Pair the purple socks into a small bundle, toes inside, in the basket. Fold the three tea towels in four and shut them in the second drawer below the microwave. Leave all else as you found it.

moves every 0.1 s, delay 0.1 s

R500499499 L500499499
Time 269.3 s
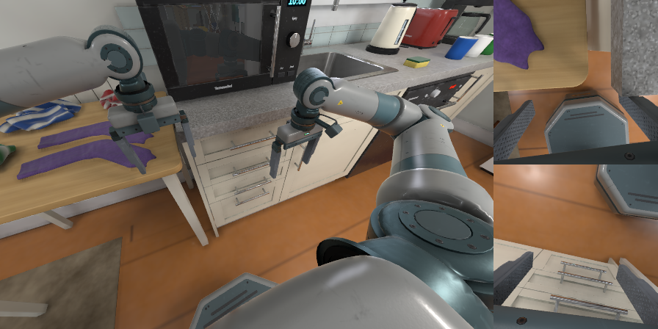C547 R536606344500600500412500453128e616564344 L443586332500600500588500547128e374531284 E472546

E509499
E532496
E565493
E599489
E626486
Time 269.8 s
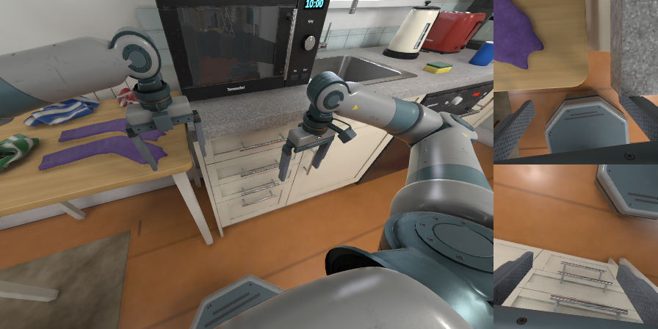C546 R553606337500600500406500467128e632565324 L459586339500600500594500533128e384531302 E481546

E640484
E639484
E623486
E595489
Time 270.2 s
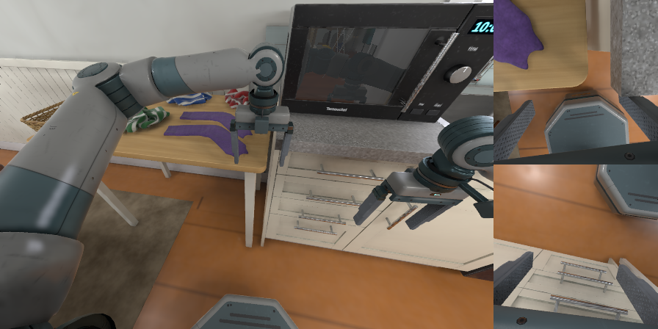C542 R602607290500600500403500523128e662566237 L525588342500600500597500477128e441533351 E513542

E559493
hold
hold
hold
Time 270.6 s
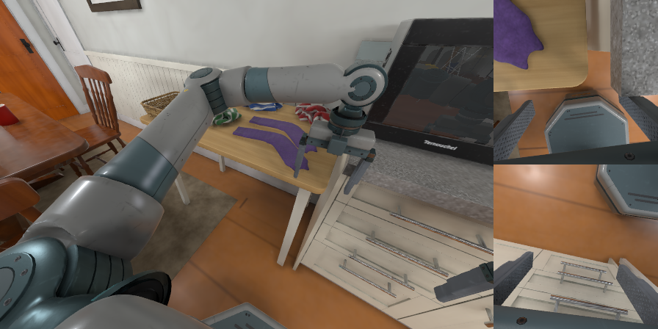C540 R614608260500600500412500548128e659567193 L553588331500600500588500452128e475533362 E528540

hold
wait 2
E502501
E517503
E545508
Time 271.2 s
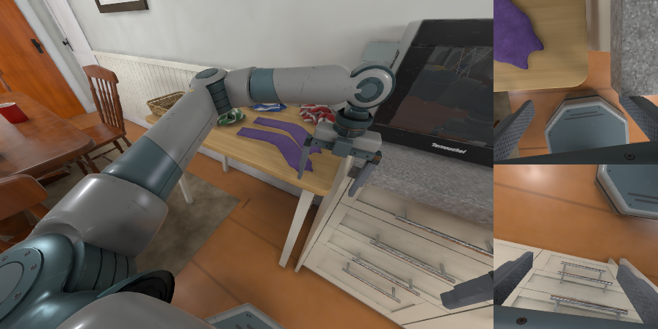C541 R615608258500600500413500550128e658567190 L556588330500600500587500451128e478533362 E529540

E581514
E612519
E631522
E635522
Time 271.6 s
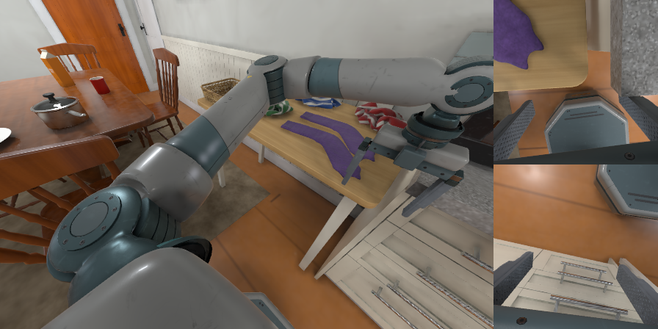C544 R618607212500600500439500579128e631565132 L590587301500600500561500421128e531532360 E552544

E623520
E596516
E560510
hold
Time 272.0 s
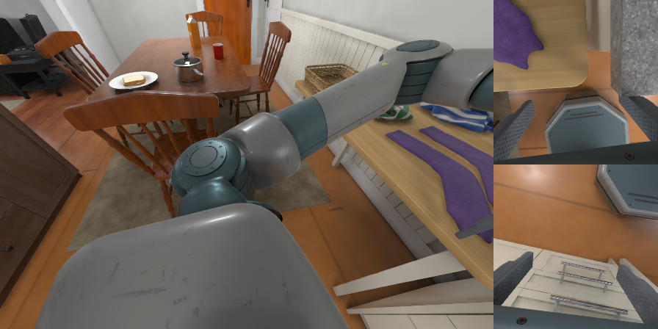C548 R598605162500600500479500598128e576564085 L613586255500600500521500402128e585531334 E578548

hold
hold
hold
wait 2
L499499501
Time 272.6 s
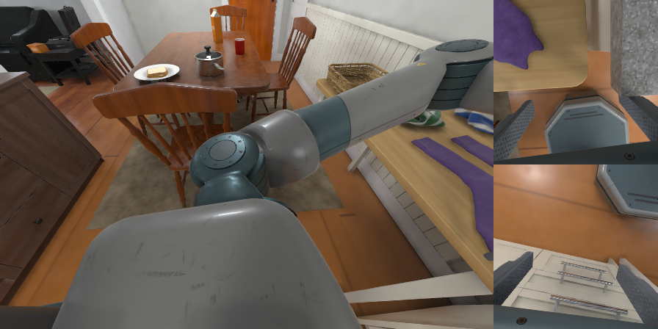C549 R595605158500600500483500599128e570563082 L614585250500600500517500401128e589530330 E580549

R499496501 L499497501
R499492501e501494501 L499493501e500495500
R499486501e501488501 L499486501e500488500
R499480501e500481501 L499480501e500481500
R499474501e501476501 L499474501e501476500
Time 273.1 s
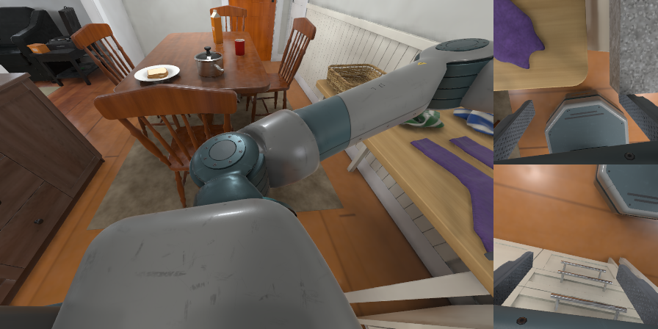C549 R595605159500600500483500599128e570563082 L613585250500600500517500401128e589530330 E580549

R499469501e501471501 L499469501e500472499
R499465500e502471501 L499465501e500470499
R499466500e502471501 L499466501e500471499
R499468500e502473501 L499468500e500472499
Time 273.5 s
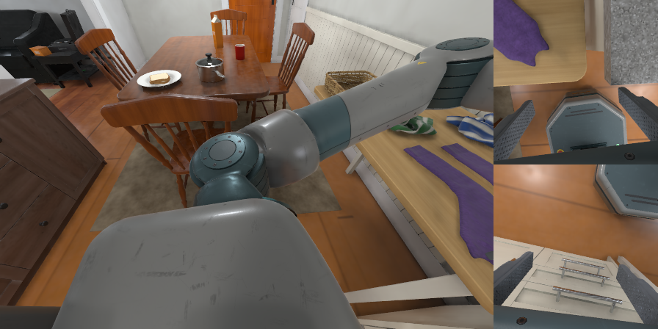C549 R595603158500600500483500599128e570563082 L613584250500600500517500401128e589529330 E580549

R499473501e501475501 L499473500e501475499
R499472501e501474501 L499472500e501474499
R499470501e501472501 L499471501e501473500
R499468501e501470501 L499469501e500471500
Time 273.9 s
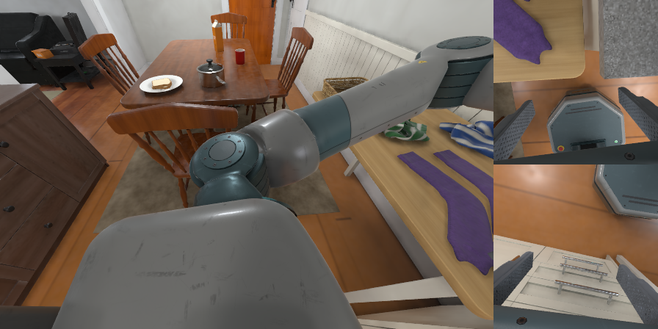C549 R595603158500600500483500599128e570563082 L613584250500600500517500401128e589529330 E580549

R499469501e501472501 L498470501e500472500
R499471501e501473501 L498471501e500473500
R499472501e500474501 L499472501e501474500
R499471501e500472500 L499471501e501473500
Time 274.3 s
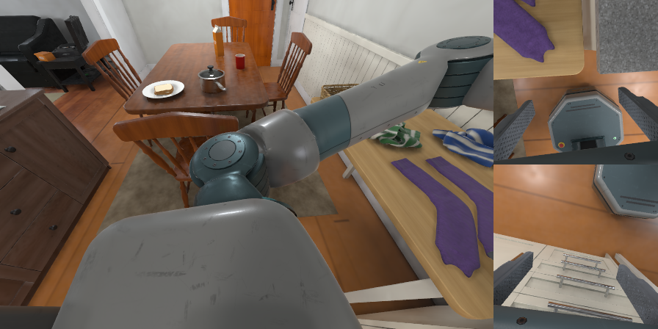C549 R595603159500600500483500599128e571563083 L613583250500600500517500401128e589529330 E580549

R499470501e500471500 L499470501e501471499
R499469501e500470500 L499469501e501470499
R499467500e501469500 L499467501e500469499
R499471500e501473501 L499471501e500473499
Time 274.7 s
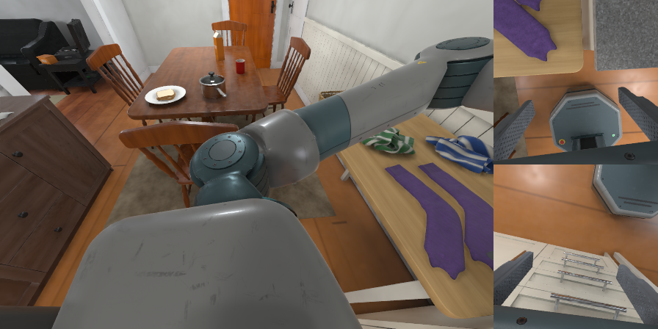C549 R595604159500600500483500599128e570563082 L613584250500600500517500401128e589530330 E580549

R499473500e501475501 L499473500e500476499
R498477501e501479501 L499477500e501479499
R499476501e501477501 L499476500e501478500
R499473501e501475501 L498473501e501475500
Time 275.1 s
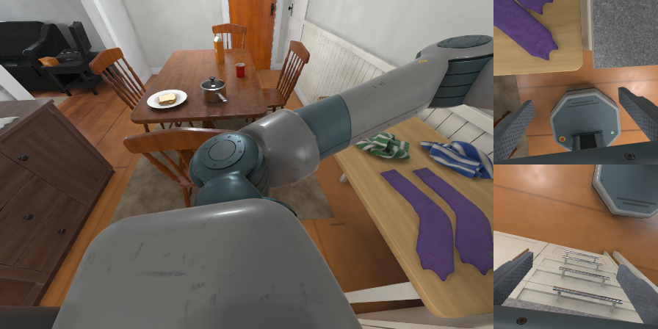C549 R595603158500600500483500599128e570563082 L613583250500600500517500401128e589529330 E580549

R499471501e501472501 L498471501e501473500
R498469501e501471501 L498469501e500471500
R498470501e501472501 L499471501e500473500
R499473501e500474500 L499474501e501475500
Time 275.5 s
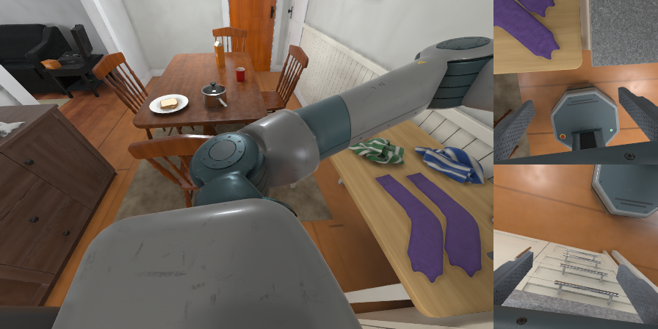C549 R595603159500600500483500599128e570563082 L613584250500600500517500401128e589529330 E580549

R499478501e499476500 L499479501e501478500
R499484501e499482500 L499485501e501484500
L499491501
hold
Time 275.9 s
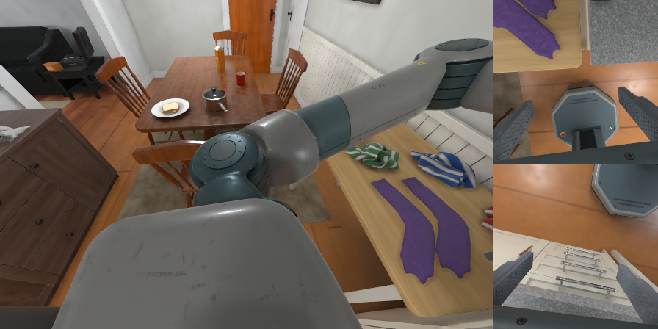C549 R595605159500600500483500599128e570563082 L613585250500600500517500401128e589530331 E580549

hold
hold
hold
B502506499
B506516497
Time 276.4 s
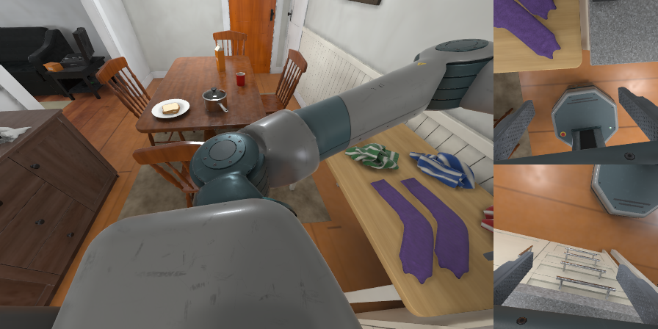C549 R595605159500600500483500599128e570563083 L613585250500600500517500401128e589530331 E580549

B512528495
B516538494
B520547493
B522554491
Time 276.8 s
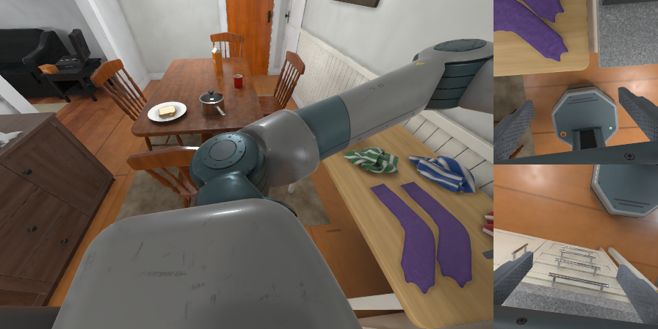C549 R596605160500600500483500599128e571564086 L614585251500600500517500401128e590531335 E580549

B525559490
R498499499 B526562489
B526562490
B525560490
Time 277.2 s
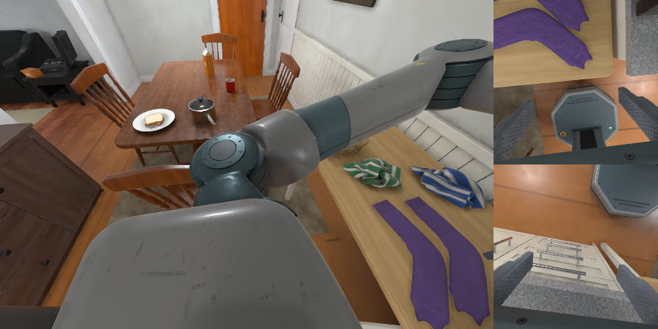C549 R595605159500600500483500599128e570563086 L614585250500600500517500401128e590530334 E580549

B523556491
B521550491
B517542493
B513533495
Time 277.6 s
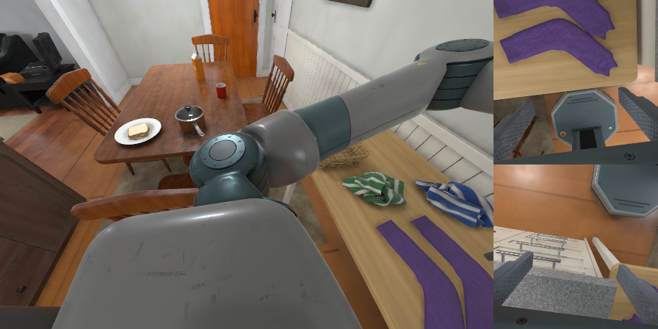C549 R595605158500600500483500599128e570563083 L613585250500600500517500401128e590530331 E580549

B509522497
B505510498
hold
hold
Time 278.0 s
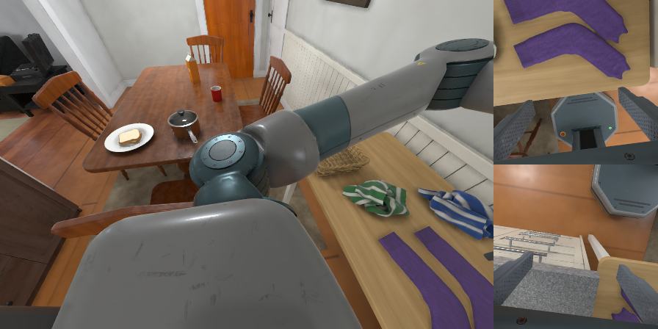C549 R595604158500600500483500599128e569563081 L613585250500600500517500401128e589530329 E580549

hold
hold
hold
hold
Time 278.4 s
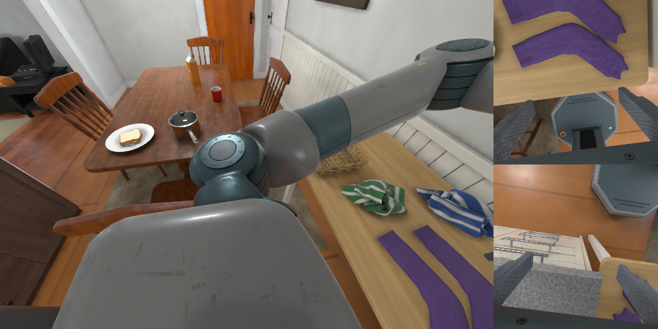C549 R595605159500600500483500599128e570563083 L613585250500600500517500401128e589530331 E580549

hold
hold
L491503517
L484508535
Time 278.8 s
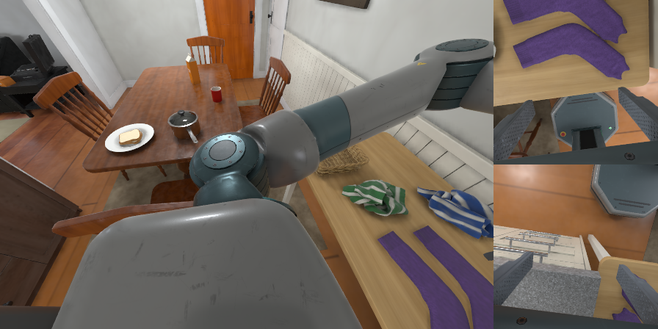C549 R595605158500600500483500599128e570563082 L613585250500600500517500401128e589530331 E580549

L478512551
L476513556
L475513557
L475513556
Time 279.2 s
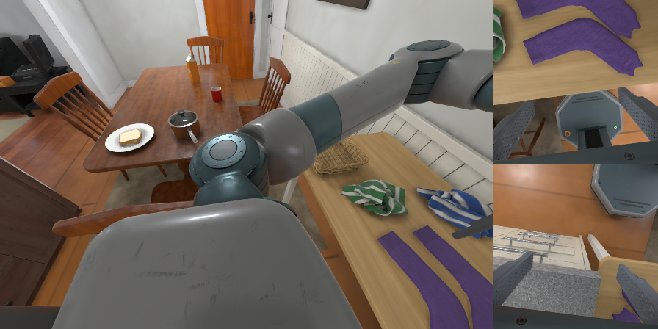C549 R595605159500600500483500599128e570563082 L608589264500600500517500401128e581534347 E580549

L475514556
L475514556
L474514557
L474514557e456513546
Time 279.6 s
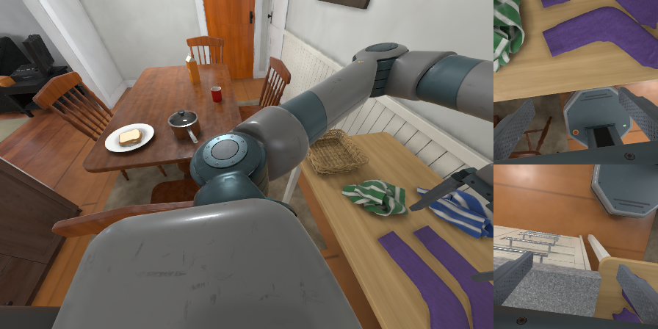C549 R595605158500600500483500599128e570563082 L600593282500600500517500401128e570539363 E580549

L474514557e453511544
L475514556
L475513556
L475514556
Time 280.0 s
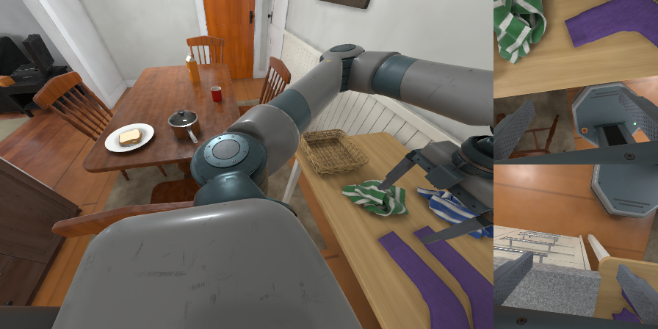C549 R595605158500600500483500599128e570563082 L593598299500600500517500401128e554543377 E580549

L475514556
L475514556500501500500
L475513556
L474513556
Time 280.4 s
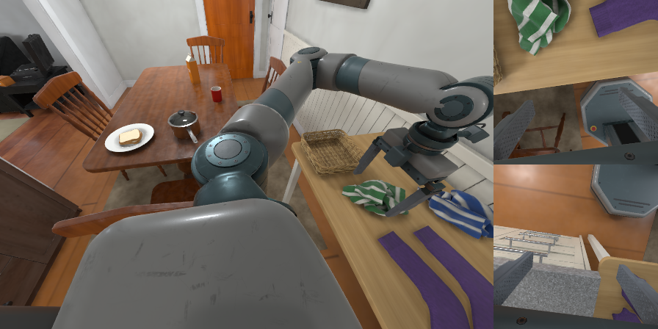C549 R595605158500600500483500599128e570563082 L586603316500600499516499401128e536547388 E580549

L474513556
L475514556
L475514556
L476513553
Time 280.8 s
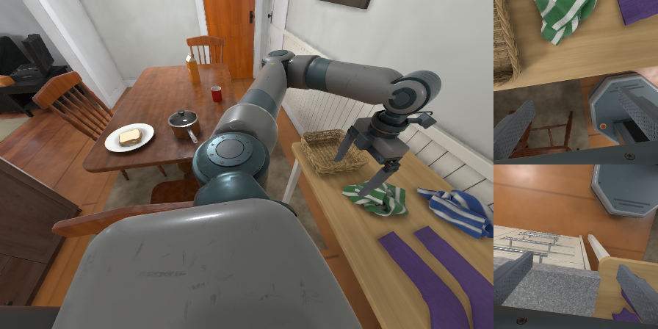C549 R596605158500600500483500599128e570563082 L578607334500600499516499401128e516550394 E580549

L482509539
L489505522
hold
hold
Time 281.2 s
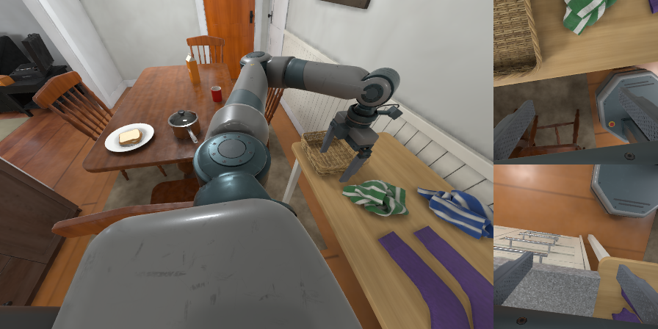C549 R596605158500600500483500599128e570563082 L574610346500600499516499401128e505551396 E580549

hold
hold
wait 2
L498498499
hold
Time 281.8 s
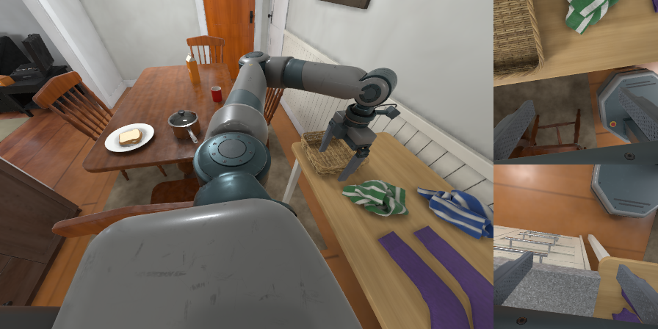C549 R596605158500600500483500599128e570563082 L573610346500600500516500401128e505551396 E580549

hold
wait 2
E493500
E474501
E444502
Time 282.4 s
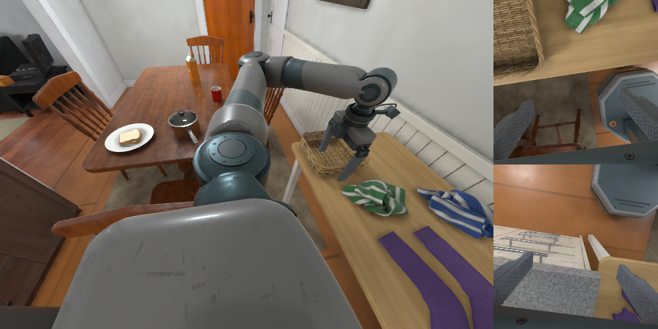C549 R597605160500600500482500598128e572563083 L572610347500600500517500401128e503551396 E580549

E410504
E380505
E358506
E346506
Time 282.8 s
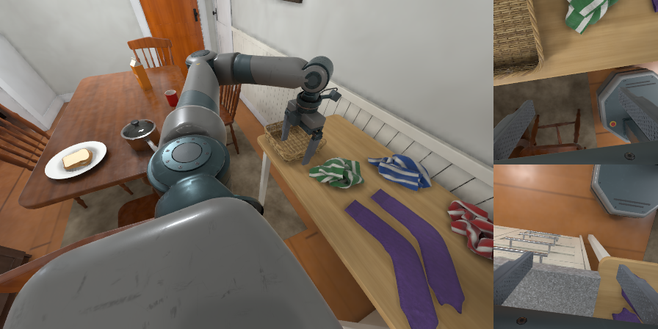C550 R615604200500600500447500585128e621563120 L524610366500600500552500414128e442551387 E558550

E345506
E355505
E375505
E404504
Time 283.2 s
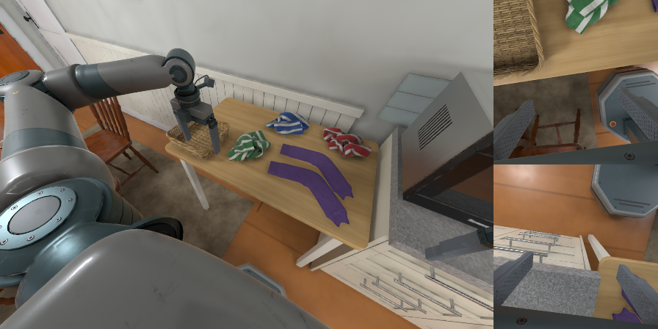C551 R610604276500600500407500537128e662563215 L438609354500600500593500462128e360550322 E522551

E439503
hold
hold
hold
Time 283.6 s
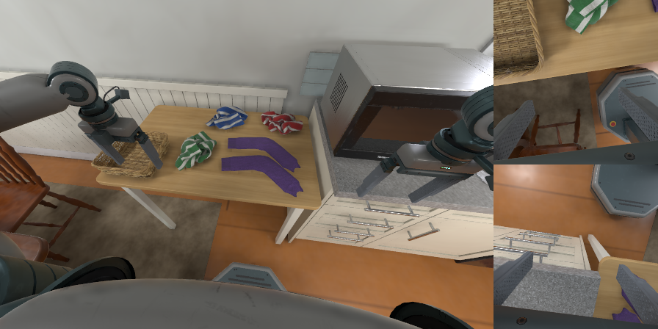C552 R594604305500600500401500511128e660562259 L407609334500600500599500488128e340550282 E506552

hold
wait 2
R481500508500503500460e492497525 L513499513500499500460e509497521
R462501517500507500460e483491548 L527500526500499500460
R447502526500509500460e475486565 L538501539500498500460
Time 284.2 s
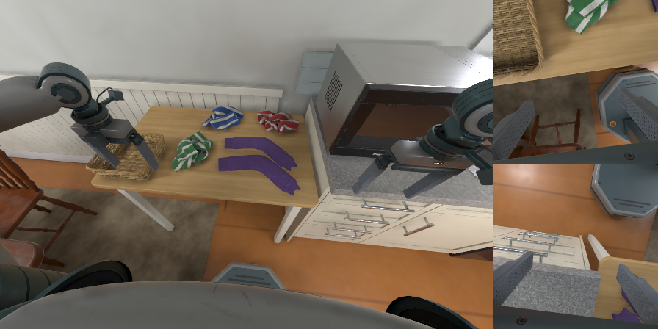C552 R591604307500600500401500512105e658562266 L408609335500600500599500489108e342550286 E506552

R443504531500511500460e467485570 L542503544500498501460
R444505531500511500465e466484565 L543504544500497500461
R446506530501511500500e463488561 L543504541
R450507529501511500500e461497556 L543505540501498500500
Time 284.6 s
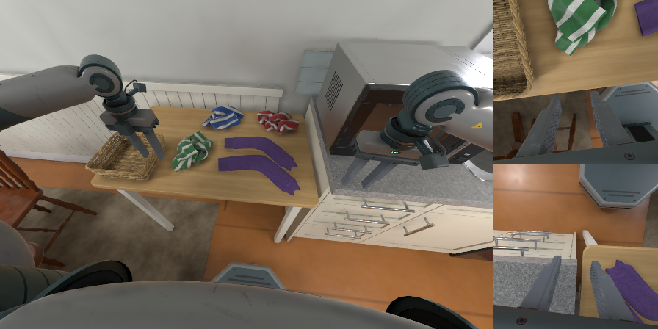C552 R574605315500600499403500523045e648557286 L421610348500600499600500492045e352549303 E506552

R453508531501511500500e461503551 L542506540501498500500
R457510532501511501500 L542507541501498500500
R461511533500511501500 L541508540501497500500
R467513533501511501500 L540509539
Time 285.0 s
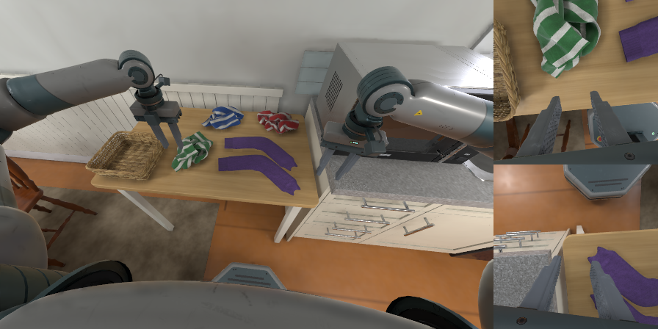C552 R559608326501600500406501534045e636558301 L434612361500600499600500494045e364550317 E506552

R472513533501511500500 L540509538501497500500
R479514534501511500500 L539510538
R484515535501511500500 L539511538501497500500
R489517536501512500500 L538514537
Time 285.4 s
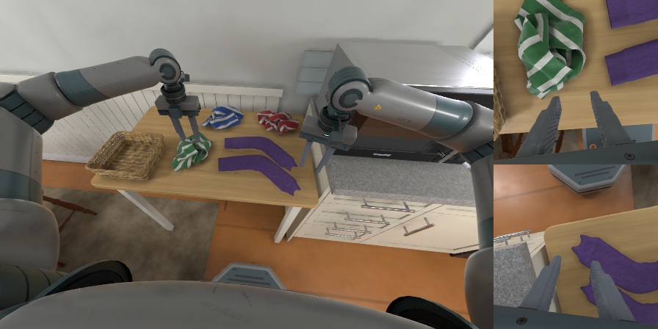C552 R551612336501600500411501545045e628561309 L446615373500600499600500497045e377552328 E506552

R492520536501512500500 L537516537501498500500
R494524537501513501500 L536520536501498500500e546509526
R496528538501513501500 L535524535501497500500e545511523
R496532539501513500500 L535529535e546513521
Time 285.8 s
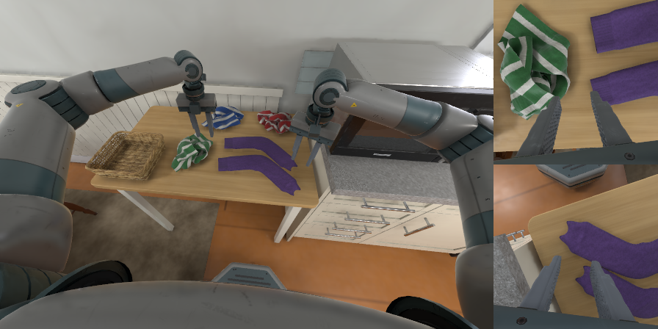C552 R548619348500600499418501557045e623565312 L457621385500600499600500499045e391555336 E506552

R497536539501513500500 L534533534501497500500
R497540540501513500500 L533536534
R498542541501513500500 L533539534501498500500
R499544542501513500500 L532541533501498500500
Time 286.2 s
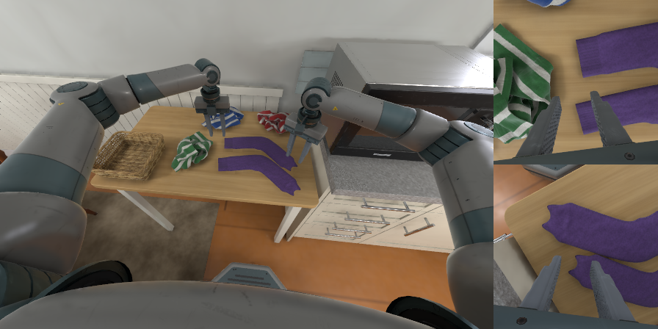C552 R547630360500600499427500568045e617571315 L468631396500600499600500502045e406560341 E506552

R499543540501512500500 L530541530502498500500
R500532529501509500500 L521530521
L512517512
R500500501500500500500 L495492494500500500500
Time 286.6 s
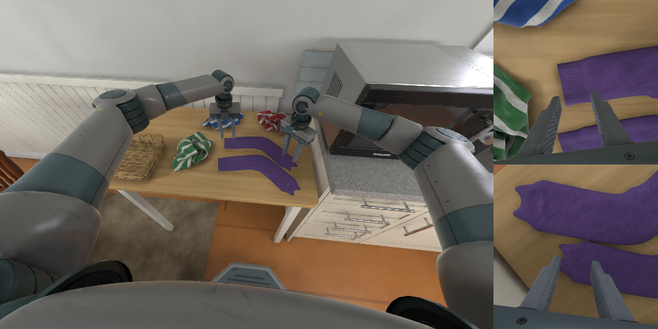C552 R546639369500600500433500574045e613574317 L477643405499600499600501504045e418566344 E506552

hold
hold
L496496496
hold
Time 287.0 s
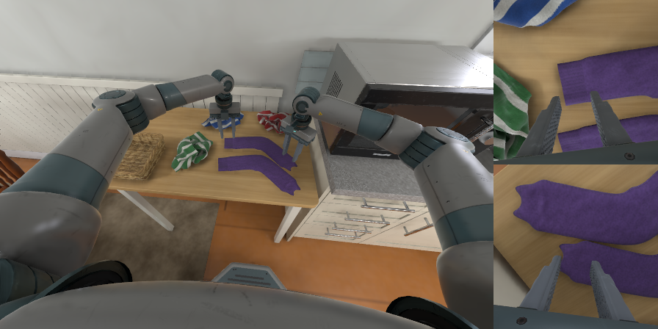C552 R546640370500600499433501574045e613574317 L475640403500600499600500504045e415565344 E506552

Re498505500
Re496515498
Re493526496
Re490533495
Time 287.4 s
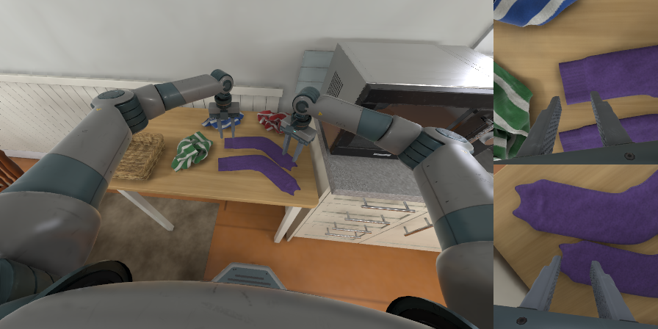C552 R546640370500600499433501574045e612577316 L475640403500600499600501504045e415565343 E506552

Re487536495
Re485537494
Re483537494
Re485530495
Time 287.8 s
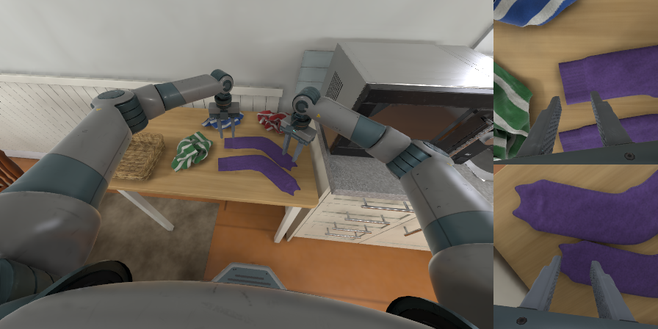C552 R546640370500600499433501574045e609589314 L475640403500600499600501504045e415565343 E506552

hold
hold
hold
hold
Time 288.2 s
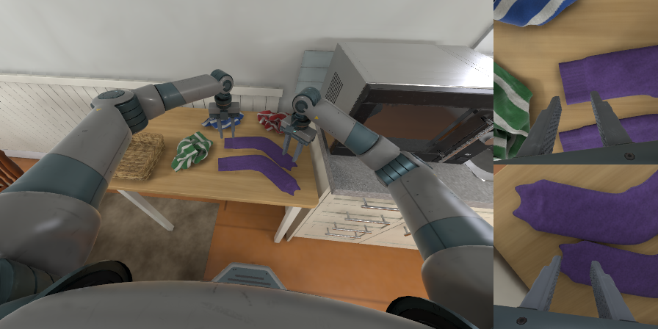C552 R546640369500600499433501574045e606593314 L475640403500600499600501504045e415565343 E506552

hold
R501499499 L501499499
R503499499 L503499498 B500502500
R506499498 L506499498 B500506500
R509498498 L509499498 B500509500
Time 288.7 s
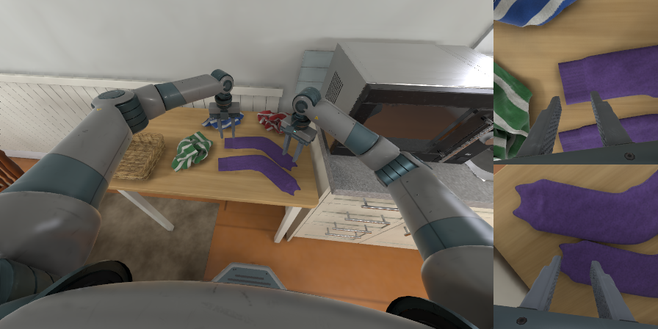C552 R547640369500600499433501574045e606593313 L475640403499600499600501504045e415565344 E506552

R511498498 L511499498 B500511500
R515499498 L514499497 B500513500
R518499497 L518499497 B500515500
R519499497 L519499497 B500515500
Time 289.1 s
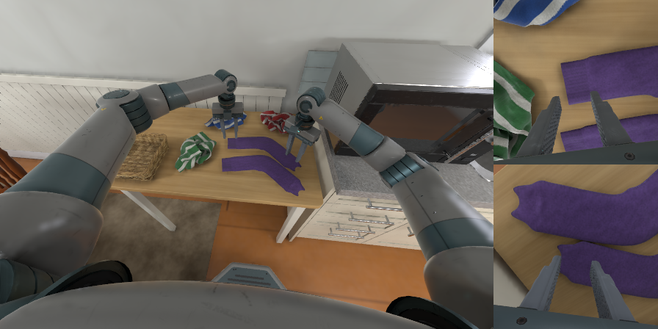C552 R551640369500600499433501574045e610593312 L480640402499600499600501504045e418565344 E506552

R519499497 L519499497 B500515500
R519499497 L519499497 B500514500
R517499497 L519499497 B500513500
R516499497 L516499497 B500511500
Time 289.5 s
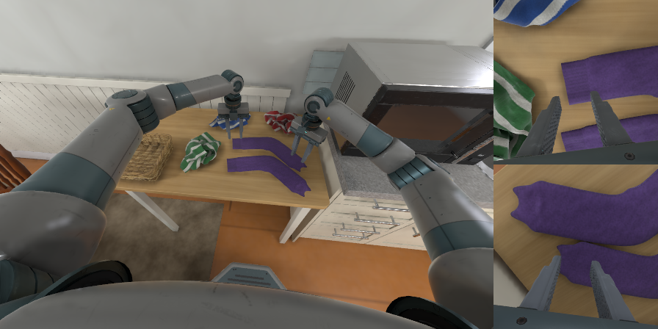C552 R557640368500600499433501574045e615592309 L486640402499600499600501504045e423566345 E506552

R513499497 L513498497 B500509500
R510499498 L510498497 B500507500
L506499498
Le506498501
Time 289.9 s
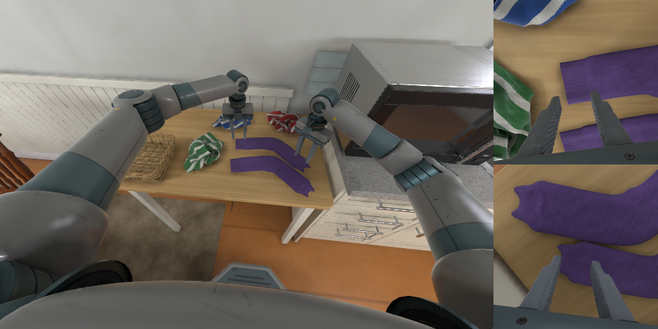C552 R561640368500600499433501574045e617592308 L490640401500600499600500504045e426566345 E506552

L501499499
hold
R500499499
hold
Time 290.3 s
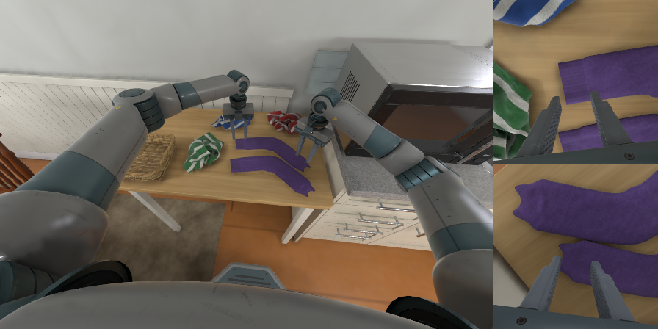C552 R561640368500600499433501574045e617592308 L490640401499600499600501504045e426565346 E506552

hold
R498505502503501497500e498497503 L502505500
R497511506506501494500e498492505 L506511502
R496516508508502492500e497488508 L508517503
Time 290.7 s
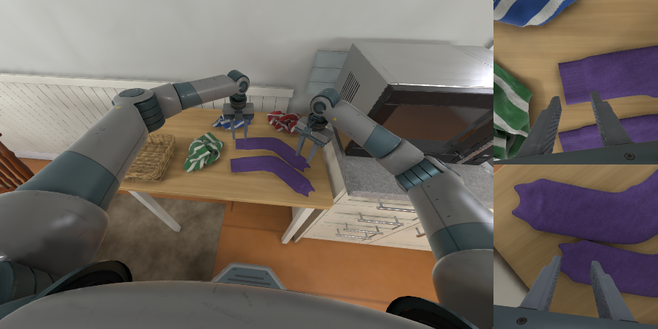C552 R561641369502600501434501575045e617591308 L490641402500600499600501504045e427565346 E506552

R496518510509502491500e496487509 L509519504501499500500
R496519510509502491500e493492509 L509519504
R496517510509502491500e489500508 L509518504
R496512506506502493500 L507512503501500499500
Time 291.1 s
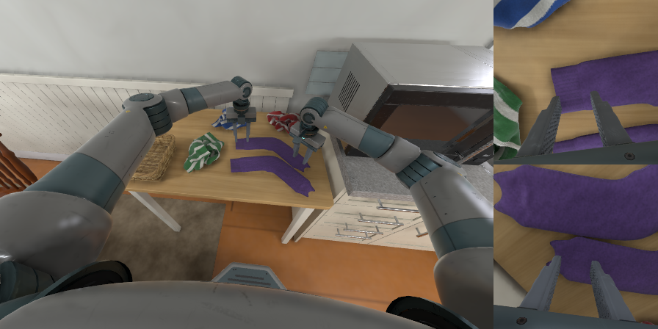C552 R560647372513599510435500576045e616588310 L493648403500600499600501505045e432569345 E506552

R498507503504501496500
hold
L500500499
R499499499
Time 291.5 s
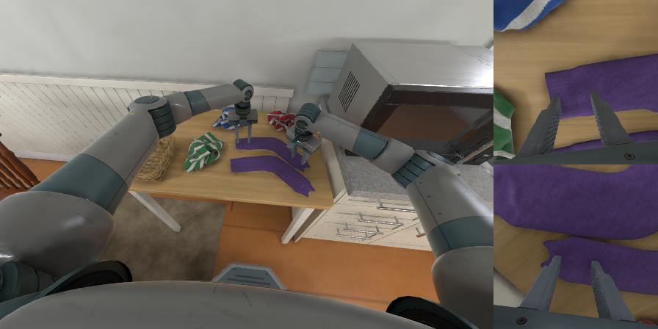C552 R559649373516598513436500577045e615589311 L494649404500600500600500505045e433570345 E506552

hold
hold
hold
R499498499
R499498498
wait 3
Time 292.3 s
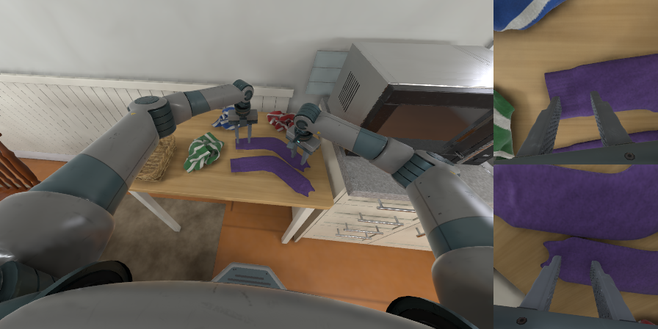C552 R559649373516598513436500577045e614589311 L494650404500600500600500505045e433570345 E506552

hold
R500500499 L499500499
R500501500 L499501499
R500503500 L499502499
R500503500 L500502499
R500504499 L500503499
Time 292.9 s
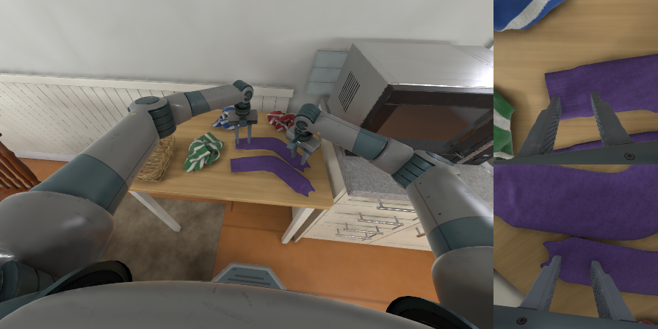C552 R559650373516598513436500577045e614589311 L494650404500600500600500505045e433570345 E506552

R500503499 L500503499
R500503499 L499503499
R500503500 L499502499
R500503500 L499502498
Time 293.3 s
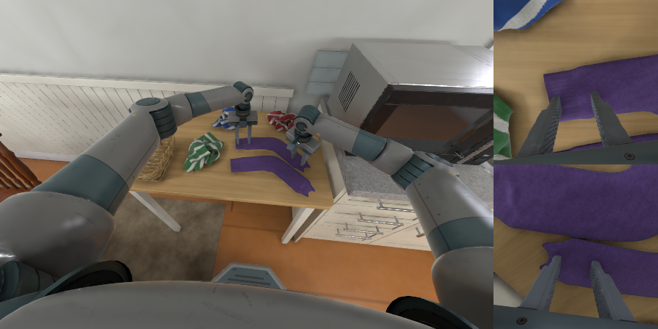C552 R559651373516598513436500577045e614590310 L494652404500600500600500505045e433571345 E506552

R500503500 L500503498
R501503500 L500503498
R501503500 L500503499
R501504500 L500503499
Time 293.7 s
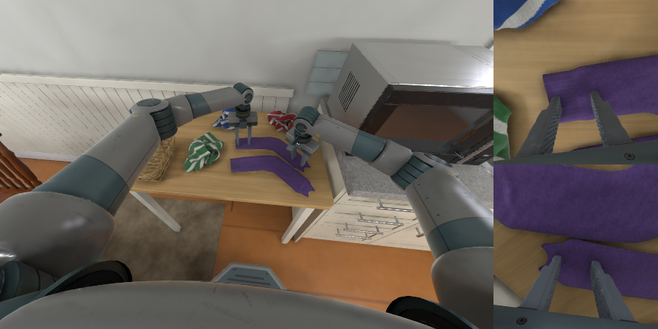C552 R560652373516598513436500577045e614590310 L494653404500600500600500505045e434572345 E506552

R500504500 L499503499
R500504500 L499503499
R500503500 L499503499
hold
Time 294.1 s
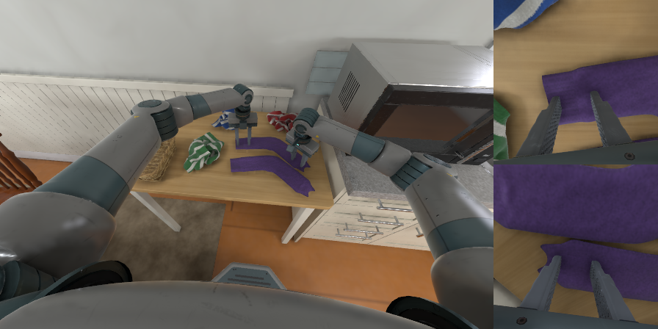C552 R560654374516598513436500577045e614591310 L494654404500600500600500505045e434573345 E506552

L500501498
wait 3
R500501499
L500501499
R500502499 L500502499
hold
hold
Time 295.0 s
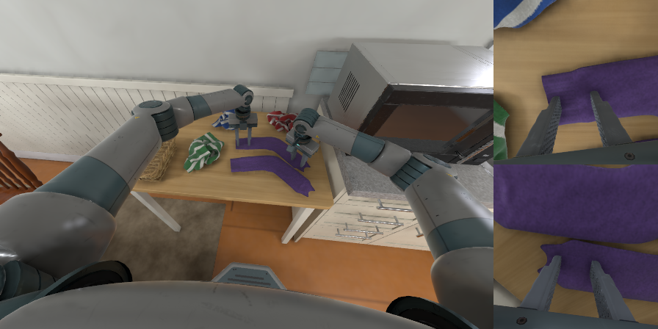C552 R560654374516598514436500577045e614591310 L494655404500600500600500505045e434573345 E506552

hold
hold
R500503499
L499502499
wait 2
R500503499500500500494 L500502499500500500494
hold
R500502499500500500494
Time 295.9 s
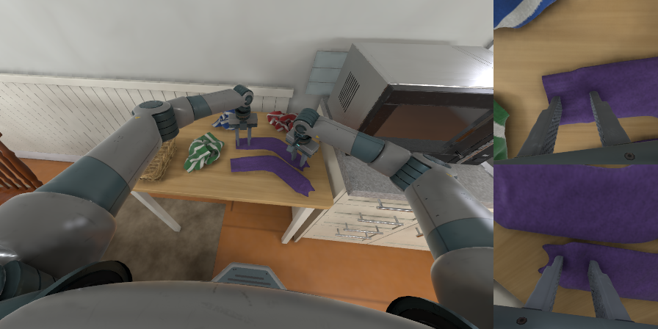C552 R560654374516598514436500577039e614591310 L495655405500600500600500505040e434573345 E506552

L499502499500500500494
R500503499500500500494
L499502499500500500494
R500502499500500500494
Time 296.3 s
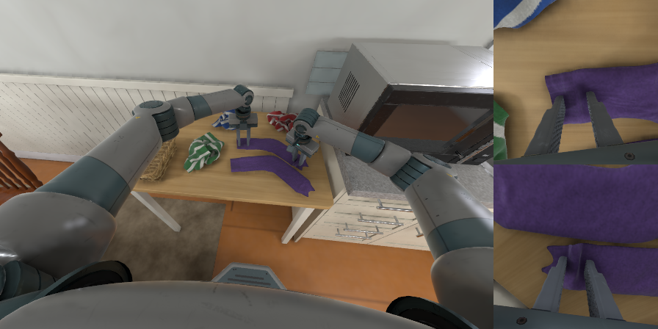C552 R560654374516598514436499577028e614591310 L495655404500600500600500504028e434573345 E506552

L499502499500500500494
R501503499499500499494
L499502499500500500494
R501503498499500499494
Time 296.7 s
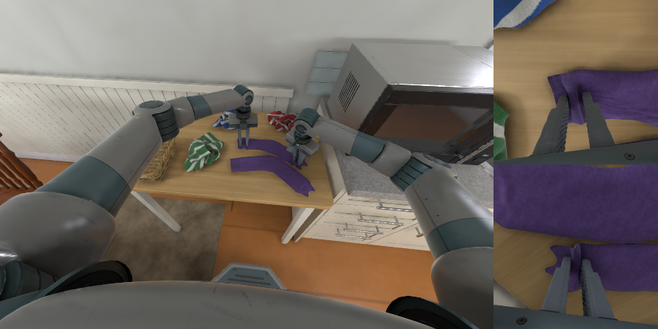C552 R560654374516598514436500577017e614591311 L495655404500600500600500504017e434573345 E506552

R501502498 L499502499500499500494
R501502498500500500497
L498502499500500500496
R501503498500500500497 L498502499500500500500
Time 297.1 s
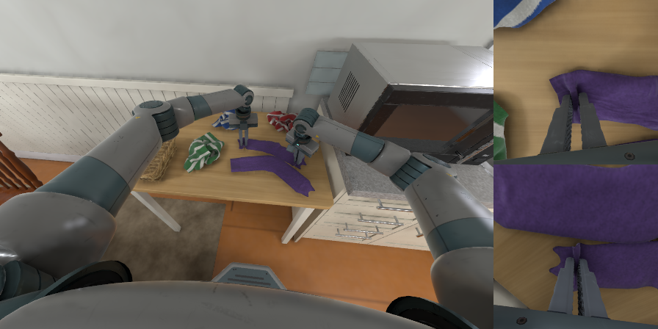C552 R560654374516598514436500577007e614591310 L495654404500600500600500505007e434573345 E506552

L498502499500500500497
hold
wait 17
R497491498 L502490499
R494481498 L505479498
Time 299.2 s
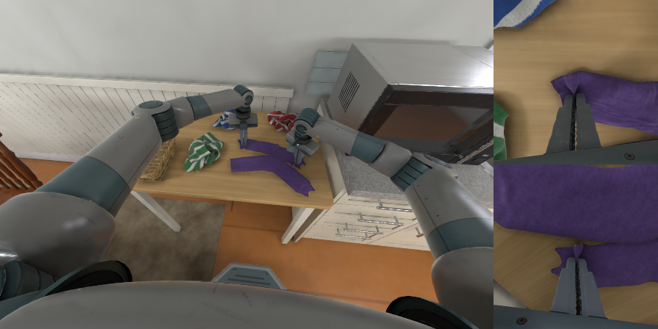C552 R560654374515598514436499577004e614591310 L495654404500600500600500505004e434573345 E506552

R491471498 L508469498
R490466498500500499500 L509465497
R490467497e494480512 L508466496
R492470497e496476512 L507470495
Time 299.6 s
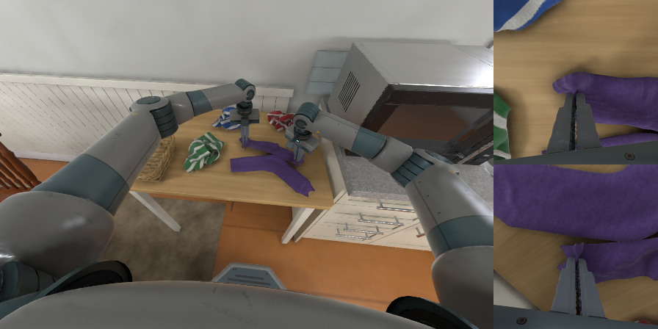C552 R557646373516598514436500577004e613586313 L497646404500600500600500505004e434568346 E506552

R495475496499500499500e498477510 L505474494499500500500
R497479495e500481507 L502478493
R498483492e502485504 L501482490
R498484490e504485502 L499484487500499500500
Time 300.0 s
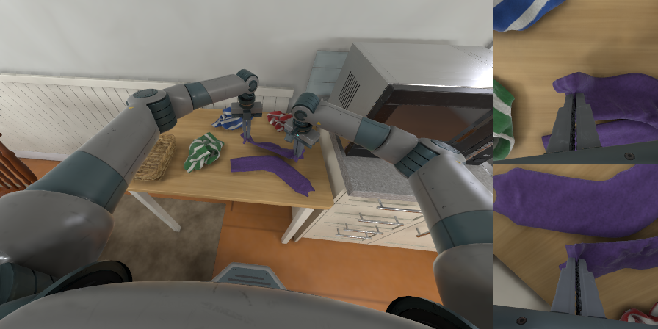C552 R556639373517598513436501577003e614580315 L499638402500600500600500505004e434564346 E506552

R499486485e507482501 L499485482
R499487482499499500500e509484499 L498486478500498500500
R499488477e510484498 L497488473
R499489474499498500500e512481497 L497489469
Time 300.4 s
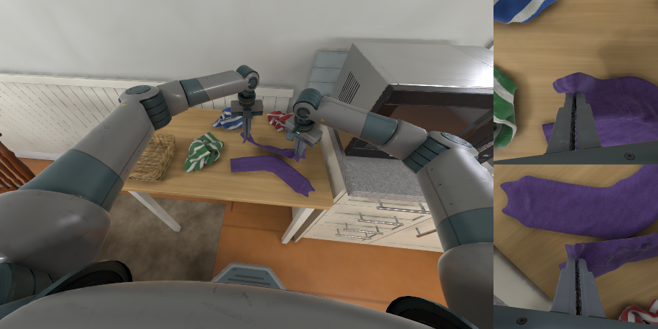C552 R556634369517598513436501576003e616574315 L498634397500600500600500506004e429563346 E506552

R499490470e512483496 L495491465499499500500
R498491467 L494492462499498500500
R498494464499499500500e510490495 L492494459
R499495465e511487495 L492496459e478499496
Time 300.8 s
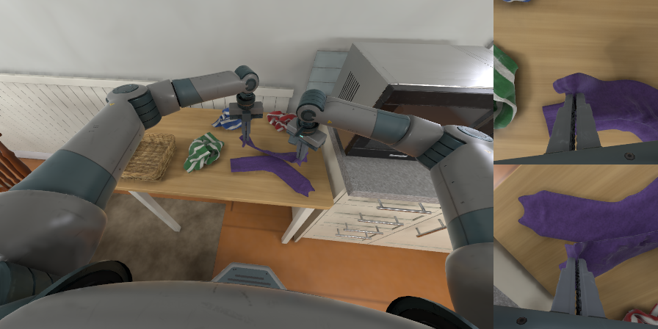C552 R555632360517598513434501575003e620570313 L497631387500600500600500508004e422562345 E506552

R499497473e507489497 L493497469
Re503492499 L496498481
hold
hold
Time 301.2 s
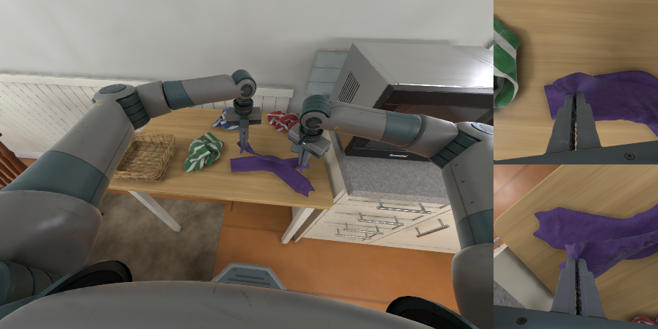C552 R555631352517598513434501575003e623567312 L495631378500600500600500509004e417562345 E506552

hold
hold
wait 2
R500499499
R500500500 L500500500
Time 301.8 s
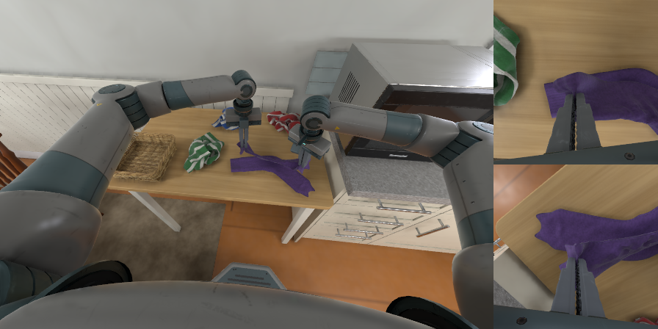C552 R555631352516598512434502575003e623567312 L495631378500600499600500508004e417562345 E506552

R501505506 L502505505501499500500
R502510512501499500500 L503510511
R502514515 L504515514
R502516515 L504517513
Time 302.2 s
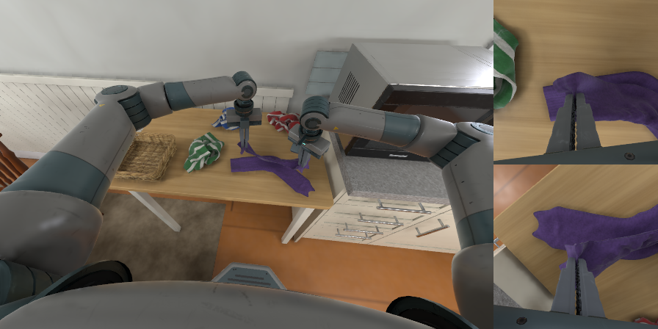C552 R556634355516598513434501575003e622568312 L496633380500600500600500509004e419563345 E506552

R501517511 L503518509
R500517506 L502517505501500500500
R500517500 L500517499
R499517495501500500500 L499517494
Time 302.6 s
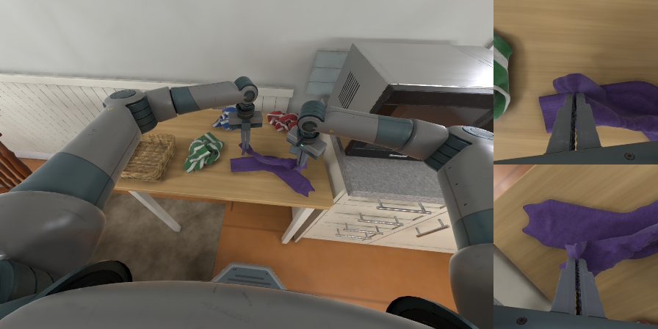C552 R556639358516598513433501575003e621571312 L497639383500600500600500509004e421566345 E506552

R498518490 L497518488
R497517487 L496517485
R497517485 L496517483
R498516484 L497516482
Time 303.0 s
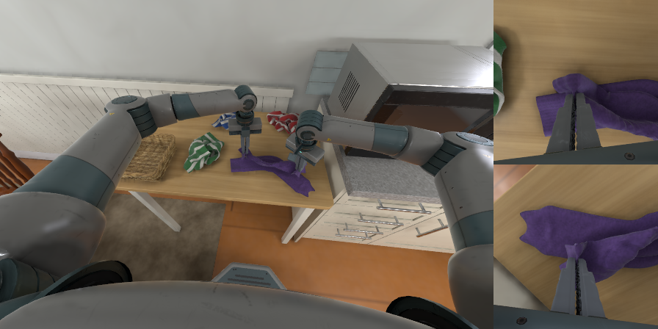C552 R555645354516598514433500575003e622574311 L496645379500600501600500509004e419570344 E506552

R498515483 L497515482
R498514482 L497514482
R497513482 L497514481
R497511482 L497513482
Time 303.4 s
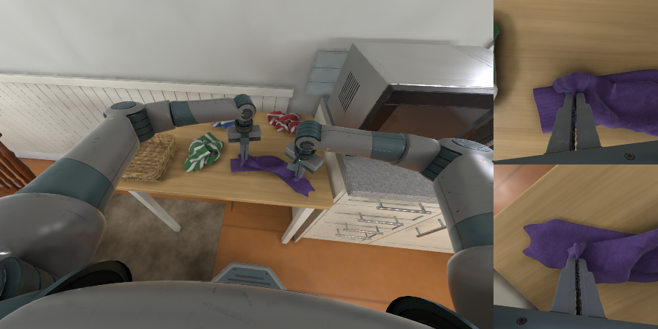C552 R555650349516598514433500575004e623577309 L496650374500600501600500509004e417573343 E506552

R497508486 L497509486
hold
hold
hold
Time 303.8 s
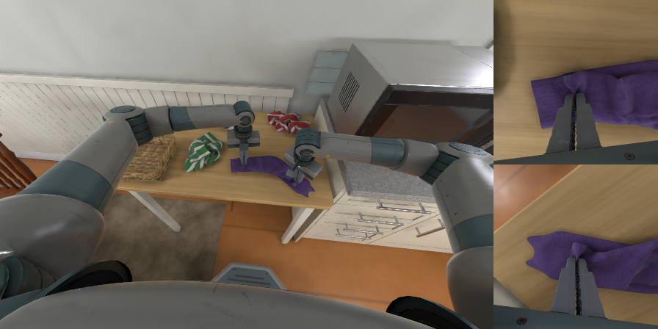C552 R554652346516598514433500575004e623579309 L495652371500600500600500509004e415575342 E506552

hold
hold
R500499499
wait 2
L500499499
R501499498500500500540 L498499499500500500540
R506499492500500500540 L491499498500500500540e493497499
R511498485499500500530 L482498497500500500527
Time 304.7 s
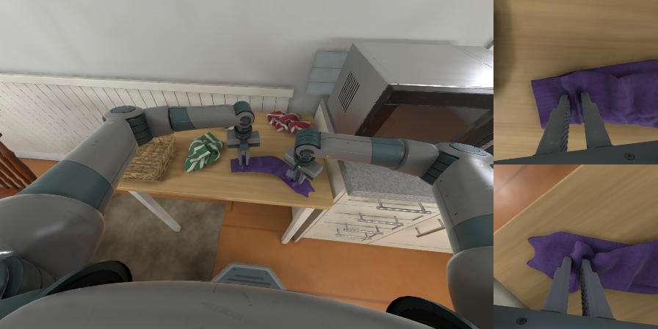C552 R555652346516598514433501575043e623579308 L494652370500600500600500509044e415575342 E506552

R513495483 L478494496
R512490485 L480489496
R510484488 L484482497
R509479490 L488477498
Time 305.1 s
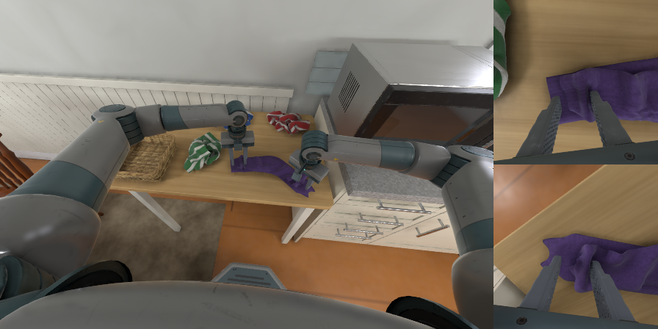C552 R559650341516598513433501574045e628578305 L488650370500600500600500509045e409573341 E506552

R509477490 L490474499
R509476489 L492473499
R510476489 L494473499
R510476487 L495472499
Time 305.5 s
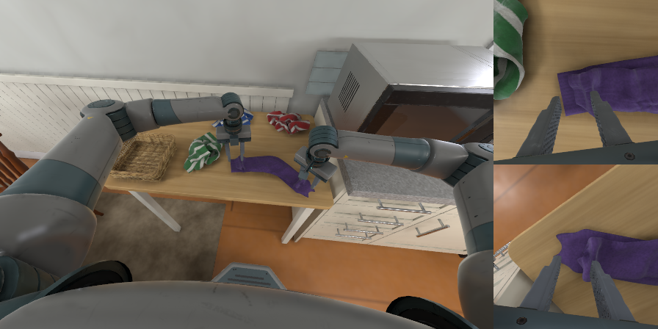C552 R562643338516598513433501575045e631574303 L486642370500600500600500509045e406569341 E506552

R510477485 L496472499
R510478485 L496473499
R507484488 L498480499
hold
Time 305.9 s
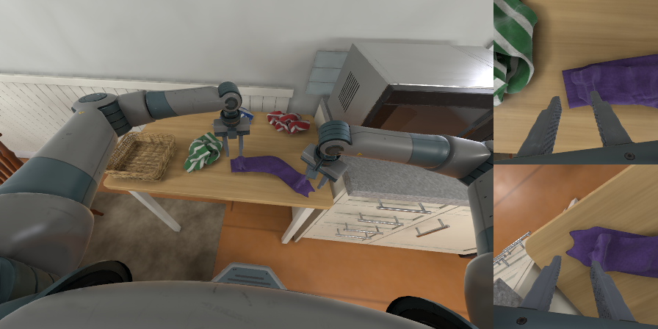C552 R565636334516598513433501575045e635570301 L485634370500600500600500509045e404564341 E506552

hold
hold
hold
hold
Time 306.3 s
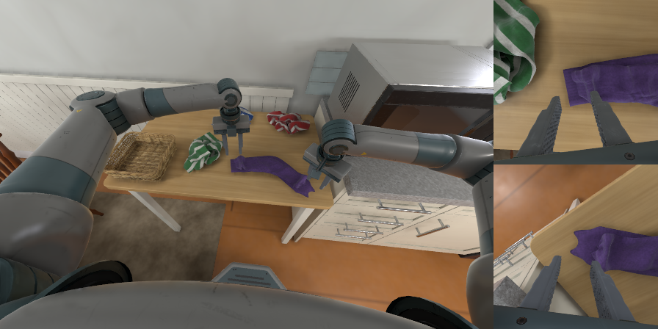C552 R565635333516598513433501575045e635570300 L485633370500600500600500509045e405564341 E506552

R494503505499501501520 L488494497e490496497
R489507511498501503500 L476490494e479493493
R485511516497502504500 L466486492500500499500e469490489
R484513516497502505500 L463484491
R486514513497502505500 L463483491
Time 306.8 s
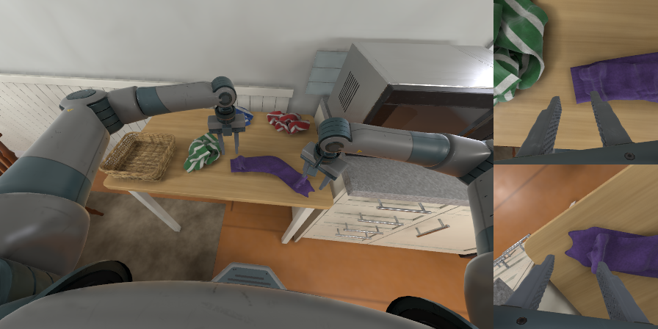C552 R562638337514599510434501575065e633571302 L478630368500600500600500509045e396561338 E506552

R489515511497502505500 L464482490
R492515508 L464481490
R495516506 L465480489
R496517504 L465479489
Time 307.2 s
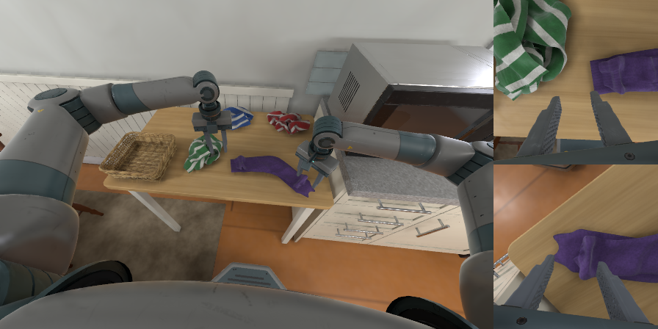C552 R559643341509599507436501577065e631574303 L467625366501600500600499509045e386558333 E506552

R497518502 L466478489
R498519502 L467477489
R499519501 L469478489
R500514500 L477483491
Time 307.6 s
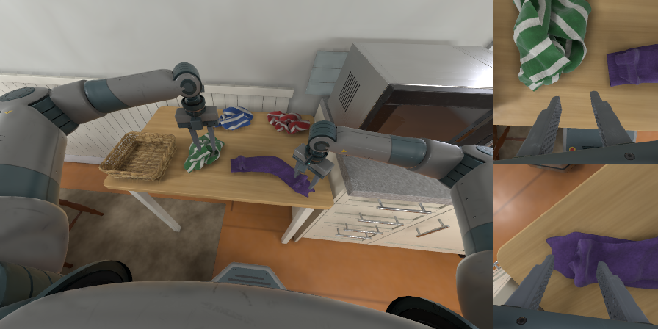C552 R558648342509599507436500577065e630578303 L456618363501600500600499509045e377555328 E506552

hold
hold
hold
hold
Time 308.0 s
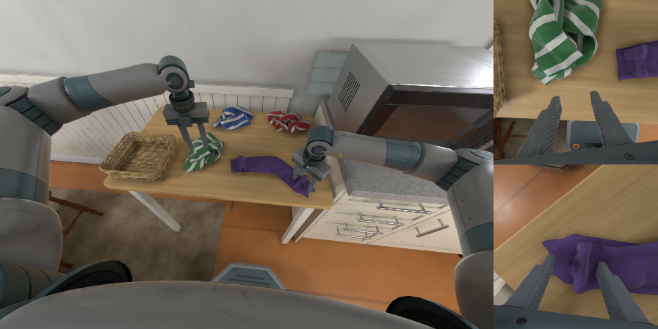C552 R558651342509599507436500577065e630579303 L452615361501600500600499509045e374554326 E506552

R500500499
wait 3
R501500499
hold
hold
L500499499
R500501499
R500502499
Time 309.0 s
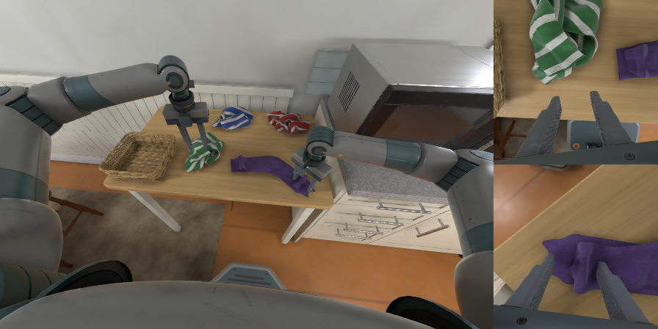C552 R558652342509599507436500577065e630579303 L452615361501600500600499509045e374554326 E506552

R500503499
R500503499
R501503499
R501503500
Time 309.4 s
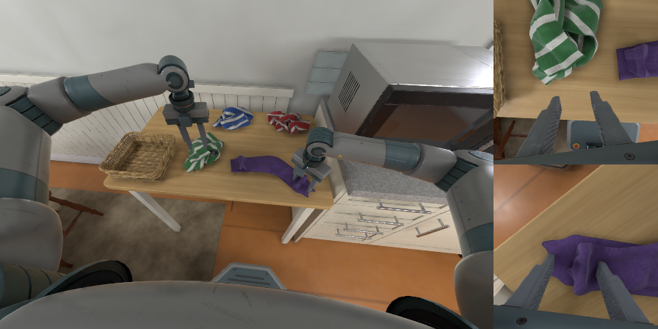C552 R558653342509599507436500577065e630580303 L452615361501600500600499509045e374554326 E506552

R501503500
hold
R500503499
hold
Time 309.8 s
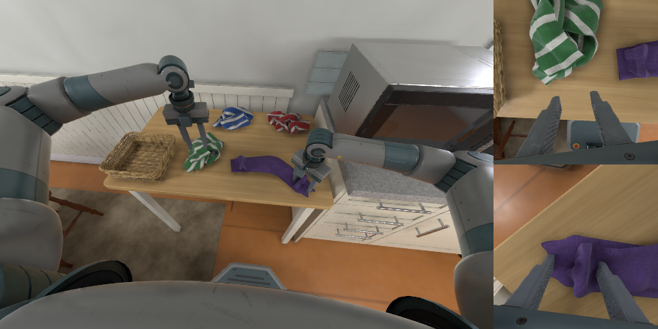C552 R558654342509599507436500577065e630580303 L452615361501600500600499509045e374554326 E506552

hold
hold
hold
hold
R499502501500500500494
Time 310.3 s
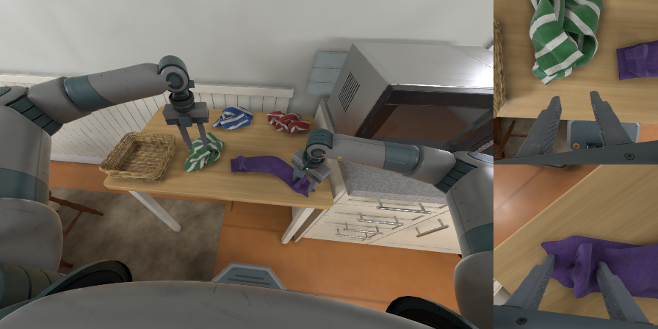C552 R558654342508599507436500577065e630580303 L452615361501600500600499509045e374554326 E506552

R497502504
R495502506
R494501508499500500494
R492501508
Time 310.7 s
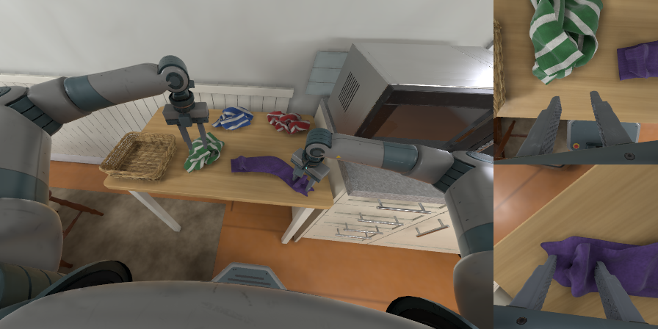C552 R557654344508599507436499577052e629580304 L452615361501600500600499509045e374554326 E506552

R492501509499500500494
R492502509
R492502508500500499494
R493502507
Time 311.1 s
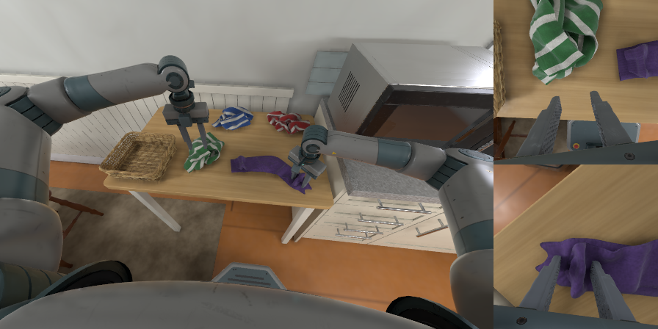C552 R555654347508599507436500577039e626581306 L452615361501600500600499509045e374554326 E506552

R495502504500500499494
R497502502500500500500
R499502499500500500494
hold
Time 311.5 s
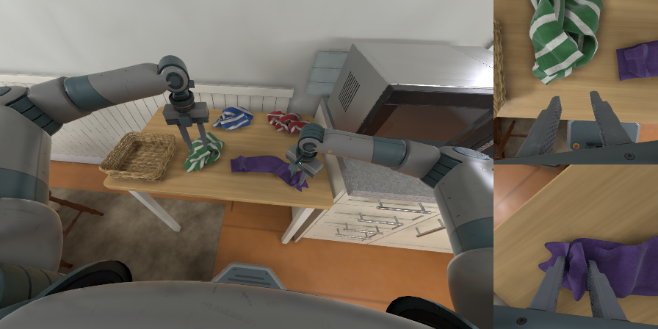C552 R554654348508599507436500577027e625581307 L452615361501600500600499509045e374554326 E506552

R500502498500500500494
hold
R501502498499500500494
hold
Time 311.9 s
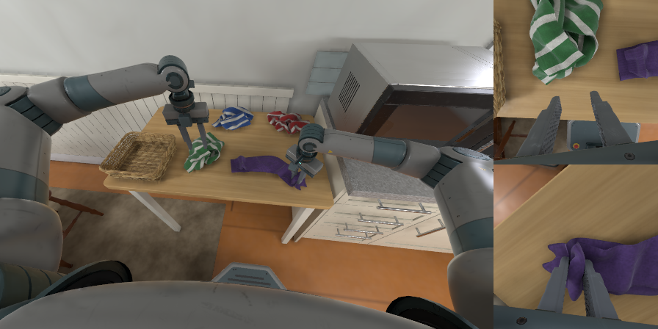C552 R554654348508599507436499577016e625581307 L452615361501600500600499509045e374554326 E506552

R501502498499500500494
hold
R501502498500500499497
hold
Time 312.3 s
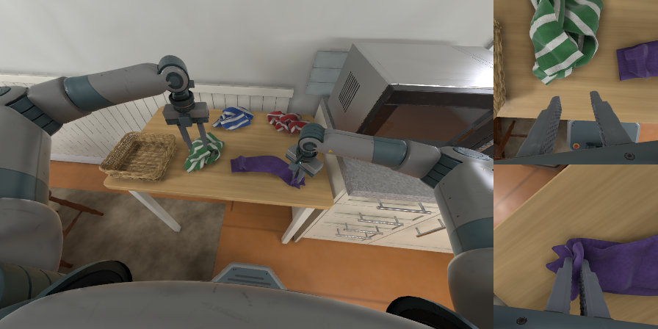C552 R554654348508599507436500577008e625581307 L452615361501600500600499509045e374554326 E506552

R501502498500499499497
hold
hold
hold
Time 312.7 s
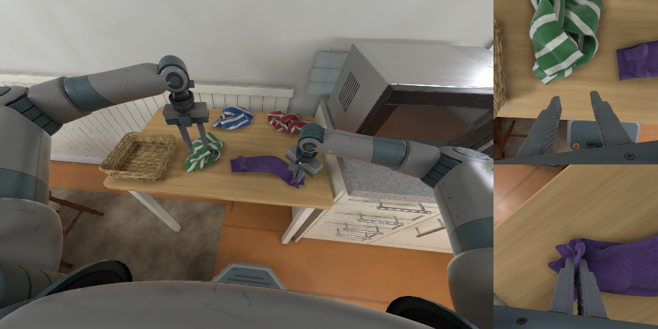C552 R554654348508599507436500577006e625581307 L452615361501600500600499509045e374554326 E506552

R499491500
R497481501499500500500
R494474504
R492472506498500500500
R491475508495500498500
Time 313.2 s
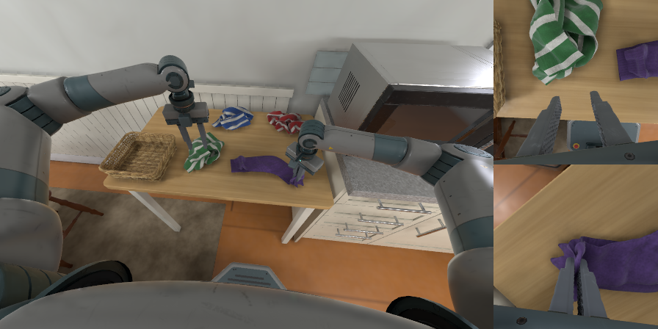C552 R553649349508599507436500577006e624578309 L452615361500600500600500509045e374554326 E506552

R490478509490499496500
R488480511487499494500
R485482513485498493500
R483485515484498493500e454481532
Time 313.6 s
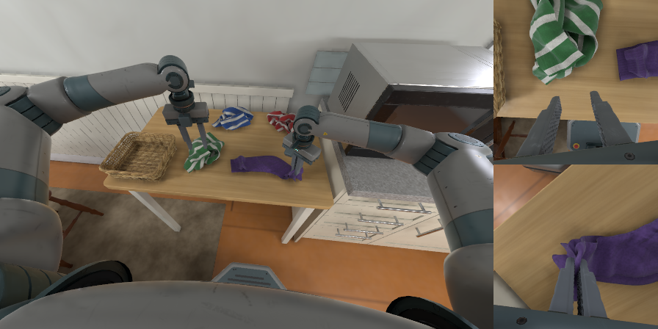C552 R549642352512599496436511576006e615573316 L452615361500600500600500509045e374554326 E506552

R482488516484498493500e449475533
R482491517484498492500e446473531
R482494517485498491500e440475530
R482498517486498490500e434479528
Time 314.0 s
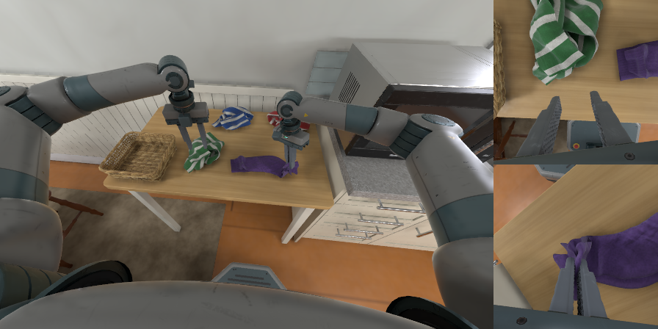C552 R544639357520596479436529571006e599566326 L452615361500600500600500509045e374554325 E506552

R482502517487498488500e431483523
R482505517488498488500e426488520
R483508516488498488500e421494516
R484511515490498490500e424499511
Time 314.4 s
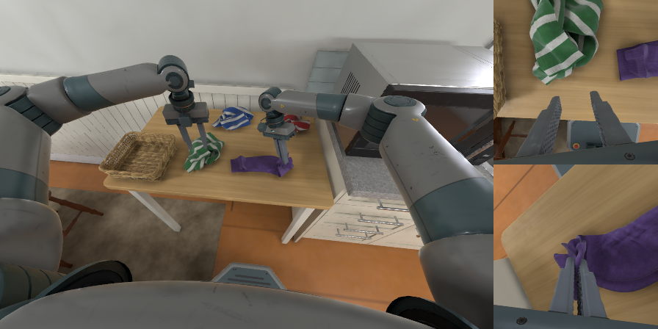C552 R538640363532588465439547564006e577561333 L452615361500600500600500509045e375554325 E506552

R485513515493498492500e430504506
R487517513e443510503
R488520511e455517500
R492517507500499499500
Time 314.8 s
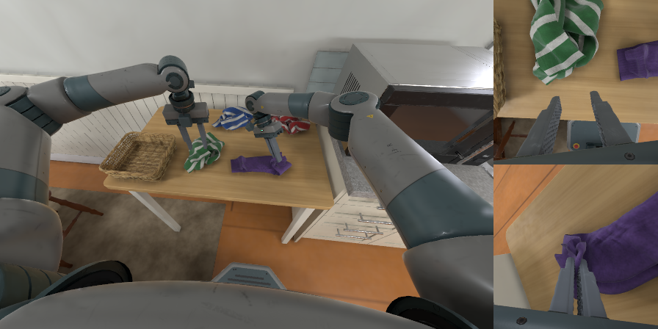C552 R534645368540582459442557558006e559563334 L452615361501600500600499509045e375554325 E506552

hold
hold
hold
hold
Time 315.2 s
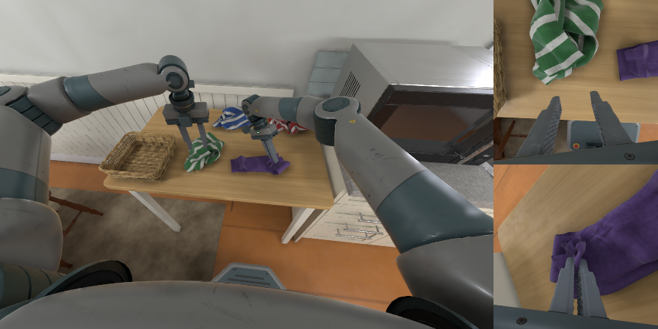C552 R532648369541582459442558558006e556565334 L452615361501600500600499509045e375554325 E506552

hold
hold
hold
R502499499
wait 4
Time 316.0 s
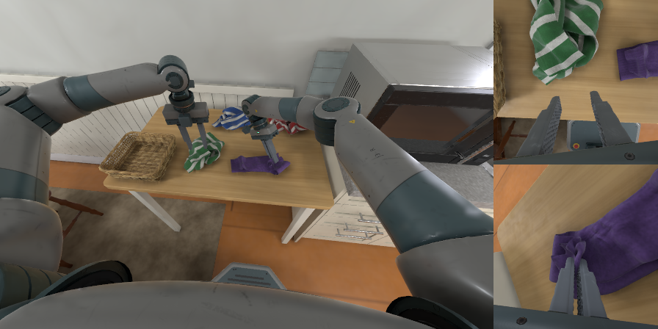C552 R532648370541582459442558558006e556565334 L452615361501600500600499509045e375554325 E506552

R496489503500500500522
R491480507
R487473511
R487471511501501501500
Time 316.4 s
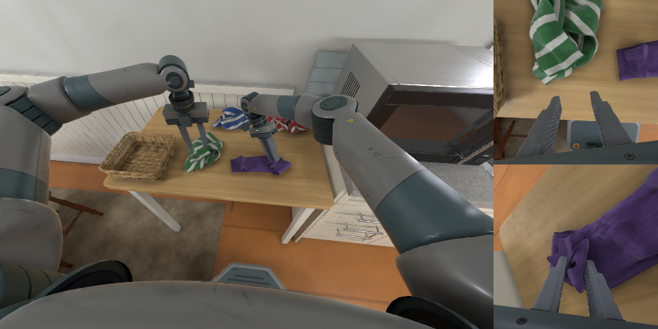C552 R530644372541582459442558558028e552563334 L452615361501600500600499509045e375554325 E506552

R492472507505501504500
R500472501508501508500
R511473495511502511500
R518475489513502513500
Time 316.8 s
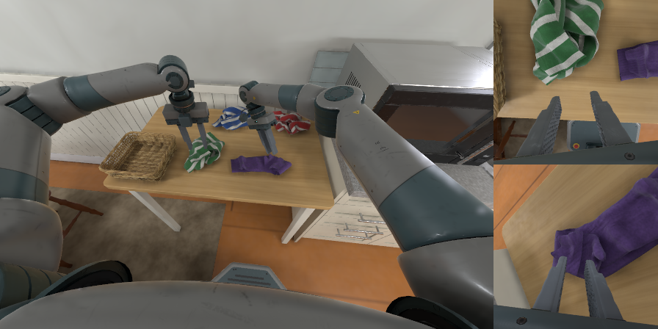C552 R529636373535586464440550562028e560556335 L452615361501600500600499509045e375554325 E506552

R522479485514503513500
R523484482514502513500
R523490481513501512500
R523495480513499510500
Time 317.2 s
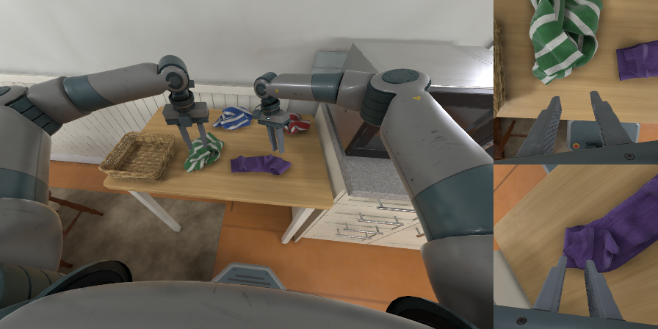C552 R535631369523595478435532569028e585547332 L452615361501600500600499509045e374554325 E506552

R523498480513497508500
R523500479513496507500
R523500477512496507500
R524501475512496507500
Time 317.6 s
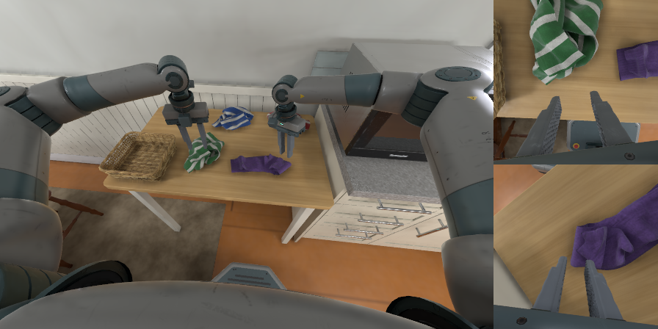C552 R542631363515599493431516570028e603545325 L452615361501600500600499509045e374554325 E506552

R524501474512497507500
R522502474512497507500e549498471
R516501480509498505500e535498478
Re519498487 Le503499501
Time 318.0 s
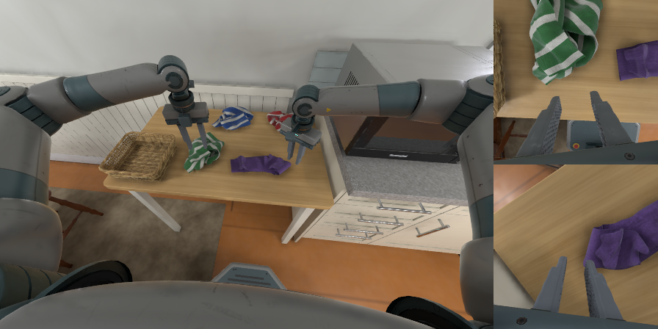C552 R549631356508599506428502569028e618544317 L452615361501600500600499509045e374554326 E506552

hold
hold
hold
hold
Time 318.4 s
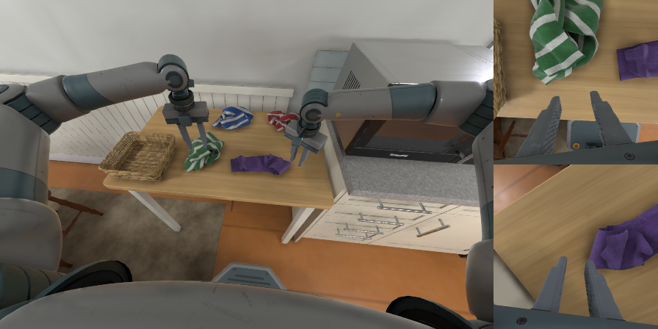C552 R550631355507599508428500569028e620543315 L452615361500600500600500509045e374553325 E506552

R492506506501501504524
R484513513501502509500
R479520517502504512500
R479524518502504513500
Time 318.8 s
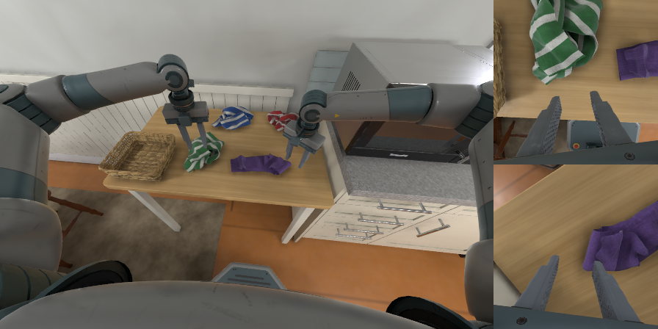C552 R546634358501600508429495570052e620547316 L452615361501600500600499509045e374553326 E506552

R482527513502504511500
R487529510501503508500
R491532506
R494533504
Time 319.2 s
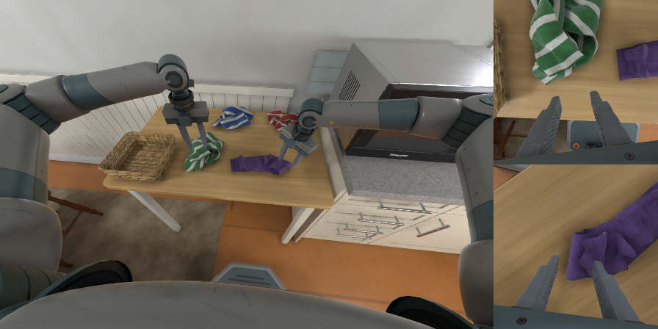C552 R541643362491599509433487573052e619555316 L452615361501600500600499509045e374553326 E506552

R496525502501500501500
hold
R499505499
hold
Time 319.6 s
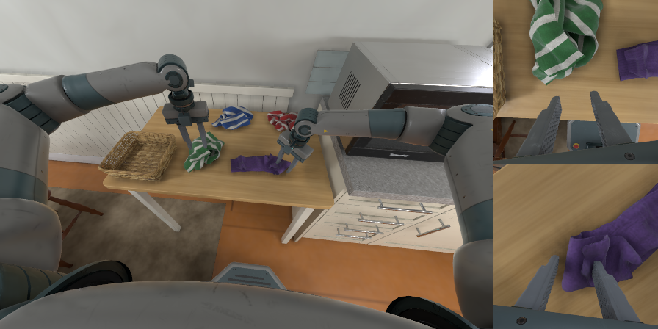C552 R540649363491599510433486573052e618559317 L452615361501600500600499509045e374553325 E506552

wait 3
R500500499
R500501499
hold
R500501500
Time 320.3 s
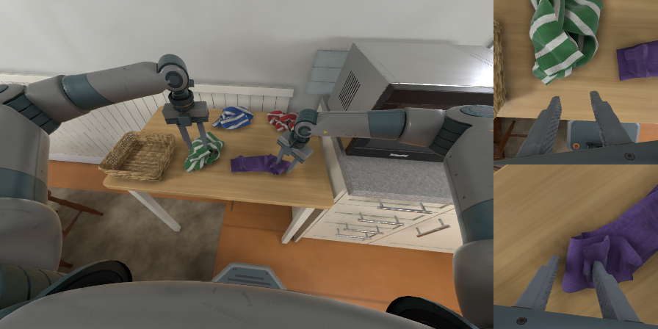C552 R540650363491599510433486573052e618559317 L452615361501600500600499509045e374553326 E506552

hold
R500501499
hold
R500501499
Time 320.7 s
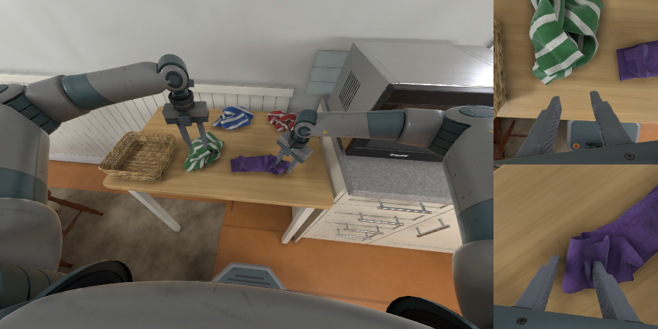C552 R540650363491599510433486573052e618560317 L452615361501600500600499509045e374553326 E506552

R500501499
R500501500
R500501499
R500501499
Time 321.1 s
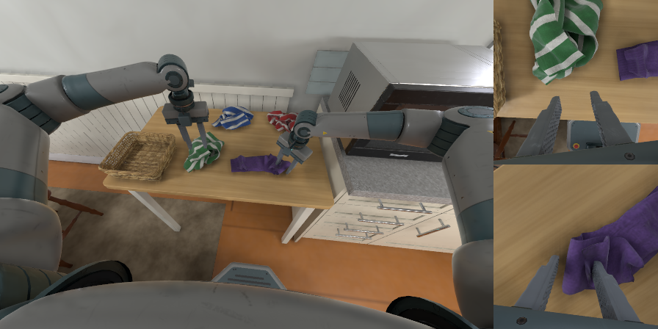C552 R540651363491599510433486573052e618560317 L452615361501600500600499509045e374553326 E506552

hold
hold
hold
hold
R500499500500500500494
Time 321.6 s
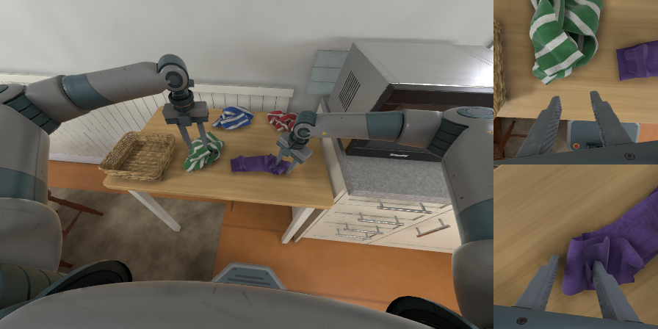C552 R540651363491599510433486573052e618560317 L452615361501600500600499509045e374553326 E506552

R499499501
R497499503500500500494
R496498504
R495498505500500500494
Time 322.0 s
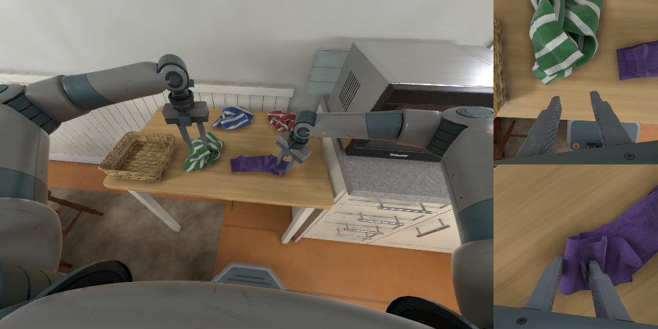C552 R539651363491599510433486573040e617560317 L452615361501600500600499509045e374553326 E506552

R495499505
R495500505500500500494
R495500505
R495500505500500500494
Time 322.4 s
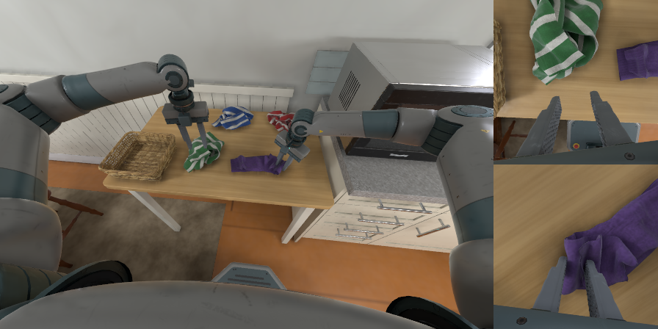C552 R538651365491599510433486573028e615560319 L452615361501600500600499509045e374553326 E506552

hold
R498500501500500500494
R499501500
R500501499500500500494
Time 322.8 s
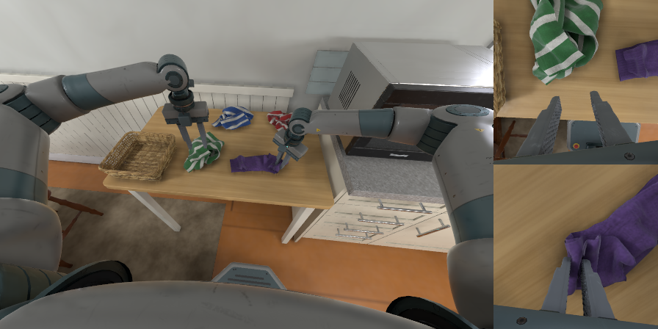C552 R537651366491599510433487573017e614561319 L452615361501600500600499509045e374553326 E506552

R500501499
R500501499501500500496
hold
R500501499500500500497
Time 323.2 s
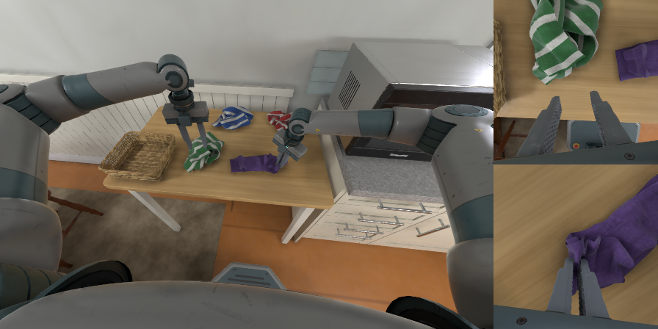C552 R536651367491599510433486573009e614561319 L452615361501600500600499509045e374553326 E506552

hold
hold
hold
hold
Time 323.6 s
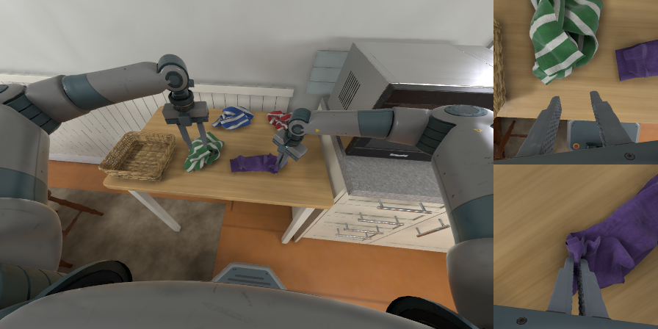C552 R536652367491599510432487573008e614561320 L452615361501600500600499509045e374553326 E506552

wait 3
R499491500499497498500 L492497495
R497482500497493497500 L483495491
R495475501495491495500 L475494489
R493472501495489494500 L472493488
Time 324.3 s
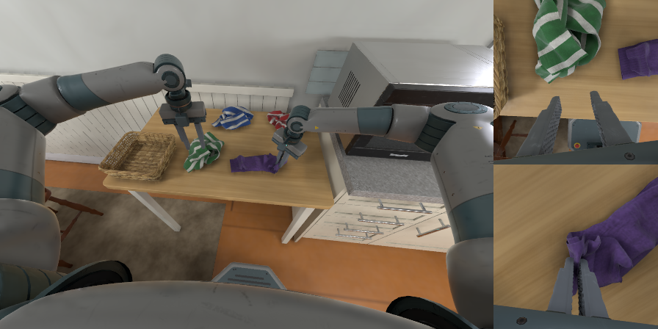C552 R536648367493600507429490569008e611558321 L448614359501600500600499509045e371552323 E506552

R491474501494489493500 L473493489
R490477501494488493500 L474494490500501501500
R488481502494487492500 L475494491
R487483503495485491500 L475494493
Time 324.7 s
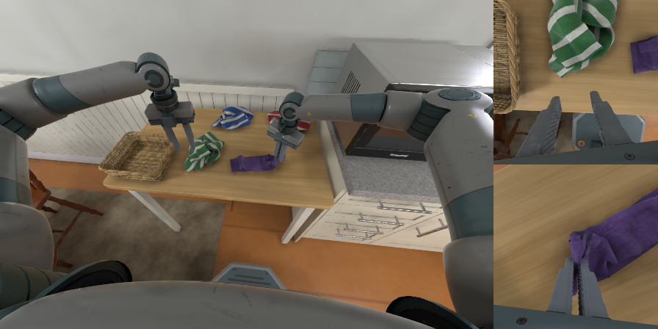C552 R533641367500600500420500560008e604553325 L440612356500600500600500509045e364552317 E506552

R484484503495484490500 L476493494
R482485503495483490500 L476493494e486495485
R480487503495483490500 L477494495e486494485
R480490504495483489500 L477495495
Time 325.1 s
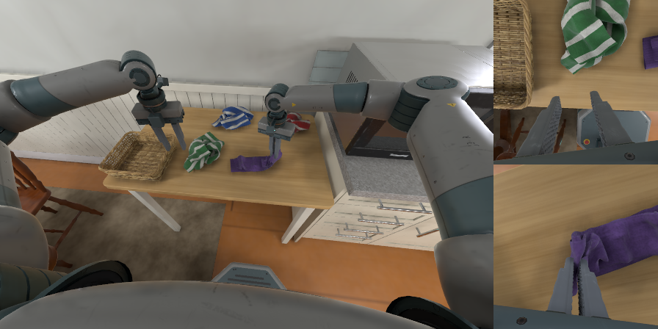C552 R527637369511599495411512545008e592550330 L432611355500600500600500508045e359551311 E506552

R481494503495483488500 L478496494
R482498503496484487500 L478497494
R482502503497484487500 L478498493
R483505502497485486500 L478498493
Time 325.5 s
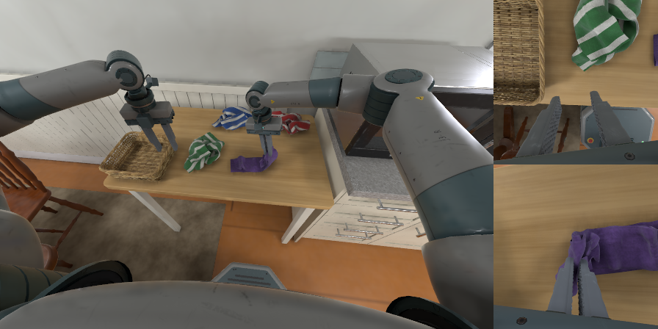C552 R521636370525597493407526528008e577549334 L425610354500600500600500508045e355550306 E506552

R483509502497485486500 L479499493
R484512501497486486500 L481499494
R486514501498487486500 L483499496
R488516501499488487500 L486499497
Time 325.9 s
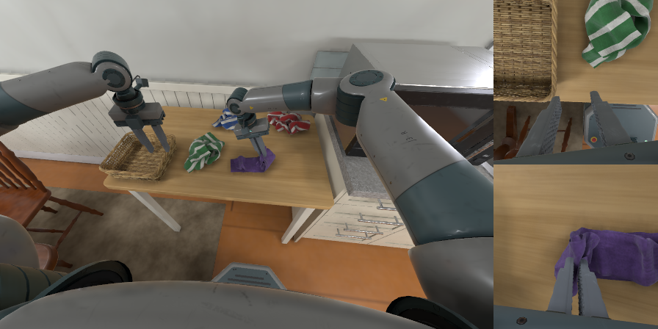C552 R516640371540592495409540512008e561551335 L418610352500600500600500508045e351551301 E506552

R490520501499490488500 L489499499
R492522500499491489500 L491499499
R495518500500494492500
hold
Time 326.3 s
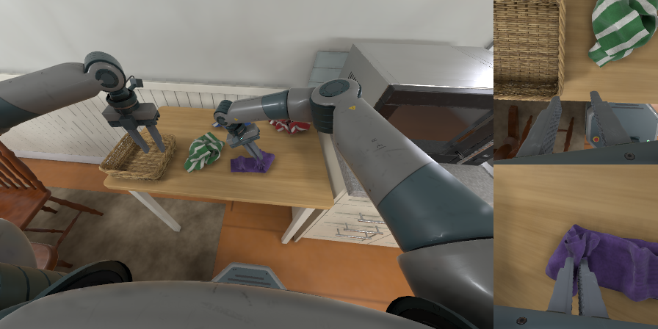C552 R513646372551586498414551503008e549556335 L415610352500600500600500508045e350551298 E506552

hold
hold
hold
hold
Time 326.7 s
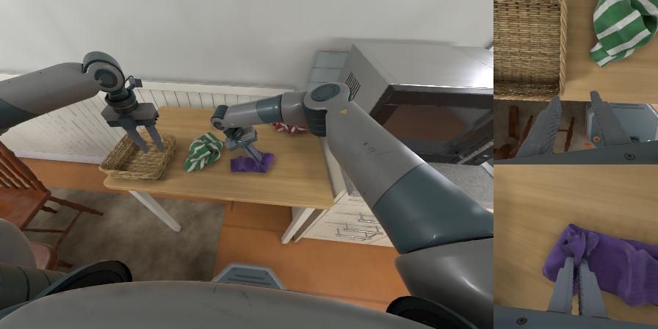C552 R513647372553585499415553502008e547557334 L415610352500600500600500508045e350551298 E506552

hold
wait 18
R490487498499500500520 L502498498500499500510
R481475498 L504498498
R479466498499500501500 L507498498
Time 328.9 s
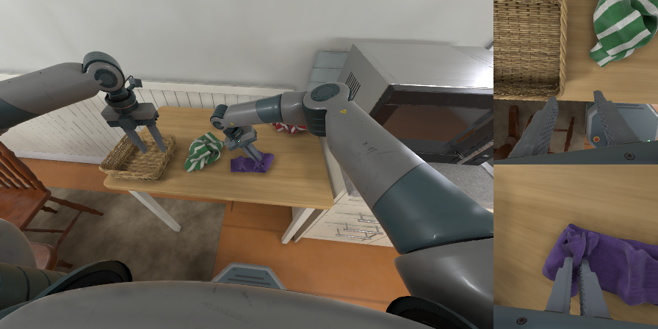C552 R511645372552585499415553502028e545556334 L415610352500600500600500509055e350551298 E506552

R487464496500501504500 L509499499
R501465493501502507500 L514500500
R514468488501503511500 L520500502
R526471482502503513500 L526501504
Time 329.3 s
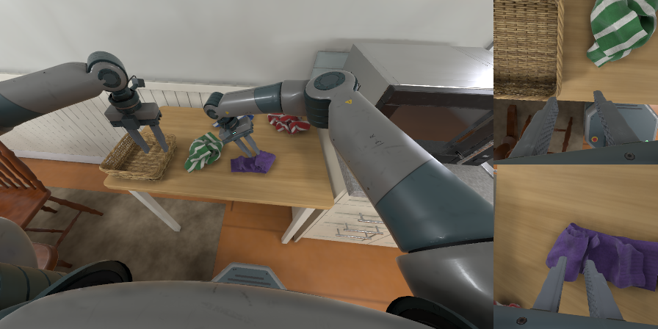C552 R509634370547588499412547504028e550548335 L419610352500600500600500509055e352551301 E506552

R534473476502503514500 L530502506
R539475472502504514500 L533503507
R541477470501504514500 L534504508
R541480469500504513500e575484486 L535504508e522501528
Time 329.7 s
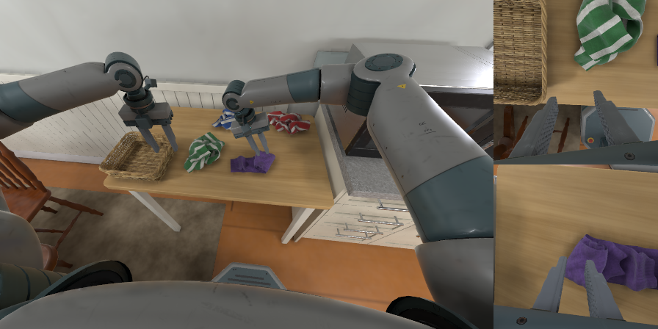C552 R519626363534594500406534508028e574541334 L428612354500600500600500509055e357552308 E506552

R540482469500504512500 L536504508
R538483470500503510500 L537505508
R537485470500502509500 L537507508
R535485471500502508500 L538509509500501500500
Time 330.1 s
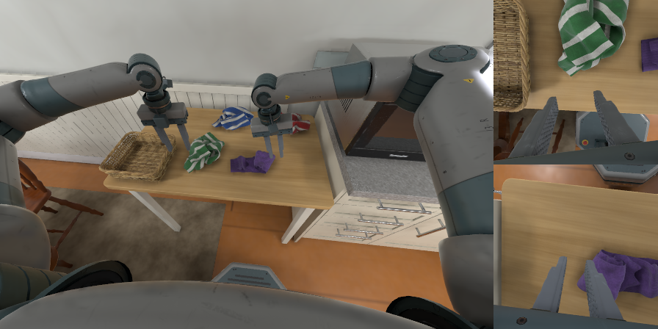C552 R531621354522598500403522511028e595537328 L439613357500600500600500509055e364552317 E506552

R535485470500502507500 L539510509
R535486470500502507500 L541511510
R536487469500502507500 L542512510
R536488468499502507500 L543514511
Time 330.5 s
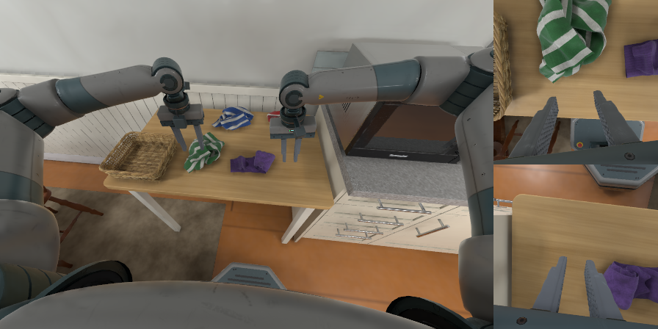C552 R541617345514599500402514513028e612535320 L451617361500600499600500509055e374555325 E506552

R536489467499501507500 L545515511500501499500e539509526
R535490466499501507500 L546517511e540508525
R535491465500501507500 L547518512
R535493465500502507500 L548519512501501500500
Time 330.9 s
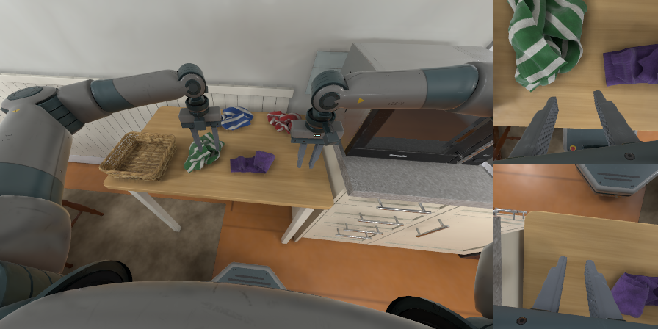C552 R552614335506600500401506514028e628536308 L465622365500600499600500508055e386557333 E506552

R534494466500502507500e545502455 L547518512
R525496475e531501467 L536513508
R514498484e519501480
hold
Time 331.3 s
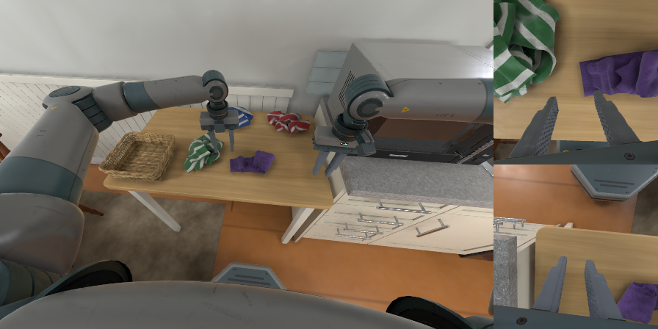C552 R561613327500600500401500516028e639536297 L476627368500600499600500507055e396560339 E506552

hold
hold
hold
L500499499
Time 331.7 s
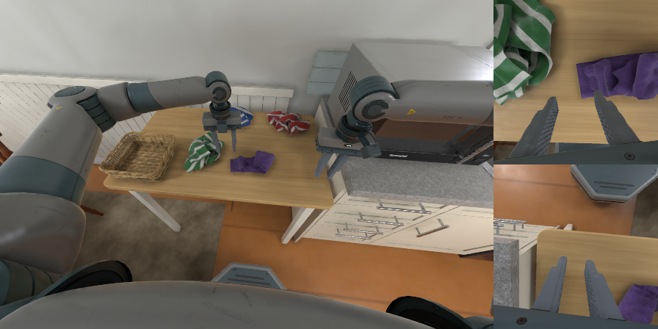C552 R561613326500600500401500516028e640536296 L477627368500600500600500507055e397560339 E506552

hold
R499499500
hold
hold
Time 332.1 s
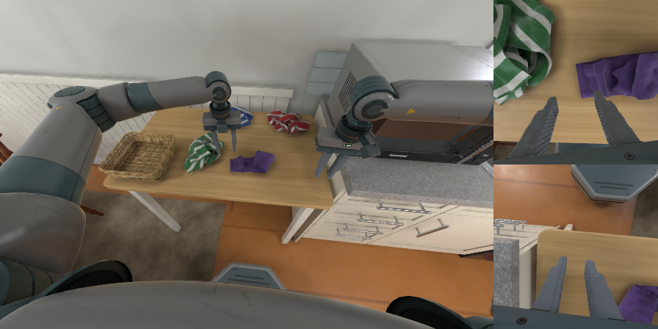C552 R561613326500600499401500516028e640536296 L477627368500600500600500507055e397560339 E506552

R499499499
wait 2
L506511500500500500495
L512522500
L516533501500501500500
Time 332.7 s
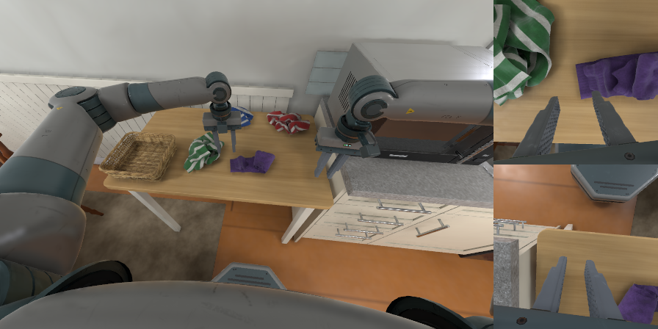C552 R561612326500600499401500516028e640536297 L479630368500600500600500507050e399562339 E506552

L517537501
L514539501
L512540500
L509540500
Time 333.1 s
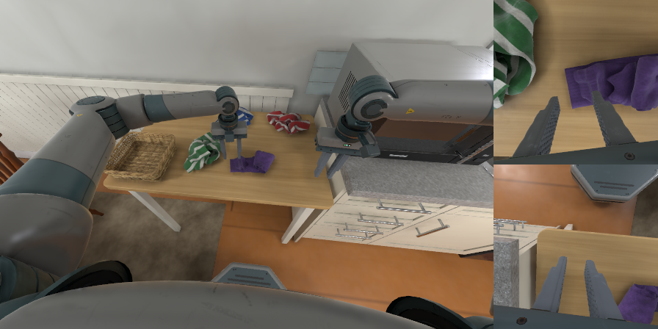C552 R561613326500600499401500516028e639536296 L483642369500600499600500506050e403569340 E506552

L507539500e512520500
L504528500
hold
L500505499
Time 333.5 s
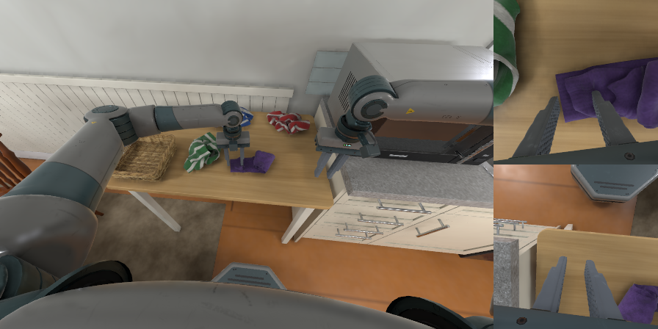C552 R561613326500600499401500516028e639536296 L485652369500600500600500506050e406574340 E506552

hold
hold
L499501499
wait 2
L499501499
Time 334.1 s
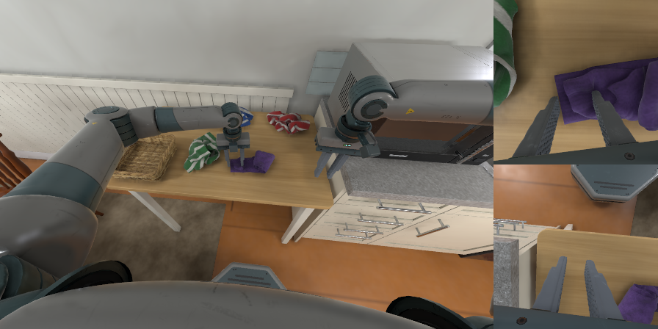C552 R561613326500600499401500516028e640536297 L485653369500600500600500506050e406574340 E506552

L499502499
hold
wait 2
L500501499
hold
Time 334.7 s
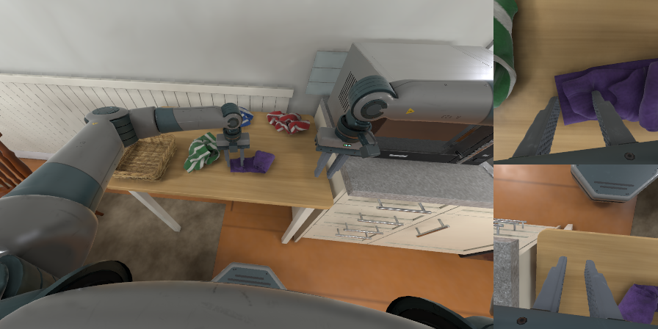C552 R561613326500600499401500516028e640536297 L485653369500600500600500506050e406574340 E506552

L500502499
hold
hold
L499501499
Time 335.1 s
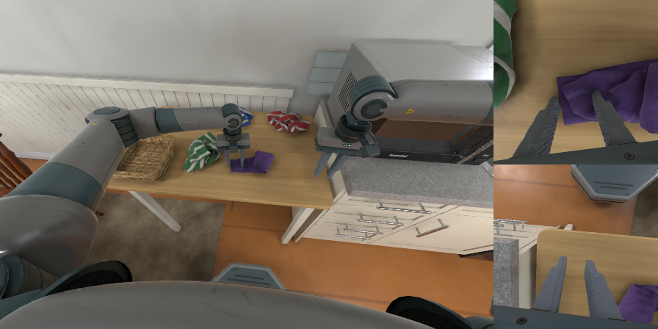C552 R561613326500600499401500516028e640536297 L485654369500600500600500506050e406574340 E506552

hold
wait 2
L500500499500500500494
L502500499
L504500499500500500494
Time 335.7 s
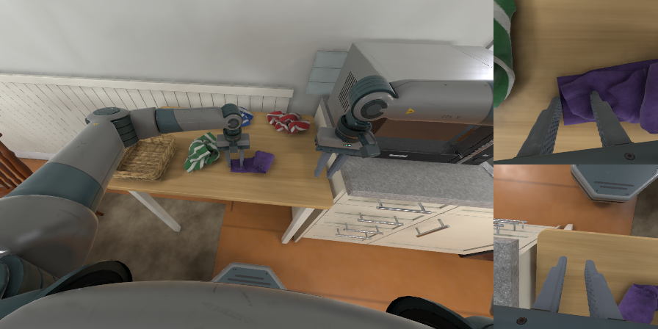C552 R561613326500600499401500516028e639536297 L485654369500600500600500506044e406575340 E506552

L506500499
L507500499500500500494
L508501499
L508501500500500500494
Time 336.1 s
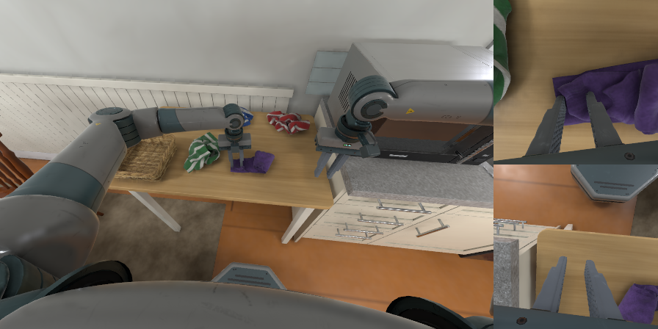C552 R561613326500600499401500516028e640536297 L487654369500600500600500506032e408575340 E506552

L508501500
L508501500500500500494
hold
L503502499500500500494
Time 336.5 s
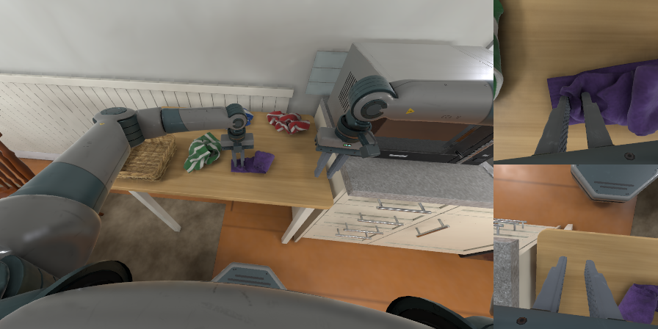C552 R561613326500600499401500516028e640536297 L490654369500600500600500506020e410575341 E506552

hold
L500502499500500500495
hold
L499501499500500501497
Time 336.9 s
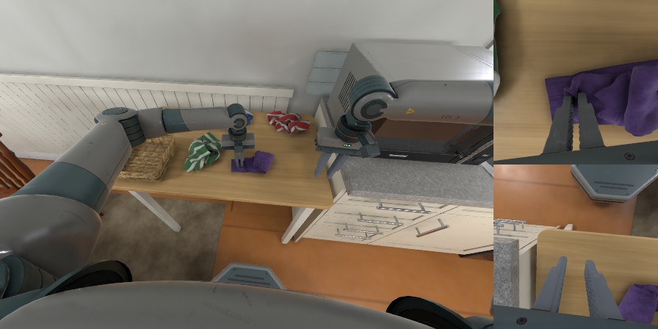C552 R561613326500600499401500516028e639536297 L490654370501600499600499507008e410575341 E506552

hold
L499501499501500501497
hold
hold
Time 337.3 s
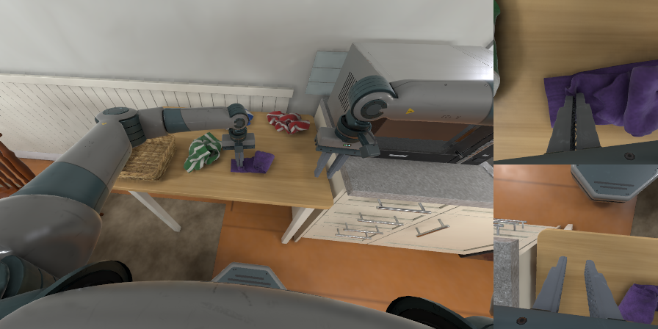C552 R561613326500600499401500516028e639536297 L490654370500600500600500507003e411575341 E506552

L499502499500500500504
hold
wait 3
L499490498
L499478498
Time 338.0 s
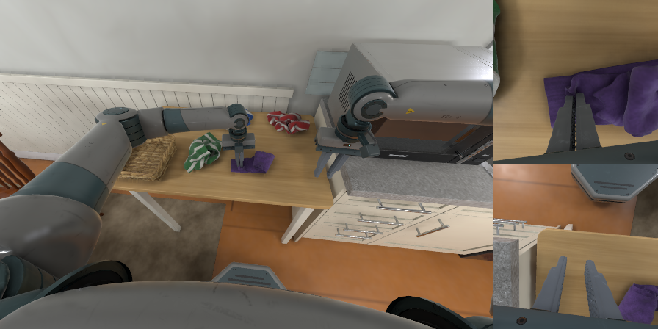C552 R561613326500600499401500516028e639536297 L490654370500600500600500507003e411575341 E506552

L500469499
L502465499500501501500
L505467499500502504500
L509470499500502507500
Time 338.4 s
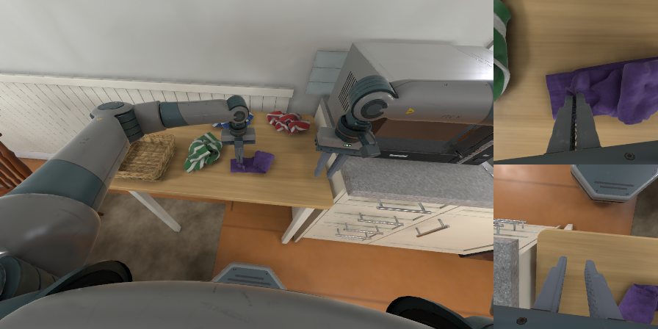C552 R561612326500600499401500516028e640536296 L491644369499600500600501506003e411570342 E506552

L516472501500503509500
L523475501500503511500
L528480502500504511500
L530485501500504512500e557483509
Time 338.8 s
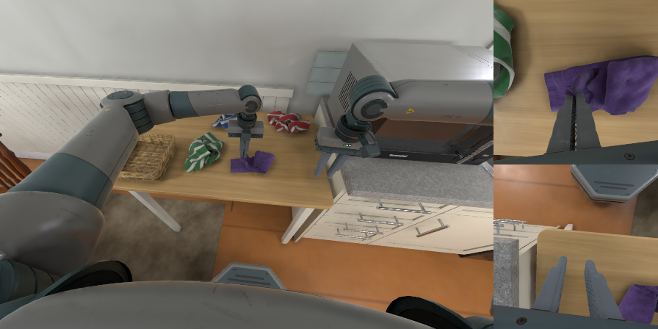C552 R561613326500600499401500516028e639536296 L497637370489599500599511503003e423565345 E506552

L530492501501504513500
L530496502501504513500
L531501502501504514500
L531503502500504514500
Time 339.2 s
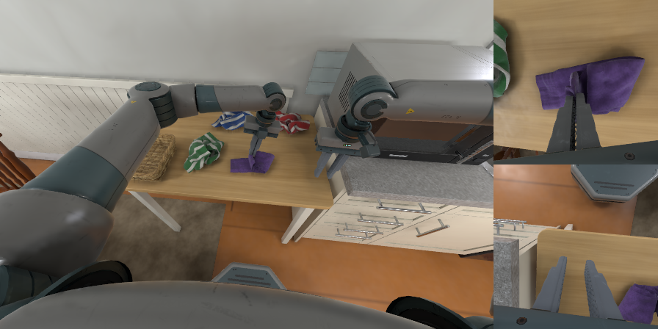C552 R561613326500600499401500516028e639536296 L506635371475597501597525499003e442561347 E506552

L531505501500504514500
L529506501501504514500e567498489
L527509500501503513500e567495487
L526512501502503511500e561498484
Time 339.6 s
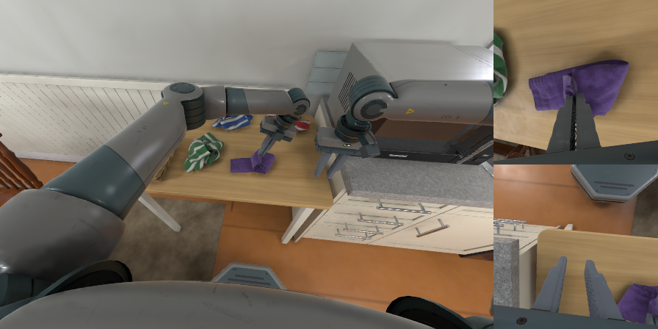C552 R561613326500600499401500516028e639536297 L516637371460592502592540495003e463561344 E506552

L524517500501502510500e558507481
L522519501501502509500
L515516500
hold
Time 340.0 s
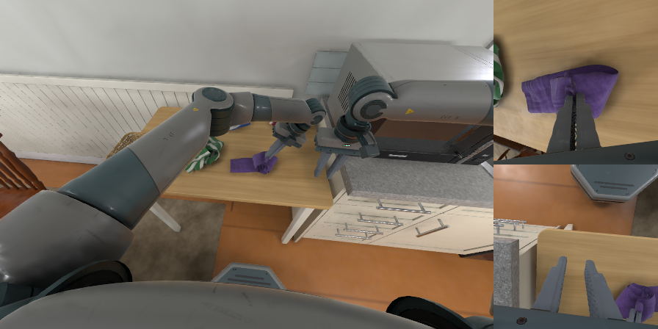C552 R561613326500600499401500516028e639536297 L523643372451587503587549493003e479563339 E506552

hold
hold
hold
hold
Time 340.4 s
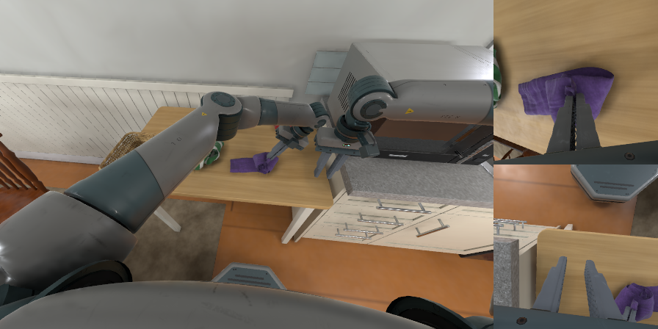C552 R561613326500600499401500516028e639536297 L524644372450587504586550493003e481564338 E506552

hold
hold
hold
hold
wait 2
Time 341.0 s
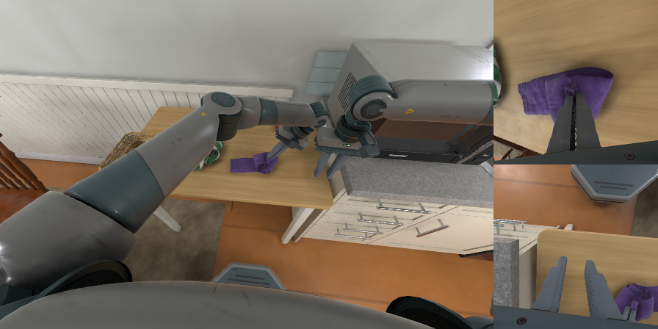C552 R561613326500600499401500516028e639536297 L524644372450587504586550493003e481564338 E506552

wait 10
L501497499501500500531
L509489498
L518479498
L520472498501499498500
L515470498500499496500
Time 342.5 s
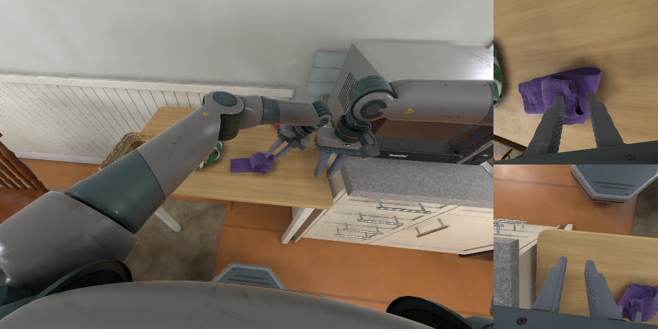C552 R561613326500600499401500516028e639536297 L527641372450587504586550494034e485561336 E506552

L499472499500498491500
L484475499500497487500
L468478499500496484500e430483527
L459482497500495483500e419486525
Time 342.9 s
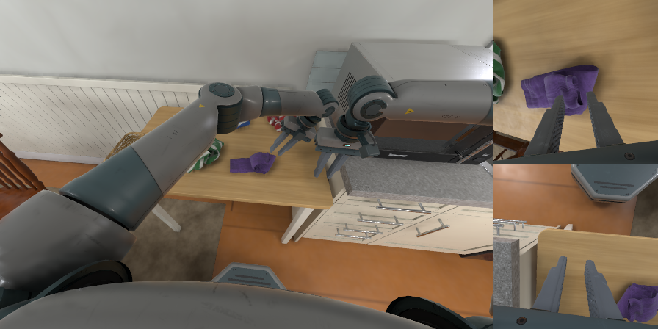C552 R560613326500600499401500516028e638536297 L527632372458591504591542496034e473556342 E506552

L454485496499495483500
L454490495499495483500
L455495496499496485500
L457499496499496487500
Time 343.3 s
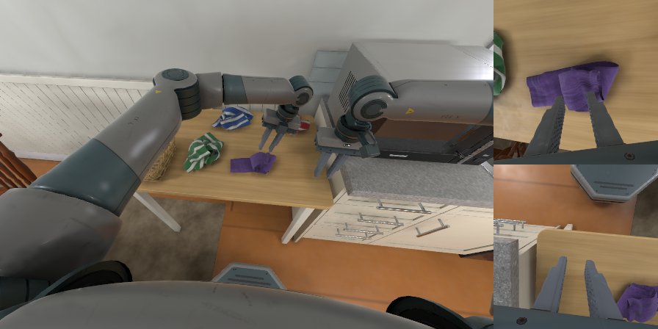C552 R561613326500600499401500516028e639536296 L515628371476597502597524500034e446554347 E506552

L458503496499497489500
L459506496499497490500
L459510496500498491500
L459513496500498491500e443510491
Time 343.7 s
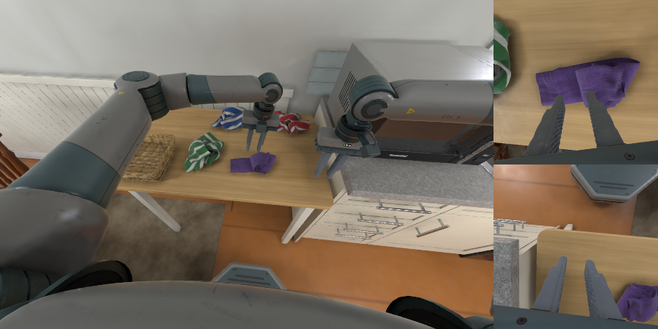C552 R561613326500600499401500516028e639536296 L502629370488599501599512503034e426556347 E506552

L459518495500498491500
L461520495500497491500
L471515496500498493500
hold
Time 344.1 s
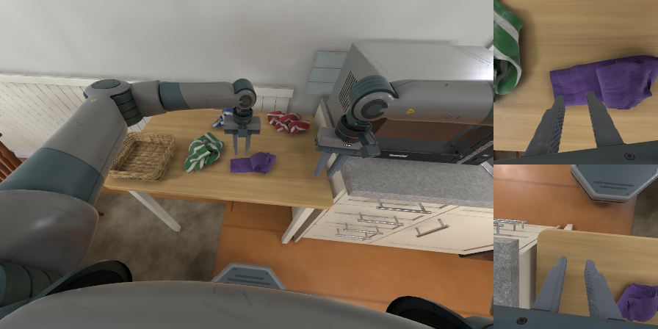C552 R561613326500600499401500516028e640536296 L490635369497600501600503506034e409560343 E506552

L493503498
hold
hold
hold
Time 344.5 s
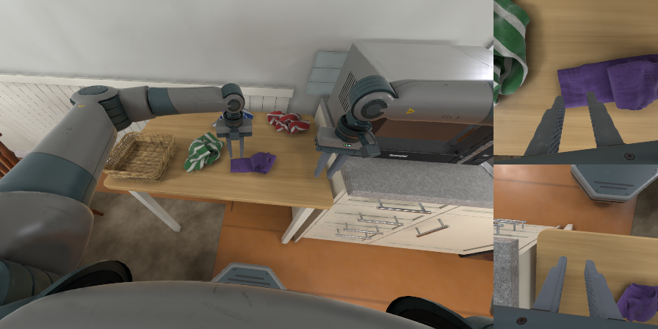C552 R561613326500600499401500516028e639536296 L487636369500600501600500506034e406561342 E506552

hold
hold
L499499500
L499499500
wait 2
L499510499500501500496
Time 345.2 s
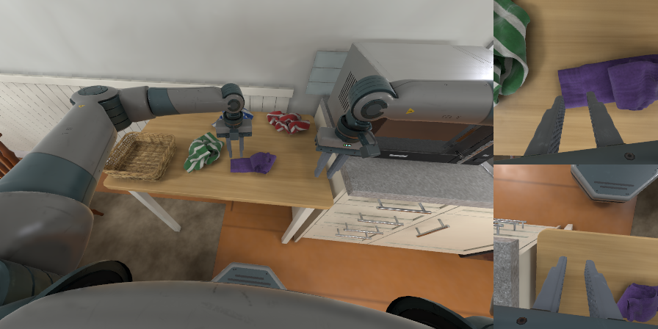C552 R561613326500600499401500516028e640536296 L487636369500600501600500506034e406561342 E506552

L499521499500502500500
L498531498499503500500
L498534498
L499535499500503499500
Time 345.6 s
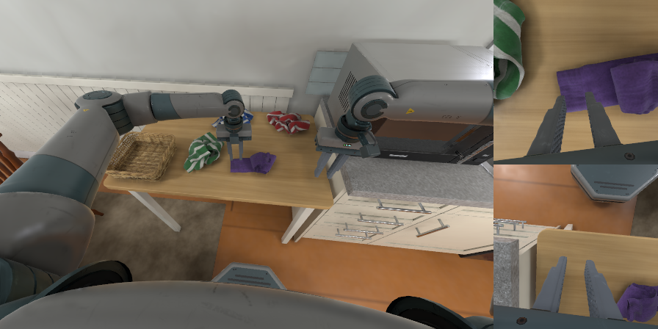C552 R561613326500600499401500516028e639536296 L486644369500600500600500504030e407566341 E506552

L499534498
L499525499
L499514498500501500500
hold
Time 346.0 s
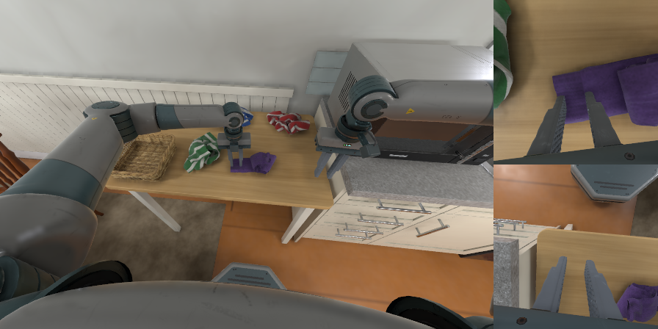C552 R561613326500600499401500516028e640536296 L486653369500600500600500502030e407571340 E506552

hold
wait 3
L500501500
hold
L500503499
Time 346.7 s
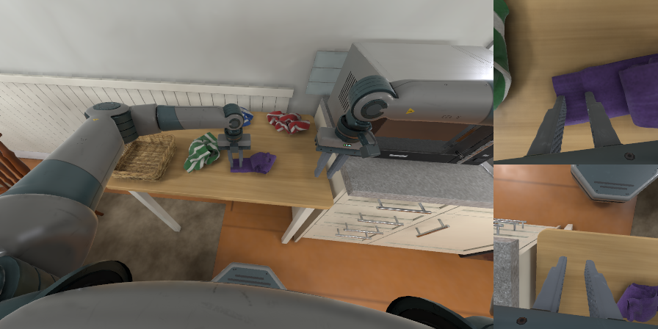C552 R561613326500600499401500516028e640536296 L486654369500600500600500502030e407572341 E506552

L499503499
L499503499
L499502499
hold
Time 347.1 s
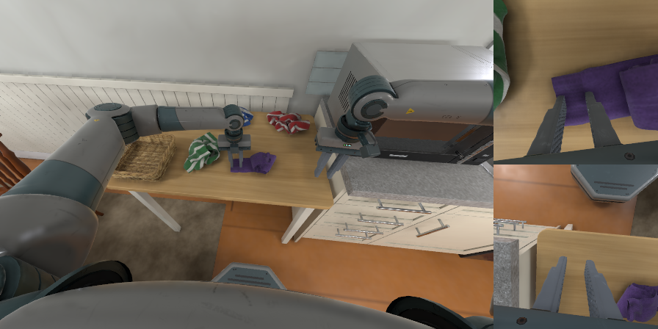C552 R561613326500600499401500516028e639536297 L486655369500600500600500502030e407572341 E506552

L499502499
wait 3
L500502499500500500494
L502502499
L503502499500500500494
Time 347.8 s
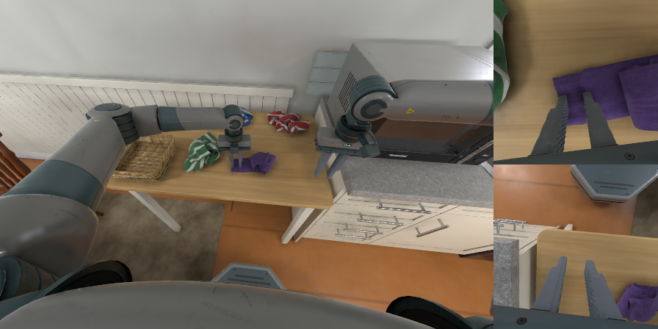C552 R561613326500600499401500516028e640536297 L486655369500600500600500502024e408572341 E506552

L504502499
L504501498500500500494
L505501498
L505502498500500499496
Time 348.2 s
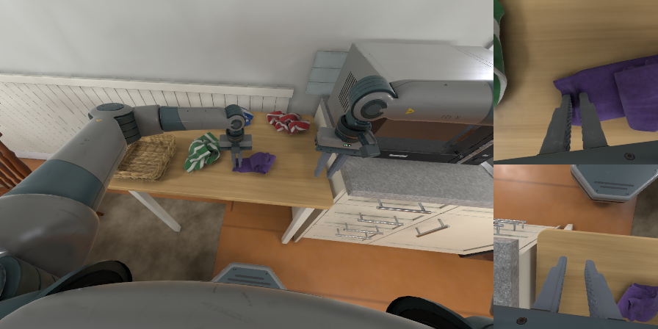C552 R561613326500600499401500516028e640536297 L488655369500600500600500502013e409572341 E506552

L505502499
L504502499500500499497
hold
hold
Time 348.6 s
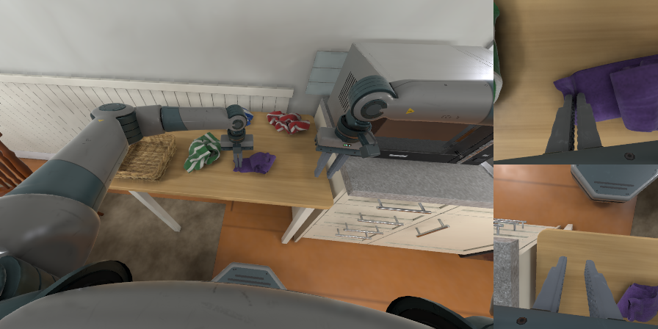C552 R561613326500600499401500516028e640536297 L489655369500600500600500502005e410573341 E506552

hold
L500501498500500500497
hold
hold
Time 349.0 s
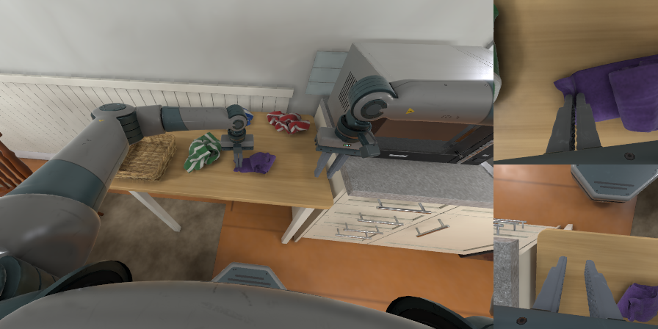C552 R561613326500600499401500516028e639536297 L489655369500600500600500502004e410573341 E506552

hold
L501490499
L503479499500501500504
L506470499
L509468499
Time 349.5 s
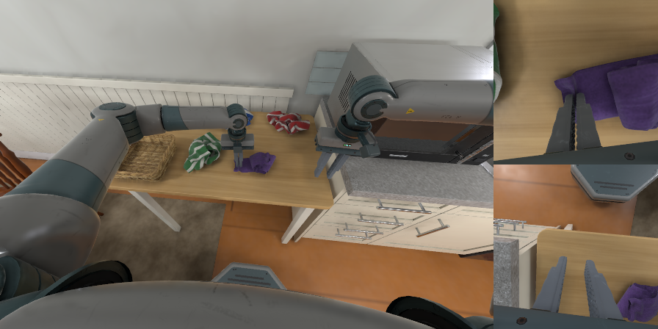C552 R561613326500600499401500516028e640536296 L490651369500600500600500501005e410570342 E506552

L512469500500500503500
L516472500499500507500
L521474501499500510500
L525477501499500512500
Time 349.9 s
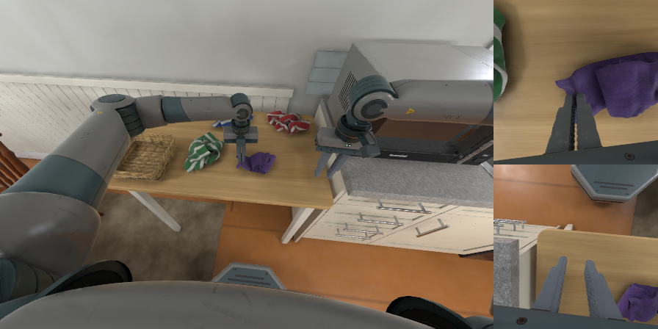C552 R561612326500600499401500516028e640536297 L494642369496600500600504501005e418565344 E506552

L528482501500500512500
L529487501501500513500
L530494501501500514500e565491504
L529498501501499516500e571492501
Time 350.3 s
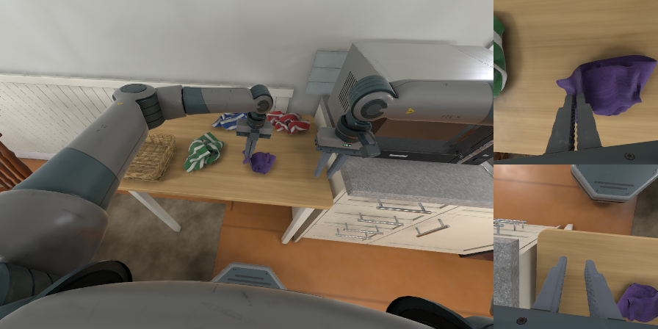C552 R561613326500600499401500516028e639536296 L502637370483599499599517501005e435561347 E506552

L529502501500499517500
L529504501500499517500
L528506501500499516500
L527509500501500515500
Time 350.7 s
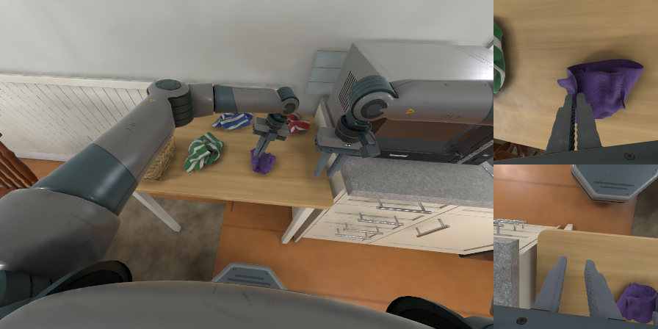C552 R561612326500600499401500516028e639536296 L512638370465594498594535502005e458560345 E506552

L525514500500500513500
L522517499500500511500
L515513499500500508500
L508508499
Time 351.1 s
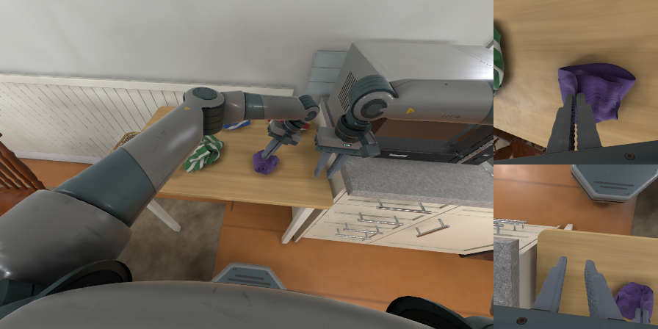C552 R561612326500600499401500516028e639536297 L520642371452588497588548502005e476564340 E506552

hold
hold
L499499499
hold
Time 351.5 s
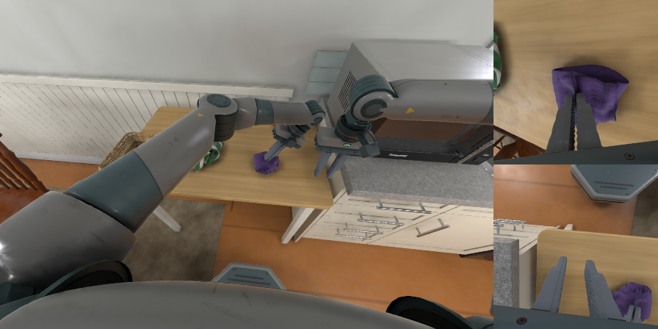C552 R561612326500600499401500516028e639536297 L521644371450587498587550502005e478565339 E506552

hold
hold
hold
L508491499501500500525
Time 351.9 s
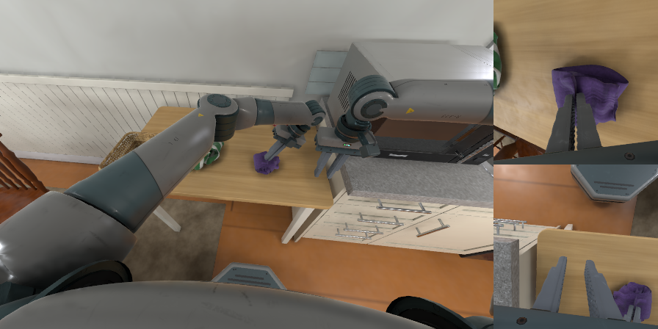C552 R561612326500600499401500516028e639536297 L521644371450587498587550502005e479565339 E506552

L516483500
L520474499501500499500
L517470499501501497500
L509470499501501492500e489479507
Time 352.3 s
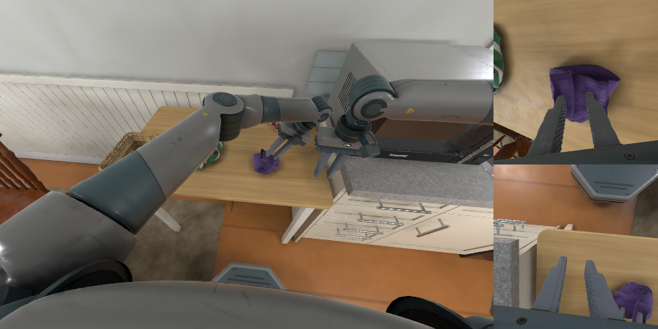C552 R561612326500600499401500516028e639536297 L526638371451587499587549503030e483562337 E506552

L500472499500502487500
L491475499500502483500
L486478499500503481500
L484482498500503481500
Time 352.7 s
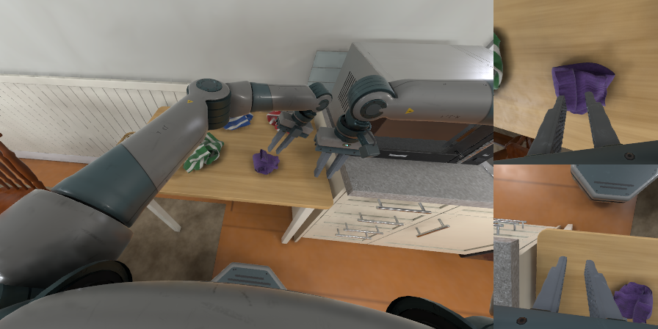C552 R561613326500600499401500516028e639536297 L526630371465594500594535500030e470556343 E506552

L484485498500503481500
L485490498499504481500
L487494499499506481500
L488497499498507482500
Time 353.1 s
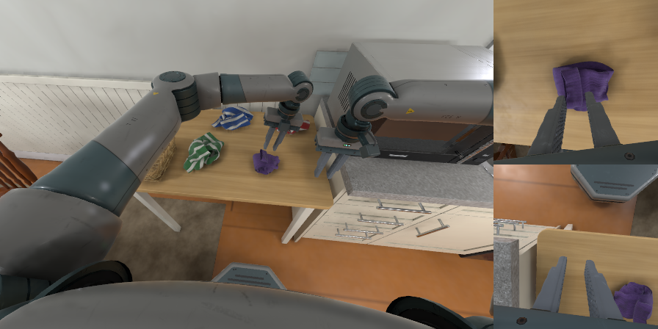C552 R561613326500600499401500516028e639536297 L522627371484599501599516496030e450555347 E506552

L490498499498508483500
L493498499499506488500
hold
L498499499500501497500
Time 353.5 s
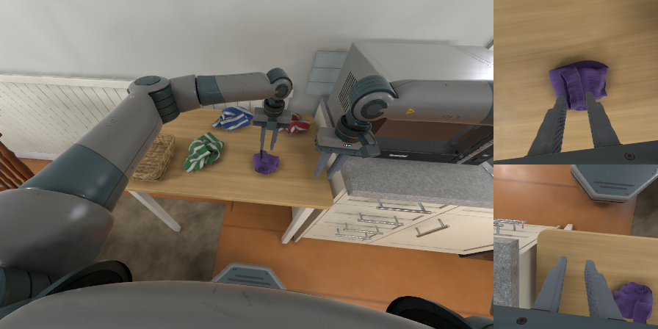C552 R561613326500600499401500516028e640536296 L520626371499600501599501489030e438558347 E506552

hold
hold
L499499499
L499500499500500500540
L502508498500499500540
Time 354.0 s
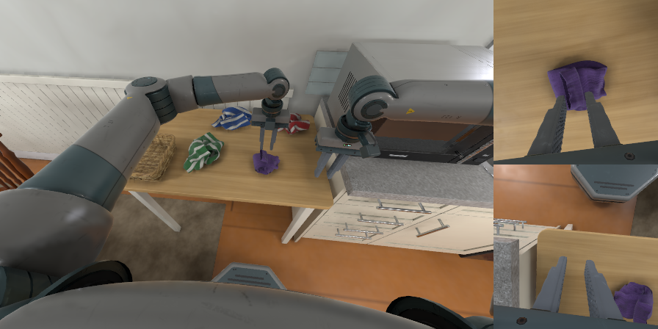C552 R561613326500600499401500516028e639536296 L519626371500600501599500489030e437558347 E506552

L504516497500499500540e506509499
L506524496499498500540e509512499
L505527497499498500540
L504528497500497500526
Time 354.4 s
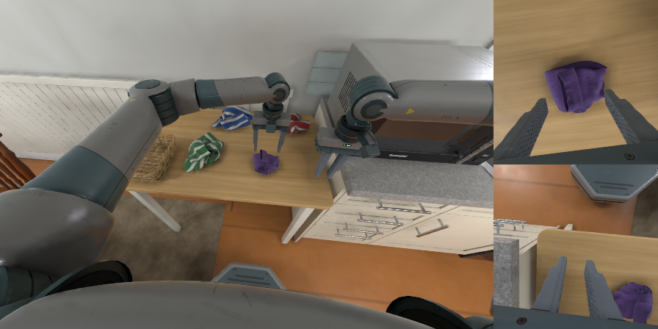C552 R561613326500600499401500516028e639536296 L521632370500600500600500490111e439561347 E506552

L502528498
L501528498
L501528497
L501528498
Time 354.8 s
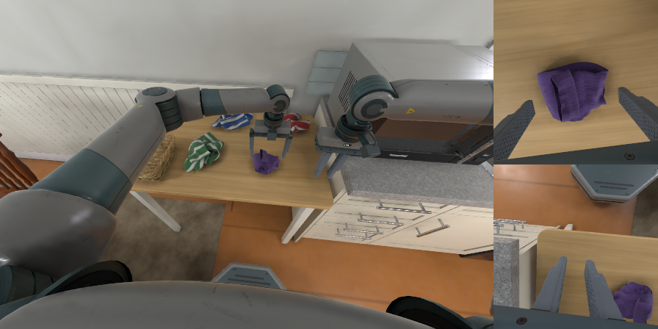C552 R561612326500600499401500516028e639536296 L522640370500600500600500493128e440567346 E506552

L501529498
L500529498
L499528498
L499520498
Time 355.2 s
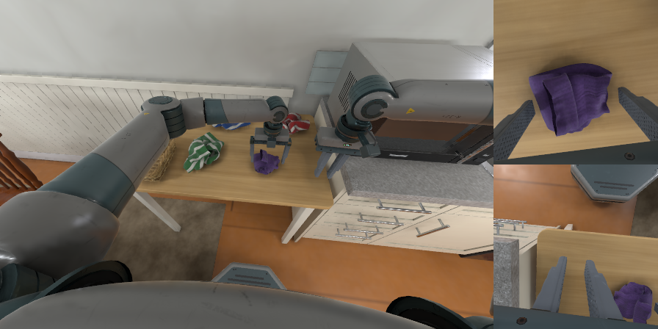C552 R561612326500600499401500516028e639536296 L522650369500600500600500492128e441572345 E506552

hold
hold
hold
hold
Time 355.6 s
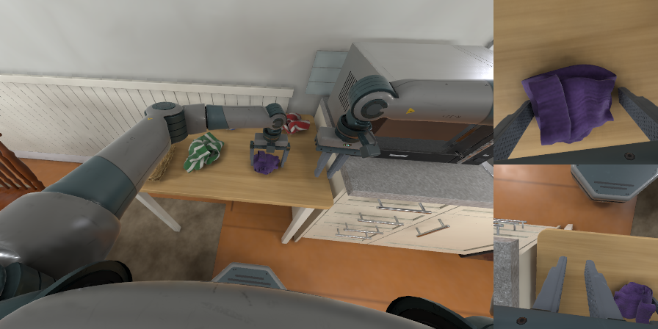C552 R561612326500600499401500516028e639536296 L522654369500600500600500492128e441574345 E506552

hold
hold
hold
hold
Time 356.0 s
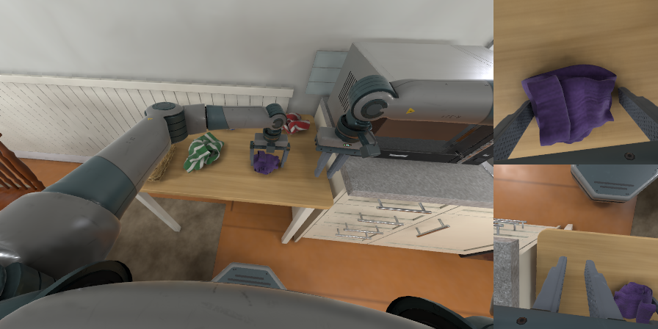C552 R561612326500600499401500516028e639536296 L522654369500600500600500493128e441574345 E506552

hold
hold
hold
hold
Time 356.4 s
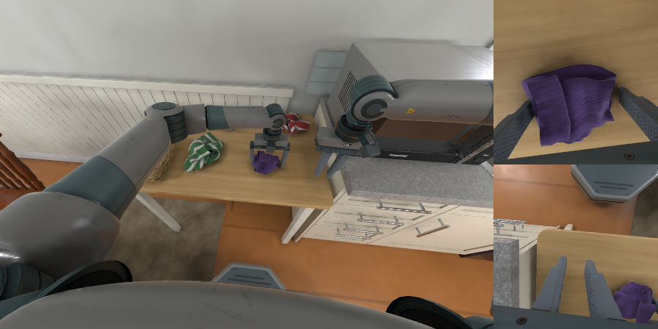C552 R561612326500600499401500516028e639536296 L522654369500600500600500493128e441574345 E506552

L499499499500500500497
hold
L499499499500500500497
hold
L499499500500500499497
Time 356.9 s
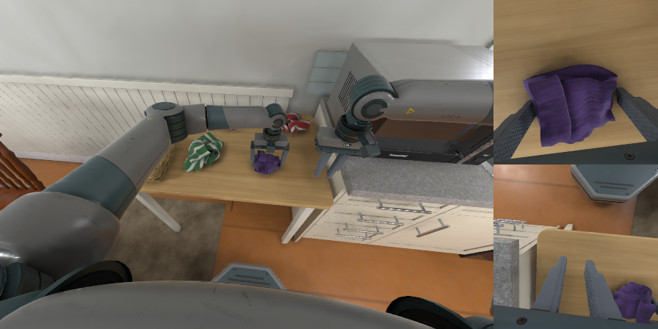C552 R561612326500600499401500516028e639536296 L522654369500600500600500493122e441574345 E506552

hold
L499499499500500500497
L499499499500500500500
L499499499500500500497
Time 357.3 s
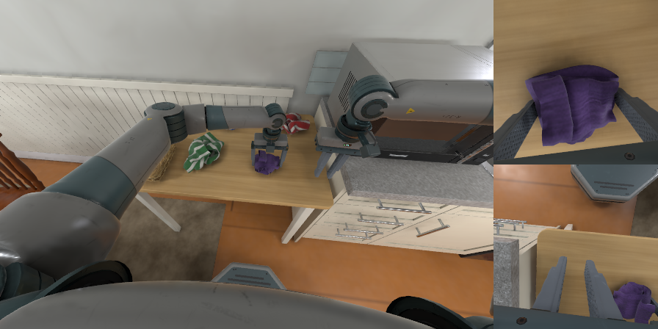C552 R561612326500600499401500516028e639536296 L522654369500600500600500493116e441574345 E506552

L499499499
L499499499500500500497
hold
L499499499500500500497
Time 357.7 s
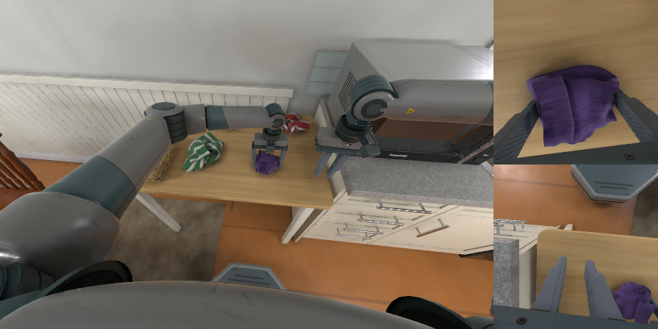C552 R561612326500600499401500516028e639536296 L522654369500600500600500493110e441574345 E506552

hold
L499499499500500500497
hold
L499499499500500500497
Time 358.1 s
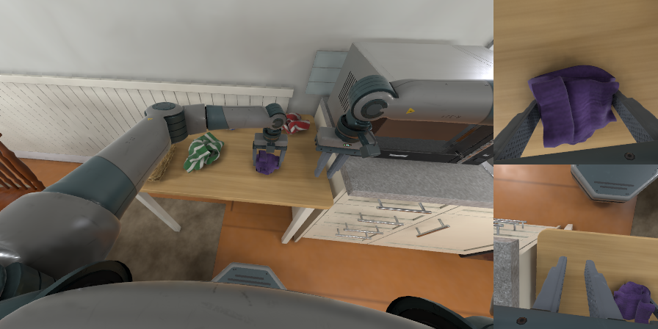C552 R561612326500600499401500516028e639536296 L522654369500600500600500493104e441574345 E506552

hold
L499499499500500499497
hold
L499499499500500500497
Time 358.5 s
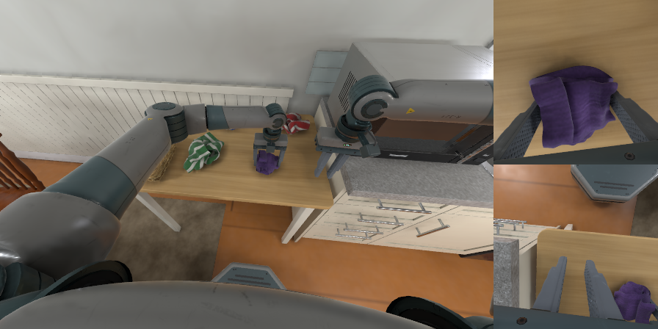C552 R561612326500600499401500516028e639536296 L522654369500600500600500493099e441574345 E506552

L499499499500500500500
L500499499500500500497
hold
L499499500500500500497
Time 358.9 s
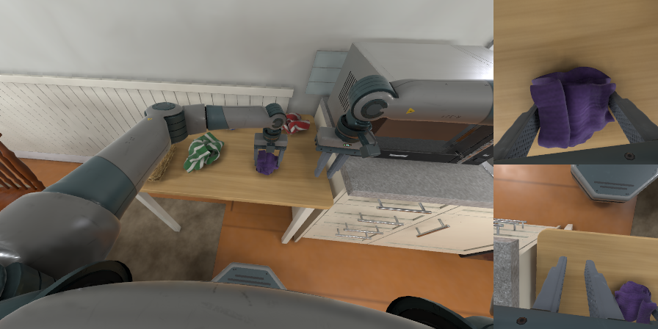C552 R561612326500600499401500516028e639536296 L522654369500600500600500493093e441574345 E506552

hold
L499499499500500500497
hold
L499499499500500500497
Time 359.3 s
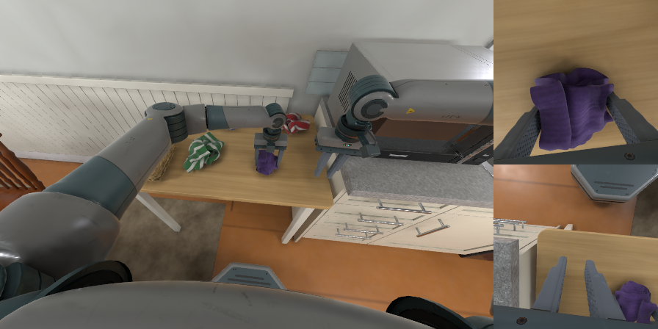C552 R561612326500600499401500516028e639536296 L522654369500600499600500493087e442574345 E506552

hold
L499499499500500500497
hold
L499499499501500499497
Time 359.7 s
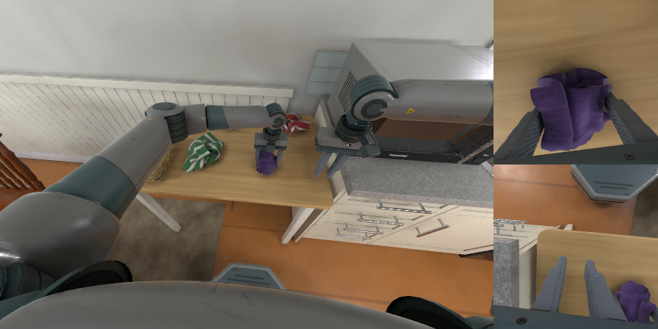C552 R561612326500600499401500516028e639536296 L522654369500600499600500493081e442574345 E506552

hold
L499499499500500500497
L499499499500500500500
L500499499500500500497
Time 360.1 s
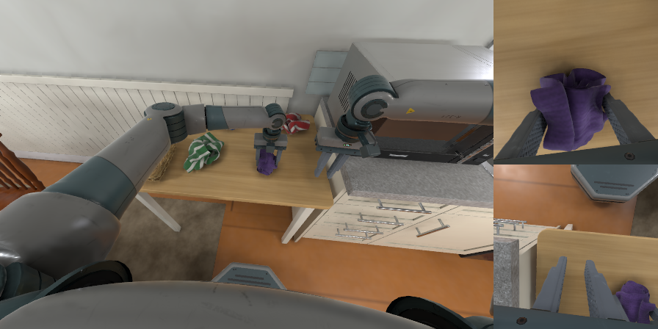C552 R561612326500600499401500516028e639536296 L522654369500600500600500493075e441574345 E506552

hold
L499499499500500500497
hold
L499499499500500500497
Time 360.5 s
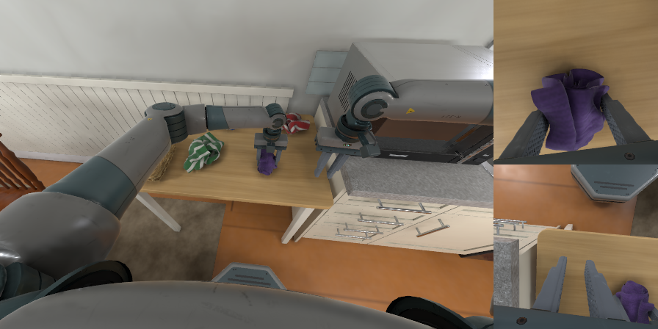C552 R561612326500600499401500516028e639536296 L522654369500600500600500493069e441574345 E506552

hold
L499499499500500500497
hold
L499499499500500500497
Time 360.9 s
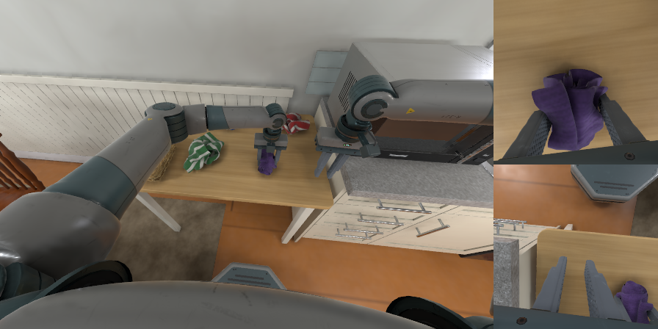C552 R561612326500600499401500516028e639536296 L522654369500600500600500492064e441574345 E506552

hold
L499499500500500500497
hold
L499499499500500499497
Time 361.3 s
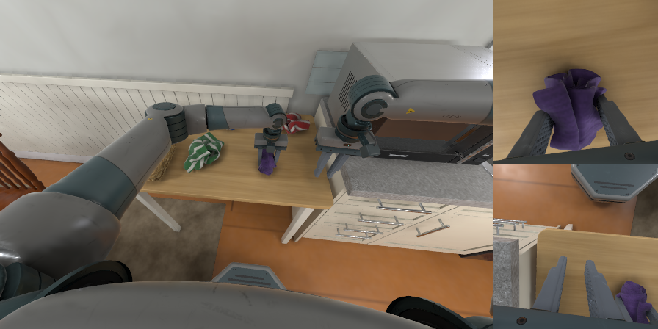C552 R561612326500600499401500516028e639536296 L522654369500600500600500492058e442574345 E506552

hold
L499500499500500500497
L499500499500500500500
L499500499500500500497e504497501
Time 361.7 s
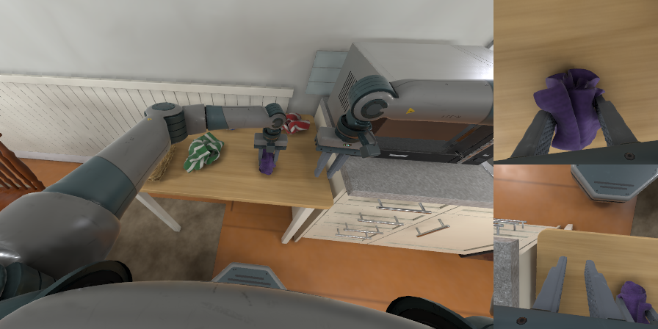C552 R561612326500600499401500516028e639536296 L522654369500600500600500493053e442574345 E506552

L499499499e500498500
L499499499500500500497e501498500
L499499499
L499499499500500500497
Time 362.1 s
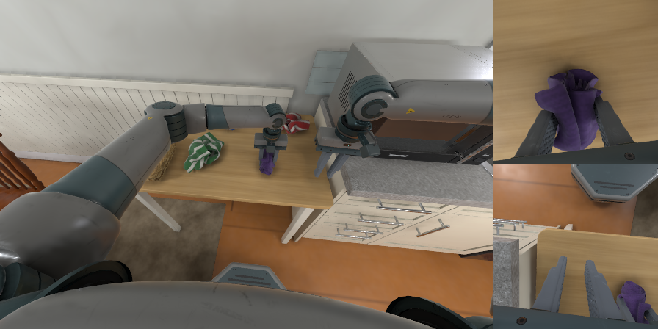C552 R561612326500600499401500516028e639536296 L522654369500600500600500493047e441574345 E506552

hold
L499499499500500500497
hold
L499500499500500500497
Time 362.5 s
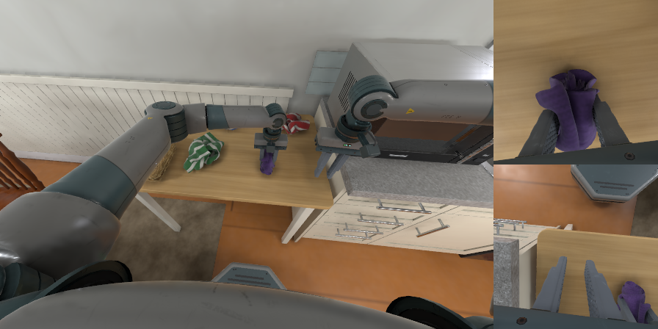C552 R561613326500600499401500516028e639536296 L522654369500600499600500492042e442573345 E506552

hold
L499499499500500500497
L499499499
L499499499500500500497
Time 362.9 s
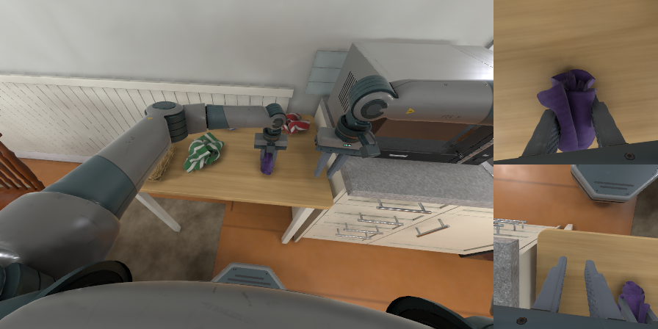C552 R561613326500600499401500516028e639536297 L522654369500600499600500492037e442573345 E506552

hold
L499499499501500499497
hold
L499499499500500499497
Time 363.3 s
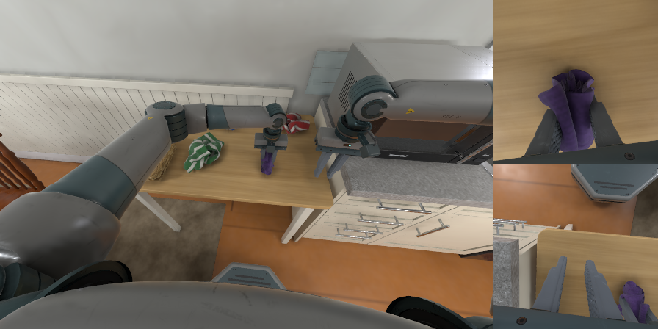C552 R561613326500600499401500516028e639536297 L522654369500600500600500492033e441573345 E506552

L499500499500500500500
hold
hold
hold
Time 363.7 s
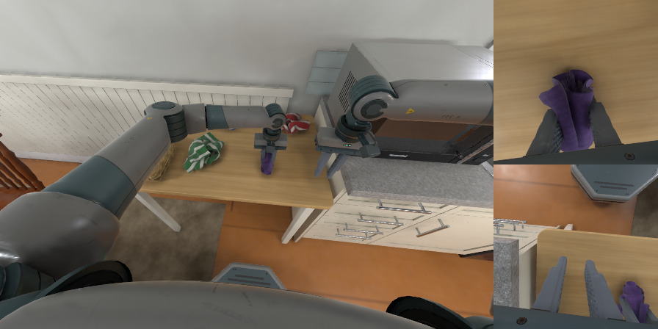C552 R561613326500600499401500516028e639536297 L522654369500600500600500493031e441574345 E506552

L497478500500500500497
L494457500
L490440500500500500497
L486437499e484465505
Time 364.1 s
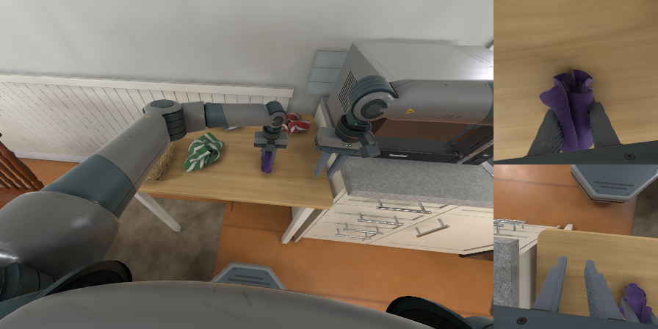C552 R561613326500600499401500516028e639536296 L521647369500600500600500493029e439569346 E506552

L481444499500500500497e482467504
L476450500
L468457500500500500497
L460461500
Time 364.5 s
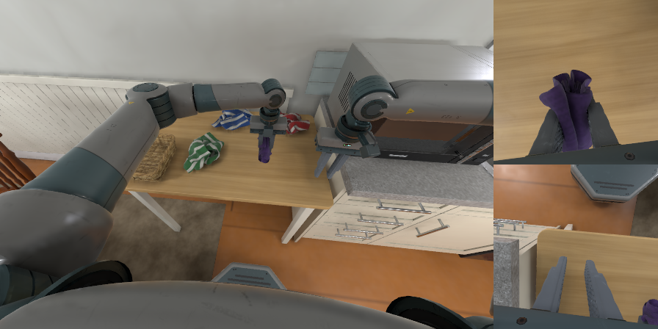C552 R561613326500600499401500516028e639536297 L516630370500600500600500493027e432559347 E506552

L451464500500500500497
L443467500
L437471500
L433475500e443486487
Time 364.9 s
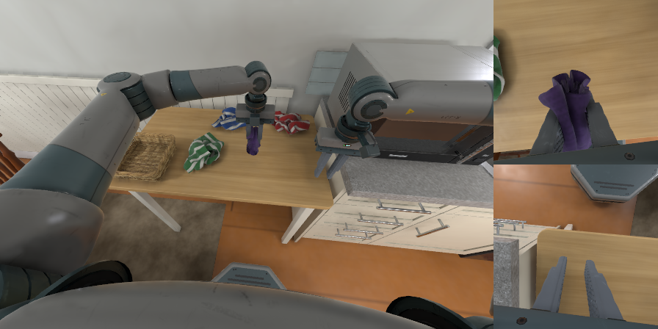C552 R561613326500600499401500516028e639536296 L501619370500600501600500493027e417554345 E506552

L432481500e442488484
L433486500
L436492500499500499500
L438495501499501497500
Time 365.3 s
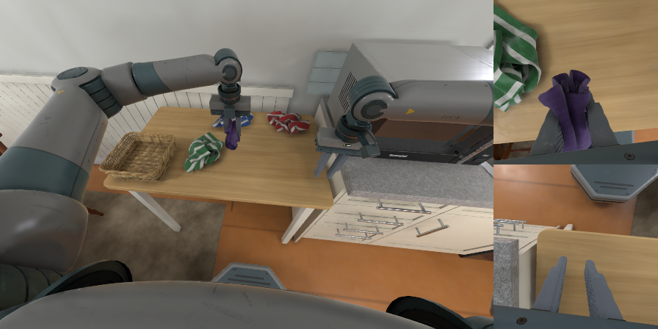C552 R561613326500600499401500516028e640536296 L481613371500600501600500493027e398550340 E506552

L439498501499501495500
L438499501499501494500
L438499501499500494500
L437499502499500494500e450502466
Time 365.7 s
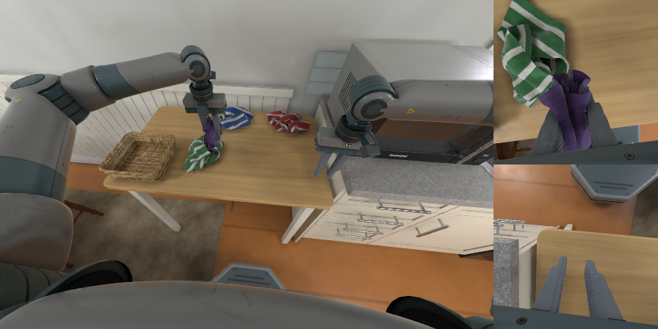C552 R561612326500600499401500516028e640536296 L462613371505600500600495492027e381552330 E506552

L437499503499500494500
L437499503499500495500
L437499503500500495500
L437499503500500494500
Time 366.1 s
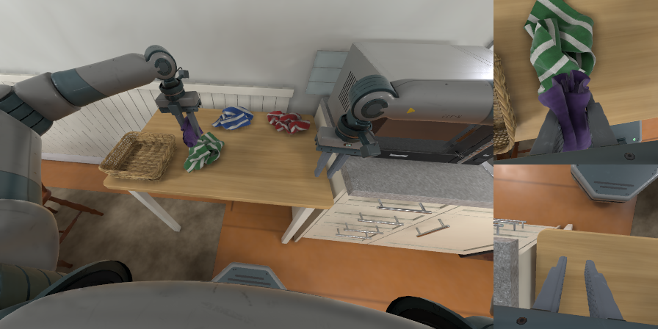C552 R561612326500600499401500516028e640536296 L442612373512599499599488492027e366553319 E506552

L438499503500501494500
L438498503500501494500
L440498502500501494500
L440498502500500494500e477500471
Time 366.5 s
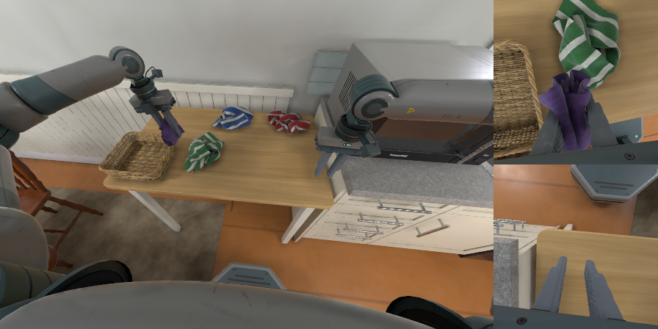C552 R561612326500600499401500516028e640536297 L423612374518598498598482491027e356554308 E506552

L442499501499500494500e480499473
L443500501499500494500
L442506500499500493500
L441512501500500491497
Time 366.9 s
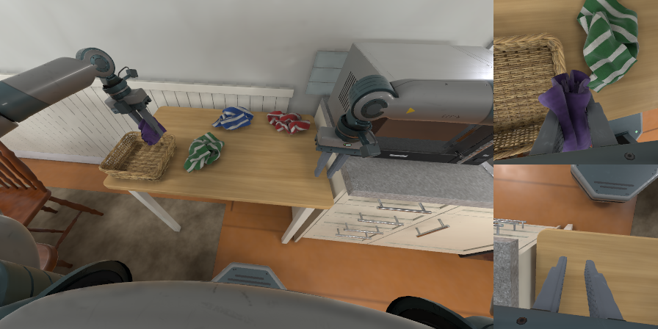C552 R561612326500600499401500516028e640536297 L405613375525597497596475491027e350554299 E506552

L441523500500500490500
L445531500500500489500
L457539499500500490500
L471544499500500492500
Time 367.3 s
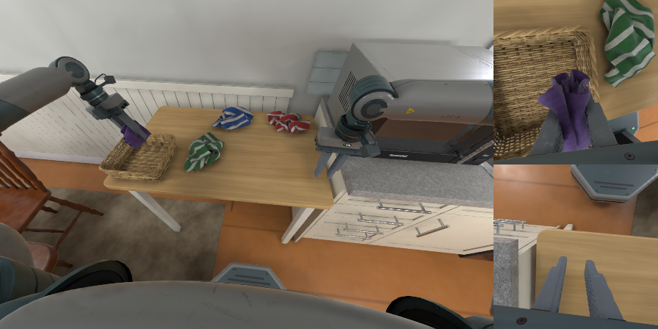C552 R561612326500600499401500516028e640536297 L387620375536593496593464491026e346558293 E506552

L487551499500500495500e503517502
L498553499e506518508
L503541499500500499500e506514508
L503524499e504508504
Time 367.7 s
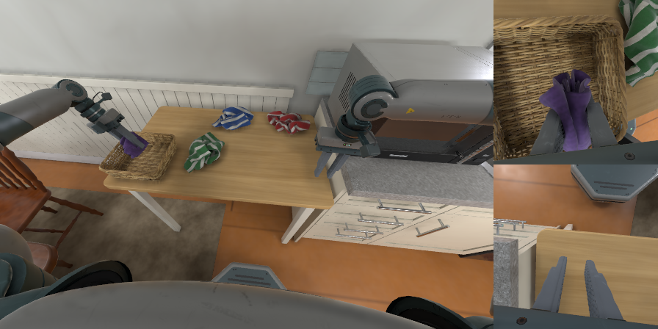C552 R561612326500600499401500516028e640536297 L382636375542591496590458491026e347563294 E506552

hold
hold
hold
hold
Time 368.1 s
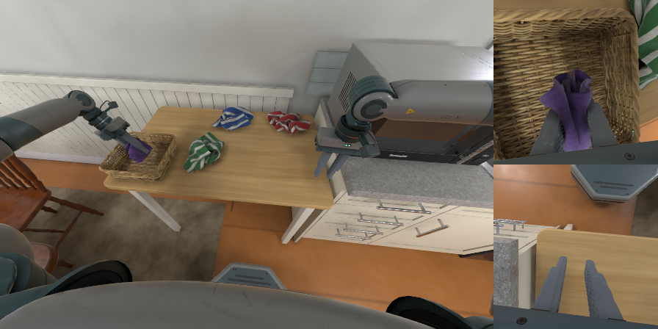C552 R561613326500600499401500516028e640536297 L382640375542591496590458492026e347564294 E506552

hold
hold
L502498499
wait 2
L502498499
hold
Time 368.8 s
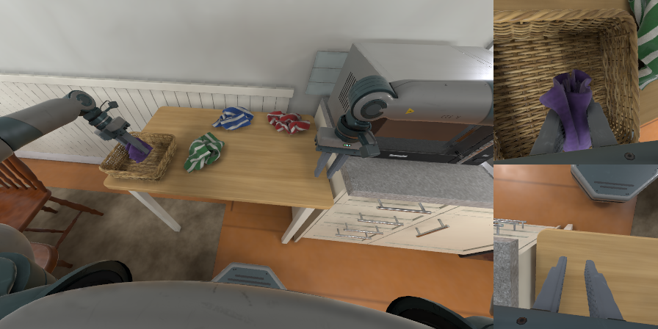C552 R561612326500600499401500516028e640536297 L383640375542591496590458492026e347564294 E506552

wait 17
L501499499
L501501499500500499500
L501504499
L502505499
L502506499
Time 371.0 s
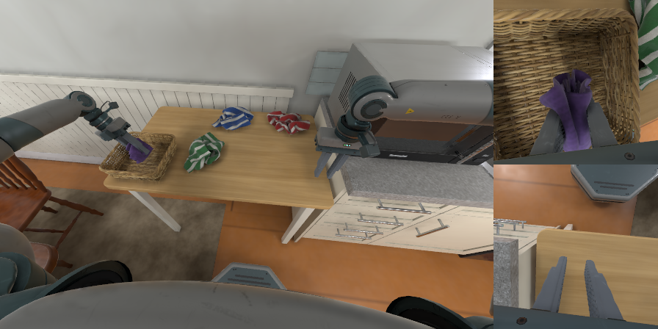C552 R561613326500600499401500516028e640536297 L383641375542591496590458492026e348564294 E506552

L502506498
L501507498
L501507498
L501507499
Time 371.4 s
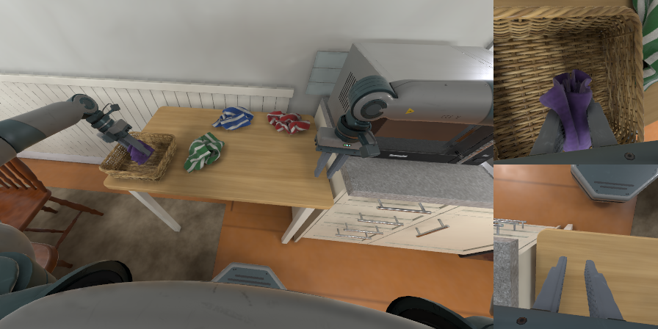C552 R561613326500600499401500516028e640536297 L383644375542591496590458492026e348565294 E506552

L502506499
L502506499
L502506499
L501506498
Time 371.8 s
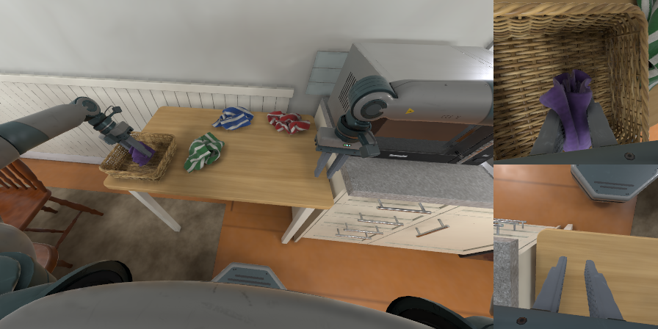C552 R561613326500600499401500516028e640536297 L383646375542591496590458492026e348566295 E506552

L501505498
hold
hold
L501499499
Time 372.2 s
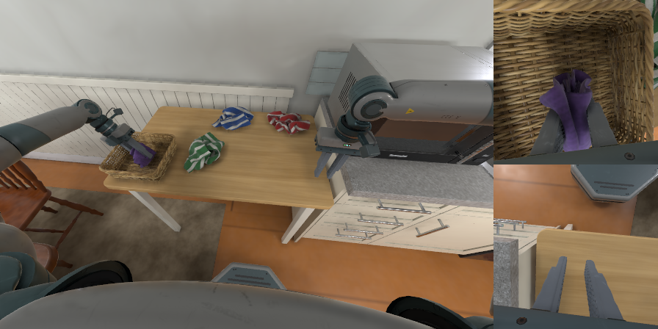C552 R561613326500600499401500516028e640536297 L383648375542591496590458492026e348567295 E506552

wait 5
L495491499500500500534
L490484499
L485477500
L484475500
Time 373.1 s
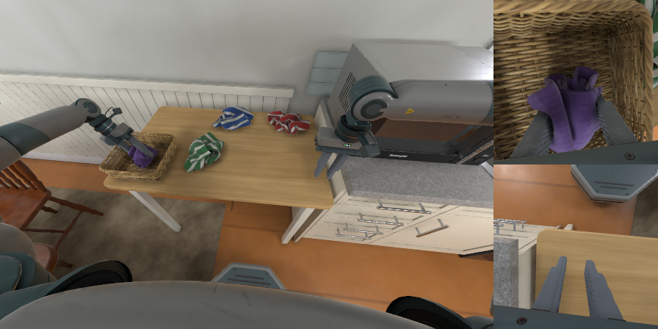C552 R561613326500600499401500516028e640536297 L381646375542591496590458492060e348566294 E506552

L485473500
L487472499
L489472499501500502500
L491472499501499503500
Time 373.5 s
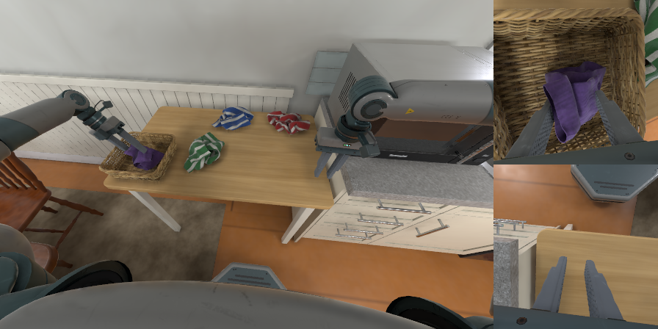C552 R561613326500600499401500516028e640536297 L377638375542591496590457492060e347563293 E506552

L493470499501499506500
L494470499501500508500
L495469499501500510500
L496469499501500510500
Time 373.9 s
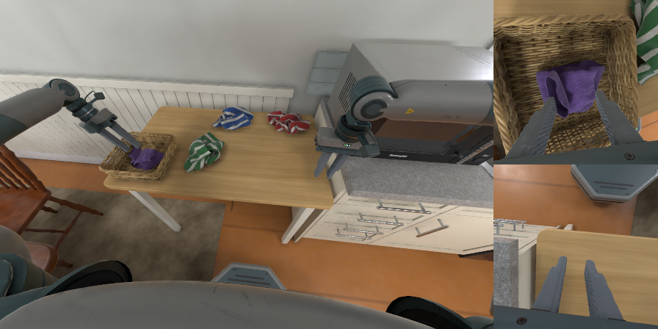C552 R561612326500600499401501516028e640536297 L374629376537593497593463492060e346559292 E506552

L497470498501500510500e500486503
L498472498501500510500e500486502
L502475497500500511500
L507477497501500511500
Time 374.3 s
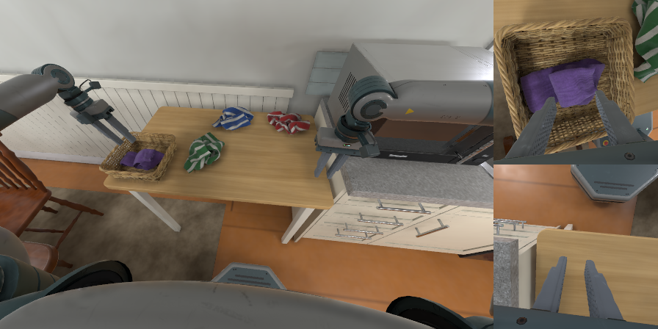C552 R561613326500600499401500516028e640537297 L373620375526596498596474491060e345555291 E506552

L514478495501500511500
L519479494501500510500
L524480493501500510500
L525482492501500509500
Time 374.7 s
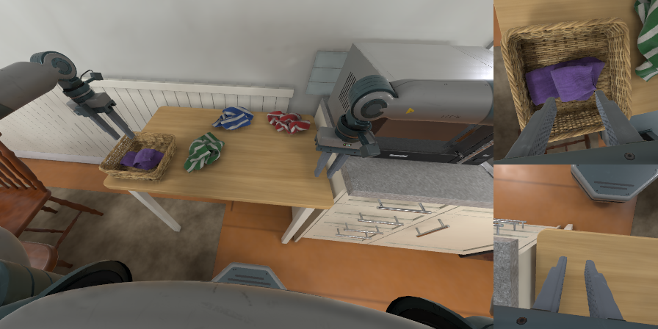C552 R561612326500600499401501516028e640536297 L377614374515599499599485491060e345552292 E506552

L520487494500500507500
L512492496
hold
hold
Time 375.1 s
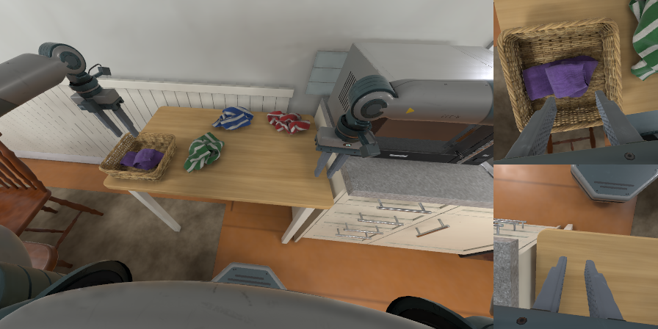C552 R561612327500600499401500516028e640536297 L382610373507600500599493491060e346552294 E506552

hold
L509510499501501503497
L517520500501503507500
L523530501501504510500
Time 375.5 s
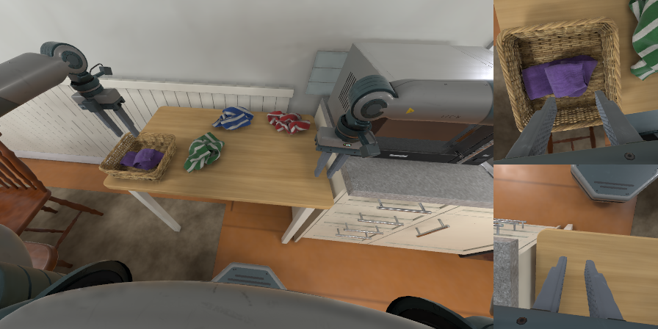C552 R561612326500600499401500516028e640536297 L383611373506600500599494491057e347552295 E506552

L524534502501504511500
L521536502502504511500
L517537501502504511500
L511537500502504510500e511511515
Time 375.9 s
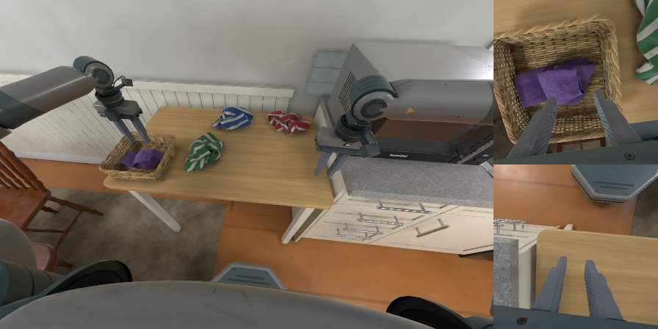C552 R561612326500600499401500516028e640536297 L390622374494600501599506487057e350556300 E506552

L508538500501503507500e510511513
L505539501
L504540501500501502500
L502542500
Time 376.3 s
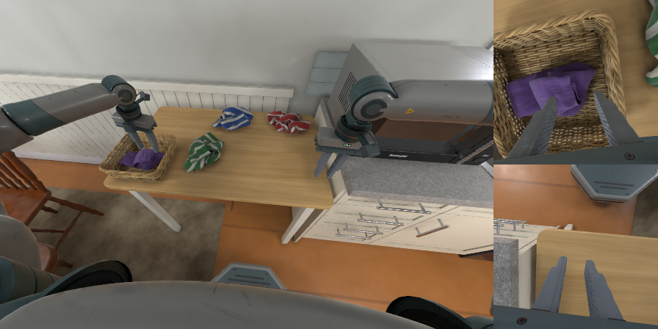C552 R561613326500600499401500516028e640536297 L393635374487599502598513484057e353560303 E506552

L501540500
L501529499
L501516499
hold
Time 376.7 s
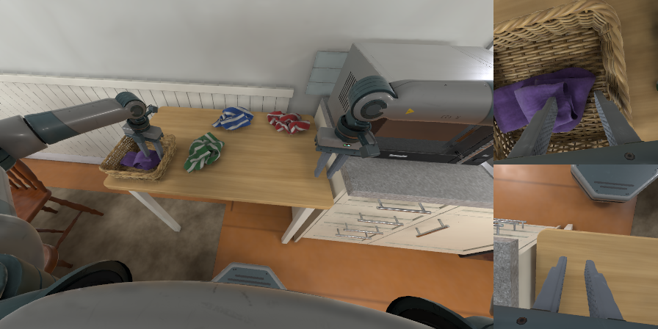C552 R561613326500600499401500516028e640536297 L393646374486599502598514484057e354564304 E506552

hold
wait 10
L500500499
hold
L500501499
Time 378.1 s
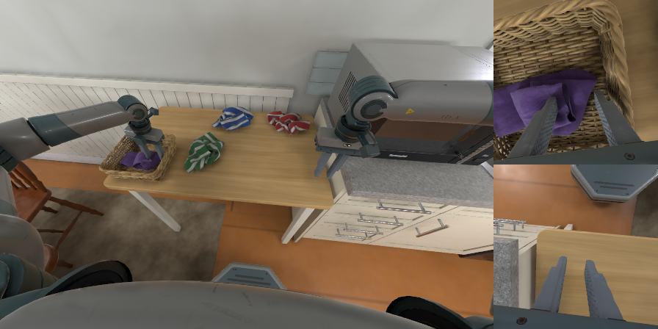C552 R561613326500600499401500516028e640536297 L393647374486599502598514484057e354564304 E506552

hold
hold
L501500499
hold
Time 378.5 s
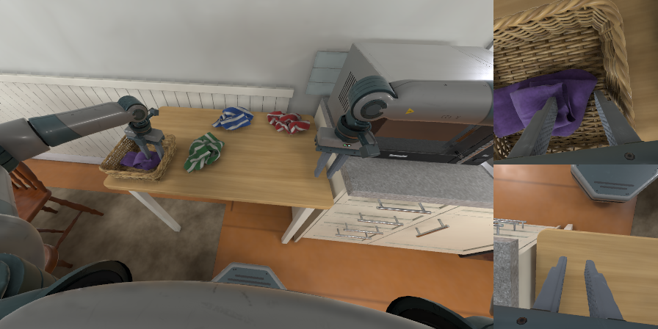C552 R561613326500600499401500516028e640536297 L393648374486599502598514484057e354564304 E506552

L500501499
hold
hold
hold
L500500499
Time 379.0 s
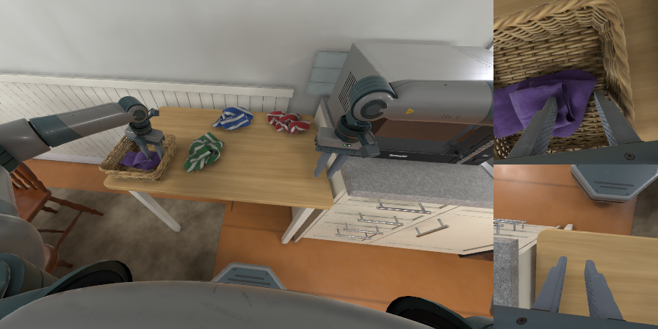C552 R561613326500600499401500516028e640536297 L393648374486599502598514484057e354565304 E506552

hold
L500501499
hold
hold
hold
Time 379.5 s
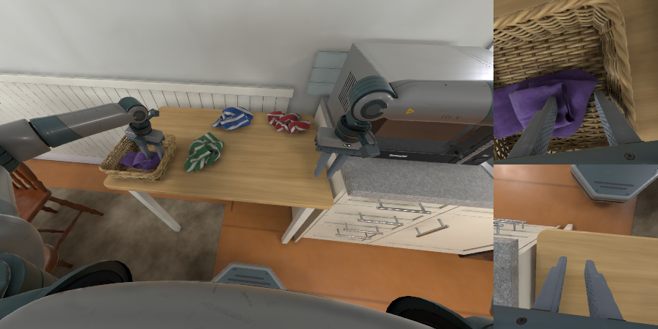C552 R561613326500600499401500516028e640536297 L392649374486599502598514484057e354565304 E506552

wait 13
L501500499
hold
L500501499
L500501499
hold
L500501499
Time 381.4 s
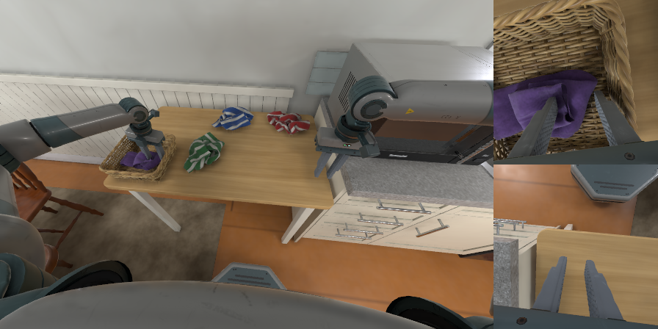C552 R561613326500600499401500516028e640536297 L392649374486599502598514484057e354565304 E506552

hold
hold
L500501499
hold
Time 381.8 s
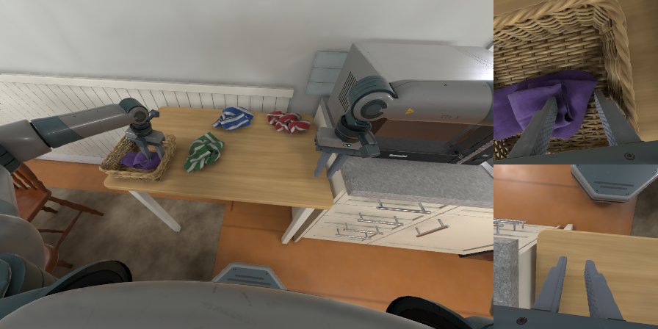C552 R561613326500600499401500516028e640536297 L392650374486599502598514484057e354565304 E506552

hold
hold
L500501499
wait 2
L501501499
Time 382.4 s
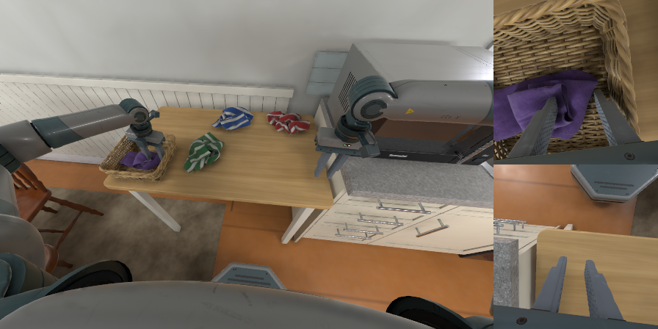C552 R561613326500600499401500516028e640536297 L392650375486599502598514484057e354565304 E506552

hold
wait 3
L499500499500500500494
L496500499
L494499500500500500494
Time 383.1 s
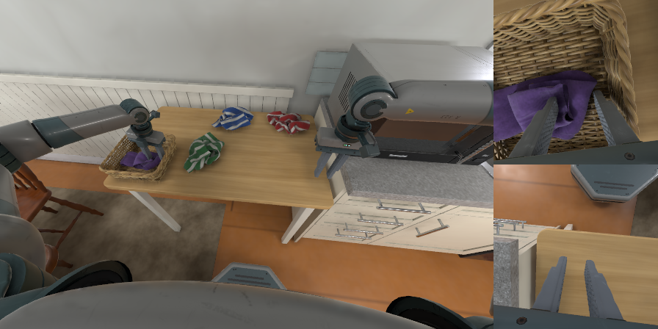C552 R561613326500600499401500516028e640536297 L392650375486599502598514484051e354566304 E506552

L493499500
L492499500500500499494
L491499500
L491499500500500500494
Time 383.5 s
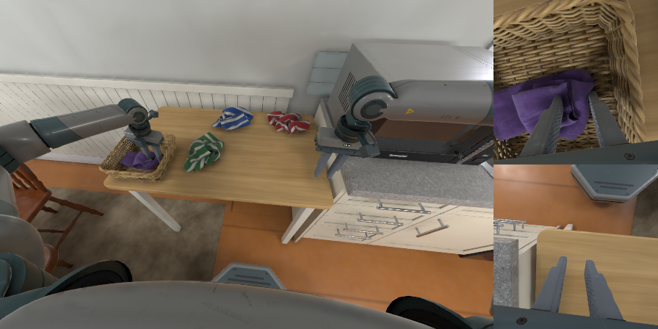C552 R561613326500600499401500516028e640536297 L390650375486599502598514484040e353565303 E506552

L491499501
L493499501500500500494
hold
L498500500500500500494
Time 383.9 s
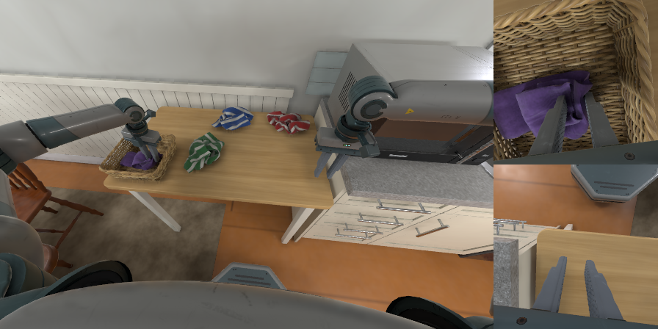C552 R561613326500600499401500516028e640536297 L387650375486599502598514484028e353565303 E506552

L499500499
L500500499500500500494
hold
L500500499500500500494
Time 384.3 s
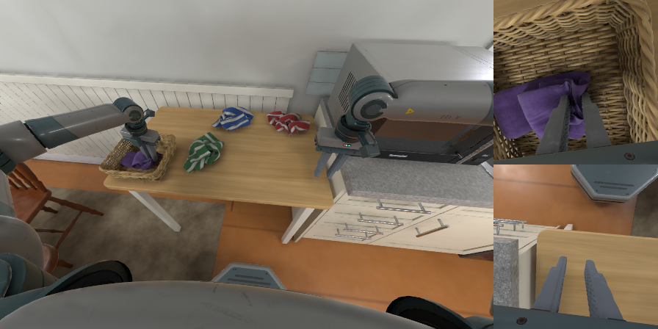C552 R561613327500600499401500516028e640536297 L387650376486599502598514484018e353565303 E506552

hold
L500501498500500500495
hold
L500501498500500500496
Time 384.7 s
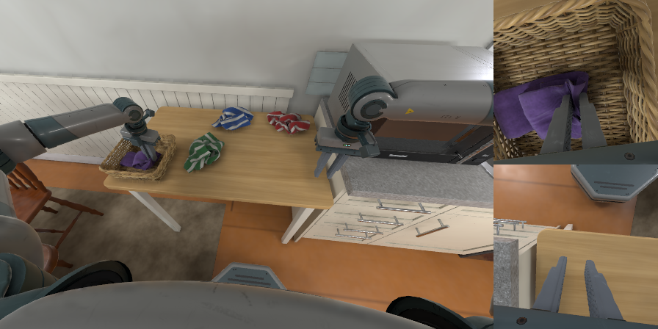C552 R561613327500600499401500516028e640536297 L387650376486599502598514484012e353565303 E506552

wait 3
L500501499500500500497
L500501499500500500497
L500501498500500500497
L500501498500500500497
L500501498500500500497
L500501498500500500497
L500501498499500500497
L500501498499500500497
L501494499499500500497
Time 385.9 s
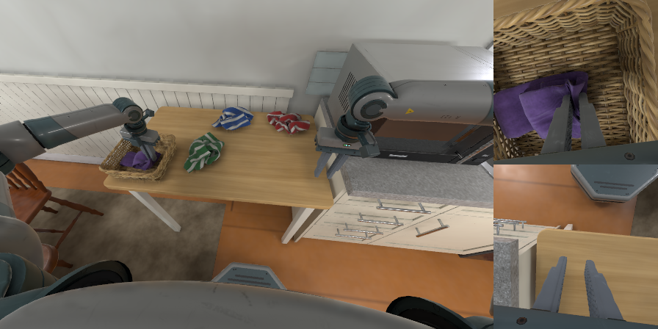C552 R561613327500600499401500516028e640536297 L387650376486599503598514484011e353565302 E506552

L502484499500500500497
L504475499500500500497
L505470499500500499497
L508468499500499497497
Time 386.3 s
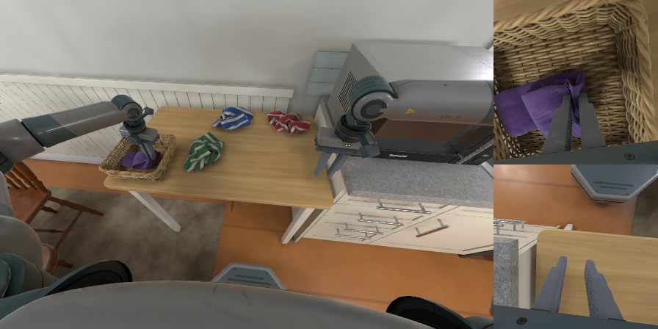C552 R561613326500600499401500516028e640536297 L388645375486599502598514484010e353563302 E506552

L510469499499497493500
L513469499499495490497
L514469499498494488500
L512477499498495490500
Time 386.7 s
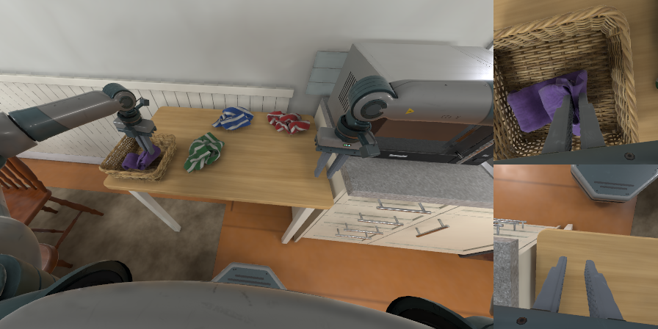C552 R561613326500600499401500516028e640536297 L390636375493600501599507487010e351560301 E506552

L508485499
hold
hold
hold
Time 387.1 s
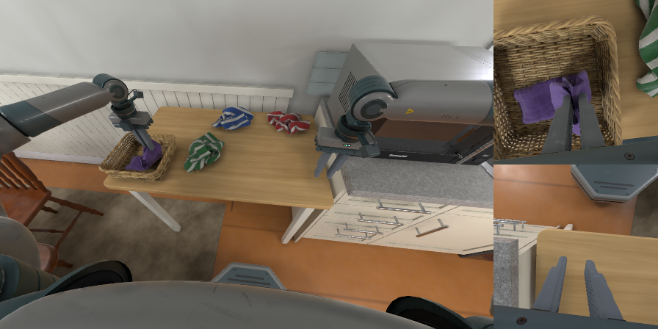C552 R561613326500600499401500516028e640536297 L393631375500600499600500491010e351560301 E506552

hold
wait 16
L494499498500499496500
L487500498500497493500
L480501498500495490500
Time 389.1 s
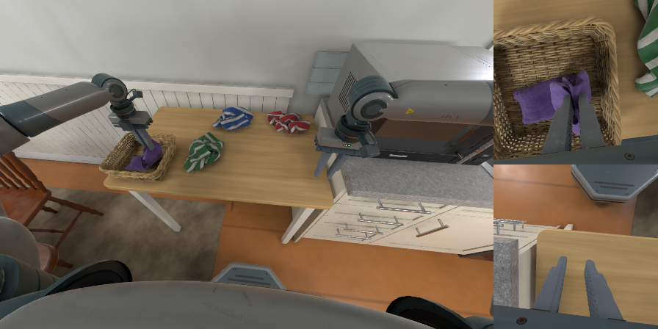C552 R561613326500600499401500516028e640536297 L391631375503600499600497491010e350560300 E506552

L478502497500495488500
L478503497500495487500
L478504497500495487500
L480505497501495487500
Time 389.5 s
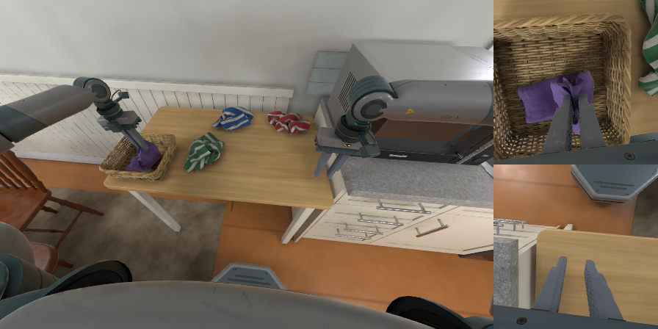C552 R561613326500600499401500516028e640536297 L385633375516599500599484497010e347560294 E506552

L480508496501496487500
L481509495501496487500
L482511495501496486500
L482512495500496486500
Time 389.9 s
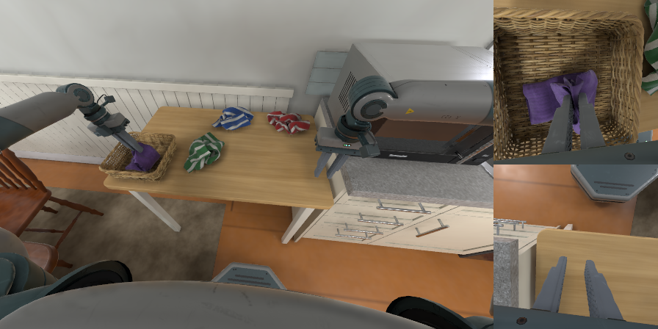C552 R561613326500600499401500516028e640536297 L378636374530595501595470501010e344562289 E506552

L484514496500496487500
L485515496500496488500
L486516496501496490500
L487517496501497491500
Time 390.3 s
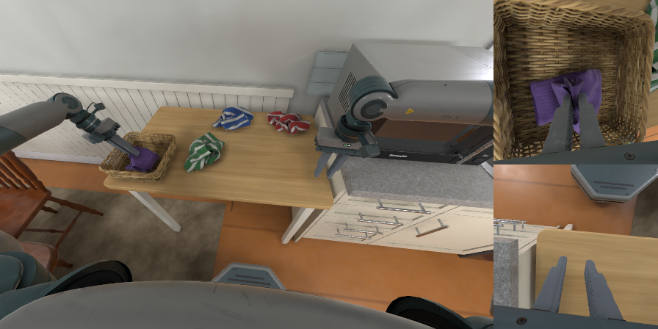C552 R561613327500600499401500516028e640536297 L373641373543590502590457505010e344564287 E506552

L488518496501497492500
L492513497501498494500
hold
hold
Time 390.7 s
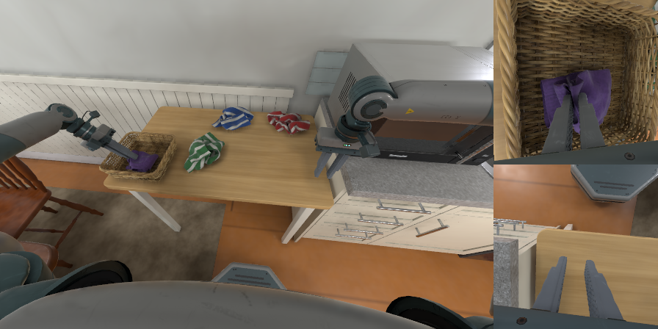C552 R561613327500600499401500516028e640536297 L370646372549587504587450507010e344567286 E506552

hold
hold
hold
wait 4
L493493498500500500520e501497504
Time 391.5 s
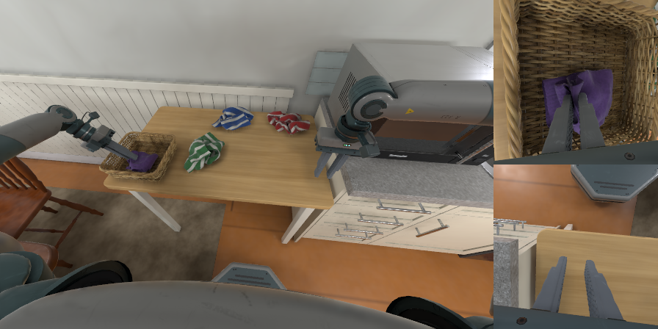C552 R561613327500600499401500516028e640536297 L370646372550587505586450507010e344567286 E506552

L485487497499500500500e501495503
L480478497e500492502
L482473496e499491500
L488469497500501503500e498489500
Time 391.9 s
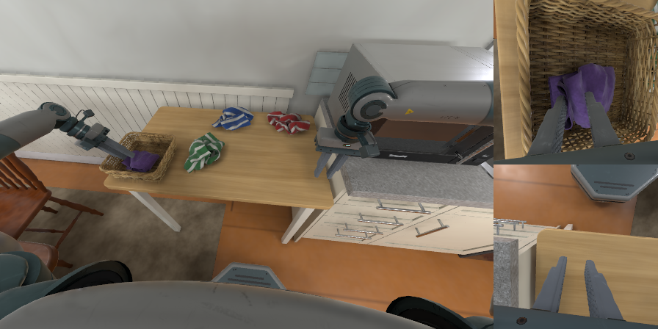C552 R561613326500600499401501516028e640536297 L365641372550587504586450507030e343565286 E506552

L495468497500501506500e497488499
L502467498500502509500e497485498
L507467497499503511500e498486498
L512467498499504512500
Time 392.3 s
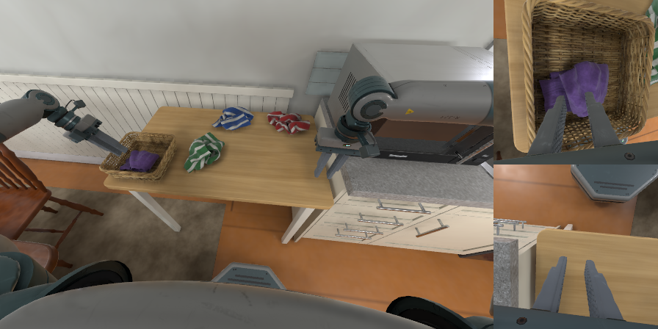C552 R561612327500600499401501516028e640536297 L364631371543590503590457506030e342560284 E506552

L515468497499504512500
L517470498500504512500
L518473497500504512500
L519475497500504512500
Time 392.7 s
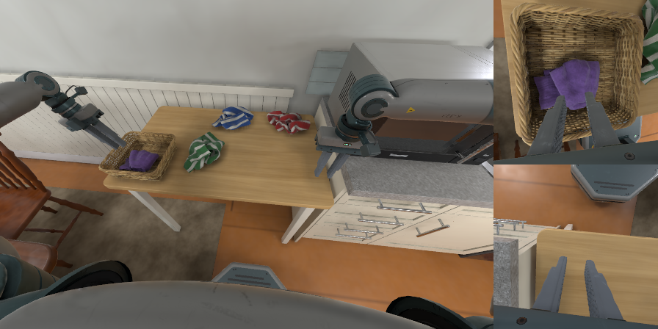C552 R561612327500600499401500516028e640536297 L369622371531595501595469502030e342556285 E506552

L520478496500504511500
L522479496500504511500
L524481495500504511500
L527482495500505511500
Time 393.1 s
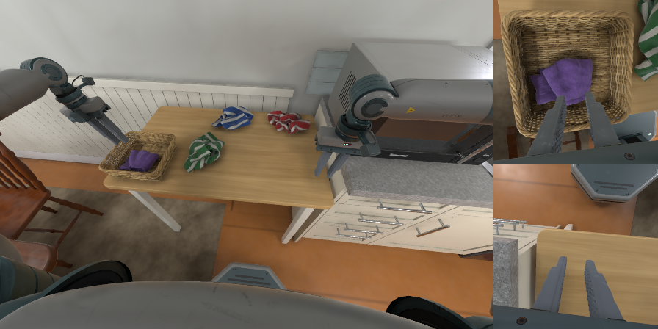C552 R561612327500600499401501516028e640536297 L375615370519598500598481498030e343554287 E506552

L529484494501505511500
L531485494501505511500
L531487494501504510500
L523491495500503507500
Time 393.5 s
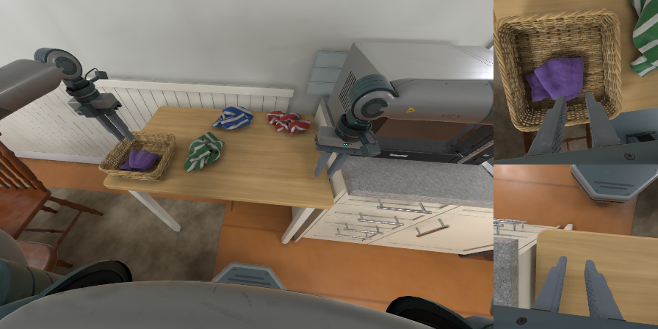C552 R561612327500600499401501516028e640536297 L384611368507600500599493493030e345553291 E506552

L514494497
hold
hold
L501499498
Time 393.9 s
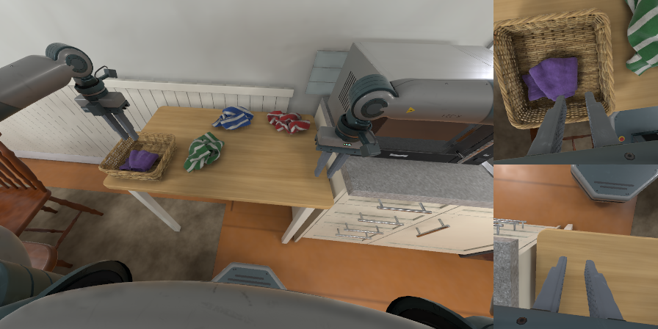C552 R561612326500600499401500516028e640536297 L387610368504600500600496491030e346553293 E506552

hold
L501500499500500500494
L501506500
L501514501500500501494
L500520502
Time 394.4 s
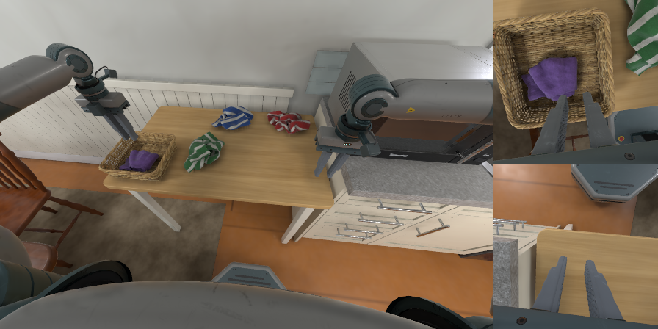C552 R561612327500600499401500516028e640536297 L387611368504600500600496491018e346553293 E506552

L500523502
L500524502500500501500
L500524502
L501523502
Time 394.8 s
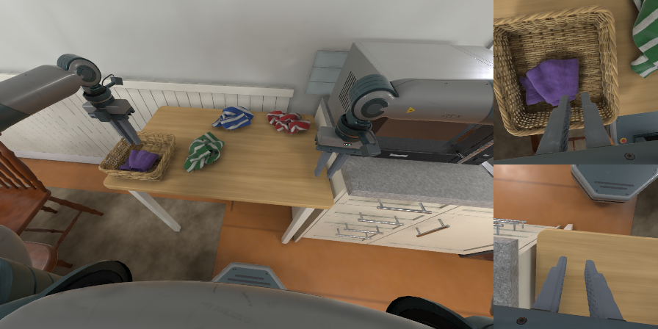C552 R561612326500600499401500516028e640536297 L387618369503600499600497491018e346556293 E506552

L501524502501501501497
L501524501e503506504
L500524501501500502500e503506504
L500524500e503506504
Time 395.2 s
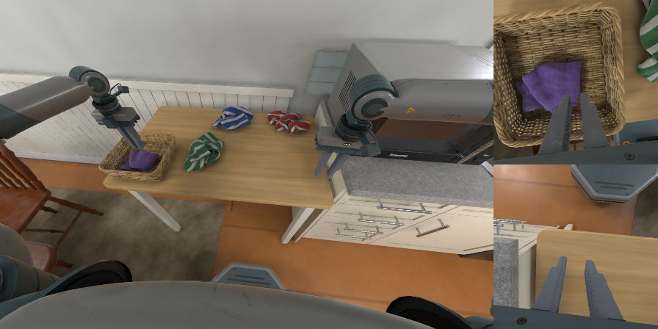C552 R561612326500600499401500516028e640536297 L387626370502600500600498490015e347558294 E506552

L500524500e503507504
L499524500500500501500e503507504
L499525499
L499526499
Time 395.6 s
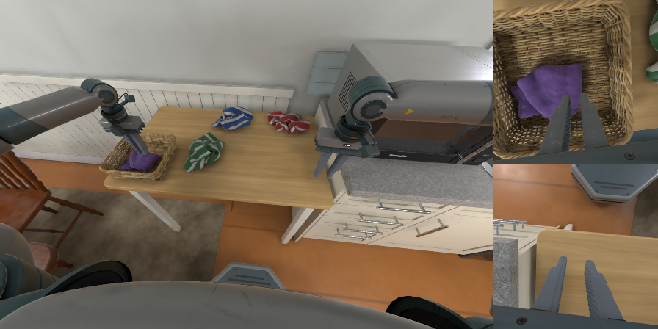C552 R561613326500600499401500516028e640536297 L387635370500600500600500491015e347560295 E506552

L499528499
L498527499
L497524499
L495518499
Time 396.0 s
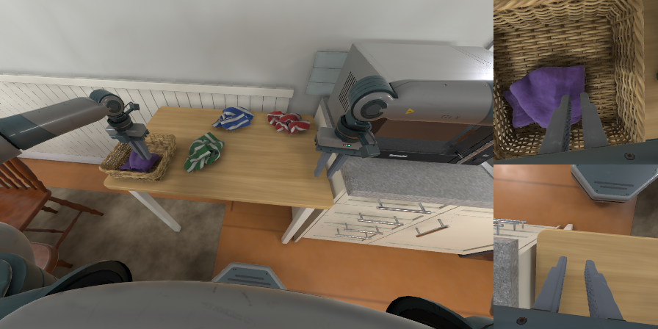C552 R561613326500600499401500516028e640536297 L386643370500600500600500491015e348563295 E506552

L492511498
L485506498
L479503497
L475501496
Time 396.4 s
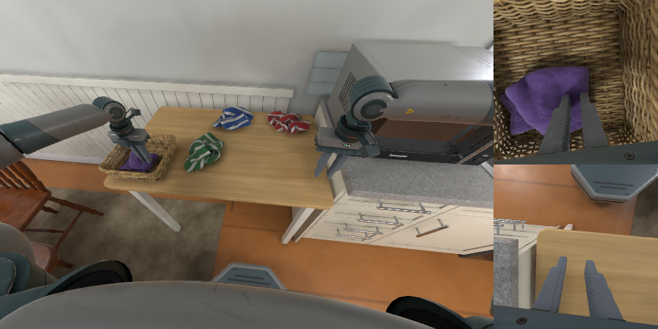C552 R561613326500600499401500516028e640536297 L383647370500600500600500491015e347564294 E506552

L474500496
L474499496
L475499496
L475499496
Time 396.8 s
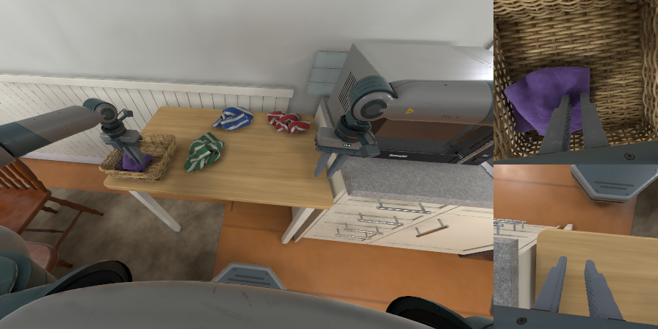C552 R561613326500600499401500516028e640536297 L375648369500600500600500491015e345563290 E506552

L476499496
L483498496
L490498497
hold
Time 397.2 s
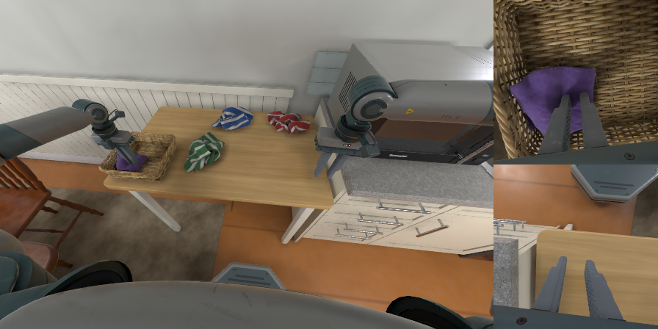C552 R561613327500600499401500516028e640536297 L368648368500600500600500491015e344563288 E506552

L499499499
hold
hold
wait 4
L501483499
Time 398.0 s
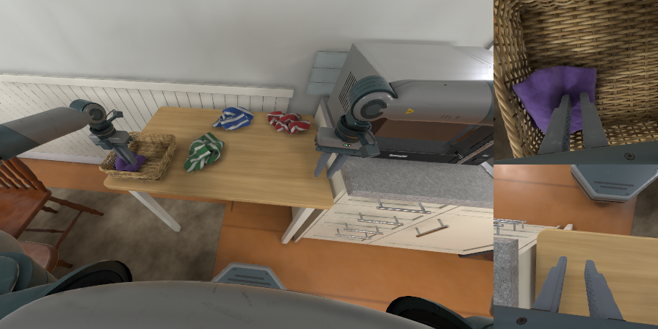C552 R561613327500600499401500516028e640536297 L367648368500600500600500491015e344563288 E506552

L501467499
L501454499
L504451498
L511451497e499484501
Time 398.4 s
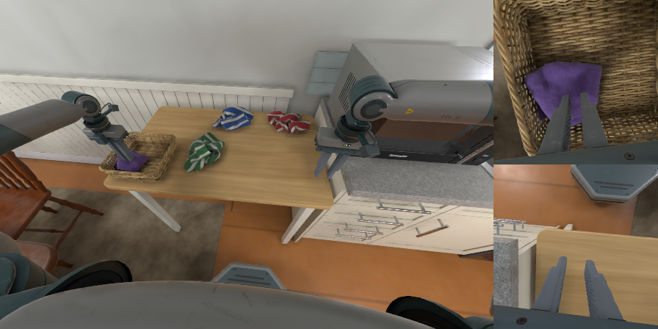C552 R561613326500600499401500516028e640536297 L368637368500600500600500491015e343560287 E506552

L520453496e501487504
L527456495e503488508
L534460494
L538465494
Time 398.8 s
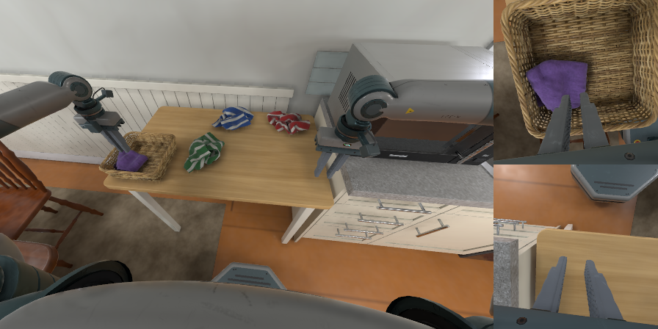C552 R561612327500600499401501516028e640536297 L375623367500600500600500491015e343556287 E506552

L541469494
L544474494
L544478494
L534485495
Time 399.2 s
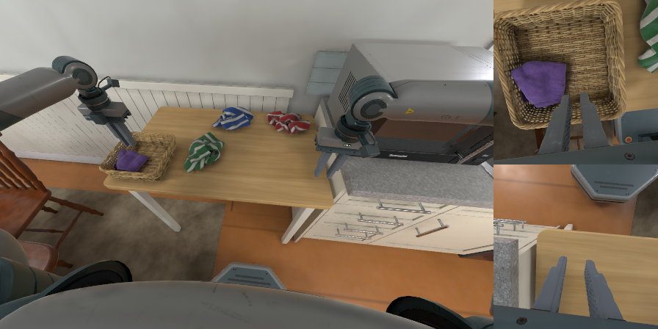C552 R561613327500600499401501516028e640536297 L387615365500600500600500491015e345554292 E506552

L521491497
L509496498500500500500
hold
hold
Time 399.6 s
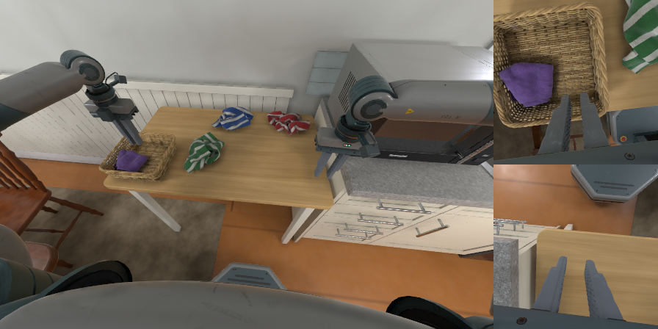C552 R561613326500600499401500516028e640536297 L392613365500600500600500491015e346554294 E506552

hold
L517498504
L533498508
L547497512e521500533
L552497514
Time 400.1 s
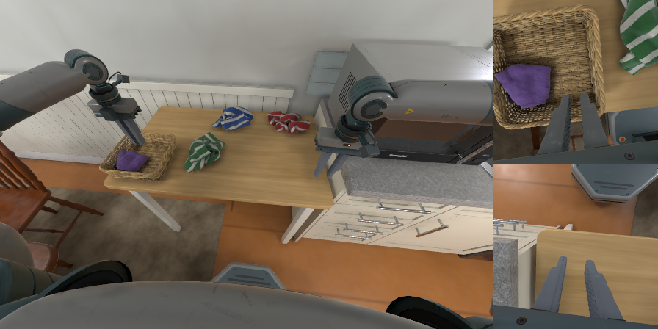C552 R561612327500600499401501516028e640536297 L398613367500600500600500491015e350555299 E506552

L554497514
L554497513
L554497514
L554497514
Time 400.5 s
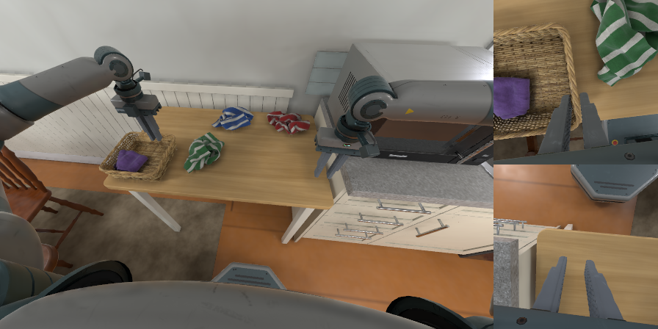C552 R561613326500600499401500516028e640536297 L414612371499600500600501491015e358555310 E506552

L555497514
L555497514e535499534
L555497514
L551498513
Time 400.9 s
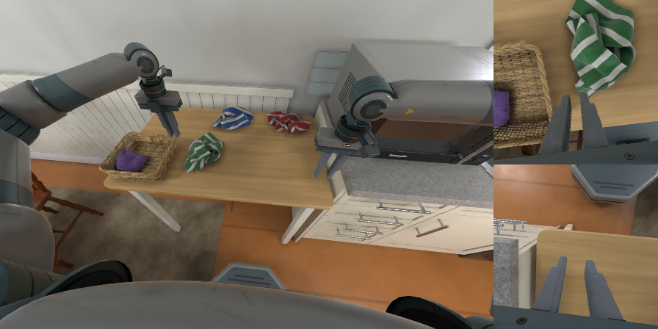C552 R561613326500600499401500516028e640536297 L431612376500600500600500491015e369555321 E506552

L538498509
hold
hold
L502499499
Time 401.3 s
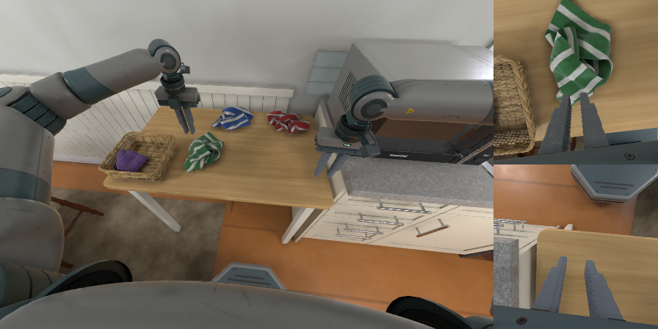C552 R561612326500600499401500516028e639536296 L442611379499600500600501491015e376554327 E506552

hold
hold
hold
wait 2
L499499498
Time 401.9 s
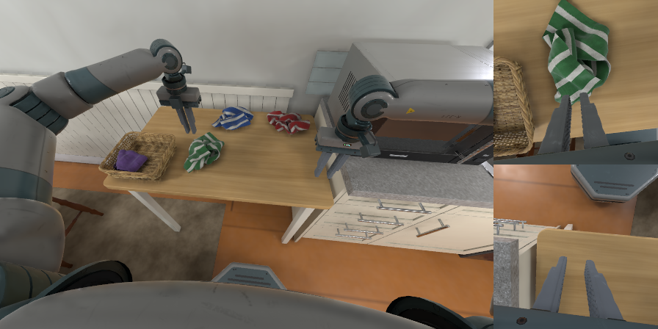C552 R561612326500600499401500516028e640536296 L442611379500600500600500491015e376555327 E506552

hold
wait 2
R481499507501501505507 L497500489502499499515
R462500515502502509500 L495501478505497499500
R446501521503503513500 L493503470507496500500
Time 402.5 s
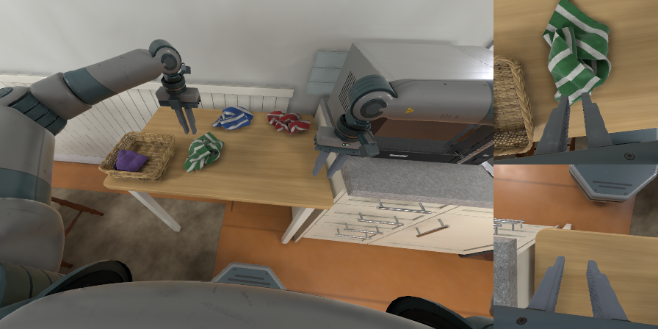C552 R557612328497600500401497517035e638537298 L442611376500600502600500492030e373555325 E506552

R440501523504503515500e477511525 L492505468507496500500
R439502524504503516500e479512523 L493507469507496500500
R441503525505503516500 L493508471507496500500
R441504525504503516500 L494509474507496500500
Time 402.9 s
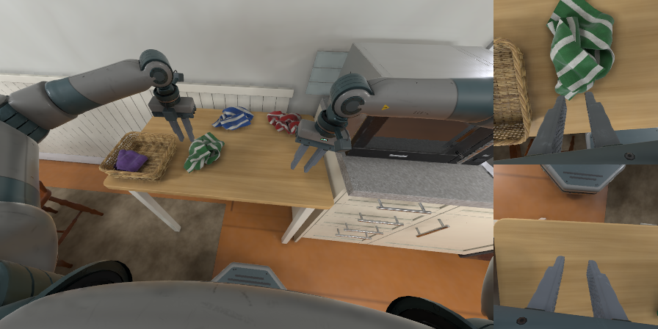C552 R539613336481598504404481519035e632540306 L439614367500599510600501496030e366556319 E506552

R442505525504504516500 L494511477507496500500
R442505525504504516500 L494513479507496500500
R443506525505504516500 L494515481507496500500
R444507525505503516500e480524517 L495516484507496500500
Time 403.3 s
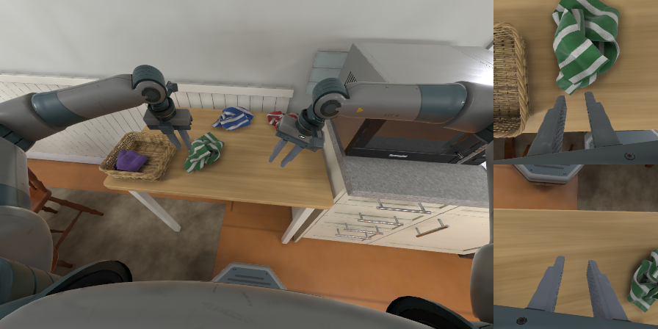C552 R521615344466594509409465522035e625547313 L438618361499598518600501501030e361559313 E506552

R445507525505503516500 L495517486507496500500e490507488
R446508524504503516500 L495518489507496500500
R447508525504503517500 L495518492508496500500
R448509525505504517500 L495519495508496500500
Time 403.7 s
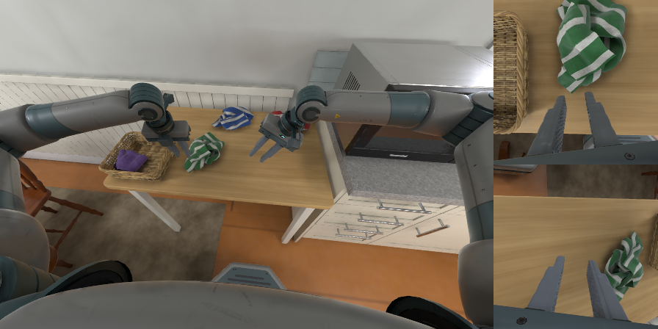C552 R503618352451586514417449523035e618554318 L436623357498597526600501505030e358561310 E506552

R448509525505504517500 L495520497508496500500
R449511525506504518500 L496523500508496500500
R450513525506504518500 L495527502509495501500
R451517525507504519500 L496533504510495501500
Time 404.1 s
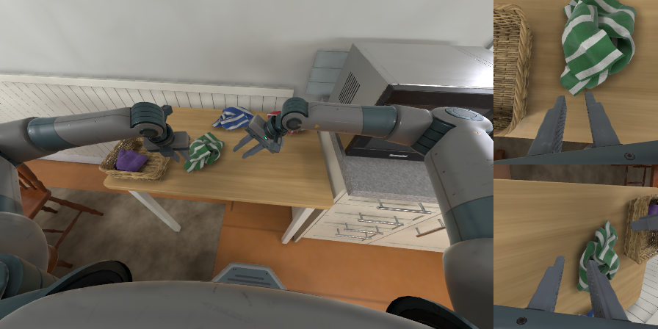C552 R487621360437575520429434523035e611566321 L434631357496594534599500510030e356565307 E506552

R453520525507504519500 L496537506510495501500
R454523525508504520500 L496541509510495501500
R457523524507504519500 L497541510510496500500
R469517517506503514500e480540495 L498531508507497500500
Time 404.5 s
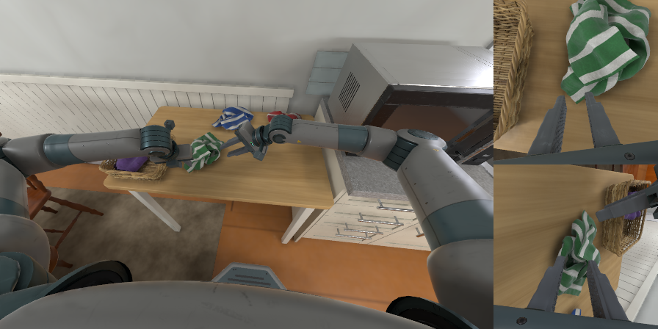C552 R472628368424559528445419521035e603583320 L433643360493590543599500516030e357573305 E506552

R483510509
hold
hold
hold
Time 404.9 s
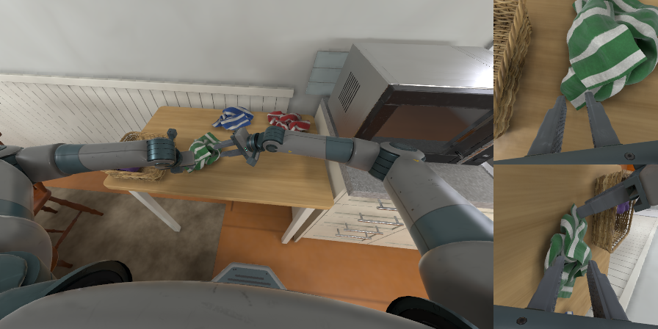C552 R468631371421553531450415519035e600589319 L432648361493588546599499517030e357576304 E506552

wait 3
R501499499 L501499499
hold
hold
R497507502
R494514504 L501500500
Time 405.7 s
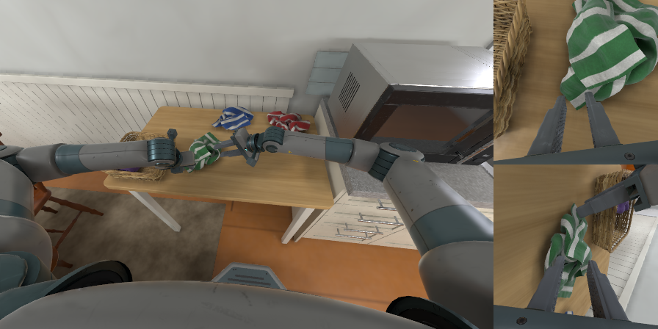C552 R468631371421553531451415519035e600589319 L432648361493588546599499517030e357576304 E506552

R490520505499501500500 L501501500501500501500
R488520506 L501502501
R487518506 L501502501
R486514506 L501502501
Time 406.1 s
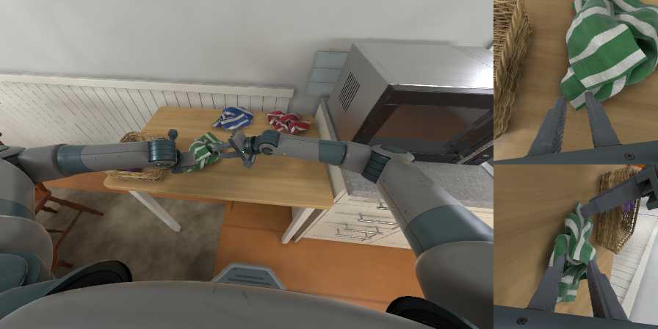C552 R464637373421553531451415520035e596592320 L432649361492588547599500517030e358577305 E506552

R485509506 L500503501
R484504506 L500504502
R481501506 L500505502
R480499506 L500505503
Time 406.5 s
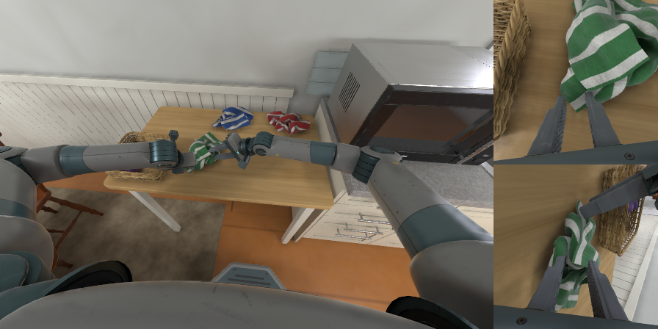C552 R459640376421553531451415520035e590594321 L432650362492588547599500517030e358577305 E506552

R478498505 L500506503e503500503
R479498505 L500507503
R484498503 L500505502
L500503501
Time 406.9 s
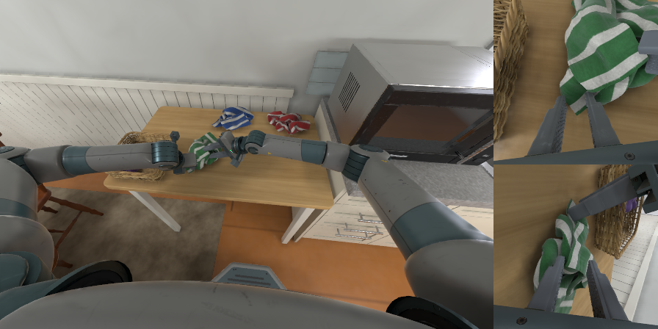C552 R452640378421553531451415520035e583594323 L432653363492588547599500517030e359578305 E506552

hold
R500499499
hold
hold
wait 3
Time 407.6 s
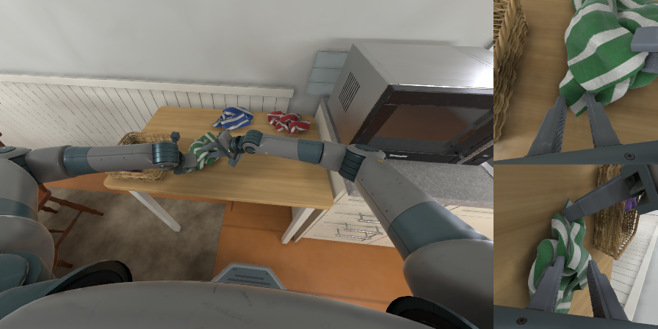C552 R451640378421553531451415520035e582594323 L432653364492588547599500517030e359578305 E506552

hold
R502499499500500500492
hold
R501499499500500500492
hold
R501498498500500500492
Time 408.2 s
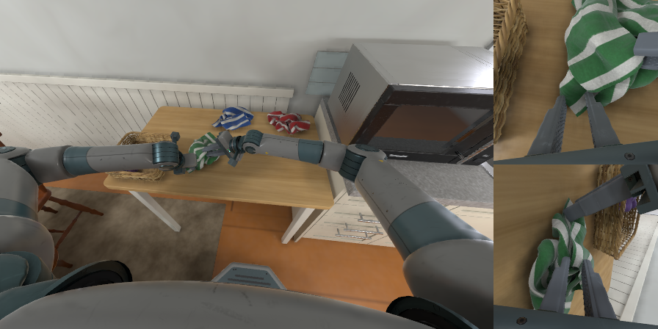C552 R452640378421553531451415520019e582594323 L432653364492588547599500517030e359578305 E506552

R501498498
R501498498500500500496
hold
R501499499500500500497
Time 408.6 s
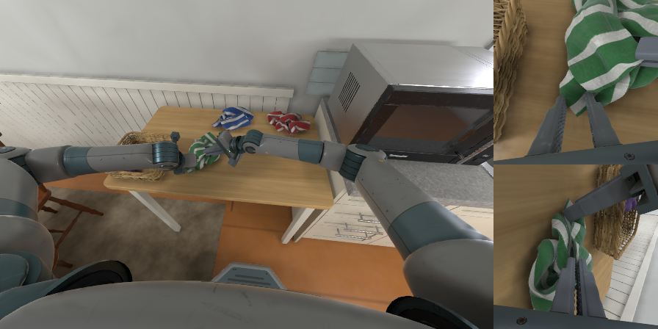C552 R452640378421553531450415520004e582594323 L432653364492588547599500517030e359578305 E506552

hold
hold
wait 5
L501499501
L502501503
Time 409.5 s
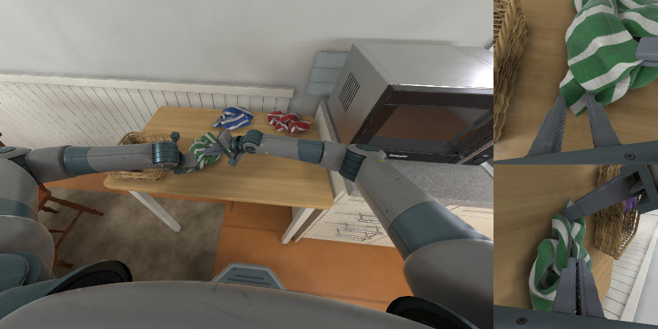C552 R452640378421553531450415520003e583594323 L432653364492588547599500517030e359578305 E506552

L502502505
L502503503
L501503502
L501503500
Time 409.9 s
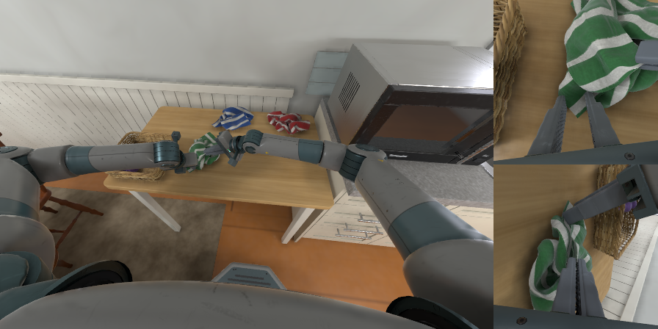C552 R452640378421553531450415520003e582594324 L432654365492588547599500517029e359578306 E506552

R500499499
L501502499
hold
L500501499
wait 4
L501502499500500501492
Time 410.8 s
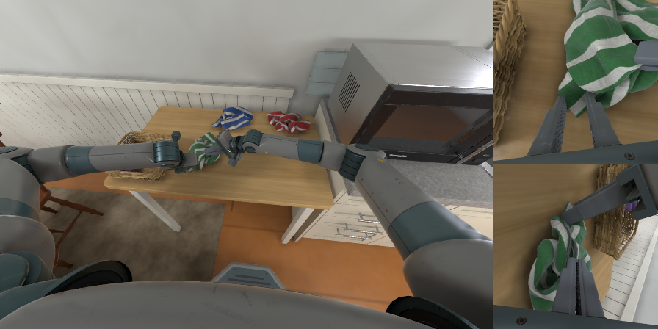C552 R452640378421553531450415520003e582594324 L432654365492588547599500517029e359578306 E506552

hold
L500501499500500501492
hold
L500502499500500500494
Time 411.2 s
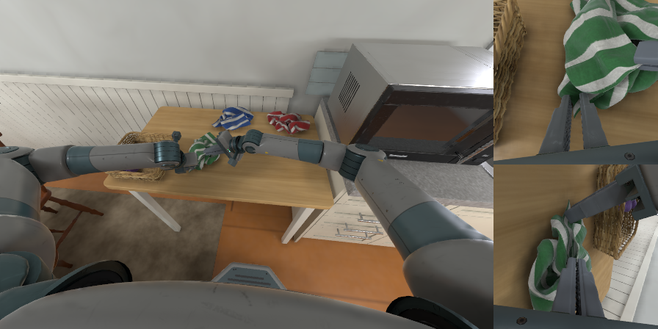C552 R452640378421553531450415520003e582594324 L433654365492588547599500517014e359578306 E506552

hold
L500502499499500500497
hold
hold
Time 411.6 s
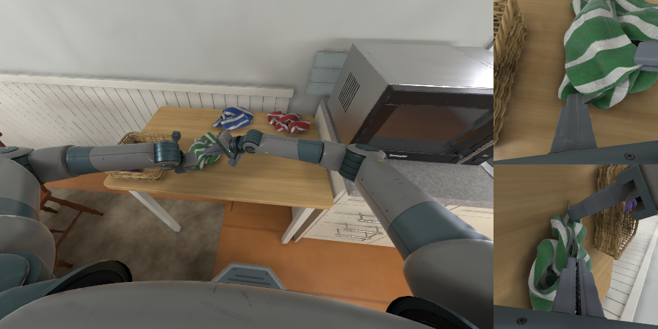C552 R452640378421553531450415520003e582594324 L433654366492588547599500517000e359578306 E506552

hold
hold
L500501498
hold
L500502498
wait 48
R510488498
R519478497501499501500
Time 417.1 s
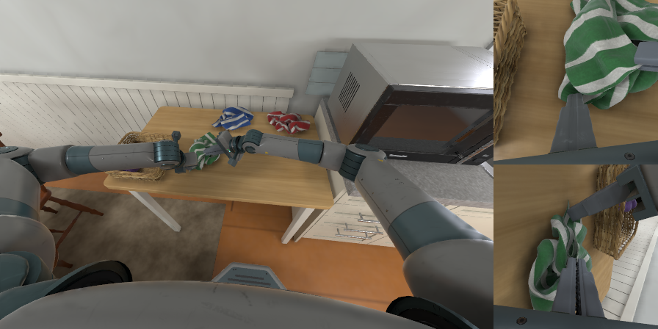C552 R452640378421553531450415520003e583594324 L432654366492588547599500517000e359578306 E506552

R528472496501499500500
R532474493 L500502499500499501500
R535480491499499497500
R537484490498500496500e531476498
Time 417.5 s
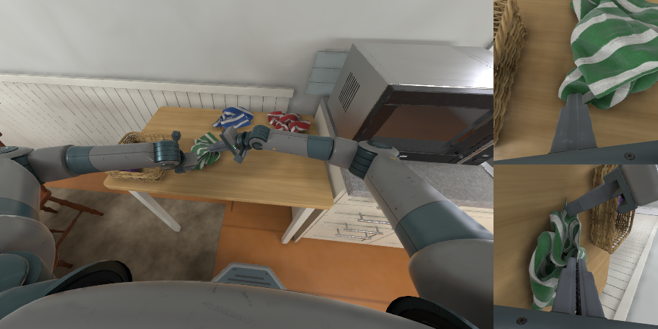C552 R460633377421553531450415519003e592589323 L432654366492588547599500517000e359578306 E506552

R538488488497500494500
R539491485497500493500
R541493482497499493500
R543494480497499493500
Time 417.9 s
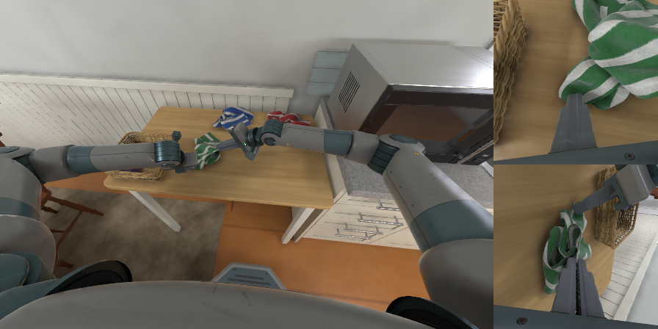C552 R471629373425559530445419521003e602582321 L432653366492588547598500517000e359578306 E506552

R544496478497499493500
R543497478497500493500
R532499483498500494500
hold
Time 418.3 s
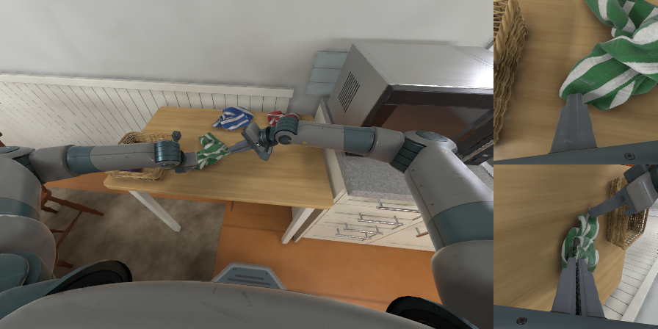C552 R484628367429565528440424523003e612577317 L432653366492588547598500517000e359578306 E506552

R507500495
hold
hold
hold
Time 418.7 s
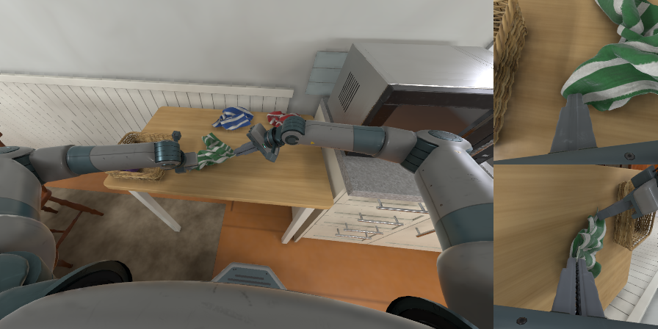C552 R487628366430567527438425524003e613576317 L432653366492588547598500517000e359578306 E506552

hold
L500491494495501499530
L500481490490501498500
L500475489486502498500
L501475490484503498500
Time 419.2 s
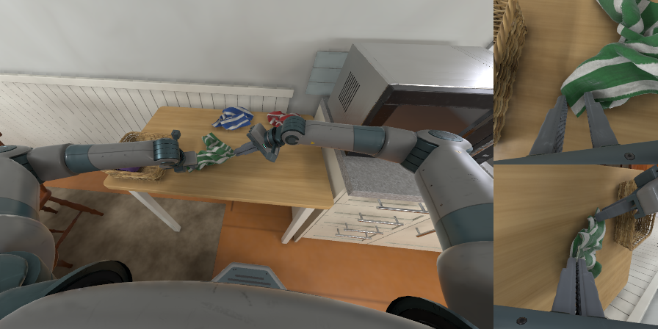C552 R487628365430567527438425524003e614576317 L432651364493591542599500517030e359575306 E506552

L501478492482504498500
L501482493481504498500
L501484494481505498500
L501486494481505498500
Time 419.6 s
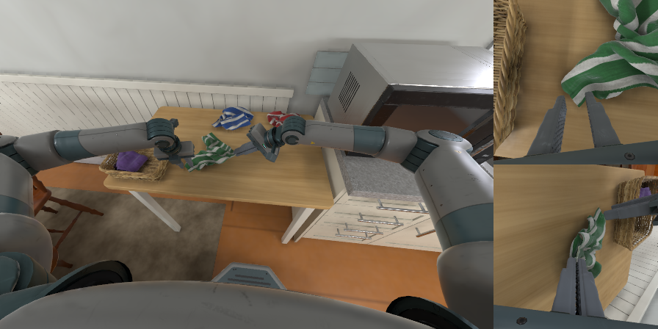C552 R487628365430567527438425524003e613576317 L432644362496597524599501513030e359570309 E506552

L500489494481505498500
L501492495481505497500
L501495496
L501497498492502499500
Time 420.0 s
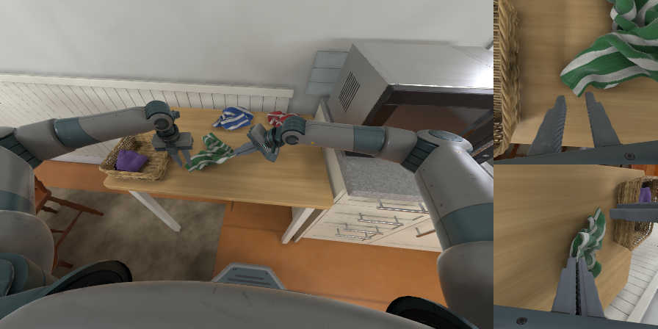C552 R487628365430567527438425524003e614576317 L432642360499600504600500507030e361568312 E506552

L501498498
hold
hold
hold
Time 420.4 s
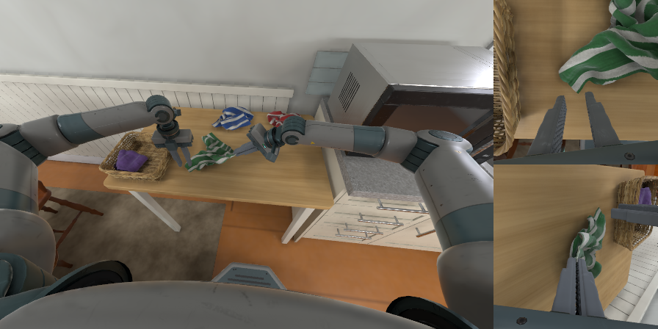C552 R487628365430567527438425524003e614576317 L432641360500600499600500506030e362568313 E506552

R502486493495503500500 L499489497499495497500
R504473486490507499500 L497478495498489493500
R505461481485510499500e502472505 L495469493497485490500e483486485
R505457479483511499500e502468506 L494466492496483489500
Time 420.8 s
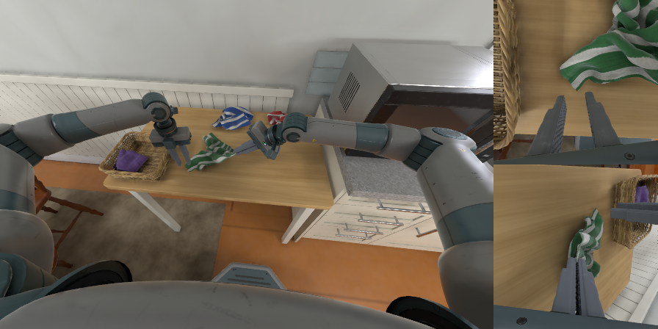C552 R488622362432569525439428533003e614572317 L431636359505600498599495514030e359566310 E506552

R506456479483511499500 L495467493496483489500
R506457480483511499500 L497468494496482489500
R507458482483511498500 L498470495496482489500
R506458483483511499500 L498471495496482489500
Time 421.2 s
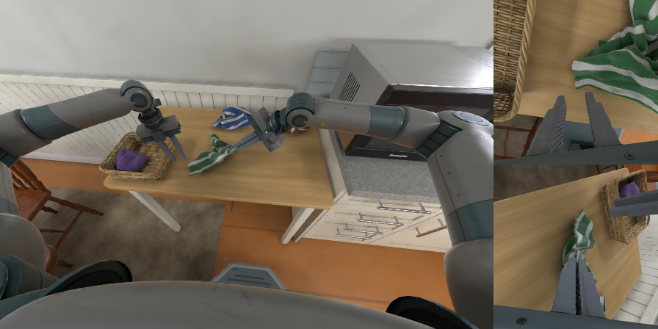C552 R490609357436574521444436553003e615562319 L430627357518598496593485533030e354562304 E506552

R506459485483511499500 L499473496496482489500
R506459488483511499500 L500476496495483489500
R507461491484511498500 L502480497494484488500
R507461494486511498500 L503483497493485488500
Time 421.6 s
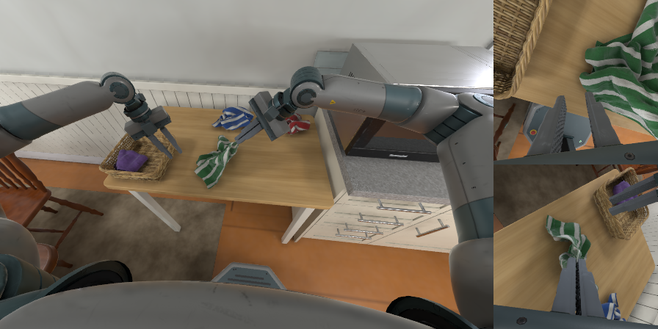C552 R492596353439578514451448570003e614553320 L430619357530595496583476551030e350560299 E506552

R507462496488510498500e496471502 L504486498491486488500
R507462497490509498500e496470501 L504486497489487487500
R508463498491509497500 L505487497488488487500
R508464498492508497500 L505487497487489487500
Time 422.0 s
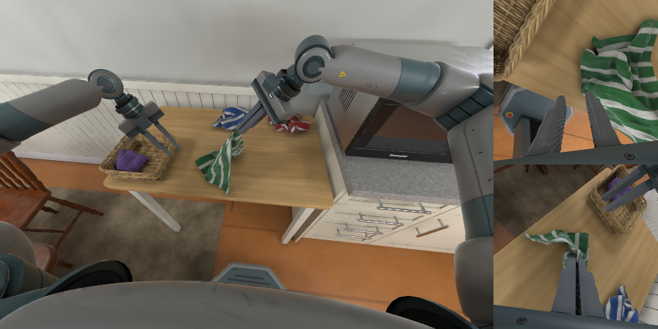C552 R494585353442581511457459580003e613543320 L430615356544589491571472565030e348560295 E506552

R508464498492508497500 L506487497488489487500
R508464498492508497500 L506488498488489487500
R508465498492509497500 L507488498488489487500
R508465499492509497500 L507489498487489487500
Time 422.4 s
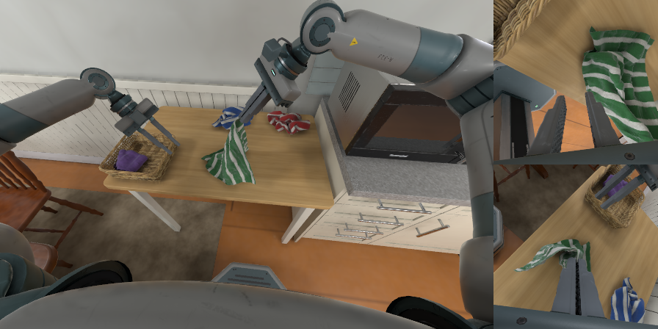C552 R496574352446584509464467587003e611535320 L432611356557581485558473576030e347561294 E506552

R508466499492509497500 L507488498487489487500
R509466500492509497500 L507489498487489487500
R509466499492508497500 L508489499488489487500
R509467499492508497500 L509489499488489487500
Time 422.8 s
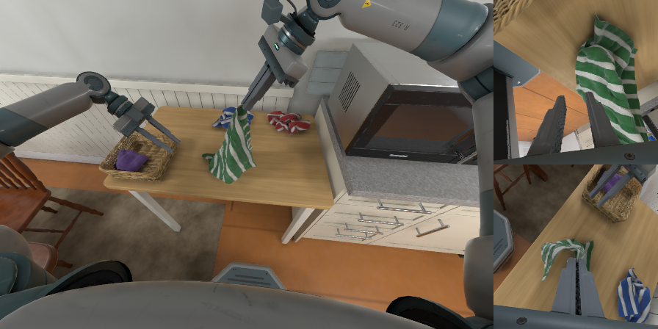C552 R498563353449586506471476593003e610527320 L434608355570570482545477586030e346563292 E506552

R509468500492509497500 L509490499488489487500
R509468500492509497500e490475498 L510490499487489487500
R509469501492509497500 L510491500487489487500
R509469501492509497500 L510491500487489487500
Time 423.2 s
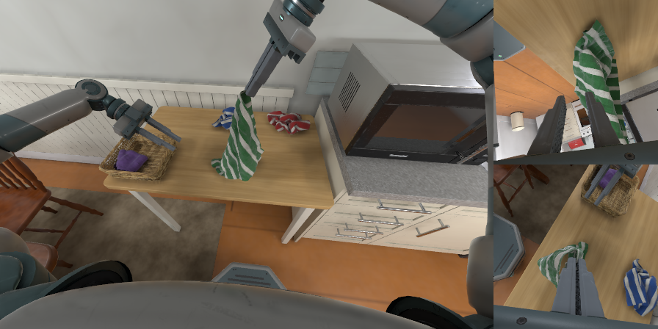C552 R501554353453588503479485597003e607520319 L437606355581557483532484593030e346564290 E506552

R509471502492509497500 L511492500488488487500
R509471502492509496500 L511492500488488487500
R509472502492508496500 L512493500488488487500
R509473502492508497500 L512494501488489487500
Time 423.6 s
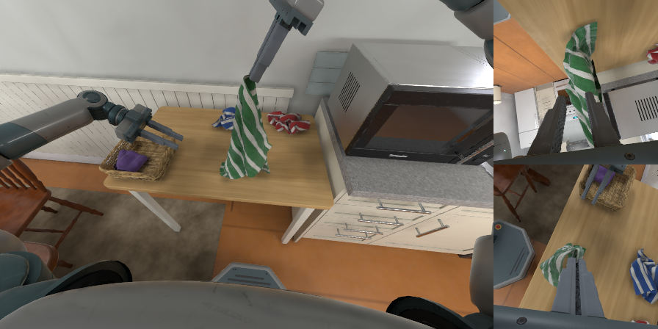C552 R503545354456590500488495599003e604513318 L440604356589543487518493598030e344567287 E506552

R507480502494506498500 L509496501
L506497500495496494500
hold
hold
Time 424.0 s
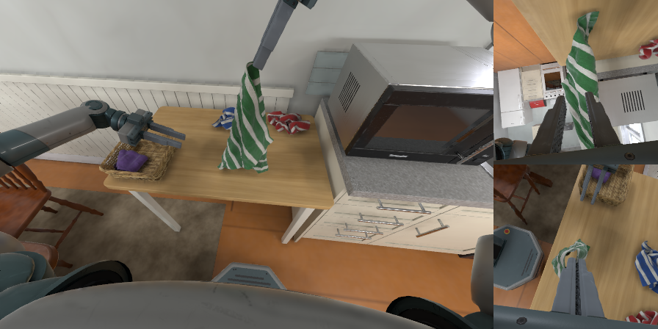C552 R505540355458591497493500600003e602510318 L442603356593534490511500599030e344568286 E506552

hold
hold
hold
hold
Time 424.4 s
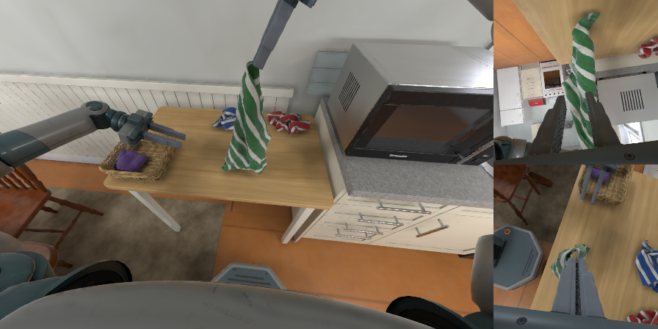C552 R505540355458591497494500600003e602510318 L442603356594534490511500599030e344568286 E506552

L502499498
hold
hold
hold
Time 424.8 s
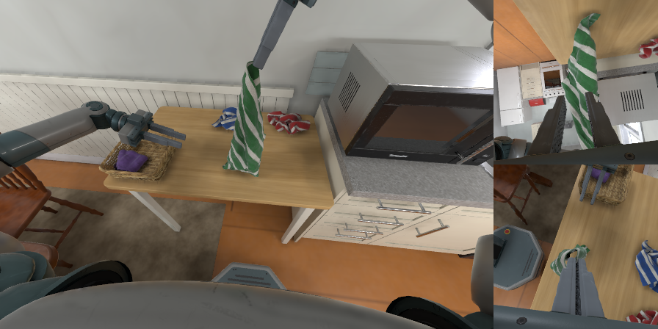C552 R505540355458591497493500600003e602510318 L442603356594534490511500599030e344568286 E506552

hold
hold
hold
hold
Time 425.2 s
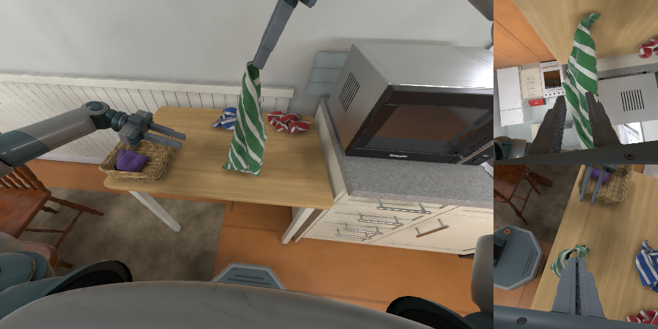C552 R505540355458591497493500600003e602510318 L442603356594534490511500599030e344568286 E506552

hold
hold
hold
hold
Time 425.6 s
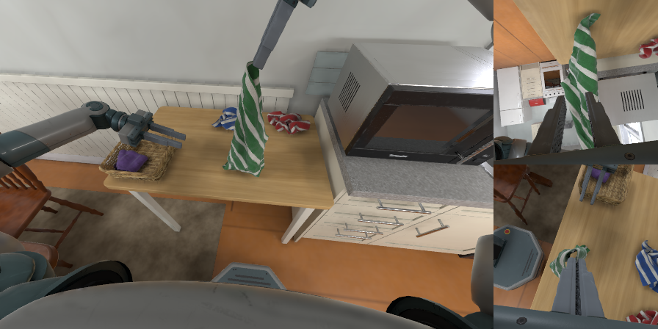C552 R505540355458591497494500600003e602510318 L442603356594534490511500599030e344568286 E506552

hold
hold
hold
hold
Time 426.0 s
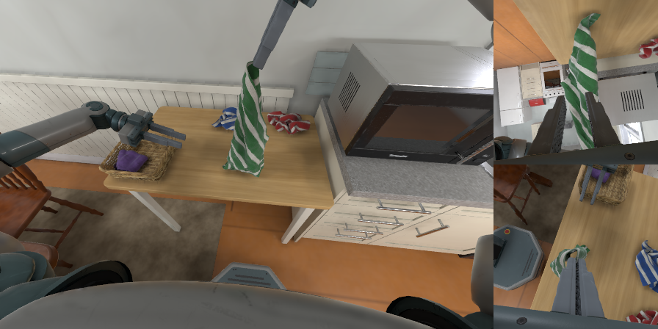C552 R505540355458591497494500600003e602510318 L442603356594534490511500599030e344568286 E506552

hold
hold
hold
hold
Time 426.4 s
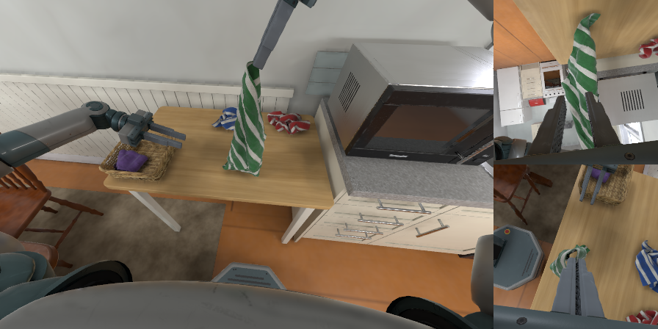C552 R505540355458591497494500600003e602510318 L442603356594534490511500599030e344568286 E506552

hold
hold
hold
hold
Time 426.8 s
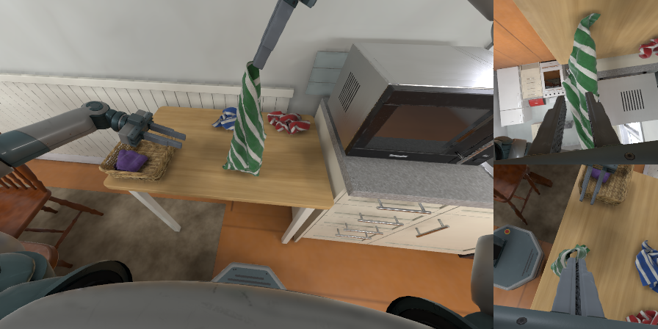C552 R505540355458591497494500600003e602510318 L442603356594534490511500599030e344568286 E506552

hold
hold
hold
hold
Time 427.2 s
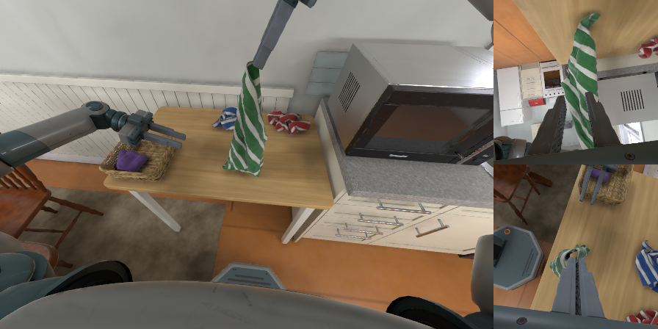C552 R505540355458591497494500600003e602510318 L442603356594534490511500599030e344568286 E506552

hold
hold
hold
hold
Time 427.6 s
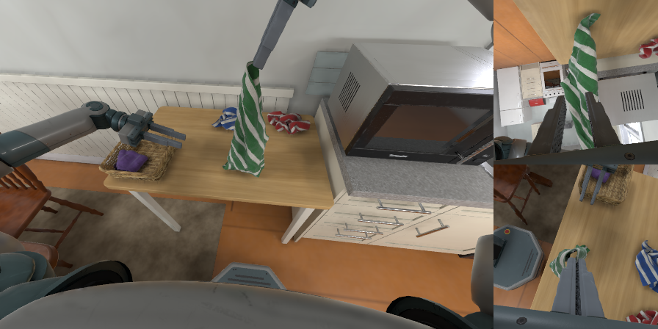C552 R505540355458591497494500600003e602510318 L442603356594534490511500599030e344568286 E506552

hold
hold
hold
hold
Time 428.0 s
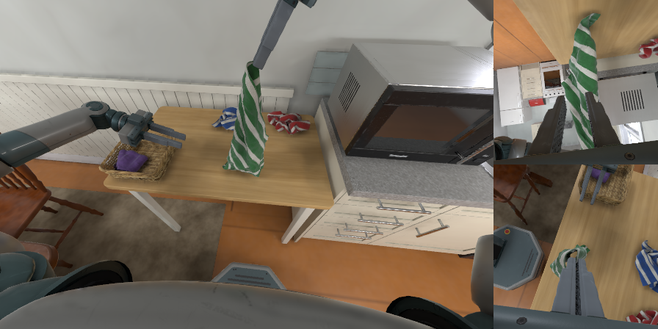C552 R505540355458591497494500600003e602510318 L442603356594534490511500599030e344568286 E506552

hold
hold
hold
hold
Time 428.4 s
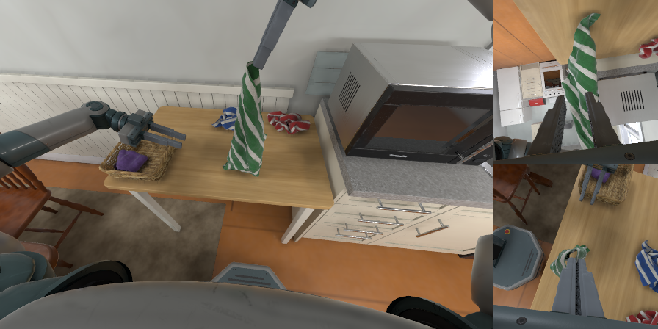C552 R505540355458591497494500600003e602510318 L442603356594534490511500599030e344568286 E506552

hold
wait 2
R503497501498507499500 L501498499500499500520
R504495504496514497500 L502497500500497500500
R505493506494520496500 L503497501500496501500
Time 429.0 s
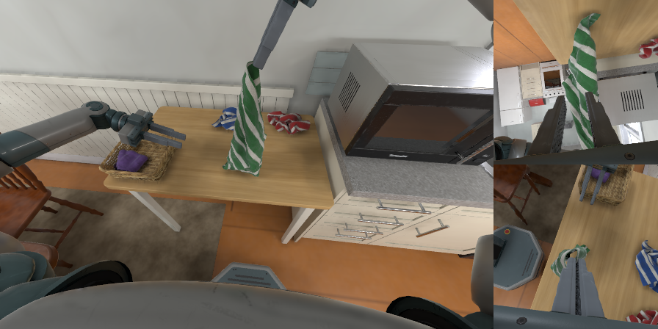C552 R505540355458591497496501600003e602509317 L442603356594534490511500599047e344568286 E506552

R504492506493523496500 L503497501500496501500
R504492506493524496500 L503497501500496500500
R505492507493524496500 L503497501500496500500
R505492506493524495500e489482495 L504497501500496500500
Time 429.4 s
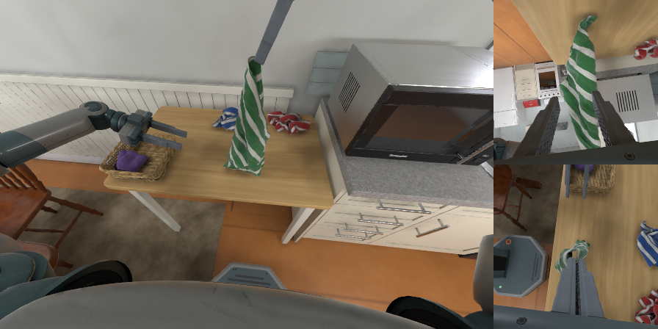C552 R506538358462593500521508598002e600505316 L443602357594534494506500600050e343567284 E506552

R505493506493524495500e488482495 L504497501500496500500
R505493506493524495500e487483496 L504497501500496500500
R505493506493524496500e487485497 L505497501500496500500
R505493506493524496500 L505497501500496500500
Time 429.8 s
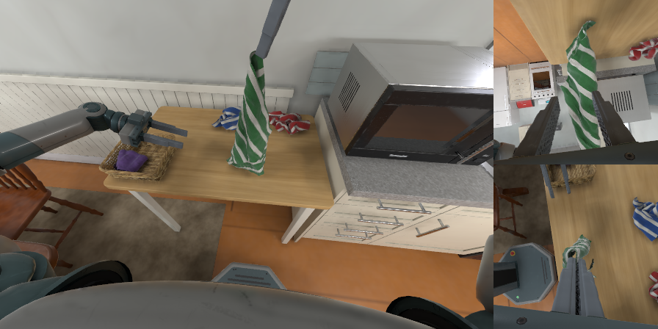C552 R507536360467594502545514588002e597499314 L444601357594534498502500600050e343567283 E506552

R505494505493524496500 L505497501500496501500
R505494505493523495500 L505497500500496501500
R505495505492523495500 L505497500501496500500
R505495505492524495500 L505497500501496500500
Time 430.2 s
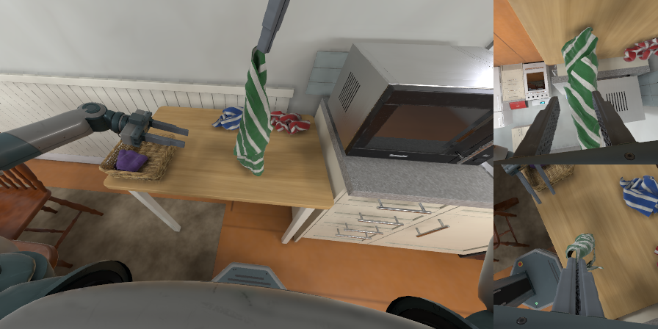C552 R508534362472596502567518572002e593495313 L445601358594535502498500600050e342566282 E506552

R505495504493524496500 L505497500500496500500
R505495504493524495500 L505497500500497500500
R506495504493524496500 L505497500500496500500
R505496504494524496500 L506497500500496500500
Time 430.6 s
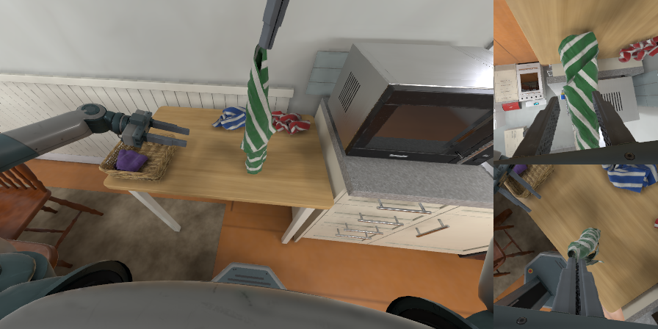C552 R510533364477597500584520551002e589492313 L447600358594534506494500600050e341565281 E506552

R505497505496524496500 L506497500500496500500
R504497505497524496500 L507497500500496500500
R505496505498525496500 L507497500500496500500
R505496505498525496500 L507497499500496500500
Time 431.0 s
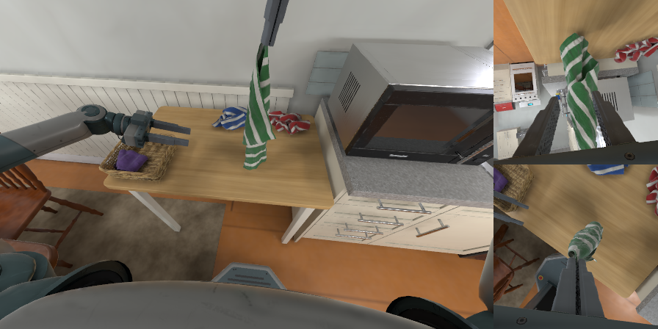C552 R511532366481598500595518527002e585489312 L448600359593534510489500599050e341565280 E506552

R505496505498525496500e487489496 L507497500500496500500
R505496505498525496500e486489496 L507497500501496500500
R505496505498525496500e485490496 L508497500501496500500
R505497504498525496500e485492497 L508497499500496500500
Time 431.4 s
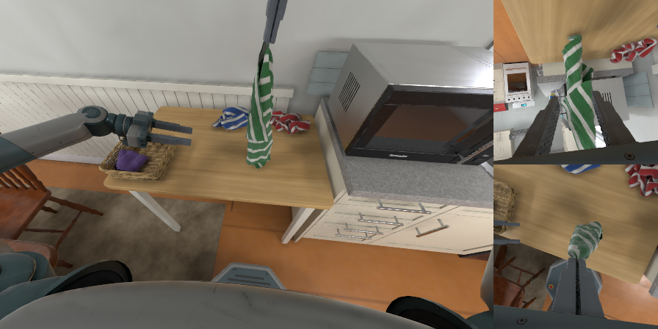C552 R512531368486599502599514500002e582485310 L450599359593534514485500599050e341565279 E506552

R505497504498524496500e485494498 L508497499500497500500
R504497503499517497500e489496499 L506497499
Re492498501
R502499500500504499500 L502499499500499500500
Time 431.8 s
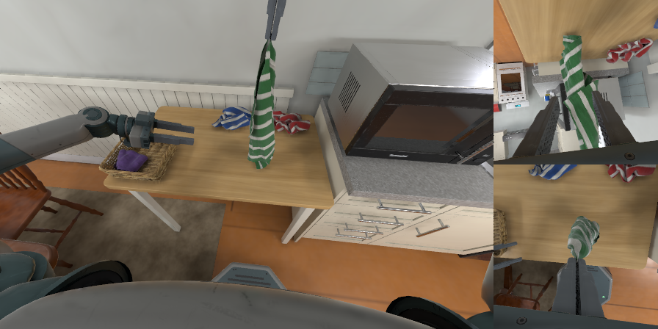C552 R513531370490599503597510477002e579483309 L452599359592534517482500598050e341564279 E506552

hold
hold
R501499498
hold
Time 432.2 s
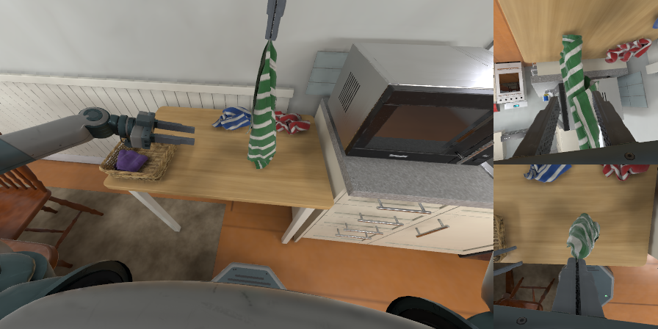C552 R513531370491600503596509475002e579483309 L452599359592534518481500598050e341564279 E506552

R501499498500500501500
hold
R502499498500501500500 L502498499
R502499500499508499500 L504498499500499500500
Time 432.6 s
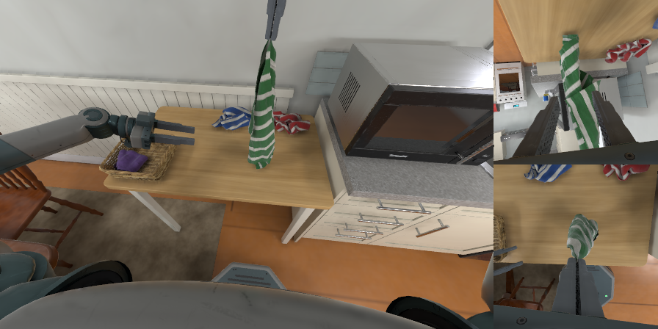C552 R513531370490599503596510475002e579483309 L452599359592534518481500598050e341564279 E506552

R503499501498515498500 L507497499501498500500
R503498502498521498500 L508497499501497500500
R504498502498524497500 L508497499500496500500
R505498502498525496500 L508497499500496500500
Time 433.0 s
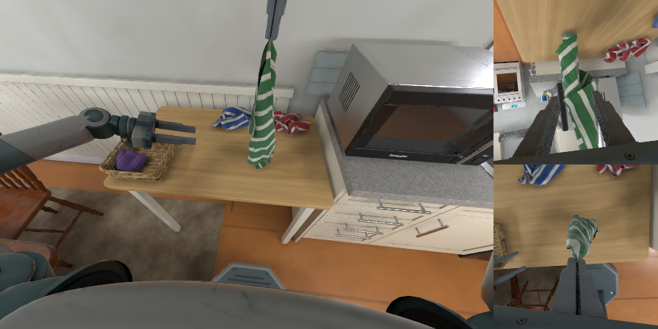C552 R514531371493600502592508460002e577482309 L454599359592534520479500598050e341564279 E506552

R505498502498525496500 L509497499500496500500
R505498502498525496500 L509497500500496500500
R505498502498525496500 L509497500500496500500
R505499501498525497500 L509497500500496500500
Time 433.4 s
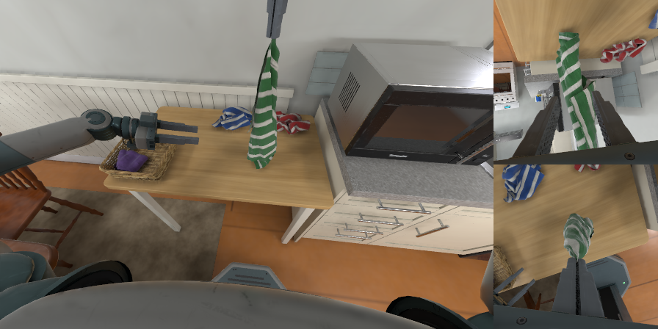C552 R515530372497600501578503437002e572481309 L456598360591534524475500597050e341564279 E506552

R504499501499525498500 L508497499500496500500
R504499501499525499500 L508497499500496500500
R503499501500525500500 L508497499500496500500
R503499501500525500500 L508497500500496501500
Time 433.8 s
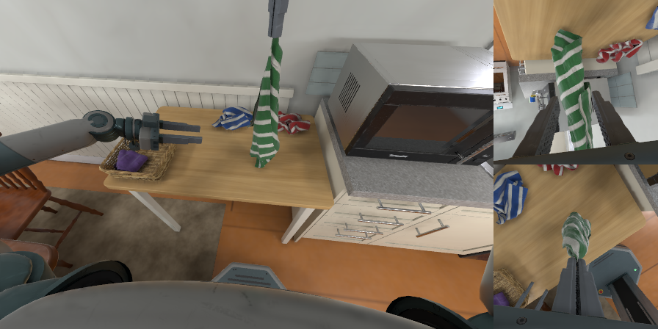C552 R516530373500600500558500419002e570480308 L459598360590534527471500596050e341563279 E506552

R503499501500525500500 L508497500500496501500
R503499501500525500500 L508497500501496501500
R503499501500525500500e492497497 L508497499500496500500e501495505
R503499500500525500500 L509497499500496500500
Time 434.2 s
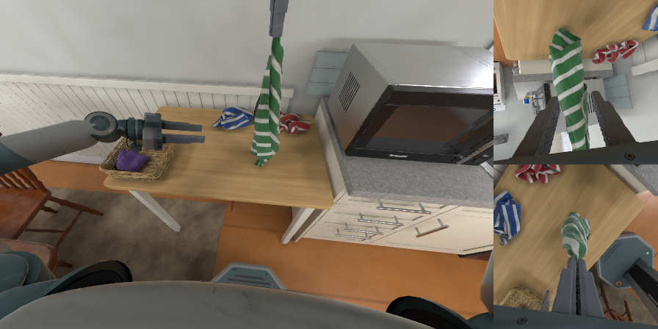C552 R516530373500600500534500406002e569479307 L461597360588535531467500594050e341562280 E506552

R503499500500526500500 L509497499500496500500
R503498500500526500500 L508497500500496500500
R503499500500526500500 L508497499501496500500
R503499500500525500500 L508497500500496500500
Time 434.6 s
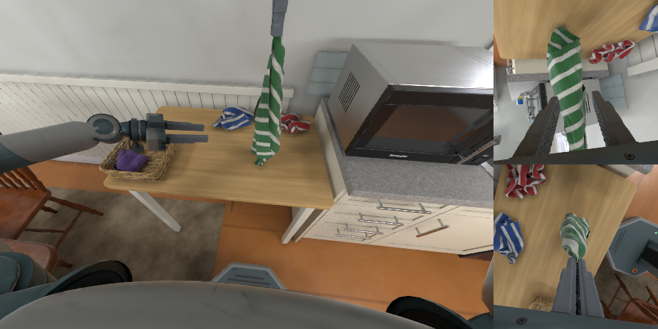C552 R517530374500600500507500400002e567477306 L463596360587535535463500593050e341560282 E506552

R503499500500525500500 L508497499500496500500
R503499499500525500500 L509497499500496500500
R503499499500525500500 L509497499500496500500
R503499499500525500500 L509497500500496500500
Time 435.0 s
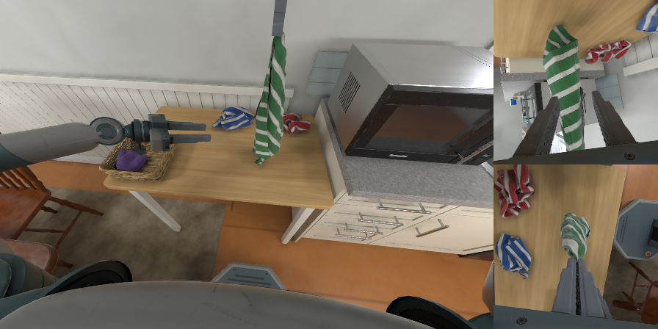C552 R517530374500600500480500402002e566476305 L465596361585535539459500591050e342558283 E506552

R503499499500524500500 L509497499500496500500
R502499499500518500500
hold
hold
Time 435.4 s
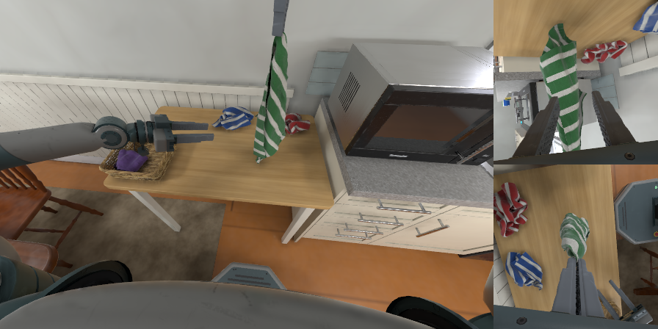C552 R518530375500600500458499409002e565475304 L467595361584535542455500589050e342557285 E506552

hold
hold
hold
hold
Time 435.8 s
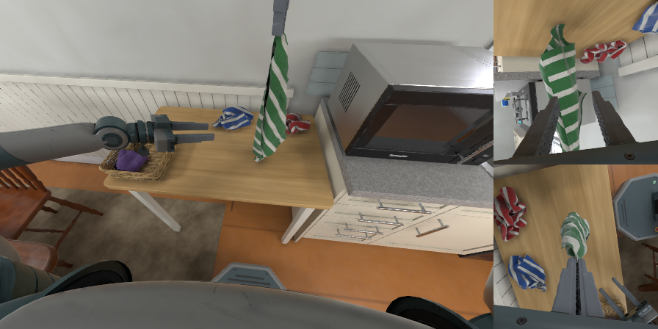C552 R518530375500600500456500410002e565475304 L467595361584534542455500589050e342557285 E506552

hold
R502499498
hold
hold
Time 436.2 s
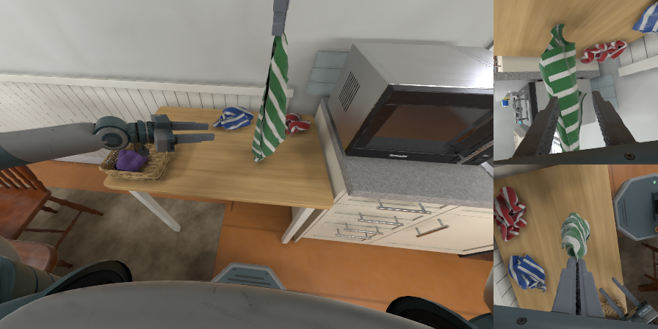C552 R518530375500600500456500410002e565475304 L467595361584534542455500589050e342557285 E506552

R502499498
hold
hold
hold
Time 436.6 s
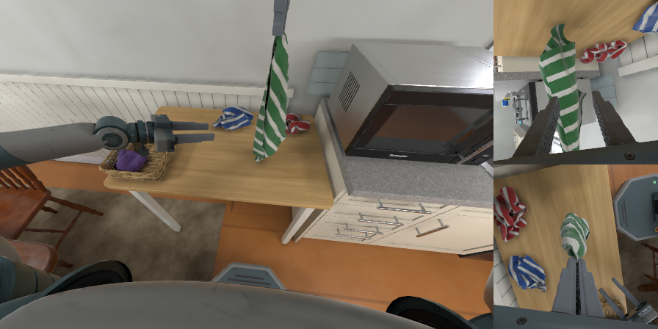C552 R518530374500600500456500410002e565475304 L467595361584534542455500589050e342557285 E506552

hold
hold
hold
R501499498500501500500 L503499504500502500492
R501499498500502500500 L504499510501504500500
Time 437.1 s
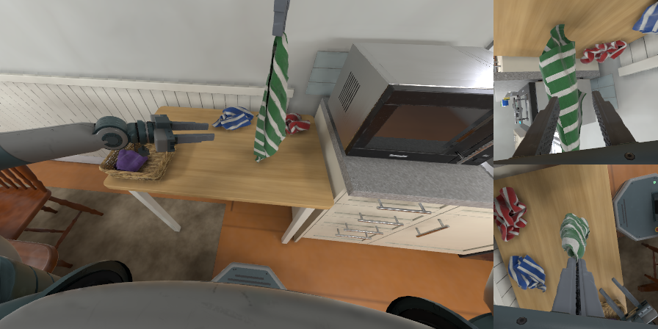C552 R518530374500600500456500410002e565475304 L467595361584534542455500589048e342557285 E506552

R501499499500503500500 L505499515501506500494
R502500499501503500500 L505499517501507500500
R502500499501504501500 L506499518500508499500
R502499498501505500500 L510498523500511499500
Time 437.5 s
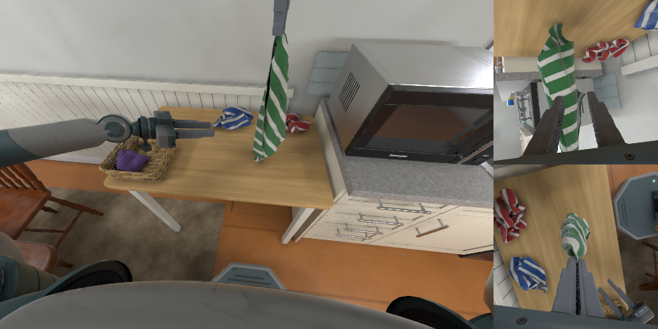C552 R518530375500600500453500412002e565474303 L468596366586534537461500592036e345560289 E506552

R502498498500506500500 L513498529501513498500
R501498498500507500500 L517497532501516498500
R501499499500508500500 L519498533501517497500
R501500499500508500500 L521497530501518498500
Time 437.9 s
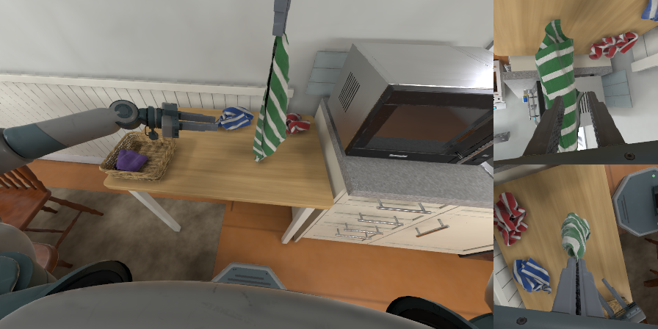C552 R518530375500600500448500415002e565474303 L472596375591533524474500597036e352569300 E506552

R501499498500508500500 L524497527501518498500
R501499498500508500500 L528497523501519499500e546513549
R501499498500508500500 L532498521500520500500
R501499498500509500500 L535498519500520500500
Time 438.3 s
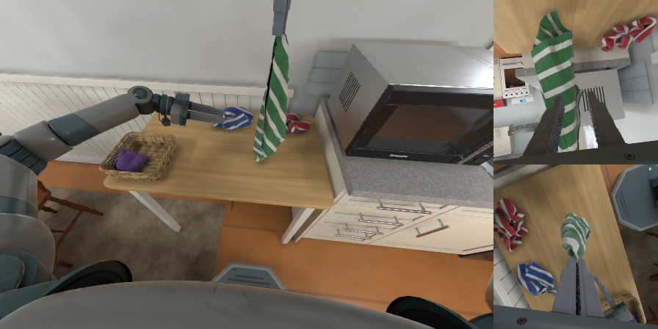C552 R518530374500600500441500420002e564473302 L479595383595531505494500600036e365574314 E506552

R501499498500508500500 L536498516500519500500
R501499498500506501500 L527499510500513500500
hold
hold
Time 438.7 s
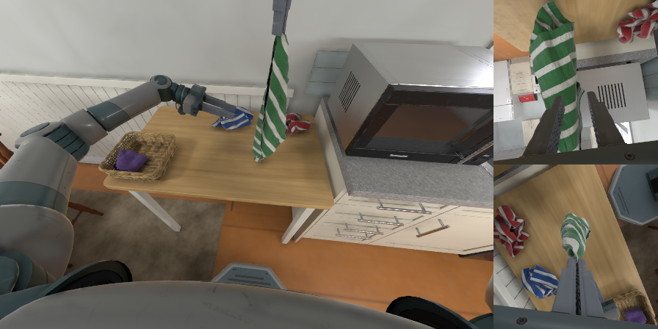C552 R518530374500600500435500424002e564473302 L489595388594531487514500599036e379575325 E506552

hold
hold
hold
hold
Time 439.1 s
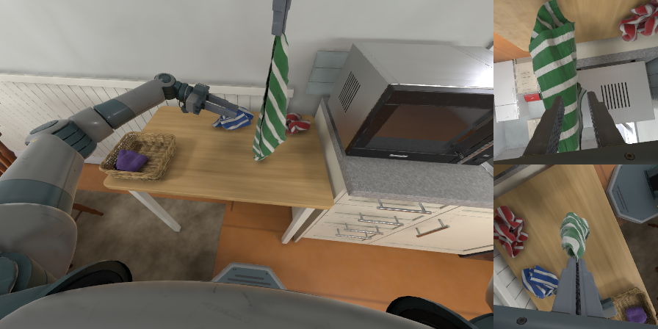C552 R518530374499600500434500425002e564473302 L489595389594531486514500599036e380575326 E506552

hold
hold
L502498499
L509497504500502500500
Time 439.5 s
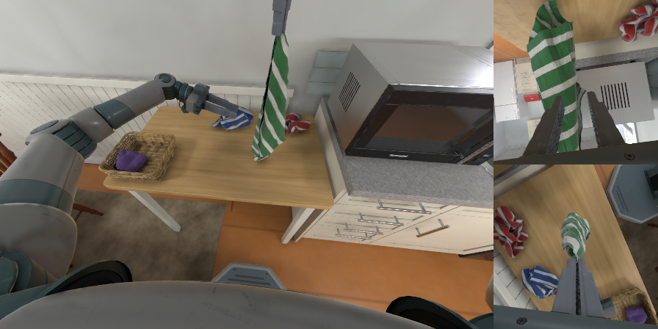C552 R518530374499600500434500425002e564473302 L490595389594531486514500599036e380575326 E506552

L518496510500504500500
L525496513500506500500
L528497514500507500500
L528497511501507501500
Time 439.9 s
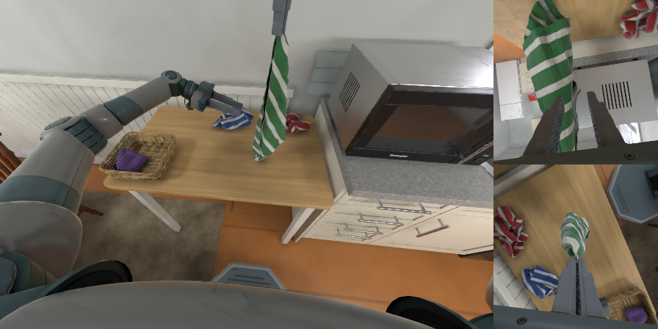C552 R518530374499600500434500425002e564473302 L495594392593531481520500598036e389575331 E506552

L528497508501507501500
L528497504501507500500
L528498502500506500500e541504516
L529500499500505500500
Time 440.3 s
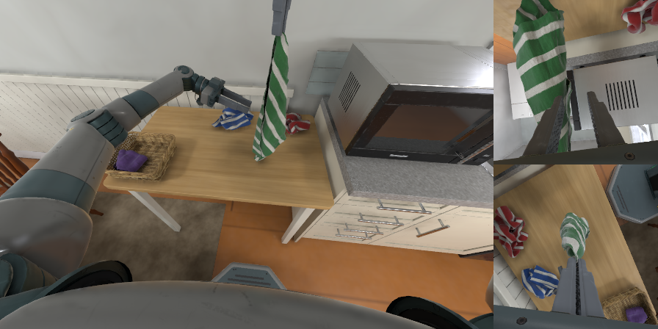C552 R518530374499600500434500425002e564473302 L504594395592531474527499596036e401574337 E506552

L529501497
L529503494
L528504491
L528506488
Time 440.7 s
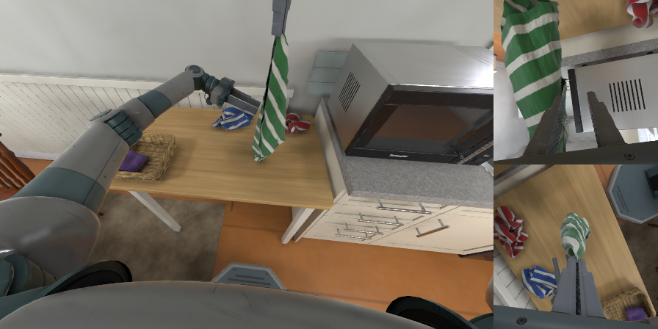C552 R518530374499600500434500425002e564473302 L512595394591531472530500595036e407576339 E506552

L527507486
L520506489
L512503493
hold
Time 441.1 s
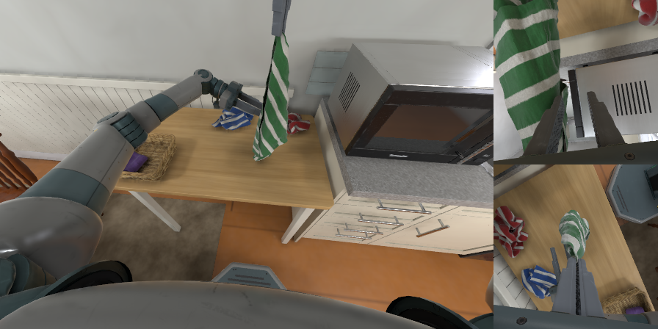C552 R518530374499600500434500425002e564473302 L519597391591531472530500596036e409579339 E506552

hold
hold
hold
hold
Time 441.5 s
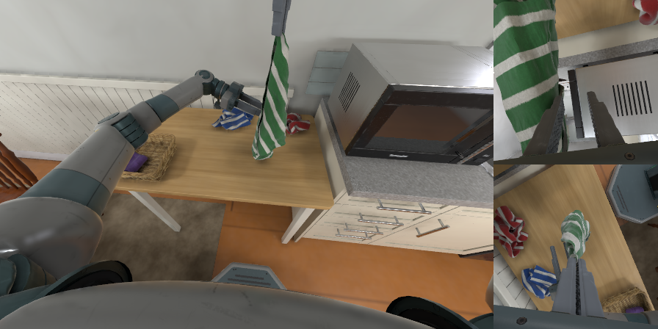C552 R518530374499600500434500425002e564473302 L520597390591531472530500596036e410579339 E506552

hold
hold
hold
hold
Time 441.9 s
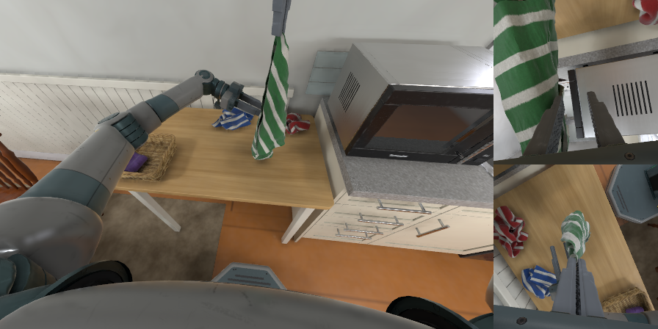C552 R518530374499600500434500425002e564473302 L520597390591531472530500596036e410579339 E506552

hold
hold
hold
hold
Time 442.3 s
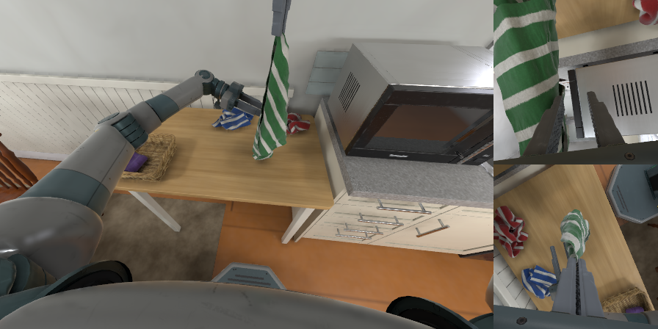C552 R518530374499600500434500425002e564473302 L520597390591531472530500596036e410579339 E506552

hold
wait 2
R501499498 L493497501500501500500
R501499497500500499500 L486495504500503500500
R500499496 L480493506500504499500
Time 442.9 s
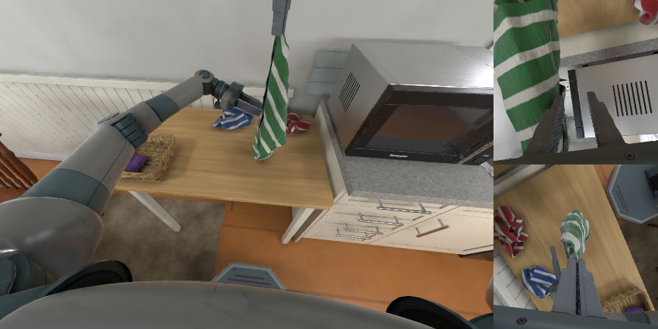C552 R518530374499600500434500425002e564473302 L519597391591531471530500595036e409578339 E506552

R499499495 L478492506500504499500
R499499494 L479493504500504499500
R499499493 L480494502500504500500
R499499493 L482495500500504500500
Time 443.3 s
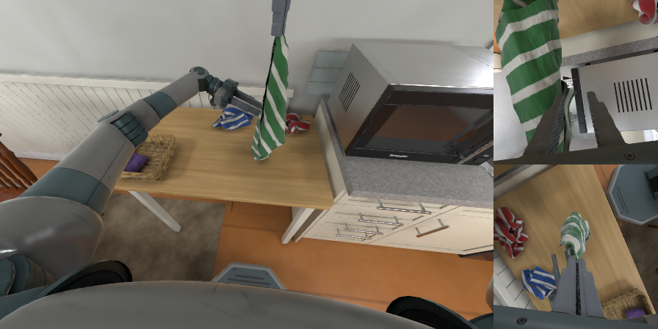C552 R517530373500600500434500425002e564472301 L512595393590530468534500594036e410577340 E506552

R498499492 L483496499500505500500
R498499491 L485497498500506499500
R498499490 L487498497499507499500
R498499488 L489498494499508499500
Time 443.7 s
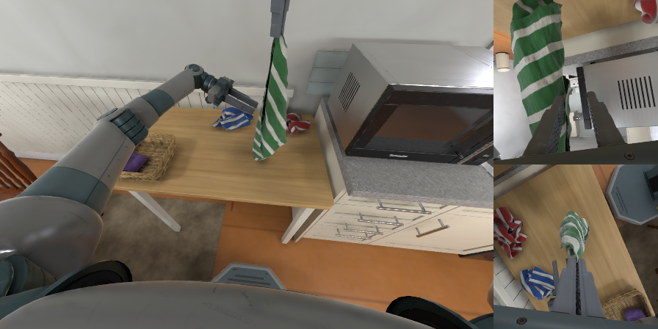C552 R516530371500600500434500425002e564471300 L506594393588529463539500592036e412575341 E506552

R497499486 L489499491500510500500
R496499483 L489499487500511500500
R495499481 L490500483500512500500
R495499478e500491489 L490501480500511500500
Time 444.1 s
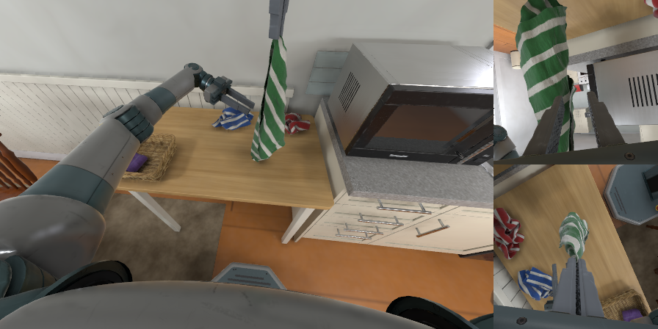C552 R515530367500600500434500425002e565469297 L503594391584529454548500588036e416574342 E506552

R495499476 L491501477500512500500e511496503
R494499475 L492502475500512500500e509498502
R494498475e497488485 L494503475499511499500e508499502
R496499481 L496502481499508499500e507501501
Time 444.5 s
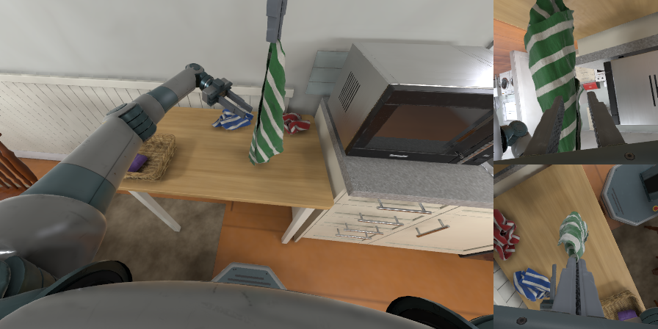C552 R513530360500600500434500425002e566465292 L500595385578528444559500581036e417574342 E506552

Le507502501
R500500494 L499500494500502500500
hold
L501499498
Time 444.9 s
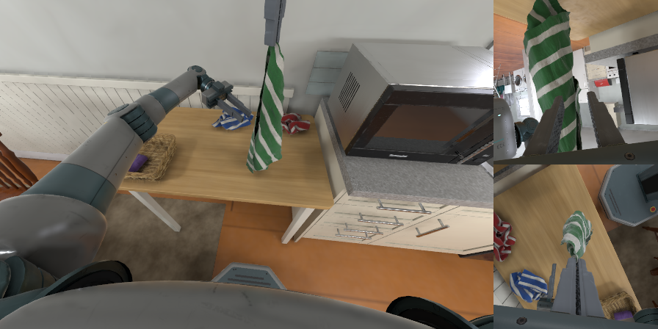C552 R512530357500600500434500425002e565463290 L499596381575527439563500578036e418574342 E506552

hold
hold
hold
hold
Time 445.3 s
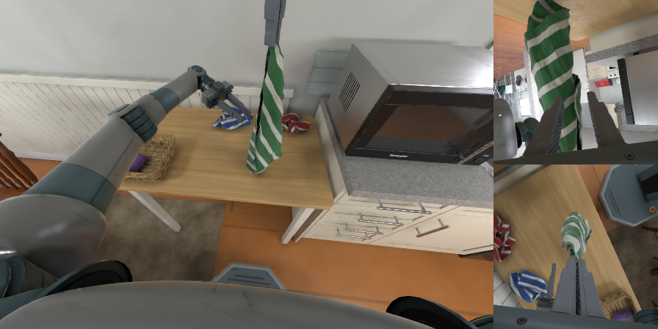C552 R512530357500600500434500425002e565463289 L499596381574527439563500577036e417574342 E506552

R500499499
hold
hold
hold
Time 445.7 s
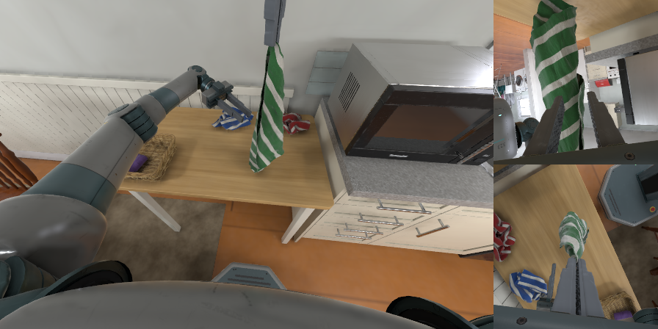C552 R512530357500600500434500425002e565463290 L499596381574527439563500577036e418574342 E506552

hold
hold
hold
hold
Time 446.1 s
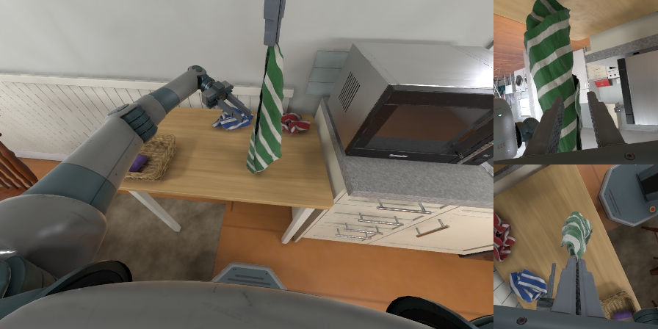C552 R512530357500600500434500425002e565463290 L499596381574527439563500577036e418574342 E506552

hold
hold
hold
hold
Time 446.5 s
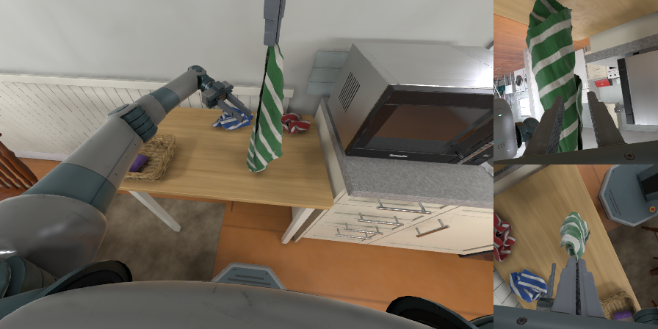C552 R512530357500600500434500425002e565463290 L499596381575527439563500577036e418574342 E506552

hold
hold
hold
hold
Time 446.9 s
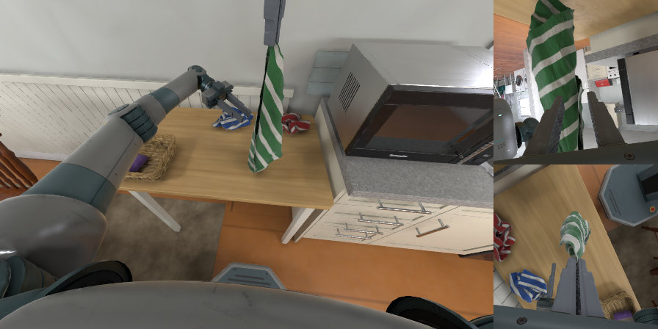C552 R512530357500600500434500425002e565463290 L499596381575527439563500577036e418574342 E506552

hold
hold
hold
hold
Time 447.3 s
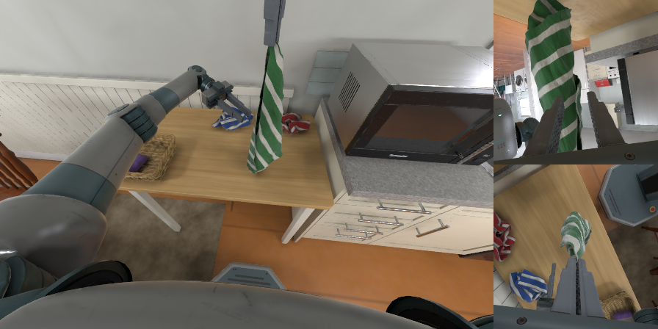C552 R512530357500600500434500425002e565463290 L499596381575527439563500577036e418574342 E506552

hold
L506499497
L512500497
L516500495
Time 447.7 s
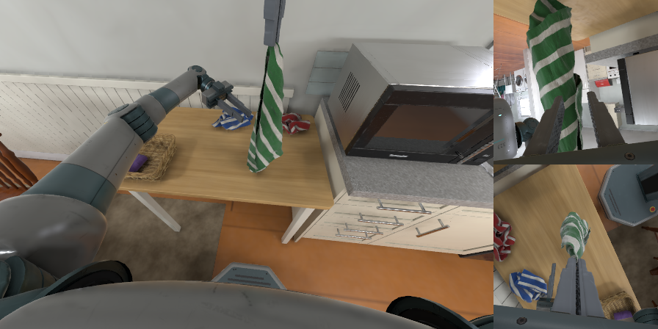C552 R512530357500600500434500425002e565463290 L499596381575527439563500578036e418574342 E506552

L518501495
L517501494
L517501493
L516501492
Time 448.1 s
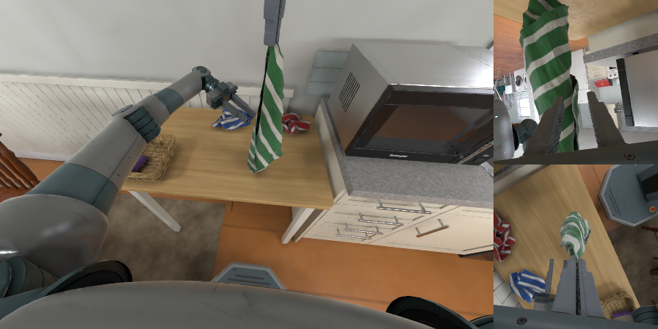C552 R512530357500600500434500425002e565463290 L504596380574527439563500577036e420575343 E506552

L516502492
L516502492
L516502492
L515502491
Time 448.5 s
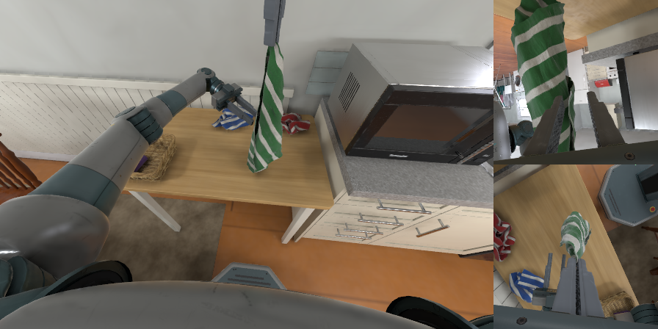C552 R512530357500600500434500425002e565463290 L509597378574527439563500577036e421577342 E506552

L514502491
L513503489
L513503489
L513504488501500500500
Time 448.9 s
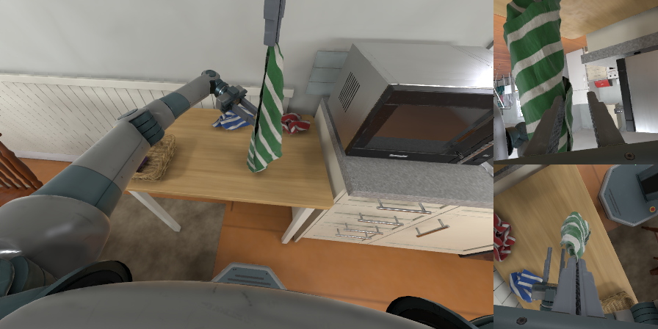C552 R512530357500600500434500425002e565463290 L514598376574527439563500577036e421579342 E506552

L512504488
L509503490e501501500
hold
hold
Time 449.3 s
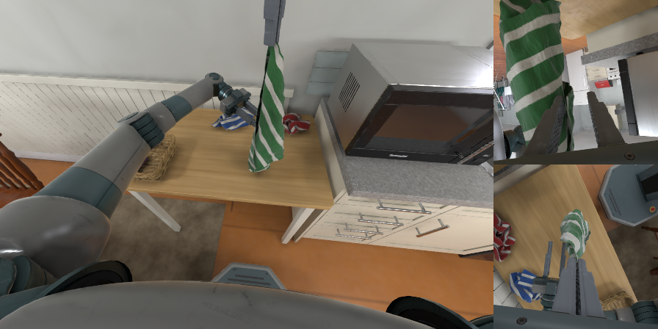C552 R512530357500600500434500425002e565463290 L517600373574528439563500577036e420580342 E506552

hold
hold
hold
hold
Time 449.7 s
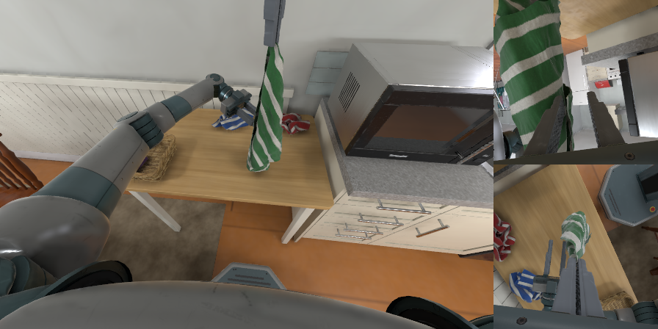C552 R512531357500600500434500425002e565463290 L517600372574528439563500577036e420580342 E506552

hold
L509501491
L516502484499500500500
L517503484
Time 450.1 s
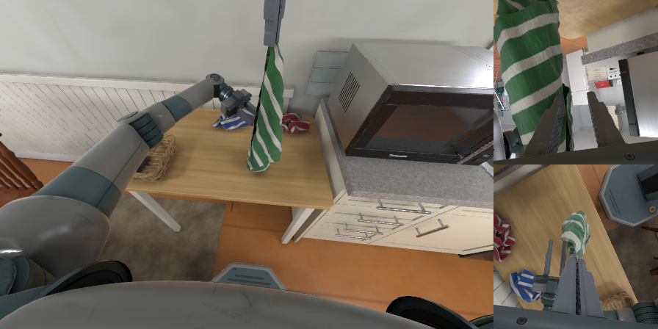C552 R512531357500600500434500425002e565463290 L518600372574528439563500577036e420580341 E506552

L511501489
hold
hold
hold
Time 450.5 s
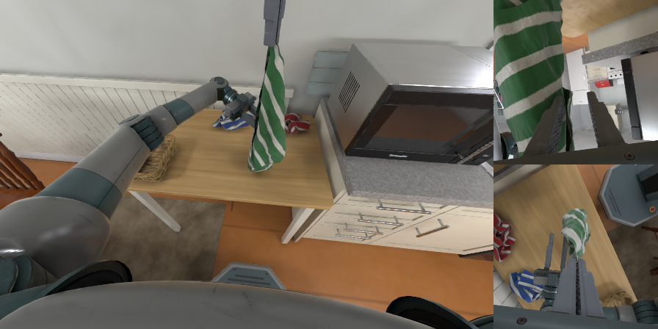C552 R512531357500600500434500425002e565463290 L521601368574527439563500577036e420582341 E506552

hold
hold
hold
hold
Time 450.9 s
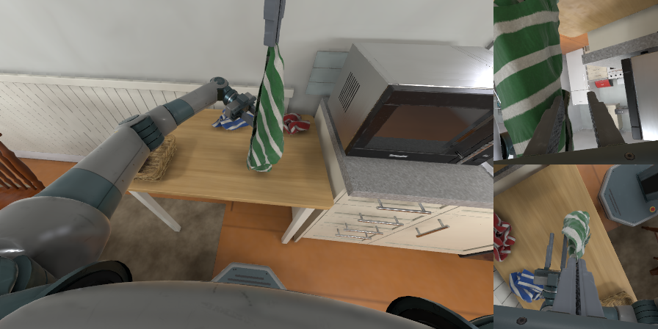C552 R512531357500600500434500425002e565463290 L521601368574527439563500577036e420582341 E506552

hold
hold
hold
hold
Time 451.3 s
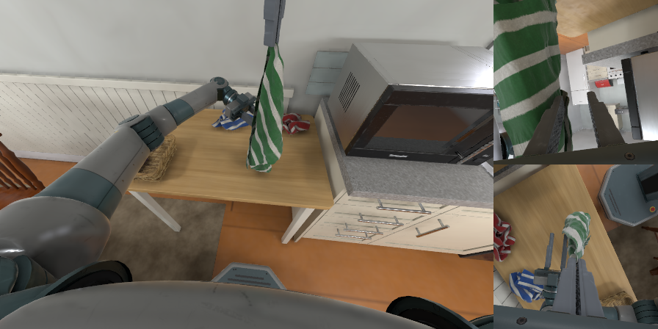C552 R512531357500600500434500425002e565463290 L521601368574527439563500577036e420582341 E506552

hold
hold
hold
hold
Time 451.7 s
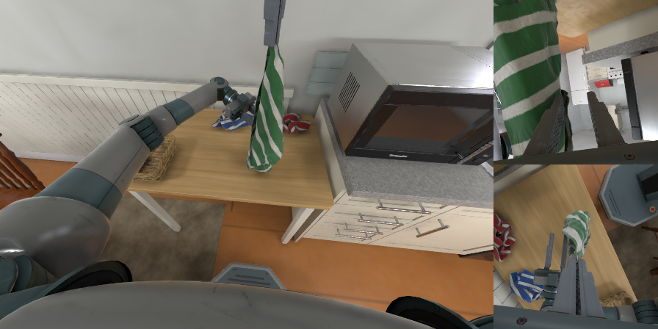C552 R512531357500600500434500425002e565463290 L521601368574527439563500577036e420582341 E506552

hold
hold
hold
hold
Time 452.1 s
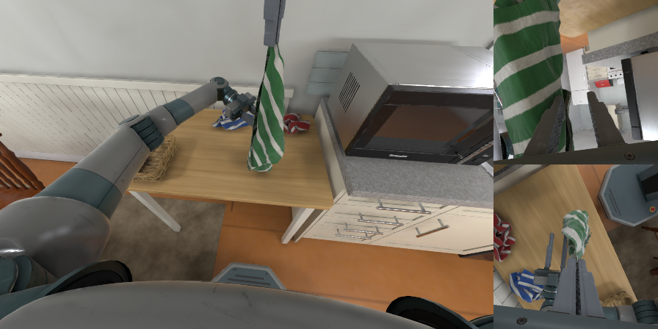C552 R512531357500600500434500425002e565463290 L521601368574527439563500577036e420582341 E506552

hold
L502505500
L503512501
L504518502501500501500
L504519503
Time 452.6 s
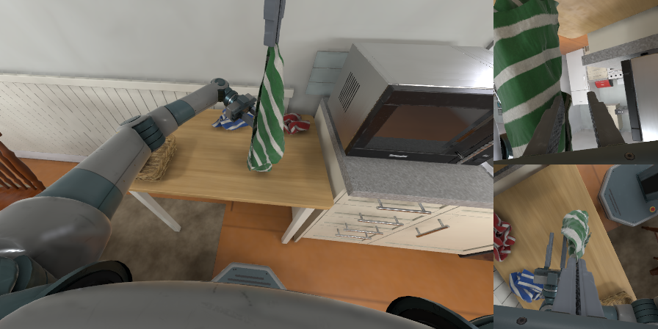C552 R512531357500600500434500425002e565463290 L522604369574527439563500577036e422583341 E506552

L502513502
hold
L501502499
hold
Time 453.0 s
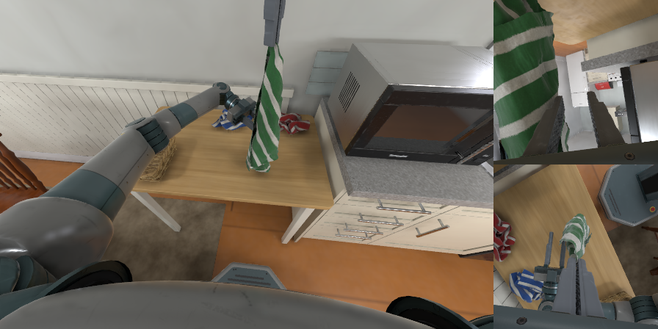C552 R512531357500600500434500425002e565463290 L522607370574528439563500577036e423584341 E506552

hold
hold
hold
hold
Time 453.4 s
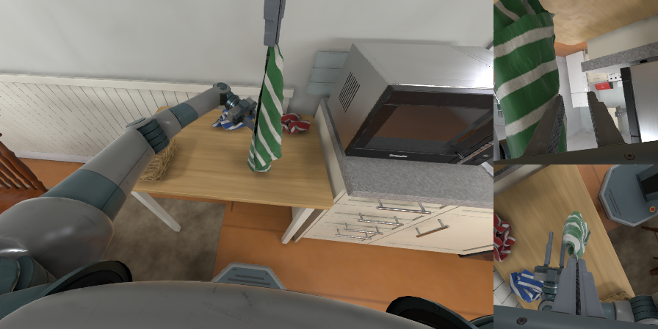C552 R512531357500600500434500425002e565463290 L523607370574528439563500577036e423584341 E506552

hold
hold
hold
hold
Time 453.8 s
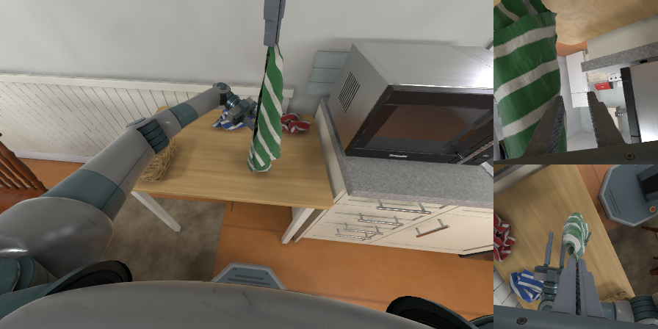C552 R512531357500600500434500425002e565463290 L523607370574528439563500577036e423584341 E506552

hold
hold
hold
hold
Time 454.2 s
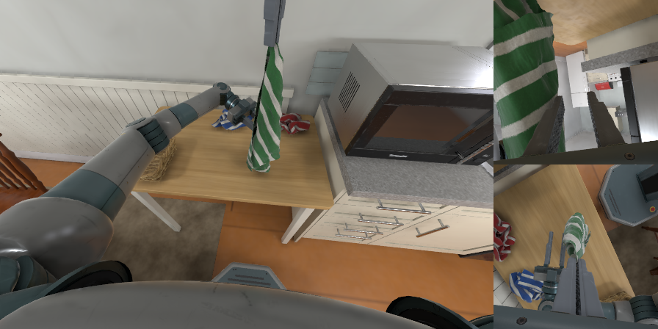C552 R512531357500600500434500425002e565463290 L523607370574528439563500577036e423584341 E506552

hold
hold
hold
R501500498 L491498509
R501501498500499500500 L482497518
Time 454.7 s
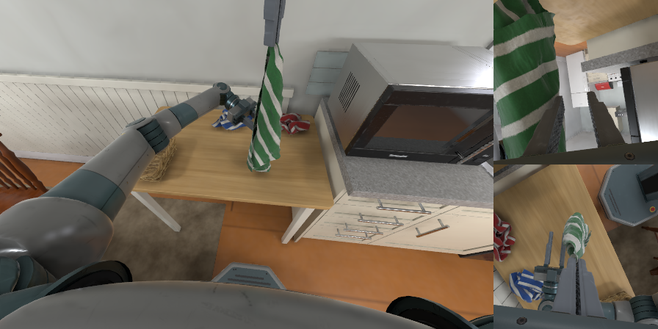C552 R512531357500600500434500425002e565463290 L522607370574528439563500577036e424584341 E506552

R501504498500498500500 L475496524500500499500
R501506498500497499500 L472497522
R502509498498496495500 L470498515500497500500
R503511497495494491500 L469499509500494501500
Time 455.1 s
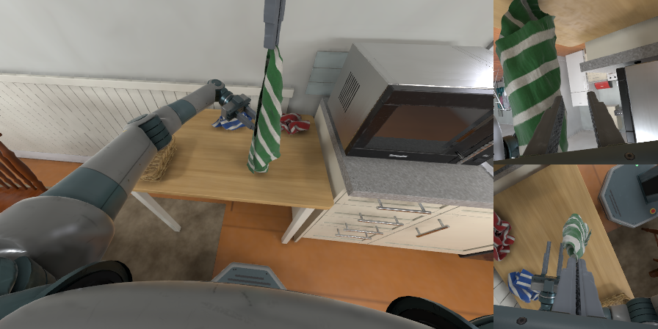C552 R512532357501600500436500423002e565463290 L514607377575528440563500578036e425581342 E506552

R503515497492493487500 L468501504500491501500e459503491
R503518497490492485500 L468503502501489501500
R503523498489492484500 L468505502501488501500
R505526498489492483500 L468506502501488501500
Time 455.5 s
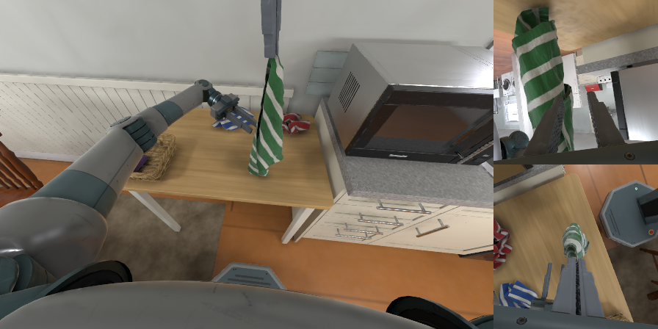C552 R513538357516598491443502418002e557467296 L504608379580529448554500584036e411583338 E506552

R505530498489492483500 L468507501501488501500
R505533499489492483500 L467509500500488501500
R504536499490492483500 L466511499500488501500
R504537500490492484500 L467510500500489501500
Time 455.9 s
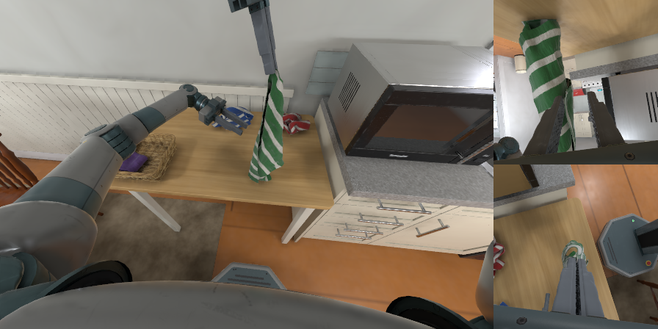C552 R514548357535592481450501413002e545475303 L494610380586530459543500590036e396585332 E506552

R503528500493494488500 L476508499500492501500
R502516499496496493500
hold
hold
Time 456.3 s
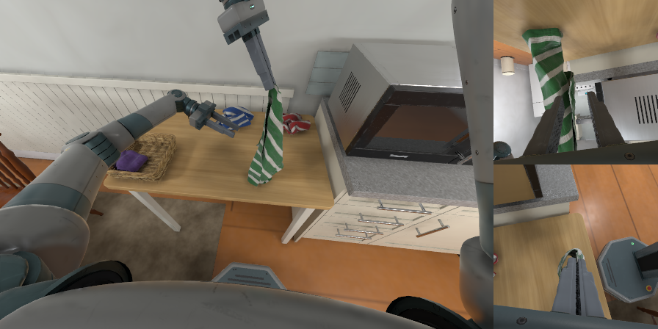C552 R515555357545586478455501411002e540481307 L488613380589531465536500593036e389587327 E506552

hold
hold
L500499499
hold
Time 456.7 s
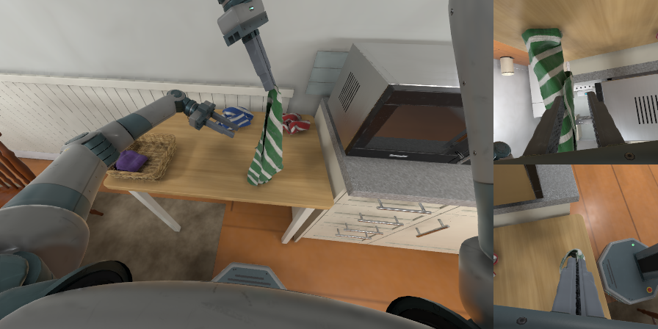C552 R515555357545586478455501411002e539481307 L488613380589531465536501593036e389587327 E506552

hold
hold
hold
hold
hold
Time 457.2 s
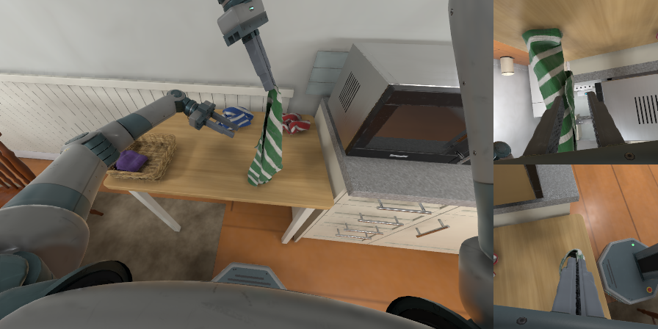C552 R515555357545586478455501411002e539481307 L488613380589531465536501593036e389587328 E506552

R502500499
hold
hold
hold
hold
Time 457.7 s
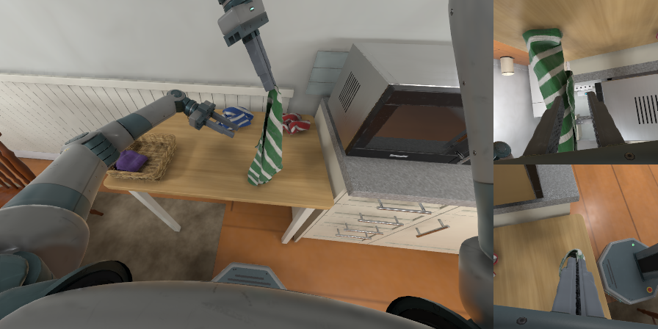C552 R515555357545586478455501411002e539481307 L488613380589531465536501593036e389586327 E506552

hold
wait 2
R501503507501500503500 L495503501501498500500
R500507516503500506500 L489507503501496501500
R499510524504500508500 L484510505501494501500e489501493
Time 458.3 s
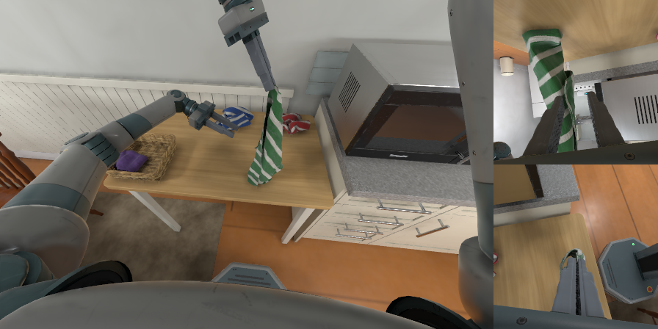C552 R515556359543588479455500411002e540482308 L487614381589531467535500594036e388587327 E506552

R498511527504499509500 L483511506501494501500e488501492
R498512527504499509500 L482512506501493501500e488501493
R499512527505499509500 L482512505500493501500
R499512528505500509500 L482512505500493501500
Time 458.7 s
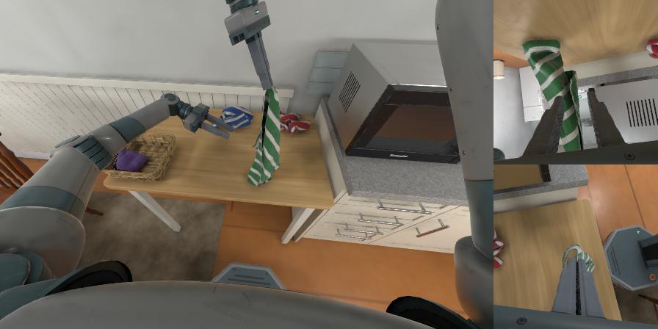C552 R514560368535592482456500410002e543486312 L481617383591532473528500596036e383587324 E506552

R499512527505500509500 L481511505501493501500
R498512528505500509500e511523518 L482511506501494501500
R499512526504499508500e510524518 L482511506501494502500
R499508519503500506500 L488508504
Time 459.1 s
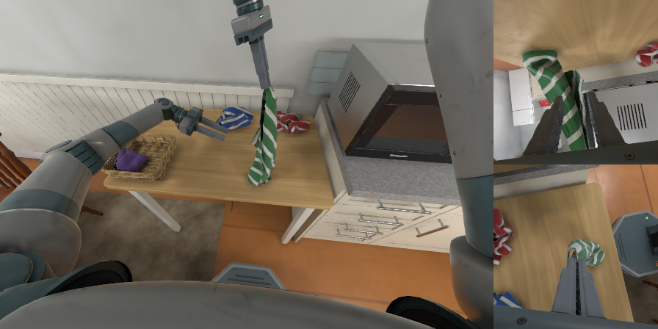C552 R513564377526596487456500410002e546491316 L475621385592533480522499598036e379588320 E506552

R501505510502500504500
hold
hold
L500499498
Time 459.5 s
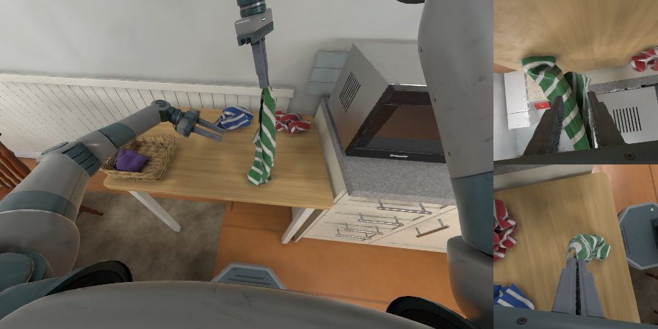C552 R513565380523597488456500410002e548493318 L473623385592534482520499598036e378588319 E506552

hold
hold
hold
hold
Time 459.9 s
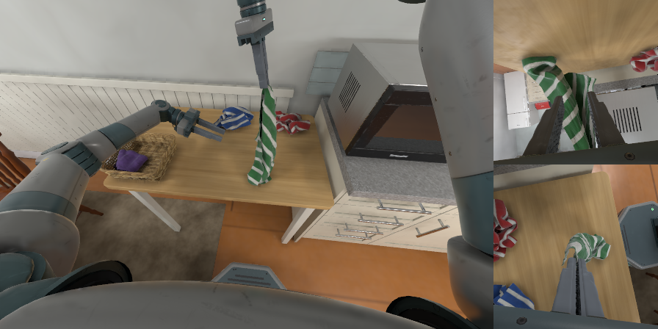C552 R513565380523597488456500410002e548493318 L473623385592534482520499598036e378588319 E506552

hold
hold
hold
R501499499
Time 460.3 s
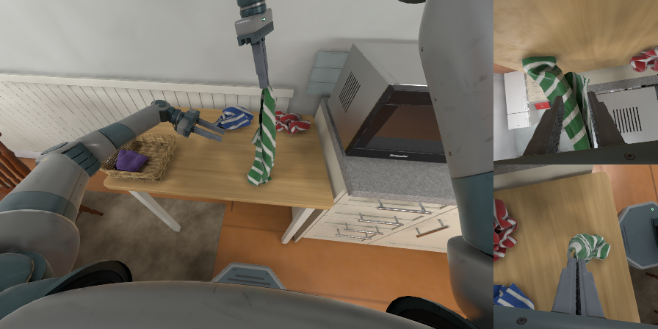C552 R513565380523597488456500410002e548493318 L473623385592534482520499598036e378588319 E506552

hold
hold
hold
hold
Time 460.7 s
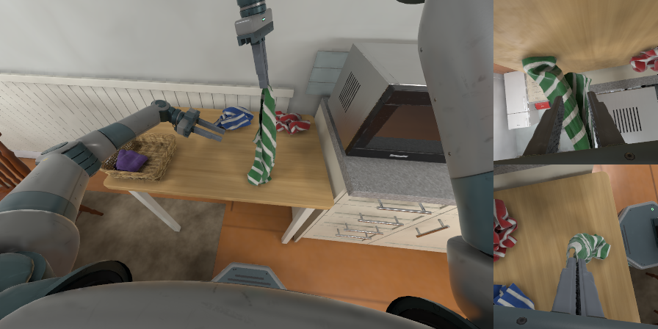C552 R513565380523597488456500410002e548493318 L473623385592534482520499598036e378588319 E506552

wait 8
L510500504500501500500
L519502509500502500500
L528504512500503501500
L531505512500504501500
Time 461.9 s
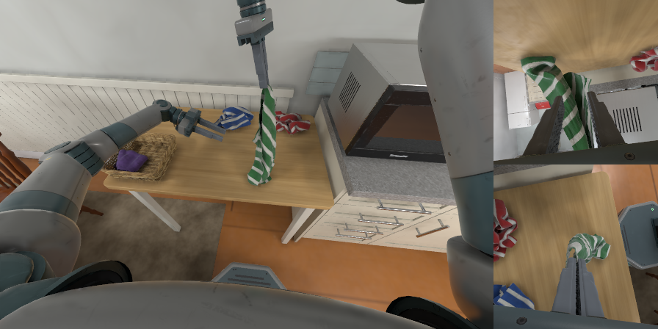C552 R513565380523597488456500410002e548493318 L476623387592534481521499598036e383589323 E506552

L531506510500504501500
L530506508500504501500
L530506506500504501500
L530506505501504502500
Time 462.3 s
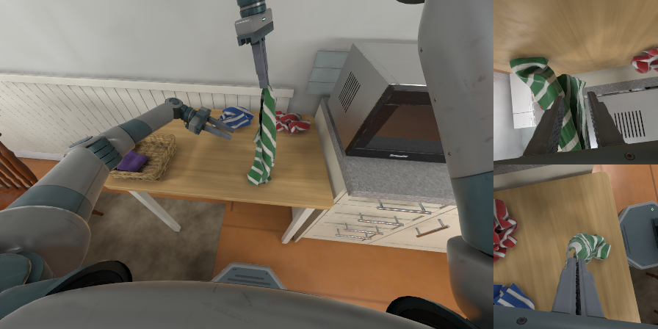C552 R513565380523597488456500410002e548493318 L485625391591535476525500597036e393590328 E506552

L530507503501504502500
L530508501501504502500
L530508500500504501500
L529508499500503501500
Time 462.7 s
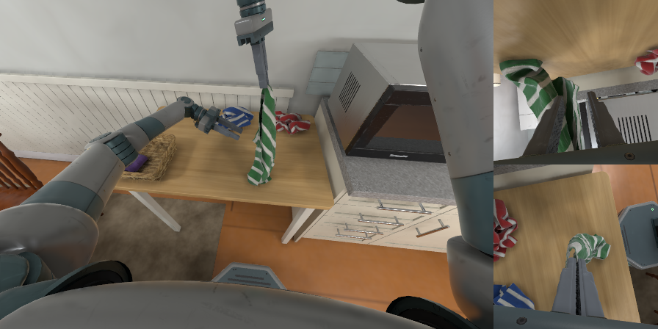C552 R513565380523597488456500410002e548493318 L494628392589536472530500595036e403590333 E506552

L529509498500503501500e531500510
L529509496
L529509494
L528510492
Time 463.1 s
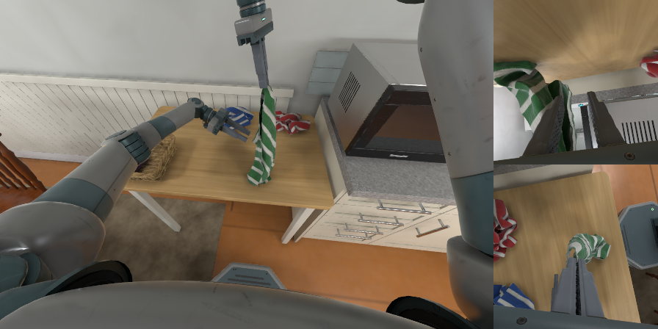C552 R513565380523597488456500410002e548493318 L503631392588537469533500594036e411591335 E506552

L528511489
L527511487
L520508489
R501499498
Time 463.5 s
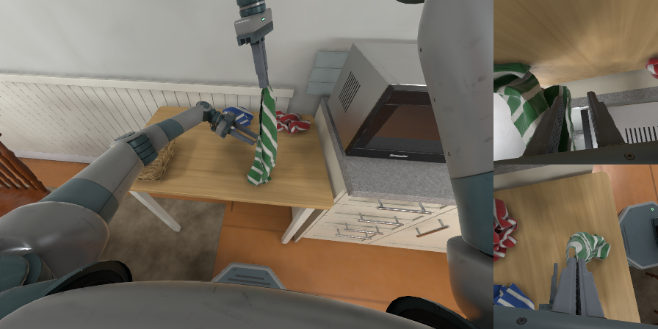C552 R513565380523597488456500410002e547493318 L511635389588537469533500594036e414594335 E506552

hold
hold
hold
hold
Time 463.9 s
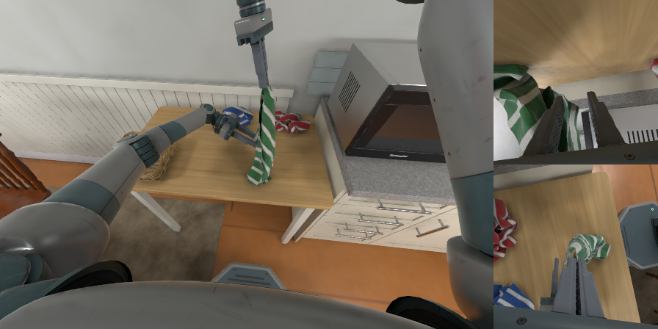C552 R513565380523597488456500410002e547493318 L513636388588537469533500594036e414594334 E506552

hold
hold
hold
hold
hold
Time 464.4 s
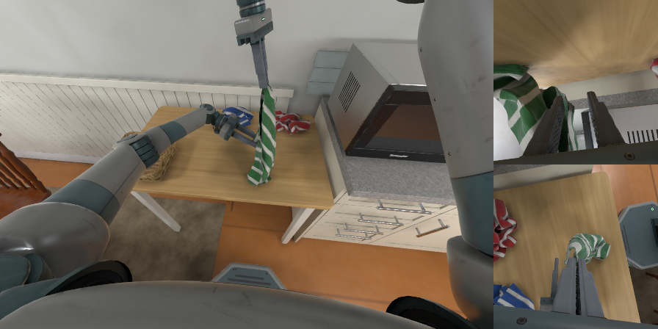C552 R513565380523597488456500410002e547493318 L513636388588537469533500594036e414594334 E506552

hold
hold
L501498499500500500464
hold
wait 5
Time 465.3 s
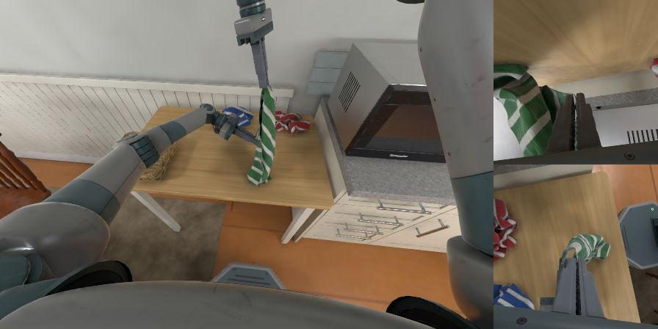C552 R513565380523597488456500410002e547493318 L513635388588537469533500594002e414594335 E506552

hold
hold
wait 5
R501499498500498500500 L499498498
R502497497499492501500 L493494497501499502500
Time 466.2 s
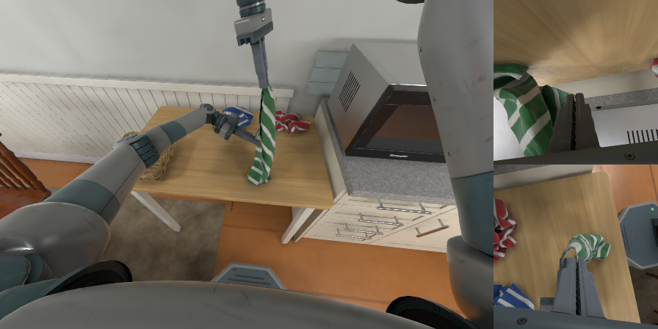C552 R513565380523597488456500410002e547493318 L513635388588537469533500594002e414594334 E506552

R502494495499485503500 L485490495501499503500
R503492494498479504500 L479485494502498504500
R504490493498477505500 L476483493502498505500
R504490493498476505500 L476481493502498505500e470483496
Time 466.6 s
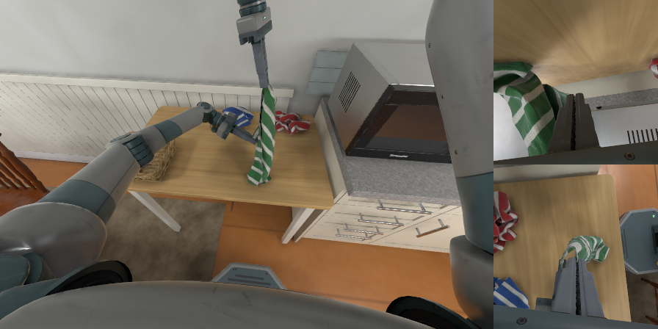C552 R513564379522597490470497405002e551491316 L509633387587540471531500595002e406592333 E506552

R505490493498475505500 L476481493501498505500
R505491493498475505500 L477480493501498505500
R505491493497475505500 L477480492501498505500
R504492493497475505500 L478480492502498505500
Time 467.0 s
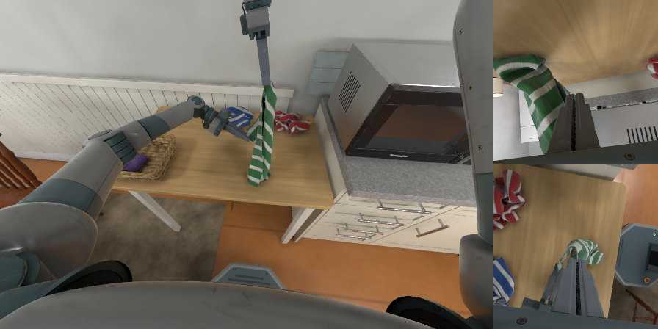C552 R514561377519598494497494400002e557488315 L501627385585545474529500596002e396586331 E506552

R504492492497475505500 L478479492502498505500
R505492492498475505500 L479479492502498504500
R505491492498475506500 L480478492501498504500
R506491492498476506500 L481478492501498505500
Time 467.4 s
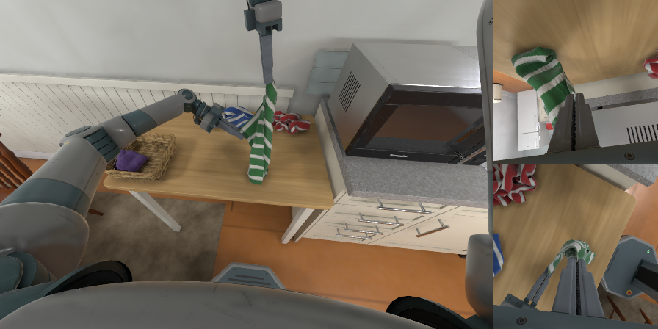C552 R515559375515599495524492403002e564487314 L494621383583550477527500596002e387581329 E506552

R505491492497476506500 L483477492501498505500
R506492492497476505500 L484477492501498505500
R505492492498475505500 L484477492502498505500
R506492492499475505500 L485477492502498506500e484477495
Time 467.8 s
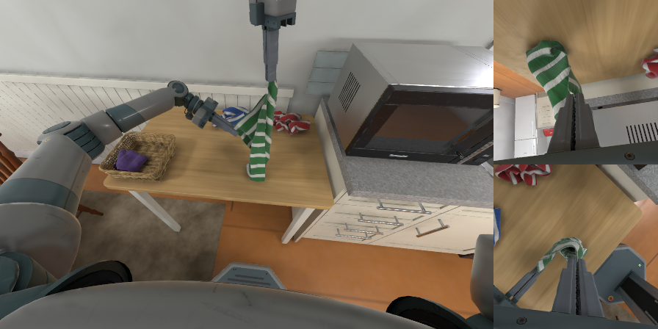C552 R517557373510599496548491413002e570488314 L488614381581555480524500597002e381575327 E506552

R506492492500475505500 L485477491502498507500
R506491492502475506500 L486475490502499508500
R506491492503475506500 L486475490501499508500
R507491492503476506500 L486474490501499508500
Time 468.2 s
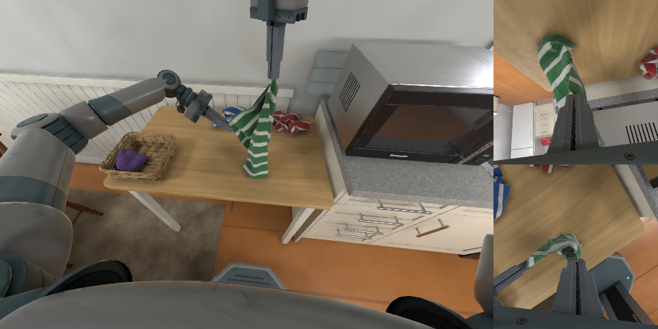C552 R518554371506600499570495429002e578487313 L483607379577561483522500597002e376567325 E506552

R507491492503476506500 L486473490501498509500
R507491492503476507500 L487472490502498509500
R508491492503476507500e527504495 L487472489502499509500
R508491491503475507500 L488472489502499509500
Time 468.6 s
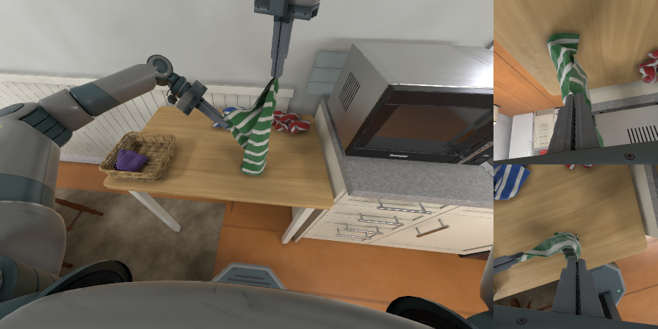C552 R520552369499600503587502450002e587488311 L479599376572568485521500598002e373560323 E506552

R508491491503475506500 L488471489502499509500
R508491491504475506500 L489470489502499509500
R508492491504477506500 L489471490502498509500
R506494493503483505500 L492479492
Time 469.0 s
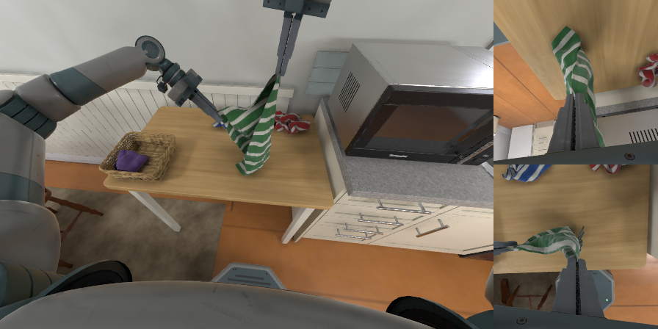C552 R522549367491599505596510475002e595490309 L475591373565575487520500598002e371552323 E506552

hold
L499495497
hold
hold
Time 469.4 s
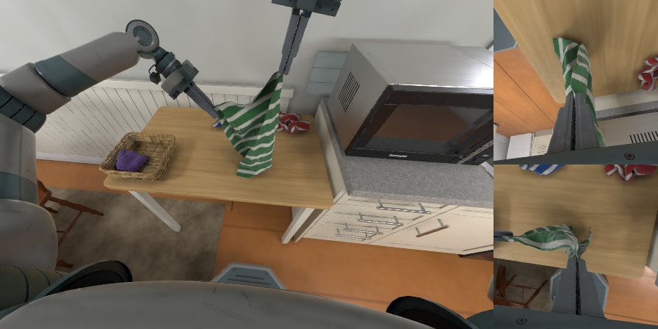C552 R523548366487599506598514486002e598491308 L473587372562578488518500598002e370550322 E506552

hold
hold
hold
hold
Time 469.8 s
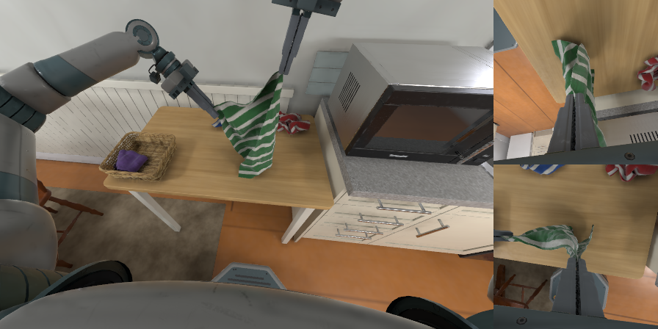C552 R523549366487599505598514486002e598491308 L473587372562578488518500598002e370550322 E506552

R503496496501493502500 L498490497500500503500
R505494494502485504500 L495481495501499506500
R507493491503479505500 L493473492501499508500
R508492490503476506500 L493471490502499509500
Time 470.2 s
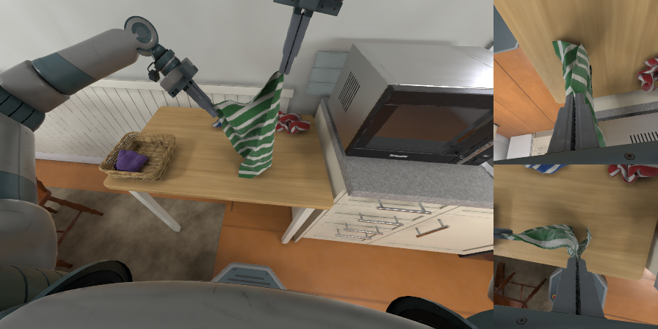C552 R524548365485599505599516495002e601493308 L472584371560580489518500598002e371546322 E506552

R508493490503476506500 L493471490502499509500
R506493491503476506500 L492472491502499509500e505474501
R506494492504476506500 L493473492501499509500
R505494492506476506500 L493473492501499509500
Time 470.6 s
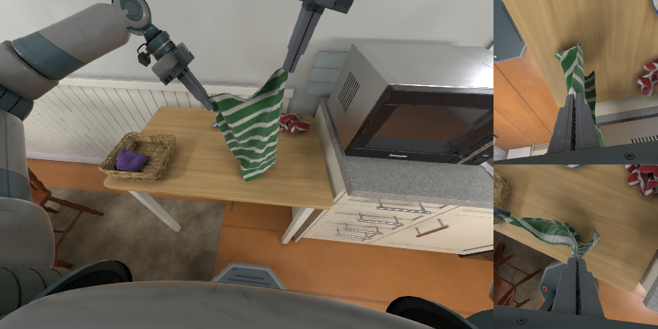C552 R526546363477597504595522520002e607497307 L470575369552585491517500599002e371539322 E506552

R506494492508476505500 L495473492501498508500
R505495492510477505500 L495473492501498508500
R505495492510477505500e518510495 L495474492501499508500
R505494492510477505500e518511495 L495475492501499508500
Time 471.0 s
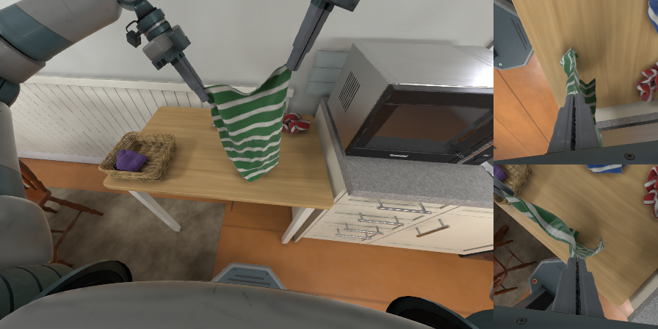C552 R527544361471595505586524546002e613501306 L468567367544589493515500599002e373531322 E506552

R505495492510477505500 L495475493501499508500
R505495492510477505500 L495475493501499508500
R505495493511478504500 L495475493501499508500
R504495493511478504500 L496475493501499508500
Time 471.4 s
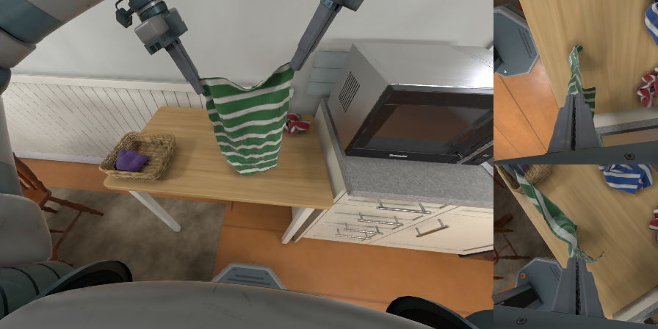C552 R528543359464593508570522568002e619505304 L466560365536593494515500599002e376525323 E506552

R504495492511478504500 L496475493502499508500
R503495492510477505500 L496475493502499509500
R503495492510477505500 L496475493501499509500
R503496492510477505500 L496476494501498509500
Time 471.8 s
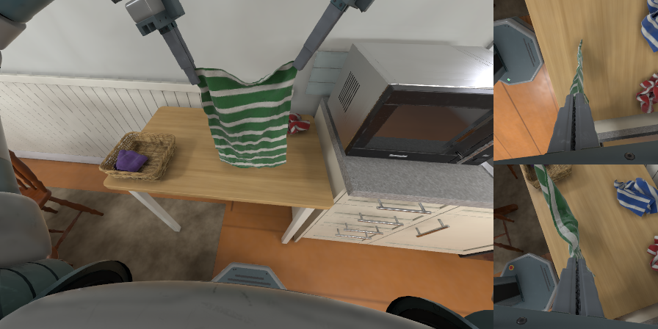C552 R529541357458590509551515585002e623509303 L464552363528596496513500599002e379518323 E506552

R503496492510477505500 L496476494501498508500e513473497
R503497492510477504500 L497476494501499508500e513467494
R503496492510477504500 L497476494501499508500e513463490
R503497492510478504500 L497477494501499508500e514464490
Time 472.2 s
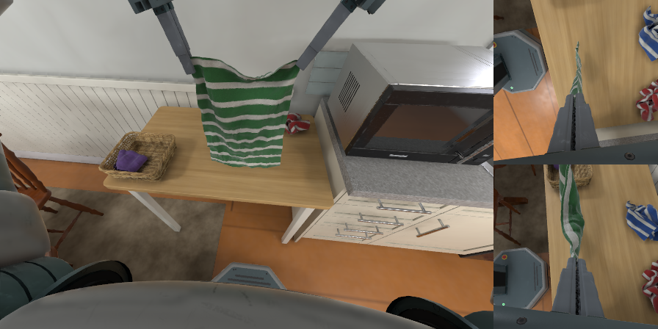C552 R530541355451587507528507596002e626514302 L463545362519598497512500599002e383509321 E506552

R502498494508484503500 L498483496e510474492
L499489497501499503500
hold
L499498499
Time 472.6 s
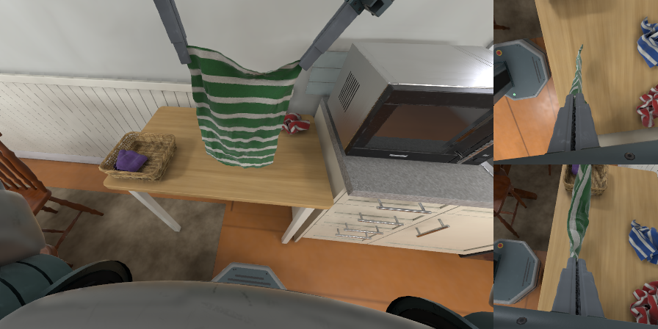C552 R531540353448585506511500599002e628517303 L462540361514599498511500599002e385502319 E506552

hold
hold
hold
hold
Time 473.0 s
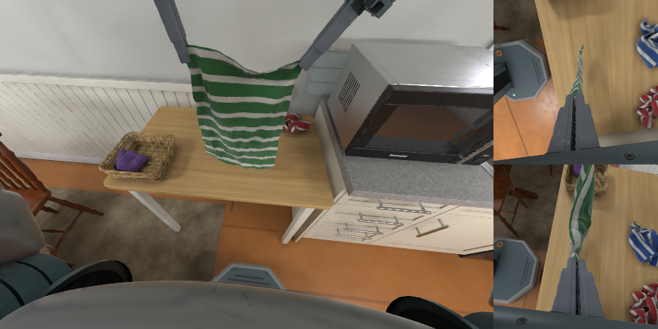C552 R531540353448585506511500599002e628517302 L462540361514599498511500599002e385502319 E506552

hold
hold
R499499499 L499500499
hold
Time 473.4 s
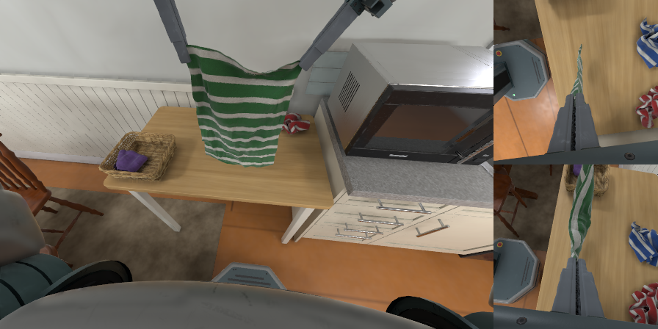C552 R531540353448585506511500599002e628517302 L462540361514599498511500599002e385502319 E506552

hold
R499499498
hold
hold
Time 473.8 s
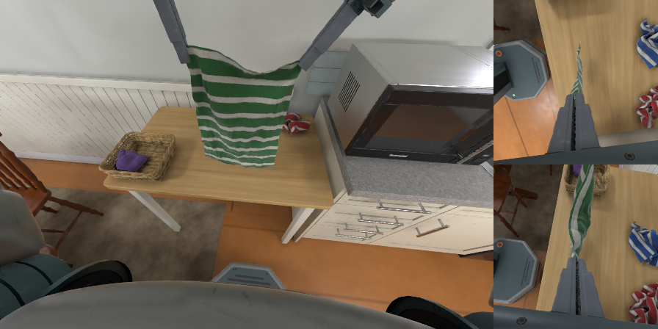C552 R531540353448585506511500599002e628517303 L462540361514599498511500599002e385502319 E506552

hold
hold
hold
hold
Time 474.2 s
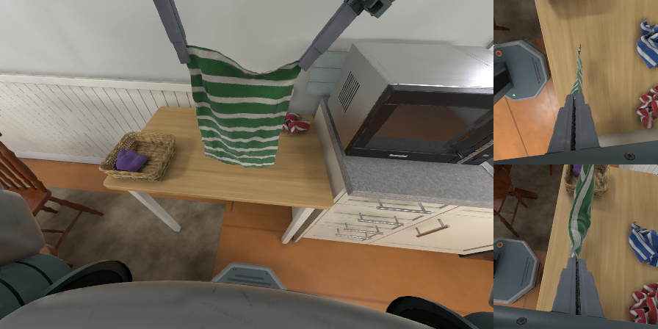C552 R530540353448585506511500599002e628517303 L462540361514599498511500599002e385502319 E506552

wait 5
R500496499e499496501 L500495499e502498502
R500489499e499490501 L500489499e502491502
R500480499e499481501 L500480499e502482502
R500471498e498474501 L500471498e503474501
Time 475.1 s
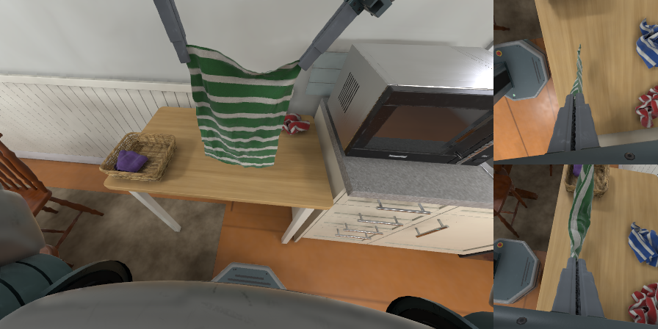C552 R530540353448585506511500599002e628517302 L462540361514599498511500599002e385502319 E506552

R500467498e498471501 L500466498e503471501
R500466498e497471502 L500466498e503471502
R500467499e498471502 L500467498e503471502
R500468499e498472502 L500469499e502472502
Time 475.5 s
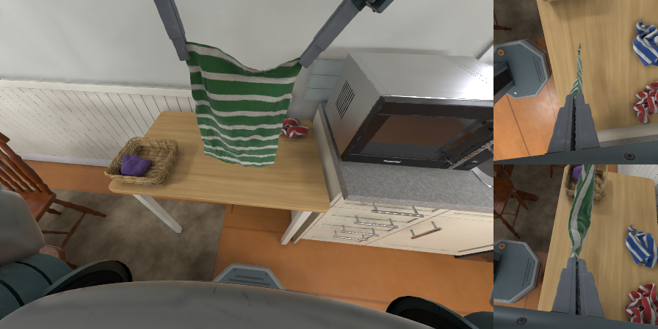C552 R530538353448585506511500599002e628516302 L462538361514599499511500599002e386501319 E506552

R500470499e499472502 L500470499e502472502
R500471499e499472502 L500471499e501472502
R500473498e500473501 L500472498e501472502
R500478498e501476501 L499478498e500476502
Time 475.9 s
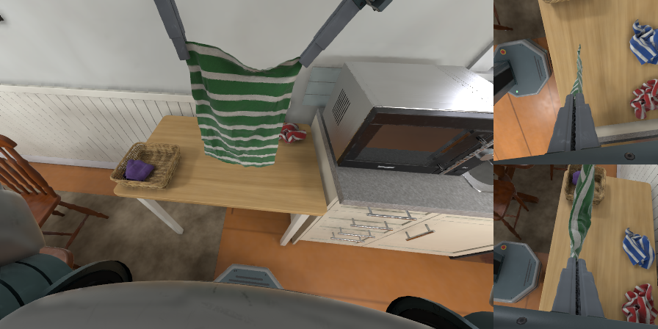C552 R530539353448585506511500599002e628516302 L462539361514599498511500599002e386501319 E506552

R500486498 L499486498e500484502
hold
L500497499
hold
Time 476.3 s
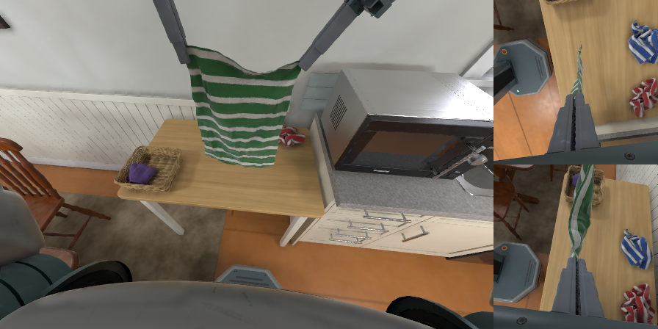C552 R530540353448585506511500599002e628516302 L462540361514599498511500599002e385502319 E506552

hold
hold
hold
hold
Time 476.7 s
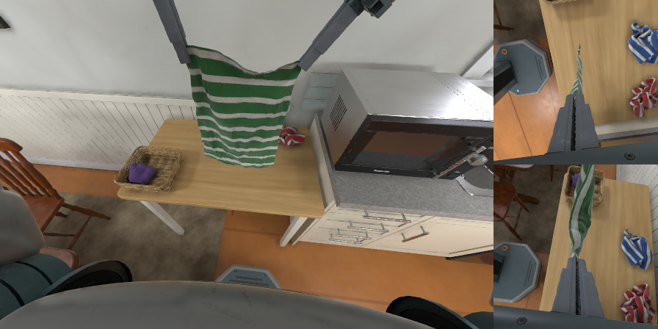C552 R530540353448585506511500599002e628516302 L462540361514599498511500599002e385502319 E506552

hold
hold
R490501491500500498500 L488502490500500499500
R480504482500500496500 L475505482
R471507474499499494500 L464507474500500498500
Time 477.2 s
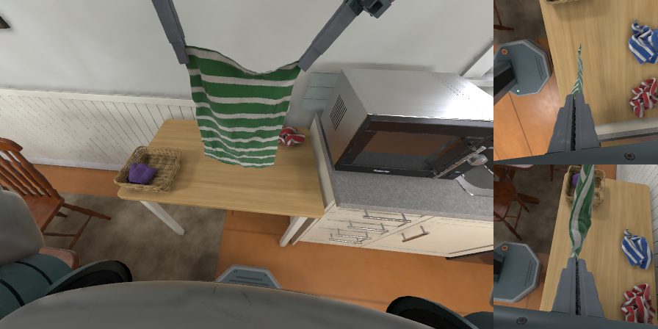C552 R528541351449586506511500599002e626515302 L459541359514599499511500599002e381503317 E506552

R468509470499499493500 L460509470500500497500
R469510469499499493500 L461511469
R472512469499500494500 L466513469499500498500
R477514469499500494500 L471514469499499498500
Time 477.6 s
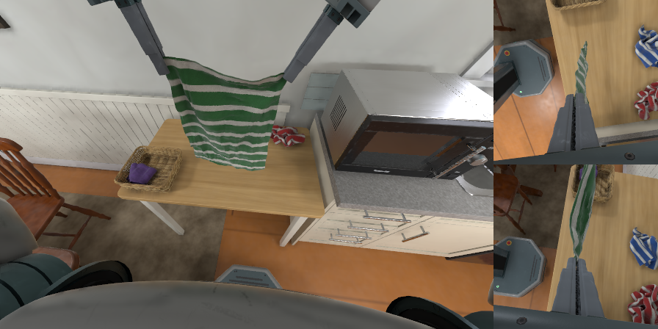C552 R519544343456589505510500599002e622511305 L448544350517599499511499599002e369509310 E506552

R481515468499500494500 L475515468499499498500
R484516467499499493500e486487504 L478515467499499498500
R486517466500499493500 L481516466499500498500
R489517465500499494500 L486517465499500498500
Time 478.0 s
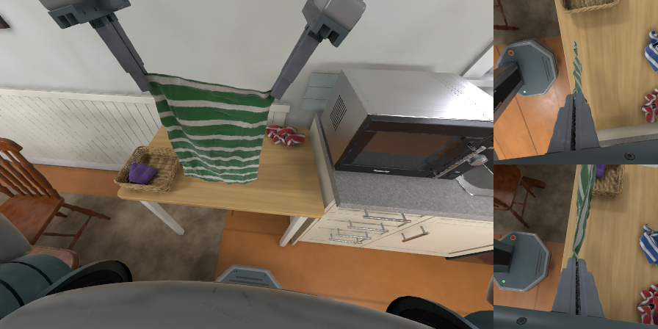C552 R513549333462592504510500599002e617507307 L440549341519598498510500599002e359514302 E506552

R492518463 L490518464
R495519460 L494519461500500499500
R497521457499500499500 L496521458e481513478
R498523456 L497523456e482512477
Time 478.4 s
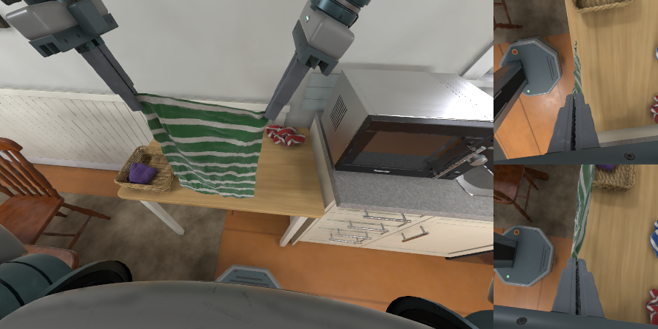C552 R511555322465594504510500599002e617505306 L437556330520598498510499599002e353519295 E506552

R498525456 L497524456
R498527462 L497527462
R499529470 L498528470
R499532481e500509506 L500531481
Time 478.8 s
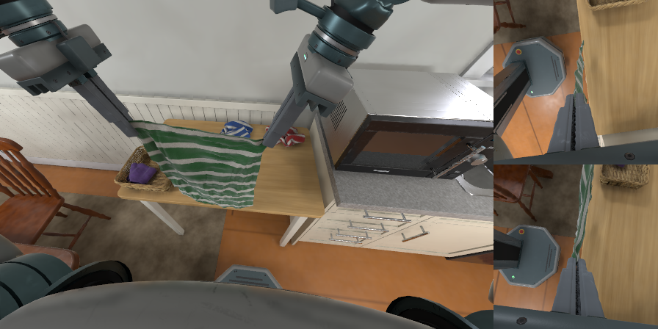C552 R510563310466594504510500599002e617506307 L436564318520598499510499599002e348523289 E506552

R500535490 L501534490
R501538495 L501537496
R501541497 L501541498
R501544498 L501544498
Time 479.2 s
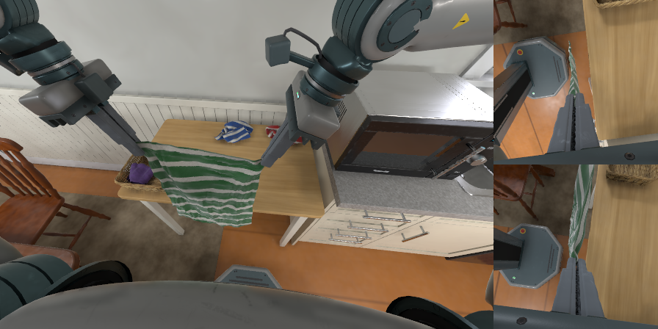C552 R509576308466594503510501599002e617511309 L436576316520598498511500599002e345529287 E506552

R501543498 L501544498
R501533498 L501532498
L501518498
L501506499
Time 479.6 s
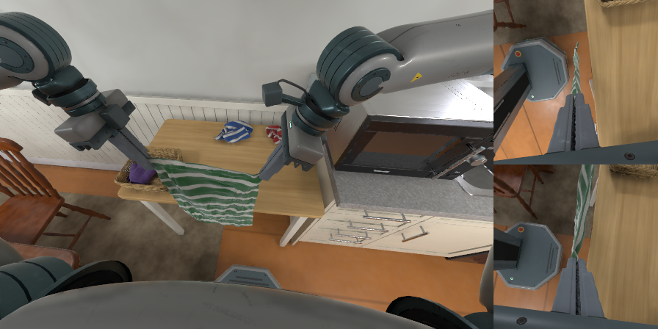C552 R509587307466594503510501599002e617518312 L436587315521598498511500599002e344534286 E506552

hold
hold
hold
hold
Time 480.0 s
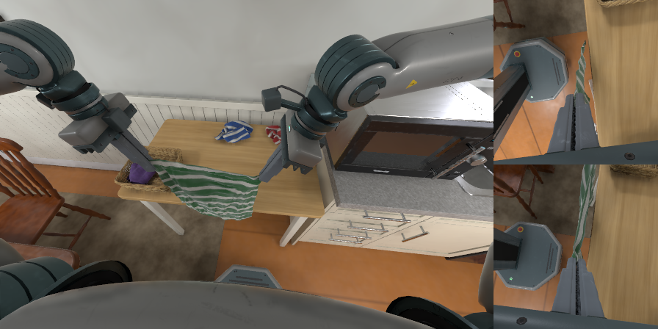C552 R509587308466594503510500599002e617518313 L436588315521598498511500599002e344534286 E506552

hold
R502499499
Re502498498 L502499499
R503499499
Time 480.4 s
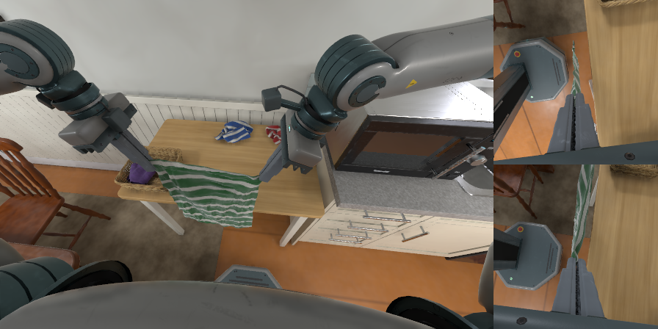C552 R509587308466594503510501599002e617518312 L436588315521598498511500599002e344534286 E506552

R502500499
hold
hold
hold
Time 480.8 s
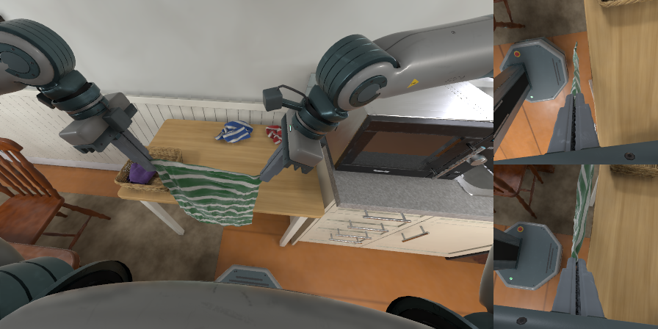C552 R510587308466594503510501599002e617517312 L436588316521598498511500599002e344534287 E506552

hold
hold
hold
hold
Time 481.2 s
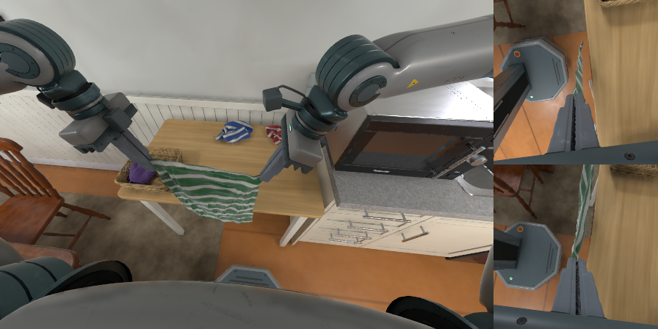C552 R510588308466594503510501599002e617517312 L436588316521598498511500599002e344534287 E506552

hold
hold
hold
hold
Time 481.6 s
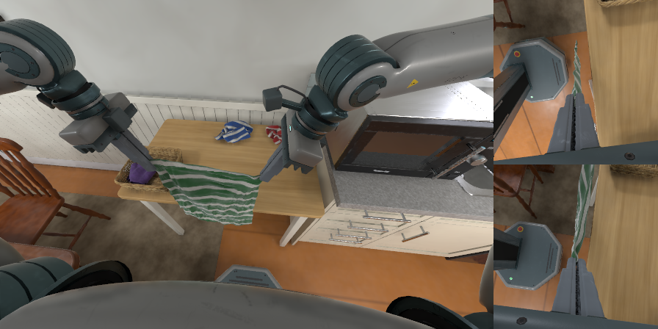C552 R510588308466594503510501599002e617517312 L436588316521598498511500599002e344534287 E506552

R502499509501500500500 L502498509501500500500
R503499520502500500500 L503499520
R504499529503500500500 L504499529502500500500
R505500533504500499500 L505499533503500500500e508494514
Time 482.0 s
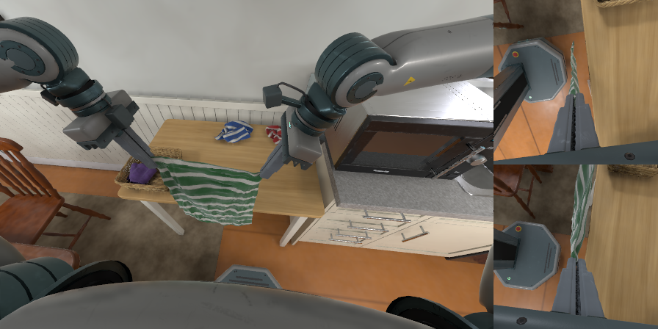C552 R510587313466594504510499599002e618519312 L437588320521598499511499599002e345534289 E506552

R505500534504500499500 L505499533
R505499533504500499500 L505499533504499499500
R504498533504500500500 L504499532504499499500
R504499533504500500500e502506501 L504499533504499499500
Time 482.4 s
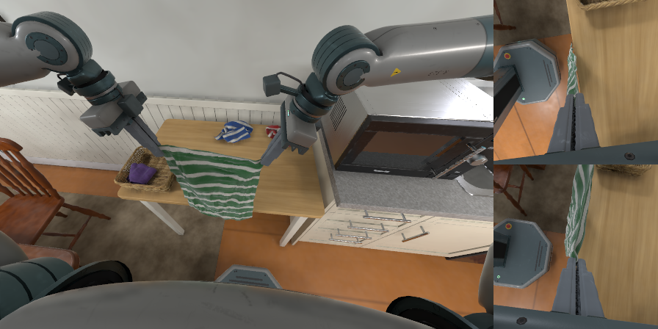C552 R511587323467594508510496599002e618521312 L438588331521598502510496599002e348532293 E506552

R504499533504500500500e501504501 L504499534504500500500
R505500534e499505502 L505499534503500500500
R505500534504500500500e499505502 L505499534504500500500
R505500534504500499500 L505499533504500500500
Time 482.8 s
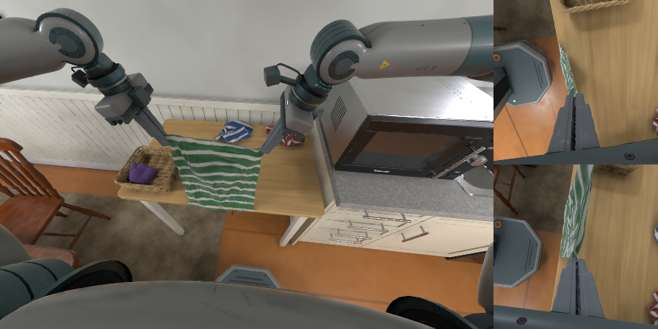C552 R512588334467594510510492599002e618522313 L439588342522598505511493599002e351532298 E506552

R505500533504500499500 L505499533504500500500
R504500533504500499500 L504499533504500499500
R504500534505500500500 L504500533505499499500
R504501534505500500500 L504501534505499499500
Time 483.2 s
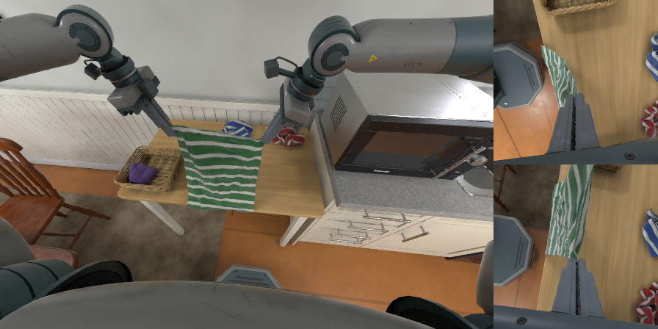C552 R513588345467593514510489599002e617524314 L440588352522597508511489599002e353532302 E506552

R505502534505500500500 L505501534505500500500
R505502533505500500500 L505502534505500500500
R505502534505500500500e495504504 L505502534505500500500
R505502534505500500500 L505503533505500500500e511500514
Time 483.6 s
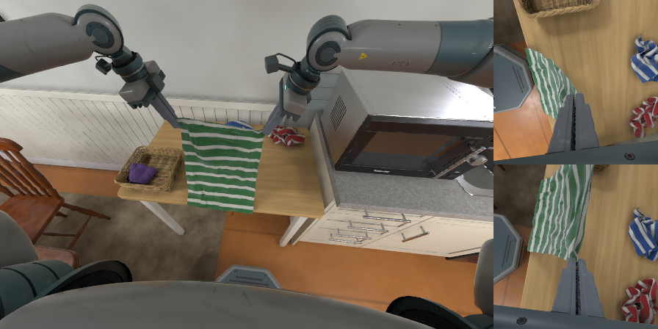C552 R514589356467593518510484598002e617526315 L441589363523597513510485598002e357532306 E506552

R504502533505501499500 L504503533505500500500e512499514
R504502531505500499500 L504503532505500500500
R503502523 L503502523
R503501513502500500500
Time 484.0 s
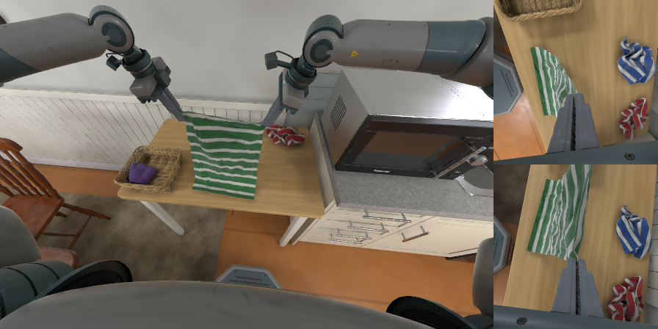C552 R515590366468592523510479597002e615526316 L442590373523596517510480597002e360532310 E506552

hold
L501498500
hold
hold
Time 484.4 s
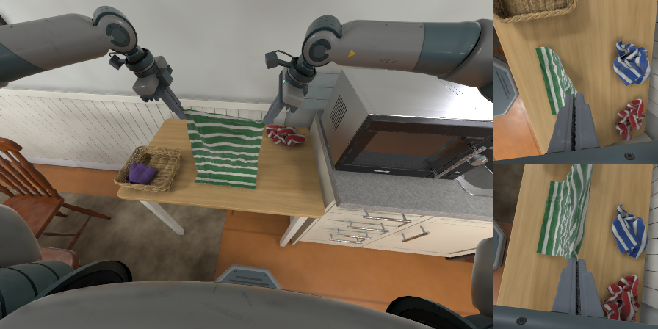C552 R516590367468592523510479597002e615527316 L442590375523596518510479597002e360532310 E506552

hold
hold
hold
hold
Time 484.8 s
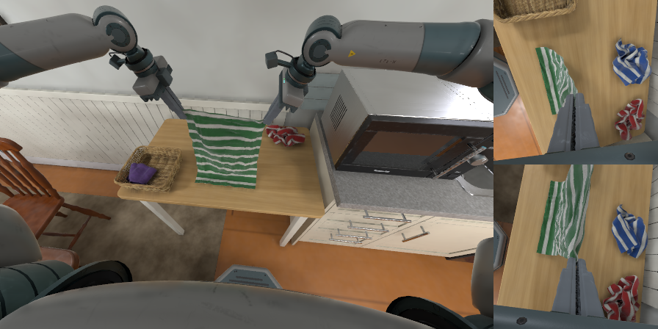C552 R516590367468592523510479597002e615527316 L442590375523596518510479597002e360532310 E506552

hold
hold
hold
hold
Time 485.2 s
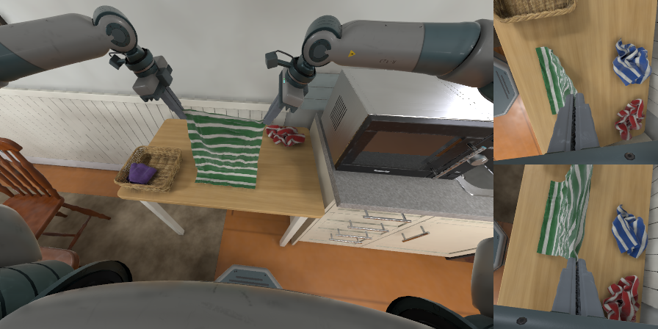C552 R516590367468592523510479597002e615527316 L442590375523596518510479597002e360532310 E506552

hold
hold
hold
R501500500 L501500500
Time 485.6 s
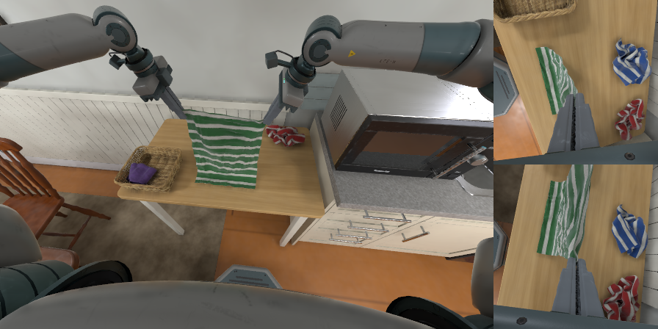C552 R516590367468592523510479597002e615527316 L442590375523596518510479597002e360532310 E506552

R500506506502500500500 L501506506502500499500
R500513514503500500500 L501513514503500499500
R500520520505500500500 L500519520505499499500
R501522524505500500500 L500521523505499499500
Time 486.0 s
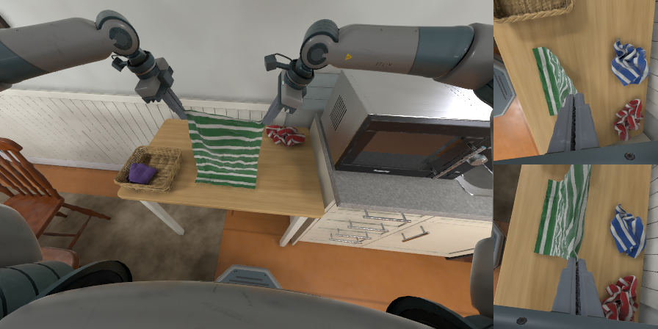C552 R515593371468591525510477597002e614529317 L442593378523595520510477597002e361534311 E506552

R501523525506500499500 L500522524506500499500
R501523524506500499500 L501522524506500499500
R501522524506500499500 L501522524506500500500
R501523524506501500500 L501522524506500500500
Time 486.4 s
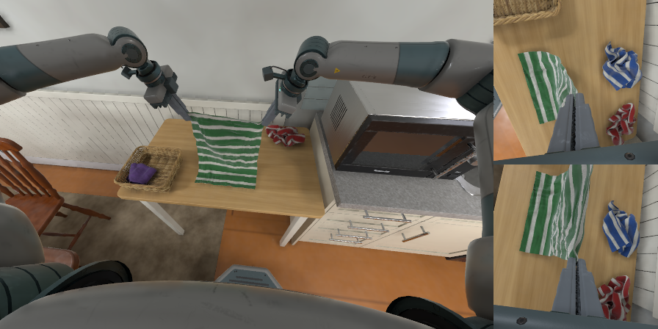C552 R515600378469590530509471595002e612534319 L442601386524594525510472595002e362538313 E506552

R502523524505501500500 L501522524506500500500e508510510
R502523524506500500500 L502522524506500499500e509508510
R502523525505500500500 L502522525506500499500e510509511
R502523527506500500500 L502522527506499499500e511511512
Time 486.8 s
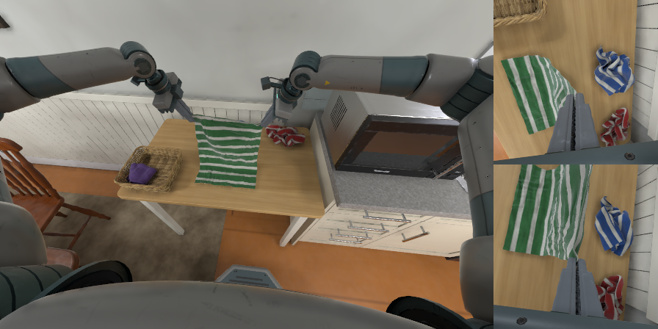C552 R516608386469588535510466594002e610539321 L443608394525592530510467594002e364540315 E506552

R503523529505500499500 L503522528505499500500e513513514
R504523530505500499500 L503524530505499500500
R504523530505500499500 L504524530505500500500
R505524528506500500500 L504523528506500499500
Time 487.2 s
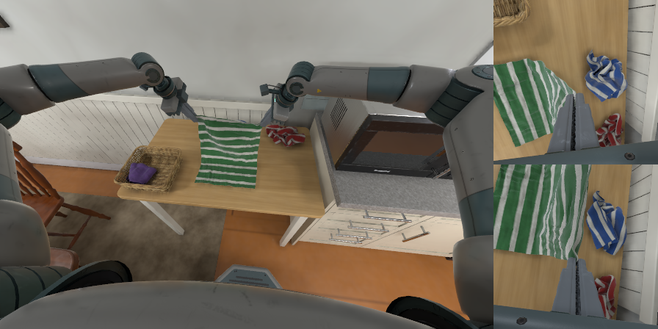C552 R516615396470587539509462592002e607544323 L443615403525590535509462592002e367544319 E506552

R504522523506500500500e492517505 L504522523506500499500
R503521517506500500500e494516504 L503520517506500499500
R502518507e497511502 L502519507505500500500
R501518496504500500500 L501518496504500500500
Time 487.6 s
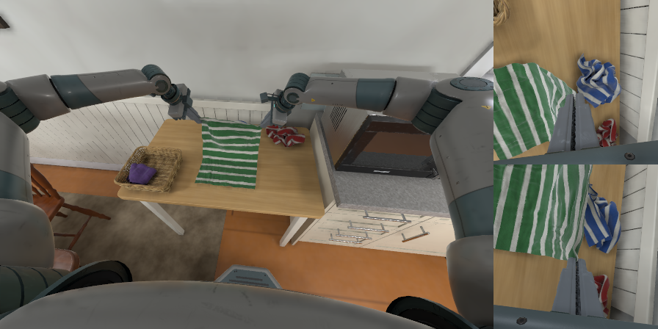C552 R517623402470585544509457590002e606550324 L444623410526588540509457590002e369549321 E506552

R500516484503500500500 L500516484503500500500
R498514474503500500500 L499514474503500500500
R497514467 L498513467
R497515464502500499500 L498514464502500500500
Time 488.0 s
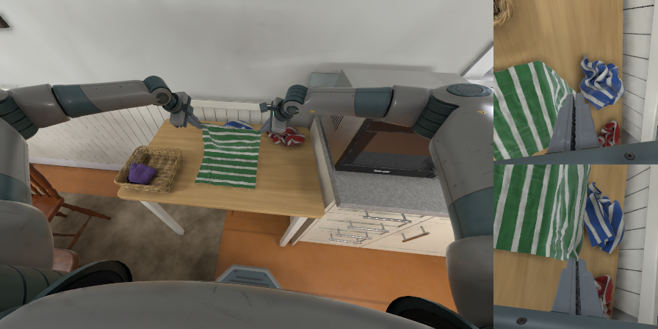C552 R517628397470583546509454588002e608552323 L444628404525587543509454588002e366551318 E506552

R498517465502500500500 L497516465
R498518468502500500500 L498518468501500499500
R498520471 L498519471501500499500e489508488
R498521473501500500500 L499521473
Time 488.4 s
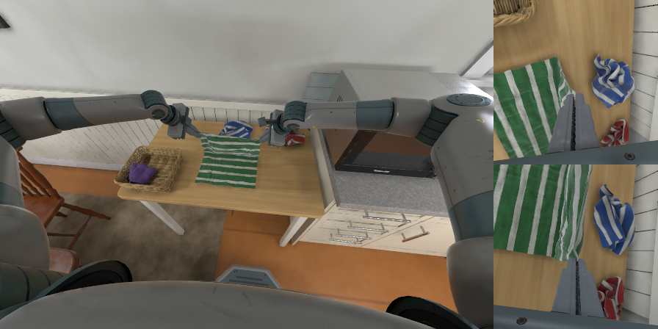C552 R516634387470583548509452587002e611557321 L443634394526586544508453588002e361555313 E506552

R498522474501500500500 L499521474502500500500
R498523474e502517497 L499522474
R499523475502500500500 L499523474
R498524475 L498524475501500500500
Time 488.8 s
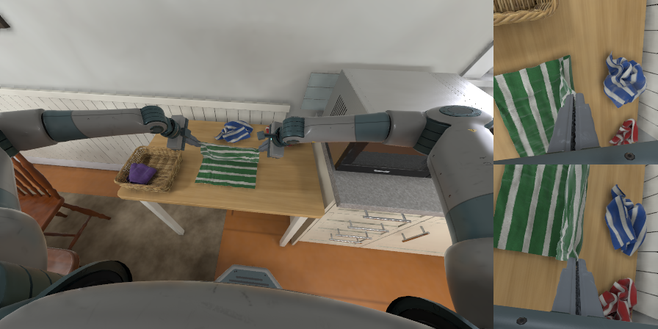C552 R515641379471582549509451587002e613563320 L442641387526585545508451587002e358558309 E506552

R498525476 L498525476501500500500
R498525477501500500500 L499525477
R499525477 L499525477501500500500
R499526478 L499525477
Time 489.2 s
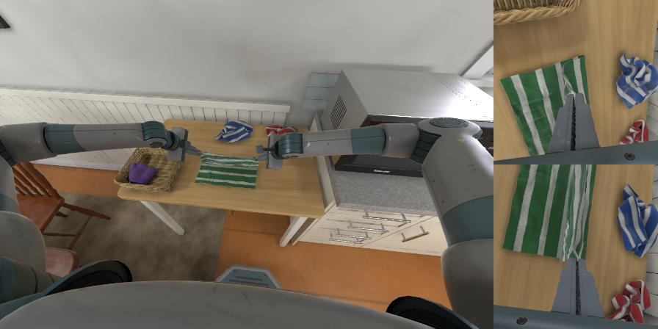C552 R514649372471582550509450586002e613570318 L441649380526585546508451587002e356563306 E506552

R499526478501500500500 L499525478
R499527479e498523495 L499526479
R499527479 L499527479e498522491
R499526481 L499526481e498524490
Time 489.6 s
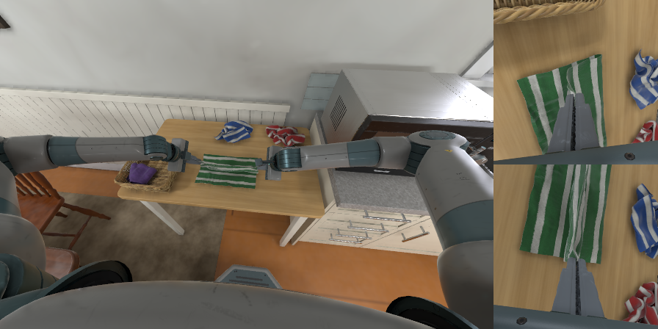C552 R514658366471581550509450586002e613578316 L441657373526585546508450586002e355568304 E506552

R499519486 L499519486e498520491
R499511491 L500511491501500500500
hold
hold
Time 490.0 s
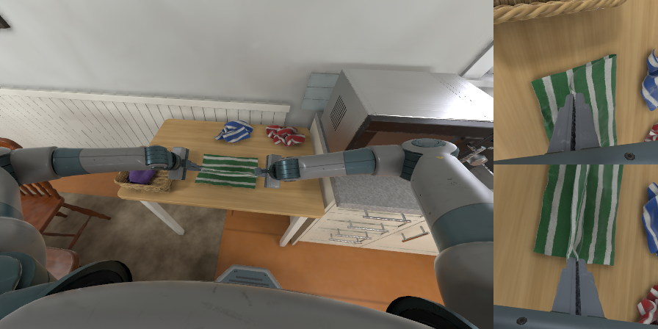C552 R513663363471581550509450586002e613582315 L440663370526585546508450586002e354573301 E506552

hold
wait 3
R499488505 L499488505
R497478511501500500500 L497478512501500500500
R496470518 L495469518
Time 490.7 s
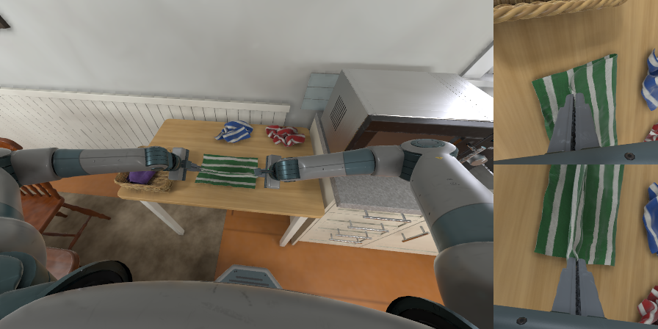C552 R513661363471581551509450586002e612580316 L440661371526584547508450586002e354572301 E506552

R496468520 L495468520
R496468521501500500500 L496468522501501500500
R497469522502500500500e493475510 L496469523502500500500
R498471523e494476509 L497470524
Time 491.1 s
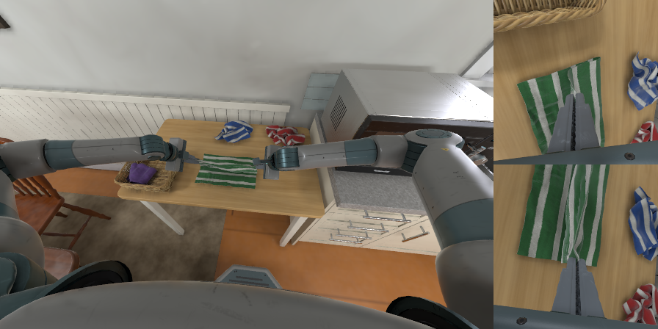C552 R511652370471581551509449586002e611573319 L439652377526584547509449586002e353567302 E506552

R499473524502500500500 L498472524502500500500
R499475525 L499475525e507488512
R499477526502500500500 L500477526502500501500e508489513
R500479528 L501480527e509490514
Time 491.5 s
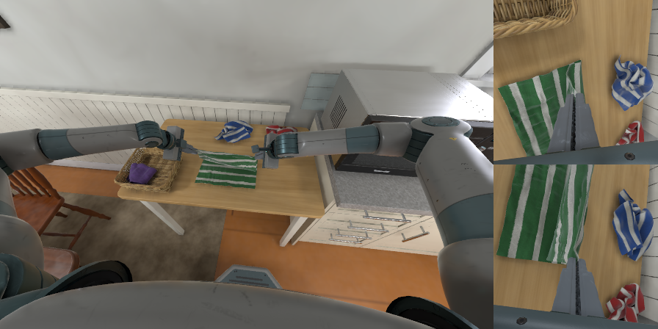C552 R511644378471580552509448585002e609567321 L438644385526583548509448585002e354563304 E506552

R501481530502500500500 L501481529502500500500e511493515
R503482534503500500500 L502482534503500500500e513494517
R504483537 L504483537
R505484541503500499500 L505484541503500500500
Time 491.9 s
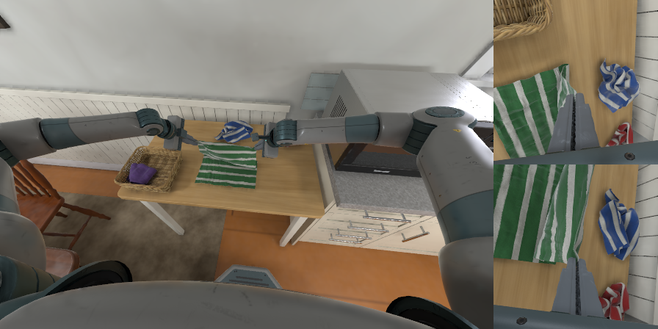C552 R511639387471579554509446584002e607562323 L438639395526583550509446584002e358561309 E506552

R505485543503500499500 L505484543503500500500
R505486543503500500500 L506486543503500500500
R506487541503500500500 L506487541503500500500e521497522
R506488536503501500500 L505488536504500500500e520498520
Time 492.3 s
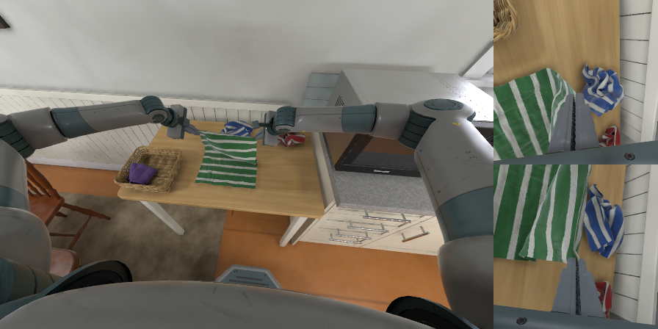C552 R512634401471578555508444583002e604559325 L439635408526581552509445583002e363560315 E506552

R505490530503500500500 L505489530e517498517
R504493519503500500500 L503492520503500500500e512500511
R502496509 L502495509
R501499494501500500500 L500498494500500500500
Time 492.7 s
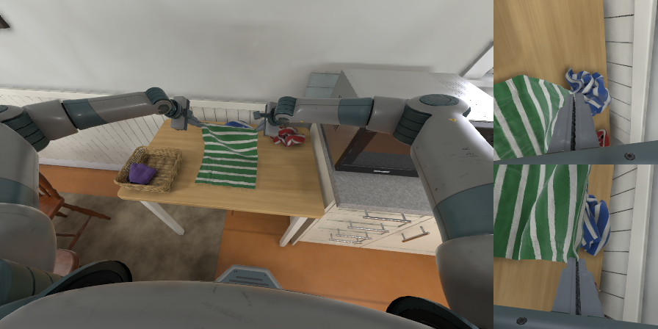C552 R513632410472577558508442581002e602558326 L440632418526580554509442581002e367560318 E506552

R499502480499500500500 L500502480499500500500
R498505467498500500500e507502497 L498505467498500500500
R497507459497500500500 L497507459497500500500e484502484
R497509457497500500500 L496508457497500500500e484499484
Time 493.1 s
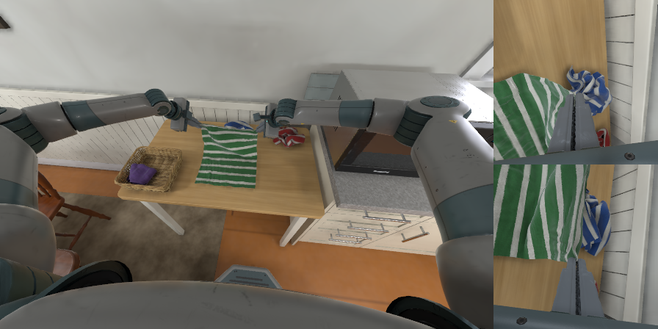C552 R513633404472577557508443582002e604559324 L440633412526580553509443582002e363561315 E506552

R496510458497500500500 L496509458497500500500e486500485
R497512461497500501500 L497511462497500500500
R498514465497500501500 L498514464497500500500
R498517467 L498517466497500500500
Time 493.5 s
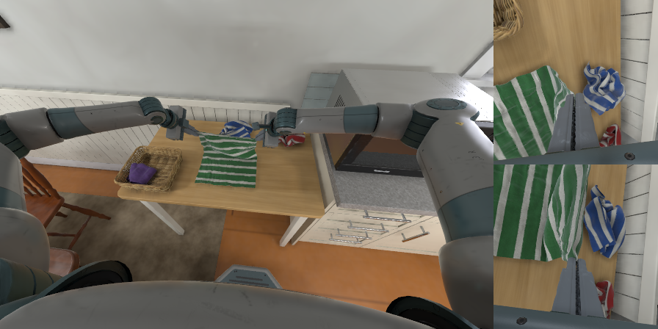C552 R511636392471579555509445583002e607561323 L438636400526582551509445583002e358560310 E506552

R497519468497500500500 L498519467497500501500
R497522468497500500500 L498522468
R498523470 L497523470498500501500
R498524471498500500500e500517497 L498524471498500500500
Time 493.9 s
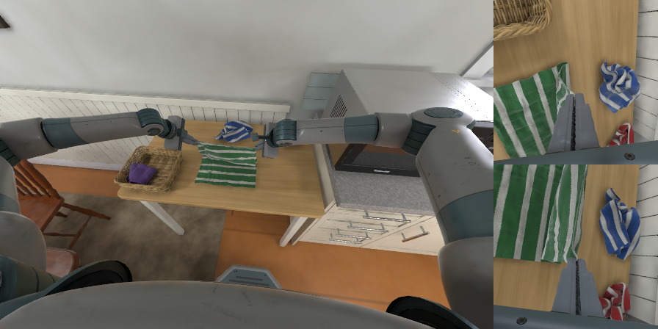C552 R510642382471580552509448585002e608566322 L437642390526584548509448585002e355563306 E506552

R499524472498500500500 L498524472498500500500
R499525474 L498525474498500500500
R498527474 L498526475
R498528476 L499527476e497509494
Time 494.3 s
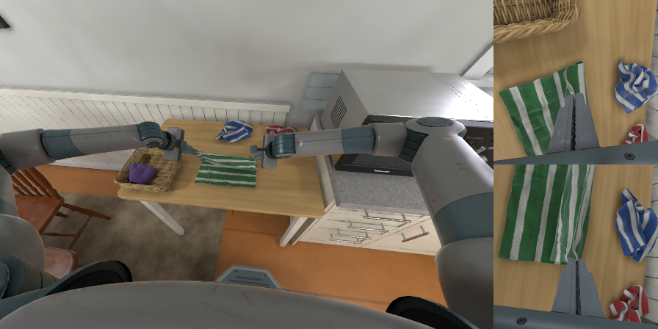C552 R510650374471581551509450586002e608572321 L436650382526585547509450586002e354567302 E506552

R499529478 L499528478
R499529479 L499529479
R499528481 L499528480
R499521485 L500521485
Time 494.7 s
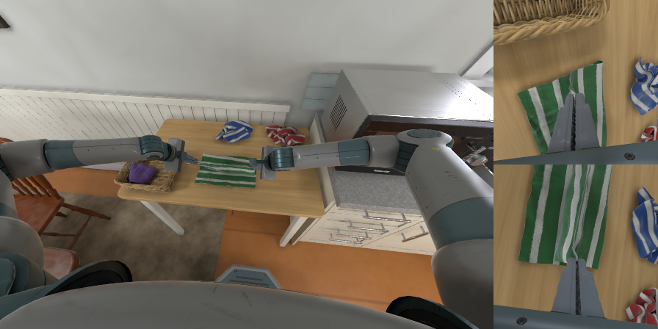C552 R509659368471582550509450586002e608580318 L436659375526585546509450586002e353570300 E506552

R500512491
hold
hold
hold
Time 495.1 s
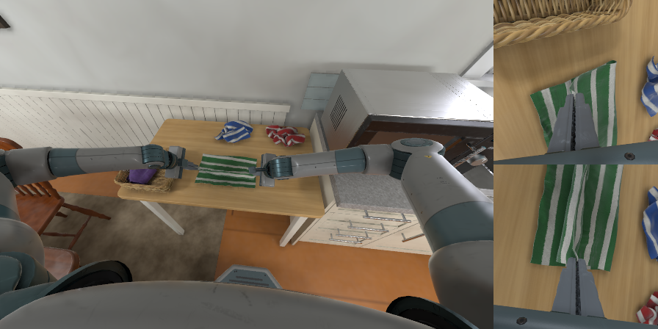C552 R509664365471581550509450586002e608583318 L436664373526585546509450586002e353572300 E506552

L500499499
hold
hold
hold
L500499499
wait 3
R501492505e499491504 L502492507501500500500
R502484512501500500500e499484506 L503486514
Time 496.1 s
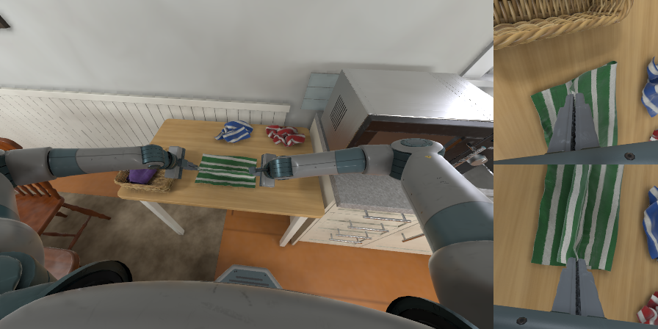C552 R509664365471582550509450586002e608583318 L435664373526585546509450586002e353572299 E506552

R503478518 L504480522
R503476520 L504479524501500500500
R503476521501500500500 L504478525502500500500
R504476522502500500500 L504479525
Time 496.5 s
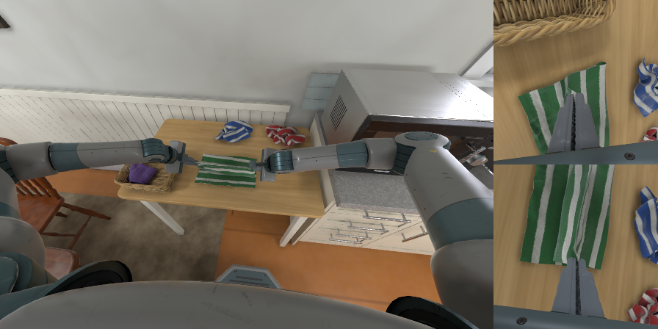C552 R509658370471581551509449586002e608577320 L436659379526584547509450586002e354570303 E506552

R504477522 L504478526502500500500
R504477523502500501500 L504479526e510491515
R503478523 L504480526502500500500e510490515
R504478524502500500500 L504480526
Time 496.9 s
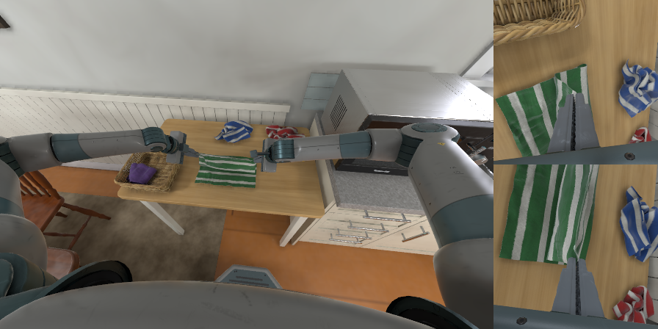C552 R510651378471580552509448585002e608572321 L437653388526584548509448585002e357567306 E506552

R504479525502500500500 L504481526502500500500
R503480525502500500500e495483506 L504481527502500500500
R504479528502500500500e494483506 L505480530503500500500
R504479531503500500500e494482506 L504479533
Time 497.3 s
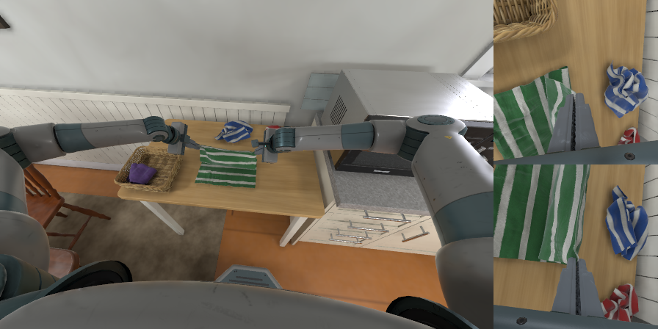C552 R511645386471580553509447584002e607566322 L438647396526583550509447584002e359565310 E506552

R504478534503500500500 L504478535503500500500
R505479536503500500500 L505478536503500500500
R505479536503500500500 L505479535503500500500
R505480534503500500500 L505479534503500500500e517492518
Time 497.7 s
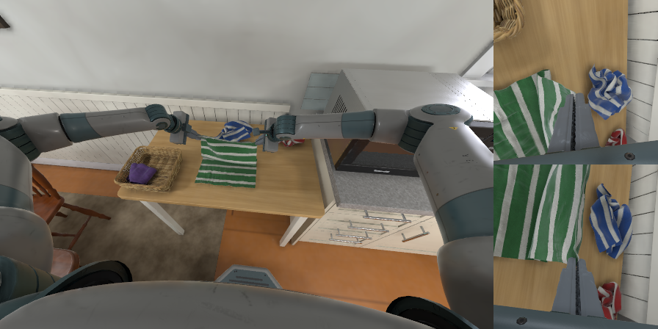C552 R512639396471578555509445583002e605561324 L439641407526582552509445583002e364563315 E506552

R504482530503500500500 L504481530503500500500
R504485526503500500500 L504485525503500500500
R502490518503500500500 L503489518
R502496509 L502495509
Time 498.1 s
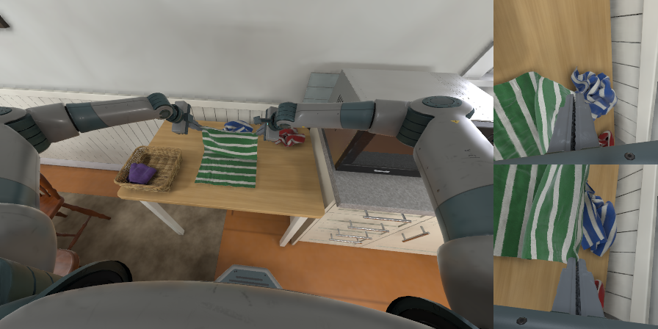C552 R513634406471577557508443581002e603558325 L440636417526580554509443581002e367560319 E506552

R501506497501501500500 L501505497
R500515486499501500500 L499515486500500500500
R499521478 L498521478499500500500
R498521475498500500500 L498521475
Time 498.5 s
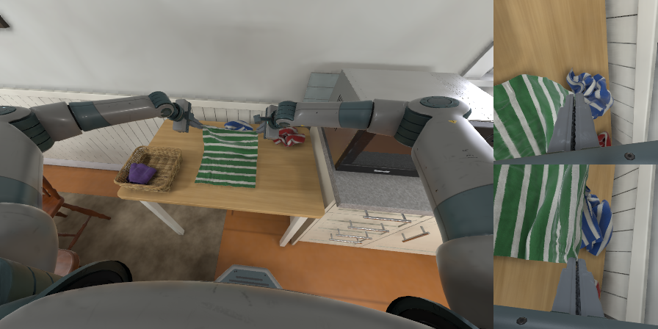C552 R513636406472577558509442581002e603561325 L440638416526580554509442581002e367562318 E506552

R498520473e503512497 L499520473498500500500
R498519472498500500500 L498519472498500500500
R498518472498500500500 L498518471497500500500
R498518471498500500500 L498518471
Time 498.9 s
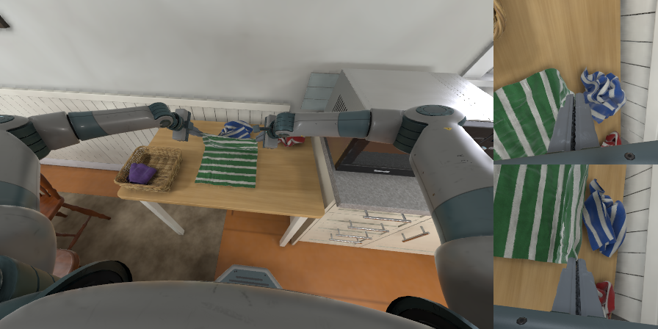C552 R512643398472578556509444582002e605565324 L439645408526581553509444582002e364565314 E506552

R498518471498499500500 L498517471498500500500e493504492
R498518471498500501500 L498518471498500500500e493506491
R498518471498500501500 L498517471498500500500e494505492
R498519471498500501500 L498518472
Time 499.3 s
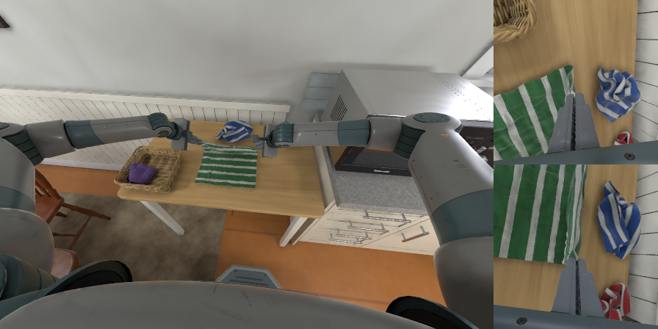C552 R512648389471579554509446584002e606570322 L439650400526582551509446583002e361567311 E506552

R498519472498500500500 L498518472498500501500
R498520473498500500500 L498518473
R498520473 L498517473498500500500
R498520474499500500500 L498517473498500500500
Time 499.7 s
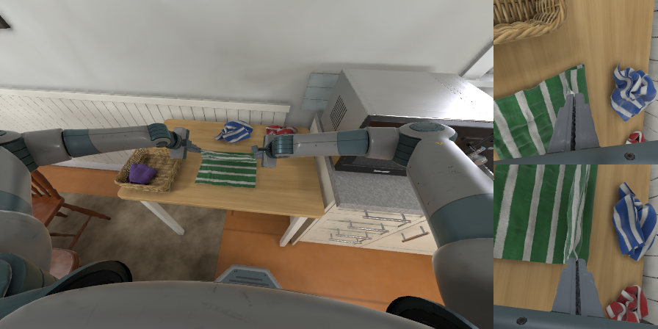C552 R511655381471580553509448585002e607575320 L438657392526583549509447585002e358570308 E506552

R498520474499500500500e500515496 L498517473
R498520474 L499517474
R498521474498500500500 L499517474499500500500
R498520475 L498516476498500500500
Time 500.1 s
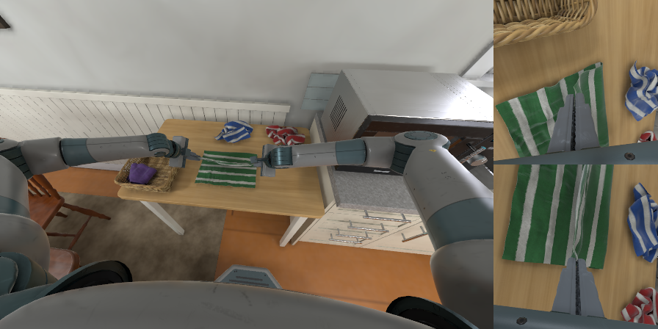C552 R510661373471581552509449585002e608580319 L437662384526584548509449585002e356573304 E506552

R499515481 L499511482
L500506489
hold
hold
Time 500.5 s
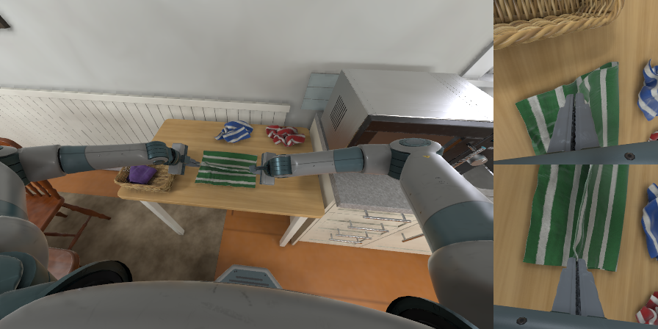C552 R509666368471581551509450586002e608584318 L436666379526585546509450586002e355574302 E506552

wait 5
L502499499
hold
hold
hold
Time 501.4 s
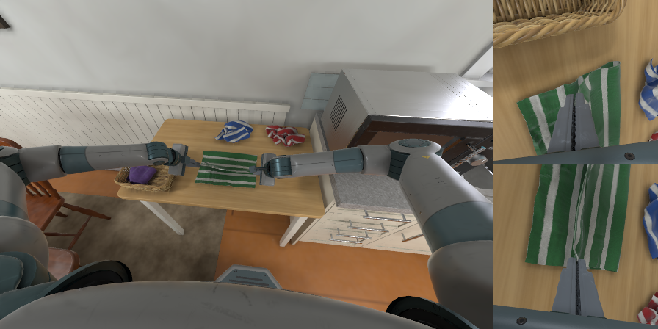C552 R509666368471581550509450586002e607584318 L437666379526585546509450586002e355574303 E506552

R501503495501500500500 L500503495501500500500e501501501
R500507491 L500507492502500500500
R500511487502500500500 L499510488503500500500
R500511486503500500500 L499511487503500500500
R500512485 L499511486503500500500e497515489
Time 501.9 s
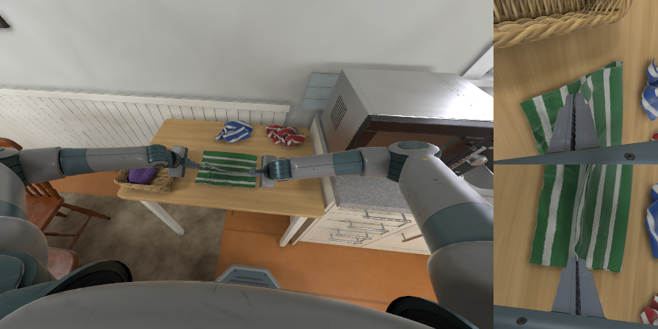C552 R509668366471581551509449586002e608587316 L436668376526584548509449585002e355575301 E506552

R500511485503500500500 L499511486503500500500e497516488
R499511485 L499511485503500500500e497518486
R499510484503500500500 L499510485503500500500e496517485
R499509485503500500500 L499509484503500500500e496519483
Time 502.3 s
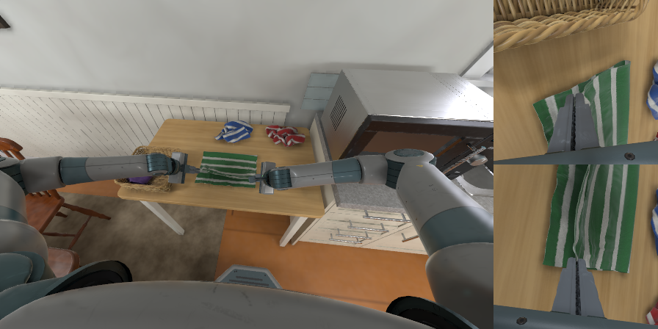C552 R509672361471579553509447584002e608592314 L436672372526582550509446584002e353581297 E506552

R500508485503500500500 L499508484503500500500e496518483
R500505489 L499505488503500500500
hold
R500501497
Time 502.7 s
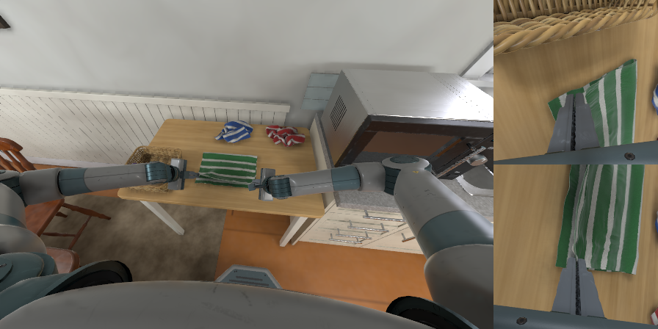C552 R508675357471578555509445583002e608596312 L435675368526581552509444582002e352585292 E506552

hold
hold
hold
R501495493500500500518 L499496492499500500518e498502495
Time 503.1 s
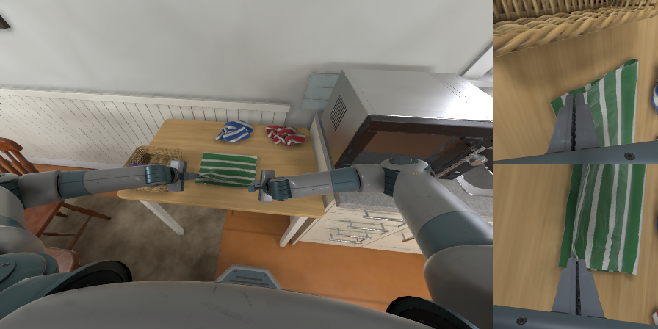C552 R508675357471578556509444583002e608596312 L435675368526581553509443582002e352585292 E506552

R502491486 L498492486498500500500e495501490
R503488481 L496489479497500500500
R504488478499500500500 L495488476
R505489481497500500500 L495488478497500500500
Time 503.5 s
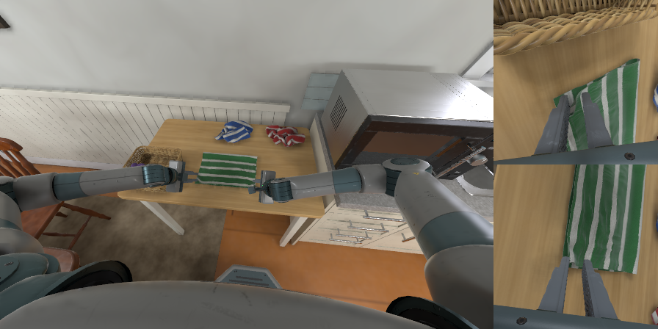C552 R509673353471578555509444583020e609596311 L434673364526582551509445583020e350584288 E506552

R505488485496500500500 L495487483496500500500
R506486491494500500500 L495486490494500501500
R505484494493500501500e507478507 L496484494493500501500
R506482496492500501500 L496481496492500501500
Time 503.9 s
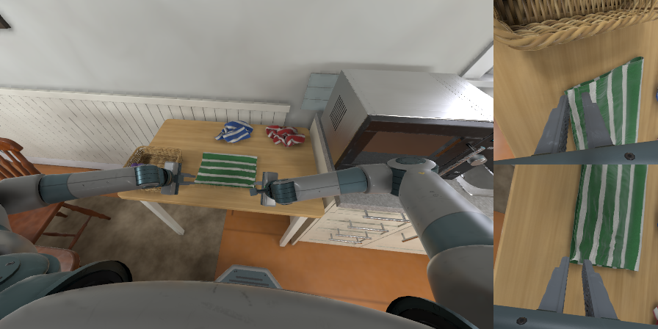C552 R510669349471581552509448585020e612592312 L432670359526584547509449586020e347581287 E506552

R506479496491500501500 L497479496491500501500
R506477496491500501500 L497477497491500501500
R506475496491500501500 L497475498491500501500
R506473496491500501500 L497473499491500501500
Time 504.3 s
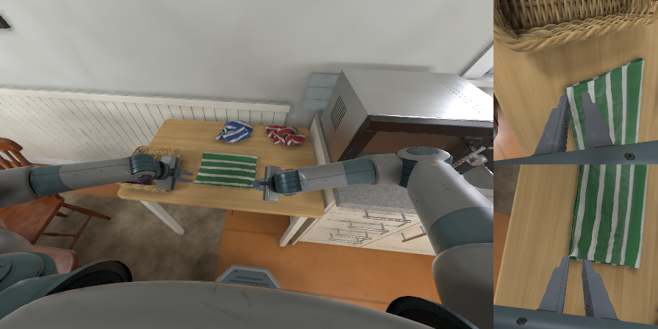C552 R512663348470585544509456590020e614584314 L431663359525588540509457590020e347576288 E506552

R506473496491500501500 L498473499491500501500
R505479497 L499479499
L500487499
hold
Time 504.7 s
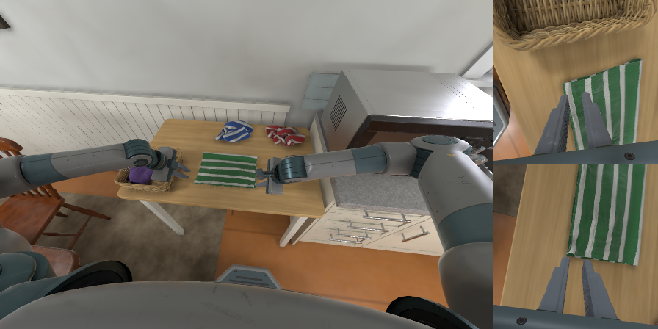C552 R513656348469588537510464593020e616577315 L430656359524592532510465593020e347572289 E506552

hold
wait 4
L501499500
hold
hold
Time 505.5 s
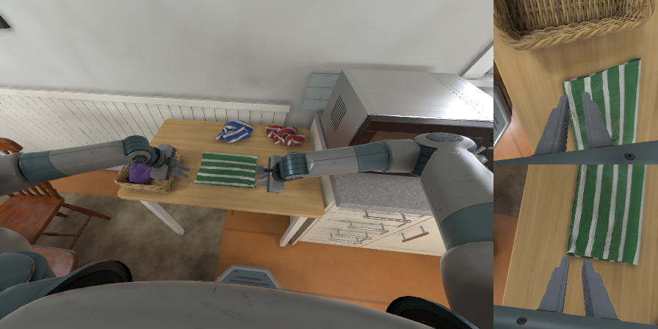C552 R513655348469588536510465593020e616576315 L430655359524592531510466593020e347572290 E506552

hold
hold
R518488491496503498525e510483498
R535476483492507496500e520470494
R550467476488510494500e529460489
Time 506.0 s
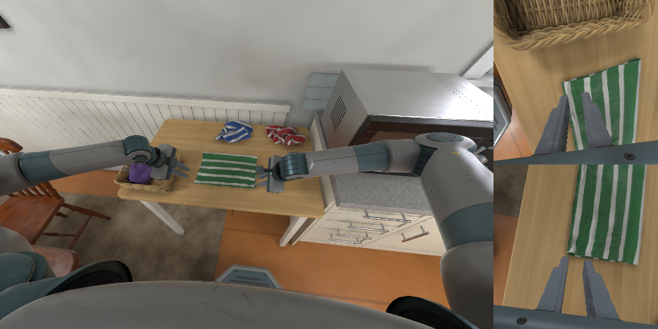C552 R515654346471589535511466594045e619573314 L430655359524592531509466593020e347572290 E506552

R555465472487512493500e530459486
R557466470487512493500e530461482
R556468470487512493500 L500499499
R556471469486512493500
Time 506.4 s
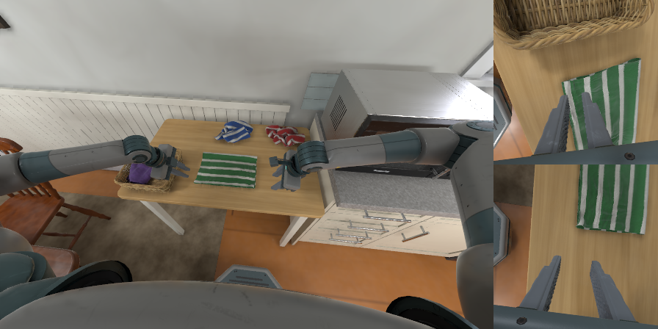C552 R532644339481594526520478595045e628561309 L430655359524592531510466593020e347572290 E506552

R556475469486512493500
R556478468486512492500
R556482467486512492500e527477472 Le501500502
R556486466486512492500
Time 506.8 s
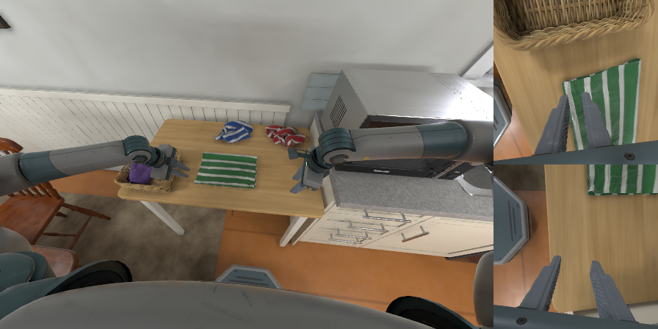C552 R549636330490598514531489594045e638553301 L430656359524592531510466593020e347572290 E506552

R555489466487513493500
R554494467489515494500
R554497467493516496500
R553500467496518498500
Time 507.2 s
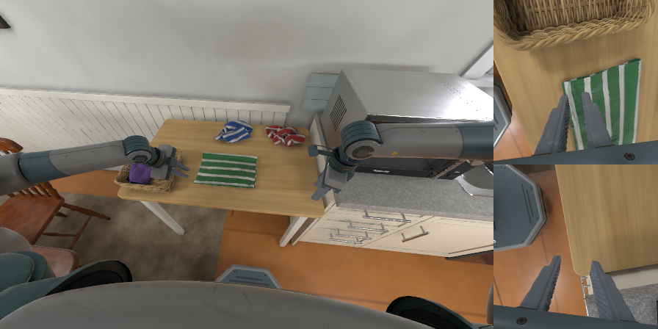C552 R566633320498600502544499590045e647550289 L430656359524592531510466593020e347572290 E506552

R553502467498519499500e534502441
R552505468499520499500e533502438
R551507467499520499500e530503434
R551509467500520500500e525505431
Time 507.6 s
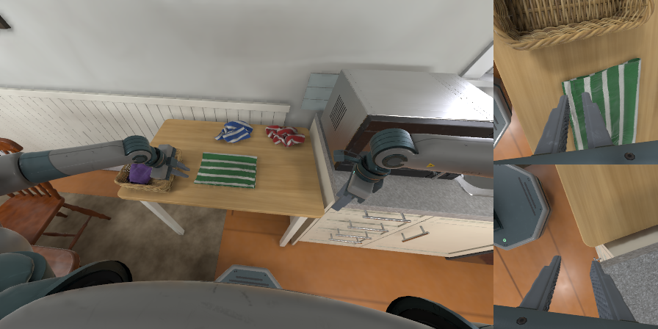C552 R582634310500600500562500579045e658551269 L430656359524592531510466593020e346572290 E506552

R550510467500520500500
R551513466500520500500
R550515466500520499500
R551518465500520499500
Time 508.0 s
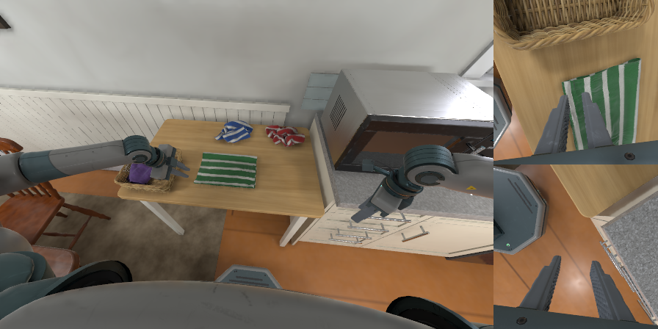C552 R598637300499600500577501564045e664553246 L430655359524592531510466593020e346572290 E506552

R550521465500520499500
R550524464500520500500
R550526463500520500500
R550529463500520500500
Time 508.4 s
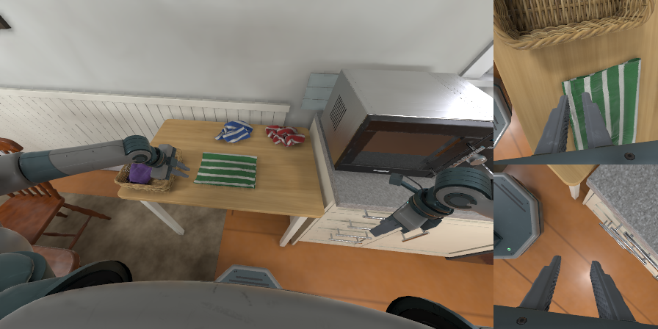C552 R613644289499600500589501545045e665554223 L430655359524592531510466593020e346572290 E506552

R550532463500520499500
R549536462500520499500e492498451
R547536463500519499500e491499459
R534527472500514499500e494500472
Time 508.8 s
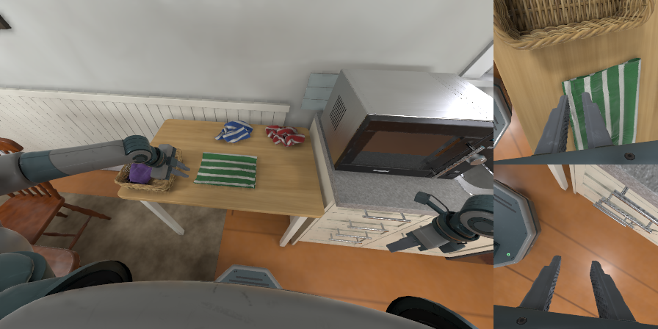C552 R629655278499600500597501525045e663553207 L430655359524592531510466593020e346572291 E506552

R520515484e497499485
Re499500496
hold
hold
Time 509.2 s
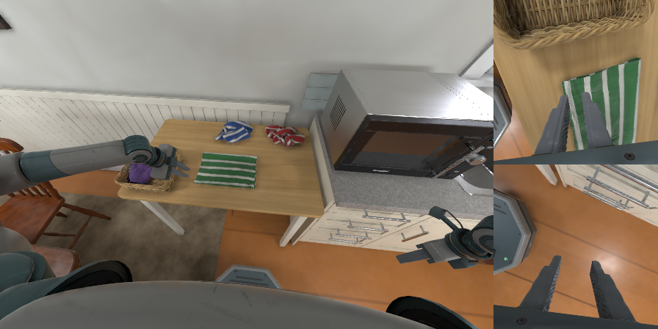C552 R635660273500600500599500516045e662553203 L430655359524592531510466593020e346572291 E506552

hold
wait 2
R499499499
R498499499
hold
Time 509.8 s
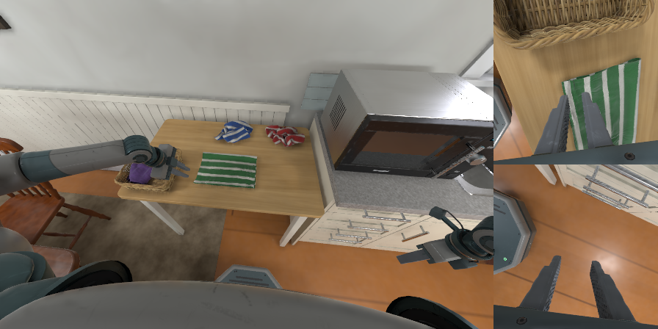C552 R635660273500600500599500516045e662553203 L430655359524592531510466593020e346572291 E506552

hold
hold
hold
E492500
E470501
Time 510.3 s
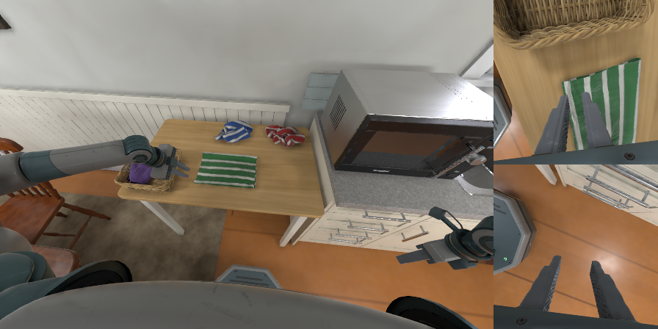C552 R635660274500600500599500516045e663553204 L429655359524592531509466593020e346572290 E505552

E437503
E403505
E376506
E362507
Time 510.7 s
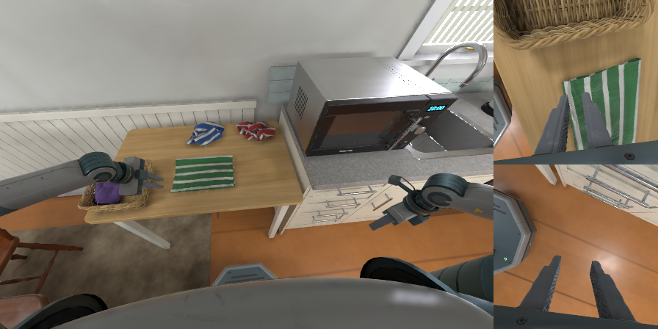C553 R613660316500600500588500548045e662552259 L391655330512592538478466591020e335572237 E486553

E364507
E380506
E411505
E447503
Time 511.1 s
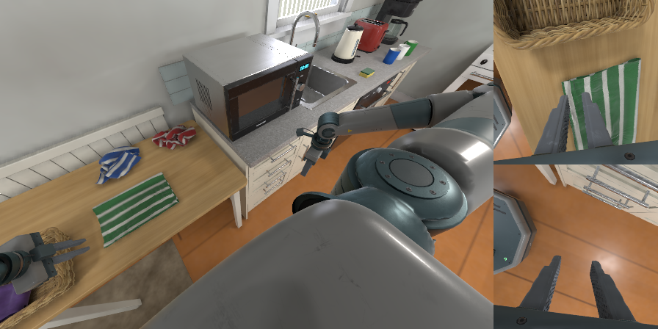C554 R555659363500600500552500585045e626552338 L356655263492592539435466568020e354571155 E456554

hold
hold
hold
hold
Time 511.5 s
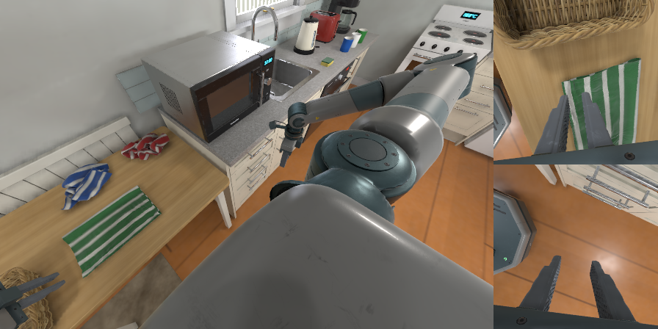C555 R543659367500600500544500590045e616552349 L354654250488592538430466562020e361571142 E451554

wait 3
R499500499500501500500
R498501499499502501500
R496503500499503502500
R494506500498504503500
R492508500498505504500
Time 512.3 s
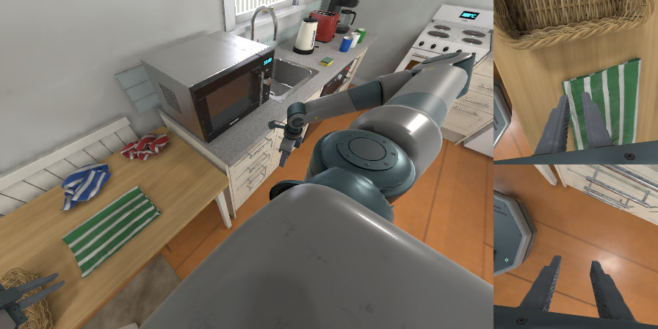C555 R542660367499600499546501589045e615552350 L354654250488592538430466562020e361571142 E451554

R490511501498507505500e492498510
R487513502497508506500e490496512
R485515502497510507500e489497512
R483517502496512508500e489499513
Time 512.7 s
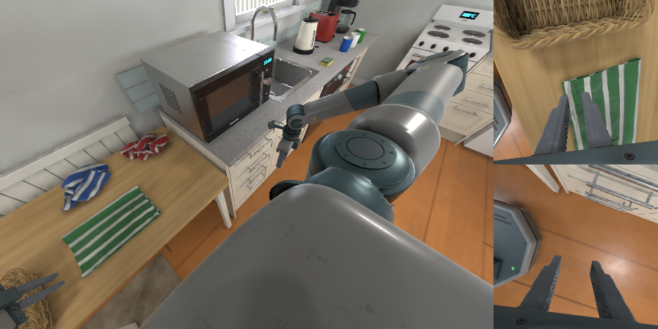C555 R539664368494600496552506585045e613551353 L354654250488592538430466562020e361571142 E451554

R481519503496513509500e488501513
R479521503495515510500e486503515
R478522504495517511500e486503516
R476524505495518512500e484505515
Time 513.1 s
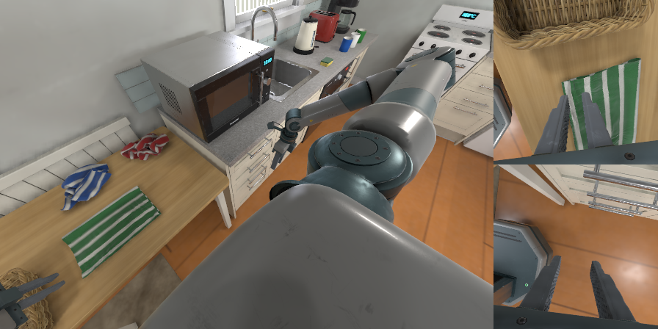C555 R533670369484598493563516576045e609552357 L354655250488592538430466562020e361571142 E451554

R476526506495520512500
R476527507495521513500
R477528508494522513500
R478529509494523514500
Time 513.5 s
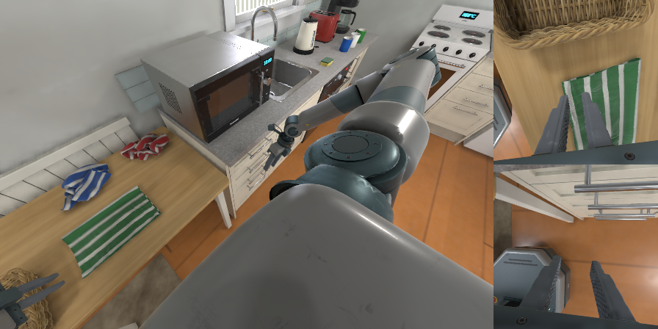C555 R525678371469595492575529560045e604555361 L354655250488592538430466562020e361571142 E451554

R479530511494524514500
R482531511495525514500e484523510 Le501500501
R485531513495526514500
R489531513495527514500
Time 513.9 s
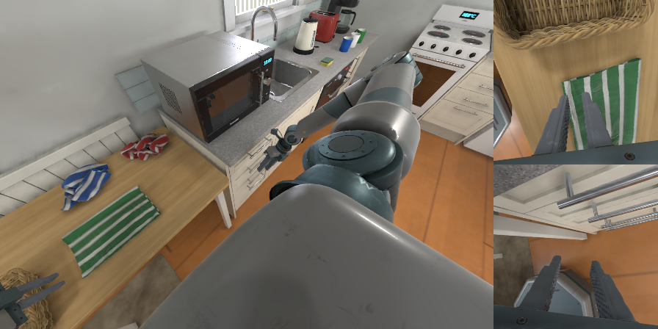C555 R519688374454589496582544537045e598560365 L354654250488592538430466562020e361571142 E451554

R493530514495527514500
R498530515496527514500e491530500
R504530516497527513500e495532496
R509530516497528513500e498535492
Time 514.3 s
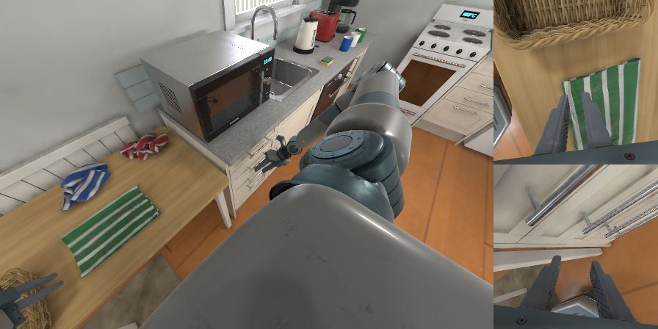C555 R516697378442581506581557511045e594568366 L354654250488592538430466562020e361570142 E451554

R515532515498529514500e498538491
R520528515498528513500e499535490
R524524513500525512500e501531489
R526521511500523511500e501529489
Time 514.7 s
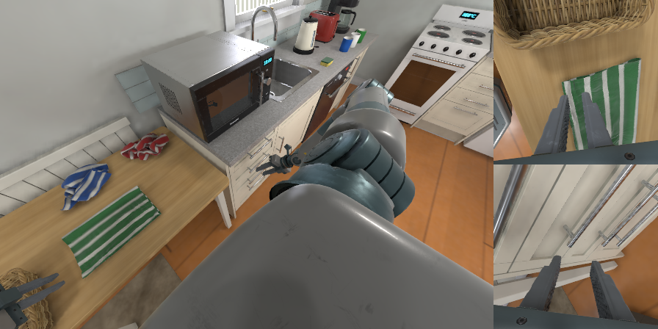C555 R520707383435573522572568486045e594579363 L354654250488592538430466562020e361571142 E451554

R528518509501522510500e502527488
R529515508501520509500e504523487
R530513506501519508500
R530511505502517507500
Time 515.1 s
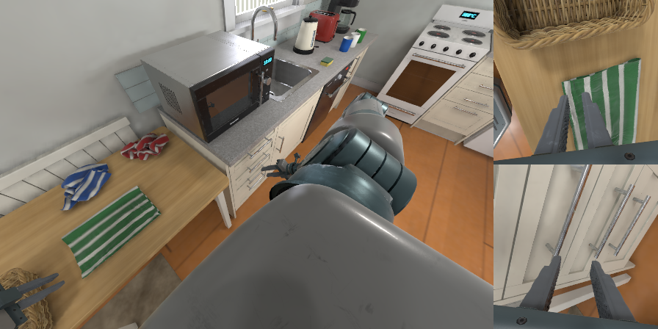C555 R528712386434566537559575471045e595587359 L354654250488592538430466562020e361571142 E451554

R529509503502515506500
R527507503503513505500
R523505501502510505500
R520504500502508504500
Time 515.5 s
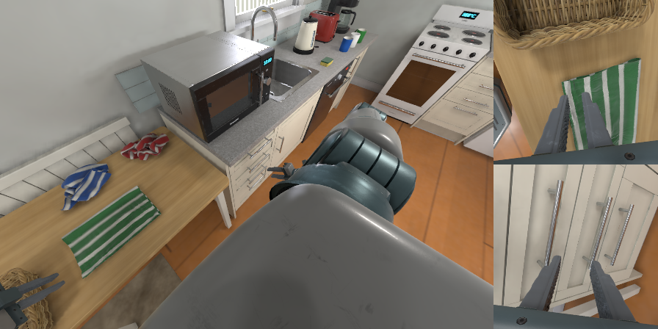C555 R537716388437560549549580464045e596592356 L354654250488592538430466562020e361571143 E451554

R516502500501506503500
R511501500501505502500
hold
hold
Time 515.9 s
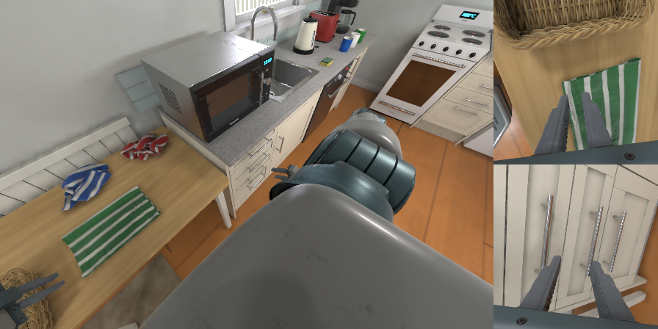C555 R542717388438558554543582462045e596594355 L354654250488592538430466562020e361571143 E451554

hold
hold
R492493507501500501492
R484487514
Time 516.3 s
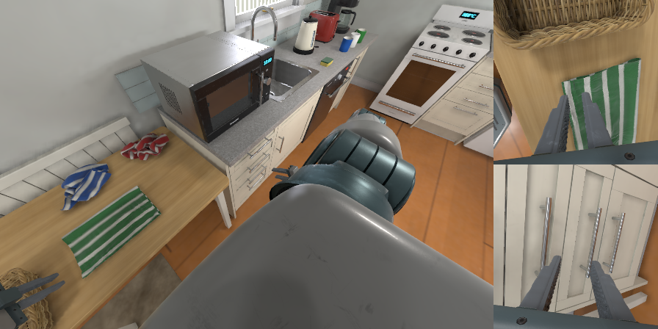C555 R542716388439557554543582462041e596594355 L354654250488592538430466562020e361571143 E451554

R477483520502500502494
R475485522
R474488522502500502500
R475491522502500502500
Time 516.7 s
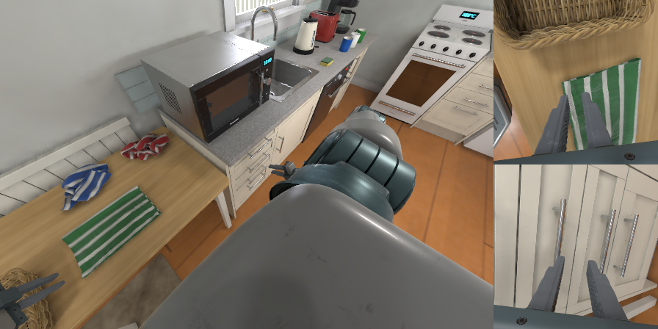C555 R534712395438555555541583463035e595592357 L354655250488592538430466562020e361571143 E451554

R475495521502500502500
R476497521
R476503521
R477508520
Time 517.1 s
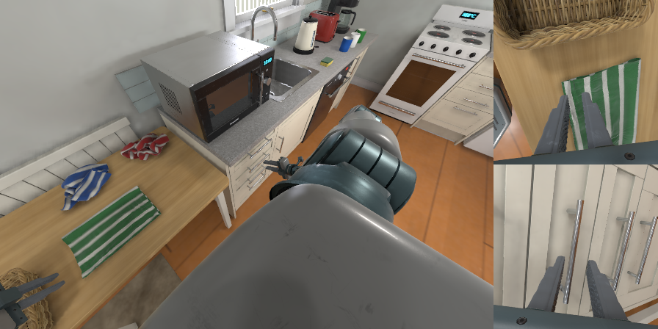C555 R527711401437553556540585465035e593594358 L354654250488592538430466562020e361571143 E451554

R477515520
R479519518
R485515513
R492509507
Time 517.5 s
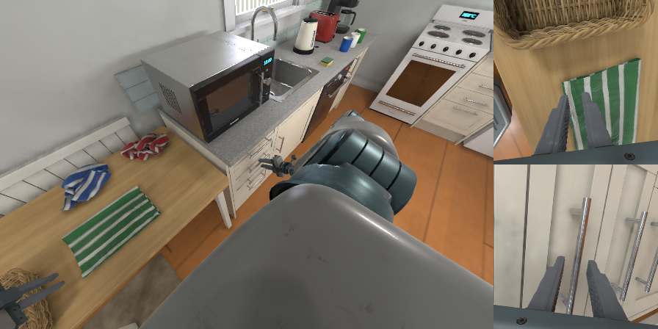C555 R520716407436553556540585465035e587600358 L354655250488592538430466562020e361571142 E451554

hold
hold
hold
R500499500501500500466
hold
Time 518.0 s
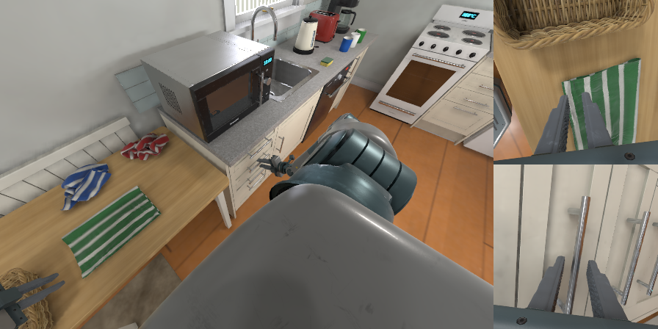C555 R519717408437553556540585465035e587601357 L354654250488592538430466562020e361571142 E451554

hold
R501499499500500500500
hold
hold
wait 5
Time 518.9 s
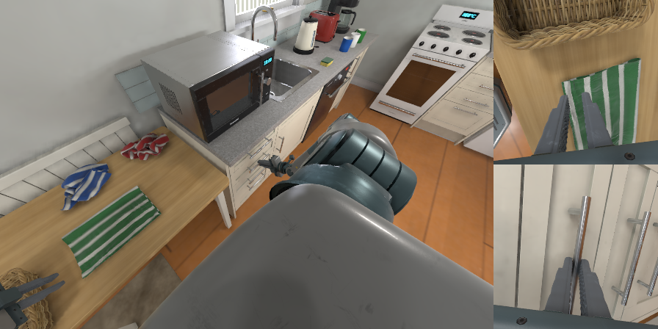C555 R519717408437553556540585465012e587601357 L354655250488592538430466562020e361571142 E451554

R503499498
R505499496
R509499492
R513500489
R519500483
R525500478
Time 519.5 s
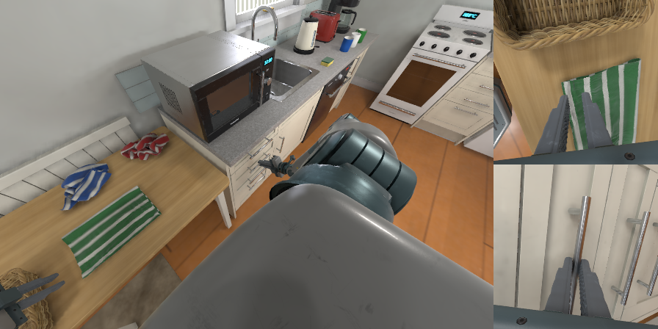C555 R521717407436552557539585465012e588601356 L354655250489592538429466562020e362571142 E451554

R532500471
R536500468
R534500470
R531500473
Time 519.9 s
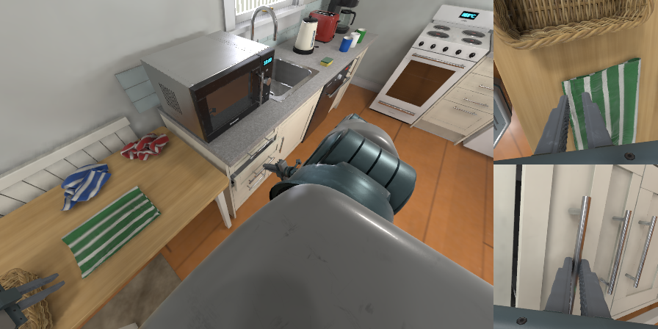C555 R529717399436552557539585465012e592600355 L354654250488592538430465562020e361571142 E451554

R531500474
R532500473
R533500472
R533500472
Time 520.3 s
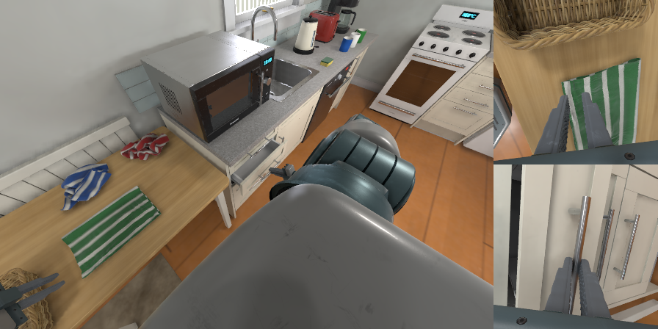C555 R539717391436552557539585465012e596598353 L354655250489592538430466562020e361571142 E451554

R533500472
R533500472
R532500472
R532500472
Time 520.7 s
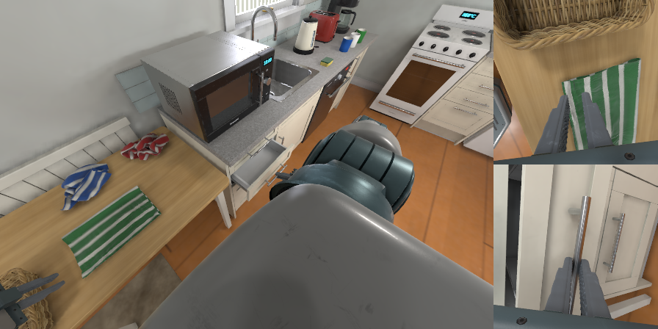C555 R548717383436552557539585465012e599598350 L354655250488592538430466562020e361571143 E451554

R533500472
R533500472
R533500472
R533500472
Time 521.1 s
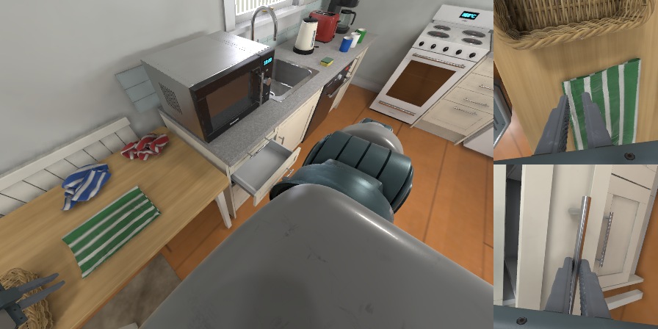C555 R557717374436552557539585465012e602598347 L354655250488592538430466562020e361571143 E451554

R533500472
R533500472
R532500473
R530500475
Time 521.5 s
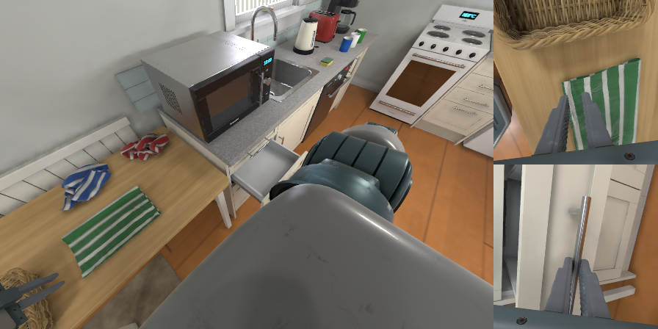C555 R567717366436552557539585465012e605599344 L354655250488592538430466562020e361571143 E451554

R527500477
R524500480
R522500482
R520500484
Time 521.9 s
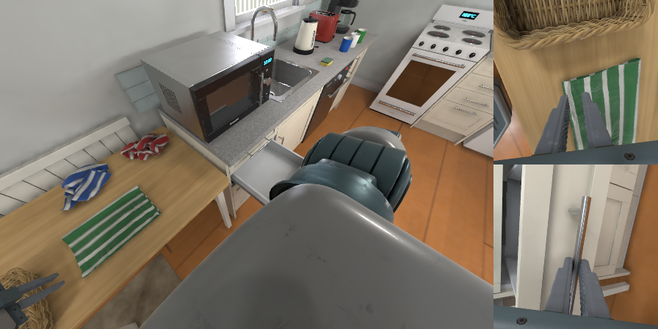C555 R574717360436552557539585465012e607600341 L354655250488592538430466562020e361571143 E451554

R518500486
R515500488
R512500491
R508500494500500500500
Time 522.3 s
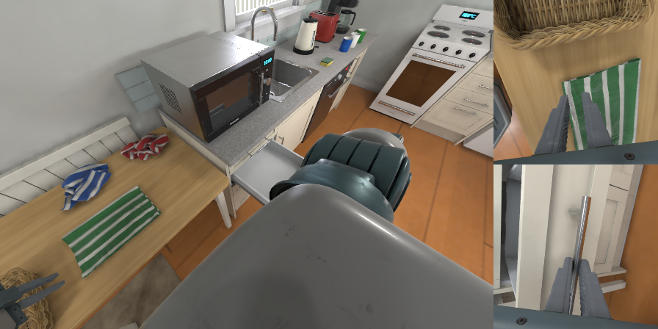C555 R578717356436552556539585465012e608601338 L354655250488592538430466562020e361571143 E451554

hold
hold
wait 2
R504500498
R506500497
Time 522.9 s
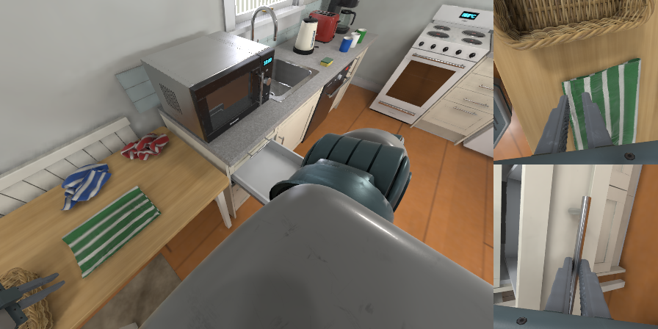C555 R579717355436552556539585465012e608601338 L354655250488592538430466562020e361571143 E451554

R507500495
R508500494
R508500494
R508500494
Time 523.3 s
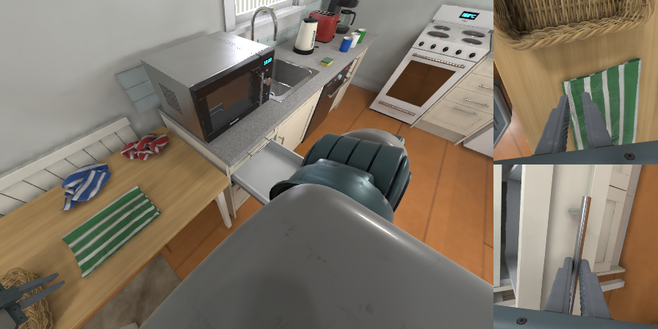C555 R580717354436552556539585465012e609602337 L354655250489592538430466562020e361571143 E451554

R508500494
R508500494
R508500494
R508500494
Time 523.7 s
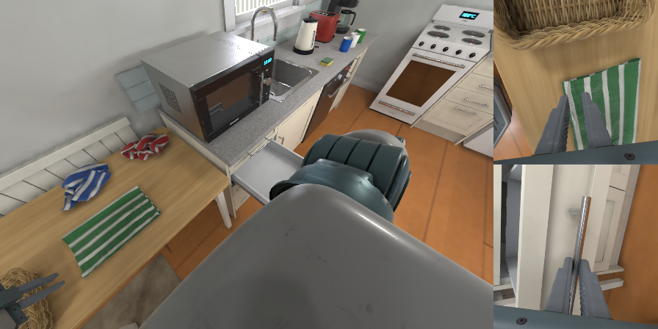C555 R582717352436552556539585465012e609602336 L354655250488592538430466562020e361571143 E451554

R508500494
R509500494
R509500494
R509500494
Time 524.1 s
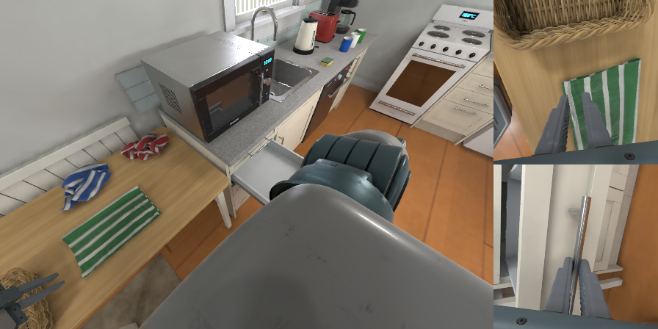C555 R584717351436552556539585465012e610603335 L354655250488592538430466562020e361571143 E451554

R508500494
R508500495
R508500495
R508500494
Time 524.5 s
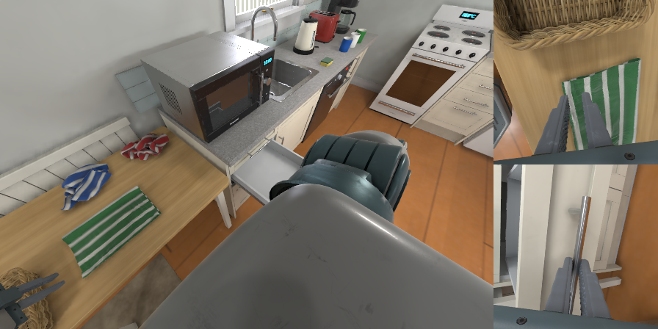C555 R586717349436552556539585465012e610603334 L354655250488592538430466562020e361571143 E451554

R509500494
R509500494
R509500494
R508500494
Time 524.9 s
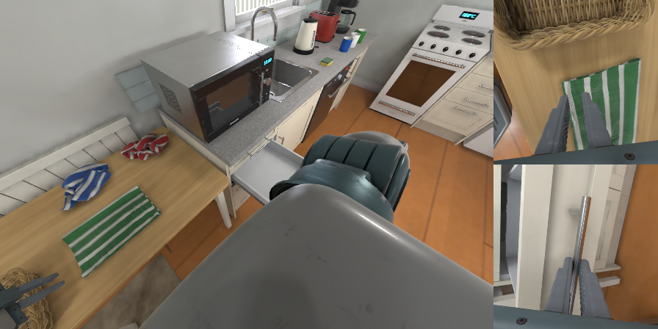C555 R588717348436552556539585465012e611604333 L354655251488592538430466562020e361571143 E451554

R508500494
R508500495
hold
hold
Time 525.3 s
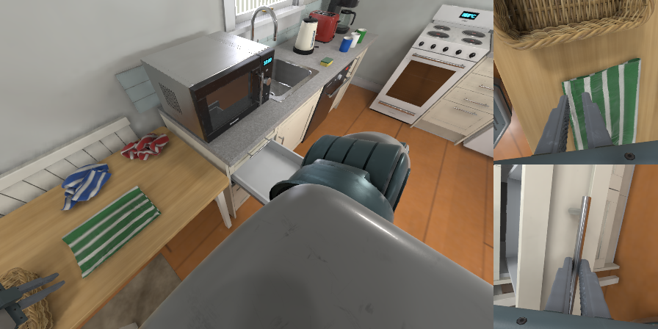C555 R590717346436552556539585465012e611604331 L354655251488592538430466562020e361571143 E451554

hold
R503500499
hold
hold
R500500500500500500500
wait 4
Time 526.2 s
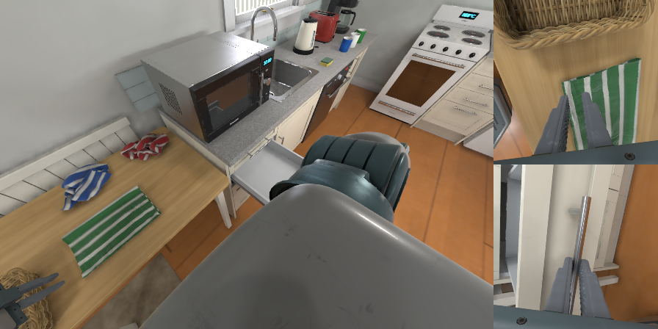C555 R590717346436552556539585465012e611604331 L353655251488592538430466562020e361571143 E451554

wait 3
R501500500500500500524
hold
hold
R500499499
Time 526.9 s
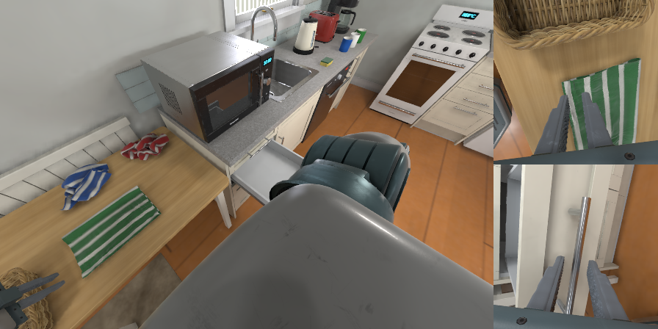C555 R590717346436552556539585465036e611604331 L353655251488592538430466562020e361571143 E451554

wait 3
R503499497
R514493488
R527486478
R531478474499500499500
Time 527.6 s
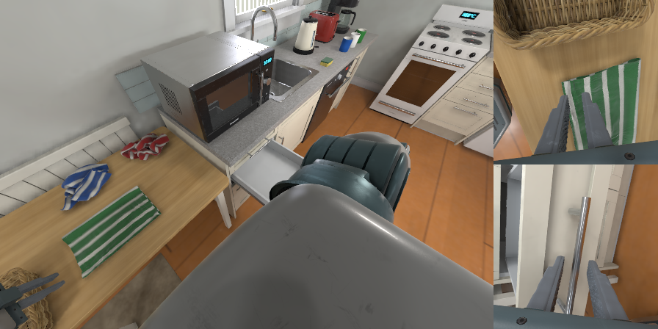C555 R592717344436552556539585465036e612604330 L353655251488592538430466562020e361571143 E451554

R527473477
R517469485498500497500
R509466492496500495500
R503462497494500493500
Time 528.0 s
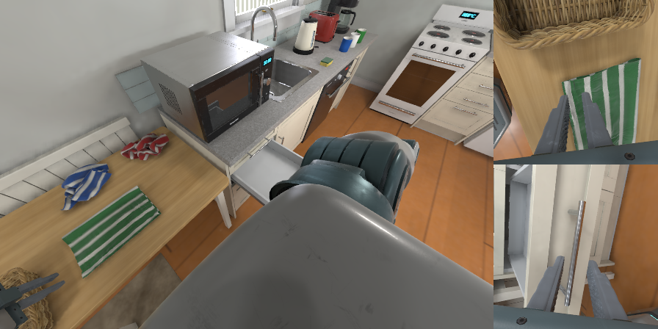C555 R599709338437554556541584464036e615596332 L353654251488592538430466562020e360571143 E451554

R499458499493500493500
R497455501493499493500
R494451503493499493500
R491447506493499493500
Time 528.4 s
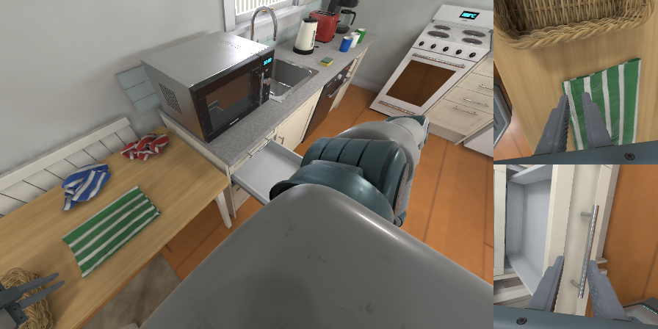C555 R599696337442563551547577458036e615580343 L353655251488592538430466562020e361571143 E451554

R489446507494500493500
R491459505495500495500
R494475503
hold
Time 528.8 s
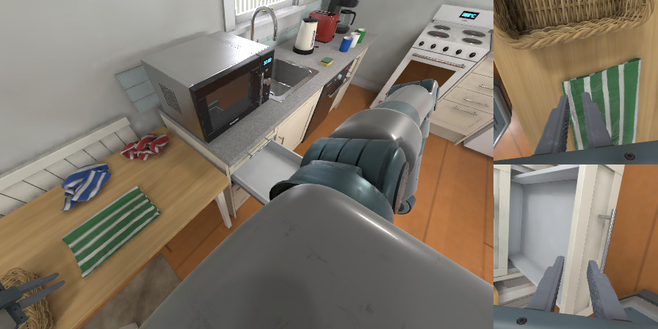C555 R597681339448571547553570453036e611564353 L353655251488592538430466562020e361571143 E451554

hold
hold
hold
hold
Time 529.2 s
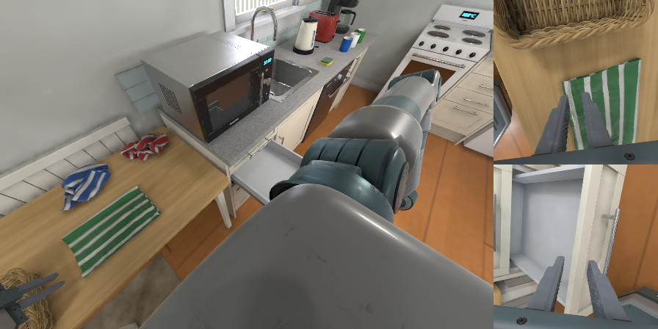C555 R596679340447571546553570452036e611563353 L353654250488592538430466562020e361571143 E451554

hold
hold
R500500499
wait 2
R499487502500500499500
R499473504
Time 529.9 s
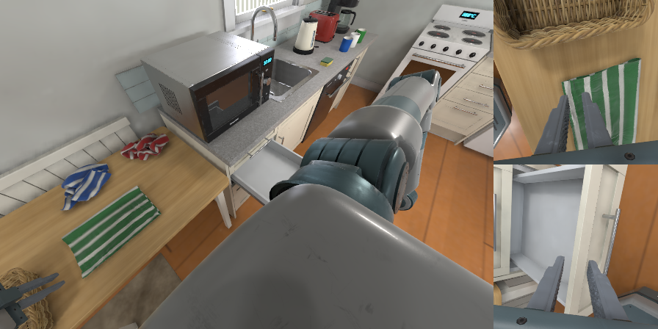C555 R596679340447571546553570452036e611563353 L353654250488592538430466562020e361571143 E451554

R499462506499500498500
R499458506498500498500
R499457506498499498500
R499458505498499498500
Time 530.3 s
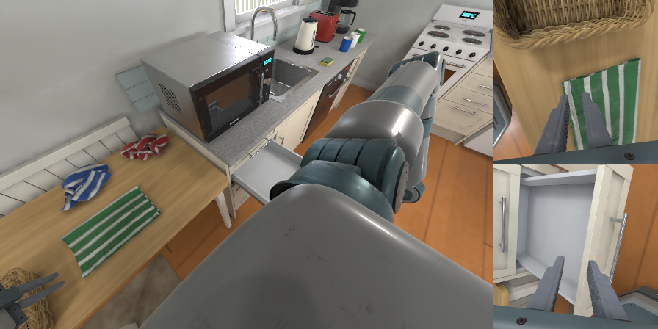C555 R596667342449573545555568451036e607552358 L353655250488592538430466562020e361571143 E451554

R499469504
hold
R500492500
hold
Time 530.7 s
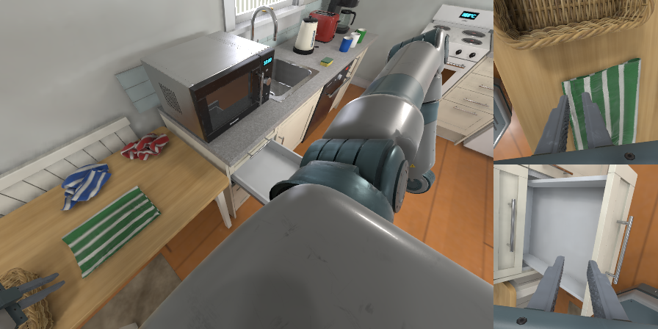C555 R595660343450575544556567451036e604545361 L354655250488592538430466562020e361571143 E451554

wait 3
R500500499
R499501499501499499500
R497503498501497498500
R495504498501494497500
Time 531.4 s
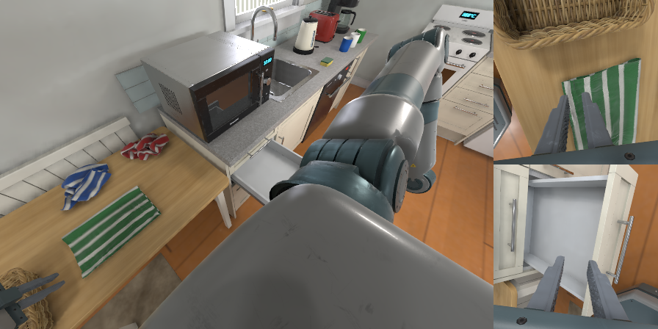C555 R595660343450575544557567452036e603545361 L353655250488592538430466562020e361571143 E451554

R493506498501492496500
R491507497502489495500e500495499
R489509497503487494500e501493499
R487510496503484493500e501491499
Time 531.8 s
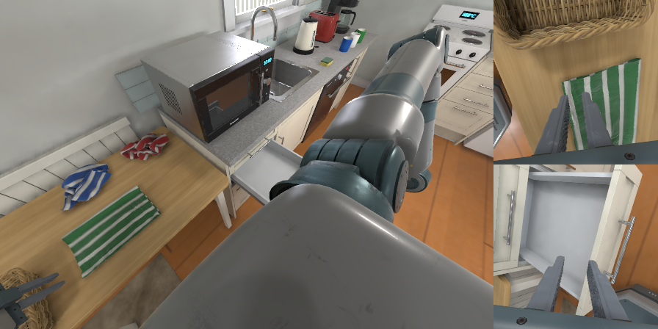C555 R593662342449576541564565458036e603544361 L353654250488592538430466562020e361571143 E451554

R486510496503482492500e499491500
R484511495504479491500e499490500
R483512494505477490500e499490500
R482512493505474490500e500488499
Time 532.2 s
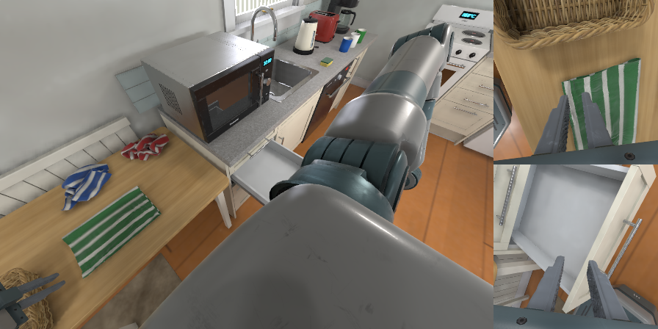C555 R588665342449579534576560474036e603541361 L353655250488592538430466562020e361571143 E451554

R481512493505471490500e500489498
R481512493506469490500e501486498
R481511493507466489500e501487497
R482509492508464489500e502486496
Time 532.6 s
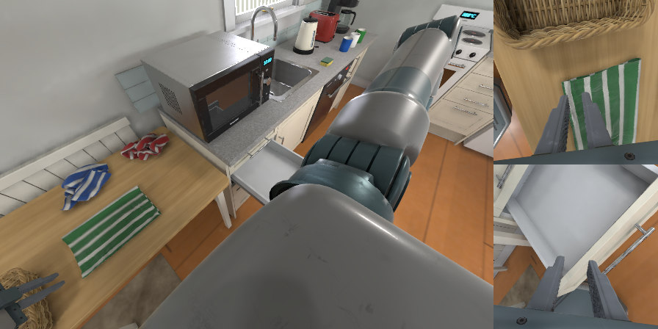C555 R582669340449583523586552503036e604537360 L354654250488592538430466562020e361571143 E451554

R482508491508462490500e504485494
R483507491508460490500e505484493
R485505492509458491500e506484492
R485504492509456491500e507487490
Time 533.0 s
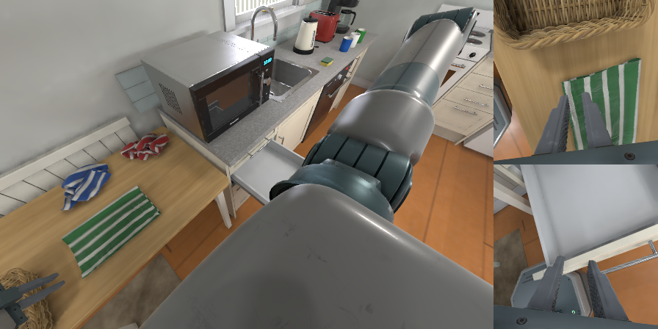C555 R577672337452587510582540542036e605533358 L354655250488592538430466562020e361571143 E451554

R485502493510455493500e508487490
R483501497510455494500e509489489
R480500501511455496500e511491488
R476499504511455497500e511495488
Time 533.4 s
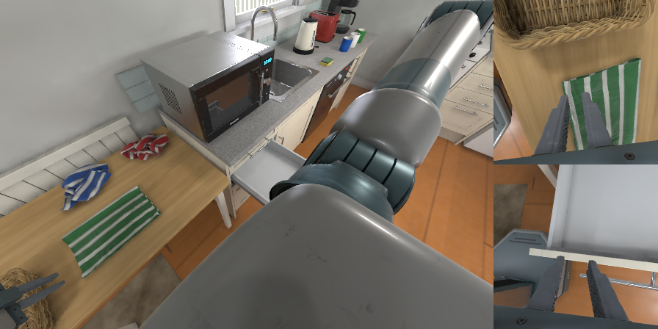C555 R572673336458591498555528579036e608530355 L354655250488592538430466562020e361571143 E451554

R474497508512455499500e511498488
R474495510512456499500e512499489
R475493513512456500500e512500488
R476491513512456500500e512502488
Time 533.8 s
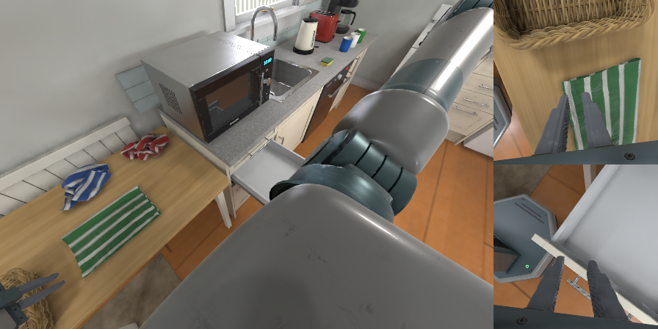C555 R564673339463592490512515598036e611529351 L354655250488592538430466562020e361571143 E451554

R477489515513455500500e512503488
R480487517513456499500e512504488
R483485518513458499500e511506488
R486484519512459499500e512506488
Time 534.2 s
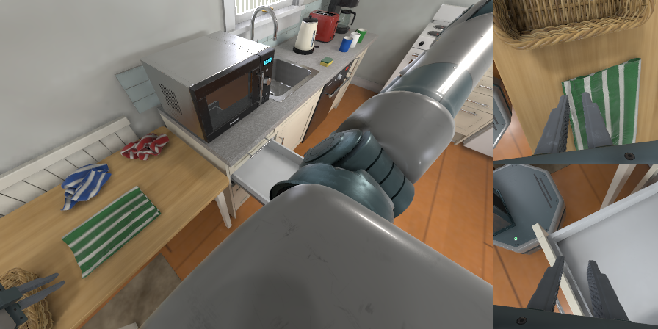C555 R557669343469594486465502594036e615530347 L354654250488592538430466562020e361571143 E451554

R489483519512460499500e510508489
R490482519511460498500e511508490
R492480519511461498500e509510490
R494480520511463497500e510510490
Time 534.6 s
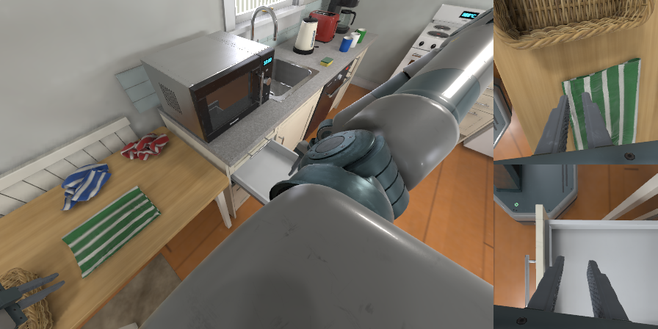C555 R553665350477596486429493570036e618532344 L354655250488592538430466562020e361571143 E451554

R496479520510465497500e510509490
R498479519510467496500e509509491
R499479518509469496500e508509492
R500479517508471496500e506512493
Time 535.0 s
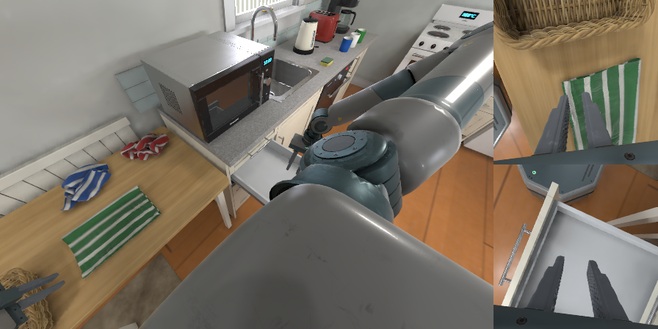C555 R552658356485598490408490537036e621535341 L354655250488592538430466562020e361571143 E451554

R501480517507473496500e506511494
R502481516506475496500e505511495
R503482514506477496500e503511496
R503483512505480496500e504509496
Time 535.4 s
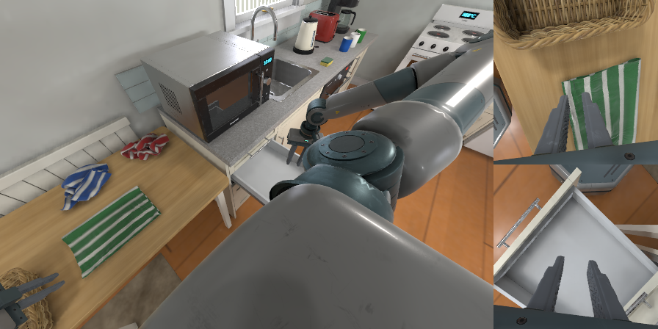C555 R552652361492599494401492508036e623538339 L354654250488592538430466562020e361571143 E451554

R503484511505482496500e504508496
R503485509504485496500e503508497
R503487508504487496500e501507499
R503489506503489497500e502506498
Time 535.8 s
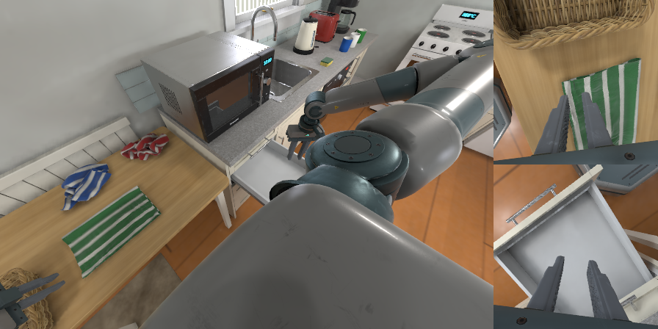C555 R553647365497600497401497488036e624540337 L354655250488592538430466562020e361571143 E451554

R503491505502491498500e502504498
R503493503501493498500e500504500
R502495502
hold
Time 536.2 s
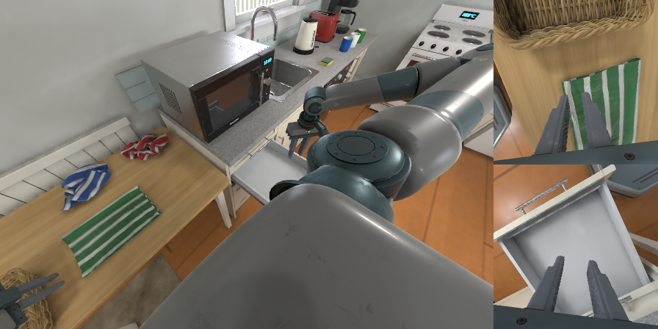C555 R553645367500600499402499478036e625542337 L354654250488592538430466562020e361571143 E451554

hold
hold
E502500
E518499
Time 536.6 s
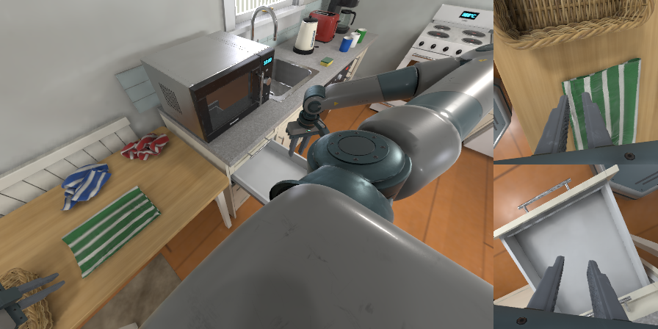C555 R554644367500600499403500477036e625542337 L354654251489592538430466562020e361571143 E451554

E546497
E581495
E612494
E631493
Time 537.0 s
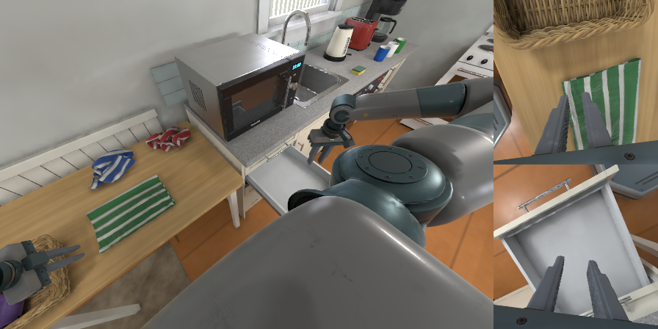C554 R588645347500600499400500504036e648542299 L364655288499592539449466579020e342571182 E467554

E635493
E623493
E596495
E560497
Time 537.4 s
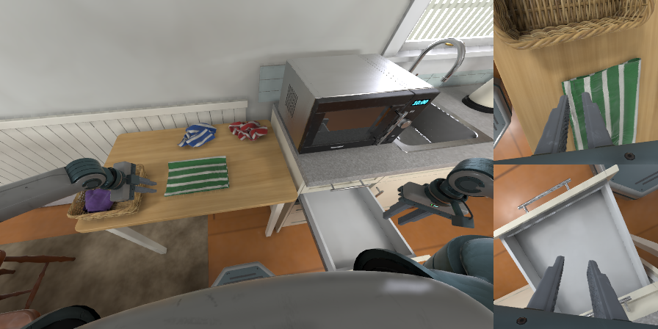C552 R634645286500600500416500554036e662543214 L411655348519592535495466594020e339572267 E497552

hold
hold
hold
hold
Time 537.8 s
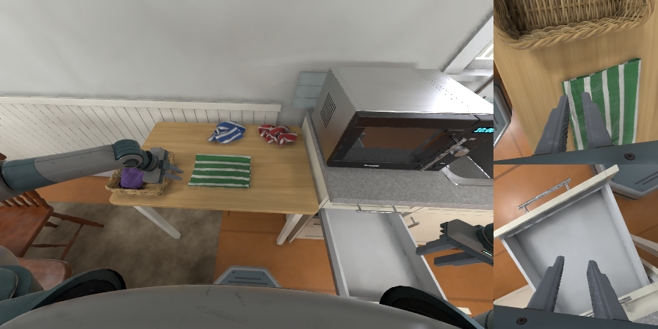C552 R639645271500600500422500562036e660543197 L424655356522592532505466594020e344572283 E503552

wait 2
R484492508501498500534
R468484517501496500500
R454478525500494500500
R449476528500494499500
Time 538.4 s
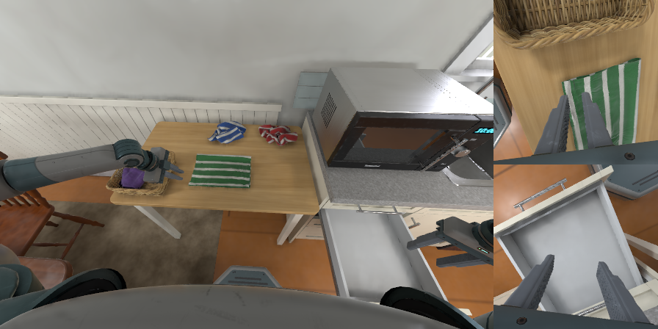C552 R632642276500600500420500560070e661544202 L424655356522592533505466594020e344572284 E503552

R448477529500494500500
R448479528500494500500
R448481529500494500500
R457485524500494501500
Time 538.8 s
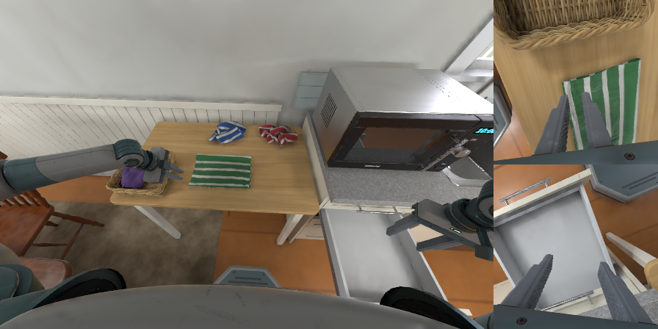C552 R616635285500600500416500555070e665548218 L424655356522592532505466594020e344572283 E503552

R472490516
hold
R495498501
R498499499500500500500
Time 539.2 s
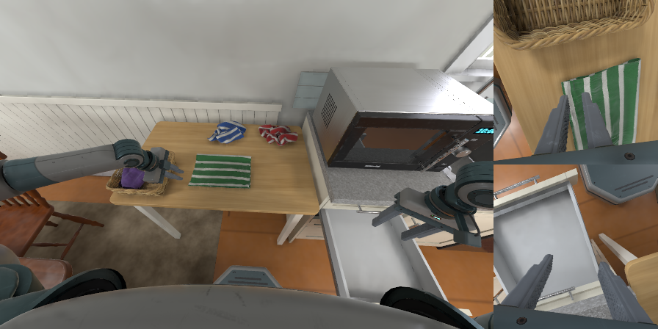C552 R609633289500600500414500552070e666551227 L424655356522592532505466594020e344572283 E503552

hold
hold
hold
R488497514500498500500
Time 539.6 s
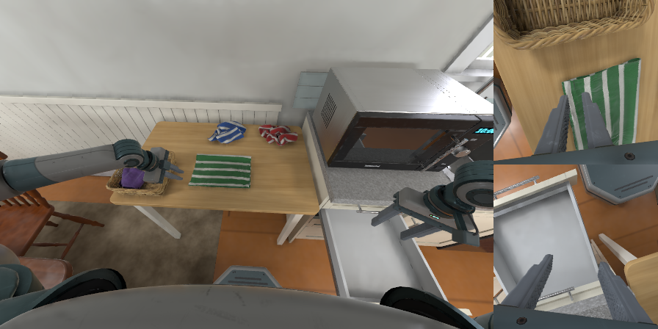C552 R609633289500600500414500552070e666551227 L424655356522592532505466594020e344572283 E503552

R476494529500495500500
R465492542500493500500
R460493547500493500500e491513580
R457494546500493500500
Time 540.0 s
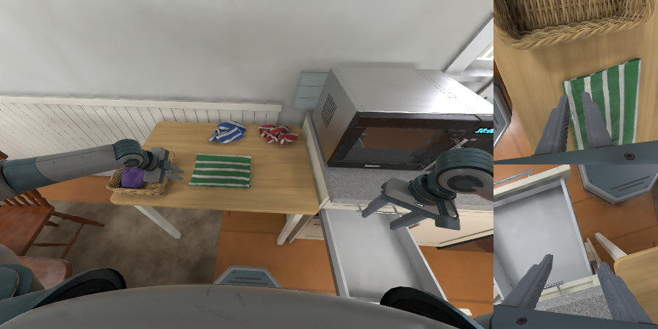C552 R601631300500600499412500547070e665555245 L424655356522592532505466594020e344572283 E503552

R456495543501493500500
R454496539501493500500
R453498537501493500500
R451499534501494500500
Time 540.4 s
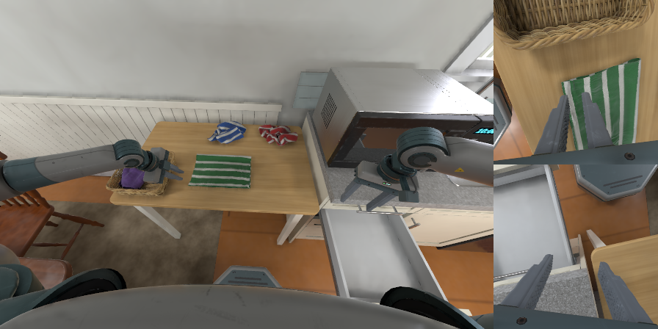C552 R587631313500600500408500540070e659558268 L424656356522592532505466594020e344572283 E503552

R449501533500494500500
R447503530500494500500e465508565
R446504529500494501500
R445505527501495501500
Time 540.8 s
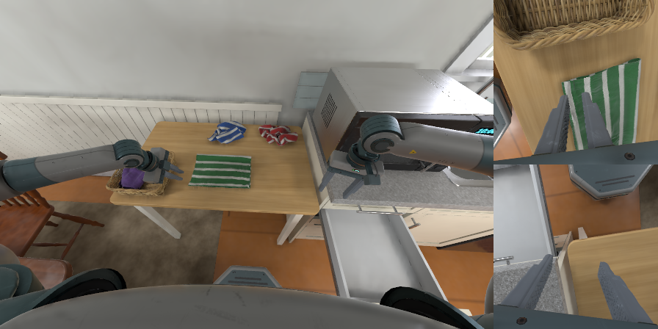C552 R571631323500600499406501534070e648561289 L424656355522592532505466594020e344572283 E503552

R444506526501495501500
R443507525501495500500
R442509524501494500500
R441509524500494500500
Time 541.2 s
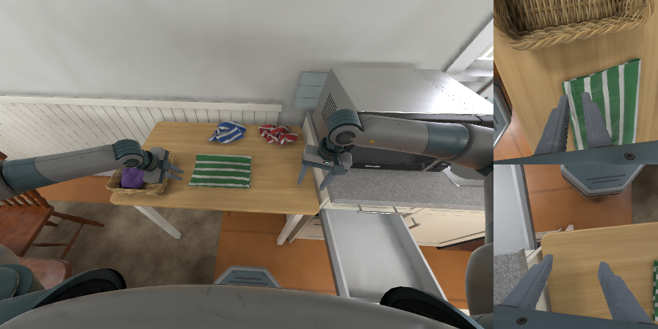C552 R553634331500600500404500529070e634564306 L424655355522592532505466594020e344572283 E503552

R441510523500494500500e447510544
R442510523500495501500e446508540
R442511523501495501500
R443511524501495501500
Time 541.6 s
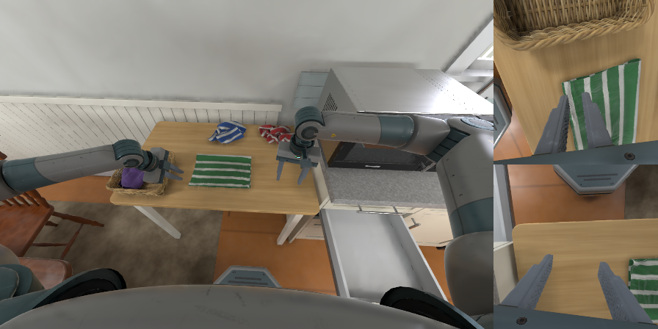C552 R535637339500600499403501523070e618567319 L424655355523592532505466594020e344572282 E503552

R443512524501494501500
R444512525501494500500
R446513526501494500500
R447513527501495500500
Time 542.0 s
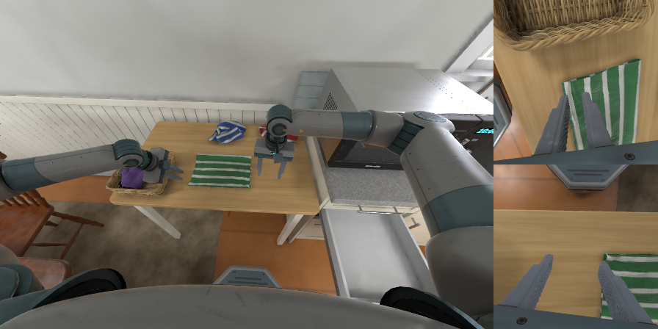C552 R517641347501600499401501517070e600570328 L424655355523592532505466594020e344571282 E503552

R448513528501496501500
R449514528501497501500
R450515529501497501500
R450517530501497501500
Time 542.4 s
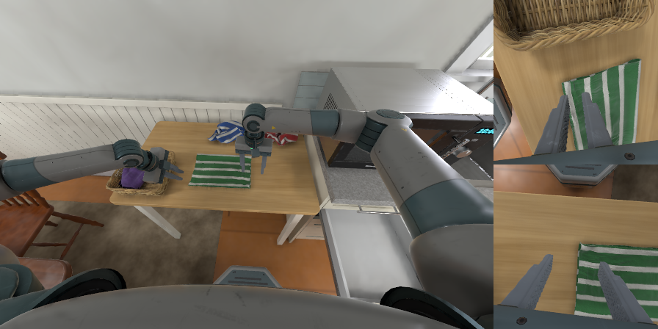C552 R501646356500600499401500513070e583572333 L424655355523592532505466594020e344571282 E503552

R451519530501497500500
R451521531501497500500
R451522531501497501500
R452522531501497501500
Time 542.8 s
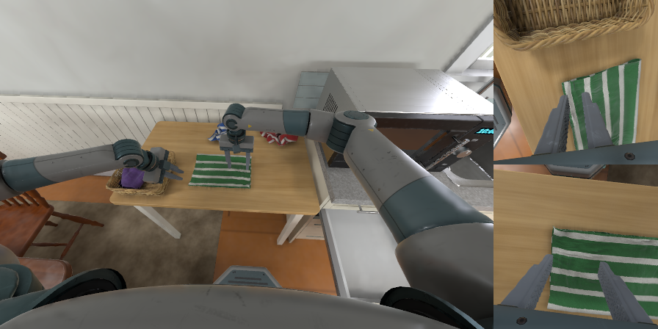C552 R486652366501600499400501509070e564575335 L424655355523592532505466594020e344571282 E503552

R453523531501497501500
R454524532
R456524530501497500500
R468517522
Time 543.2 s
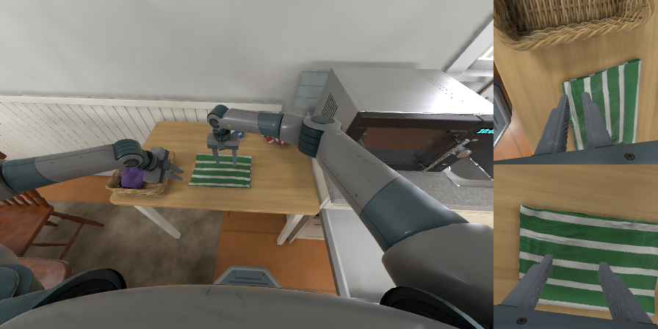C552 R471660376500600498400500507070e543578333 L424655355523592532505466594020e344571282 E503552

hold
hold
R500500501502500501500
hold
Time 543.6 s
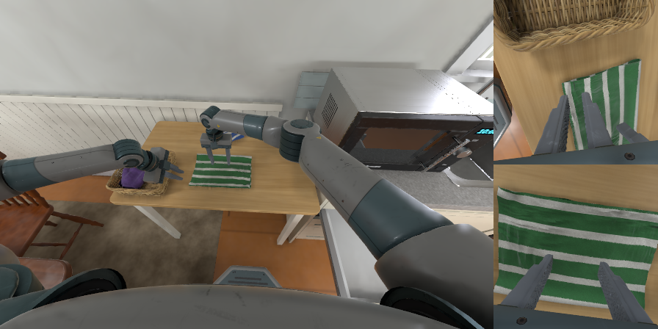C552 R466662379500600499400500505070e536579332 L424655355523592532505466594020e345572283 E503552

hold
R500509499
R500519500
R500528500
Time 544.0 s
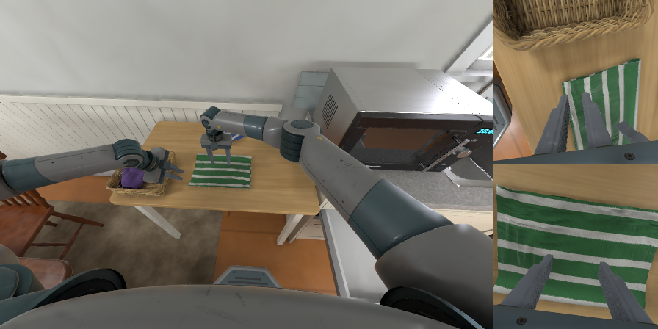C552 R466665379500600500400500505070e535580331 L424655355523592532505466594020e345571282 E503552

R500530500
R500531500
R500530500501501500500
R500522500
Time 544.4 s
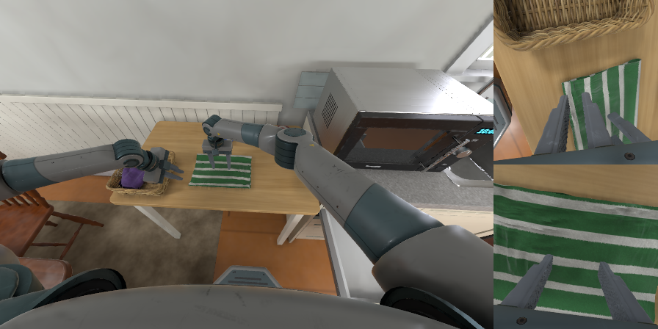C552 R466675380500600500400500505070e531585328 L424655355523592532505466594020e344572282 E503552

hold
hold
hold
hold
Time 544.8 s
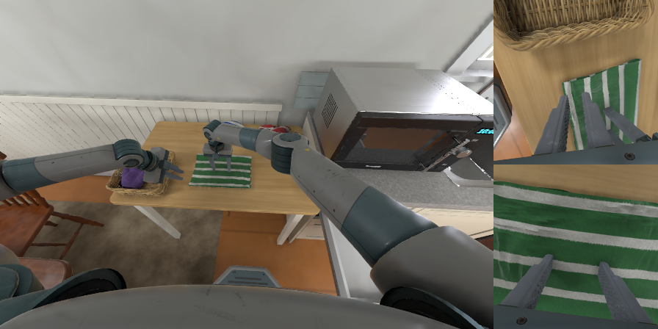C552 R466678380500600500400500506070e530587327 L424655355523592532505466594020e345572282 E503552

hold
hold
R502498498
R503497498
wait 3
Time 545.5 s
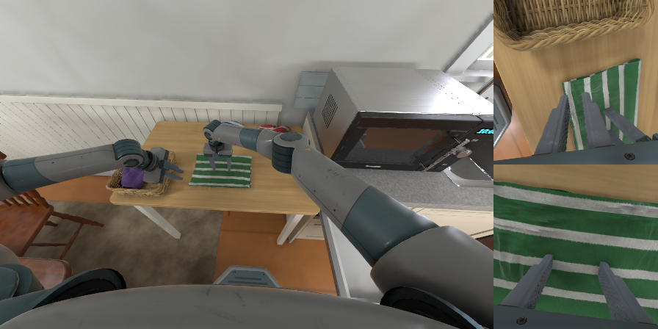C552 R466678380500600501400500506070e530587328 L424655355523592532505466594020e345572282 E503552

R501499498
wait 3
R501501499
R501502499
R501504498
R501504498
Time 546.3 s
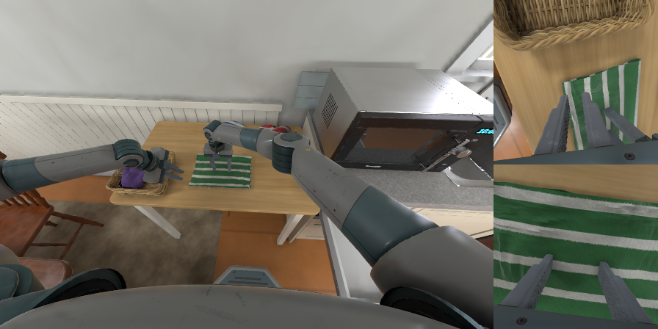C552 R466678380500600500400500506070e530587327 L424655355523592532505466594020e345572282 E503552

R501504498
R501504499
R501504498
R501504498
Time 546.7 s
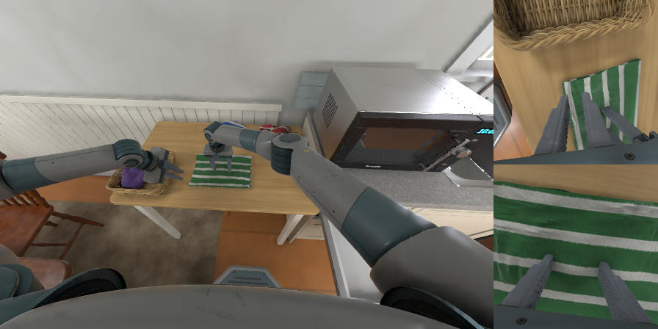C552 R466680380500600500400500506070e529588327 L424655355523592532505466594020e345572283 E503552

hold
hold
hold
R501503498500500500492
hold
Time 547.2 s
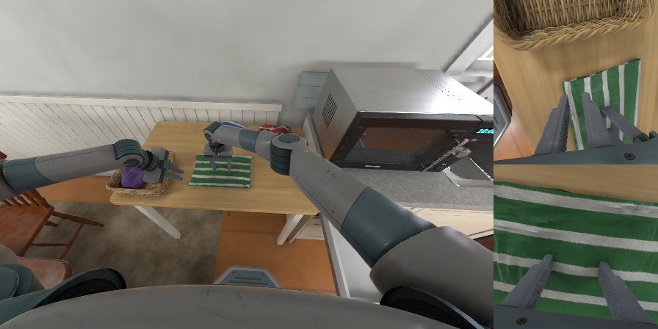C552 R466680380500600501400500506070e529588327 L424655356523592532505466594020e344572283 E503552

R501503498500500500492
hold
R502503498500500500492
hold
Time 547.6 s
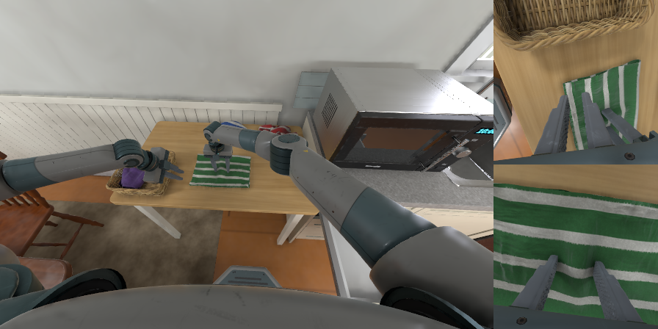C552 R466680380500600501400500506048e529588327 L424655355523592532505466594020e345572283 E503552

R502502498500500500492
hold
R502503498500500500492
hold
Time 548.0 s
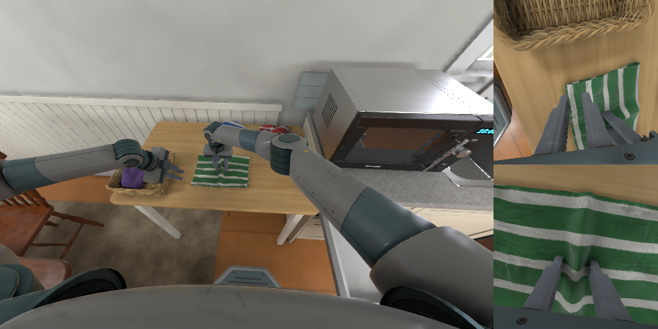C552 R466680380500600501400500506033e529588327 L424655355523592532505466594020e345572283 E503552

R502503498500500500492
hold
R502503498500500500492
hold
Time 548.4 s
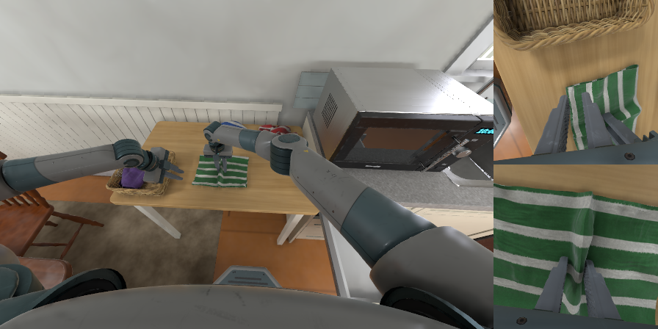C552 R466680380500600501400500506017e529588327 L424655355523592533505466594020e345572283 E503552

R502503498500500500493
hold
R502502498500500500496
hold
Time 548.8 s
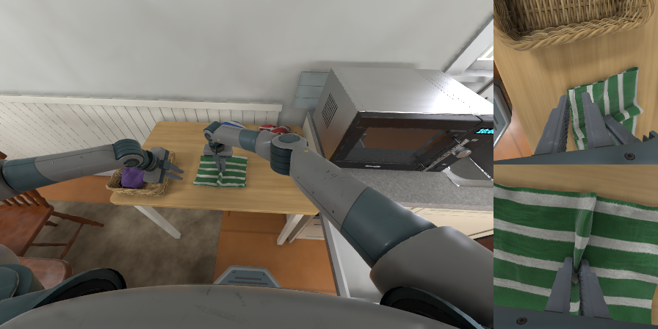C552 R466680380500600501400500506005e529588327 L424655355523592532505466594020e345572283 E503552

R502503498500500500497
hold
hold
hold
hold
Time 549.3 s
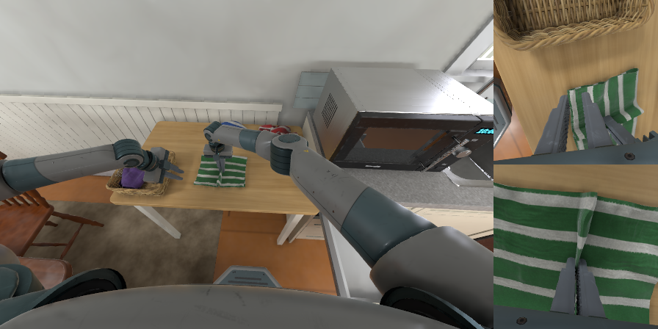C552 R466680380500600501400500506004e529588327 L424655355523592532505466594020e345572283 E503552

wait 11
R502493498
R502485498
R502476498
R501470498
R501468498499499500500
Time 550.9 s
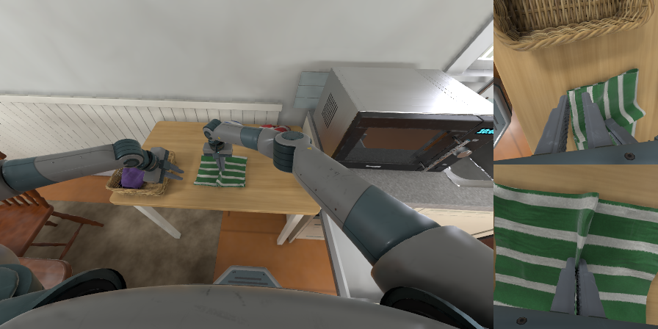C552 R466674380500600501400500506004e532585329 L424655355523592532505466594020e345571282 E503552

R501469498
R501469498
R501470498
R502470498
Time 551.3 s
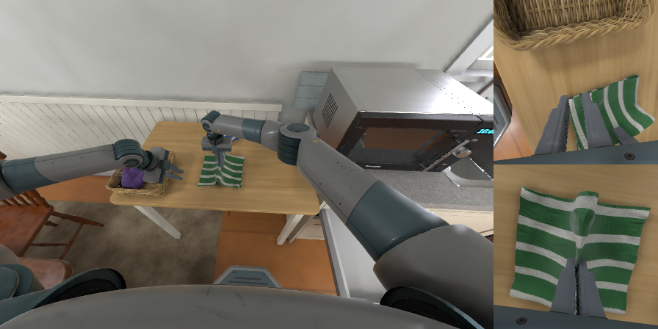C552 R466665380500600500400500505004e535580331 L424655355523592532505466594020e345571282 E503552

R502470498
R503470497
R504470496
R505470494
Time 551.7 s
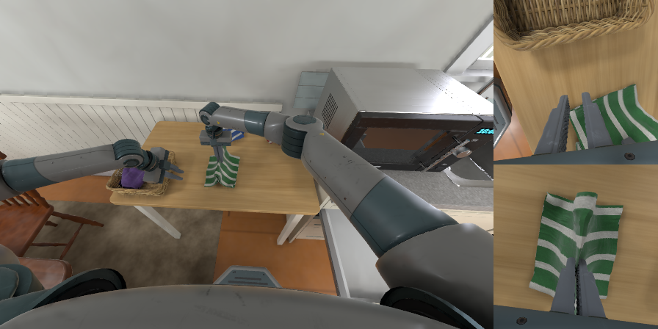C552 R467656379500600500400500505004e538575333 L424655355523592532505466594020e345571282 E503552

R506471494
R507471493
R507471492
R508471492
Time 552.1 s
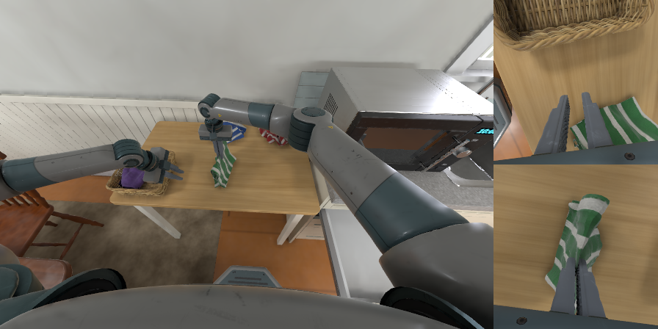C552 R468647378500600500400500505004e542570335 L424655355523592532505466594020e344571282 E503552

R509471491
R509471490
R509472490
R508480492
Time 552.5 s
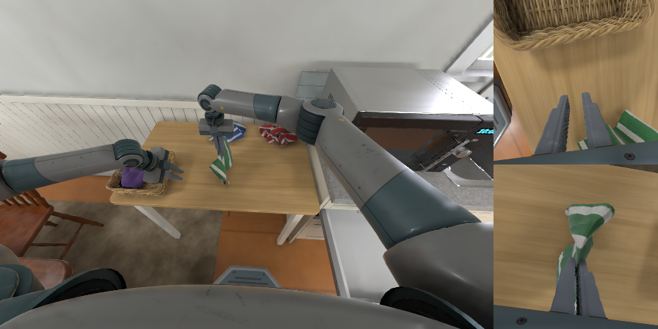C552 R471639375500600500400500505004e547565336 L424655355523592532505466594020e344571282 E503552

R505488495
hold
hold
hold
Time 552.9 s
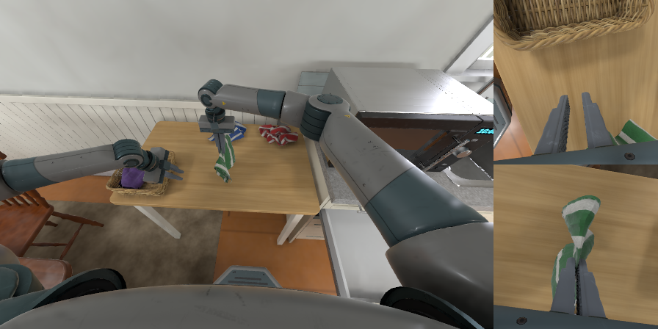C552 R472636374500600500400500505004e548564337 L424655355523592532505466594020e344571282 E503552

hold
hold
hold
hold
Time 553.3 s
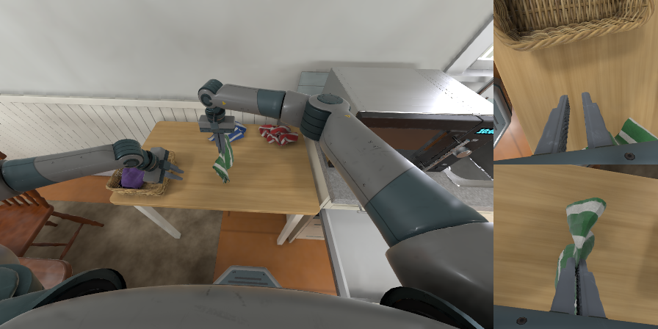C552 R472636374500600500400500505004e548564337 L424655355523592532505466594020e344571282 E503552

hold
hold
hold
hold
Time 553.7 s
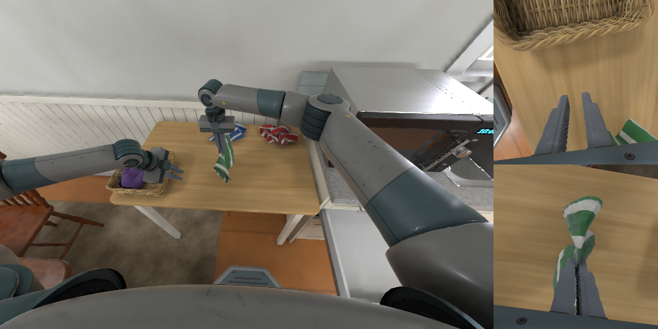C552 R472636374500600500400500505004e548564337 L424655355523592532505466594020e344571282 E503552

hold
hold
hold
hold
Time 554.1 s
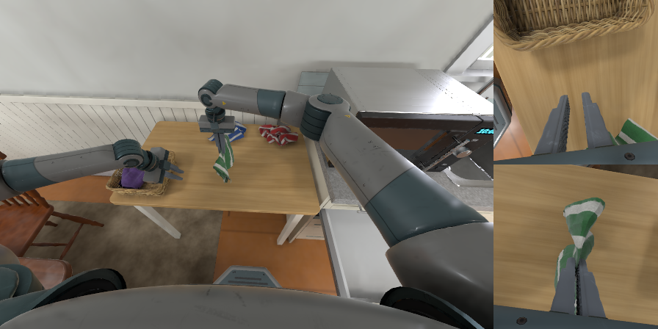C552 R472636374500600500400500505004e548564337 L424655355523592532505466594020e344571282 E503552

hold
hold
hold
hold
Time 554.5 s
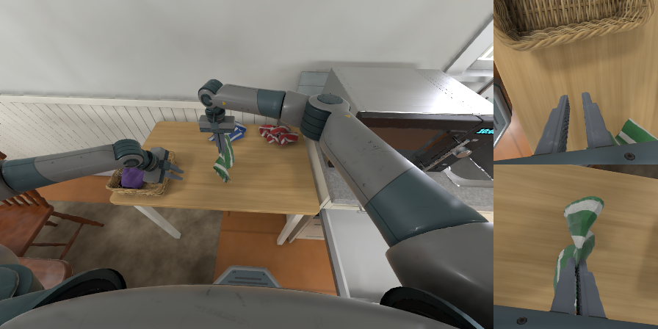C552 R472636374500600500400500505004e548564337 L424655355523592532505466594020e344571282 E503552

hold
R513495490500507500500
R525492482500513500500
R536489475500518501500
R540488472500520501500
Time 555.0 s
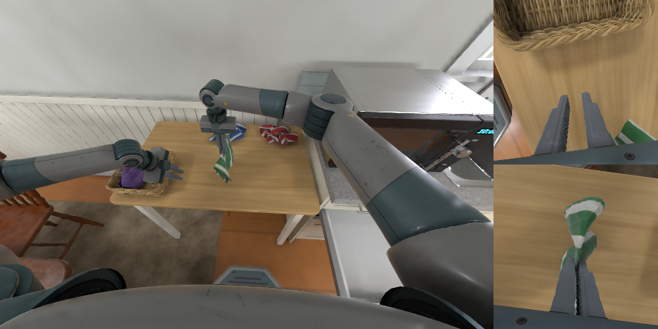C552 R476635371500600500401500513004e556564337 L424655355523592532505466594020e345571282 E503552

R542488470499521500500
R542489470499522500500e545502497
R543489470499522500500e546503495
R544490471499522500500
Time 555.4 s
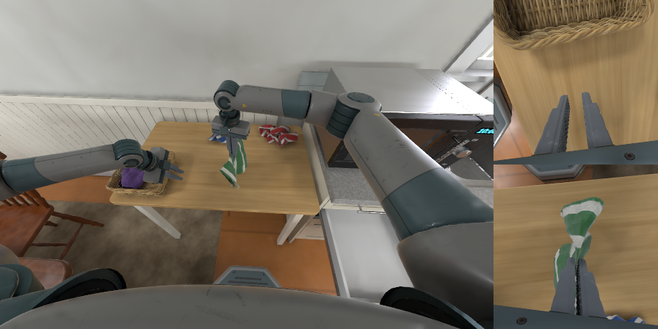C552 R488631363499600500406499535004e571564337 L424655355523592532505466594020e344571282 E503552

R545489472499522500500
R545489472499522500500
R546489472499522500500
R546490472499521499500
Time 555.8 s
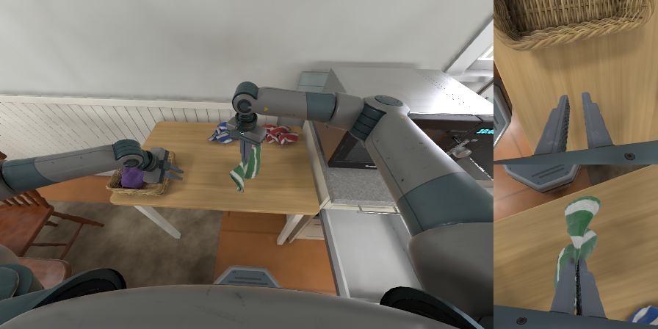C552 R501628354499600500417499556004e587564334 L424655355523592532505466594020e344572282 E503552

R547490472500521499500
R547490472500521499500
R548490473500522500500
R549490473499522500500
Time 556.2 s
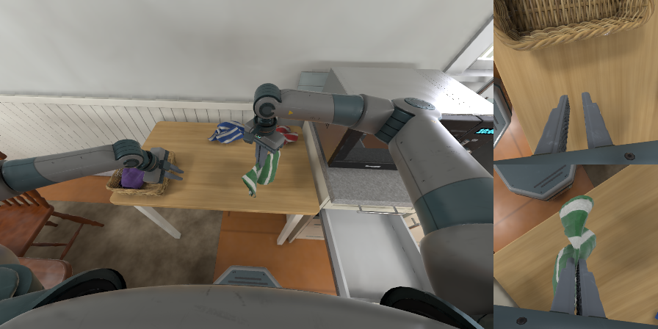C552 R515626346500600501432499573004e601563329 L424655355523592532505466594020e344572282 E503552

R550490473499522500500
R551489473499522500500
R552489473499522500500
R553489473499521500500
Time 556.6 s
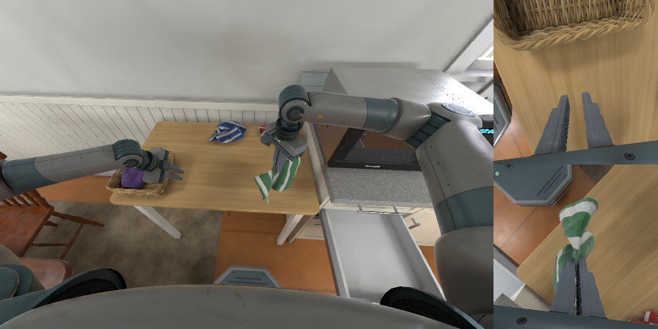C552 R530623338499600501451499587004e616562321 L424655355523592532505466594020e344572282 E503552

R555489473499521500500
R555489474500521500500
R555490474500522499500
R555491474500522499500
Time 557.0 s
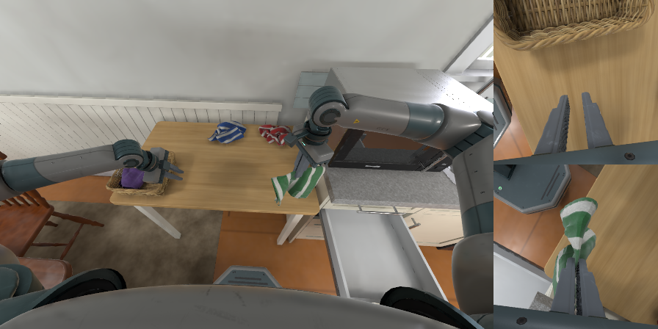C552 R547619330499600500472499596004e632560309 L424655355523592532505466594020e344572282 E503552

R554492474499522499500
R554492475499522500500e544491448
R554493475499521500500e542491445
R551494477500520500500e538491445
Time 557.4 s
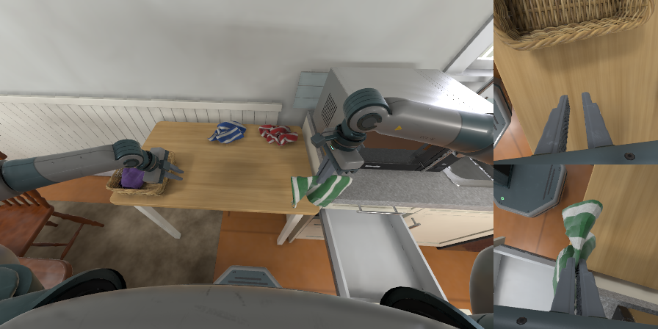C552 R564617323499600500495500600004e646558293 L424656355523592532505466594020e344572283 E503552

R537496482500515500500e525495460
Re513496478
R508499495
hold
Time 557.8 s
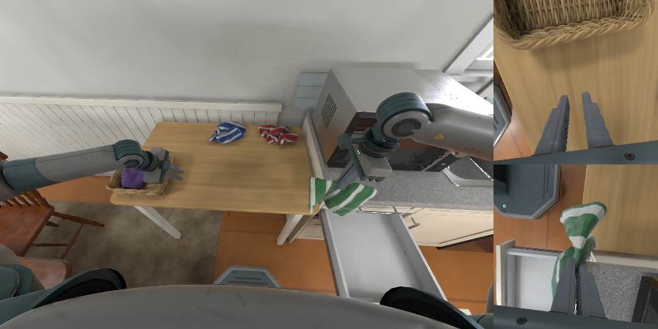C552 R575616318499600500511500599004e652556283 L424656356522592532505466594020e343572283 E503552

hold
hold
R501499498
hold
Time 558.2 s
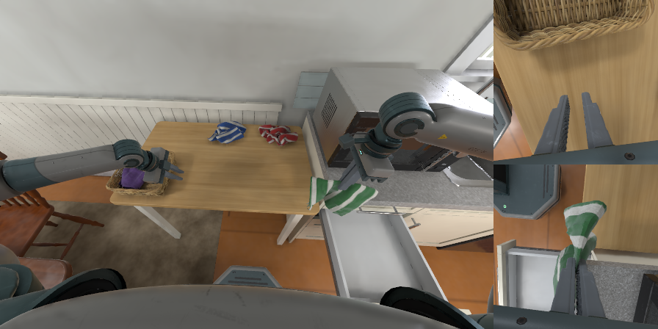C552 R575616318499600500511500599004e653556282 L424656356523592532505466594020e344572283 E503552

hold
hold
hold
R515497493500507499500
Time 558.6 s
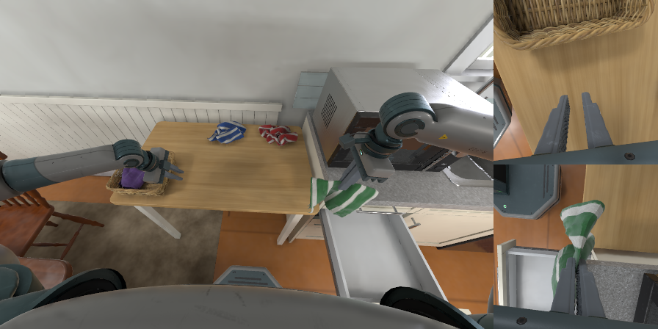C552 R575616318499600500511500599004e653556282 L424656356523592532505466594020e344572283 E503552

R531496486500513499500
R545496480500519499500
R550498477500521500500
R551500477500522500500
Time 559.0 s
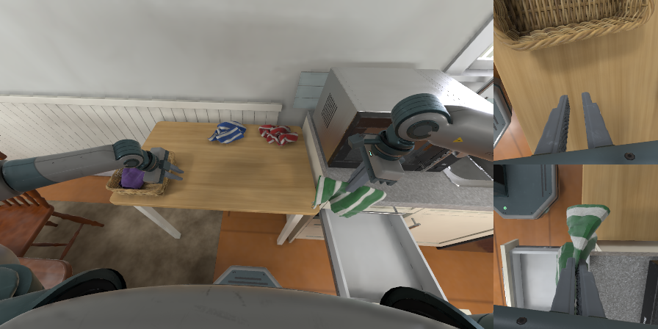C552 R584615314500600500524500597004e659555269 L424656355523592532505466594020e344572283 E503552

R550502478500522500500
R550504478500522499500
R550505478500522499500
R550505478500522499500
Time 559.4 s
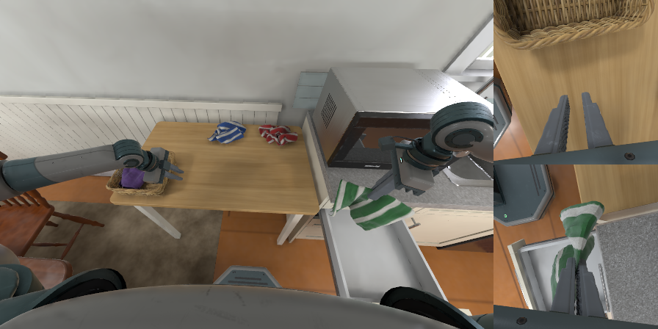C552 R600616308500600500546500589004e664553249 L424656356523592532505466594020e344572283 E503552

R549506479500521500500
R548507479500521500500
R548508479500521499500
R547509479500522499500
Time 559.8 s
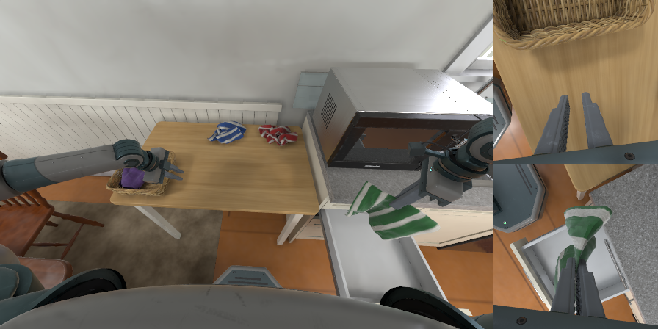C552 R615619301500600500565500576004e666550231 L424655356523592532505466594020e344572283 E503552

R546509479500522499500
R545510480500522500500e497495458
R543512480500522500500e495494462
R542516481500521499500e496496465
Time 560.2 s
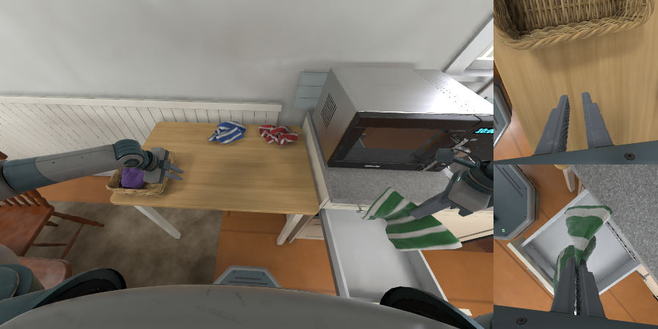C552 R629622295500600500581500559004e665547217 L424655356523592532505466594020e344572283 E503552

R541520481500521499500
R541526481500521499500
R540531481501522499500
R539537481501522499500
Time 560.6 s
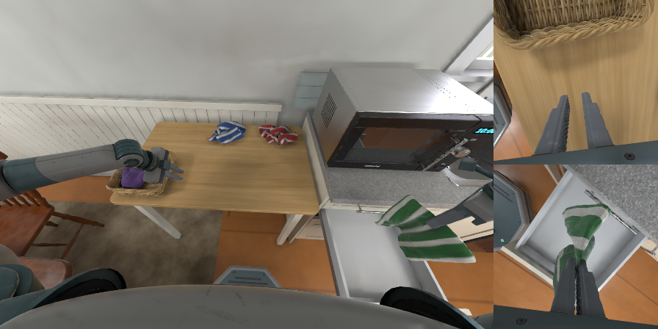C552 R642629290500600499592500539004e663546208 L424655356522592532505466594020e344572283 E503552

R538541481501522500500
R538545482500522500500
R538548482500521500500
R537551483500521499500e501504502
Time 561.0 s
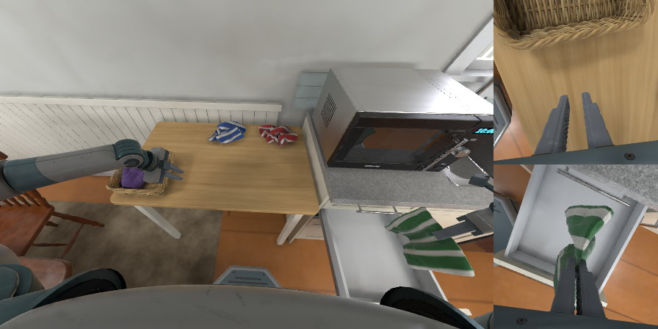C552 R654642284499600500599501516004e662544205 L424656356523592532505466594020e344572283 E503552

R534551483500520499500
R524537487501515499500
R514521492
hold
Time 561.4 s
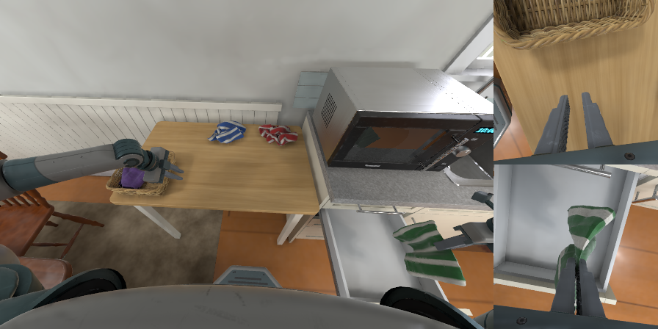C552 R664656280500600500600500496004e662545207 L424655356522592532505466594020e343572283 E503552

hold
hold
hold
hold
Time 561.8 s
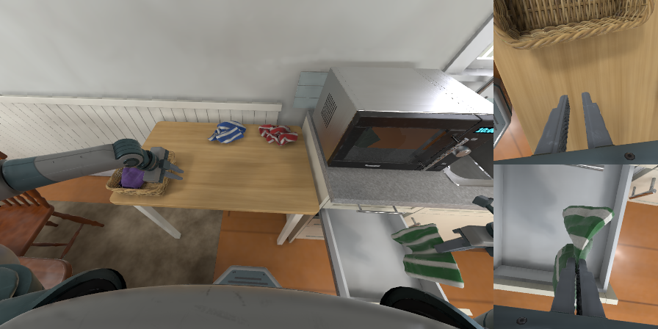C552 R665657279500600500600500494004e663545207 L424655356522592532505466594020e344572283 E503552

hold
R498499499
R497499500
hold
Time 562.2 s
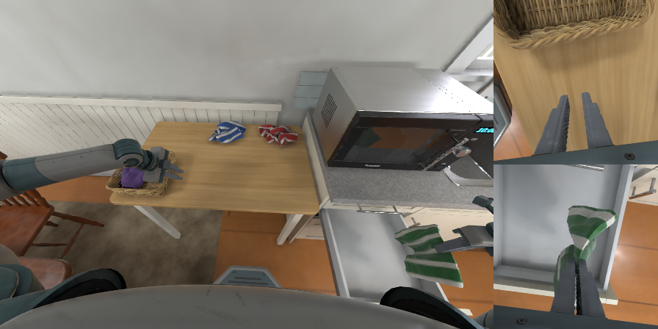C552 R665657280500600500600500494004e662545207 L424655356522592532505466594020e343572283 E503552

hold
hold
hold
hold
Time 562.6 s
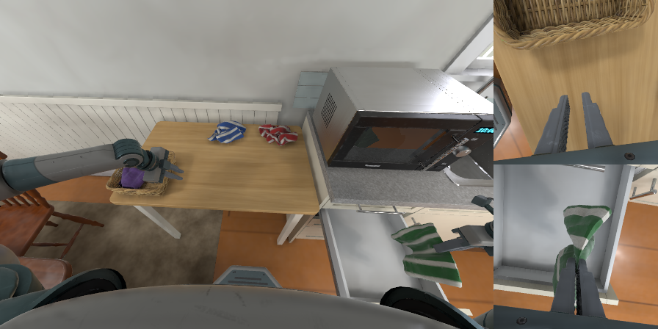C552 R664657280500600500600500495004e662545207 L424655356522592532505466594020e343572283 E503552

hold
hold
E498500
E483502
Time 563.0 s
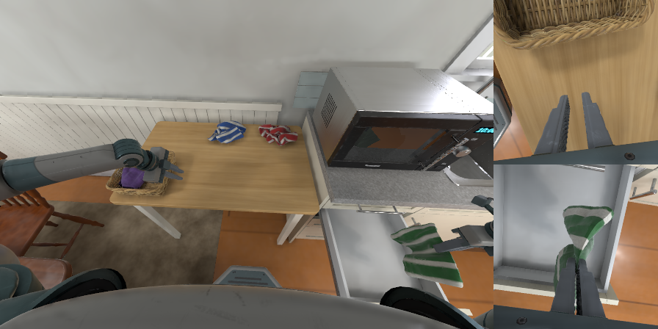C552 R664657280500600500600500495004e662545207 L424655356522592532505466594020e343572283 E503552

E455507
E421512
E394516
E384518
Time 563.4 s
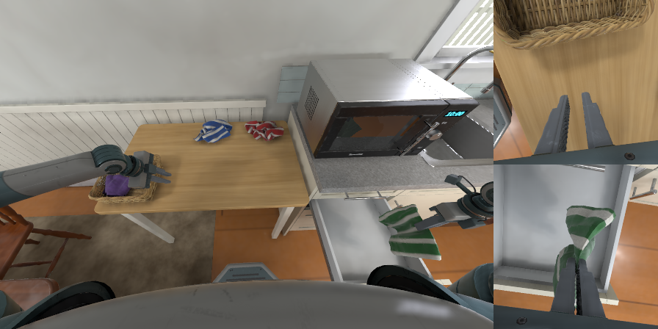C554 R651657312500600500599500514004e664545240 L400654339516592536486466593020e336571252 E492553

E395516
E425512
hold
hold
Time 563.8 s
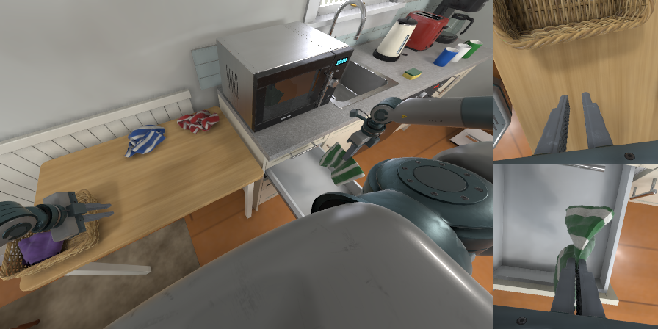C557 R606656368500600500585500553004e646544307 L365653291500592539450466580020e341570186 E468557

hold
hold
hold
hold
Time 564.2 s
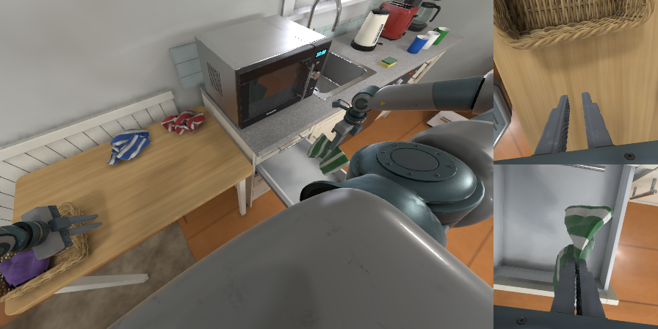C558 R601655372500600500583500556004e643543313 L363653287498592539447466578020e343570180 E466557

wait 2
R501500499
R505509502
R509519505
R512528507
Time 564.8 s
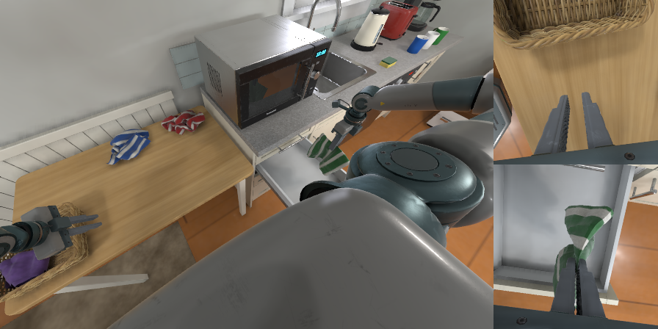C558 R601657372500600500583500556004e643544314 L363653287498592539447466578020e343570180 E466557

R514532508
R515533509
R515533509
R515533509
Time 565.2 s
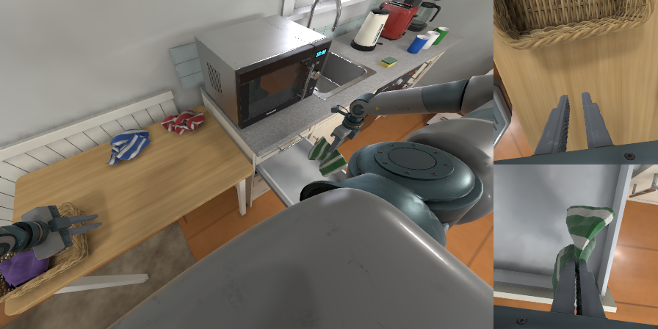C558 R605667375500600500583500556004e640546319 L363653287498592539447466578020e343570180 E466557

R515534508500501499500
R515533509
R515533509
R515533509
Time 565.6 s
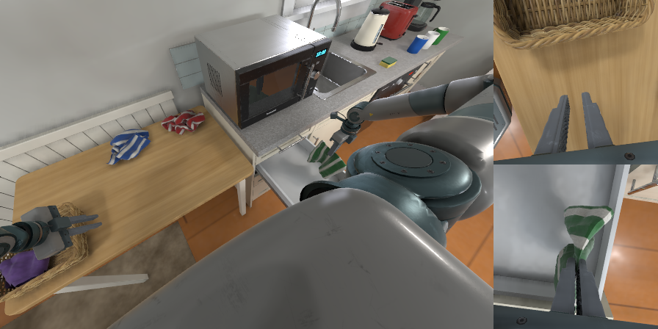C558 R610678378500600499583500556004e636550326 L363653287498592539447466578020e343570180 E466557

R515531508
R511523506
hold
hold
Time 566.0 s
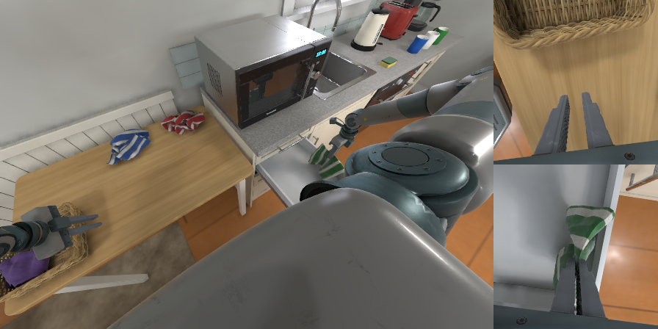C558 R614687380500600499583500556004e633553331 L363653286498592539447466578020e343570180 E466557

hold
hold
hold
hold
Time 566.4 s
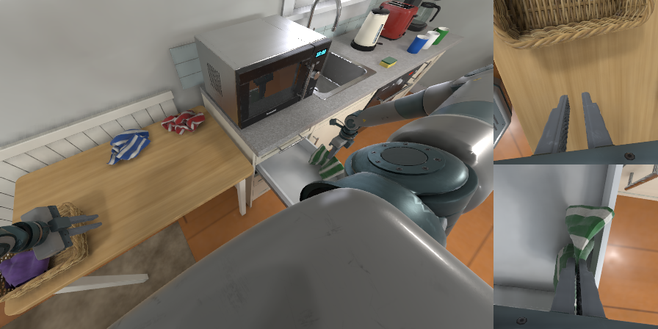C558 R615688381501600500583500556004e633554331 L363653286498592539447466578020e343570180 E466557

hold
hold
hold
hold
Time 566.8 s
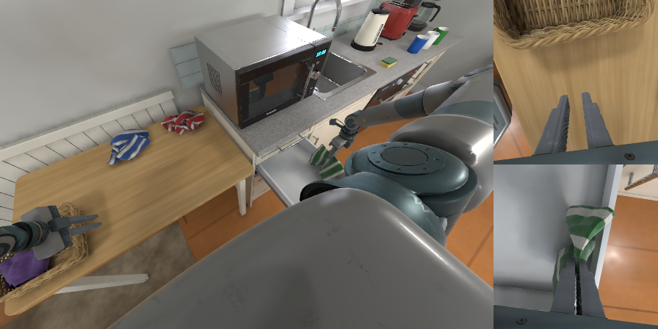C558 R615688381501600500583500556004e633554331 L363653286498592539447466578020e343570180 E466557

hold
hold
hold
hold
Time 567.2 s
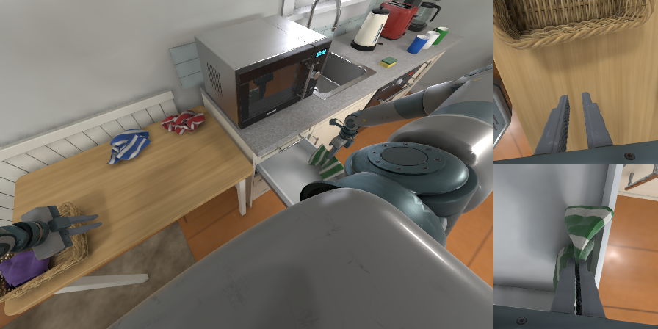C558 R614688381501600500583500556004e633554331 L363653286498592539447466578020e343570180 E466557

hold
hold
hold
hold
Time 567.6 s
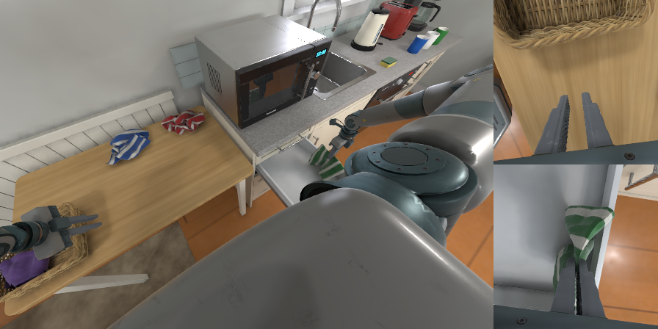C558 R614688381501600500583500556004e633554331 L363653286498592539447466578020e343570180 E466557

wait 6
L500499499
R499498499
Re503504496 Le499504501
Re505508493 Le499507500
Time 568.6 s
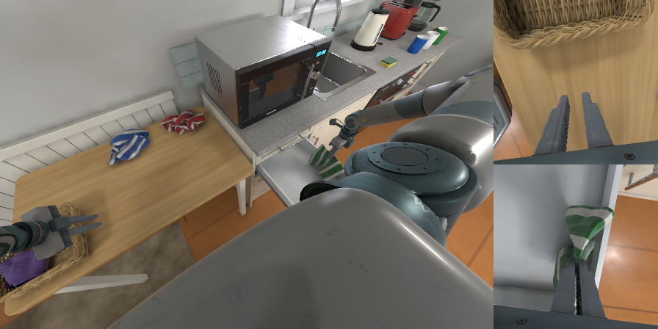C558 R614687381501600500583500556004e633554331 L363653287498592539447466578020e343569180 E466557

Re507511490 Le499511499
Re509513488 L500497499e499512498
Re509515486 Le499514498
Re510518485 Le499516498
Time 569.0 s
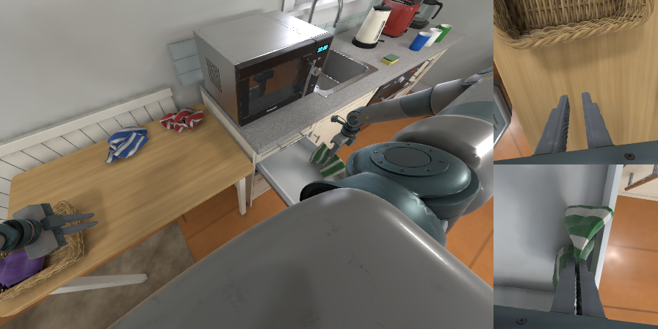C558 R614681381501600500583500556004e635551327 L363647286498592539447466578020e343567179 E466557

Re510519485 L500499499e499517499
Re509520485 Le499518499
Re509520485 Le499518499
Re508520486 Le499518499
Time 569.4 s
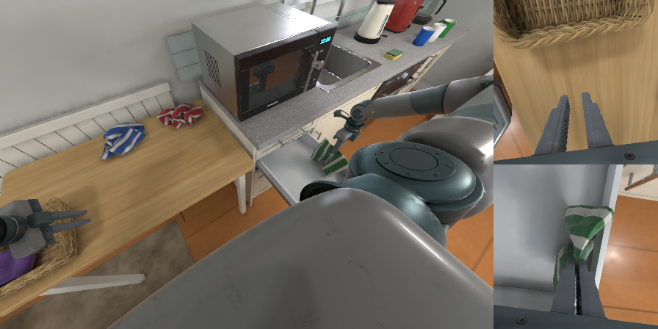C558 R614673381501600500583500556004e638549322 L363638287498592539447466578020e342564179 E466557

Re507520487 Le499517499
R500499499e506518489 L500500499e499516500
Re505515491 Le499513500
hold
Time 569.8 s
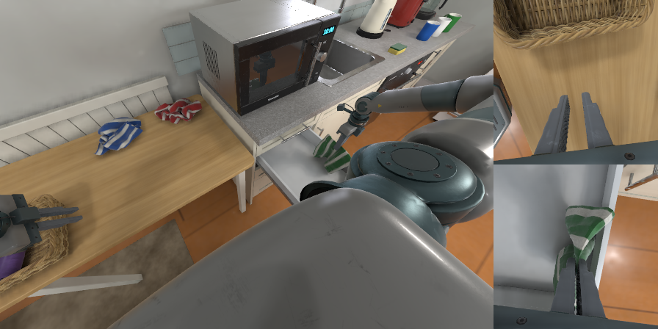C558 R614665381501600500583500555004e641547318 L363631287498592539447466578020e342561178 E466557

hold
Re501505499 Le500504501
R500500499
hold
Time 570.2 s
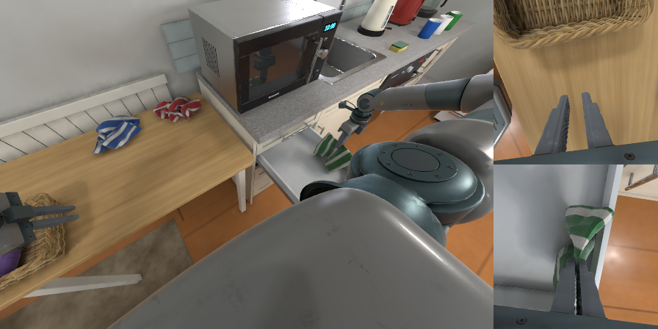C558 R614664381501600500583500556004e641547317 L363629287498592539447466578020e342561178 E466557

hold
hold
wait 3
R490497493
R481495486
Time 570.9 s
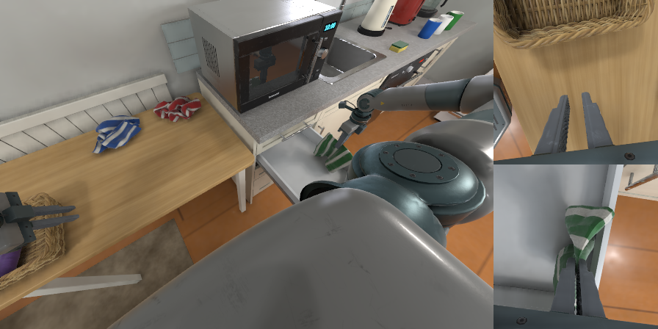C558 R614664381501600500583500556004e641547317 L363629287498592539447466578020e342561178 E466557

R473494481500500501500
R469493478
R468494478
R468495478
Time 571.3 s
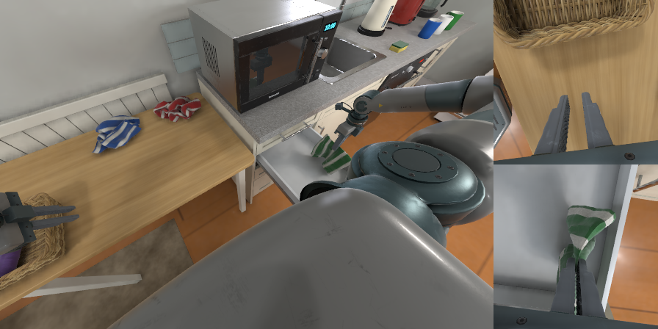C558 R606662376500600500583500556004e642546316 L363629287498592539447466578020e342561178 E466557

R468496478
R468497478
R468498477
R468498477e498504504
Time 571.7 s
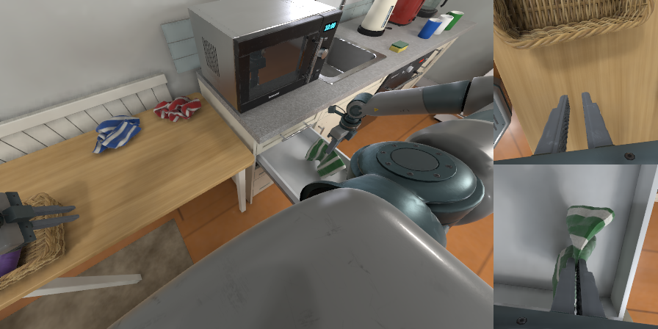C558 R596662369500600500583500556004e642545316 L363629287498592539447466578020e342561178 E466557

R468499477500499501500e498506504
R468500478
R468500478
R468501478
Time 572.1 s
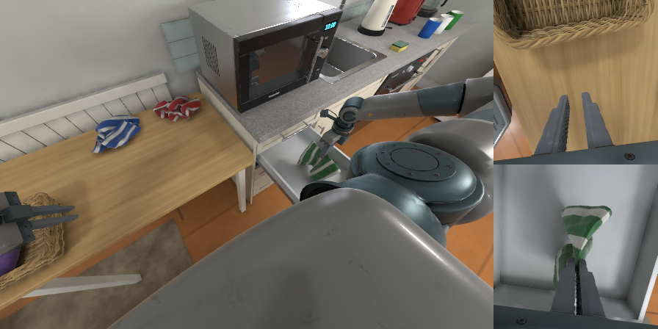C558 R586661362499600500583500556004e641546318 L363628287498592539447466578020e342561178 E466557

R468502477
R468503477
R468504477
R470504478
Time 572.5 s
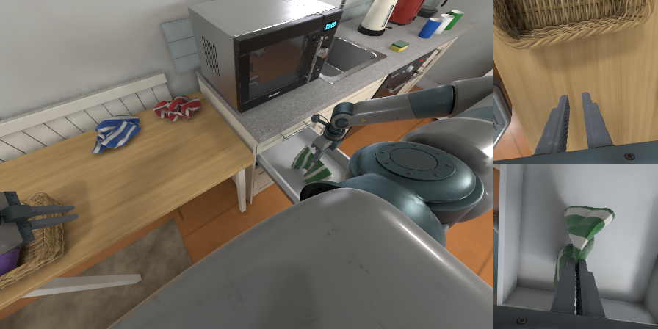C558 R577662356499600500583500556004e639548322 L363628287498592539447466578020e342561178 E466557

R478503484
R488502490
hold
hold
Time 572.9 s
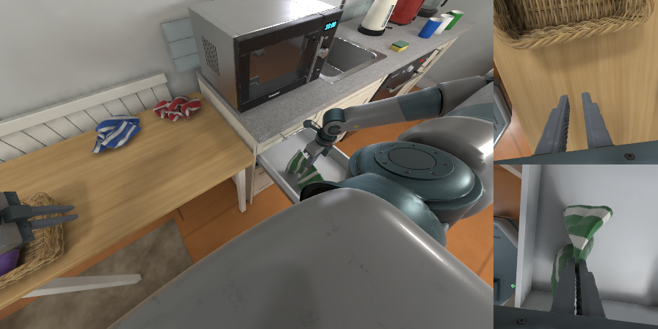C558 R570663351499600500583501556004e637549325 L363628287498592539447466578020e342561178 E466557

R500499499
hold
hold
hold
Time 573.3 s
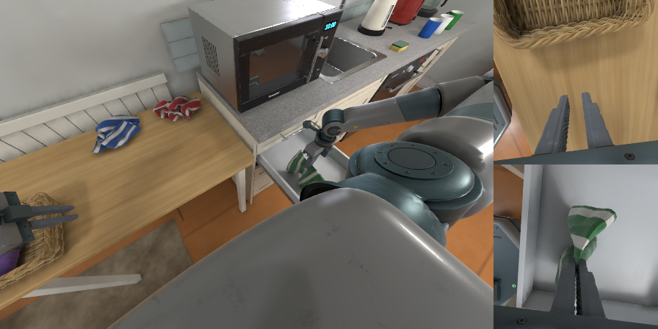C558 R570663351499600500583501556004e637549325 L363628287498592539447466578020e342561178 E466557

hold
hold
hold
hold
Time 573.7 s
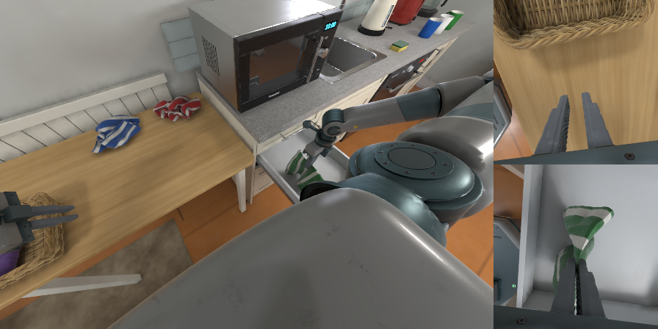C558 R570663351499600500583501556004e637549325 L363628287498592539447466578020e342561178 E466557

hold
hold
hold
hold
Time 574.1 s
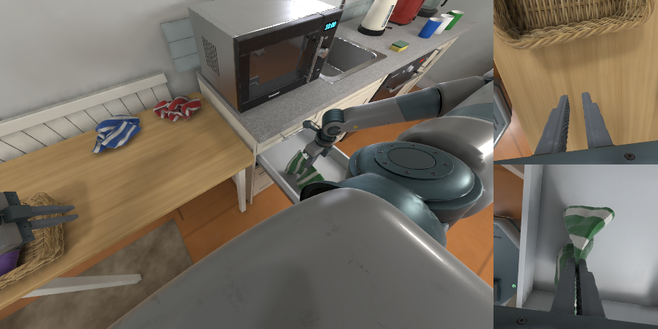C558 R570663351499600500583501556004e637549325 L363628287498592539447466578020e342561178 E466557

R503505502499501501500
R507511504498501502500
R509516506498501503500
R511518506498500504500
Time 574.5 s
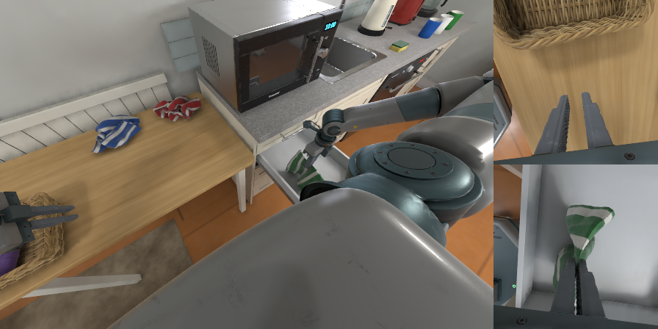C558 R571665352498600498583503556004e637549326 L363628287498592539447466578020e342561178 E466557

R511517507498500504500
R512517507497500504500
R512516508497501504500
R513516508497501504500
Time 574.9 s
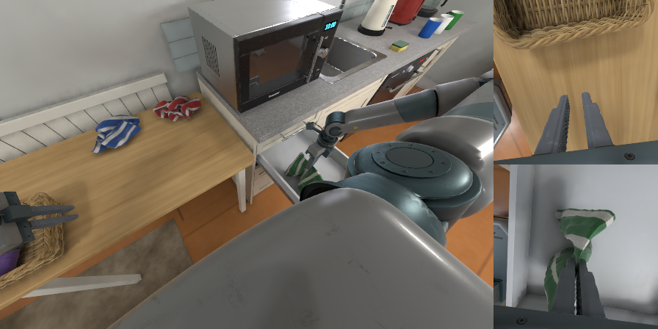C558 R574671354494600496583508556004e636550326 L363628287498592539447466578020e342561178 E466557

R513515508498501505500
R513514508498500505500
R514513509497500505500
R514513509497500505500
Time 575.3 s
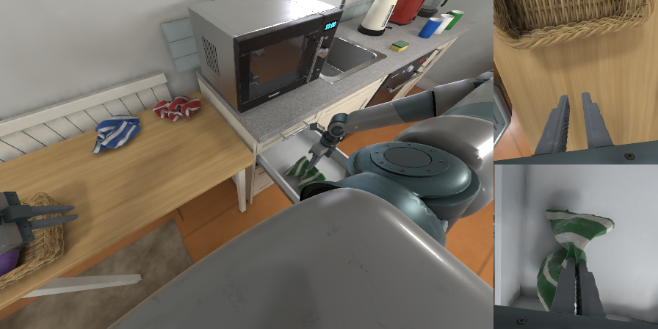C558 R578676357489599493582513555004e636550327 L363628287498592539447466578020e342561178 E466557

R515513509497500505500
R515513509497500505500
R515512510497500505500
R516511510497500505500
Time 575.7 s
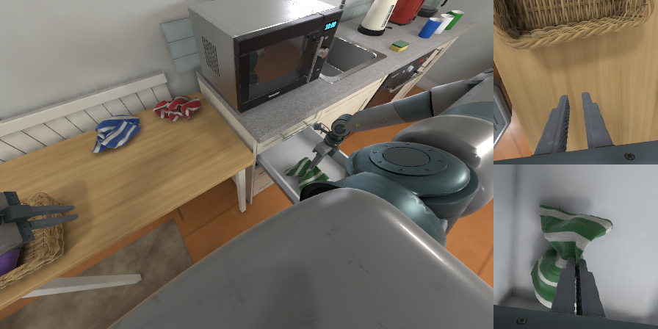C558 R583680360483598489581520555004e635551328 L363628287498592539447466578020e342561178 E466557

R516511510497500505500
R516511510497500505500
R516510510497500504500
R516509510497500504500
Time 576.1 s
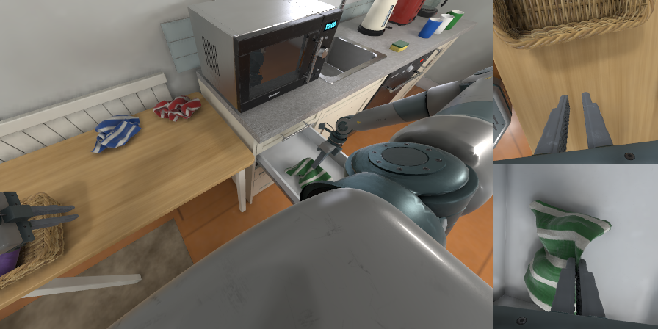C558 R587684363478596485580527554004e634553330 L363628287498592539447466578020e342561178 E466557

R516509510497500504500
R516509510497500504500
R516509511498500504500
R517508511498501504500
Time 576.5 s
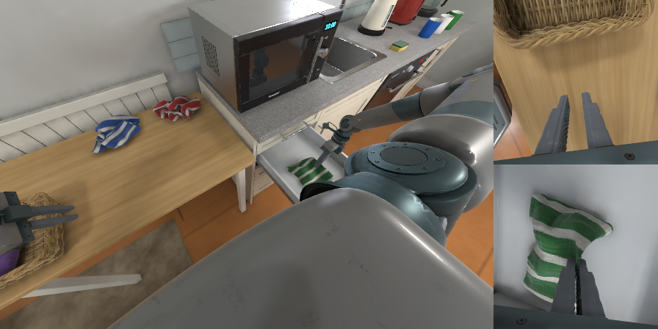C558 R592687366474595482579532553004e631555333 L363628287498592539447466578020e342561178 E466557

R518508511497500505500
R518507510497500505500
R517507511497500504500
R517506511498500504500
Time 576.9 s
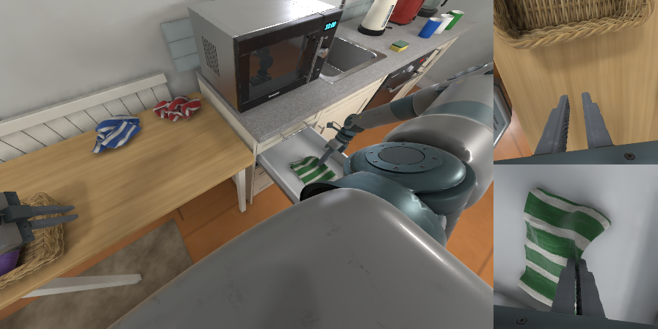C558 R598690370469593479577538552004e629558336 L363628287498592539447466578020e342561178 E466557

R517506512
R518506512499500502500e487513514
R518506511499500502500
R518506512
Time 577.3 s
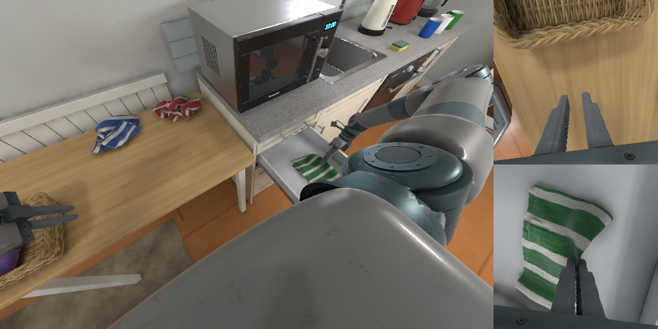C558 R603692373466591477576541551004e625562340 L363628287498592539447466578020e342561178 E466557

R518506512499500502500
R518505511
R513503508
hold
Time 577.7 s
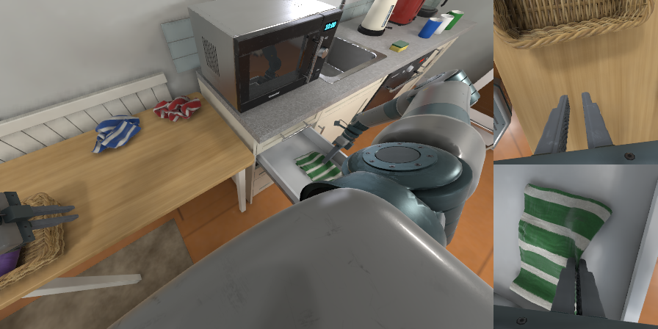C558 R609694377464590476575543550004e621567343 L363629287498592539447466578020e342561178 E466557

hold
hold
hold
R500499499
R500500499
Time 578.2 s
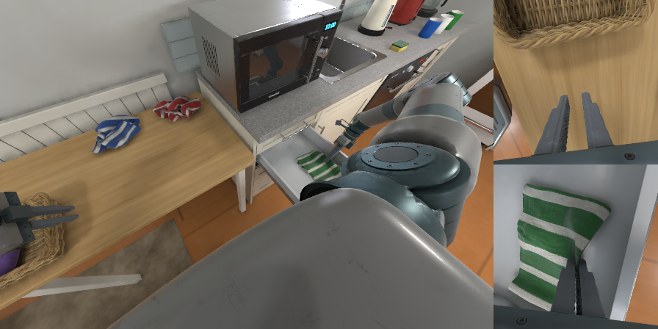C558 R610695378464590476575543550004e621567343 L363628287498592539447466578020e342561178 E466557

R502503500499500501500
R503507502
hold
hold
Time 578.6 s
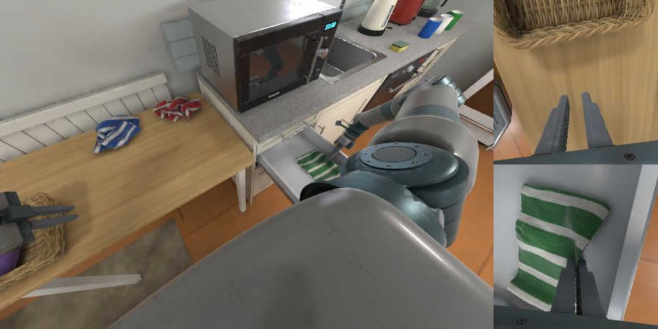C558 R611696379463590475574544550004e619570344 L363628287498592539447466578020e342561178 E466557

R501501500
hold
hold
hold
R505490502501500500520
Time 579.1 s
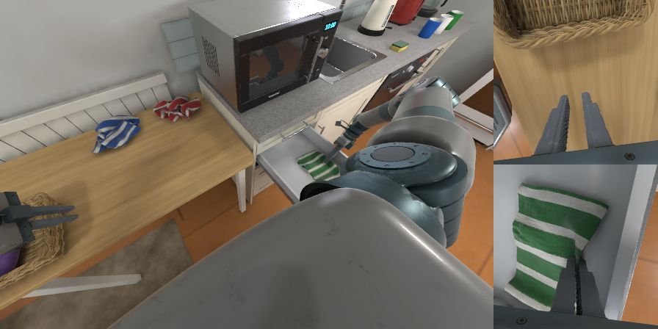C558 R611697379464590475575544550004e619571344 L363628287498592539447466578020e342561178 E466557

R510481505502500499500
R514473508502500498500
R516469509502500497500
R512469507503500496500
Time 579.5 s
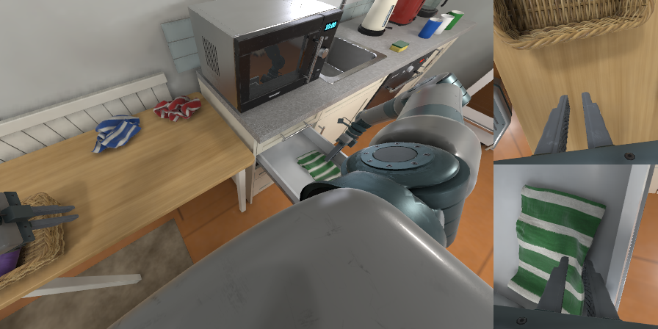C558 R614691381465591477575542551023e622566342 L363629287498592539447466578020e342561178 E466557

R508468504504500494500
R502468500505500493500
R496467497505500493500
R492467494505500492500
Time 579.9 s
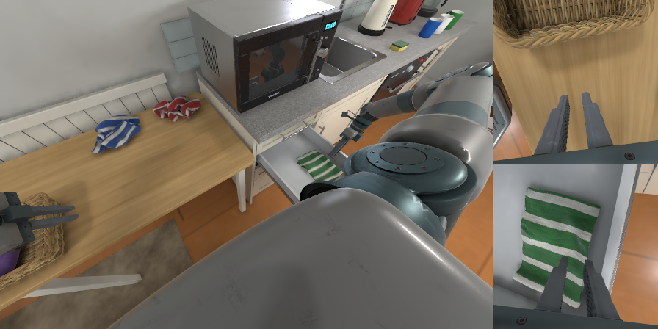C558 R615682381471594481578535552024e629557335 L363628287498592539447466578020e342561178 E466557

R490467493506500492500
R489467493506500492500
R489468493506499493500
R490468492505499493500e518487473
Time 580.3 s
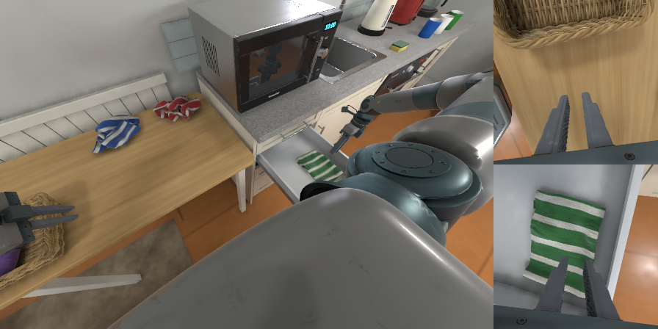C558 R612672380480597486580524554024e636550326 L363629287498592539447466578020e342561178 E466557

R490469491504498494500
R491469490504498495500
R491470489504498496500
R491470487503498496500
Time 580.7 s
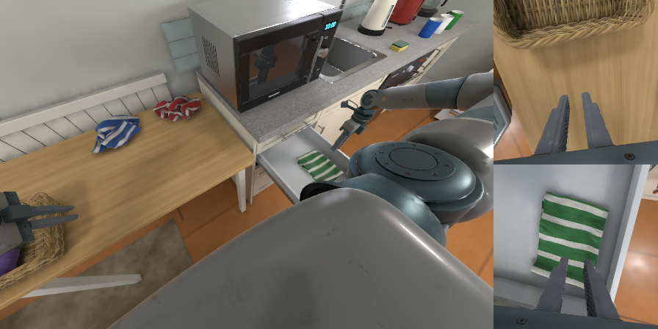C558 R609662377486599491581517557024e641546318 L363628287498592539447466578020e342561178 E466557

R490471486503498496500
R491471485503498496500
R491471484503498496500
R491471484503498496500e508491480
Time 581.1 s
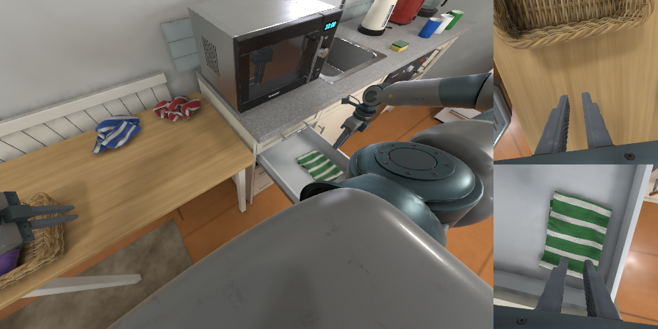C558 R606653373491599494580511559024e644542311 L363628287498592539447466578020e342561178 E466557

R491471483503497496500e508494479
R491472483503497496500e507494480
R490473481503497496500
R490473481503498495500
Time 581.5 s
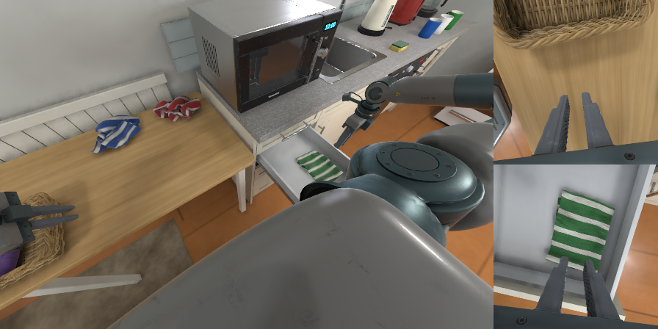C558 R603645368496600497579505562024e646540305 L363628287498592539447466578020e342561178 E466557

R490474481503498496500
R494481485502499497500
R496489491
hold
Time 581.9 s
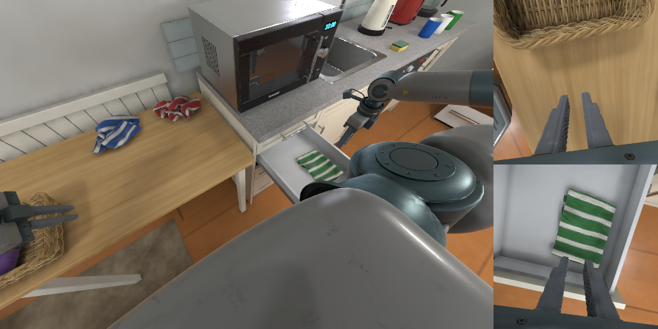C558 R601638363500600500578500563024e647537300 L363628287498592539447466578020e342561178 E466557

hold
hold
E502499
E518492
E548481
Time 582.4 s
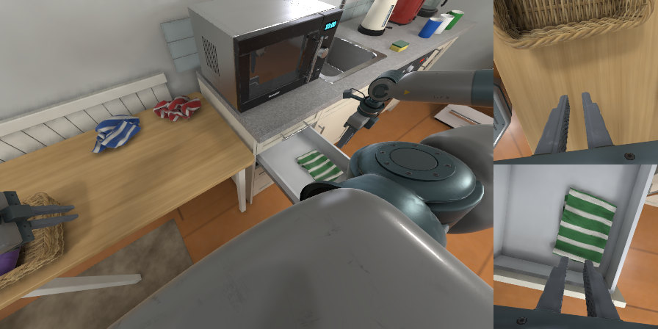C558 R601638362500600500578500563024e648537299 L363628287498592539448466578020e342561179 E466557

E583468
E608459
E616456
E603461
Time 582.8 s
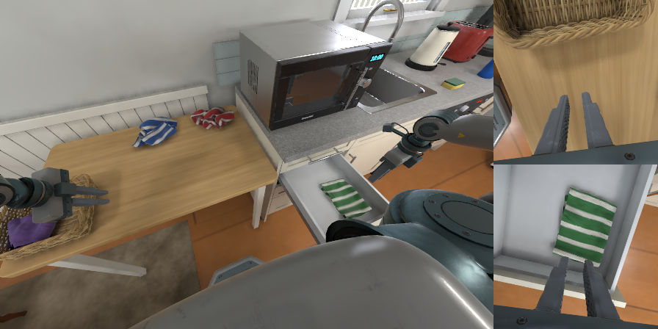C550 R638641320500600500594500534024e662539245 L389631326511592538476466591020e333563231 E485550

E572472
hold
hold
hold
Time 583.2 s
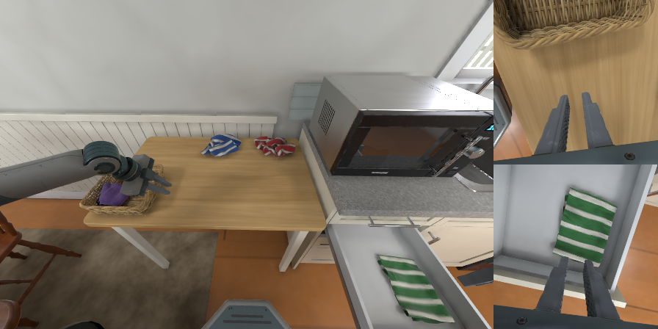C544 R659643272500600500600500504024e659542194 L423633354522592533504466594020e341566279 E502543

hold
hold
hold
R492480506500498500512 L502492508501501502518
R484461512500496500500 L504485516503501504500
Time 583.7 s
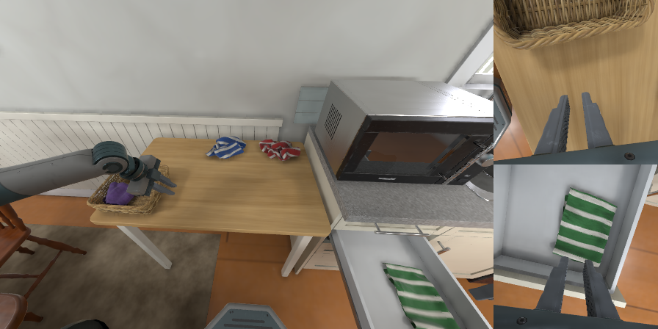C543 R659642271500600500600500503029e658542192 L424633355522592532505466594020e342566281 E503543

R476446518500494500500 L506479524505502505500
R472443521500494499500e503502507 L506478527506501506500
R469444522500494500500e505506513 L506478528506502506500e513495524
R467447522500494500500e507507519 L505480528506501506500
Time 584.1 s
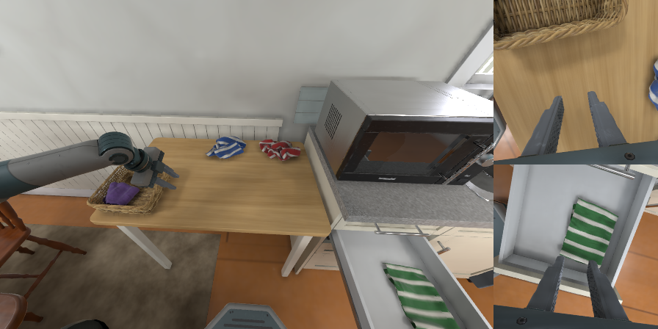C543 R651626277500600500600500509036e659542194 L426627362518591537509461592038e345565288 E503543

R465451522500494500500e509508525 L505482528506502506500
R463455523500494500500 L504485527506502506500
R462461523500494500500 L502488528506501506500
R461466524500493500500 L501491528506502506500
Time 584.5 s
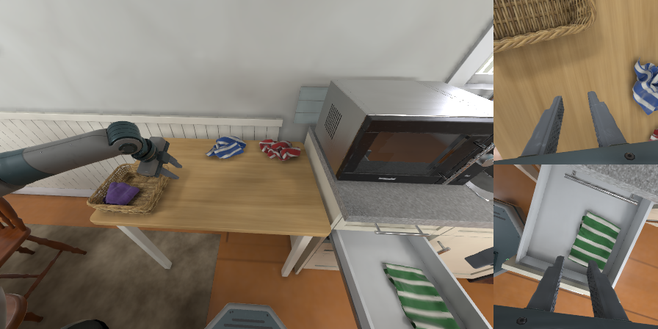C543 R640611284501600500599499516036e661544202 L427622371512590542514456589038e349564295 E503543

R458473525501491503500 L501494528507504504500
R456478526503489505500 L501497528507506502500
R452481527504488508500 L501500528508508499500
R448482527505487509500 L501501528508510498500
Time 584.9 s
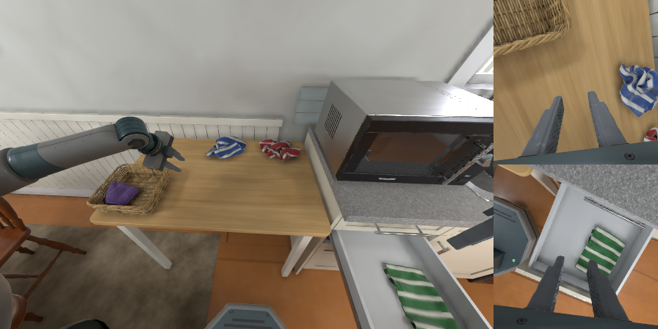C543 R627604293497600502597503526036e664547214 L428621380512587548520451585038e351565298 E503543

R445483528506486510500 L501503529509511497500
R443485529506486510500 L501504529509511497500e500503499
R441487530506486510500 L501506529509511497500e500504499
R439488530506486510500 L501506528509511497500
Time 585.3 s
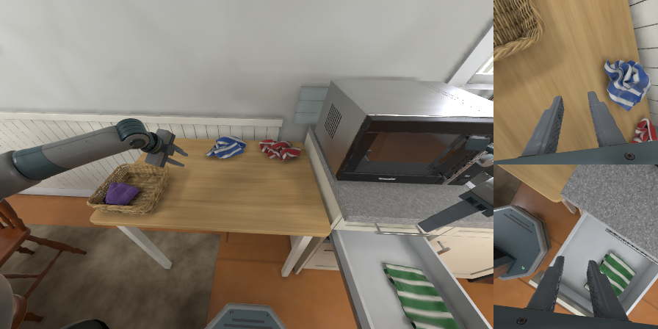C543 R610599302486599507591510540036e666551228 L429622390520582553528443577038e351567297 E503543

R438489529506486510500 L502506527508511497500
R437490528506486511500e496509553 L502507526508511496500
R438492527506486511500e494509552 L502506525508511496500
R439494526507487511500e492508548 L501507523508511497500
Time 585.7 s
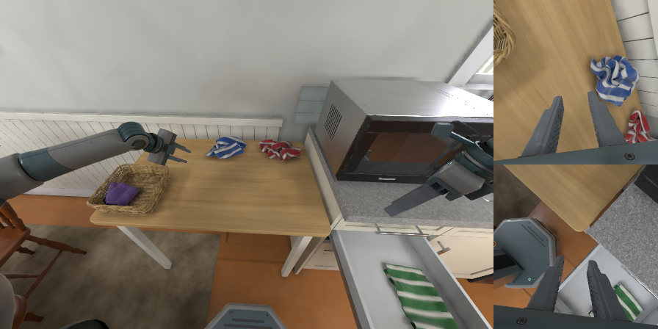C543 R591597311474596510582517554036e665554244 L429625398530577557534436569038e352569297 E503543

R440497526509488510500e491508545 L501506522507510497500
R440498526511489510500 L501506521505508497500
R441499526512490510500 L501506520504507497500
R441500525513491510500 L501507519503507498500
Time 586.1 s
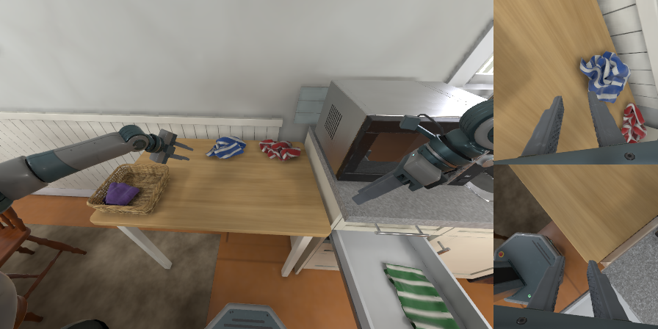C543 R573596320463592516573518566036e662556258 L430627405538572558539431561038e353571298 E503543

R441501525513491510500 L500507519503507498500
R440502524513491510500 L501507518503507498500
R440503524513491510500 L500507518503507498500
R440504524513491510500 L500507517504507498500
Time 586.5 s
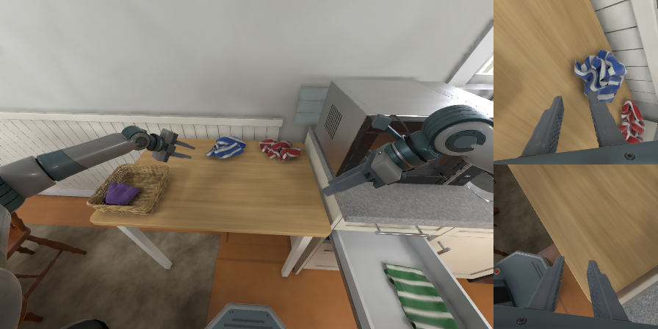C543 R554597328452585523564516575036e657561270 L430630411544570557542428556038e356573301 E503543

R440505523513491510500e478522539 L500508516503507497500
R440507522513490510500e476524538 L501508515503507497500
R440508521513490510500e477527535 L501507515503507497500
R440510521513491510500e473530535 L501508514503507498500
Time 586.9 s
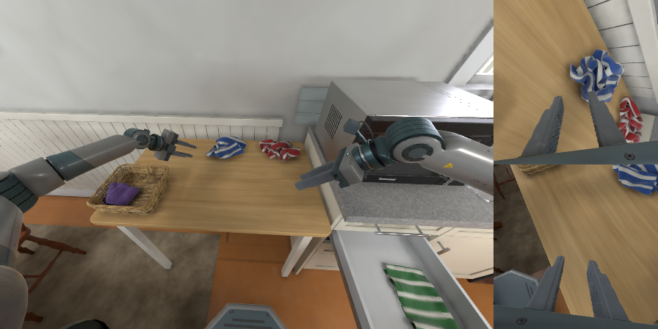C543 R536599335441576528554511583036e650569282 L430633416551567555544425550038e359577303 E503543

R440511521513491510500 L501508514503507498500
R440513520513491510500 L500508513503507498500
R439514520513491510500 L500509512503507498500
R442515518513492510500 L500508511503506498500
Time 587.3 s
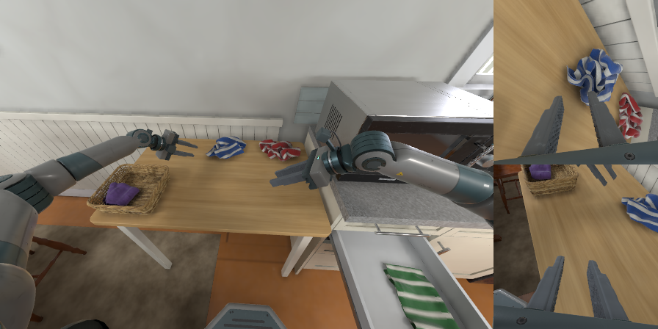C543 R517603342431565531545505589036e641579293 L430636421556564552546423544038e363581306 E503543

R458511513510494507500 L500505507503504498500
R476506506 L501503503
R492501502503499502500
R498500499
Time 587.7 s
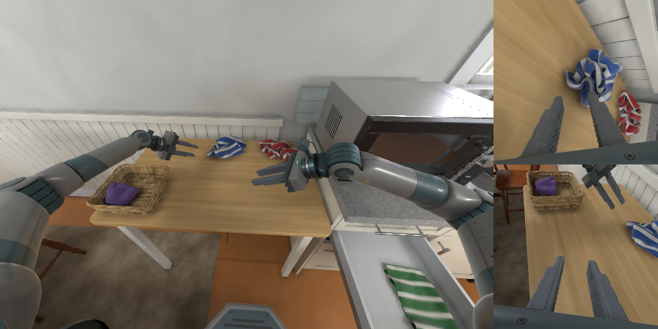C543 R506606345425558533540500592036e635587297 L431638423559561552546421541038e365584307 E503543

hold
hold
L503504506499500501500
L506508512499500502500
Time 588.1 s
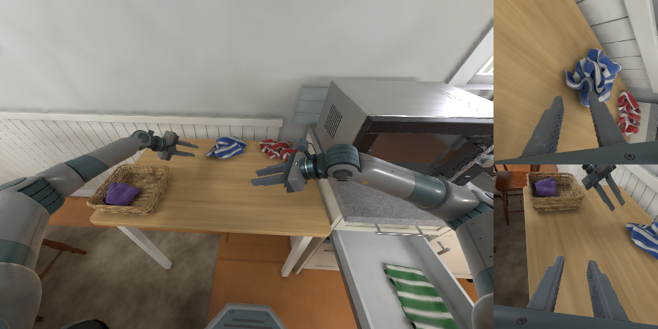C543 R506606346425558533540500592036e634587297 L431638423559562552546421541038e365584307 E503543

L509511517498500502500
L510513519498500502500
R501499499 L511515518498500502500
L511515516499500503500
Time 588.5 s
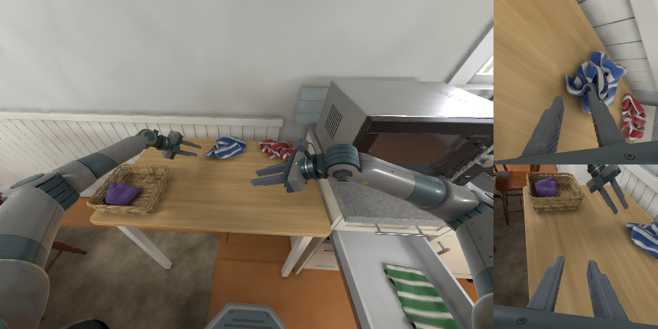C543 R506606346425558533540500592036e634587297 L433642429558564550548423543038e372586313 E503543

L511516515e525504518
L511516513499500502500
L512518512
L512518510
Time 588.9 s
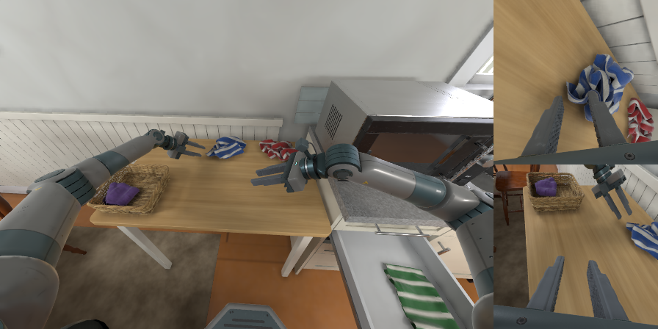C543 R506606346425558533540500592036e634587297 L437647434557566549549425543038e379588318 E503543

L510514506
hold
hold
hold
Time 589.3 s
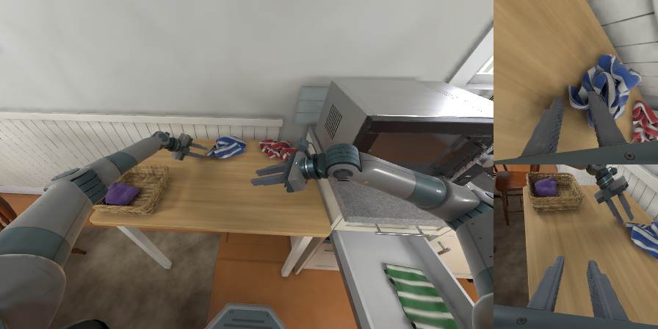C543 R506606345425558533540500592036e634587297 L439651435557566549549425544038e383589320 E503543

hold
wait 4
L500497499
hold
hold
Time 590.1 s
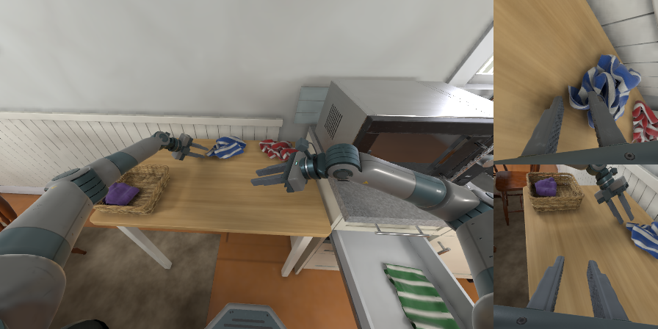C543 R506606346425558533540500592036e634587297 L439651435557566549549425544038e383589320 E503543

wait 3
L500500498
hold
hold
L501500499
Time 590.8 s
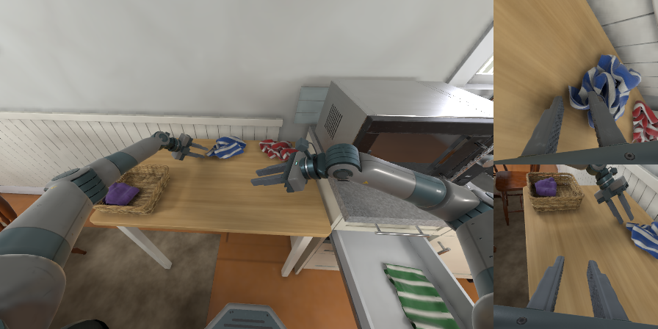C543 R506606346425558533540500592036e634587297 L439651435557566549549425544038e383590320 E503543

L501500499
L502501500
L504500502
L506500504
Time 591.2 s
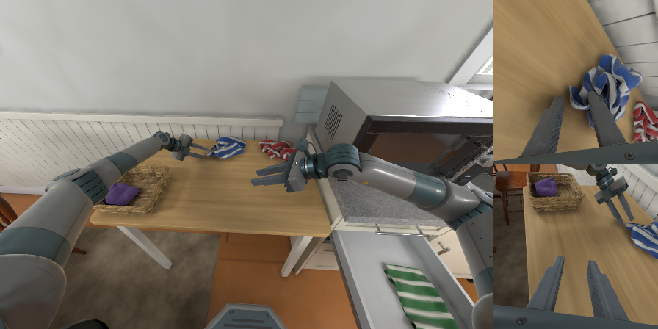C543 R506606346425558533540500592036e634587297 L439652436557566549549425544038e384590320 E503543

L507499506
L507499506
L507499506
L508500506
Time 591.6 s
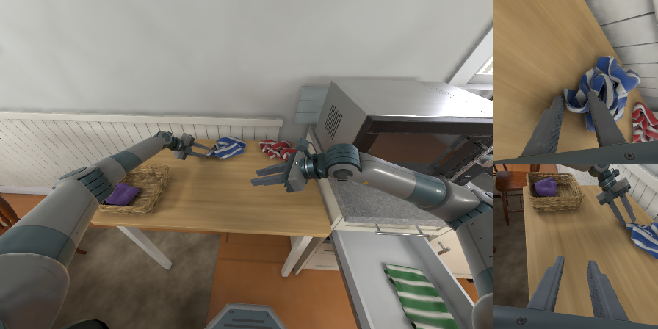C543 R506606346425558533540500592036e634587297 L441652438557566549549425544038e387590322 E503543

L508500506
L508500506
L507500506
L507500504
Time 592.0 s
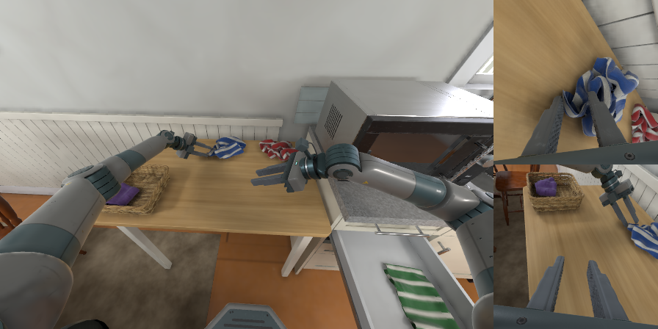C543 R506606346425558533540500592036e634587297 L444652440557566549549425544038e391590324 E503543

hold
hold
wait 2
L497499495
L493498490501500500500
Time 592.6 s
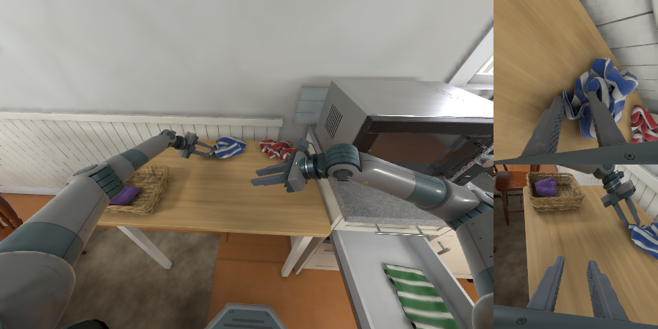C543 R506606346425558533540500592036e634587297 L445653441557566549550425544038e392590325 E503543

L489498489
L485498490
L484498495
L484498499
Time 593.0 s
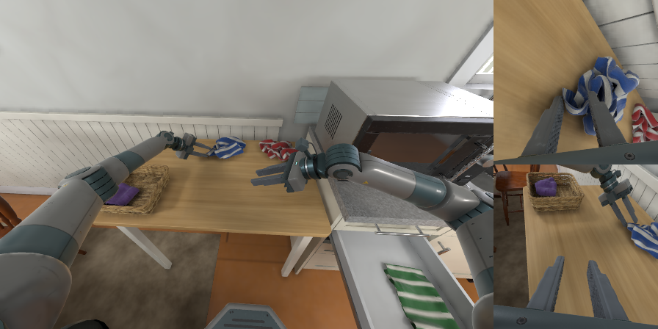C543 R506606346425558533540500592036e634587297 L441653438557566550549425543038e387591322 E503543

L488498500
hold
hold
hold
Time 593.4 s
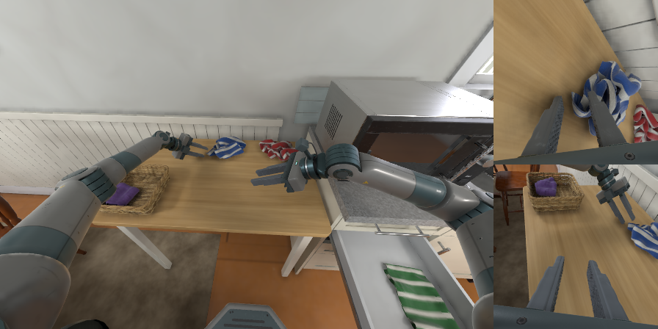C543 R506606346425558533540500592036e634587297 L438652438557566550549424543038e387591322 E503543

hold
hold
L499494498496495498518
L497489496492490495500
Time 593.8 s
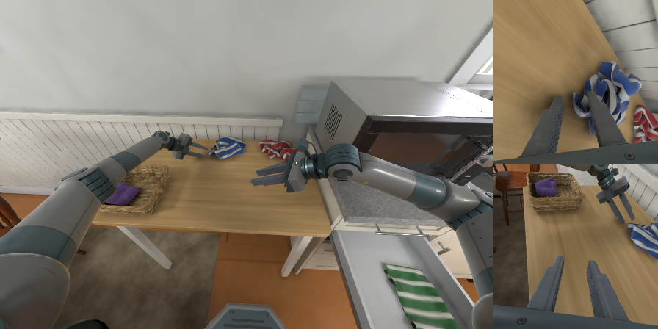C543 R506606346425558533540500592036e634587297 L438651439557565550548424543055e387590322 E503543

L493491492488487494500
L494487493487485493500
L495484494487485493500
L497485495486485492500
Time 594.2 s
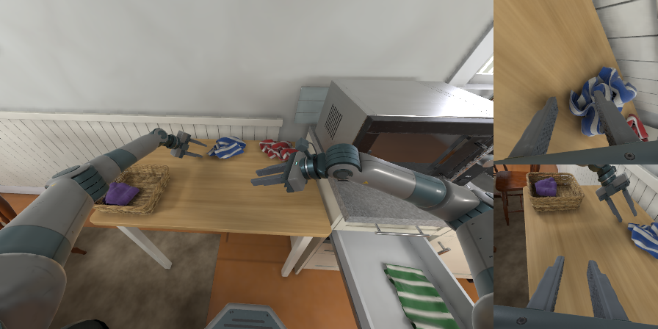C543 R506606346425558533540500592036e635587297 L436648437554568550536428560056e383587321 E503543

L498486495486485492500
L498489496486485492500e500486504
L498491497487485493500
L499493497487485493500
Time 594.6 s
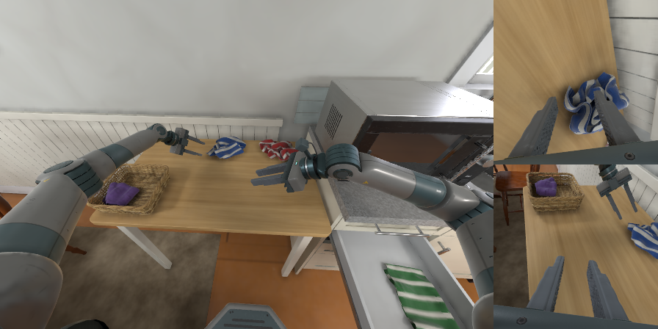C543 R506606346425558533540500592036e634587297 L435645436552571548519436574056e381582322 E503543

L500495498487484493500
L501496498488484493500
L502497499488484493500
L503496499488484494500
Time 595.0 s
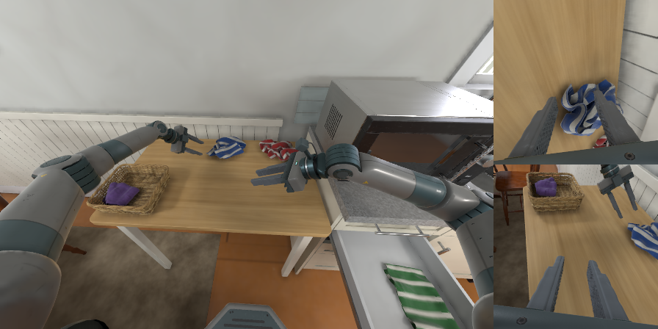C543 R506606346425558533540500592036e634587297 L435644436549574547501446584056e382579322 E503543

L503497499488484494500
L504497499488484494500
L504498499488483493500
L504497500488483493500
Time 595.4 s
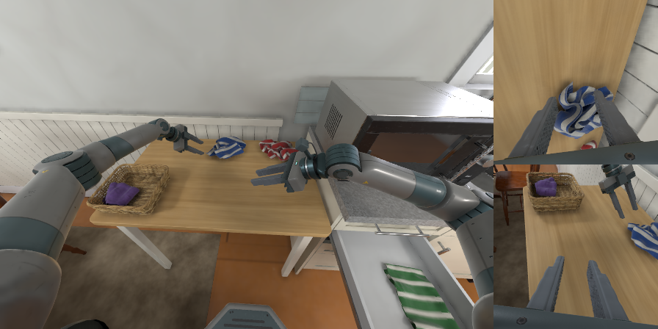C543 R506606346425558533540500592036e634587297 L436643436546576545482458589056e383577324 E503543

L505498500488483493500
L505498500488484494500
L506499500488484494500e514491510
L505499500488484494500e515492511
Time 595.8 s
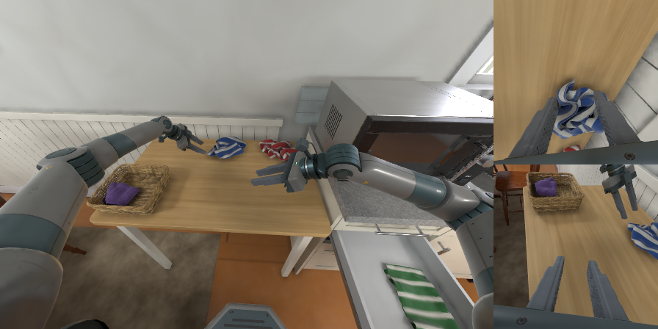C543 R506606346425558533540500592036e634587297 L438643437544579543464472589056e386575326 E503543

L505499501488483494500
L505501501488483494500
L506503502489482494500
L506507503489482494500
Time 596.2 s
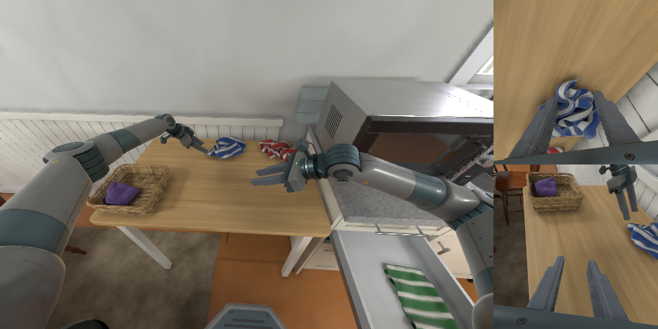C543 R506606345425558533540500592036e634587297 L439644437542581540446486583056e389573329 E503543

L506510504490482495500
L506511505490483495500
L505508503493488496500
L503504501496493498500
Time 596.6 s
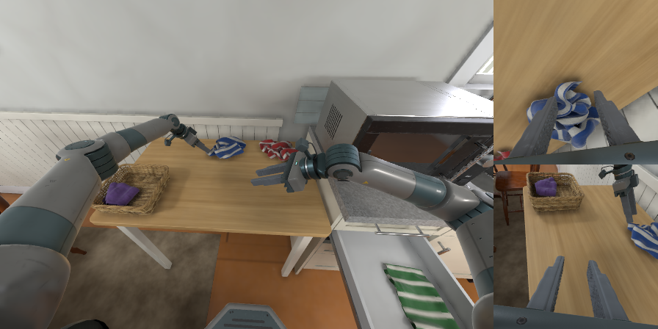C543 R506606345425558533540500592036e634587297 L441647439539584539432498573056e395574331 E503543

hold
hold
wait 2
L502504498
L504509496
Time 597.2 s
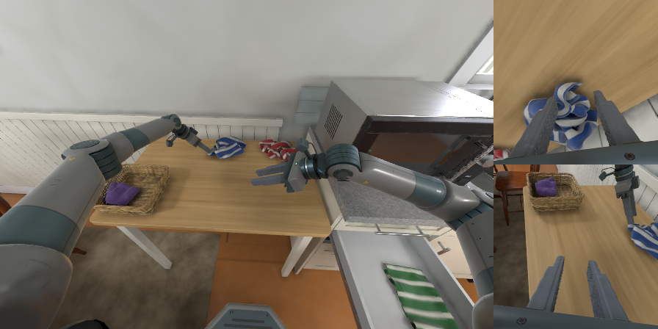C543 R506606345425558533540500592036e634587297 L441648439539584538430500571056e396574331 E503543

L505514496
L505515497
L505516499
L505515501
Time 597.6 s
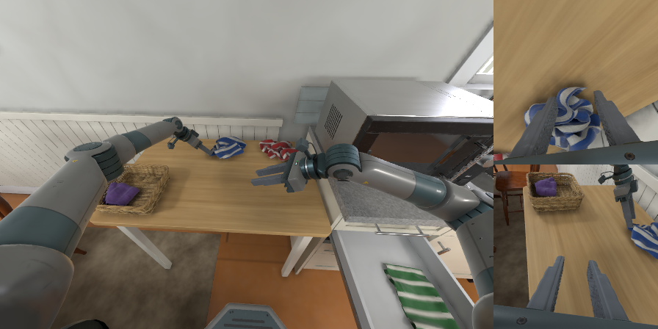C543 R506606345425558533540500592036e634587297 L442652439539584538430500571056e397577331 E503543

L504511501
L502505500500500500500
hold
hold
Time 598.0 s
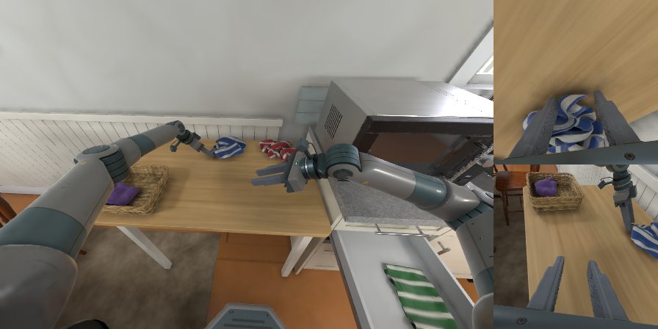C543 R506606345425558533540500592036e634587297 L443656439539584538430500571056e399579332 E503543

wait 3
L500500499
hold
hold
L500500498
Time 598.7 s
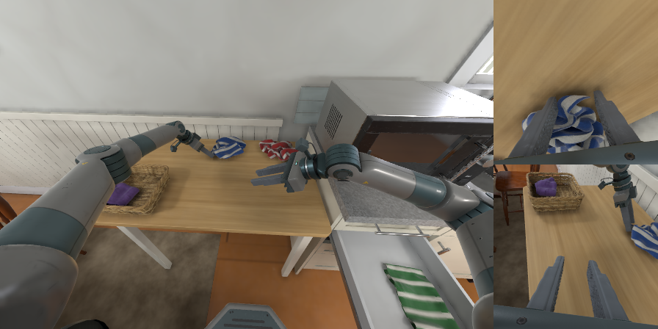C543 R506606345425558533540500592036e634587297 L444656439539584538430500571056e400579332 E503543

hold
hold
hold
L500499498500500500492
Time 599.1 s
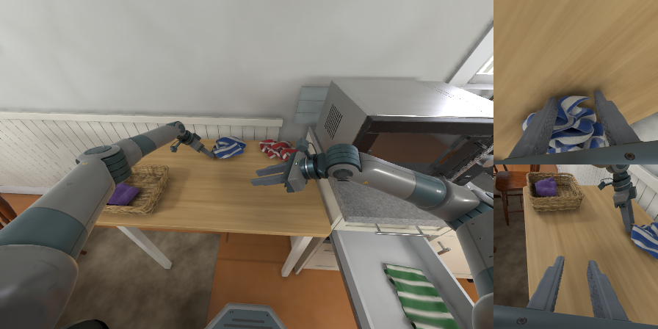C543 R506606345425558533540500592036e634587297 L444656439539584538430500571056e400579332 E503543

hold
L500498498500500500492
hold
L500499499500500500492
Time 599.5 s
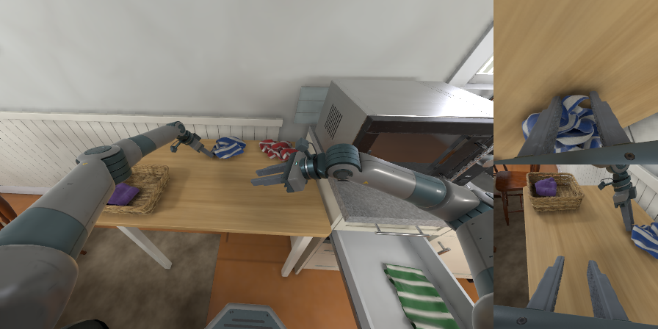C543 R506606345425558533540500592036e634587297 L444656439539584538430500571043e400579332 E503543

L500500499
L501501499500500500492
L500501498
L500501498500500500492
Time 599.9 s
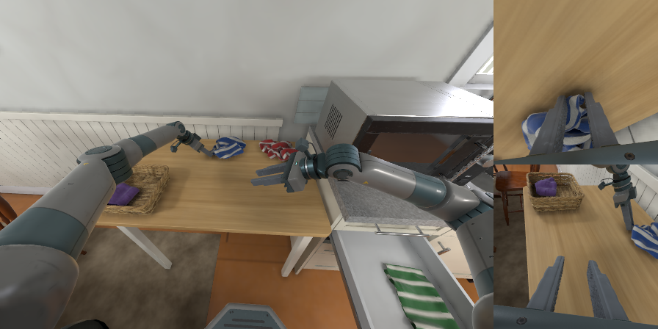C543 R506606345425558533540500592036e634587297 L444657440539584538430500571027e400580332 E503543

hold
L500501498500500500492
hold
L500501498500500500496
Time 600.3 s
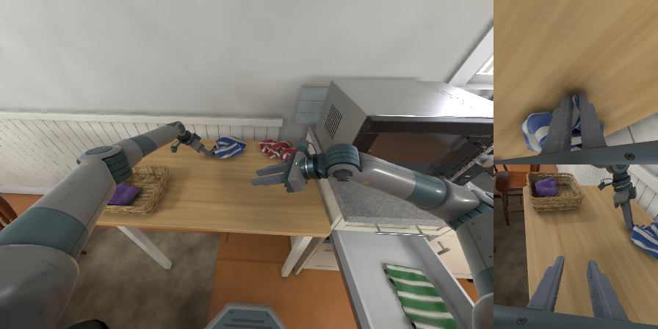C543 R506606346425558533540500592036e634587297 L443657440539584538430500571011e400580332 E503543

L500500498
L500500498500500500497
hold
hold
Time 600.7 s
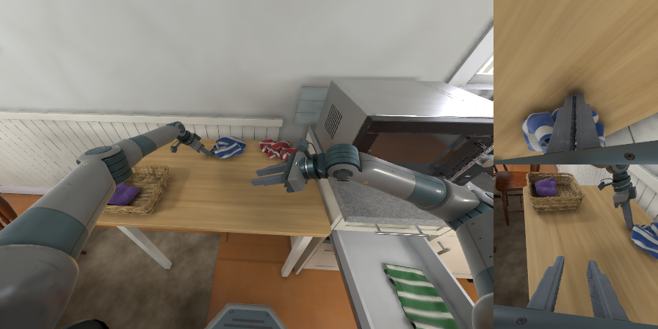C543 R506606346425558533540500592036e634587297 L444657440539584538430500571003e400580332 E503543

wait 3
L500501499
hold
hold
L500500498
hold
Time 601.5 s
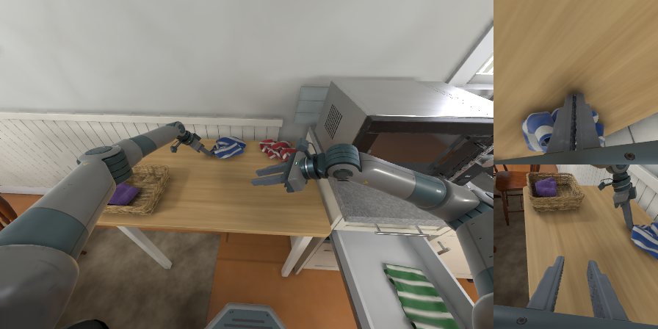C543 R506606346425558533540500592036e634587297 L443657440539584538430500571003e400580332 E503543

hold
hold
hold
R500497499e501495501 L500499498
R500492499e501489501 L500493498e508495502
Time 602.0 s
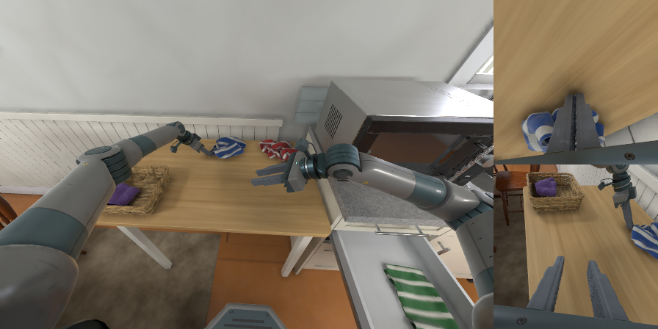C543 R506606346425558533540500592036e634587297 L444657440539584538430500571003e400580332 E503543

R500483499e500481501 L500484498e508486502
R500473499e500474501 L500474499e508476503
R500466498e499469502 L500465498e505470502
R500462498e499466503 L500460498e503467502
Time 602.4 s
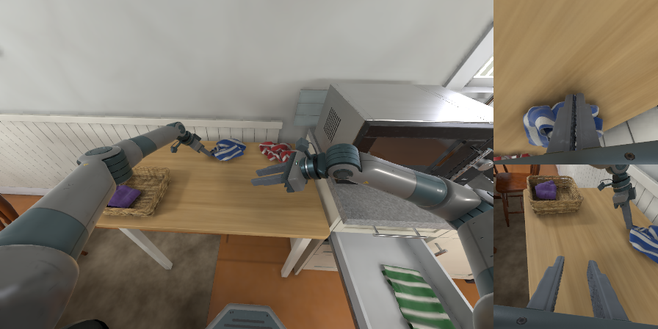C543 R506606345425558533540500592036e635586297 L444657439539584538430500571003e400580332 E503543

R499464498e499467502 L500463498e504469502
R499466499e499468502 L500465498e506469502
R499468499e499469501 L501468498e507471502
R500469499e500469500 L501468498e507470502
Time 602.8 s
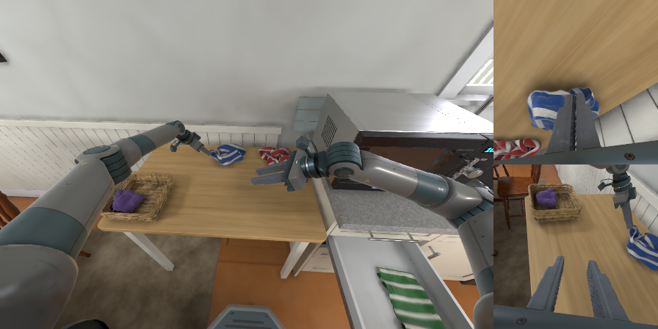C543 R506605345425558533540500592036e635585297 L443656439539584538430500571003e400579332 E503543

R500472499e500471499 L501471498e509472502
R500479499e500478499 L500478498e509479503
hold
R500495499
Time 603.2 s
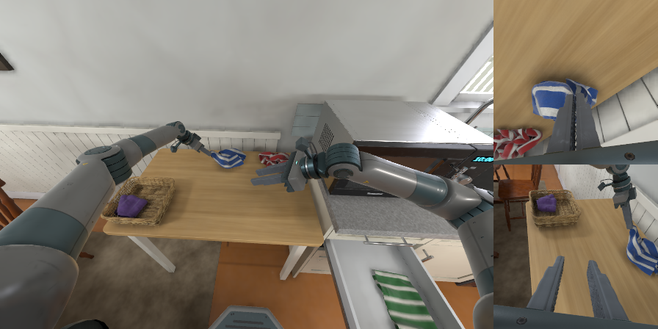C543 R506606346425558533540500592036e635586297 L444657439539584538430500571003e400580332 E503543

hold
hold
hold
hold
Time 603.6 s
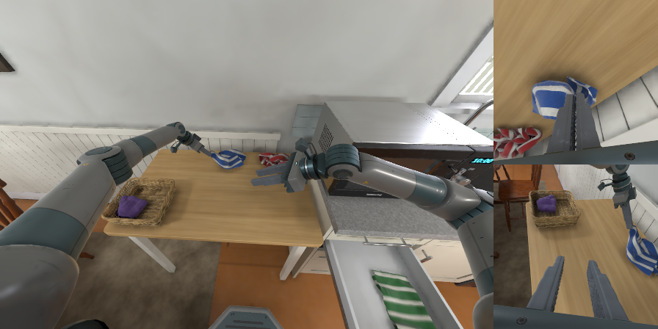C543 R506606345425558533540500592036e635586297 L443657439539584538430500571003e400580332 E503543

hold
R501501499500500501500 L499479494500503501500
R503503499 L498460489501506503500
R504505498501500502500 L497444484501508504500
R504506498501500502500 L497438480501509504500
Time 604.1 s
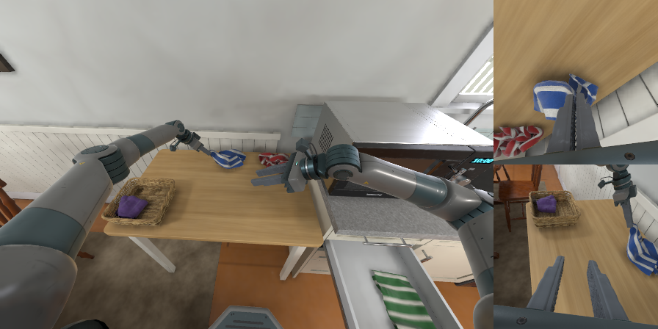C543 R506607345425557533540500592036e635587295 L443651438539584538432498573003e394575330 E503543

R504506498501500502500 L497438479501509504500e475464493
R504506499501500502500 L497438478501509504500
R505506499501500502500 L498439477501509504500
R505506499501500503500 L499440475501510505500
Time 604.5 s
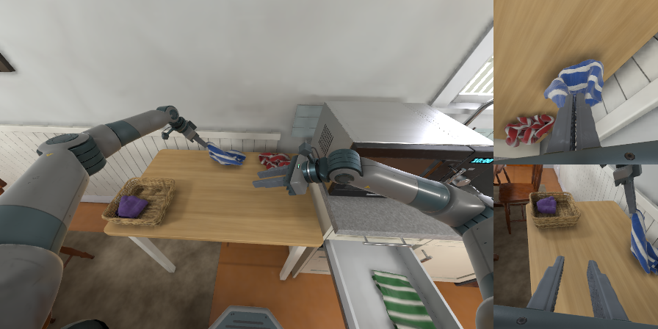C543 R508609345424555533540500592036e637589293 L442632432538585535439494579003e385563328 E503543

R504506499 L500441473500511505500
R504506499501499503500 L501441471499512505500
R503506499 L500441470498512504500e492469496
R504506499502499502500 L501442468497513504500e495468497
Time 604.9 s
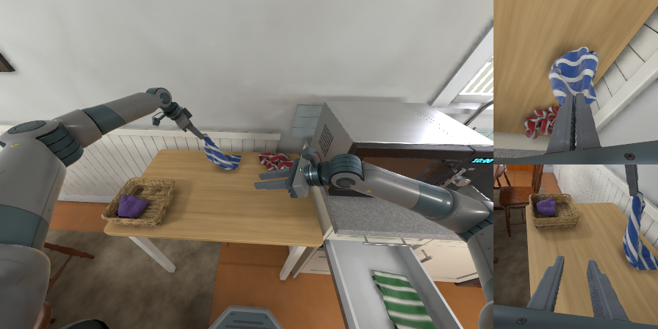C543 R509611346422553534540500592036e639590290 L442614424537587532449491586003e380554325 E503543

R503505499502500502500 L501442466497513504500e495468496
R503506498502500503500 L501444463496514505500e496469494
R503505499 L502444461497514505500
R503505499501499503500 L501446459497514505500
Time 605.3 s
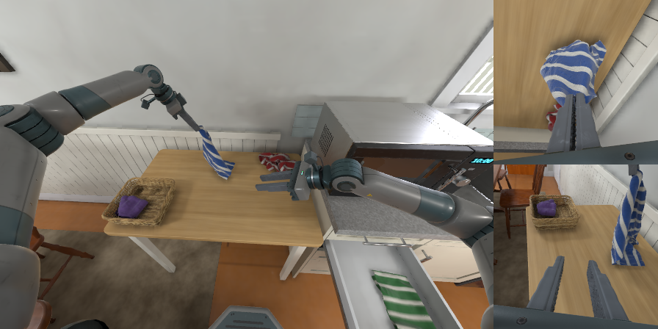C543 R510613345420550534539500592036e640592287 L442596414537590524462491592003e377544322 E503543

R504506499 L501449458497514504500
R504506499501499503500 L501452457496514504500
R504506499501499503500 L502456455496515505500
R503506499502499504500 L502458453496515506500
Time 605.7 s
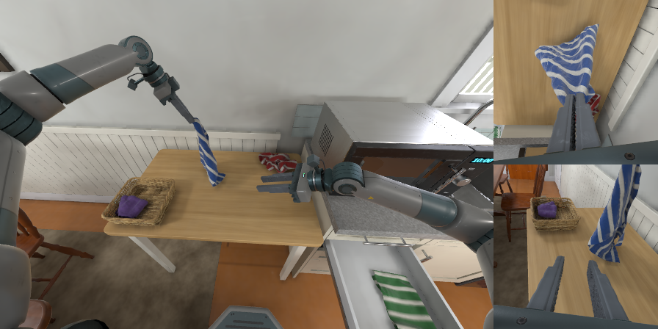C543 R511615346419547534538500592036e642593284 L442581402535592516476492597003e375536320 E503543

R503506499502499504500 L504461449496516506500e498477493
R503507498502499504500 L504463446496516506500e497477492
R504507499502498504500 L506464443496517506500
R504507499502498505500 L506467441496517506500
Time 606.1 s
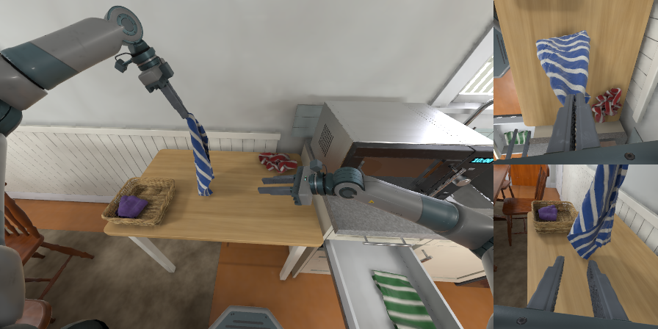C543 R512617346416543533537500593036e643594281 L443569386531595507493495600003e372529316 E503543

R504508499502498505500 L507469439496517506500
R504508499501499505500 L507473440496516506500
R503505499501499503500 L505481455497512504500
R502502499 L503489473
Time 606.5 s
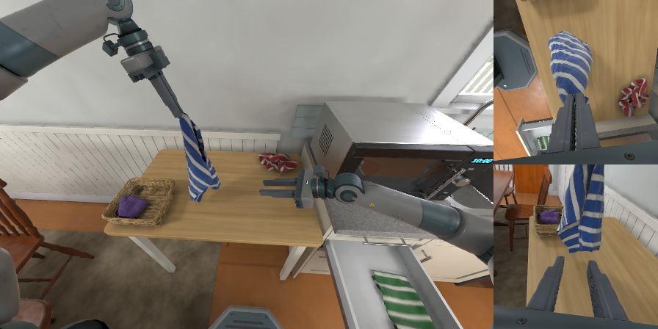C543 R513620346413538532535500594036e644594279 L445560368525597499511498599003e371524313 E503543

hold
hold
hold
hold
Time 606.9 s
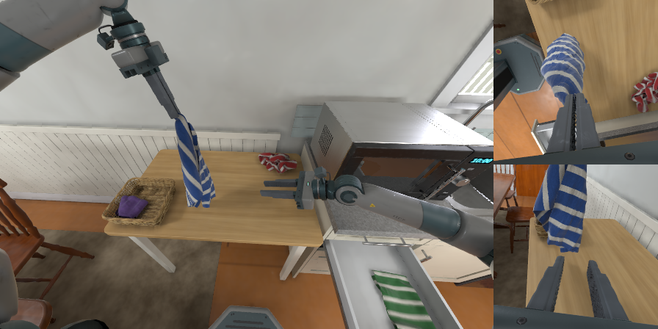C543 R514621346413537532535500594036e644594279 L446558364524597496515500599003e371524313 E503543

hold
hold
R500499498 L500499498
hold
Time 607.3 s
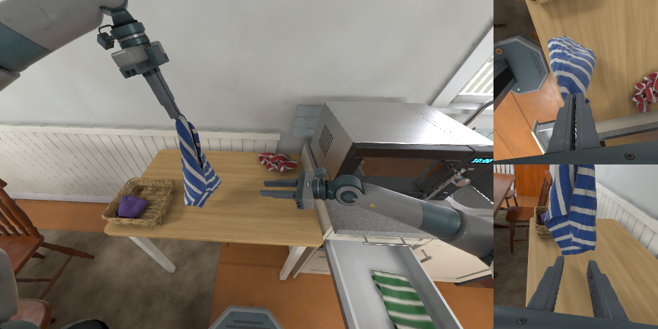C543 R514621346413537532535500594036e644594279 L446558364524597496515500599003e371524313 E503543

R500499498
hold
R500499498
hold
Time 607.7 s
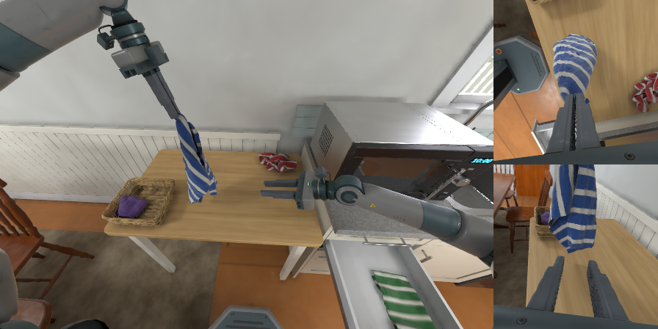C543 R514621346413537532535500594036e644594279 L446558364524597496515500599003e371524313 E503543

hold
hold
hold
hold
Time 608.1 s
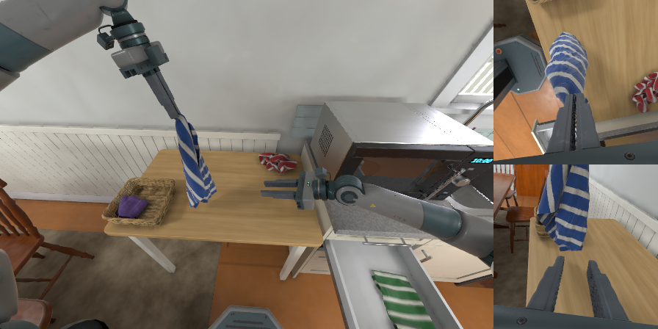C543 R514621346413537532535500594036e644594278 L446558364524597496515500599003e371524313 E503543

hold
hold
hold
hold
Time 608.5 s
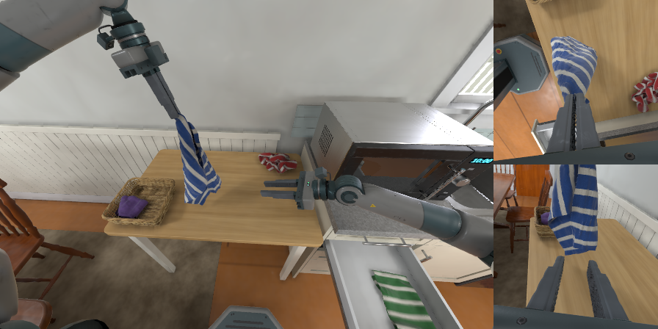C543 R514621346413537532535500594036e644594278 L446558364524597496515500599003e371524313 E503543

hold
hold
hold
hold
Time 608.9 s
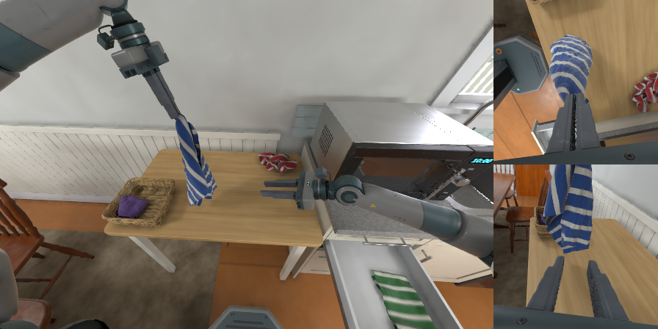C543 R514621346413537532535500594036e644594278 L446558364524597496515500599003e371524313 E503543

hold
hold
hold
hold
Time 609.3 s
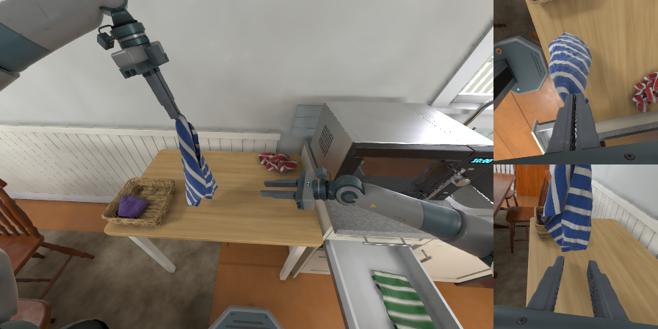C543 R514621346413537532535500594036e644594278 L446558364524597496515500599003e371524313 E503543

hold
hold
hold
hold
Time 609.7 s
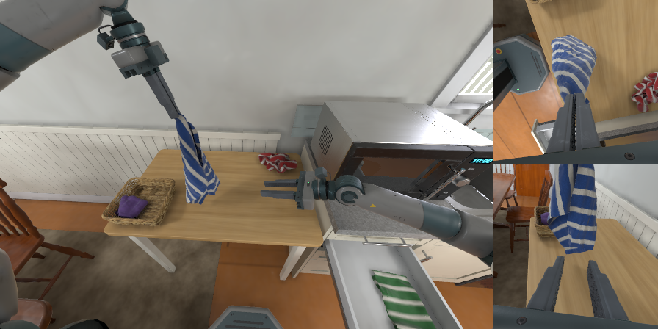C543 R514621346413537532535500594036e644594278 L446558364524597496515500599003e371524313 E503543

hold
hold
hold
hold
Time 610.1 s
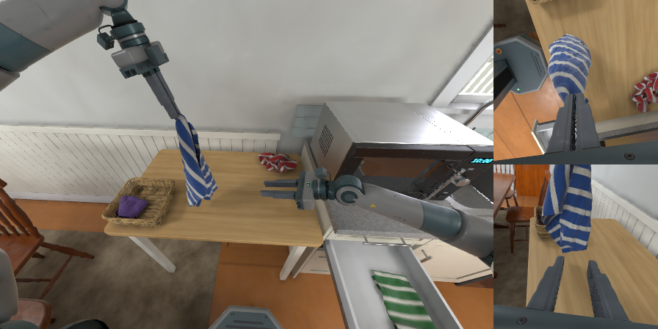C543 R514621346413537532535500594036e644594278 L446558364524597496515500599003e371524313 E503543

hold
hold
hold
hold
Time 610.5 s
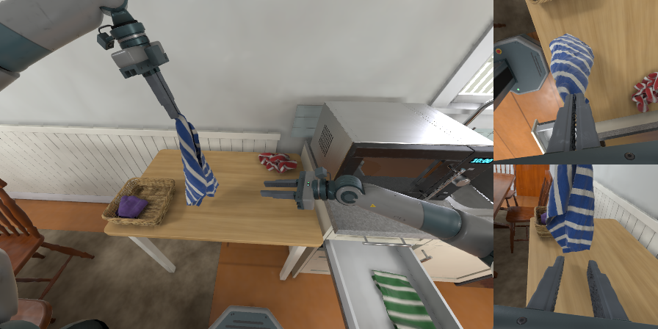C543 R514621346413537532535500594036e644594278 L446558364524597496515500599003e371524313 E503543

hold
hold
hold
hold
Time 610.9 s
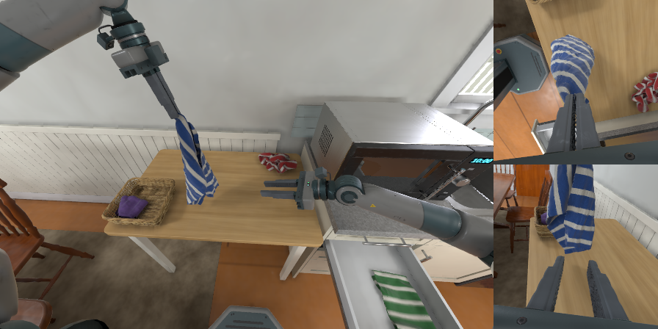C543 R514621346413537532535500594036e644594278 L446558364524597496515500599003e371524313 E503543

hold
hold
hold
hold
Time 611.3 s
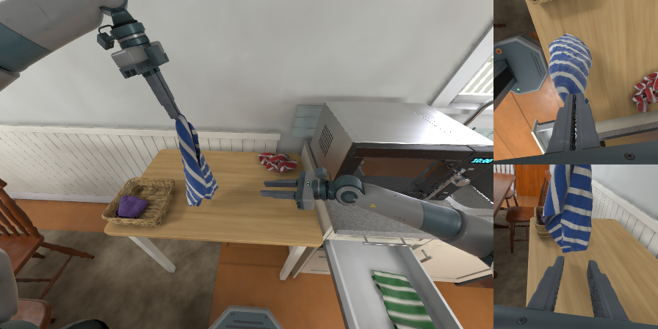C543 R514621346413537532535500594036e644594278 L446558364524597496515500599003e371524313 E503543

hold
hold
hold
hold
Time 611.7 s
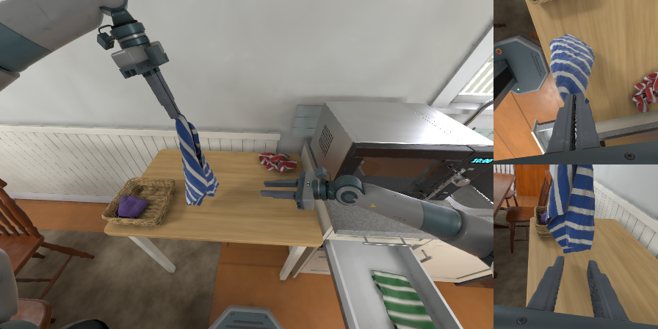C543 R514621346413537532535500594036e644594278 L446558364524597496515500599003e371524313 E503543

hold
hold
hold
hold
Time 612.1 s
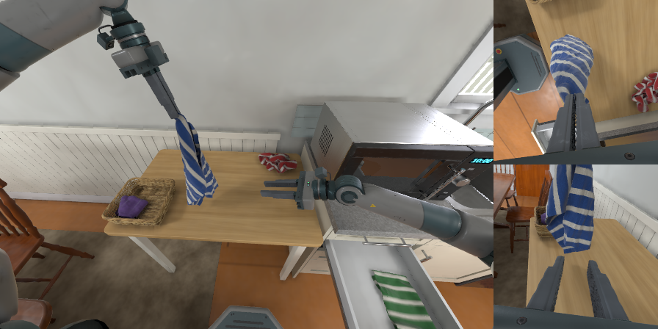C543 R514621346413537532535500594036e644594278 L446558364524597496515500599003e371524313 E503543

hold
hold
R500500498 L491508501500501501500
R501501498 L484518503
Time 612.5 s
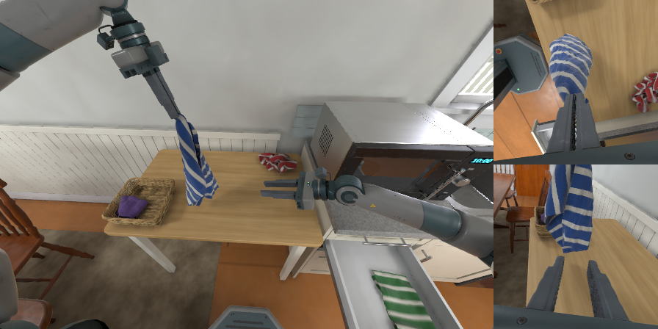C543 R514621346413537532535500594036e644594278 L446558364524597496515500599003e371524313 E503543

R501503497 L479527505501502501500
R501504497 L480530505501502501500e489515495
R502505497 L484531504501502501500e491514496
R502507496 L489531502501502501500
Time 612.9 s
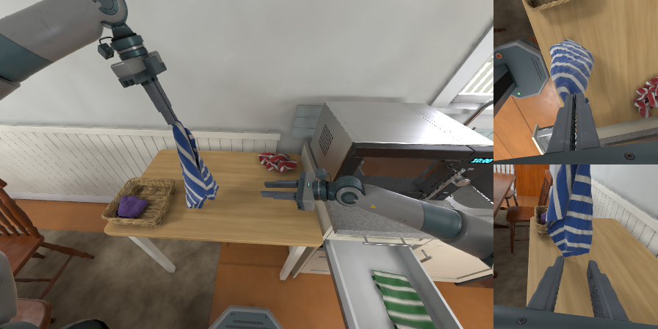C543 R514622345413537532535500594036e645595278 L440566366523597496517500599003e367529311 E503543

R503509496500501500500 L496533500501503501500
R503512496 L502534498501503501500
R503516496e500503497 L507535497501503502500
R503519496 L512534496
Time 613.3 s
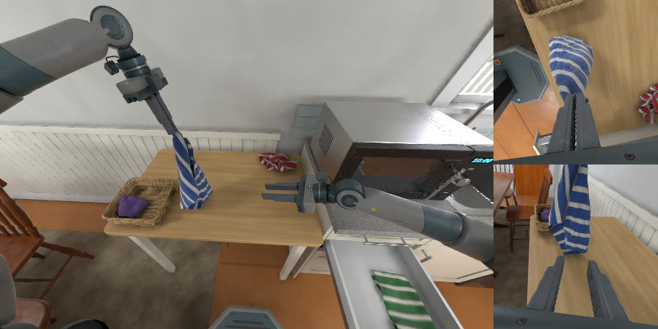C543 R515625344413537533535500594036e645596276 L439576366522598497519499598003e365533311 E503543

R503520496 L516528496501503501500
R504518496 L518522495501503501500
R503516495 L520515493501504502500
R503514495 L521511492501503502500
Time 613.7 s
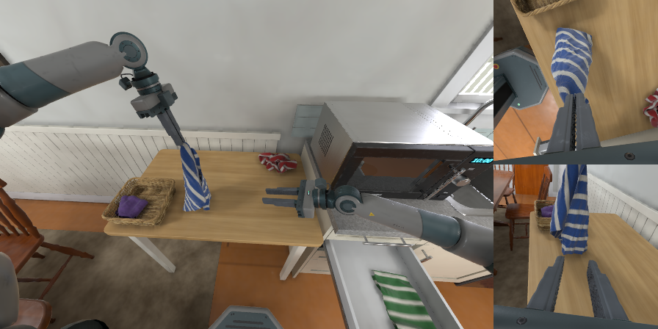C543 R516631343413537533535500593036e645597274 L443586365520598497522498598003e367536313 E503543

R503514495 L524509490501503502500
R503514496 L527507489501503502500
R503512496 L530506488501504502500
R503511496 L532505487501504502500e520494515
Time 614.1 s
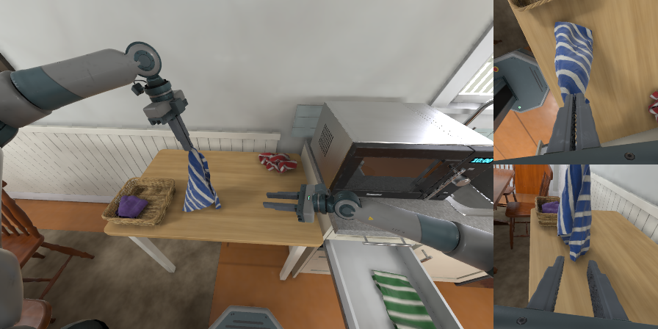C543 R517636342413537533536500593036e646598273 L451589363517598497525498597003e371536317 E503543

R503510496 L535504485501504502500
R503510496 L537503484501504502500
R503509496 L540503482501504502500
R502507496 L539502482
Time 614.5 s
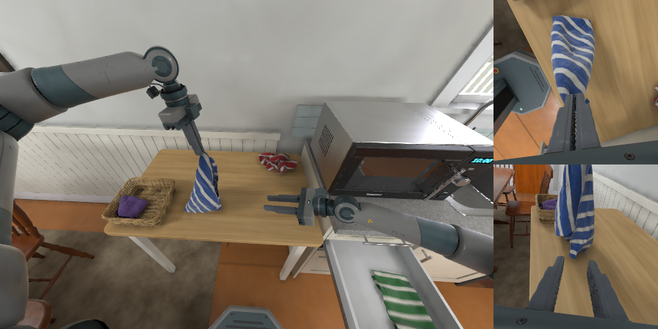C543 R518639342413537533535500594036e646599272 L462590359515599498529498596003e378534322 E503543

R501504497 L529501486500502501500
R500502498
L507499496
L501499498
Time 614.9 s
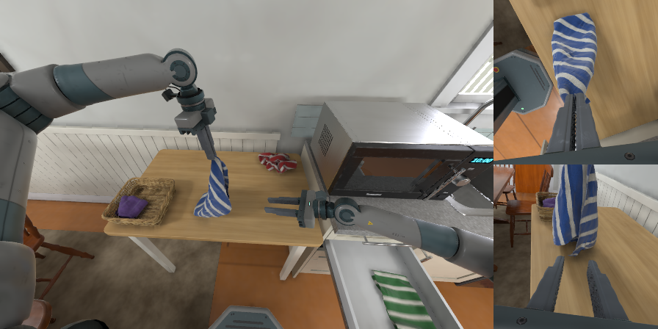C543 R519641341413537533536500593036e645599271 L470591355513599498531498595003e383533325 E503543

hold
hold
hold
hold
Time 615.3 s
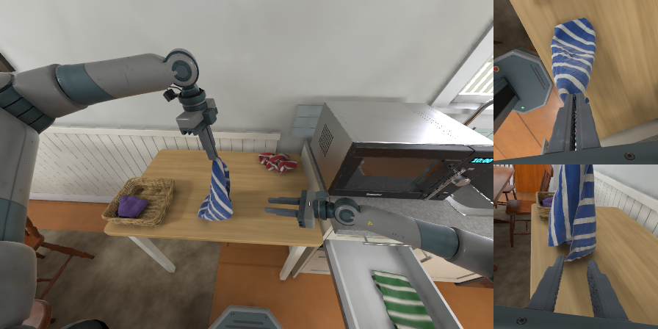C543 R519641341413537533536500593036e646599271 L471591355513599498532498595003e383533325 E503543

L499499499
hold
R499499500
L499499499
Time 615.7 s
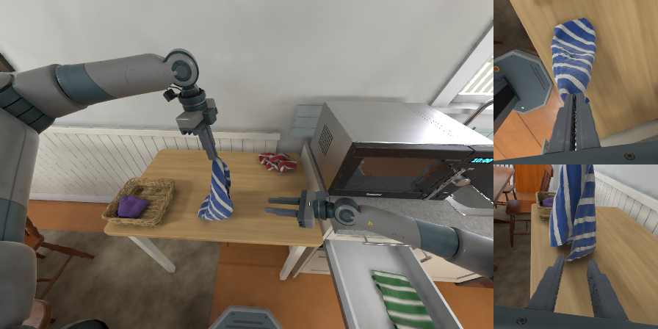C543 R519641341413537533536500593036e646599271 L471591355513599498532498595003e383533325 E503543

hold
hold
hold
hold
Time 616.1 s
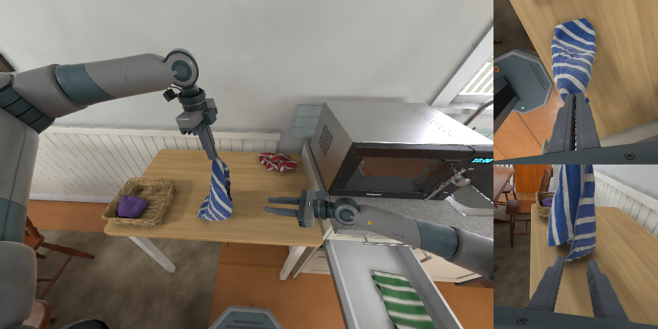C543 R519641341413537533536500593036e646599271 L471591355513599498532498595003e383533325 E503543

hold
hold
hold
hold
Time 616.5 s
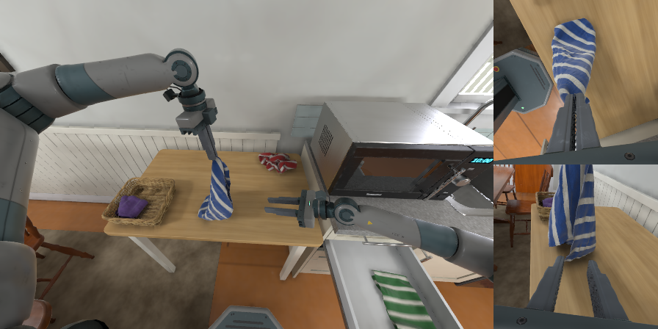C543 R519641341413537533536500593036e646599271 L471591355513599498532498595003e383533325 E503543

hold
hold
hold
hold
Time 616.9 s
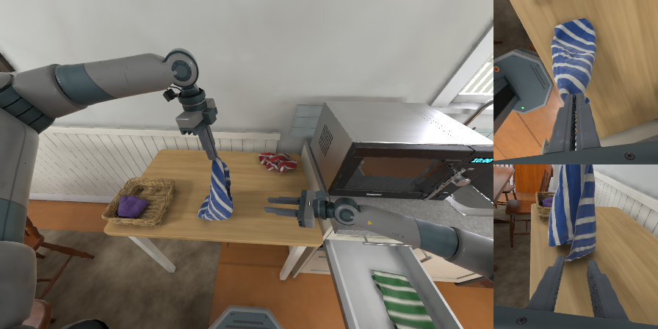C543 R519641341413537533536500593036e646599271 L471591355513599498532498595003e383533325 E503543

hold
hold
hold
hold
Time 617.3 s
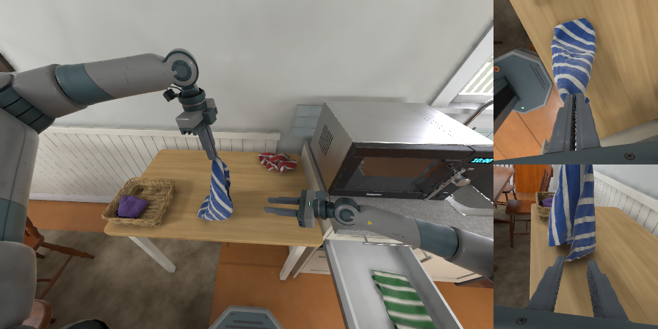C543 R519641341413537533536500593036e646599271 L471591355513599498532498595003e383533325 E503543

hold
hold
hold
hold
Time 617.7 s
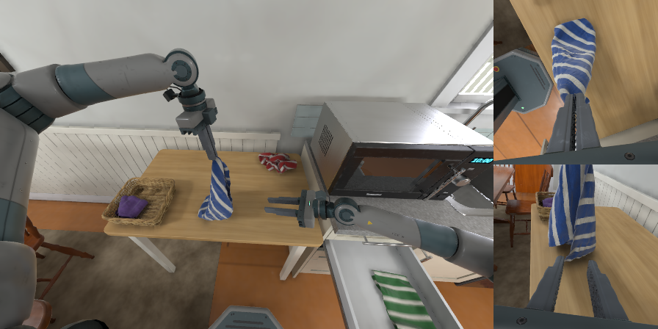C543 R519641341413537533536500593036e646599271 L471591355513599498532498595003e383533325 E503543

hold
hold
hold
hold
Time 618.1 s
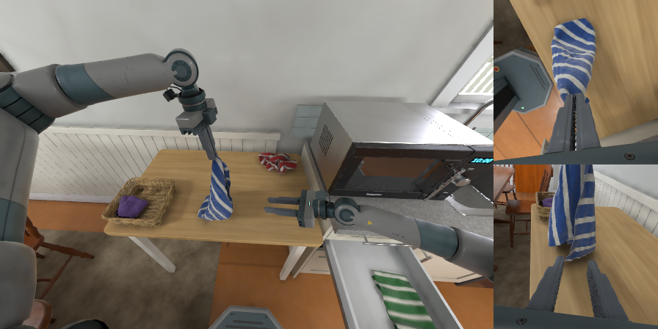C543 R519641341413537533536500593036e646599271 L471591355513599498532498595003e383533325 E503543

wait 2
R495502495500502499500 L499497499
R491504493500505499500 L499494499500499500500
R487506490500508499500 L498492499500498500500
R486508490500510499500e486539480 L498490499
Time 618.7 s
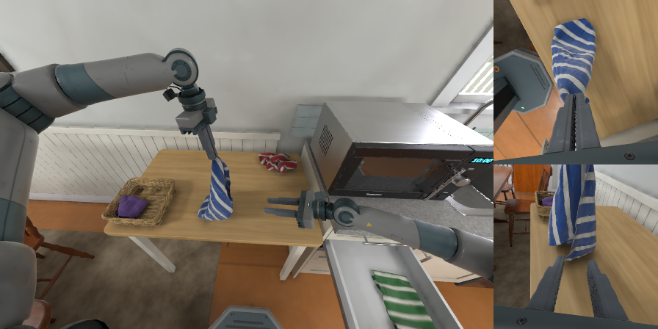C543 R517642340414538535538500593036e644603270 L470590355513599498531498595003e383533325 E503543

R483510489500513499500e477553472 L498487498500497500500
R480513489500516499500e466565464 L497483499500496500500
R477515490499519499500e452578455 L497480499500495500500
R476516491499520498500e439583448 L496478499500495499500
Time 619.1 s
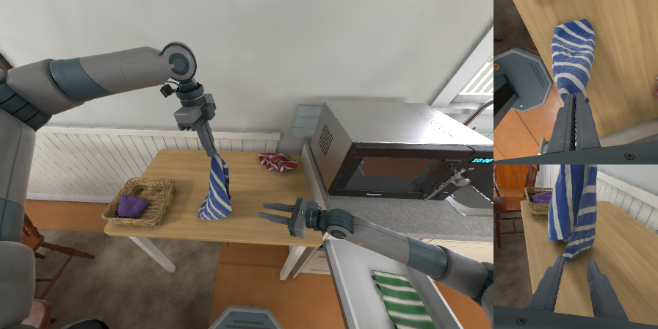C543 R511646337420539545549500587036e636621260 L470586355514599498528498596003e383530324 E503543

R477517492499521498500e428581443 L497477498500495499500
R477517492499520498500e418575440 L497475498499495499500
R478515494499518498500e408568435 L497476499499496499500
R481513495499515498500e397560429 L497479499499497499500
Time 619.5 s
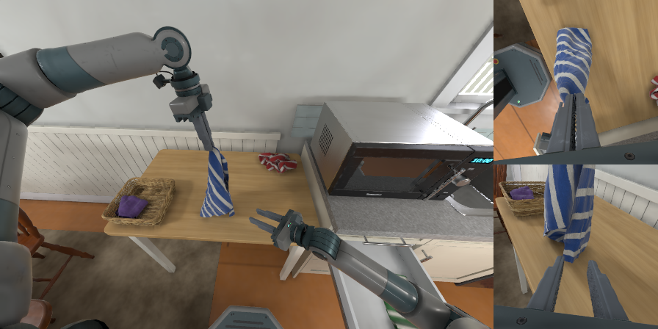C543 R504651334432541560566500575036e613645242 L469579355515599498522498598003e382527323 E503543

R483512496499513498500e383551423 L497482499499497499500
R489512495499511499500e394535432 L498485499
R494509496499507499500e425520454 L499490498500498500500
Re460508477
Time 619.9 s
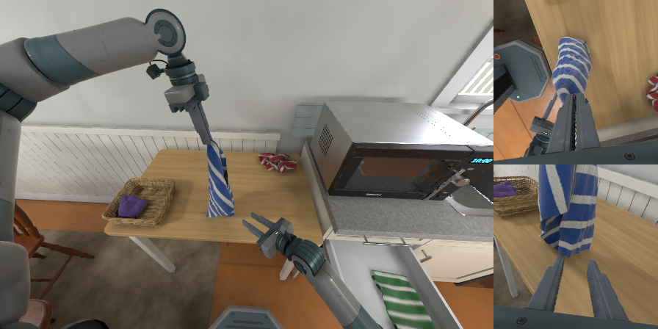C543 R499655334441543568576500565036e582658221 L468574355516599498519499598003e382525322 E503543

hold
hold
hold
hold
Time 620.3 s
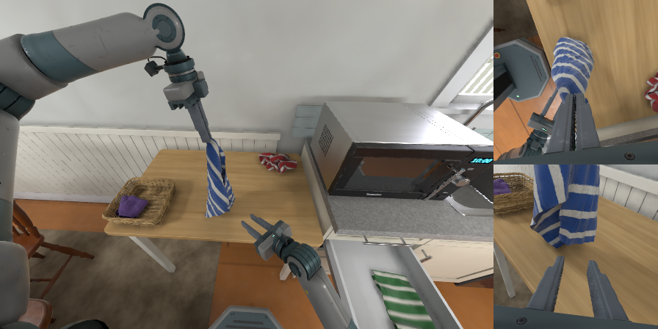C543 R499656333443544569577500564036e578659219 L468573355515599498518499598003e382525322 E503543

hold
hold
hold
hold
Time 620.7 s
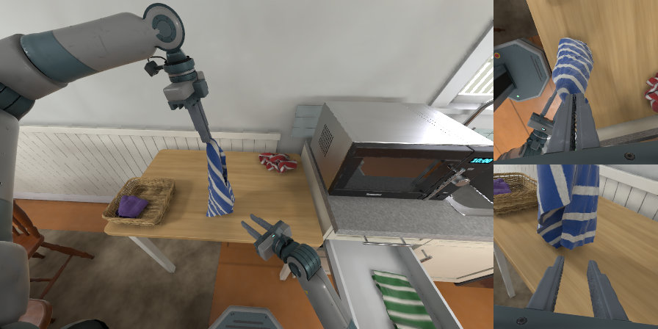C543 R499656333443544569577500564036e578659219 L468573355515599498518499598003e383525322 E503543

hold
hold
hold
hold
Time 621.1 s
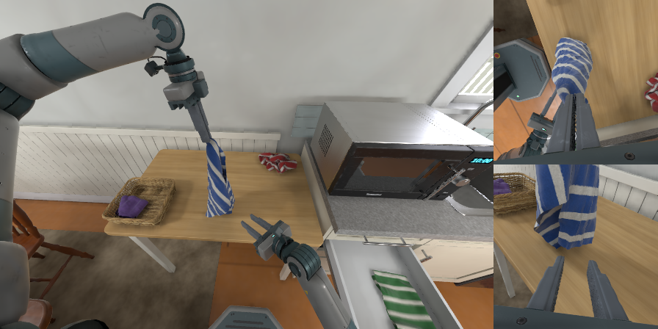C543 R499656333443544569577500564036e578659219 L468573355515599498518499598003e382525322 E503543

hold
hold
hold
hold
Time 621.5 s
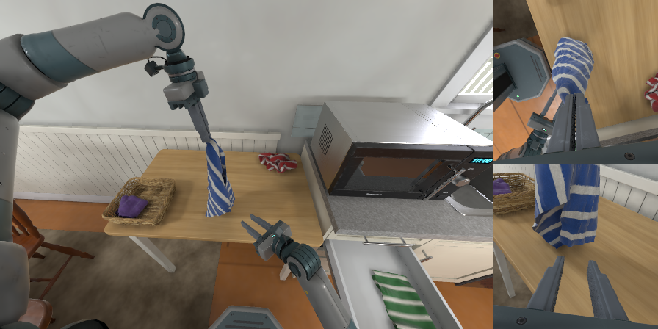C543 R499656333443544569577500564036e578659219 L468573355515599498518499598003e382525322 E503543

hold
hold
hold
hold
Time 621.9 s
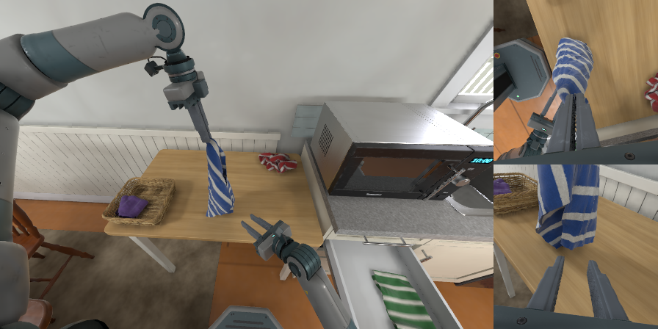C543 R499656333443544569577500564036e578659219 L468573355515599498518499598003e382525322 E503543

hold
hold
hold
hold
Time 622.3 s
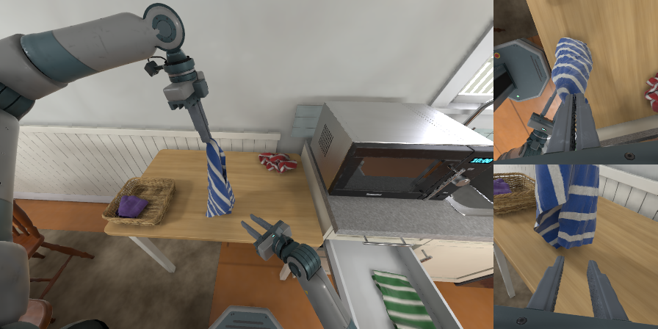C543 R499656333443544569577500564036e578659219 L468573355515599498518499598003e382525322 E503543

hold
hold
hold
hold
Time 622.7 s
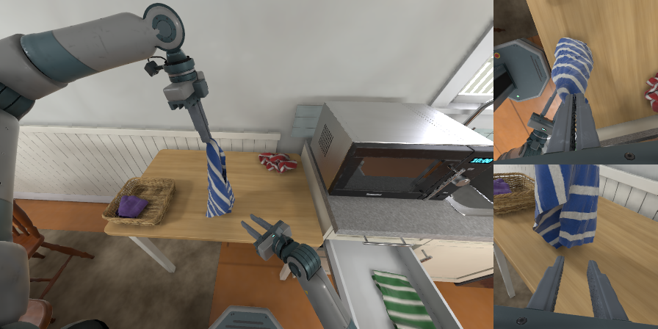C543 R499656333443544569577500564036e578659219 L468573355515599498518499598003e382525322 E503543

hold
hold
hold
hold
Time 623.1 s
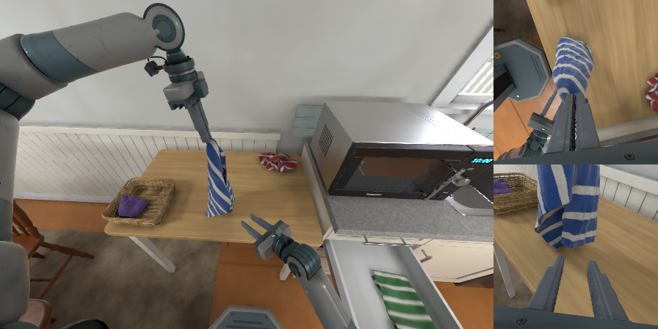C543 R499656333443544569577500564036e578659219 L468573355515599498518499598003e382525322 E503543

hold
hold
hold
hold
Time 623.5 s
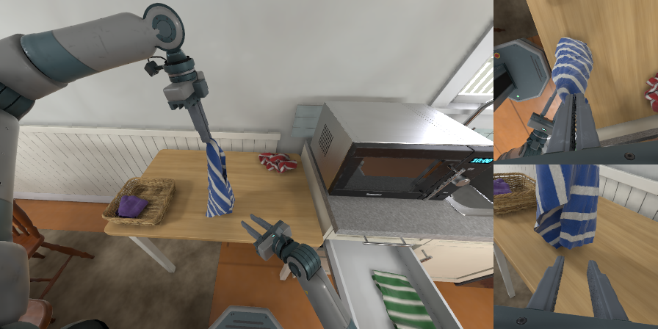C543 R499656333443544569577500564036e578659219 L468573355515599498518499598003e382525322 E503543

hold
hold
hold
R499499500500500500534
R493500504500499500500
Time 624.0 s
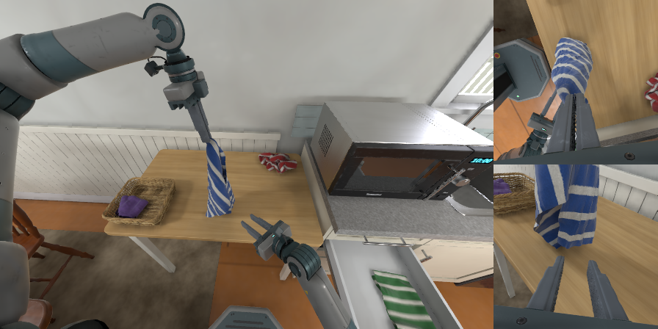C543 R499656333443544569577500564036e578659219 L468573355515599498518499598003e382525322 E503543

R485501509499498499500
R479502513499497499500
R477503515499497499500
R477505515499497499500
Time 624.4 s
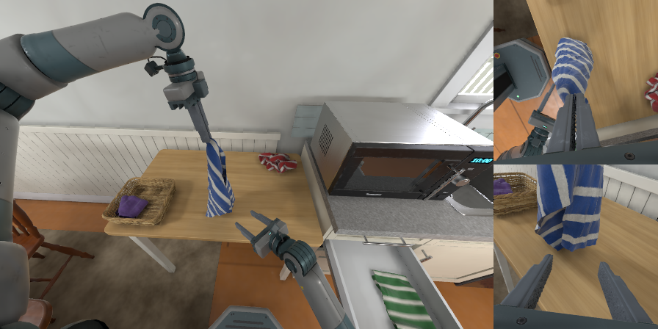C543 R494656336441545568576500565070e574660225 L468573355515599498518499598003e382525322 E503543

R477505515499496499500
R478506515499496499500
R479506516499496499500
R480508516
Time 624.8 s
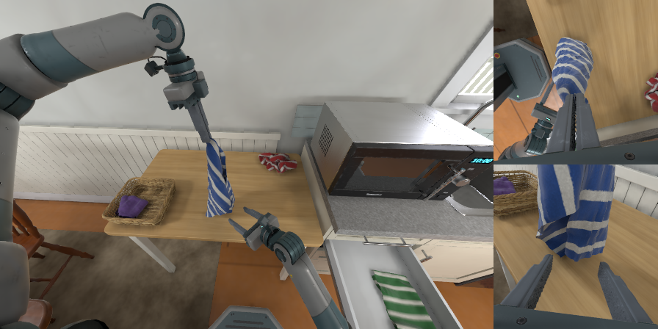C543 R487658341439546565573500568070e570661232 L468573355515599498518499598003e382525322 E503543

R481509516
R481510516
R482510517
R483512517
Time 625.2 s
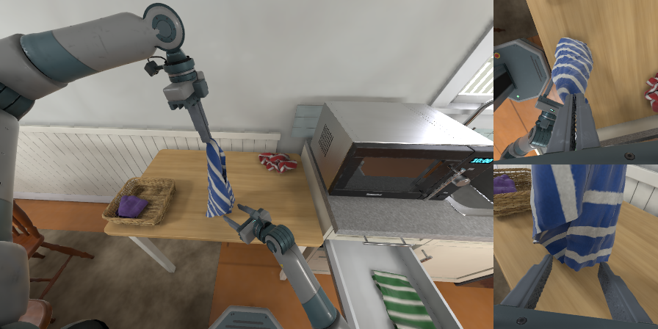C543 R481661347438547564572500570070e565661238 L468573355515599498518499598003e383525322 E503543

R484513517
R489510512 L501499499
R494506506
hold
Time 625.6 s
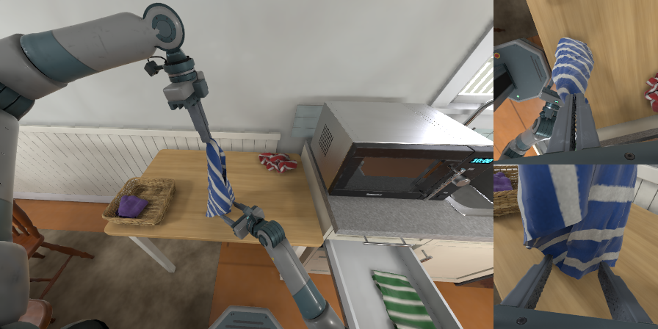C543 R476665352439547564572500570070e562660241 L468573355515599498518499598003e383524322 E503543

hold
hold
hold
hold
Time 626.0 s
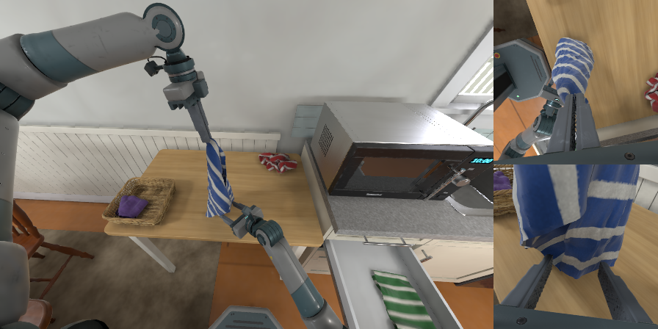C543 R476666352439547564572500570070e561660241 L468573355515599498518499598003e382525322 E503543

R502499499
R502499500
hold
hold
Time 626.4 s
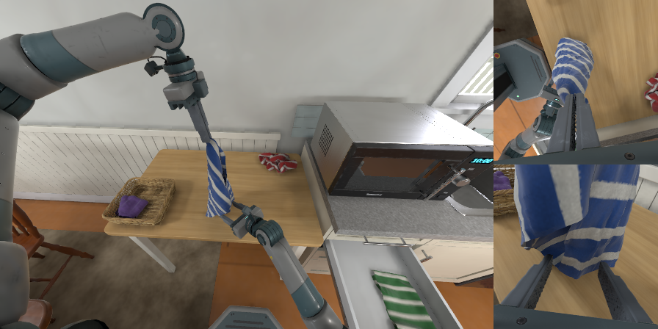C543 R476666352439547564572500570070e561660241 L468573355515599498518499598003e383525322 E503543

hold
R501499499
hold
hold
R500499502500499500516
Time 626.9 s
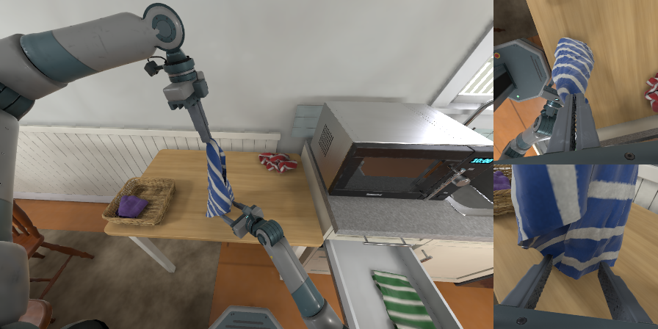C543 R476666352439547564572500570070e562660241 L468573355515599498518499598003e383525322 E503543

R499500505
R498500508
R498501509
R497501509
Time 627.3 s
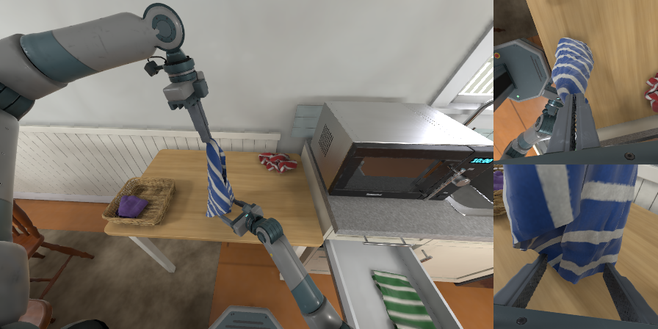C543 R476666355438547563571500570086e561660244 L468573355515599498518499598003e383525322 E503543

R497500508
R498500506
hold
hold
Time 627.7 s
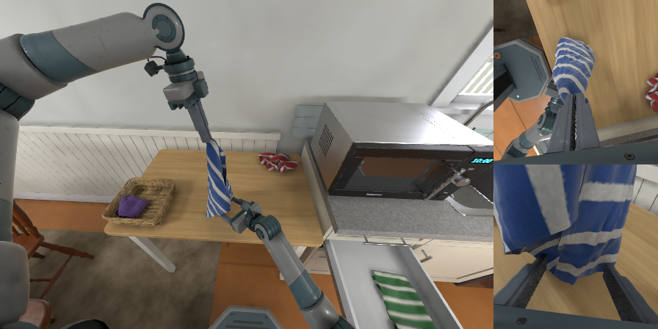C543 R475666357438547563571500570086e561660246 L468573355515599498518499598003e383525322 E503543

hold
hold
hold
hold
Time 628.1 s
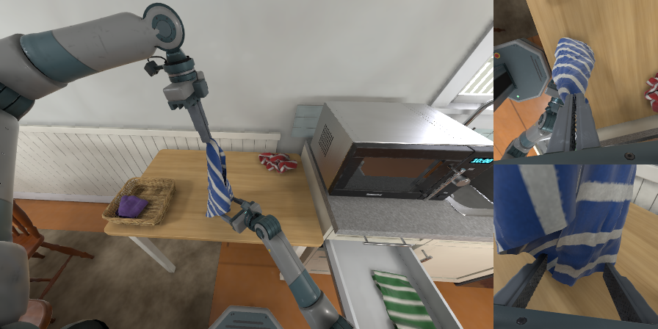C543 R475666357438547563571500570086e561660246 L468573355515599498518499598003e383525322 E503543

hold
hold
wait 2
R504499501500500500492
R506499504
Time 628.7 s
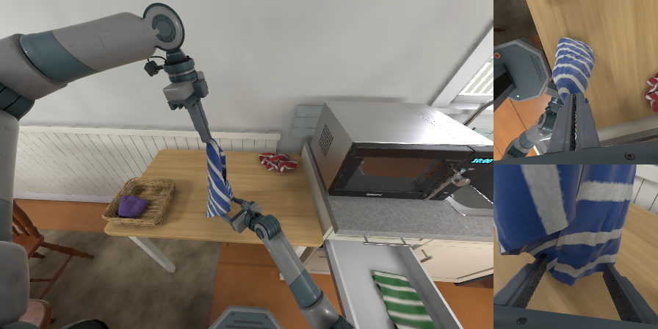C543 R475666357438547563571500570086e561660246 L468573355515599498518499598003e383525322 E503543

R509499506500500500492
R509499508
R509499508500500500492
R509498508
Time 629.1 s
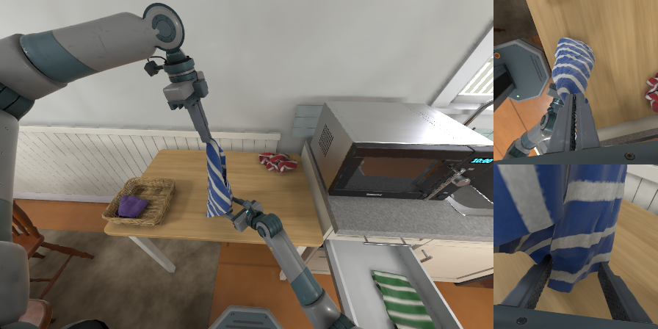C543 R477666359438547563571500570062e563659248 L468573355515599498518499598003e382525322 E503543

R509499508500500500492
R510499507
R507499505500500500492
hold
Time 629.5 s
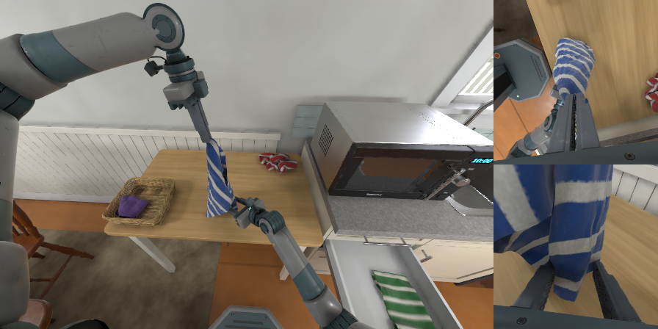C543 R479666362438547563571500570046e565659250 L468573355515599498518499598003e383524322 E503543

R502498500500500500492
hold
R501499499500500500492
hold
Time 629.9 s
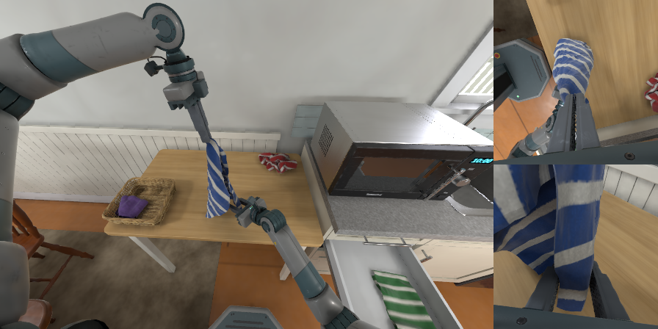C543 R480666362438547563571500570030e565659251 L468573355515599498518499598003e382524322 E503543

R501499499500500500492
hold
R501499499500500500492
hold
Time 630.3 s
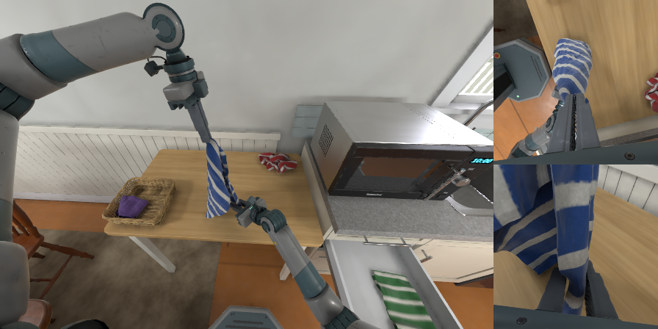C543 R480666362438547563571500570014e565659251 L468573355515599498518499598003e382524322 E503543

R500499499500500500495
hold
R500499499500500500497
hold
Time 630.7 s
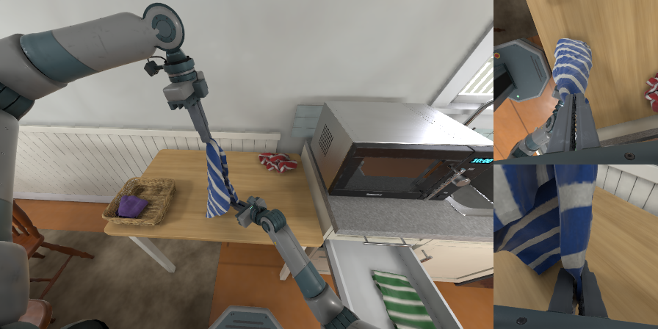C543 R480666362438547563571500570003e565659251 L468573355515599498518499598003e382524322 E503543

R501499499501500500497
hold
hold
hold
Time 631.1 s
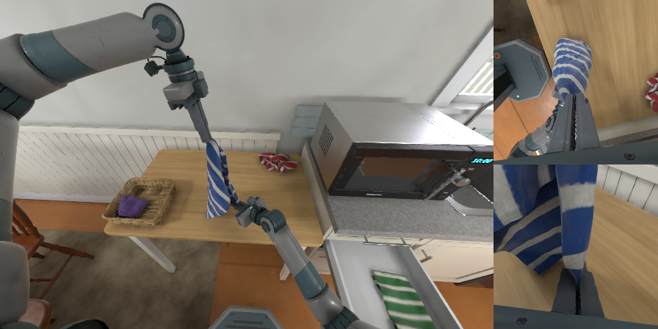C543 R480666362438547563571500570003e565659250 L468573355515599498518499598003e382524322 E503543

hold
hold
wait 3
R509488493497495498500 L490499495
R518477486495491495500 L479499491500499499500
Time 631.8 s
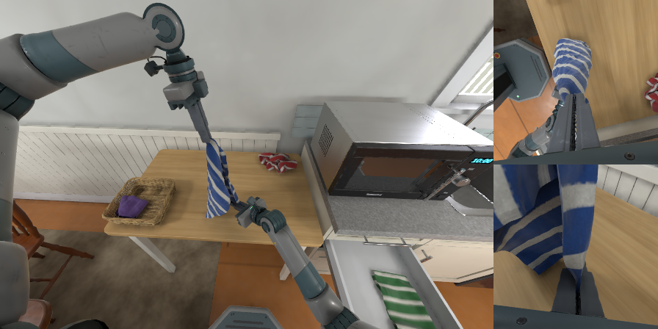C543 R480666362438547563571499570003e566659251 L468573355515599498518499598003e382525322 E503543

R525467481494487492500e545485537 L470498488500498499500
R527463477493485491500e547481542 L467498486499497498500
R527462476493484490500e545477545 L467498485
R528461476492484490500e540475545 L468499484499498499500
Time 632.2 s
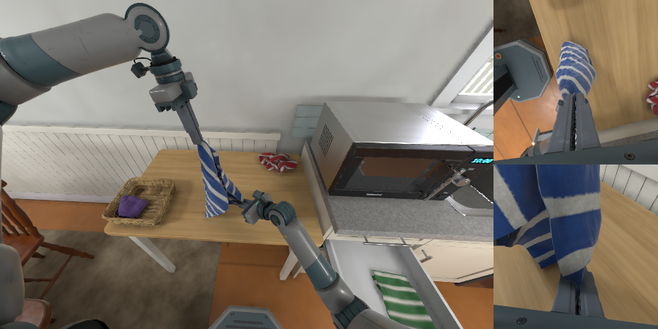C543 R487657357435555552562499579003e579654262 L459573352517599498516499599003e373527316 E503543

R529461475493485489500 L469500483499498500500
R530461475493486489500 L470501482499498500500
R531460474494486488500 L471501482499497500500
R530460474494486488500 L471502481
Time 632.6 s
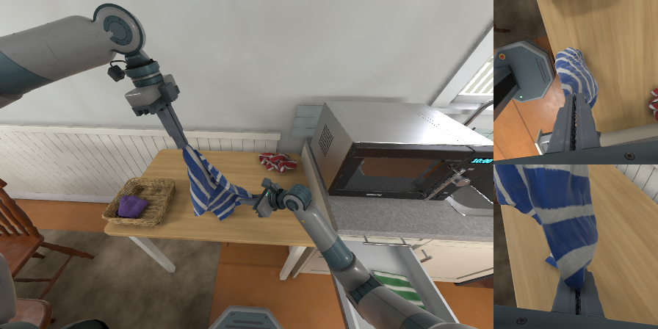C543 R495645350435566537549499587003e589646274 L449574347518598498514499599003e364529308 E503543

R529459475494486488500 L473503481500497499500
R526459475494486488500 L474504481
R521457475495487488500e521455550 L476505482500498499500
R516457476495487488500e525444554 L477505483499498499500
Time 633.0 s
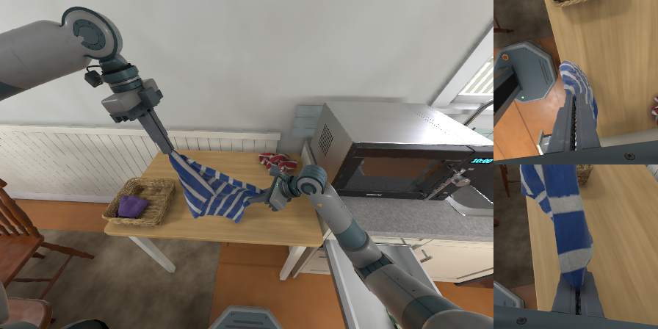C543 R504633342440576524536499593003e596635288 L441575342519598499511499599003e356532301 E503543

R512455477496488488500e527434557 L479506484
R510455478496489488500e525426556 L480506485499498500500
R508453478497489488500e521421553 L482507485500498500500
R508452479497490488500e517417549 L482508485500498500500
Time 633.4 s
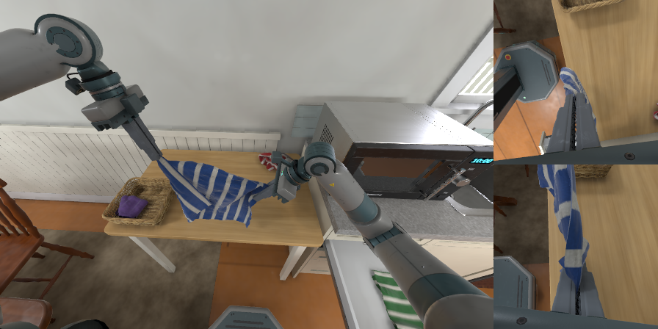C543 R507619336448584514524498597003e604614305 L434577337520598498509500600003e351535294 E503543

R507451479497490488500e513413545 L483510485
R507450480497490488500e509411540 L484511486499498499500
R506449481497490488500e505408535 L486512487
R505451482497490489500e504412527 L488512489
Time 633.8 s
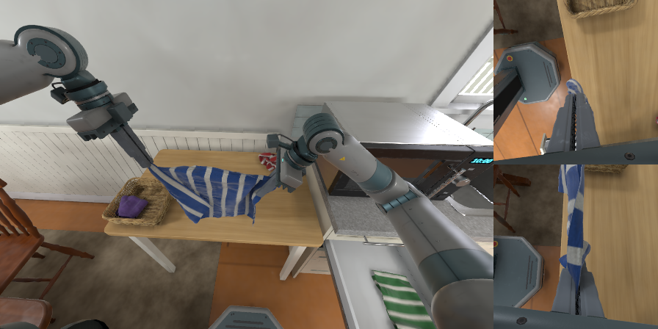C543 R509605330458591507513498599003e608587319 L428580333520598498507500600003e346538287 E503543

R504463487e503434516 L492509491500499500500
R503477491499496496500e502462508
R503490496 L498501497
hold
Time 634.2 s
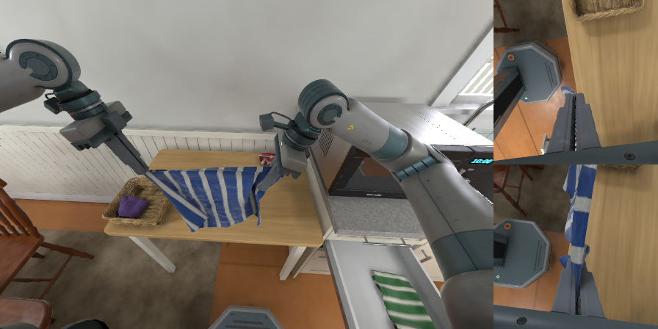C543 R510594326466594503506499600003e608570323 L426584331521598498506500600003e345540284 E503543

hold
hold
hold
hold
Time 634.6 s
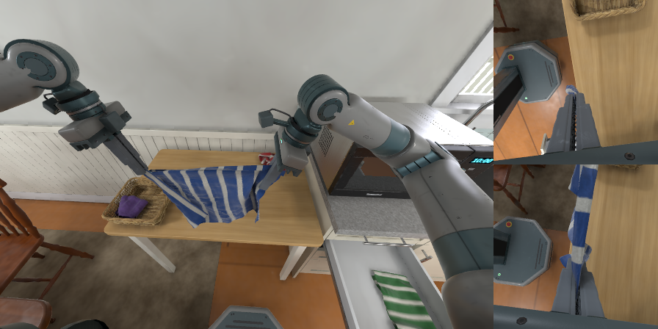C543 R510594326467594502506500600003e607569323 L426583331522598498506500600003e344540284 E503543

hold
Re504500498
Re511487496
Re517474494
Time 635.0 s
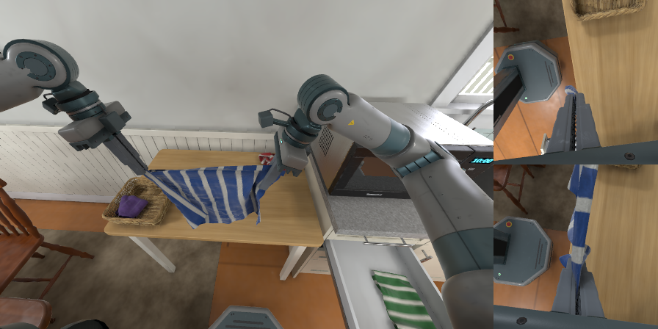C543 R510593326467594502506499600003e608568323 L426583331522598498506500600003e344540284 E503543

Re519466493
Re519461492
Re519460491 Le502500503
Re517457490
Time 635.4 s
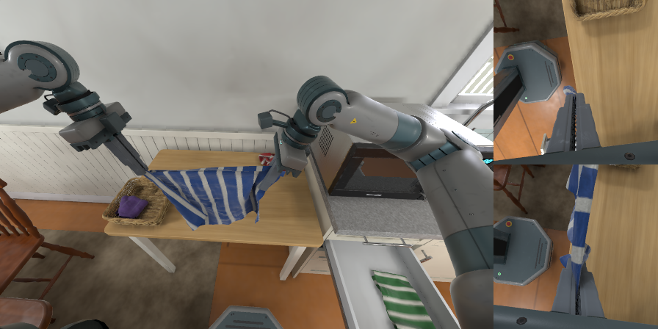C543 R510594326467594503506499600003e613556322 L426584331521598498506500600003e344540284 E503543

Re516457489
Re513464490
hold
hold
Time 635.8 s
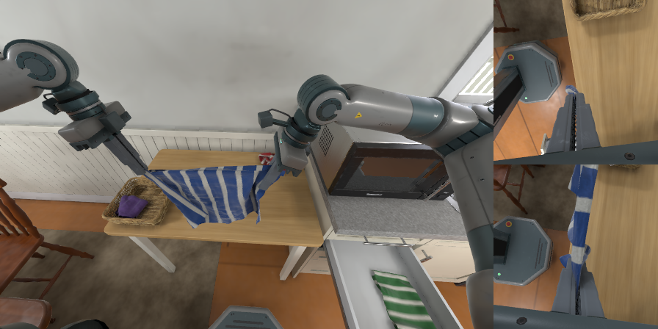C543 R510593326467594502506499600003e616543319 L425583331521598498506500600003e344539284 E503543

hold
hold
hold
hold
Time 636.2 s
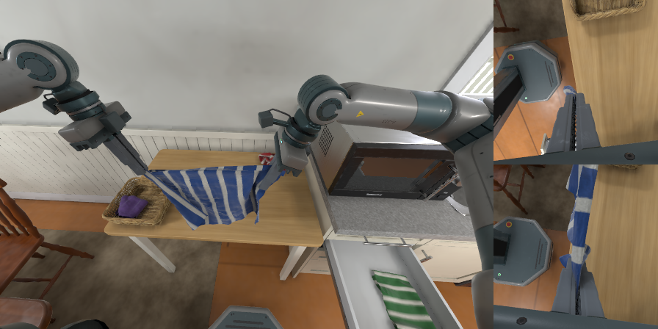C543 R510594326467594502506500600003e616543319 L426583331522598498506500600003e344539284 E503543

hold
hold
hold
hold
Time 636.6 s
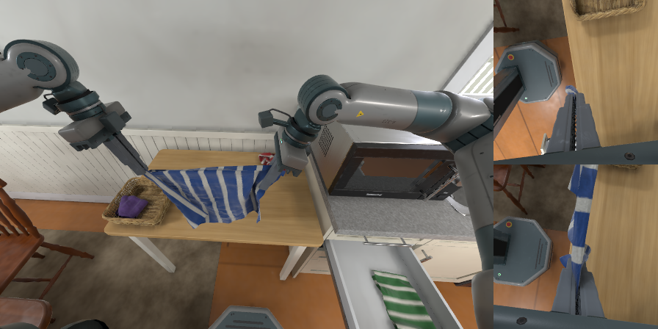C543 R510594326467594502506500600003e616543319 L426583331522598498506500600003e344539284 E503543

hold
hold
hold
R502501498500500500500 L501501498501506501500
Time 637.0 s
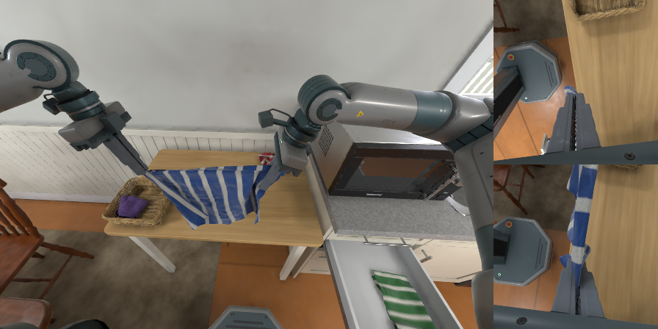C543 R510594326467594502506500600003e616543319 L426583331522598498506500600003e344539284 E503543

R503504498500500498500 L502503498503512501500
R503506497500500497500 L503504497504517501500
R503507498500500496500 L503505497504520501500
R503506498500500496500 L503505497504520501500
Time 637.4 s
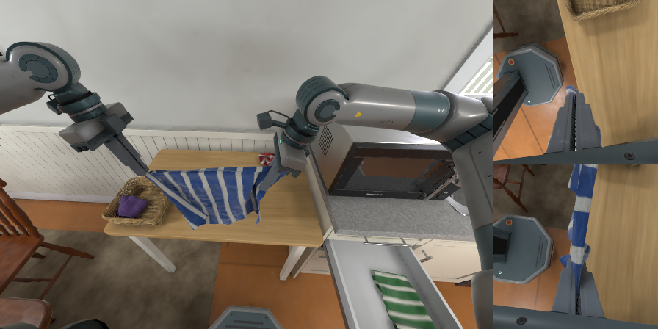C543 R511595325469595502506500600003e615542320 L426584330521598499518498598003e344540285 E503543

R503506498500499496500 L504505497504521501500
R503506497500499496500 L504504497505521501500
R503506497500499496500 L504504497505521501500e502501504
R503506497500500495500 L504504497505521501500e501501503
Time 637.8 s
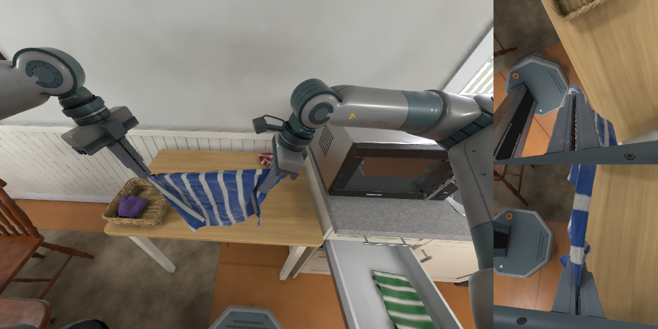C543 R511597325474597502506500600003e613542321 L427586330520598498539494592003e345541285 E503543

R503506497499500495500 L504505497504521501500e501499503
R502506497499500495500 L504504497504521501500e501502504
R502505497499500495500 L503504497504521500500e501503503
R503505497500500495500 L503504497504521500500e501504503
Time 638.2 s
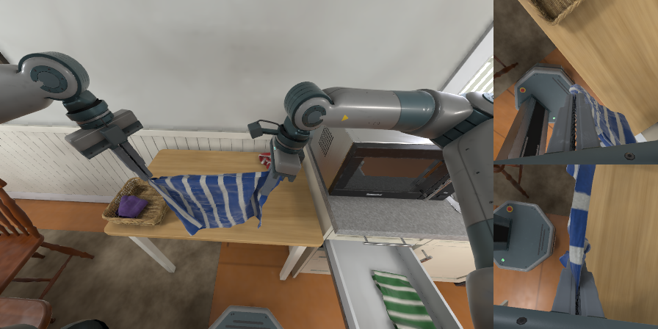C543 R512599324479598501506500600003e610541323 L428588329519598499558490581003e345541286 E503543

R503505497500500495500 L503504497504520500500e500504502
R503505496500500495500 L503504497505520500500e501503502
R503505496500500495500 L503504496505520500500e502501502
R504504497500500495500 L503504496505521501500e501501502
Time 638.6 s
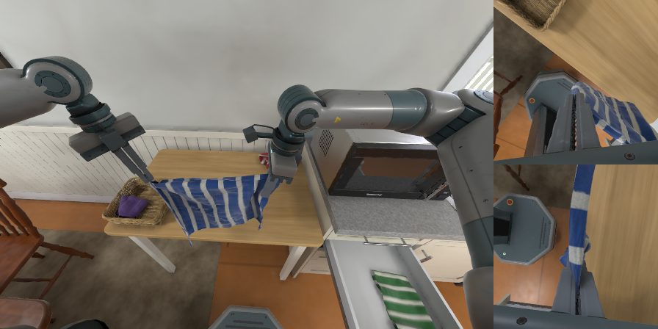C543 R512601324485599501506500600003e607540324 L428590329519598499574486565003e345542286 E503543

R504504497500500495500 L503504496504521501500
R504504497500500495500 L503503497504521500500
R503504497500499495500 L502503497504520500500
R503504497500499495500 L502503497504520500500
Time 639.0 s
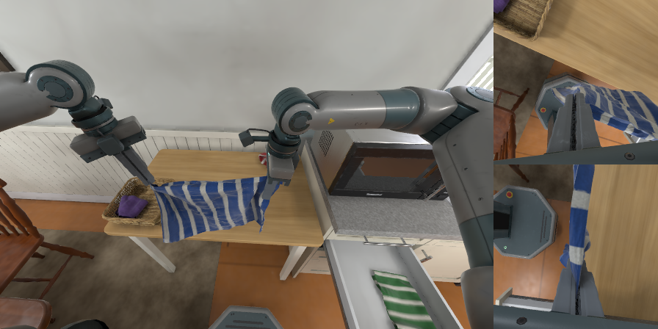C543 R513602323490600501506500600003e604539325 L429591328518598499587484546003e345543286 E503543

R503503497500500495500 L501503497504520500500
R503503496500500495500 L502503497504521501500
R504503496500500495500 L502503497504521501500
R504504497500500495500 L502503497503521501500
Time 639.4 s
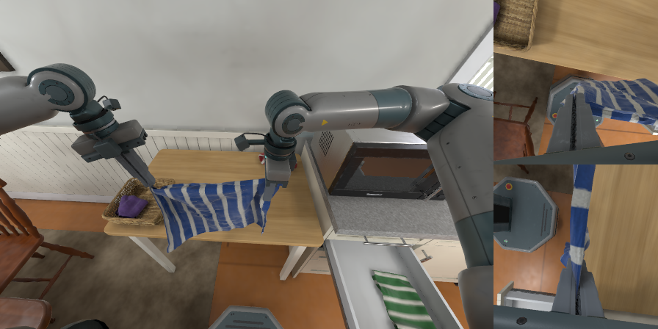C543 R514604323496600500506500600003e601538326 L429592328518598499595483526003e345544286 E503543

R504503497499500495500 L502503497503521500500
R504503497499500495500 L502502497504521500500
R504503497500500495500e489494503 L502502496504521500500
R504503496500500495500 L502502496504520500500
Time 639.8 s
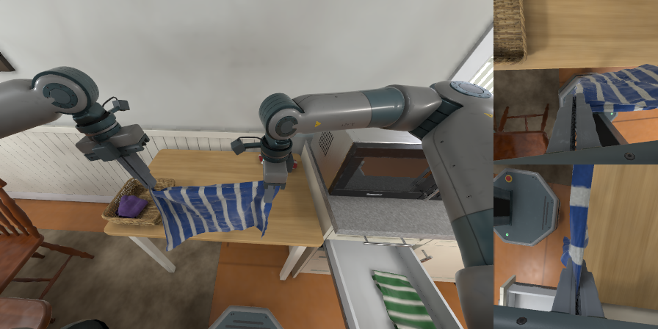C543 R515605322501600500506500600003e598537327 L429594327518598499598482503003e345545287 E503543

R504503496500500495500 L501503496504520501500
R504502496500500495500 L501503497504520501500
R503502497500500495500 L501502497504521501500
R503502497500500495500 L501502497504521500500
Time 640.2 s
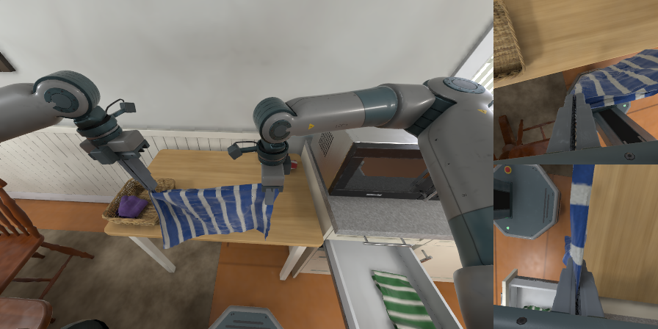C543 R516606321507600500506500600003e595536328 L429595326517599499597483481003e345546287 E503543

R504502497500500495500 L501502497503520500500
L501501497502514500500
hold
hold
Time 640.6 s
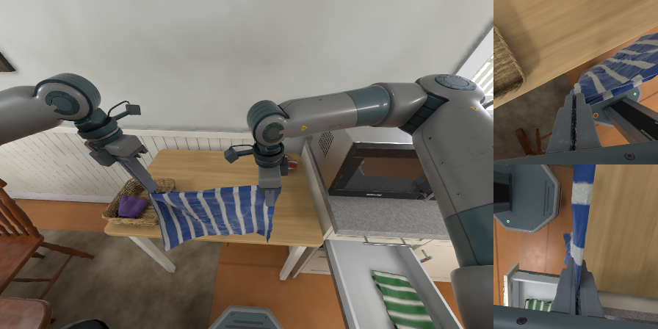C543 R517607321512599499506500600003e593535329 L430596326517598499591484462003e345547287 E503543

hold
L501499499501501501500
hold
hold
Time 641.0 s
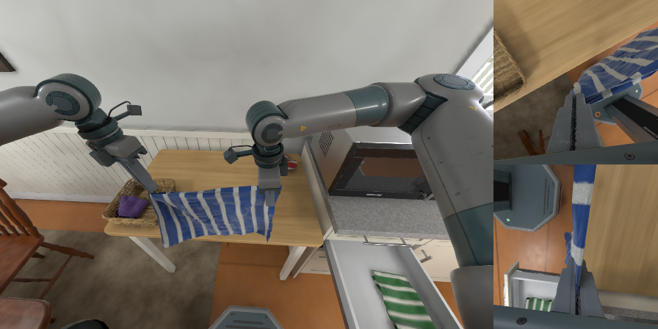C543 R517607321512599499506500600003e592535329 L430596326517599499590484460003e345547287 E503543

hold
hold
hold
hold
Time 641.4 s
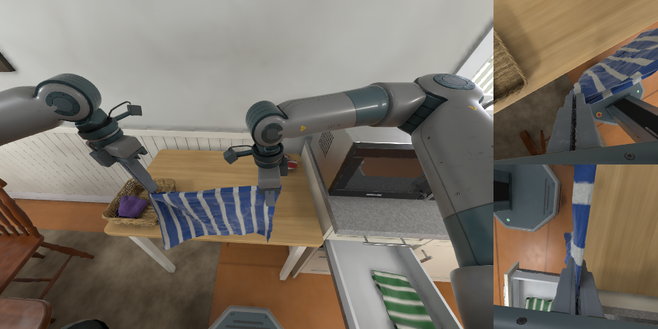C543 R517607321512599499506500600003e592535329 L430596326517599500590485460003e345546287 E503543

hold
hold
hold
hold
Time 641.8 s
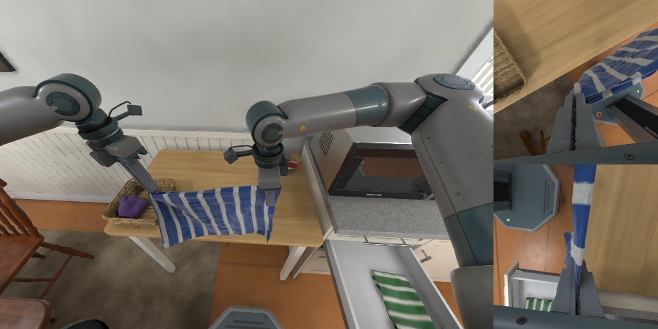C543 R517607321512599499506500600003e592535329 L430596326517599500590485460003e345546287 E503543

hold
hold
hold
hold
R500510486498499500500 L500510486498500500500
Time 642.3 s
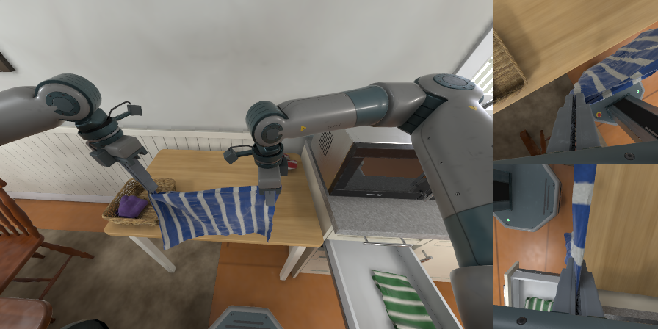C543 R517607321512599499506500600003e592535329 L430596326517599500590485460003e345546287 E503543

R500520474496499499500 L500520475496500500500
R500531467494499499500 L499530468494500500500
R500535469494500499500 L499535469494501500500
R500539477494500500500 L499538476494501500500
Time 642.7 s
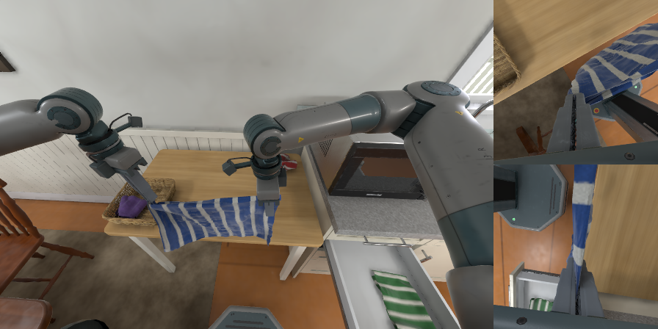C543 R516615313514599495505505600003e590541331 L429604318517598495590483461003e343550284 E503543

R501542485495500500500 L500542484495501500500e499512496
R501547492 L500546493
R501549498 L501549498
R501542502 L501542502
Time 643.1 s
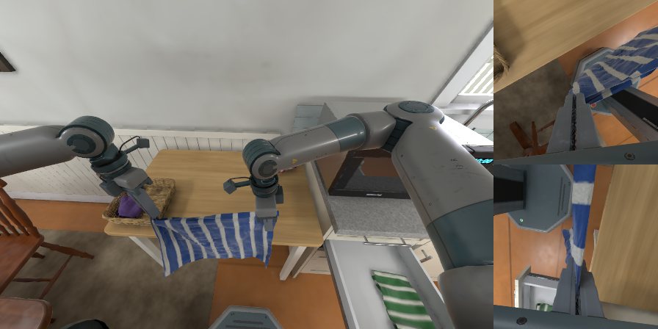C543 R516629310514599490505509599003e589552332 L429618315517598490590481461003e342554282 E503543

R502531507 L501531507501500501500
R502517517501500501500e504510498 L502517517502500501500
R503508529e507500498 L503507529503500500500
R503502541502500501500 L503502541504500500500
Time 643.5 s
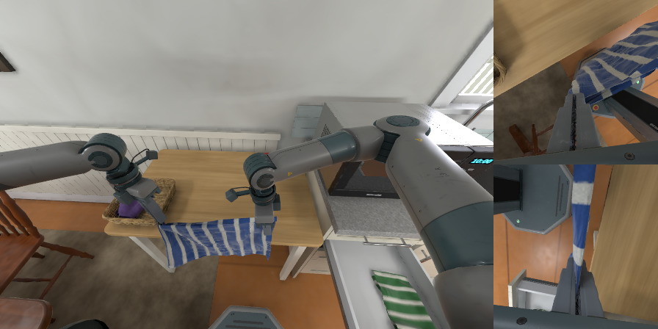C543 R516638314514599490505509599003e590557332 L429626319517598491590481461003e344557285 E503543

R504501549 L503500549504500500500
R504499551 L503499552504500500500
R504499550 L503499551504500500500
R504500547 L504500548504500500500
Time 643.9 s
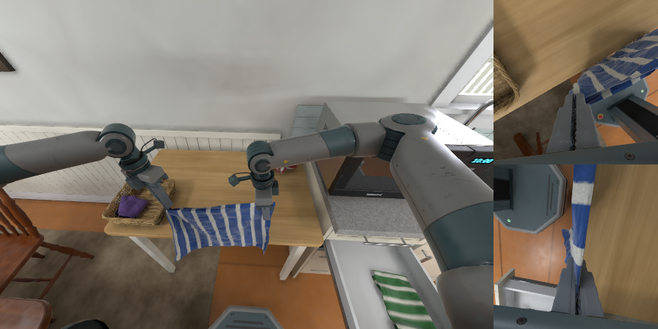C543 R517637329514599491505508600003e591556331 L430626335517598494590482461003e348558291 E503543

R504501545 L504500546504500500500e517500525
R503502543 L504501545e516499524
R503503540 L503502543503500501500
R502502529 L502502532
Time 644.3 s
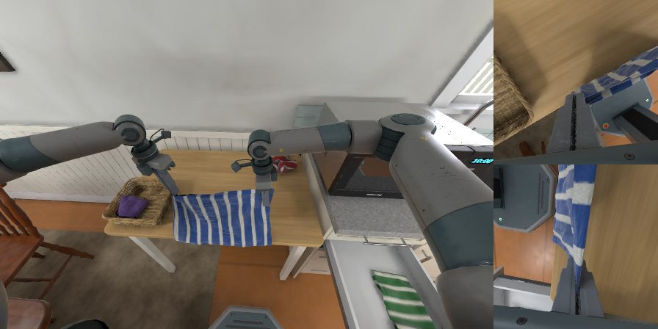C543 R518638343514599491505508600003e591556331 L431626349517598497590483460003e352558298 E503543

hold
hold
R501499500501500500500 L501498500
hold
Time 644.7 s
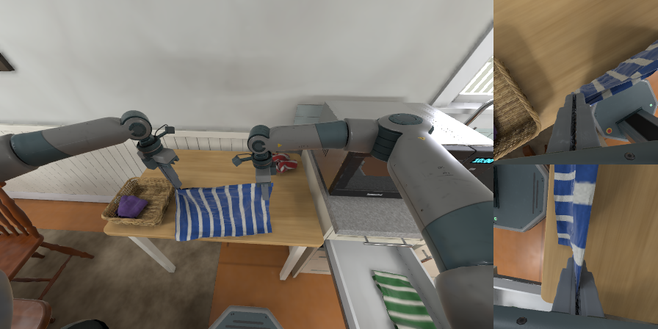C543 R518638347514599492505507600003e590556331 L431627354517599499590484460003e354558301 E503543

hold
hold
R501499499
L502499499
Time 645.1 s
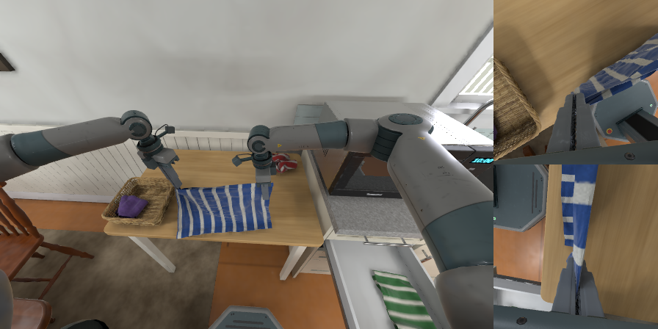C543 R518638348514599492505507600003e590556331 L431627354517599499590484460003e354558301 E503543

hold
hold
hold
hold
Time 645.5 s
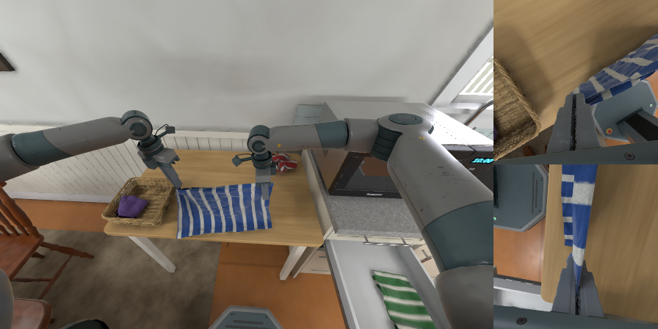C543 R518638348514599492505507600003e590556331 L431627354517599499590484460003e354558301 E503543

hold
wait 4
R501504505 L502503510
R501508510 L502508522501501500500
R501512515499500500500 L503513531
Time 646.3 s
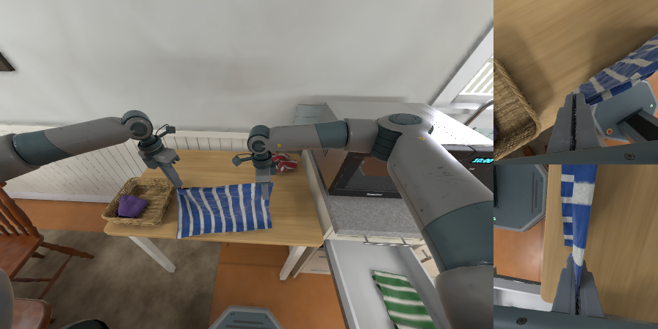C543 R518639349514599492506507600003e590557332 L432628357517599499590484460003e355558303 E503543

R501514517 L503516534501500500500
R501515518 L503517534
R501516518500500501500 L502518532
R501516518500500501500 L502518531501500500500
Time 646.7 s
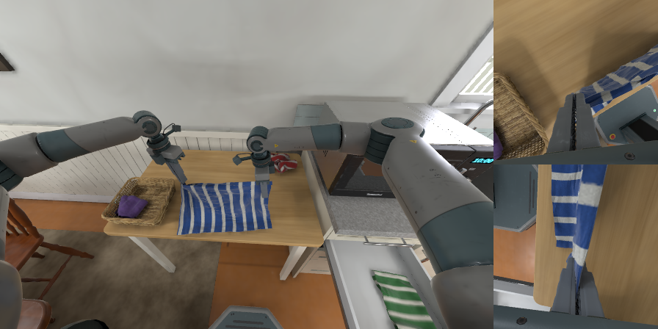C543 R518644354514599491506509599003e587560332 L432633367517598499590484460003e361561308 E503543

R501516518 L502520529
R501517518 L503523528
R500518518500500500500 L502525527e519512516
R500519519 L502527526501500500500e520510517
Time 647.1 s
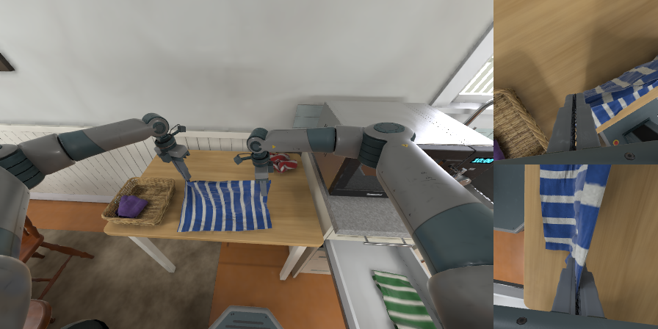C543 R518649360513599490506509599003e585563332 L433640377518598499590483460003e366565313 E503543

R500519519499500500500 L502528525e520511516
R501520519 L502528524e521514516
R501520519 L503529524
R501520520 L502529523
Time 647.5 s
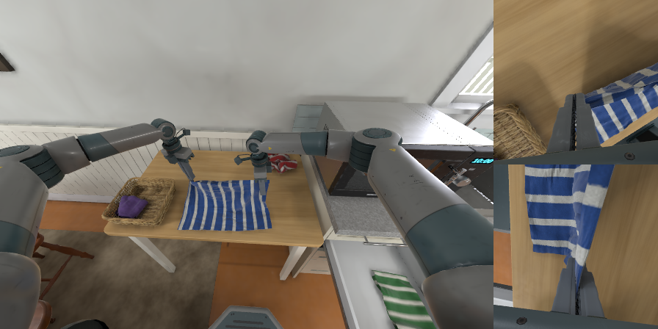C543 R518656367514598489506510599003e581567333 L433650385518598499590483460003e371569317 E503543

R500520519 L503530523
R500520519 L502529524502500500500
R501520520 L502529524
R501520521 L502528525503500500500
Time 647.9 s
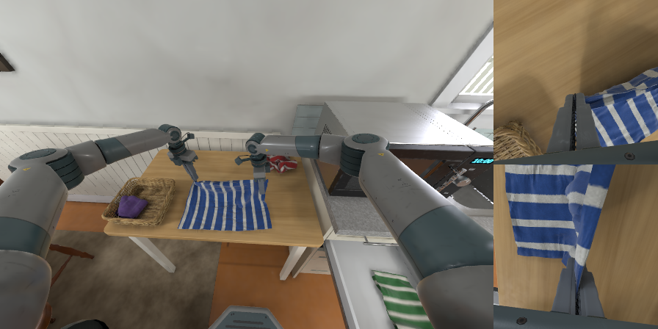C543 R518663373513598489506510599003e576572333 L434659392518598499590483460003e378574321 E503543

R501521521 L502528524503500501500
R502521521 L502529524504500501500
R501521521 L502529524
R502522521 L502529523503500500500
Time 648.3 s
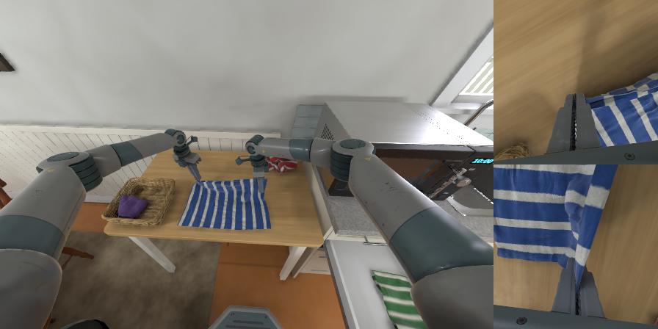C543 R518670380513598489506510599003e569576333 L434669400518598502590484459003e386580324 E503543

R501520520 L502527522503500500500
R502515515 L502520515
L501511509
hold
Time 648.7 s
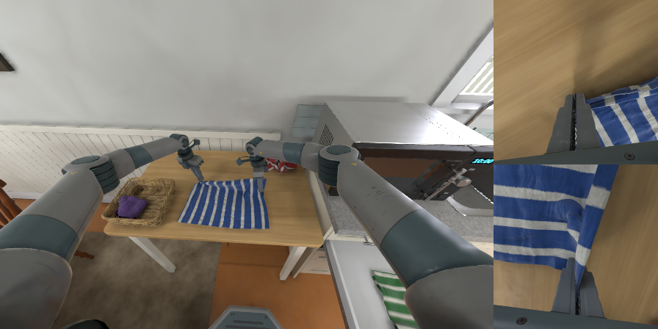C543 R518675385514598489506510599003e563580332 L435676406518598504590485459003e393584326 E503543

hold
hold
hold
hold
hold
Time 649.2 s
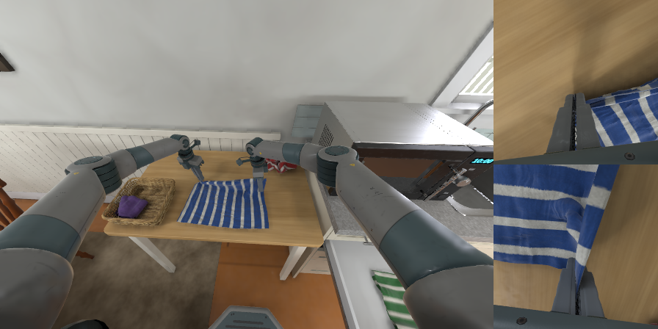C543 R518675386514599489506510599003e563580332 L435677407518598504590485459003e393585327 E503543

R501498499499500501540 L500499498500500501540
R501498498500500501540 L500499498500500501540
R501498498500500500525 L501498498500500500527
R501499498500500500500
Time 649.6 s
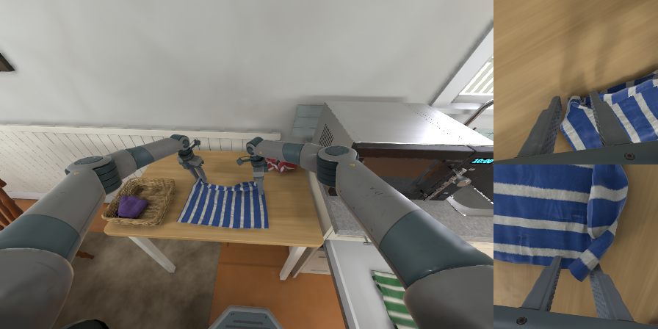C543 R518675386513599489506510599045e563580332 L434677406518598504590485459045e393585327 E503543

hold
hold
R501499501501500500500 L500498500501500500500
R502499514506500500500 L497497505503500501500
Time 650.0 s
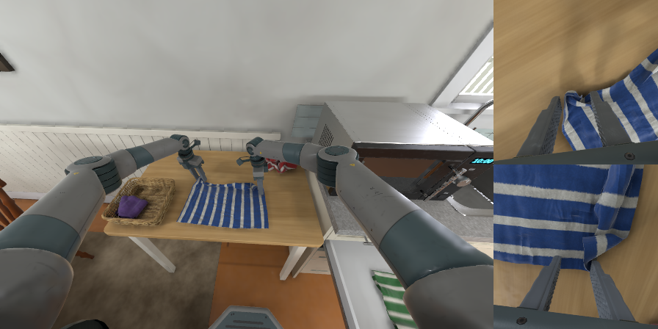C543 R518675386513598489506510599045e563580332 L435677406518598504590485459045e393585327 E503543

R503498528513500500500 L493494511505500501500e502496501
R504497541518500499500 L491490517507500501500e502495502
R504495548520500499500 L492486520508500500500e501493502
R503489551521500499500 L493477521509500500500
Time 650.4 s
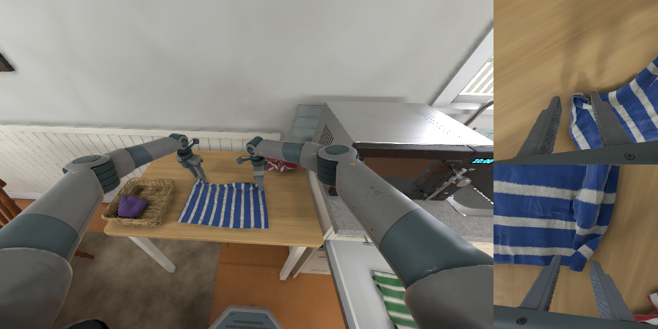C543 R519675396514599504506495600045e562579333 L432675411518598510590488458045e392583327 E503543

R503483551521500499500 L494468520508500500500
R503477541519500500500 L496464516507503500500
R502474527516499501500 L499464509505506501500
R501472512510499503500 L501468501503511502500
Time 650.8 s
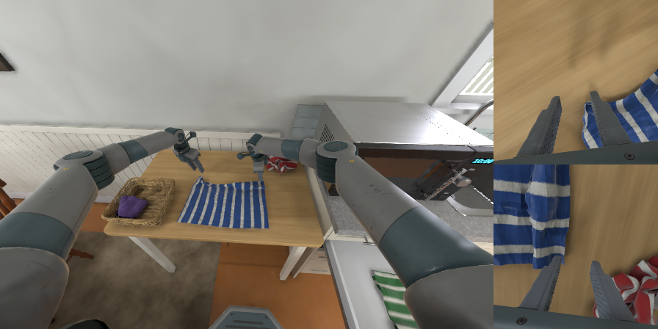C543 R520669410515596524506475597045e563576333 L431665417518597517589491455045e389578327 E503543

R500472501504499504500 L502472494501515504500
R498472493499499505500 L504476488500518505500
R497471488497499505500 L505477484499520505500
R496472484496499505500 L506480479499521505500
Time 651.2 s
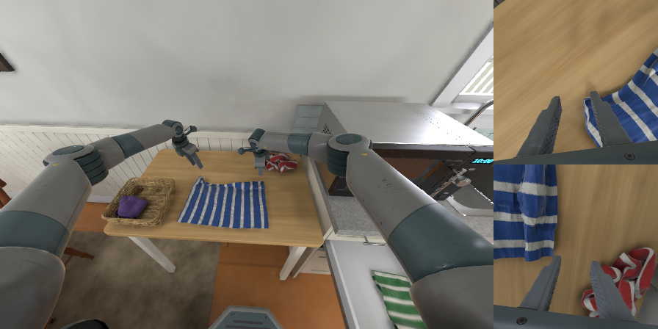C543 R519661410510596526506473596045e569570334 L431657415517597515580496441045e387574326 E503543

R496472482496499505500 L507481477499521505500
R495475480497499505500 L507484475499521505500e496489501
R495479479497499505500 L507487474498521505500e496489499
R495484478496498505500 L508490474498521505500
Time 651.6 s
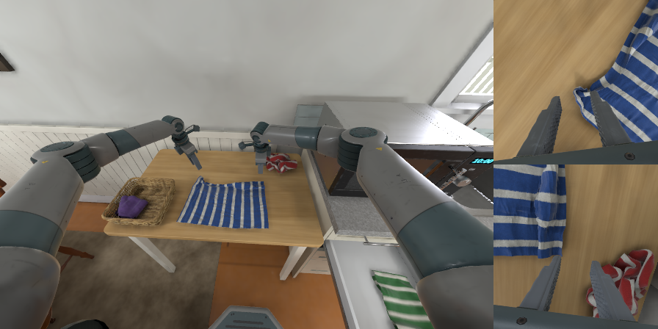C543 R517653405505597523506477597045e575566334 L433652408514598511565499424045e384571326 E503543

R496489478495499505500 L507493475499521505500
R495494477494499505500 L507496475499521504500
R494496476494499504500 L507498475499521503500
R493498474493499504500 L508498474499521502500
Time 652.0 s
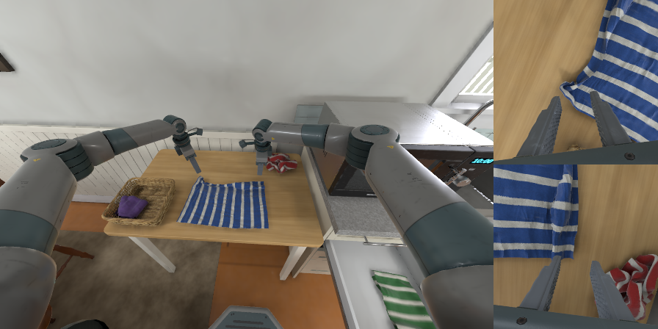C543 R515651398500598518506482598045e580564333 L435651400512599507546501411045e381569324 E503543

R493499472493500503500 L509498473499521502500
R492499470493500503500 L509499472499521502500
R492499469493500503500 L508499471499521502500
R491499467492499504500 L508499469499522502500
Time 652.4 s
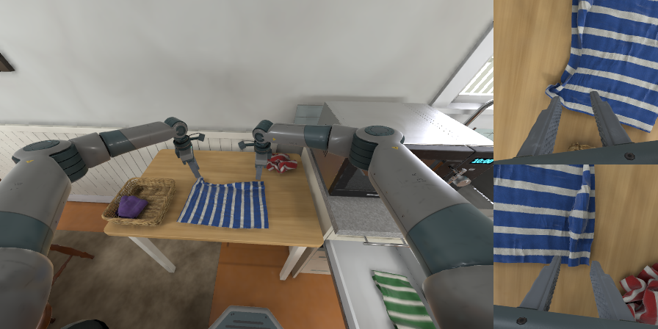C543 R513651390496599511506489599045e582565333 L437651392511599504525501403045e379569323 E503543

R491499466492500504500 L509499468499522502500e495498497
R490499464492500504500e504503499 L509499468499522502500e495496497
R490498465493500503500e504500499 L509499469499520502500
R493498474 L507498477500514501500
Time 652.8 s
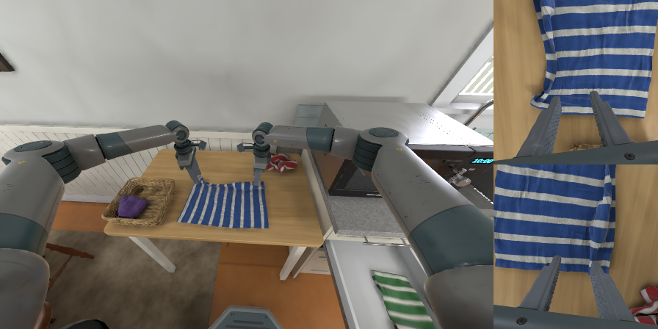C543 R509651379492600503506498600045e584565332 L440651383509600501501501400045e376567321 E503543

R497499484497500502500
L502499494500504500500
hold
hold
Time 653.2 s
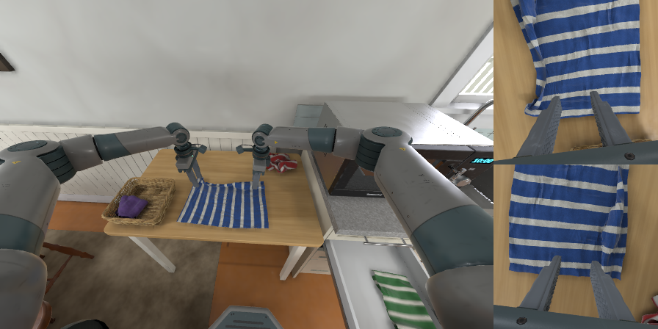C543 R508650376491600500506500600045e586565332 L441651380508600500494501400045e375567320 E503543

hold
R499510499500499498510 L500510500500500502510
R498522499500498496500 L499521502500501504500
R496532499500497495500 L498531503500501505500
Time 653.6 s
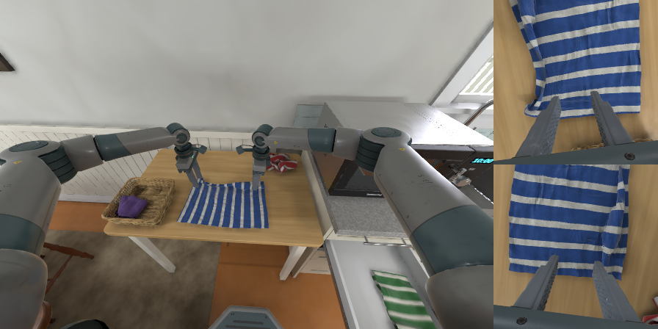C543 R508653376492600500505501600055e584566332 L440653380507600500494500400055e376568321 E503543

R497536501500497494500 L498535504500502505500
R498537500501498494500 L498536502500502505500
R500537499501498495500 L499537501500502505500
R500537499 L500536499
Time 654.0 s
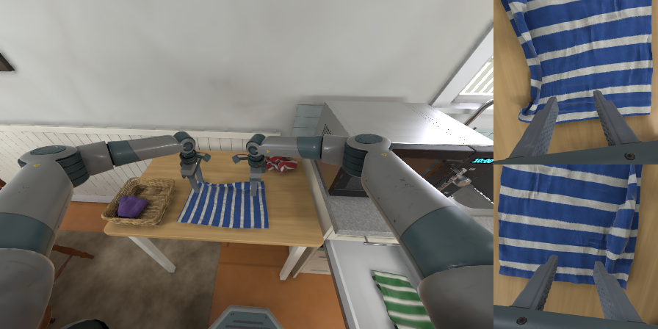C543 R507665376498600500503501600055e577572332 L440665381502600499491499400055e381574323 E503543

R501537499 L500537499e514518504
R500538499 L501537499501500501500
R501536499 L500536499
R501526499 L500526499
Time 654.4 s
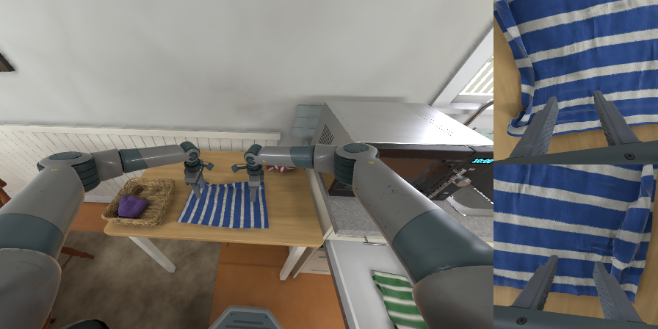C543 R507677376500600500502500600055e574580332 L439677381500600499491499400055e384579324 E503543

hold
hold
R501501498
hold
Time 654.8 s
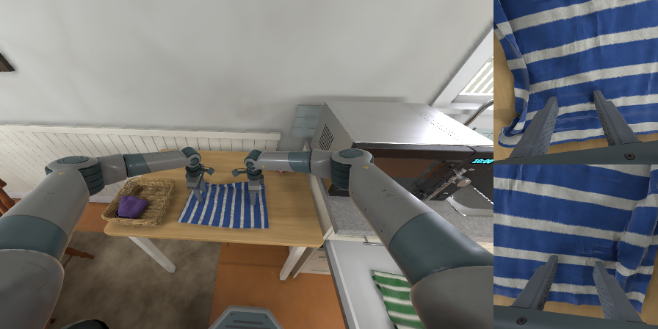C543 R507681376500600500502500600055e573582331 L439681381500600500491500400055e385582323 E503543

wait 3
L501499499
R501501499 L501500499
R501502499 L501502499
R500503499
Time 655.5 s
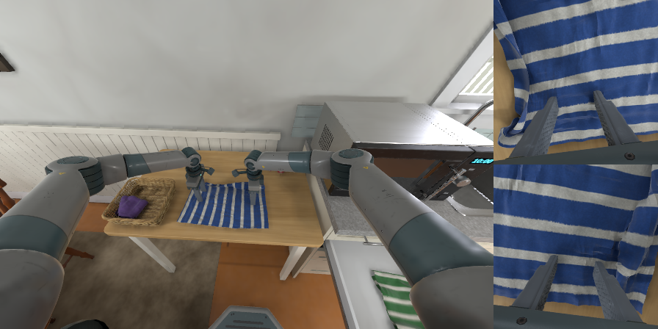C543 R507681376500600500502500600055e573582331 L439681381500600500491500400055e385582323 E503543

R500503499 L501503499
R500504499 L500502499
R501504499 L500503498
R501504499 L500502499
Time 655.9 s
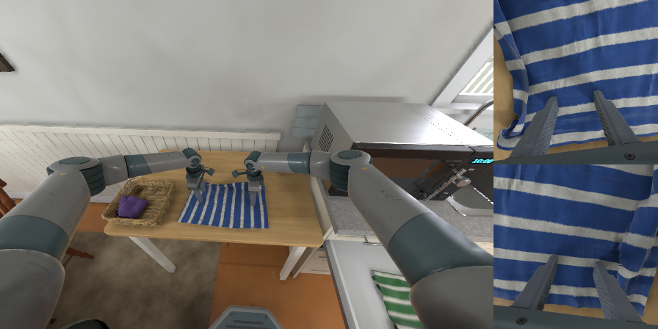C543 R507683376500600500502500600055e572583331 L439682381500600500491500400055e385582323 E503543

L501502499
R502502499500500499500
hold
hold
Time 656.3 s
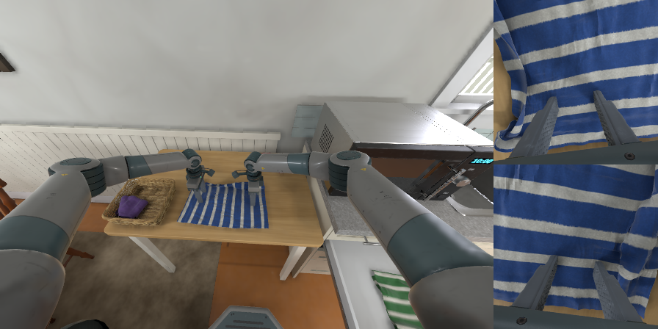C543 R507683377500600500502500600055e572584331 L439683381500600500491500400055e386583324 E503543

hold
R501502499500500500492 L501500499500500500492
L501501499
R501502499500500500492 L501501499500500500492
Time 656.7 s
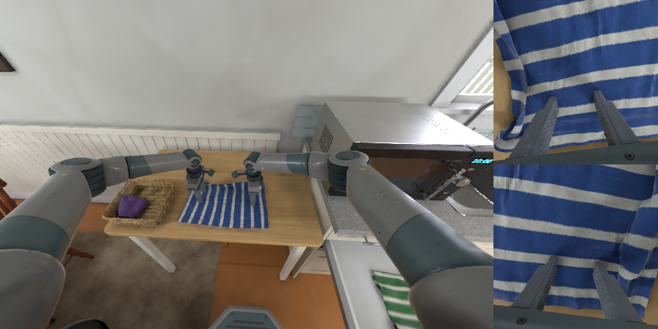C543 R507683377500600500502500600047e571584331 L439683381500600500491500400047e386583324 E503543

hold
R501502498500500500492 L500502499500500500492
hold
R502502498500500500492 L500502499500500500492
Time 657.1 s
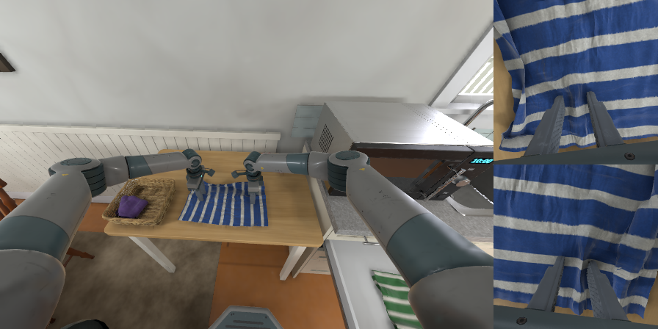C543 R507683377500600500502500600035e571584331 L439683382500600500491500400034e386583324 E503543

hold
R502502499500501500492 L500502498500500501492
hold
R501502499500500500492 L500502498500500501492
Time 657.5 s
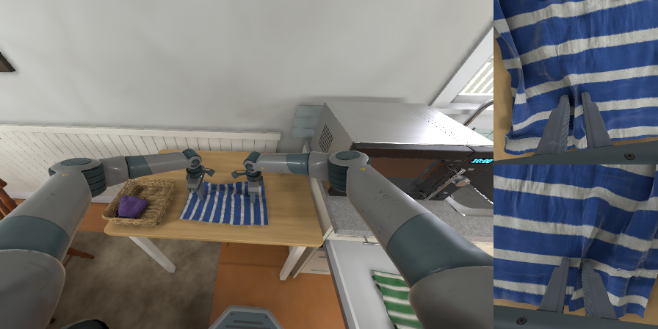C543 R507683377500600500502500600020e571584331 L439683382500600500491500400019e386583324 E503543

hold
R501502499500500500495 L500502499500500500496
hold
R502502499500500500497 L500502499500500500497
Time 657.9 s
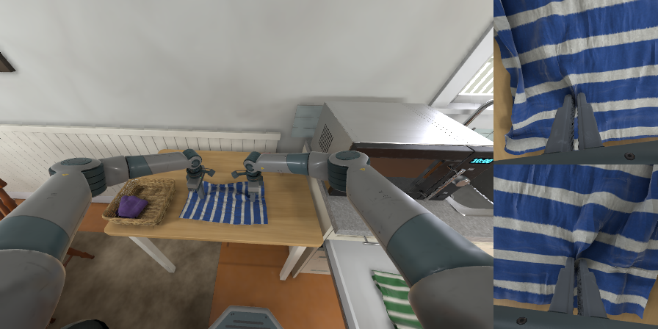C543 R507683377500600500502500600006e571584331 L439683382500600500491500400006e386583324 E503543

hold
hold
hold
R501503499500500500497 L500502499500500500497
hold
R501502499
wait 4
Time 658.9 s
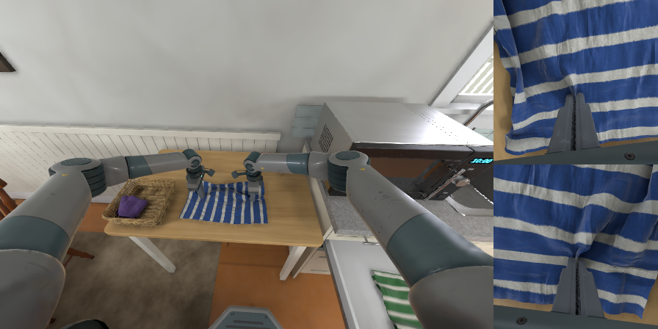C543 R507683377500600500501500600002e571584331 L439683382500600500491500400002e386583324 E503543

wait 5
R502490498500501500500 L500490498
R503478498 L500478498
R503466497 L500466497
R503459496 L500459496
R502459494 L500459494
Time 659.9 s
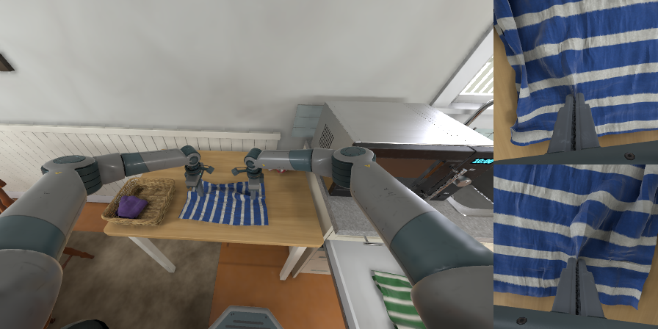C543 R507675376500600500502500600002e575579331 L439675381500600500491500400002e383579323 E503543

R502460494 L499459495
R502461493 L500461493
R501461491 L500461492e493480500
R501461488 L499461488e491480498
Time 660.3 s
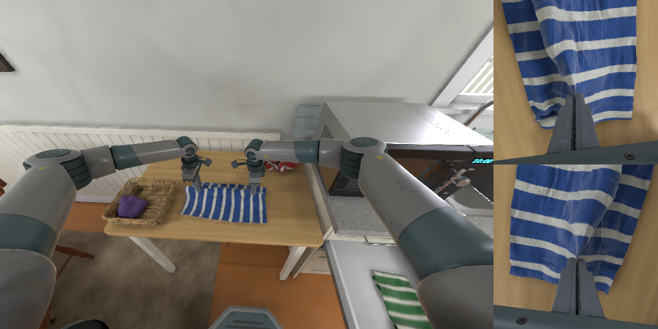C543 R507663374500600500502500600002e578571333 L439663379500600500491500400002e379573322 E503543

R501461484 L500460484e490480497
R500462480 L500462479e488480495
R500464477 L499463476e488482494
R500467475 L499467474499500500500
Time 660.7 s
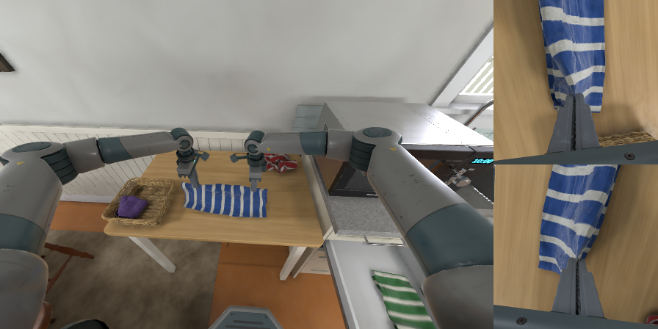C543 R507651369500600500502500600002e582564333 L439651374500600501491501400002e375566320 E503543

R501471474 L499471473
R500476472 L499476471
R500480470 L499480469
R499483467 L499483466
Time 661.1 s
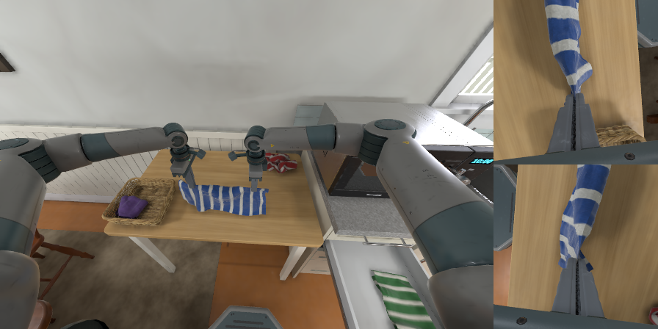C543 R507644361500600500502500600002e585559332 L438644366500600500491500400002e369563316 E503543

R499486465 L499486463
R498489462 L499488460
R499492461 L499491460
R499494470 L500494469
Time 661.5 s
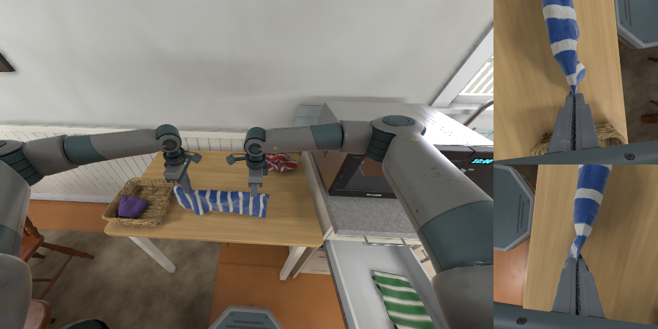C543 R506640350500600500502500600002e588557332 L437640354500600500491500400002e364562312 E503543

hold
hold
hold
hold
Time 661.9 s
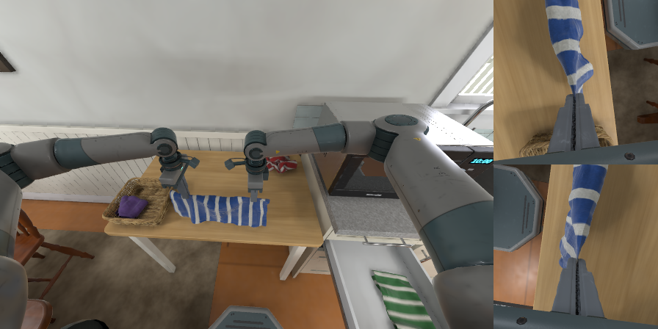C543 R506639346500600500502500600002e588557332 L437639350500600500491500400002e363562310 E503543

hold
R501499498
hold
hold
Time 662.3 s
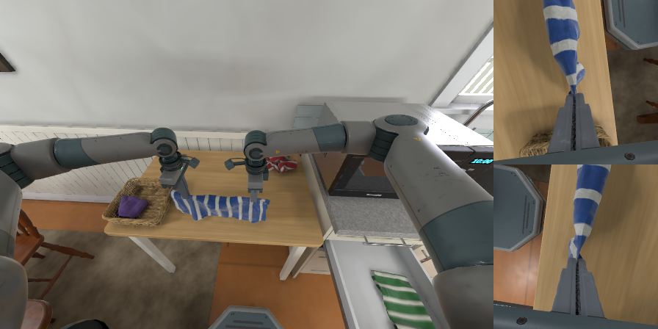C543 R506639346500600500502500600002e588557332 L437639350500600500491500400002e363562310 E503543

R502500498 L501498498
hold
hold
hold
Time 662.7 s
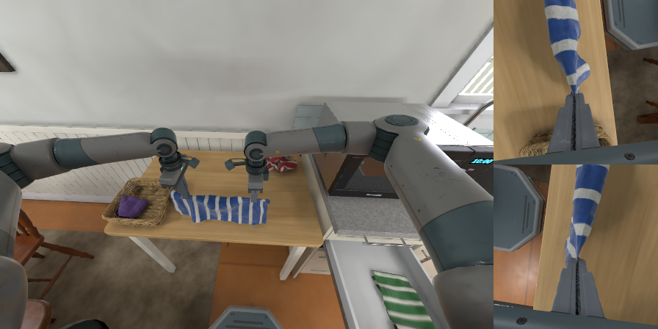C543 R506640346500600500502500600002e589557332 L437639350500600500491500400002e363561310 E503543

hold
hold
hold
hold
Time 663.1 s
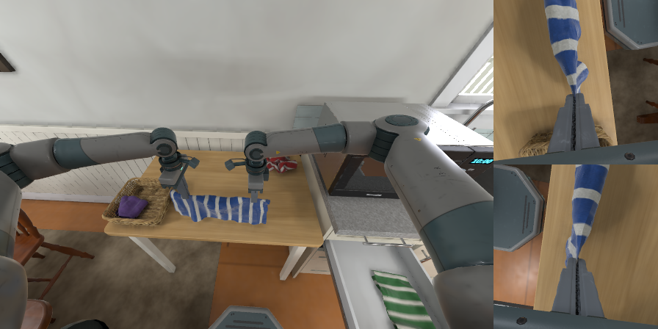C543 R506640346500600500502500600002e589557332 L437639350500600500491500400002e363561310 E503543

hold
hold
hold
hold
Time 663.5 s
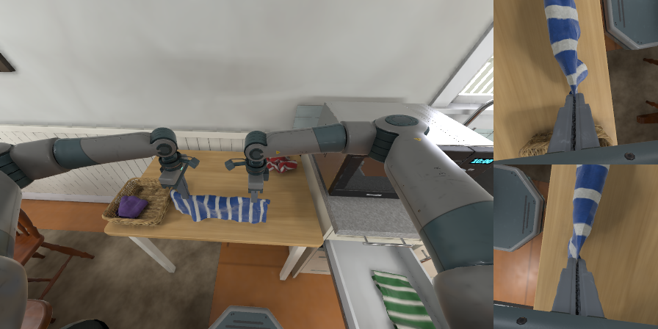C543 R506640346500600500502500600002e589557332 L437639350500600500491500400002e363561310 E503543

hold
hold
hold
hold
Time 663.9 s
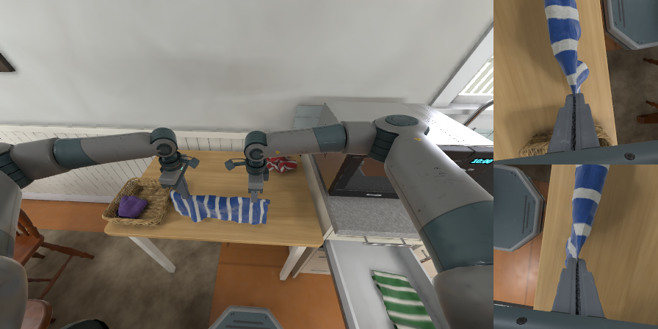C543 R506640346500600500502500600002e589557332 L437639350500600500491500400002e363561310 E503543

hold
hold
hold
hold
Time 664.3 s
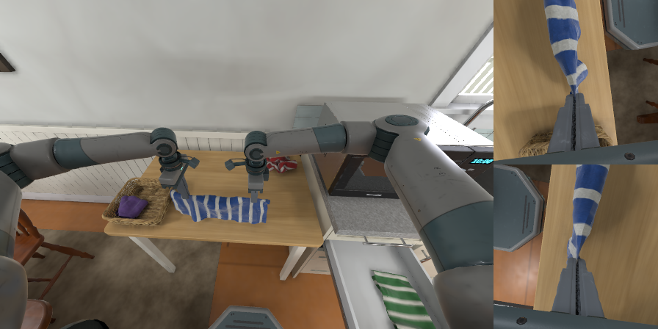C543 R506640346500600500502500600002e589557332 L437639350500600500491500400002e363561310 E503543

hold
hold
hold
hold
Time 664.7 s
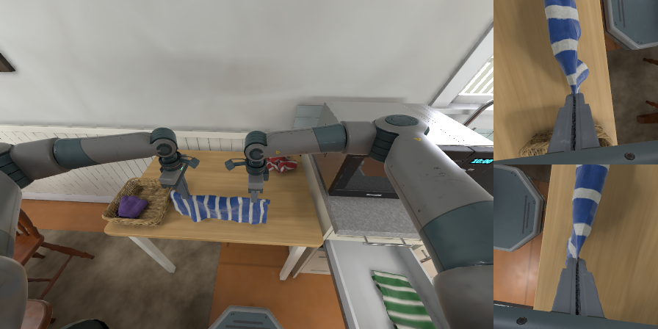C543 R506640346500600500502500600002e589557332 L437639350500600500491500400002e363561310 E503543

hold
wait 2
R500499486499501501500 L499500486
R499500473 L498501473499500500500e494500493
R498502463498500501500e501502500 L497502463498500500500e490499489
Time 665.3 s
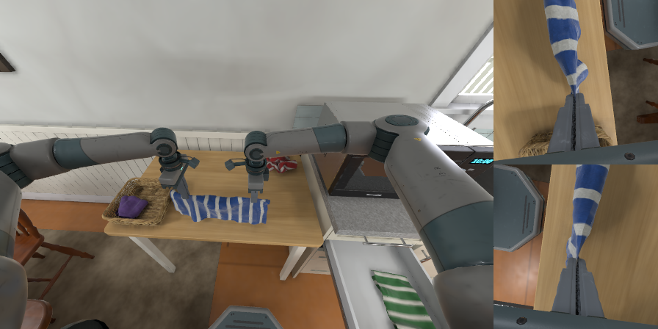C543 R506640344500600500503501600002e589557331 L437639348500600500491500400002e362562309 E503543

R498503459498500500500 L497503460497500500500
R498505460497500500500 L498505460
R498507462497500500500 L498508462497500501500
R498509465496500500500 L498509465497500501500
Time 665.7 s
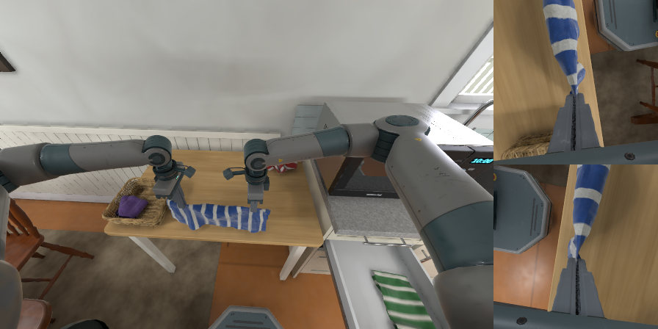C543 R505641333500600498503502600002e589558332 L436641337500600497491498400002e358562305 E503543

R499511466 L498511467496500501500
R499516467496500501500 L499516467496500500500
R499522467495500501500 L499522467495500500500
R499529469494500501500 L499529468495501500500
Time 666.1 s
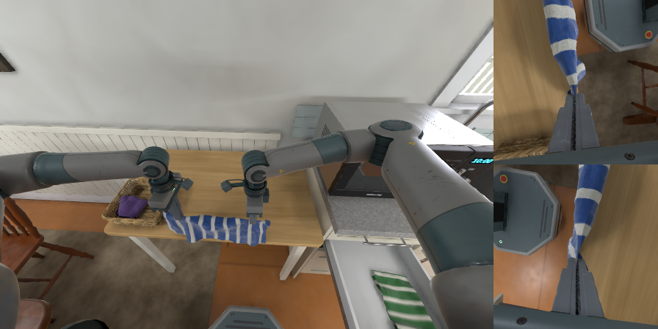C543 R504645322499600494503506600002e588563332 L435645326499600494491494401002e356565303 E503543

R499533471494500500500 L499533471494500500500
R500530477495500500500 L500530477495500500500
R500524485495500500500 L500523485495500500500
R500515498496500501500 L501514498
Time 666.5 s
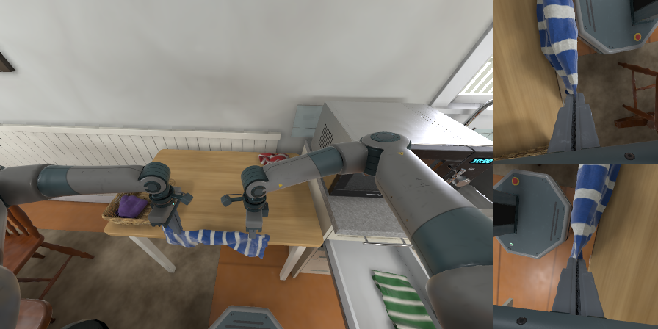C543 R504654314499599488503512599002e587571331 L434655318499599488491488401002e356570301 E503543

R501508511 L502508510497500500500
R503504524498500501500e503498500 L503504524e512499513
R503502535498500500500 L503502535498500501500e514497518
R504501541 L503501541498500501500e518497521
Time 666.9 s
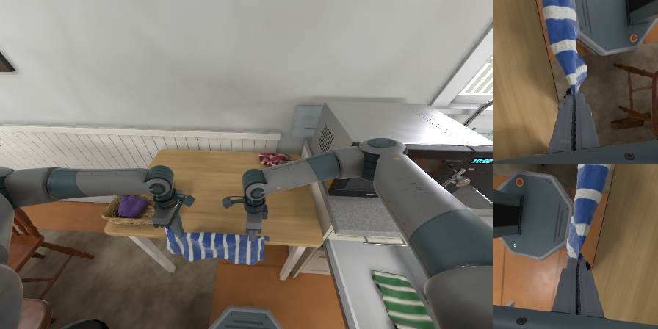C543 R504658318499599484502516599002e588572331 L435658322499599485491485402002e359570305 E503543

R503502543498500500500 L503501543
R503503541 L503502541498500500500
R503504538498500501500 L503504538498500500500
R503507535498500501500 L503506535498500500500
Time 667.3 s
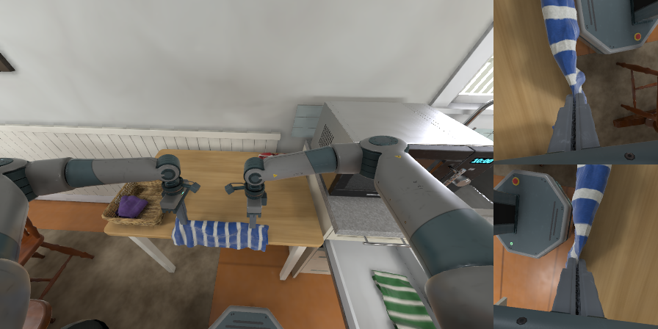C543 R505658331499598482502518598002e587571331 L435659335499598482491482402002e364570310 E503543

R503509534497500501500 L503509534497500500500
R503512533497500500500 L503511534
R503513533497500500500 L503513533497500500500
R503514533497500500500 L502514533497500501500
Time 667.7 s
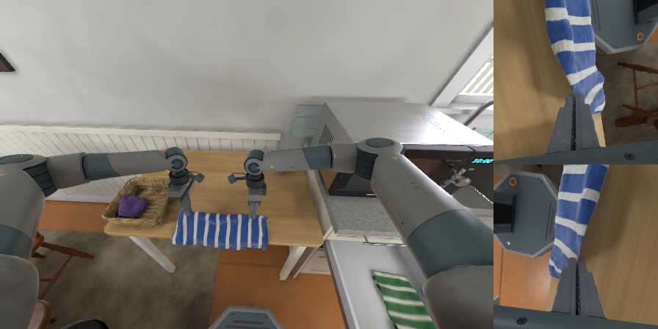C543 R505662342498598478502522598002e584574331 L436662346499598479491479403002e370572315 E503543

R503514532497500500500 L502514532497500501500
R503515531497500500500 L503514531497500501500e528507520
R503515531497500500500 L503514531497500500500
R503515531497500501500 L502515531497500500500
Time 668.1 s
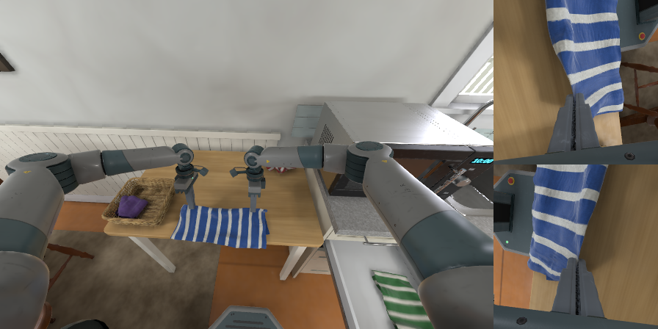C543 R506666352498597474502526597002e579577331 L437666356498597475491474404002e378575321 E503543

R502516531496500501500 L502516531496500500500
R502517530496500501500 L502517530496500501500
R502518530496500500500 L503517530496500501500
R503518529496500500500 L503518530496500501500
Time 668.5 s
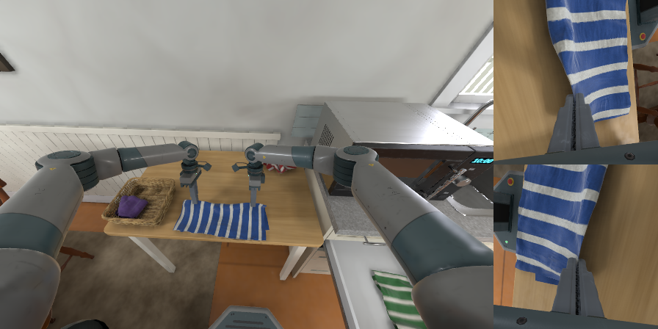C543 R507672362497595470502530595002e571581332 L437672366498595470491470405002e387579326 E503543

R503518527496500500500 L503517528496500501500
R502513519 L502513519
hold
hold
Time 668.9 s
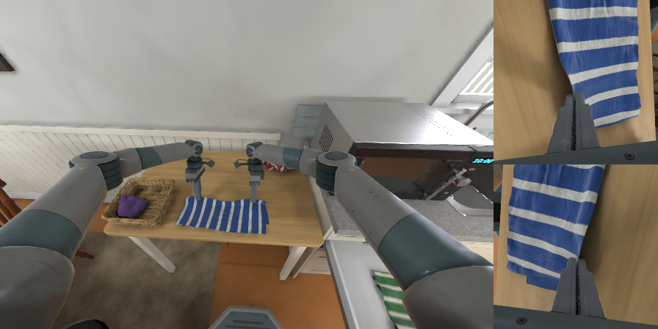C543 R507677370497594465502535594002e560585331 L438677374498594465492465407002e397583329 E503543

hold
hold
hold
hold
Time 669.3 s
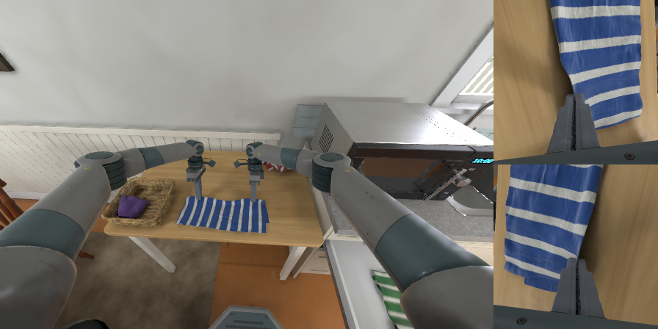C543 R507677371497594466502534594002e560585331 L438677375498594466492466406002e397583330 E503543

hold
R501499498500500500538 L501499499500500500528
hold
hold
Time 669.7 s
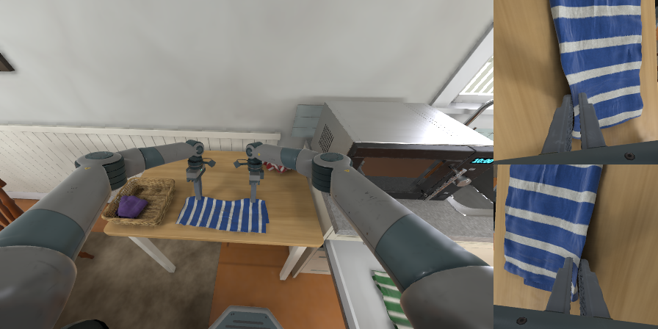C543 R507677371498594466502534594040e560585331 L438678375498594466491466406030e398583330 E503543

hold
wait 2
R502496505502500500500 L501496505502500500500
R503493516506500499500 L502492516505500499500
R503486524511500499500 L502485524509500499500
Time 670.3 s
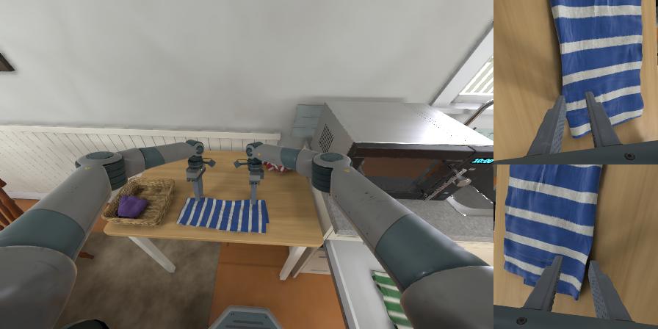C543 R507677372498594467502533594040e560585331 L438677376498594467491467406030e398582330 E503543

R503478524515501498500 L502477524512500499500e493484501
R503473518516505498500 L502473518513500499500e486481499
R503471508513511498500 L501472510511500499500e484481498
R503473498509516498500 L501474503508500499500
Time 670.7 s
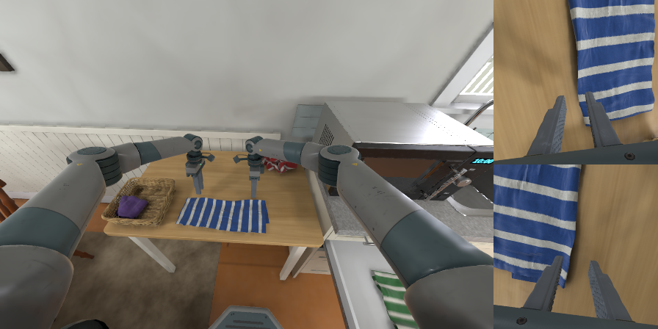C543 R508670379499598482507518598040e566578333 L438670383499598479491479403030e394577329 E503543

R503475492507519498500 L499477498506500500500
R503476488505520499500 L499479497505500500500
R503478484505520499500 L498480495505500500500
R503479482505520498500 L498481494505500499500
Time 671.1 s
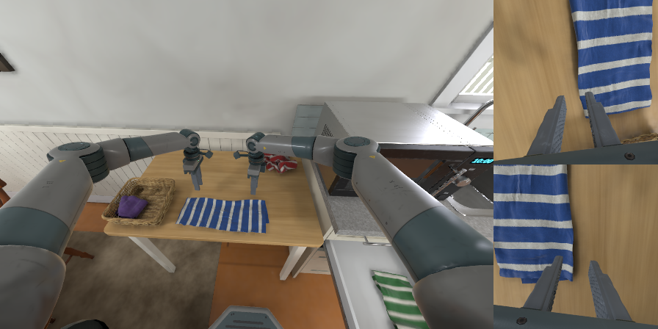C543 R509663376498599490527511596040e575572333 L438664383499599485491485401030e388573327 E503543

R503480479505520498500 L497481493505500499500
R503483478505520498500 L497483493505500499500
R504485478505521498500 L497484493505500500500
R504489478504521498500e512488499 L497486493504500500500
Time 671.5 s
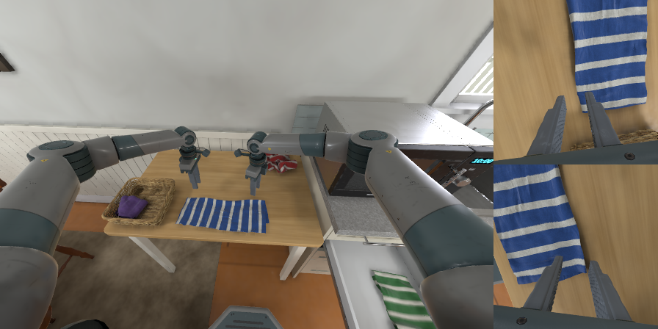C543 R509658370499600496547504588040e582567333 L437659381500600491491491401030e382570325 E503543

R504492479504521498500 L497488494504500500500
R504495480503521499500 L497489493503499499500
R503498479502521500500 L497489493503498498500
R504499480501521500500 L497490493502498497500
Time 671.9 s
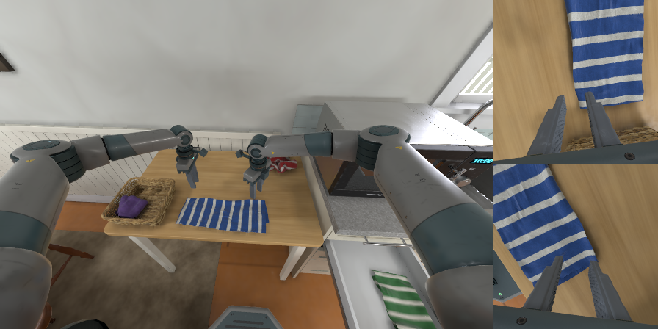C543 R510656364500600500566500575040e585564332 L435655379501600495492495400030e378568322 E503543

R504499479500521500500 L498490493501498497500
R504500479500521500500 L497491492501497497500
R503501479500521500500 L498491492501497497500
R503501479500521500500 L497491492501497497500
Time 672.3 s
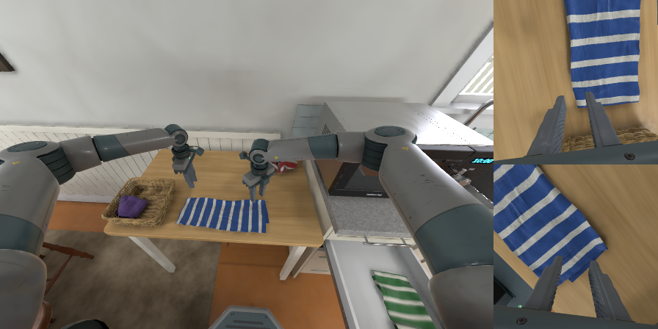C543 R511656358500600500581500558040e588564331 L434653378504600497494497400030e374567319 E503543

R503502478499521500500 L497491491501497497500
R504503477499521500500 L497492491501497497500
R504504477500521500500 L497492491501497497500e490496492
R504505477500521500500 L497493491501498497500e491495493
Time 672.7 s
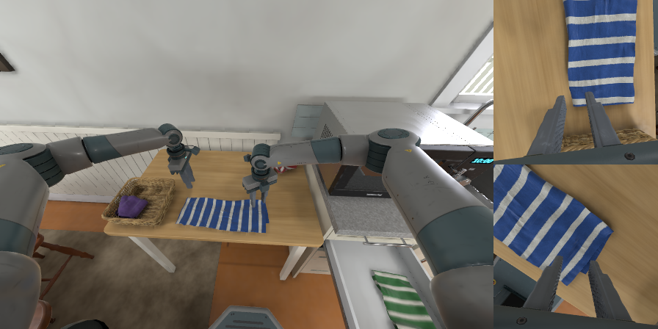C543 R512657352500600500593500538040e591566330 L433650375508600498497498400030e370566316 E503543

R504506477500521500500 L496494491501498497500
R504507477500521500500 L495495491501497497500
R504508476500521500500 L496495491501497497500
R503510475500521500500 L496496491501497497500
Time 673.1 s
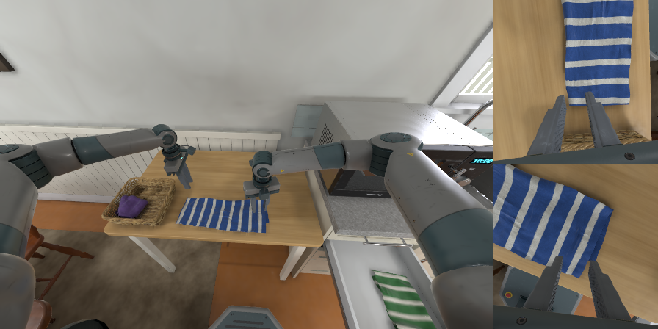C543 R513659345500600500599500516040e593569329 L431649373511599499500499400030e366565313 E503543

R503512475500521500500e503512497 L496497490501497497500
R503511479500518500500 L496497491
R502507486500512500500 L498498494500499498500
R502503493
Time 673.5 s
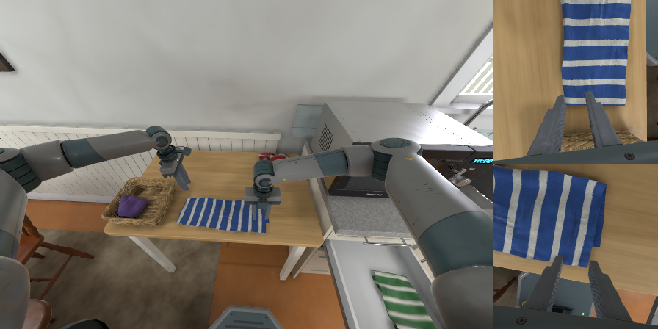C543 R513663338500600500600500496040e594572328 L430648371514599500503500400030e363565310 E503543

hold
hold
hold
hold
hold
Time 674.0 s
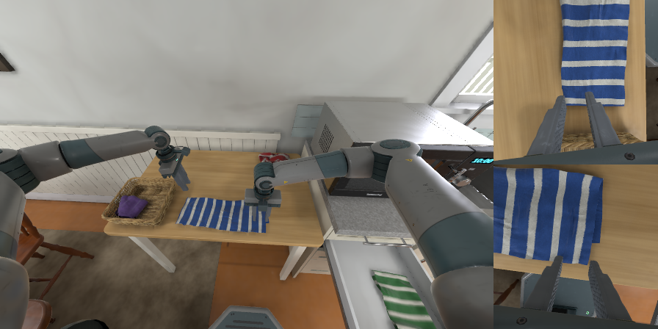C543 R513663338500600500600500494040e594572328 L430648370514599500502500400030e363565310 E503543

R500511498
R499522497
R498533495
R498535495
R497537495
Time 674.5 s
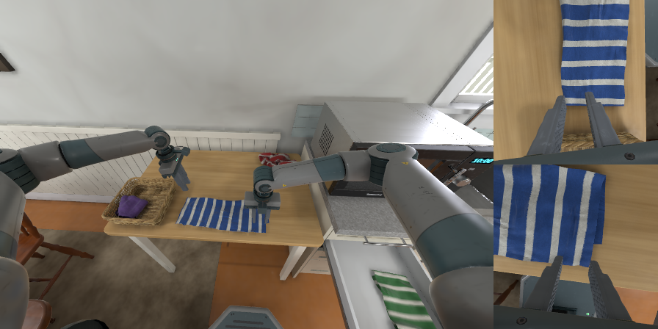C543 R513670337500600500600500494040e593578328 L430648370514599500502500400030e363565310 E503543

R497535495500499501500
R498526497e495516497
Re497507499
hold
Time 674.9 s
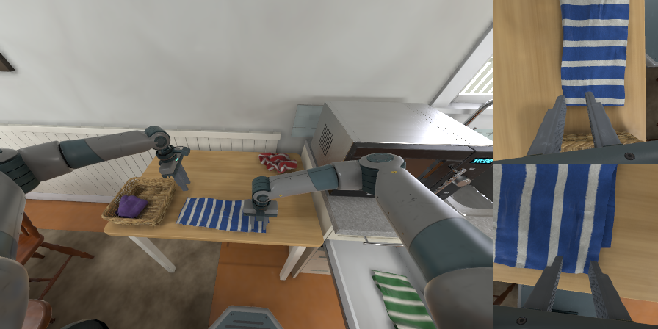C543 R512680336500600499600500495040e591583327 L430648370514599500502500400030e363565310 E503543

hold
R501499499
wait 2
R501500499
R501502499
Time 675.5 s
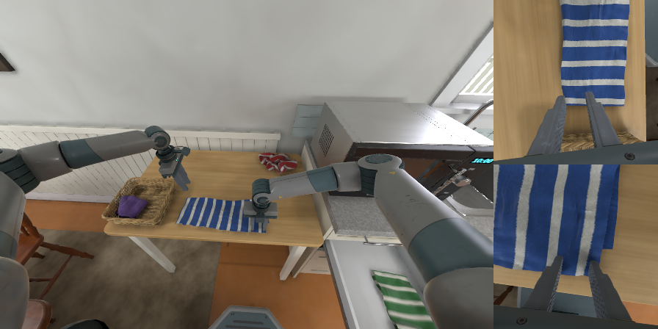C543 R512681336500600500600500495040e591583327 L430648370514599500502500400030e363565310 E503543

R501503499
R501503499
R501503499
R500503499
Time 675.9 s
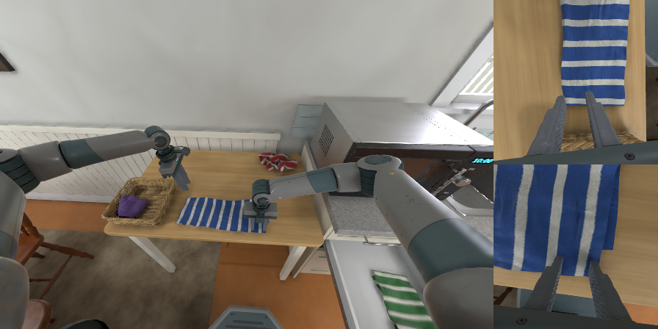C543 R512682336500600500600500495040e591584327 L430648370514599500502500400030e363565310 E503543

R500504499
hold
R501502498
hold
hold
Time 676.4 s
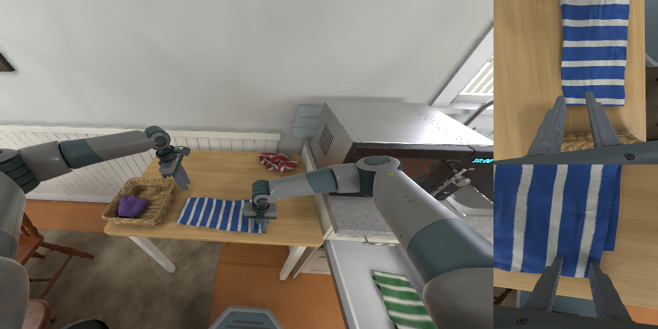C543 R512683337500600500600500495040e591585327 L430648371514599500502500400030e363565310 E503543

R501502499500500500492
hold
R501502499500500500492
hold
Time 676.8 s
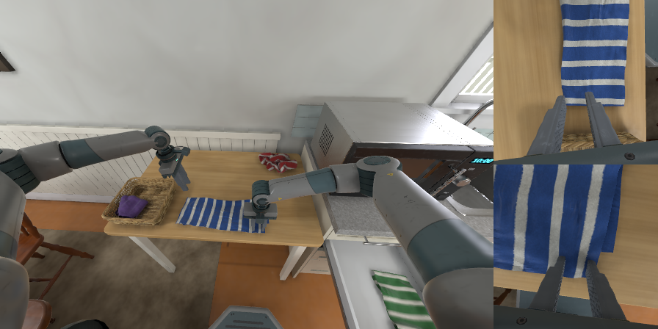C543 R512683337500600500600500495025e591585327 L430648371514599500502500400030e363565310 E503543

R501502498500500500492
hold
R501502498500500500493
hold
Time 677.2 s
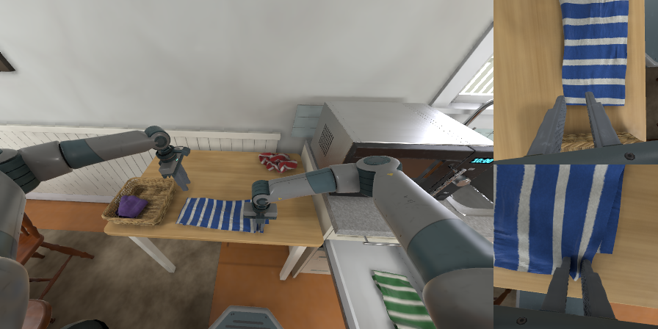C543 R512683337500600500600500495011e591585327 L430648371514599500502500400030e363565310 E503543

R501502498500500500496
hold
R501502498500500500497
hold
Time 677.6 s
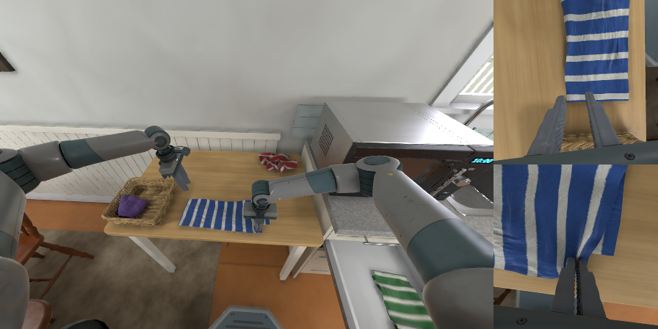C543 R512683337500600500600500495003e591585327 L430648371514599500502500400030e363565310 E503543

hold
hold
hold
R500503498
hold
R500502498
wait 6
R501494499
R501486500500500501500
R502479501
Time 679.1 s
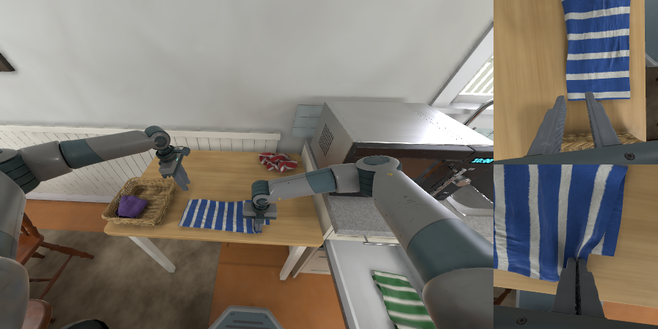C543 R512682336500600500600500495003e591584327 L430648371514599500502500400030e363565310 E503543

R502475502
R503477504
R502481505
R502485508499501500500
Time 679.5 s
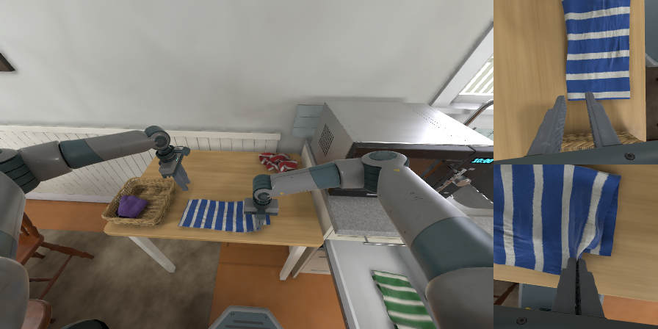C543 R512675338500600500600500495003e593580327 L430648370514599500502500400030e363565310 E503543

R502488511
R503490516
R503492520500500500500
R504493523
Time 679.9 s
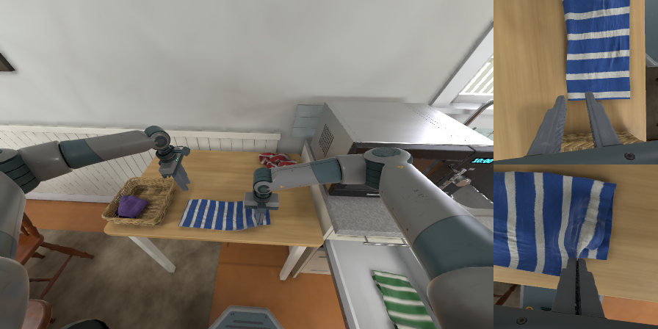C543 R513672342500600499600500494003e593578328 L430648370514599500502500400030e363565310 E503543

R503495523
R503497518e497495502
R502501512
R501508506
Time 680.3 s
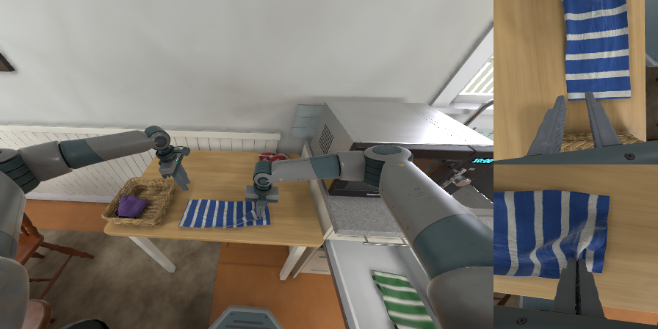C543 R514671348500600499600500494003e592576328 L430648370514599500502500400030e363565310 E503543

R501515502
R501520499
R501522498
R501522495
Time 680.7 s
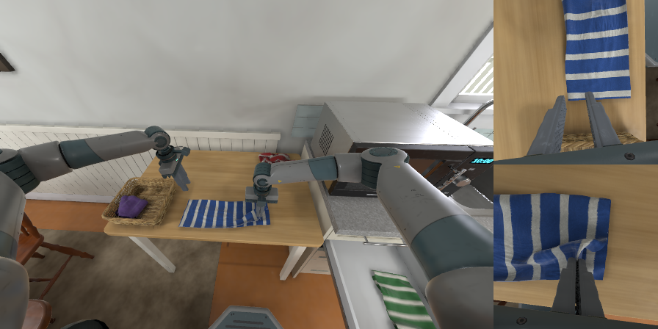C543 R514676349500600499600500494003e591579328 L430648370514599500502500400030e363565310 E503543

R500520493
R500513493
R500507495
hold
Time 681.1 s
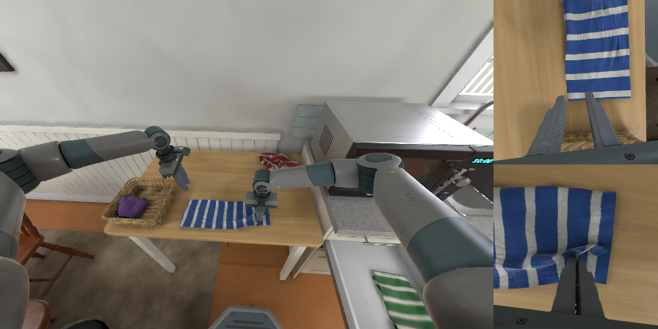C543 R514681348500600500600500494003e590583327 L430648370514599500502500400030e363565310 E503543

hold
hold
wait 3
R501499499500500500540 L501504494500493501525
R501498499500500500540 L501509489499487502500
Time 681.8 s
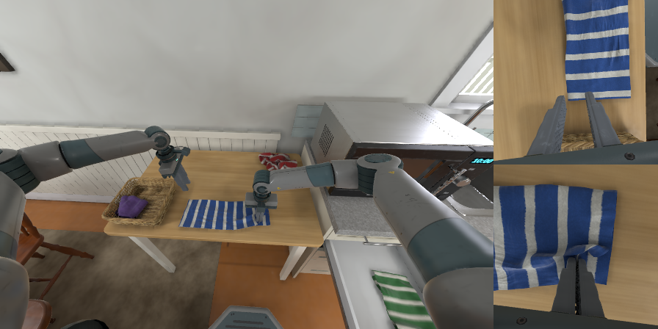C543 R514682348500600499600500494005e590583327 L430648370514599500503500400030e363565310 E503543

R501498500500500500530 L501513484498482502500
L502514483498480502500
R500498500501500500500 L502514483498479502500
L502514483498479502500
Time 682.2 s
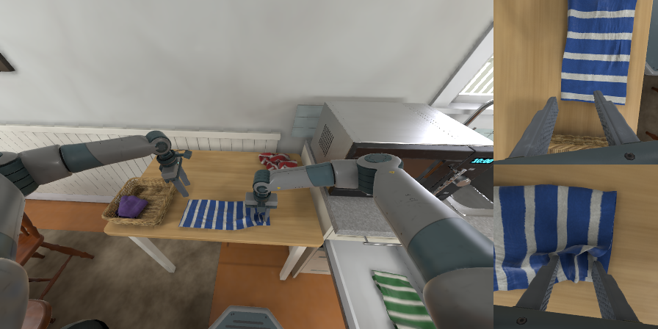C543 R514681348500600499600500494050e590583327 L430652366512599501521498402055e361567308 E503543

R501498499 L502513483498479503500
R501498499 L502513484498479503500
L502513485498479503500
L502513485498479502500
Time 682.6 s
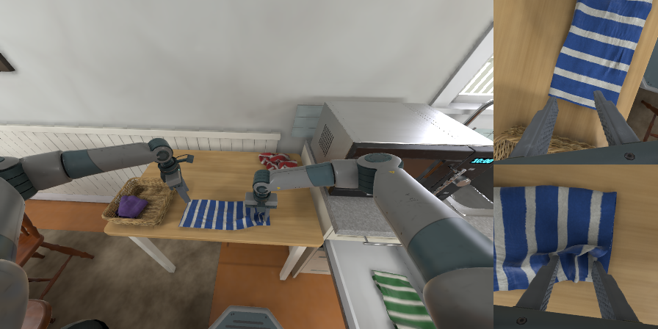C543 R514681348500600500600500494050e590583327 L431657362509600501543497410055e361570307 E503543

L501512486498479502500
L501511487498479502500e501505500
L501511487499479502500e501505500
R501498499 L501511487499479502500e501505500
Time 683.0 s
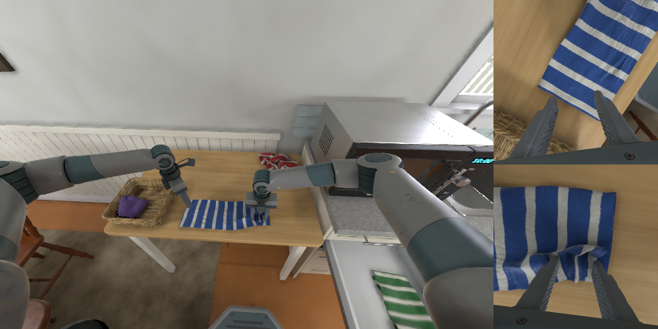C543 R514681348500600500600500494050e590583327 L431661358507600501562496422055e361571307 E503543

L501511488499479501500
L501510488499479501500
L501510489499479501500
L501510489499479502500
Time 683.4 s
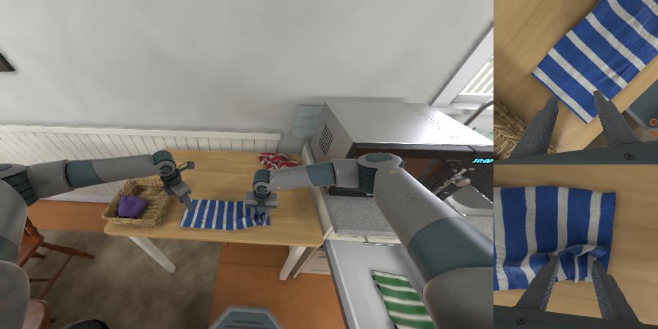C543 R514681348500600500600500494050e590582327 L431665354505600501578497438055e361573306 E503543

L501510489499479502500
L502510489500480502500
L502509490500480501500
L501509490500479501500
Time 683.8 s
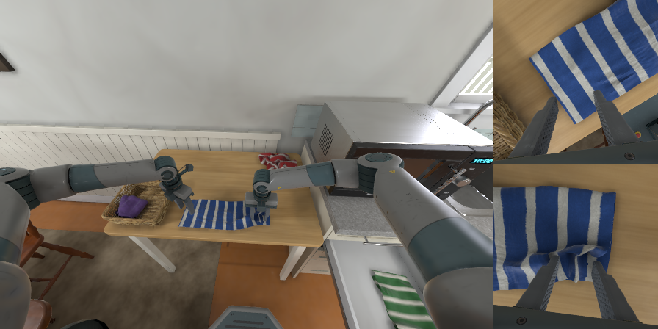C543 R514681348500600500600500494050e590582327 L431668351503600501590498457055e361576305 E503543

L501509491499479501500
L500508491499479502500
L501508491499479502500e504506502
L501507492499480502500e504504503
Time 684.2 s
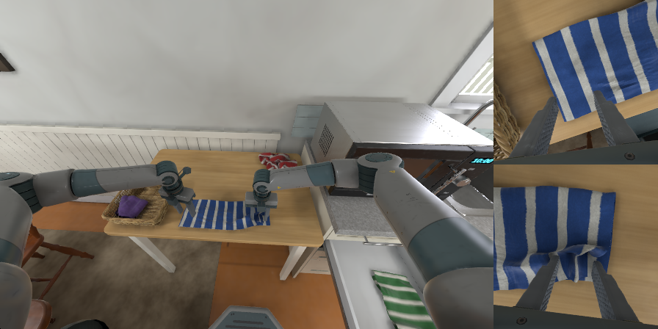C543 R514681348500600500600500494050e591582327 L431671348501600501598499479055e361579305 E503543

L501505494500485501500
hold
hold
hold
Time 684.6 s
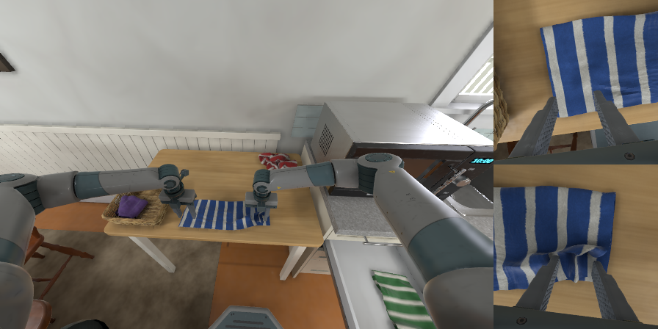C543 R514681348500600500600500494050e590582327 L431673347500600501600500494055e361579305 E503543

hold
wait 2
L501506499
L502513498499500500500
L502520497
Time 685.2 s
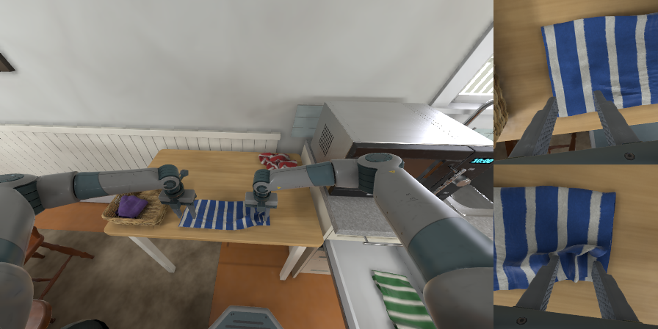C543 R514681348500600500600500494050e590582327 L431674347500600501600500495055e362580305 E503543

L502521497
L501515498
hold
hold
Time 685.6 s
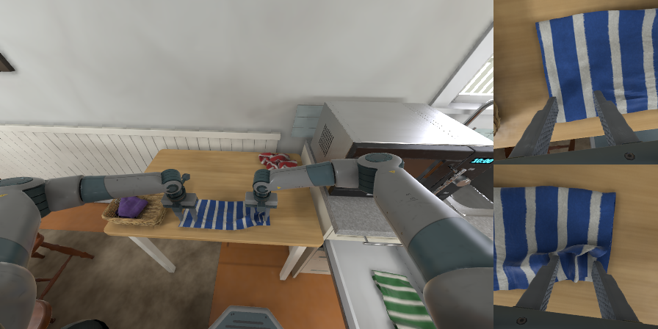C543 R514681348500600500600500494050e590582327 L431680346500600500600500495055e363583305 E503543

L501500499
hold
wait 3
R500500499 L501500499
R500502499 L501501499
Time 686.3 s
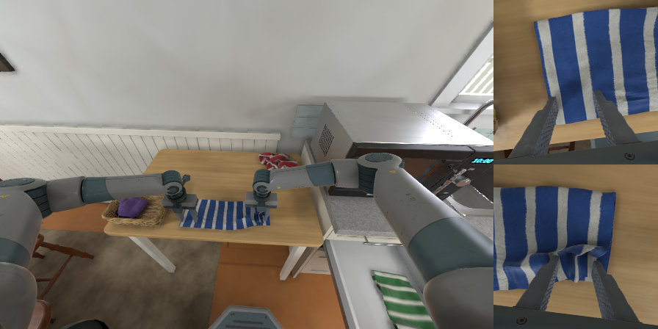C543 R514681348500600500600500494050e590582327 L431681346500600500600500495055e363583305 E503543

R500503499 L501502499
R501504499 L501502499
R501503499 L501502499
R501503499 L501502499
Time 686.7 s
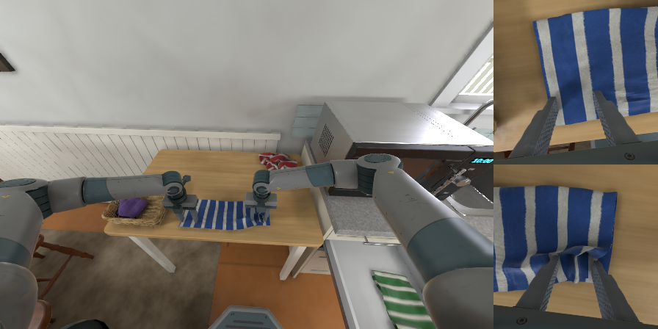C543 R513682348500600500600500494050e590583327 L431682346500600500600500495055e363584305 E503543

R501503499 L501503499
R501504499 L500503499
R501504499 L500503499
R501504499
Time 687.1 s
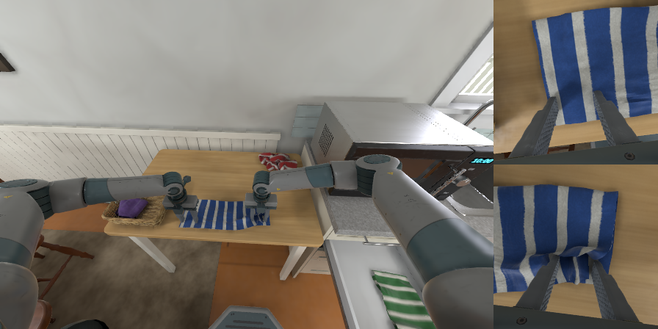C543 R513683348500600500600500494050e590584327 L431683347500600500600500495055e363584305 E503543

L501503499
hold
R501504499
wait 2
R500504499500500500492 L502502499500501500492
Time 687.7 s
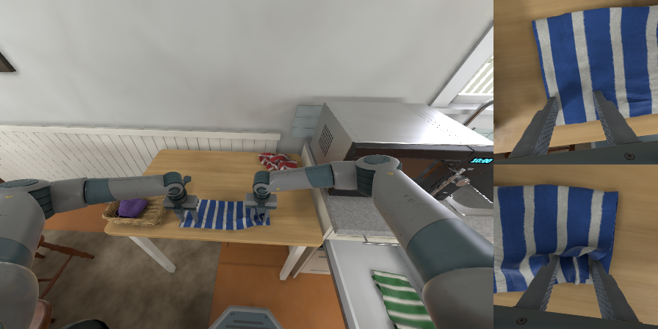C543 R513683349499600500600501494050e590584328 L431683347500600500600500495055e364584306 E503543

R497503499 L505502498
R496503499500500499492 L507502498500500500492
R493503499 L509502498
R493502499500500499492 L510502498500500500492
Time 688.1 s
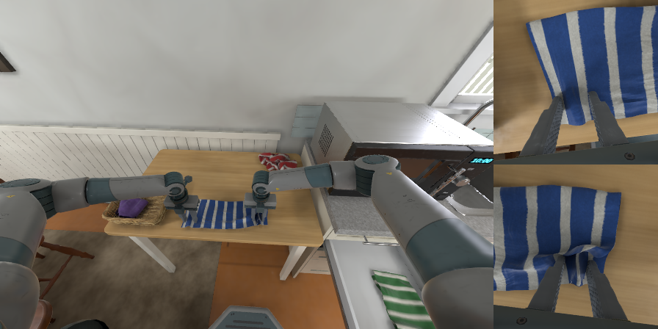C543 R512683349500600500600500494034e589584328 L433683347500600500600500494041e364585307 E503543

R492502499500500500500 L511502498
R493502499500500500492 L511502498500500500492
R492502499 L511501498
R494502499500500500493 L509502498500500499492
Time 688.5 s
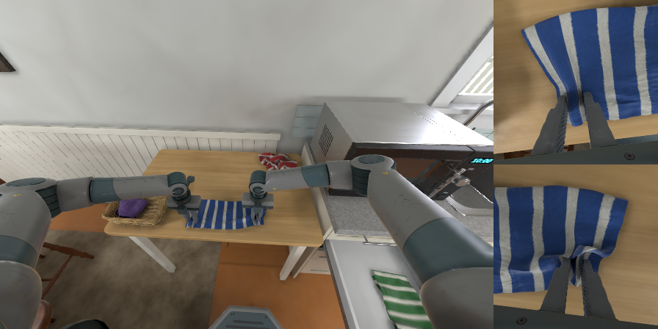C543 R510683349500600500600500494018e586585328 L435683347499600500600501494025e366586308 E503543

hold
R498503499500500500495 L504502498500500499493
hold
R500503498500500500497 L502502498500500500495
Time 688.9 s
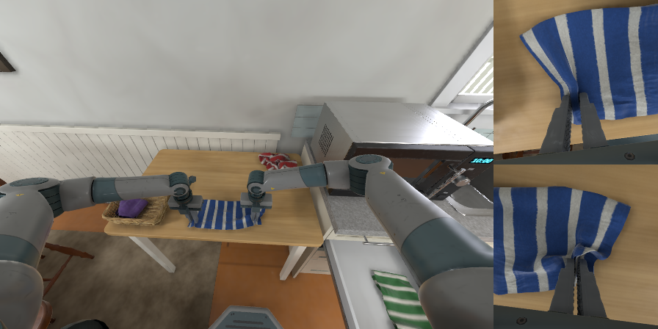C543 R508683349500600500600500495006e585585328 L437683346500600500600500494013e367586308 E503543

hold
L501502499500500500495
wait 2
R501492502 L501491505
R501481506 L502480511
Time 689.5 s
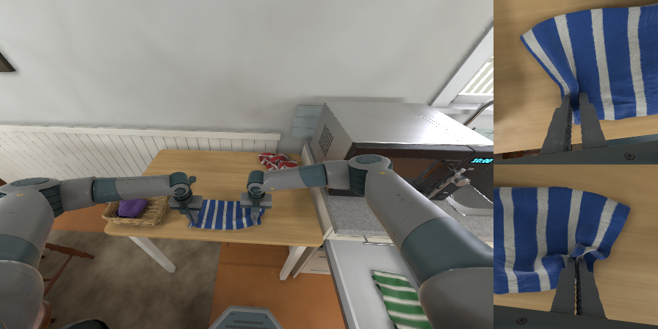C543 R508683349500600500600500495004e585585328 L437682347500600500600500494012e367586308 E503543

R501471511 L502470517
R502465513 L502465519
R502465514 L502465519
R502466515500501500500 L502466521
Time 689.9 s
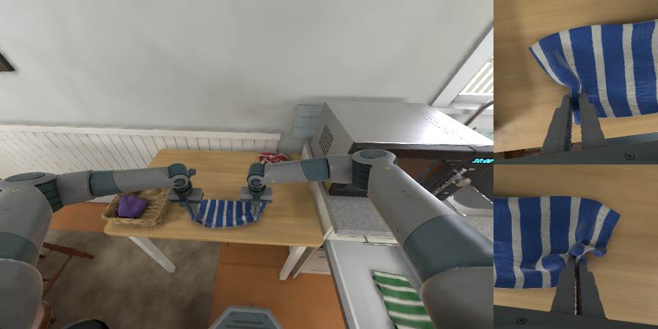C543 R509673352500600500600500494004e586579329 L437673352500600500600500494012e367581310 E503543

R502468518 L503468523
R502470520 L502469526
R502470523 L503471527e510484514
R502471523 L503471529
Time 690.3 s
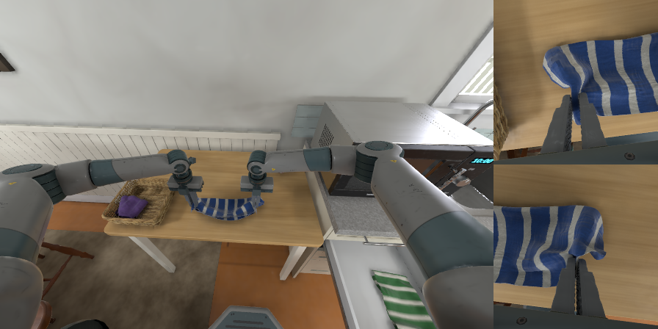C543 R509664358500600500600500494004e586573331 L438664360500600500600500494012e369577313 E503543

R503471524501500500500 L502472528
R503471524 L502471528
R502471523 L502470527
R502470522 L502469525
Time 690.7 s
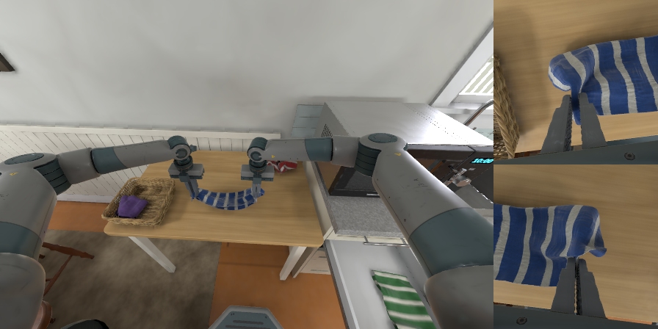C543 R510655366500600500600500494004e585568332 L438655369500600499600500494012e372572317 E503543

R502468520 L502467524
R502466518 L502466522
R503465516 L503465520
R502466514e494479503 L502466518
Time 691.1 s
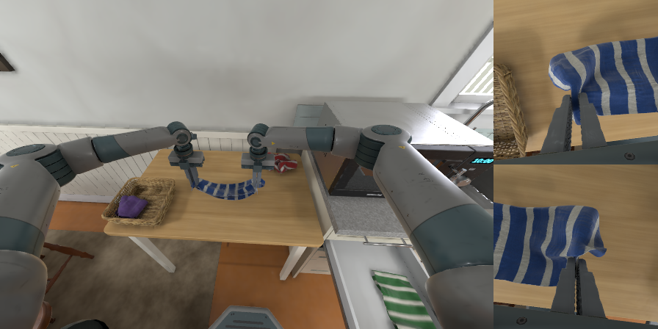C543 R510645372500600500600500494004e584562332 L439645376500600500600500494012e375568320 E503543

R502474510 L502474512
hold
hold
L501497500
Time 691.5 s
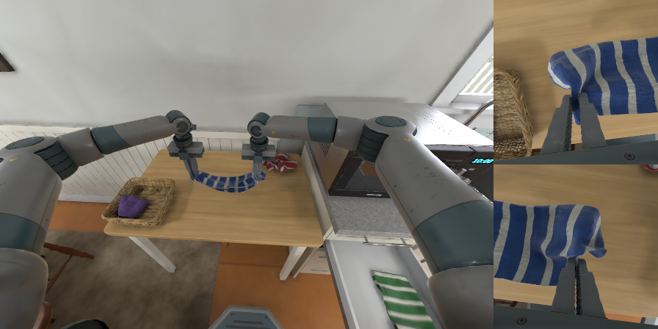C543 R510639375500600500600500494004e584558333 L439639379500600500600500494012e376565322 E503543

hold
hold
hold
hold
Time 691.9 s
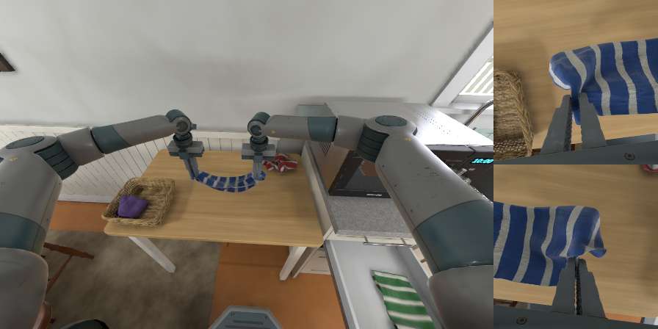C543 R510639375500600500600500494004e584558333 L439639380500600500600500494012e377565322 E503543

hold
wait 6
R502498490494500501500 L499498489494500500500
R502497481487500501500 L497498480488500501500
R503497473482500501500 L495497472483500501500
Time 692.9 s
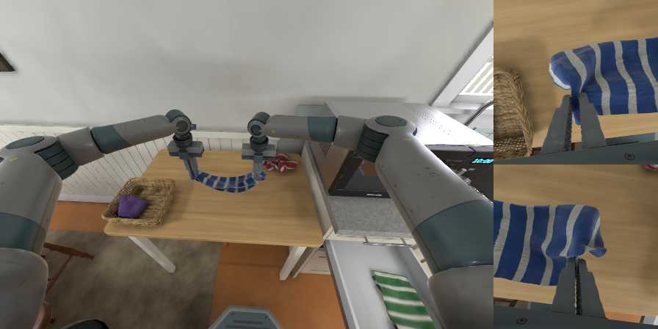C543 R510639373499600496600500494004e584559333 L438639378500600495600500495012e377565322 E503543

R503497469480500501500 L495497469481500501500e510500507
R503497468479500501500 L495497468480500501500e511499508
R502497467479499501500 L495497467479500501500
R501498466479499501500 L496497467479501502500
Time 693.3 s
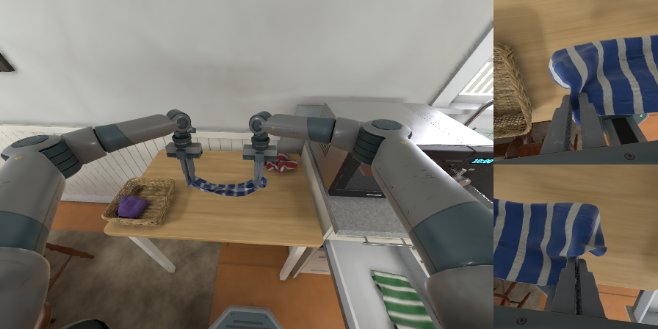C543 R511638364498597474600500494004e582561333 L436638368499597475600500495012e379565323 E503543

R501498466479500501500 L496498467479501502500
R501498466479500501500 L497499466479500502500
R501499468480500501500 L497499468480500501500e512504507
R501499476485500501500 L498499476485500501500
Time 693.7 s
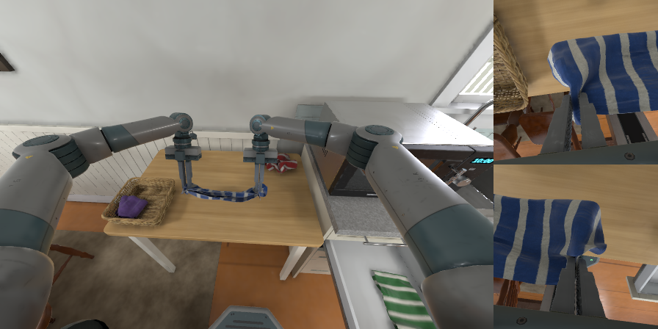C543 R511638354497588453600500494004e580566333 L435638358497589454600500494012e382566325 E503543

hold
hold
hold
hold
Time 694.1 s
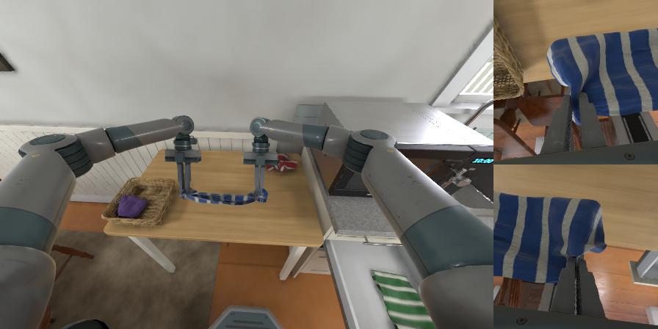C543 R511638351497585447600500494004e579568333 L435638355497585447600500494012e383566326 E503543

hold
hold
hold
hold
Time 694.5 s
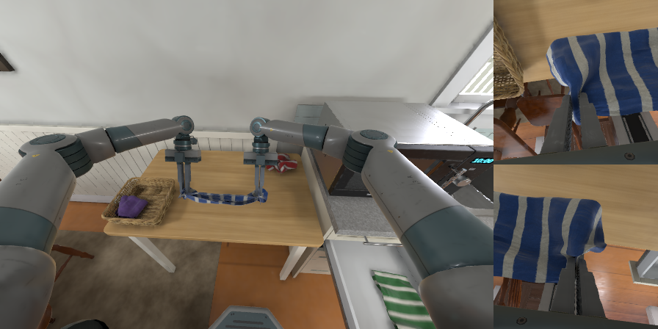C543 R511638351497585447600500494004e579568333 L435638355497585447600500494012e383566326 E503543

hold
hold
hold
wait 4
R502509504502500500500 L501508504502500500500
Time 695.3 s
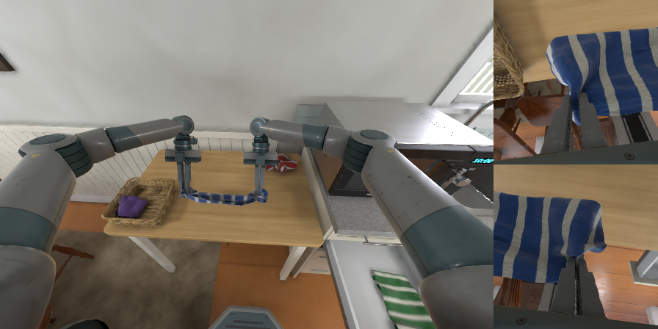C543 R511638351497585447600500494004e579568333 L435638355497585447600500494012e383566326 E503543

R502518509504500500500 L502517509504500500500
R502526511506500500500 L502525511505500500500
R502528511507500500500 L502527511506500500500
R502528508507500500500 L501528508507500500500
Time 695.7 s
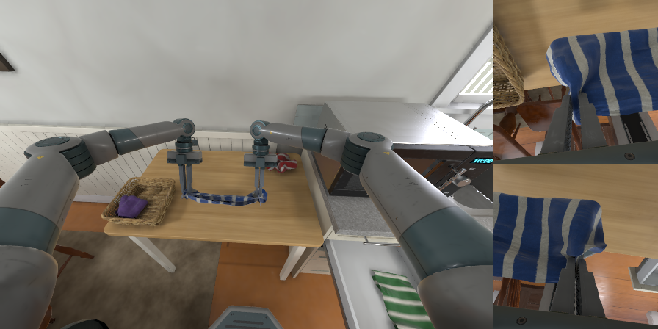C543 R511645354497587451600500494004e578570333 L435645358497587450600500494012e384569326 E503543

R502529504508500499500 L501528505508500500500
R501529500510500499500 L501528500510500499500
R501529497511500499500 L501528496511500499500
R500528493512500500500 L500528493512500499500
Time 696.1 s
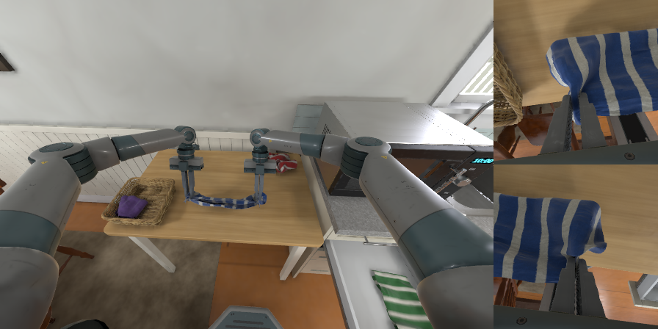C543 R511654355498591459600500494004e579573332 L435654359498591459600500494012e382573324 E503543

R500528489513500500500 L500528490513500499500e483509486
R500528487513500500500 L500528488513500499500e482508485
R501527486513500500500 L500527486513500499500
R500526485512500500500 L500526485512500499500
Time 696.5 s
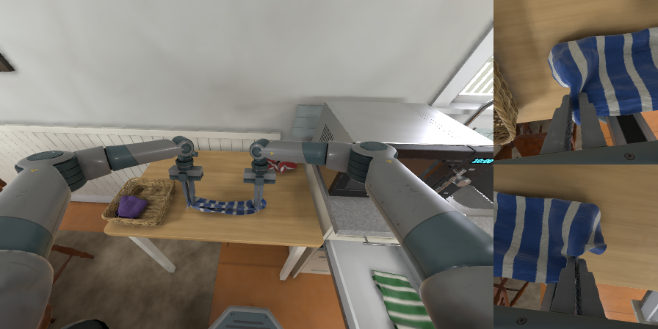C543 R511663352498596472600500494004e584576330 L435663356498596472600500494012e376575319 E503543

R500525485512500500500 L500525485512500499500
R500524484511500499500 L500524485512500500500
R500524484511500499500 L500524483512500500500
R500523483511500499500 L500522483512500500500
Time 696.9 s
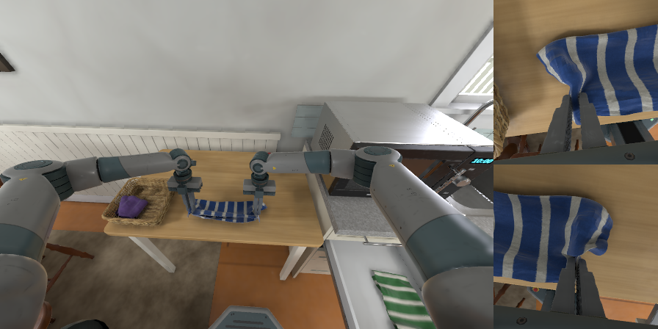C543 R511671348499599484600500494004e587579329 L435671352499599484600500494012e370579314 E503543

R500522482512500500500 L500522481511500499500
R500521481512500500500 L500521481511500499500
R500520481511500500500 L500520481510500499500
R500514485 L500513486508500499500
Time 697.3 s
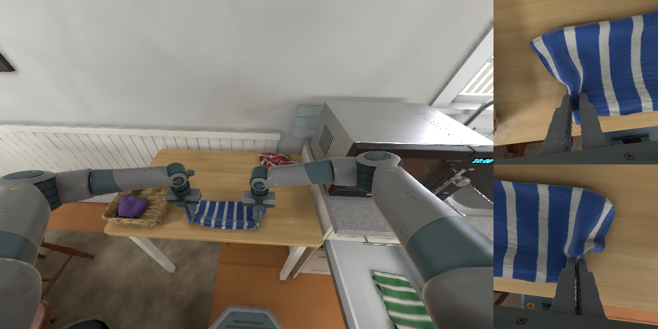C543 R511678342500600497600500494004e589583327 L434678347500600496600500495012e366582308 E503543

R500508491504500500500 L501507491
hold
hold
hold
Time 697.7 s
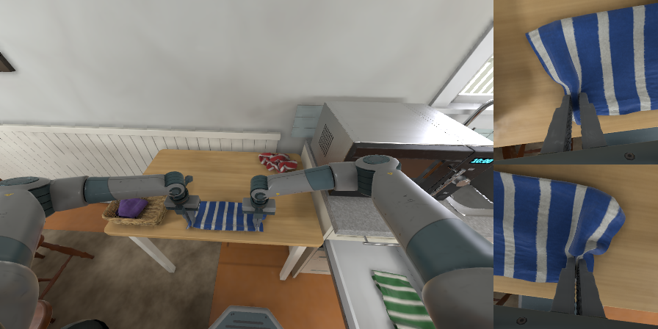C543 R511681340500600500600500494004e590584327 L434680345500600500600500495012e364583306 E503543

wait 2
L500499499
R501500499
L500500499
hold
R501500499
R501501499 L501499499
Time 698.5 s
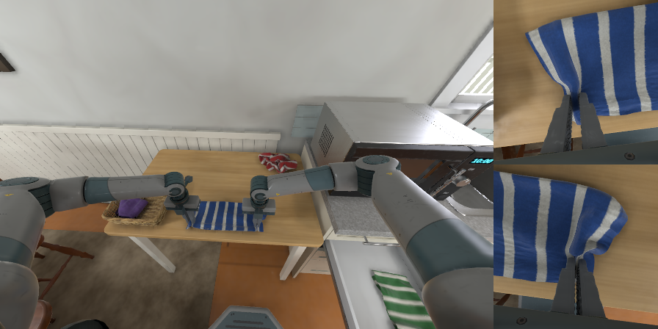C543 R511681340500600500600500494004e590584327 L434681345500600500600500495012e364583306 E503543

L501499499
hold
R501500499
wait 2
R501499499500500500540 L501499499500500500540
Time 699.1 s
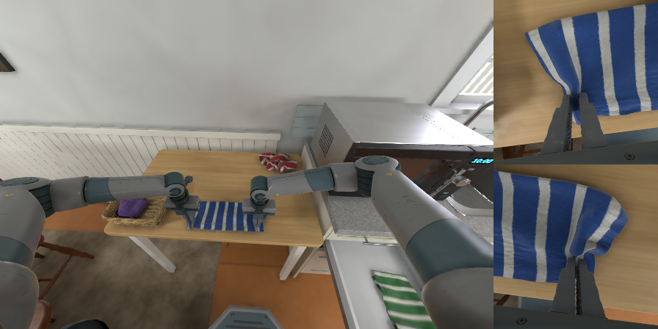C543 R511681340500600500600500494004e590585327 L434681345500600500600500495012e364583306 E503543

R501499499500500500540 L501499499500500500540
R501499499500500500540 L501499499500500500538
R501499499500500500518
hold
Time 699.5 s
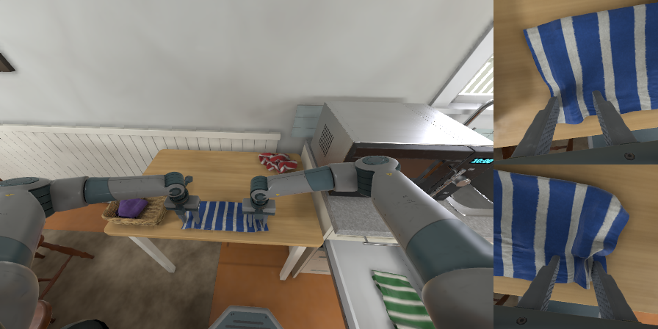C543 R511681340500600500600500494062e590585327 L434681345500600500600500495064e364583306 E503543

hold
R503499499 L498499499
R507499498 L495499499
R511499498 L491499499
R514499498 L489499500
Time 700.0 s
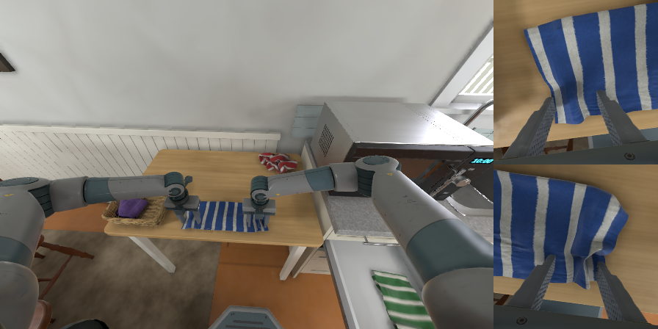C543 R512681340500600500600500494062e591585326 L433681345500600500600500495064e363583305 E503543

R516499498 L487499500
R517500498 L486499500
R514500498 L488499499
R510500499
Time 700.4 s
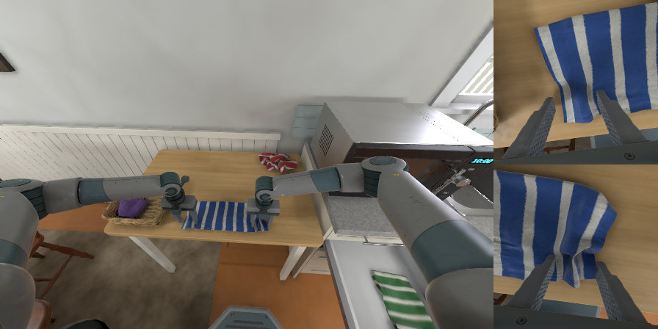C543 R516681340500600500600500494062e595584325 L429681345500600500600500495064e361582303 E503543

hold
R502499499
hold
hold
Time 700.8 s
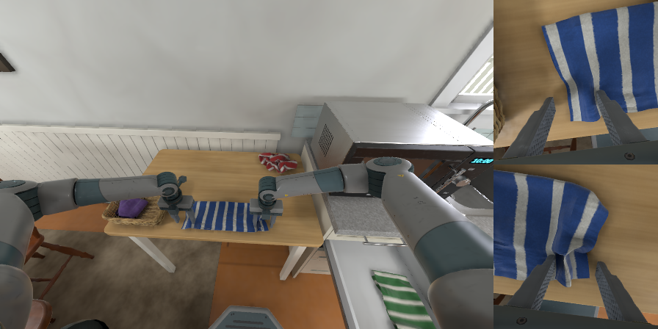C543 R518681340500600500600500494062e596584325 L428681345500600500600500495064e360582303 E503543

hold
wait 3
R500484500501500500508 L504481500500500501492
R500469500 L507463500
R499461501 L508450501501499501500
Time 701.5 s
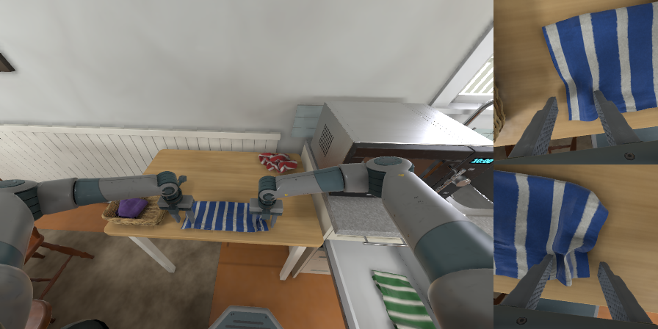C543 R518678340500600500600500494070e597582325 L429677345500600500600500495056e360581303 E503543

R497463501500500500500 L507448502501496500500
R489471503e490482508 L503452507501491499500e495478502
R479477507 L498455513501485497500
R467482511 L494458519501481496500
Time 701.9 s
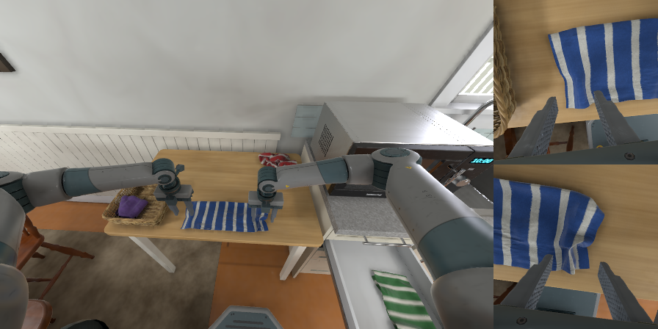C543 R515668341500600501600500494070e595576327 L429662347501600502600499502056e358574303 E503543

R459485513 L491461525501479496500
R453488514 L490464529501479496500
R452490514 L489467531501479496500
R455494512 L490469530502479495500
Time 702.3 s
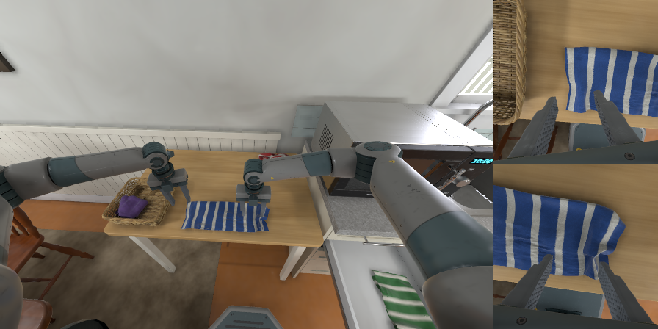C543 R501664346500600500600500494070e582575331 L427651356505600503597495524056e357569302 E503543

R460496511 L492472529502479495500
R465500509 L493474528502479494500
R467501508 L495475527503479494500
R470504507 L495477527503479493500
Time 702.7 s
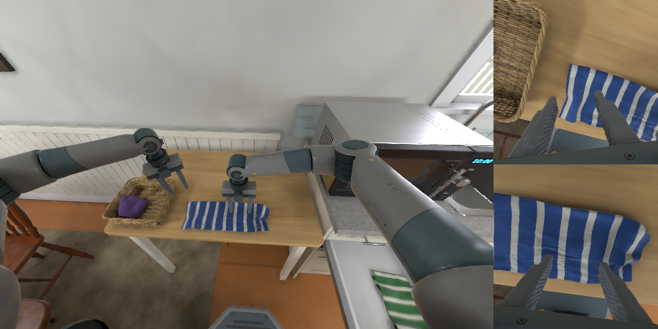C543 R489664349500600500600500494070e570576333 L424642365510599507588488546056e356567302 E503543

R471506507 L495479527503479493500e499494500
R473509507 L495480527503479493500e500495501
R474511506 L496482527502479493500e501496502
R476514506 L496484527503479493500e502497503
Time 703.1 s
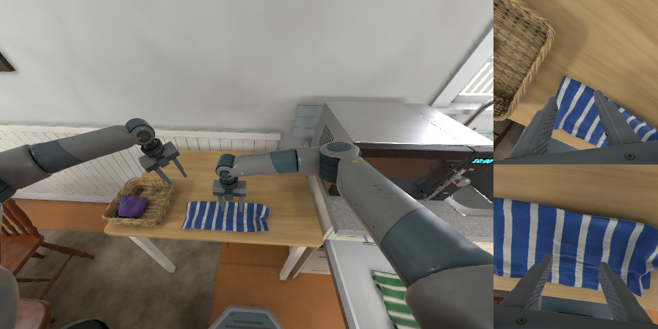C543 R480666352500600500600500494070e561578333 L422636373515598512574480564056e356565302 E503543

R479515505 L497486527503480493500
R485512503 L498490519502486495500
L499494511501492497500
hold
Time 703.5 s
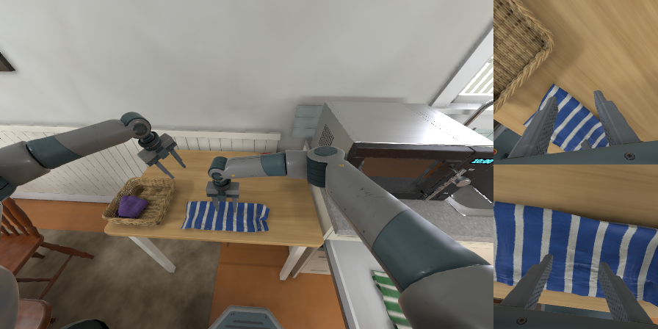C543 R475671353500600500600500494070e555581332 L421633380519597517561475575056e356564302 E503543

hold
hold
hold
R500508498
R501517498500499500500
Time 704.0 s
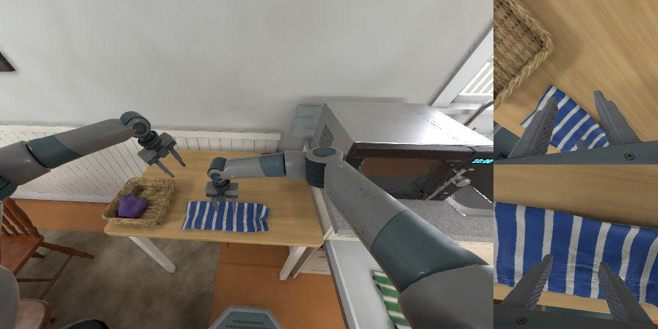C543 R475671353500600500600500494070e554581332 L421633381519597517560475576056e356564302 E503543

R501525497500498500500
R502527498500498500500
R501520498500498500500
hold
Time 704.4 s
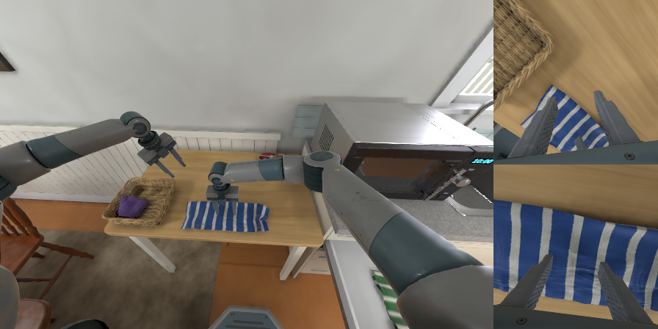C543 R475678353500600500600500496070e553586331 L421633381519597517560475576056e356564302 E503543

hold
hold
hold
hold
R501501499
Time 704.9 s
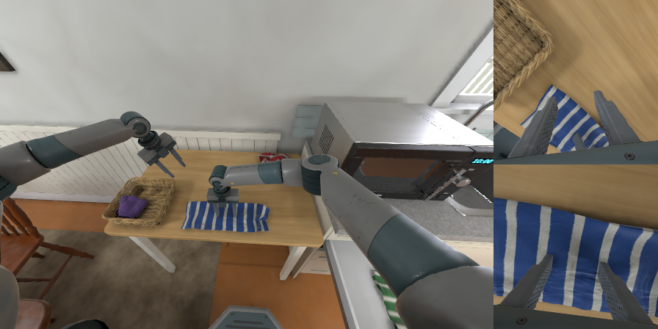C543 R475680353500600500600500497070e553587331 L421633381519597517560475576056e356564302 E503543

R501502499
R501503499
R501504499
R501504499
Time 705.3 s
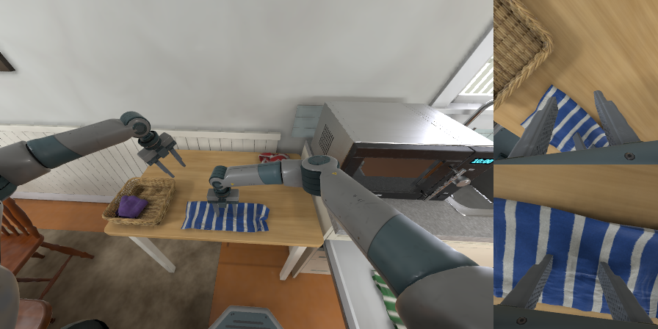C543 R475681353500600500600500497070e553587330 L421633381519597517560475576056e356564302 E503543

R501504499
R501504499
R501504499
R501504499
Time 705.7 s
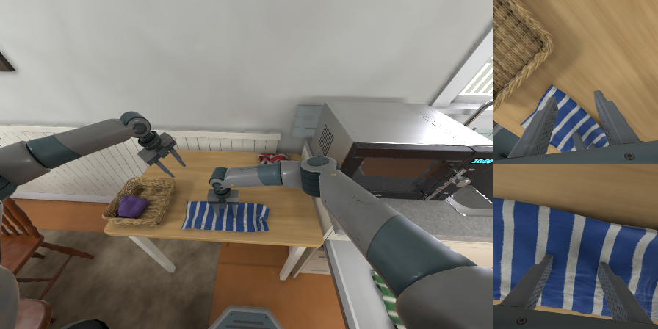C543 R475683353500600500600500497070e552588330 L421633381519597517560475576056e356564302 E503543

R501504499
hold
L501499499
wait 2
R501504499500500500492
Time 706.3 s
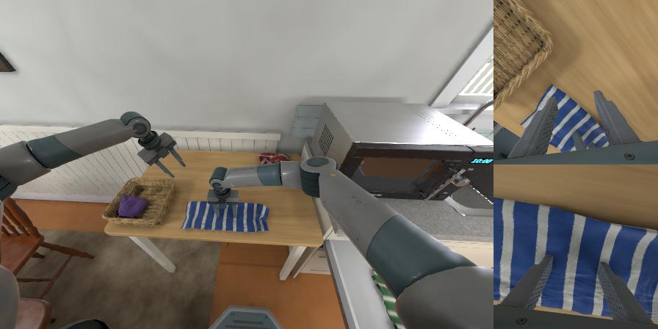C543 R474683353500600500600500497070e552589330 L421633381519597517560475576056e356565302 E503543

R501503499
R502502499500500500492
hold
R502502499500500500492
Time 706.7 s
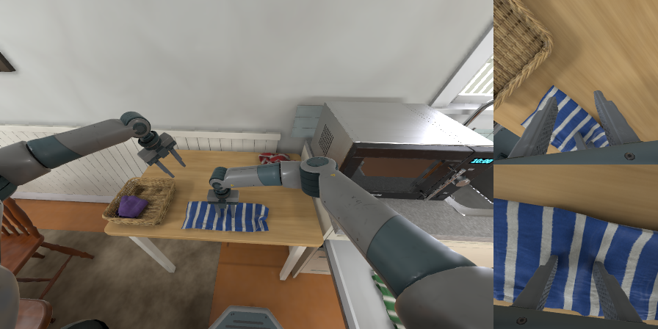C543 R474683353500600500600500497055e552589330 L421633381519597517560475576056e356565302 E503543

hold
R501503498500500500492
hold
R501502498500500500492
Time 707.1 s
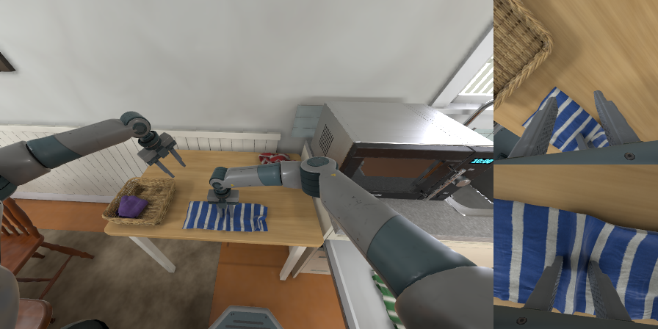C543 R474683353500600500600500497040e552589330 L421633381519597517560475576056e356564302 E503543

hold
R502503498500500500492
hold
R502502499500500500492
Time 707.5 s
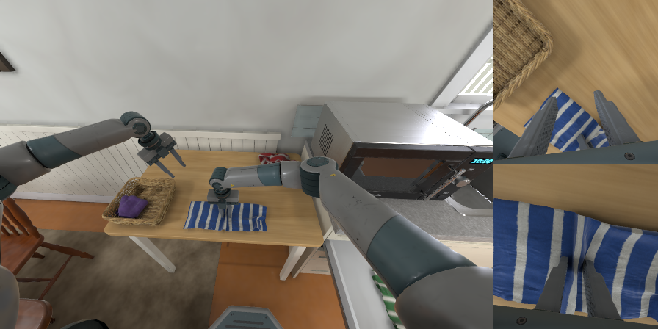C543 R474683353500600500600500497025e552588330 L421633381519597517560475576056e356564302 E503543

hold
R502503499500500500493
hold
R501503498500500500496
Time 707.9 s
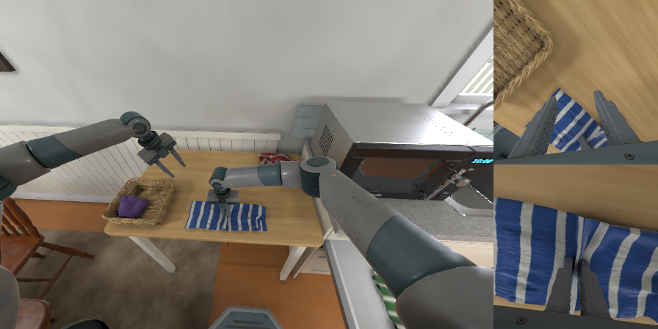C543 R474683353500600500600500497011e552589330 L421633381519597517560475576056e356564302 E503543

hold
R501502498500500500497
hold
R501503499
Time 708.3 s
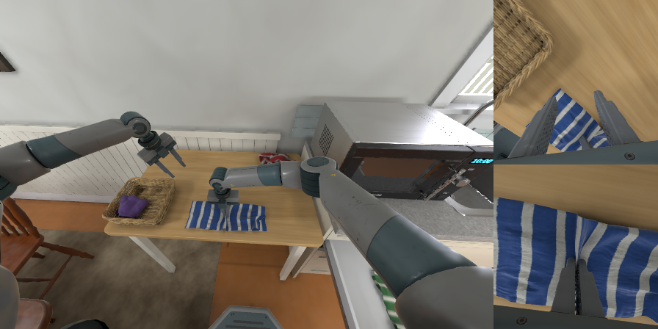C543 R474683353500600500600500497003e552588330 L421633381519597517560475576056e356564302 E503543

hold
hold
hold
hold
R501502498
hold
R501503498
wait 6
R501491498
R501480498
R501469499
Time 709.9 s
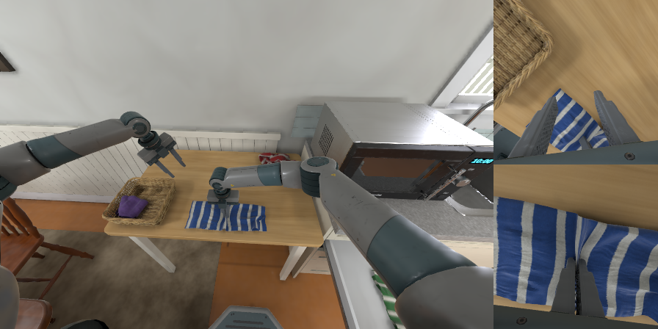C543 R474681353500600500600500497003e553588330 L421633381519597517560475576056e356564302 E503543

R502463499
R501462498
R502462498
R501462499
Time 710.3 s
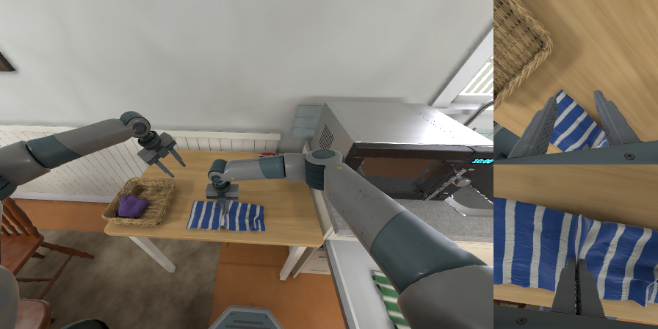C543 R475670353500600500600500497003e555581332 L421633381519597517560475576056e356564302 E503543

R501462499
R502463499
R502463498
R503462498500501500500
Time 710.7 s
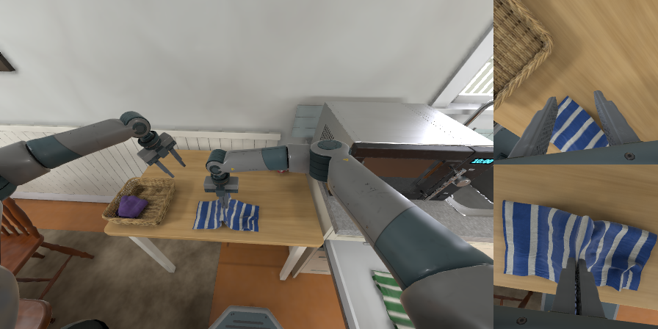C543 R475659353500600500600500497003e557574334 L421633381519597517560475576056e356564302 E503543

R503462497500502500500
R503462497
R504463497499502500500
R504463497499502500500
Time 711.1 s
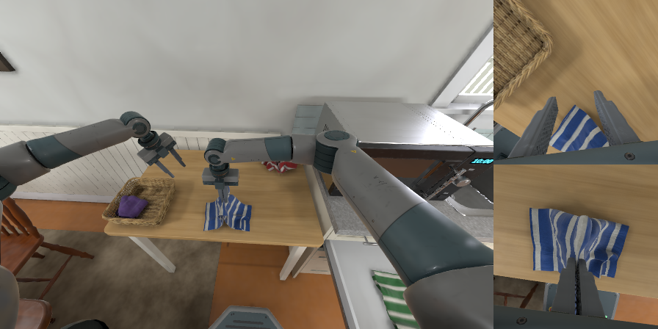C543 R475647352500600500600500495003e558568335 L421633381519597517560475576056e356564302 E503543

R505463497499502500500
R505463497500502500500
R506463497500502500500
R506462497500502500500
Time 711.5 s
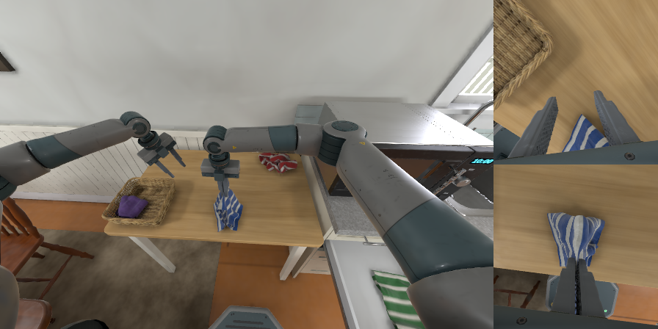C543 R477636352500600500600500493003e560561336 L421633381519597517560475576056e356564302 E503543

R506464496500502500500
R505474497
R503484498
hold
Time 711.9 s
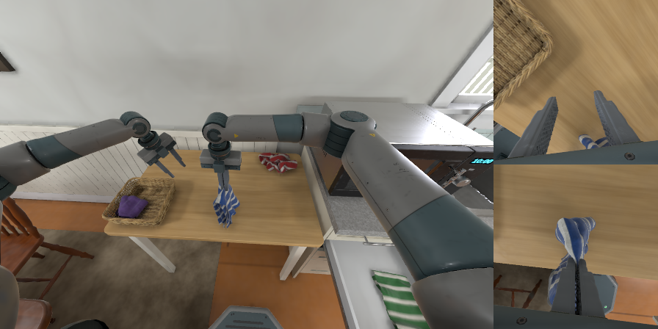C543 R478627351500600500600500491003e562556336 L421633381519597517560475576056e356564302 E503543

hold
hold
hold
hold
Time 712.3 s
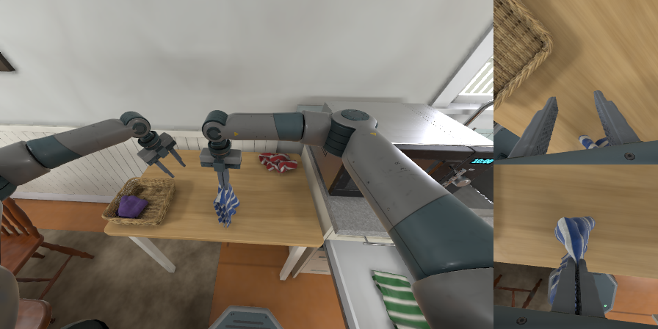C543 R478627351500600500600500491003e562556336 L421633381519597517560475576056e356564302 E503543

hold
hold
hold
hold
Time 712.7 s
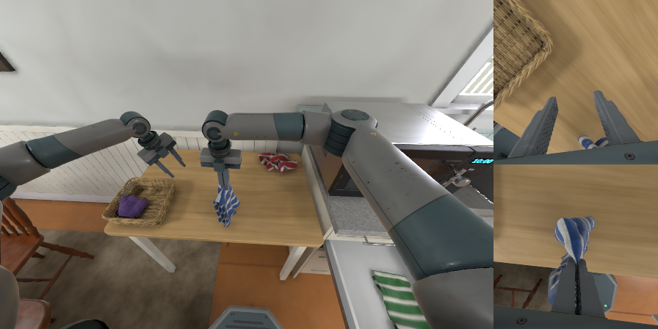C543 R478627351500600500600500491003e562556336 L421633381519597517560475576056e356564302 E503543

hold
hold
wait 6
R518498495500504500500 L502493499501503501500
R534498491500507500500 L502487499502507501500
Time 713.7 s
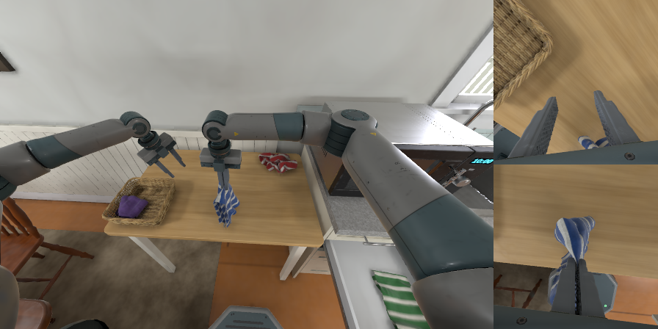C543 R478627351500600500600500491003e563556336 L421633381519597517560475576056e356564302 E503543

R548497488500509500500 L504482499503510502500
R554496486500510500500 L505480498503511502500
R555496485500511500500 L506479498503511502500
R554496484500511500500 L505480499503511502500
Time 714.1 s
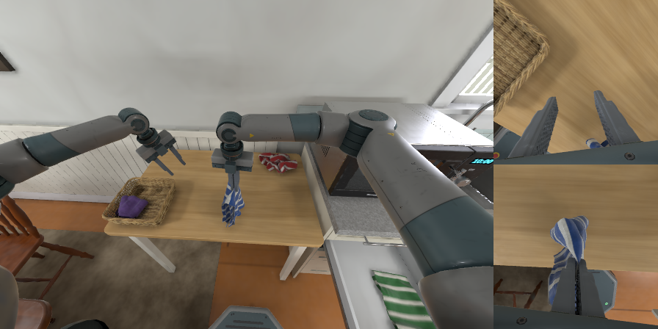C543 R492626348500600500598501482003e578555334 L422628381519597518568474569056e356562302 E503543

R553497483499511499500e549495489 L506481500503511502500
R553497483499511499500 L507482499503512502500
R553497482499511499500 L509482499503512502500
R553497481500511500500 L509482499503512502500
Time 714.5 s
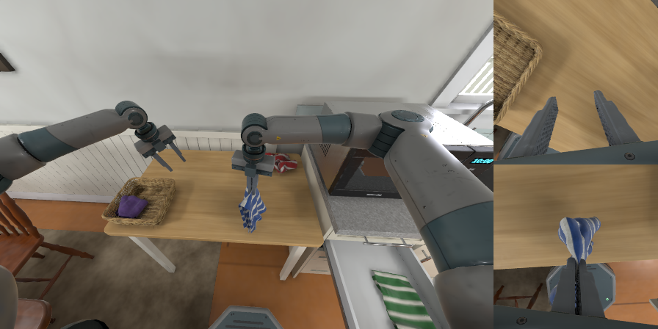C543 R508625343500600500595500470003e594553330 L424623381519596519576473559056e356560303 E503543

R552497480500511500500 L510483499503511502500
R552496480500511500500 L510484500503511502500
R551496478499512500500 L511484500503510502500
R551496477499512499500 L513484501503510502500
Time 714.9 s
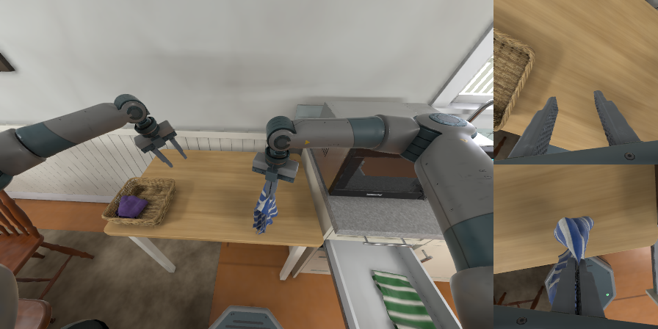C543 R524624338500600501591501459003e610553323 L426618381520596519583473548056e357559304 E503543

R550497475499512499500 L515484502504510501500
R550497474500512499500 L516484503504510501500
R549496473500512500500e547496466 L517485504504510501500e510492512
R549496472500512500500 L519485504503510502500
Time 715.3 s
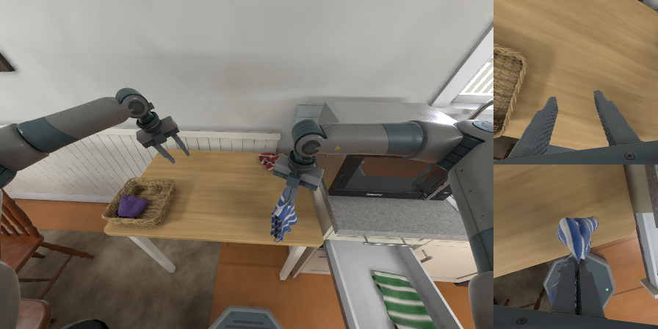C543 R539623330500600500585500448003e624553314 L430613382521596521588473538056e359557306 E503543

R549496472500512500500 L521486504503510502500
R549497472499512500500 L522486505504510502500
R549497472499512500500 L523488505504510501500
R548497472499512500500 L523488506504510501500
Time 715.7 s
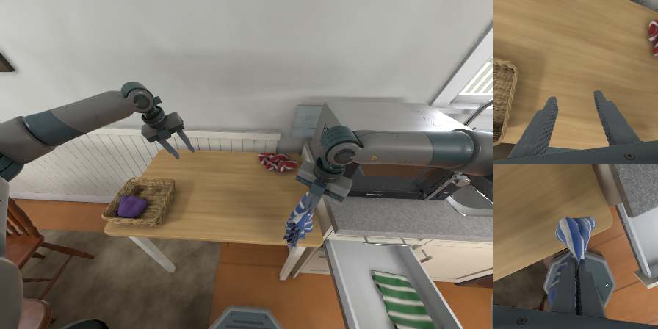C543 R554623322500600500578501437003e638552300 L436609384521595522592473527056e362555310 E503543

R548497472500512499500 L524490506503510501500
R549498473500513499500 L525491506504510502500
R550499474500515499500e537500442 L526492507504512502500
R551500474500518500500e535500437 L528493507505514503500
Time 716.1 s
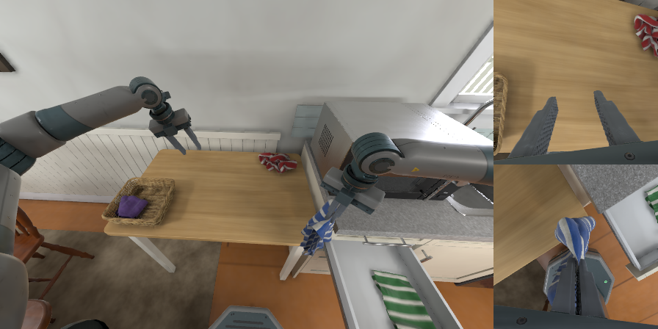C543 R569622314500600500569500427003e651553283 L444606386522595523595474516056e366554315 E503543

R552501474500519500500e532499433 L531494508506516503500
R553502472500520500500 L534495508506517503500
R554504473500521500500 L536495510506517503500
R554504474500521500500 L538495511506517503500
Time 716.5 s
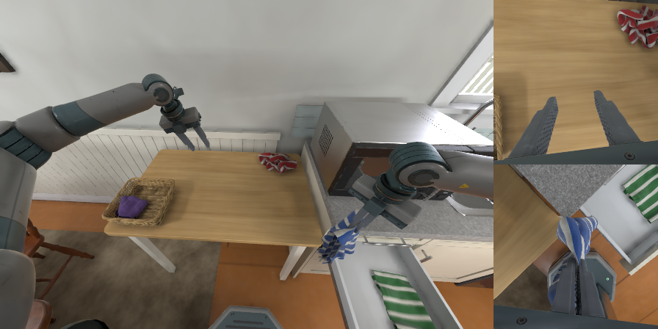C543 R585623306500600500553501415003e661553261 L453605389523594525597477498056e373554320 E503543

R552506477500521499500 L540495512507516504500
R550506480500521499500 L541496511507517504500e531497521
R546506485500521499500 L542497512507517504500e533496521
R542506491501520500500 L542498512507517504500e532496519
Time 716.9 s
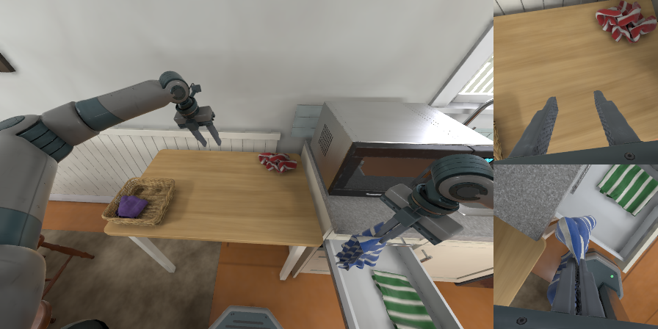C543 R601625299500600501532501405003e665554240 L466604393524593527596481479056e382553327 E503543

R538506496502518500500 L542501513507518504500
R535507500503516500500 L543503513507518505500
R533507502504515500500 L545506514508519506500
R531508503505515500500 L546508514508519506500
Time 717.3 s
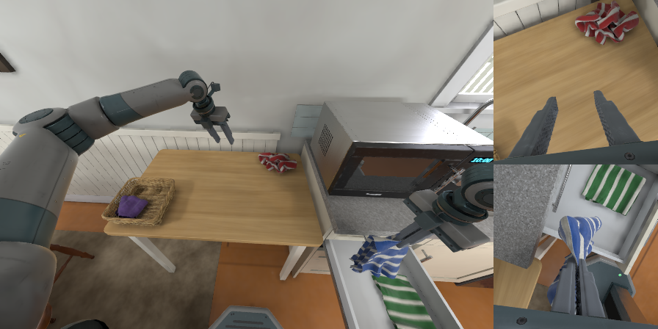C543 R614627298499600502513502401003e665554228 L479604397525593528591488460056e393552333 E503543

R528509505505515500500 L547511515508519506500
R525509506505514500500 L546512514508518506500
R517506505504510500500 L534509510506513504500
L519504506504508502500
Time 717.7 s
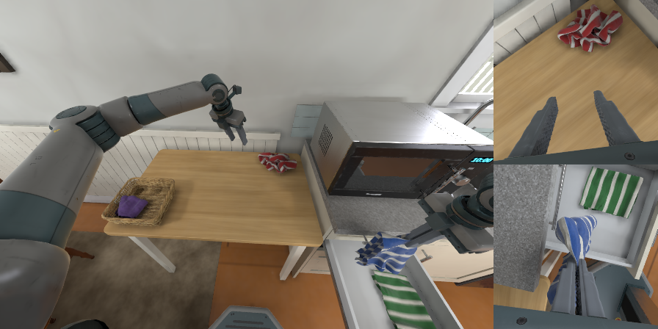C543 R622630300500600507497507400003e665554221 L494607402524592531581498441056e406554338 E503543

L506500502
hold
hold
hold
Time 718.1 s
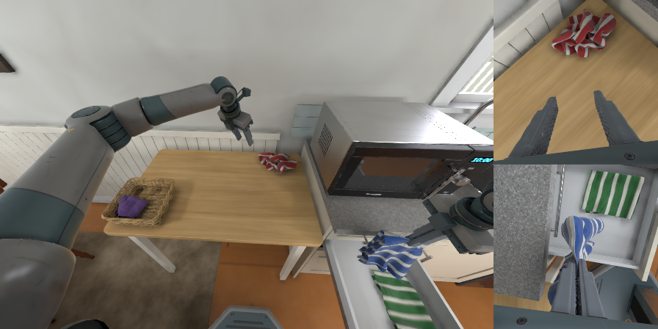C543 R624631301500600509494509401003e665554220 L497608403525591532578500438056e407554338 E503543

hold
hold
R498499499 L498499499
R497499499 L497499499
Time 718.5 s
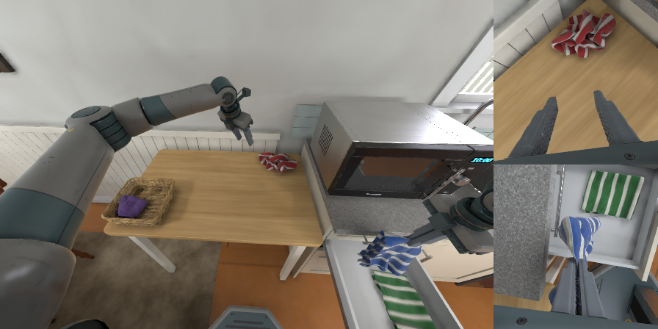C543 R624631301500600509494509401003e665554220 L497608403525591532578500438056e407554338 E503543

hold
hold
hold
hold
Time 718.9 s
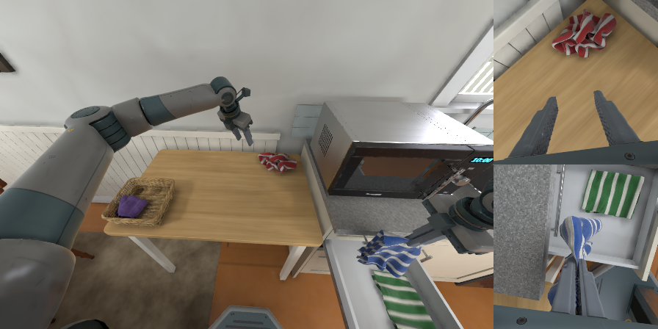C543 R624631301500600509494509401003e665554221 L497608403525591532578500438056e407554338 E503543

hold
hold
hold
R499500499 L499501499
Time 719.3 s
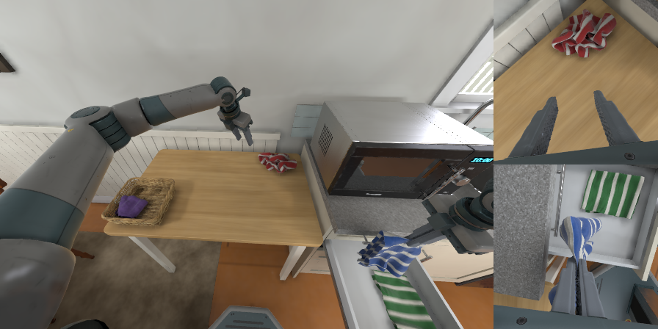C543 R624631301500600509494509401003e665554221 L497608403525591532578500438056e407554338 E503543

R499505499e500507504 L499506499e502504501
R499512499e500514504 L499513499e502511501
R499520499e500523504 L499521499e502520501
R499527499e500529503 L499528499e502528501
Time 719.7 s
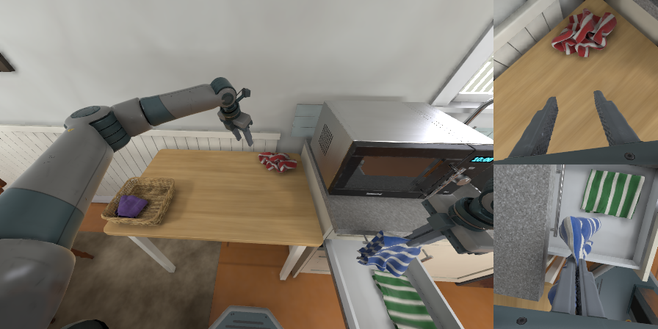C543 R624631301500600509494509401003e665555221 L497609403525591532578500438056e407555338 E503543

R499534499e500532504 L499534499e502534500
R499537499e500533504 L499537499e502536500
R499534500e500532504 L498535499e502535500
R499531499e500531503 L498532499e502533500
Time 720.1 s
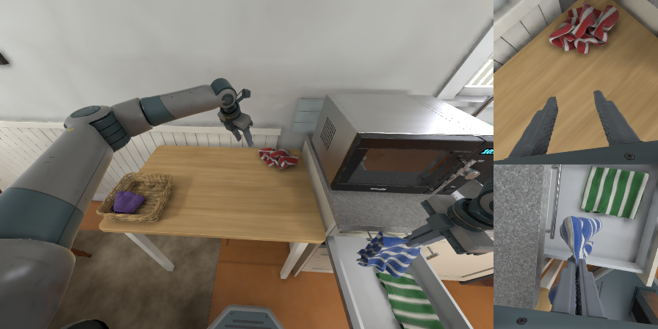C543 R624632301500600509494509401003e665556221 L497610403525591532578500438056e407556338 E503543

R499528499e500530503 L498529499e502531501
R499528499e500530503 L499528498e502530501
R499527499e500530503 L499528498e502530501
R499528499e500531503 L499528499e502531501
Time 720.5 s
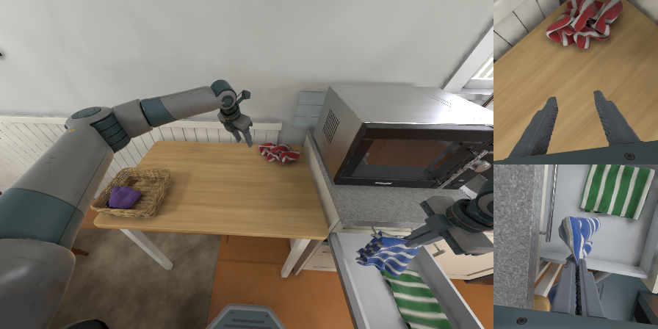C543 R624633301500600509494509401003e665556221 L497610403525591532578500438056e407556338 E503543

R499530499e500531503 L499530499e502532501
R498530499e500531503 L499530499e502532501
R499529499e500531503 L499530499e502532501
R499527499e500532502 L499527499e502530501
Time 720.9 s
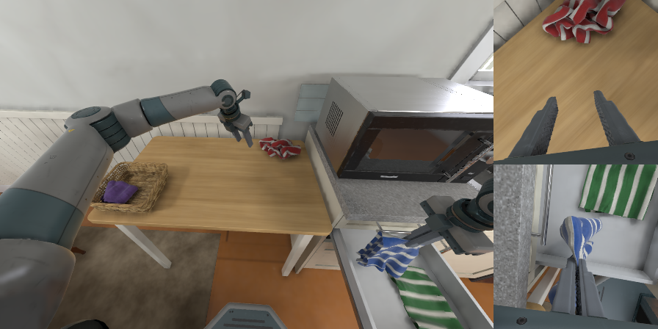C543 R624633301500600509494509401003e665556221 L497610403525591532578500438056e407556338 E503543

R499522499e500531502 L499522499e502527501
R499515499e500523502 L499515499e502520501
hold
hold
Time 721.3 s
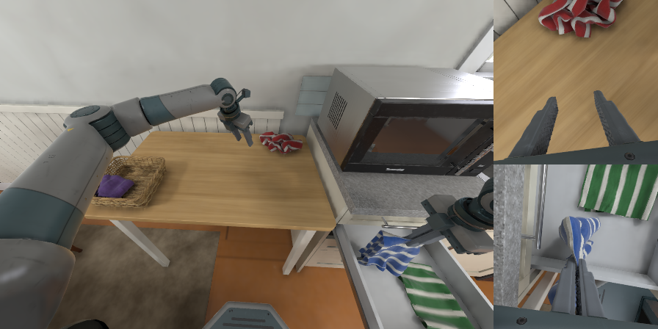C543 R624631301500600509494509401003e665555221 L497608403525591532578500438056e407554338 E503543

hold
hold
hold
hold
hold
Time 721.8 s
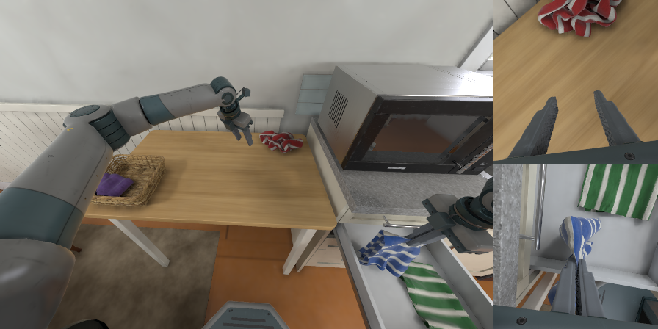C543 R624631301500600509494509401003e665554221 L497608404525591532578500438056e407554338 E503543

E492503
E470510
E437521
E402533
E376541
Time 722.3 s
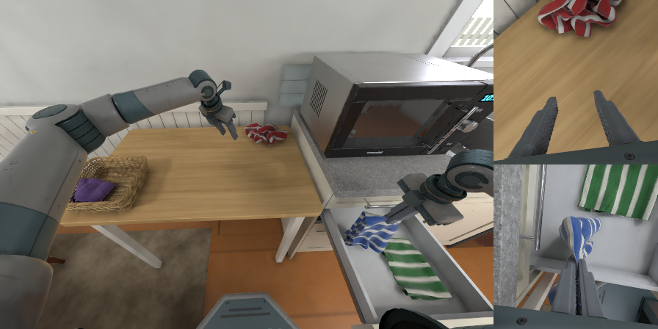C547 R607629325498600509515509401003e663553256 L462607400518591536589500455056e387552318 E491547

E365545
E369544
E389537
E422526
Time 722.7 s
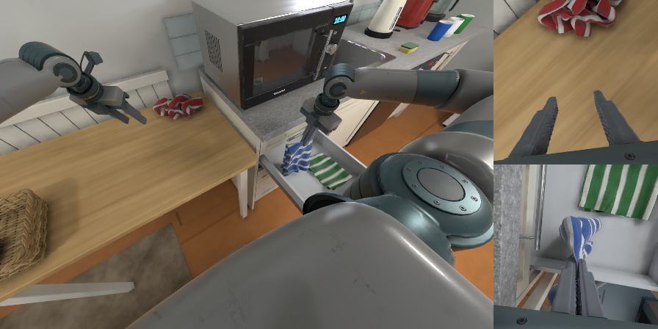C558 R541626370494600506564509423003e625549340 L378603359496591540600500508056e357549250 E460557

hold
hold
hold
hold
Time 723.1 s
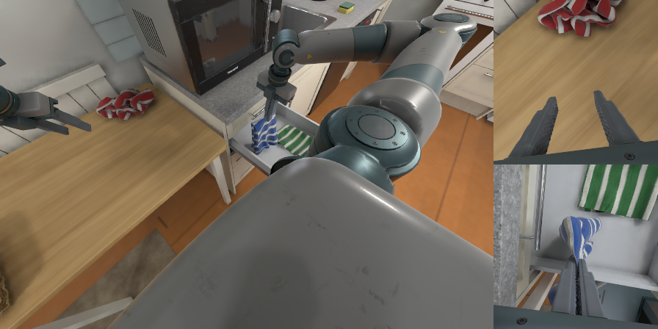C561 R520625376493600506574509434003e608548359 L360603340490591539597500522056e355548229 E451560

hold
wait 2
R502499498501494499500
R504498496501487499500
R506498495501482499500
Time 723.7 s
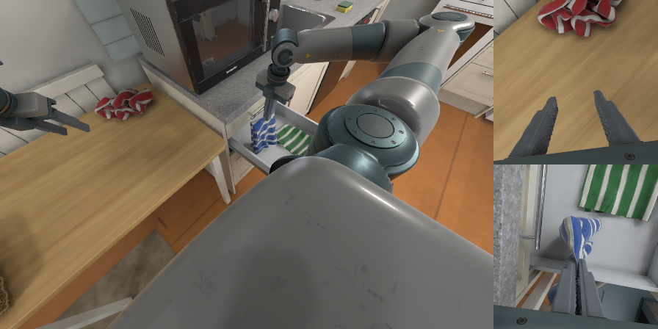C561 R520625376494600506578509438003e608548359 L360603340490591539597500523056e355548229 E451560

R507497495501480499500
R507497495501479499500
R507497495502479498500
R507498495502479498500
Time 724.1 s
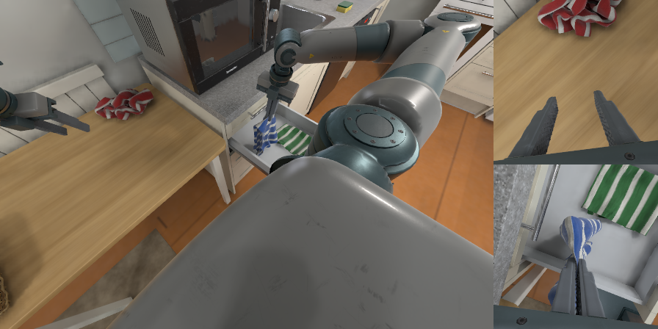C561 R522624375493600505590508456003e610548357 L360603340490591539597500523056e355548229 E451560

R507498495501479498500
R506498496501478499500
R506498496501478499500
R505498496501478499500
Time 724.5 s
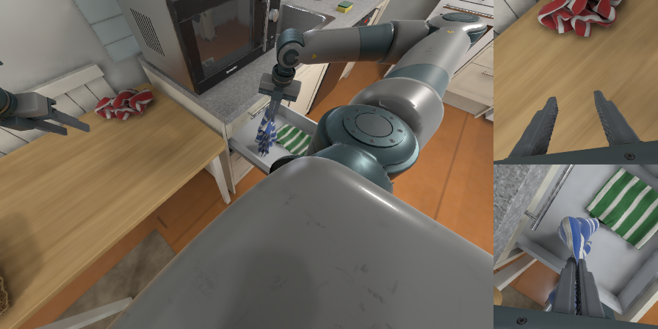C561 R524624374494600505597507478003e611548355 L360603340490591539597500523056e355548229 E451560

R505498496501479499500
R504498497501479498500
R504498497501479498500
R503498497501478498500
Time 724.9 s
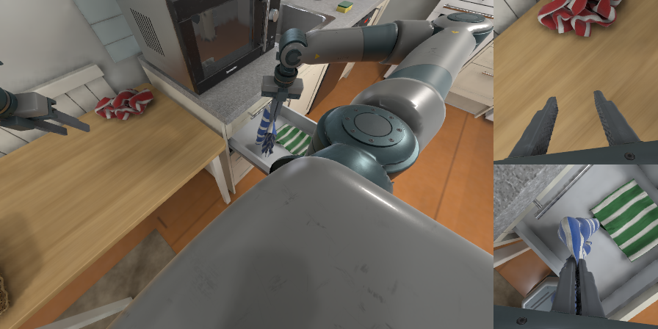C561 R525624373494600505600505501003e612547354 L360603340490591539597500523056e355548229 E451560

R503498497501478499500e501503499
R502498497501478499500
R502499498502479499500
R501499499502479499500
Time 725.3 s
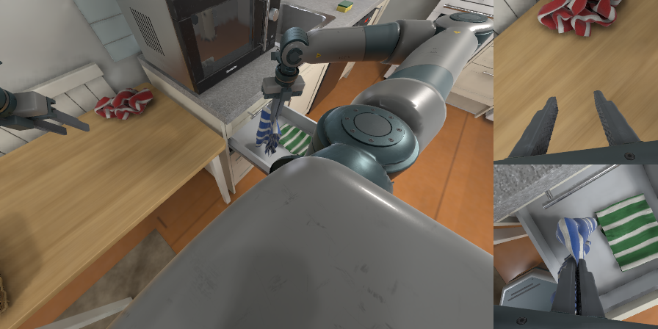C561 R526623372495600505597504525003e613547354 L360602340490591539597500523056e355547229 E451560

R501499499502479499500
R500499499501479499500
R500499498501478499500
R500499499501478499500
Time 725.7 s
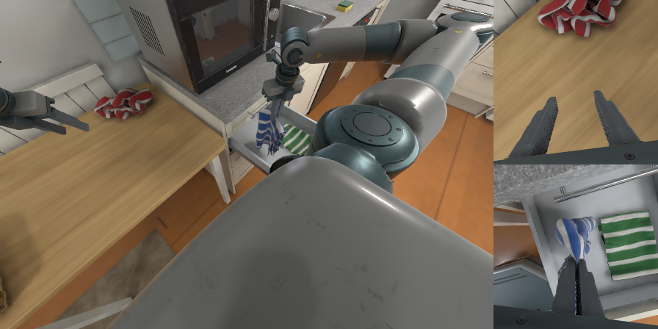C561 R526623372495600505589502546003e613547354 L360602340490591539597500523056e355547229 E451560

R500499499501478499500
R500499499501479499500
R500499498501479499500
R500500498501479499500
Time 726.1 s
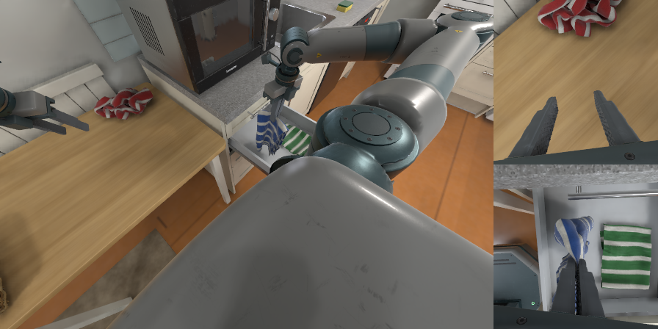C561 R526623372495600505576501565003e613547354 L360602340490591539597500523056e355547229 E451560

R500500499501480499500
R500499499501485499500
hold
hold
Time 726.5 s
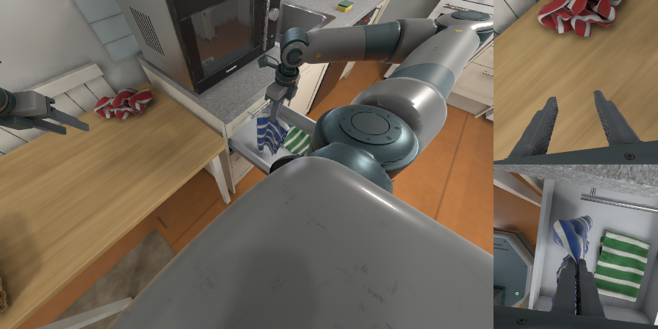C561 R526623372495600505563500578003e613546354 L360602340490591539597500523056e355547229 E451560

hold
hold
hold
hold
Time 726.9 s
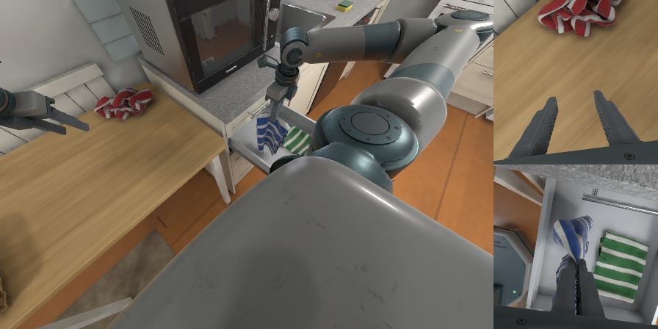C561 R526623372495600505562499578003e613546354 L360602340490591539597500523056e355547229 E451560

hold
R500499499501493500500
R500500499501486500500
R500500499501481499500
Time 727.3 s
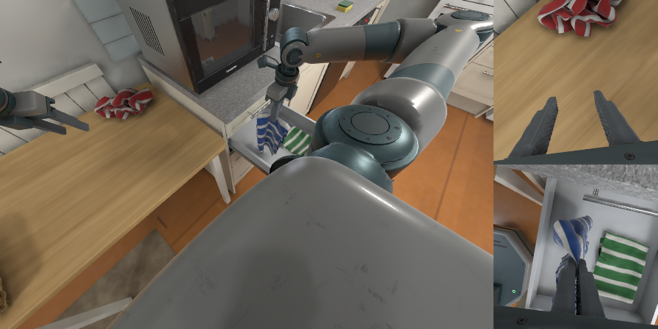C561 R526623372495600505558499582003e613546354 L360602340490591539597500523056e355547229 E451560

R501500499501479499500
R501500499501479499500
R501500498501478499500
R500500498501478499500
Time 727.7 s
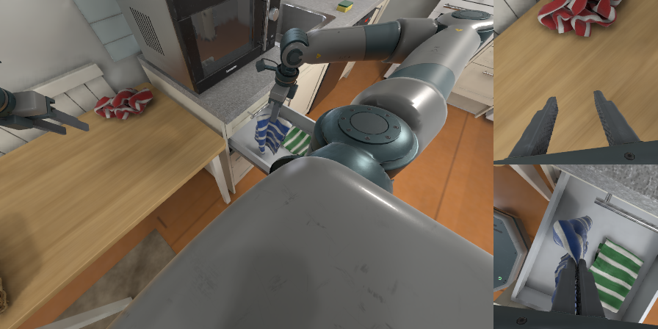C561 R526624373495600505538498592003e613546354 L360602340490591539597500523056e355547229 E451560

R500500498502478499500
R499500499502479499500
R499501500502479499500
R498501500502479499500
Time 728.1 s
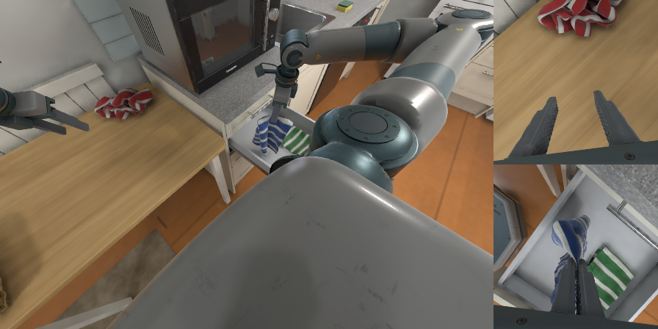C561 R526624372495600505516496599003e613546354 L360602340490591539597500523056e355547229 E451560

R498501501502479499500
R497501501502479500500
R496502502503478500500
R495502502503478500500
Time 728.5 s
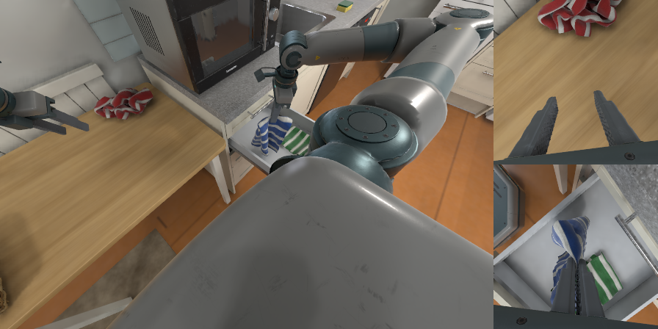C561 R525625373494600506493494600003e612546354 L360602340490591539597500523056e355547229 E451560

R494503503503478499500
R493503503502479499500
R492503503502479499500
R492503504502479499500
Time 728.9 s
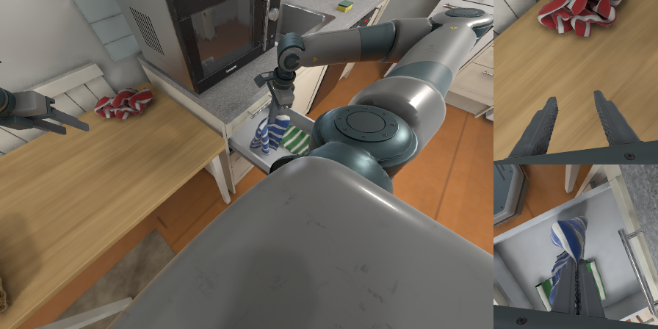C561 R523626374493600507470491595003e611546356 L360602340490591539597500523056e355547229 E451560

R492504504503479499500
R492504504503478500500
R491504504502478500500
R491504504502478499500
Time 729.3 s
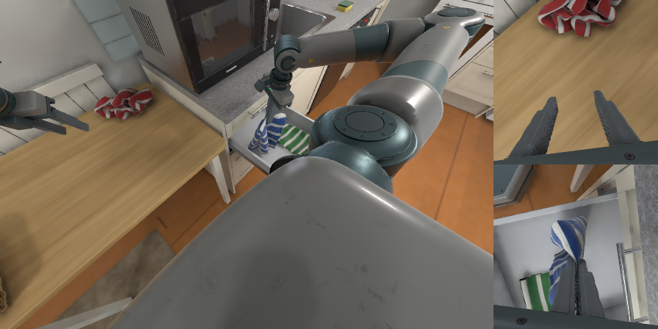C561 R521628376492599508449489585003e609546358 L360602340490591539597500523056e355547229 E451560

R490504505502479499500
R490505505503479499500
R491505505503480500500
R493503503502485500500
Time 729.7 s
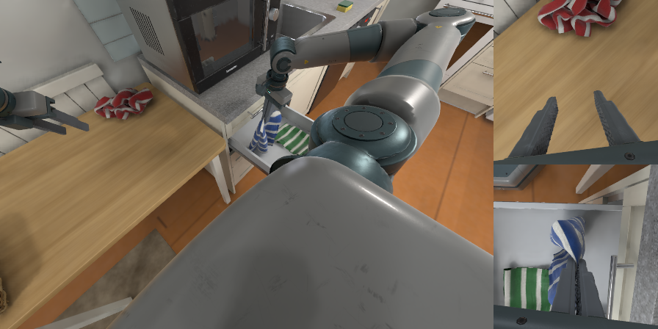C561 R517630378491599508431488571003e606547360 L360602340490591539597500523056e355547229 E451560

hold
hold
hold
hold
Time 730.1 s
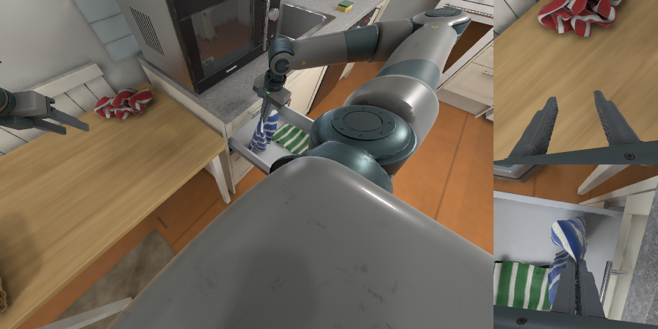C561 R517630379491599508426487566003e606547361 L360602340490591539597500523056e355547229 E451560

hold
hold
hold
hold
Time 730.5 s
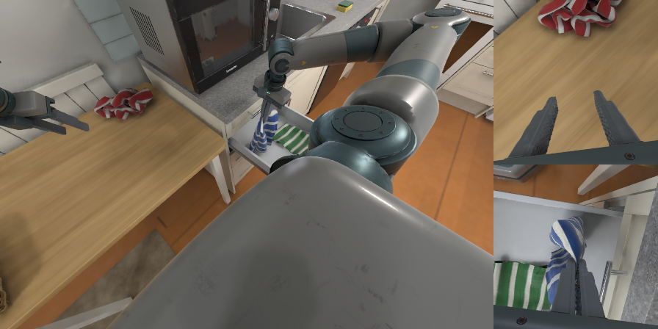C561 R517630379491599508426487566003e606547361 L360602340490591539597500523056e355547229 E451560

hold
hold
hold
hold
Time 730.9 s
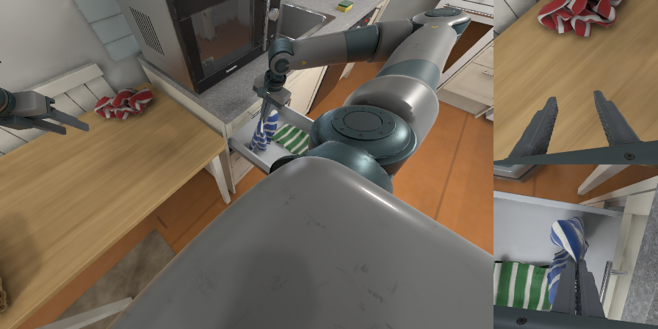C561 R517630379491599508426487566003e606547361 L360602340490591539597500523056e355547229 E451560

hold
hold
hold
hold
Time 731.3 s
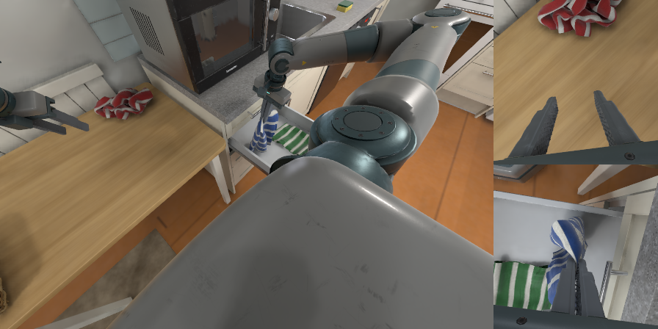C561 R517630379491599508426487566003e606547361 L360602340490591539597500523056e355547229 E451560

hold
hold
hold
hold
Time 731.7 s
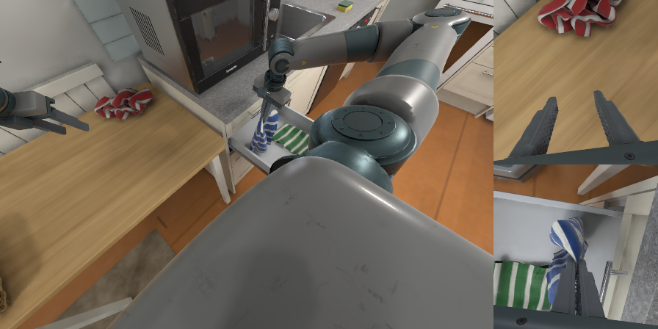C561 R517630379491599508426487566003e606547361 L360602340490591539597500523056e355547229 E451560

hold
R502512499501500501500
R505523498502500502500
R509528495502500502500
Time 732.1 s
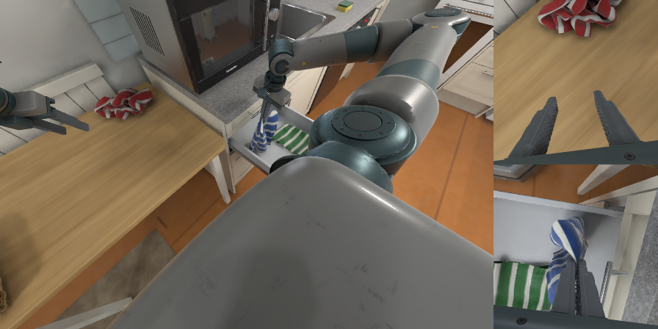C561 R517633379490599509426487566003e606548360 L360602340490591539597500523056e356547229 E451560

R512523492503500503500
R518516485
R523511479502500503500
R529508473502500503500
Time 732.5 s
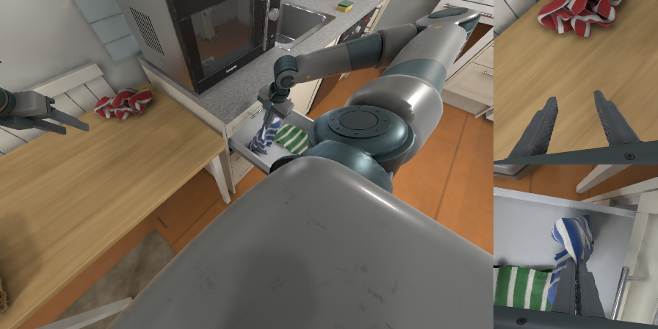C561 R522640375488599512426483565003e610546356 L360602340490591539597500523056e355547229 E451560

R531507471
R531509471502499502500
R528511473e520490476
R527515474
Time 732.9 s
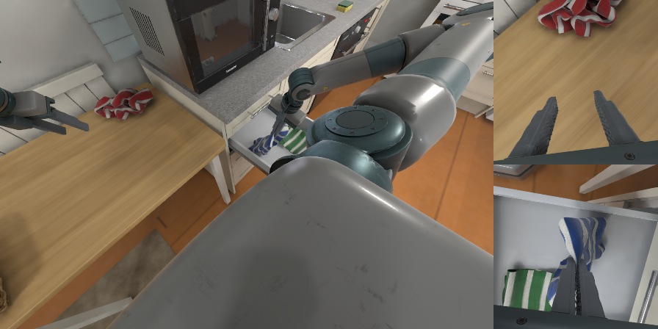C561 R531643367485598514426480565003e618541348 L360602340490591539597500523056e355547229 E451560

R525518476
R525522477
R523524478
R522526479
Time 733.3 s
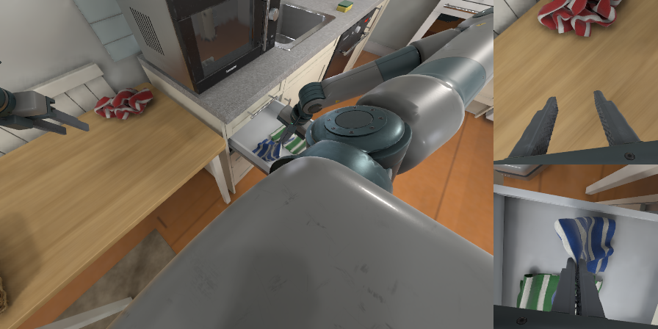C561 R539650360485598514426479565003e621539343 L360602340490591539597500523056e355547229 E451560

R521527480499500499500
R519529482
R518531483498500498500
R516533484
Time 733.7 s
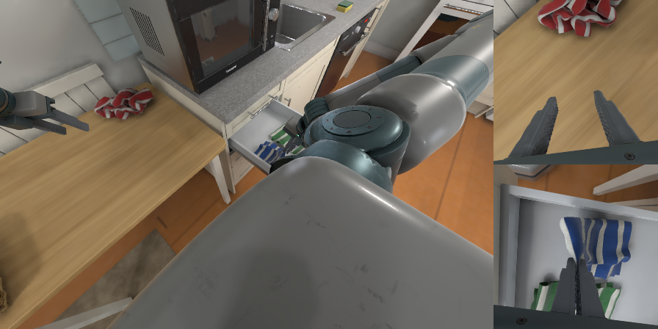C561 R545659355486598513426481565003e621540343 L360602340490591539597500523056e355547229 E451560

R516533485498500498500
R515534486499500498500
R515534486498500497500
R514535487
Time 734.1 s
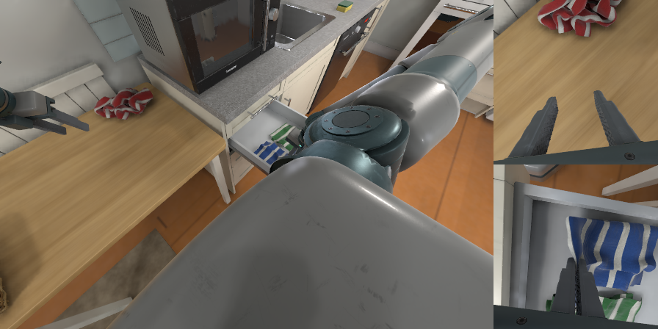C561 R550670350488599511426483565003e618543348 L360602340490591539597500523056e355547229 E451560

R513533488498500497500
R509524491
hold
hold
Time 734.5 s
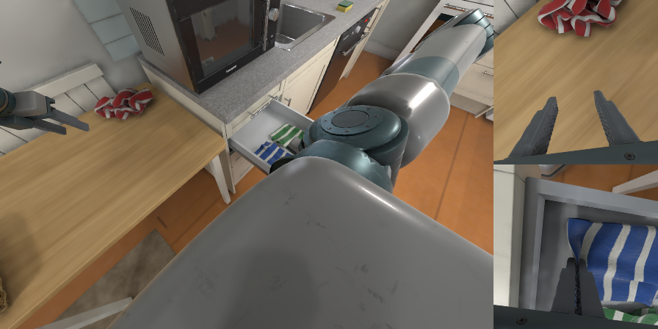C561 R553679348490599509426486566003e614547352 L360602340490591539597500523056e355547229 E451560

hold
hold
R501499499500500500521
hold
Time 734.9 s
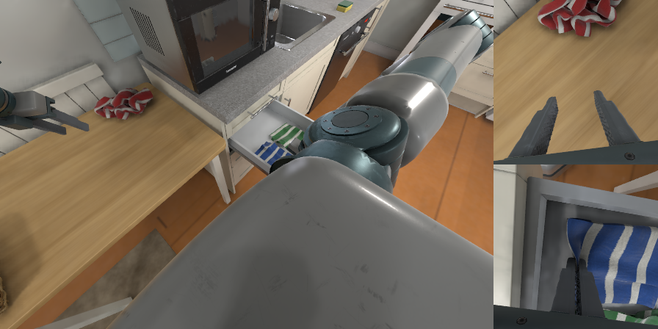C561 R553679347490599509426486566021e614547353 L360602340490591539597500523056e355547229 E451560

R500499499
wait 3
R501497498
R504487496e509494489
R507475494499500499500e517486479
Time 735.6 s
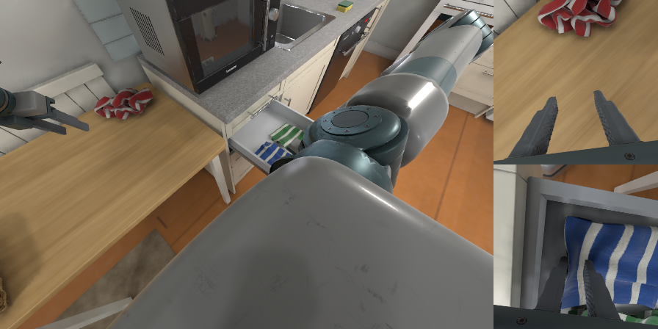C561 R553679347490599509426487566024e614547352 L360602340490591539597500523056e355547229 E451560

R507465493498500499500
R506459495498500498500
R504457499498500498500
R502457505498500497500
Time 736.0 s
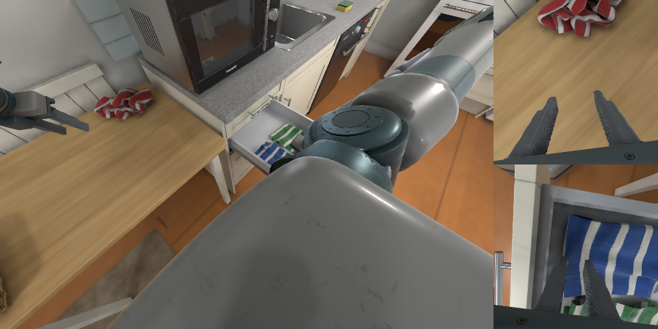C561 R555668346491599508426489566024e621540344 L360602340490591539597500523056e355547229 E451560

R499458511497500497500
R497459515497500497500
R495460518e505486488
R494460519498500498500e504491490
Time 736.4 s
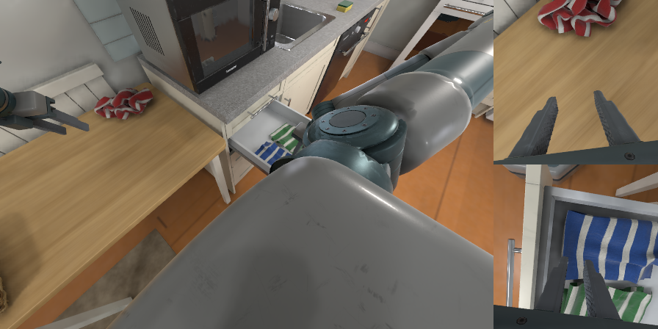C561 R555656350495600505425493566024e623533339 L360602340490591539597500523056e355547229 E451560

R492461519498500498500e502494494
R491461518498500498500
R490462517499500498500
R488462517499500498500
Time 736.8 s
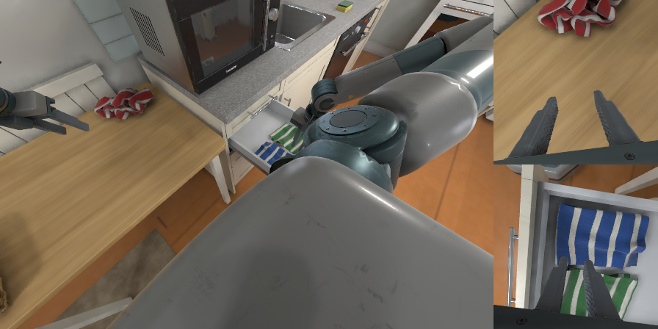C561 R553644356497600502425496566024e624530336 L360602340490591539597500523056e355547229 E451560

R487462518
R485463518499500499500
R484463518
R483464518499500499500
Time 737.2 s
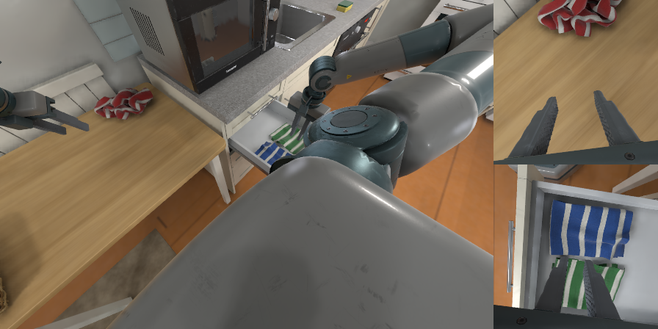C561 R548632362499600501425498567024e624530338 L360602340490591539597500523056e355547229 E451560

R482464519
R481466518499500499500
R485475512
hold
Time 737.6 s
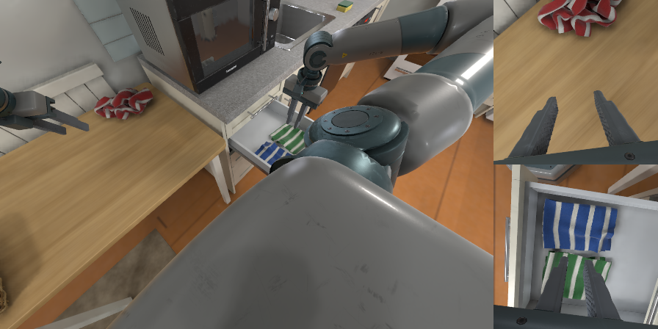C561 R543621368500600500425500567024e621532342 L360602340490591539597500523056e355547229 E451560

hold
hold
hold
hold
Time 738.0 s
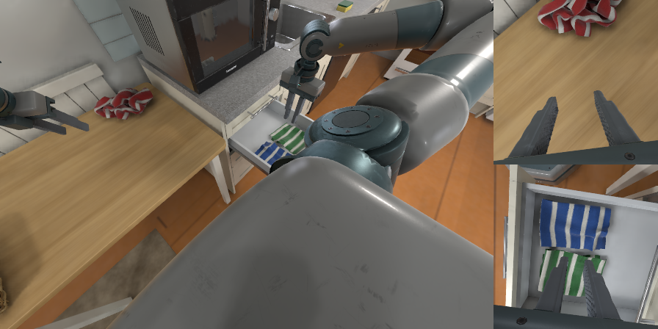C561 R541619369500600500425500566024e620533343 L360602340490591539597500523056e355547229 E451560

E502499
E518493
E547481
E582466
E611454
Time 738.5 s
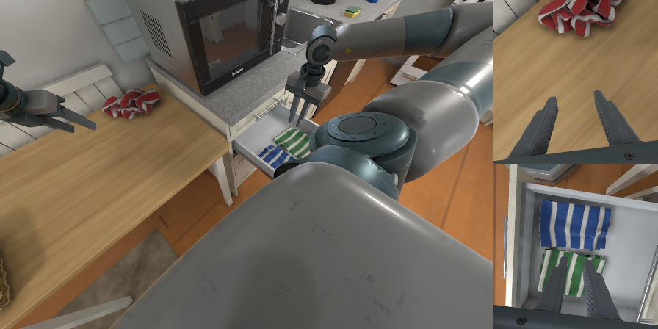C558 R555620363500600500432500574024e631533329 L372602353494591540599500513056e356548243 E457558

E627447
E625448
E606456
E572471
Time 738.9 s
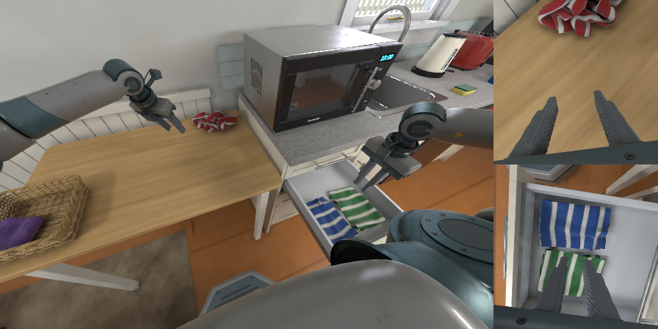C546 R612624316500600500477500597024e661538249 L447607396515591538593500463056e379552308 E486546

hold
hold
hold
hold
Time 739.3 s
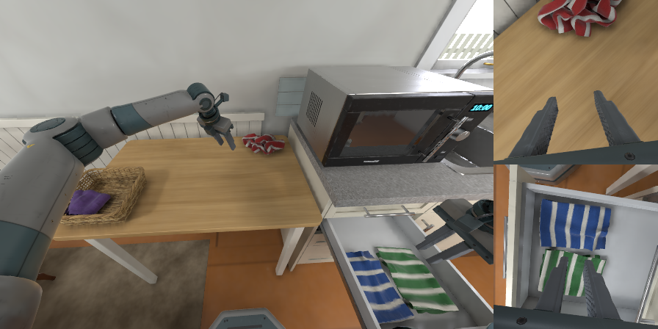C542 R626626292500600500495500600024e662539218 L479608402521591534584500446056e396554328 E497541

hold
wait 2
B505500500
B517500500
B532500500
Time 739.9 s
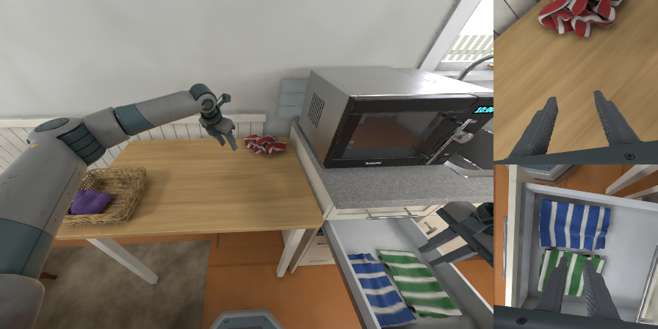C541 R626625293500600501496499600024e662539219 L479607403522591535584501446056e396554330 E497541

B542500500
B544500500
B539500500
B526500500
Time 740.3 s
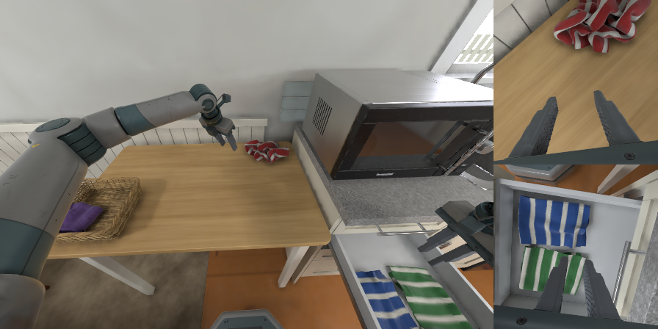C542 R626626292500600499496501600024e662539216 L479609402522592534584500446056e396554327 E497541

B511500500
hold
hold
hold
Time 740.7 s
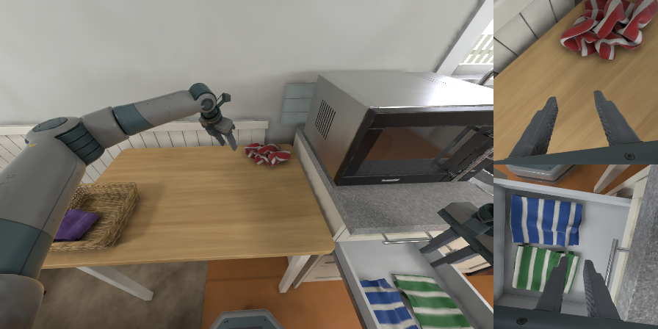C542 R626625292500600500496500600024e662539217 L479607402522591535584501446056e396553329 E497541

hold
hold
hold
hold
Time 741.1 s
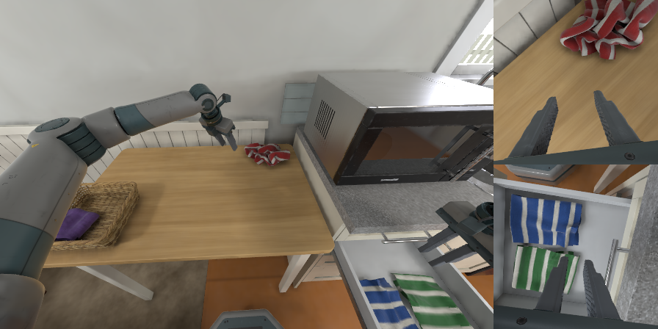C542 R626626292500600500496500600024e662539217 L479608402522591534584500446056e396554328 E497541

hold
hold
hold
L512503501499504501500
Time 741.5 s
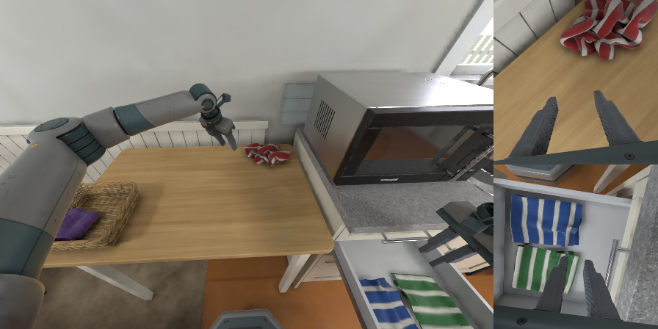C542 R626626292500600500496500600024e662539217 L479608402522591534584500446056e396554328 E497541

L525507503498507501500
L536511505497510502500
L540514505497512502500
L539516505497512503500
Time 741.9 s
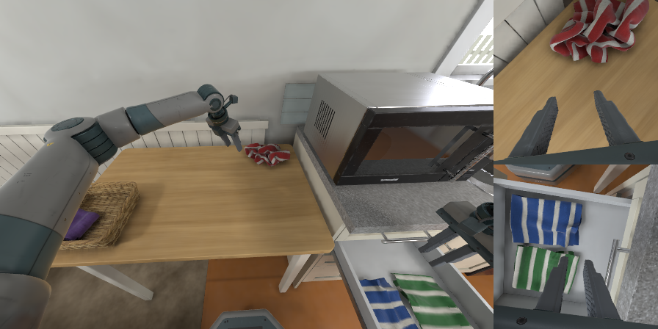C542 R626626292500600500496500600024e662539217 L488611404523593530579500439056e405555332 E497541

L537517505497512503500
L536518505497512503500
L536520504497513503500
L535522504497513503500
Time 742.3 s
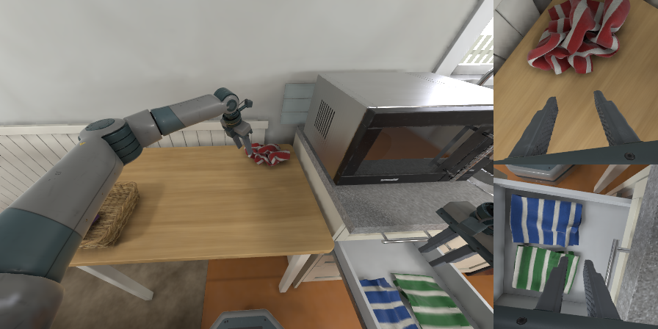C542 R626626292500600500496500600024e662539217 L500617406523595523570500429056e419558335 E497541

L534523504497513503500e550507506
L533525504497513504500e554509504
L530525503497513504500e552509501
L522519501498510503500
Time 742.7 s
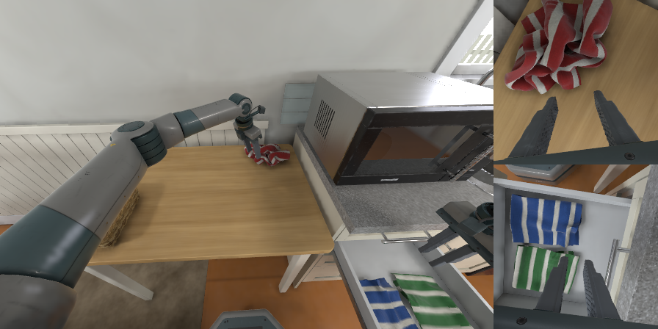C542 R626626292500600500496500600024e662539217 L510625407522596516559500419056e434561337 E497541

hold
hold
L499500500
hold
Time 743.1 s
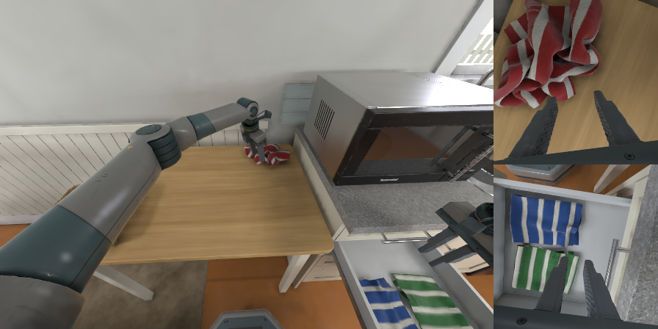C542 R626626292500600500496500600024e662539217 L513628408521597514555500416056e439562336 E497541

hold
L504507499500500500492
L508514499
L510521499
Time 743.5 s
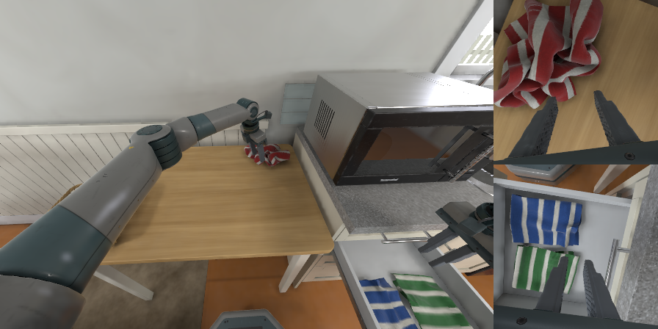C542 R626626292500600500496500600024e662539217 L514630408522597514555500416056e441563336 E497541

L509524500501500500500
L506525501
L503524502501500499497
L501518502
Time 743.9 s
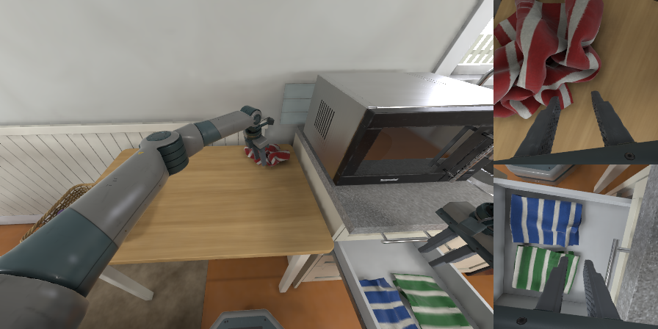C542 R626626292500600500496500600024e662539217 L517638408522597514555500416046e445568336 E497541

hold
hold
hold
hold
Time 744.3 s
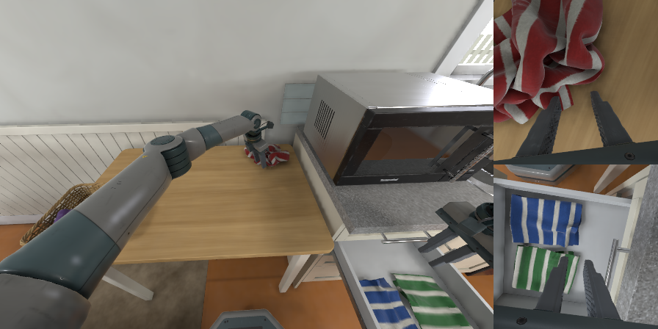C542 R626626292500600500496500600024e662539217 L517641409522596514555500416046e445570335 E497541

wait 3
L499500498
hold
hold
L499500499
L499500499
L499501499
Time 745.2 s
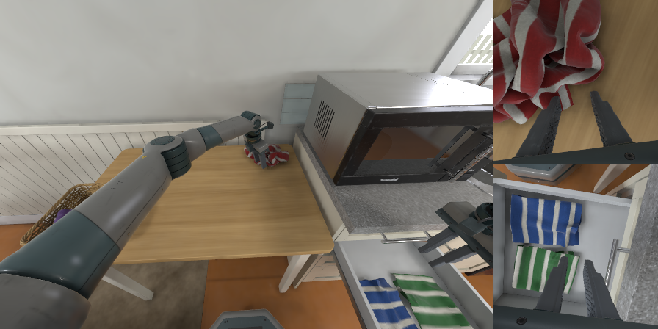C542 R626626292500600500496500600024e662539217 L517641409522596514555500416046e445570335 E497541

hold
hold
hold
L500500496
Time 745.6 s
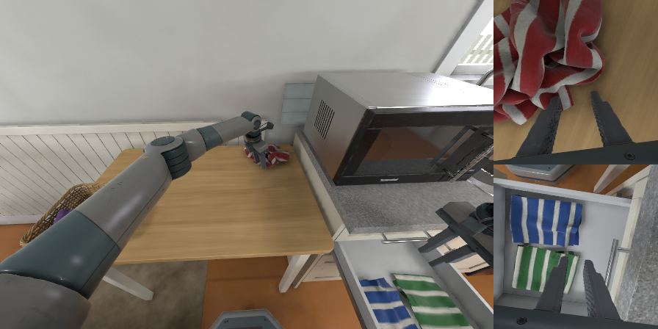C542 R626626292500600500496500600024e662539217 L517642409522596514555500416046e445570335 E497541

L500500493
L501500489
L501500487
L502500486
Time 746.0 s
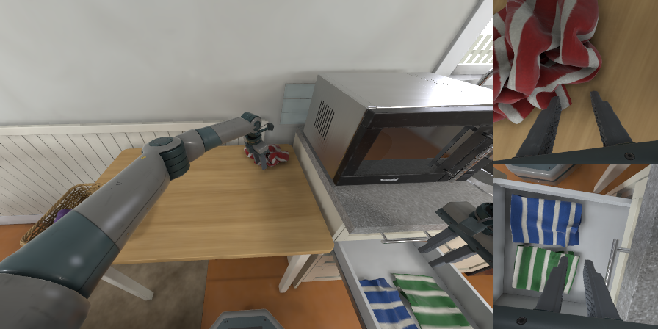C542 R626626292500600500496500600024e662539217 L518642406522596515555500416046e443571335 E497541

L502500486
L502500486
L501501485
L502501485
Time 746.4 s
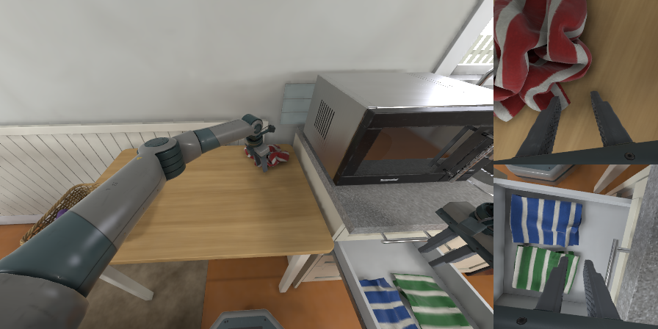C542 R626626292500600500496500600024e662539217 L518642403522596515555500416046e440571335 E497541

L502501485
L502501485
L502501485
L501501487
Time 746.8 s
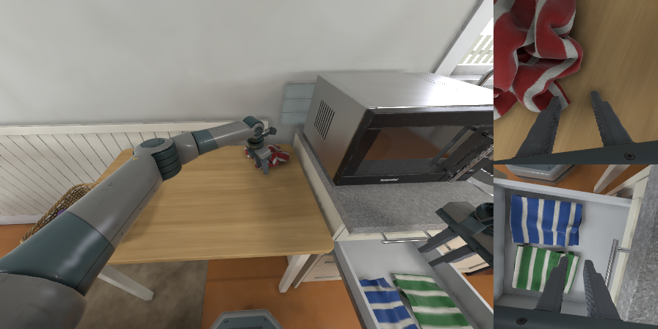C542 R626626292500600500496500600024e662539217 L519642399522596515555501416046e437572336 E497541

hold
hold
hold
L500501498
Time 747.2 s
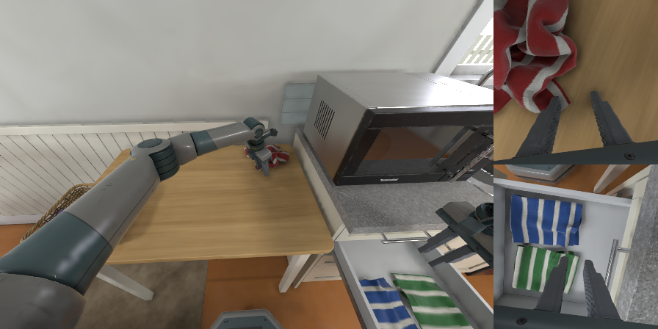C542 R626626292500600500496500600024e662539217 L519642397522596515555501416046e436572336 E497541

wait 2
L500492499499500500500
L499485500
L498478502498499501500
L496476504
L494478508497499503500
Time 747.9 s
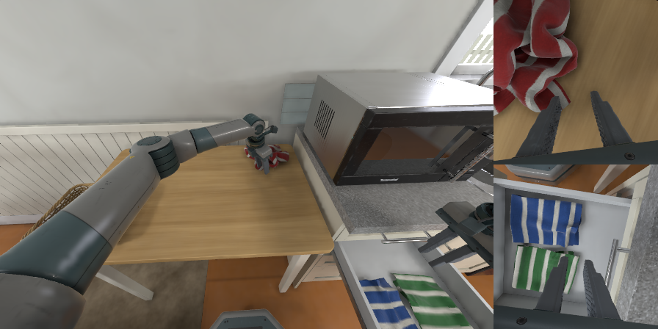C542 R626626292500600500496500600024e662539217 L519637397521597514555500417046e437569336 E497541

L492481513497499504500
L492487517496498505500
L492495518496498506500
L494506514496498506500
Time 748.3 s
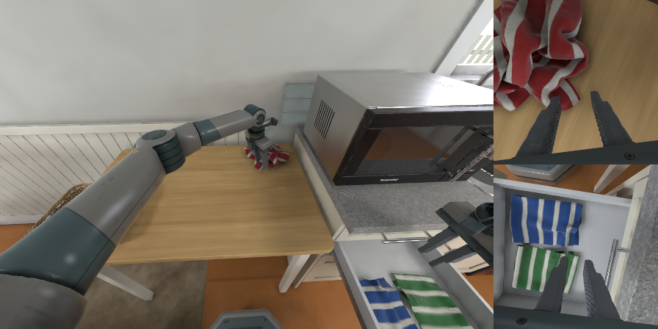C542 R626626292500600500496500600024e662539217 L517633402516598510556499417046e444565336 E497541

L495515510497498505500
L496521506
L497523502
L498517500
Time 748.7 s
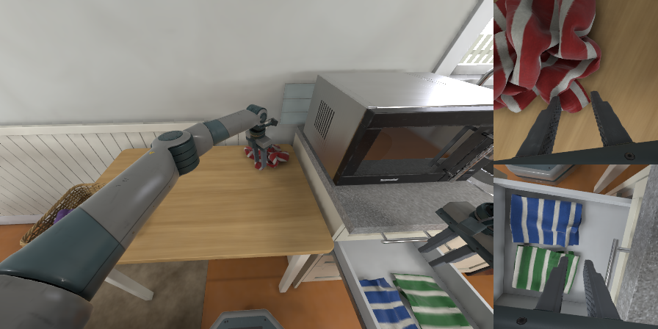C542 R626626292500600500496500600024e662539217 L516639405512599507558499418046e452567335 E497541

hold
hold
hold
hold
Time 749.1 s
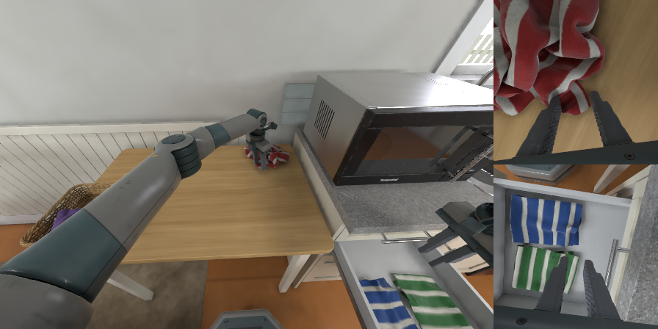C542 R626626292500600500496500600024e662539217 L516641405512599507558499418046e453568335 E497541

hold
L498500498
L497500497
L496501497
hold
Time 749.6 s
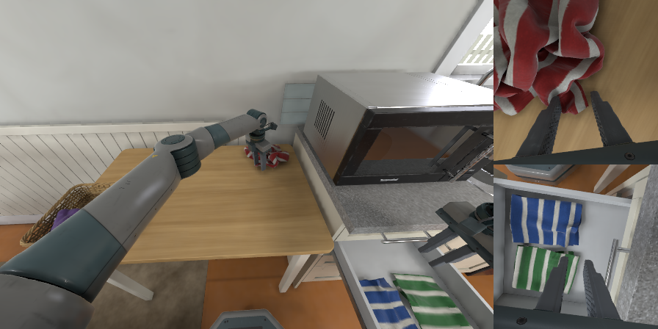C542 R626626292500600500496500600024e662539217 L515642405512599507558499418046e452569335 E497541

L497501498
L498501498
L499501498
L499501499
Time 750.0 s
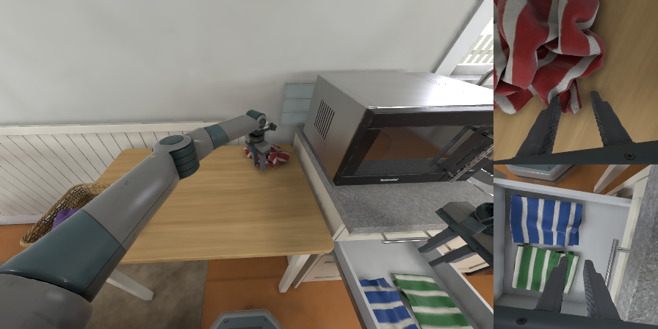C542 R626626292500600500496500600024e662539217 L515642405512599507558499419046e451569335 E497541

hold
hold
hold
L499500498500500500492
L500500497
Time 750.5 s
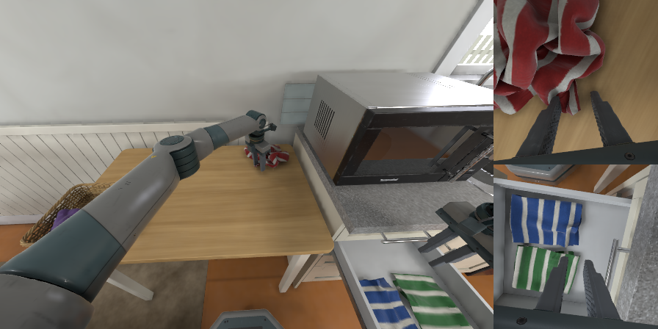C542 R626626292500600500496500600024e662539217 L515642405512599508558499418046e452569335 E497541

L501500495500500500492
L502500494
L503500493500500500492
L503500493
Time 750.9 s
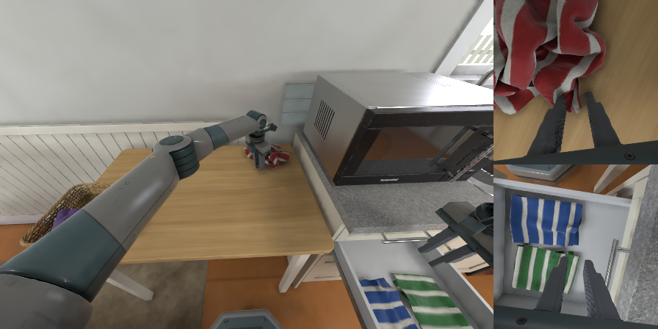C542 R626626292500600500496500600024e662539217 L515642404511599508558500418022e451569335 E497541

L503500493500500500492
L504501493
L504501493500500500494
hold
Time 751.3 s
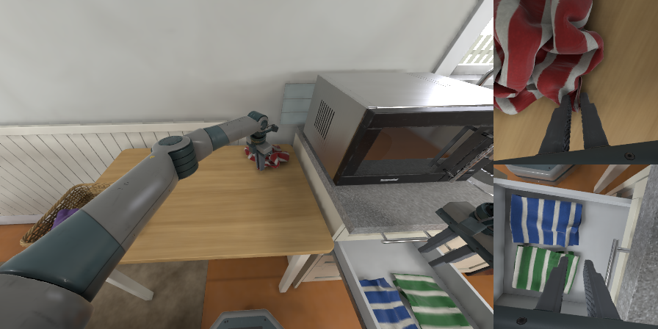C542 R626626292500600500496500600024e662539217 L517642402511599508558500418007e450570335 E497541

L501502496499500500497
hold
L500502497499500499497
hold
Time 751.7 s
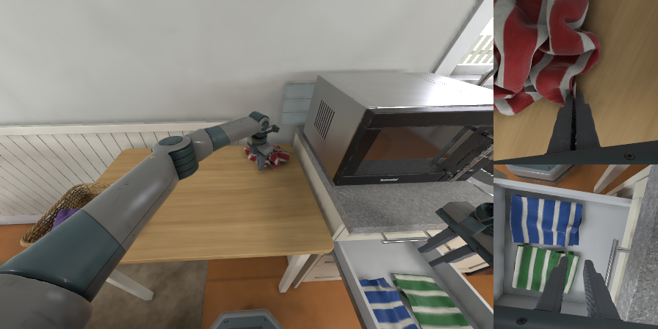C542 R626626292500600500496500600024e662539218 L517642402511599508558500419002e451570335 E497541

hold
L500502498500500500500
hold
hold
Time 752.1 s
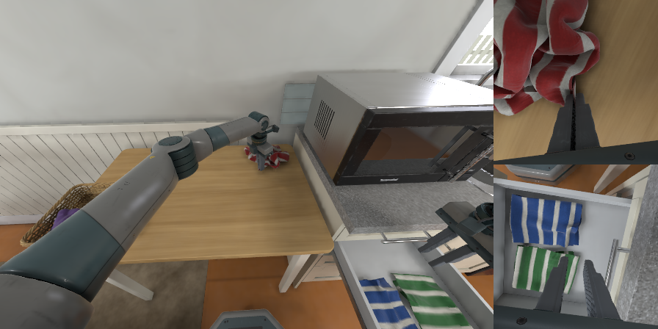C542 R626626292500600500496500600024e662539218 L517642402511599508558500419002e451570335 E497541

hold
R499495499 L500499498
R499490499e500493501 L500493498e503494499
R499482499e500485501 L500484498e503486499
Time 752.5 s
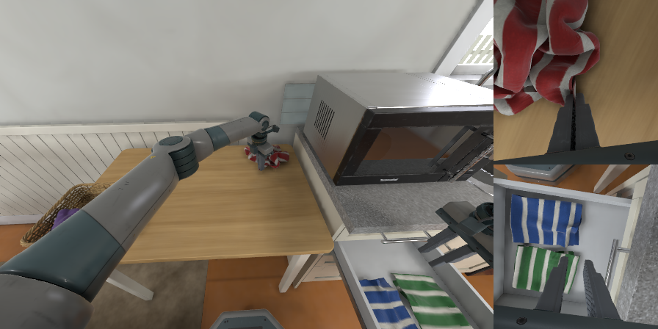C542 R626625292500600500496500600024e662539217 L517642401511599507558500419002e451570335 E497541

R499474499e500477501 L499474498e502477500
R499469499e500475501 L499469498e502473500
R499471499e500477501 L499470498e503474500
R499474499e501479502 L499473499e504477499
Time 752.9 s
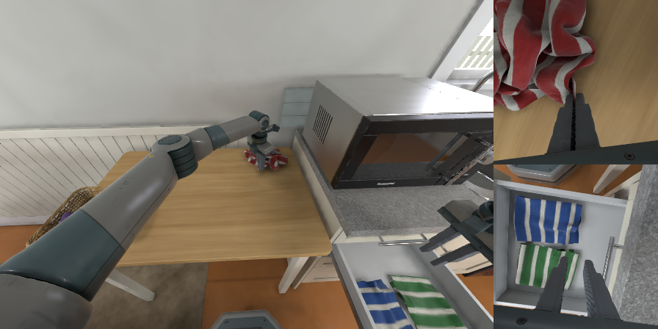C542 R626624292500600500496500600024e662538217 L517641401511599507558500419002e450569335 E497541

R499474499e501477502 L499474499e504476499
R499473499e501474502 L499473499e504474499
R499471499e501472502 L499471498e504472499
R499468499e501471502 L499468498e504470500
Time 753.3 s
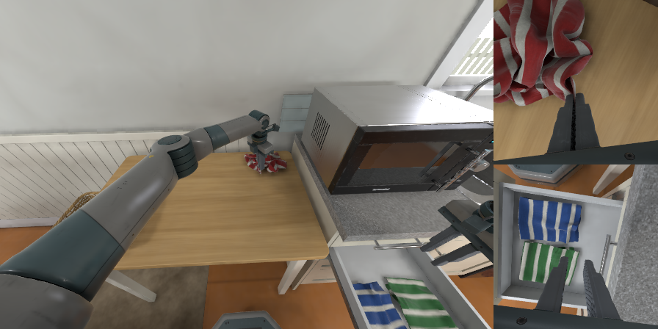C542 R626624292500600500496500600024e662539217 L517641401511599507558500419002e450569335 E497541

R499468499e501471502 L499468499e504470499
R499469499e501471503 L499469499e504470499
R499469499e501470503 L499469499e504470499
R499468499e500469503 L499468498e504470499
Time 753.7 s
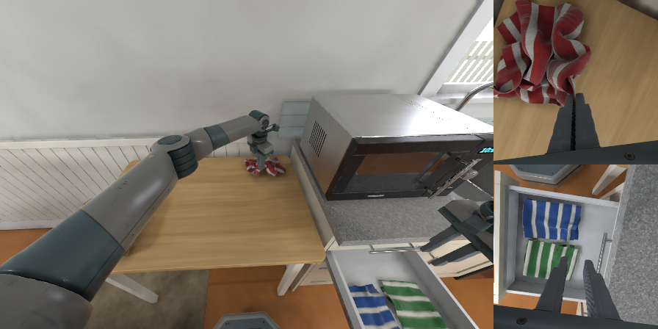C542 R626624292500600500496500600024e662539217 L517641401511599507558500419002e450569335 E497541

R499468499e500469502 L499468498e504470499
R499468499e500470502 L499468498e504470500
R499472499e500474502 L499471499e505472499
R499476499e501475503 L499476499e505476499
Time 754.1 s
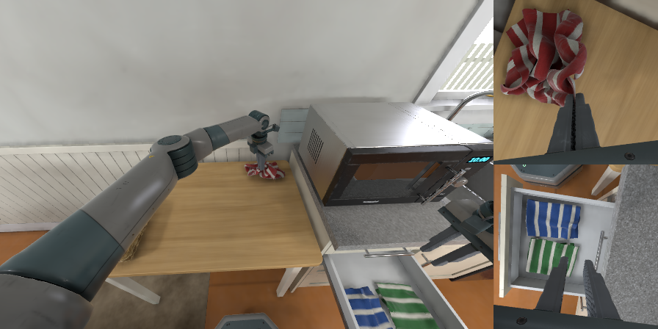C542 R626624292500600500496500600024e662539217 L517641401511599507558500419002e450569335 E497541

R499484499e501480504 L499483499e505482499
Le506489499
hold
hold
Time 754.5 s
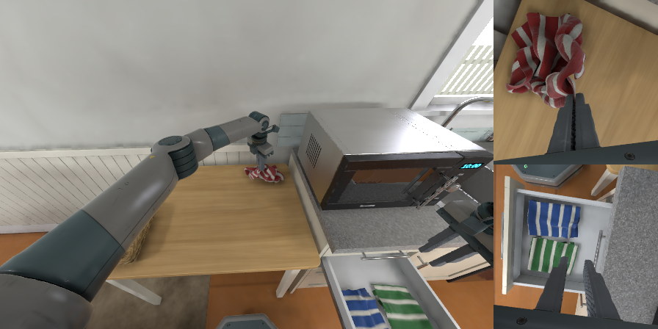C542 R625626292500600500496500600024e662538217 L517643401511599507558499419002e450570335 E497541

hold
hold
hold
B492500500
R499498499 B477500500
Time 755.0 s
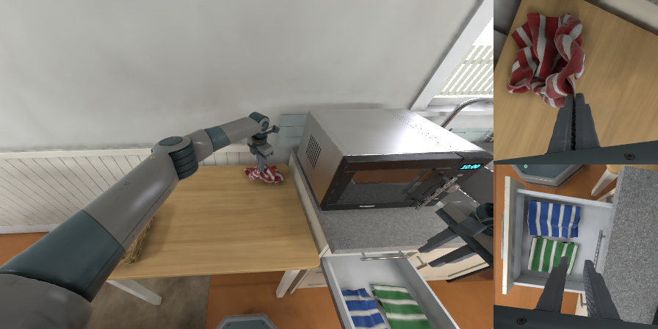C542 R626626292500600500496500600024e662538216 L517643401511599507558499419002e450570334 E497541

B461500500
B453500500
B455500500
B466500500
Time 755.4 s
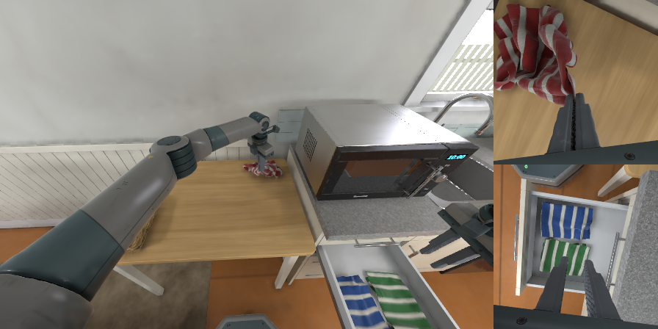C542 R626625291500600501496499600024e661538217 L517642401511599508558500419002e449570336 E497541

B484500500
hold
hold
hold
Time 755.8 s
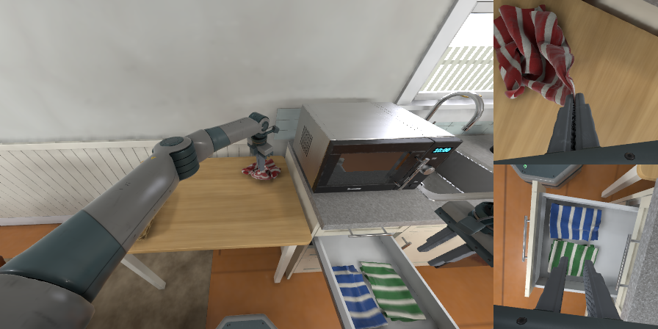C542 R625626292500600500496500600024e662539217 L517644402511599507558499419002e451570334 E497541

hold
hold
hold
hold
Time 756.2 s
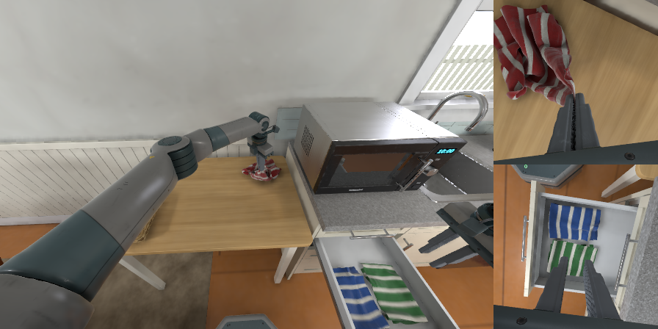C542 R626625292500600500496500600024e662538218 L517642401511599508558500419002e450570336 E497541

hold
hold
hold
hold
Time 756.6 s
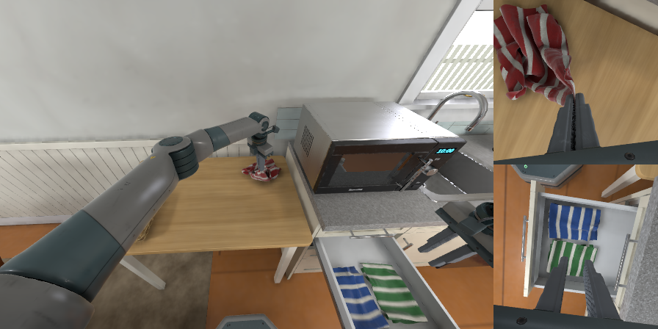C542 R625626292500600500496500600024e662538217 L517643401511599507558499419002e450570334 E497541

hold
R499499499 L499499498
hold
R499499500500500500512 L499498499
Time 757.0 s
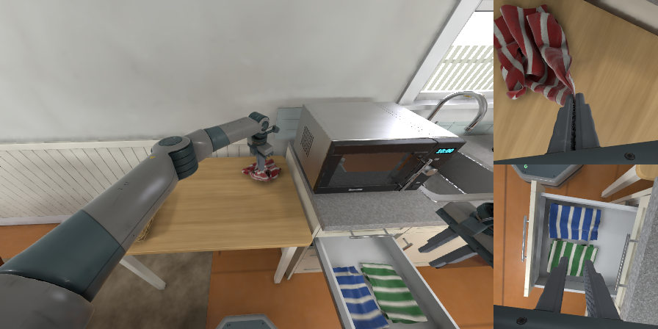C542 R626626292500600500496500600024e662538217 L517643401511599507558500419002e450570335 E497541

R497498502500502500500 L492483497500501500500
R494496505500504500500 L483466494500502499500
R490495508500506500500 L475451491501504499500
R487494510500506500500 L470446490500504499500
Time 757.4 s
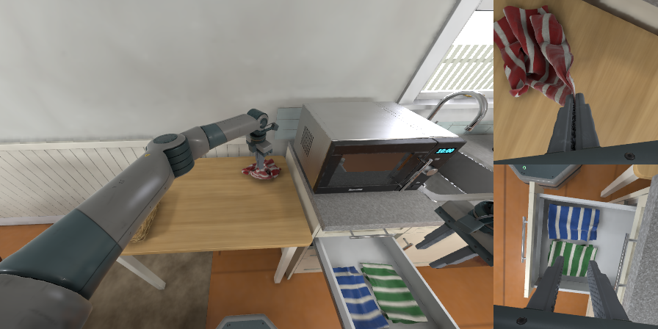C542 R624625293500600500499500600036e662539219 L514636400512599508557500418002e444567336 E497541

R483494512500507500500 L468444488500505499500
R481495513500507499500 L468446487500504499500e463471502
R478495513500507499500 L467447486500505499500
R475495514501507500500 L466448485500504500500
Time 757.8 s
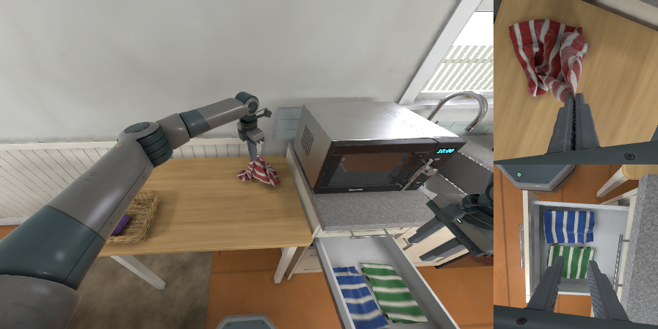C542 R619624298500600500506500600036e664543226 L505619397513599508553500415002e430558336 E497541

R473495515501506501500 L464450484500505500500
R470496517501506503500 L463451483500505500500
R466496519501506506500 L461453482500506499500
R460496520501505509500 L459454480500507499500
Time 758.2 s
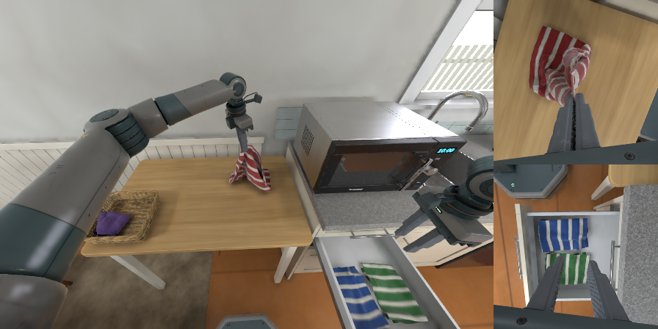C542 R611622303498600501513500599036e664548236 L494603392514599508548500412002e418550335 E497541

R453495522501505512500 L457454478500507499500
R447495523501505513500 L456454475500507500500e459479487
R441495525502505513500 L454456473500507500500e460478486
R437496526502505513500 L454457472500507500500e460479484
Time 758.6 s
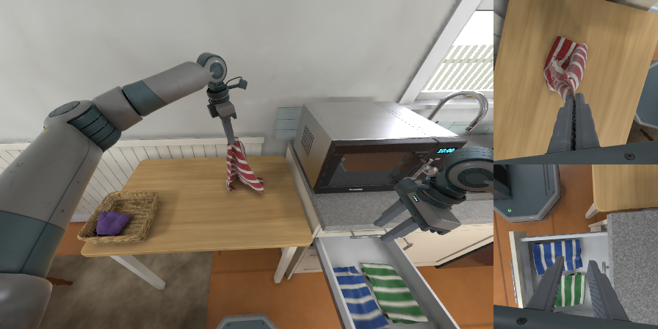C542 R596621310485599502519501598036e664554247 L481590386515599508541501409002e404544331 E497541

R435496526502504514500 L454460472499508500500e459482481
R434496527502504514500 L455462472499508499500
R434496526502505514500 L457465473499508499500
R434496525502505514500 L459469475500507499500
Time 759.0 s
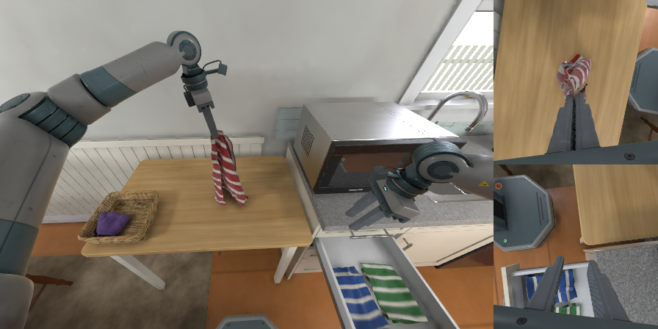C542 R576621319471596505523502597036e661561262 L467578377516598506534500406002e391539325 E497541

R436497523503503515500e485520541 L462472476500507500500
R437498523504501516500 L464475477500507500500
R438500522505500518500 L466476478500507499500e473484480
R438501522506499519500 L468477479500507499500e473480478
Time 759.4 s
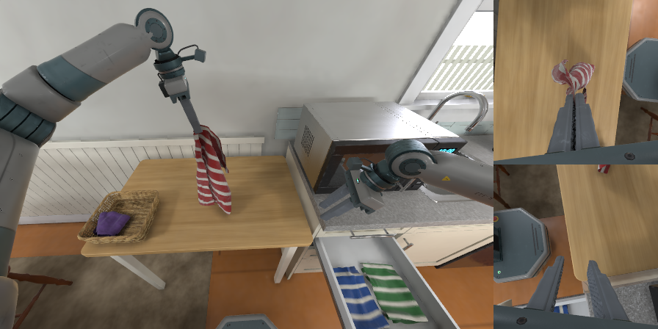C542 R557620327456589509525503597036e657567274 L456570371517598505527501404002e382536319 E497541

R438503521506499519500 L468478480500506499500
R438505520506499519500 L469479480500506499500
R437507520506499519500 L470481481500506499500
R437508520506500519500 L472483482500507499500e480492482
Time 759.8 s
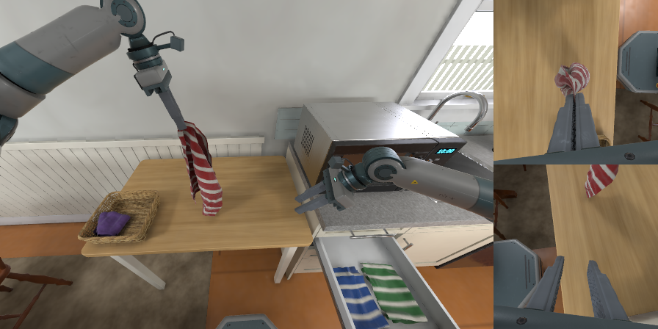C542 R537622334439578513524502597036e652576282 L446563365519598504520501402002e374531312 E497541

R437509520506500519500 L474485482500507499500e481487480
R438510519506499519500 L475486482500507499500e482489481
R438511519506499519500 L476488483500506499500e483493482
R440512517506499518500 L478490484500506499500
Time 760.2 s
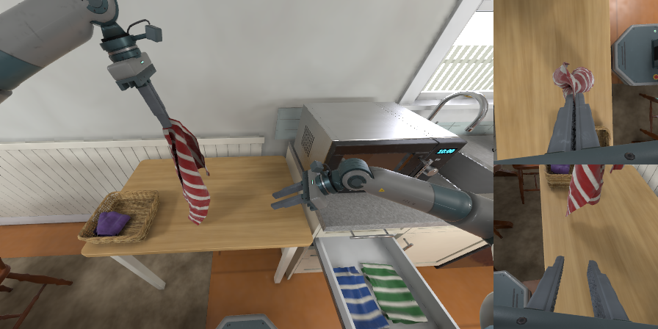C542 R518625340425563516522501598036e644588289 L438559360520598503513500401002e367528305 E497541

R454509513505500514500 L483493489
L490496492500503500500
hold
R498500500 L500498497
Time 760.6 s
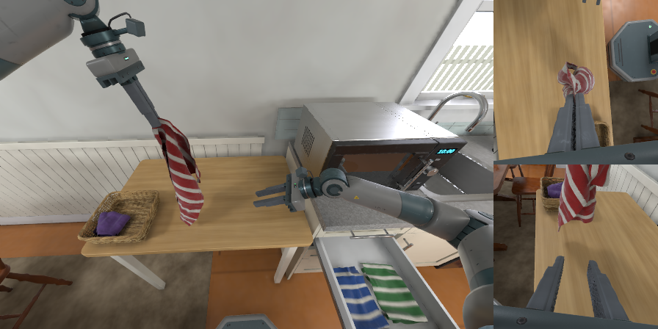C542 R507628344418553519522500598036e638597292 L434558357521598502510500400002e365528302 E497541

hold
L501499499
hold
hold
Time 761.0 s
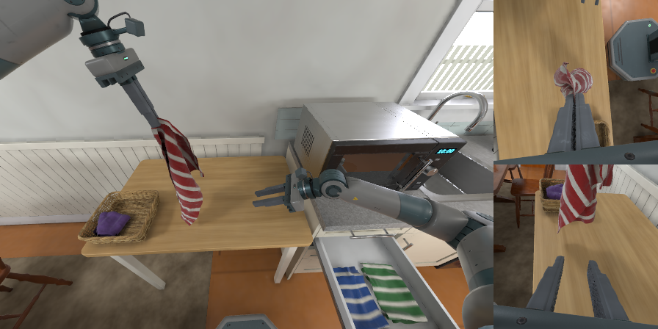C542 R507628344417553519522500598036e638597292 L434558357520598502509500400002e364528303 E497541

hold
hold
hold
E502501
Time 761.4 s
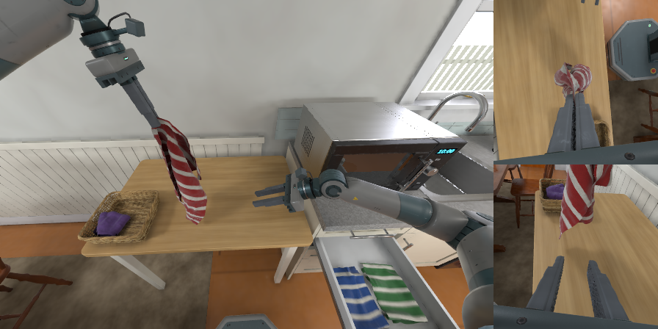C542 R507628344417553519522500598036e638597292 L434558357520598502509500400002e365528303 E497541

E514508
E528516
E533520
E525515
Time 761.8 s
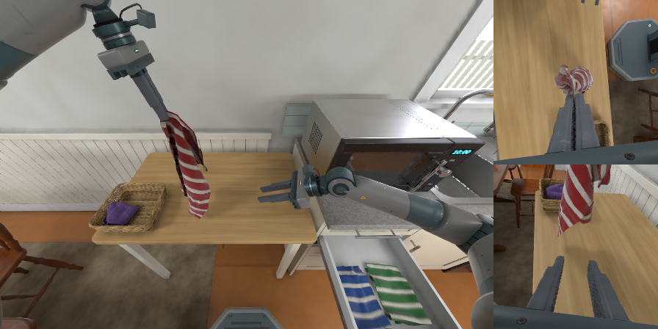C545 R516627343419553526530500595036e643596281 L445557363521598501501500400002e371527314 E502544

hold
hold
hold
hold
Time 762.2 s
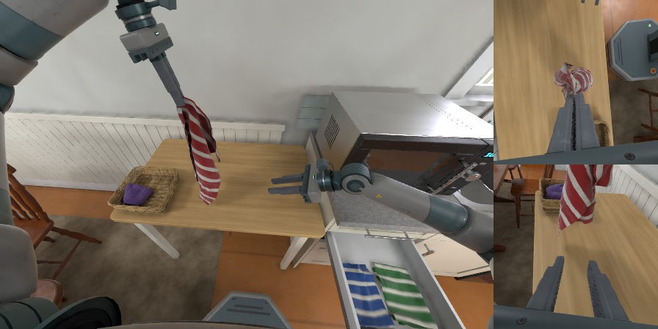C546 R522626343421553530535500594036e645595275 L451556365521598500496500400002e375526320 E505546

hold
hold
hold
hold
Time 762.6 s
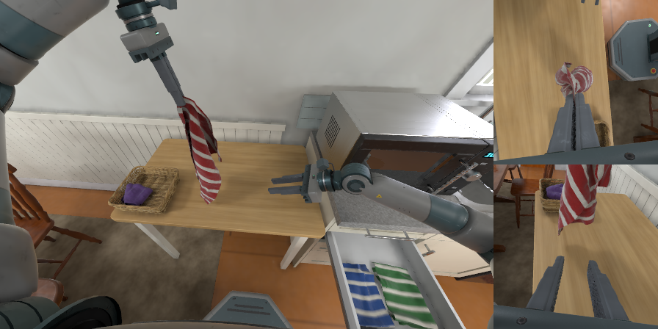C546 R522626343421553530535500594036e645595275 L452556365521598500496500400002e375526320 E505546

hold
hold
hold
hold
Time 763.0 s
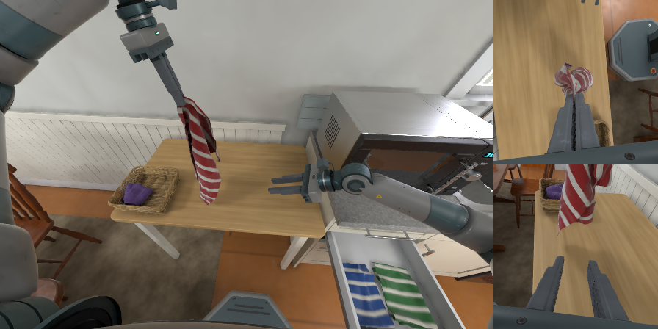C546 R522626343421553530535500594036e645595275 L452556365521598500496500400002e375526320 E505546

hold
hold
hold
hold
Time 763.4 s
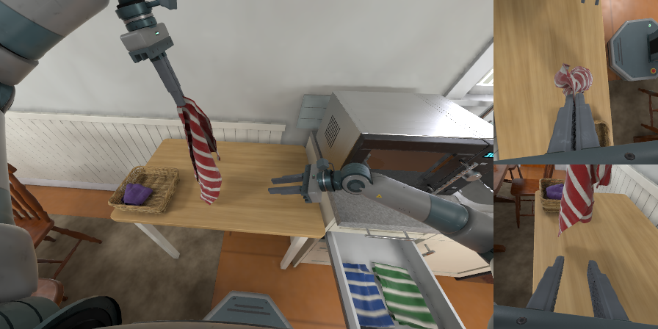C546 R522626343421553530535500594036e645595275 L452556365521598500496500400002e375526320 E505546

hold
hold
hold
hold
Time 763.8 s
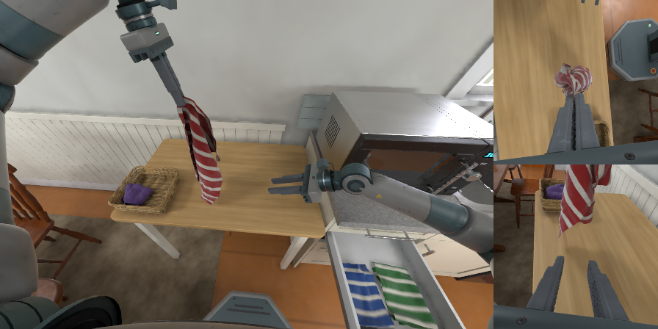C546 R522626343421553530535500594036e645595275 L452556365521598500496500400002e375526320 E505546

hold
hold
hold
hold
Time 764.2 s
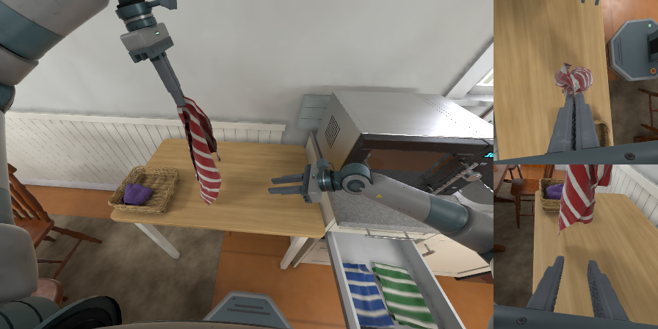C546 R522626343421553530535500594036e645595275 L452556365521598500496500400002e375526320 E505546

hold
hold
hold
L499500498
L496507498500501500500
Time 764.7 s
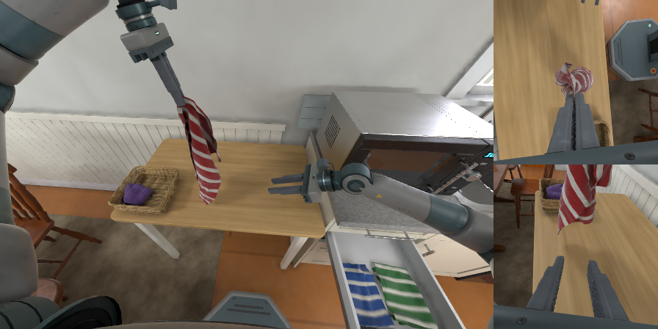C546 R522626343421553530535500594036e645595275 L451556365521598500496500400002e375526320 E505546

L493516498500502500500
L491523498
L491526497500502499500
L493526497500502499500
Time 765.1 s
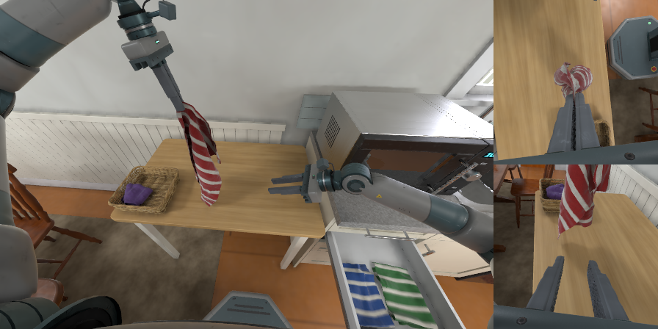C546 R522626343421553530535500594036e645595275 L449562365521598499495500400002e373530319 E505546

L496526496500503499500
L499528496500504500500
L501529495500504500500
L504530494500505500500
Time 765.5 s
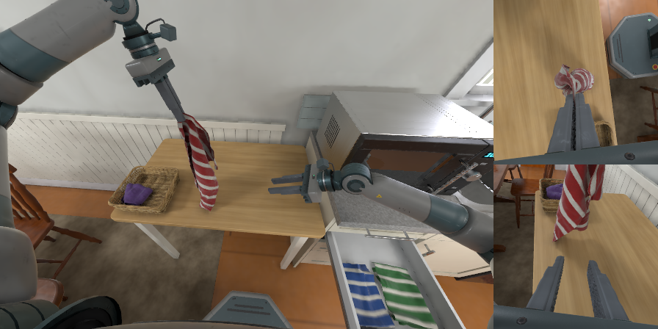C546 R522626343421553530535500594036e645595275 L449571364521598498491500400002e370535318 E505546

L506528493500505500500e498513501
L508524491500505500500
L510518491500505500500
L515513490500505500500
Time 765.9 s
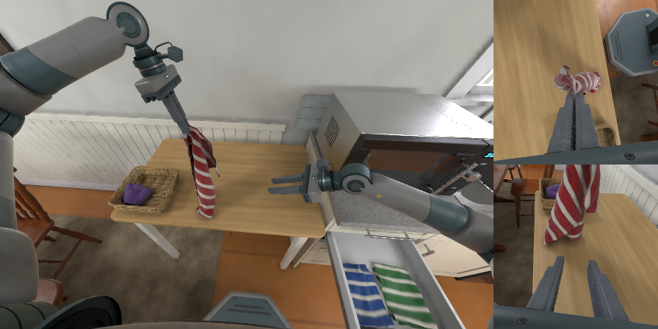C546 R522626343421553530535500594036e645595274 L451579362521598497486500401002e369539318 E505546

L520509490500505500500
L526507489500506500500
L528504489500505500500
L522502491500504500500
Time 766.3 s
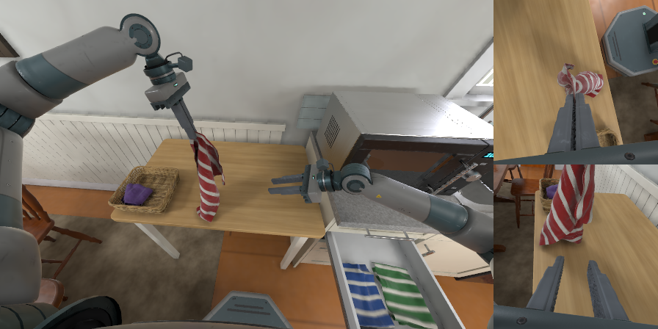C546 R522626343421553530535500594036e645595274 L457582359520598496480500402002e373540321 E505546

hold
hold
hold
hold
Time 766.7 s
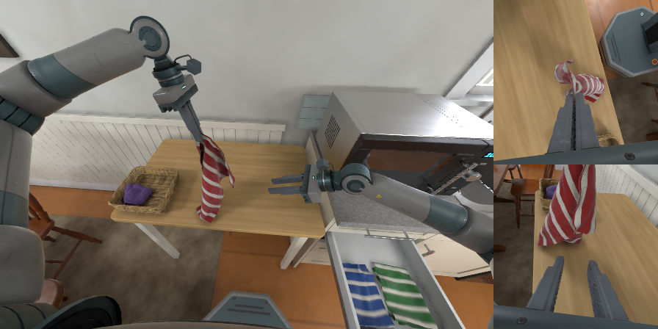C546 R522626343421553530535500594036e645595274 L461583358520598496479500402002e375540323 E505546

hold
hold
hold
hold
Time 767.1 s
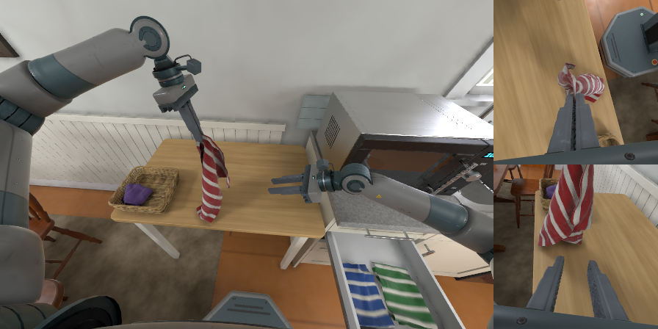C546 R522626343421553530535500594036e645595274 L461583358520598496479500402002e375540323 E505546

hold
hold
hold
hold
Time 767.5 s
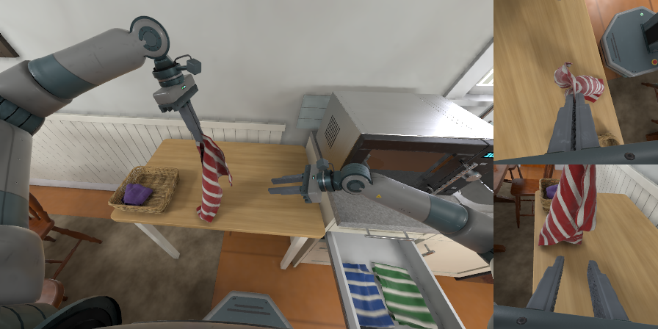C546 R522626343421553530535500594036e645595274 L461583358520598496479500402002e375540323 E505546

hold
hold
hold
hold
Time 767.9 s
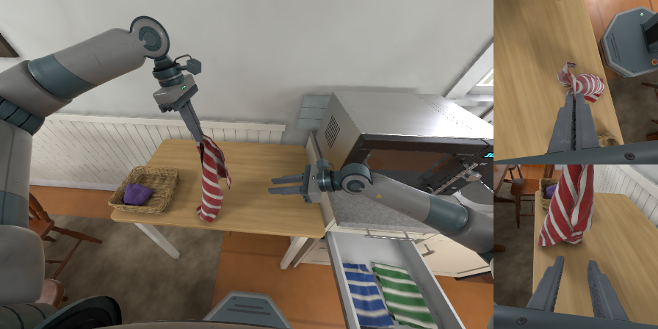C546 R522626343421553530535500594036e645595274 L461583358520598496479500402002e375540323 E505546

hold
hold
hold
hold
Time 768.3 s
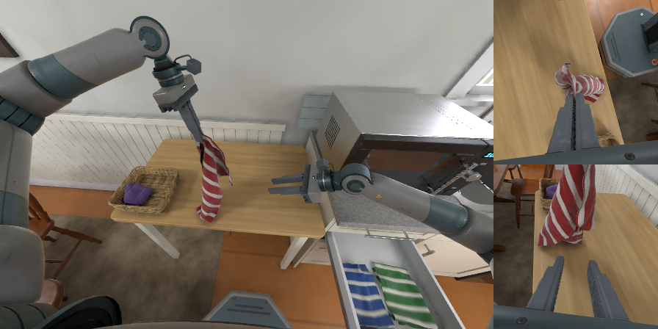C546 R522626343421553530535500594036e645595274 L461583358520598496479500402002e375540323 E505546

hold
hold
hold
hold
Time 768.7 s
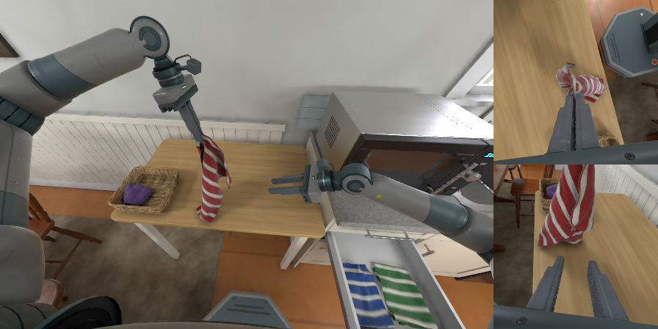C546 R522626343421553530535500594036e645595274 L461583358520598496479500402002e375540323 E505546

hold
hold
hold
hold
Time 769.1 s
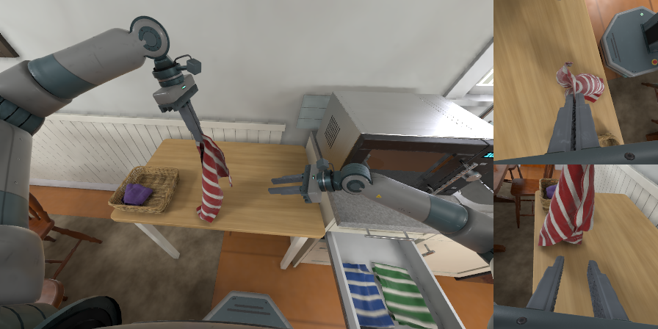C546 R522626343421553530535500594036e645595274 L461583358520598496479500402002e375540323 E505546

hold
hold
hold
hold
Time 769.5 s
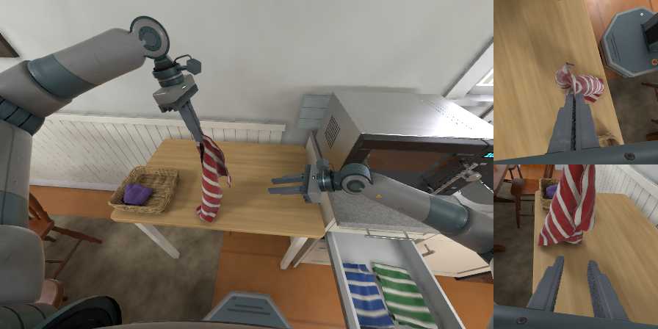C546 R522626343421553530535500594036e645595274 L461583358520598496479500402002e375540323 E505546

hold
hold
hold
hold
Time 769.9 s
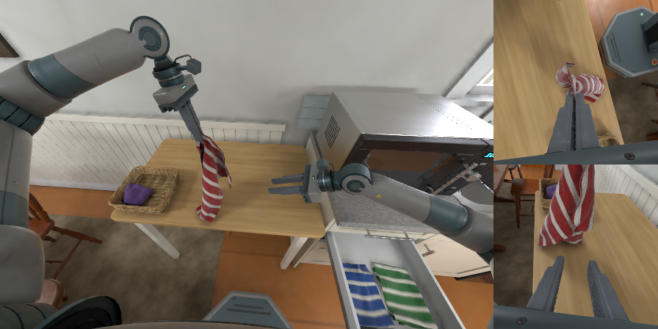C546 R522626343421553530535500594036e645595274 L461583358520598496479500402002e375540323 E505546

hold
hold
hold
hold
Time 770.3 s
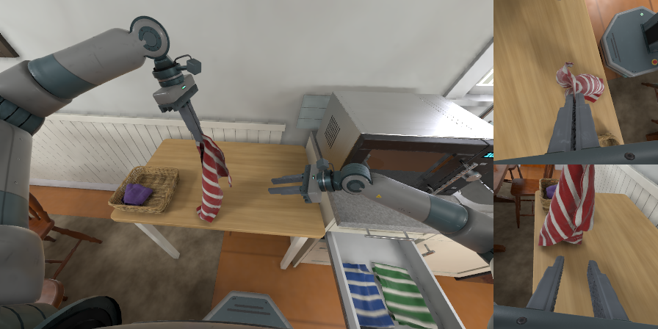C546 R522626343421553530535500594036e645595274 L461583358520598496479500402002e375540323 E505546

hold
hold
hold
R498501500500501501500 L499497498500495500500
R496502500500502502500 L497494497499490500500
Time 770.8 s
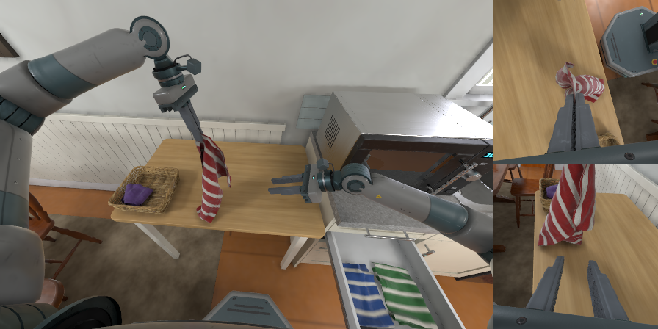C546 R522626343421553530535500594036e645596274 L461583358520598496480500402002e375540323 E505546

R494504501501502503500 L496492496499485500500
R493504501501503503500 L495491495499483500500
R493505501501503503500 L496492495499482500500e494492494
R493505501501503503500 L496493495499482500500
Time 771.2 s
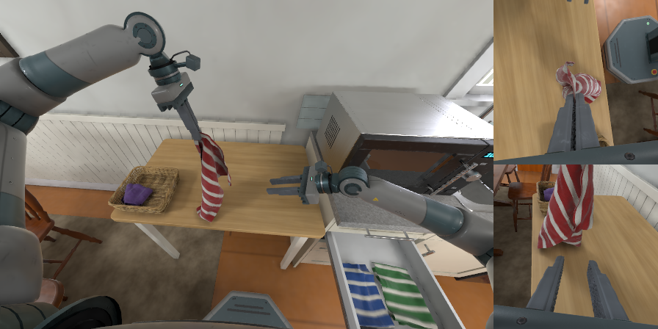C546 R520628343420550532537500593036e644598274 L459580357521598498496499400002e373539321 E505546

R493505501501503503500 L496495495499482500500
R493505502501503502500 L496496495499483500500
R492505501501503502500 L497497495499482500500
R491504502501503503500 L497498495498482500500
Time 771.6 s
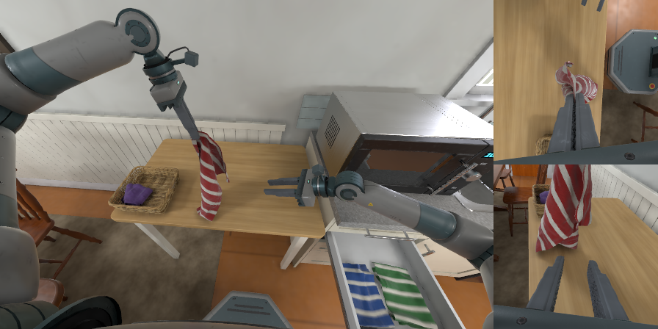C546 R518630344420548535540500592036e642602273 L458579356521598501515498401002e371537319 E505546

R491504501502503503500 L498499495498482500500
R491505502501503503500 L498500494498482499500
R491504502502503502500 L498501494499483499500
R490504502501503502500 L498501493499482500500
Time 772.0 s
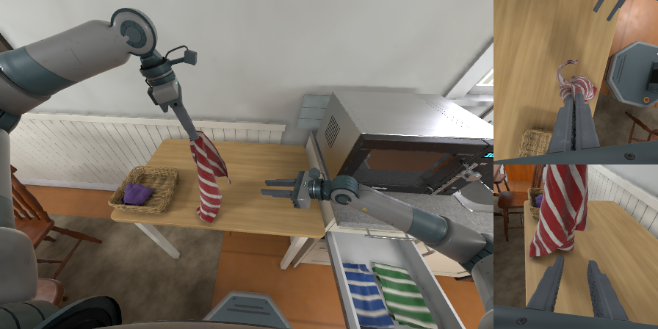C546 R515632345419545538543501590036e640606272 L458579355521598503534496406002e369536318 E505546

R489504502502503502500 L498502493498482500500
R489504502501503503500 L498503493498482500500
R489505503501503503500 L499504493498482499500
R489504503501503503500 L499505494499483499500
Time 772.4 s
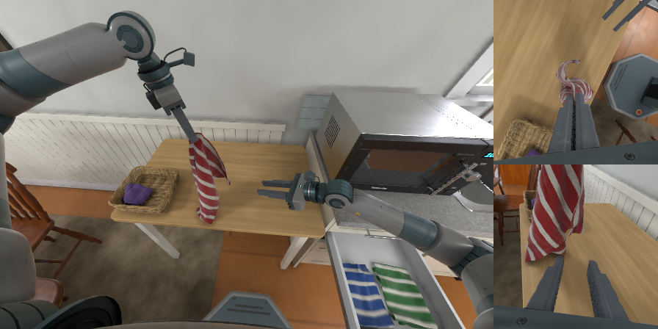C546 R511633346419542541546501589036e637611272 L457580353520598506552494415002e368536317 E505546

R492503502 L499503495499488500500
hold
hold
L501499498500499500500
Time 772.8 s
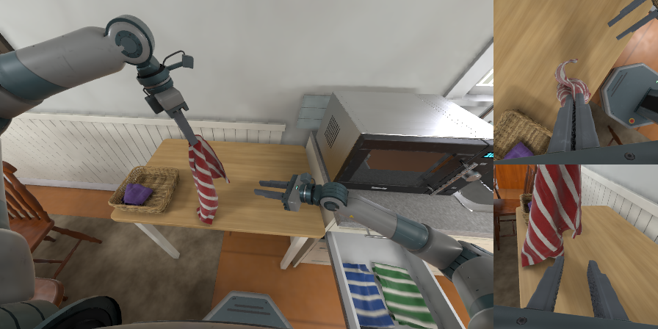C546 R510634347419541543547501588036e635614272 L457581352520598507560493420002e368536316 E505546

Le501497500
hold
hold
hold
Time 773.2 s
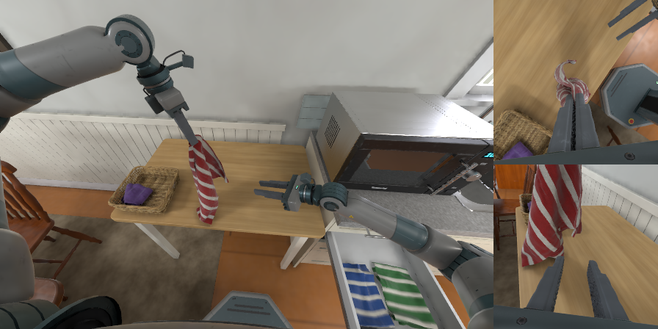C546 R509634347419541543547501588036e635614272 L457581352520598507561493421002e367535316 E505546

hold
L500500499
hold
hold
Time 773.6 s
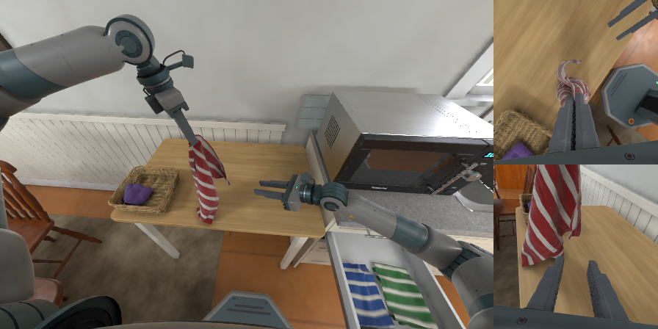C546 R509634347419541543547501588036e635614272 L457581352520598507561493421002e367535316 E505546

L500500499
hold
hold
hold
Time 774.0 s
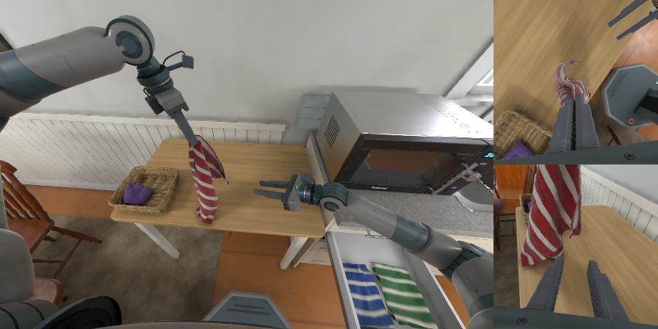C546 R510634347419541543547501588036e635614272 L457582352520598507561493421002e367535316 E505546

hold
hold
hold
hold
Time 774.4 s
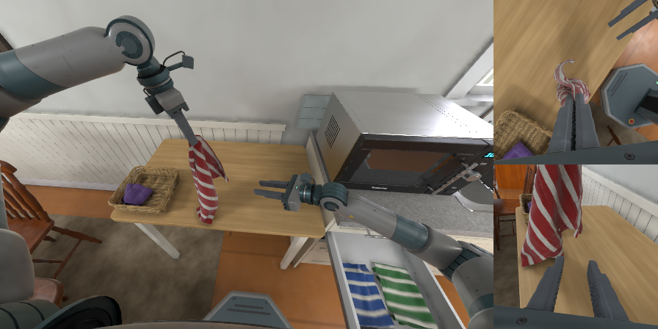C546 R510634347419541543547501588036e635614272 L457582352520598507561493421002e367535316 E505546

hold
hold
hold
hold
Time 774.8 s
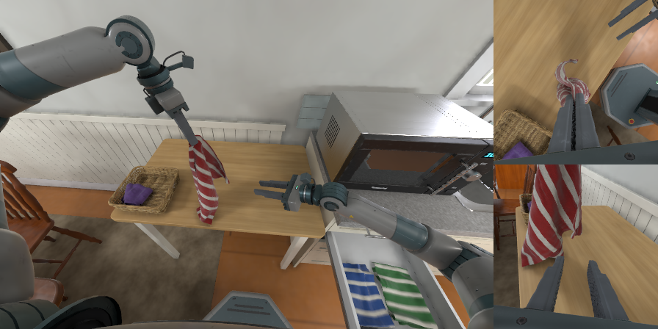C546 R510634347419541543547501588036e635614272 L457582352520598507561493421002e367535316 E505546

hold
hold
hold
hold
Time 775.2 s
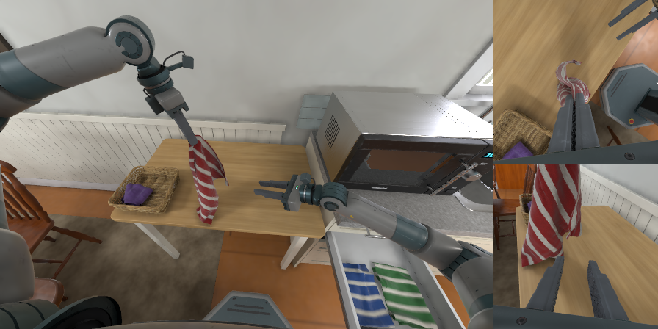C546 R510634347419541543547501588036e635614272 L457582352520598507561493421002e367535316 E505546

hold
hold
hold
hold
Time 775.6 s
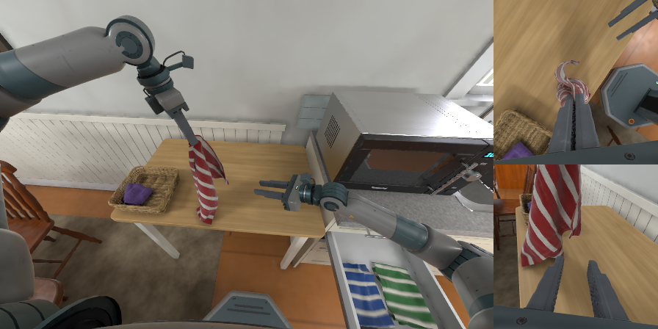C546 R509634347419541543547501588036e635614272 L457582352520598507561493421002e367535316 E505546

hold
hold
hold
hold
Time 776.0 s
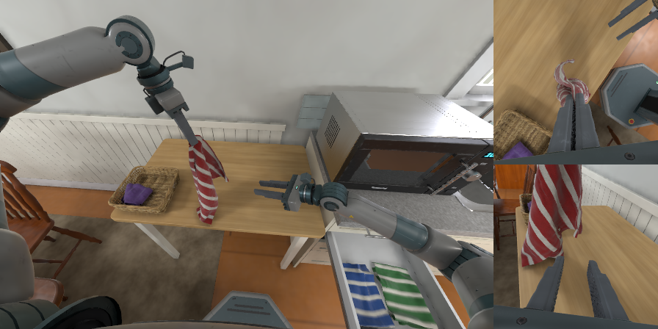C546 R509634347419541543547501588036e635614272 L457582352520598507561493421002e367535316 E505546

hold
R491501503501500500508
R482503508
R473505512e476513520
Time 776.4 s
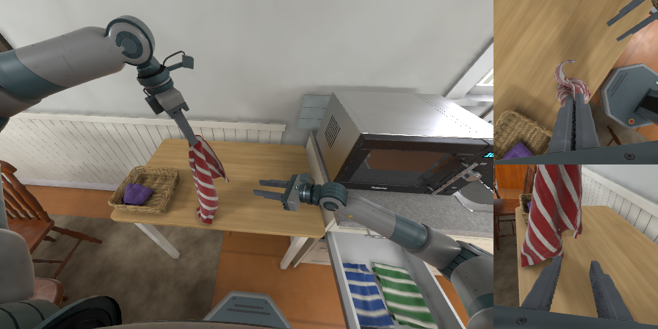C546 R508634348419540543547500588044e633616273 L457582352520598507561493421002e367535316 E505546

R470506514501499501500e473513522
R469506515e472513522
R469506515e471514520
R469506515
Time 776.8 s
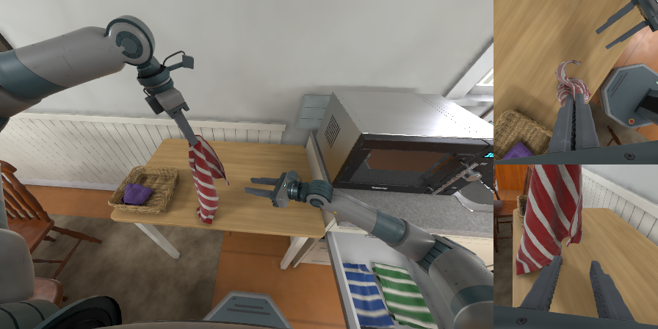C546 R498636353419539543546500589044e625620279 L457582352520598507561493421002e367535316 E505546

R469506514501500501500
R469506514
R469506514501500501500
R470506514501499501500
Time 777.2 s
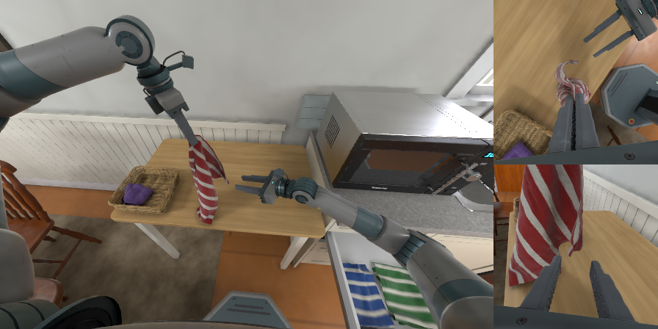C546 R488639358418538543546500589044e615625284 L457582352520598507561493421002e367535316 E505546

R471506514
R479504510
hold
L501499498
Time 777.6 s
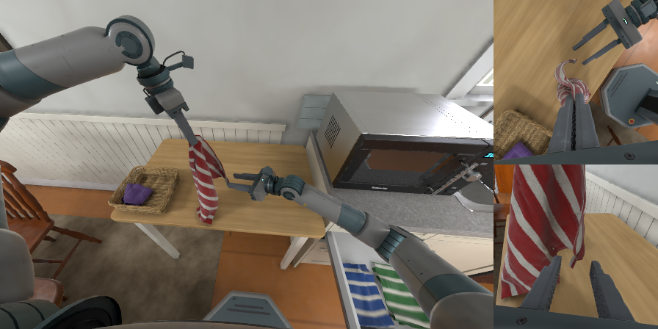C546 R481640361417538542545500589044e608627288 L457582352520598507561493421002e368535316 E505546

hold
hold
hold
hold
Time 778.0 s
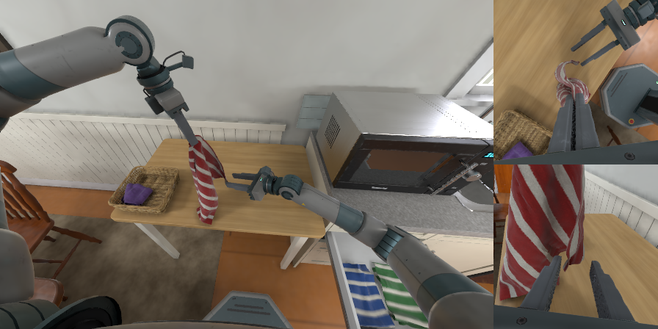C546 R481640362418538542545500589044e607627288 L457582352520598507561493421002e367535316 E505546

hold
hold
hold
hold
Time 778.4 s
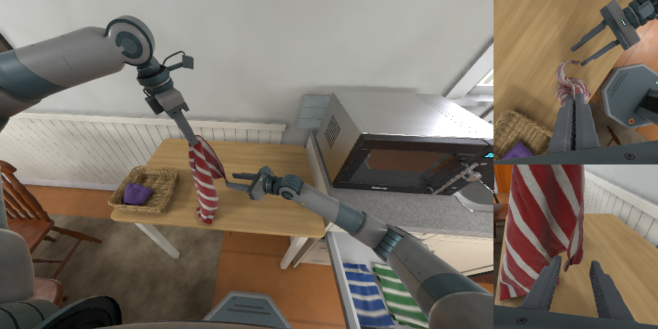C546 R481640362418538542545500589044e607627288 L457582352520598507561493421002e368535316 E505546

hold
hold
hold
hold
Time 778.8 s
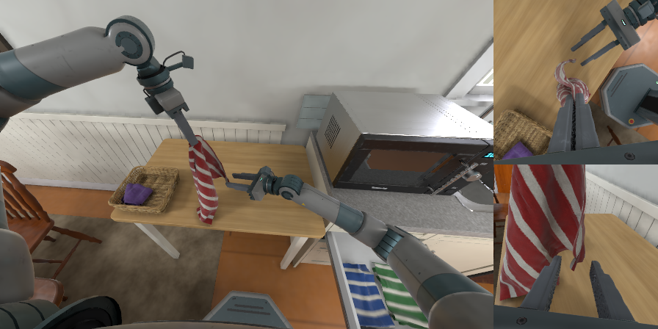C546 R481640362418538542545500589044e607627288 L457582352520598507561493421002e368535316 E505546

hold
hold
hold
hold
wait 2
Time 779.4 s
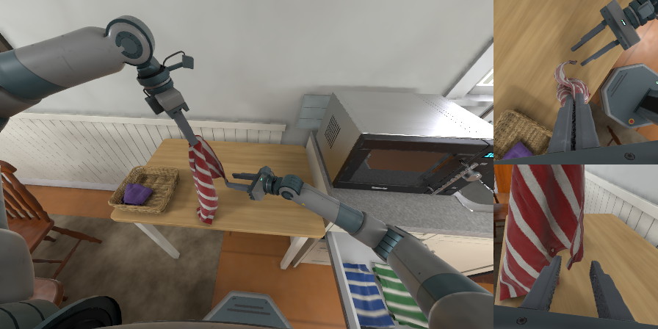C546 R481640362418538542545500589044e607627288 L457582352520598507561493421002e368535316 E505546

hold
hold
hold
hold
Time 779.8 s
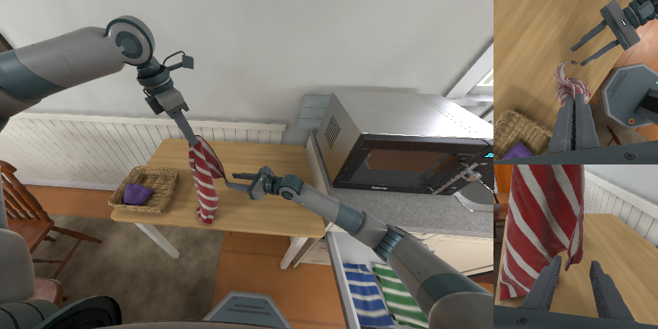C546 R481640362418538542545500589044e607627288 L457582352520598507561493421002e368535316 E505546

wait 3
R496501497
R492503496
R489505496
R488505498e489504503
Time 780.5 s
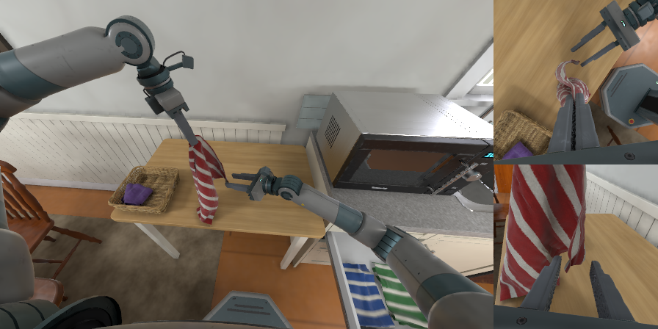C546 R479641361418538542545500589044e606628288 L457582352520598507561493421002e367535316 E505546

R487505500e488503505
R487505502e488502506
R488506505
R489506507
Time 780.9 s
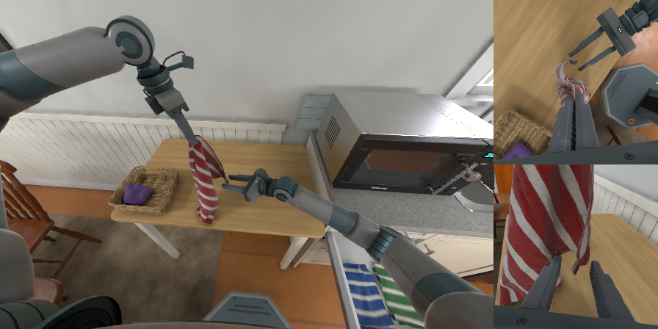C546 R475643362418538542545500589044e602629289 L457582352520598507561493421002e368535316 E505546

R492504505
hold
hold
hold
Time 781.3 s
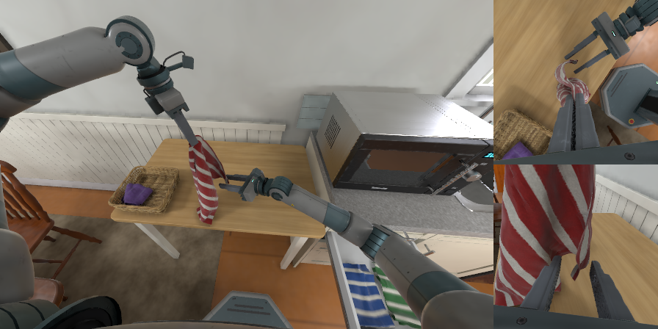C546 R473645363418538542545500589044e600630290 L457582352520598507561493421002e368535316 E505546

hold
hold
hold
hold
R501499499500500500492
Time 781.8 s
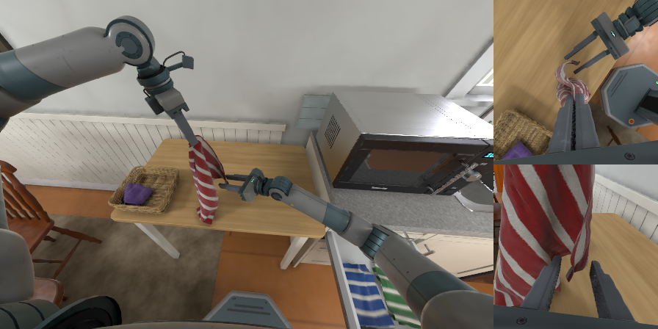C546 R473645364418538542545500589044e600630290 L457582352520598507561493421002e368535316 E505546

hold
R501499499500500500492
hold
R500499499500500500492
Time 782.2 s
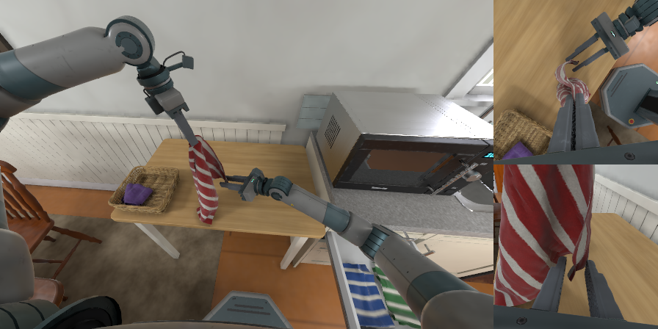C546 R473645364418538542545500589029e600630290 L457582352520598507561493421002e368535316 E505546

hold
R500498499500500500492
hold
R501498499500500500495
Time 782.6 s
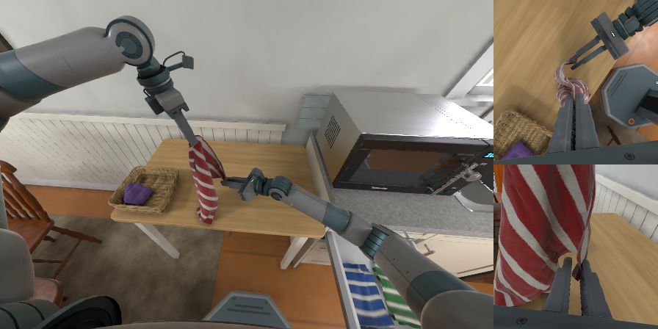C546 R473645364418538542545500589013e600630290 L457582352520598507561493421002e368535316 E505546

hold
R501499499500500500497
hold
hold
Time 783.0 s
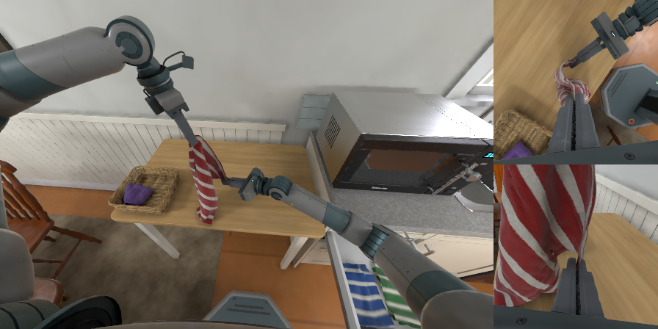C546 R473645364418538542545500589002e600630290 L457582352520598507561493421002e368535316 E505546

hold
R501499499501500500497
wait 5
R510488492497498496500 L495494497501505501500
R520476487495497491500 L490490495501509501500
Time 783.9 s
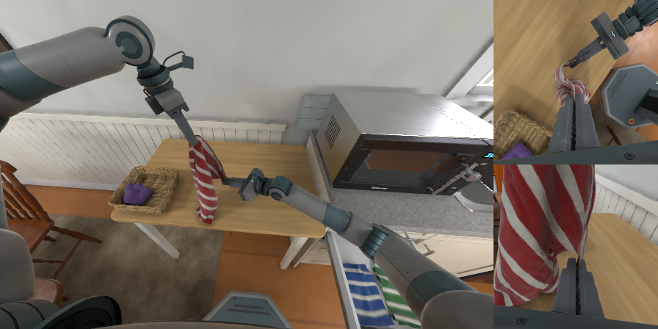C546 R473644363418538542545499589002e600629290 L457582352520598507560494420002e367535316 E505546

R528465482493495487500 L485486493501513502500
R530461479493494485500 L483485492501515502500
R529459478493493484500e524447533 L483486492501515502500
R528459478493493483500 L483487492501515502500
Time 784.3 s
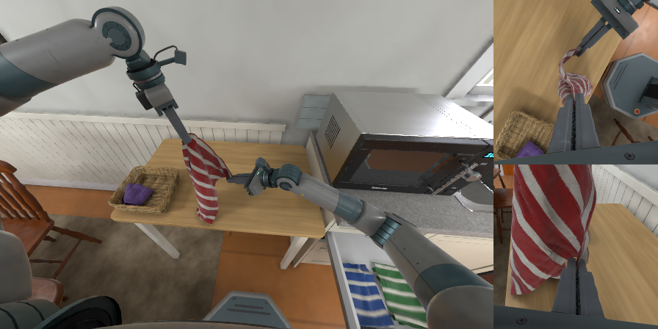C546 R481633358422553535541499591002e608618298 L452578350519598505547495412002e365535313 E505546

R526457478493493482500 L482488491501514502500
R525456478493492482500 L481488490501513502500
R524455478493492481500 L481489489501513502500
R524454478493492481500 L481489488501513502500
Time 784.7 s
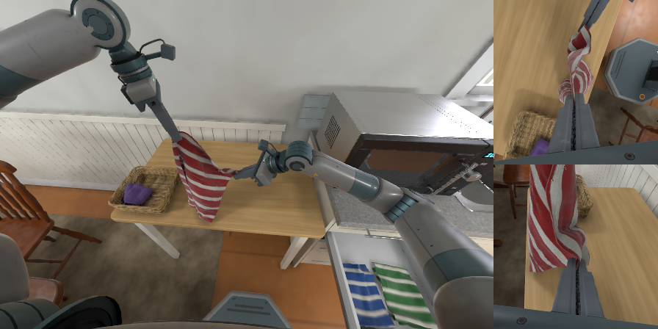C546 R489620352432568525534499594002e612600308 L446574348518598504534497406002e362534310 E505546

R522453477493492480500 L483491487500513502500
R520452477493492480500 L485492487500512502500
R518452477494492480500 L489493487500512502500
R517451478495493481500 L492494488500512502500
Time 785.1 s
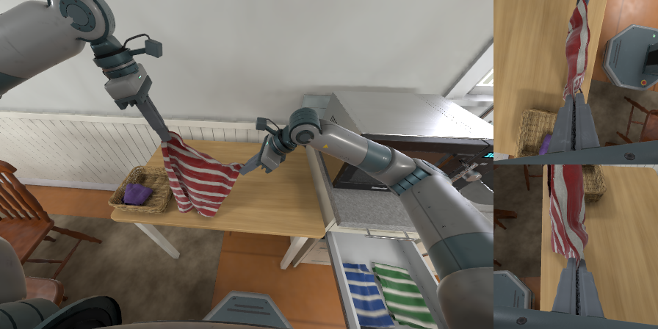C546 R496606345446583515526500597002e609581318 L441572344516599502521498402002e359534307 E505546

R516451478496493481500 L495495487501511502500
R515450478496493481500 L496496487501511503500
R515450478496493481500 L497496487501510503500
R514449478497494481500 L498496486500511502500
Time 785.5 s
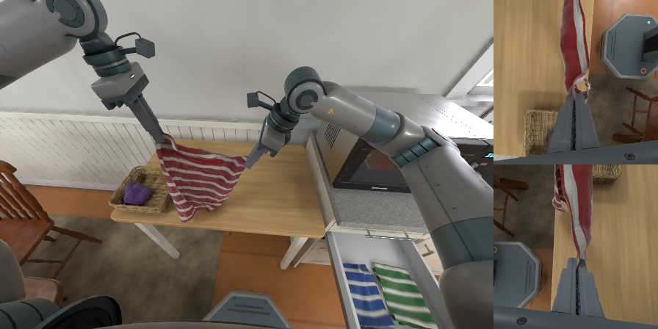C546 R500591339463593508519499598002e603562325 L439571341514599501509500400002e358534306 E505546

R513449478497494482500e474434511 L498497486500511502500
R512449478497494482500e477421504 L499497485500511502500
R510449478497494482500e479412497 L499498485500510502500e500497499
R510451479497494482500e480412491 L500498486501510502500
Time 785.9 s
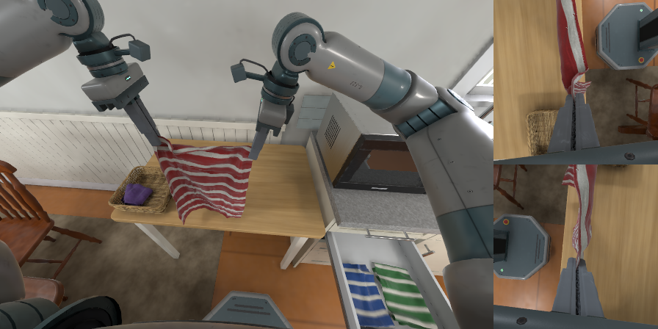C546 R504576332481598503512500599002e596538327 L438570337512599499498500400002e358534305 E505546

R507463484498496487500e484435491
R505478490 L501498493
L501499497
hold
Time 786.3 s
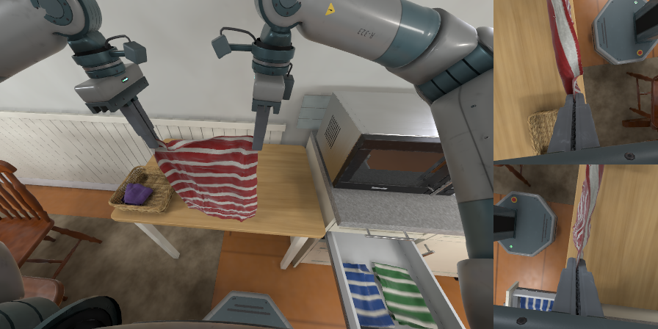C546 R505567329493600500509500600002e592522326 L438570335511599500492500400002e358533305 E505546

hold
hold
hold
hold
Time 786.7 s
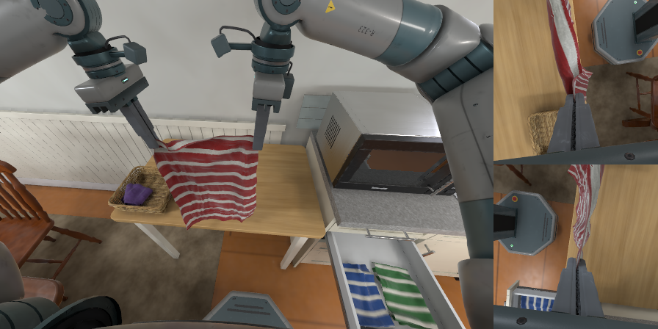C546 R505566329493600500509500600002e592522325 L438570335511599499492500400002e358533304 E505546

R501499498 L502498497
R501499498
R502499498 L502497498
L502498498
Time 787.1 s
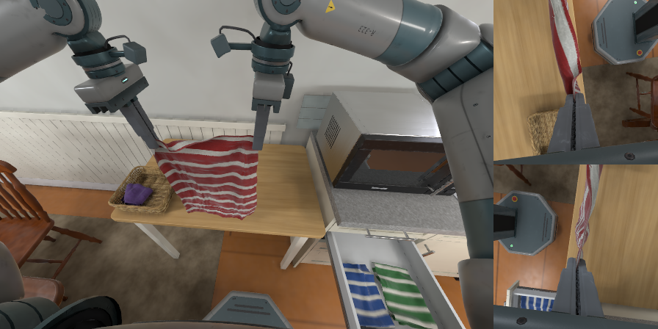C546 R505566329493600500509500600002e592522325 L438570334511599499492500400002e358533304 E505546

hold
hold
hold
hold
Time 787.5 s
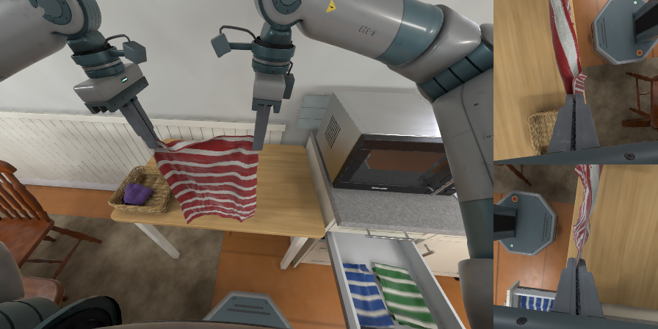C546 R505566329493600500509500600002e592522325 L438570334511599499492500400002e358533305 E505546

hold
hold
hold
hold
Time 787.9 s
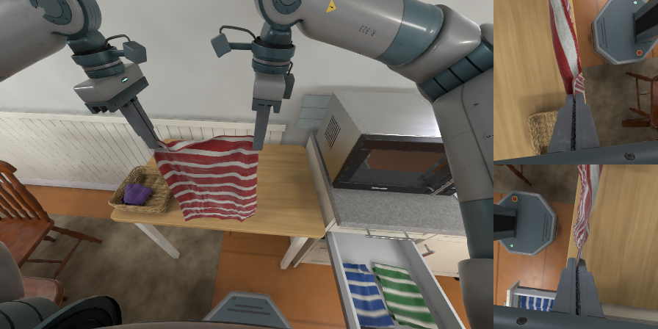C546 R505566329493600500509500600002e592522325 L438570334511599499492500400002e358533304 E505546

hold
hold
hold
hold
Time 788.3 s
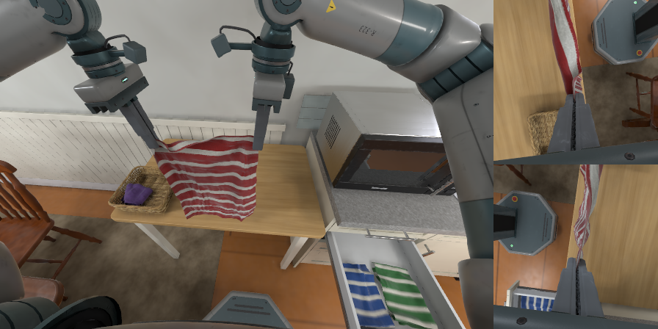C546 R505566329493600500509500600002e592522325 L438570334511599499492500400002e358533305 E505546

hold
hold
hold
hold
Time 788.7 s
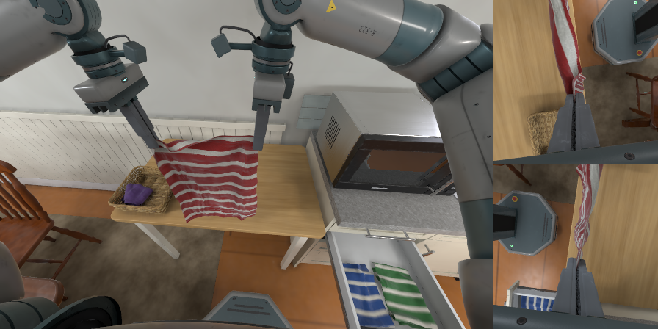C546 R505566329493600500509500600002e592522325 L438570334511599499492500400002e358533305 E505546

hold
hold
hold
hold
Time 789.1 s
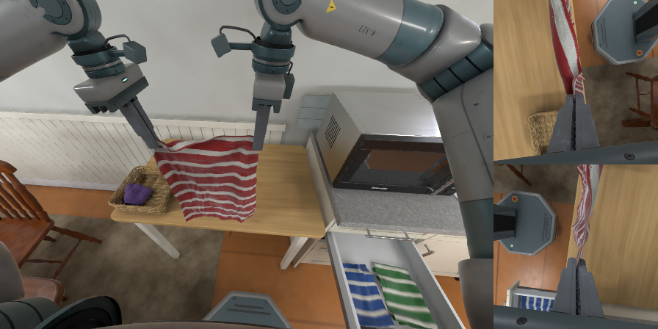C546 R505566329493600500509500600002e592522325 L438570334511599499492500400002e358533305 E505546

hold
hold
hold
hold
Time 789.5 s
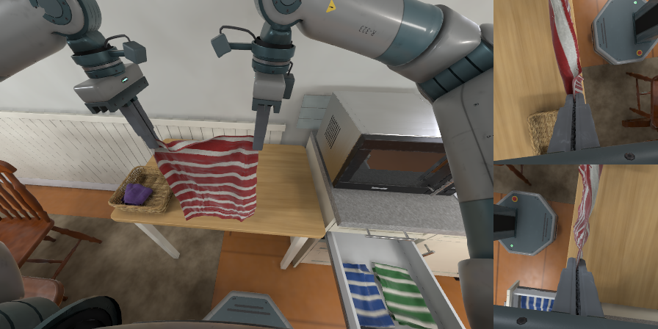C546 R505566329493600500509500600002e592522325 L438570334511599499492500400002e358533305 E505546

hold
hold
hold
hold
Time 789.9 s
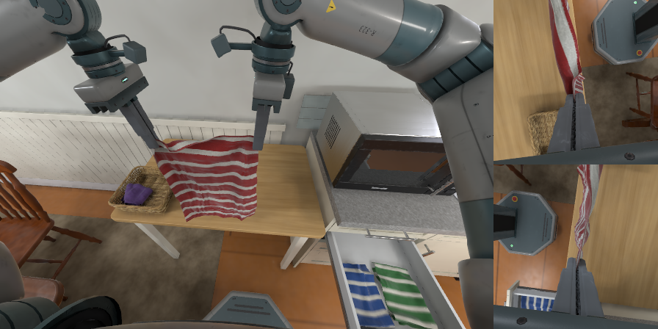C546 R505566329493600500509500600002e592522325 L438570334511599499492500400002e358533305 E505546

hold
R500504483499500500500 L498502483498501501500
R500509468497499500500 L495507468497501501500
R499515457496499500500 L492512458496501501500
R499518455496499500500 L491517456496500500500
R500522461496500500500 L493520463495500500500
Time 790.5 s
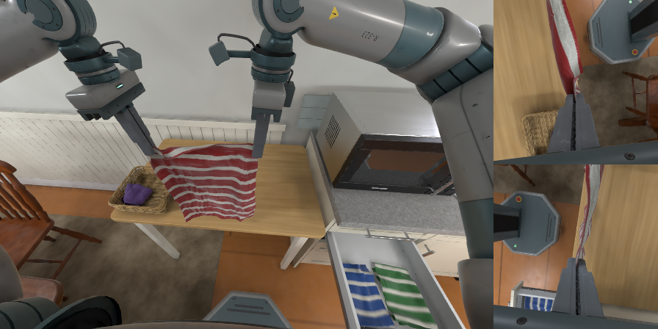C546 R505569320493600498508503600002e592523325 L436572326510599497491498400002e354534300 E505546

R501527470496500500500 L495525471495500501500
R502535479495500501500 L497532479495501501500
R502542485 L498540485496501501500
R502545489496500501500 L498545489497500500500e492520491
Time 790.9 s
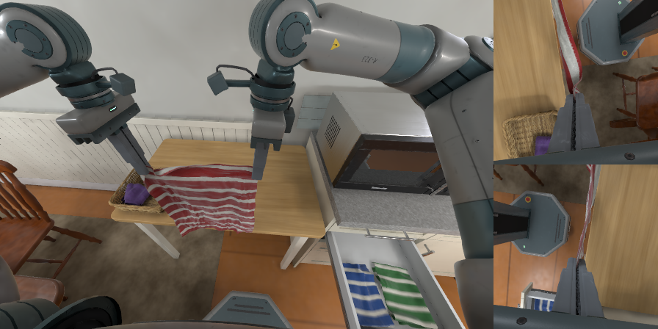C546 R505578312493600494508507599002e592529327 L435581317509599492491493401002e351539297 E505546

R502543491 L498544492498500500500e493518492
R502532496499500500500 L499532497
R503519504502500500500 L500519504502500500500
R504508517505500499500 L502508517504500500500
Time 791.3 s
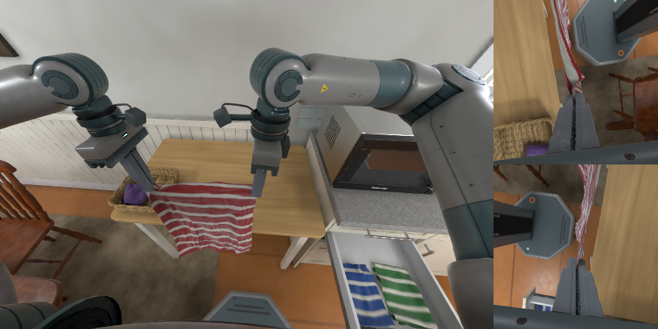C546 R505591309492599491508509599002e593537328 L434594315510599489491490401002e349544295 E505546

R505503529506500499500 L504503529506500500500
R506500542507500499500 L505500541507500500500
R506499551508500499500e508498497 L505499550508500500500
R506499555508500499500 L505498555509500500500
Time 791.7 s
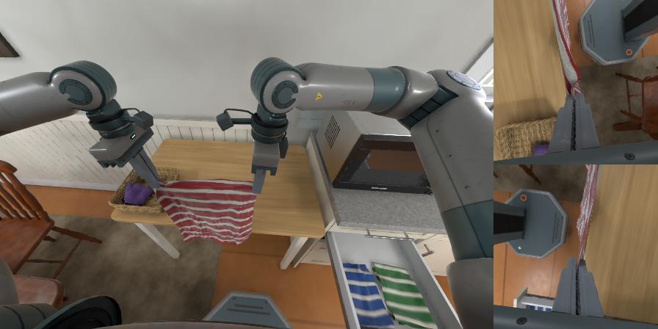C546 R506593318493600497508504600002e594538328 L435595325510599495491496400002e351545298 E505546

R506498556509500499500 L505498556509500500500e513500518
R506498553509500499500 L505498553509500500500
R506498550509500500500 L505499550509500500500
R506499548509500500500 L505500547509500500500
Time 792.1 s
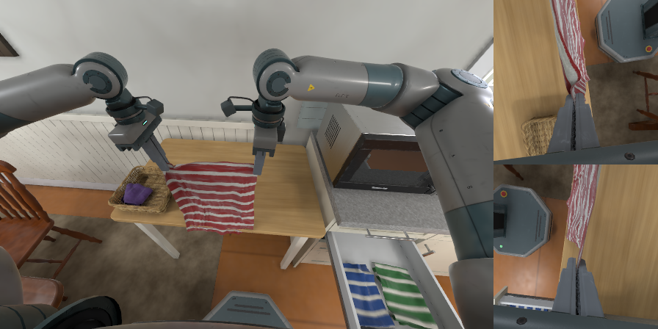C546 R507593335494600505508496600002e595537327 L436595341511599503491504400002e355545303 E505546

R506500547508500500500 L505501546509500500500
R506501546508500499500 L505502546508500500500
R506502546508500499500 L504502546508500500500
R506503546509500499500 L504503545508500500500
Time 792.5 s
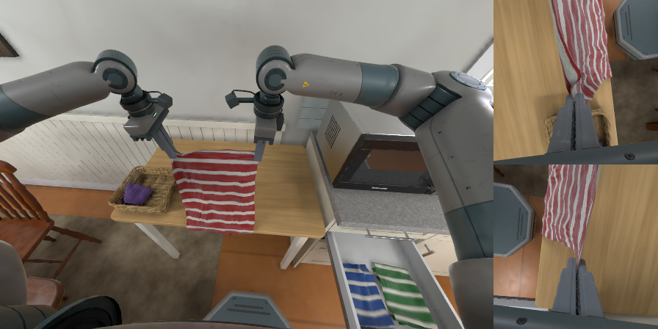C546 R508594350494599512508488599002e595538328 L437596356511599511491512401002e358546308 E505546

R506503543509500499500 L504503542508500499500
R505502532 L504502531507500500500e508501509
hold
hold
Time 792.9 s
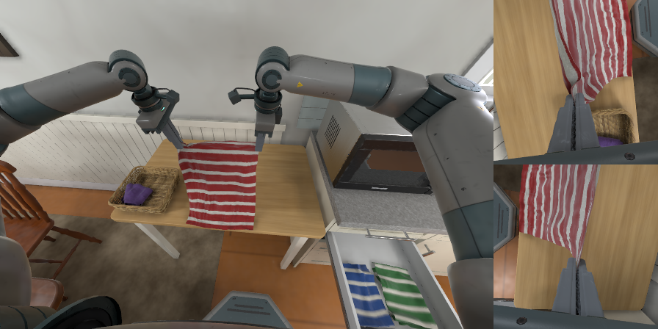C546 R509595362495598520508481598002e595539328 L438597368512598518491519402002e361547310 E505546

L501499500501500500500
hold
hold
hold
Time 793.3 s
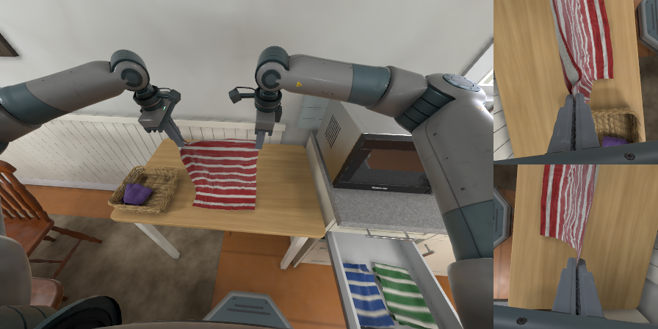C546 R509595363495598521508480598002e595539328 L439597369512597519491521403002e360547310 E505546

hold
hold
hold
hold
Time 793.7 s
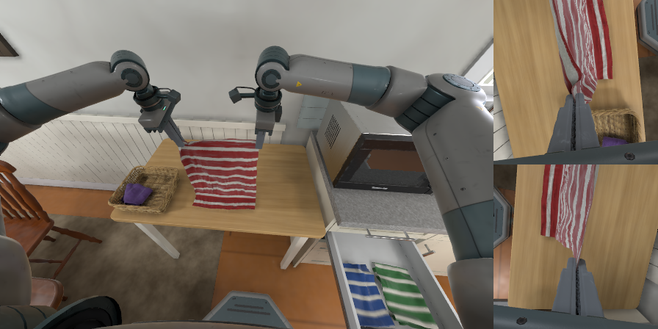C546 R509595363495598521508480598002e595539328 L439597369512597519491520402002e360547310 E505546

hold
hold
hold
hold
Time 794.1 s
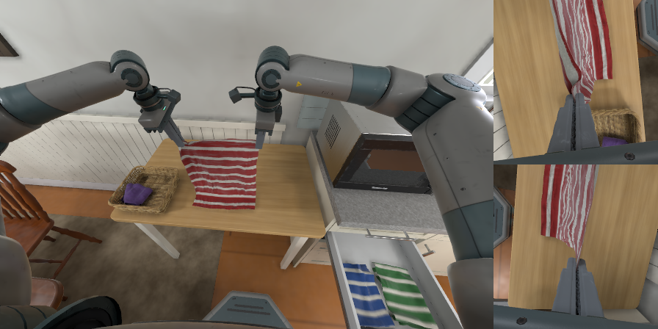C546 R509595363495598521508480598002e595539328 L439597369512597519491520403002e360547310 E505546

hold
hold
hold
hold
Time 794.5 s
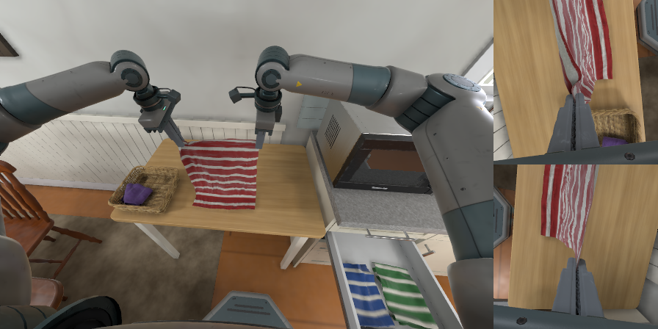C546 R509595363495598521508480598002e595539328 L439597369512597519491520403002e360547310 E505546

hold
hold
hold
hold
hold
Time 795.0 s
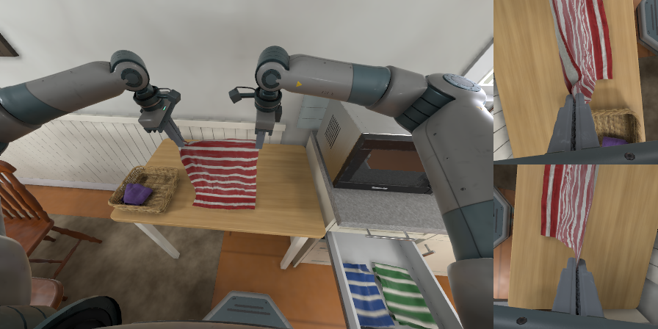C546 R509595363495598521508480598002e595539328 L439597369512597519491520403002e360547310 E505546

hold
hold
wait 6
R502507507503500500500 L501507507503500500500
R502516515505500500500 L501515516505500500500
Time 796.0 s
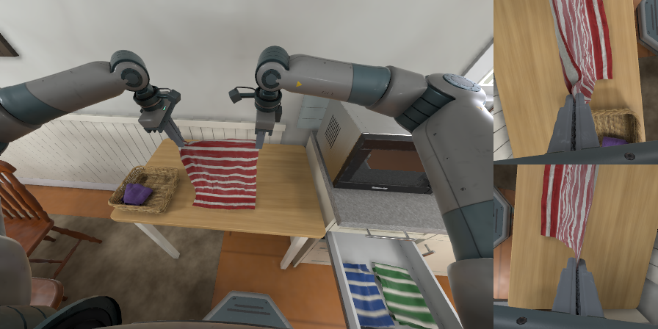C546 R509595364495598521508479597002e595539328 L439598370512597520491521403002e360547310 E505546

R502523523507500500500 L501523523507500500500
R502526526509500499500 L501525526508500500500
R503527527509500499500 L501526526509499500500
R503527527509500499500 L501526526509499499500
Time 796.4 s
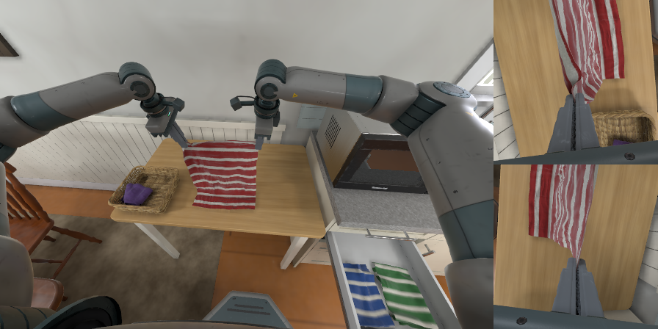C546 R510603371496596529508472596002e594544328 L439605377513596526491528404002e361551311 E505546

R503526527509500500500 L501526525509499499500
R503527526509500500500 L502526526509500499500
R503527527509500500500 L502526526509500500500
R503527527509500499500 L502526527509500500500
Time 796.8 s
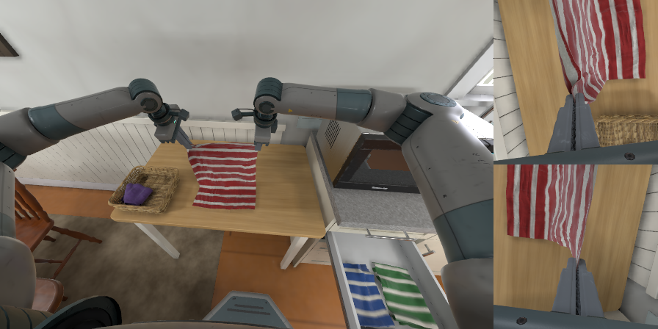C546 R510611380496593537508463593002e594550329 L439614385514593535492536407002e362556311 E505546

R504527529509500499500 L502526528509500500500
R503526531509500499500 L502526530509500499500
R504527532509500499500 L502526532509500499500e509516507
R504526534509500500500 L502526533509500499500e510515508
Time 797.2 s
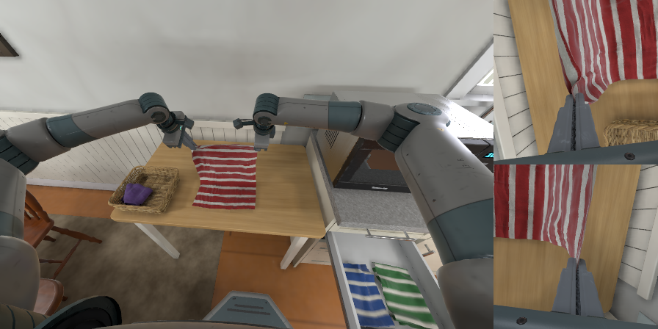C546 R511620390497589545508455589002e593555329 L440623395515589542492544410002e363562313 E505546

R504527533509500500500 L502525533509499500500
R504527532509500500500 L502526531509499500500
R503526529509500499500 L502525528509499500500
R503526524509500499500 L502525524509500500500
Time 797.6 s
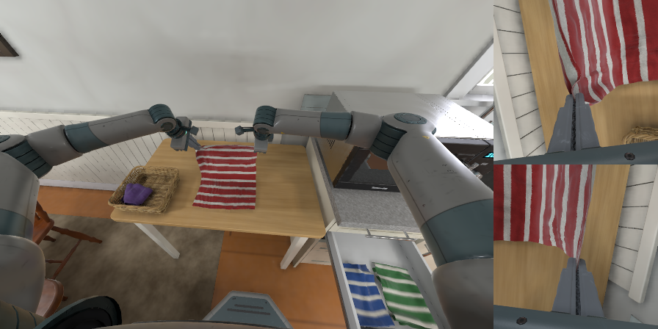C546 R512629400497585552507448585002e591562329 L440631404515585550493551414002e366566315 E505546

R502526516508500499500 L502525516508500500500
R502527507506500500500 L501525507506500500500
R501527494e499517498 L500525495
R500527482501500500500 L499525483501500500500
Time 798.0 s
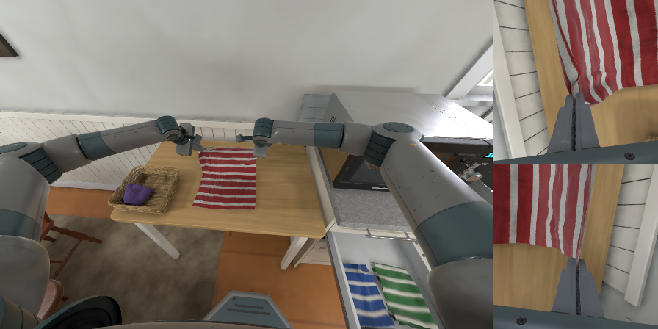C546 R512637403498581558507442581002e590568329 L441639408515582555493557418002e367572314 E505546

R499525474499500500500 L498524475499500500500
R499524469498500500500 L497523470498500500500
R499523467497500500500 L497521468
R499522467497500500500 L498521467497500501500
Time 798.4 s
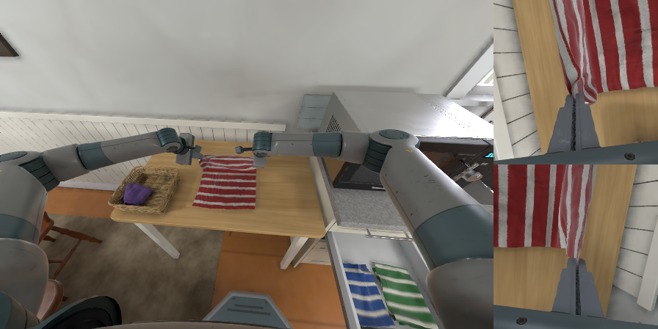C546 R511645395498582557507443582002e591572328 L440647400516582555493556417002e364575311 E505546

R499521467497500500500 L498520467
R498522466 L498520467497499501500
R499521467498500500500 L498520467
R498522467498500500500 L498521467498500500500
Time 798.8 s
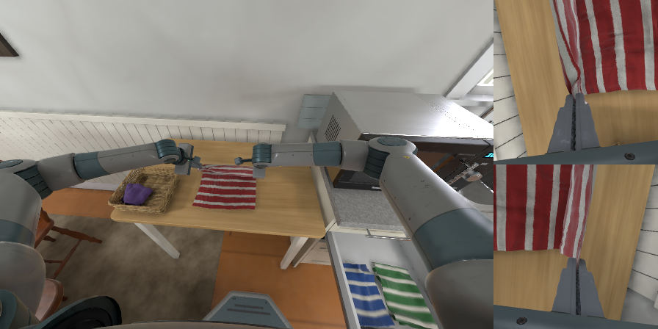C546 R510652385498584555507446584002e592577327 L439654390515584552493554416002e361578307 E505546

R498522468 L498521468e493507489
R499523469 L498522468499500500500
R499524468499500500500 L498522469499500500500
R499524469 L498523469
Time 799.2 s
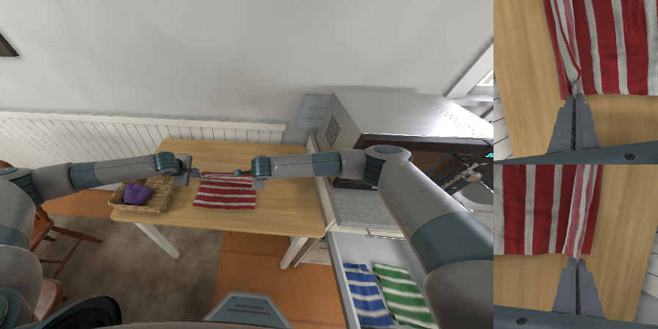C546 R510660376497584553507447584002e593583325 L438661381515585551493552415002e359581303 E505546

R499524469499500500500 L498523469499500501500
R499524470 L498523469
R498524470500500500500e497518494 L498523470501500500500
R498525471502500500500 L498523471502500500500
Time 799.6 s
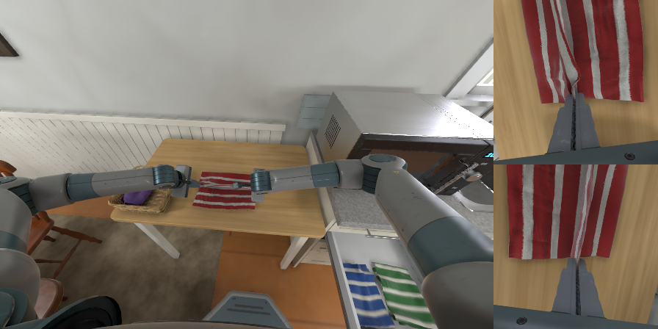C546 R509667367497585553507448585002e593589323 L438668372515585550493552415002e357584299 E505546

R498525472504500500500 L498523472504500500500
R499524474505500500500 L499521473504500500500
R500517481 L499515480
R500509488 L500508488502500500500
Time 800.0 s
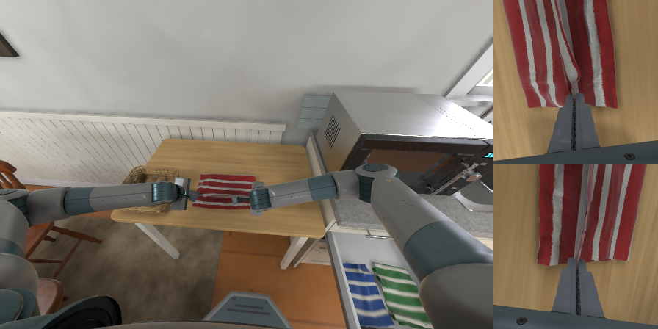C546 R508675359497583556507444583002e592596320 L437675364515583553493555417002e355589293 E505546

hold
R501500498
hold
hold
R501499496500501499520 L500499497501499500522
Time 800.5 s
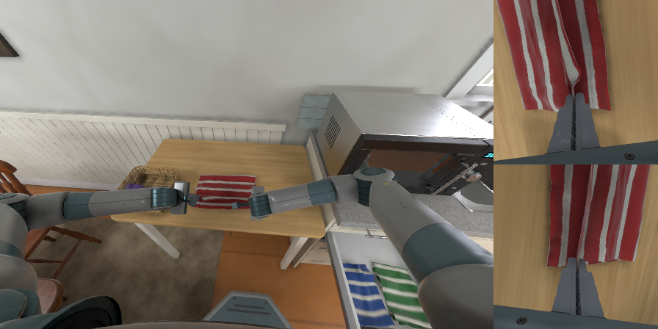C546 R508676358497582557507444582002e592597320 L437676363516583554493555417002e355590293 E505546

R501499492 L500499495
hold
hold
L501498498
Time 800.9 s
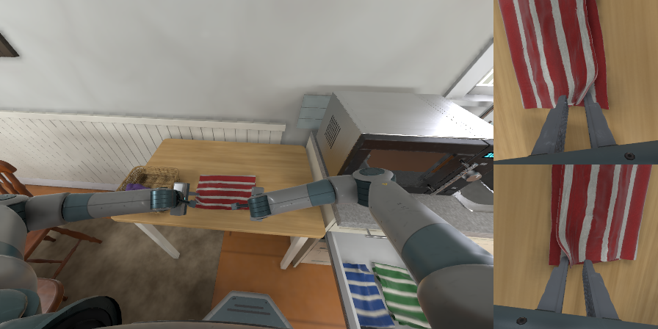C546 R508676356498583556507444582022e591598320 L437676362515582555494556417024e355590292 E505546

R501499498 L501498498
R501498494 L500498494
R500496490 L499496490
R500492484 L497492485
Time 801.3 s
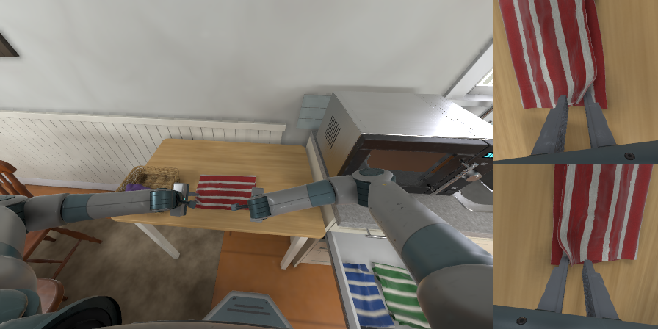C546 R508676355498583556507444582022e591598320 L436676361515582555493556418024e354590291 E505546

R499487480 L497487481
R499483479499500500500 L497483479499500501500
R499481479498500500500 L498481479498500501500
R499480481497500500500 L499479480497500501500
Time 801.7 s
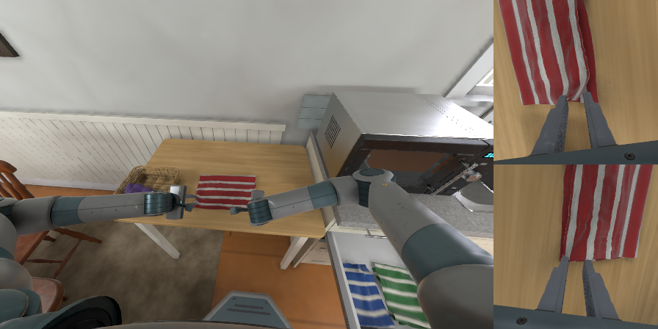C546 R508672349498583556507444583022e591598320 L435672355515583554493556417024e351587289 E505546

R499479482496500500500 L499479481496500500500
R499478483495500501500 L499477483495500500500
R499476483494500501500e500486506 L499476483495500500500
R499475484494501501500e500484507 L500475484494500501500
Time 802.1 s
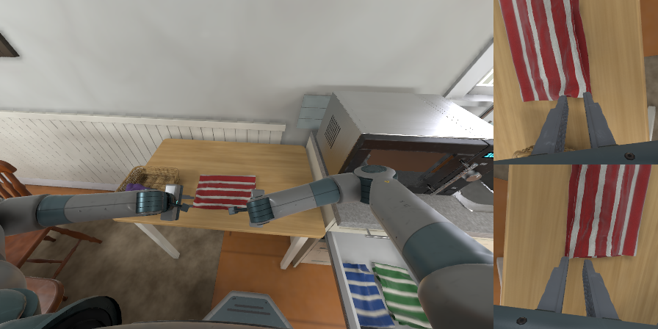C546 R507665344498585552507448585022e592595321 L435665350515585550493552415024e349583287 E505546

R500476486495500500500 L500475486495500501500
R500481490496500500500 L500481490496500501500
hold
hold
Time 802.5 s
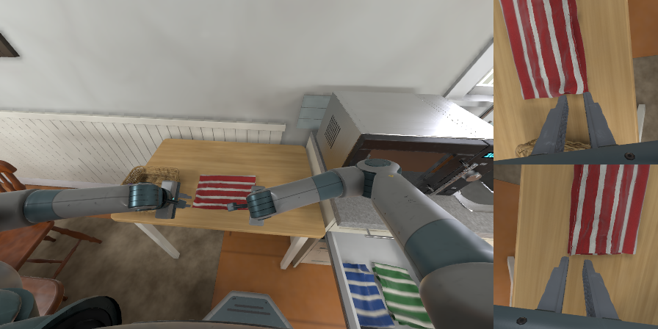C546 R507659341498588548508453588022e591591323 L434659346514587546493548412024e348580287 E505546

hold
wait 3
R501499500 L501499500
L501499501
hold
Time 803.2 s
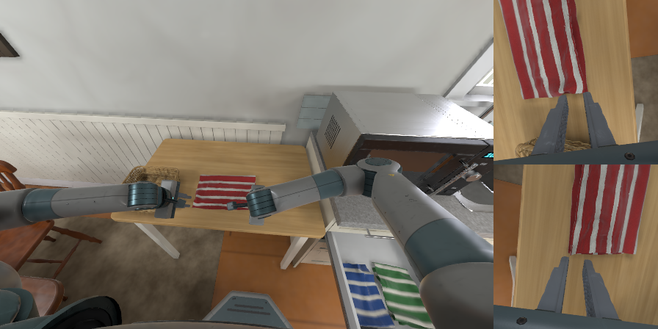C546 R507659341498588547507453588022e591590323 L434659346514588546493547412024e348579287 E505546

hold
hold
hold
R498496503498506502540 L500491497498500500540
R496493506496512504540 L498483494496500500540
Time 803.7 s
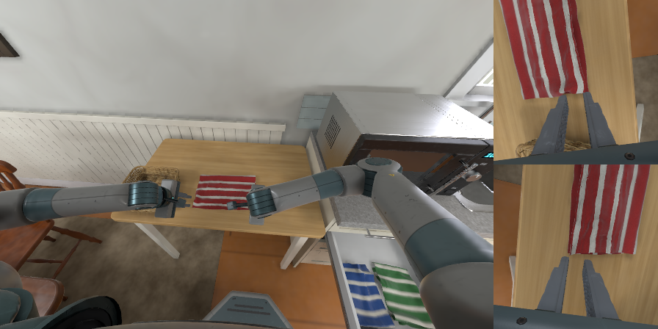C546 R507659341498588547508453588030e591590323 L434659347514588546493547412026e348579287 E505546

R493490509494516505540 L496476493495500500540
R492490510493518506500 L495474492494500500513e495480500
R490490511493518506500 L495473492494500500500
R489491511493519506500 L495473491493500500500
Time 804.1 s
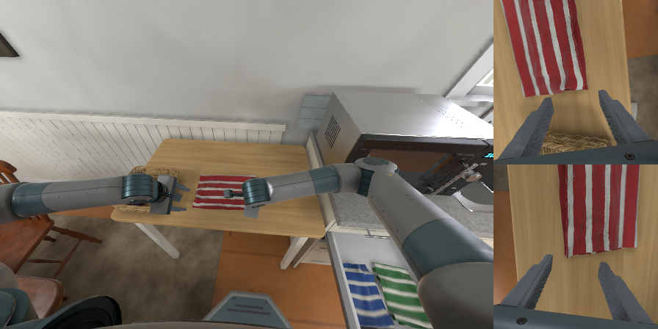C546 R504656344501591541527461588070e588591324 L433651345514590541493542409070e346574287 E505546

R488493511493519506500 L494474491493501501500
R488494512492519506500 L493474490493501501500
R487496512492518506500 L493474490493501501500
R487497512493518506500 L493474490494500500500
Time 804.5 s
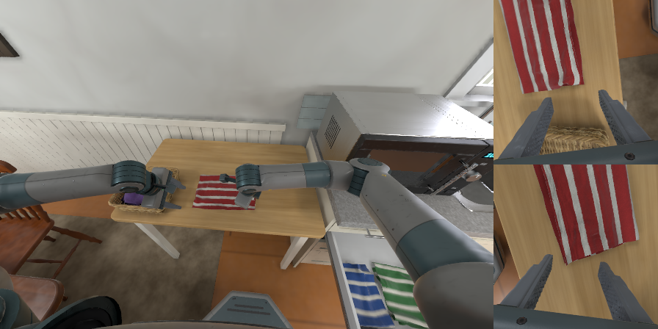C546 R500654348502595532547470583070e583592325 L431644342513593534492535407070e345568286 E505546

R486498513494519505500 L492474490494500500500
R485499513494519505500 L490474490494500500500
R484501514494520505500 L489474490494500501500
R484503515494520504500 L488475489495500501500
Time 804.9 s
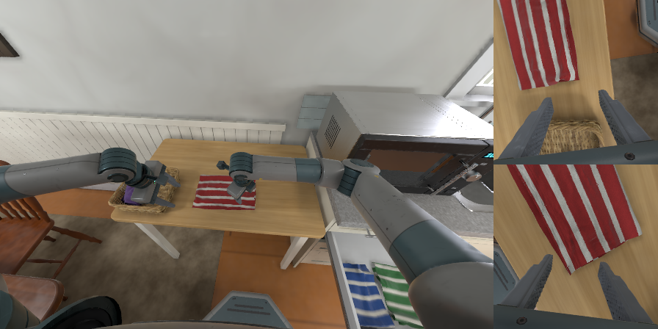C546 R495654353503597525564479574070e578594325 L428636339513595527492529405070e343564283 E505546

R482504516495520504500 L488475489495500501500
R481505516495519504500 L487476487495500500500
R480506516495519504500 L486476487495500500500
R480507517495519504500 L485476487495500500500
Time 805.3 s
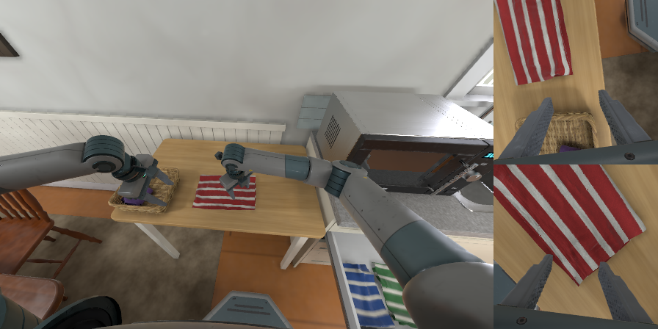C546 R490656358504598518579486559070e570596325 L423628336513597522492524403070e341560279 E505546

R480508517495520505500 L485475488494500501500
R480509517495520505500 L485475489494500501500
R480510516495520505500 L485475490494500501500
R481511516495520504500 L485476490494500501500
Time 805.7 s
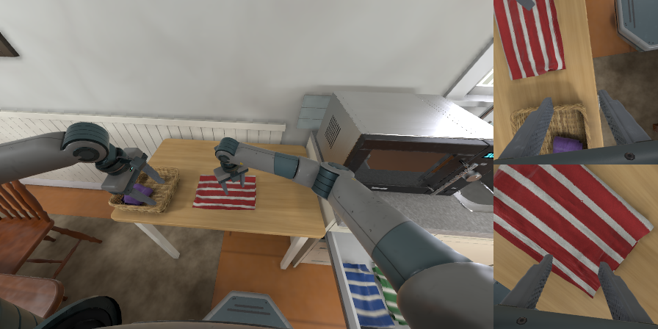C546 R483659364502599511591494541070e561598325 L418621333512598516492518402070e339557275 E505546

R481512516495520503500 L485476491494500502500
R482514516496520503500 L484476492493500504500
R484517516496520502500 L484476492492500506500
R484521516496520502500 L485476493492500507500
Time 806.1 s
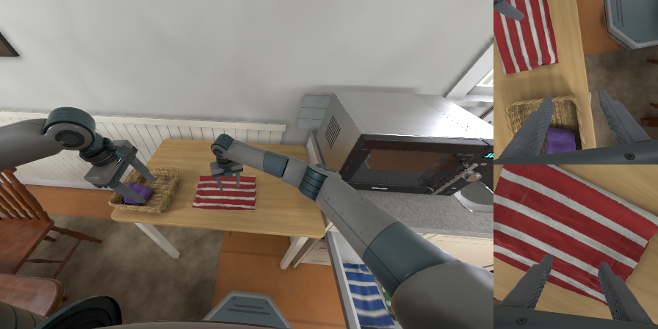C546 R477664369501600505598498521070e552599325 L413614330509599510491510401070e339555274 E505546

R484525516496520502500 L485476493492499508500
R486526514497519501500 L485478494492499507500
R490519510498514501500 L489483495494500506500
R495510505
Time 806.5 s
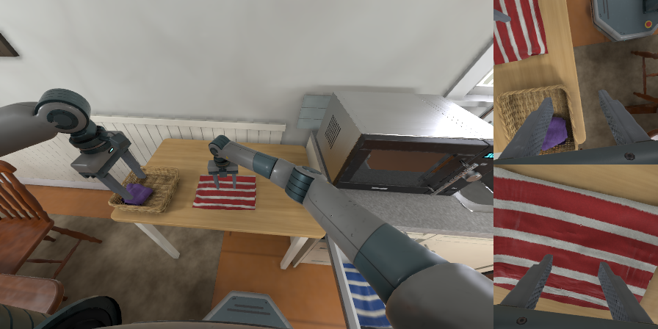C546 R473671374500600500600500501070e541599323 L408607329502600501492501400070e340553278 E505546

hold
hold
hold
hold
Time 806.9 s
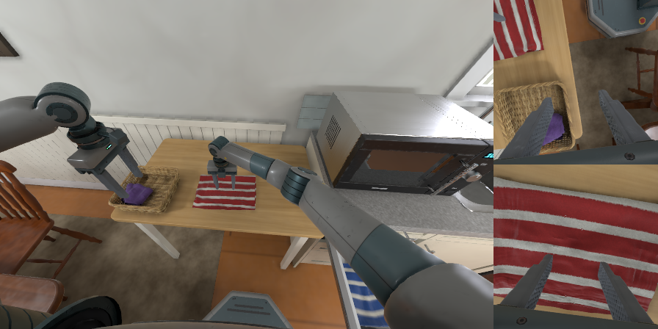C546 R472673375500600500600500498070e540600322 L408606329500600500491500400070e341553279 E505546

R500505499
R500510500501501500500
R500515500
R500516500
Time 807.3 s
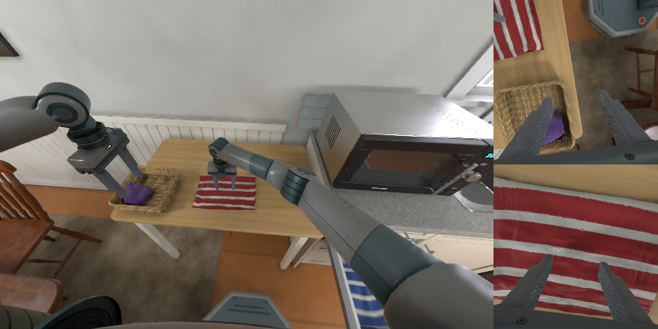C546 R472675375500600500600500497070e539600322 L408606329500600500491500400070e341553279 E505546

R500512500500501499500
hold
hold
hold
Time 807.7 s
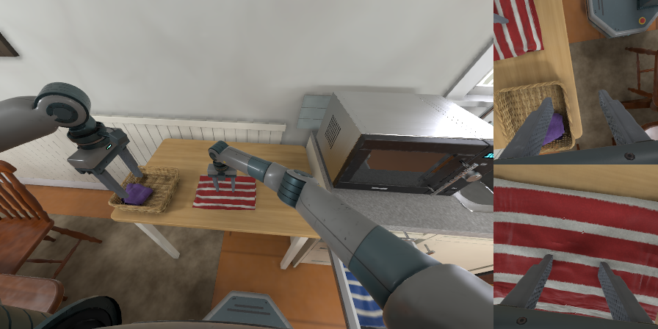C546 R472678375501600500600499496070e537601321 L408606329500600500491500400070e341553279 E505546

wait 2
R501500498
R501502498
R501503498
R501504499
R501504499
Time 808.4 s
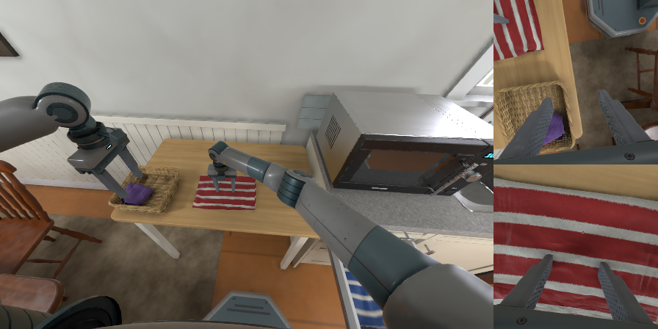C546 R472679375501600500600499496070e537601321 L408606329500600500491500400070e341553279 E505546

R501504499
R501504499
R501504499
R501504499
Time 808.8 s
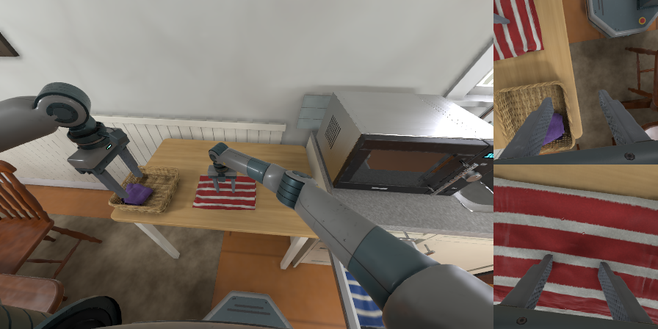C546 R472681375501600500600499496070e536602321 L408606329500600500491500400070e341553279 E505546

hold
hold
hold
R501504499500500500492
R501503499
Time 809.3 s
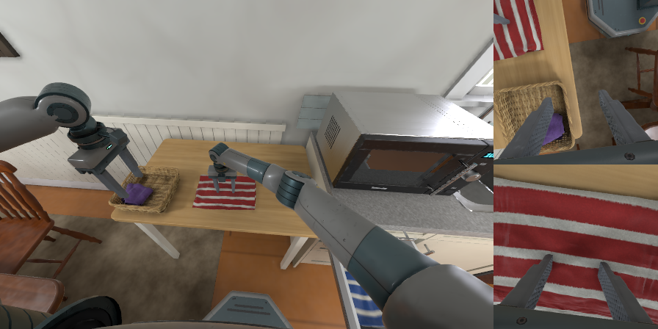C546 R471681376500600500600500496070e536602321 L408606329500600500491500400070e341553279 E505546

hold
R502502498500500500492
hold
R502502498500501500492
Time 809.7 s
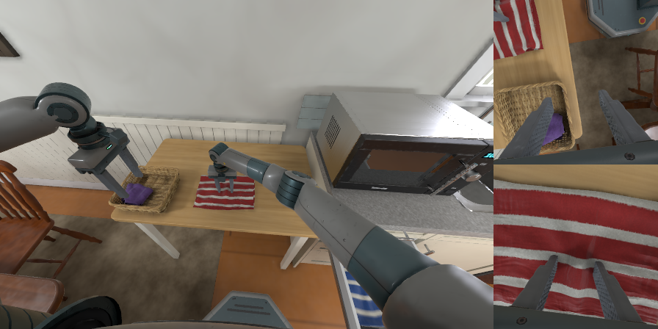C546 R471681375500600500600500497055e536602321 L408606329500600500491500400070e341553279 E505546

hold
R502503498500500500492
R502503498500500500500
R502503498500500500492
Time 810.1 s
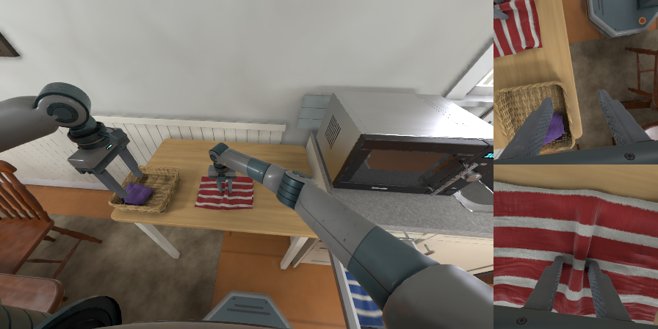C546 R471681375500600500600500496040e537602321 L408606329500600500491500400070e341553279 E505546

hold
R502502499500500500492
hold
R501503499500500500492
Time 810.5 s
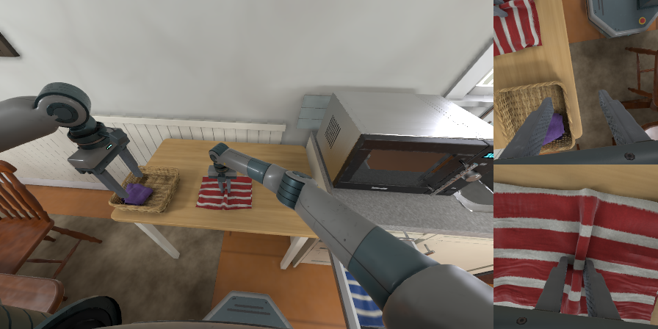C546 R472681375500600500600500496025e537602321 L408606329500600500491500400070e341553279 E505546

hold
R502503498500500500492
hold
R502502498500500500495
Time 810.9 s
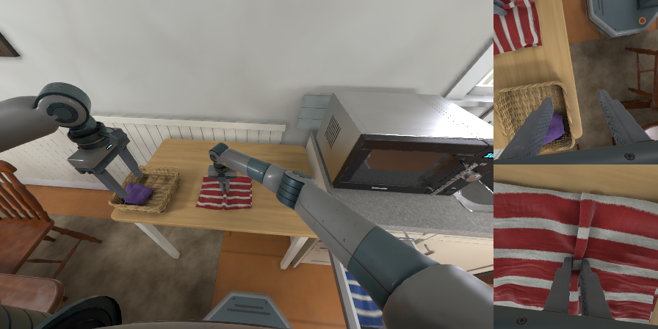C546 R471681375500600501600500497013e537602321 L408606329500600500491500400070e341553279 E505546

L501499499
R502503499500501500495
hold
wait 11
R503490498500500499500
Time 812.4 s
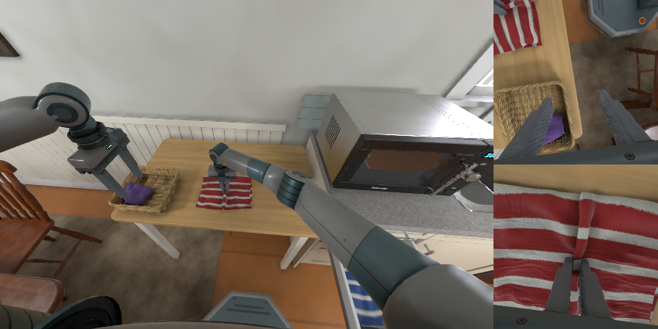C546 R471681375500600500600500496012e537602321 L408606329500600500491500400070e341553279 E505546

R503479498
R503467498
R503461497
R503460495
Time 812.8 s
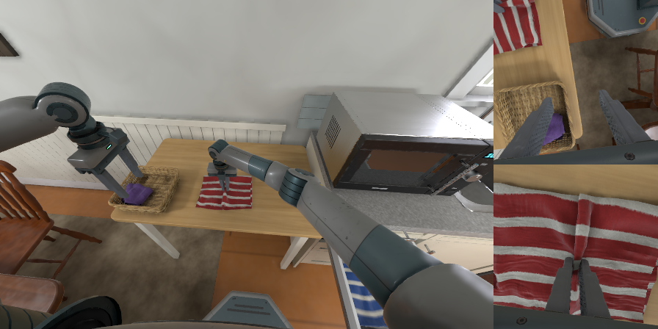C546 R472673375501600501600499496011e540599322 L408606328500600500491500400070e341553279 E505546

R503461495
R503462495499500500500
R504464495
R505465494
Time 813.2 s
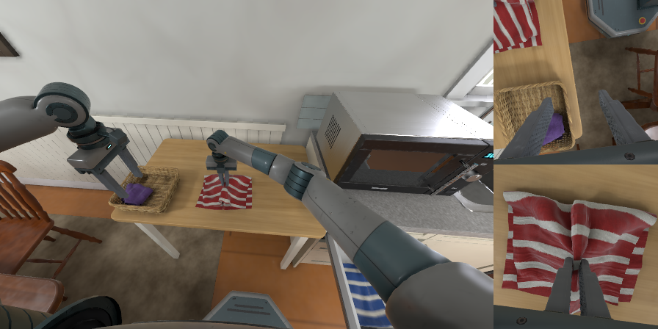C546 R473662374500600500600500496011e543595325 L408606329500600500491500400070e341553279 E505546

R507465493
R509466492
R511466490
R514467488
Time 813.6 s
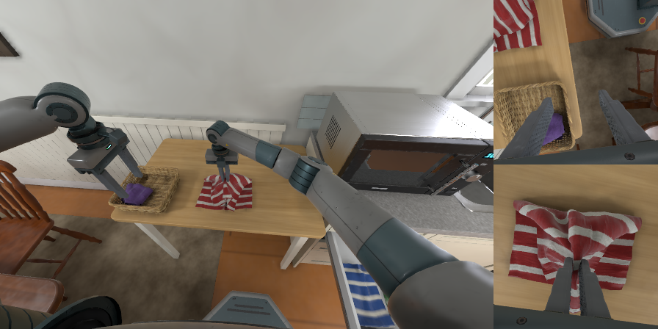C546 R475651372500600500600500496011e547592327 L408606328500600500491500400070e341553279 E505546

R516468486
R519469485500501500500e523484508
R520469483e526477510
R522470483e531469511
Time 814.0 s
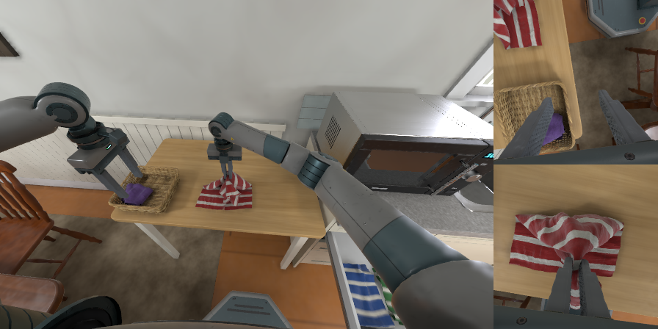C546 R480642368500600501600500495011e555588329 L408606328500600500491500400070e341553279 E505546

R522472482e530465511
R517480486e522472508
R511488490
hold
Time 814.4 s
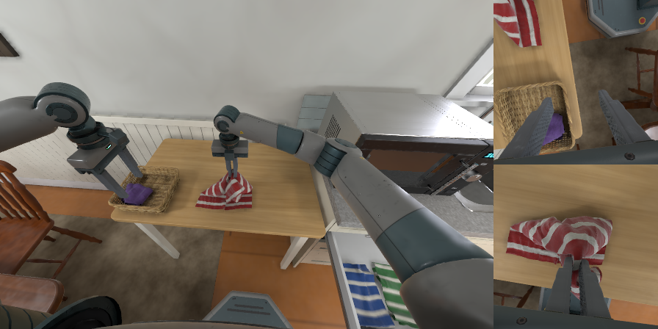C546 R485635364500600501600500495011e563579332 L407606329500600500491500400070e340553279 E505546

hold
hold
R501499499
hold
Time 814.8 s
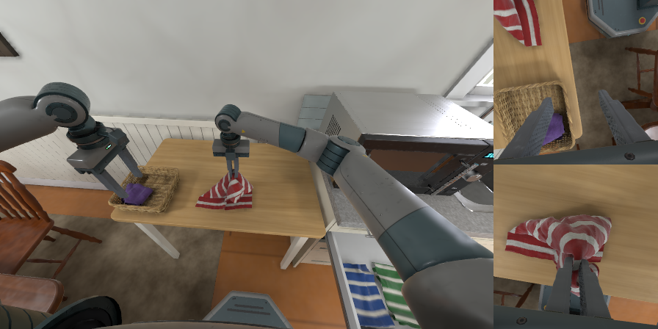C546 R485635363500600500600500495011e564578332 L407606328500600500491500400070e340553278 E505546

hold
hold
hold
Re500487503
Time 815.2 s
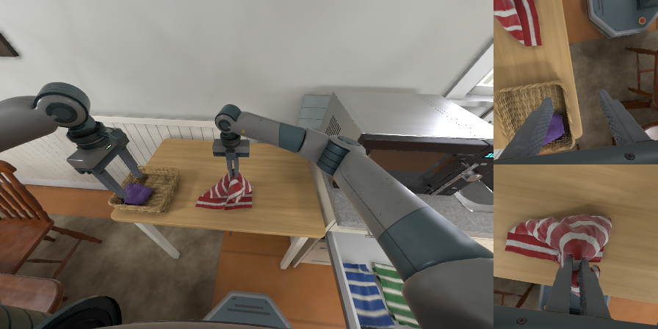C546 R485635363500600500600500495011e564578332 L407606328500600500491500400070e340553279 E505546

Re501473506
Re503463507
Re503458507
Re501452507
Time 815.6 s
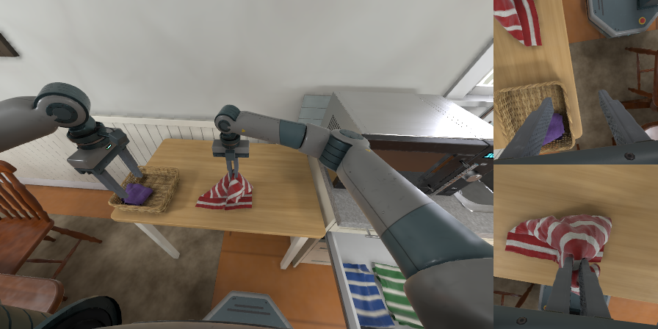C546 R485635363501600501600499496011e565570334 L408607328500600500491500400070e340553278 E505546

Re499457505
Re498468503
hold
hold
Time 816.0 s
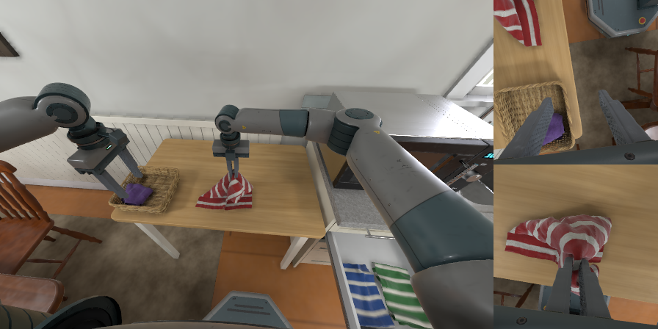C546 R485635363501600500600499495011e565559335 L408607329500600500491500400070e340553278 E505546

hold
hold
R496503510502500500500
R491507521505500499500
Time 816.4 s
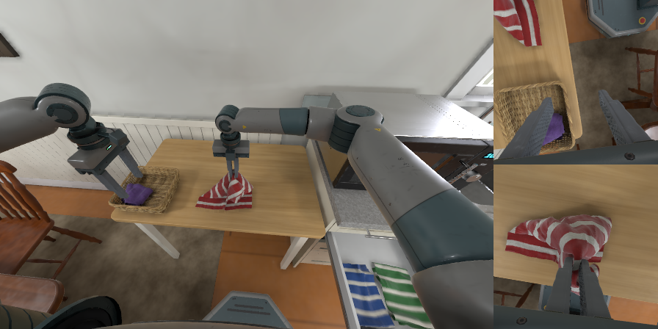C546 R485635364500600500600500495011e565558335 L407607328500600500491500400070e340553278 E505546

R488511530507500499500
R486513534509500499500
R487515534510500500500
R488516534510500500500
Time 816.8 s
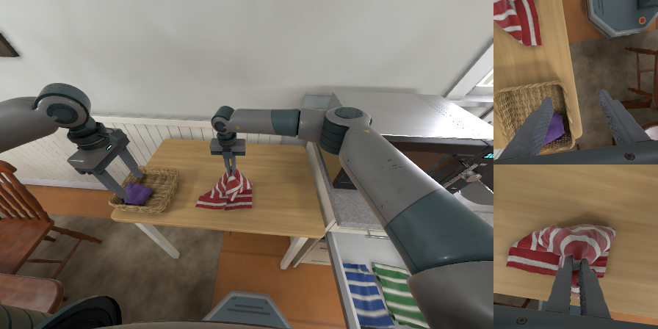C546 R481639374502600508600499495011e558560335 L407607328500600500491500400070e341553278 E505546

R491517533510501500500
R492517532509500500500
R493518531509500500500
R493520531509500500500
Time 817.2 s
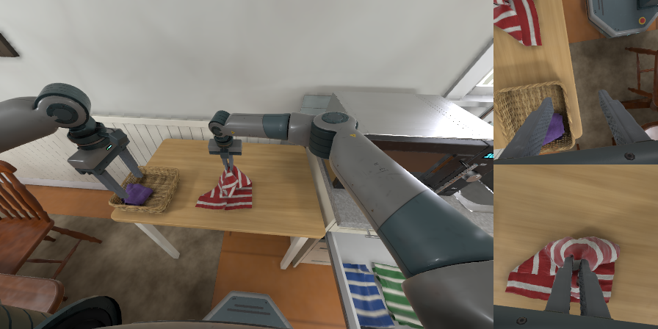C546 R478645384502599517600499495011e552563334 L408607328500600500491500400070e340553278 E505546

R494522530509500499500
R494524530509500499500
R495524530509500499500
R496526529509500500500
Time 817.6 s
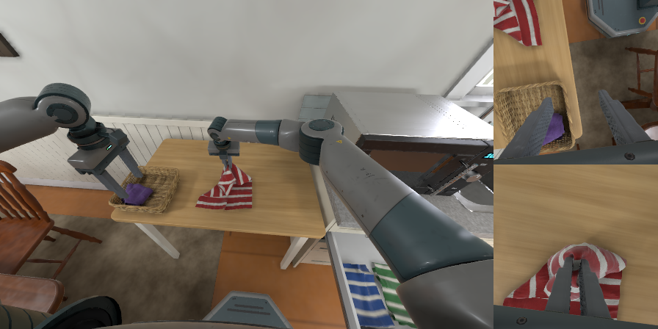C546 R476652394503597526600498495011e545568333 L408607328500600500491500400070e341553278 E505546

R497527528509500500500
R498527527509500500500
R499528525508500499500
R500528524507500499500
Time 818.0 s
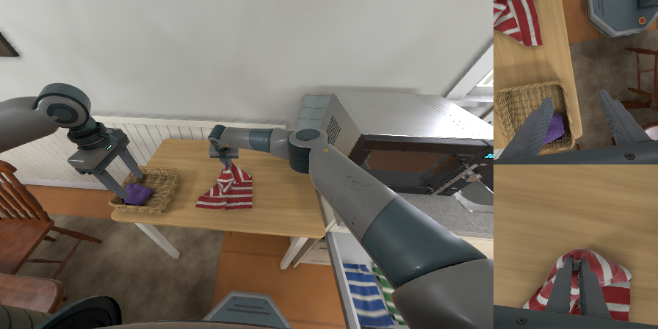C546 R475661403503594534600498494011e539574331 L408607328500600500491500400070e341553278 E505546

R500529522507500500500
R500528520506500500500
R501521514
hold
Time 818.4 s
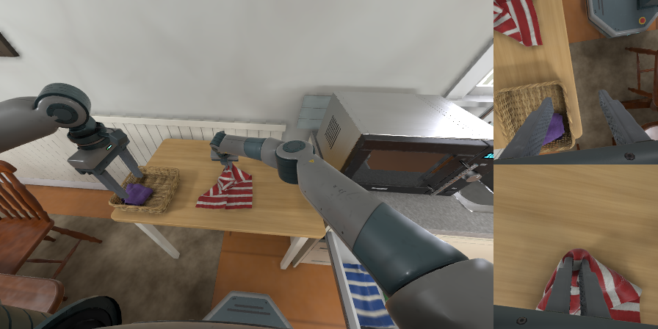C546 R474671410504592539600498494011e531581327 L408607328500600500491500400070e341553278 E505546

hold
R501500499
hold
hold
R501499498500500500532 L501499499500500500492
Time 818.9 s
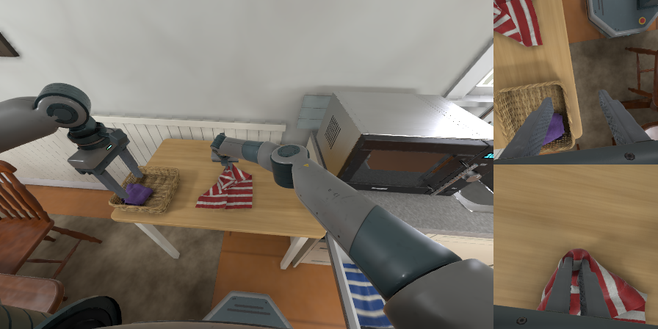C546 R474672411504592540600498494011e530582327 L408607328500600500491500400070e341553279 E505546

hold
L501499499500499500492
hold
L501499499500500500492
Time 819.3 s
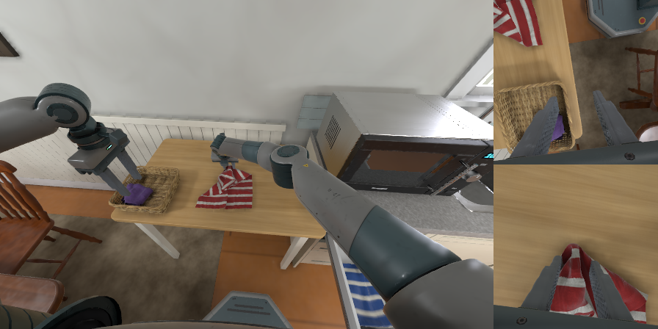C546 R474672411504592540600498494043e529582326 L408607328500600500491500400054e341553279 E505546

hold
L501499498500500500497
hold
R501496497 L502499499
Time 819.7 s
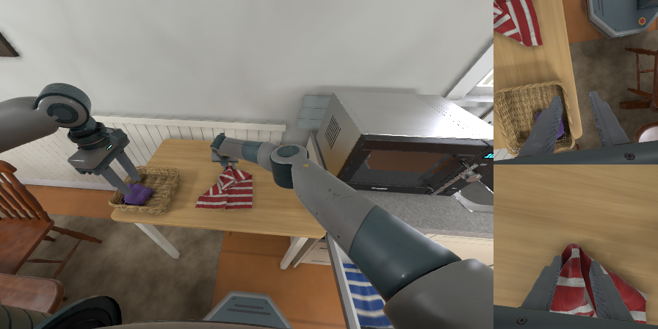C546 R474672411504592540600498494043e529582326 L408607328500600500491500400043e341553278 E505546

R501484494 L504505502
R501470490501499500500 L508511505500499500500
R502462485500497499500 L511518508
R503461482498494498500 L514521510500498500500e507506516
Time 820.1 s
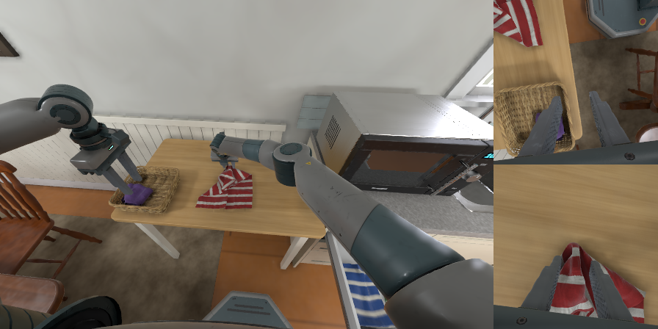C546 R474667409504591540600498495043e535578329 L409609330500600500492500400043e342554280 E505546

R505464478496489497500 L515525511e509507518
R508467475494485496500 L517528512e510508520
R513469472493483495500 L518531512
R516471470492482494500 L520533513501499500500
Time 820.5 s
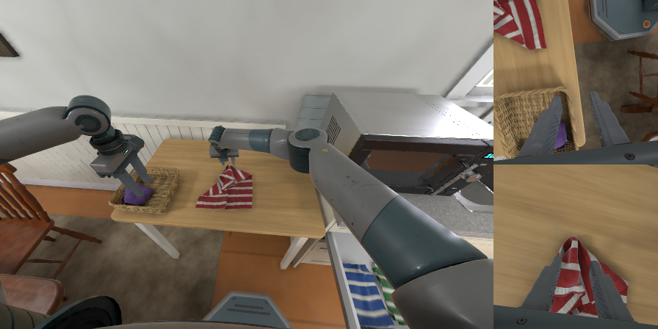C546 R475656403502593537600495506043e544569333 L413617333500600499493499400043e344556286 E505546

R518474468491481494500 L520533514
R519478468491481494500e524478505 L520533514
R519483469491481494500 L520532513
R518489470492481494500 L519530513
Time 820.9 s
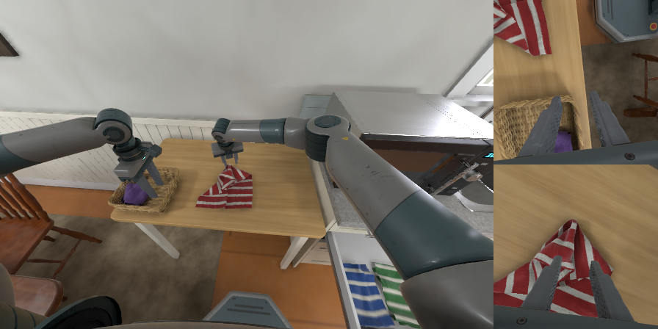C546 R480648394502595530596490527043e554561334 L419627338500600500494500400043e348560293 E505546

R517494472493480495500 L517527513500499500500
R516498473493480496500 L517525512
R516500474494480497500 L515522512
R516502475494480497500 L516521511501499500500
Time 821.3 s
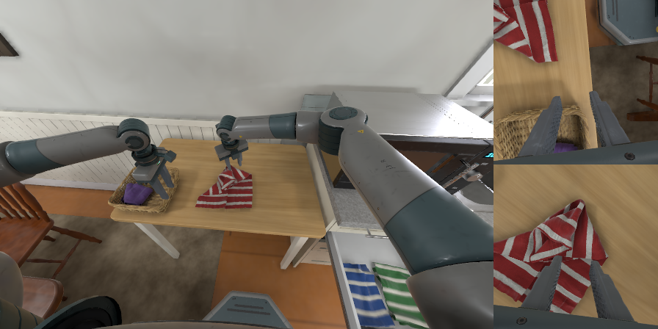C546 R485646385501597523587488547043e561559335 L424636342500600499495499400043e352565299 E505546

R515504475495479497500 L515519511
R515506476495479497500 L515519510
R514508476495479497500 L514517511501499500500
R515509476494480497500 L514517510500499500500
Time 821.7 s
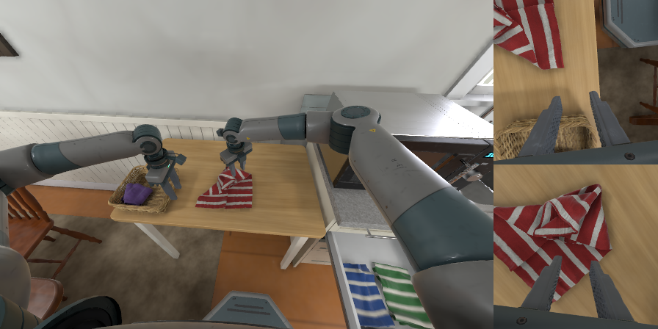C546 R490648378500598518574488566043e567559335 L428642346500600500496500400043e356568303 E505546

R514510477494480497500 L513517510
R514510477494480497500 L513518510500499500500
R513511478495480498500 L512518510
R512511478495480498500 L512519510501499500500e515510513
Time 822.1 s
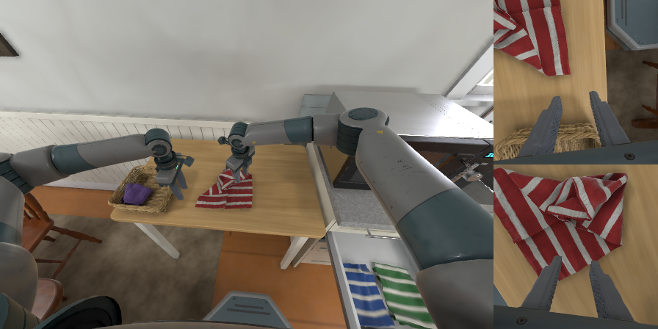C546 R494651371500599512557491581043e571560334 L432648349500600499497499400043e360572307 E505546

R512512479495480498500 L512520510e514509512
R511513479495479497500 L512521510501499500500
R510517480495479498500 L511523509
R509520480496479498500 L510525509500499500500
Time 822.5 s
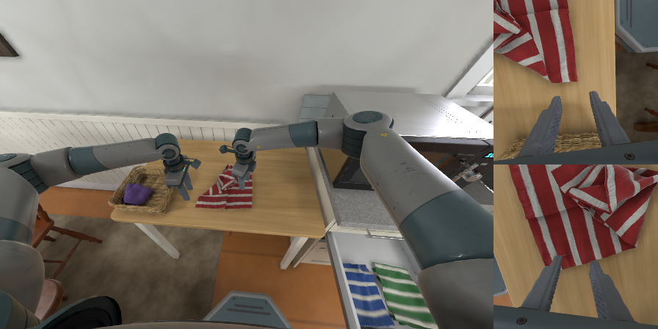C546 R497656365500600507538494592043e574562333 L436655353500600500498500400043e364575310 E505546

R508524481496479499500 L510528508500499500500
R507528482497479500500 L509529508
R506532483497479500500 L509531508501499500500
R506533484497480500500 L508530507
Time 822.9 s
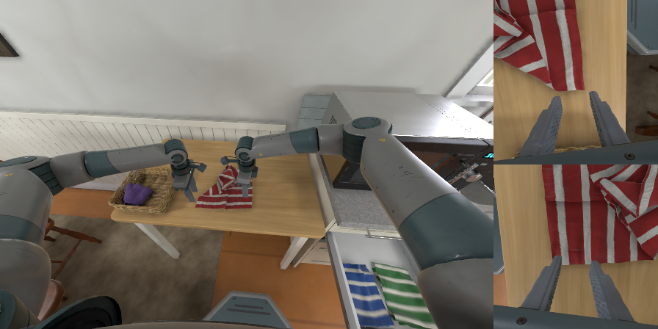C546 R499664359500600503516497599043e575567333 L439664356500600499499499400043e368580313 E505546

R504525489498486500500 L506522505501499500500
L504513503
hold
R501501497500499500500
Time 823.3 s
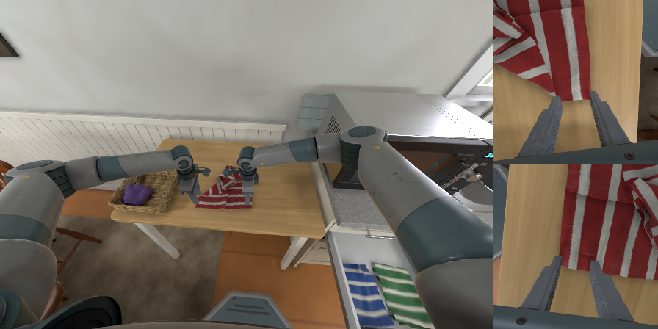C546 R500671356500600500501500600043e575571332 L440671358500600500500500400043e370583313 E505546

hold
R501499498
R501500499 L501499499
R502506499 L501505499
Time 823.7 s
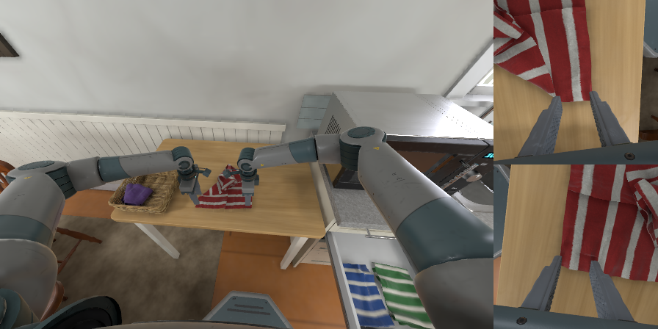C546 R500672356500600500500500600043e575571332 L440672358500600500500500400043e370584313 E505546

R502513499 L502512499500500501500
R502519499 L502519499
R502520500 L503520499
R502515500500500500500 L502515499
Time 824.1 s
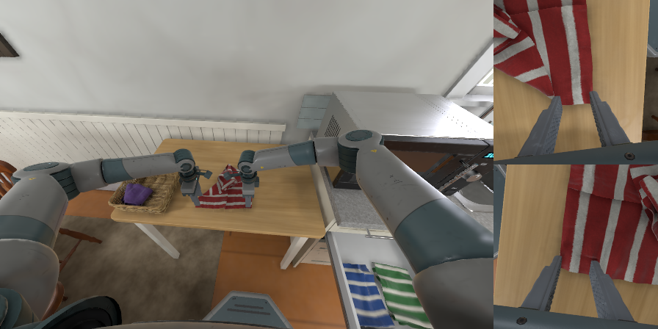C546 R501677356500600500500500600043e575575331 L441677358500600500500500400043e372586314 E505546

hold
hold
hold
hold
hold
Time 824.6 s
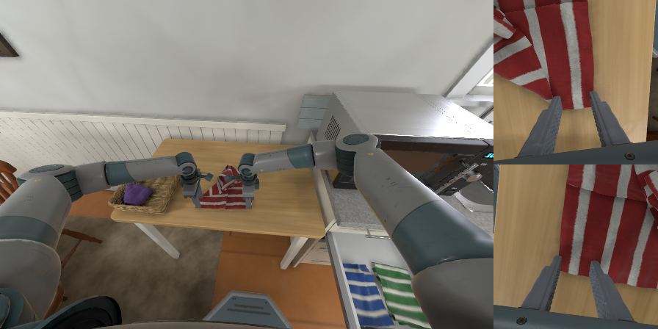C546 R501679356500600500500500600043e574576331 L441679358500600500500500400043e372587314 E505546

R501501499 L501500499
R501502499 L501502499
R501503499 L501503498
L501503498
R501502499 L501503499
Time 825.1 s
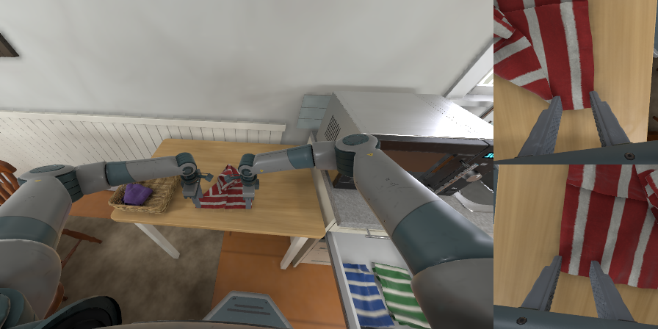C546 R501680356500600500500500600043e574577331 L441680358500600500500500400043e372588313 E505546

R500502499 L501503499
R501503499 L501504499
R501503499 L501504499
R501503499 L501503499
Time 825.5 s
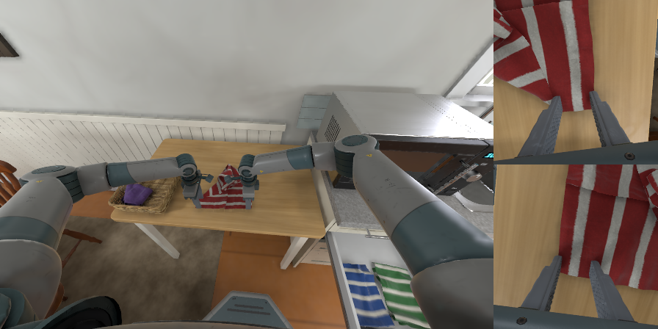C546 R501681356500600500500500600043e574578331 L441681358500600500500500400043e373588313 E505546

R501503499 L501503499
hold
hold
R500503499500500500492 L501503499499500500492
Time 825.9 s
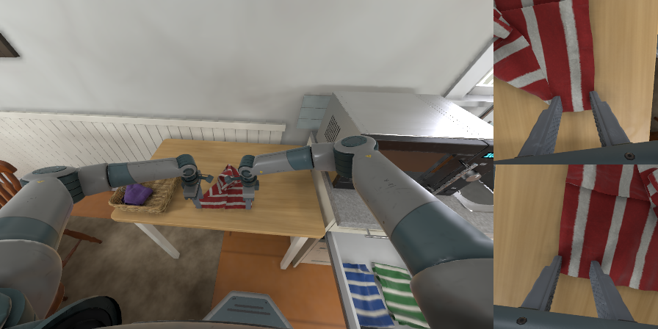C546 R501681357500600500500500600043e574578331 L441681358500600501500501400043e373589314 E505546

hold
R501502499500500500492 L500502498499500500492
hold
R501502498500500500492 L500502498499500500492
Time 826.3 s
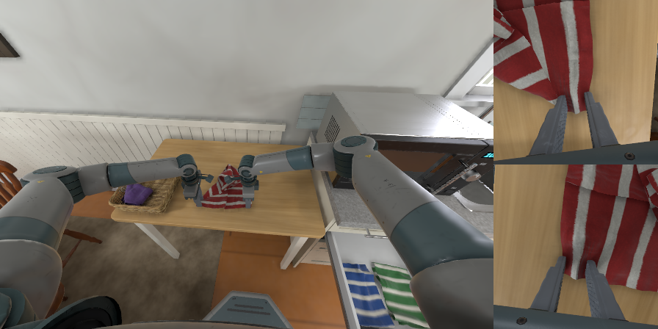C546 R501681357500600500500500600031e573578331 L441681359500600501500501400027e372589314 E505546

hold
R501502498500500500492 L500502497499500500492
hold
R501503499500499500494 L500502497499500501496
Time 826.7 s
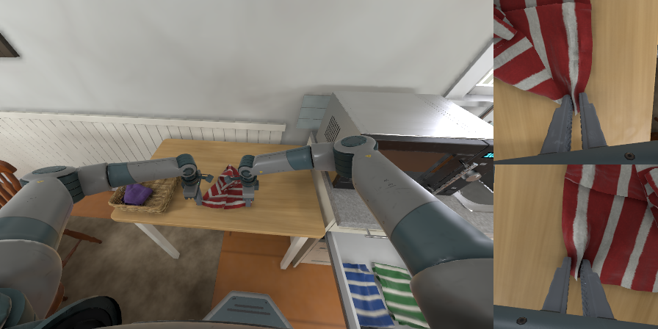C546 R501681357500600500501500600016e574578331 L441681358500600501500501400012e372589314 E505546

hold
R501502498500500500497 L500502498499500501497
hold
R501502498499500500497
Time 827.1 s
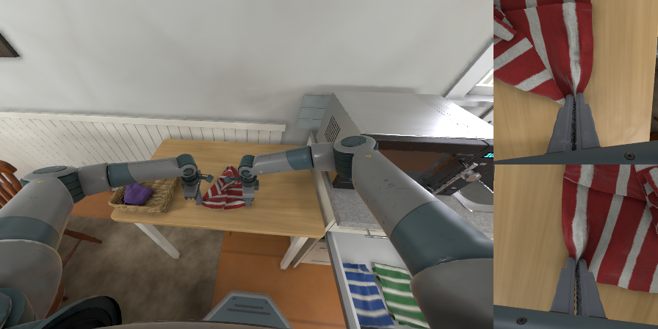C546 R501681357500600500500500600004e573578331 L441681358500600500500500400003e373589314 E505546

hold
L500502498500500500497
R501503498500500500500
hold
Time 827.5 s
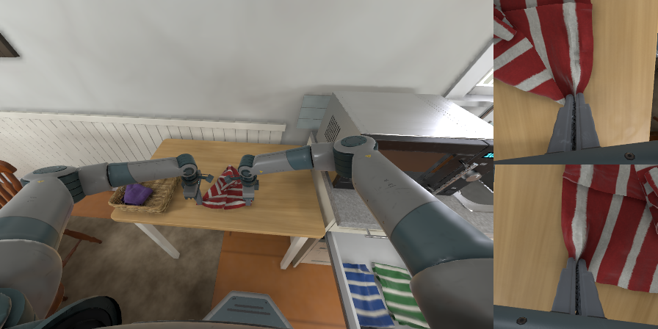C546 R501681357500600500500500600003e573578331 L441681358500600500500500400003e373589314 E505546

R501502498
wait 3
R501503498
hold
R501502498
hold
hold
R503486496500502501500 L499486500499501499500
R506469494500503502500 L497470501499503498500
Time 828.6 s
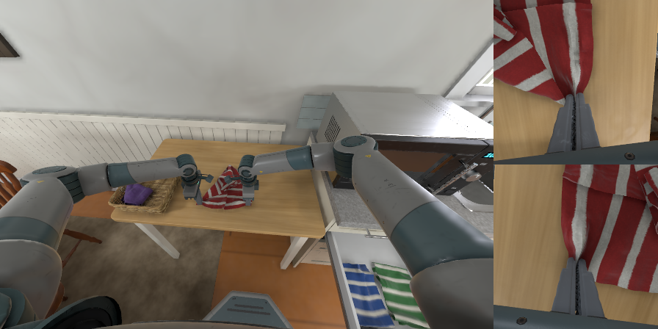C546 R501681357500600500500500600003e574578331 L441681358500600500500500400003e372588314 E505546

R507453493500505503500 L497453504500504496500
R508445492500505504500 L497445503500505496500
R506444491499505504500 L497443502500505496500
R506444493500505503500 L498444501499505496500
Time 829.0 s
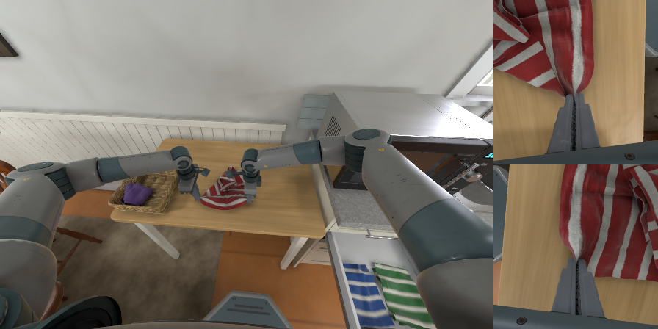C546 R503668355497600501505500600003e582569331 L440668359504600500495500400003e368581312 E505546

R505444495 L499444500
R504444495 L499444499
R504444495 L500443498e495473503
R503443496 L500443497
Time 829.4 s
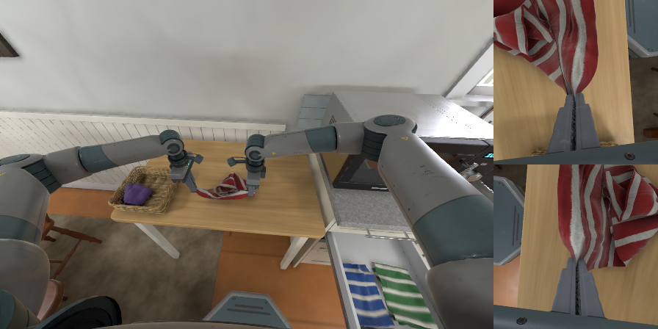C546 R504651353495600501509500600003e587558331 L439651359507600499492500400003e365574312 E505546

R503443496499500500500e505464499 L500443497e498481503
R503443496 L500443496e499475504
R502444496 L500443496e498474503
R502444496 L501443495
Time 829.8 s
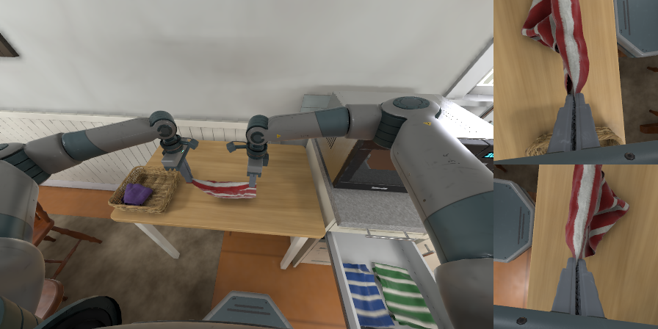C546 R504633352495600500509500600003e589547330 L439633359507600499492500400003e363565312 E505546

R502444495 L501444494
R502445495 L501445494
R501446493 L500446493
R501448490 L500447490
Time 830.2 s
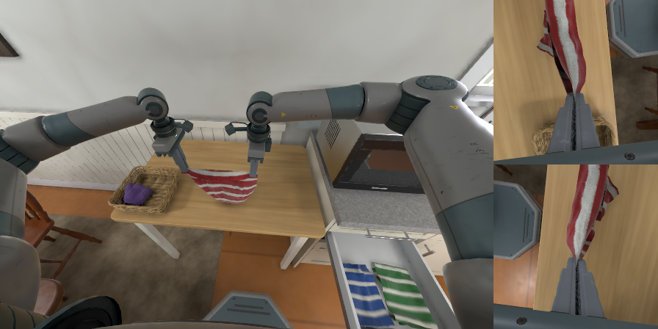C546 R505616351495600500509500600003e590537329 L438616358507600499492499400003e363558313 E505546

R500448486 L499448486
R501448482 L499448482
R500449478 L499449478e496476496
R500450474 L499449474e496474495
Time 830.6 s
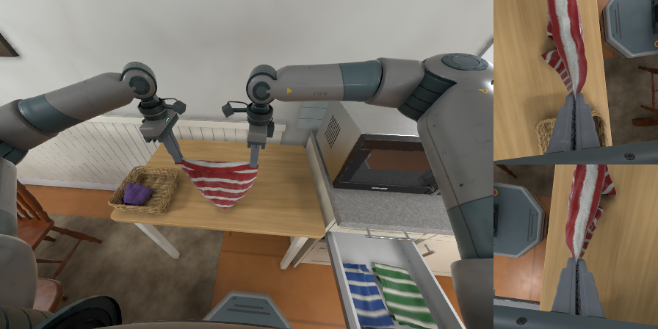C546 R505600347495600500508500600003e591527327 L438600354507600499492500400003e362551312 E505546

R500451470 L498450471
R500451467e500468489 L498451468
R499452465e500467488 L498452466e494470489
R499454466 L499454466e494467488
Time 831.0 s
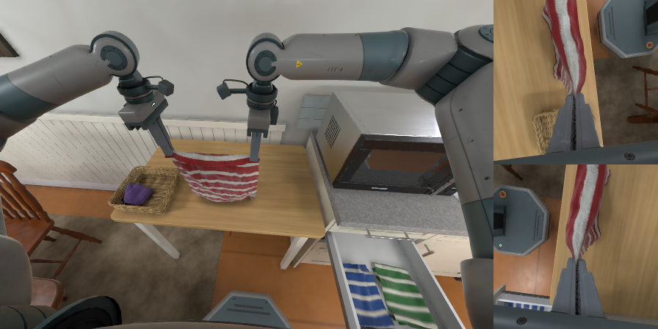C546 R504585339495600500509500600003e591517323 L437585345507600499492500400003e360542309 E505546

R499467474 L499466474
R500480484 L500480484
hold
hold
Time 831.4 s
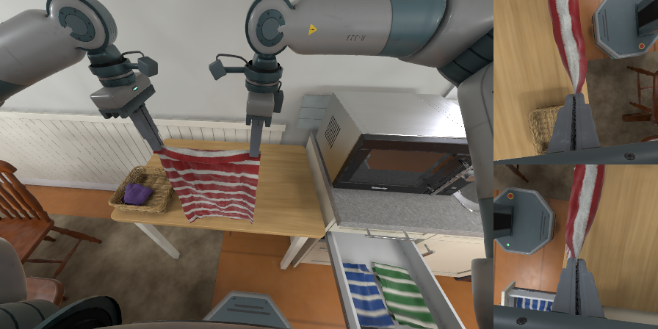C546 R504575332495600500509500600003e591511322 L436575338506600499492500400003e359536307 E505546

hold
L501499498
hold
hold
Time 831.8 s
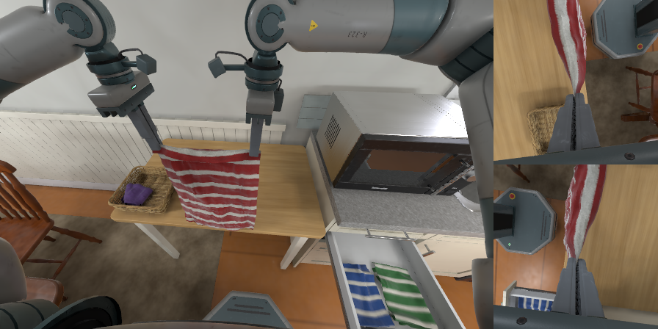C546 R503575331495600500509501600003e591511321 L436575338506600498492499400003e359536307 E505546

R501499498 L501498497
R502499498
hold
L502499498
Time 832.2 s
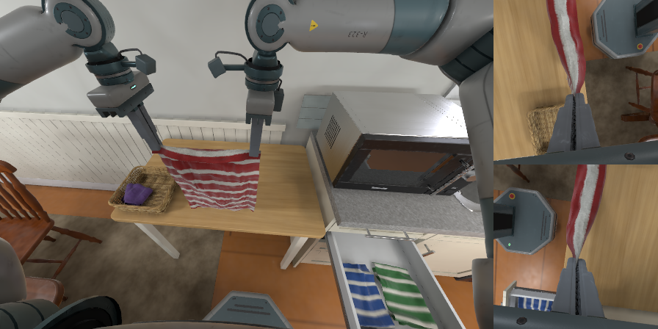C546 R504574331495600500509501600003e591511321 L436574337506600499492499400003e359536307 E505546

R501499498
hold
hold
hold
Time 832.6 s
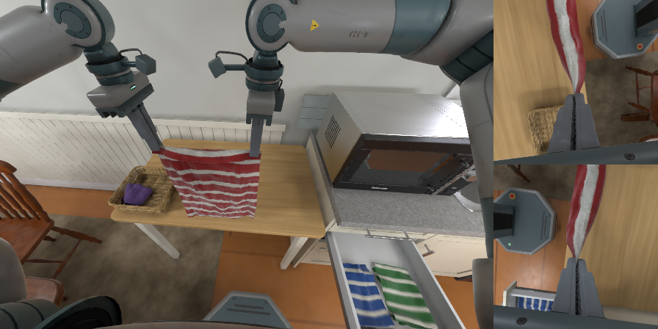C546 R504574331495600500509501600003e591511321 L437574337506600499492499400003e359535307 E505546

hold
hold
hold
hold
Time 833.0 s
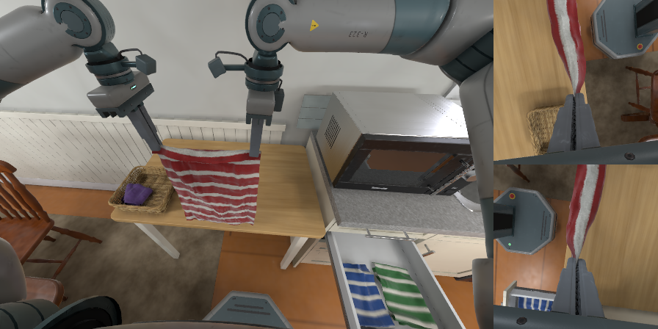C546 R504574331495600500509501600003e591511321 L437575337506600499492499400003e359536307 E505546

hold
hold
hold
hold
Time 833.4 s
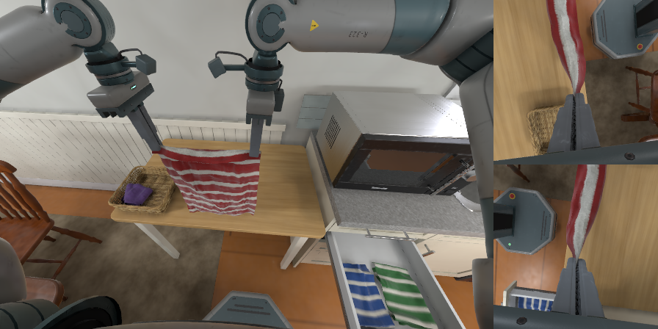C546 R504574331495600500509501600003e591511321 L437575337506600499492499400003e359536307 E505546

hold
hold
hold
hold
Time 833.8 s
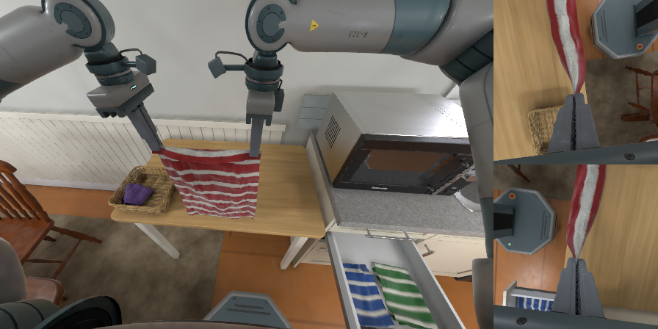C546 R504574331495600500509501600003e591511321 L437575337506600499492499400003e359536307 E505546

hold
hold
hold
hold
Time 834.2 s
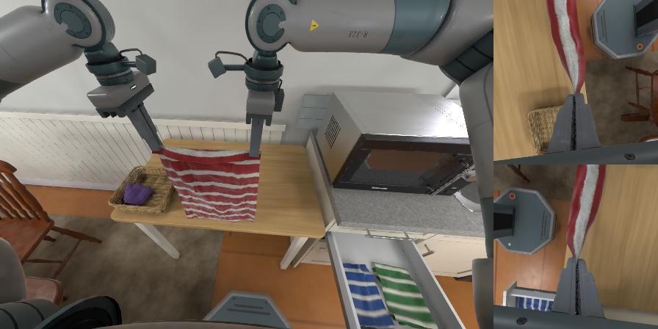C546 R504574331495600500509501600003e591511321 L437575337506600499492499400003e359536307 E505546

hold
hold
hold
hold
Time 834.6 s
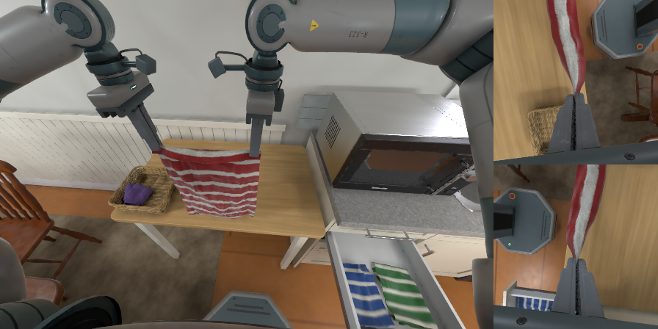C546 R504574331495600500509501600003e591511321 L437575337506600499492499400003e359536307 E505546

hold
hold
hold
hold
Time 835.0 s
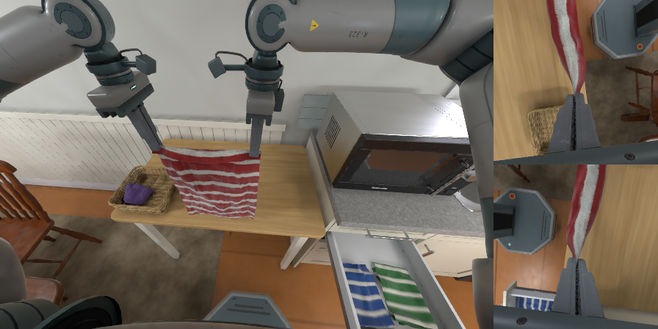C546 R504574331495600500509501600003e591511321 L437575337506600499492499400003e359536307 E505546

hold
hold
hold
hold
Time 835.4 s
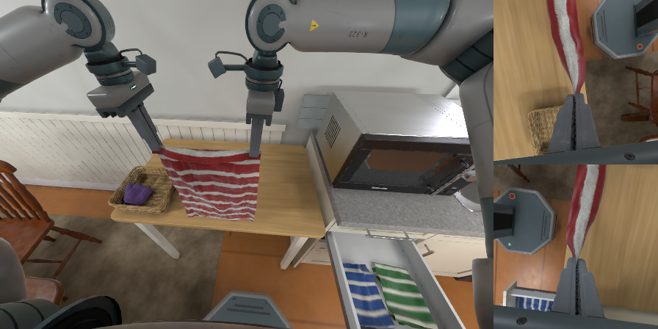C546 R504574331495600500509501600003e591511321 L437575337506600499492499400003e359536307 E505546

hold
hold
hold
hold
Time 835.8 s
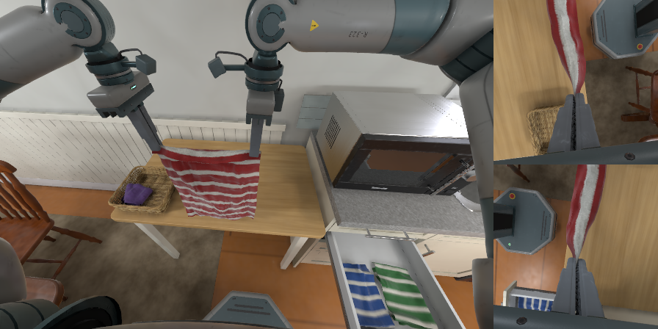C546 R504574331495600500509501600003e591511321 L437575337506600499492499400003e359536307 E505546

hold
hold
hold
hold
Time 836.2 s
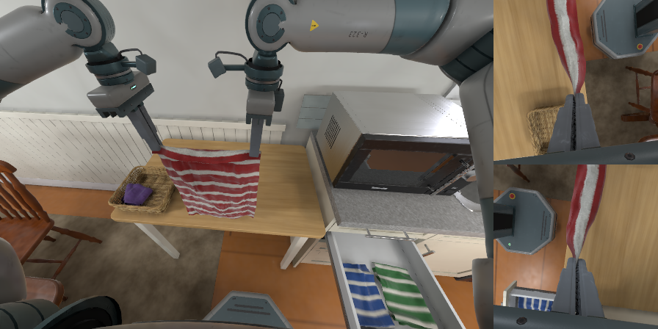C546 R504574331495600500509501600003e591511321 L437575337506600499492499400003e359536307 E505546

hold
hold
hold
hold
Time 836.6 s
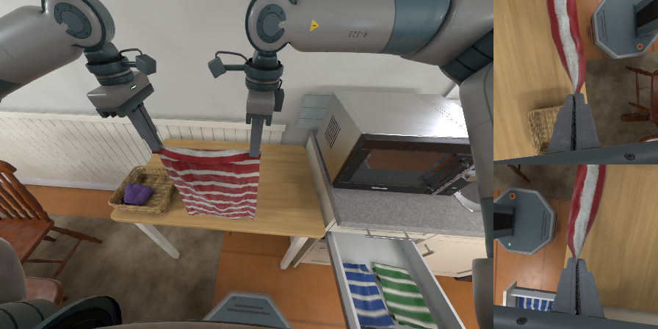C546 R504574331495600500509501600003e591511321 L437575337506600499492499400003e359536307 E505546

hold
hold
hold
hold
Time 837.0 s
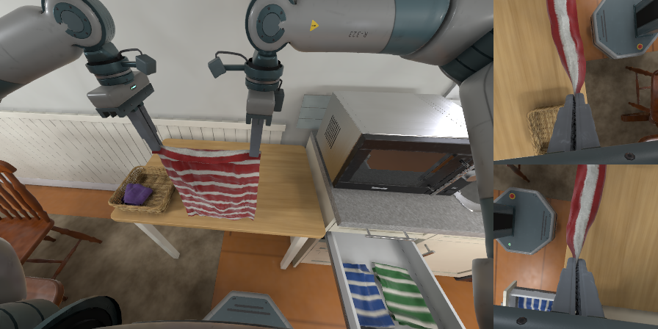C546 R504574331495600500509501600003e591511321 L437575337506600499492499400003e359536307 E505546

hold
hold
hold
hold
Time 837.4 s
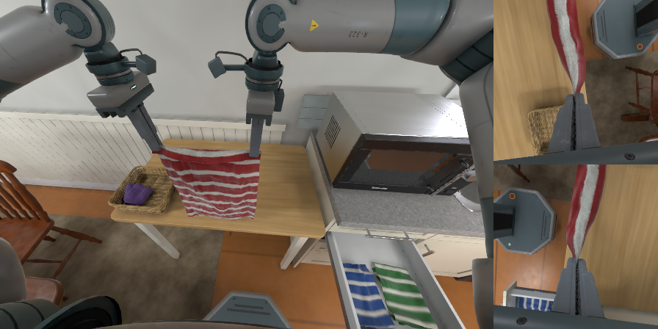C546 R504574331495600500509501600003e591511321 L437575337506600499492499400003e359536307 E505546

R500501481499500500500 L499501481499501500500
R499503465498500501500 L497503464498501500500
R499507453497500501500 L496507453497501500500
R498511451496500501500 L496510450496500500500
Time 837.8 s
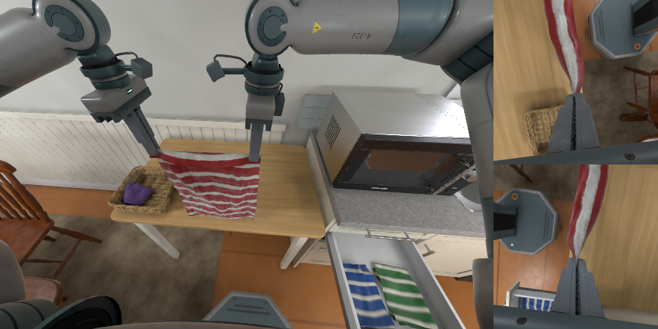C546 R503575324494600499508502600003e592510320 L436576330506600498491498400003e356536303 E505546

R499515458496500500500 L496514457496500500500
R499519467495500500500 L497518466496500500500
R500527476 L499526476496501500500
R500534483496500500500e498518508 L500534483496500500500
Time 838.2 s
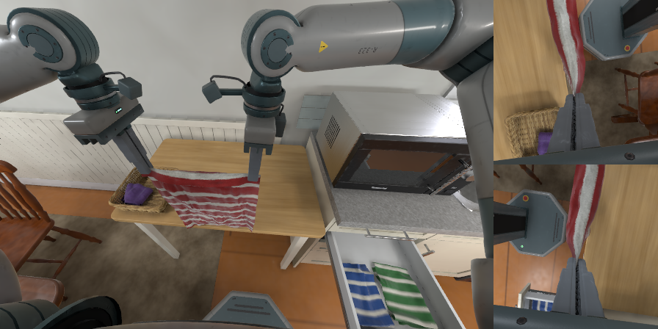C546 R502581313494600494508506599003e591513322 L434581319506600494491494401003e353539300 E505546

R501542488497500501500 L500541488496500500500
R501545490497500501500 L500544491e495520495
R501537495 L501536494e496515496
R501525500500500500500 L501525500501500500500
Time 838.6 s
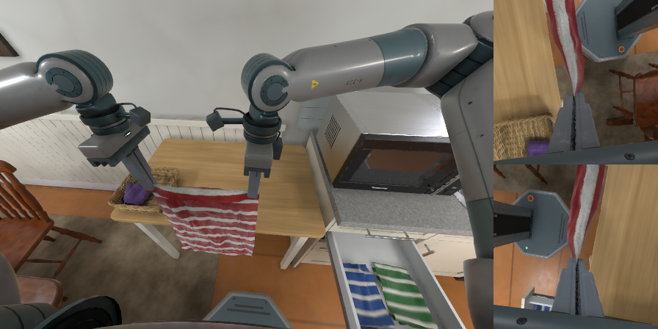C546 R502594310494599491508509599003e590520325 L434594315506599490491491401003e351545298 E505546

R502512511503500500500 L502513511503500500500
R503505523505500500500 L503505523505500500500
R504501536506500500500 L505501536506500499500
R506500546507501499500 L506499546507500499500
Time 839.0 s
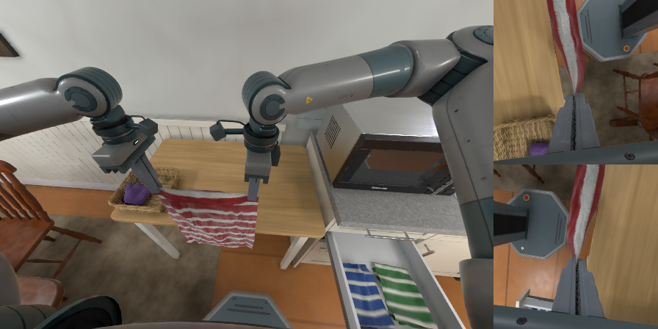C546 R503598315494600495508506600003e591522326 L435598321507600494491494401003e352546299 E505546

R506499552507501499500 L506499552507500499500
R506499554507500499500 L506499554507500500500
R505499552507500500500e502502500 L505499552507500500500
R505499549507500500500 L505499549507500500500
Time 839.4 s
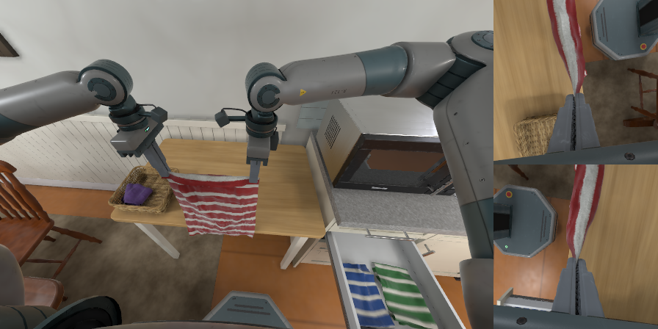C546 R504598332495600501508499600003e592523326 L436598338508600500491501400003e355547304 E505546

R505500546507500500500 L505499546507500500500e511499514
R505500544507500500500 L505500544507500500500
R505502544507500499500 L505501544507500500500
R505503544506500499500 L505502544507500500500
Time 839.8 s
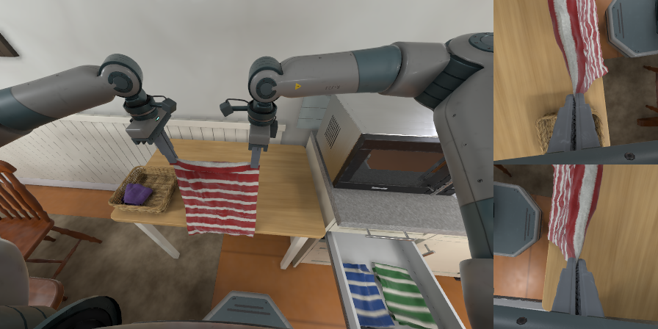C546 R505598346495600508508493599003e592524326 L438598352508599507491507401003e359547308 E505546

R505504544506500499500 L505503544506500500500
R505504541506500500500 L504503541506500499500
R504502530 L503502530
hold
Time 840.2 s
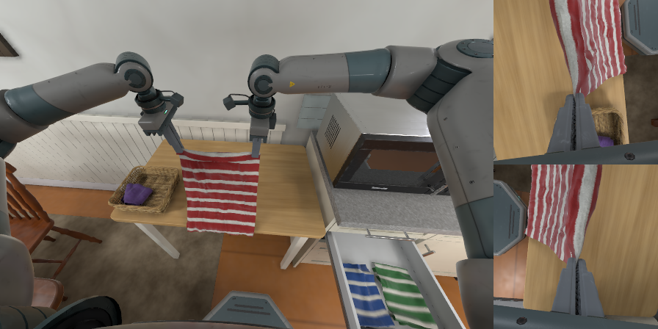C546 R506600359496599513508488599003e591526326 L439599365509599512491513401003e362548312 E505546

hold
hold
hold
hold
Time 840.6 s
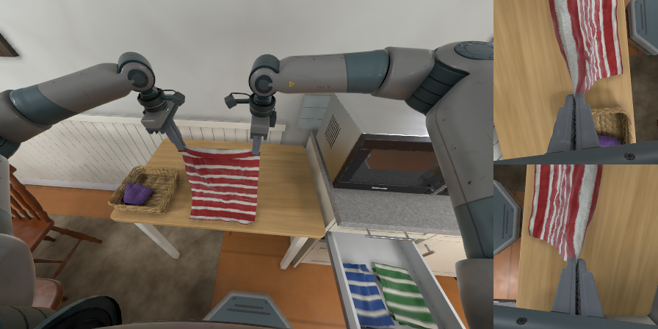C546 R507599361496599514508486599003e591527327 L439599367509599513491514401003e363549313 E505546

hold
hold
R501499499 L502499499
R501499499 L502499500
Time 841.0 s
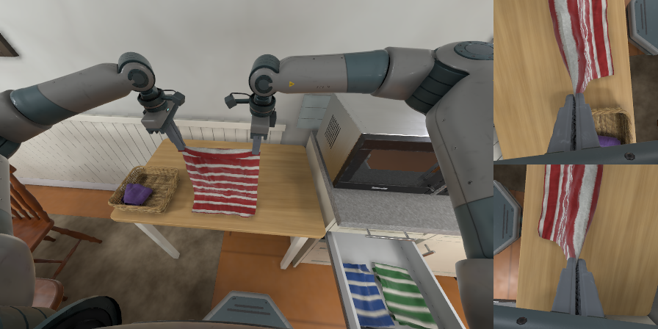C546 R507600361496599514508486599003e591527327 L439599367509599513491514401003e363549313 E505546

hold
hold
hold
hold
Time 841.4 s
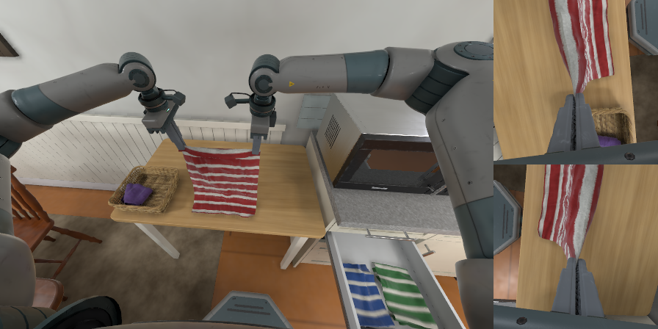C546 R507600361496599514508486599003e591527327 L439600367509599513491514401003e363549313 E505546

hold
R501499499
hold
hold
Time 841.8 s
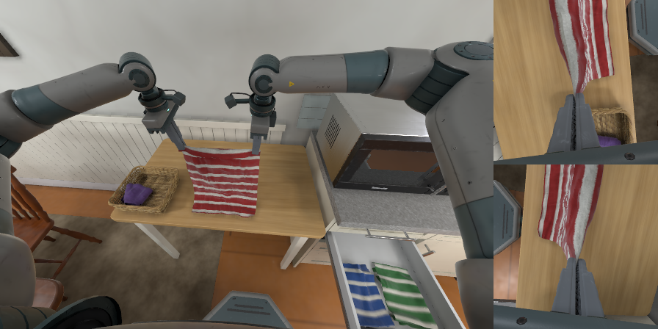C546 R507600361496599514508486599003e591527327 L439600367509599513491514401003e363549313 E505546

hold
hold
hold
hold
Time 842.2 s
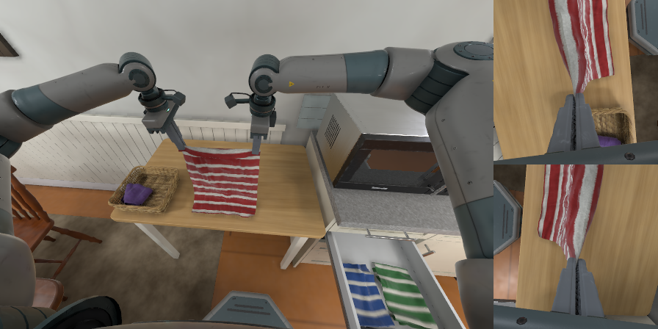C546 R507600361496599514508486599003e591527327 L439600367509599513491514401003e363549313 E505546

hold
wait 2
R501508506502500500500 L502508506501500501500
R502517514 L502517514502500501500
R503525521503501499500 L503525520503500500500
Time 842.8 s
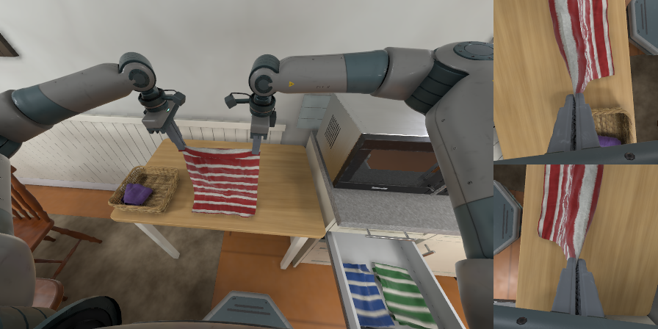C546 R507601362496599515508486599003e591528327 L439601368509599513491514401003e364550314 E505546

R503528525504501499500 L503528524504500500500
R503529525 L502528524504500500500
R503529524504500500500 L502528524504500500500e509512508
R503528523504500500500 L502528523504500500500
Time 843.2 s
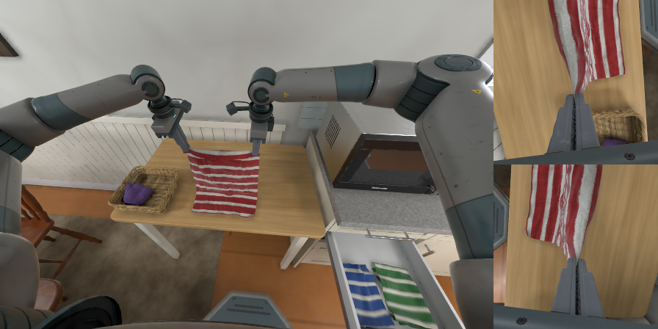C546 R507610370497598517509483598003e589534329 L440609376508598516491517402003e366554315 E505546

R503529523504500500500 L503528523504500500500
R503529525504500500500 L503529524504500500500
R503529527504500500500 L503528526504500500500
R504528528504500500500 L503529528504500500500
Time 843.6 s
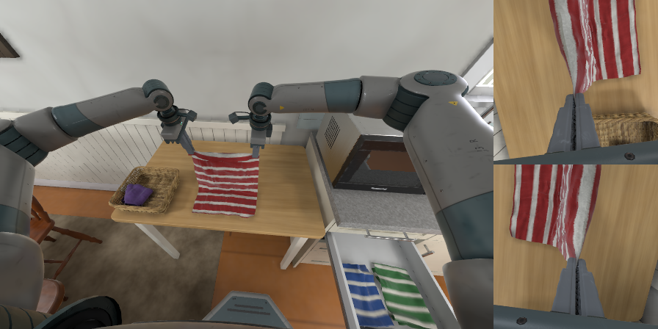C546 R508620378497598521509479597003e587541330 L440620383509598520491520402003e368559318 E505546

R504528529504500500500 L503528530504500500500
R504528530504500500500 L503528530504500500500
R504529529504500500500 L504528529504500500500
R504529526504500500500 L503528526504500500500
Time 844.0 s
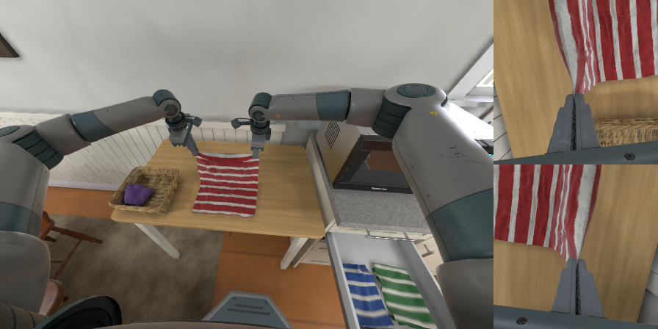C546 R509629387497597524509476597003e584547332 L441629393509597523491524403003e372564320 E505546

R503529522 L503529521
R502529513 L502528513
R501529503 L501529503e506513503
R500528490499500500500e495515501 L500528491499500500500
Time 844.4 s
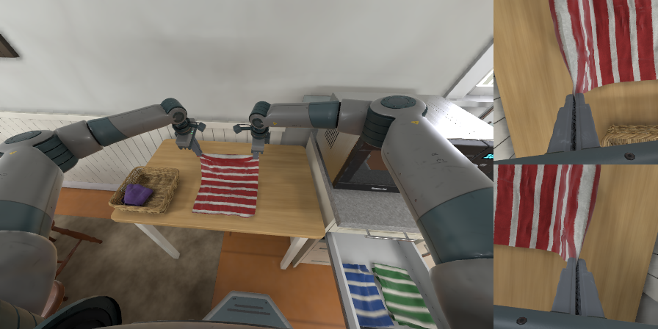C546 R509639394497596526509474596003e582554332 L442638399509596525491526404003e375569322 E505546

R500527480496500500500 L499528480496500500500
R499525472494500501500 L499526472494500500500
R498525468493500501500 L498525467493500501500
R498524466493500501500 L498523466493500501500
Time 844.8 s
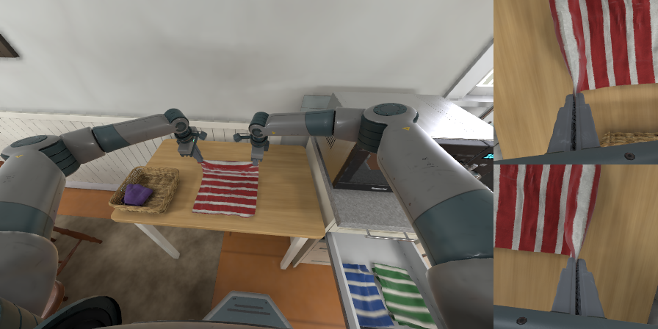C546 R509647388497597523509478597003e582557332 L441647394509597521491522403003e374571320 E505546

R498523465492500501500 L498522465492500501500
R498522465492500501500 L498522465492500501500
R498522465492500501500 L498522465492500501500
R498523466492500500500 L498523465492500501500
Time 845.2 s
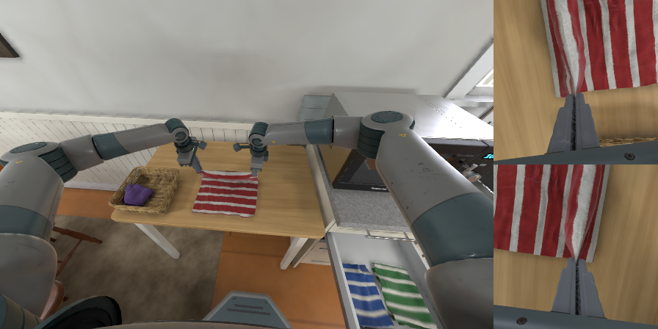C546 R508655378496599515509485599003e583562331 L440655384508599514491514401003e372574318 E505546

R498524466491500500500 L497523466491500501500
R498524467491500501500 L498523467491500500500
R498525467491500501500 L498524467491500501500
R499525467491500501500 L498525468491500501500
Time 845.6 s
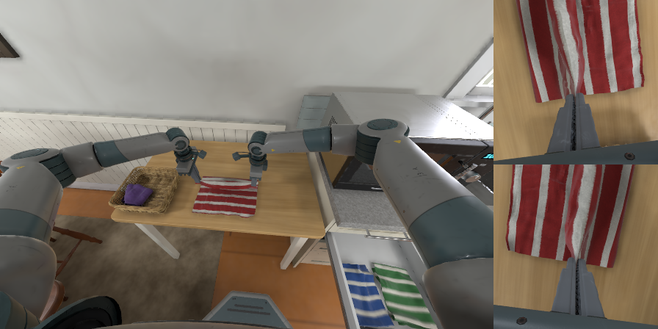C546 R507663368496600506509495599003e584568331 L439662374507600505491505401003e371578316 E505546

R499525468491500501500 L498525468491500501500
R499526468491500501500 L498526468491500501500
R498526469491500501500 L498526469491500501500
R498527469491500501500 L498527469491500501500
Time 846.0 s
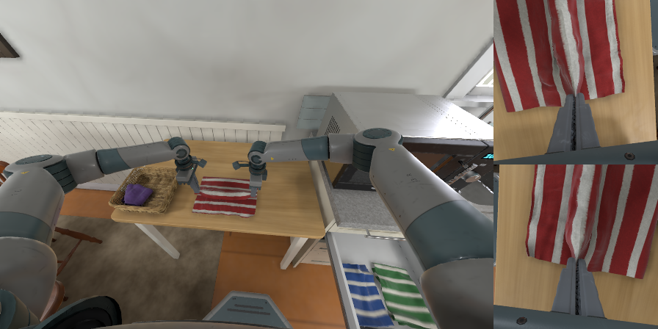C546 R506671358495600496509504600003e584574330 L438671364506600495491496400003e371582315 E505546

R498525471491500501500 L499525471491500500500e503511500
R499519478e497515498 L499518478
L500509487496500500500
hold
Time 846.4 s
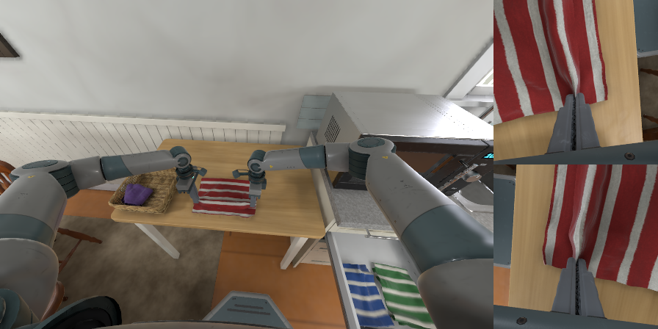C546 R506677350494599488509513599003e583578329 L438677356506599487491487401003e371584314 E505546

hold
hold
hold
R501500499503500499500 L500501499503500502500
R500501498505500498500 L500502499506500503500
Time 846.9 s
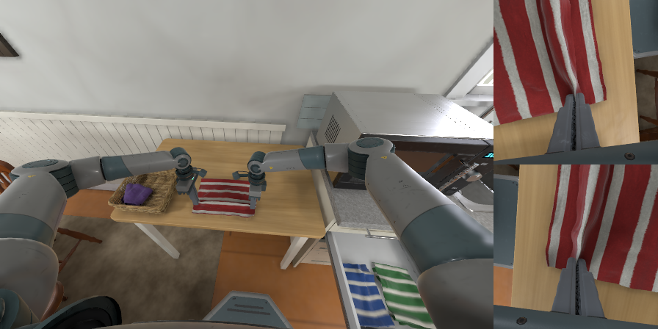C546 R506678350494599487509513599003e583578329 L438678355506599486491486401003e371583314 E505546

R500502497508500496500 L501503498509500503500
R500502497509499496500 L501502498510500503500
R500502497509499496500 L501502498510500503500
R501502498509499496500 L501502499510500503500
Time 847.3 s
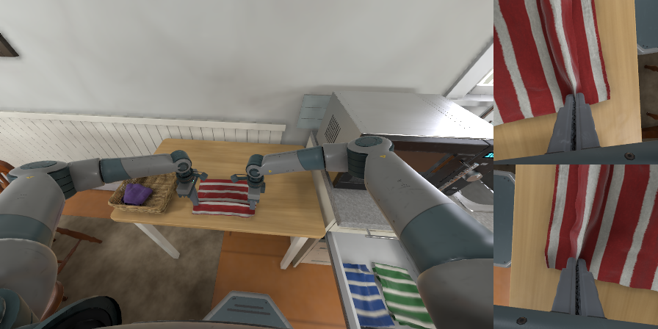C546 R505679349497600495509505599003e581577330 L437679355502600494492495401003e369584313 E505546

hold
R501501499 L501500499
hold
hold
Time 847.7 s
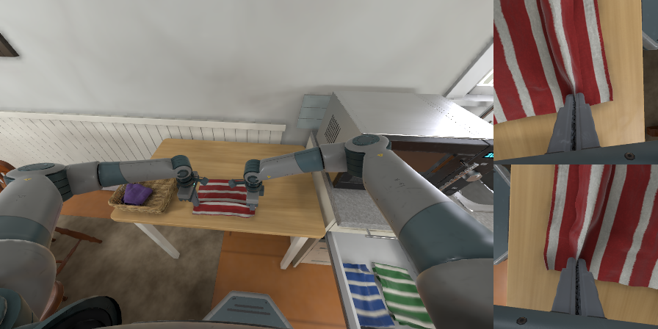C546 R506679349500600501508499600003e580576330 L438679355500600502492502400003e369584312 E505546

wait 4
L501500499
R501500499
hold
R501501499
R501501499
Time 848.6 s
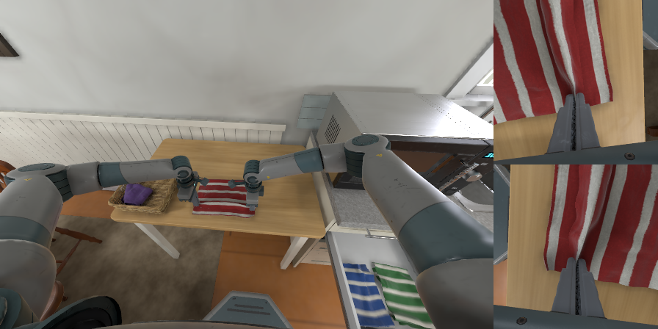C546 R505680349500600501508499600003e580576330 L438680355500600502492502400003e369584312 E505546

R501501499 L501500499
R501501499
R501501499
hold
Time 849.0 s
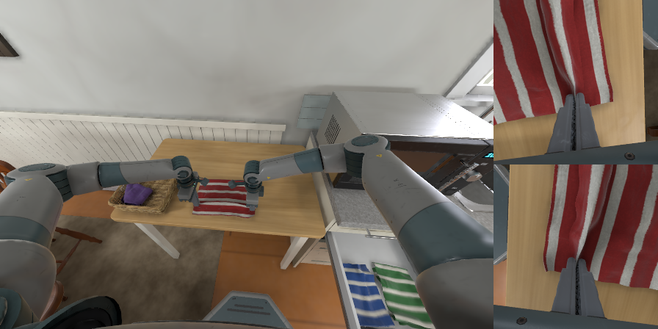C546 R505680349500600501508499600003e580577330 L438680355500600502492502400003e369585312 E505546

hold
R501500499501500500540 L500499499501500500540
hold
hold
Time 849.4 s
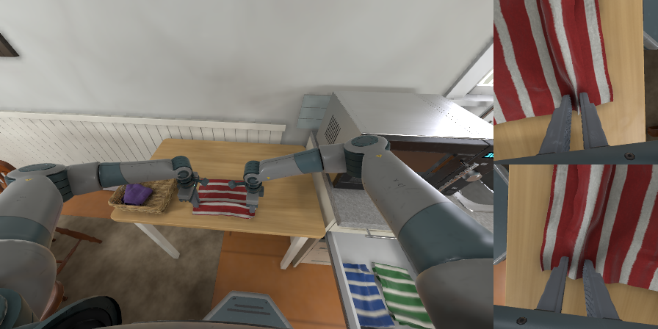C546 R505680349500600502508498600042e580577330 L438680355500600502492502400042e369585312 E505546

hold
R501501498 L501499498
R500501495 L501499496
R500500492 L501500492
R500500489 L500500490
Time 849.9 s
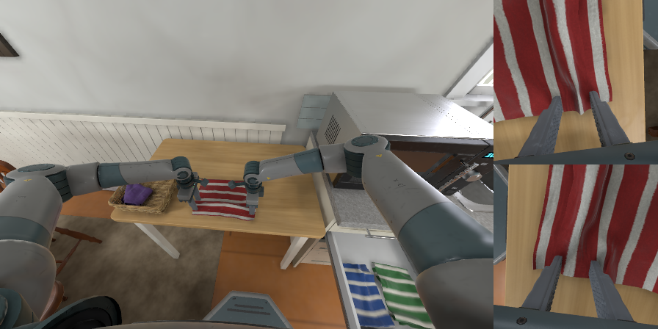C546 R505680349500600502508498600042e580577330 L438680355500600502492502400043e368585311 E505546

R500501487 L500500488
R500501487 L500499488
R500501488 L500500489
hold
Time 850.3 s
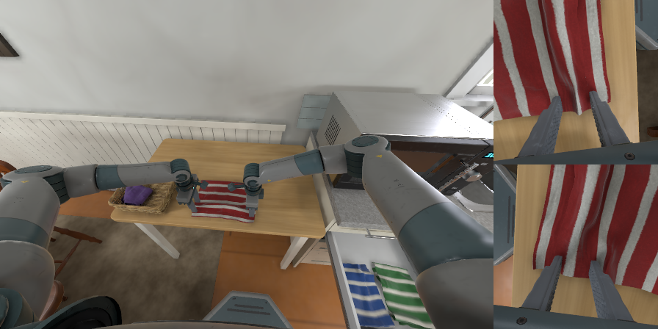C546 R505680346500600502508498600042e581577330 L437680352500600502492502400042e367585310 E505546

R501500495
hold
hold
hold
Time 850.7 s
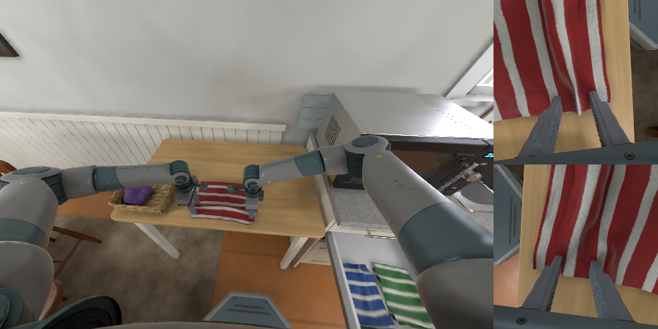C546 R505680344501600502508498600042e581577330 L437681350500600502492502400042e367585310 E505546

R500498498498501501500 L501497498498500501500
R500496498 L501495498497501501500
R499496496498501501500 L501495496
R499497493 L501496493
R498498489 L502497489
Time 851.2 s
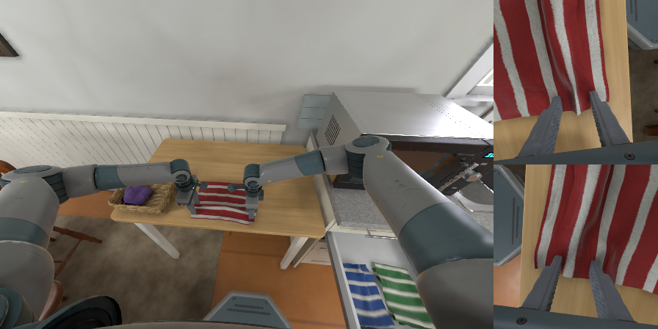C546 R505680344500600500509500600043e581577330 L437680350499600500491500400043e367584310 E505546

R497499486 L501498485
R497500485 L501499484
R498500485 L501499484
R498500485 L501499485
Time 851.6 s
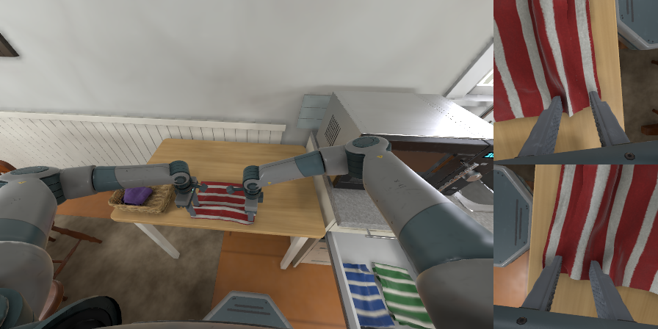C546 R504680340500600500509500600043e581578330 L437679346499600500491500400043e366585309 E505546

R499499484 L501499484
R499499484 L500499484
R500499484 L499499484
R500499485 L499499485
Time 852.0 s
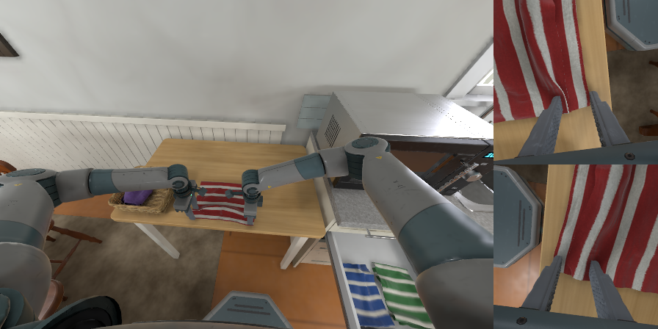C546 R503680336500600500509500600043e581578329 L437679341500600500491500400043e364585307 E505546

R500499487 L499499487
R500499489 L500499489
R500499492 L500498492
R500497493 L500497494
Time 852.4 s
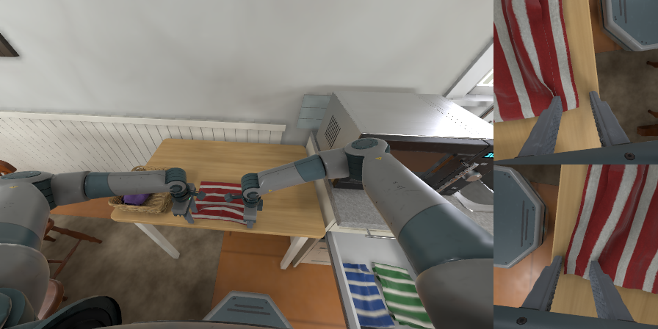C546 R503680332500600500509500600043e581579329 L437679338499600500491500400043e363585306 E505546

R500495494 L501494495
R501492495 L501492496
R501490496 L501490496
R501488497 L501488497
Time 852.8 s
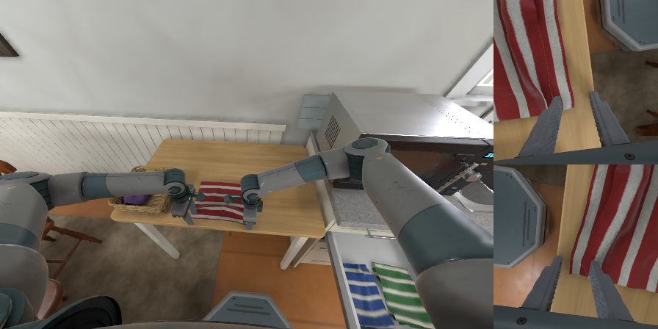C546 R503678330500600500509500600043e581578330 L437678336499600500491500400043e362584305 E505546

R500487497 L501487497
R500485497 L501485497
R501483497 L500483497
R501481498 L500482497
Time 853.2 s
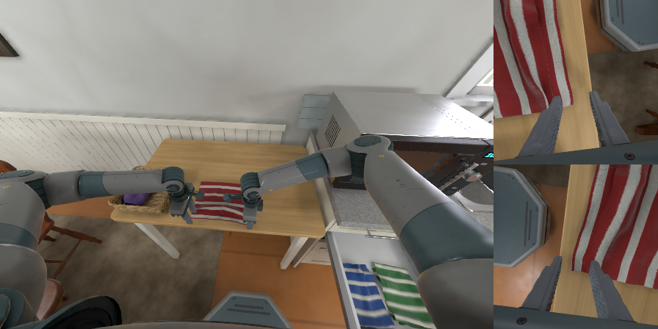C546 R502674330500600500509500600043e582576330 L437674336500600500491500400043e361583305 E505546

R501482498e500485503 L500482498
R501486498e500489502 L501486498
hold
hold
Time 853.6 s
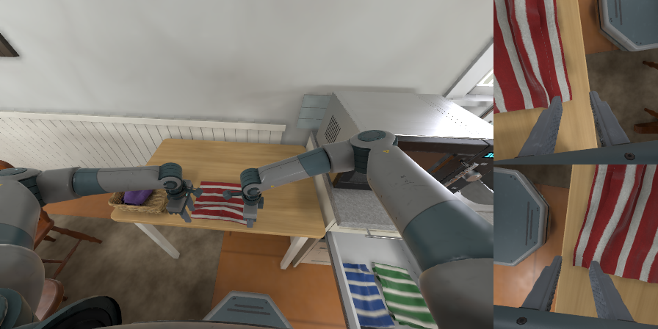C546 R503670330500600500509500600043e582572331 L437669335500600500491500400043e361581305 E505546

hold
hold
R496495504500506500528 L497490499
R492490509500512500500 L493481498
R488486513500517500500 L490474498
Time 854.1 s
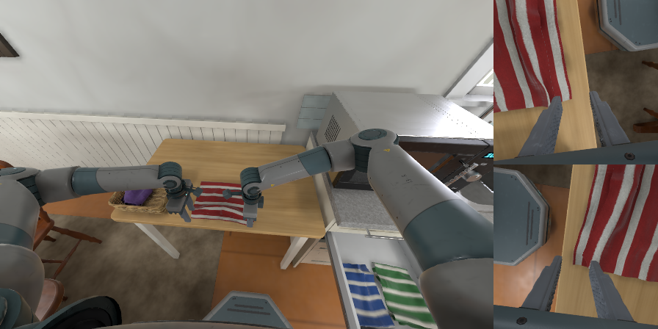C546 R502669330500600500512500599063e582572331 L436668335499600499491499400043e360580304 E505546

R487485514500520500500 L488472497
R487486514500520500500 L488471496
R487487514500521500500 L488471496500499500500
R487488514500521500500 L488471496
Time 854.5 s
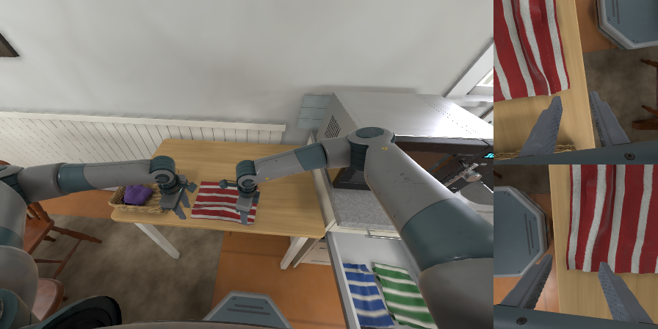C546 R498665335500600500532500595071e579571332 L433660334500600500491500400043e356575301 E505546

R487490514500521500500 L488472497e489483491
R486493514500521500500 L488472496e489482491
R486496514500520500500 L488472497
R486498514500520500500 L489473496500500500500
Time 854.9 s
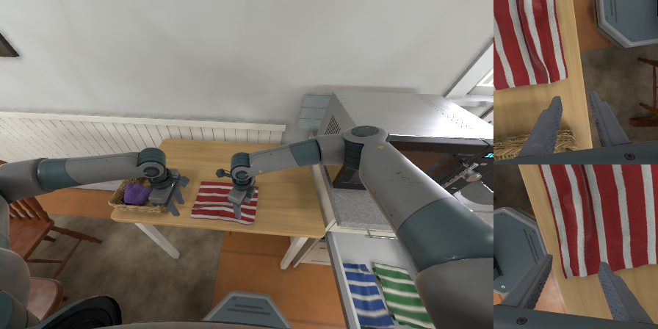C546 R494662339500600499553501585071e574571332 L429651334500600500492500400043e352569298 E505546

R487498514501520500500 L489475496
R487499513501521500500 L489476496
R486500513501521500500 L489477496
R486500513500521500500 L490477496
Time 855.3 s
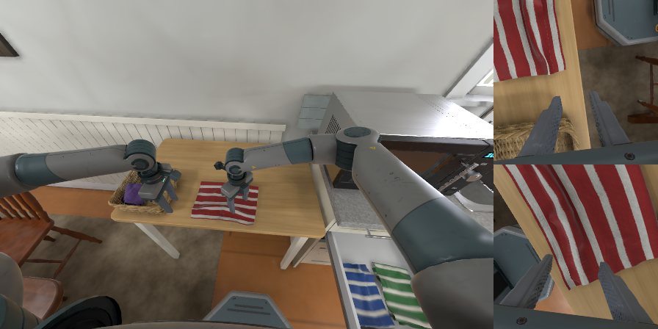C546 R489661344500600499570500571071e570572333 L425643333500600500492500400043e349565294 E505546

R486501514500520500500 L490478496
R487501514500520500500 L490478496
R487502514501520500500e483504500 L490478496
R486502513501521500500e482503500 L489477496
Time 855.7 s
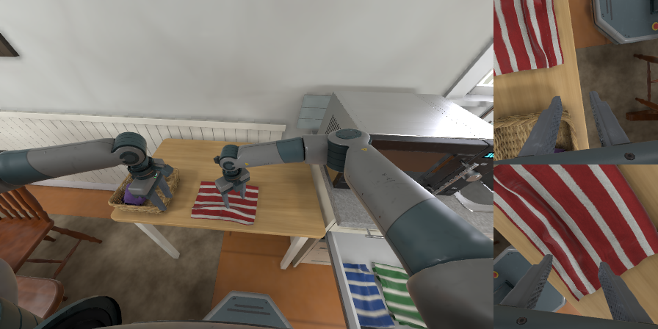C546 R485662349500600499584500554071e565574333 L421637332500600500492500400043e347562291 E505546

R486502513501521500500 L489476496
R486503513501521500500 L488475496
R486503513500520500500 L489473496
R487504513500520500500 L488472495
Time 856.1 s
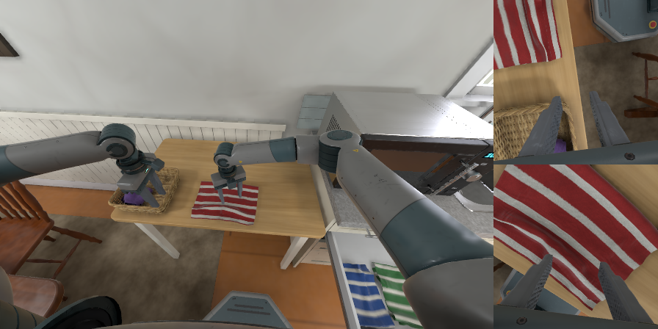C546 R480663353500600500594500534071e559575333 L418630331500600500492500400043e345559287 E505546

R487505513500520500500 L487470495
R487508513501521500500 L486466495
R486512513501521500500 L485462495
R486521512501521501500 L483456494
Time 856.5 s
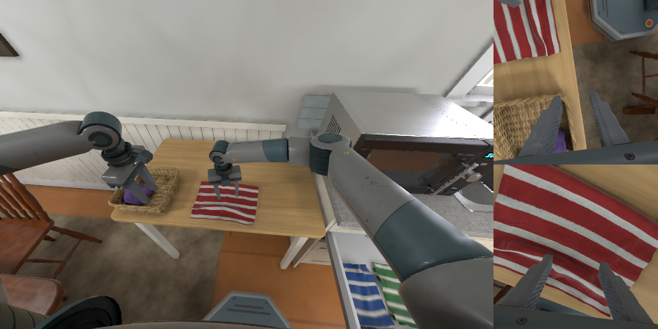C546 R476665358501600499599500512071e553577332 L413620330500600500492500400043e342555283 E505546

R487528512501520501500 L482453494
R491525508501514500500 L486463495
hold
L498490497
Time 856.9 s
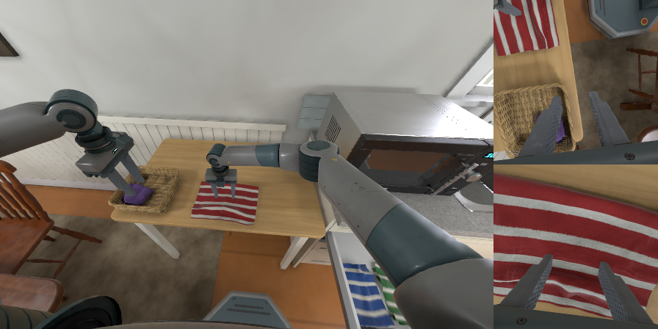C546 R472673361500600499600500493071e548583330 L408608329500600500492500400043e341552279 E505546

hold
L501498499500500500500
hold
hold
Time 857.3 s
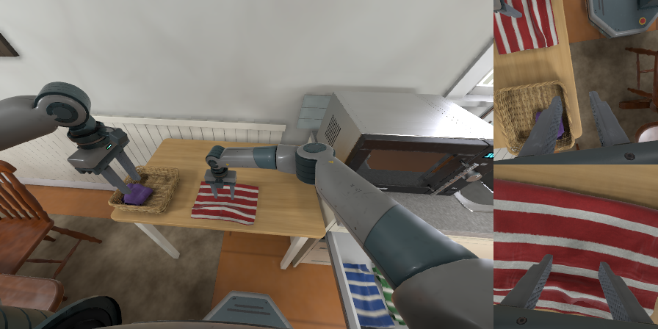C546 R472674361500600500600500492071e547583330 L408606329500600500492500400043e341552279 E505546

R502504499500501501500
R503509499
R504514498500502501500
R504514498
R503510499500502500500
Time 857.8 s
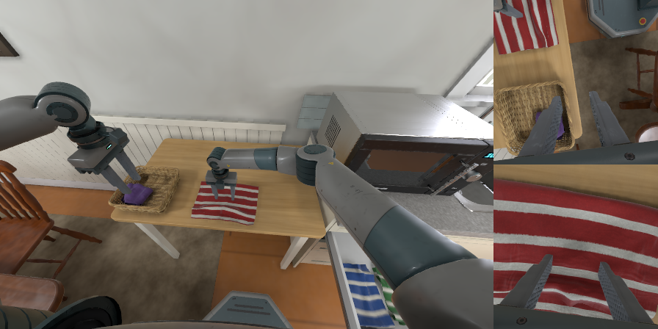C546 R472677361500600500600500490071e548585329 L408606329500600500492500400043e341552279 E505546

R502505499
hold
hold
hold
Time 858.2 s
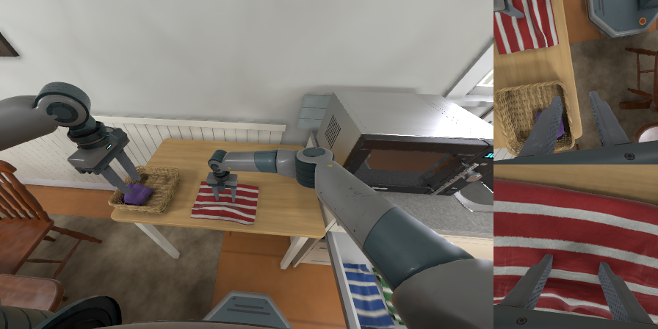C546 R473679361500600500599500489071e548586329 L408606329500600500492500400043e341552279 E505546

hold
R501501499
R501502499
R501503499
R501502499
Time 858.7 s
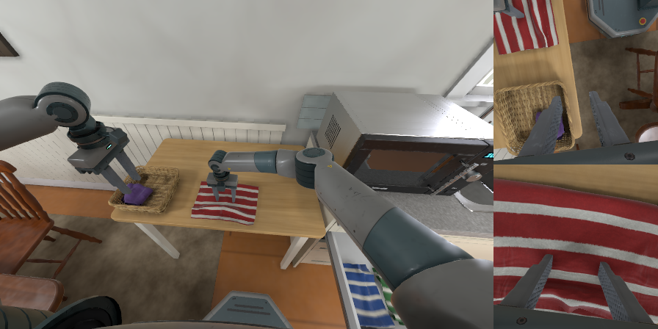C546 R473680361500600499599500489071e548587329 L408606329500600500492500400043e341552279 E505546

R501503499
R501503499
R501504498
R501504498501500500497
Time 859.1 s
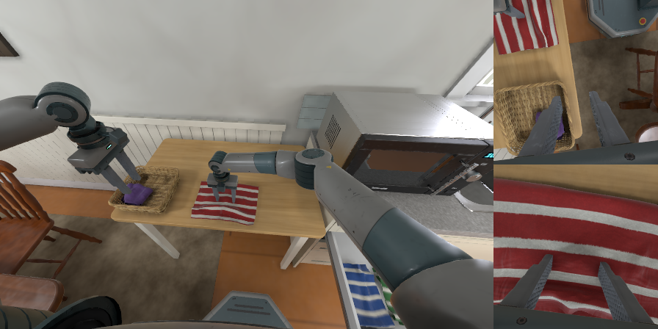C546 R473681361500600500599500489071e547587329 L408606329500600500492500400043e341552279 E505546

R501504499501500500509
hold
hold
L501499499
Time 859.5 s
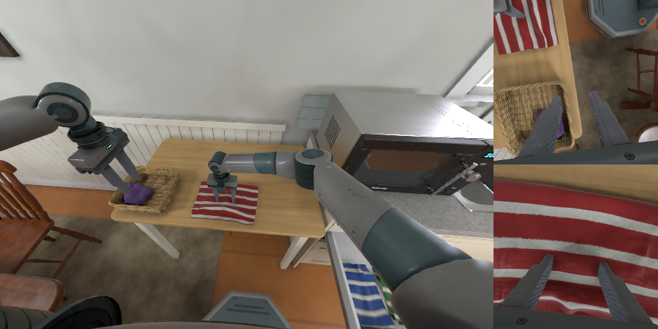C546 R473681362500600500599500489069e547587329 L408606329500600500492500400043e340552279 E505546

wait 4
R502503499500500500492
hold
R502503499500500500492
hold
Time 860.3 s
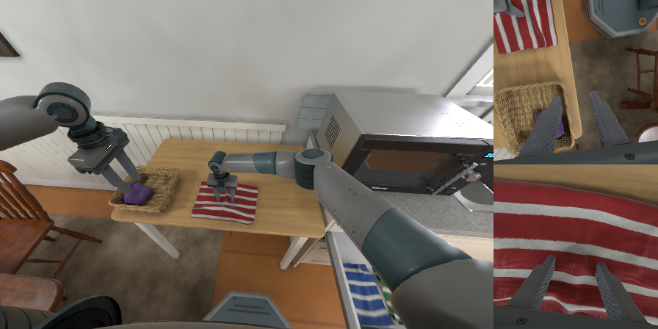C546 R473681362500600500599500489055e547587329 L408606329500600500492500400043e341552279 E505546

R501502498500500500492
hold
R501502498500500500492
hold
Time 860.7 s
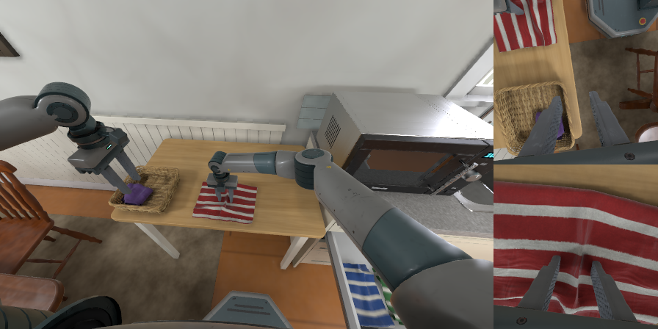C546 R473681362500600500599500489040e547587329 L408606329500600500492500400043e340552279 E505546

R502503499500500500492
hold
R502503499500500500492
hold
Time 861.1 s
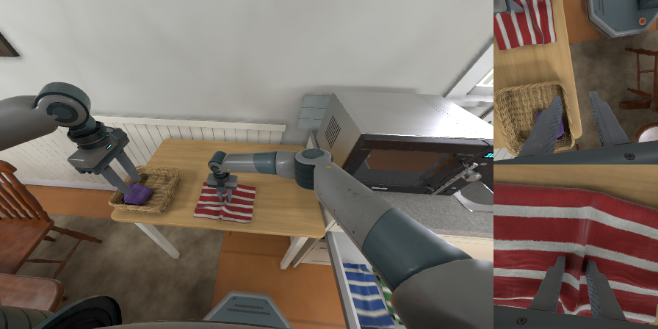C546 R473681362500600500599500489025e547587329 L408606329500600500492500400043e341552279 E505546

R502502499500500500492
hold
R502503498500500500493
hold
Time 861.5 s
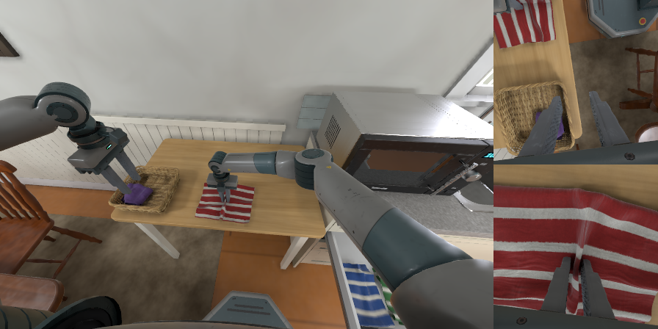C546 R473681362500600500599500489010e547587329 L408606329500600500492500400043e341552279 E505546

R501503498500500500496
hold
R501503499500500500497
hold
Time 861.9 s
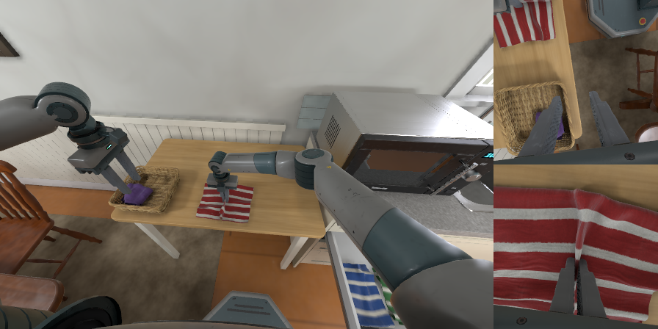C546 R473681362500600500599500489004e547587329 L408606329500600500492500400043e340552279 E505546

R501502499
hold
R501503499
hold
hold
R501502499
hold
hold
R501503498
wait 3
R501496499
R501489499
R501483499
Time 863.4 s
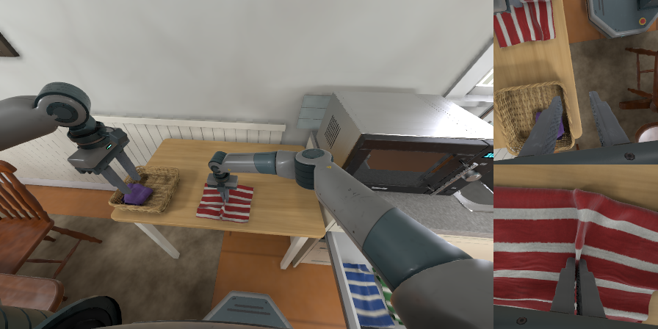C546 R473681361500600500599500489004e548587329 L408606329500600500492500400043e340552279 E505546

R501478499
R501477498
R501476498
R501477499
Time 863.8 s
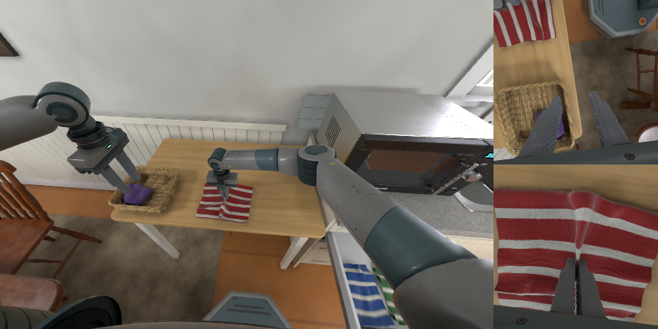C546 R473675361500600500599500489004e549583330 L408606329500600500492500400043e340552279 E505546

R501477499500499500500
R501477499
R501478499
R501484498
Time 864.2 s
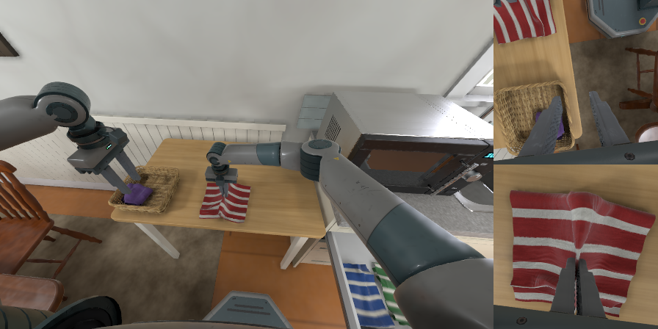C546 R473668361500600500599500489004e551579331 L408606329500600500492500400043e341552278 E505546

hold
hold
hold
hold
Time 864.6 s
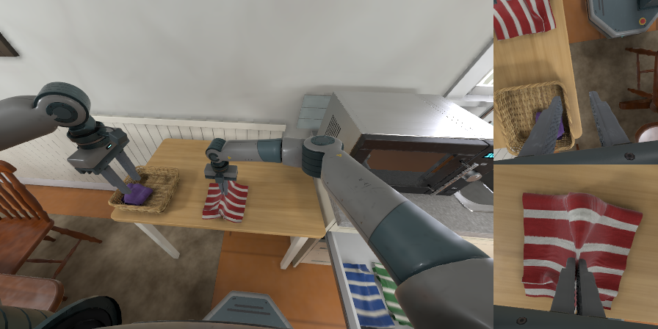C546 R473665361500600500599500490004e551578332 L408606329500600500492500400043e341552278 E505546

hold
R501487499
R501476499
R501467499500499500500
R501465498
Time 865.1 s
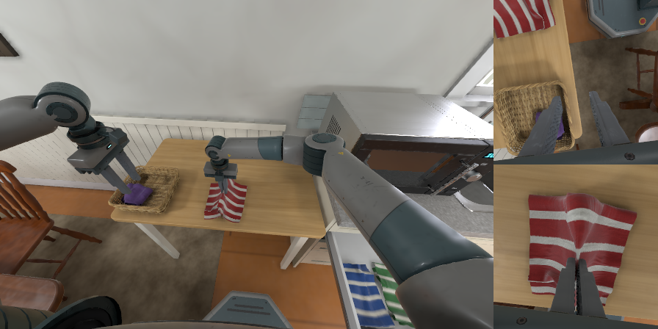C546 R473660361500600500599500490004e552575333 L408606329500600500492500400043e340552278 E505546

R502465498
R501465498
R502466498500499500500
R503466498
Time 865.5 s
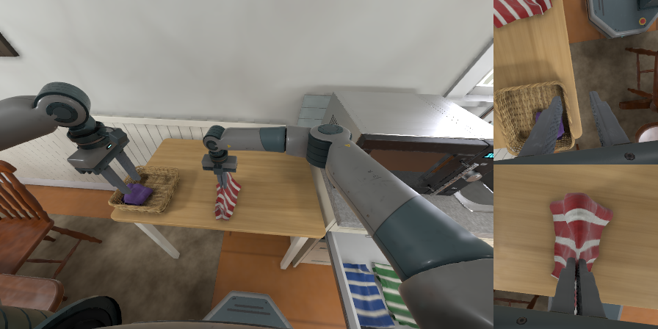C546 R473649361500600500600500491004e553569334 L408606329500600500492500400043e340552278 E505546

R506466496
R510466495
R515468493
R518470491
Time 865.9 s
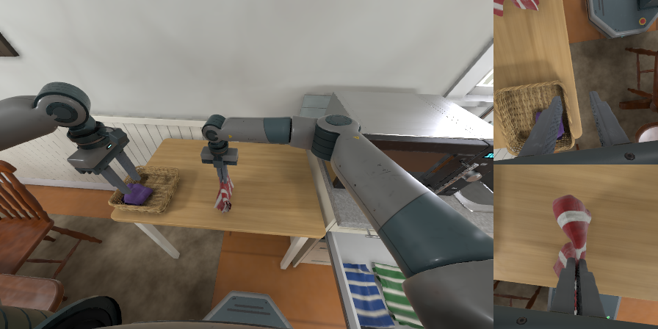C546 R475639360500600500600500491004e557563335 L408606329500600500492500400043e341552278 E505546

R521475490
R523480489
R525485488
R528487488
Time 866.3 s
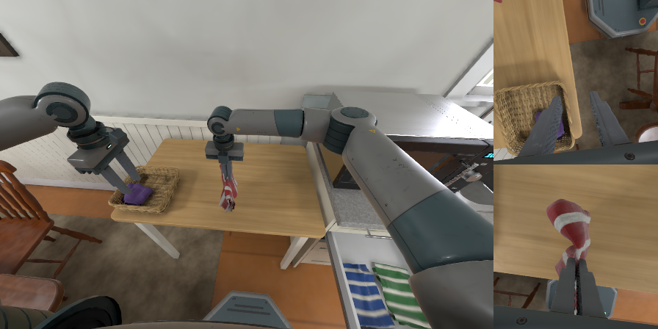C546 R482632357500600501600501491004e564559335 L408606329500600500492500400043e340552278 E505546

R530489487
R533490487
R535492486
R535494485
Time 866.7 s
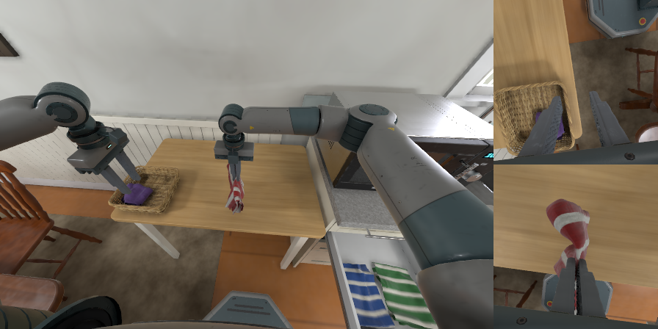C546 R491629353500600501600500491004e575557334 L408606329500600500492500400043e340552278 E505546

R527497488
hold
hold
R502499498
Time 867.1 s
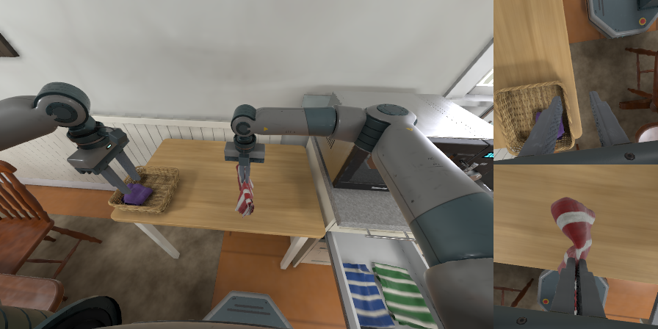C546 R497629351500600500600500491004e581556333 L407606329500600500492500400043e340552278 E505546

hold
hold
hold
hold
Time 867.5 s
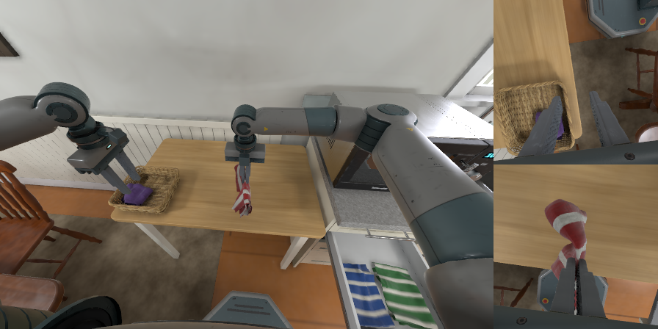C546 R498629351500600500600500491004e581556333 L407606329500600500492500400043e340552278 E505546

hold
hold
hold
hold
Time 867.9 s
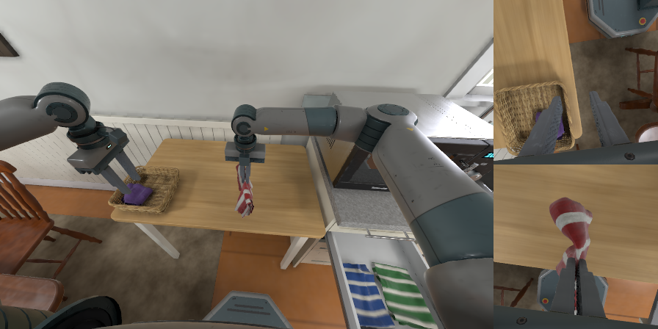C546 R498629351500600500600500491004e581556333 L407606329500600500492500400043e340552278 E505546

hold
hold
R501499499
hold
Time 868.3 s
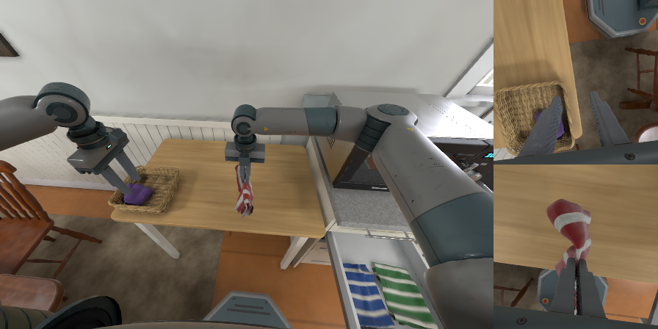C546 R498629351500600500600500491004e581556333 L407606329500600500492500400043e340552278 E505546

hold
hold
hold
hold
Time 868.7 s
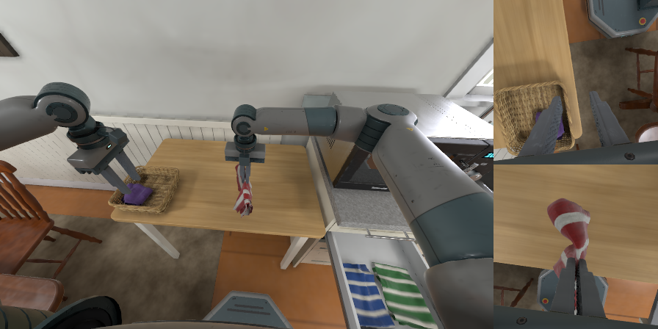C546 R498629351500600500600500491004e581556333 L407606329500600500492500400043e340552278 E505546

hold
hold
hold
hold
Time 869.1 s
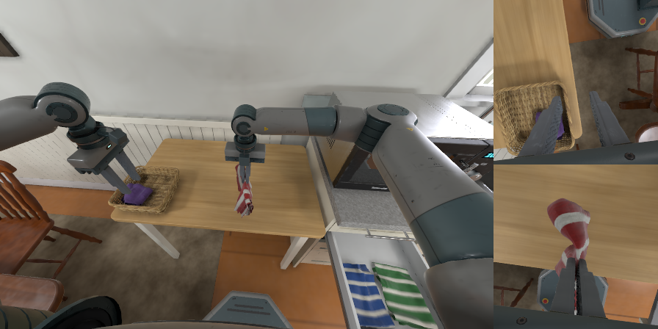C546 R498629351500600500600500491004e581556333 L407606329500600500492500400043e340552278 E505546

hold
hold
hold
hold
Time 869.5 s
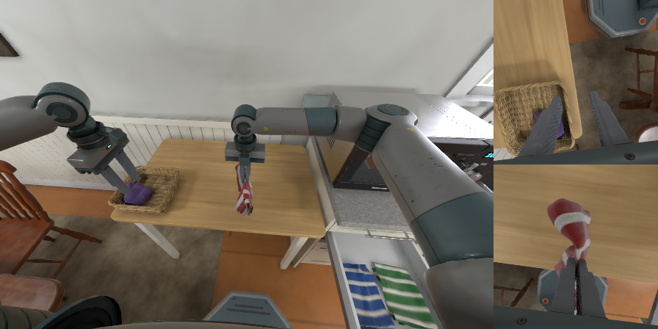C546 R498629351500600500600500491004e581556333 L407606329500600500492500400043e340552278 E505546

hold
hold
hold
hold
hold
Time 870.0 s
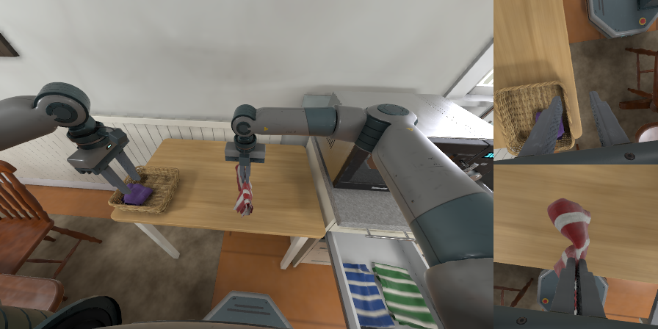C546 R498629351500600500600500491004e581556333 L407606329500600500492500400043e340552278 E505546

hold
hold
hold
R514498495
R528496490
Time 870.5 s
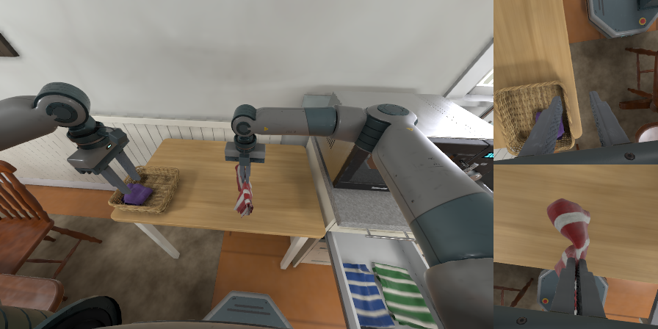C546 R498629351500600500600500491004e582556333 L407606329500600500492500400043e340552278 E505546

R539495486
R544494484
R544495483
R544495483499499499500
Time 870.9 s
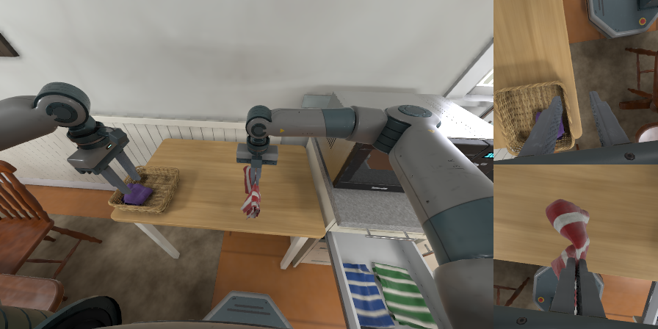C546 R510627347499600501600501491004e594556329 L407606329500600500492500400043e340552278 E505546

R543496483e538496485
R543496482e540494483
R543496481
R543496480
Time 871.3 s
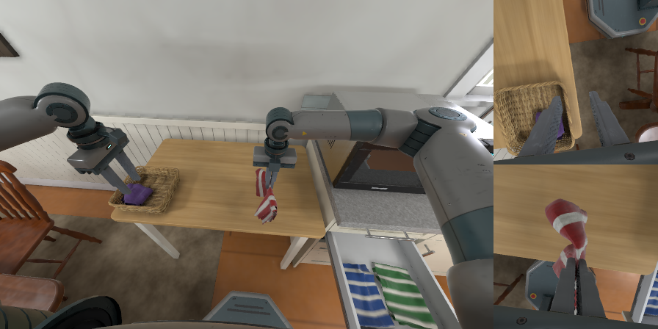C546 R523626341500600500600500492004e607554324 L407606329500600500492500400043e340552278 E505546

R543496479
R542496478
R542496478
R541496477
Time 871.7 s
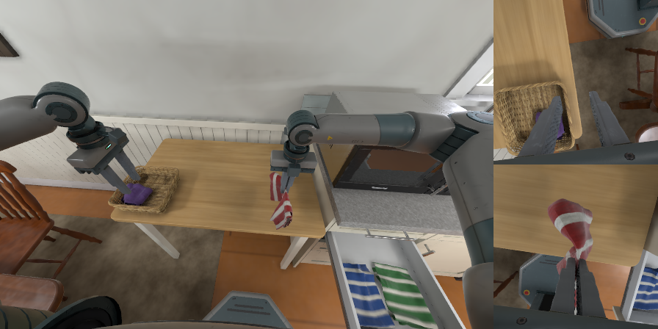C546 R536625335500600500600500492004e619553317 L407606329500600500492500400043e340552278 E505546

R541497477
R541497476
R541497475e537497468
R541497474e537497466
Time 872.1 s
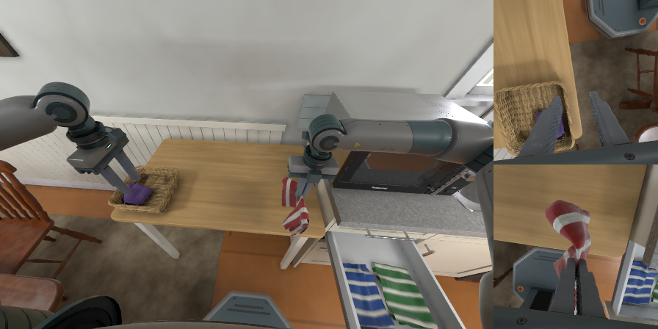C546 R549624328500600500600500492004e631553307 L407606329500600500492500400043e340552278 E505546

R541497474e535496464
R541498474
R540498475
R540498475
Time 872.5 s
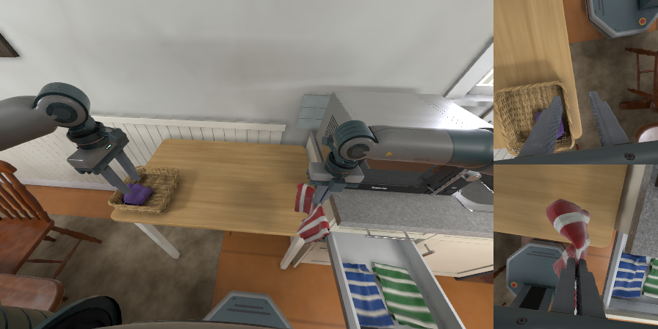C546 R561624321500600500600500492004e642552295 L407606329500600500492500400043e340552278 E505546

R540498475
R540498475
R540499475
R540499475
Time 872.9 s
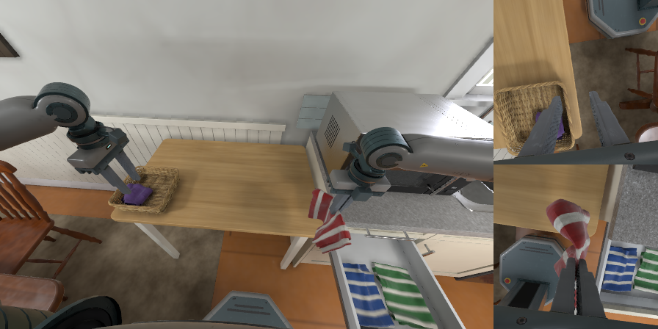C546 R573624313500600500600500492004e652553281 L407606329500600500492500400043e340552279 E505546

R540501476
R540502476
R541504476
R541506476
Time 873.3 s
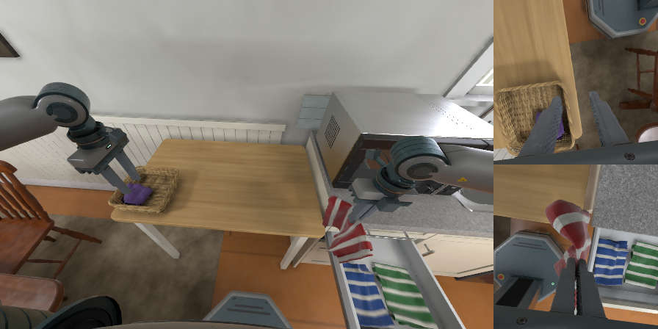C546 R586624306500600500600500492004e659554264 L407606329500600500492500400043e340552279 E505546

R542508476
R541510476
R541512475
R540513476
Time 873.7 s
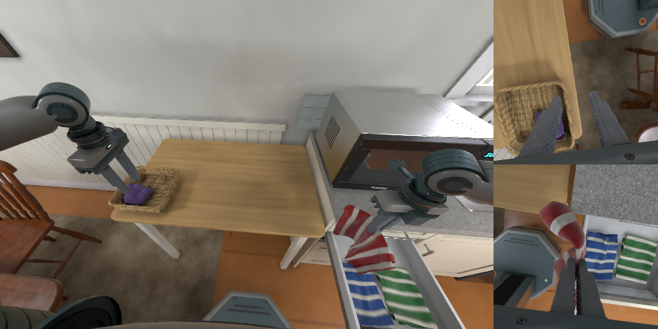C546 R598627299500600500600500492004e664554246 L407606329500600500492500400043e340552279 E505546

R539514476
R538515476
R536515477
R534516477
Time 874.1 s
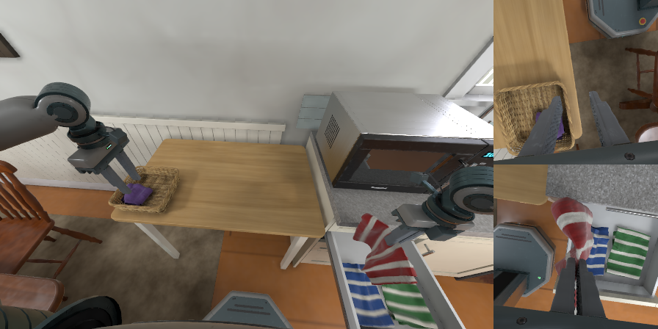C546 R610632292500600500600500492004e666554229 L407606329500600500492500400043e340552279 E505546

R532518478
R530520478
R529523479e496500465 Le499500501
R527526479
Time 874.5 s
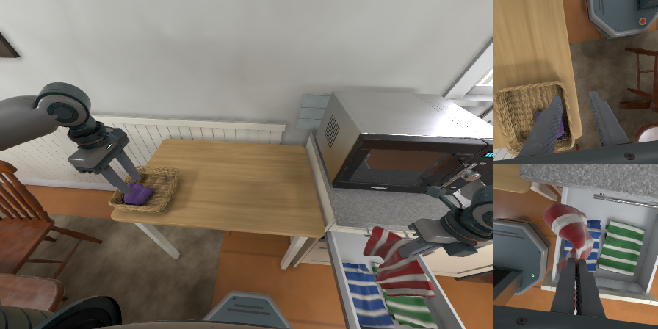C546 R620638286500600500600500492004e665553216 L407606329500600500492500400043e340552279 E505546

R525531480
R524534480
R523537480
R521537481
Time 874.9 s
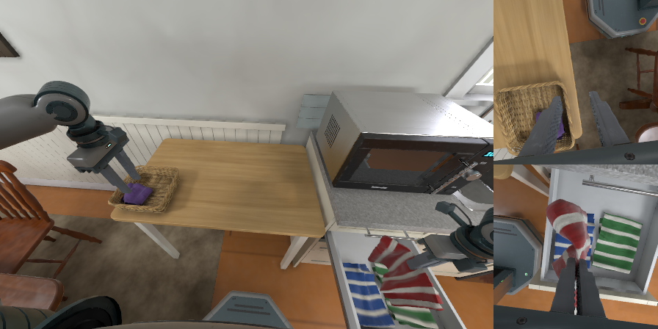C546 R628648280500600499600500492004e664552209 L407606329500600500492500400043e340551279 E505546

R515527486
hold
hold
hold
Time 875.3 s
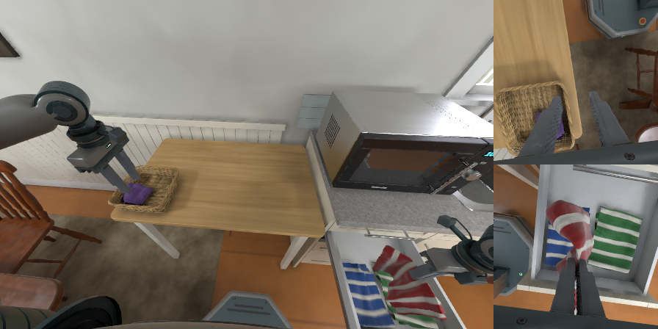C546 R632655276500600500600500492004e663552207 L407606329500600500492500400043e340551279 E505546

hold
hold
hold
hold
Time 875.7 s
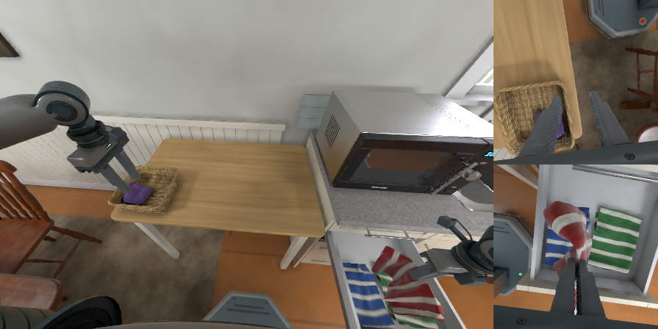C546 R632655276500600500600500492004e663552207 L407606329500600500492500400043e340551279 E505546

R499499500
hold
hold
R499499499
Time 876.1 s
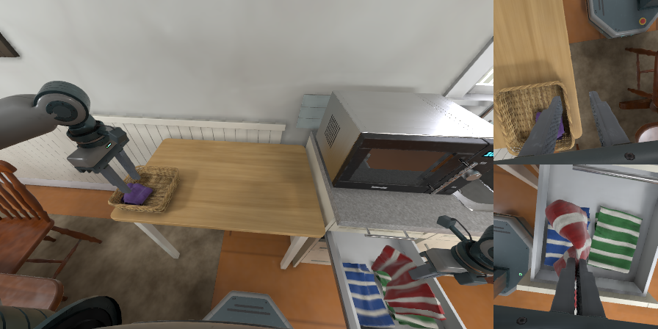C546 R632655277500600500600500492004e663552207 L407606329500600500492500400043e340551279 E505546

R499499499
hold
hold
hold
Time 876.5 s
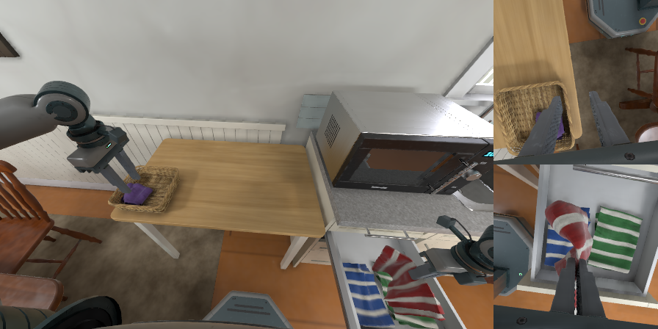C546 R631655277500600500600500492004e663552207 L407606329500600500492500400043e340551279 E505546

hold
hold
hold
hold
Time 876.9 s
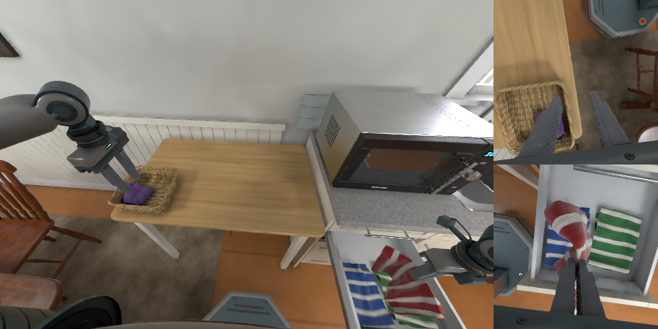C546 R631655277500600500600500492004e663552207 L407606329500600500492500400043e340551279 E505546

hold
hold
hold
hold
hold
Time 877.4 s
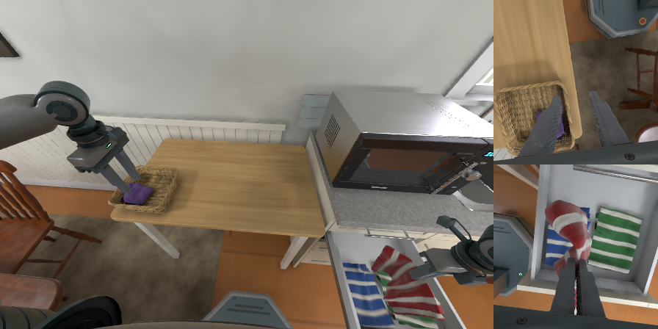C546 R631655277500600500600500492004e663552207 L407606329500600500492500400043e340551279 E505546

R500501499e500504499 L500501499
R500506499e500509499 L500506499
R500514499e500517499 L500514499e500511501
R500523499e500525500 L499523499e500520500
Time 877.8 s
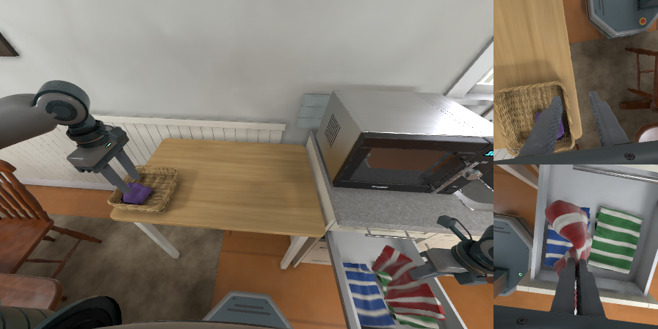C546 R631655277500600500600500492004e663552207 L407605329500600500492500400043e340551279 E505546

R500531499e500530502 L499531499e500526500
R499536499e501532504 L499537499e500532499
R499535499e501532503 L500536499e500533500
R499533500e500532502 L500534499e500533500
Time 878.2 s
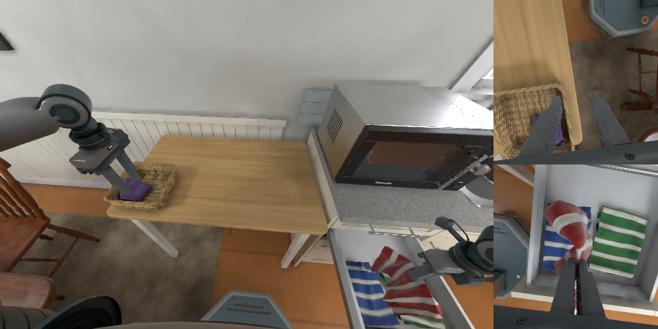C546 R631657277500600500600500492004e663553207 L407608329500600500492500400043e339551279 E505546

R500531499e500532501 L500531499e500532501
R500530499e500531501 L499530499e500531501
R500528499e500529501 L499528499e500529501
R500526499e500526501 L499526499e500527501
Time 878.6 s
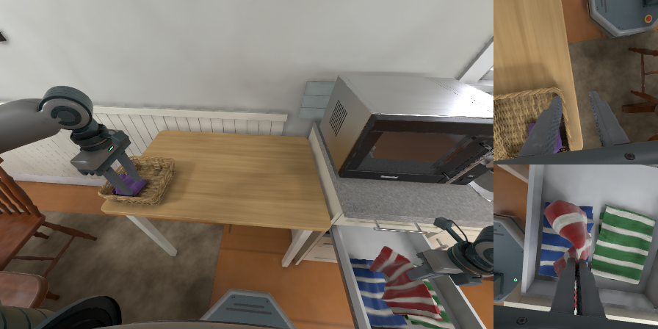C546 R631658277500600500600500492004e664553207 L407608329500600500492500400043e339552279 E505546

R500522499e500524500 L500523499e500524501
R500520499e500522500 L500520499e500522501
R500515499e500521498 L500515499e501519501
Re500516497 Le501514502
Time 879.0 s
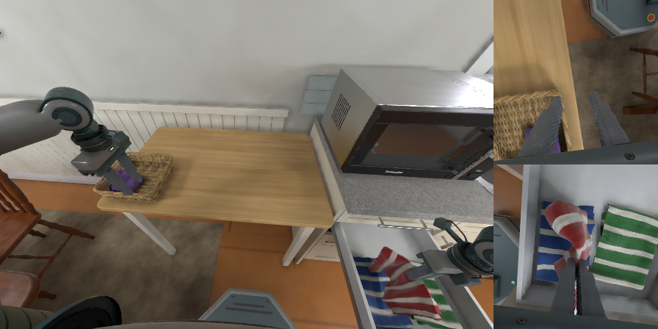C546 R631658276500600500600500492004e663554207 L407608329500600500492500400043e339552279 E505546

hold
R499500500
hold
hold
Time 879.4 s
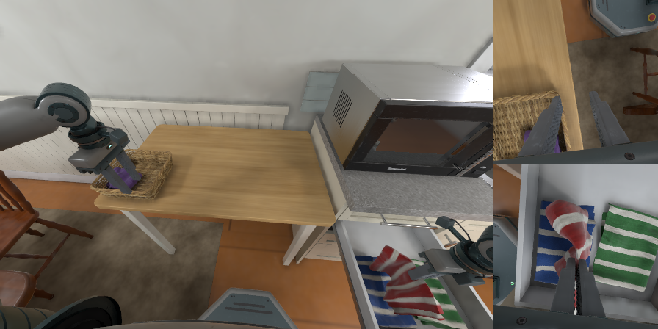C546 R631656277500600500600500492004e663553207 L407606329500600500492500400043e340551279 E505546

hold
hold
hold
E494500
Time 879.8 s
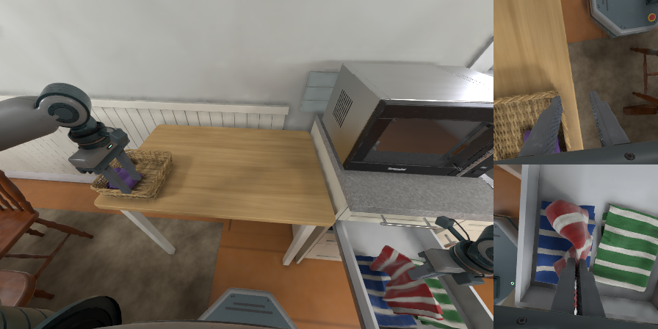C546 R631656277500600500600500492004e663553207 L407607329500600500492500400043e340552279 E505546

E473500
E441500
E406500
E379500
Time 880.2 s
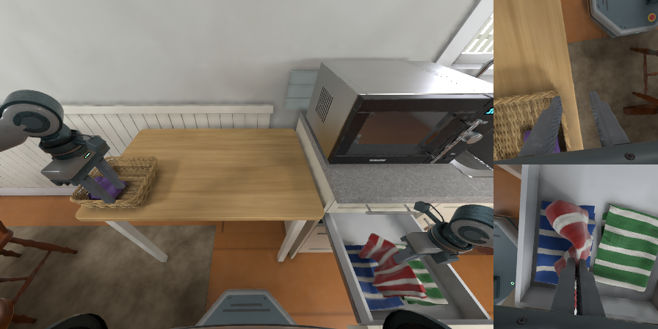C546 R620656301500600500599500511004e665553238 L390607310500600500511500401043e333552248 E494546

E364500
E365500
E381500
E411500
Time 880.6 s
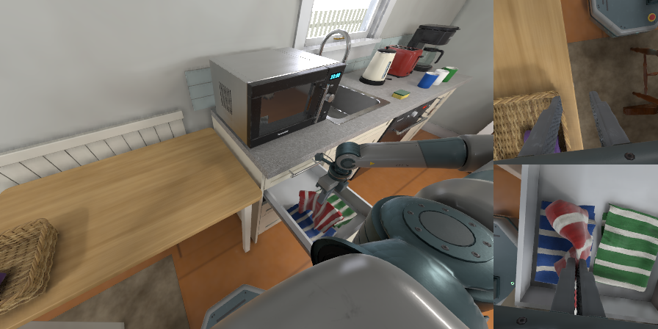C546 R564656354500600500579500562004e635553325 L363607241500600500561500421043e348552158 E462546

E447500
hold
hold
hold
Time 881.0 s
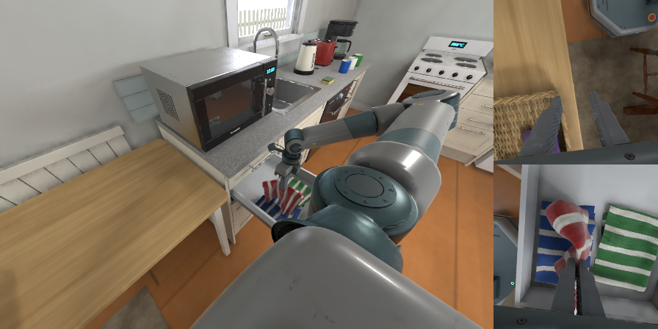C546 R540656364500600500566500575004e615553348 L363607216500600500575500434043e363552132 E451546

hold
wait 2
R507501504
R512502508
R517504511500501501500
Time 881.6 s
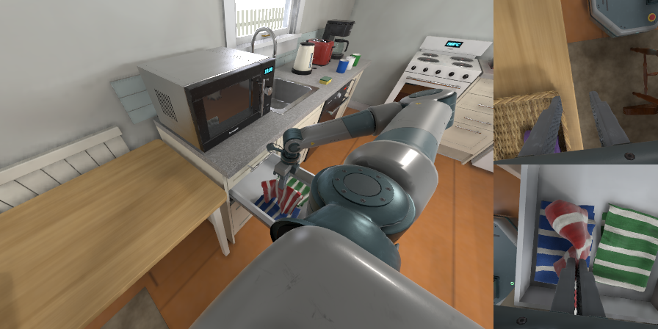C546 R541657365500600500566500575004e616553347 L363607216500600500575500434043e363552132 E451546

R517506512
R516508513499501502500
R514510513498500502500
R513513512497500503500
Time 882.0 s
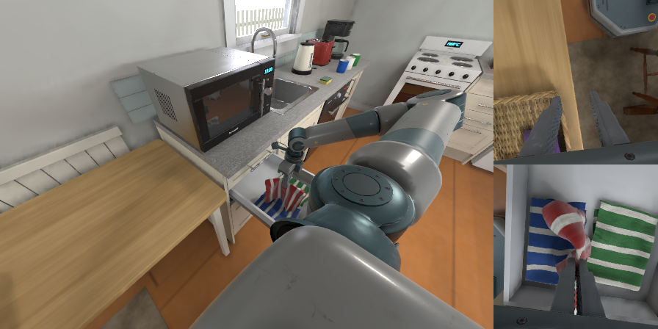C546 R546659369499600499567502575004e618552345 L363607216500600500575500434043e363552132 E451546

R512515512497500503500
R511516511497500504500
R511515512497500504500
R511515511496500504500
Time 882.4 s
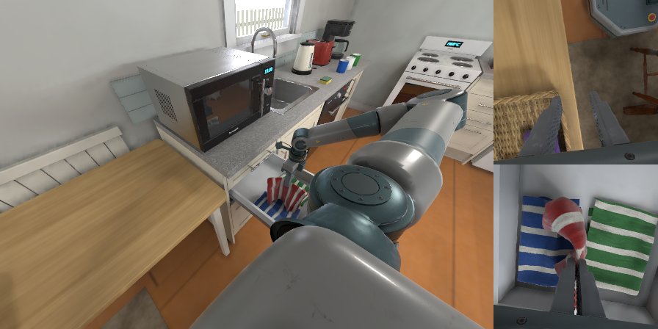C546 R549664373495600495566507574004e618552345 L363607216500600500575500434043e363552132 E451546

R511515511495500504500
R511514512495500504500
R511514512495500505500
R511514512495500505500
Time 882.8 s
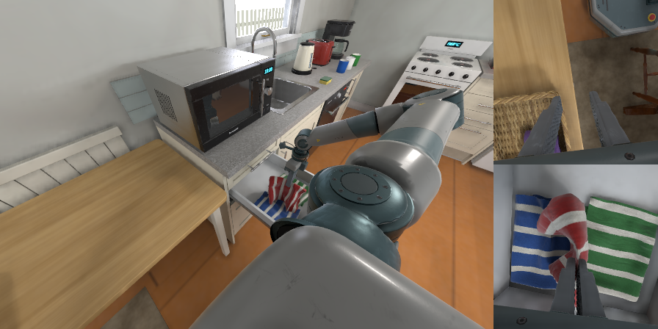C546 R553669377491599489566514574004e617552346 L363607216500600500575500434043e363552132 E451546

R511514512495500505500
R511513512495500505500
R511513512495500505500
R511513512496500505500
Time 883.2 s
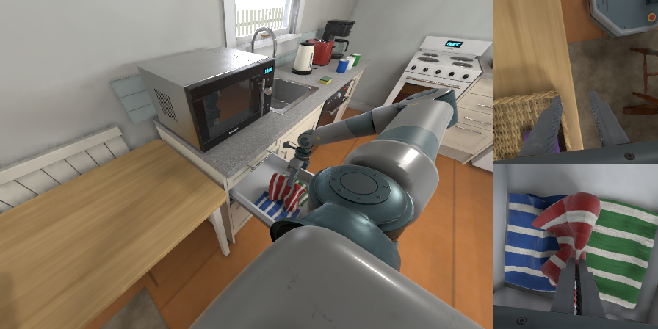C546 R556674381485598484565522573004e615553348 L363607216500600500575500434043e363552132 E451546

R511513512496500504500
R512512512496500504500
R512512512495500504500
R512512513495500504500
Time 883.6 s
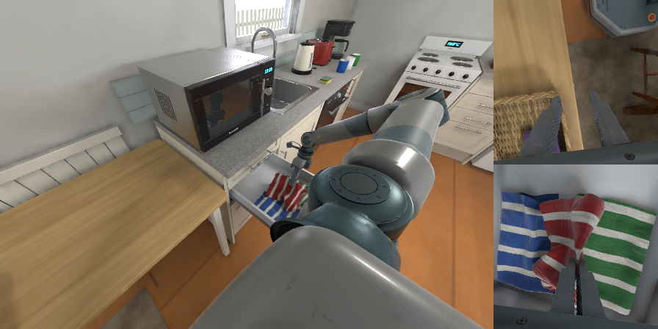C546 R560678384481596479564529572004e612555351 L363607216500600500575500434043e363552132 E451546

R512512513495500504500
R512512513495500504500
R512511513496500504500
R513511513496500504500
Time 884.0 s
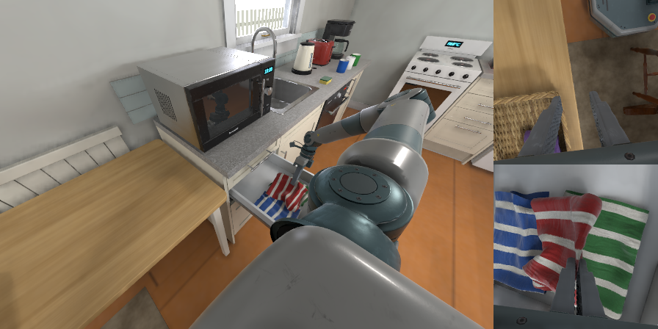C546 R563682389476593473562536570004e607557356 L363607216500600500575500434043e363552132 E451546

R512510512496500504500
R509507509497500503500
hold
hold
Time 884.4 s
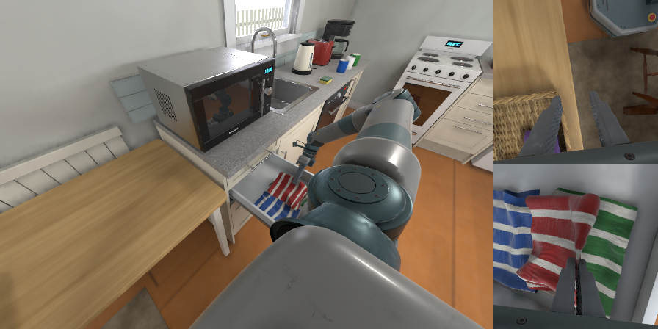C546 R566685392473592470561540568004e603559359 L363607216500600500575500434043e363552131 E451546

hold
hold
hold
hold
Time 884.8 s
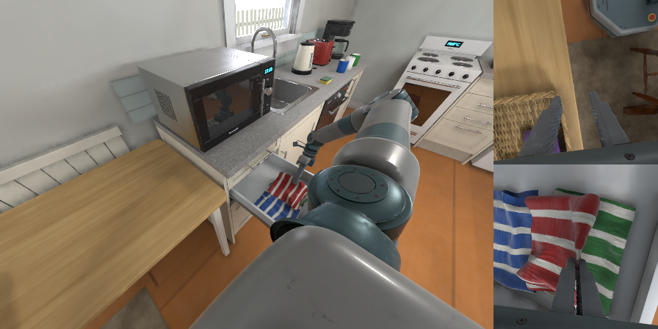C546 R566685392473592470561540568004e603559360 L363607216500600500575500434043e363552132 E451546

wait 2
R503501502499500501500
R505504505
R508506507499500501500
R508507508499500501500
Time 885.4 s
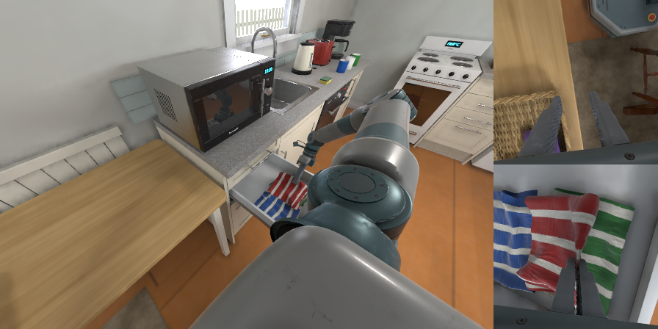C546 R567686393472591469561541568004e601560361 L363607216500600500575500434043e363552132 E451546

R509507508499500501500
R509507509
R509507509e488511508
R509507509499500501500e488513507
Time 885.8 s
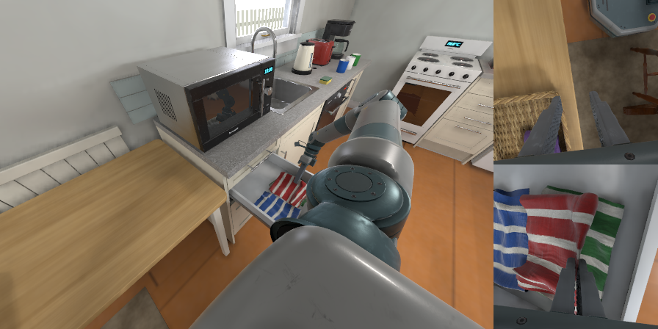C546 R570688396472590468560543568004e597562364 L363607216500600500575500434043e363552132 E451546

R508507509e489515506
R508507508
R506505506
hold
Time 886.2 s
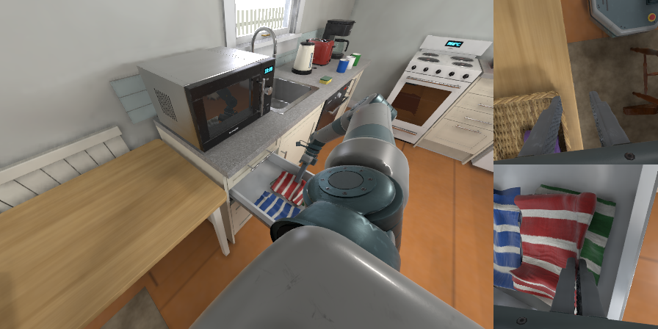C546 R573690399471590467560544567004e594566365 L363606216500600500575500434043e363551132 E451546

hold
hold
hold
hold
R500499499500500501520
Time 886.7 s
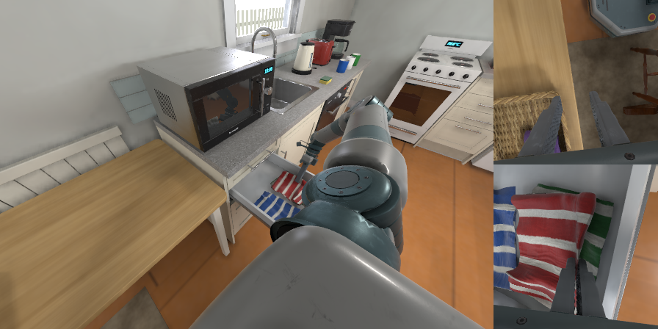C546 R573691400471590467560544567004e593566365 L363606216500600500575500434043e363551132 E451546

hold
hold
hold
hold
hold
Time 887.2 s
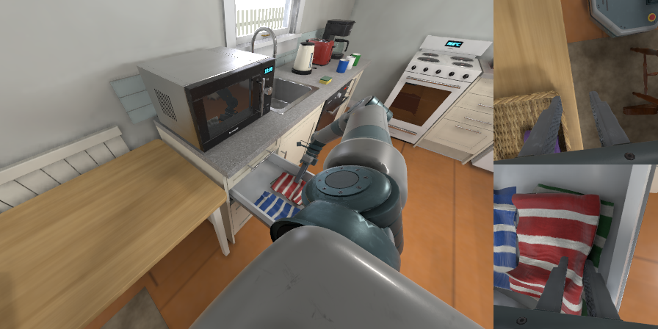C546 R573691400470590467560544567024e593567365 L363606216500600500575500434043e363551132 E451546

R501497500
R503490503
R506482506
R508475509
R509472509
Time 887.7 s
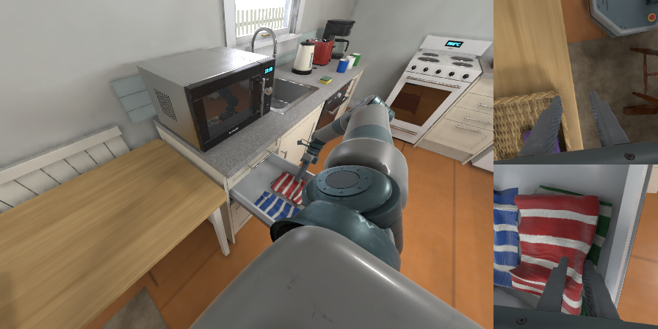C546 R574687401470590467560544567024e595565365 L363606216500600500575500434043e363551132 E451546

R508471507501500499500
R506471504502500498500
R503471500504499496500
R500471496505499495500
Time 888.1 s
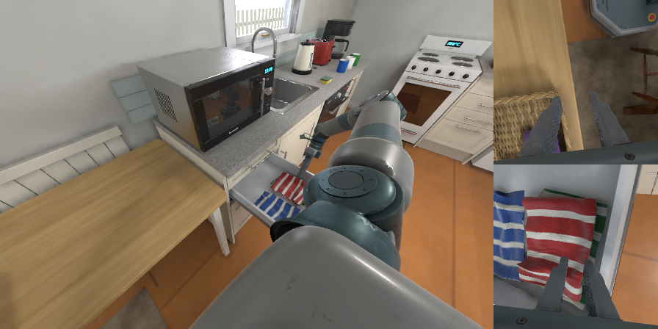C546 R576679403472591469560542568024e600560361 L363606216500600500575500434043e363551131 E451546

R498470493506500495500
R496470491506500494500
R495470489507500494500
R494471488507500494500e526485475
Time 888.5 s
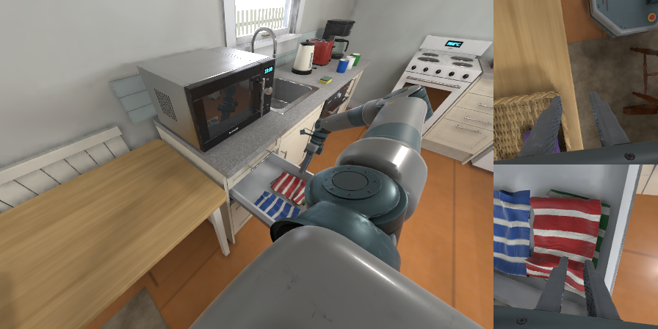C546 R575670401478594475563534570024e609554354 L363606216500600500575500434043e363551132 E451546

R493471488507500495500e524488475
R493472489507500495500
R493472489507500495500
R493473489506500494500
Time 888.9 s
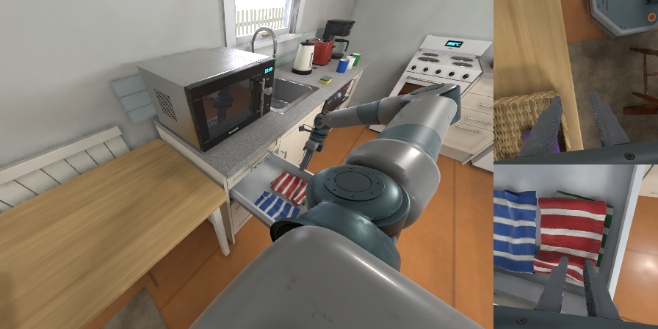C546 R573661398484597482564524573024e617549346 L363606216500600500575500434043e363551132 E451546

R492473489506500494500
R492473488506500494500
R491473488506500495500
R490474488507500495500
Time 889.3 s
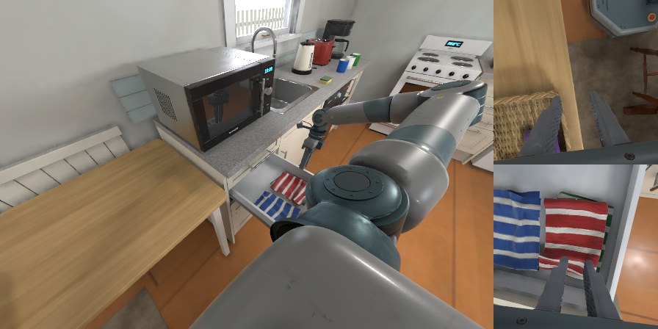C546 R571653394490599489566515574024e620545341 L363606216500600500575500434043e363551132 E451546

R489474487506500495500
R489475487506500494500
R489475486506500494500
R489476487506500495500e506497491
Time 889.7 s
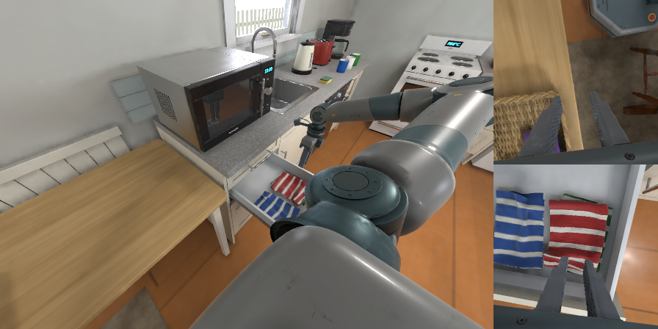C546 R567645391496600496566505575024e623542337 L363606216500600500575500434043e363551132 E451546

R492482490505500497500e504498493
Re502501497
R499496497501500499500
hold
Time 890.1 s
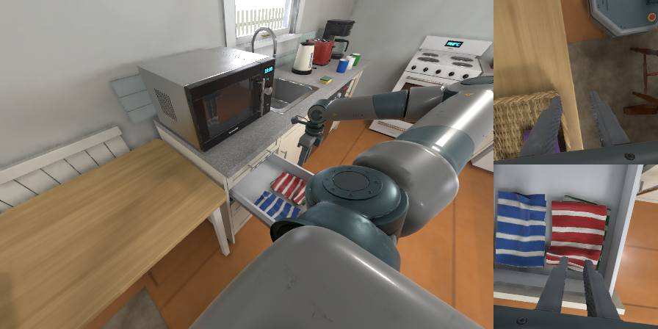C546 R565641388499600500566500575024e624541335 L363606216500600500575500434043e363551132 E451546

hold
hold
R500499499
R500495499e500497501 L501496499e500494500
R500488499e500490501 L501489499e500488501
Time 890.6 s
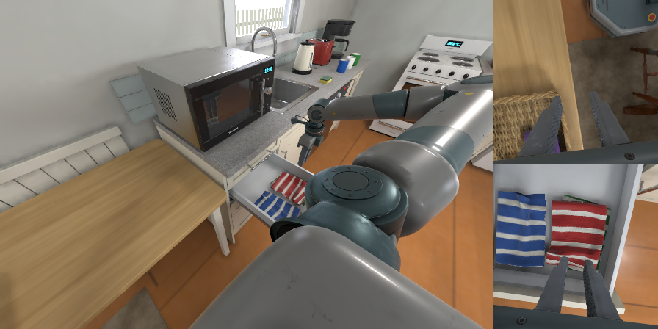C546 R565641388500600500566500575024e624541335 L363606216500600500575500434043e363551132 E451546

R500480499e500481500 L500480499e499478500
R501472499e500475499 L500472499e499474500
R501468499e501475499 L500469499e499474501
R501467499e501473499 L501467499e499472501
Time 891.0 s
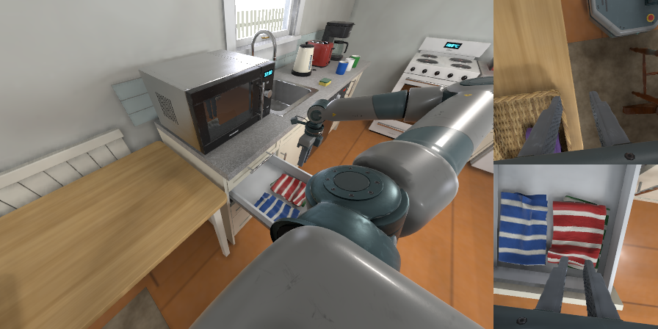C546 R565640388500600500566500575024e624541335 L363605216500600500575500434043e363550132 E451546

R500467499e500471500 L501468499e499471501
R500469500e499470501 L501469499e499470500
R500472500e499472501 L500472499e499472500
R500475499e499475501 L500475499e499474500
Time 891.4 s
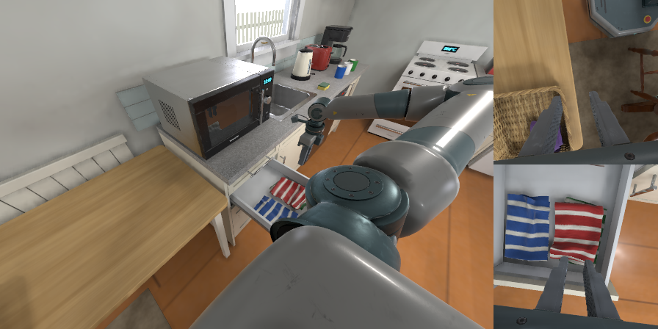C546 R565639388500600500566500575024e624540335 L363604216500600500575500434043e363549132 E451546

R500476499e500476501 L500476499e500476500
R500473499e500474501 L501473499e500474500
R500471499e500471501 L501471499e500472500
R501473499e499470502 L501473498e500471500
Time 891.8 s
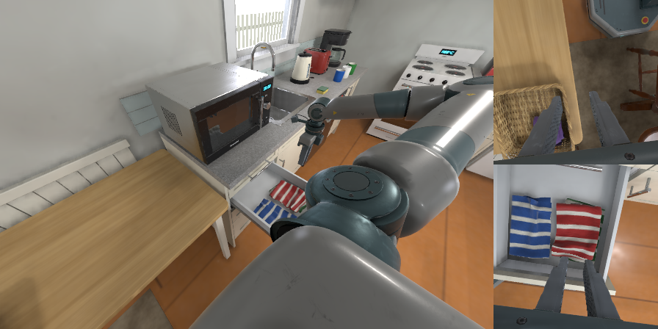C546 R565640388500600500566500575024e624541335 L363605216500600500575500434043e363550132 E451546

R501479499e499475502 L500480498e500476500
Le500486501
L500495499
hold
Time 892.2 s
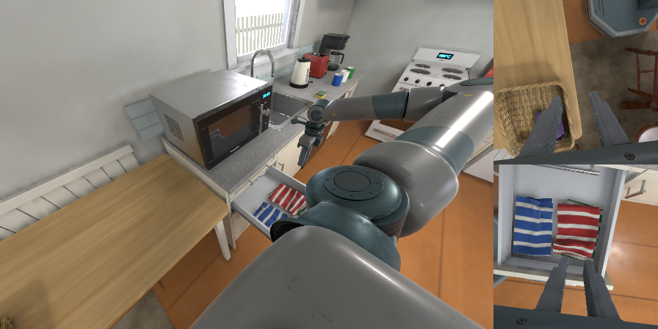C546 R565642388500600500566500575024e624542336 L363607216500600500575500434043e363552132 E451546

R500498499
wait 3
R500499499
R499501500501500501500
R497504500501499502500
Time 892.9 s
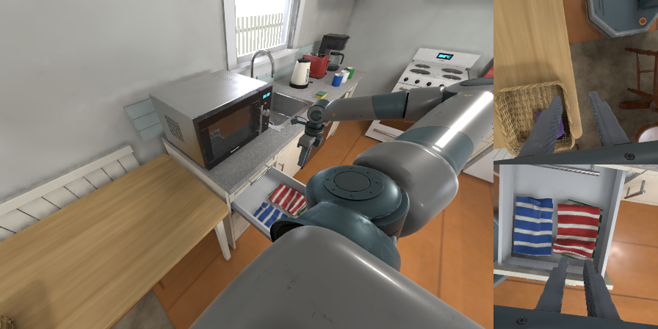C546 R565642388500600500566500575024e624542335 L363606216500600500575500434043e363552132 E451546

R494506501501499503500e497497504
R492509502501499503500e496496506
R490512502502499504500e495496507
R488515502503499505500e494495507
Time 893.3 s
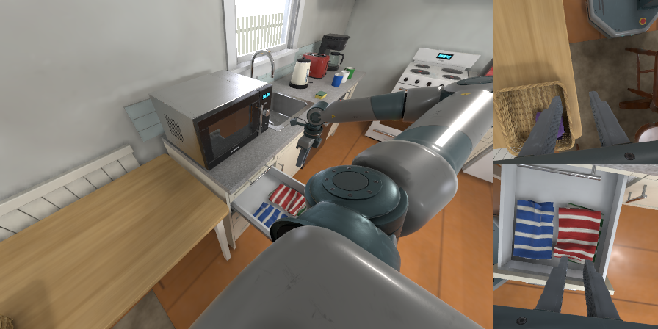C546 R563644389496600501565501576024e623542337 L363607216500600500575500434043e363552132 E451546

R486517502503498506500e494495508
R484519501503498507500e493496509
R483520501503498508500e492496510
R482523501504499509500e491496511
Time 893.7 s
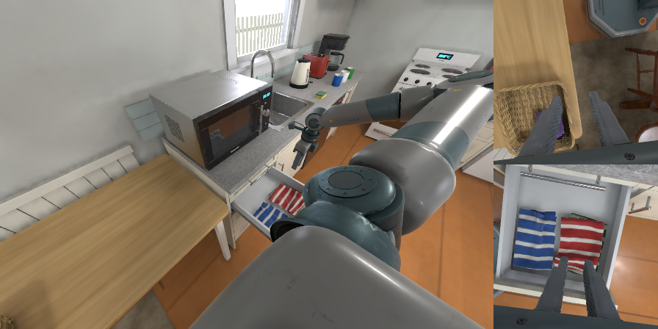C546 R558650390490599504564504577024e621540339 L363606216500600500575500434043e363552132 E451546

R482524500504499510500e491497511
R481525499504499511500e490497512
R481527497504498512500e491498512
R481527495505499512500e490499513
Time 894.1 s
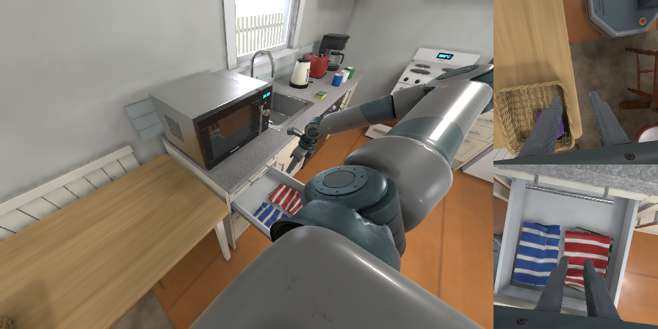C546 R552658390479597508562507578024e618539343 L363606216500600500575500434043e363552132 E451546

R482527493505499513500e490500513
R483526491505499514500e488501514
R484525489505500514500e488503514
R486524487505500514500e488504514
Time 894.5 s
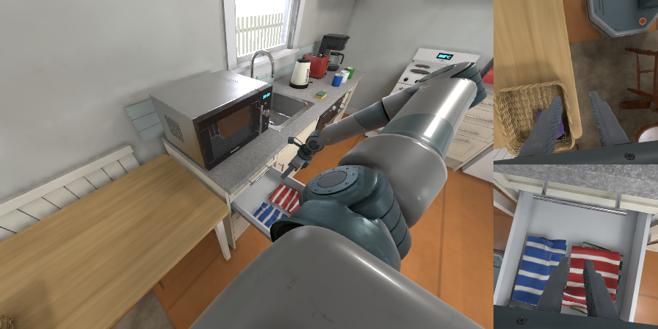C546 R547667388465593512560512579024e614539347 L363606216500600500575500434043e363552132 E451546

R488522485505501515500e488506514
R491520483505502515500e489508515
R495517482505502516500e490509512
R498514481505503516500e489512512
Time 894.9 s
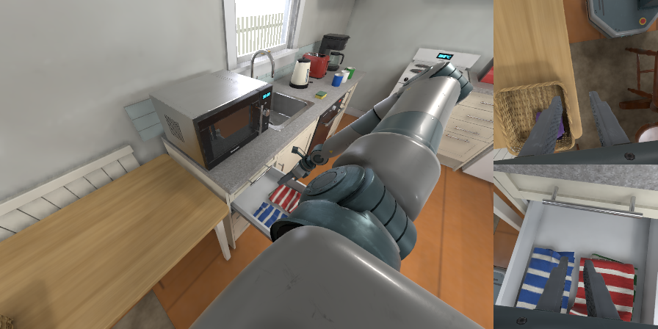C546 R543674383451585517559518579024e611542352 L363606216500600500575500434043e363552132 E451546

R501511480505504515500e490513511
R504508478505504515500e491513510
R507504477506505515500e493515508
R512500477506505515500e494514507
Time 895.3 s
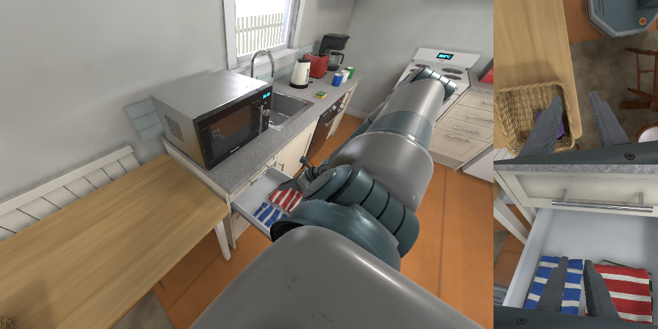C546 R544677377439575524559523578024e608545355 L363606216500600500575500434043e363552132 E451546

R515497476506506514500e496516505
R520494476506506513500
R527495473506506511500
R536497469507505507500
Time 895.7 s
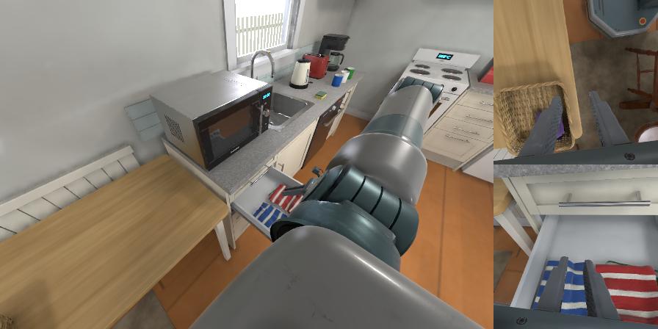C546 R549677370430564533560526576024e607551356 L363607216500600500575500434043e363552132 E451546

R543498464508503503500
R548498462508502500500
R550495463508502499500
R550493465508502498500
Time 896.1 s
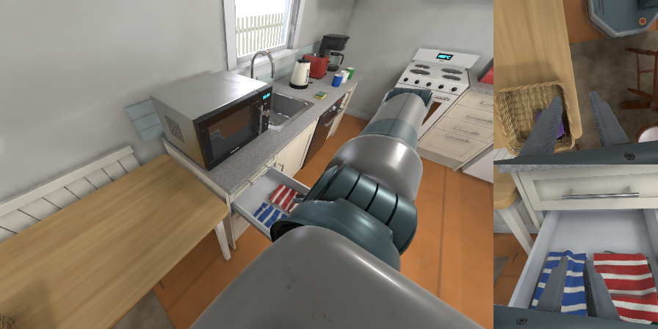C546 R563677359430560540562522576024e607556356 L363607216500600500575500434043e363552132 E451546

R548490467508502497500
R546488469508502496500
R543486471507502496500
R540484474507502496500
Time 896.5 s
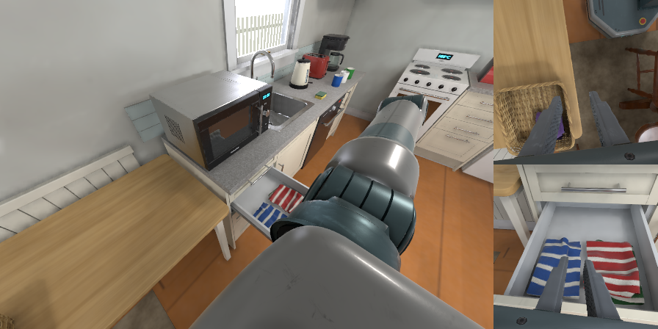C546 R578674349433558546564513576024e608560355 L363607216500600500575500434043e363552132 E451546

R537484476506502497500
R533484479506502497500
R530484482506501497500
R526486484505501497500
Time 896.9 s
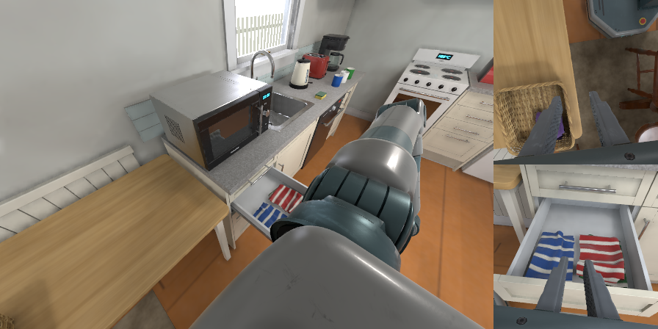C546 R588669342436558551566506575024e609563354 L363607216500600500575500434043e363552132 E451546

R521487487504501497500
R517489489503501498500
R513491492503500498500
R508494494502500499500
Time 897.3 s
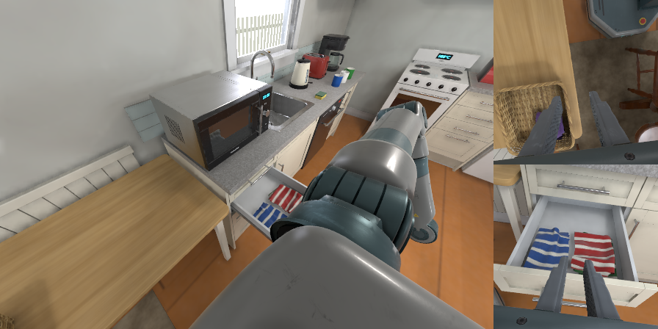C546 R594665339438558554566501575024e610564353 L363607216500600500575500434043e363552132 E451546

hold
hold
R501499499
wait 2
R501515499
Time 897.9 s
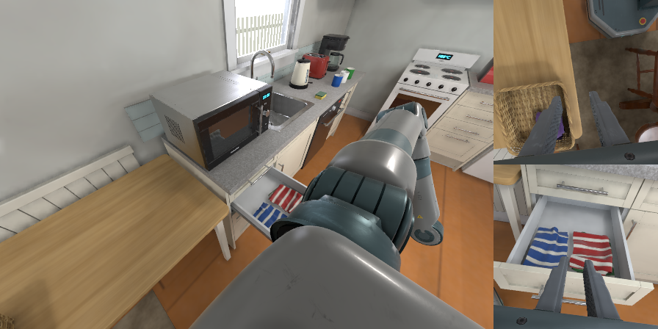C546 R595665338439557554566500575024e610565353 L363607216500600500575500434043e363552132 E451546

R500530500
R499543500
R498547501
R497548502
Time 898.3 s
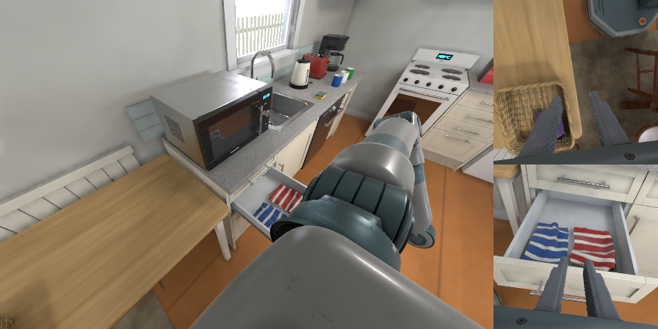C546 R595675338438557554566500575024e610574351 L363607216500600500575500434043e363552132 E451546

R497547503
R496546504
R495545504
R492544507
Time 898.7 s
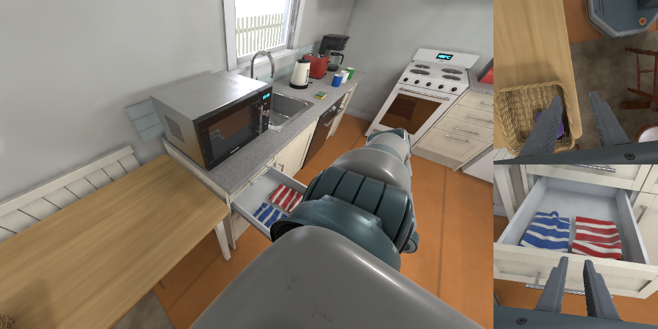C546 R594690339438557554566500575024e609585347 L363607216500600500575500434043e363552132 E451546

R489543510
R485543513e488529496
R483540514
R486529511
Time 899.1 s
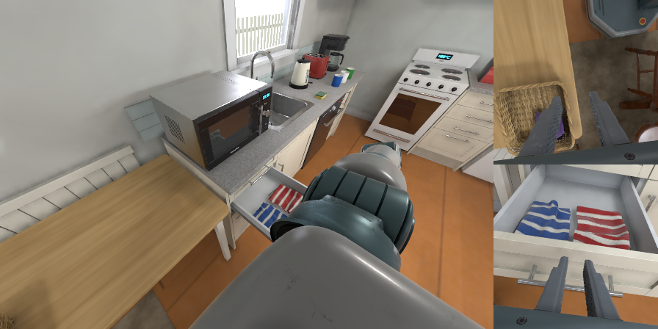C546 R590704343438557554566500575024e606595345 L363607216500600500575500434043e363552132 E451546

R492516507
hold
hold
hold
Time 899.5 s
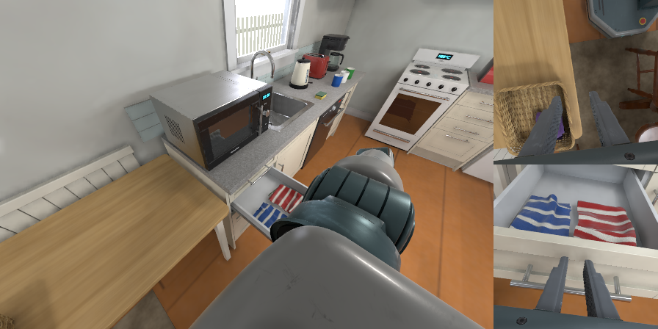C546 R587708345439557554566500575024e605597345 L363607216500600500575500434043e363552132 E451546

hold
R494499505
R488499510
R483499514
R482499516
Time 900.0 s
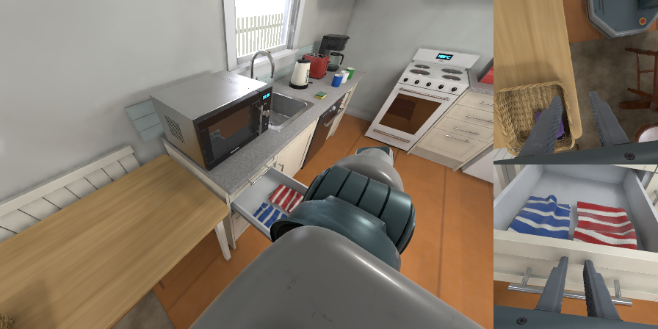C546 R585708347439558554566500575024e604596346 L363607216500600500575500434043e363552132 E451546

R480499518
R479499518
R479499519
R479499519
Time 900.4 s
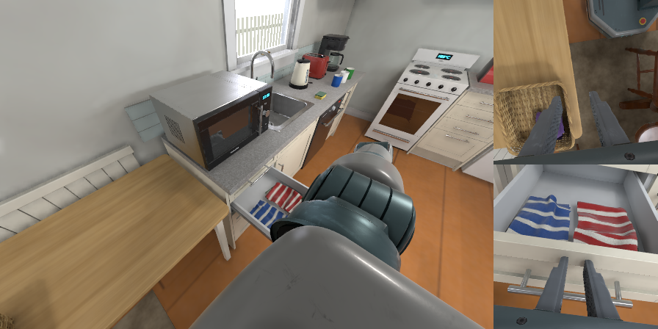C546 R579708352439558554566500575024e603593349 L363607216500600500575500434043e363552132 E451546

R479499518
R479499518
R479499518
R479499518
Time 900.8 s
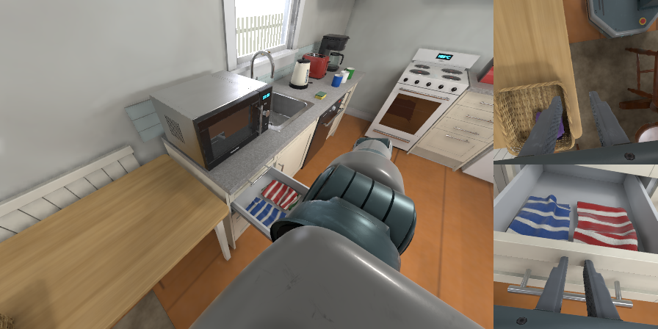C546 R573708358439558554566500575024e602591351 L363607216500600500575500434043e363552132 E451546

R479499518
R479499518
R479499518
R479499518
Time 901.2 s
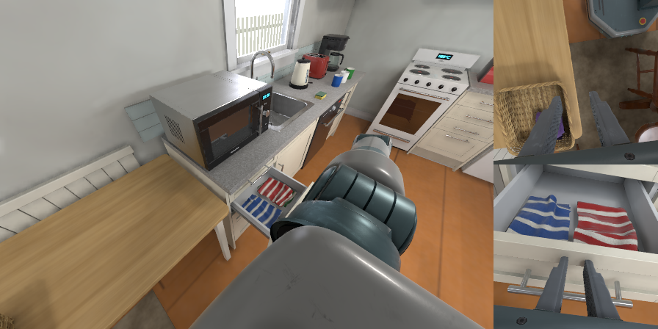C546 R567708363439558554566500575024e601589353 L363607216500600500575500434043e363552132 E451546

R479499518
R480499518
R480499518
R479499518
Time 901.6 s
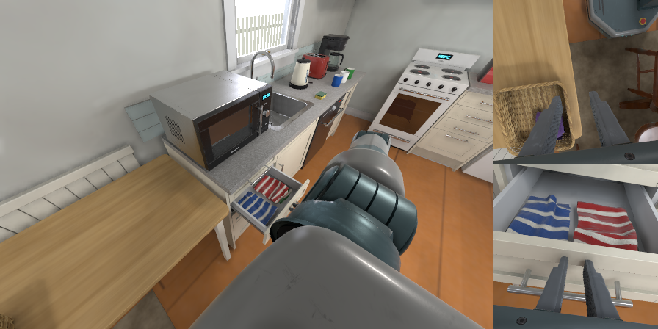C546 R561708369439558554566500575024e600587355 L363607216500600500575500434043e363552132 E451546

R480499518
R480499518
R480499518
R480499518e492499507
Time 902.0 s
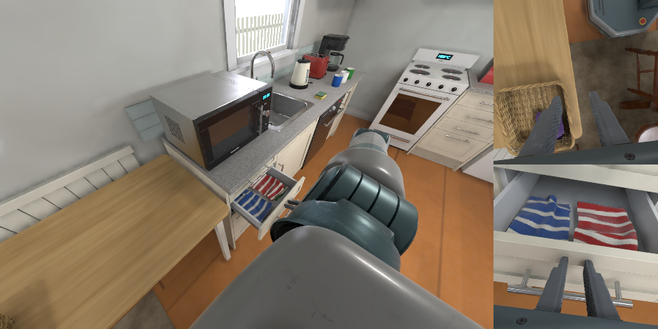C546 R555708374439558554566500575024e599586356 L363607216500600500575500434043e363552132 E451546

R479499518e493499506
R479499518e493499506
R479499518
R480499518
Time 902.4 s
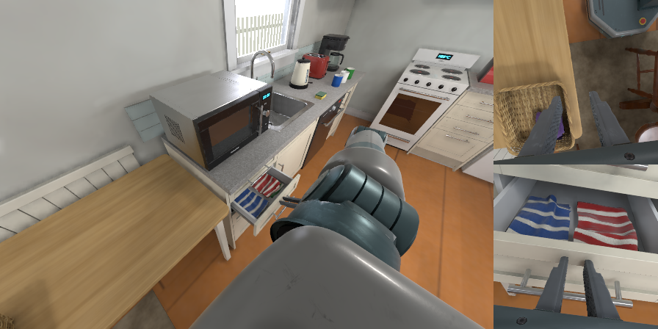C546 R548708380439558554566500575024e597586358 L363607216500600500575500434043e363552132 E451546

R480499517
R480499517
R480499518
R479499518
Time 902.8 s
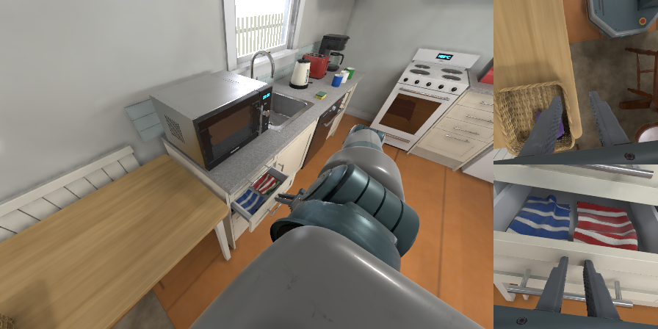C546 R542708385439558554566500575024e596586359 L363607216500600500575500434043e363552132 E451546

R479499518
R479499518
R480499517
R480499517
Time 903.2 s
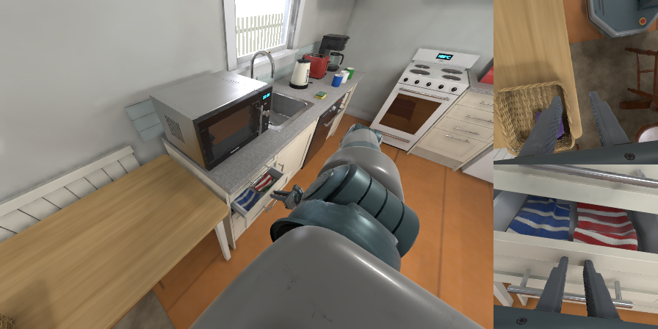C546 R536708391439558554566500575024e594586360 L363607216500600500575500434043e363552132 E451546

R480499517
R480499517
R480498518
R481499516
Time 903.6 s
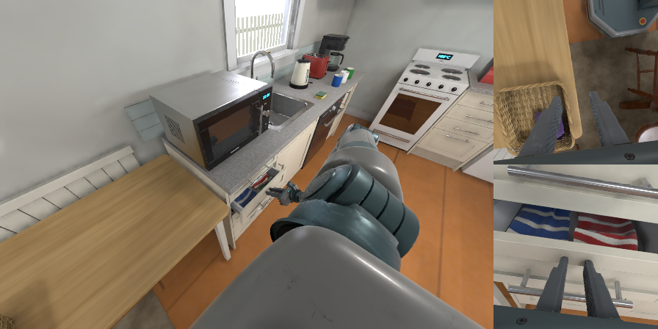C546 R530708396439558554566500575024e592587361 L363607216500600500575500434043e363552132 E451546

R486498512
hold
hold
R499499500
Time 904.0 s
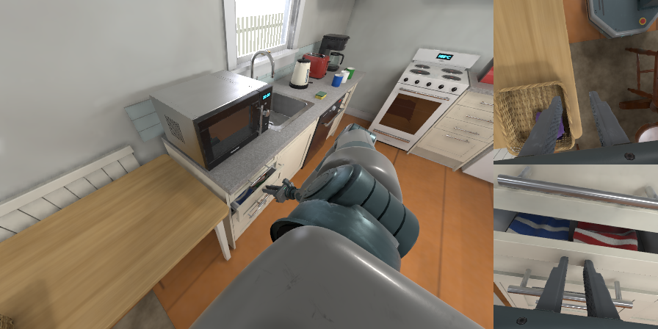C546 R527708399439558554566500575024e591587361 L363607216500600500575500434043e363552132 E451546

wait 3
R498499501
R496499503
R494499504
R494499505
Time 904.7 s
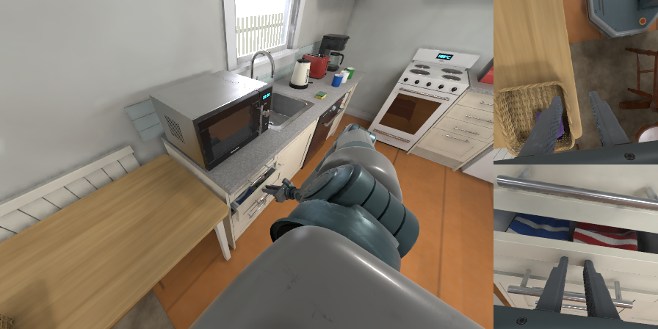C546 R526708400439558554566500575024e591588361 L363607216500600500575500434043e363552132 E451546

R494499505
R494499505
R493499505
R493499505
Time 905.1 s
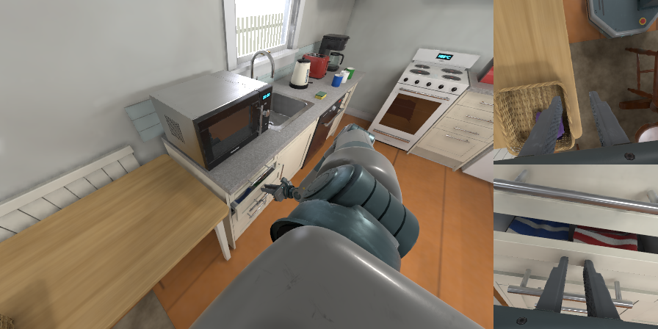C546 R524708401439558554566500575024e590588362 L363607216500600500575500434043e363552132 E451546

R493499505
R493499505
R493499505
R493499505
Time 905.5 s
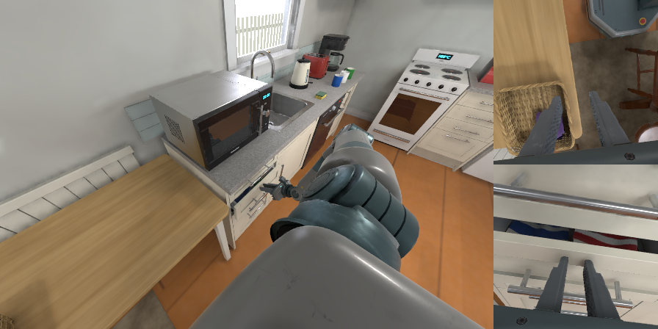C546 R522708403439558554566500575024e589588362 L363607216500600500575500434043e363552132 E451546

R493499505e494501503
R494499505
R494499505
R493499505
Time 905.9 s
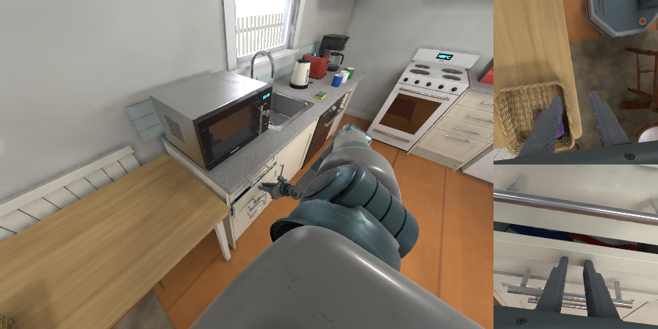C546 R520708404439558554566500575024e588589363 L363607216500600500575500434043e363552132 E451546

R494499505
R494499505
R494499505
R493499505
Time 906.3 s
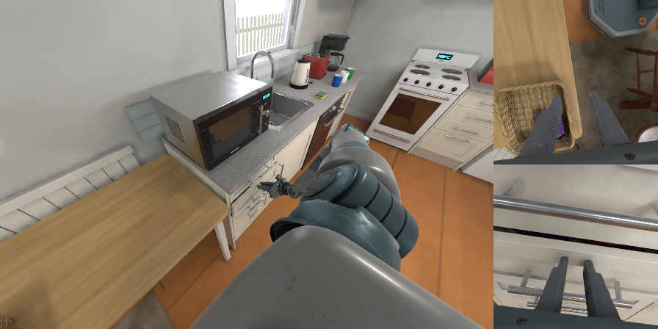C546 R519708406439558554566500575024e587589363 L363607216500600500575500434043e363552132 E451546

R493499505
R493499505
R495499503
R495499504
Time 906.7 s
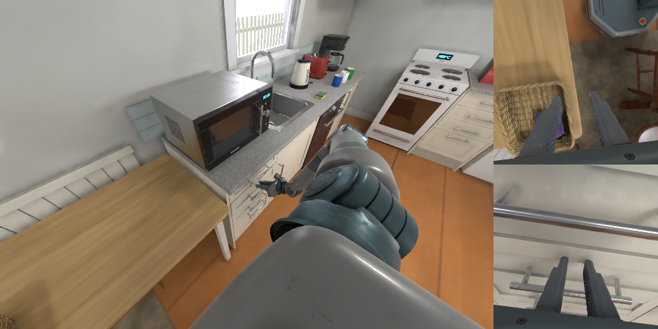C546 R517708408439557554566500575024e586590363 L363607216500600500575500434043e364552131 E451546

R495499504
R495499504
R495499505
R495499505
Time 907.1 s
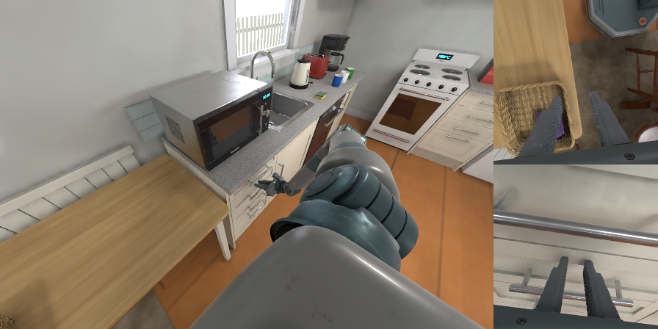C546 R515708409439557554566500575024e586590364 L364607216500600500575500434043e364552132 E451546

R495499505
R495499505
R495499505
R500499500
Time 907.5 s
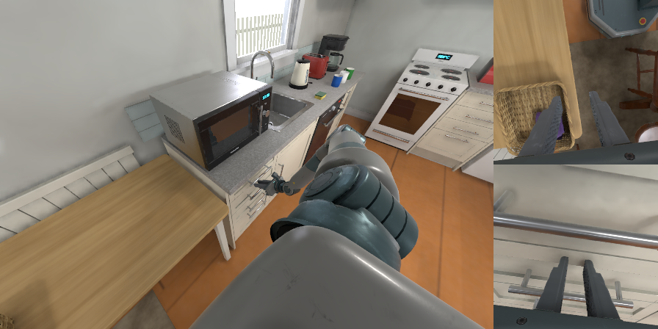C546 R514708410439558554566500575024e585590364 L363607216500600500575500434043e363552132 E451546

hold
hold
hold
hold
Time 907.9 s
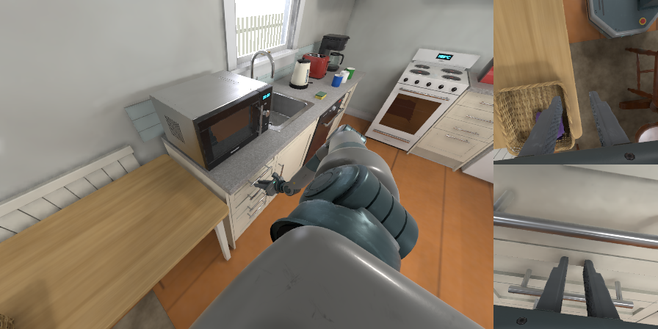C546 R515708409439558554566500575024e586590364 L363607216500600500575500434043e363552132 E451546

hold
R506496494
R513493488
R521491482
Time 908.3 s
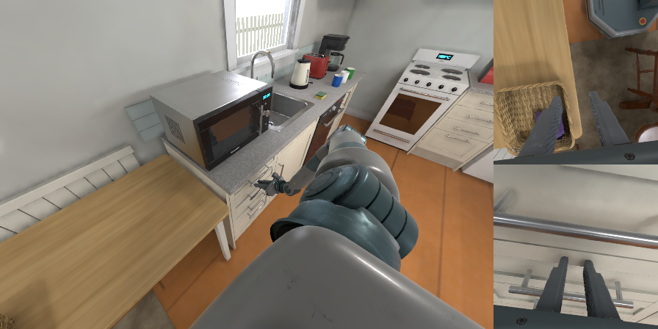C546 R516707408439557554566500575024e587589363 L363607216500600500575500434043e364552131 E451546

R523490480
R524490479
R522490480
R516493485
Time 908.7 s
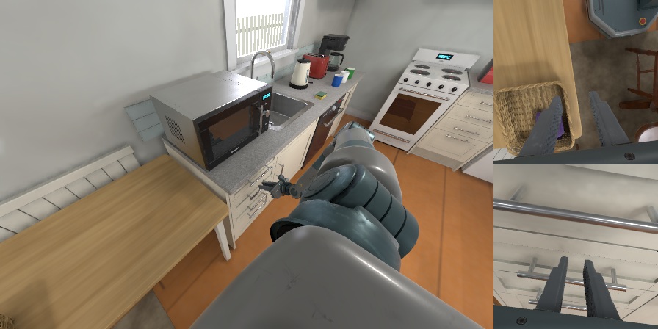C546 R523705402439557554566500575024e591585362 L363607216500600500575500434043e363552132 E451546

R510495492
hold
hold
hold
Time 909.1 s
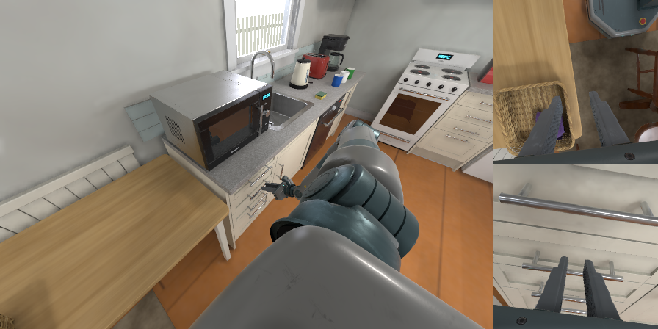C546 R525704400439557554566500575024e592584362 L363607216500600500575500434043e363552132 E451546

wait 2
R511493490500500500540
R521488480500500500540
R530482471500500500540
R533479468500500500530
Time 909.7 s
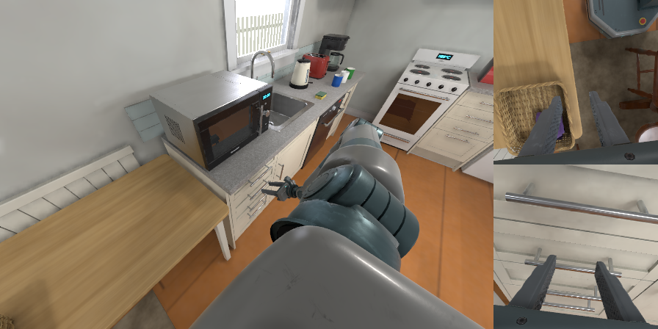C546 R530701396439558554566500575064e595581361 L364607216500600500575500434043e364552131 E451546

R533477468
R533476469
R531475470
R530474470
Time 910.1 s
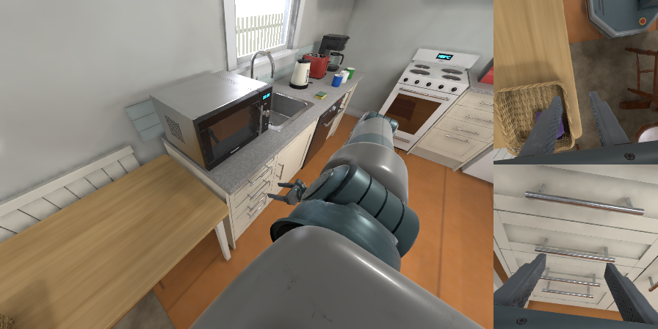C546 R540694386439558554567500575090e601573359 L363607216500600500575500434043e363552132 E451546

R529472471
R529470472
R528468472
R527467473
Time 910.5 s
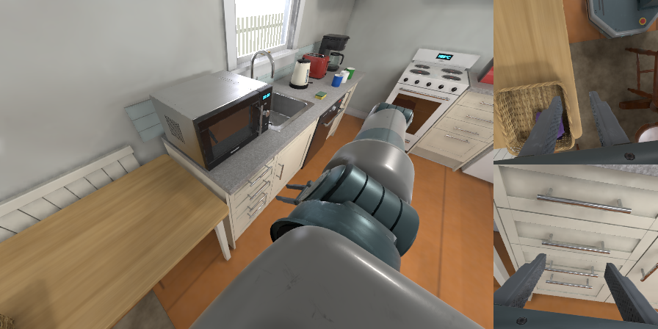C546 R549685377439558554567500575090e604565357 L363607216500600500575500434043e363552132 E451546

R526465473
R525463474
R524462474
R523463476
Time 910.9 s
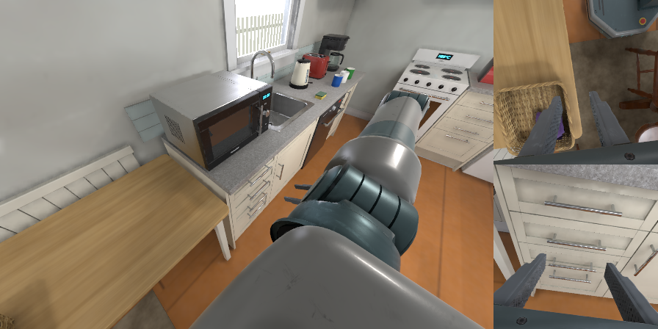C546 R557674369439558554567500575090e607555356 L363607216500600500575500434043e363552132 E451546

R517472482
R509483490
hold
hold
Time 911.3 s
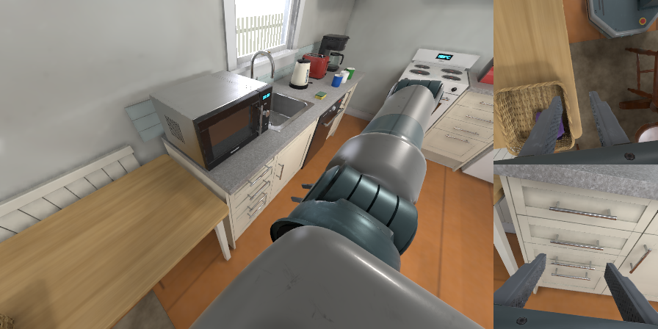C546 R561668365439558554566500575090e608549355 L363607216500600500575500434043e363552132 E451546

hold
hold
hold
hold
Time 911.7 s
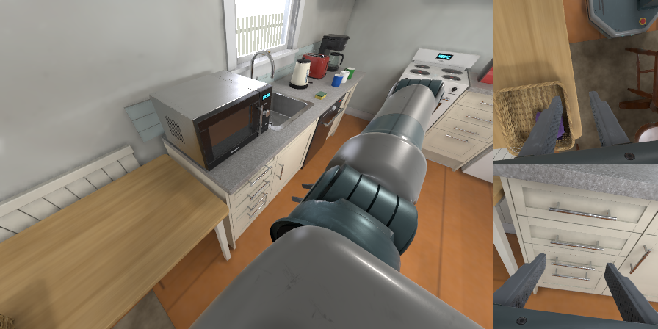C546 R561667365439558554566500575090e608549355 L363607216500600500575500434043e363552132 E451546

R501500499
hold
hold
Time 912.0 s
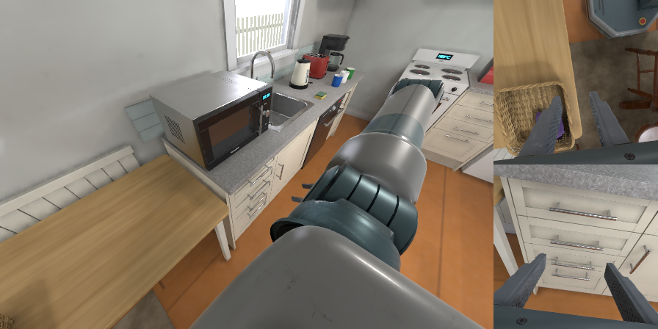C546 R561668365439558554566500575090e608549355 L363607216500600500575500434043e363552132 E451546

R501499499
done
